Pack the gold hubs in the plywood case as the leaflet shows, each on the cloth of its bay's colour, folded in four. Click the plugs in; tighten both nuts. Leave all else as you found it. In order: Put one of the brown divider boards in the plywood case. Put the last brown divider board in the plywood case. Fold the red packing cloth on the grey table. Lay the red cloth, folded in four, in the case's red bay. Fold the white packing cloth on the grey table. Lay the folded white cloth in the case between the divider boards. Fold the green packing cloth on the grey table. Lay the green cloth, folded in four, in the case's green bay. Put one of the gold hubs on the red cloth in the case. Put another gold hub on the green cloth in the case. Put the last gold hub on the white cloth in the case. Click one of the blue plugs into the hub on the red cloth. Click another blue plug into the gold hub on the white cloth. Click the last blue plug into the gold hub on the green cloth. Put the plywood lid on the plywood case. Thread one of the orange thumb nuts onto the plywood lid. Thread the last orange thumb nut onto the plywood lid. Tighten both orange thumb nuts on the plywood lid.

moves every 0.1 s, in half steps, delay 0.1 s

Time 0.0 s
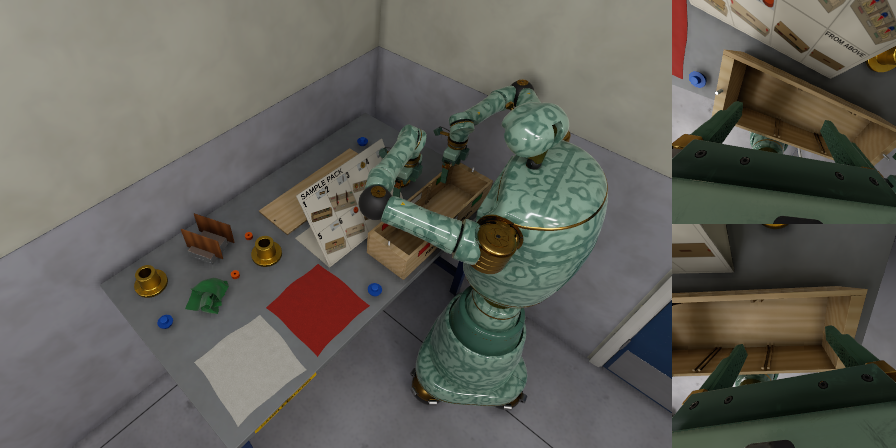C549 R603789561500600500557500582110e663732601 L554773521500600500556500583110e523717456

hold
R493484509501500502500 L485486489501498502500
R482462525503502503500 L460468471502496504500
R476450531504502505500 L445456460502494506500
R473448535504502505500 L440452460502494506500
R474446537504504505500 L440452460502494506500
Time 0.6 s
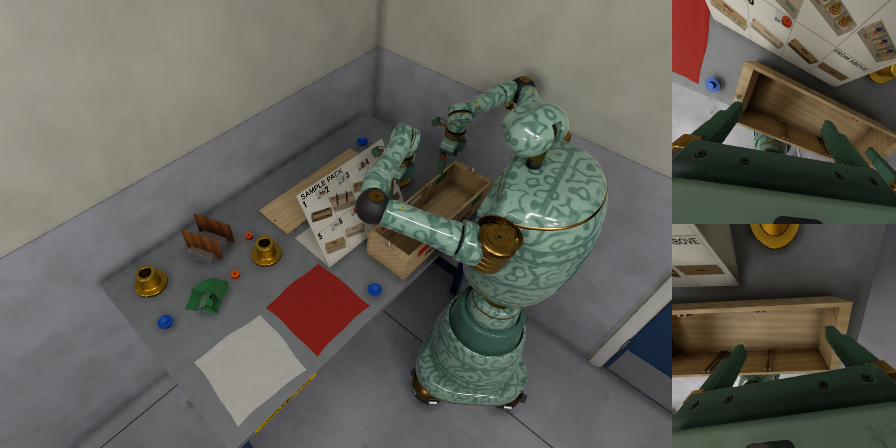C549 R598779567497600502558500581110e663728601 L543764514497600502553500585110e520711446

R474446537504504505500 L440452460502492506500
R475448534504502505500 L440452460502492506500
R473448535504502505500 L442452459503494507500
R474448537504502505500 L442454459503494507500
R474448537506502504500 L441454462502494506500
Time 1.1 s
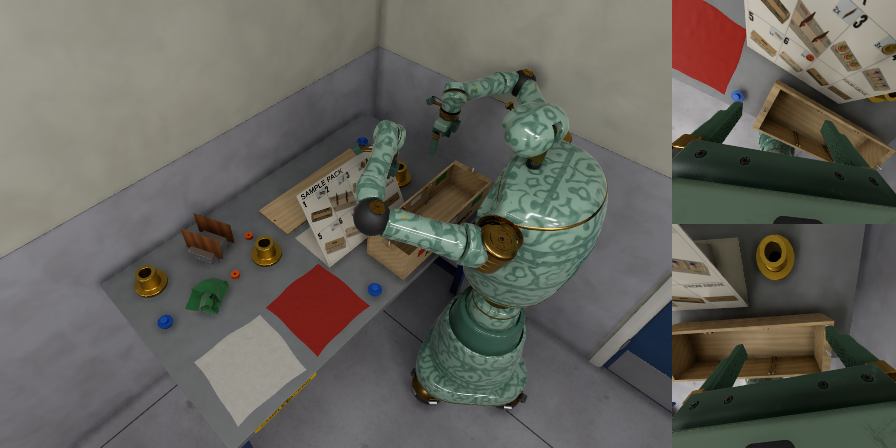C549 R591765577492600506560500580110e661721601 L527751503491599505547500588110e519703430

R476446536507502506500 L441452462500492506500
R475446534505502507500 L442452459500492506500
R473448535504504505500 L442452459502494506500e505486459
R474448537504504505500 L440452460503494507500
R474448537504502505500 L440452460503492507500
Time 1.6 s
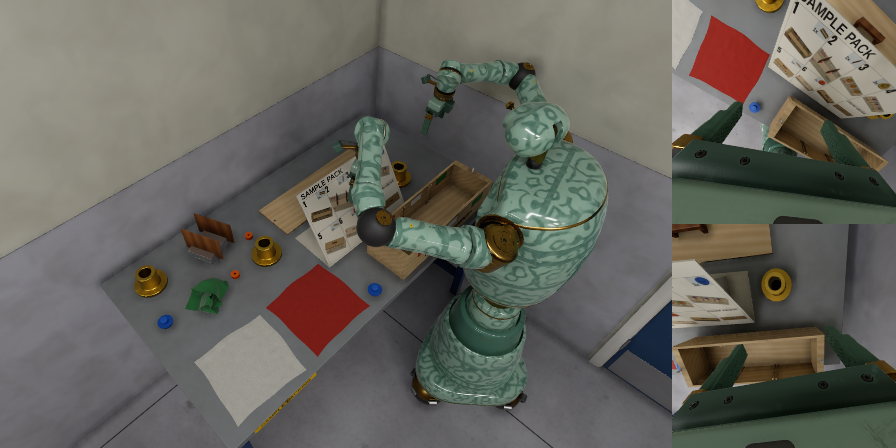C549 R584750587488599510562500578110e657714600 L511738492485599506542500591110e521698418

R476446536504502505500 L442452459502492506500
R476446536507502506500 L442452459500494506500
R474448537507504506500 L440452460501494508500
R473448535504504505500e484458487 L441452462503492507500
R473448535504502505500e492436480 L443452461502492506500
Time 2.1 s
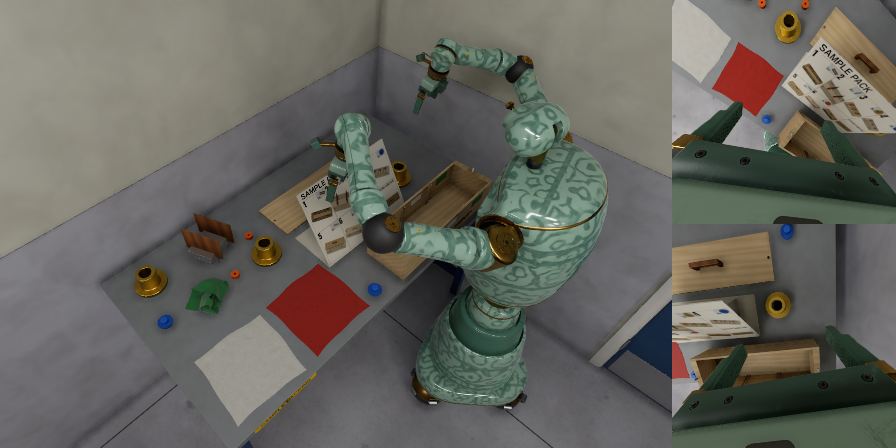C549 R576736597484598514564500577110e653705598 L494725480479598508535500594110e524693410

R483458527504502505500e499444481 L457466470502496504500
R496480510 L481484486502498504500
hold
R501500502 L503498501
hold
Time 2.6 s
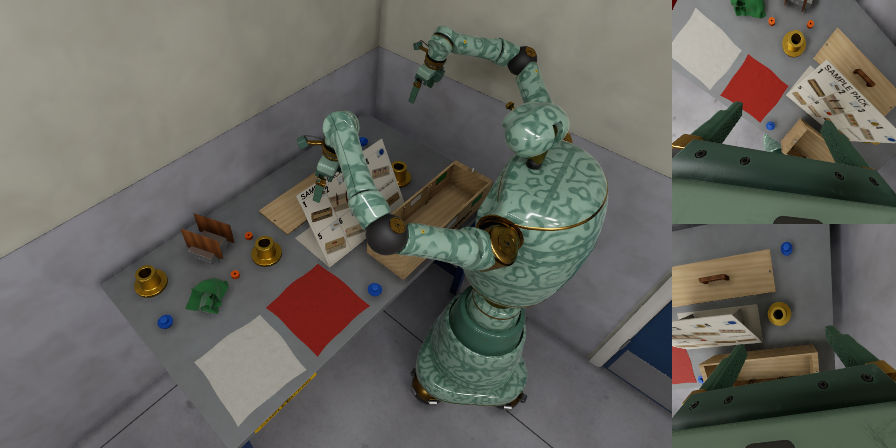C549 R574731601482597515565500576110e652698595 L489721476477597508533500594110e525691408

hold
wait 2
R502500499
hold
R501498497
hold
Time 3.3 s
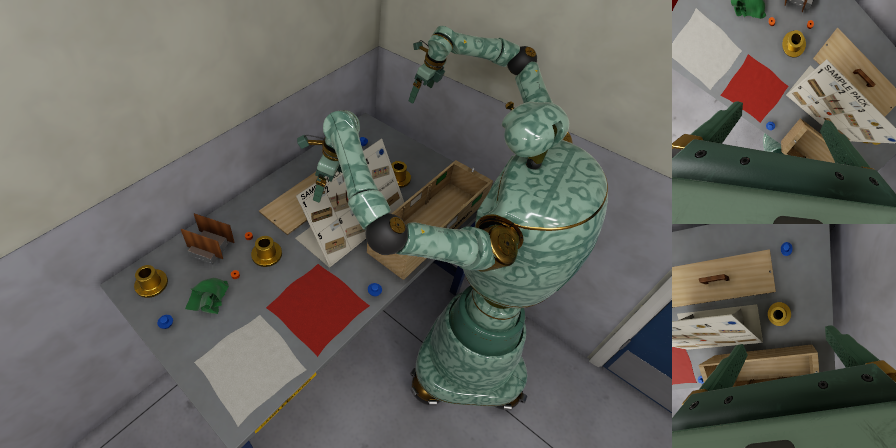C549 R574730601482597515565500576110e652698595 L489720476477597508533500594110e525691408

hold
hold
B499502495
B498506488
B498510480
B497514471
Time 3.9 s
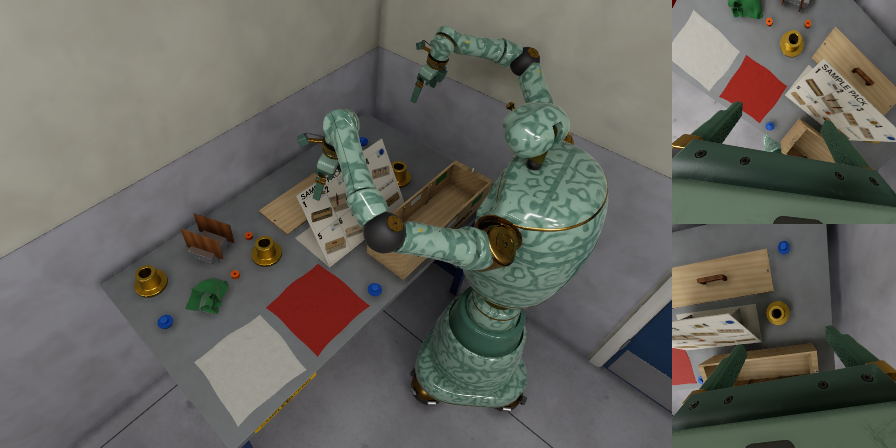C549 R578730601482597516568500574110e656697592 L489720479477597509536500593110e522691410

B496518464
B495522457
B495525449
B495528443
B494531438
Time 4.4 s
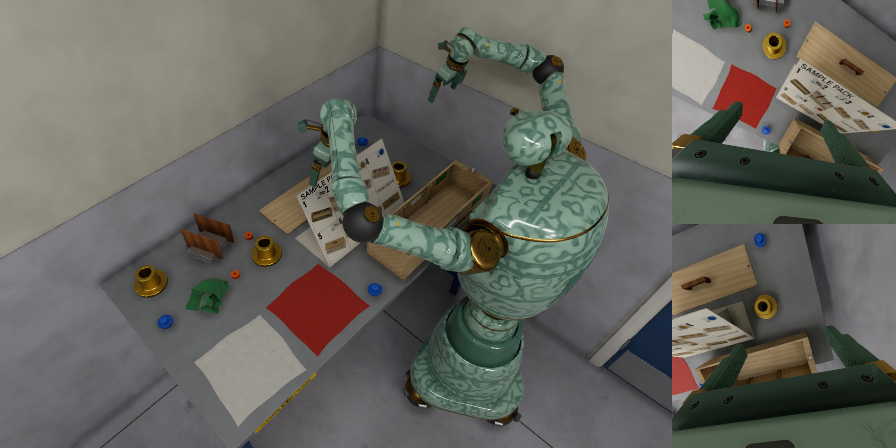C549 R597730598485597519580500561110e673697576 L488720494479597513552500585110e509691420

B493533433
B493535429
B493538425
B493539422
B493540420
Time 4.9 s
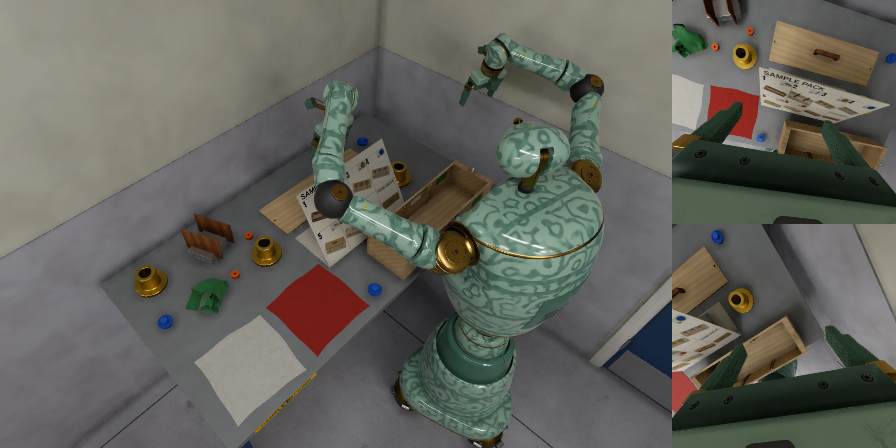C549 R626730586491597522593500536110e693698544 L493720517484597518574500567110e492691440

B493541419
B493540419
B493540419
B492539421
B493538423
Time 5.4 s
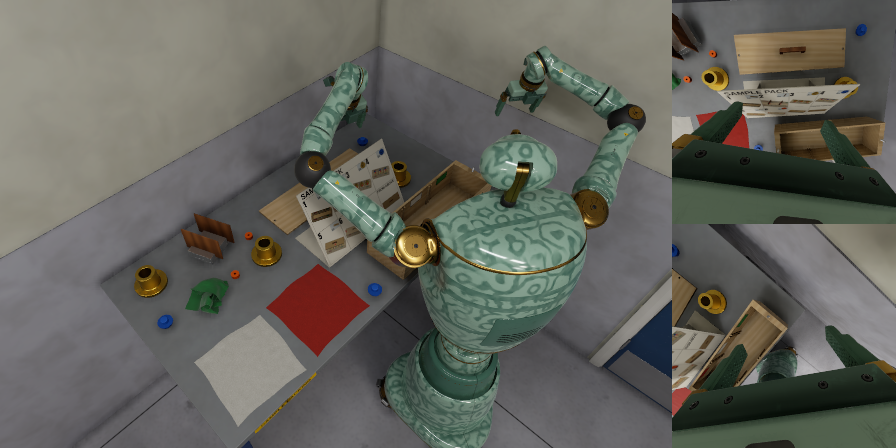C549 R654730565498597524600500506110e704698504 L505721540490597522591500542110e481691467

B493537426
R500500500 B493535430
B494532435
B494530440
B494527446
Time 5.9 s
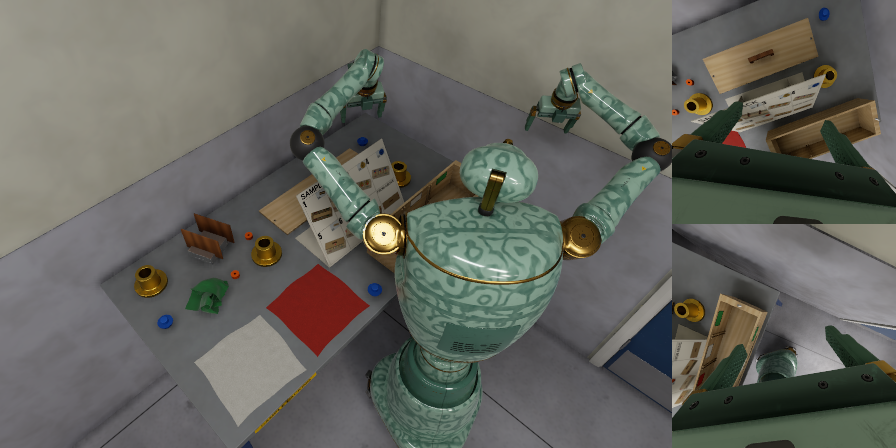C549 R671730541505597524598500480110e704698469 L521720556496597524599500516110e478691491

B495523453
B496520460
B496517467
B497513474
B498508482
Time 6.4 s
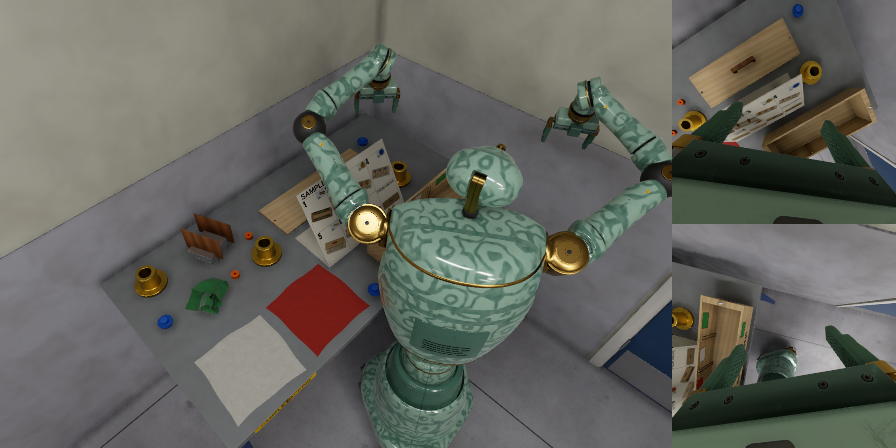C549 R677730526508597523594500466110e699698450 L531721563500597524600500502110e480691505

B499504491
hold
hold
hold
hold
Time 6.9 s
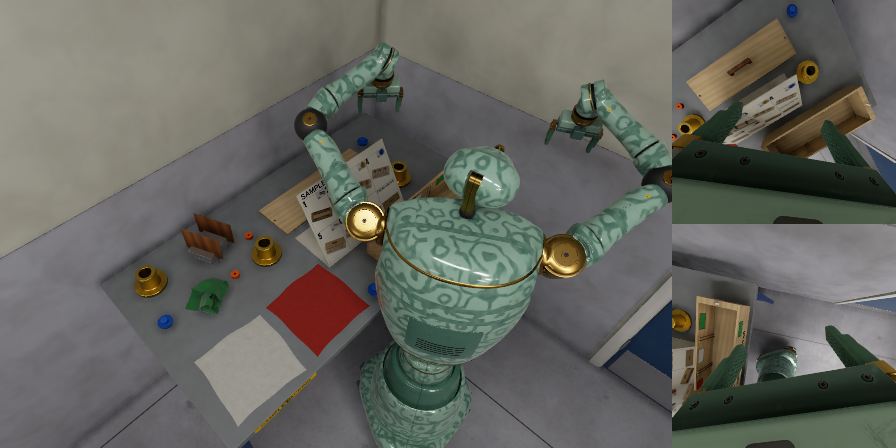C549 R678730524508597522593500464110e699698448 L532720563500597524600500500110e480691506

hold
hold
L469506493500490500497
L436512487503480501494
L424514484503478501500
L424514484502478499497
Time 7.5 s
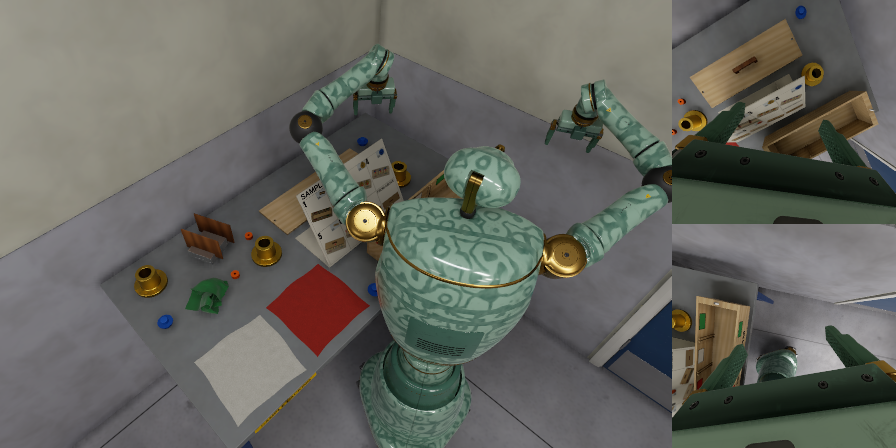C549 R678730525508597522593500464110e699698448 L523722562497597525600500510104e472694502

L429516484500476500500
L429516486501476502496
L427514487503476501500
L427514485501476502497
L427514485501478502500
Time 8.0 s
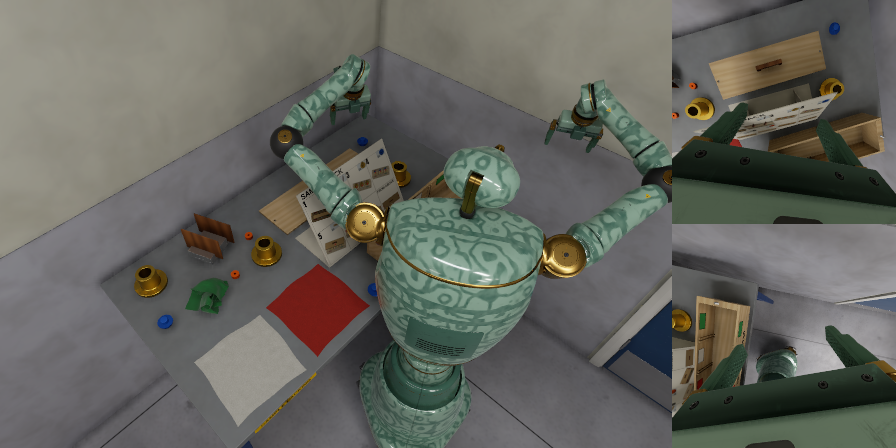C549 R678730524508597522593500464110e699698448 L503727557492596526595499532094e460700494

L429514484501478502497
L429514484503476501500
L427514485503476501497
L427516485501476502500
L426516483501478502495
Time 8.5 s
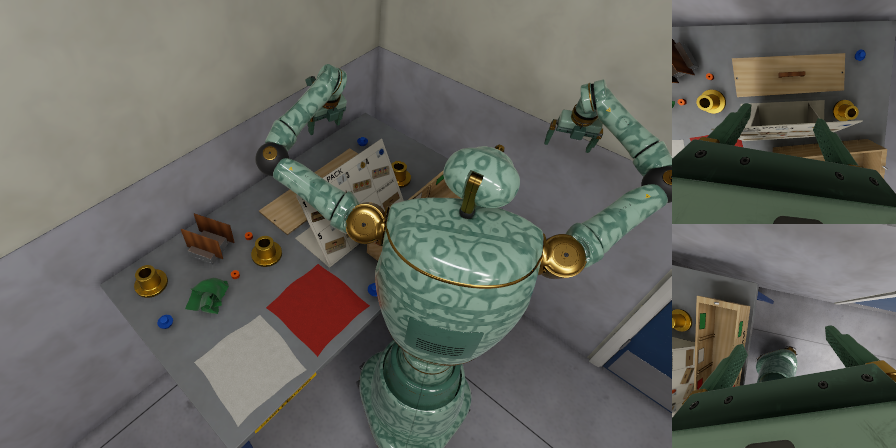C549 R678730524508597522593500464110e699698448 L483731553486596525585499552088e451707485

L418526475501480502500
L411536467501482502496
L407540463502484504500
L412538465502484504495
L436530475501488502500
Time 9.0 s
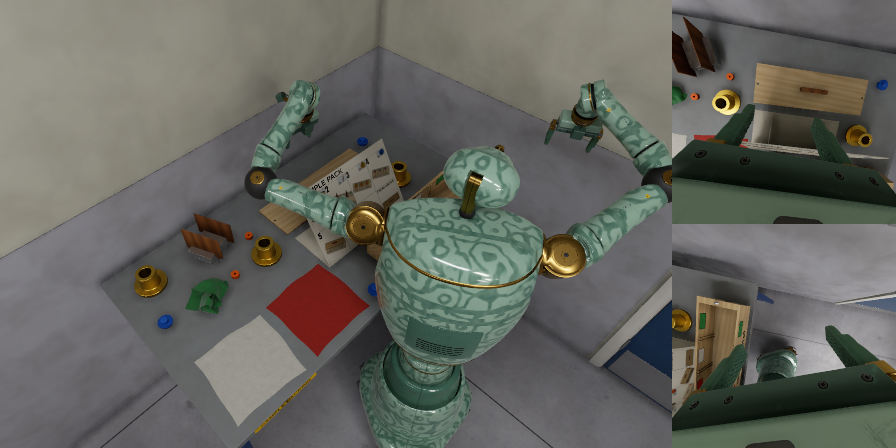C549 R678730524508597522593500464110e699698448 L460740545480595523575499566074e443722473

L459518484498494501500
L469512487499494503500
L471512486499494503500
L471512486501496502500
L469514487501494502495
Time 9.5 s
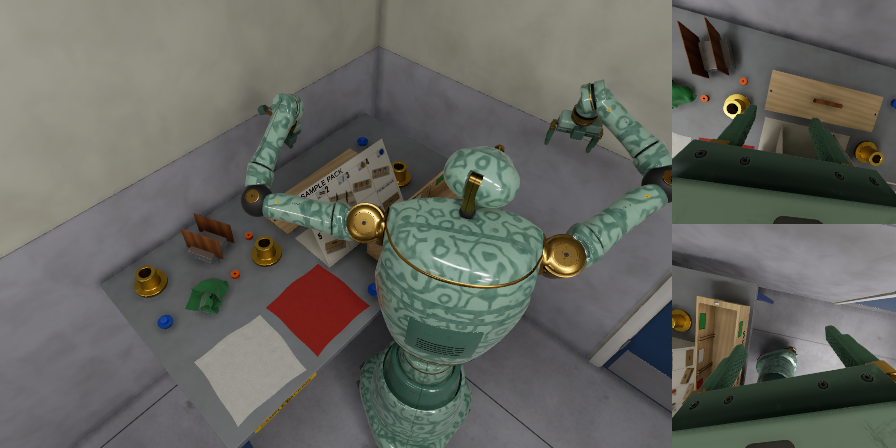C549 R678730524508597522593500464110e699698448 L449745541478595522570500571074e441727467

Re500502500 L449522480500490500500e492506464
L423534471500486500496e487508447
Re500500500 L409540464501486502500e488506440
L406540461503484501495e492504443
Re500500500 L409540462501484502500e495496446
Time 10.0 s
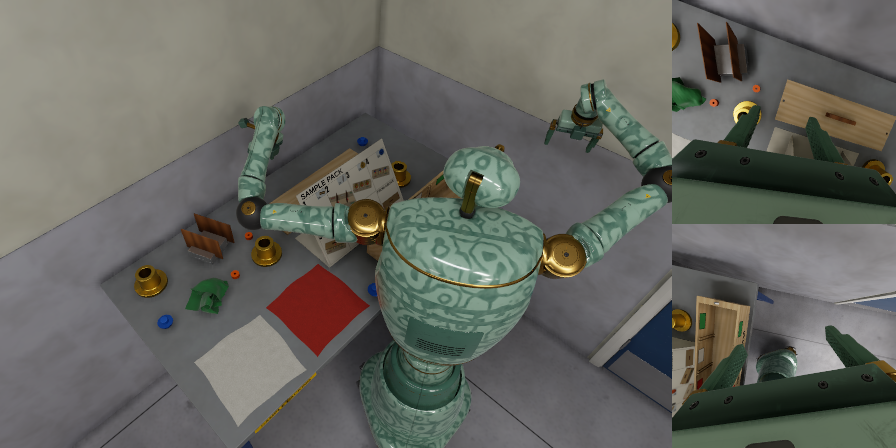C549 R678730524508597522593500464110e699697448 L430754533475595520562500579059e439729454

L409542464502484504495e497488451
L409542464502484504500e499486460
L409540464503484501496e499482470
L426552472503488501500e500482478
L446566485501492502496
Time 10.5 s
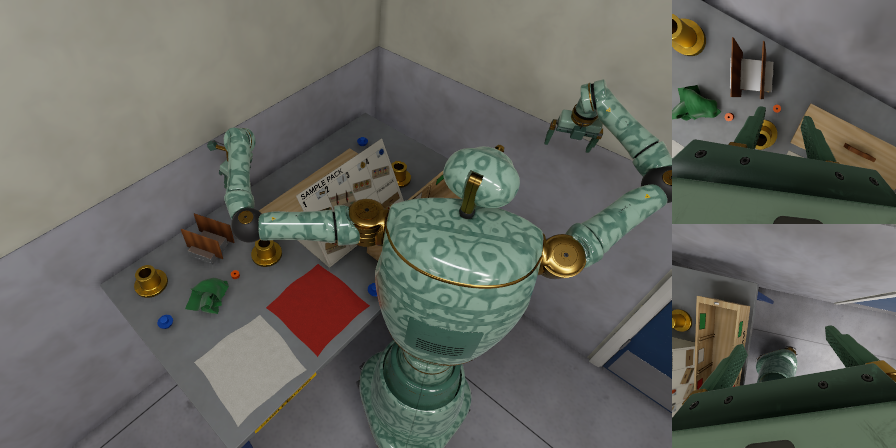C549 R678730524508597522593500464110e699698448 L405766523471594517549500587050e438724445

L458572493500492500500
L462574496500492500496
L461576494500494500500
L461574494501494502496
L461574494501494502500e499522520
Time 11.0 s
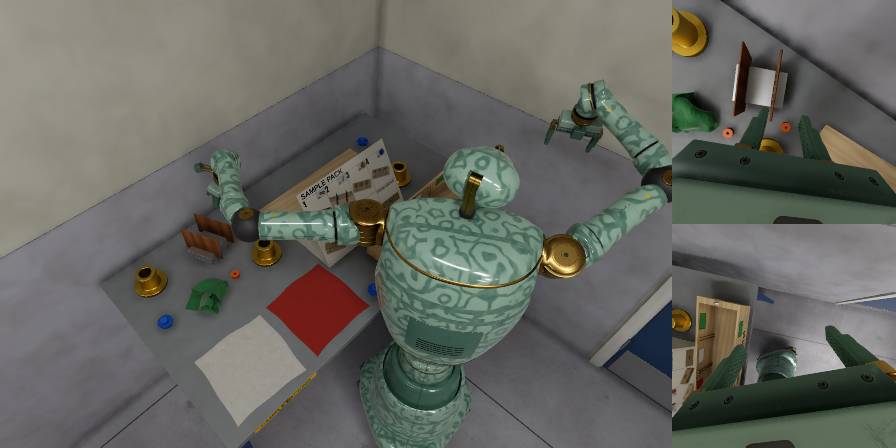C549 R678730524508597522593500464110e699698448 L393786521469594514542500591038e438727448

L464572496502494499500
L475548497
L491518499
hold
hold
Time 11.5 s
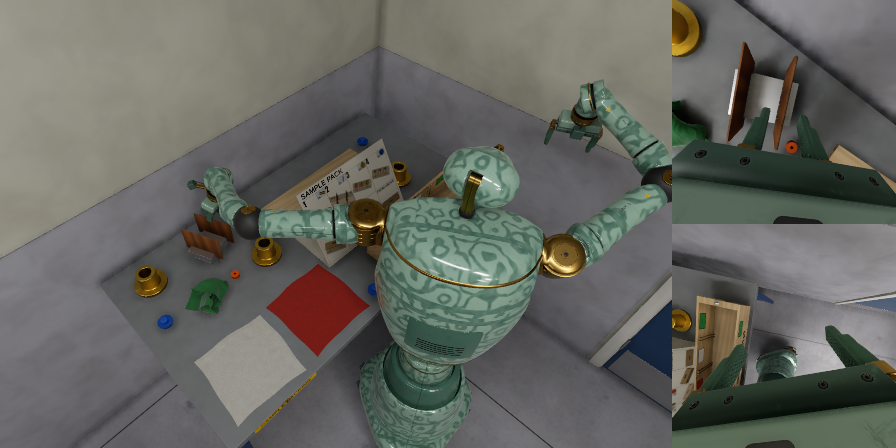C549 R678730524508597522593500464110e699698448 L386798520469594514539499592038e439730452

hold
hold
hold
L501500502
hold
hold
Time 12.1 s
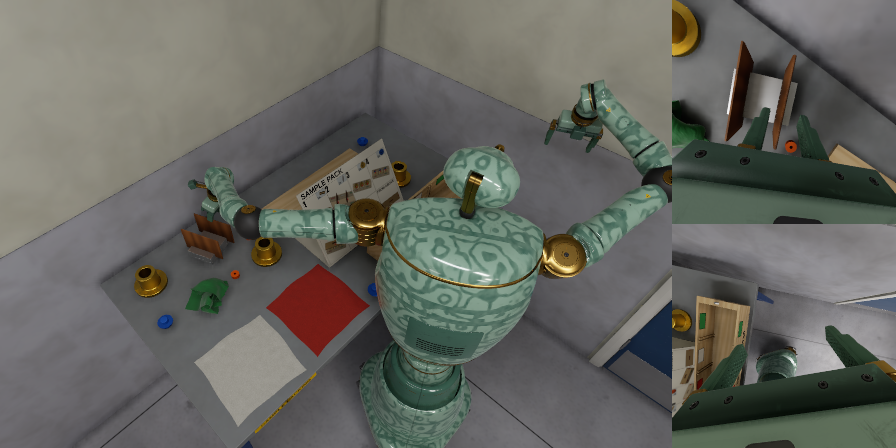C549 R678730524508597522593500464110e699698448 L386799520469594514539499592038e439730452

hold
L498522501498500501496
L494546502498500501492
L493552503
L493550503500500500497
L494550500
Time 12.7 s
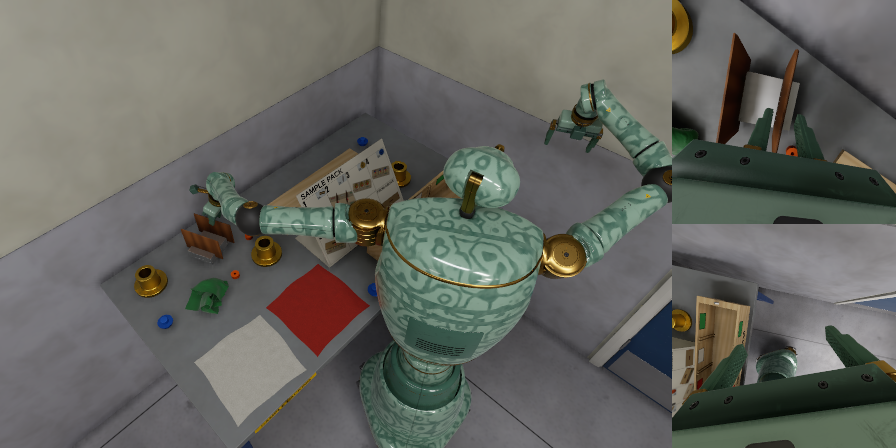C549 R678730525508597522593500464110e699698448 L385808521469594513539501592027e440731458

L494546500
L496526500
hold
L499500498
hold
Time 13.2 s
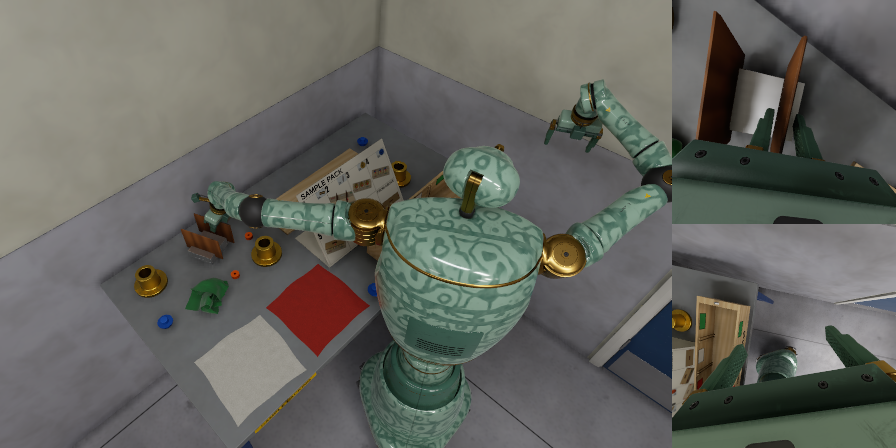C549 R678730524508597522593500464110e699698448 L384816521469594513539500592027e440731463

hold
hold
hold
L499498498
L499496498
hold
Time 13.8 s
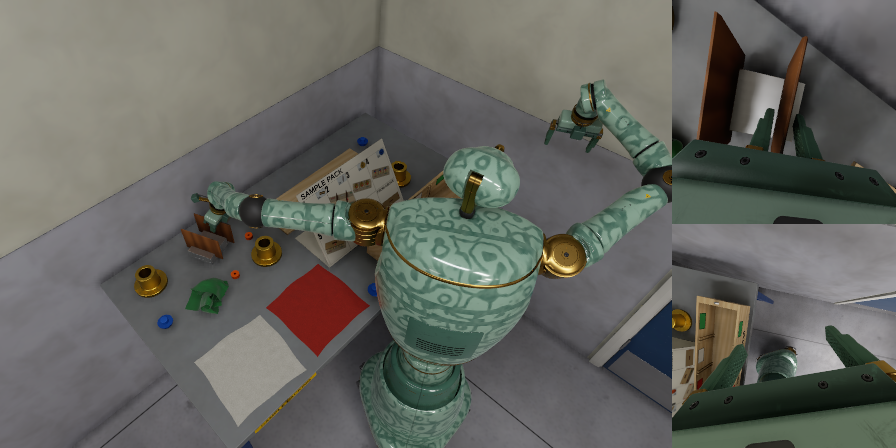C549 R678730524508597522593500464110e699698448 L384816521469594513539500592027e440731463

hold
hold
L502502499501498502472
hold
hold
hold
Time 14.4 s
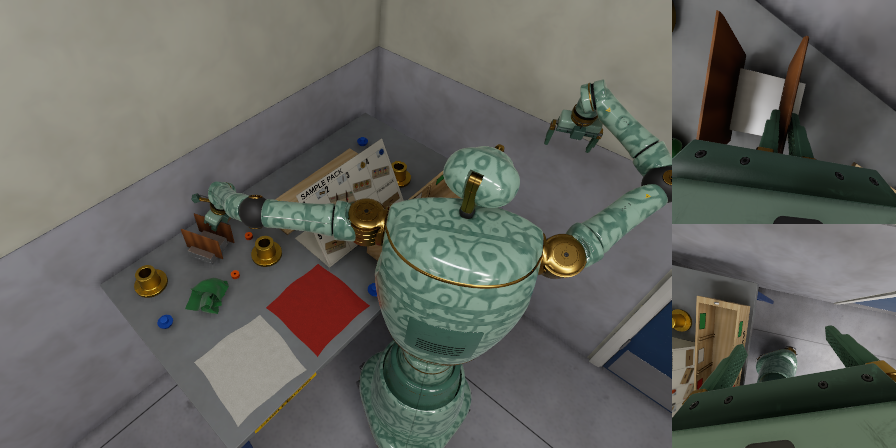C549 R678730524508597522593500464110e699698448 L384816521468594513538501592005e440731463

hold
hold
L501500502
L501500502502500499500
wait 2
L502484504
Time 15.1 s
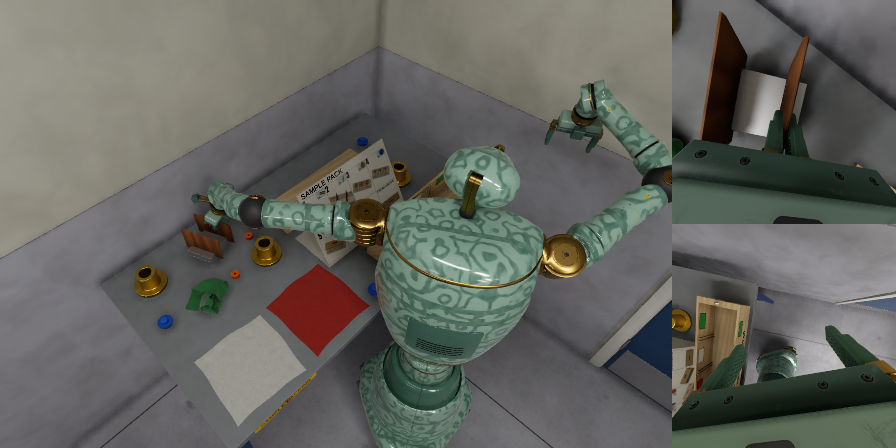C549 R678730524508597522593500464110e699698448 L384816521468594513538501592005e440731463

L502468504e496490484
L502460504
L502460504503502497500
L502460504
L502458499
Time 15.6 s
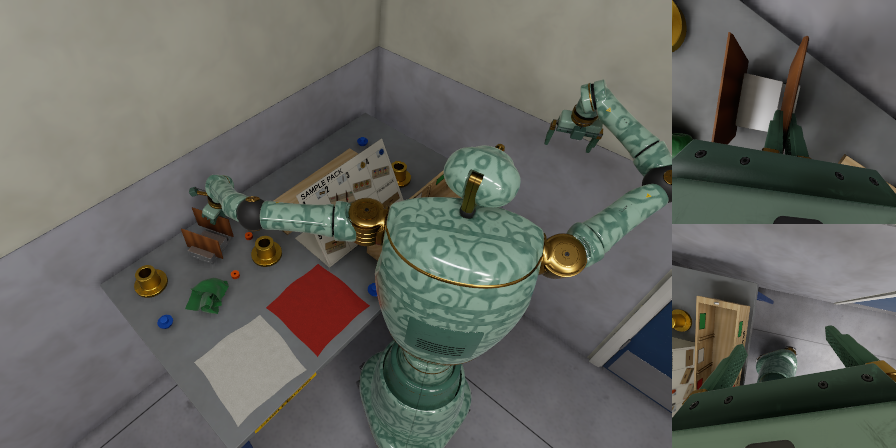C549 R678730524508597522593500464110e699697448 L384806522469594514540499592005e439729459

L512444493
L525424488
L530414483
L528420484
L518452491
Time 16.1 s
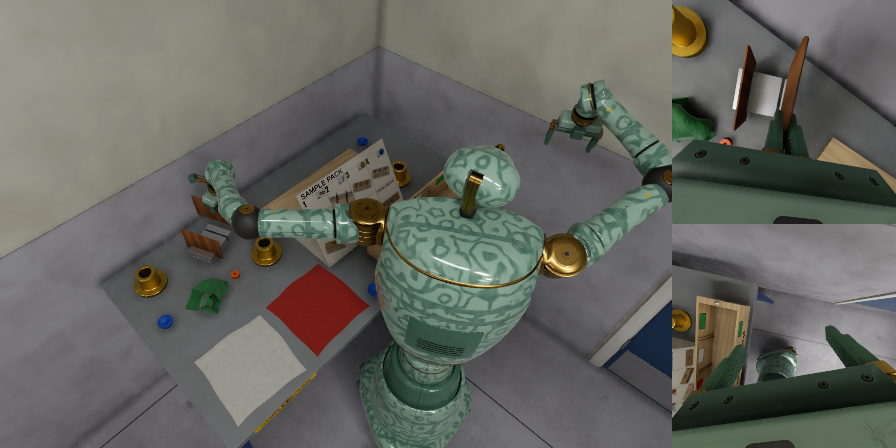C549 R678730524508597522593500464110e699697448 L390787519469594514540499592005e438725447

hold
hold
hold
L512476504500502500500
L526452506500506500500
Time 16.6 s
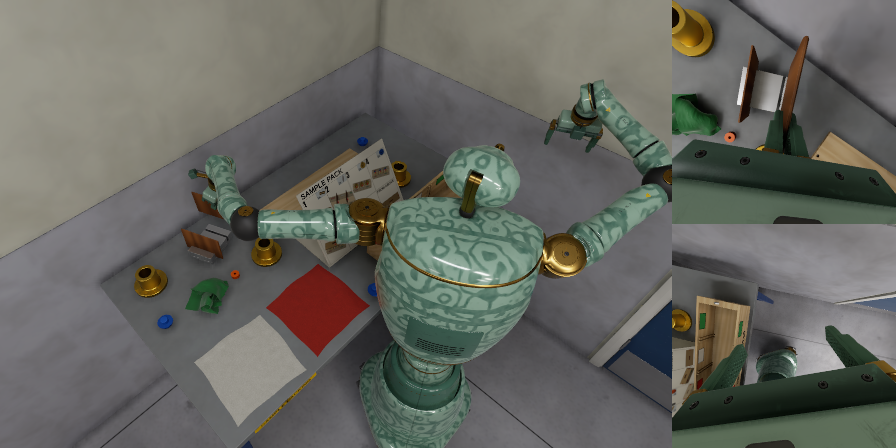C549 R678730524508597522593500464110e699697448 L392783519469594514540499592005e438724446

L541434509500508500500
L550422512500510500500
L558420515500512500500e502486495
L563424515500512500500e502490499
L569430519500512500500e501484508
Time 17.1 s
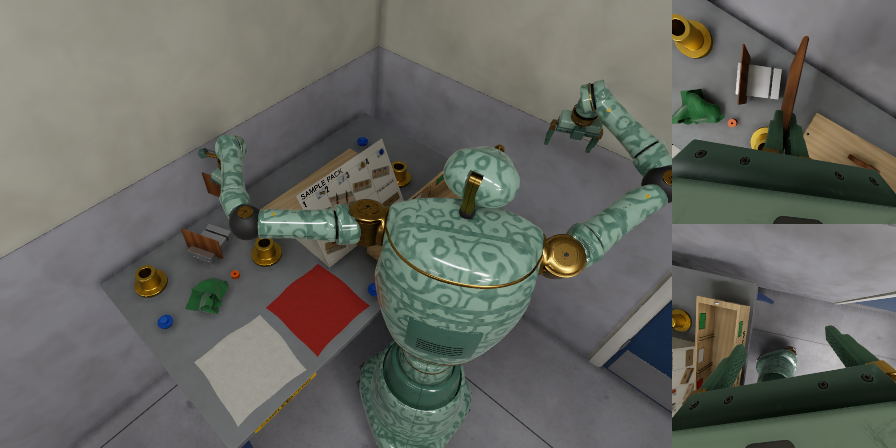C549 R678731524508597522593500464110e699698449 L406763523470594517549500587005e439719443

L574438522499512498500e503470507
L581450523499512498500
L589460526500512500500
L592468529500512500500
L593474531499510498500
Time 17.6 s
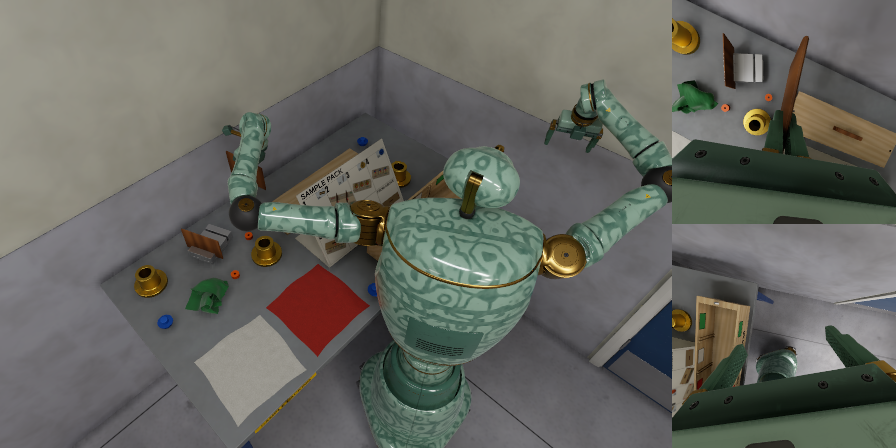C549 R678730524508597522593500464110e699698448 L428749530472594521559500581005e439714448

L593478531499510498500
L595480532500510500500
L595482532500510500500
L595486530501508497500
L595490526501508497500
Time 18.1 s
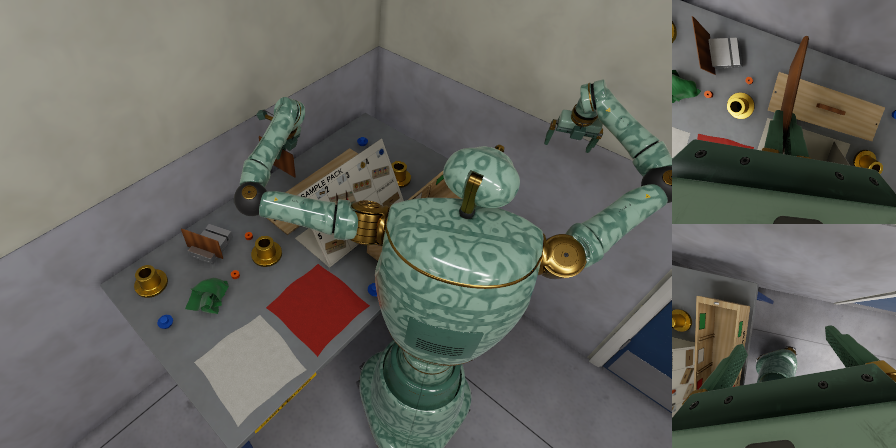C549 R678730524509597522593500464110e699698448 L454744539474594523565500576005e441717464

L591492521500508500500
L569494515500506500500
L545496510500504500500
L532494504
L531496502500502500500
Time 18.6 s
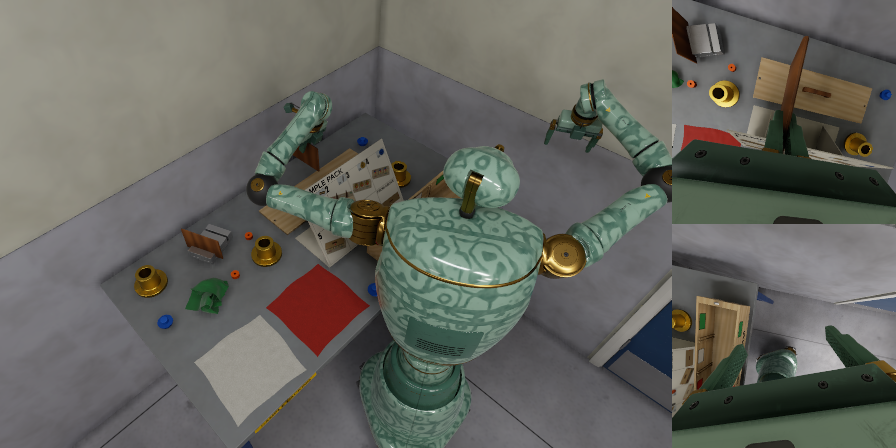C549 R678730524508597522593500464110e699698449 L471743543475594524569500572005e445724479

L531498502
L532498504500502500500
L552500505500502500500
L580502506
Re500500500 L597504505e535478555
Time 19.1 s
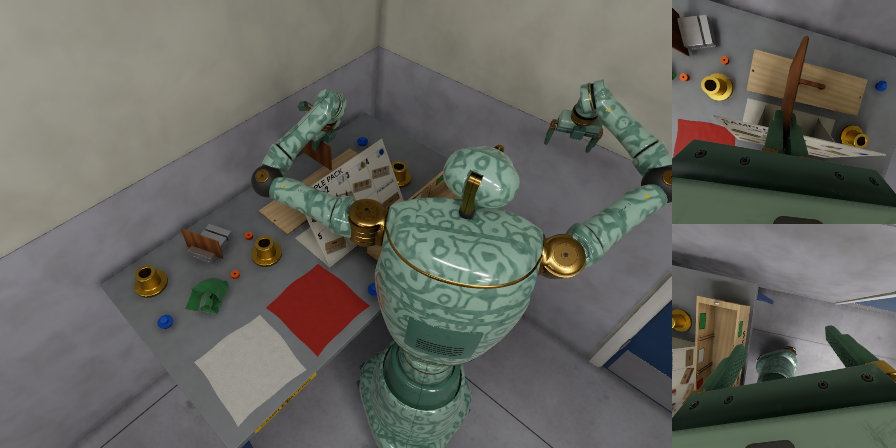C549 R678730524509597522593500464110e699698448 L485743544475594524570500571005e450721487

L601506504e541474557
L598508503e544476555
Re500500500 L599510498e549474551
L599512494501502497500e554474547
L599514489e558474546
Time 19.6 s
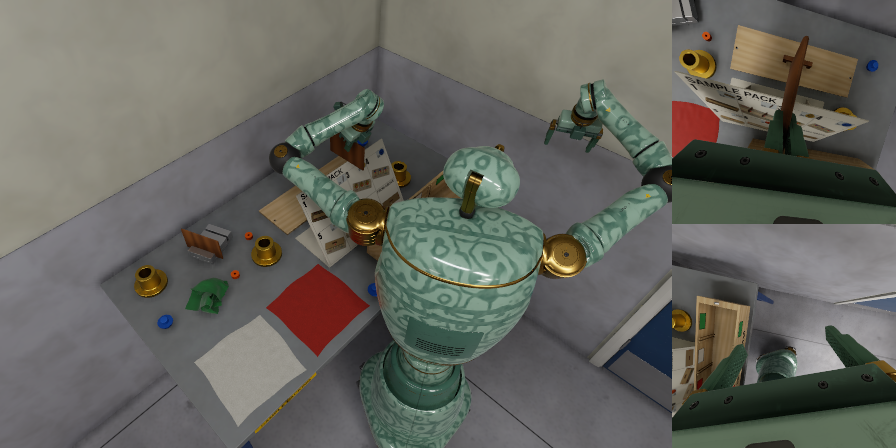C549 R678731524509597522593500464110e699698448 L513746545475594524570500571005e463714502

L597516484e559474543
L594518476e559474538
L590524467e559476534
L587530458e565480532
L583538455e566498534
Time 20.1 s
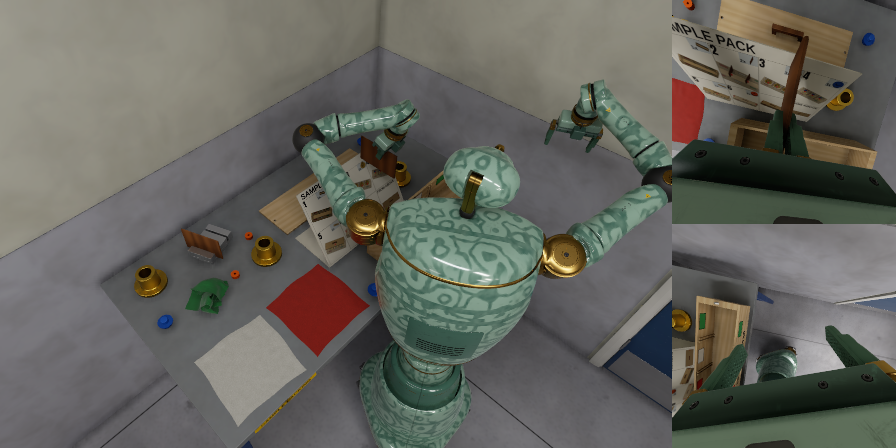C549 R678730524508597522593500464110e699698448 L538752538475593525570500571005e481706513

L578546457e566514534
L573556457e568530533
L569562457e567542531
L566564460
L564568461e567536520
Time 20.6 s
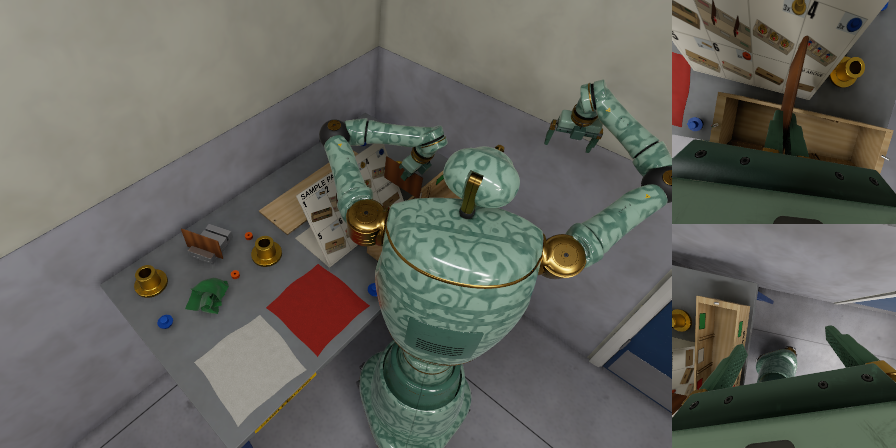C549 R678730525508597522593500464110e699698448 L558767527475594525570500571005e500714522

L561570460e567538516
L559570460e567546511
L547560468
L532542478
L516524487498500496500e515512500
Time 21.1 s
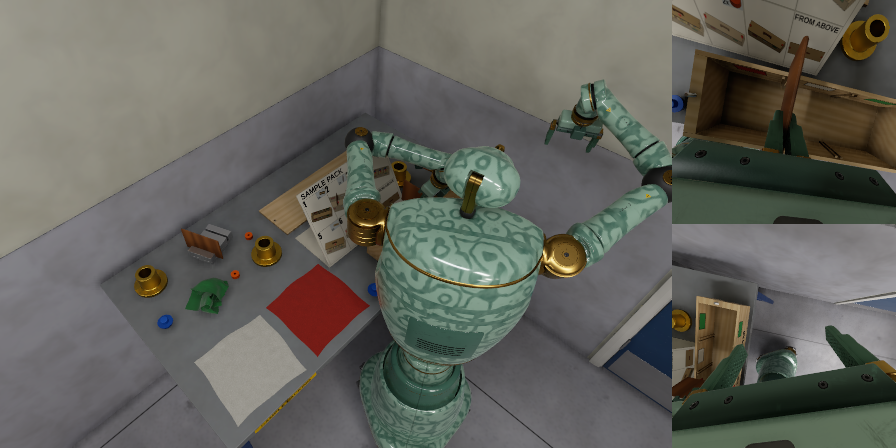C549 R678731525508597522593500464110e699698448 L571784518475594525570500571005e517723525

hold
hold
hold
L499506498501500502500
L498512494
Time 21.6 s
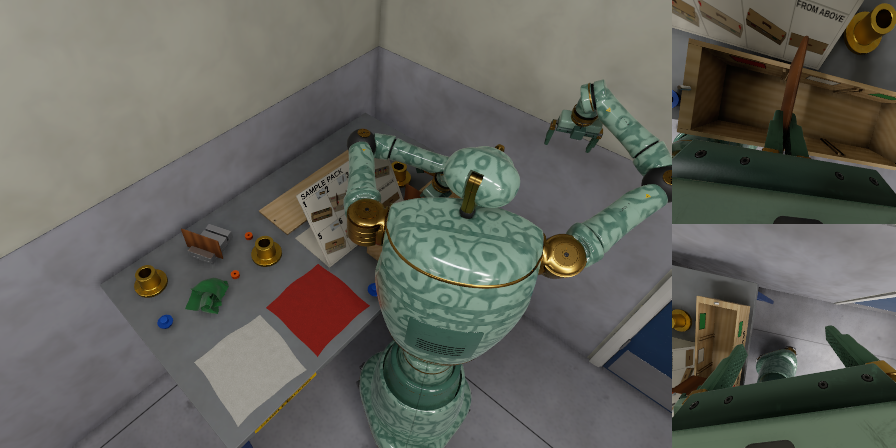C549 R678730524508597522593500464110e699697448 L572786518475594524570500571005e517724525

L499516492501500502500
L500514494
L499508498
hold
hold
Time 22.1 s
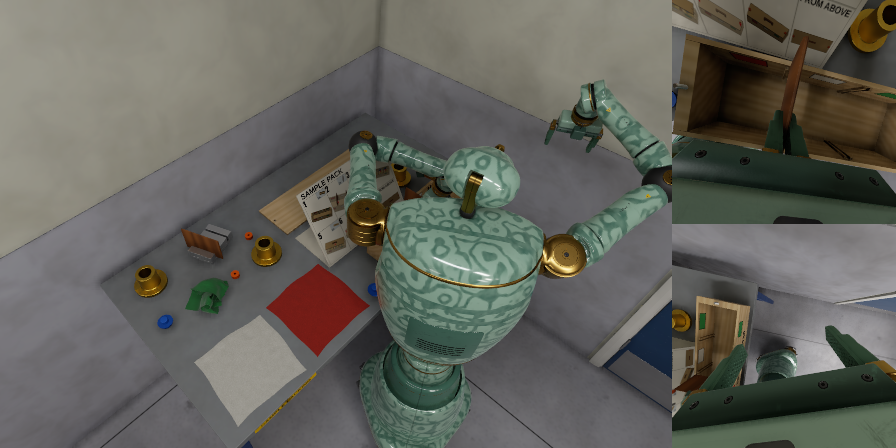C549 R678730524508597522593500464110e699697448 L572789517475594525570500571005e518726525

L499498498
hold
L499500498
L497502499
L497504499
L499506498
L499508498
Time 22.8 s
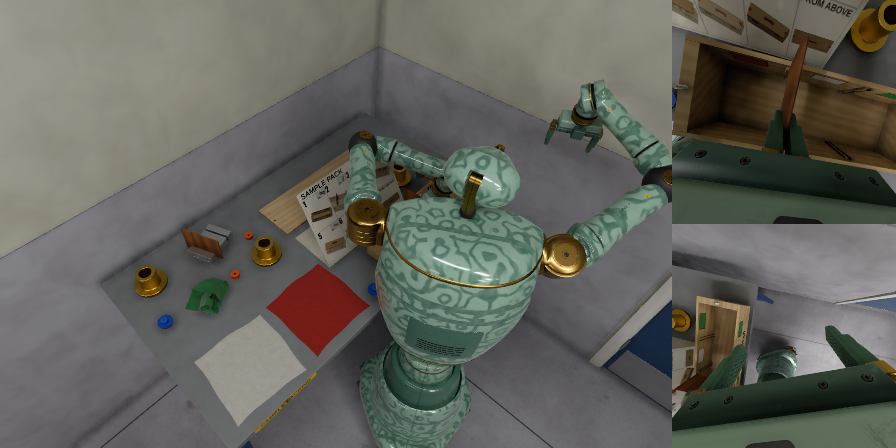C549 R678730524508597522593500464110e699697448 L572790517475594525570500571005e518726525

L500508500
L500508500
L499510498
L499510498e504496500
L499508498498500501500e504492500
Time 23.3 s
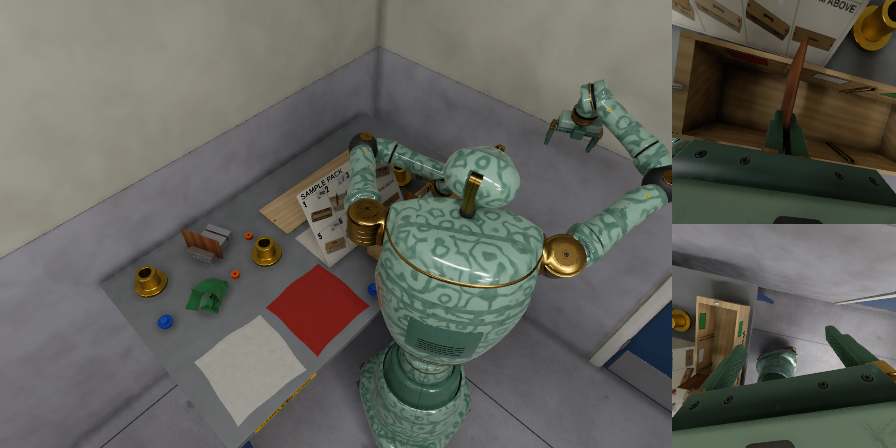C549 R678730524508597522593500464110e699698448 L572793517475593525570500571005e519727525

hold
hold
hold
hold
L497514499
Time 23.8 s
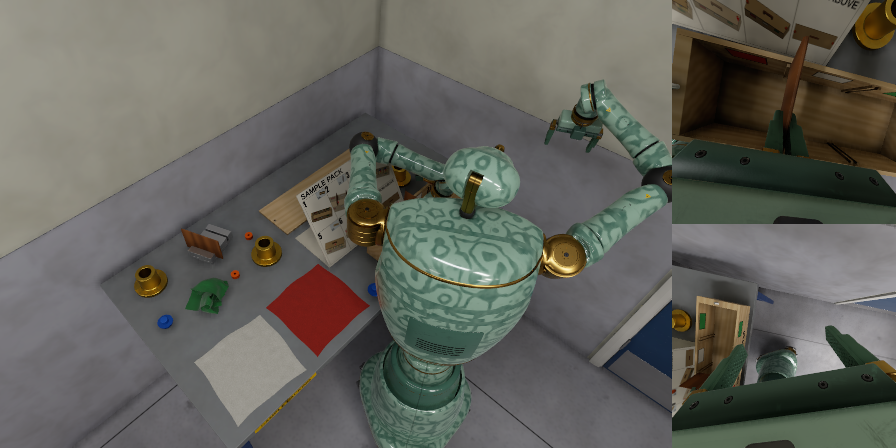C549 R678730524508597522593500464110e699698448 L572793517475594524570500571005e519727525

L497530499
L499536498
L498534496
L498534496e506514500
L498534496e513504499
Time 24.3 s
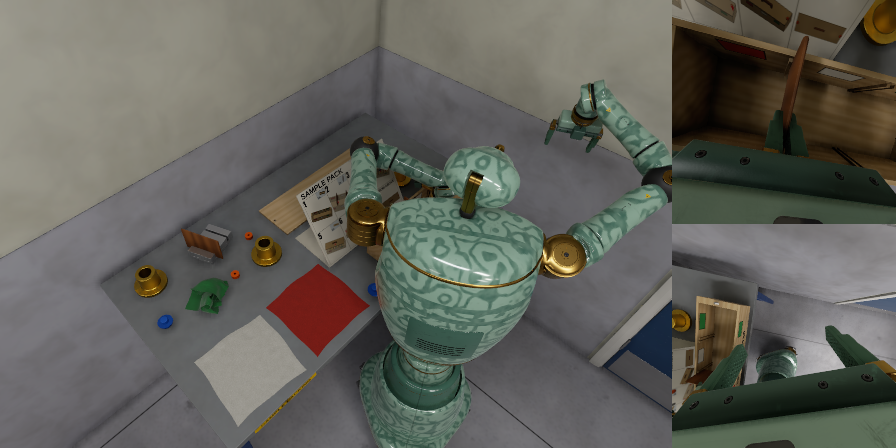C549 R678730524508597522593500464110e699698448 L572803517475594525570500571005e520732525

L499534498e508510499
L499534498e503522497
L497534499e503522497
L497532499e510512498
L498524496e506506500
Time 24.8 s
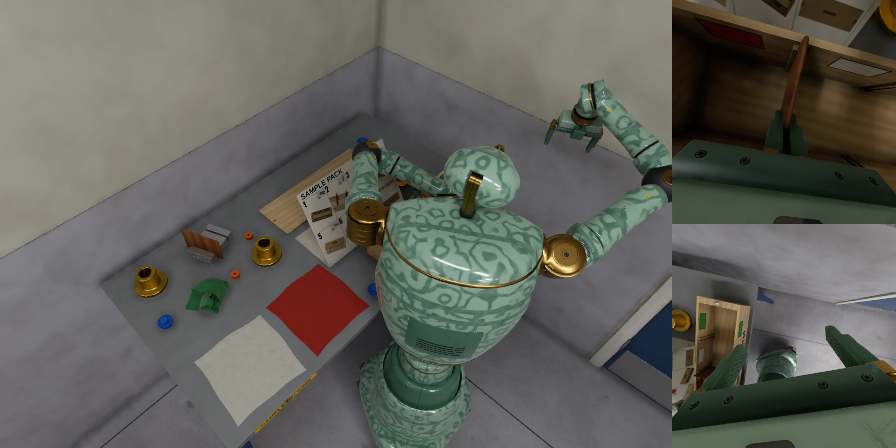C549 R678731524508597522593500464110e699698448 L572812517475594525570500571005e522735524

L498514496e506500500
L498510496
L499510498
L497512499
L497510497
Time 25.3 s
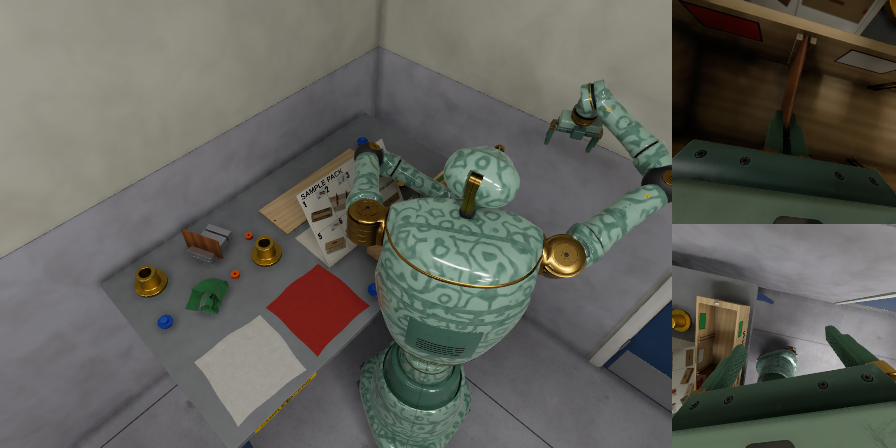C549 R678730524508597522593500464110e699698448 L572816517475594525570500571005e523737524

L498506496
hold
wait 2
L497504497500500500528
L497502497
L500498500
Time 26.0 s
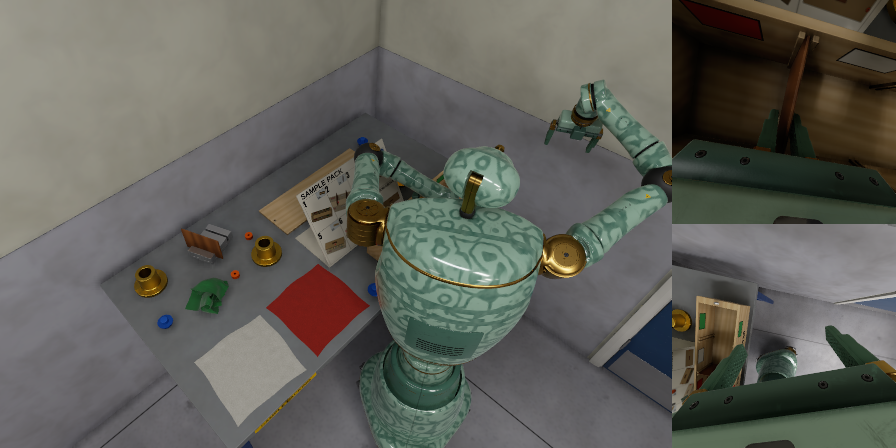C549 R678731524508597522593500464110e699698448 L571817516475594525570500571033e522737524

hold
L500498500
hold
hold
L500474500
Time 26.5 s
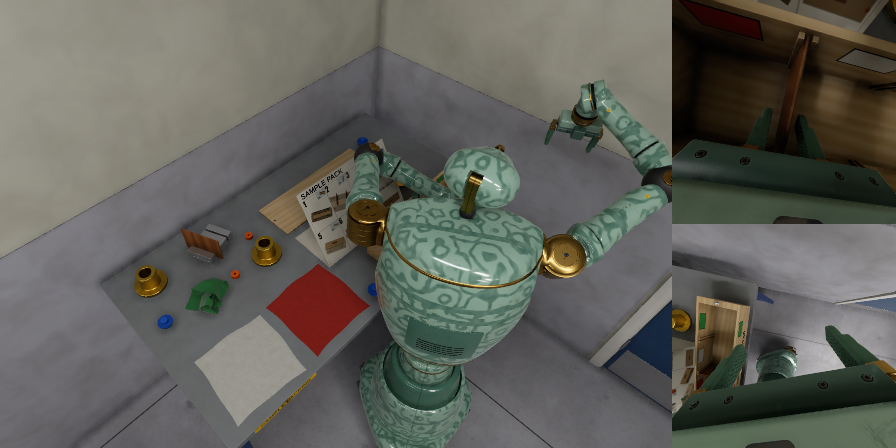C549 R678730524508597522593500464110e699698448 L572816517475594525570500571033e523737524

L500446500
L500422500
L500410500
L496404502
L490404506
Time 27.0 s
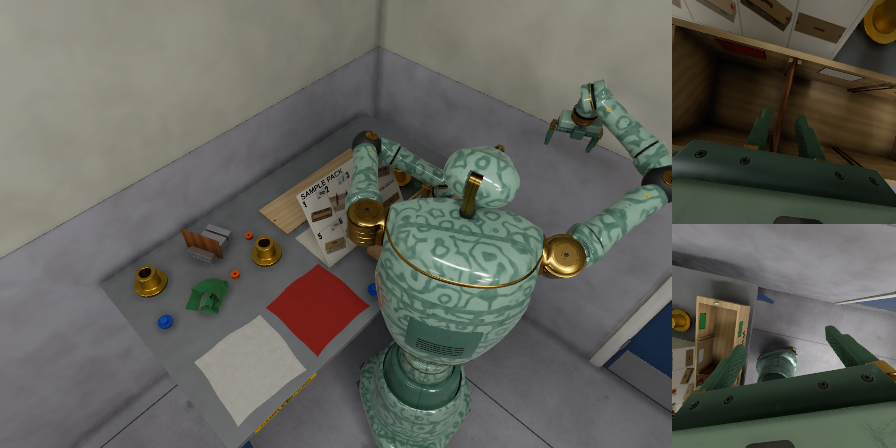C549 R678730524508597522593500464110e699698448 L571795517475594525571500571033e520722525

L474410515e461442494
L458416524499500503503e447450492
L446426531e436450487
L439432536
L433438538
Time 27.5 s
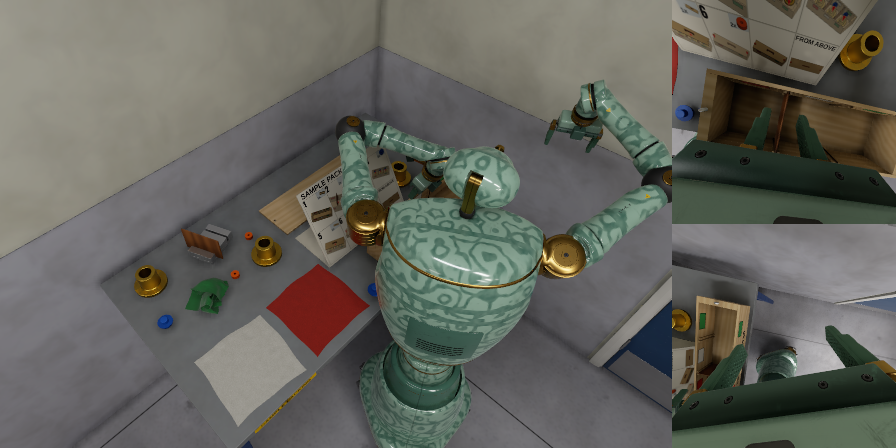C549 R678731524508597522593500464110e699698448 L560773524475594524571501571036e504707521

L427444539501498502500
L423450540
L422454541501500502503
L420462542
L417468540
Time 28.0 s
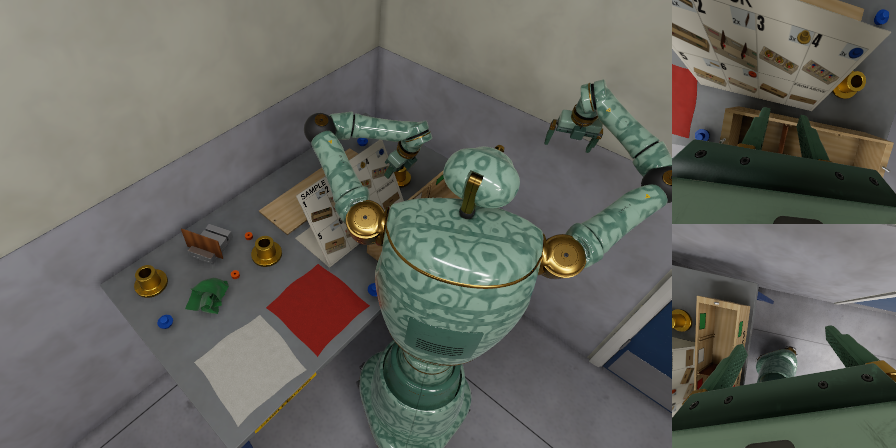C549 R678730524508597522593500464110e699698448 L539760535475594524571500571039e482700512

L411476536501496502500
L406482530
L405486522500496500500
L402488514500494500500
L401490506501494502500
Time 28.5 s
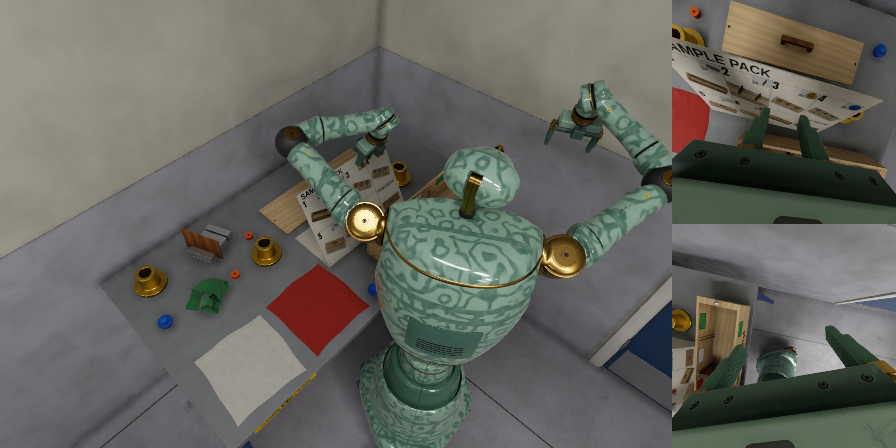C549 R678730524508597522593500464110e699698448 L514755542475594523568500573039e462702498

L400490500501494502500
L399490496
L400492493499496503500
L401494491499494503500
L407496490
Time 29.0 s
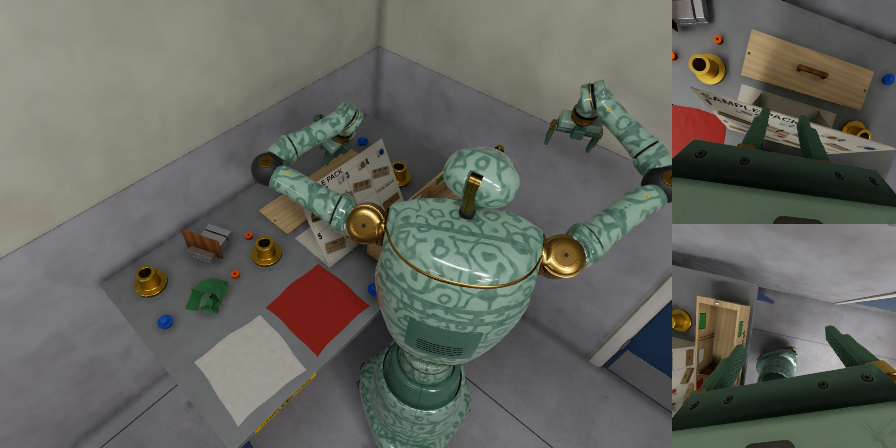C549 R678730524508597522593500464110e699698448 L487753540475594522565500576039e447714481

L443498493
L480500498
hold
L500500500499498503500
L499500498
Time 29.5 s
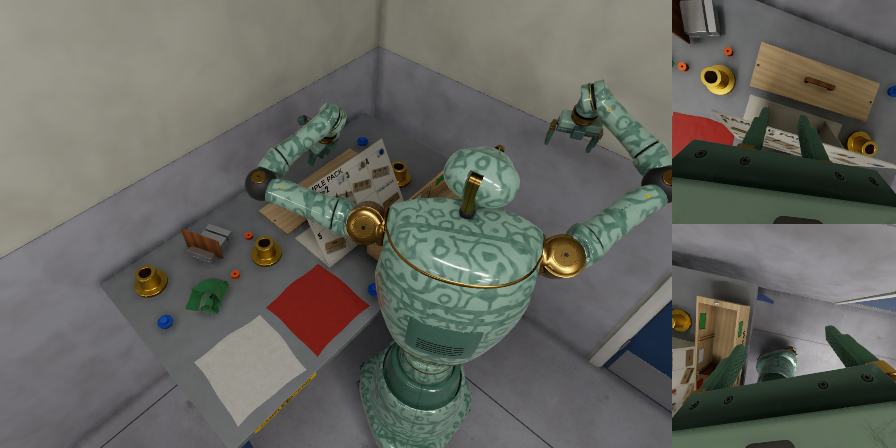C549 R678730524508597522593500464110e699698448 L480753539474594522565501576039e445718477

L492500497500498500500
L458498493
L420498490500496500500
Re498500501 L404502483500492500500e482552451
L402504477500488500500e481538447
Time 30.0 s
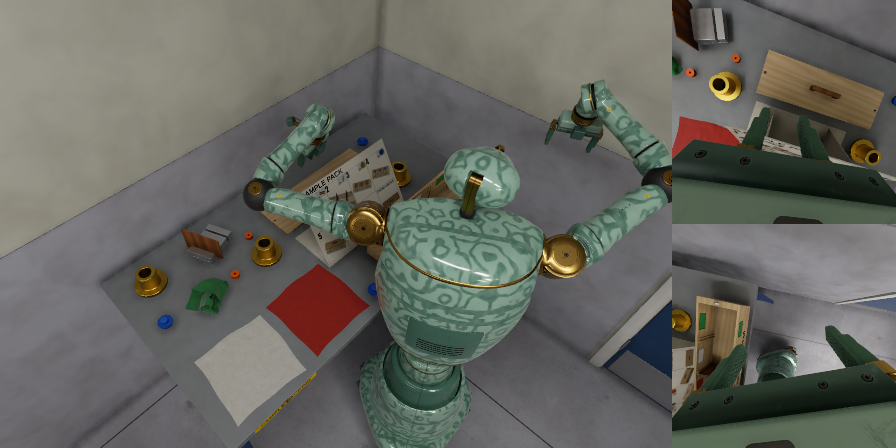C549 R678730524508597522593500464110e699698448 L465753537474594521562500578039e442727470

L403510475501488502500e484524446
L406514476501488502500e489522446
Re500500500 L404518472499488503500e491514445
L405522470499490503500e490502444
L409528468501490502500e492496445
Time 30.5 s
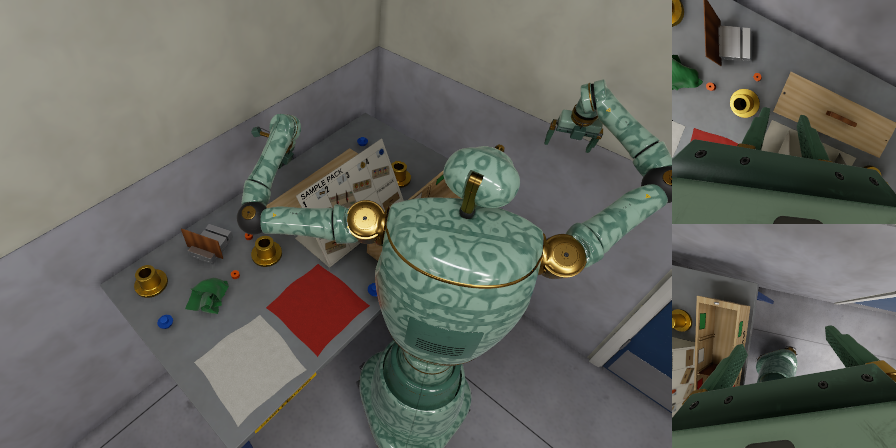C549 R678730524508597522593500464110e699698449 L439758529471594518553501585039e439732455

L411528467501488502500e495496446
Re500498500 L412530465501488502500e497492451
L414534464500490500500e501486454
L416538465500490500500e500480459
L417538467501488502500e502482467
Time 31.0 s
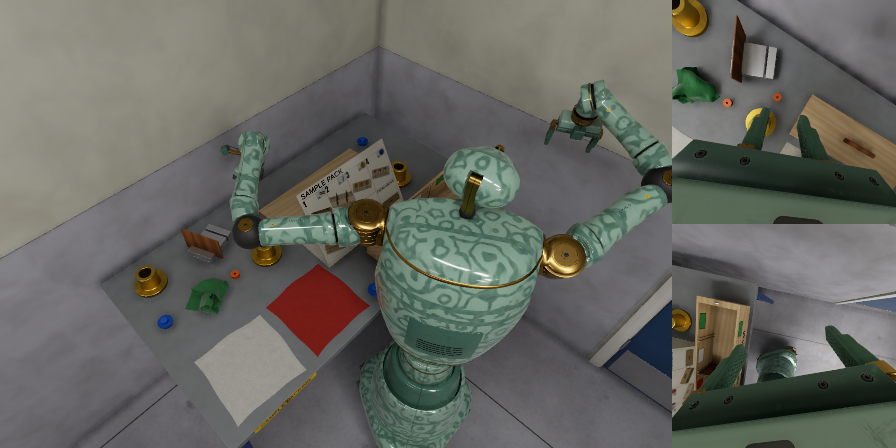C549 R678730524508597522593500464110e699698448 L415767520470594514544501590039e439729442

L418542464501490502500e501478476
L420544464500494500500e503480475
L423550465502496499500e501492487
L426556468e502512488
L431560470501500502500e500520496
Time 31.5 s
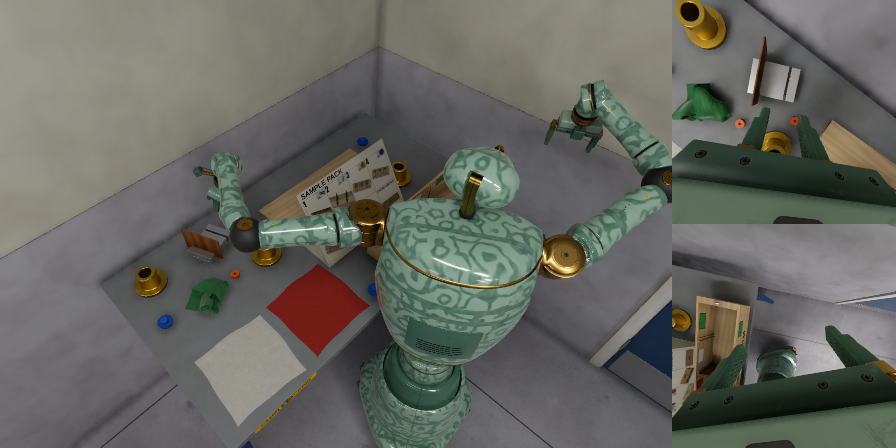C549 R678730524508597522593500464110e699698448 L394780510469594513539500592039e439726437

L436566470e501524502
L440570470e502526506
L446568473e500526511
L459554478e498522512
L474536485
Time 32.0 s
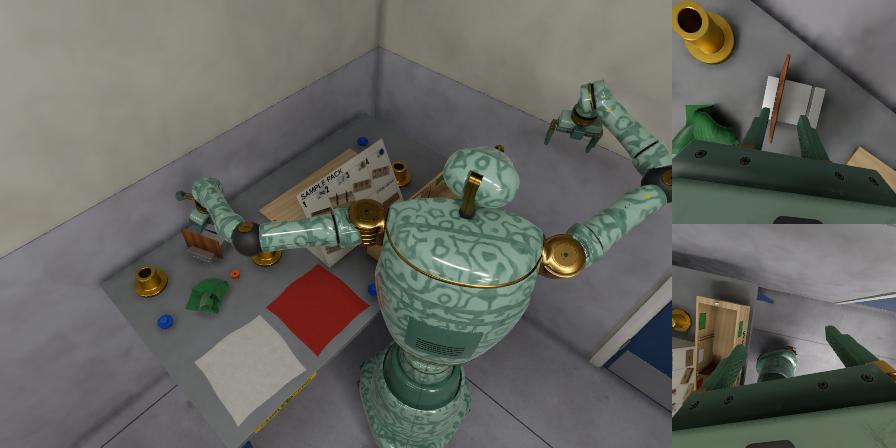C549 R678730525508597522593500464110e699698449 L378798503469594513539500592039e439733440

L488518492
hold
hold
hold
L498518501500500500496
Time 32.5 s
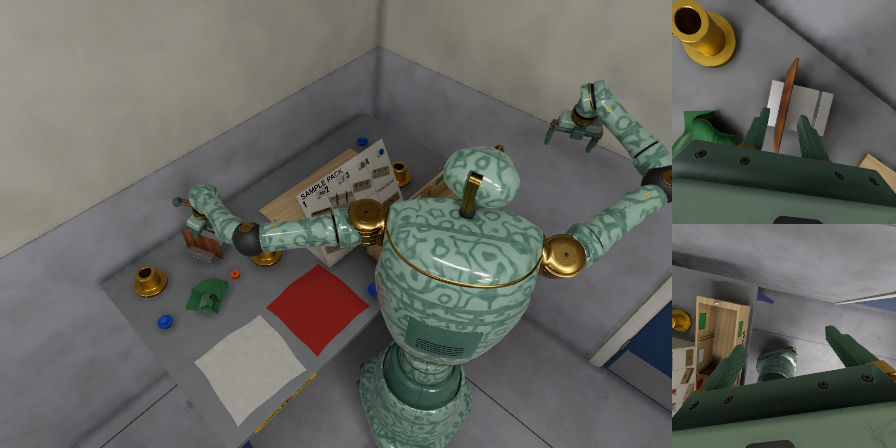C549 R678730524508597522593500464110e699698449 L377800502468594513539500592039e439734440

L499538503500500500492
L499546503
L496546502500500500496
L497544503e504524516
L499540503
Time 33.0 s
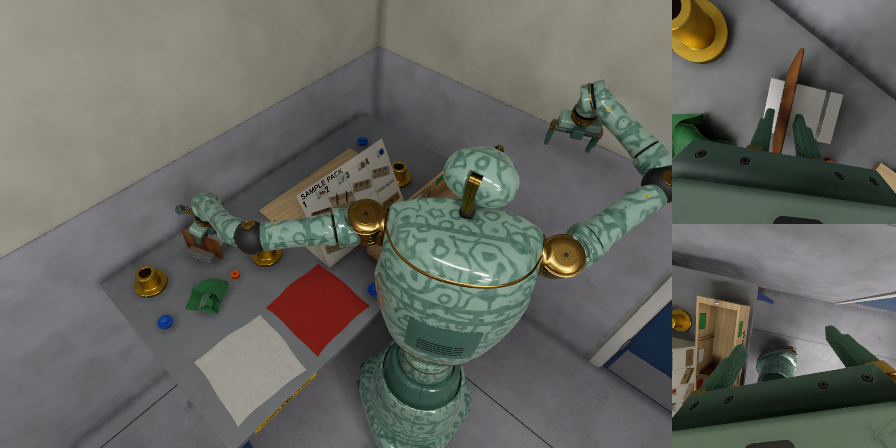C549 R678730524508597522593500464110e699698449 L376811503468594513539501592027e439736444

L500526500502500499500
hold
hold
L500498500500500500473
hold
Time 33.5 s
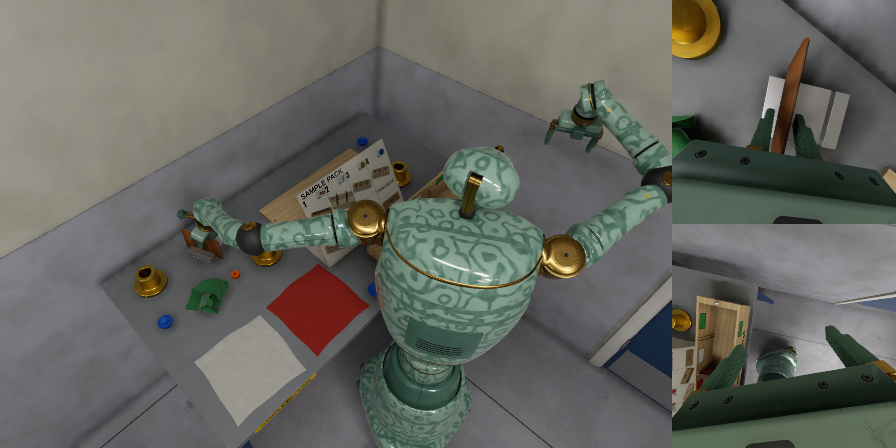C549 R678730524508597522593500464110e699698449 L376816503469594513539500592009e440740446

hold
hold
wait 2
L501488502
L503474503
L503456503
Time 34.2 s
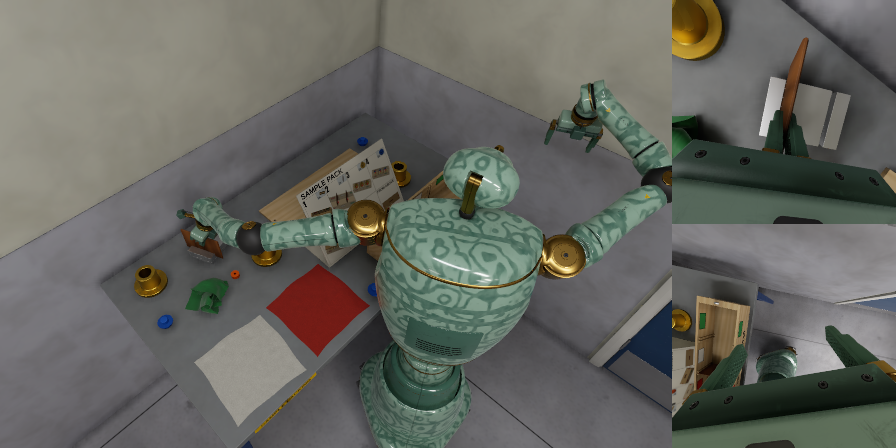C549 R678730524508597522593500464110e699698449 L376814503468594513539500592005e439738445

L503442503
L507436501
L508436494e499480472
Re500498500 L516424491e502478467
L521410489e500470468
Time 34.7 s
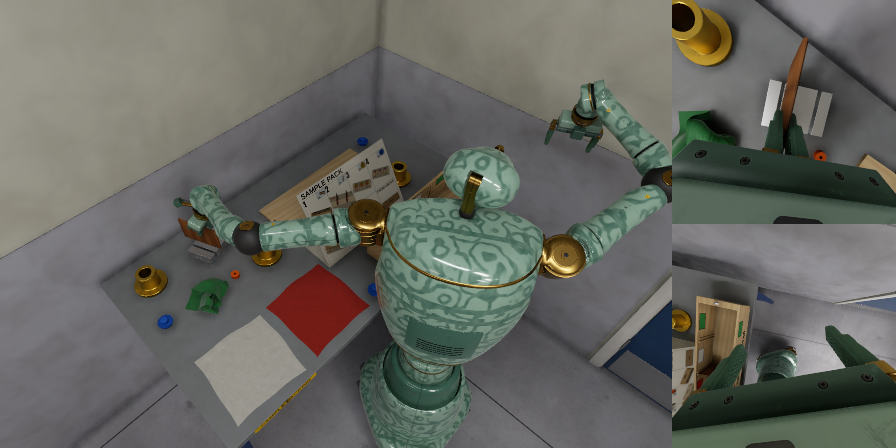C549 R678730524508597522593500464110e699698449 L378798503469594514539500592005e439732438

L532406493500504500500e502466467
L539410501500508500500e502466473
L549416514500510500500e502468484
L556422527500510500500e502458495
L565430536499510498500e500458506
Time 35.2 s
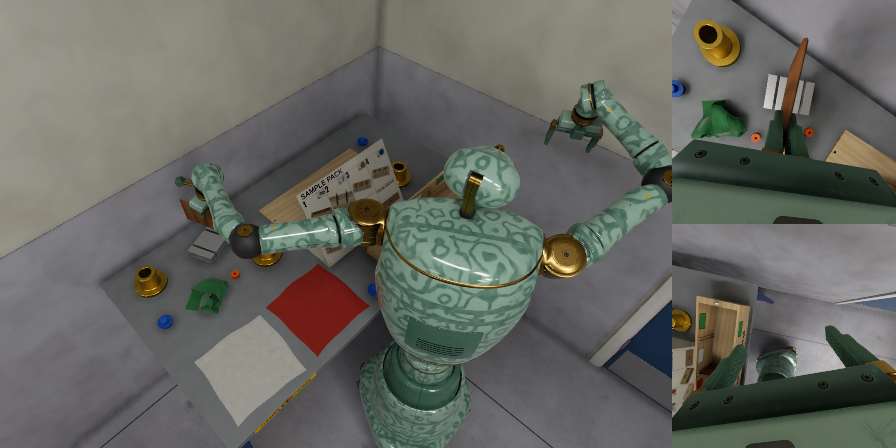C549 R678730524508597522593500464110e699698449 L387776503469594516544499590005e440725432

L569436541499510498500
L572444544500510500500
L575448547500508500500
L578454548499510498500
L582460546499510498500e498492533
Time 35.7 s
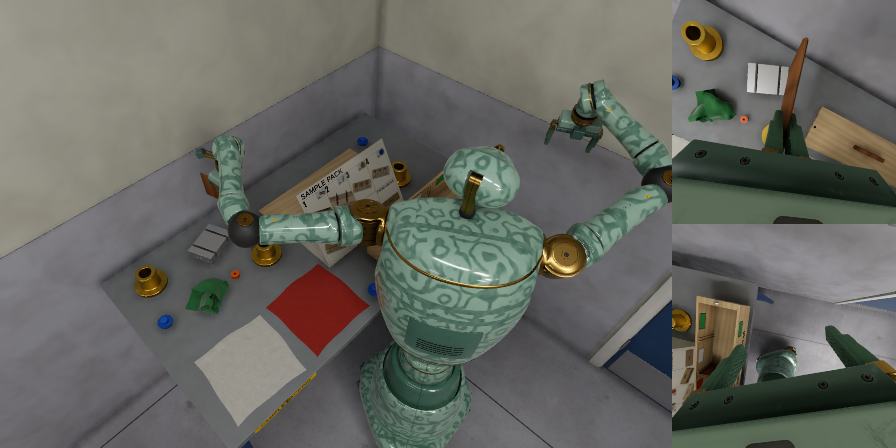C549 R678730524509597522593500464110e699698449 L408757516470594518552500585005e440715437

L586464540500510500500e498498533
L589470539500510500500
L591474538500510500500
L592476536500510500500
L594478533500508500500
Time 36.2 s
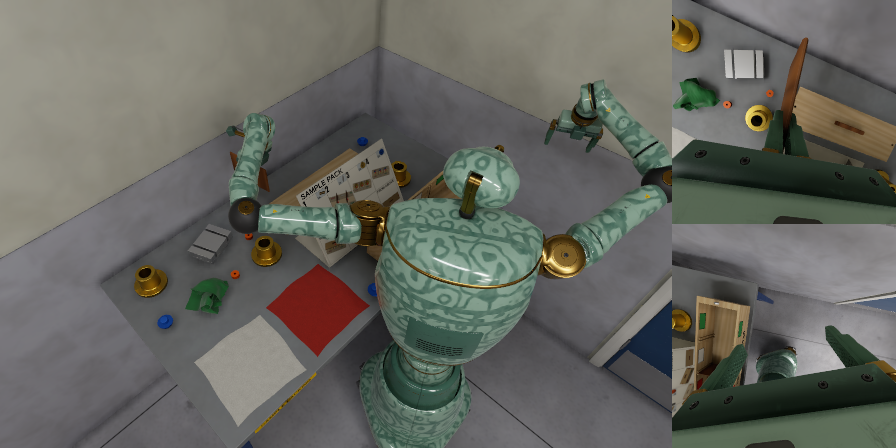C549 R678730524509597522593500464110e699698449 L432748527472594521560500580005e439713448

L595482530502508499500
L595484530502508499500e506500556
L591486527499508498500e509496559
L572490522499508498500e508504551
L550494516e507508538
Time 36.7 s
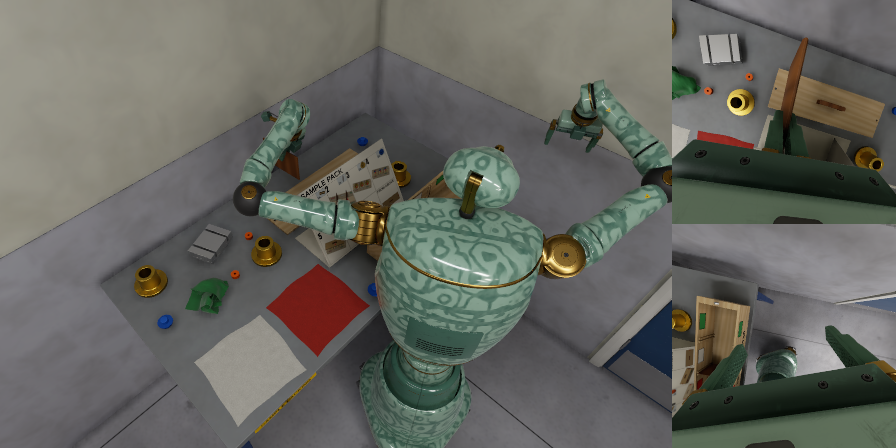C549 R678730524509597522593500464110e699698449 L457744536473594523566501575005e441714463

L539494512500504500500e508508536
L539496510500504500500e507514534
L536496509
hold
L504500500
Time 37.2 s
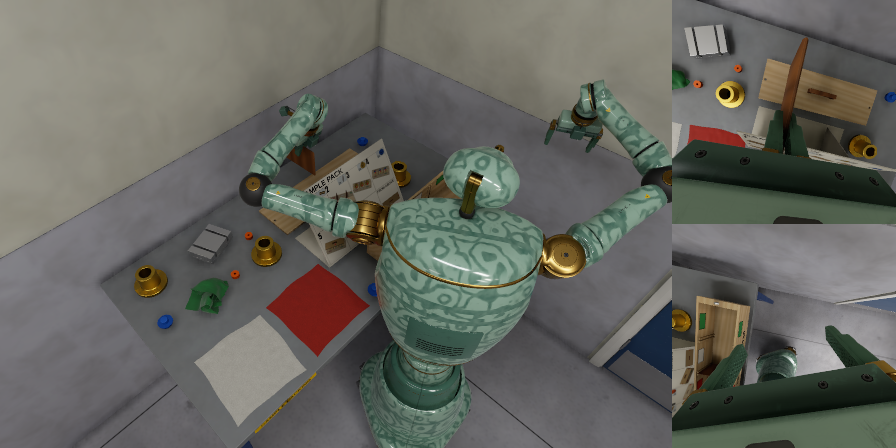C549 R678730525508597522593500464110e699698449 L468743539474594523568501573005e443716471

L500498500502502499500
hold
hold
L516498502
L533498506
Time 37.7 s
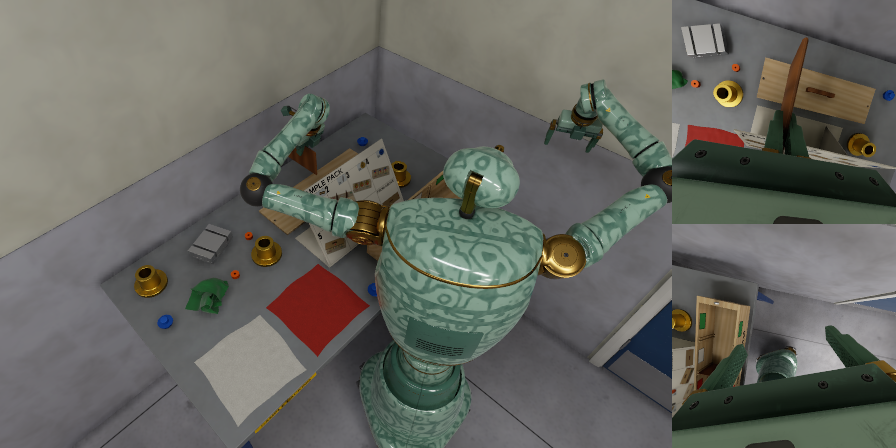C549 R678730524508597522593500464110e699698449 L468743539474594524569500573005e443716471

L542498509500502500500
L545496510500504500500
L552498511
L571500516501502497500
L593500520
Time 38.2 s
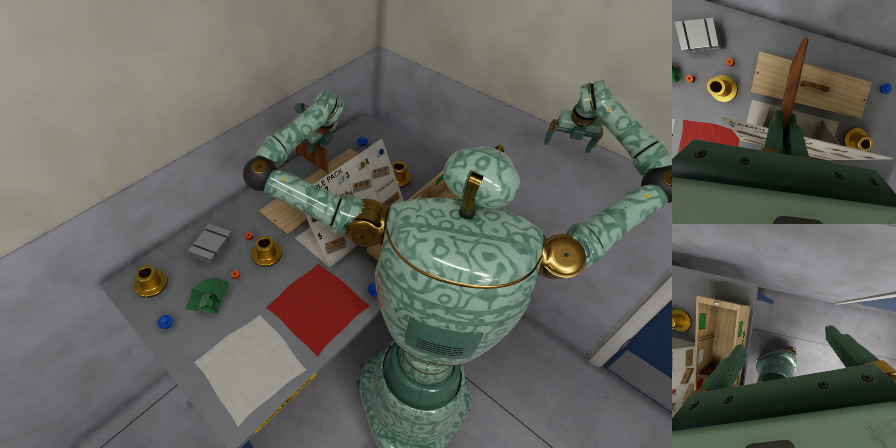C549 R678730524509597522593500464110e699698449 L481743542473593524570501572005e449701477

L601502519
L601506519e558458558
L600508517e561468559
L599510515e567472557
L599512514e570476554
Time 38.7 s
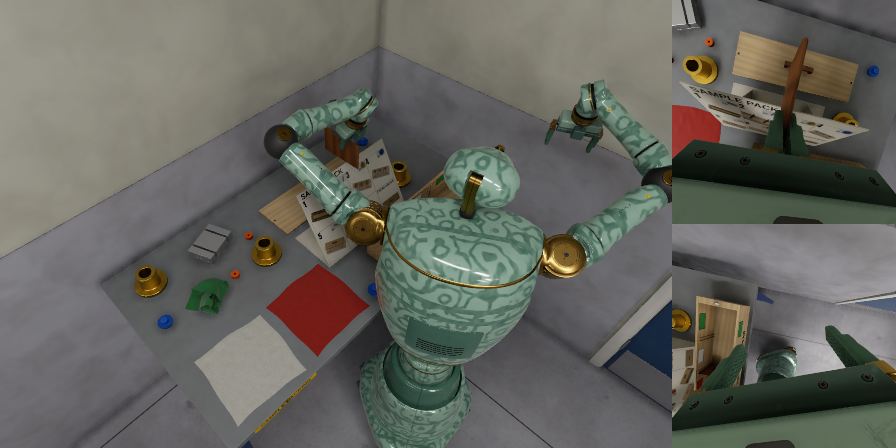C549 R678730524509597522593500464110e699698449 L509745548474593524570501571005e467688493

L600512511e570490555
L600512511e574496554
L599516509e578496548
L598518507e582496542
L595516504e579506539
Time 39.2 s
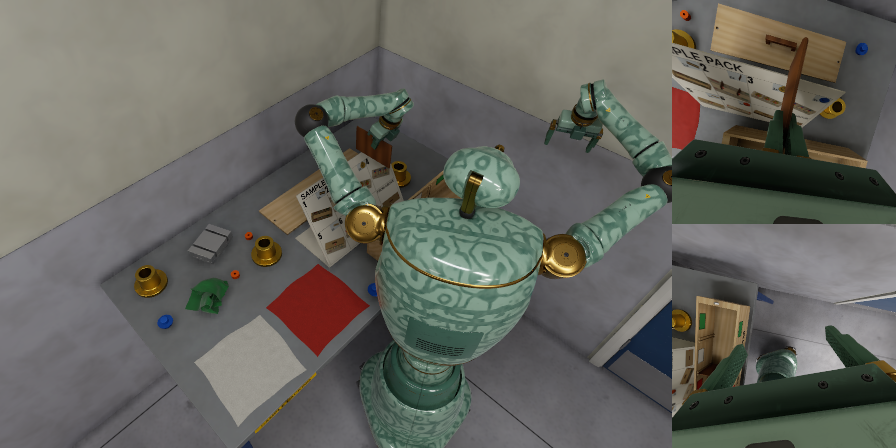C549 R678730525509597522593500464110e699698449 L536749551474594524570501571005e488686508

L583514503502502499500e558544547
L567512501503502501500e538598560
L541510500502498499500e521610552
Le508564525
L500500500
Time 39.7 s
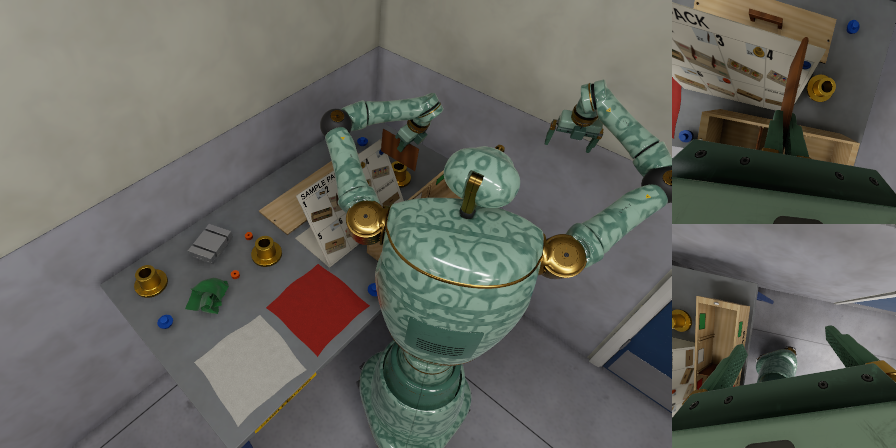C549 R678730525508597522593500464110e699698449 L554753552475594524570501571005e498705519

hold
hold
L477490496e481486491
L454480493e459470478
L433470489e441460466
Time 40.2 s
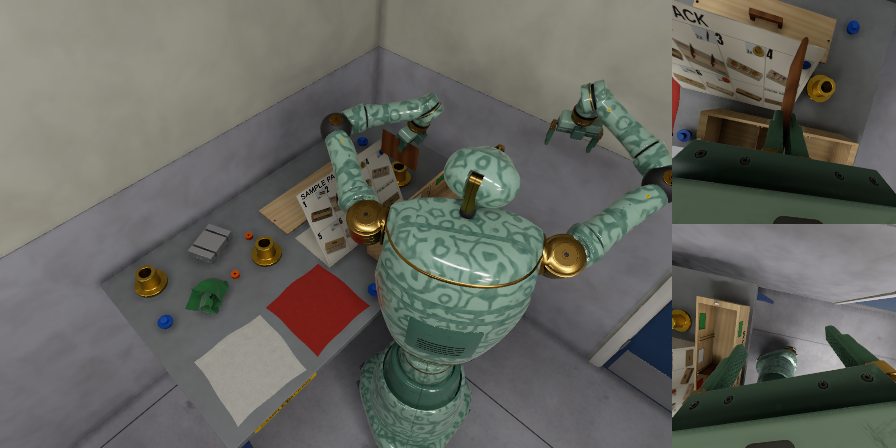C549 R678731525508597522593500464110e699698449 L551752552474593525570500571005e493702517

L419464488e434454456
L415462487
L415462487498500501500
L413464488
L413464488e438500454
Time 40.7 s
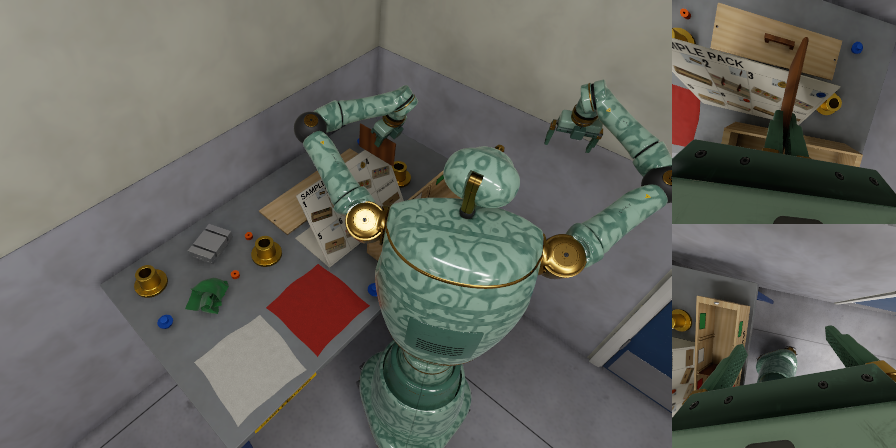C549 R678730525508597522593500464110e699698449 L529742549475594525571500571005e474694504

L415462487
L415462487
L413462488
L413462488
L413462488e459512454
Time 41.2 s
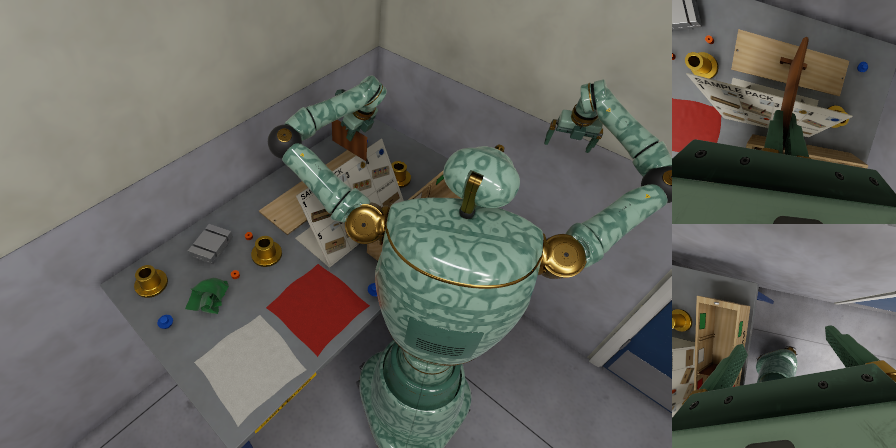C549 R678730524508597522593500464110e699698449 L505732545475594525571500571005e459696489

L418464490e465512458
L436472492e477502464
L458482493e487494473
L480490498e497492486
hold
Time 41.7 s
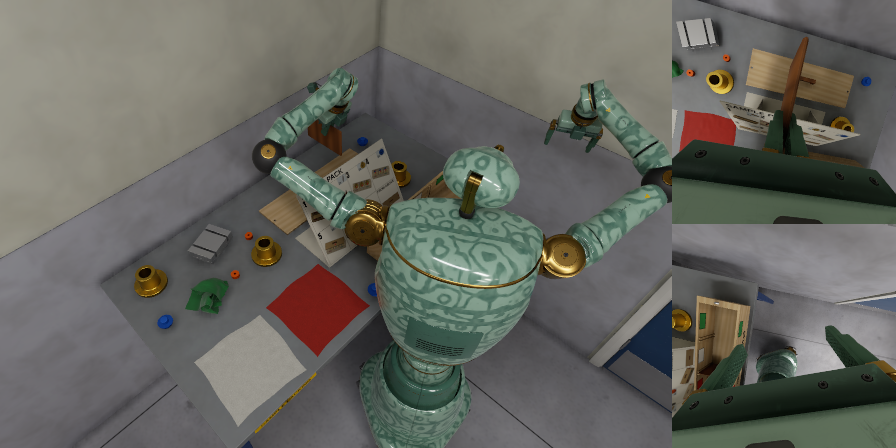C549 R678730524508597522593500464110e699698449 L488726543475594525570500571005e453697481

hold
hold
L499498498
L498498496
L494498496499498498500
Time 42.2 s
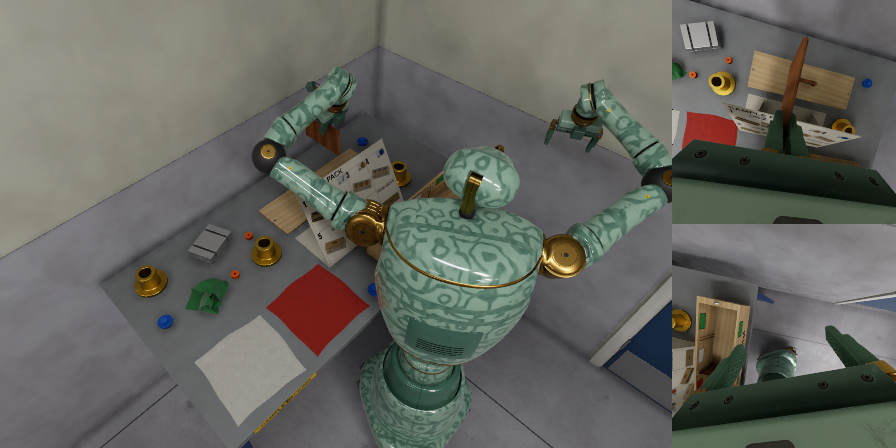C549 R678730524508597522593500464110e699698449 L488725543474593525570500571005e453697481

L488496496499496498500
L482496494499494498500
L477498492501492497500e491500482
L472498490500492496500e488500477
L471498486500490494500e486506477
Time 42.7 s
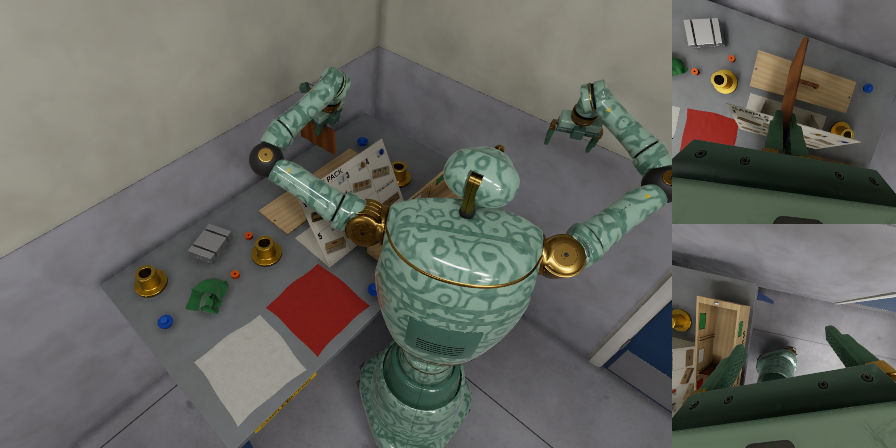C549 R678730524508597522593500464110e699698449 L482725541476594523566498575005e450697477

L466502486500488494500e486508477
L464504487500488496500e485510474
L466506486501488493500e485514474
L466510486501488491500e485516474
L468516485501488491500e484522476
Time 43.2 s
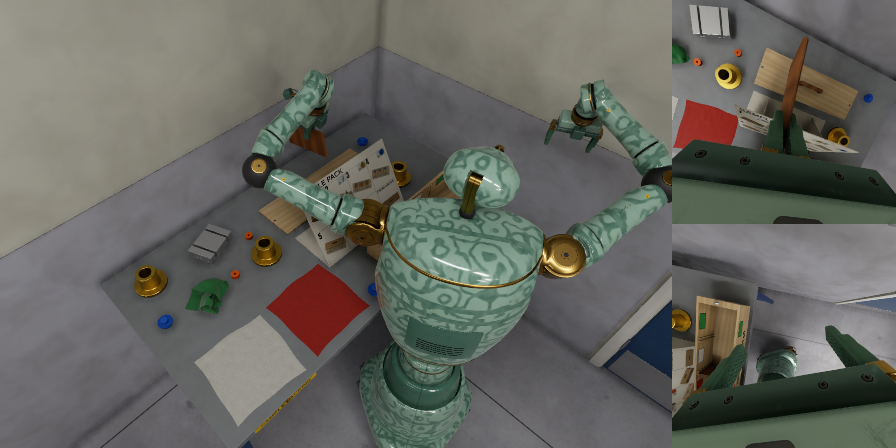C549 R678730524508597522593500464110e699698449 L473727538481596521557493582005e446702470

L475522486501488491500e485526480
L484528492502492488500e486538486
L495534498503496486500e486564503
L509532505503500486500e494582528
L513520505501500491500e503570533
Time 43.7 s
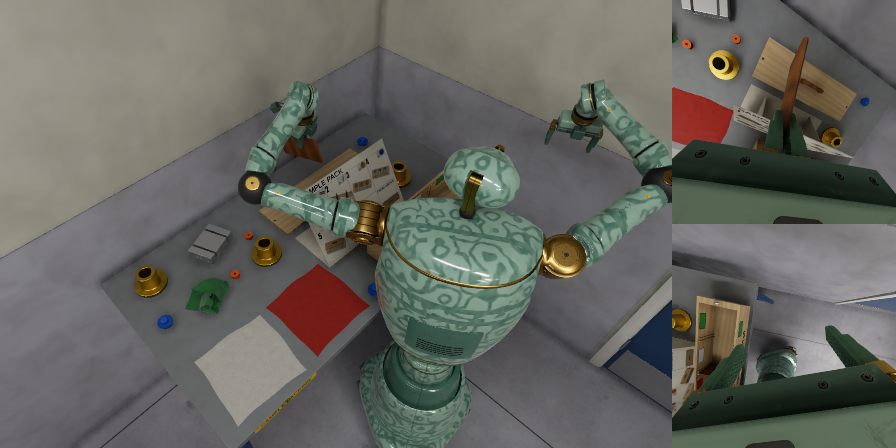C549 R678730524508597522593500464110e699698449 L470734536492597523550484585005e442717470

L510510503498500496500e505544522
L509504501499502498500e503516507
L512504502500502496500e502504499
L516506507501504493500
L522506511501506493500
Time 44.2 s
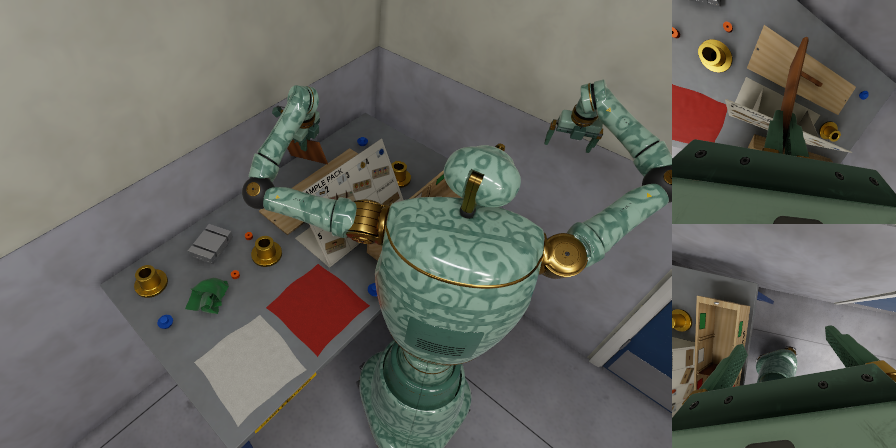C549 R678730524508597522593500464110e699697448 L473737538497597523551482584005e443722473

L527504513501506493500
L529500512501506493500
L531496513501508491500
L531496511501508491500
L531494511501508493500e503494514
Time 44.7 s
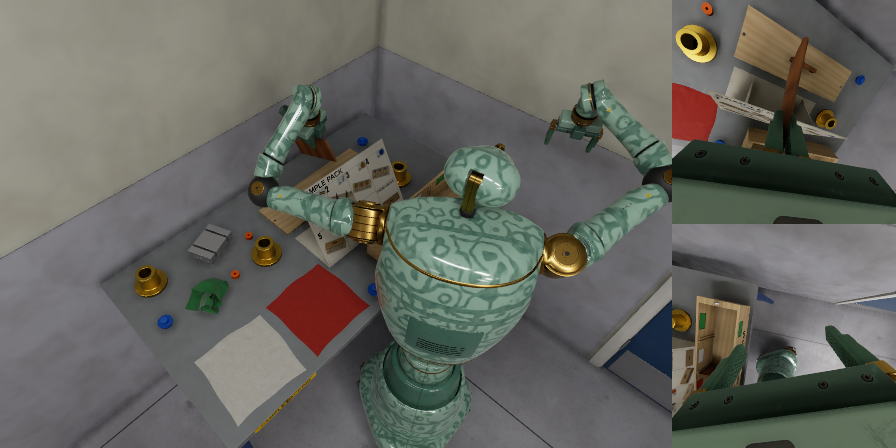C549 R678730524508597522593500464110e699697448 L481737541506597524555477580005e446727480

Re498504501 L530492509501508493500e497460493
Re499502498 L525488507501506493500e498466494
L522488506501504491500e502482504
L519490505501504493500e503494507
L515492505e503494507
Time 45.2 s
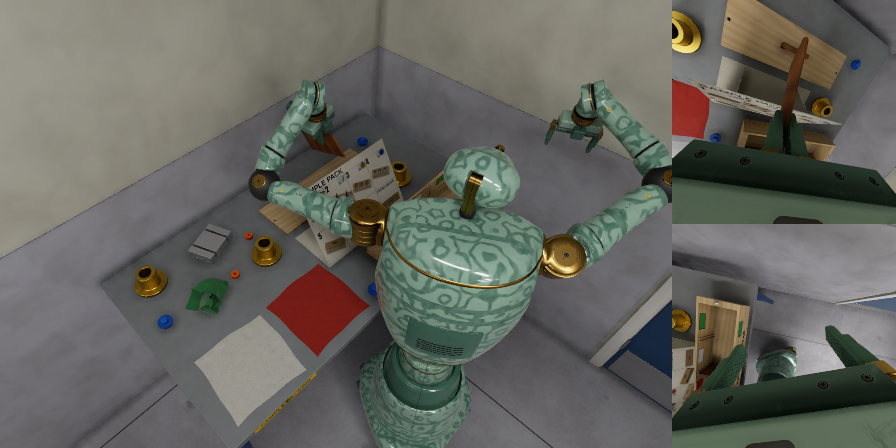C549 R678730524508597522593500464110e699697448 L487735544513596524558473577005e447722481

L512494502501502497500e502494504
Re498498501 L507494501501502497500e501496502
hold
hold
hold
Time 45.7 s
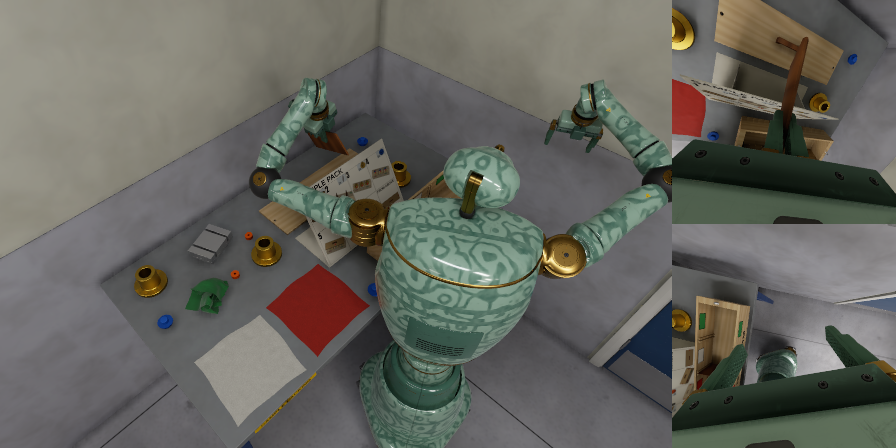C549 R678730525508597522593500464110e699697448 L489734545514596524559472576005e447721482

hold
L523500499499502507500
L547502504500504515500
L568506509501504523500
Re500502500 L581506508501504528500e548470565
L587508507501506530500e556456562
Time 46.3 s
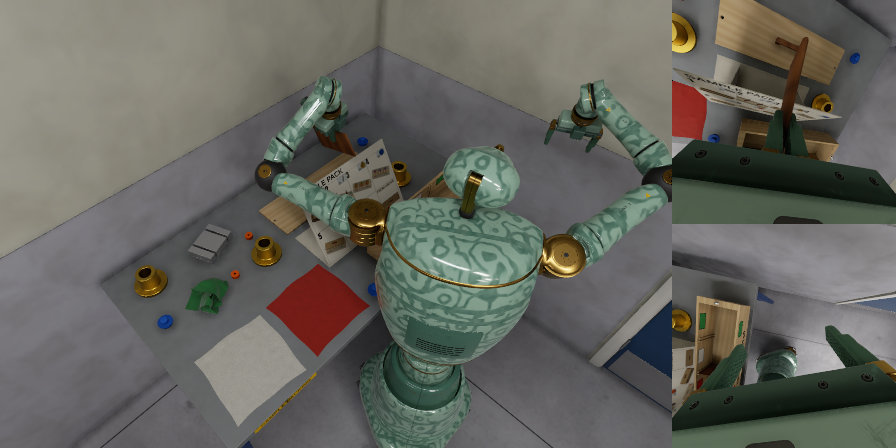C549 R678730524508597522593500464110e699697448 L500736546502597523564481575005e455718494

L587508506501506528500e562446557
L585512506501506528500e570442554
L585514506502506527500e579442550
L588514505501504519500e578452543
L588516503499502509500e578462537
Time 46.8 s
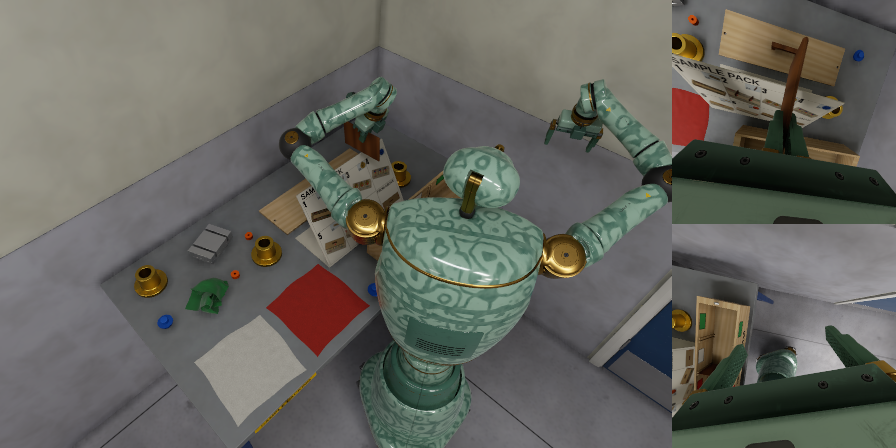C549 R678730525508597522593500464110e699697448 L524739548476594524570499571005e475702508

L588518505e575478534
L590522504e575500536
L592526503
L592528503
L590532502
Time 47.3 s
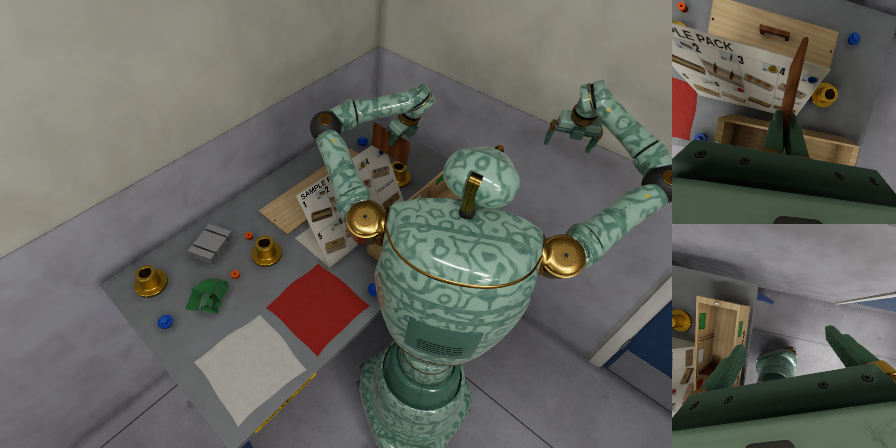C549 R678730525508597522593500464110e699697448 L549745550473593524570502571005e497701518

L587534501
L585536497
L585540496e574532517
L583546492e574538511
L581550491e574540506
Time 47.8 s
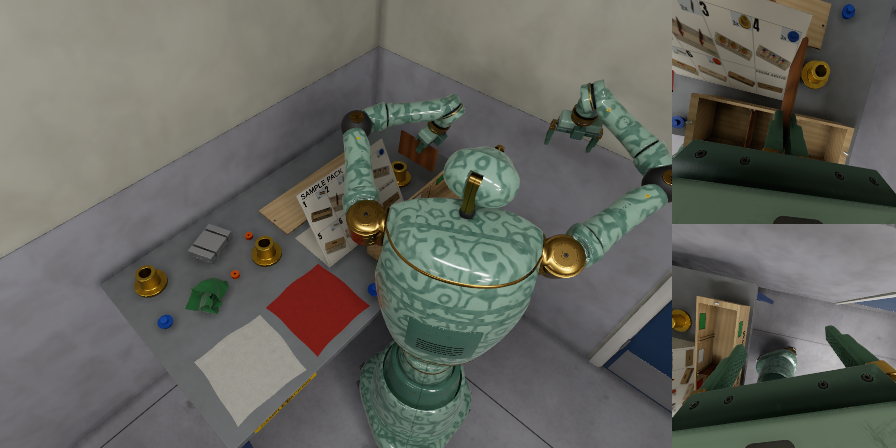C549 R678731524508597522593500464110e699697448 L573756550473593524570502571005e519707523

L575554489e572534501
L573560487e568532496
L568564487
L562570488
L551576488
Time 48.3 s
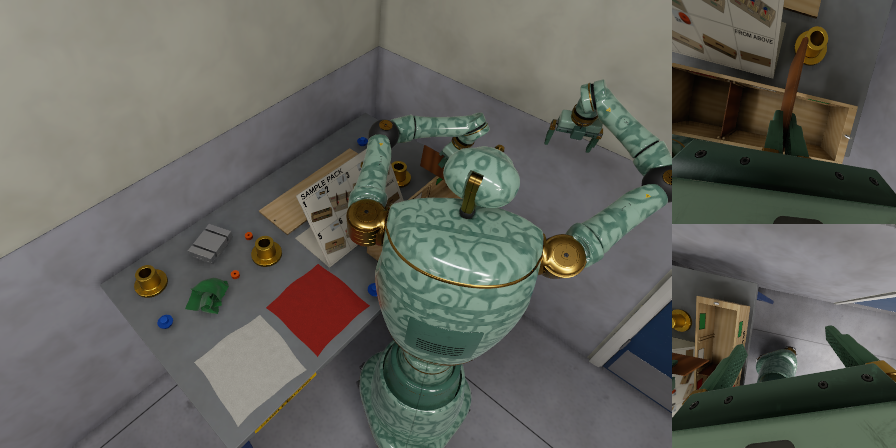C549 R678730524508597522593500464110e699697448 L593772548473593524570502571005e538717521

L540578488
L526564489
L512544493e509522496
L503522497e504506498
hold
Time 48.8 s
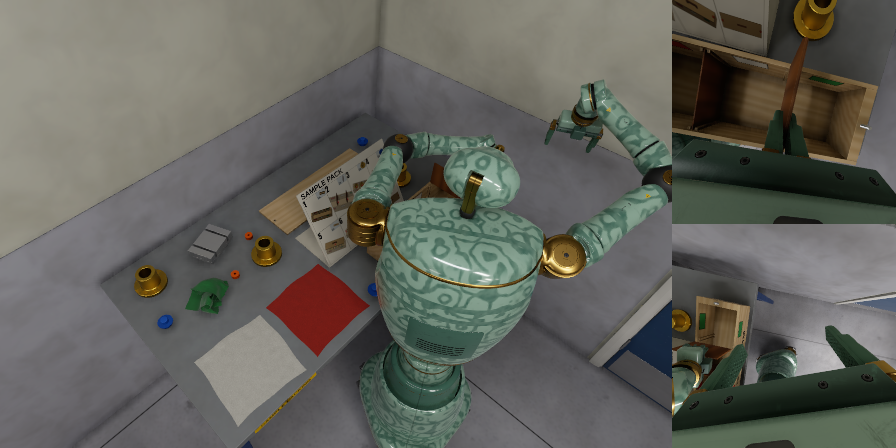C549 R678730524508597522593500464110e699697448 L601788545474593524570501571005e545726520

hold
L500500500
hold
hold
L497500499
L497502499
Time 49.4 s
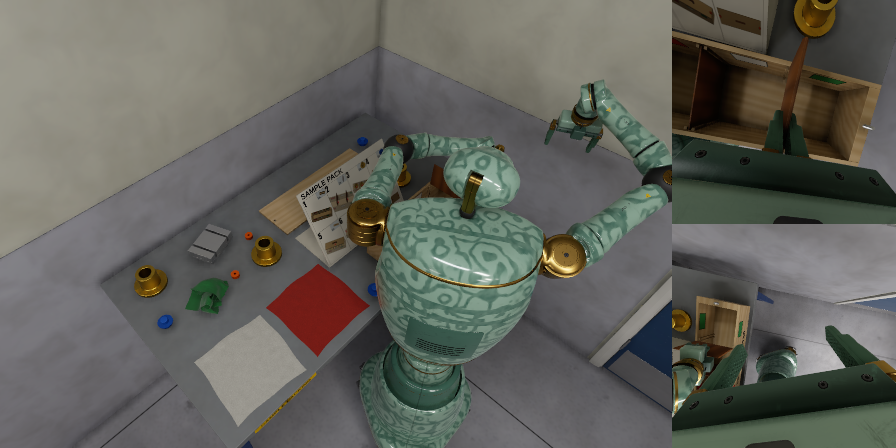C549 R678730524508597522593500464110e699697448 L601789546474594524570501571005e545726520

L497506499
L499508498
L499510498
L500510500
L500508500
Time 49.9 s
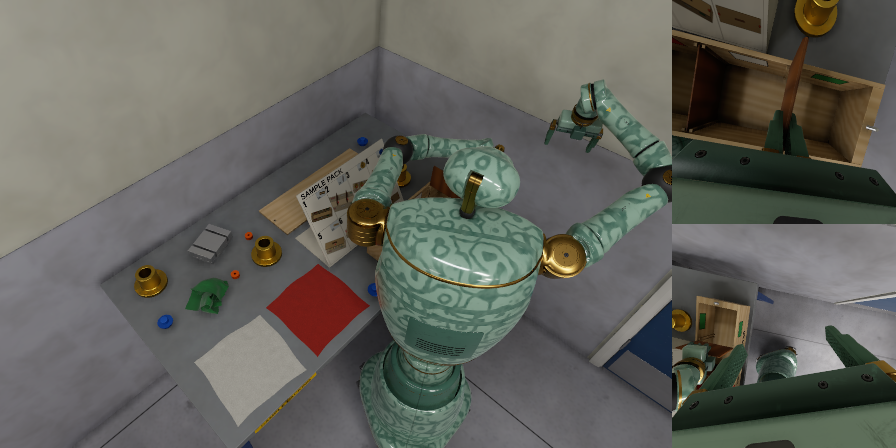C549 R678730524508597522593500464110e699697448 L601791545474594524570501571005e545727520

L499508498
L499510498
L499510498
hold
hold
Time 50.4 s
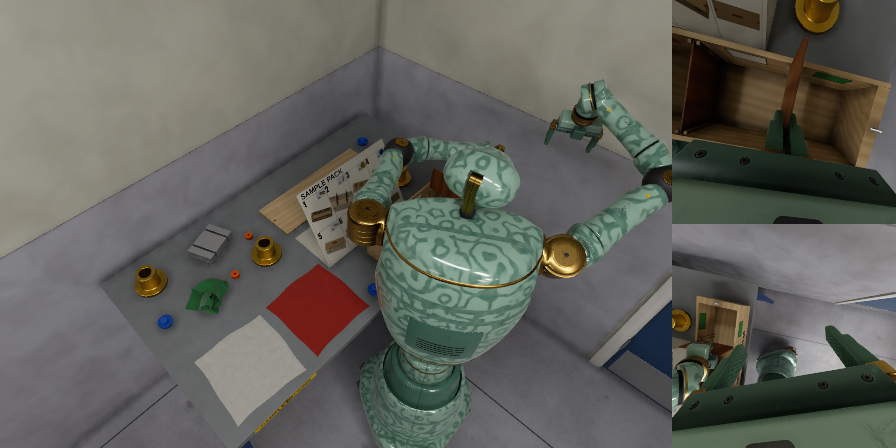C549 R678730524508597522593500464110e699697448 L601794546474594524570501571005e545729519

hold
hold
hold
L497498499
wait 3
L499514498
L499528498
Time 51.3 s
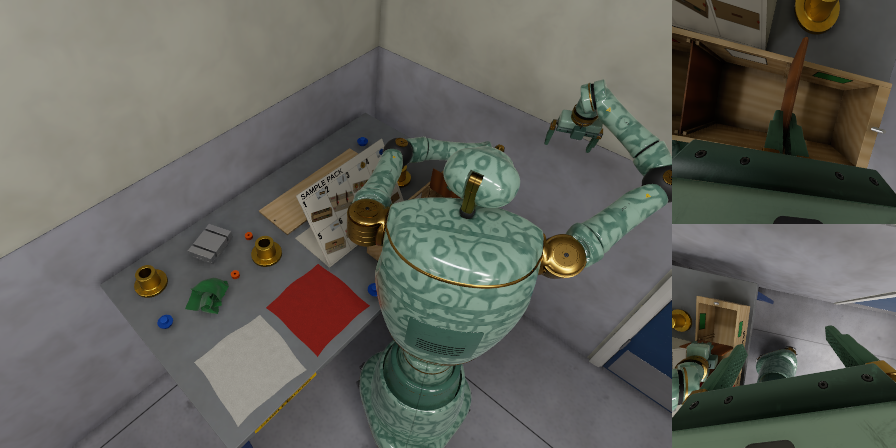C549 R678730524508597522593500464110e699697448 L601794546475594524570501571005e545729520

L499534498
L499534498
L499532498
L499532498
L499532498
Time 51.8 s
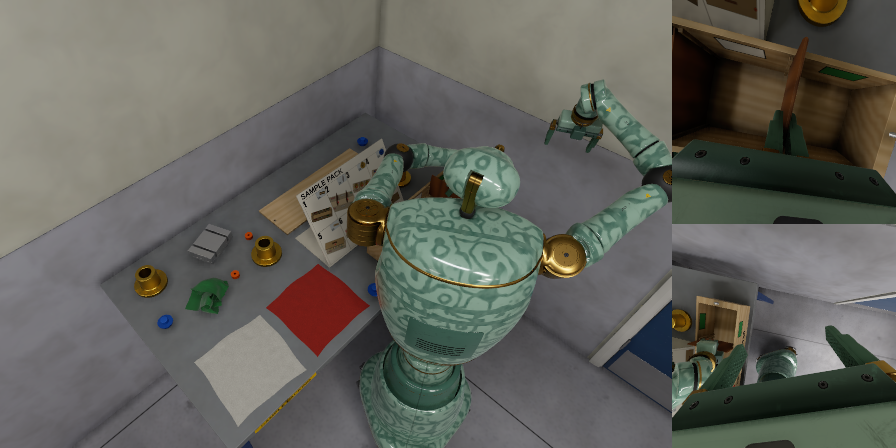C549 R678730524508597522593500464110e699697448 L601804546474594524570501571005e546736518

L499534498
L499534498
L499532498e507512495
L499522498
L499512498
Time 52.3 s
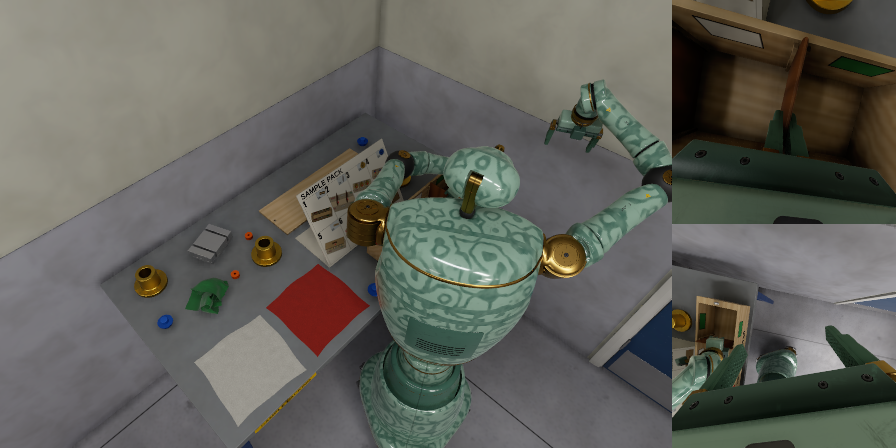C549 R678731525508597522593500464110e699697448 L600813546474594524570501571005e547740517

L499510498
L499510498
L499510498
L499510498
hold
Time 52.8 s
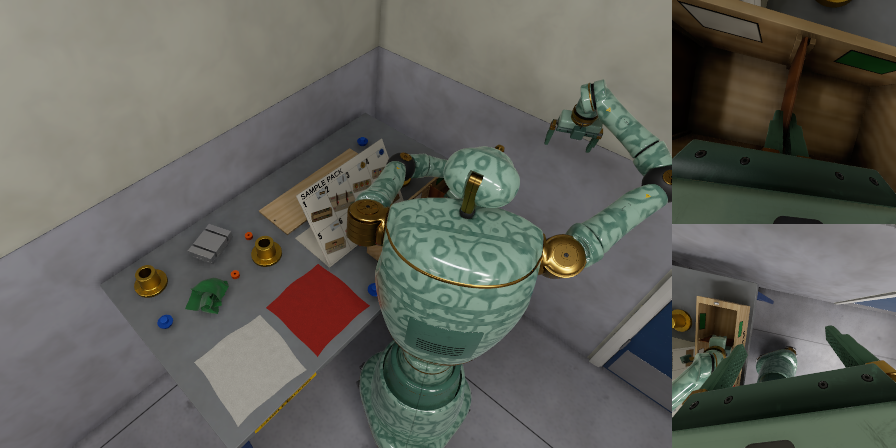C549 R678730524508597522593500464110e699697448 L600816546474594524570501571005e548742517

hold
hold
L501504497501500502528
L499502498
L500498500
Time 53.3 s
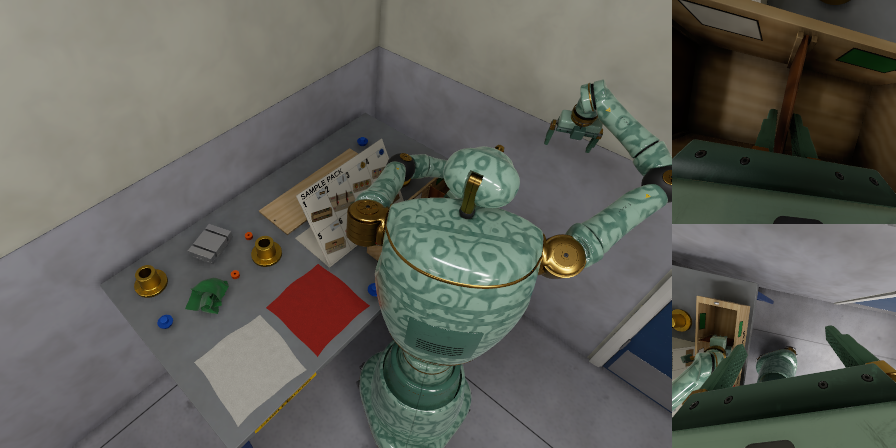C549 R678731524508597522593500464110e699697448 L601816545474594524570501571033e548742517

L500496500502500499500
hold
hold
hold
R487510484498498501494 L498474501
R473522470496498502488 L498444501
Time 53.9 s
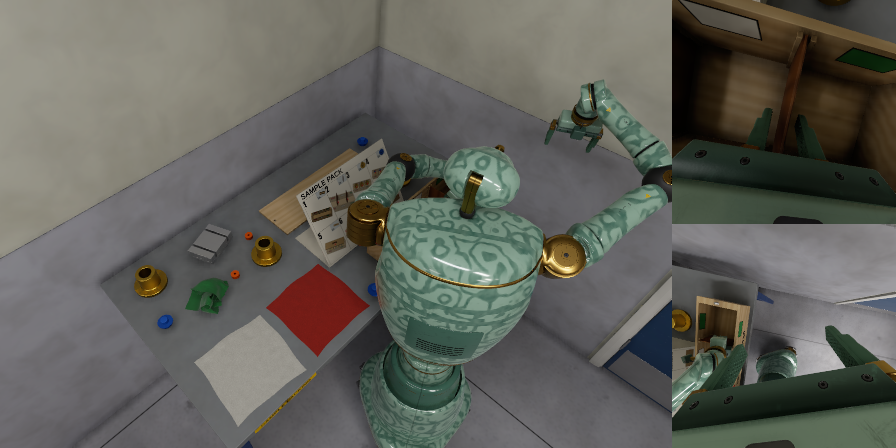C549 R677731524508597522593500464109e699698448 L601816545475594524570501571033e547740517

R468526465494498502500 L497422499
R468526465494498502493 L498410501498502501500
R469526467494498502500 L498416501496510500500
R469526467494496502494 L500426500493520499500
R468526465494496502500 L497438499490526497500
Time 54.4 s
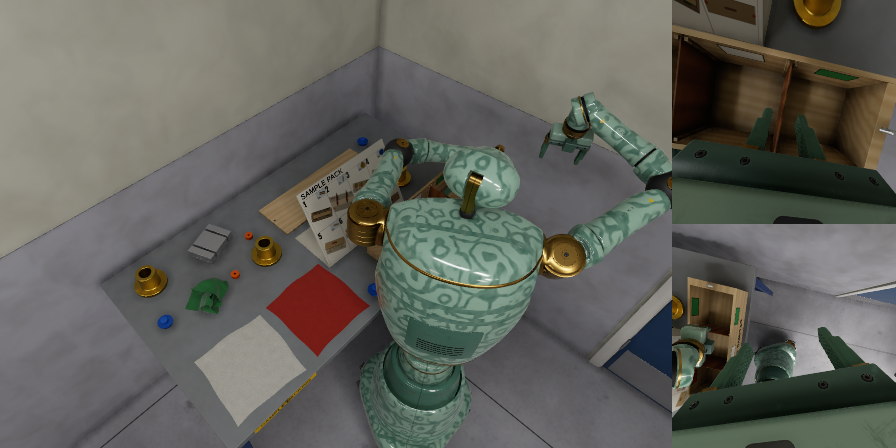C549 R669738515506598518594500466085e702701445 L600794546477594524575501567033e543725520

R468526465493498503494 L498444496488530498503e477472507
R468526465493498503500 L498446496488532498500
R469526467494498502494 L497448497488532496500
R470526465494498502500 L496452495488532496500
R468524465494496502494 L496454495488532498500
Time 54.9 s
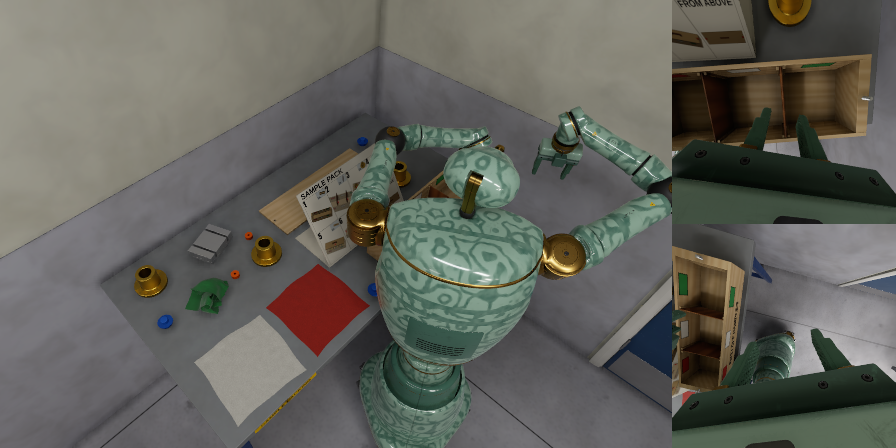C549 R661746506504599513595500469073e703704444 L600779545487597519591504541036e536717522

R469524467494496502500 L497458493488534498500
R469526467494498502493 L495460493488532496503
R469526467494498502500 L494464492488532496500
R468526465493498503494 L494470492488532498500
R470526465493498503500 L492474490488532498500
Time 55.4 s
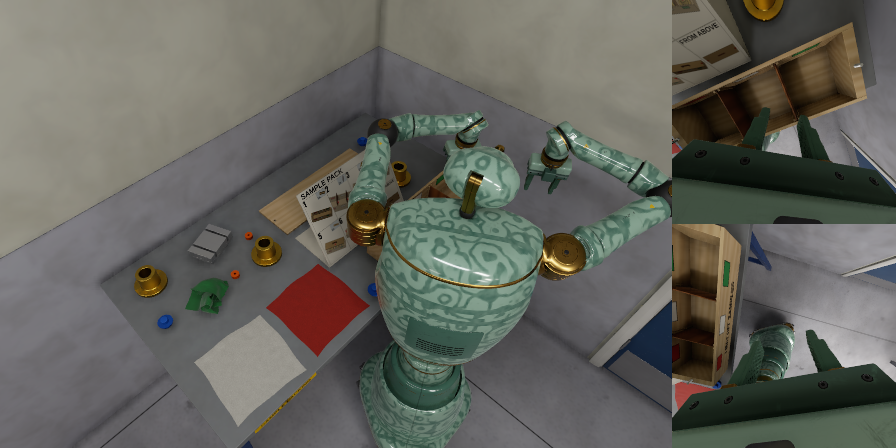C549 R652753497502600508596500471054e704707445 L599768543495599512599504510039e531711522

R471526466494496502494 L492476490488532498500
R469526467494496502500 L491482489488532496500
R468526465494498502494 L493488488488532496500
R468526465494498502500 L494494490490524497503
R472524468494498502500 L495496493496514500500
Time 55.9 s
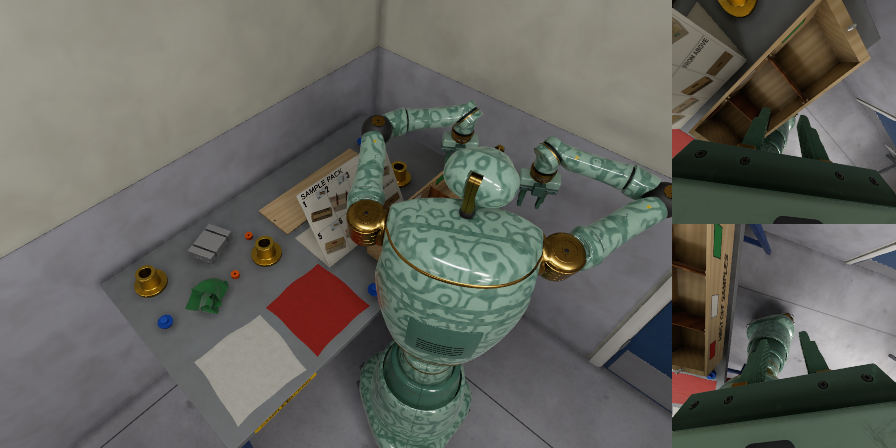C549 R644761487501600502596500473042e703710447 L597763540500600502598501479039e527709522

R483514481 L497498497498508501500
hold
hold
L499500498
hold
hold
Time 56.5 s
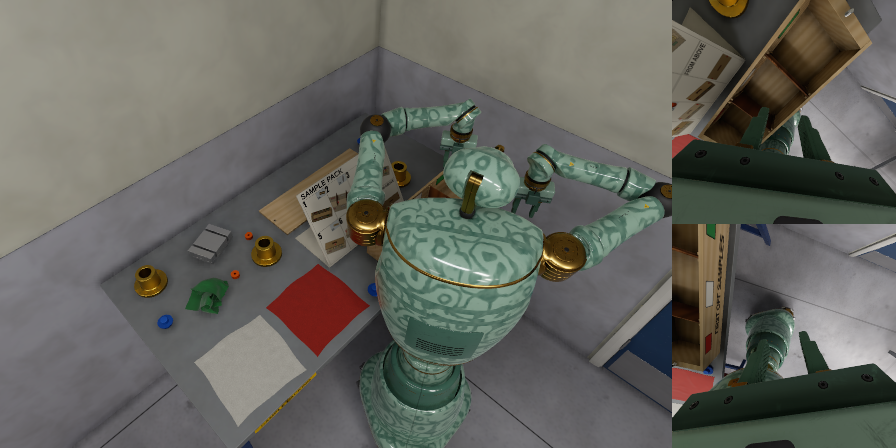C549 R641763484500600500597500474042e703711448 L596763540500600500597500474042e527709522

hold
B499501502
B498502508
R497498497 B496504517
B493507526
B490509535
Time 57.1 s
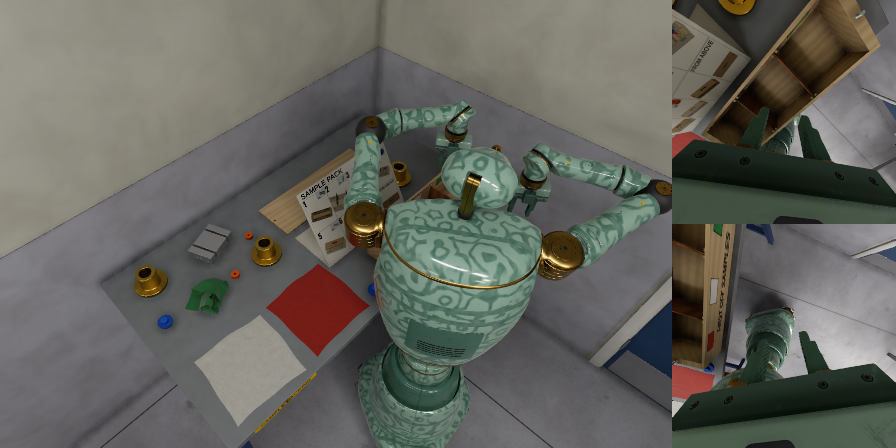C549 R636763486500600500598500479042e699711453 L588763540499600500598501479042e519709519

B488511544
B486512551
B483514558
B482516564
B481517569
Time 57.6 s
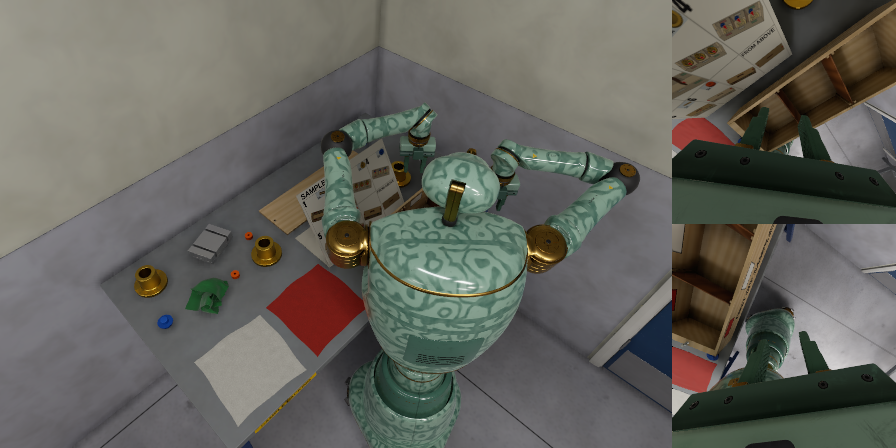C549 R611763491500600500600500499042e680711472 L554763534499600500600501500042e491709499

B479517573
B478518577
B477519579
B477519579
B477519580
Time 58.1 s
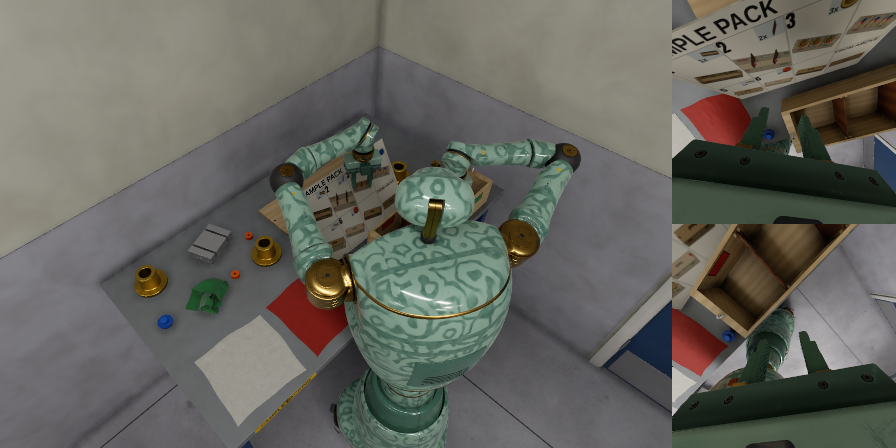C549 R576763489500600500596500529042e647711491 L508763513500600500596500529042e458709462

B478519579
B479518577
B479517573
B480517569
B482515563
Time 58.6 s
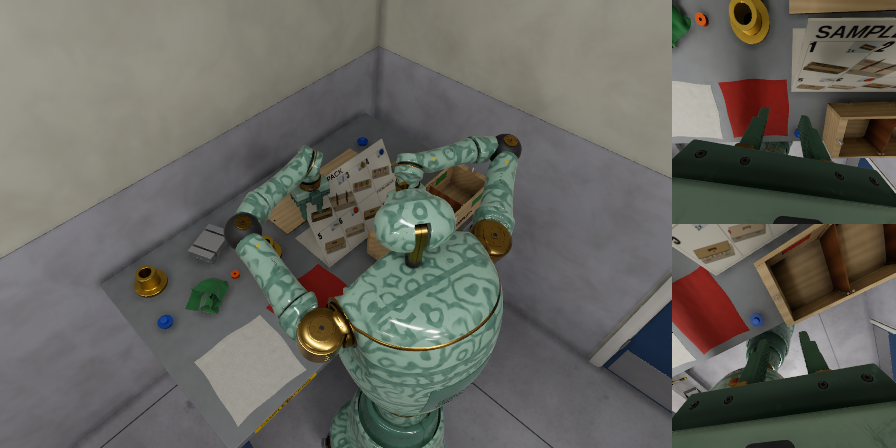C549 R543763478500600500584500555042e611711500 L471763481500600500584500555042e438709418

B484514557
B486512550
B488510543
B491509535
B493507525
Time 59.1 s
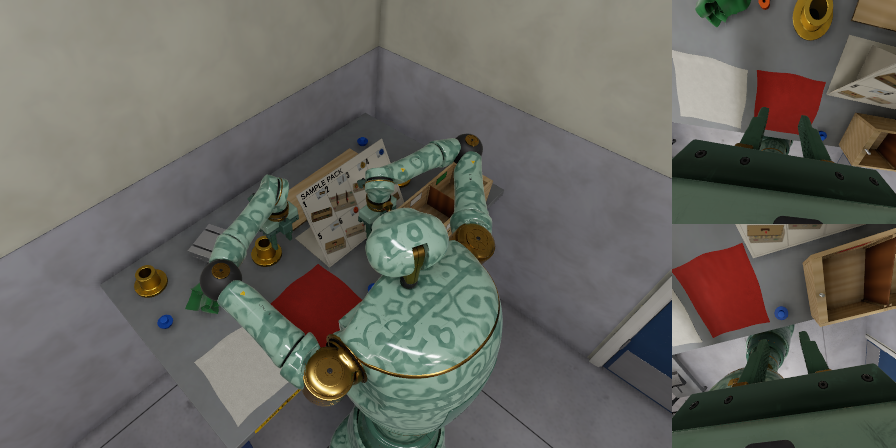C549 R525763466500600500573500568042e591711500 L454763458500600500573500568042e432709392

B495504516
B498502508
hold
hold
hold
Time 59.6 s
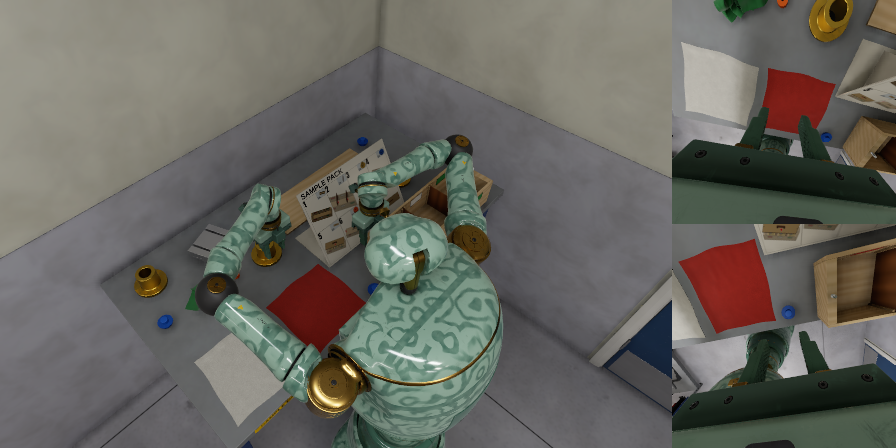C549 R521763463500600500570500571042e583711500 L451763452500600500570500571042e432709383

hold
R486512482 L509516505
R470526465 L516538513
R459538452 L519556520
R453548444 L522564523
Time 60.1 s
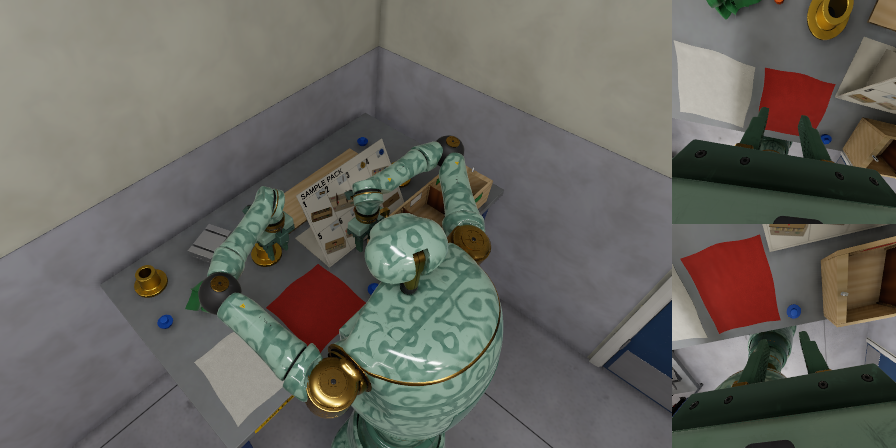C549 R516769457500600500570500571042e573713500 L453771455500600499570501571042e433713386

R452554440 L526570522
R452558442 L524572521
R454564445 L520572518
R457568448 L519574516
R461574451 L517576515
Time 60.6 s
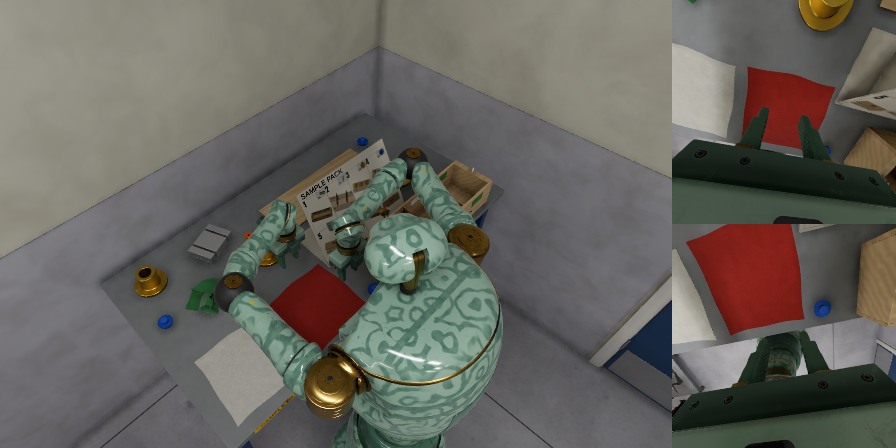C549 R503786442501600500570499571042e548723496 L459791460500600499570501572042e438726393

R465578456 L514574514
R470582463 L513574510
R475586471499500503503 L509576507e518556506
R483590481 L506578504
R490592487e490564480 L503578503
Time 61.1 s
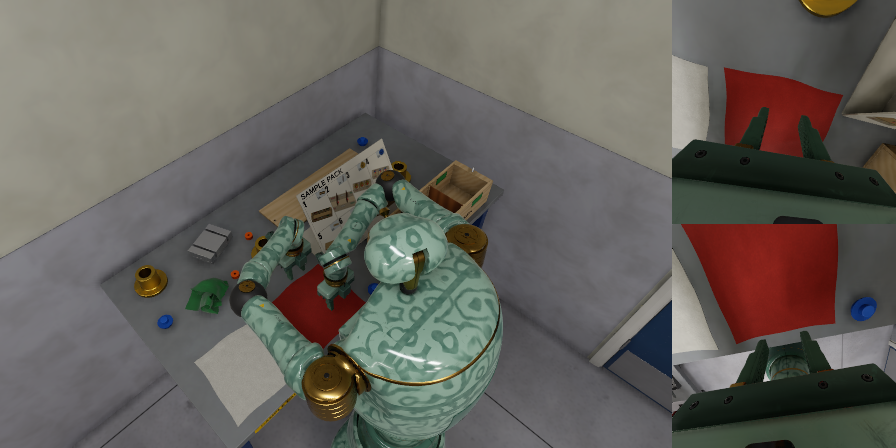C549 R495809432500600500570500571045e536738489 L462813463500600499570501572042e444740396

R495594493e498564484 L500578500
R500592500e505560485 L502574499
R501570502 L502556499502500499500
R503544501 L500536500
R503522501 L500516500
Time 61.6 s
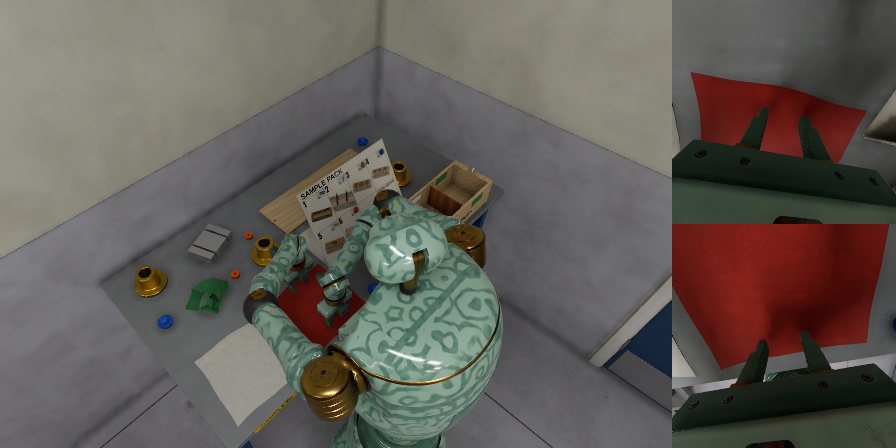C549 R495830432500600500570500571045e536751485 L462830463500600500570500572042e449751397

L501504497
hold
R500500500
hold
R500502500 L500502500
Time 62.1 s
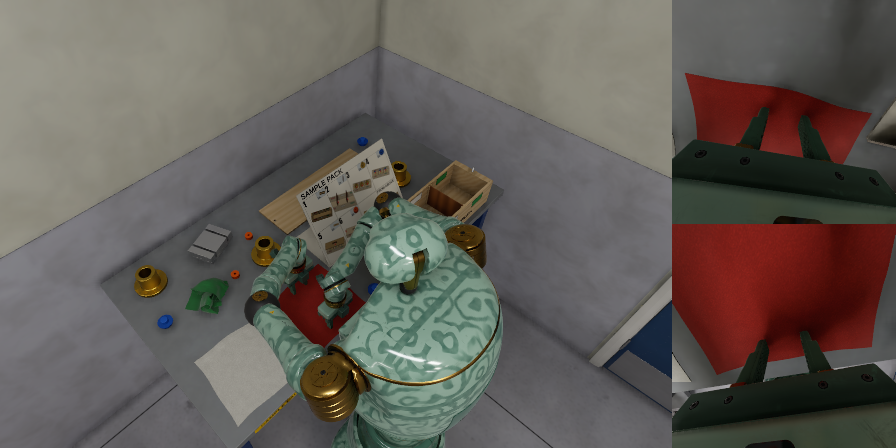C549 R495831432500600500570500571045e537752485 L462831463500600500570500572042e449751397

R500506500 L500506500
R500508500 L500508500
R501508497502498499500 L499508498501502502500
R501508497 L499506498
R502506499 L499506498
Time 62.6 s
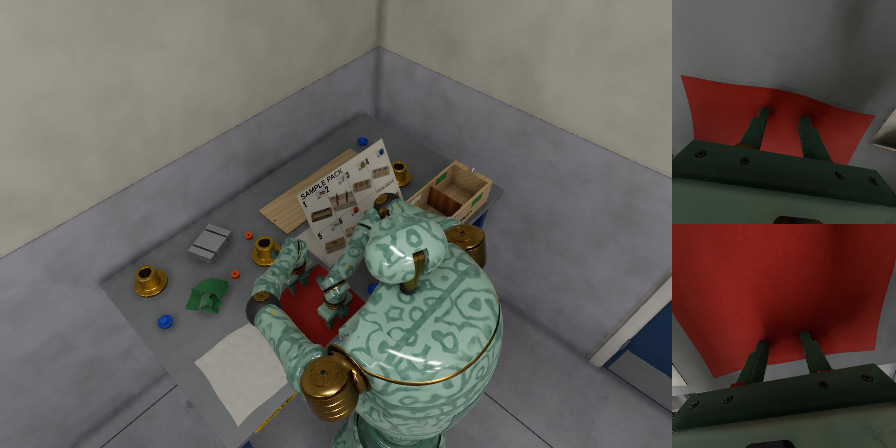C549 R494833432500600501570500572045e536753484 L462833463499600500571500571042e450752397

R502506499500500500497
hold
hold
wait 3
R503506501500500500496 L499504498500500500496
hold
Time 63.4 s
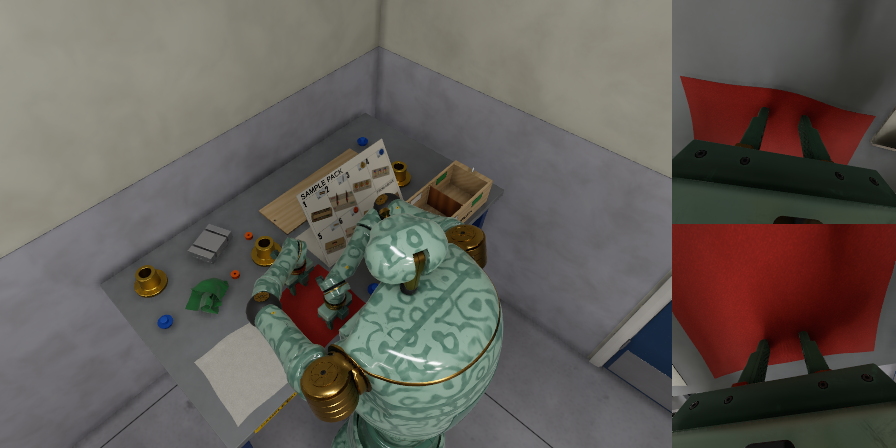C549 R494833432500600500570500572042e536753484 L462833463499600500571500571042e450752397

hold
R500506500
R500506500499500498494 L500504500500500500494
hold
hold
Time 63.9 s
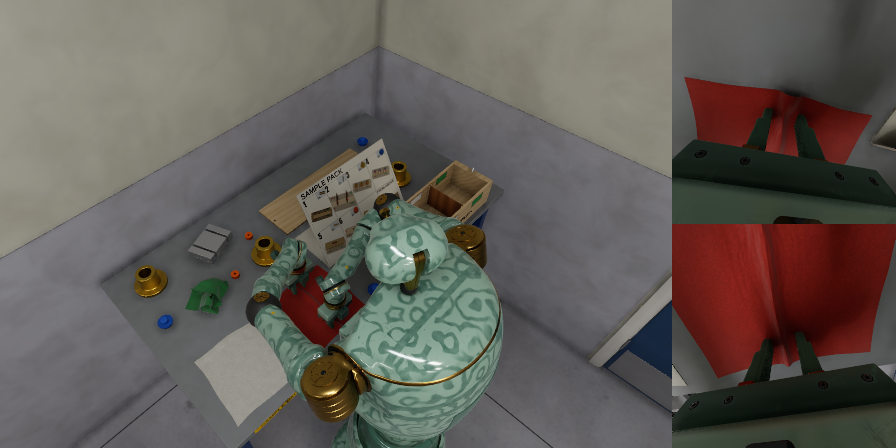C549 R494833432500600500570500572032e536753484 L462833463499600501571500571032e450752397

hold
R502506499500500500495 L500504500500500500495
hold
R503506501
hold
R503506501500502500494 L499504498500500500494
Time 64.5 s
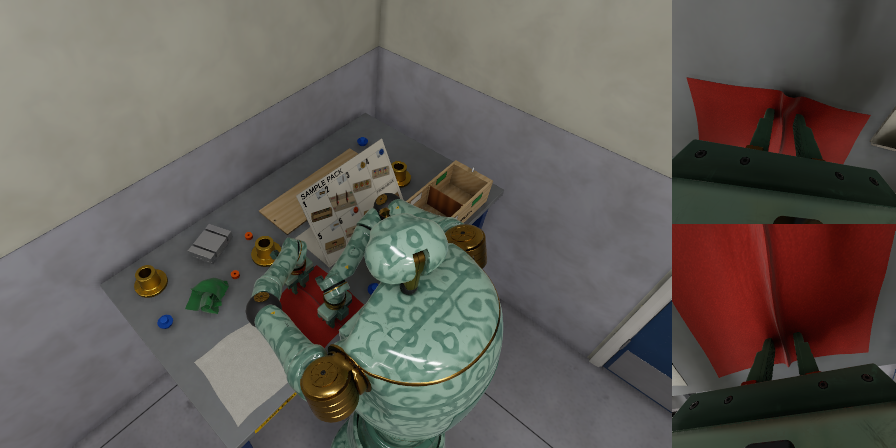C549 R494833432500600500570500572027e536753484 L462833463500600500571500571027e450752397

hold
R502506499
hold
R502506499500500500494 L500504500500500500494
hold
hold
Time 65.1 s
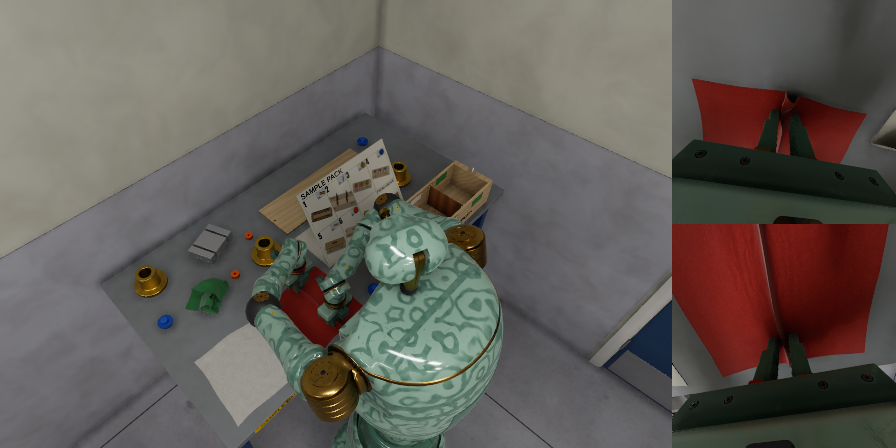C549 R494833432500600500570500571016e536753484 L462833463500600501571500571015e450752397

hold
R502506499500500500495 L499504498500500500495
hold
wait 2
R502506499499500498496 L500504500500500500496
hold
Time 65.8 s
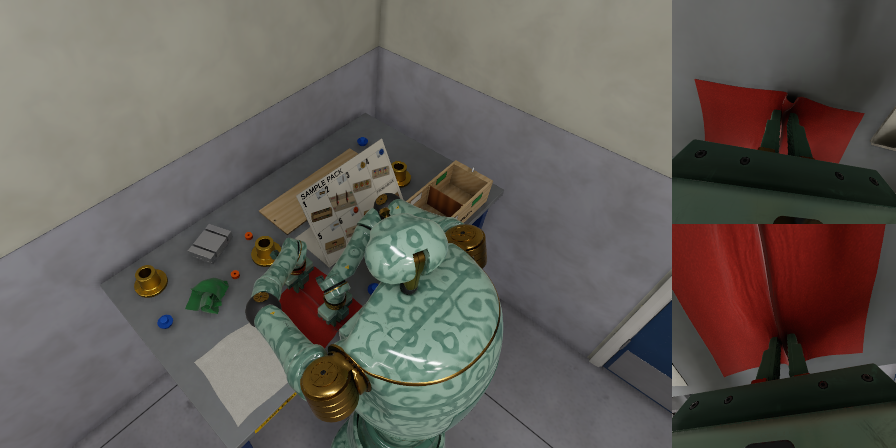C549 R494833432500600500570500571006e536753484 L462833463500600501571500571006e449752397

L499506498
hold
R502506499500500500495
hold
hold
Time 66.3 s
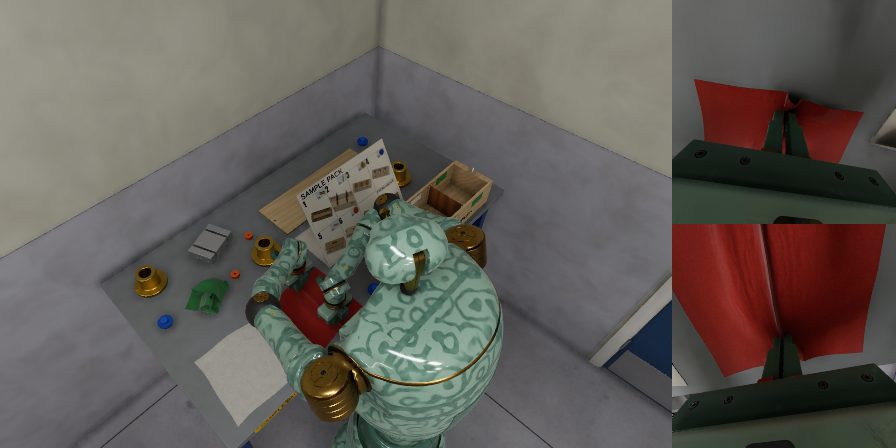C549 R494833432500600500570500571002e536753484 L462833463500600501571500571006e449752397

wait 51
R503494501 L499492498
R503480501 L499480498
R500464500 L500464500500498500495
R499454498 L500454500
R501452497 L500452500497500499500
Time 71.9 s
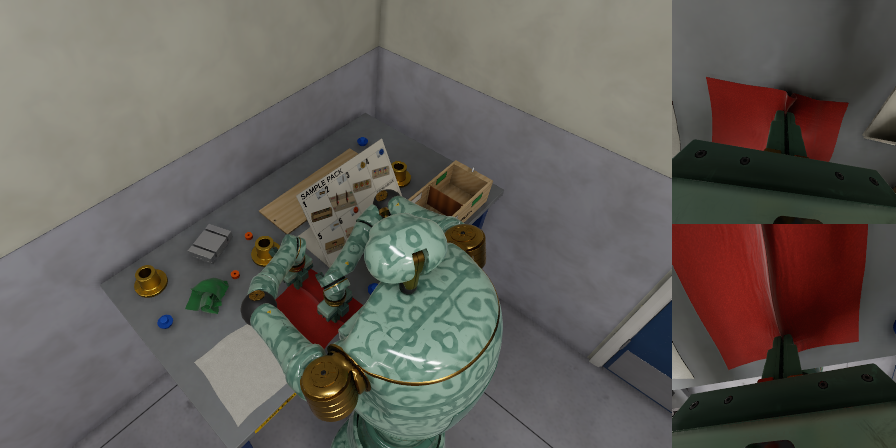C549 R494826432500600500570500571002e536749486 L462826463499600501570500571002e446748396

R502452499 L500452500497500499500
R500452500 L501452502
R500452500e500476506 L500452500
R502454499e500478506 L500452500
R502452499e500474504 L500452500
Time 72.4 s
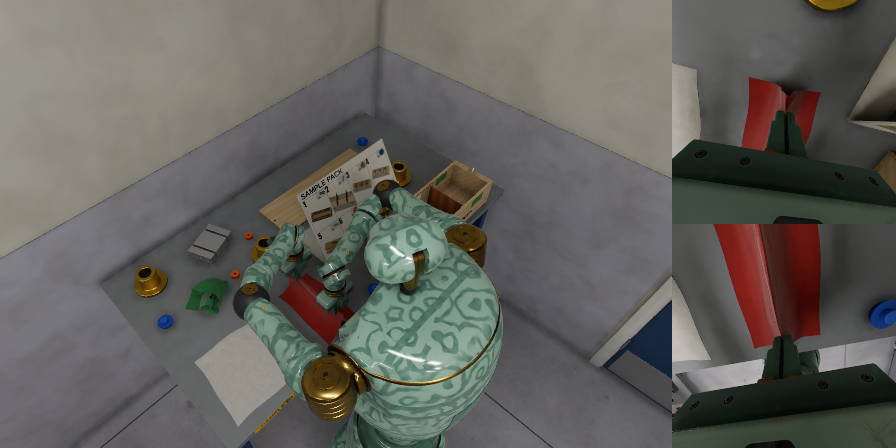C549 R495812432500600500570500571002e536741488 L462812463500600500570500571002e443739396

R500452500 L500452500
R499454498 L500454500
R501466497 L500464500
R502478499 L500476500
R500490500 L500490500500498500500
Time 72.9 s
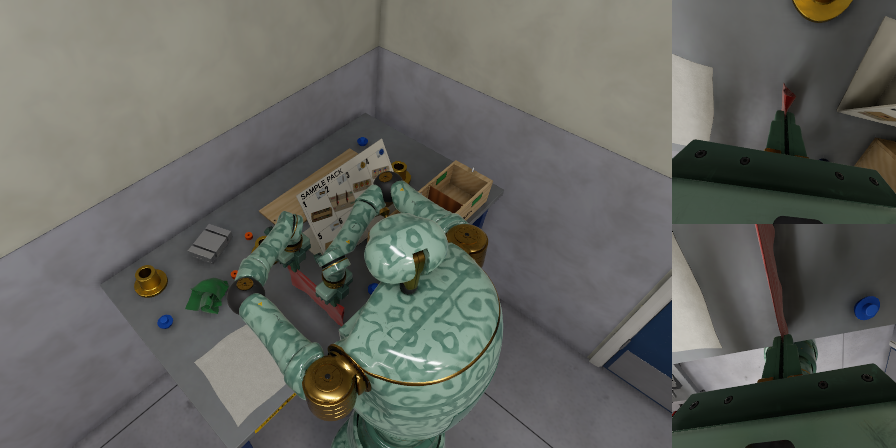C549 R495802432500600500570500571002e536734489 L462802463500600500570500571002e442732396

L500498500
hold
hold
hold
hold
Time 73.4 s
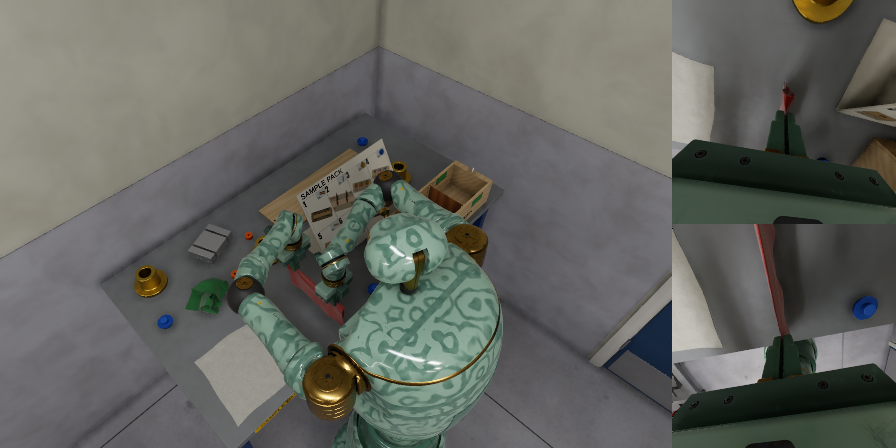C549 R494802432500600500570500571002e536734489 L461802464500600500570500572002e442732396

L500500500
hold
R502498499
hold
hold
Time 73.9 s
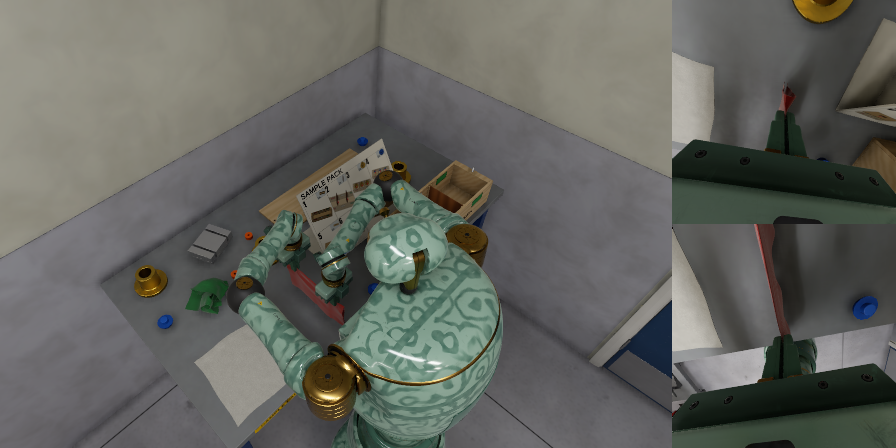C549 R494802432500600500570500571002e536734489 L461802464500600500570500572002e442732396

hold
hold
hold
hold
hold
R494508492 L493508494
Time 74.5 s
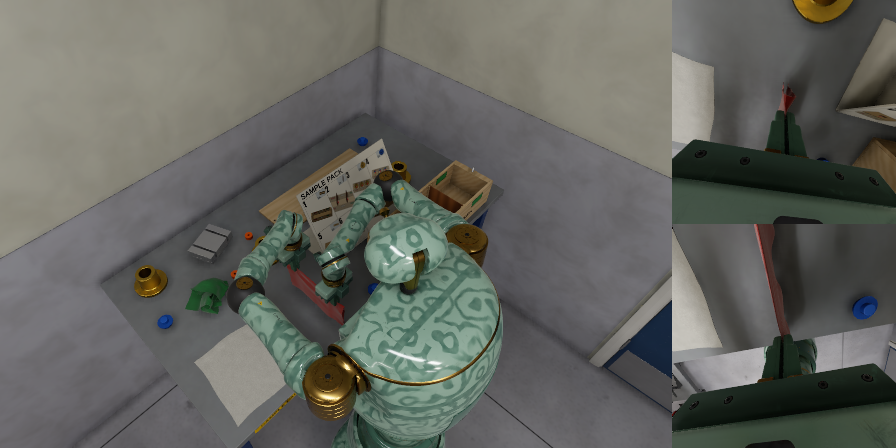C549 R494802432500600500570500571002e536734489 L461802464500600500570500572002e442732396

R489516485 L488516487500502500500
R486522482 L482522483
R483526481 L482524482
R480528478 L481528480
R479530476 L478530477
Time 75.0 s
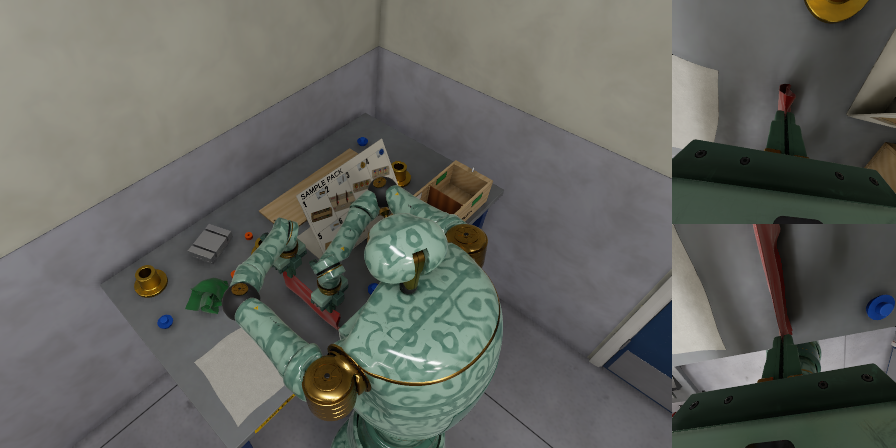C549 R490808427500600500570499571002e530738484 L457808459500600500570500571002e438736392

R478532472 L475532476e482524477
R476534473 L475532476e482526477
R476536473 L474534474
R476536473 L474534474
R475534471 L475534476
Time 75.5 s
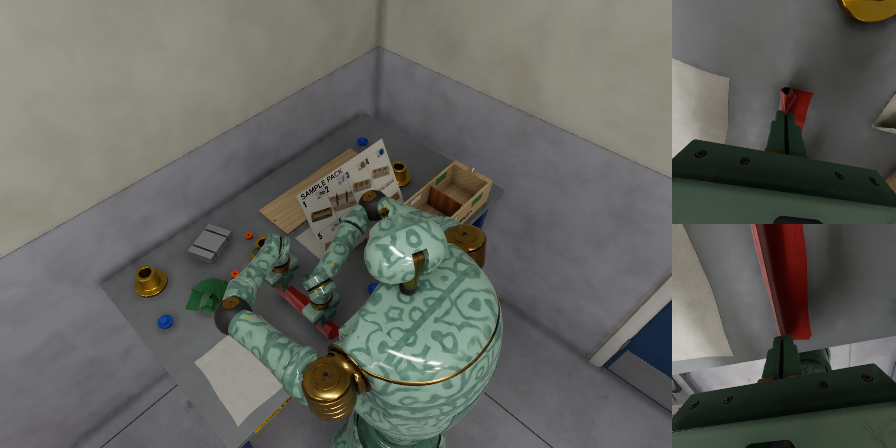C549 R483818420500600500570499571002e523745477 L450818452500600500570500571002e433742385

R476534473 L475534476
R479534474 L477532475
R479532474 L478532477
R479528476 L479528481
R483526479 L479526481
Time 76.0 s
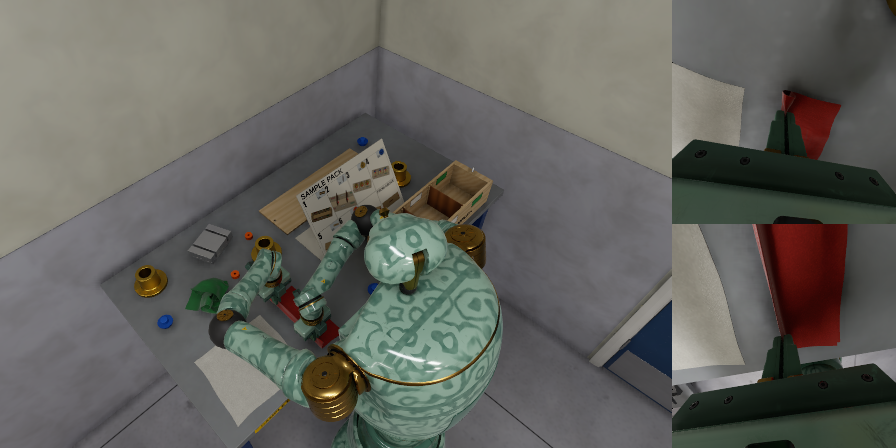C549 R477827414501600500570499571002e518751468 L444827446500600500570500571002e430746380

R485522480 L482522483
R489518483e497520482 L486516486
R494510490 L493510492
hold
hold
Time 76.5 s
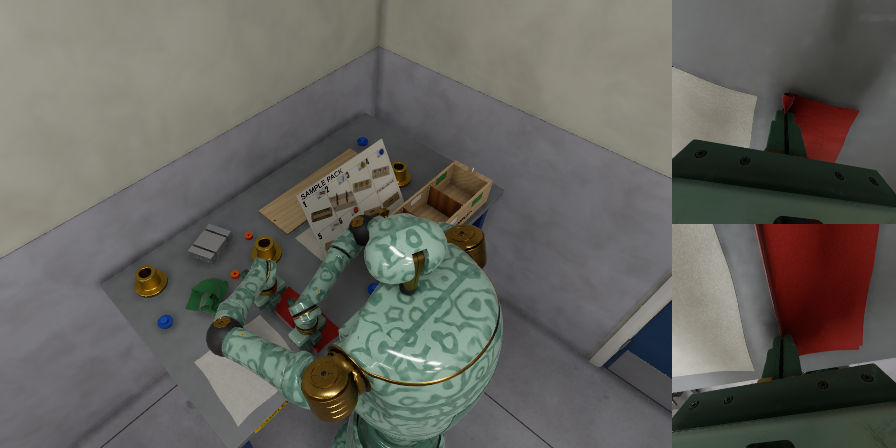C549 R474831411500600500570500571002e517755464 L441830443500600500570500571002e429748377

hold
R497500493498500501519 L496500495500500500519
R491500489498500501540 L489500489500500500540
R488498486 L487500484
R487494484 L487496484
R485490485 L488490486
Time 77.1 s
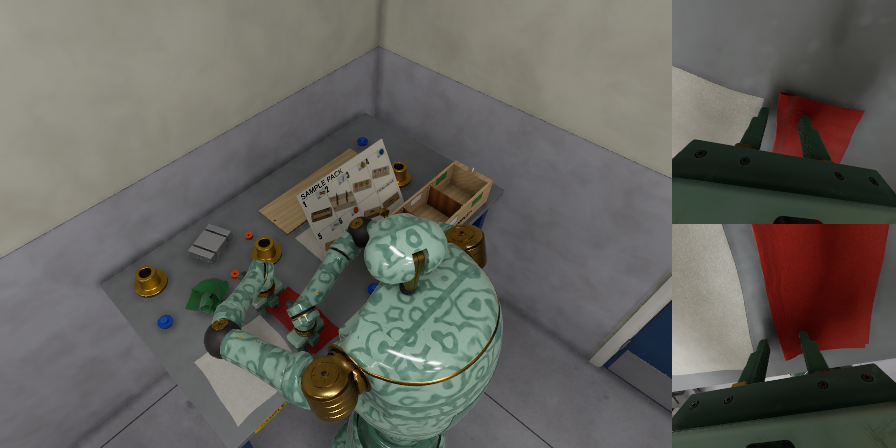C549 R472831408500600500570500571042e515755461 L438830440500600500570500571042e427747374

R488484486 L488484486
R489470489 L489470489
R491456493500502500500 L487454488
R496452506500516500500 L476440479498494501500
R502456521499530498500 L461430468498490501500
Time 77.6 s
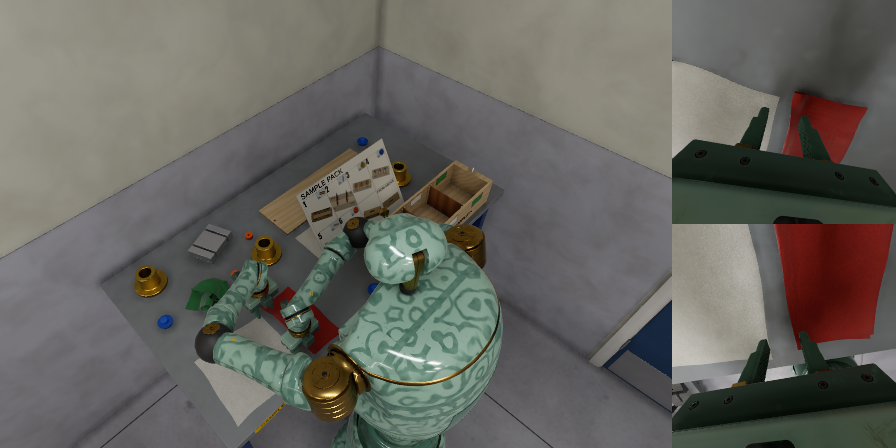C549 R469823406500600500572500570042e512750460 L434822436500600500570500572042e423741369

R505458528499536498500 L454424463500488500500
R503458529500538500500 L452424463500488500500
R502464527500536500500e514492523 L452426463500488500500
R502468527500536500500e515496520 L454430463498488501500
R502476525500538500500 L461450462497488499500e489478457
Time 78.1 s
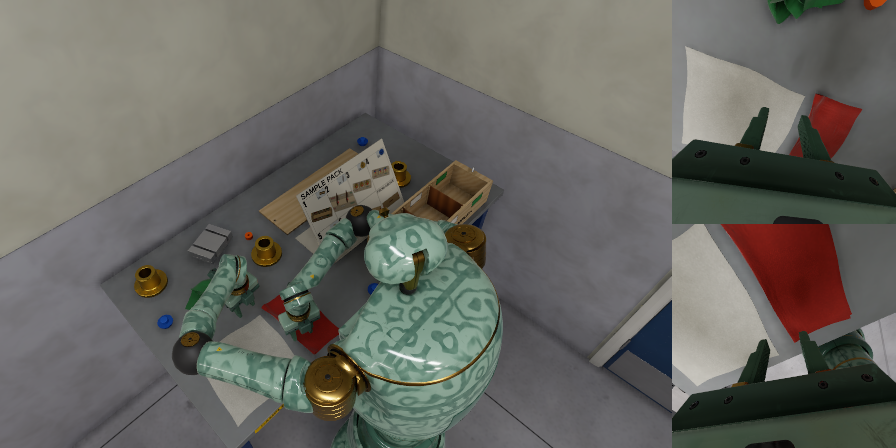C549 R469812413500600499591500541042e516746468 L422802426499600500561500579042e417728355

R502482525500536500500 L467476462499490498500
R502490525499536498500 L468488459500492500500
R499496524500538500500 L468488459498492501500
R498500522502536499500 L468488459498492501500
R499500524502536499500 L469488461500492500500
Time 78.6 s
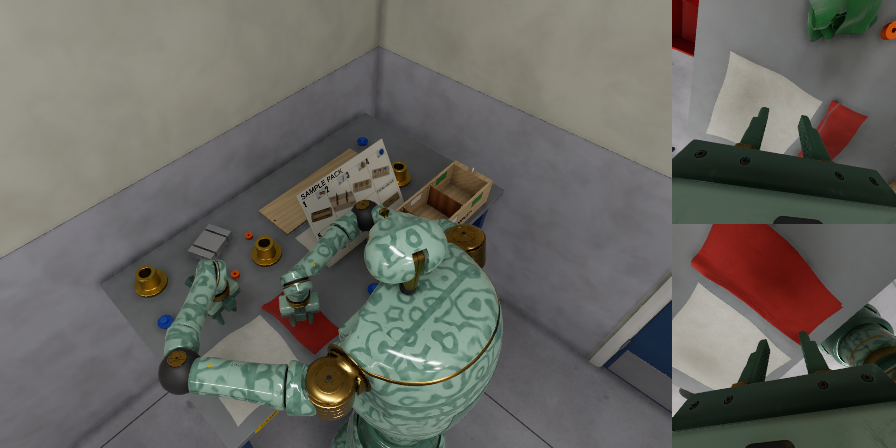C549 R469808420500600499600500506042e519747472 L412796415500600500554500584042e415726344

R499500524500536500500 L468488459500492500500
R498500522500536500503 L471488462500492500500
R498500522500536500500 L484492476
R498500522500538500500
R496500523500538500500e511514506 L500500500
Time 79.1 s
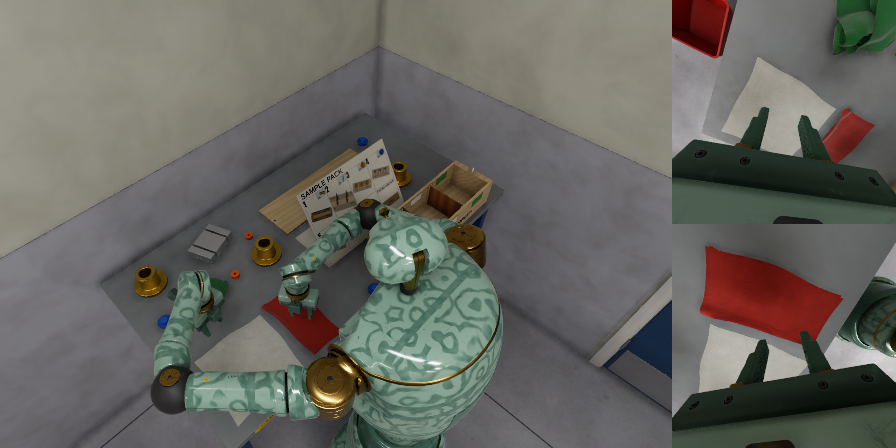C549 R468809427500600499596500471045e523749474 L406793407500600500549500587042e414725336

R496500521500536500500e510514504
R496500521500536500500e509510505
R496498521500536500500e508508503
R495498519500536500500e508508503
R494500518500534500500e503500503
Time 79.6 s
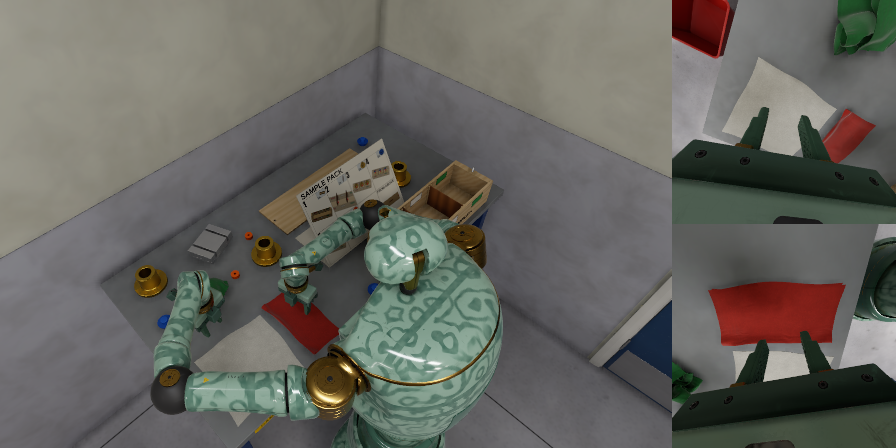C549 R467809432500600499582499442045e525751475 L406793407500600500549500587042e414725337

R498500512502520499500
hold
R502500499500500500500
hold
R500502500500500500503
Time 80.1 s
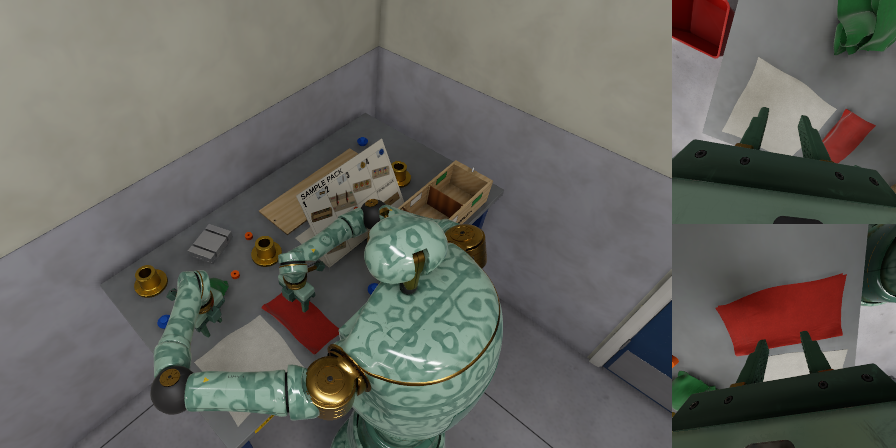C549 R466809435500600499571499430045e525751476 L406793407500600500549500587042e414725337

R500514500
R499532498
R499548498
R498558501e501520491
R498562501501500502500e500520489
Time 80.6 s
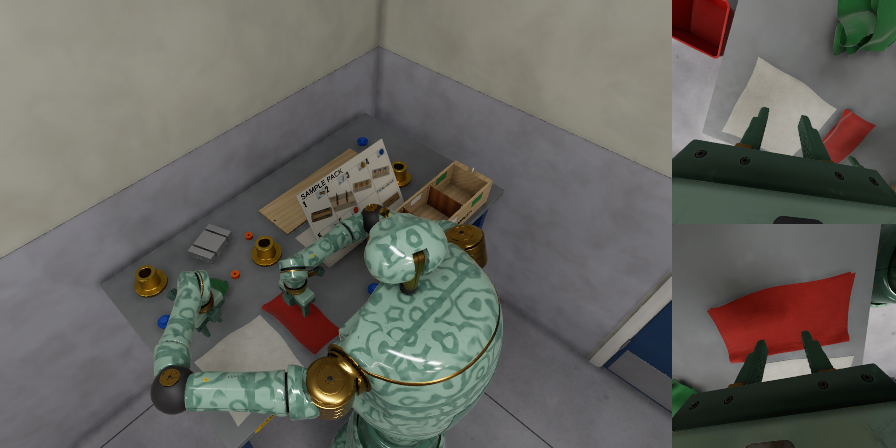C549 R466819435501600499571499430048e525756474 L406793407500600500549500587042e414725337

R497560499
R500546500
R502530499
R500520500
R500516500
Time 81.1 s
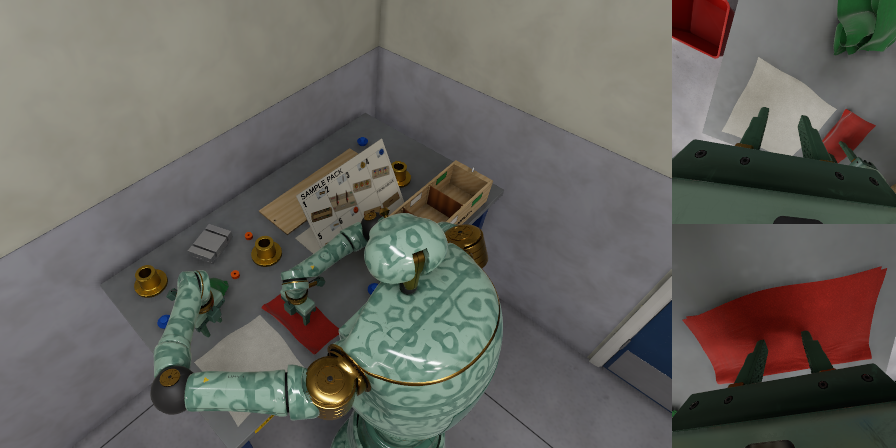C549 R466831435500600500571500430048e526761471 L406793407500600500549500587042e414725337

R500514500
R500510500
hold
hold
hold
R502504499500500500497
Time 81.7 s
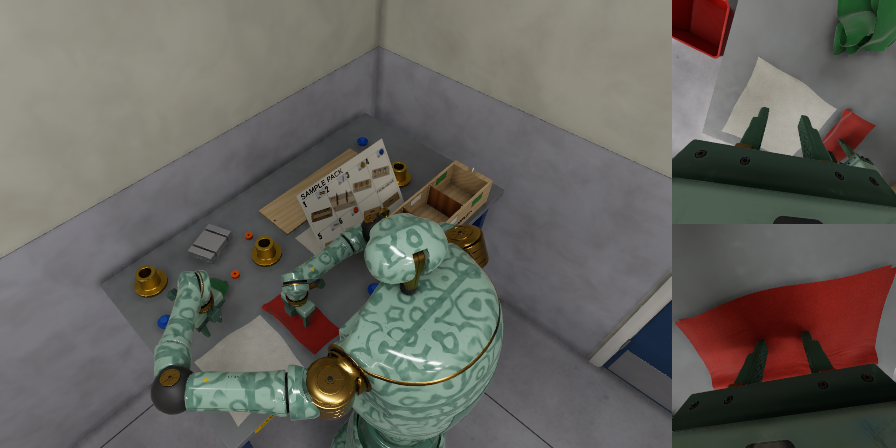C549 R466833435500600500571500430048e526762470 L406793407500600500549500587042e414725337

hold
hold
hold
R500504500500500500494
hold
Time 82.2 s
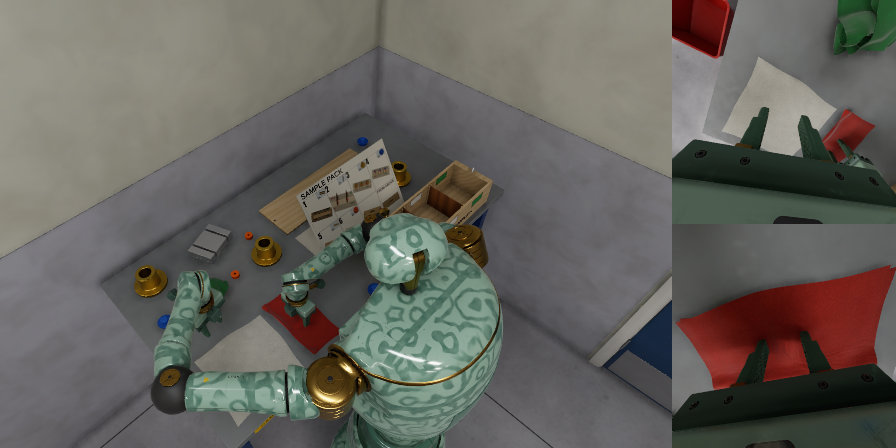C549 R466833435500600500571500430039e526762470 L406793407500600500549500587042e414725337

hold
hold
R502504499500500500494
hold
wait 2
R502504499500500500494
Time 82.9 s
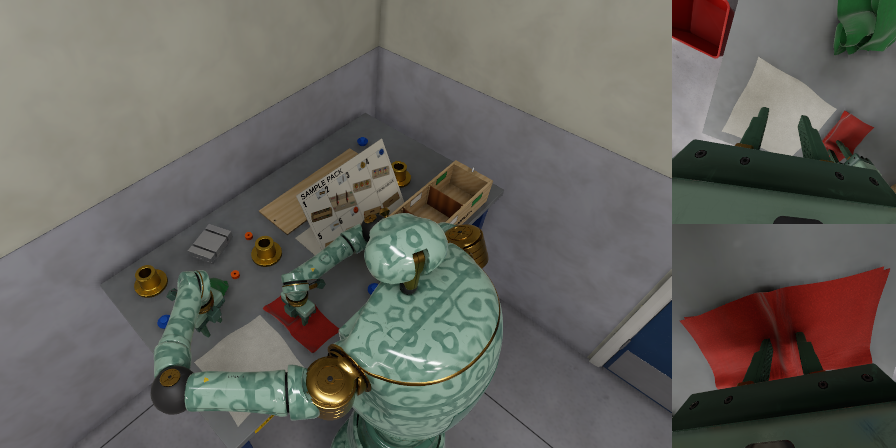C549 R466833435500600500572500430033e526762470 L406793407500600500549500587042e414725337

hold
hold
hold
R500504500500500500494
hold
hold
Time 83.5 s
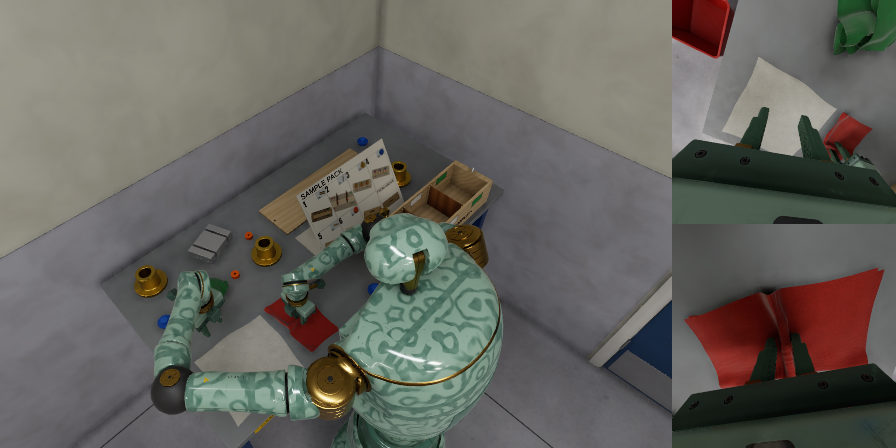C549 R466833435500600500572500430022e526762470 L406793407500600500549500587042e414725337

hold
R502504499500500500495
hold
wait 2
R501504502500502500494
hold
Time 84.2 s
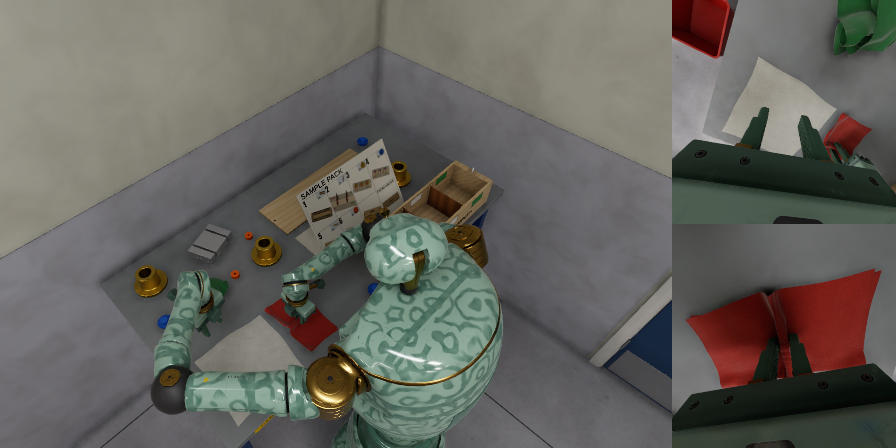C549 R465833435500600500571500430012e526762470 L406793407500600500549500587042e414725337

hold
hold
R502504499500500500496
hold
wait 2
R503504501500500500495
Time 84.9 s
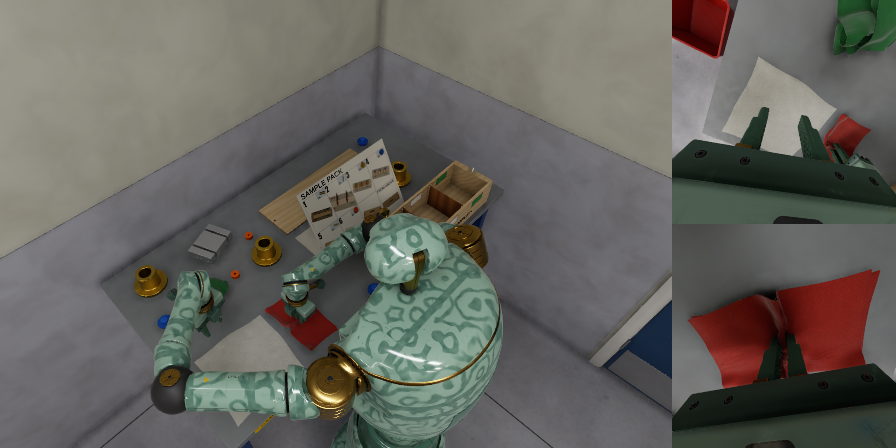C549 R465833435499600500571500430009e526762470 L406793407500600500549500587042e414725337

R503504501500500500495
R501504502
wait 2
R501504502502500499490
hold
R501504502500500500500
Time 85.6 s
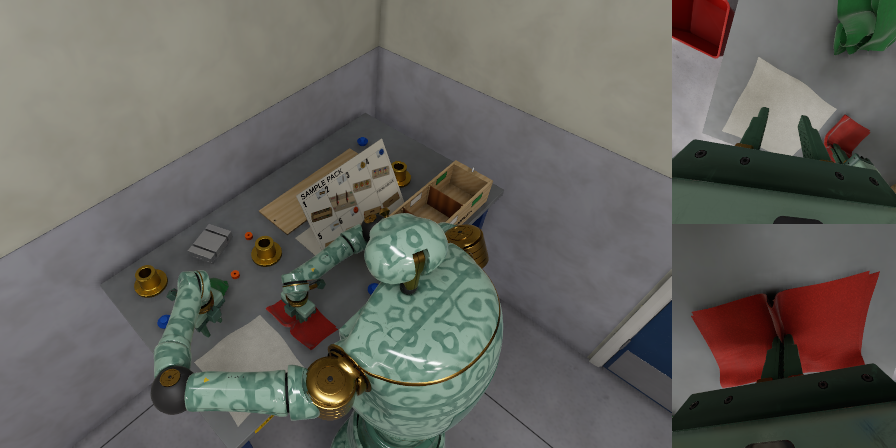C549 R466833435500600500571500430003e526762470 L406793407500600500549500587042e414725337

hold
hold
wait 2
R501492502
R503480501
R502474499
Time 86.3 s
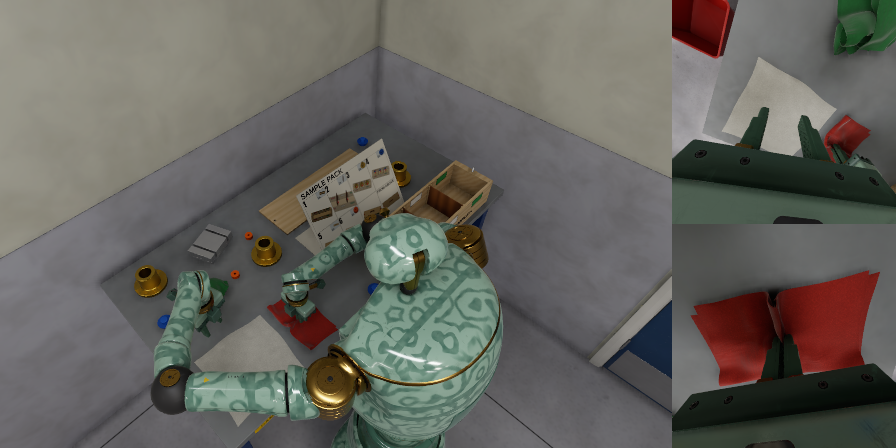C549 R466831435500600500571500430003e526761471 L406793407500600500549500587042e414725337

R500472500
R500472500501500497500
R500476500
R502486499
R502494499
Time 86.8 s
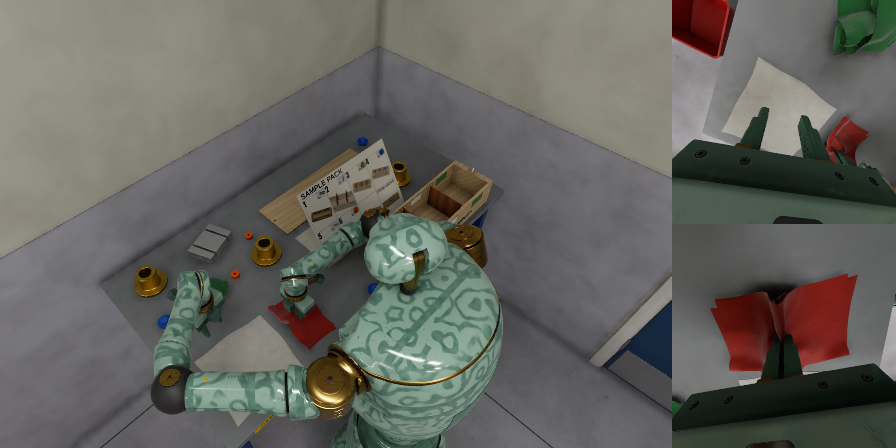C549 R466825435500600500571500430003e525757473 L406793407500600500549500587042e414725337

hold
hold
R500482500
R500466500
R502462499
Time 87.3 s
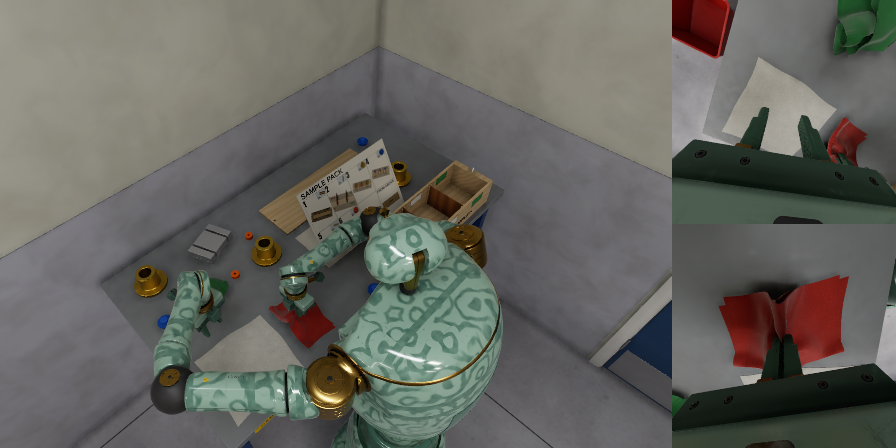C549 R466821435500600500571500430003e525755474 L406793407500600500549500587042e414725337

R502462499
R500462500498500501500
R500464500
R502478499500500500500
hold
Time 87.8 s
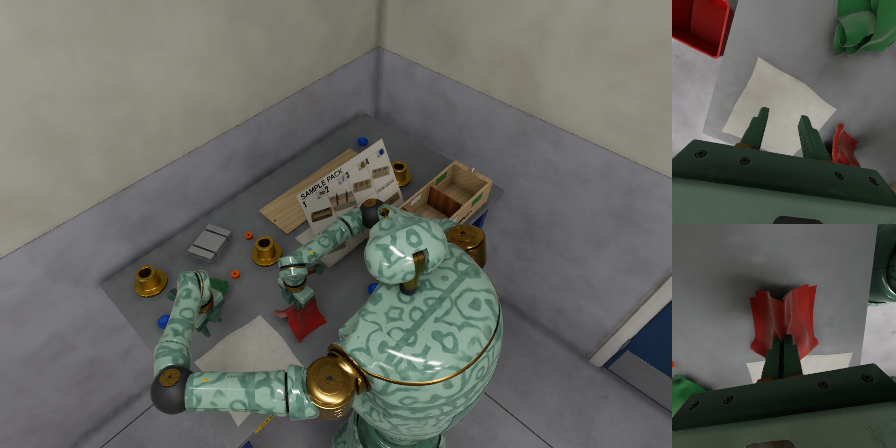C549 R466812435500600500571500430003e524750476 L406793407500600500549500587042e414725337

hold
hold
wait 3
R502476499e502494504
R503452501
R507432506
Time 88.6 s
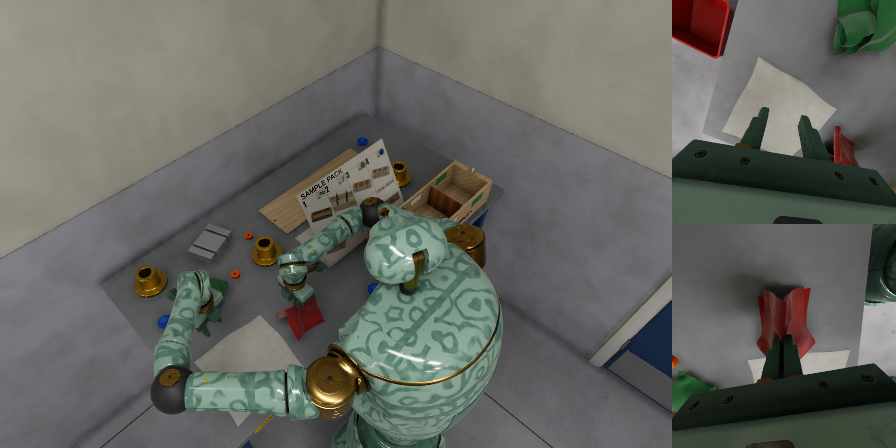C549 R466807435500600500571500430003e524747477 L406793407500600500549500587042e414725337

R511418511
R519416516
R526418522
R537426532
R545434540e544464538
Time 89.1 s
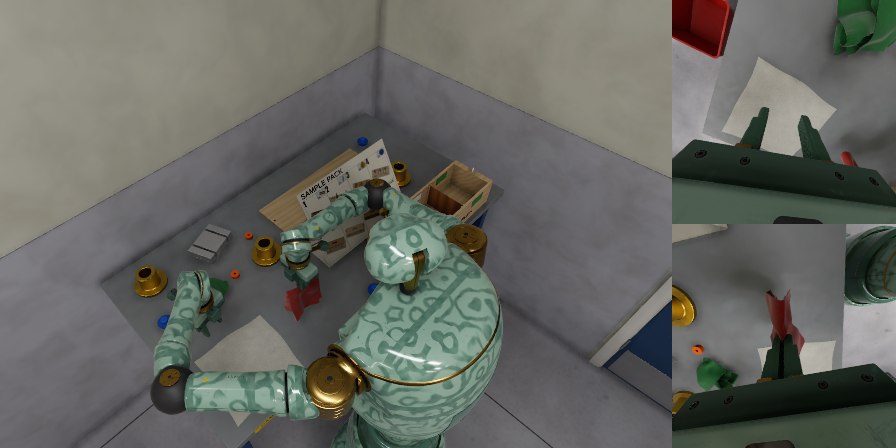C549 R472785440499600500571501430003e529733484 L406793407500600500549500587042e414725337

R551444546e550470538
R555448551e556468537
R560456551
R561462555
R563472558
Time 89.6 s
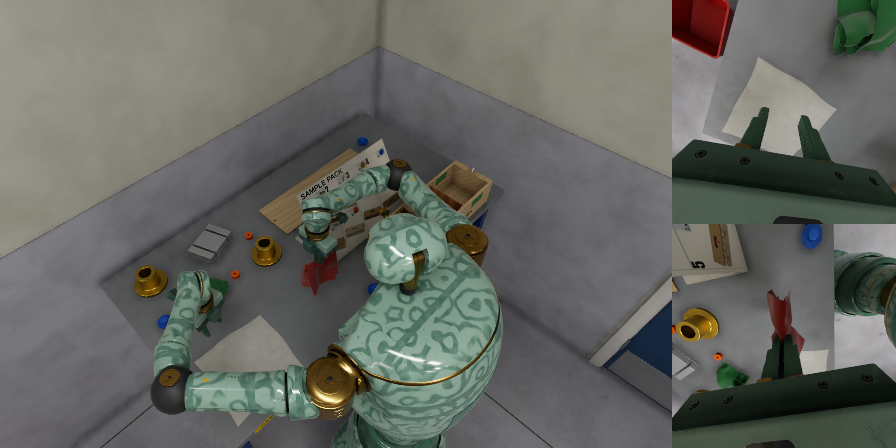C549 R487771454499600500571501430003e546726495 L406793407500600500549500587042e414725337

R566480560
R566484560
R566488561
R566490561
R564490562
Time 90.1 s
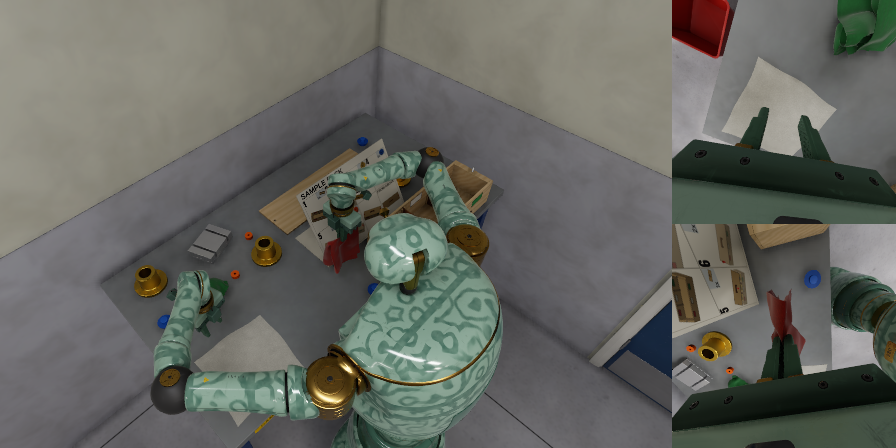C549 R505767471499600500571500430003e570722501 L406793407500600500549500587042e414725337

R564492562
R567494563
R567496563
R566498561
R564500562
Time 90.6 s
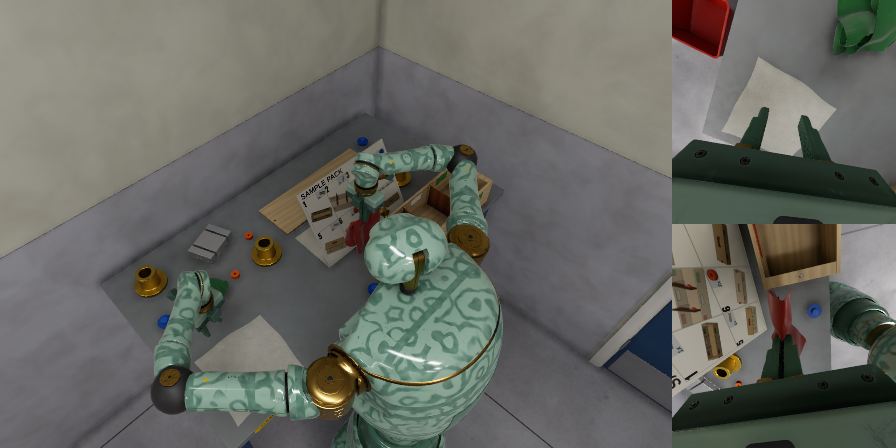C549 R523766488499600499571500430003e593721500 L406793407500600500549500587042e414725337

R564500562
R564504562
R564508562
R564512562
R561512559
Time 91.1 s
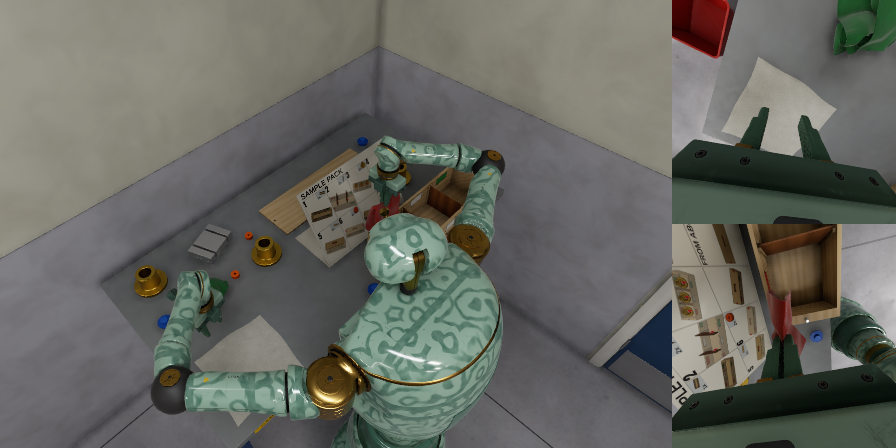C549 R540768506499600499571500430003e611722494 L406793407500600500549500587042e414725337

R547510546
R531508528
R514504514
hold
hold
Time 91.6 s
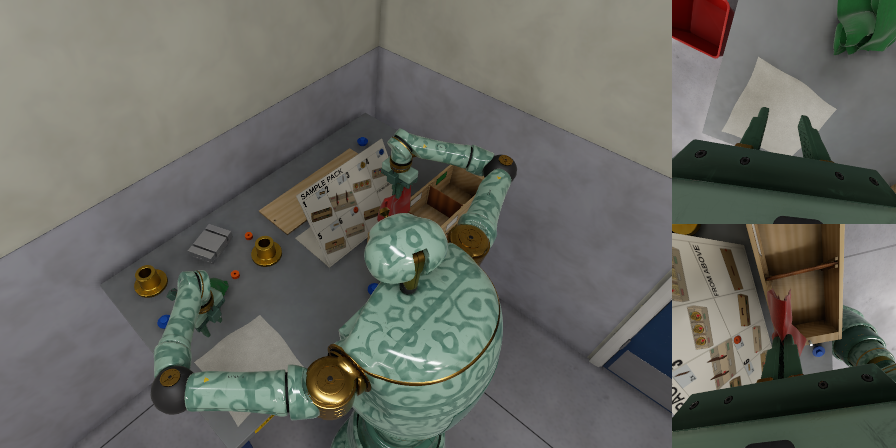C549 R547770513500600500571500430003e615723491 L406793407500600500549500587042e414725337

hold
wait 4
R509498490
R519498479
R529500471
R536500466500502500500
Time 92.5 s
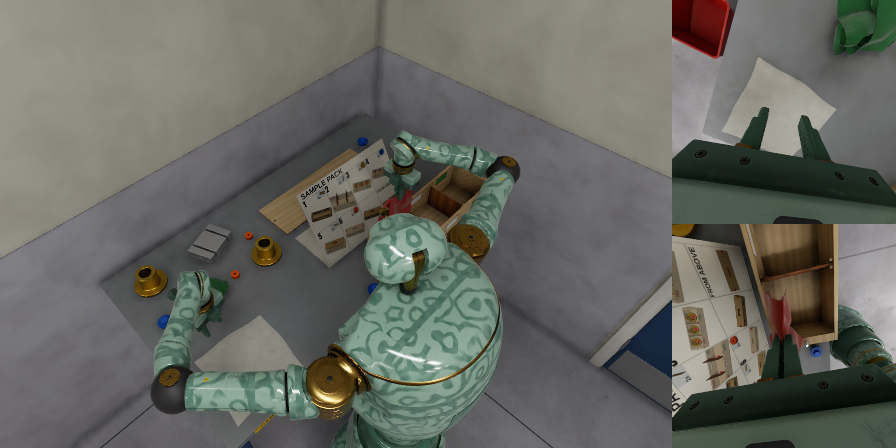C549 R551770509499600500571500430003e620724489 L406793407500600500549500587042e414725337

R539502463
R537504463499502498500
R534512467
R528522473
R518536482
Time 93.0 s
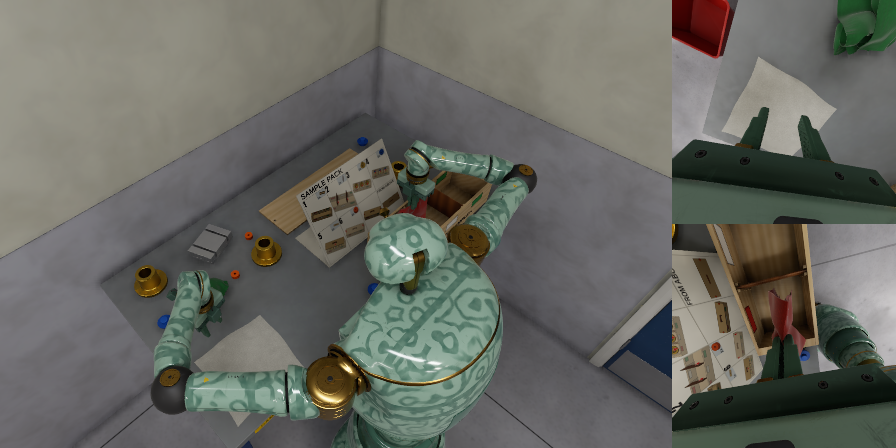C549 R560773500500600500570500429003e629725482 L406793407500600500549500587042e414725337

R511546489
R506550493
R506550493
R510550492
R513548488
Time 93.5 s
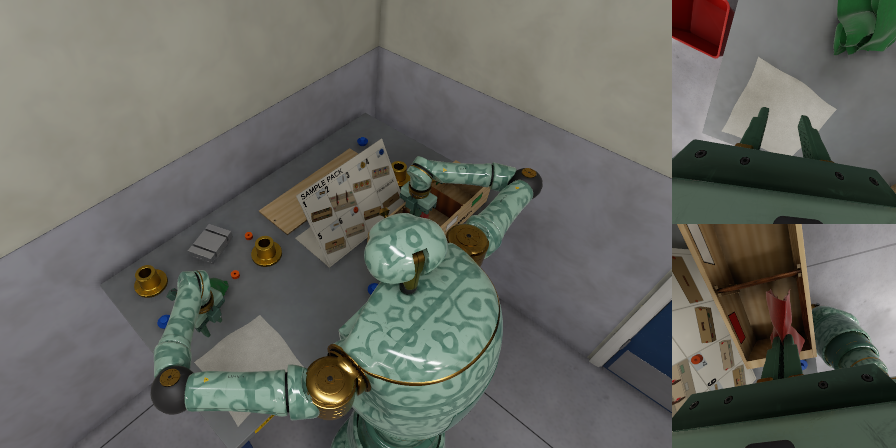C549 R563787498500600500570500429003e632727479 L406793407500600500549500587042e414725337

R515546485
R517542482
R514532486
R510520492
R505510496
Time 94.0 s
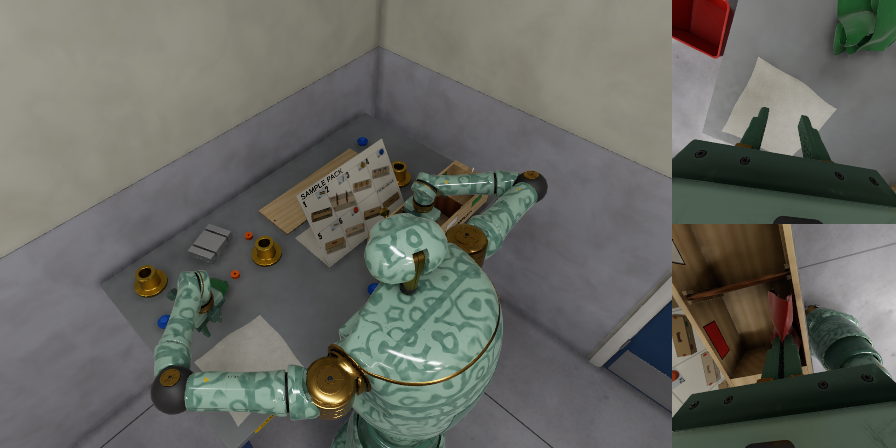C549 R566797494500600500570500429003e634727477 L406793407500600500549500587042e414725337

hold
hold
hold
hold
hold
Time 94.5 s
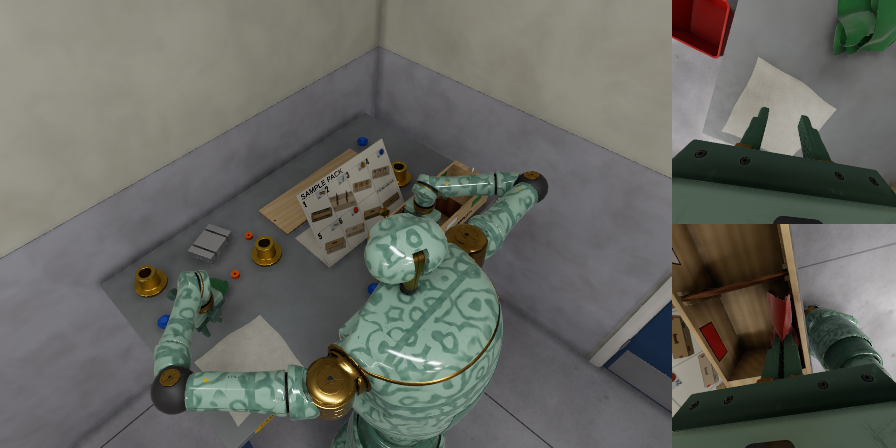C549 R566797494500600500570500429003e634727477 L406793407500600500549500587042e414725337

R500508500
R500518500
R497526503
R492526507
R486518514
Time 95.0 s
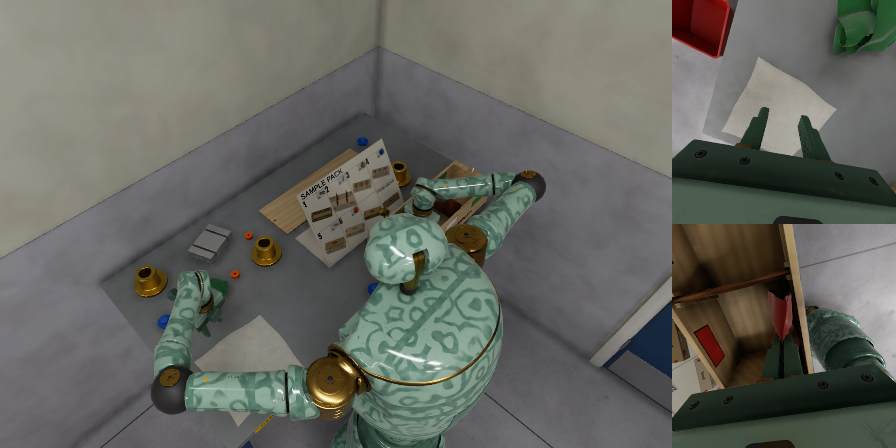C549 R566802495500600500570500429003e632727479 L406793407500600500549500587042e414725337

R481510521
R477506522
R475508523
R477512522
R479514522
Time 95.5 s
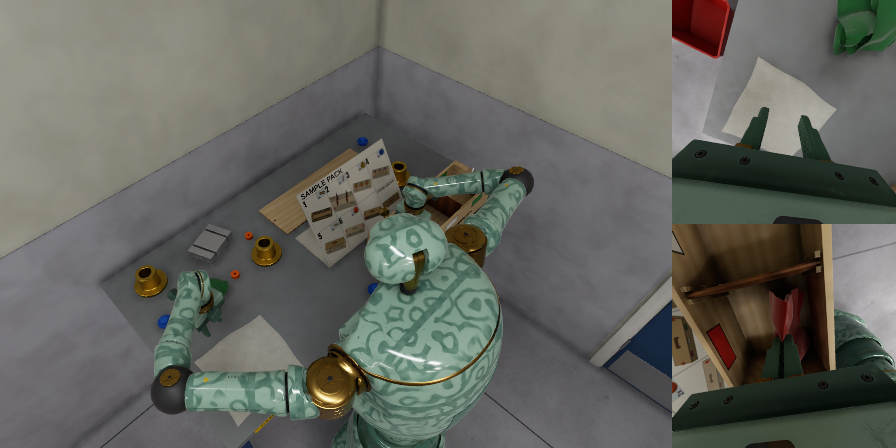C549 R559806501500600500570500429003e626729485 L406793407500600500549500587042e414725337

R481516523
R481520521
R482522518
R482522518e475502517
R483524518e475498517
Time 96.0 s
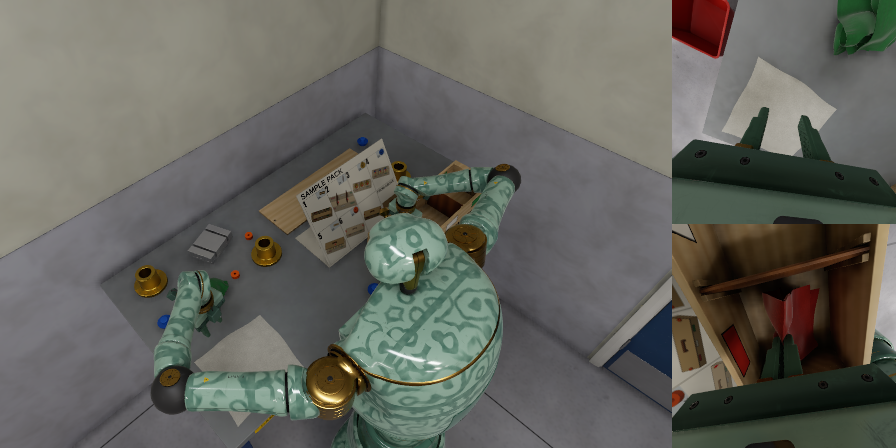C549 R554811507500600500570499429003e618730490 L406793407500600500549500587042e414725337

R485524515e476504514
R486526514
R488528513
R487530512
R489530509
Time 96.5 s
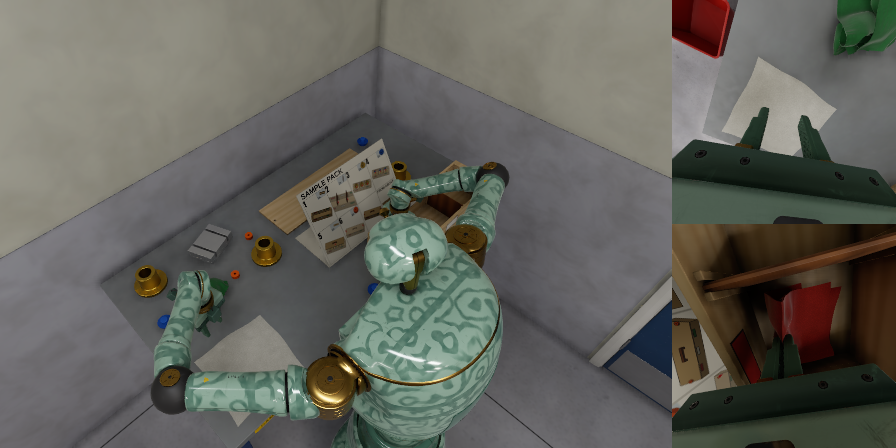C549 R550819511500600500570499429003e611733493 L406793407500600500549500587042e414725337

R494522507
R497514503
R498506501
R500502500
hold
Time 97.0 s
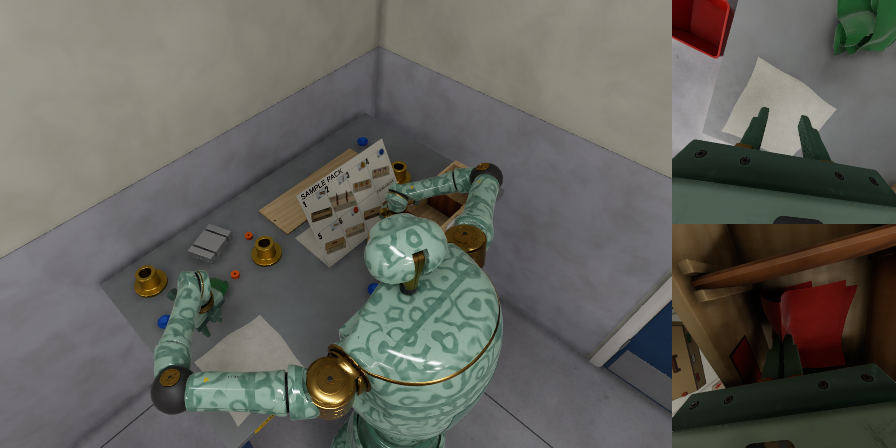C549 R549823512500600500570500429003e609734494 L406793407500600500549500587042e414725337

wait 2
R498500501
R496502502501502502514
R498500501501502502511
R500498500500500500500
hold
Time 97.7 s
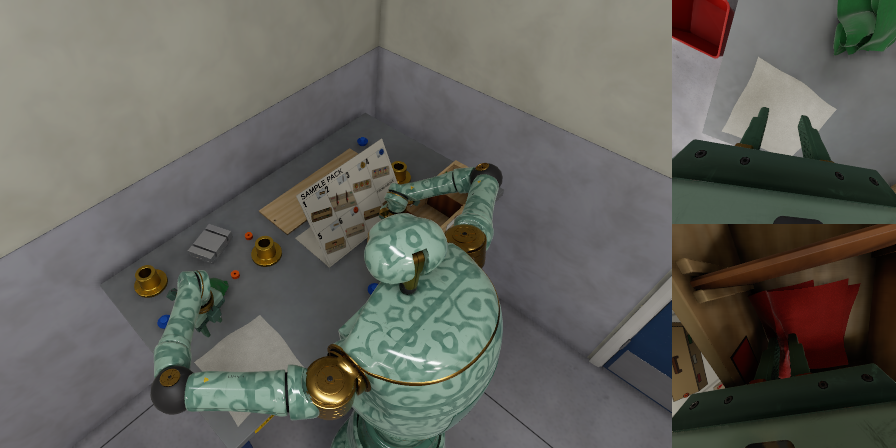C549 R548824513500600500570500428014e609734494 L406793407500600500549500587042e414725337

R500496500
R500486500
R500476500
R500464500
R500454500
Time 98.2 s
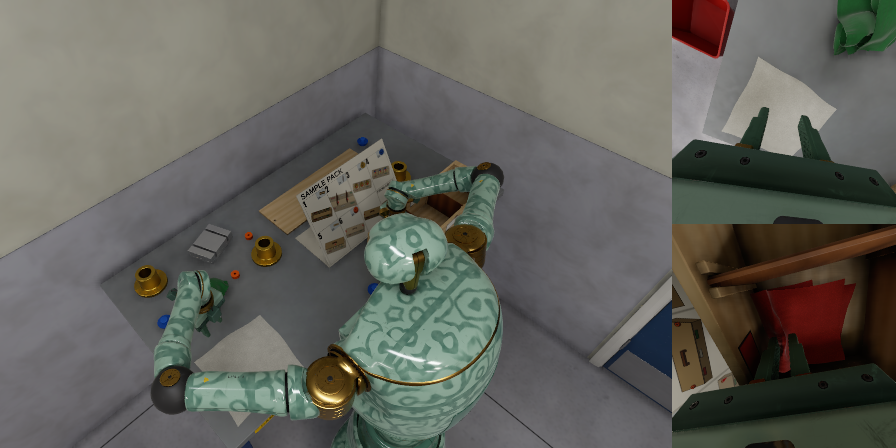C549 R548819513500600500570500428014e610733494 L406793407500600500549500587042e414725337

R503436497
R506418493500500500508
R505410487
R504412483499500498506
R503428481
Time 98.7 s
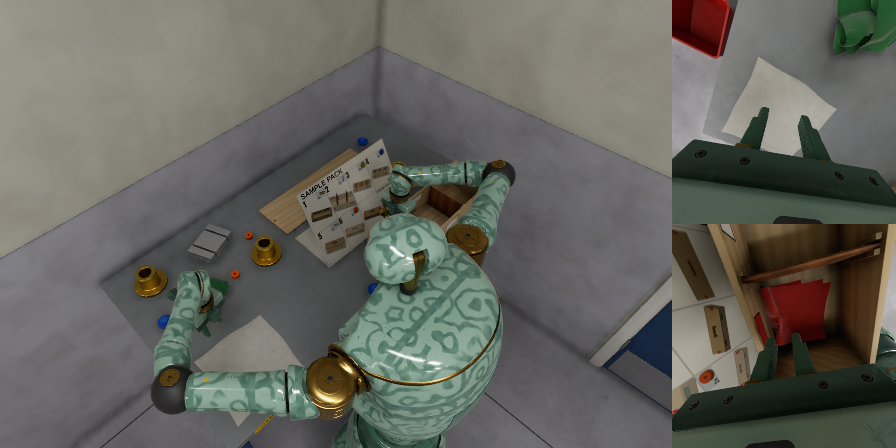C549 R549797510499600501570501428027e617728491 L406793407500600500549500587042e414725337

R502450484
R501474491
R500492496500500500500
hold
hold
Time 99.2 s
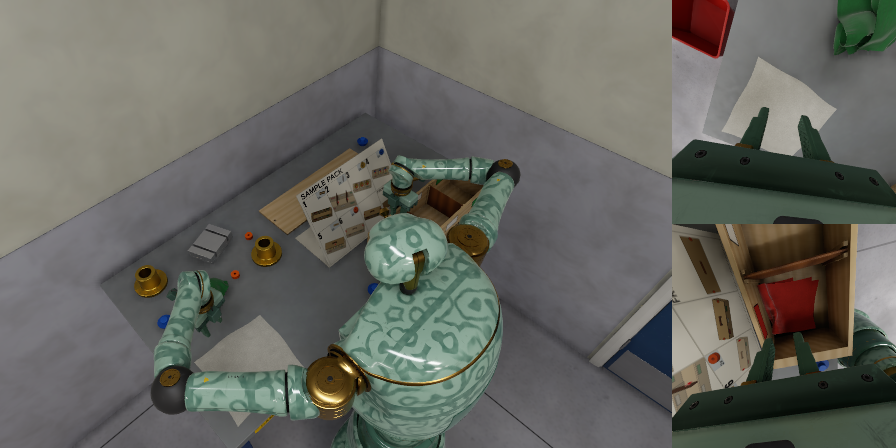C549 R549790508500600501570501428027e618727490 L406793407500600500549500587042e414725337

R505498496500490500500
R511498491500480500503
R517500489500472500500
R518500486500466500500
R518500486500464500500
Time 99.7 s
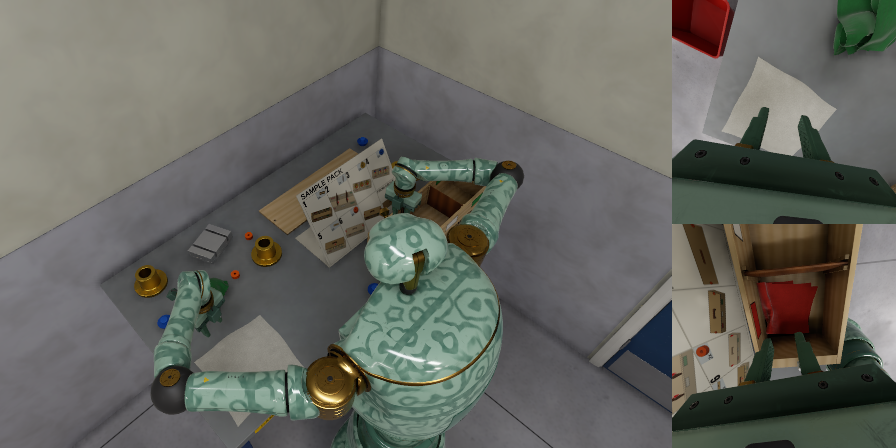C549 R552790506499600501583501444030e622727488 L406793407500600500549500587042e414725337

R518502486499464498500
R518502486499464498500
R517502489500464500504
R517504489500464500500
R514504488500464500505
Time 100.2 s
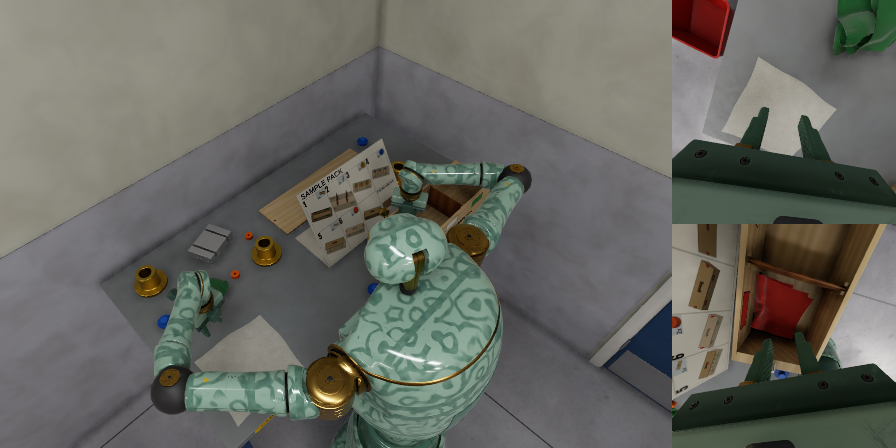C549 R557791502500600500597500476030e626727484 L406793407500600500549500587042e414725337

R513504490500462500500
R513506490498462501507
R513506490497464499500
R511506491499464498500
R510508492500464500500
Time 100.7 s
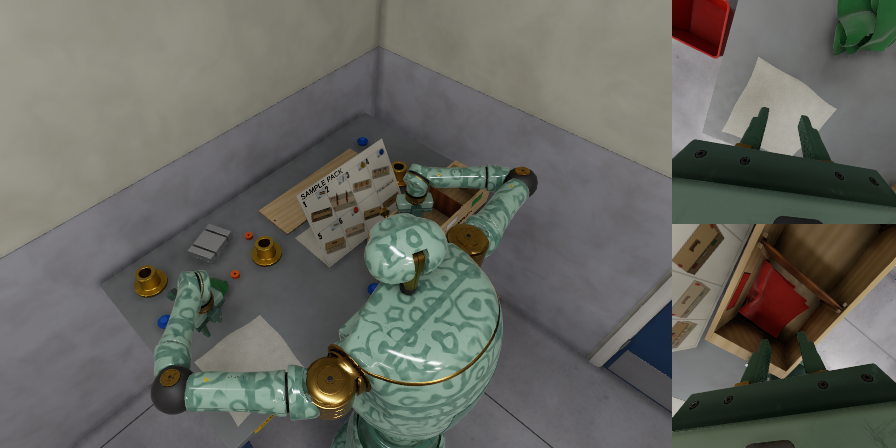C549 R561793500500600500599500512037e629727482 L406793407500600500549500587042e414725337

R510508492500464500503
R508510494500464500500
R507510495500464500500
R507512495500464500500
R505512496500464500503
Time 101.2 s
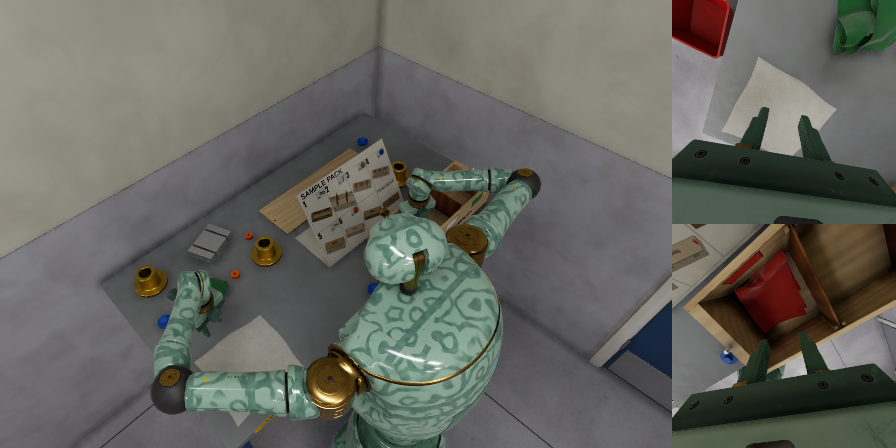C549 R563796498500600500589500546040e631727480 L406793407500600500549500587042e414725337

R505512496500464500500
R503516497500466500500
R502534499500472500500
R502554499500480500500
R499576498500490500500
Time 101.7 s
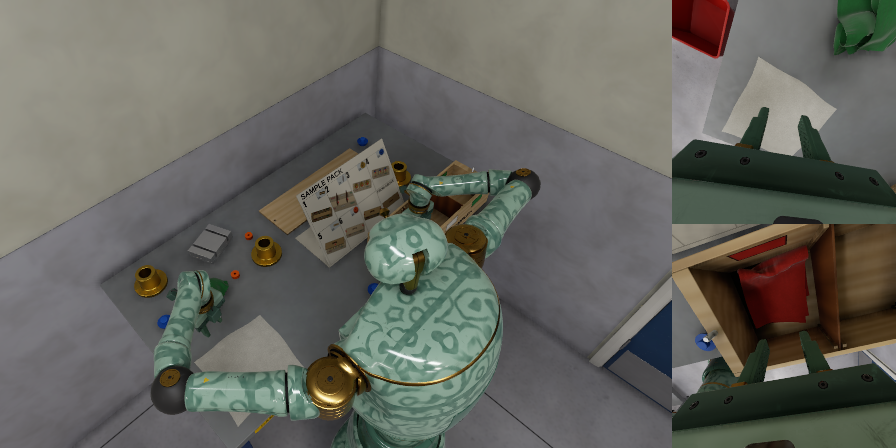C549 R563805498500600500572500569043e630728481 L406793407500600500549500587042e414725337

R501586497
R502570499
R500546500
R499522498
hold
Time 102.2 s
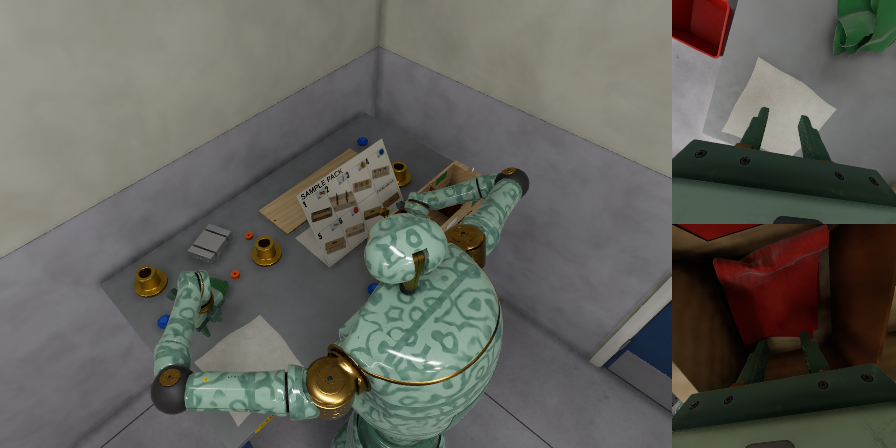C549 R563821498500600499571500570043e625731485 L406793407500600500549500587042e414725337

hold
R502516499
R500532500
R500538500503500501500
R500534500
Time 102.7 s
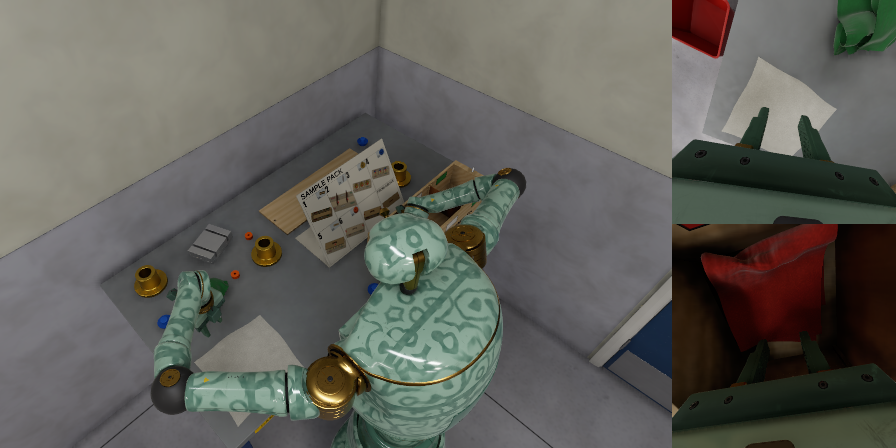C549 R563827498500600500571500570043e623733487 L406793407500600500549500587042e414725337

R502524499
R500512500
R502510499
R502514499
hold
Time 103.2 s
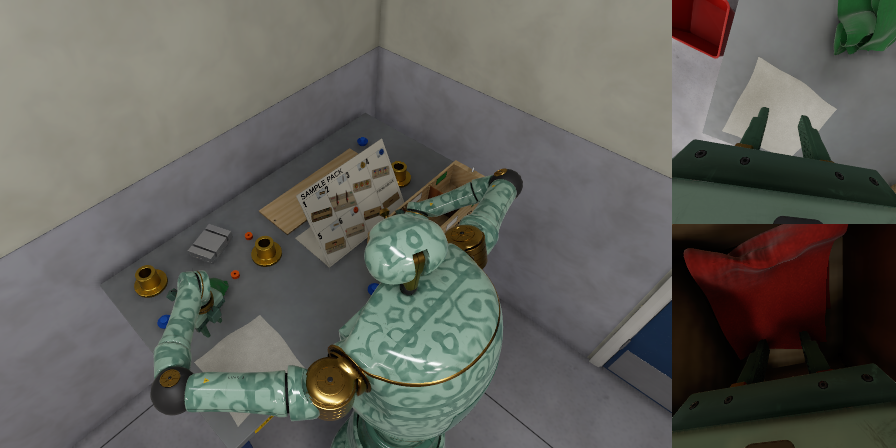C549 R563829498499600501572500570044e621734487 L406793407500600500549500587042e414725337

hold
R502510499
R502506499497500499496
hold
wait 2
R502506499500500500493
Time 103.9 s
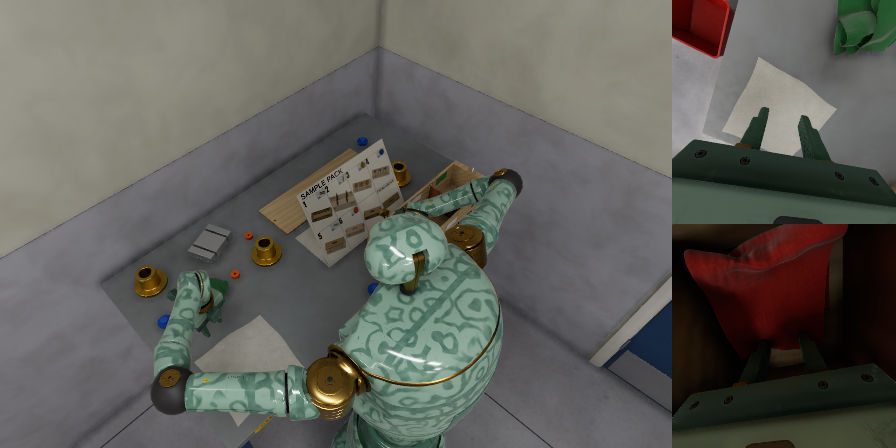C549 R563829498500600501572500570040e621734487 L406793407500600500549500587042e414725337

hold
R502506499498500501494
hold
R502506499499500498494
hold
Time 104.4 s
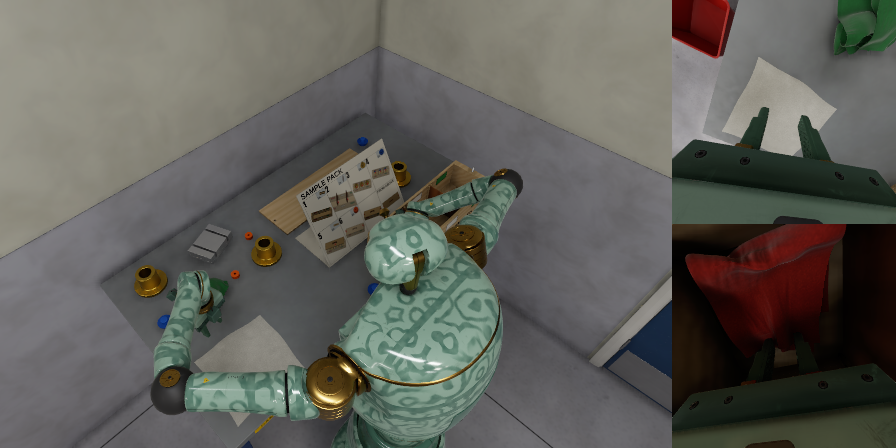C549 R563829498500600501572499570022e621734487 L406793407500600500549500587042e414725337

R502506499498498501494
hold
R502506499500500500494
hold
R501506497500500500496
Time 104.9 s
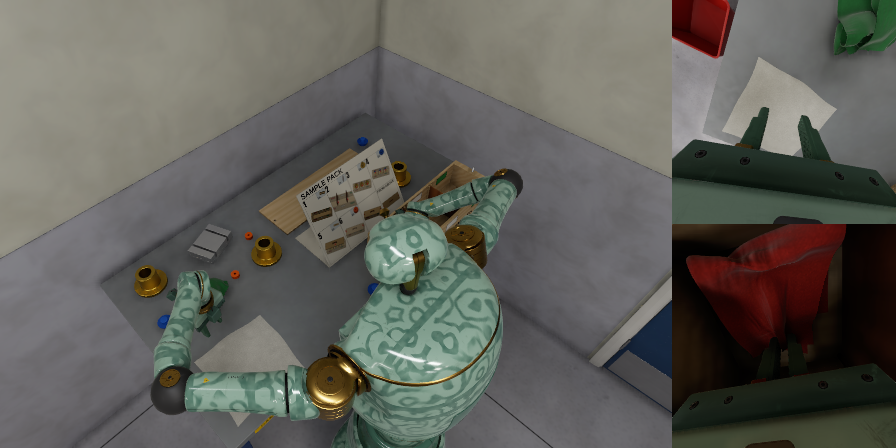C549 R563829498499600501571500570012e622734487 L406793407500600500549500587042e414725337

hold
R502506499497500499495
R502506499497500499495
hold
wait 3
R498490501
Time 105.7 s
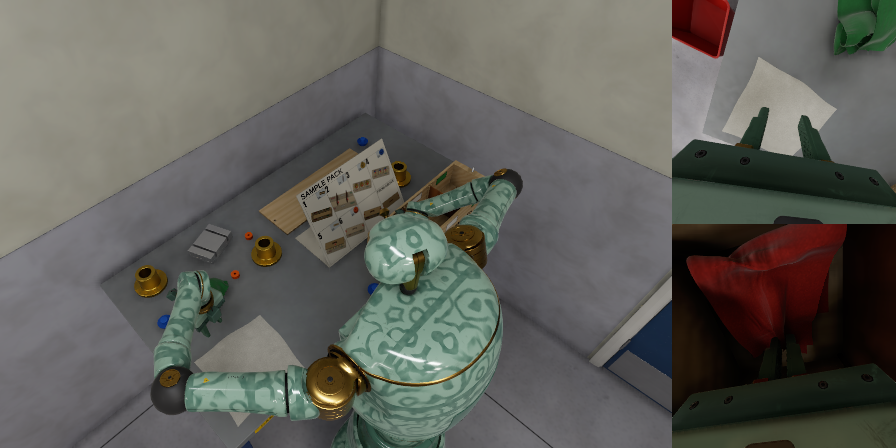C549 R563829498500600501571500570008e622734487 L406793407500600500549500587042e414725337

R497472503
R496462506
R495458504
R495460504
R495460504
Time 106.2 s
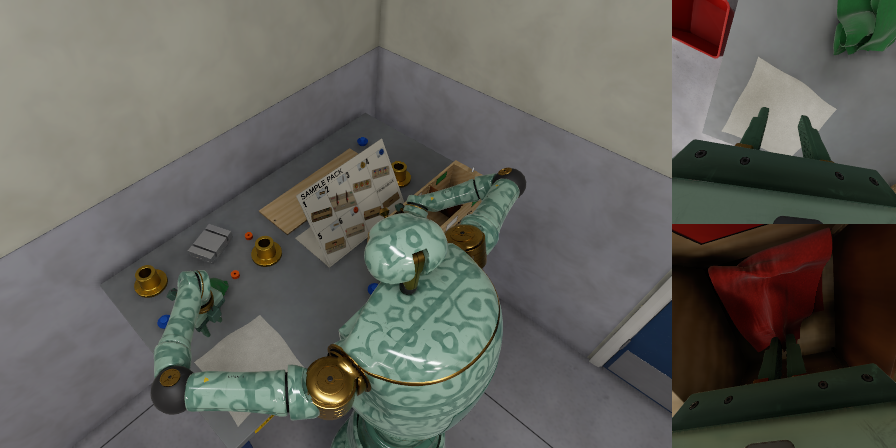C549 R562821499500600501571500570008e624731486 L406793407500600500549500587042e414725337

R495460504
R497464503499500498500
R499478503
hold
hold
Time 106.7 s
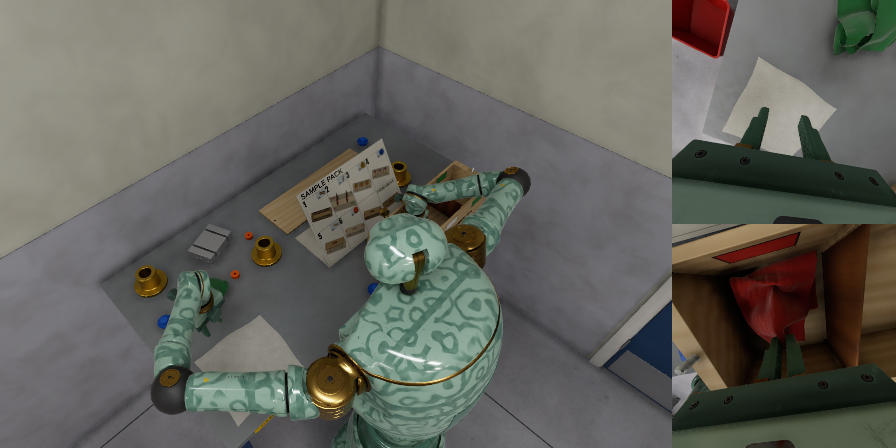C549 R561813500500600500571500570008e625730485 L406793407500600500549500587042e414725337

hold
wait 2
R495482504500502500500
R490462508500506500500
R489448509498508501500
R487438512498508501500
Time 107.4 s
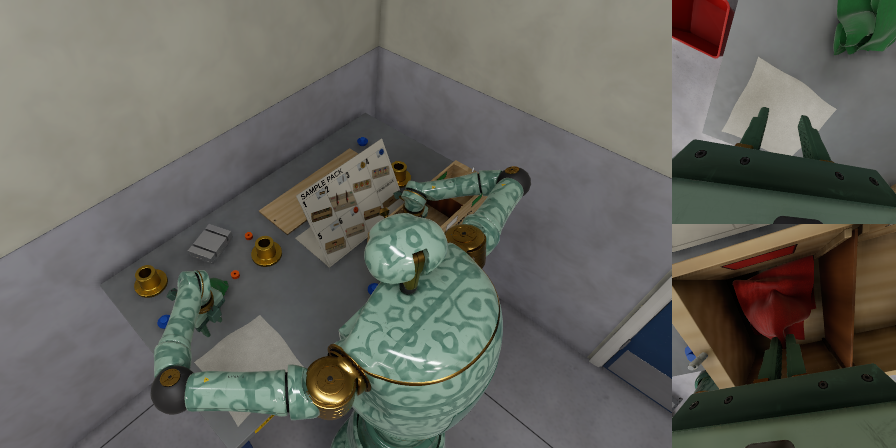C549 R560807501500600500573500568008e626729485 L406793407500600500549500587042e414725337

R485434515500508500500
R486434512500510500500
R486432512500508500500
R486432512500508500500
R487434510500512500500
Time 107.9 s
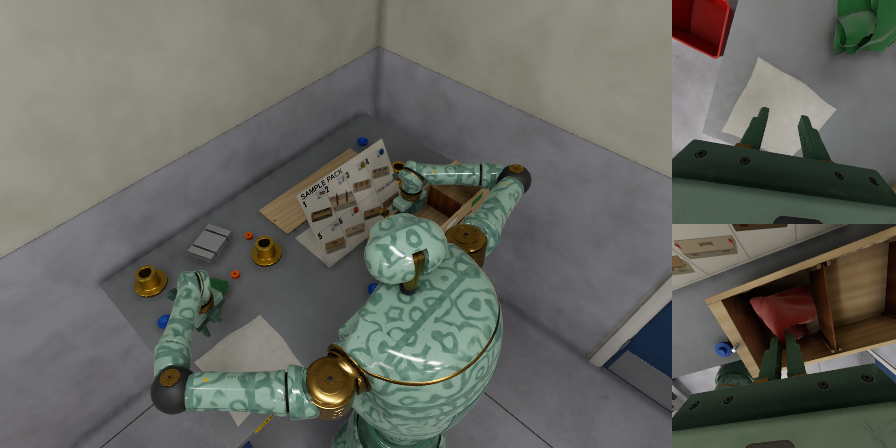C549 R556789505499600500578501562008e625727486 L406793407500600500549500587042e414725337

R487434510500514500500
R489432509500516500500
R488432507500516500500
R488432507499516498500
R490434506499516498500
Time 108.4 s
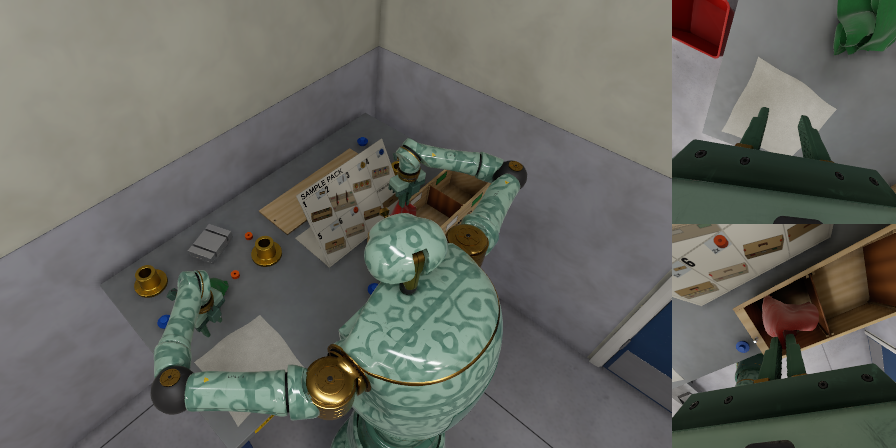C549 R552770507499600500586501550008e620725488 L406793407500600500549500587042e414725337

R493450505500512500500
R496468502500508500500
R498484501
hold
hold
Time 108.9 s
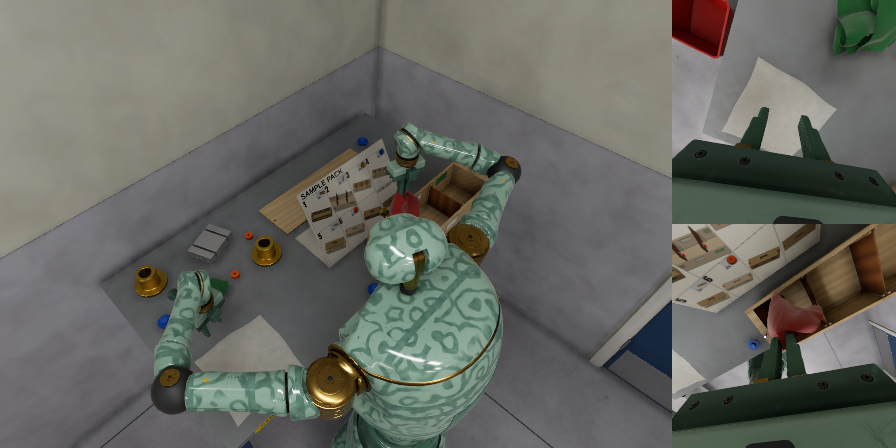C549 R551760508500600499590501543008e618723490 L406793407500600500549500587042e414725337

hold
hold
hold
hold
R502500499
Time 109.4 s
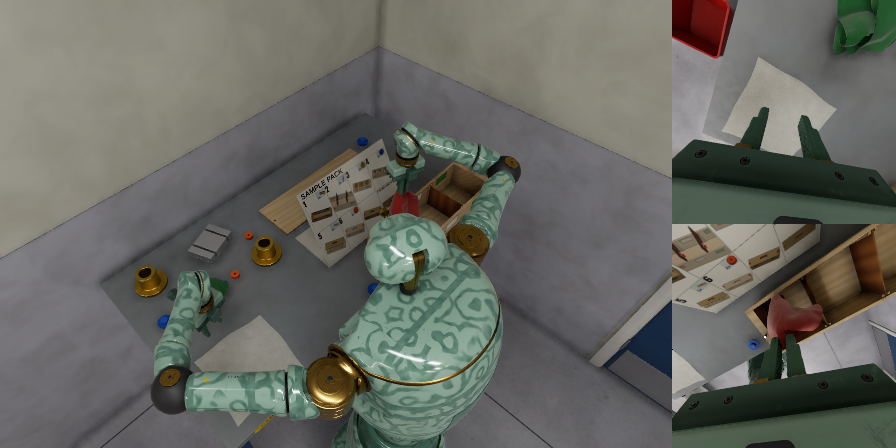C549 R551760508500600499590501543008e618723490 L406793407500600500549500587042e414725337

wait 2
R500500500
hold
R500488500502504499500 L504498498498496496503
R500468500504512500500 L510496494497490493500
R496450500507520501500e494482502 L518496491497484488505e499502498
R494438500509526501500 L523494488497476482500
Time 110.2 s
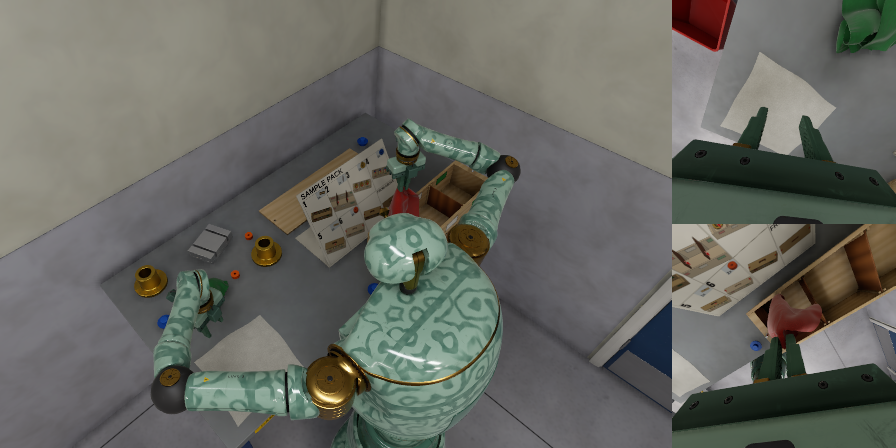C549 R550755509499600503594500535008e617721490 L408793406505600498543499590050e414725336

R491432499510530503500 L525494488498474479506
R487436499510530503500 L528494489498474479500
R486442497511530500500e479466507 L529494490496472480505
R485450495511532500500e478460505 L527494493495472478500
R476454488508530503500e474466506 L527494493497474477505
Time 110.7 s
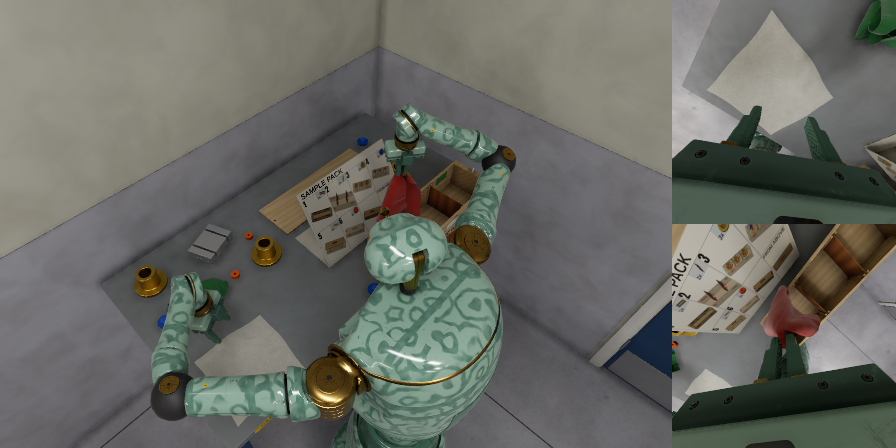C549 R547738508500599512600499506008e612713492 L415791403525597500517496598061e414727334

R462456475504528509500e470464506 L527494493496474480500
R450460462500526511500 L526494496496474480506
R443468452500524511500 L526496496498472479500
R437476446499522509500 L526496496497472477505
R435480442499520509500 L527496498497474477500
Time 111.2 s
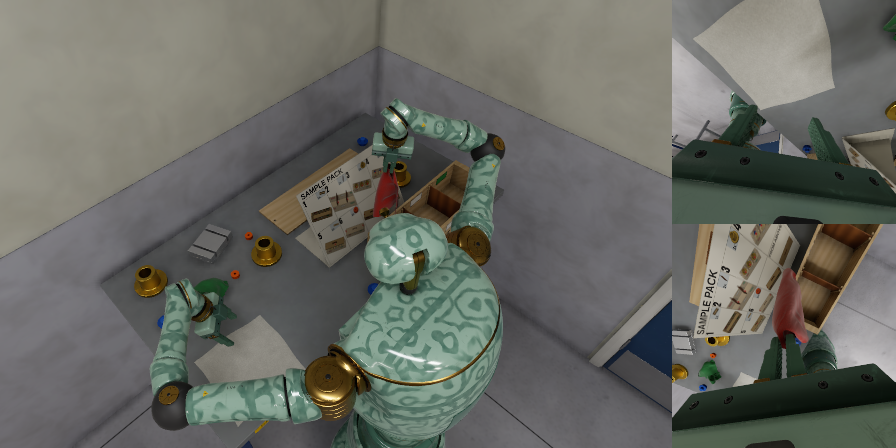C549 R533728497495599515598508481008e600705495 L423790402544590506490498600077e415731330

R435486442497520510500 L526496500502476478500
R435490442496520510500 L527496502508478477500
R434496440495522509500 L528496504512480476500
R434504439490522506500 L528496506514480475500
R434510440487522505500 L527496508514480475500
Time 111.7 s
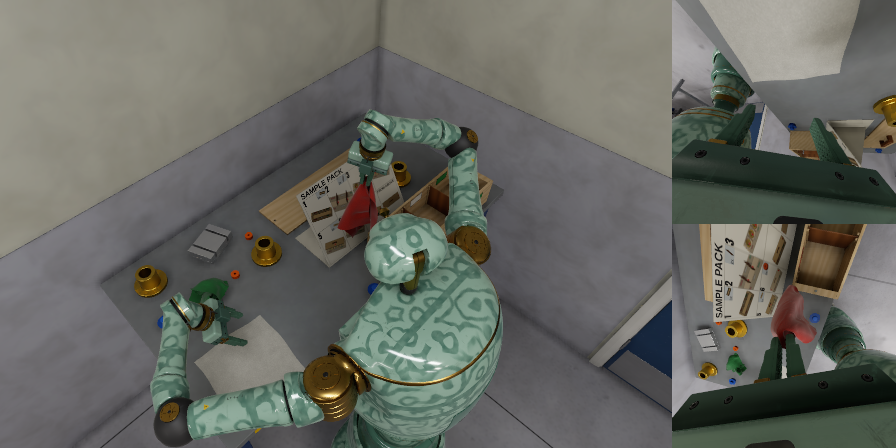C549 R515726481491599512591513461007e580703498 L430789403560577523469496595077e416736322

R435516442487522505500e425508501 L528494510514480475500
R437520442487524505500e428514499 L529494512514480475500
R436522440484524504500e421528498 L529494512514480475500
R440528443486522503500 L529492512514480475500
R443536446490520497500 L529494514514480475500
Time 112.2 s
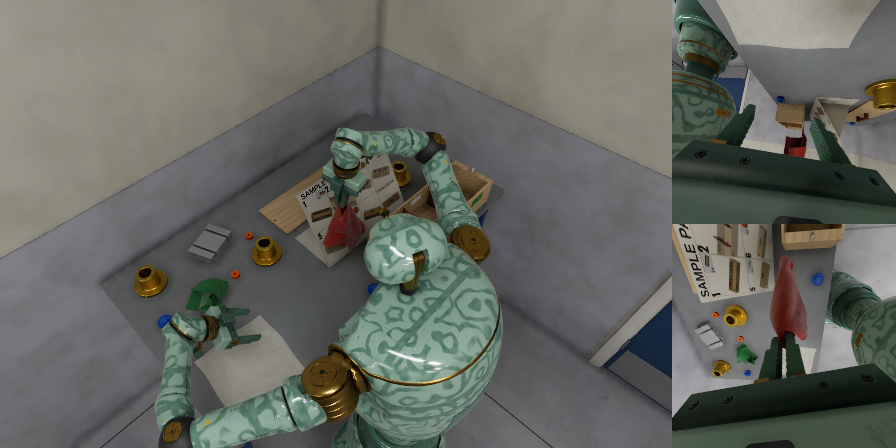C549 R497732465490599502579509440007e559708497 L438788407569558543450494587077e419741315

R450544447495518493500 L528492516514480475500
R457554453497514488500 L529492518514480475500
R470554463499510487500 L529492518514480475500
R482540477501508491500 L527494519514480475500
R490522487 L524494516511482478500
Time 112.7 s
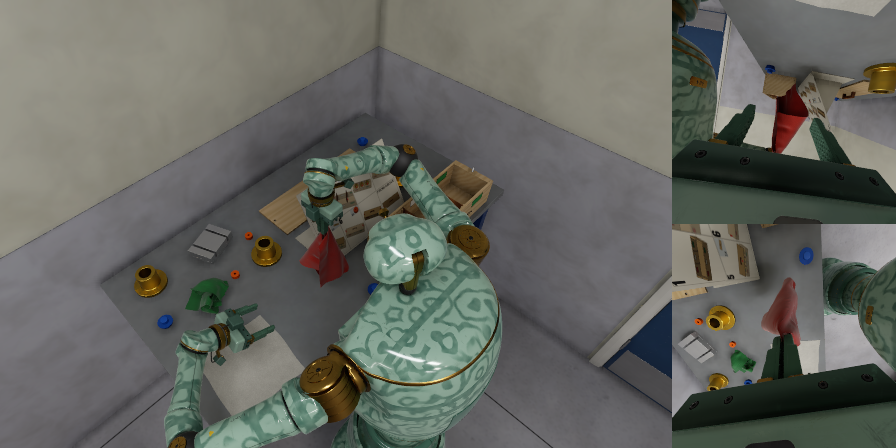C549 R487745454500600500571500430003e542714492 L445786412570534563434498575077e422747310

R498508494 L518494512508486484500
R502502499500500500500 L511498506505492491500
hold
R500498500 L502498499
hold
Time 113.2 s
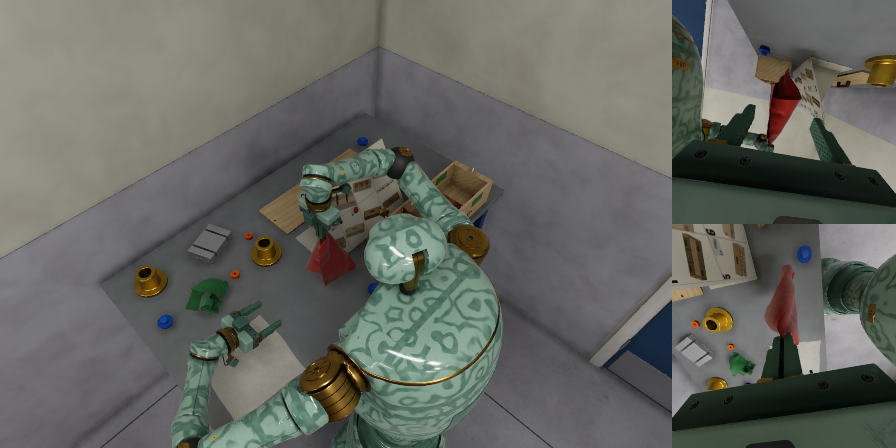C549 R486746453500600500571500430003e542715492 L448785414568527569429500570077e423749309

hold
hold
hold
hold
hold
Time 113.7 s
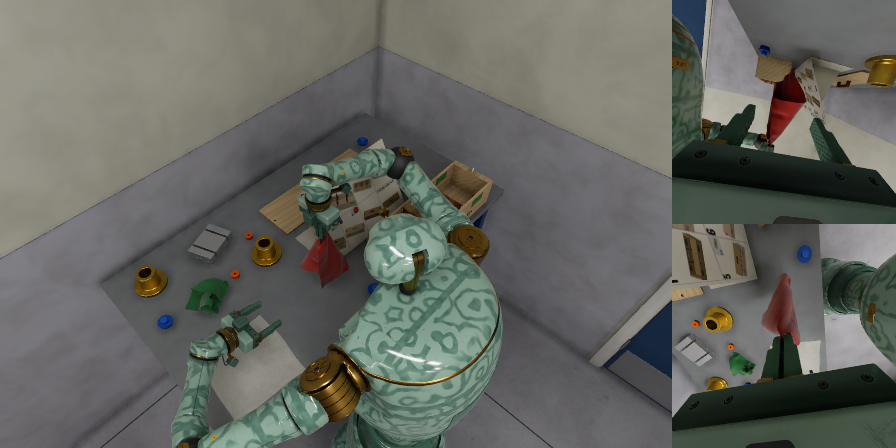C549 R486746453500600500571500430003e542715492 L448785414568527569429500570077e423749309

hold
hold
hold
hold
hold
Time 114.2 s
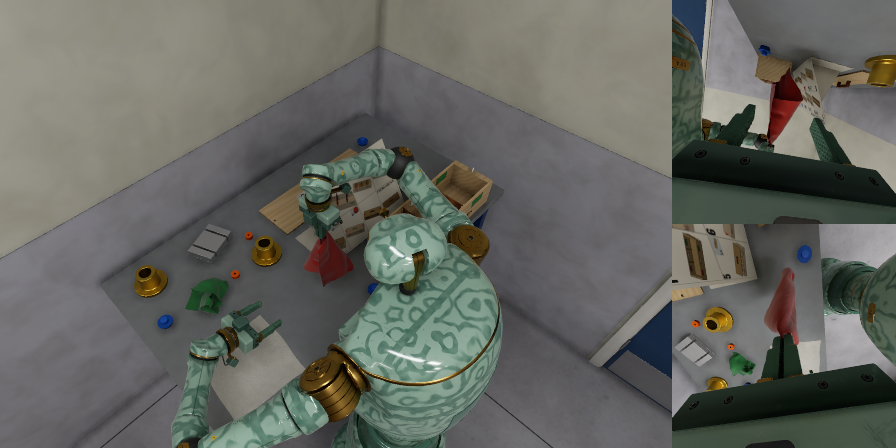C549 R486746453500600500571500430003e542715492 L448785414568527569429500570077e423749309

hold
hold
hold
L502498499
hold
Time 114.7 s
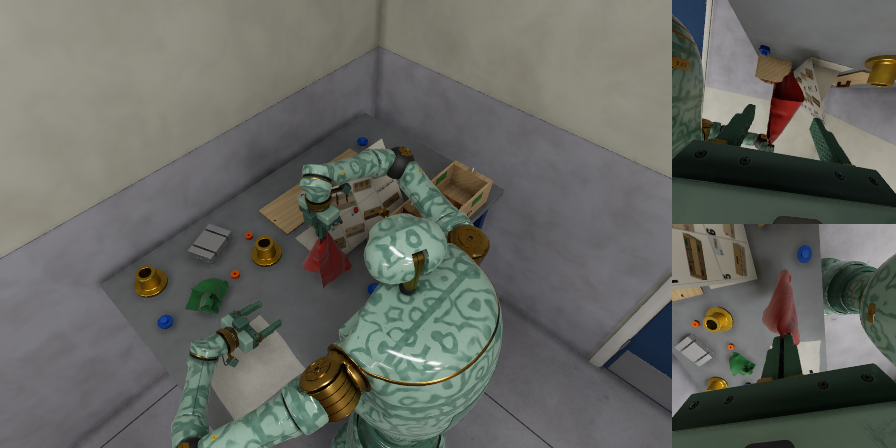C549 R486746453500600500571500430003e542715492 L448785414568527569429500570077e423749309

L502500499
hold
hold
hold
hold
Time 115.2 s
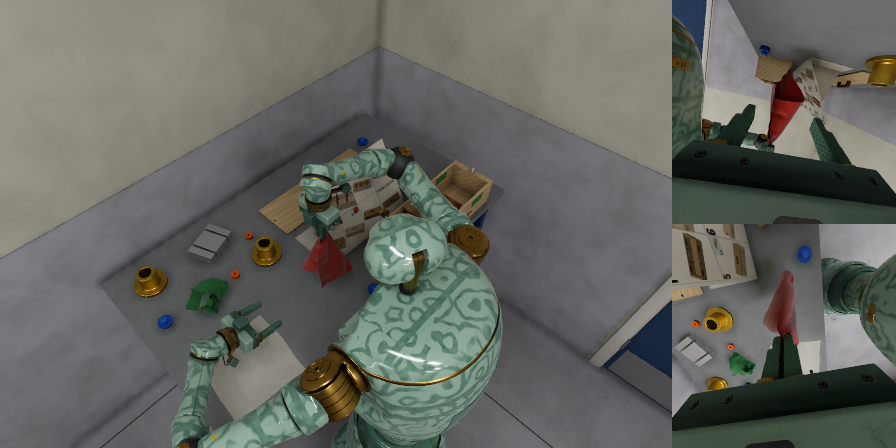C549 R486746453500600500571500430003e542715492 L448785414568527569429500570077e423749309

hold
hold
hold
hold
hold
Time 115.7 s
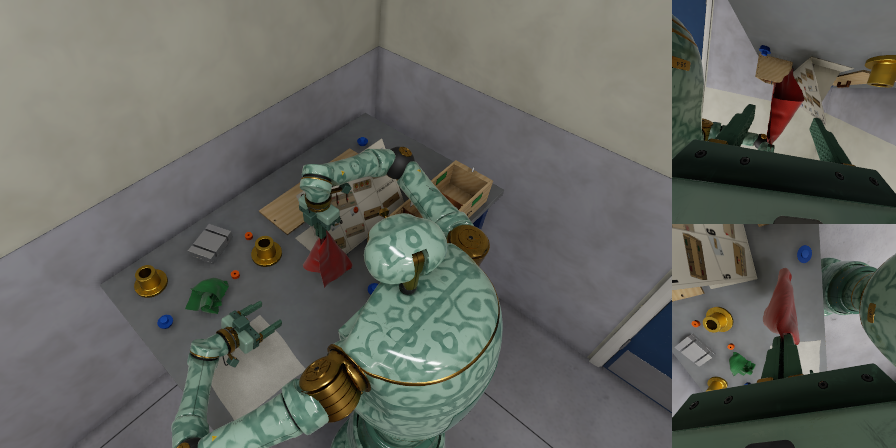C549 R486746453500600500571500430003e542715492 L448785414568527569429500570077e423749309

hold
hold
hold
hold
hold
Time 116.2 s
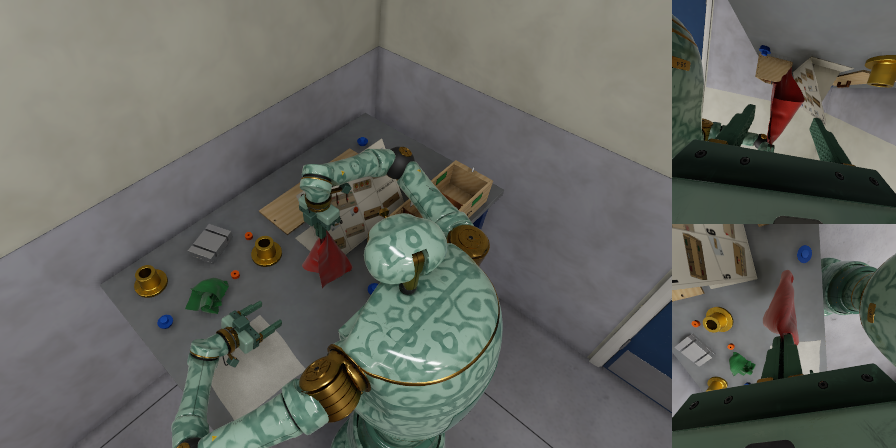C549 R486746453500600500571500430003e542715492 L448785414568527569429500570077e423749309

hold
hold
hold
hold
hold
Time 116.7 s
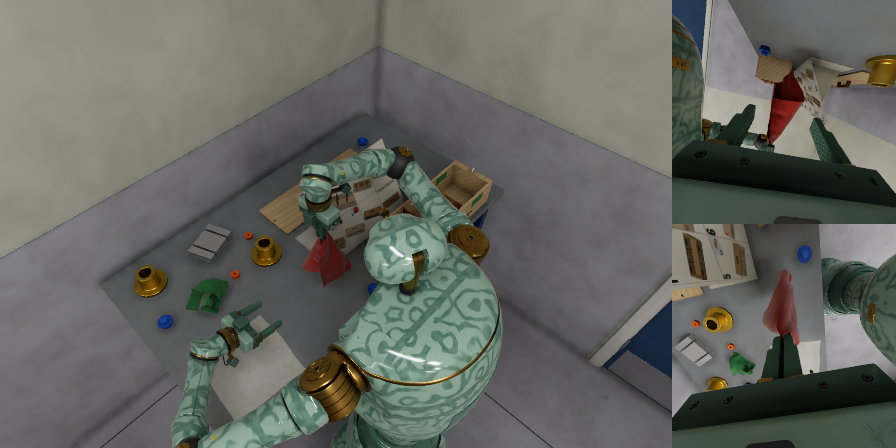C549 R486746453500600500571500430003e542715492 L448785414568527569429500570077e423749309

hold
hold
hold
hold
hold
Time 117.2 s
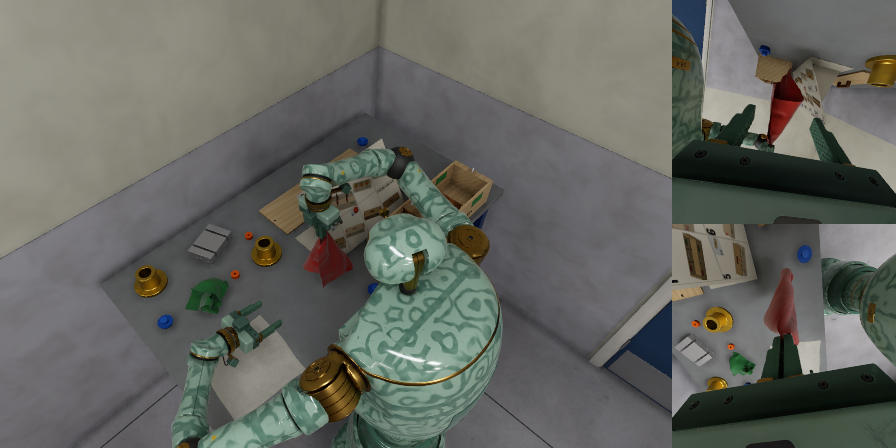C549 R486746453500600500571500430003e542715492 L448785414568527569429500570077e423749309

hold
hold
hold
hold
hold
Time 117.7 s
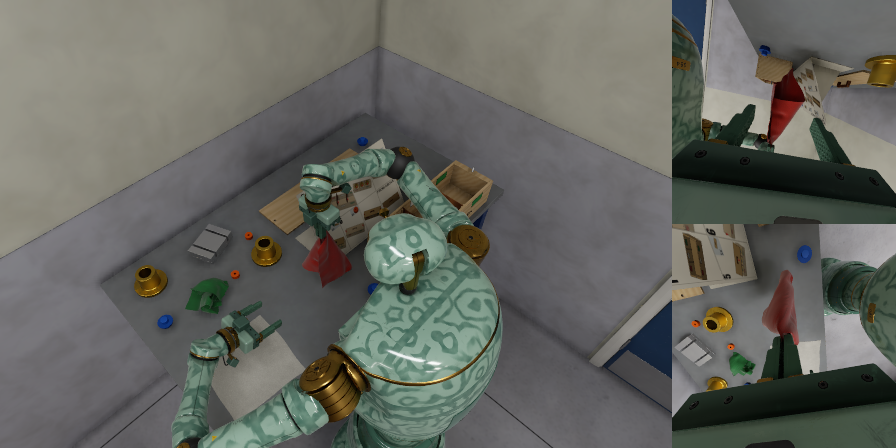C549 R486746453500600500571500430003e542715492 L448785414568527569429500570077e423749309

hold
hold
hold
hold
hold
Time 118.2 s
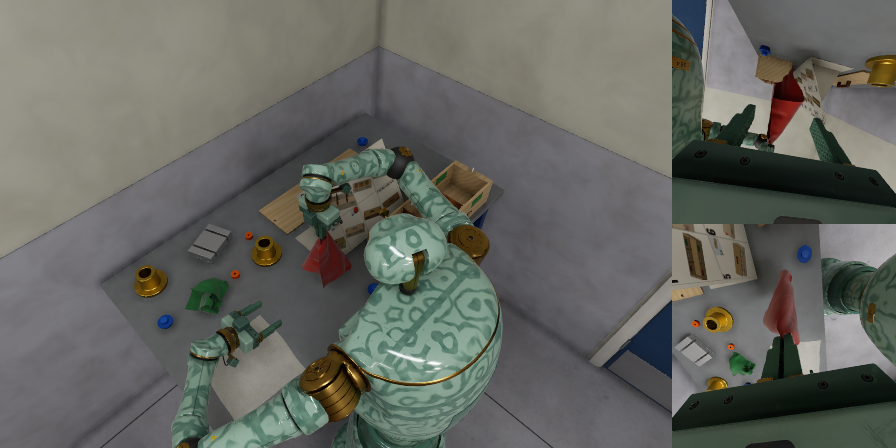C549 R486746453500600500571500430003e542715492 L448785414568527569429500570077e423749309

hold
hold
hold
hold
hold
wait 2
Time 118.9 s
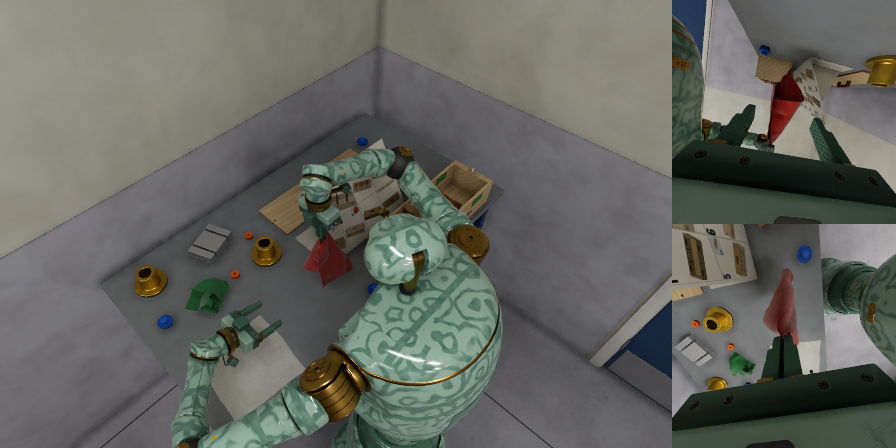C549 R486746453500600500571500430003e542715492 L448785414568527569429500570077e423749309

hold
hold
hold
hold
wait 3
L516508507501500497495
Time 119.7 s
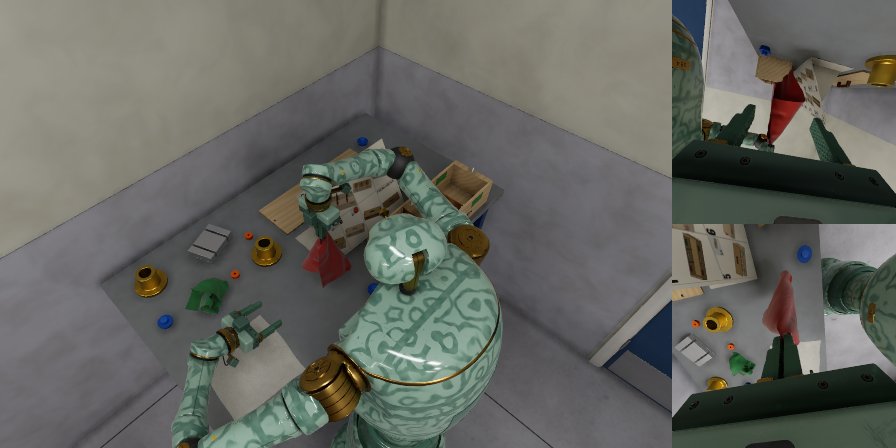C549 R486746453500600500571500430003e542715492 L448785414568527569429500570077e423749309

L530516516505500496488
L545522525507500495500
L553526530507500495492
L555526534506498493500e506536530
L556524536506498493492e507536534
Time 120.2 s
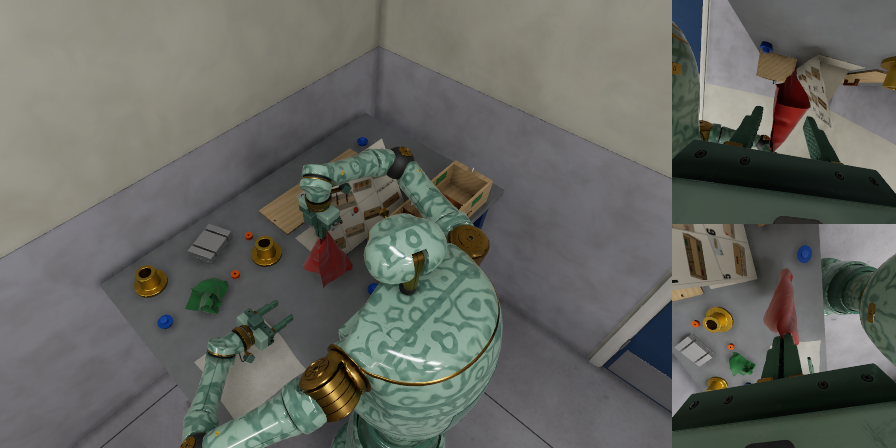C549 R486746453500600500571500430003e542715492 L460792421569519570429500570057e424758315

L556520537506500493500
L557518539508500493492
L556512542508500493500
L554506543507498495497
L553502545505498496500
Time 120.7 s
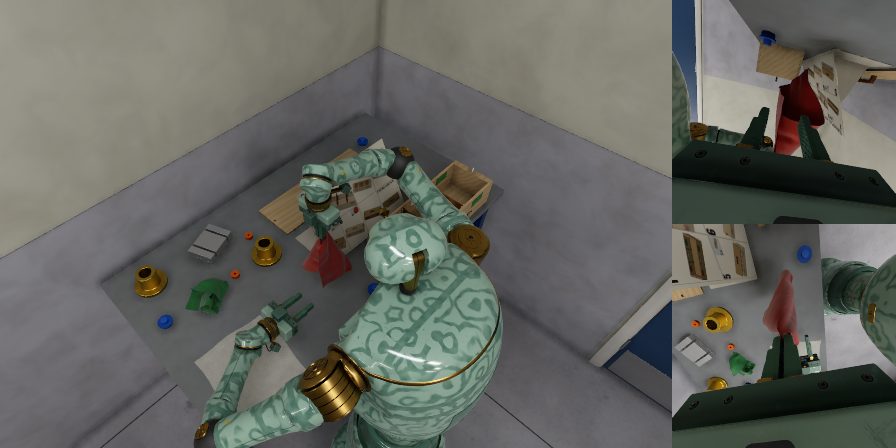C549 R486746453500600501571500430003e542715492 L475796433570510571429500570038e428769325

L554498547
L552498548
L549498547500500500497
L537498537
L522500523
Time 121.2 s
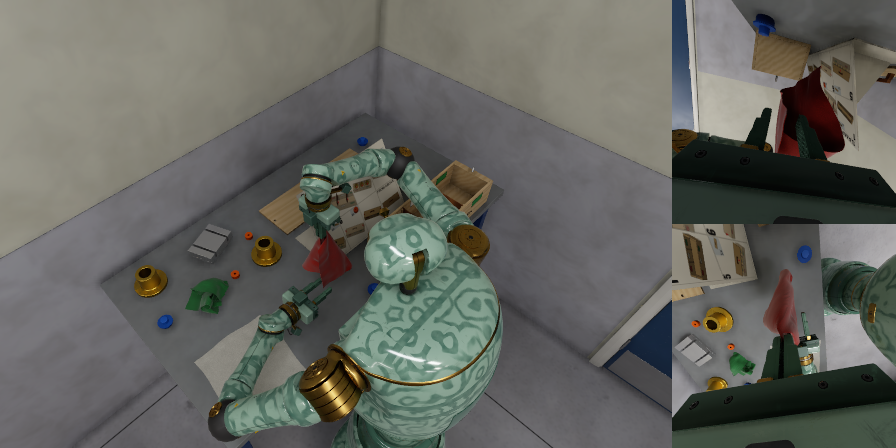C549 R486746454500600500571500430003e542714492 L488796446570508571429500570035e432775339

L511500511
L503498503
hold
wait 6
L499498498501500502482
hold
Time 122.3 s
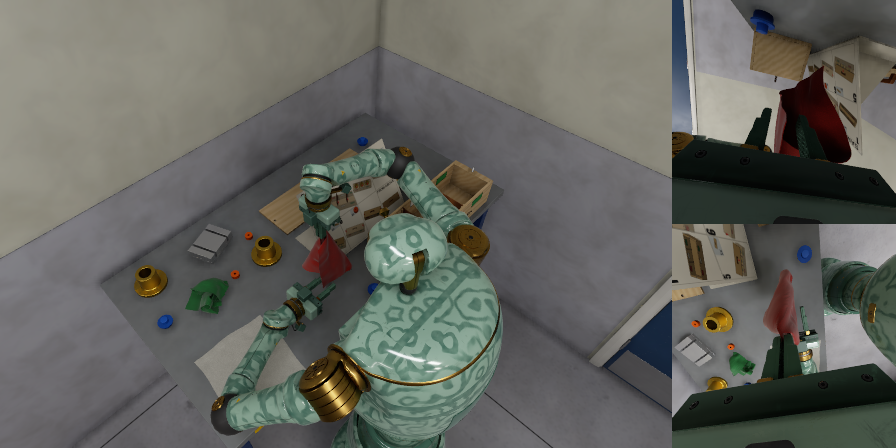C549 R486746453500600500571500430003e542715492 L489796447570508571429500570035e432775340

L500500500500500500500
hold
L502500499500500500483
hold
hold
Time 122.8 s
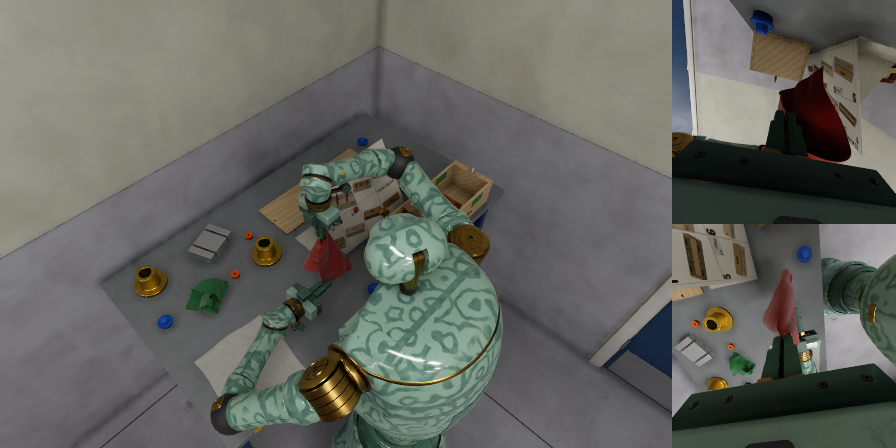C549 R486746453500600500571500430003e542715492 L489796447570508571429500570002e432775340

L500498500
hold
hold
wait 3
R504508500497500503500 L491488489495500504500
R510516503495500504500 L478476477489500511500e457440490
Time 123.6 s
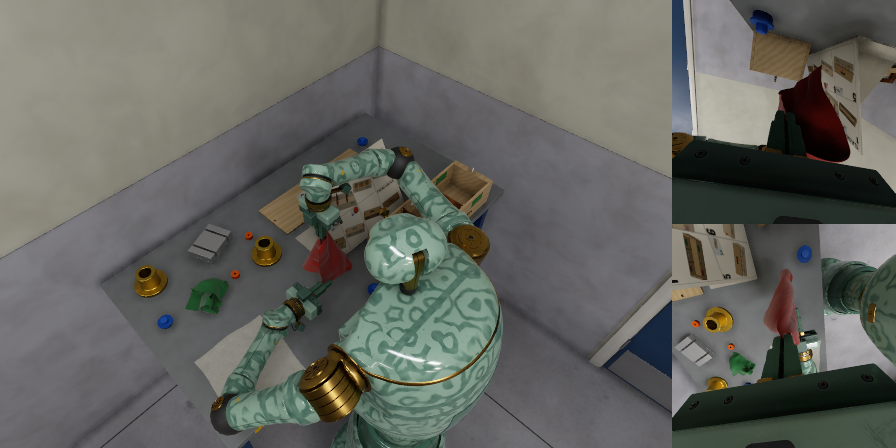C549 R486746453500600500571500430003e542716493 L489796447570509571429500570002e430773340

R510518504493500505500 L467468466485500515500e444410484
R510516504493500505500 L460462460482500518500
R512516502495500504500 L458460457480502519500
R510516503496500506500e517536510 L458458455480502519500
R510518503494500507500e519538509 L456458455480502519500
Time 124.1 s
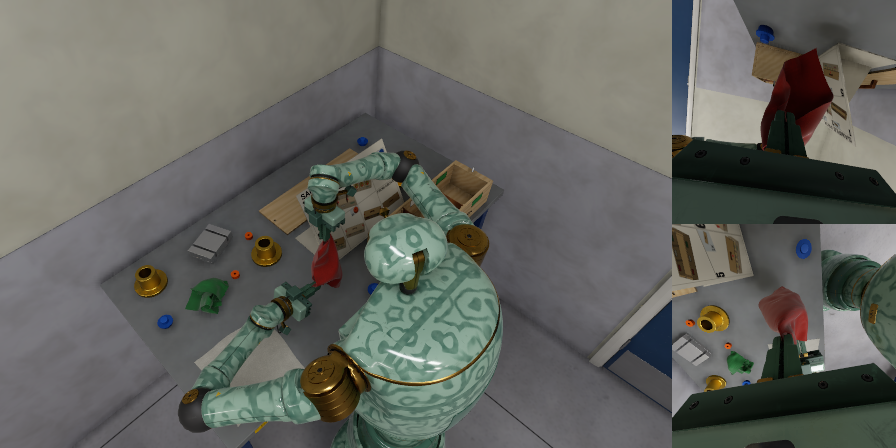C549 R489751455495600495571500430003e547724495 L479786437566531568428500570002e417745334

R512518504493500505500 L457458457480502519500
R512516504495500504500 L457456457481502521500
R510516503495500504500 L457458457481500521500
R510516503493500505500 L467468466485500515500
R510516503493500505500 L478480479489502509500
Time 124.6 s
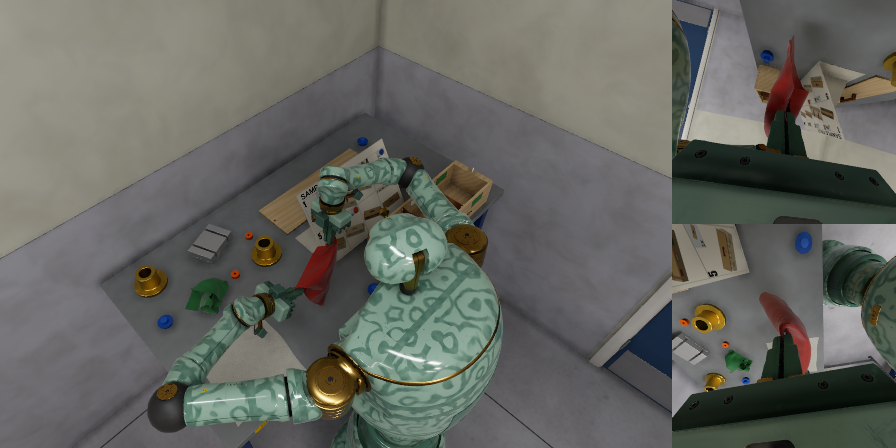C549 R492756456490599490571500430003e553731498 L467774425559553561428499569002e415720326

R507510501497500503500 L489490489493502505500
hold
hold
hold
hold
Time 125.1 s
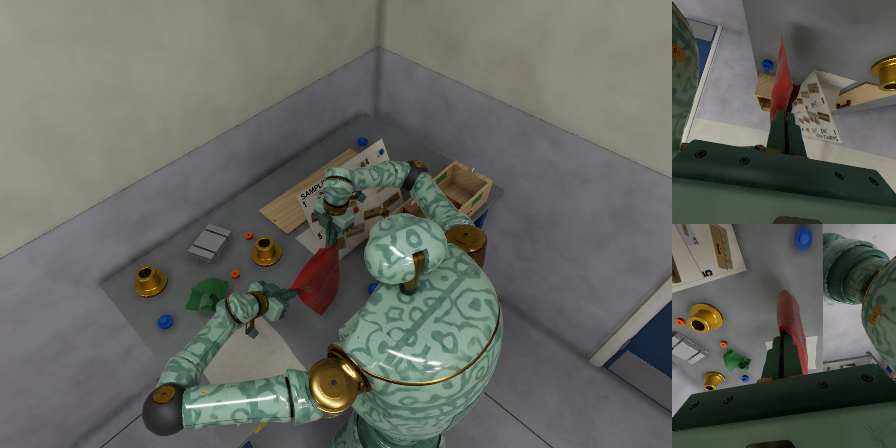C549 R493758456488598488571500430003e555733498 L465773423558557559429500570002e416718325

hold
hold
hold
hold
hold
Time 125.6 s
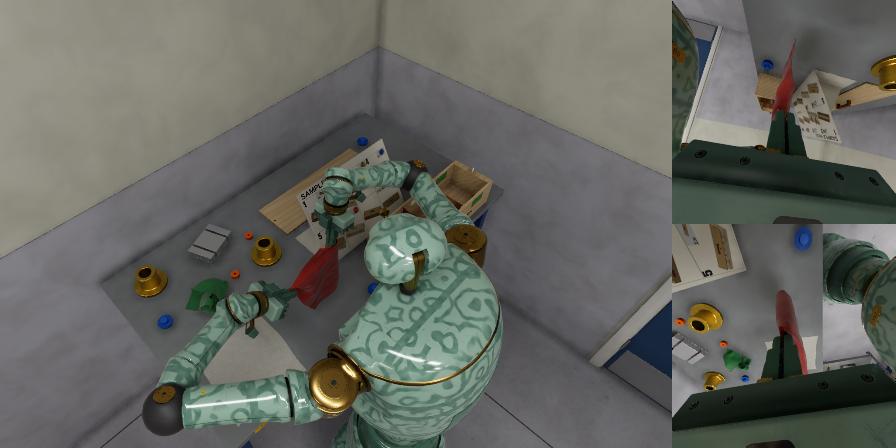C549 R493758456488598488571500430003e555733498 L465773423558557559429500570002e416718325

hold
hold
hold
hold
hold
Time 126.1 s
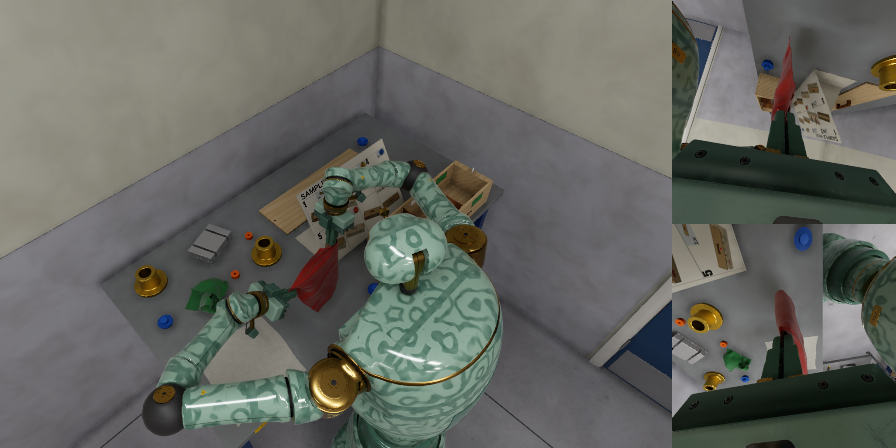C549 R493758456488598488571500430003e555733498 L465773423558557559429500570002e416718325

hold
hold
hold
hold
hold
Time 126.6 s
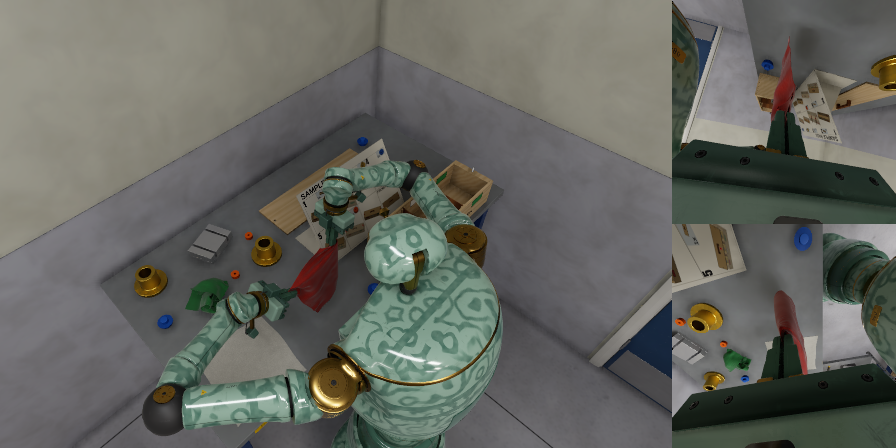C549 R493758456488598488571500430003e555733498 L465773423558557559429500570002e416718325

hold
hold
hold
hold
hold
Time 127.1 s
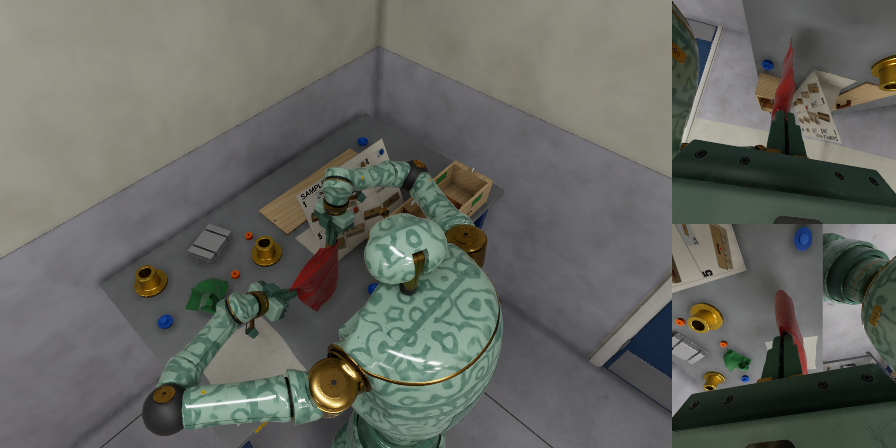C549 R493758456488598488571500430003e555733498 L465773423558557559429500570002e416718325

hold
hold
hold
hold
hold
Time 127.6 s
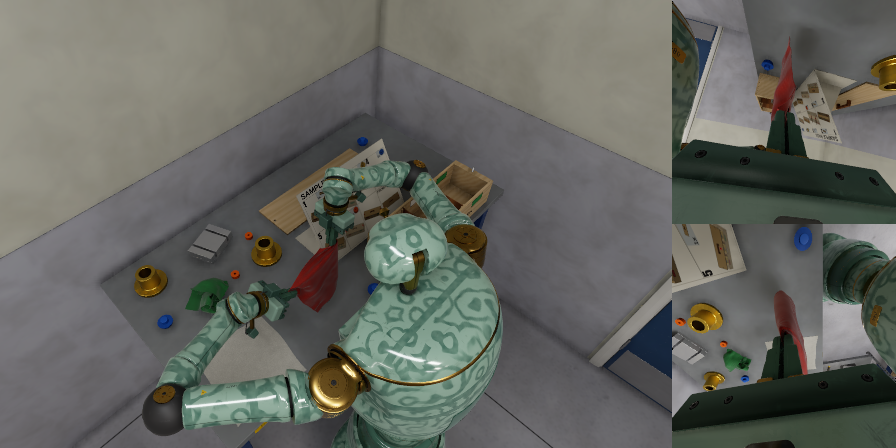C549 R493758456488598488571500430003e555733498 L465773423558557559429500570002e416718325

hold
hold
R500500500500500500525
hold
hold
hold
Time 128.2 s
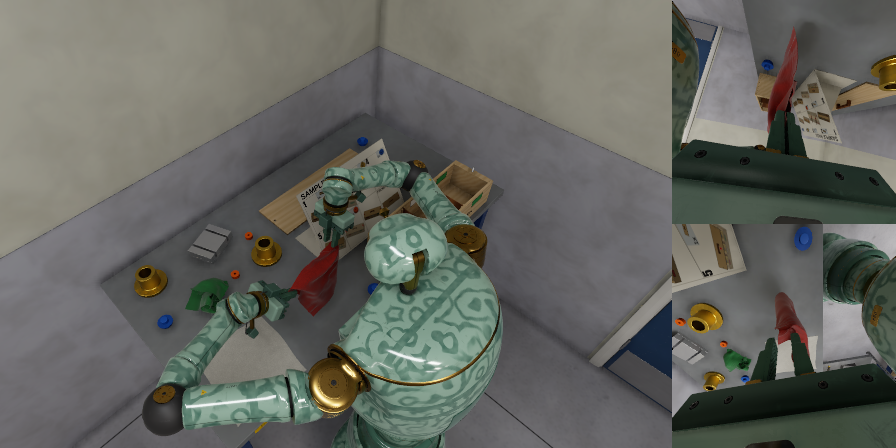C549 R493758456488598488571500430028e555733498 L465773423558557559429500570002e416718325

R503498501500500500522
R506494504
R513490510500500500505 L500496500497500503500
R518486517 L500486500492500507500
R518490518495500504500 L499476498487500512500
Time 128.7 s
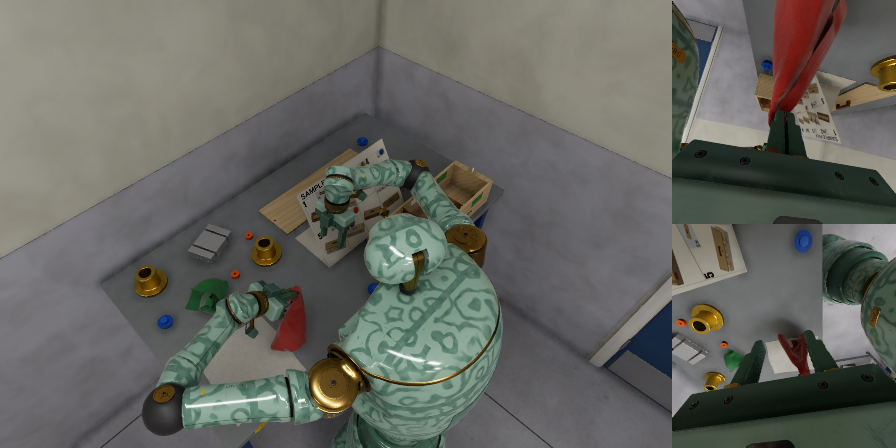C549 R494757458488598487571500430055e558732499 L465772423557559558429500570002e416715326

R516502513486500514500 L497470497483500518500e512432523
R512512508481500521500 L497466497482500520500e517422525
R508516503479500522500 L497464497481500521500
R504516500479500522500 L494464496481500521500
R504518498477500522500 L491464495481500521500
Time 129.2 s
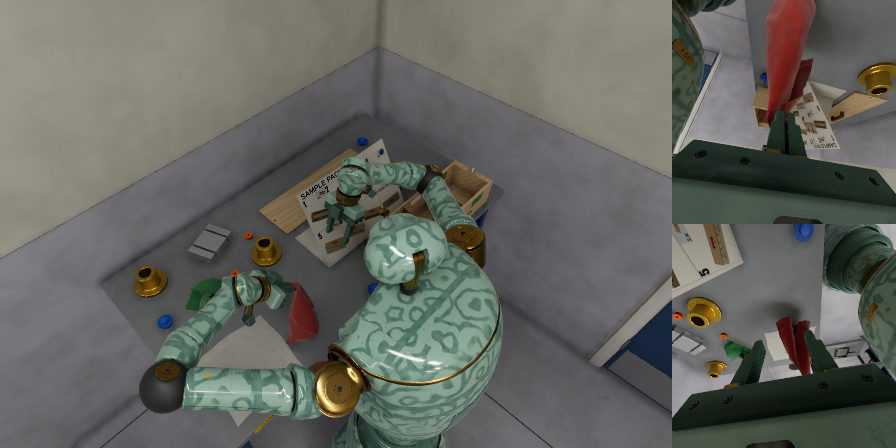C549 R497759460473593473571500430055e572744499 L464763422545576547429500570002e420696332

R504518498477500522500 L494464496480500519500
R504518498478502520500 L497462497480500519500
R501520497478502520500e544556475 L496462495480500519500
R498520496477500522500 L496462495481500521500
R498522494478500524500 L494462496481500521500
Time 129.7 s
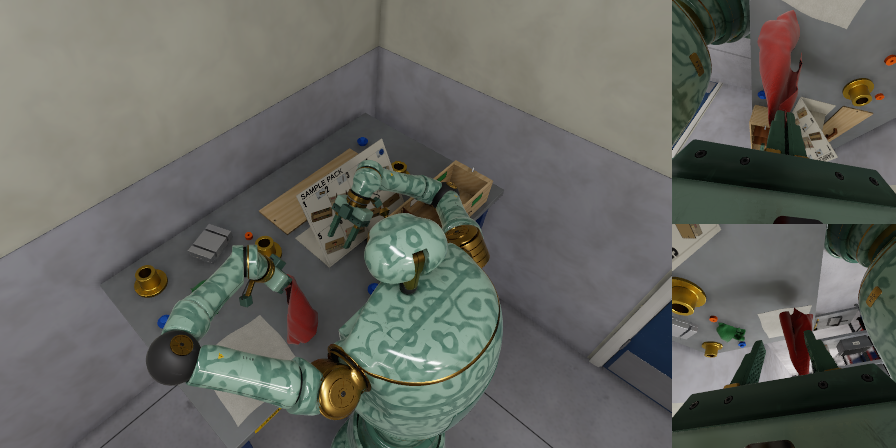C549 R498764460456577455571500430055e585759494 L462753421530590531428500570002e428681338

R497522493479500522500 L494462496480502519500e528466527
R496524491479500522500 L494462496480502519500e527472528
R491524489477500522500 L493464494480500519500e529470529
R492526486477500522500 L493462494481500521500e529472529
R492528486479500522500 L496460495481500521500e532474530
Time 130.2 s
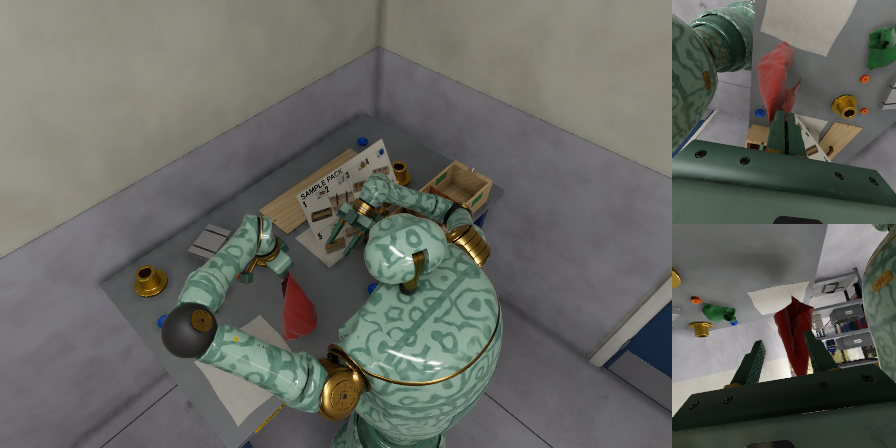C549 R496771458442554440572500430055e594773484 L460743420512598512429500570002e436672346

R491528484479502522500 L496464495482500518500e531476528
R489530483477502522500 L497474497486500512500e522484521
R489526485482502518500 L497484499492500507500e512492513
hold
hold
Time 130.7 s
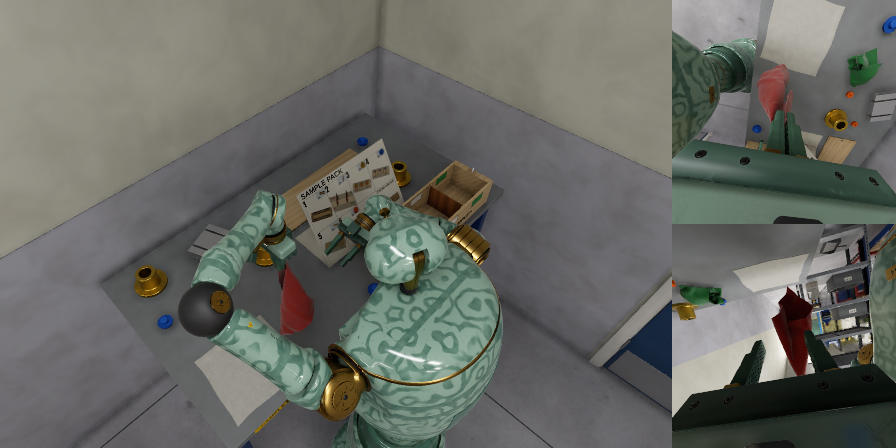C549 R494778454433531432571500429055e597783473 L460736419500600500429500570002e441669350

hold
hold
hold
hold
hold
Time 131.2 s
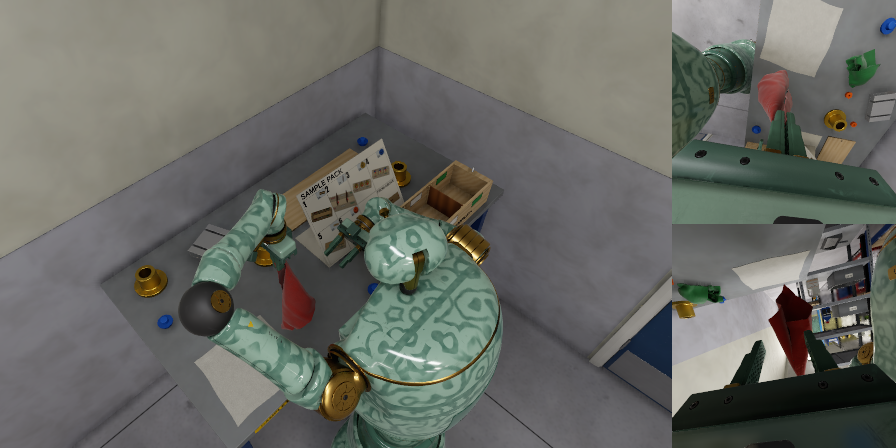C549 R494778454433531433571500429055e597783473 L460736419500600500429500570002e441669350

hold
hold
hold
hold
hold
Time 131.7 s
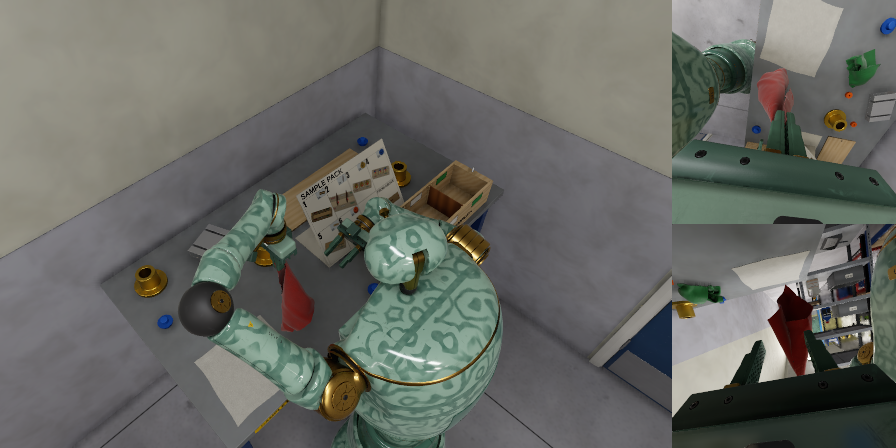C549 R494778454433531433571500429055e597783473 L459736419500600500429500570002e441669350

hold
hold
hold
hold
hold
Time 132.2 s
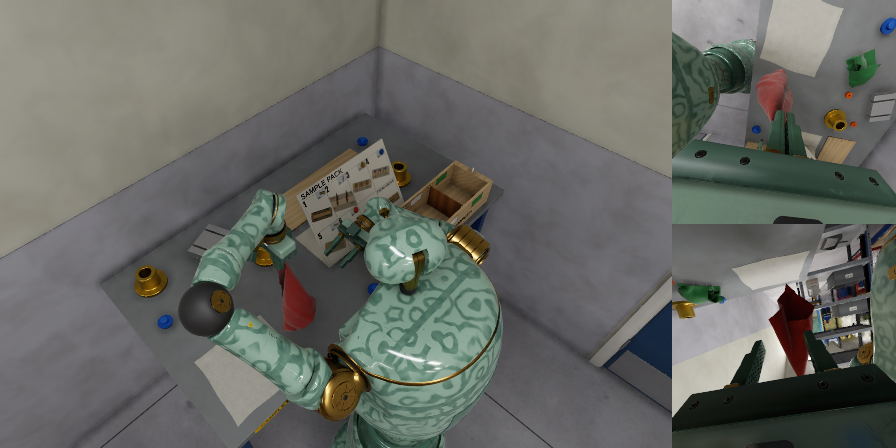C549 R494778454433531433571500429055e597783473 L459736419500600500429500570002e441669350

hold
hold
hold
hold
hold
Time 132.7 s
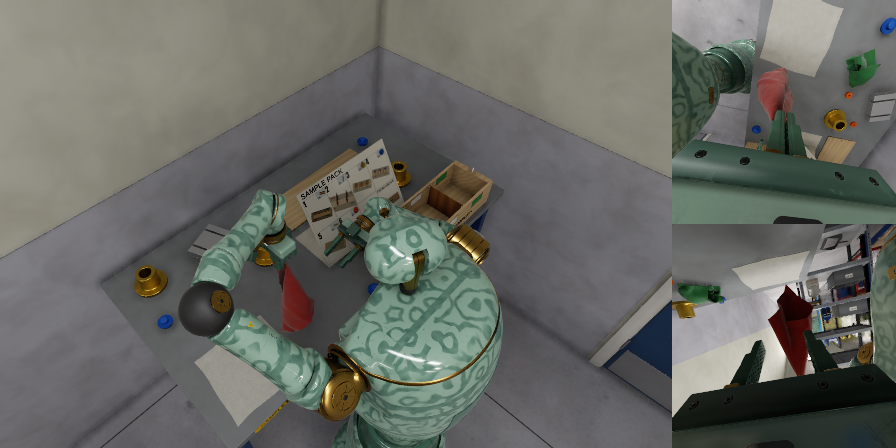C549 R494778454433531433571500429055e597783473 L459736419500600500429500570002e441669350

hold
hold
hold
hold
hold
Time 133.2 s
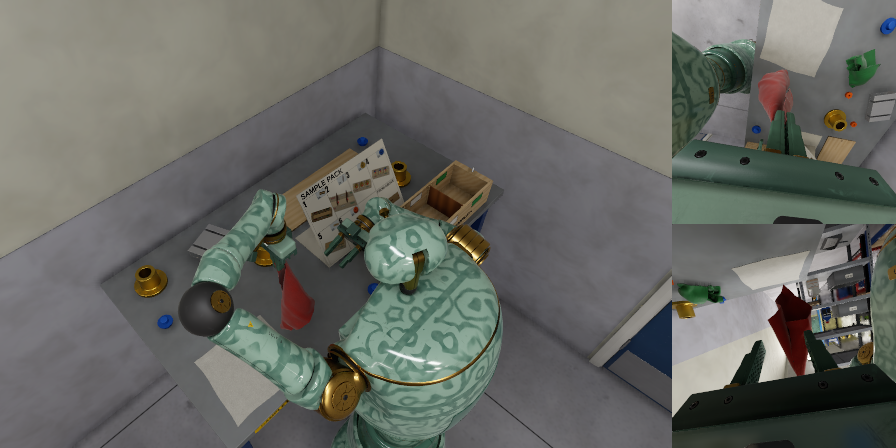C549 R494778454433531433571500429055e597783473 L459736419500600500429500570002e441669350

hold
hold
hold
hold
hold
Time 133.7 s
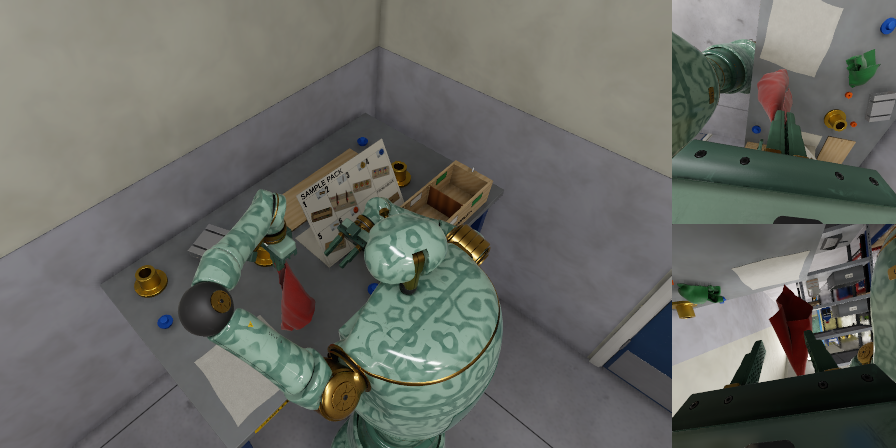C549 R494778454433531433571500429055e597783473 L459736419500600500429500570002e441669350

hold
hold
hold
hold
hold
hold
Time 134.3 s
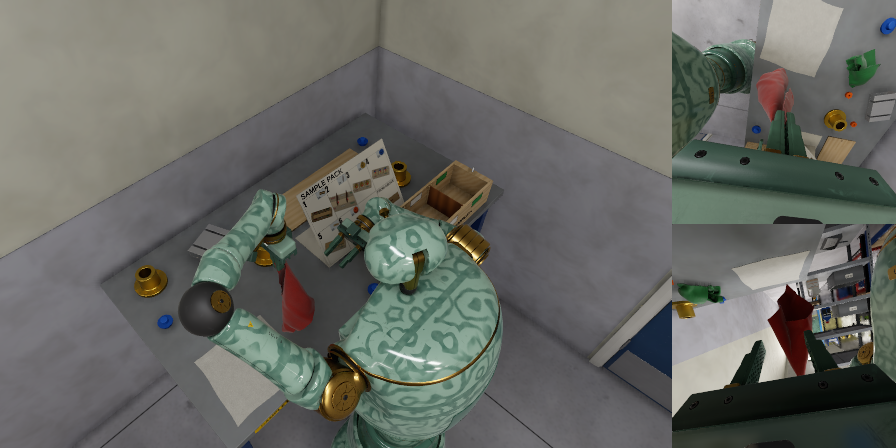C549 R494778454433531433571500429055e597783473 L459736419500600500429500570002e441669350

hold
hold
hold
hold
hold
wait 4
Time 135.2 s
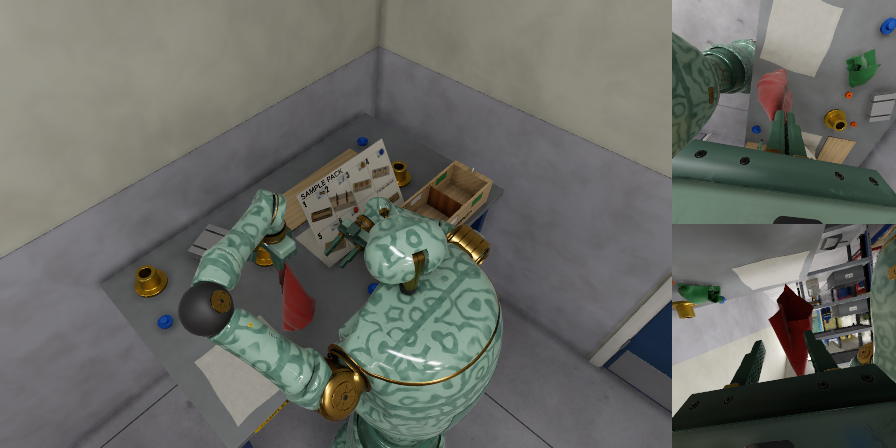C549 R494778454433531433571500429055e597783473 L459736419500600500429500570002e441669350

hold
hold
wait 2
R510498504506492498500 L508500499500508500500
R520496511512486493497 L515500500500516500500
R527494517519482488500 L520500502500524500500
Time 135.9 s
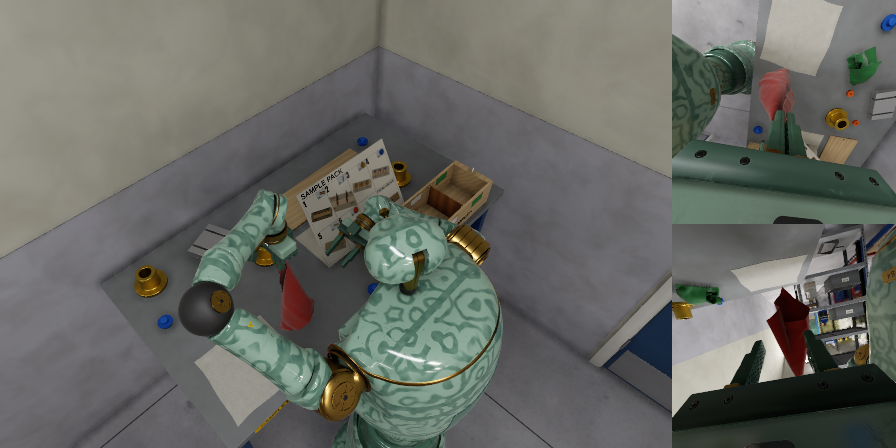C549 R496778455437536431574501433052e597780477 L461736419500600500433500574002e441669351

R532494519524480486500 L525502503500530500500
R535496522525478488500 L525504503500532500500
R534496520525476488496 L525506503500532500500
R532496519524476486500 L525506503499530498500
R530498520526478485500 L524506501499530498500
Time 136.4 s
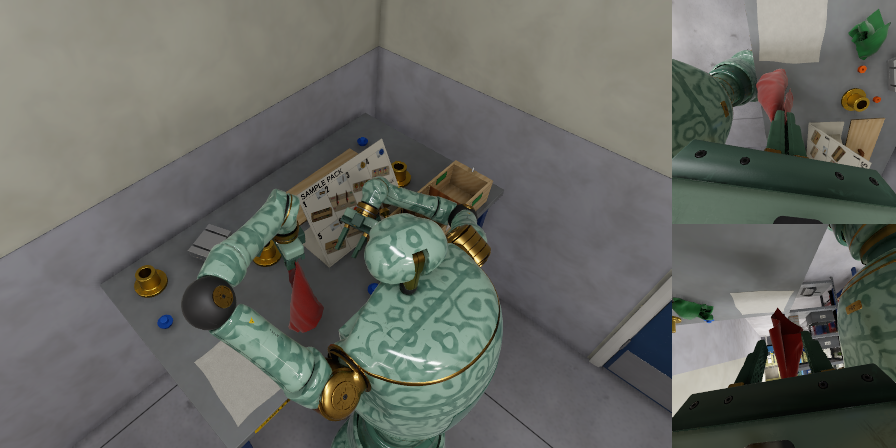C549 R505777461458559431587505451048e596767488 L468737420500600500457500590002e442669354

R527498517526478485500 L524508501500532500500
R525498514524478486497 L524510501500532500500
R522500512524478486500 L522510502500532500500
R516500508524476486500 L522510502500532500500
R512500504524476490500 L522510502499530498500
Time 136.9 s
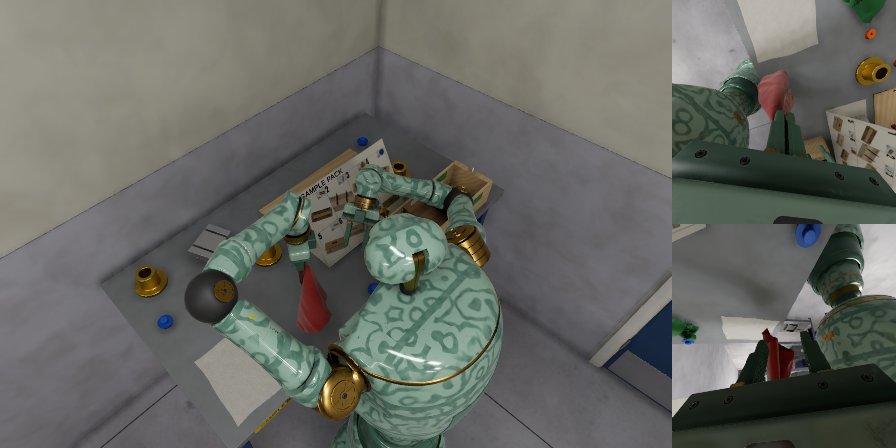C549 R511777465481578441596502471045e590756495 L474740421499600500487500599002e442670358

R510502503524474496496 L522512502499530498500e505500513
R509504501524472501500 L522512502502532499500
R509504501525472503500 L520510501502532499500
R507504501523474504500 L520512501500530500500
R505504502522472502497 L520514501500530500500
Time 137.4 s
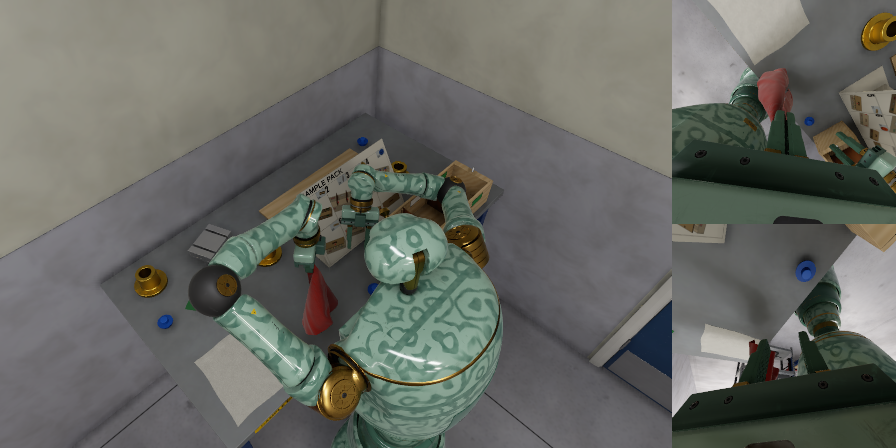C549 R513778466494590457600505497041e585749498 L480743421500600500516500599002e443671362

R505506502523472504500 L520516502500532500500
R505506502523472504500 L520518501500532500500
R505506502523472504500 L520520501500530500500
R503508503523472504497 L517522499500530500500
R502508504523474504500 L517524499500532500500
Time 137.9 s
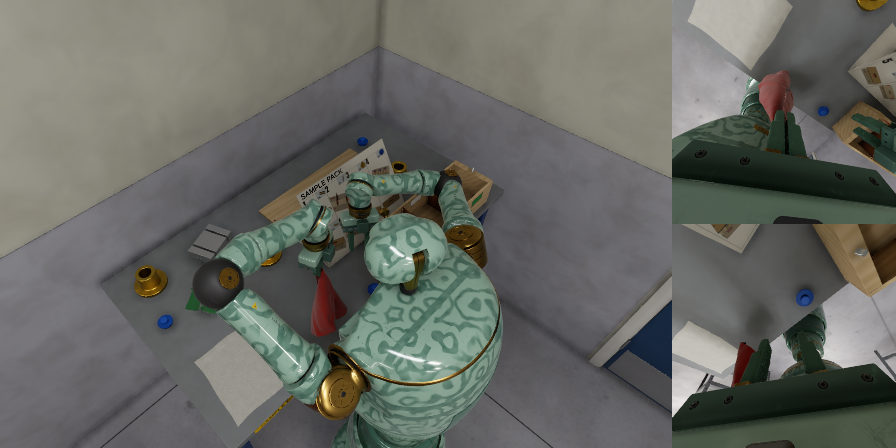C549 R515780467500597477596506526035e581744499 L485749422500600500545500590002e443674367

R501508502523474504500 L518526501500532500500
R502510504523472504500 L518528501500532500500
R502510504522474502500 L515528500499530498500
R501508502516480502500 L511520500500522500500
R500504500512486502497 L508514499500514500500
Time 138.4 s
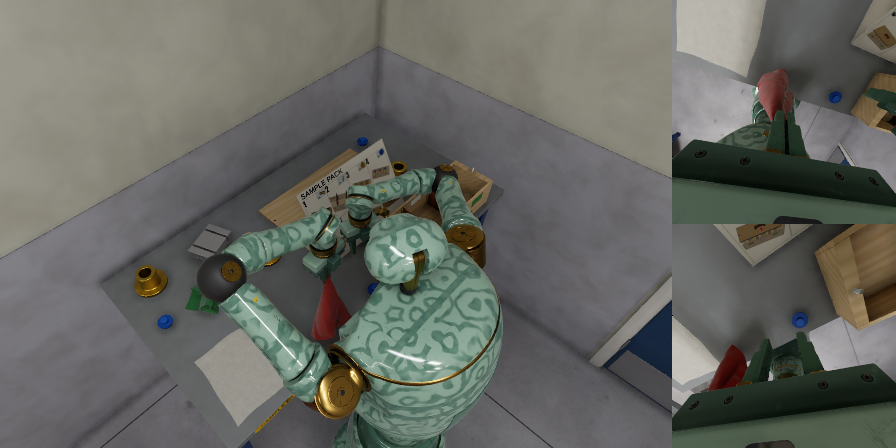C549 R515783468500600497587501548035e578740500 L489756422500600500567500574002e443678373

R500502500507492501497 L504506500500508500500
Re499508498
hold
hold
hold
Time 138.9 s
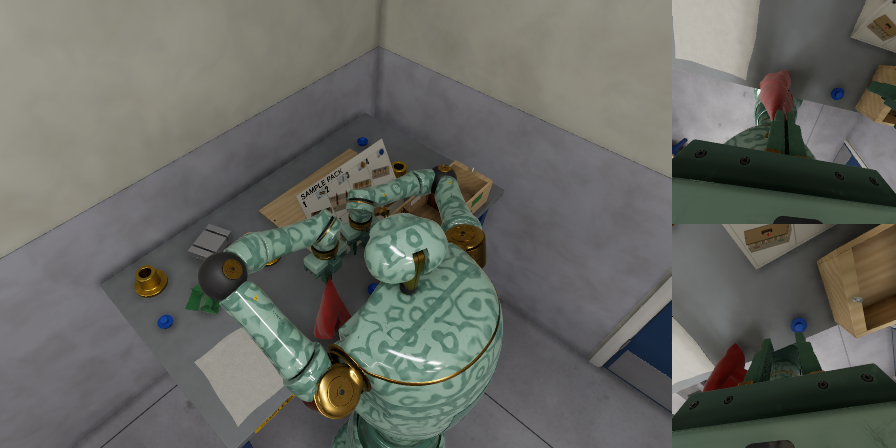C549 R515783468500600500586500552032e578740500 L489757422500600500570500572002e443678373

hold
hold
hold
hold
hold
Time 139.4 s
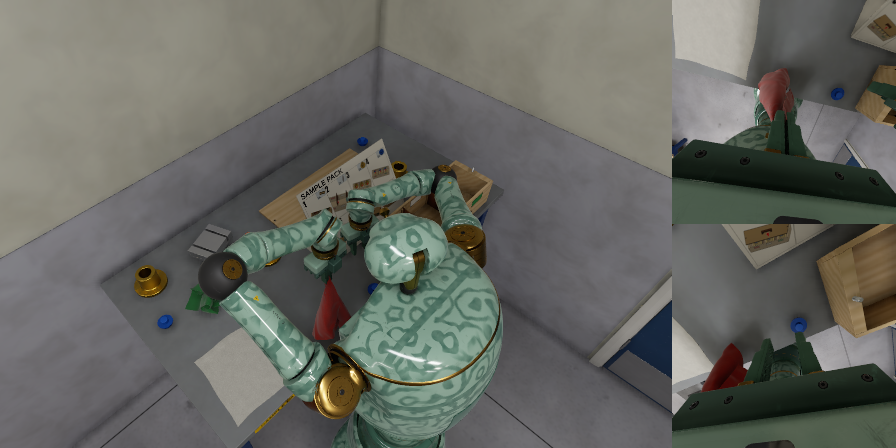C549 R515783468500600500586500552032e578740500 L489757422500600500570500572002e443678373

hold
hold
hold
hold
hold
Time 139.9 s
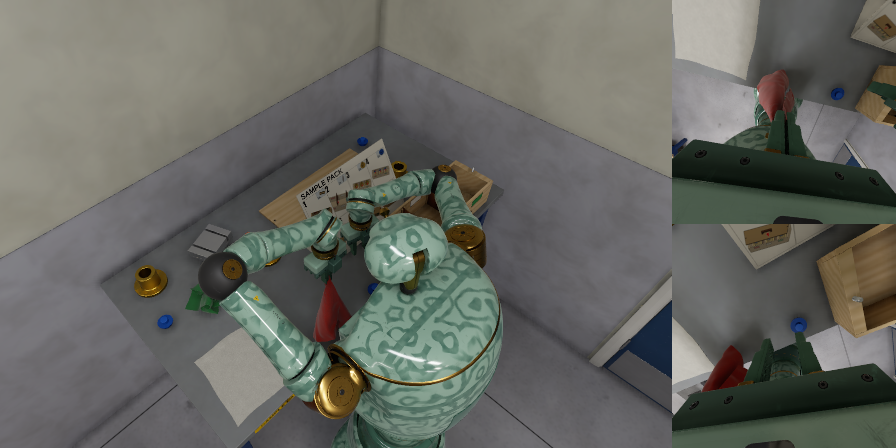C549 R515783468500600500586500552032e578740500 L489757422500600500570500572002e443678373

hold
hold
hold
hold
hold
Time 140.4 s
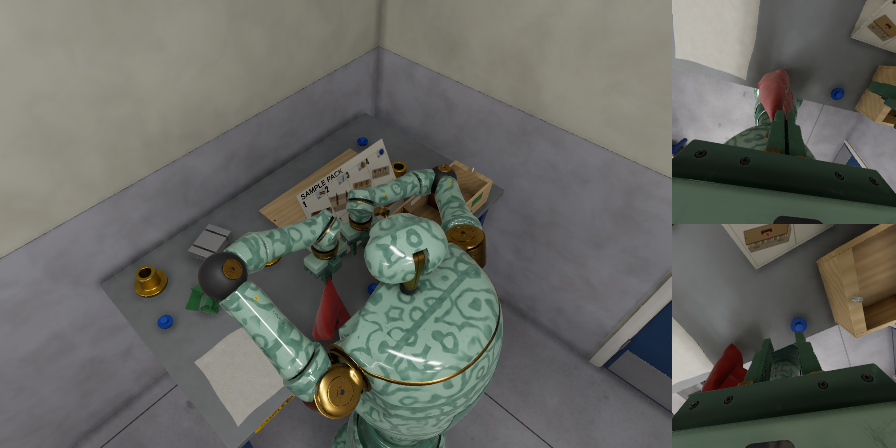C549 R515783468500600500586500552032e578740500 L489757422500600500570500572002e443678373

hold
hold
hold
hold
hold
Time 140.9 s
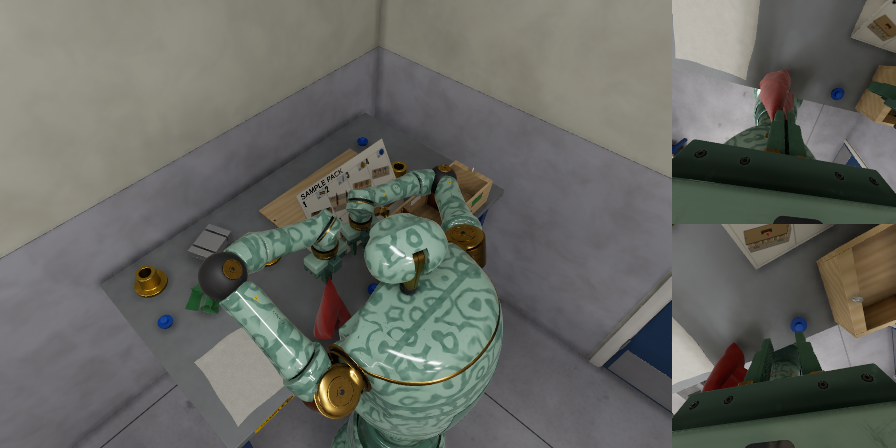C549 R515783468500600500586500552032e578740500 L489757422500600500570500572002e443678373

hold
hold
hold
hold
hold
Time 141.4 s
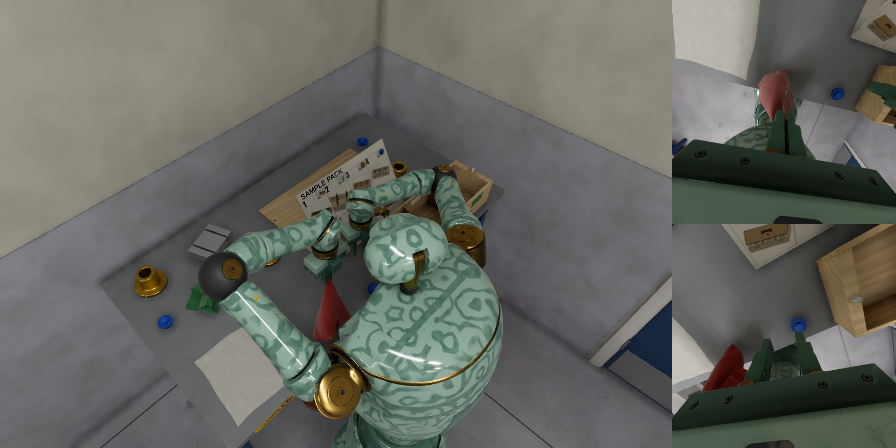C549 R515783468500600500586500552032e578740500 L489757422500600500570500572002e443678373

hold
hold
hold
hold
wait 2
L490512508
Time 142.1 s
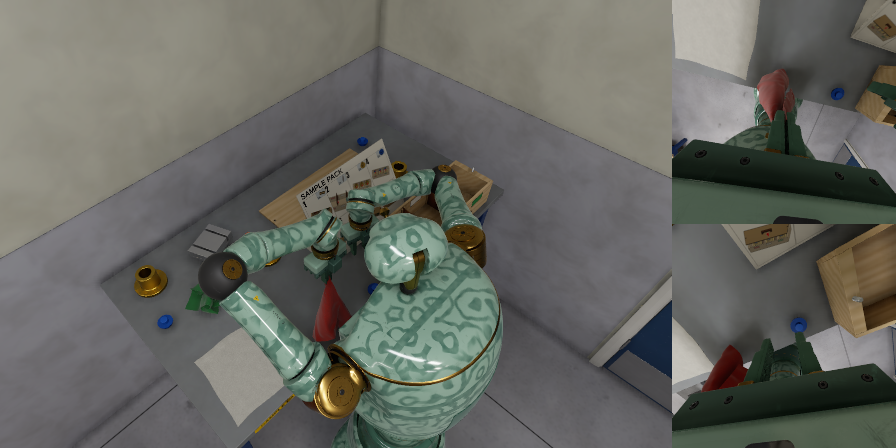C549 R515783468500600500586500552032e578740500 L489757422500600500570500572002e443678373

L482526518502502499500
L474536526
L469540530
L466544533
L465548536
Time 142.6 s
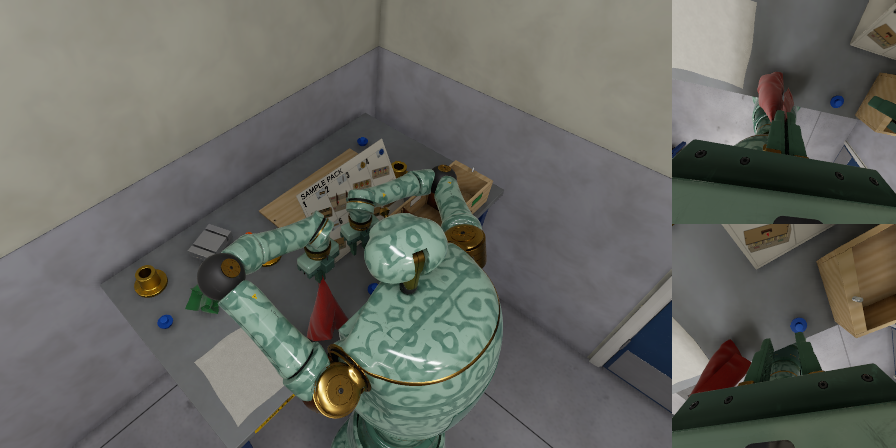C549 R514783468500600500586500552032e577740500 L483766429500600500570500571002e440685378

L462552539e496530523
L458554541
L457556543
L455558544
L455558544
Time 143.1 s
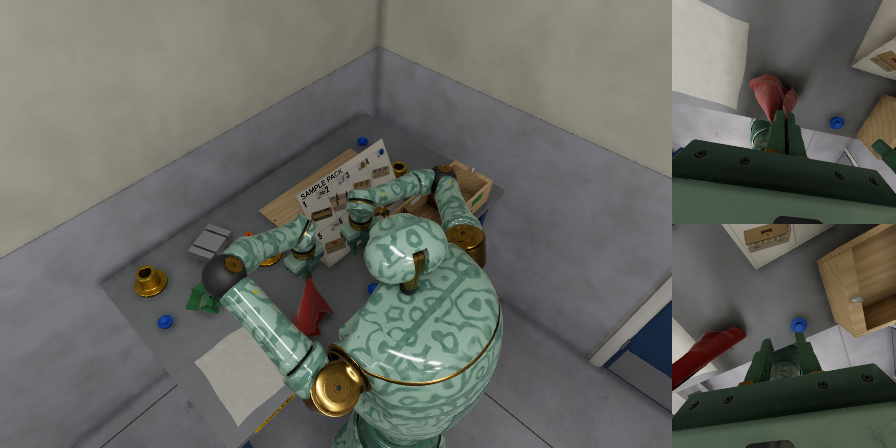C549 R515783468500600500586500552032e577740500 L471781440500600500570500571002e439696385

L456558546
L454558547
L456558546
L457558543
L459556543
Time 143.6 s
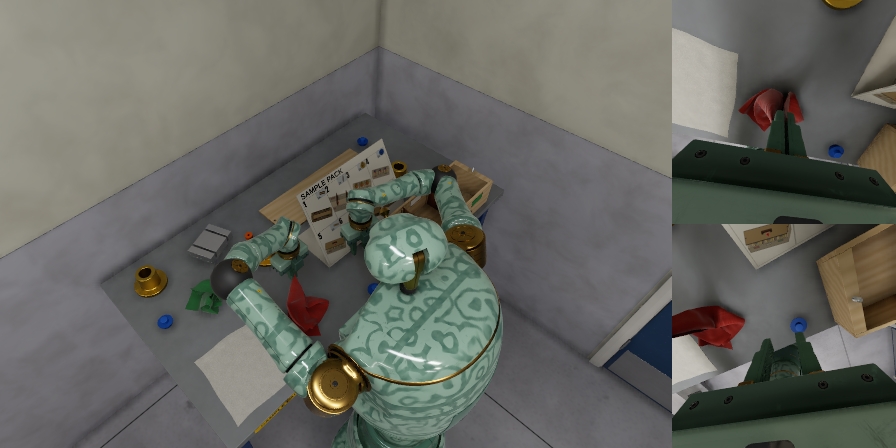C549 R514783468500600500586500552032e577740500 L459798453501600500570500571002e440711393

L460552540
L462548539
L465544536
L470540532
L475536528
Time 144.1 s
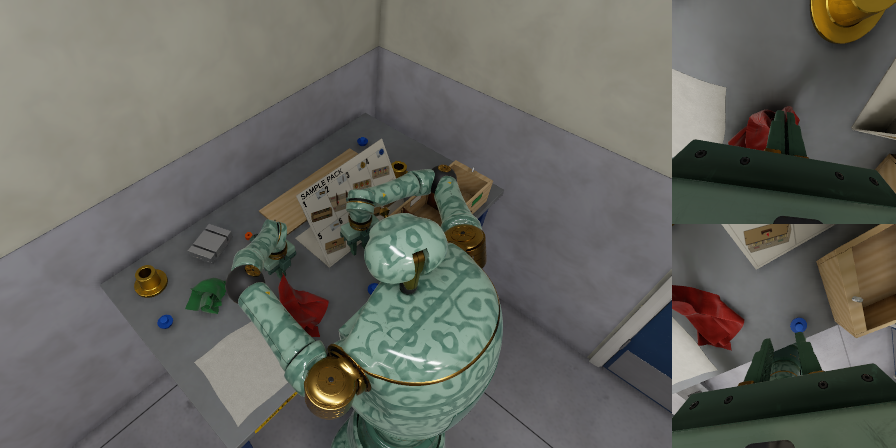C549 R514783468500600500586500552032e577740500 L448812463501600500570500571002e445727399

L478530524
L486516514
hold
hold
hold
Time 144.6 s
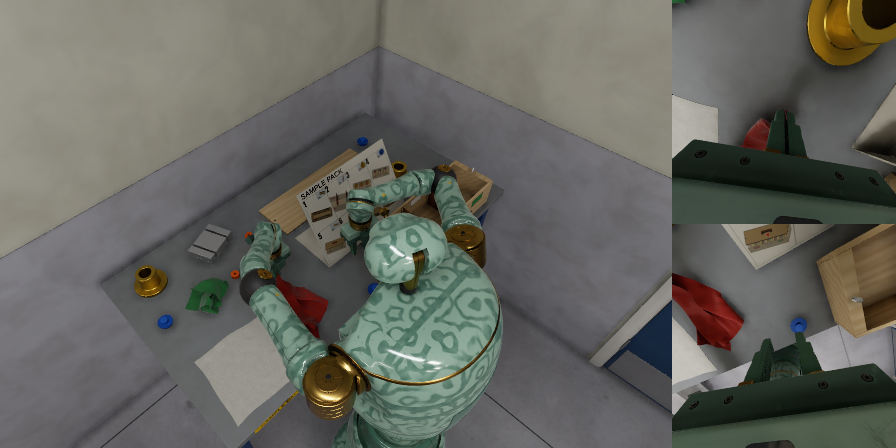C549 R514783468500600500586500552032e577740500 L444817467500600500570500571002e449733401

hold
R484504483500498500500
R466508464500494500500
R452514451500490500500
R442520444500488500500
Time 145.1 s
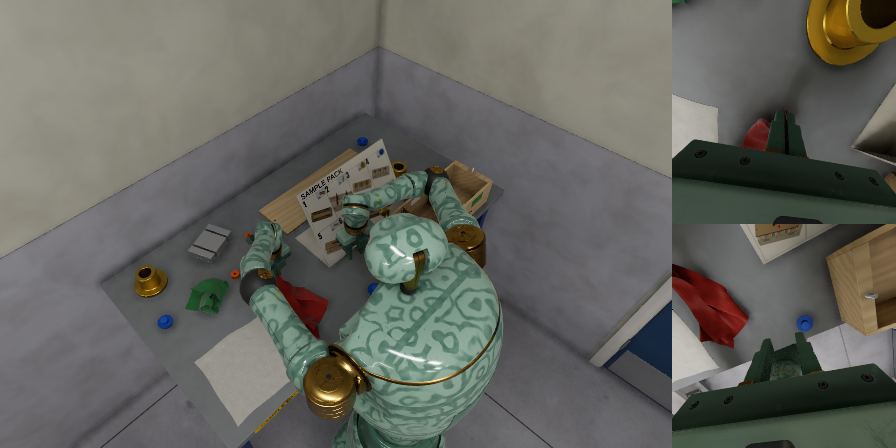C549 R508785461500600500583500555032e568742499 L444817467500600500570500571002e449732401

R439526441500488500500
R439532441498486501497
R440538444499486503500
R442544448501486502500
R443548450500486500500
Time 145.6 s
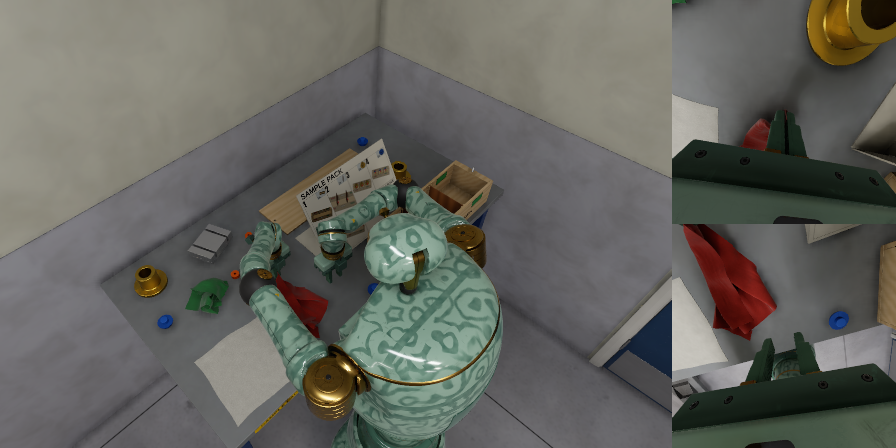C549 R491795446501600500576500565029e546748491 L444817467500600500570500571002e449732401

R444552454498486501500
R449560460499490503500e450514467
R453566465501494502500
R456570471
R460572477e473526466
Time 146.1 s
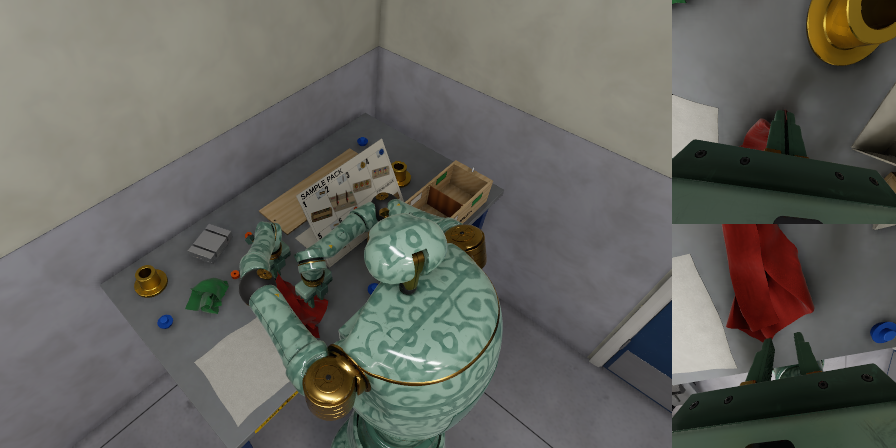C549 R477813435501600500570499571029e532754481 L444817467500600500570500571002e448732401

R472558485499500503500e481516475
R484538492
R494518496
hold
R500500500
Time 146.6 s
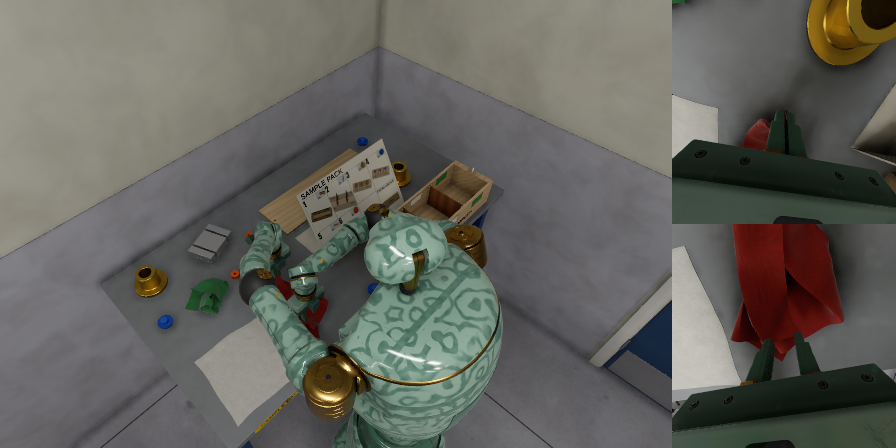C549 R473822433500600500570500571029e529757476 L444817467500600500570500571002e448733401

hold
R500502500500500500496
R501514502
R499526503
R500532504501500502500
R500532504
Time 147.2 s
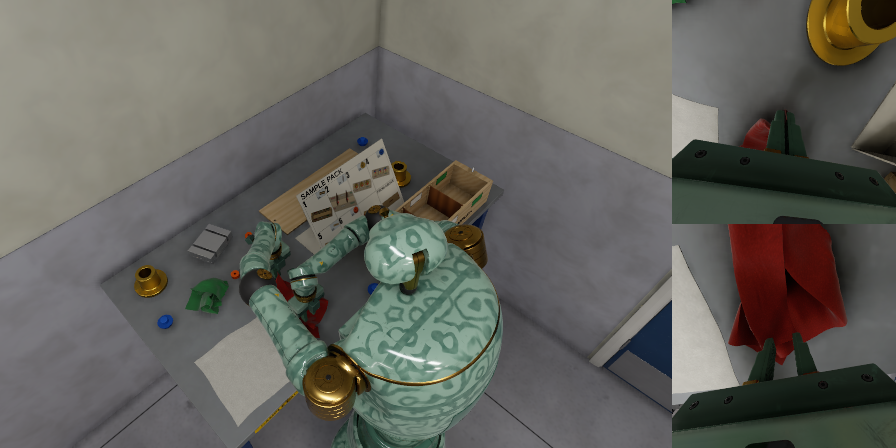C549 R473825433500600499570500571025e529758476 L444817467500600500570500571002e448733401

R501524502
R500516500500500500497
R500512500500500500497e495496498
R500512500e493492499
hold
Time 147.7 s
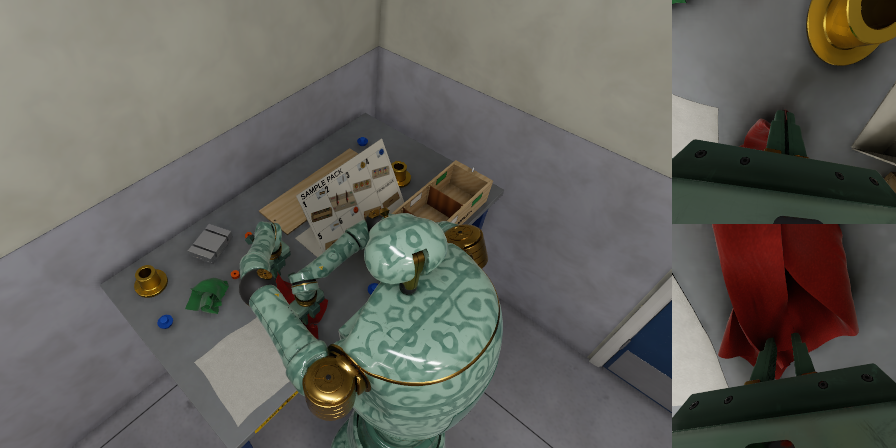C549 R472832434500600500570500571022e529760475 L444817467500600500570500571002e449732401

hold
hold
hold
hold
R502500499502500499497
R502500499502500499497
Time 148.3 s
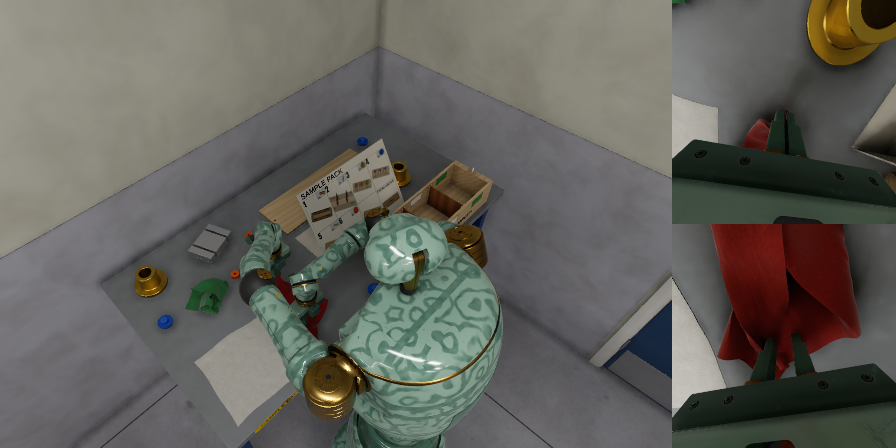C549 R472832434500600500570500571019e529760475 L444817467500600500570500571002e449733401

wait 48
R500500500500500500495
hold
hold
hold
R500500500500500500496
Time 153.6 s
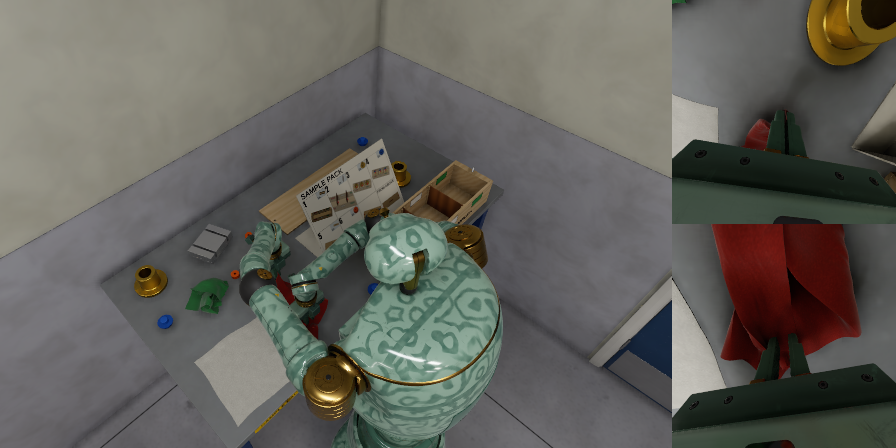C549 R472832434500600500570500571014e529760475 L444817467500600500570500571002e449733401

hold
hold
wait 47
R502500499500500500497
R502500499500500500497
hold
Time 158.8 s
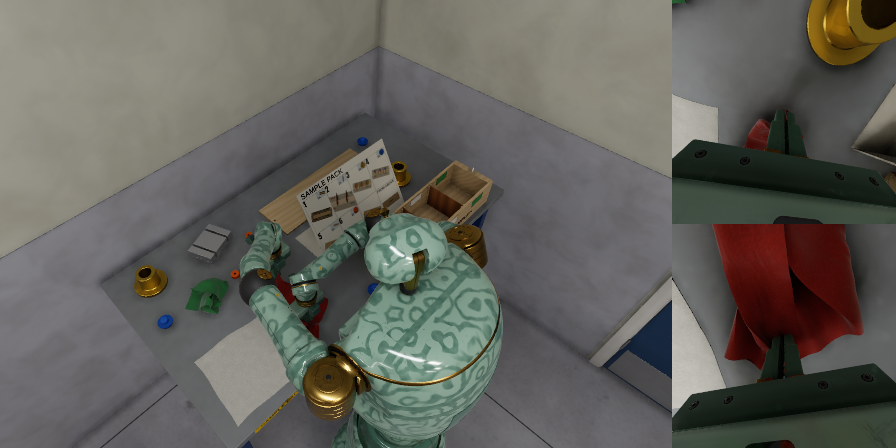C549 R472832434500600500570500571004e529760475 L444817467500600500570500571002e449733401

hold
R500500500500500500495
hold
hold
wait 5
R500486500
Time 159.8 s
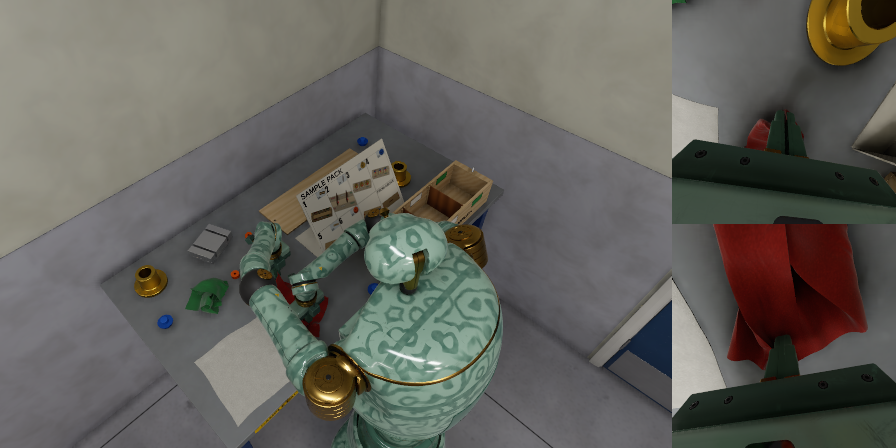C549 R472832434500600500570500571000e529760475 L444817467500600500570500571002e449733401

R498472501
R498466501
R500466500
R499466503
R499468503
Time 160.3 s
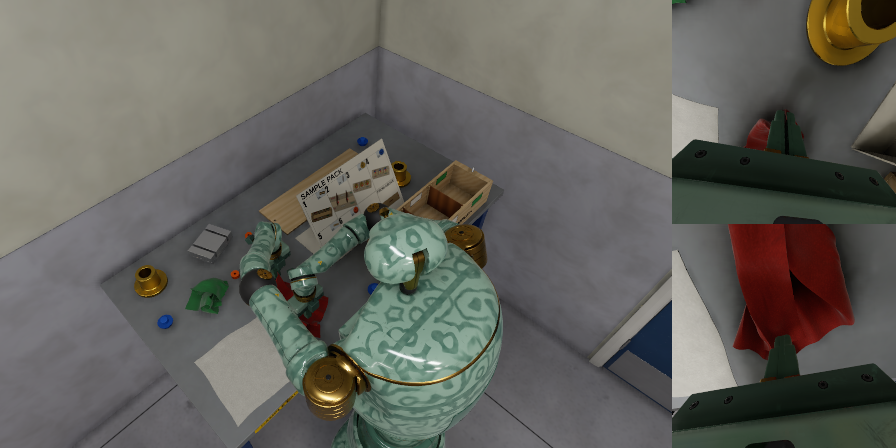C549 R472824435500600500570500571000e528755477 L444817467500600500570500571002e449733401

R500480500
hold
hold
hold
R504510500503498501518
R507520501503498501536
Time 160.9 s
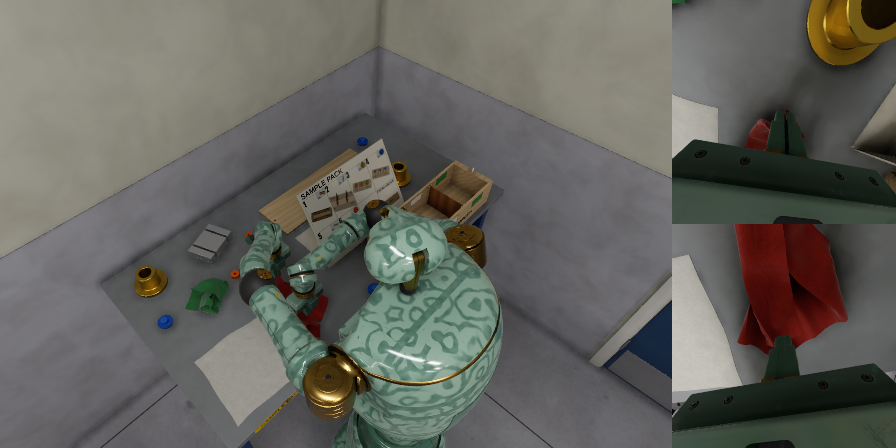C549 R472821435500600500570500571000e528753477 L444817467500600500570500571002e449732401

R509524501500500500500
R509524501
R506522500
R502520499e504518494
R499518498
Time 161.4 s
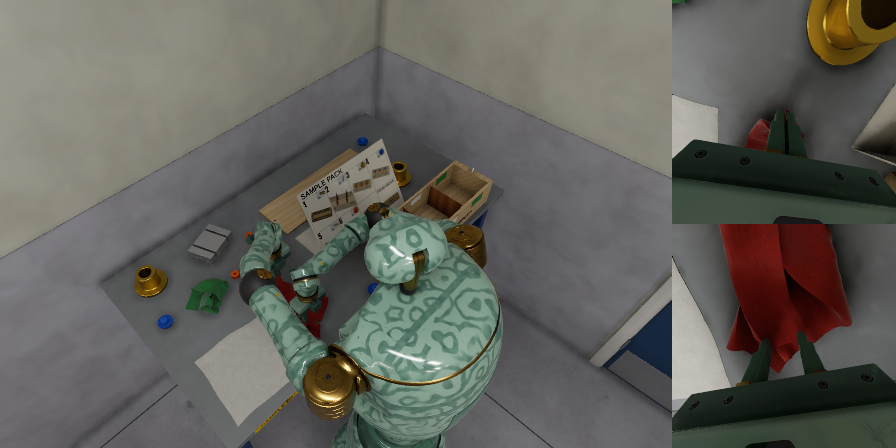C549 R474828435500600501570500572036e529758477 L444817467500600500570500571002e449733401

R501518497
R500514500
R500510500
R502508499
R502506499
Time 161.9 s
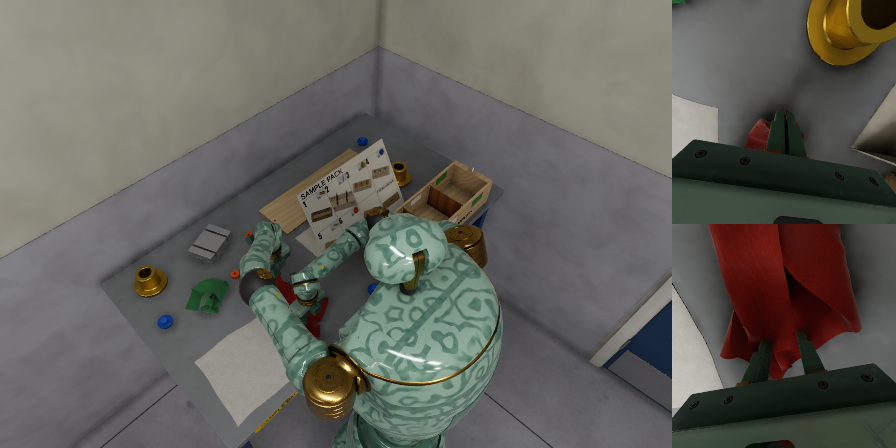C549 R473832435500600500570500572036e530760476 L444817467500600500570500571002e448732401

R502506499
hold
hold
R502504499500500500496
hold
hold
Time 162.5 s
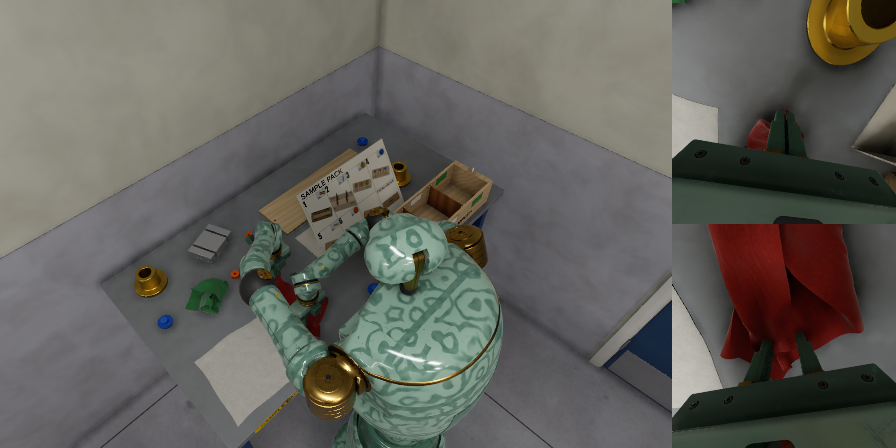C549 R473832435499600500570501572032e530760476 L444817467500600500570500571002e449733401

hold
R503504501501500497494
hold
hold
hold
R503506501500500500495
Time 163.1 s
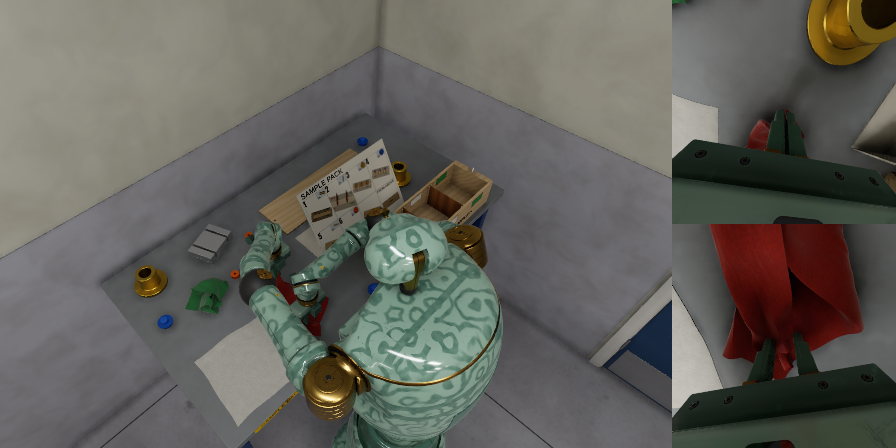C549 R473832435500600500570500572026e530760476 L444817467500600500570500571002e448733401

hold
hold
hold
R503504501502500499494
hold
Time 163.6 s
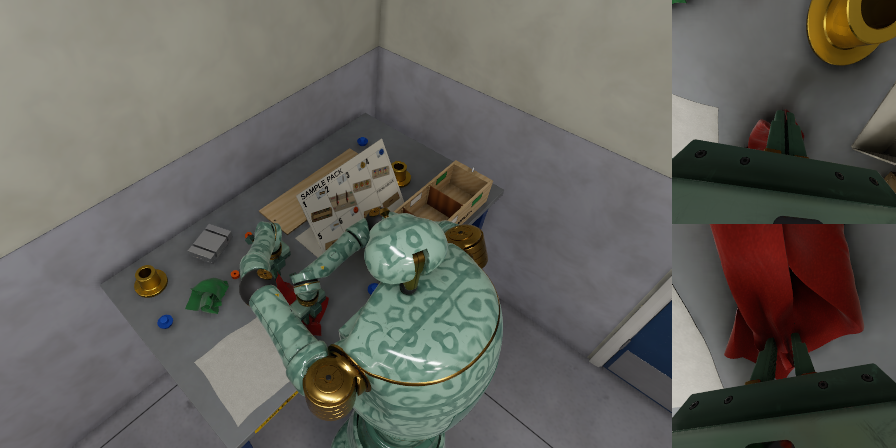C549 R473832435499600500570501572016e530760476 L444817467500600500570500571002e448733401

hold
hold
R503506501502500499494
hold
hold
hold
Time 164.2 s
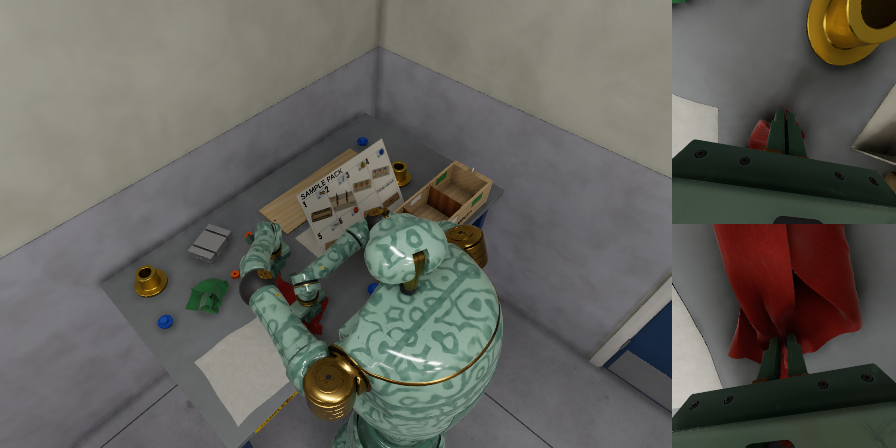C549 R473832435499600501570500572010e530760476 L444817467500600500570500571002e448733401

R503506501499500498497
hold
hold
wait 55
R501490502
R501472502
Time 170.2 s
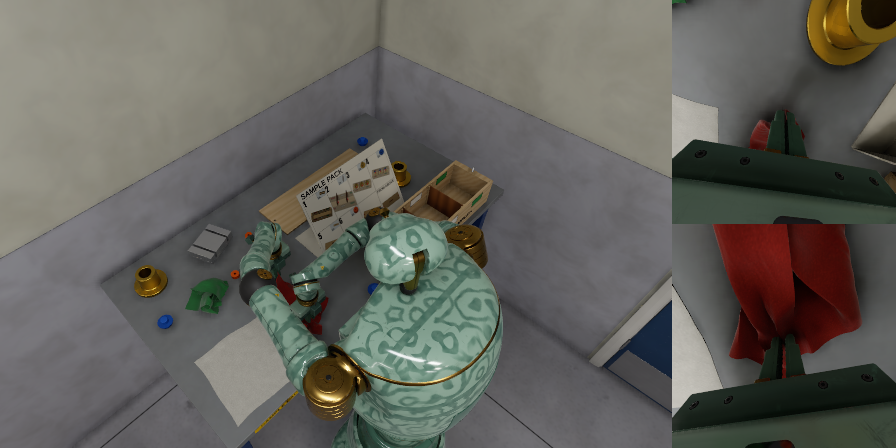C549 R473832435500600500570500572006e530759476 L444817467500600500570500571002e448733401

R499464503500502500495
R498462501
R500462500
R499464503
R498478501
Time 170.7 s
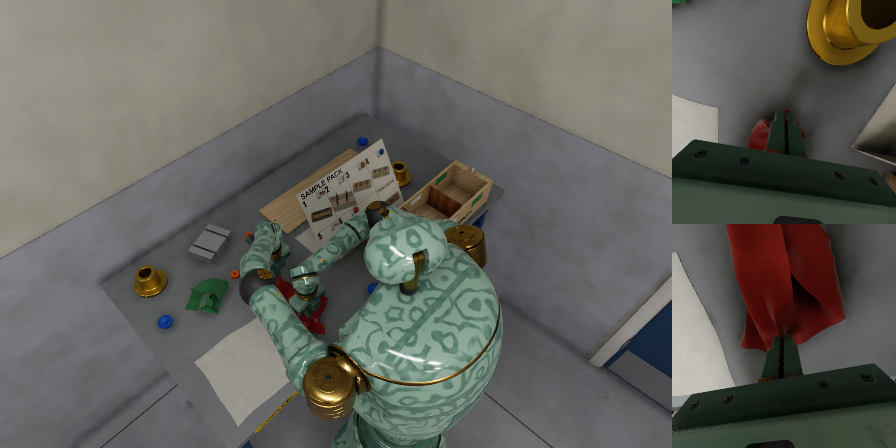C549 R473822436499600500570500571003e529753479 L444817467500600500570500571002e448732401

R500492500
hold
hold
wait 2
R495510493
R489522489500500500524e491520482
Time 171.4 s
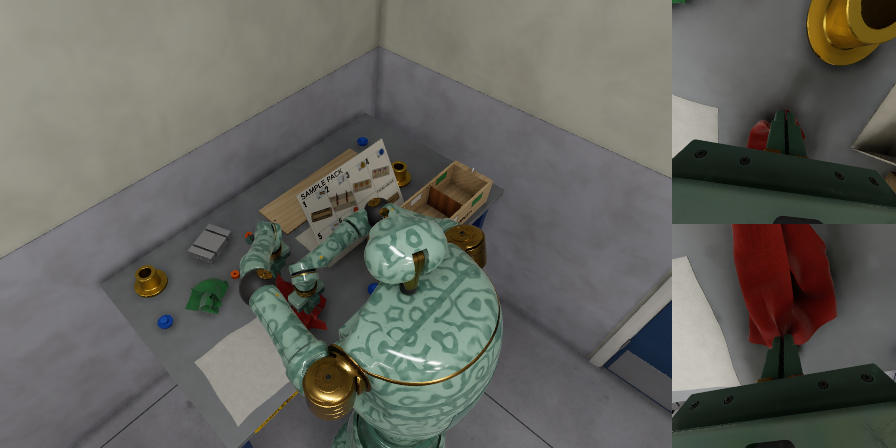C549 R473821436500600500570500571003e528753478 L444817467500600500570500571002e448732401

R492518490e494518485
R496508495500500500524
R499496498
R505486502
R514474514
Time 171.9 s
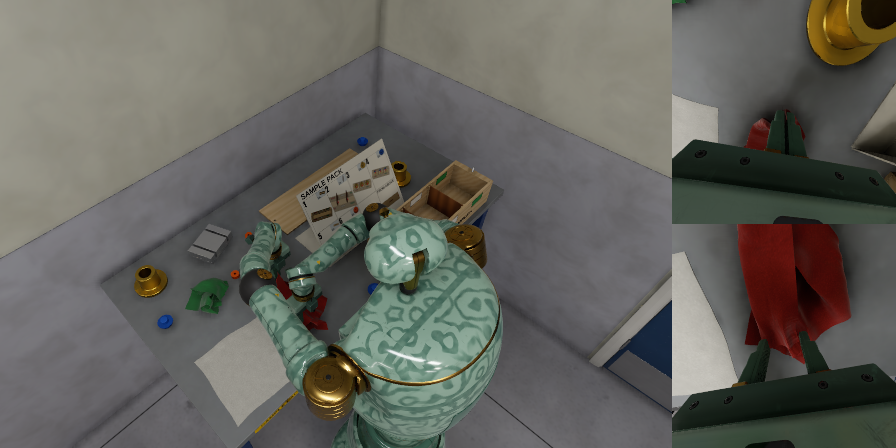C549 R471823434500600500570500571042e528754477 L444817467500600500570500571002e449732401

R525468524
R532476530
R533490534
R533496534
R533494534
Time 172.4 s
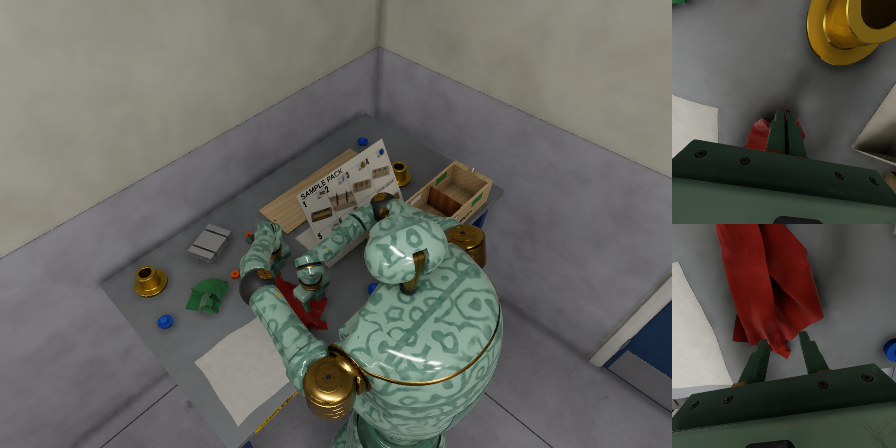C549 R479818442500600500570500571042e536750485 L444817467500600500570500571002e449733401

R535494533e538498523
R532496530
R518498518
hold
hold
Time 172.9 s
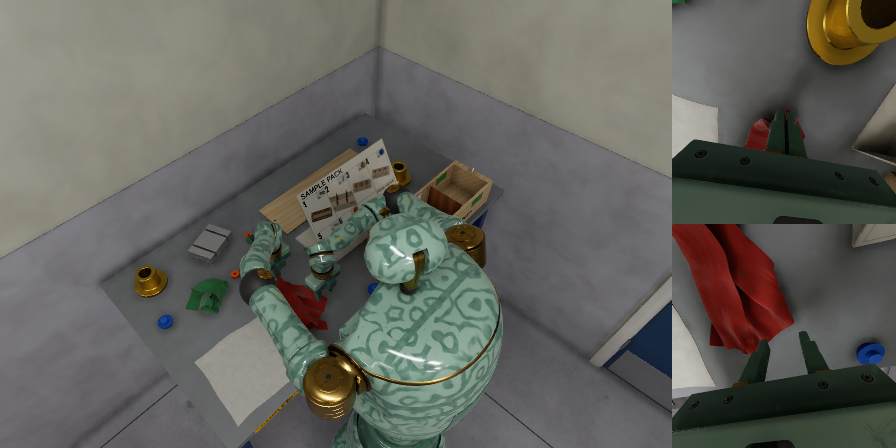C549 R486817449500600500570500571042e543750490 L444817467500600500570500571002e448732401

hold
R495518509500490500500
R490536517500482500500
R487544521500478500500
R486542519500478500500
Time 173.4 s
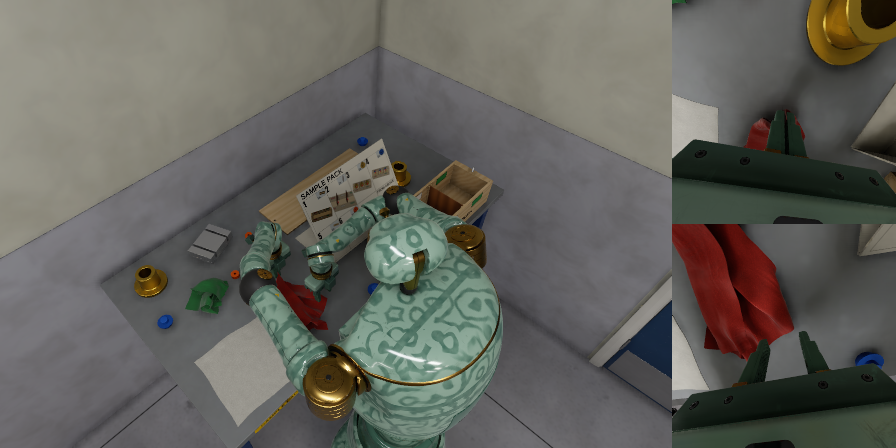C549 R484822451500600500563500577042e543752489 L444817467500600500570500571002e449732401

R493532509
R499522503
R500518500
R500516500
R502512499
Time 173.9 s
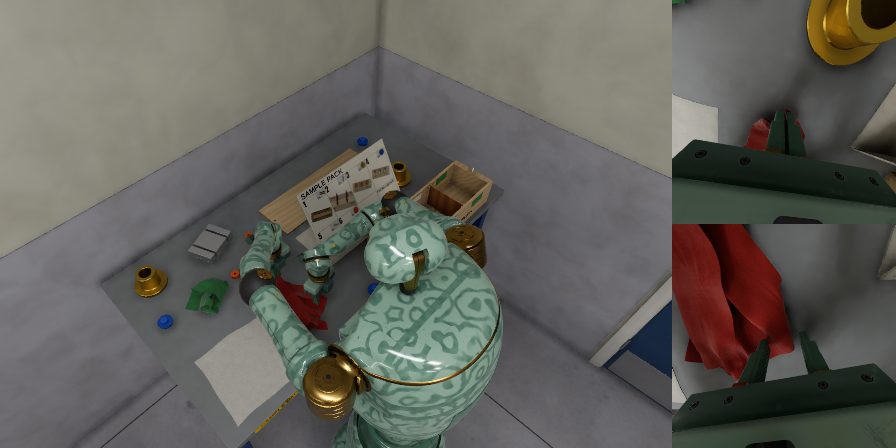C549 R482830454500600500557500582042e542755487 L444817467500600500570500571002e449732401

R502510499
R500508500500498500500
R499506498
R499504498
hold
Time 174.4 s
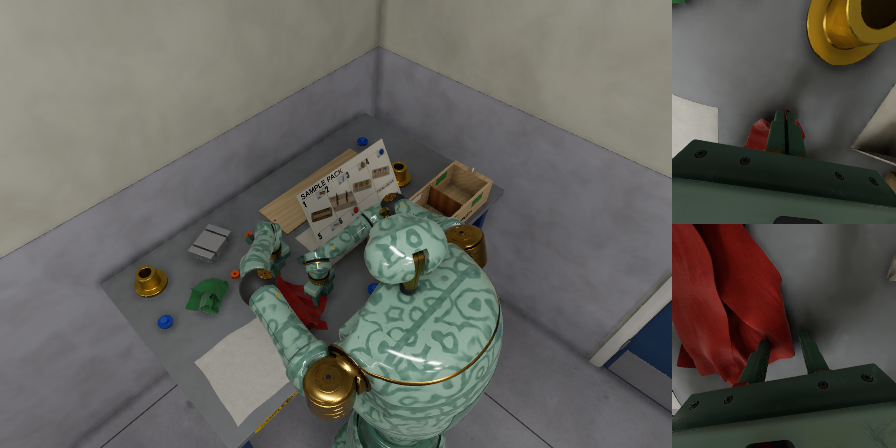C549 R482833454500600500557500582042e542756486 L444817467500600500570500571002e449732401

hold
R502504499502502499495
hold
hold
hold
R503504501500500500494
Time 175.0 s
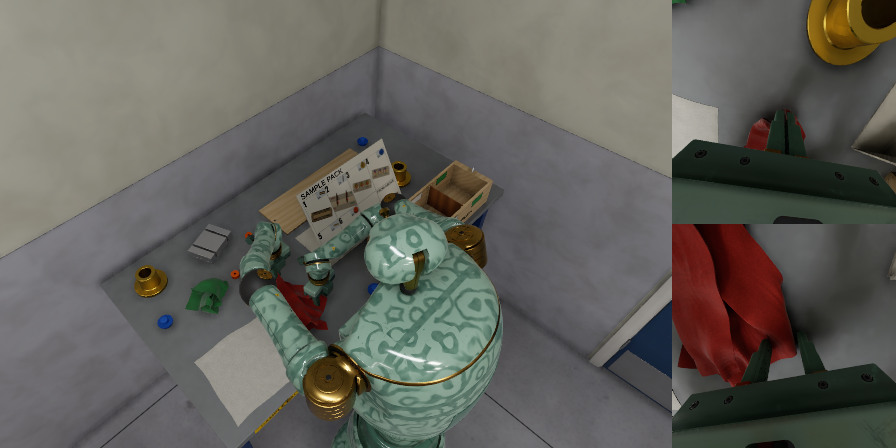C549 R482833453500600500557500582037e542756486 L444817467500600500570500571002e449733401

hold
R503502501499500498495
hold
R502504499502500499500
hold
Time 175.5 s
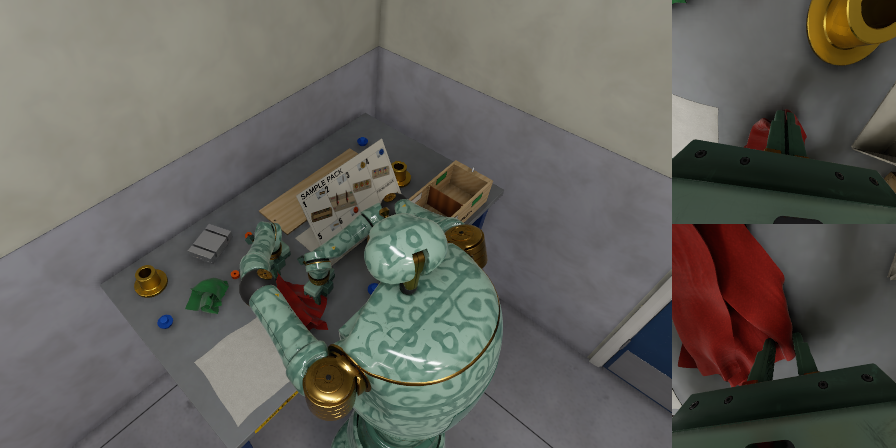C549 R482833454500600500557500582026e542756486 L444817467500600500570500571002e449733401

R502502499500500500494
hold
hold
hold
R503504501502500499495
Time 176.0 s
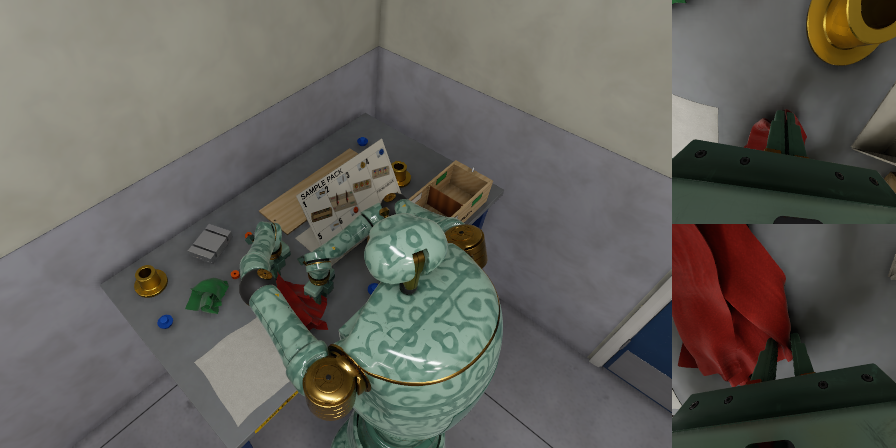C549 R482832453500600500557500582020e542756487 L444817467500600500570500571002e449733401

hold
hold
R503504501499500498500
R503504501499500498495
hold
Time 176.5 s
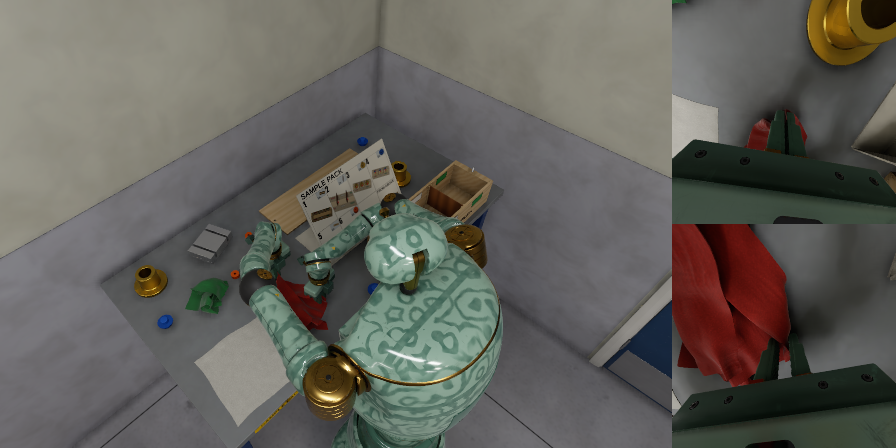C549 R482832453500600500557500582010e542756486 L444817467500600500570500571002e449733401

hold
hold
R502504499500500500497
hold
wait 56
R504484498
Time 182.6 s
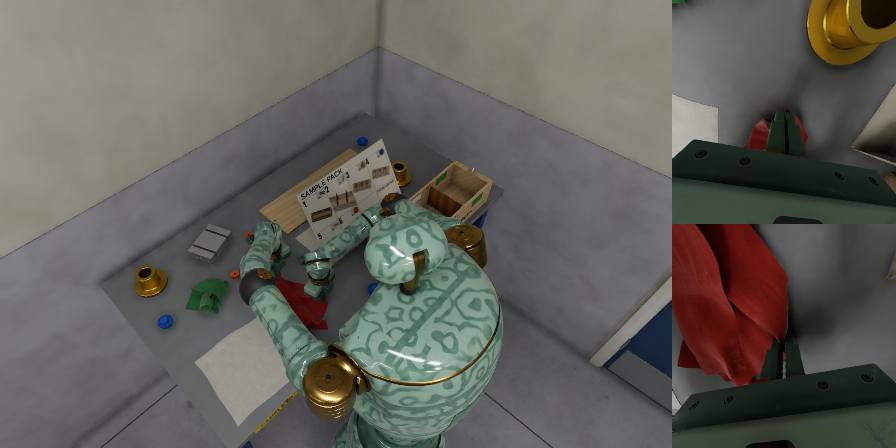C549 R482832453500600500557500582006e542756487 L444817467500600500570500571002e449733401

R507464495
R506454493502500499495e502480510
R506454493
R504454494
R505458496
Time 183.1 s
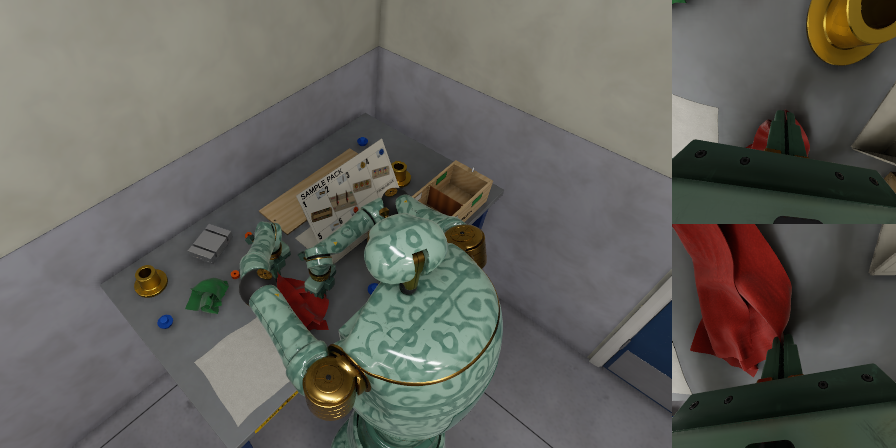C549 R483822452500600501557499582003e542750489 L444817467500600500570500571002e448732401

R503474497
hold
hold
hold
R502486488500504500500 L503486497
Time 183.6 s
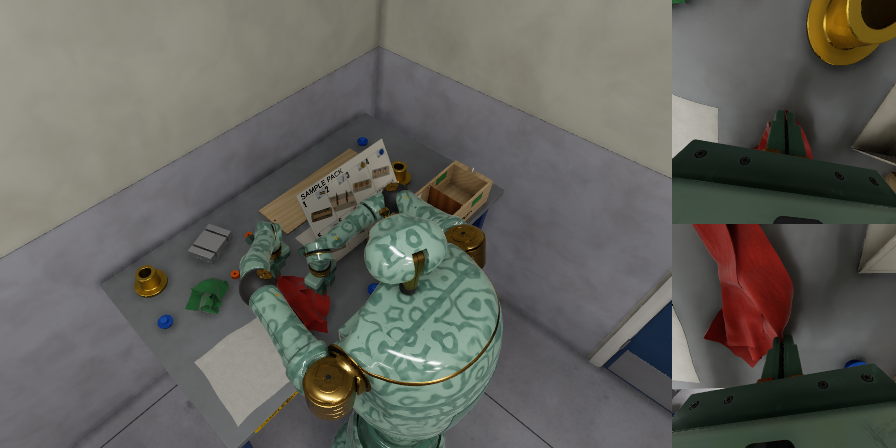C549 R484818452501600501557499582003e542748490 L444817467500600500570500571002e448732401

R505470476500506500500 L506470493
R506456467500508500500 L509456490
R505450459498510501500 L510448487
R501448456498510501500 L507444486
R501448456499510498500 L504444483
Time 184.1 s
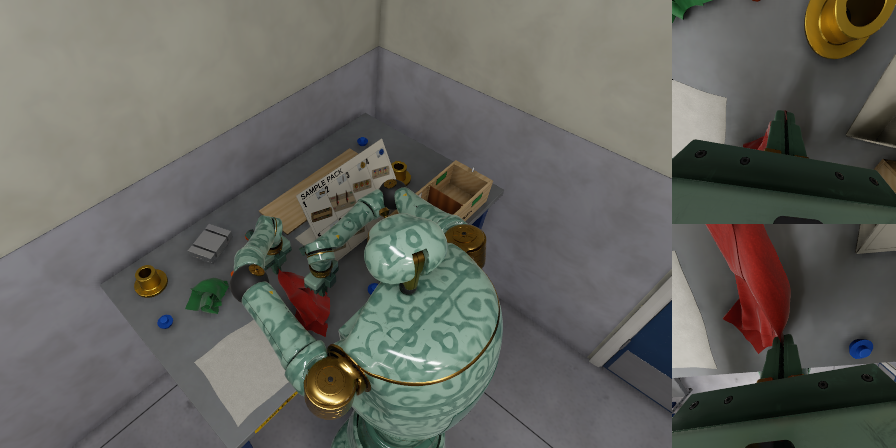C549 R485806443500600500563500577003e539743489 L446805465500600501570500571002e444722398

R500448457499510498500e473484487 L505446481
R497448456500510500500e472486485 L503446481
R494448455500510500500 L501446482
R493450455500508500500 L501446480498500501500
R491450456 L496448476
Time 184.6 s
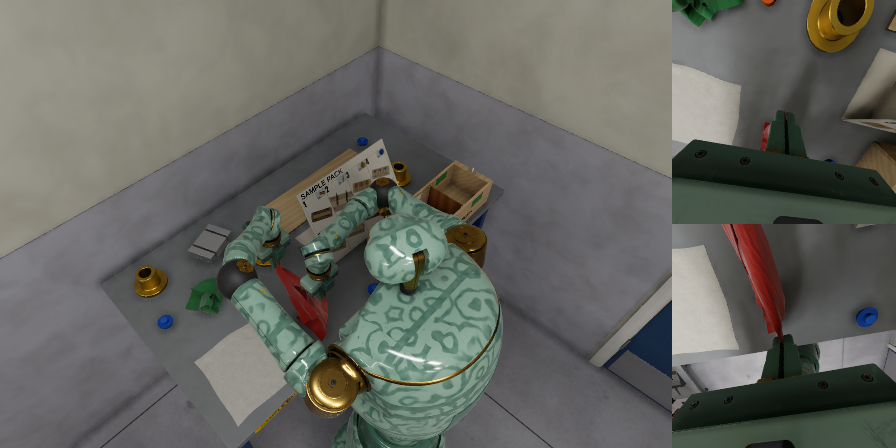C549 R484792431500600500570500571003e530737485 L446790460500600500570500571002e440710392

R490450454 L493450473
R490450454 L490452471
R487450453 L489454468
R485452454 L486456467
R484454455e467480466 L484458466
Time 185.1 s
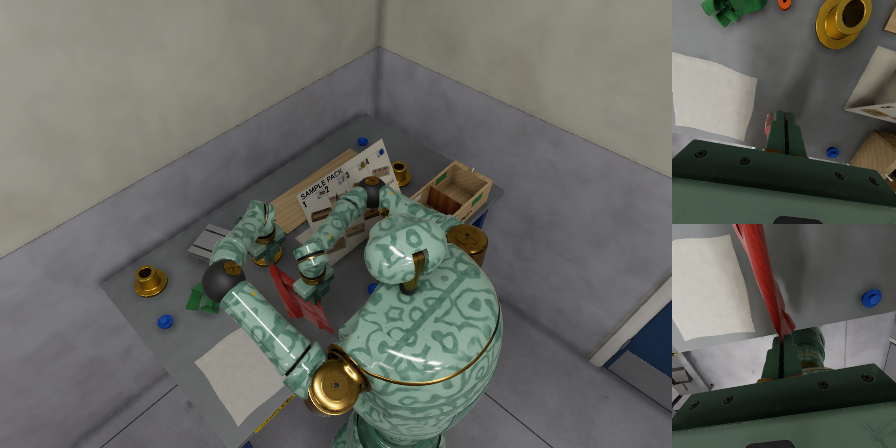C549 R480778418500600500570500571003e521729477 L444777452500600500570500571002e436699383

R483454453 L483460464
R482456456 L481462465
R486466465 L484470472
R491478478 L489482483
R498488490 L493492494
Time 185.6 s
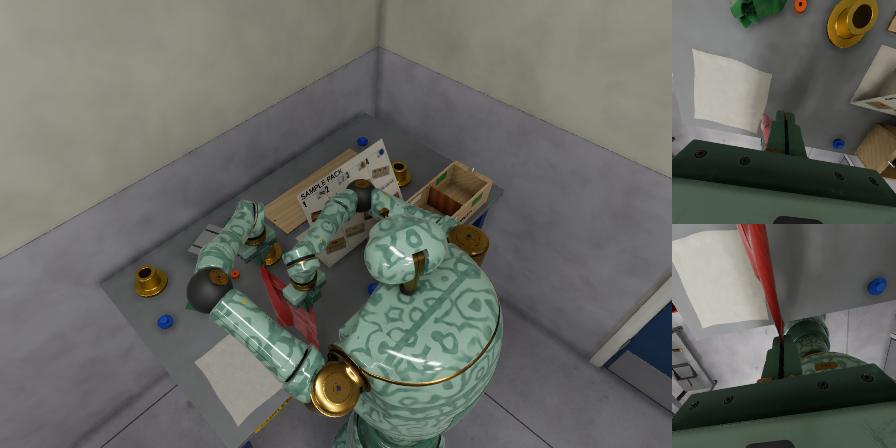C549 R476768408500600500570500571003e513723468 L440768443500600500570500571002e433693375

L497498499
R502500499 L498500501500500500500
hold
hold
hold
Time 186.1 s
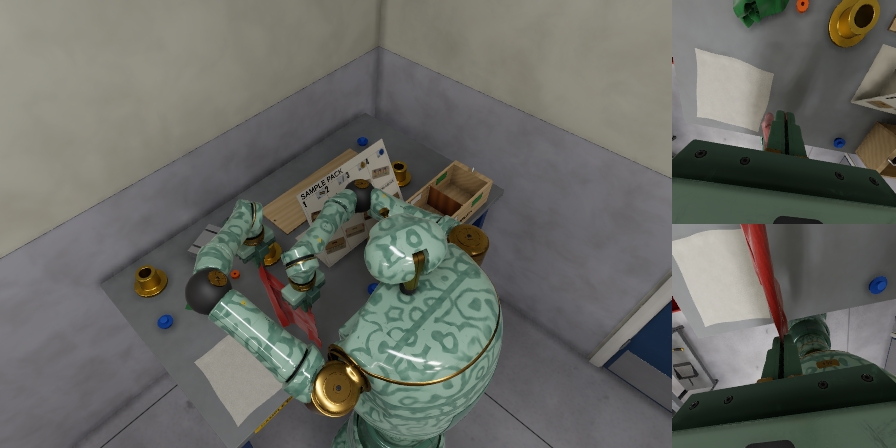C549 R476768408500600500570500571003e513723468 L440768443501600500570500571002e432693374

hold
hold
hold
hold
hold
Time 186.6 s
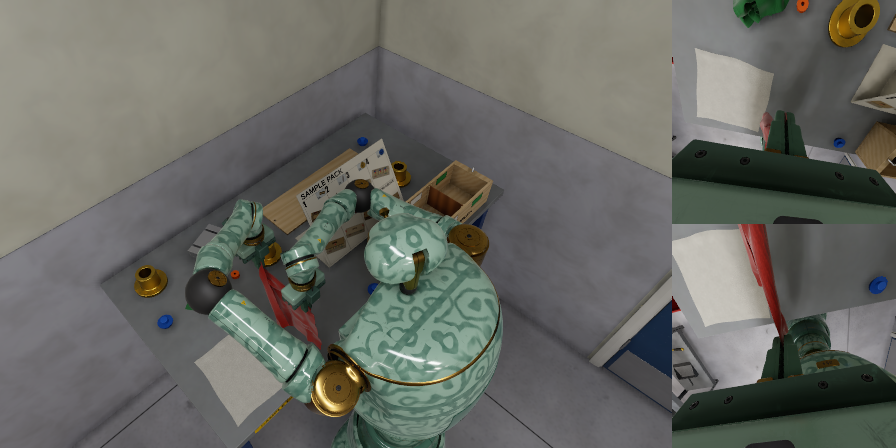C549 R476768408500600500570500571003e513723468 L440768443501600500570500571002e432693374

hold
hold
hold
hold
hold
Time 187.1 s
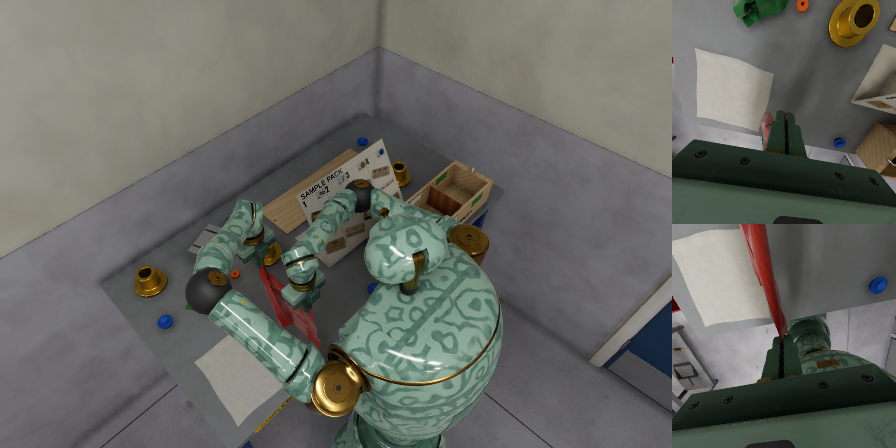C549 R476768408500600500570500571003e513723468 L440768443501600500570500571002e432693374

hold
hold
R490510496 L485510500503500501500
R478522489 L471520499504500500500e491510493
R479528487 L474526495504500498500
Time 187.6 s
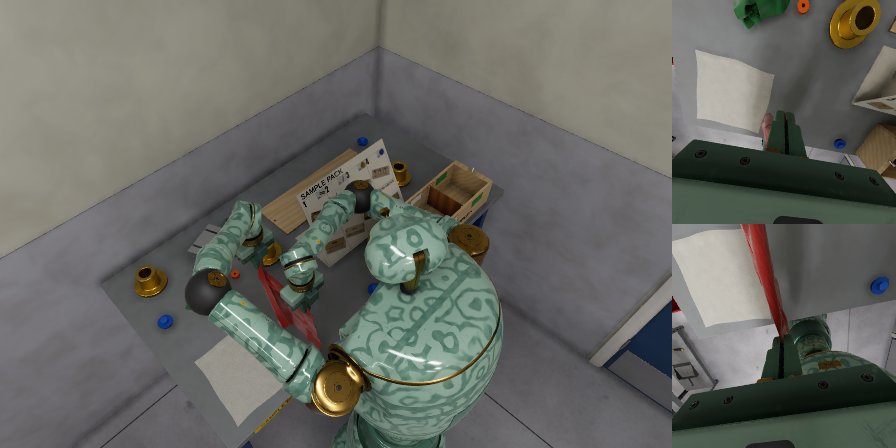C549 R473770407500600500570500571003e512724466 L437770443501600501570499571002e431694374

R492528490 L485528495504500498500
R508528503 L502528506506500498500
R519528514 L517530519
R527534524 L522534528504500498500
R531540528 L526538532506500498500
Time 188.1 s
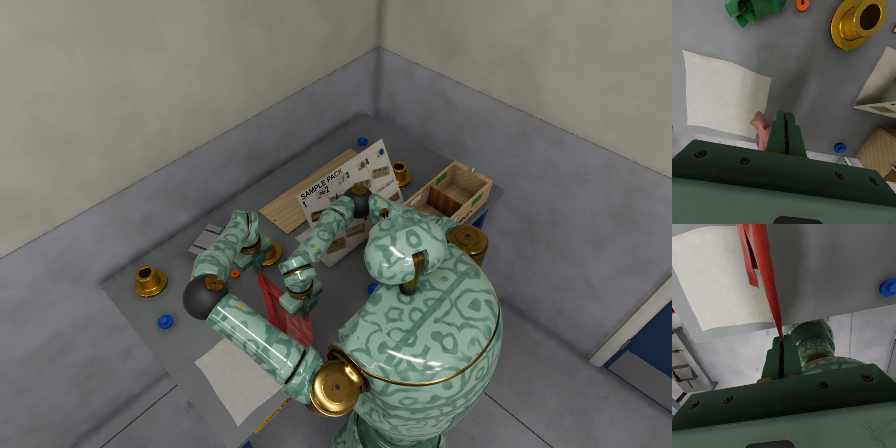C549 R475778409500600500570500571003e514729469 L439778445504600503570495571002e430699376

R532544530e528538532 L529544534506500498500
R534548531 L532548536506500498500
R540550533 L536550539506500498500
R541554537 L536552541506500498500
R542556539 L538556541
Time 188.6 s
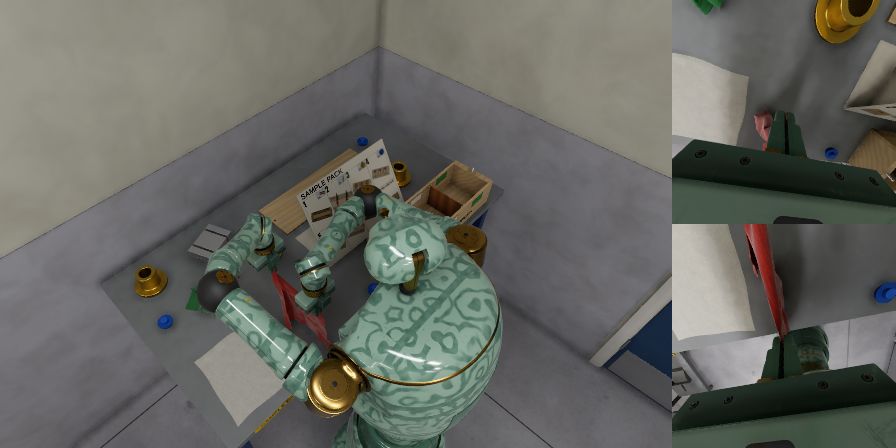C549 R484791418500600500570500571003e523738478 L448791455507600506570491571002e434709385

R544558538 L541558542506500498500
R545558540 L542556543
R546558539e558538530 L540556544506500498500
R546558537 L539556542506500498500
R544558538 L541556542506500498500
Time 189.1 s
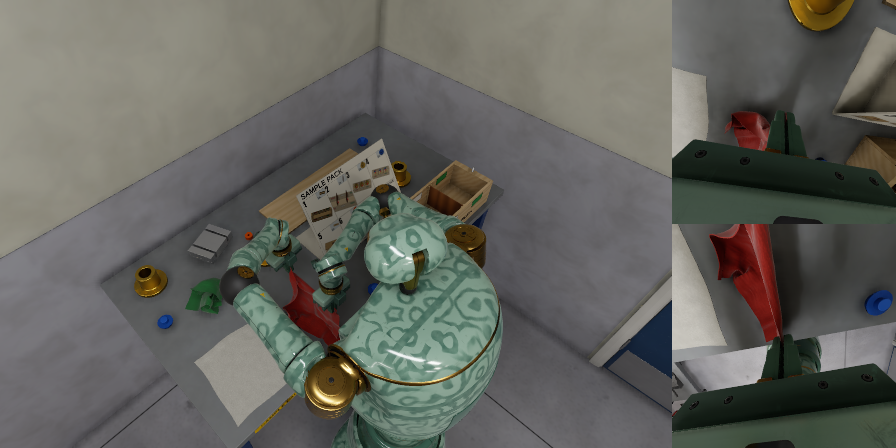C549 R495807429500600500570500571003e537747487 L459807466510599508569487571002e442723397

R544558538 L538554541506500500500
R543556536 L537552539506500500500
R542552535 L537548537506500498500
R539548532 L534544536506500498500
R536546529 L531542533506500498500
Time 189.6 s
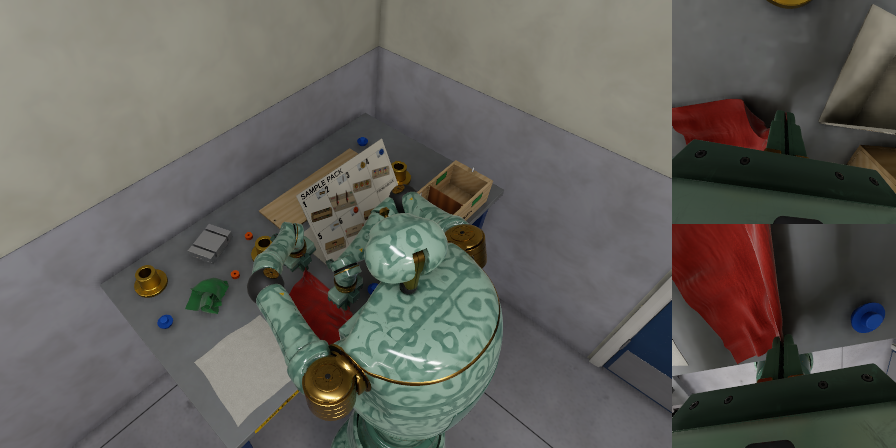C549 R505822440500600500570500571003e551752492 L469822477512599512569483570002e456738405

R535542527 L527540530506500498500
R531536522 L524534527506500498500
R525530518 L521526524
R517518510 L512514513
Re515510500 L502504506503498501500
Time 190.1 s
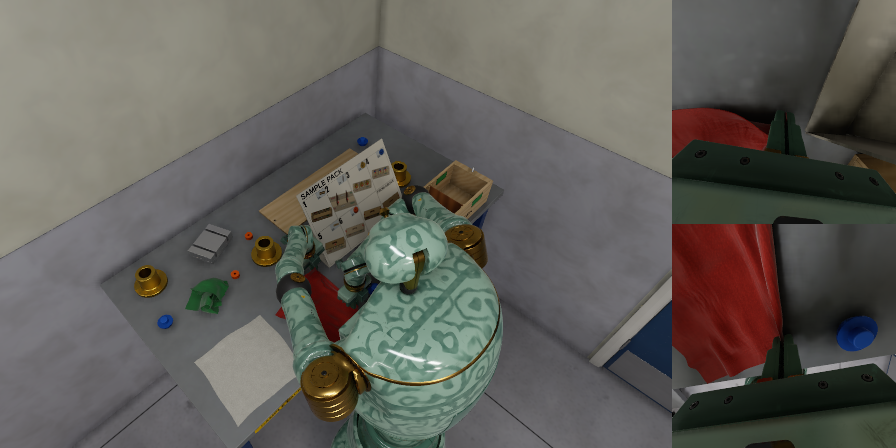C549 R511830446500600500570500571003e560755494 L475830483514598514569480570002e470749408

L498500501
hold
hold
R506502500497500499514 L498498501501500502514
R510502503497500499525 L498498501501500502526
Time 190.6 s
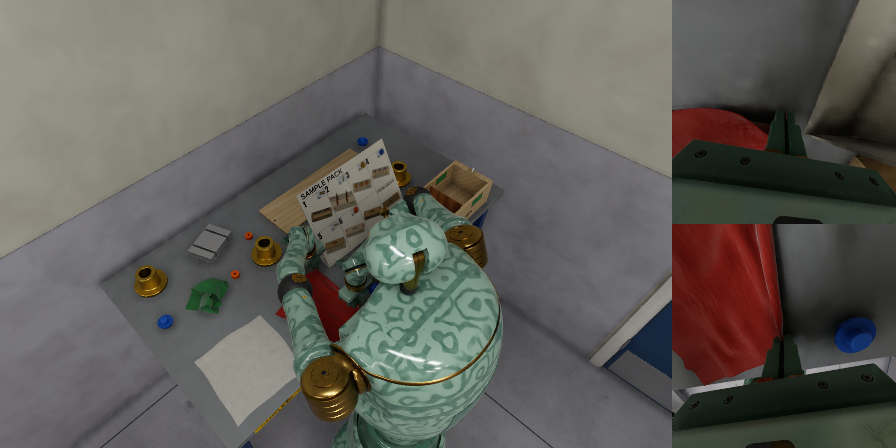C549 R511830446500600500570500571006e561756494 L475830483514598515569480570015e469748408

R511498506 L503498501
R510494509 L505494502
R509488507 L506486504
R509478505 L503476503
R503460503 L498460496
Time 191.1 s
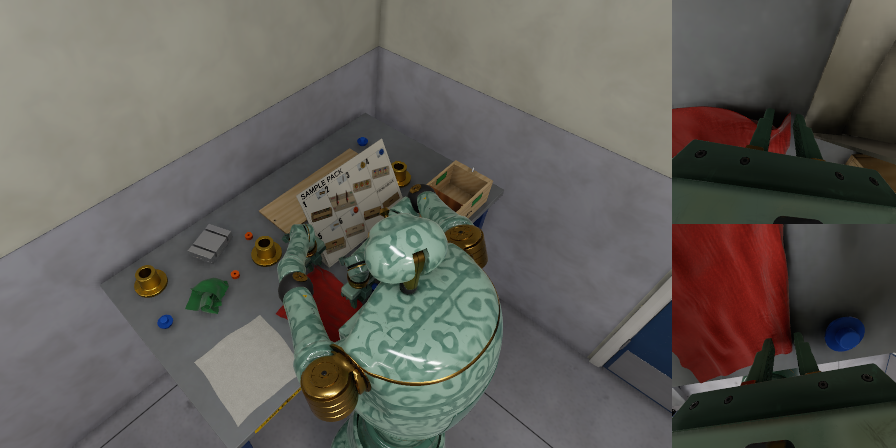C549 R514828448500600499570500571028e564754495 L476827484513598515569480570028e469746409

R497446499500500500504 L492446490500500500504
R492446490 L489446483497500503500
R485450480500500500509 L488452475490500508508e469458493
R476446469 L480448463486500512500
R466440460500500500503 L473442450483500516504
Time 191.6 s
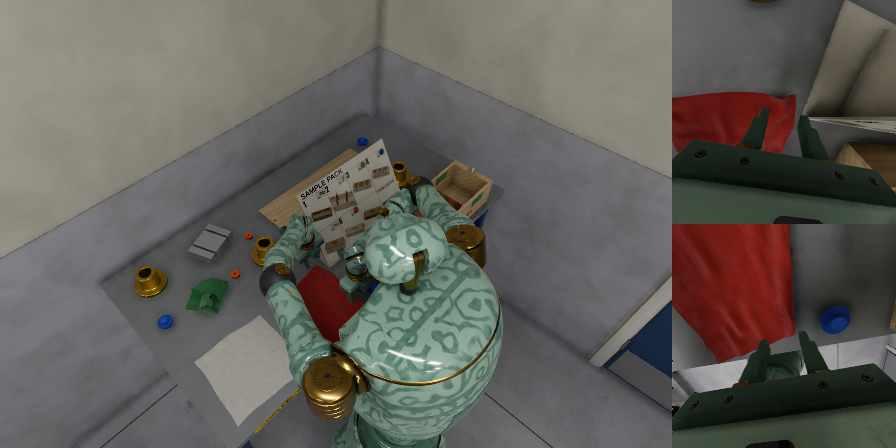C549 R510813444500600499570501571041e558747496 L473813478507599509570488571040e458733407

R459442452 L468442442484500513500
R453448448 L466448438489500509500
R448458446 L463456437493500505500
R448466446 L462464438
R458476457e443496467 L471474449
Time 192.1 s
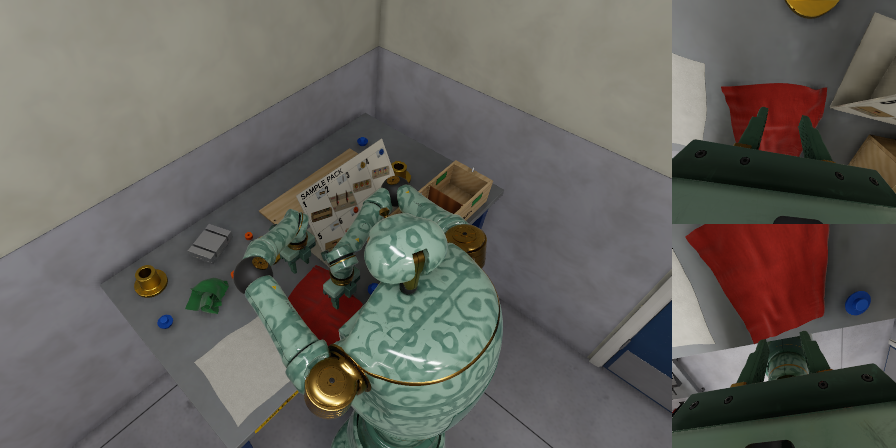C549 R497800430500600499570500571044e538741489 L463800462500600501570499571044e445716398

R473488472500500500500e467504479 L481484465
R488496487 L491494484
hold
R500500500 L499500498498500501500
hold
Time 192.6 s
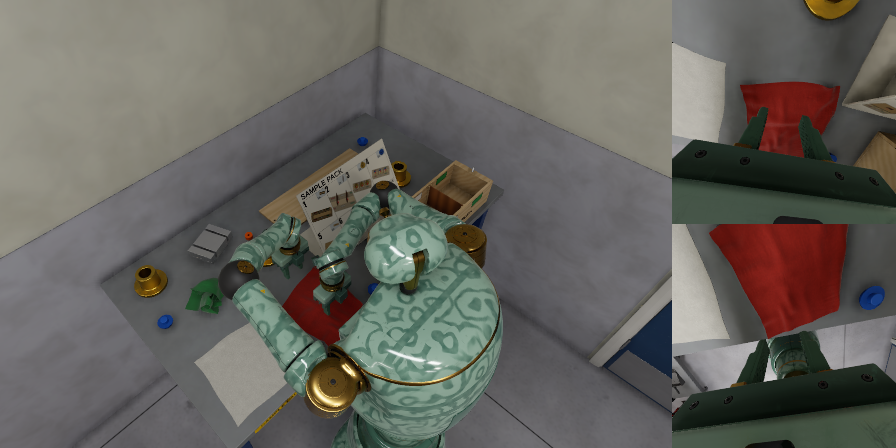C549 R493798426500600499570500571044e533742486 L461798458500600501570500571044e441714394

hold
hold
R511514511500496500500 L508518503500496500500
R524530522500490500500 L513538505500490500500
R533546532500486500500 L518554508500484500500
R533556534500484500500 L518564508500482500500
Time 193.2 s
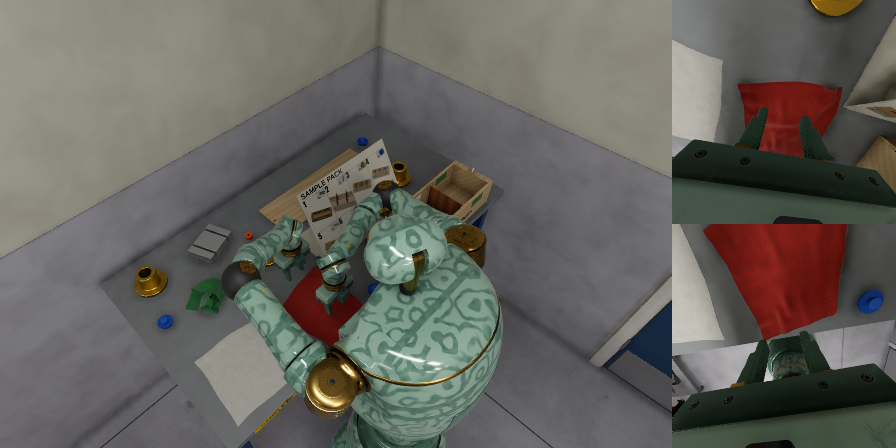C549 R497803429500600499566501575044e539744489 L462804458500600500566500575044e443719397

R530566531500482500500 L515570505500480500500
R524572522500480500500 L510570503500480500500
R514576514503484501500e523540497 L505572502502488499500
R506576504503490501500 L502570499502494499500
R502560499 L502552499
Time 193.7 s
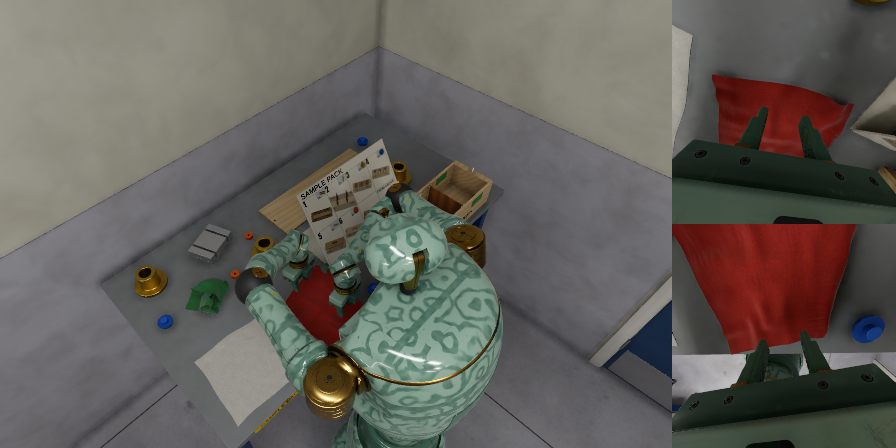C549 R503823436500600500554500584044e547753490 L465824460500600500554500584044e448734400

R500538500 L502534499
R502524499 L500522500
R500518500 L500516500
R499512498 L500512500
R499510498 L502510499
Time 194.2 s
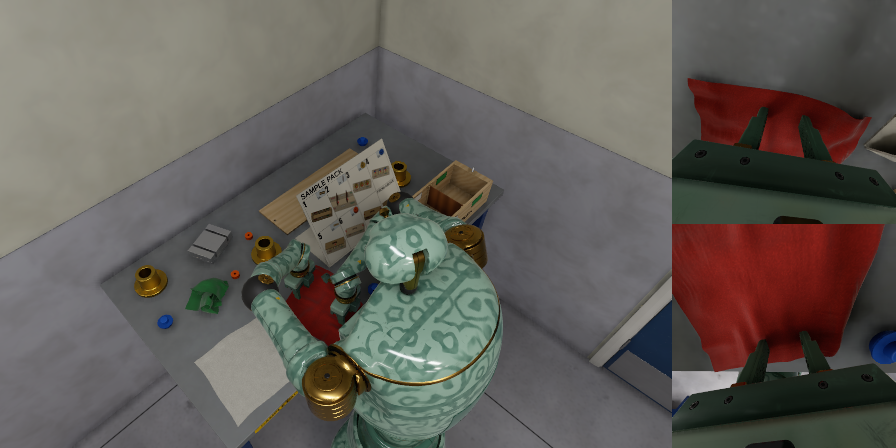C549 R503832436500600500553500585044e547757488 L465832460500600500553500585044e449739401

L502506499
hold
hold
R500506500498500501494 L499506498500500500494
hold
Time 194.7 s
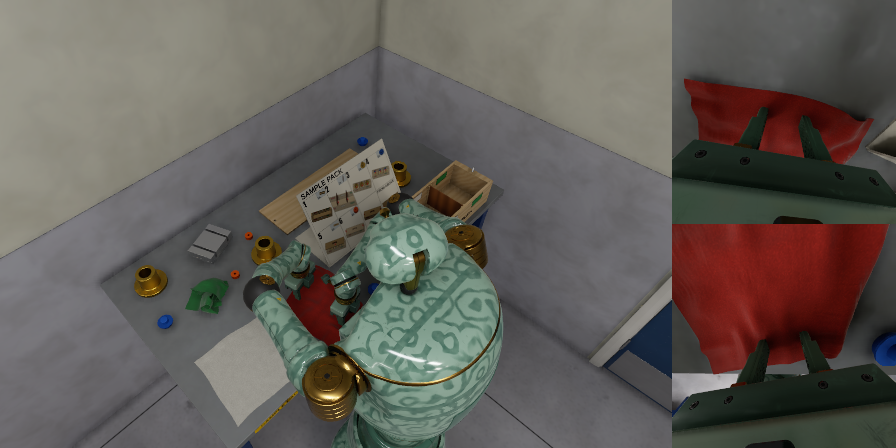C549 R503833436500600500553500585044e547757488 L465833460500600500553500585042e450739401

hold
hold
R502506499500500500494 L502506499500500500494
hold
hold
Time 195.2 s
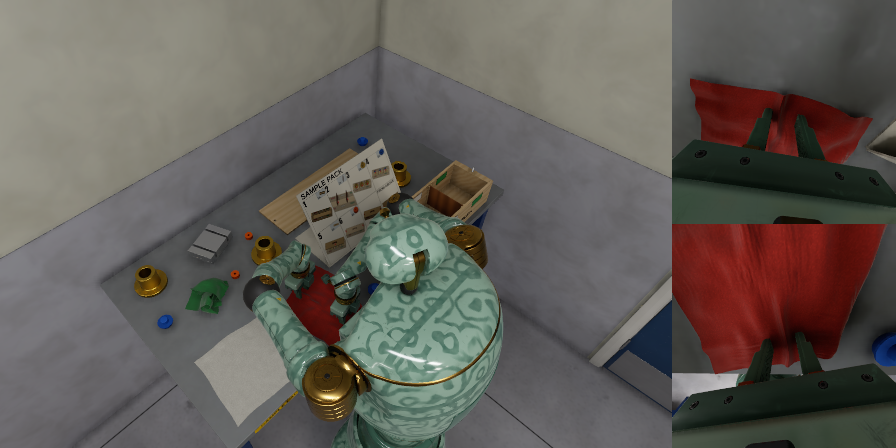C549 R503833436500600501553500585032e547757488 L465833460500600500553500585032e450739401

hold
R500506500498500501495 L499506498499500498495
hold
hold
hold
R502506499500500500494 L500506500500500500494
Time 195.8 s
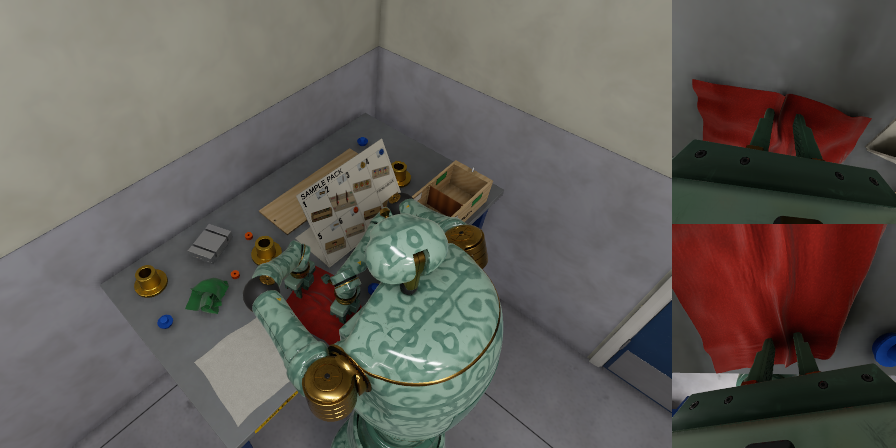C549 R503833436500600500553500585027e547757488 L465833460500600500553500585027e450739401

hold
hold
hold
R500506500497500499494 L499506498500500500494
hold
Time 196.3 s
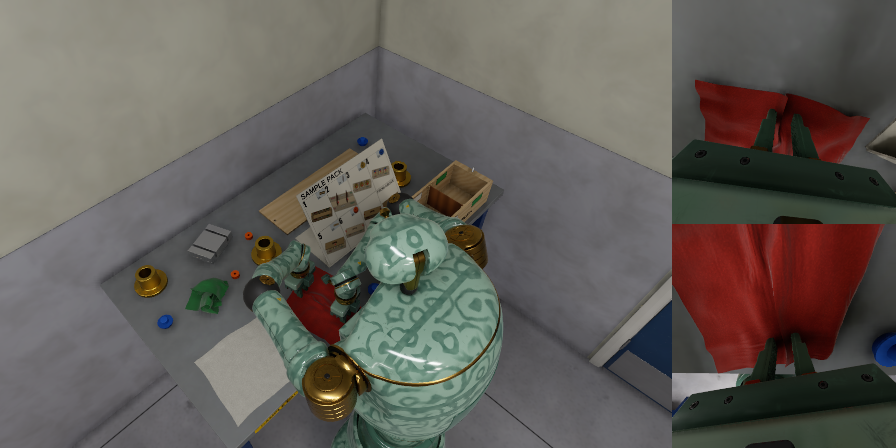C549 R503833436500600500553500585016e547757488 L465833460500600500553500585016e450739401

hold
hold
R501506502500502500495 L501506497500500500495
hold
hold
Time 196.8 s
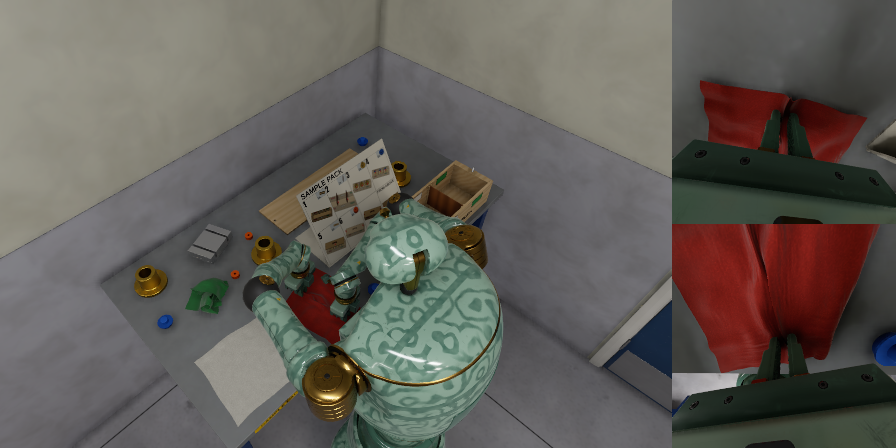C549 R503833436500600500553500585011e547757488 L465833460500600500553500585011e449739401

hold
R500504500500500500496 L500506500500500500496
hold
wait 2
R500506500500500500495
hold
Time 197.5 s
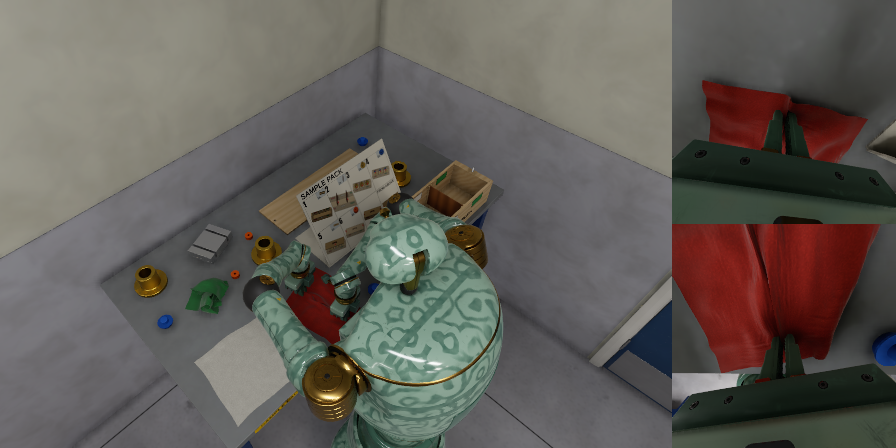C549 R503833436500600500553500585002e547757488 L465833460500600500553500585006e449739401

hold
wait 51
R496496495 L497498497499502498500
R490484491500502500500 L493488494
R481472486500504500500 L487478495500504500495
R476468479500506500500 L485472489500506500500
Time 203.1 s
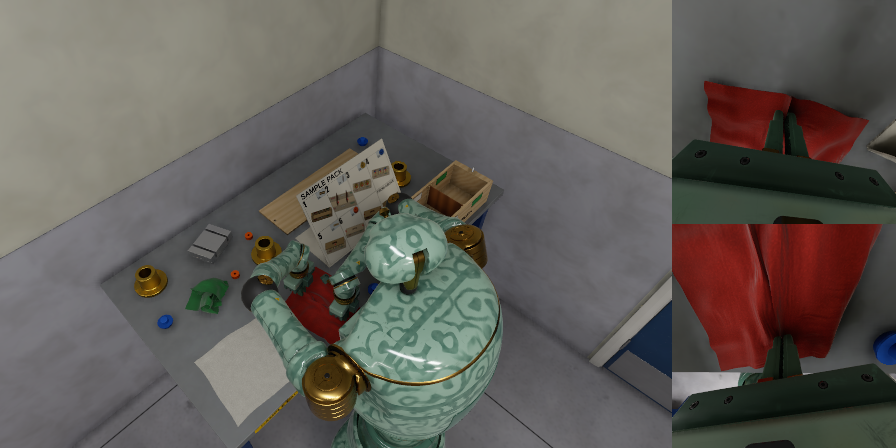C549 R501830435500600500554500584002e544756488 L464831459500600500554500584005e447737400

R472474475500508500500 L479472487500508500500
R469482472500510500500 L476478484500508500500
R466486471500510500500 L473484483500508500500
R466488471500508500500 L473488481500510500500
R466490469501508502500e468508474 L472488479500510500500
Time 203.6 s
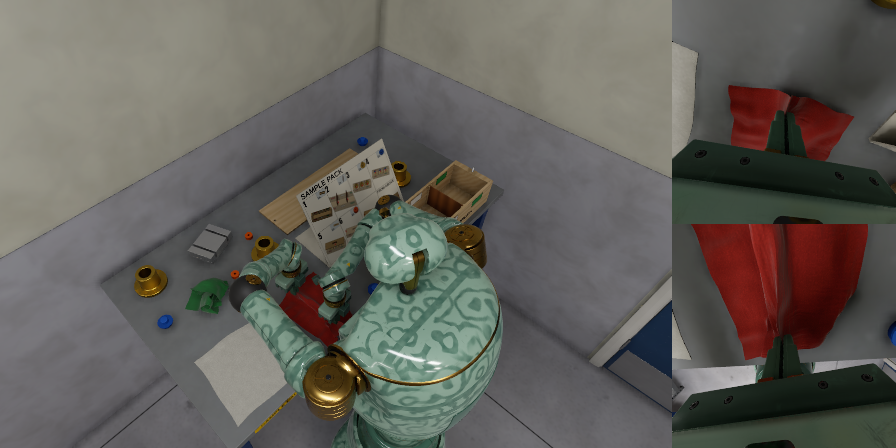C549 R494825428500600500560500580002e537755484 L458825455500600500560500580002e442732396

R466492469501510502500e469510472 L474490478498510501500
R466494469500510500500e469506472 L474494478498510501500
R466494471500508500500e470504469 L472494479500508500500
R466496469500506500500 L471496477499508498500
R468496470500506500500 L472496479499508498500
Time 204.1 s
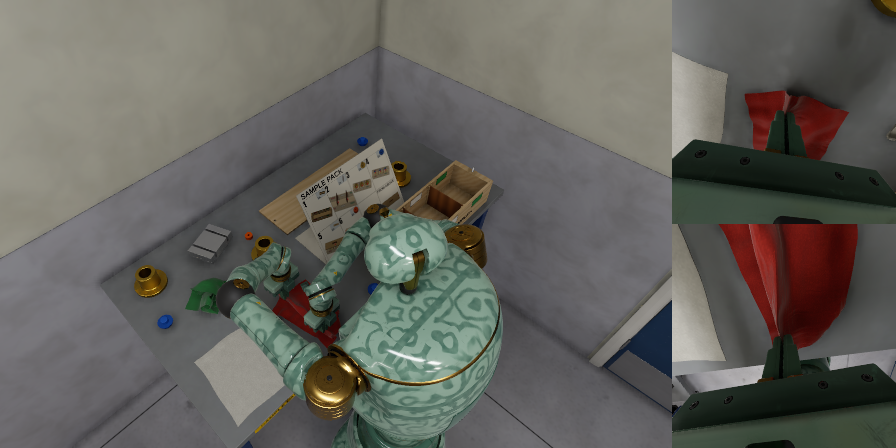C549 R483823419500600500567500574002e526757473 L450823449500600500567500574002e435728390

R476498478499506503500 L480498482500506500500
R483498485499504503500 L487500490
R493500492 L494500496498502501500
hold
hold
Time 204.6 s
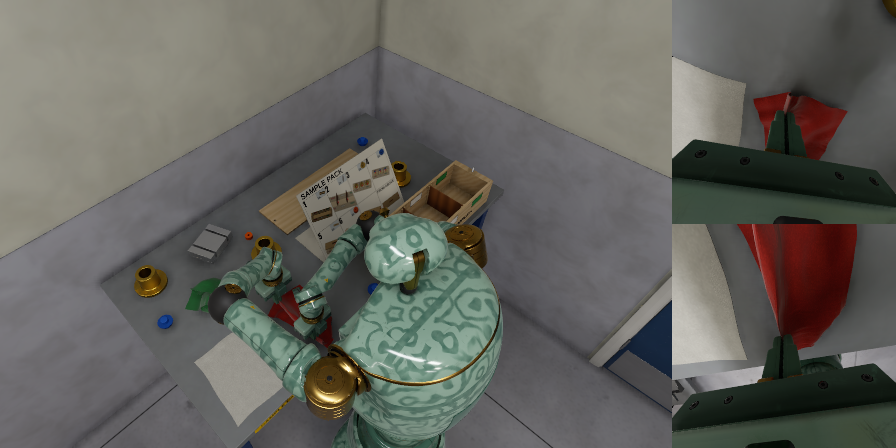C549 R478823415500600500570500572002e523757470 L446823446501600499570500571002e433728388

hold
R502478499 L502478499
R503456501 L503456501503500501500
R504440500501502497500 L503438503
R504430500e491462510 L503428503
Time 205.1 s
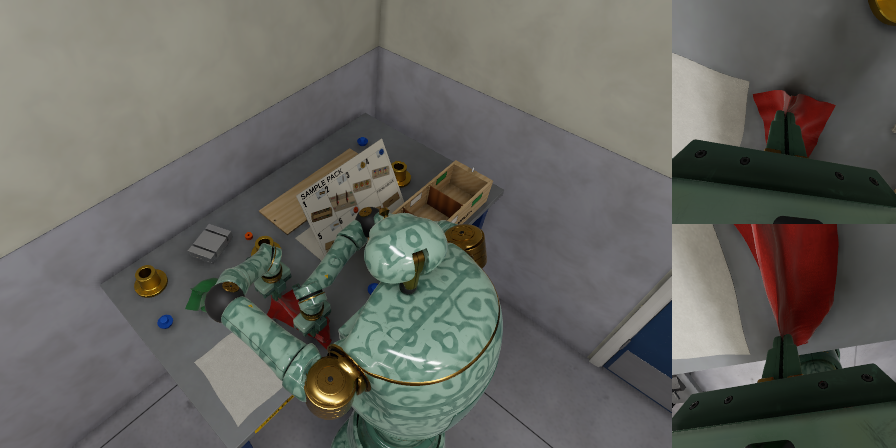C549 R478814415500600500570500571002e521752472 L446814446500600501570499571002e432722386

R503424501e491460510 L503424501
R504426500e491458510 L503426501
R504442500 L503442501
R503464501 L503462501
R500482500 L501480502
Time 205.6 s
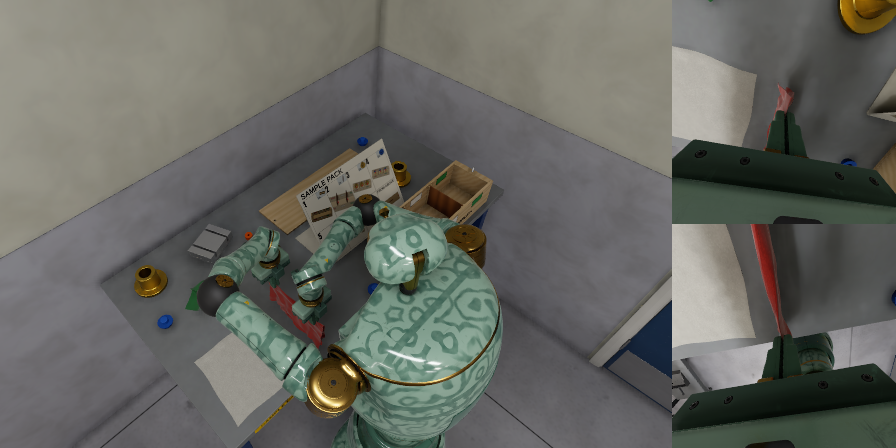C549 R479798415500600500570500571002e520742474 L447798447500600500570500571002e432711384

L501494502501500502500
hold
R502500499
hold
hold
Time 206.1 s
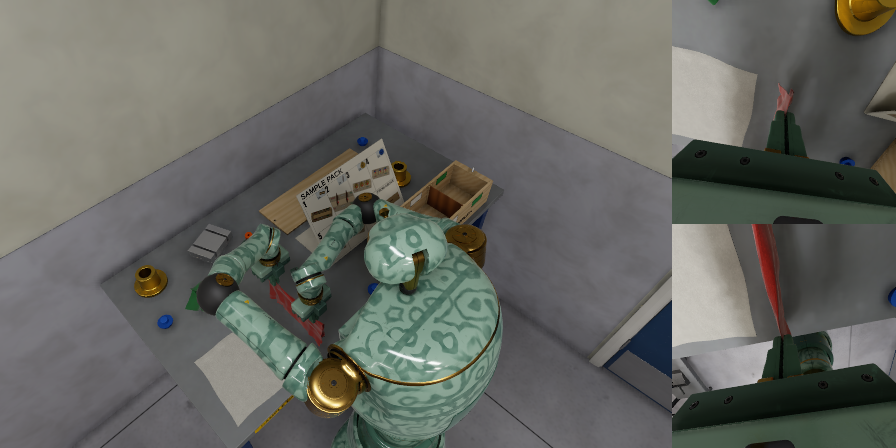C549 R479797415500600500570500571002e520742474 L447797447500600501570500571002e432711384

hold
hold
hold
hold
hold
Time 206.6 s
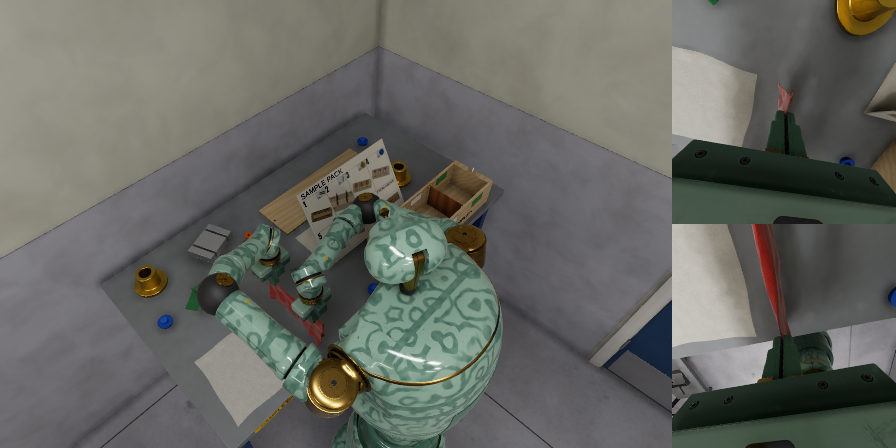C549 R479797415500600500570500571002e520742474 L447797447500600501570500571002e432711384

hold
hold
hold
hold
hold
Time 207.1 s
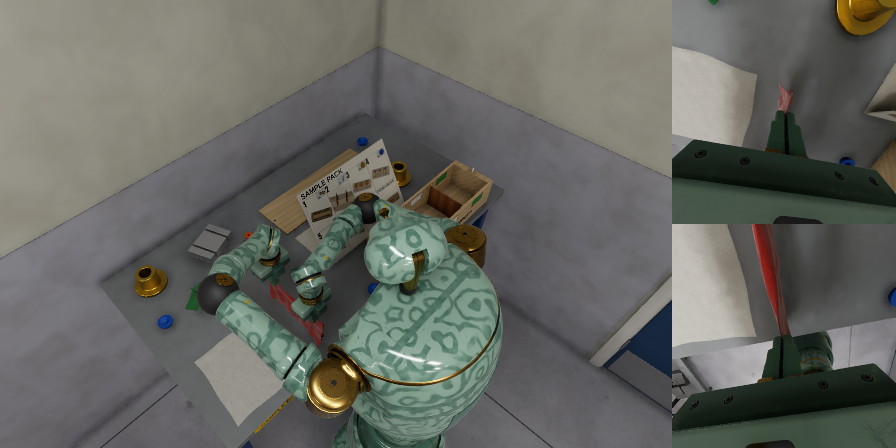C549 R479797415500600500570500571002e520742474 L447797447500600501570500571002e432711384

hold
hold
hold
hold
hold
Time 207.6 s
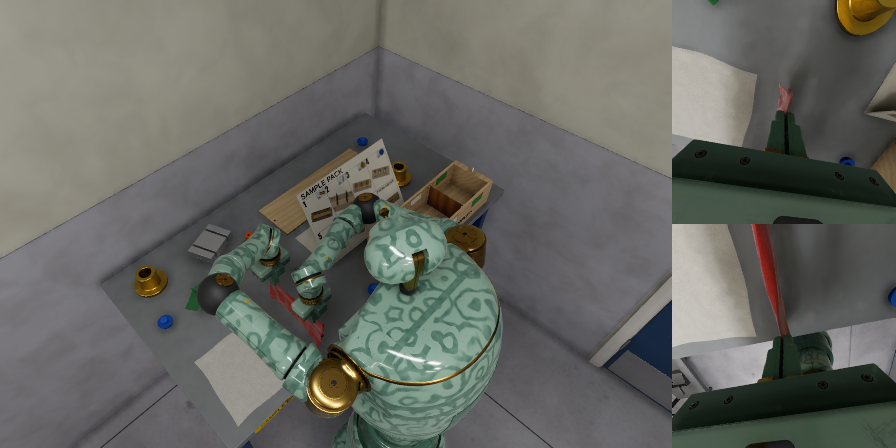C549 R479797415500600500570500571002e520742474 L447797447500600501570500571002e432711384

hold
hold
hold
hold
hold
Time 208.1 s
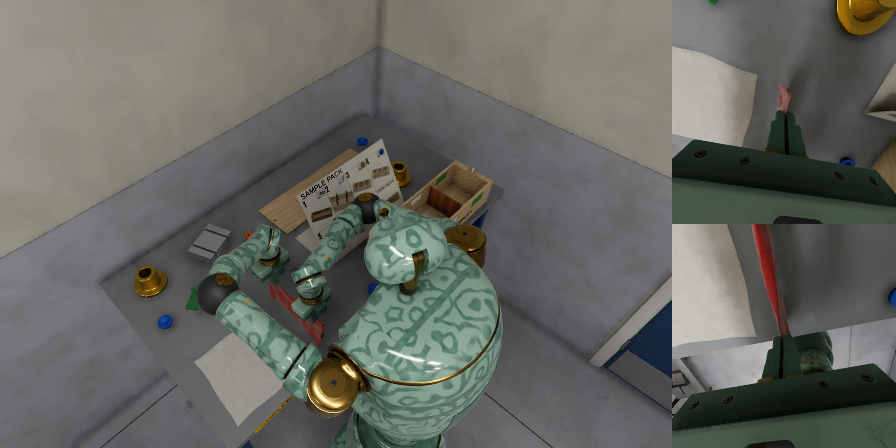C549 R479797415500600500570500571002e520742474 L447797447500600501570500571002e432711384

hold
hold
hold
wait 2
R499516498 L497516497
R498532496 L497532497497500499500
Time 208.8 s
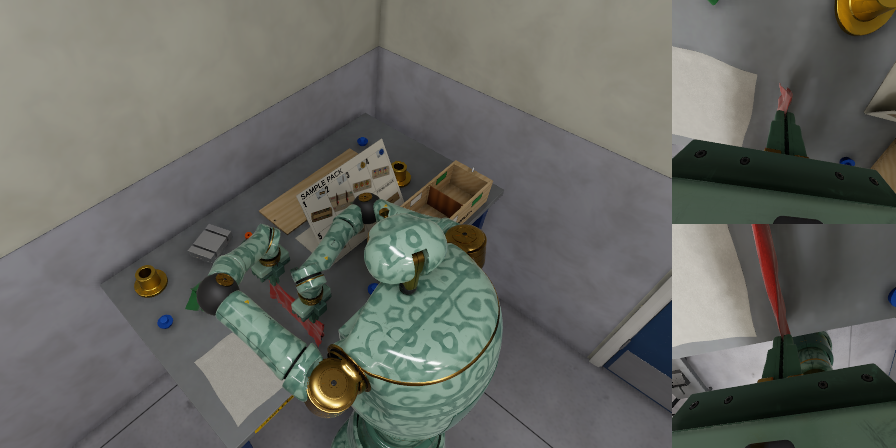C549 R479797415500600500570500571002e520743474 L447797447500600501570500571002e432711384

R503532503 L503530503
R513522510 L511522511
R519522516 L518522517
R521524519 L521524519503500501500
R522528521 L522528521
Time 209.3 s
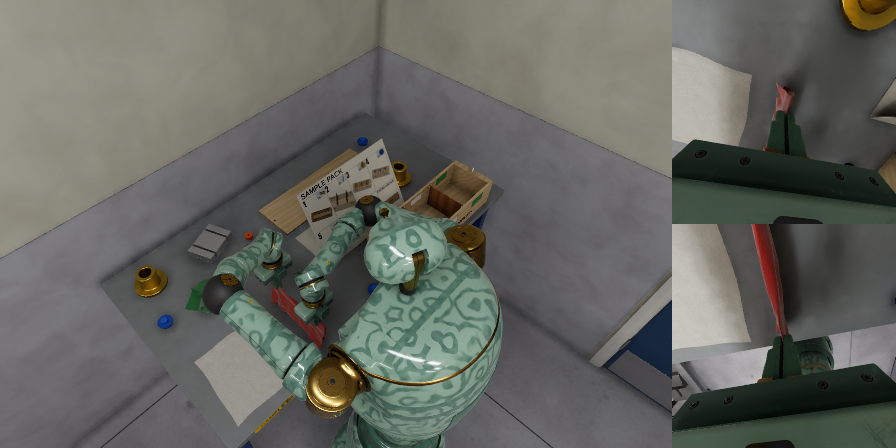C549 R481805418500600500570500571002e523747476 L449805449500600499570500571002e434717388

R524530522e531524518 L524530522
R528532525 L528532525
R528534527 L528534527
R528536525 L528534525
R528534525 L528534525
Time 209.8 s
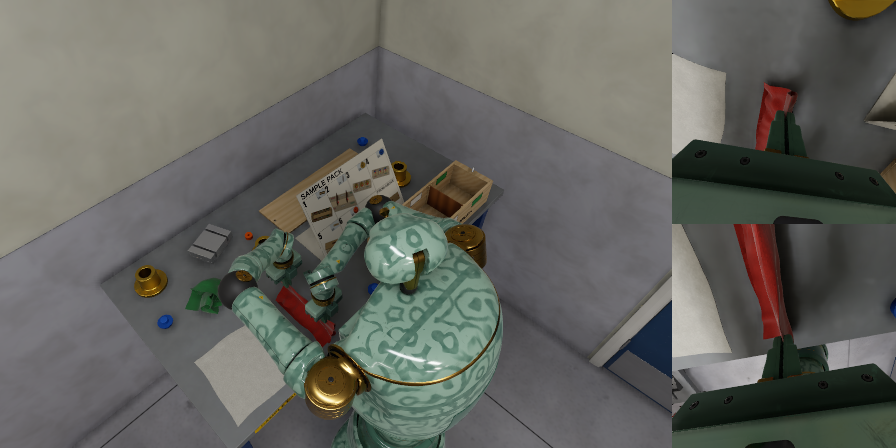C549 R487814424500600500570500571002e531751481 L455814456500600500570500571002e440724394

R528534525 L528534527
R528534527 L528534527
R526532526 L525532524
R525532524 L524530522
R522530521 L524528522
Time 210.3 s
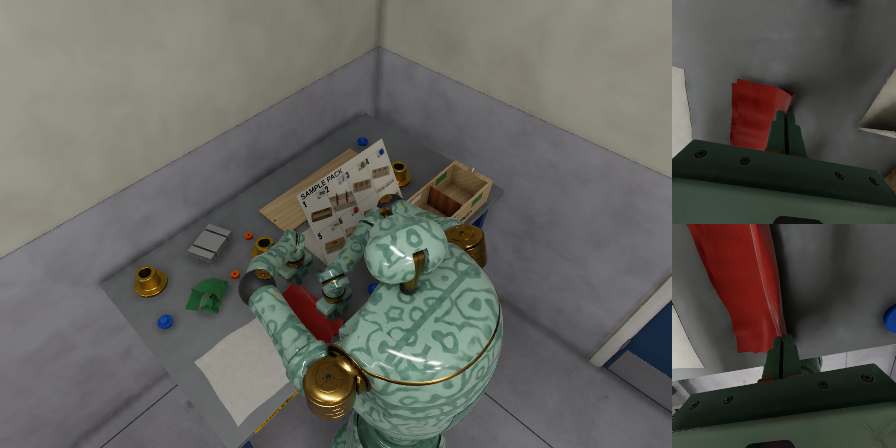C549 R495824432500600500570500571002e542756486 L463824464500600500570500571002e451735402

R521526519 L522526521e531538513
R520522518 L518522517
R514518514 L514518514
R509510507 L507510508
hold
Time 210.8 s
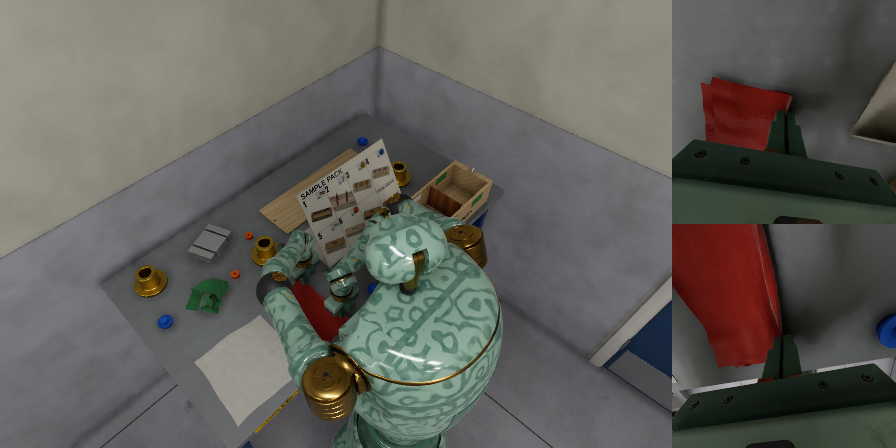C549 R500831437500600500570500571002e547758488 L468831469500600500570500571002e458742405

hold
hold
hold
R506498504500500500519 L507498506500500500519
R511498511500500500540 L513498510500500500540
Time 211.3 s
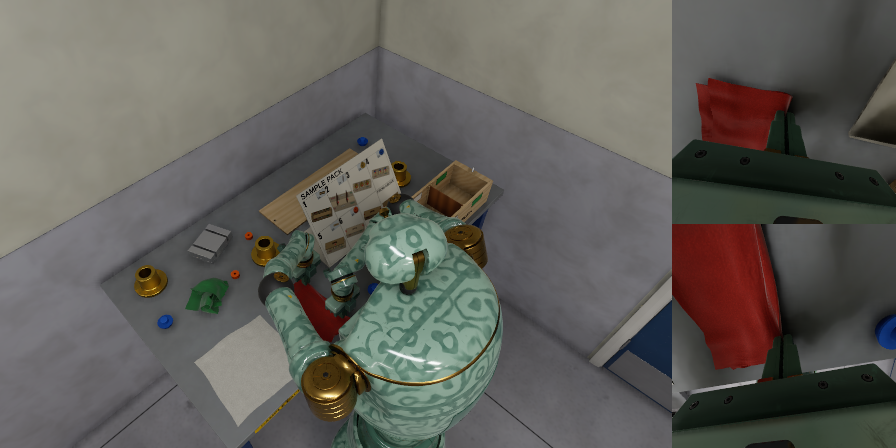C549 R501831437500600500570500571002e547758488 L468831469500600500570500571002e458742405

R514498514 L516498513
R514496514 L515496515
R514490514e523498510 L517490515
R514484514e522494511 L513484512
R513472512 L511470511
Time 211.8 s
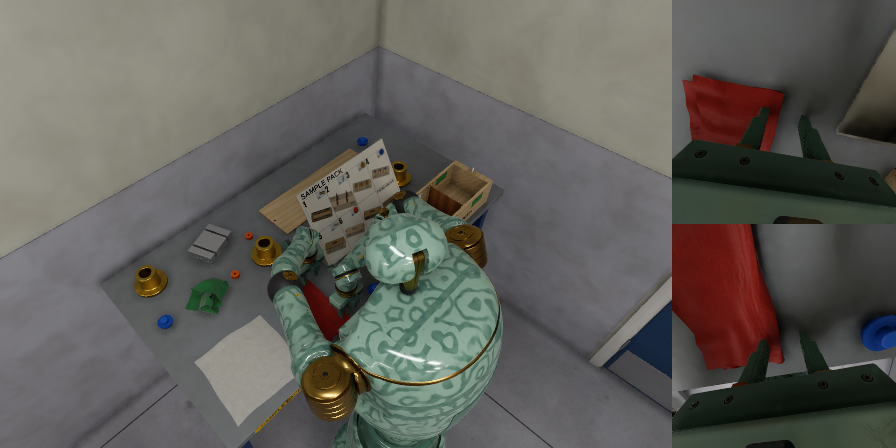C549 R504829441500600500570500571042e553757491 L472829473500600500570500571042e465743408

R508458510500504500500 L505454507
R500450506500516500500 L483438490
R494448500500530500500 L457428474500498500500
R488450498500536500500 L444428464499496498500e423444465
R488454498500536500500 L441432457e427446459
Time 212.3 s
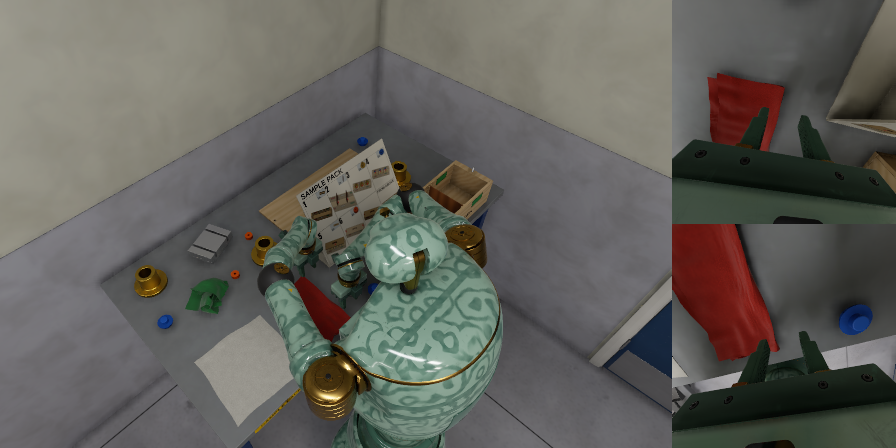C549 R505817443500600500581500559042e554751494 L467814471500600500569500572042e452730404

R487460499500536500500 L439440452497496499500
R485468500500538500500 L434448445498494501500
R484480498500538500500 L430458440500494500500
R482488499500536500500 L428466436499494498500
R480494499500536500500 L430470434497494499500
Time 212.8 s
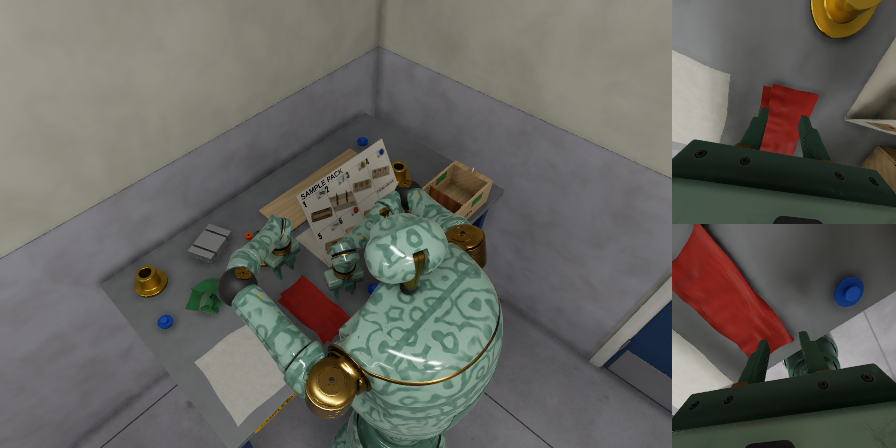C549 R501808443500600500596501527042e551750493 L450800456500600501566499575042e434717388

R480498499500536500503 L431474431498492501500
R478500498500536500500e487518488 L432478429498492501500
R476500499500536500500 L432482429498494501500
R474500500500536500500e479500491 L431488427498494501500
R471498499500538500500e477494492 L432494424497492499500
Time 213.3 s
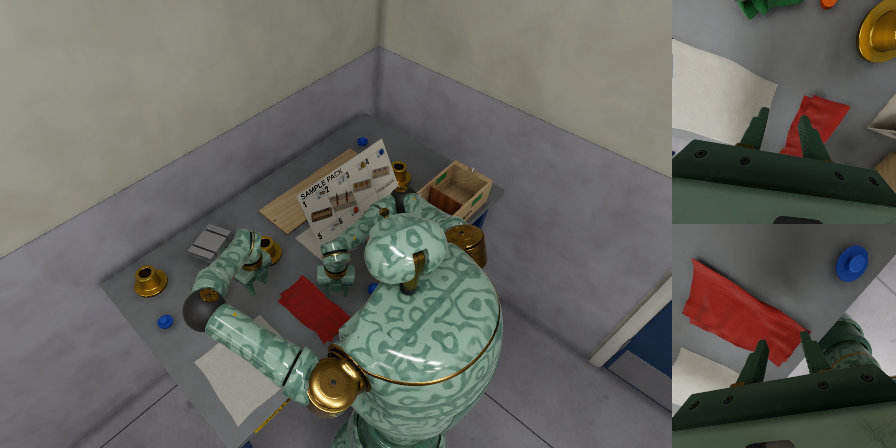C549 R494808443500600500600500492045e547753490 L431793437500600500561500579042e423711369

R470498500501536502500 L436498423499492498500
R467500498501536502503 L437498424500492500500
R465500499500536500500e473500487 L438500424498492501500
R463498500500536500500e471492488 L443500428498492501500
R463498500500536500500e473498487 L466500454
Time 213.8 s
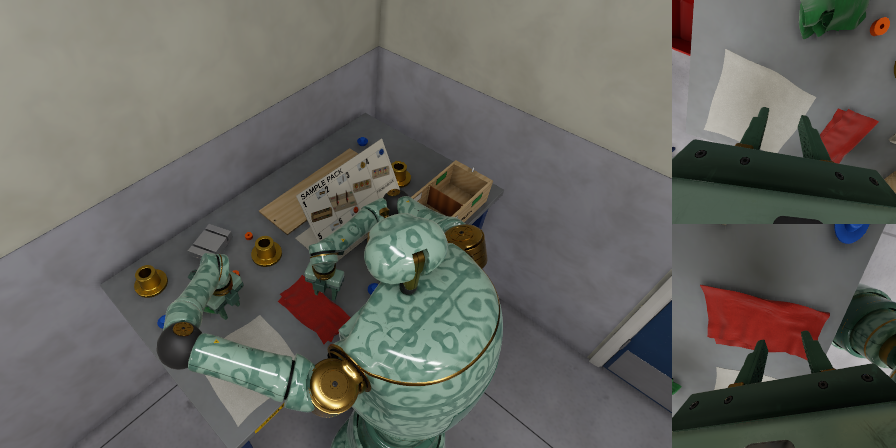C549 R485808443500600500591500458048e540752487 L413793416500600500555500584042e417710348

R462500498500536500500e474498485
R461500501501536502500e473498483
R461498501501534502500e473496483 L501498502
R476498499500522500500e483496490
R491498499
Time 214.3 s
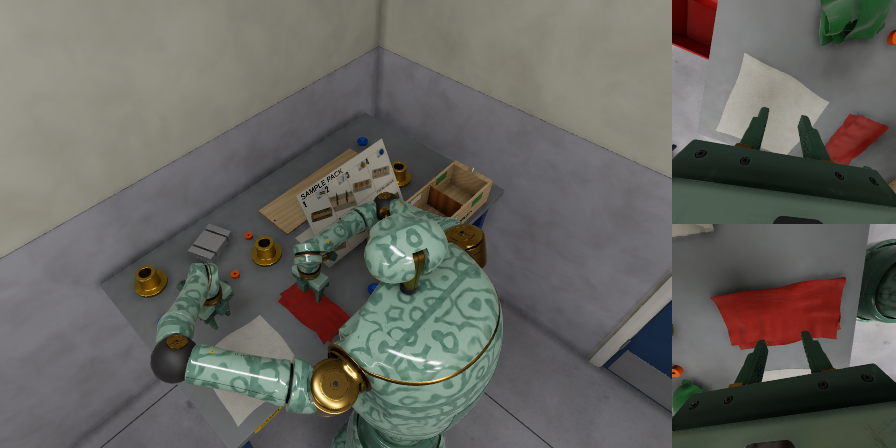C549 R475808443500600500572500431048e533752483 L411793412500600500554500584042e417710346

R499498498501500502500
hold
R502502499
R503518501
R504534505500500500503
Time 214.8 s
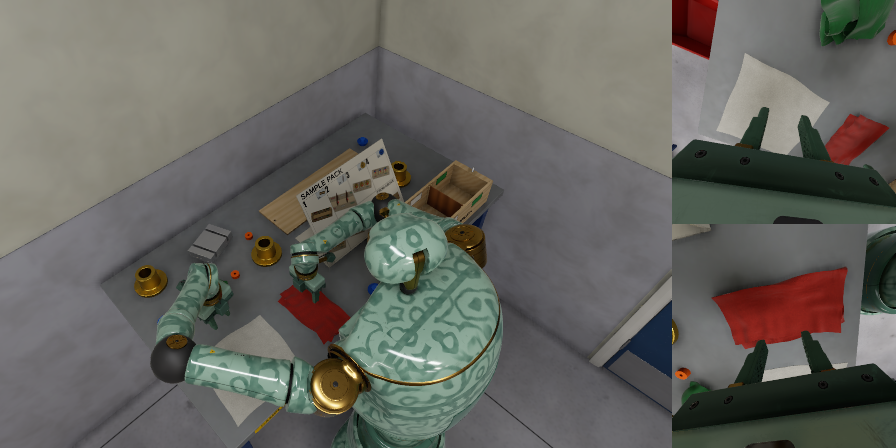C549 R474809442500600500571500430048e534752483 L411793412500600500554500584042e417710346

R507550506e509516501
R509560505501502502500e511518500
R507564508
R507562508498502501500
R509548505
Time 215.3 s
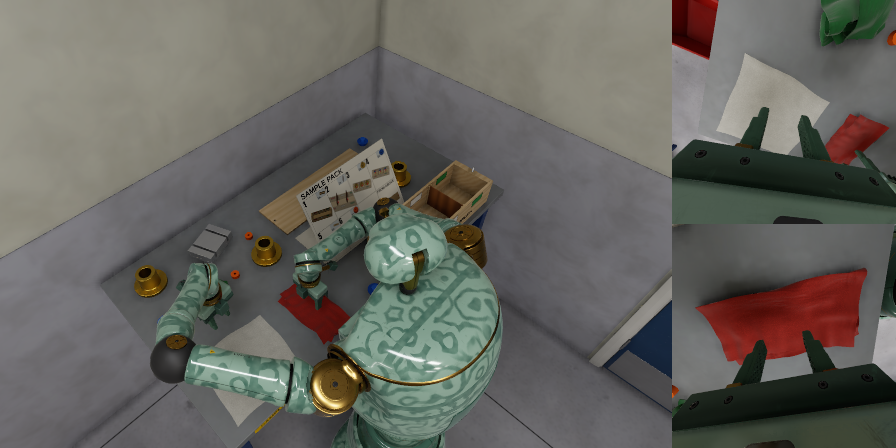C549 R476824444500600500570501429051e537759481 L411793412500600500554500584042e417710346

R505532502
R503522501
R500516500
R500512500
R502510499
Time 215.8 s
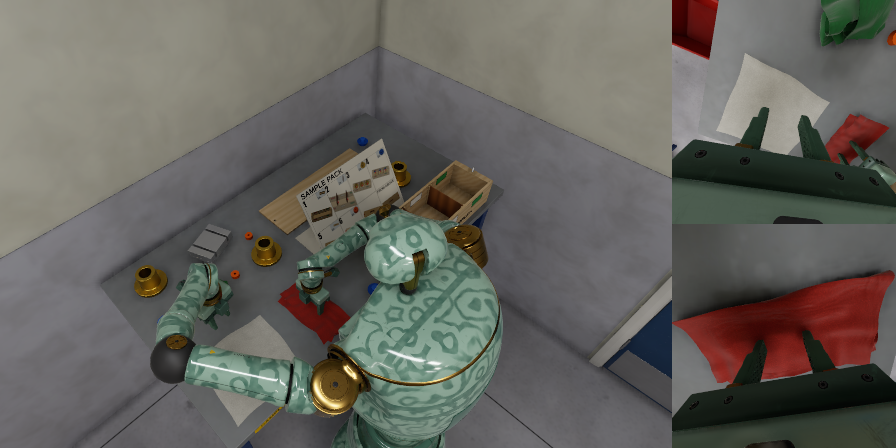C549 R477832445500600500570500429051e538763480 L411793412500600500554500584042e417710346

hold
hold
hold
R502504499500500500495
hold
hold
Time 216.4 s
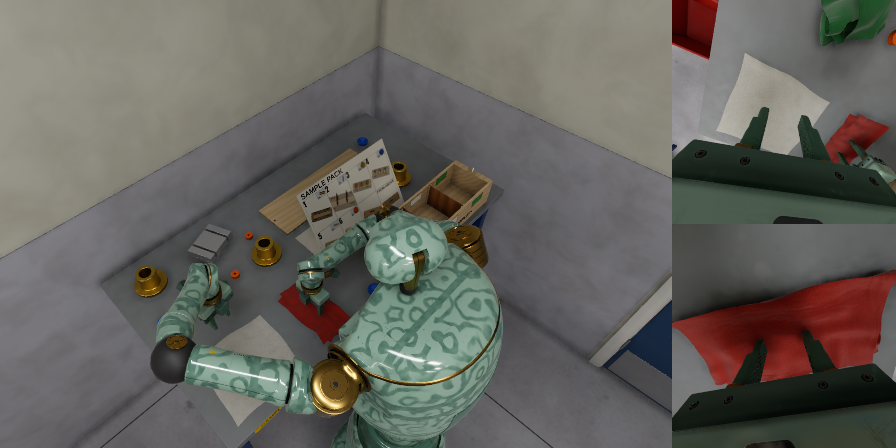C549 R477833445499600499570500429046e538763480 L411793412500600500554500584042e417710346

hold
R500504500503500501494
hold
R502504499500500500500
L500500500
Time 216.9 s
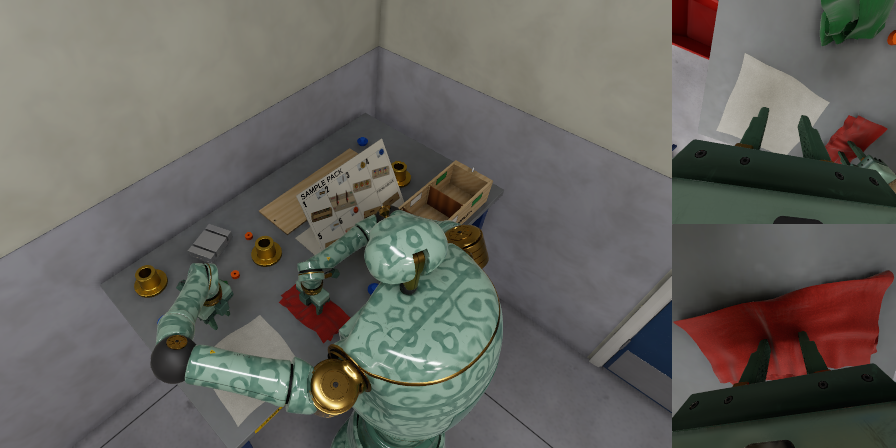C549 R477833445499600500570501429040e538763480 L411793412500600500554500584042e417710346

R500504500500500500494
hold
hold
hold
R500504500500500500494
hold
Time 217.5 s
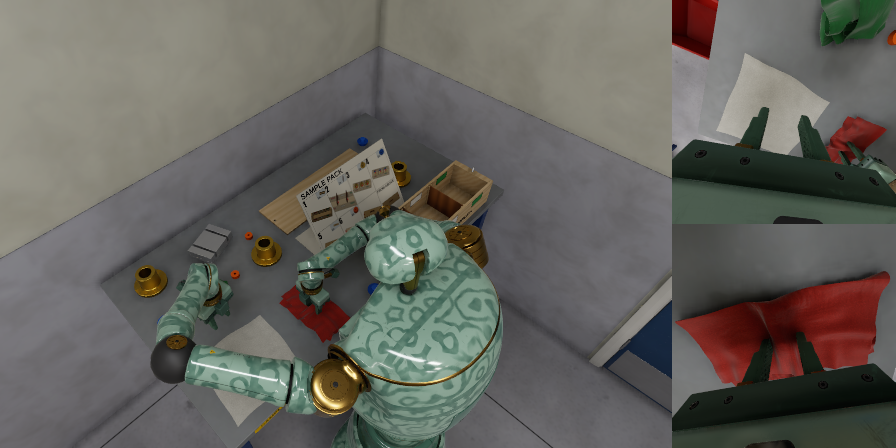C549 R477833445500600500570500429028e537763480 L411793412500600500554500584042e417710346

hold
hold
R502504499501500502494
hold
hold
hold
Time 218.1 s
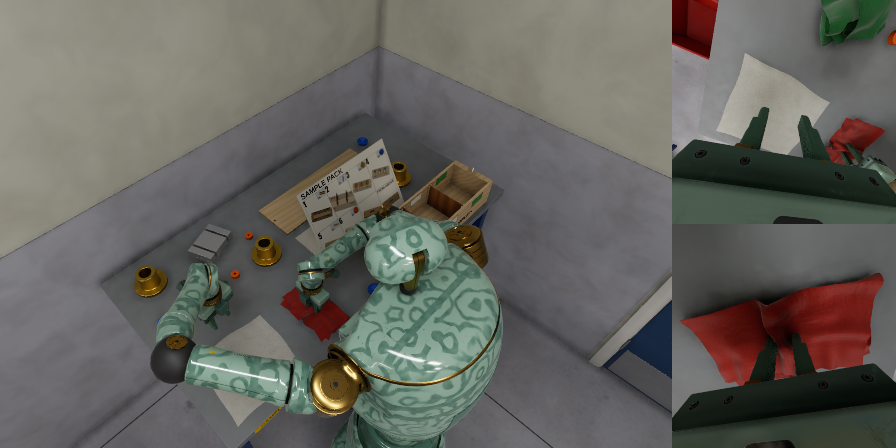C549 R477833445499600500570501429022e538763480 L411793412500600500554500584042e417710346

R502504499500500500494
hold
hold
hold
R500504500500500500494
hold
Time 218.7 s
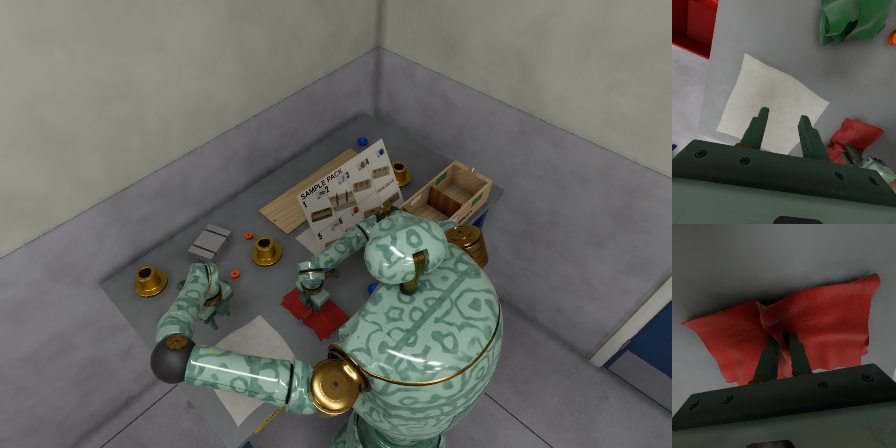C549 R477833445499600500570501428011e538763480 L411793412500600500554500584042e417710346

hold
hold
R501504502500500500497
R501504502500500500497
R502504499500500500497
hold
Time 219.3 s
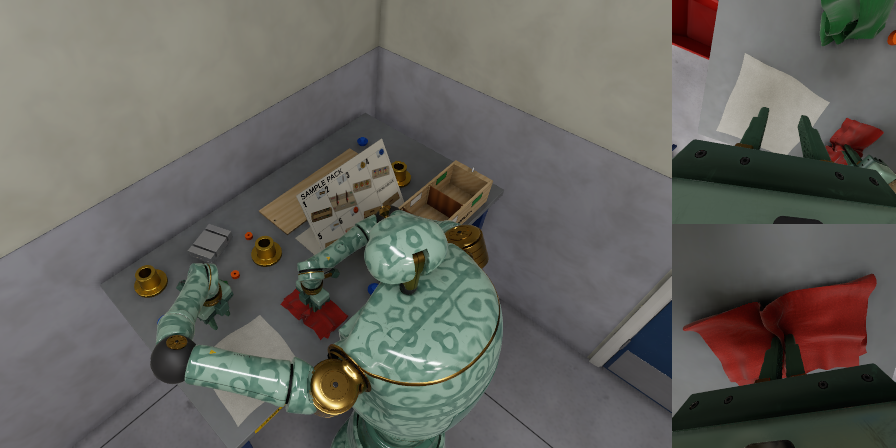C549 R476833445499600500570500429003e538763480 L411793412500600500554500584042e417710346

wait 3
R502504499500500500490
hold
hold
R502486499
R502466499
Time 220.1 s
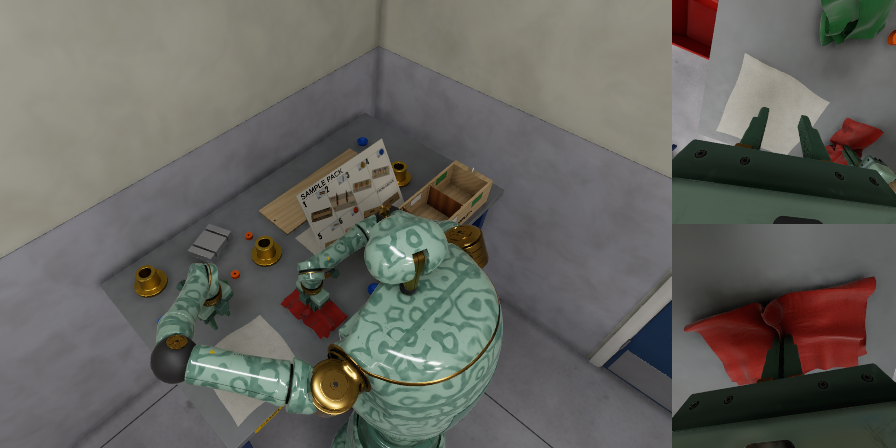C549 R477832445499600500570501429003e538762480 L411793412500600500554500584042e417710346

R500454500501502497500
R500454500
R502454499
R502458499
R500474500
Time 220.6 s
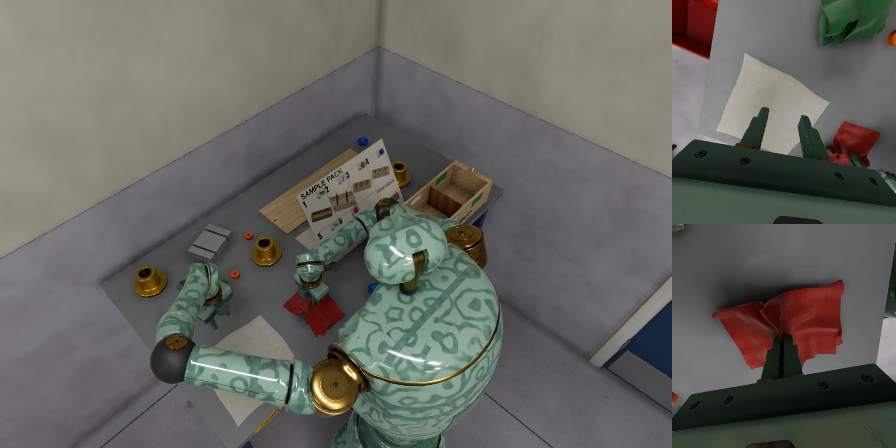C549 R477820445500600500569500428003e536755483 L411793412500600500554500584042e417710346

hold
R500498500
hold
R502496499
R501478502
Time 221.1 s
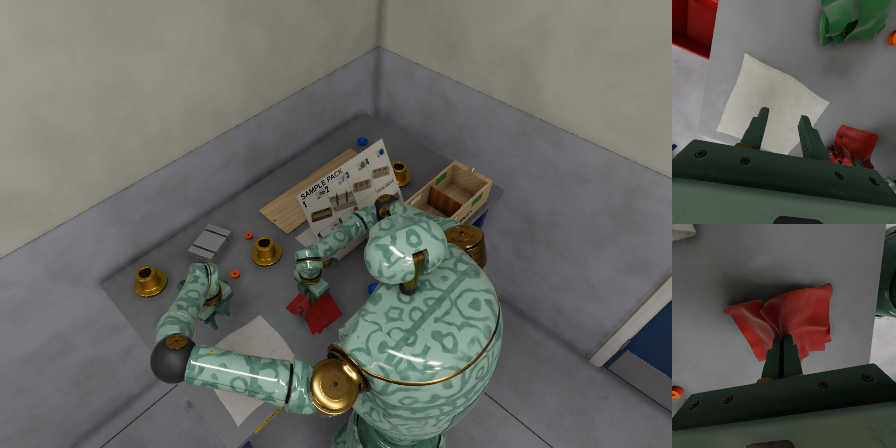C549 R477818445500600500569500428003e536754484 L411793412500600500554500584042e417710346

R498456505
R499436509e498468512
R502422514e502460516
R505418524
R510422530499498498500
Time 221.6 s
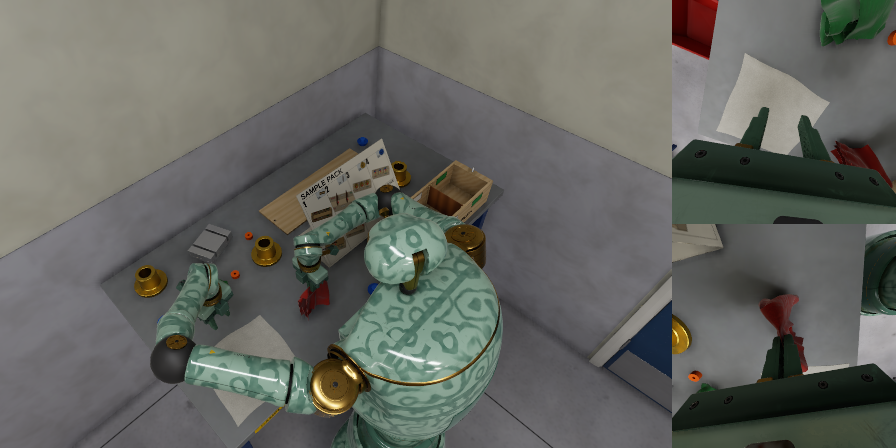C549 R477800449500600500569501428003e537744488 L411793412500600500554500584042e417710346

R519434542
R527446556
R536460565
R539470568
R542476571
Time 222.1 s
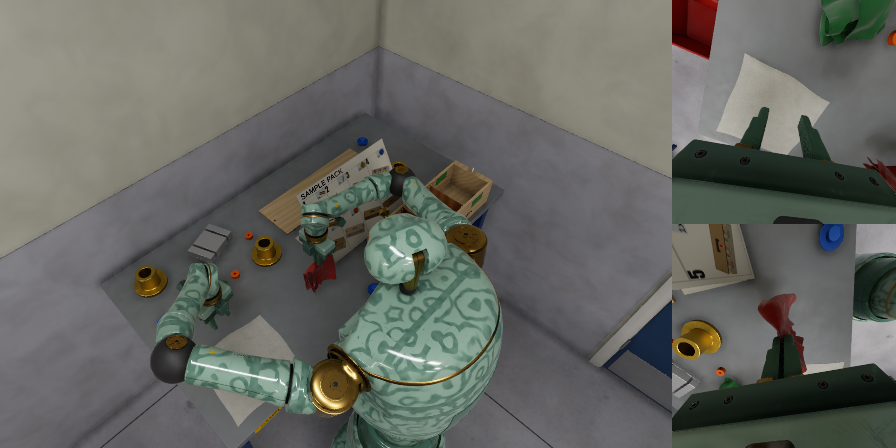C549 R485787464500600500570500429003e549734496 L411793412500600500554500584042e417710346

R544480571
R546486570e563492517
R547490572
R549496571
R550498568
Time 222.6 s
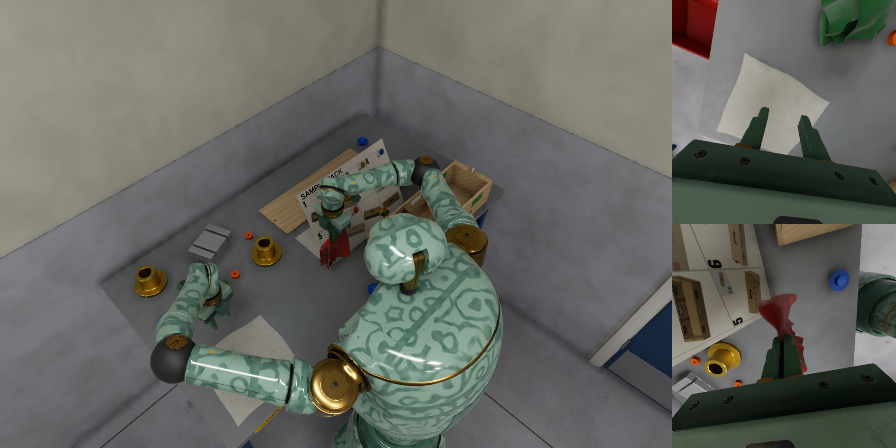C549 R497783484500600500570500429003e567731501 L411793412500600500554500584042e417710346

R551498567
R553498567
R557500565
R558500563
R559498560
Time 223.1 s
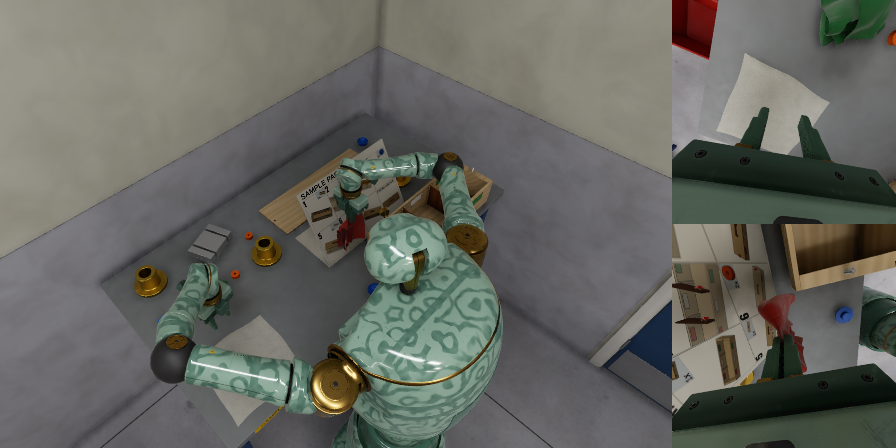C549 R512783502500600500570500429003e584729501 L411793412500600500554500584042e417710346

R559498560
R560498562
R560500562
R561506559
R557510554
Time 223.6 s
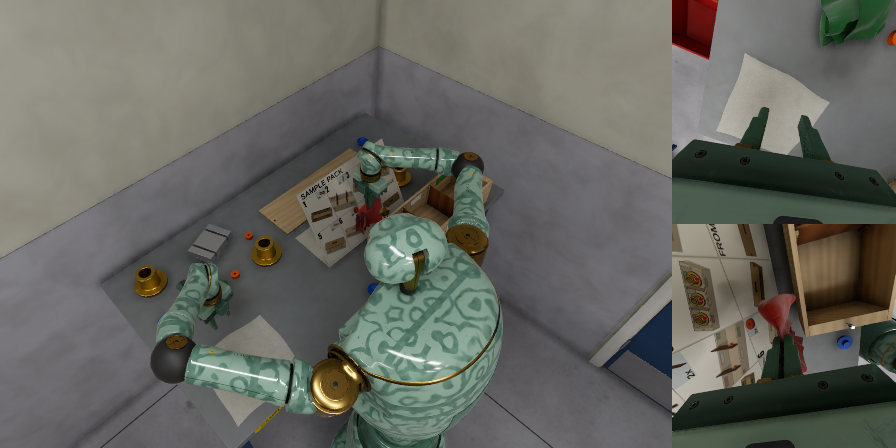C549 R529784520500600499570500429003e597727499 L411793412500600500554500584042e417710346

R545510542
R530508526
R514504514
R503500503
hold
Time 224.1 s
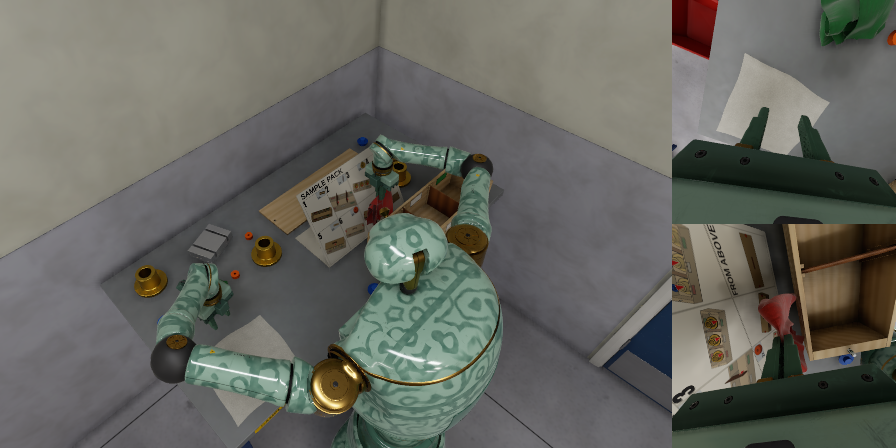C549 R536786526500600500570500429003e601728498 L411793412500600500554500584042e417710346

hold
hold
hold
hold
R499498498
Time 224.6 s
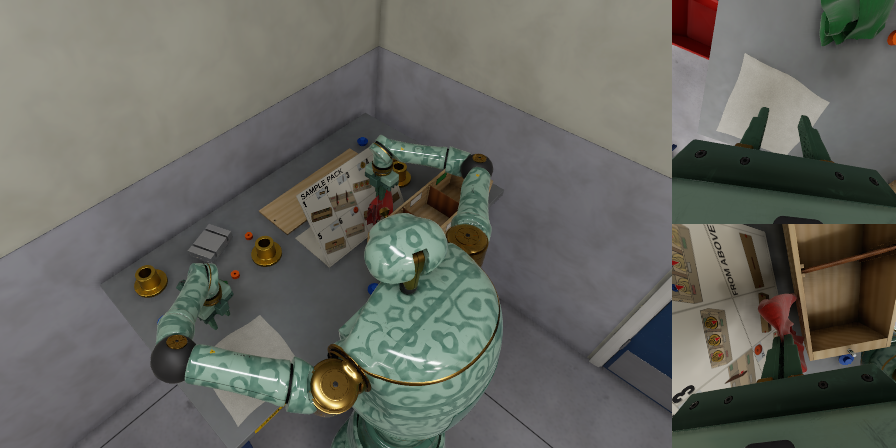C549 R536785526500600500570500429003e601728498 L411793412500600500554500584042e417710346

hold
hold
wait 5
R502500499
R507508495
R511518489
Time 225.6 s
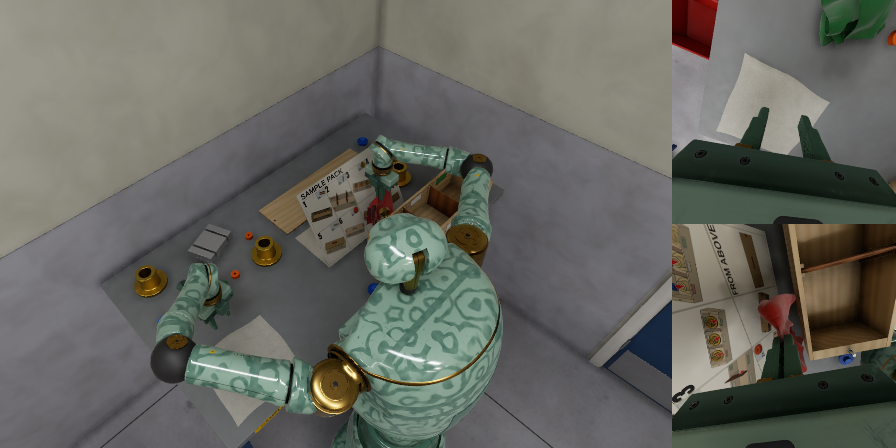C549 R536786526500600500570500429003e602728498 L411793412500600500554500584042e417710346

R515526483
R520530481
R523530478
R522528476
R524526475
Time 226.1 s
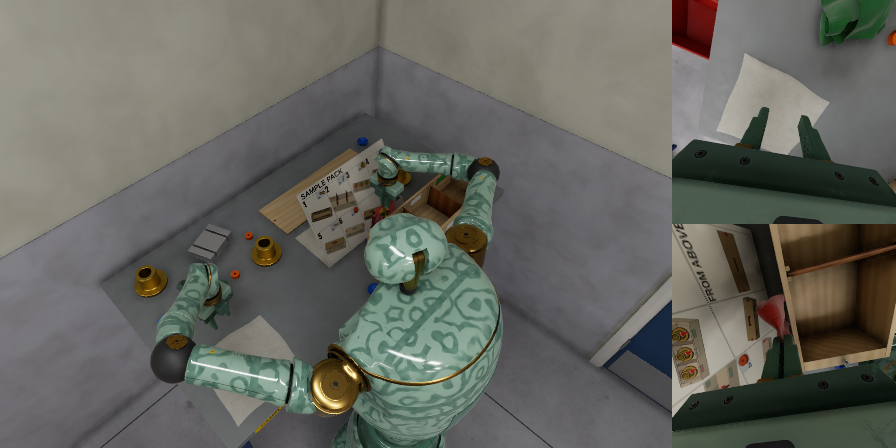C549 R541794521500600500570500429003e607730495 L411793412500600500554500584042e417710346

R526526474
R525524472
R525526472
R523530478
R521534478
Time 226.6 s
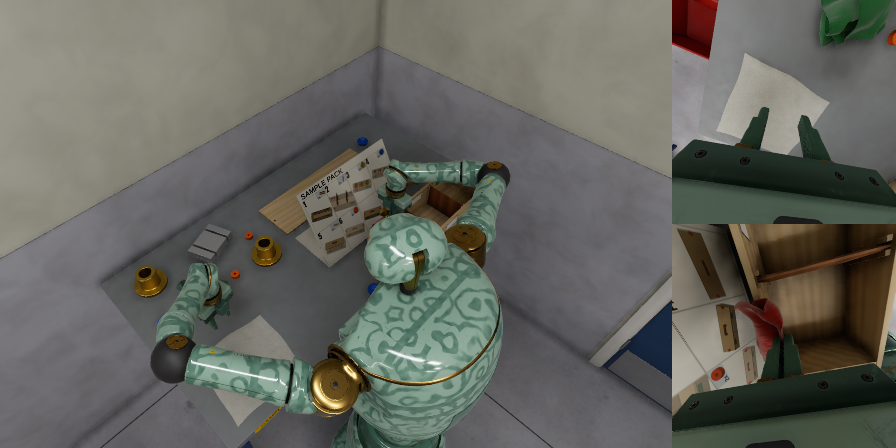C549 R548802514500600500570500429003e614731492 L411793412500600500554500584042e417710346

R519536479
R518536482
R518536482
R518536482
R518534480
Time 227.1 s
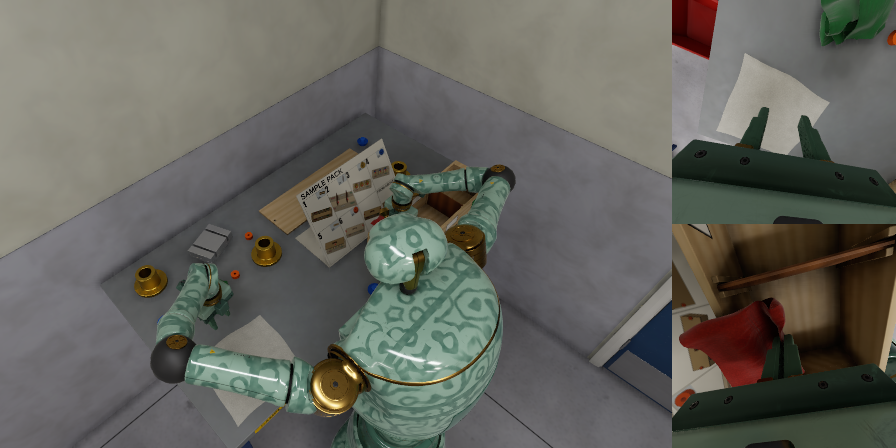C549 R553812509500600500570500428003e617733490 L411793412500600500554500584042e417710346

R518532480
R515524485
R510516492
R505508496
hold
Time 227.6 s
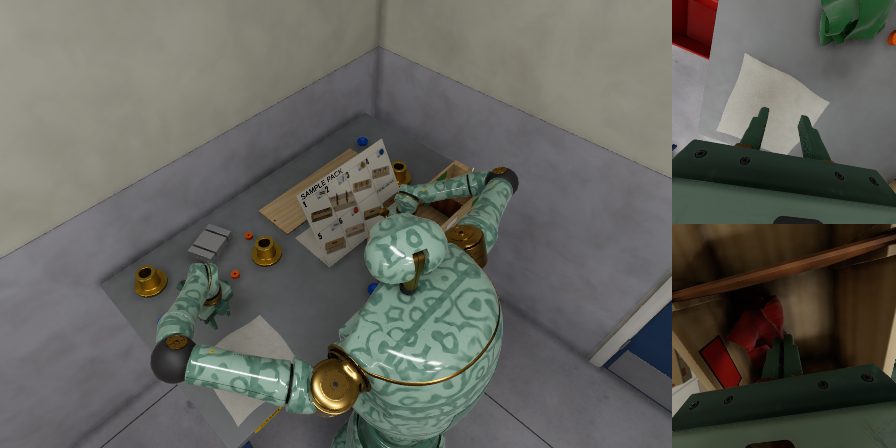C549 R556818505500600500570500429003e619734489 L411793412500600500554500584042e417710346

hold
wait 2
R506500493
R512502487
R518504480
R522506476
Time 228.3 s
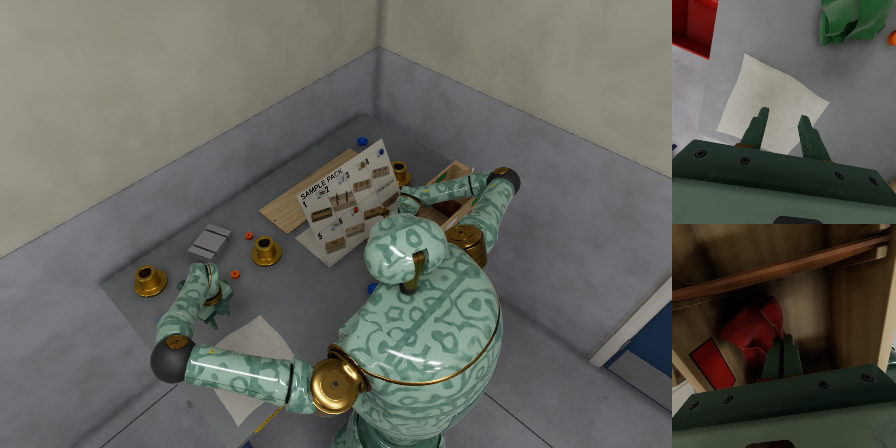C549 R558819504500600500570500429003e620733488 L411793412500600500554500584042e417710346

R522508476
R522510476
R522512476
R521512478
R515510485
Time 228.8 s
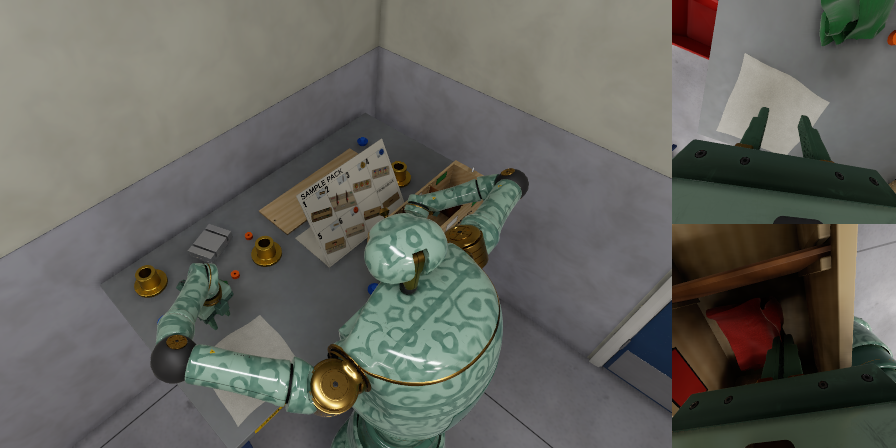C549 R564822497500600500570500429003e625732485 L411793412500600500554500584042e417710346

R511506489
R504502494
R501500497
hold
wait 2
R500502496501498502500
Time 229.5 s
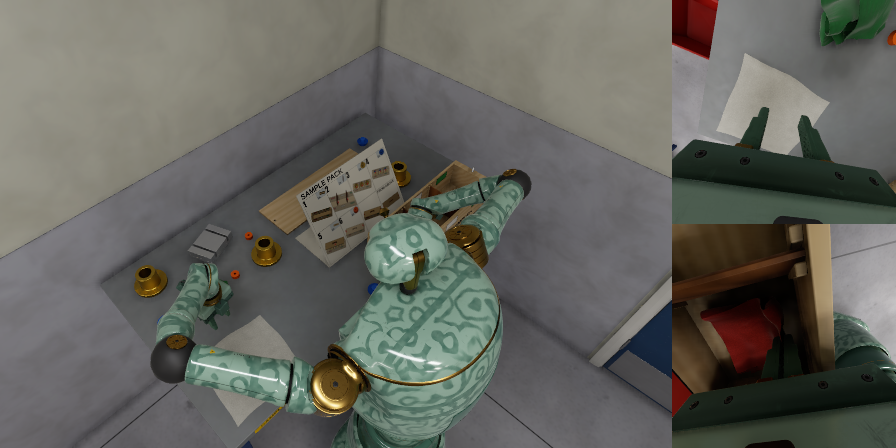C549 R566823495500600500570500429003e626731484 L411793412500600500554500584042e417710346

R501504493499498503514
R502502495498500501511
hold
hold
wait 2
R500496500
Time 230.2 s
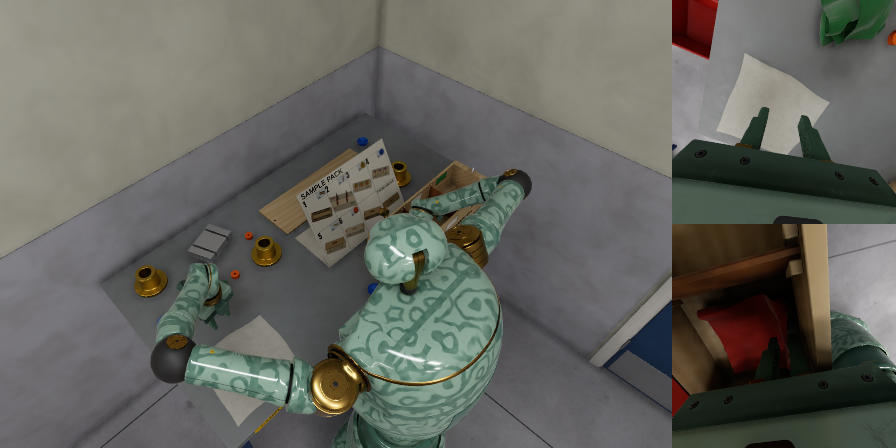C549 R566824494500600499570500429014e626731484 L411793412500600500554500584042e417710346

R501486497
R501476497
R502464499
R498454501
R494436507
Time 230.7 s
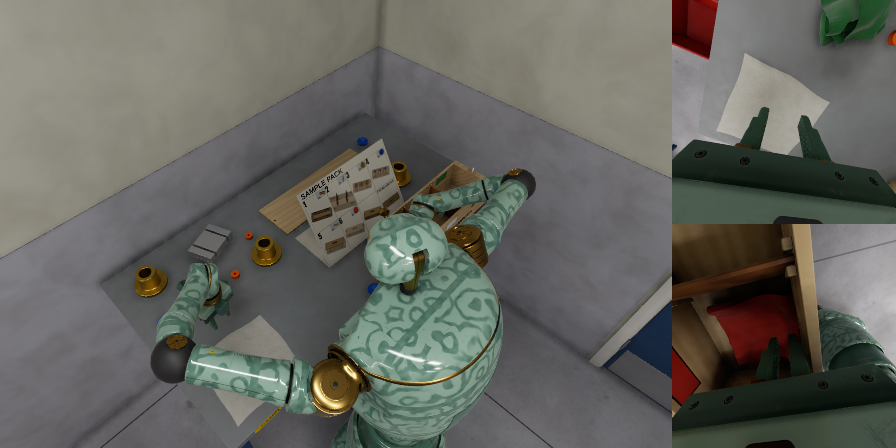C549 R566816494499600500570500429014e629729482 L411793412500600500554500584042e417710346

R485418517500500500514
R471410525
R456414529500500500510
R448430532
R451448529
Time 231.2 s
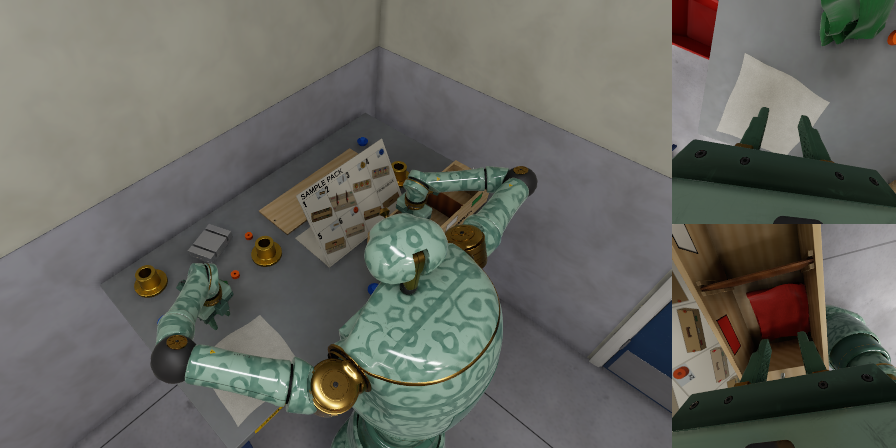C549 R557794501499600500570501429038e626728484 L411793412500600500554500584042e417710346

R470472517
hold
hold
R500500500
B500501500
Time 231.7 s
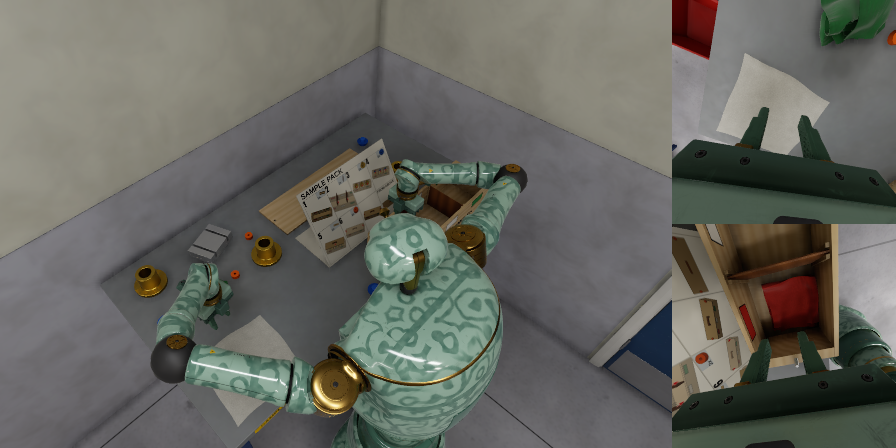C549 R553790503499600500570500429038e623728487 L411793412500600500554500584042e417710346

B500508500
B500520500
B500533500
B501542500
B501546499
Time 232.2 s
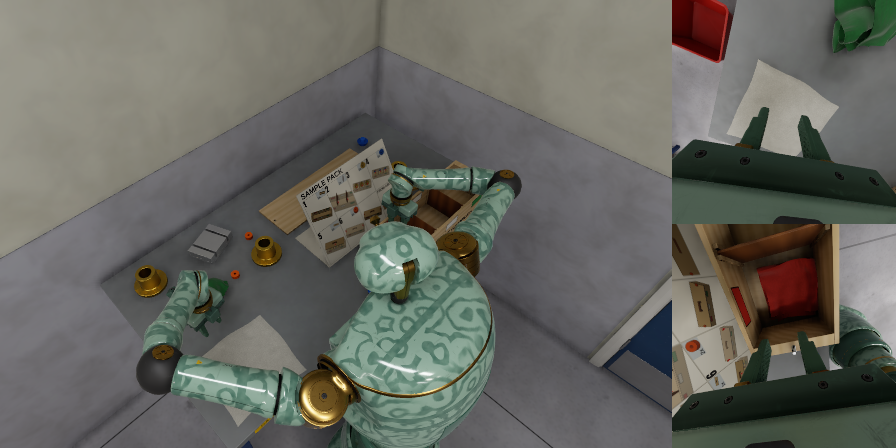C549 R544790493499600500570500429038e613728477 L401793403500600500554500584042e407710337

B500545499
B500539499
B501529500
B501515500
hold
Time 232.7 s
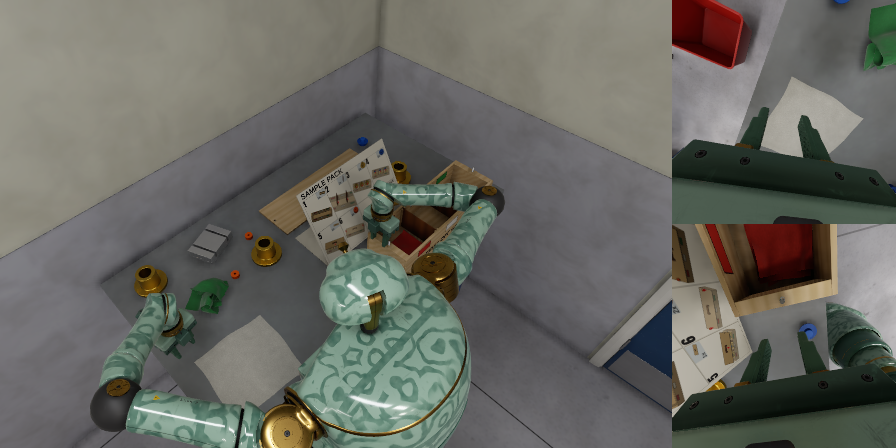C549 R530790480500600500570500429038e601728465 L388793390501600500554500584042e394710325

hold
hold
hold
hold
hold
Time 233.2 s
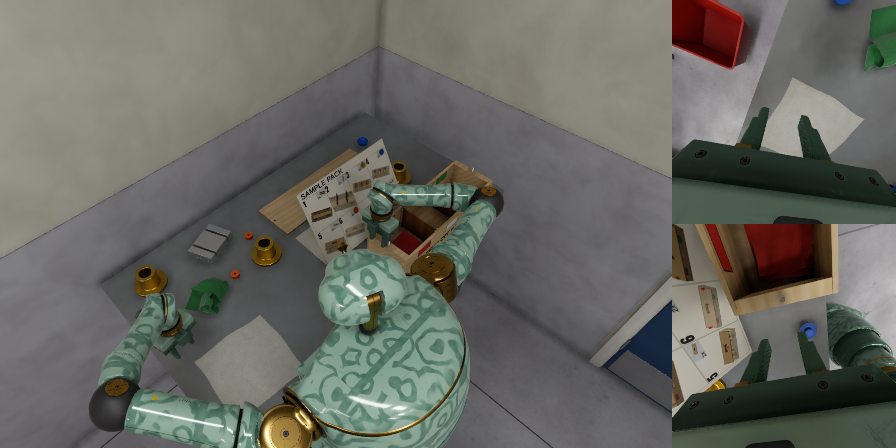C549 R531790481499600500570500429038e601728464 L388793390500600500554500584042e394710325

hold
hold
hold
R483498481500490500500 L513502510500504500500
R464500461500480500503 L524504521500508500500
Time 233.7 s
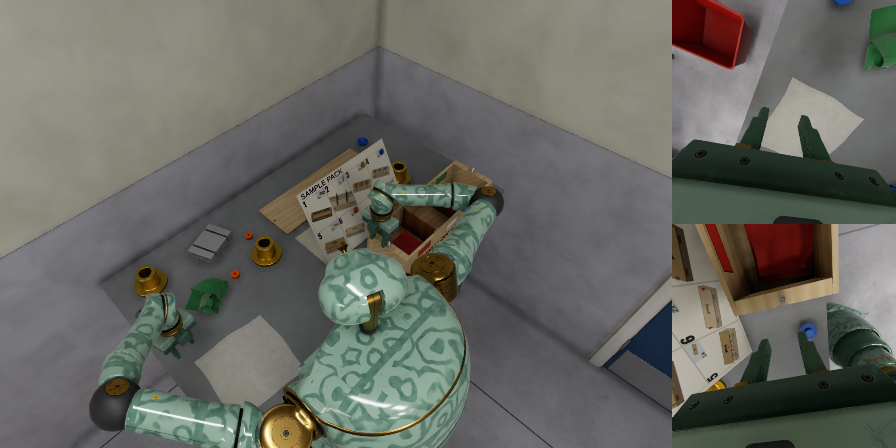C549 R530790479499600500572500431038e600729465 L390793392500600500555500583042e394710326

R447500444500474500500 L527506524500510500500
R435498432500468500500 L527506524500510500500
R432498424500466500500 L527504524500510500500
R432500424500466500500 L527504524502508499500
R433500426500464500500 L528506525502508499500
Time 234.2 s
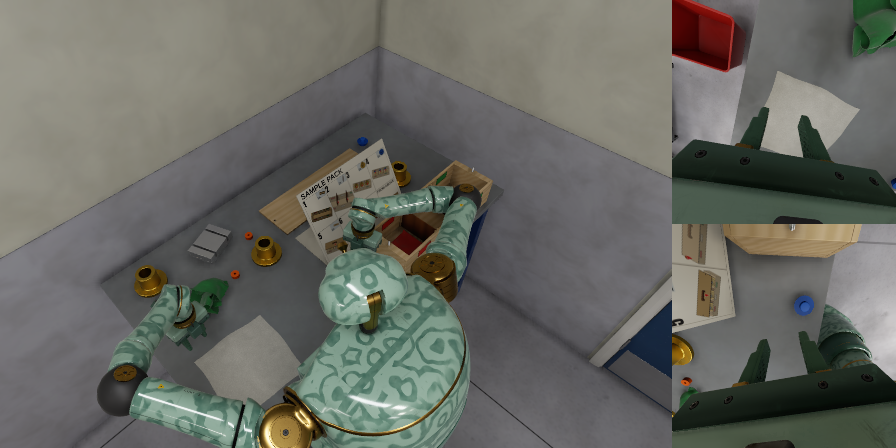C549 R513790461500600500589500455041e584734474 L397795399500600500562500578042e396711333

R432500424500464500503 L527506524500510500500
R432500424500466500500 L527504524500510500500
R432500424500466500500 L527504524500508500500
R431500422500464500500 L527504524500510500500
R431500422498466501500 L527506524502510499500
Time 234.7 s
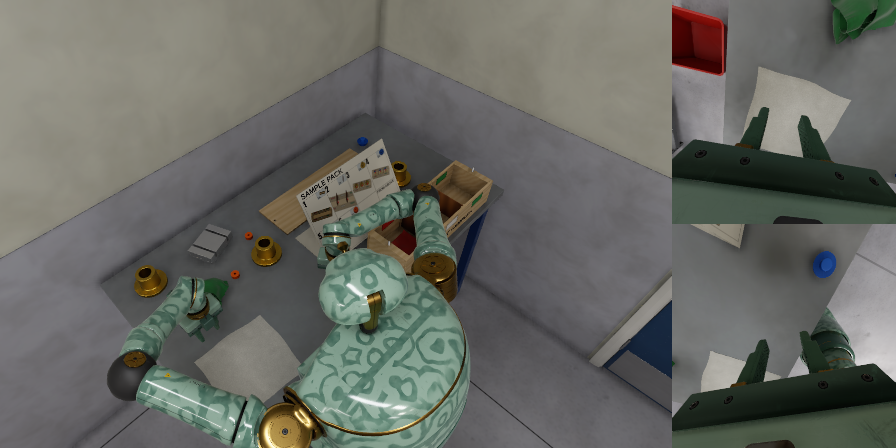C549 R494791440501600501599500488044e554739478 L404797405500600499569501572042e398712340

R433504421498468501500 L527506524502508499500
R432506420499468503500 L527504524500510500503
R431508420499470503500 L527504524500510500500
R431510420500470500500 L526504522500508500500
R433512421500470500500 L516502513
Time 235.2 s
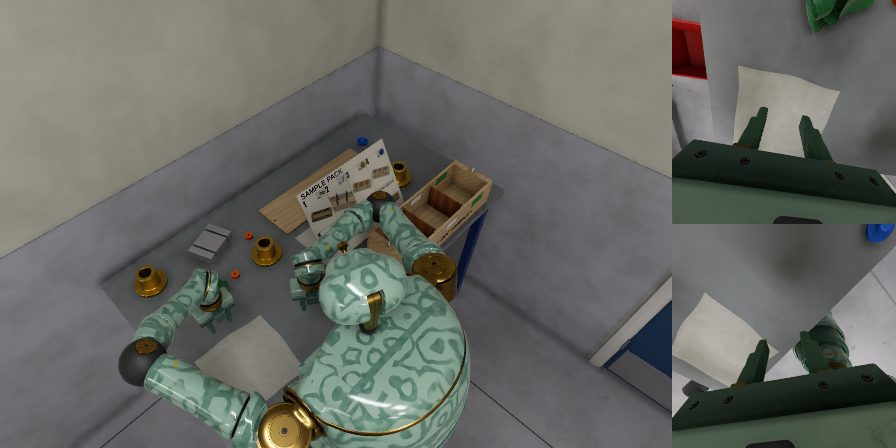C549 R475793418501600501598499518044e523740471 L411798412500600499575500566045e400713348

R433514421499470503500 L506500504
R433516421499470503500e417512441
R433518421499470503500e421514435
R433520421499470503500e426510431
R433522421498470501500e433508426
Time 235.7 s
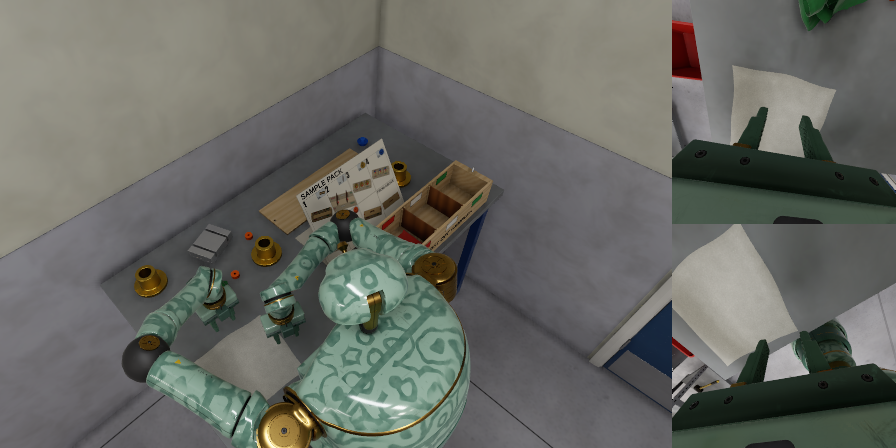C549 R456798396500600501589499546044e499742453 L412799413500600499575500566045e401714348

R433522421498470501500e439506421
R437522424499472503500e448506422
R450518443499478503500e463506437
R468512464499486503500
R485504485499494503500
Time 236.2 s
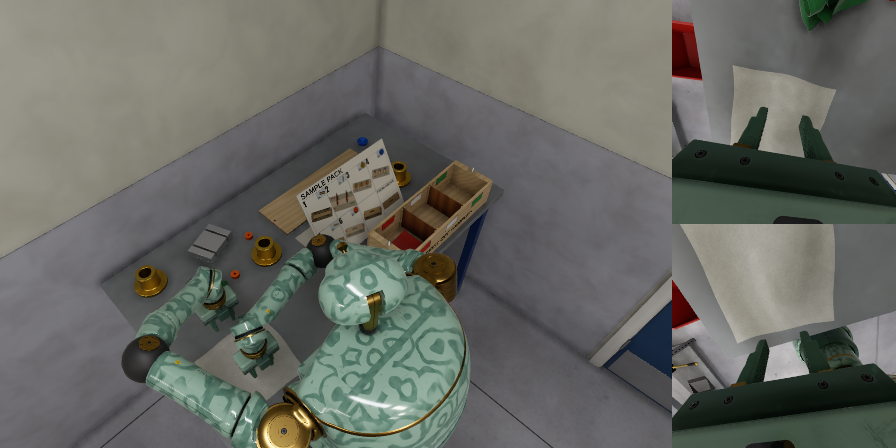C549 R442803379501600500576499565044e486743434 L412798413500600500575500566045e401713348

R497500497
hold
hold
R500500500
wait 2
R501500502
hold
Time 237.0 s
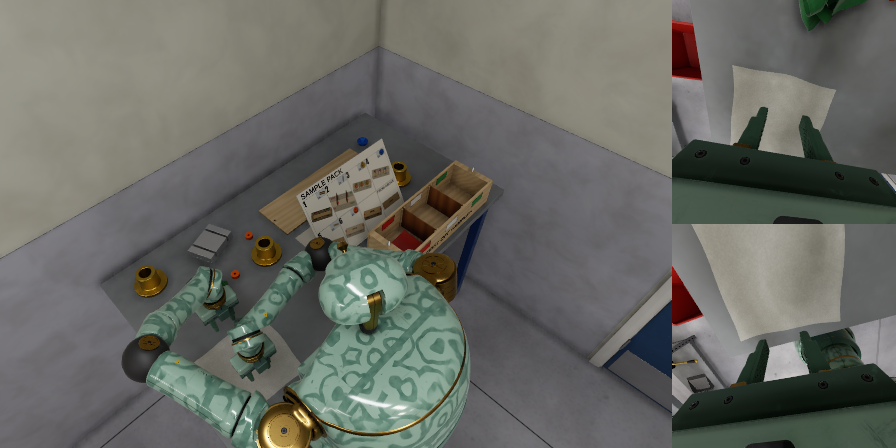C549 R441803379500600500576500565044e486743434 L412798413500600500575500566045e401713348

R502500499
hold
hold
R501520502 L500518500
R502544504 L499538503501502502500
R502562504 L499556503
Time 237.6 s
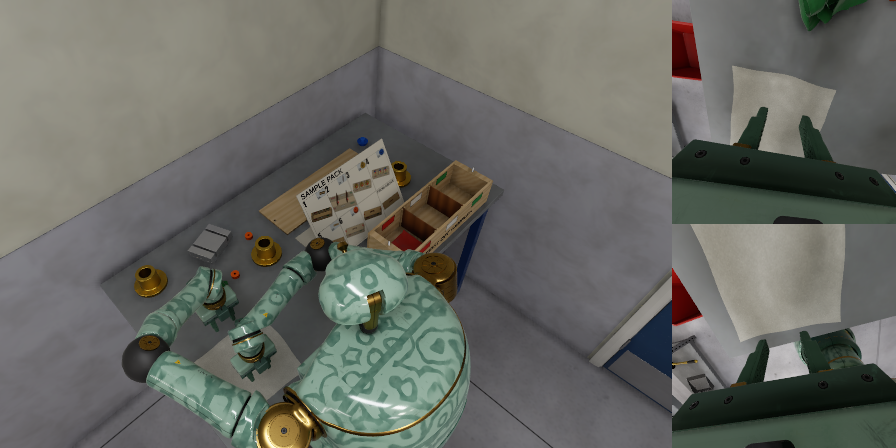C549 R441807379500600500576500565044e487746434 L412801413500600499576500566045e401716350

R502572504500498500500 L500564504
R501578502e512550487 L501570502502500499500
R500576500e513552484 L501570502
R502558499 L500570500
R502538499 L500566500
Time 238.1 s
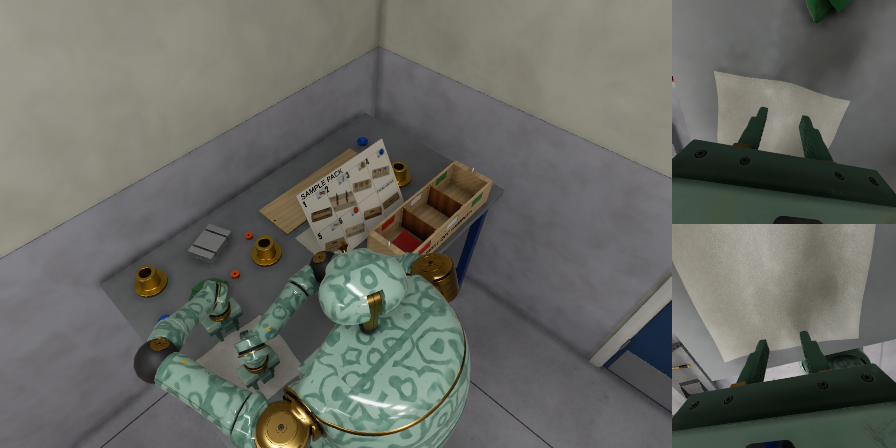C549 R442827380501600500575499566044e490758430 L412820414500600500576500565045e402729353

R500518500 L502552499
R500506500 L502534499
R500506500 L500522500
R502510499 L500516500
R502512499 L500512500
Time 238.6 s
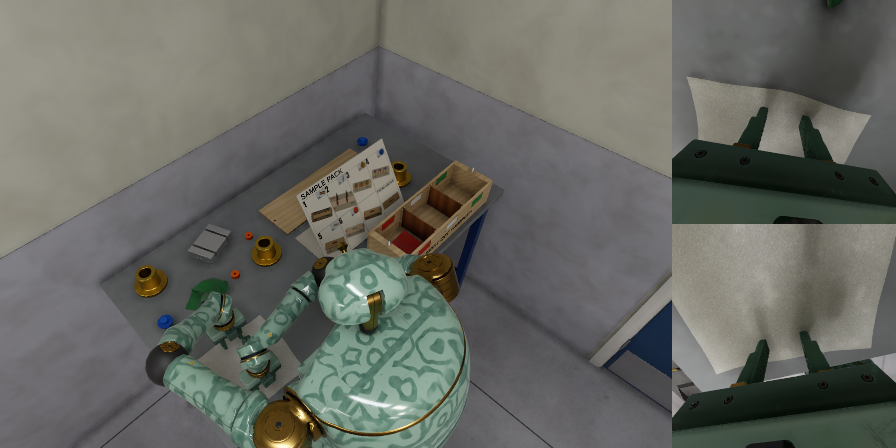C549 R442832380500600500575500566044e490760429 L411831414500600500576500565045e404736355

R500510500 L502510499
R500506500
L502504499500500500497
hold
hold
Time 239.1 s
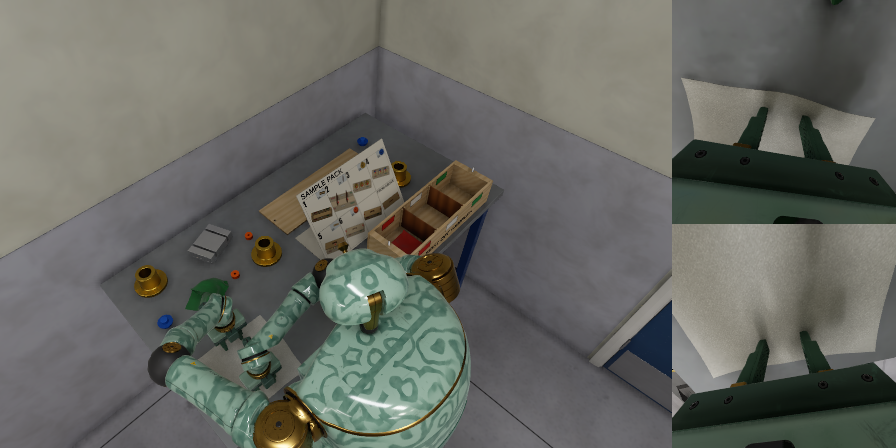C549 R442833380500600500575500566044e490760429 L412833414500600501576500565042e404736355

hold
hold
R500504500500500500494 L502504499500500500496
hold
hold
hold
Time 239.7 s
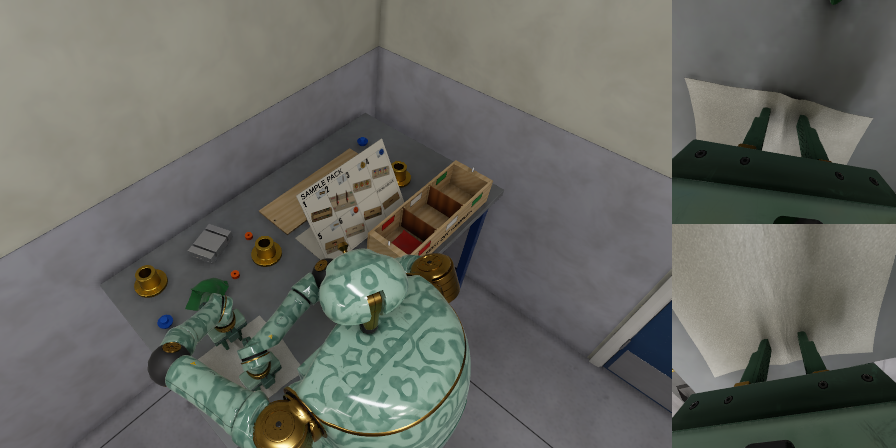C549 R442833380500600500575500566038e490760429 L412833414499600501576500565038e404736355

R500504500500500500494 L499504498500500500494
hold
hold
hold
R502504499500502500495 L499504498500500500495
hold
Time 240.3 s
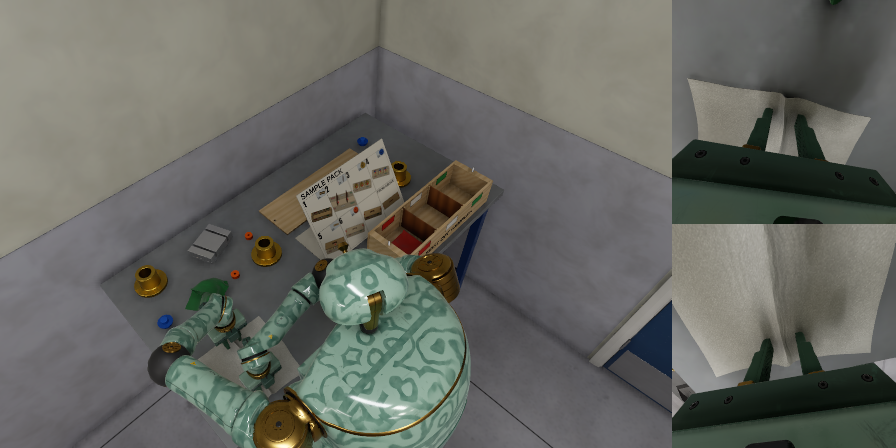C549 R442833380500600500576500566027e490760429 L412833414500600501576500565027e404736355

hold
hold
R500504500500500500494 L499504498498500501494
hold
hold
hold
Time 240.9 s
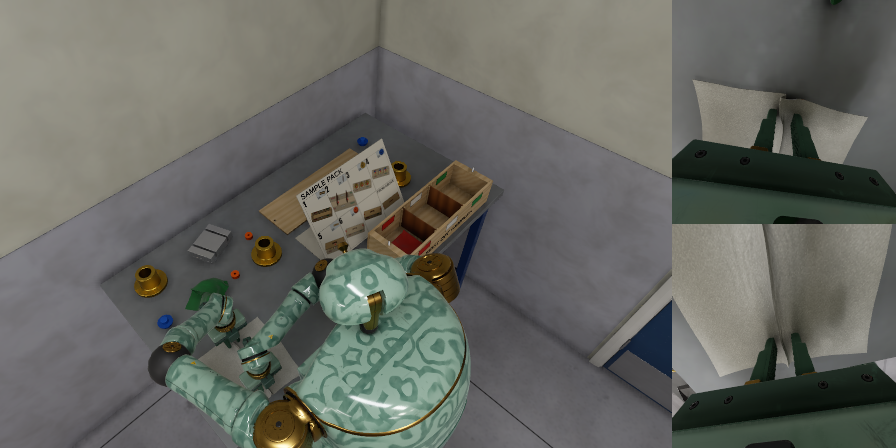C549 R442833380500600500576500565022e490760429 L412833414499600500576500565021e404736355

R500504500499500498494 L501504497500500500495
hold
R502504499500500500500
hold
R501504502500500500495 L499504498500500500494
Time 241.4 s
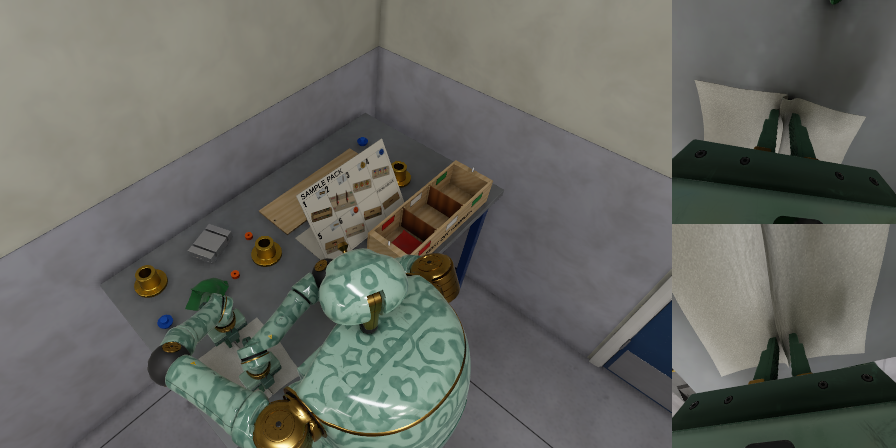C549 R442833380500600500576500565016e490760429 L412833414499600501576500565016e404736355

hold
hold
hold
R500504500500500500496 L499504498500500500497
L499504498500500500497
L499504498500500500497
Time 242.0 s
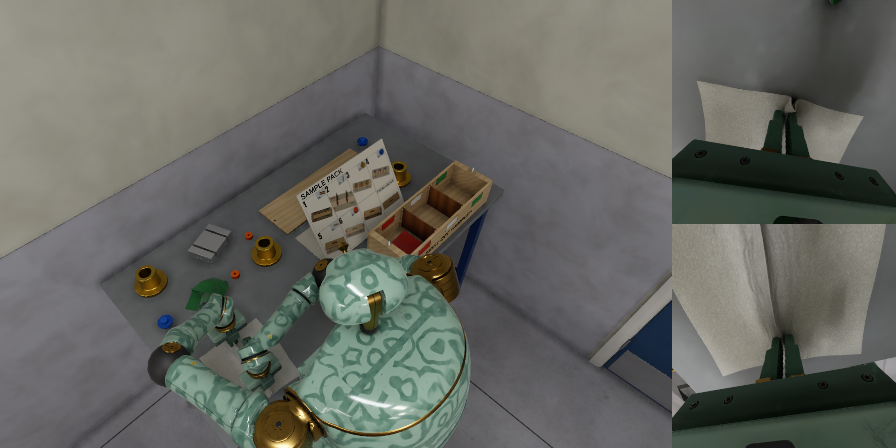C549 R442833380500600500576500566005e490760429 L412833414499600501576500565006e404736355

hold
R502504499500500500495
hold
hold
hold
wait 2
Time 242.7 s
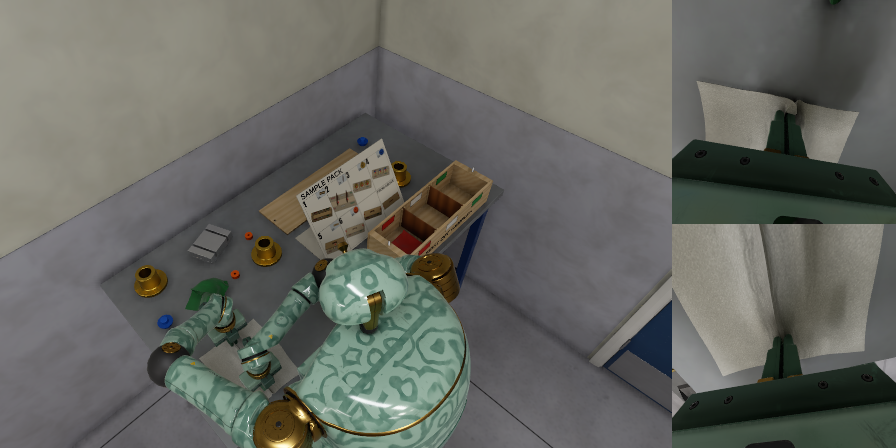C549 R442833380500600500575500566002e490760429 L412833414499600501576500565002e404736355

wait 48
R503490501 L500492500497500499500
R503476501 L500478500
R501460502 L500462500
R503450501 L502452499
R504448500 L502448499498498501500
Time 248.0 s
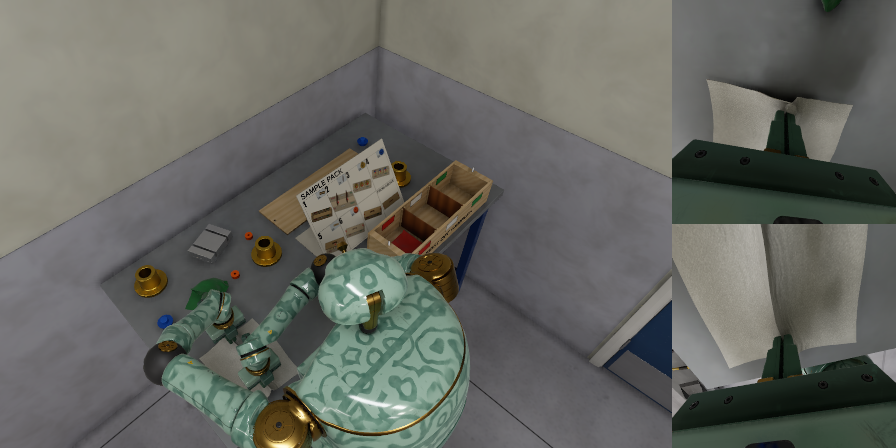C549 R442825380500600500576500566002e489756432 L412825414500600500576500565002e403731354

R503450501 L502448499
R503450503e496476512 L503450501499498498500
R506450504499496498500e499476513 L503450501499496498500
R509450505499494498500e497470514 L503450501500494500500
R511450506502494499500e498468516 L503450503498494501500
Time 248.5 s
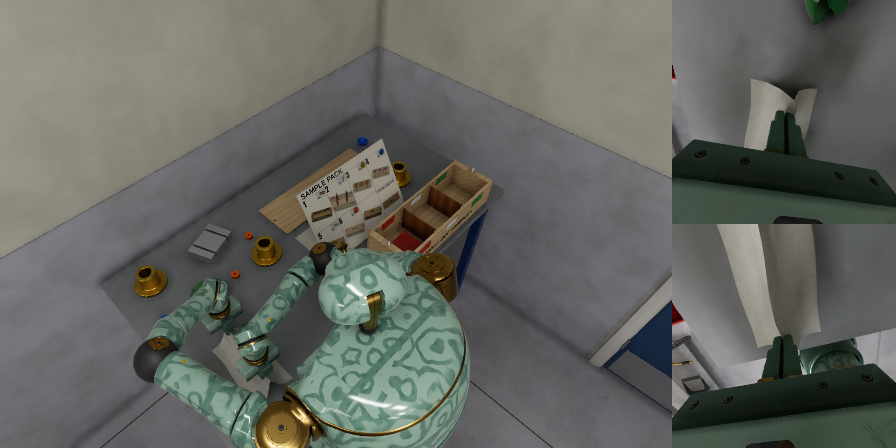C549 R443811381500600500574500567002e488748436 L412811414500600500574500567002e401722352

R512450508502494499500 L505452502498494501500
R513454510500492500500 L508452503500492500500
R511464506 L505462502
R508478503499496498500 L503476501500496500500
R505490502 L502490499
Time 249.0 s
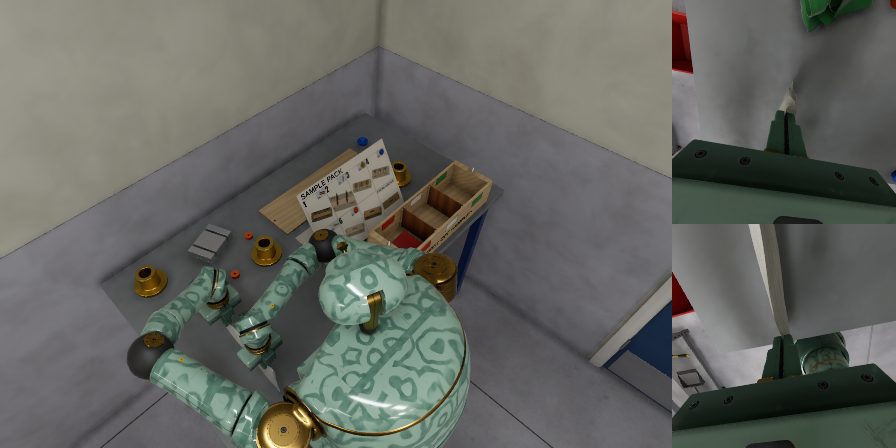C549 R446800383500600500570500571002e489741440 L413801415500600499570500571002e402715351

hold
R500498500
hold
hold
hold
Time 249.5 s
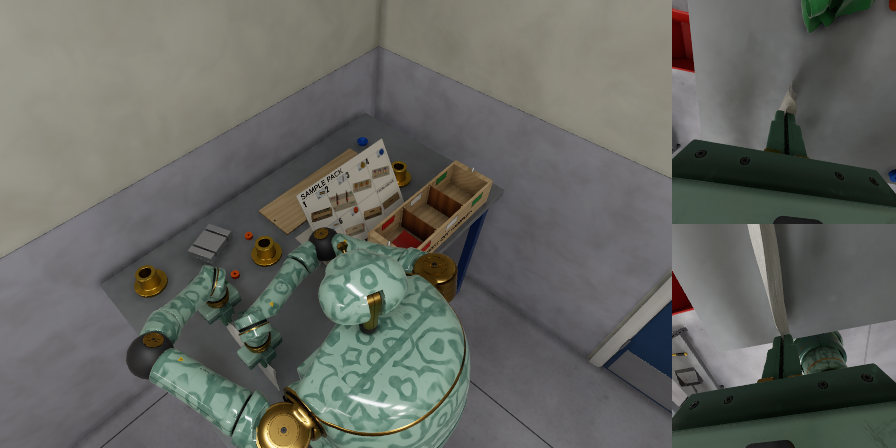C549 R446800383501600500570500571002e489740440 L413800415500600499570500572002e402715351

hold
hold
hold
hold
hold
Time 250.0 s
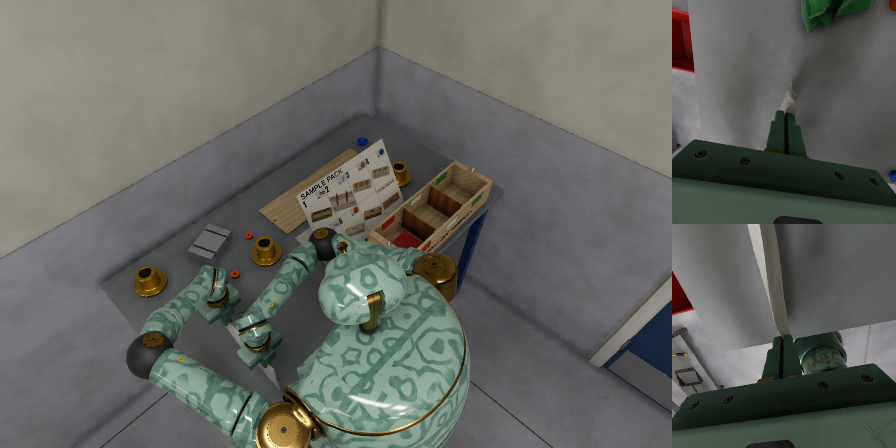C549 R446800383501600500570500571002e489740440 L413800415500600499570500572002e402715351

hold
hold
L500498500
hold
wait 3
R509514505501500502500 L509512507
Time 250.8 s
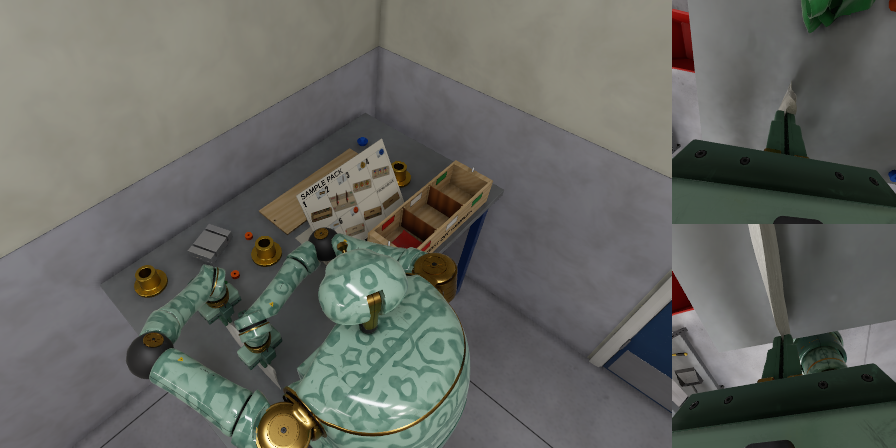C549 R446800383501600500570500571002e489740440 L413800415500600499570500572002e402715351

R516528513 L519524514502502499500
R518530518 L520528518
R520528518 L521528519
R521528519 L524528521
R524530522 L526530522
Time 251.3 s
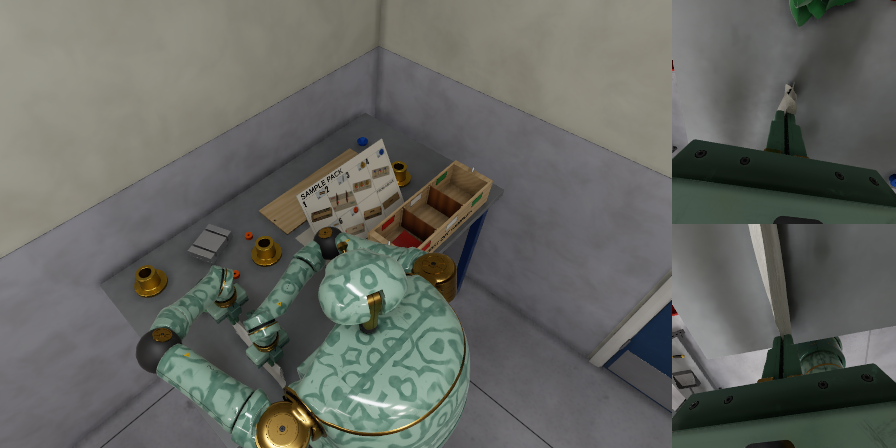C549 R451808388500600500570500571002e493745445 L419808420500600500570500571002e404721357

R525532524e527526524 L525532524
R526534526 L525534524
R526534526 L528534525
R528534525 L528534525
R528534525 L528534525
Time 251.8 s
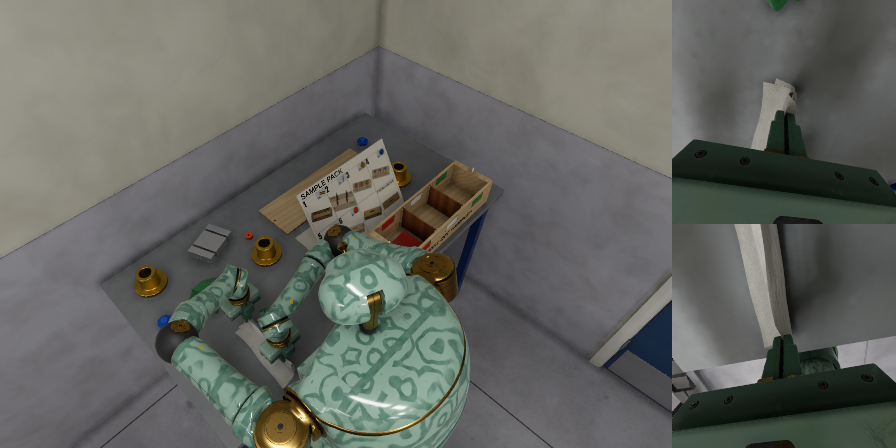C549 R458817395500600500570500571002e500751451 L425817427501600500570500571002e410728365

R525536524 L527534524
R523534525 L525532524
R524532522 L524530522
R524528521 L524528521
R519526520 L521526519
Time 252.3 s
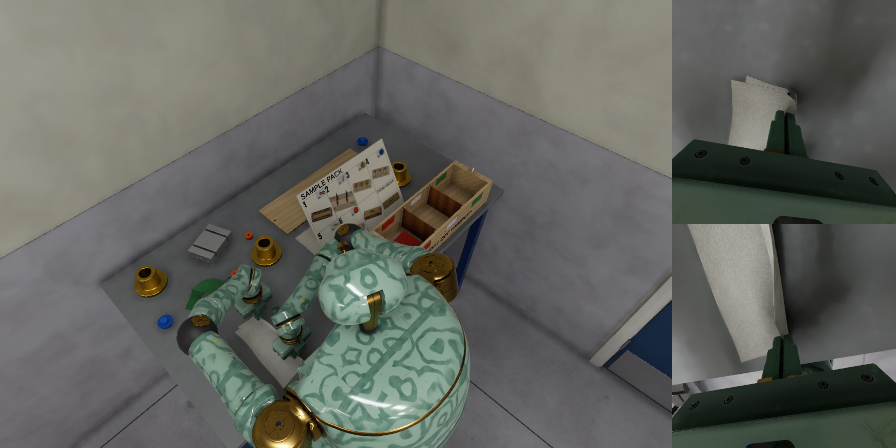C549 R464827402500600500570500571002e508755456 L432826434500600500570500571002e418736372

R518522517 L518522517
R513518512 L513518512
R509510507 L507510508
hold
hold
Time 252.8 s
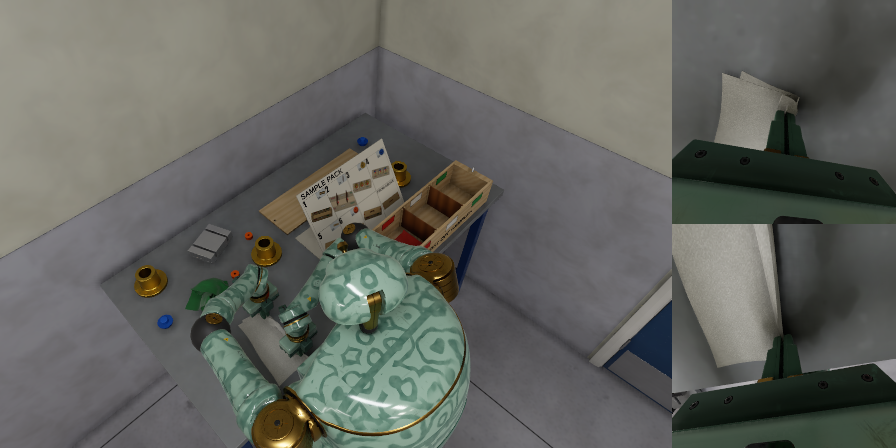C549 R467831405500600500570500571002e511757458 L435831437500600500570500571002e422740375

hold
hold
R504500505500500500519 L506500504500500500519
R511500511500500500540e516504508 L511500511500500500540
R514498514 L516498513
R517494515 L517494515
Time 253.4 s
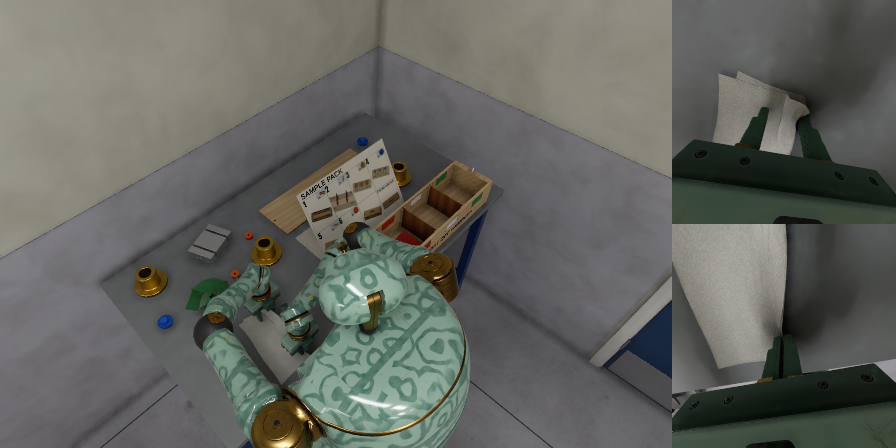C549 R469831407500600500570500571002e514757460 L437831439500600500570500571042e425741377

R516490513 L515490515
R513486512 L512484514
R511472511 L513470510
R511456511500502500500 L506454504
R505450507500516500500 L482438488500498500500
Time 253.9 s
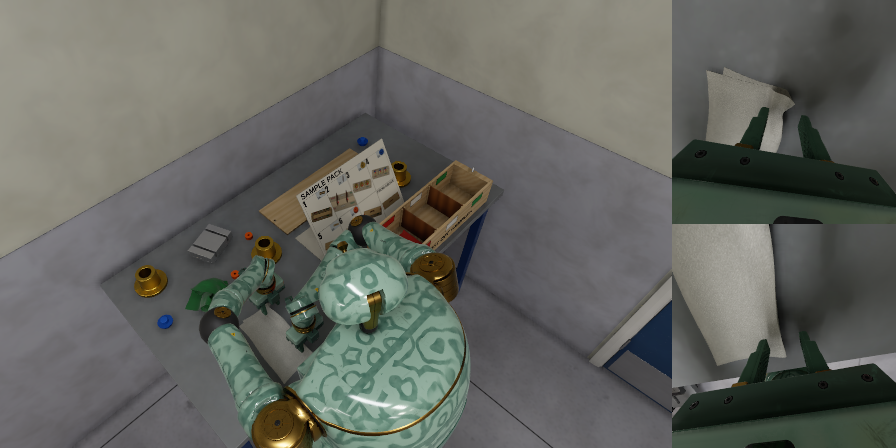C549 R473824410500600500571500571042e517752464 L440824442500600500570500571042e426737379

R496450502500530500500 L457428470500496500500
R493452499500536500500 L447428459500496500500
R491454499500538500500 L442430454500496500500
R491460499500538500500 L439434452500494500500
R489466500499536498500e495500498 L438440448498494501500
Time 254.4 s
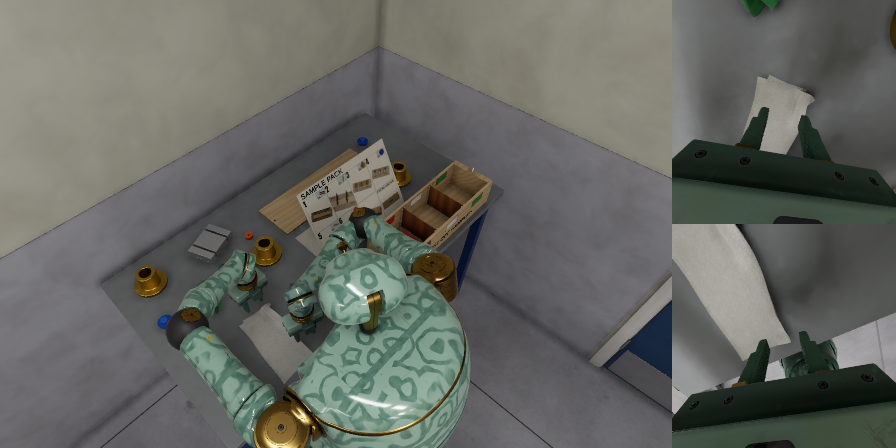C549 R471811411499600500590501544042e517748466 L426805431500600501567499574042e411721366

R487478501499536498500 L434446445498494501500
R486490502500536500500 L431450442500492500500
R484496502500536500500 L430454440499492498500
R483498501500536500503 L431456437497492499500
R480500499500536500500 L430458436498492501500
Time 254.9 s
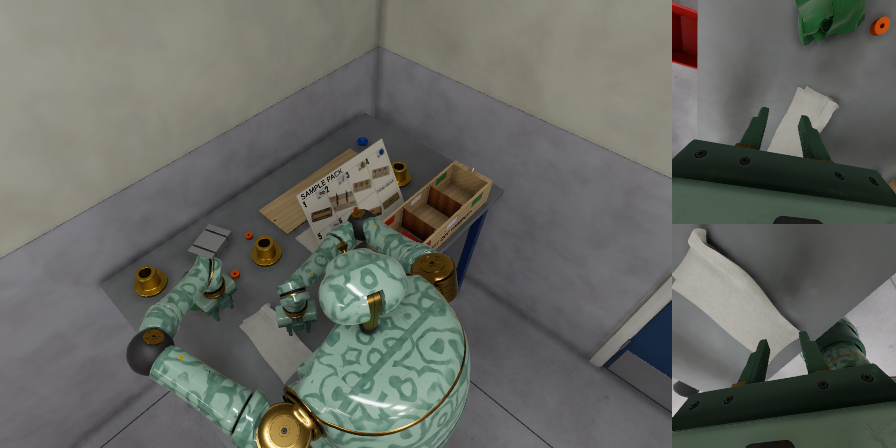C549 R467808411500600500599500510045e515750464 L408791415500600501562499578042e401711348

R477500501500536500500 L430460436498492501500
R474498500500538500500 L432462435498492501500
R472500501503538501500 L433464432498490501500
R470500501501536502500 L433464432498490501500
R468498500500536500503e482498488 L437468437497492499500
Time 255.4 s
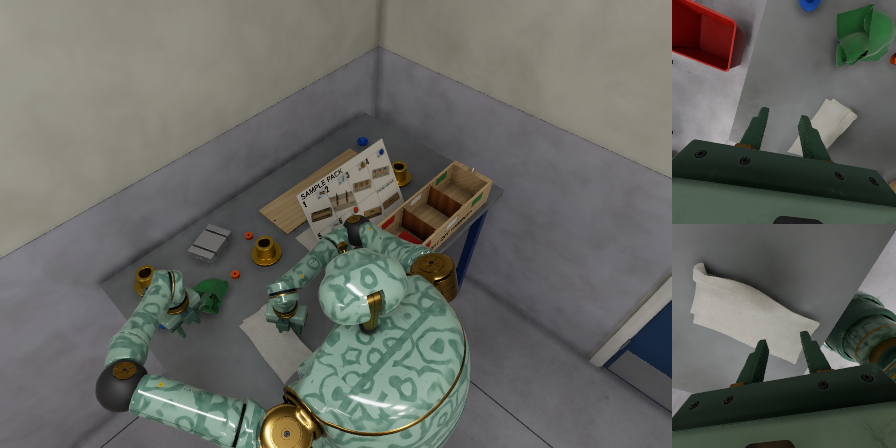C549 R459808412500600500597500475045e511752461 L389781397500600501555499583042e396705328

R466498501500536500500e479496485 L462480459
R464500502501536502500e479496485 L488494486500498500500
R462500503501536502500
R460498501500536500500e475496482
R457498500500536500500e476496479
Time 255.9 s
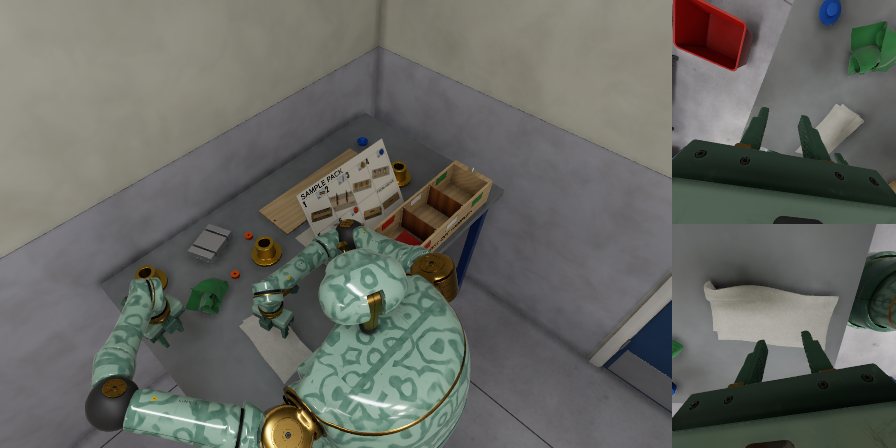C549 R448808412500600500582500443048e505751456 L385778392500600501554499584042e396704323

R460498501501534502500e477494481 L499498498
R476500499501520502500e487494488
hold
R500498500
hold
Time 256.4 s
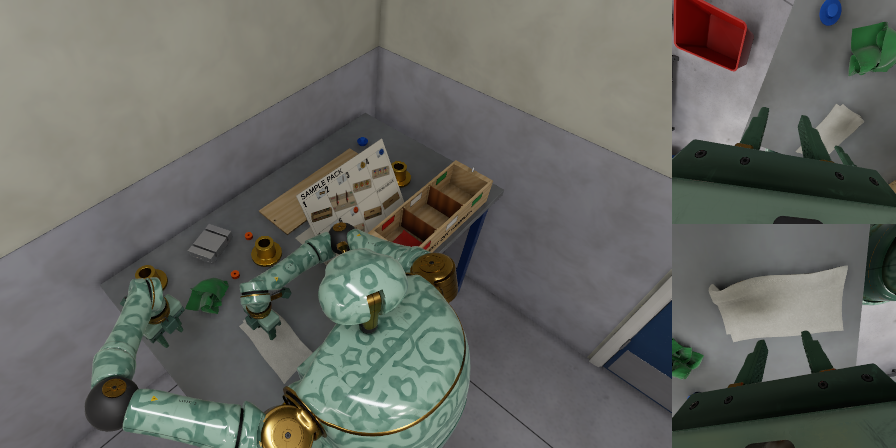C549 R443808412500600500572500430048e501750453 L385778392500600501554499584042e396704323

hold
hold
R506516504500502500500
R509534507500506500503
R511550511500506500500
R512560514500506500500e515522505
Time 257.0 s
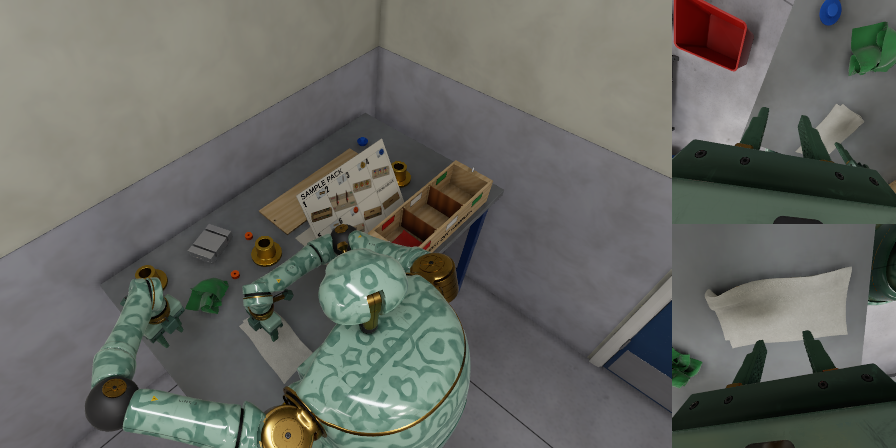C549 R444815414500600500570500428051e504754453 L385778392500600501554499584042e396704323

R515566515500508500500e517524504
R512562514498508501500
R511546511
R507530508501502502500
R503522503
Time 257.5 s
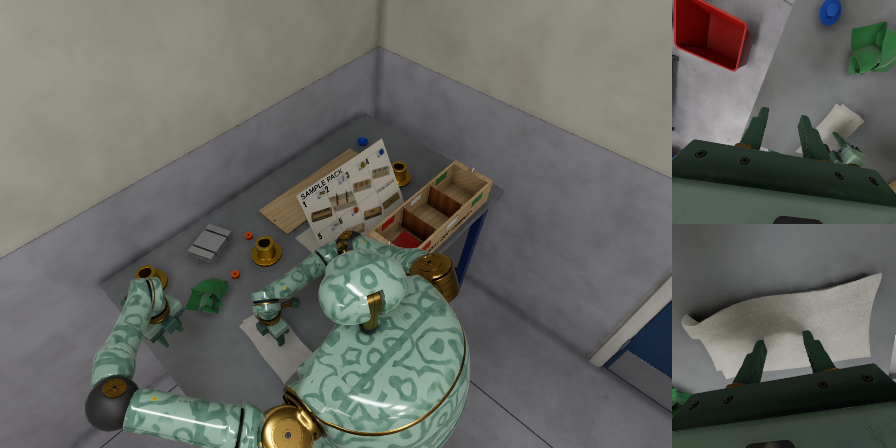C549 R447830417500600500566500425051e508761453 L385778392500600501554499584042e396704323

R503516501500502500500
R502512499
R500510500
hold
hold
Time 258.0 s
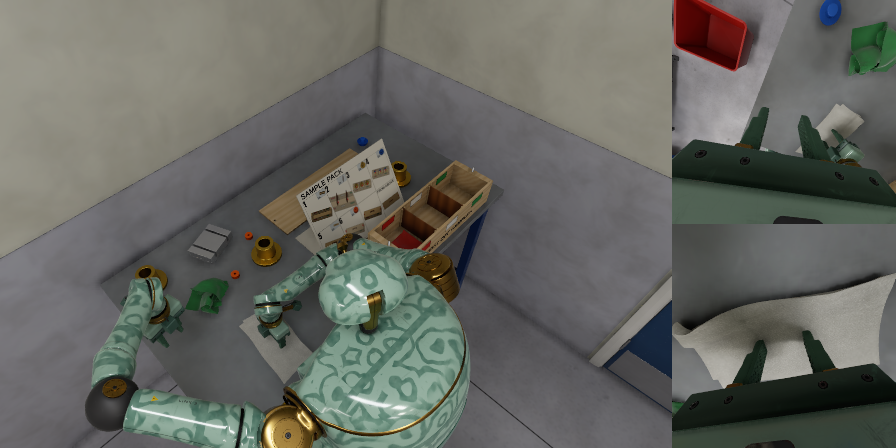C549 R447833417500600500565500424051e508762452 L385778392500600501554499584042e396704323

hold
R500504500500500500495
hold
hold
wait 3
R500504500500500500494
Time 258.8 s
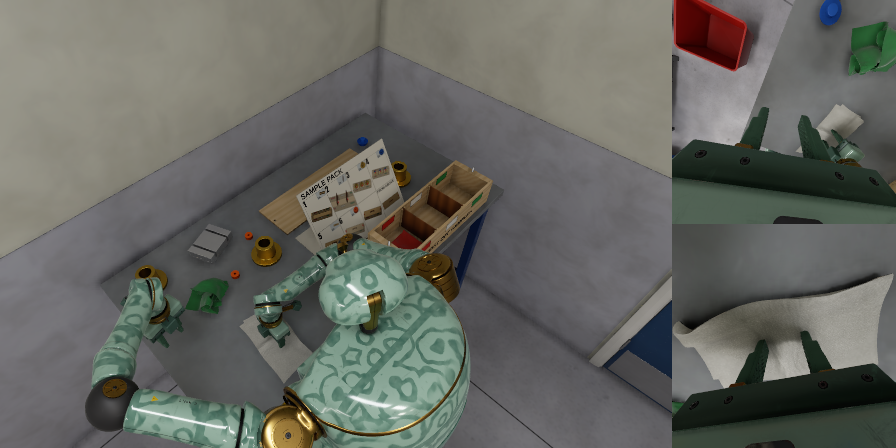C549 R447833417500600500565500424046e508762452 L385778392500600501554499584042e396704323

hold
hold
hold
R502504499500500500494
hold
hold
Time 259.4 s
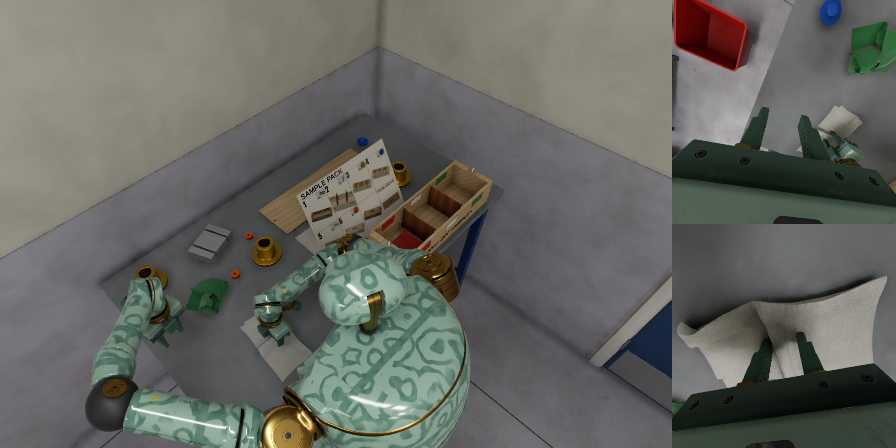C549 R447833417500600500565500424034e508762452 L385778392500600501554499584042e396704323

hold
R502504499500500500494
hold
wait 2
R500504500500498500494
hold
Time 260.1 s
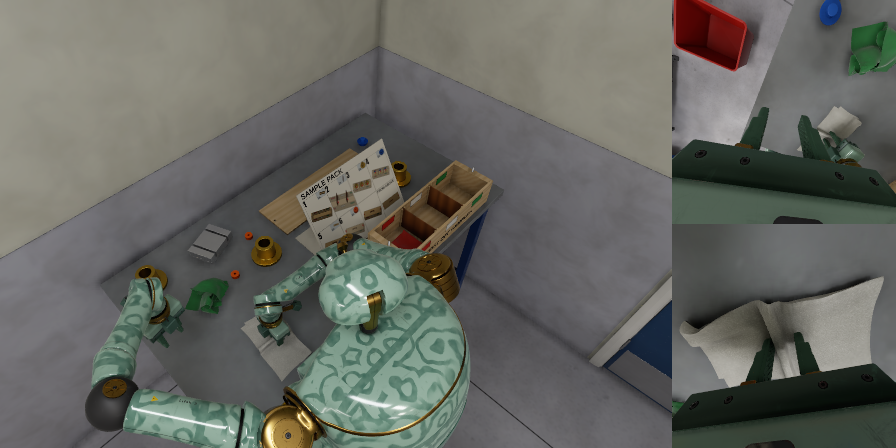C549 R447833417500600500565500424023e508762452 L385778392500600501554499584042e396704323

hold
hold
R502504499500500500494
hold
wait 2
R500504500500500500494
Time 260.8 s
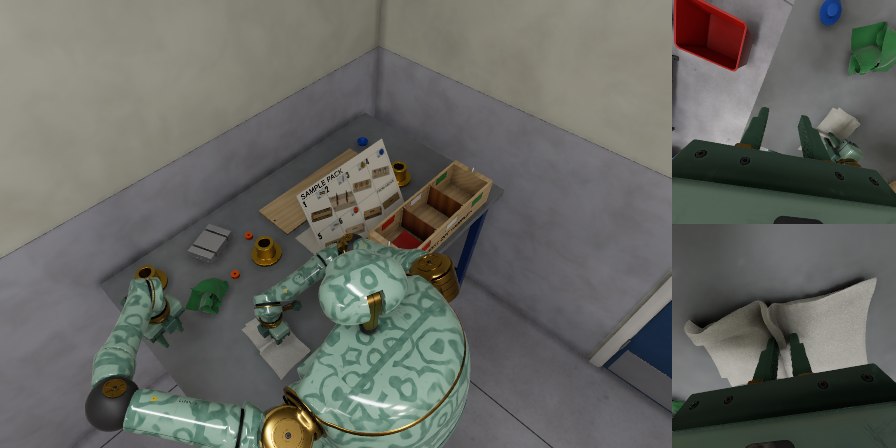C549 R447833417500600500566500425017e508762452 L385778392500600501554499584042e396704323

hold
hold
hold
R502504499500500500496
hold
hold
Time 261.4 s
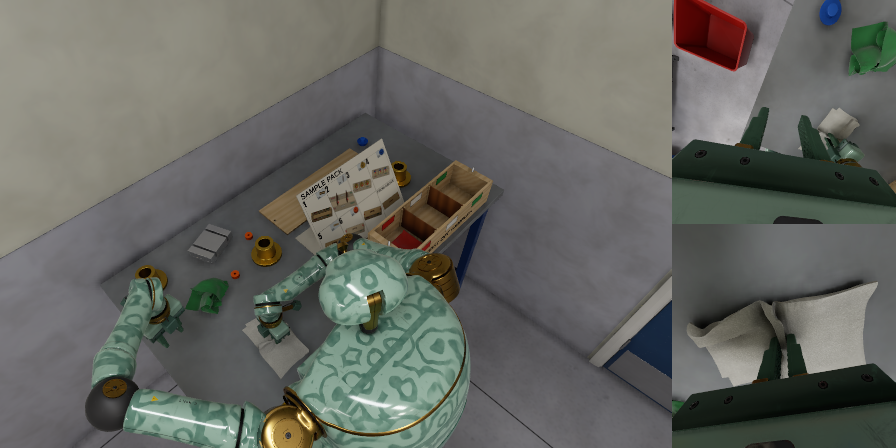C549 R447833417499600500566500425010e508762452 L385778392500600501554499584042e396704323

hold
R502504499500500500495
R502504499500500500495
hold
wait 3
R502484499
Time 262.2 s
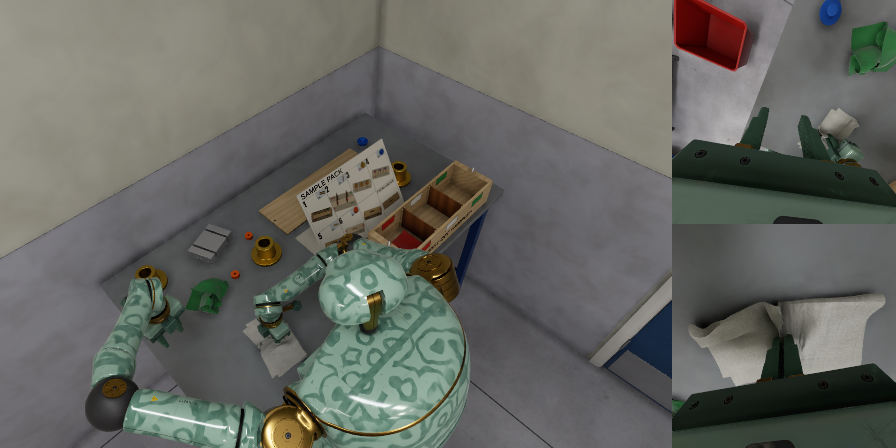C549 R447833417499600500566500425004e508762452 L385778392500600501554499584042e396704323

R502464499501502497500
R500454500
R502454499
R502454499
R500458500
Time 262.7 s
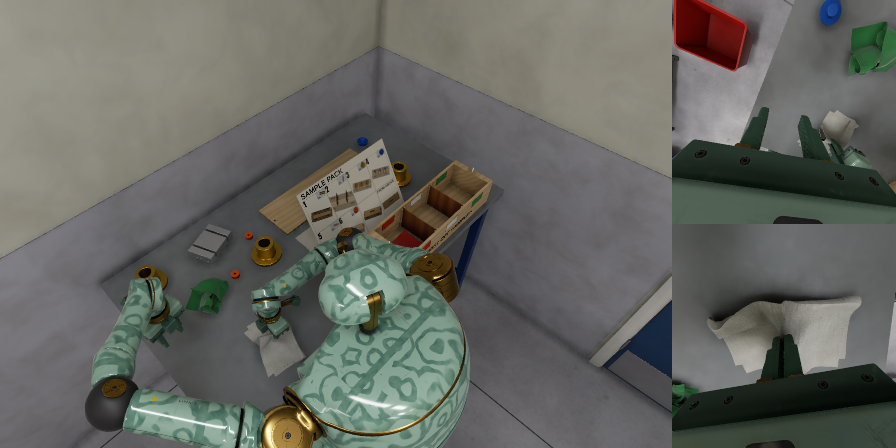C549 R447823417500600500565500424003e507755455 L385778392500600501554499584042e396704323

R502474499
hold
hold
R500500500
hold
hold
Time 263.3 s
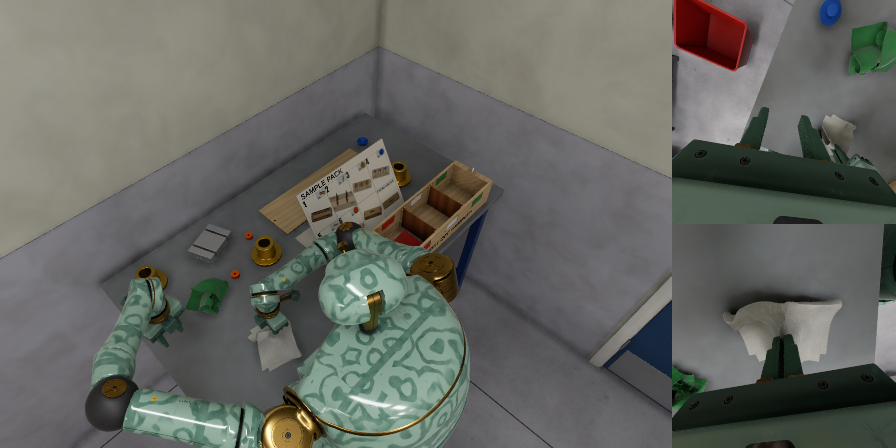C549 R447818417500600500565500424003e506753456 L385778392500600501554499584042e396704323

hold
R500484500500498500500
R500468500
R500456500500496500500
R501448497
R500444500500496500500e497472508
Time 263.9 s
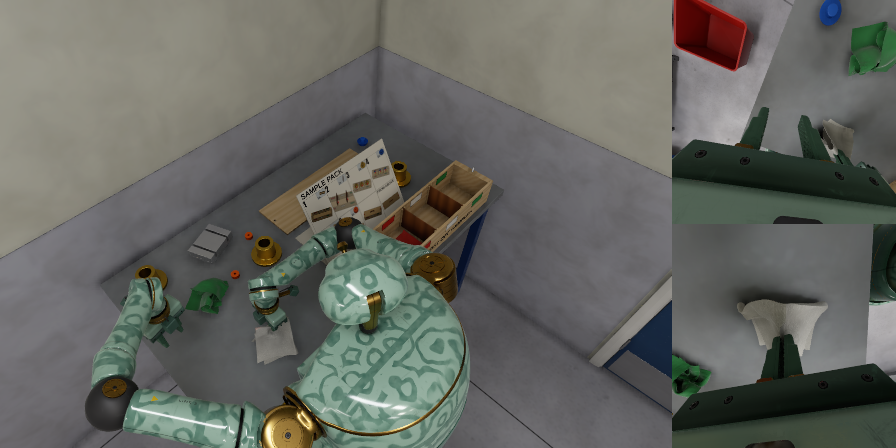C549 R447809417500600500567500426003e506748458 L385778392500600501554499584042e396704323

R500444500500496500500
R501444502499496498500
R503444503499496498500
R505444507500496500500
R507446512500496500500
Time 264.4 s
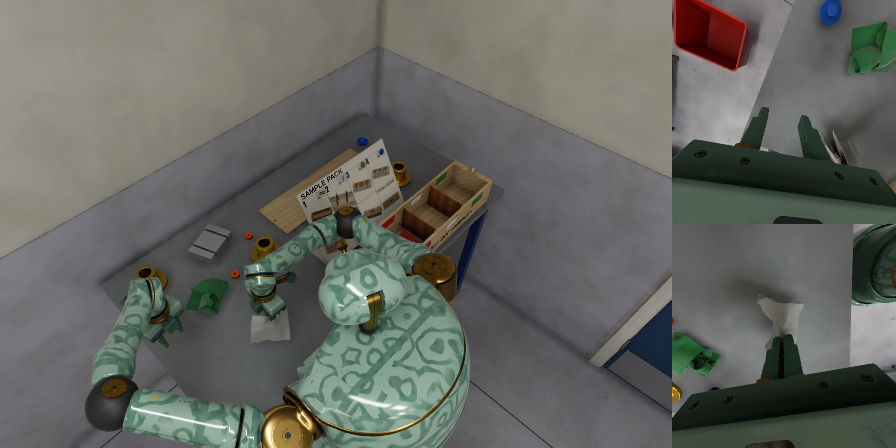C549 R447793418500600500570500428003e505739460 L384778392500600501554499584042e396704323

R511448517
R514452518500498500500
R511462515500498500500
R508476510
R504490505
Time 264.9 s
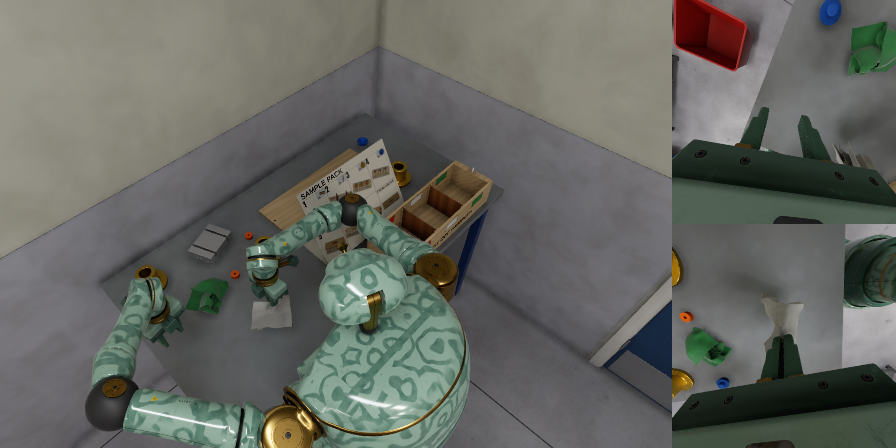C549 R450782422500600500571500430003e508731464 L385778392500600501554499584042e396704323

R501496502
hold
hold
hold
hold
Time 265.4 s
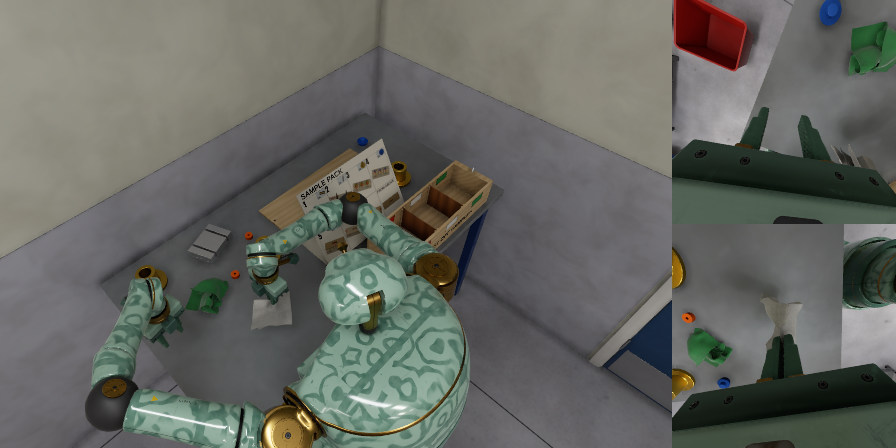C549 R450782422500600500571500430003e508731464 L385778392500600501554499584042e396704323

B500498500
B500490500
B500480500
B500470500
B500461499
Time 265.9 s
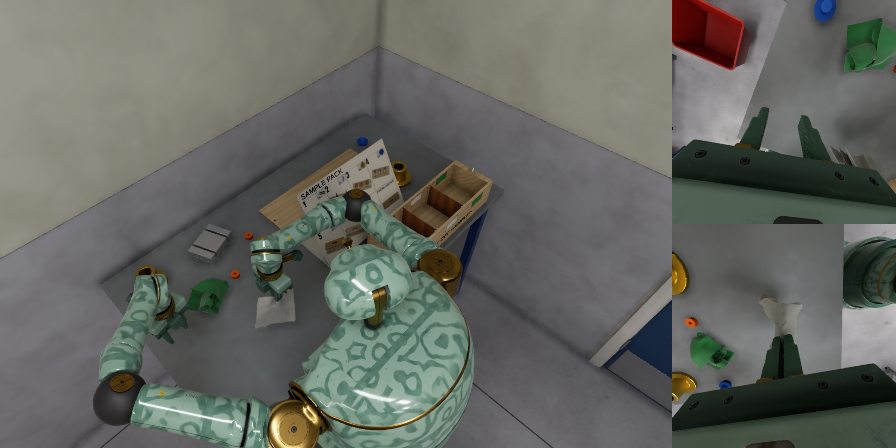C549 R456782428500600500571500430003e514731470 L390778398500600501554499584042e401704329

B501453500
B501447500
B500443499
B500440499
B501440500
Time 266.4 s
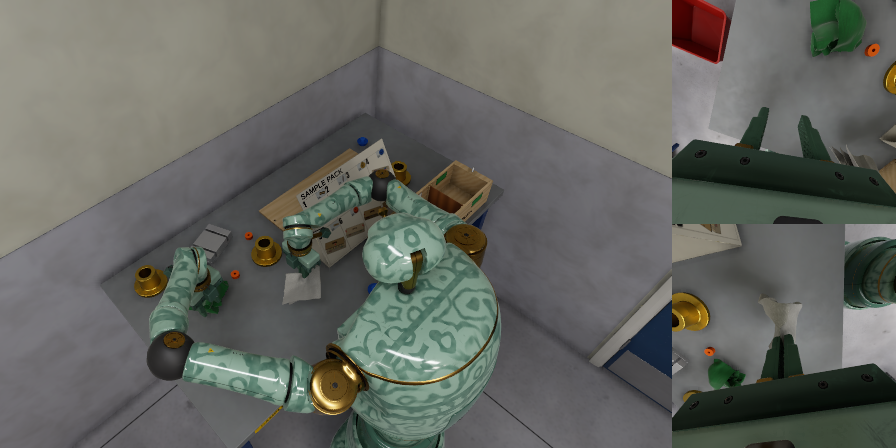C549 R477782450500600500571500430003e535731491 L411778420500600501554499584042e422704351

B501442500
B500445500
B500450500
B500458499
B500467499
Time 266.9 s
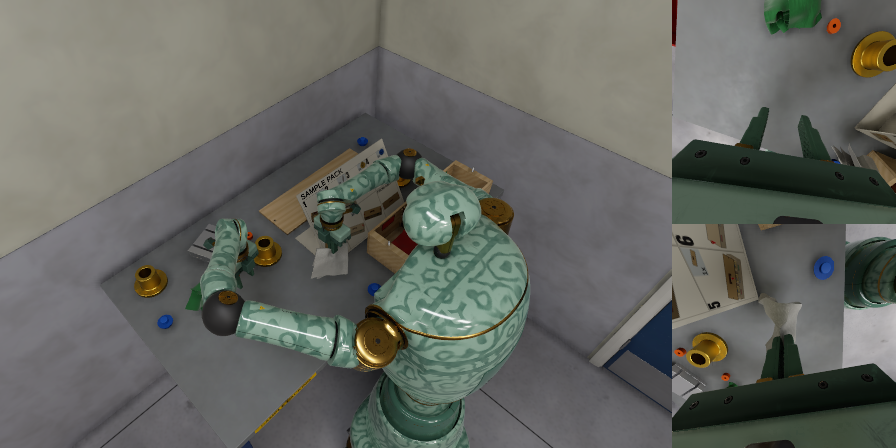C549 R497782471500600500571500430003e555731511 L431778441500600500554500584042e442704371

B500476500
B500486500
hold
hold
hold
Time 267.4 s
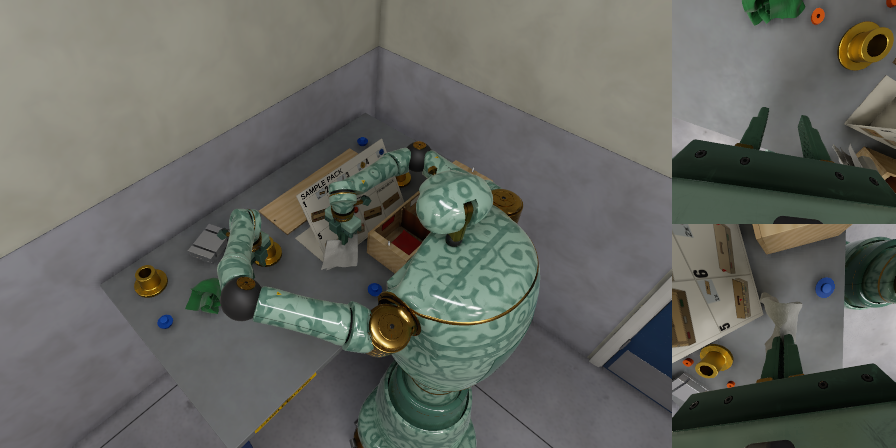C549 R501782475500600500571500430003e560731516 L436778445500600501554500584042e447704376

hold
hold
hold
hold
hold
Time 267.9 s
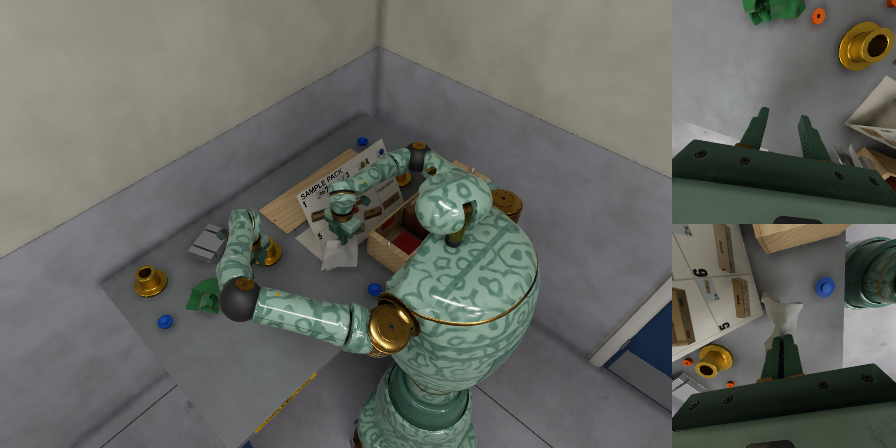C549 R501782475500600500571500430003e560731516 L436778445500600501554499584042e447704376

hold
hold
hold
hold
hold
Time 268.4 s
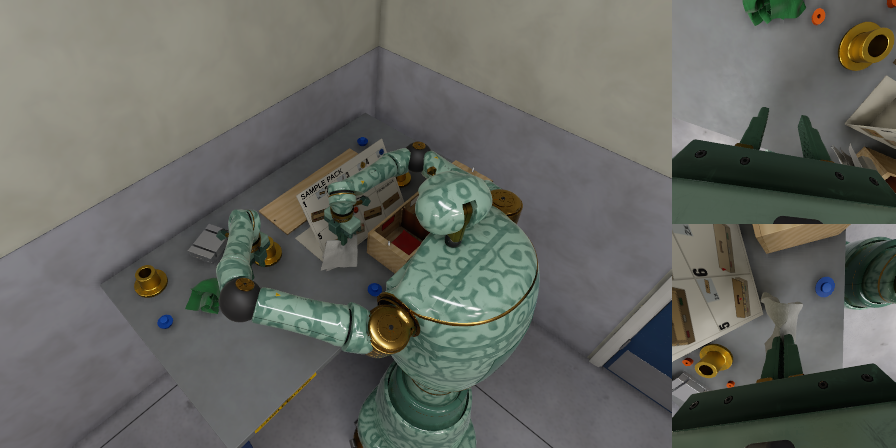C549 R501782475500600500571500430003e560731516 L436778445500600501554499584042e447704376

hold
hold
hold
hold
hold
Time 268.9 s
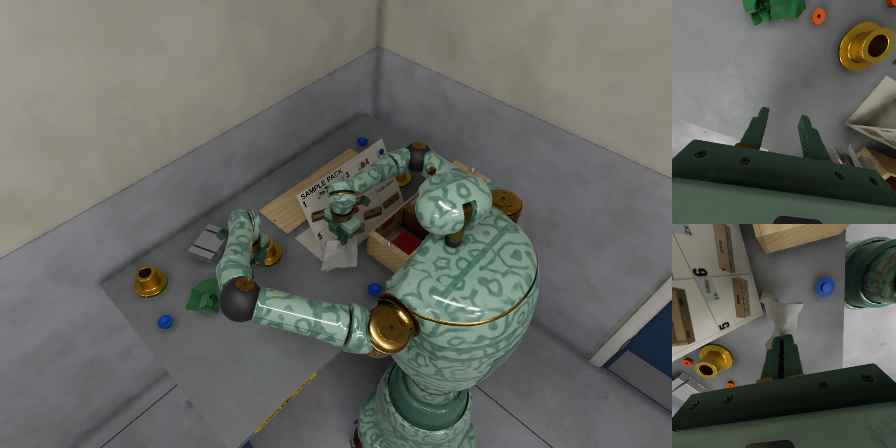C549 R501782475500600500571500430003e560731516 L436778445500600501554499584042e447704376

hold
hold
R512494514
R524490533
R535486548
R541486557
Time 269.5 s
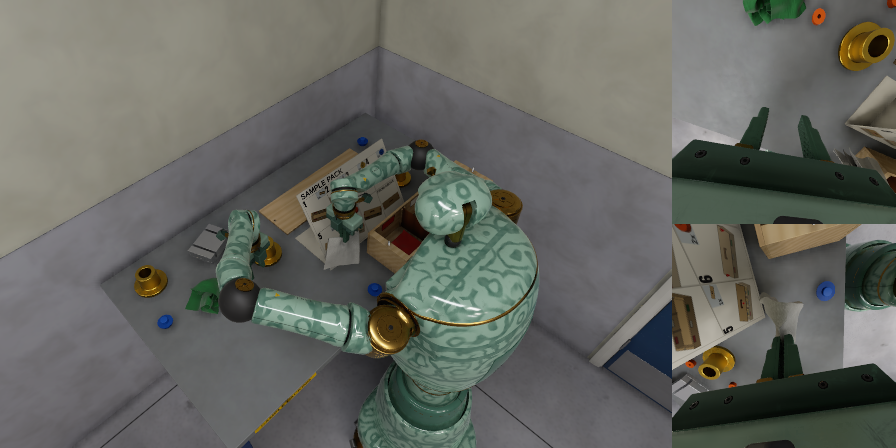C549 R505781480500600500571500430003e566729520 L436778445500600501554499584042e447704376

R545488562
R546490563
R546494563
R547498561
R547500561
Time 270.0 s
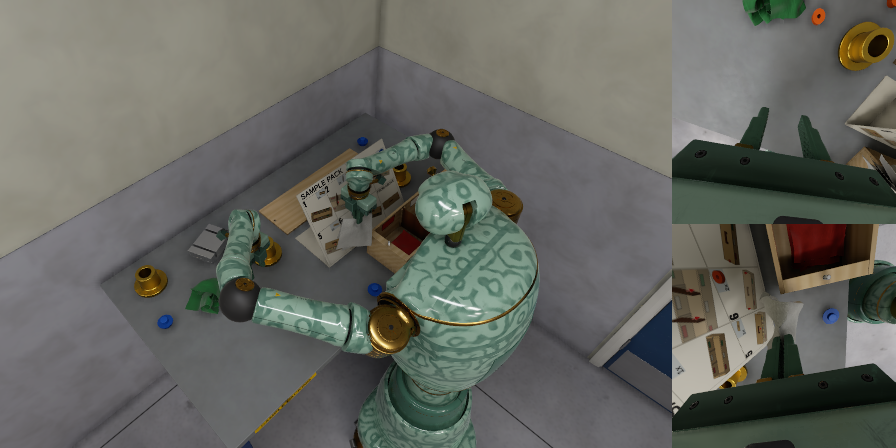C549 R517778497500600500571500430003e584726528 L436778445500600501554499584042e447704376

R547502561
R547502561e561504512
R548504560
R550504559
R550504557
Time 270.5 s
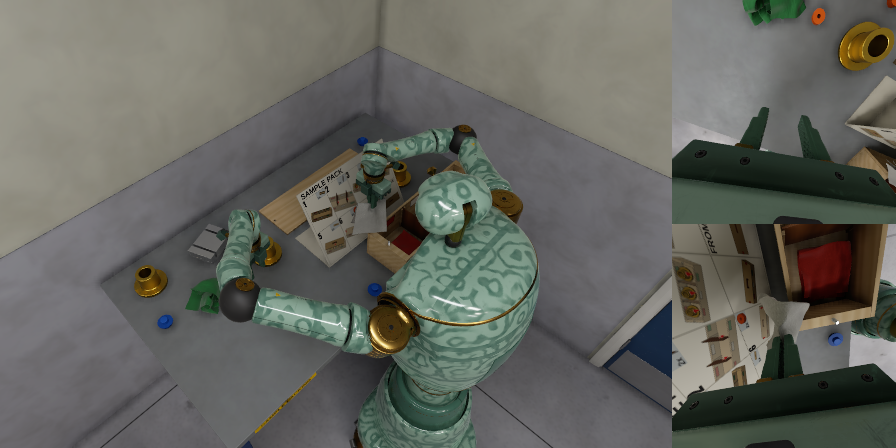C549 R530779514500600500571500430003e601727532 L436778445500600501554499584042e447704376

R548504558
R548506560
R550506559
R550504559
R550504557
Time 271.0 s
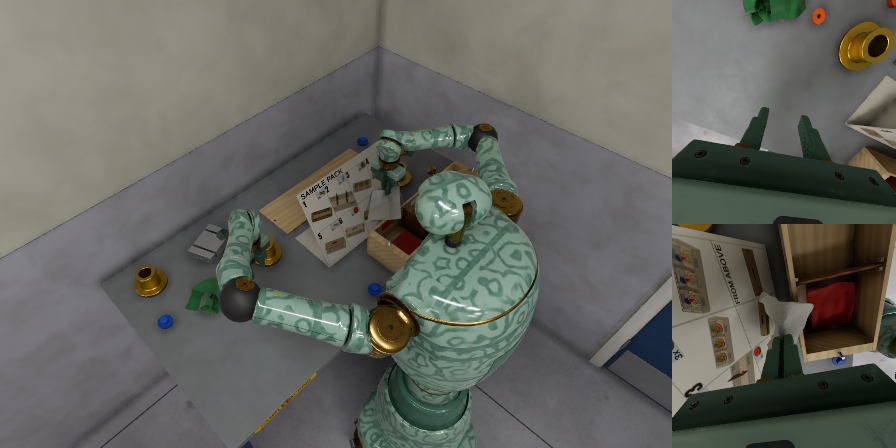C549 R543781531500600499571500430003e616726531 L436778445500600501554499584042e447704376

R550506557
R550508557
R551506557
R553506556
R550506553
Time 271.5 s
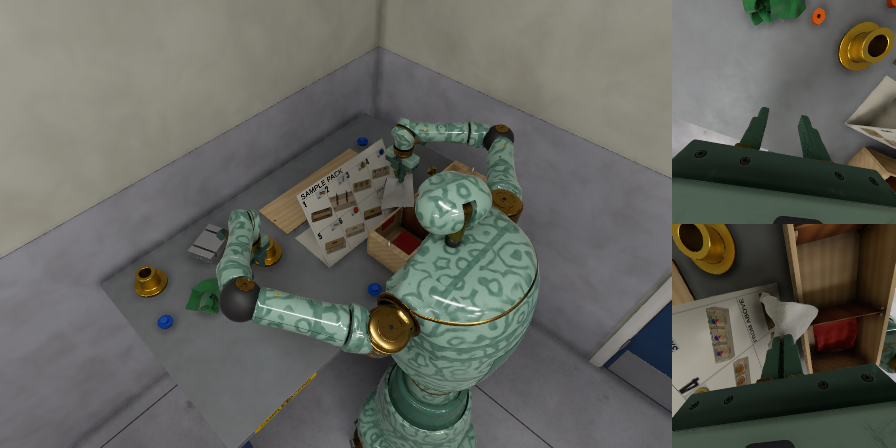C549 R557783547500600499571500430003e628726529 L436778445500600501554499584042e447704376

R539506542
R524504527
R512502513
hold
hold
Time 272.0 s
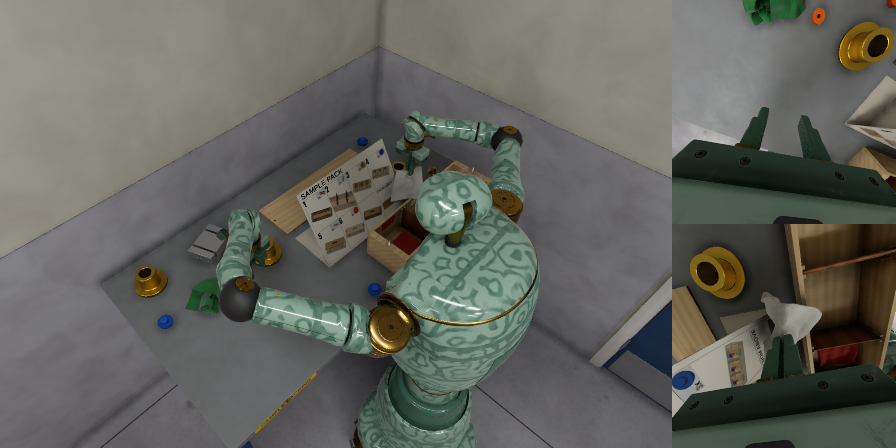C549 R565784556500600499571500430003e631726528 L436778445500600501554499584042e447704376

hold
hold
hold
hold
R501490502500492500500
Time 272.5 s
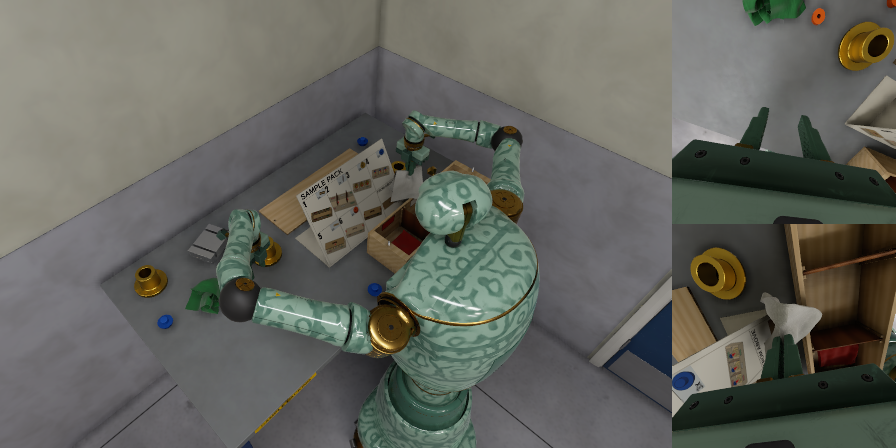C549 R564784555500600500571500430003e631726528 L436778445500600501554499584042e447704376

R500484504500484500500
R498480505502480499500
R496480506502476499500
R495484504500474500500
R497490503500474500500
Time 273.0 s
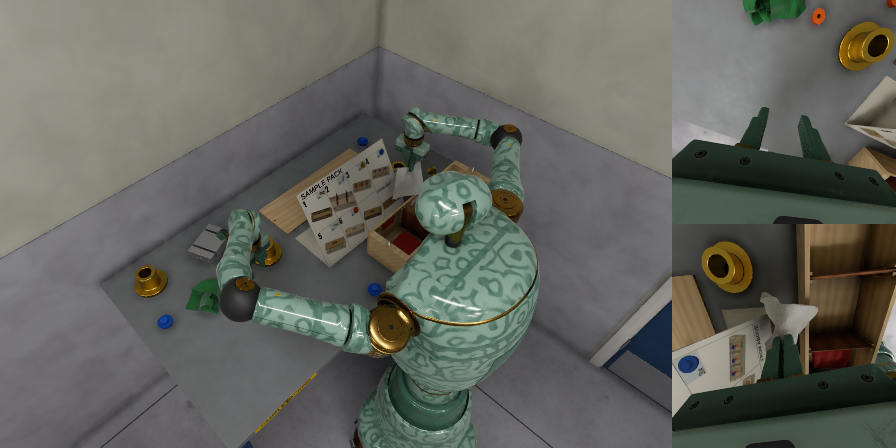C549 R564780557500600500582500443003e629724528 L436778445500600501554499584042e447704376

R499496503500474500500
R499500503500476500500
R499504503500476500500
R498506501500476500500
R499516498500482500500
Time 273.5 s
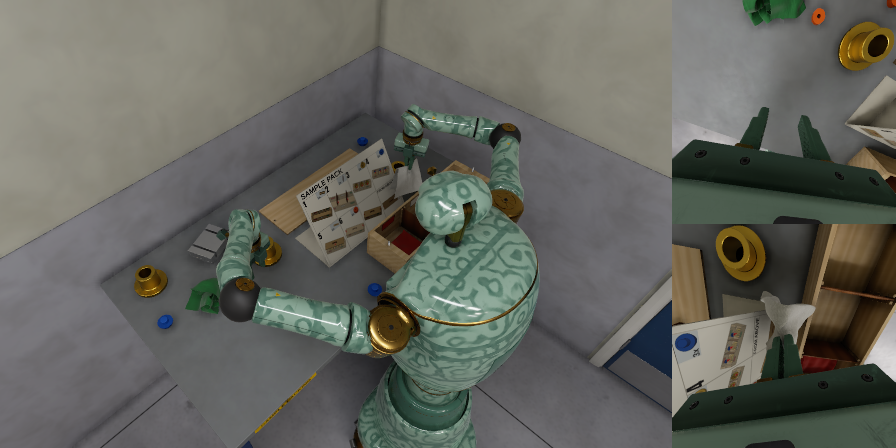C549 R563780558500600500593500464003e629724528 L436778445500600501554499584042e447704376

R503524497500492500500
R503522497500496500500
R502516495
hold
hold
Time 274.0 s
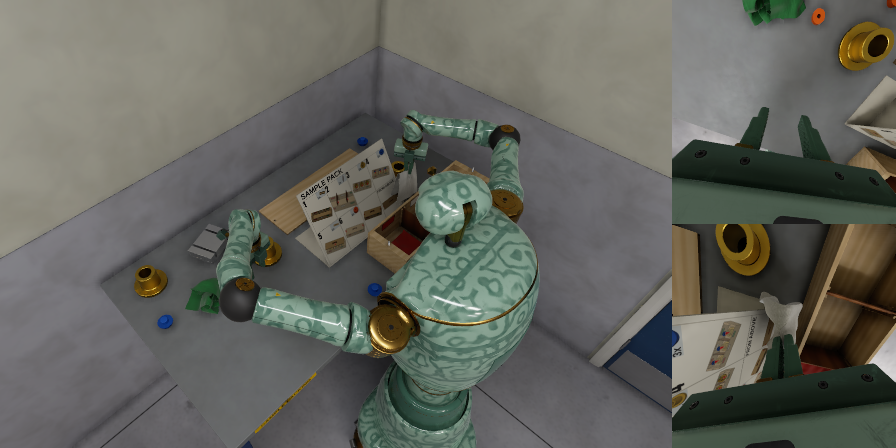C549 R563785557500600500596500471003e629726528 L436778445500600501554499584042e447704376

hold
hold
hold
hold
R503498501
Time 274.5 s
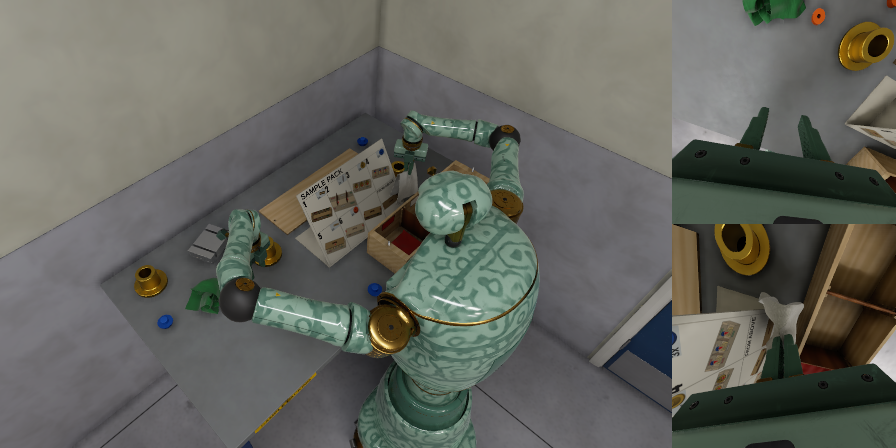C549 R563785557500600500596500471003e629726528 L436778445500600501554499584042e447704376

hold
hold
hold
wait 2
R507506495
R513514490
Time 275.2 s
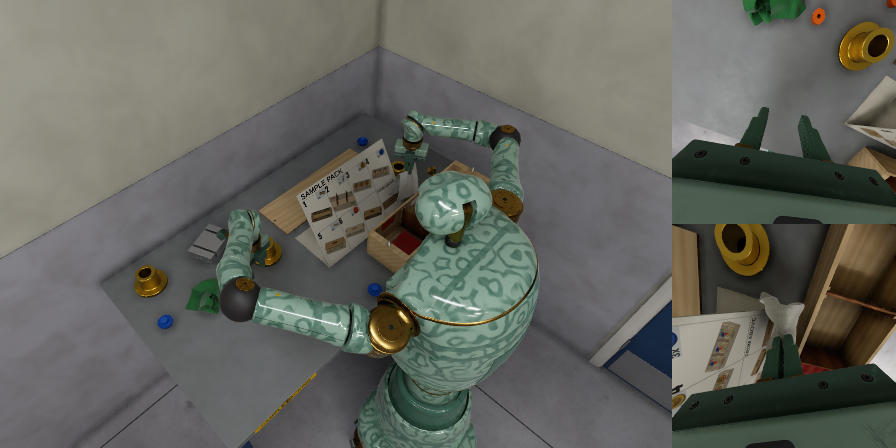C549 R564786557500600500596500471003e630726528 L436778445500600501554499584042e447704376

R521522487
R525526483500502500500
R527528482
R527526482
R527524480
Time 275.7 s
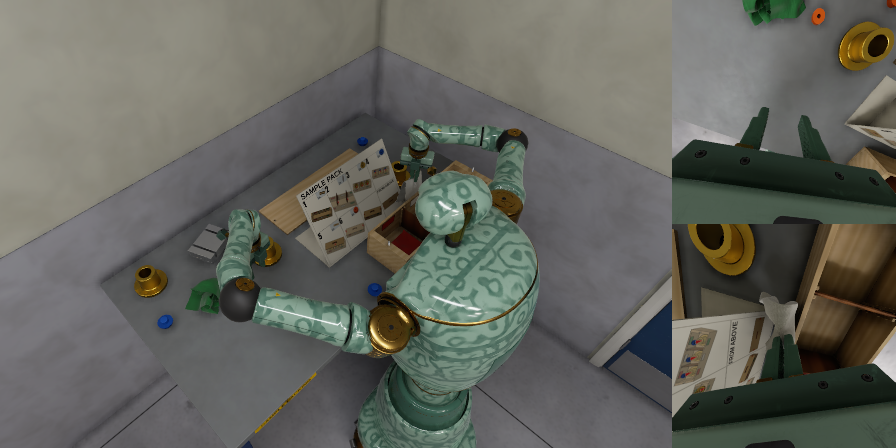C549 R571793553500600500595500470003e636728526 L436778445500600501554499584042e447704376

R525524477
R524524473
R524524473
R522526474
R520528475
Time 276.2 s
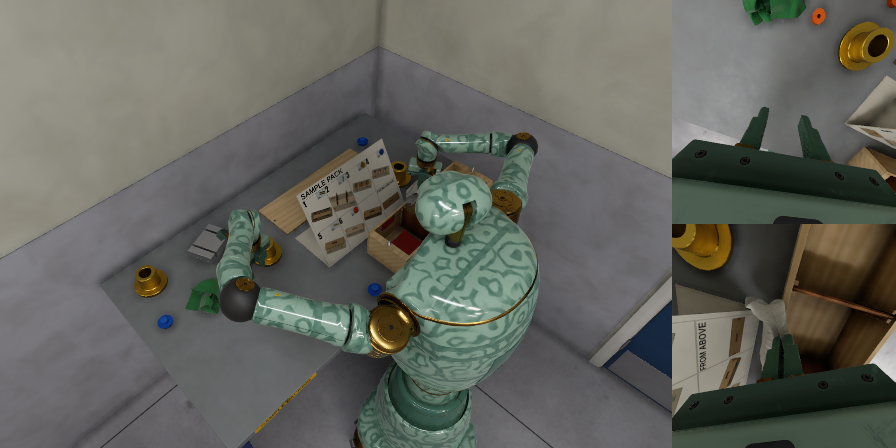C549 R577800546500600501595500470003e643730523 L436778445500600501554499584042e447704376

R516530476
R515532479
R516532481
R516534481
R516534481
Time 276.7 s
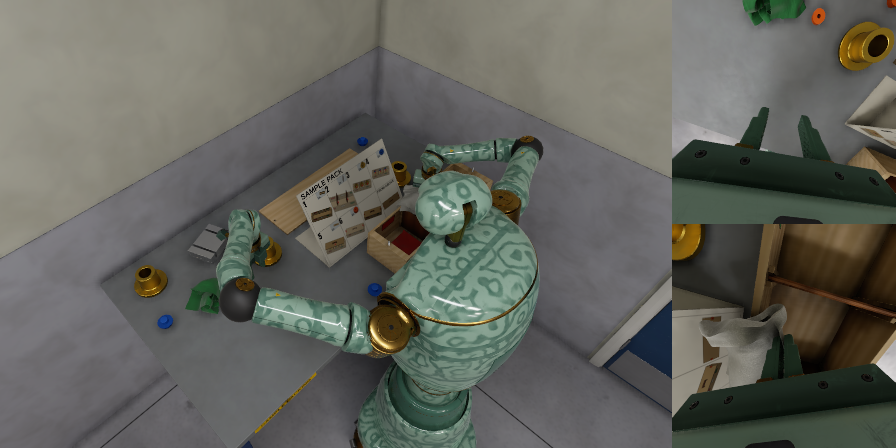C549 R581809541500600500595500470003e646731521 L436778445500600501554499584042e447704376

R515534479
R515532479
R517530482
R514524486
R509516490
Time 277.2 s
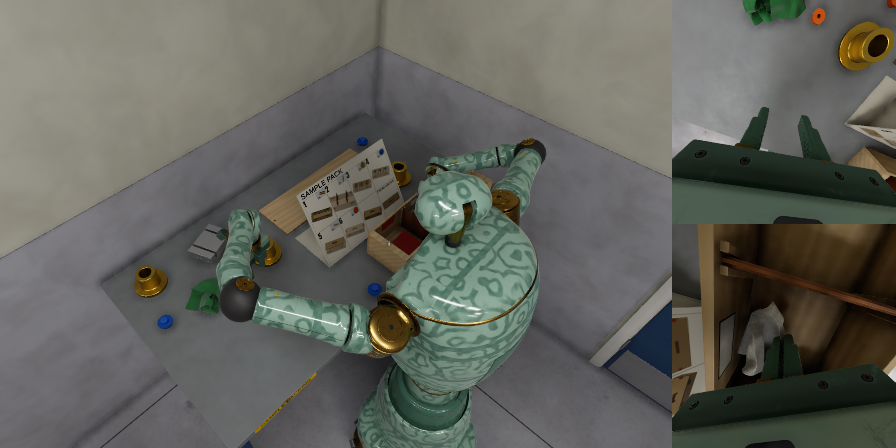C549 R585818536500600500595500470003e648733519 L436778445500600501554499584042e447704376

hold
hold
hold
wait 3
R501484497
R504468494
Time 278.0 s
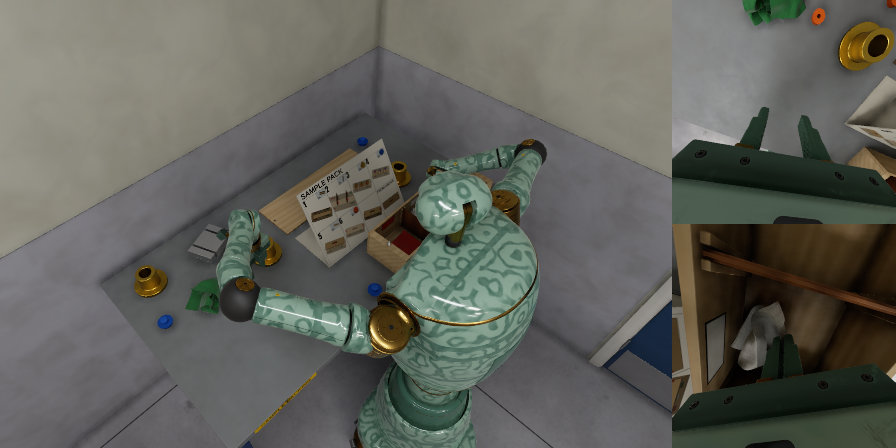C549 R586818535500600500595500470003e649733519 L436778445500600501554500584042e447704376

R505456491
R505448491498498501500
R504442494
R503442497
R499442498
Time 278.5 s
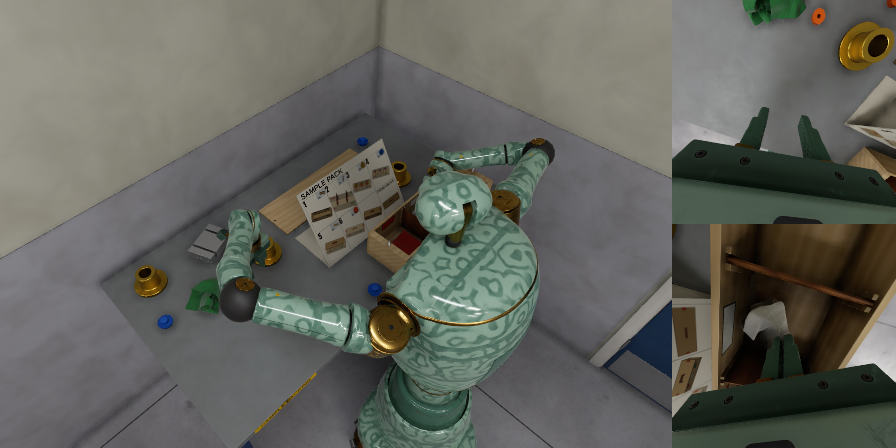C549 R587805533499600500596501471003e654729515 L436778445500600501554499584042e447704376

R499442498
R499442498
R500442500
R498442501
R495442504
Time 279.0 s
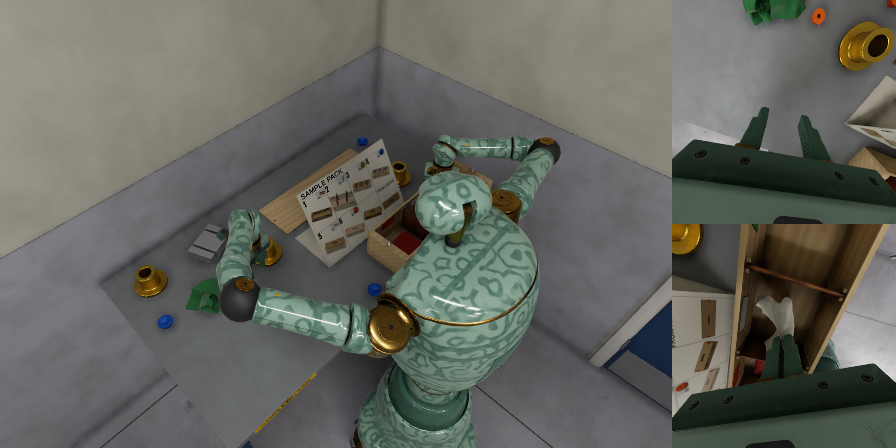C549 R587788533499600500596501471003e656727514 L436778445500600501554500584042e447704376

R490446513
R482452520
R475458528
R471466534
R466480538e459494527
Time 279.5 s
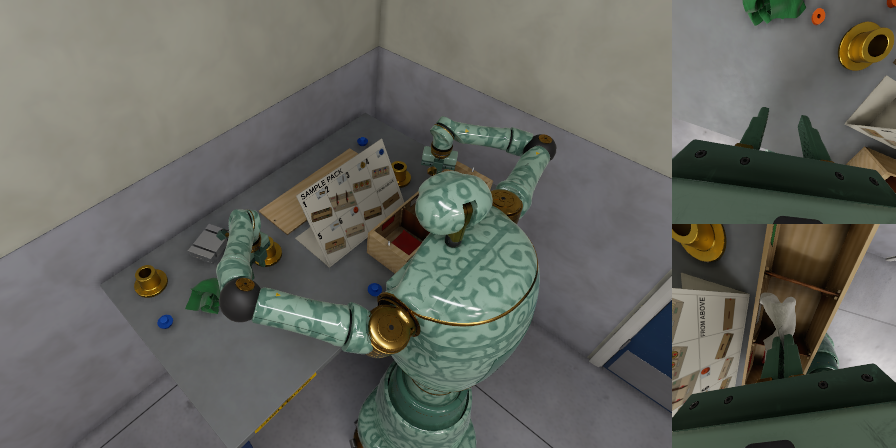C549 R582775538500600500596500471003e650726519 L436778445500600501554500584042e447704376

R463494541e457494526
R464500543e456496525
R464502543e455498523
R462502544e455496521
R465502540
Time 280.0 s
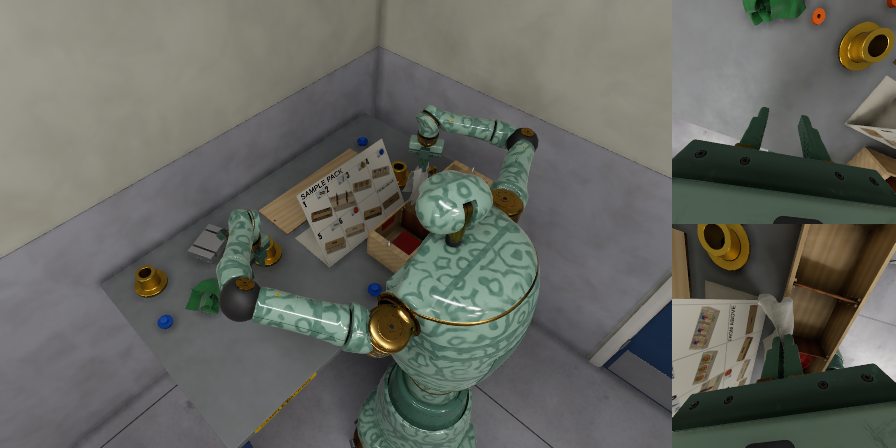C549 R572774550500600499596500471003e637725525 L436778445500600501554500584042e447704376

R472502531
R482502520
R491500510
R499500503
hold
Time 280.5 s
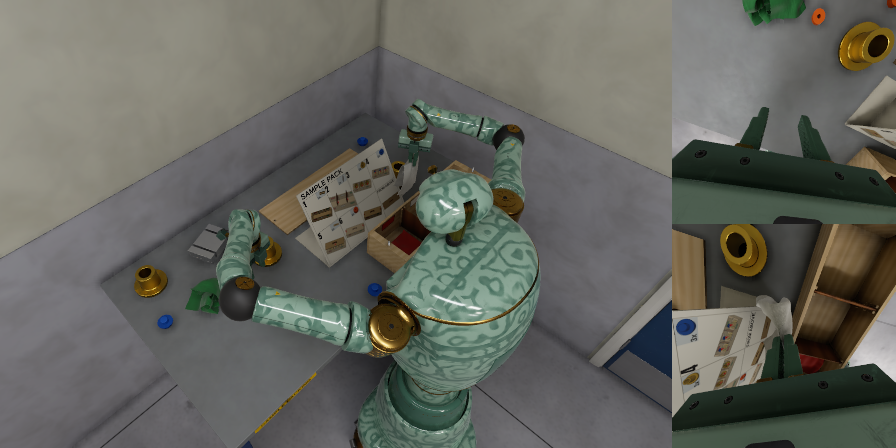C549 R566774557500600499596500471003e631725527 L436778445500600500554500584042e447704376

hold
hold
hold
hold
hold
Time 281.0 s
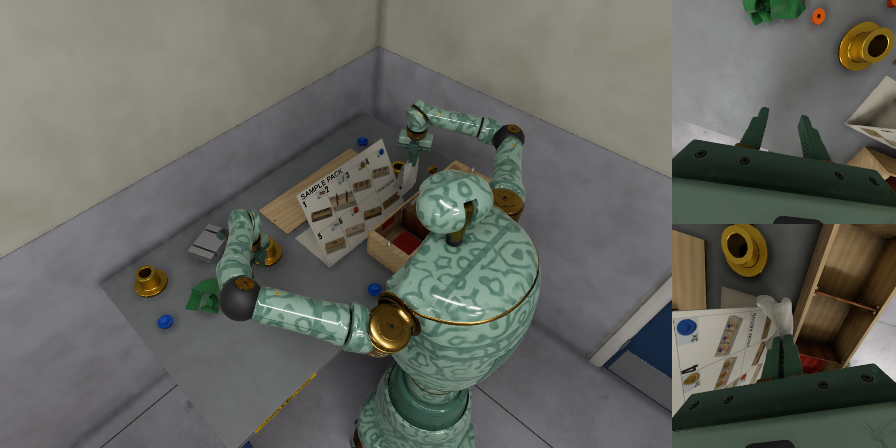C549 R566774557500600500596500471003e631725527 L436778445500600501554499584042e447704376

hold
hold
hold
hold
hold
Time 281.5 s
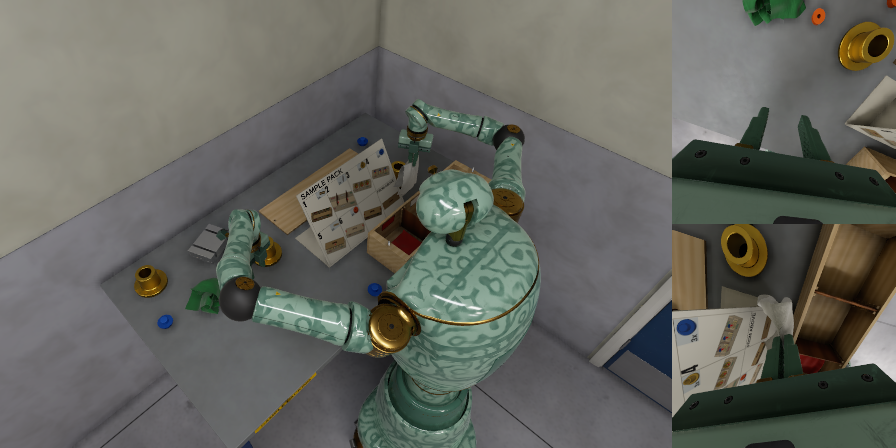C549 R566774557500600500596500471003e631725527 L436778445500600501554499584042e447704376

hold
hold
hold
hold
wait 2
R499498498500510500500
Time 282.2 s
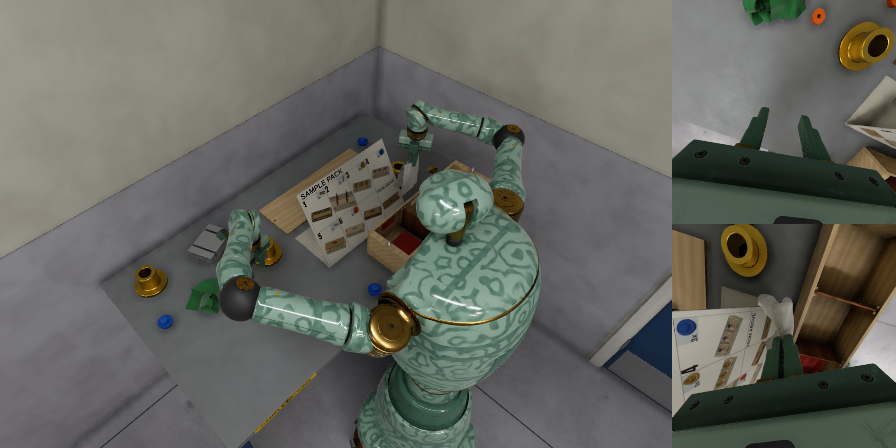C549 R566774557500600500596500471003e631725527 L436778445500600501554499584042e447704376

R498498496500520500500
R496498495500528500500
R495498493500534500500
R495498493500536500500
R495496493502536499500
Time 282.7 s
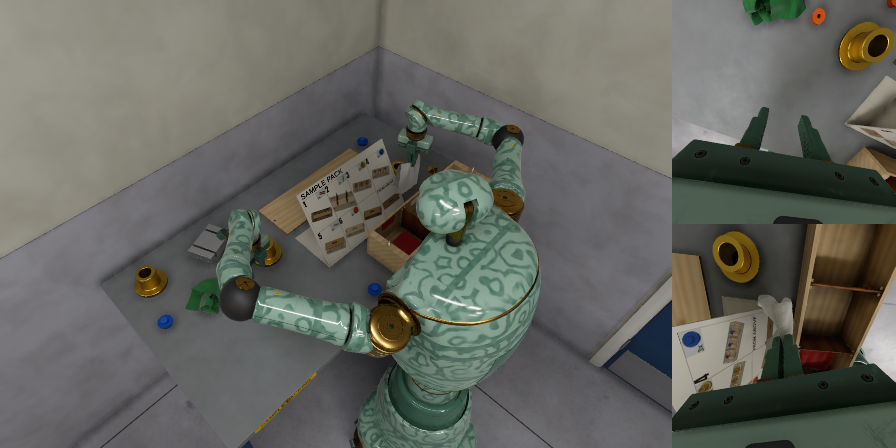C549 R565774555500600499586500449003e631725528 L436778445500600501554500584042e447704376

R495496493502538499500
R495498493500538500500
R493498494500536500500
R493498494500536500500
R495498493500536500500
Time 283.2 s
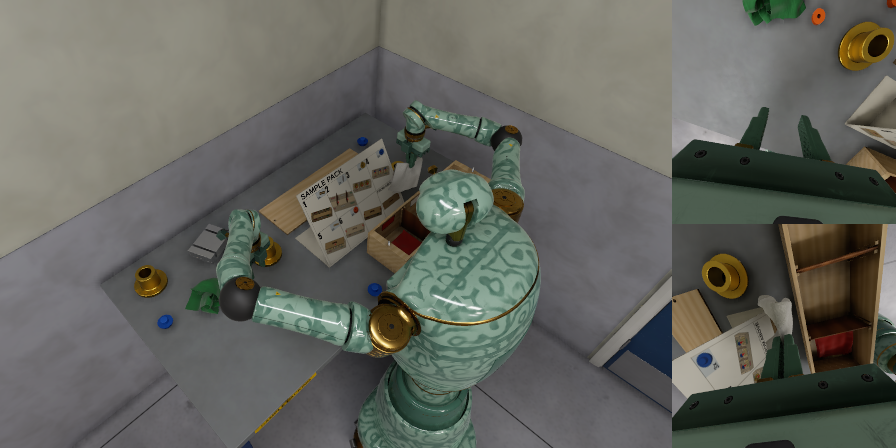C549 R563774554500600500562500422003e630726528 L436778445500600501554500584042e447704376

R495498493500536500500
R494498492501536502500
R494498492501536502500
R495498493500538500500
R493498492500538500500
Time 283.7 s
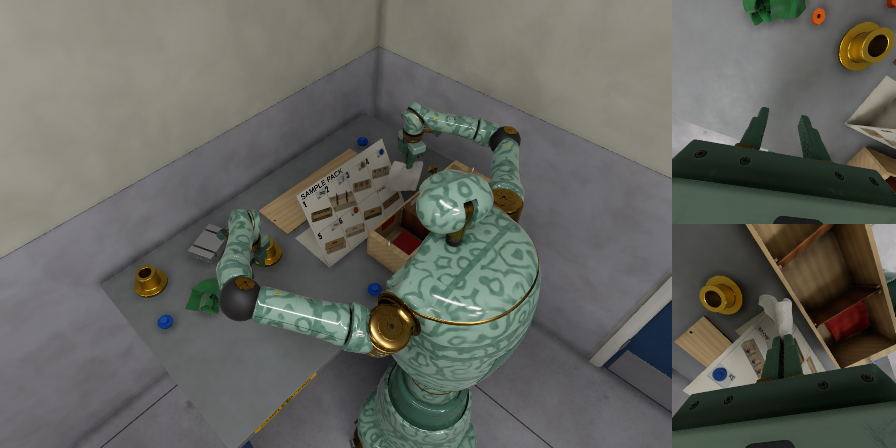C549 R562773552500600500531500405003e629727528 L436778445500600501554500584042e447704376

R493498492500536500500
R494498492500536500500
R494498492500536500500
R493498492500536500500
R493498492500536500500
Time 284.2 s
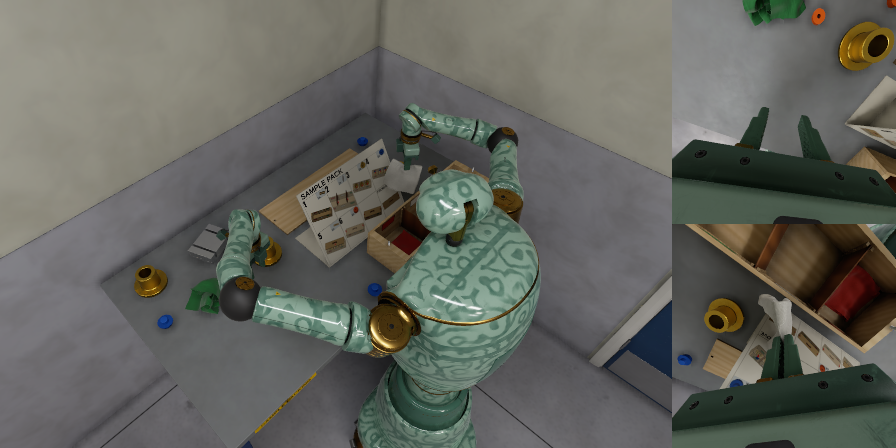C549 R560773550500600500496500400003e627728529 L436778445500600501554500584042e447704376

R493500494500536500500
R495500493500536500500
R494500492500536500500
R492498490500536500500
R492498490500536500500
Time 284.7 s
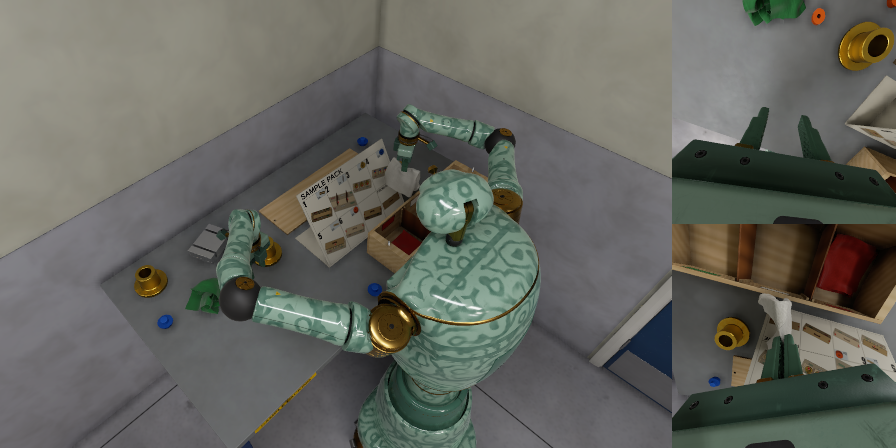C549 R558773548500600500462500408003e626730529 L436778445500600501554500584042e447704376

R493500492500538500500
R493500492500538500500
R493498492500536500500
R492498490500536500500
R492500490500536500500
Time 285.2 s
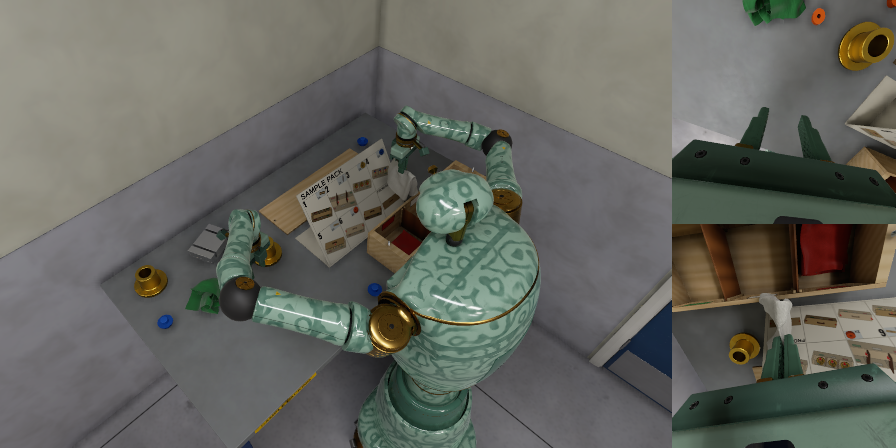C549 R555773546500600500432500427003e624731529 L436778445500600501554500584042e447704376

R492500490500536500500
R492498490500536500500
R492500490500536500500
R492500490500536500500
R492500490500536500500
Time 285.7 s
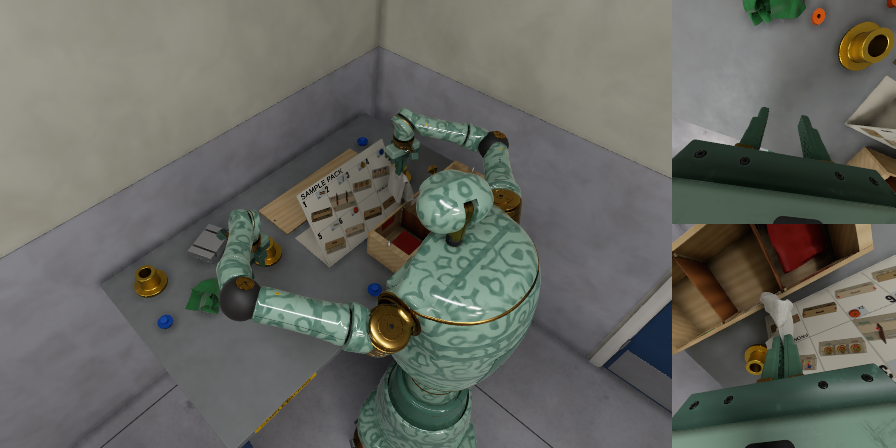C549 R553773544500600500411500455003e621733530 L436778445500600501554500584042e447704376

R492498490500536500500
R492498490500538500500
R492500490500538500500
R492500490500536500500
R492500490500536500500
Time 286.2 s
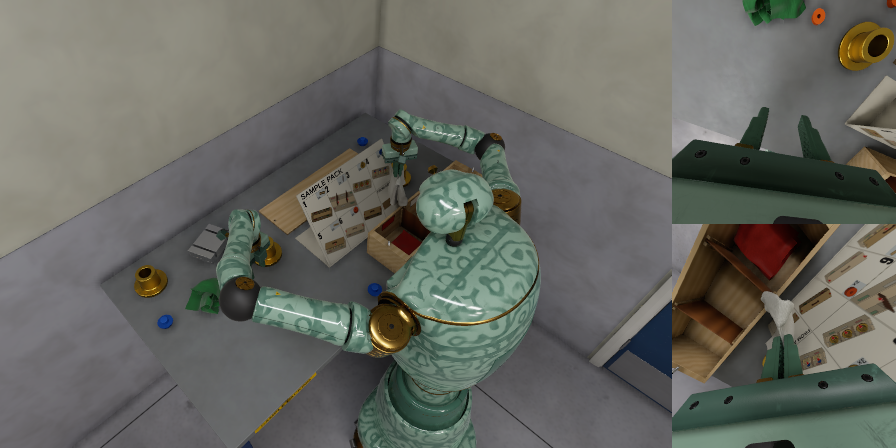C549 R550773541500600500401500490003e619735530 L436778445500600501554500584042e447704376

R492500490500536500500e492500501
R489500489500536500500e492498501
R491500489500534500500
R494500492500526500500
R496500495500518500500
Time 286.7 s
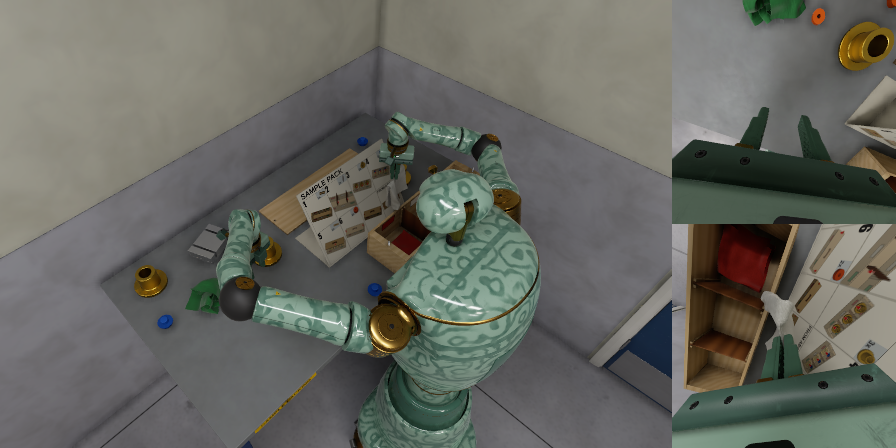C549 R548774539500600500403500523003e617736530 L436778445500600501554499584042e447704376

hold
hold
hold
hold
R500498500500502500500
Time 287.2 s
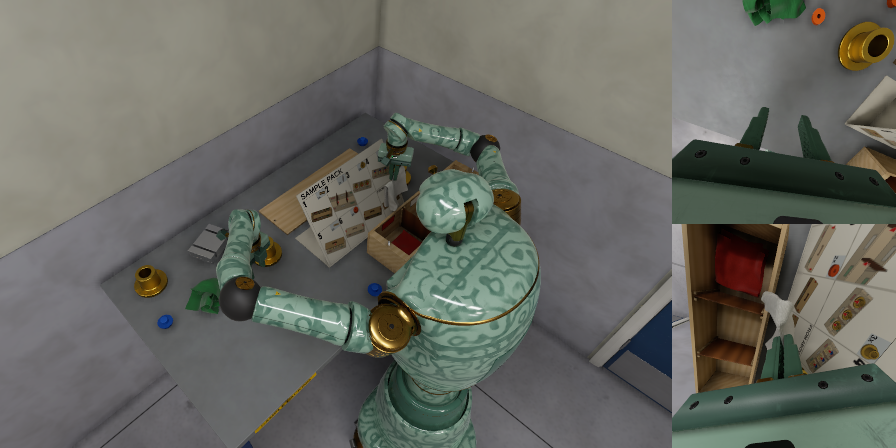C549 R547774539500600500404500528003e616736530 L436778445500600501554499584042e447704376

hold
hold
hold
hold
hold
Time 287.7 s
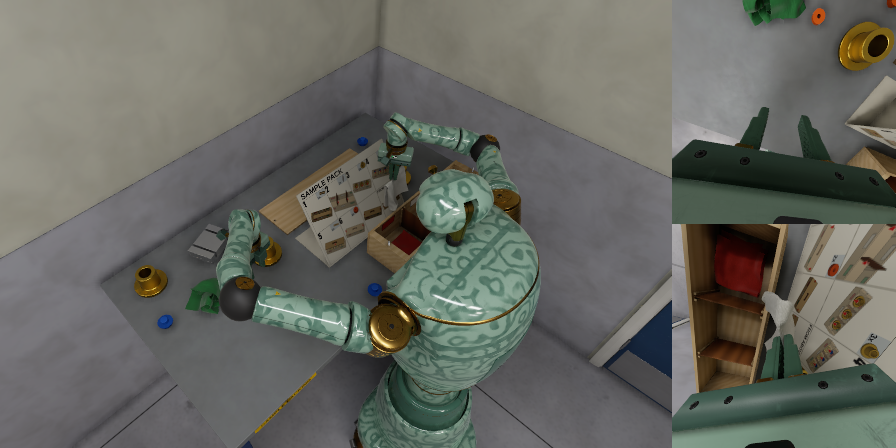C549 R547774539500600500404500529003e616736530 L436778445500600501554499584042e447704376

hold
hold
hold
hold
hold
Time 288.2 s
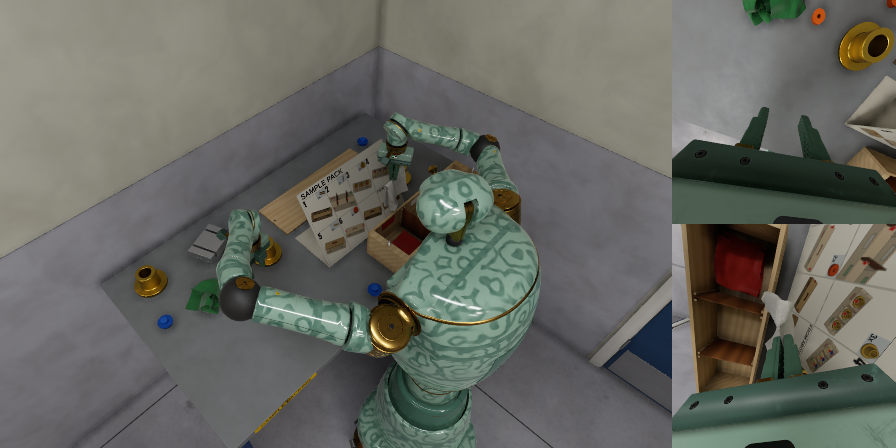C549 R547774539500600500404500529003e616736530 L436778445500600501554499584042e447704376

hold
hold
hold
R503498501510500498500
R502496504517500495500e499480503
R502494506523500493500
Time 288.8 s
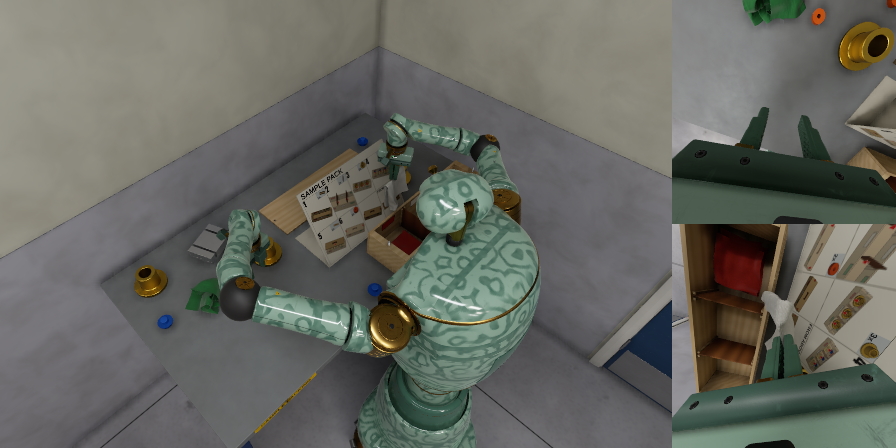C549 R548774539501600505404500529003e616734530 L436778445500600501554500584042e447704376

R503492507529500492500e495466504
R503494507531500492500e491464504
R501492508530500490500e486468503
R501490508530500490500e482468503
R503490507531500492500e481466501
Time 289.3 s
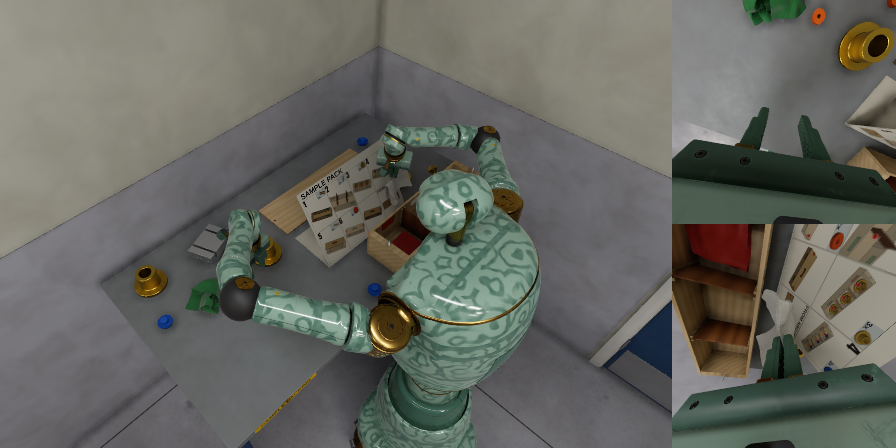C549 R548772541510594531404500529003e613726531 L436778445500600501554500584042e447704376

R503490507531500492500e483464501
R502490506529500490500e478466500
R502492504521500493500e480476499
R502494504516500496500e487482499
R501496502
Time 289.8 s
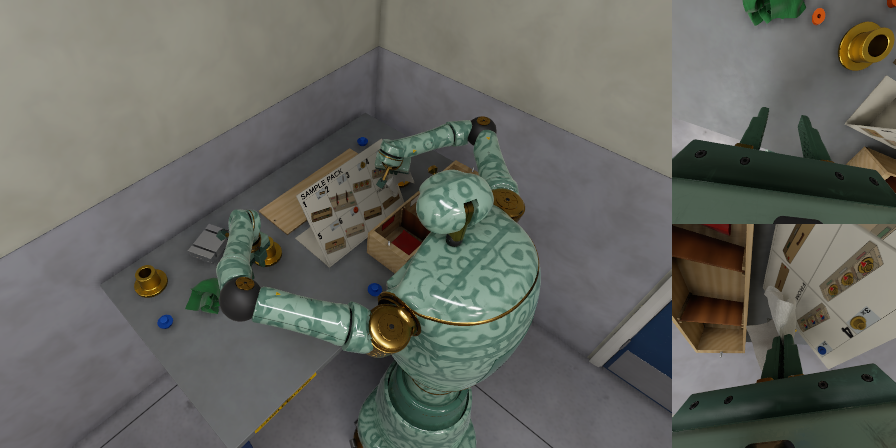C549 R548770543516583554404499529003e609718531 L436778445500600501554500584042e447704376

hold
hold
hold
hold
hold
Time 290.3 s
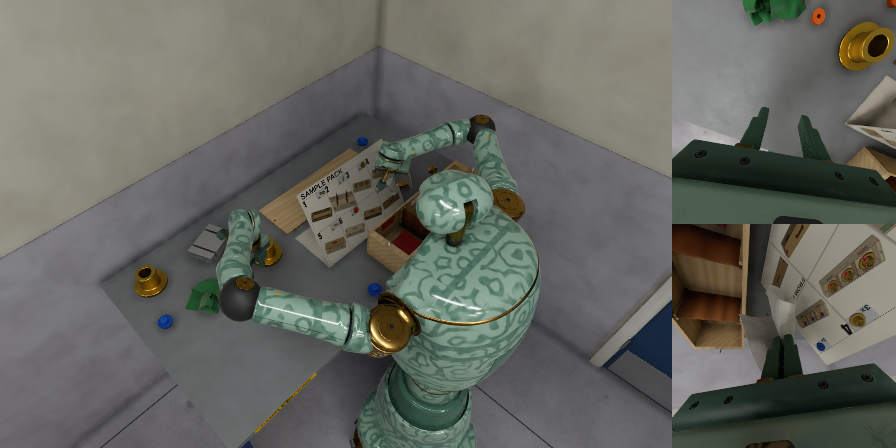C549 R548770543516582555404500529003e608718531 L436778445500600501554499584042e447704376

hold
hold
hold
hold
hold
R502500499492500501500
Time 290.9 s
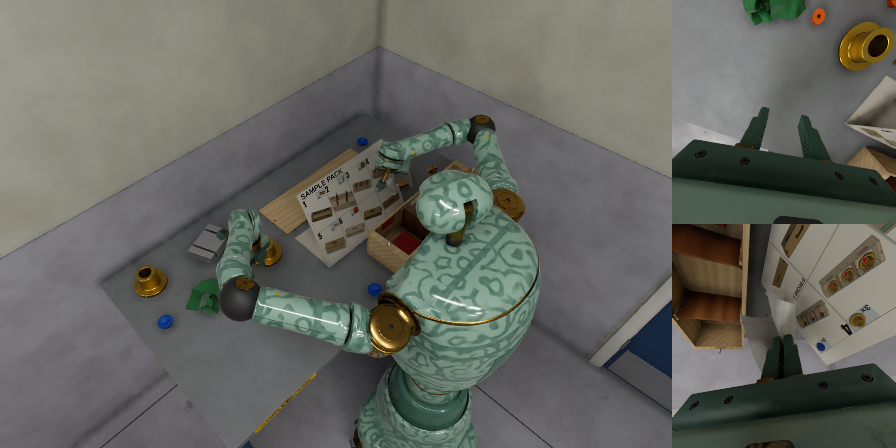C549 R548770543516582555404500529003e608718531 L436778445500600501554499584042e447704376

R501504497481500506500e519494499
R503506497473500509500
R502504495468500511500e527500498
R502506495463500511500
R502504495463500511500
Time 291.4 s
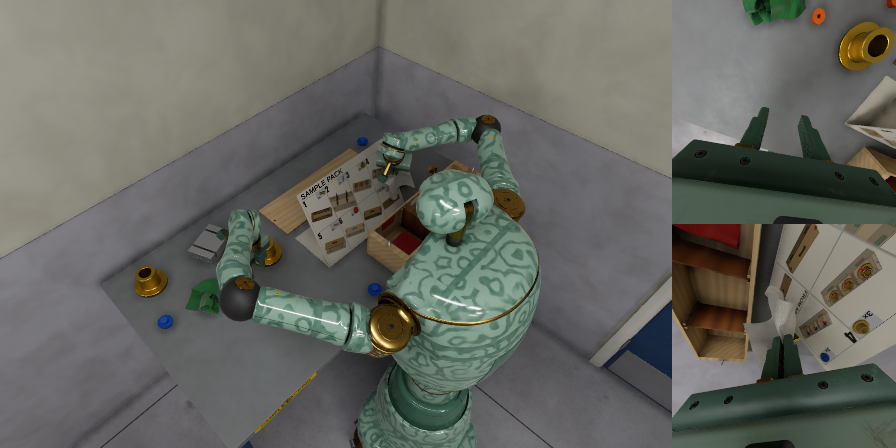C549 R548771543511593535404500529003e615718531 L436778445500600501554499584042e447704376

R501504493466500512500
R502502495466502512500
R502502495463502511500
R501502493463500511500
R501502493466500512500
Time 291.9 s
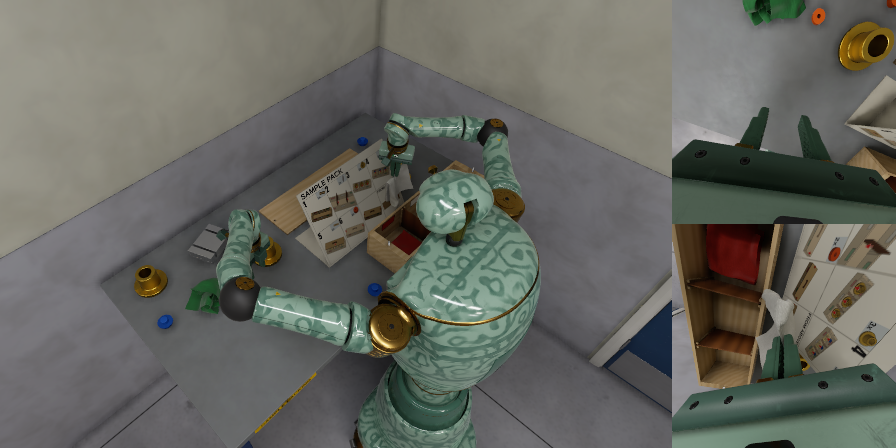C549 R549772541501600501404500529003e619722530 L436778445500600501554499584042e447704376

R502500495466500512500
R504500494465500510500
R502500495465500510500
R502500495466500512500
R502498495466500512500
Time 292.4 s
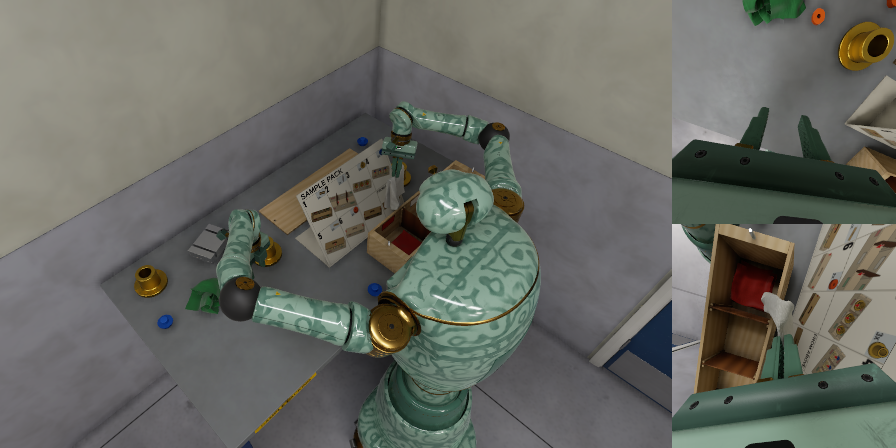C549 R549772540491594468404500529003e621726530 L436778445500600501554499584042e447704376

R502498495473500509500
R501500497483500505500
hold
hold
R501498497
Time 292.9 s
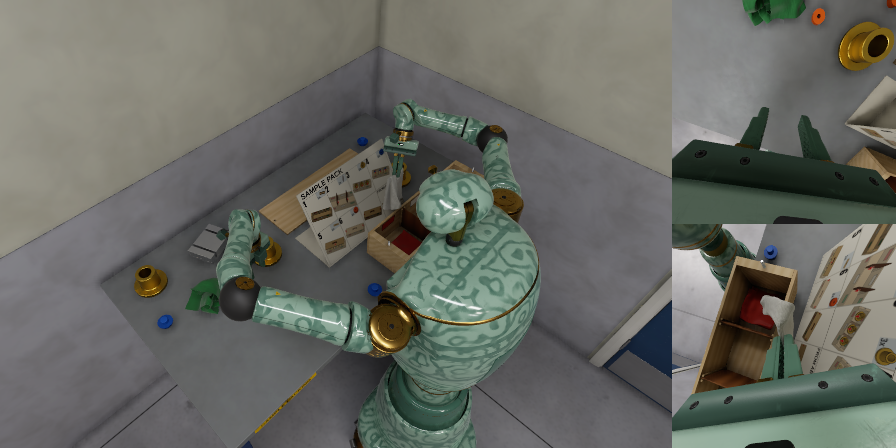C549 R549772539486587452404500529003e620727530 L436778445500600501554499584042e447704376

hold
hold
hold
hold
hold
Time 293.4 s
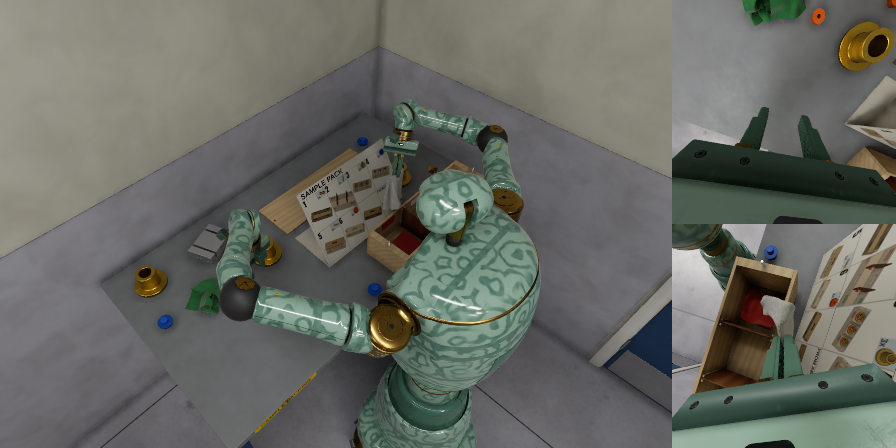C549 R549772539486587452404500529003e620727530 L436778445500600501554500584042e447704376

hold
hold
hold
R493492488500506500500 L507498495498494494500
R483484475502512499500 L514498492497486488500
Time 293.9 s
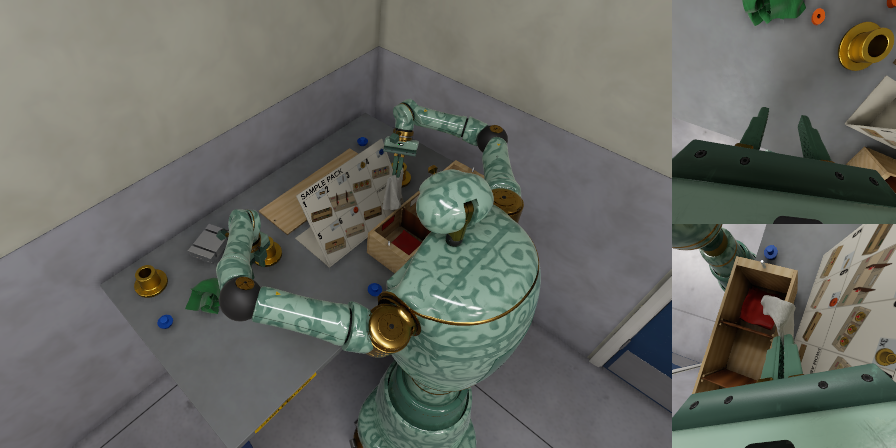C549 R549772539486587453404500529003e620727530 L436778445501600500553499584042e447704376

R474478463505516496500 L520500490495480483500
R469474456505518496500 L524500490495478478500
R466472454506518498500 L527498491495476476500
R468472453506520498500 L529498490495474476503
R468474453506520498500 L529498492493474477500
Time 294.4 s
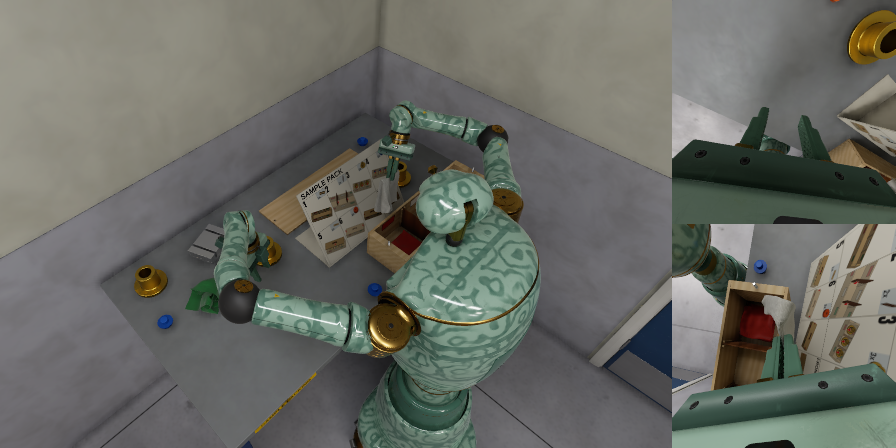C549 R541766528481589460410501544003e620727530 L442778443520598498535495594042e446707375

R465478452506520498500 L529496492493476477500
R465482452506520498500 L530496494495476476500
R467484451505520496500 L531498496495476476500
R466486449505522496500 L531498496495476476500
R465490447505522496500 L532496498495474476500
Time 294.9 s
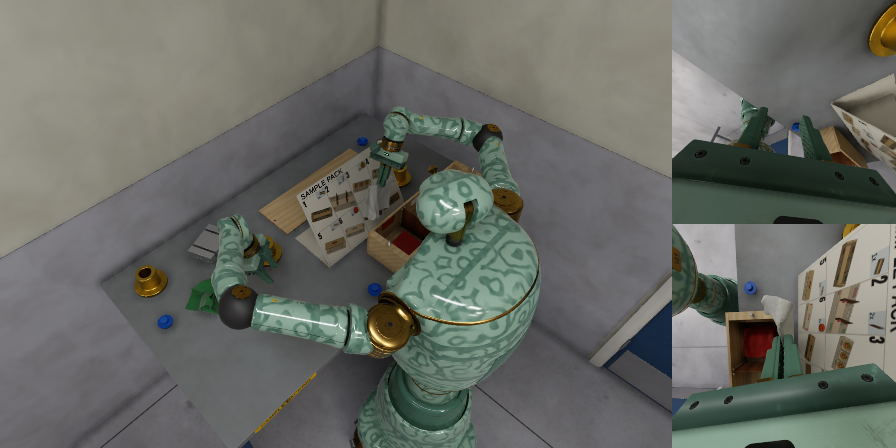C549 R532761515477592469421501561003e613726531 L450777442541591500511496599045e445711374

R465492447503522497500 L532498498495474476500
R466492449503524497500 L532496498495476476500
R468492448503524497500 L532496500501476476500
R470494448503522497500 L531496502507476475500
R469494446503522497500 L532498504510478477500
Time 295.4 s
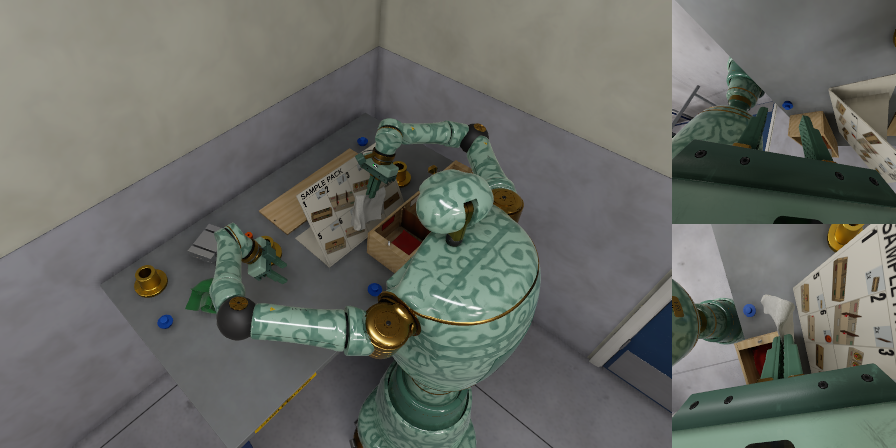C549 R522759500475594478436501577003e601726531 L459777442560579510486498599045e444716367

R467494446503524497500 L535498507512476478503
R467496446502524495500 L536498509512476478500
R469498446502522495500 L535498512512476476500
R470498448503522497500 L536498513512476476500
R471496449503522497500 L537498515512476476500e503520471
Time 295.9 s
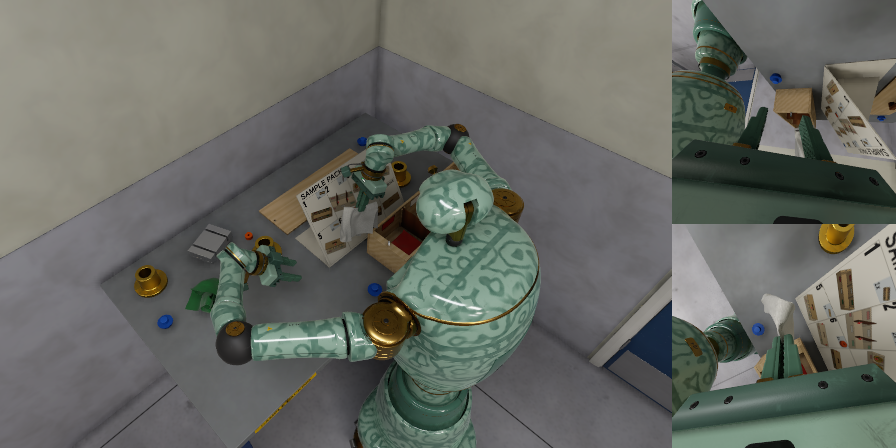C549 R513758486475596487455501589003e584724528 L468776444571563532463494593046e444724358

R479498459501518497500 L538498515512476478500
R487500473502510499500 L539500516511476478500
R495500489500504500500 L539500516510476477500
L540498518512476476500
R502498499 L540500518512476478500
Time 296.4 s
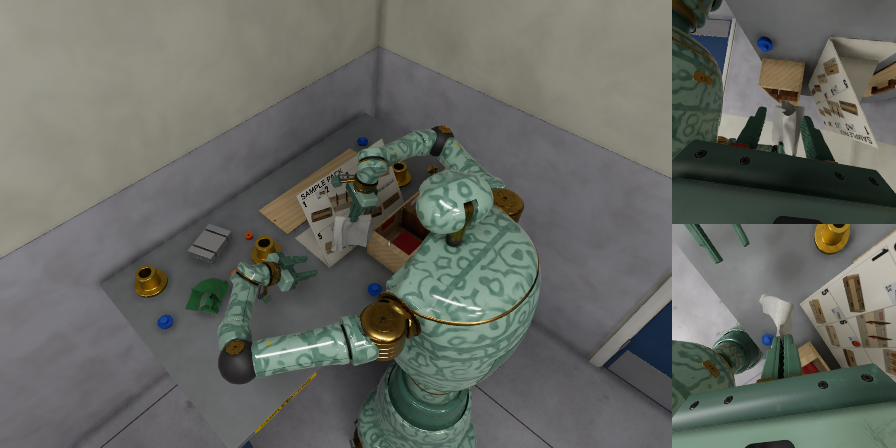C549 R509758478476597491465500594003e577723526 L479776449573542554442496581048e445731351

L538500519512476478500
L528500515510482483500
R500500500 L519500509506488489500
L510500504
hold
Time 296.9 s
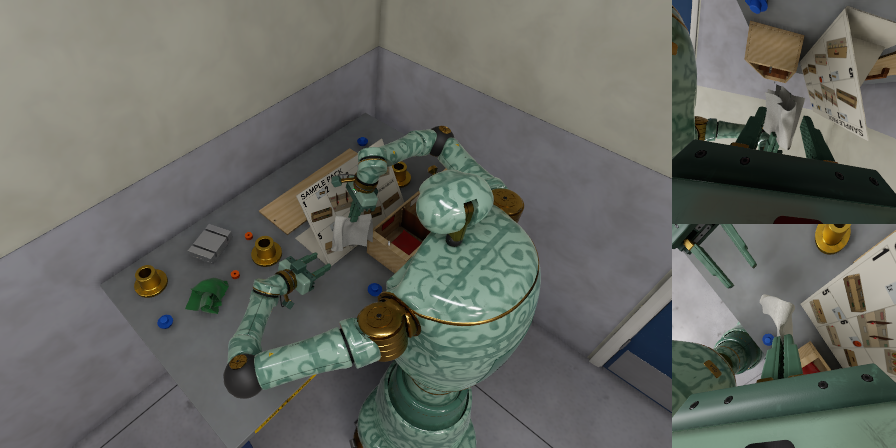C549 R509758478476597490465501594003e577723526 L486776453568526568429500570048e447737348

hold
L502500499
hold
hold
hold
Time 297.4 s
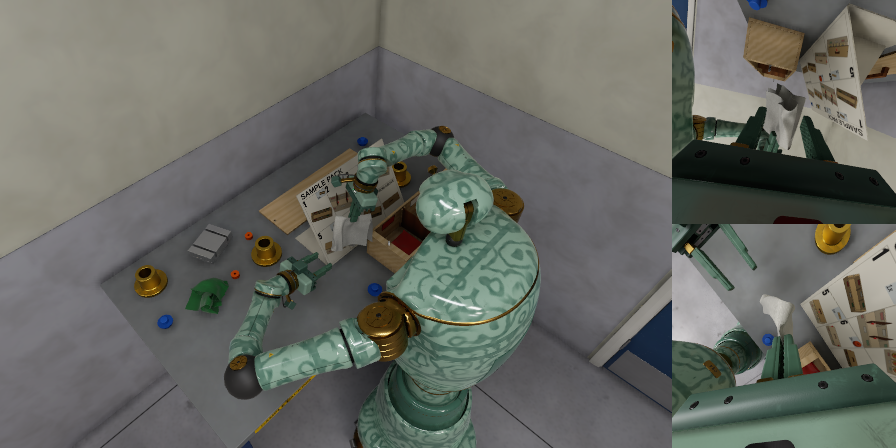C549 R509758478476597490465501594003e577723526 L486777453568526569429500570048e447737348

hold
hold
hold
hold
hold
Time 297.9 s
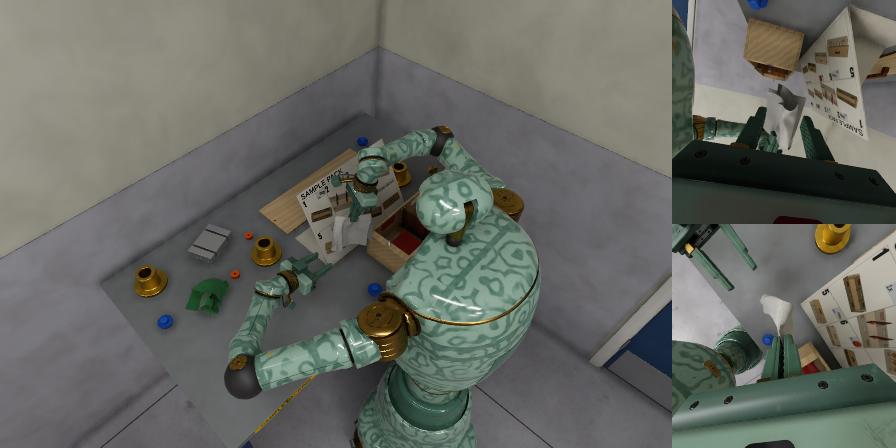C549 R509758478476597490465501594003e577723526 L486777453568526569429500570048e447737348

hold
hold
hold
hold
hold
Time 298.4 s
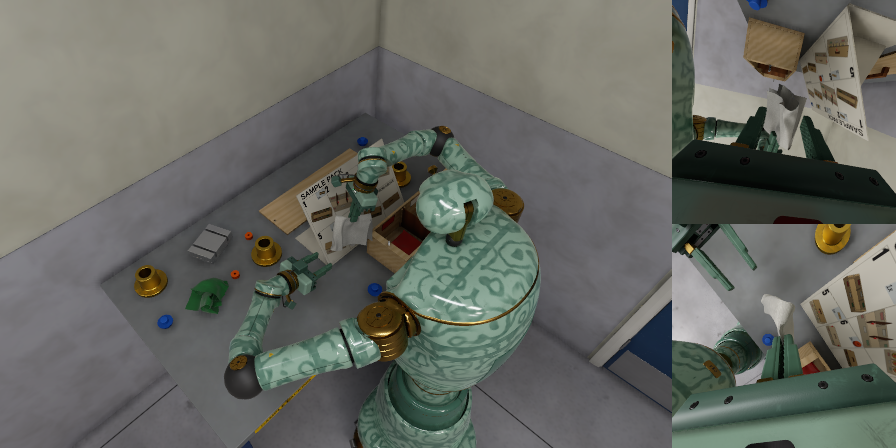C549 R509758478476597490465501594003e577723526 L486777453568526569429500570048e447737348

hold
L509494505500496500500
L516492513500492500500
L523490519500488500500
L528490525502484499500
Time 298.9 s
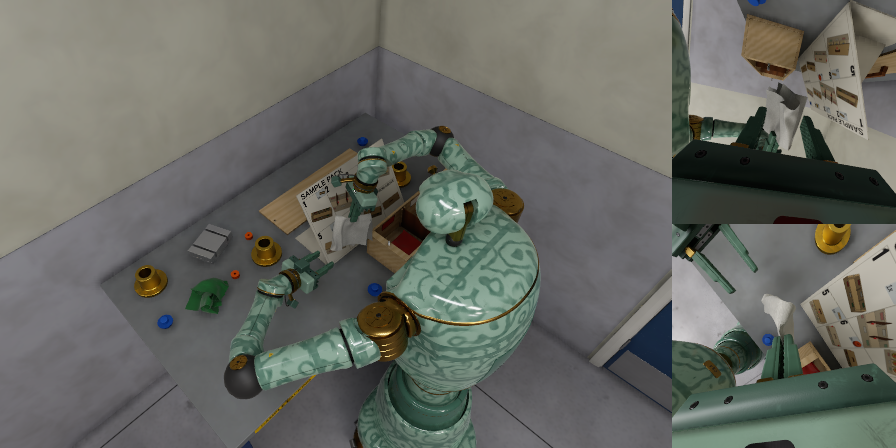C549 R509758478476597490465501594003e577723526 L488776455565526571426500567048e446737349

L529492529502482499500
L527496530500484500500
L526498531500488500500
L524502531
L524506531500498500500
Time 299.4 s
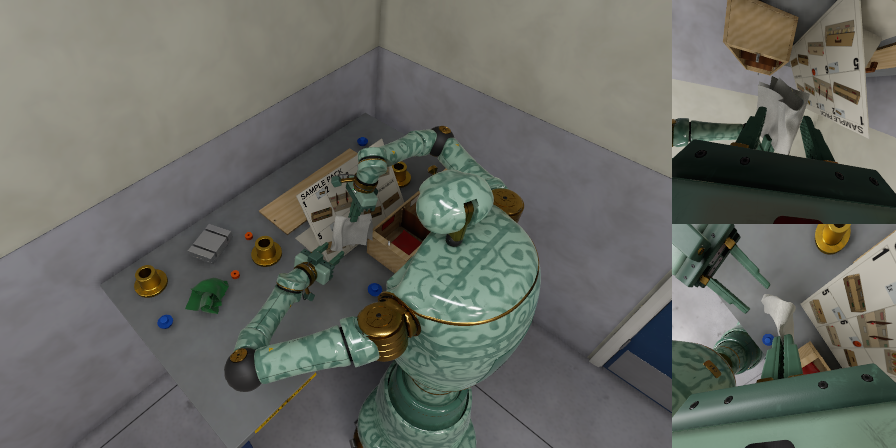C549 R509758478476597490465501594003e577723526 L496774464555526579418500557048e445739355

L521510530
L516508524
L512506513
L506504504
hold
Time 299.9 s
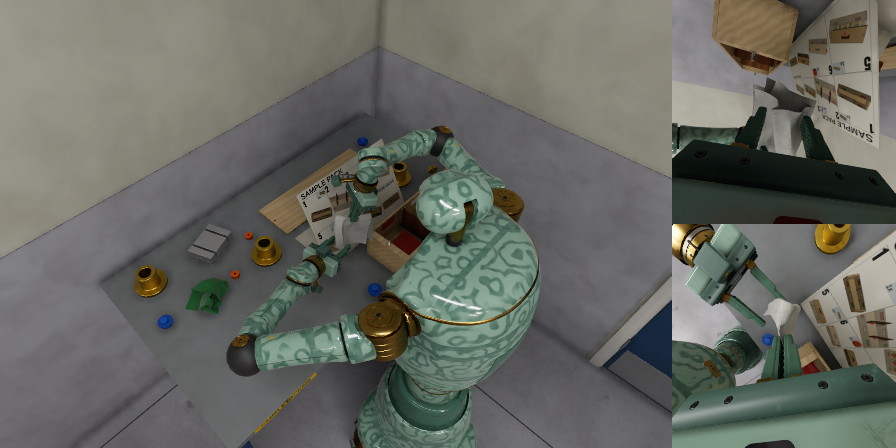C549 R509758478476597490465501594003e577723526 L500777470555526579418500557048e445741362

hold
hold
hold
hold
hold
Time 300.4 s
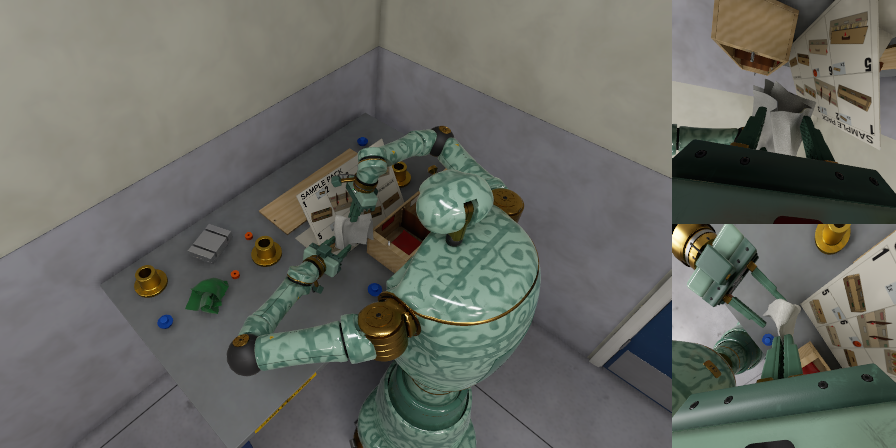C549 R509758478476597490465501594003e577723526 L500777470555526580418500557048e445741362

hold
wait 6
L505500507500500500497
L509502511500500500491
L509504511
L506504510500500500490
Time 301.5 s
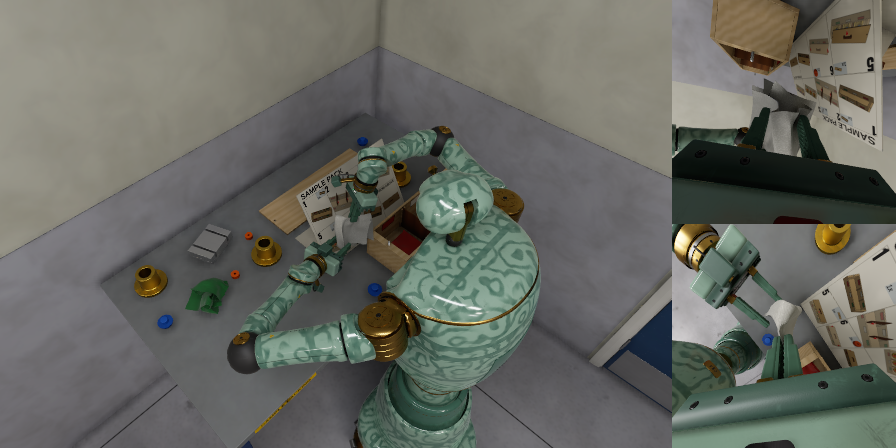C549 R509758478476597490465501594003e577723526 L501777472555526579418500557039e445742365

hold
L503500501500500500497
L502498499500500500490
L502498499500500500490
hold
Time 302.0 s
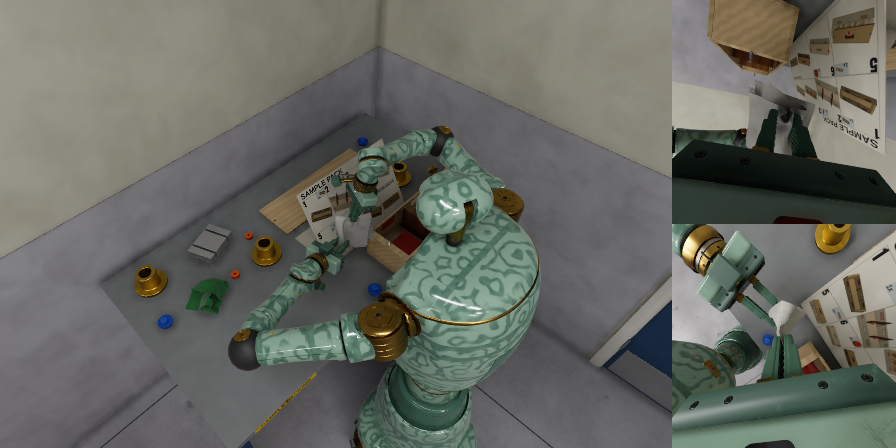C549 R509758478476597490465501594003e577723526 L502778473555526579418500557016e445742366

hold
L502500499500500500492
hold
hold
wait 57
R497500503 L497498497499500503500
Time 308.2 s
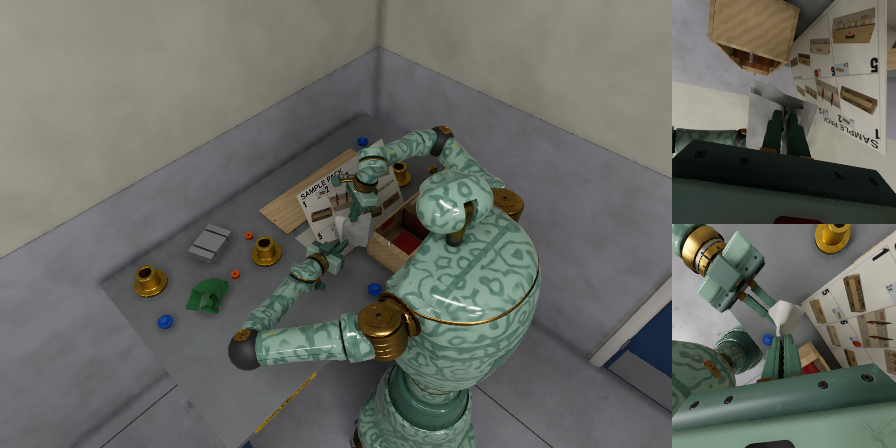C549 R509758478476597490465501594003e577723526 L502778473555526579418500557009e445742366

R492502507 L493496492497500503500
R491504510 L491494489497498503500
R489506511 L488496487496498502500
R489506511 L488494487494500502500
R489506511 L488492487495500504500
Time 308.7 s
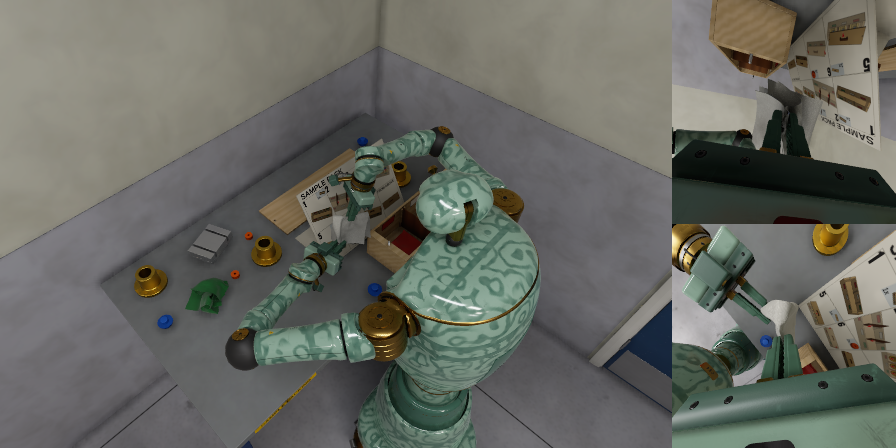C549 R507759480476597490465501594003e577724526 L500777471554529579417500556009e444737364

R487508512 L488490487495500504500
R489510511 L488490487495500504500
R491510510502502499500 L491490489495500504500
R493510509 L492488490495502504500
R494510507 L493488492495502504500
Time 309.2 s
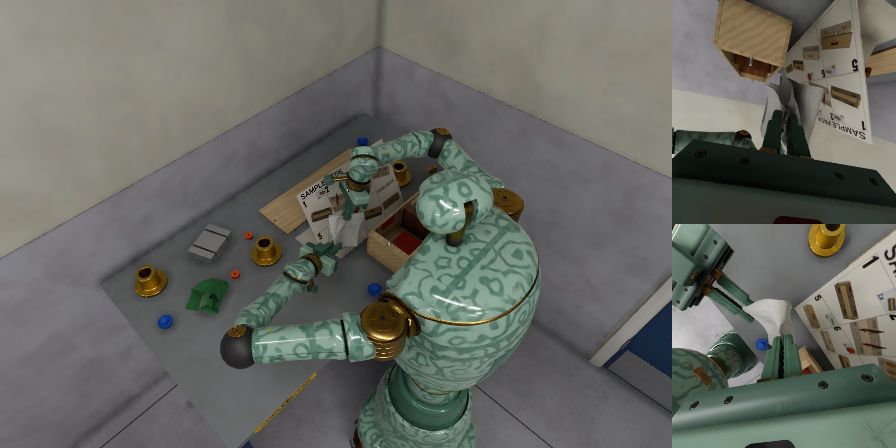C549 R504762484476597491466500594003e576725525 L497774467553535578417500556009e443728362

R493512505 L493490494495500504500
R495510504 L496490495494500502500
R497508503 L498490494496500502500
R499504503
L499498498
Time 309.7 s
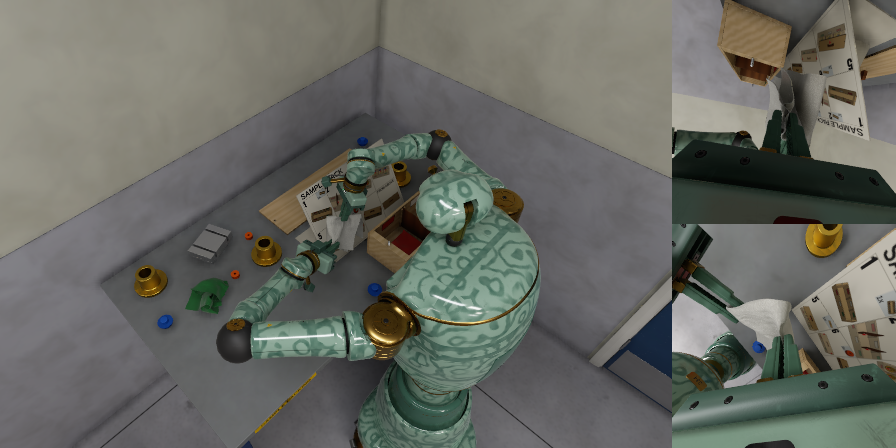C549 R502765485476597491466500594003e576727525 L495772466552539576417500557009e443722362

hold
hold
hold
hold
hold
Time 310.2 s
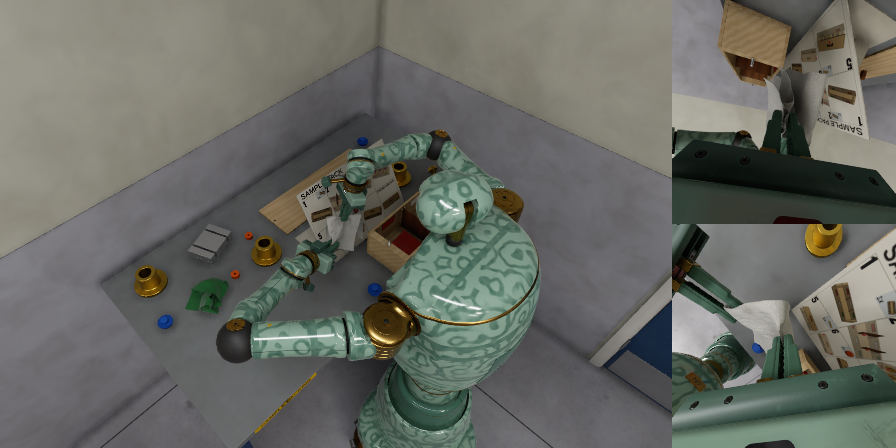C549 R502765485476597491466500594003e576727525 L495772466552539576418500557009e443722362

hold
hold
hold
L500506504
L499514509
L497520514
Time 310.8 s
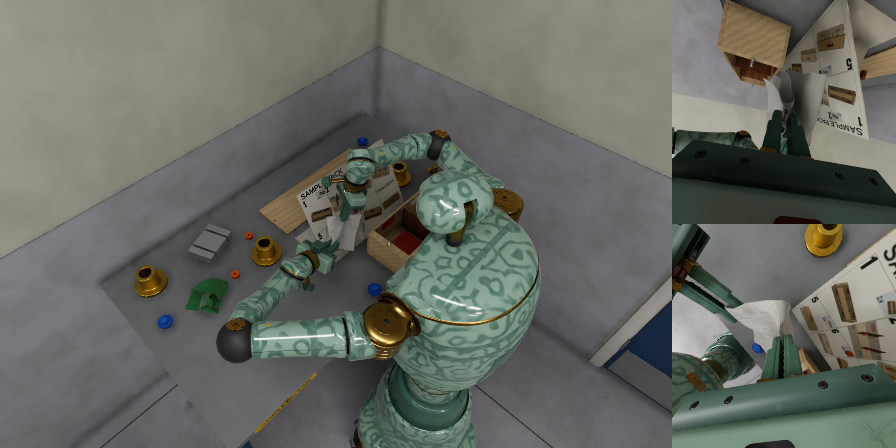C549 R502765485476597491466500594003e576727525 L495773467552539576418500557009e443724363

L494522518
L494524518
L496524517
L497520514
L497512510500500500511
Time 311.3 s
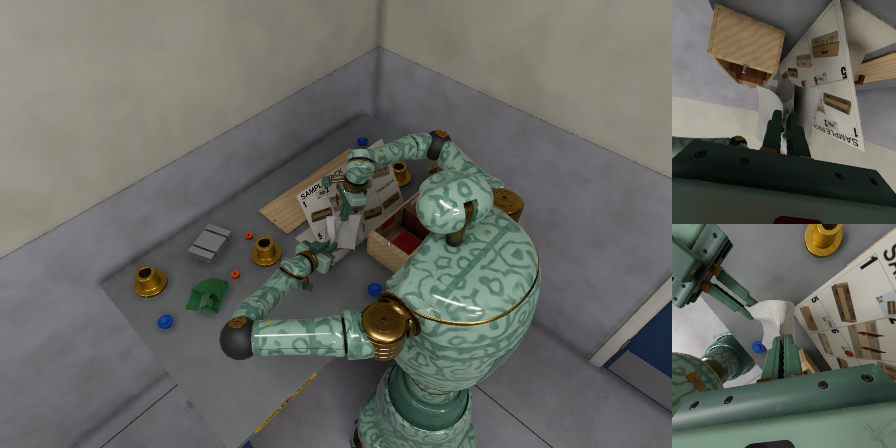C549 R502765485476597491466500594003e576727525 L493779471552539576418500557009e443730367

L499504503
hold
hold
L500500500500500500513
L498498496
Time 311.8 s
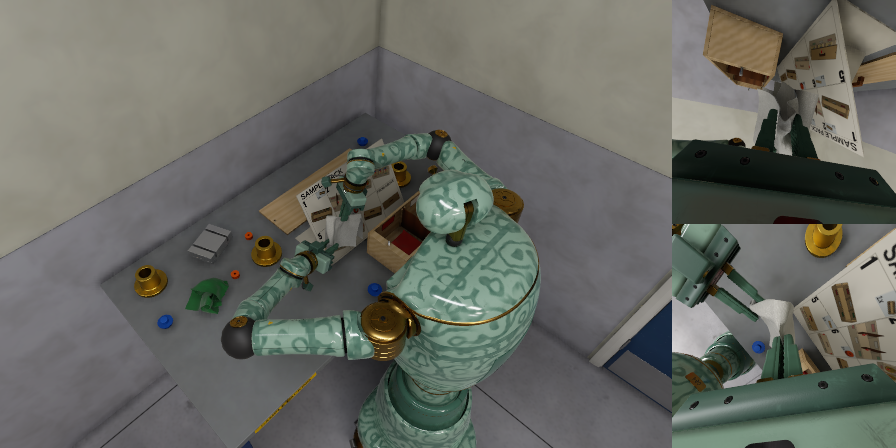C549 R502765485476597491466500594003e576727525 L493780472552539576418500557032e443731368

L497496493500500500507
L493492488
L488490481
L482484471e500478468
L473478461499502503500e501470456
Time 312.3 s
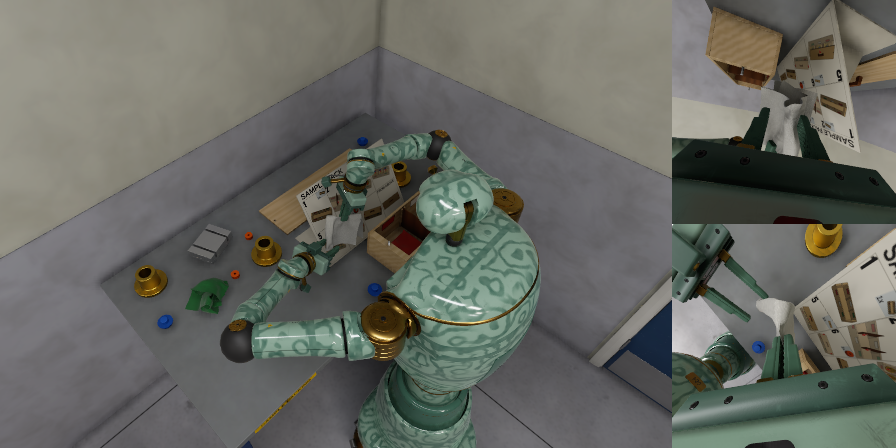C549 R502765485476597491466500594003e576727525 L491779469552539576418500557040e443728362

L469478452493510505500e504458462
L465476445488518507503e505448465
L446468448487522510500
L433464454487522512500
L454476471492516507500
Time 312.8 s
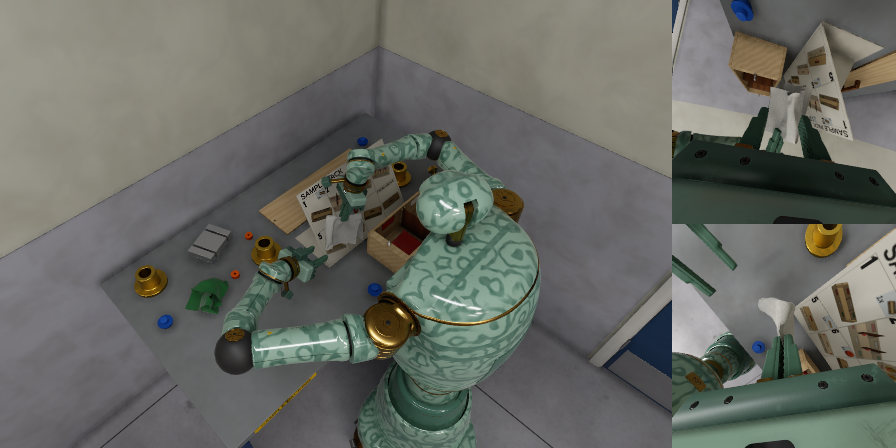C549 R502765485476597491466500594003e576727525 L479771455559548566426500567043e445716352

hold
L498498501
hold
hold
hold
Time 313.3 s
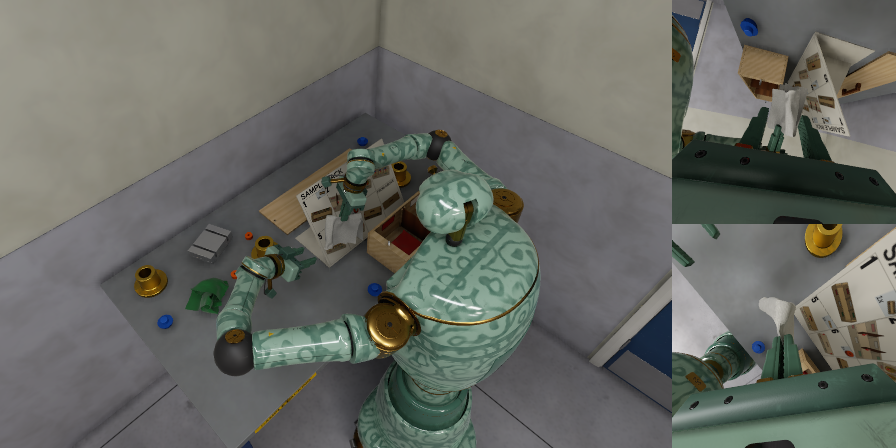C549 R502765485476597491466500594003e576727525 L475769453561550561429500570043e445716352

L502500499
hold
hold
hold
hold
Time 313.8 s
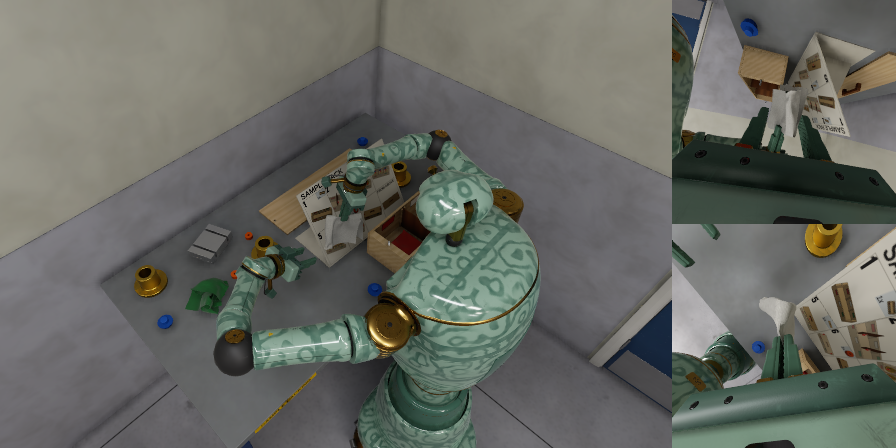C549 R502765485476597491466500594003e576727525 L475769453561550561429500570043e445716352

hold
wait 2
R511500511500494500500
R521502526498486501500
R531504539499482503500
R537504548501480502500
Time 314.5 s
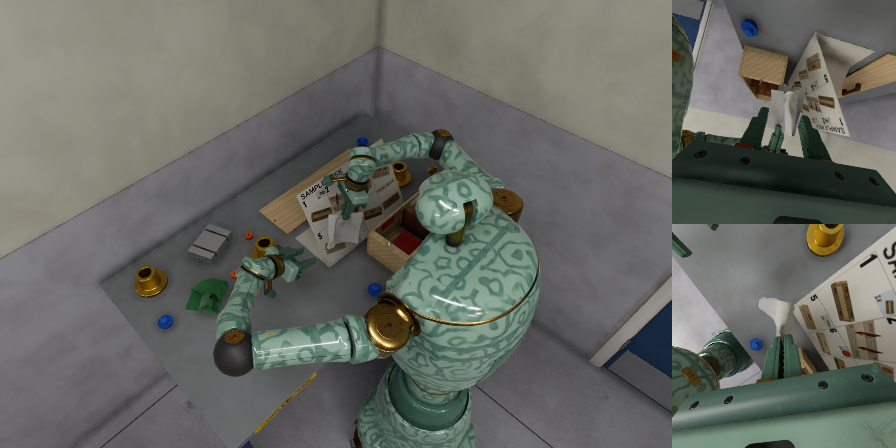C549 R505765489476597489459501591003e582727527 L475769453561550561429500570043e445716352

R540504551500478500500
R539504549500476500500
R539504549500476500500
R539504549500478500500
R539506549500478500500
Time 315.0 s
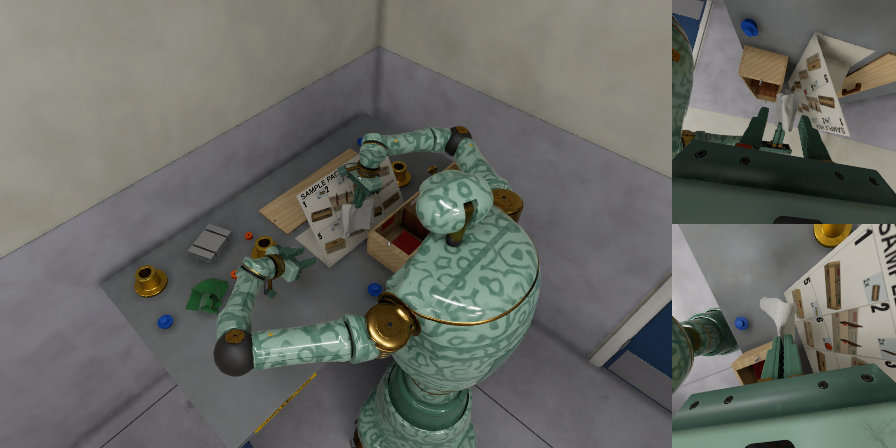C549 R515767501478596484442500581003e594727530 L475769453561550561429500570043e445716352

R541506548500478500500
R541504548500478500500
R541504548500480500500
R541504548500486500500
R541504548500490500500
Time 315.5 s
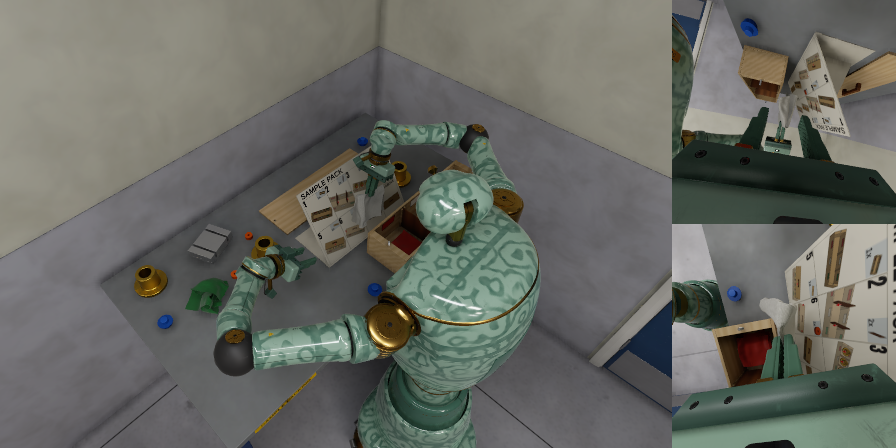C549 R527768516481596479426500567003e609727531 L475769453561550561429500570043e445716352

R541504548502492499500
R541502548502492499500
R541502548500492500500
R543502547500492500500
R543502547502492499500
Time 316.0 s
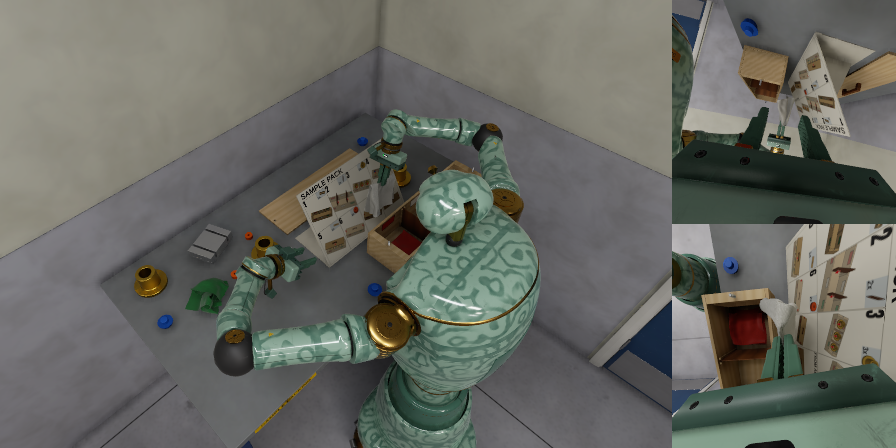C549 R538769530483596478420500560003e619726531 L475769453561550561429500570043e445716352

R543502547502492499500
R543502547501492497500
R541504548501492497500
R543504547502492499500
R543504547502490499500
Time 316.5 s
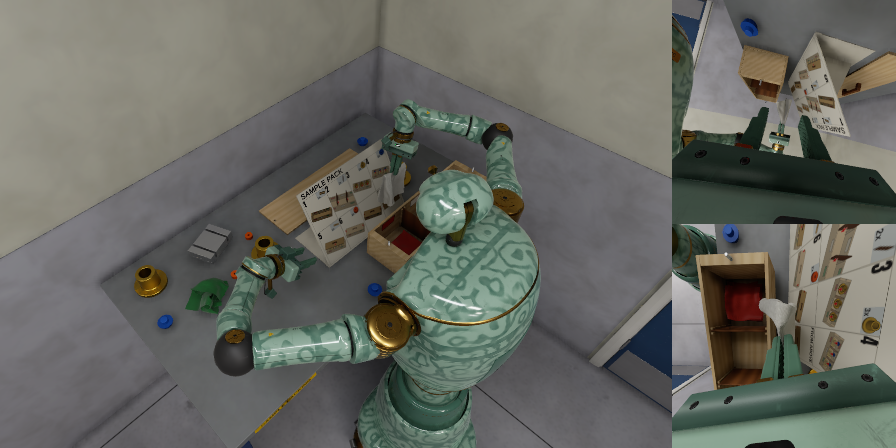C549 R550770543486596477416500554003e625725529 L475769453561550561429500570043e445716352

R543506547502490499500
R541510546502490499500
R540516544500488500500
R536524541500488500500
R525540529
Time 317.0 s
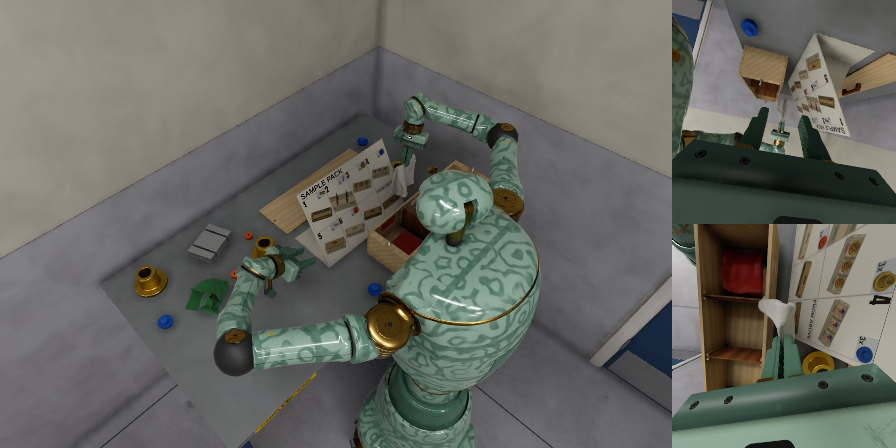C549 R561774556488596476411500545003e627725529 L475769453561550561429500570043e445716352

R515554515502498499500
R513558501
R513554490
R514540486
R511524485
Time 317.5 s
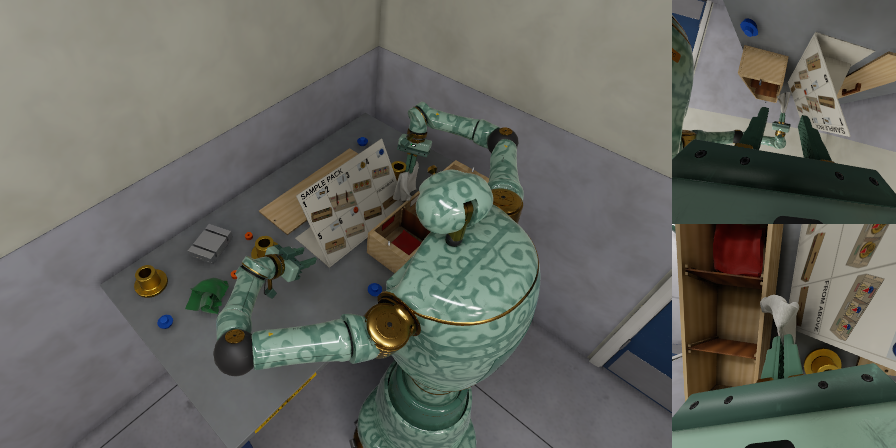C549 R565788558489596476410500543003e629730528 L475769453561550561429500570043e445716352

R511514485
R513512484
R517514482
R521518478
R522520476
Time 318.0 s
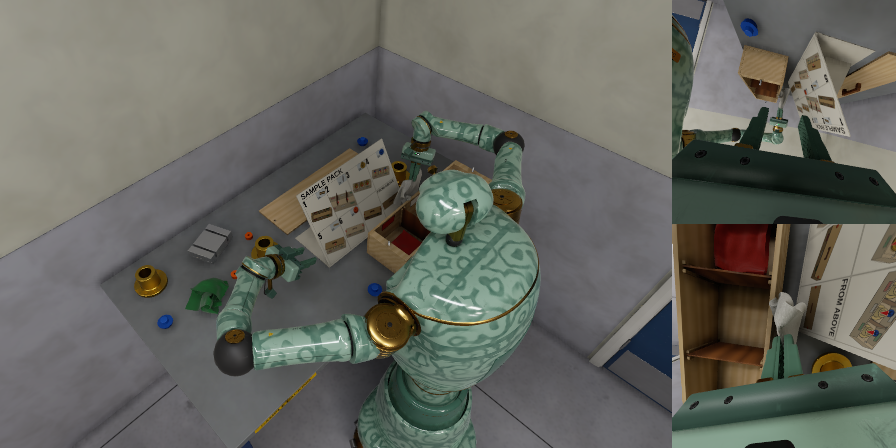C549 R569793553489597477410500543003e635731526 L475769453561550561429500570043e445716352

R522518476
R522518476
R521518476
R522520476
R522518476
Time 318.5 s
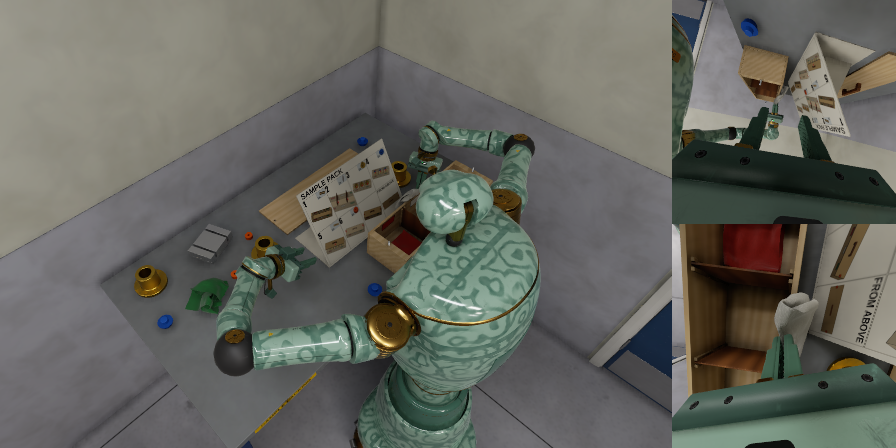C549 R575798547489597477410500543003e642731523 L475769453561550561429500570043e445716352

R522518476504500498500
R521518478507500497500
R517514482505500496500
R513508488
R507504495502500499500
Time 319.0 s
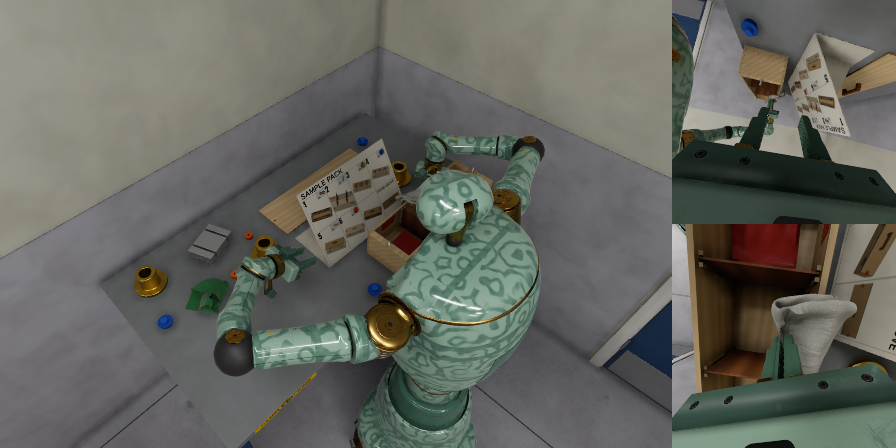C549 R580803541491598480410500543003e647731520 L475769453561550561429500570043e445716352

hold
hold
hold
hold
hold
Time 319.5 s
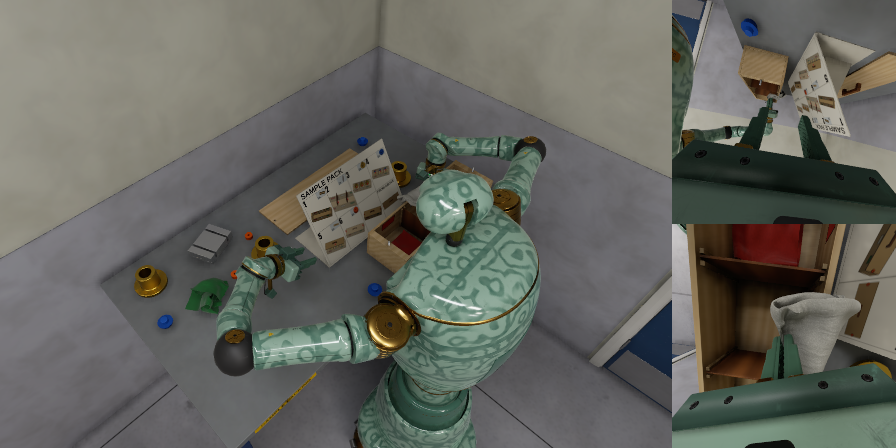C549 R581803541491598481410500543003e648731520 L475769453561550561429500570043e445716352

hold
hold
hold
hold
hold
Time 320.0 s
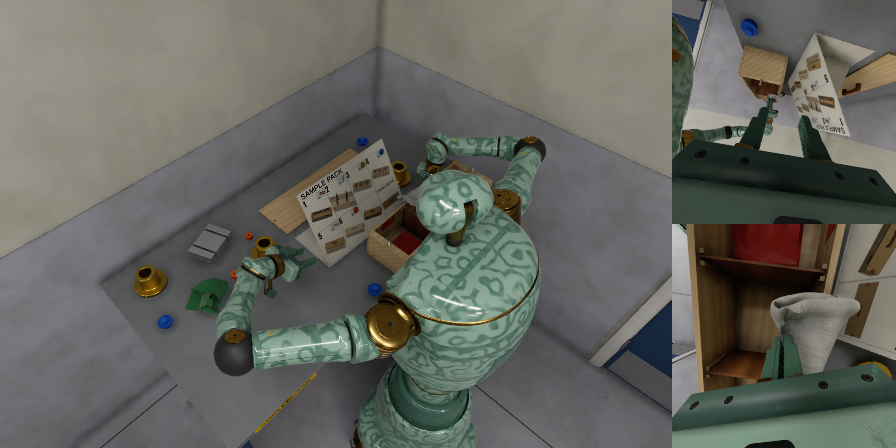C549 R581803541491598481410500543003e648731520 L475769453561550561429500570043e445716352

hold
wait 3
R501502491502502499500
R500504485502506499500
R501508482504508498500
R502512480505510496500
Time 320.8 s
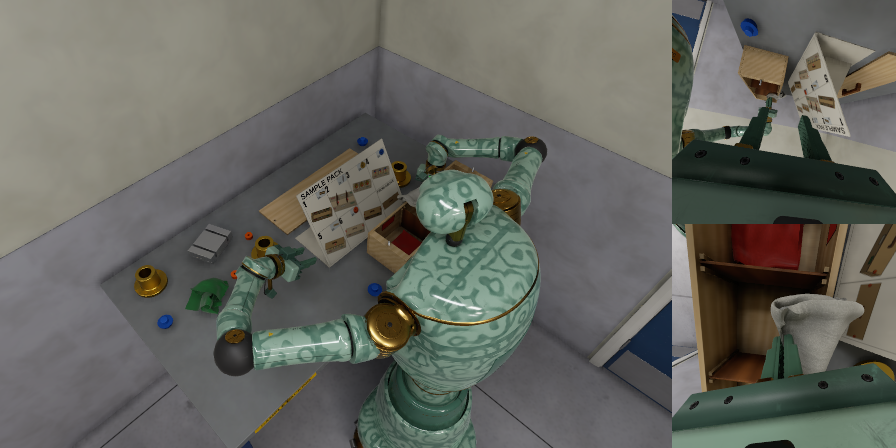C549 R581805539491598483411500547003e649731519 L475769453561550561429500570043e445716352

R505514481505508496500
R508516482506506498500
R510520483504506498500
R511520485504506498500
R512520487504504498500
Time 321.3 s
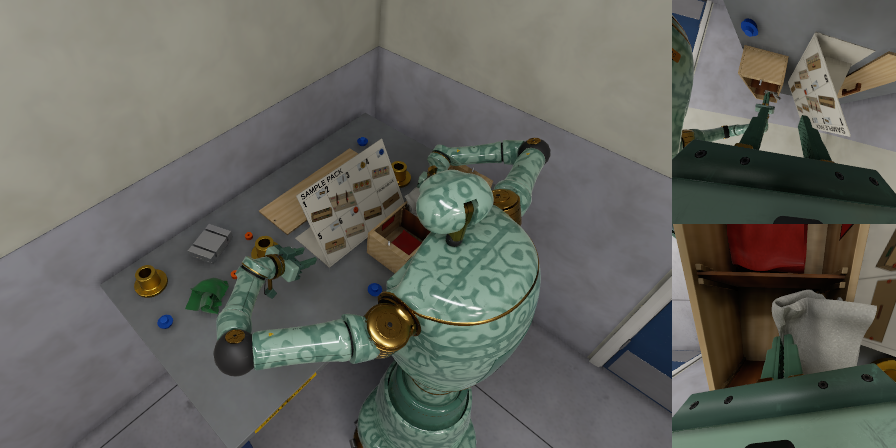C549 R583810534493599488415500553003e651731518 L475769453561550561429500570043e445716352

R512520487506504498500
R511518485505504496500
R513518484503502497500
R514518486504500498500
R514518486504502498500
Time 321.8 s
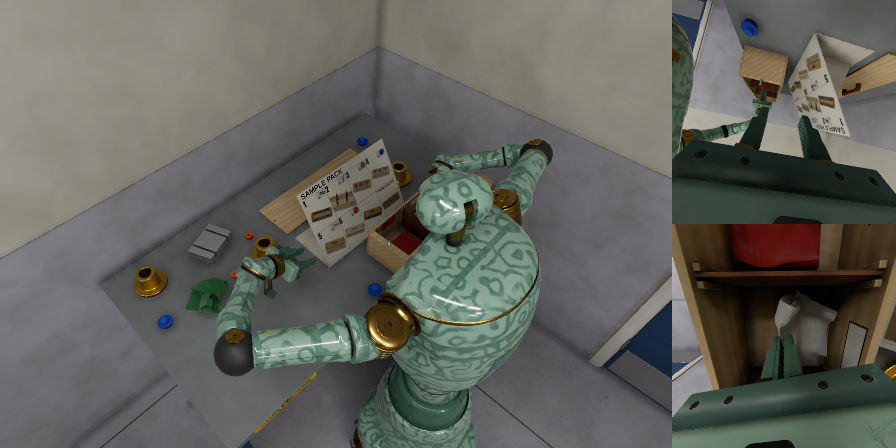C549 R586815530495600492416500555003e652731516 L475769453561550561429500570043e445716352

R515518483503502497500
R514516486503500497500
R511510489504500498500
R507506491
R505502496502500499500
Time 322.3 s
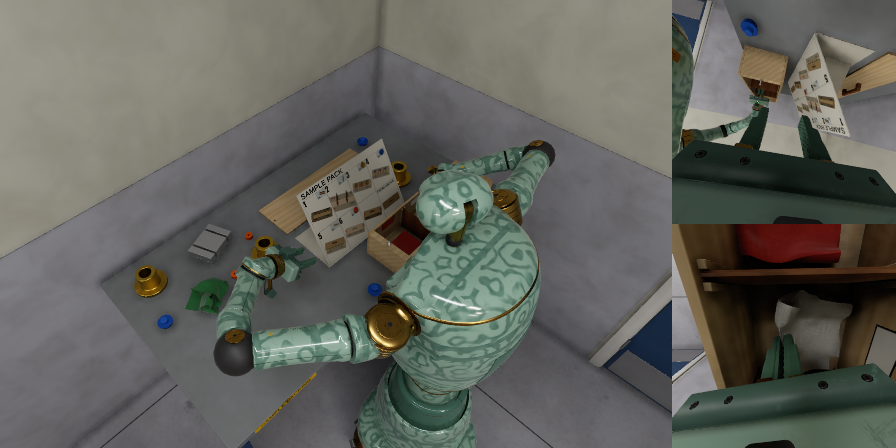C549 R590819527497600495417500555003e654731515 L475769453561550561429500570043e445716352

hold
R500500500
hold
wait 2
R502502495502500499500
R505506491504502498500
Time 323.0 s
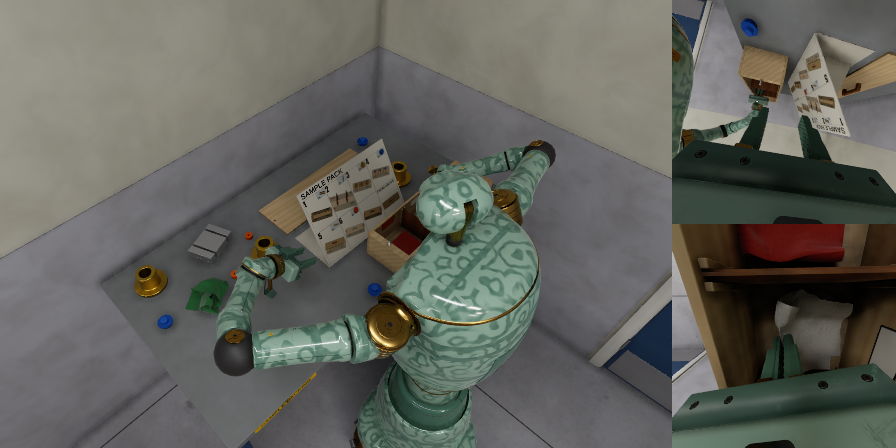C549 R590819527497600496417500556003e654731515 L475769453561550561429500570043e445716352

R507508491503502497500
R508510488505504496500
R509512485506506498500
R507514486502506499500
R507510491499506498500
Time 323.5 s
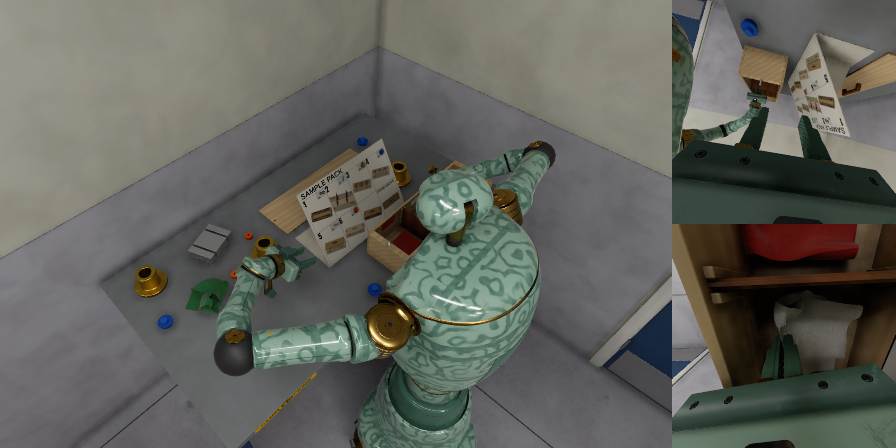C549 R592822524499600500419500559003e654732515 L475769453561550561429500570043e445716352

R504506494
R500504496500502500500
hold
hold
hold
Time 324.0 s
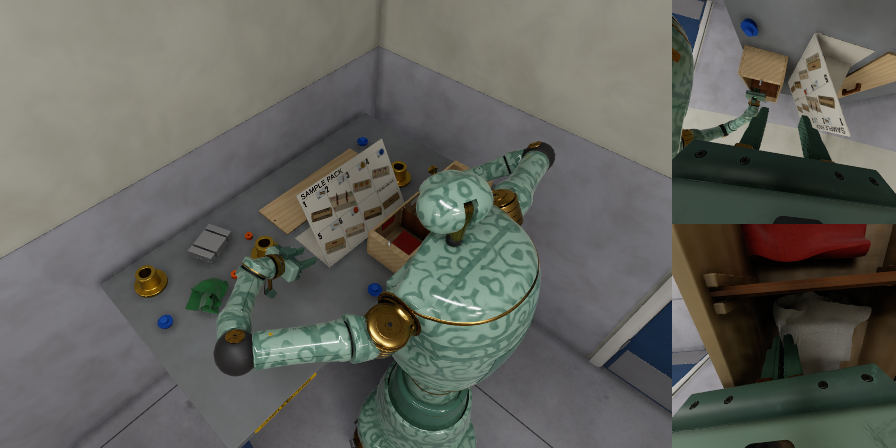C549 R592824522500600499420500561003e654732515 L475769453561550561429500570043e445716352

R501500502502500499511
hold
hold
R502496499
R502486499
R502474499
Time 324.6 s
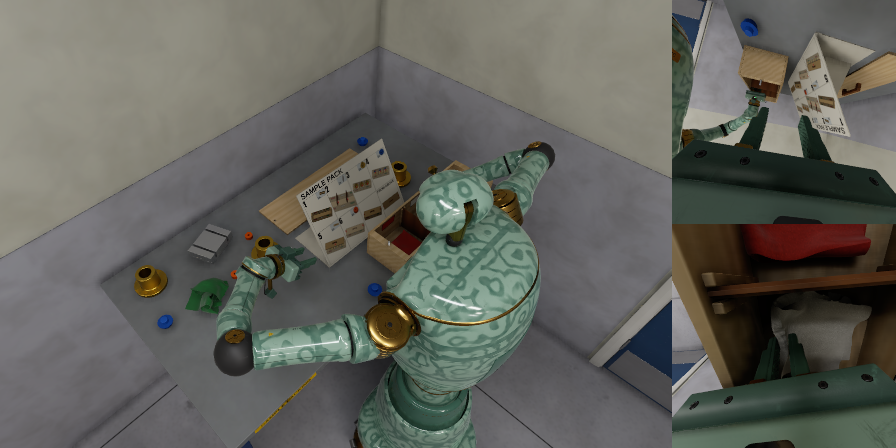C549 R592823523500600500420500561014e654732515 L475769453561550561429500570043e445716352

R502464499
R503456501
R496440506
R488428513500500500513
R472422516500490500500
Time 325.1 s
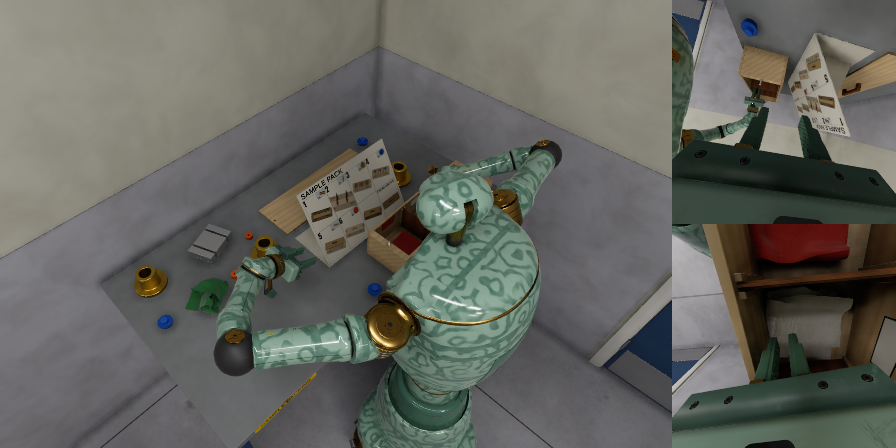C549 R592810524500600501420500561017e658728513 L475769453561550561429500570043e445716352

R457422516500478500511
R447430509500470500500
R448444504500470500500
R468468500500482500500
R489490500
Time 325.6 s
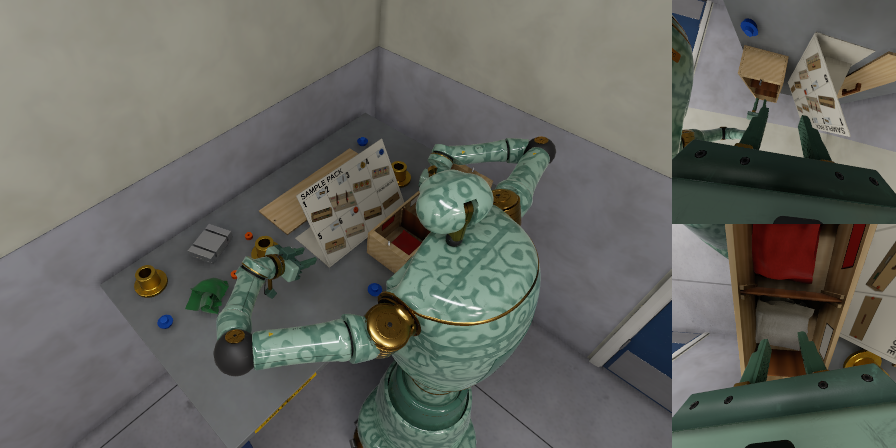C549 R580792526500600501409499542038e651729518 L475769453561550561429500570043e445716352

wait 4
R500500500
hold
hold
hold
B501505500
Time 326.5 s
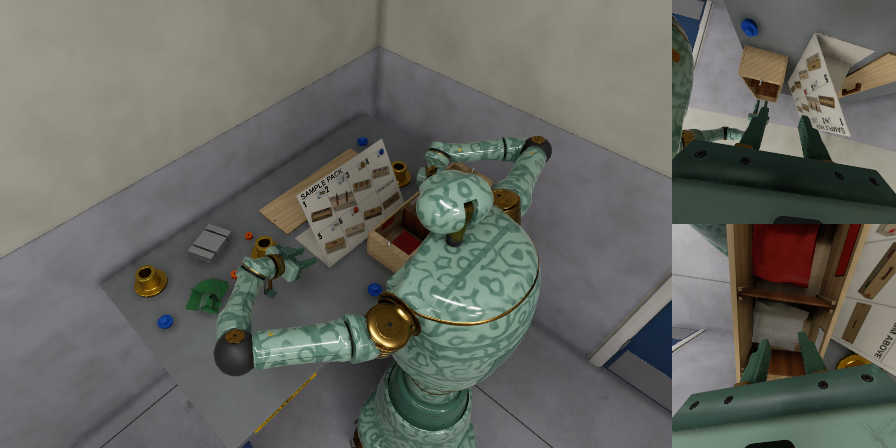C549 R580792526500600501409500542038e651729518 L475769453561550561429500570043e445716352

B504515500
B507527500
B509537501
R494498496 B511545501
B513552500
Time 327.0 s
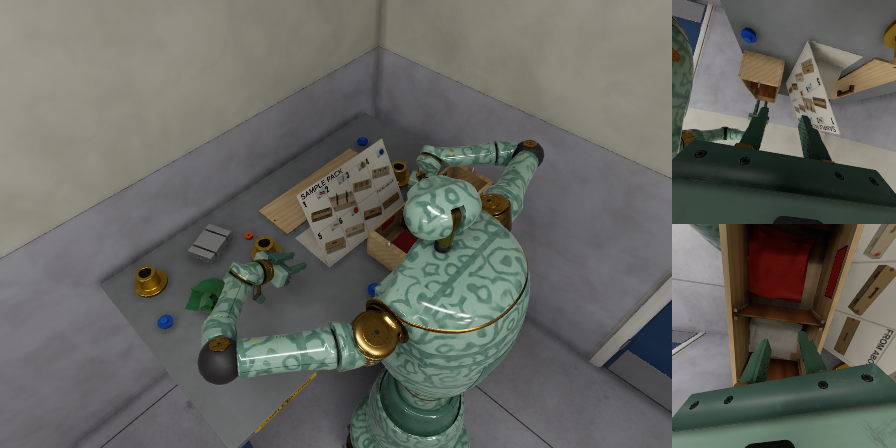C549 R567792519500600501409499542038e636729509 L463769445561550561429500570043e431716343

B514558500
B515561501
B515563501
B515562500
B514559500
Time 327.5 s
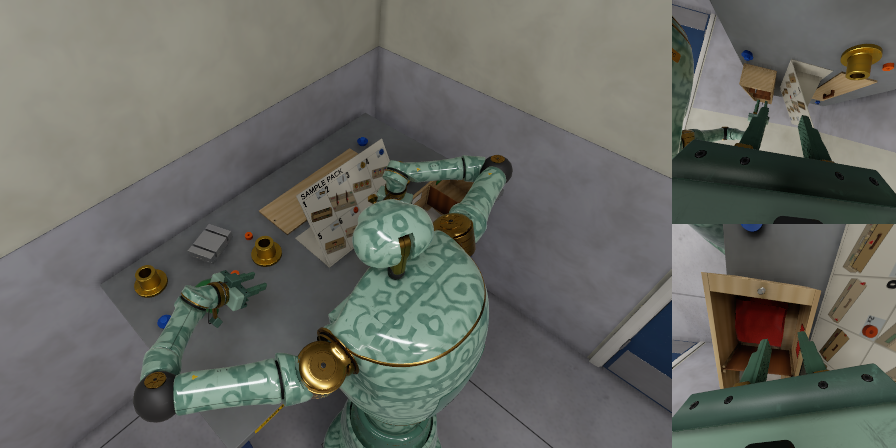C549 R538792501500600501409500542038e607729491 L434769427561550562429500570043e402716325

B513554501
B512547501
B509539500
B507529500
B505519500
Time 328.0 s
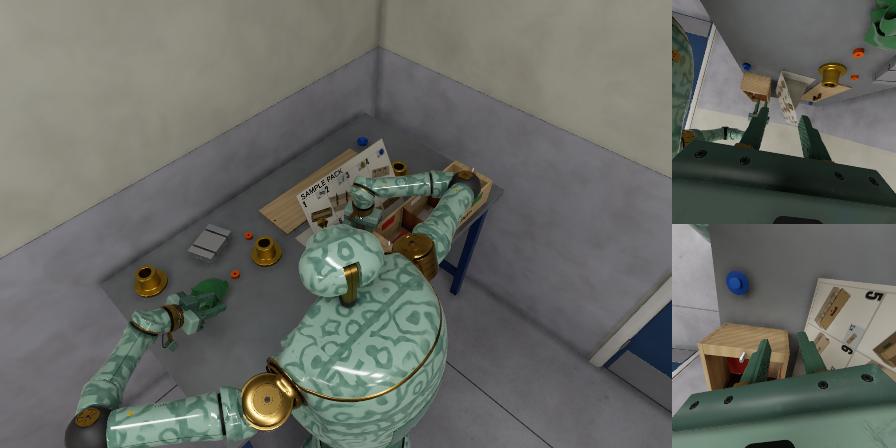C549 R515792487500600501409500541038e585729479 L411769413561550562429500570043e381716312

hold
hold
hold
hold
hold
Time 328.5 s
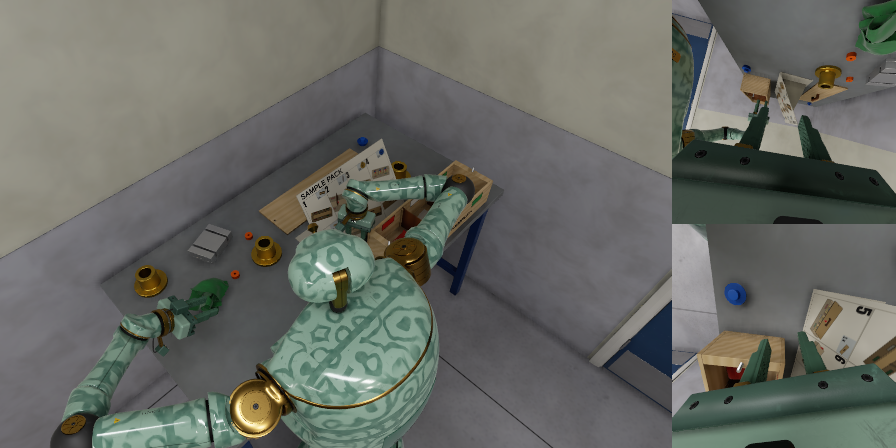C549 R513792486500600501409499541038e584729477 L409769412560550562429500570043e379716311

hold
hold
R493496494500490500500 L497500503498506505500
R485492489500480500500 L490502506495514513500
R479488485500472500500 L485506511492520518500
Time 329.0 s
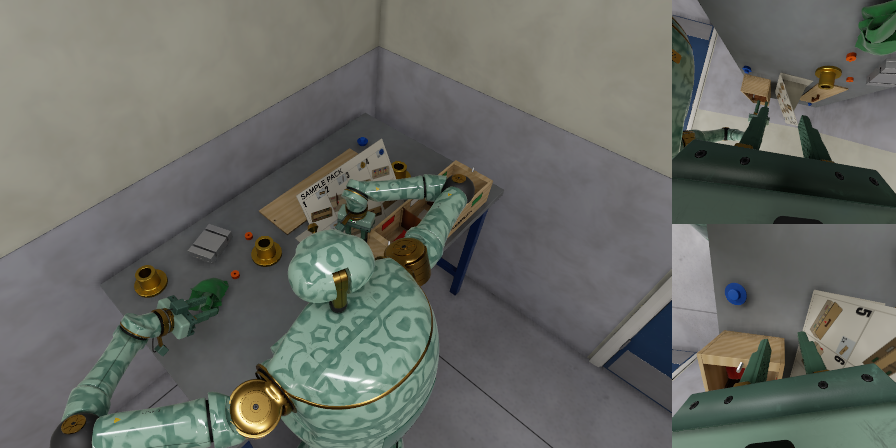C549 R512791485500600501407499537038e582729478 L408769412561553559431499573043e379714314

R477486481500468500500 L484508513491522521500
R477486481500464500500 L484508513491524521500
R475486482500464500503 L482508514491526521500
R475486482500464500500 L482510514489526522500
R477488481500464500500 L480512515490524523500e503492555
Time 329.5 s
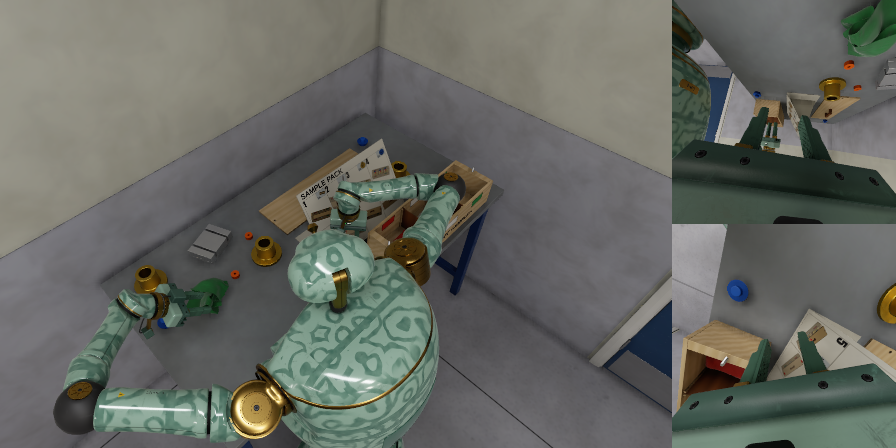C549 R505788480500600501400500505041e576730482 L403772416561569540450494587043e379708329

R478490483500464500500 L480512515492524523500e506492552
R478488483500464500500 L480514515491524521500
R478490483498464501500 L481514517492524523500
R481492484497466499500 L481514517492526523500
R481490486500466500500 L479514517490526523500
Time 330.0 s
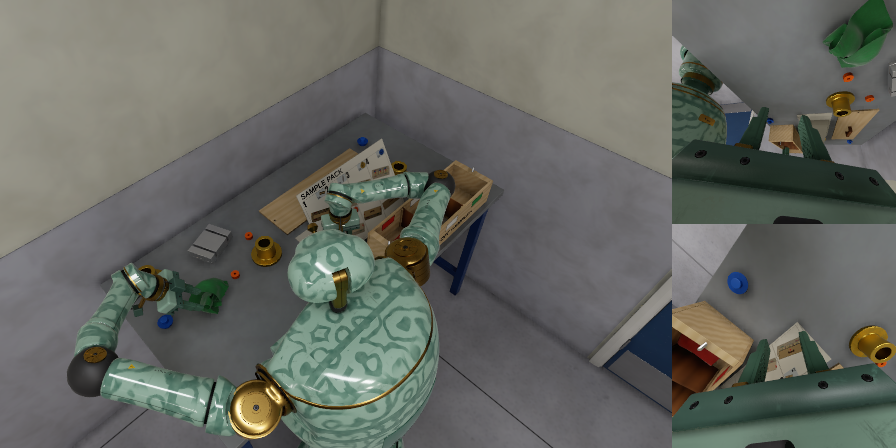C549 R499785475500600500404500470041e569731485 L398776420552583520474493596043e382705344

R481490486500464500503 L477514518490524523500
R483492485500464500500 L478514520492524523500e518502555
R484494487500464500500 L478514520492524523500e516510550
R484494487500464500500 L478516520496526521500e515510541
R485494489500464500500 L479516522502526521500e514510535
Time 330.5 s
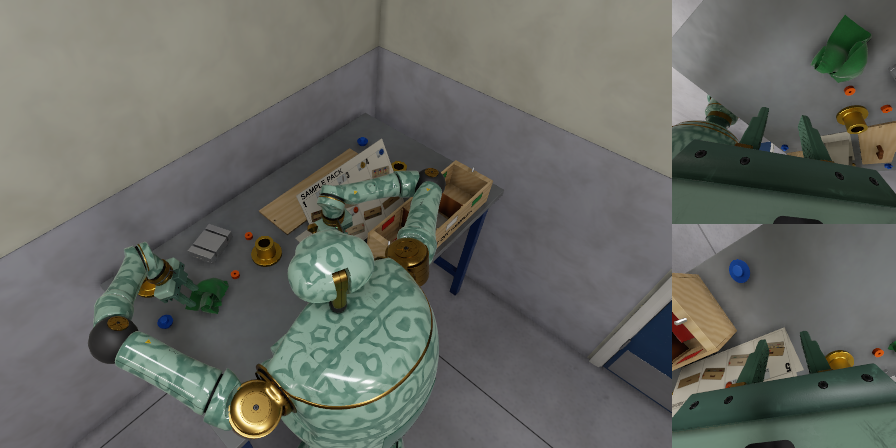C549 R494783472500600500420500440044e563730487 L391780426535594502499499600043e387706359

R487496488500464500500 L479520524507526521500e512508530
R485494489500464500500 L478522526508528520500
R485494489500464500500 L478526526508528519500
R487496488498466501500 L478528526508526519500
R487496490498466501500 L477530529510526520500
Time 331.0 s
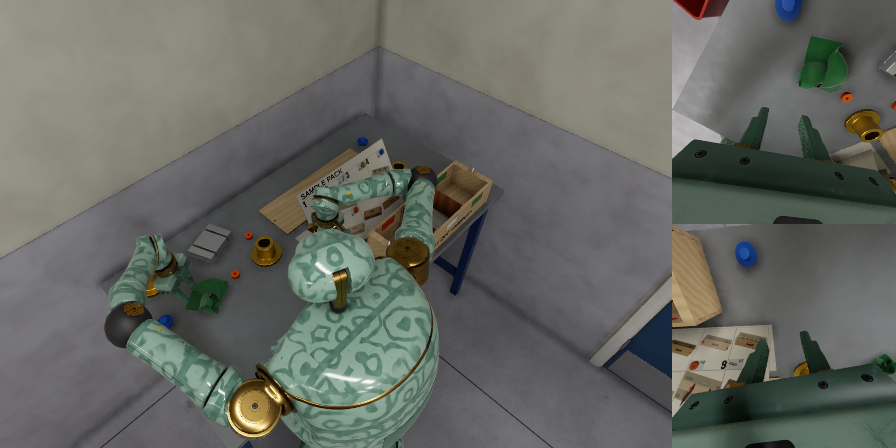C549 R490782469500600500446500416044e558729489 L385786432518598500525496597043e390709366

R487496490500464500500 L478532531510528520500
R487496490501464502500 L480534530508528520500
R488496492500464500500 L480536530508528520500e505532517
R490496491500464500500 L479536533510528520500
R490496491500464500500 L479538533510526520500
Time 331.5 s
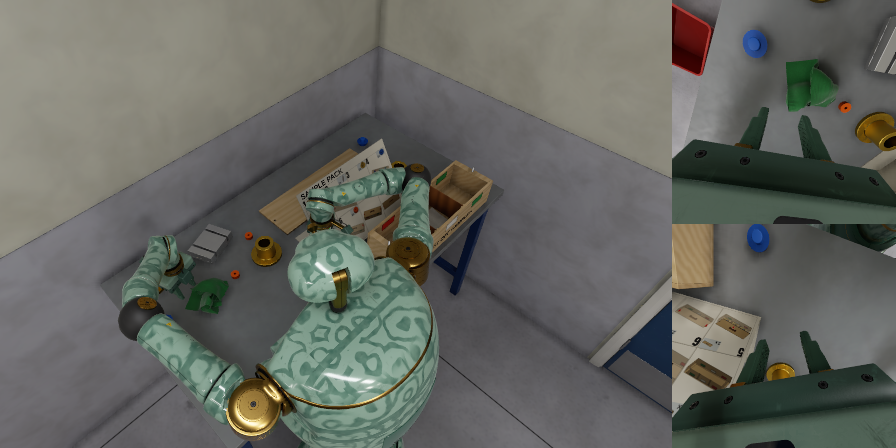C549 R486781466500600500478500403044e553728490 L379796441500600505551495586043e392717372

R491498493500464500500 L479538533508526520500
R491498495500466500500 L481538532508526519500
R494498496500474500500 L486530525508520514500
R496500495500484500500 L490520517506514510500
R498500496500492500500 L495510509
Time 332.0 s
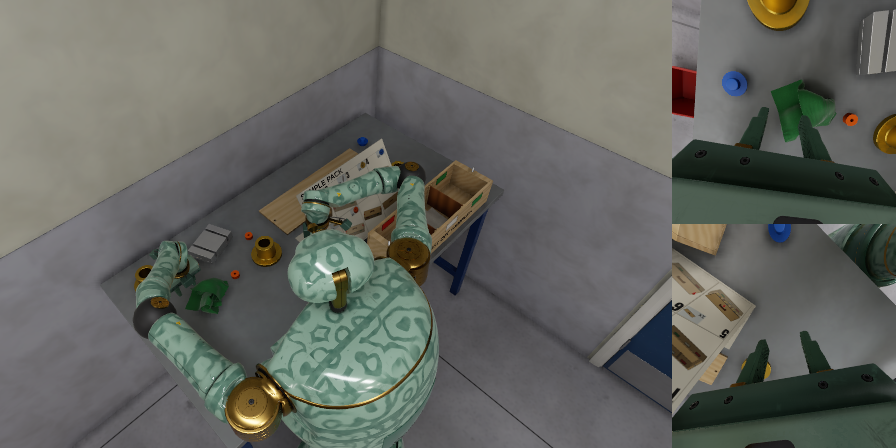C549 R484781465500600500507500400044e550727490 L374806449486598514569499572043e395724377

hold
hold
hold
hold
R502498499 L499498498
hold
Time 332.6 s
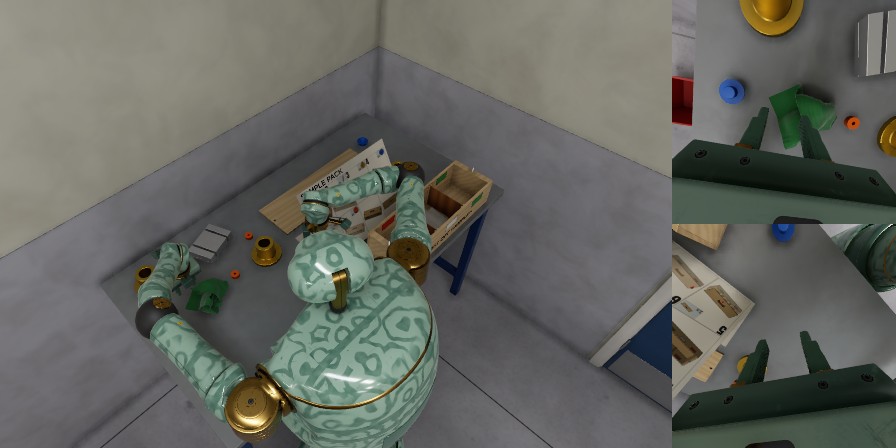C549 R484781465500600500509500400044e550727490 L373807449485598515570500571043e395724377

R501498497 L499498498
hold
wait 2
L498518501501500502500
L495536504
L494554507503500503500
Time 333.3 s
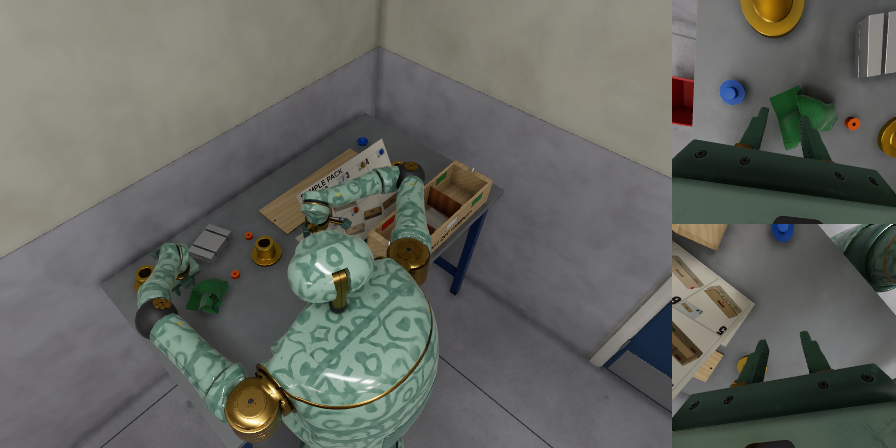C549 R484781465500600500509500400044e550727490 L372810450485598515570500571043e396727378

L492564507506500504500
L492568507504500505500
L492564507504500505500
L493550505504500505500
L494534502503500503500
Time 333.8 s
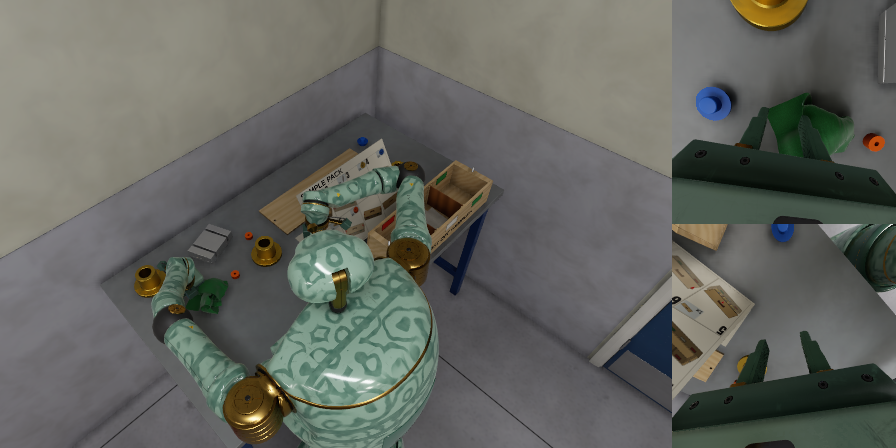C549 R484781465500600500509500400044e550727490 L370827452482597518570500571043e401742381

L496522502
L500516500
L501512502501500502500
L502512499
L500506500
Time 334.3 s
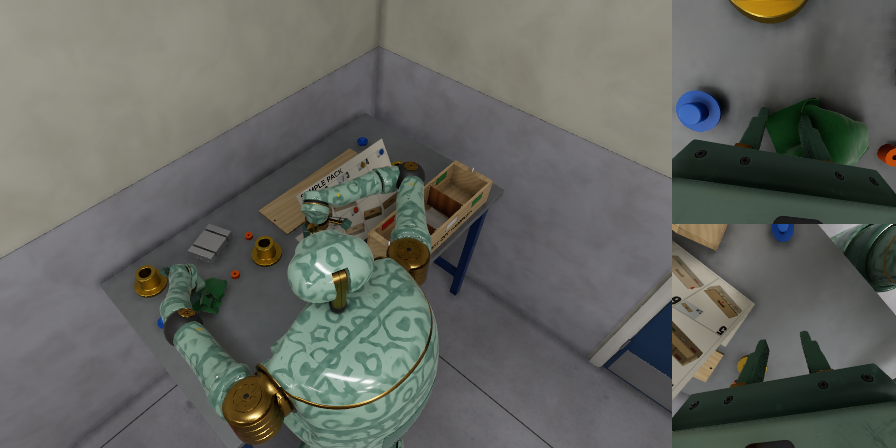C549 R484781465500600500509500400044e550727490 L370832452480596519570500571043e404746382

L502506499500500500497
L501506497500500500496
hold
hold
hold
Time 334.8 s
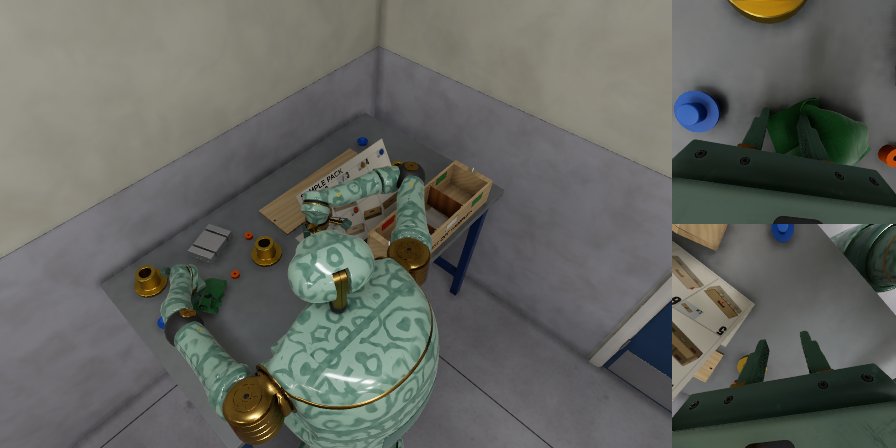C549 R484781465500600500509500400044e550727490 L370832452480596520570500571039e404746382

L499506498499500498497
hold
hold
hold
L502506499500500500495
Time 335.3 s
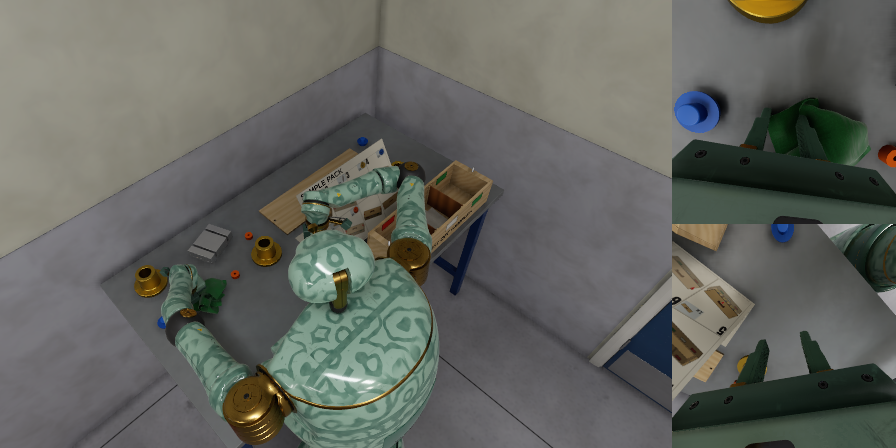C549 R484781465500600500509500400044e550727490 L369832452480596519570500571036e404746382

hold
hold
hold
L502506499500500500494
hold
hold
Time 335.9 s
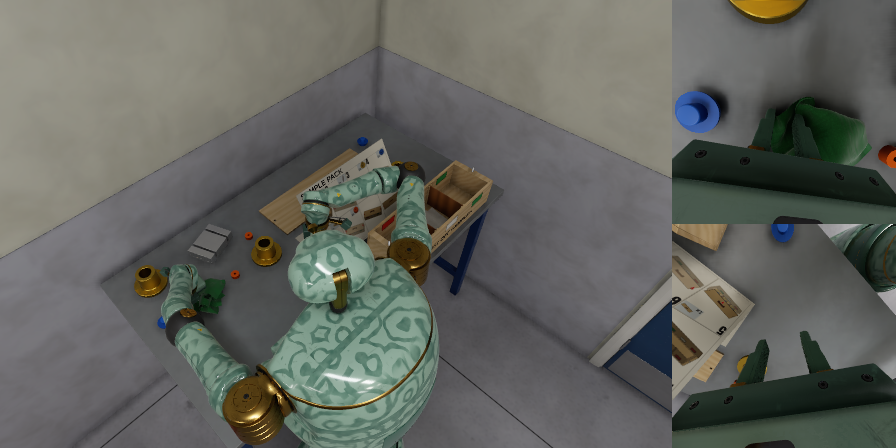C549 R484781465500600500509500400044e550727490 L369832452480596519570500571025e404746382

hold
L501506497499500498495
hold
L502506499500500500500
hold
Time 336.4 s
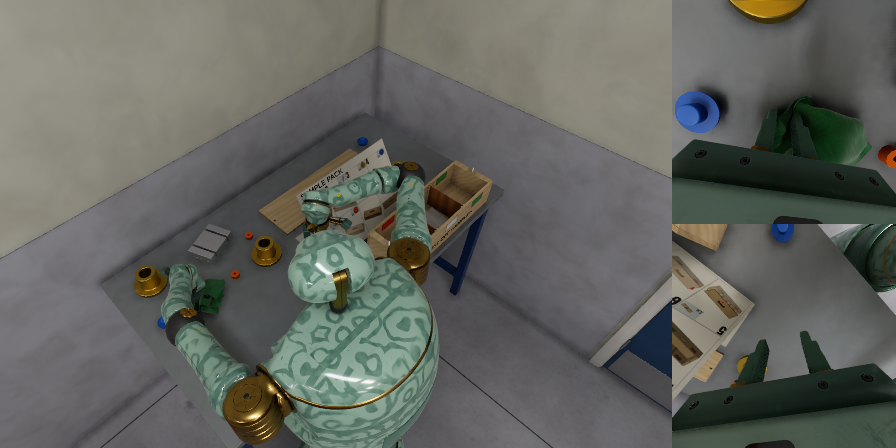C549 R484781465500600500509500400044e550727490 L369832452480596519570500571020e404746382

L502506499500500500495
hold
hold
hold
L501506497499500498495
hold
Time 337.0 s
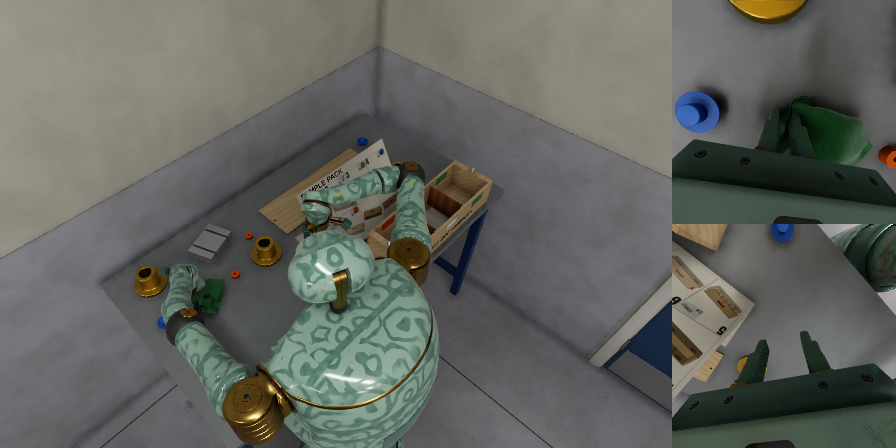C549 R484781465500600500509500400044e550727490 L369832452480596519570500571010e404746382

hold
hold
L504506498500500500497
L504506498500500500497
hold
hold
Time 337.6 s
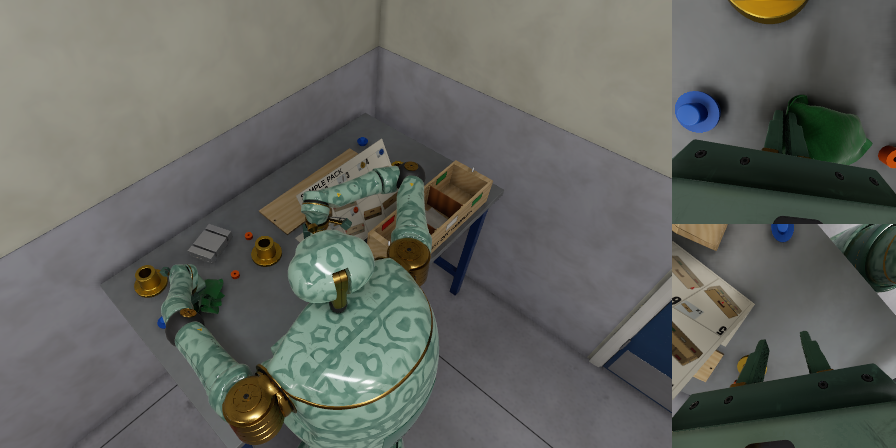C549 R484781465500600500509500400044e550727490 L369832452480596519570500571006e404746382

L502506499500500500495
hold
hold
hold
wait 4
L501490497499500498500
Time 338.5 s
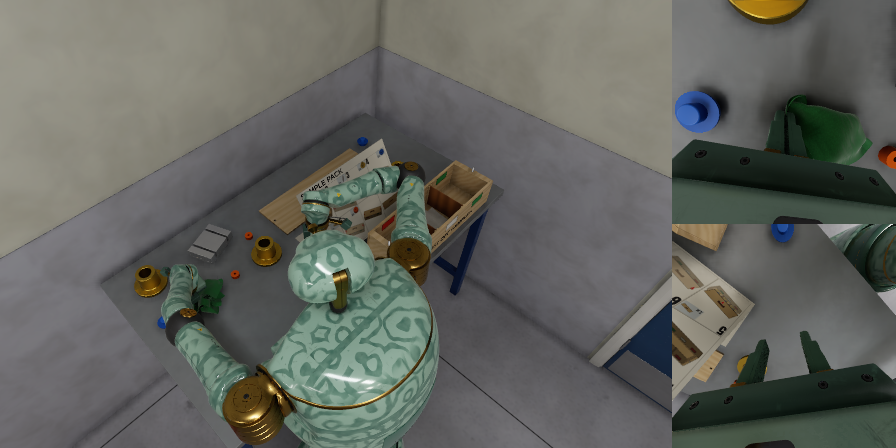C549 R484781465500600500509500400044e550727490 L369832452480596520570500571002e404746382

L501474497
L499462498
L501460497
L502460499499502498500
L500464500
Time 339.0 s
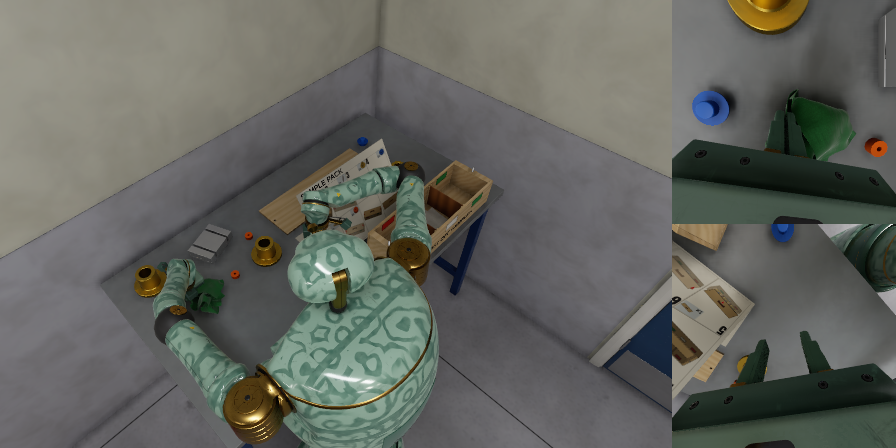C549 R484781465500600500509500400044e551727490 L370823452481596519570500571002e399738380

L500478500
hold
hold
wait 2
R497498499499498507500 L501484493
R495498498497494514500 L504466488499500498500
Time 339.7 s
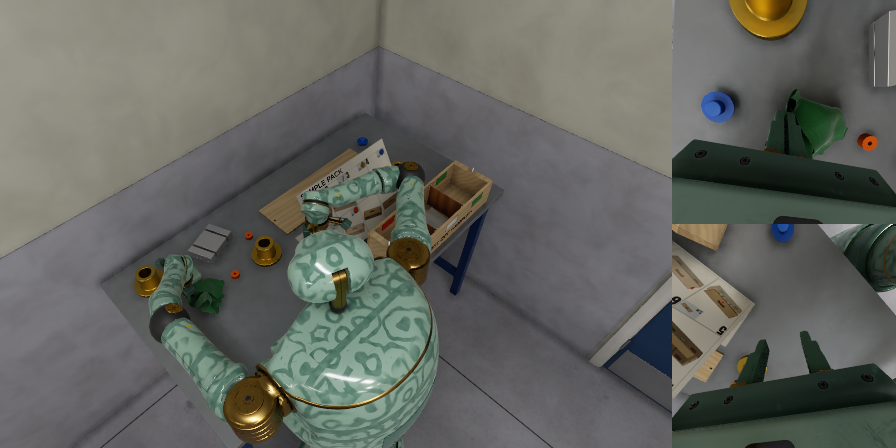C549 R484781465500600500509500400044e550727490 L369820452481596519571500571002e399736379

R491498495495490519500 L504452483
R489498494494488522500 L505446481497500499500
R489500494492486523500 L507442480497500497500
R489498494493486525500 L511440480
R487498495493488525500 L517440482497500497500
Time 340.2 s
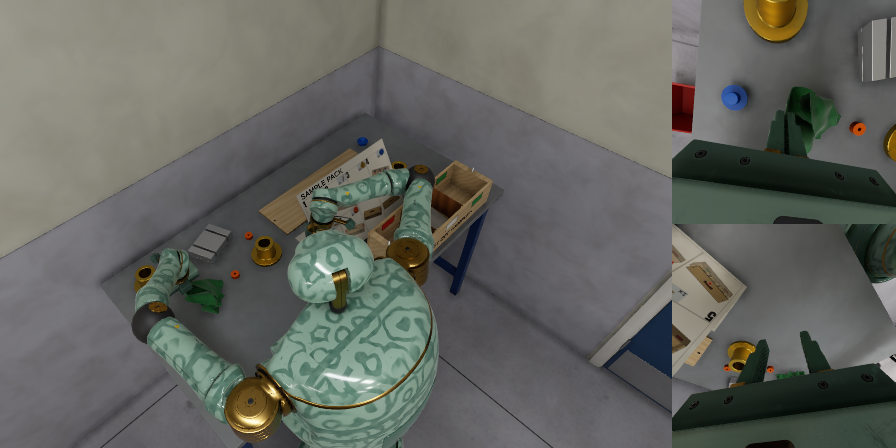C549 R481781464481598493521497402044e561730488 L371806448482597518570500571002e392721373

R486498493493488525500 L521440483497500497500
R486496493493488525500 L522442485496500495500
R486496493493488525500 L524444484496500495500
R485496491493488525500 L525444483496500495500
R485496491493488525500 L527444480495500498500
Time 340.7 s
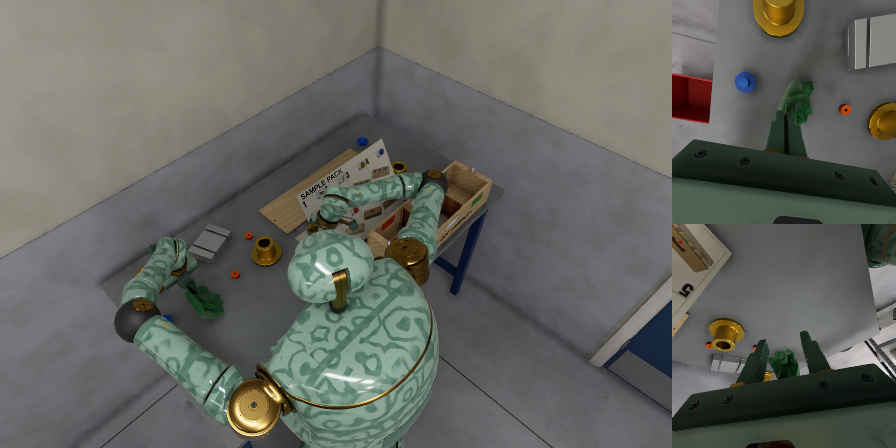C549 R477780462461590483533497406044e569732485 L377790443485598515570499571002e391708367

R485496491493486525500 L528446480495500498500
R485496491493486525500 L528446480496500495500
R485496491493488525500 L530446479496500495500
R485496489490490523500 L530448479496500495500
R484496487488490524500 L530448479e508458484
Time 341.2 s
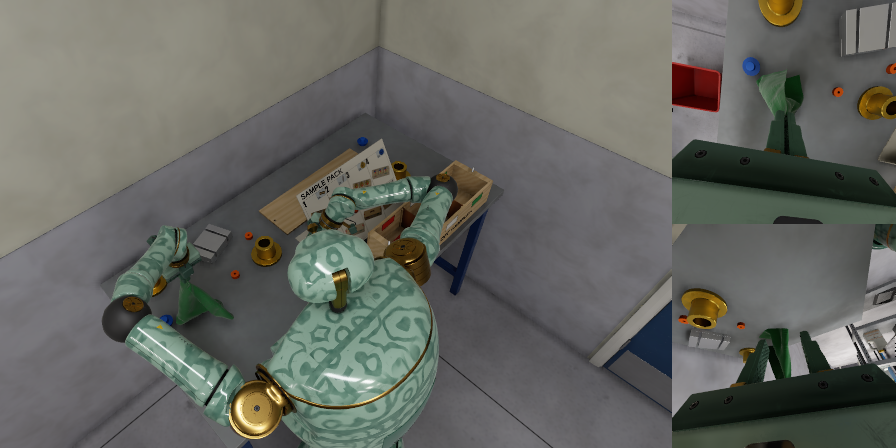C549 R472779459444578472545499411044e575734482 L385775438488599512570500571002e391698362

R483496490486492523500 L530448479497500497500
R485496489486492523500 L532450478497498497500
R484498487486492523500 L534452477497498497500
R481498486486494523500 L534450477497498497500
R479498487485494521500 L537452478497498497500
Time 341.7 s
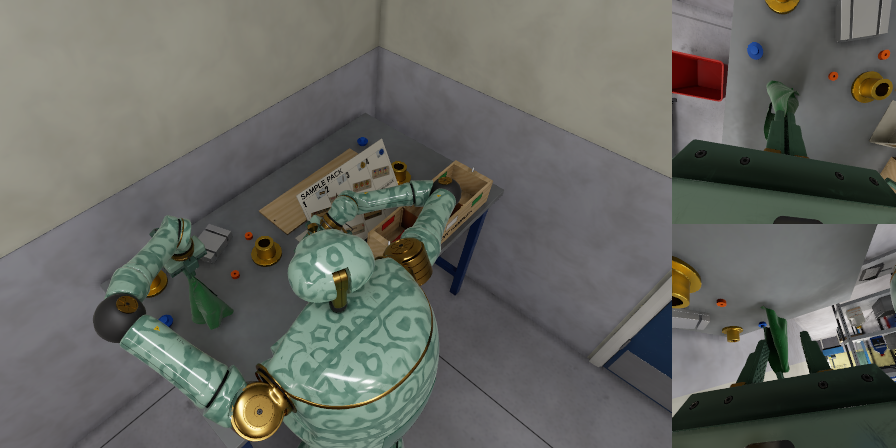C549 R468778456432559457552498415044e576737481 L394762432490599509570500572002e394687357

R481500486485492521500e490518502 L537452480497498497500
R481500484486492523500e490520502 L537454480
R479500485486494523500 L539456480498498496500
R479500485484494524500 L541454479498498496500
R479500485484492524500 L542456481497498497500
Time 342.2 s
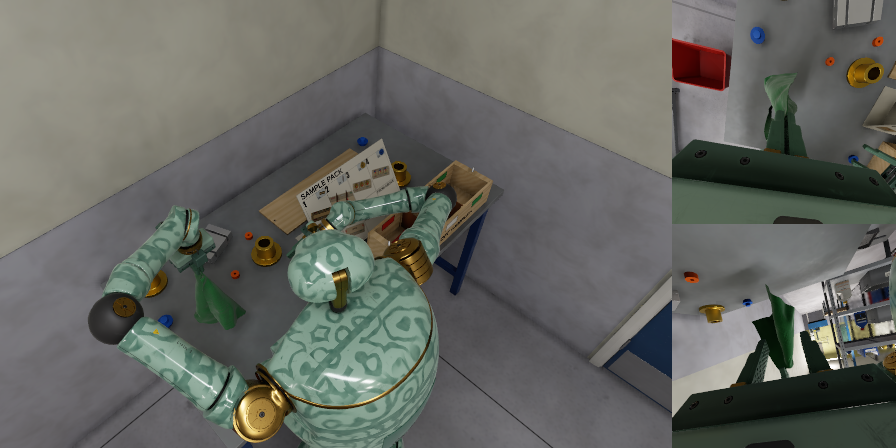C549 R462778452425537445558498419044e573744481 L404749426493599508568499573002e397679352

R479500485486492523500 L544458480497498497500
R479500485486494523500 L544458480497498499500
R478500483485494521500 L542460481497498499500
R484502487490496517500 L534470484
R490502491494498511500 L521482489499498498500
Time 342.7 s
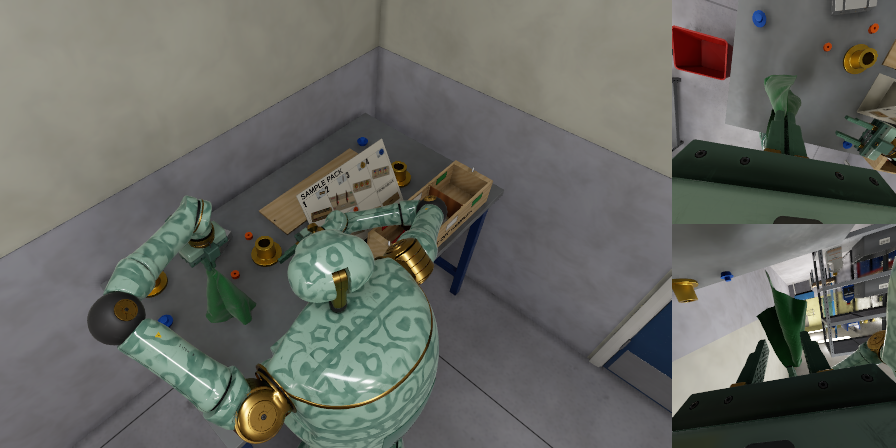C549 R456779448424512437564500423044e567756479 L416737421494600505567500574002e402673349

L510490494
L503496497499500498500
hold
L500500500
hold
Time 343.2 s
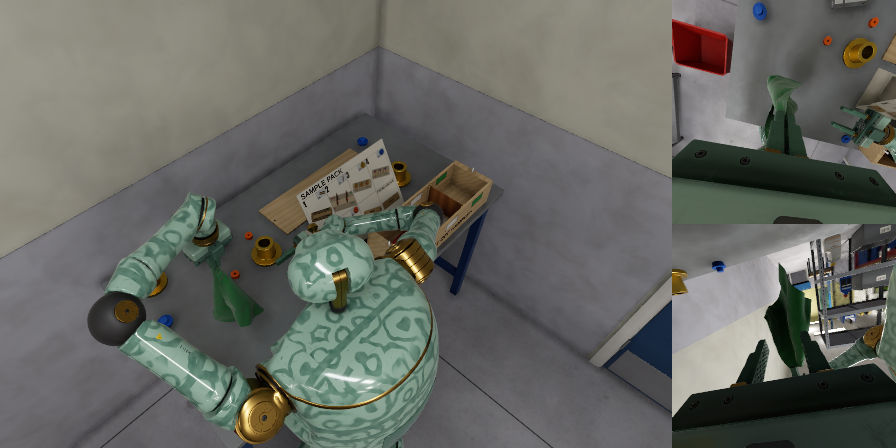C549 R455779448424509436564500423044e567758479 L418736420495600505566500575002e402673349

hold
hold
hold
hold
hold
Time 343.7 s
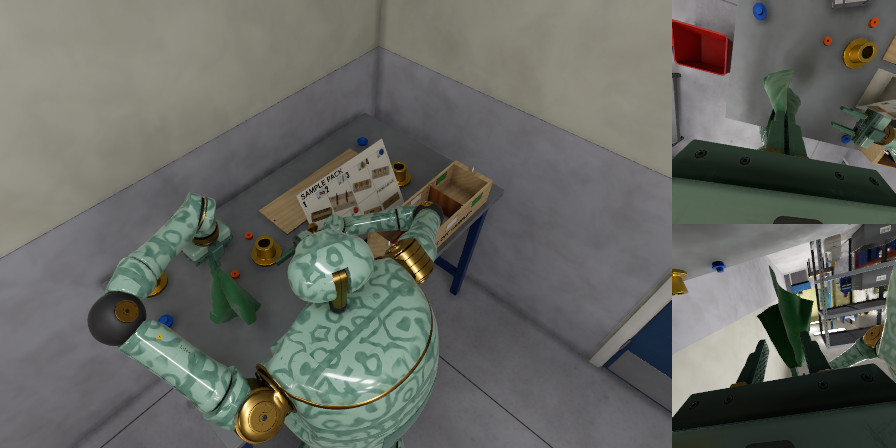C549 R455779448424509436564500423044e567758479 L418736420495600505566500575002e402673349

hold
hold
hold
hold
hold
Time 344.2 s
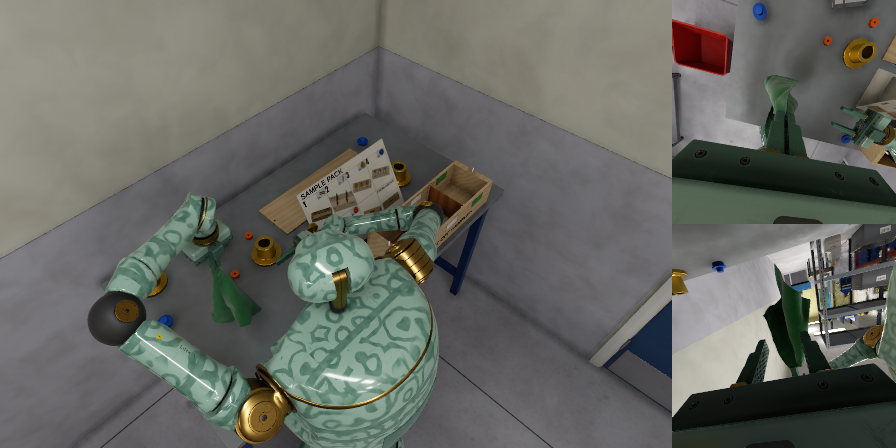C549 R455779448424509436564500423044e567758479 L418736420495600505566500575002e402673349

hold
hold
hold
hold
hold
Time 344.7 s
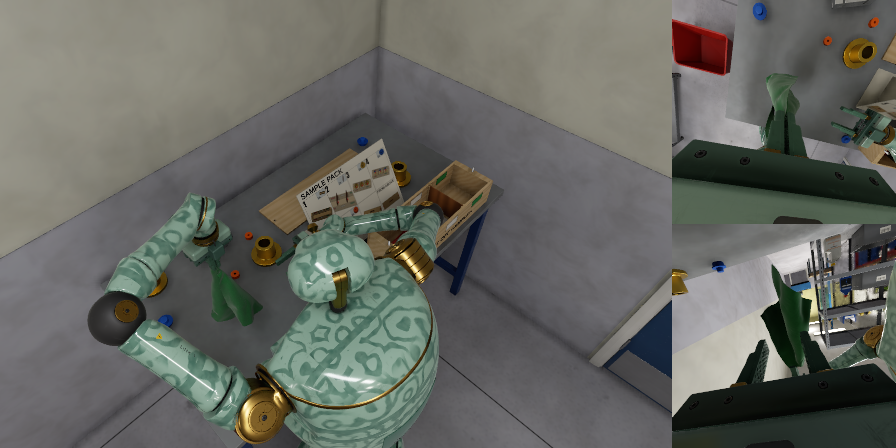C549 R455779448424509436564500423044e567758479 L418736420495600505566500575002e402673349

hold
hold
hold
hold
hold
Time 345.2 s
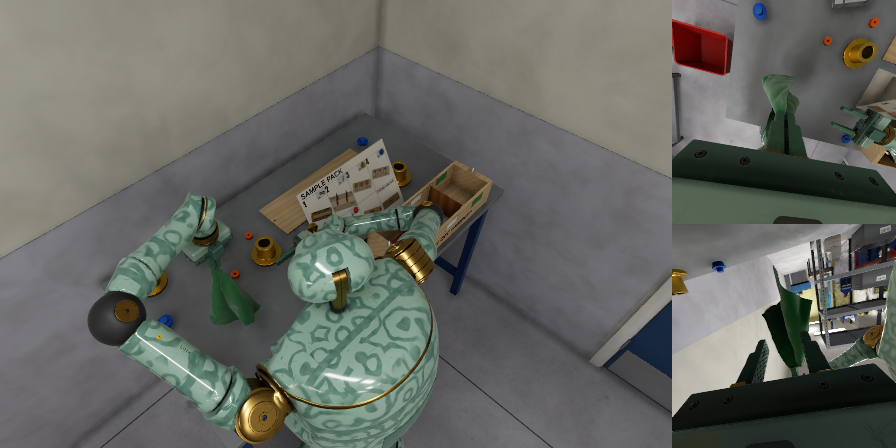C549 R455779448424509436564500423044e567758479 L418736420495600505566500575002e402673349

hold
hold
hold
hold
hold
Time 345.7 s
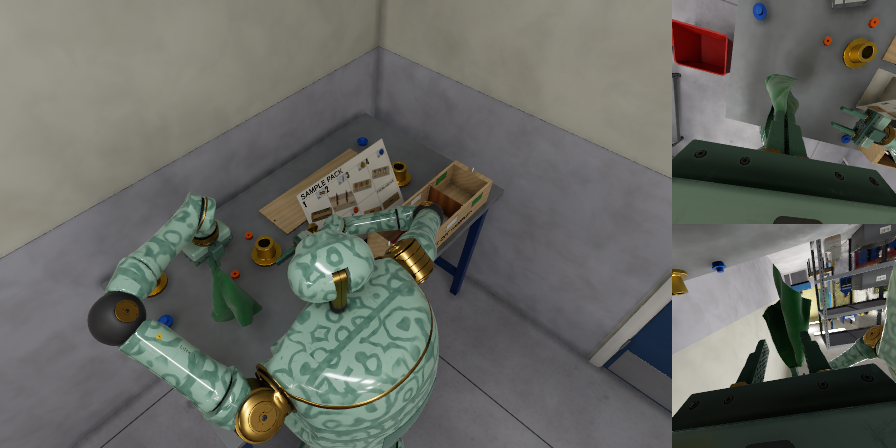C549 R455779448424509436564500423044e567758479 L418736420495600505566500575002e402673349

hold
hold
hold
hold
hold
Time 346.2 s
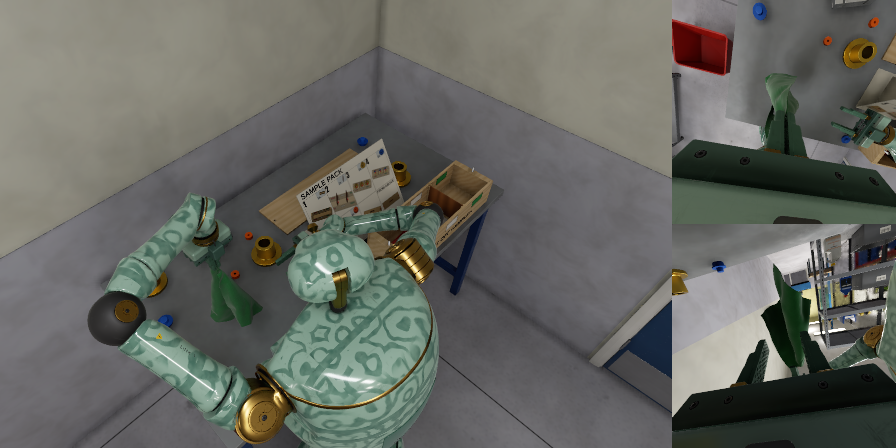C549 R455779448424509436564500423044e567758479 L418736420495600505566500575002e402673349

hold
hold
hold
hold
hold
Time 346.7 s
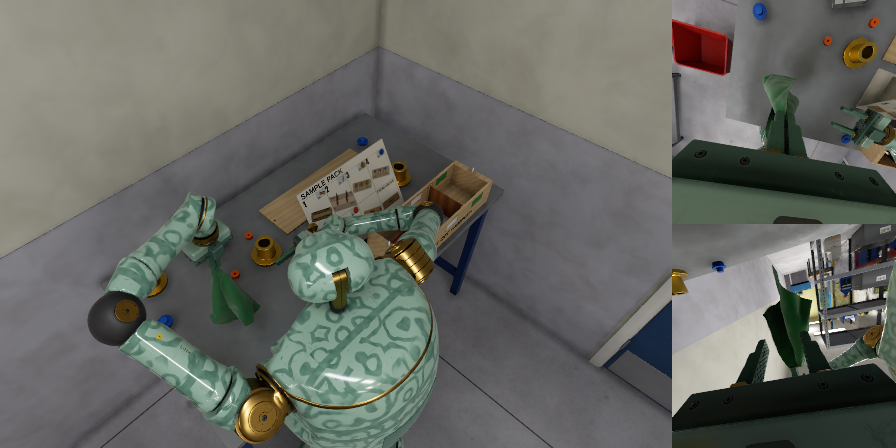C549 R455779448424509436564500423044e567758479 L418736420495600505566500575002e402673349

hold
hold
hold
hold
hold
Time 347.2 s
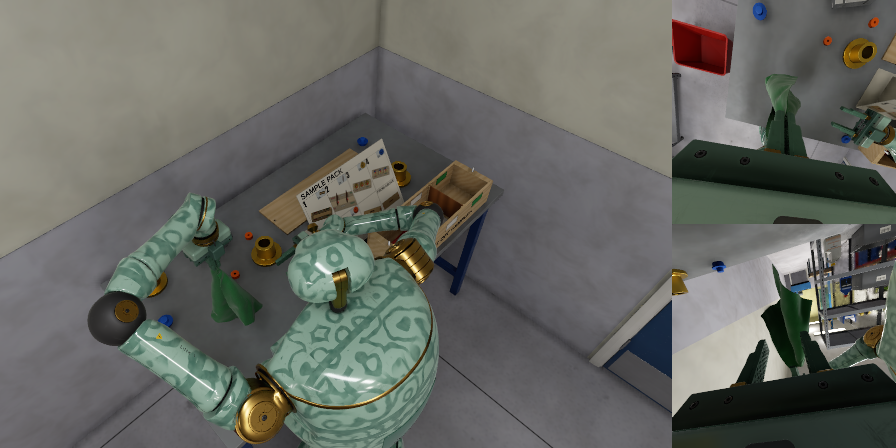C549 R455779448424509436564500423044e567758479 L418736420495600505566500575002e402673349

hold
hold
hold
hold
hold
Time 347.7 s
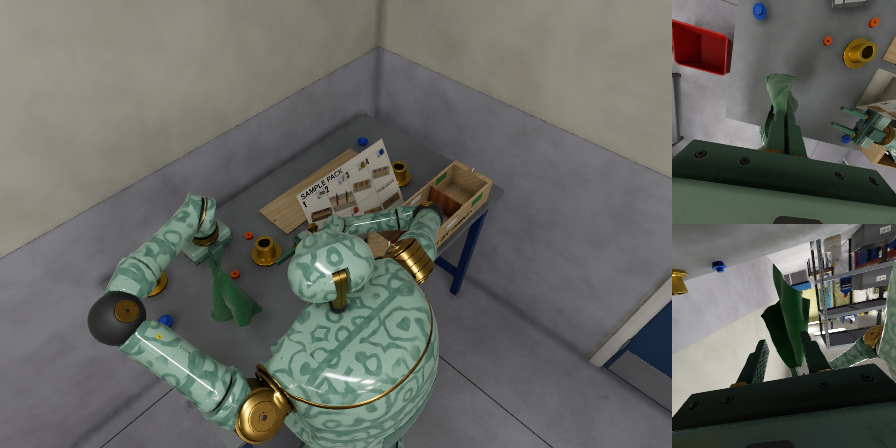C549 R455779448424509436564500423044e567758479 L418736420495600505566500575002e402673349

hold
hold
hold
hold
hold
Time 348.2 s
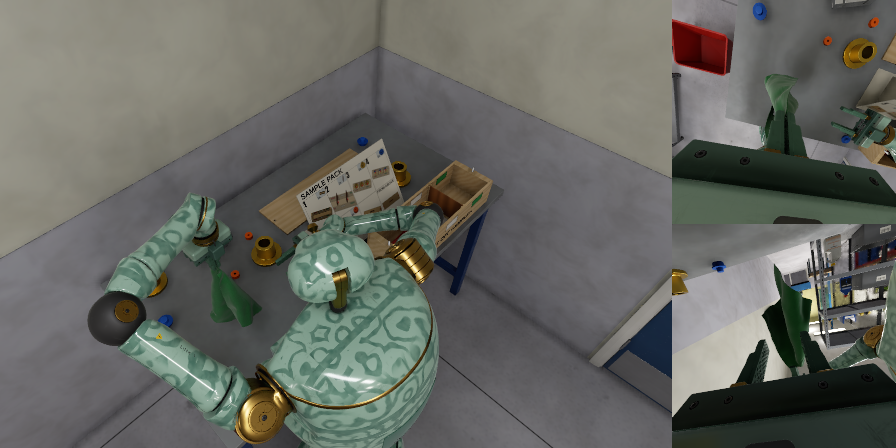C549 R455779448424509436564500423044e567758479 L418736420495600505566500575002e402673349

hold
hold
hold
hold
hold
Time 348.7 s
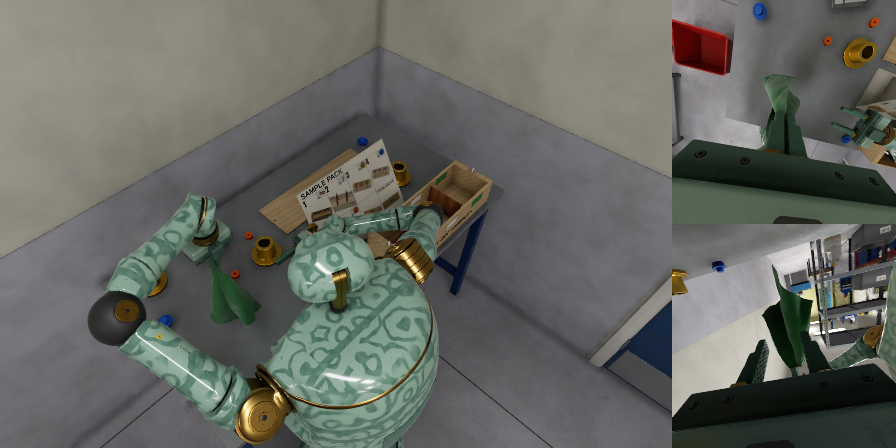C549 R455779448424509436564500423044e567758479 L418736420495600505566500575002e402673349

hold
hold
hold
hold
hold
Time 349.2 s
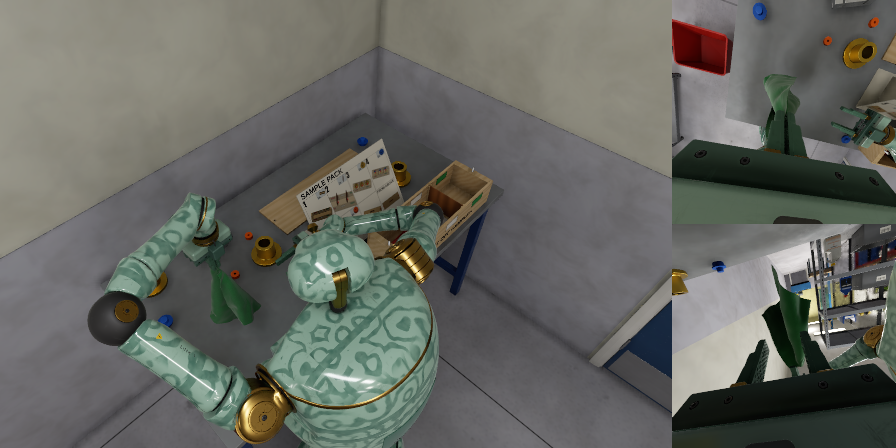C549 R455779448424509436564500423044e567758479 L418736420495600505566500575002e402673349

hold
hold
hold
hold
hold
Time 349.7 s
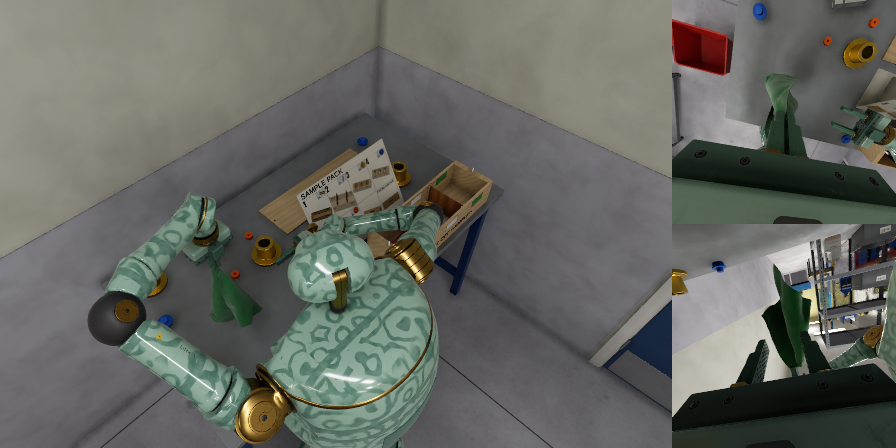C549 R455779448424509436564500423044e567758479 L418736420495600505566500575002e402673349

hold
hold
R485496500500498500500
R468494500500496500497
R456494499500494500500
R447494498500494500500
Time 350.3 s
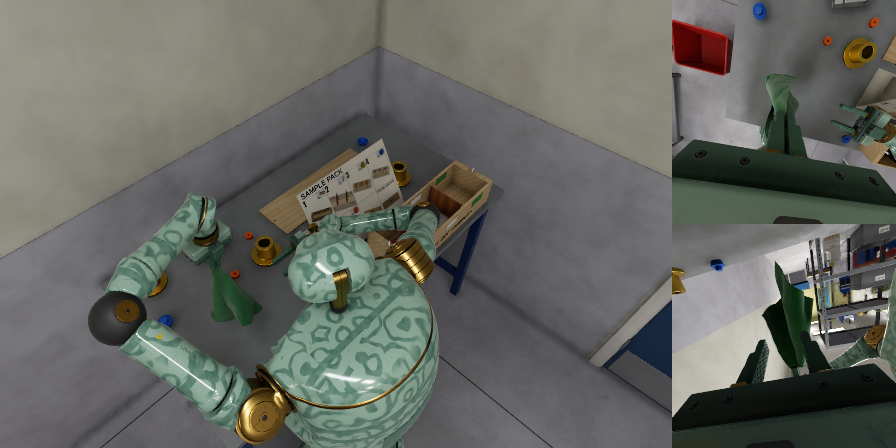C549 R450778448425509434566500425041e560760480 L418736420495600505566500575002e402673349

R444494495500496500500
R443496489500496500500
R446496485500494500500
R447498483500494500497e440502505
R447498481500496500500
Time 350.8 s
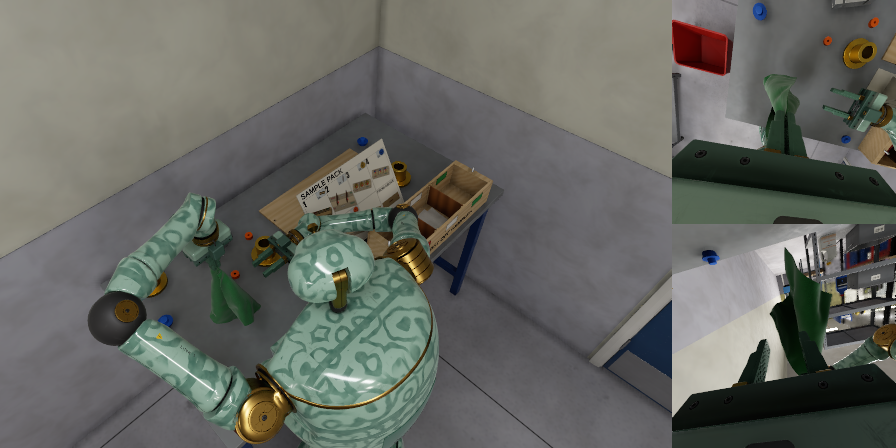C549 R435777445429508430570500429041e543763481 L418736420495600505566500575002e402673349

R448500478502498499497
R450502473
R452504468
R455504464
R457504464
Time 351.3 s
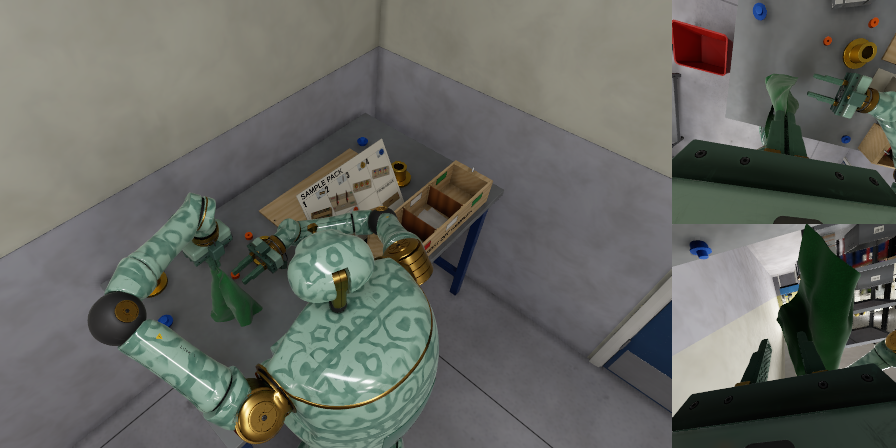C549 R421778438430508429572500430037e529765479 L418736420495600505566500575002e402673349

R458504461
R463504461
R472502468
R483500479
R494500490
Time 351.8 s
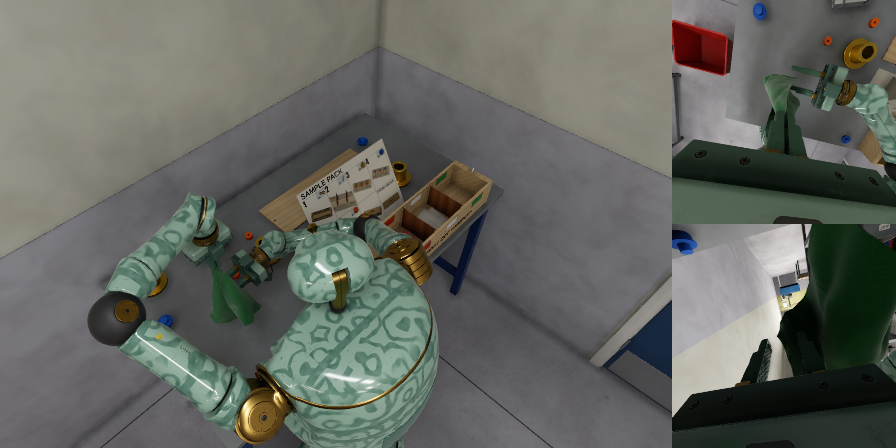C549 R411779428430508429571500430037e520767476 L418736420495600505566500575002e402673349

hold
hold
R500498500
hold
hold
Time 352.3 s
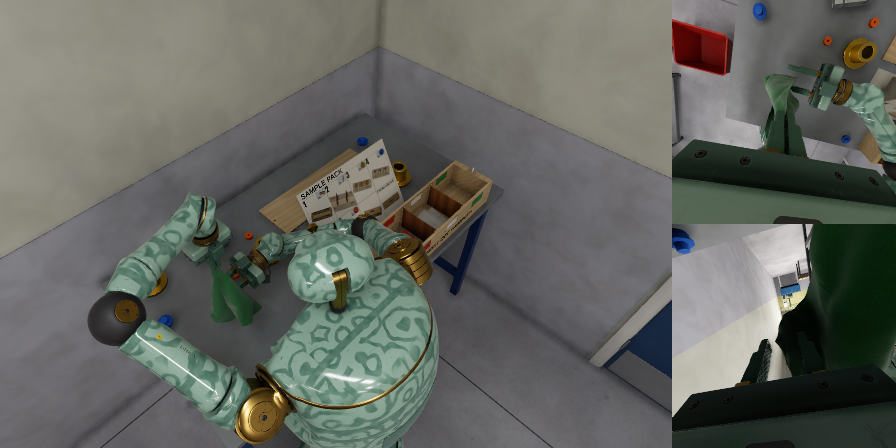C549 R410779428430509429571500430037e519767475 L418736420495600505566500575002e402673349

hold
hold
hold
R502500499500500500487
hold
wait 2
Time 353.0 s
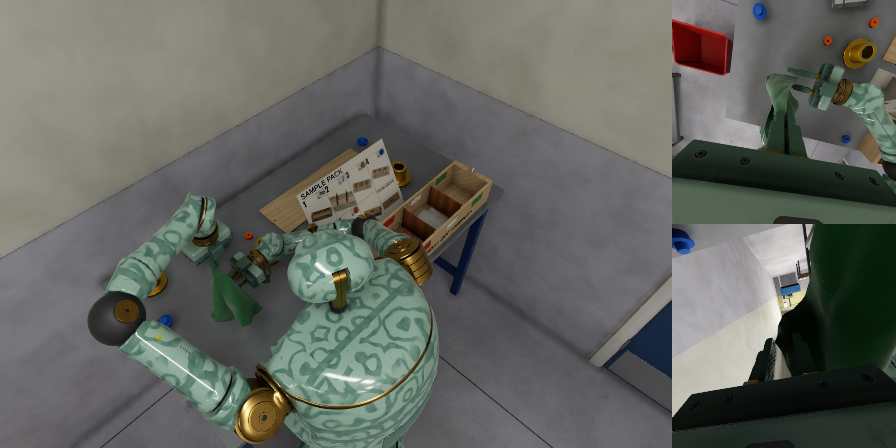C549 R410779428430508429571500430024e519767475 L418736420495600505566500575002e402673349

R500498500500500500489
hold
R499498498500500500494
hold
R502500499
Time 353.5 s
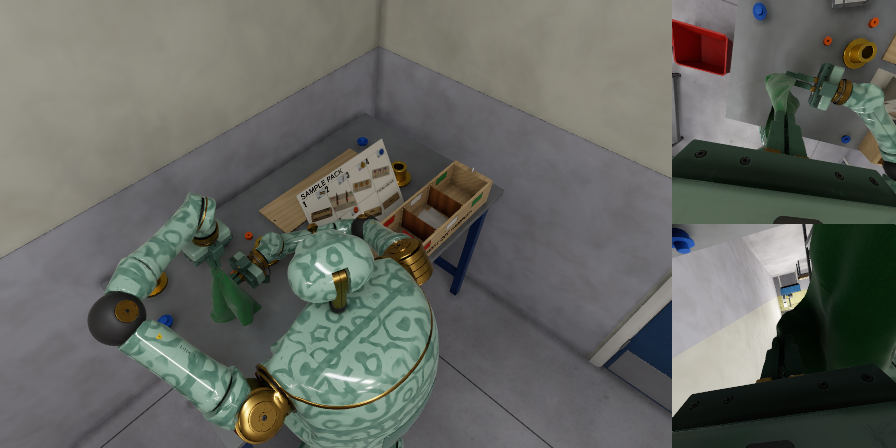C549 R410779428430509429571500430004e519767475 L418736420495600505566500575002e402673349

R502500499500500500495
hold
hold
hold
hold
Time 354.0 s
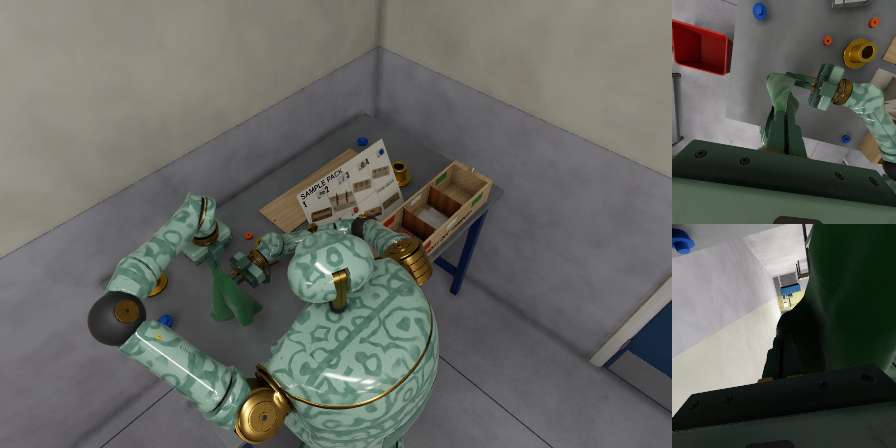C549 R410779428430509429571500430002e519767475 L418736420495600505566500575002e402673349

hold
hold
hold
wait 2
R504496505506494500500 L502496495
R506492508513490501500 L504496488
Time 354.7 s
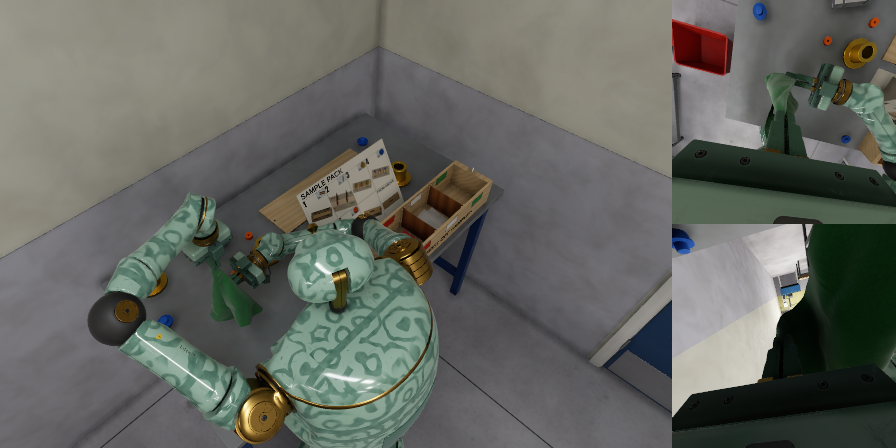C549 R410779428431509429572500430002e519766476 L418736420495600505566500575002e402673348

R506490510517488499500 L505496485
R506490510517486499500 L507496484
R506490510518484501500 L507496486499500498500
R508490510520484501500 L507496486
R507488512522486500500 L509498485
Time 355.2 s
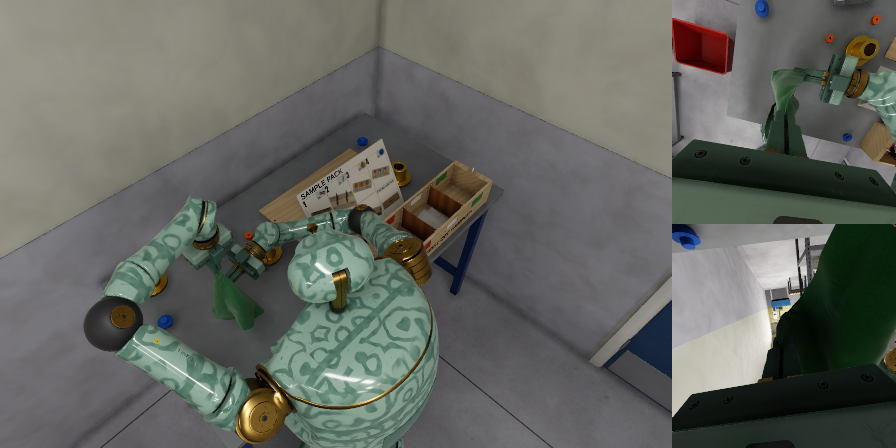C549 R412777431440520423580511441002e516757480 L419735416495600505566500575002e401672345

R507488512522484500500 L511500485
R509488511522484500500 L512500487497500499500e506492493
R510490513522484500500 L512500487
R509490516522482500500 L514504488
R508488514522482500500 L517506489
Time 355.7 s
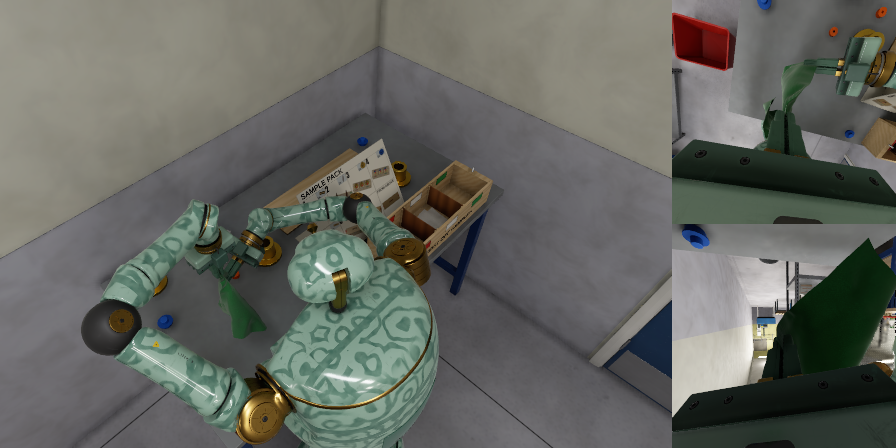C549 R414774435451536420587522457002e512747482 L422735413496600504566500575002e402671343

R508488514523482499500 L517506489
R510488513523482499500 L517506489499500498500
R511490515523482499500 L518508491
R509492516524482501500 L520510492
R509490516524482501500 L522512495499500498500
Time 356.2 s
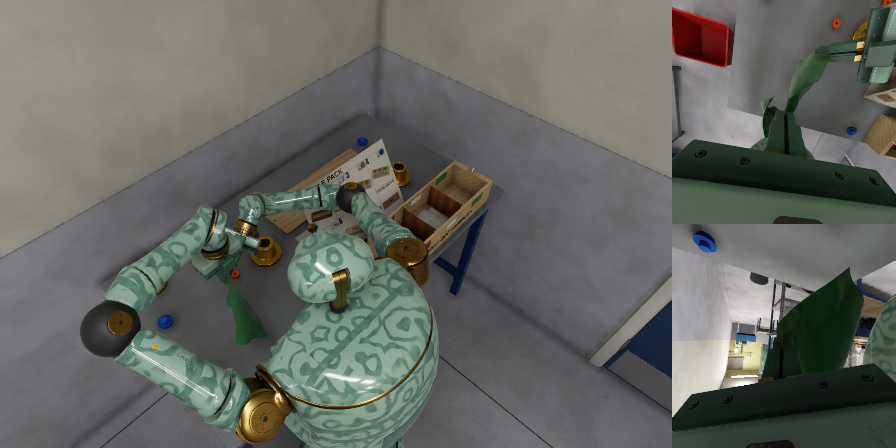C549 R416771439465553423593529477002e507737483 L427738410496600503566500575002e402671343

R509490516525482498500 L524514495
R509490516525480498500 L524514496
R509492516524480501500 L525514498
R509492518524482501500 L526516500499500498500
R511492517525482498500 L525518503
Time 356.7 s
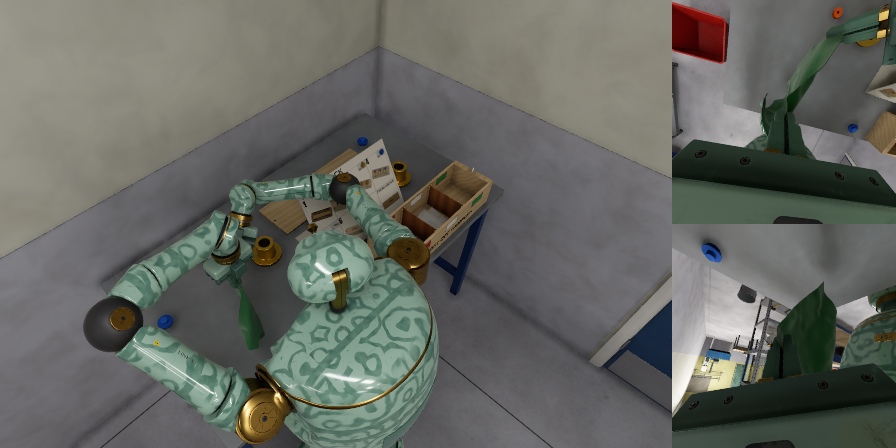C549 R419769444477570432595532501002e502726481 L433742410497600503566500575002e402672347

R509492518525480498500 L526520505
R509494516524480501500 L528520504
R509494516524482501500 L528520506499500498500
R509494518524482501500 L530520509
R508496519523482499500 L529520512
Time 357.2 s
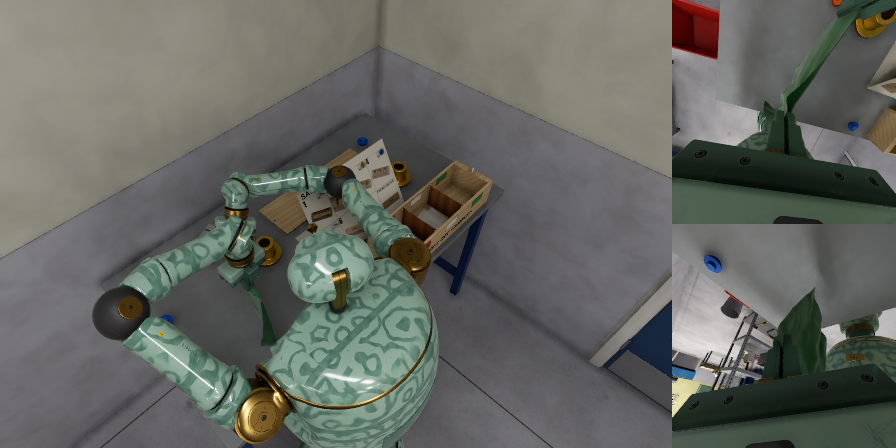C549 R421767449488584447592529525002e499717479 L441748411498600502566500575002e404673354

R508496519523482499500 L528522510
R509494516524482501500 L529522512499502498500
R509496516524484501500 L528522515
R508496519523484499500 L528522516499500498500e517506532
R508496519523484499500 L528522516
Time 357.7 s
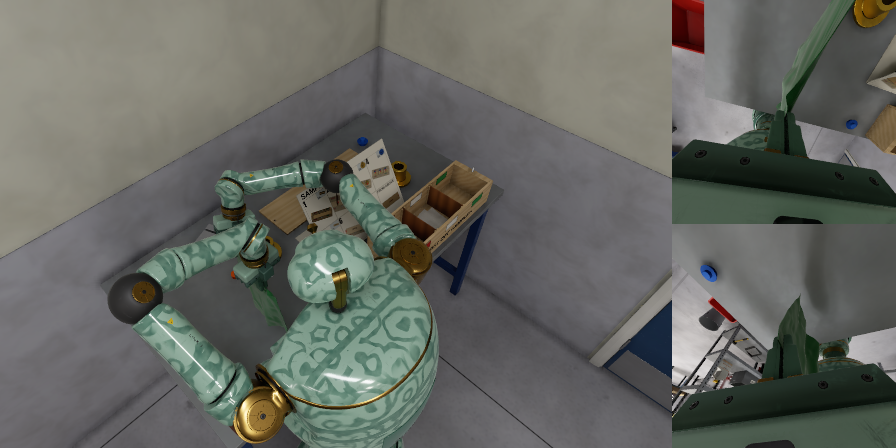C549 R423766453495594465586521546002e497710476 L448754416499600501567500575002e407675363

R507496517522484500500 L528520516499500498500
R505498517522484500500 L527520517
R505498517522484502500 L527520517
R504498516520486502500 L527520519
R504496516520486501500 L527520519
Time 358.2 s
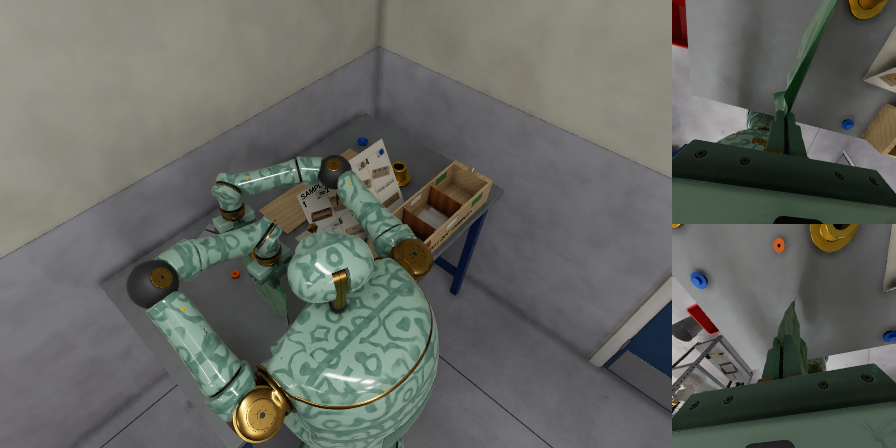C549 R425766457499599484578510562002e497704474 L455760422499600501566500575002e412678372

R504496516518486501500 L525518520497500497500
R502496516518488501500 L523516519
R502498516516490502500 L522516517
R501498508512494502500 L514510507
hold
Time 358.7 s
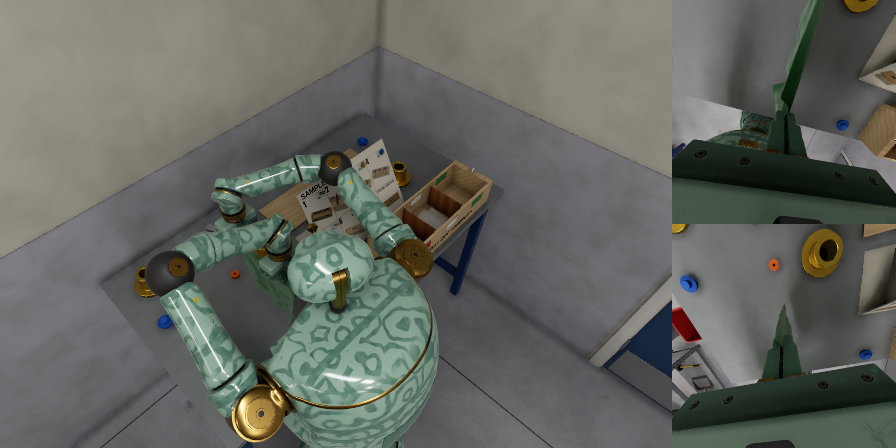C549 R427765461500600498571501571002e497701473 L460765428499600501566500575002e416682378

R496498502 L504500494
hold
L505500496
hold
hold
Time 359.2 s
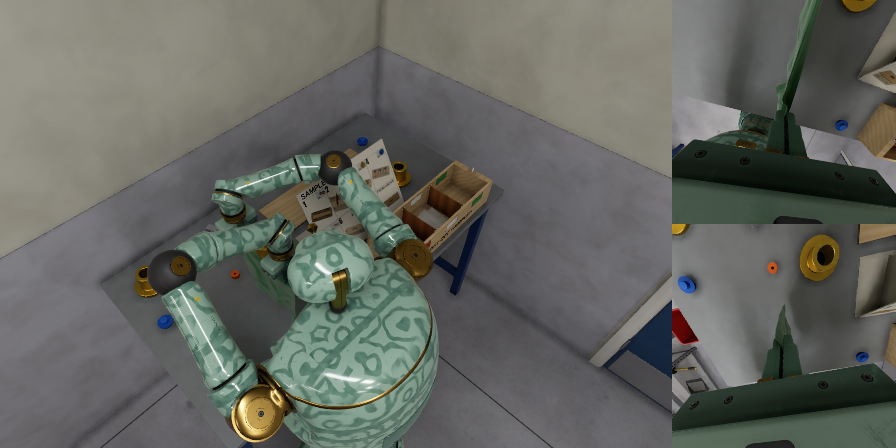C549 R427765461501600500570500571002e497701473 L460765428499600501566500575002e416682378

hold
hold
hold
hold
hold
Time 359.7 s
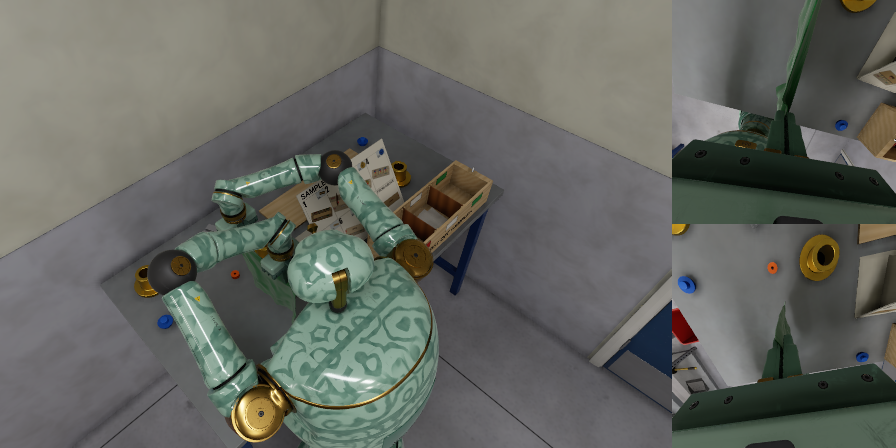C549 R427765461501600500570500571002e497701473 L460765428499600501566500575002e416682378

hold
hold
hold
hold
hold
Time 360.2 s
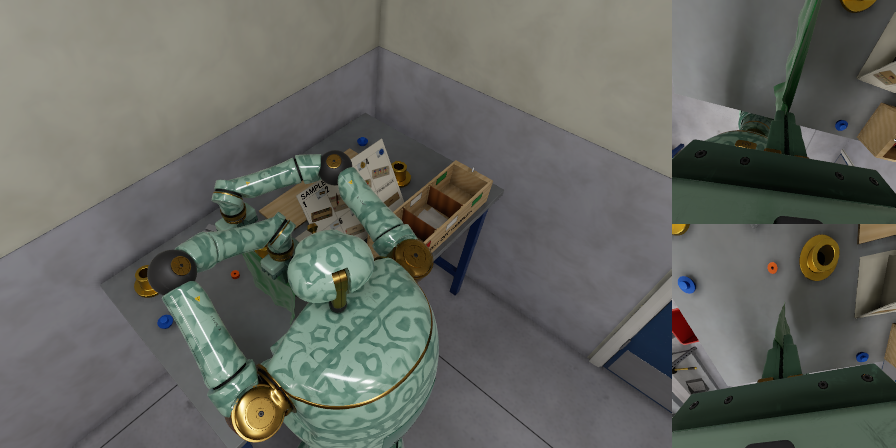C549 R427765461501600500570500571002e497701473 L460765428499600501566500575002e416682378

hold
hold
hold
hold
hold
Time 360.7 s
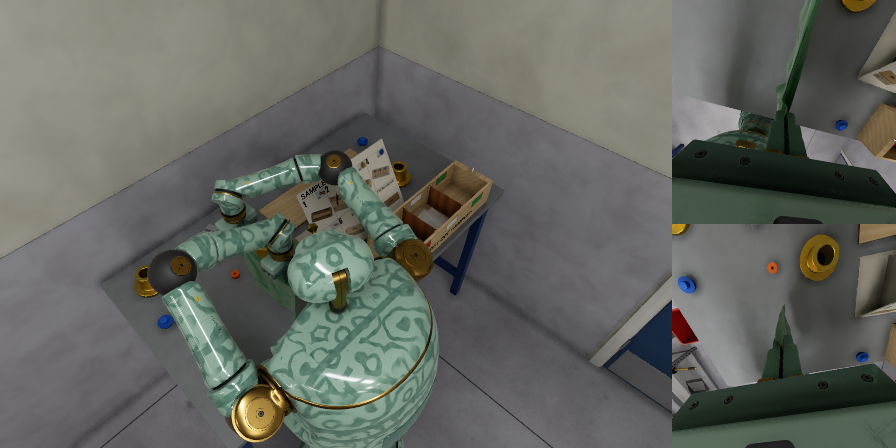C549 R427765461501600500570500571002e497701473 L460765428499600501566500575002e416682378

hold
R505506511 L516510498
R514514518 L527520502497502497500
R517520519502500504500 L529522503
R512520514 L527522502
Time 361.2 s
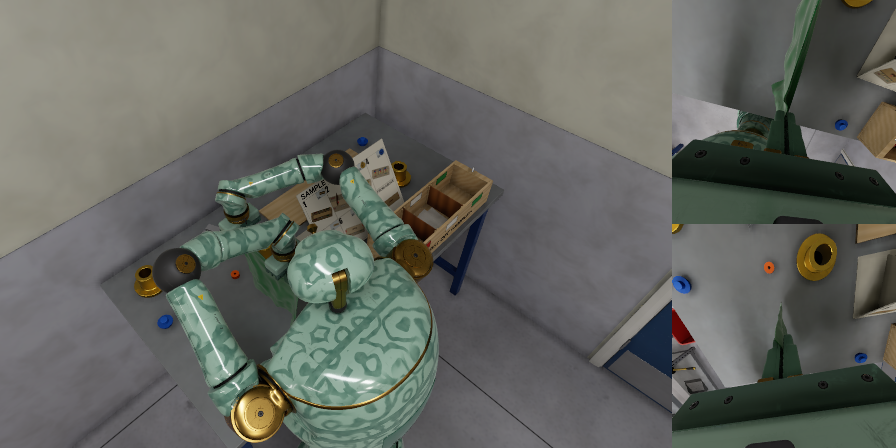C549 R430768463500600499570500571002e499702475 L464768430500600500567500575002e419684382

R508518510 L521522498
R505520507 L517522493
R502520506 L514522492
R502520504 L513524490
R497520499 L509522485
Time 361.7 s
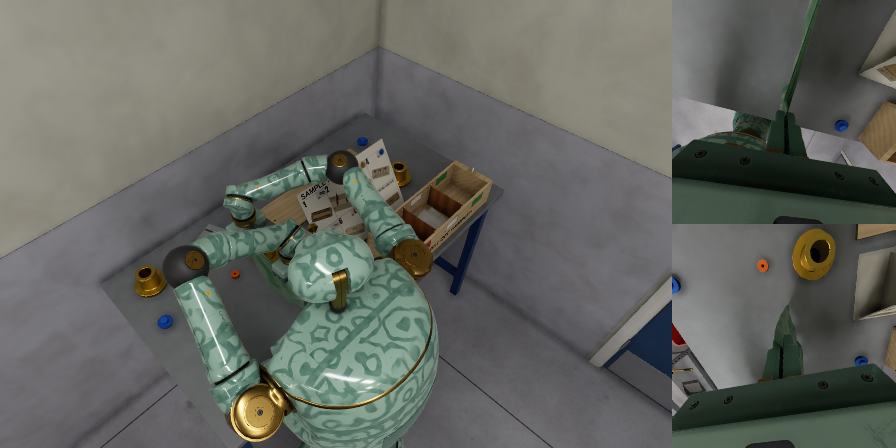C549 R433774464501600500570500571002e501705477 L467774430500600501566500575002e421687385

R494518496 L506522482
R488518492 L501522480
R484520492 L495522478
R482518492 L494520481
R482516494 L494518481
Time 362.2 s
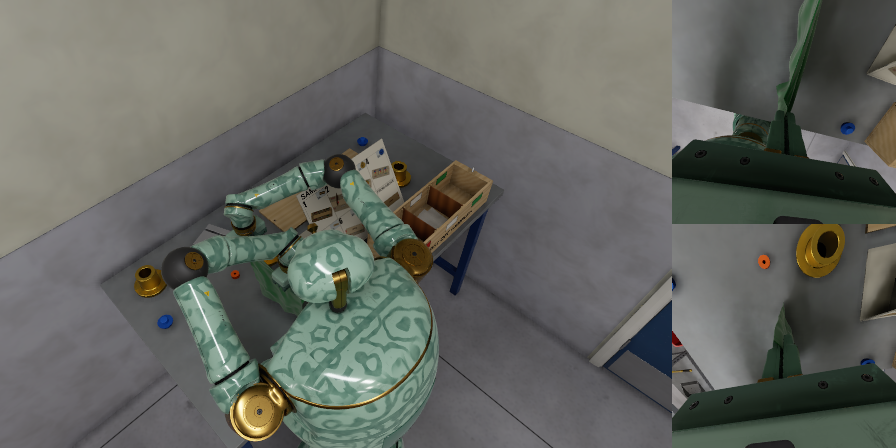C549 R431780461501600500570500571002e498708477 L465780427500600501567500575002e419689385

R482514492 L493518479
R481514491 L493518477
R480518489 L490520476
R478518488 L488522477
R478518488 L488522475
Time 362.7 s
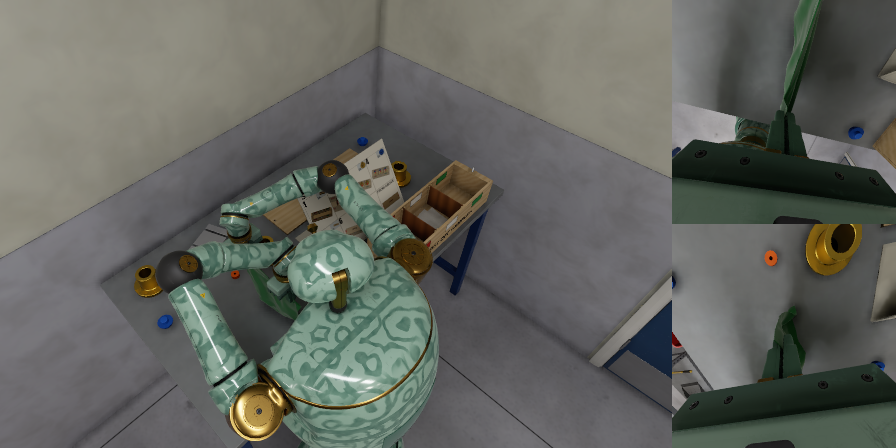C549 R427785457501600500570500571002e494712474 L461785423500600501567500575002e415691384

R477520486 L488522475e489502494
R474524485 L487526473e487506495
R474526485 L486528471
R473528483 L483530470
R471528482502500504500 L483532468
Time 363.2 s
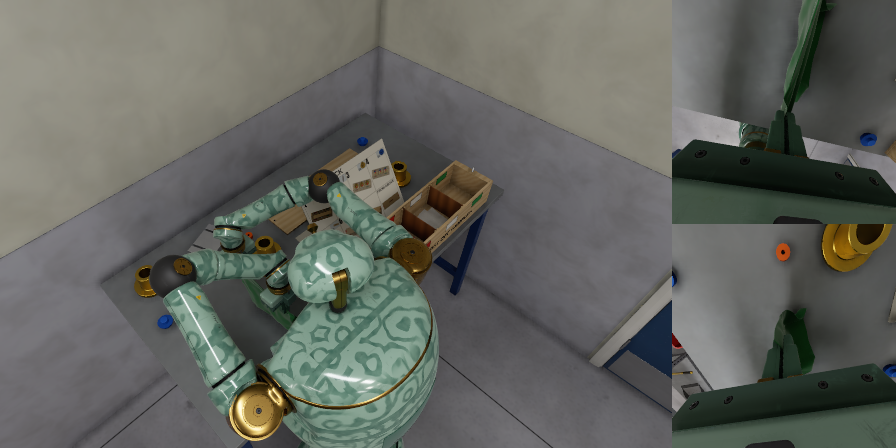C549 R422792451501600500570500571002e487717470 L456792418500600501566500575002e412693383

R471528482 L483530468
R471526482 L483530468
R473526481 L483530470
R473526483 L484528472
R474524485 L484526472
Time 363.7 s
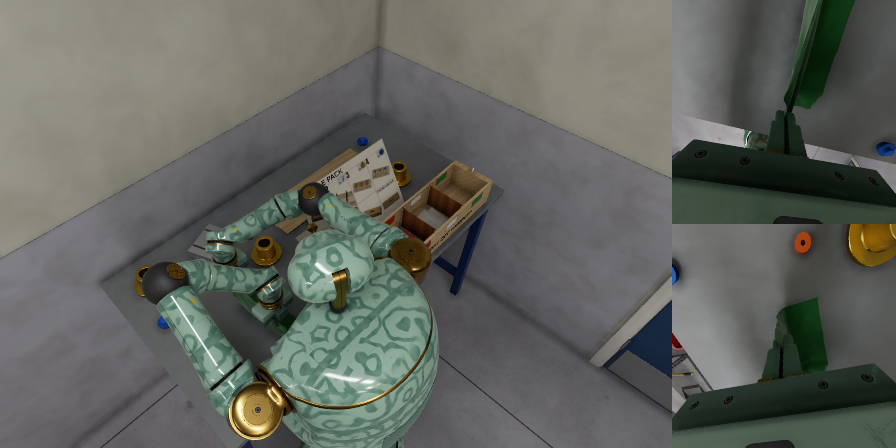C549 R415800445501600499570500571002e481723464 L450800412500600501567500575002e407696381

R474522485 L484526472
R474522485 L486526471
R474522485 L486526471
R475522486 L487524473
R478520488 L488522475
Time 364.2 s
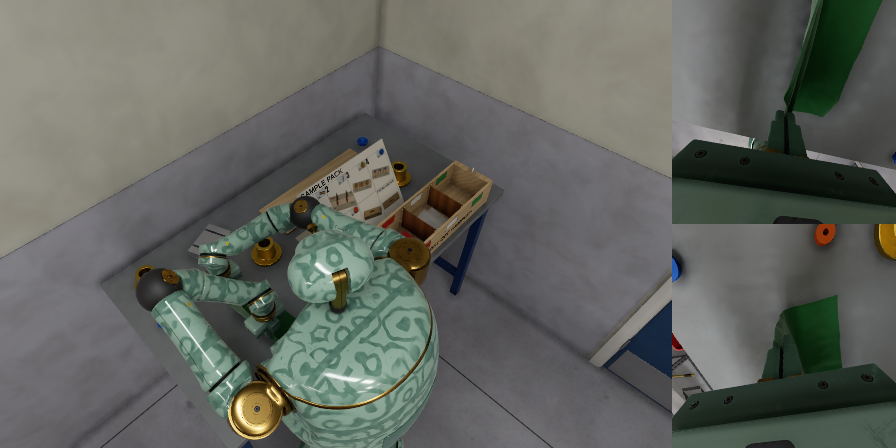C549 R410807440501600499570500571002e475729456 L444807406500600501566500575002e404699379

R484510493 L494514481
hold
hold
hold
hold
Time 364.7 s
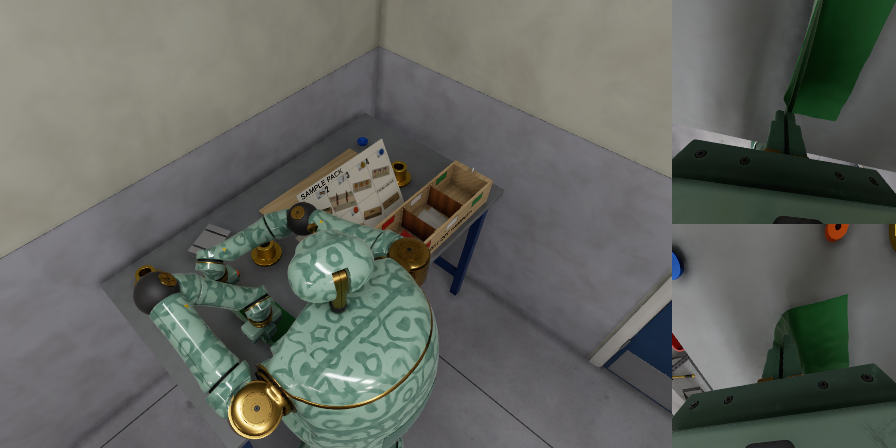C549 R408809438501600500570500571002e474730455 L443809405499600501566500575002e403700378

hold
R500498511500500506500 L510502498495502498500
R507500517499500507500 L516504502492502501500
R509500522497502508500 L520504507490500502500
R509502522495502509500 L521504509491500504500
R511504521495500509500 L523506510491502504500
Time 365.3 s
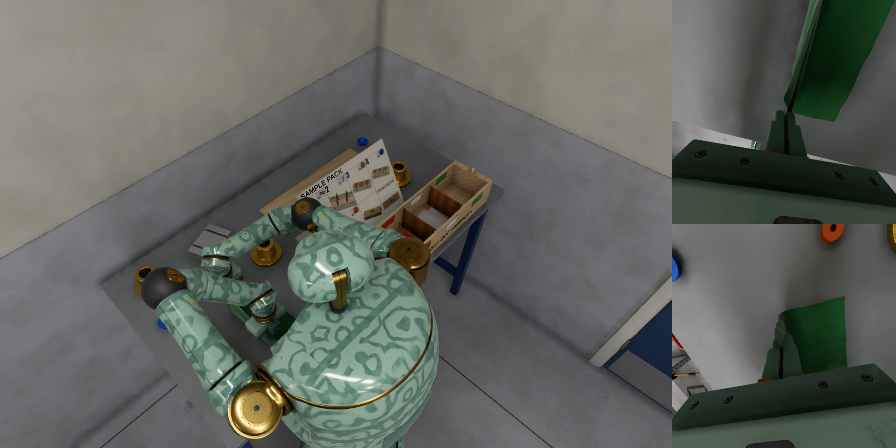C549 R411809441496600496570505571002e478730461 L446809408496600496567505574002e407701383

R514506524495500509500 L526510511491502504500
R515510526494500511500 L527512513491500504500
R516512528494500511500 L529516514491500504500e526528526
R516516528493500509500 L530520516489500505500e522544528
R516520528493500509500 L529524514489500505500e521548526
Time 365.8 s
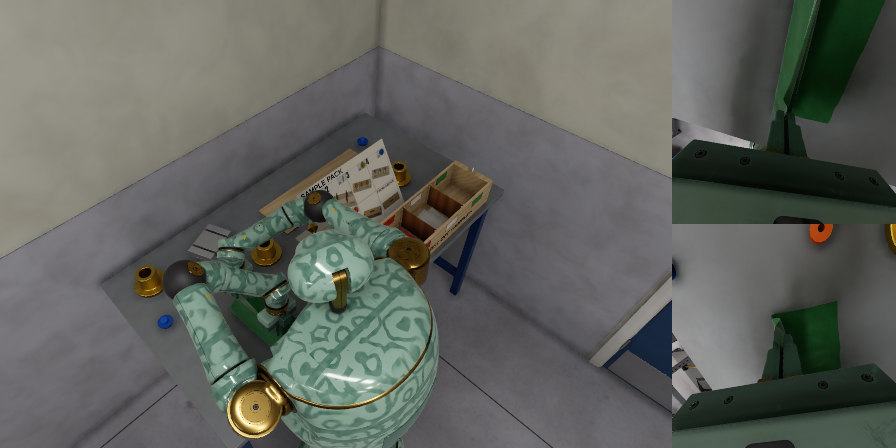C549 R417813447490599490569514571002e487733470 L451813413490599489566515574002e414708391

R514524529494500511500 L529526514489500505500e520550522
R515524526494502511500 L529526514492500506500e522554521
R515526526494502511500 L529530514492500506500e526556522
R513528527494500511500 L527532513489500505500e527558519
R511528526494500511500 L524530512489502505500e525556514
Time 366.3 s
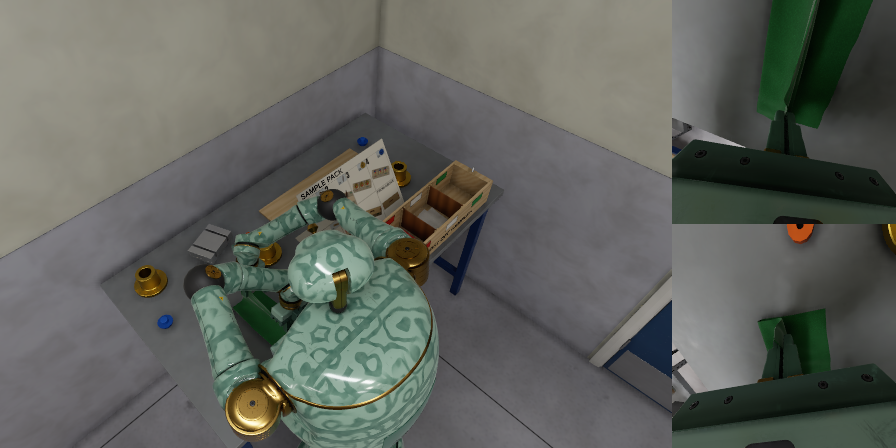C549 R422821453483597482567525570002e496740476 L457821419484597482565525572002e421722397

R509526522494502511500 L525528507491500504500e524554512
R506524519495502509500 L522528506491500504500e523550508
R503522518495502509500 L519526505491500504500e522548506
R502518516497502508500 L518524501493500503500e521540504
R502516514497500508500 L516520498494500500500e519532503
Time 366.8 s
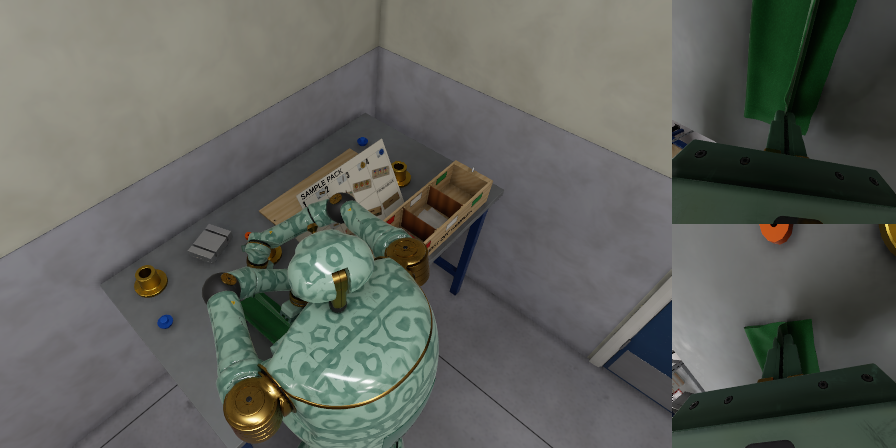C549 R425828456478595476565532569002e502746478 L461828423478595476563533570002e428734399

R498508512499502507500 L513512495494500500500e513520501
hold
L508500493
hold
R495496509502502504515 L508500493497500497514
R498496512 L514500497
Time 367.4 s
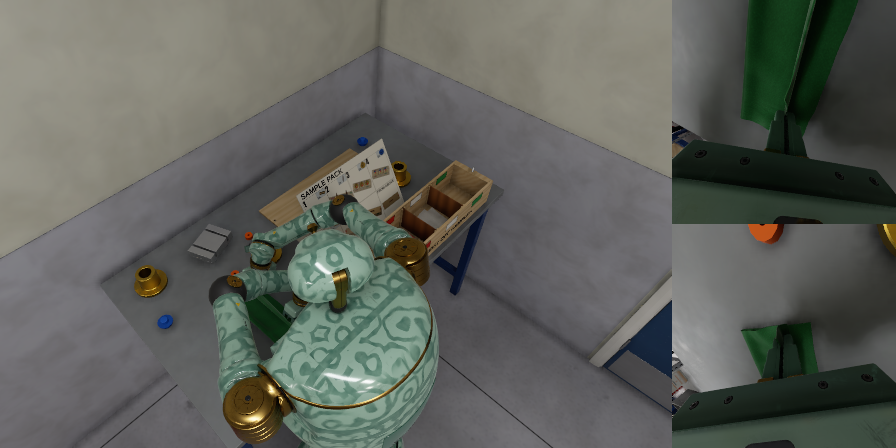C549 R426830457476594476564534568005e503747478 L462830423477594474563534569014e430736400

R507498512501502502528 L516500507499498498519e506512500
R513498512500500500500 L513498512e506516500
R516494513 L512494514e510512503
R516490513 L514490514e512508502
R514486514 L514484514e510504503
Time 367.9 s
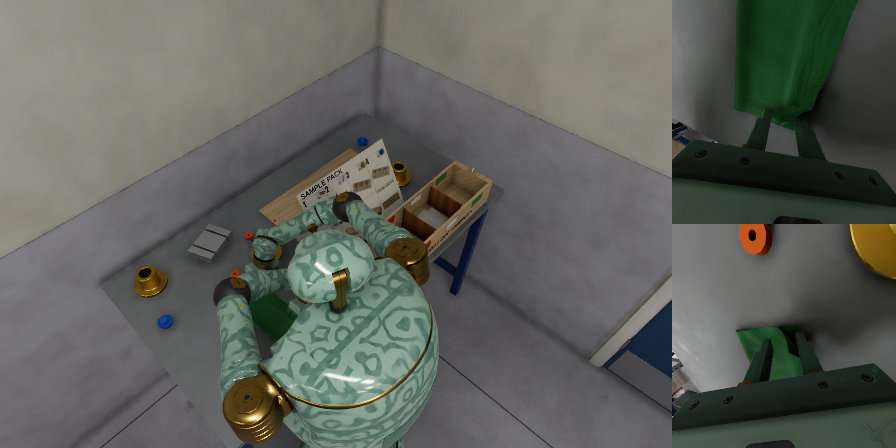C549 R429828461475594476565534568033e507746480 L466829426478594473563534570033e432739400

R511470511 L511472511e503496503
R512458508500502500478 L507458508500500500480e491488499
R510458504503506497500 L499452498505500496500e472478494
R510464503506512493495 L495452487510500492510e449472486
R511462500508518488500 L486442476514500486500
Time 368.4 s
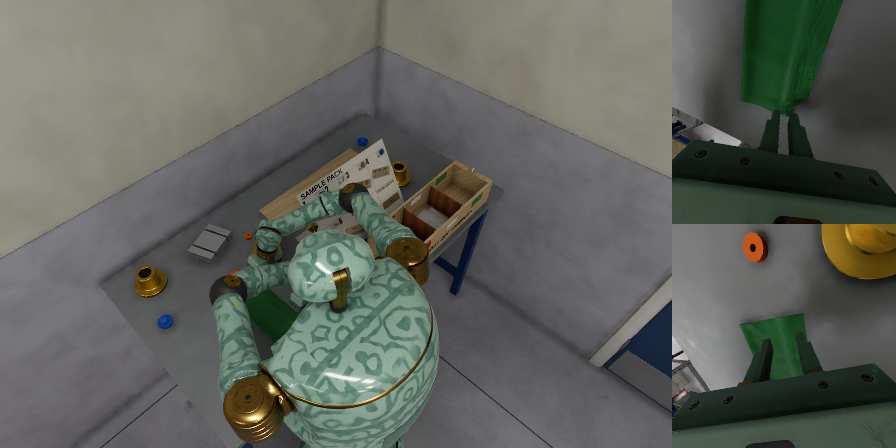C549 R432819464476595480569531566033e510739484 L467818427481596477564529571030e426735399

R513458501509522485511 L480434467515498483509
R513460501512524487500 L472434464515496485500
R514464498510524487500 L468438459513496488500
R514468497506526489500 L460442456511498489500
R513472495504528490503 L451446455509498490500
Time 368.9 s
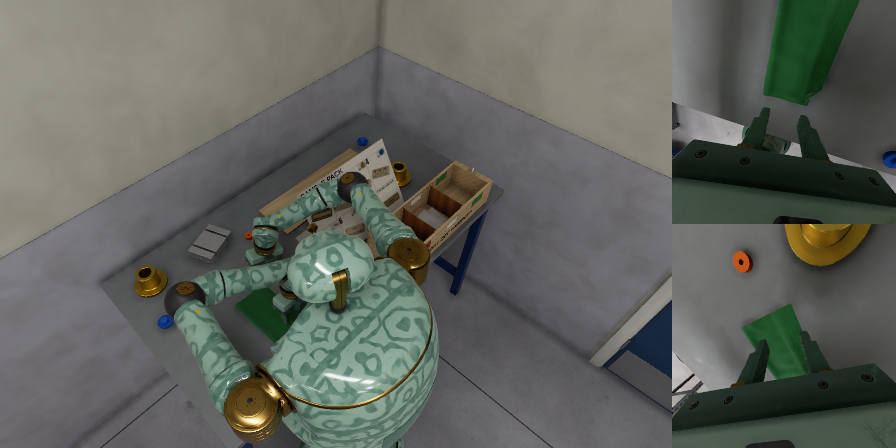C549 R436809464484598492585517550044e509729484 L459800417494599492565510575039e404724385

R510474494502528488500 L447454455507496491500
R510474494503528490500 L448460457508496493503
R512476493503528490500 L458472465506498493500
R515480494503526490503 L471484477503498497500
R515484494503526490500 L484492487
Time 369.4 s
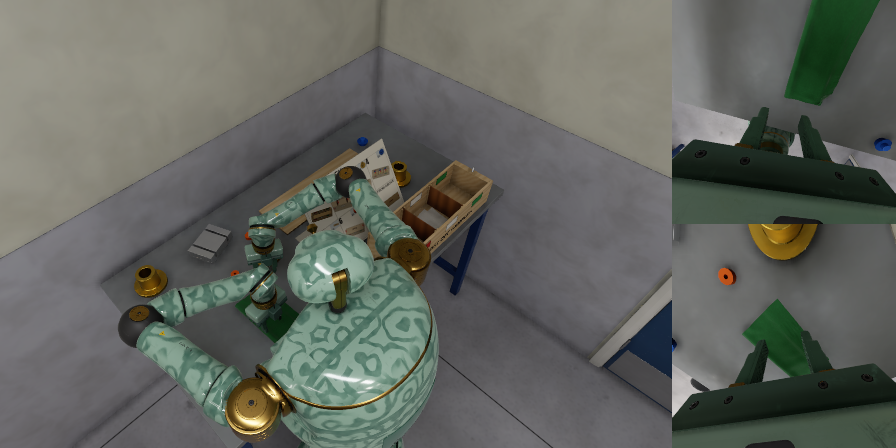C549 R439802462493600498596508525050e507723484 L447791407501600499564500577042e389718368

R515486494503526490500
R510490494503520492500
R507496495502514495500 L500500500500500500500
hold
hold
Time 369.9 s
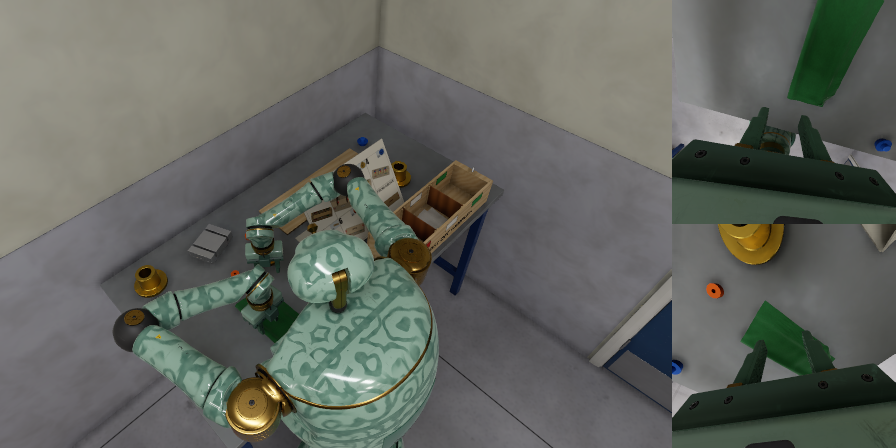C549 R441800461498600501600502509050e506721483 L446791407501600499564500577042e389718367

R503502490500508500503 L486496493500498500500
R504508477500518500504 L468492485500496500500
R502514469499524498500 L450488477500494500500e474498448
R503518464499530498500 L440486475500492500500
R502522462500532500500 L438488476501490502500
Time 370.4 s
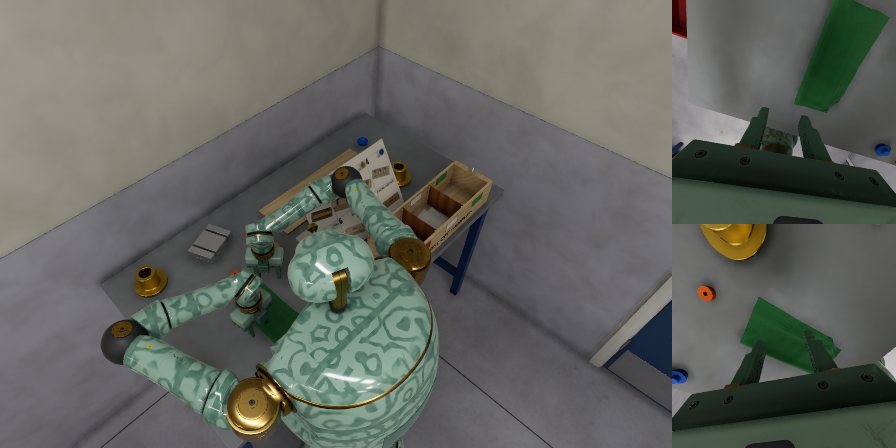C549 R442803455500600501600500491054e504724482 L436788402502600499560500580042e383717356

R503526464498532501505 L439488473501490502500
R502526467498532501500 L439486473500492500500
R502528467500532500500 L437484474498492501500
R502530469500530500500 L437486474499490503500
R503530471499530498503 L440486475501492502500
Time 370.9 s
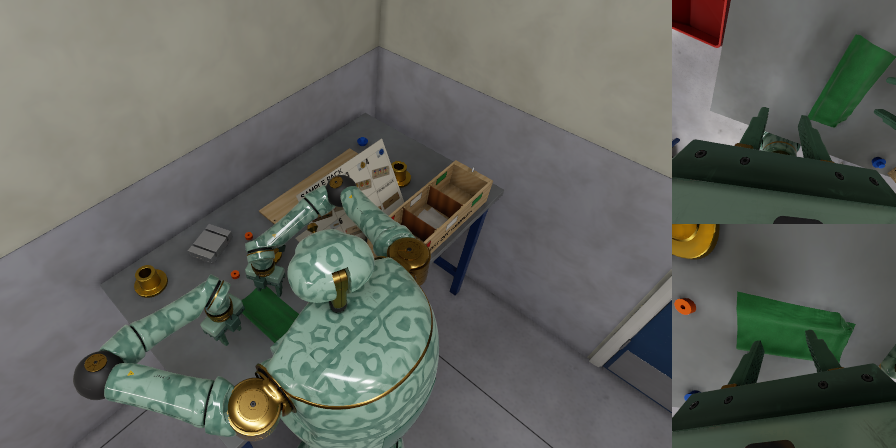C549 R442811446500600500592500461059e500731479 L419785395501600500553500585042e379714337

R501534471499532498500 L455488480501494502500
R500536474500532500500 L471494486
R501540476499532503500 L487498495498498501500
R502542478501530502500 L497498499
R501532482500524500500
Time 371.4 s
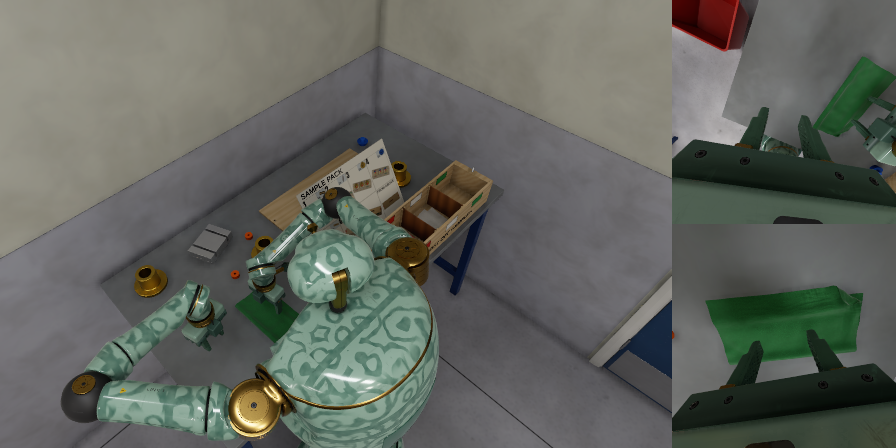C549 R442822439500600500576500435062e497740476 L411783392501600500550500587042e378713330

R499520487500516500503
R500510496
hold
hold
hold
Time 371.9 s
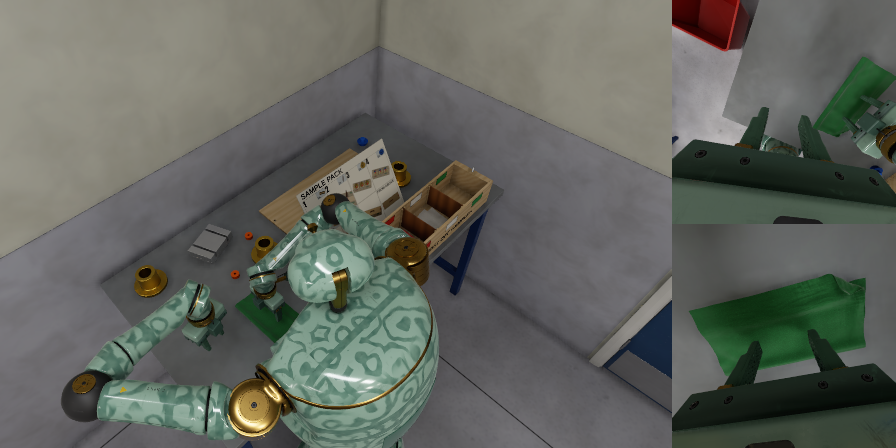C549 R442825437500600500571500430065e497743475 L411783392500600499550500587042e378713330

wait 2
R500508500
R500518500
R499522498
R497522499501500502500
R500520500
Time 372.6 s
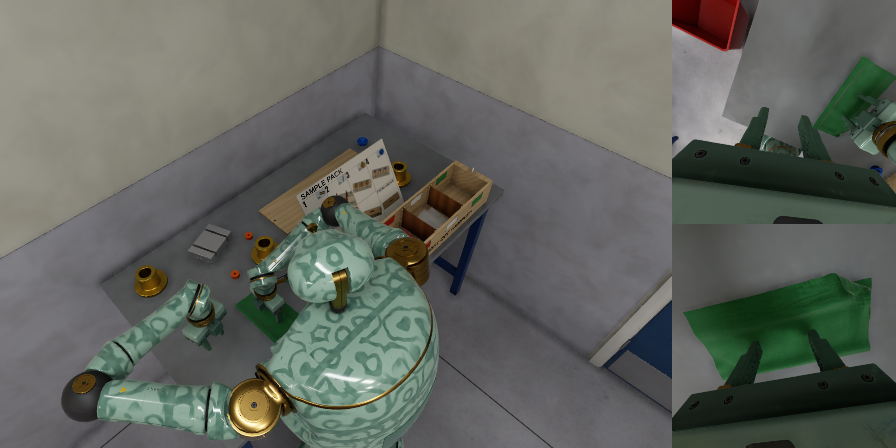C549 R442829437500600500571500430065e496746474 L411783392500600499550500587042e378713330

R502516499
R500512500
R500510500
R499506498498500501497
R502504499500500500509
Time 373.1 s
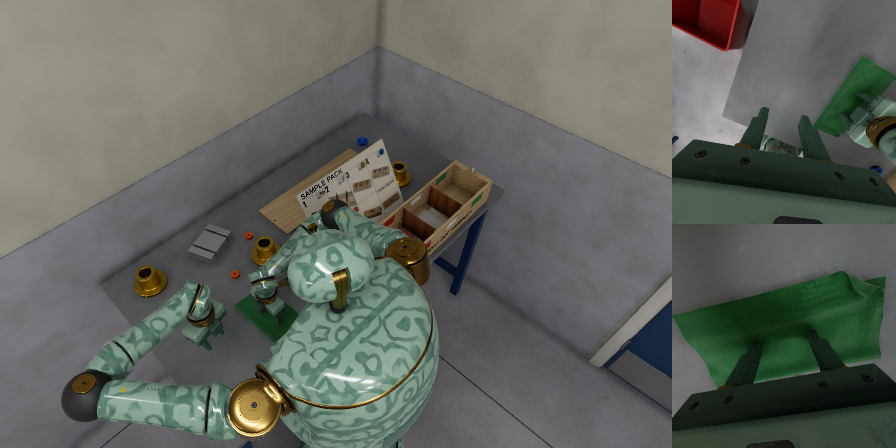C549 R442833437500600500571500430063e496748473 L412783392500600500550500587042e378713330

R502504499
R502504499500500500500
hold
hold
R502504499500500500495
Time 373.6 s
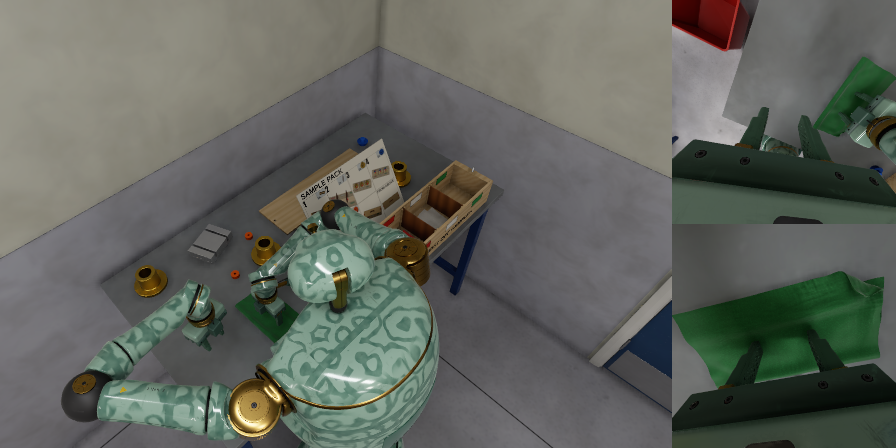C549 R442833437500600500571500430064e496748473 L412783392500600500550500587042e378713330

hold
hold
hold
R500504500500500500494
hold
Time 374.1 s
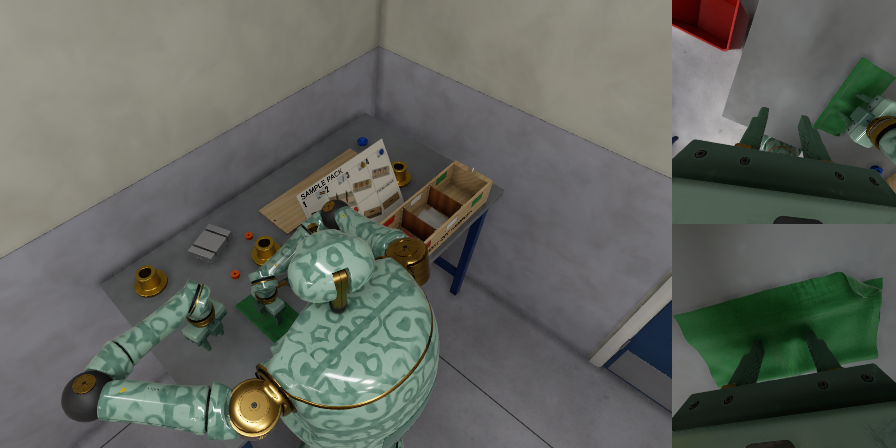C549 R442833437500600500571500430053e496748473 L412783392500600500550500587042e378713330

hold
hold
R502504499500500500494
hold
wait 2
R502504499500500500494
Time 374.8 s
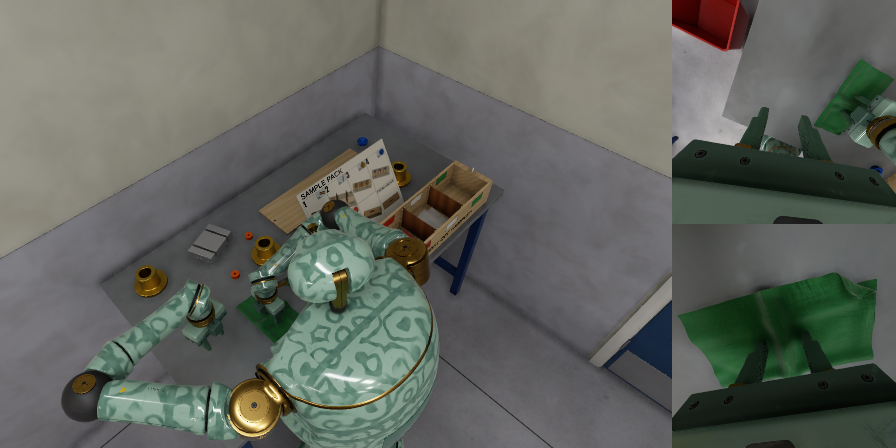C549 R442833437500600500571500430047e496748473 L412783392500600500550500587042e378713330

hold
hold
hold
R502504499500500500494
hold
hold
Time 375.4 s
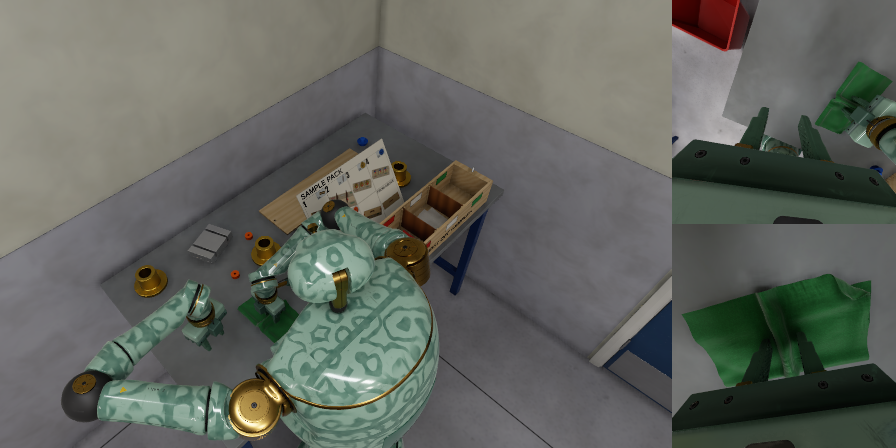C549 R442833437500600500571500430035e496748473 L412783392500600500550500587042e378713330

hold
R503504501500500500494
hold
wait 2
R502504499500500500494
hold
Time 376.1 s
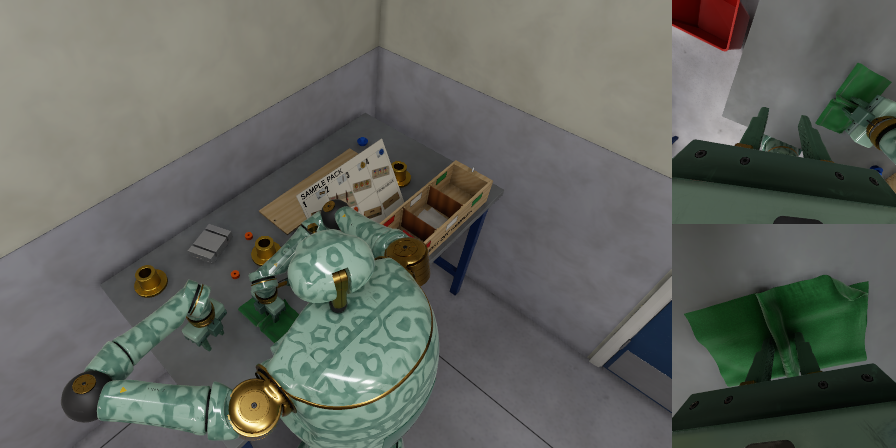C549 R442833437499600499571500430024e497748473 L412783392500600500550500587042e378713330

hold
hold
R502504499500500500493
hold
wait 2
R502504499502500499494
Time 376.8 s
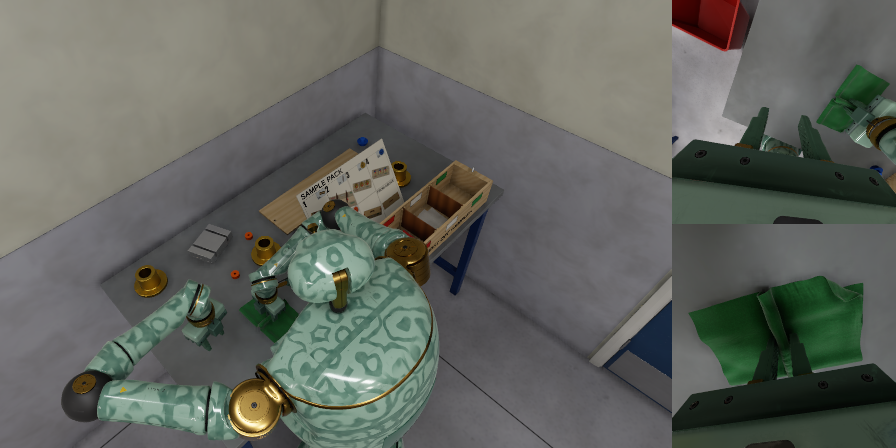C549 R442833437499600500571500430017e497748473 L412783392500600500550500587042e378713330

hold
hold
hold
R503504501499500498495
hold
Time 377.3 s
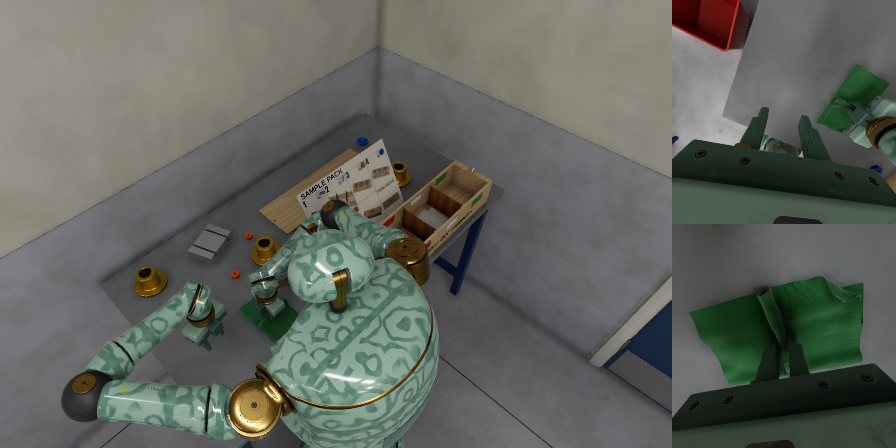C549 R442832437500600500571500430009e496747473 L412783392500600500550500587042e378713330

R502506499
hold
R502506499500502500495
R502506499500502500495
hold
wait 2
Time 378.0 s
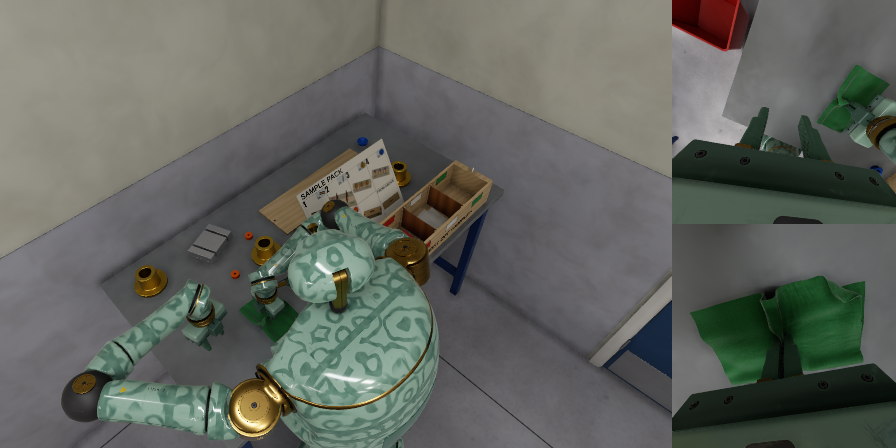C549 R442832437500600500571500429003e496748473 L412783392500600500550500587042e378713330

R502506499500500500490
hold
hold
R502486499
R502466499
R502456499
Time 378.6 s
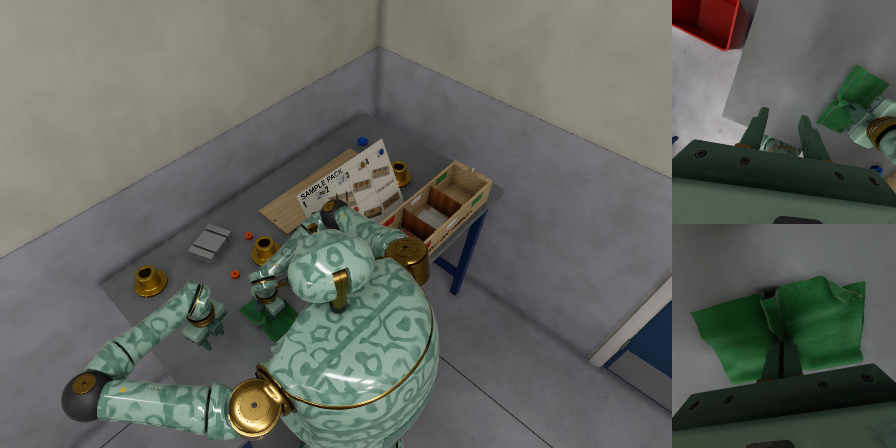C549 R442830437500600500571500429003e497745474 L411783392501600499550500587042e378713330

R502454499499498498500
R501454502
R501458502
R500474500
hold
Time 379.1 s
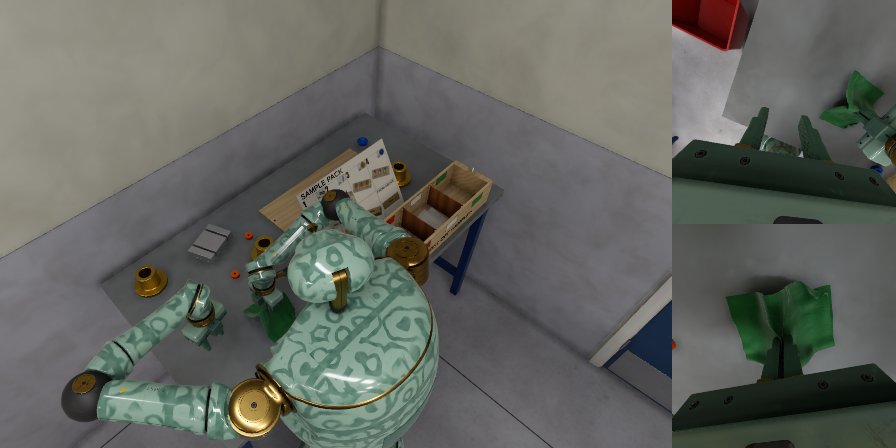C549 R442819438500600500572500430003e497739476 L411783392500600500550500587042e378713330

hold
hold
R502498499
R502496499
R500484500
R500470500
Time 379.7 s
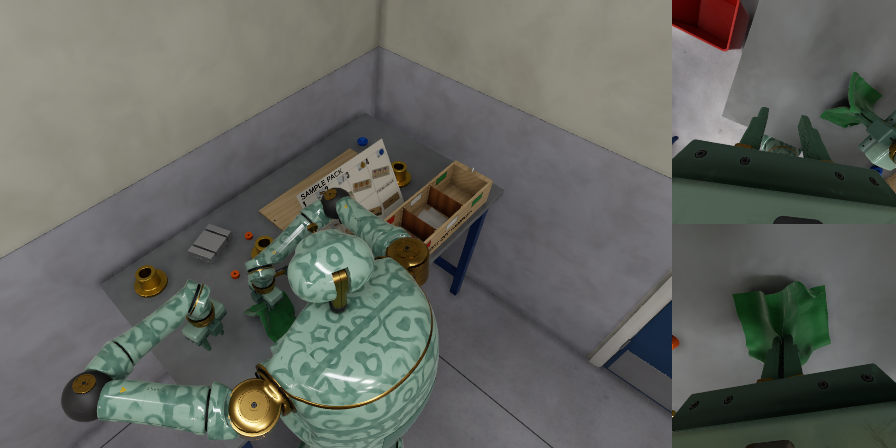C549 R442818438500600500572500430003e497738477 L412783392500600499550500587042e378713330

R502456499
R502446499500502500500
R502440499
R502440499
R504442498
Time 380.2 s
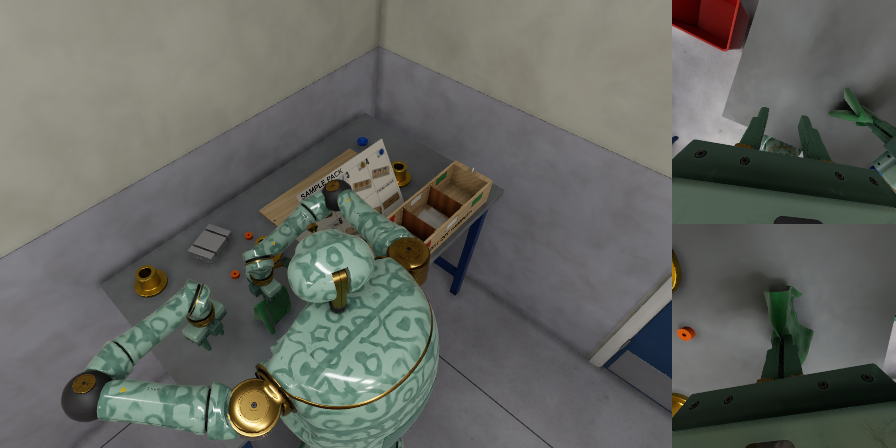C549 R442806438500600500571500430003e498731478 L411783392500600500550500587042e378713330

R507444501
R512444504
R515444505
R520446507
R521448509
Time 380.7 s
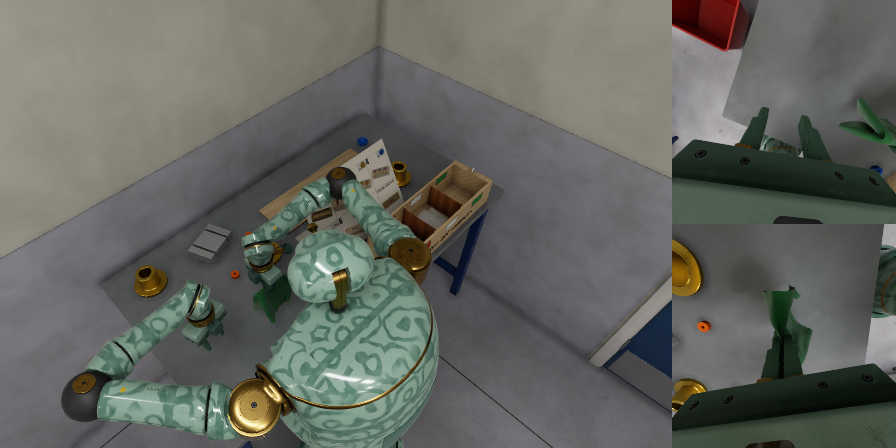C549 R445788438500600500571500430003e502719481 L411783392501600499550500587042e378713330

R518460506
R512476504
R505488502
hold
hold
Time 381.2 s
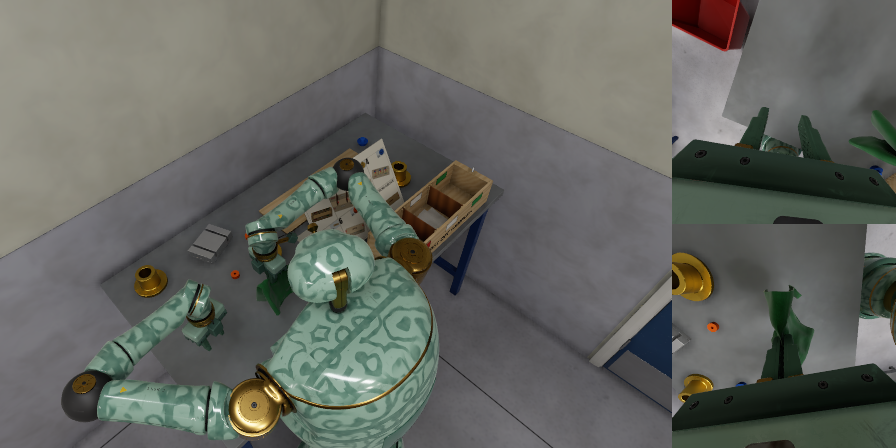C549 R448781440500600500571500430003e505715482 L411783392501600499550500587042e378713330

hold
hold
hold
hold
hold
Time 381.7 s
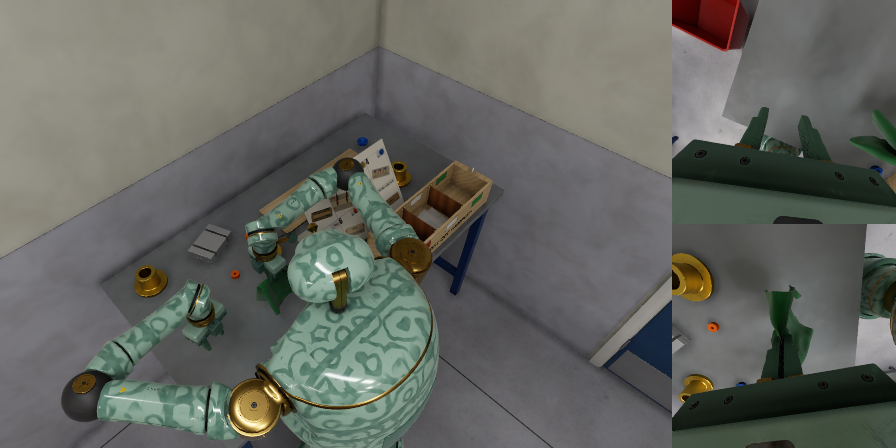C549 R448781440500600500571500430003e505715482 L411783392500600499550500587042e378713330

hold
hold
hold
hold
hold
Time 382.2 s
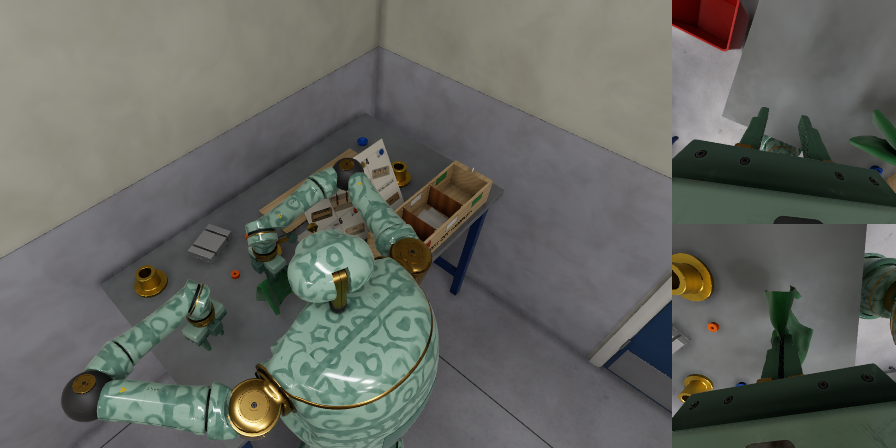C549 R448781440500600500571500430003e505715482 L411783392500600499550500587042e378713330

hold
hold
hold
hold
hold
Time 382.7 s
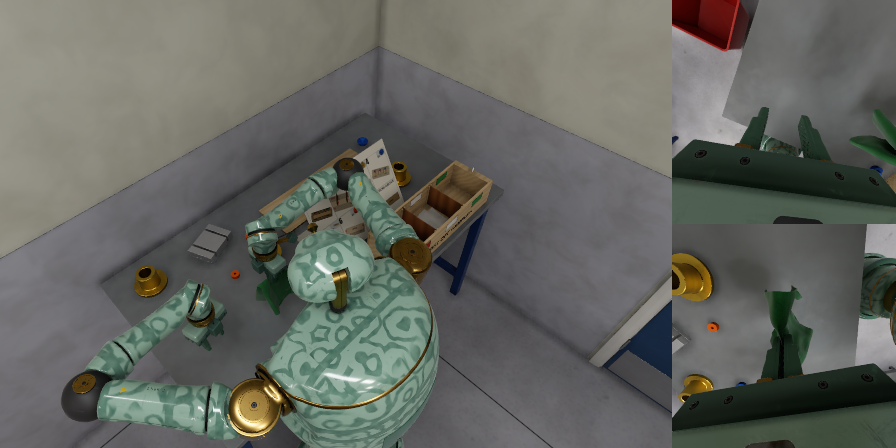C549 R448781440500600500571500430003e505715482 L411783392500600499550500587042e378713330

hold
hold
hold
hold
B500500496
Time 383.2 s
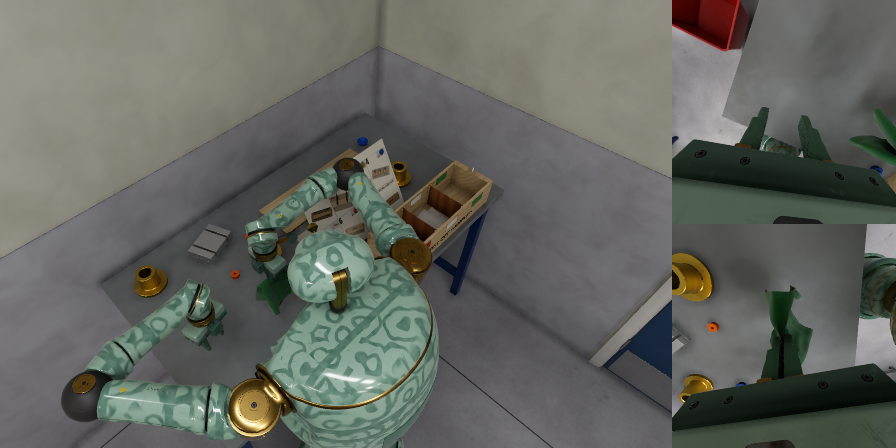C549 R448781440500600500571500430003e505715482 L411783392500600499550500587042e378713330

B500500486
B501500475
B501500465
B501500455
B501500445
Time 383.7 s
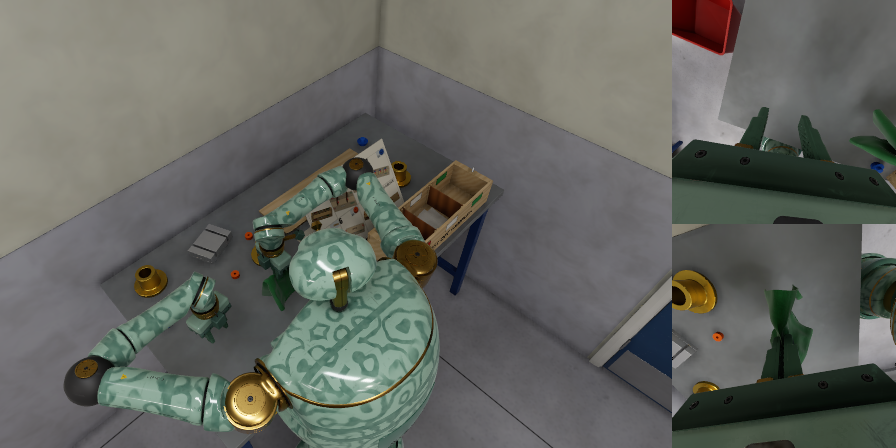C549 R455781445500600500564500424003e518715482 L414783401501600499557500582042e375713345

B501500437
B502499431
B502499427
B501499424
R501498497 B501499424
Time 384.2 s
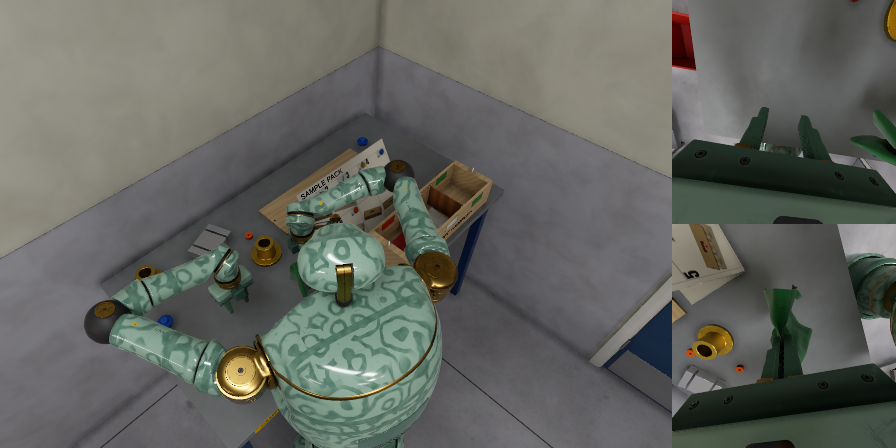C549 R479781457500600499543500410003e550715475 L428783424500600499576500565042e376713381

B502500424
B502500426
B501499430
B501499436
B501500444
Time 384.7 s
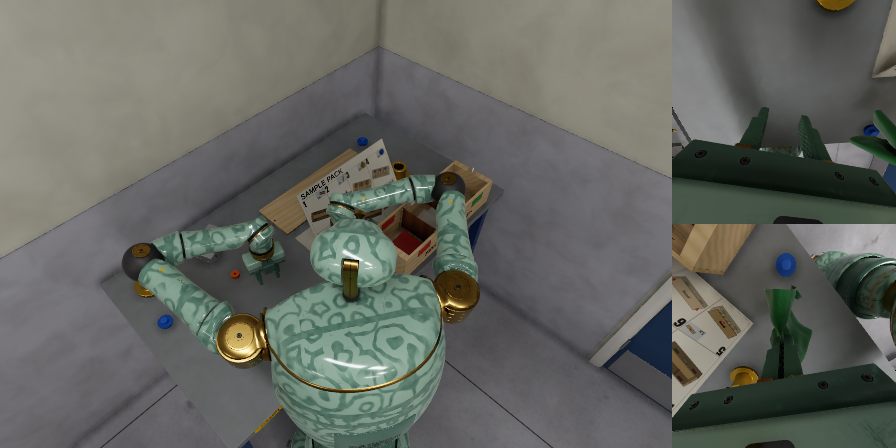C549 R507781462500600499516500401003e580715460 L449783445500600499591500541042e387713417

B501500452
B501500461
B501500473
B501500484
hold
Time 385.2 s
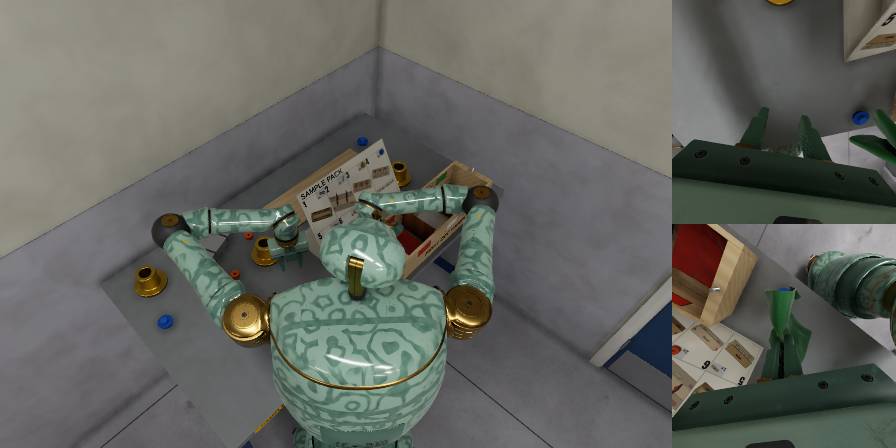C549 R522781461500600500501500400003e592715451 L462783453500600499596500527042e395713433

hold
hold
hold
hold
hold
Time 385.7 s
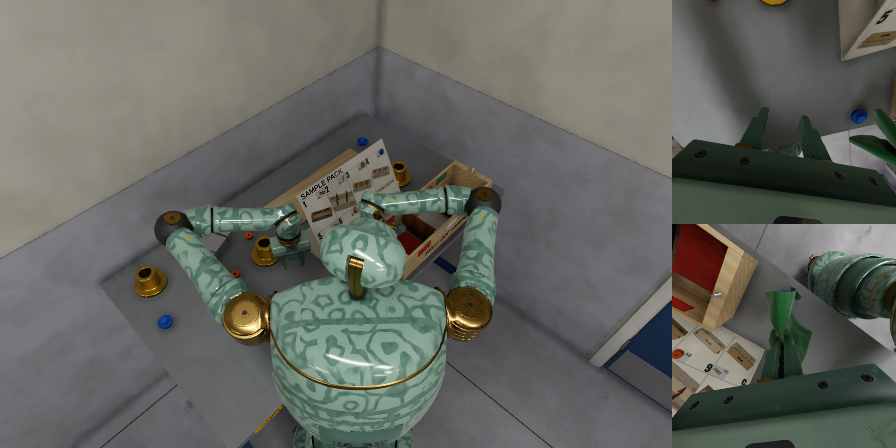C549 R522781461500600500501500400003e592715451 L463783453500600499597500526042e395713433

hold
L477500503503496501503
L454500508503492501506
L431498511503490501500
L417500514505488502504
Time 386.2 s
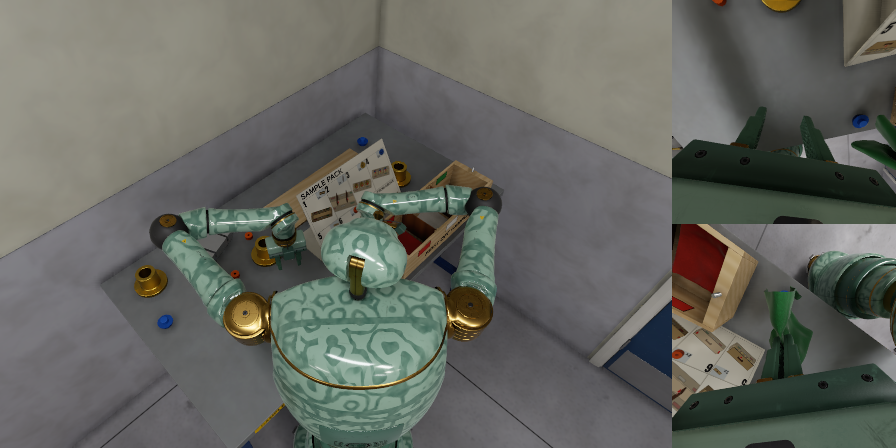C549 R522781461500600500501500400003e592715451 L456783454500600500595500530048e389713426

L415500515506488504500
L415500513506488504505
L413500514506486504500
L410502513504486505504
L410502513503486503500
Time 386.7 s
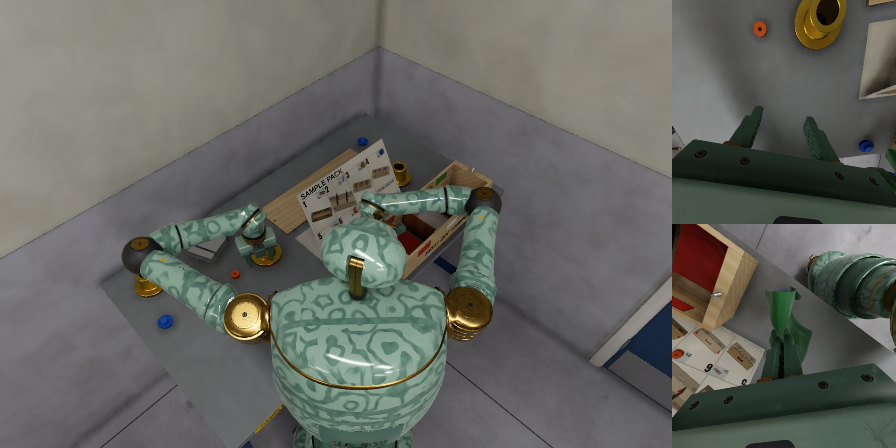C549 R522781461500600500501500400003e592715451 L432784458497600505591500542061e377716409

L412504512505486502505
L412504512506486504500
L412502512506486504504
L414502512506486504500
L411504510504488505504
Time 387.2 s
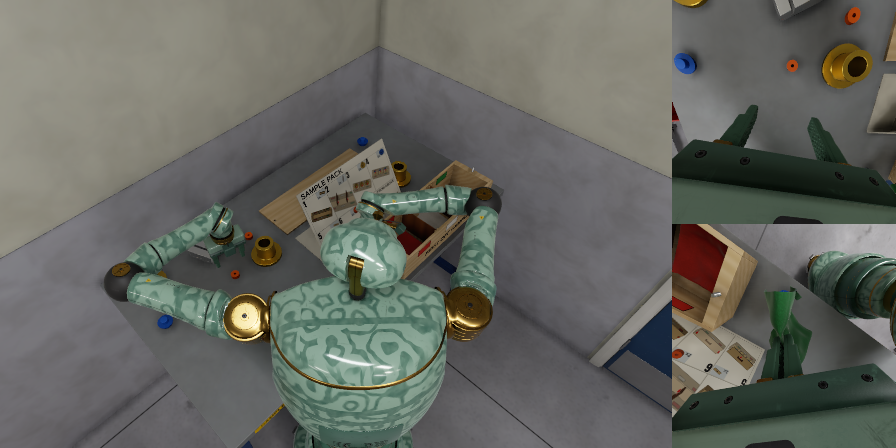C549 R522781461500600500501500400003e592715451 L407785462495599510585499553070e372721395

L411504510504488505500
L413506510504488505503
L413508510504490505500
L413512510504490505504
L413514510505490507500
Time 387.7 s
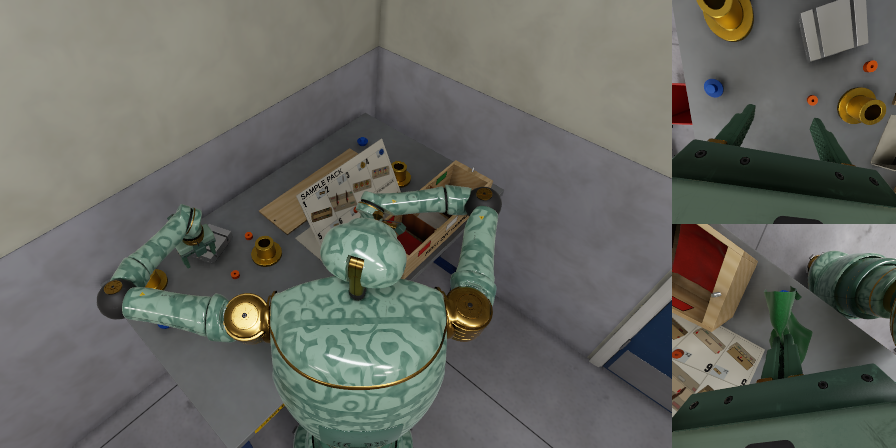C549 R522781461500600500501500400003e592715451 L383787464490599512579500562081e370724388

L414516507507490506504
L414518507506490504500
L414520507504490505503
L416522506504490505500
L418522506504492505504
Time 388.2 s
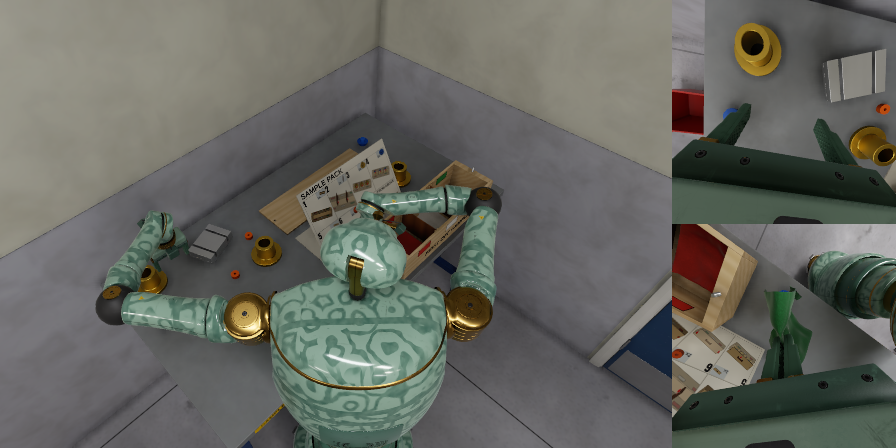C549 R522781461500600500501500400003e592715451 L359793466485598515572500569088e370725387

L416524506504492505500
L421524507504490505500e502494525
L440518505504492505500
L460508503503496503500
L481504501
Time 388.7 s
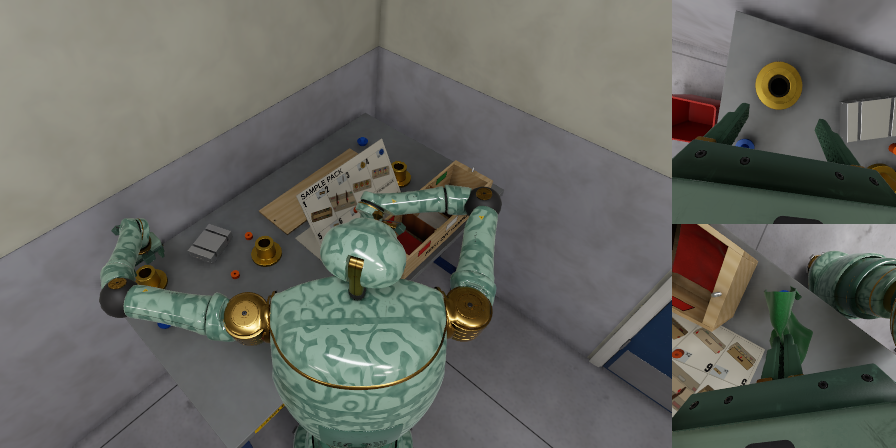C549 R522781461500600500501500400003e592715451 L339799467481597517567500575092e371725392

hold
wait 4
L502500499
hold
L502500499
hold
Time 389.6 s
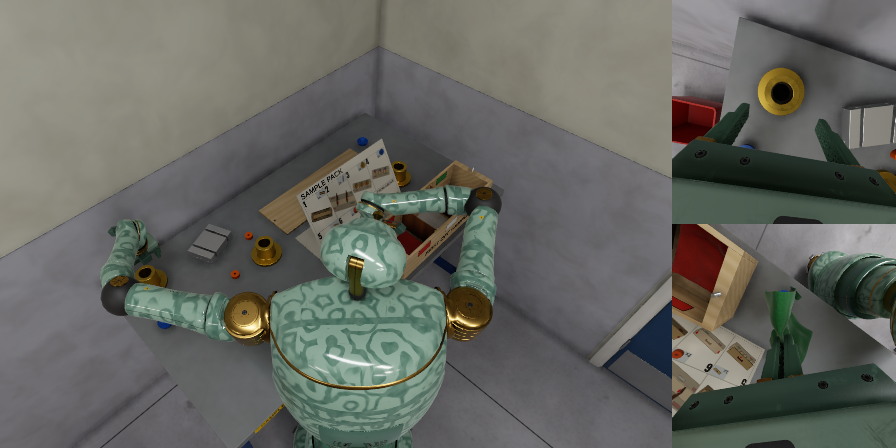C549 R522781461500600500501500400003e592715451 L338799467481597517566500575092e371725393

hold
L492508506
L481518512
L476528516
L473536518
L476544514
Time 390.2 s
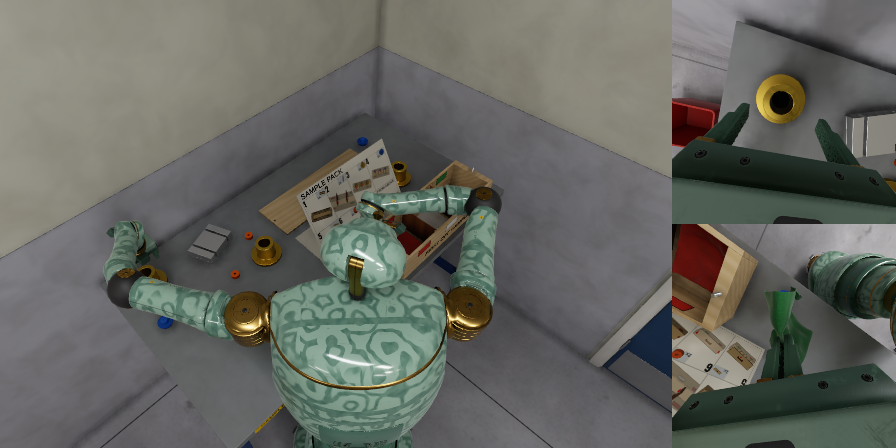C549 R522781461500600500501500400003e592715451 L334804470481597517566500575092e372726398

L482548509
L490552506
L494554502
L498554501
L499550503
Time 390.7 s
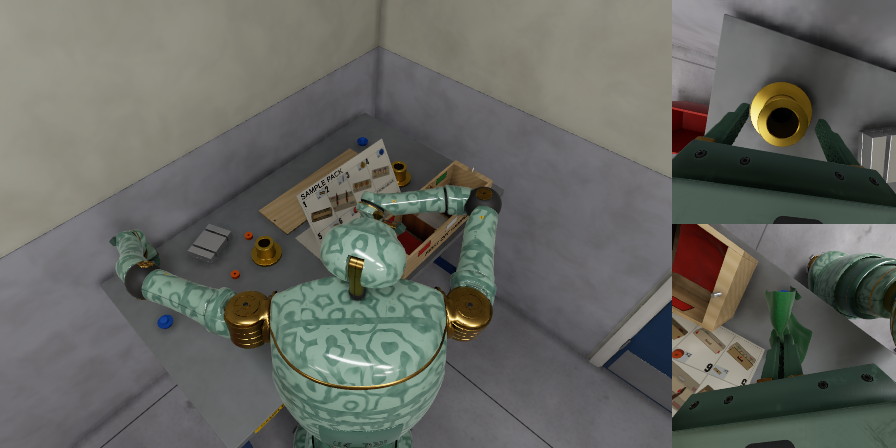C549 R522781461500600500501500400003e592715451 L330820472481597517566500575092e378735410

L503540503e512536514
L502526499e506534498
L498512496e501520493
Le500506496
hold
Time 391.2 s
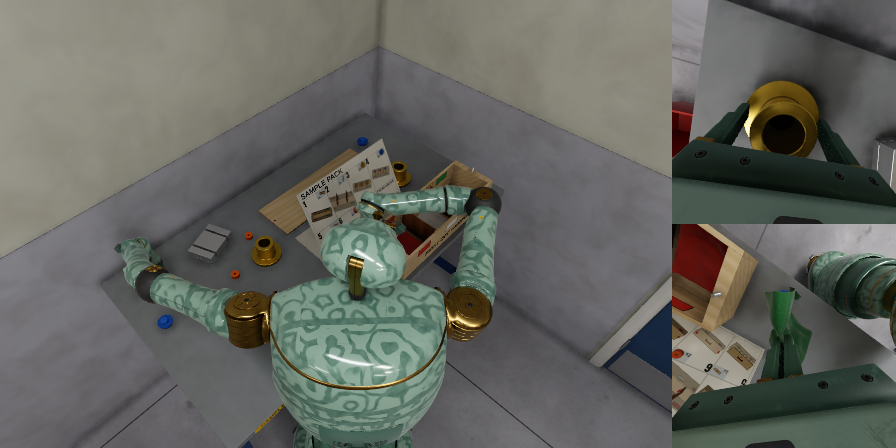C549 R522781461500600500501500400003e592715451 L330827473480597517567500575092e379742411

L500498500500498500500
hold
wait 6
L500498500500500500487
hold
hold
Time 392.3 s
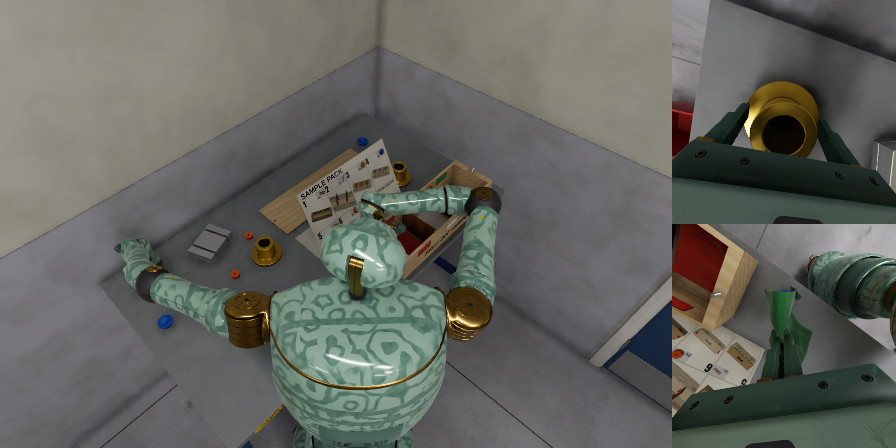C549 R522781461500600500501500400003e592715451 L330826473480597517566500575080e380742411

hold
L501498497500500500487
hold
hold
L500500500
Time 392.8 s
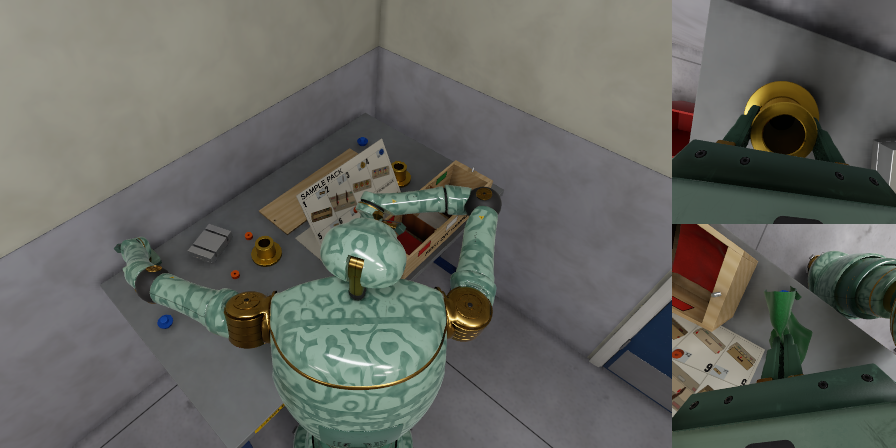C549 R522781461500600500501500400003e592715451 L330826473480597517566500575066e379741411

L500500500500500500460
L500500500500500500460
L502498499500500500490
L502498499500500500490
L502498499500500500490
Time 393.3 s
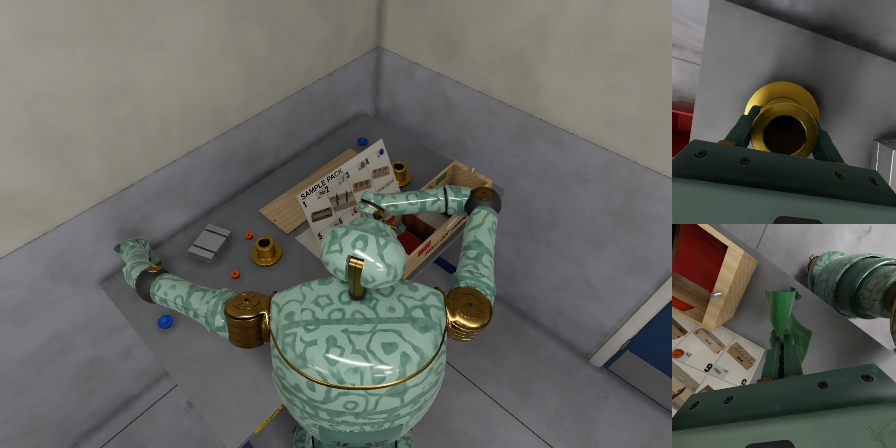C549 R522781461500600500501500400003e592715451 L330826473481597517566500575064e379742411

hold
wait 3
L500490500
L500478500
L498464501
L498448501
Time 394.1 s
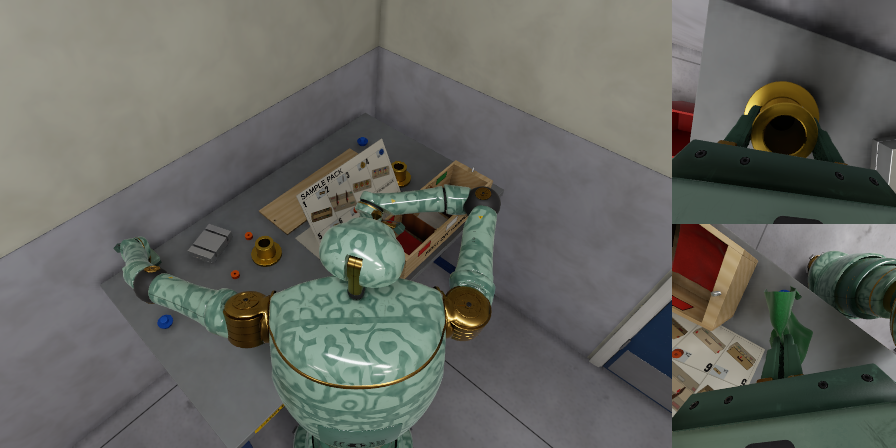C549 R522781461500600499501499400003e592715451 L329825473481597517566500575064e379740410

L502444499501500502500
L504438498
L501448497
L502464499
L504478498
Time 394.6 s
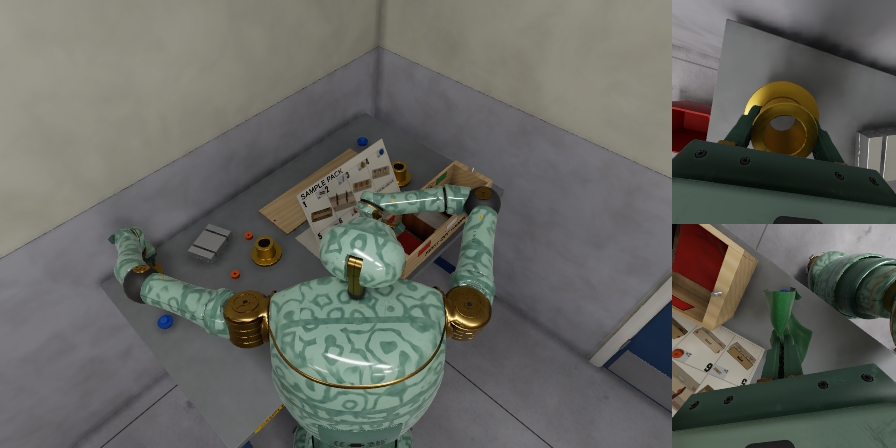C549 R522781461500600500501500400003e592715451 L329815473481597516566501575064e376734406

hold
hold
hold
hold
hold
L506484498
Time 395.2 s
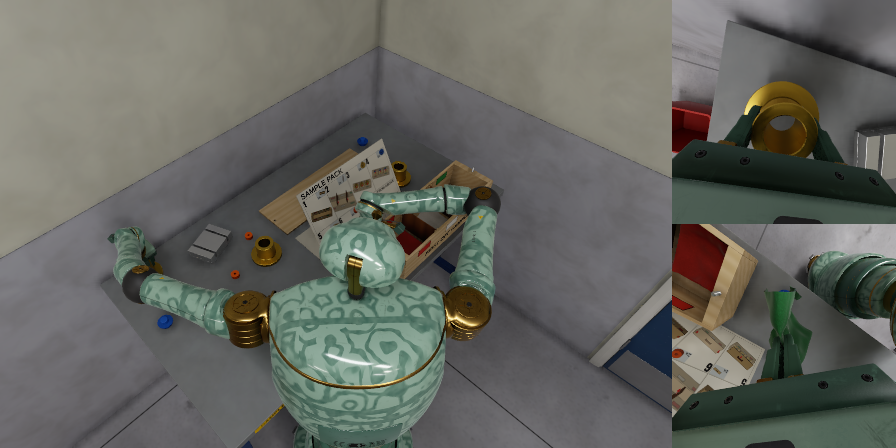C549 R522781461500600500501500400003e592715451 L329814473481597517566500575064e376734406

hold
hold
L503484497
hold
hold
hold
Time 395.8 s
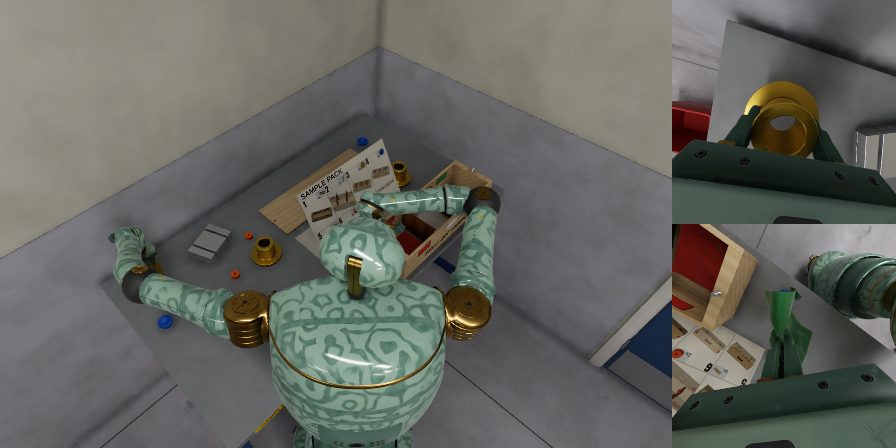C549 R522781461500600500501500400003e592715451 L330814473481597517566500575064e375734406

R506490498 L514470492
R509482501 L528452489
R513474501 L541436485
R516470502 L551432481
R518470501 L557436481502500499500
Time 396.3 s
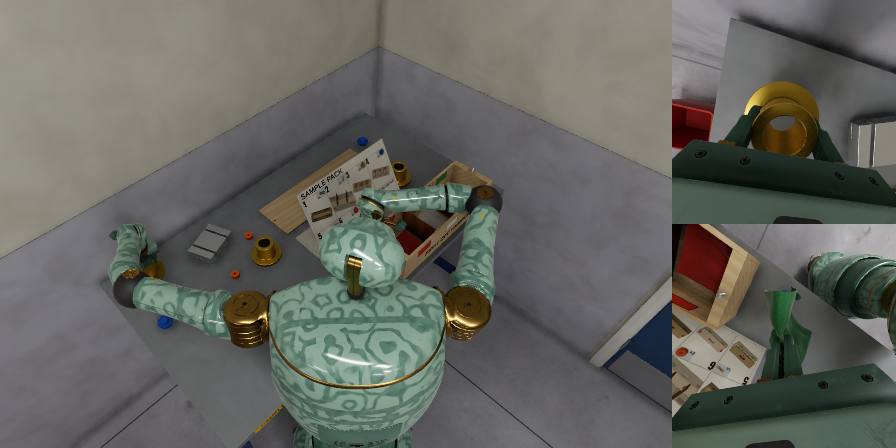C549 R523777462500600500501500400003e594712450 L336806471480597516566501575064e372728396

R520472501 L564442482
R522474502 L571450484502502499500
R528476504 L575456487502504499500
R531484502502500499500 L576460486
R533490502 L579462487499504498500
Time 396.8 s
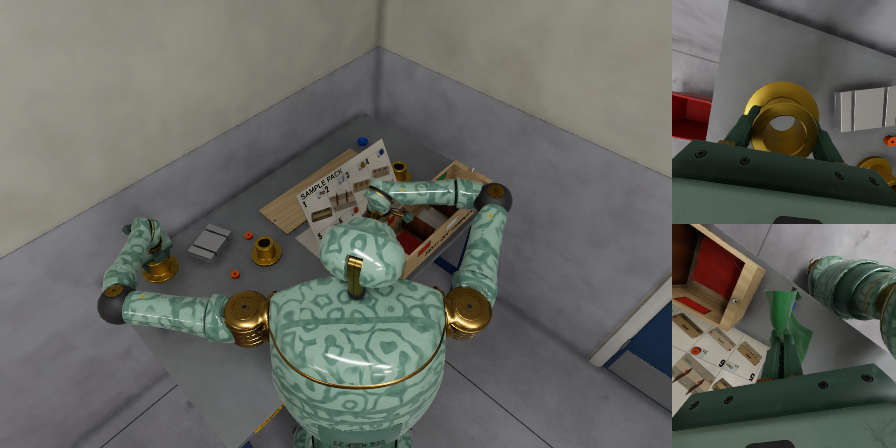C549 R529770463500600500501500400003e599708447 L353795466480597517567500574064e370726386

R535492501 L580464489
R536494498 L581466491502504499500
R536496498 L583468492
R535496496 L583470492500504500500
R535498496 L581474493500504500500
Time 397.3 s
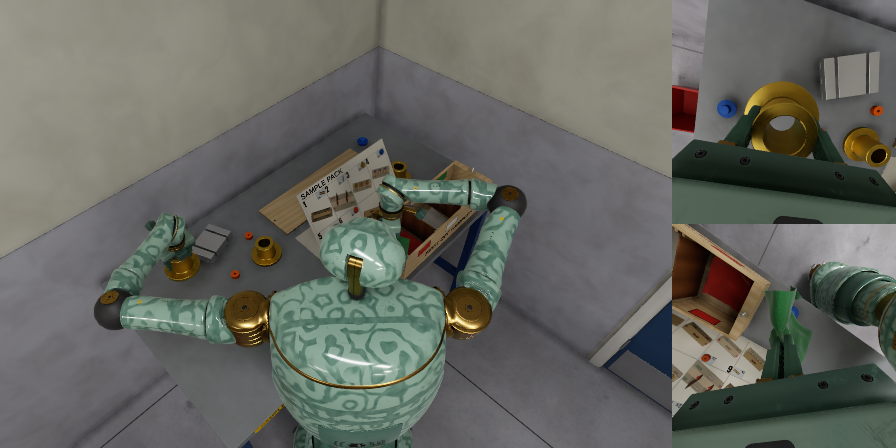C549 R538768464500600500501500400003e607707443 L374789464481597518569500572064e369726385

R535498496 L582474494500504500500
R526498496 L583476492500504500500
R518498497 L583476492502504499500
L582478490502504499500
L581480491500504500500e506492534
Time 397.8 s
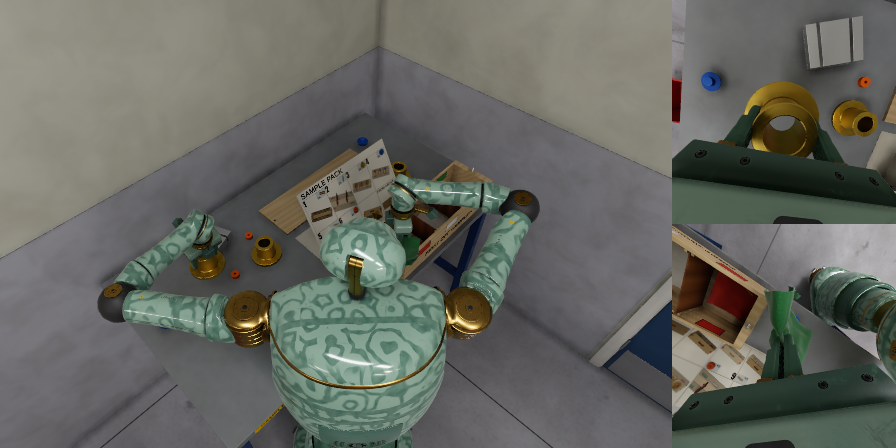C549 R544768464500600500501500400003e612707439 L395786463482596519571500570064e370726391

L581482491500506500500e510490541
R503498497 L581480491500506500500e511490543
L582482488499506498500e515494546
L582482488500506500500e516492550
L582484488500508500500e523490556
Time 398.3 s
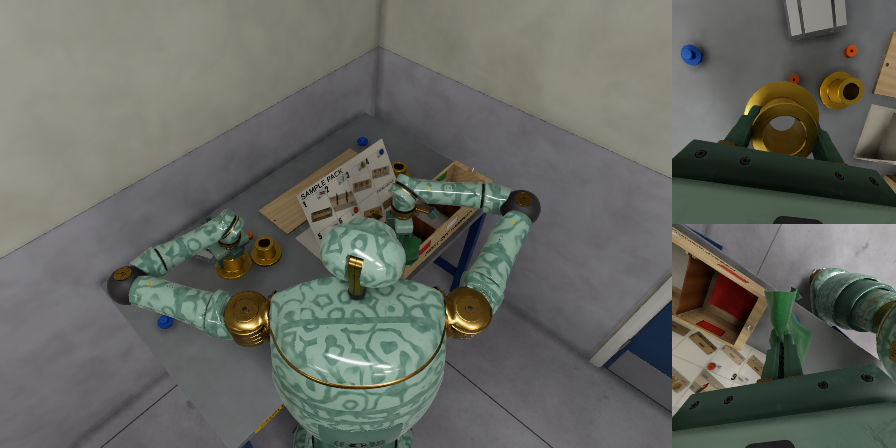C549 R544768464500600500501500400003e612707439 L417784461483597519574500567064e374724403

L580484489500508500500e525492557
L580484489500506500500e529492560
L580484489502506499500e536492561
L581484491502506499500e541492563
L580486489500506500500e543492562
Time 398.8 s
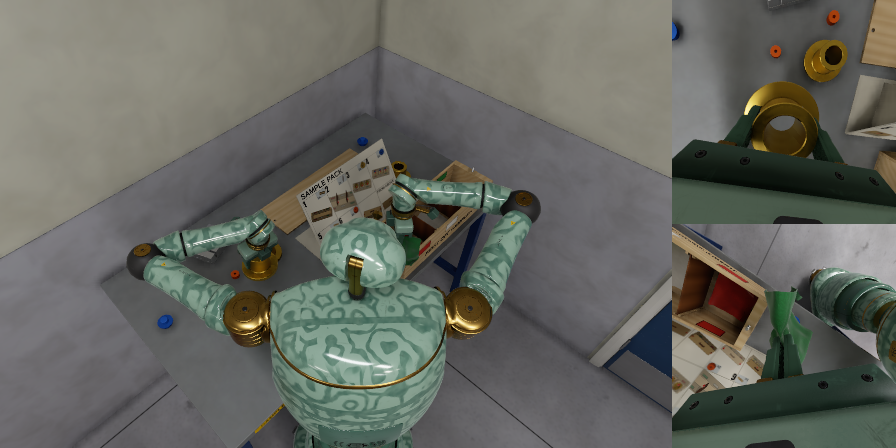C549 R544768464500600500501500400003e612707439 L438783459484596521578500563064e383723421

L580486489500506500500e552494563
L576486490499506498500e551494557
R501500497 L559488491499506498500e541496542
L539486495e533494528
L519488494e519494514
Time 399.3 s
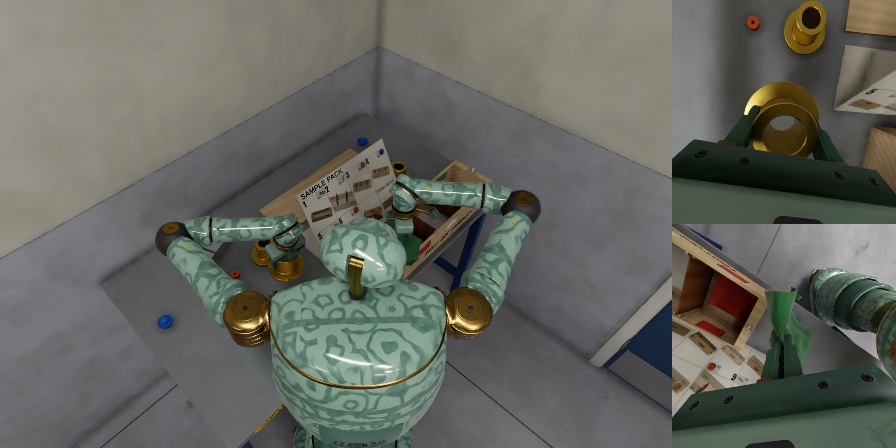C549 R544768464500600500501500400003e612707440 L457783457485597521581500558064e395722434

Le503496503
hold
hold
hold
hold
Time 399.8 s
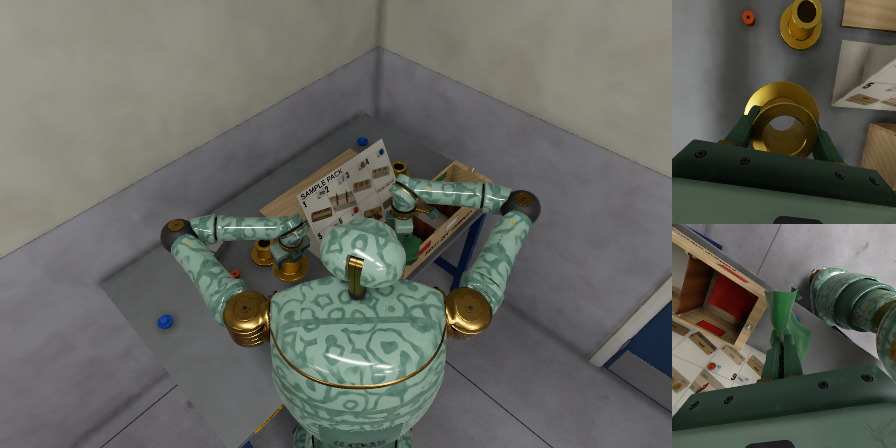C549 R544768464500600500501500400003e612707440 L458783457485597521581500558064e396723435

R503498497 L500488496
R504498494 L500490496
hold
hold
hold
hold
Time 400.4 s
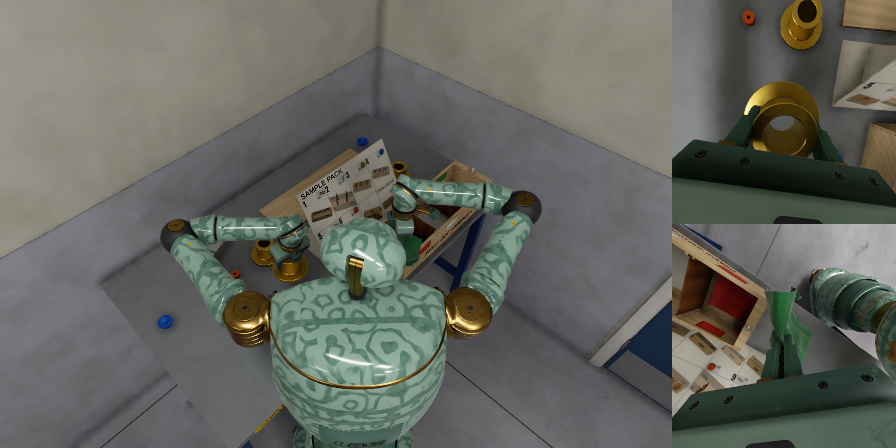C549 R545768463500600500501500400003e612707439 L458783457485597521581500558064e395723435

hold
B501496504
R501498497 B503488511
B504480519
B506472526
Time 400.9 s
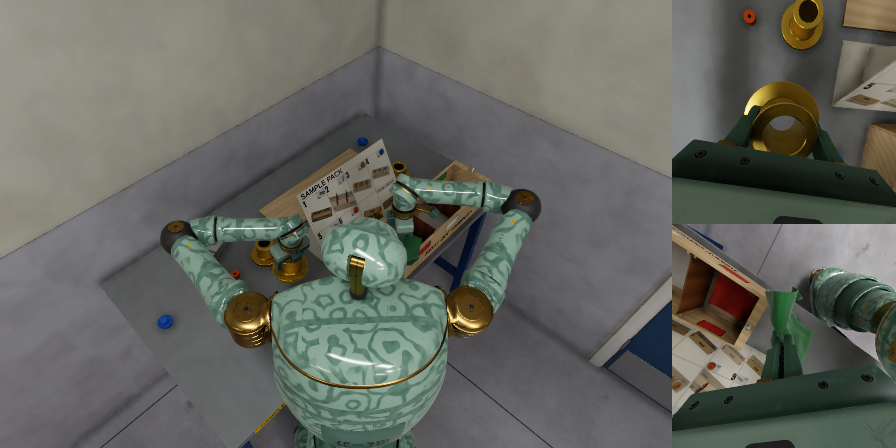C549 R545768465500600500503500400003e615707444 L459783457485597520580500560064e398723432

B508465534
B510458541
B512452547
B514446552
B515442556
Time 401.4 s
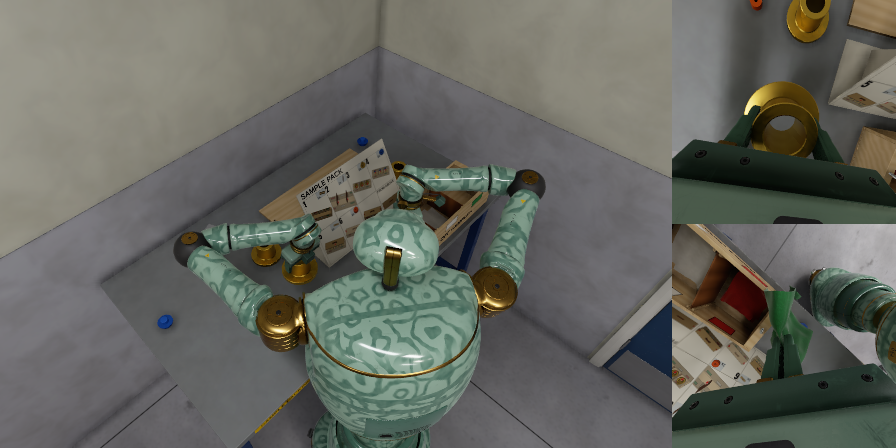C549 R552768476500600500518500402003e624707467 L468783455482597518570500572064e412723420

B516439559
B517436562
B518434564
B518433564
B517434564
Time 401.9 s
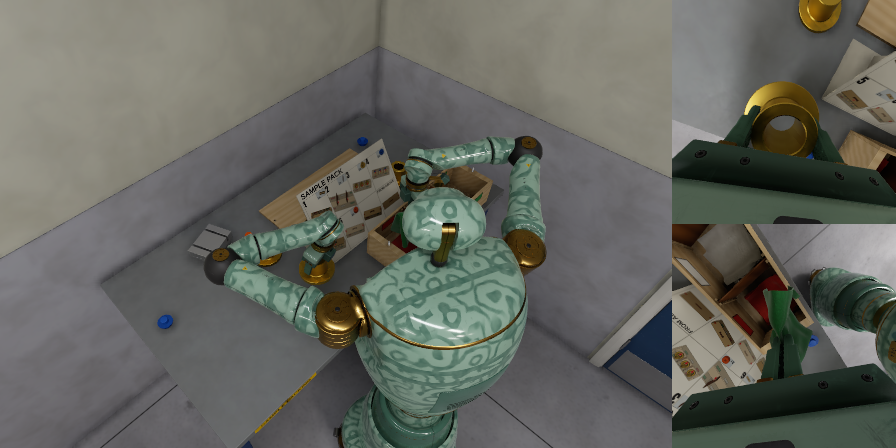C549 R558768495500600500541500409003e630707504 L481783454478597513551500586064e436723408

B517437562
L500488496 B516439559
R500498500500498500500 B515443555
R502498499 B513447551
B511453546
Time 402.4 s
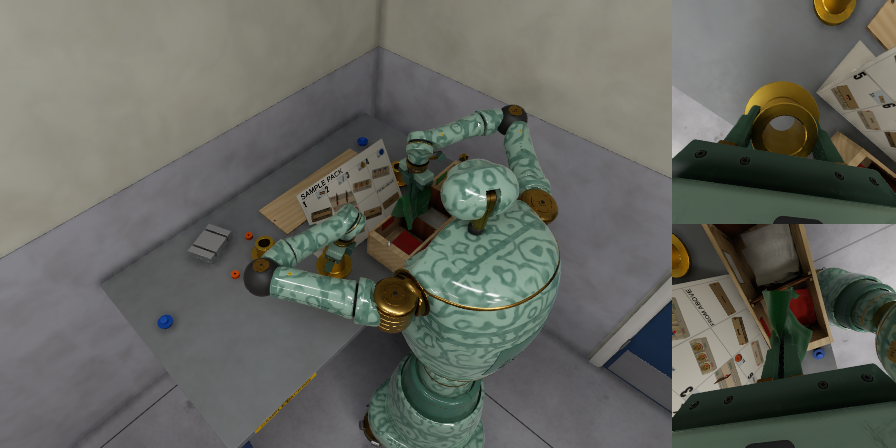C549 R560768514500600500561500420003e628707538 L494783457476597508530500595064e459723401

B510459540
B508466533
B506473525
B505481517
B503490510
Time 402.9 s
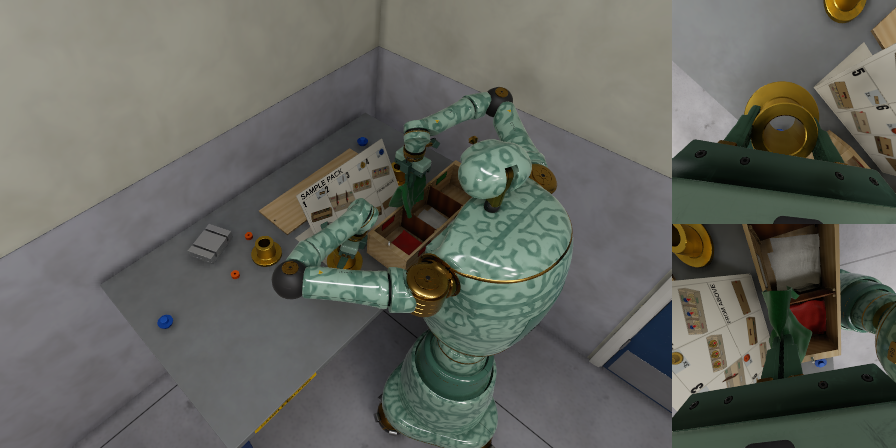C549 R559768525500600500570500429003e624707555 L501783460475597505518500598064e472723400

R500498496
hold
hold
hold
hold
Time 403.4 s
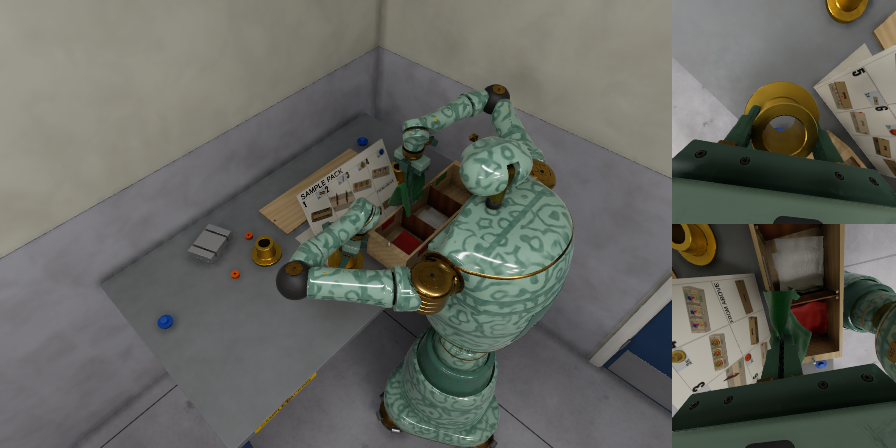C549 R558768526500600500571500430003e623707556 L501783460475597504517500599064e473723400

hold
hold
hold
hold
hold
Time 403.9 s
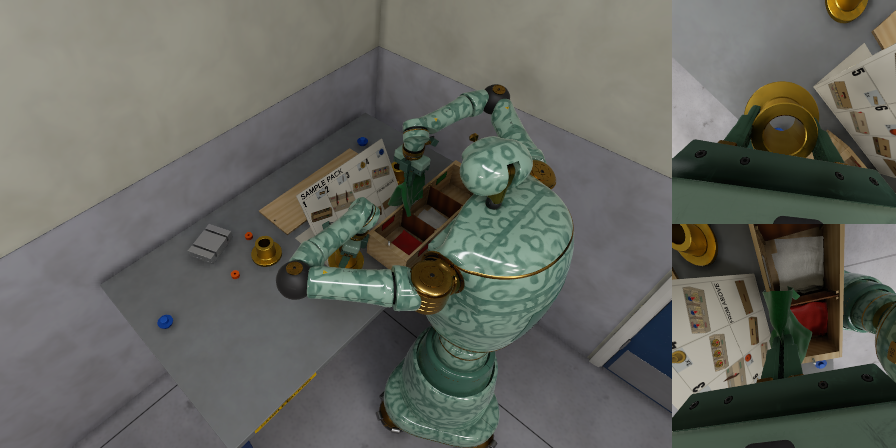C549 R558768526500600500571500430003e623707556 L501783460475597504517500599064e473723400

hold
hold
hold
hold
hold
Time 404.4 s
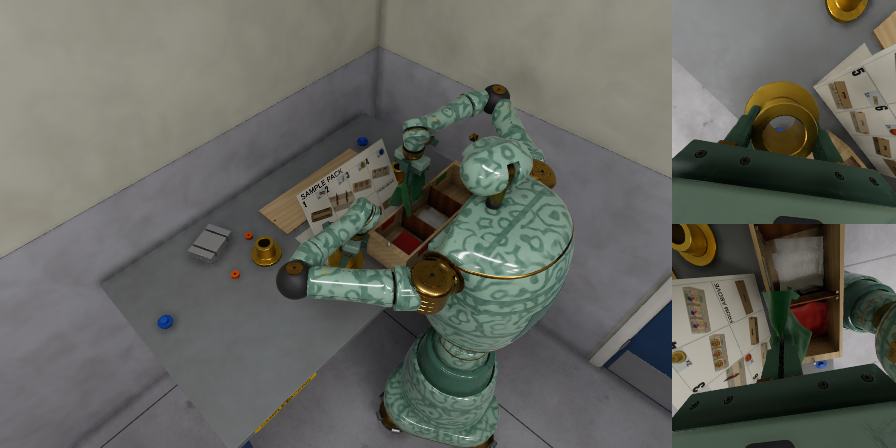C549 R558768526500600500571500430003e623707556 L501783460475597504517500599064e473723400

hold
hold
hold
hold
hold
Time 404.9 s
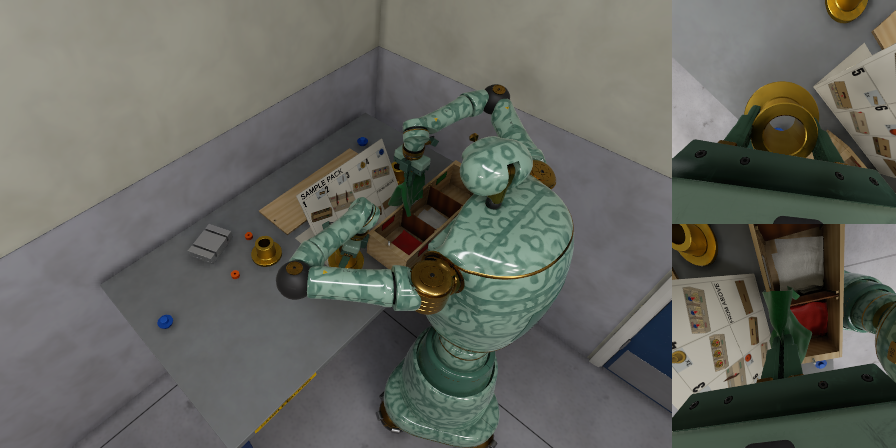C549 R558768526500600500571500430003e623707556 L501783460475597504517500599064e473723400

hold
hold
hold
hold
R510498513
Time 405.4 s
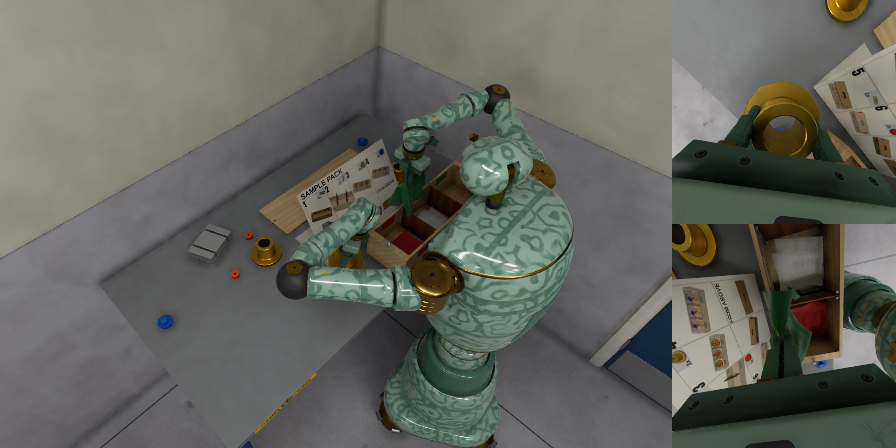C549 R558768526500600500571500430003e623707556 L501783460475597504517500599064e473723400

R516498533499500503500
R522500547497500503500
R527500556497500503500
R529498560497502503500
R527500560
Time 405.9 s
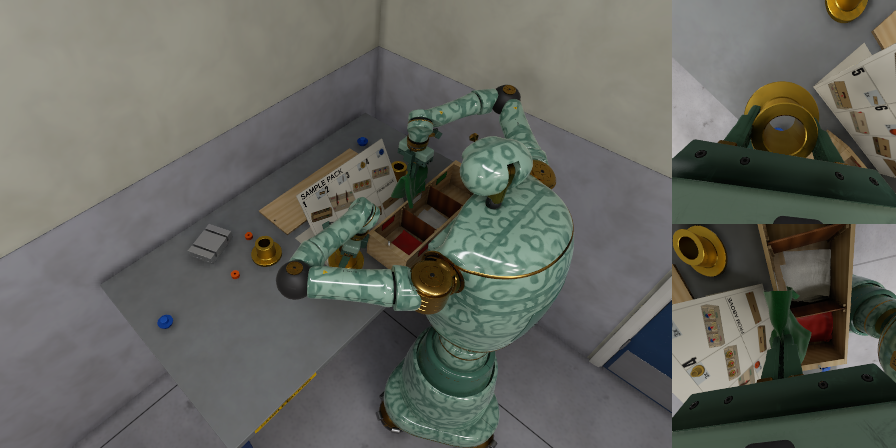C549 R564768539497600497571500429003e635709557 L501783460475597504517500599064e473723400

R526500558499500503500
R527500560497500503500
R527500560497502503500
R529502560499502503500
R527502560
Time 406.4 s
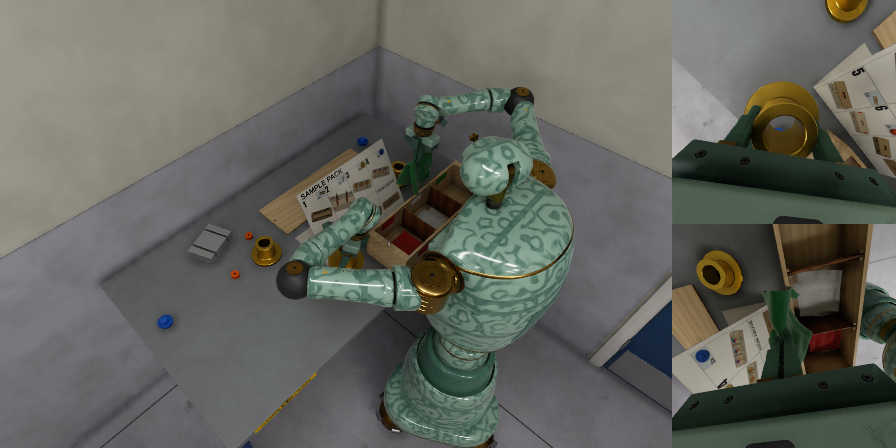C549 R571769556494600494570500429003e645712557 L501783460475597504517500599064e473723400

R526502558499500503500
R526504558
R527506560
R527508560502500499500
R526512558
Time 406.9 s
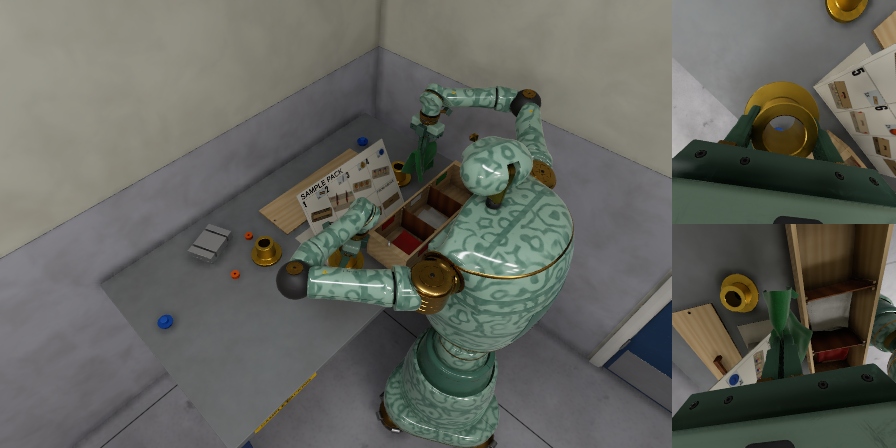C549 R577771573493600493570500428003e650713557 L501783460475597504517500599064e473723400

R526516558
R526522554
R524536542
R521548530
R519556514
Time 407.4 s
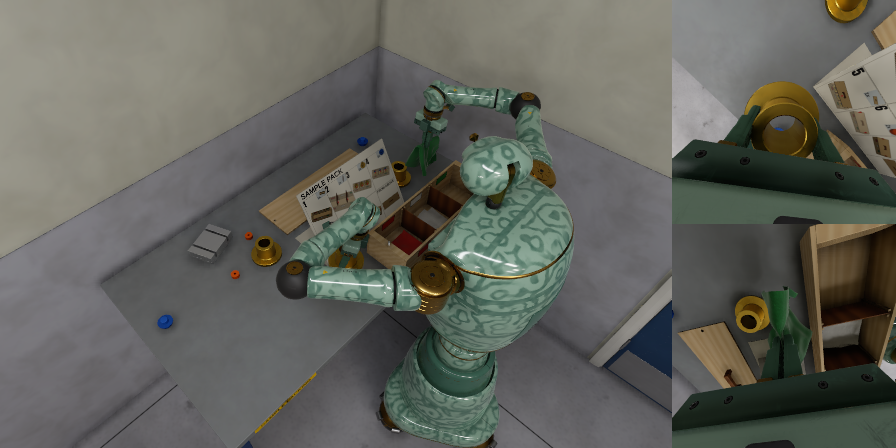C549 R583778585494600494570500428003e650716557 L501783460475597504517500599064e473723400

R517556499
R518540491
R518522486
R518512486
R519508483
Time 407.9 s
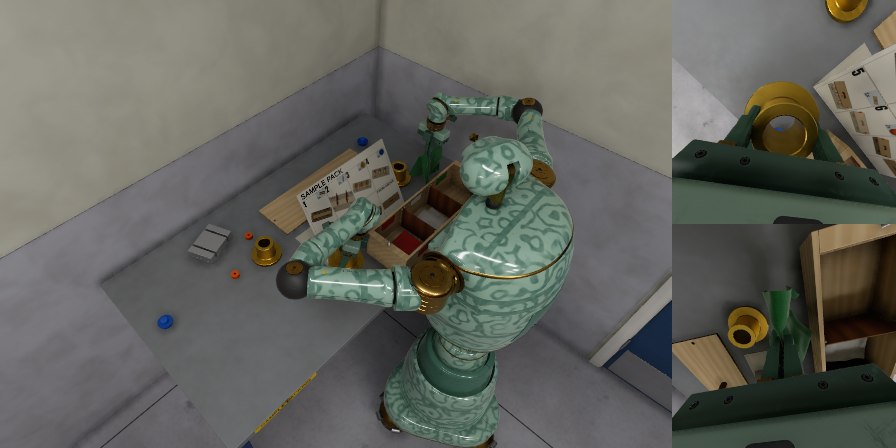C549 R587790585494600494570500428003e654722557 L501783460475597504517500599064e473723400

R525508481
R530510477
R531512476
R532514478
R532516478
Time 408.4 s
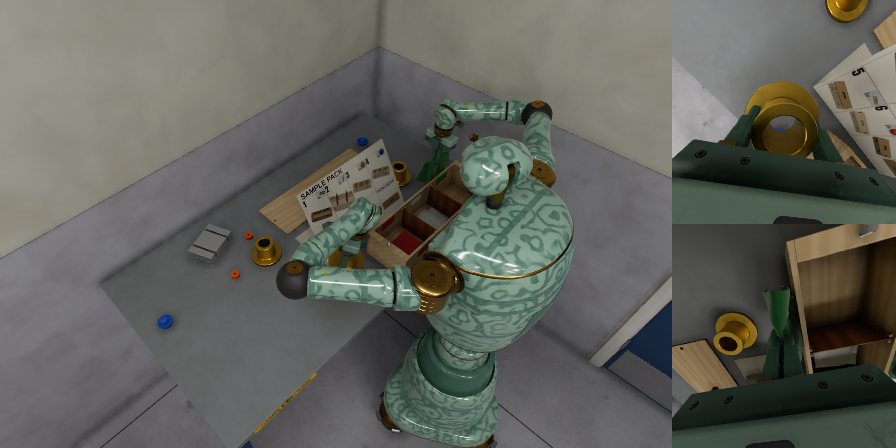C549 R595794579494600494570501428003e663723554 L501783460475597504517500599064e473723400

R530516479
R530516479
R530518477
R530518477
R530516477
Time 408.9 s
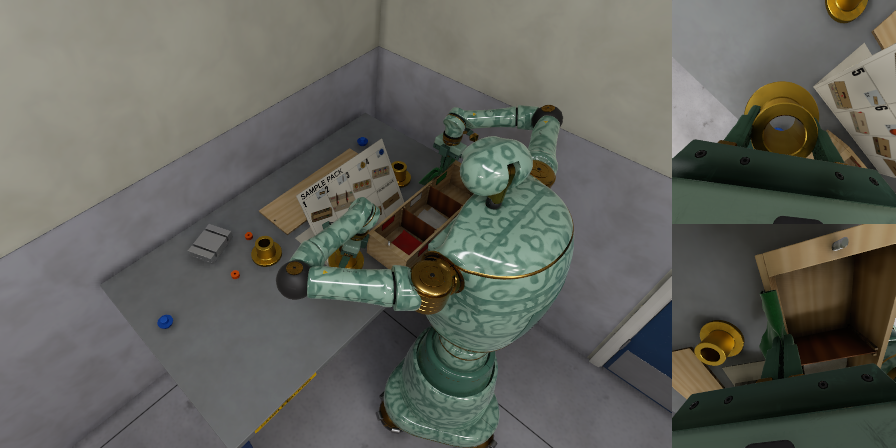C549 R602799573494600494570501428003e671725551 L501783460475597504517500599064e473723400

R530518479501500497500
R528518480502500495500
R521514483
R514508488502498499500
hold
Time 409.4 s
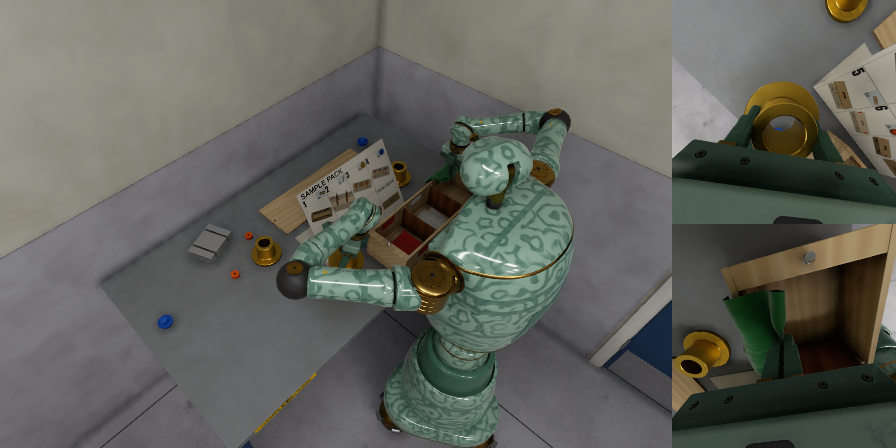C549 R608803569496600496570500429003e676727548 L501783460475597504517500599064e473723400

R504500498
hold
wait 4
R499498498
hold
hold
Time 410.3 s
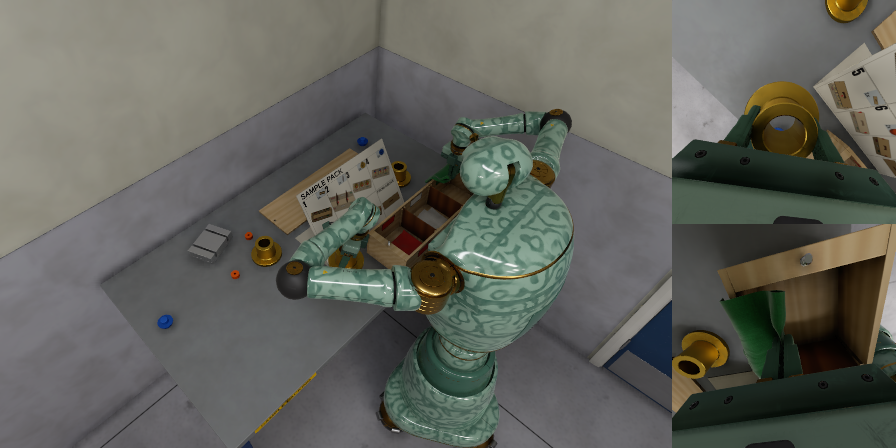C549 R608803569496600496570500429003e675727548 L501783460475597504517500599064e473723400

hold
R504500498
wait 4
R505502496502500499500
R510508492
R514514488501502497500
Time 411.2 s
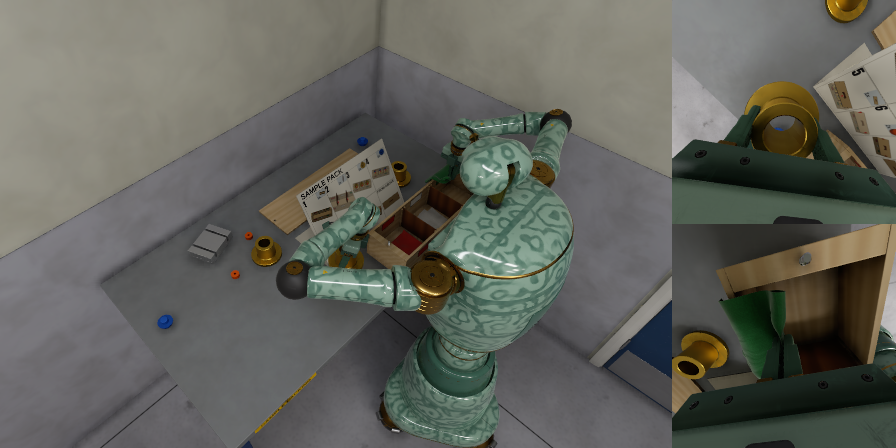C549 R609804568496600497570500429003e676727548 L501783460475597504517500599064e473723400

R516516487503502497500
R514518488
R512518487501498497500
R513520488503500497500
R513520488504500498500
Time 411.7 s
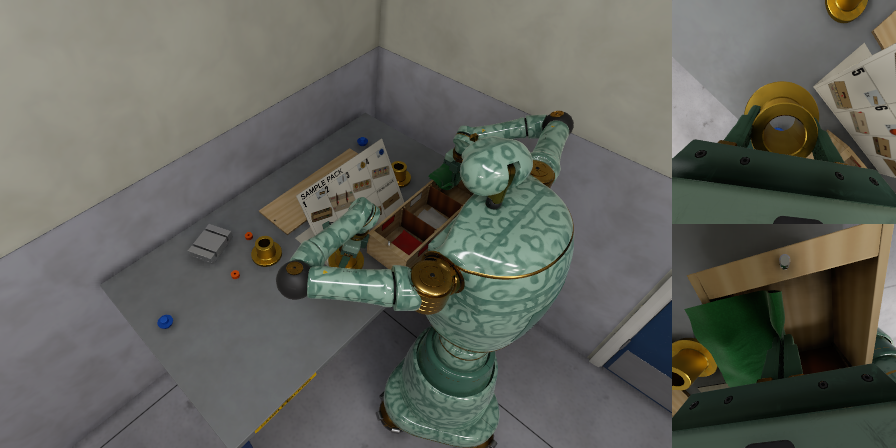C549 R612810565500600499569500428003e677728547 L501783460475597504517500599064e473723400

R514520488
R514520486
R512520487502500499500
R514518486
R514518486
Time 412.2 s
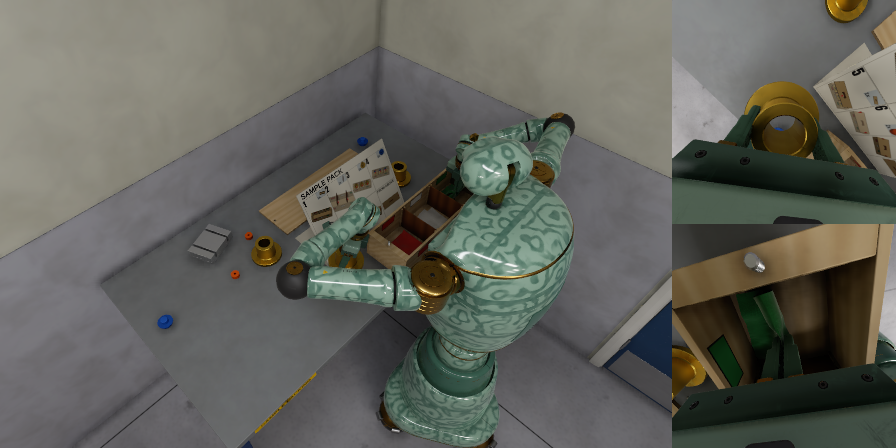C549 R616815561500600501569500428003e679729546 L501783460475597504517500599064e473723400

R514516488
R515516485
R515516485
R513510488
R510506492
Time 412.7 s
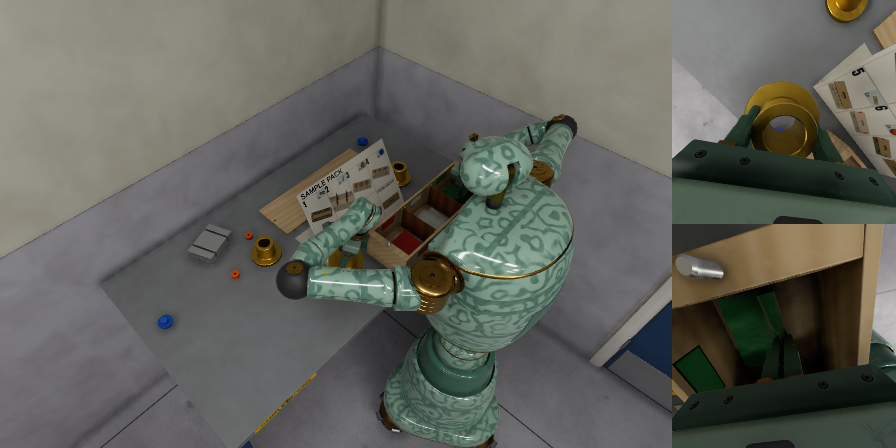C549 R619820558500600501569500428003e680730545 L501783460475597504517500599064e473723400

hold
R503500497
hold
hold
R504502494
R506506489498498501500
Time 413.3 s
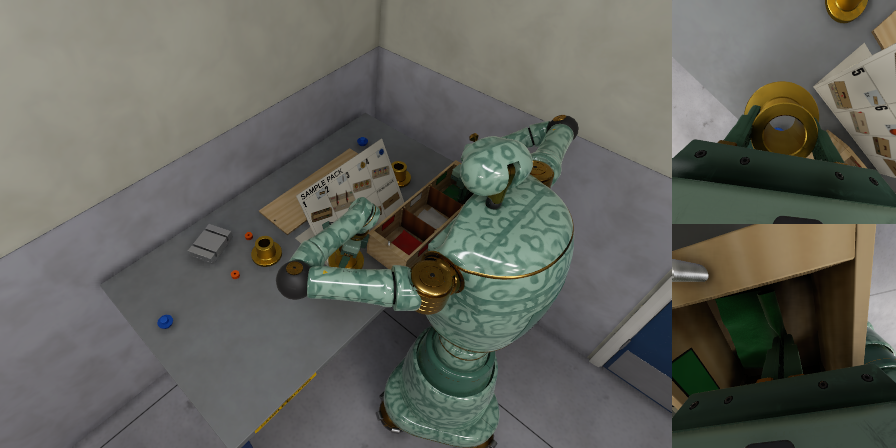C549 R620821557500600501569500428003e681730544 L501783460475597504517500599064e473723400

R507512484
R508514482
R508510484
R506506489
hold
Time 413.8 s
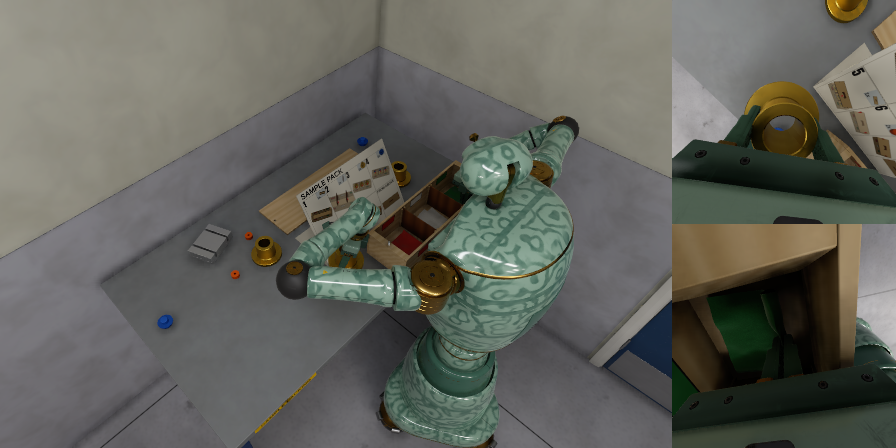C549 R621824554500600500570500429003e682730544 L501783460475597504517500599064e473723400

hold
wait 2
R502500499500500500514
R503500497
R505500496
R507496495
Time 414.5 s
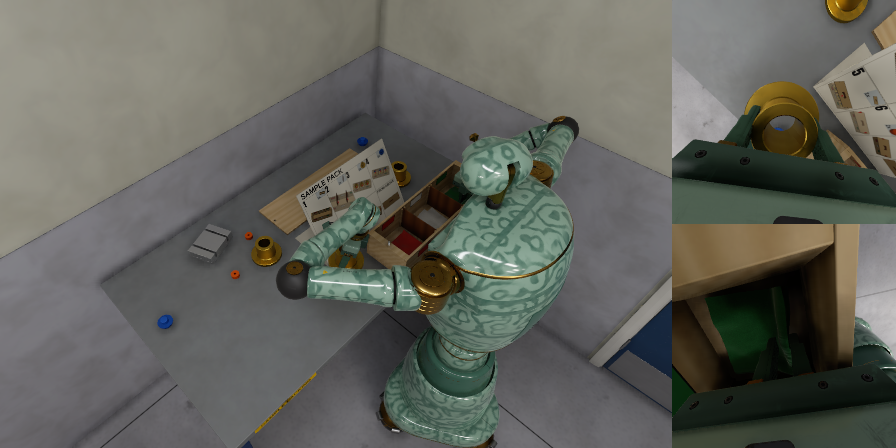C549 R621824553500600500570500428017e682731544 L501783460475597504517500599064e473723400

R506486493
R506474493
R505464496
R502454499
R495440504
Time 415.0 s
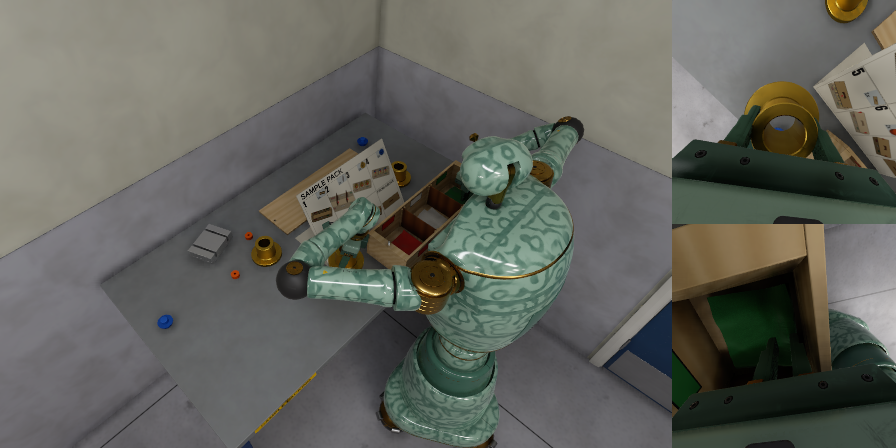C549 R622818552500600500570500429017e686729541 L501783460475597504517500599064e473723400

R491428515500500500516
R484422530500496500500
R480422545500488500516
R474430558499480498500
R472442563499478498500
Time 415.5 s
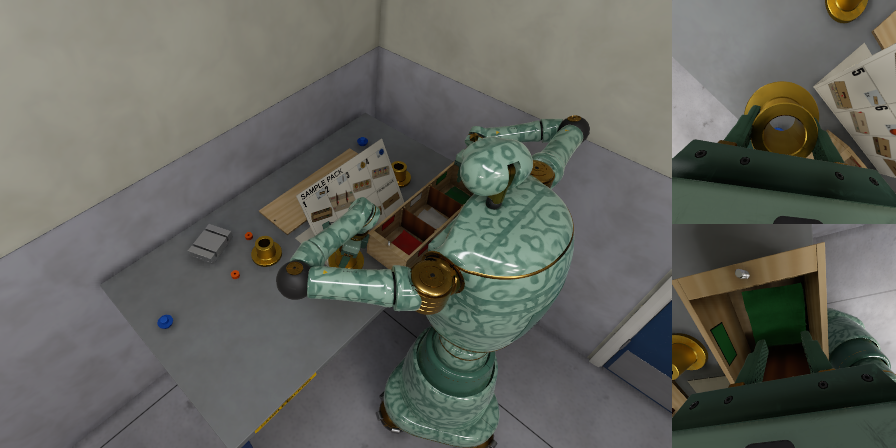C549 R618798560500600500574500433049e685727542 L501783460475597504517500599064e473723400

R483466542500484500500
R495490513
R502498499
hold
R500498500500500500503 L504488500
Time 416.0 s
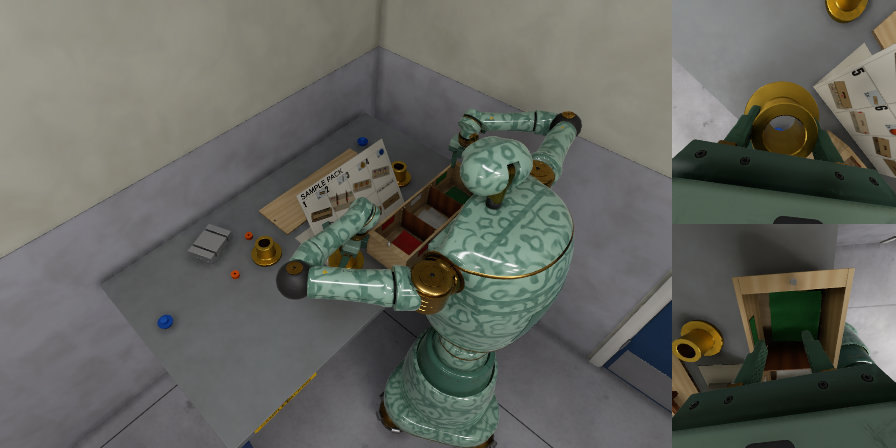C549 R615792567500600500580500440049e682726544 L501783460475597504517500599064e473723400

R491498510500492500500 L516488507500502500500
R482496518502484499506 L530488516500504500500
R471496525504478498500 L544488523500506500500
R463496530506472500505 L551488529500506500500
R462496533506470500500 L554488532500506500500
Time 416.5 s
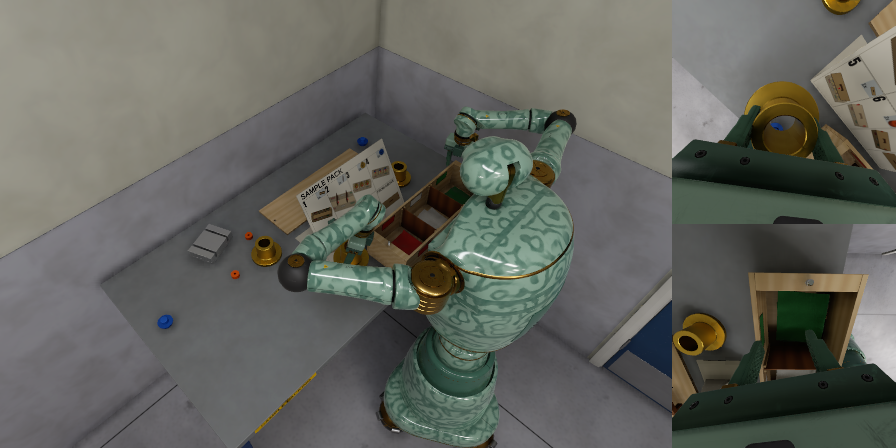C549 R609791572501600501588500452063e675726548 L508783464475597505520500598064e474723410

R461496531504470500506 L554488532500508500500
R459496532504470500500 L554488532501508502500
R458496530506470498505 L552488533503506501500
R458496530506470498500 L552488533502506499500
R458498530506470500504 L550488533500508500500e528508558
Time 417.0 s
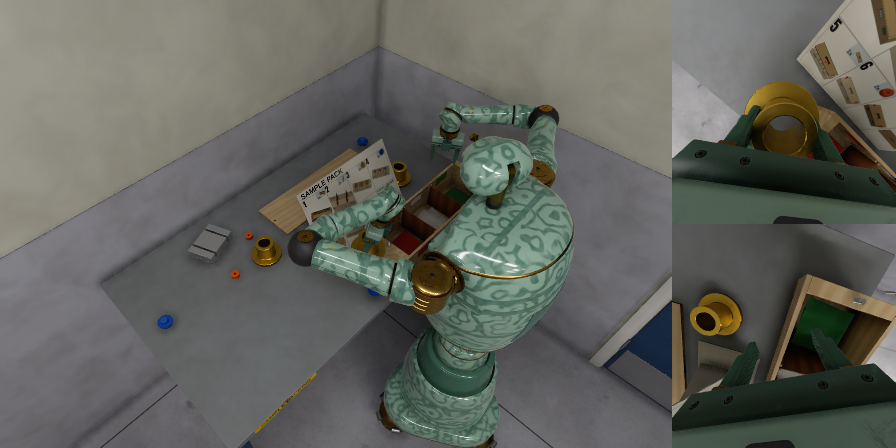C549 R598791581501600506598500479074e663725554 L522783474475597507525500597064e480723428

R458498530506470500500 L551488535500508500500e529508555
R459498527504470500504 L551488535502508499500e532500552
R457502526505470502500 L551488535502508499500e534496551
R456508525505470502503 L551490535500508500500e536496550
R455514523505470502500 L549490536500508500500e536496546
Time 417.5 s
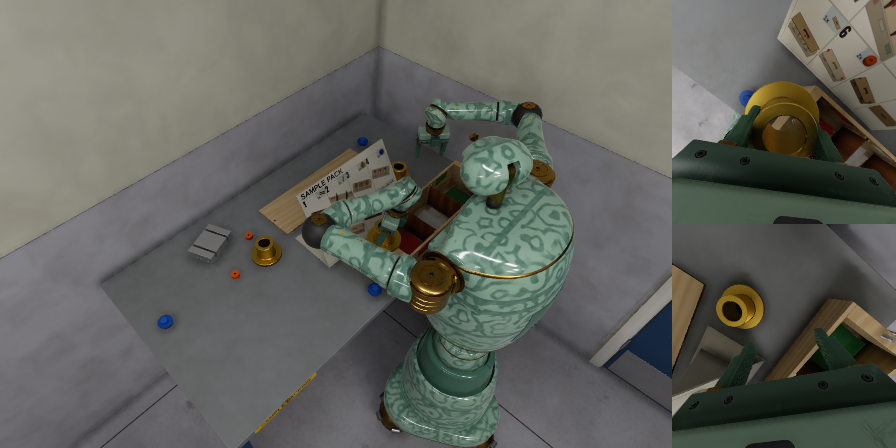C549 R585792589499599510600500508085e651726558 L535783484476597508533500595064e489725443

R453518523507470501503 L548490537502508499500e536496541
R453520522507470501500 L548492537502506499500e538498541
R451522518505470502504 L548494537501506502500e543498543
R453526517505472502500 L548496537501508502500e541500537
R455526516505472502500 L547500535502508499500e542502535
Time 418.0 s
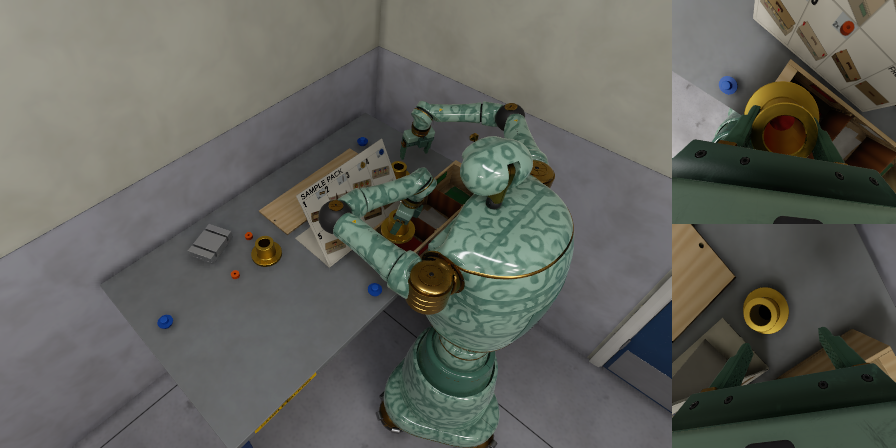C549 R572798596494599513593500537092e638729559 L548784495476597509539501592064e500726455

R463518511505478502500 L542510533502506499500e541508531
R474512506503486501500 L537520526e536516524
R488504503503492501500 L527516517e526514515
L516508508e515508509
L508498503e506500504
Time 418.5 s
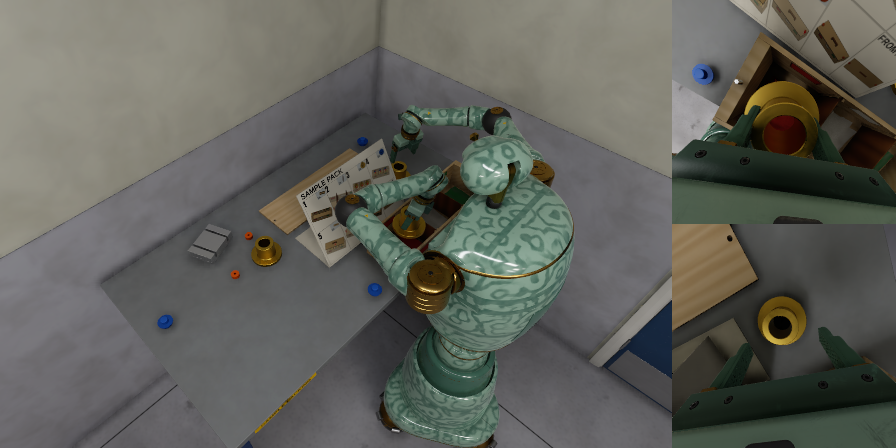C549 R564802598491598515586500550092e632731559 L557791503476597511542500591064e509731461

Le503496503
hold
hold
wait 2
L501488497
L500488496
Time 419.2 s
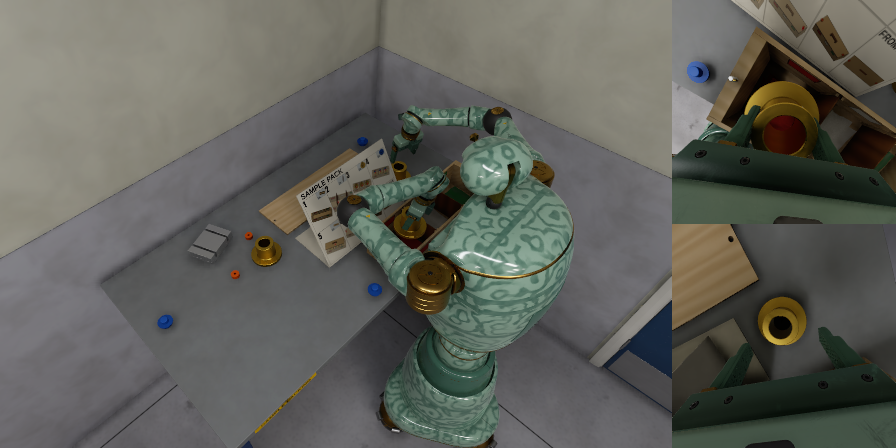C549 R564802598491598515586500550092e632731559 L557792504476597511542500591064e509731461

hold
hold
hold
R498506501 L499500498
R494516502 L497514497
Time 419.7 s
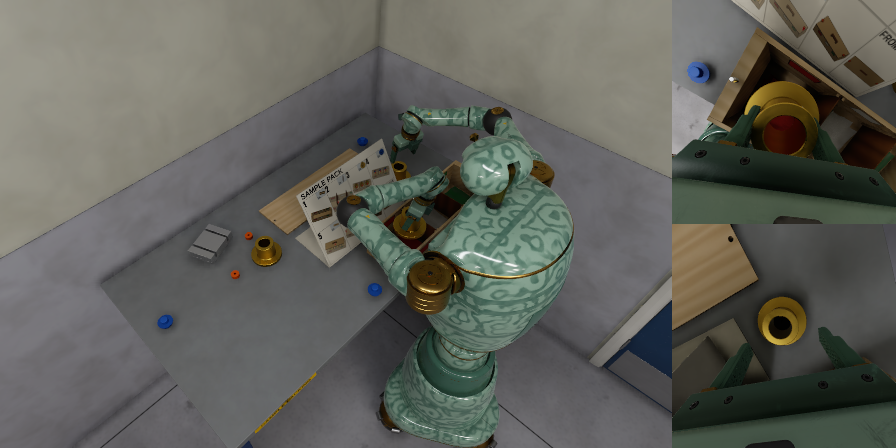C549 R564803599491598515586500550092e632731559 L557793504476597511542500591064e508732461

R491526504 L497526497e499508498
R489530505 L497530497e503502501
R493534503 L498532496e503508501
R494534502500500500500 L503534497e504518500
R496534502 L504534498e506524500
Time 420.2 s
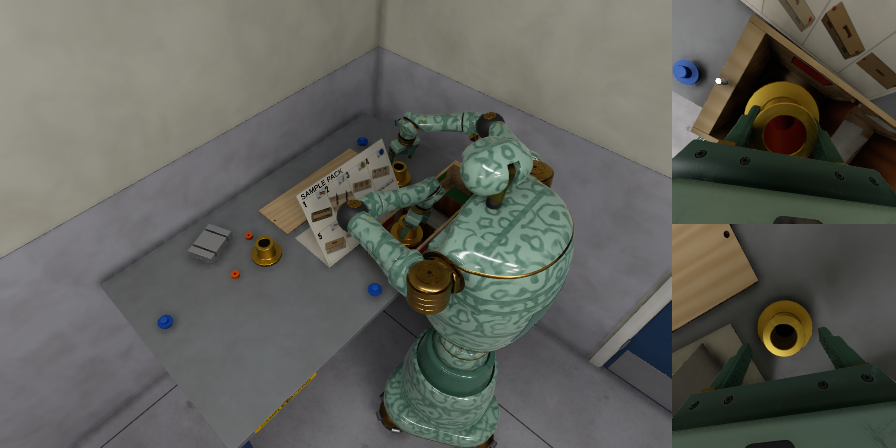C549 R562812600492599515586500550092e626736558 L556805503476597511542500591064e509737460

R497534499 L503534497e506524500
R500536500 L503534497e506522500
R500534500 L503532497e507514501
R499534498 L501520497e508500503
R499534498 L503510497e506496504
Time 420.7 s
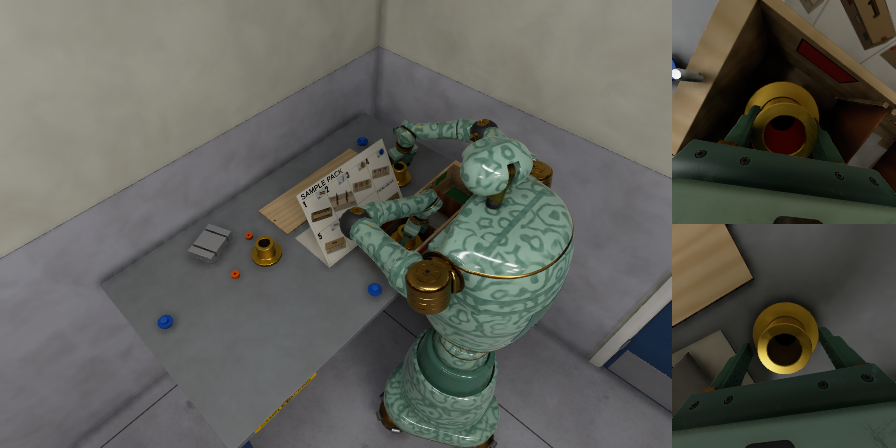C549 R561822601492599515586500550092e623742556 L556817503476597511542500591064e511743460

R499524498 L503504497e503498503
R502516499 L503504497e503502501
R502506499 L501502497e503502501
L503500497e503502501
L503496497e503500501
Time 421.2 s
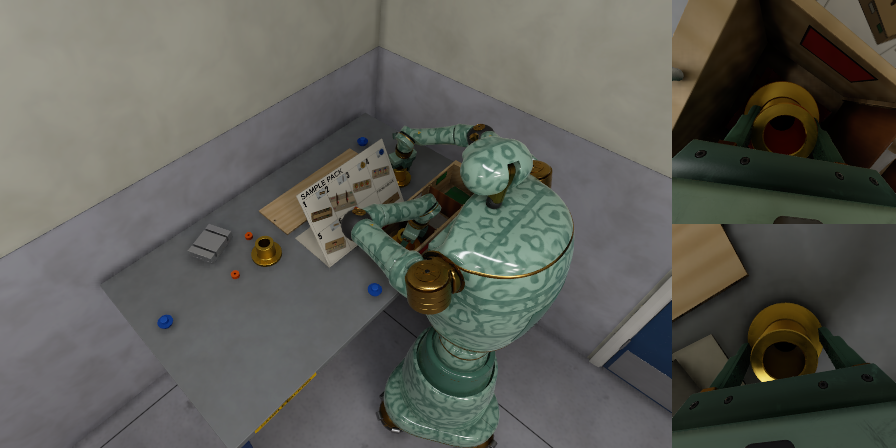C549 R561827601491599515586500550092e621745555 L556821503476597511542500591064e512745460

L504494498e503498501
Le501496502
hold
hold
L501488497
hold
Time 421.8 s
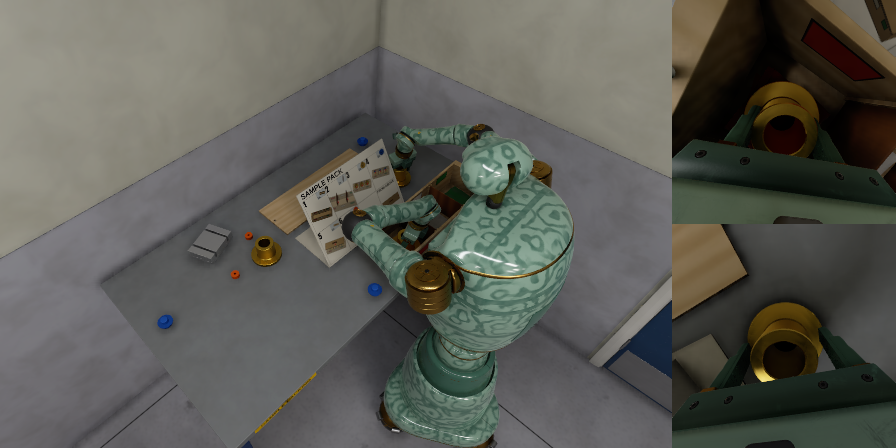C549 R561827601491598515586500550092e621745555 L556822503476597511542500591064e512745460

hold
R501496497498500501487 L502490499
R501496497498500501471 L502492499
L503492497499500498500
R499498498500500500490 L503492497
R499498498501500502490
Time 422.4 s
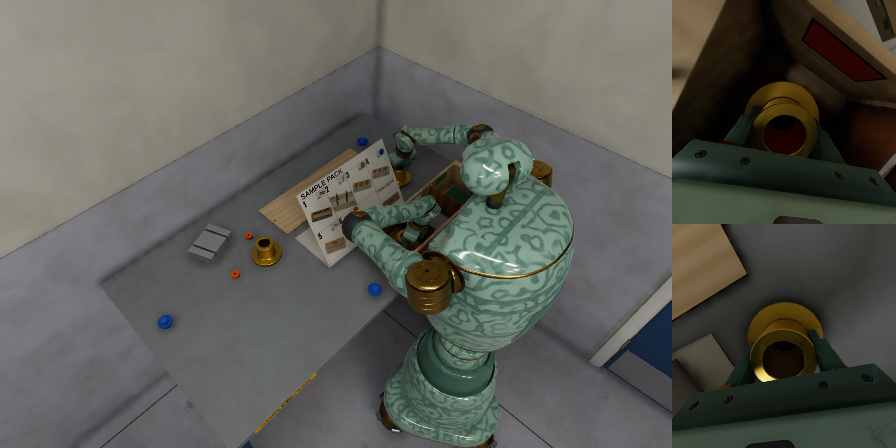C549 R561827601491599514586500550065e621745555 L556823503477597511542500591064e512746460

R499498498501500502490 L504494498
hold
hold
L501492497500500500500
hold
hold
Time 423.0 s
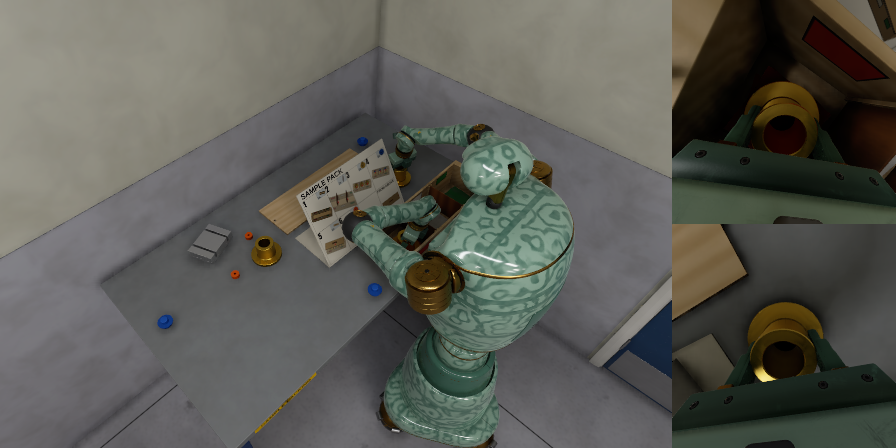C549 R561827601491599514586500550065e621745555 L556823503476597511542500591064e512746460

hold
R499480498 L501502497500500500514
R499462498503500501500 L502500499500500500519
R499434503 L501498497
R500416500 L500496496
R503402497501502502500 L500496494
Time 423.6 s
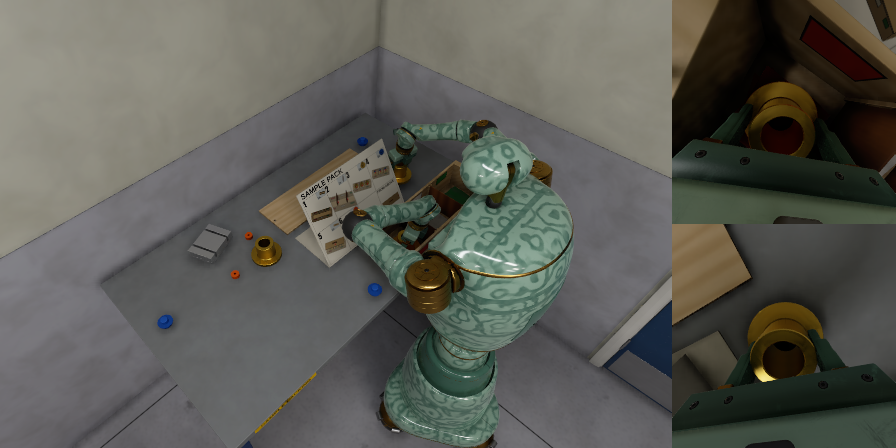C549 R561818601491599515586500550065e624740557 L556823504476597511542500591083e512746460

R507404495501504502500 L500494496
R512412493503506501500 L500484496
R517420489502506499500 L501472497
R523420486500508500500 L500460496
R527424482501508502500 L500450496
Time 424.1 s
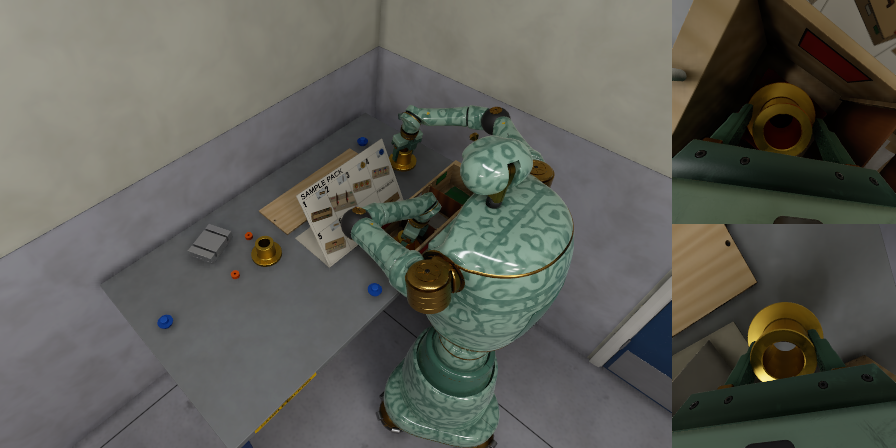C549 R565798598493599515589499546065e633729559 L556817504477597511542500591083e511742460

R538438476501510502500 L501448497
R548452469501514502500 L501448497
R555462465501516502500 L498448496499500498500
R556468462500514500500 L497448497498500496500
R555472460500512500500 L490450497498502494500
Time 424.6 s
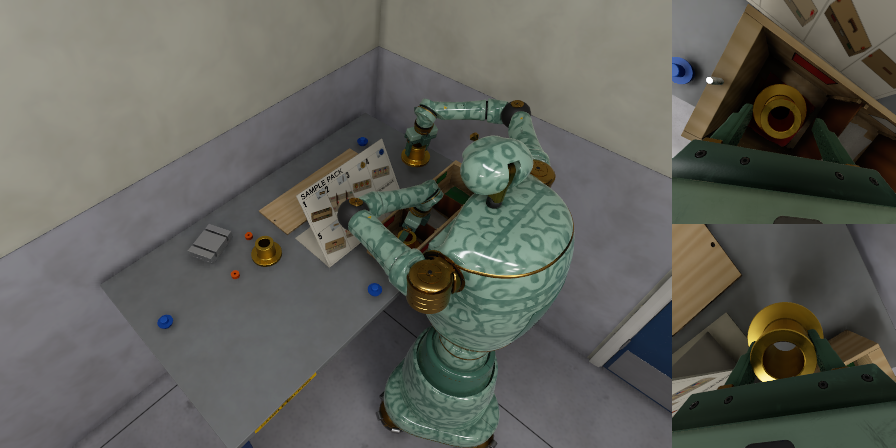C549 R579790591494598517594500535065e649724558 L555803504478597510542500591083e508732460

R555476460501512502500 L482454499497502493495
R555478460501512502500 L474456500495502493500
R557478459500512500500 L470460500495502493500
R557478459500510500500 L467462498496502491500
R555480460500510500500 L464464496496502491495
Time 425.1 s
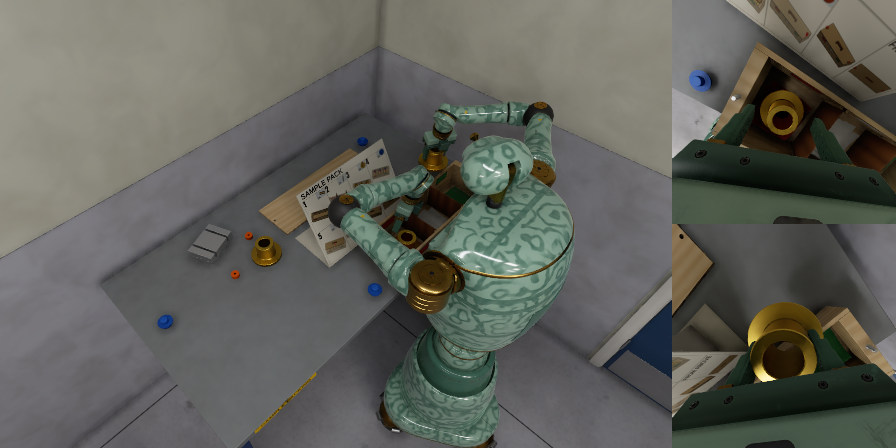C549 R594788580496598517597500524065e666724553 L548791504486599507544500590078e501726455

R555482460500512500500 L461468494498504494500
R557484459500512500500 L460470493498504496497
R554490458500510500500 L458474487497504497500
R551494455500510500500 L457476485497504497497e470492469
R548502454500510500500 L456480483498504496500
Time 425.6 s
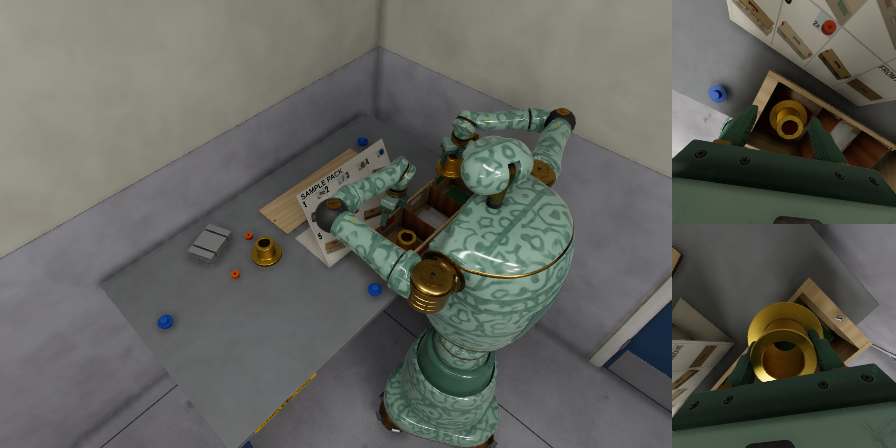C549 R609788569498598517599500514065e680726545 L537784502491599505548500588067e492721447

R544508454500508500500 L456484481
R532506463500506500500 L465488484499502498500
R522498474 L478494489497502499500
R510492487 L487498495
hold
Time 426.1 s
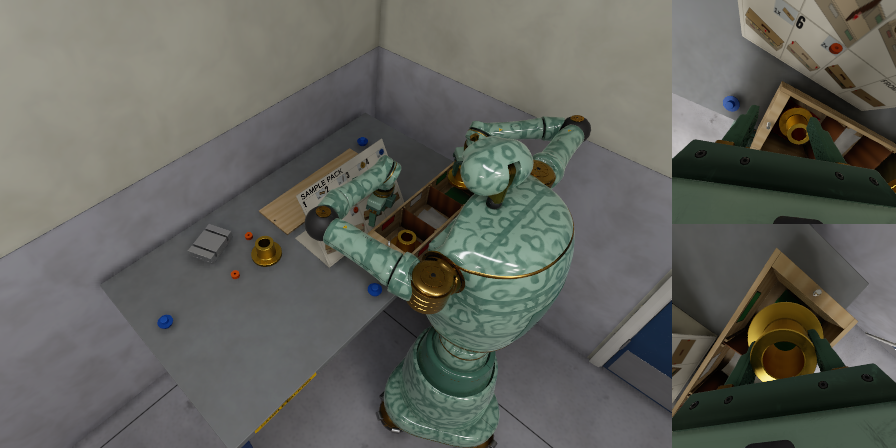C549 R617792562498598517600500509065e688727539 L529781499493600504549500587067e488720441

hold
L501498497
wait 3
R498486496
hold
hold
R498488496
hold
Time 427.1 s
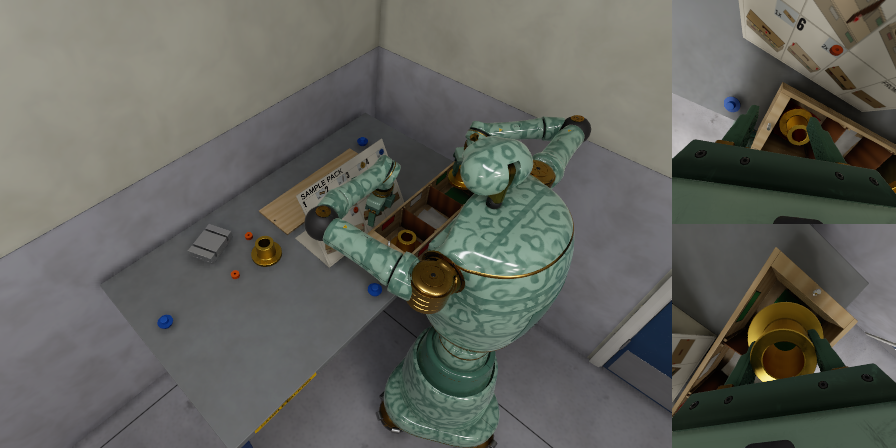C549 R617792562498599517600500510065e688727540 L529781499493600504549500587067e488720441

R498494494
R498506494
R496518495
R496526495
R498532494502502499500
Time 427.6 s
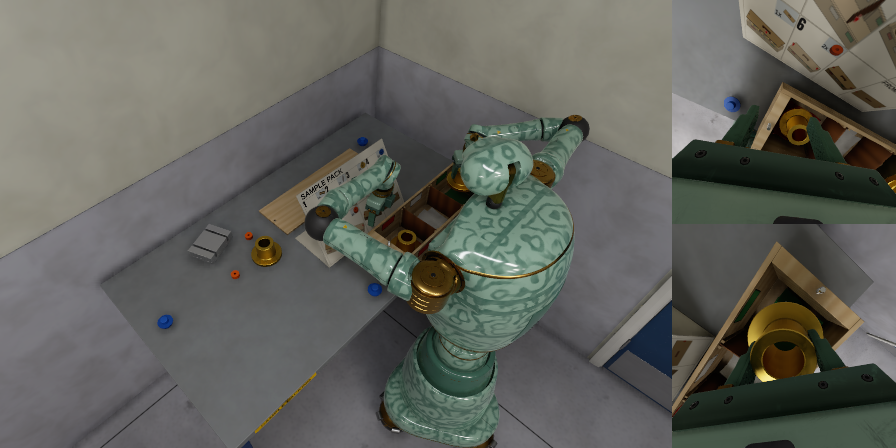C549 R616797562498598517600500510065e686727541 L529781499493600504549500587067e488720441

R500534494
R502534495500500500500
R500532496
R500532496
R500532496
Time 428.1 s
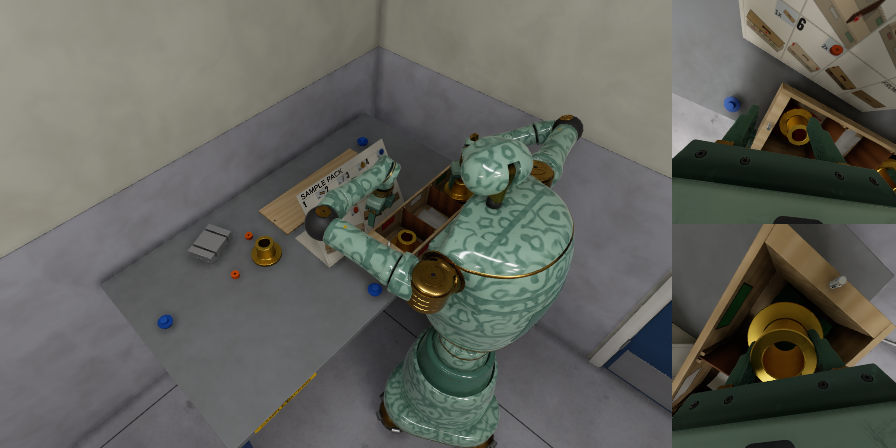C549 R616810561498598518600500509065e682729544 L529781499493600504549500587067e488720441

R501526497
R501516497
R500506496
R500504496e492496506
R500502496 L500498496
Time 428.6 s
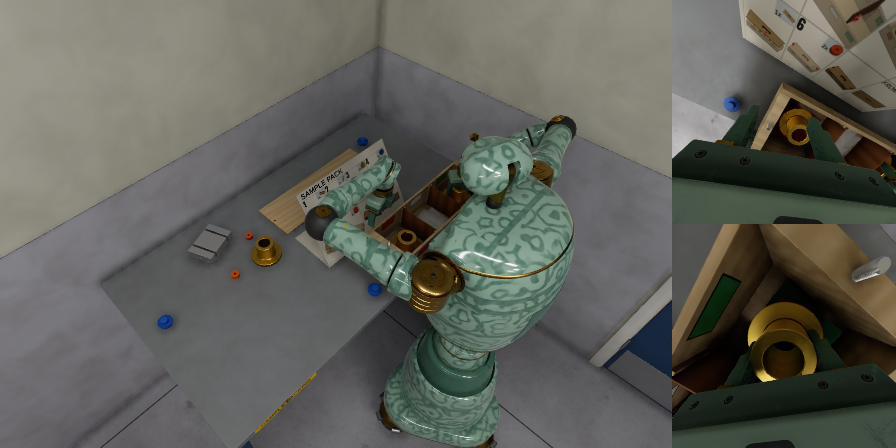C549 R616819561498598518600500509065e679731546 L529781500493600504549500587067e488720441

R499498498
R500498496
R500496496
R500494496
R501492497
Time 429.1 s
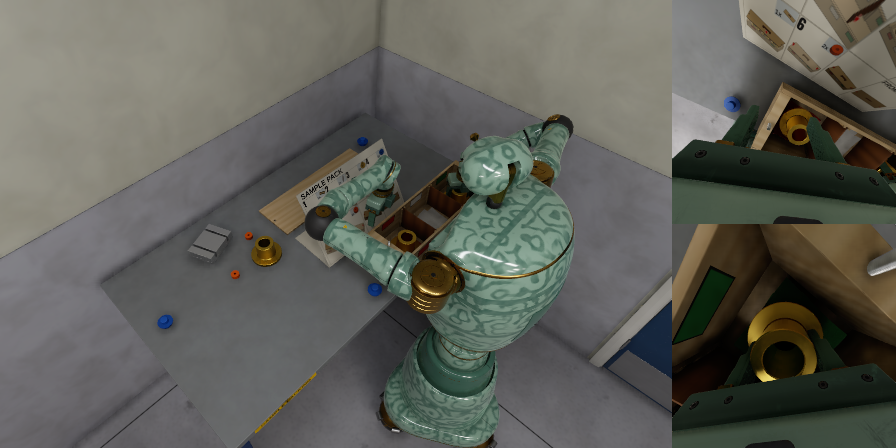C549 R616822561498598518600500509065e678731547 L529781499493600504549500587067e488720441

R501492497
hold
hold
R501502497500498500514
R501500497500498500519
hold
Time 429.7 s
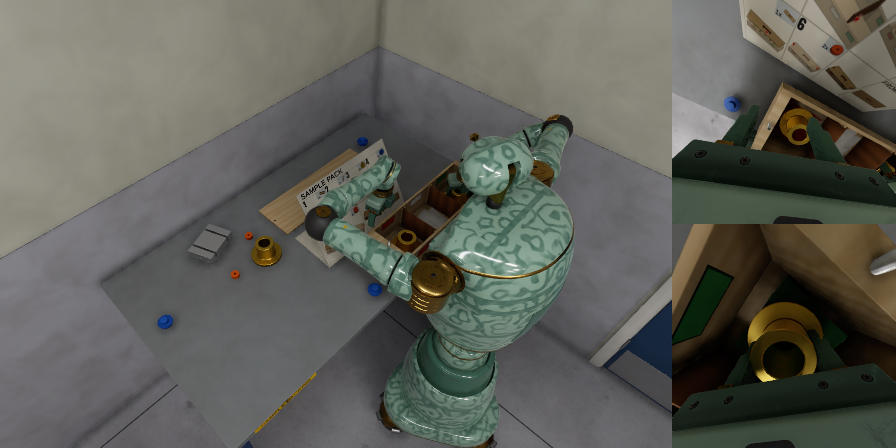C549 R616823561498598517600500510084e678731547 L529781499493600504549500587067e488720441

R502498499
R500498500
R499494498
R501480497
R502466499
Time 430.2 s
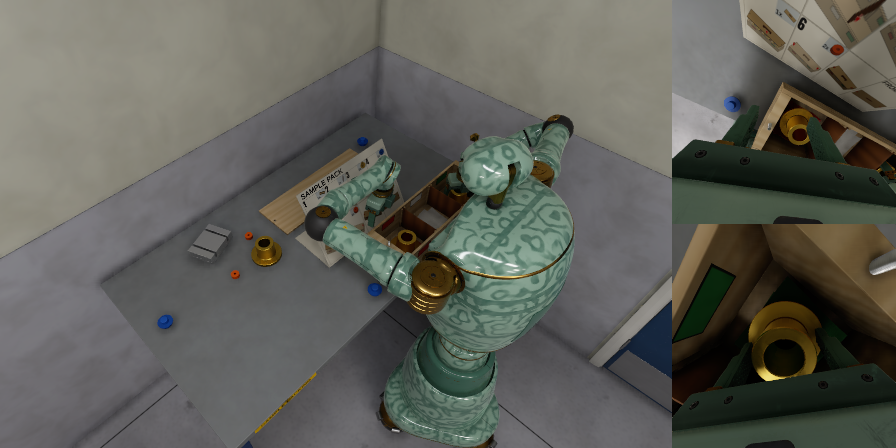C549 R616821561498598517600500509084e679731546 L529781499493600504549500587067e488720441

R500452500
R500442500
R500438500
R499438498
R492440501497500499500
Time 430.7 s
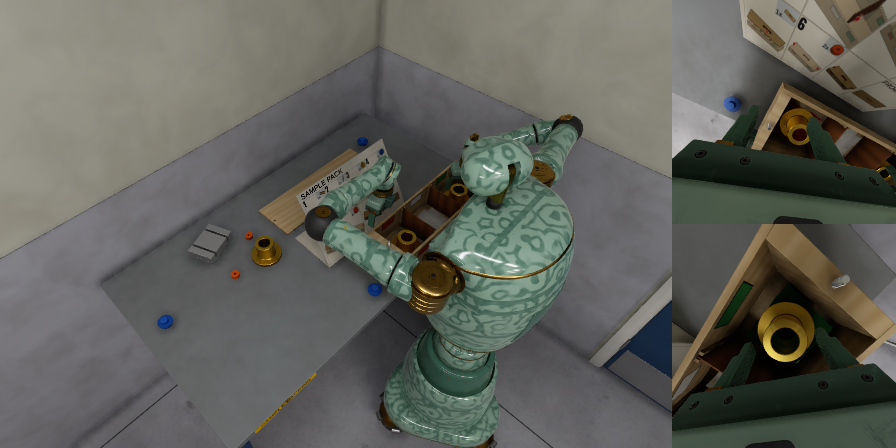C549 R616805561498598518600500510084e684728542 L529781499493600504549500587067e488720441

R484442504495500498504
R475444508495500498500
R466448507494500500500
R459454506493500499500
R455458501493498499505
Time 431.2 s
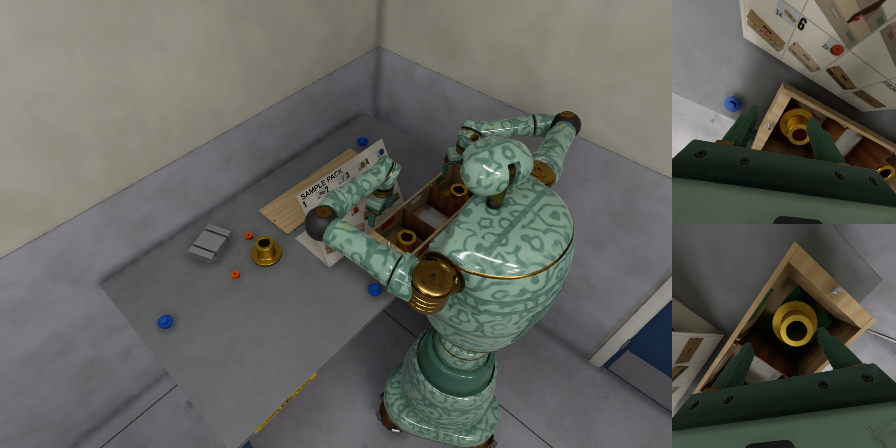C549 R608791563499599512600500510088e679726546 L529781499493600504549500587067e488720441

R452464494491496499500
R451470490491496499500
R461478490
R473488492497498499500
R487494495
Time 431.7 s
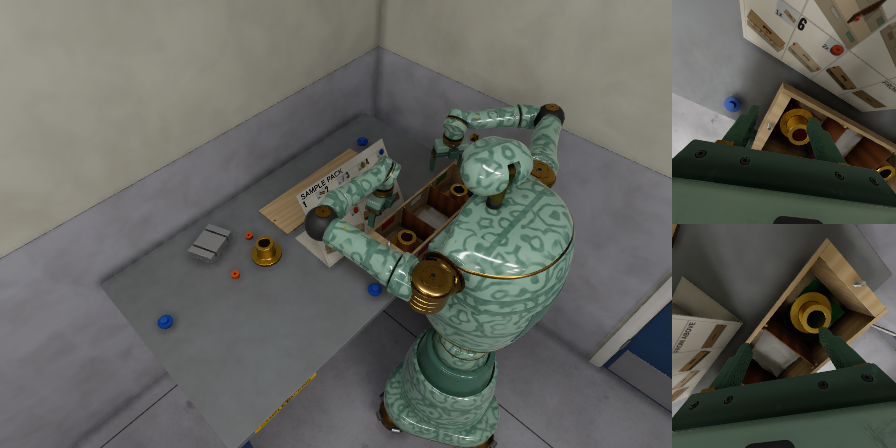C549 R597784561500600506599499513093e668723552 L529781499493600504549500587067e488720441

hold
hold
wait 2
R500500500
R501500502
R501500502
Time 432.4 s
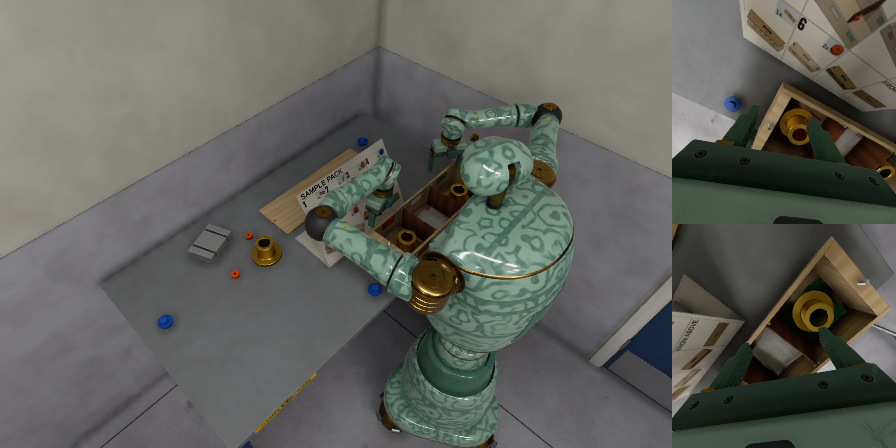C549 R596784561500600506599500513093e668723552 L529781499493600504549500587067e488720441

hold
hold
hold
B501504500
B503512500
B504520500
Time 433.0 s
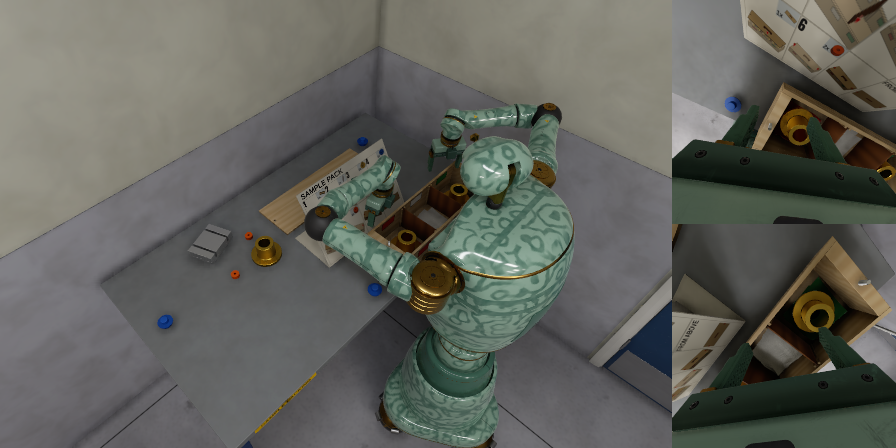C549 R595784560499600506599500513093e666723551 L527781498492600504549501587067e486720440

R496498495500500500500 B506528501
B508536501
B509543501
B510550501
B512555501
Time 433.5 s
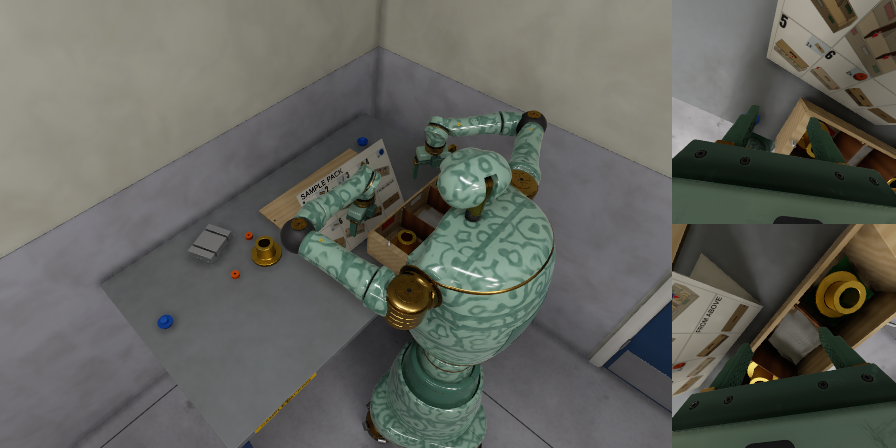C549 R576784548499600505599500513093e647723539 L509781486492600504549500587067e467720428

B513559501
B513563501
B514566501
B514567501
B514567501
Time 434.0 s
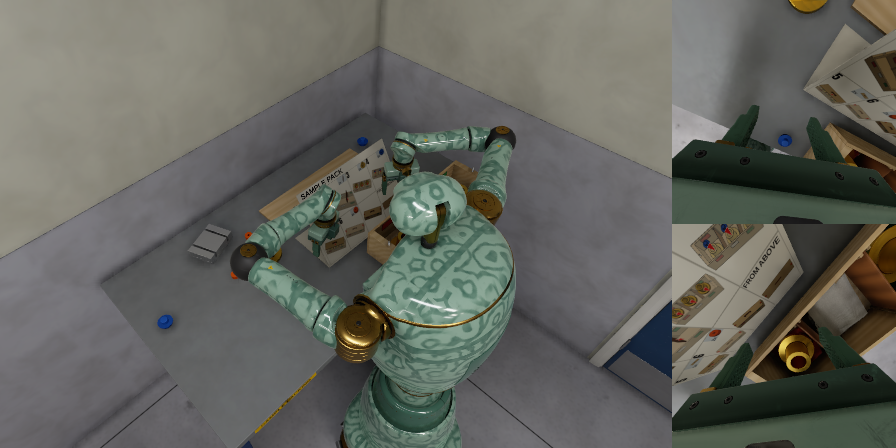C549 R545784528499600506599500514093e617723520 L478781465493600504549500587067e437720407

B514566502
B514564502
B513562501
B512558501
B511552501
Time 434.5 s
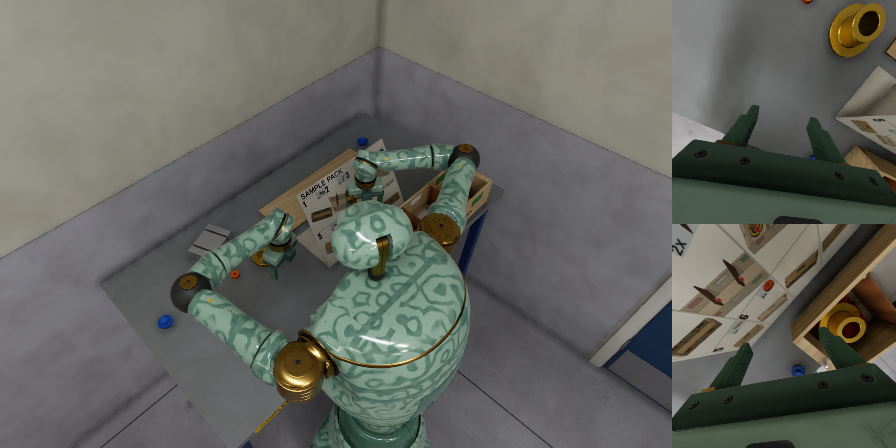C549 R515784508499600506599500514093e587723500 L448781445493600504548500588067e408720387

B510546501
R503500503 B508540500
B507533500
B505525501
B503516501
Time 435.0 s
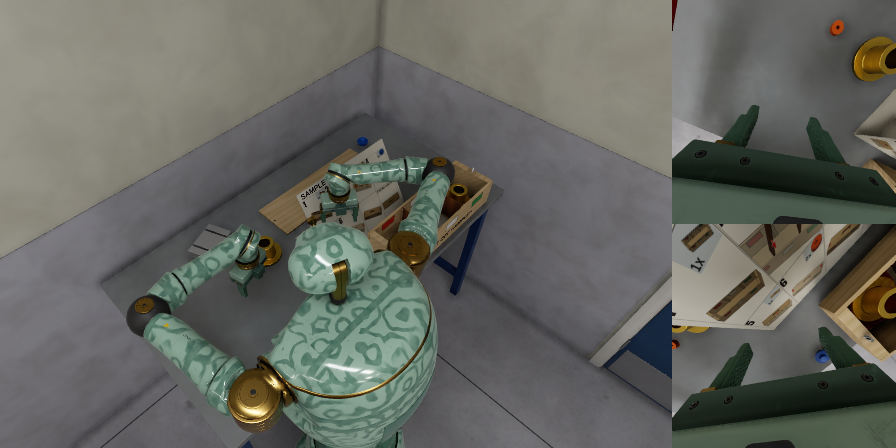C549 R497784496500600506599500514093e569723489 L430781433493600504548500588067e391720375

B502508500
hold
hold
hold
hold
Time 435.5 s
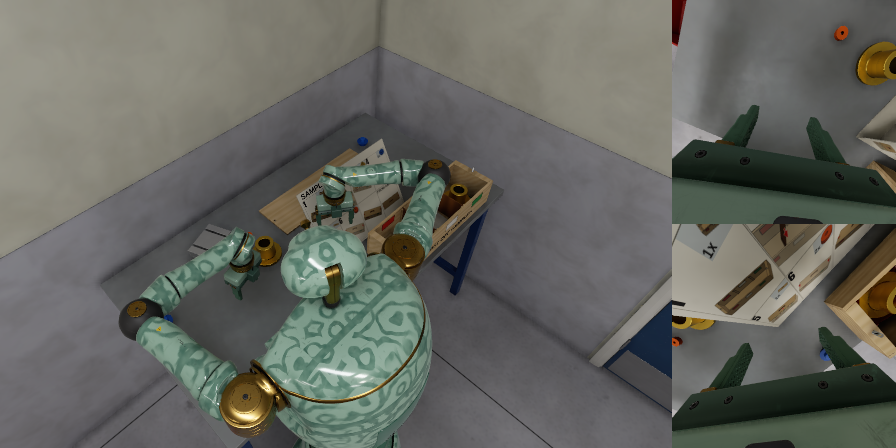C549 R496784495499600506599500514093e567723487 L429781432493600504548500588067e389720374

R489496485500498500500 L481502495500500500497
R477494470502494499500 L460506493500502500495
R463492457503490501500 L442510489501502502500
R453492450503488501500 L430512488501502502500
R450494451503486501500 L426516489501502502500
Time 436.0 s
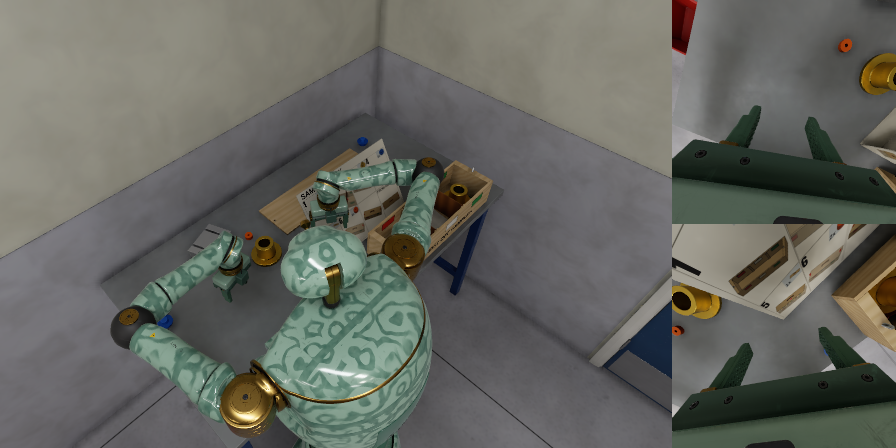C549 R488782487499600507598500521093e560722490 L417783430492600504549500587062e384720367

R447496455503486501500 L427518491501502502497
R441498462503484501500 L428520493501502502500
R438500469503482503500 L428522493501502502500
R434504482503482503500 L429522495503502503500
R432508491505482502500 L429524497502502504496
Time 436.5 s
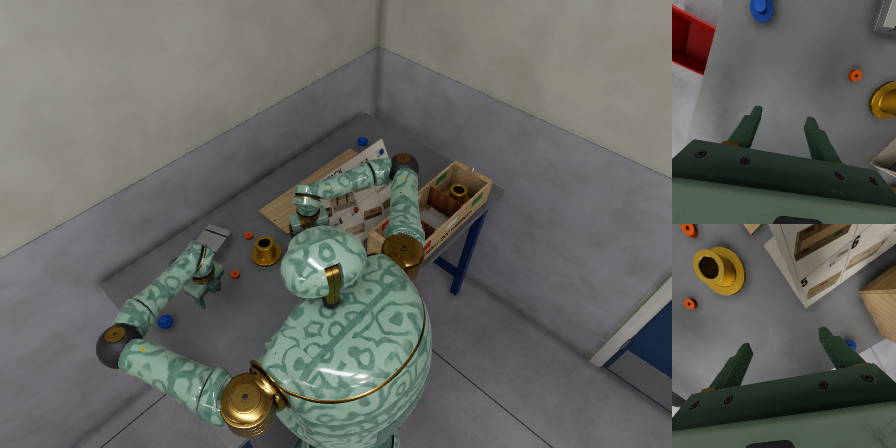C549 R472782478496599510593500536093e542722494 L397789428491599506551500586059e380723358

R431510500505482502500 L429526497501502502500
R432510508503484503500 L430528498501502502500
R434512518504484505500 L431528500501502502500
R439516530506484504500 L432530502501502502496
R444520536505486502500 L434534503501502502500
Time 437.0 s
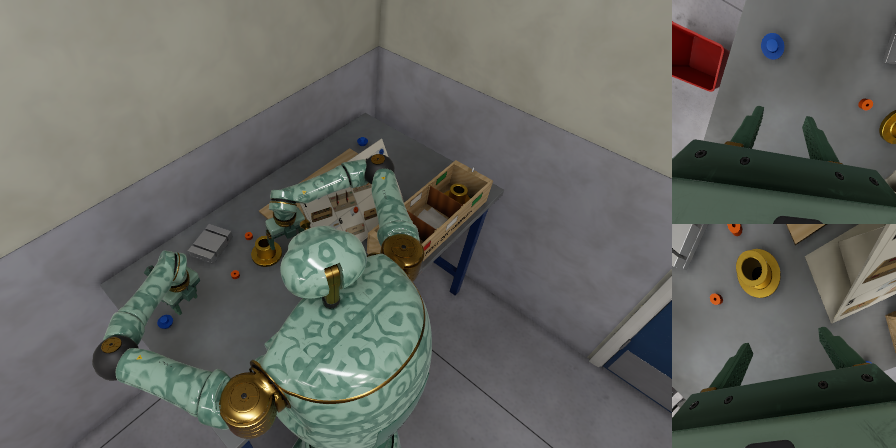C549 R453786481493599514586500550093e525723493 L377797428490599506553500585051e379727355

R447522539503488503500 L435536505
R449526540503490503500 L437538504503502503500
R450528542503490503500 L440540507503502503495
R453530543503490503500 L441542509
R458532545503490503500 L444542510
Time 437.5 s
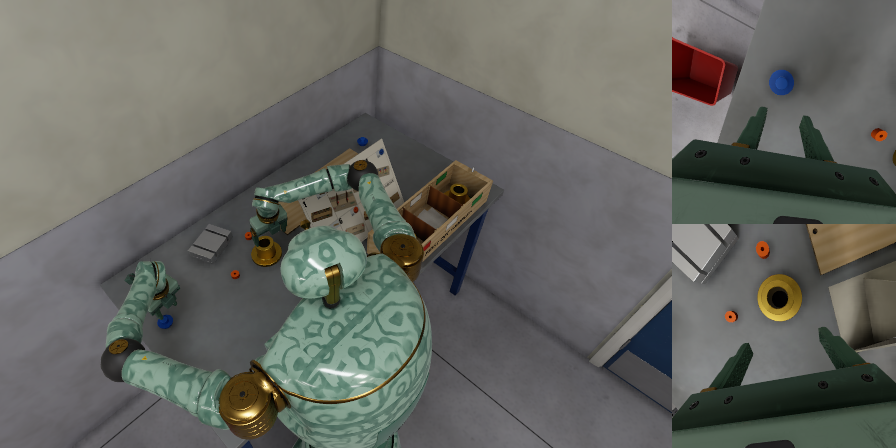C549 R438794492490598515581499559093e514727491 L359809429489599507554500584046e380734358

R461532548503492503500 L458534509501500502500
R466532549503492503500 L474522504
R477524538502494504500 L488510503
R486516525502496504500
R495508513
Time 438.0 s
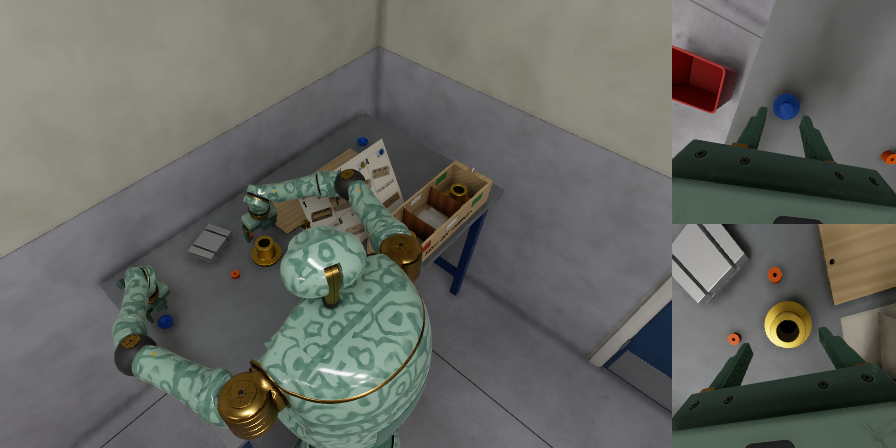C549 R430801503487598515577500564093e507732488 L353815431489599507554500584046e383738362

R500502504
hold
hold
R503512501 L503506501
R503528503 L503514503499500498496
R503542503502500499500 L505522507496502495500
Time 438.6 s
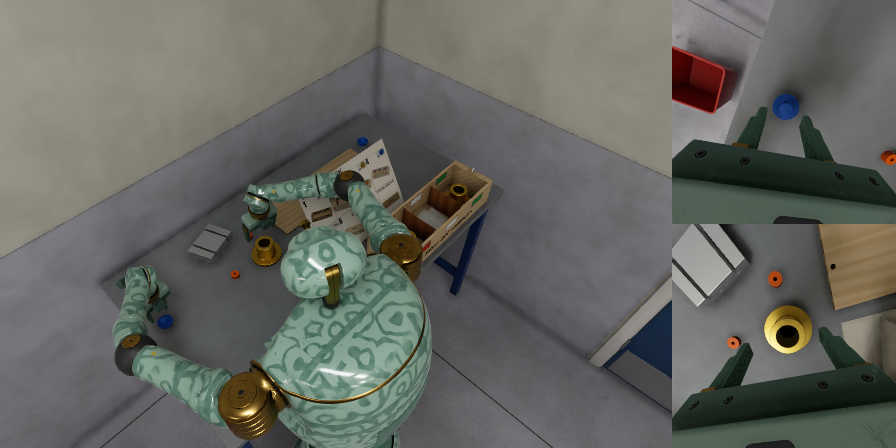C549 R430804504487598516577500564093e507734488 L353816431489599507554500584045e384739363

R501550502 L503526507496502495500
R501554502 L503528503498500496500
R502554499 L502528499499500498500
R501554497 L500528500
R502552499 L503528501
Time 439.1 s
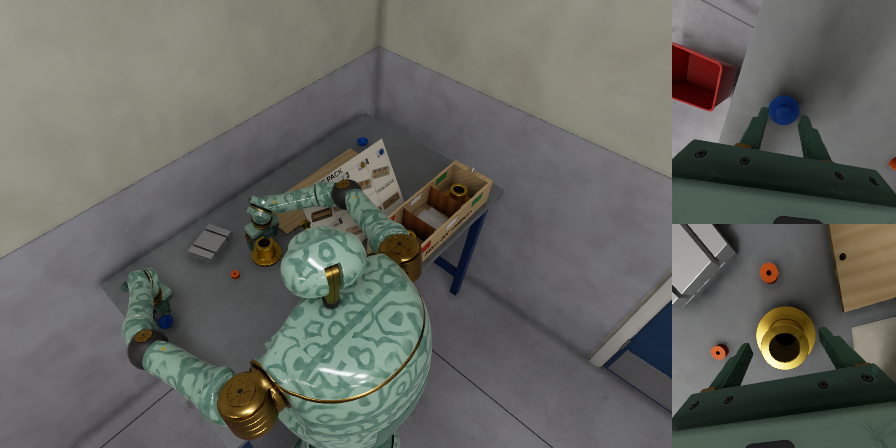C549 R430818504487598516577499564093e504742485 L353823432492600505555500584042e388745368

R502540499 L500522500
R500524500 L500514500500500500500
R500510500
hold
hold
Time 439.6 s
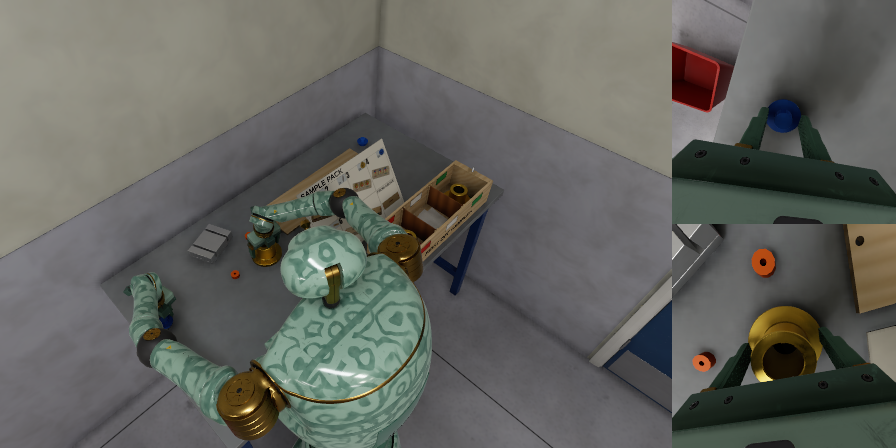C549 R430826504487598516577499564093e503746483 L353828432493600505555500584042e390747370

hold
hold
R499498498
hold
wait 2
R502498499500500500486 L500498500500500500490
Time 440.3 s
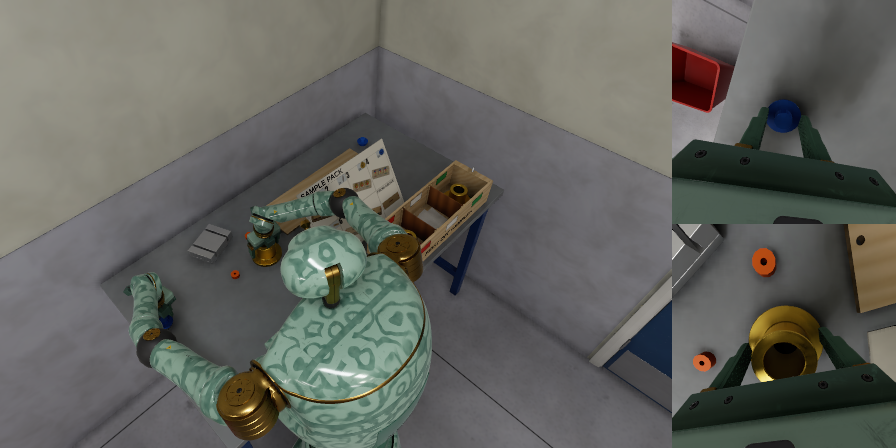C549 R430826504487598517577499564093e503746483 L353828432492600505555500584042e390747370

hold
hold
hold
R499500498500500500485 L500500500500500500492
hold
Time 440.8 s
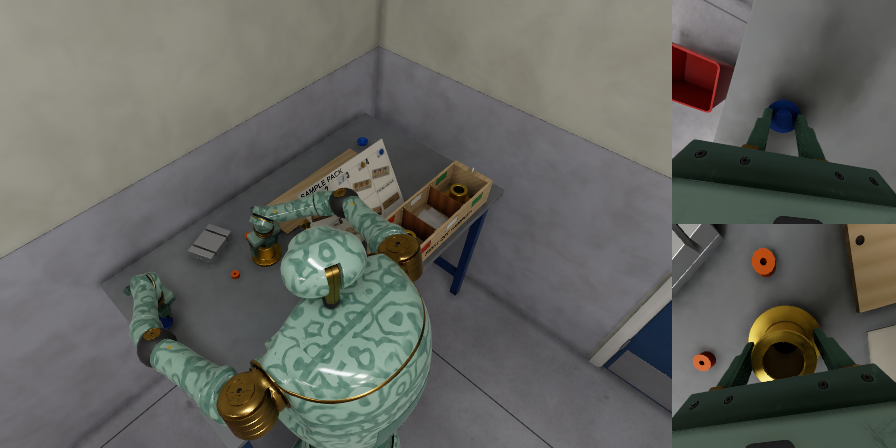C549 R430826504487598516577499564066e503746483 L353828432492600505555500584024e390747370

hold
hold
R500498500500500500490 L501498497500500500475
R500498500500500500490
R500498500502500499490
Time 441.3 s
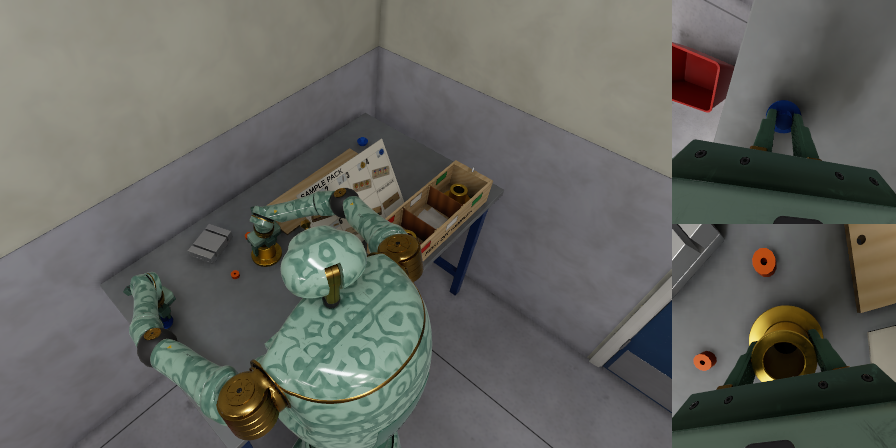C549 R430826504486598516576500564066e503746484 L353828432493600505555500584022e390747370

hold
L500500500
hold
hold
R500480500 L500480500
R500460500 L500458500
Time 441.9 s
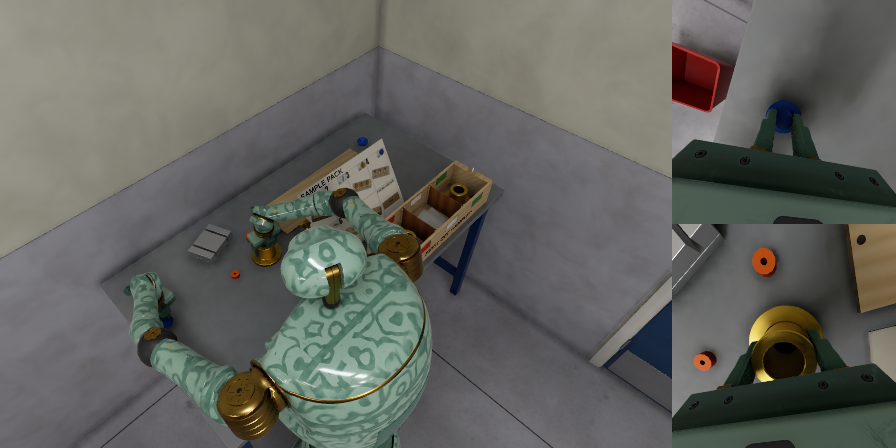C549 R430826504486598516576500564066e504746484 L353827432493600505555500584021e389746370

R499432498 L503440497500498500500
R500414496 L508430493
R508404488500504500500 L520430485500496500500
R513410479500508500500 L537438480499494498500e473466455
R522422469500508500500 L550448475e475472454
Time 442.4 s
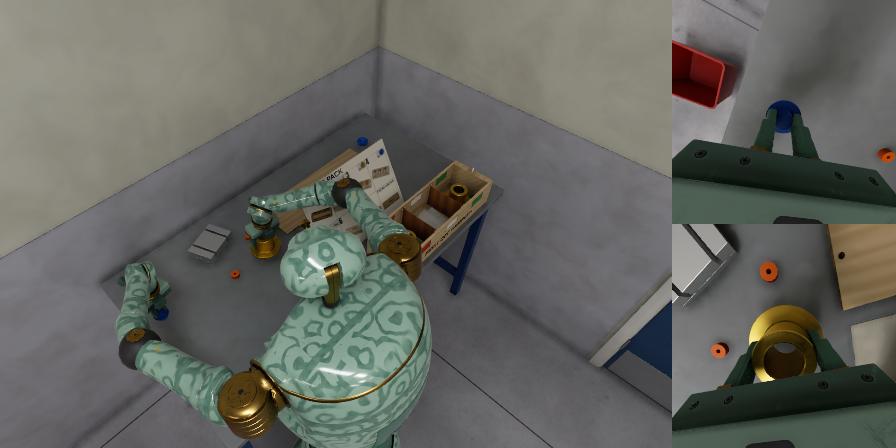C549 R431810503488598517578499563066e508735488 L356811431492600505553500585021e382735361

R526432459501508502500 L556456473500496500500
R531438455501508502500 L560462471500496500500
R534442451498508501500 L564466472499496498500
R538448450498508501500e530484509 L566470471499496498500
R538450450500508500500e529486508 L567472473499494498500
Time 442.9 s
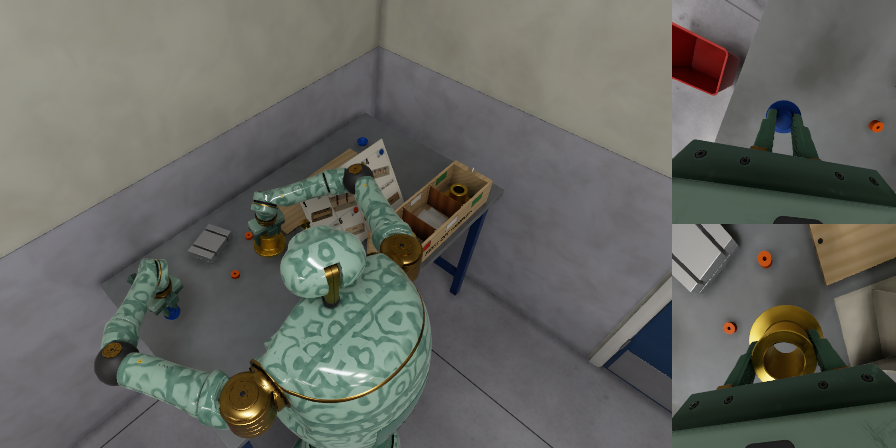C549 R439798493489598517582499557066e514728491 L370801425492600505550500587021e378729352

R539454447500512500500e524480505 L567472475499494498500
R539454447501514502500e521476504 L569474478499496498500
R543458446501514502500e521478504 L570476480500496500500
R545462447498514501500e523482504 L573476483500494500500
R545464447498512501500e520484502 L574480485499494498500
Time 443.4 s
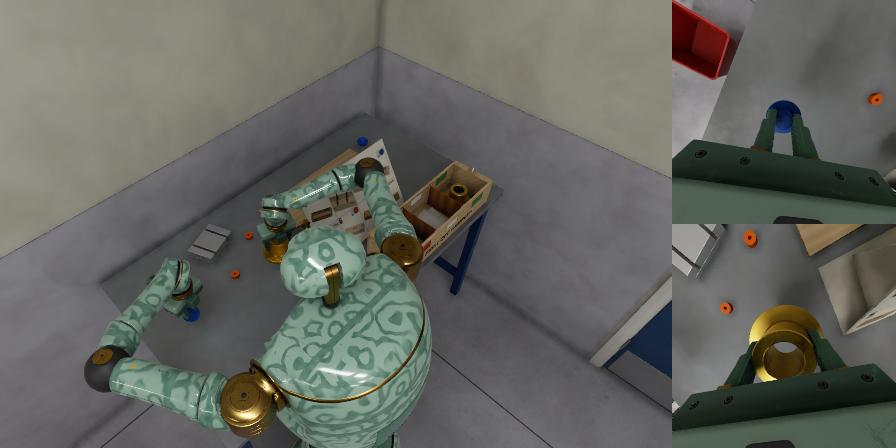C549 R451788478491598519588499547066e523724493 L390793419491600504545500589021e377725348

R545466447501512502500e515484500 L575482487499496498500
R548472443500514500500e511486500 L573484487499496498500
R545474447500512500500e509488501 L573484489502496499500
R535480458500508500500e504494500 L574490491502496499500
R524482473500506500500e502494499 L571492493499496498500
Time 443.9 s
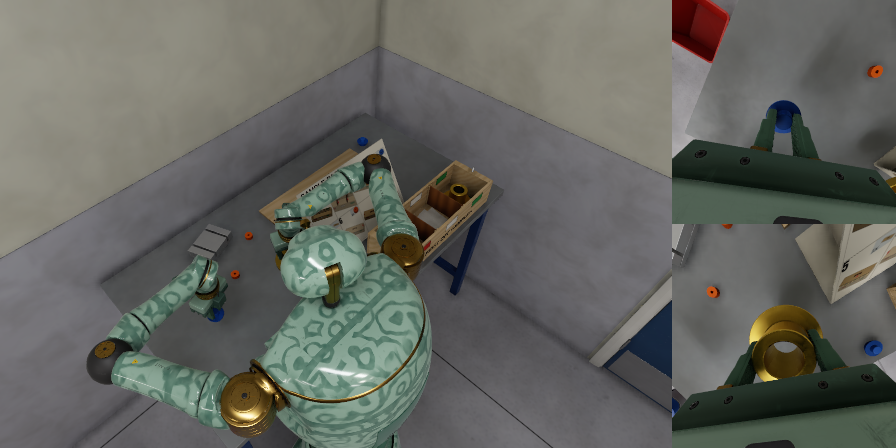C549 R463784464493598520593499537066e526722493 L410789416491600504541500591021e378723354

R513486484e505494502 L556496494499496498500
Re503494501 L536498494
L517498495
L506498498
hold
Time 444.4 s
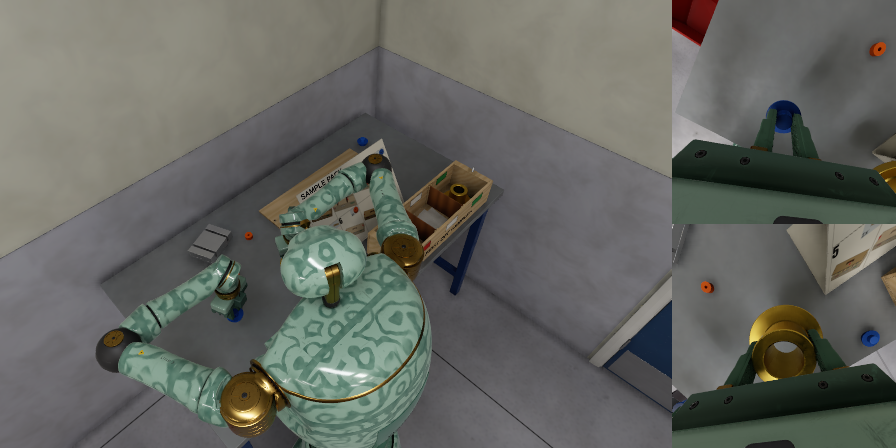C549 R465783462494598520594499535066e526722493 L421788415492600503539500592021e380724358

hold
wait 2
L503498497
R502488495
hold
hold
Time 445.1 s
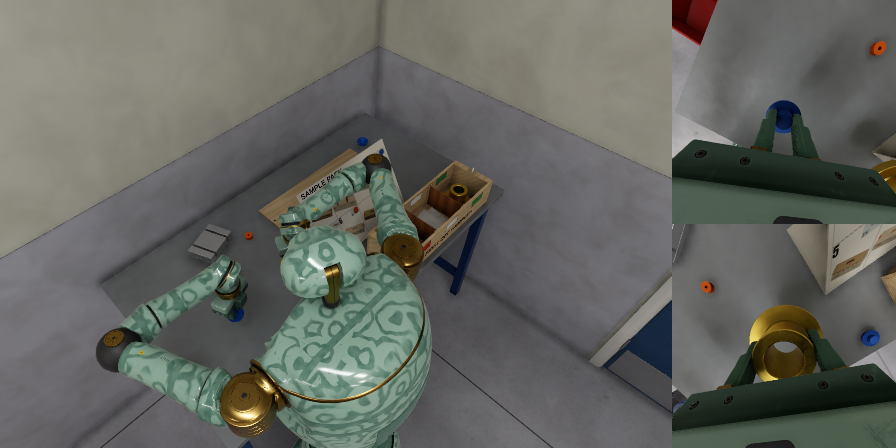C549 R465783462494598520594499535066e526722493 L421788416492600503539500592021e380724358

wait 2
B499496500
B498491500
L504498498 B497487500
B496483500
B495479500
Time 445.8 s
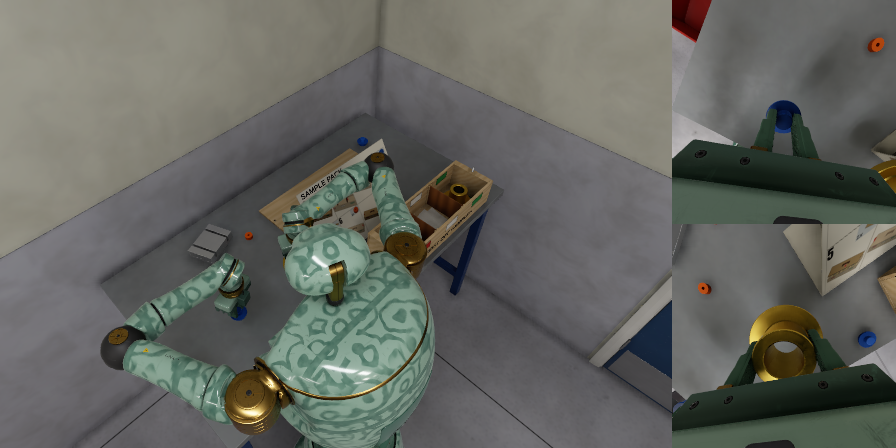C549 R469783464494598520594499535066e531722496 L425788418492600503539500592021e385724361

B494474499
B493470499
B492467500
B492463500
B491460500
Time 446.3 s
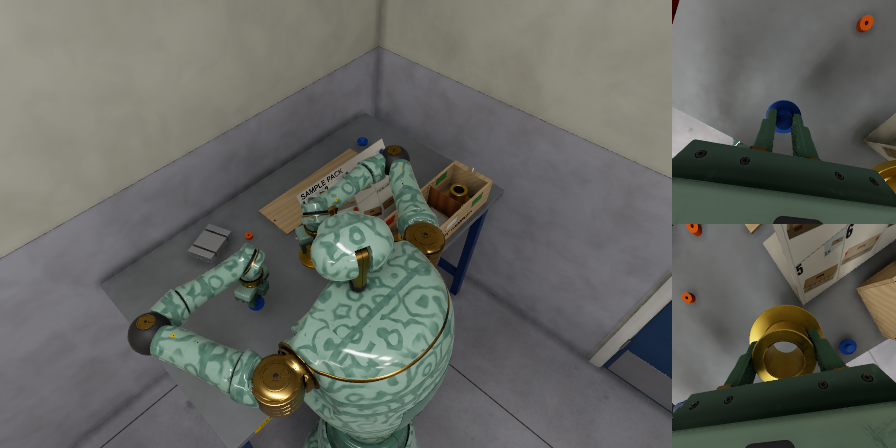C549 R483783473494598520594499535066e546722506 L438788427492600503539500592021e399724371

B490457499
B489455499
L504498498 B489453500
B489450500
B488449499
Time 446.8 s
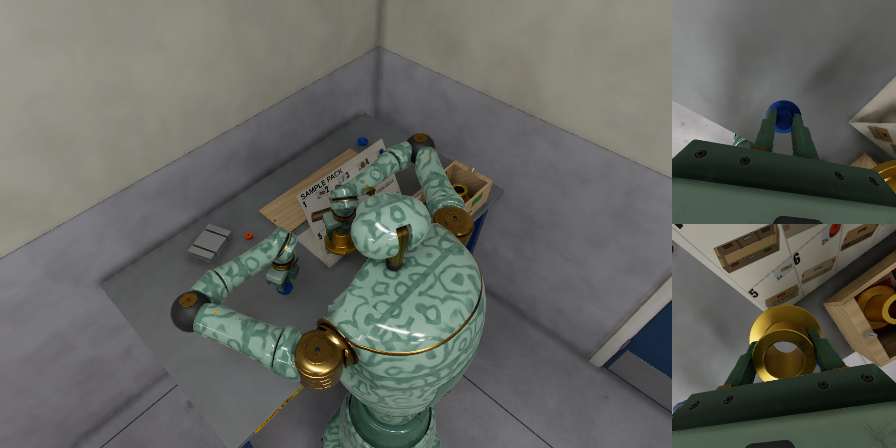C549 R504783487494598520594499534066e568722520 L460788441492600504539500592021e421724385

B488449499
B488448499
B488447499
B488447500
B488448500
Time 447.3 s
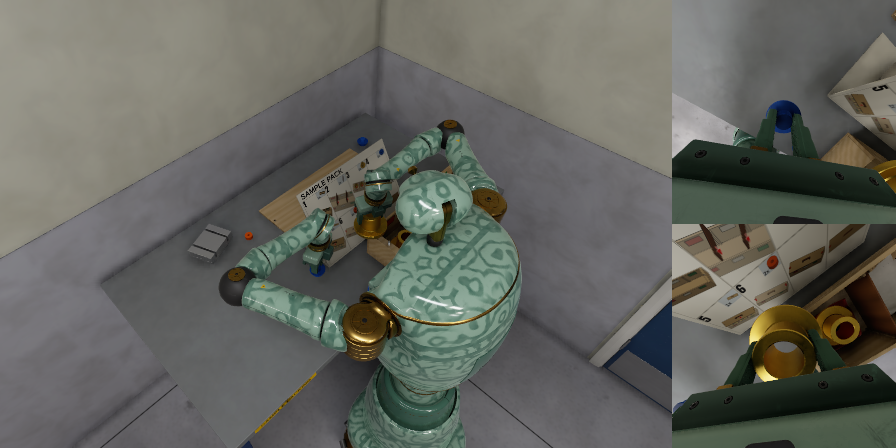C549 R530783503494598520594499534066e593722536 L485788457492600504539500592021e446724402

B488448499
B488449499
B489452500
B489454500
B490456499
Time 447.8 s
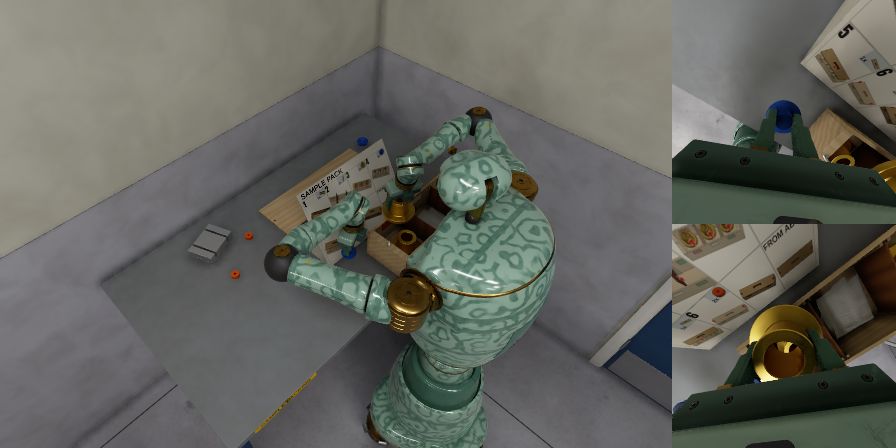C549 R554783519494598520594499534066e617722551 L509788473492600503539500592021e470724417

B490458499
B491461500
B492465500
B493468499
B494472500
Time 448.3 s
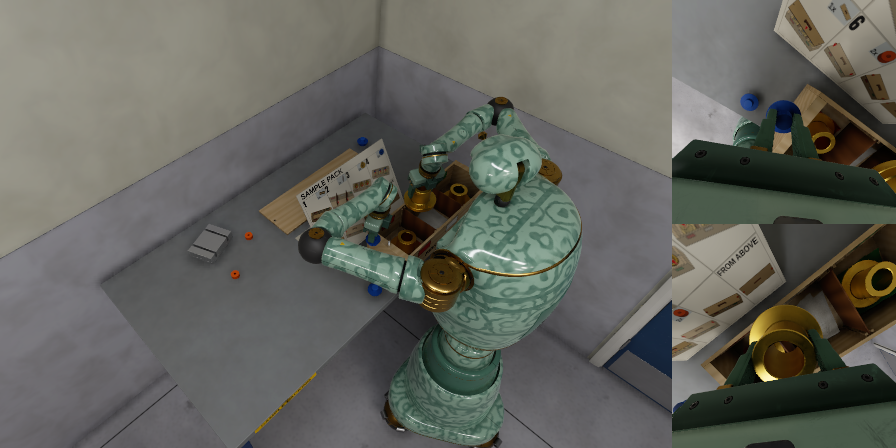C549 R573783531494598520594499534066e636722563 L528788485492600503540500592021e488724429

B494476500
B495480499
B496484500
B497489500
B499493500
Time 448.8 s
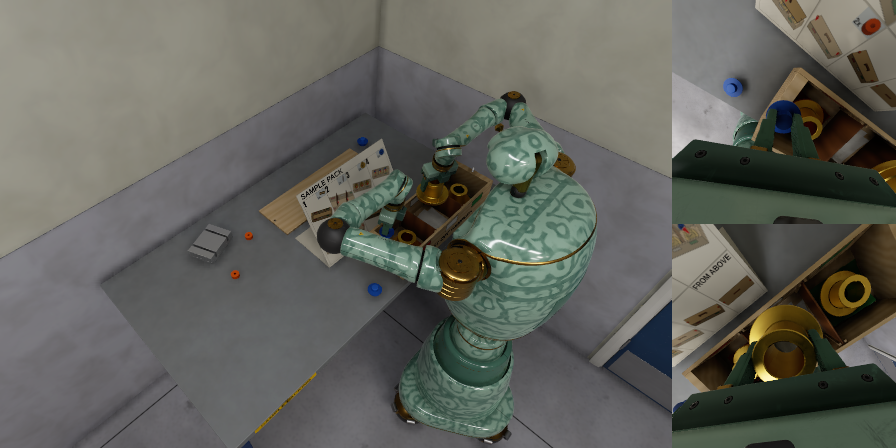C549 R583783537494598520594499534066e645722568 L538788491492600503540500592021e497724435

hold
hold
hold
hold
hold
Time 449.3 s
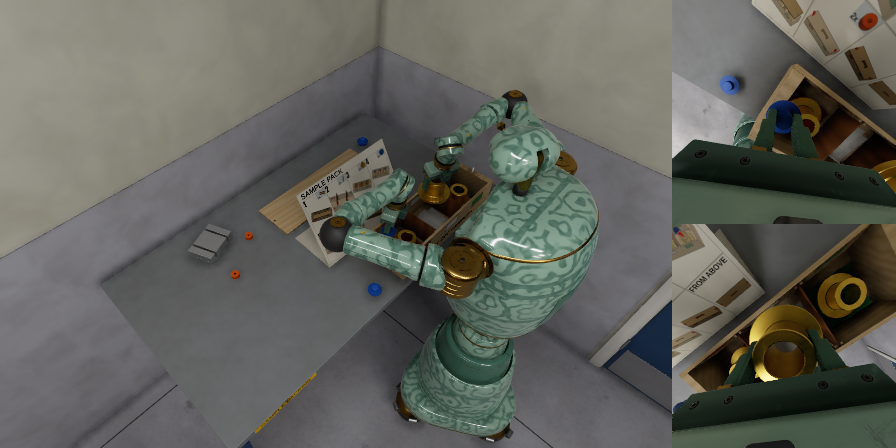C549 R584783538494598520594499534066e645722569 L539788492492600504540500592021e498724435

hold
hold
R507498491
R514510486
R519522483
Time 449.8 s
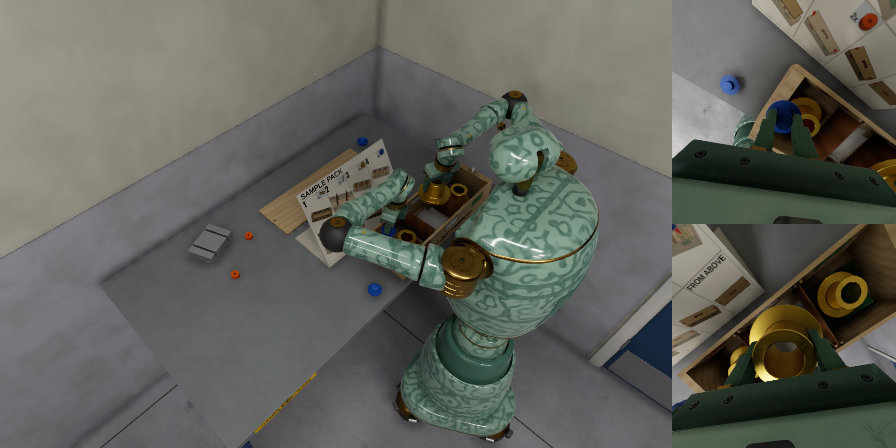C549 R585786537493598520594499534066e645723569 L539788492492600504540500592021e498724435

R519530483498500501500
R514536488
R509536490
R506536493500498500500
R502538495
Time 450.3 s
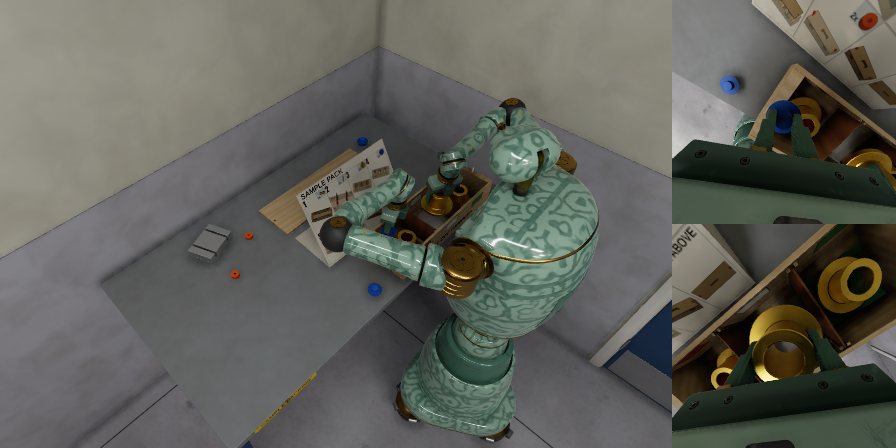C549 R588799535493598520594500534066e646731569 L539788492492600504540500592021e498724435

R503538497
R503538497
R500536496
R500534496
R502524495
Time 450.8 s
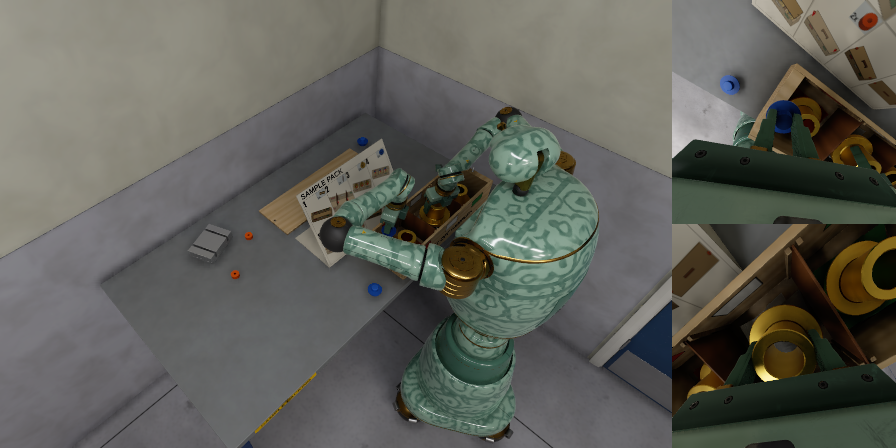C549 R588813535493598520594500534066e645739568 L539788492492600504540500592021e498724435

R503512497
R503506497
R501506497
R501504497
R501500497
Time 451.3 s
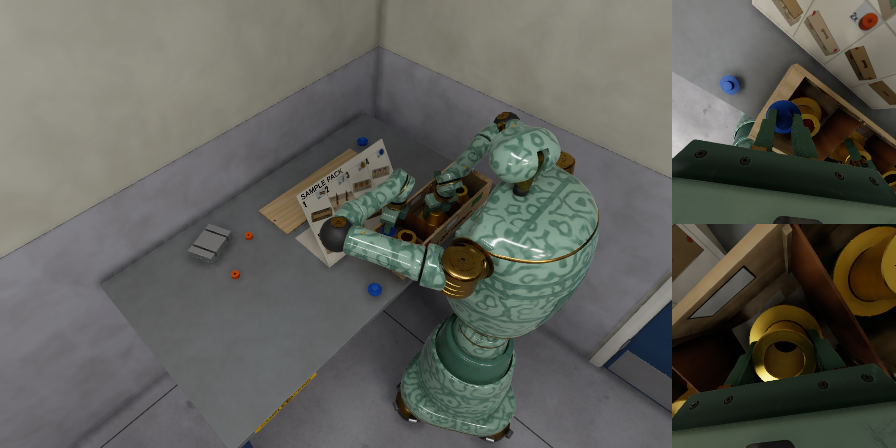C549 R588819535493598520594500534066e645742567 L539788492492600504540500592021e498724435

R500498496
R500496496
R501494497
R501494497
hold
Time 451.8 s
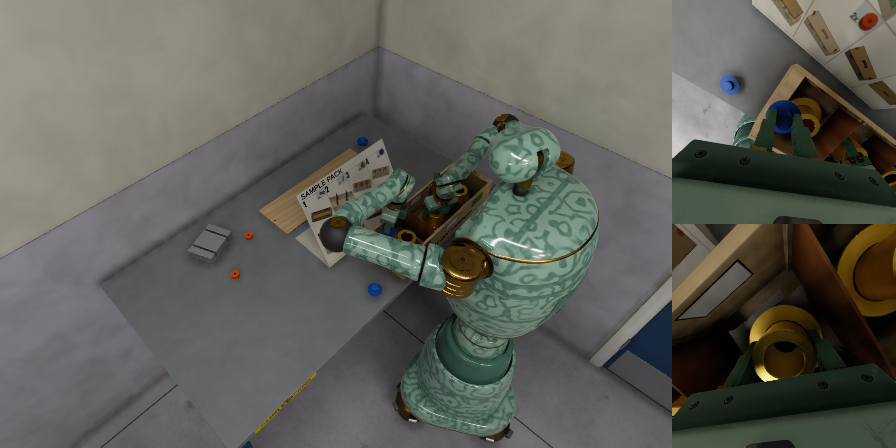C549 R588821535493598520594500534066e644744567 L539788492492600504540500592021e498724435

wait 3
R501490497
R501492497
R501492497
R501494497
hold
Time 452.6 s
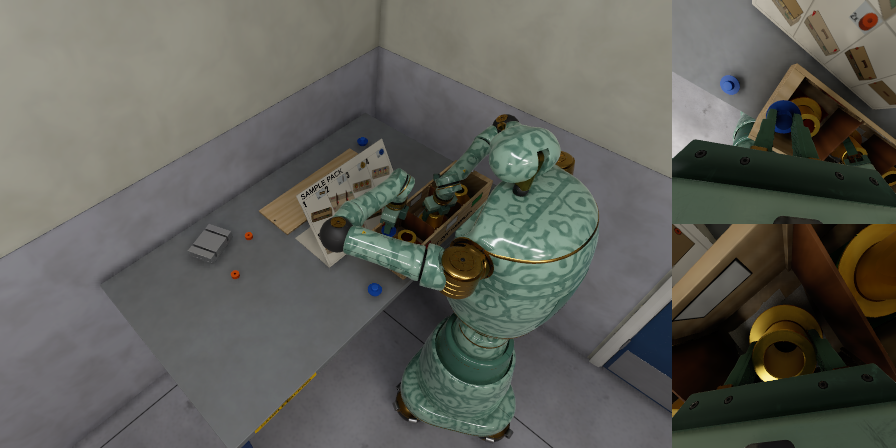C549 R588822535493598520594500534066e644744566 L539788492492600504540500592021e498724435

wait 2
R501504497498500501514
R501502497498500501519
hold
R502498499
R502498499
R502494499
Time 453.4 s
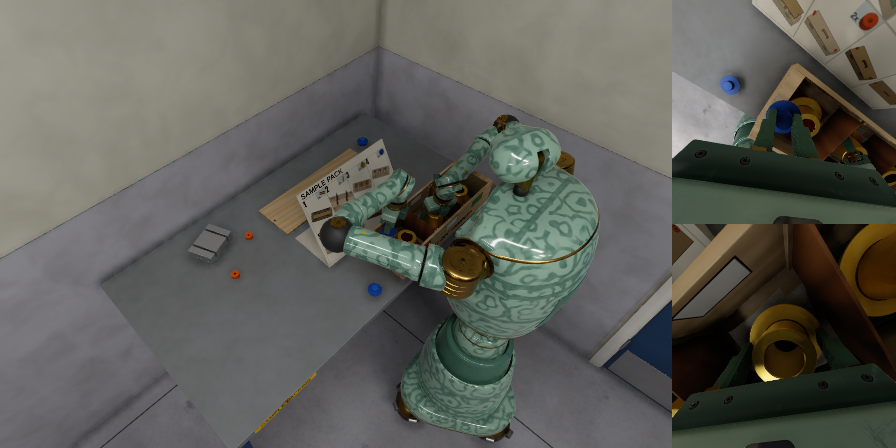C549 R588822535493598519594500534085e645744566 L539788492492600504540500592021e498724435

R502482499
R500468500
R500454500
R500446500
R501442502
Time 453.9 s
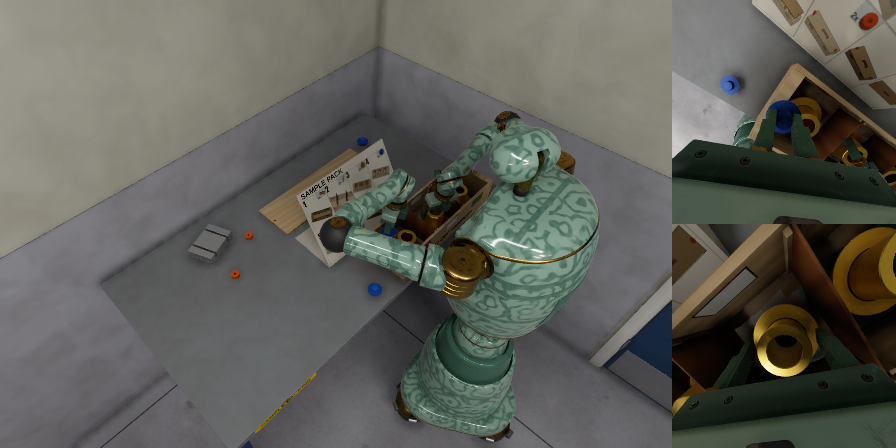C549 R588814535492598519594501534085e645738568 L539788492492600504540500592021e498724435

R501442502500502500497
R499444509497502499500
R501448517497502497500
R499452529495502498500e525478503
R498458538495504498495
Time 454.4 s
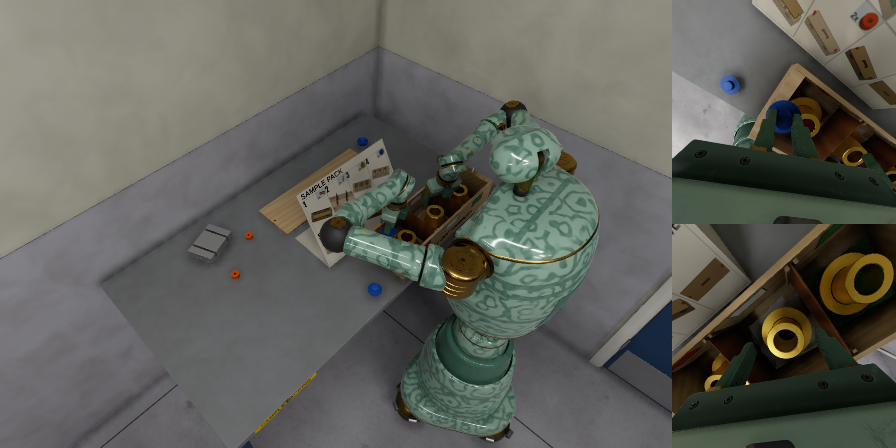C549 R588799537493598517594501533082e650730569 L539788492492600504540500592021e498724435

R500464543495504498500
R504466546495504498491
R506468547495504498500
R509472548493504499492
R510474550493504499500
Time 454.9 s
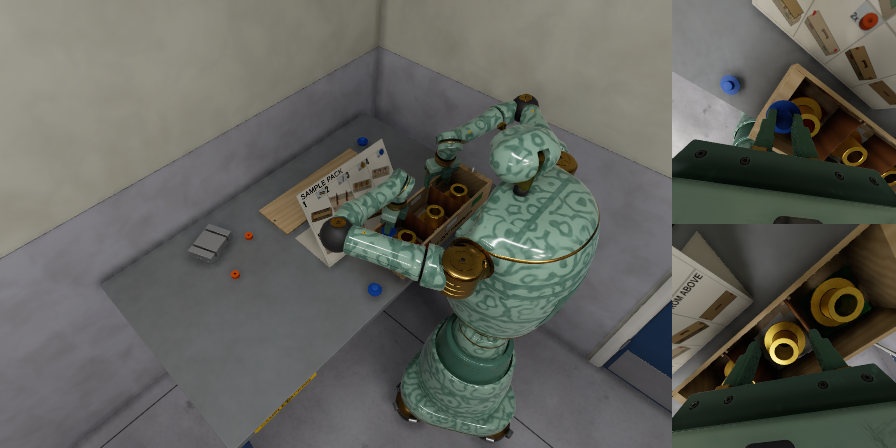C549 R589789550496599511596501530060e658725569 L539788492492600504540500592021e498724435

R512478551495504498492
R514482550495504498500
R516484550495504498500
R514490540497502497500
R510494524497502499500
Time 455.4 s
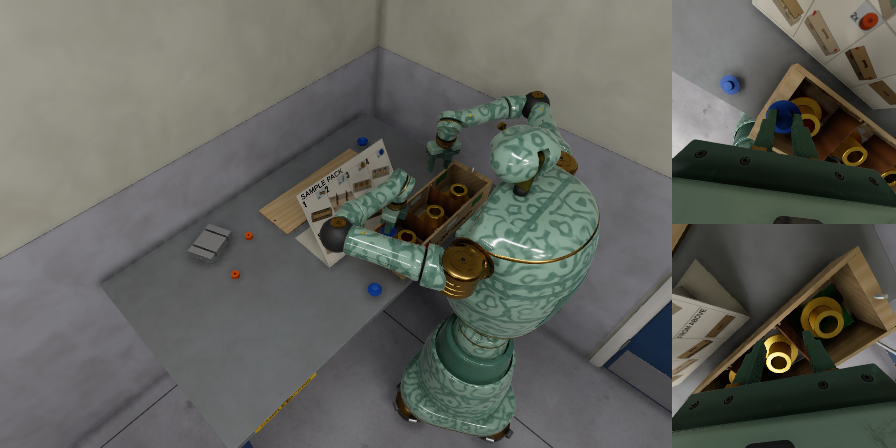C549 R592784563497600506596501527052e664723569 L539788492492600504540500592021e498724435

R505496511
R502498504500500500497
R500500500
hold
hold
hold
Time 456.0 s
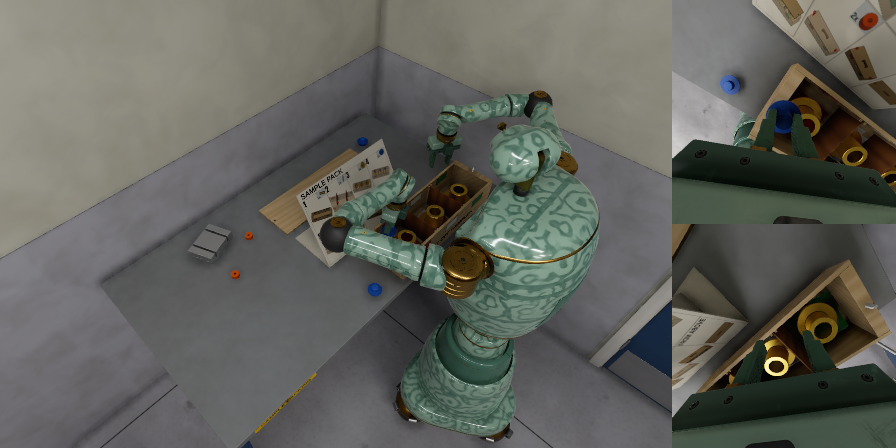C549 R593784566498600504597501526052e665723569 L539788492492600504540500592021e498724435

hold
hold
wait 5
R501500502
hold
hold
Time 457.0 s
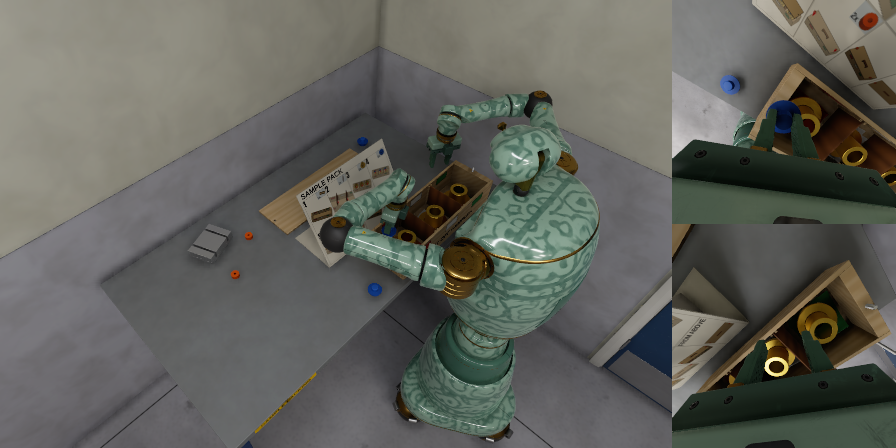C549 R593784566498600504597501526049e665723569 L539788492492600504540500592021e498724435

hold
L510500504
L521500509500502500500
L531502513
L537504515500502500500
L539506516500504500500
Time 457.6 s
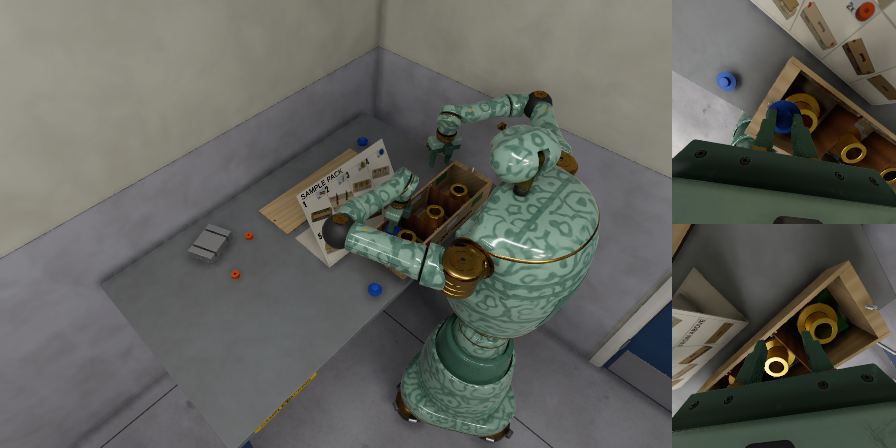C549 R593784566498600504597501526049e665723569 L544789494492600503541500591021e500725441

L537508517500504500500
L535512518502504499500
L533518517502504499500
L530522516500504500500
L527528517500504500500
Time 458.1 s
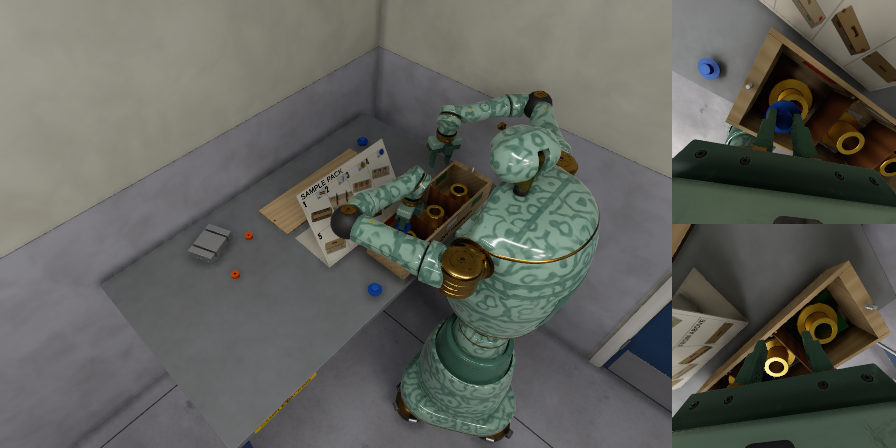C549 R593784566498600504597501526049e665723569 L554793499492600504544500590021e506728450

L519534514
L510534509
L506528504
L503518503
L503508501
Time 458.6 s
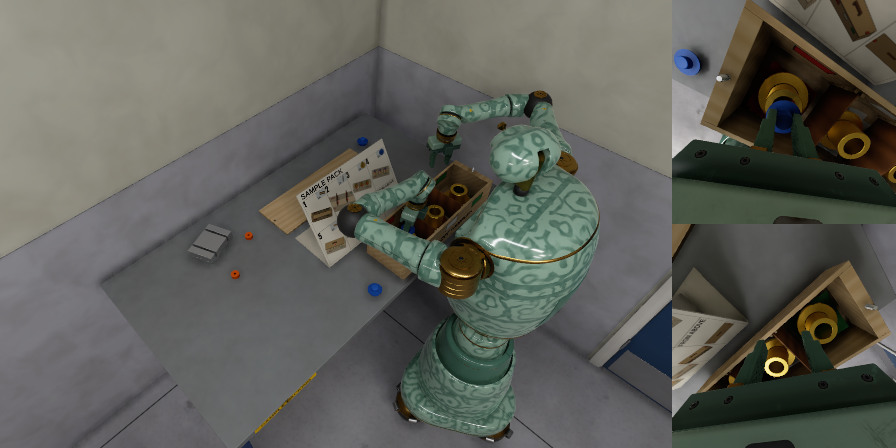C549 R593784566498600504597501526049e665723569 L557801502492600504545500589021e509733454

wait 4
L500500500
hold
hold
hold
L500506500
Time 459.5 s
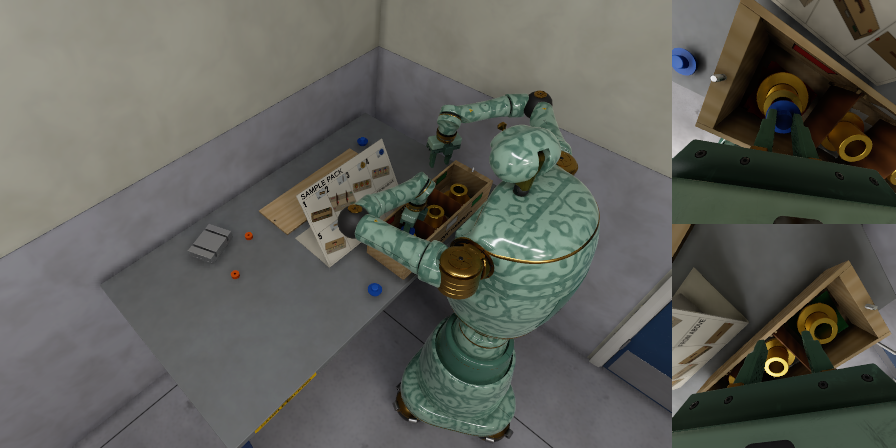C549 R593784566498600504597501526049e665723569 L557802503492600504545500589021e509733454

L500514500
L502518499
L502516499e502518499
L500514500
L499514498
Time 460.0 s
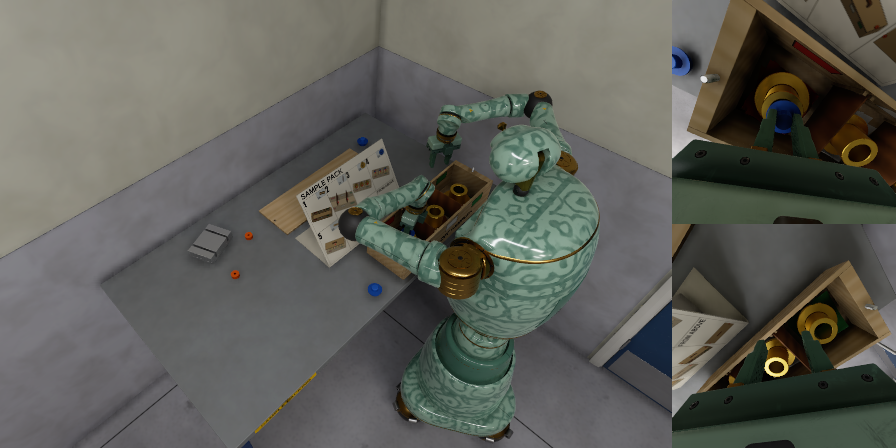C549 R593784566498600504597501526049e665723569 L557806503492600504545500589021e509737454

L501512497
L502510499
L500510500
L500512500
L500510500
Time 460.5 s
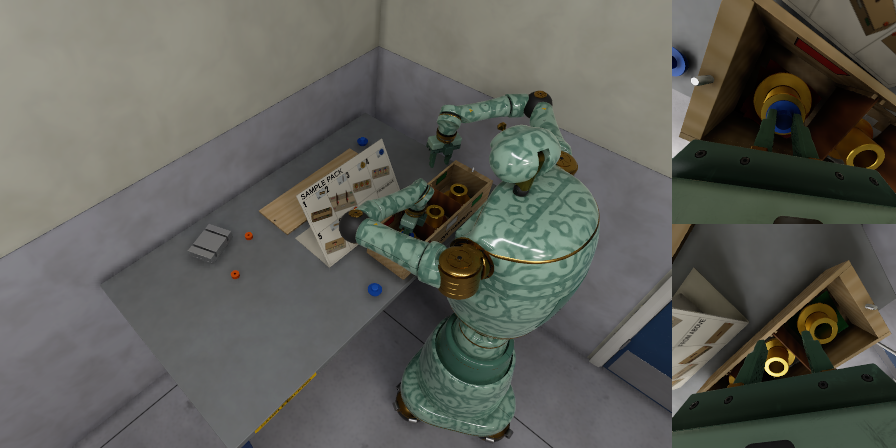C549 R593784566498600504597501526049e665723569 L557810503492600504545500589021e510739453

L500508500
L501510502
L501514502
hold
hold
hold
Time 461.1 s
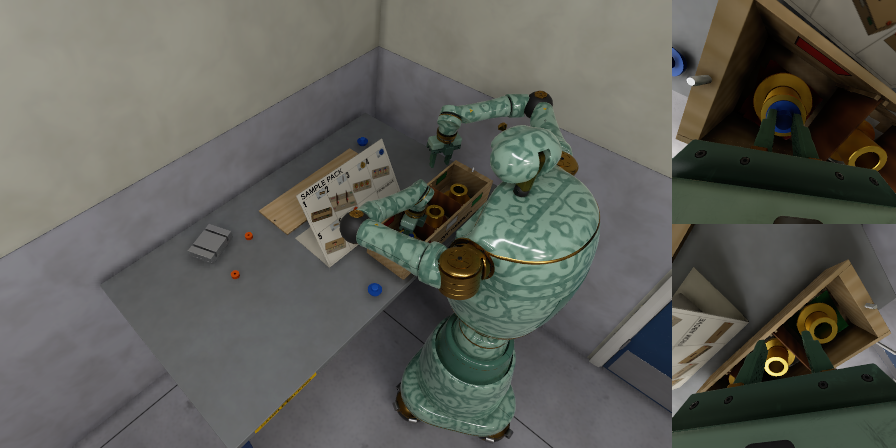C549 R593784566498600505597501526049e665723569 L557810503492600504545500589021e510739454

L500508500
L500504500
R500498500 L500500500
L501496502
L501494502
L501492502
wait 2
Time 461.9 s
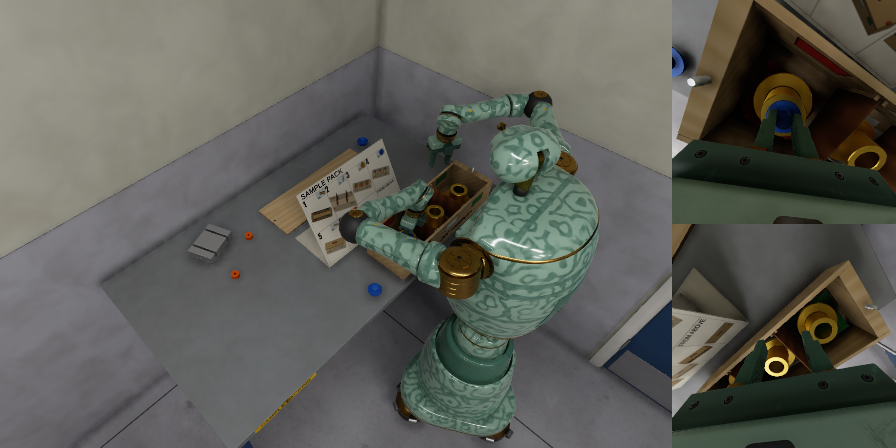C549 R593784566498600504597501526049e665723569 L557810503492600503545500589021e510738454

L502494499
L502498499502500499514
L502498499500500500511
hold
hold
L499500498502500499509
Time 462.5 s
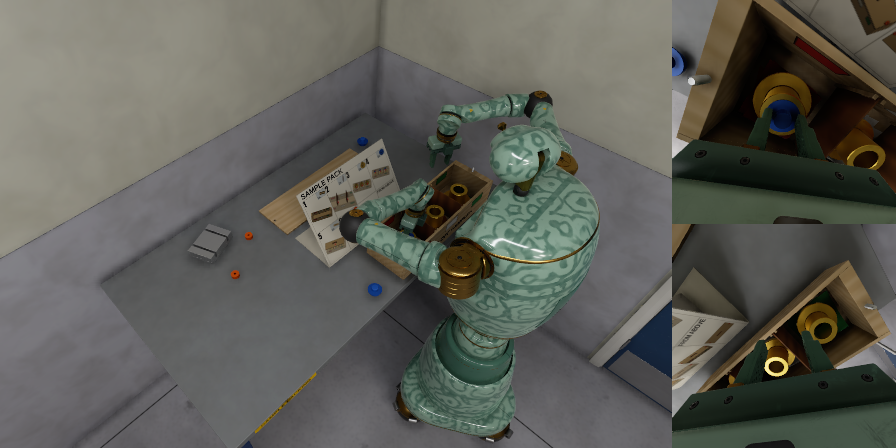C549 R593784566498600504597501526049e665723569 L558810503492600504545500589032e510738454

L499500498
hold
hold
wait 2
L500484500
L500464500498502501500
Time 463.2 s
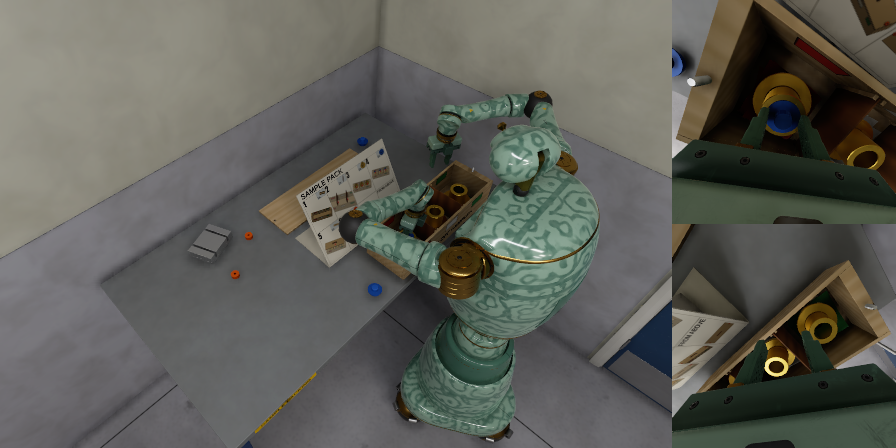C549 R593784566498600504597501526049e665723569 L557809503493600504545500589041e510738453

L499448498
L497442493
L483450481499498498500
L468462465498496496500e468480459
L461472458497496497500e464488450
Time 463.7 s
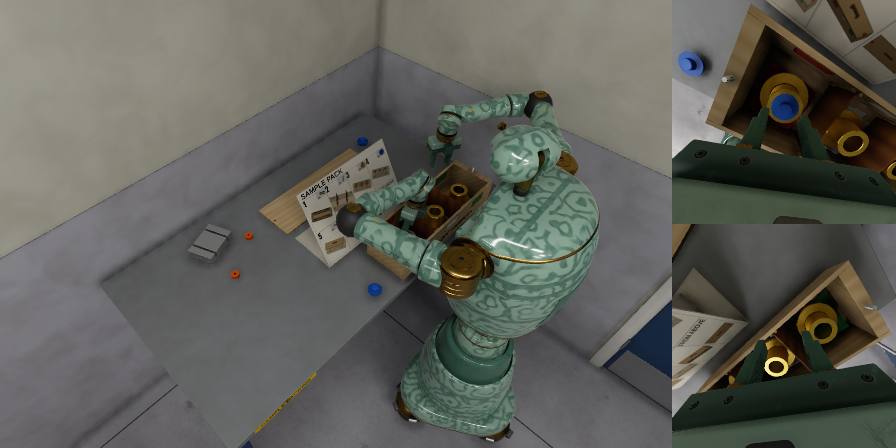C549 R593784566498600504597501526049e665723569 L555796500493600504545500589041e505729449

L461480453497496499500e465490445
L462488451497496499500
L462494449498496496500
L463500446498496496500
L463506446497494497500
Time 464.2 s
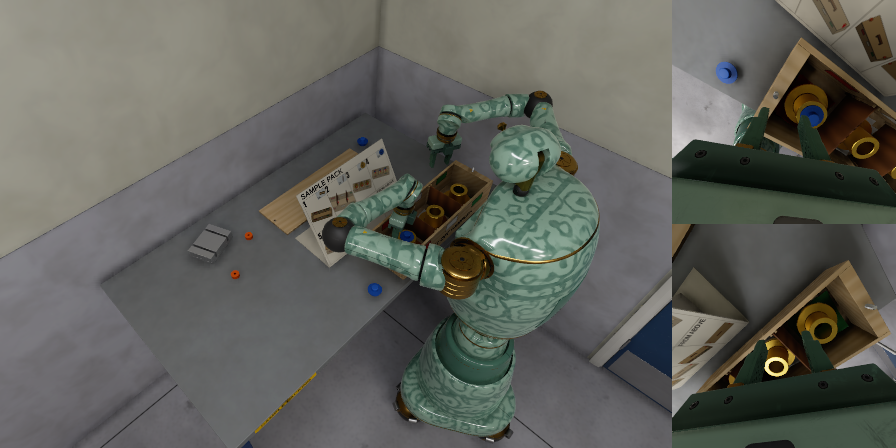C549 R593784566498600504597501526049e665723569 L544792487496600502542499591041e496727432

L463508446497494497500
L465510447497494497500
L465514447497494499500
L465518447499494498500
L469526452499496498500
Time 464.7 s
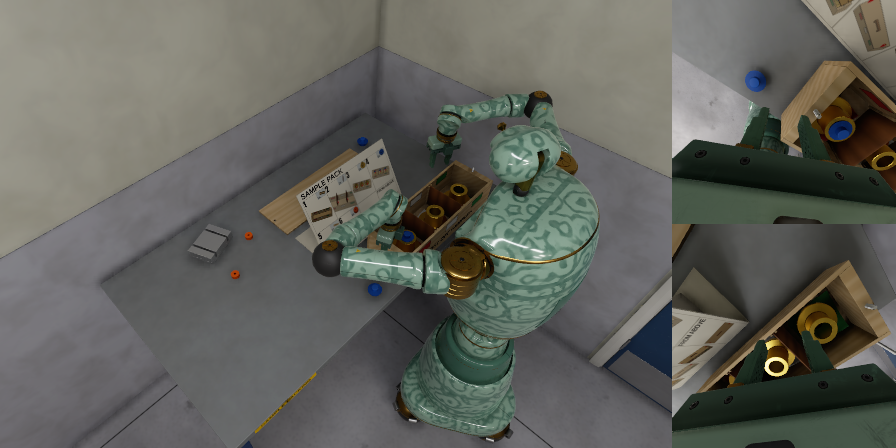C549 R593784566498600504597501526049e665723569 L534795472498600500537500593041e492728413

L473534455497498499500
L480544461497498499500
L485552469
L490558476
L493560483
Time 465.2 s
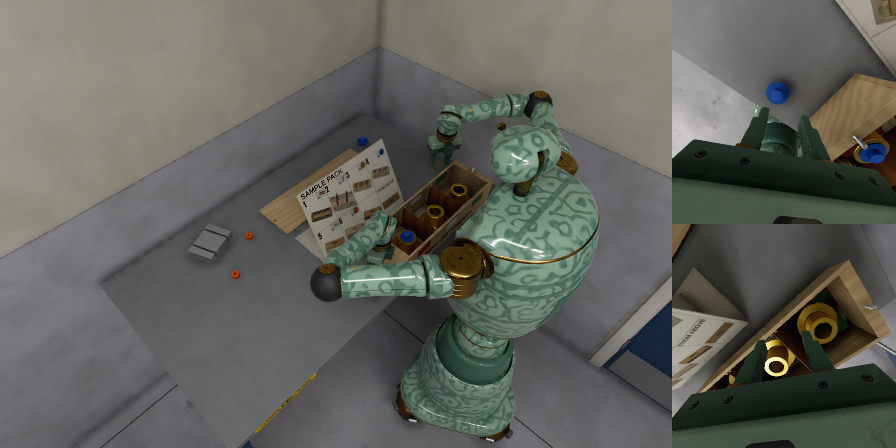C549 R593784566498600504597501526049e665723569 L528807461500600499535501594041e492734402

L496562491
L500560496
L500546500
L500530500
L502524499
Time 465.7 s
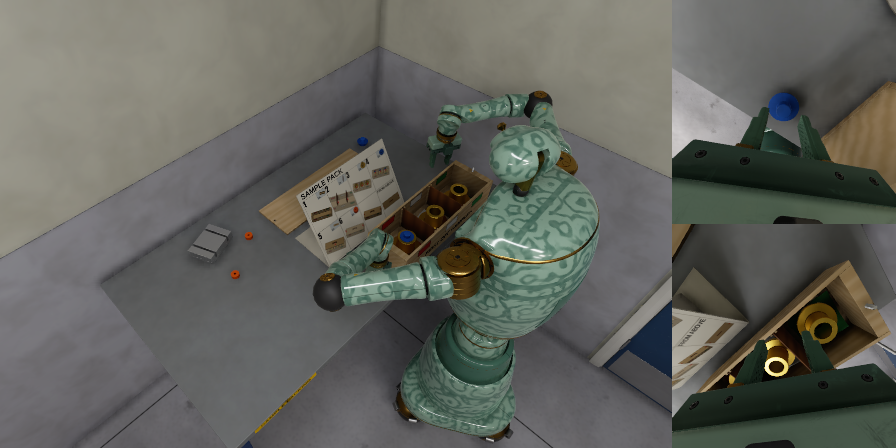C549 R593784566498600504597501526049e665723569 L527822460500600499535501594041e493742403

L502522499
L500520500
L500514500
L500508500
hold
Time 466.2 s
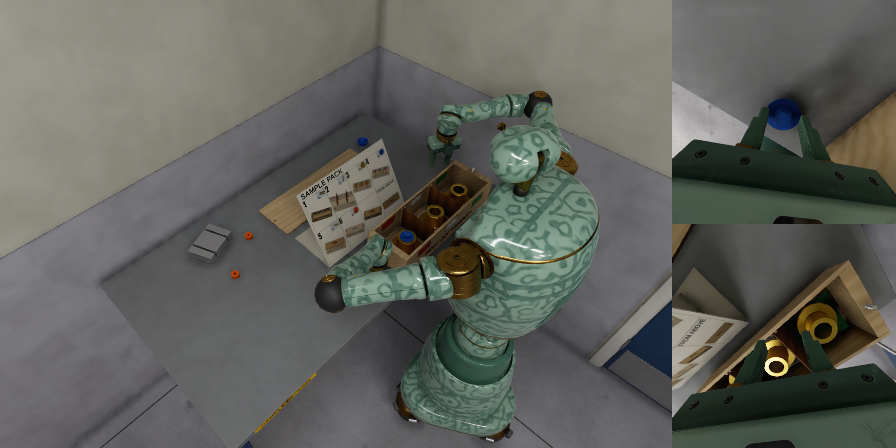C549 R593784566498600504597501526049e665723569 L528828460500600499535501594041e494744403

hold
hold
L502498499502500499491
hold
hold
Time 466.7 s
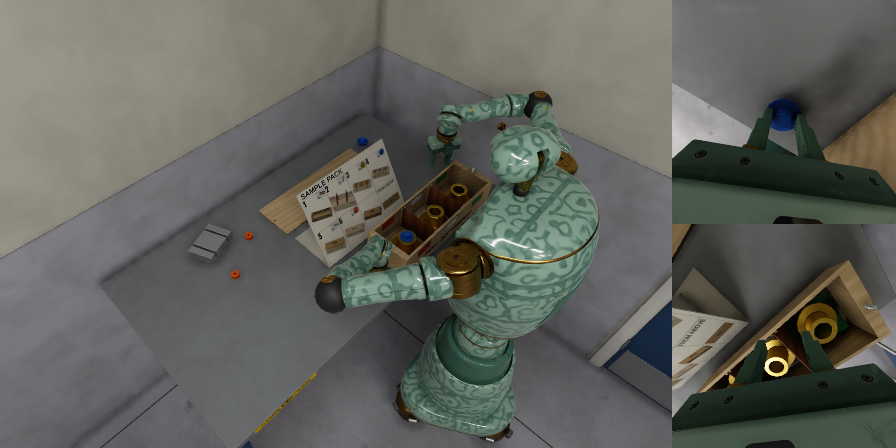C549 R593784566498600504597501526049e665723569 L528828460500600500535500594032e494744403

hold
L500500500500500500492
hold
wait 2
L499500498500500500475
hold
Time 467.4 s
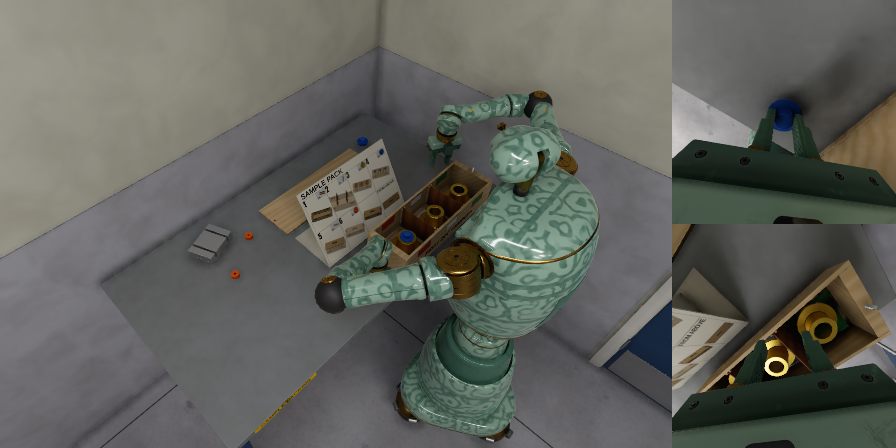C549 R593784566498600504597501526049e665723569 L528828460500600500535500594024e494744403

hold
hold
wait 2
R497500510502500499500 L500480500
R494498522 L500460500
R493498531 L502442499498500501500
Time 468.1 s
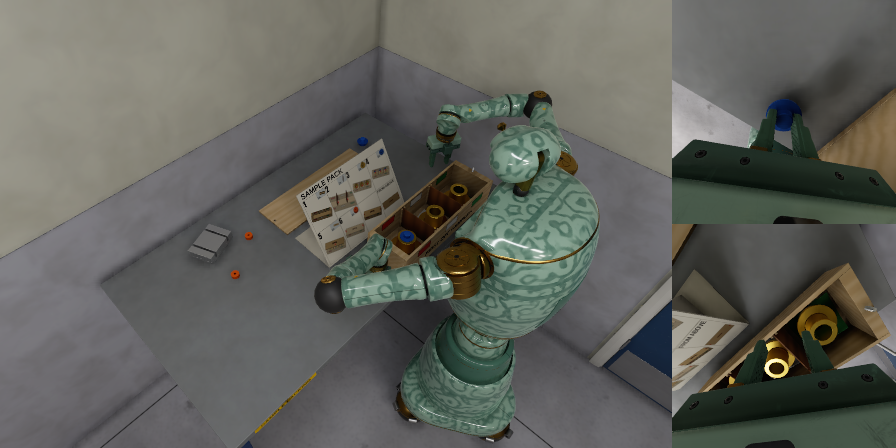C549 R592784569499600505597500526049e664723569 L527824460500600500535500594021e493742402

R491498536503500501500 L502432499
R490498539 L502428504
R490498539 L502428506
R491500541502498499500 L505430511
R491498541503498501497 L508432519500500500500
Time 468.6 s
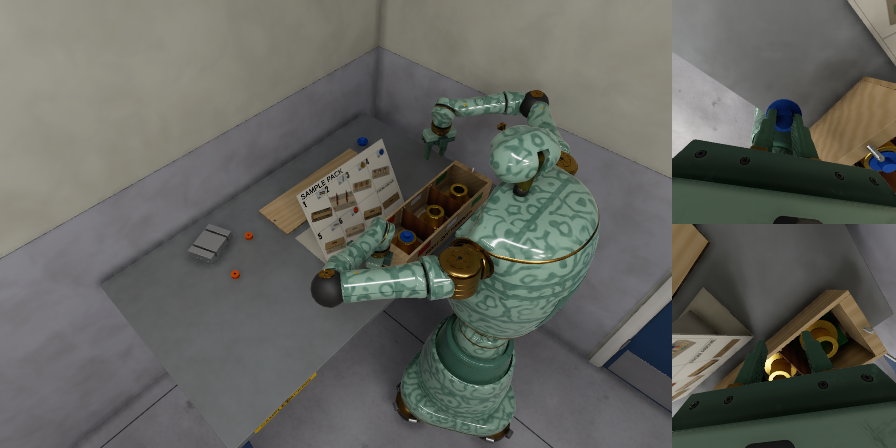C549 R589784579498600506596500527049e661722569 L528804461500600500535500594021e492732401

R490498539 L513434527
R492498538503500501500 L518440534
R493500540 L528454542500504500500
R491498541 L538470551500506500500
R491498541502498499500 L544482555500508500500
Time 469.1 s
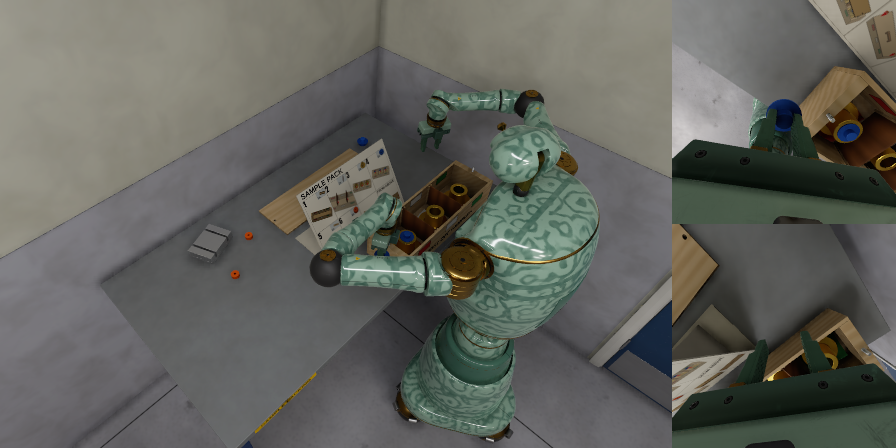C549 R587783591498600507596500527046e657722569 L534790471499600500537501593021e492725415

R491498541504498500500 L546486555500508500500
R490498539 L546490555502506499500
R490498539 L546492555502506499500
R490498539 L548494554500506500500
R490498539503498501500 L548494554500506500500e530508568
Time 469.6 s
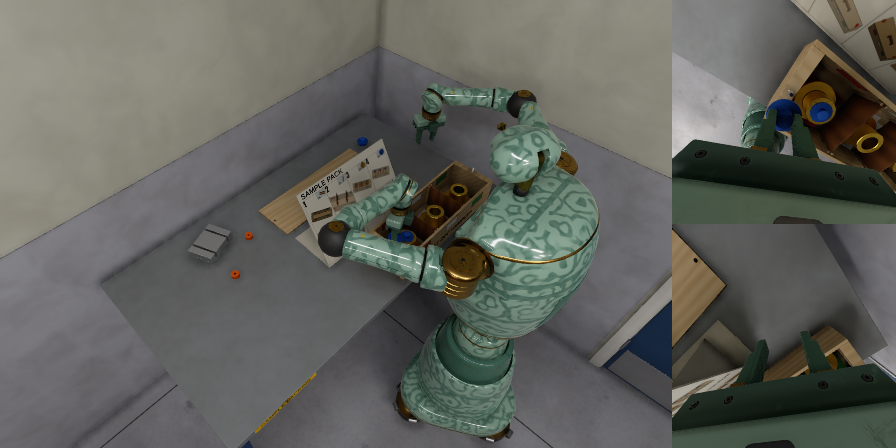C549 R584783602498600508596500528046e651722569 L547788487499600499543501590021e498724436

R490498539504498500500 L548496554502508499500
R492496538504500500497 L548500554502508499500
R492496529 L548502554502508499500
R494498518 L548504554502508499500
R499498509 L548506554502508499500
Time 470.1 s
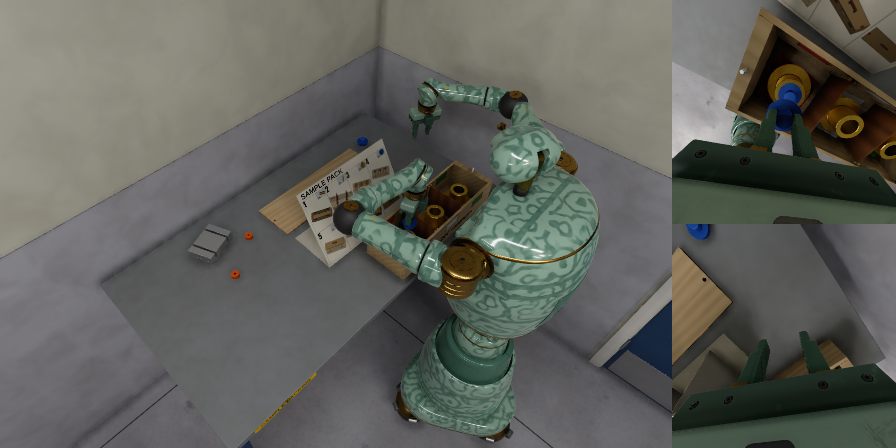C549 R581783611497599510596500528043e645722569 L560788503500600499549501587021e509725454

R501498502 L548508554502510499500
L547510552503510501500
L547512552503508501500
L547514552502508499500
L547518552500510500500e555518540
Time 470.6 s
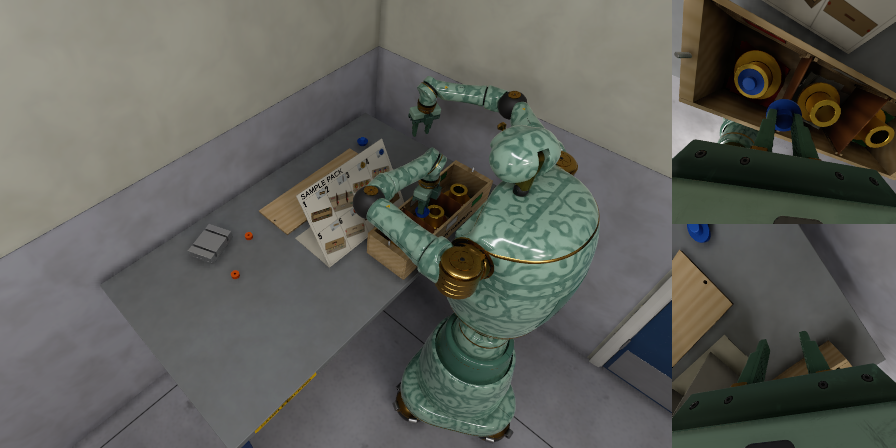C549 R581783611497599511596500528043e645722569 L573791518500600499556501583021e523727468

L547520550500510500500
L546524548502510499500
L543534543503508501500
L539540538503508501500
L529534529
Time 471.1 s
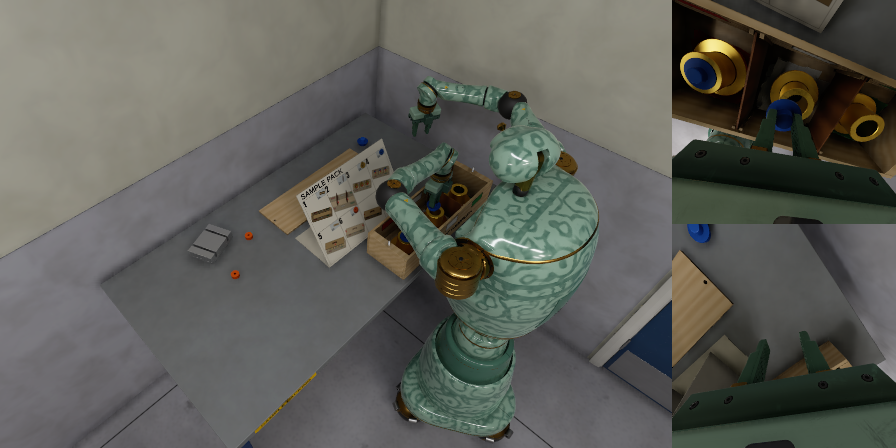C549 R581783611497599511596500528043e645722569 L586799530499600499563502577021e540732477

L518524518502504499500
hold
L500502500
hold
L500500500
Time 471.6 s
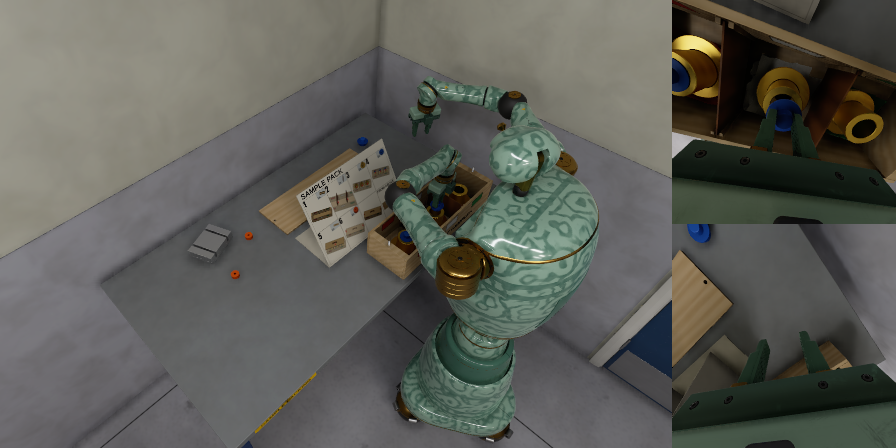C549 R581783611497599511596500528043e645722569 L588802533500600500565501576021e543735478

hold
L497504497
L494510496
L497514497
L500514500
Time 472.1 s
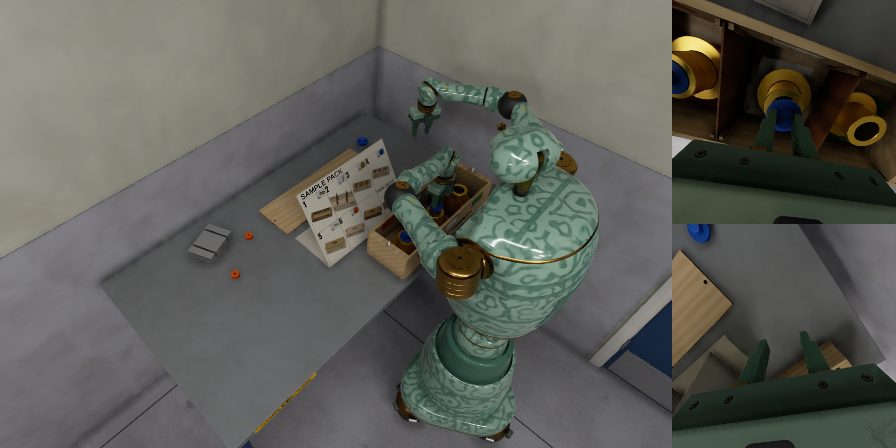C549 R581783611497599511596500528043e645722569 L587805533500600499565501576021e543736478

L502514499
L501514497
L501512497
L500512500
L500512500
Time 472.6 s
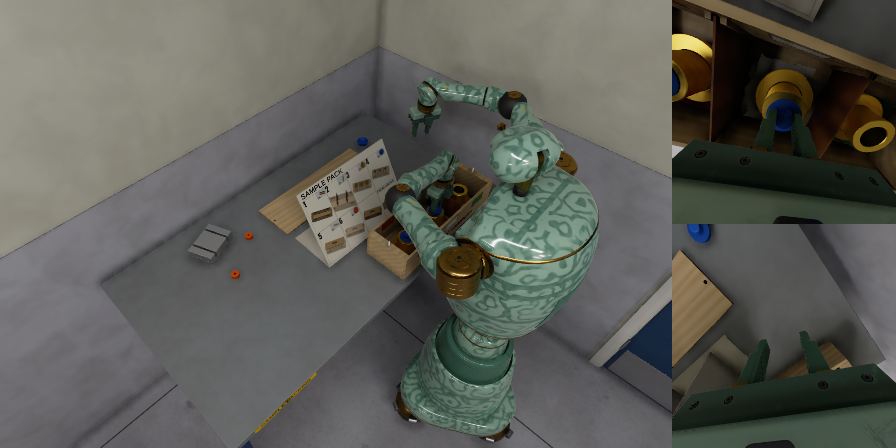C549 R581783611497599511596500528043e645722569 L587809533500600499565501576021e544738478

L500510500
L500510500
L500510500
L497512499
L497514499
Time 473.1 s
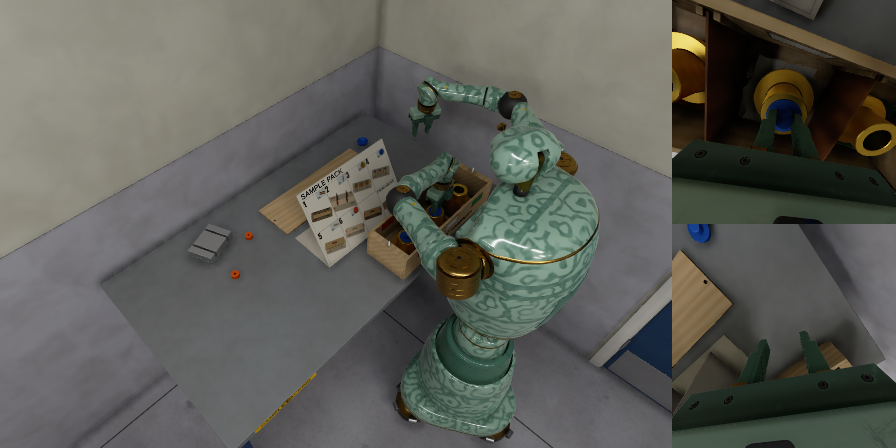C549 R581783611497599511596500528043e645722569 L587810533500600500565500576021e544739478

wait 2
L498510501
L498506501
L500502500
L500498500
L500496500
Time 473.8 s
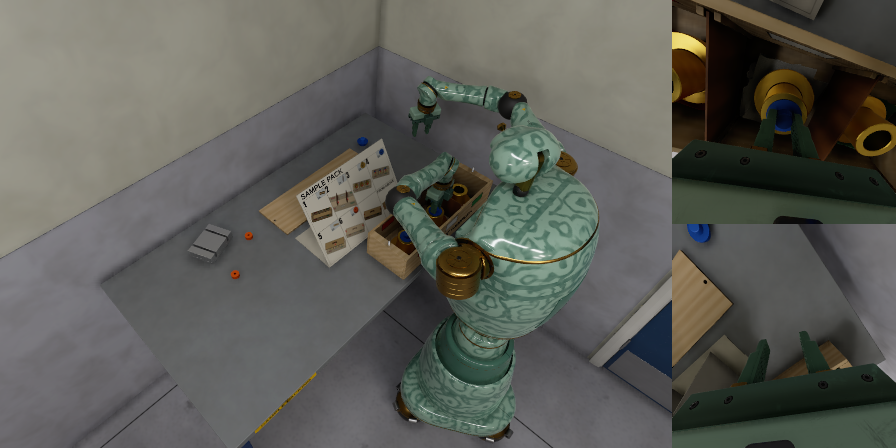C549 R581783611497599511596500528043e645722569 L587810533500600499565501576021e544739478

L500494500
L500492500
hold
hold
L499496498
L499500498500500500514
L500500500500500500511
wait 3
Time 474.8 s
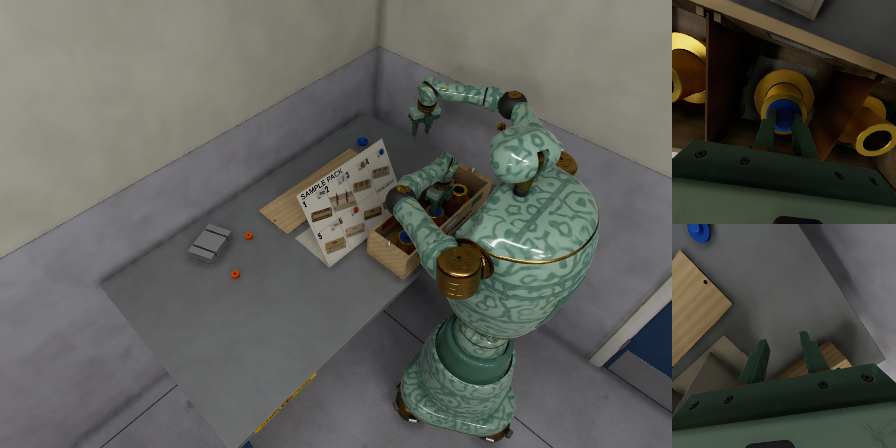C549 R581783611497599511596500528043e645722569 L587810533500600499565501576022e544739478

hold
L499500498500500500509
hold
hold
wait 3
L502480499
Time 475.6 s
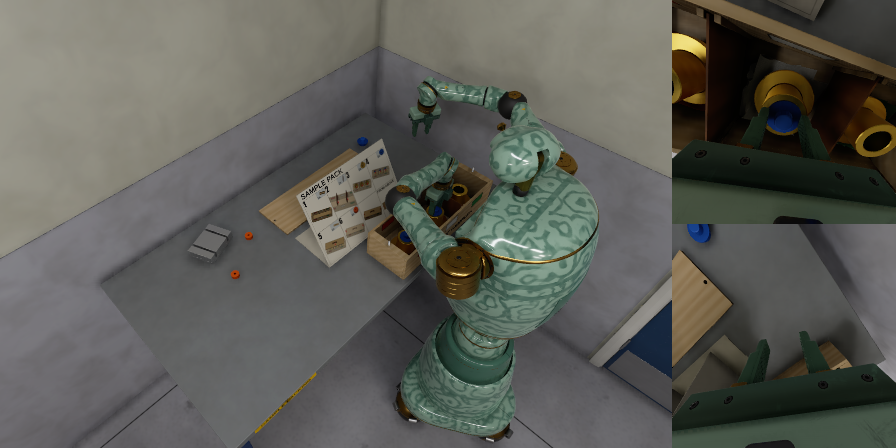C549 R581783611497599511596500528043e645722569 L587810533500600499565501576041e544739478

L501458497e491482499
L498442496503498501500
L493434494503494501500
L482436482500492500500
L468444470497490499500
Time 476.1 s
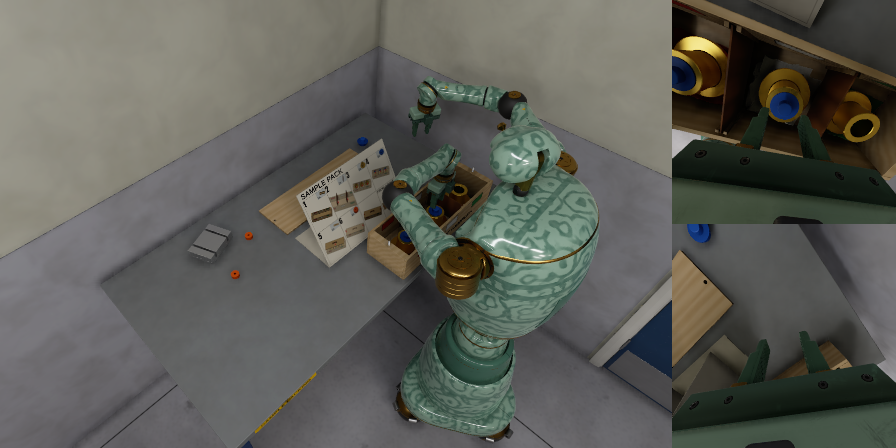C549 R581783611497599511596500528043e645722569 L586797532499600501562500578041e538730477

L459452463499490498500
L455460458500490500500
L454468452498490501500
L453474448498490501500e443488461
L450478447498490501500e443494456
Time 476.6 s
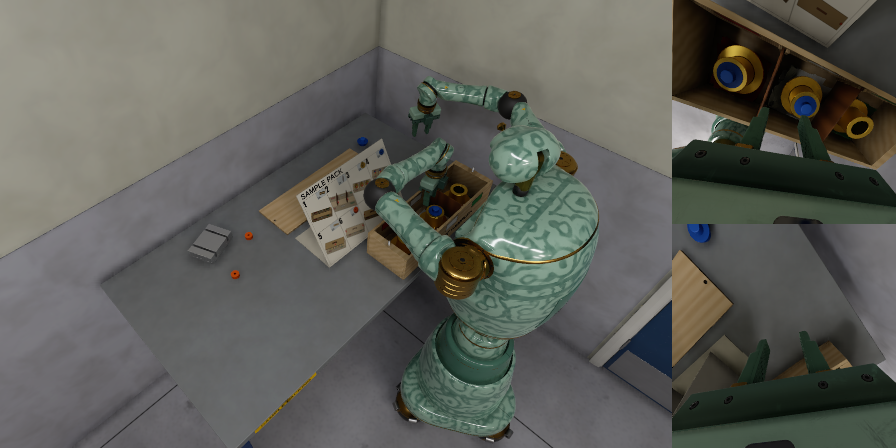C549 R581783611497599511596500528043e645722569 L575785520500600501555499584041e523724467

L450482447498490501500
L452484446498492501500
L451486444497492499500
L451488444497492499500
L450490443498492501500
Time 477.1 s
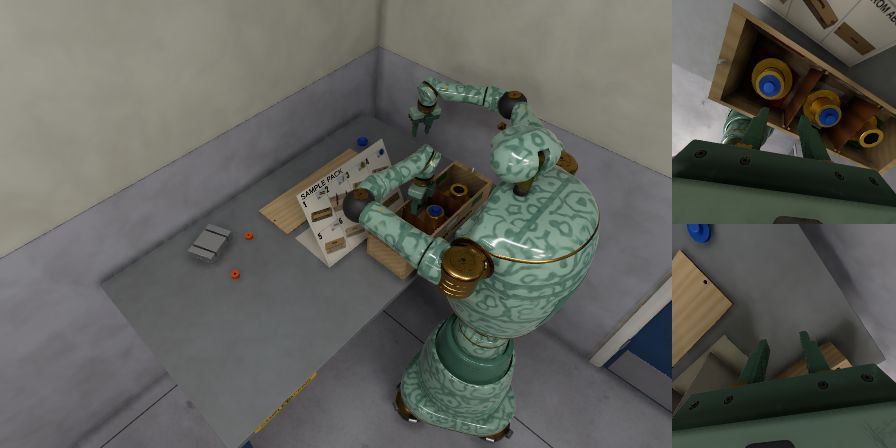C549 R581783611497599511596500528043e645722569 L561780506500600501547499588041e508721453

L450490443498492501500
L452492442500492500500
L453496444500494500500
L454498445498494501500e467504436
L465498456
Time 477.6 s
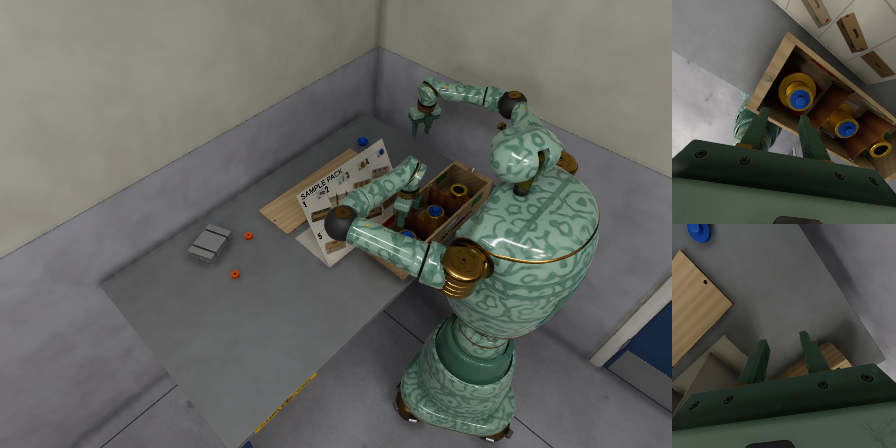C549 R581783611497599511596500528043e645722569 L548778490500600501541499591041e498720435

L477500470498496501500
L489500485
hold
hold
R517500504500504500500
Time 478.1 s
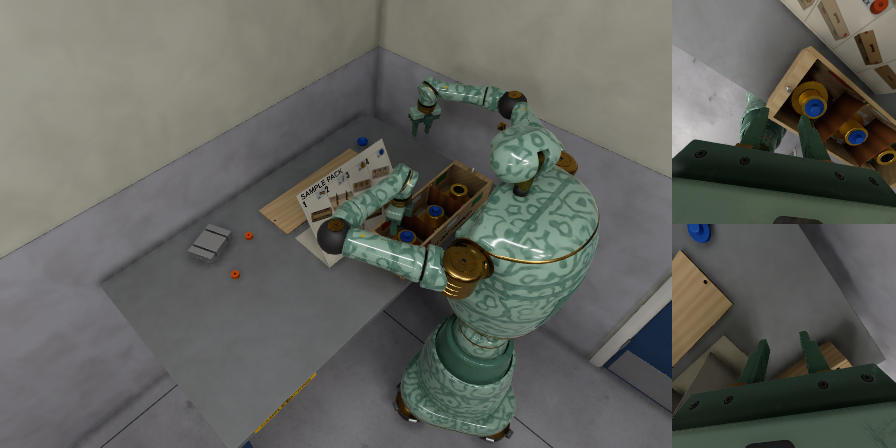C549 R581783611497599511596500528043e645722569 L544778485499600500539500592041e496720431

R534500510500508500500
R549498514503512501500
R559500517503516501500
R563500517503518501500
R561500516502516499500
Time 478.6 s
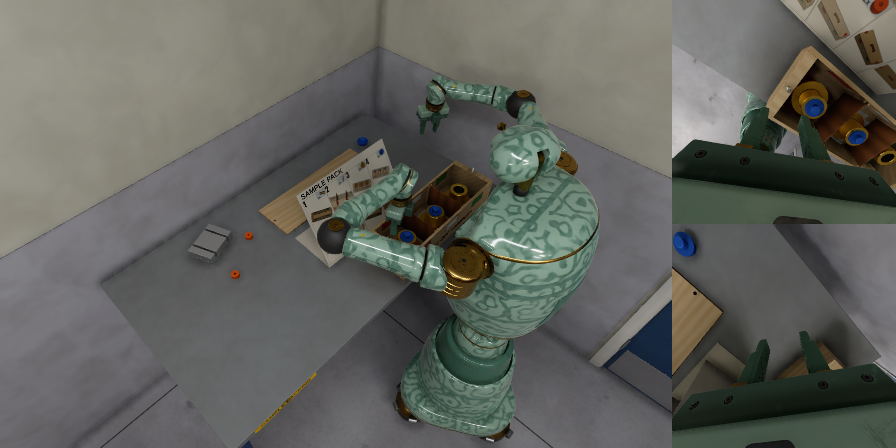C549 R593783615498599512598500518043e656722569 L544778485499600500539500592041e496720431

R547500513502512499500
R530500509500510500500
R514498503
hold
hold
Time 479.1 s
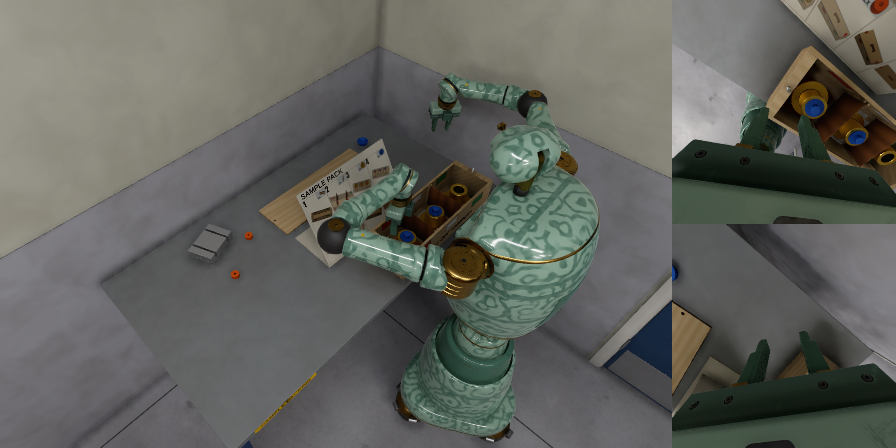C549 R602783617499599513600500509043e661722569 L544778485499600500539500592041e496720431

hold
R500500500 B500498503
B502493512
B505486525
B507480538
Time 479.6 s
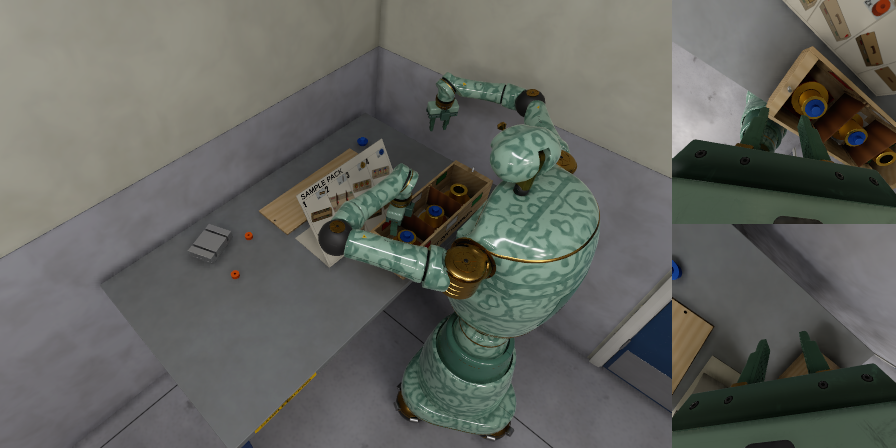C549 R596783619498599513599500513043e657722574 L543778484499600500535500594041e498720429

B509474549
B511469559
B513465567
B514462571
B514461573
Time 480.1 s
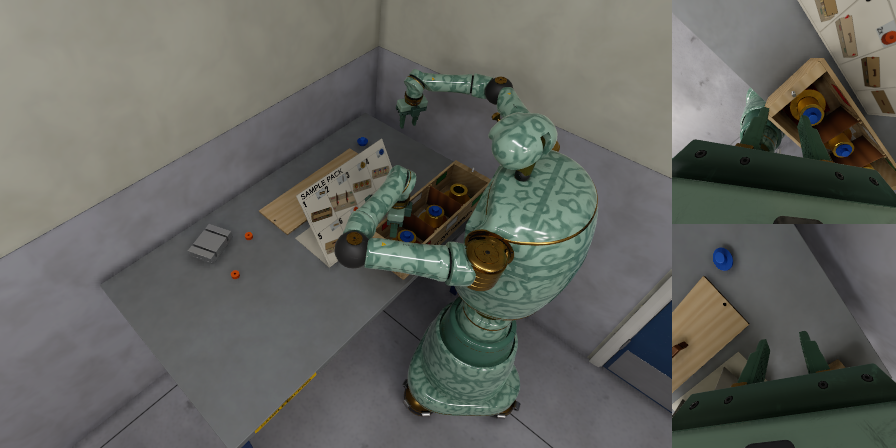C549 R566783625496599513594500533043e638722590 L542778483499600500516500599041e507720420

B514461573
B514463570
B513466564
B511469557
B509475547
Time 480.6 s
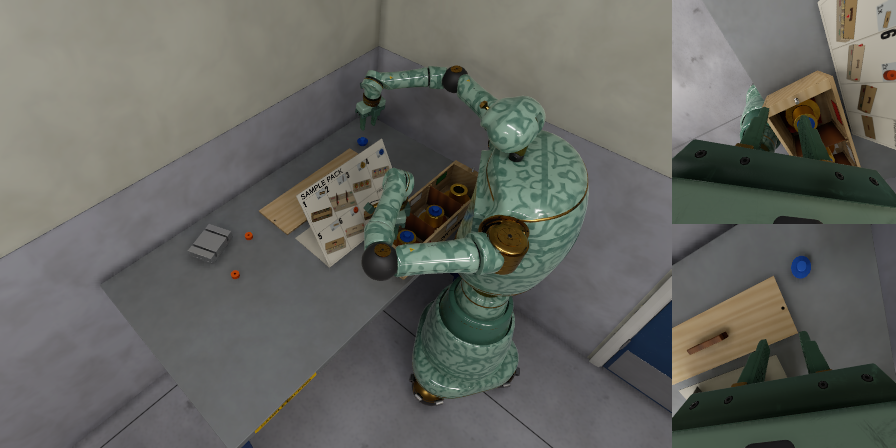C549 R523783624493599511581500558043e599722612 L540778480499600500487500599041e526720409

B506481535
B504488522
B502495509
hold
hold
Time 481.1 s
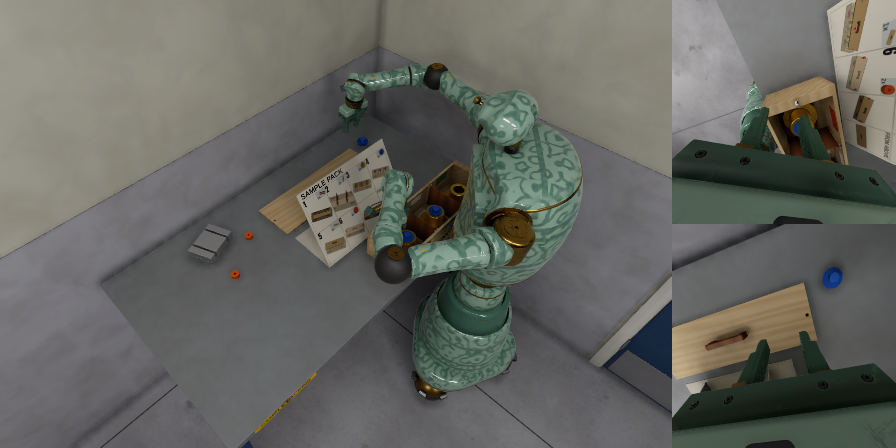C549 R512783622492599510577500564043e589722615 L540778479499600500480500598041e531720408

hold
hold
hold
hold
R506504515500502500500
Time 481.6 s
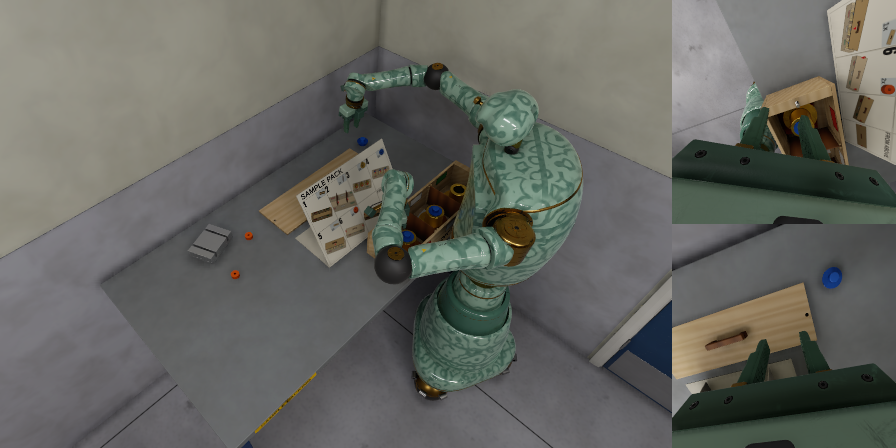C549 R513783622492599510577500564043e589722615 L540778479499600500480500598041e531720408

R512510534
R518518549501504502500
R521522556501506502500
R520526559501506502500
R521532556503506501500
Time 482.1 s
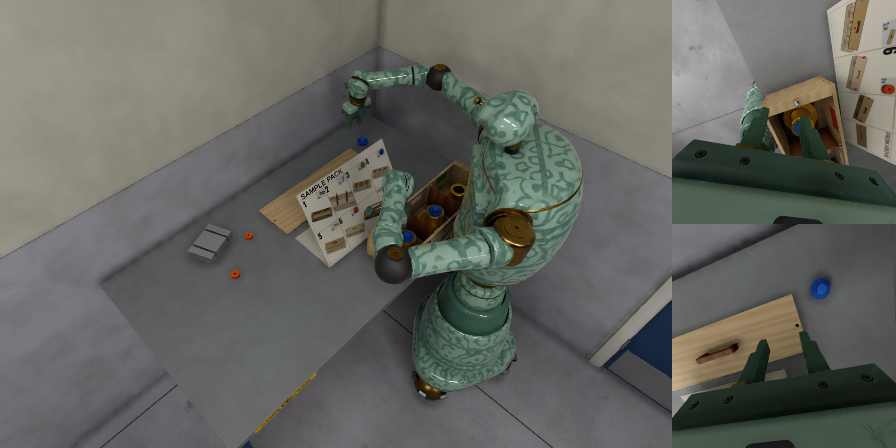C549 R517789635491599511580500560043e592725617 L540778479499600500480500598041e531720408

R520534554503506501500
R521538552502506499500
R521540550501506502500
R522542547501506502500
R523546545
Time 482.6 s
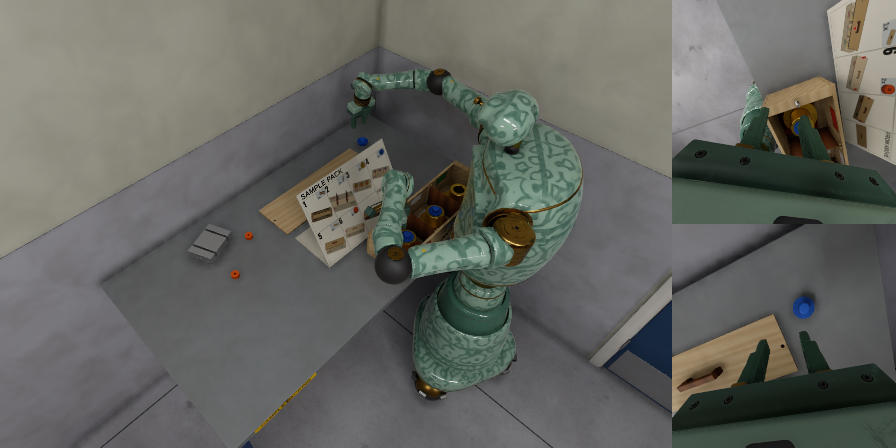C549 R523800649492599512583500556043e593731617 L540778479499600500480500598041e531720408

R521548541503504501500
R522552537
R519556531500500500500
R512560519
R505562507
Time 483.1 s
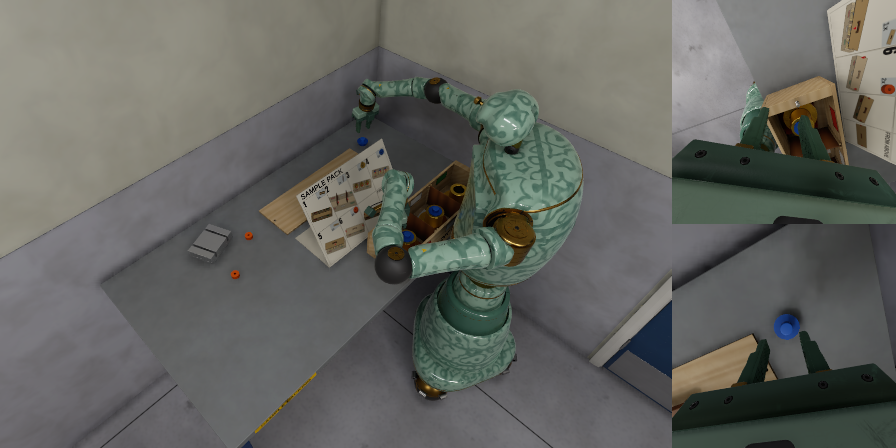C549 R528815658492599513584500554043e590739614 L540778479499600500480500598041e531720408

R501548502
R500532500
R500526500
R502524499
R501520497
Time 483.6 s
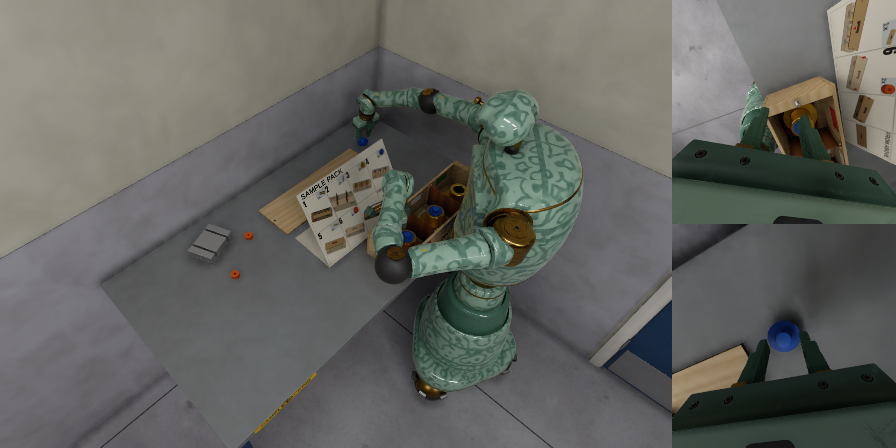C549 R528826658492599513584500554043e586746610 L540778479499600500480500598041e531720408

R501514502e491502489
hold
hold
hold
R502500499500500500490
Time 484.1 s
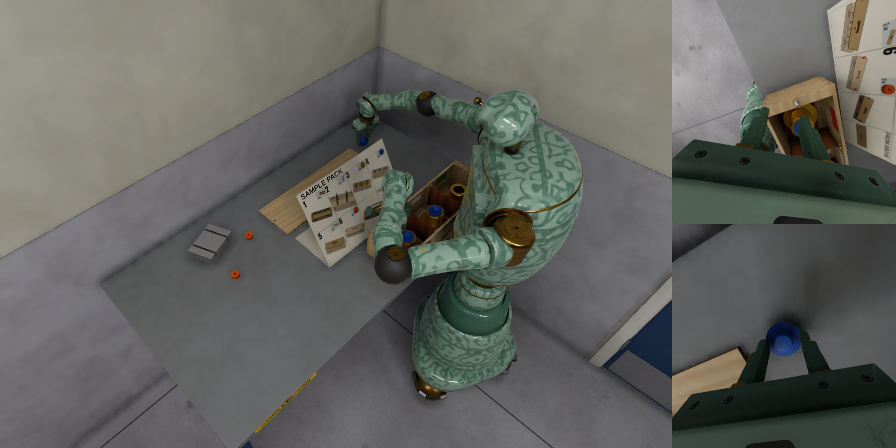C549 R528828659491599513584500555043e584747609 L540778479499600500480500598041e531720408

hold
hold
hold
R500498500500500500491
hold
hold
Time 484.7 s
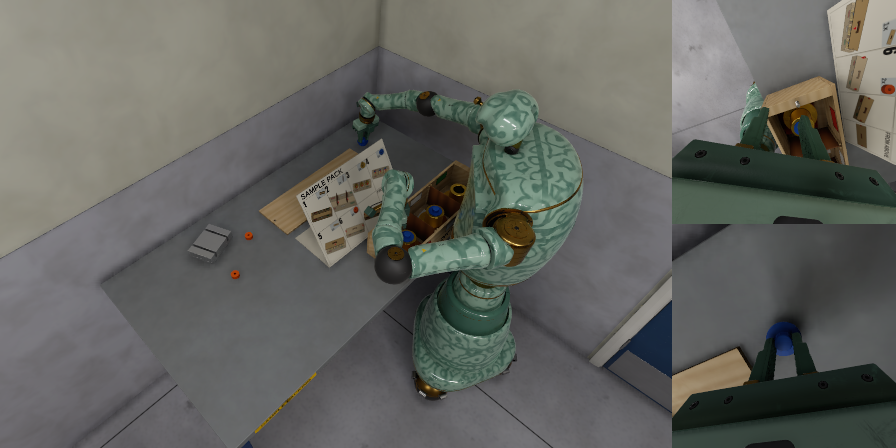C549 R528828659492599513584500555024e584747608 L540778479499600500480500598041e531720408

R502498499500500500476
hold
hold
hold
R502476499
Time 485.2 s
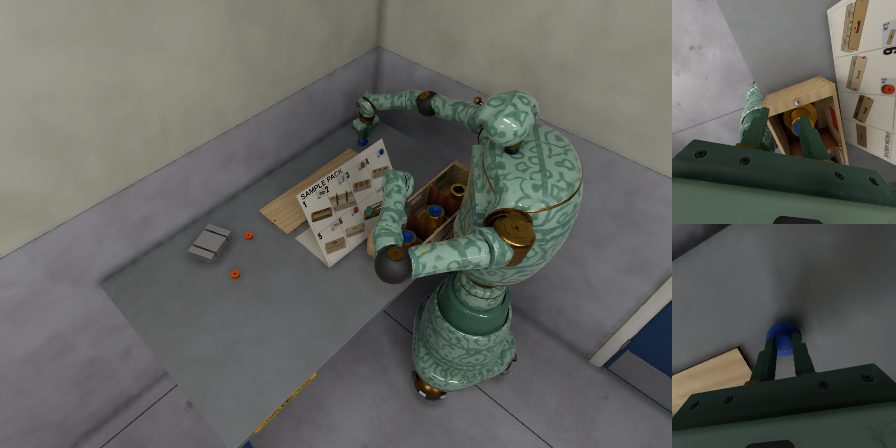C549 R528828659492599513584500555021e584747609 L540778479499600500480500598041e531720408

R503452497
R506430493
R509418490500498500500
R507412484
R504412479500496500500
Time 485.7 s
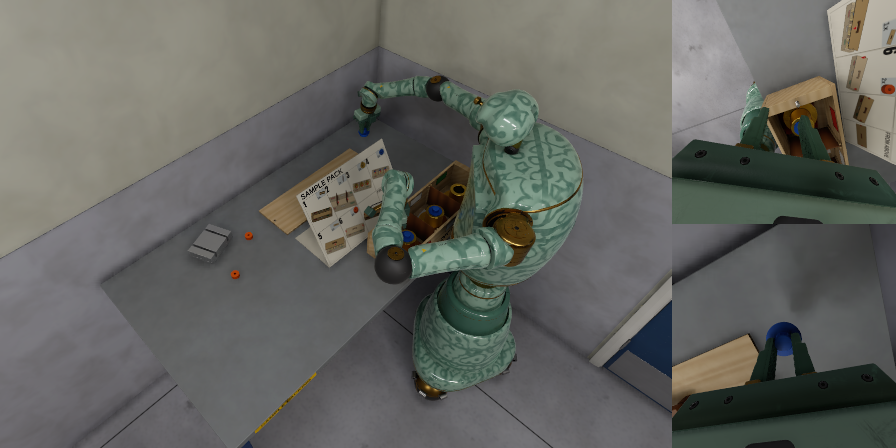C549 R529809656491599514583500555021e595733618 L540778479499600500480500598041e531720408

R500414474
R499416470499496498500
R496418465499494498500
R495420461
R491422456500494500500
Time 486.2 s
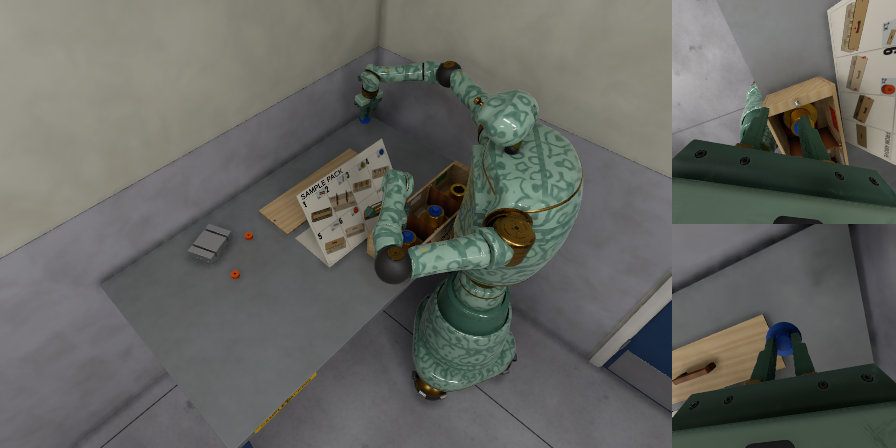C549 R528786648490599513581500559021e602722621 L540778479499600500480500598041e531720408

R485426454500492500500
R481430447497492499500
R475434443497492499500
R471440440499490498500
R470444437500490500500
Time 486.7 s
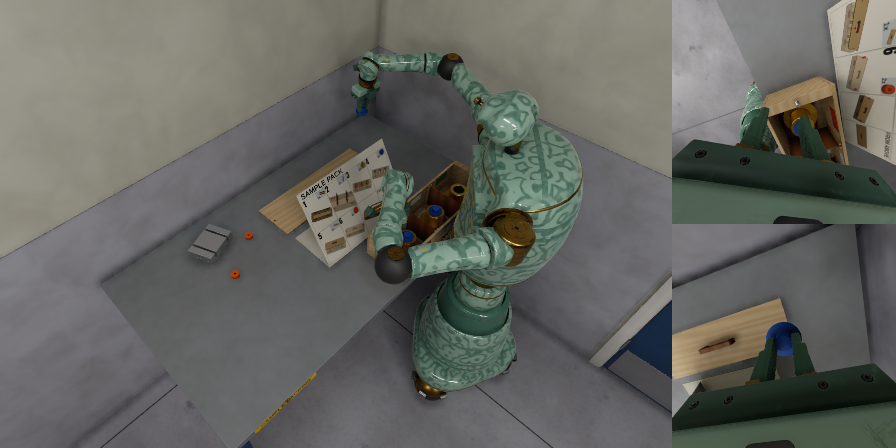C549 R523768633490599512576500565021e600715620 L540778479499600500480500598041e531720408

R469448435500492500500
R466454432500492500500
R464460428500492500500
R465466426500492500500
R466476423500490500500
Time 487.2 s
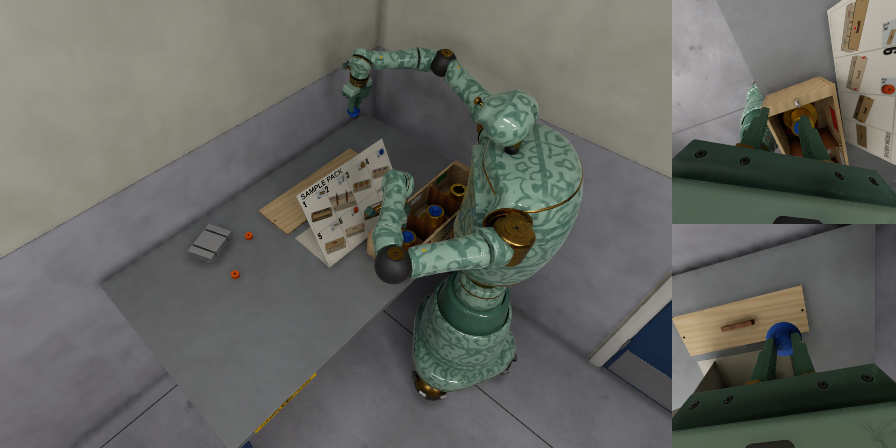C549 R513756614489599512570500571021e591708614 L540778479499600500480500598041e531720408

R469484420498488501500
R470490417498488501500
R472492416500488500500
R475494417500488500500
R478494416500488500500
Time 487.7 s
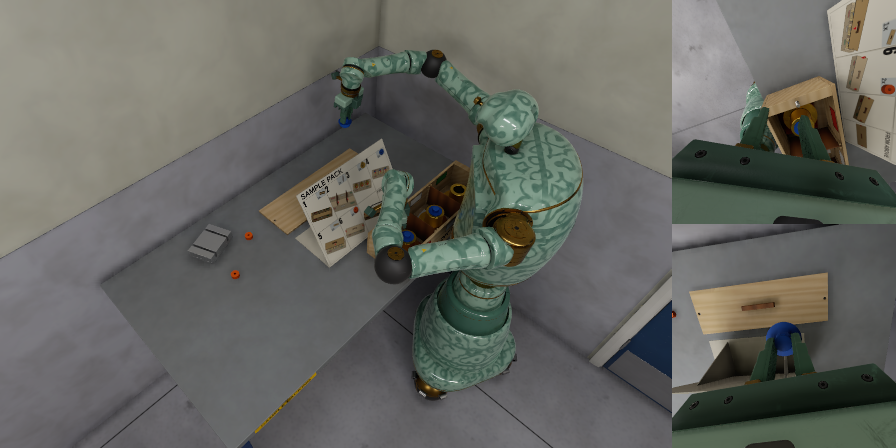C549 R506753593488599510563499578021e582706608 L540778479499600500480500598041e531720408

R480494413498488501500
R481496413498488501500
R484498414500488500500
R484496414500488500500
R486496413498488501500
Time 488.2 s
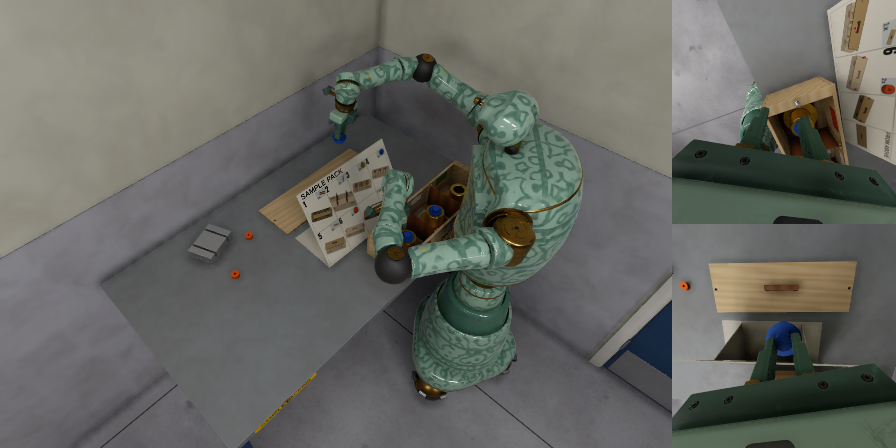C549 R500752567487599509553499585021e570703596 L540778479499600500480500598041e531720408

R487498417498490501500
R490498435500492500500
R495498457
R498500479
R500500496
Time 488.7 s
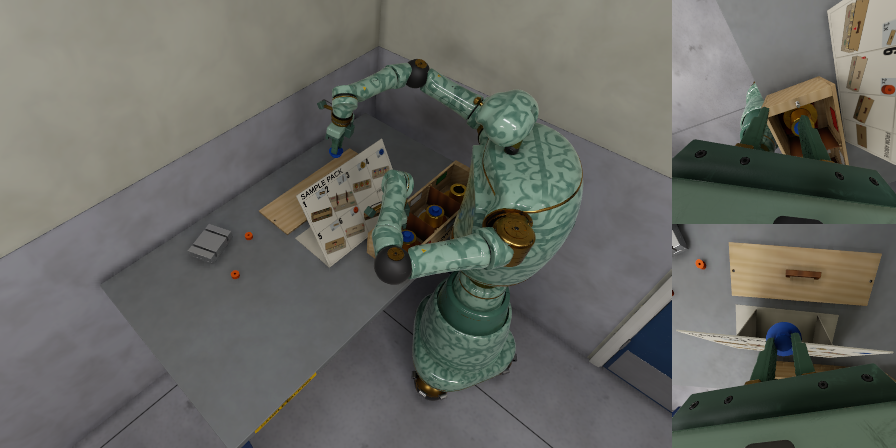C549 R497752552487599508548500588021e564703587 L540778479499600500480500598041e531720408

hold
R503498501500498500500
hold
hold
hold
B500501497
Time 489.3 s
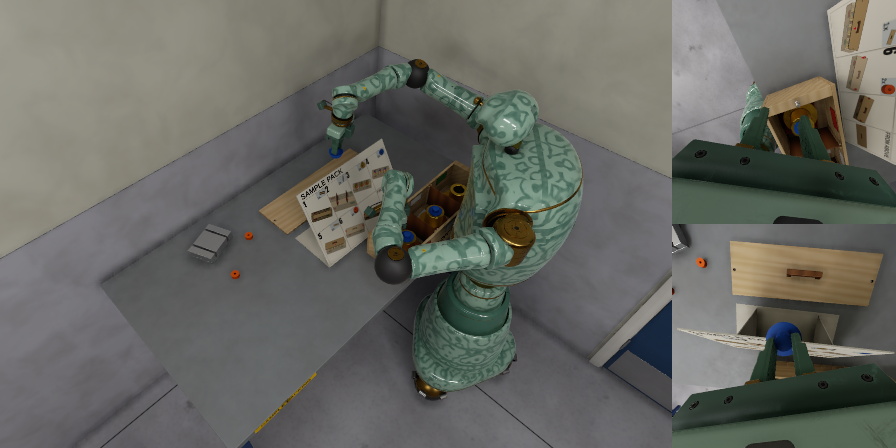C549 R498752552486599508547500588021e565703588 L540778479499600500480500598041e531720408

B499503491
B499506484
B499508478
B498511472
R500500500 B498513465
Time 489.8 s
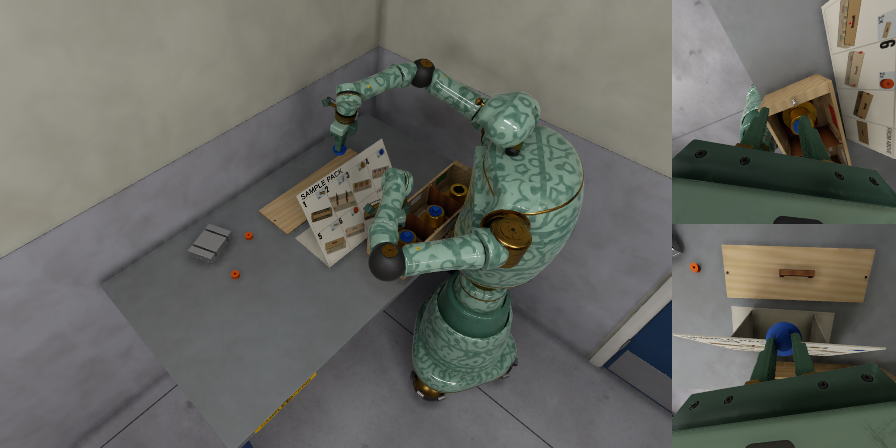C549 R502752558487599508553500585021e572703588 L539778482499600500487500599041e526720411

B498515459
B497517454
B497519449
B497521443
B497523438
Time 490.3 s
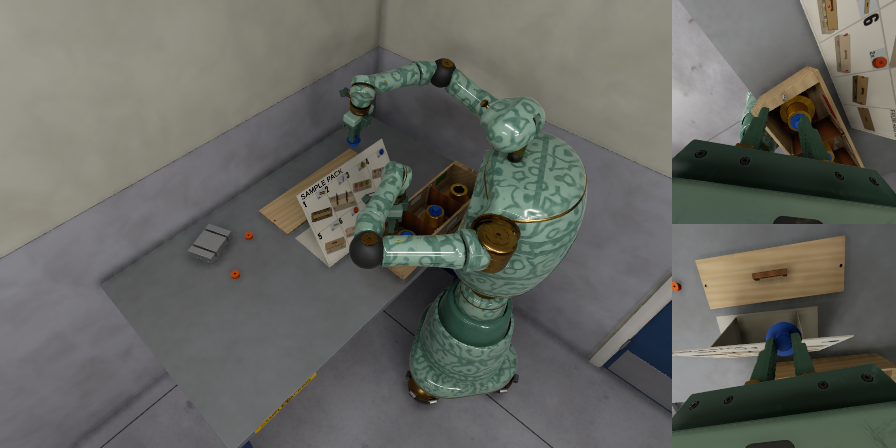C549 R517752570489599511568500574021e591703588 L540778489499600500505500600041e513720422

B497525435
B497526431
B496528427
B496529424
B497529421
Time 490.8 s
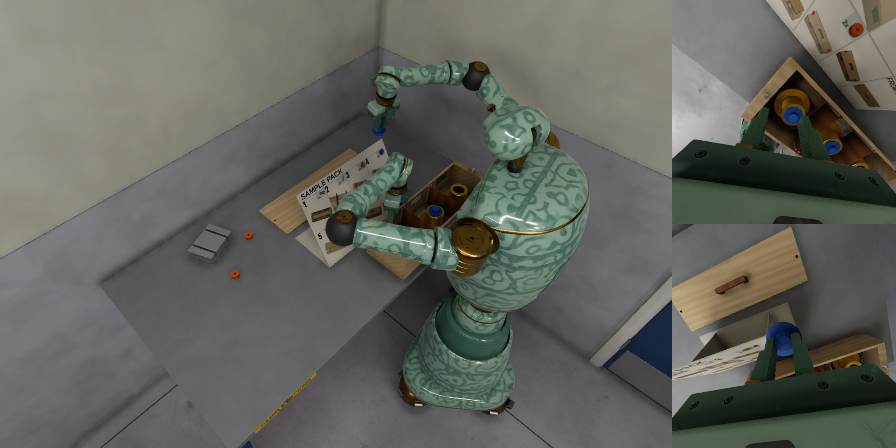C549 R543752583492599513585500553021e618703580 L542778499499600500532500595041e499720442

B497530420
B496531418
B496531417
B496531417
B496531418
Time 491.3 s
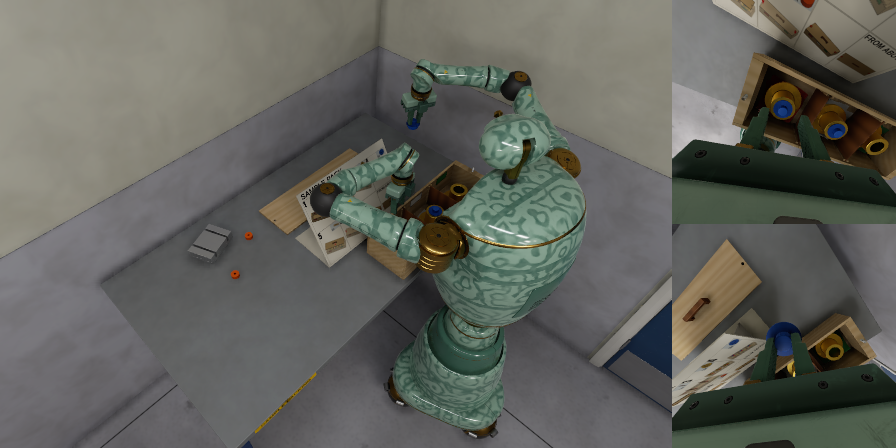C549 R575752589497599515597500523021e646703562 L549778509499600500560500580041e489720468

B497531418
B497531419
B496530420
B496529423
B497528425
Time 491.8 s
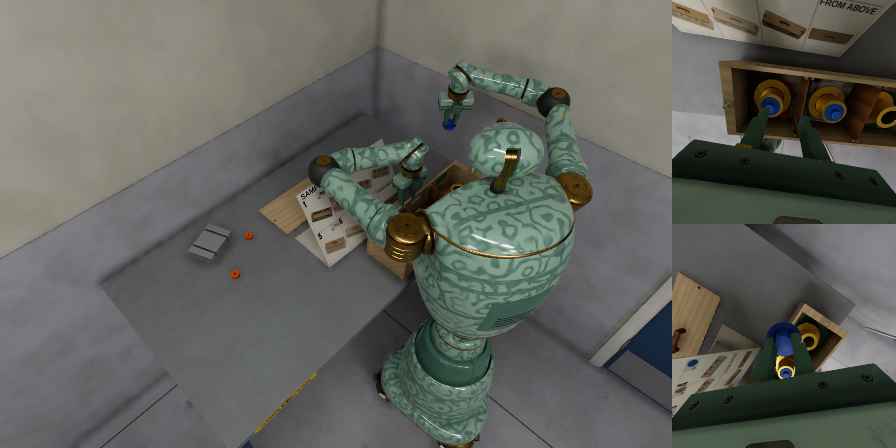C549 R607752585501599515600500492021e667703537 L558778516500600500582500558041e489720496

B497527428
B497526432
B497524436
B497522441
B497521446
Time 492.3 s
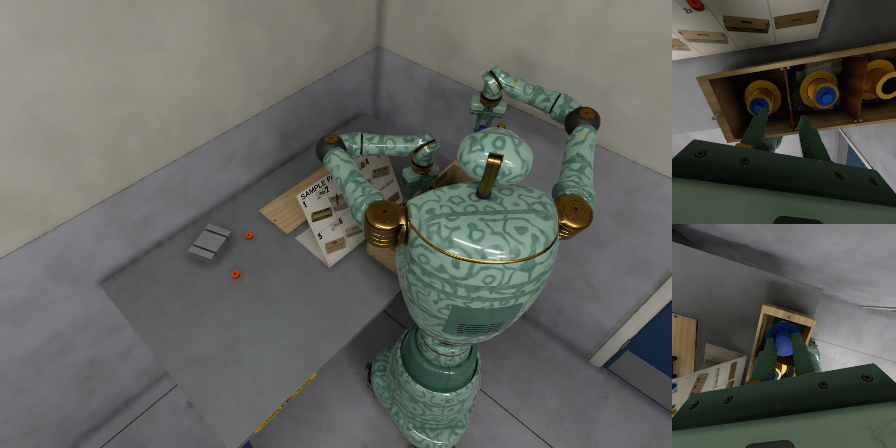C549 R632752574505599515594500467021e677703513 L566778521500600501594500535041e495720518

B497519451
B497516456
B498514462
B498512468
B498510474
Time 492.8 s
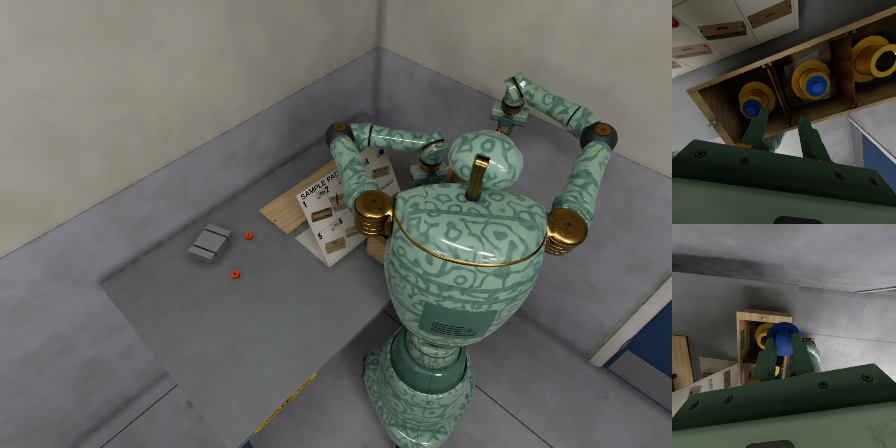C549 R646752564508599514588500453021e681703496 L572778522500600501598500519041e501720531

B499507480
B500505487
B500503493
hold
hold
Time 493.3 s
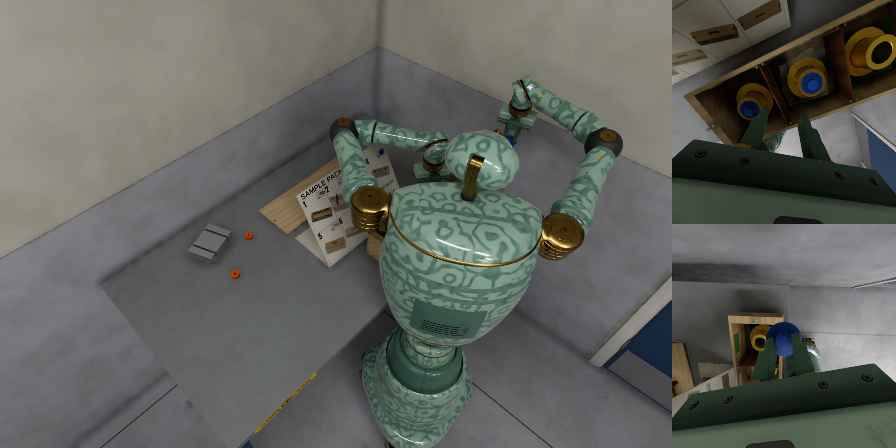C549 R649752561508599513586500449021e681703492 L574778522500600501599500515041e503720535

hold
hold
R497500499 L498496501500498500500
R488504498500498500500 L488484503500490500500
R478510498500496500500 L477470507500482500500
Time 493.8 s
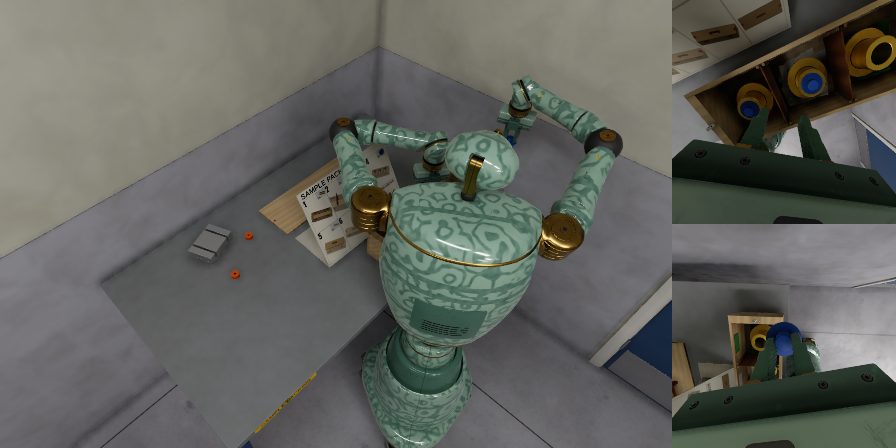C549 R648753561508599513586500449021e681703492 L573777523500600501598500518041e502720534

R469518498500496500500 L465458514500474500500
R462522498500494500500 L456452520500466500500
R460524497500492500500 L453450522500464500500
R462526496501492502500 L451454522498464501503
R462526498501494502500 L450458527498464501500
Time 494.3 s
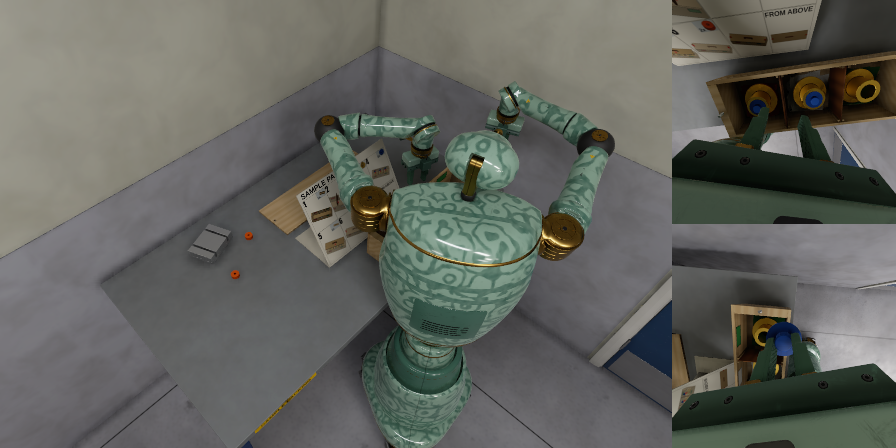C549 R638759560507599513589500454021e677706495 L561764528500600500588500547045e489714529

R462528498500494500500 L451462529500464500500
R464530497500492500500 L448468530500464500500
R466530497500492500500 L446474533501464502500
R468532496501492502500 L446478537501464502500
R471534497501492502500 L444482538500464500500
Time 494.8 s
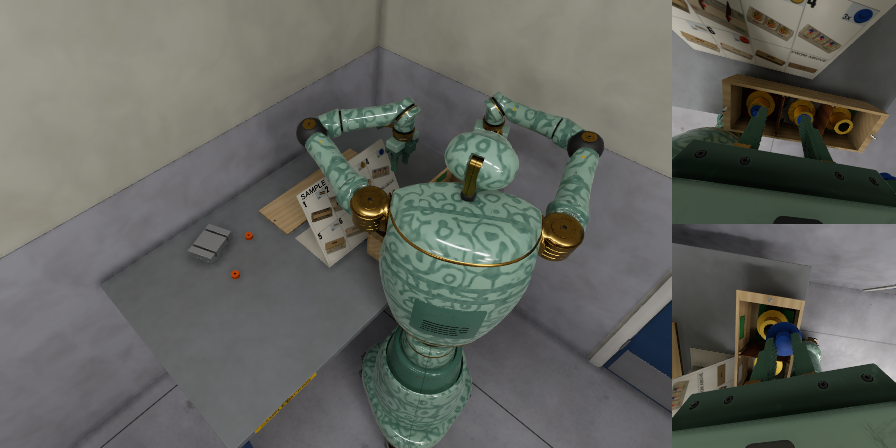C549 R629768560506599514592500461021e673711499 L547756537500600500567500575044e477711522

R471536499500492500500 L441484540500464500500
R471538499502492499500 L438484543501464502500
R473538498502492499500 L437484546501464502500
R477538496500492500500 L435486546501464502500
R480540498501492502500 L433490547501464502500
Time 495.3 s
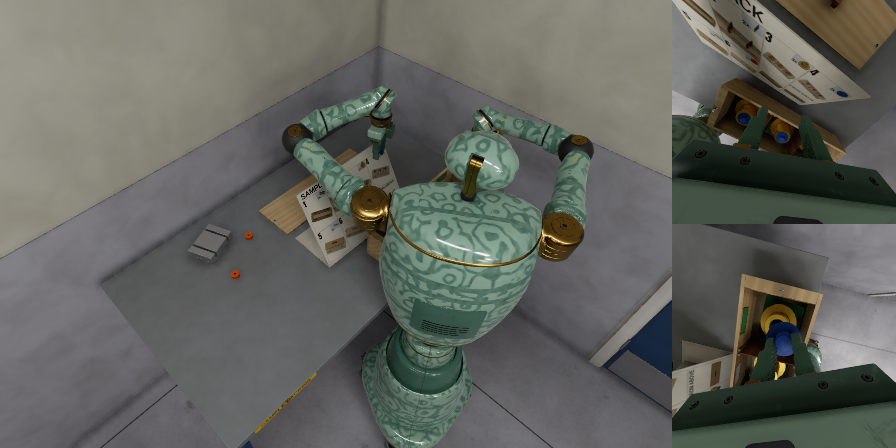C549 R621778560505599515595500468021e670716502 L529752549500600500537500593044e467711515

R482542499501494502500 L433492547501464502500
R485542500500496500500 L435494546501464502500
R485542500 L435496546501464502500
R488544498 L434500549501464502500
R491544499 L433506553503466501500
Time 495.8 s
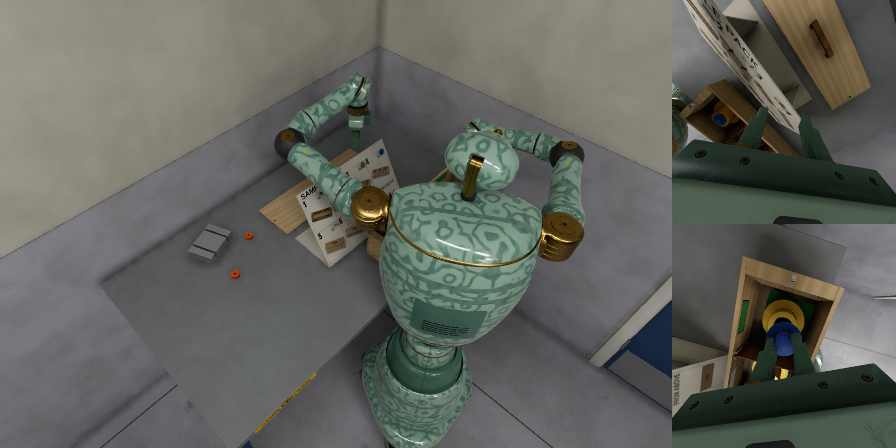C549 R617791560505599515596500471021e667724504 L511751562500600499502501600044e463712511

R491544499e493534503 L433512553503468501500
R493542499 L433516553501468502500
R496532500 L436520554500468500500
R497520499 L440524553503468501500
R499510498 L445528546503466501500
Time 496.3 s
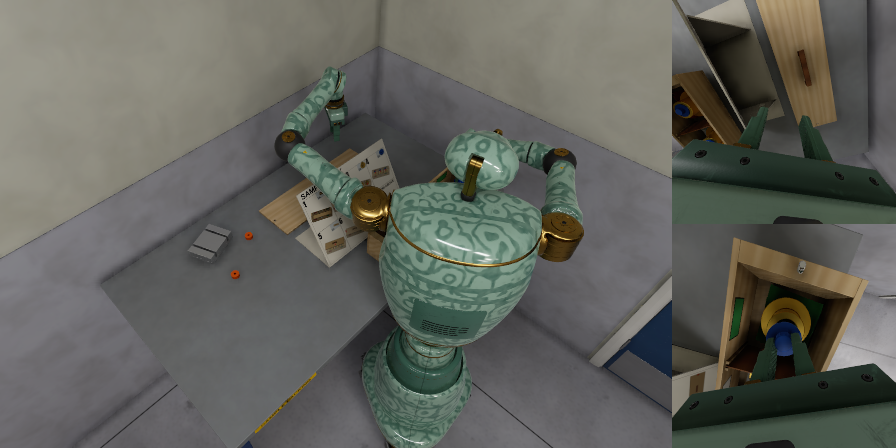C549 R615801560505599515596500471021e665730504 L492756577501600499471501596044e464714512

L454534541501466502500
L462550535501466502500
L472564527503468501500
L480576519503472501500
L484582513503476501500
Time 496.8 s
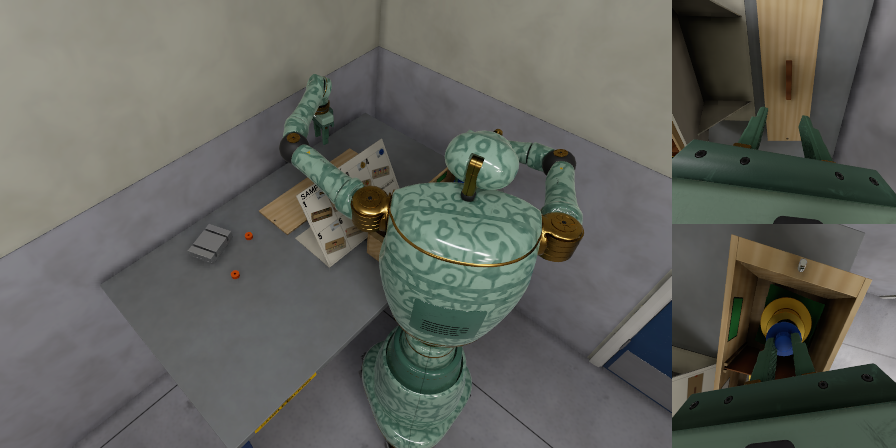C549 R615801560504599515596500471021e665731504 L482771585500600499443501582044e466720515

L491586510503480501500
L494582507500482500500
L499564503500486500500
L500542500502490499500
L502520499
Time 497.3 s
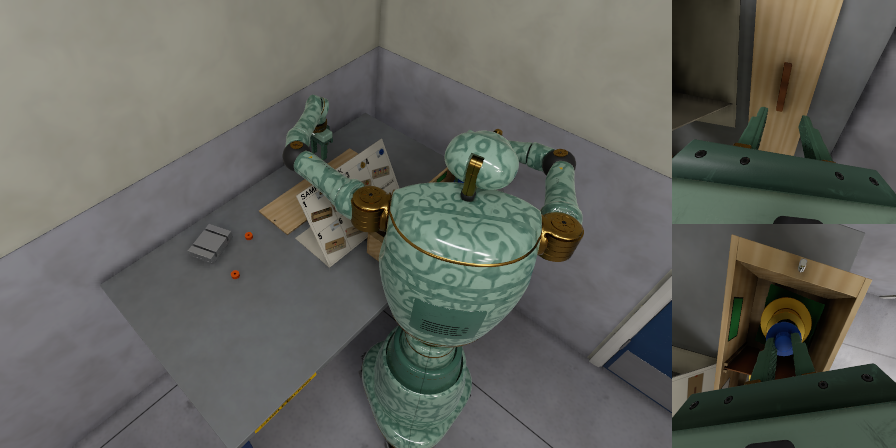C549 R615801560504599515596500471021e665731504 L480790587500600499430501572044e467729516

hold
hold
hold
R502504499
R503510501
R502514499
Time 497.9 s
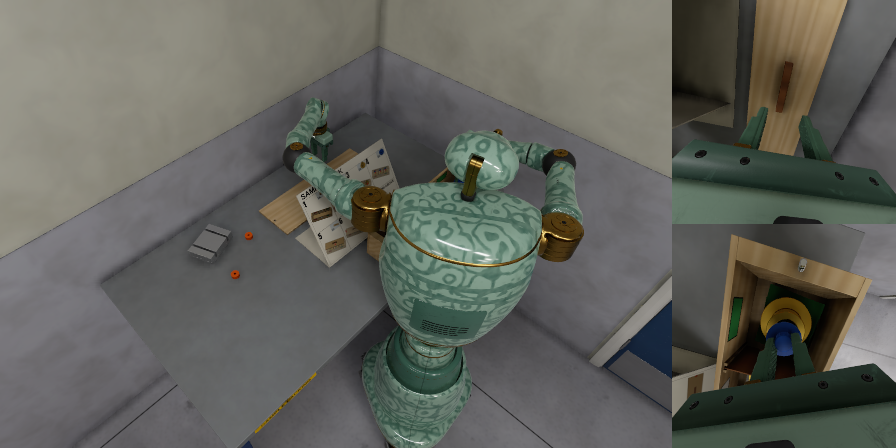C549 R616802560504599515596500471021e665732504 L480791587501600500430500572044e467729516

R502516499
R500518500
R499518498
R499514498
R501510497
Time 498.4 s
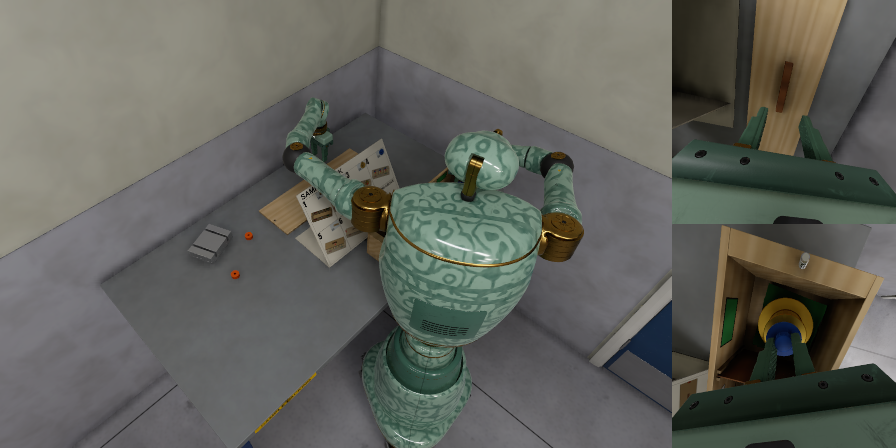C549 R616807560505599515596500471021e664734504 L480791587501600500430500572044e467729516

R501510497
R499512498
R499512498
R499512498
R499512498
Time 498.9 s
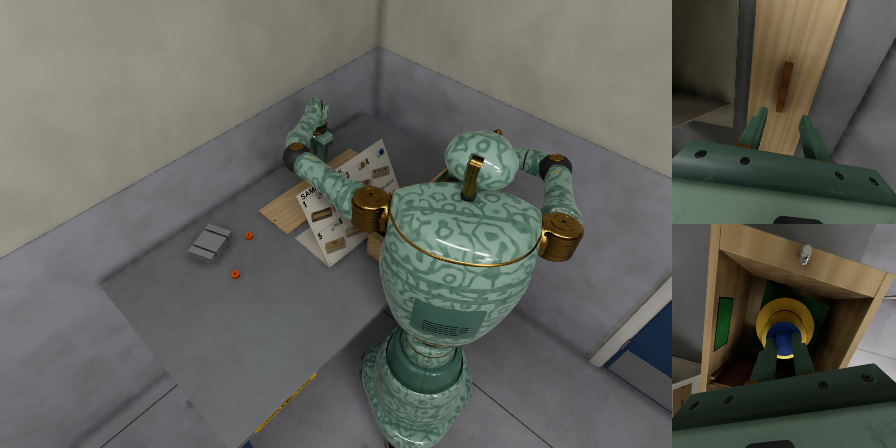C549 R616810560505599515596500471021e664736504 L480791587501600500430500572044e467729516

R499514498
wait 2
R499510498
R499504498
R499500498
R499496498
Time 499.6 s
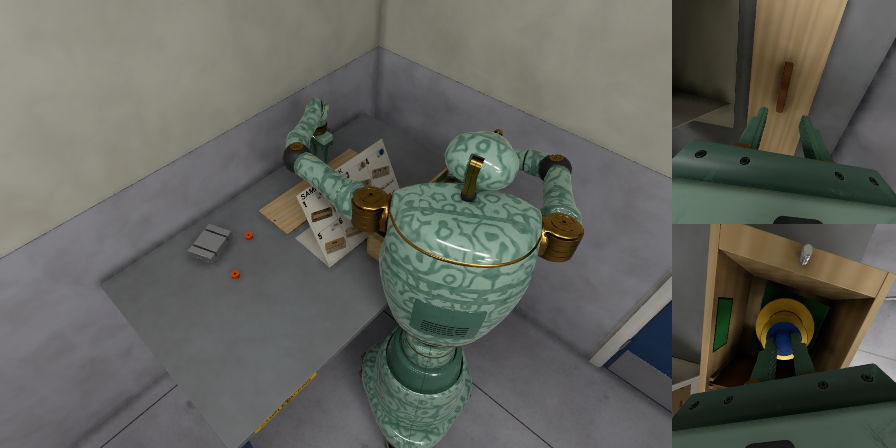C549 R616810560505599515596500471021e664736504 L480791587501600500430500572044e467729516

R499494498
R499492498
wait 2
R499496498
R499498498500500500514
R499498498500500500511
hold
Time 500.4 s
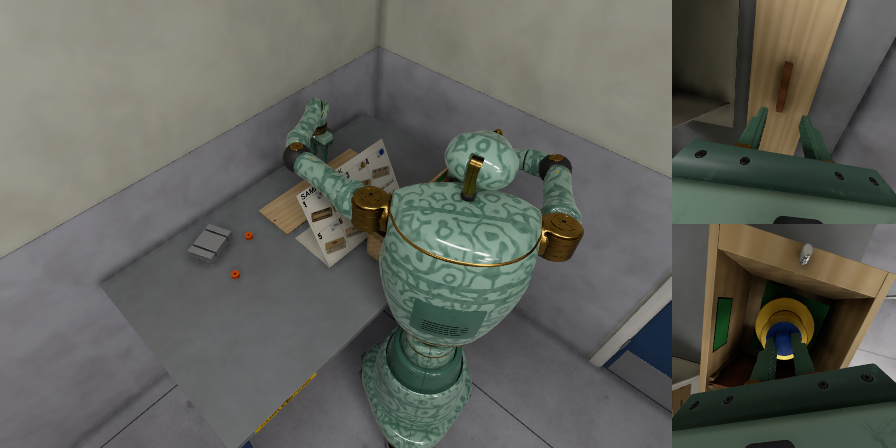C549 R616810560505599515596500471035e663736504 L480791587501600500430500572044e467729516

hold
R502500499500500500509
hold
hold
R499500498
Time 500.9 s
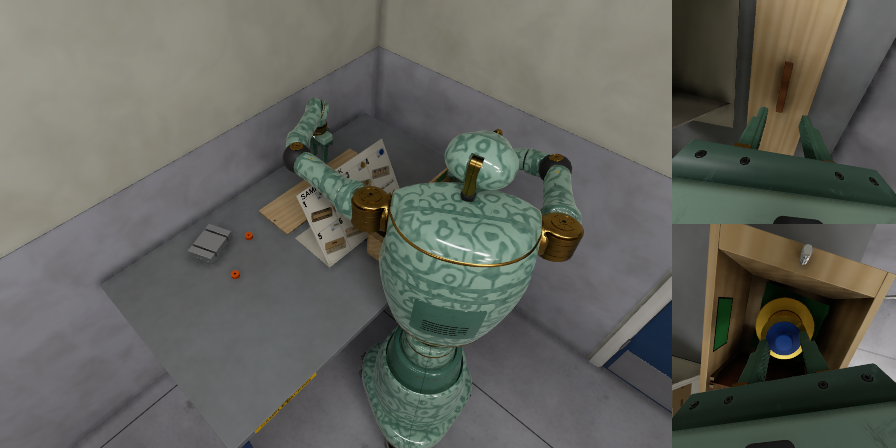C549 R616810560505599515596500471041e664736504 L480791587501600500430500572044e467729516

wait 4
Le501482502
Le503468503
Le503472503
Le505470502
R500500500 Le506472504
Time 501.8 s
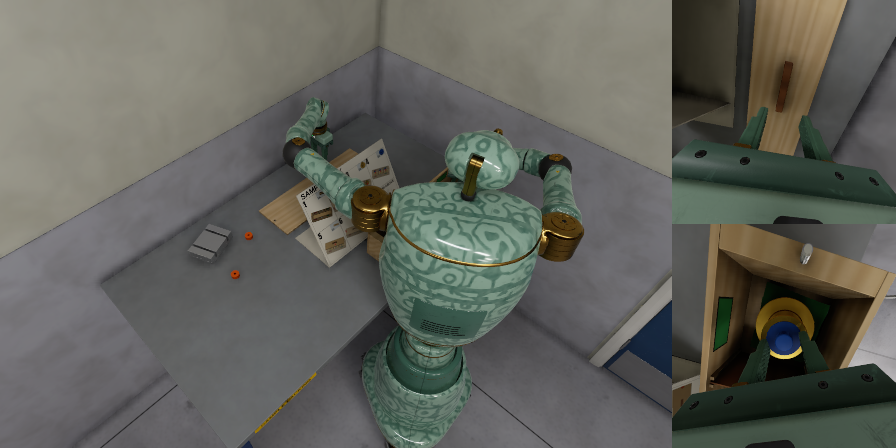C549 R616810560505599515596500471041e663736504 L480791587501600500430500572044e468723517

Le509468505
Le509472505
L499496498501500502500e511468506
Le511472506
Le511476506
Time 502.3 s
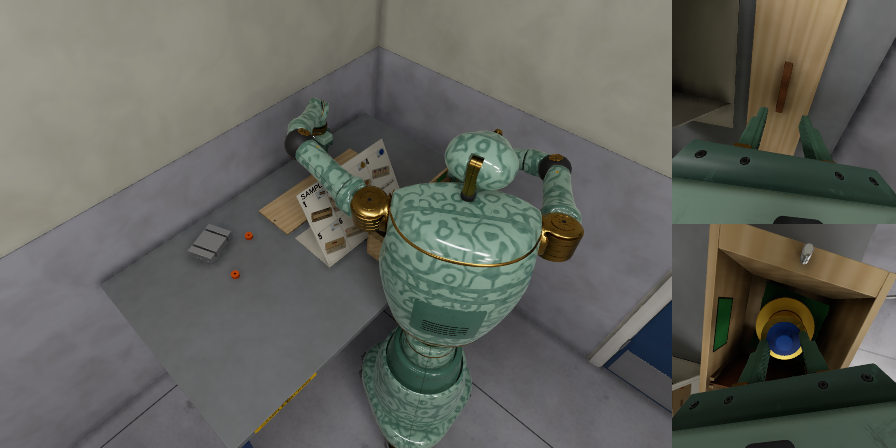C549 R616810560505599515596500471041e663736504 L480791587500600500430500572044e471715518

hold
L500498500
hold
hold
R501478497 L499508498
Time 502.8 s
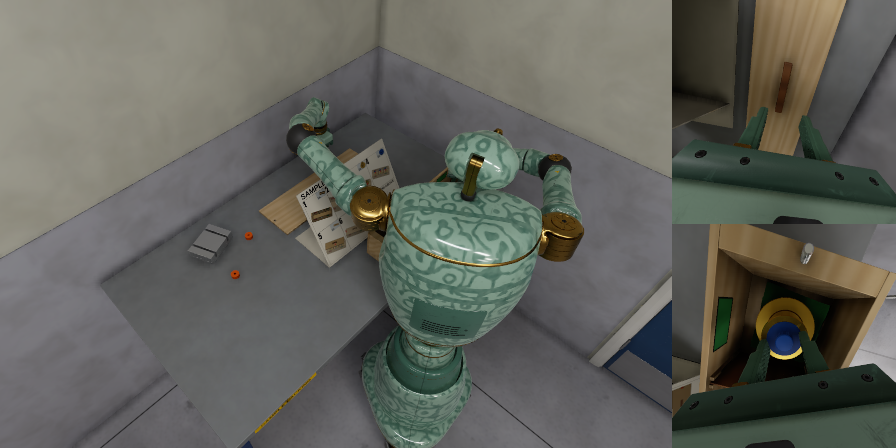C549 R616810560505599515596500471041e663736504 L480791587500600500430500572044e472713519

R502458499 L498520496
R500442500 L498528494e493524499
R503430501 L500534494e490532496
R515428509502502499500 L500538494500498500500e492532497
R528432516504504498500 L500536496e498526501
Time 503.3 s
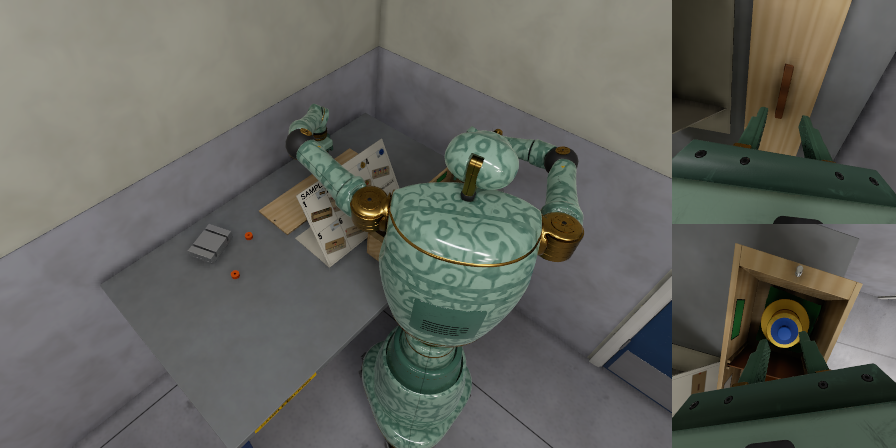C549 R617794561505599516596500470041e666726504 L480799586500600500430500571044e470719519

R540440523 L499536498e501526502
R544446527502502499500 L499536498e504520505
R547450530502504499500 L499536498e503520503
R550450531502504499500 L500536500502498499497e507518506
R550450531502504499500 L501536497e507518506
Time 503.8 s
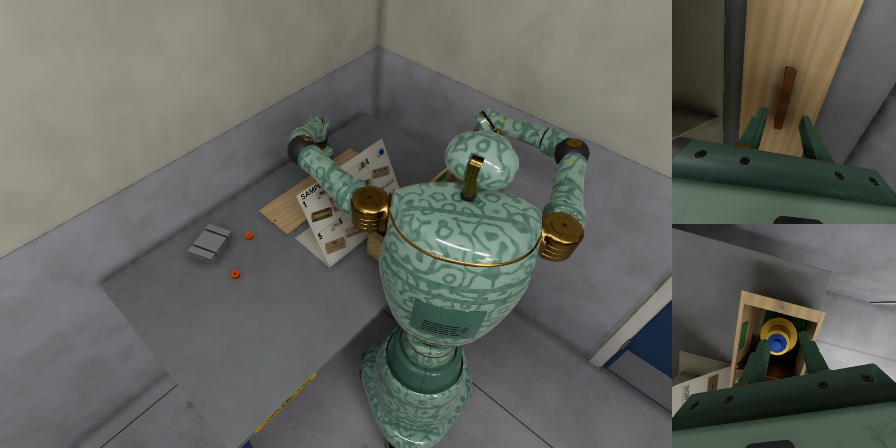C549 R629779569506598518595500468041e670718502 L480810586500600500429500571044e472725520

R549452534502504499500 L501534497500500500500
R549456536504504498500 L500526500
R549460534 L500518500
R539468527502502499500
R525480518
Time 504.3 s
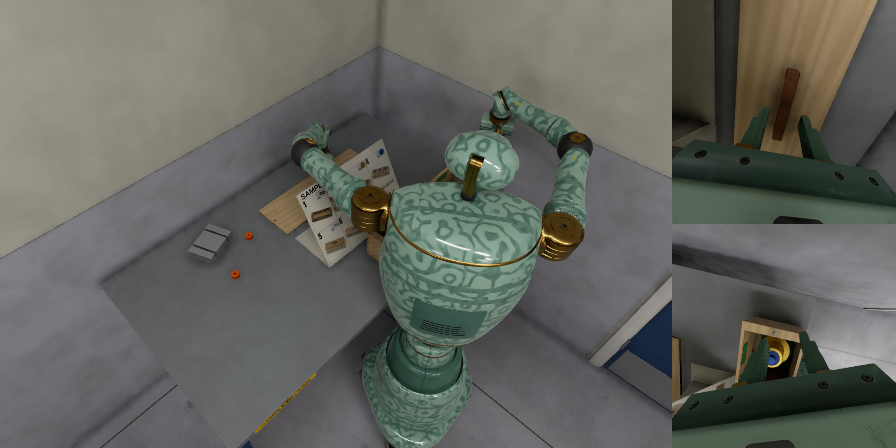C549 R641768577506598519594501465041e669713502 L480816586500600500429500571041e473729521

R512492508
hold
hold
hold
L500506500
L500514500
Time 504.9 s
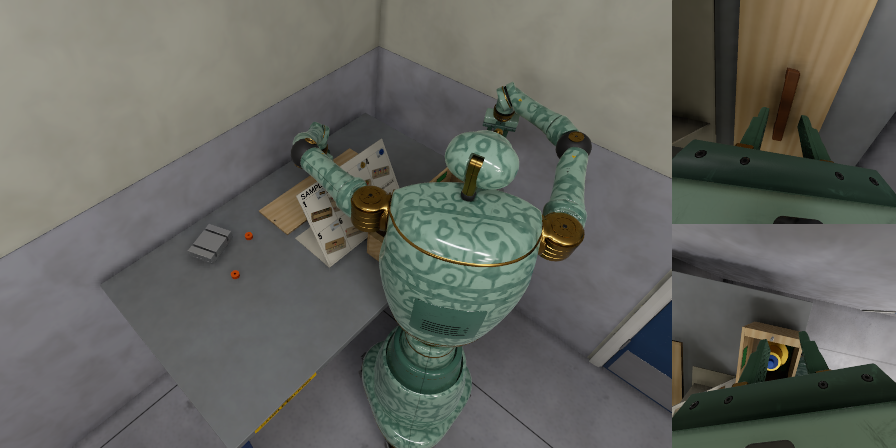C549 R644767579507598520594501465041e668712502 L480816586500600500429500571041e474729521

L501522497
L499526498
L500526500
L502526499
L501526497
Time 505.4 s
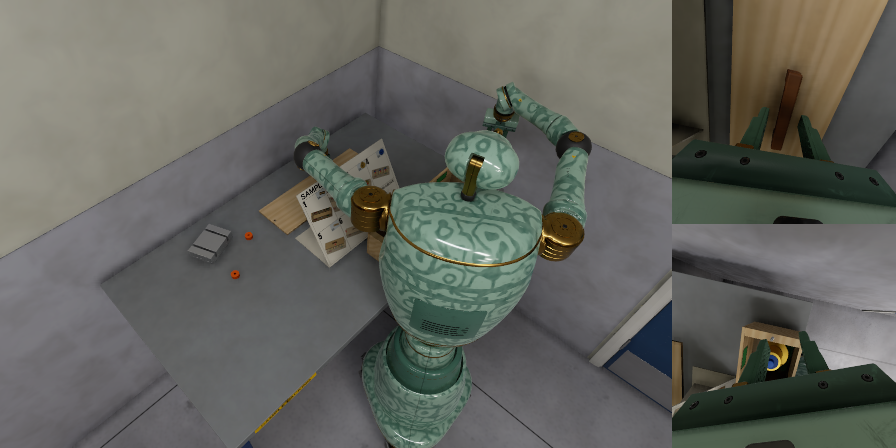C549 R644767579507598520594500465041e668712502 L480823586500600500429500571041e476734523

L499526498
L500520500
L500512500501500497500
hold
L499500498500500500500
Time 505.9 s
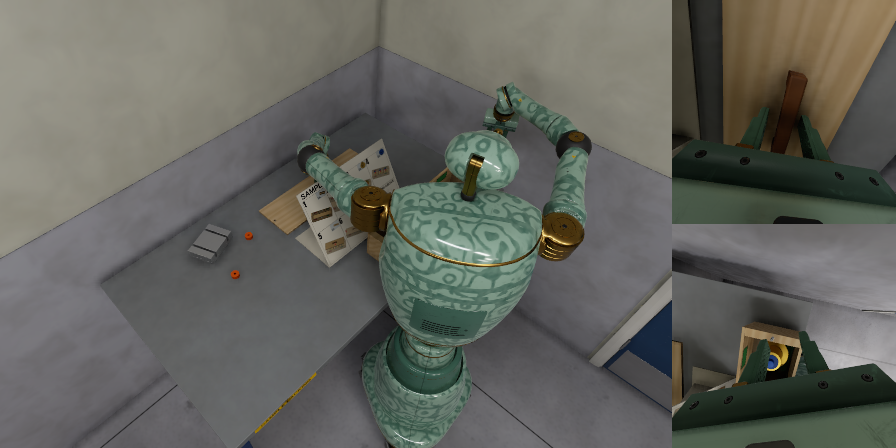C549 R644767579507598520594501465041e668712502 L480828586501600500429501571041e477737523

hold
hold
L500498500500500500489
hold
hold
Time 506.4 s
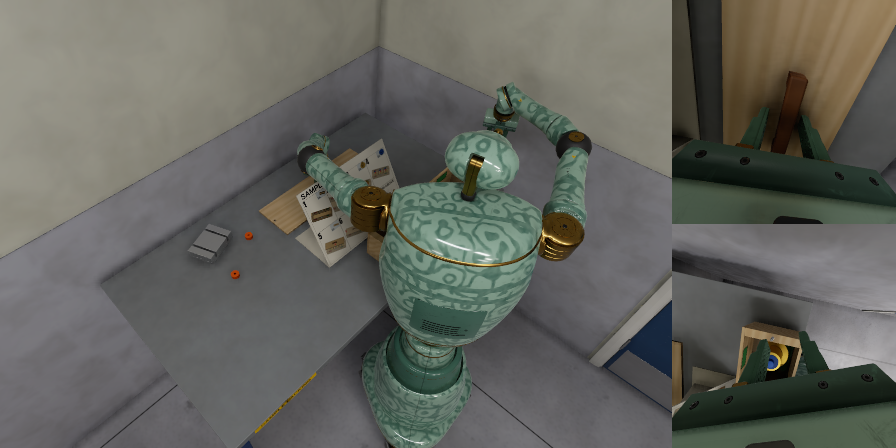C549 R644767579507598520594501465041e668712502 L480828586500600500429500571031e478737523

hold
L499500498500500500489
hold
L499500498500500500480
hold
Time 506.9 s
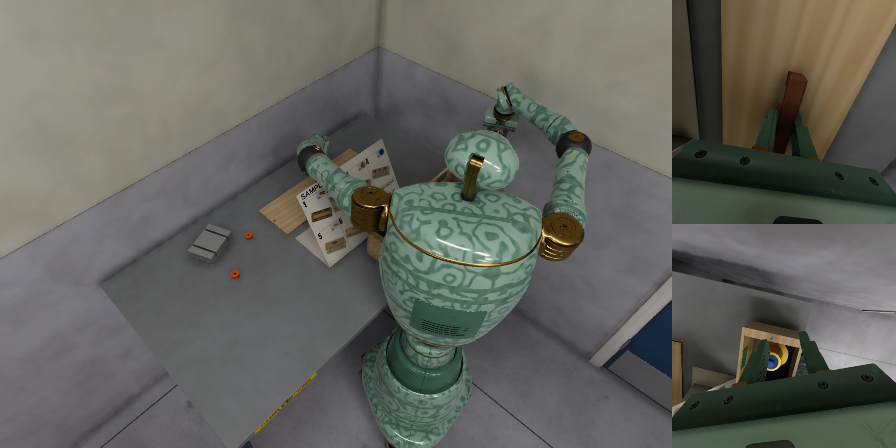C549 R644767579507598520594501465041e668712502 L480828586500600500429500571017e478737523

hold
hold
L500482500
L500464500
R501496497 L502444499501500502500
L502430499
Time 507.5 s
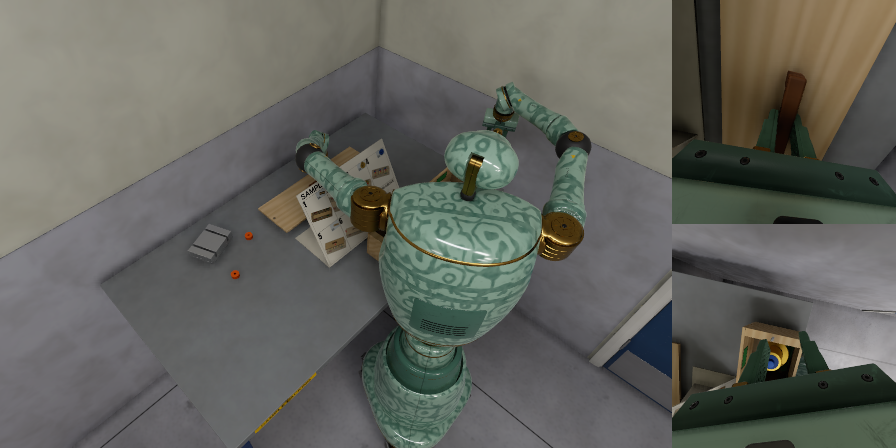C549 R644767579507598519594500465041e668712502 L480822586499600500429500571018e475733522

R501498497 L502426499
L502430499
L502432499
L502430499
L501430497e484474487
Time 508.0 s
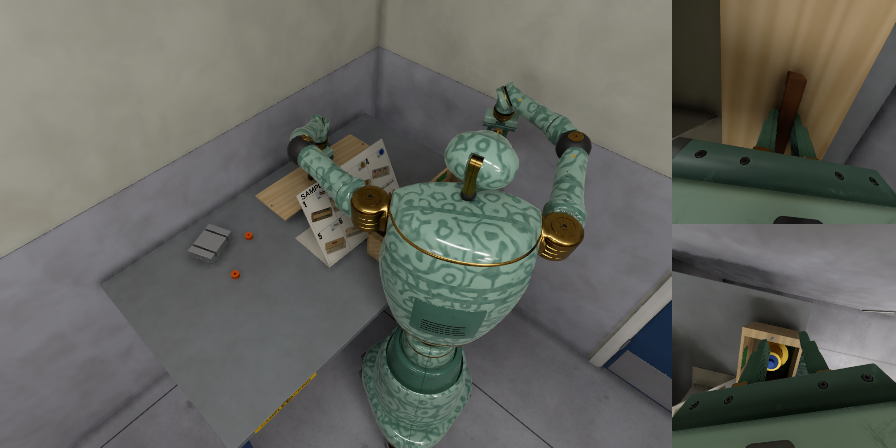C549 R644767579507598519594500465041e668712502 L480804586499600500429500571018e470723519

L504430498
L504430498
L504430498
L504432498
L504432498
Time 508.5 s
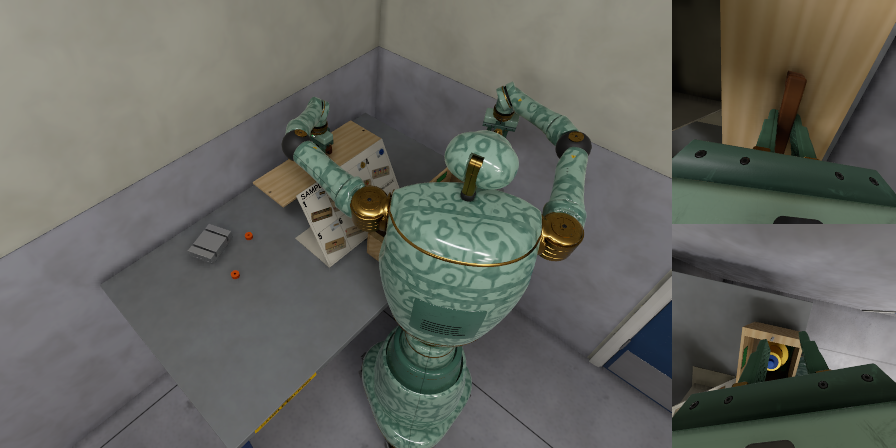C549 R644767579507598519594500465041e668712502 L481786585500600499429500571018e468715516

L504430498502500499500
L506430498
L509432496
L509432496
L512432497
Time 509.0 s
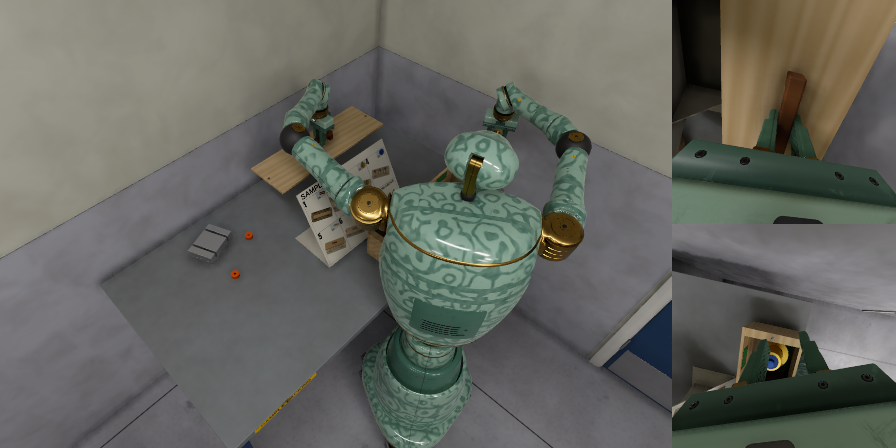C549 R644767579507598519594500465041e668712502 L482768585500600500429500571018e468708514

L512436497e504484498
L509450496
L506466498
L502480499
hold
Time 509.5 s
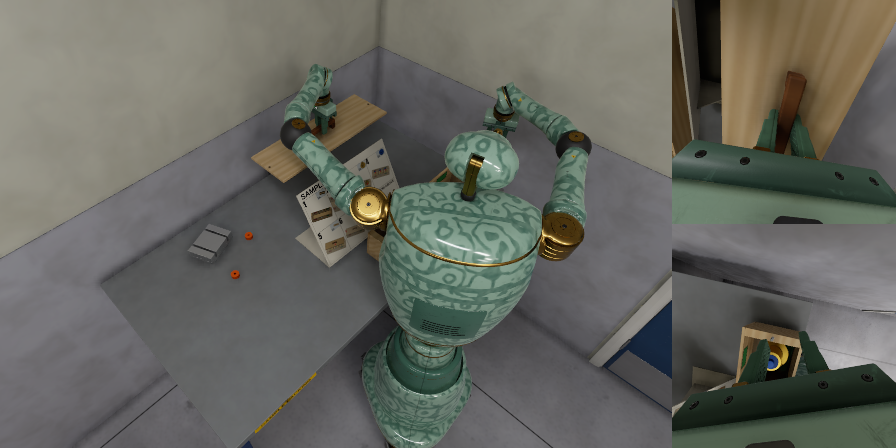C549 R644767579507598520594500465041e668712502 L484757584500600500429500571018e468705514

hold
L515488489
L531480481
L544476475
L553476472500500500500
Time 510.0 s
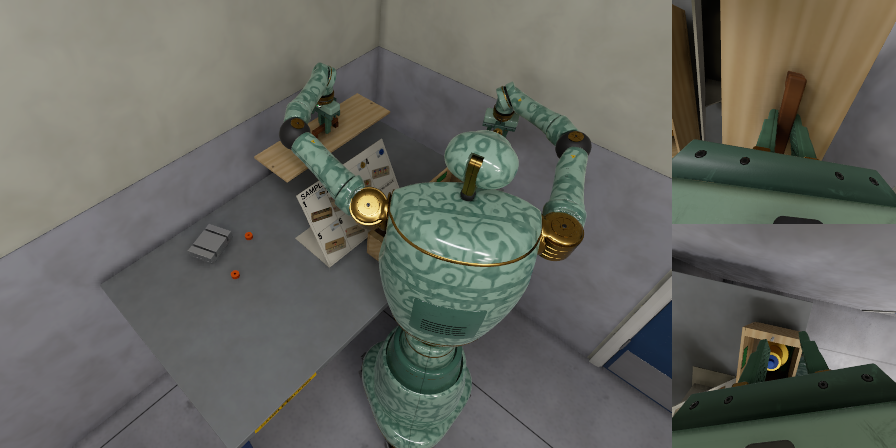C549 R644767579507598519594500465041e668712502 L490754581500600500429500571018e468703513

L560482471
L561488470
L561494470
L561494470
L562494472
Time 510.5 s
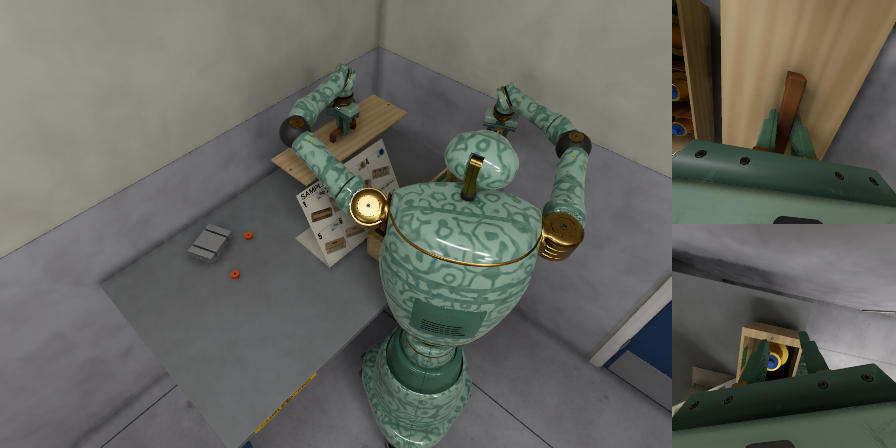C549 R644767579507598519594500465041e668712502 L507752574499600500429499570018e469702513

L562494472
L563494474
L563496474
L563496474
L563496474
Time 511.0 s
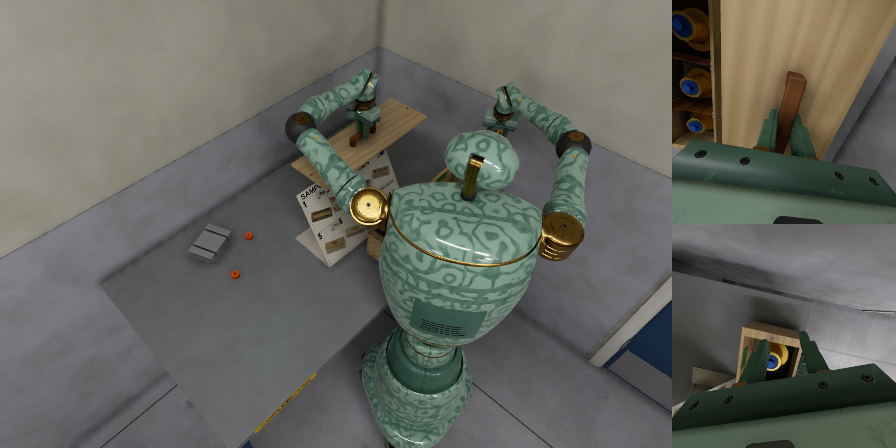C549 R644767579507598519594500465041e668712502 L524752567499600500429499570018e473700516

L564496476
L564498476e531490518
L564500478e535488518
L563502480
L565504480
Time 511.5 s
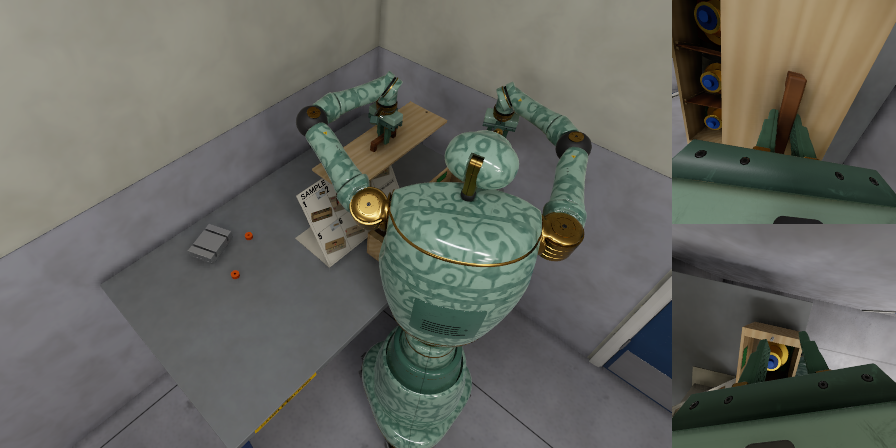C549 R644767579507598519594500465041e668712502 L542753562499600500429499570018e482699522

L563506479
L560510478
L558514474
L550526475
L540540477
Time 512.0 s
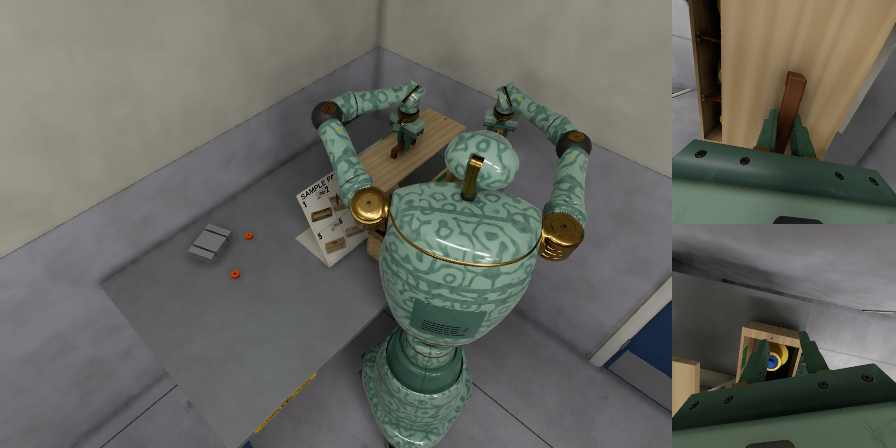C549 R644767579507598520594500465041e668712502 L557757557499600500429499570018e491699526

L531550481
L525554483
L524556484
L524556484
L526552479
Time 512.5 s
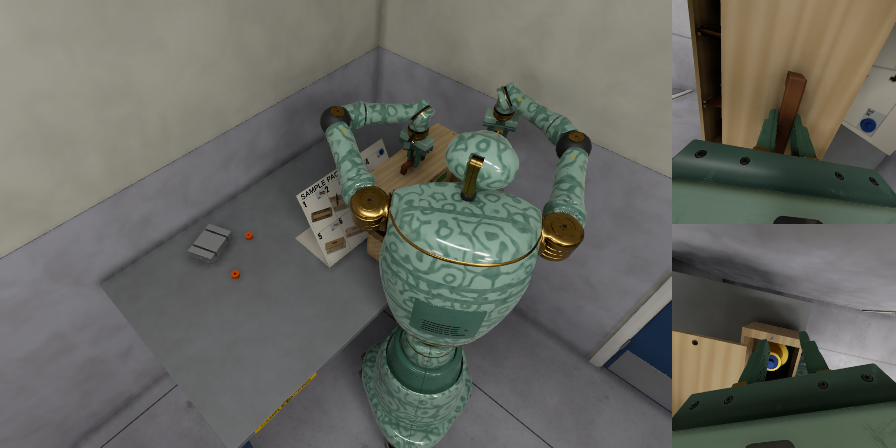C549 R644767579507598520594500465041e668712502 L566774552499600500429499570018e498709532

L529550475
L531548470499500498500
L531544466
L534536462500502500500
L537530459
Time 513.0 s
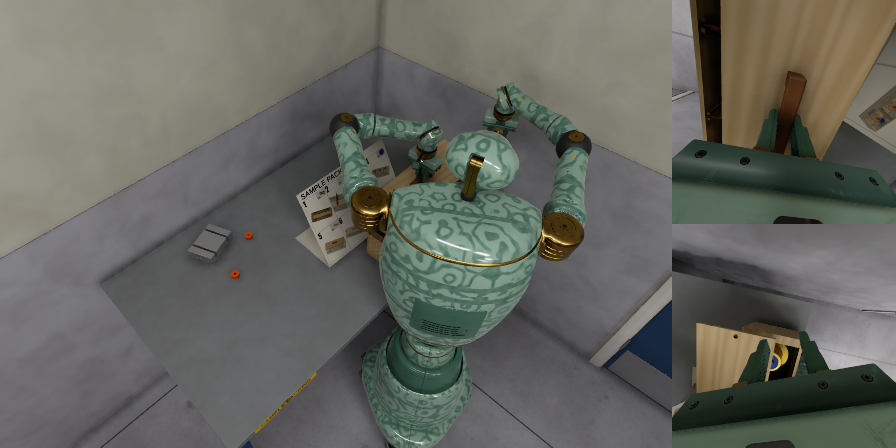C549 R644767579507598519594500465041e668712502 L575788544500600500429500570018e506717535

L541520453
L543510452
L534502462
L522498476
L511496489
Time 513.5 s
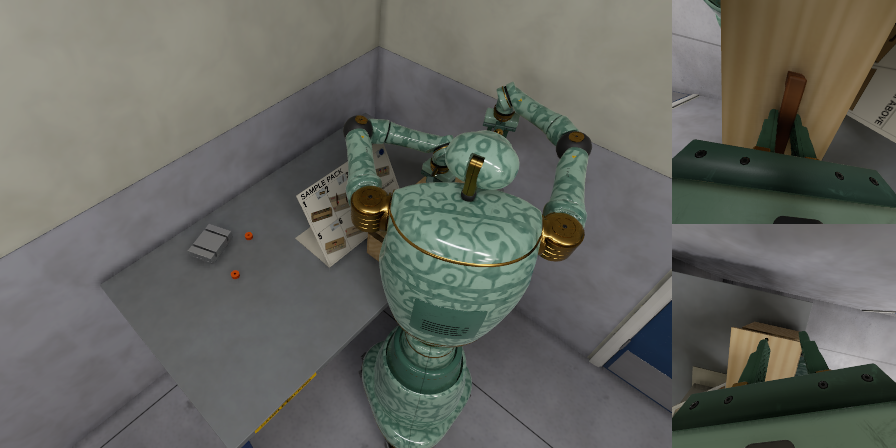C549 R644767579507598520594501465041e668712502 L585792534499600500429499570018e515720536

hold
hold
L500500494
L500504489
hold
hold
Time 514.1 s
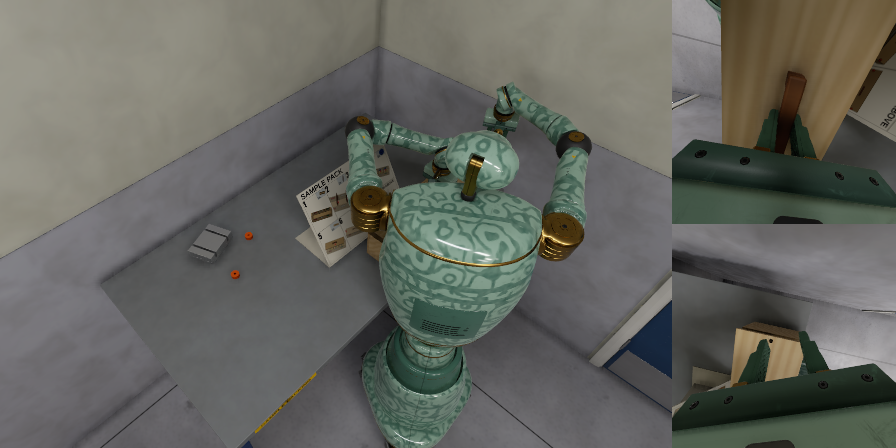C549 R644767579507598520594501465041e668712502 L585793533500600500429500570018e516720536

L498496496
hold
hold
L497496499
hold
hold
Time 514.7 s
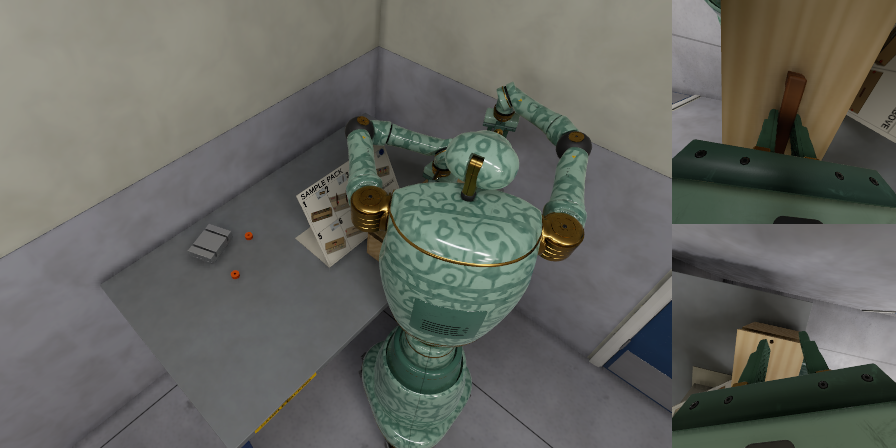C549 R644767579507598520594501465041e668712502 L585793532500600500429500571018e515721536

L499496498
L499498498
L499500498
L499502498
L500502500
L500504500
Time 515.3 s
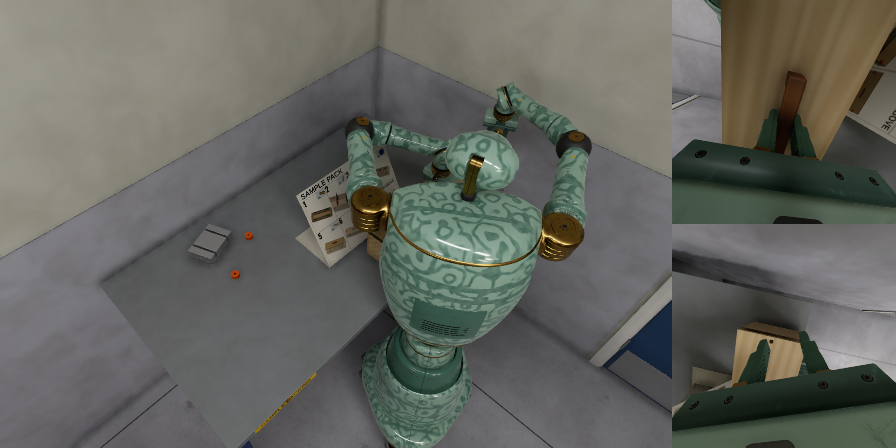C549 R644767579507598520594501465041e668712502 L585794532500600500429500571018e515721536

L499506498
L499508498
L499508498
L499508498
L499508498
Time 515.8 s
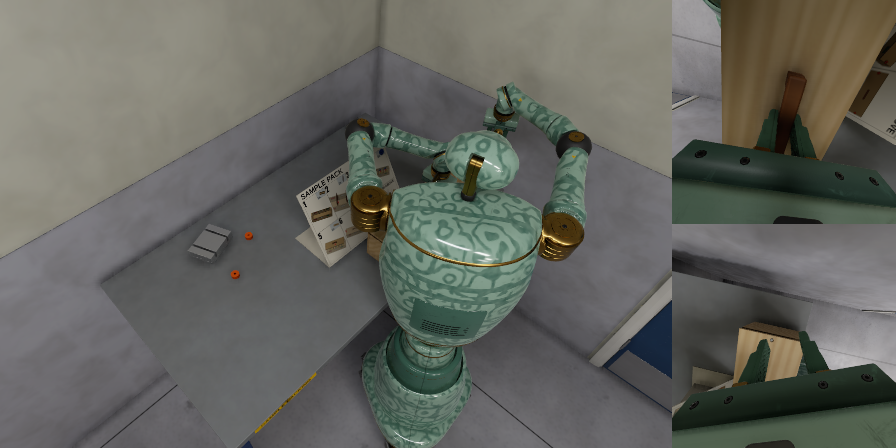C549 R644767579507598520594501465041e668712502 L585798532500600500429500571018e516723536

L499506498
L501502497
L502500499
L500500500
hold
hold
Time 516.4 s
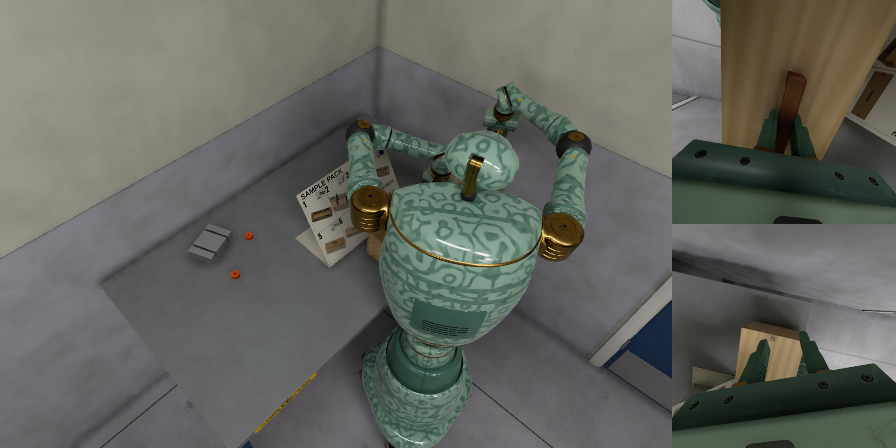C549 R644767579507598520594501465041e668712502 L585799532500600500429500571018e516724536

R500496485500502500500 L500504500500500500526
R501492471498504501503 L500498500500500500529
R501490461496502502500 L499476498
R499488451494502502500 L499448498502500499504
R500486446494504502500e535492479 L499430498500496500500
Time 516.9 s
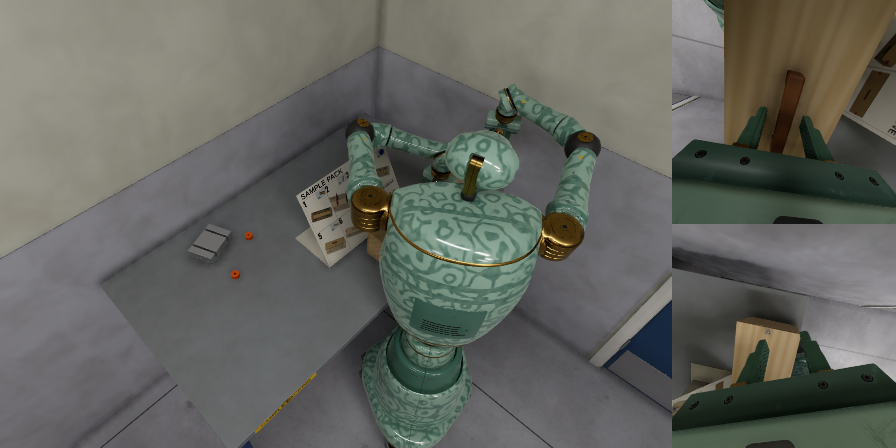C549 R644765571506598517593501463044e675710498 L585794532500600500429500571051e515721536

R500486446494504502500e534492477 L496420500500488500500
R502488447493504503500e530492479 L487428505500478500500
R500486448493504503503 L478442509500470500500
R500486448494502502500 L466450512500468500500
R500486446494502502500 L457454516500468500500
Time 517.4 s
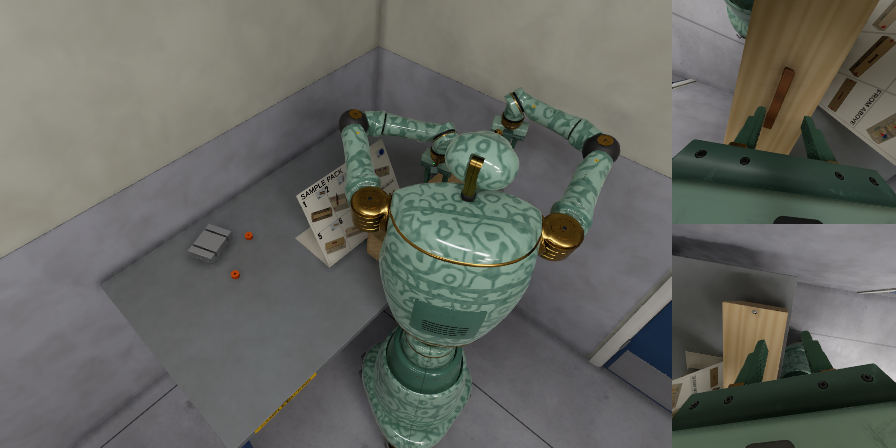C549 R644761557505599512591501460047e684708492 L580776534501600501416500554051e508711534

R500486446494504502500 L447458519499466503500e451472486
R500486448494504502500 L443460524499466503500
R500488448493504503500 L439464525500466500500
R500488446492504501503 L434468525500468500500
R500486448494502500500 L435472527500468500500
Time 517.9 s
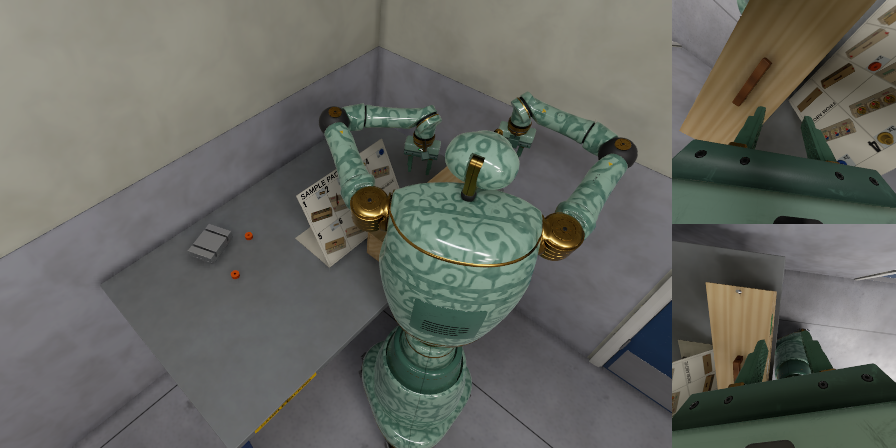C549 R644758542503600507590500456051e691705485 L564765540501600500403501524051e492706529

R500486448494504502500 L437476526501466502503
R500488448493504503500 L443478524501466502500
R500488448494504502500 L446482520501468502500
R500486448494504502500 L449484519500468500500
R500486448494502502500 L453486517500466500500
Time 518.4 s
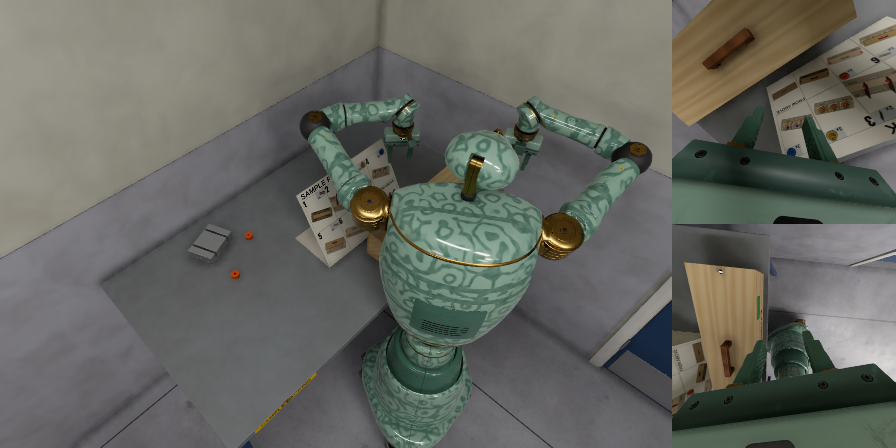C549 R645755528501600503588500453050e696704478 L548760547501600500400501492054e480706523

R501490461494502502500 L456486518501466502500
R501494476 L457486517501468502500
R499496487 L457488517500468500500
L456488518500466500500
L457488517500466500500
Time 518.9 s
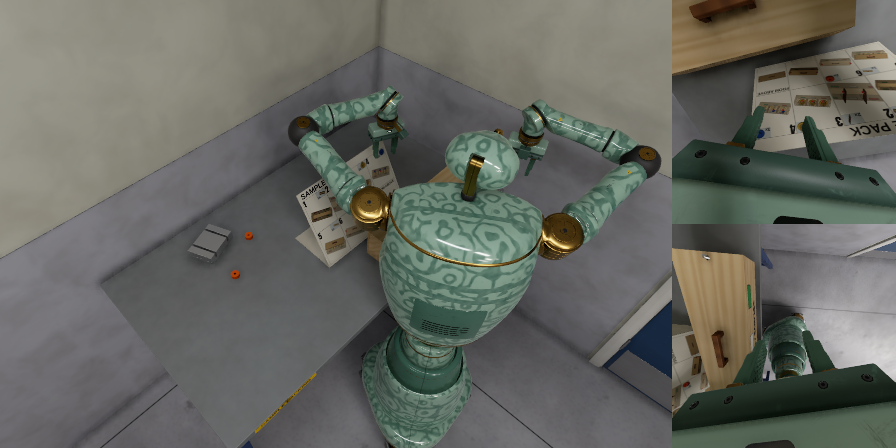C549 R645753522500600501588500453050e699703475 L536757552501600500408501461054e472706517

L459490515500468500500
L459492515501468502500
L457492517499466503500
L459492517500466500500
L461494516500468500500
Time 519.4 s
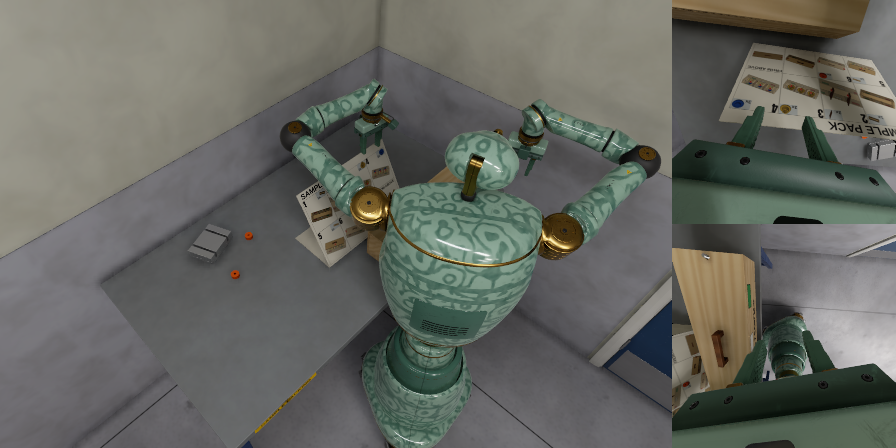C549 R645753522500600500588500453050e698703475 L524754556500600500425500433054e467707513

L460496514501468502500
L462496513501468502500
L472496511500476500500
L481498508500484500500
L490500502500492500500
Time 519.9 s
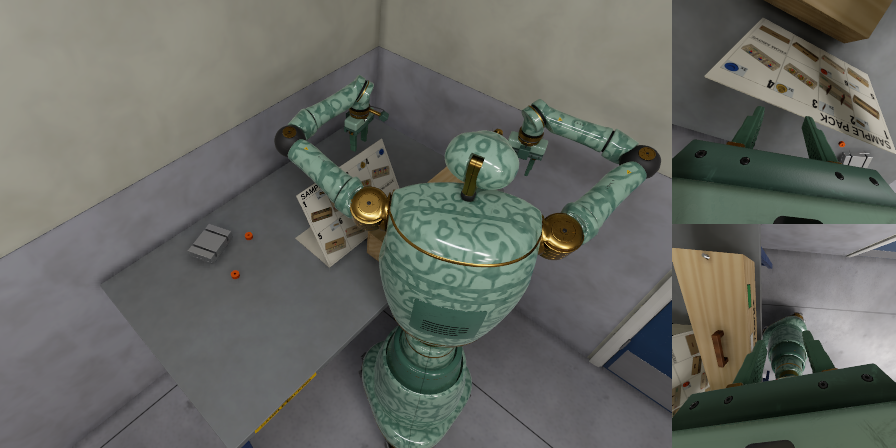C549 R645753522501600500588500453050e698703475 L516754560500600500444500417054e464708510

hold
hold
hold
B499501504
B495504515
B490508530
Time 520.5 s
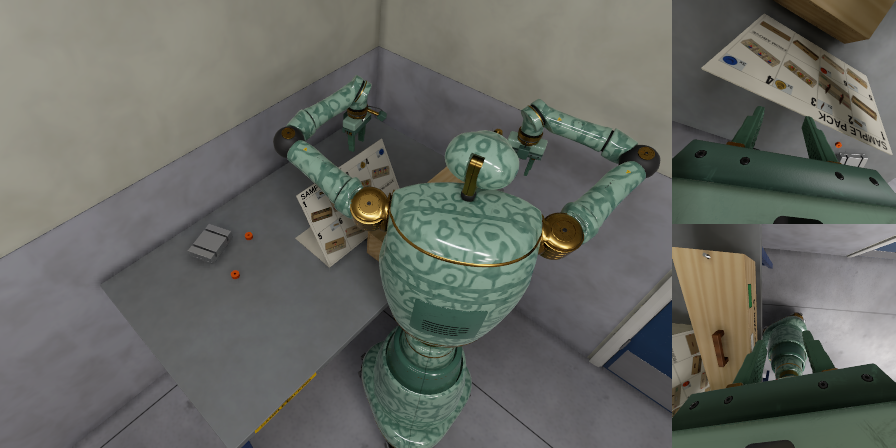C549 R642754523500600500589500454050e697703476 L512754558500600500447500415054e461709507

B486512545
B482515557
B480517564
B479517566
B479516565
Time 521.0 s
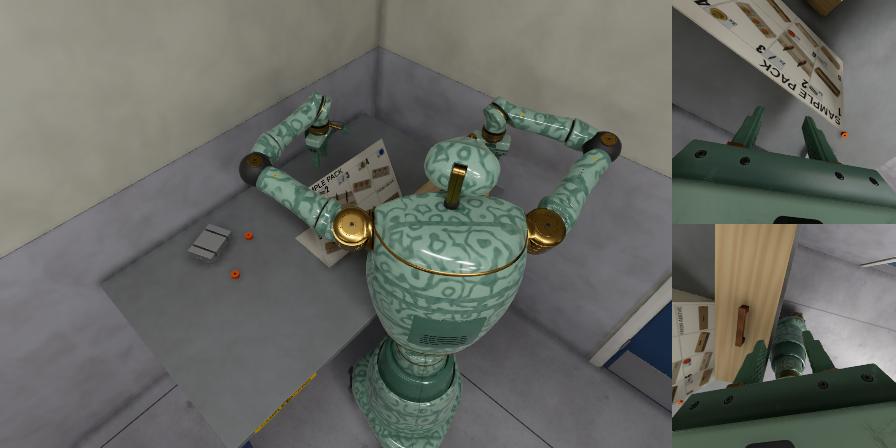C549 R610753526500600500597500475050e674703493 L476754533500600500466500406054e437709473

B481515560
B484513550
B488510537
B493506521
hold
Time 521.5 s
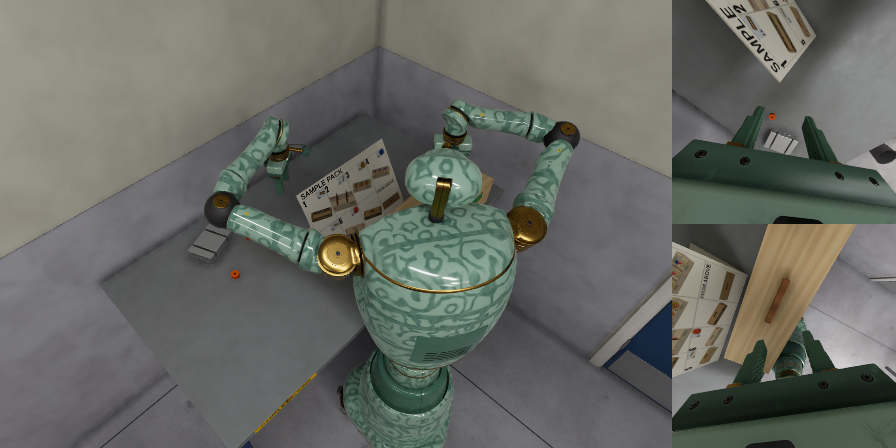C549 R586753524501600501600499491050e655703502 L452754508501600500482501402054e425709443

hold
hold
hold
hold
hold
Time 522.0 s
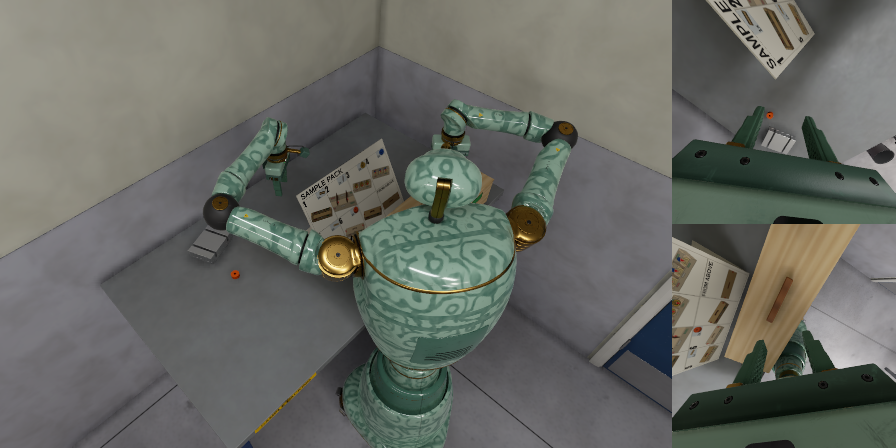C549 R587753524500600501600500491050e655703502 L453754508500600500482500402054e425709443

hold
L486502502500492500500
L468508502500482500500
L456514503500474500500
L450516505500470500500
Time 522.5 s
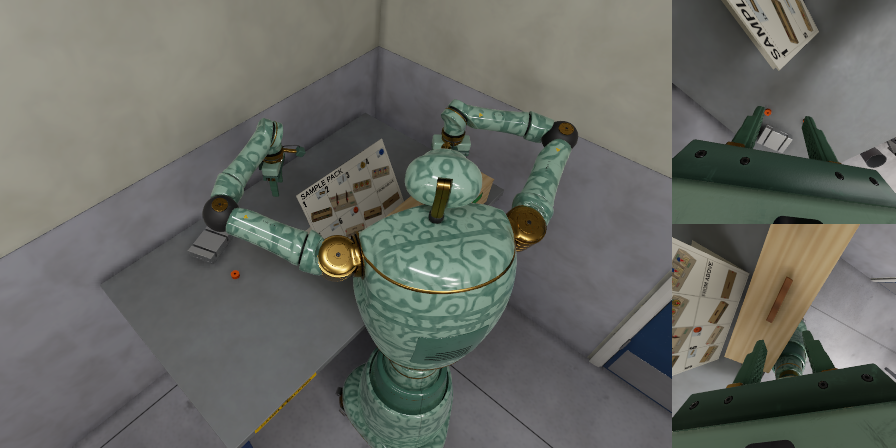C549 R587753524500600501600500491050e655703502 L447756509500600500494500400054e424710441

L448518506500468500500
L448520506501468502500
L451522507501468502500
L455524507500468500500
L460524508500468500500
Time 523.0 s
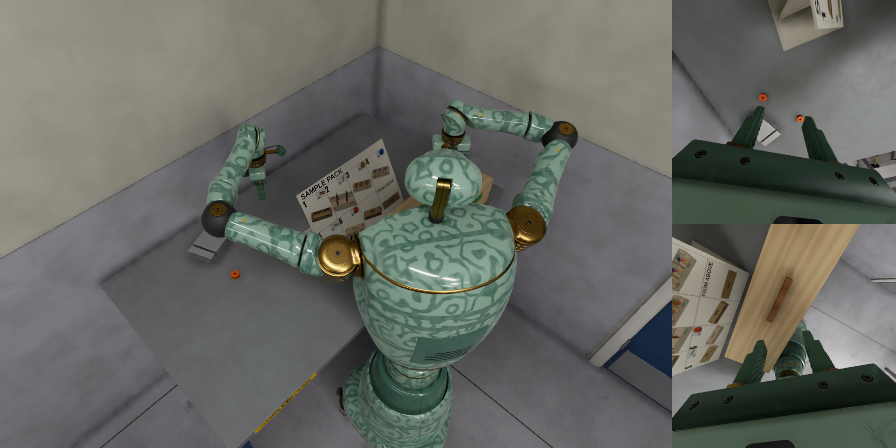C549 R587753524500600501600500491050e655703502 L433762511501600500525500403054e423713440

L464526508501468502500
L469526508501468502500
L472528511501468502500
L476530514501468502500
L479530513502468499500
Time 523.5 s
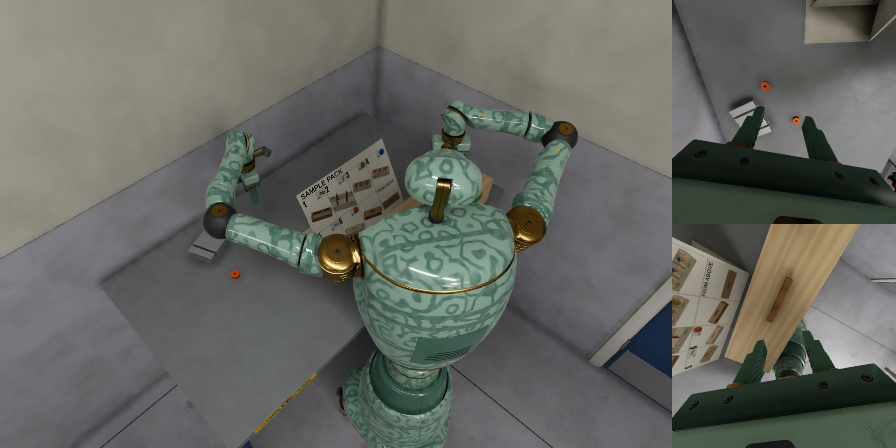C549 R587753524500600501600500491050e655703502 L424770514500600499554500416054e423717442

L481530512502468499500
L481532512500468500500
L481534512501468502500
L481536512501468502500
L482538509500468500500
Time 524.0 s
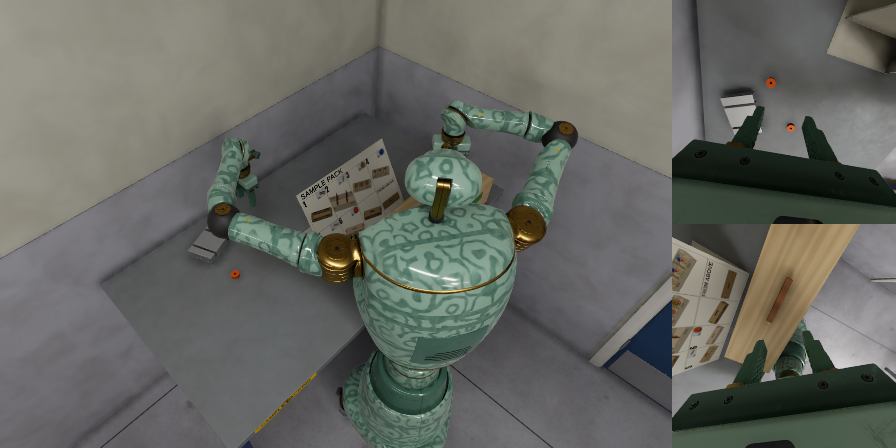C549 R587753524500600501600500491050e655703502 L419779518500600500577500436054e424721446

L484542509502468499500
L486544508503468501500
L488546507501468502500
L489550509500468500500
L490556508500468500500
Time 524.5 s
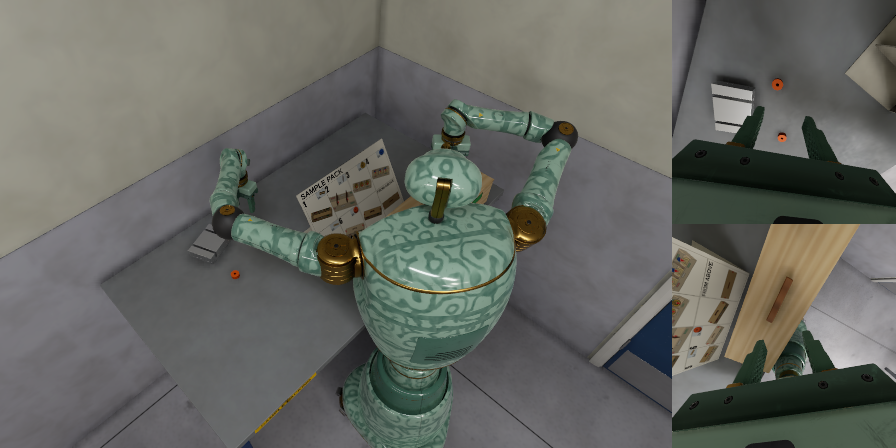C549 R587753524500600501600500491050e655703502 L415792520500600500593500463054e426727450

L492562506501468502500e508524514
L493570505503468501497e509526516
L493582503502470499500
L494588502502474499500
L497570503500482500500
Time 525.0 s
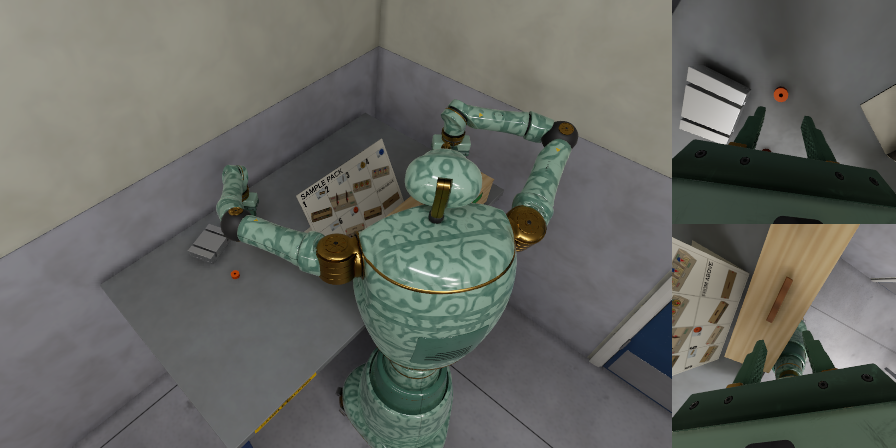C549 R587753524500600501600500491050e655703502 L413813522500600500600500492051e429737455

L498546501501488502500
L502522499
hold
L500498500
hold
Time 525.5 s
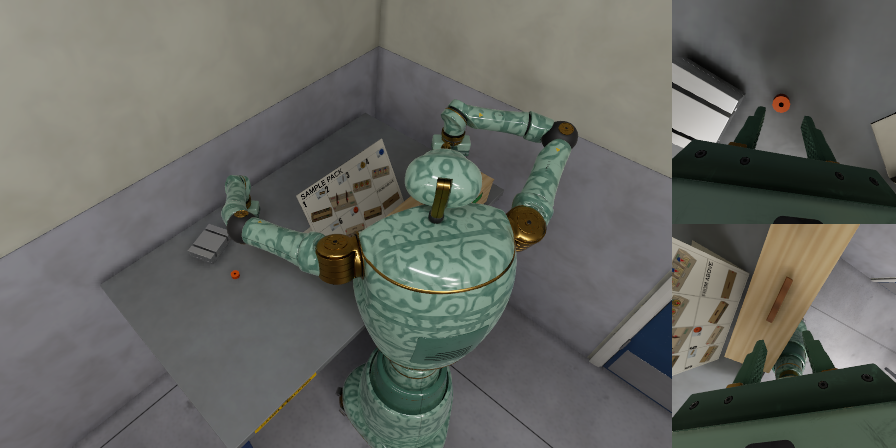C549 R587753524500600501600500491050e655703502 L413820522500600500600500497051e431740457

L500500500
L498508501
L498518501
L496526502
L496532502500500500497
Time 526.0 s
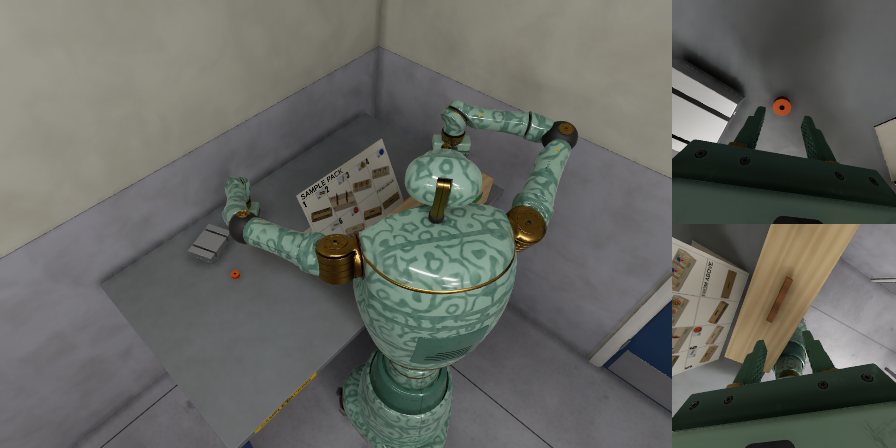C549 R587753524500600501600500491050e655703502 L412823523500600500600500497051e433742458

L498536501
L500536500500502500500
L500526500
L499516498
L500506500
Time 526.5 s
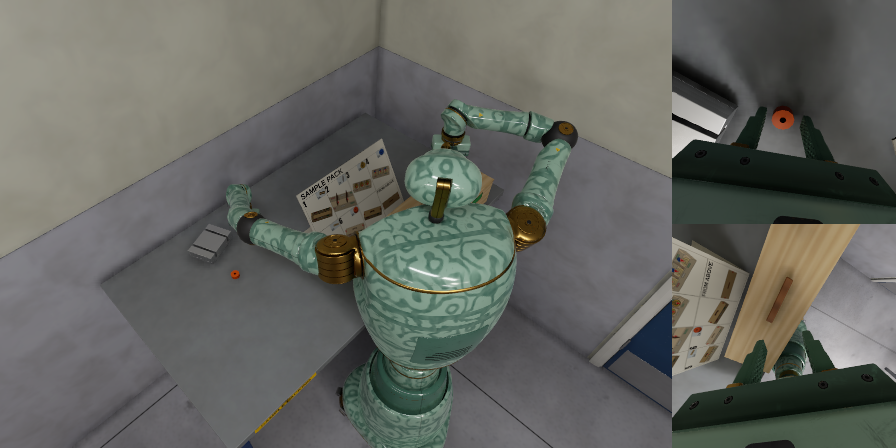C549 R587753524500600501600500491050e655703502 L412831523500600500600500496048e436747461

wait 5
L499500498
hold
hold
hold
L499500498500500500492
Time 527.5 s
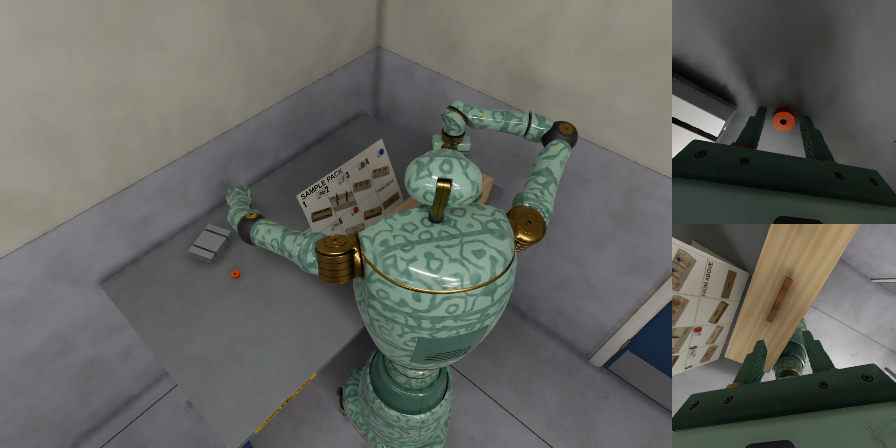C549 R587753524500600501600500491050e655703502 L412832523500600500600500496048e436748461

L498500496500500500485
hold
hold
L501500497500500500467
hold
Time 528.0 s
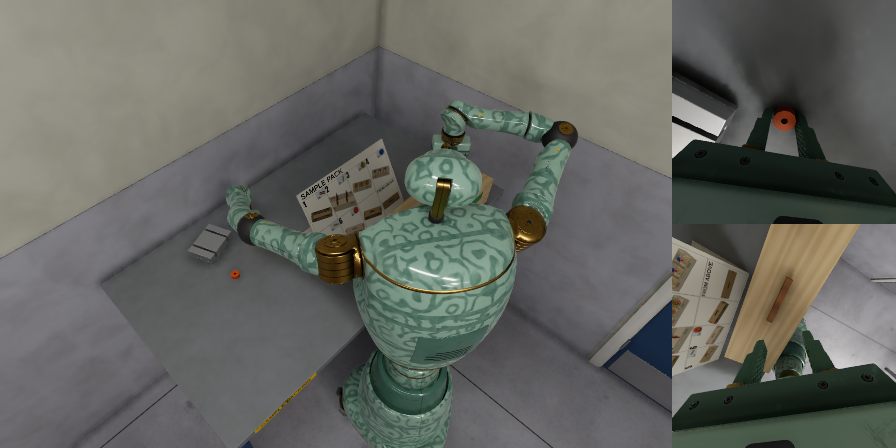C549 R587753524500600501600500491050e655703502 L411832522500600500600500496028e436748461

hold
hold
L500474500
L502448499
L504424498
L507412495
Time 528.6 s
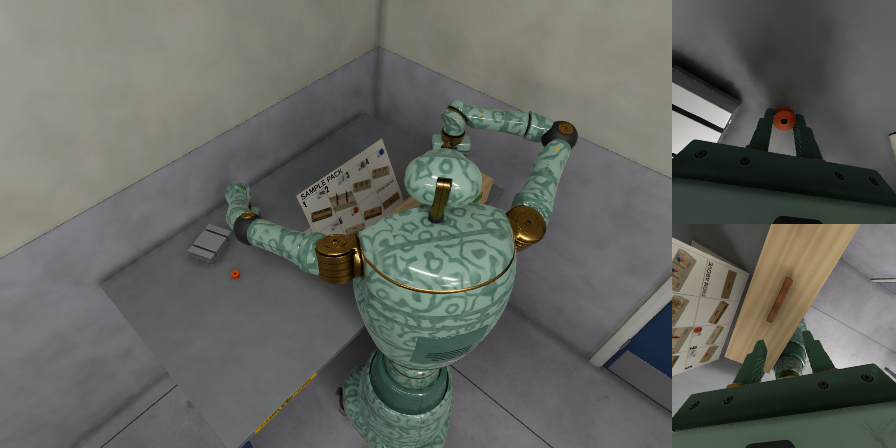C549 R587753524500600500600500491050e655703502 L412825522500600500600500496028e432742457

L510406492499496498500
L514406486499492498500
L518408480499492498500
L521410476499492498500
L525412472499492498500
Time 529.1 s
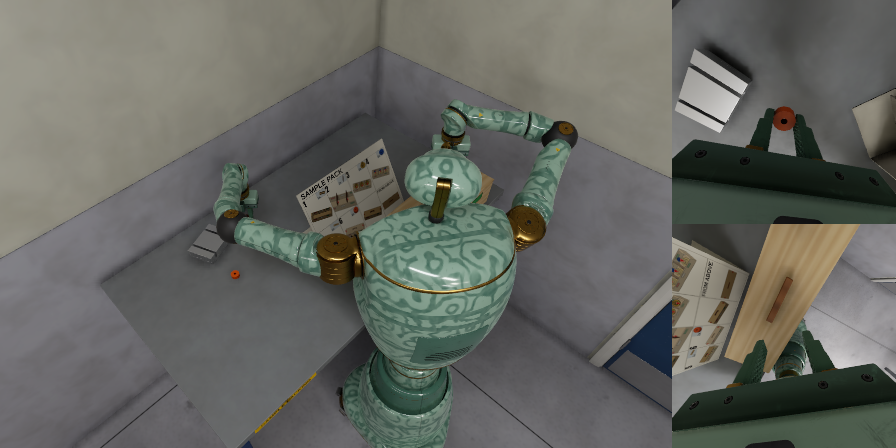C549 R587753524500600500600500491050e655703502 L415799519500600500600500501028e425729447

L528414469500492500500
L534416467500492500500
L538418467497492499500
L545422467497494499500
L552426468499496498500
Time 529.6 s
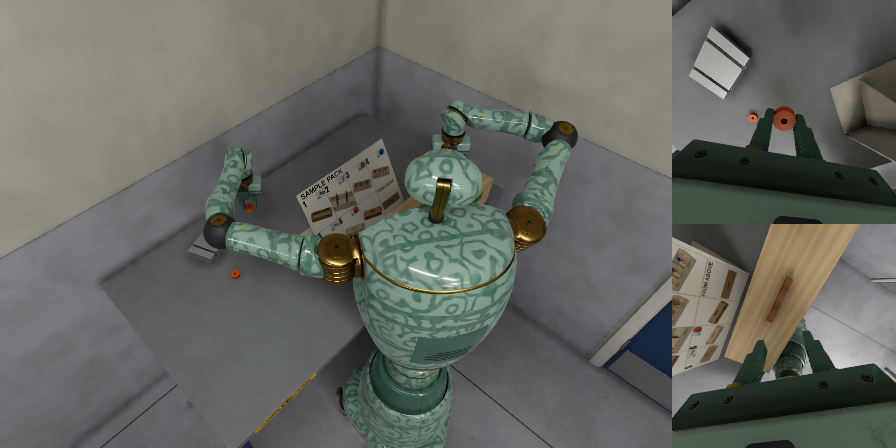C549 R587753524500600500600500491050e655703502 L423779511500600501600500508028e422723439

L558432468499496498500
L564438465
L570444465497498499500
L571450469497496499500
L557464475
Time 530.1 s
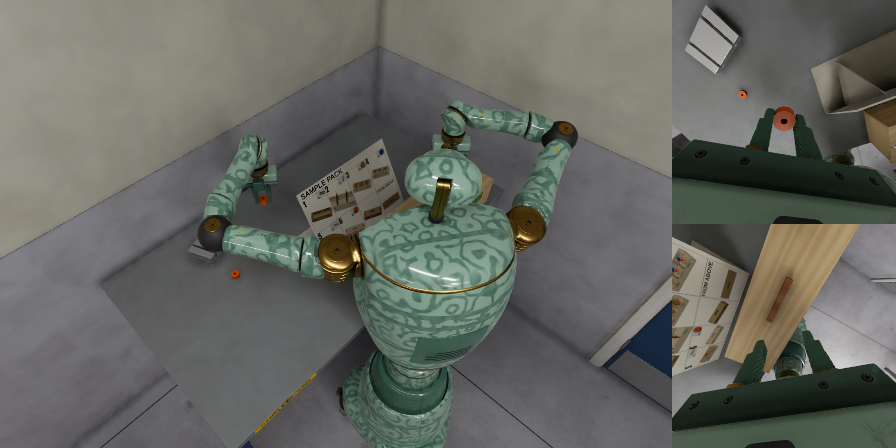C549 R587753524500600500600500491050e655703502 L442760501500600500599500512028e421718433

L539476484e503486501
L520488492499500498500
hold
hold
hold
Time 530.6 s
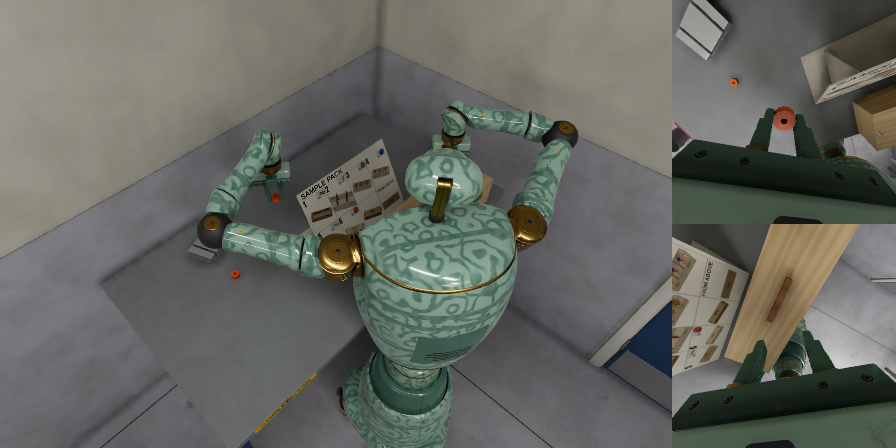C549 R587753524500600500600500491050e655703502 L449755498500600500599500512028e421716433

B500500501
B500502505
B499506514
B498509524
B498513534
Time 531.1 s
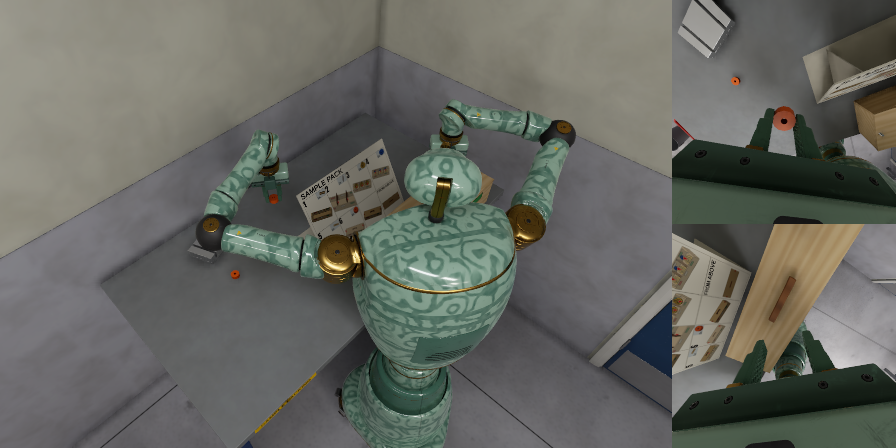C549 R582753525500600500600500494050e649703505 L445755495500600500599500515028e418716427

B498516543
B497519551
B496522559
B495525565
B495527570
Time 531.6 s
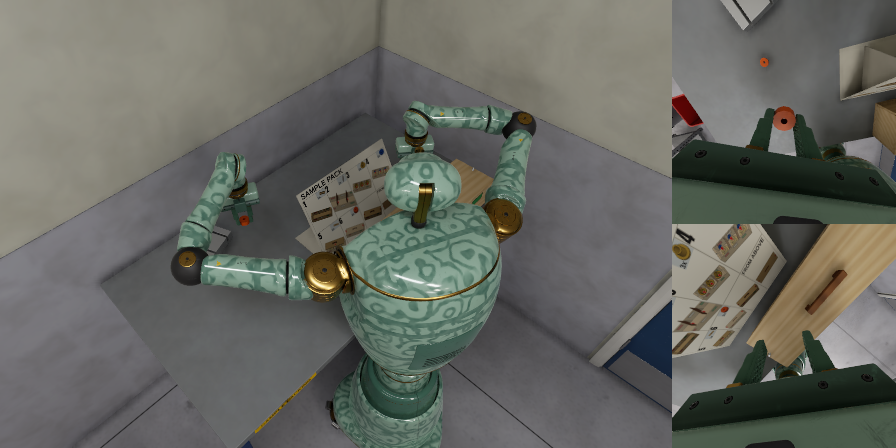C549 R551753523500600500599500513050e617703517 L421755467500600500594500534028e408716393

B494528574
B494529578
B494529579
B494530578
B494529577
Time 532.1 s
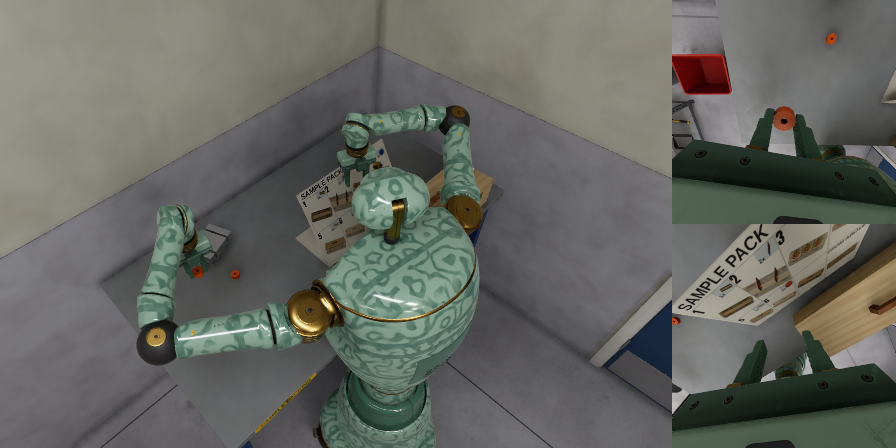C549 R504753509500600501591500541050e569703523 L397756418501600500580499560028e405716343

B495528575
B495527570
B495525565
B496522559
B497519552
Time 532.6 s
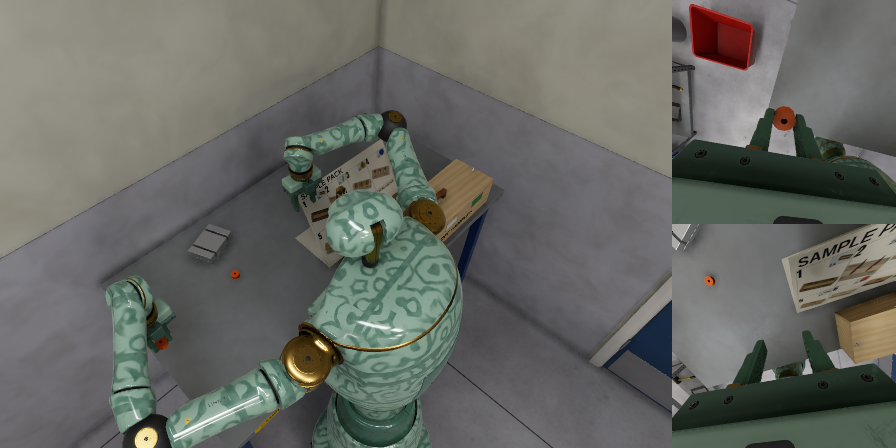C549 R467753484500600501577499564050e527703516 L388756367501600500561499579028e416716299

B497516543
B498513534
B499509524
B499506514
hold
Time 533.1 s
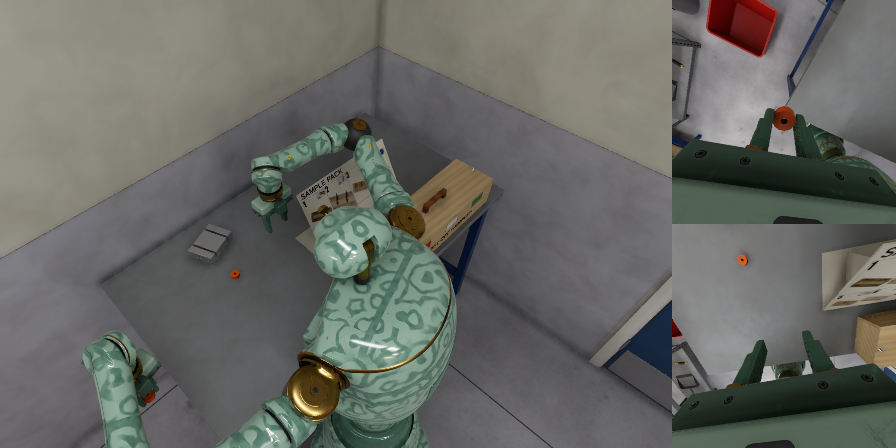C549 R451753468500600501567499574050e510703509 L389756342500600501550499587028e424716281

hold
hold
hold
hold
hold
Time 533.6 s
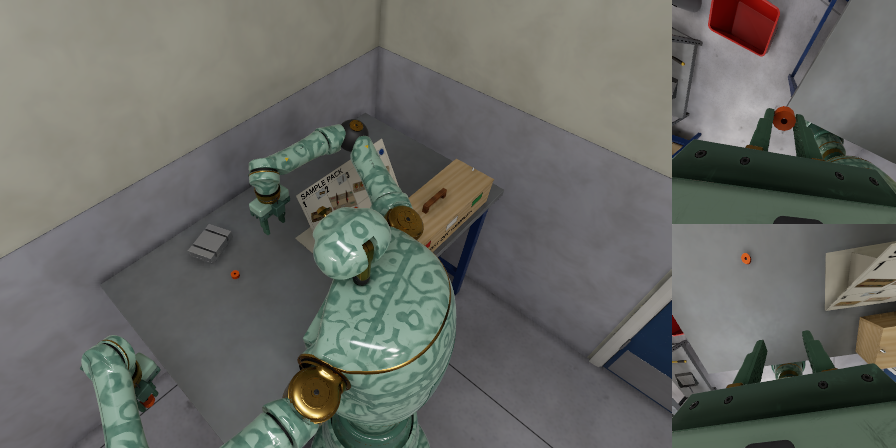C549 R451753468500600501567500574050e510703509 L389755342500600500550500587028e424716281

hold
R481510506
R455524512
R435538516
R425546518
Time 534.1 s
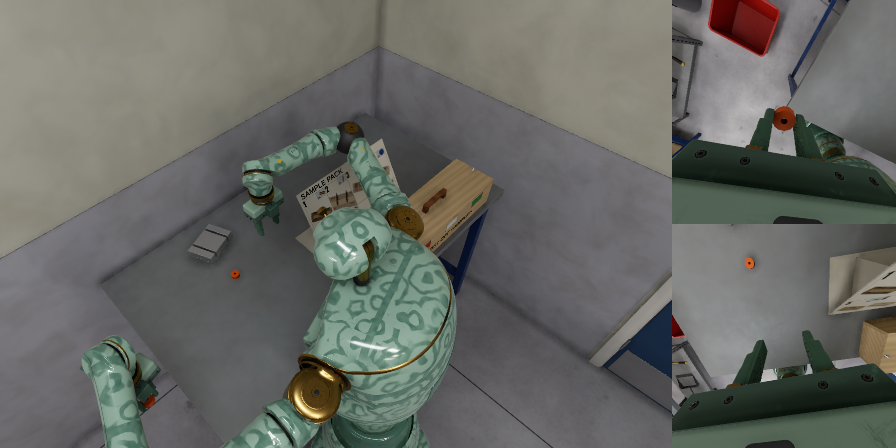C549 R442758470500600500567500574050e504705507 L389755342500600500550500587028e424716281

R425552518
R428558519
R430564518
R433568517
R440574516
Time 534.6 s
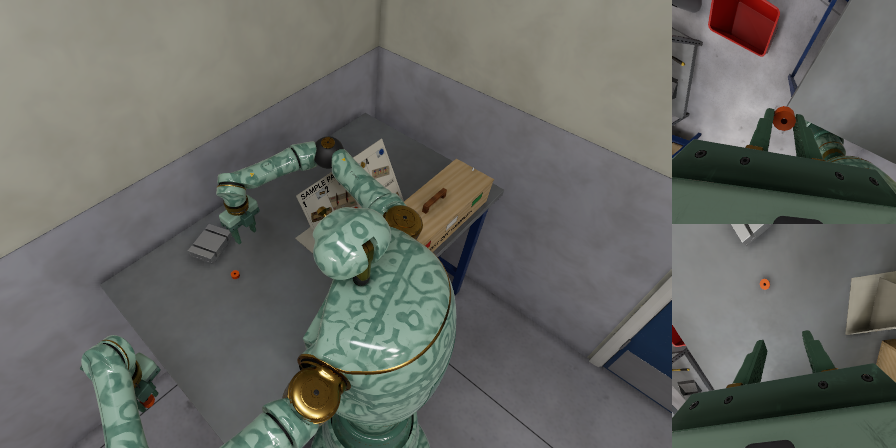C549 R422775475501600500567499574050e489714500 L389755342500600500550500587028e424716281

R447578513
R455582512
R460586512501498502500
R465588510501496502500
R471590508
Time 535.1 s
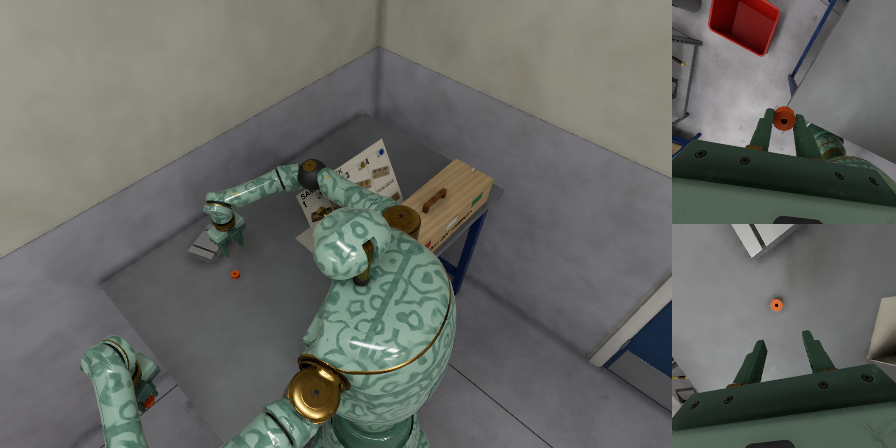C549 R410798478501600500566499575050e479728491 L389755342500600500550500587028e424716281

R474592506501498502500
R481590506501496502500
R488570503
R494546500
R498522501
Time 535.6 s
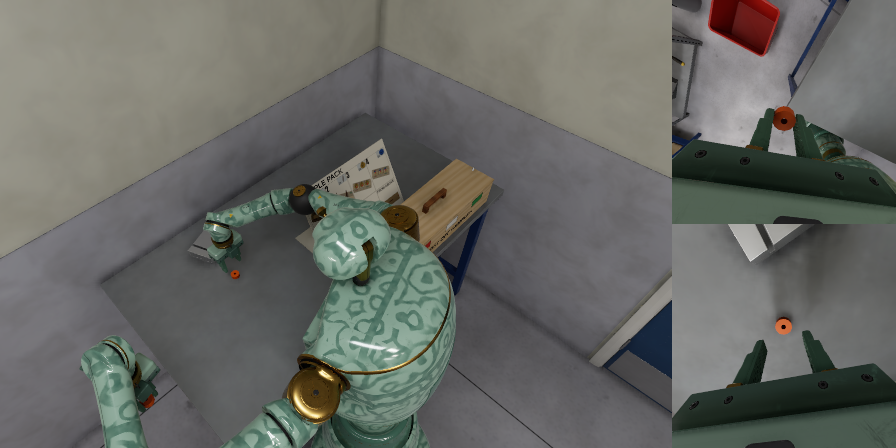C549 R405818479501600500565499576050e473741481 L389755342500600500550500587028e424716281

hold
hold
R502500499
R501500497
R507500491
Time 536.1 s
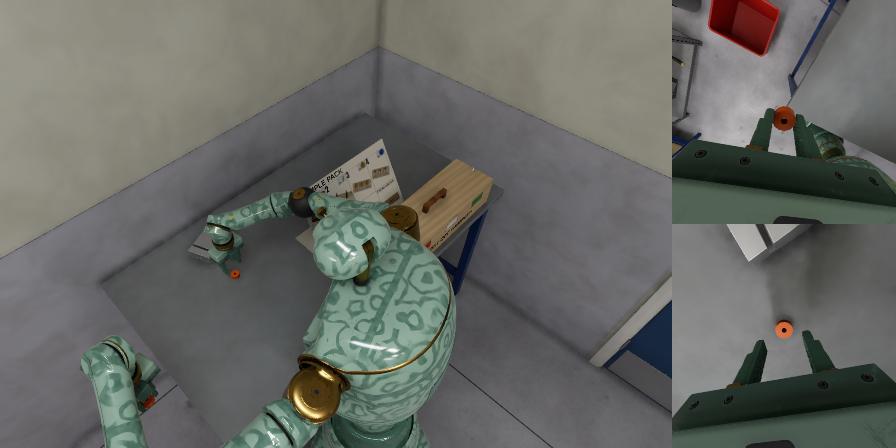C549 R405819480500600500565500576050e473742481 L389755342500600500550500587028e424716281

R514500481
R520502475
R524504469498500501500
R526508468
R524512469
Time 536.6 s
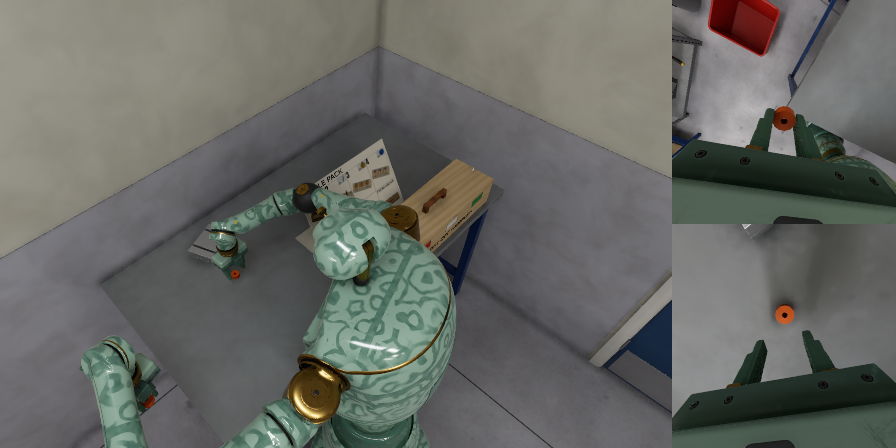C549 R410821472500600500565500576050e477741486 L389755342500600500550499587028e424716281

R521522472
R517528478500500500497
R510534487
R503536497
R501532497
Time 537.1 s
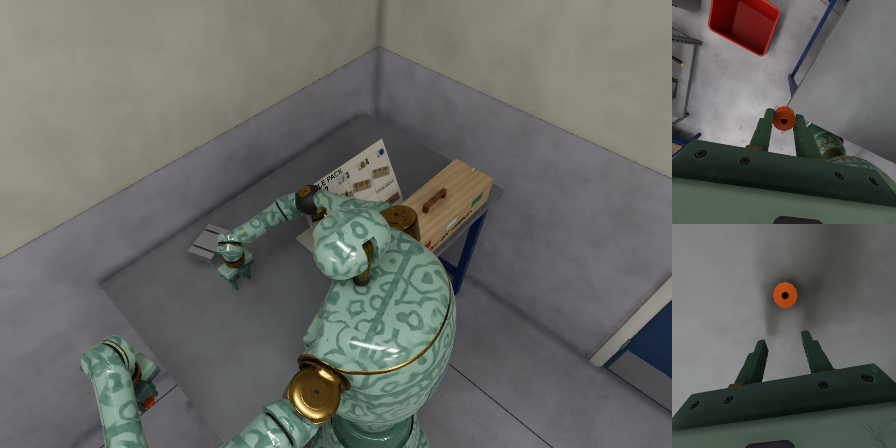C549 R414829468500600500565500576047e478746485 L389755342500600500550500587028e424716281

R500520500498502501500
hold
R500500500
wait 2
R499498509
R497498519
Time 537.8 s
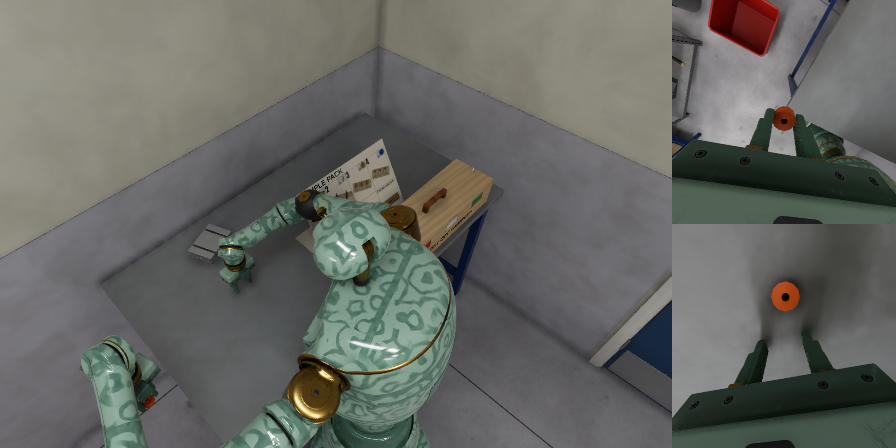C549 R414832468500600499565501576047e478747484 L389755342500600500550500587028e424716281

R494498526
R489498531
R484498528
R480498525502498499500
R478500524
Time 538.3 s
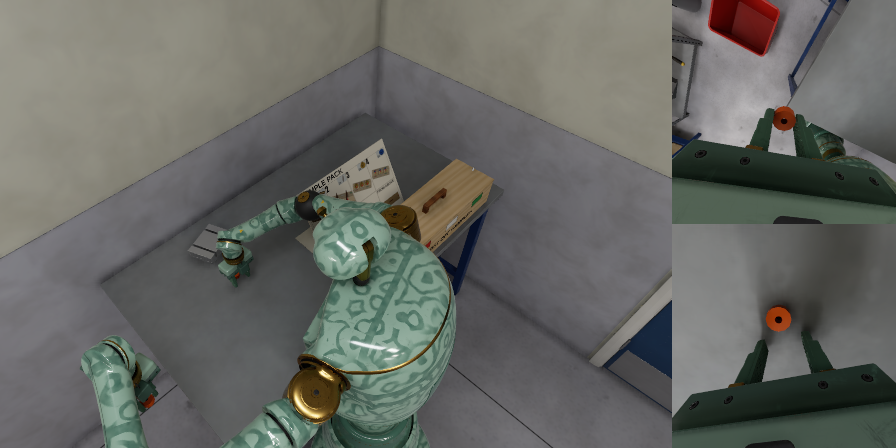C549 R410832475500600499565501576047e476748481 L389755342500600500550500587028e424716281

R475500523
R481500517
R489500509
R493500505
hold
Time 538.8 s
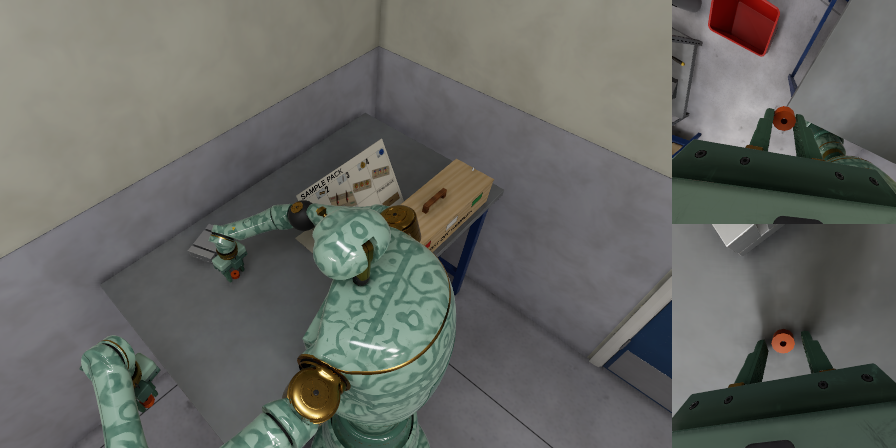C549 R405832480500600500565500576047e472750473 L389755342500600500550500587028e424716281

hold
hold
R500498500502500499492
R502500499
R502500499
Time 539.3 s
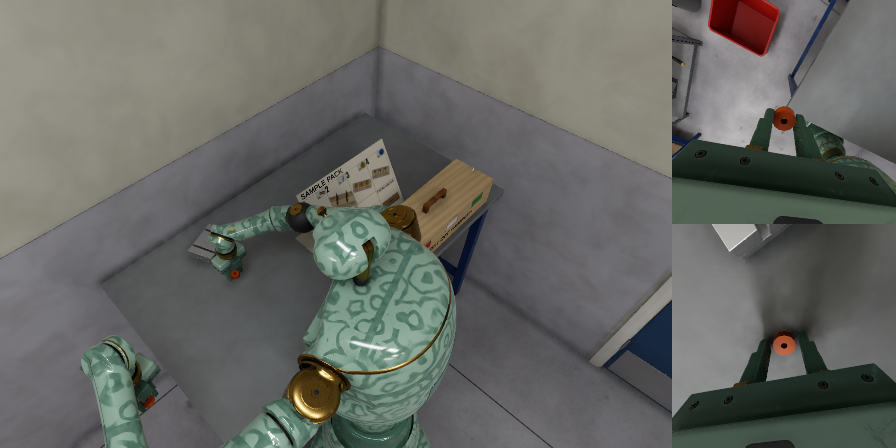C549 R405832480500600501565499576039e472750473 L389755342500600500550500587028e424716281

hold
R500500500500500500493
hold
hold
hold
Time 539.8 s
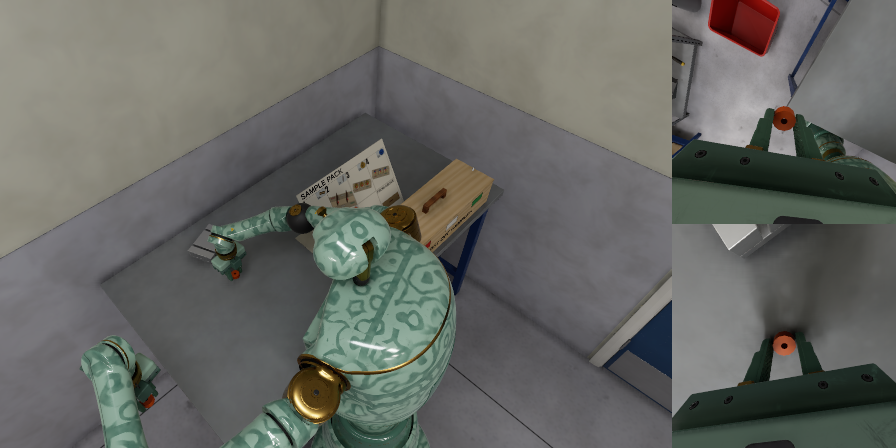C549 R405832480501600501565499576032e471750473 L389756342500600500550500587028e424716281

R501498502501500502467
hold
R502498499
hold
hold
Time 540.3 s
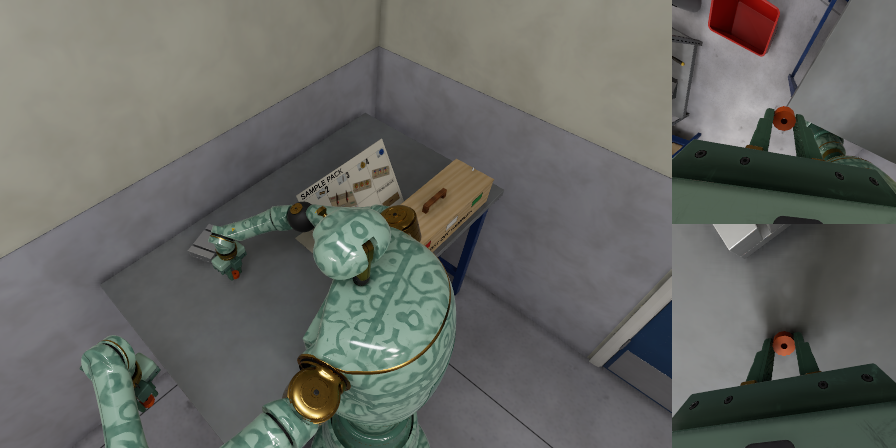C549 R405832480500600501565499576028e472750474 L389755342500600500550500587028e424716281

hold
R501476502 L508502510500508500500
R503450501 L515506520500518500500
R506428500 L522508528500524500500
R511414500497500499500 L526508532500530500500
R515408500e521448545 L528510536500532500500
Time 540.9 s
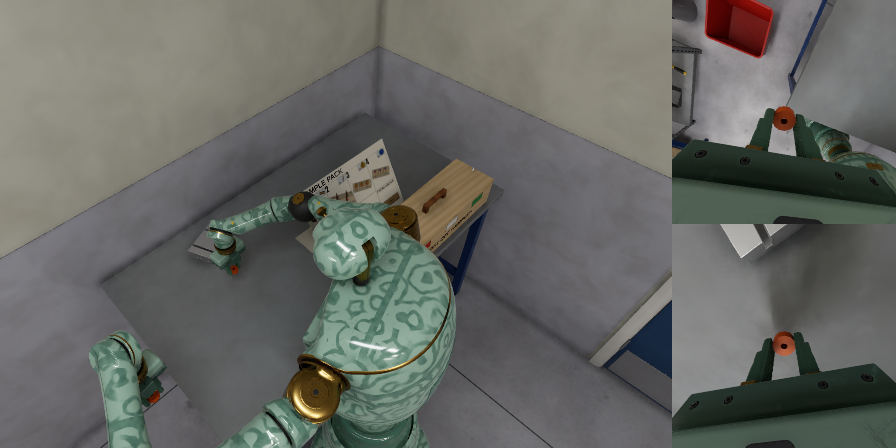C549 R406820480499600501565500576028e475740483 L392757347500600500562500579028e422716283

R520408501e522450543 L528510536500532500500
R524410501499498498500 L526510537500532500500
R531412502 L527510534502532499500
R536414503 L527510534502532499500
R540416503497498499500 L528510536500532500500
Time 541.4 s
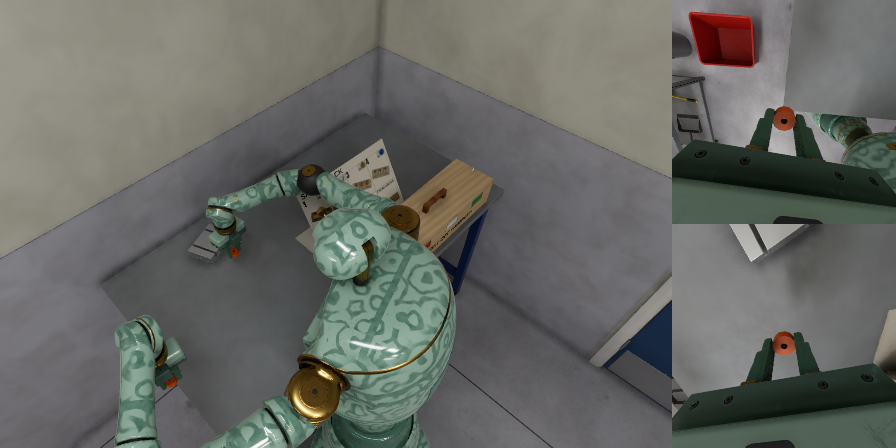C549 R412795480499600501564500577028e483725495 L399760357500600500583500556028e418716289

R545418503 L526510537500532500500
R547420504 L526510537500532500500
R551422507499498498500 L527510534500532500500
R556424510 L527510534502532499500
R562430514498498496500 L528510536502532499500
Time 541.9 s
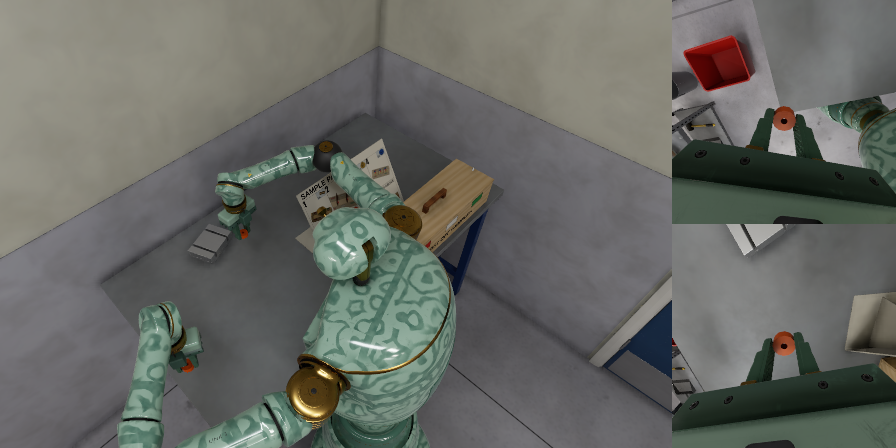C549 R425773482499600500562501578028e495712504 L406763367500600500596500527028e414716296

R566436518498496496500 L527510534500530500500
R571442521499496498500 L520508527500524500500
R572450522 L513504516500516500500
R557464518499498498500 L507502506
R537476511 L503500501
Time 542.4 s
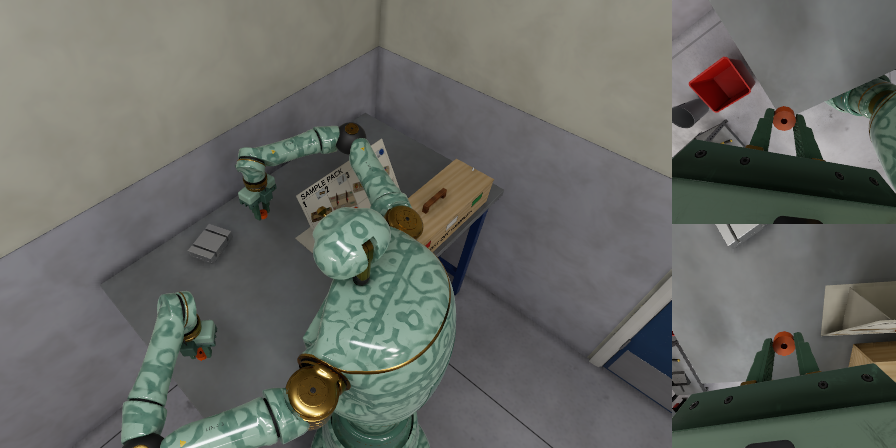C549 R443758487499600499560501580028e512704511 L411766374500600500600500506028e411716302

R518488506
hold
hold
hold
hold
B499498498
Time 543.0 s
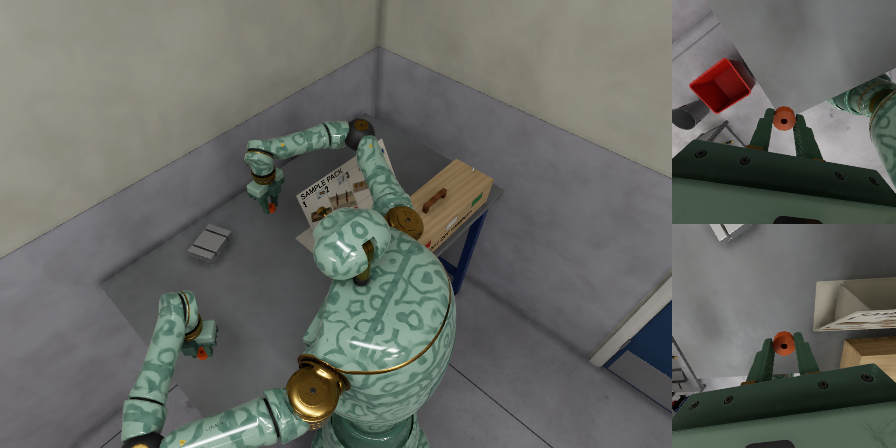C549 R446756488500600499560501580028e514704511 L411766374500600500600500506028e411716302

B497493494
B495487489
B493482485
B492478481
B490474477
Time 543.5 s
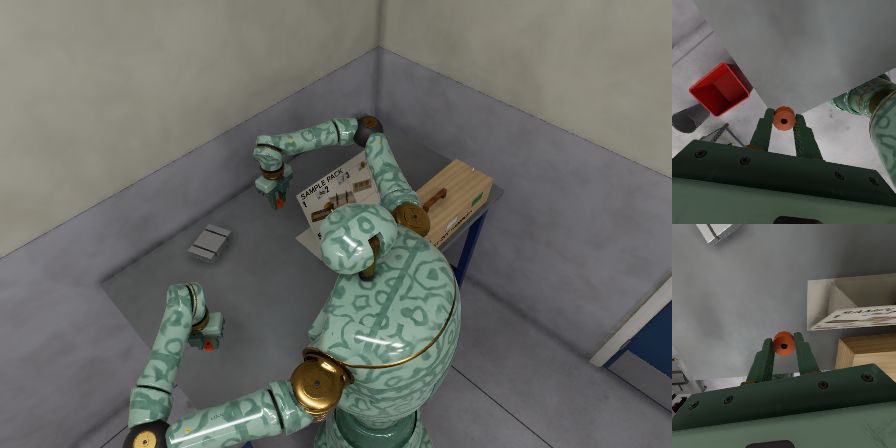C549 R456756496500600499563501578028e527704517 L417766383500600500600500502028e414716313

B487469473
B486466469
B485462466
B483459464
B482457462
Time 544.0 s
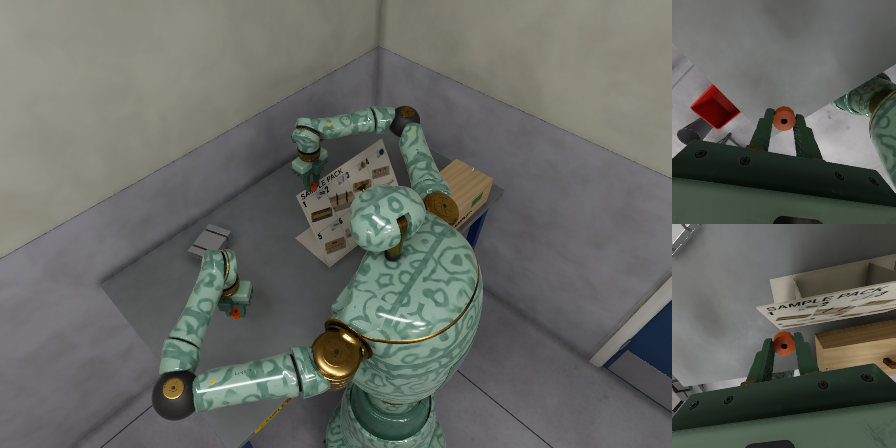C549 R485756516500600499572501570028e560704529 L433766408500600500600500490028e423716341

R504498498 B481455460
B481453459
B480452458
B480452457
B480452457
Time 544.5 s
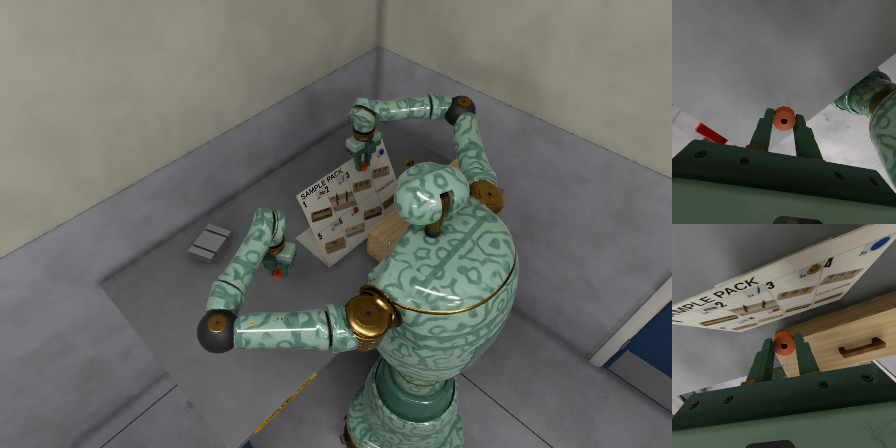C549 R529756538500600499582501558028e606704538 L461766439500600499597500475028e440716375

B480452458
B481454459
B482456461
B483458463
B484461465
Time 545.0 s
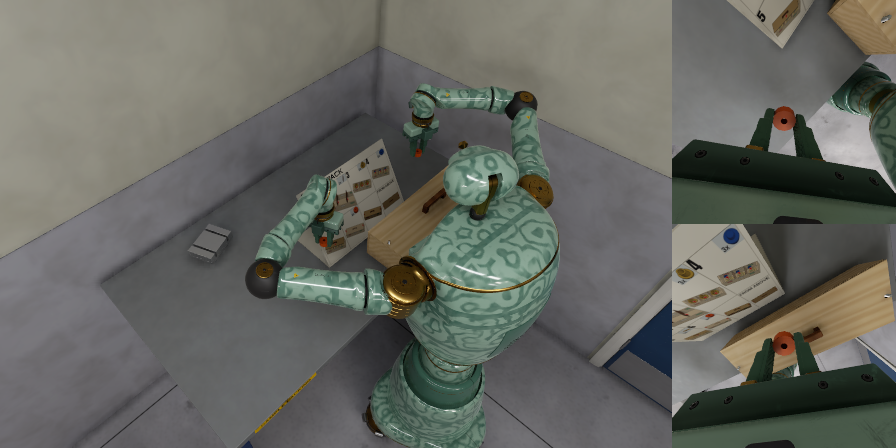C549 R576756552499600499590501544028e651704541 L493766465500600499592500460028e462716404

B485464468
B487467472
B489471475
B490476479
B492481483
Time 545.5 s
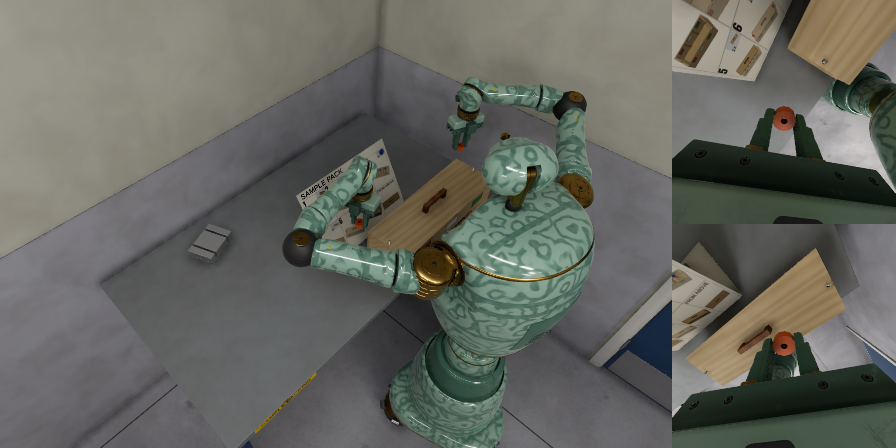C549 R610756557499600499594501534028e681704538 L518766481500600499587500450028e479716422

B494486487
B497491492
B499495497
hold
hold
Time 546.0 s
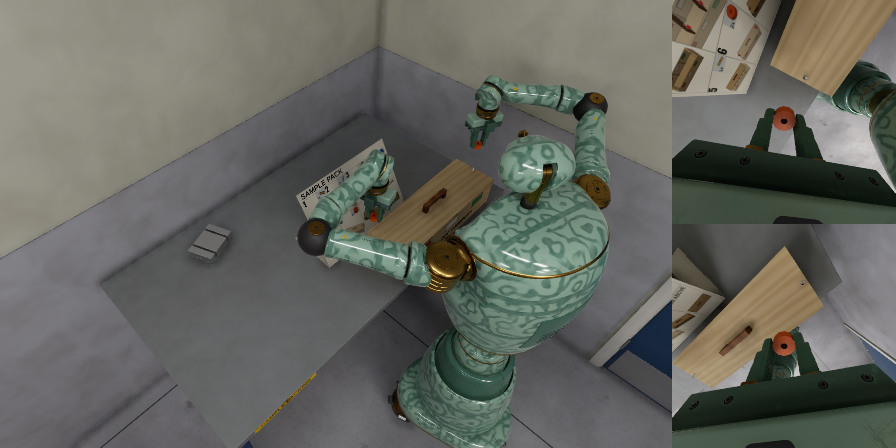C549 R621756558499600499595501531028e689704537 L526766485500600499585500447028e484716427

hold
hold
hold
R508508514 L512504502500502500500
R519516531 L526510505500506500500
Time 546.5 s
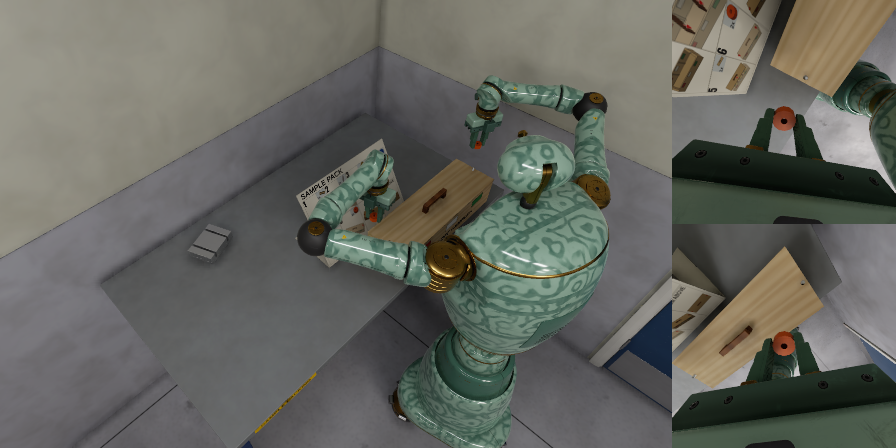C549 R621756559499600499595501531028e689704537 L526766485500600500585500447028e484716427

R527528545 L537516506500508500500
R529536551 L544522508500508500500
R529544551502500499500 L542528507502510499500
R527550545 L537532506502512499500
R522556538 L532538504500512500500
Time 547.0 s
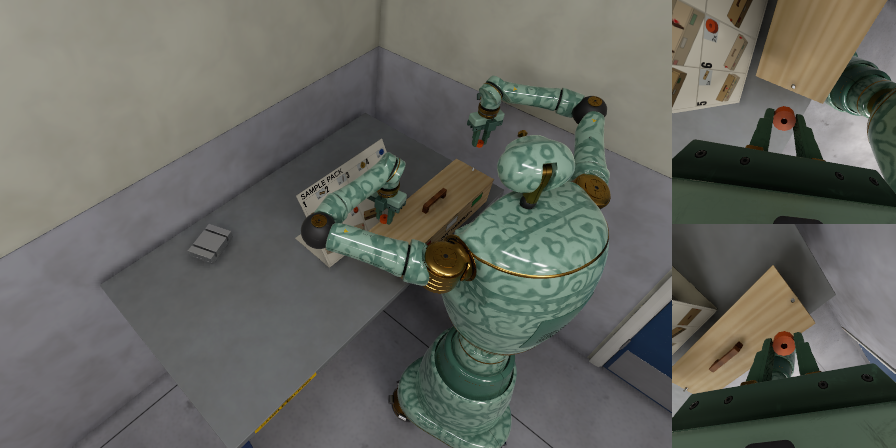C549 R628766571500600499595501531028e691710538 L536772487500600500580500440028e487720436

R517562530 L525544503500514500500
R509568518 L516548502501510497500
R505566507 L506546500501506497500
R501552502 L499536498
R500534500503500501500 L499524498
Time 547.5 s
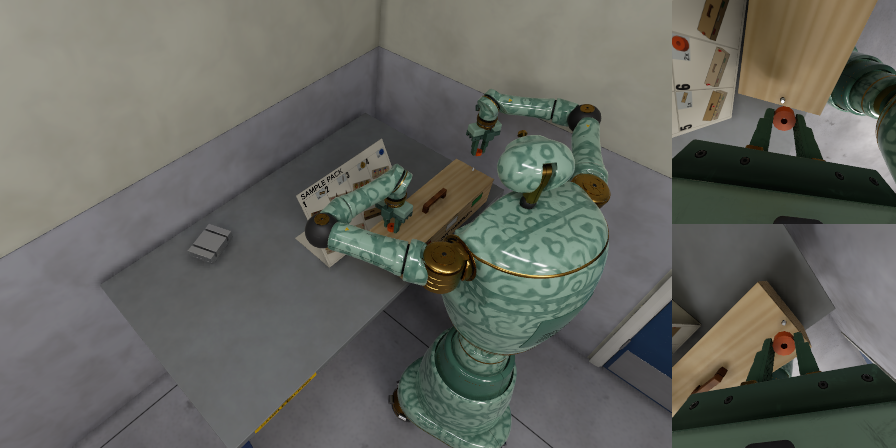C549 R631784577500600499595500531028e690718539 L541784488501600500574499433028e488727439

R500516500
L500502500501500502500
R501498497
hold
hold
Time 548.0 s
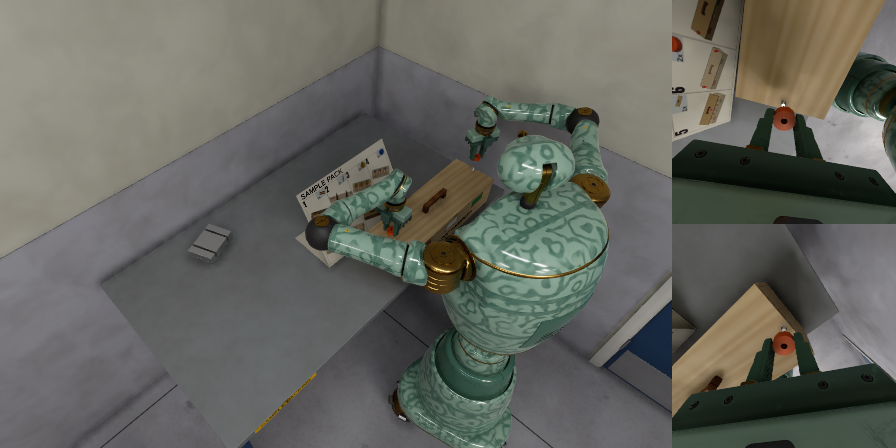C549 R631787577500600500595500531028e691719539 L541787488500600500574500433028e488727439

hold
hold
L502500499
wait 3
R499504498 L500504500
R499512498 L499510498
R500518500 L499518498
R500520500 L497522499
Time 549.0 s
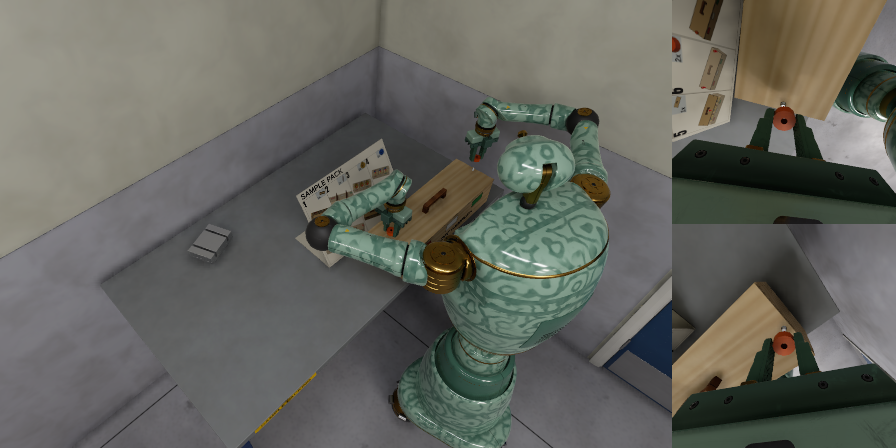C549 R631789577500600500595500531028e690720540 L541789488500600500574500433028e488729439

R499522498499500498500 L497522499
R499522498 L499520498
R500522500 L500520500
R502522499 L502522499
R501516497 L501518497
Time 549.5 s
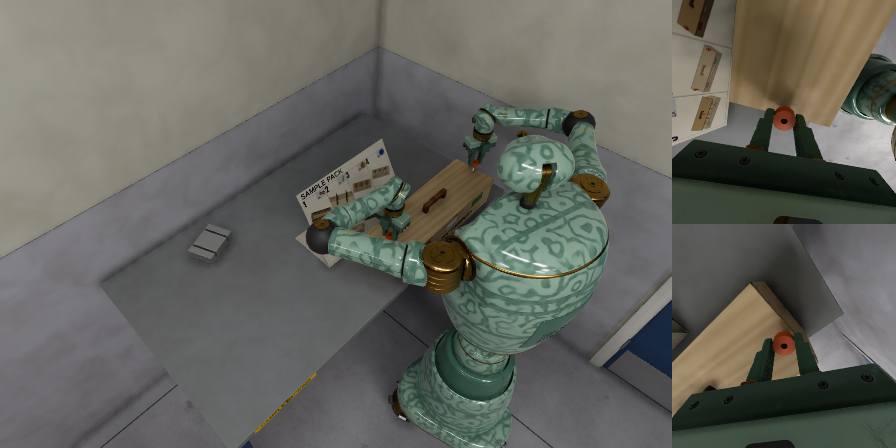C549 R631795577501600500595499531028e689723540 L540795488500600500574500433028e488732439

R499508498 L499510498
R499504498
L500500500
hold
hold
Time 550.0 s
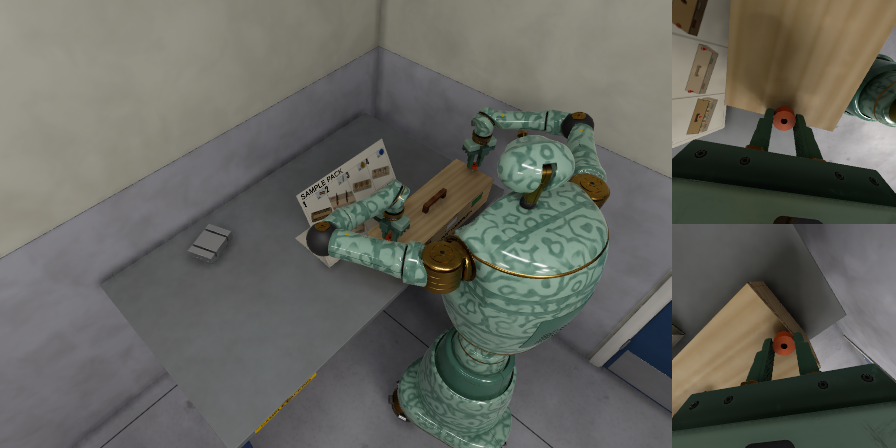C549 R631797577501600500595500531028e689724540 L540797488500600500574500433028e488733439

R502498499
L499500498
R502502499 L500502500
R502504499 L502504499
R502504499 L502504499
R499502498 L501504497
hold
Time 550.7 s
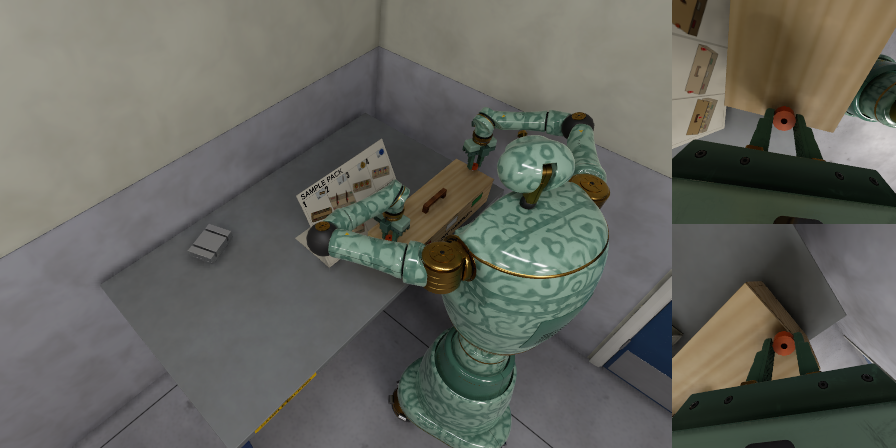C549 R631798577501600500595500530028e689724540 L540798488500600500574500433028e488733439

R500500500
L500504500
hold
R500500500500504500500 L500504500499506498500
R500500500500530500500 L500502500500532500500
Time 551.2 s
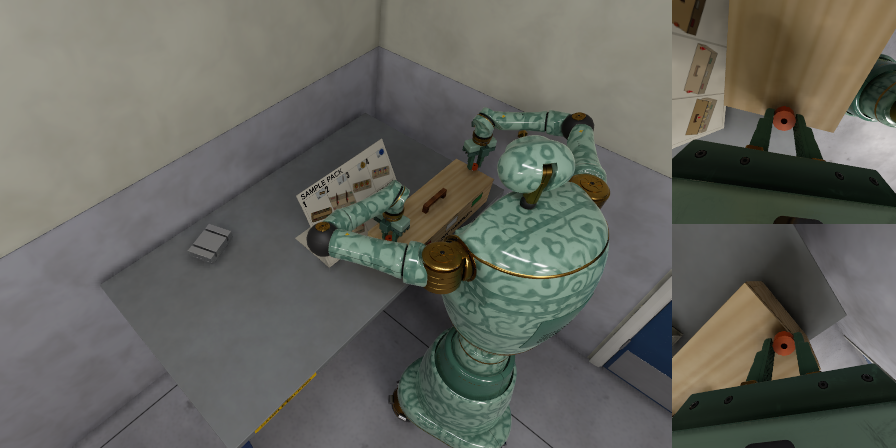C549 R631798577501600500596499529028e689724540 L540798488500600500573500432028e488734439

R500500500500558500500 L500500500500558500500e500480504
R502500499501570502500 L500498500500570500500
R502500499501572502500 L500498500500572500500
R501500497500572500500 L500498500500572500500
R499500498502572499500 L500500500500572500500
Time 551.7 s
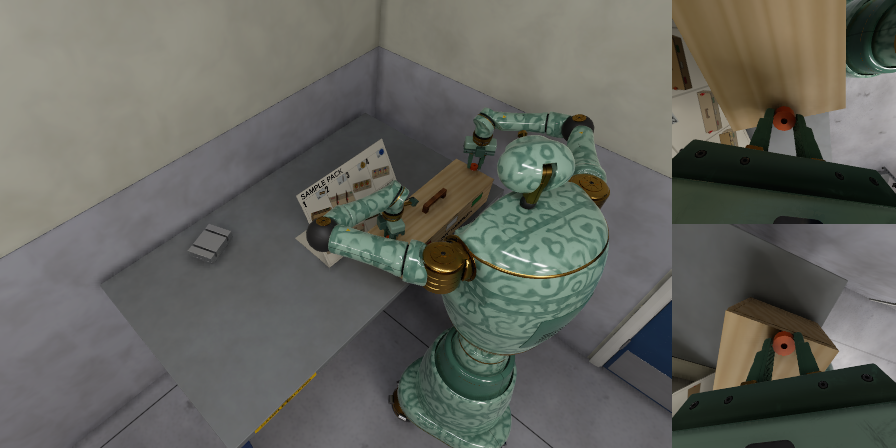C549 R631799577500600499594500467028e690726540 L540798488500600499518499402028e488729440

R500500500502572499500 L500500500500572500500
R502500499500572500500 L500498500502572499500
R501500497500572500500 L500498500502572499500e502476504
R499498498500572500500 L500498500500572500500
R500500500500572500500 L502500499500572500500
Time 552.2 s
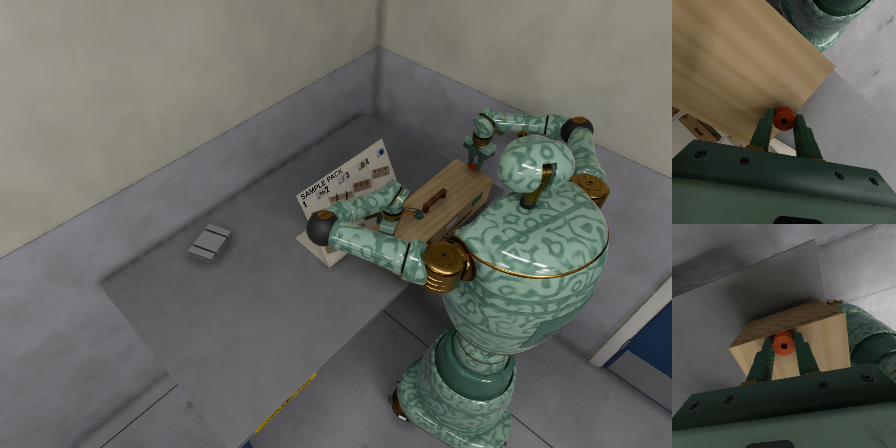C549 R631799577501600500551499414028e690729540 L540798488500600500451500413028e489724442

R500500500501572502500 L502500499500572500500
R501498497503572501500 L500498500501572502500
R501498497502572499500 L500498500500572500500
R502500499500572500500 L500500500500572500500
R500500500500572500500 L500500500500572500500
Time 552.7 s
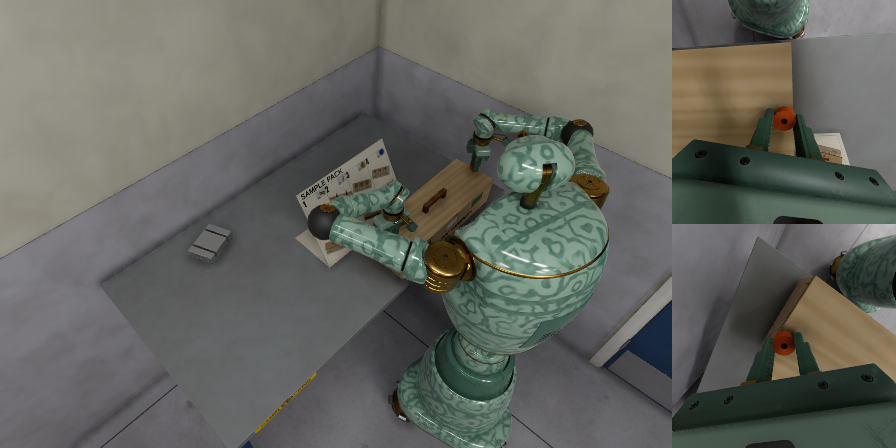C549 R631799577500600500484500401028e691731539 L540799488500600500406500465028e490720443

R499500498500572500500 L500500500500572500500
R499498498500574500500 L502498499502572499500
R499498498500572500500 L500498500500572500500
R499500498500572500500 L500498500500572500500e507478508
R500500500502572499500 L500500500500572500500
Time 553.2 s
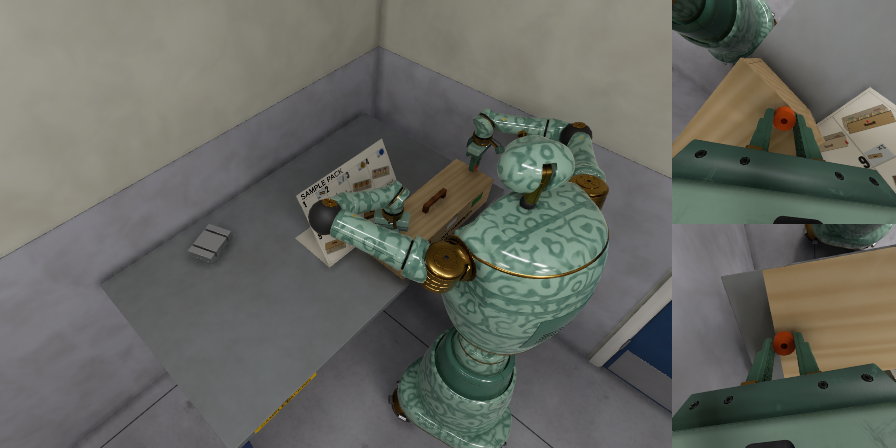C549 R631799577500600500424500435028e691734539 L540799488500600500406500534028e491715445

R502500499502566499500 L500500500500568500500
R499500498500542500500 L499500498500542500500
hold
L500498500
hold
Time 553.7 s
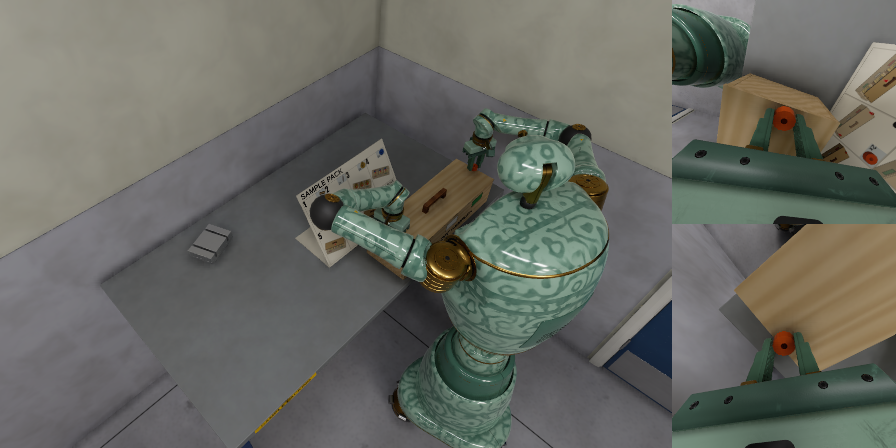C549 R631799577501600500407500463028e691735539 L540799488500600499422501562028e491713445

R500498500500506500500 L500498500500506500500
R500500500500534500500 L500500500500534500500
R499500498500562500500 L500500500502562499500
R499500498500574500500 L500500500502574499500
R500500500502576499500 L499500498501576502500
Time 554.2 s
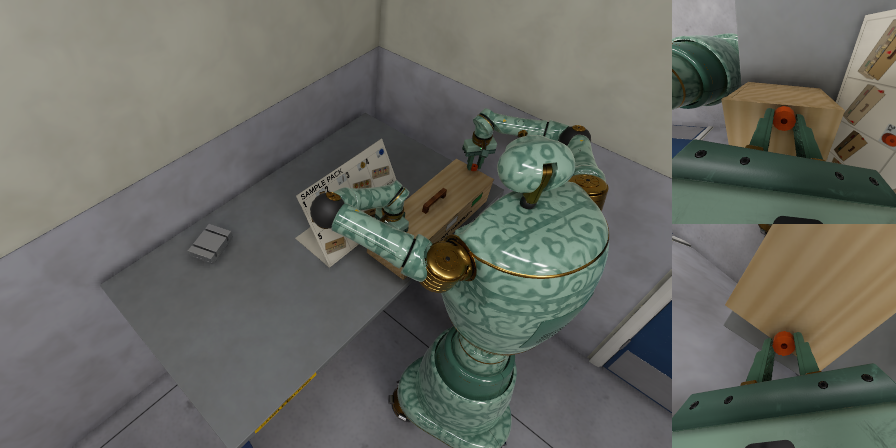C549 R631799577500600500400500502028e691736539 L540799488501600500452500588028e492711446

R500500500502576499500 L500500500501576502500
R500500500500576500500 L500500500500576500500
R499500498500576500500 L500500500500578500500
R499500498500578500500 L499500498500578500500
R499500498500578500500 L500500500500576500500
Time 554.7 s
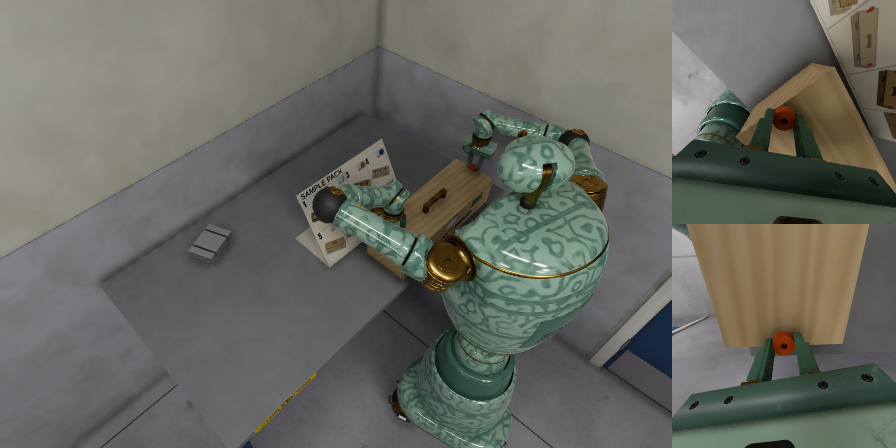C549 R631799577500600500428500569028e691740538 L541799488500600500524500597028e494708447

R499500498500576500500 L500500500500578500500
R499500498500576500500 L498498501500578500500e503496503
R500500500500576500500 L498498501500576500500
R500500500500578500500 L500500500501576502500
R500500500500578500500 L500500500503578501500e503494501
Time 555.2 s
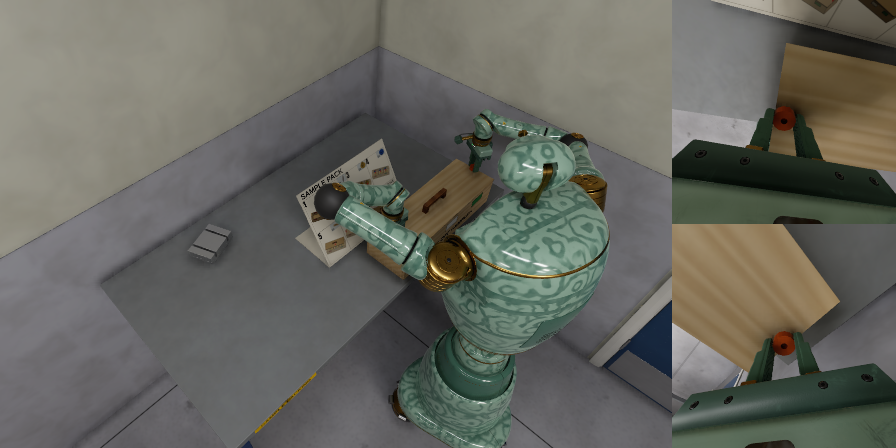C549 R631799577500600500494500600028e690743537 L541799488500600500583500555028e495705448

R500500500500576500500 L500500500500578500500e494510496
R499500498500576500500 L498500501500576500500
R499500498500578500500 L498500501500576500500
R499500498498572501500 L500500500500572500500
R499500498498544501500 L500500500500544500500
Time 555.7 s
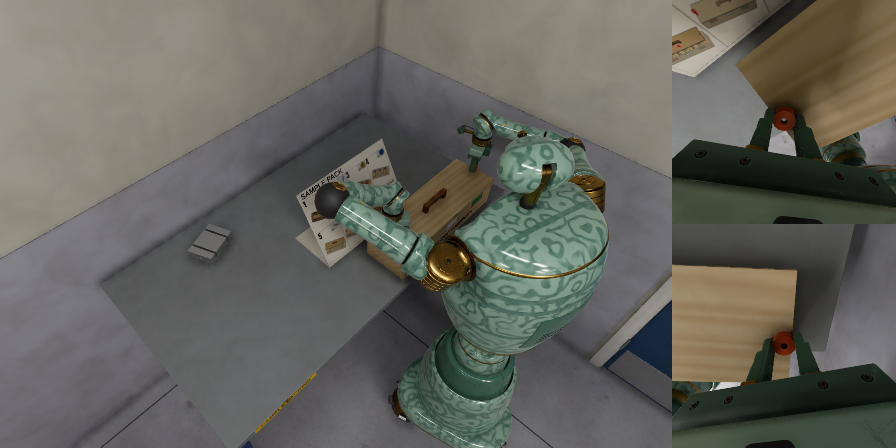C549 R631799577500600500562500579028e690747537 L540799488500600499599500486028e495705448

hold
L501498502502502499500
hold
R499500498500500500514 L500500500500500500515
L500500500500500500514
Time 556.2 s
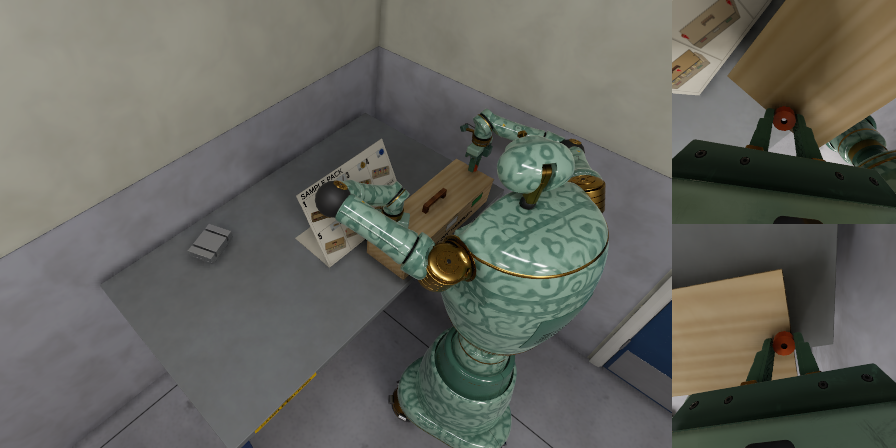C549 R631800577501600500567499574040e690748536 L540799488500600500598499478028e495704448

hold
hold
R500498500500492500500 L501498497500490500500
R500498500500454500500 L502498499500452500500
R499498498498414501500 L500500500500414500500
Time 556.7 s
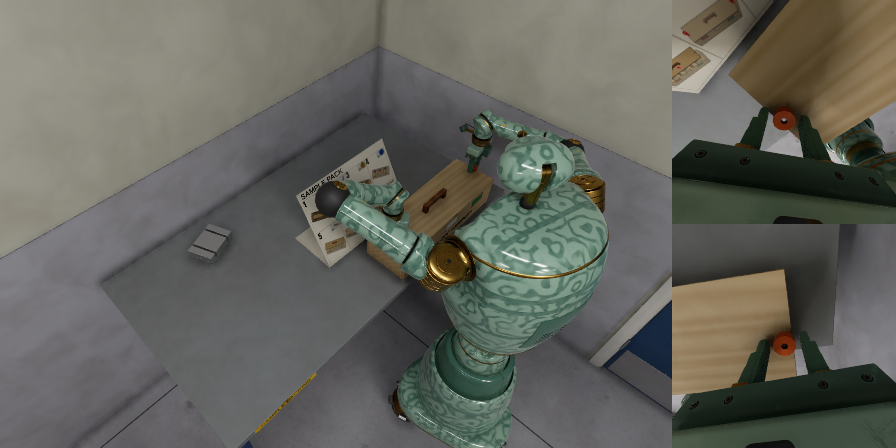C549 R631800577500600500555500584042e690747537 L541799488501600500600499494042e495705448

R501498497498396501500 L500500500500398500500
R501498497500394500500 L500500500500394500500
R501500497500394500500 L502500499500392500500
R500498500500392500500 L502498499500392500500
R500498500500392500500 L501498497500394500500
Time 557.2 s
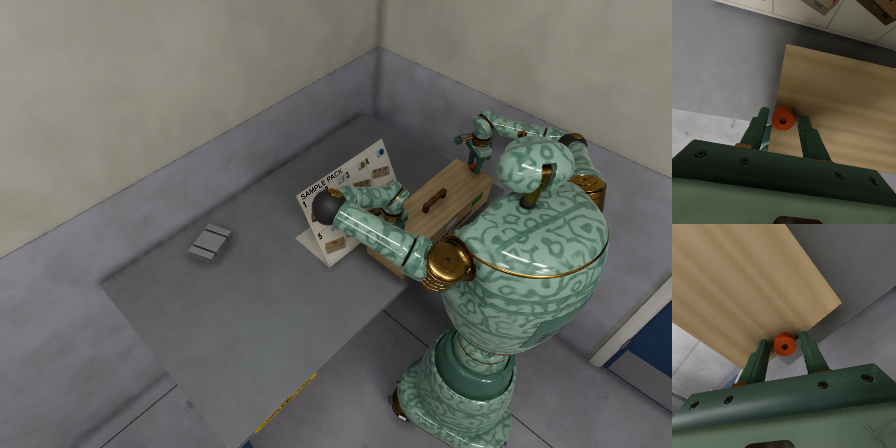C549 R631800577501600500458501591042e690742538 L541799488500600500558500582042e492711446

R502498499500394500500 L499500498500394500500
R501498497500394500500 L500500500501392502500
R501498497498394501500 L502500499500392500500
R502498499498394501500 L502500499500394500500
R502498499500392500500 L500500500500394500500
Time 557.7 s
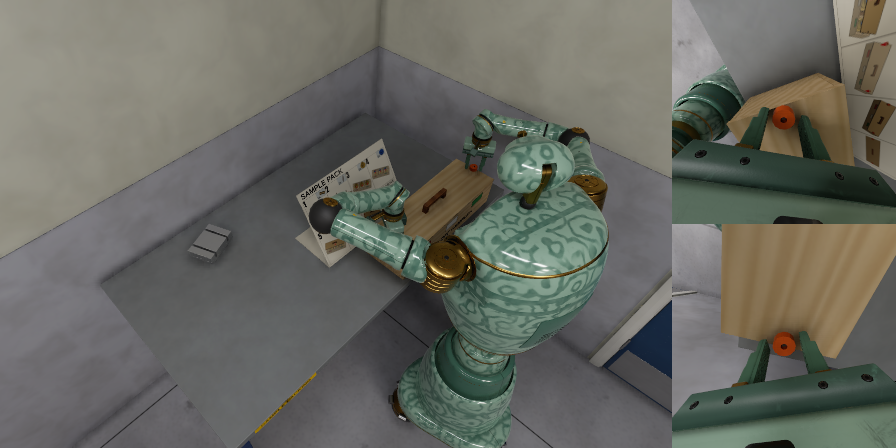C549 R631800577501600499401501511042e691737539 L541799488500600499460501591042e490718444

R500498500501392502500 L500500500500394500500
R500500500498394501500 L500500500501394502500e496518495
R503500501500394500500 L500498500501392502500
R503498501500394500500 L500498500502392499500
R502498499500394500500 L501500497500394500500
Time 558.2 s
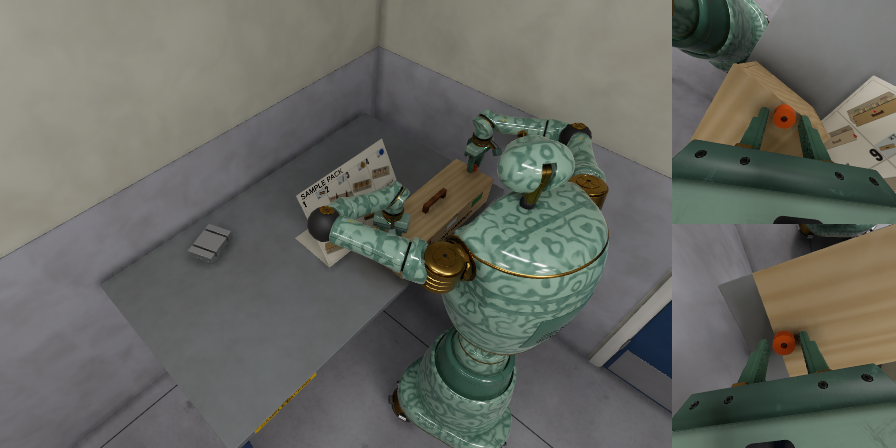C549 R631800577501600500439500421042e691733539 L540799488500600500401500512042e489724442

R500498500500392500500 L499500498500394500500
R500500500498392501500 L500500500500394500500
R500498500498394501500 L502500499500394500500e498520494
R500498500500394500500 L500500500500392500500
R500498500500392500500 L499500498500392500500
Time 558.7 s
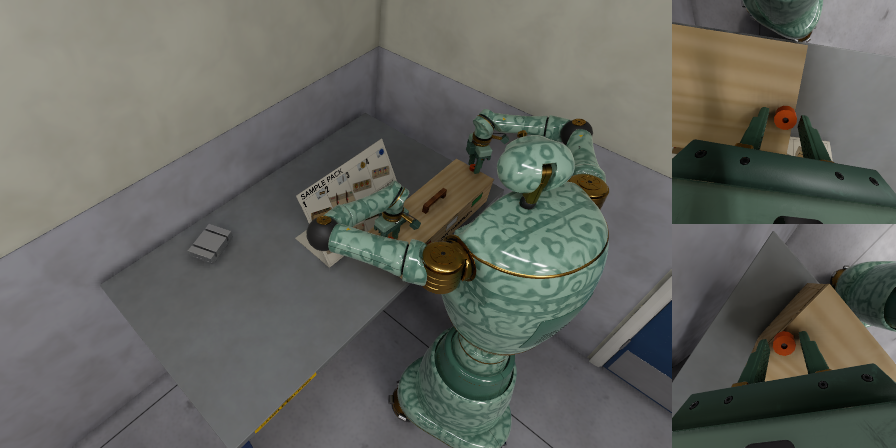C549 R631800577500600500537500407042e690729540 L540799488500600500438500422042e488731440

R500498500500394500500 L499500498500394500500
R500498500500394500500 L501498497500394500500
R500500500499392498500 L501498497500392500500
R500498500497392499500 L502500499500394500500
R499498498498394501500 L500500500500394500500
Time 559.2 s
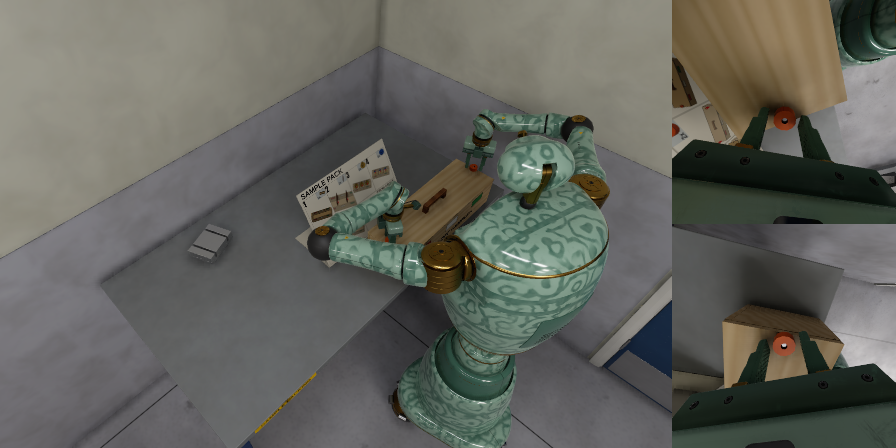C549 R631800577501600500599499484042e689726540 L540799488500600500535500406042e489739438

R500498500500402500500 L500500500500400500500e503520497
R500500500500438500500 L501500497500438500500
hold
hold
hold
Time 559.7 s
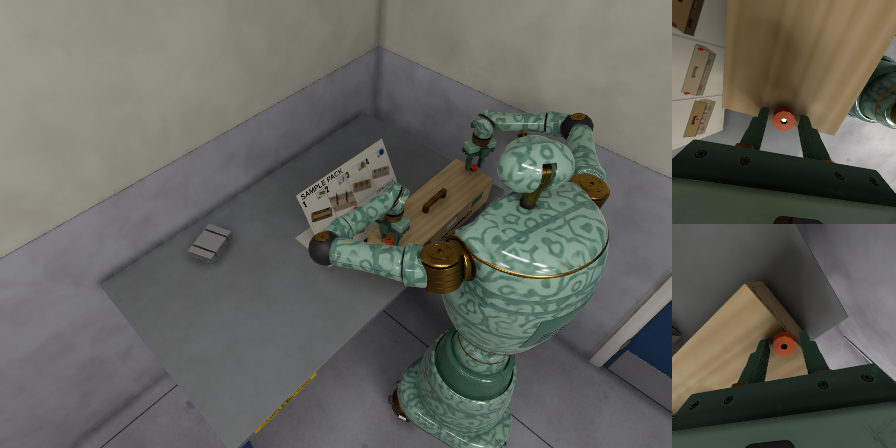C549 R631800577500600500595500531042e689725540 L540799488500600500574500433042e489742438

R501498497500496500493 L499502498500488500493
R500498496500494500460 L499504498500478500460
R500500496500496500465 L499502498500486500465
hold
L499502498500498500500
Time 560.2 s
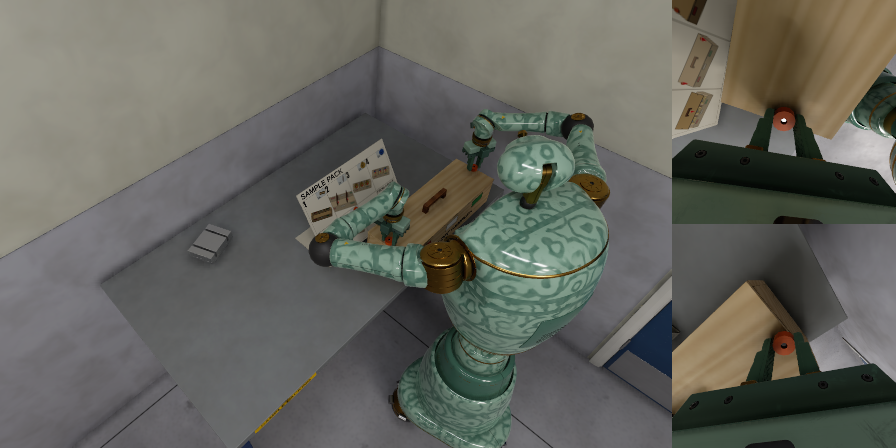C549 R631800577500600500594500534028e689725540 L540800488500600500581500441028e489743437

R500500496500506500500 L499502498500506500500
R500500496500540500500 L499502498500540500500
R500502496500576500500 L499504498500576500500
R500502496500592500500 L499504498500592500500
R500502496500594500500 L499504498500596500500
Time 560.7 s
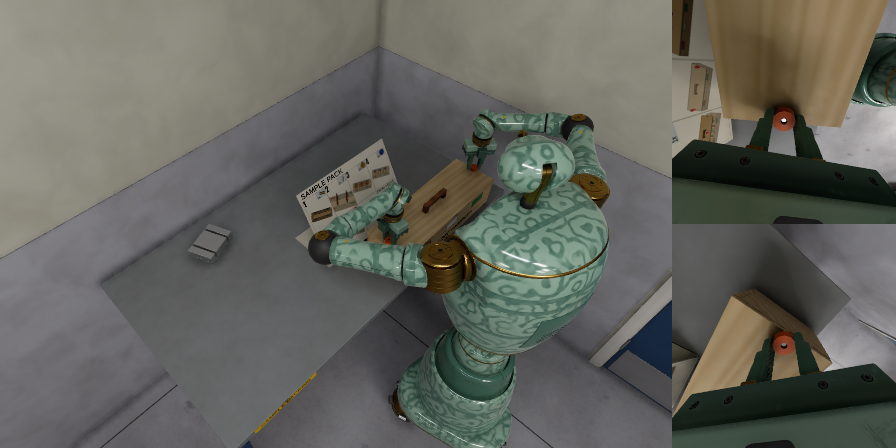C549 R631800577500600500599500488028e689726540 L540800488500600500545500411028e488739438

R500502496500596500500 L499504498500596500500
R498502496500596500500 L499504498501594502500
R498502496500594500500 L499504498501594502500
R498502496500594500500 L499504498500596500500
R498502496500596500500 L499504498500596500500e501472508
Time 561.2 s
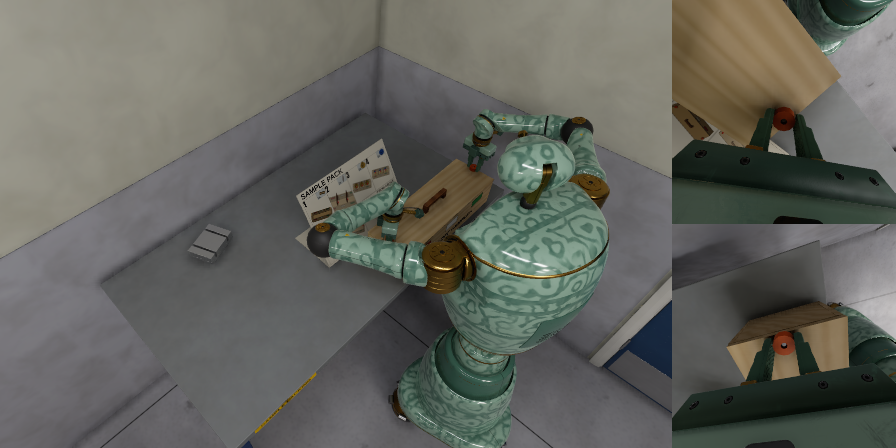C549 R631800577500600500552500415028e690729540 L540800488500600500459500409028e488733439

R498502496500596500500 L499504498500596500500
R498502496500594500500 L499504498500596500500
R498502496500594500500 L499504498501596502500
R498502496500596500500 L499504498500596500500
R498502496500596500500 L499504498500596500500
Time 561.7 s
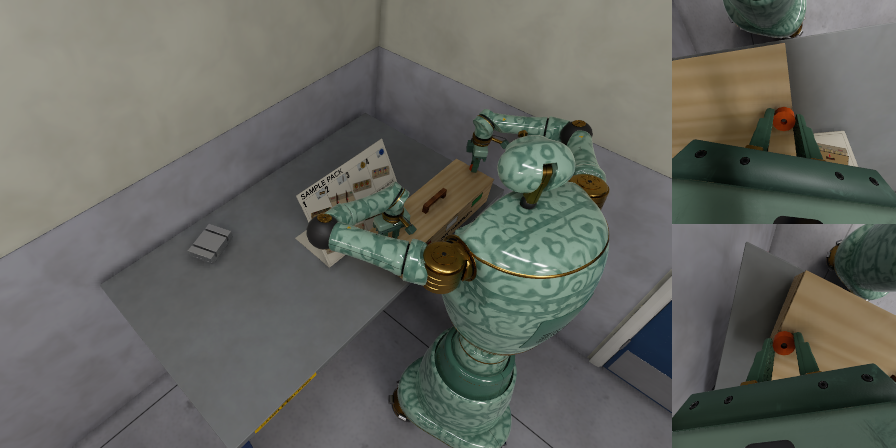C549 R631800577500600500465500406028e690732539 L540800488500600500403500476028e488727441

R497502497500594500500 L499504498500596500500
R497502499502594499500 L499504498500596500500
R497504499502596499500 L500504500500596500500
R499504498500596500500 L500504500500596500500
R499504498500594500500 L499504498500596500500e506474508
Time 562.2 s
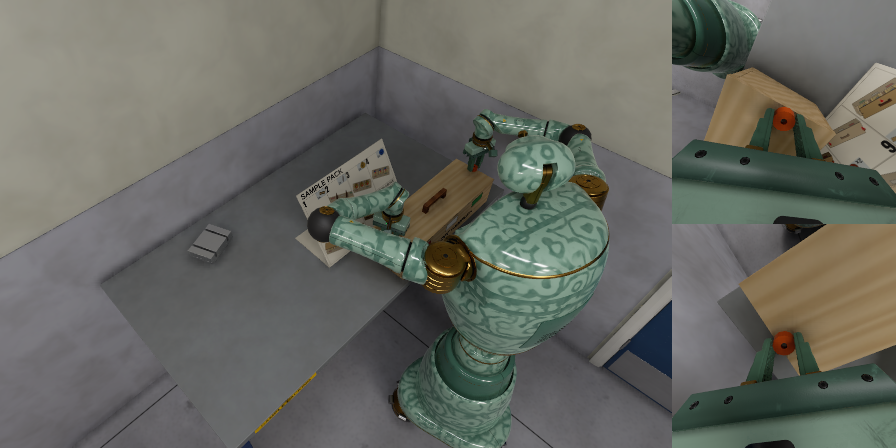C549 R631800577500600500405500469028e691735539 L540800488500600500421500561028e489721443

R499504498502594499500 L499504498500596500500
R499504498500596500500 L499504498500596500500
R499504498500596500500 L499504498500596500500
R499504498499596498500 L499504498500594500500
R499504498500594500500 L499504498501594502500
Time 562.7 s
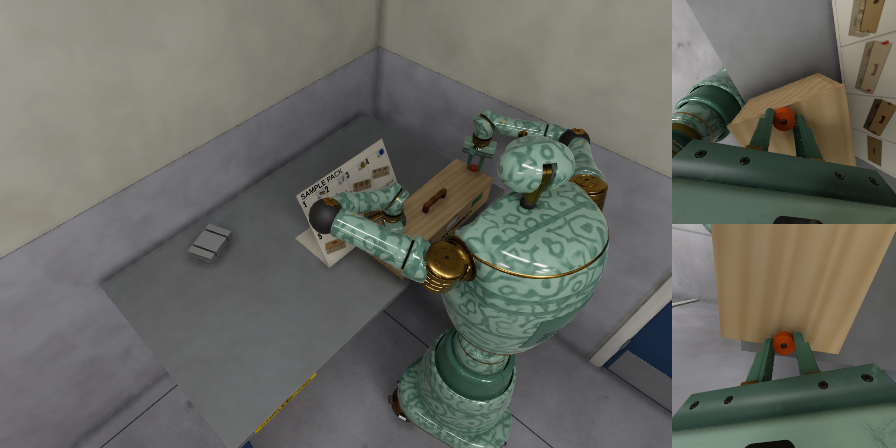C549 R631800577500600500417500555028e691739538 L540800488501600500499500600028e491715445

R499504498500594500500 L499504498501596502500
R501504497500596500500 L499504498500596500500
R501504497500596500500 L499504498500596500500
R501504497499596498500 L499504498500596500500
R500504496500594500500 L499504498500596500500
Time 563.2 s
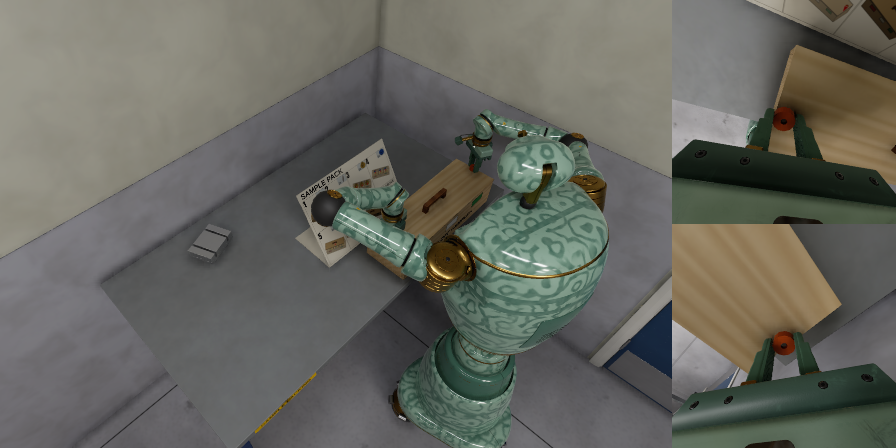C549 R631800577500600500491500600028e690743537 L540800488501600500578500563028e493710446

R500504496500594500500 L498504496501596502500
R500504496497596499500 L498504496501596502500
R500504496498590501500 L498504496500588500500
R500504496500556500500 L498504496498554501500
L498504496498520501500
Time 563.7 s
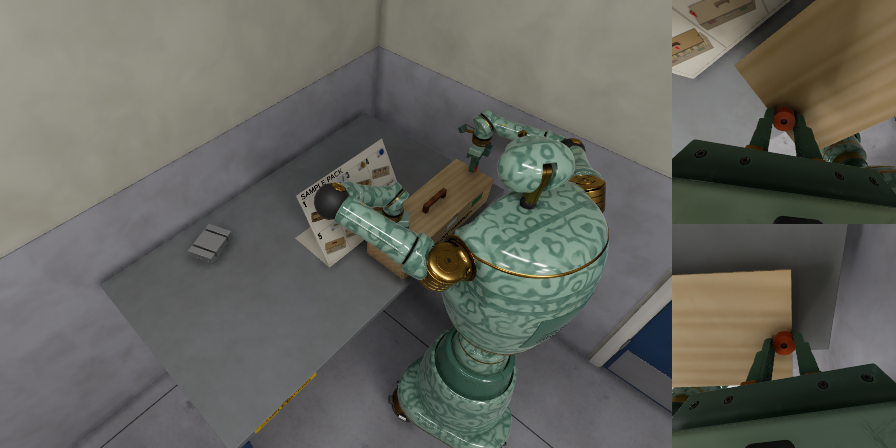C549 R631800577500600501563500578028e690747536 L540800488500600500600500492028e495706448

hold
hold
R500504496497502499515 L498504496500502500514
R500504496497502499514
R498500496500500500500
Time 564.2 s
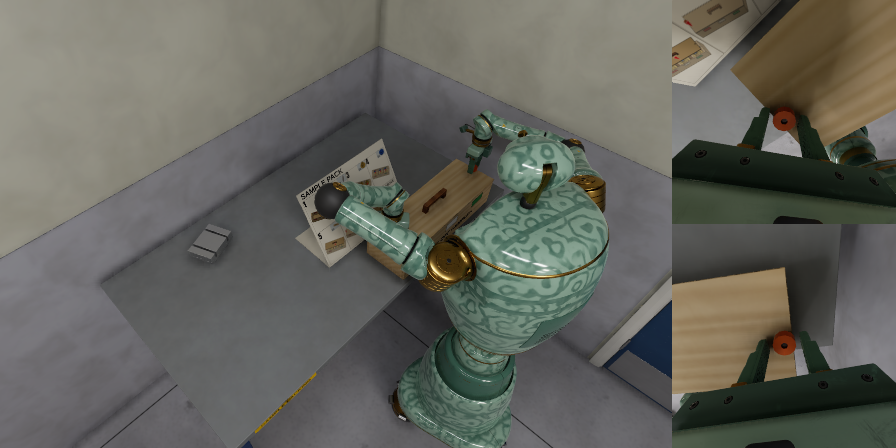C549 R631800577501600499565500576042e690748536 L540800488501600500599499489042e495706448

hold
R502500499500492500500 L500500500498492501500
R502500499500454500500 L500500500500454500500
R500498500500414500500 L502500499500414500500e497510497
R500498500500396500500 L501500497500396500500
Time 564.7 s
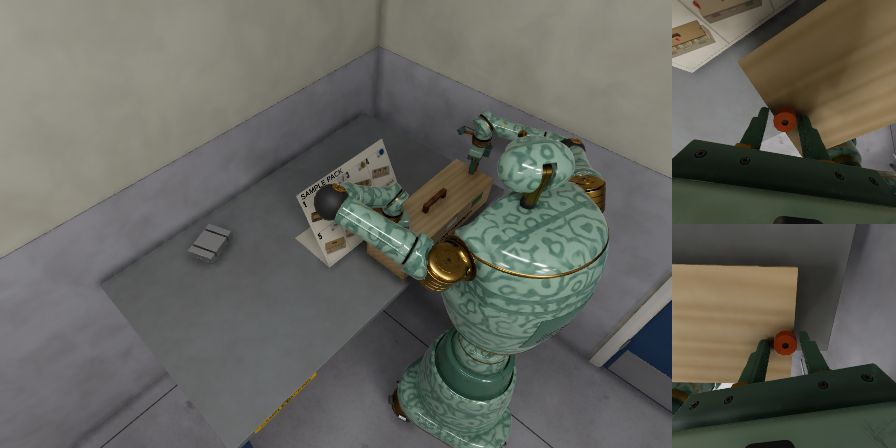C549 R631800577501600500535500594042e690746537 L540801488501600500597500523042e494707448

R500500500500394500500 L500498500500394500500
R500498500500394500500 L500498500500394500500
R500498500500394500500 L499500498500392500500
R502498499498392501500 L500500500500392500500
R502500499498392501500 L502500499500394500500
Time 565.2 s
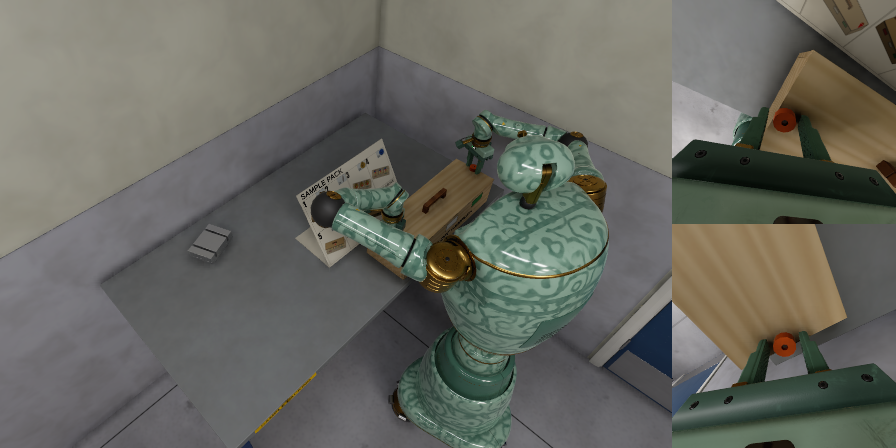C549 R631800577501600500446501584042e690742538 L540800488500600500540500592042e492712446

R500500500501394502500 L502500499500394500500
R500498500501394502500 L500500500501392502500
R499498498500394500500 L499500498501392502500
R500498500500394500500 L501500497502394499500
R500498500500392500500 L502500499502394499500e494520492
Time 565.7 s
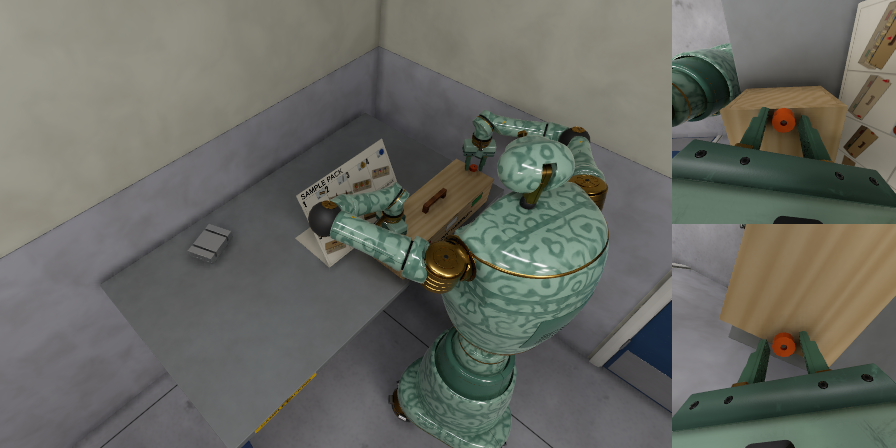C549 R631800577500600500401500488042e691736539 L540800488500600500434500575042e490720443

R502498499500392500500 L500500500500392500500
R502498499500394500500 L500498500500394500500
R502500499500394500500 L501500497500394500500
R499500498498394501500 L502500499500394500500
R500498500498392501500 L500500500500392500500
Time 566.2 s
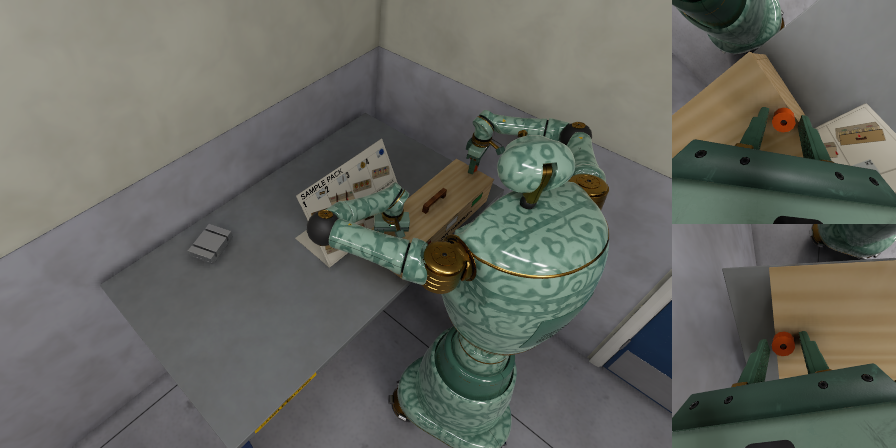C549 R631800577500600500460500409042e690732539 L540800488500600500402500482042e489727441

R500498500500392500500 L500500500500392500500
R499498498500394500500 L499500498500394500500e497518493
R500500500500394500500 L499500498500394500500
R500498500500394500500 L502500499500394500500
R502498499500394500500 L502498499500394500500
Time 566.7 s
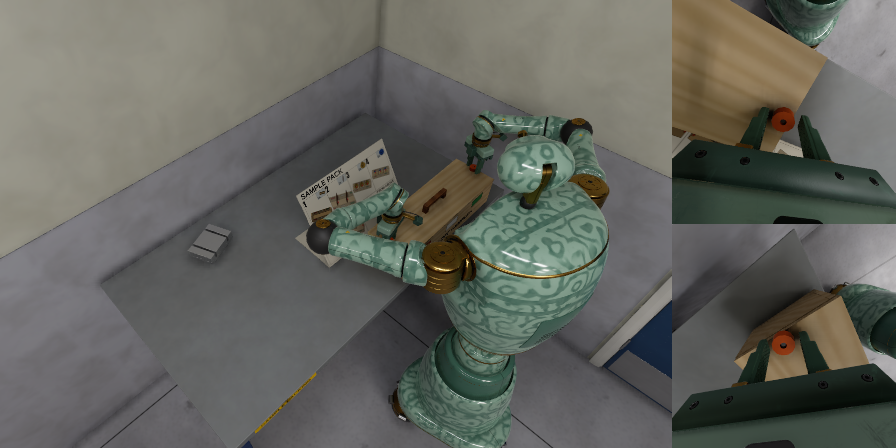C549 R631800577500600500557500418042e690729540 L540801488500600500464500407042e488733439

R500498500500392500500 L502498499500392500500
R502500499499392498500 L500500500500392500500
R499500498499394498500 L500500500500394500500
R499498498497394499500 L499500498500394500500
R500498500498400501500 L499500498500402500500
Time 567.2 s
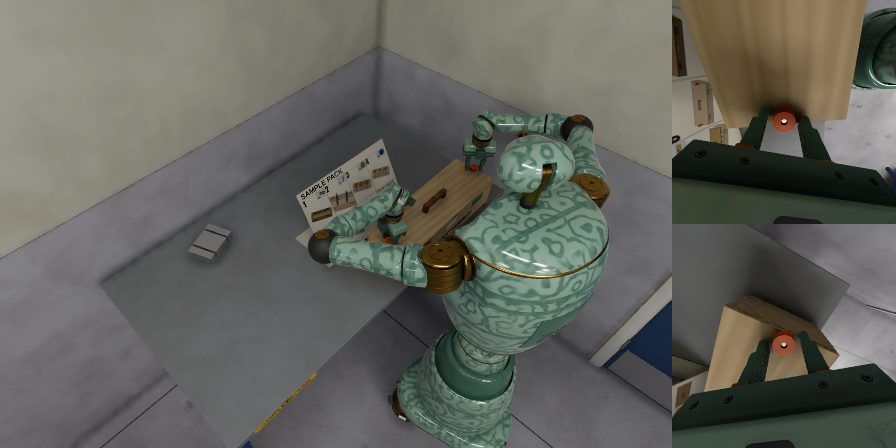C549 R631800577501600500600499507042e689726540 L540800488500600500562500421042e489742437

R502500499500438500500 L500500500500438500500
hold
R502498499500498500500
R500498500500500500460 L501498497500502500460
R500498500500500500460 L501498497500500500460
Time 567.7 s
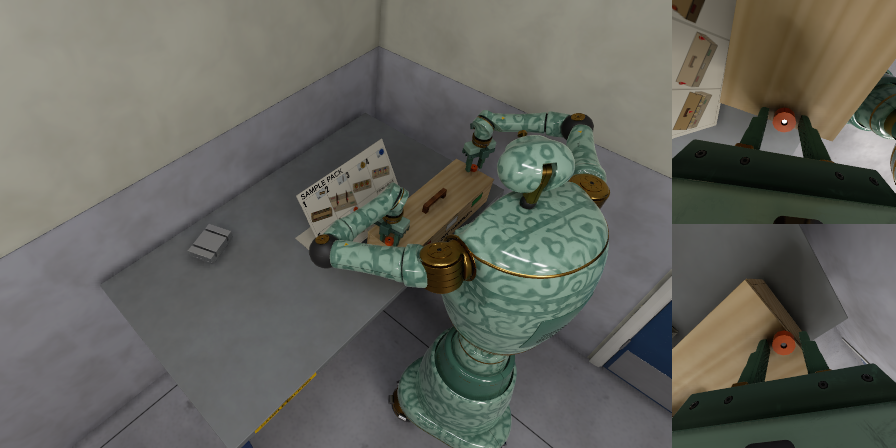C549 R631800577500600500594500534033e689725540 L540801488500600500581500441028e489744437

R499500498500500500466 L500500500500500500472e499492503
hold
hold
hold
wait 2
R499500498500546500500 L500500500500546500500
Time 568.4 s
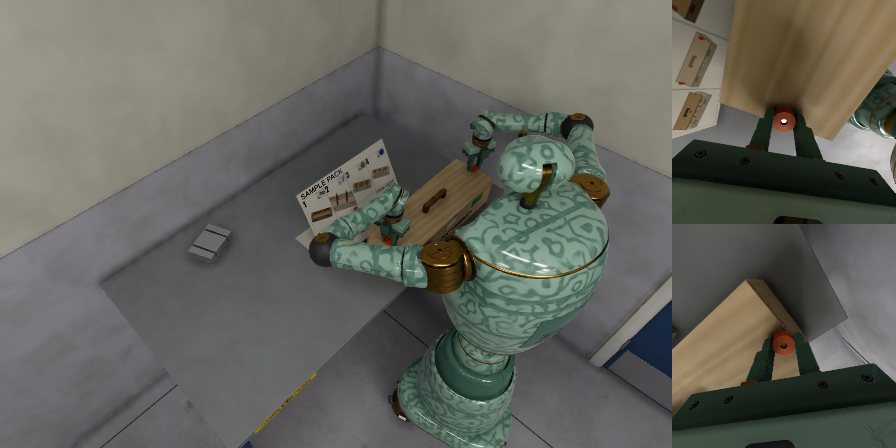C549 R631800577500600500594500534028e689725540 L540801488500600500581500441028e489743437

R499500498500592500500 L500500500500592500500
R499500498500608500500 L499500498500606500500
R499500498500608500500 L499500498500606500500
R499500498500608500500 L499500498500606500500
R499500498502608499500 L499500498500608500500
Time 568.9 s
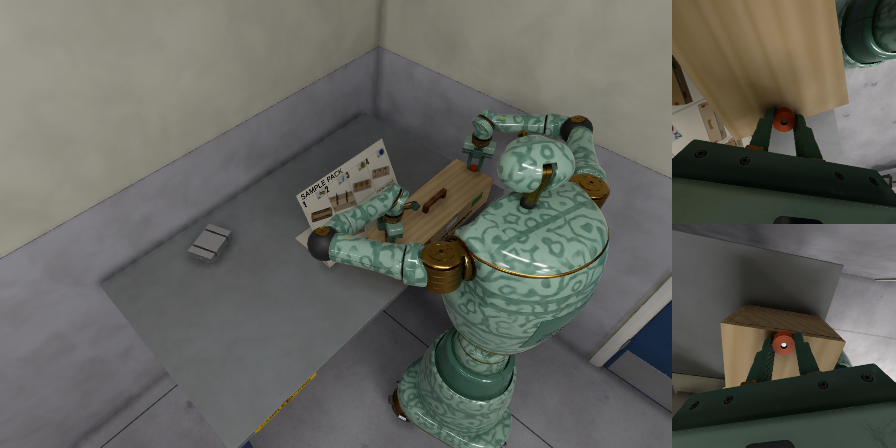C549 R631800577500600499582499443028e689728540 L540801488501600500498500400028e488736439

R499500498502608499500 L499500498501608502500
R501500497502608499500 L499500498501606502500
R501500497500606500500 L499500498500606500500
R501500497502606499500 L499500498500608500500e502468510
R499500498502608499500 L499500498500608500500
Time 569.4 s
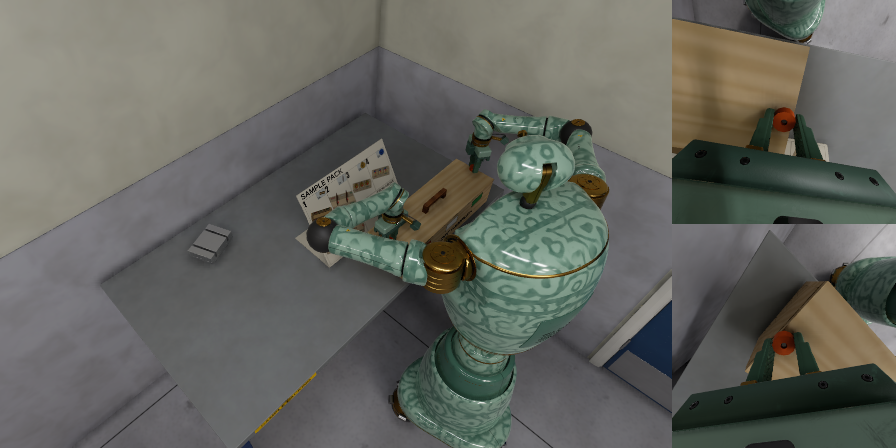C549 R631800577501600499493500400028e690731540 L540801488500600500413500450028e488729441

R499500498502608499500 L499500498500606500500
R499500498502606499500 L499500498500606500500
R500500496502606499500 L499500498500606500500
R500500496502608499500 L499500498500608500500
R500500496502608499500 L499500498500608500500
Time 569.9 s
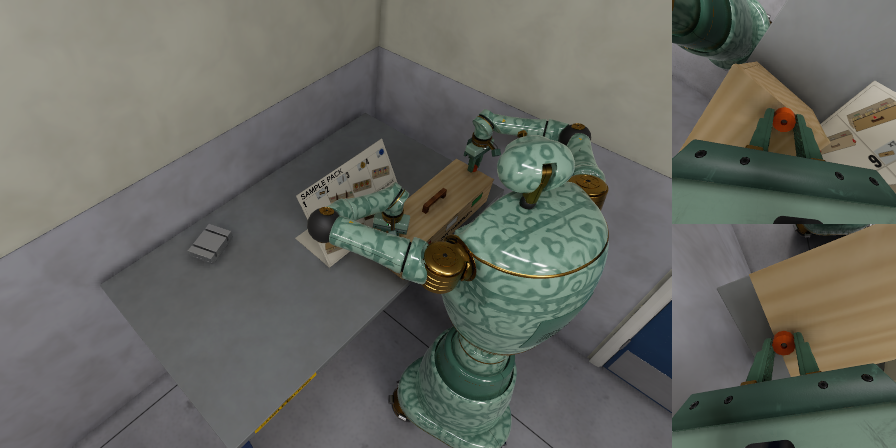C549 R631800577500600500411500455028e691735539 L540801488500600499413500548028e489722443

R498500496502606499500 L499500498500606500500
R498500496500606500500 L499500498500606500500e505472507
R498500496500606500500 L499500498500608500500
R498500496500606500500 L499500498500608500500
R498502496500608500500 L499500498500606500500
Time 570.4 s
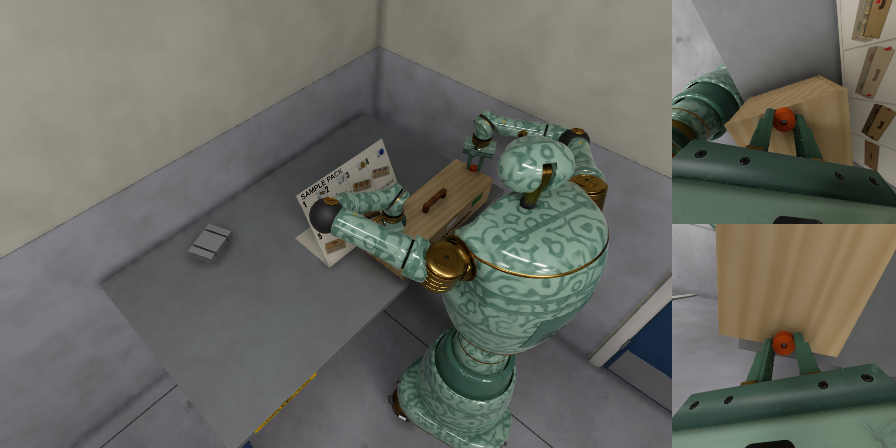C549 R631800577500600500415500553028e691739538 L540801488500600500497500600028e491715445

R498502496500608500500 L499500498500606500500
R498502496500606500500 L499500498500608500500
R498502496500606500500 L499500498500606500500
R498502496500606500500 L499500498500606500500
R498502496500606500500 L499500498500608500500
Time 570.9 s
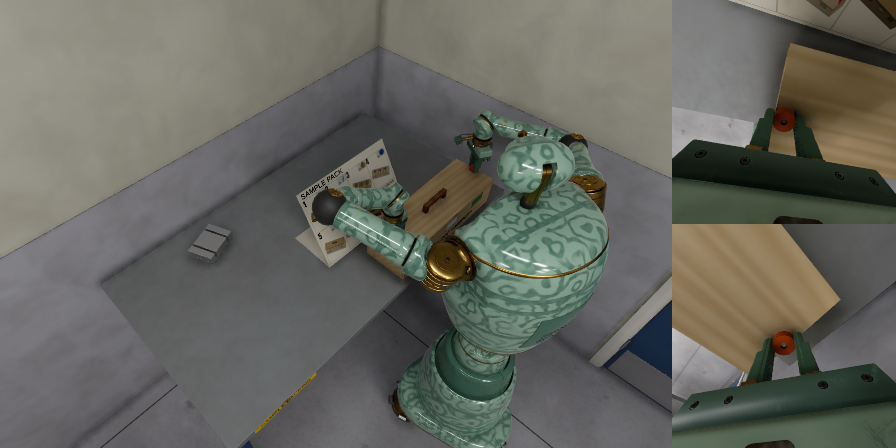C549 R631800577500600500501500600028e690744537 L540801488500600500584500555028e493709447

R498502496500608500500 L499500498500608500500
R498502496500600500500 L499500498500598500500
R498502496500560500500 L499500498500560500500
R498502496500520500500 L499500498500522500500
L499500498500504500500
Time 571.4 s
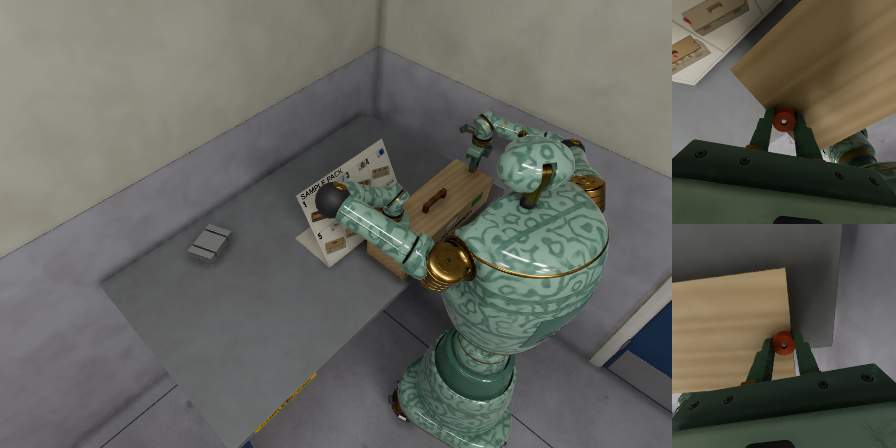C549 R631800577500600500565500576028e690748536 L540801488500600500599500489028e495706449

hold
R498502496500500500515 L499500498500498500515
R498502496500498500514 L499500498500500500514
R498500496500498500500 L499500498500500500500
hold
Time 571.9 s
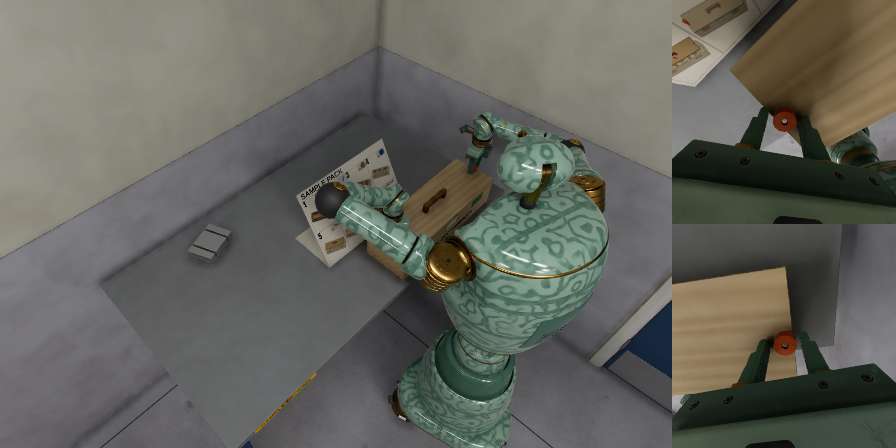C549 R631801577500600500565500576042e690748536 L540801488500600500599500489042e495706448

R500498500500492500500 L500498500500492500500
R500500500500454500500 L500498500500454500500e500502500
R500500500500414500500 L500500500500414500500
R500498500500396500500 L502500499500396500500
R500498500500394500500 L502498499500394500500
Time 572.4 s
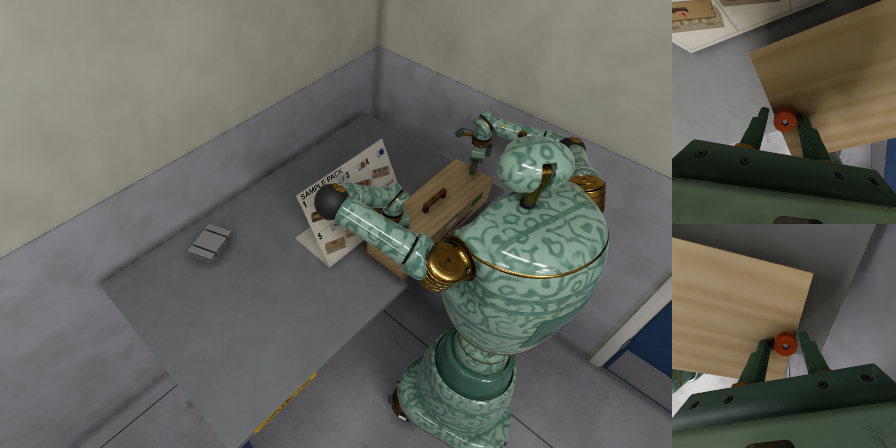C549 R631801577500600500515500599042e690745537 L540801488500600499590500543042e494708448

R502498499500394500500 L500498500500394500500
R502498499500394500500 L499500498500394500500
R500498500500392500500 L499500498502392499500
R500500500500392500500 L502500499502392499500
R502498499498394501500 L502500499500394500500
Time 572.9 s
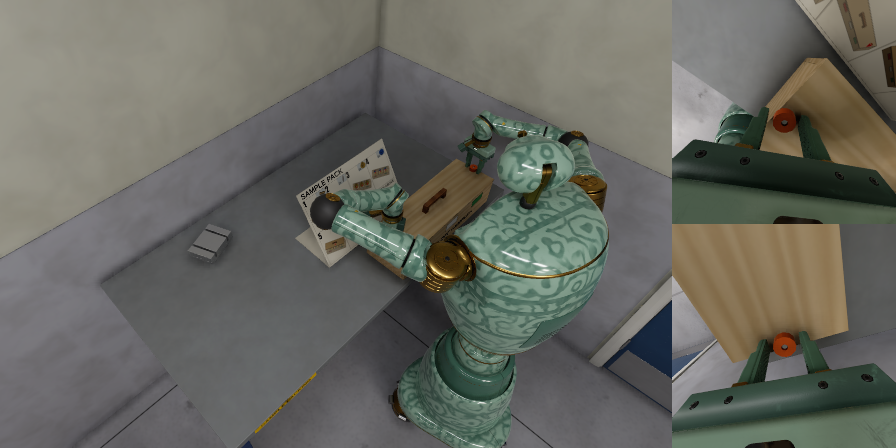C549 R631801577501600500423501564042e691740538 L540801488501600500510500600042e491715445

R502498499498394501500 L500500500500394500500
R500500500500392500500 L500500500500392500500
R499498498501392502500 L499500498500392500500e495518493
R500498500500394500500 L501500497500394500500
R502498499500394500500 L502498499500394500500
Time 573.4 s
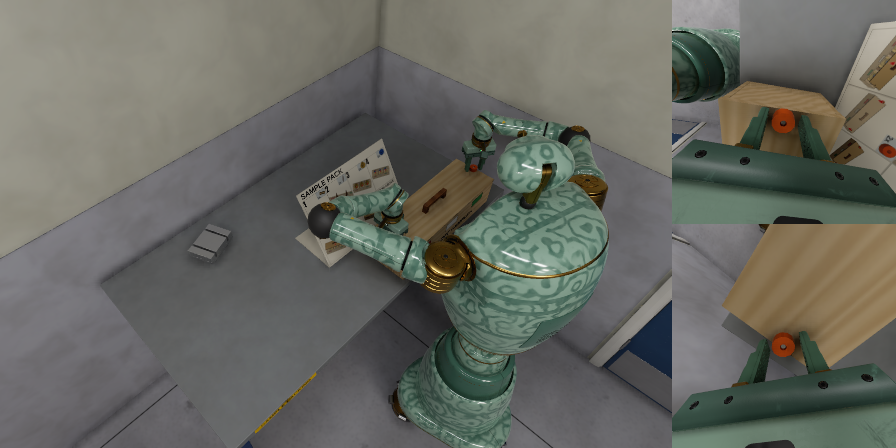C549 R631801577501600500406501467042e691735539 L540801488501600500420501560042e489721443

R500498500498392501500 L500500500500394500500
R500498500500394500500 L500500500500394500500
R500500500500394500500 L502500499500392500500
R502500499498394501500 L501500497500392500500
R499498498498392501500 L499500498500394500500
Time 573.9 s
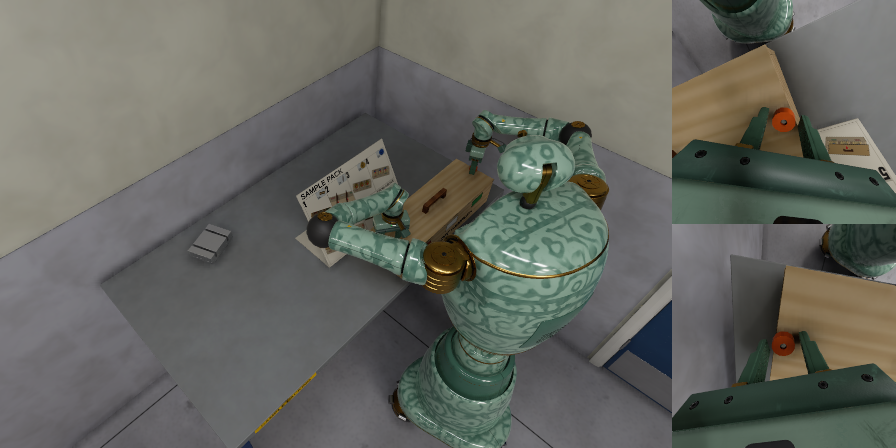C549 R631801577501600500479500402042e690732539 L540801488501600500407501462042e488728441

R499498498500392500500 L500500500500394500500e501520497
R500498500500394500500 L500498500500394500500
R502498499500394500500 L502498499498392501500
R502500499500392500500 L502500499500392500500
R500498500498392501500 L502500499500394500500
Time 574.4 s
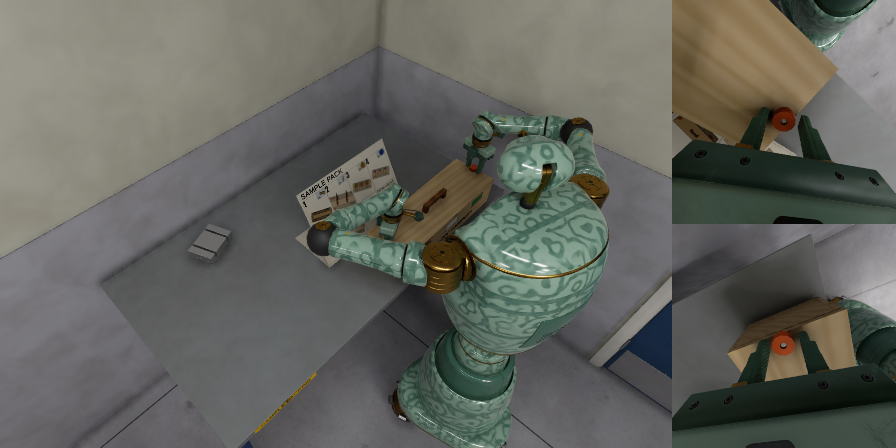C549 R631801577500600500573500432042e690728540 L540801488500600500485500401042e488735439

R500498500497394499500 L499500498500394500500
R500498500500394500500 L499500498500394500500
R500500500500392500500 L500500500500392500500e503522497
R501500497500400500500 L500500500500400500500
R502498499500440500500 L502498499500440500500
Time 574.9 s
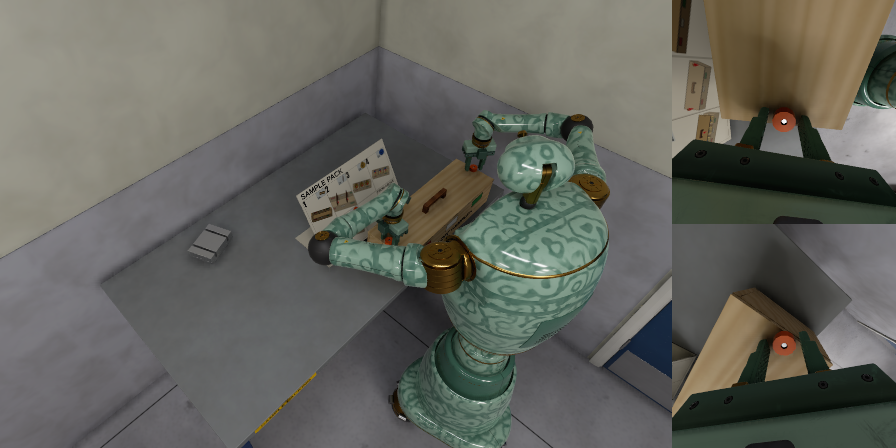C549 R631801577500600500597500525042e689726540 L540801488500600500575500434042e489742437

R502498499500480500500 L501498497500480500500
hold
R499500498500500500460 L500500500500500500460
R500500500500500500460 L500500500500500500460
R500498500500500500463 L500500500500500500466
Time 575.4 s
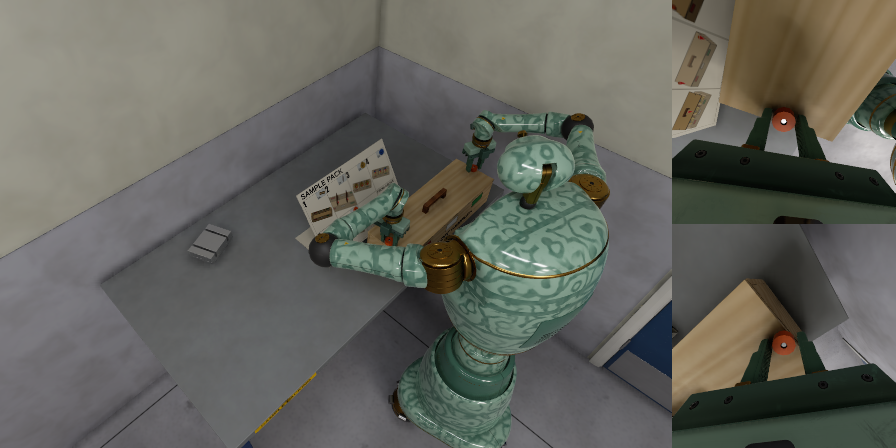C549 R631801577500600500594500534028e689725540 L540801488500600500581500441028e489743437

hold
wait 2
R500498500500546500500 L500500500500546500500
R500498500500592500500 L500500500500592500500
R500498500500606500500 L500500500500606500500
R500498500500606500500 L499500498500606500500
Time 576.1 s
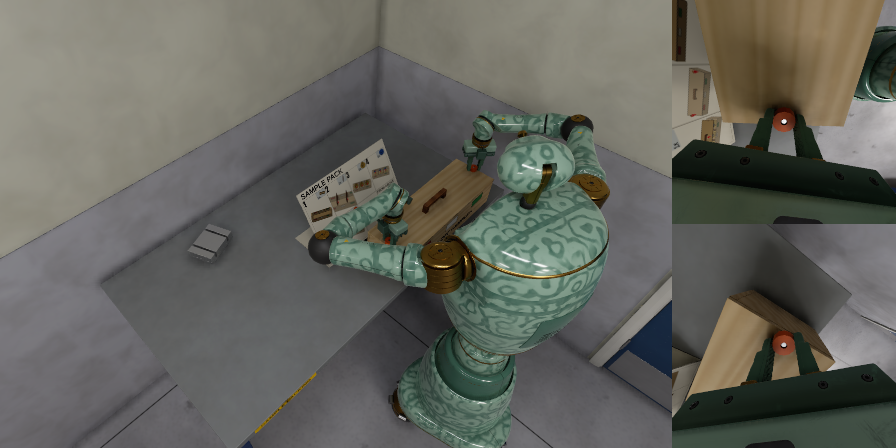C549 R631801577500600500598500480028e689727540 L540801488500600500539500408028e488739438

R500498500500608500500 L499500498500608500500
R500500500500608500500 L499500498501608502500
R502500499502608499500 L499500498501606502500
R502500499502606499500 L499500498501606502500
R501500497500606500500 L499500498500608500500e502468510
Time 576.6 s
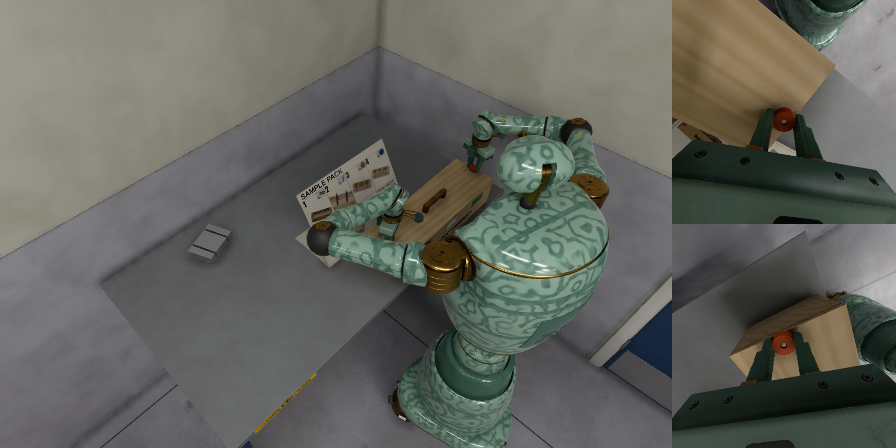C549 R631801577500600500533500406028e690730540 L540801488500600500441500420028e488732440

R501500497500606500500 L499500498500608500500
R501500497502608499500 L499500498501606502500
R501500497502608499500 L499500498501606502500
R501500497502608499500 L499500498500608500500
R500500496502606499500 L499500498500608500500
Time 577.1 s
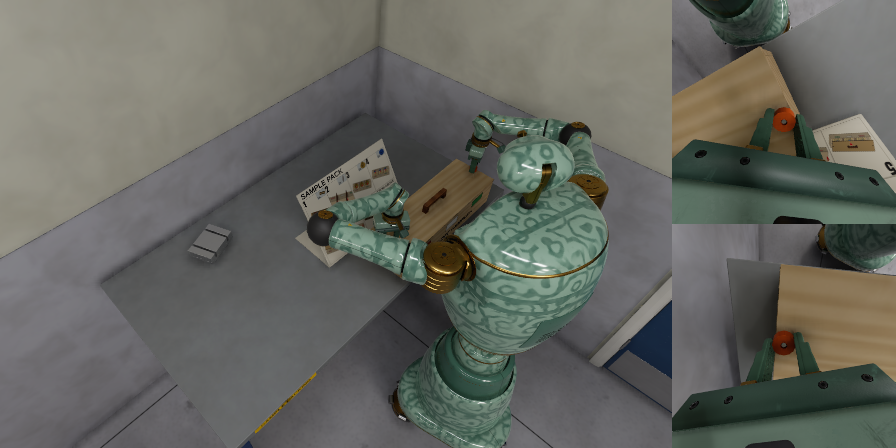C549 R631801577500600500436500423028e690734539 L540801488500600499400500510028e489724442

R500500496502606499500 L499500498500606500500
R500500496500606500500 L499500498500606500500
R500500496500608500500 L499500498500608500500e505472507
R500500496500608500500 L499500498500608500500
R500500494500606500500 L499500498500606500500
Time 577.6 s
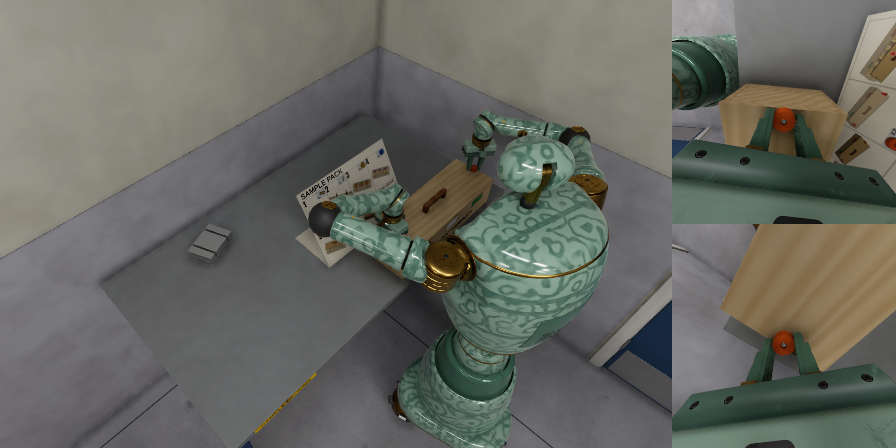C549 R631801577500600500401500515028e691738538 L540801488500600500457500590028e490718444

R498500494499606498500 L499500498500606500500
R498500494499608498500 L499500498500608500500
R498500494500606500500 L499500498500608500500
R498500494500606500500 L499500498500608500500
R498500494500606500500 L499500498500606500500
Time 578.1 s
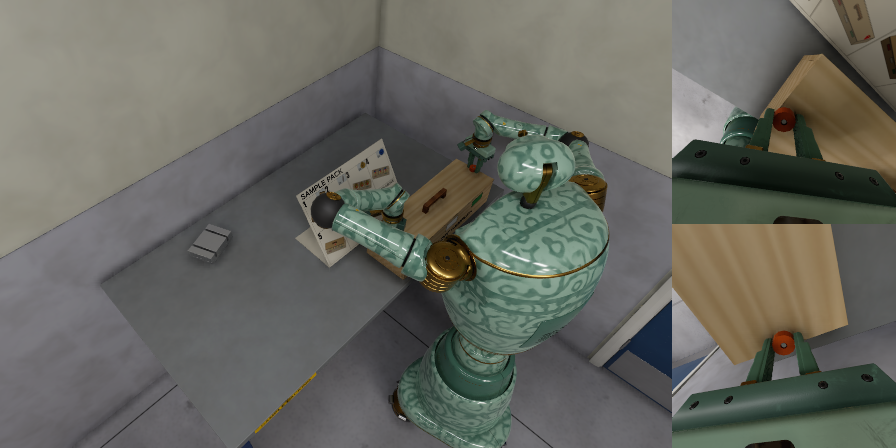C549 R631801577500600500462500592028e691742537 L540801488500600500555500583028e492712446

R498500494500606500500 L499500498500606500500
R498500494500606500500 L499500498500608500500e511474511
R496500495500606500500 L499500498500608500500
R497500497500600500500 L499500498500598500500
R497500497500562500500 L499500498500560500500
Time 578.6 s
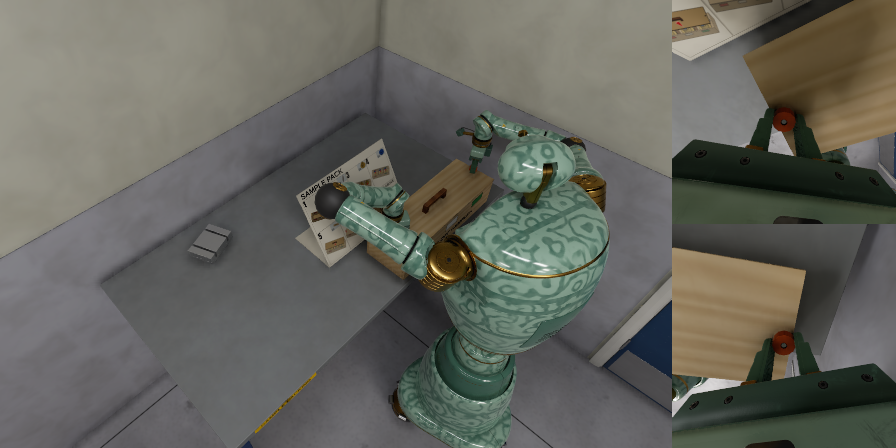C549 R631801577501600500557500582028e690747536 L540801488500600500600500499028e495706449

R497500497500520500500 L499500498500520500500
L499500498500504500500
hold
hold
R498500496500498500514 L499500498500500500515
L499500498500500500514
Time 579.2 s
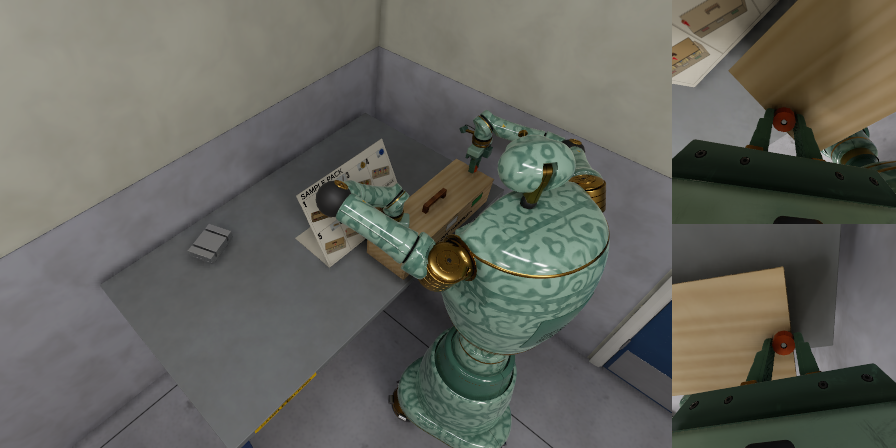C549 R631801577501600500565500576028e690748536 L540801488500600500599500489028e495705449

hold
R499500498
R500500500500492500500 L500500500500492500500
R500500500500454500500 L500500500500454500500
R500498500500414500500 L500498500500414500500e484534487
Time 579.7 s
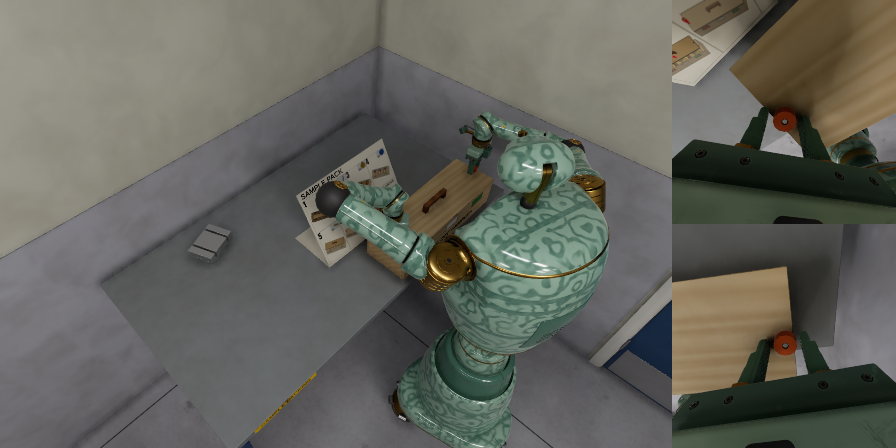C549 R631801577501600500559500581042e690747536 L540801488500600500600500496042e495706448

R500498500500396500500e505476507 L501498497500396500500
R499498498500394500500 L499500498500392500500
R502496499500394500500 L501500502500394500500
R502498499498394501500 L502500499500394500500
R500498500498392501500 L501498497500392500500
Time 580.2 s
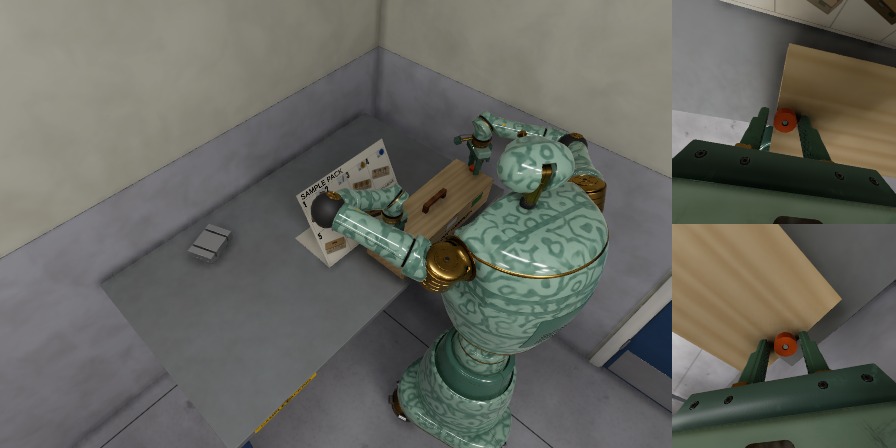C549 R631801577501600500465500594042e691741538 L540801488500600499558500582042e491714446

R500498500500392500500 L499500498500392500500
R500498500500394500500 L500500500500394500500
R499500498500394500500 L500498500501394502500
R500498500501394502500 L502498499501394502500
R502498499498392501500 L502500499502394499500
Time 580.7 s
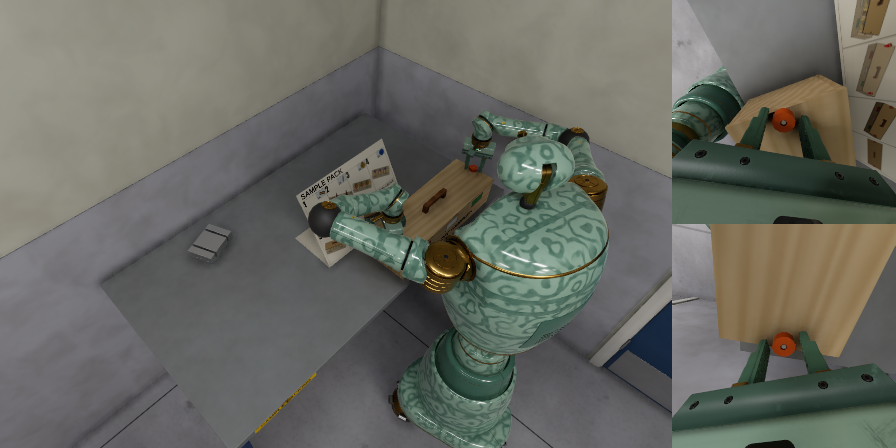C549 R631801577501600500402501518042e691737539 L540801488500600499460501592042e490721443

R502498499498392501500 L502500499502394499500
R500498500500394500500 L499500498500392500500
R500498500500394500500 L500500500500392500500
R499498498500392500500 L500500500500392500500
R502500499500394500500 L501500497500394500500e498512496
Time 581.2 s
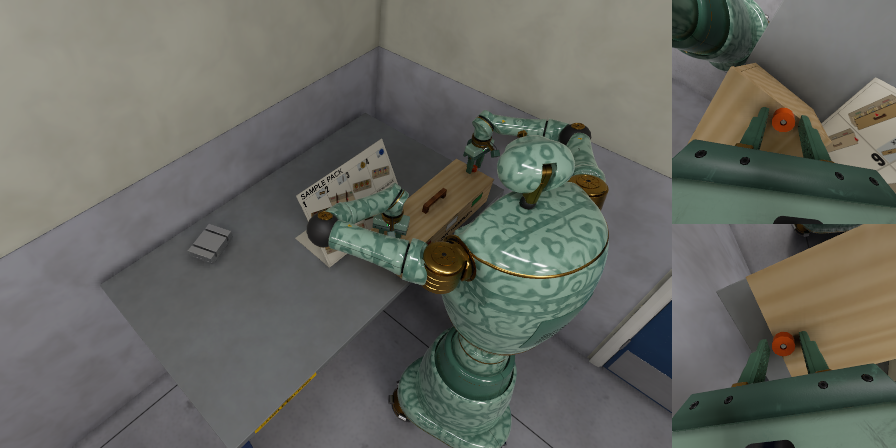C549 R631801577501600500434500425042e690733539 L540801488500600500401500513042e488729441

R502498499498394501500 L501498497500394500500
R500498500498394501500 L502498499500394500500
R500498500500394500500 L500500500500394500500
R500498500500392500500 L500500500500392500500
R499498498500392500500 L500500500500394500500
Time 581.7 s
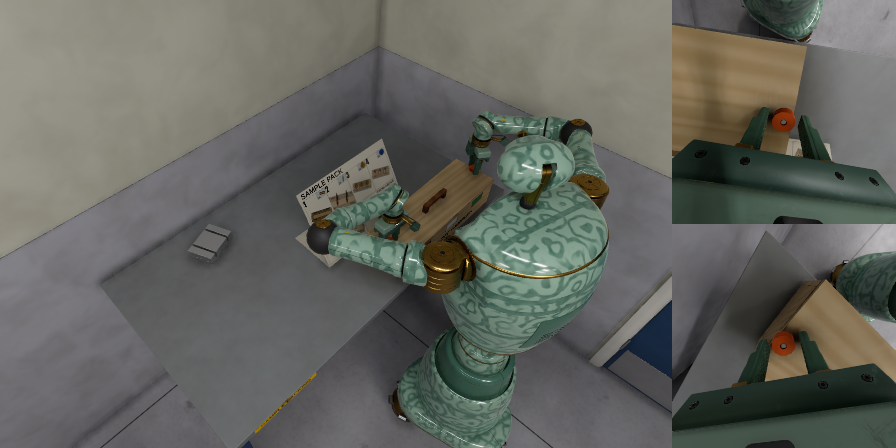C549 R631801577500600500530500405042e690729540 L540801488500600500438500422042e488734439

R500498500500392500500 L500500500500394500500
R502500499498394501500 L502500499500392500500e502520495
R500498500498394501500 L501500497500392500500
R499498498500394500500 L500498500500394500500
R501500497499394498500 L500498500500394500500
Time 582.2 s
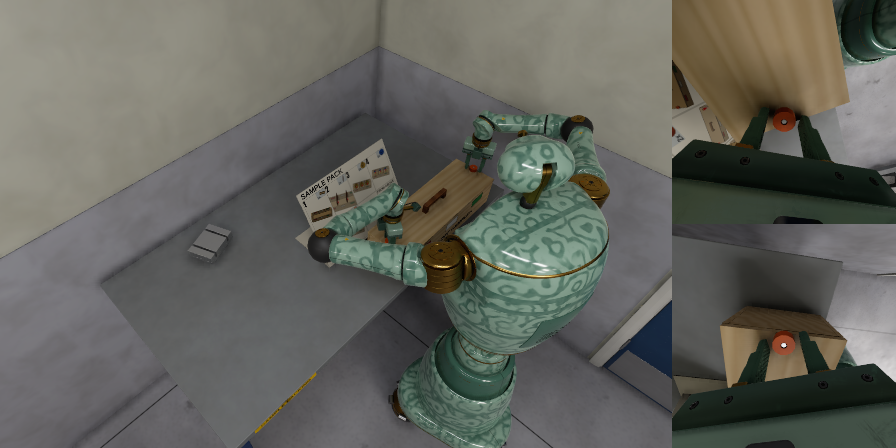C549 R631801577500600500597500476042e689726540 L540801488500600500535500406042e489741437

R500498500499400498500 L502500499500400500500
R500498500500438500500 L501500497500438500500
hold
R502498499500498500500 L500498500500498500500
R502498499500500500460 L500500500500500500460
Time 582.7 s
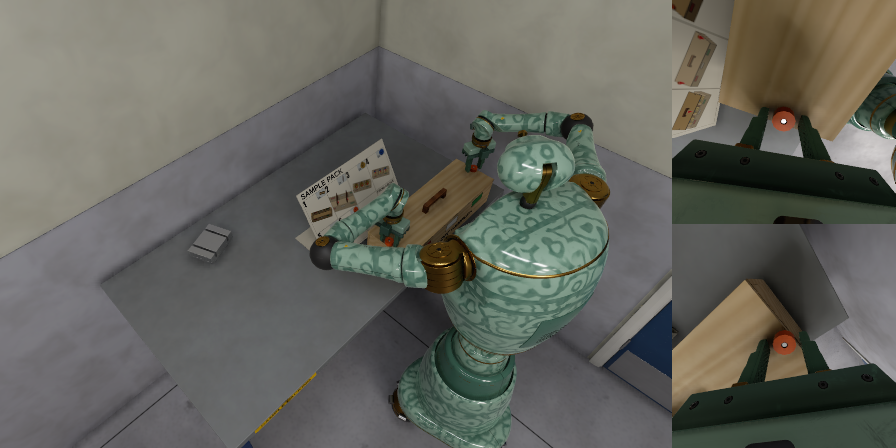C549 R631801577500600500594500534042e689725540 L540801488500600500581500441042e490745436

R500500500500500500460 L500500500500502500460
R500500500500500500460 L500498500500502500466
hold
hold
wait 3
R500500500500532500500 L500498500500530500500
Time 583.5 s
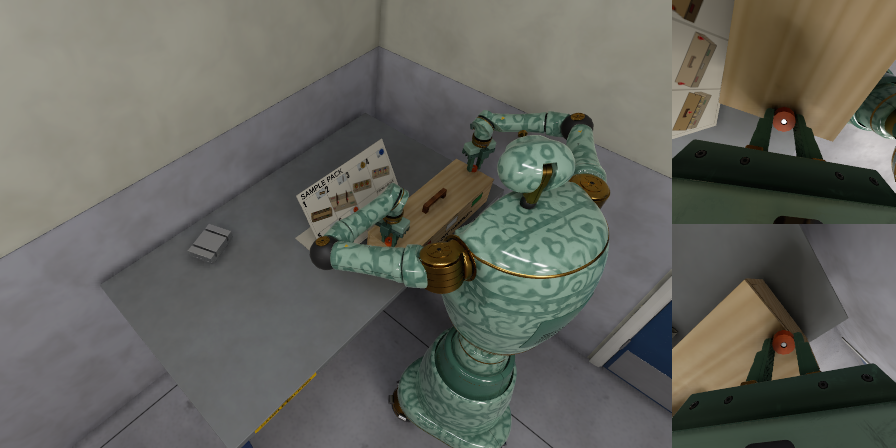C549 R631801577500600500594500534028e689725540 L540801488500600500581500441028e490745437

R500500500500564500500 L500498500500562500500
R500500500500574500500 L500498500500574500500
R500500500500574500500 L502498499500574500500
R500500500502572499500 L502498499500574500500
R500500500502572499500 L502498499500574500500
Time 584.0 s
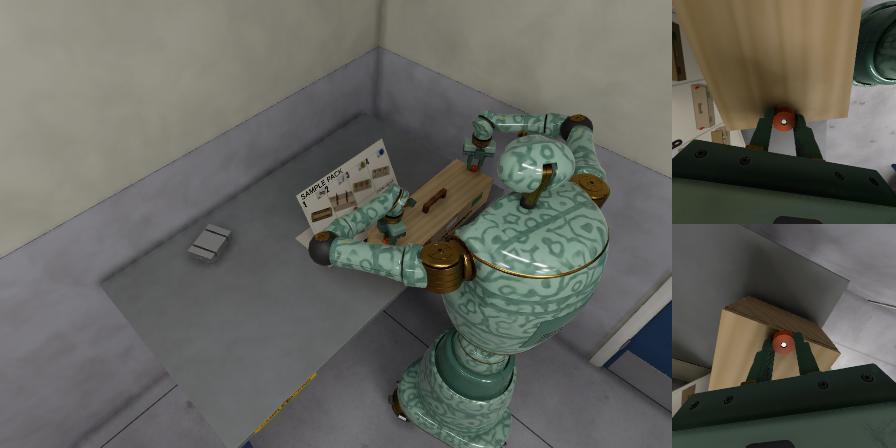C549 R631801577501600500595499469028e689727540 L540801488500600500527500404028e489741438

R500500500500574500500 L500498500500574500500
R500500500500574500500 L499498498500574500500
R502500499502574499500 L499498498500572500500
R502500499502576499500 L501498497500572500500
R501500497500576500500 L501498497500574500500
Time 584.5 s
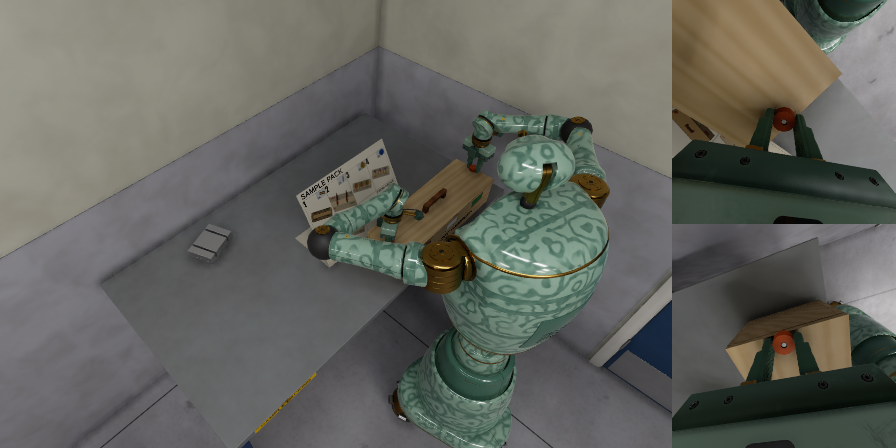C549 R631801577501600500553500415028e690729540 L540801488500600500458500409028e488736439

R501500497500576500500 L499498498500574500500
R501500497500578500500 L499498498501574502500
R501500497500576500500 L499498498501574502500
R499500498500574500500 L501498497500574500500
R499500498500572500500 L501498497500570500500
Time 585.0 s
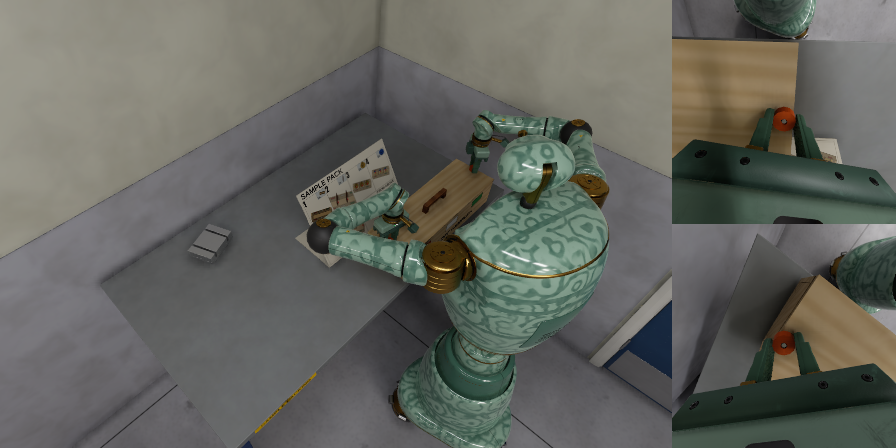C549 R631801577500600500486500401029e690731540 L540801488500600500410500457028e488731440

R499498498500546500500 L499498498500546500500
R501498497500516500500
hold
hold
R501498497500520500500 L499498498500522500500
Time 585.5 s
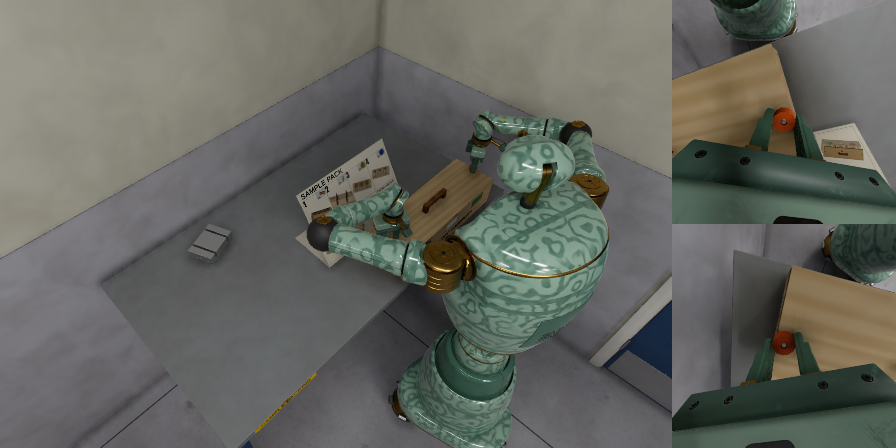C549 R631801577500600500466500406028e690732539 L540801488500600500403500475028e488730440

R501498497500540500500 L499498498500542500500
R499498498500546500500 L499498498500548500500
R499500498500546500500 L499498498500546500500
R499500498500548500500 L500498500500546500500
R499500498500548500500 L500498500500548500500
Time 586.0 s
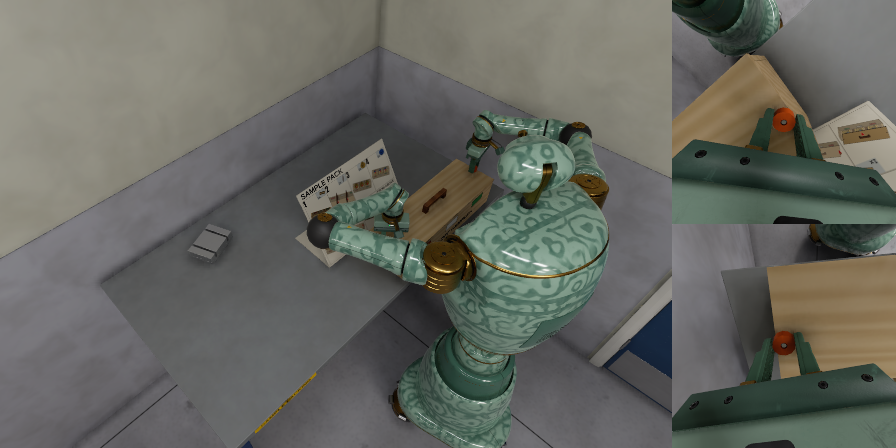C549 R631801577500600500432500427029e690733539 L540801488500600499401500515029e489727441

R499500498500548500500 L499498498500548500500
R498498496500544500500 L499498498502544499500
R499498498500528500500 L499498498503528501500
hold
L499498498500502500500
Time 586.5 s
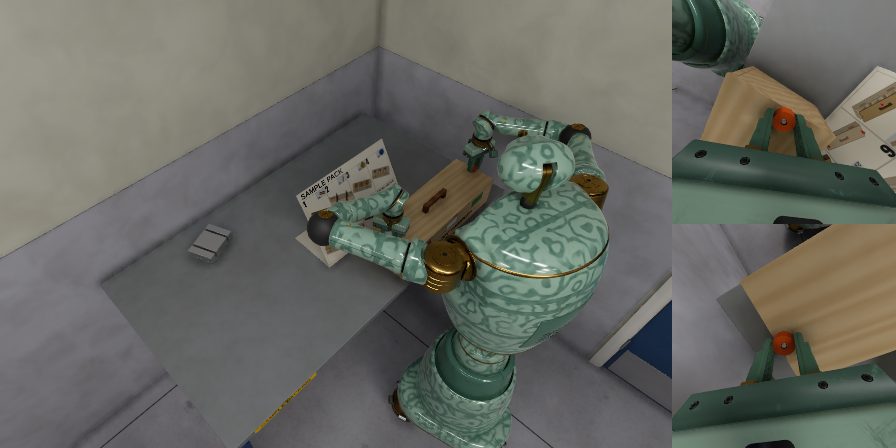C549 R631801577500600500414500449028e691734539 L540801488500600500410500543028e489725442

hold
hold
R499498498500508500500 L499498498500506500500
R499498498500514500500 L499498498500512500500
R499498498500516500500 L500498500500516500500
R499498498500518500500 L500498500500516500500
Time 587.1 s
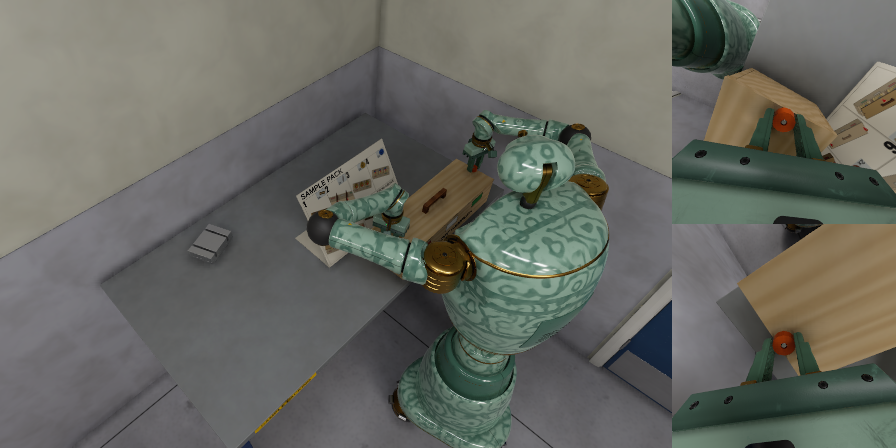C549 R631801577500600500411500455028e690735539 L540801488500600500413500550028e489725442

R499498498500518500500 L500498500500514500500
R499498498500516500500 L499498498500514500500
R499500498500516500500 L499498498500516500500
R499500498500516500500 L499498498500516500500
hold
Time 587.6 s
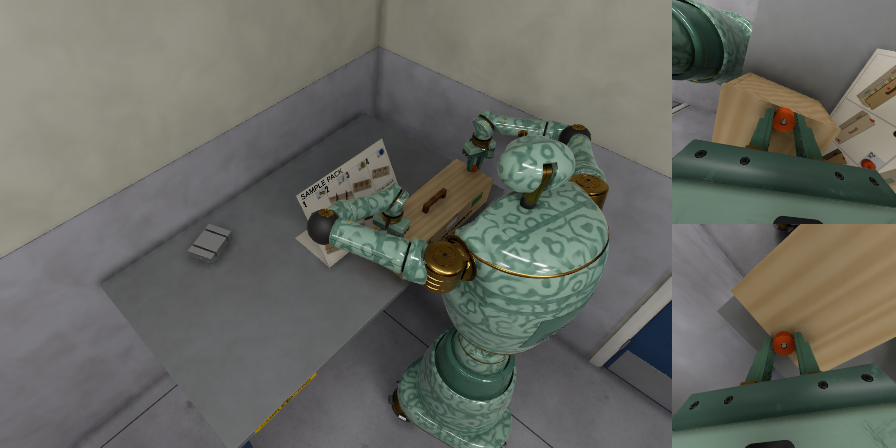C549 R631801577500600500406500467029e690735539 L540801488500600500420501560028e489724442

L500498500500506500500
R499500498500504500500
hold
hold
R499500498500524500500 L500498500500526500500
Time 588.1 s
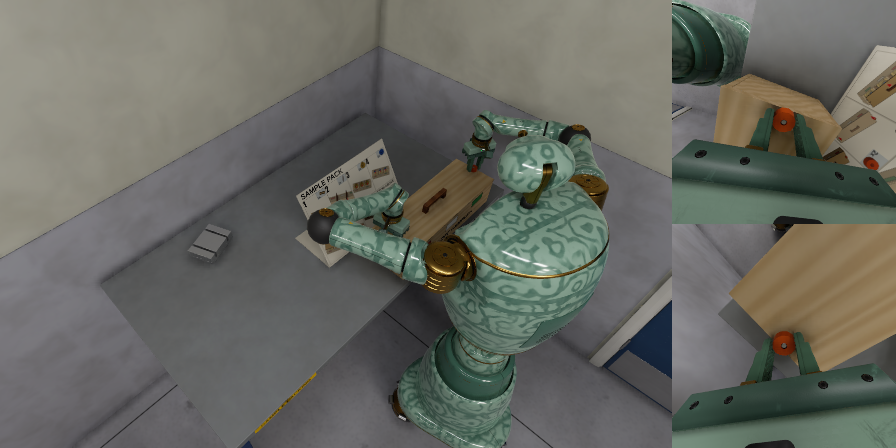C549 R631801577500600500405500469029e691735539 L540801488500600500420501560028e489724442

R499500498500544500500 L500498500500548500500
R499500498500552500500 L499500498500554500500
R499498498500552500500 L499500498500554500500
R499498498500552500500 L499500498500552500500
R500500500502554499500 L499498498500552500500e505482507
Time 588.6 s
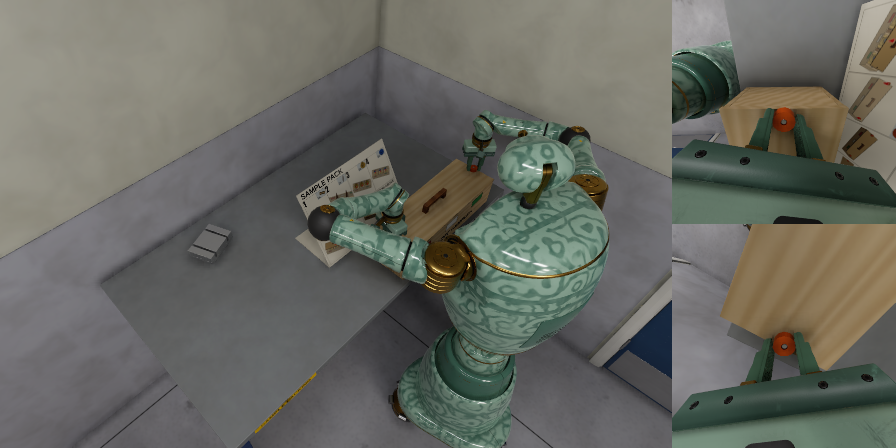C549 R631801577500600499401500513029e691737539 L540801488500600500456501590028e489721443

R500500500502554499500 L502498499500554500500
R499500498500550500500 L502498499500550500500
R499500498500532500500 L501498497500532500500
hold
hold
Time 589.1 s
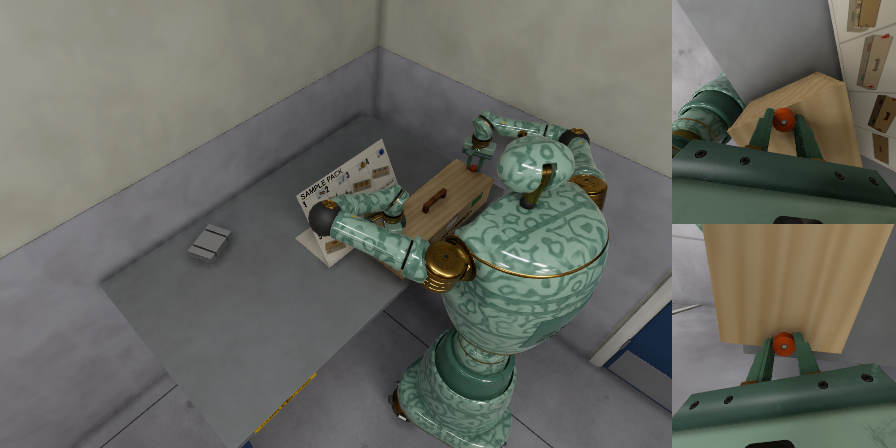C549 R631801577501600500411500545028e691739538 L540801488500600500488500599028e490718444

R500500500500502500525 L502498499500500500524
hold
hold
L499500498
hold
hold
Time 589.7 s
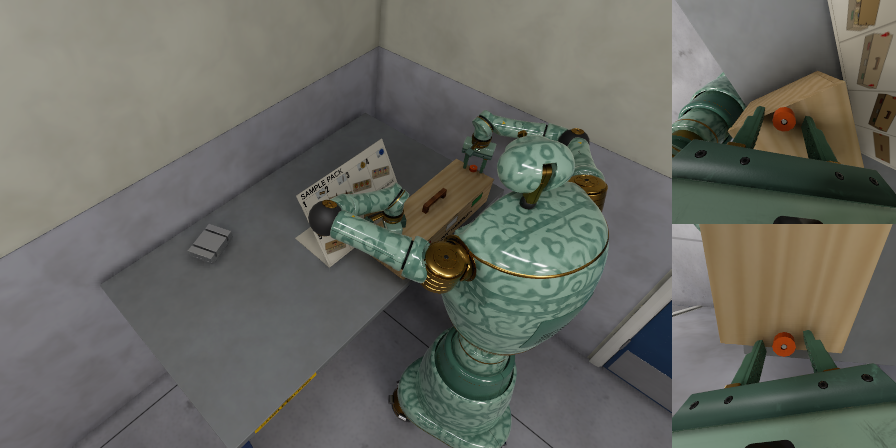C549 R631801577501600500411501546053e691739538 L540801488500600500488500599052e490718444

hold
R502478499500500500503 L500482500500500500503
R502454499500500500510 L500462500500500500509
R501436497 L500446500
R501428493500500500508 L499436498500500500508
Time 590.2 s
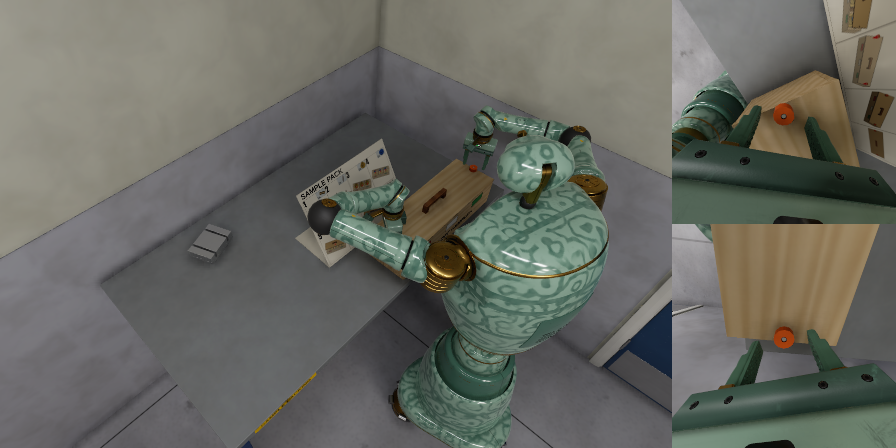C549 R631792577500600500411500546063e691735539 L540794488500600500488500599061e490714442

R500426485 L500432494
R498428473500500500508 L501434487500500500508
R496432458 L501436480
R497438450497500499506 L500438474498500501507
R494446444 L500440468
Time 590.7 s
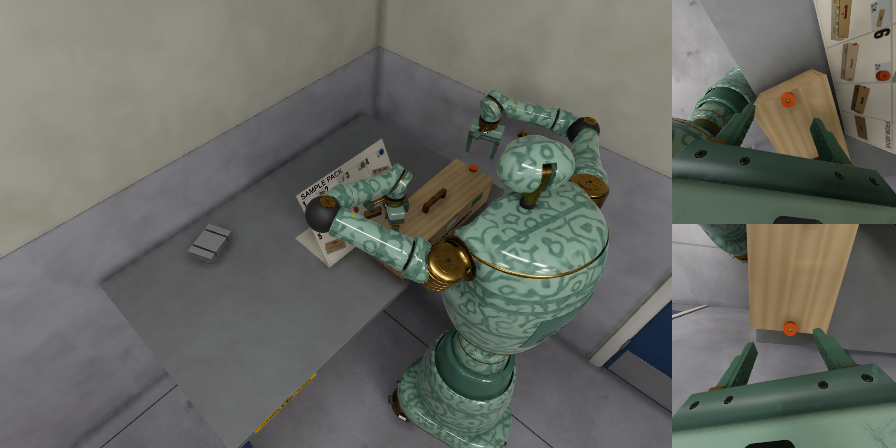C549 R630773568500600500411500546085e695726538 L540775484500600500488500599084e489704436

R494454442500500500503 L498446464500500500503
R495466450500500500500 L500460470
R496480465 L500474478
R498492486 L501488491
R500498496 L501496497
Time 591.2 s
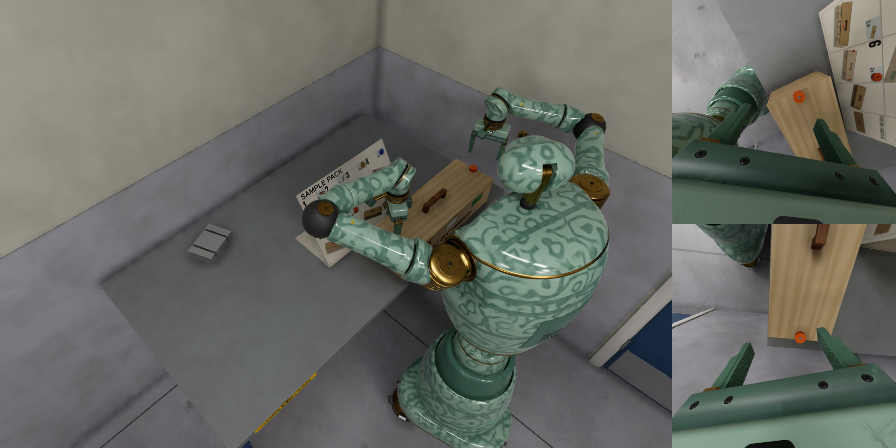C549 R629765557500600500411500546088e697723537 L540766477500600501488499599087e488700428

hold
hold
hold
hold
L500500500
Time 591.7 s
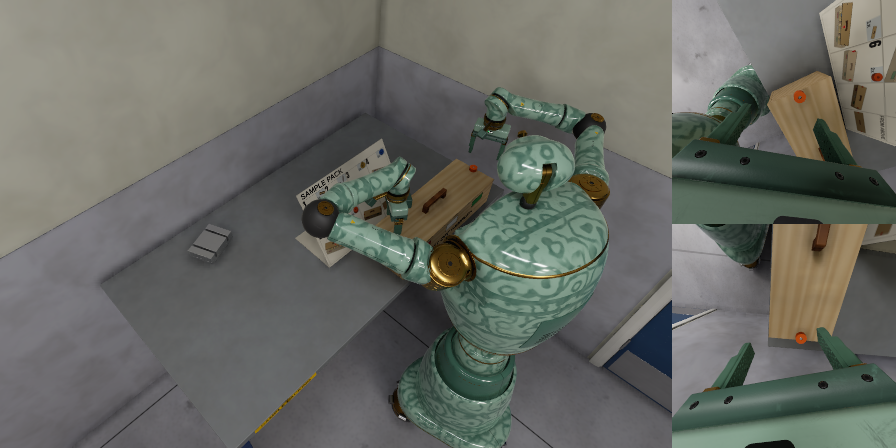C549 R629765557501600500411500546088e697723537 L540766477500600500488500599087e488700428

hold
hold
hold
hold
hold
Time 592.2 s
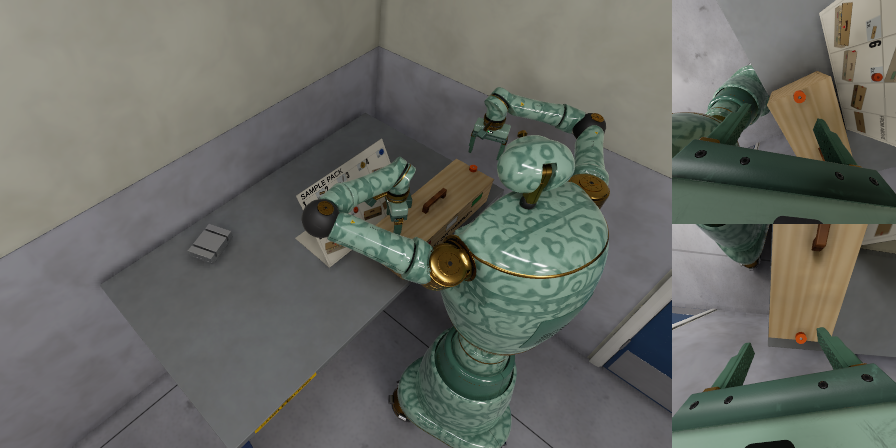C549 R629765557501600500411500546088e697723537 L540766477500600500488500599087e488700428

done
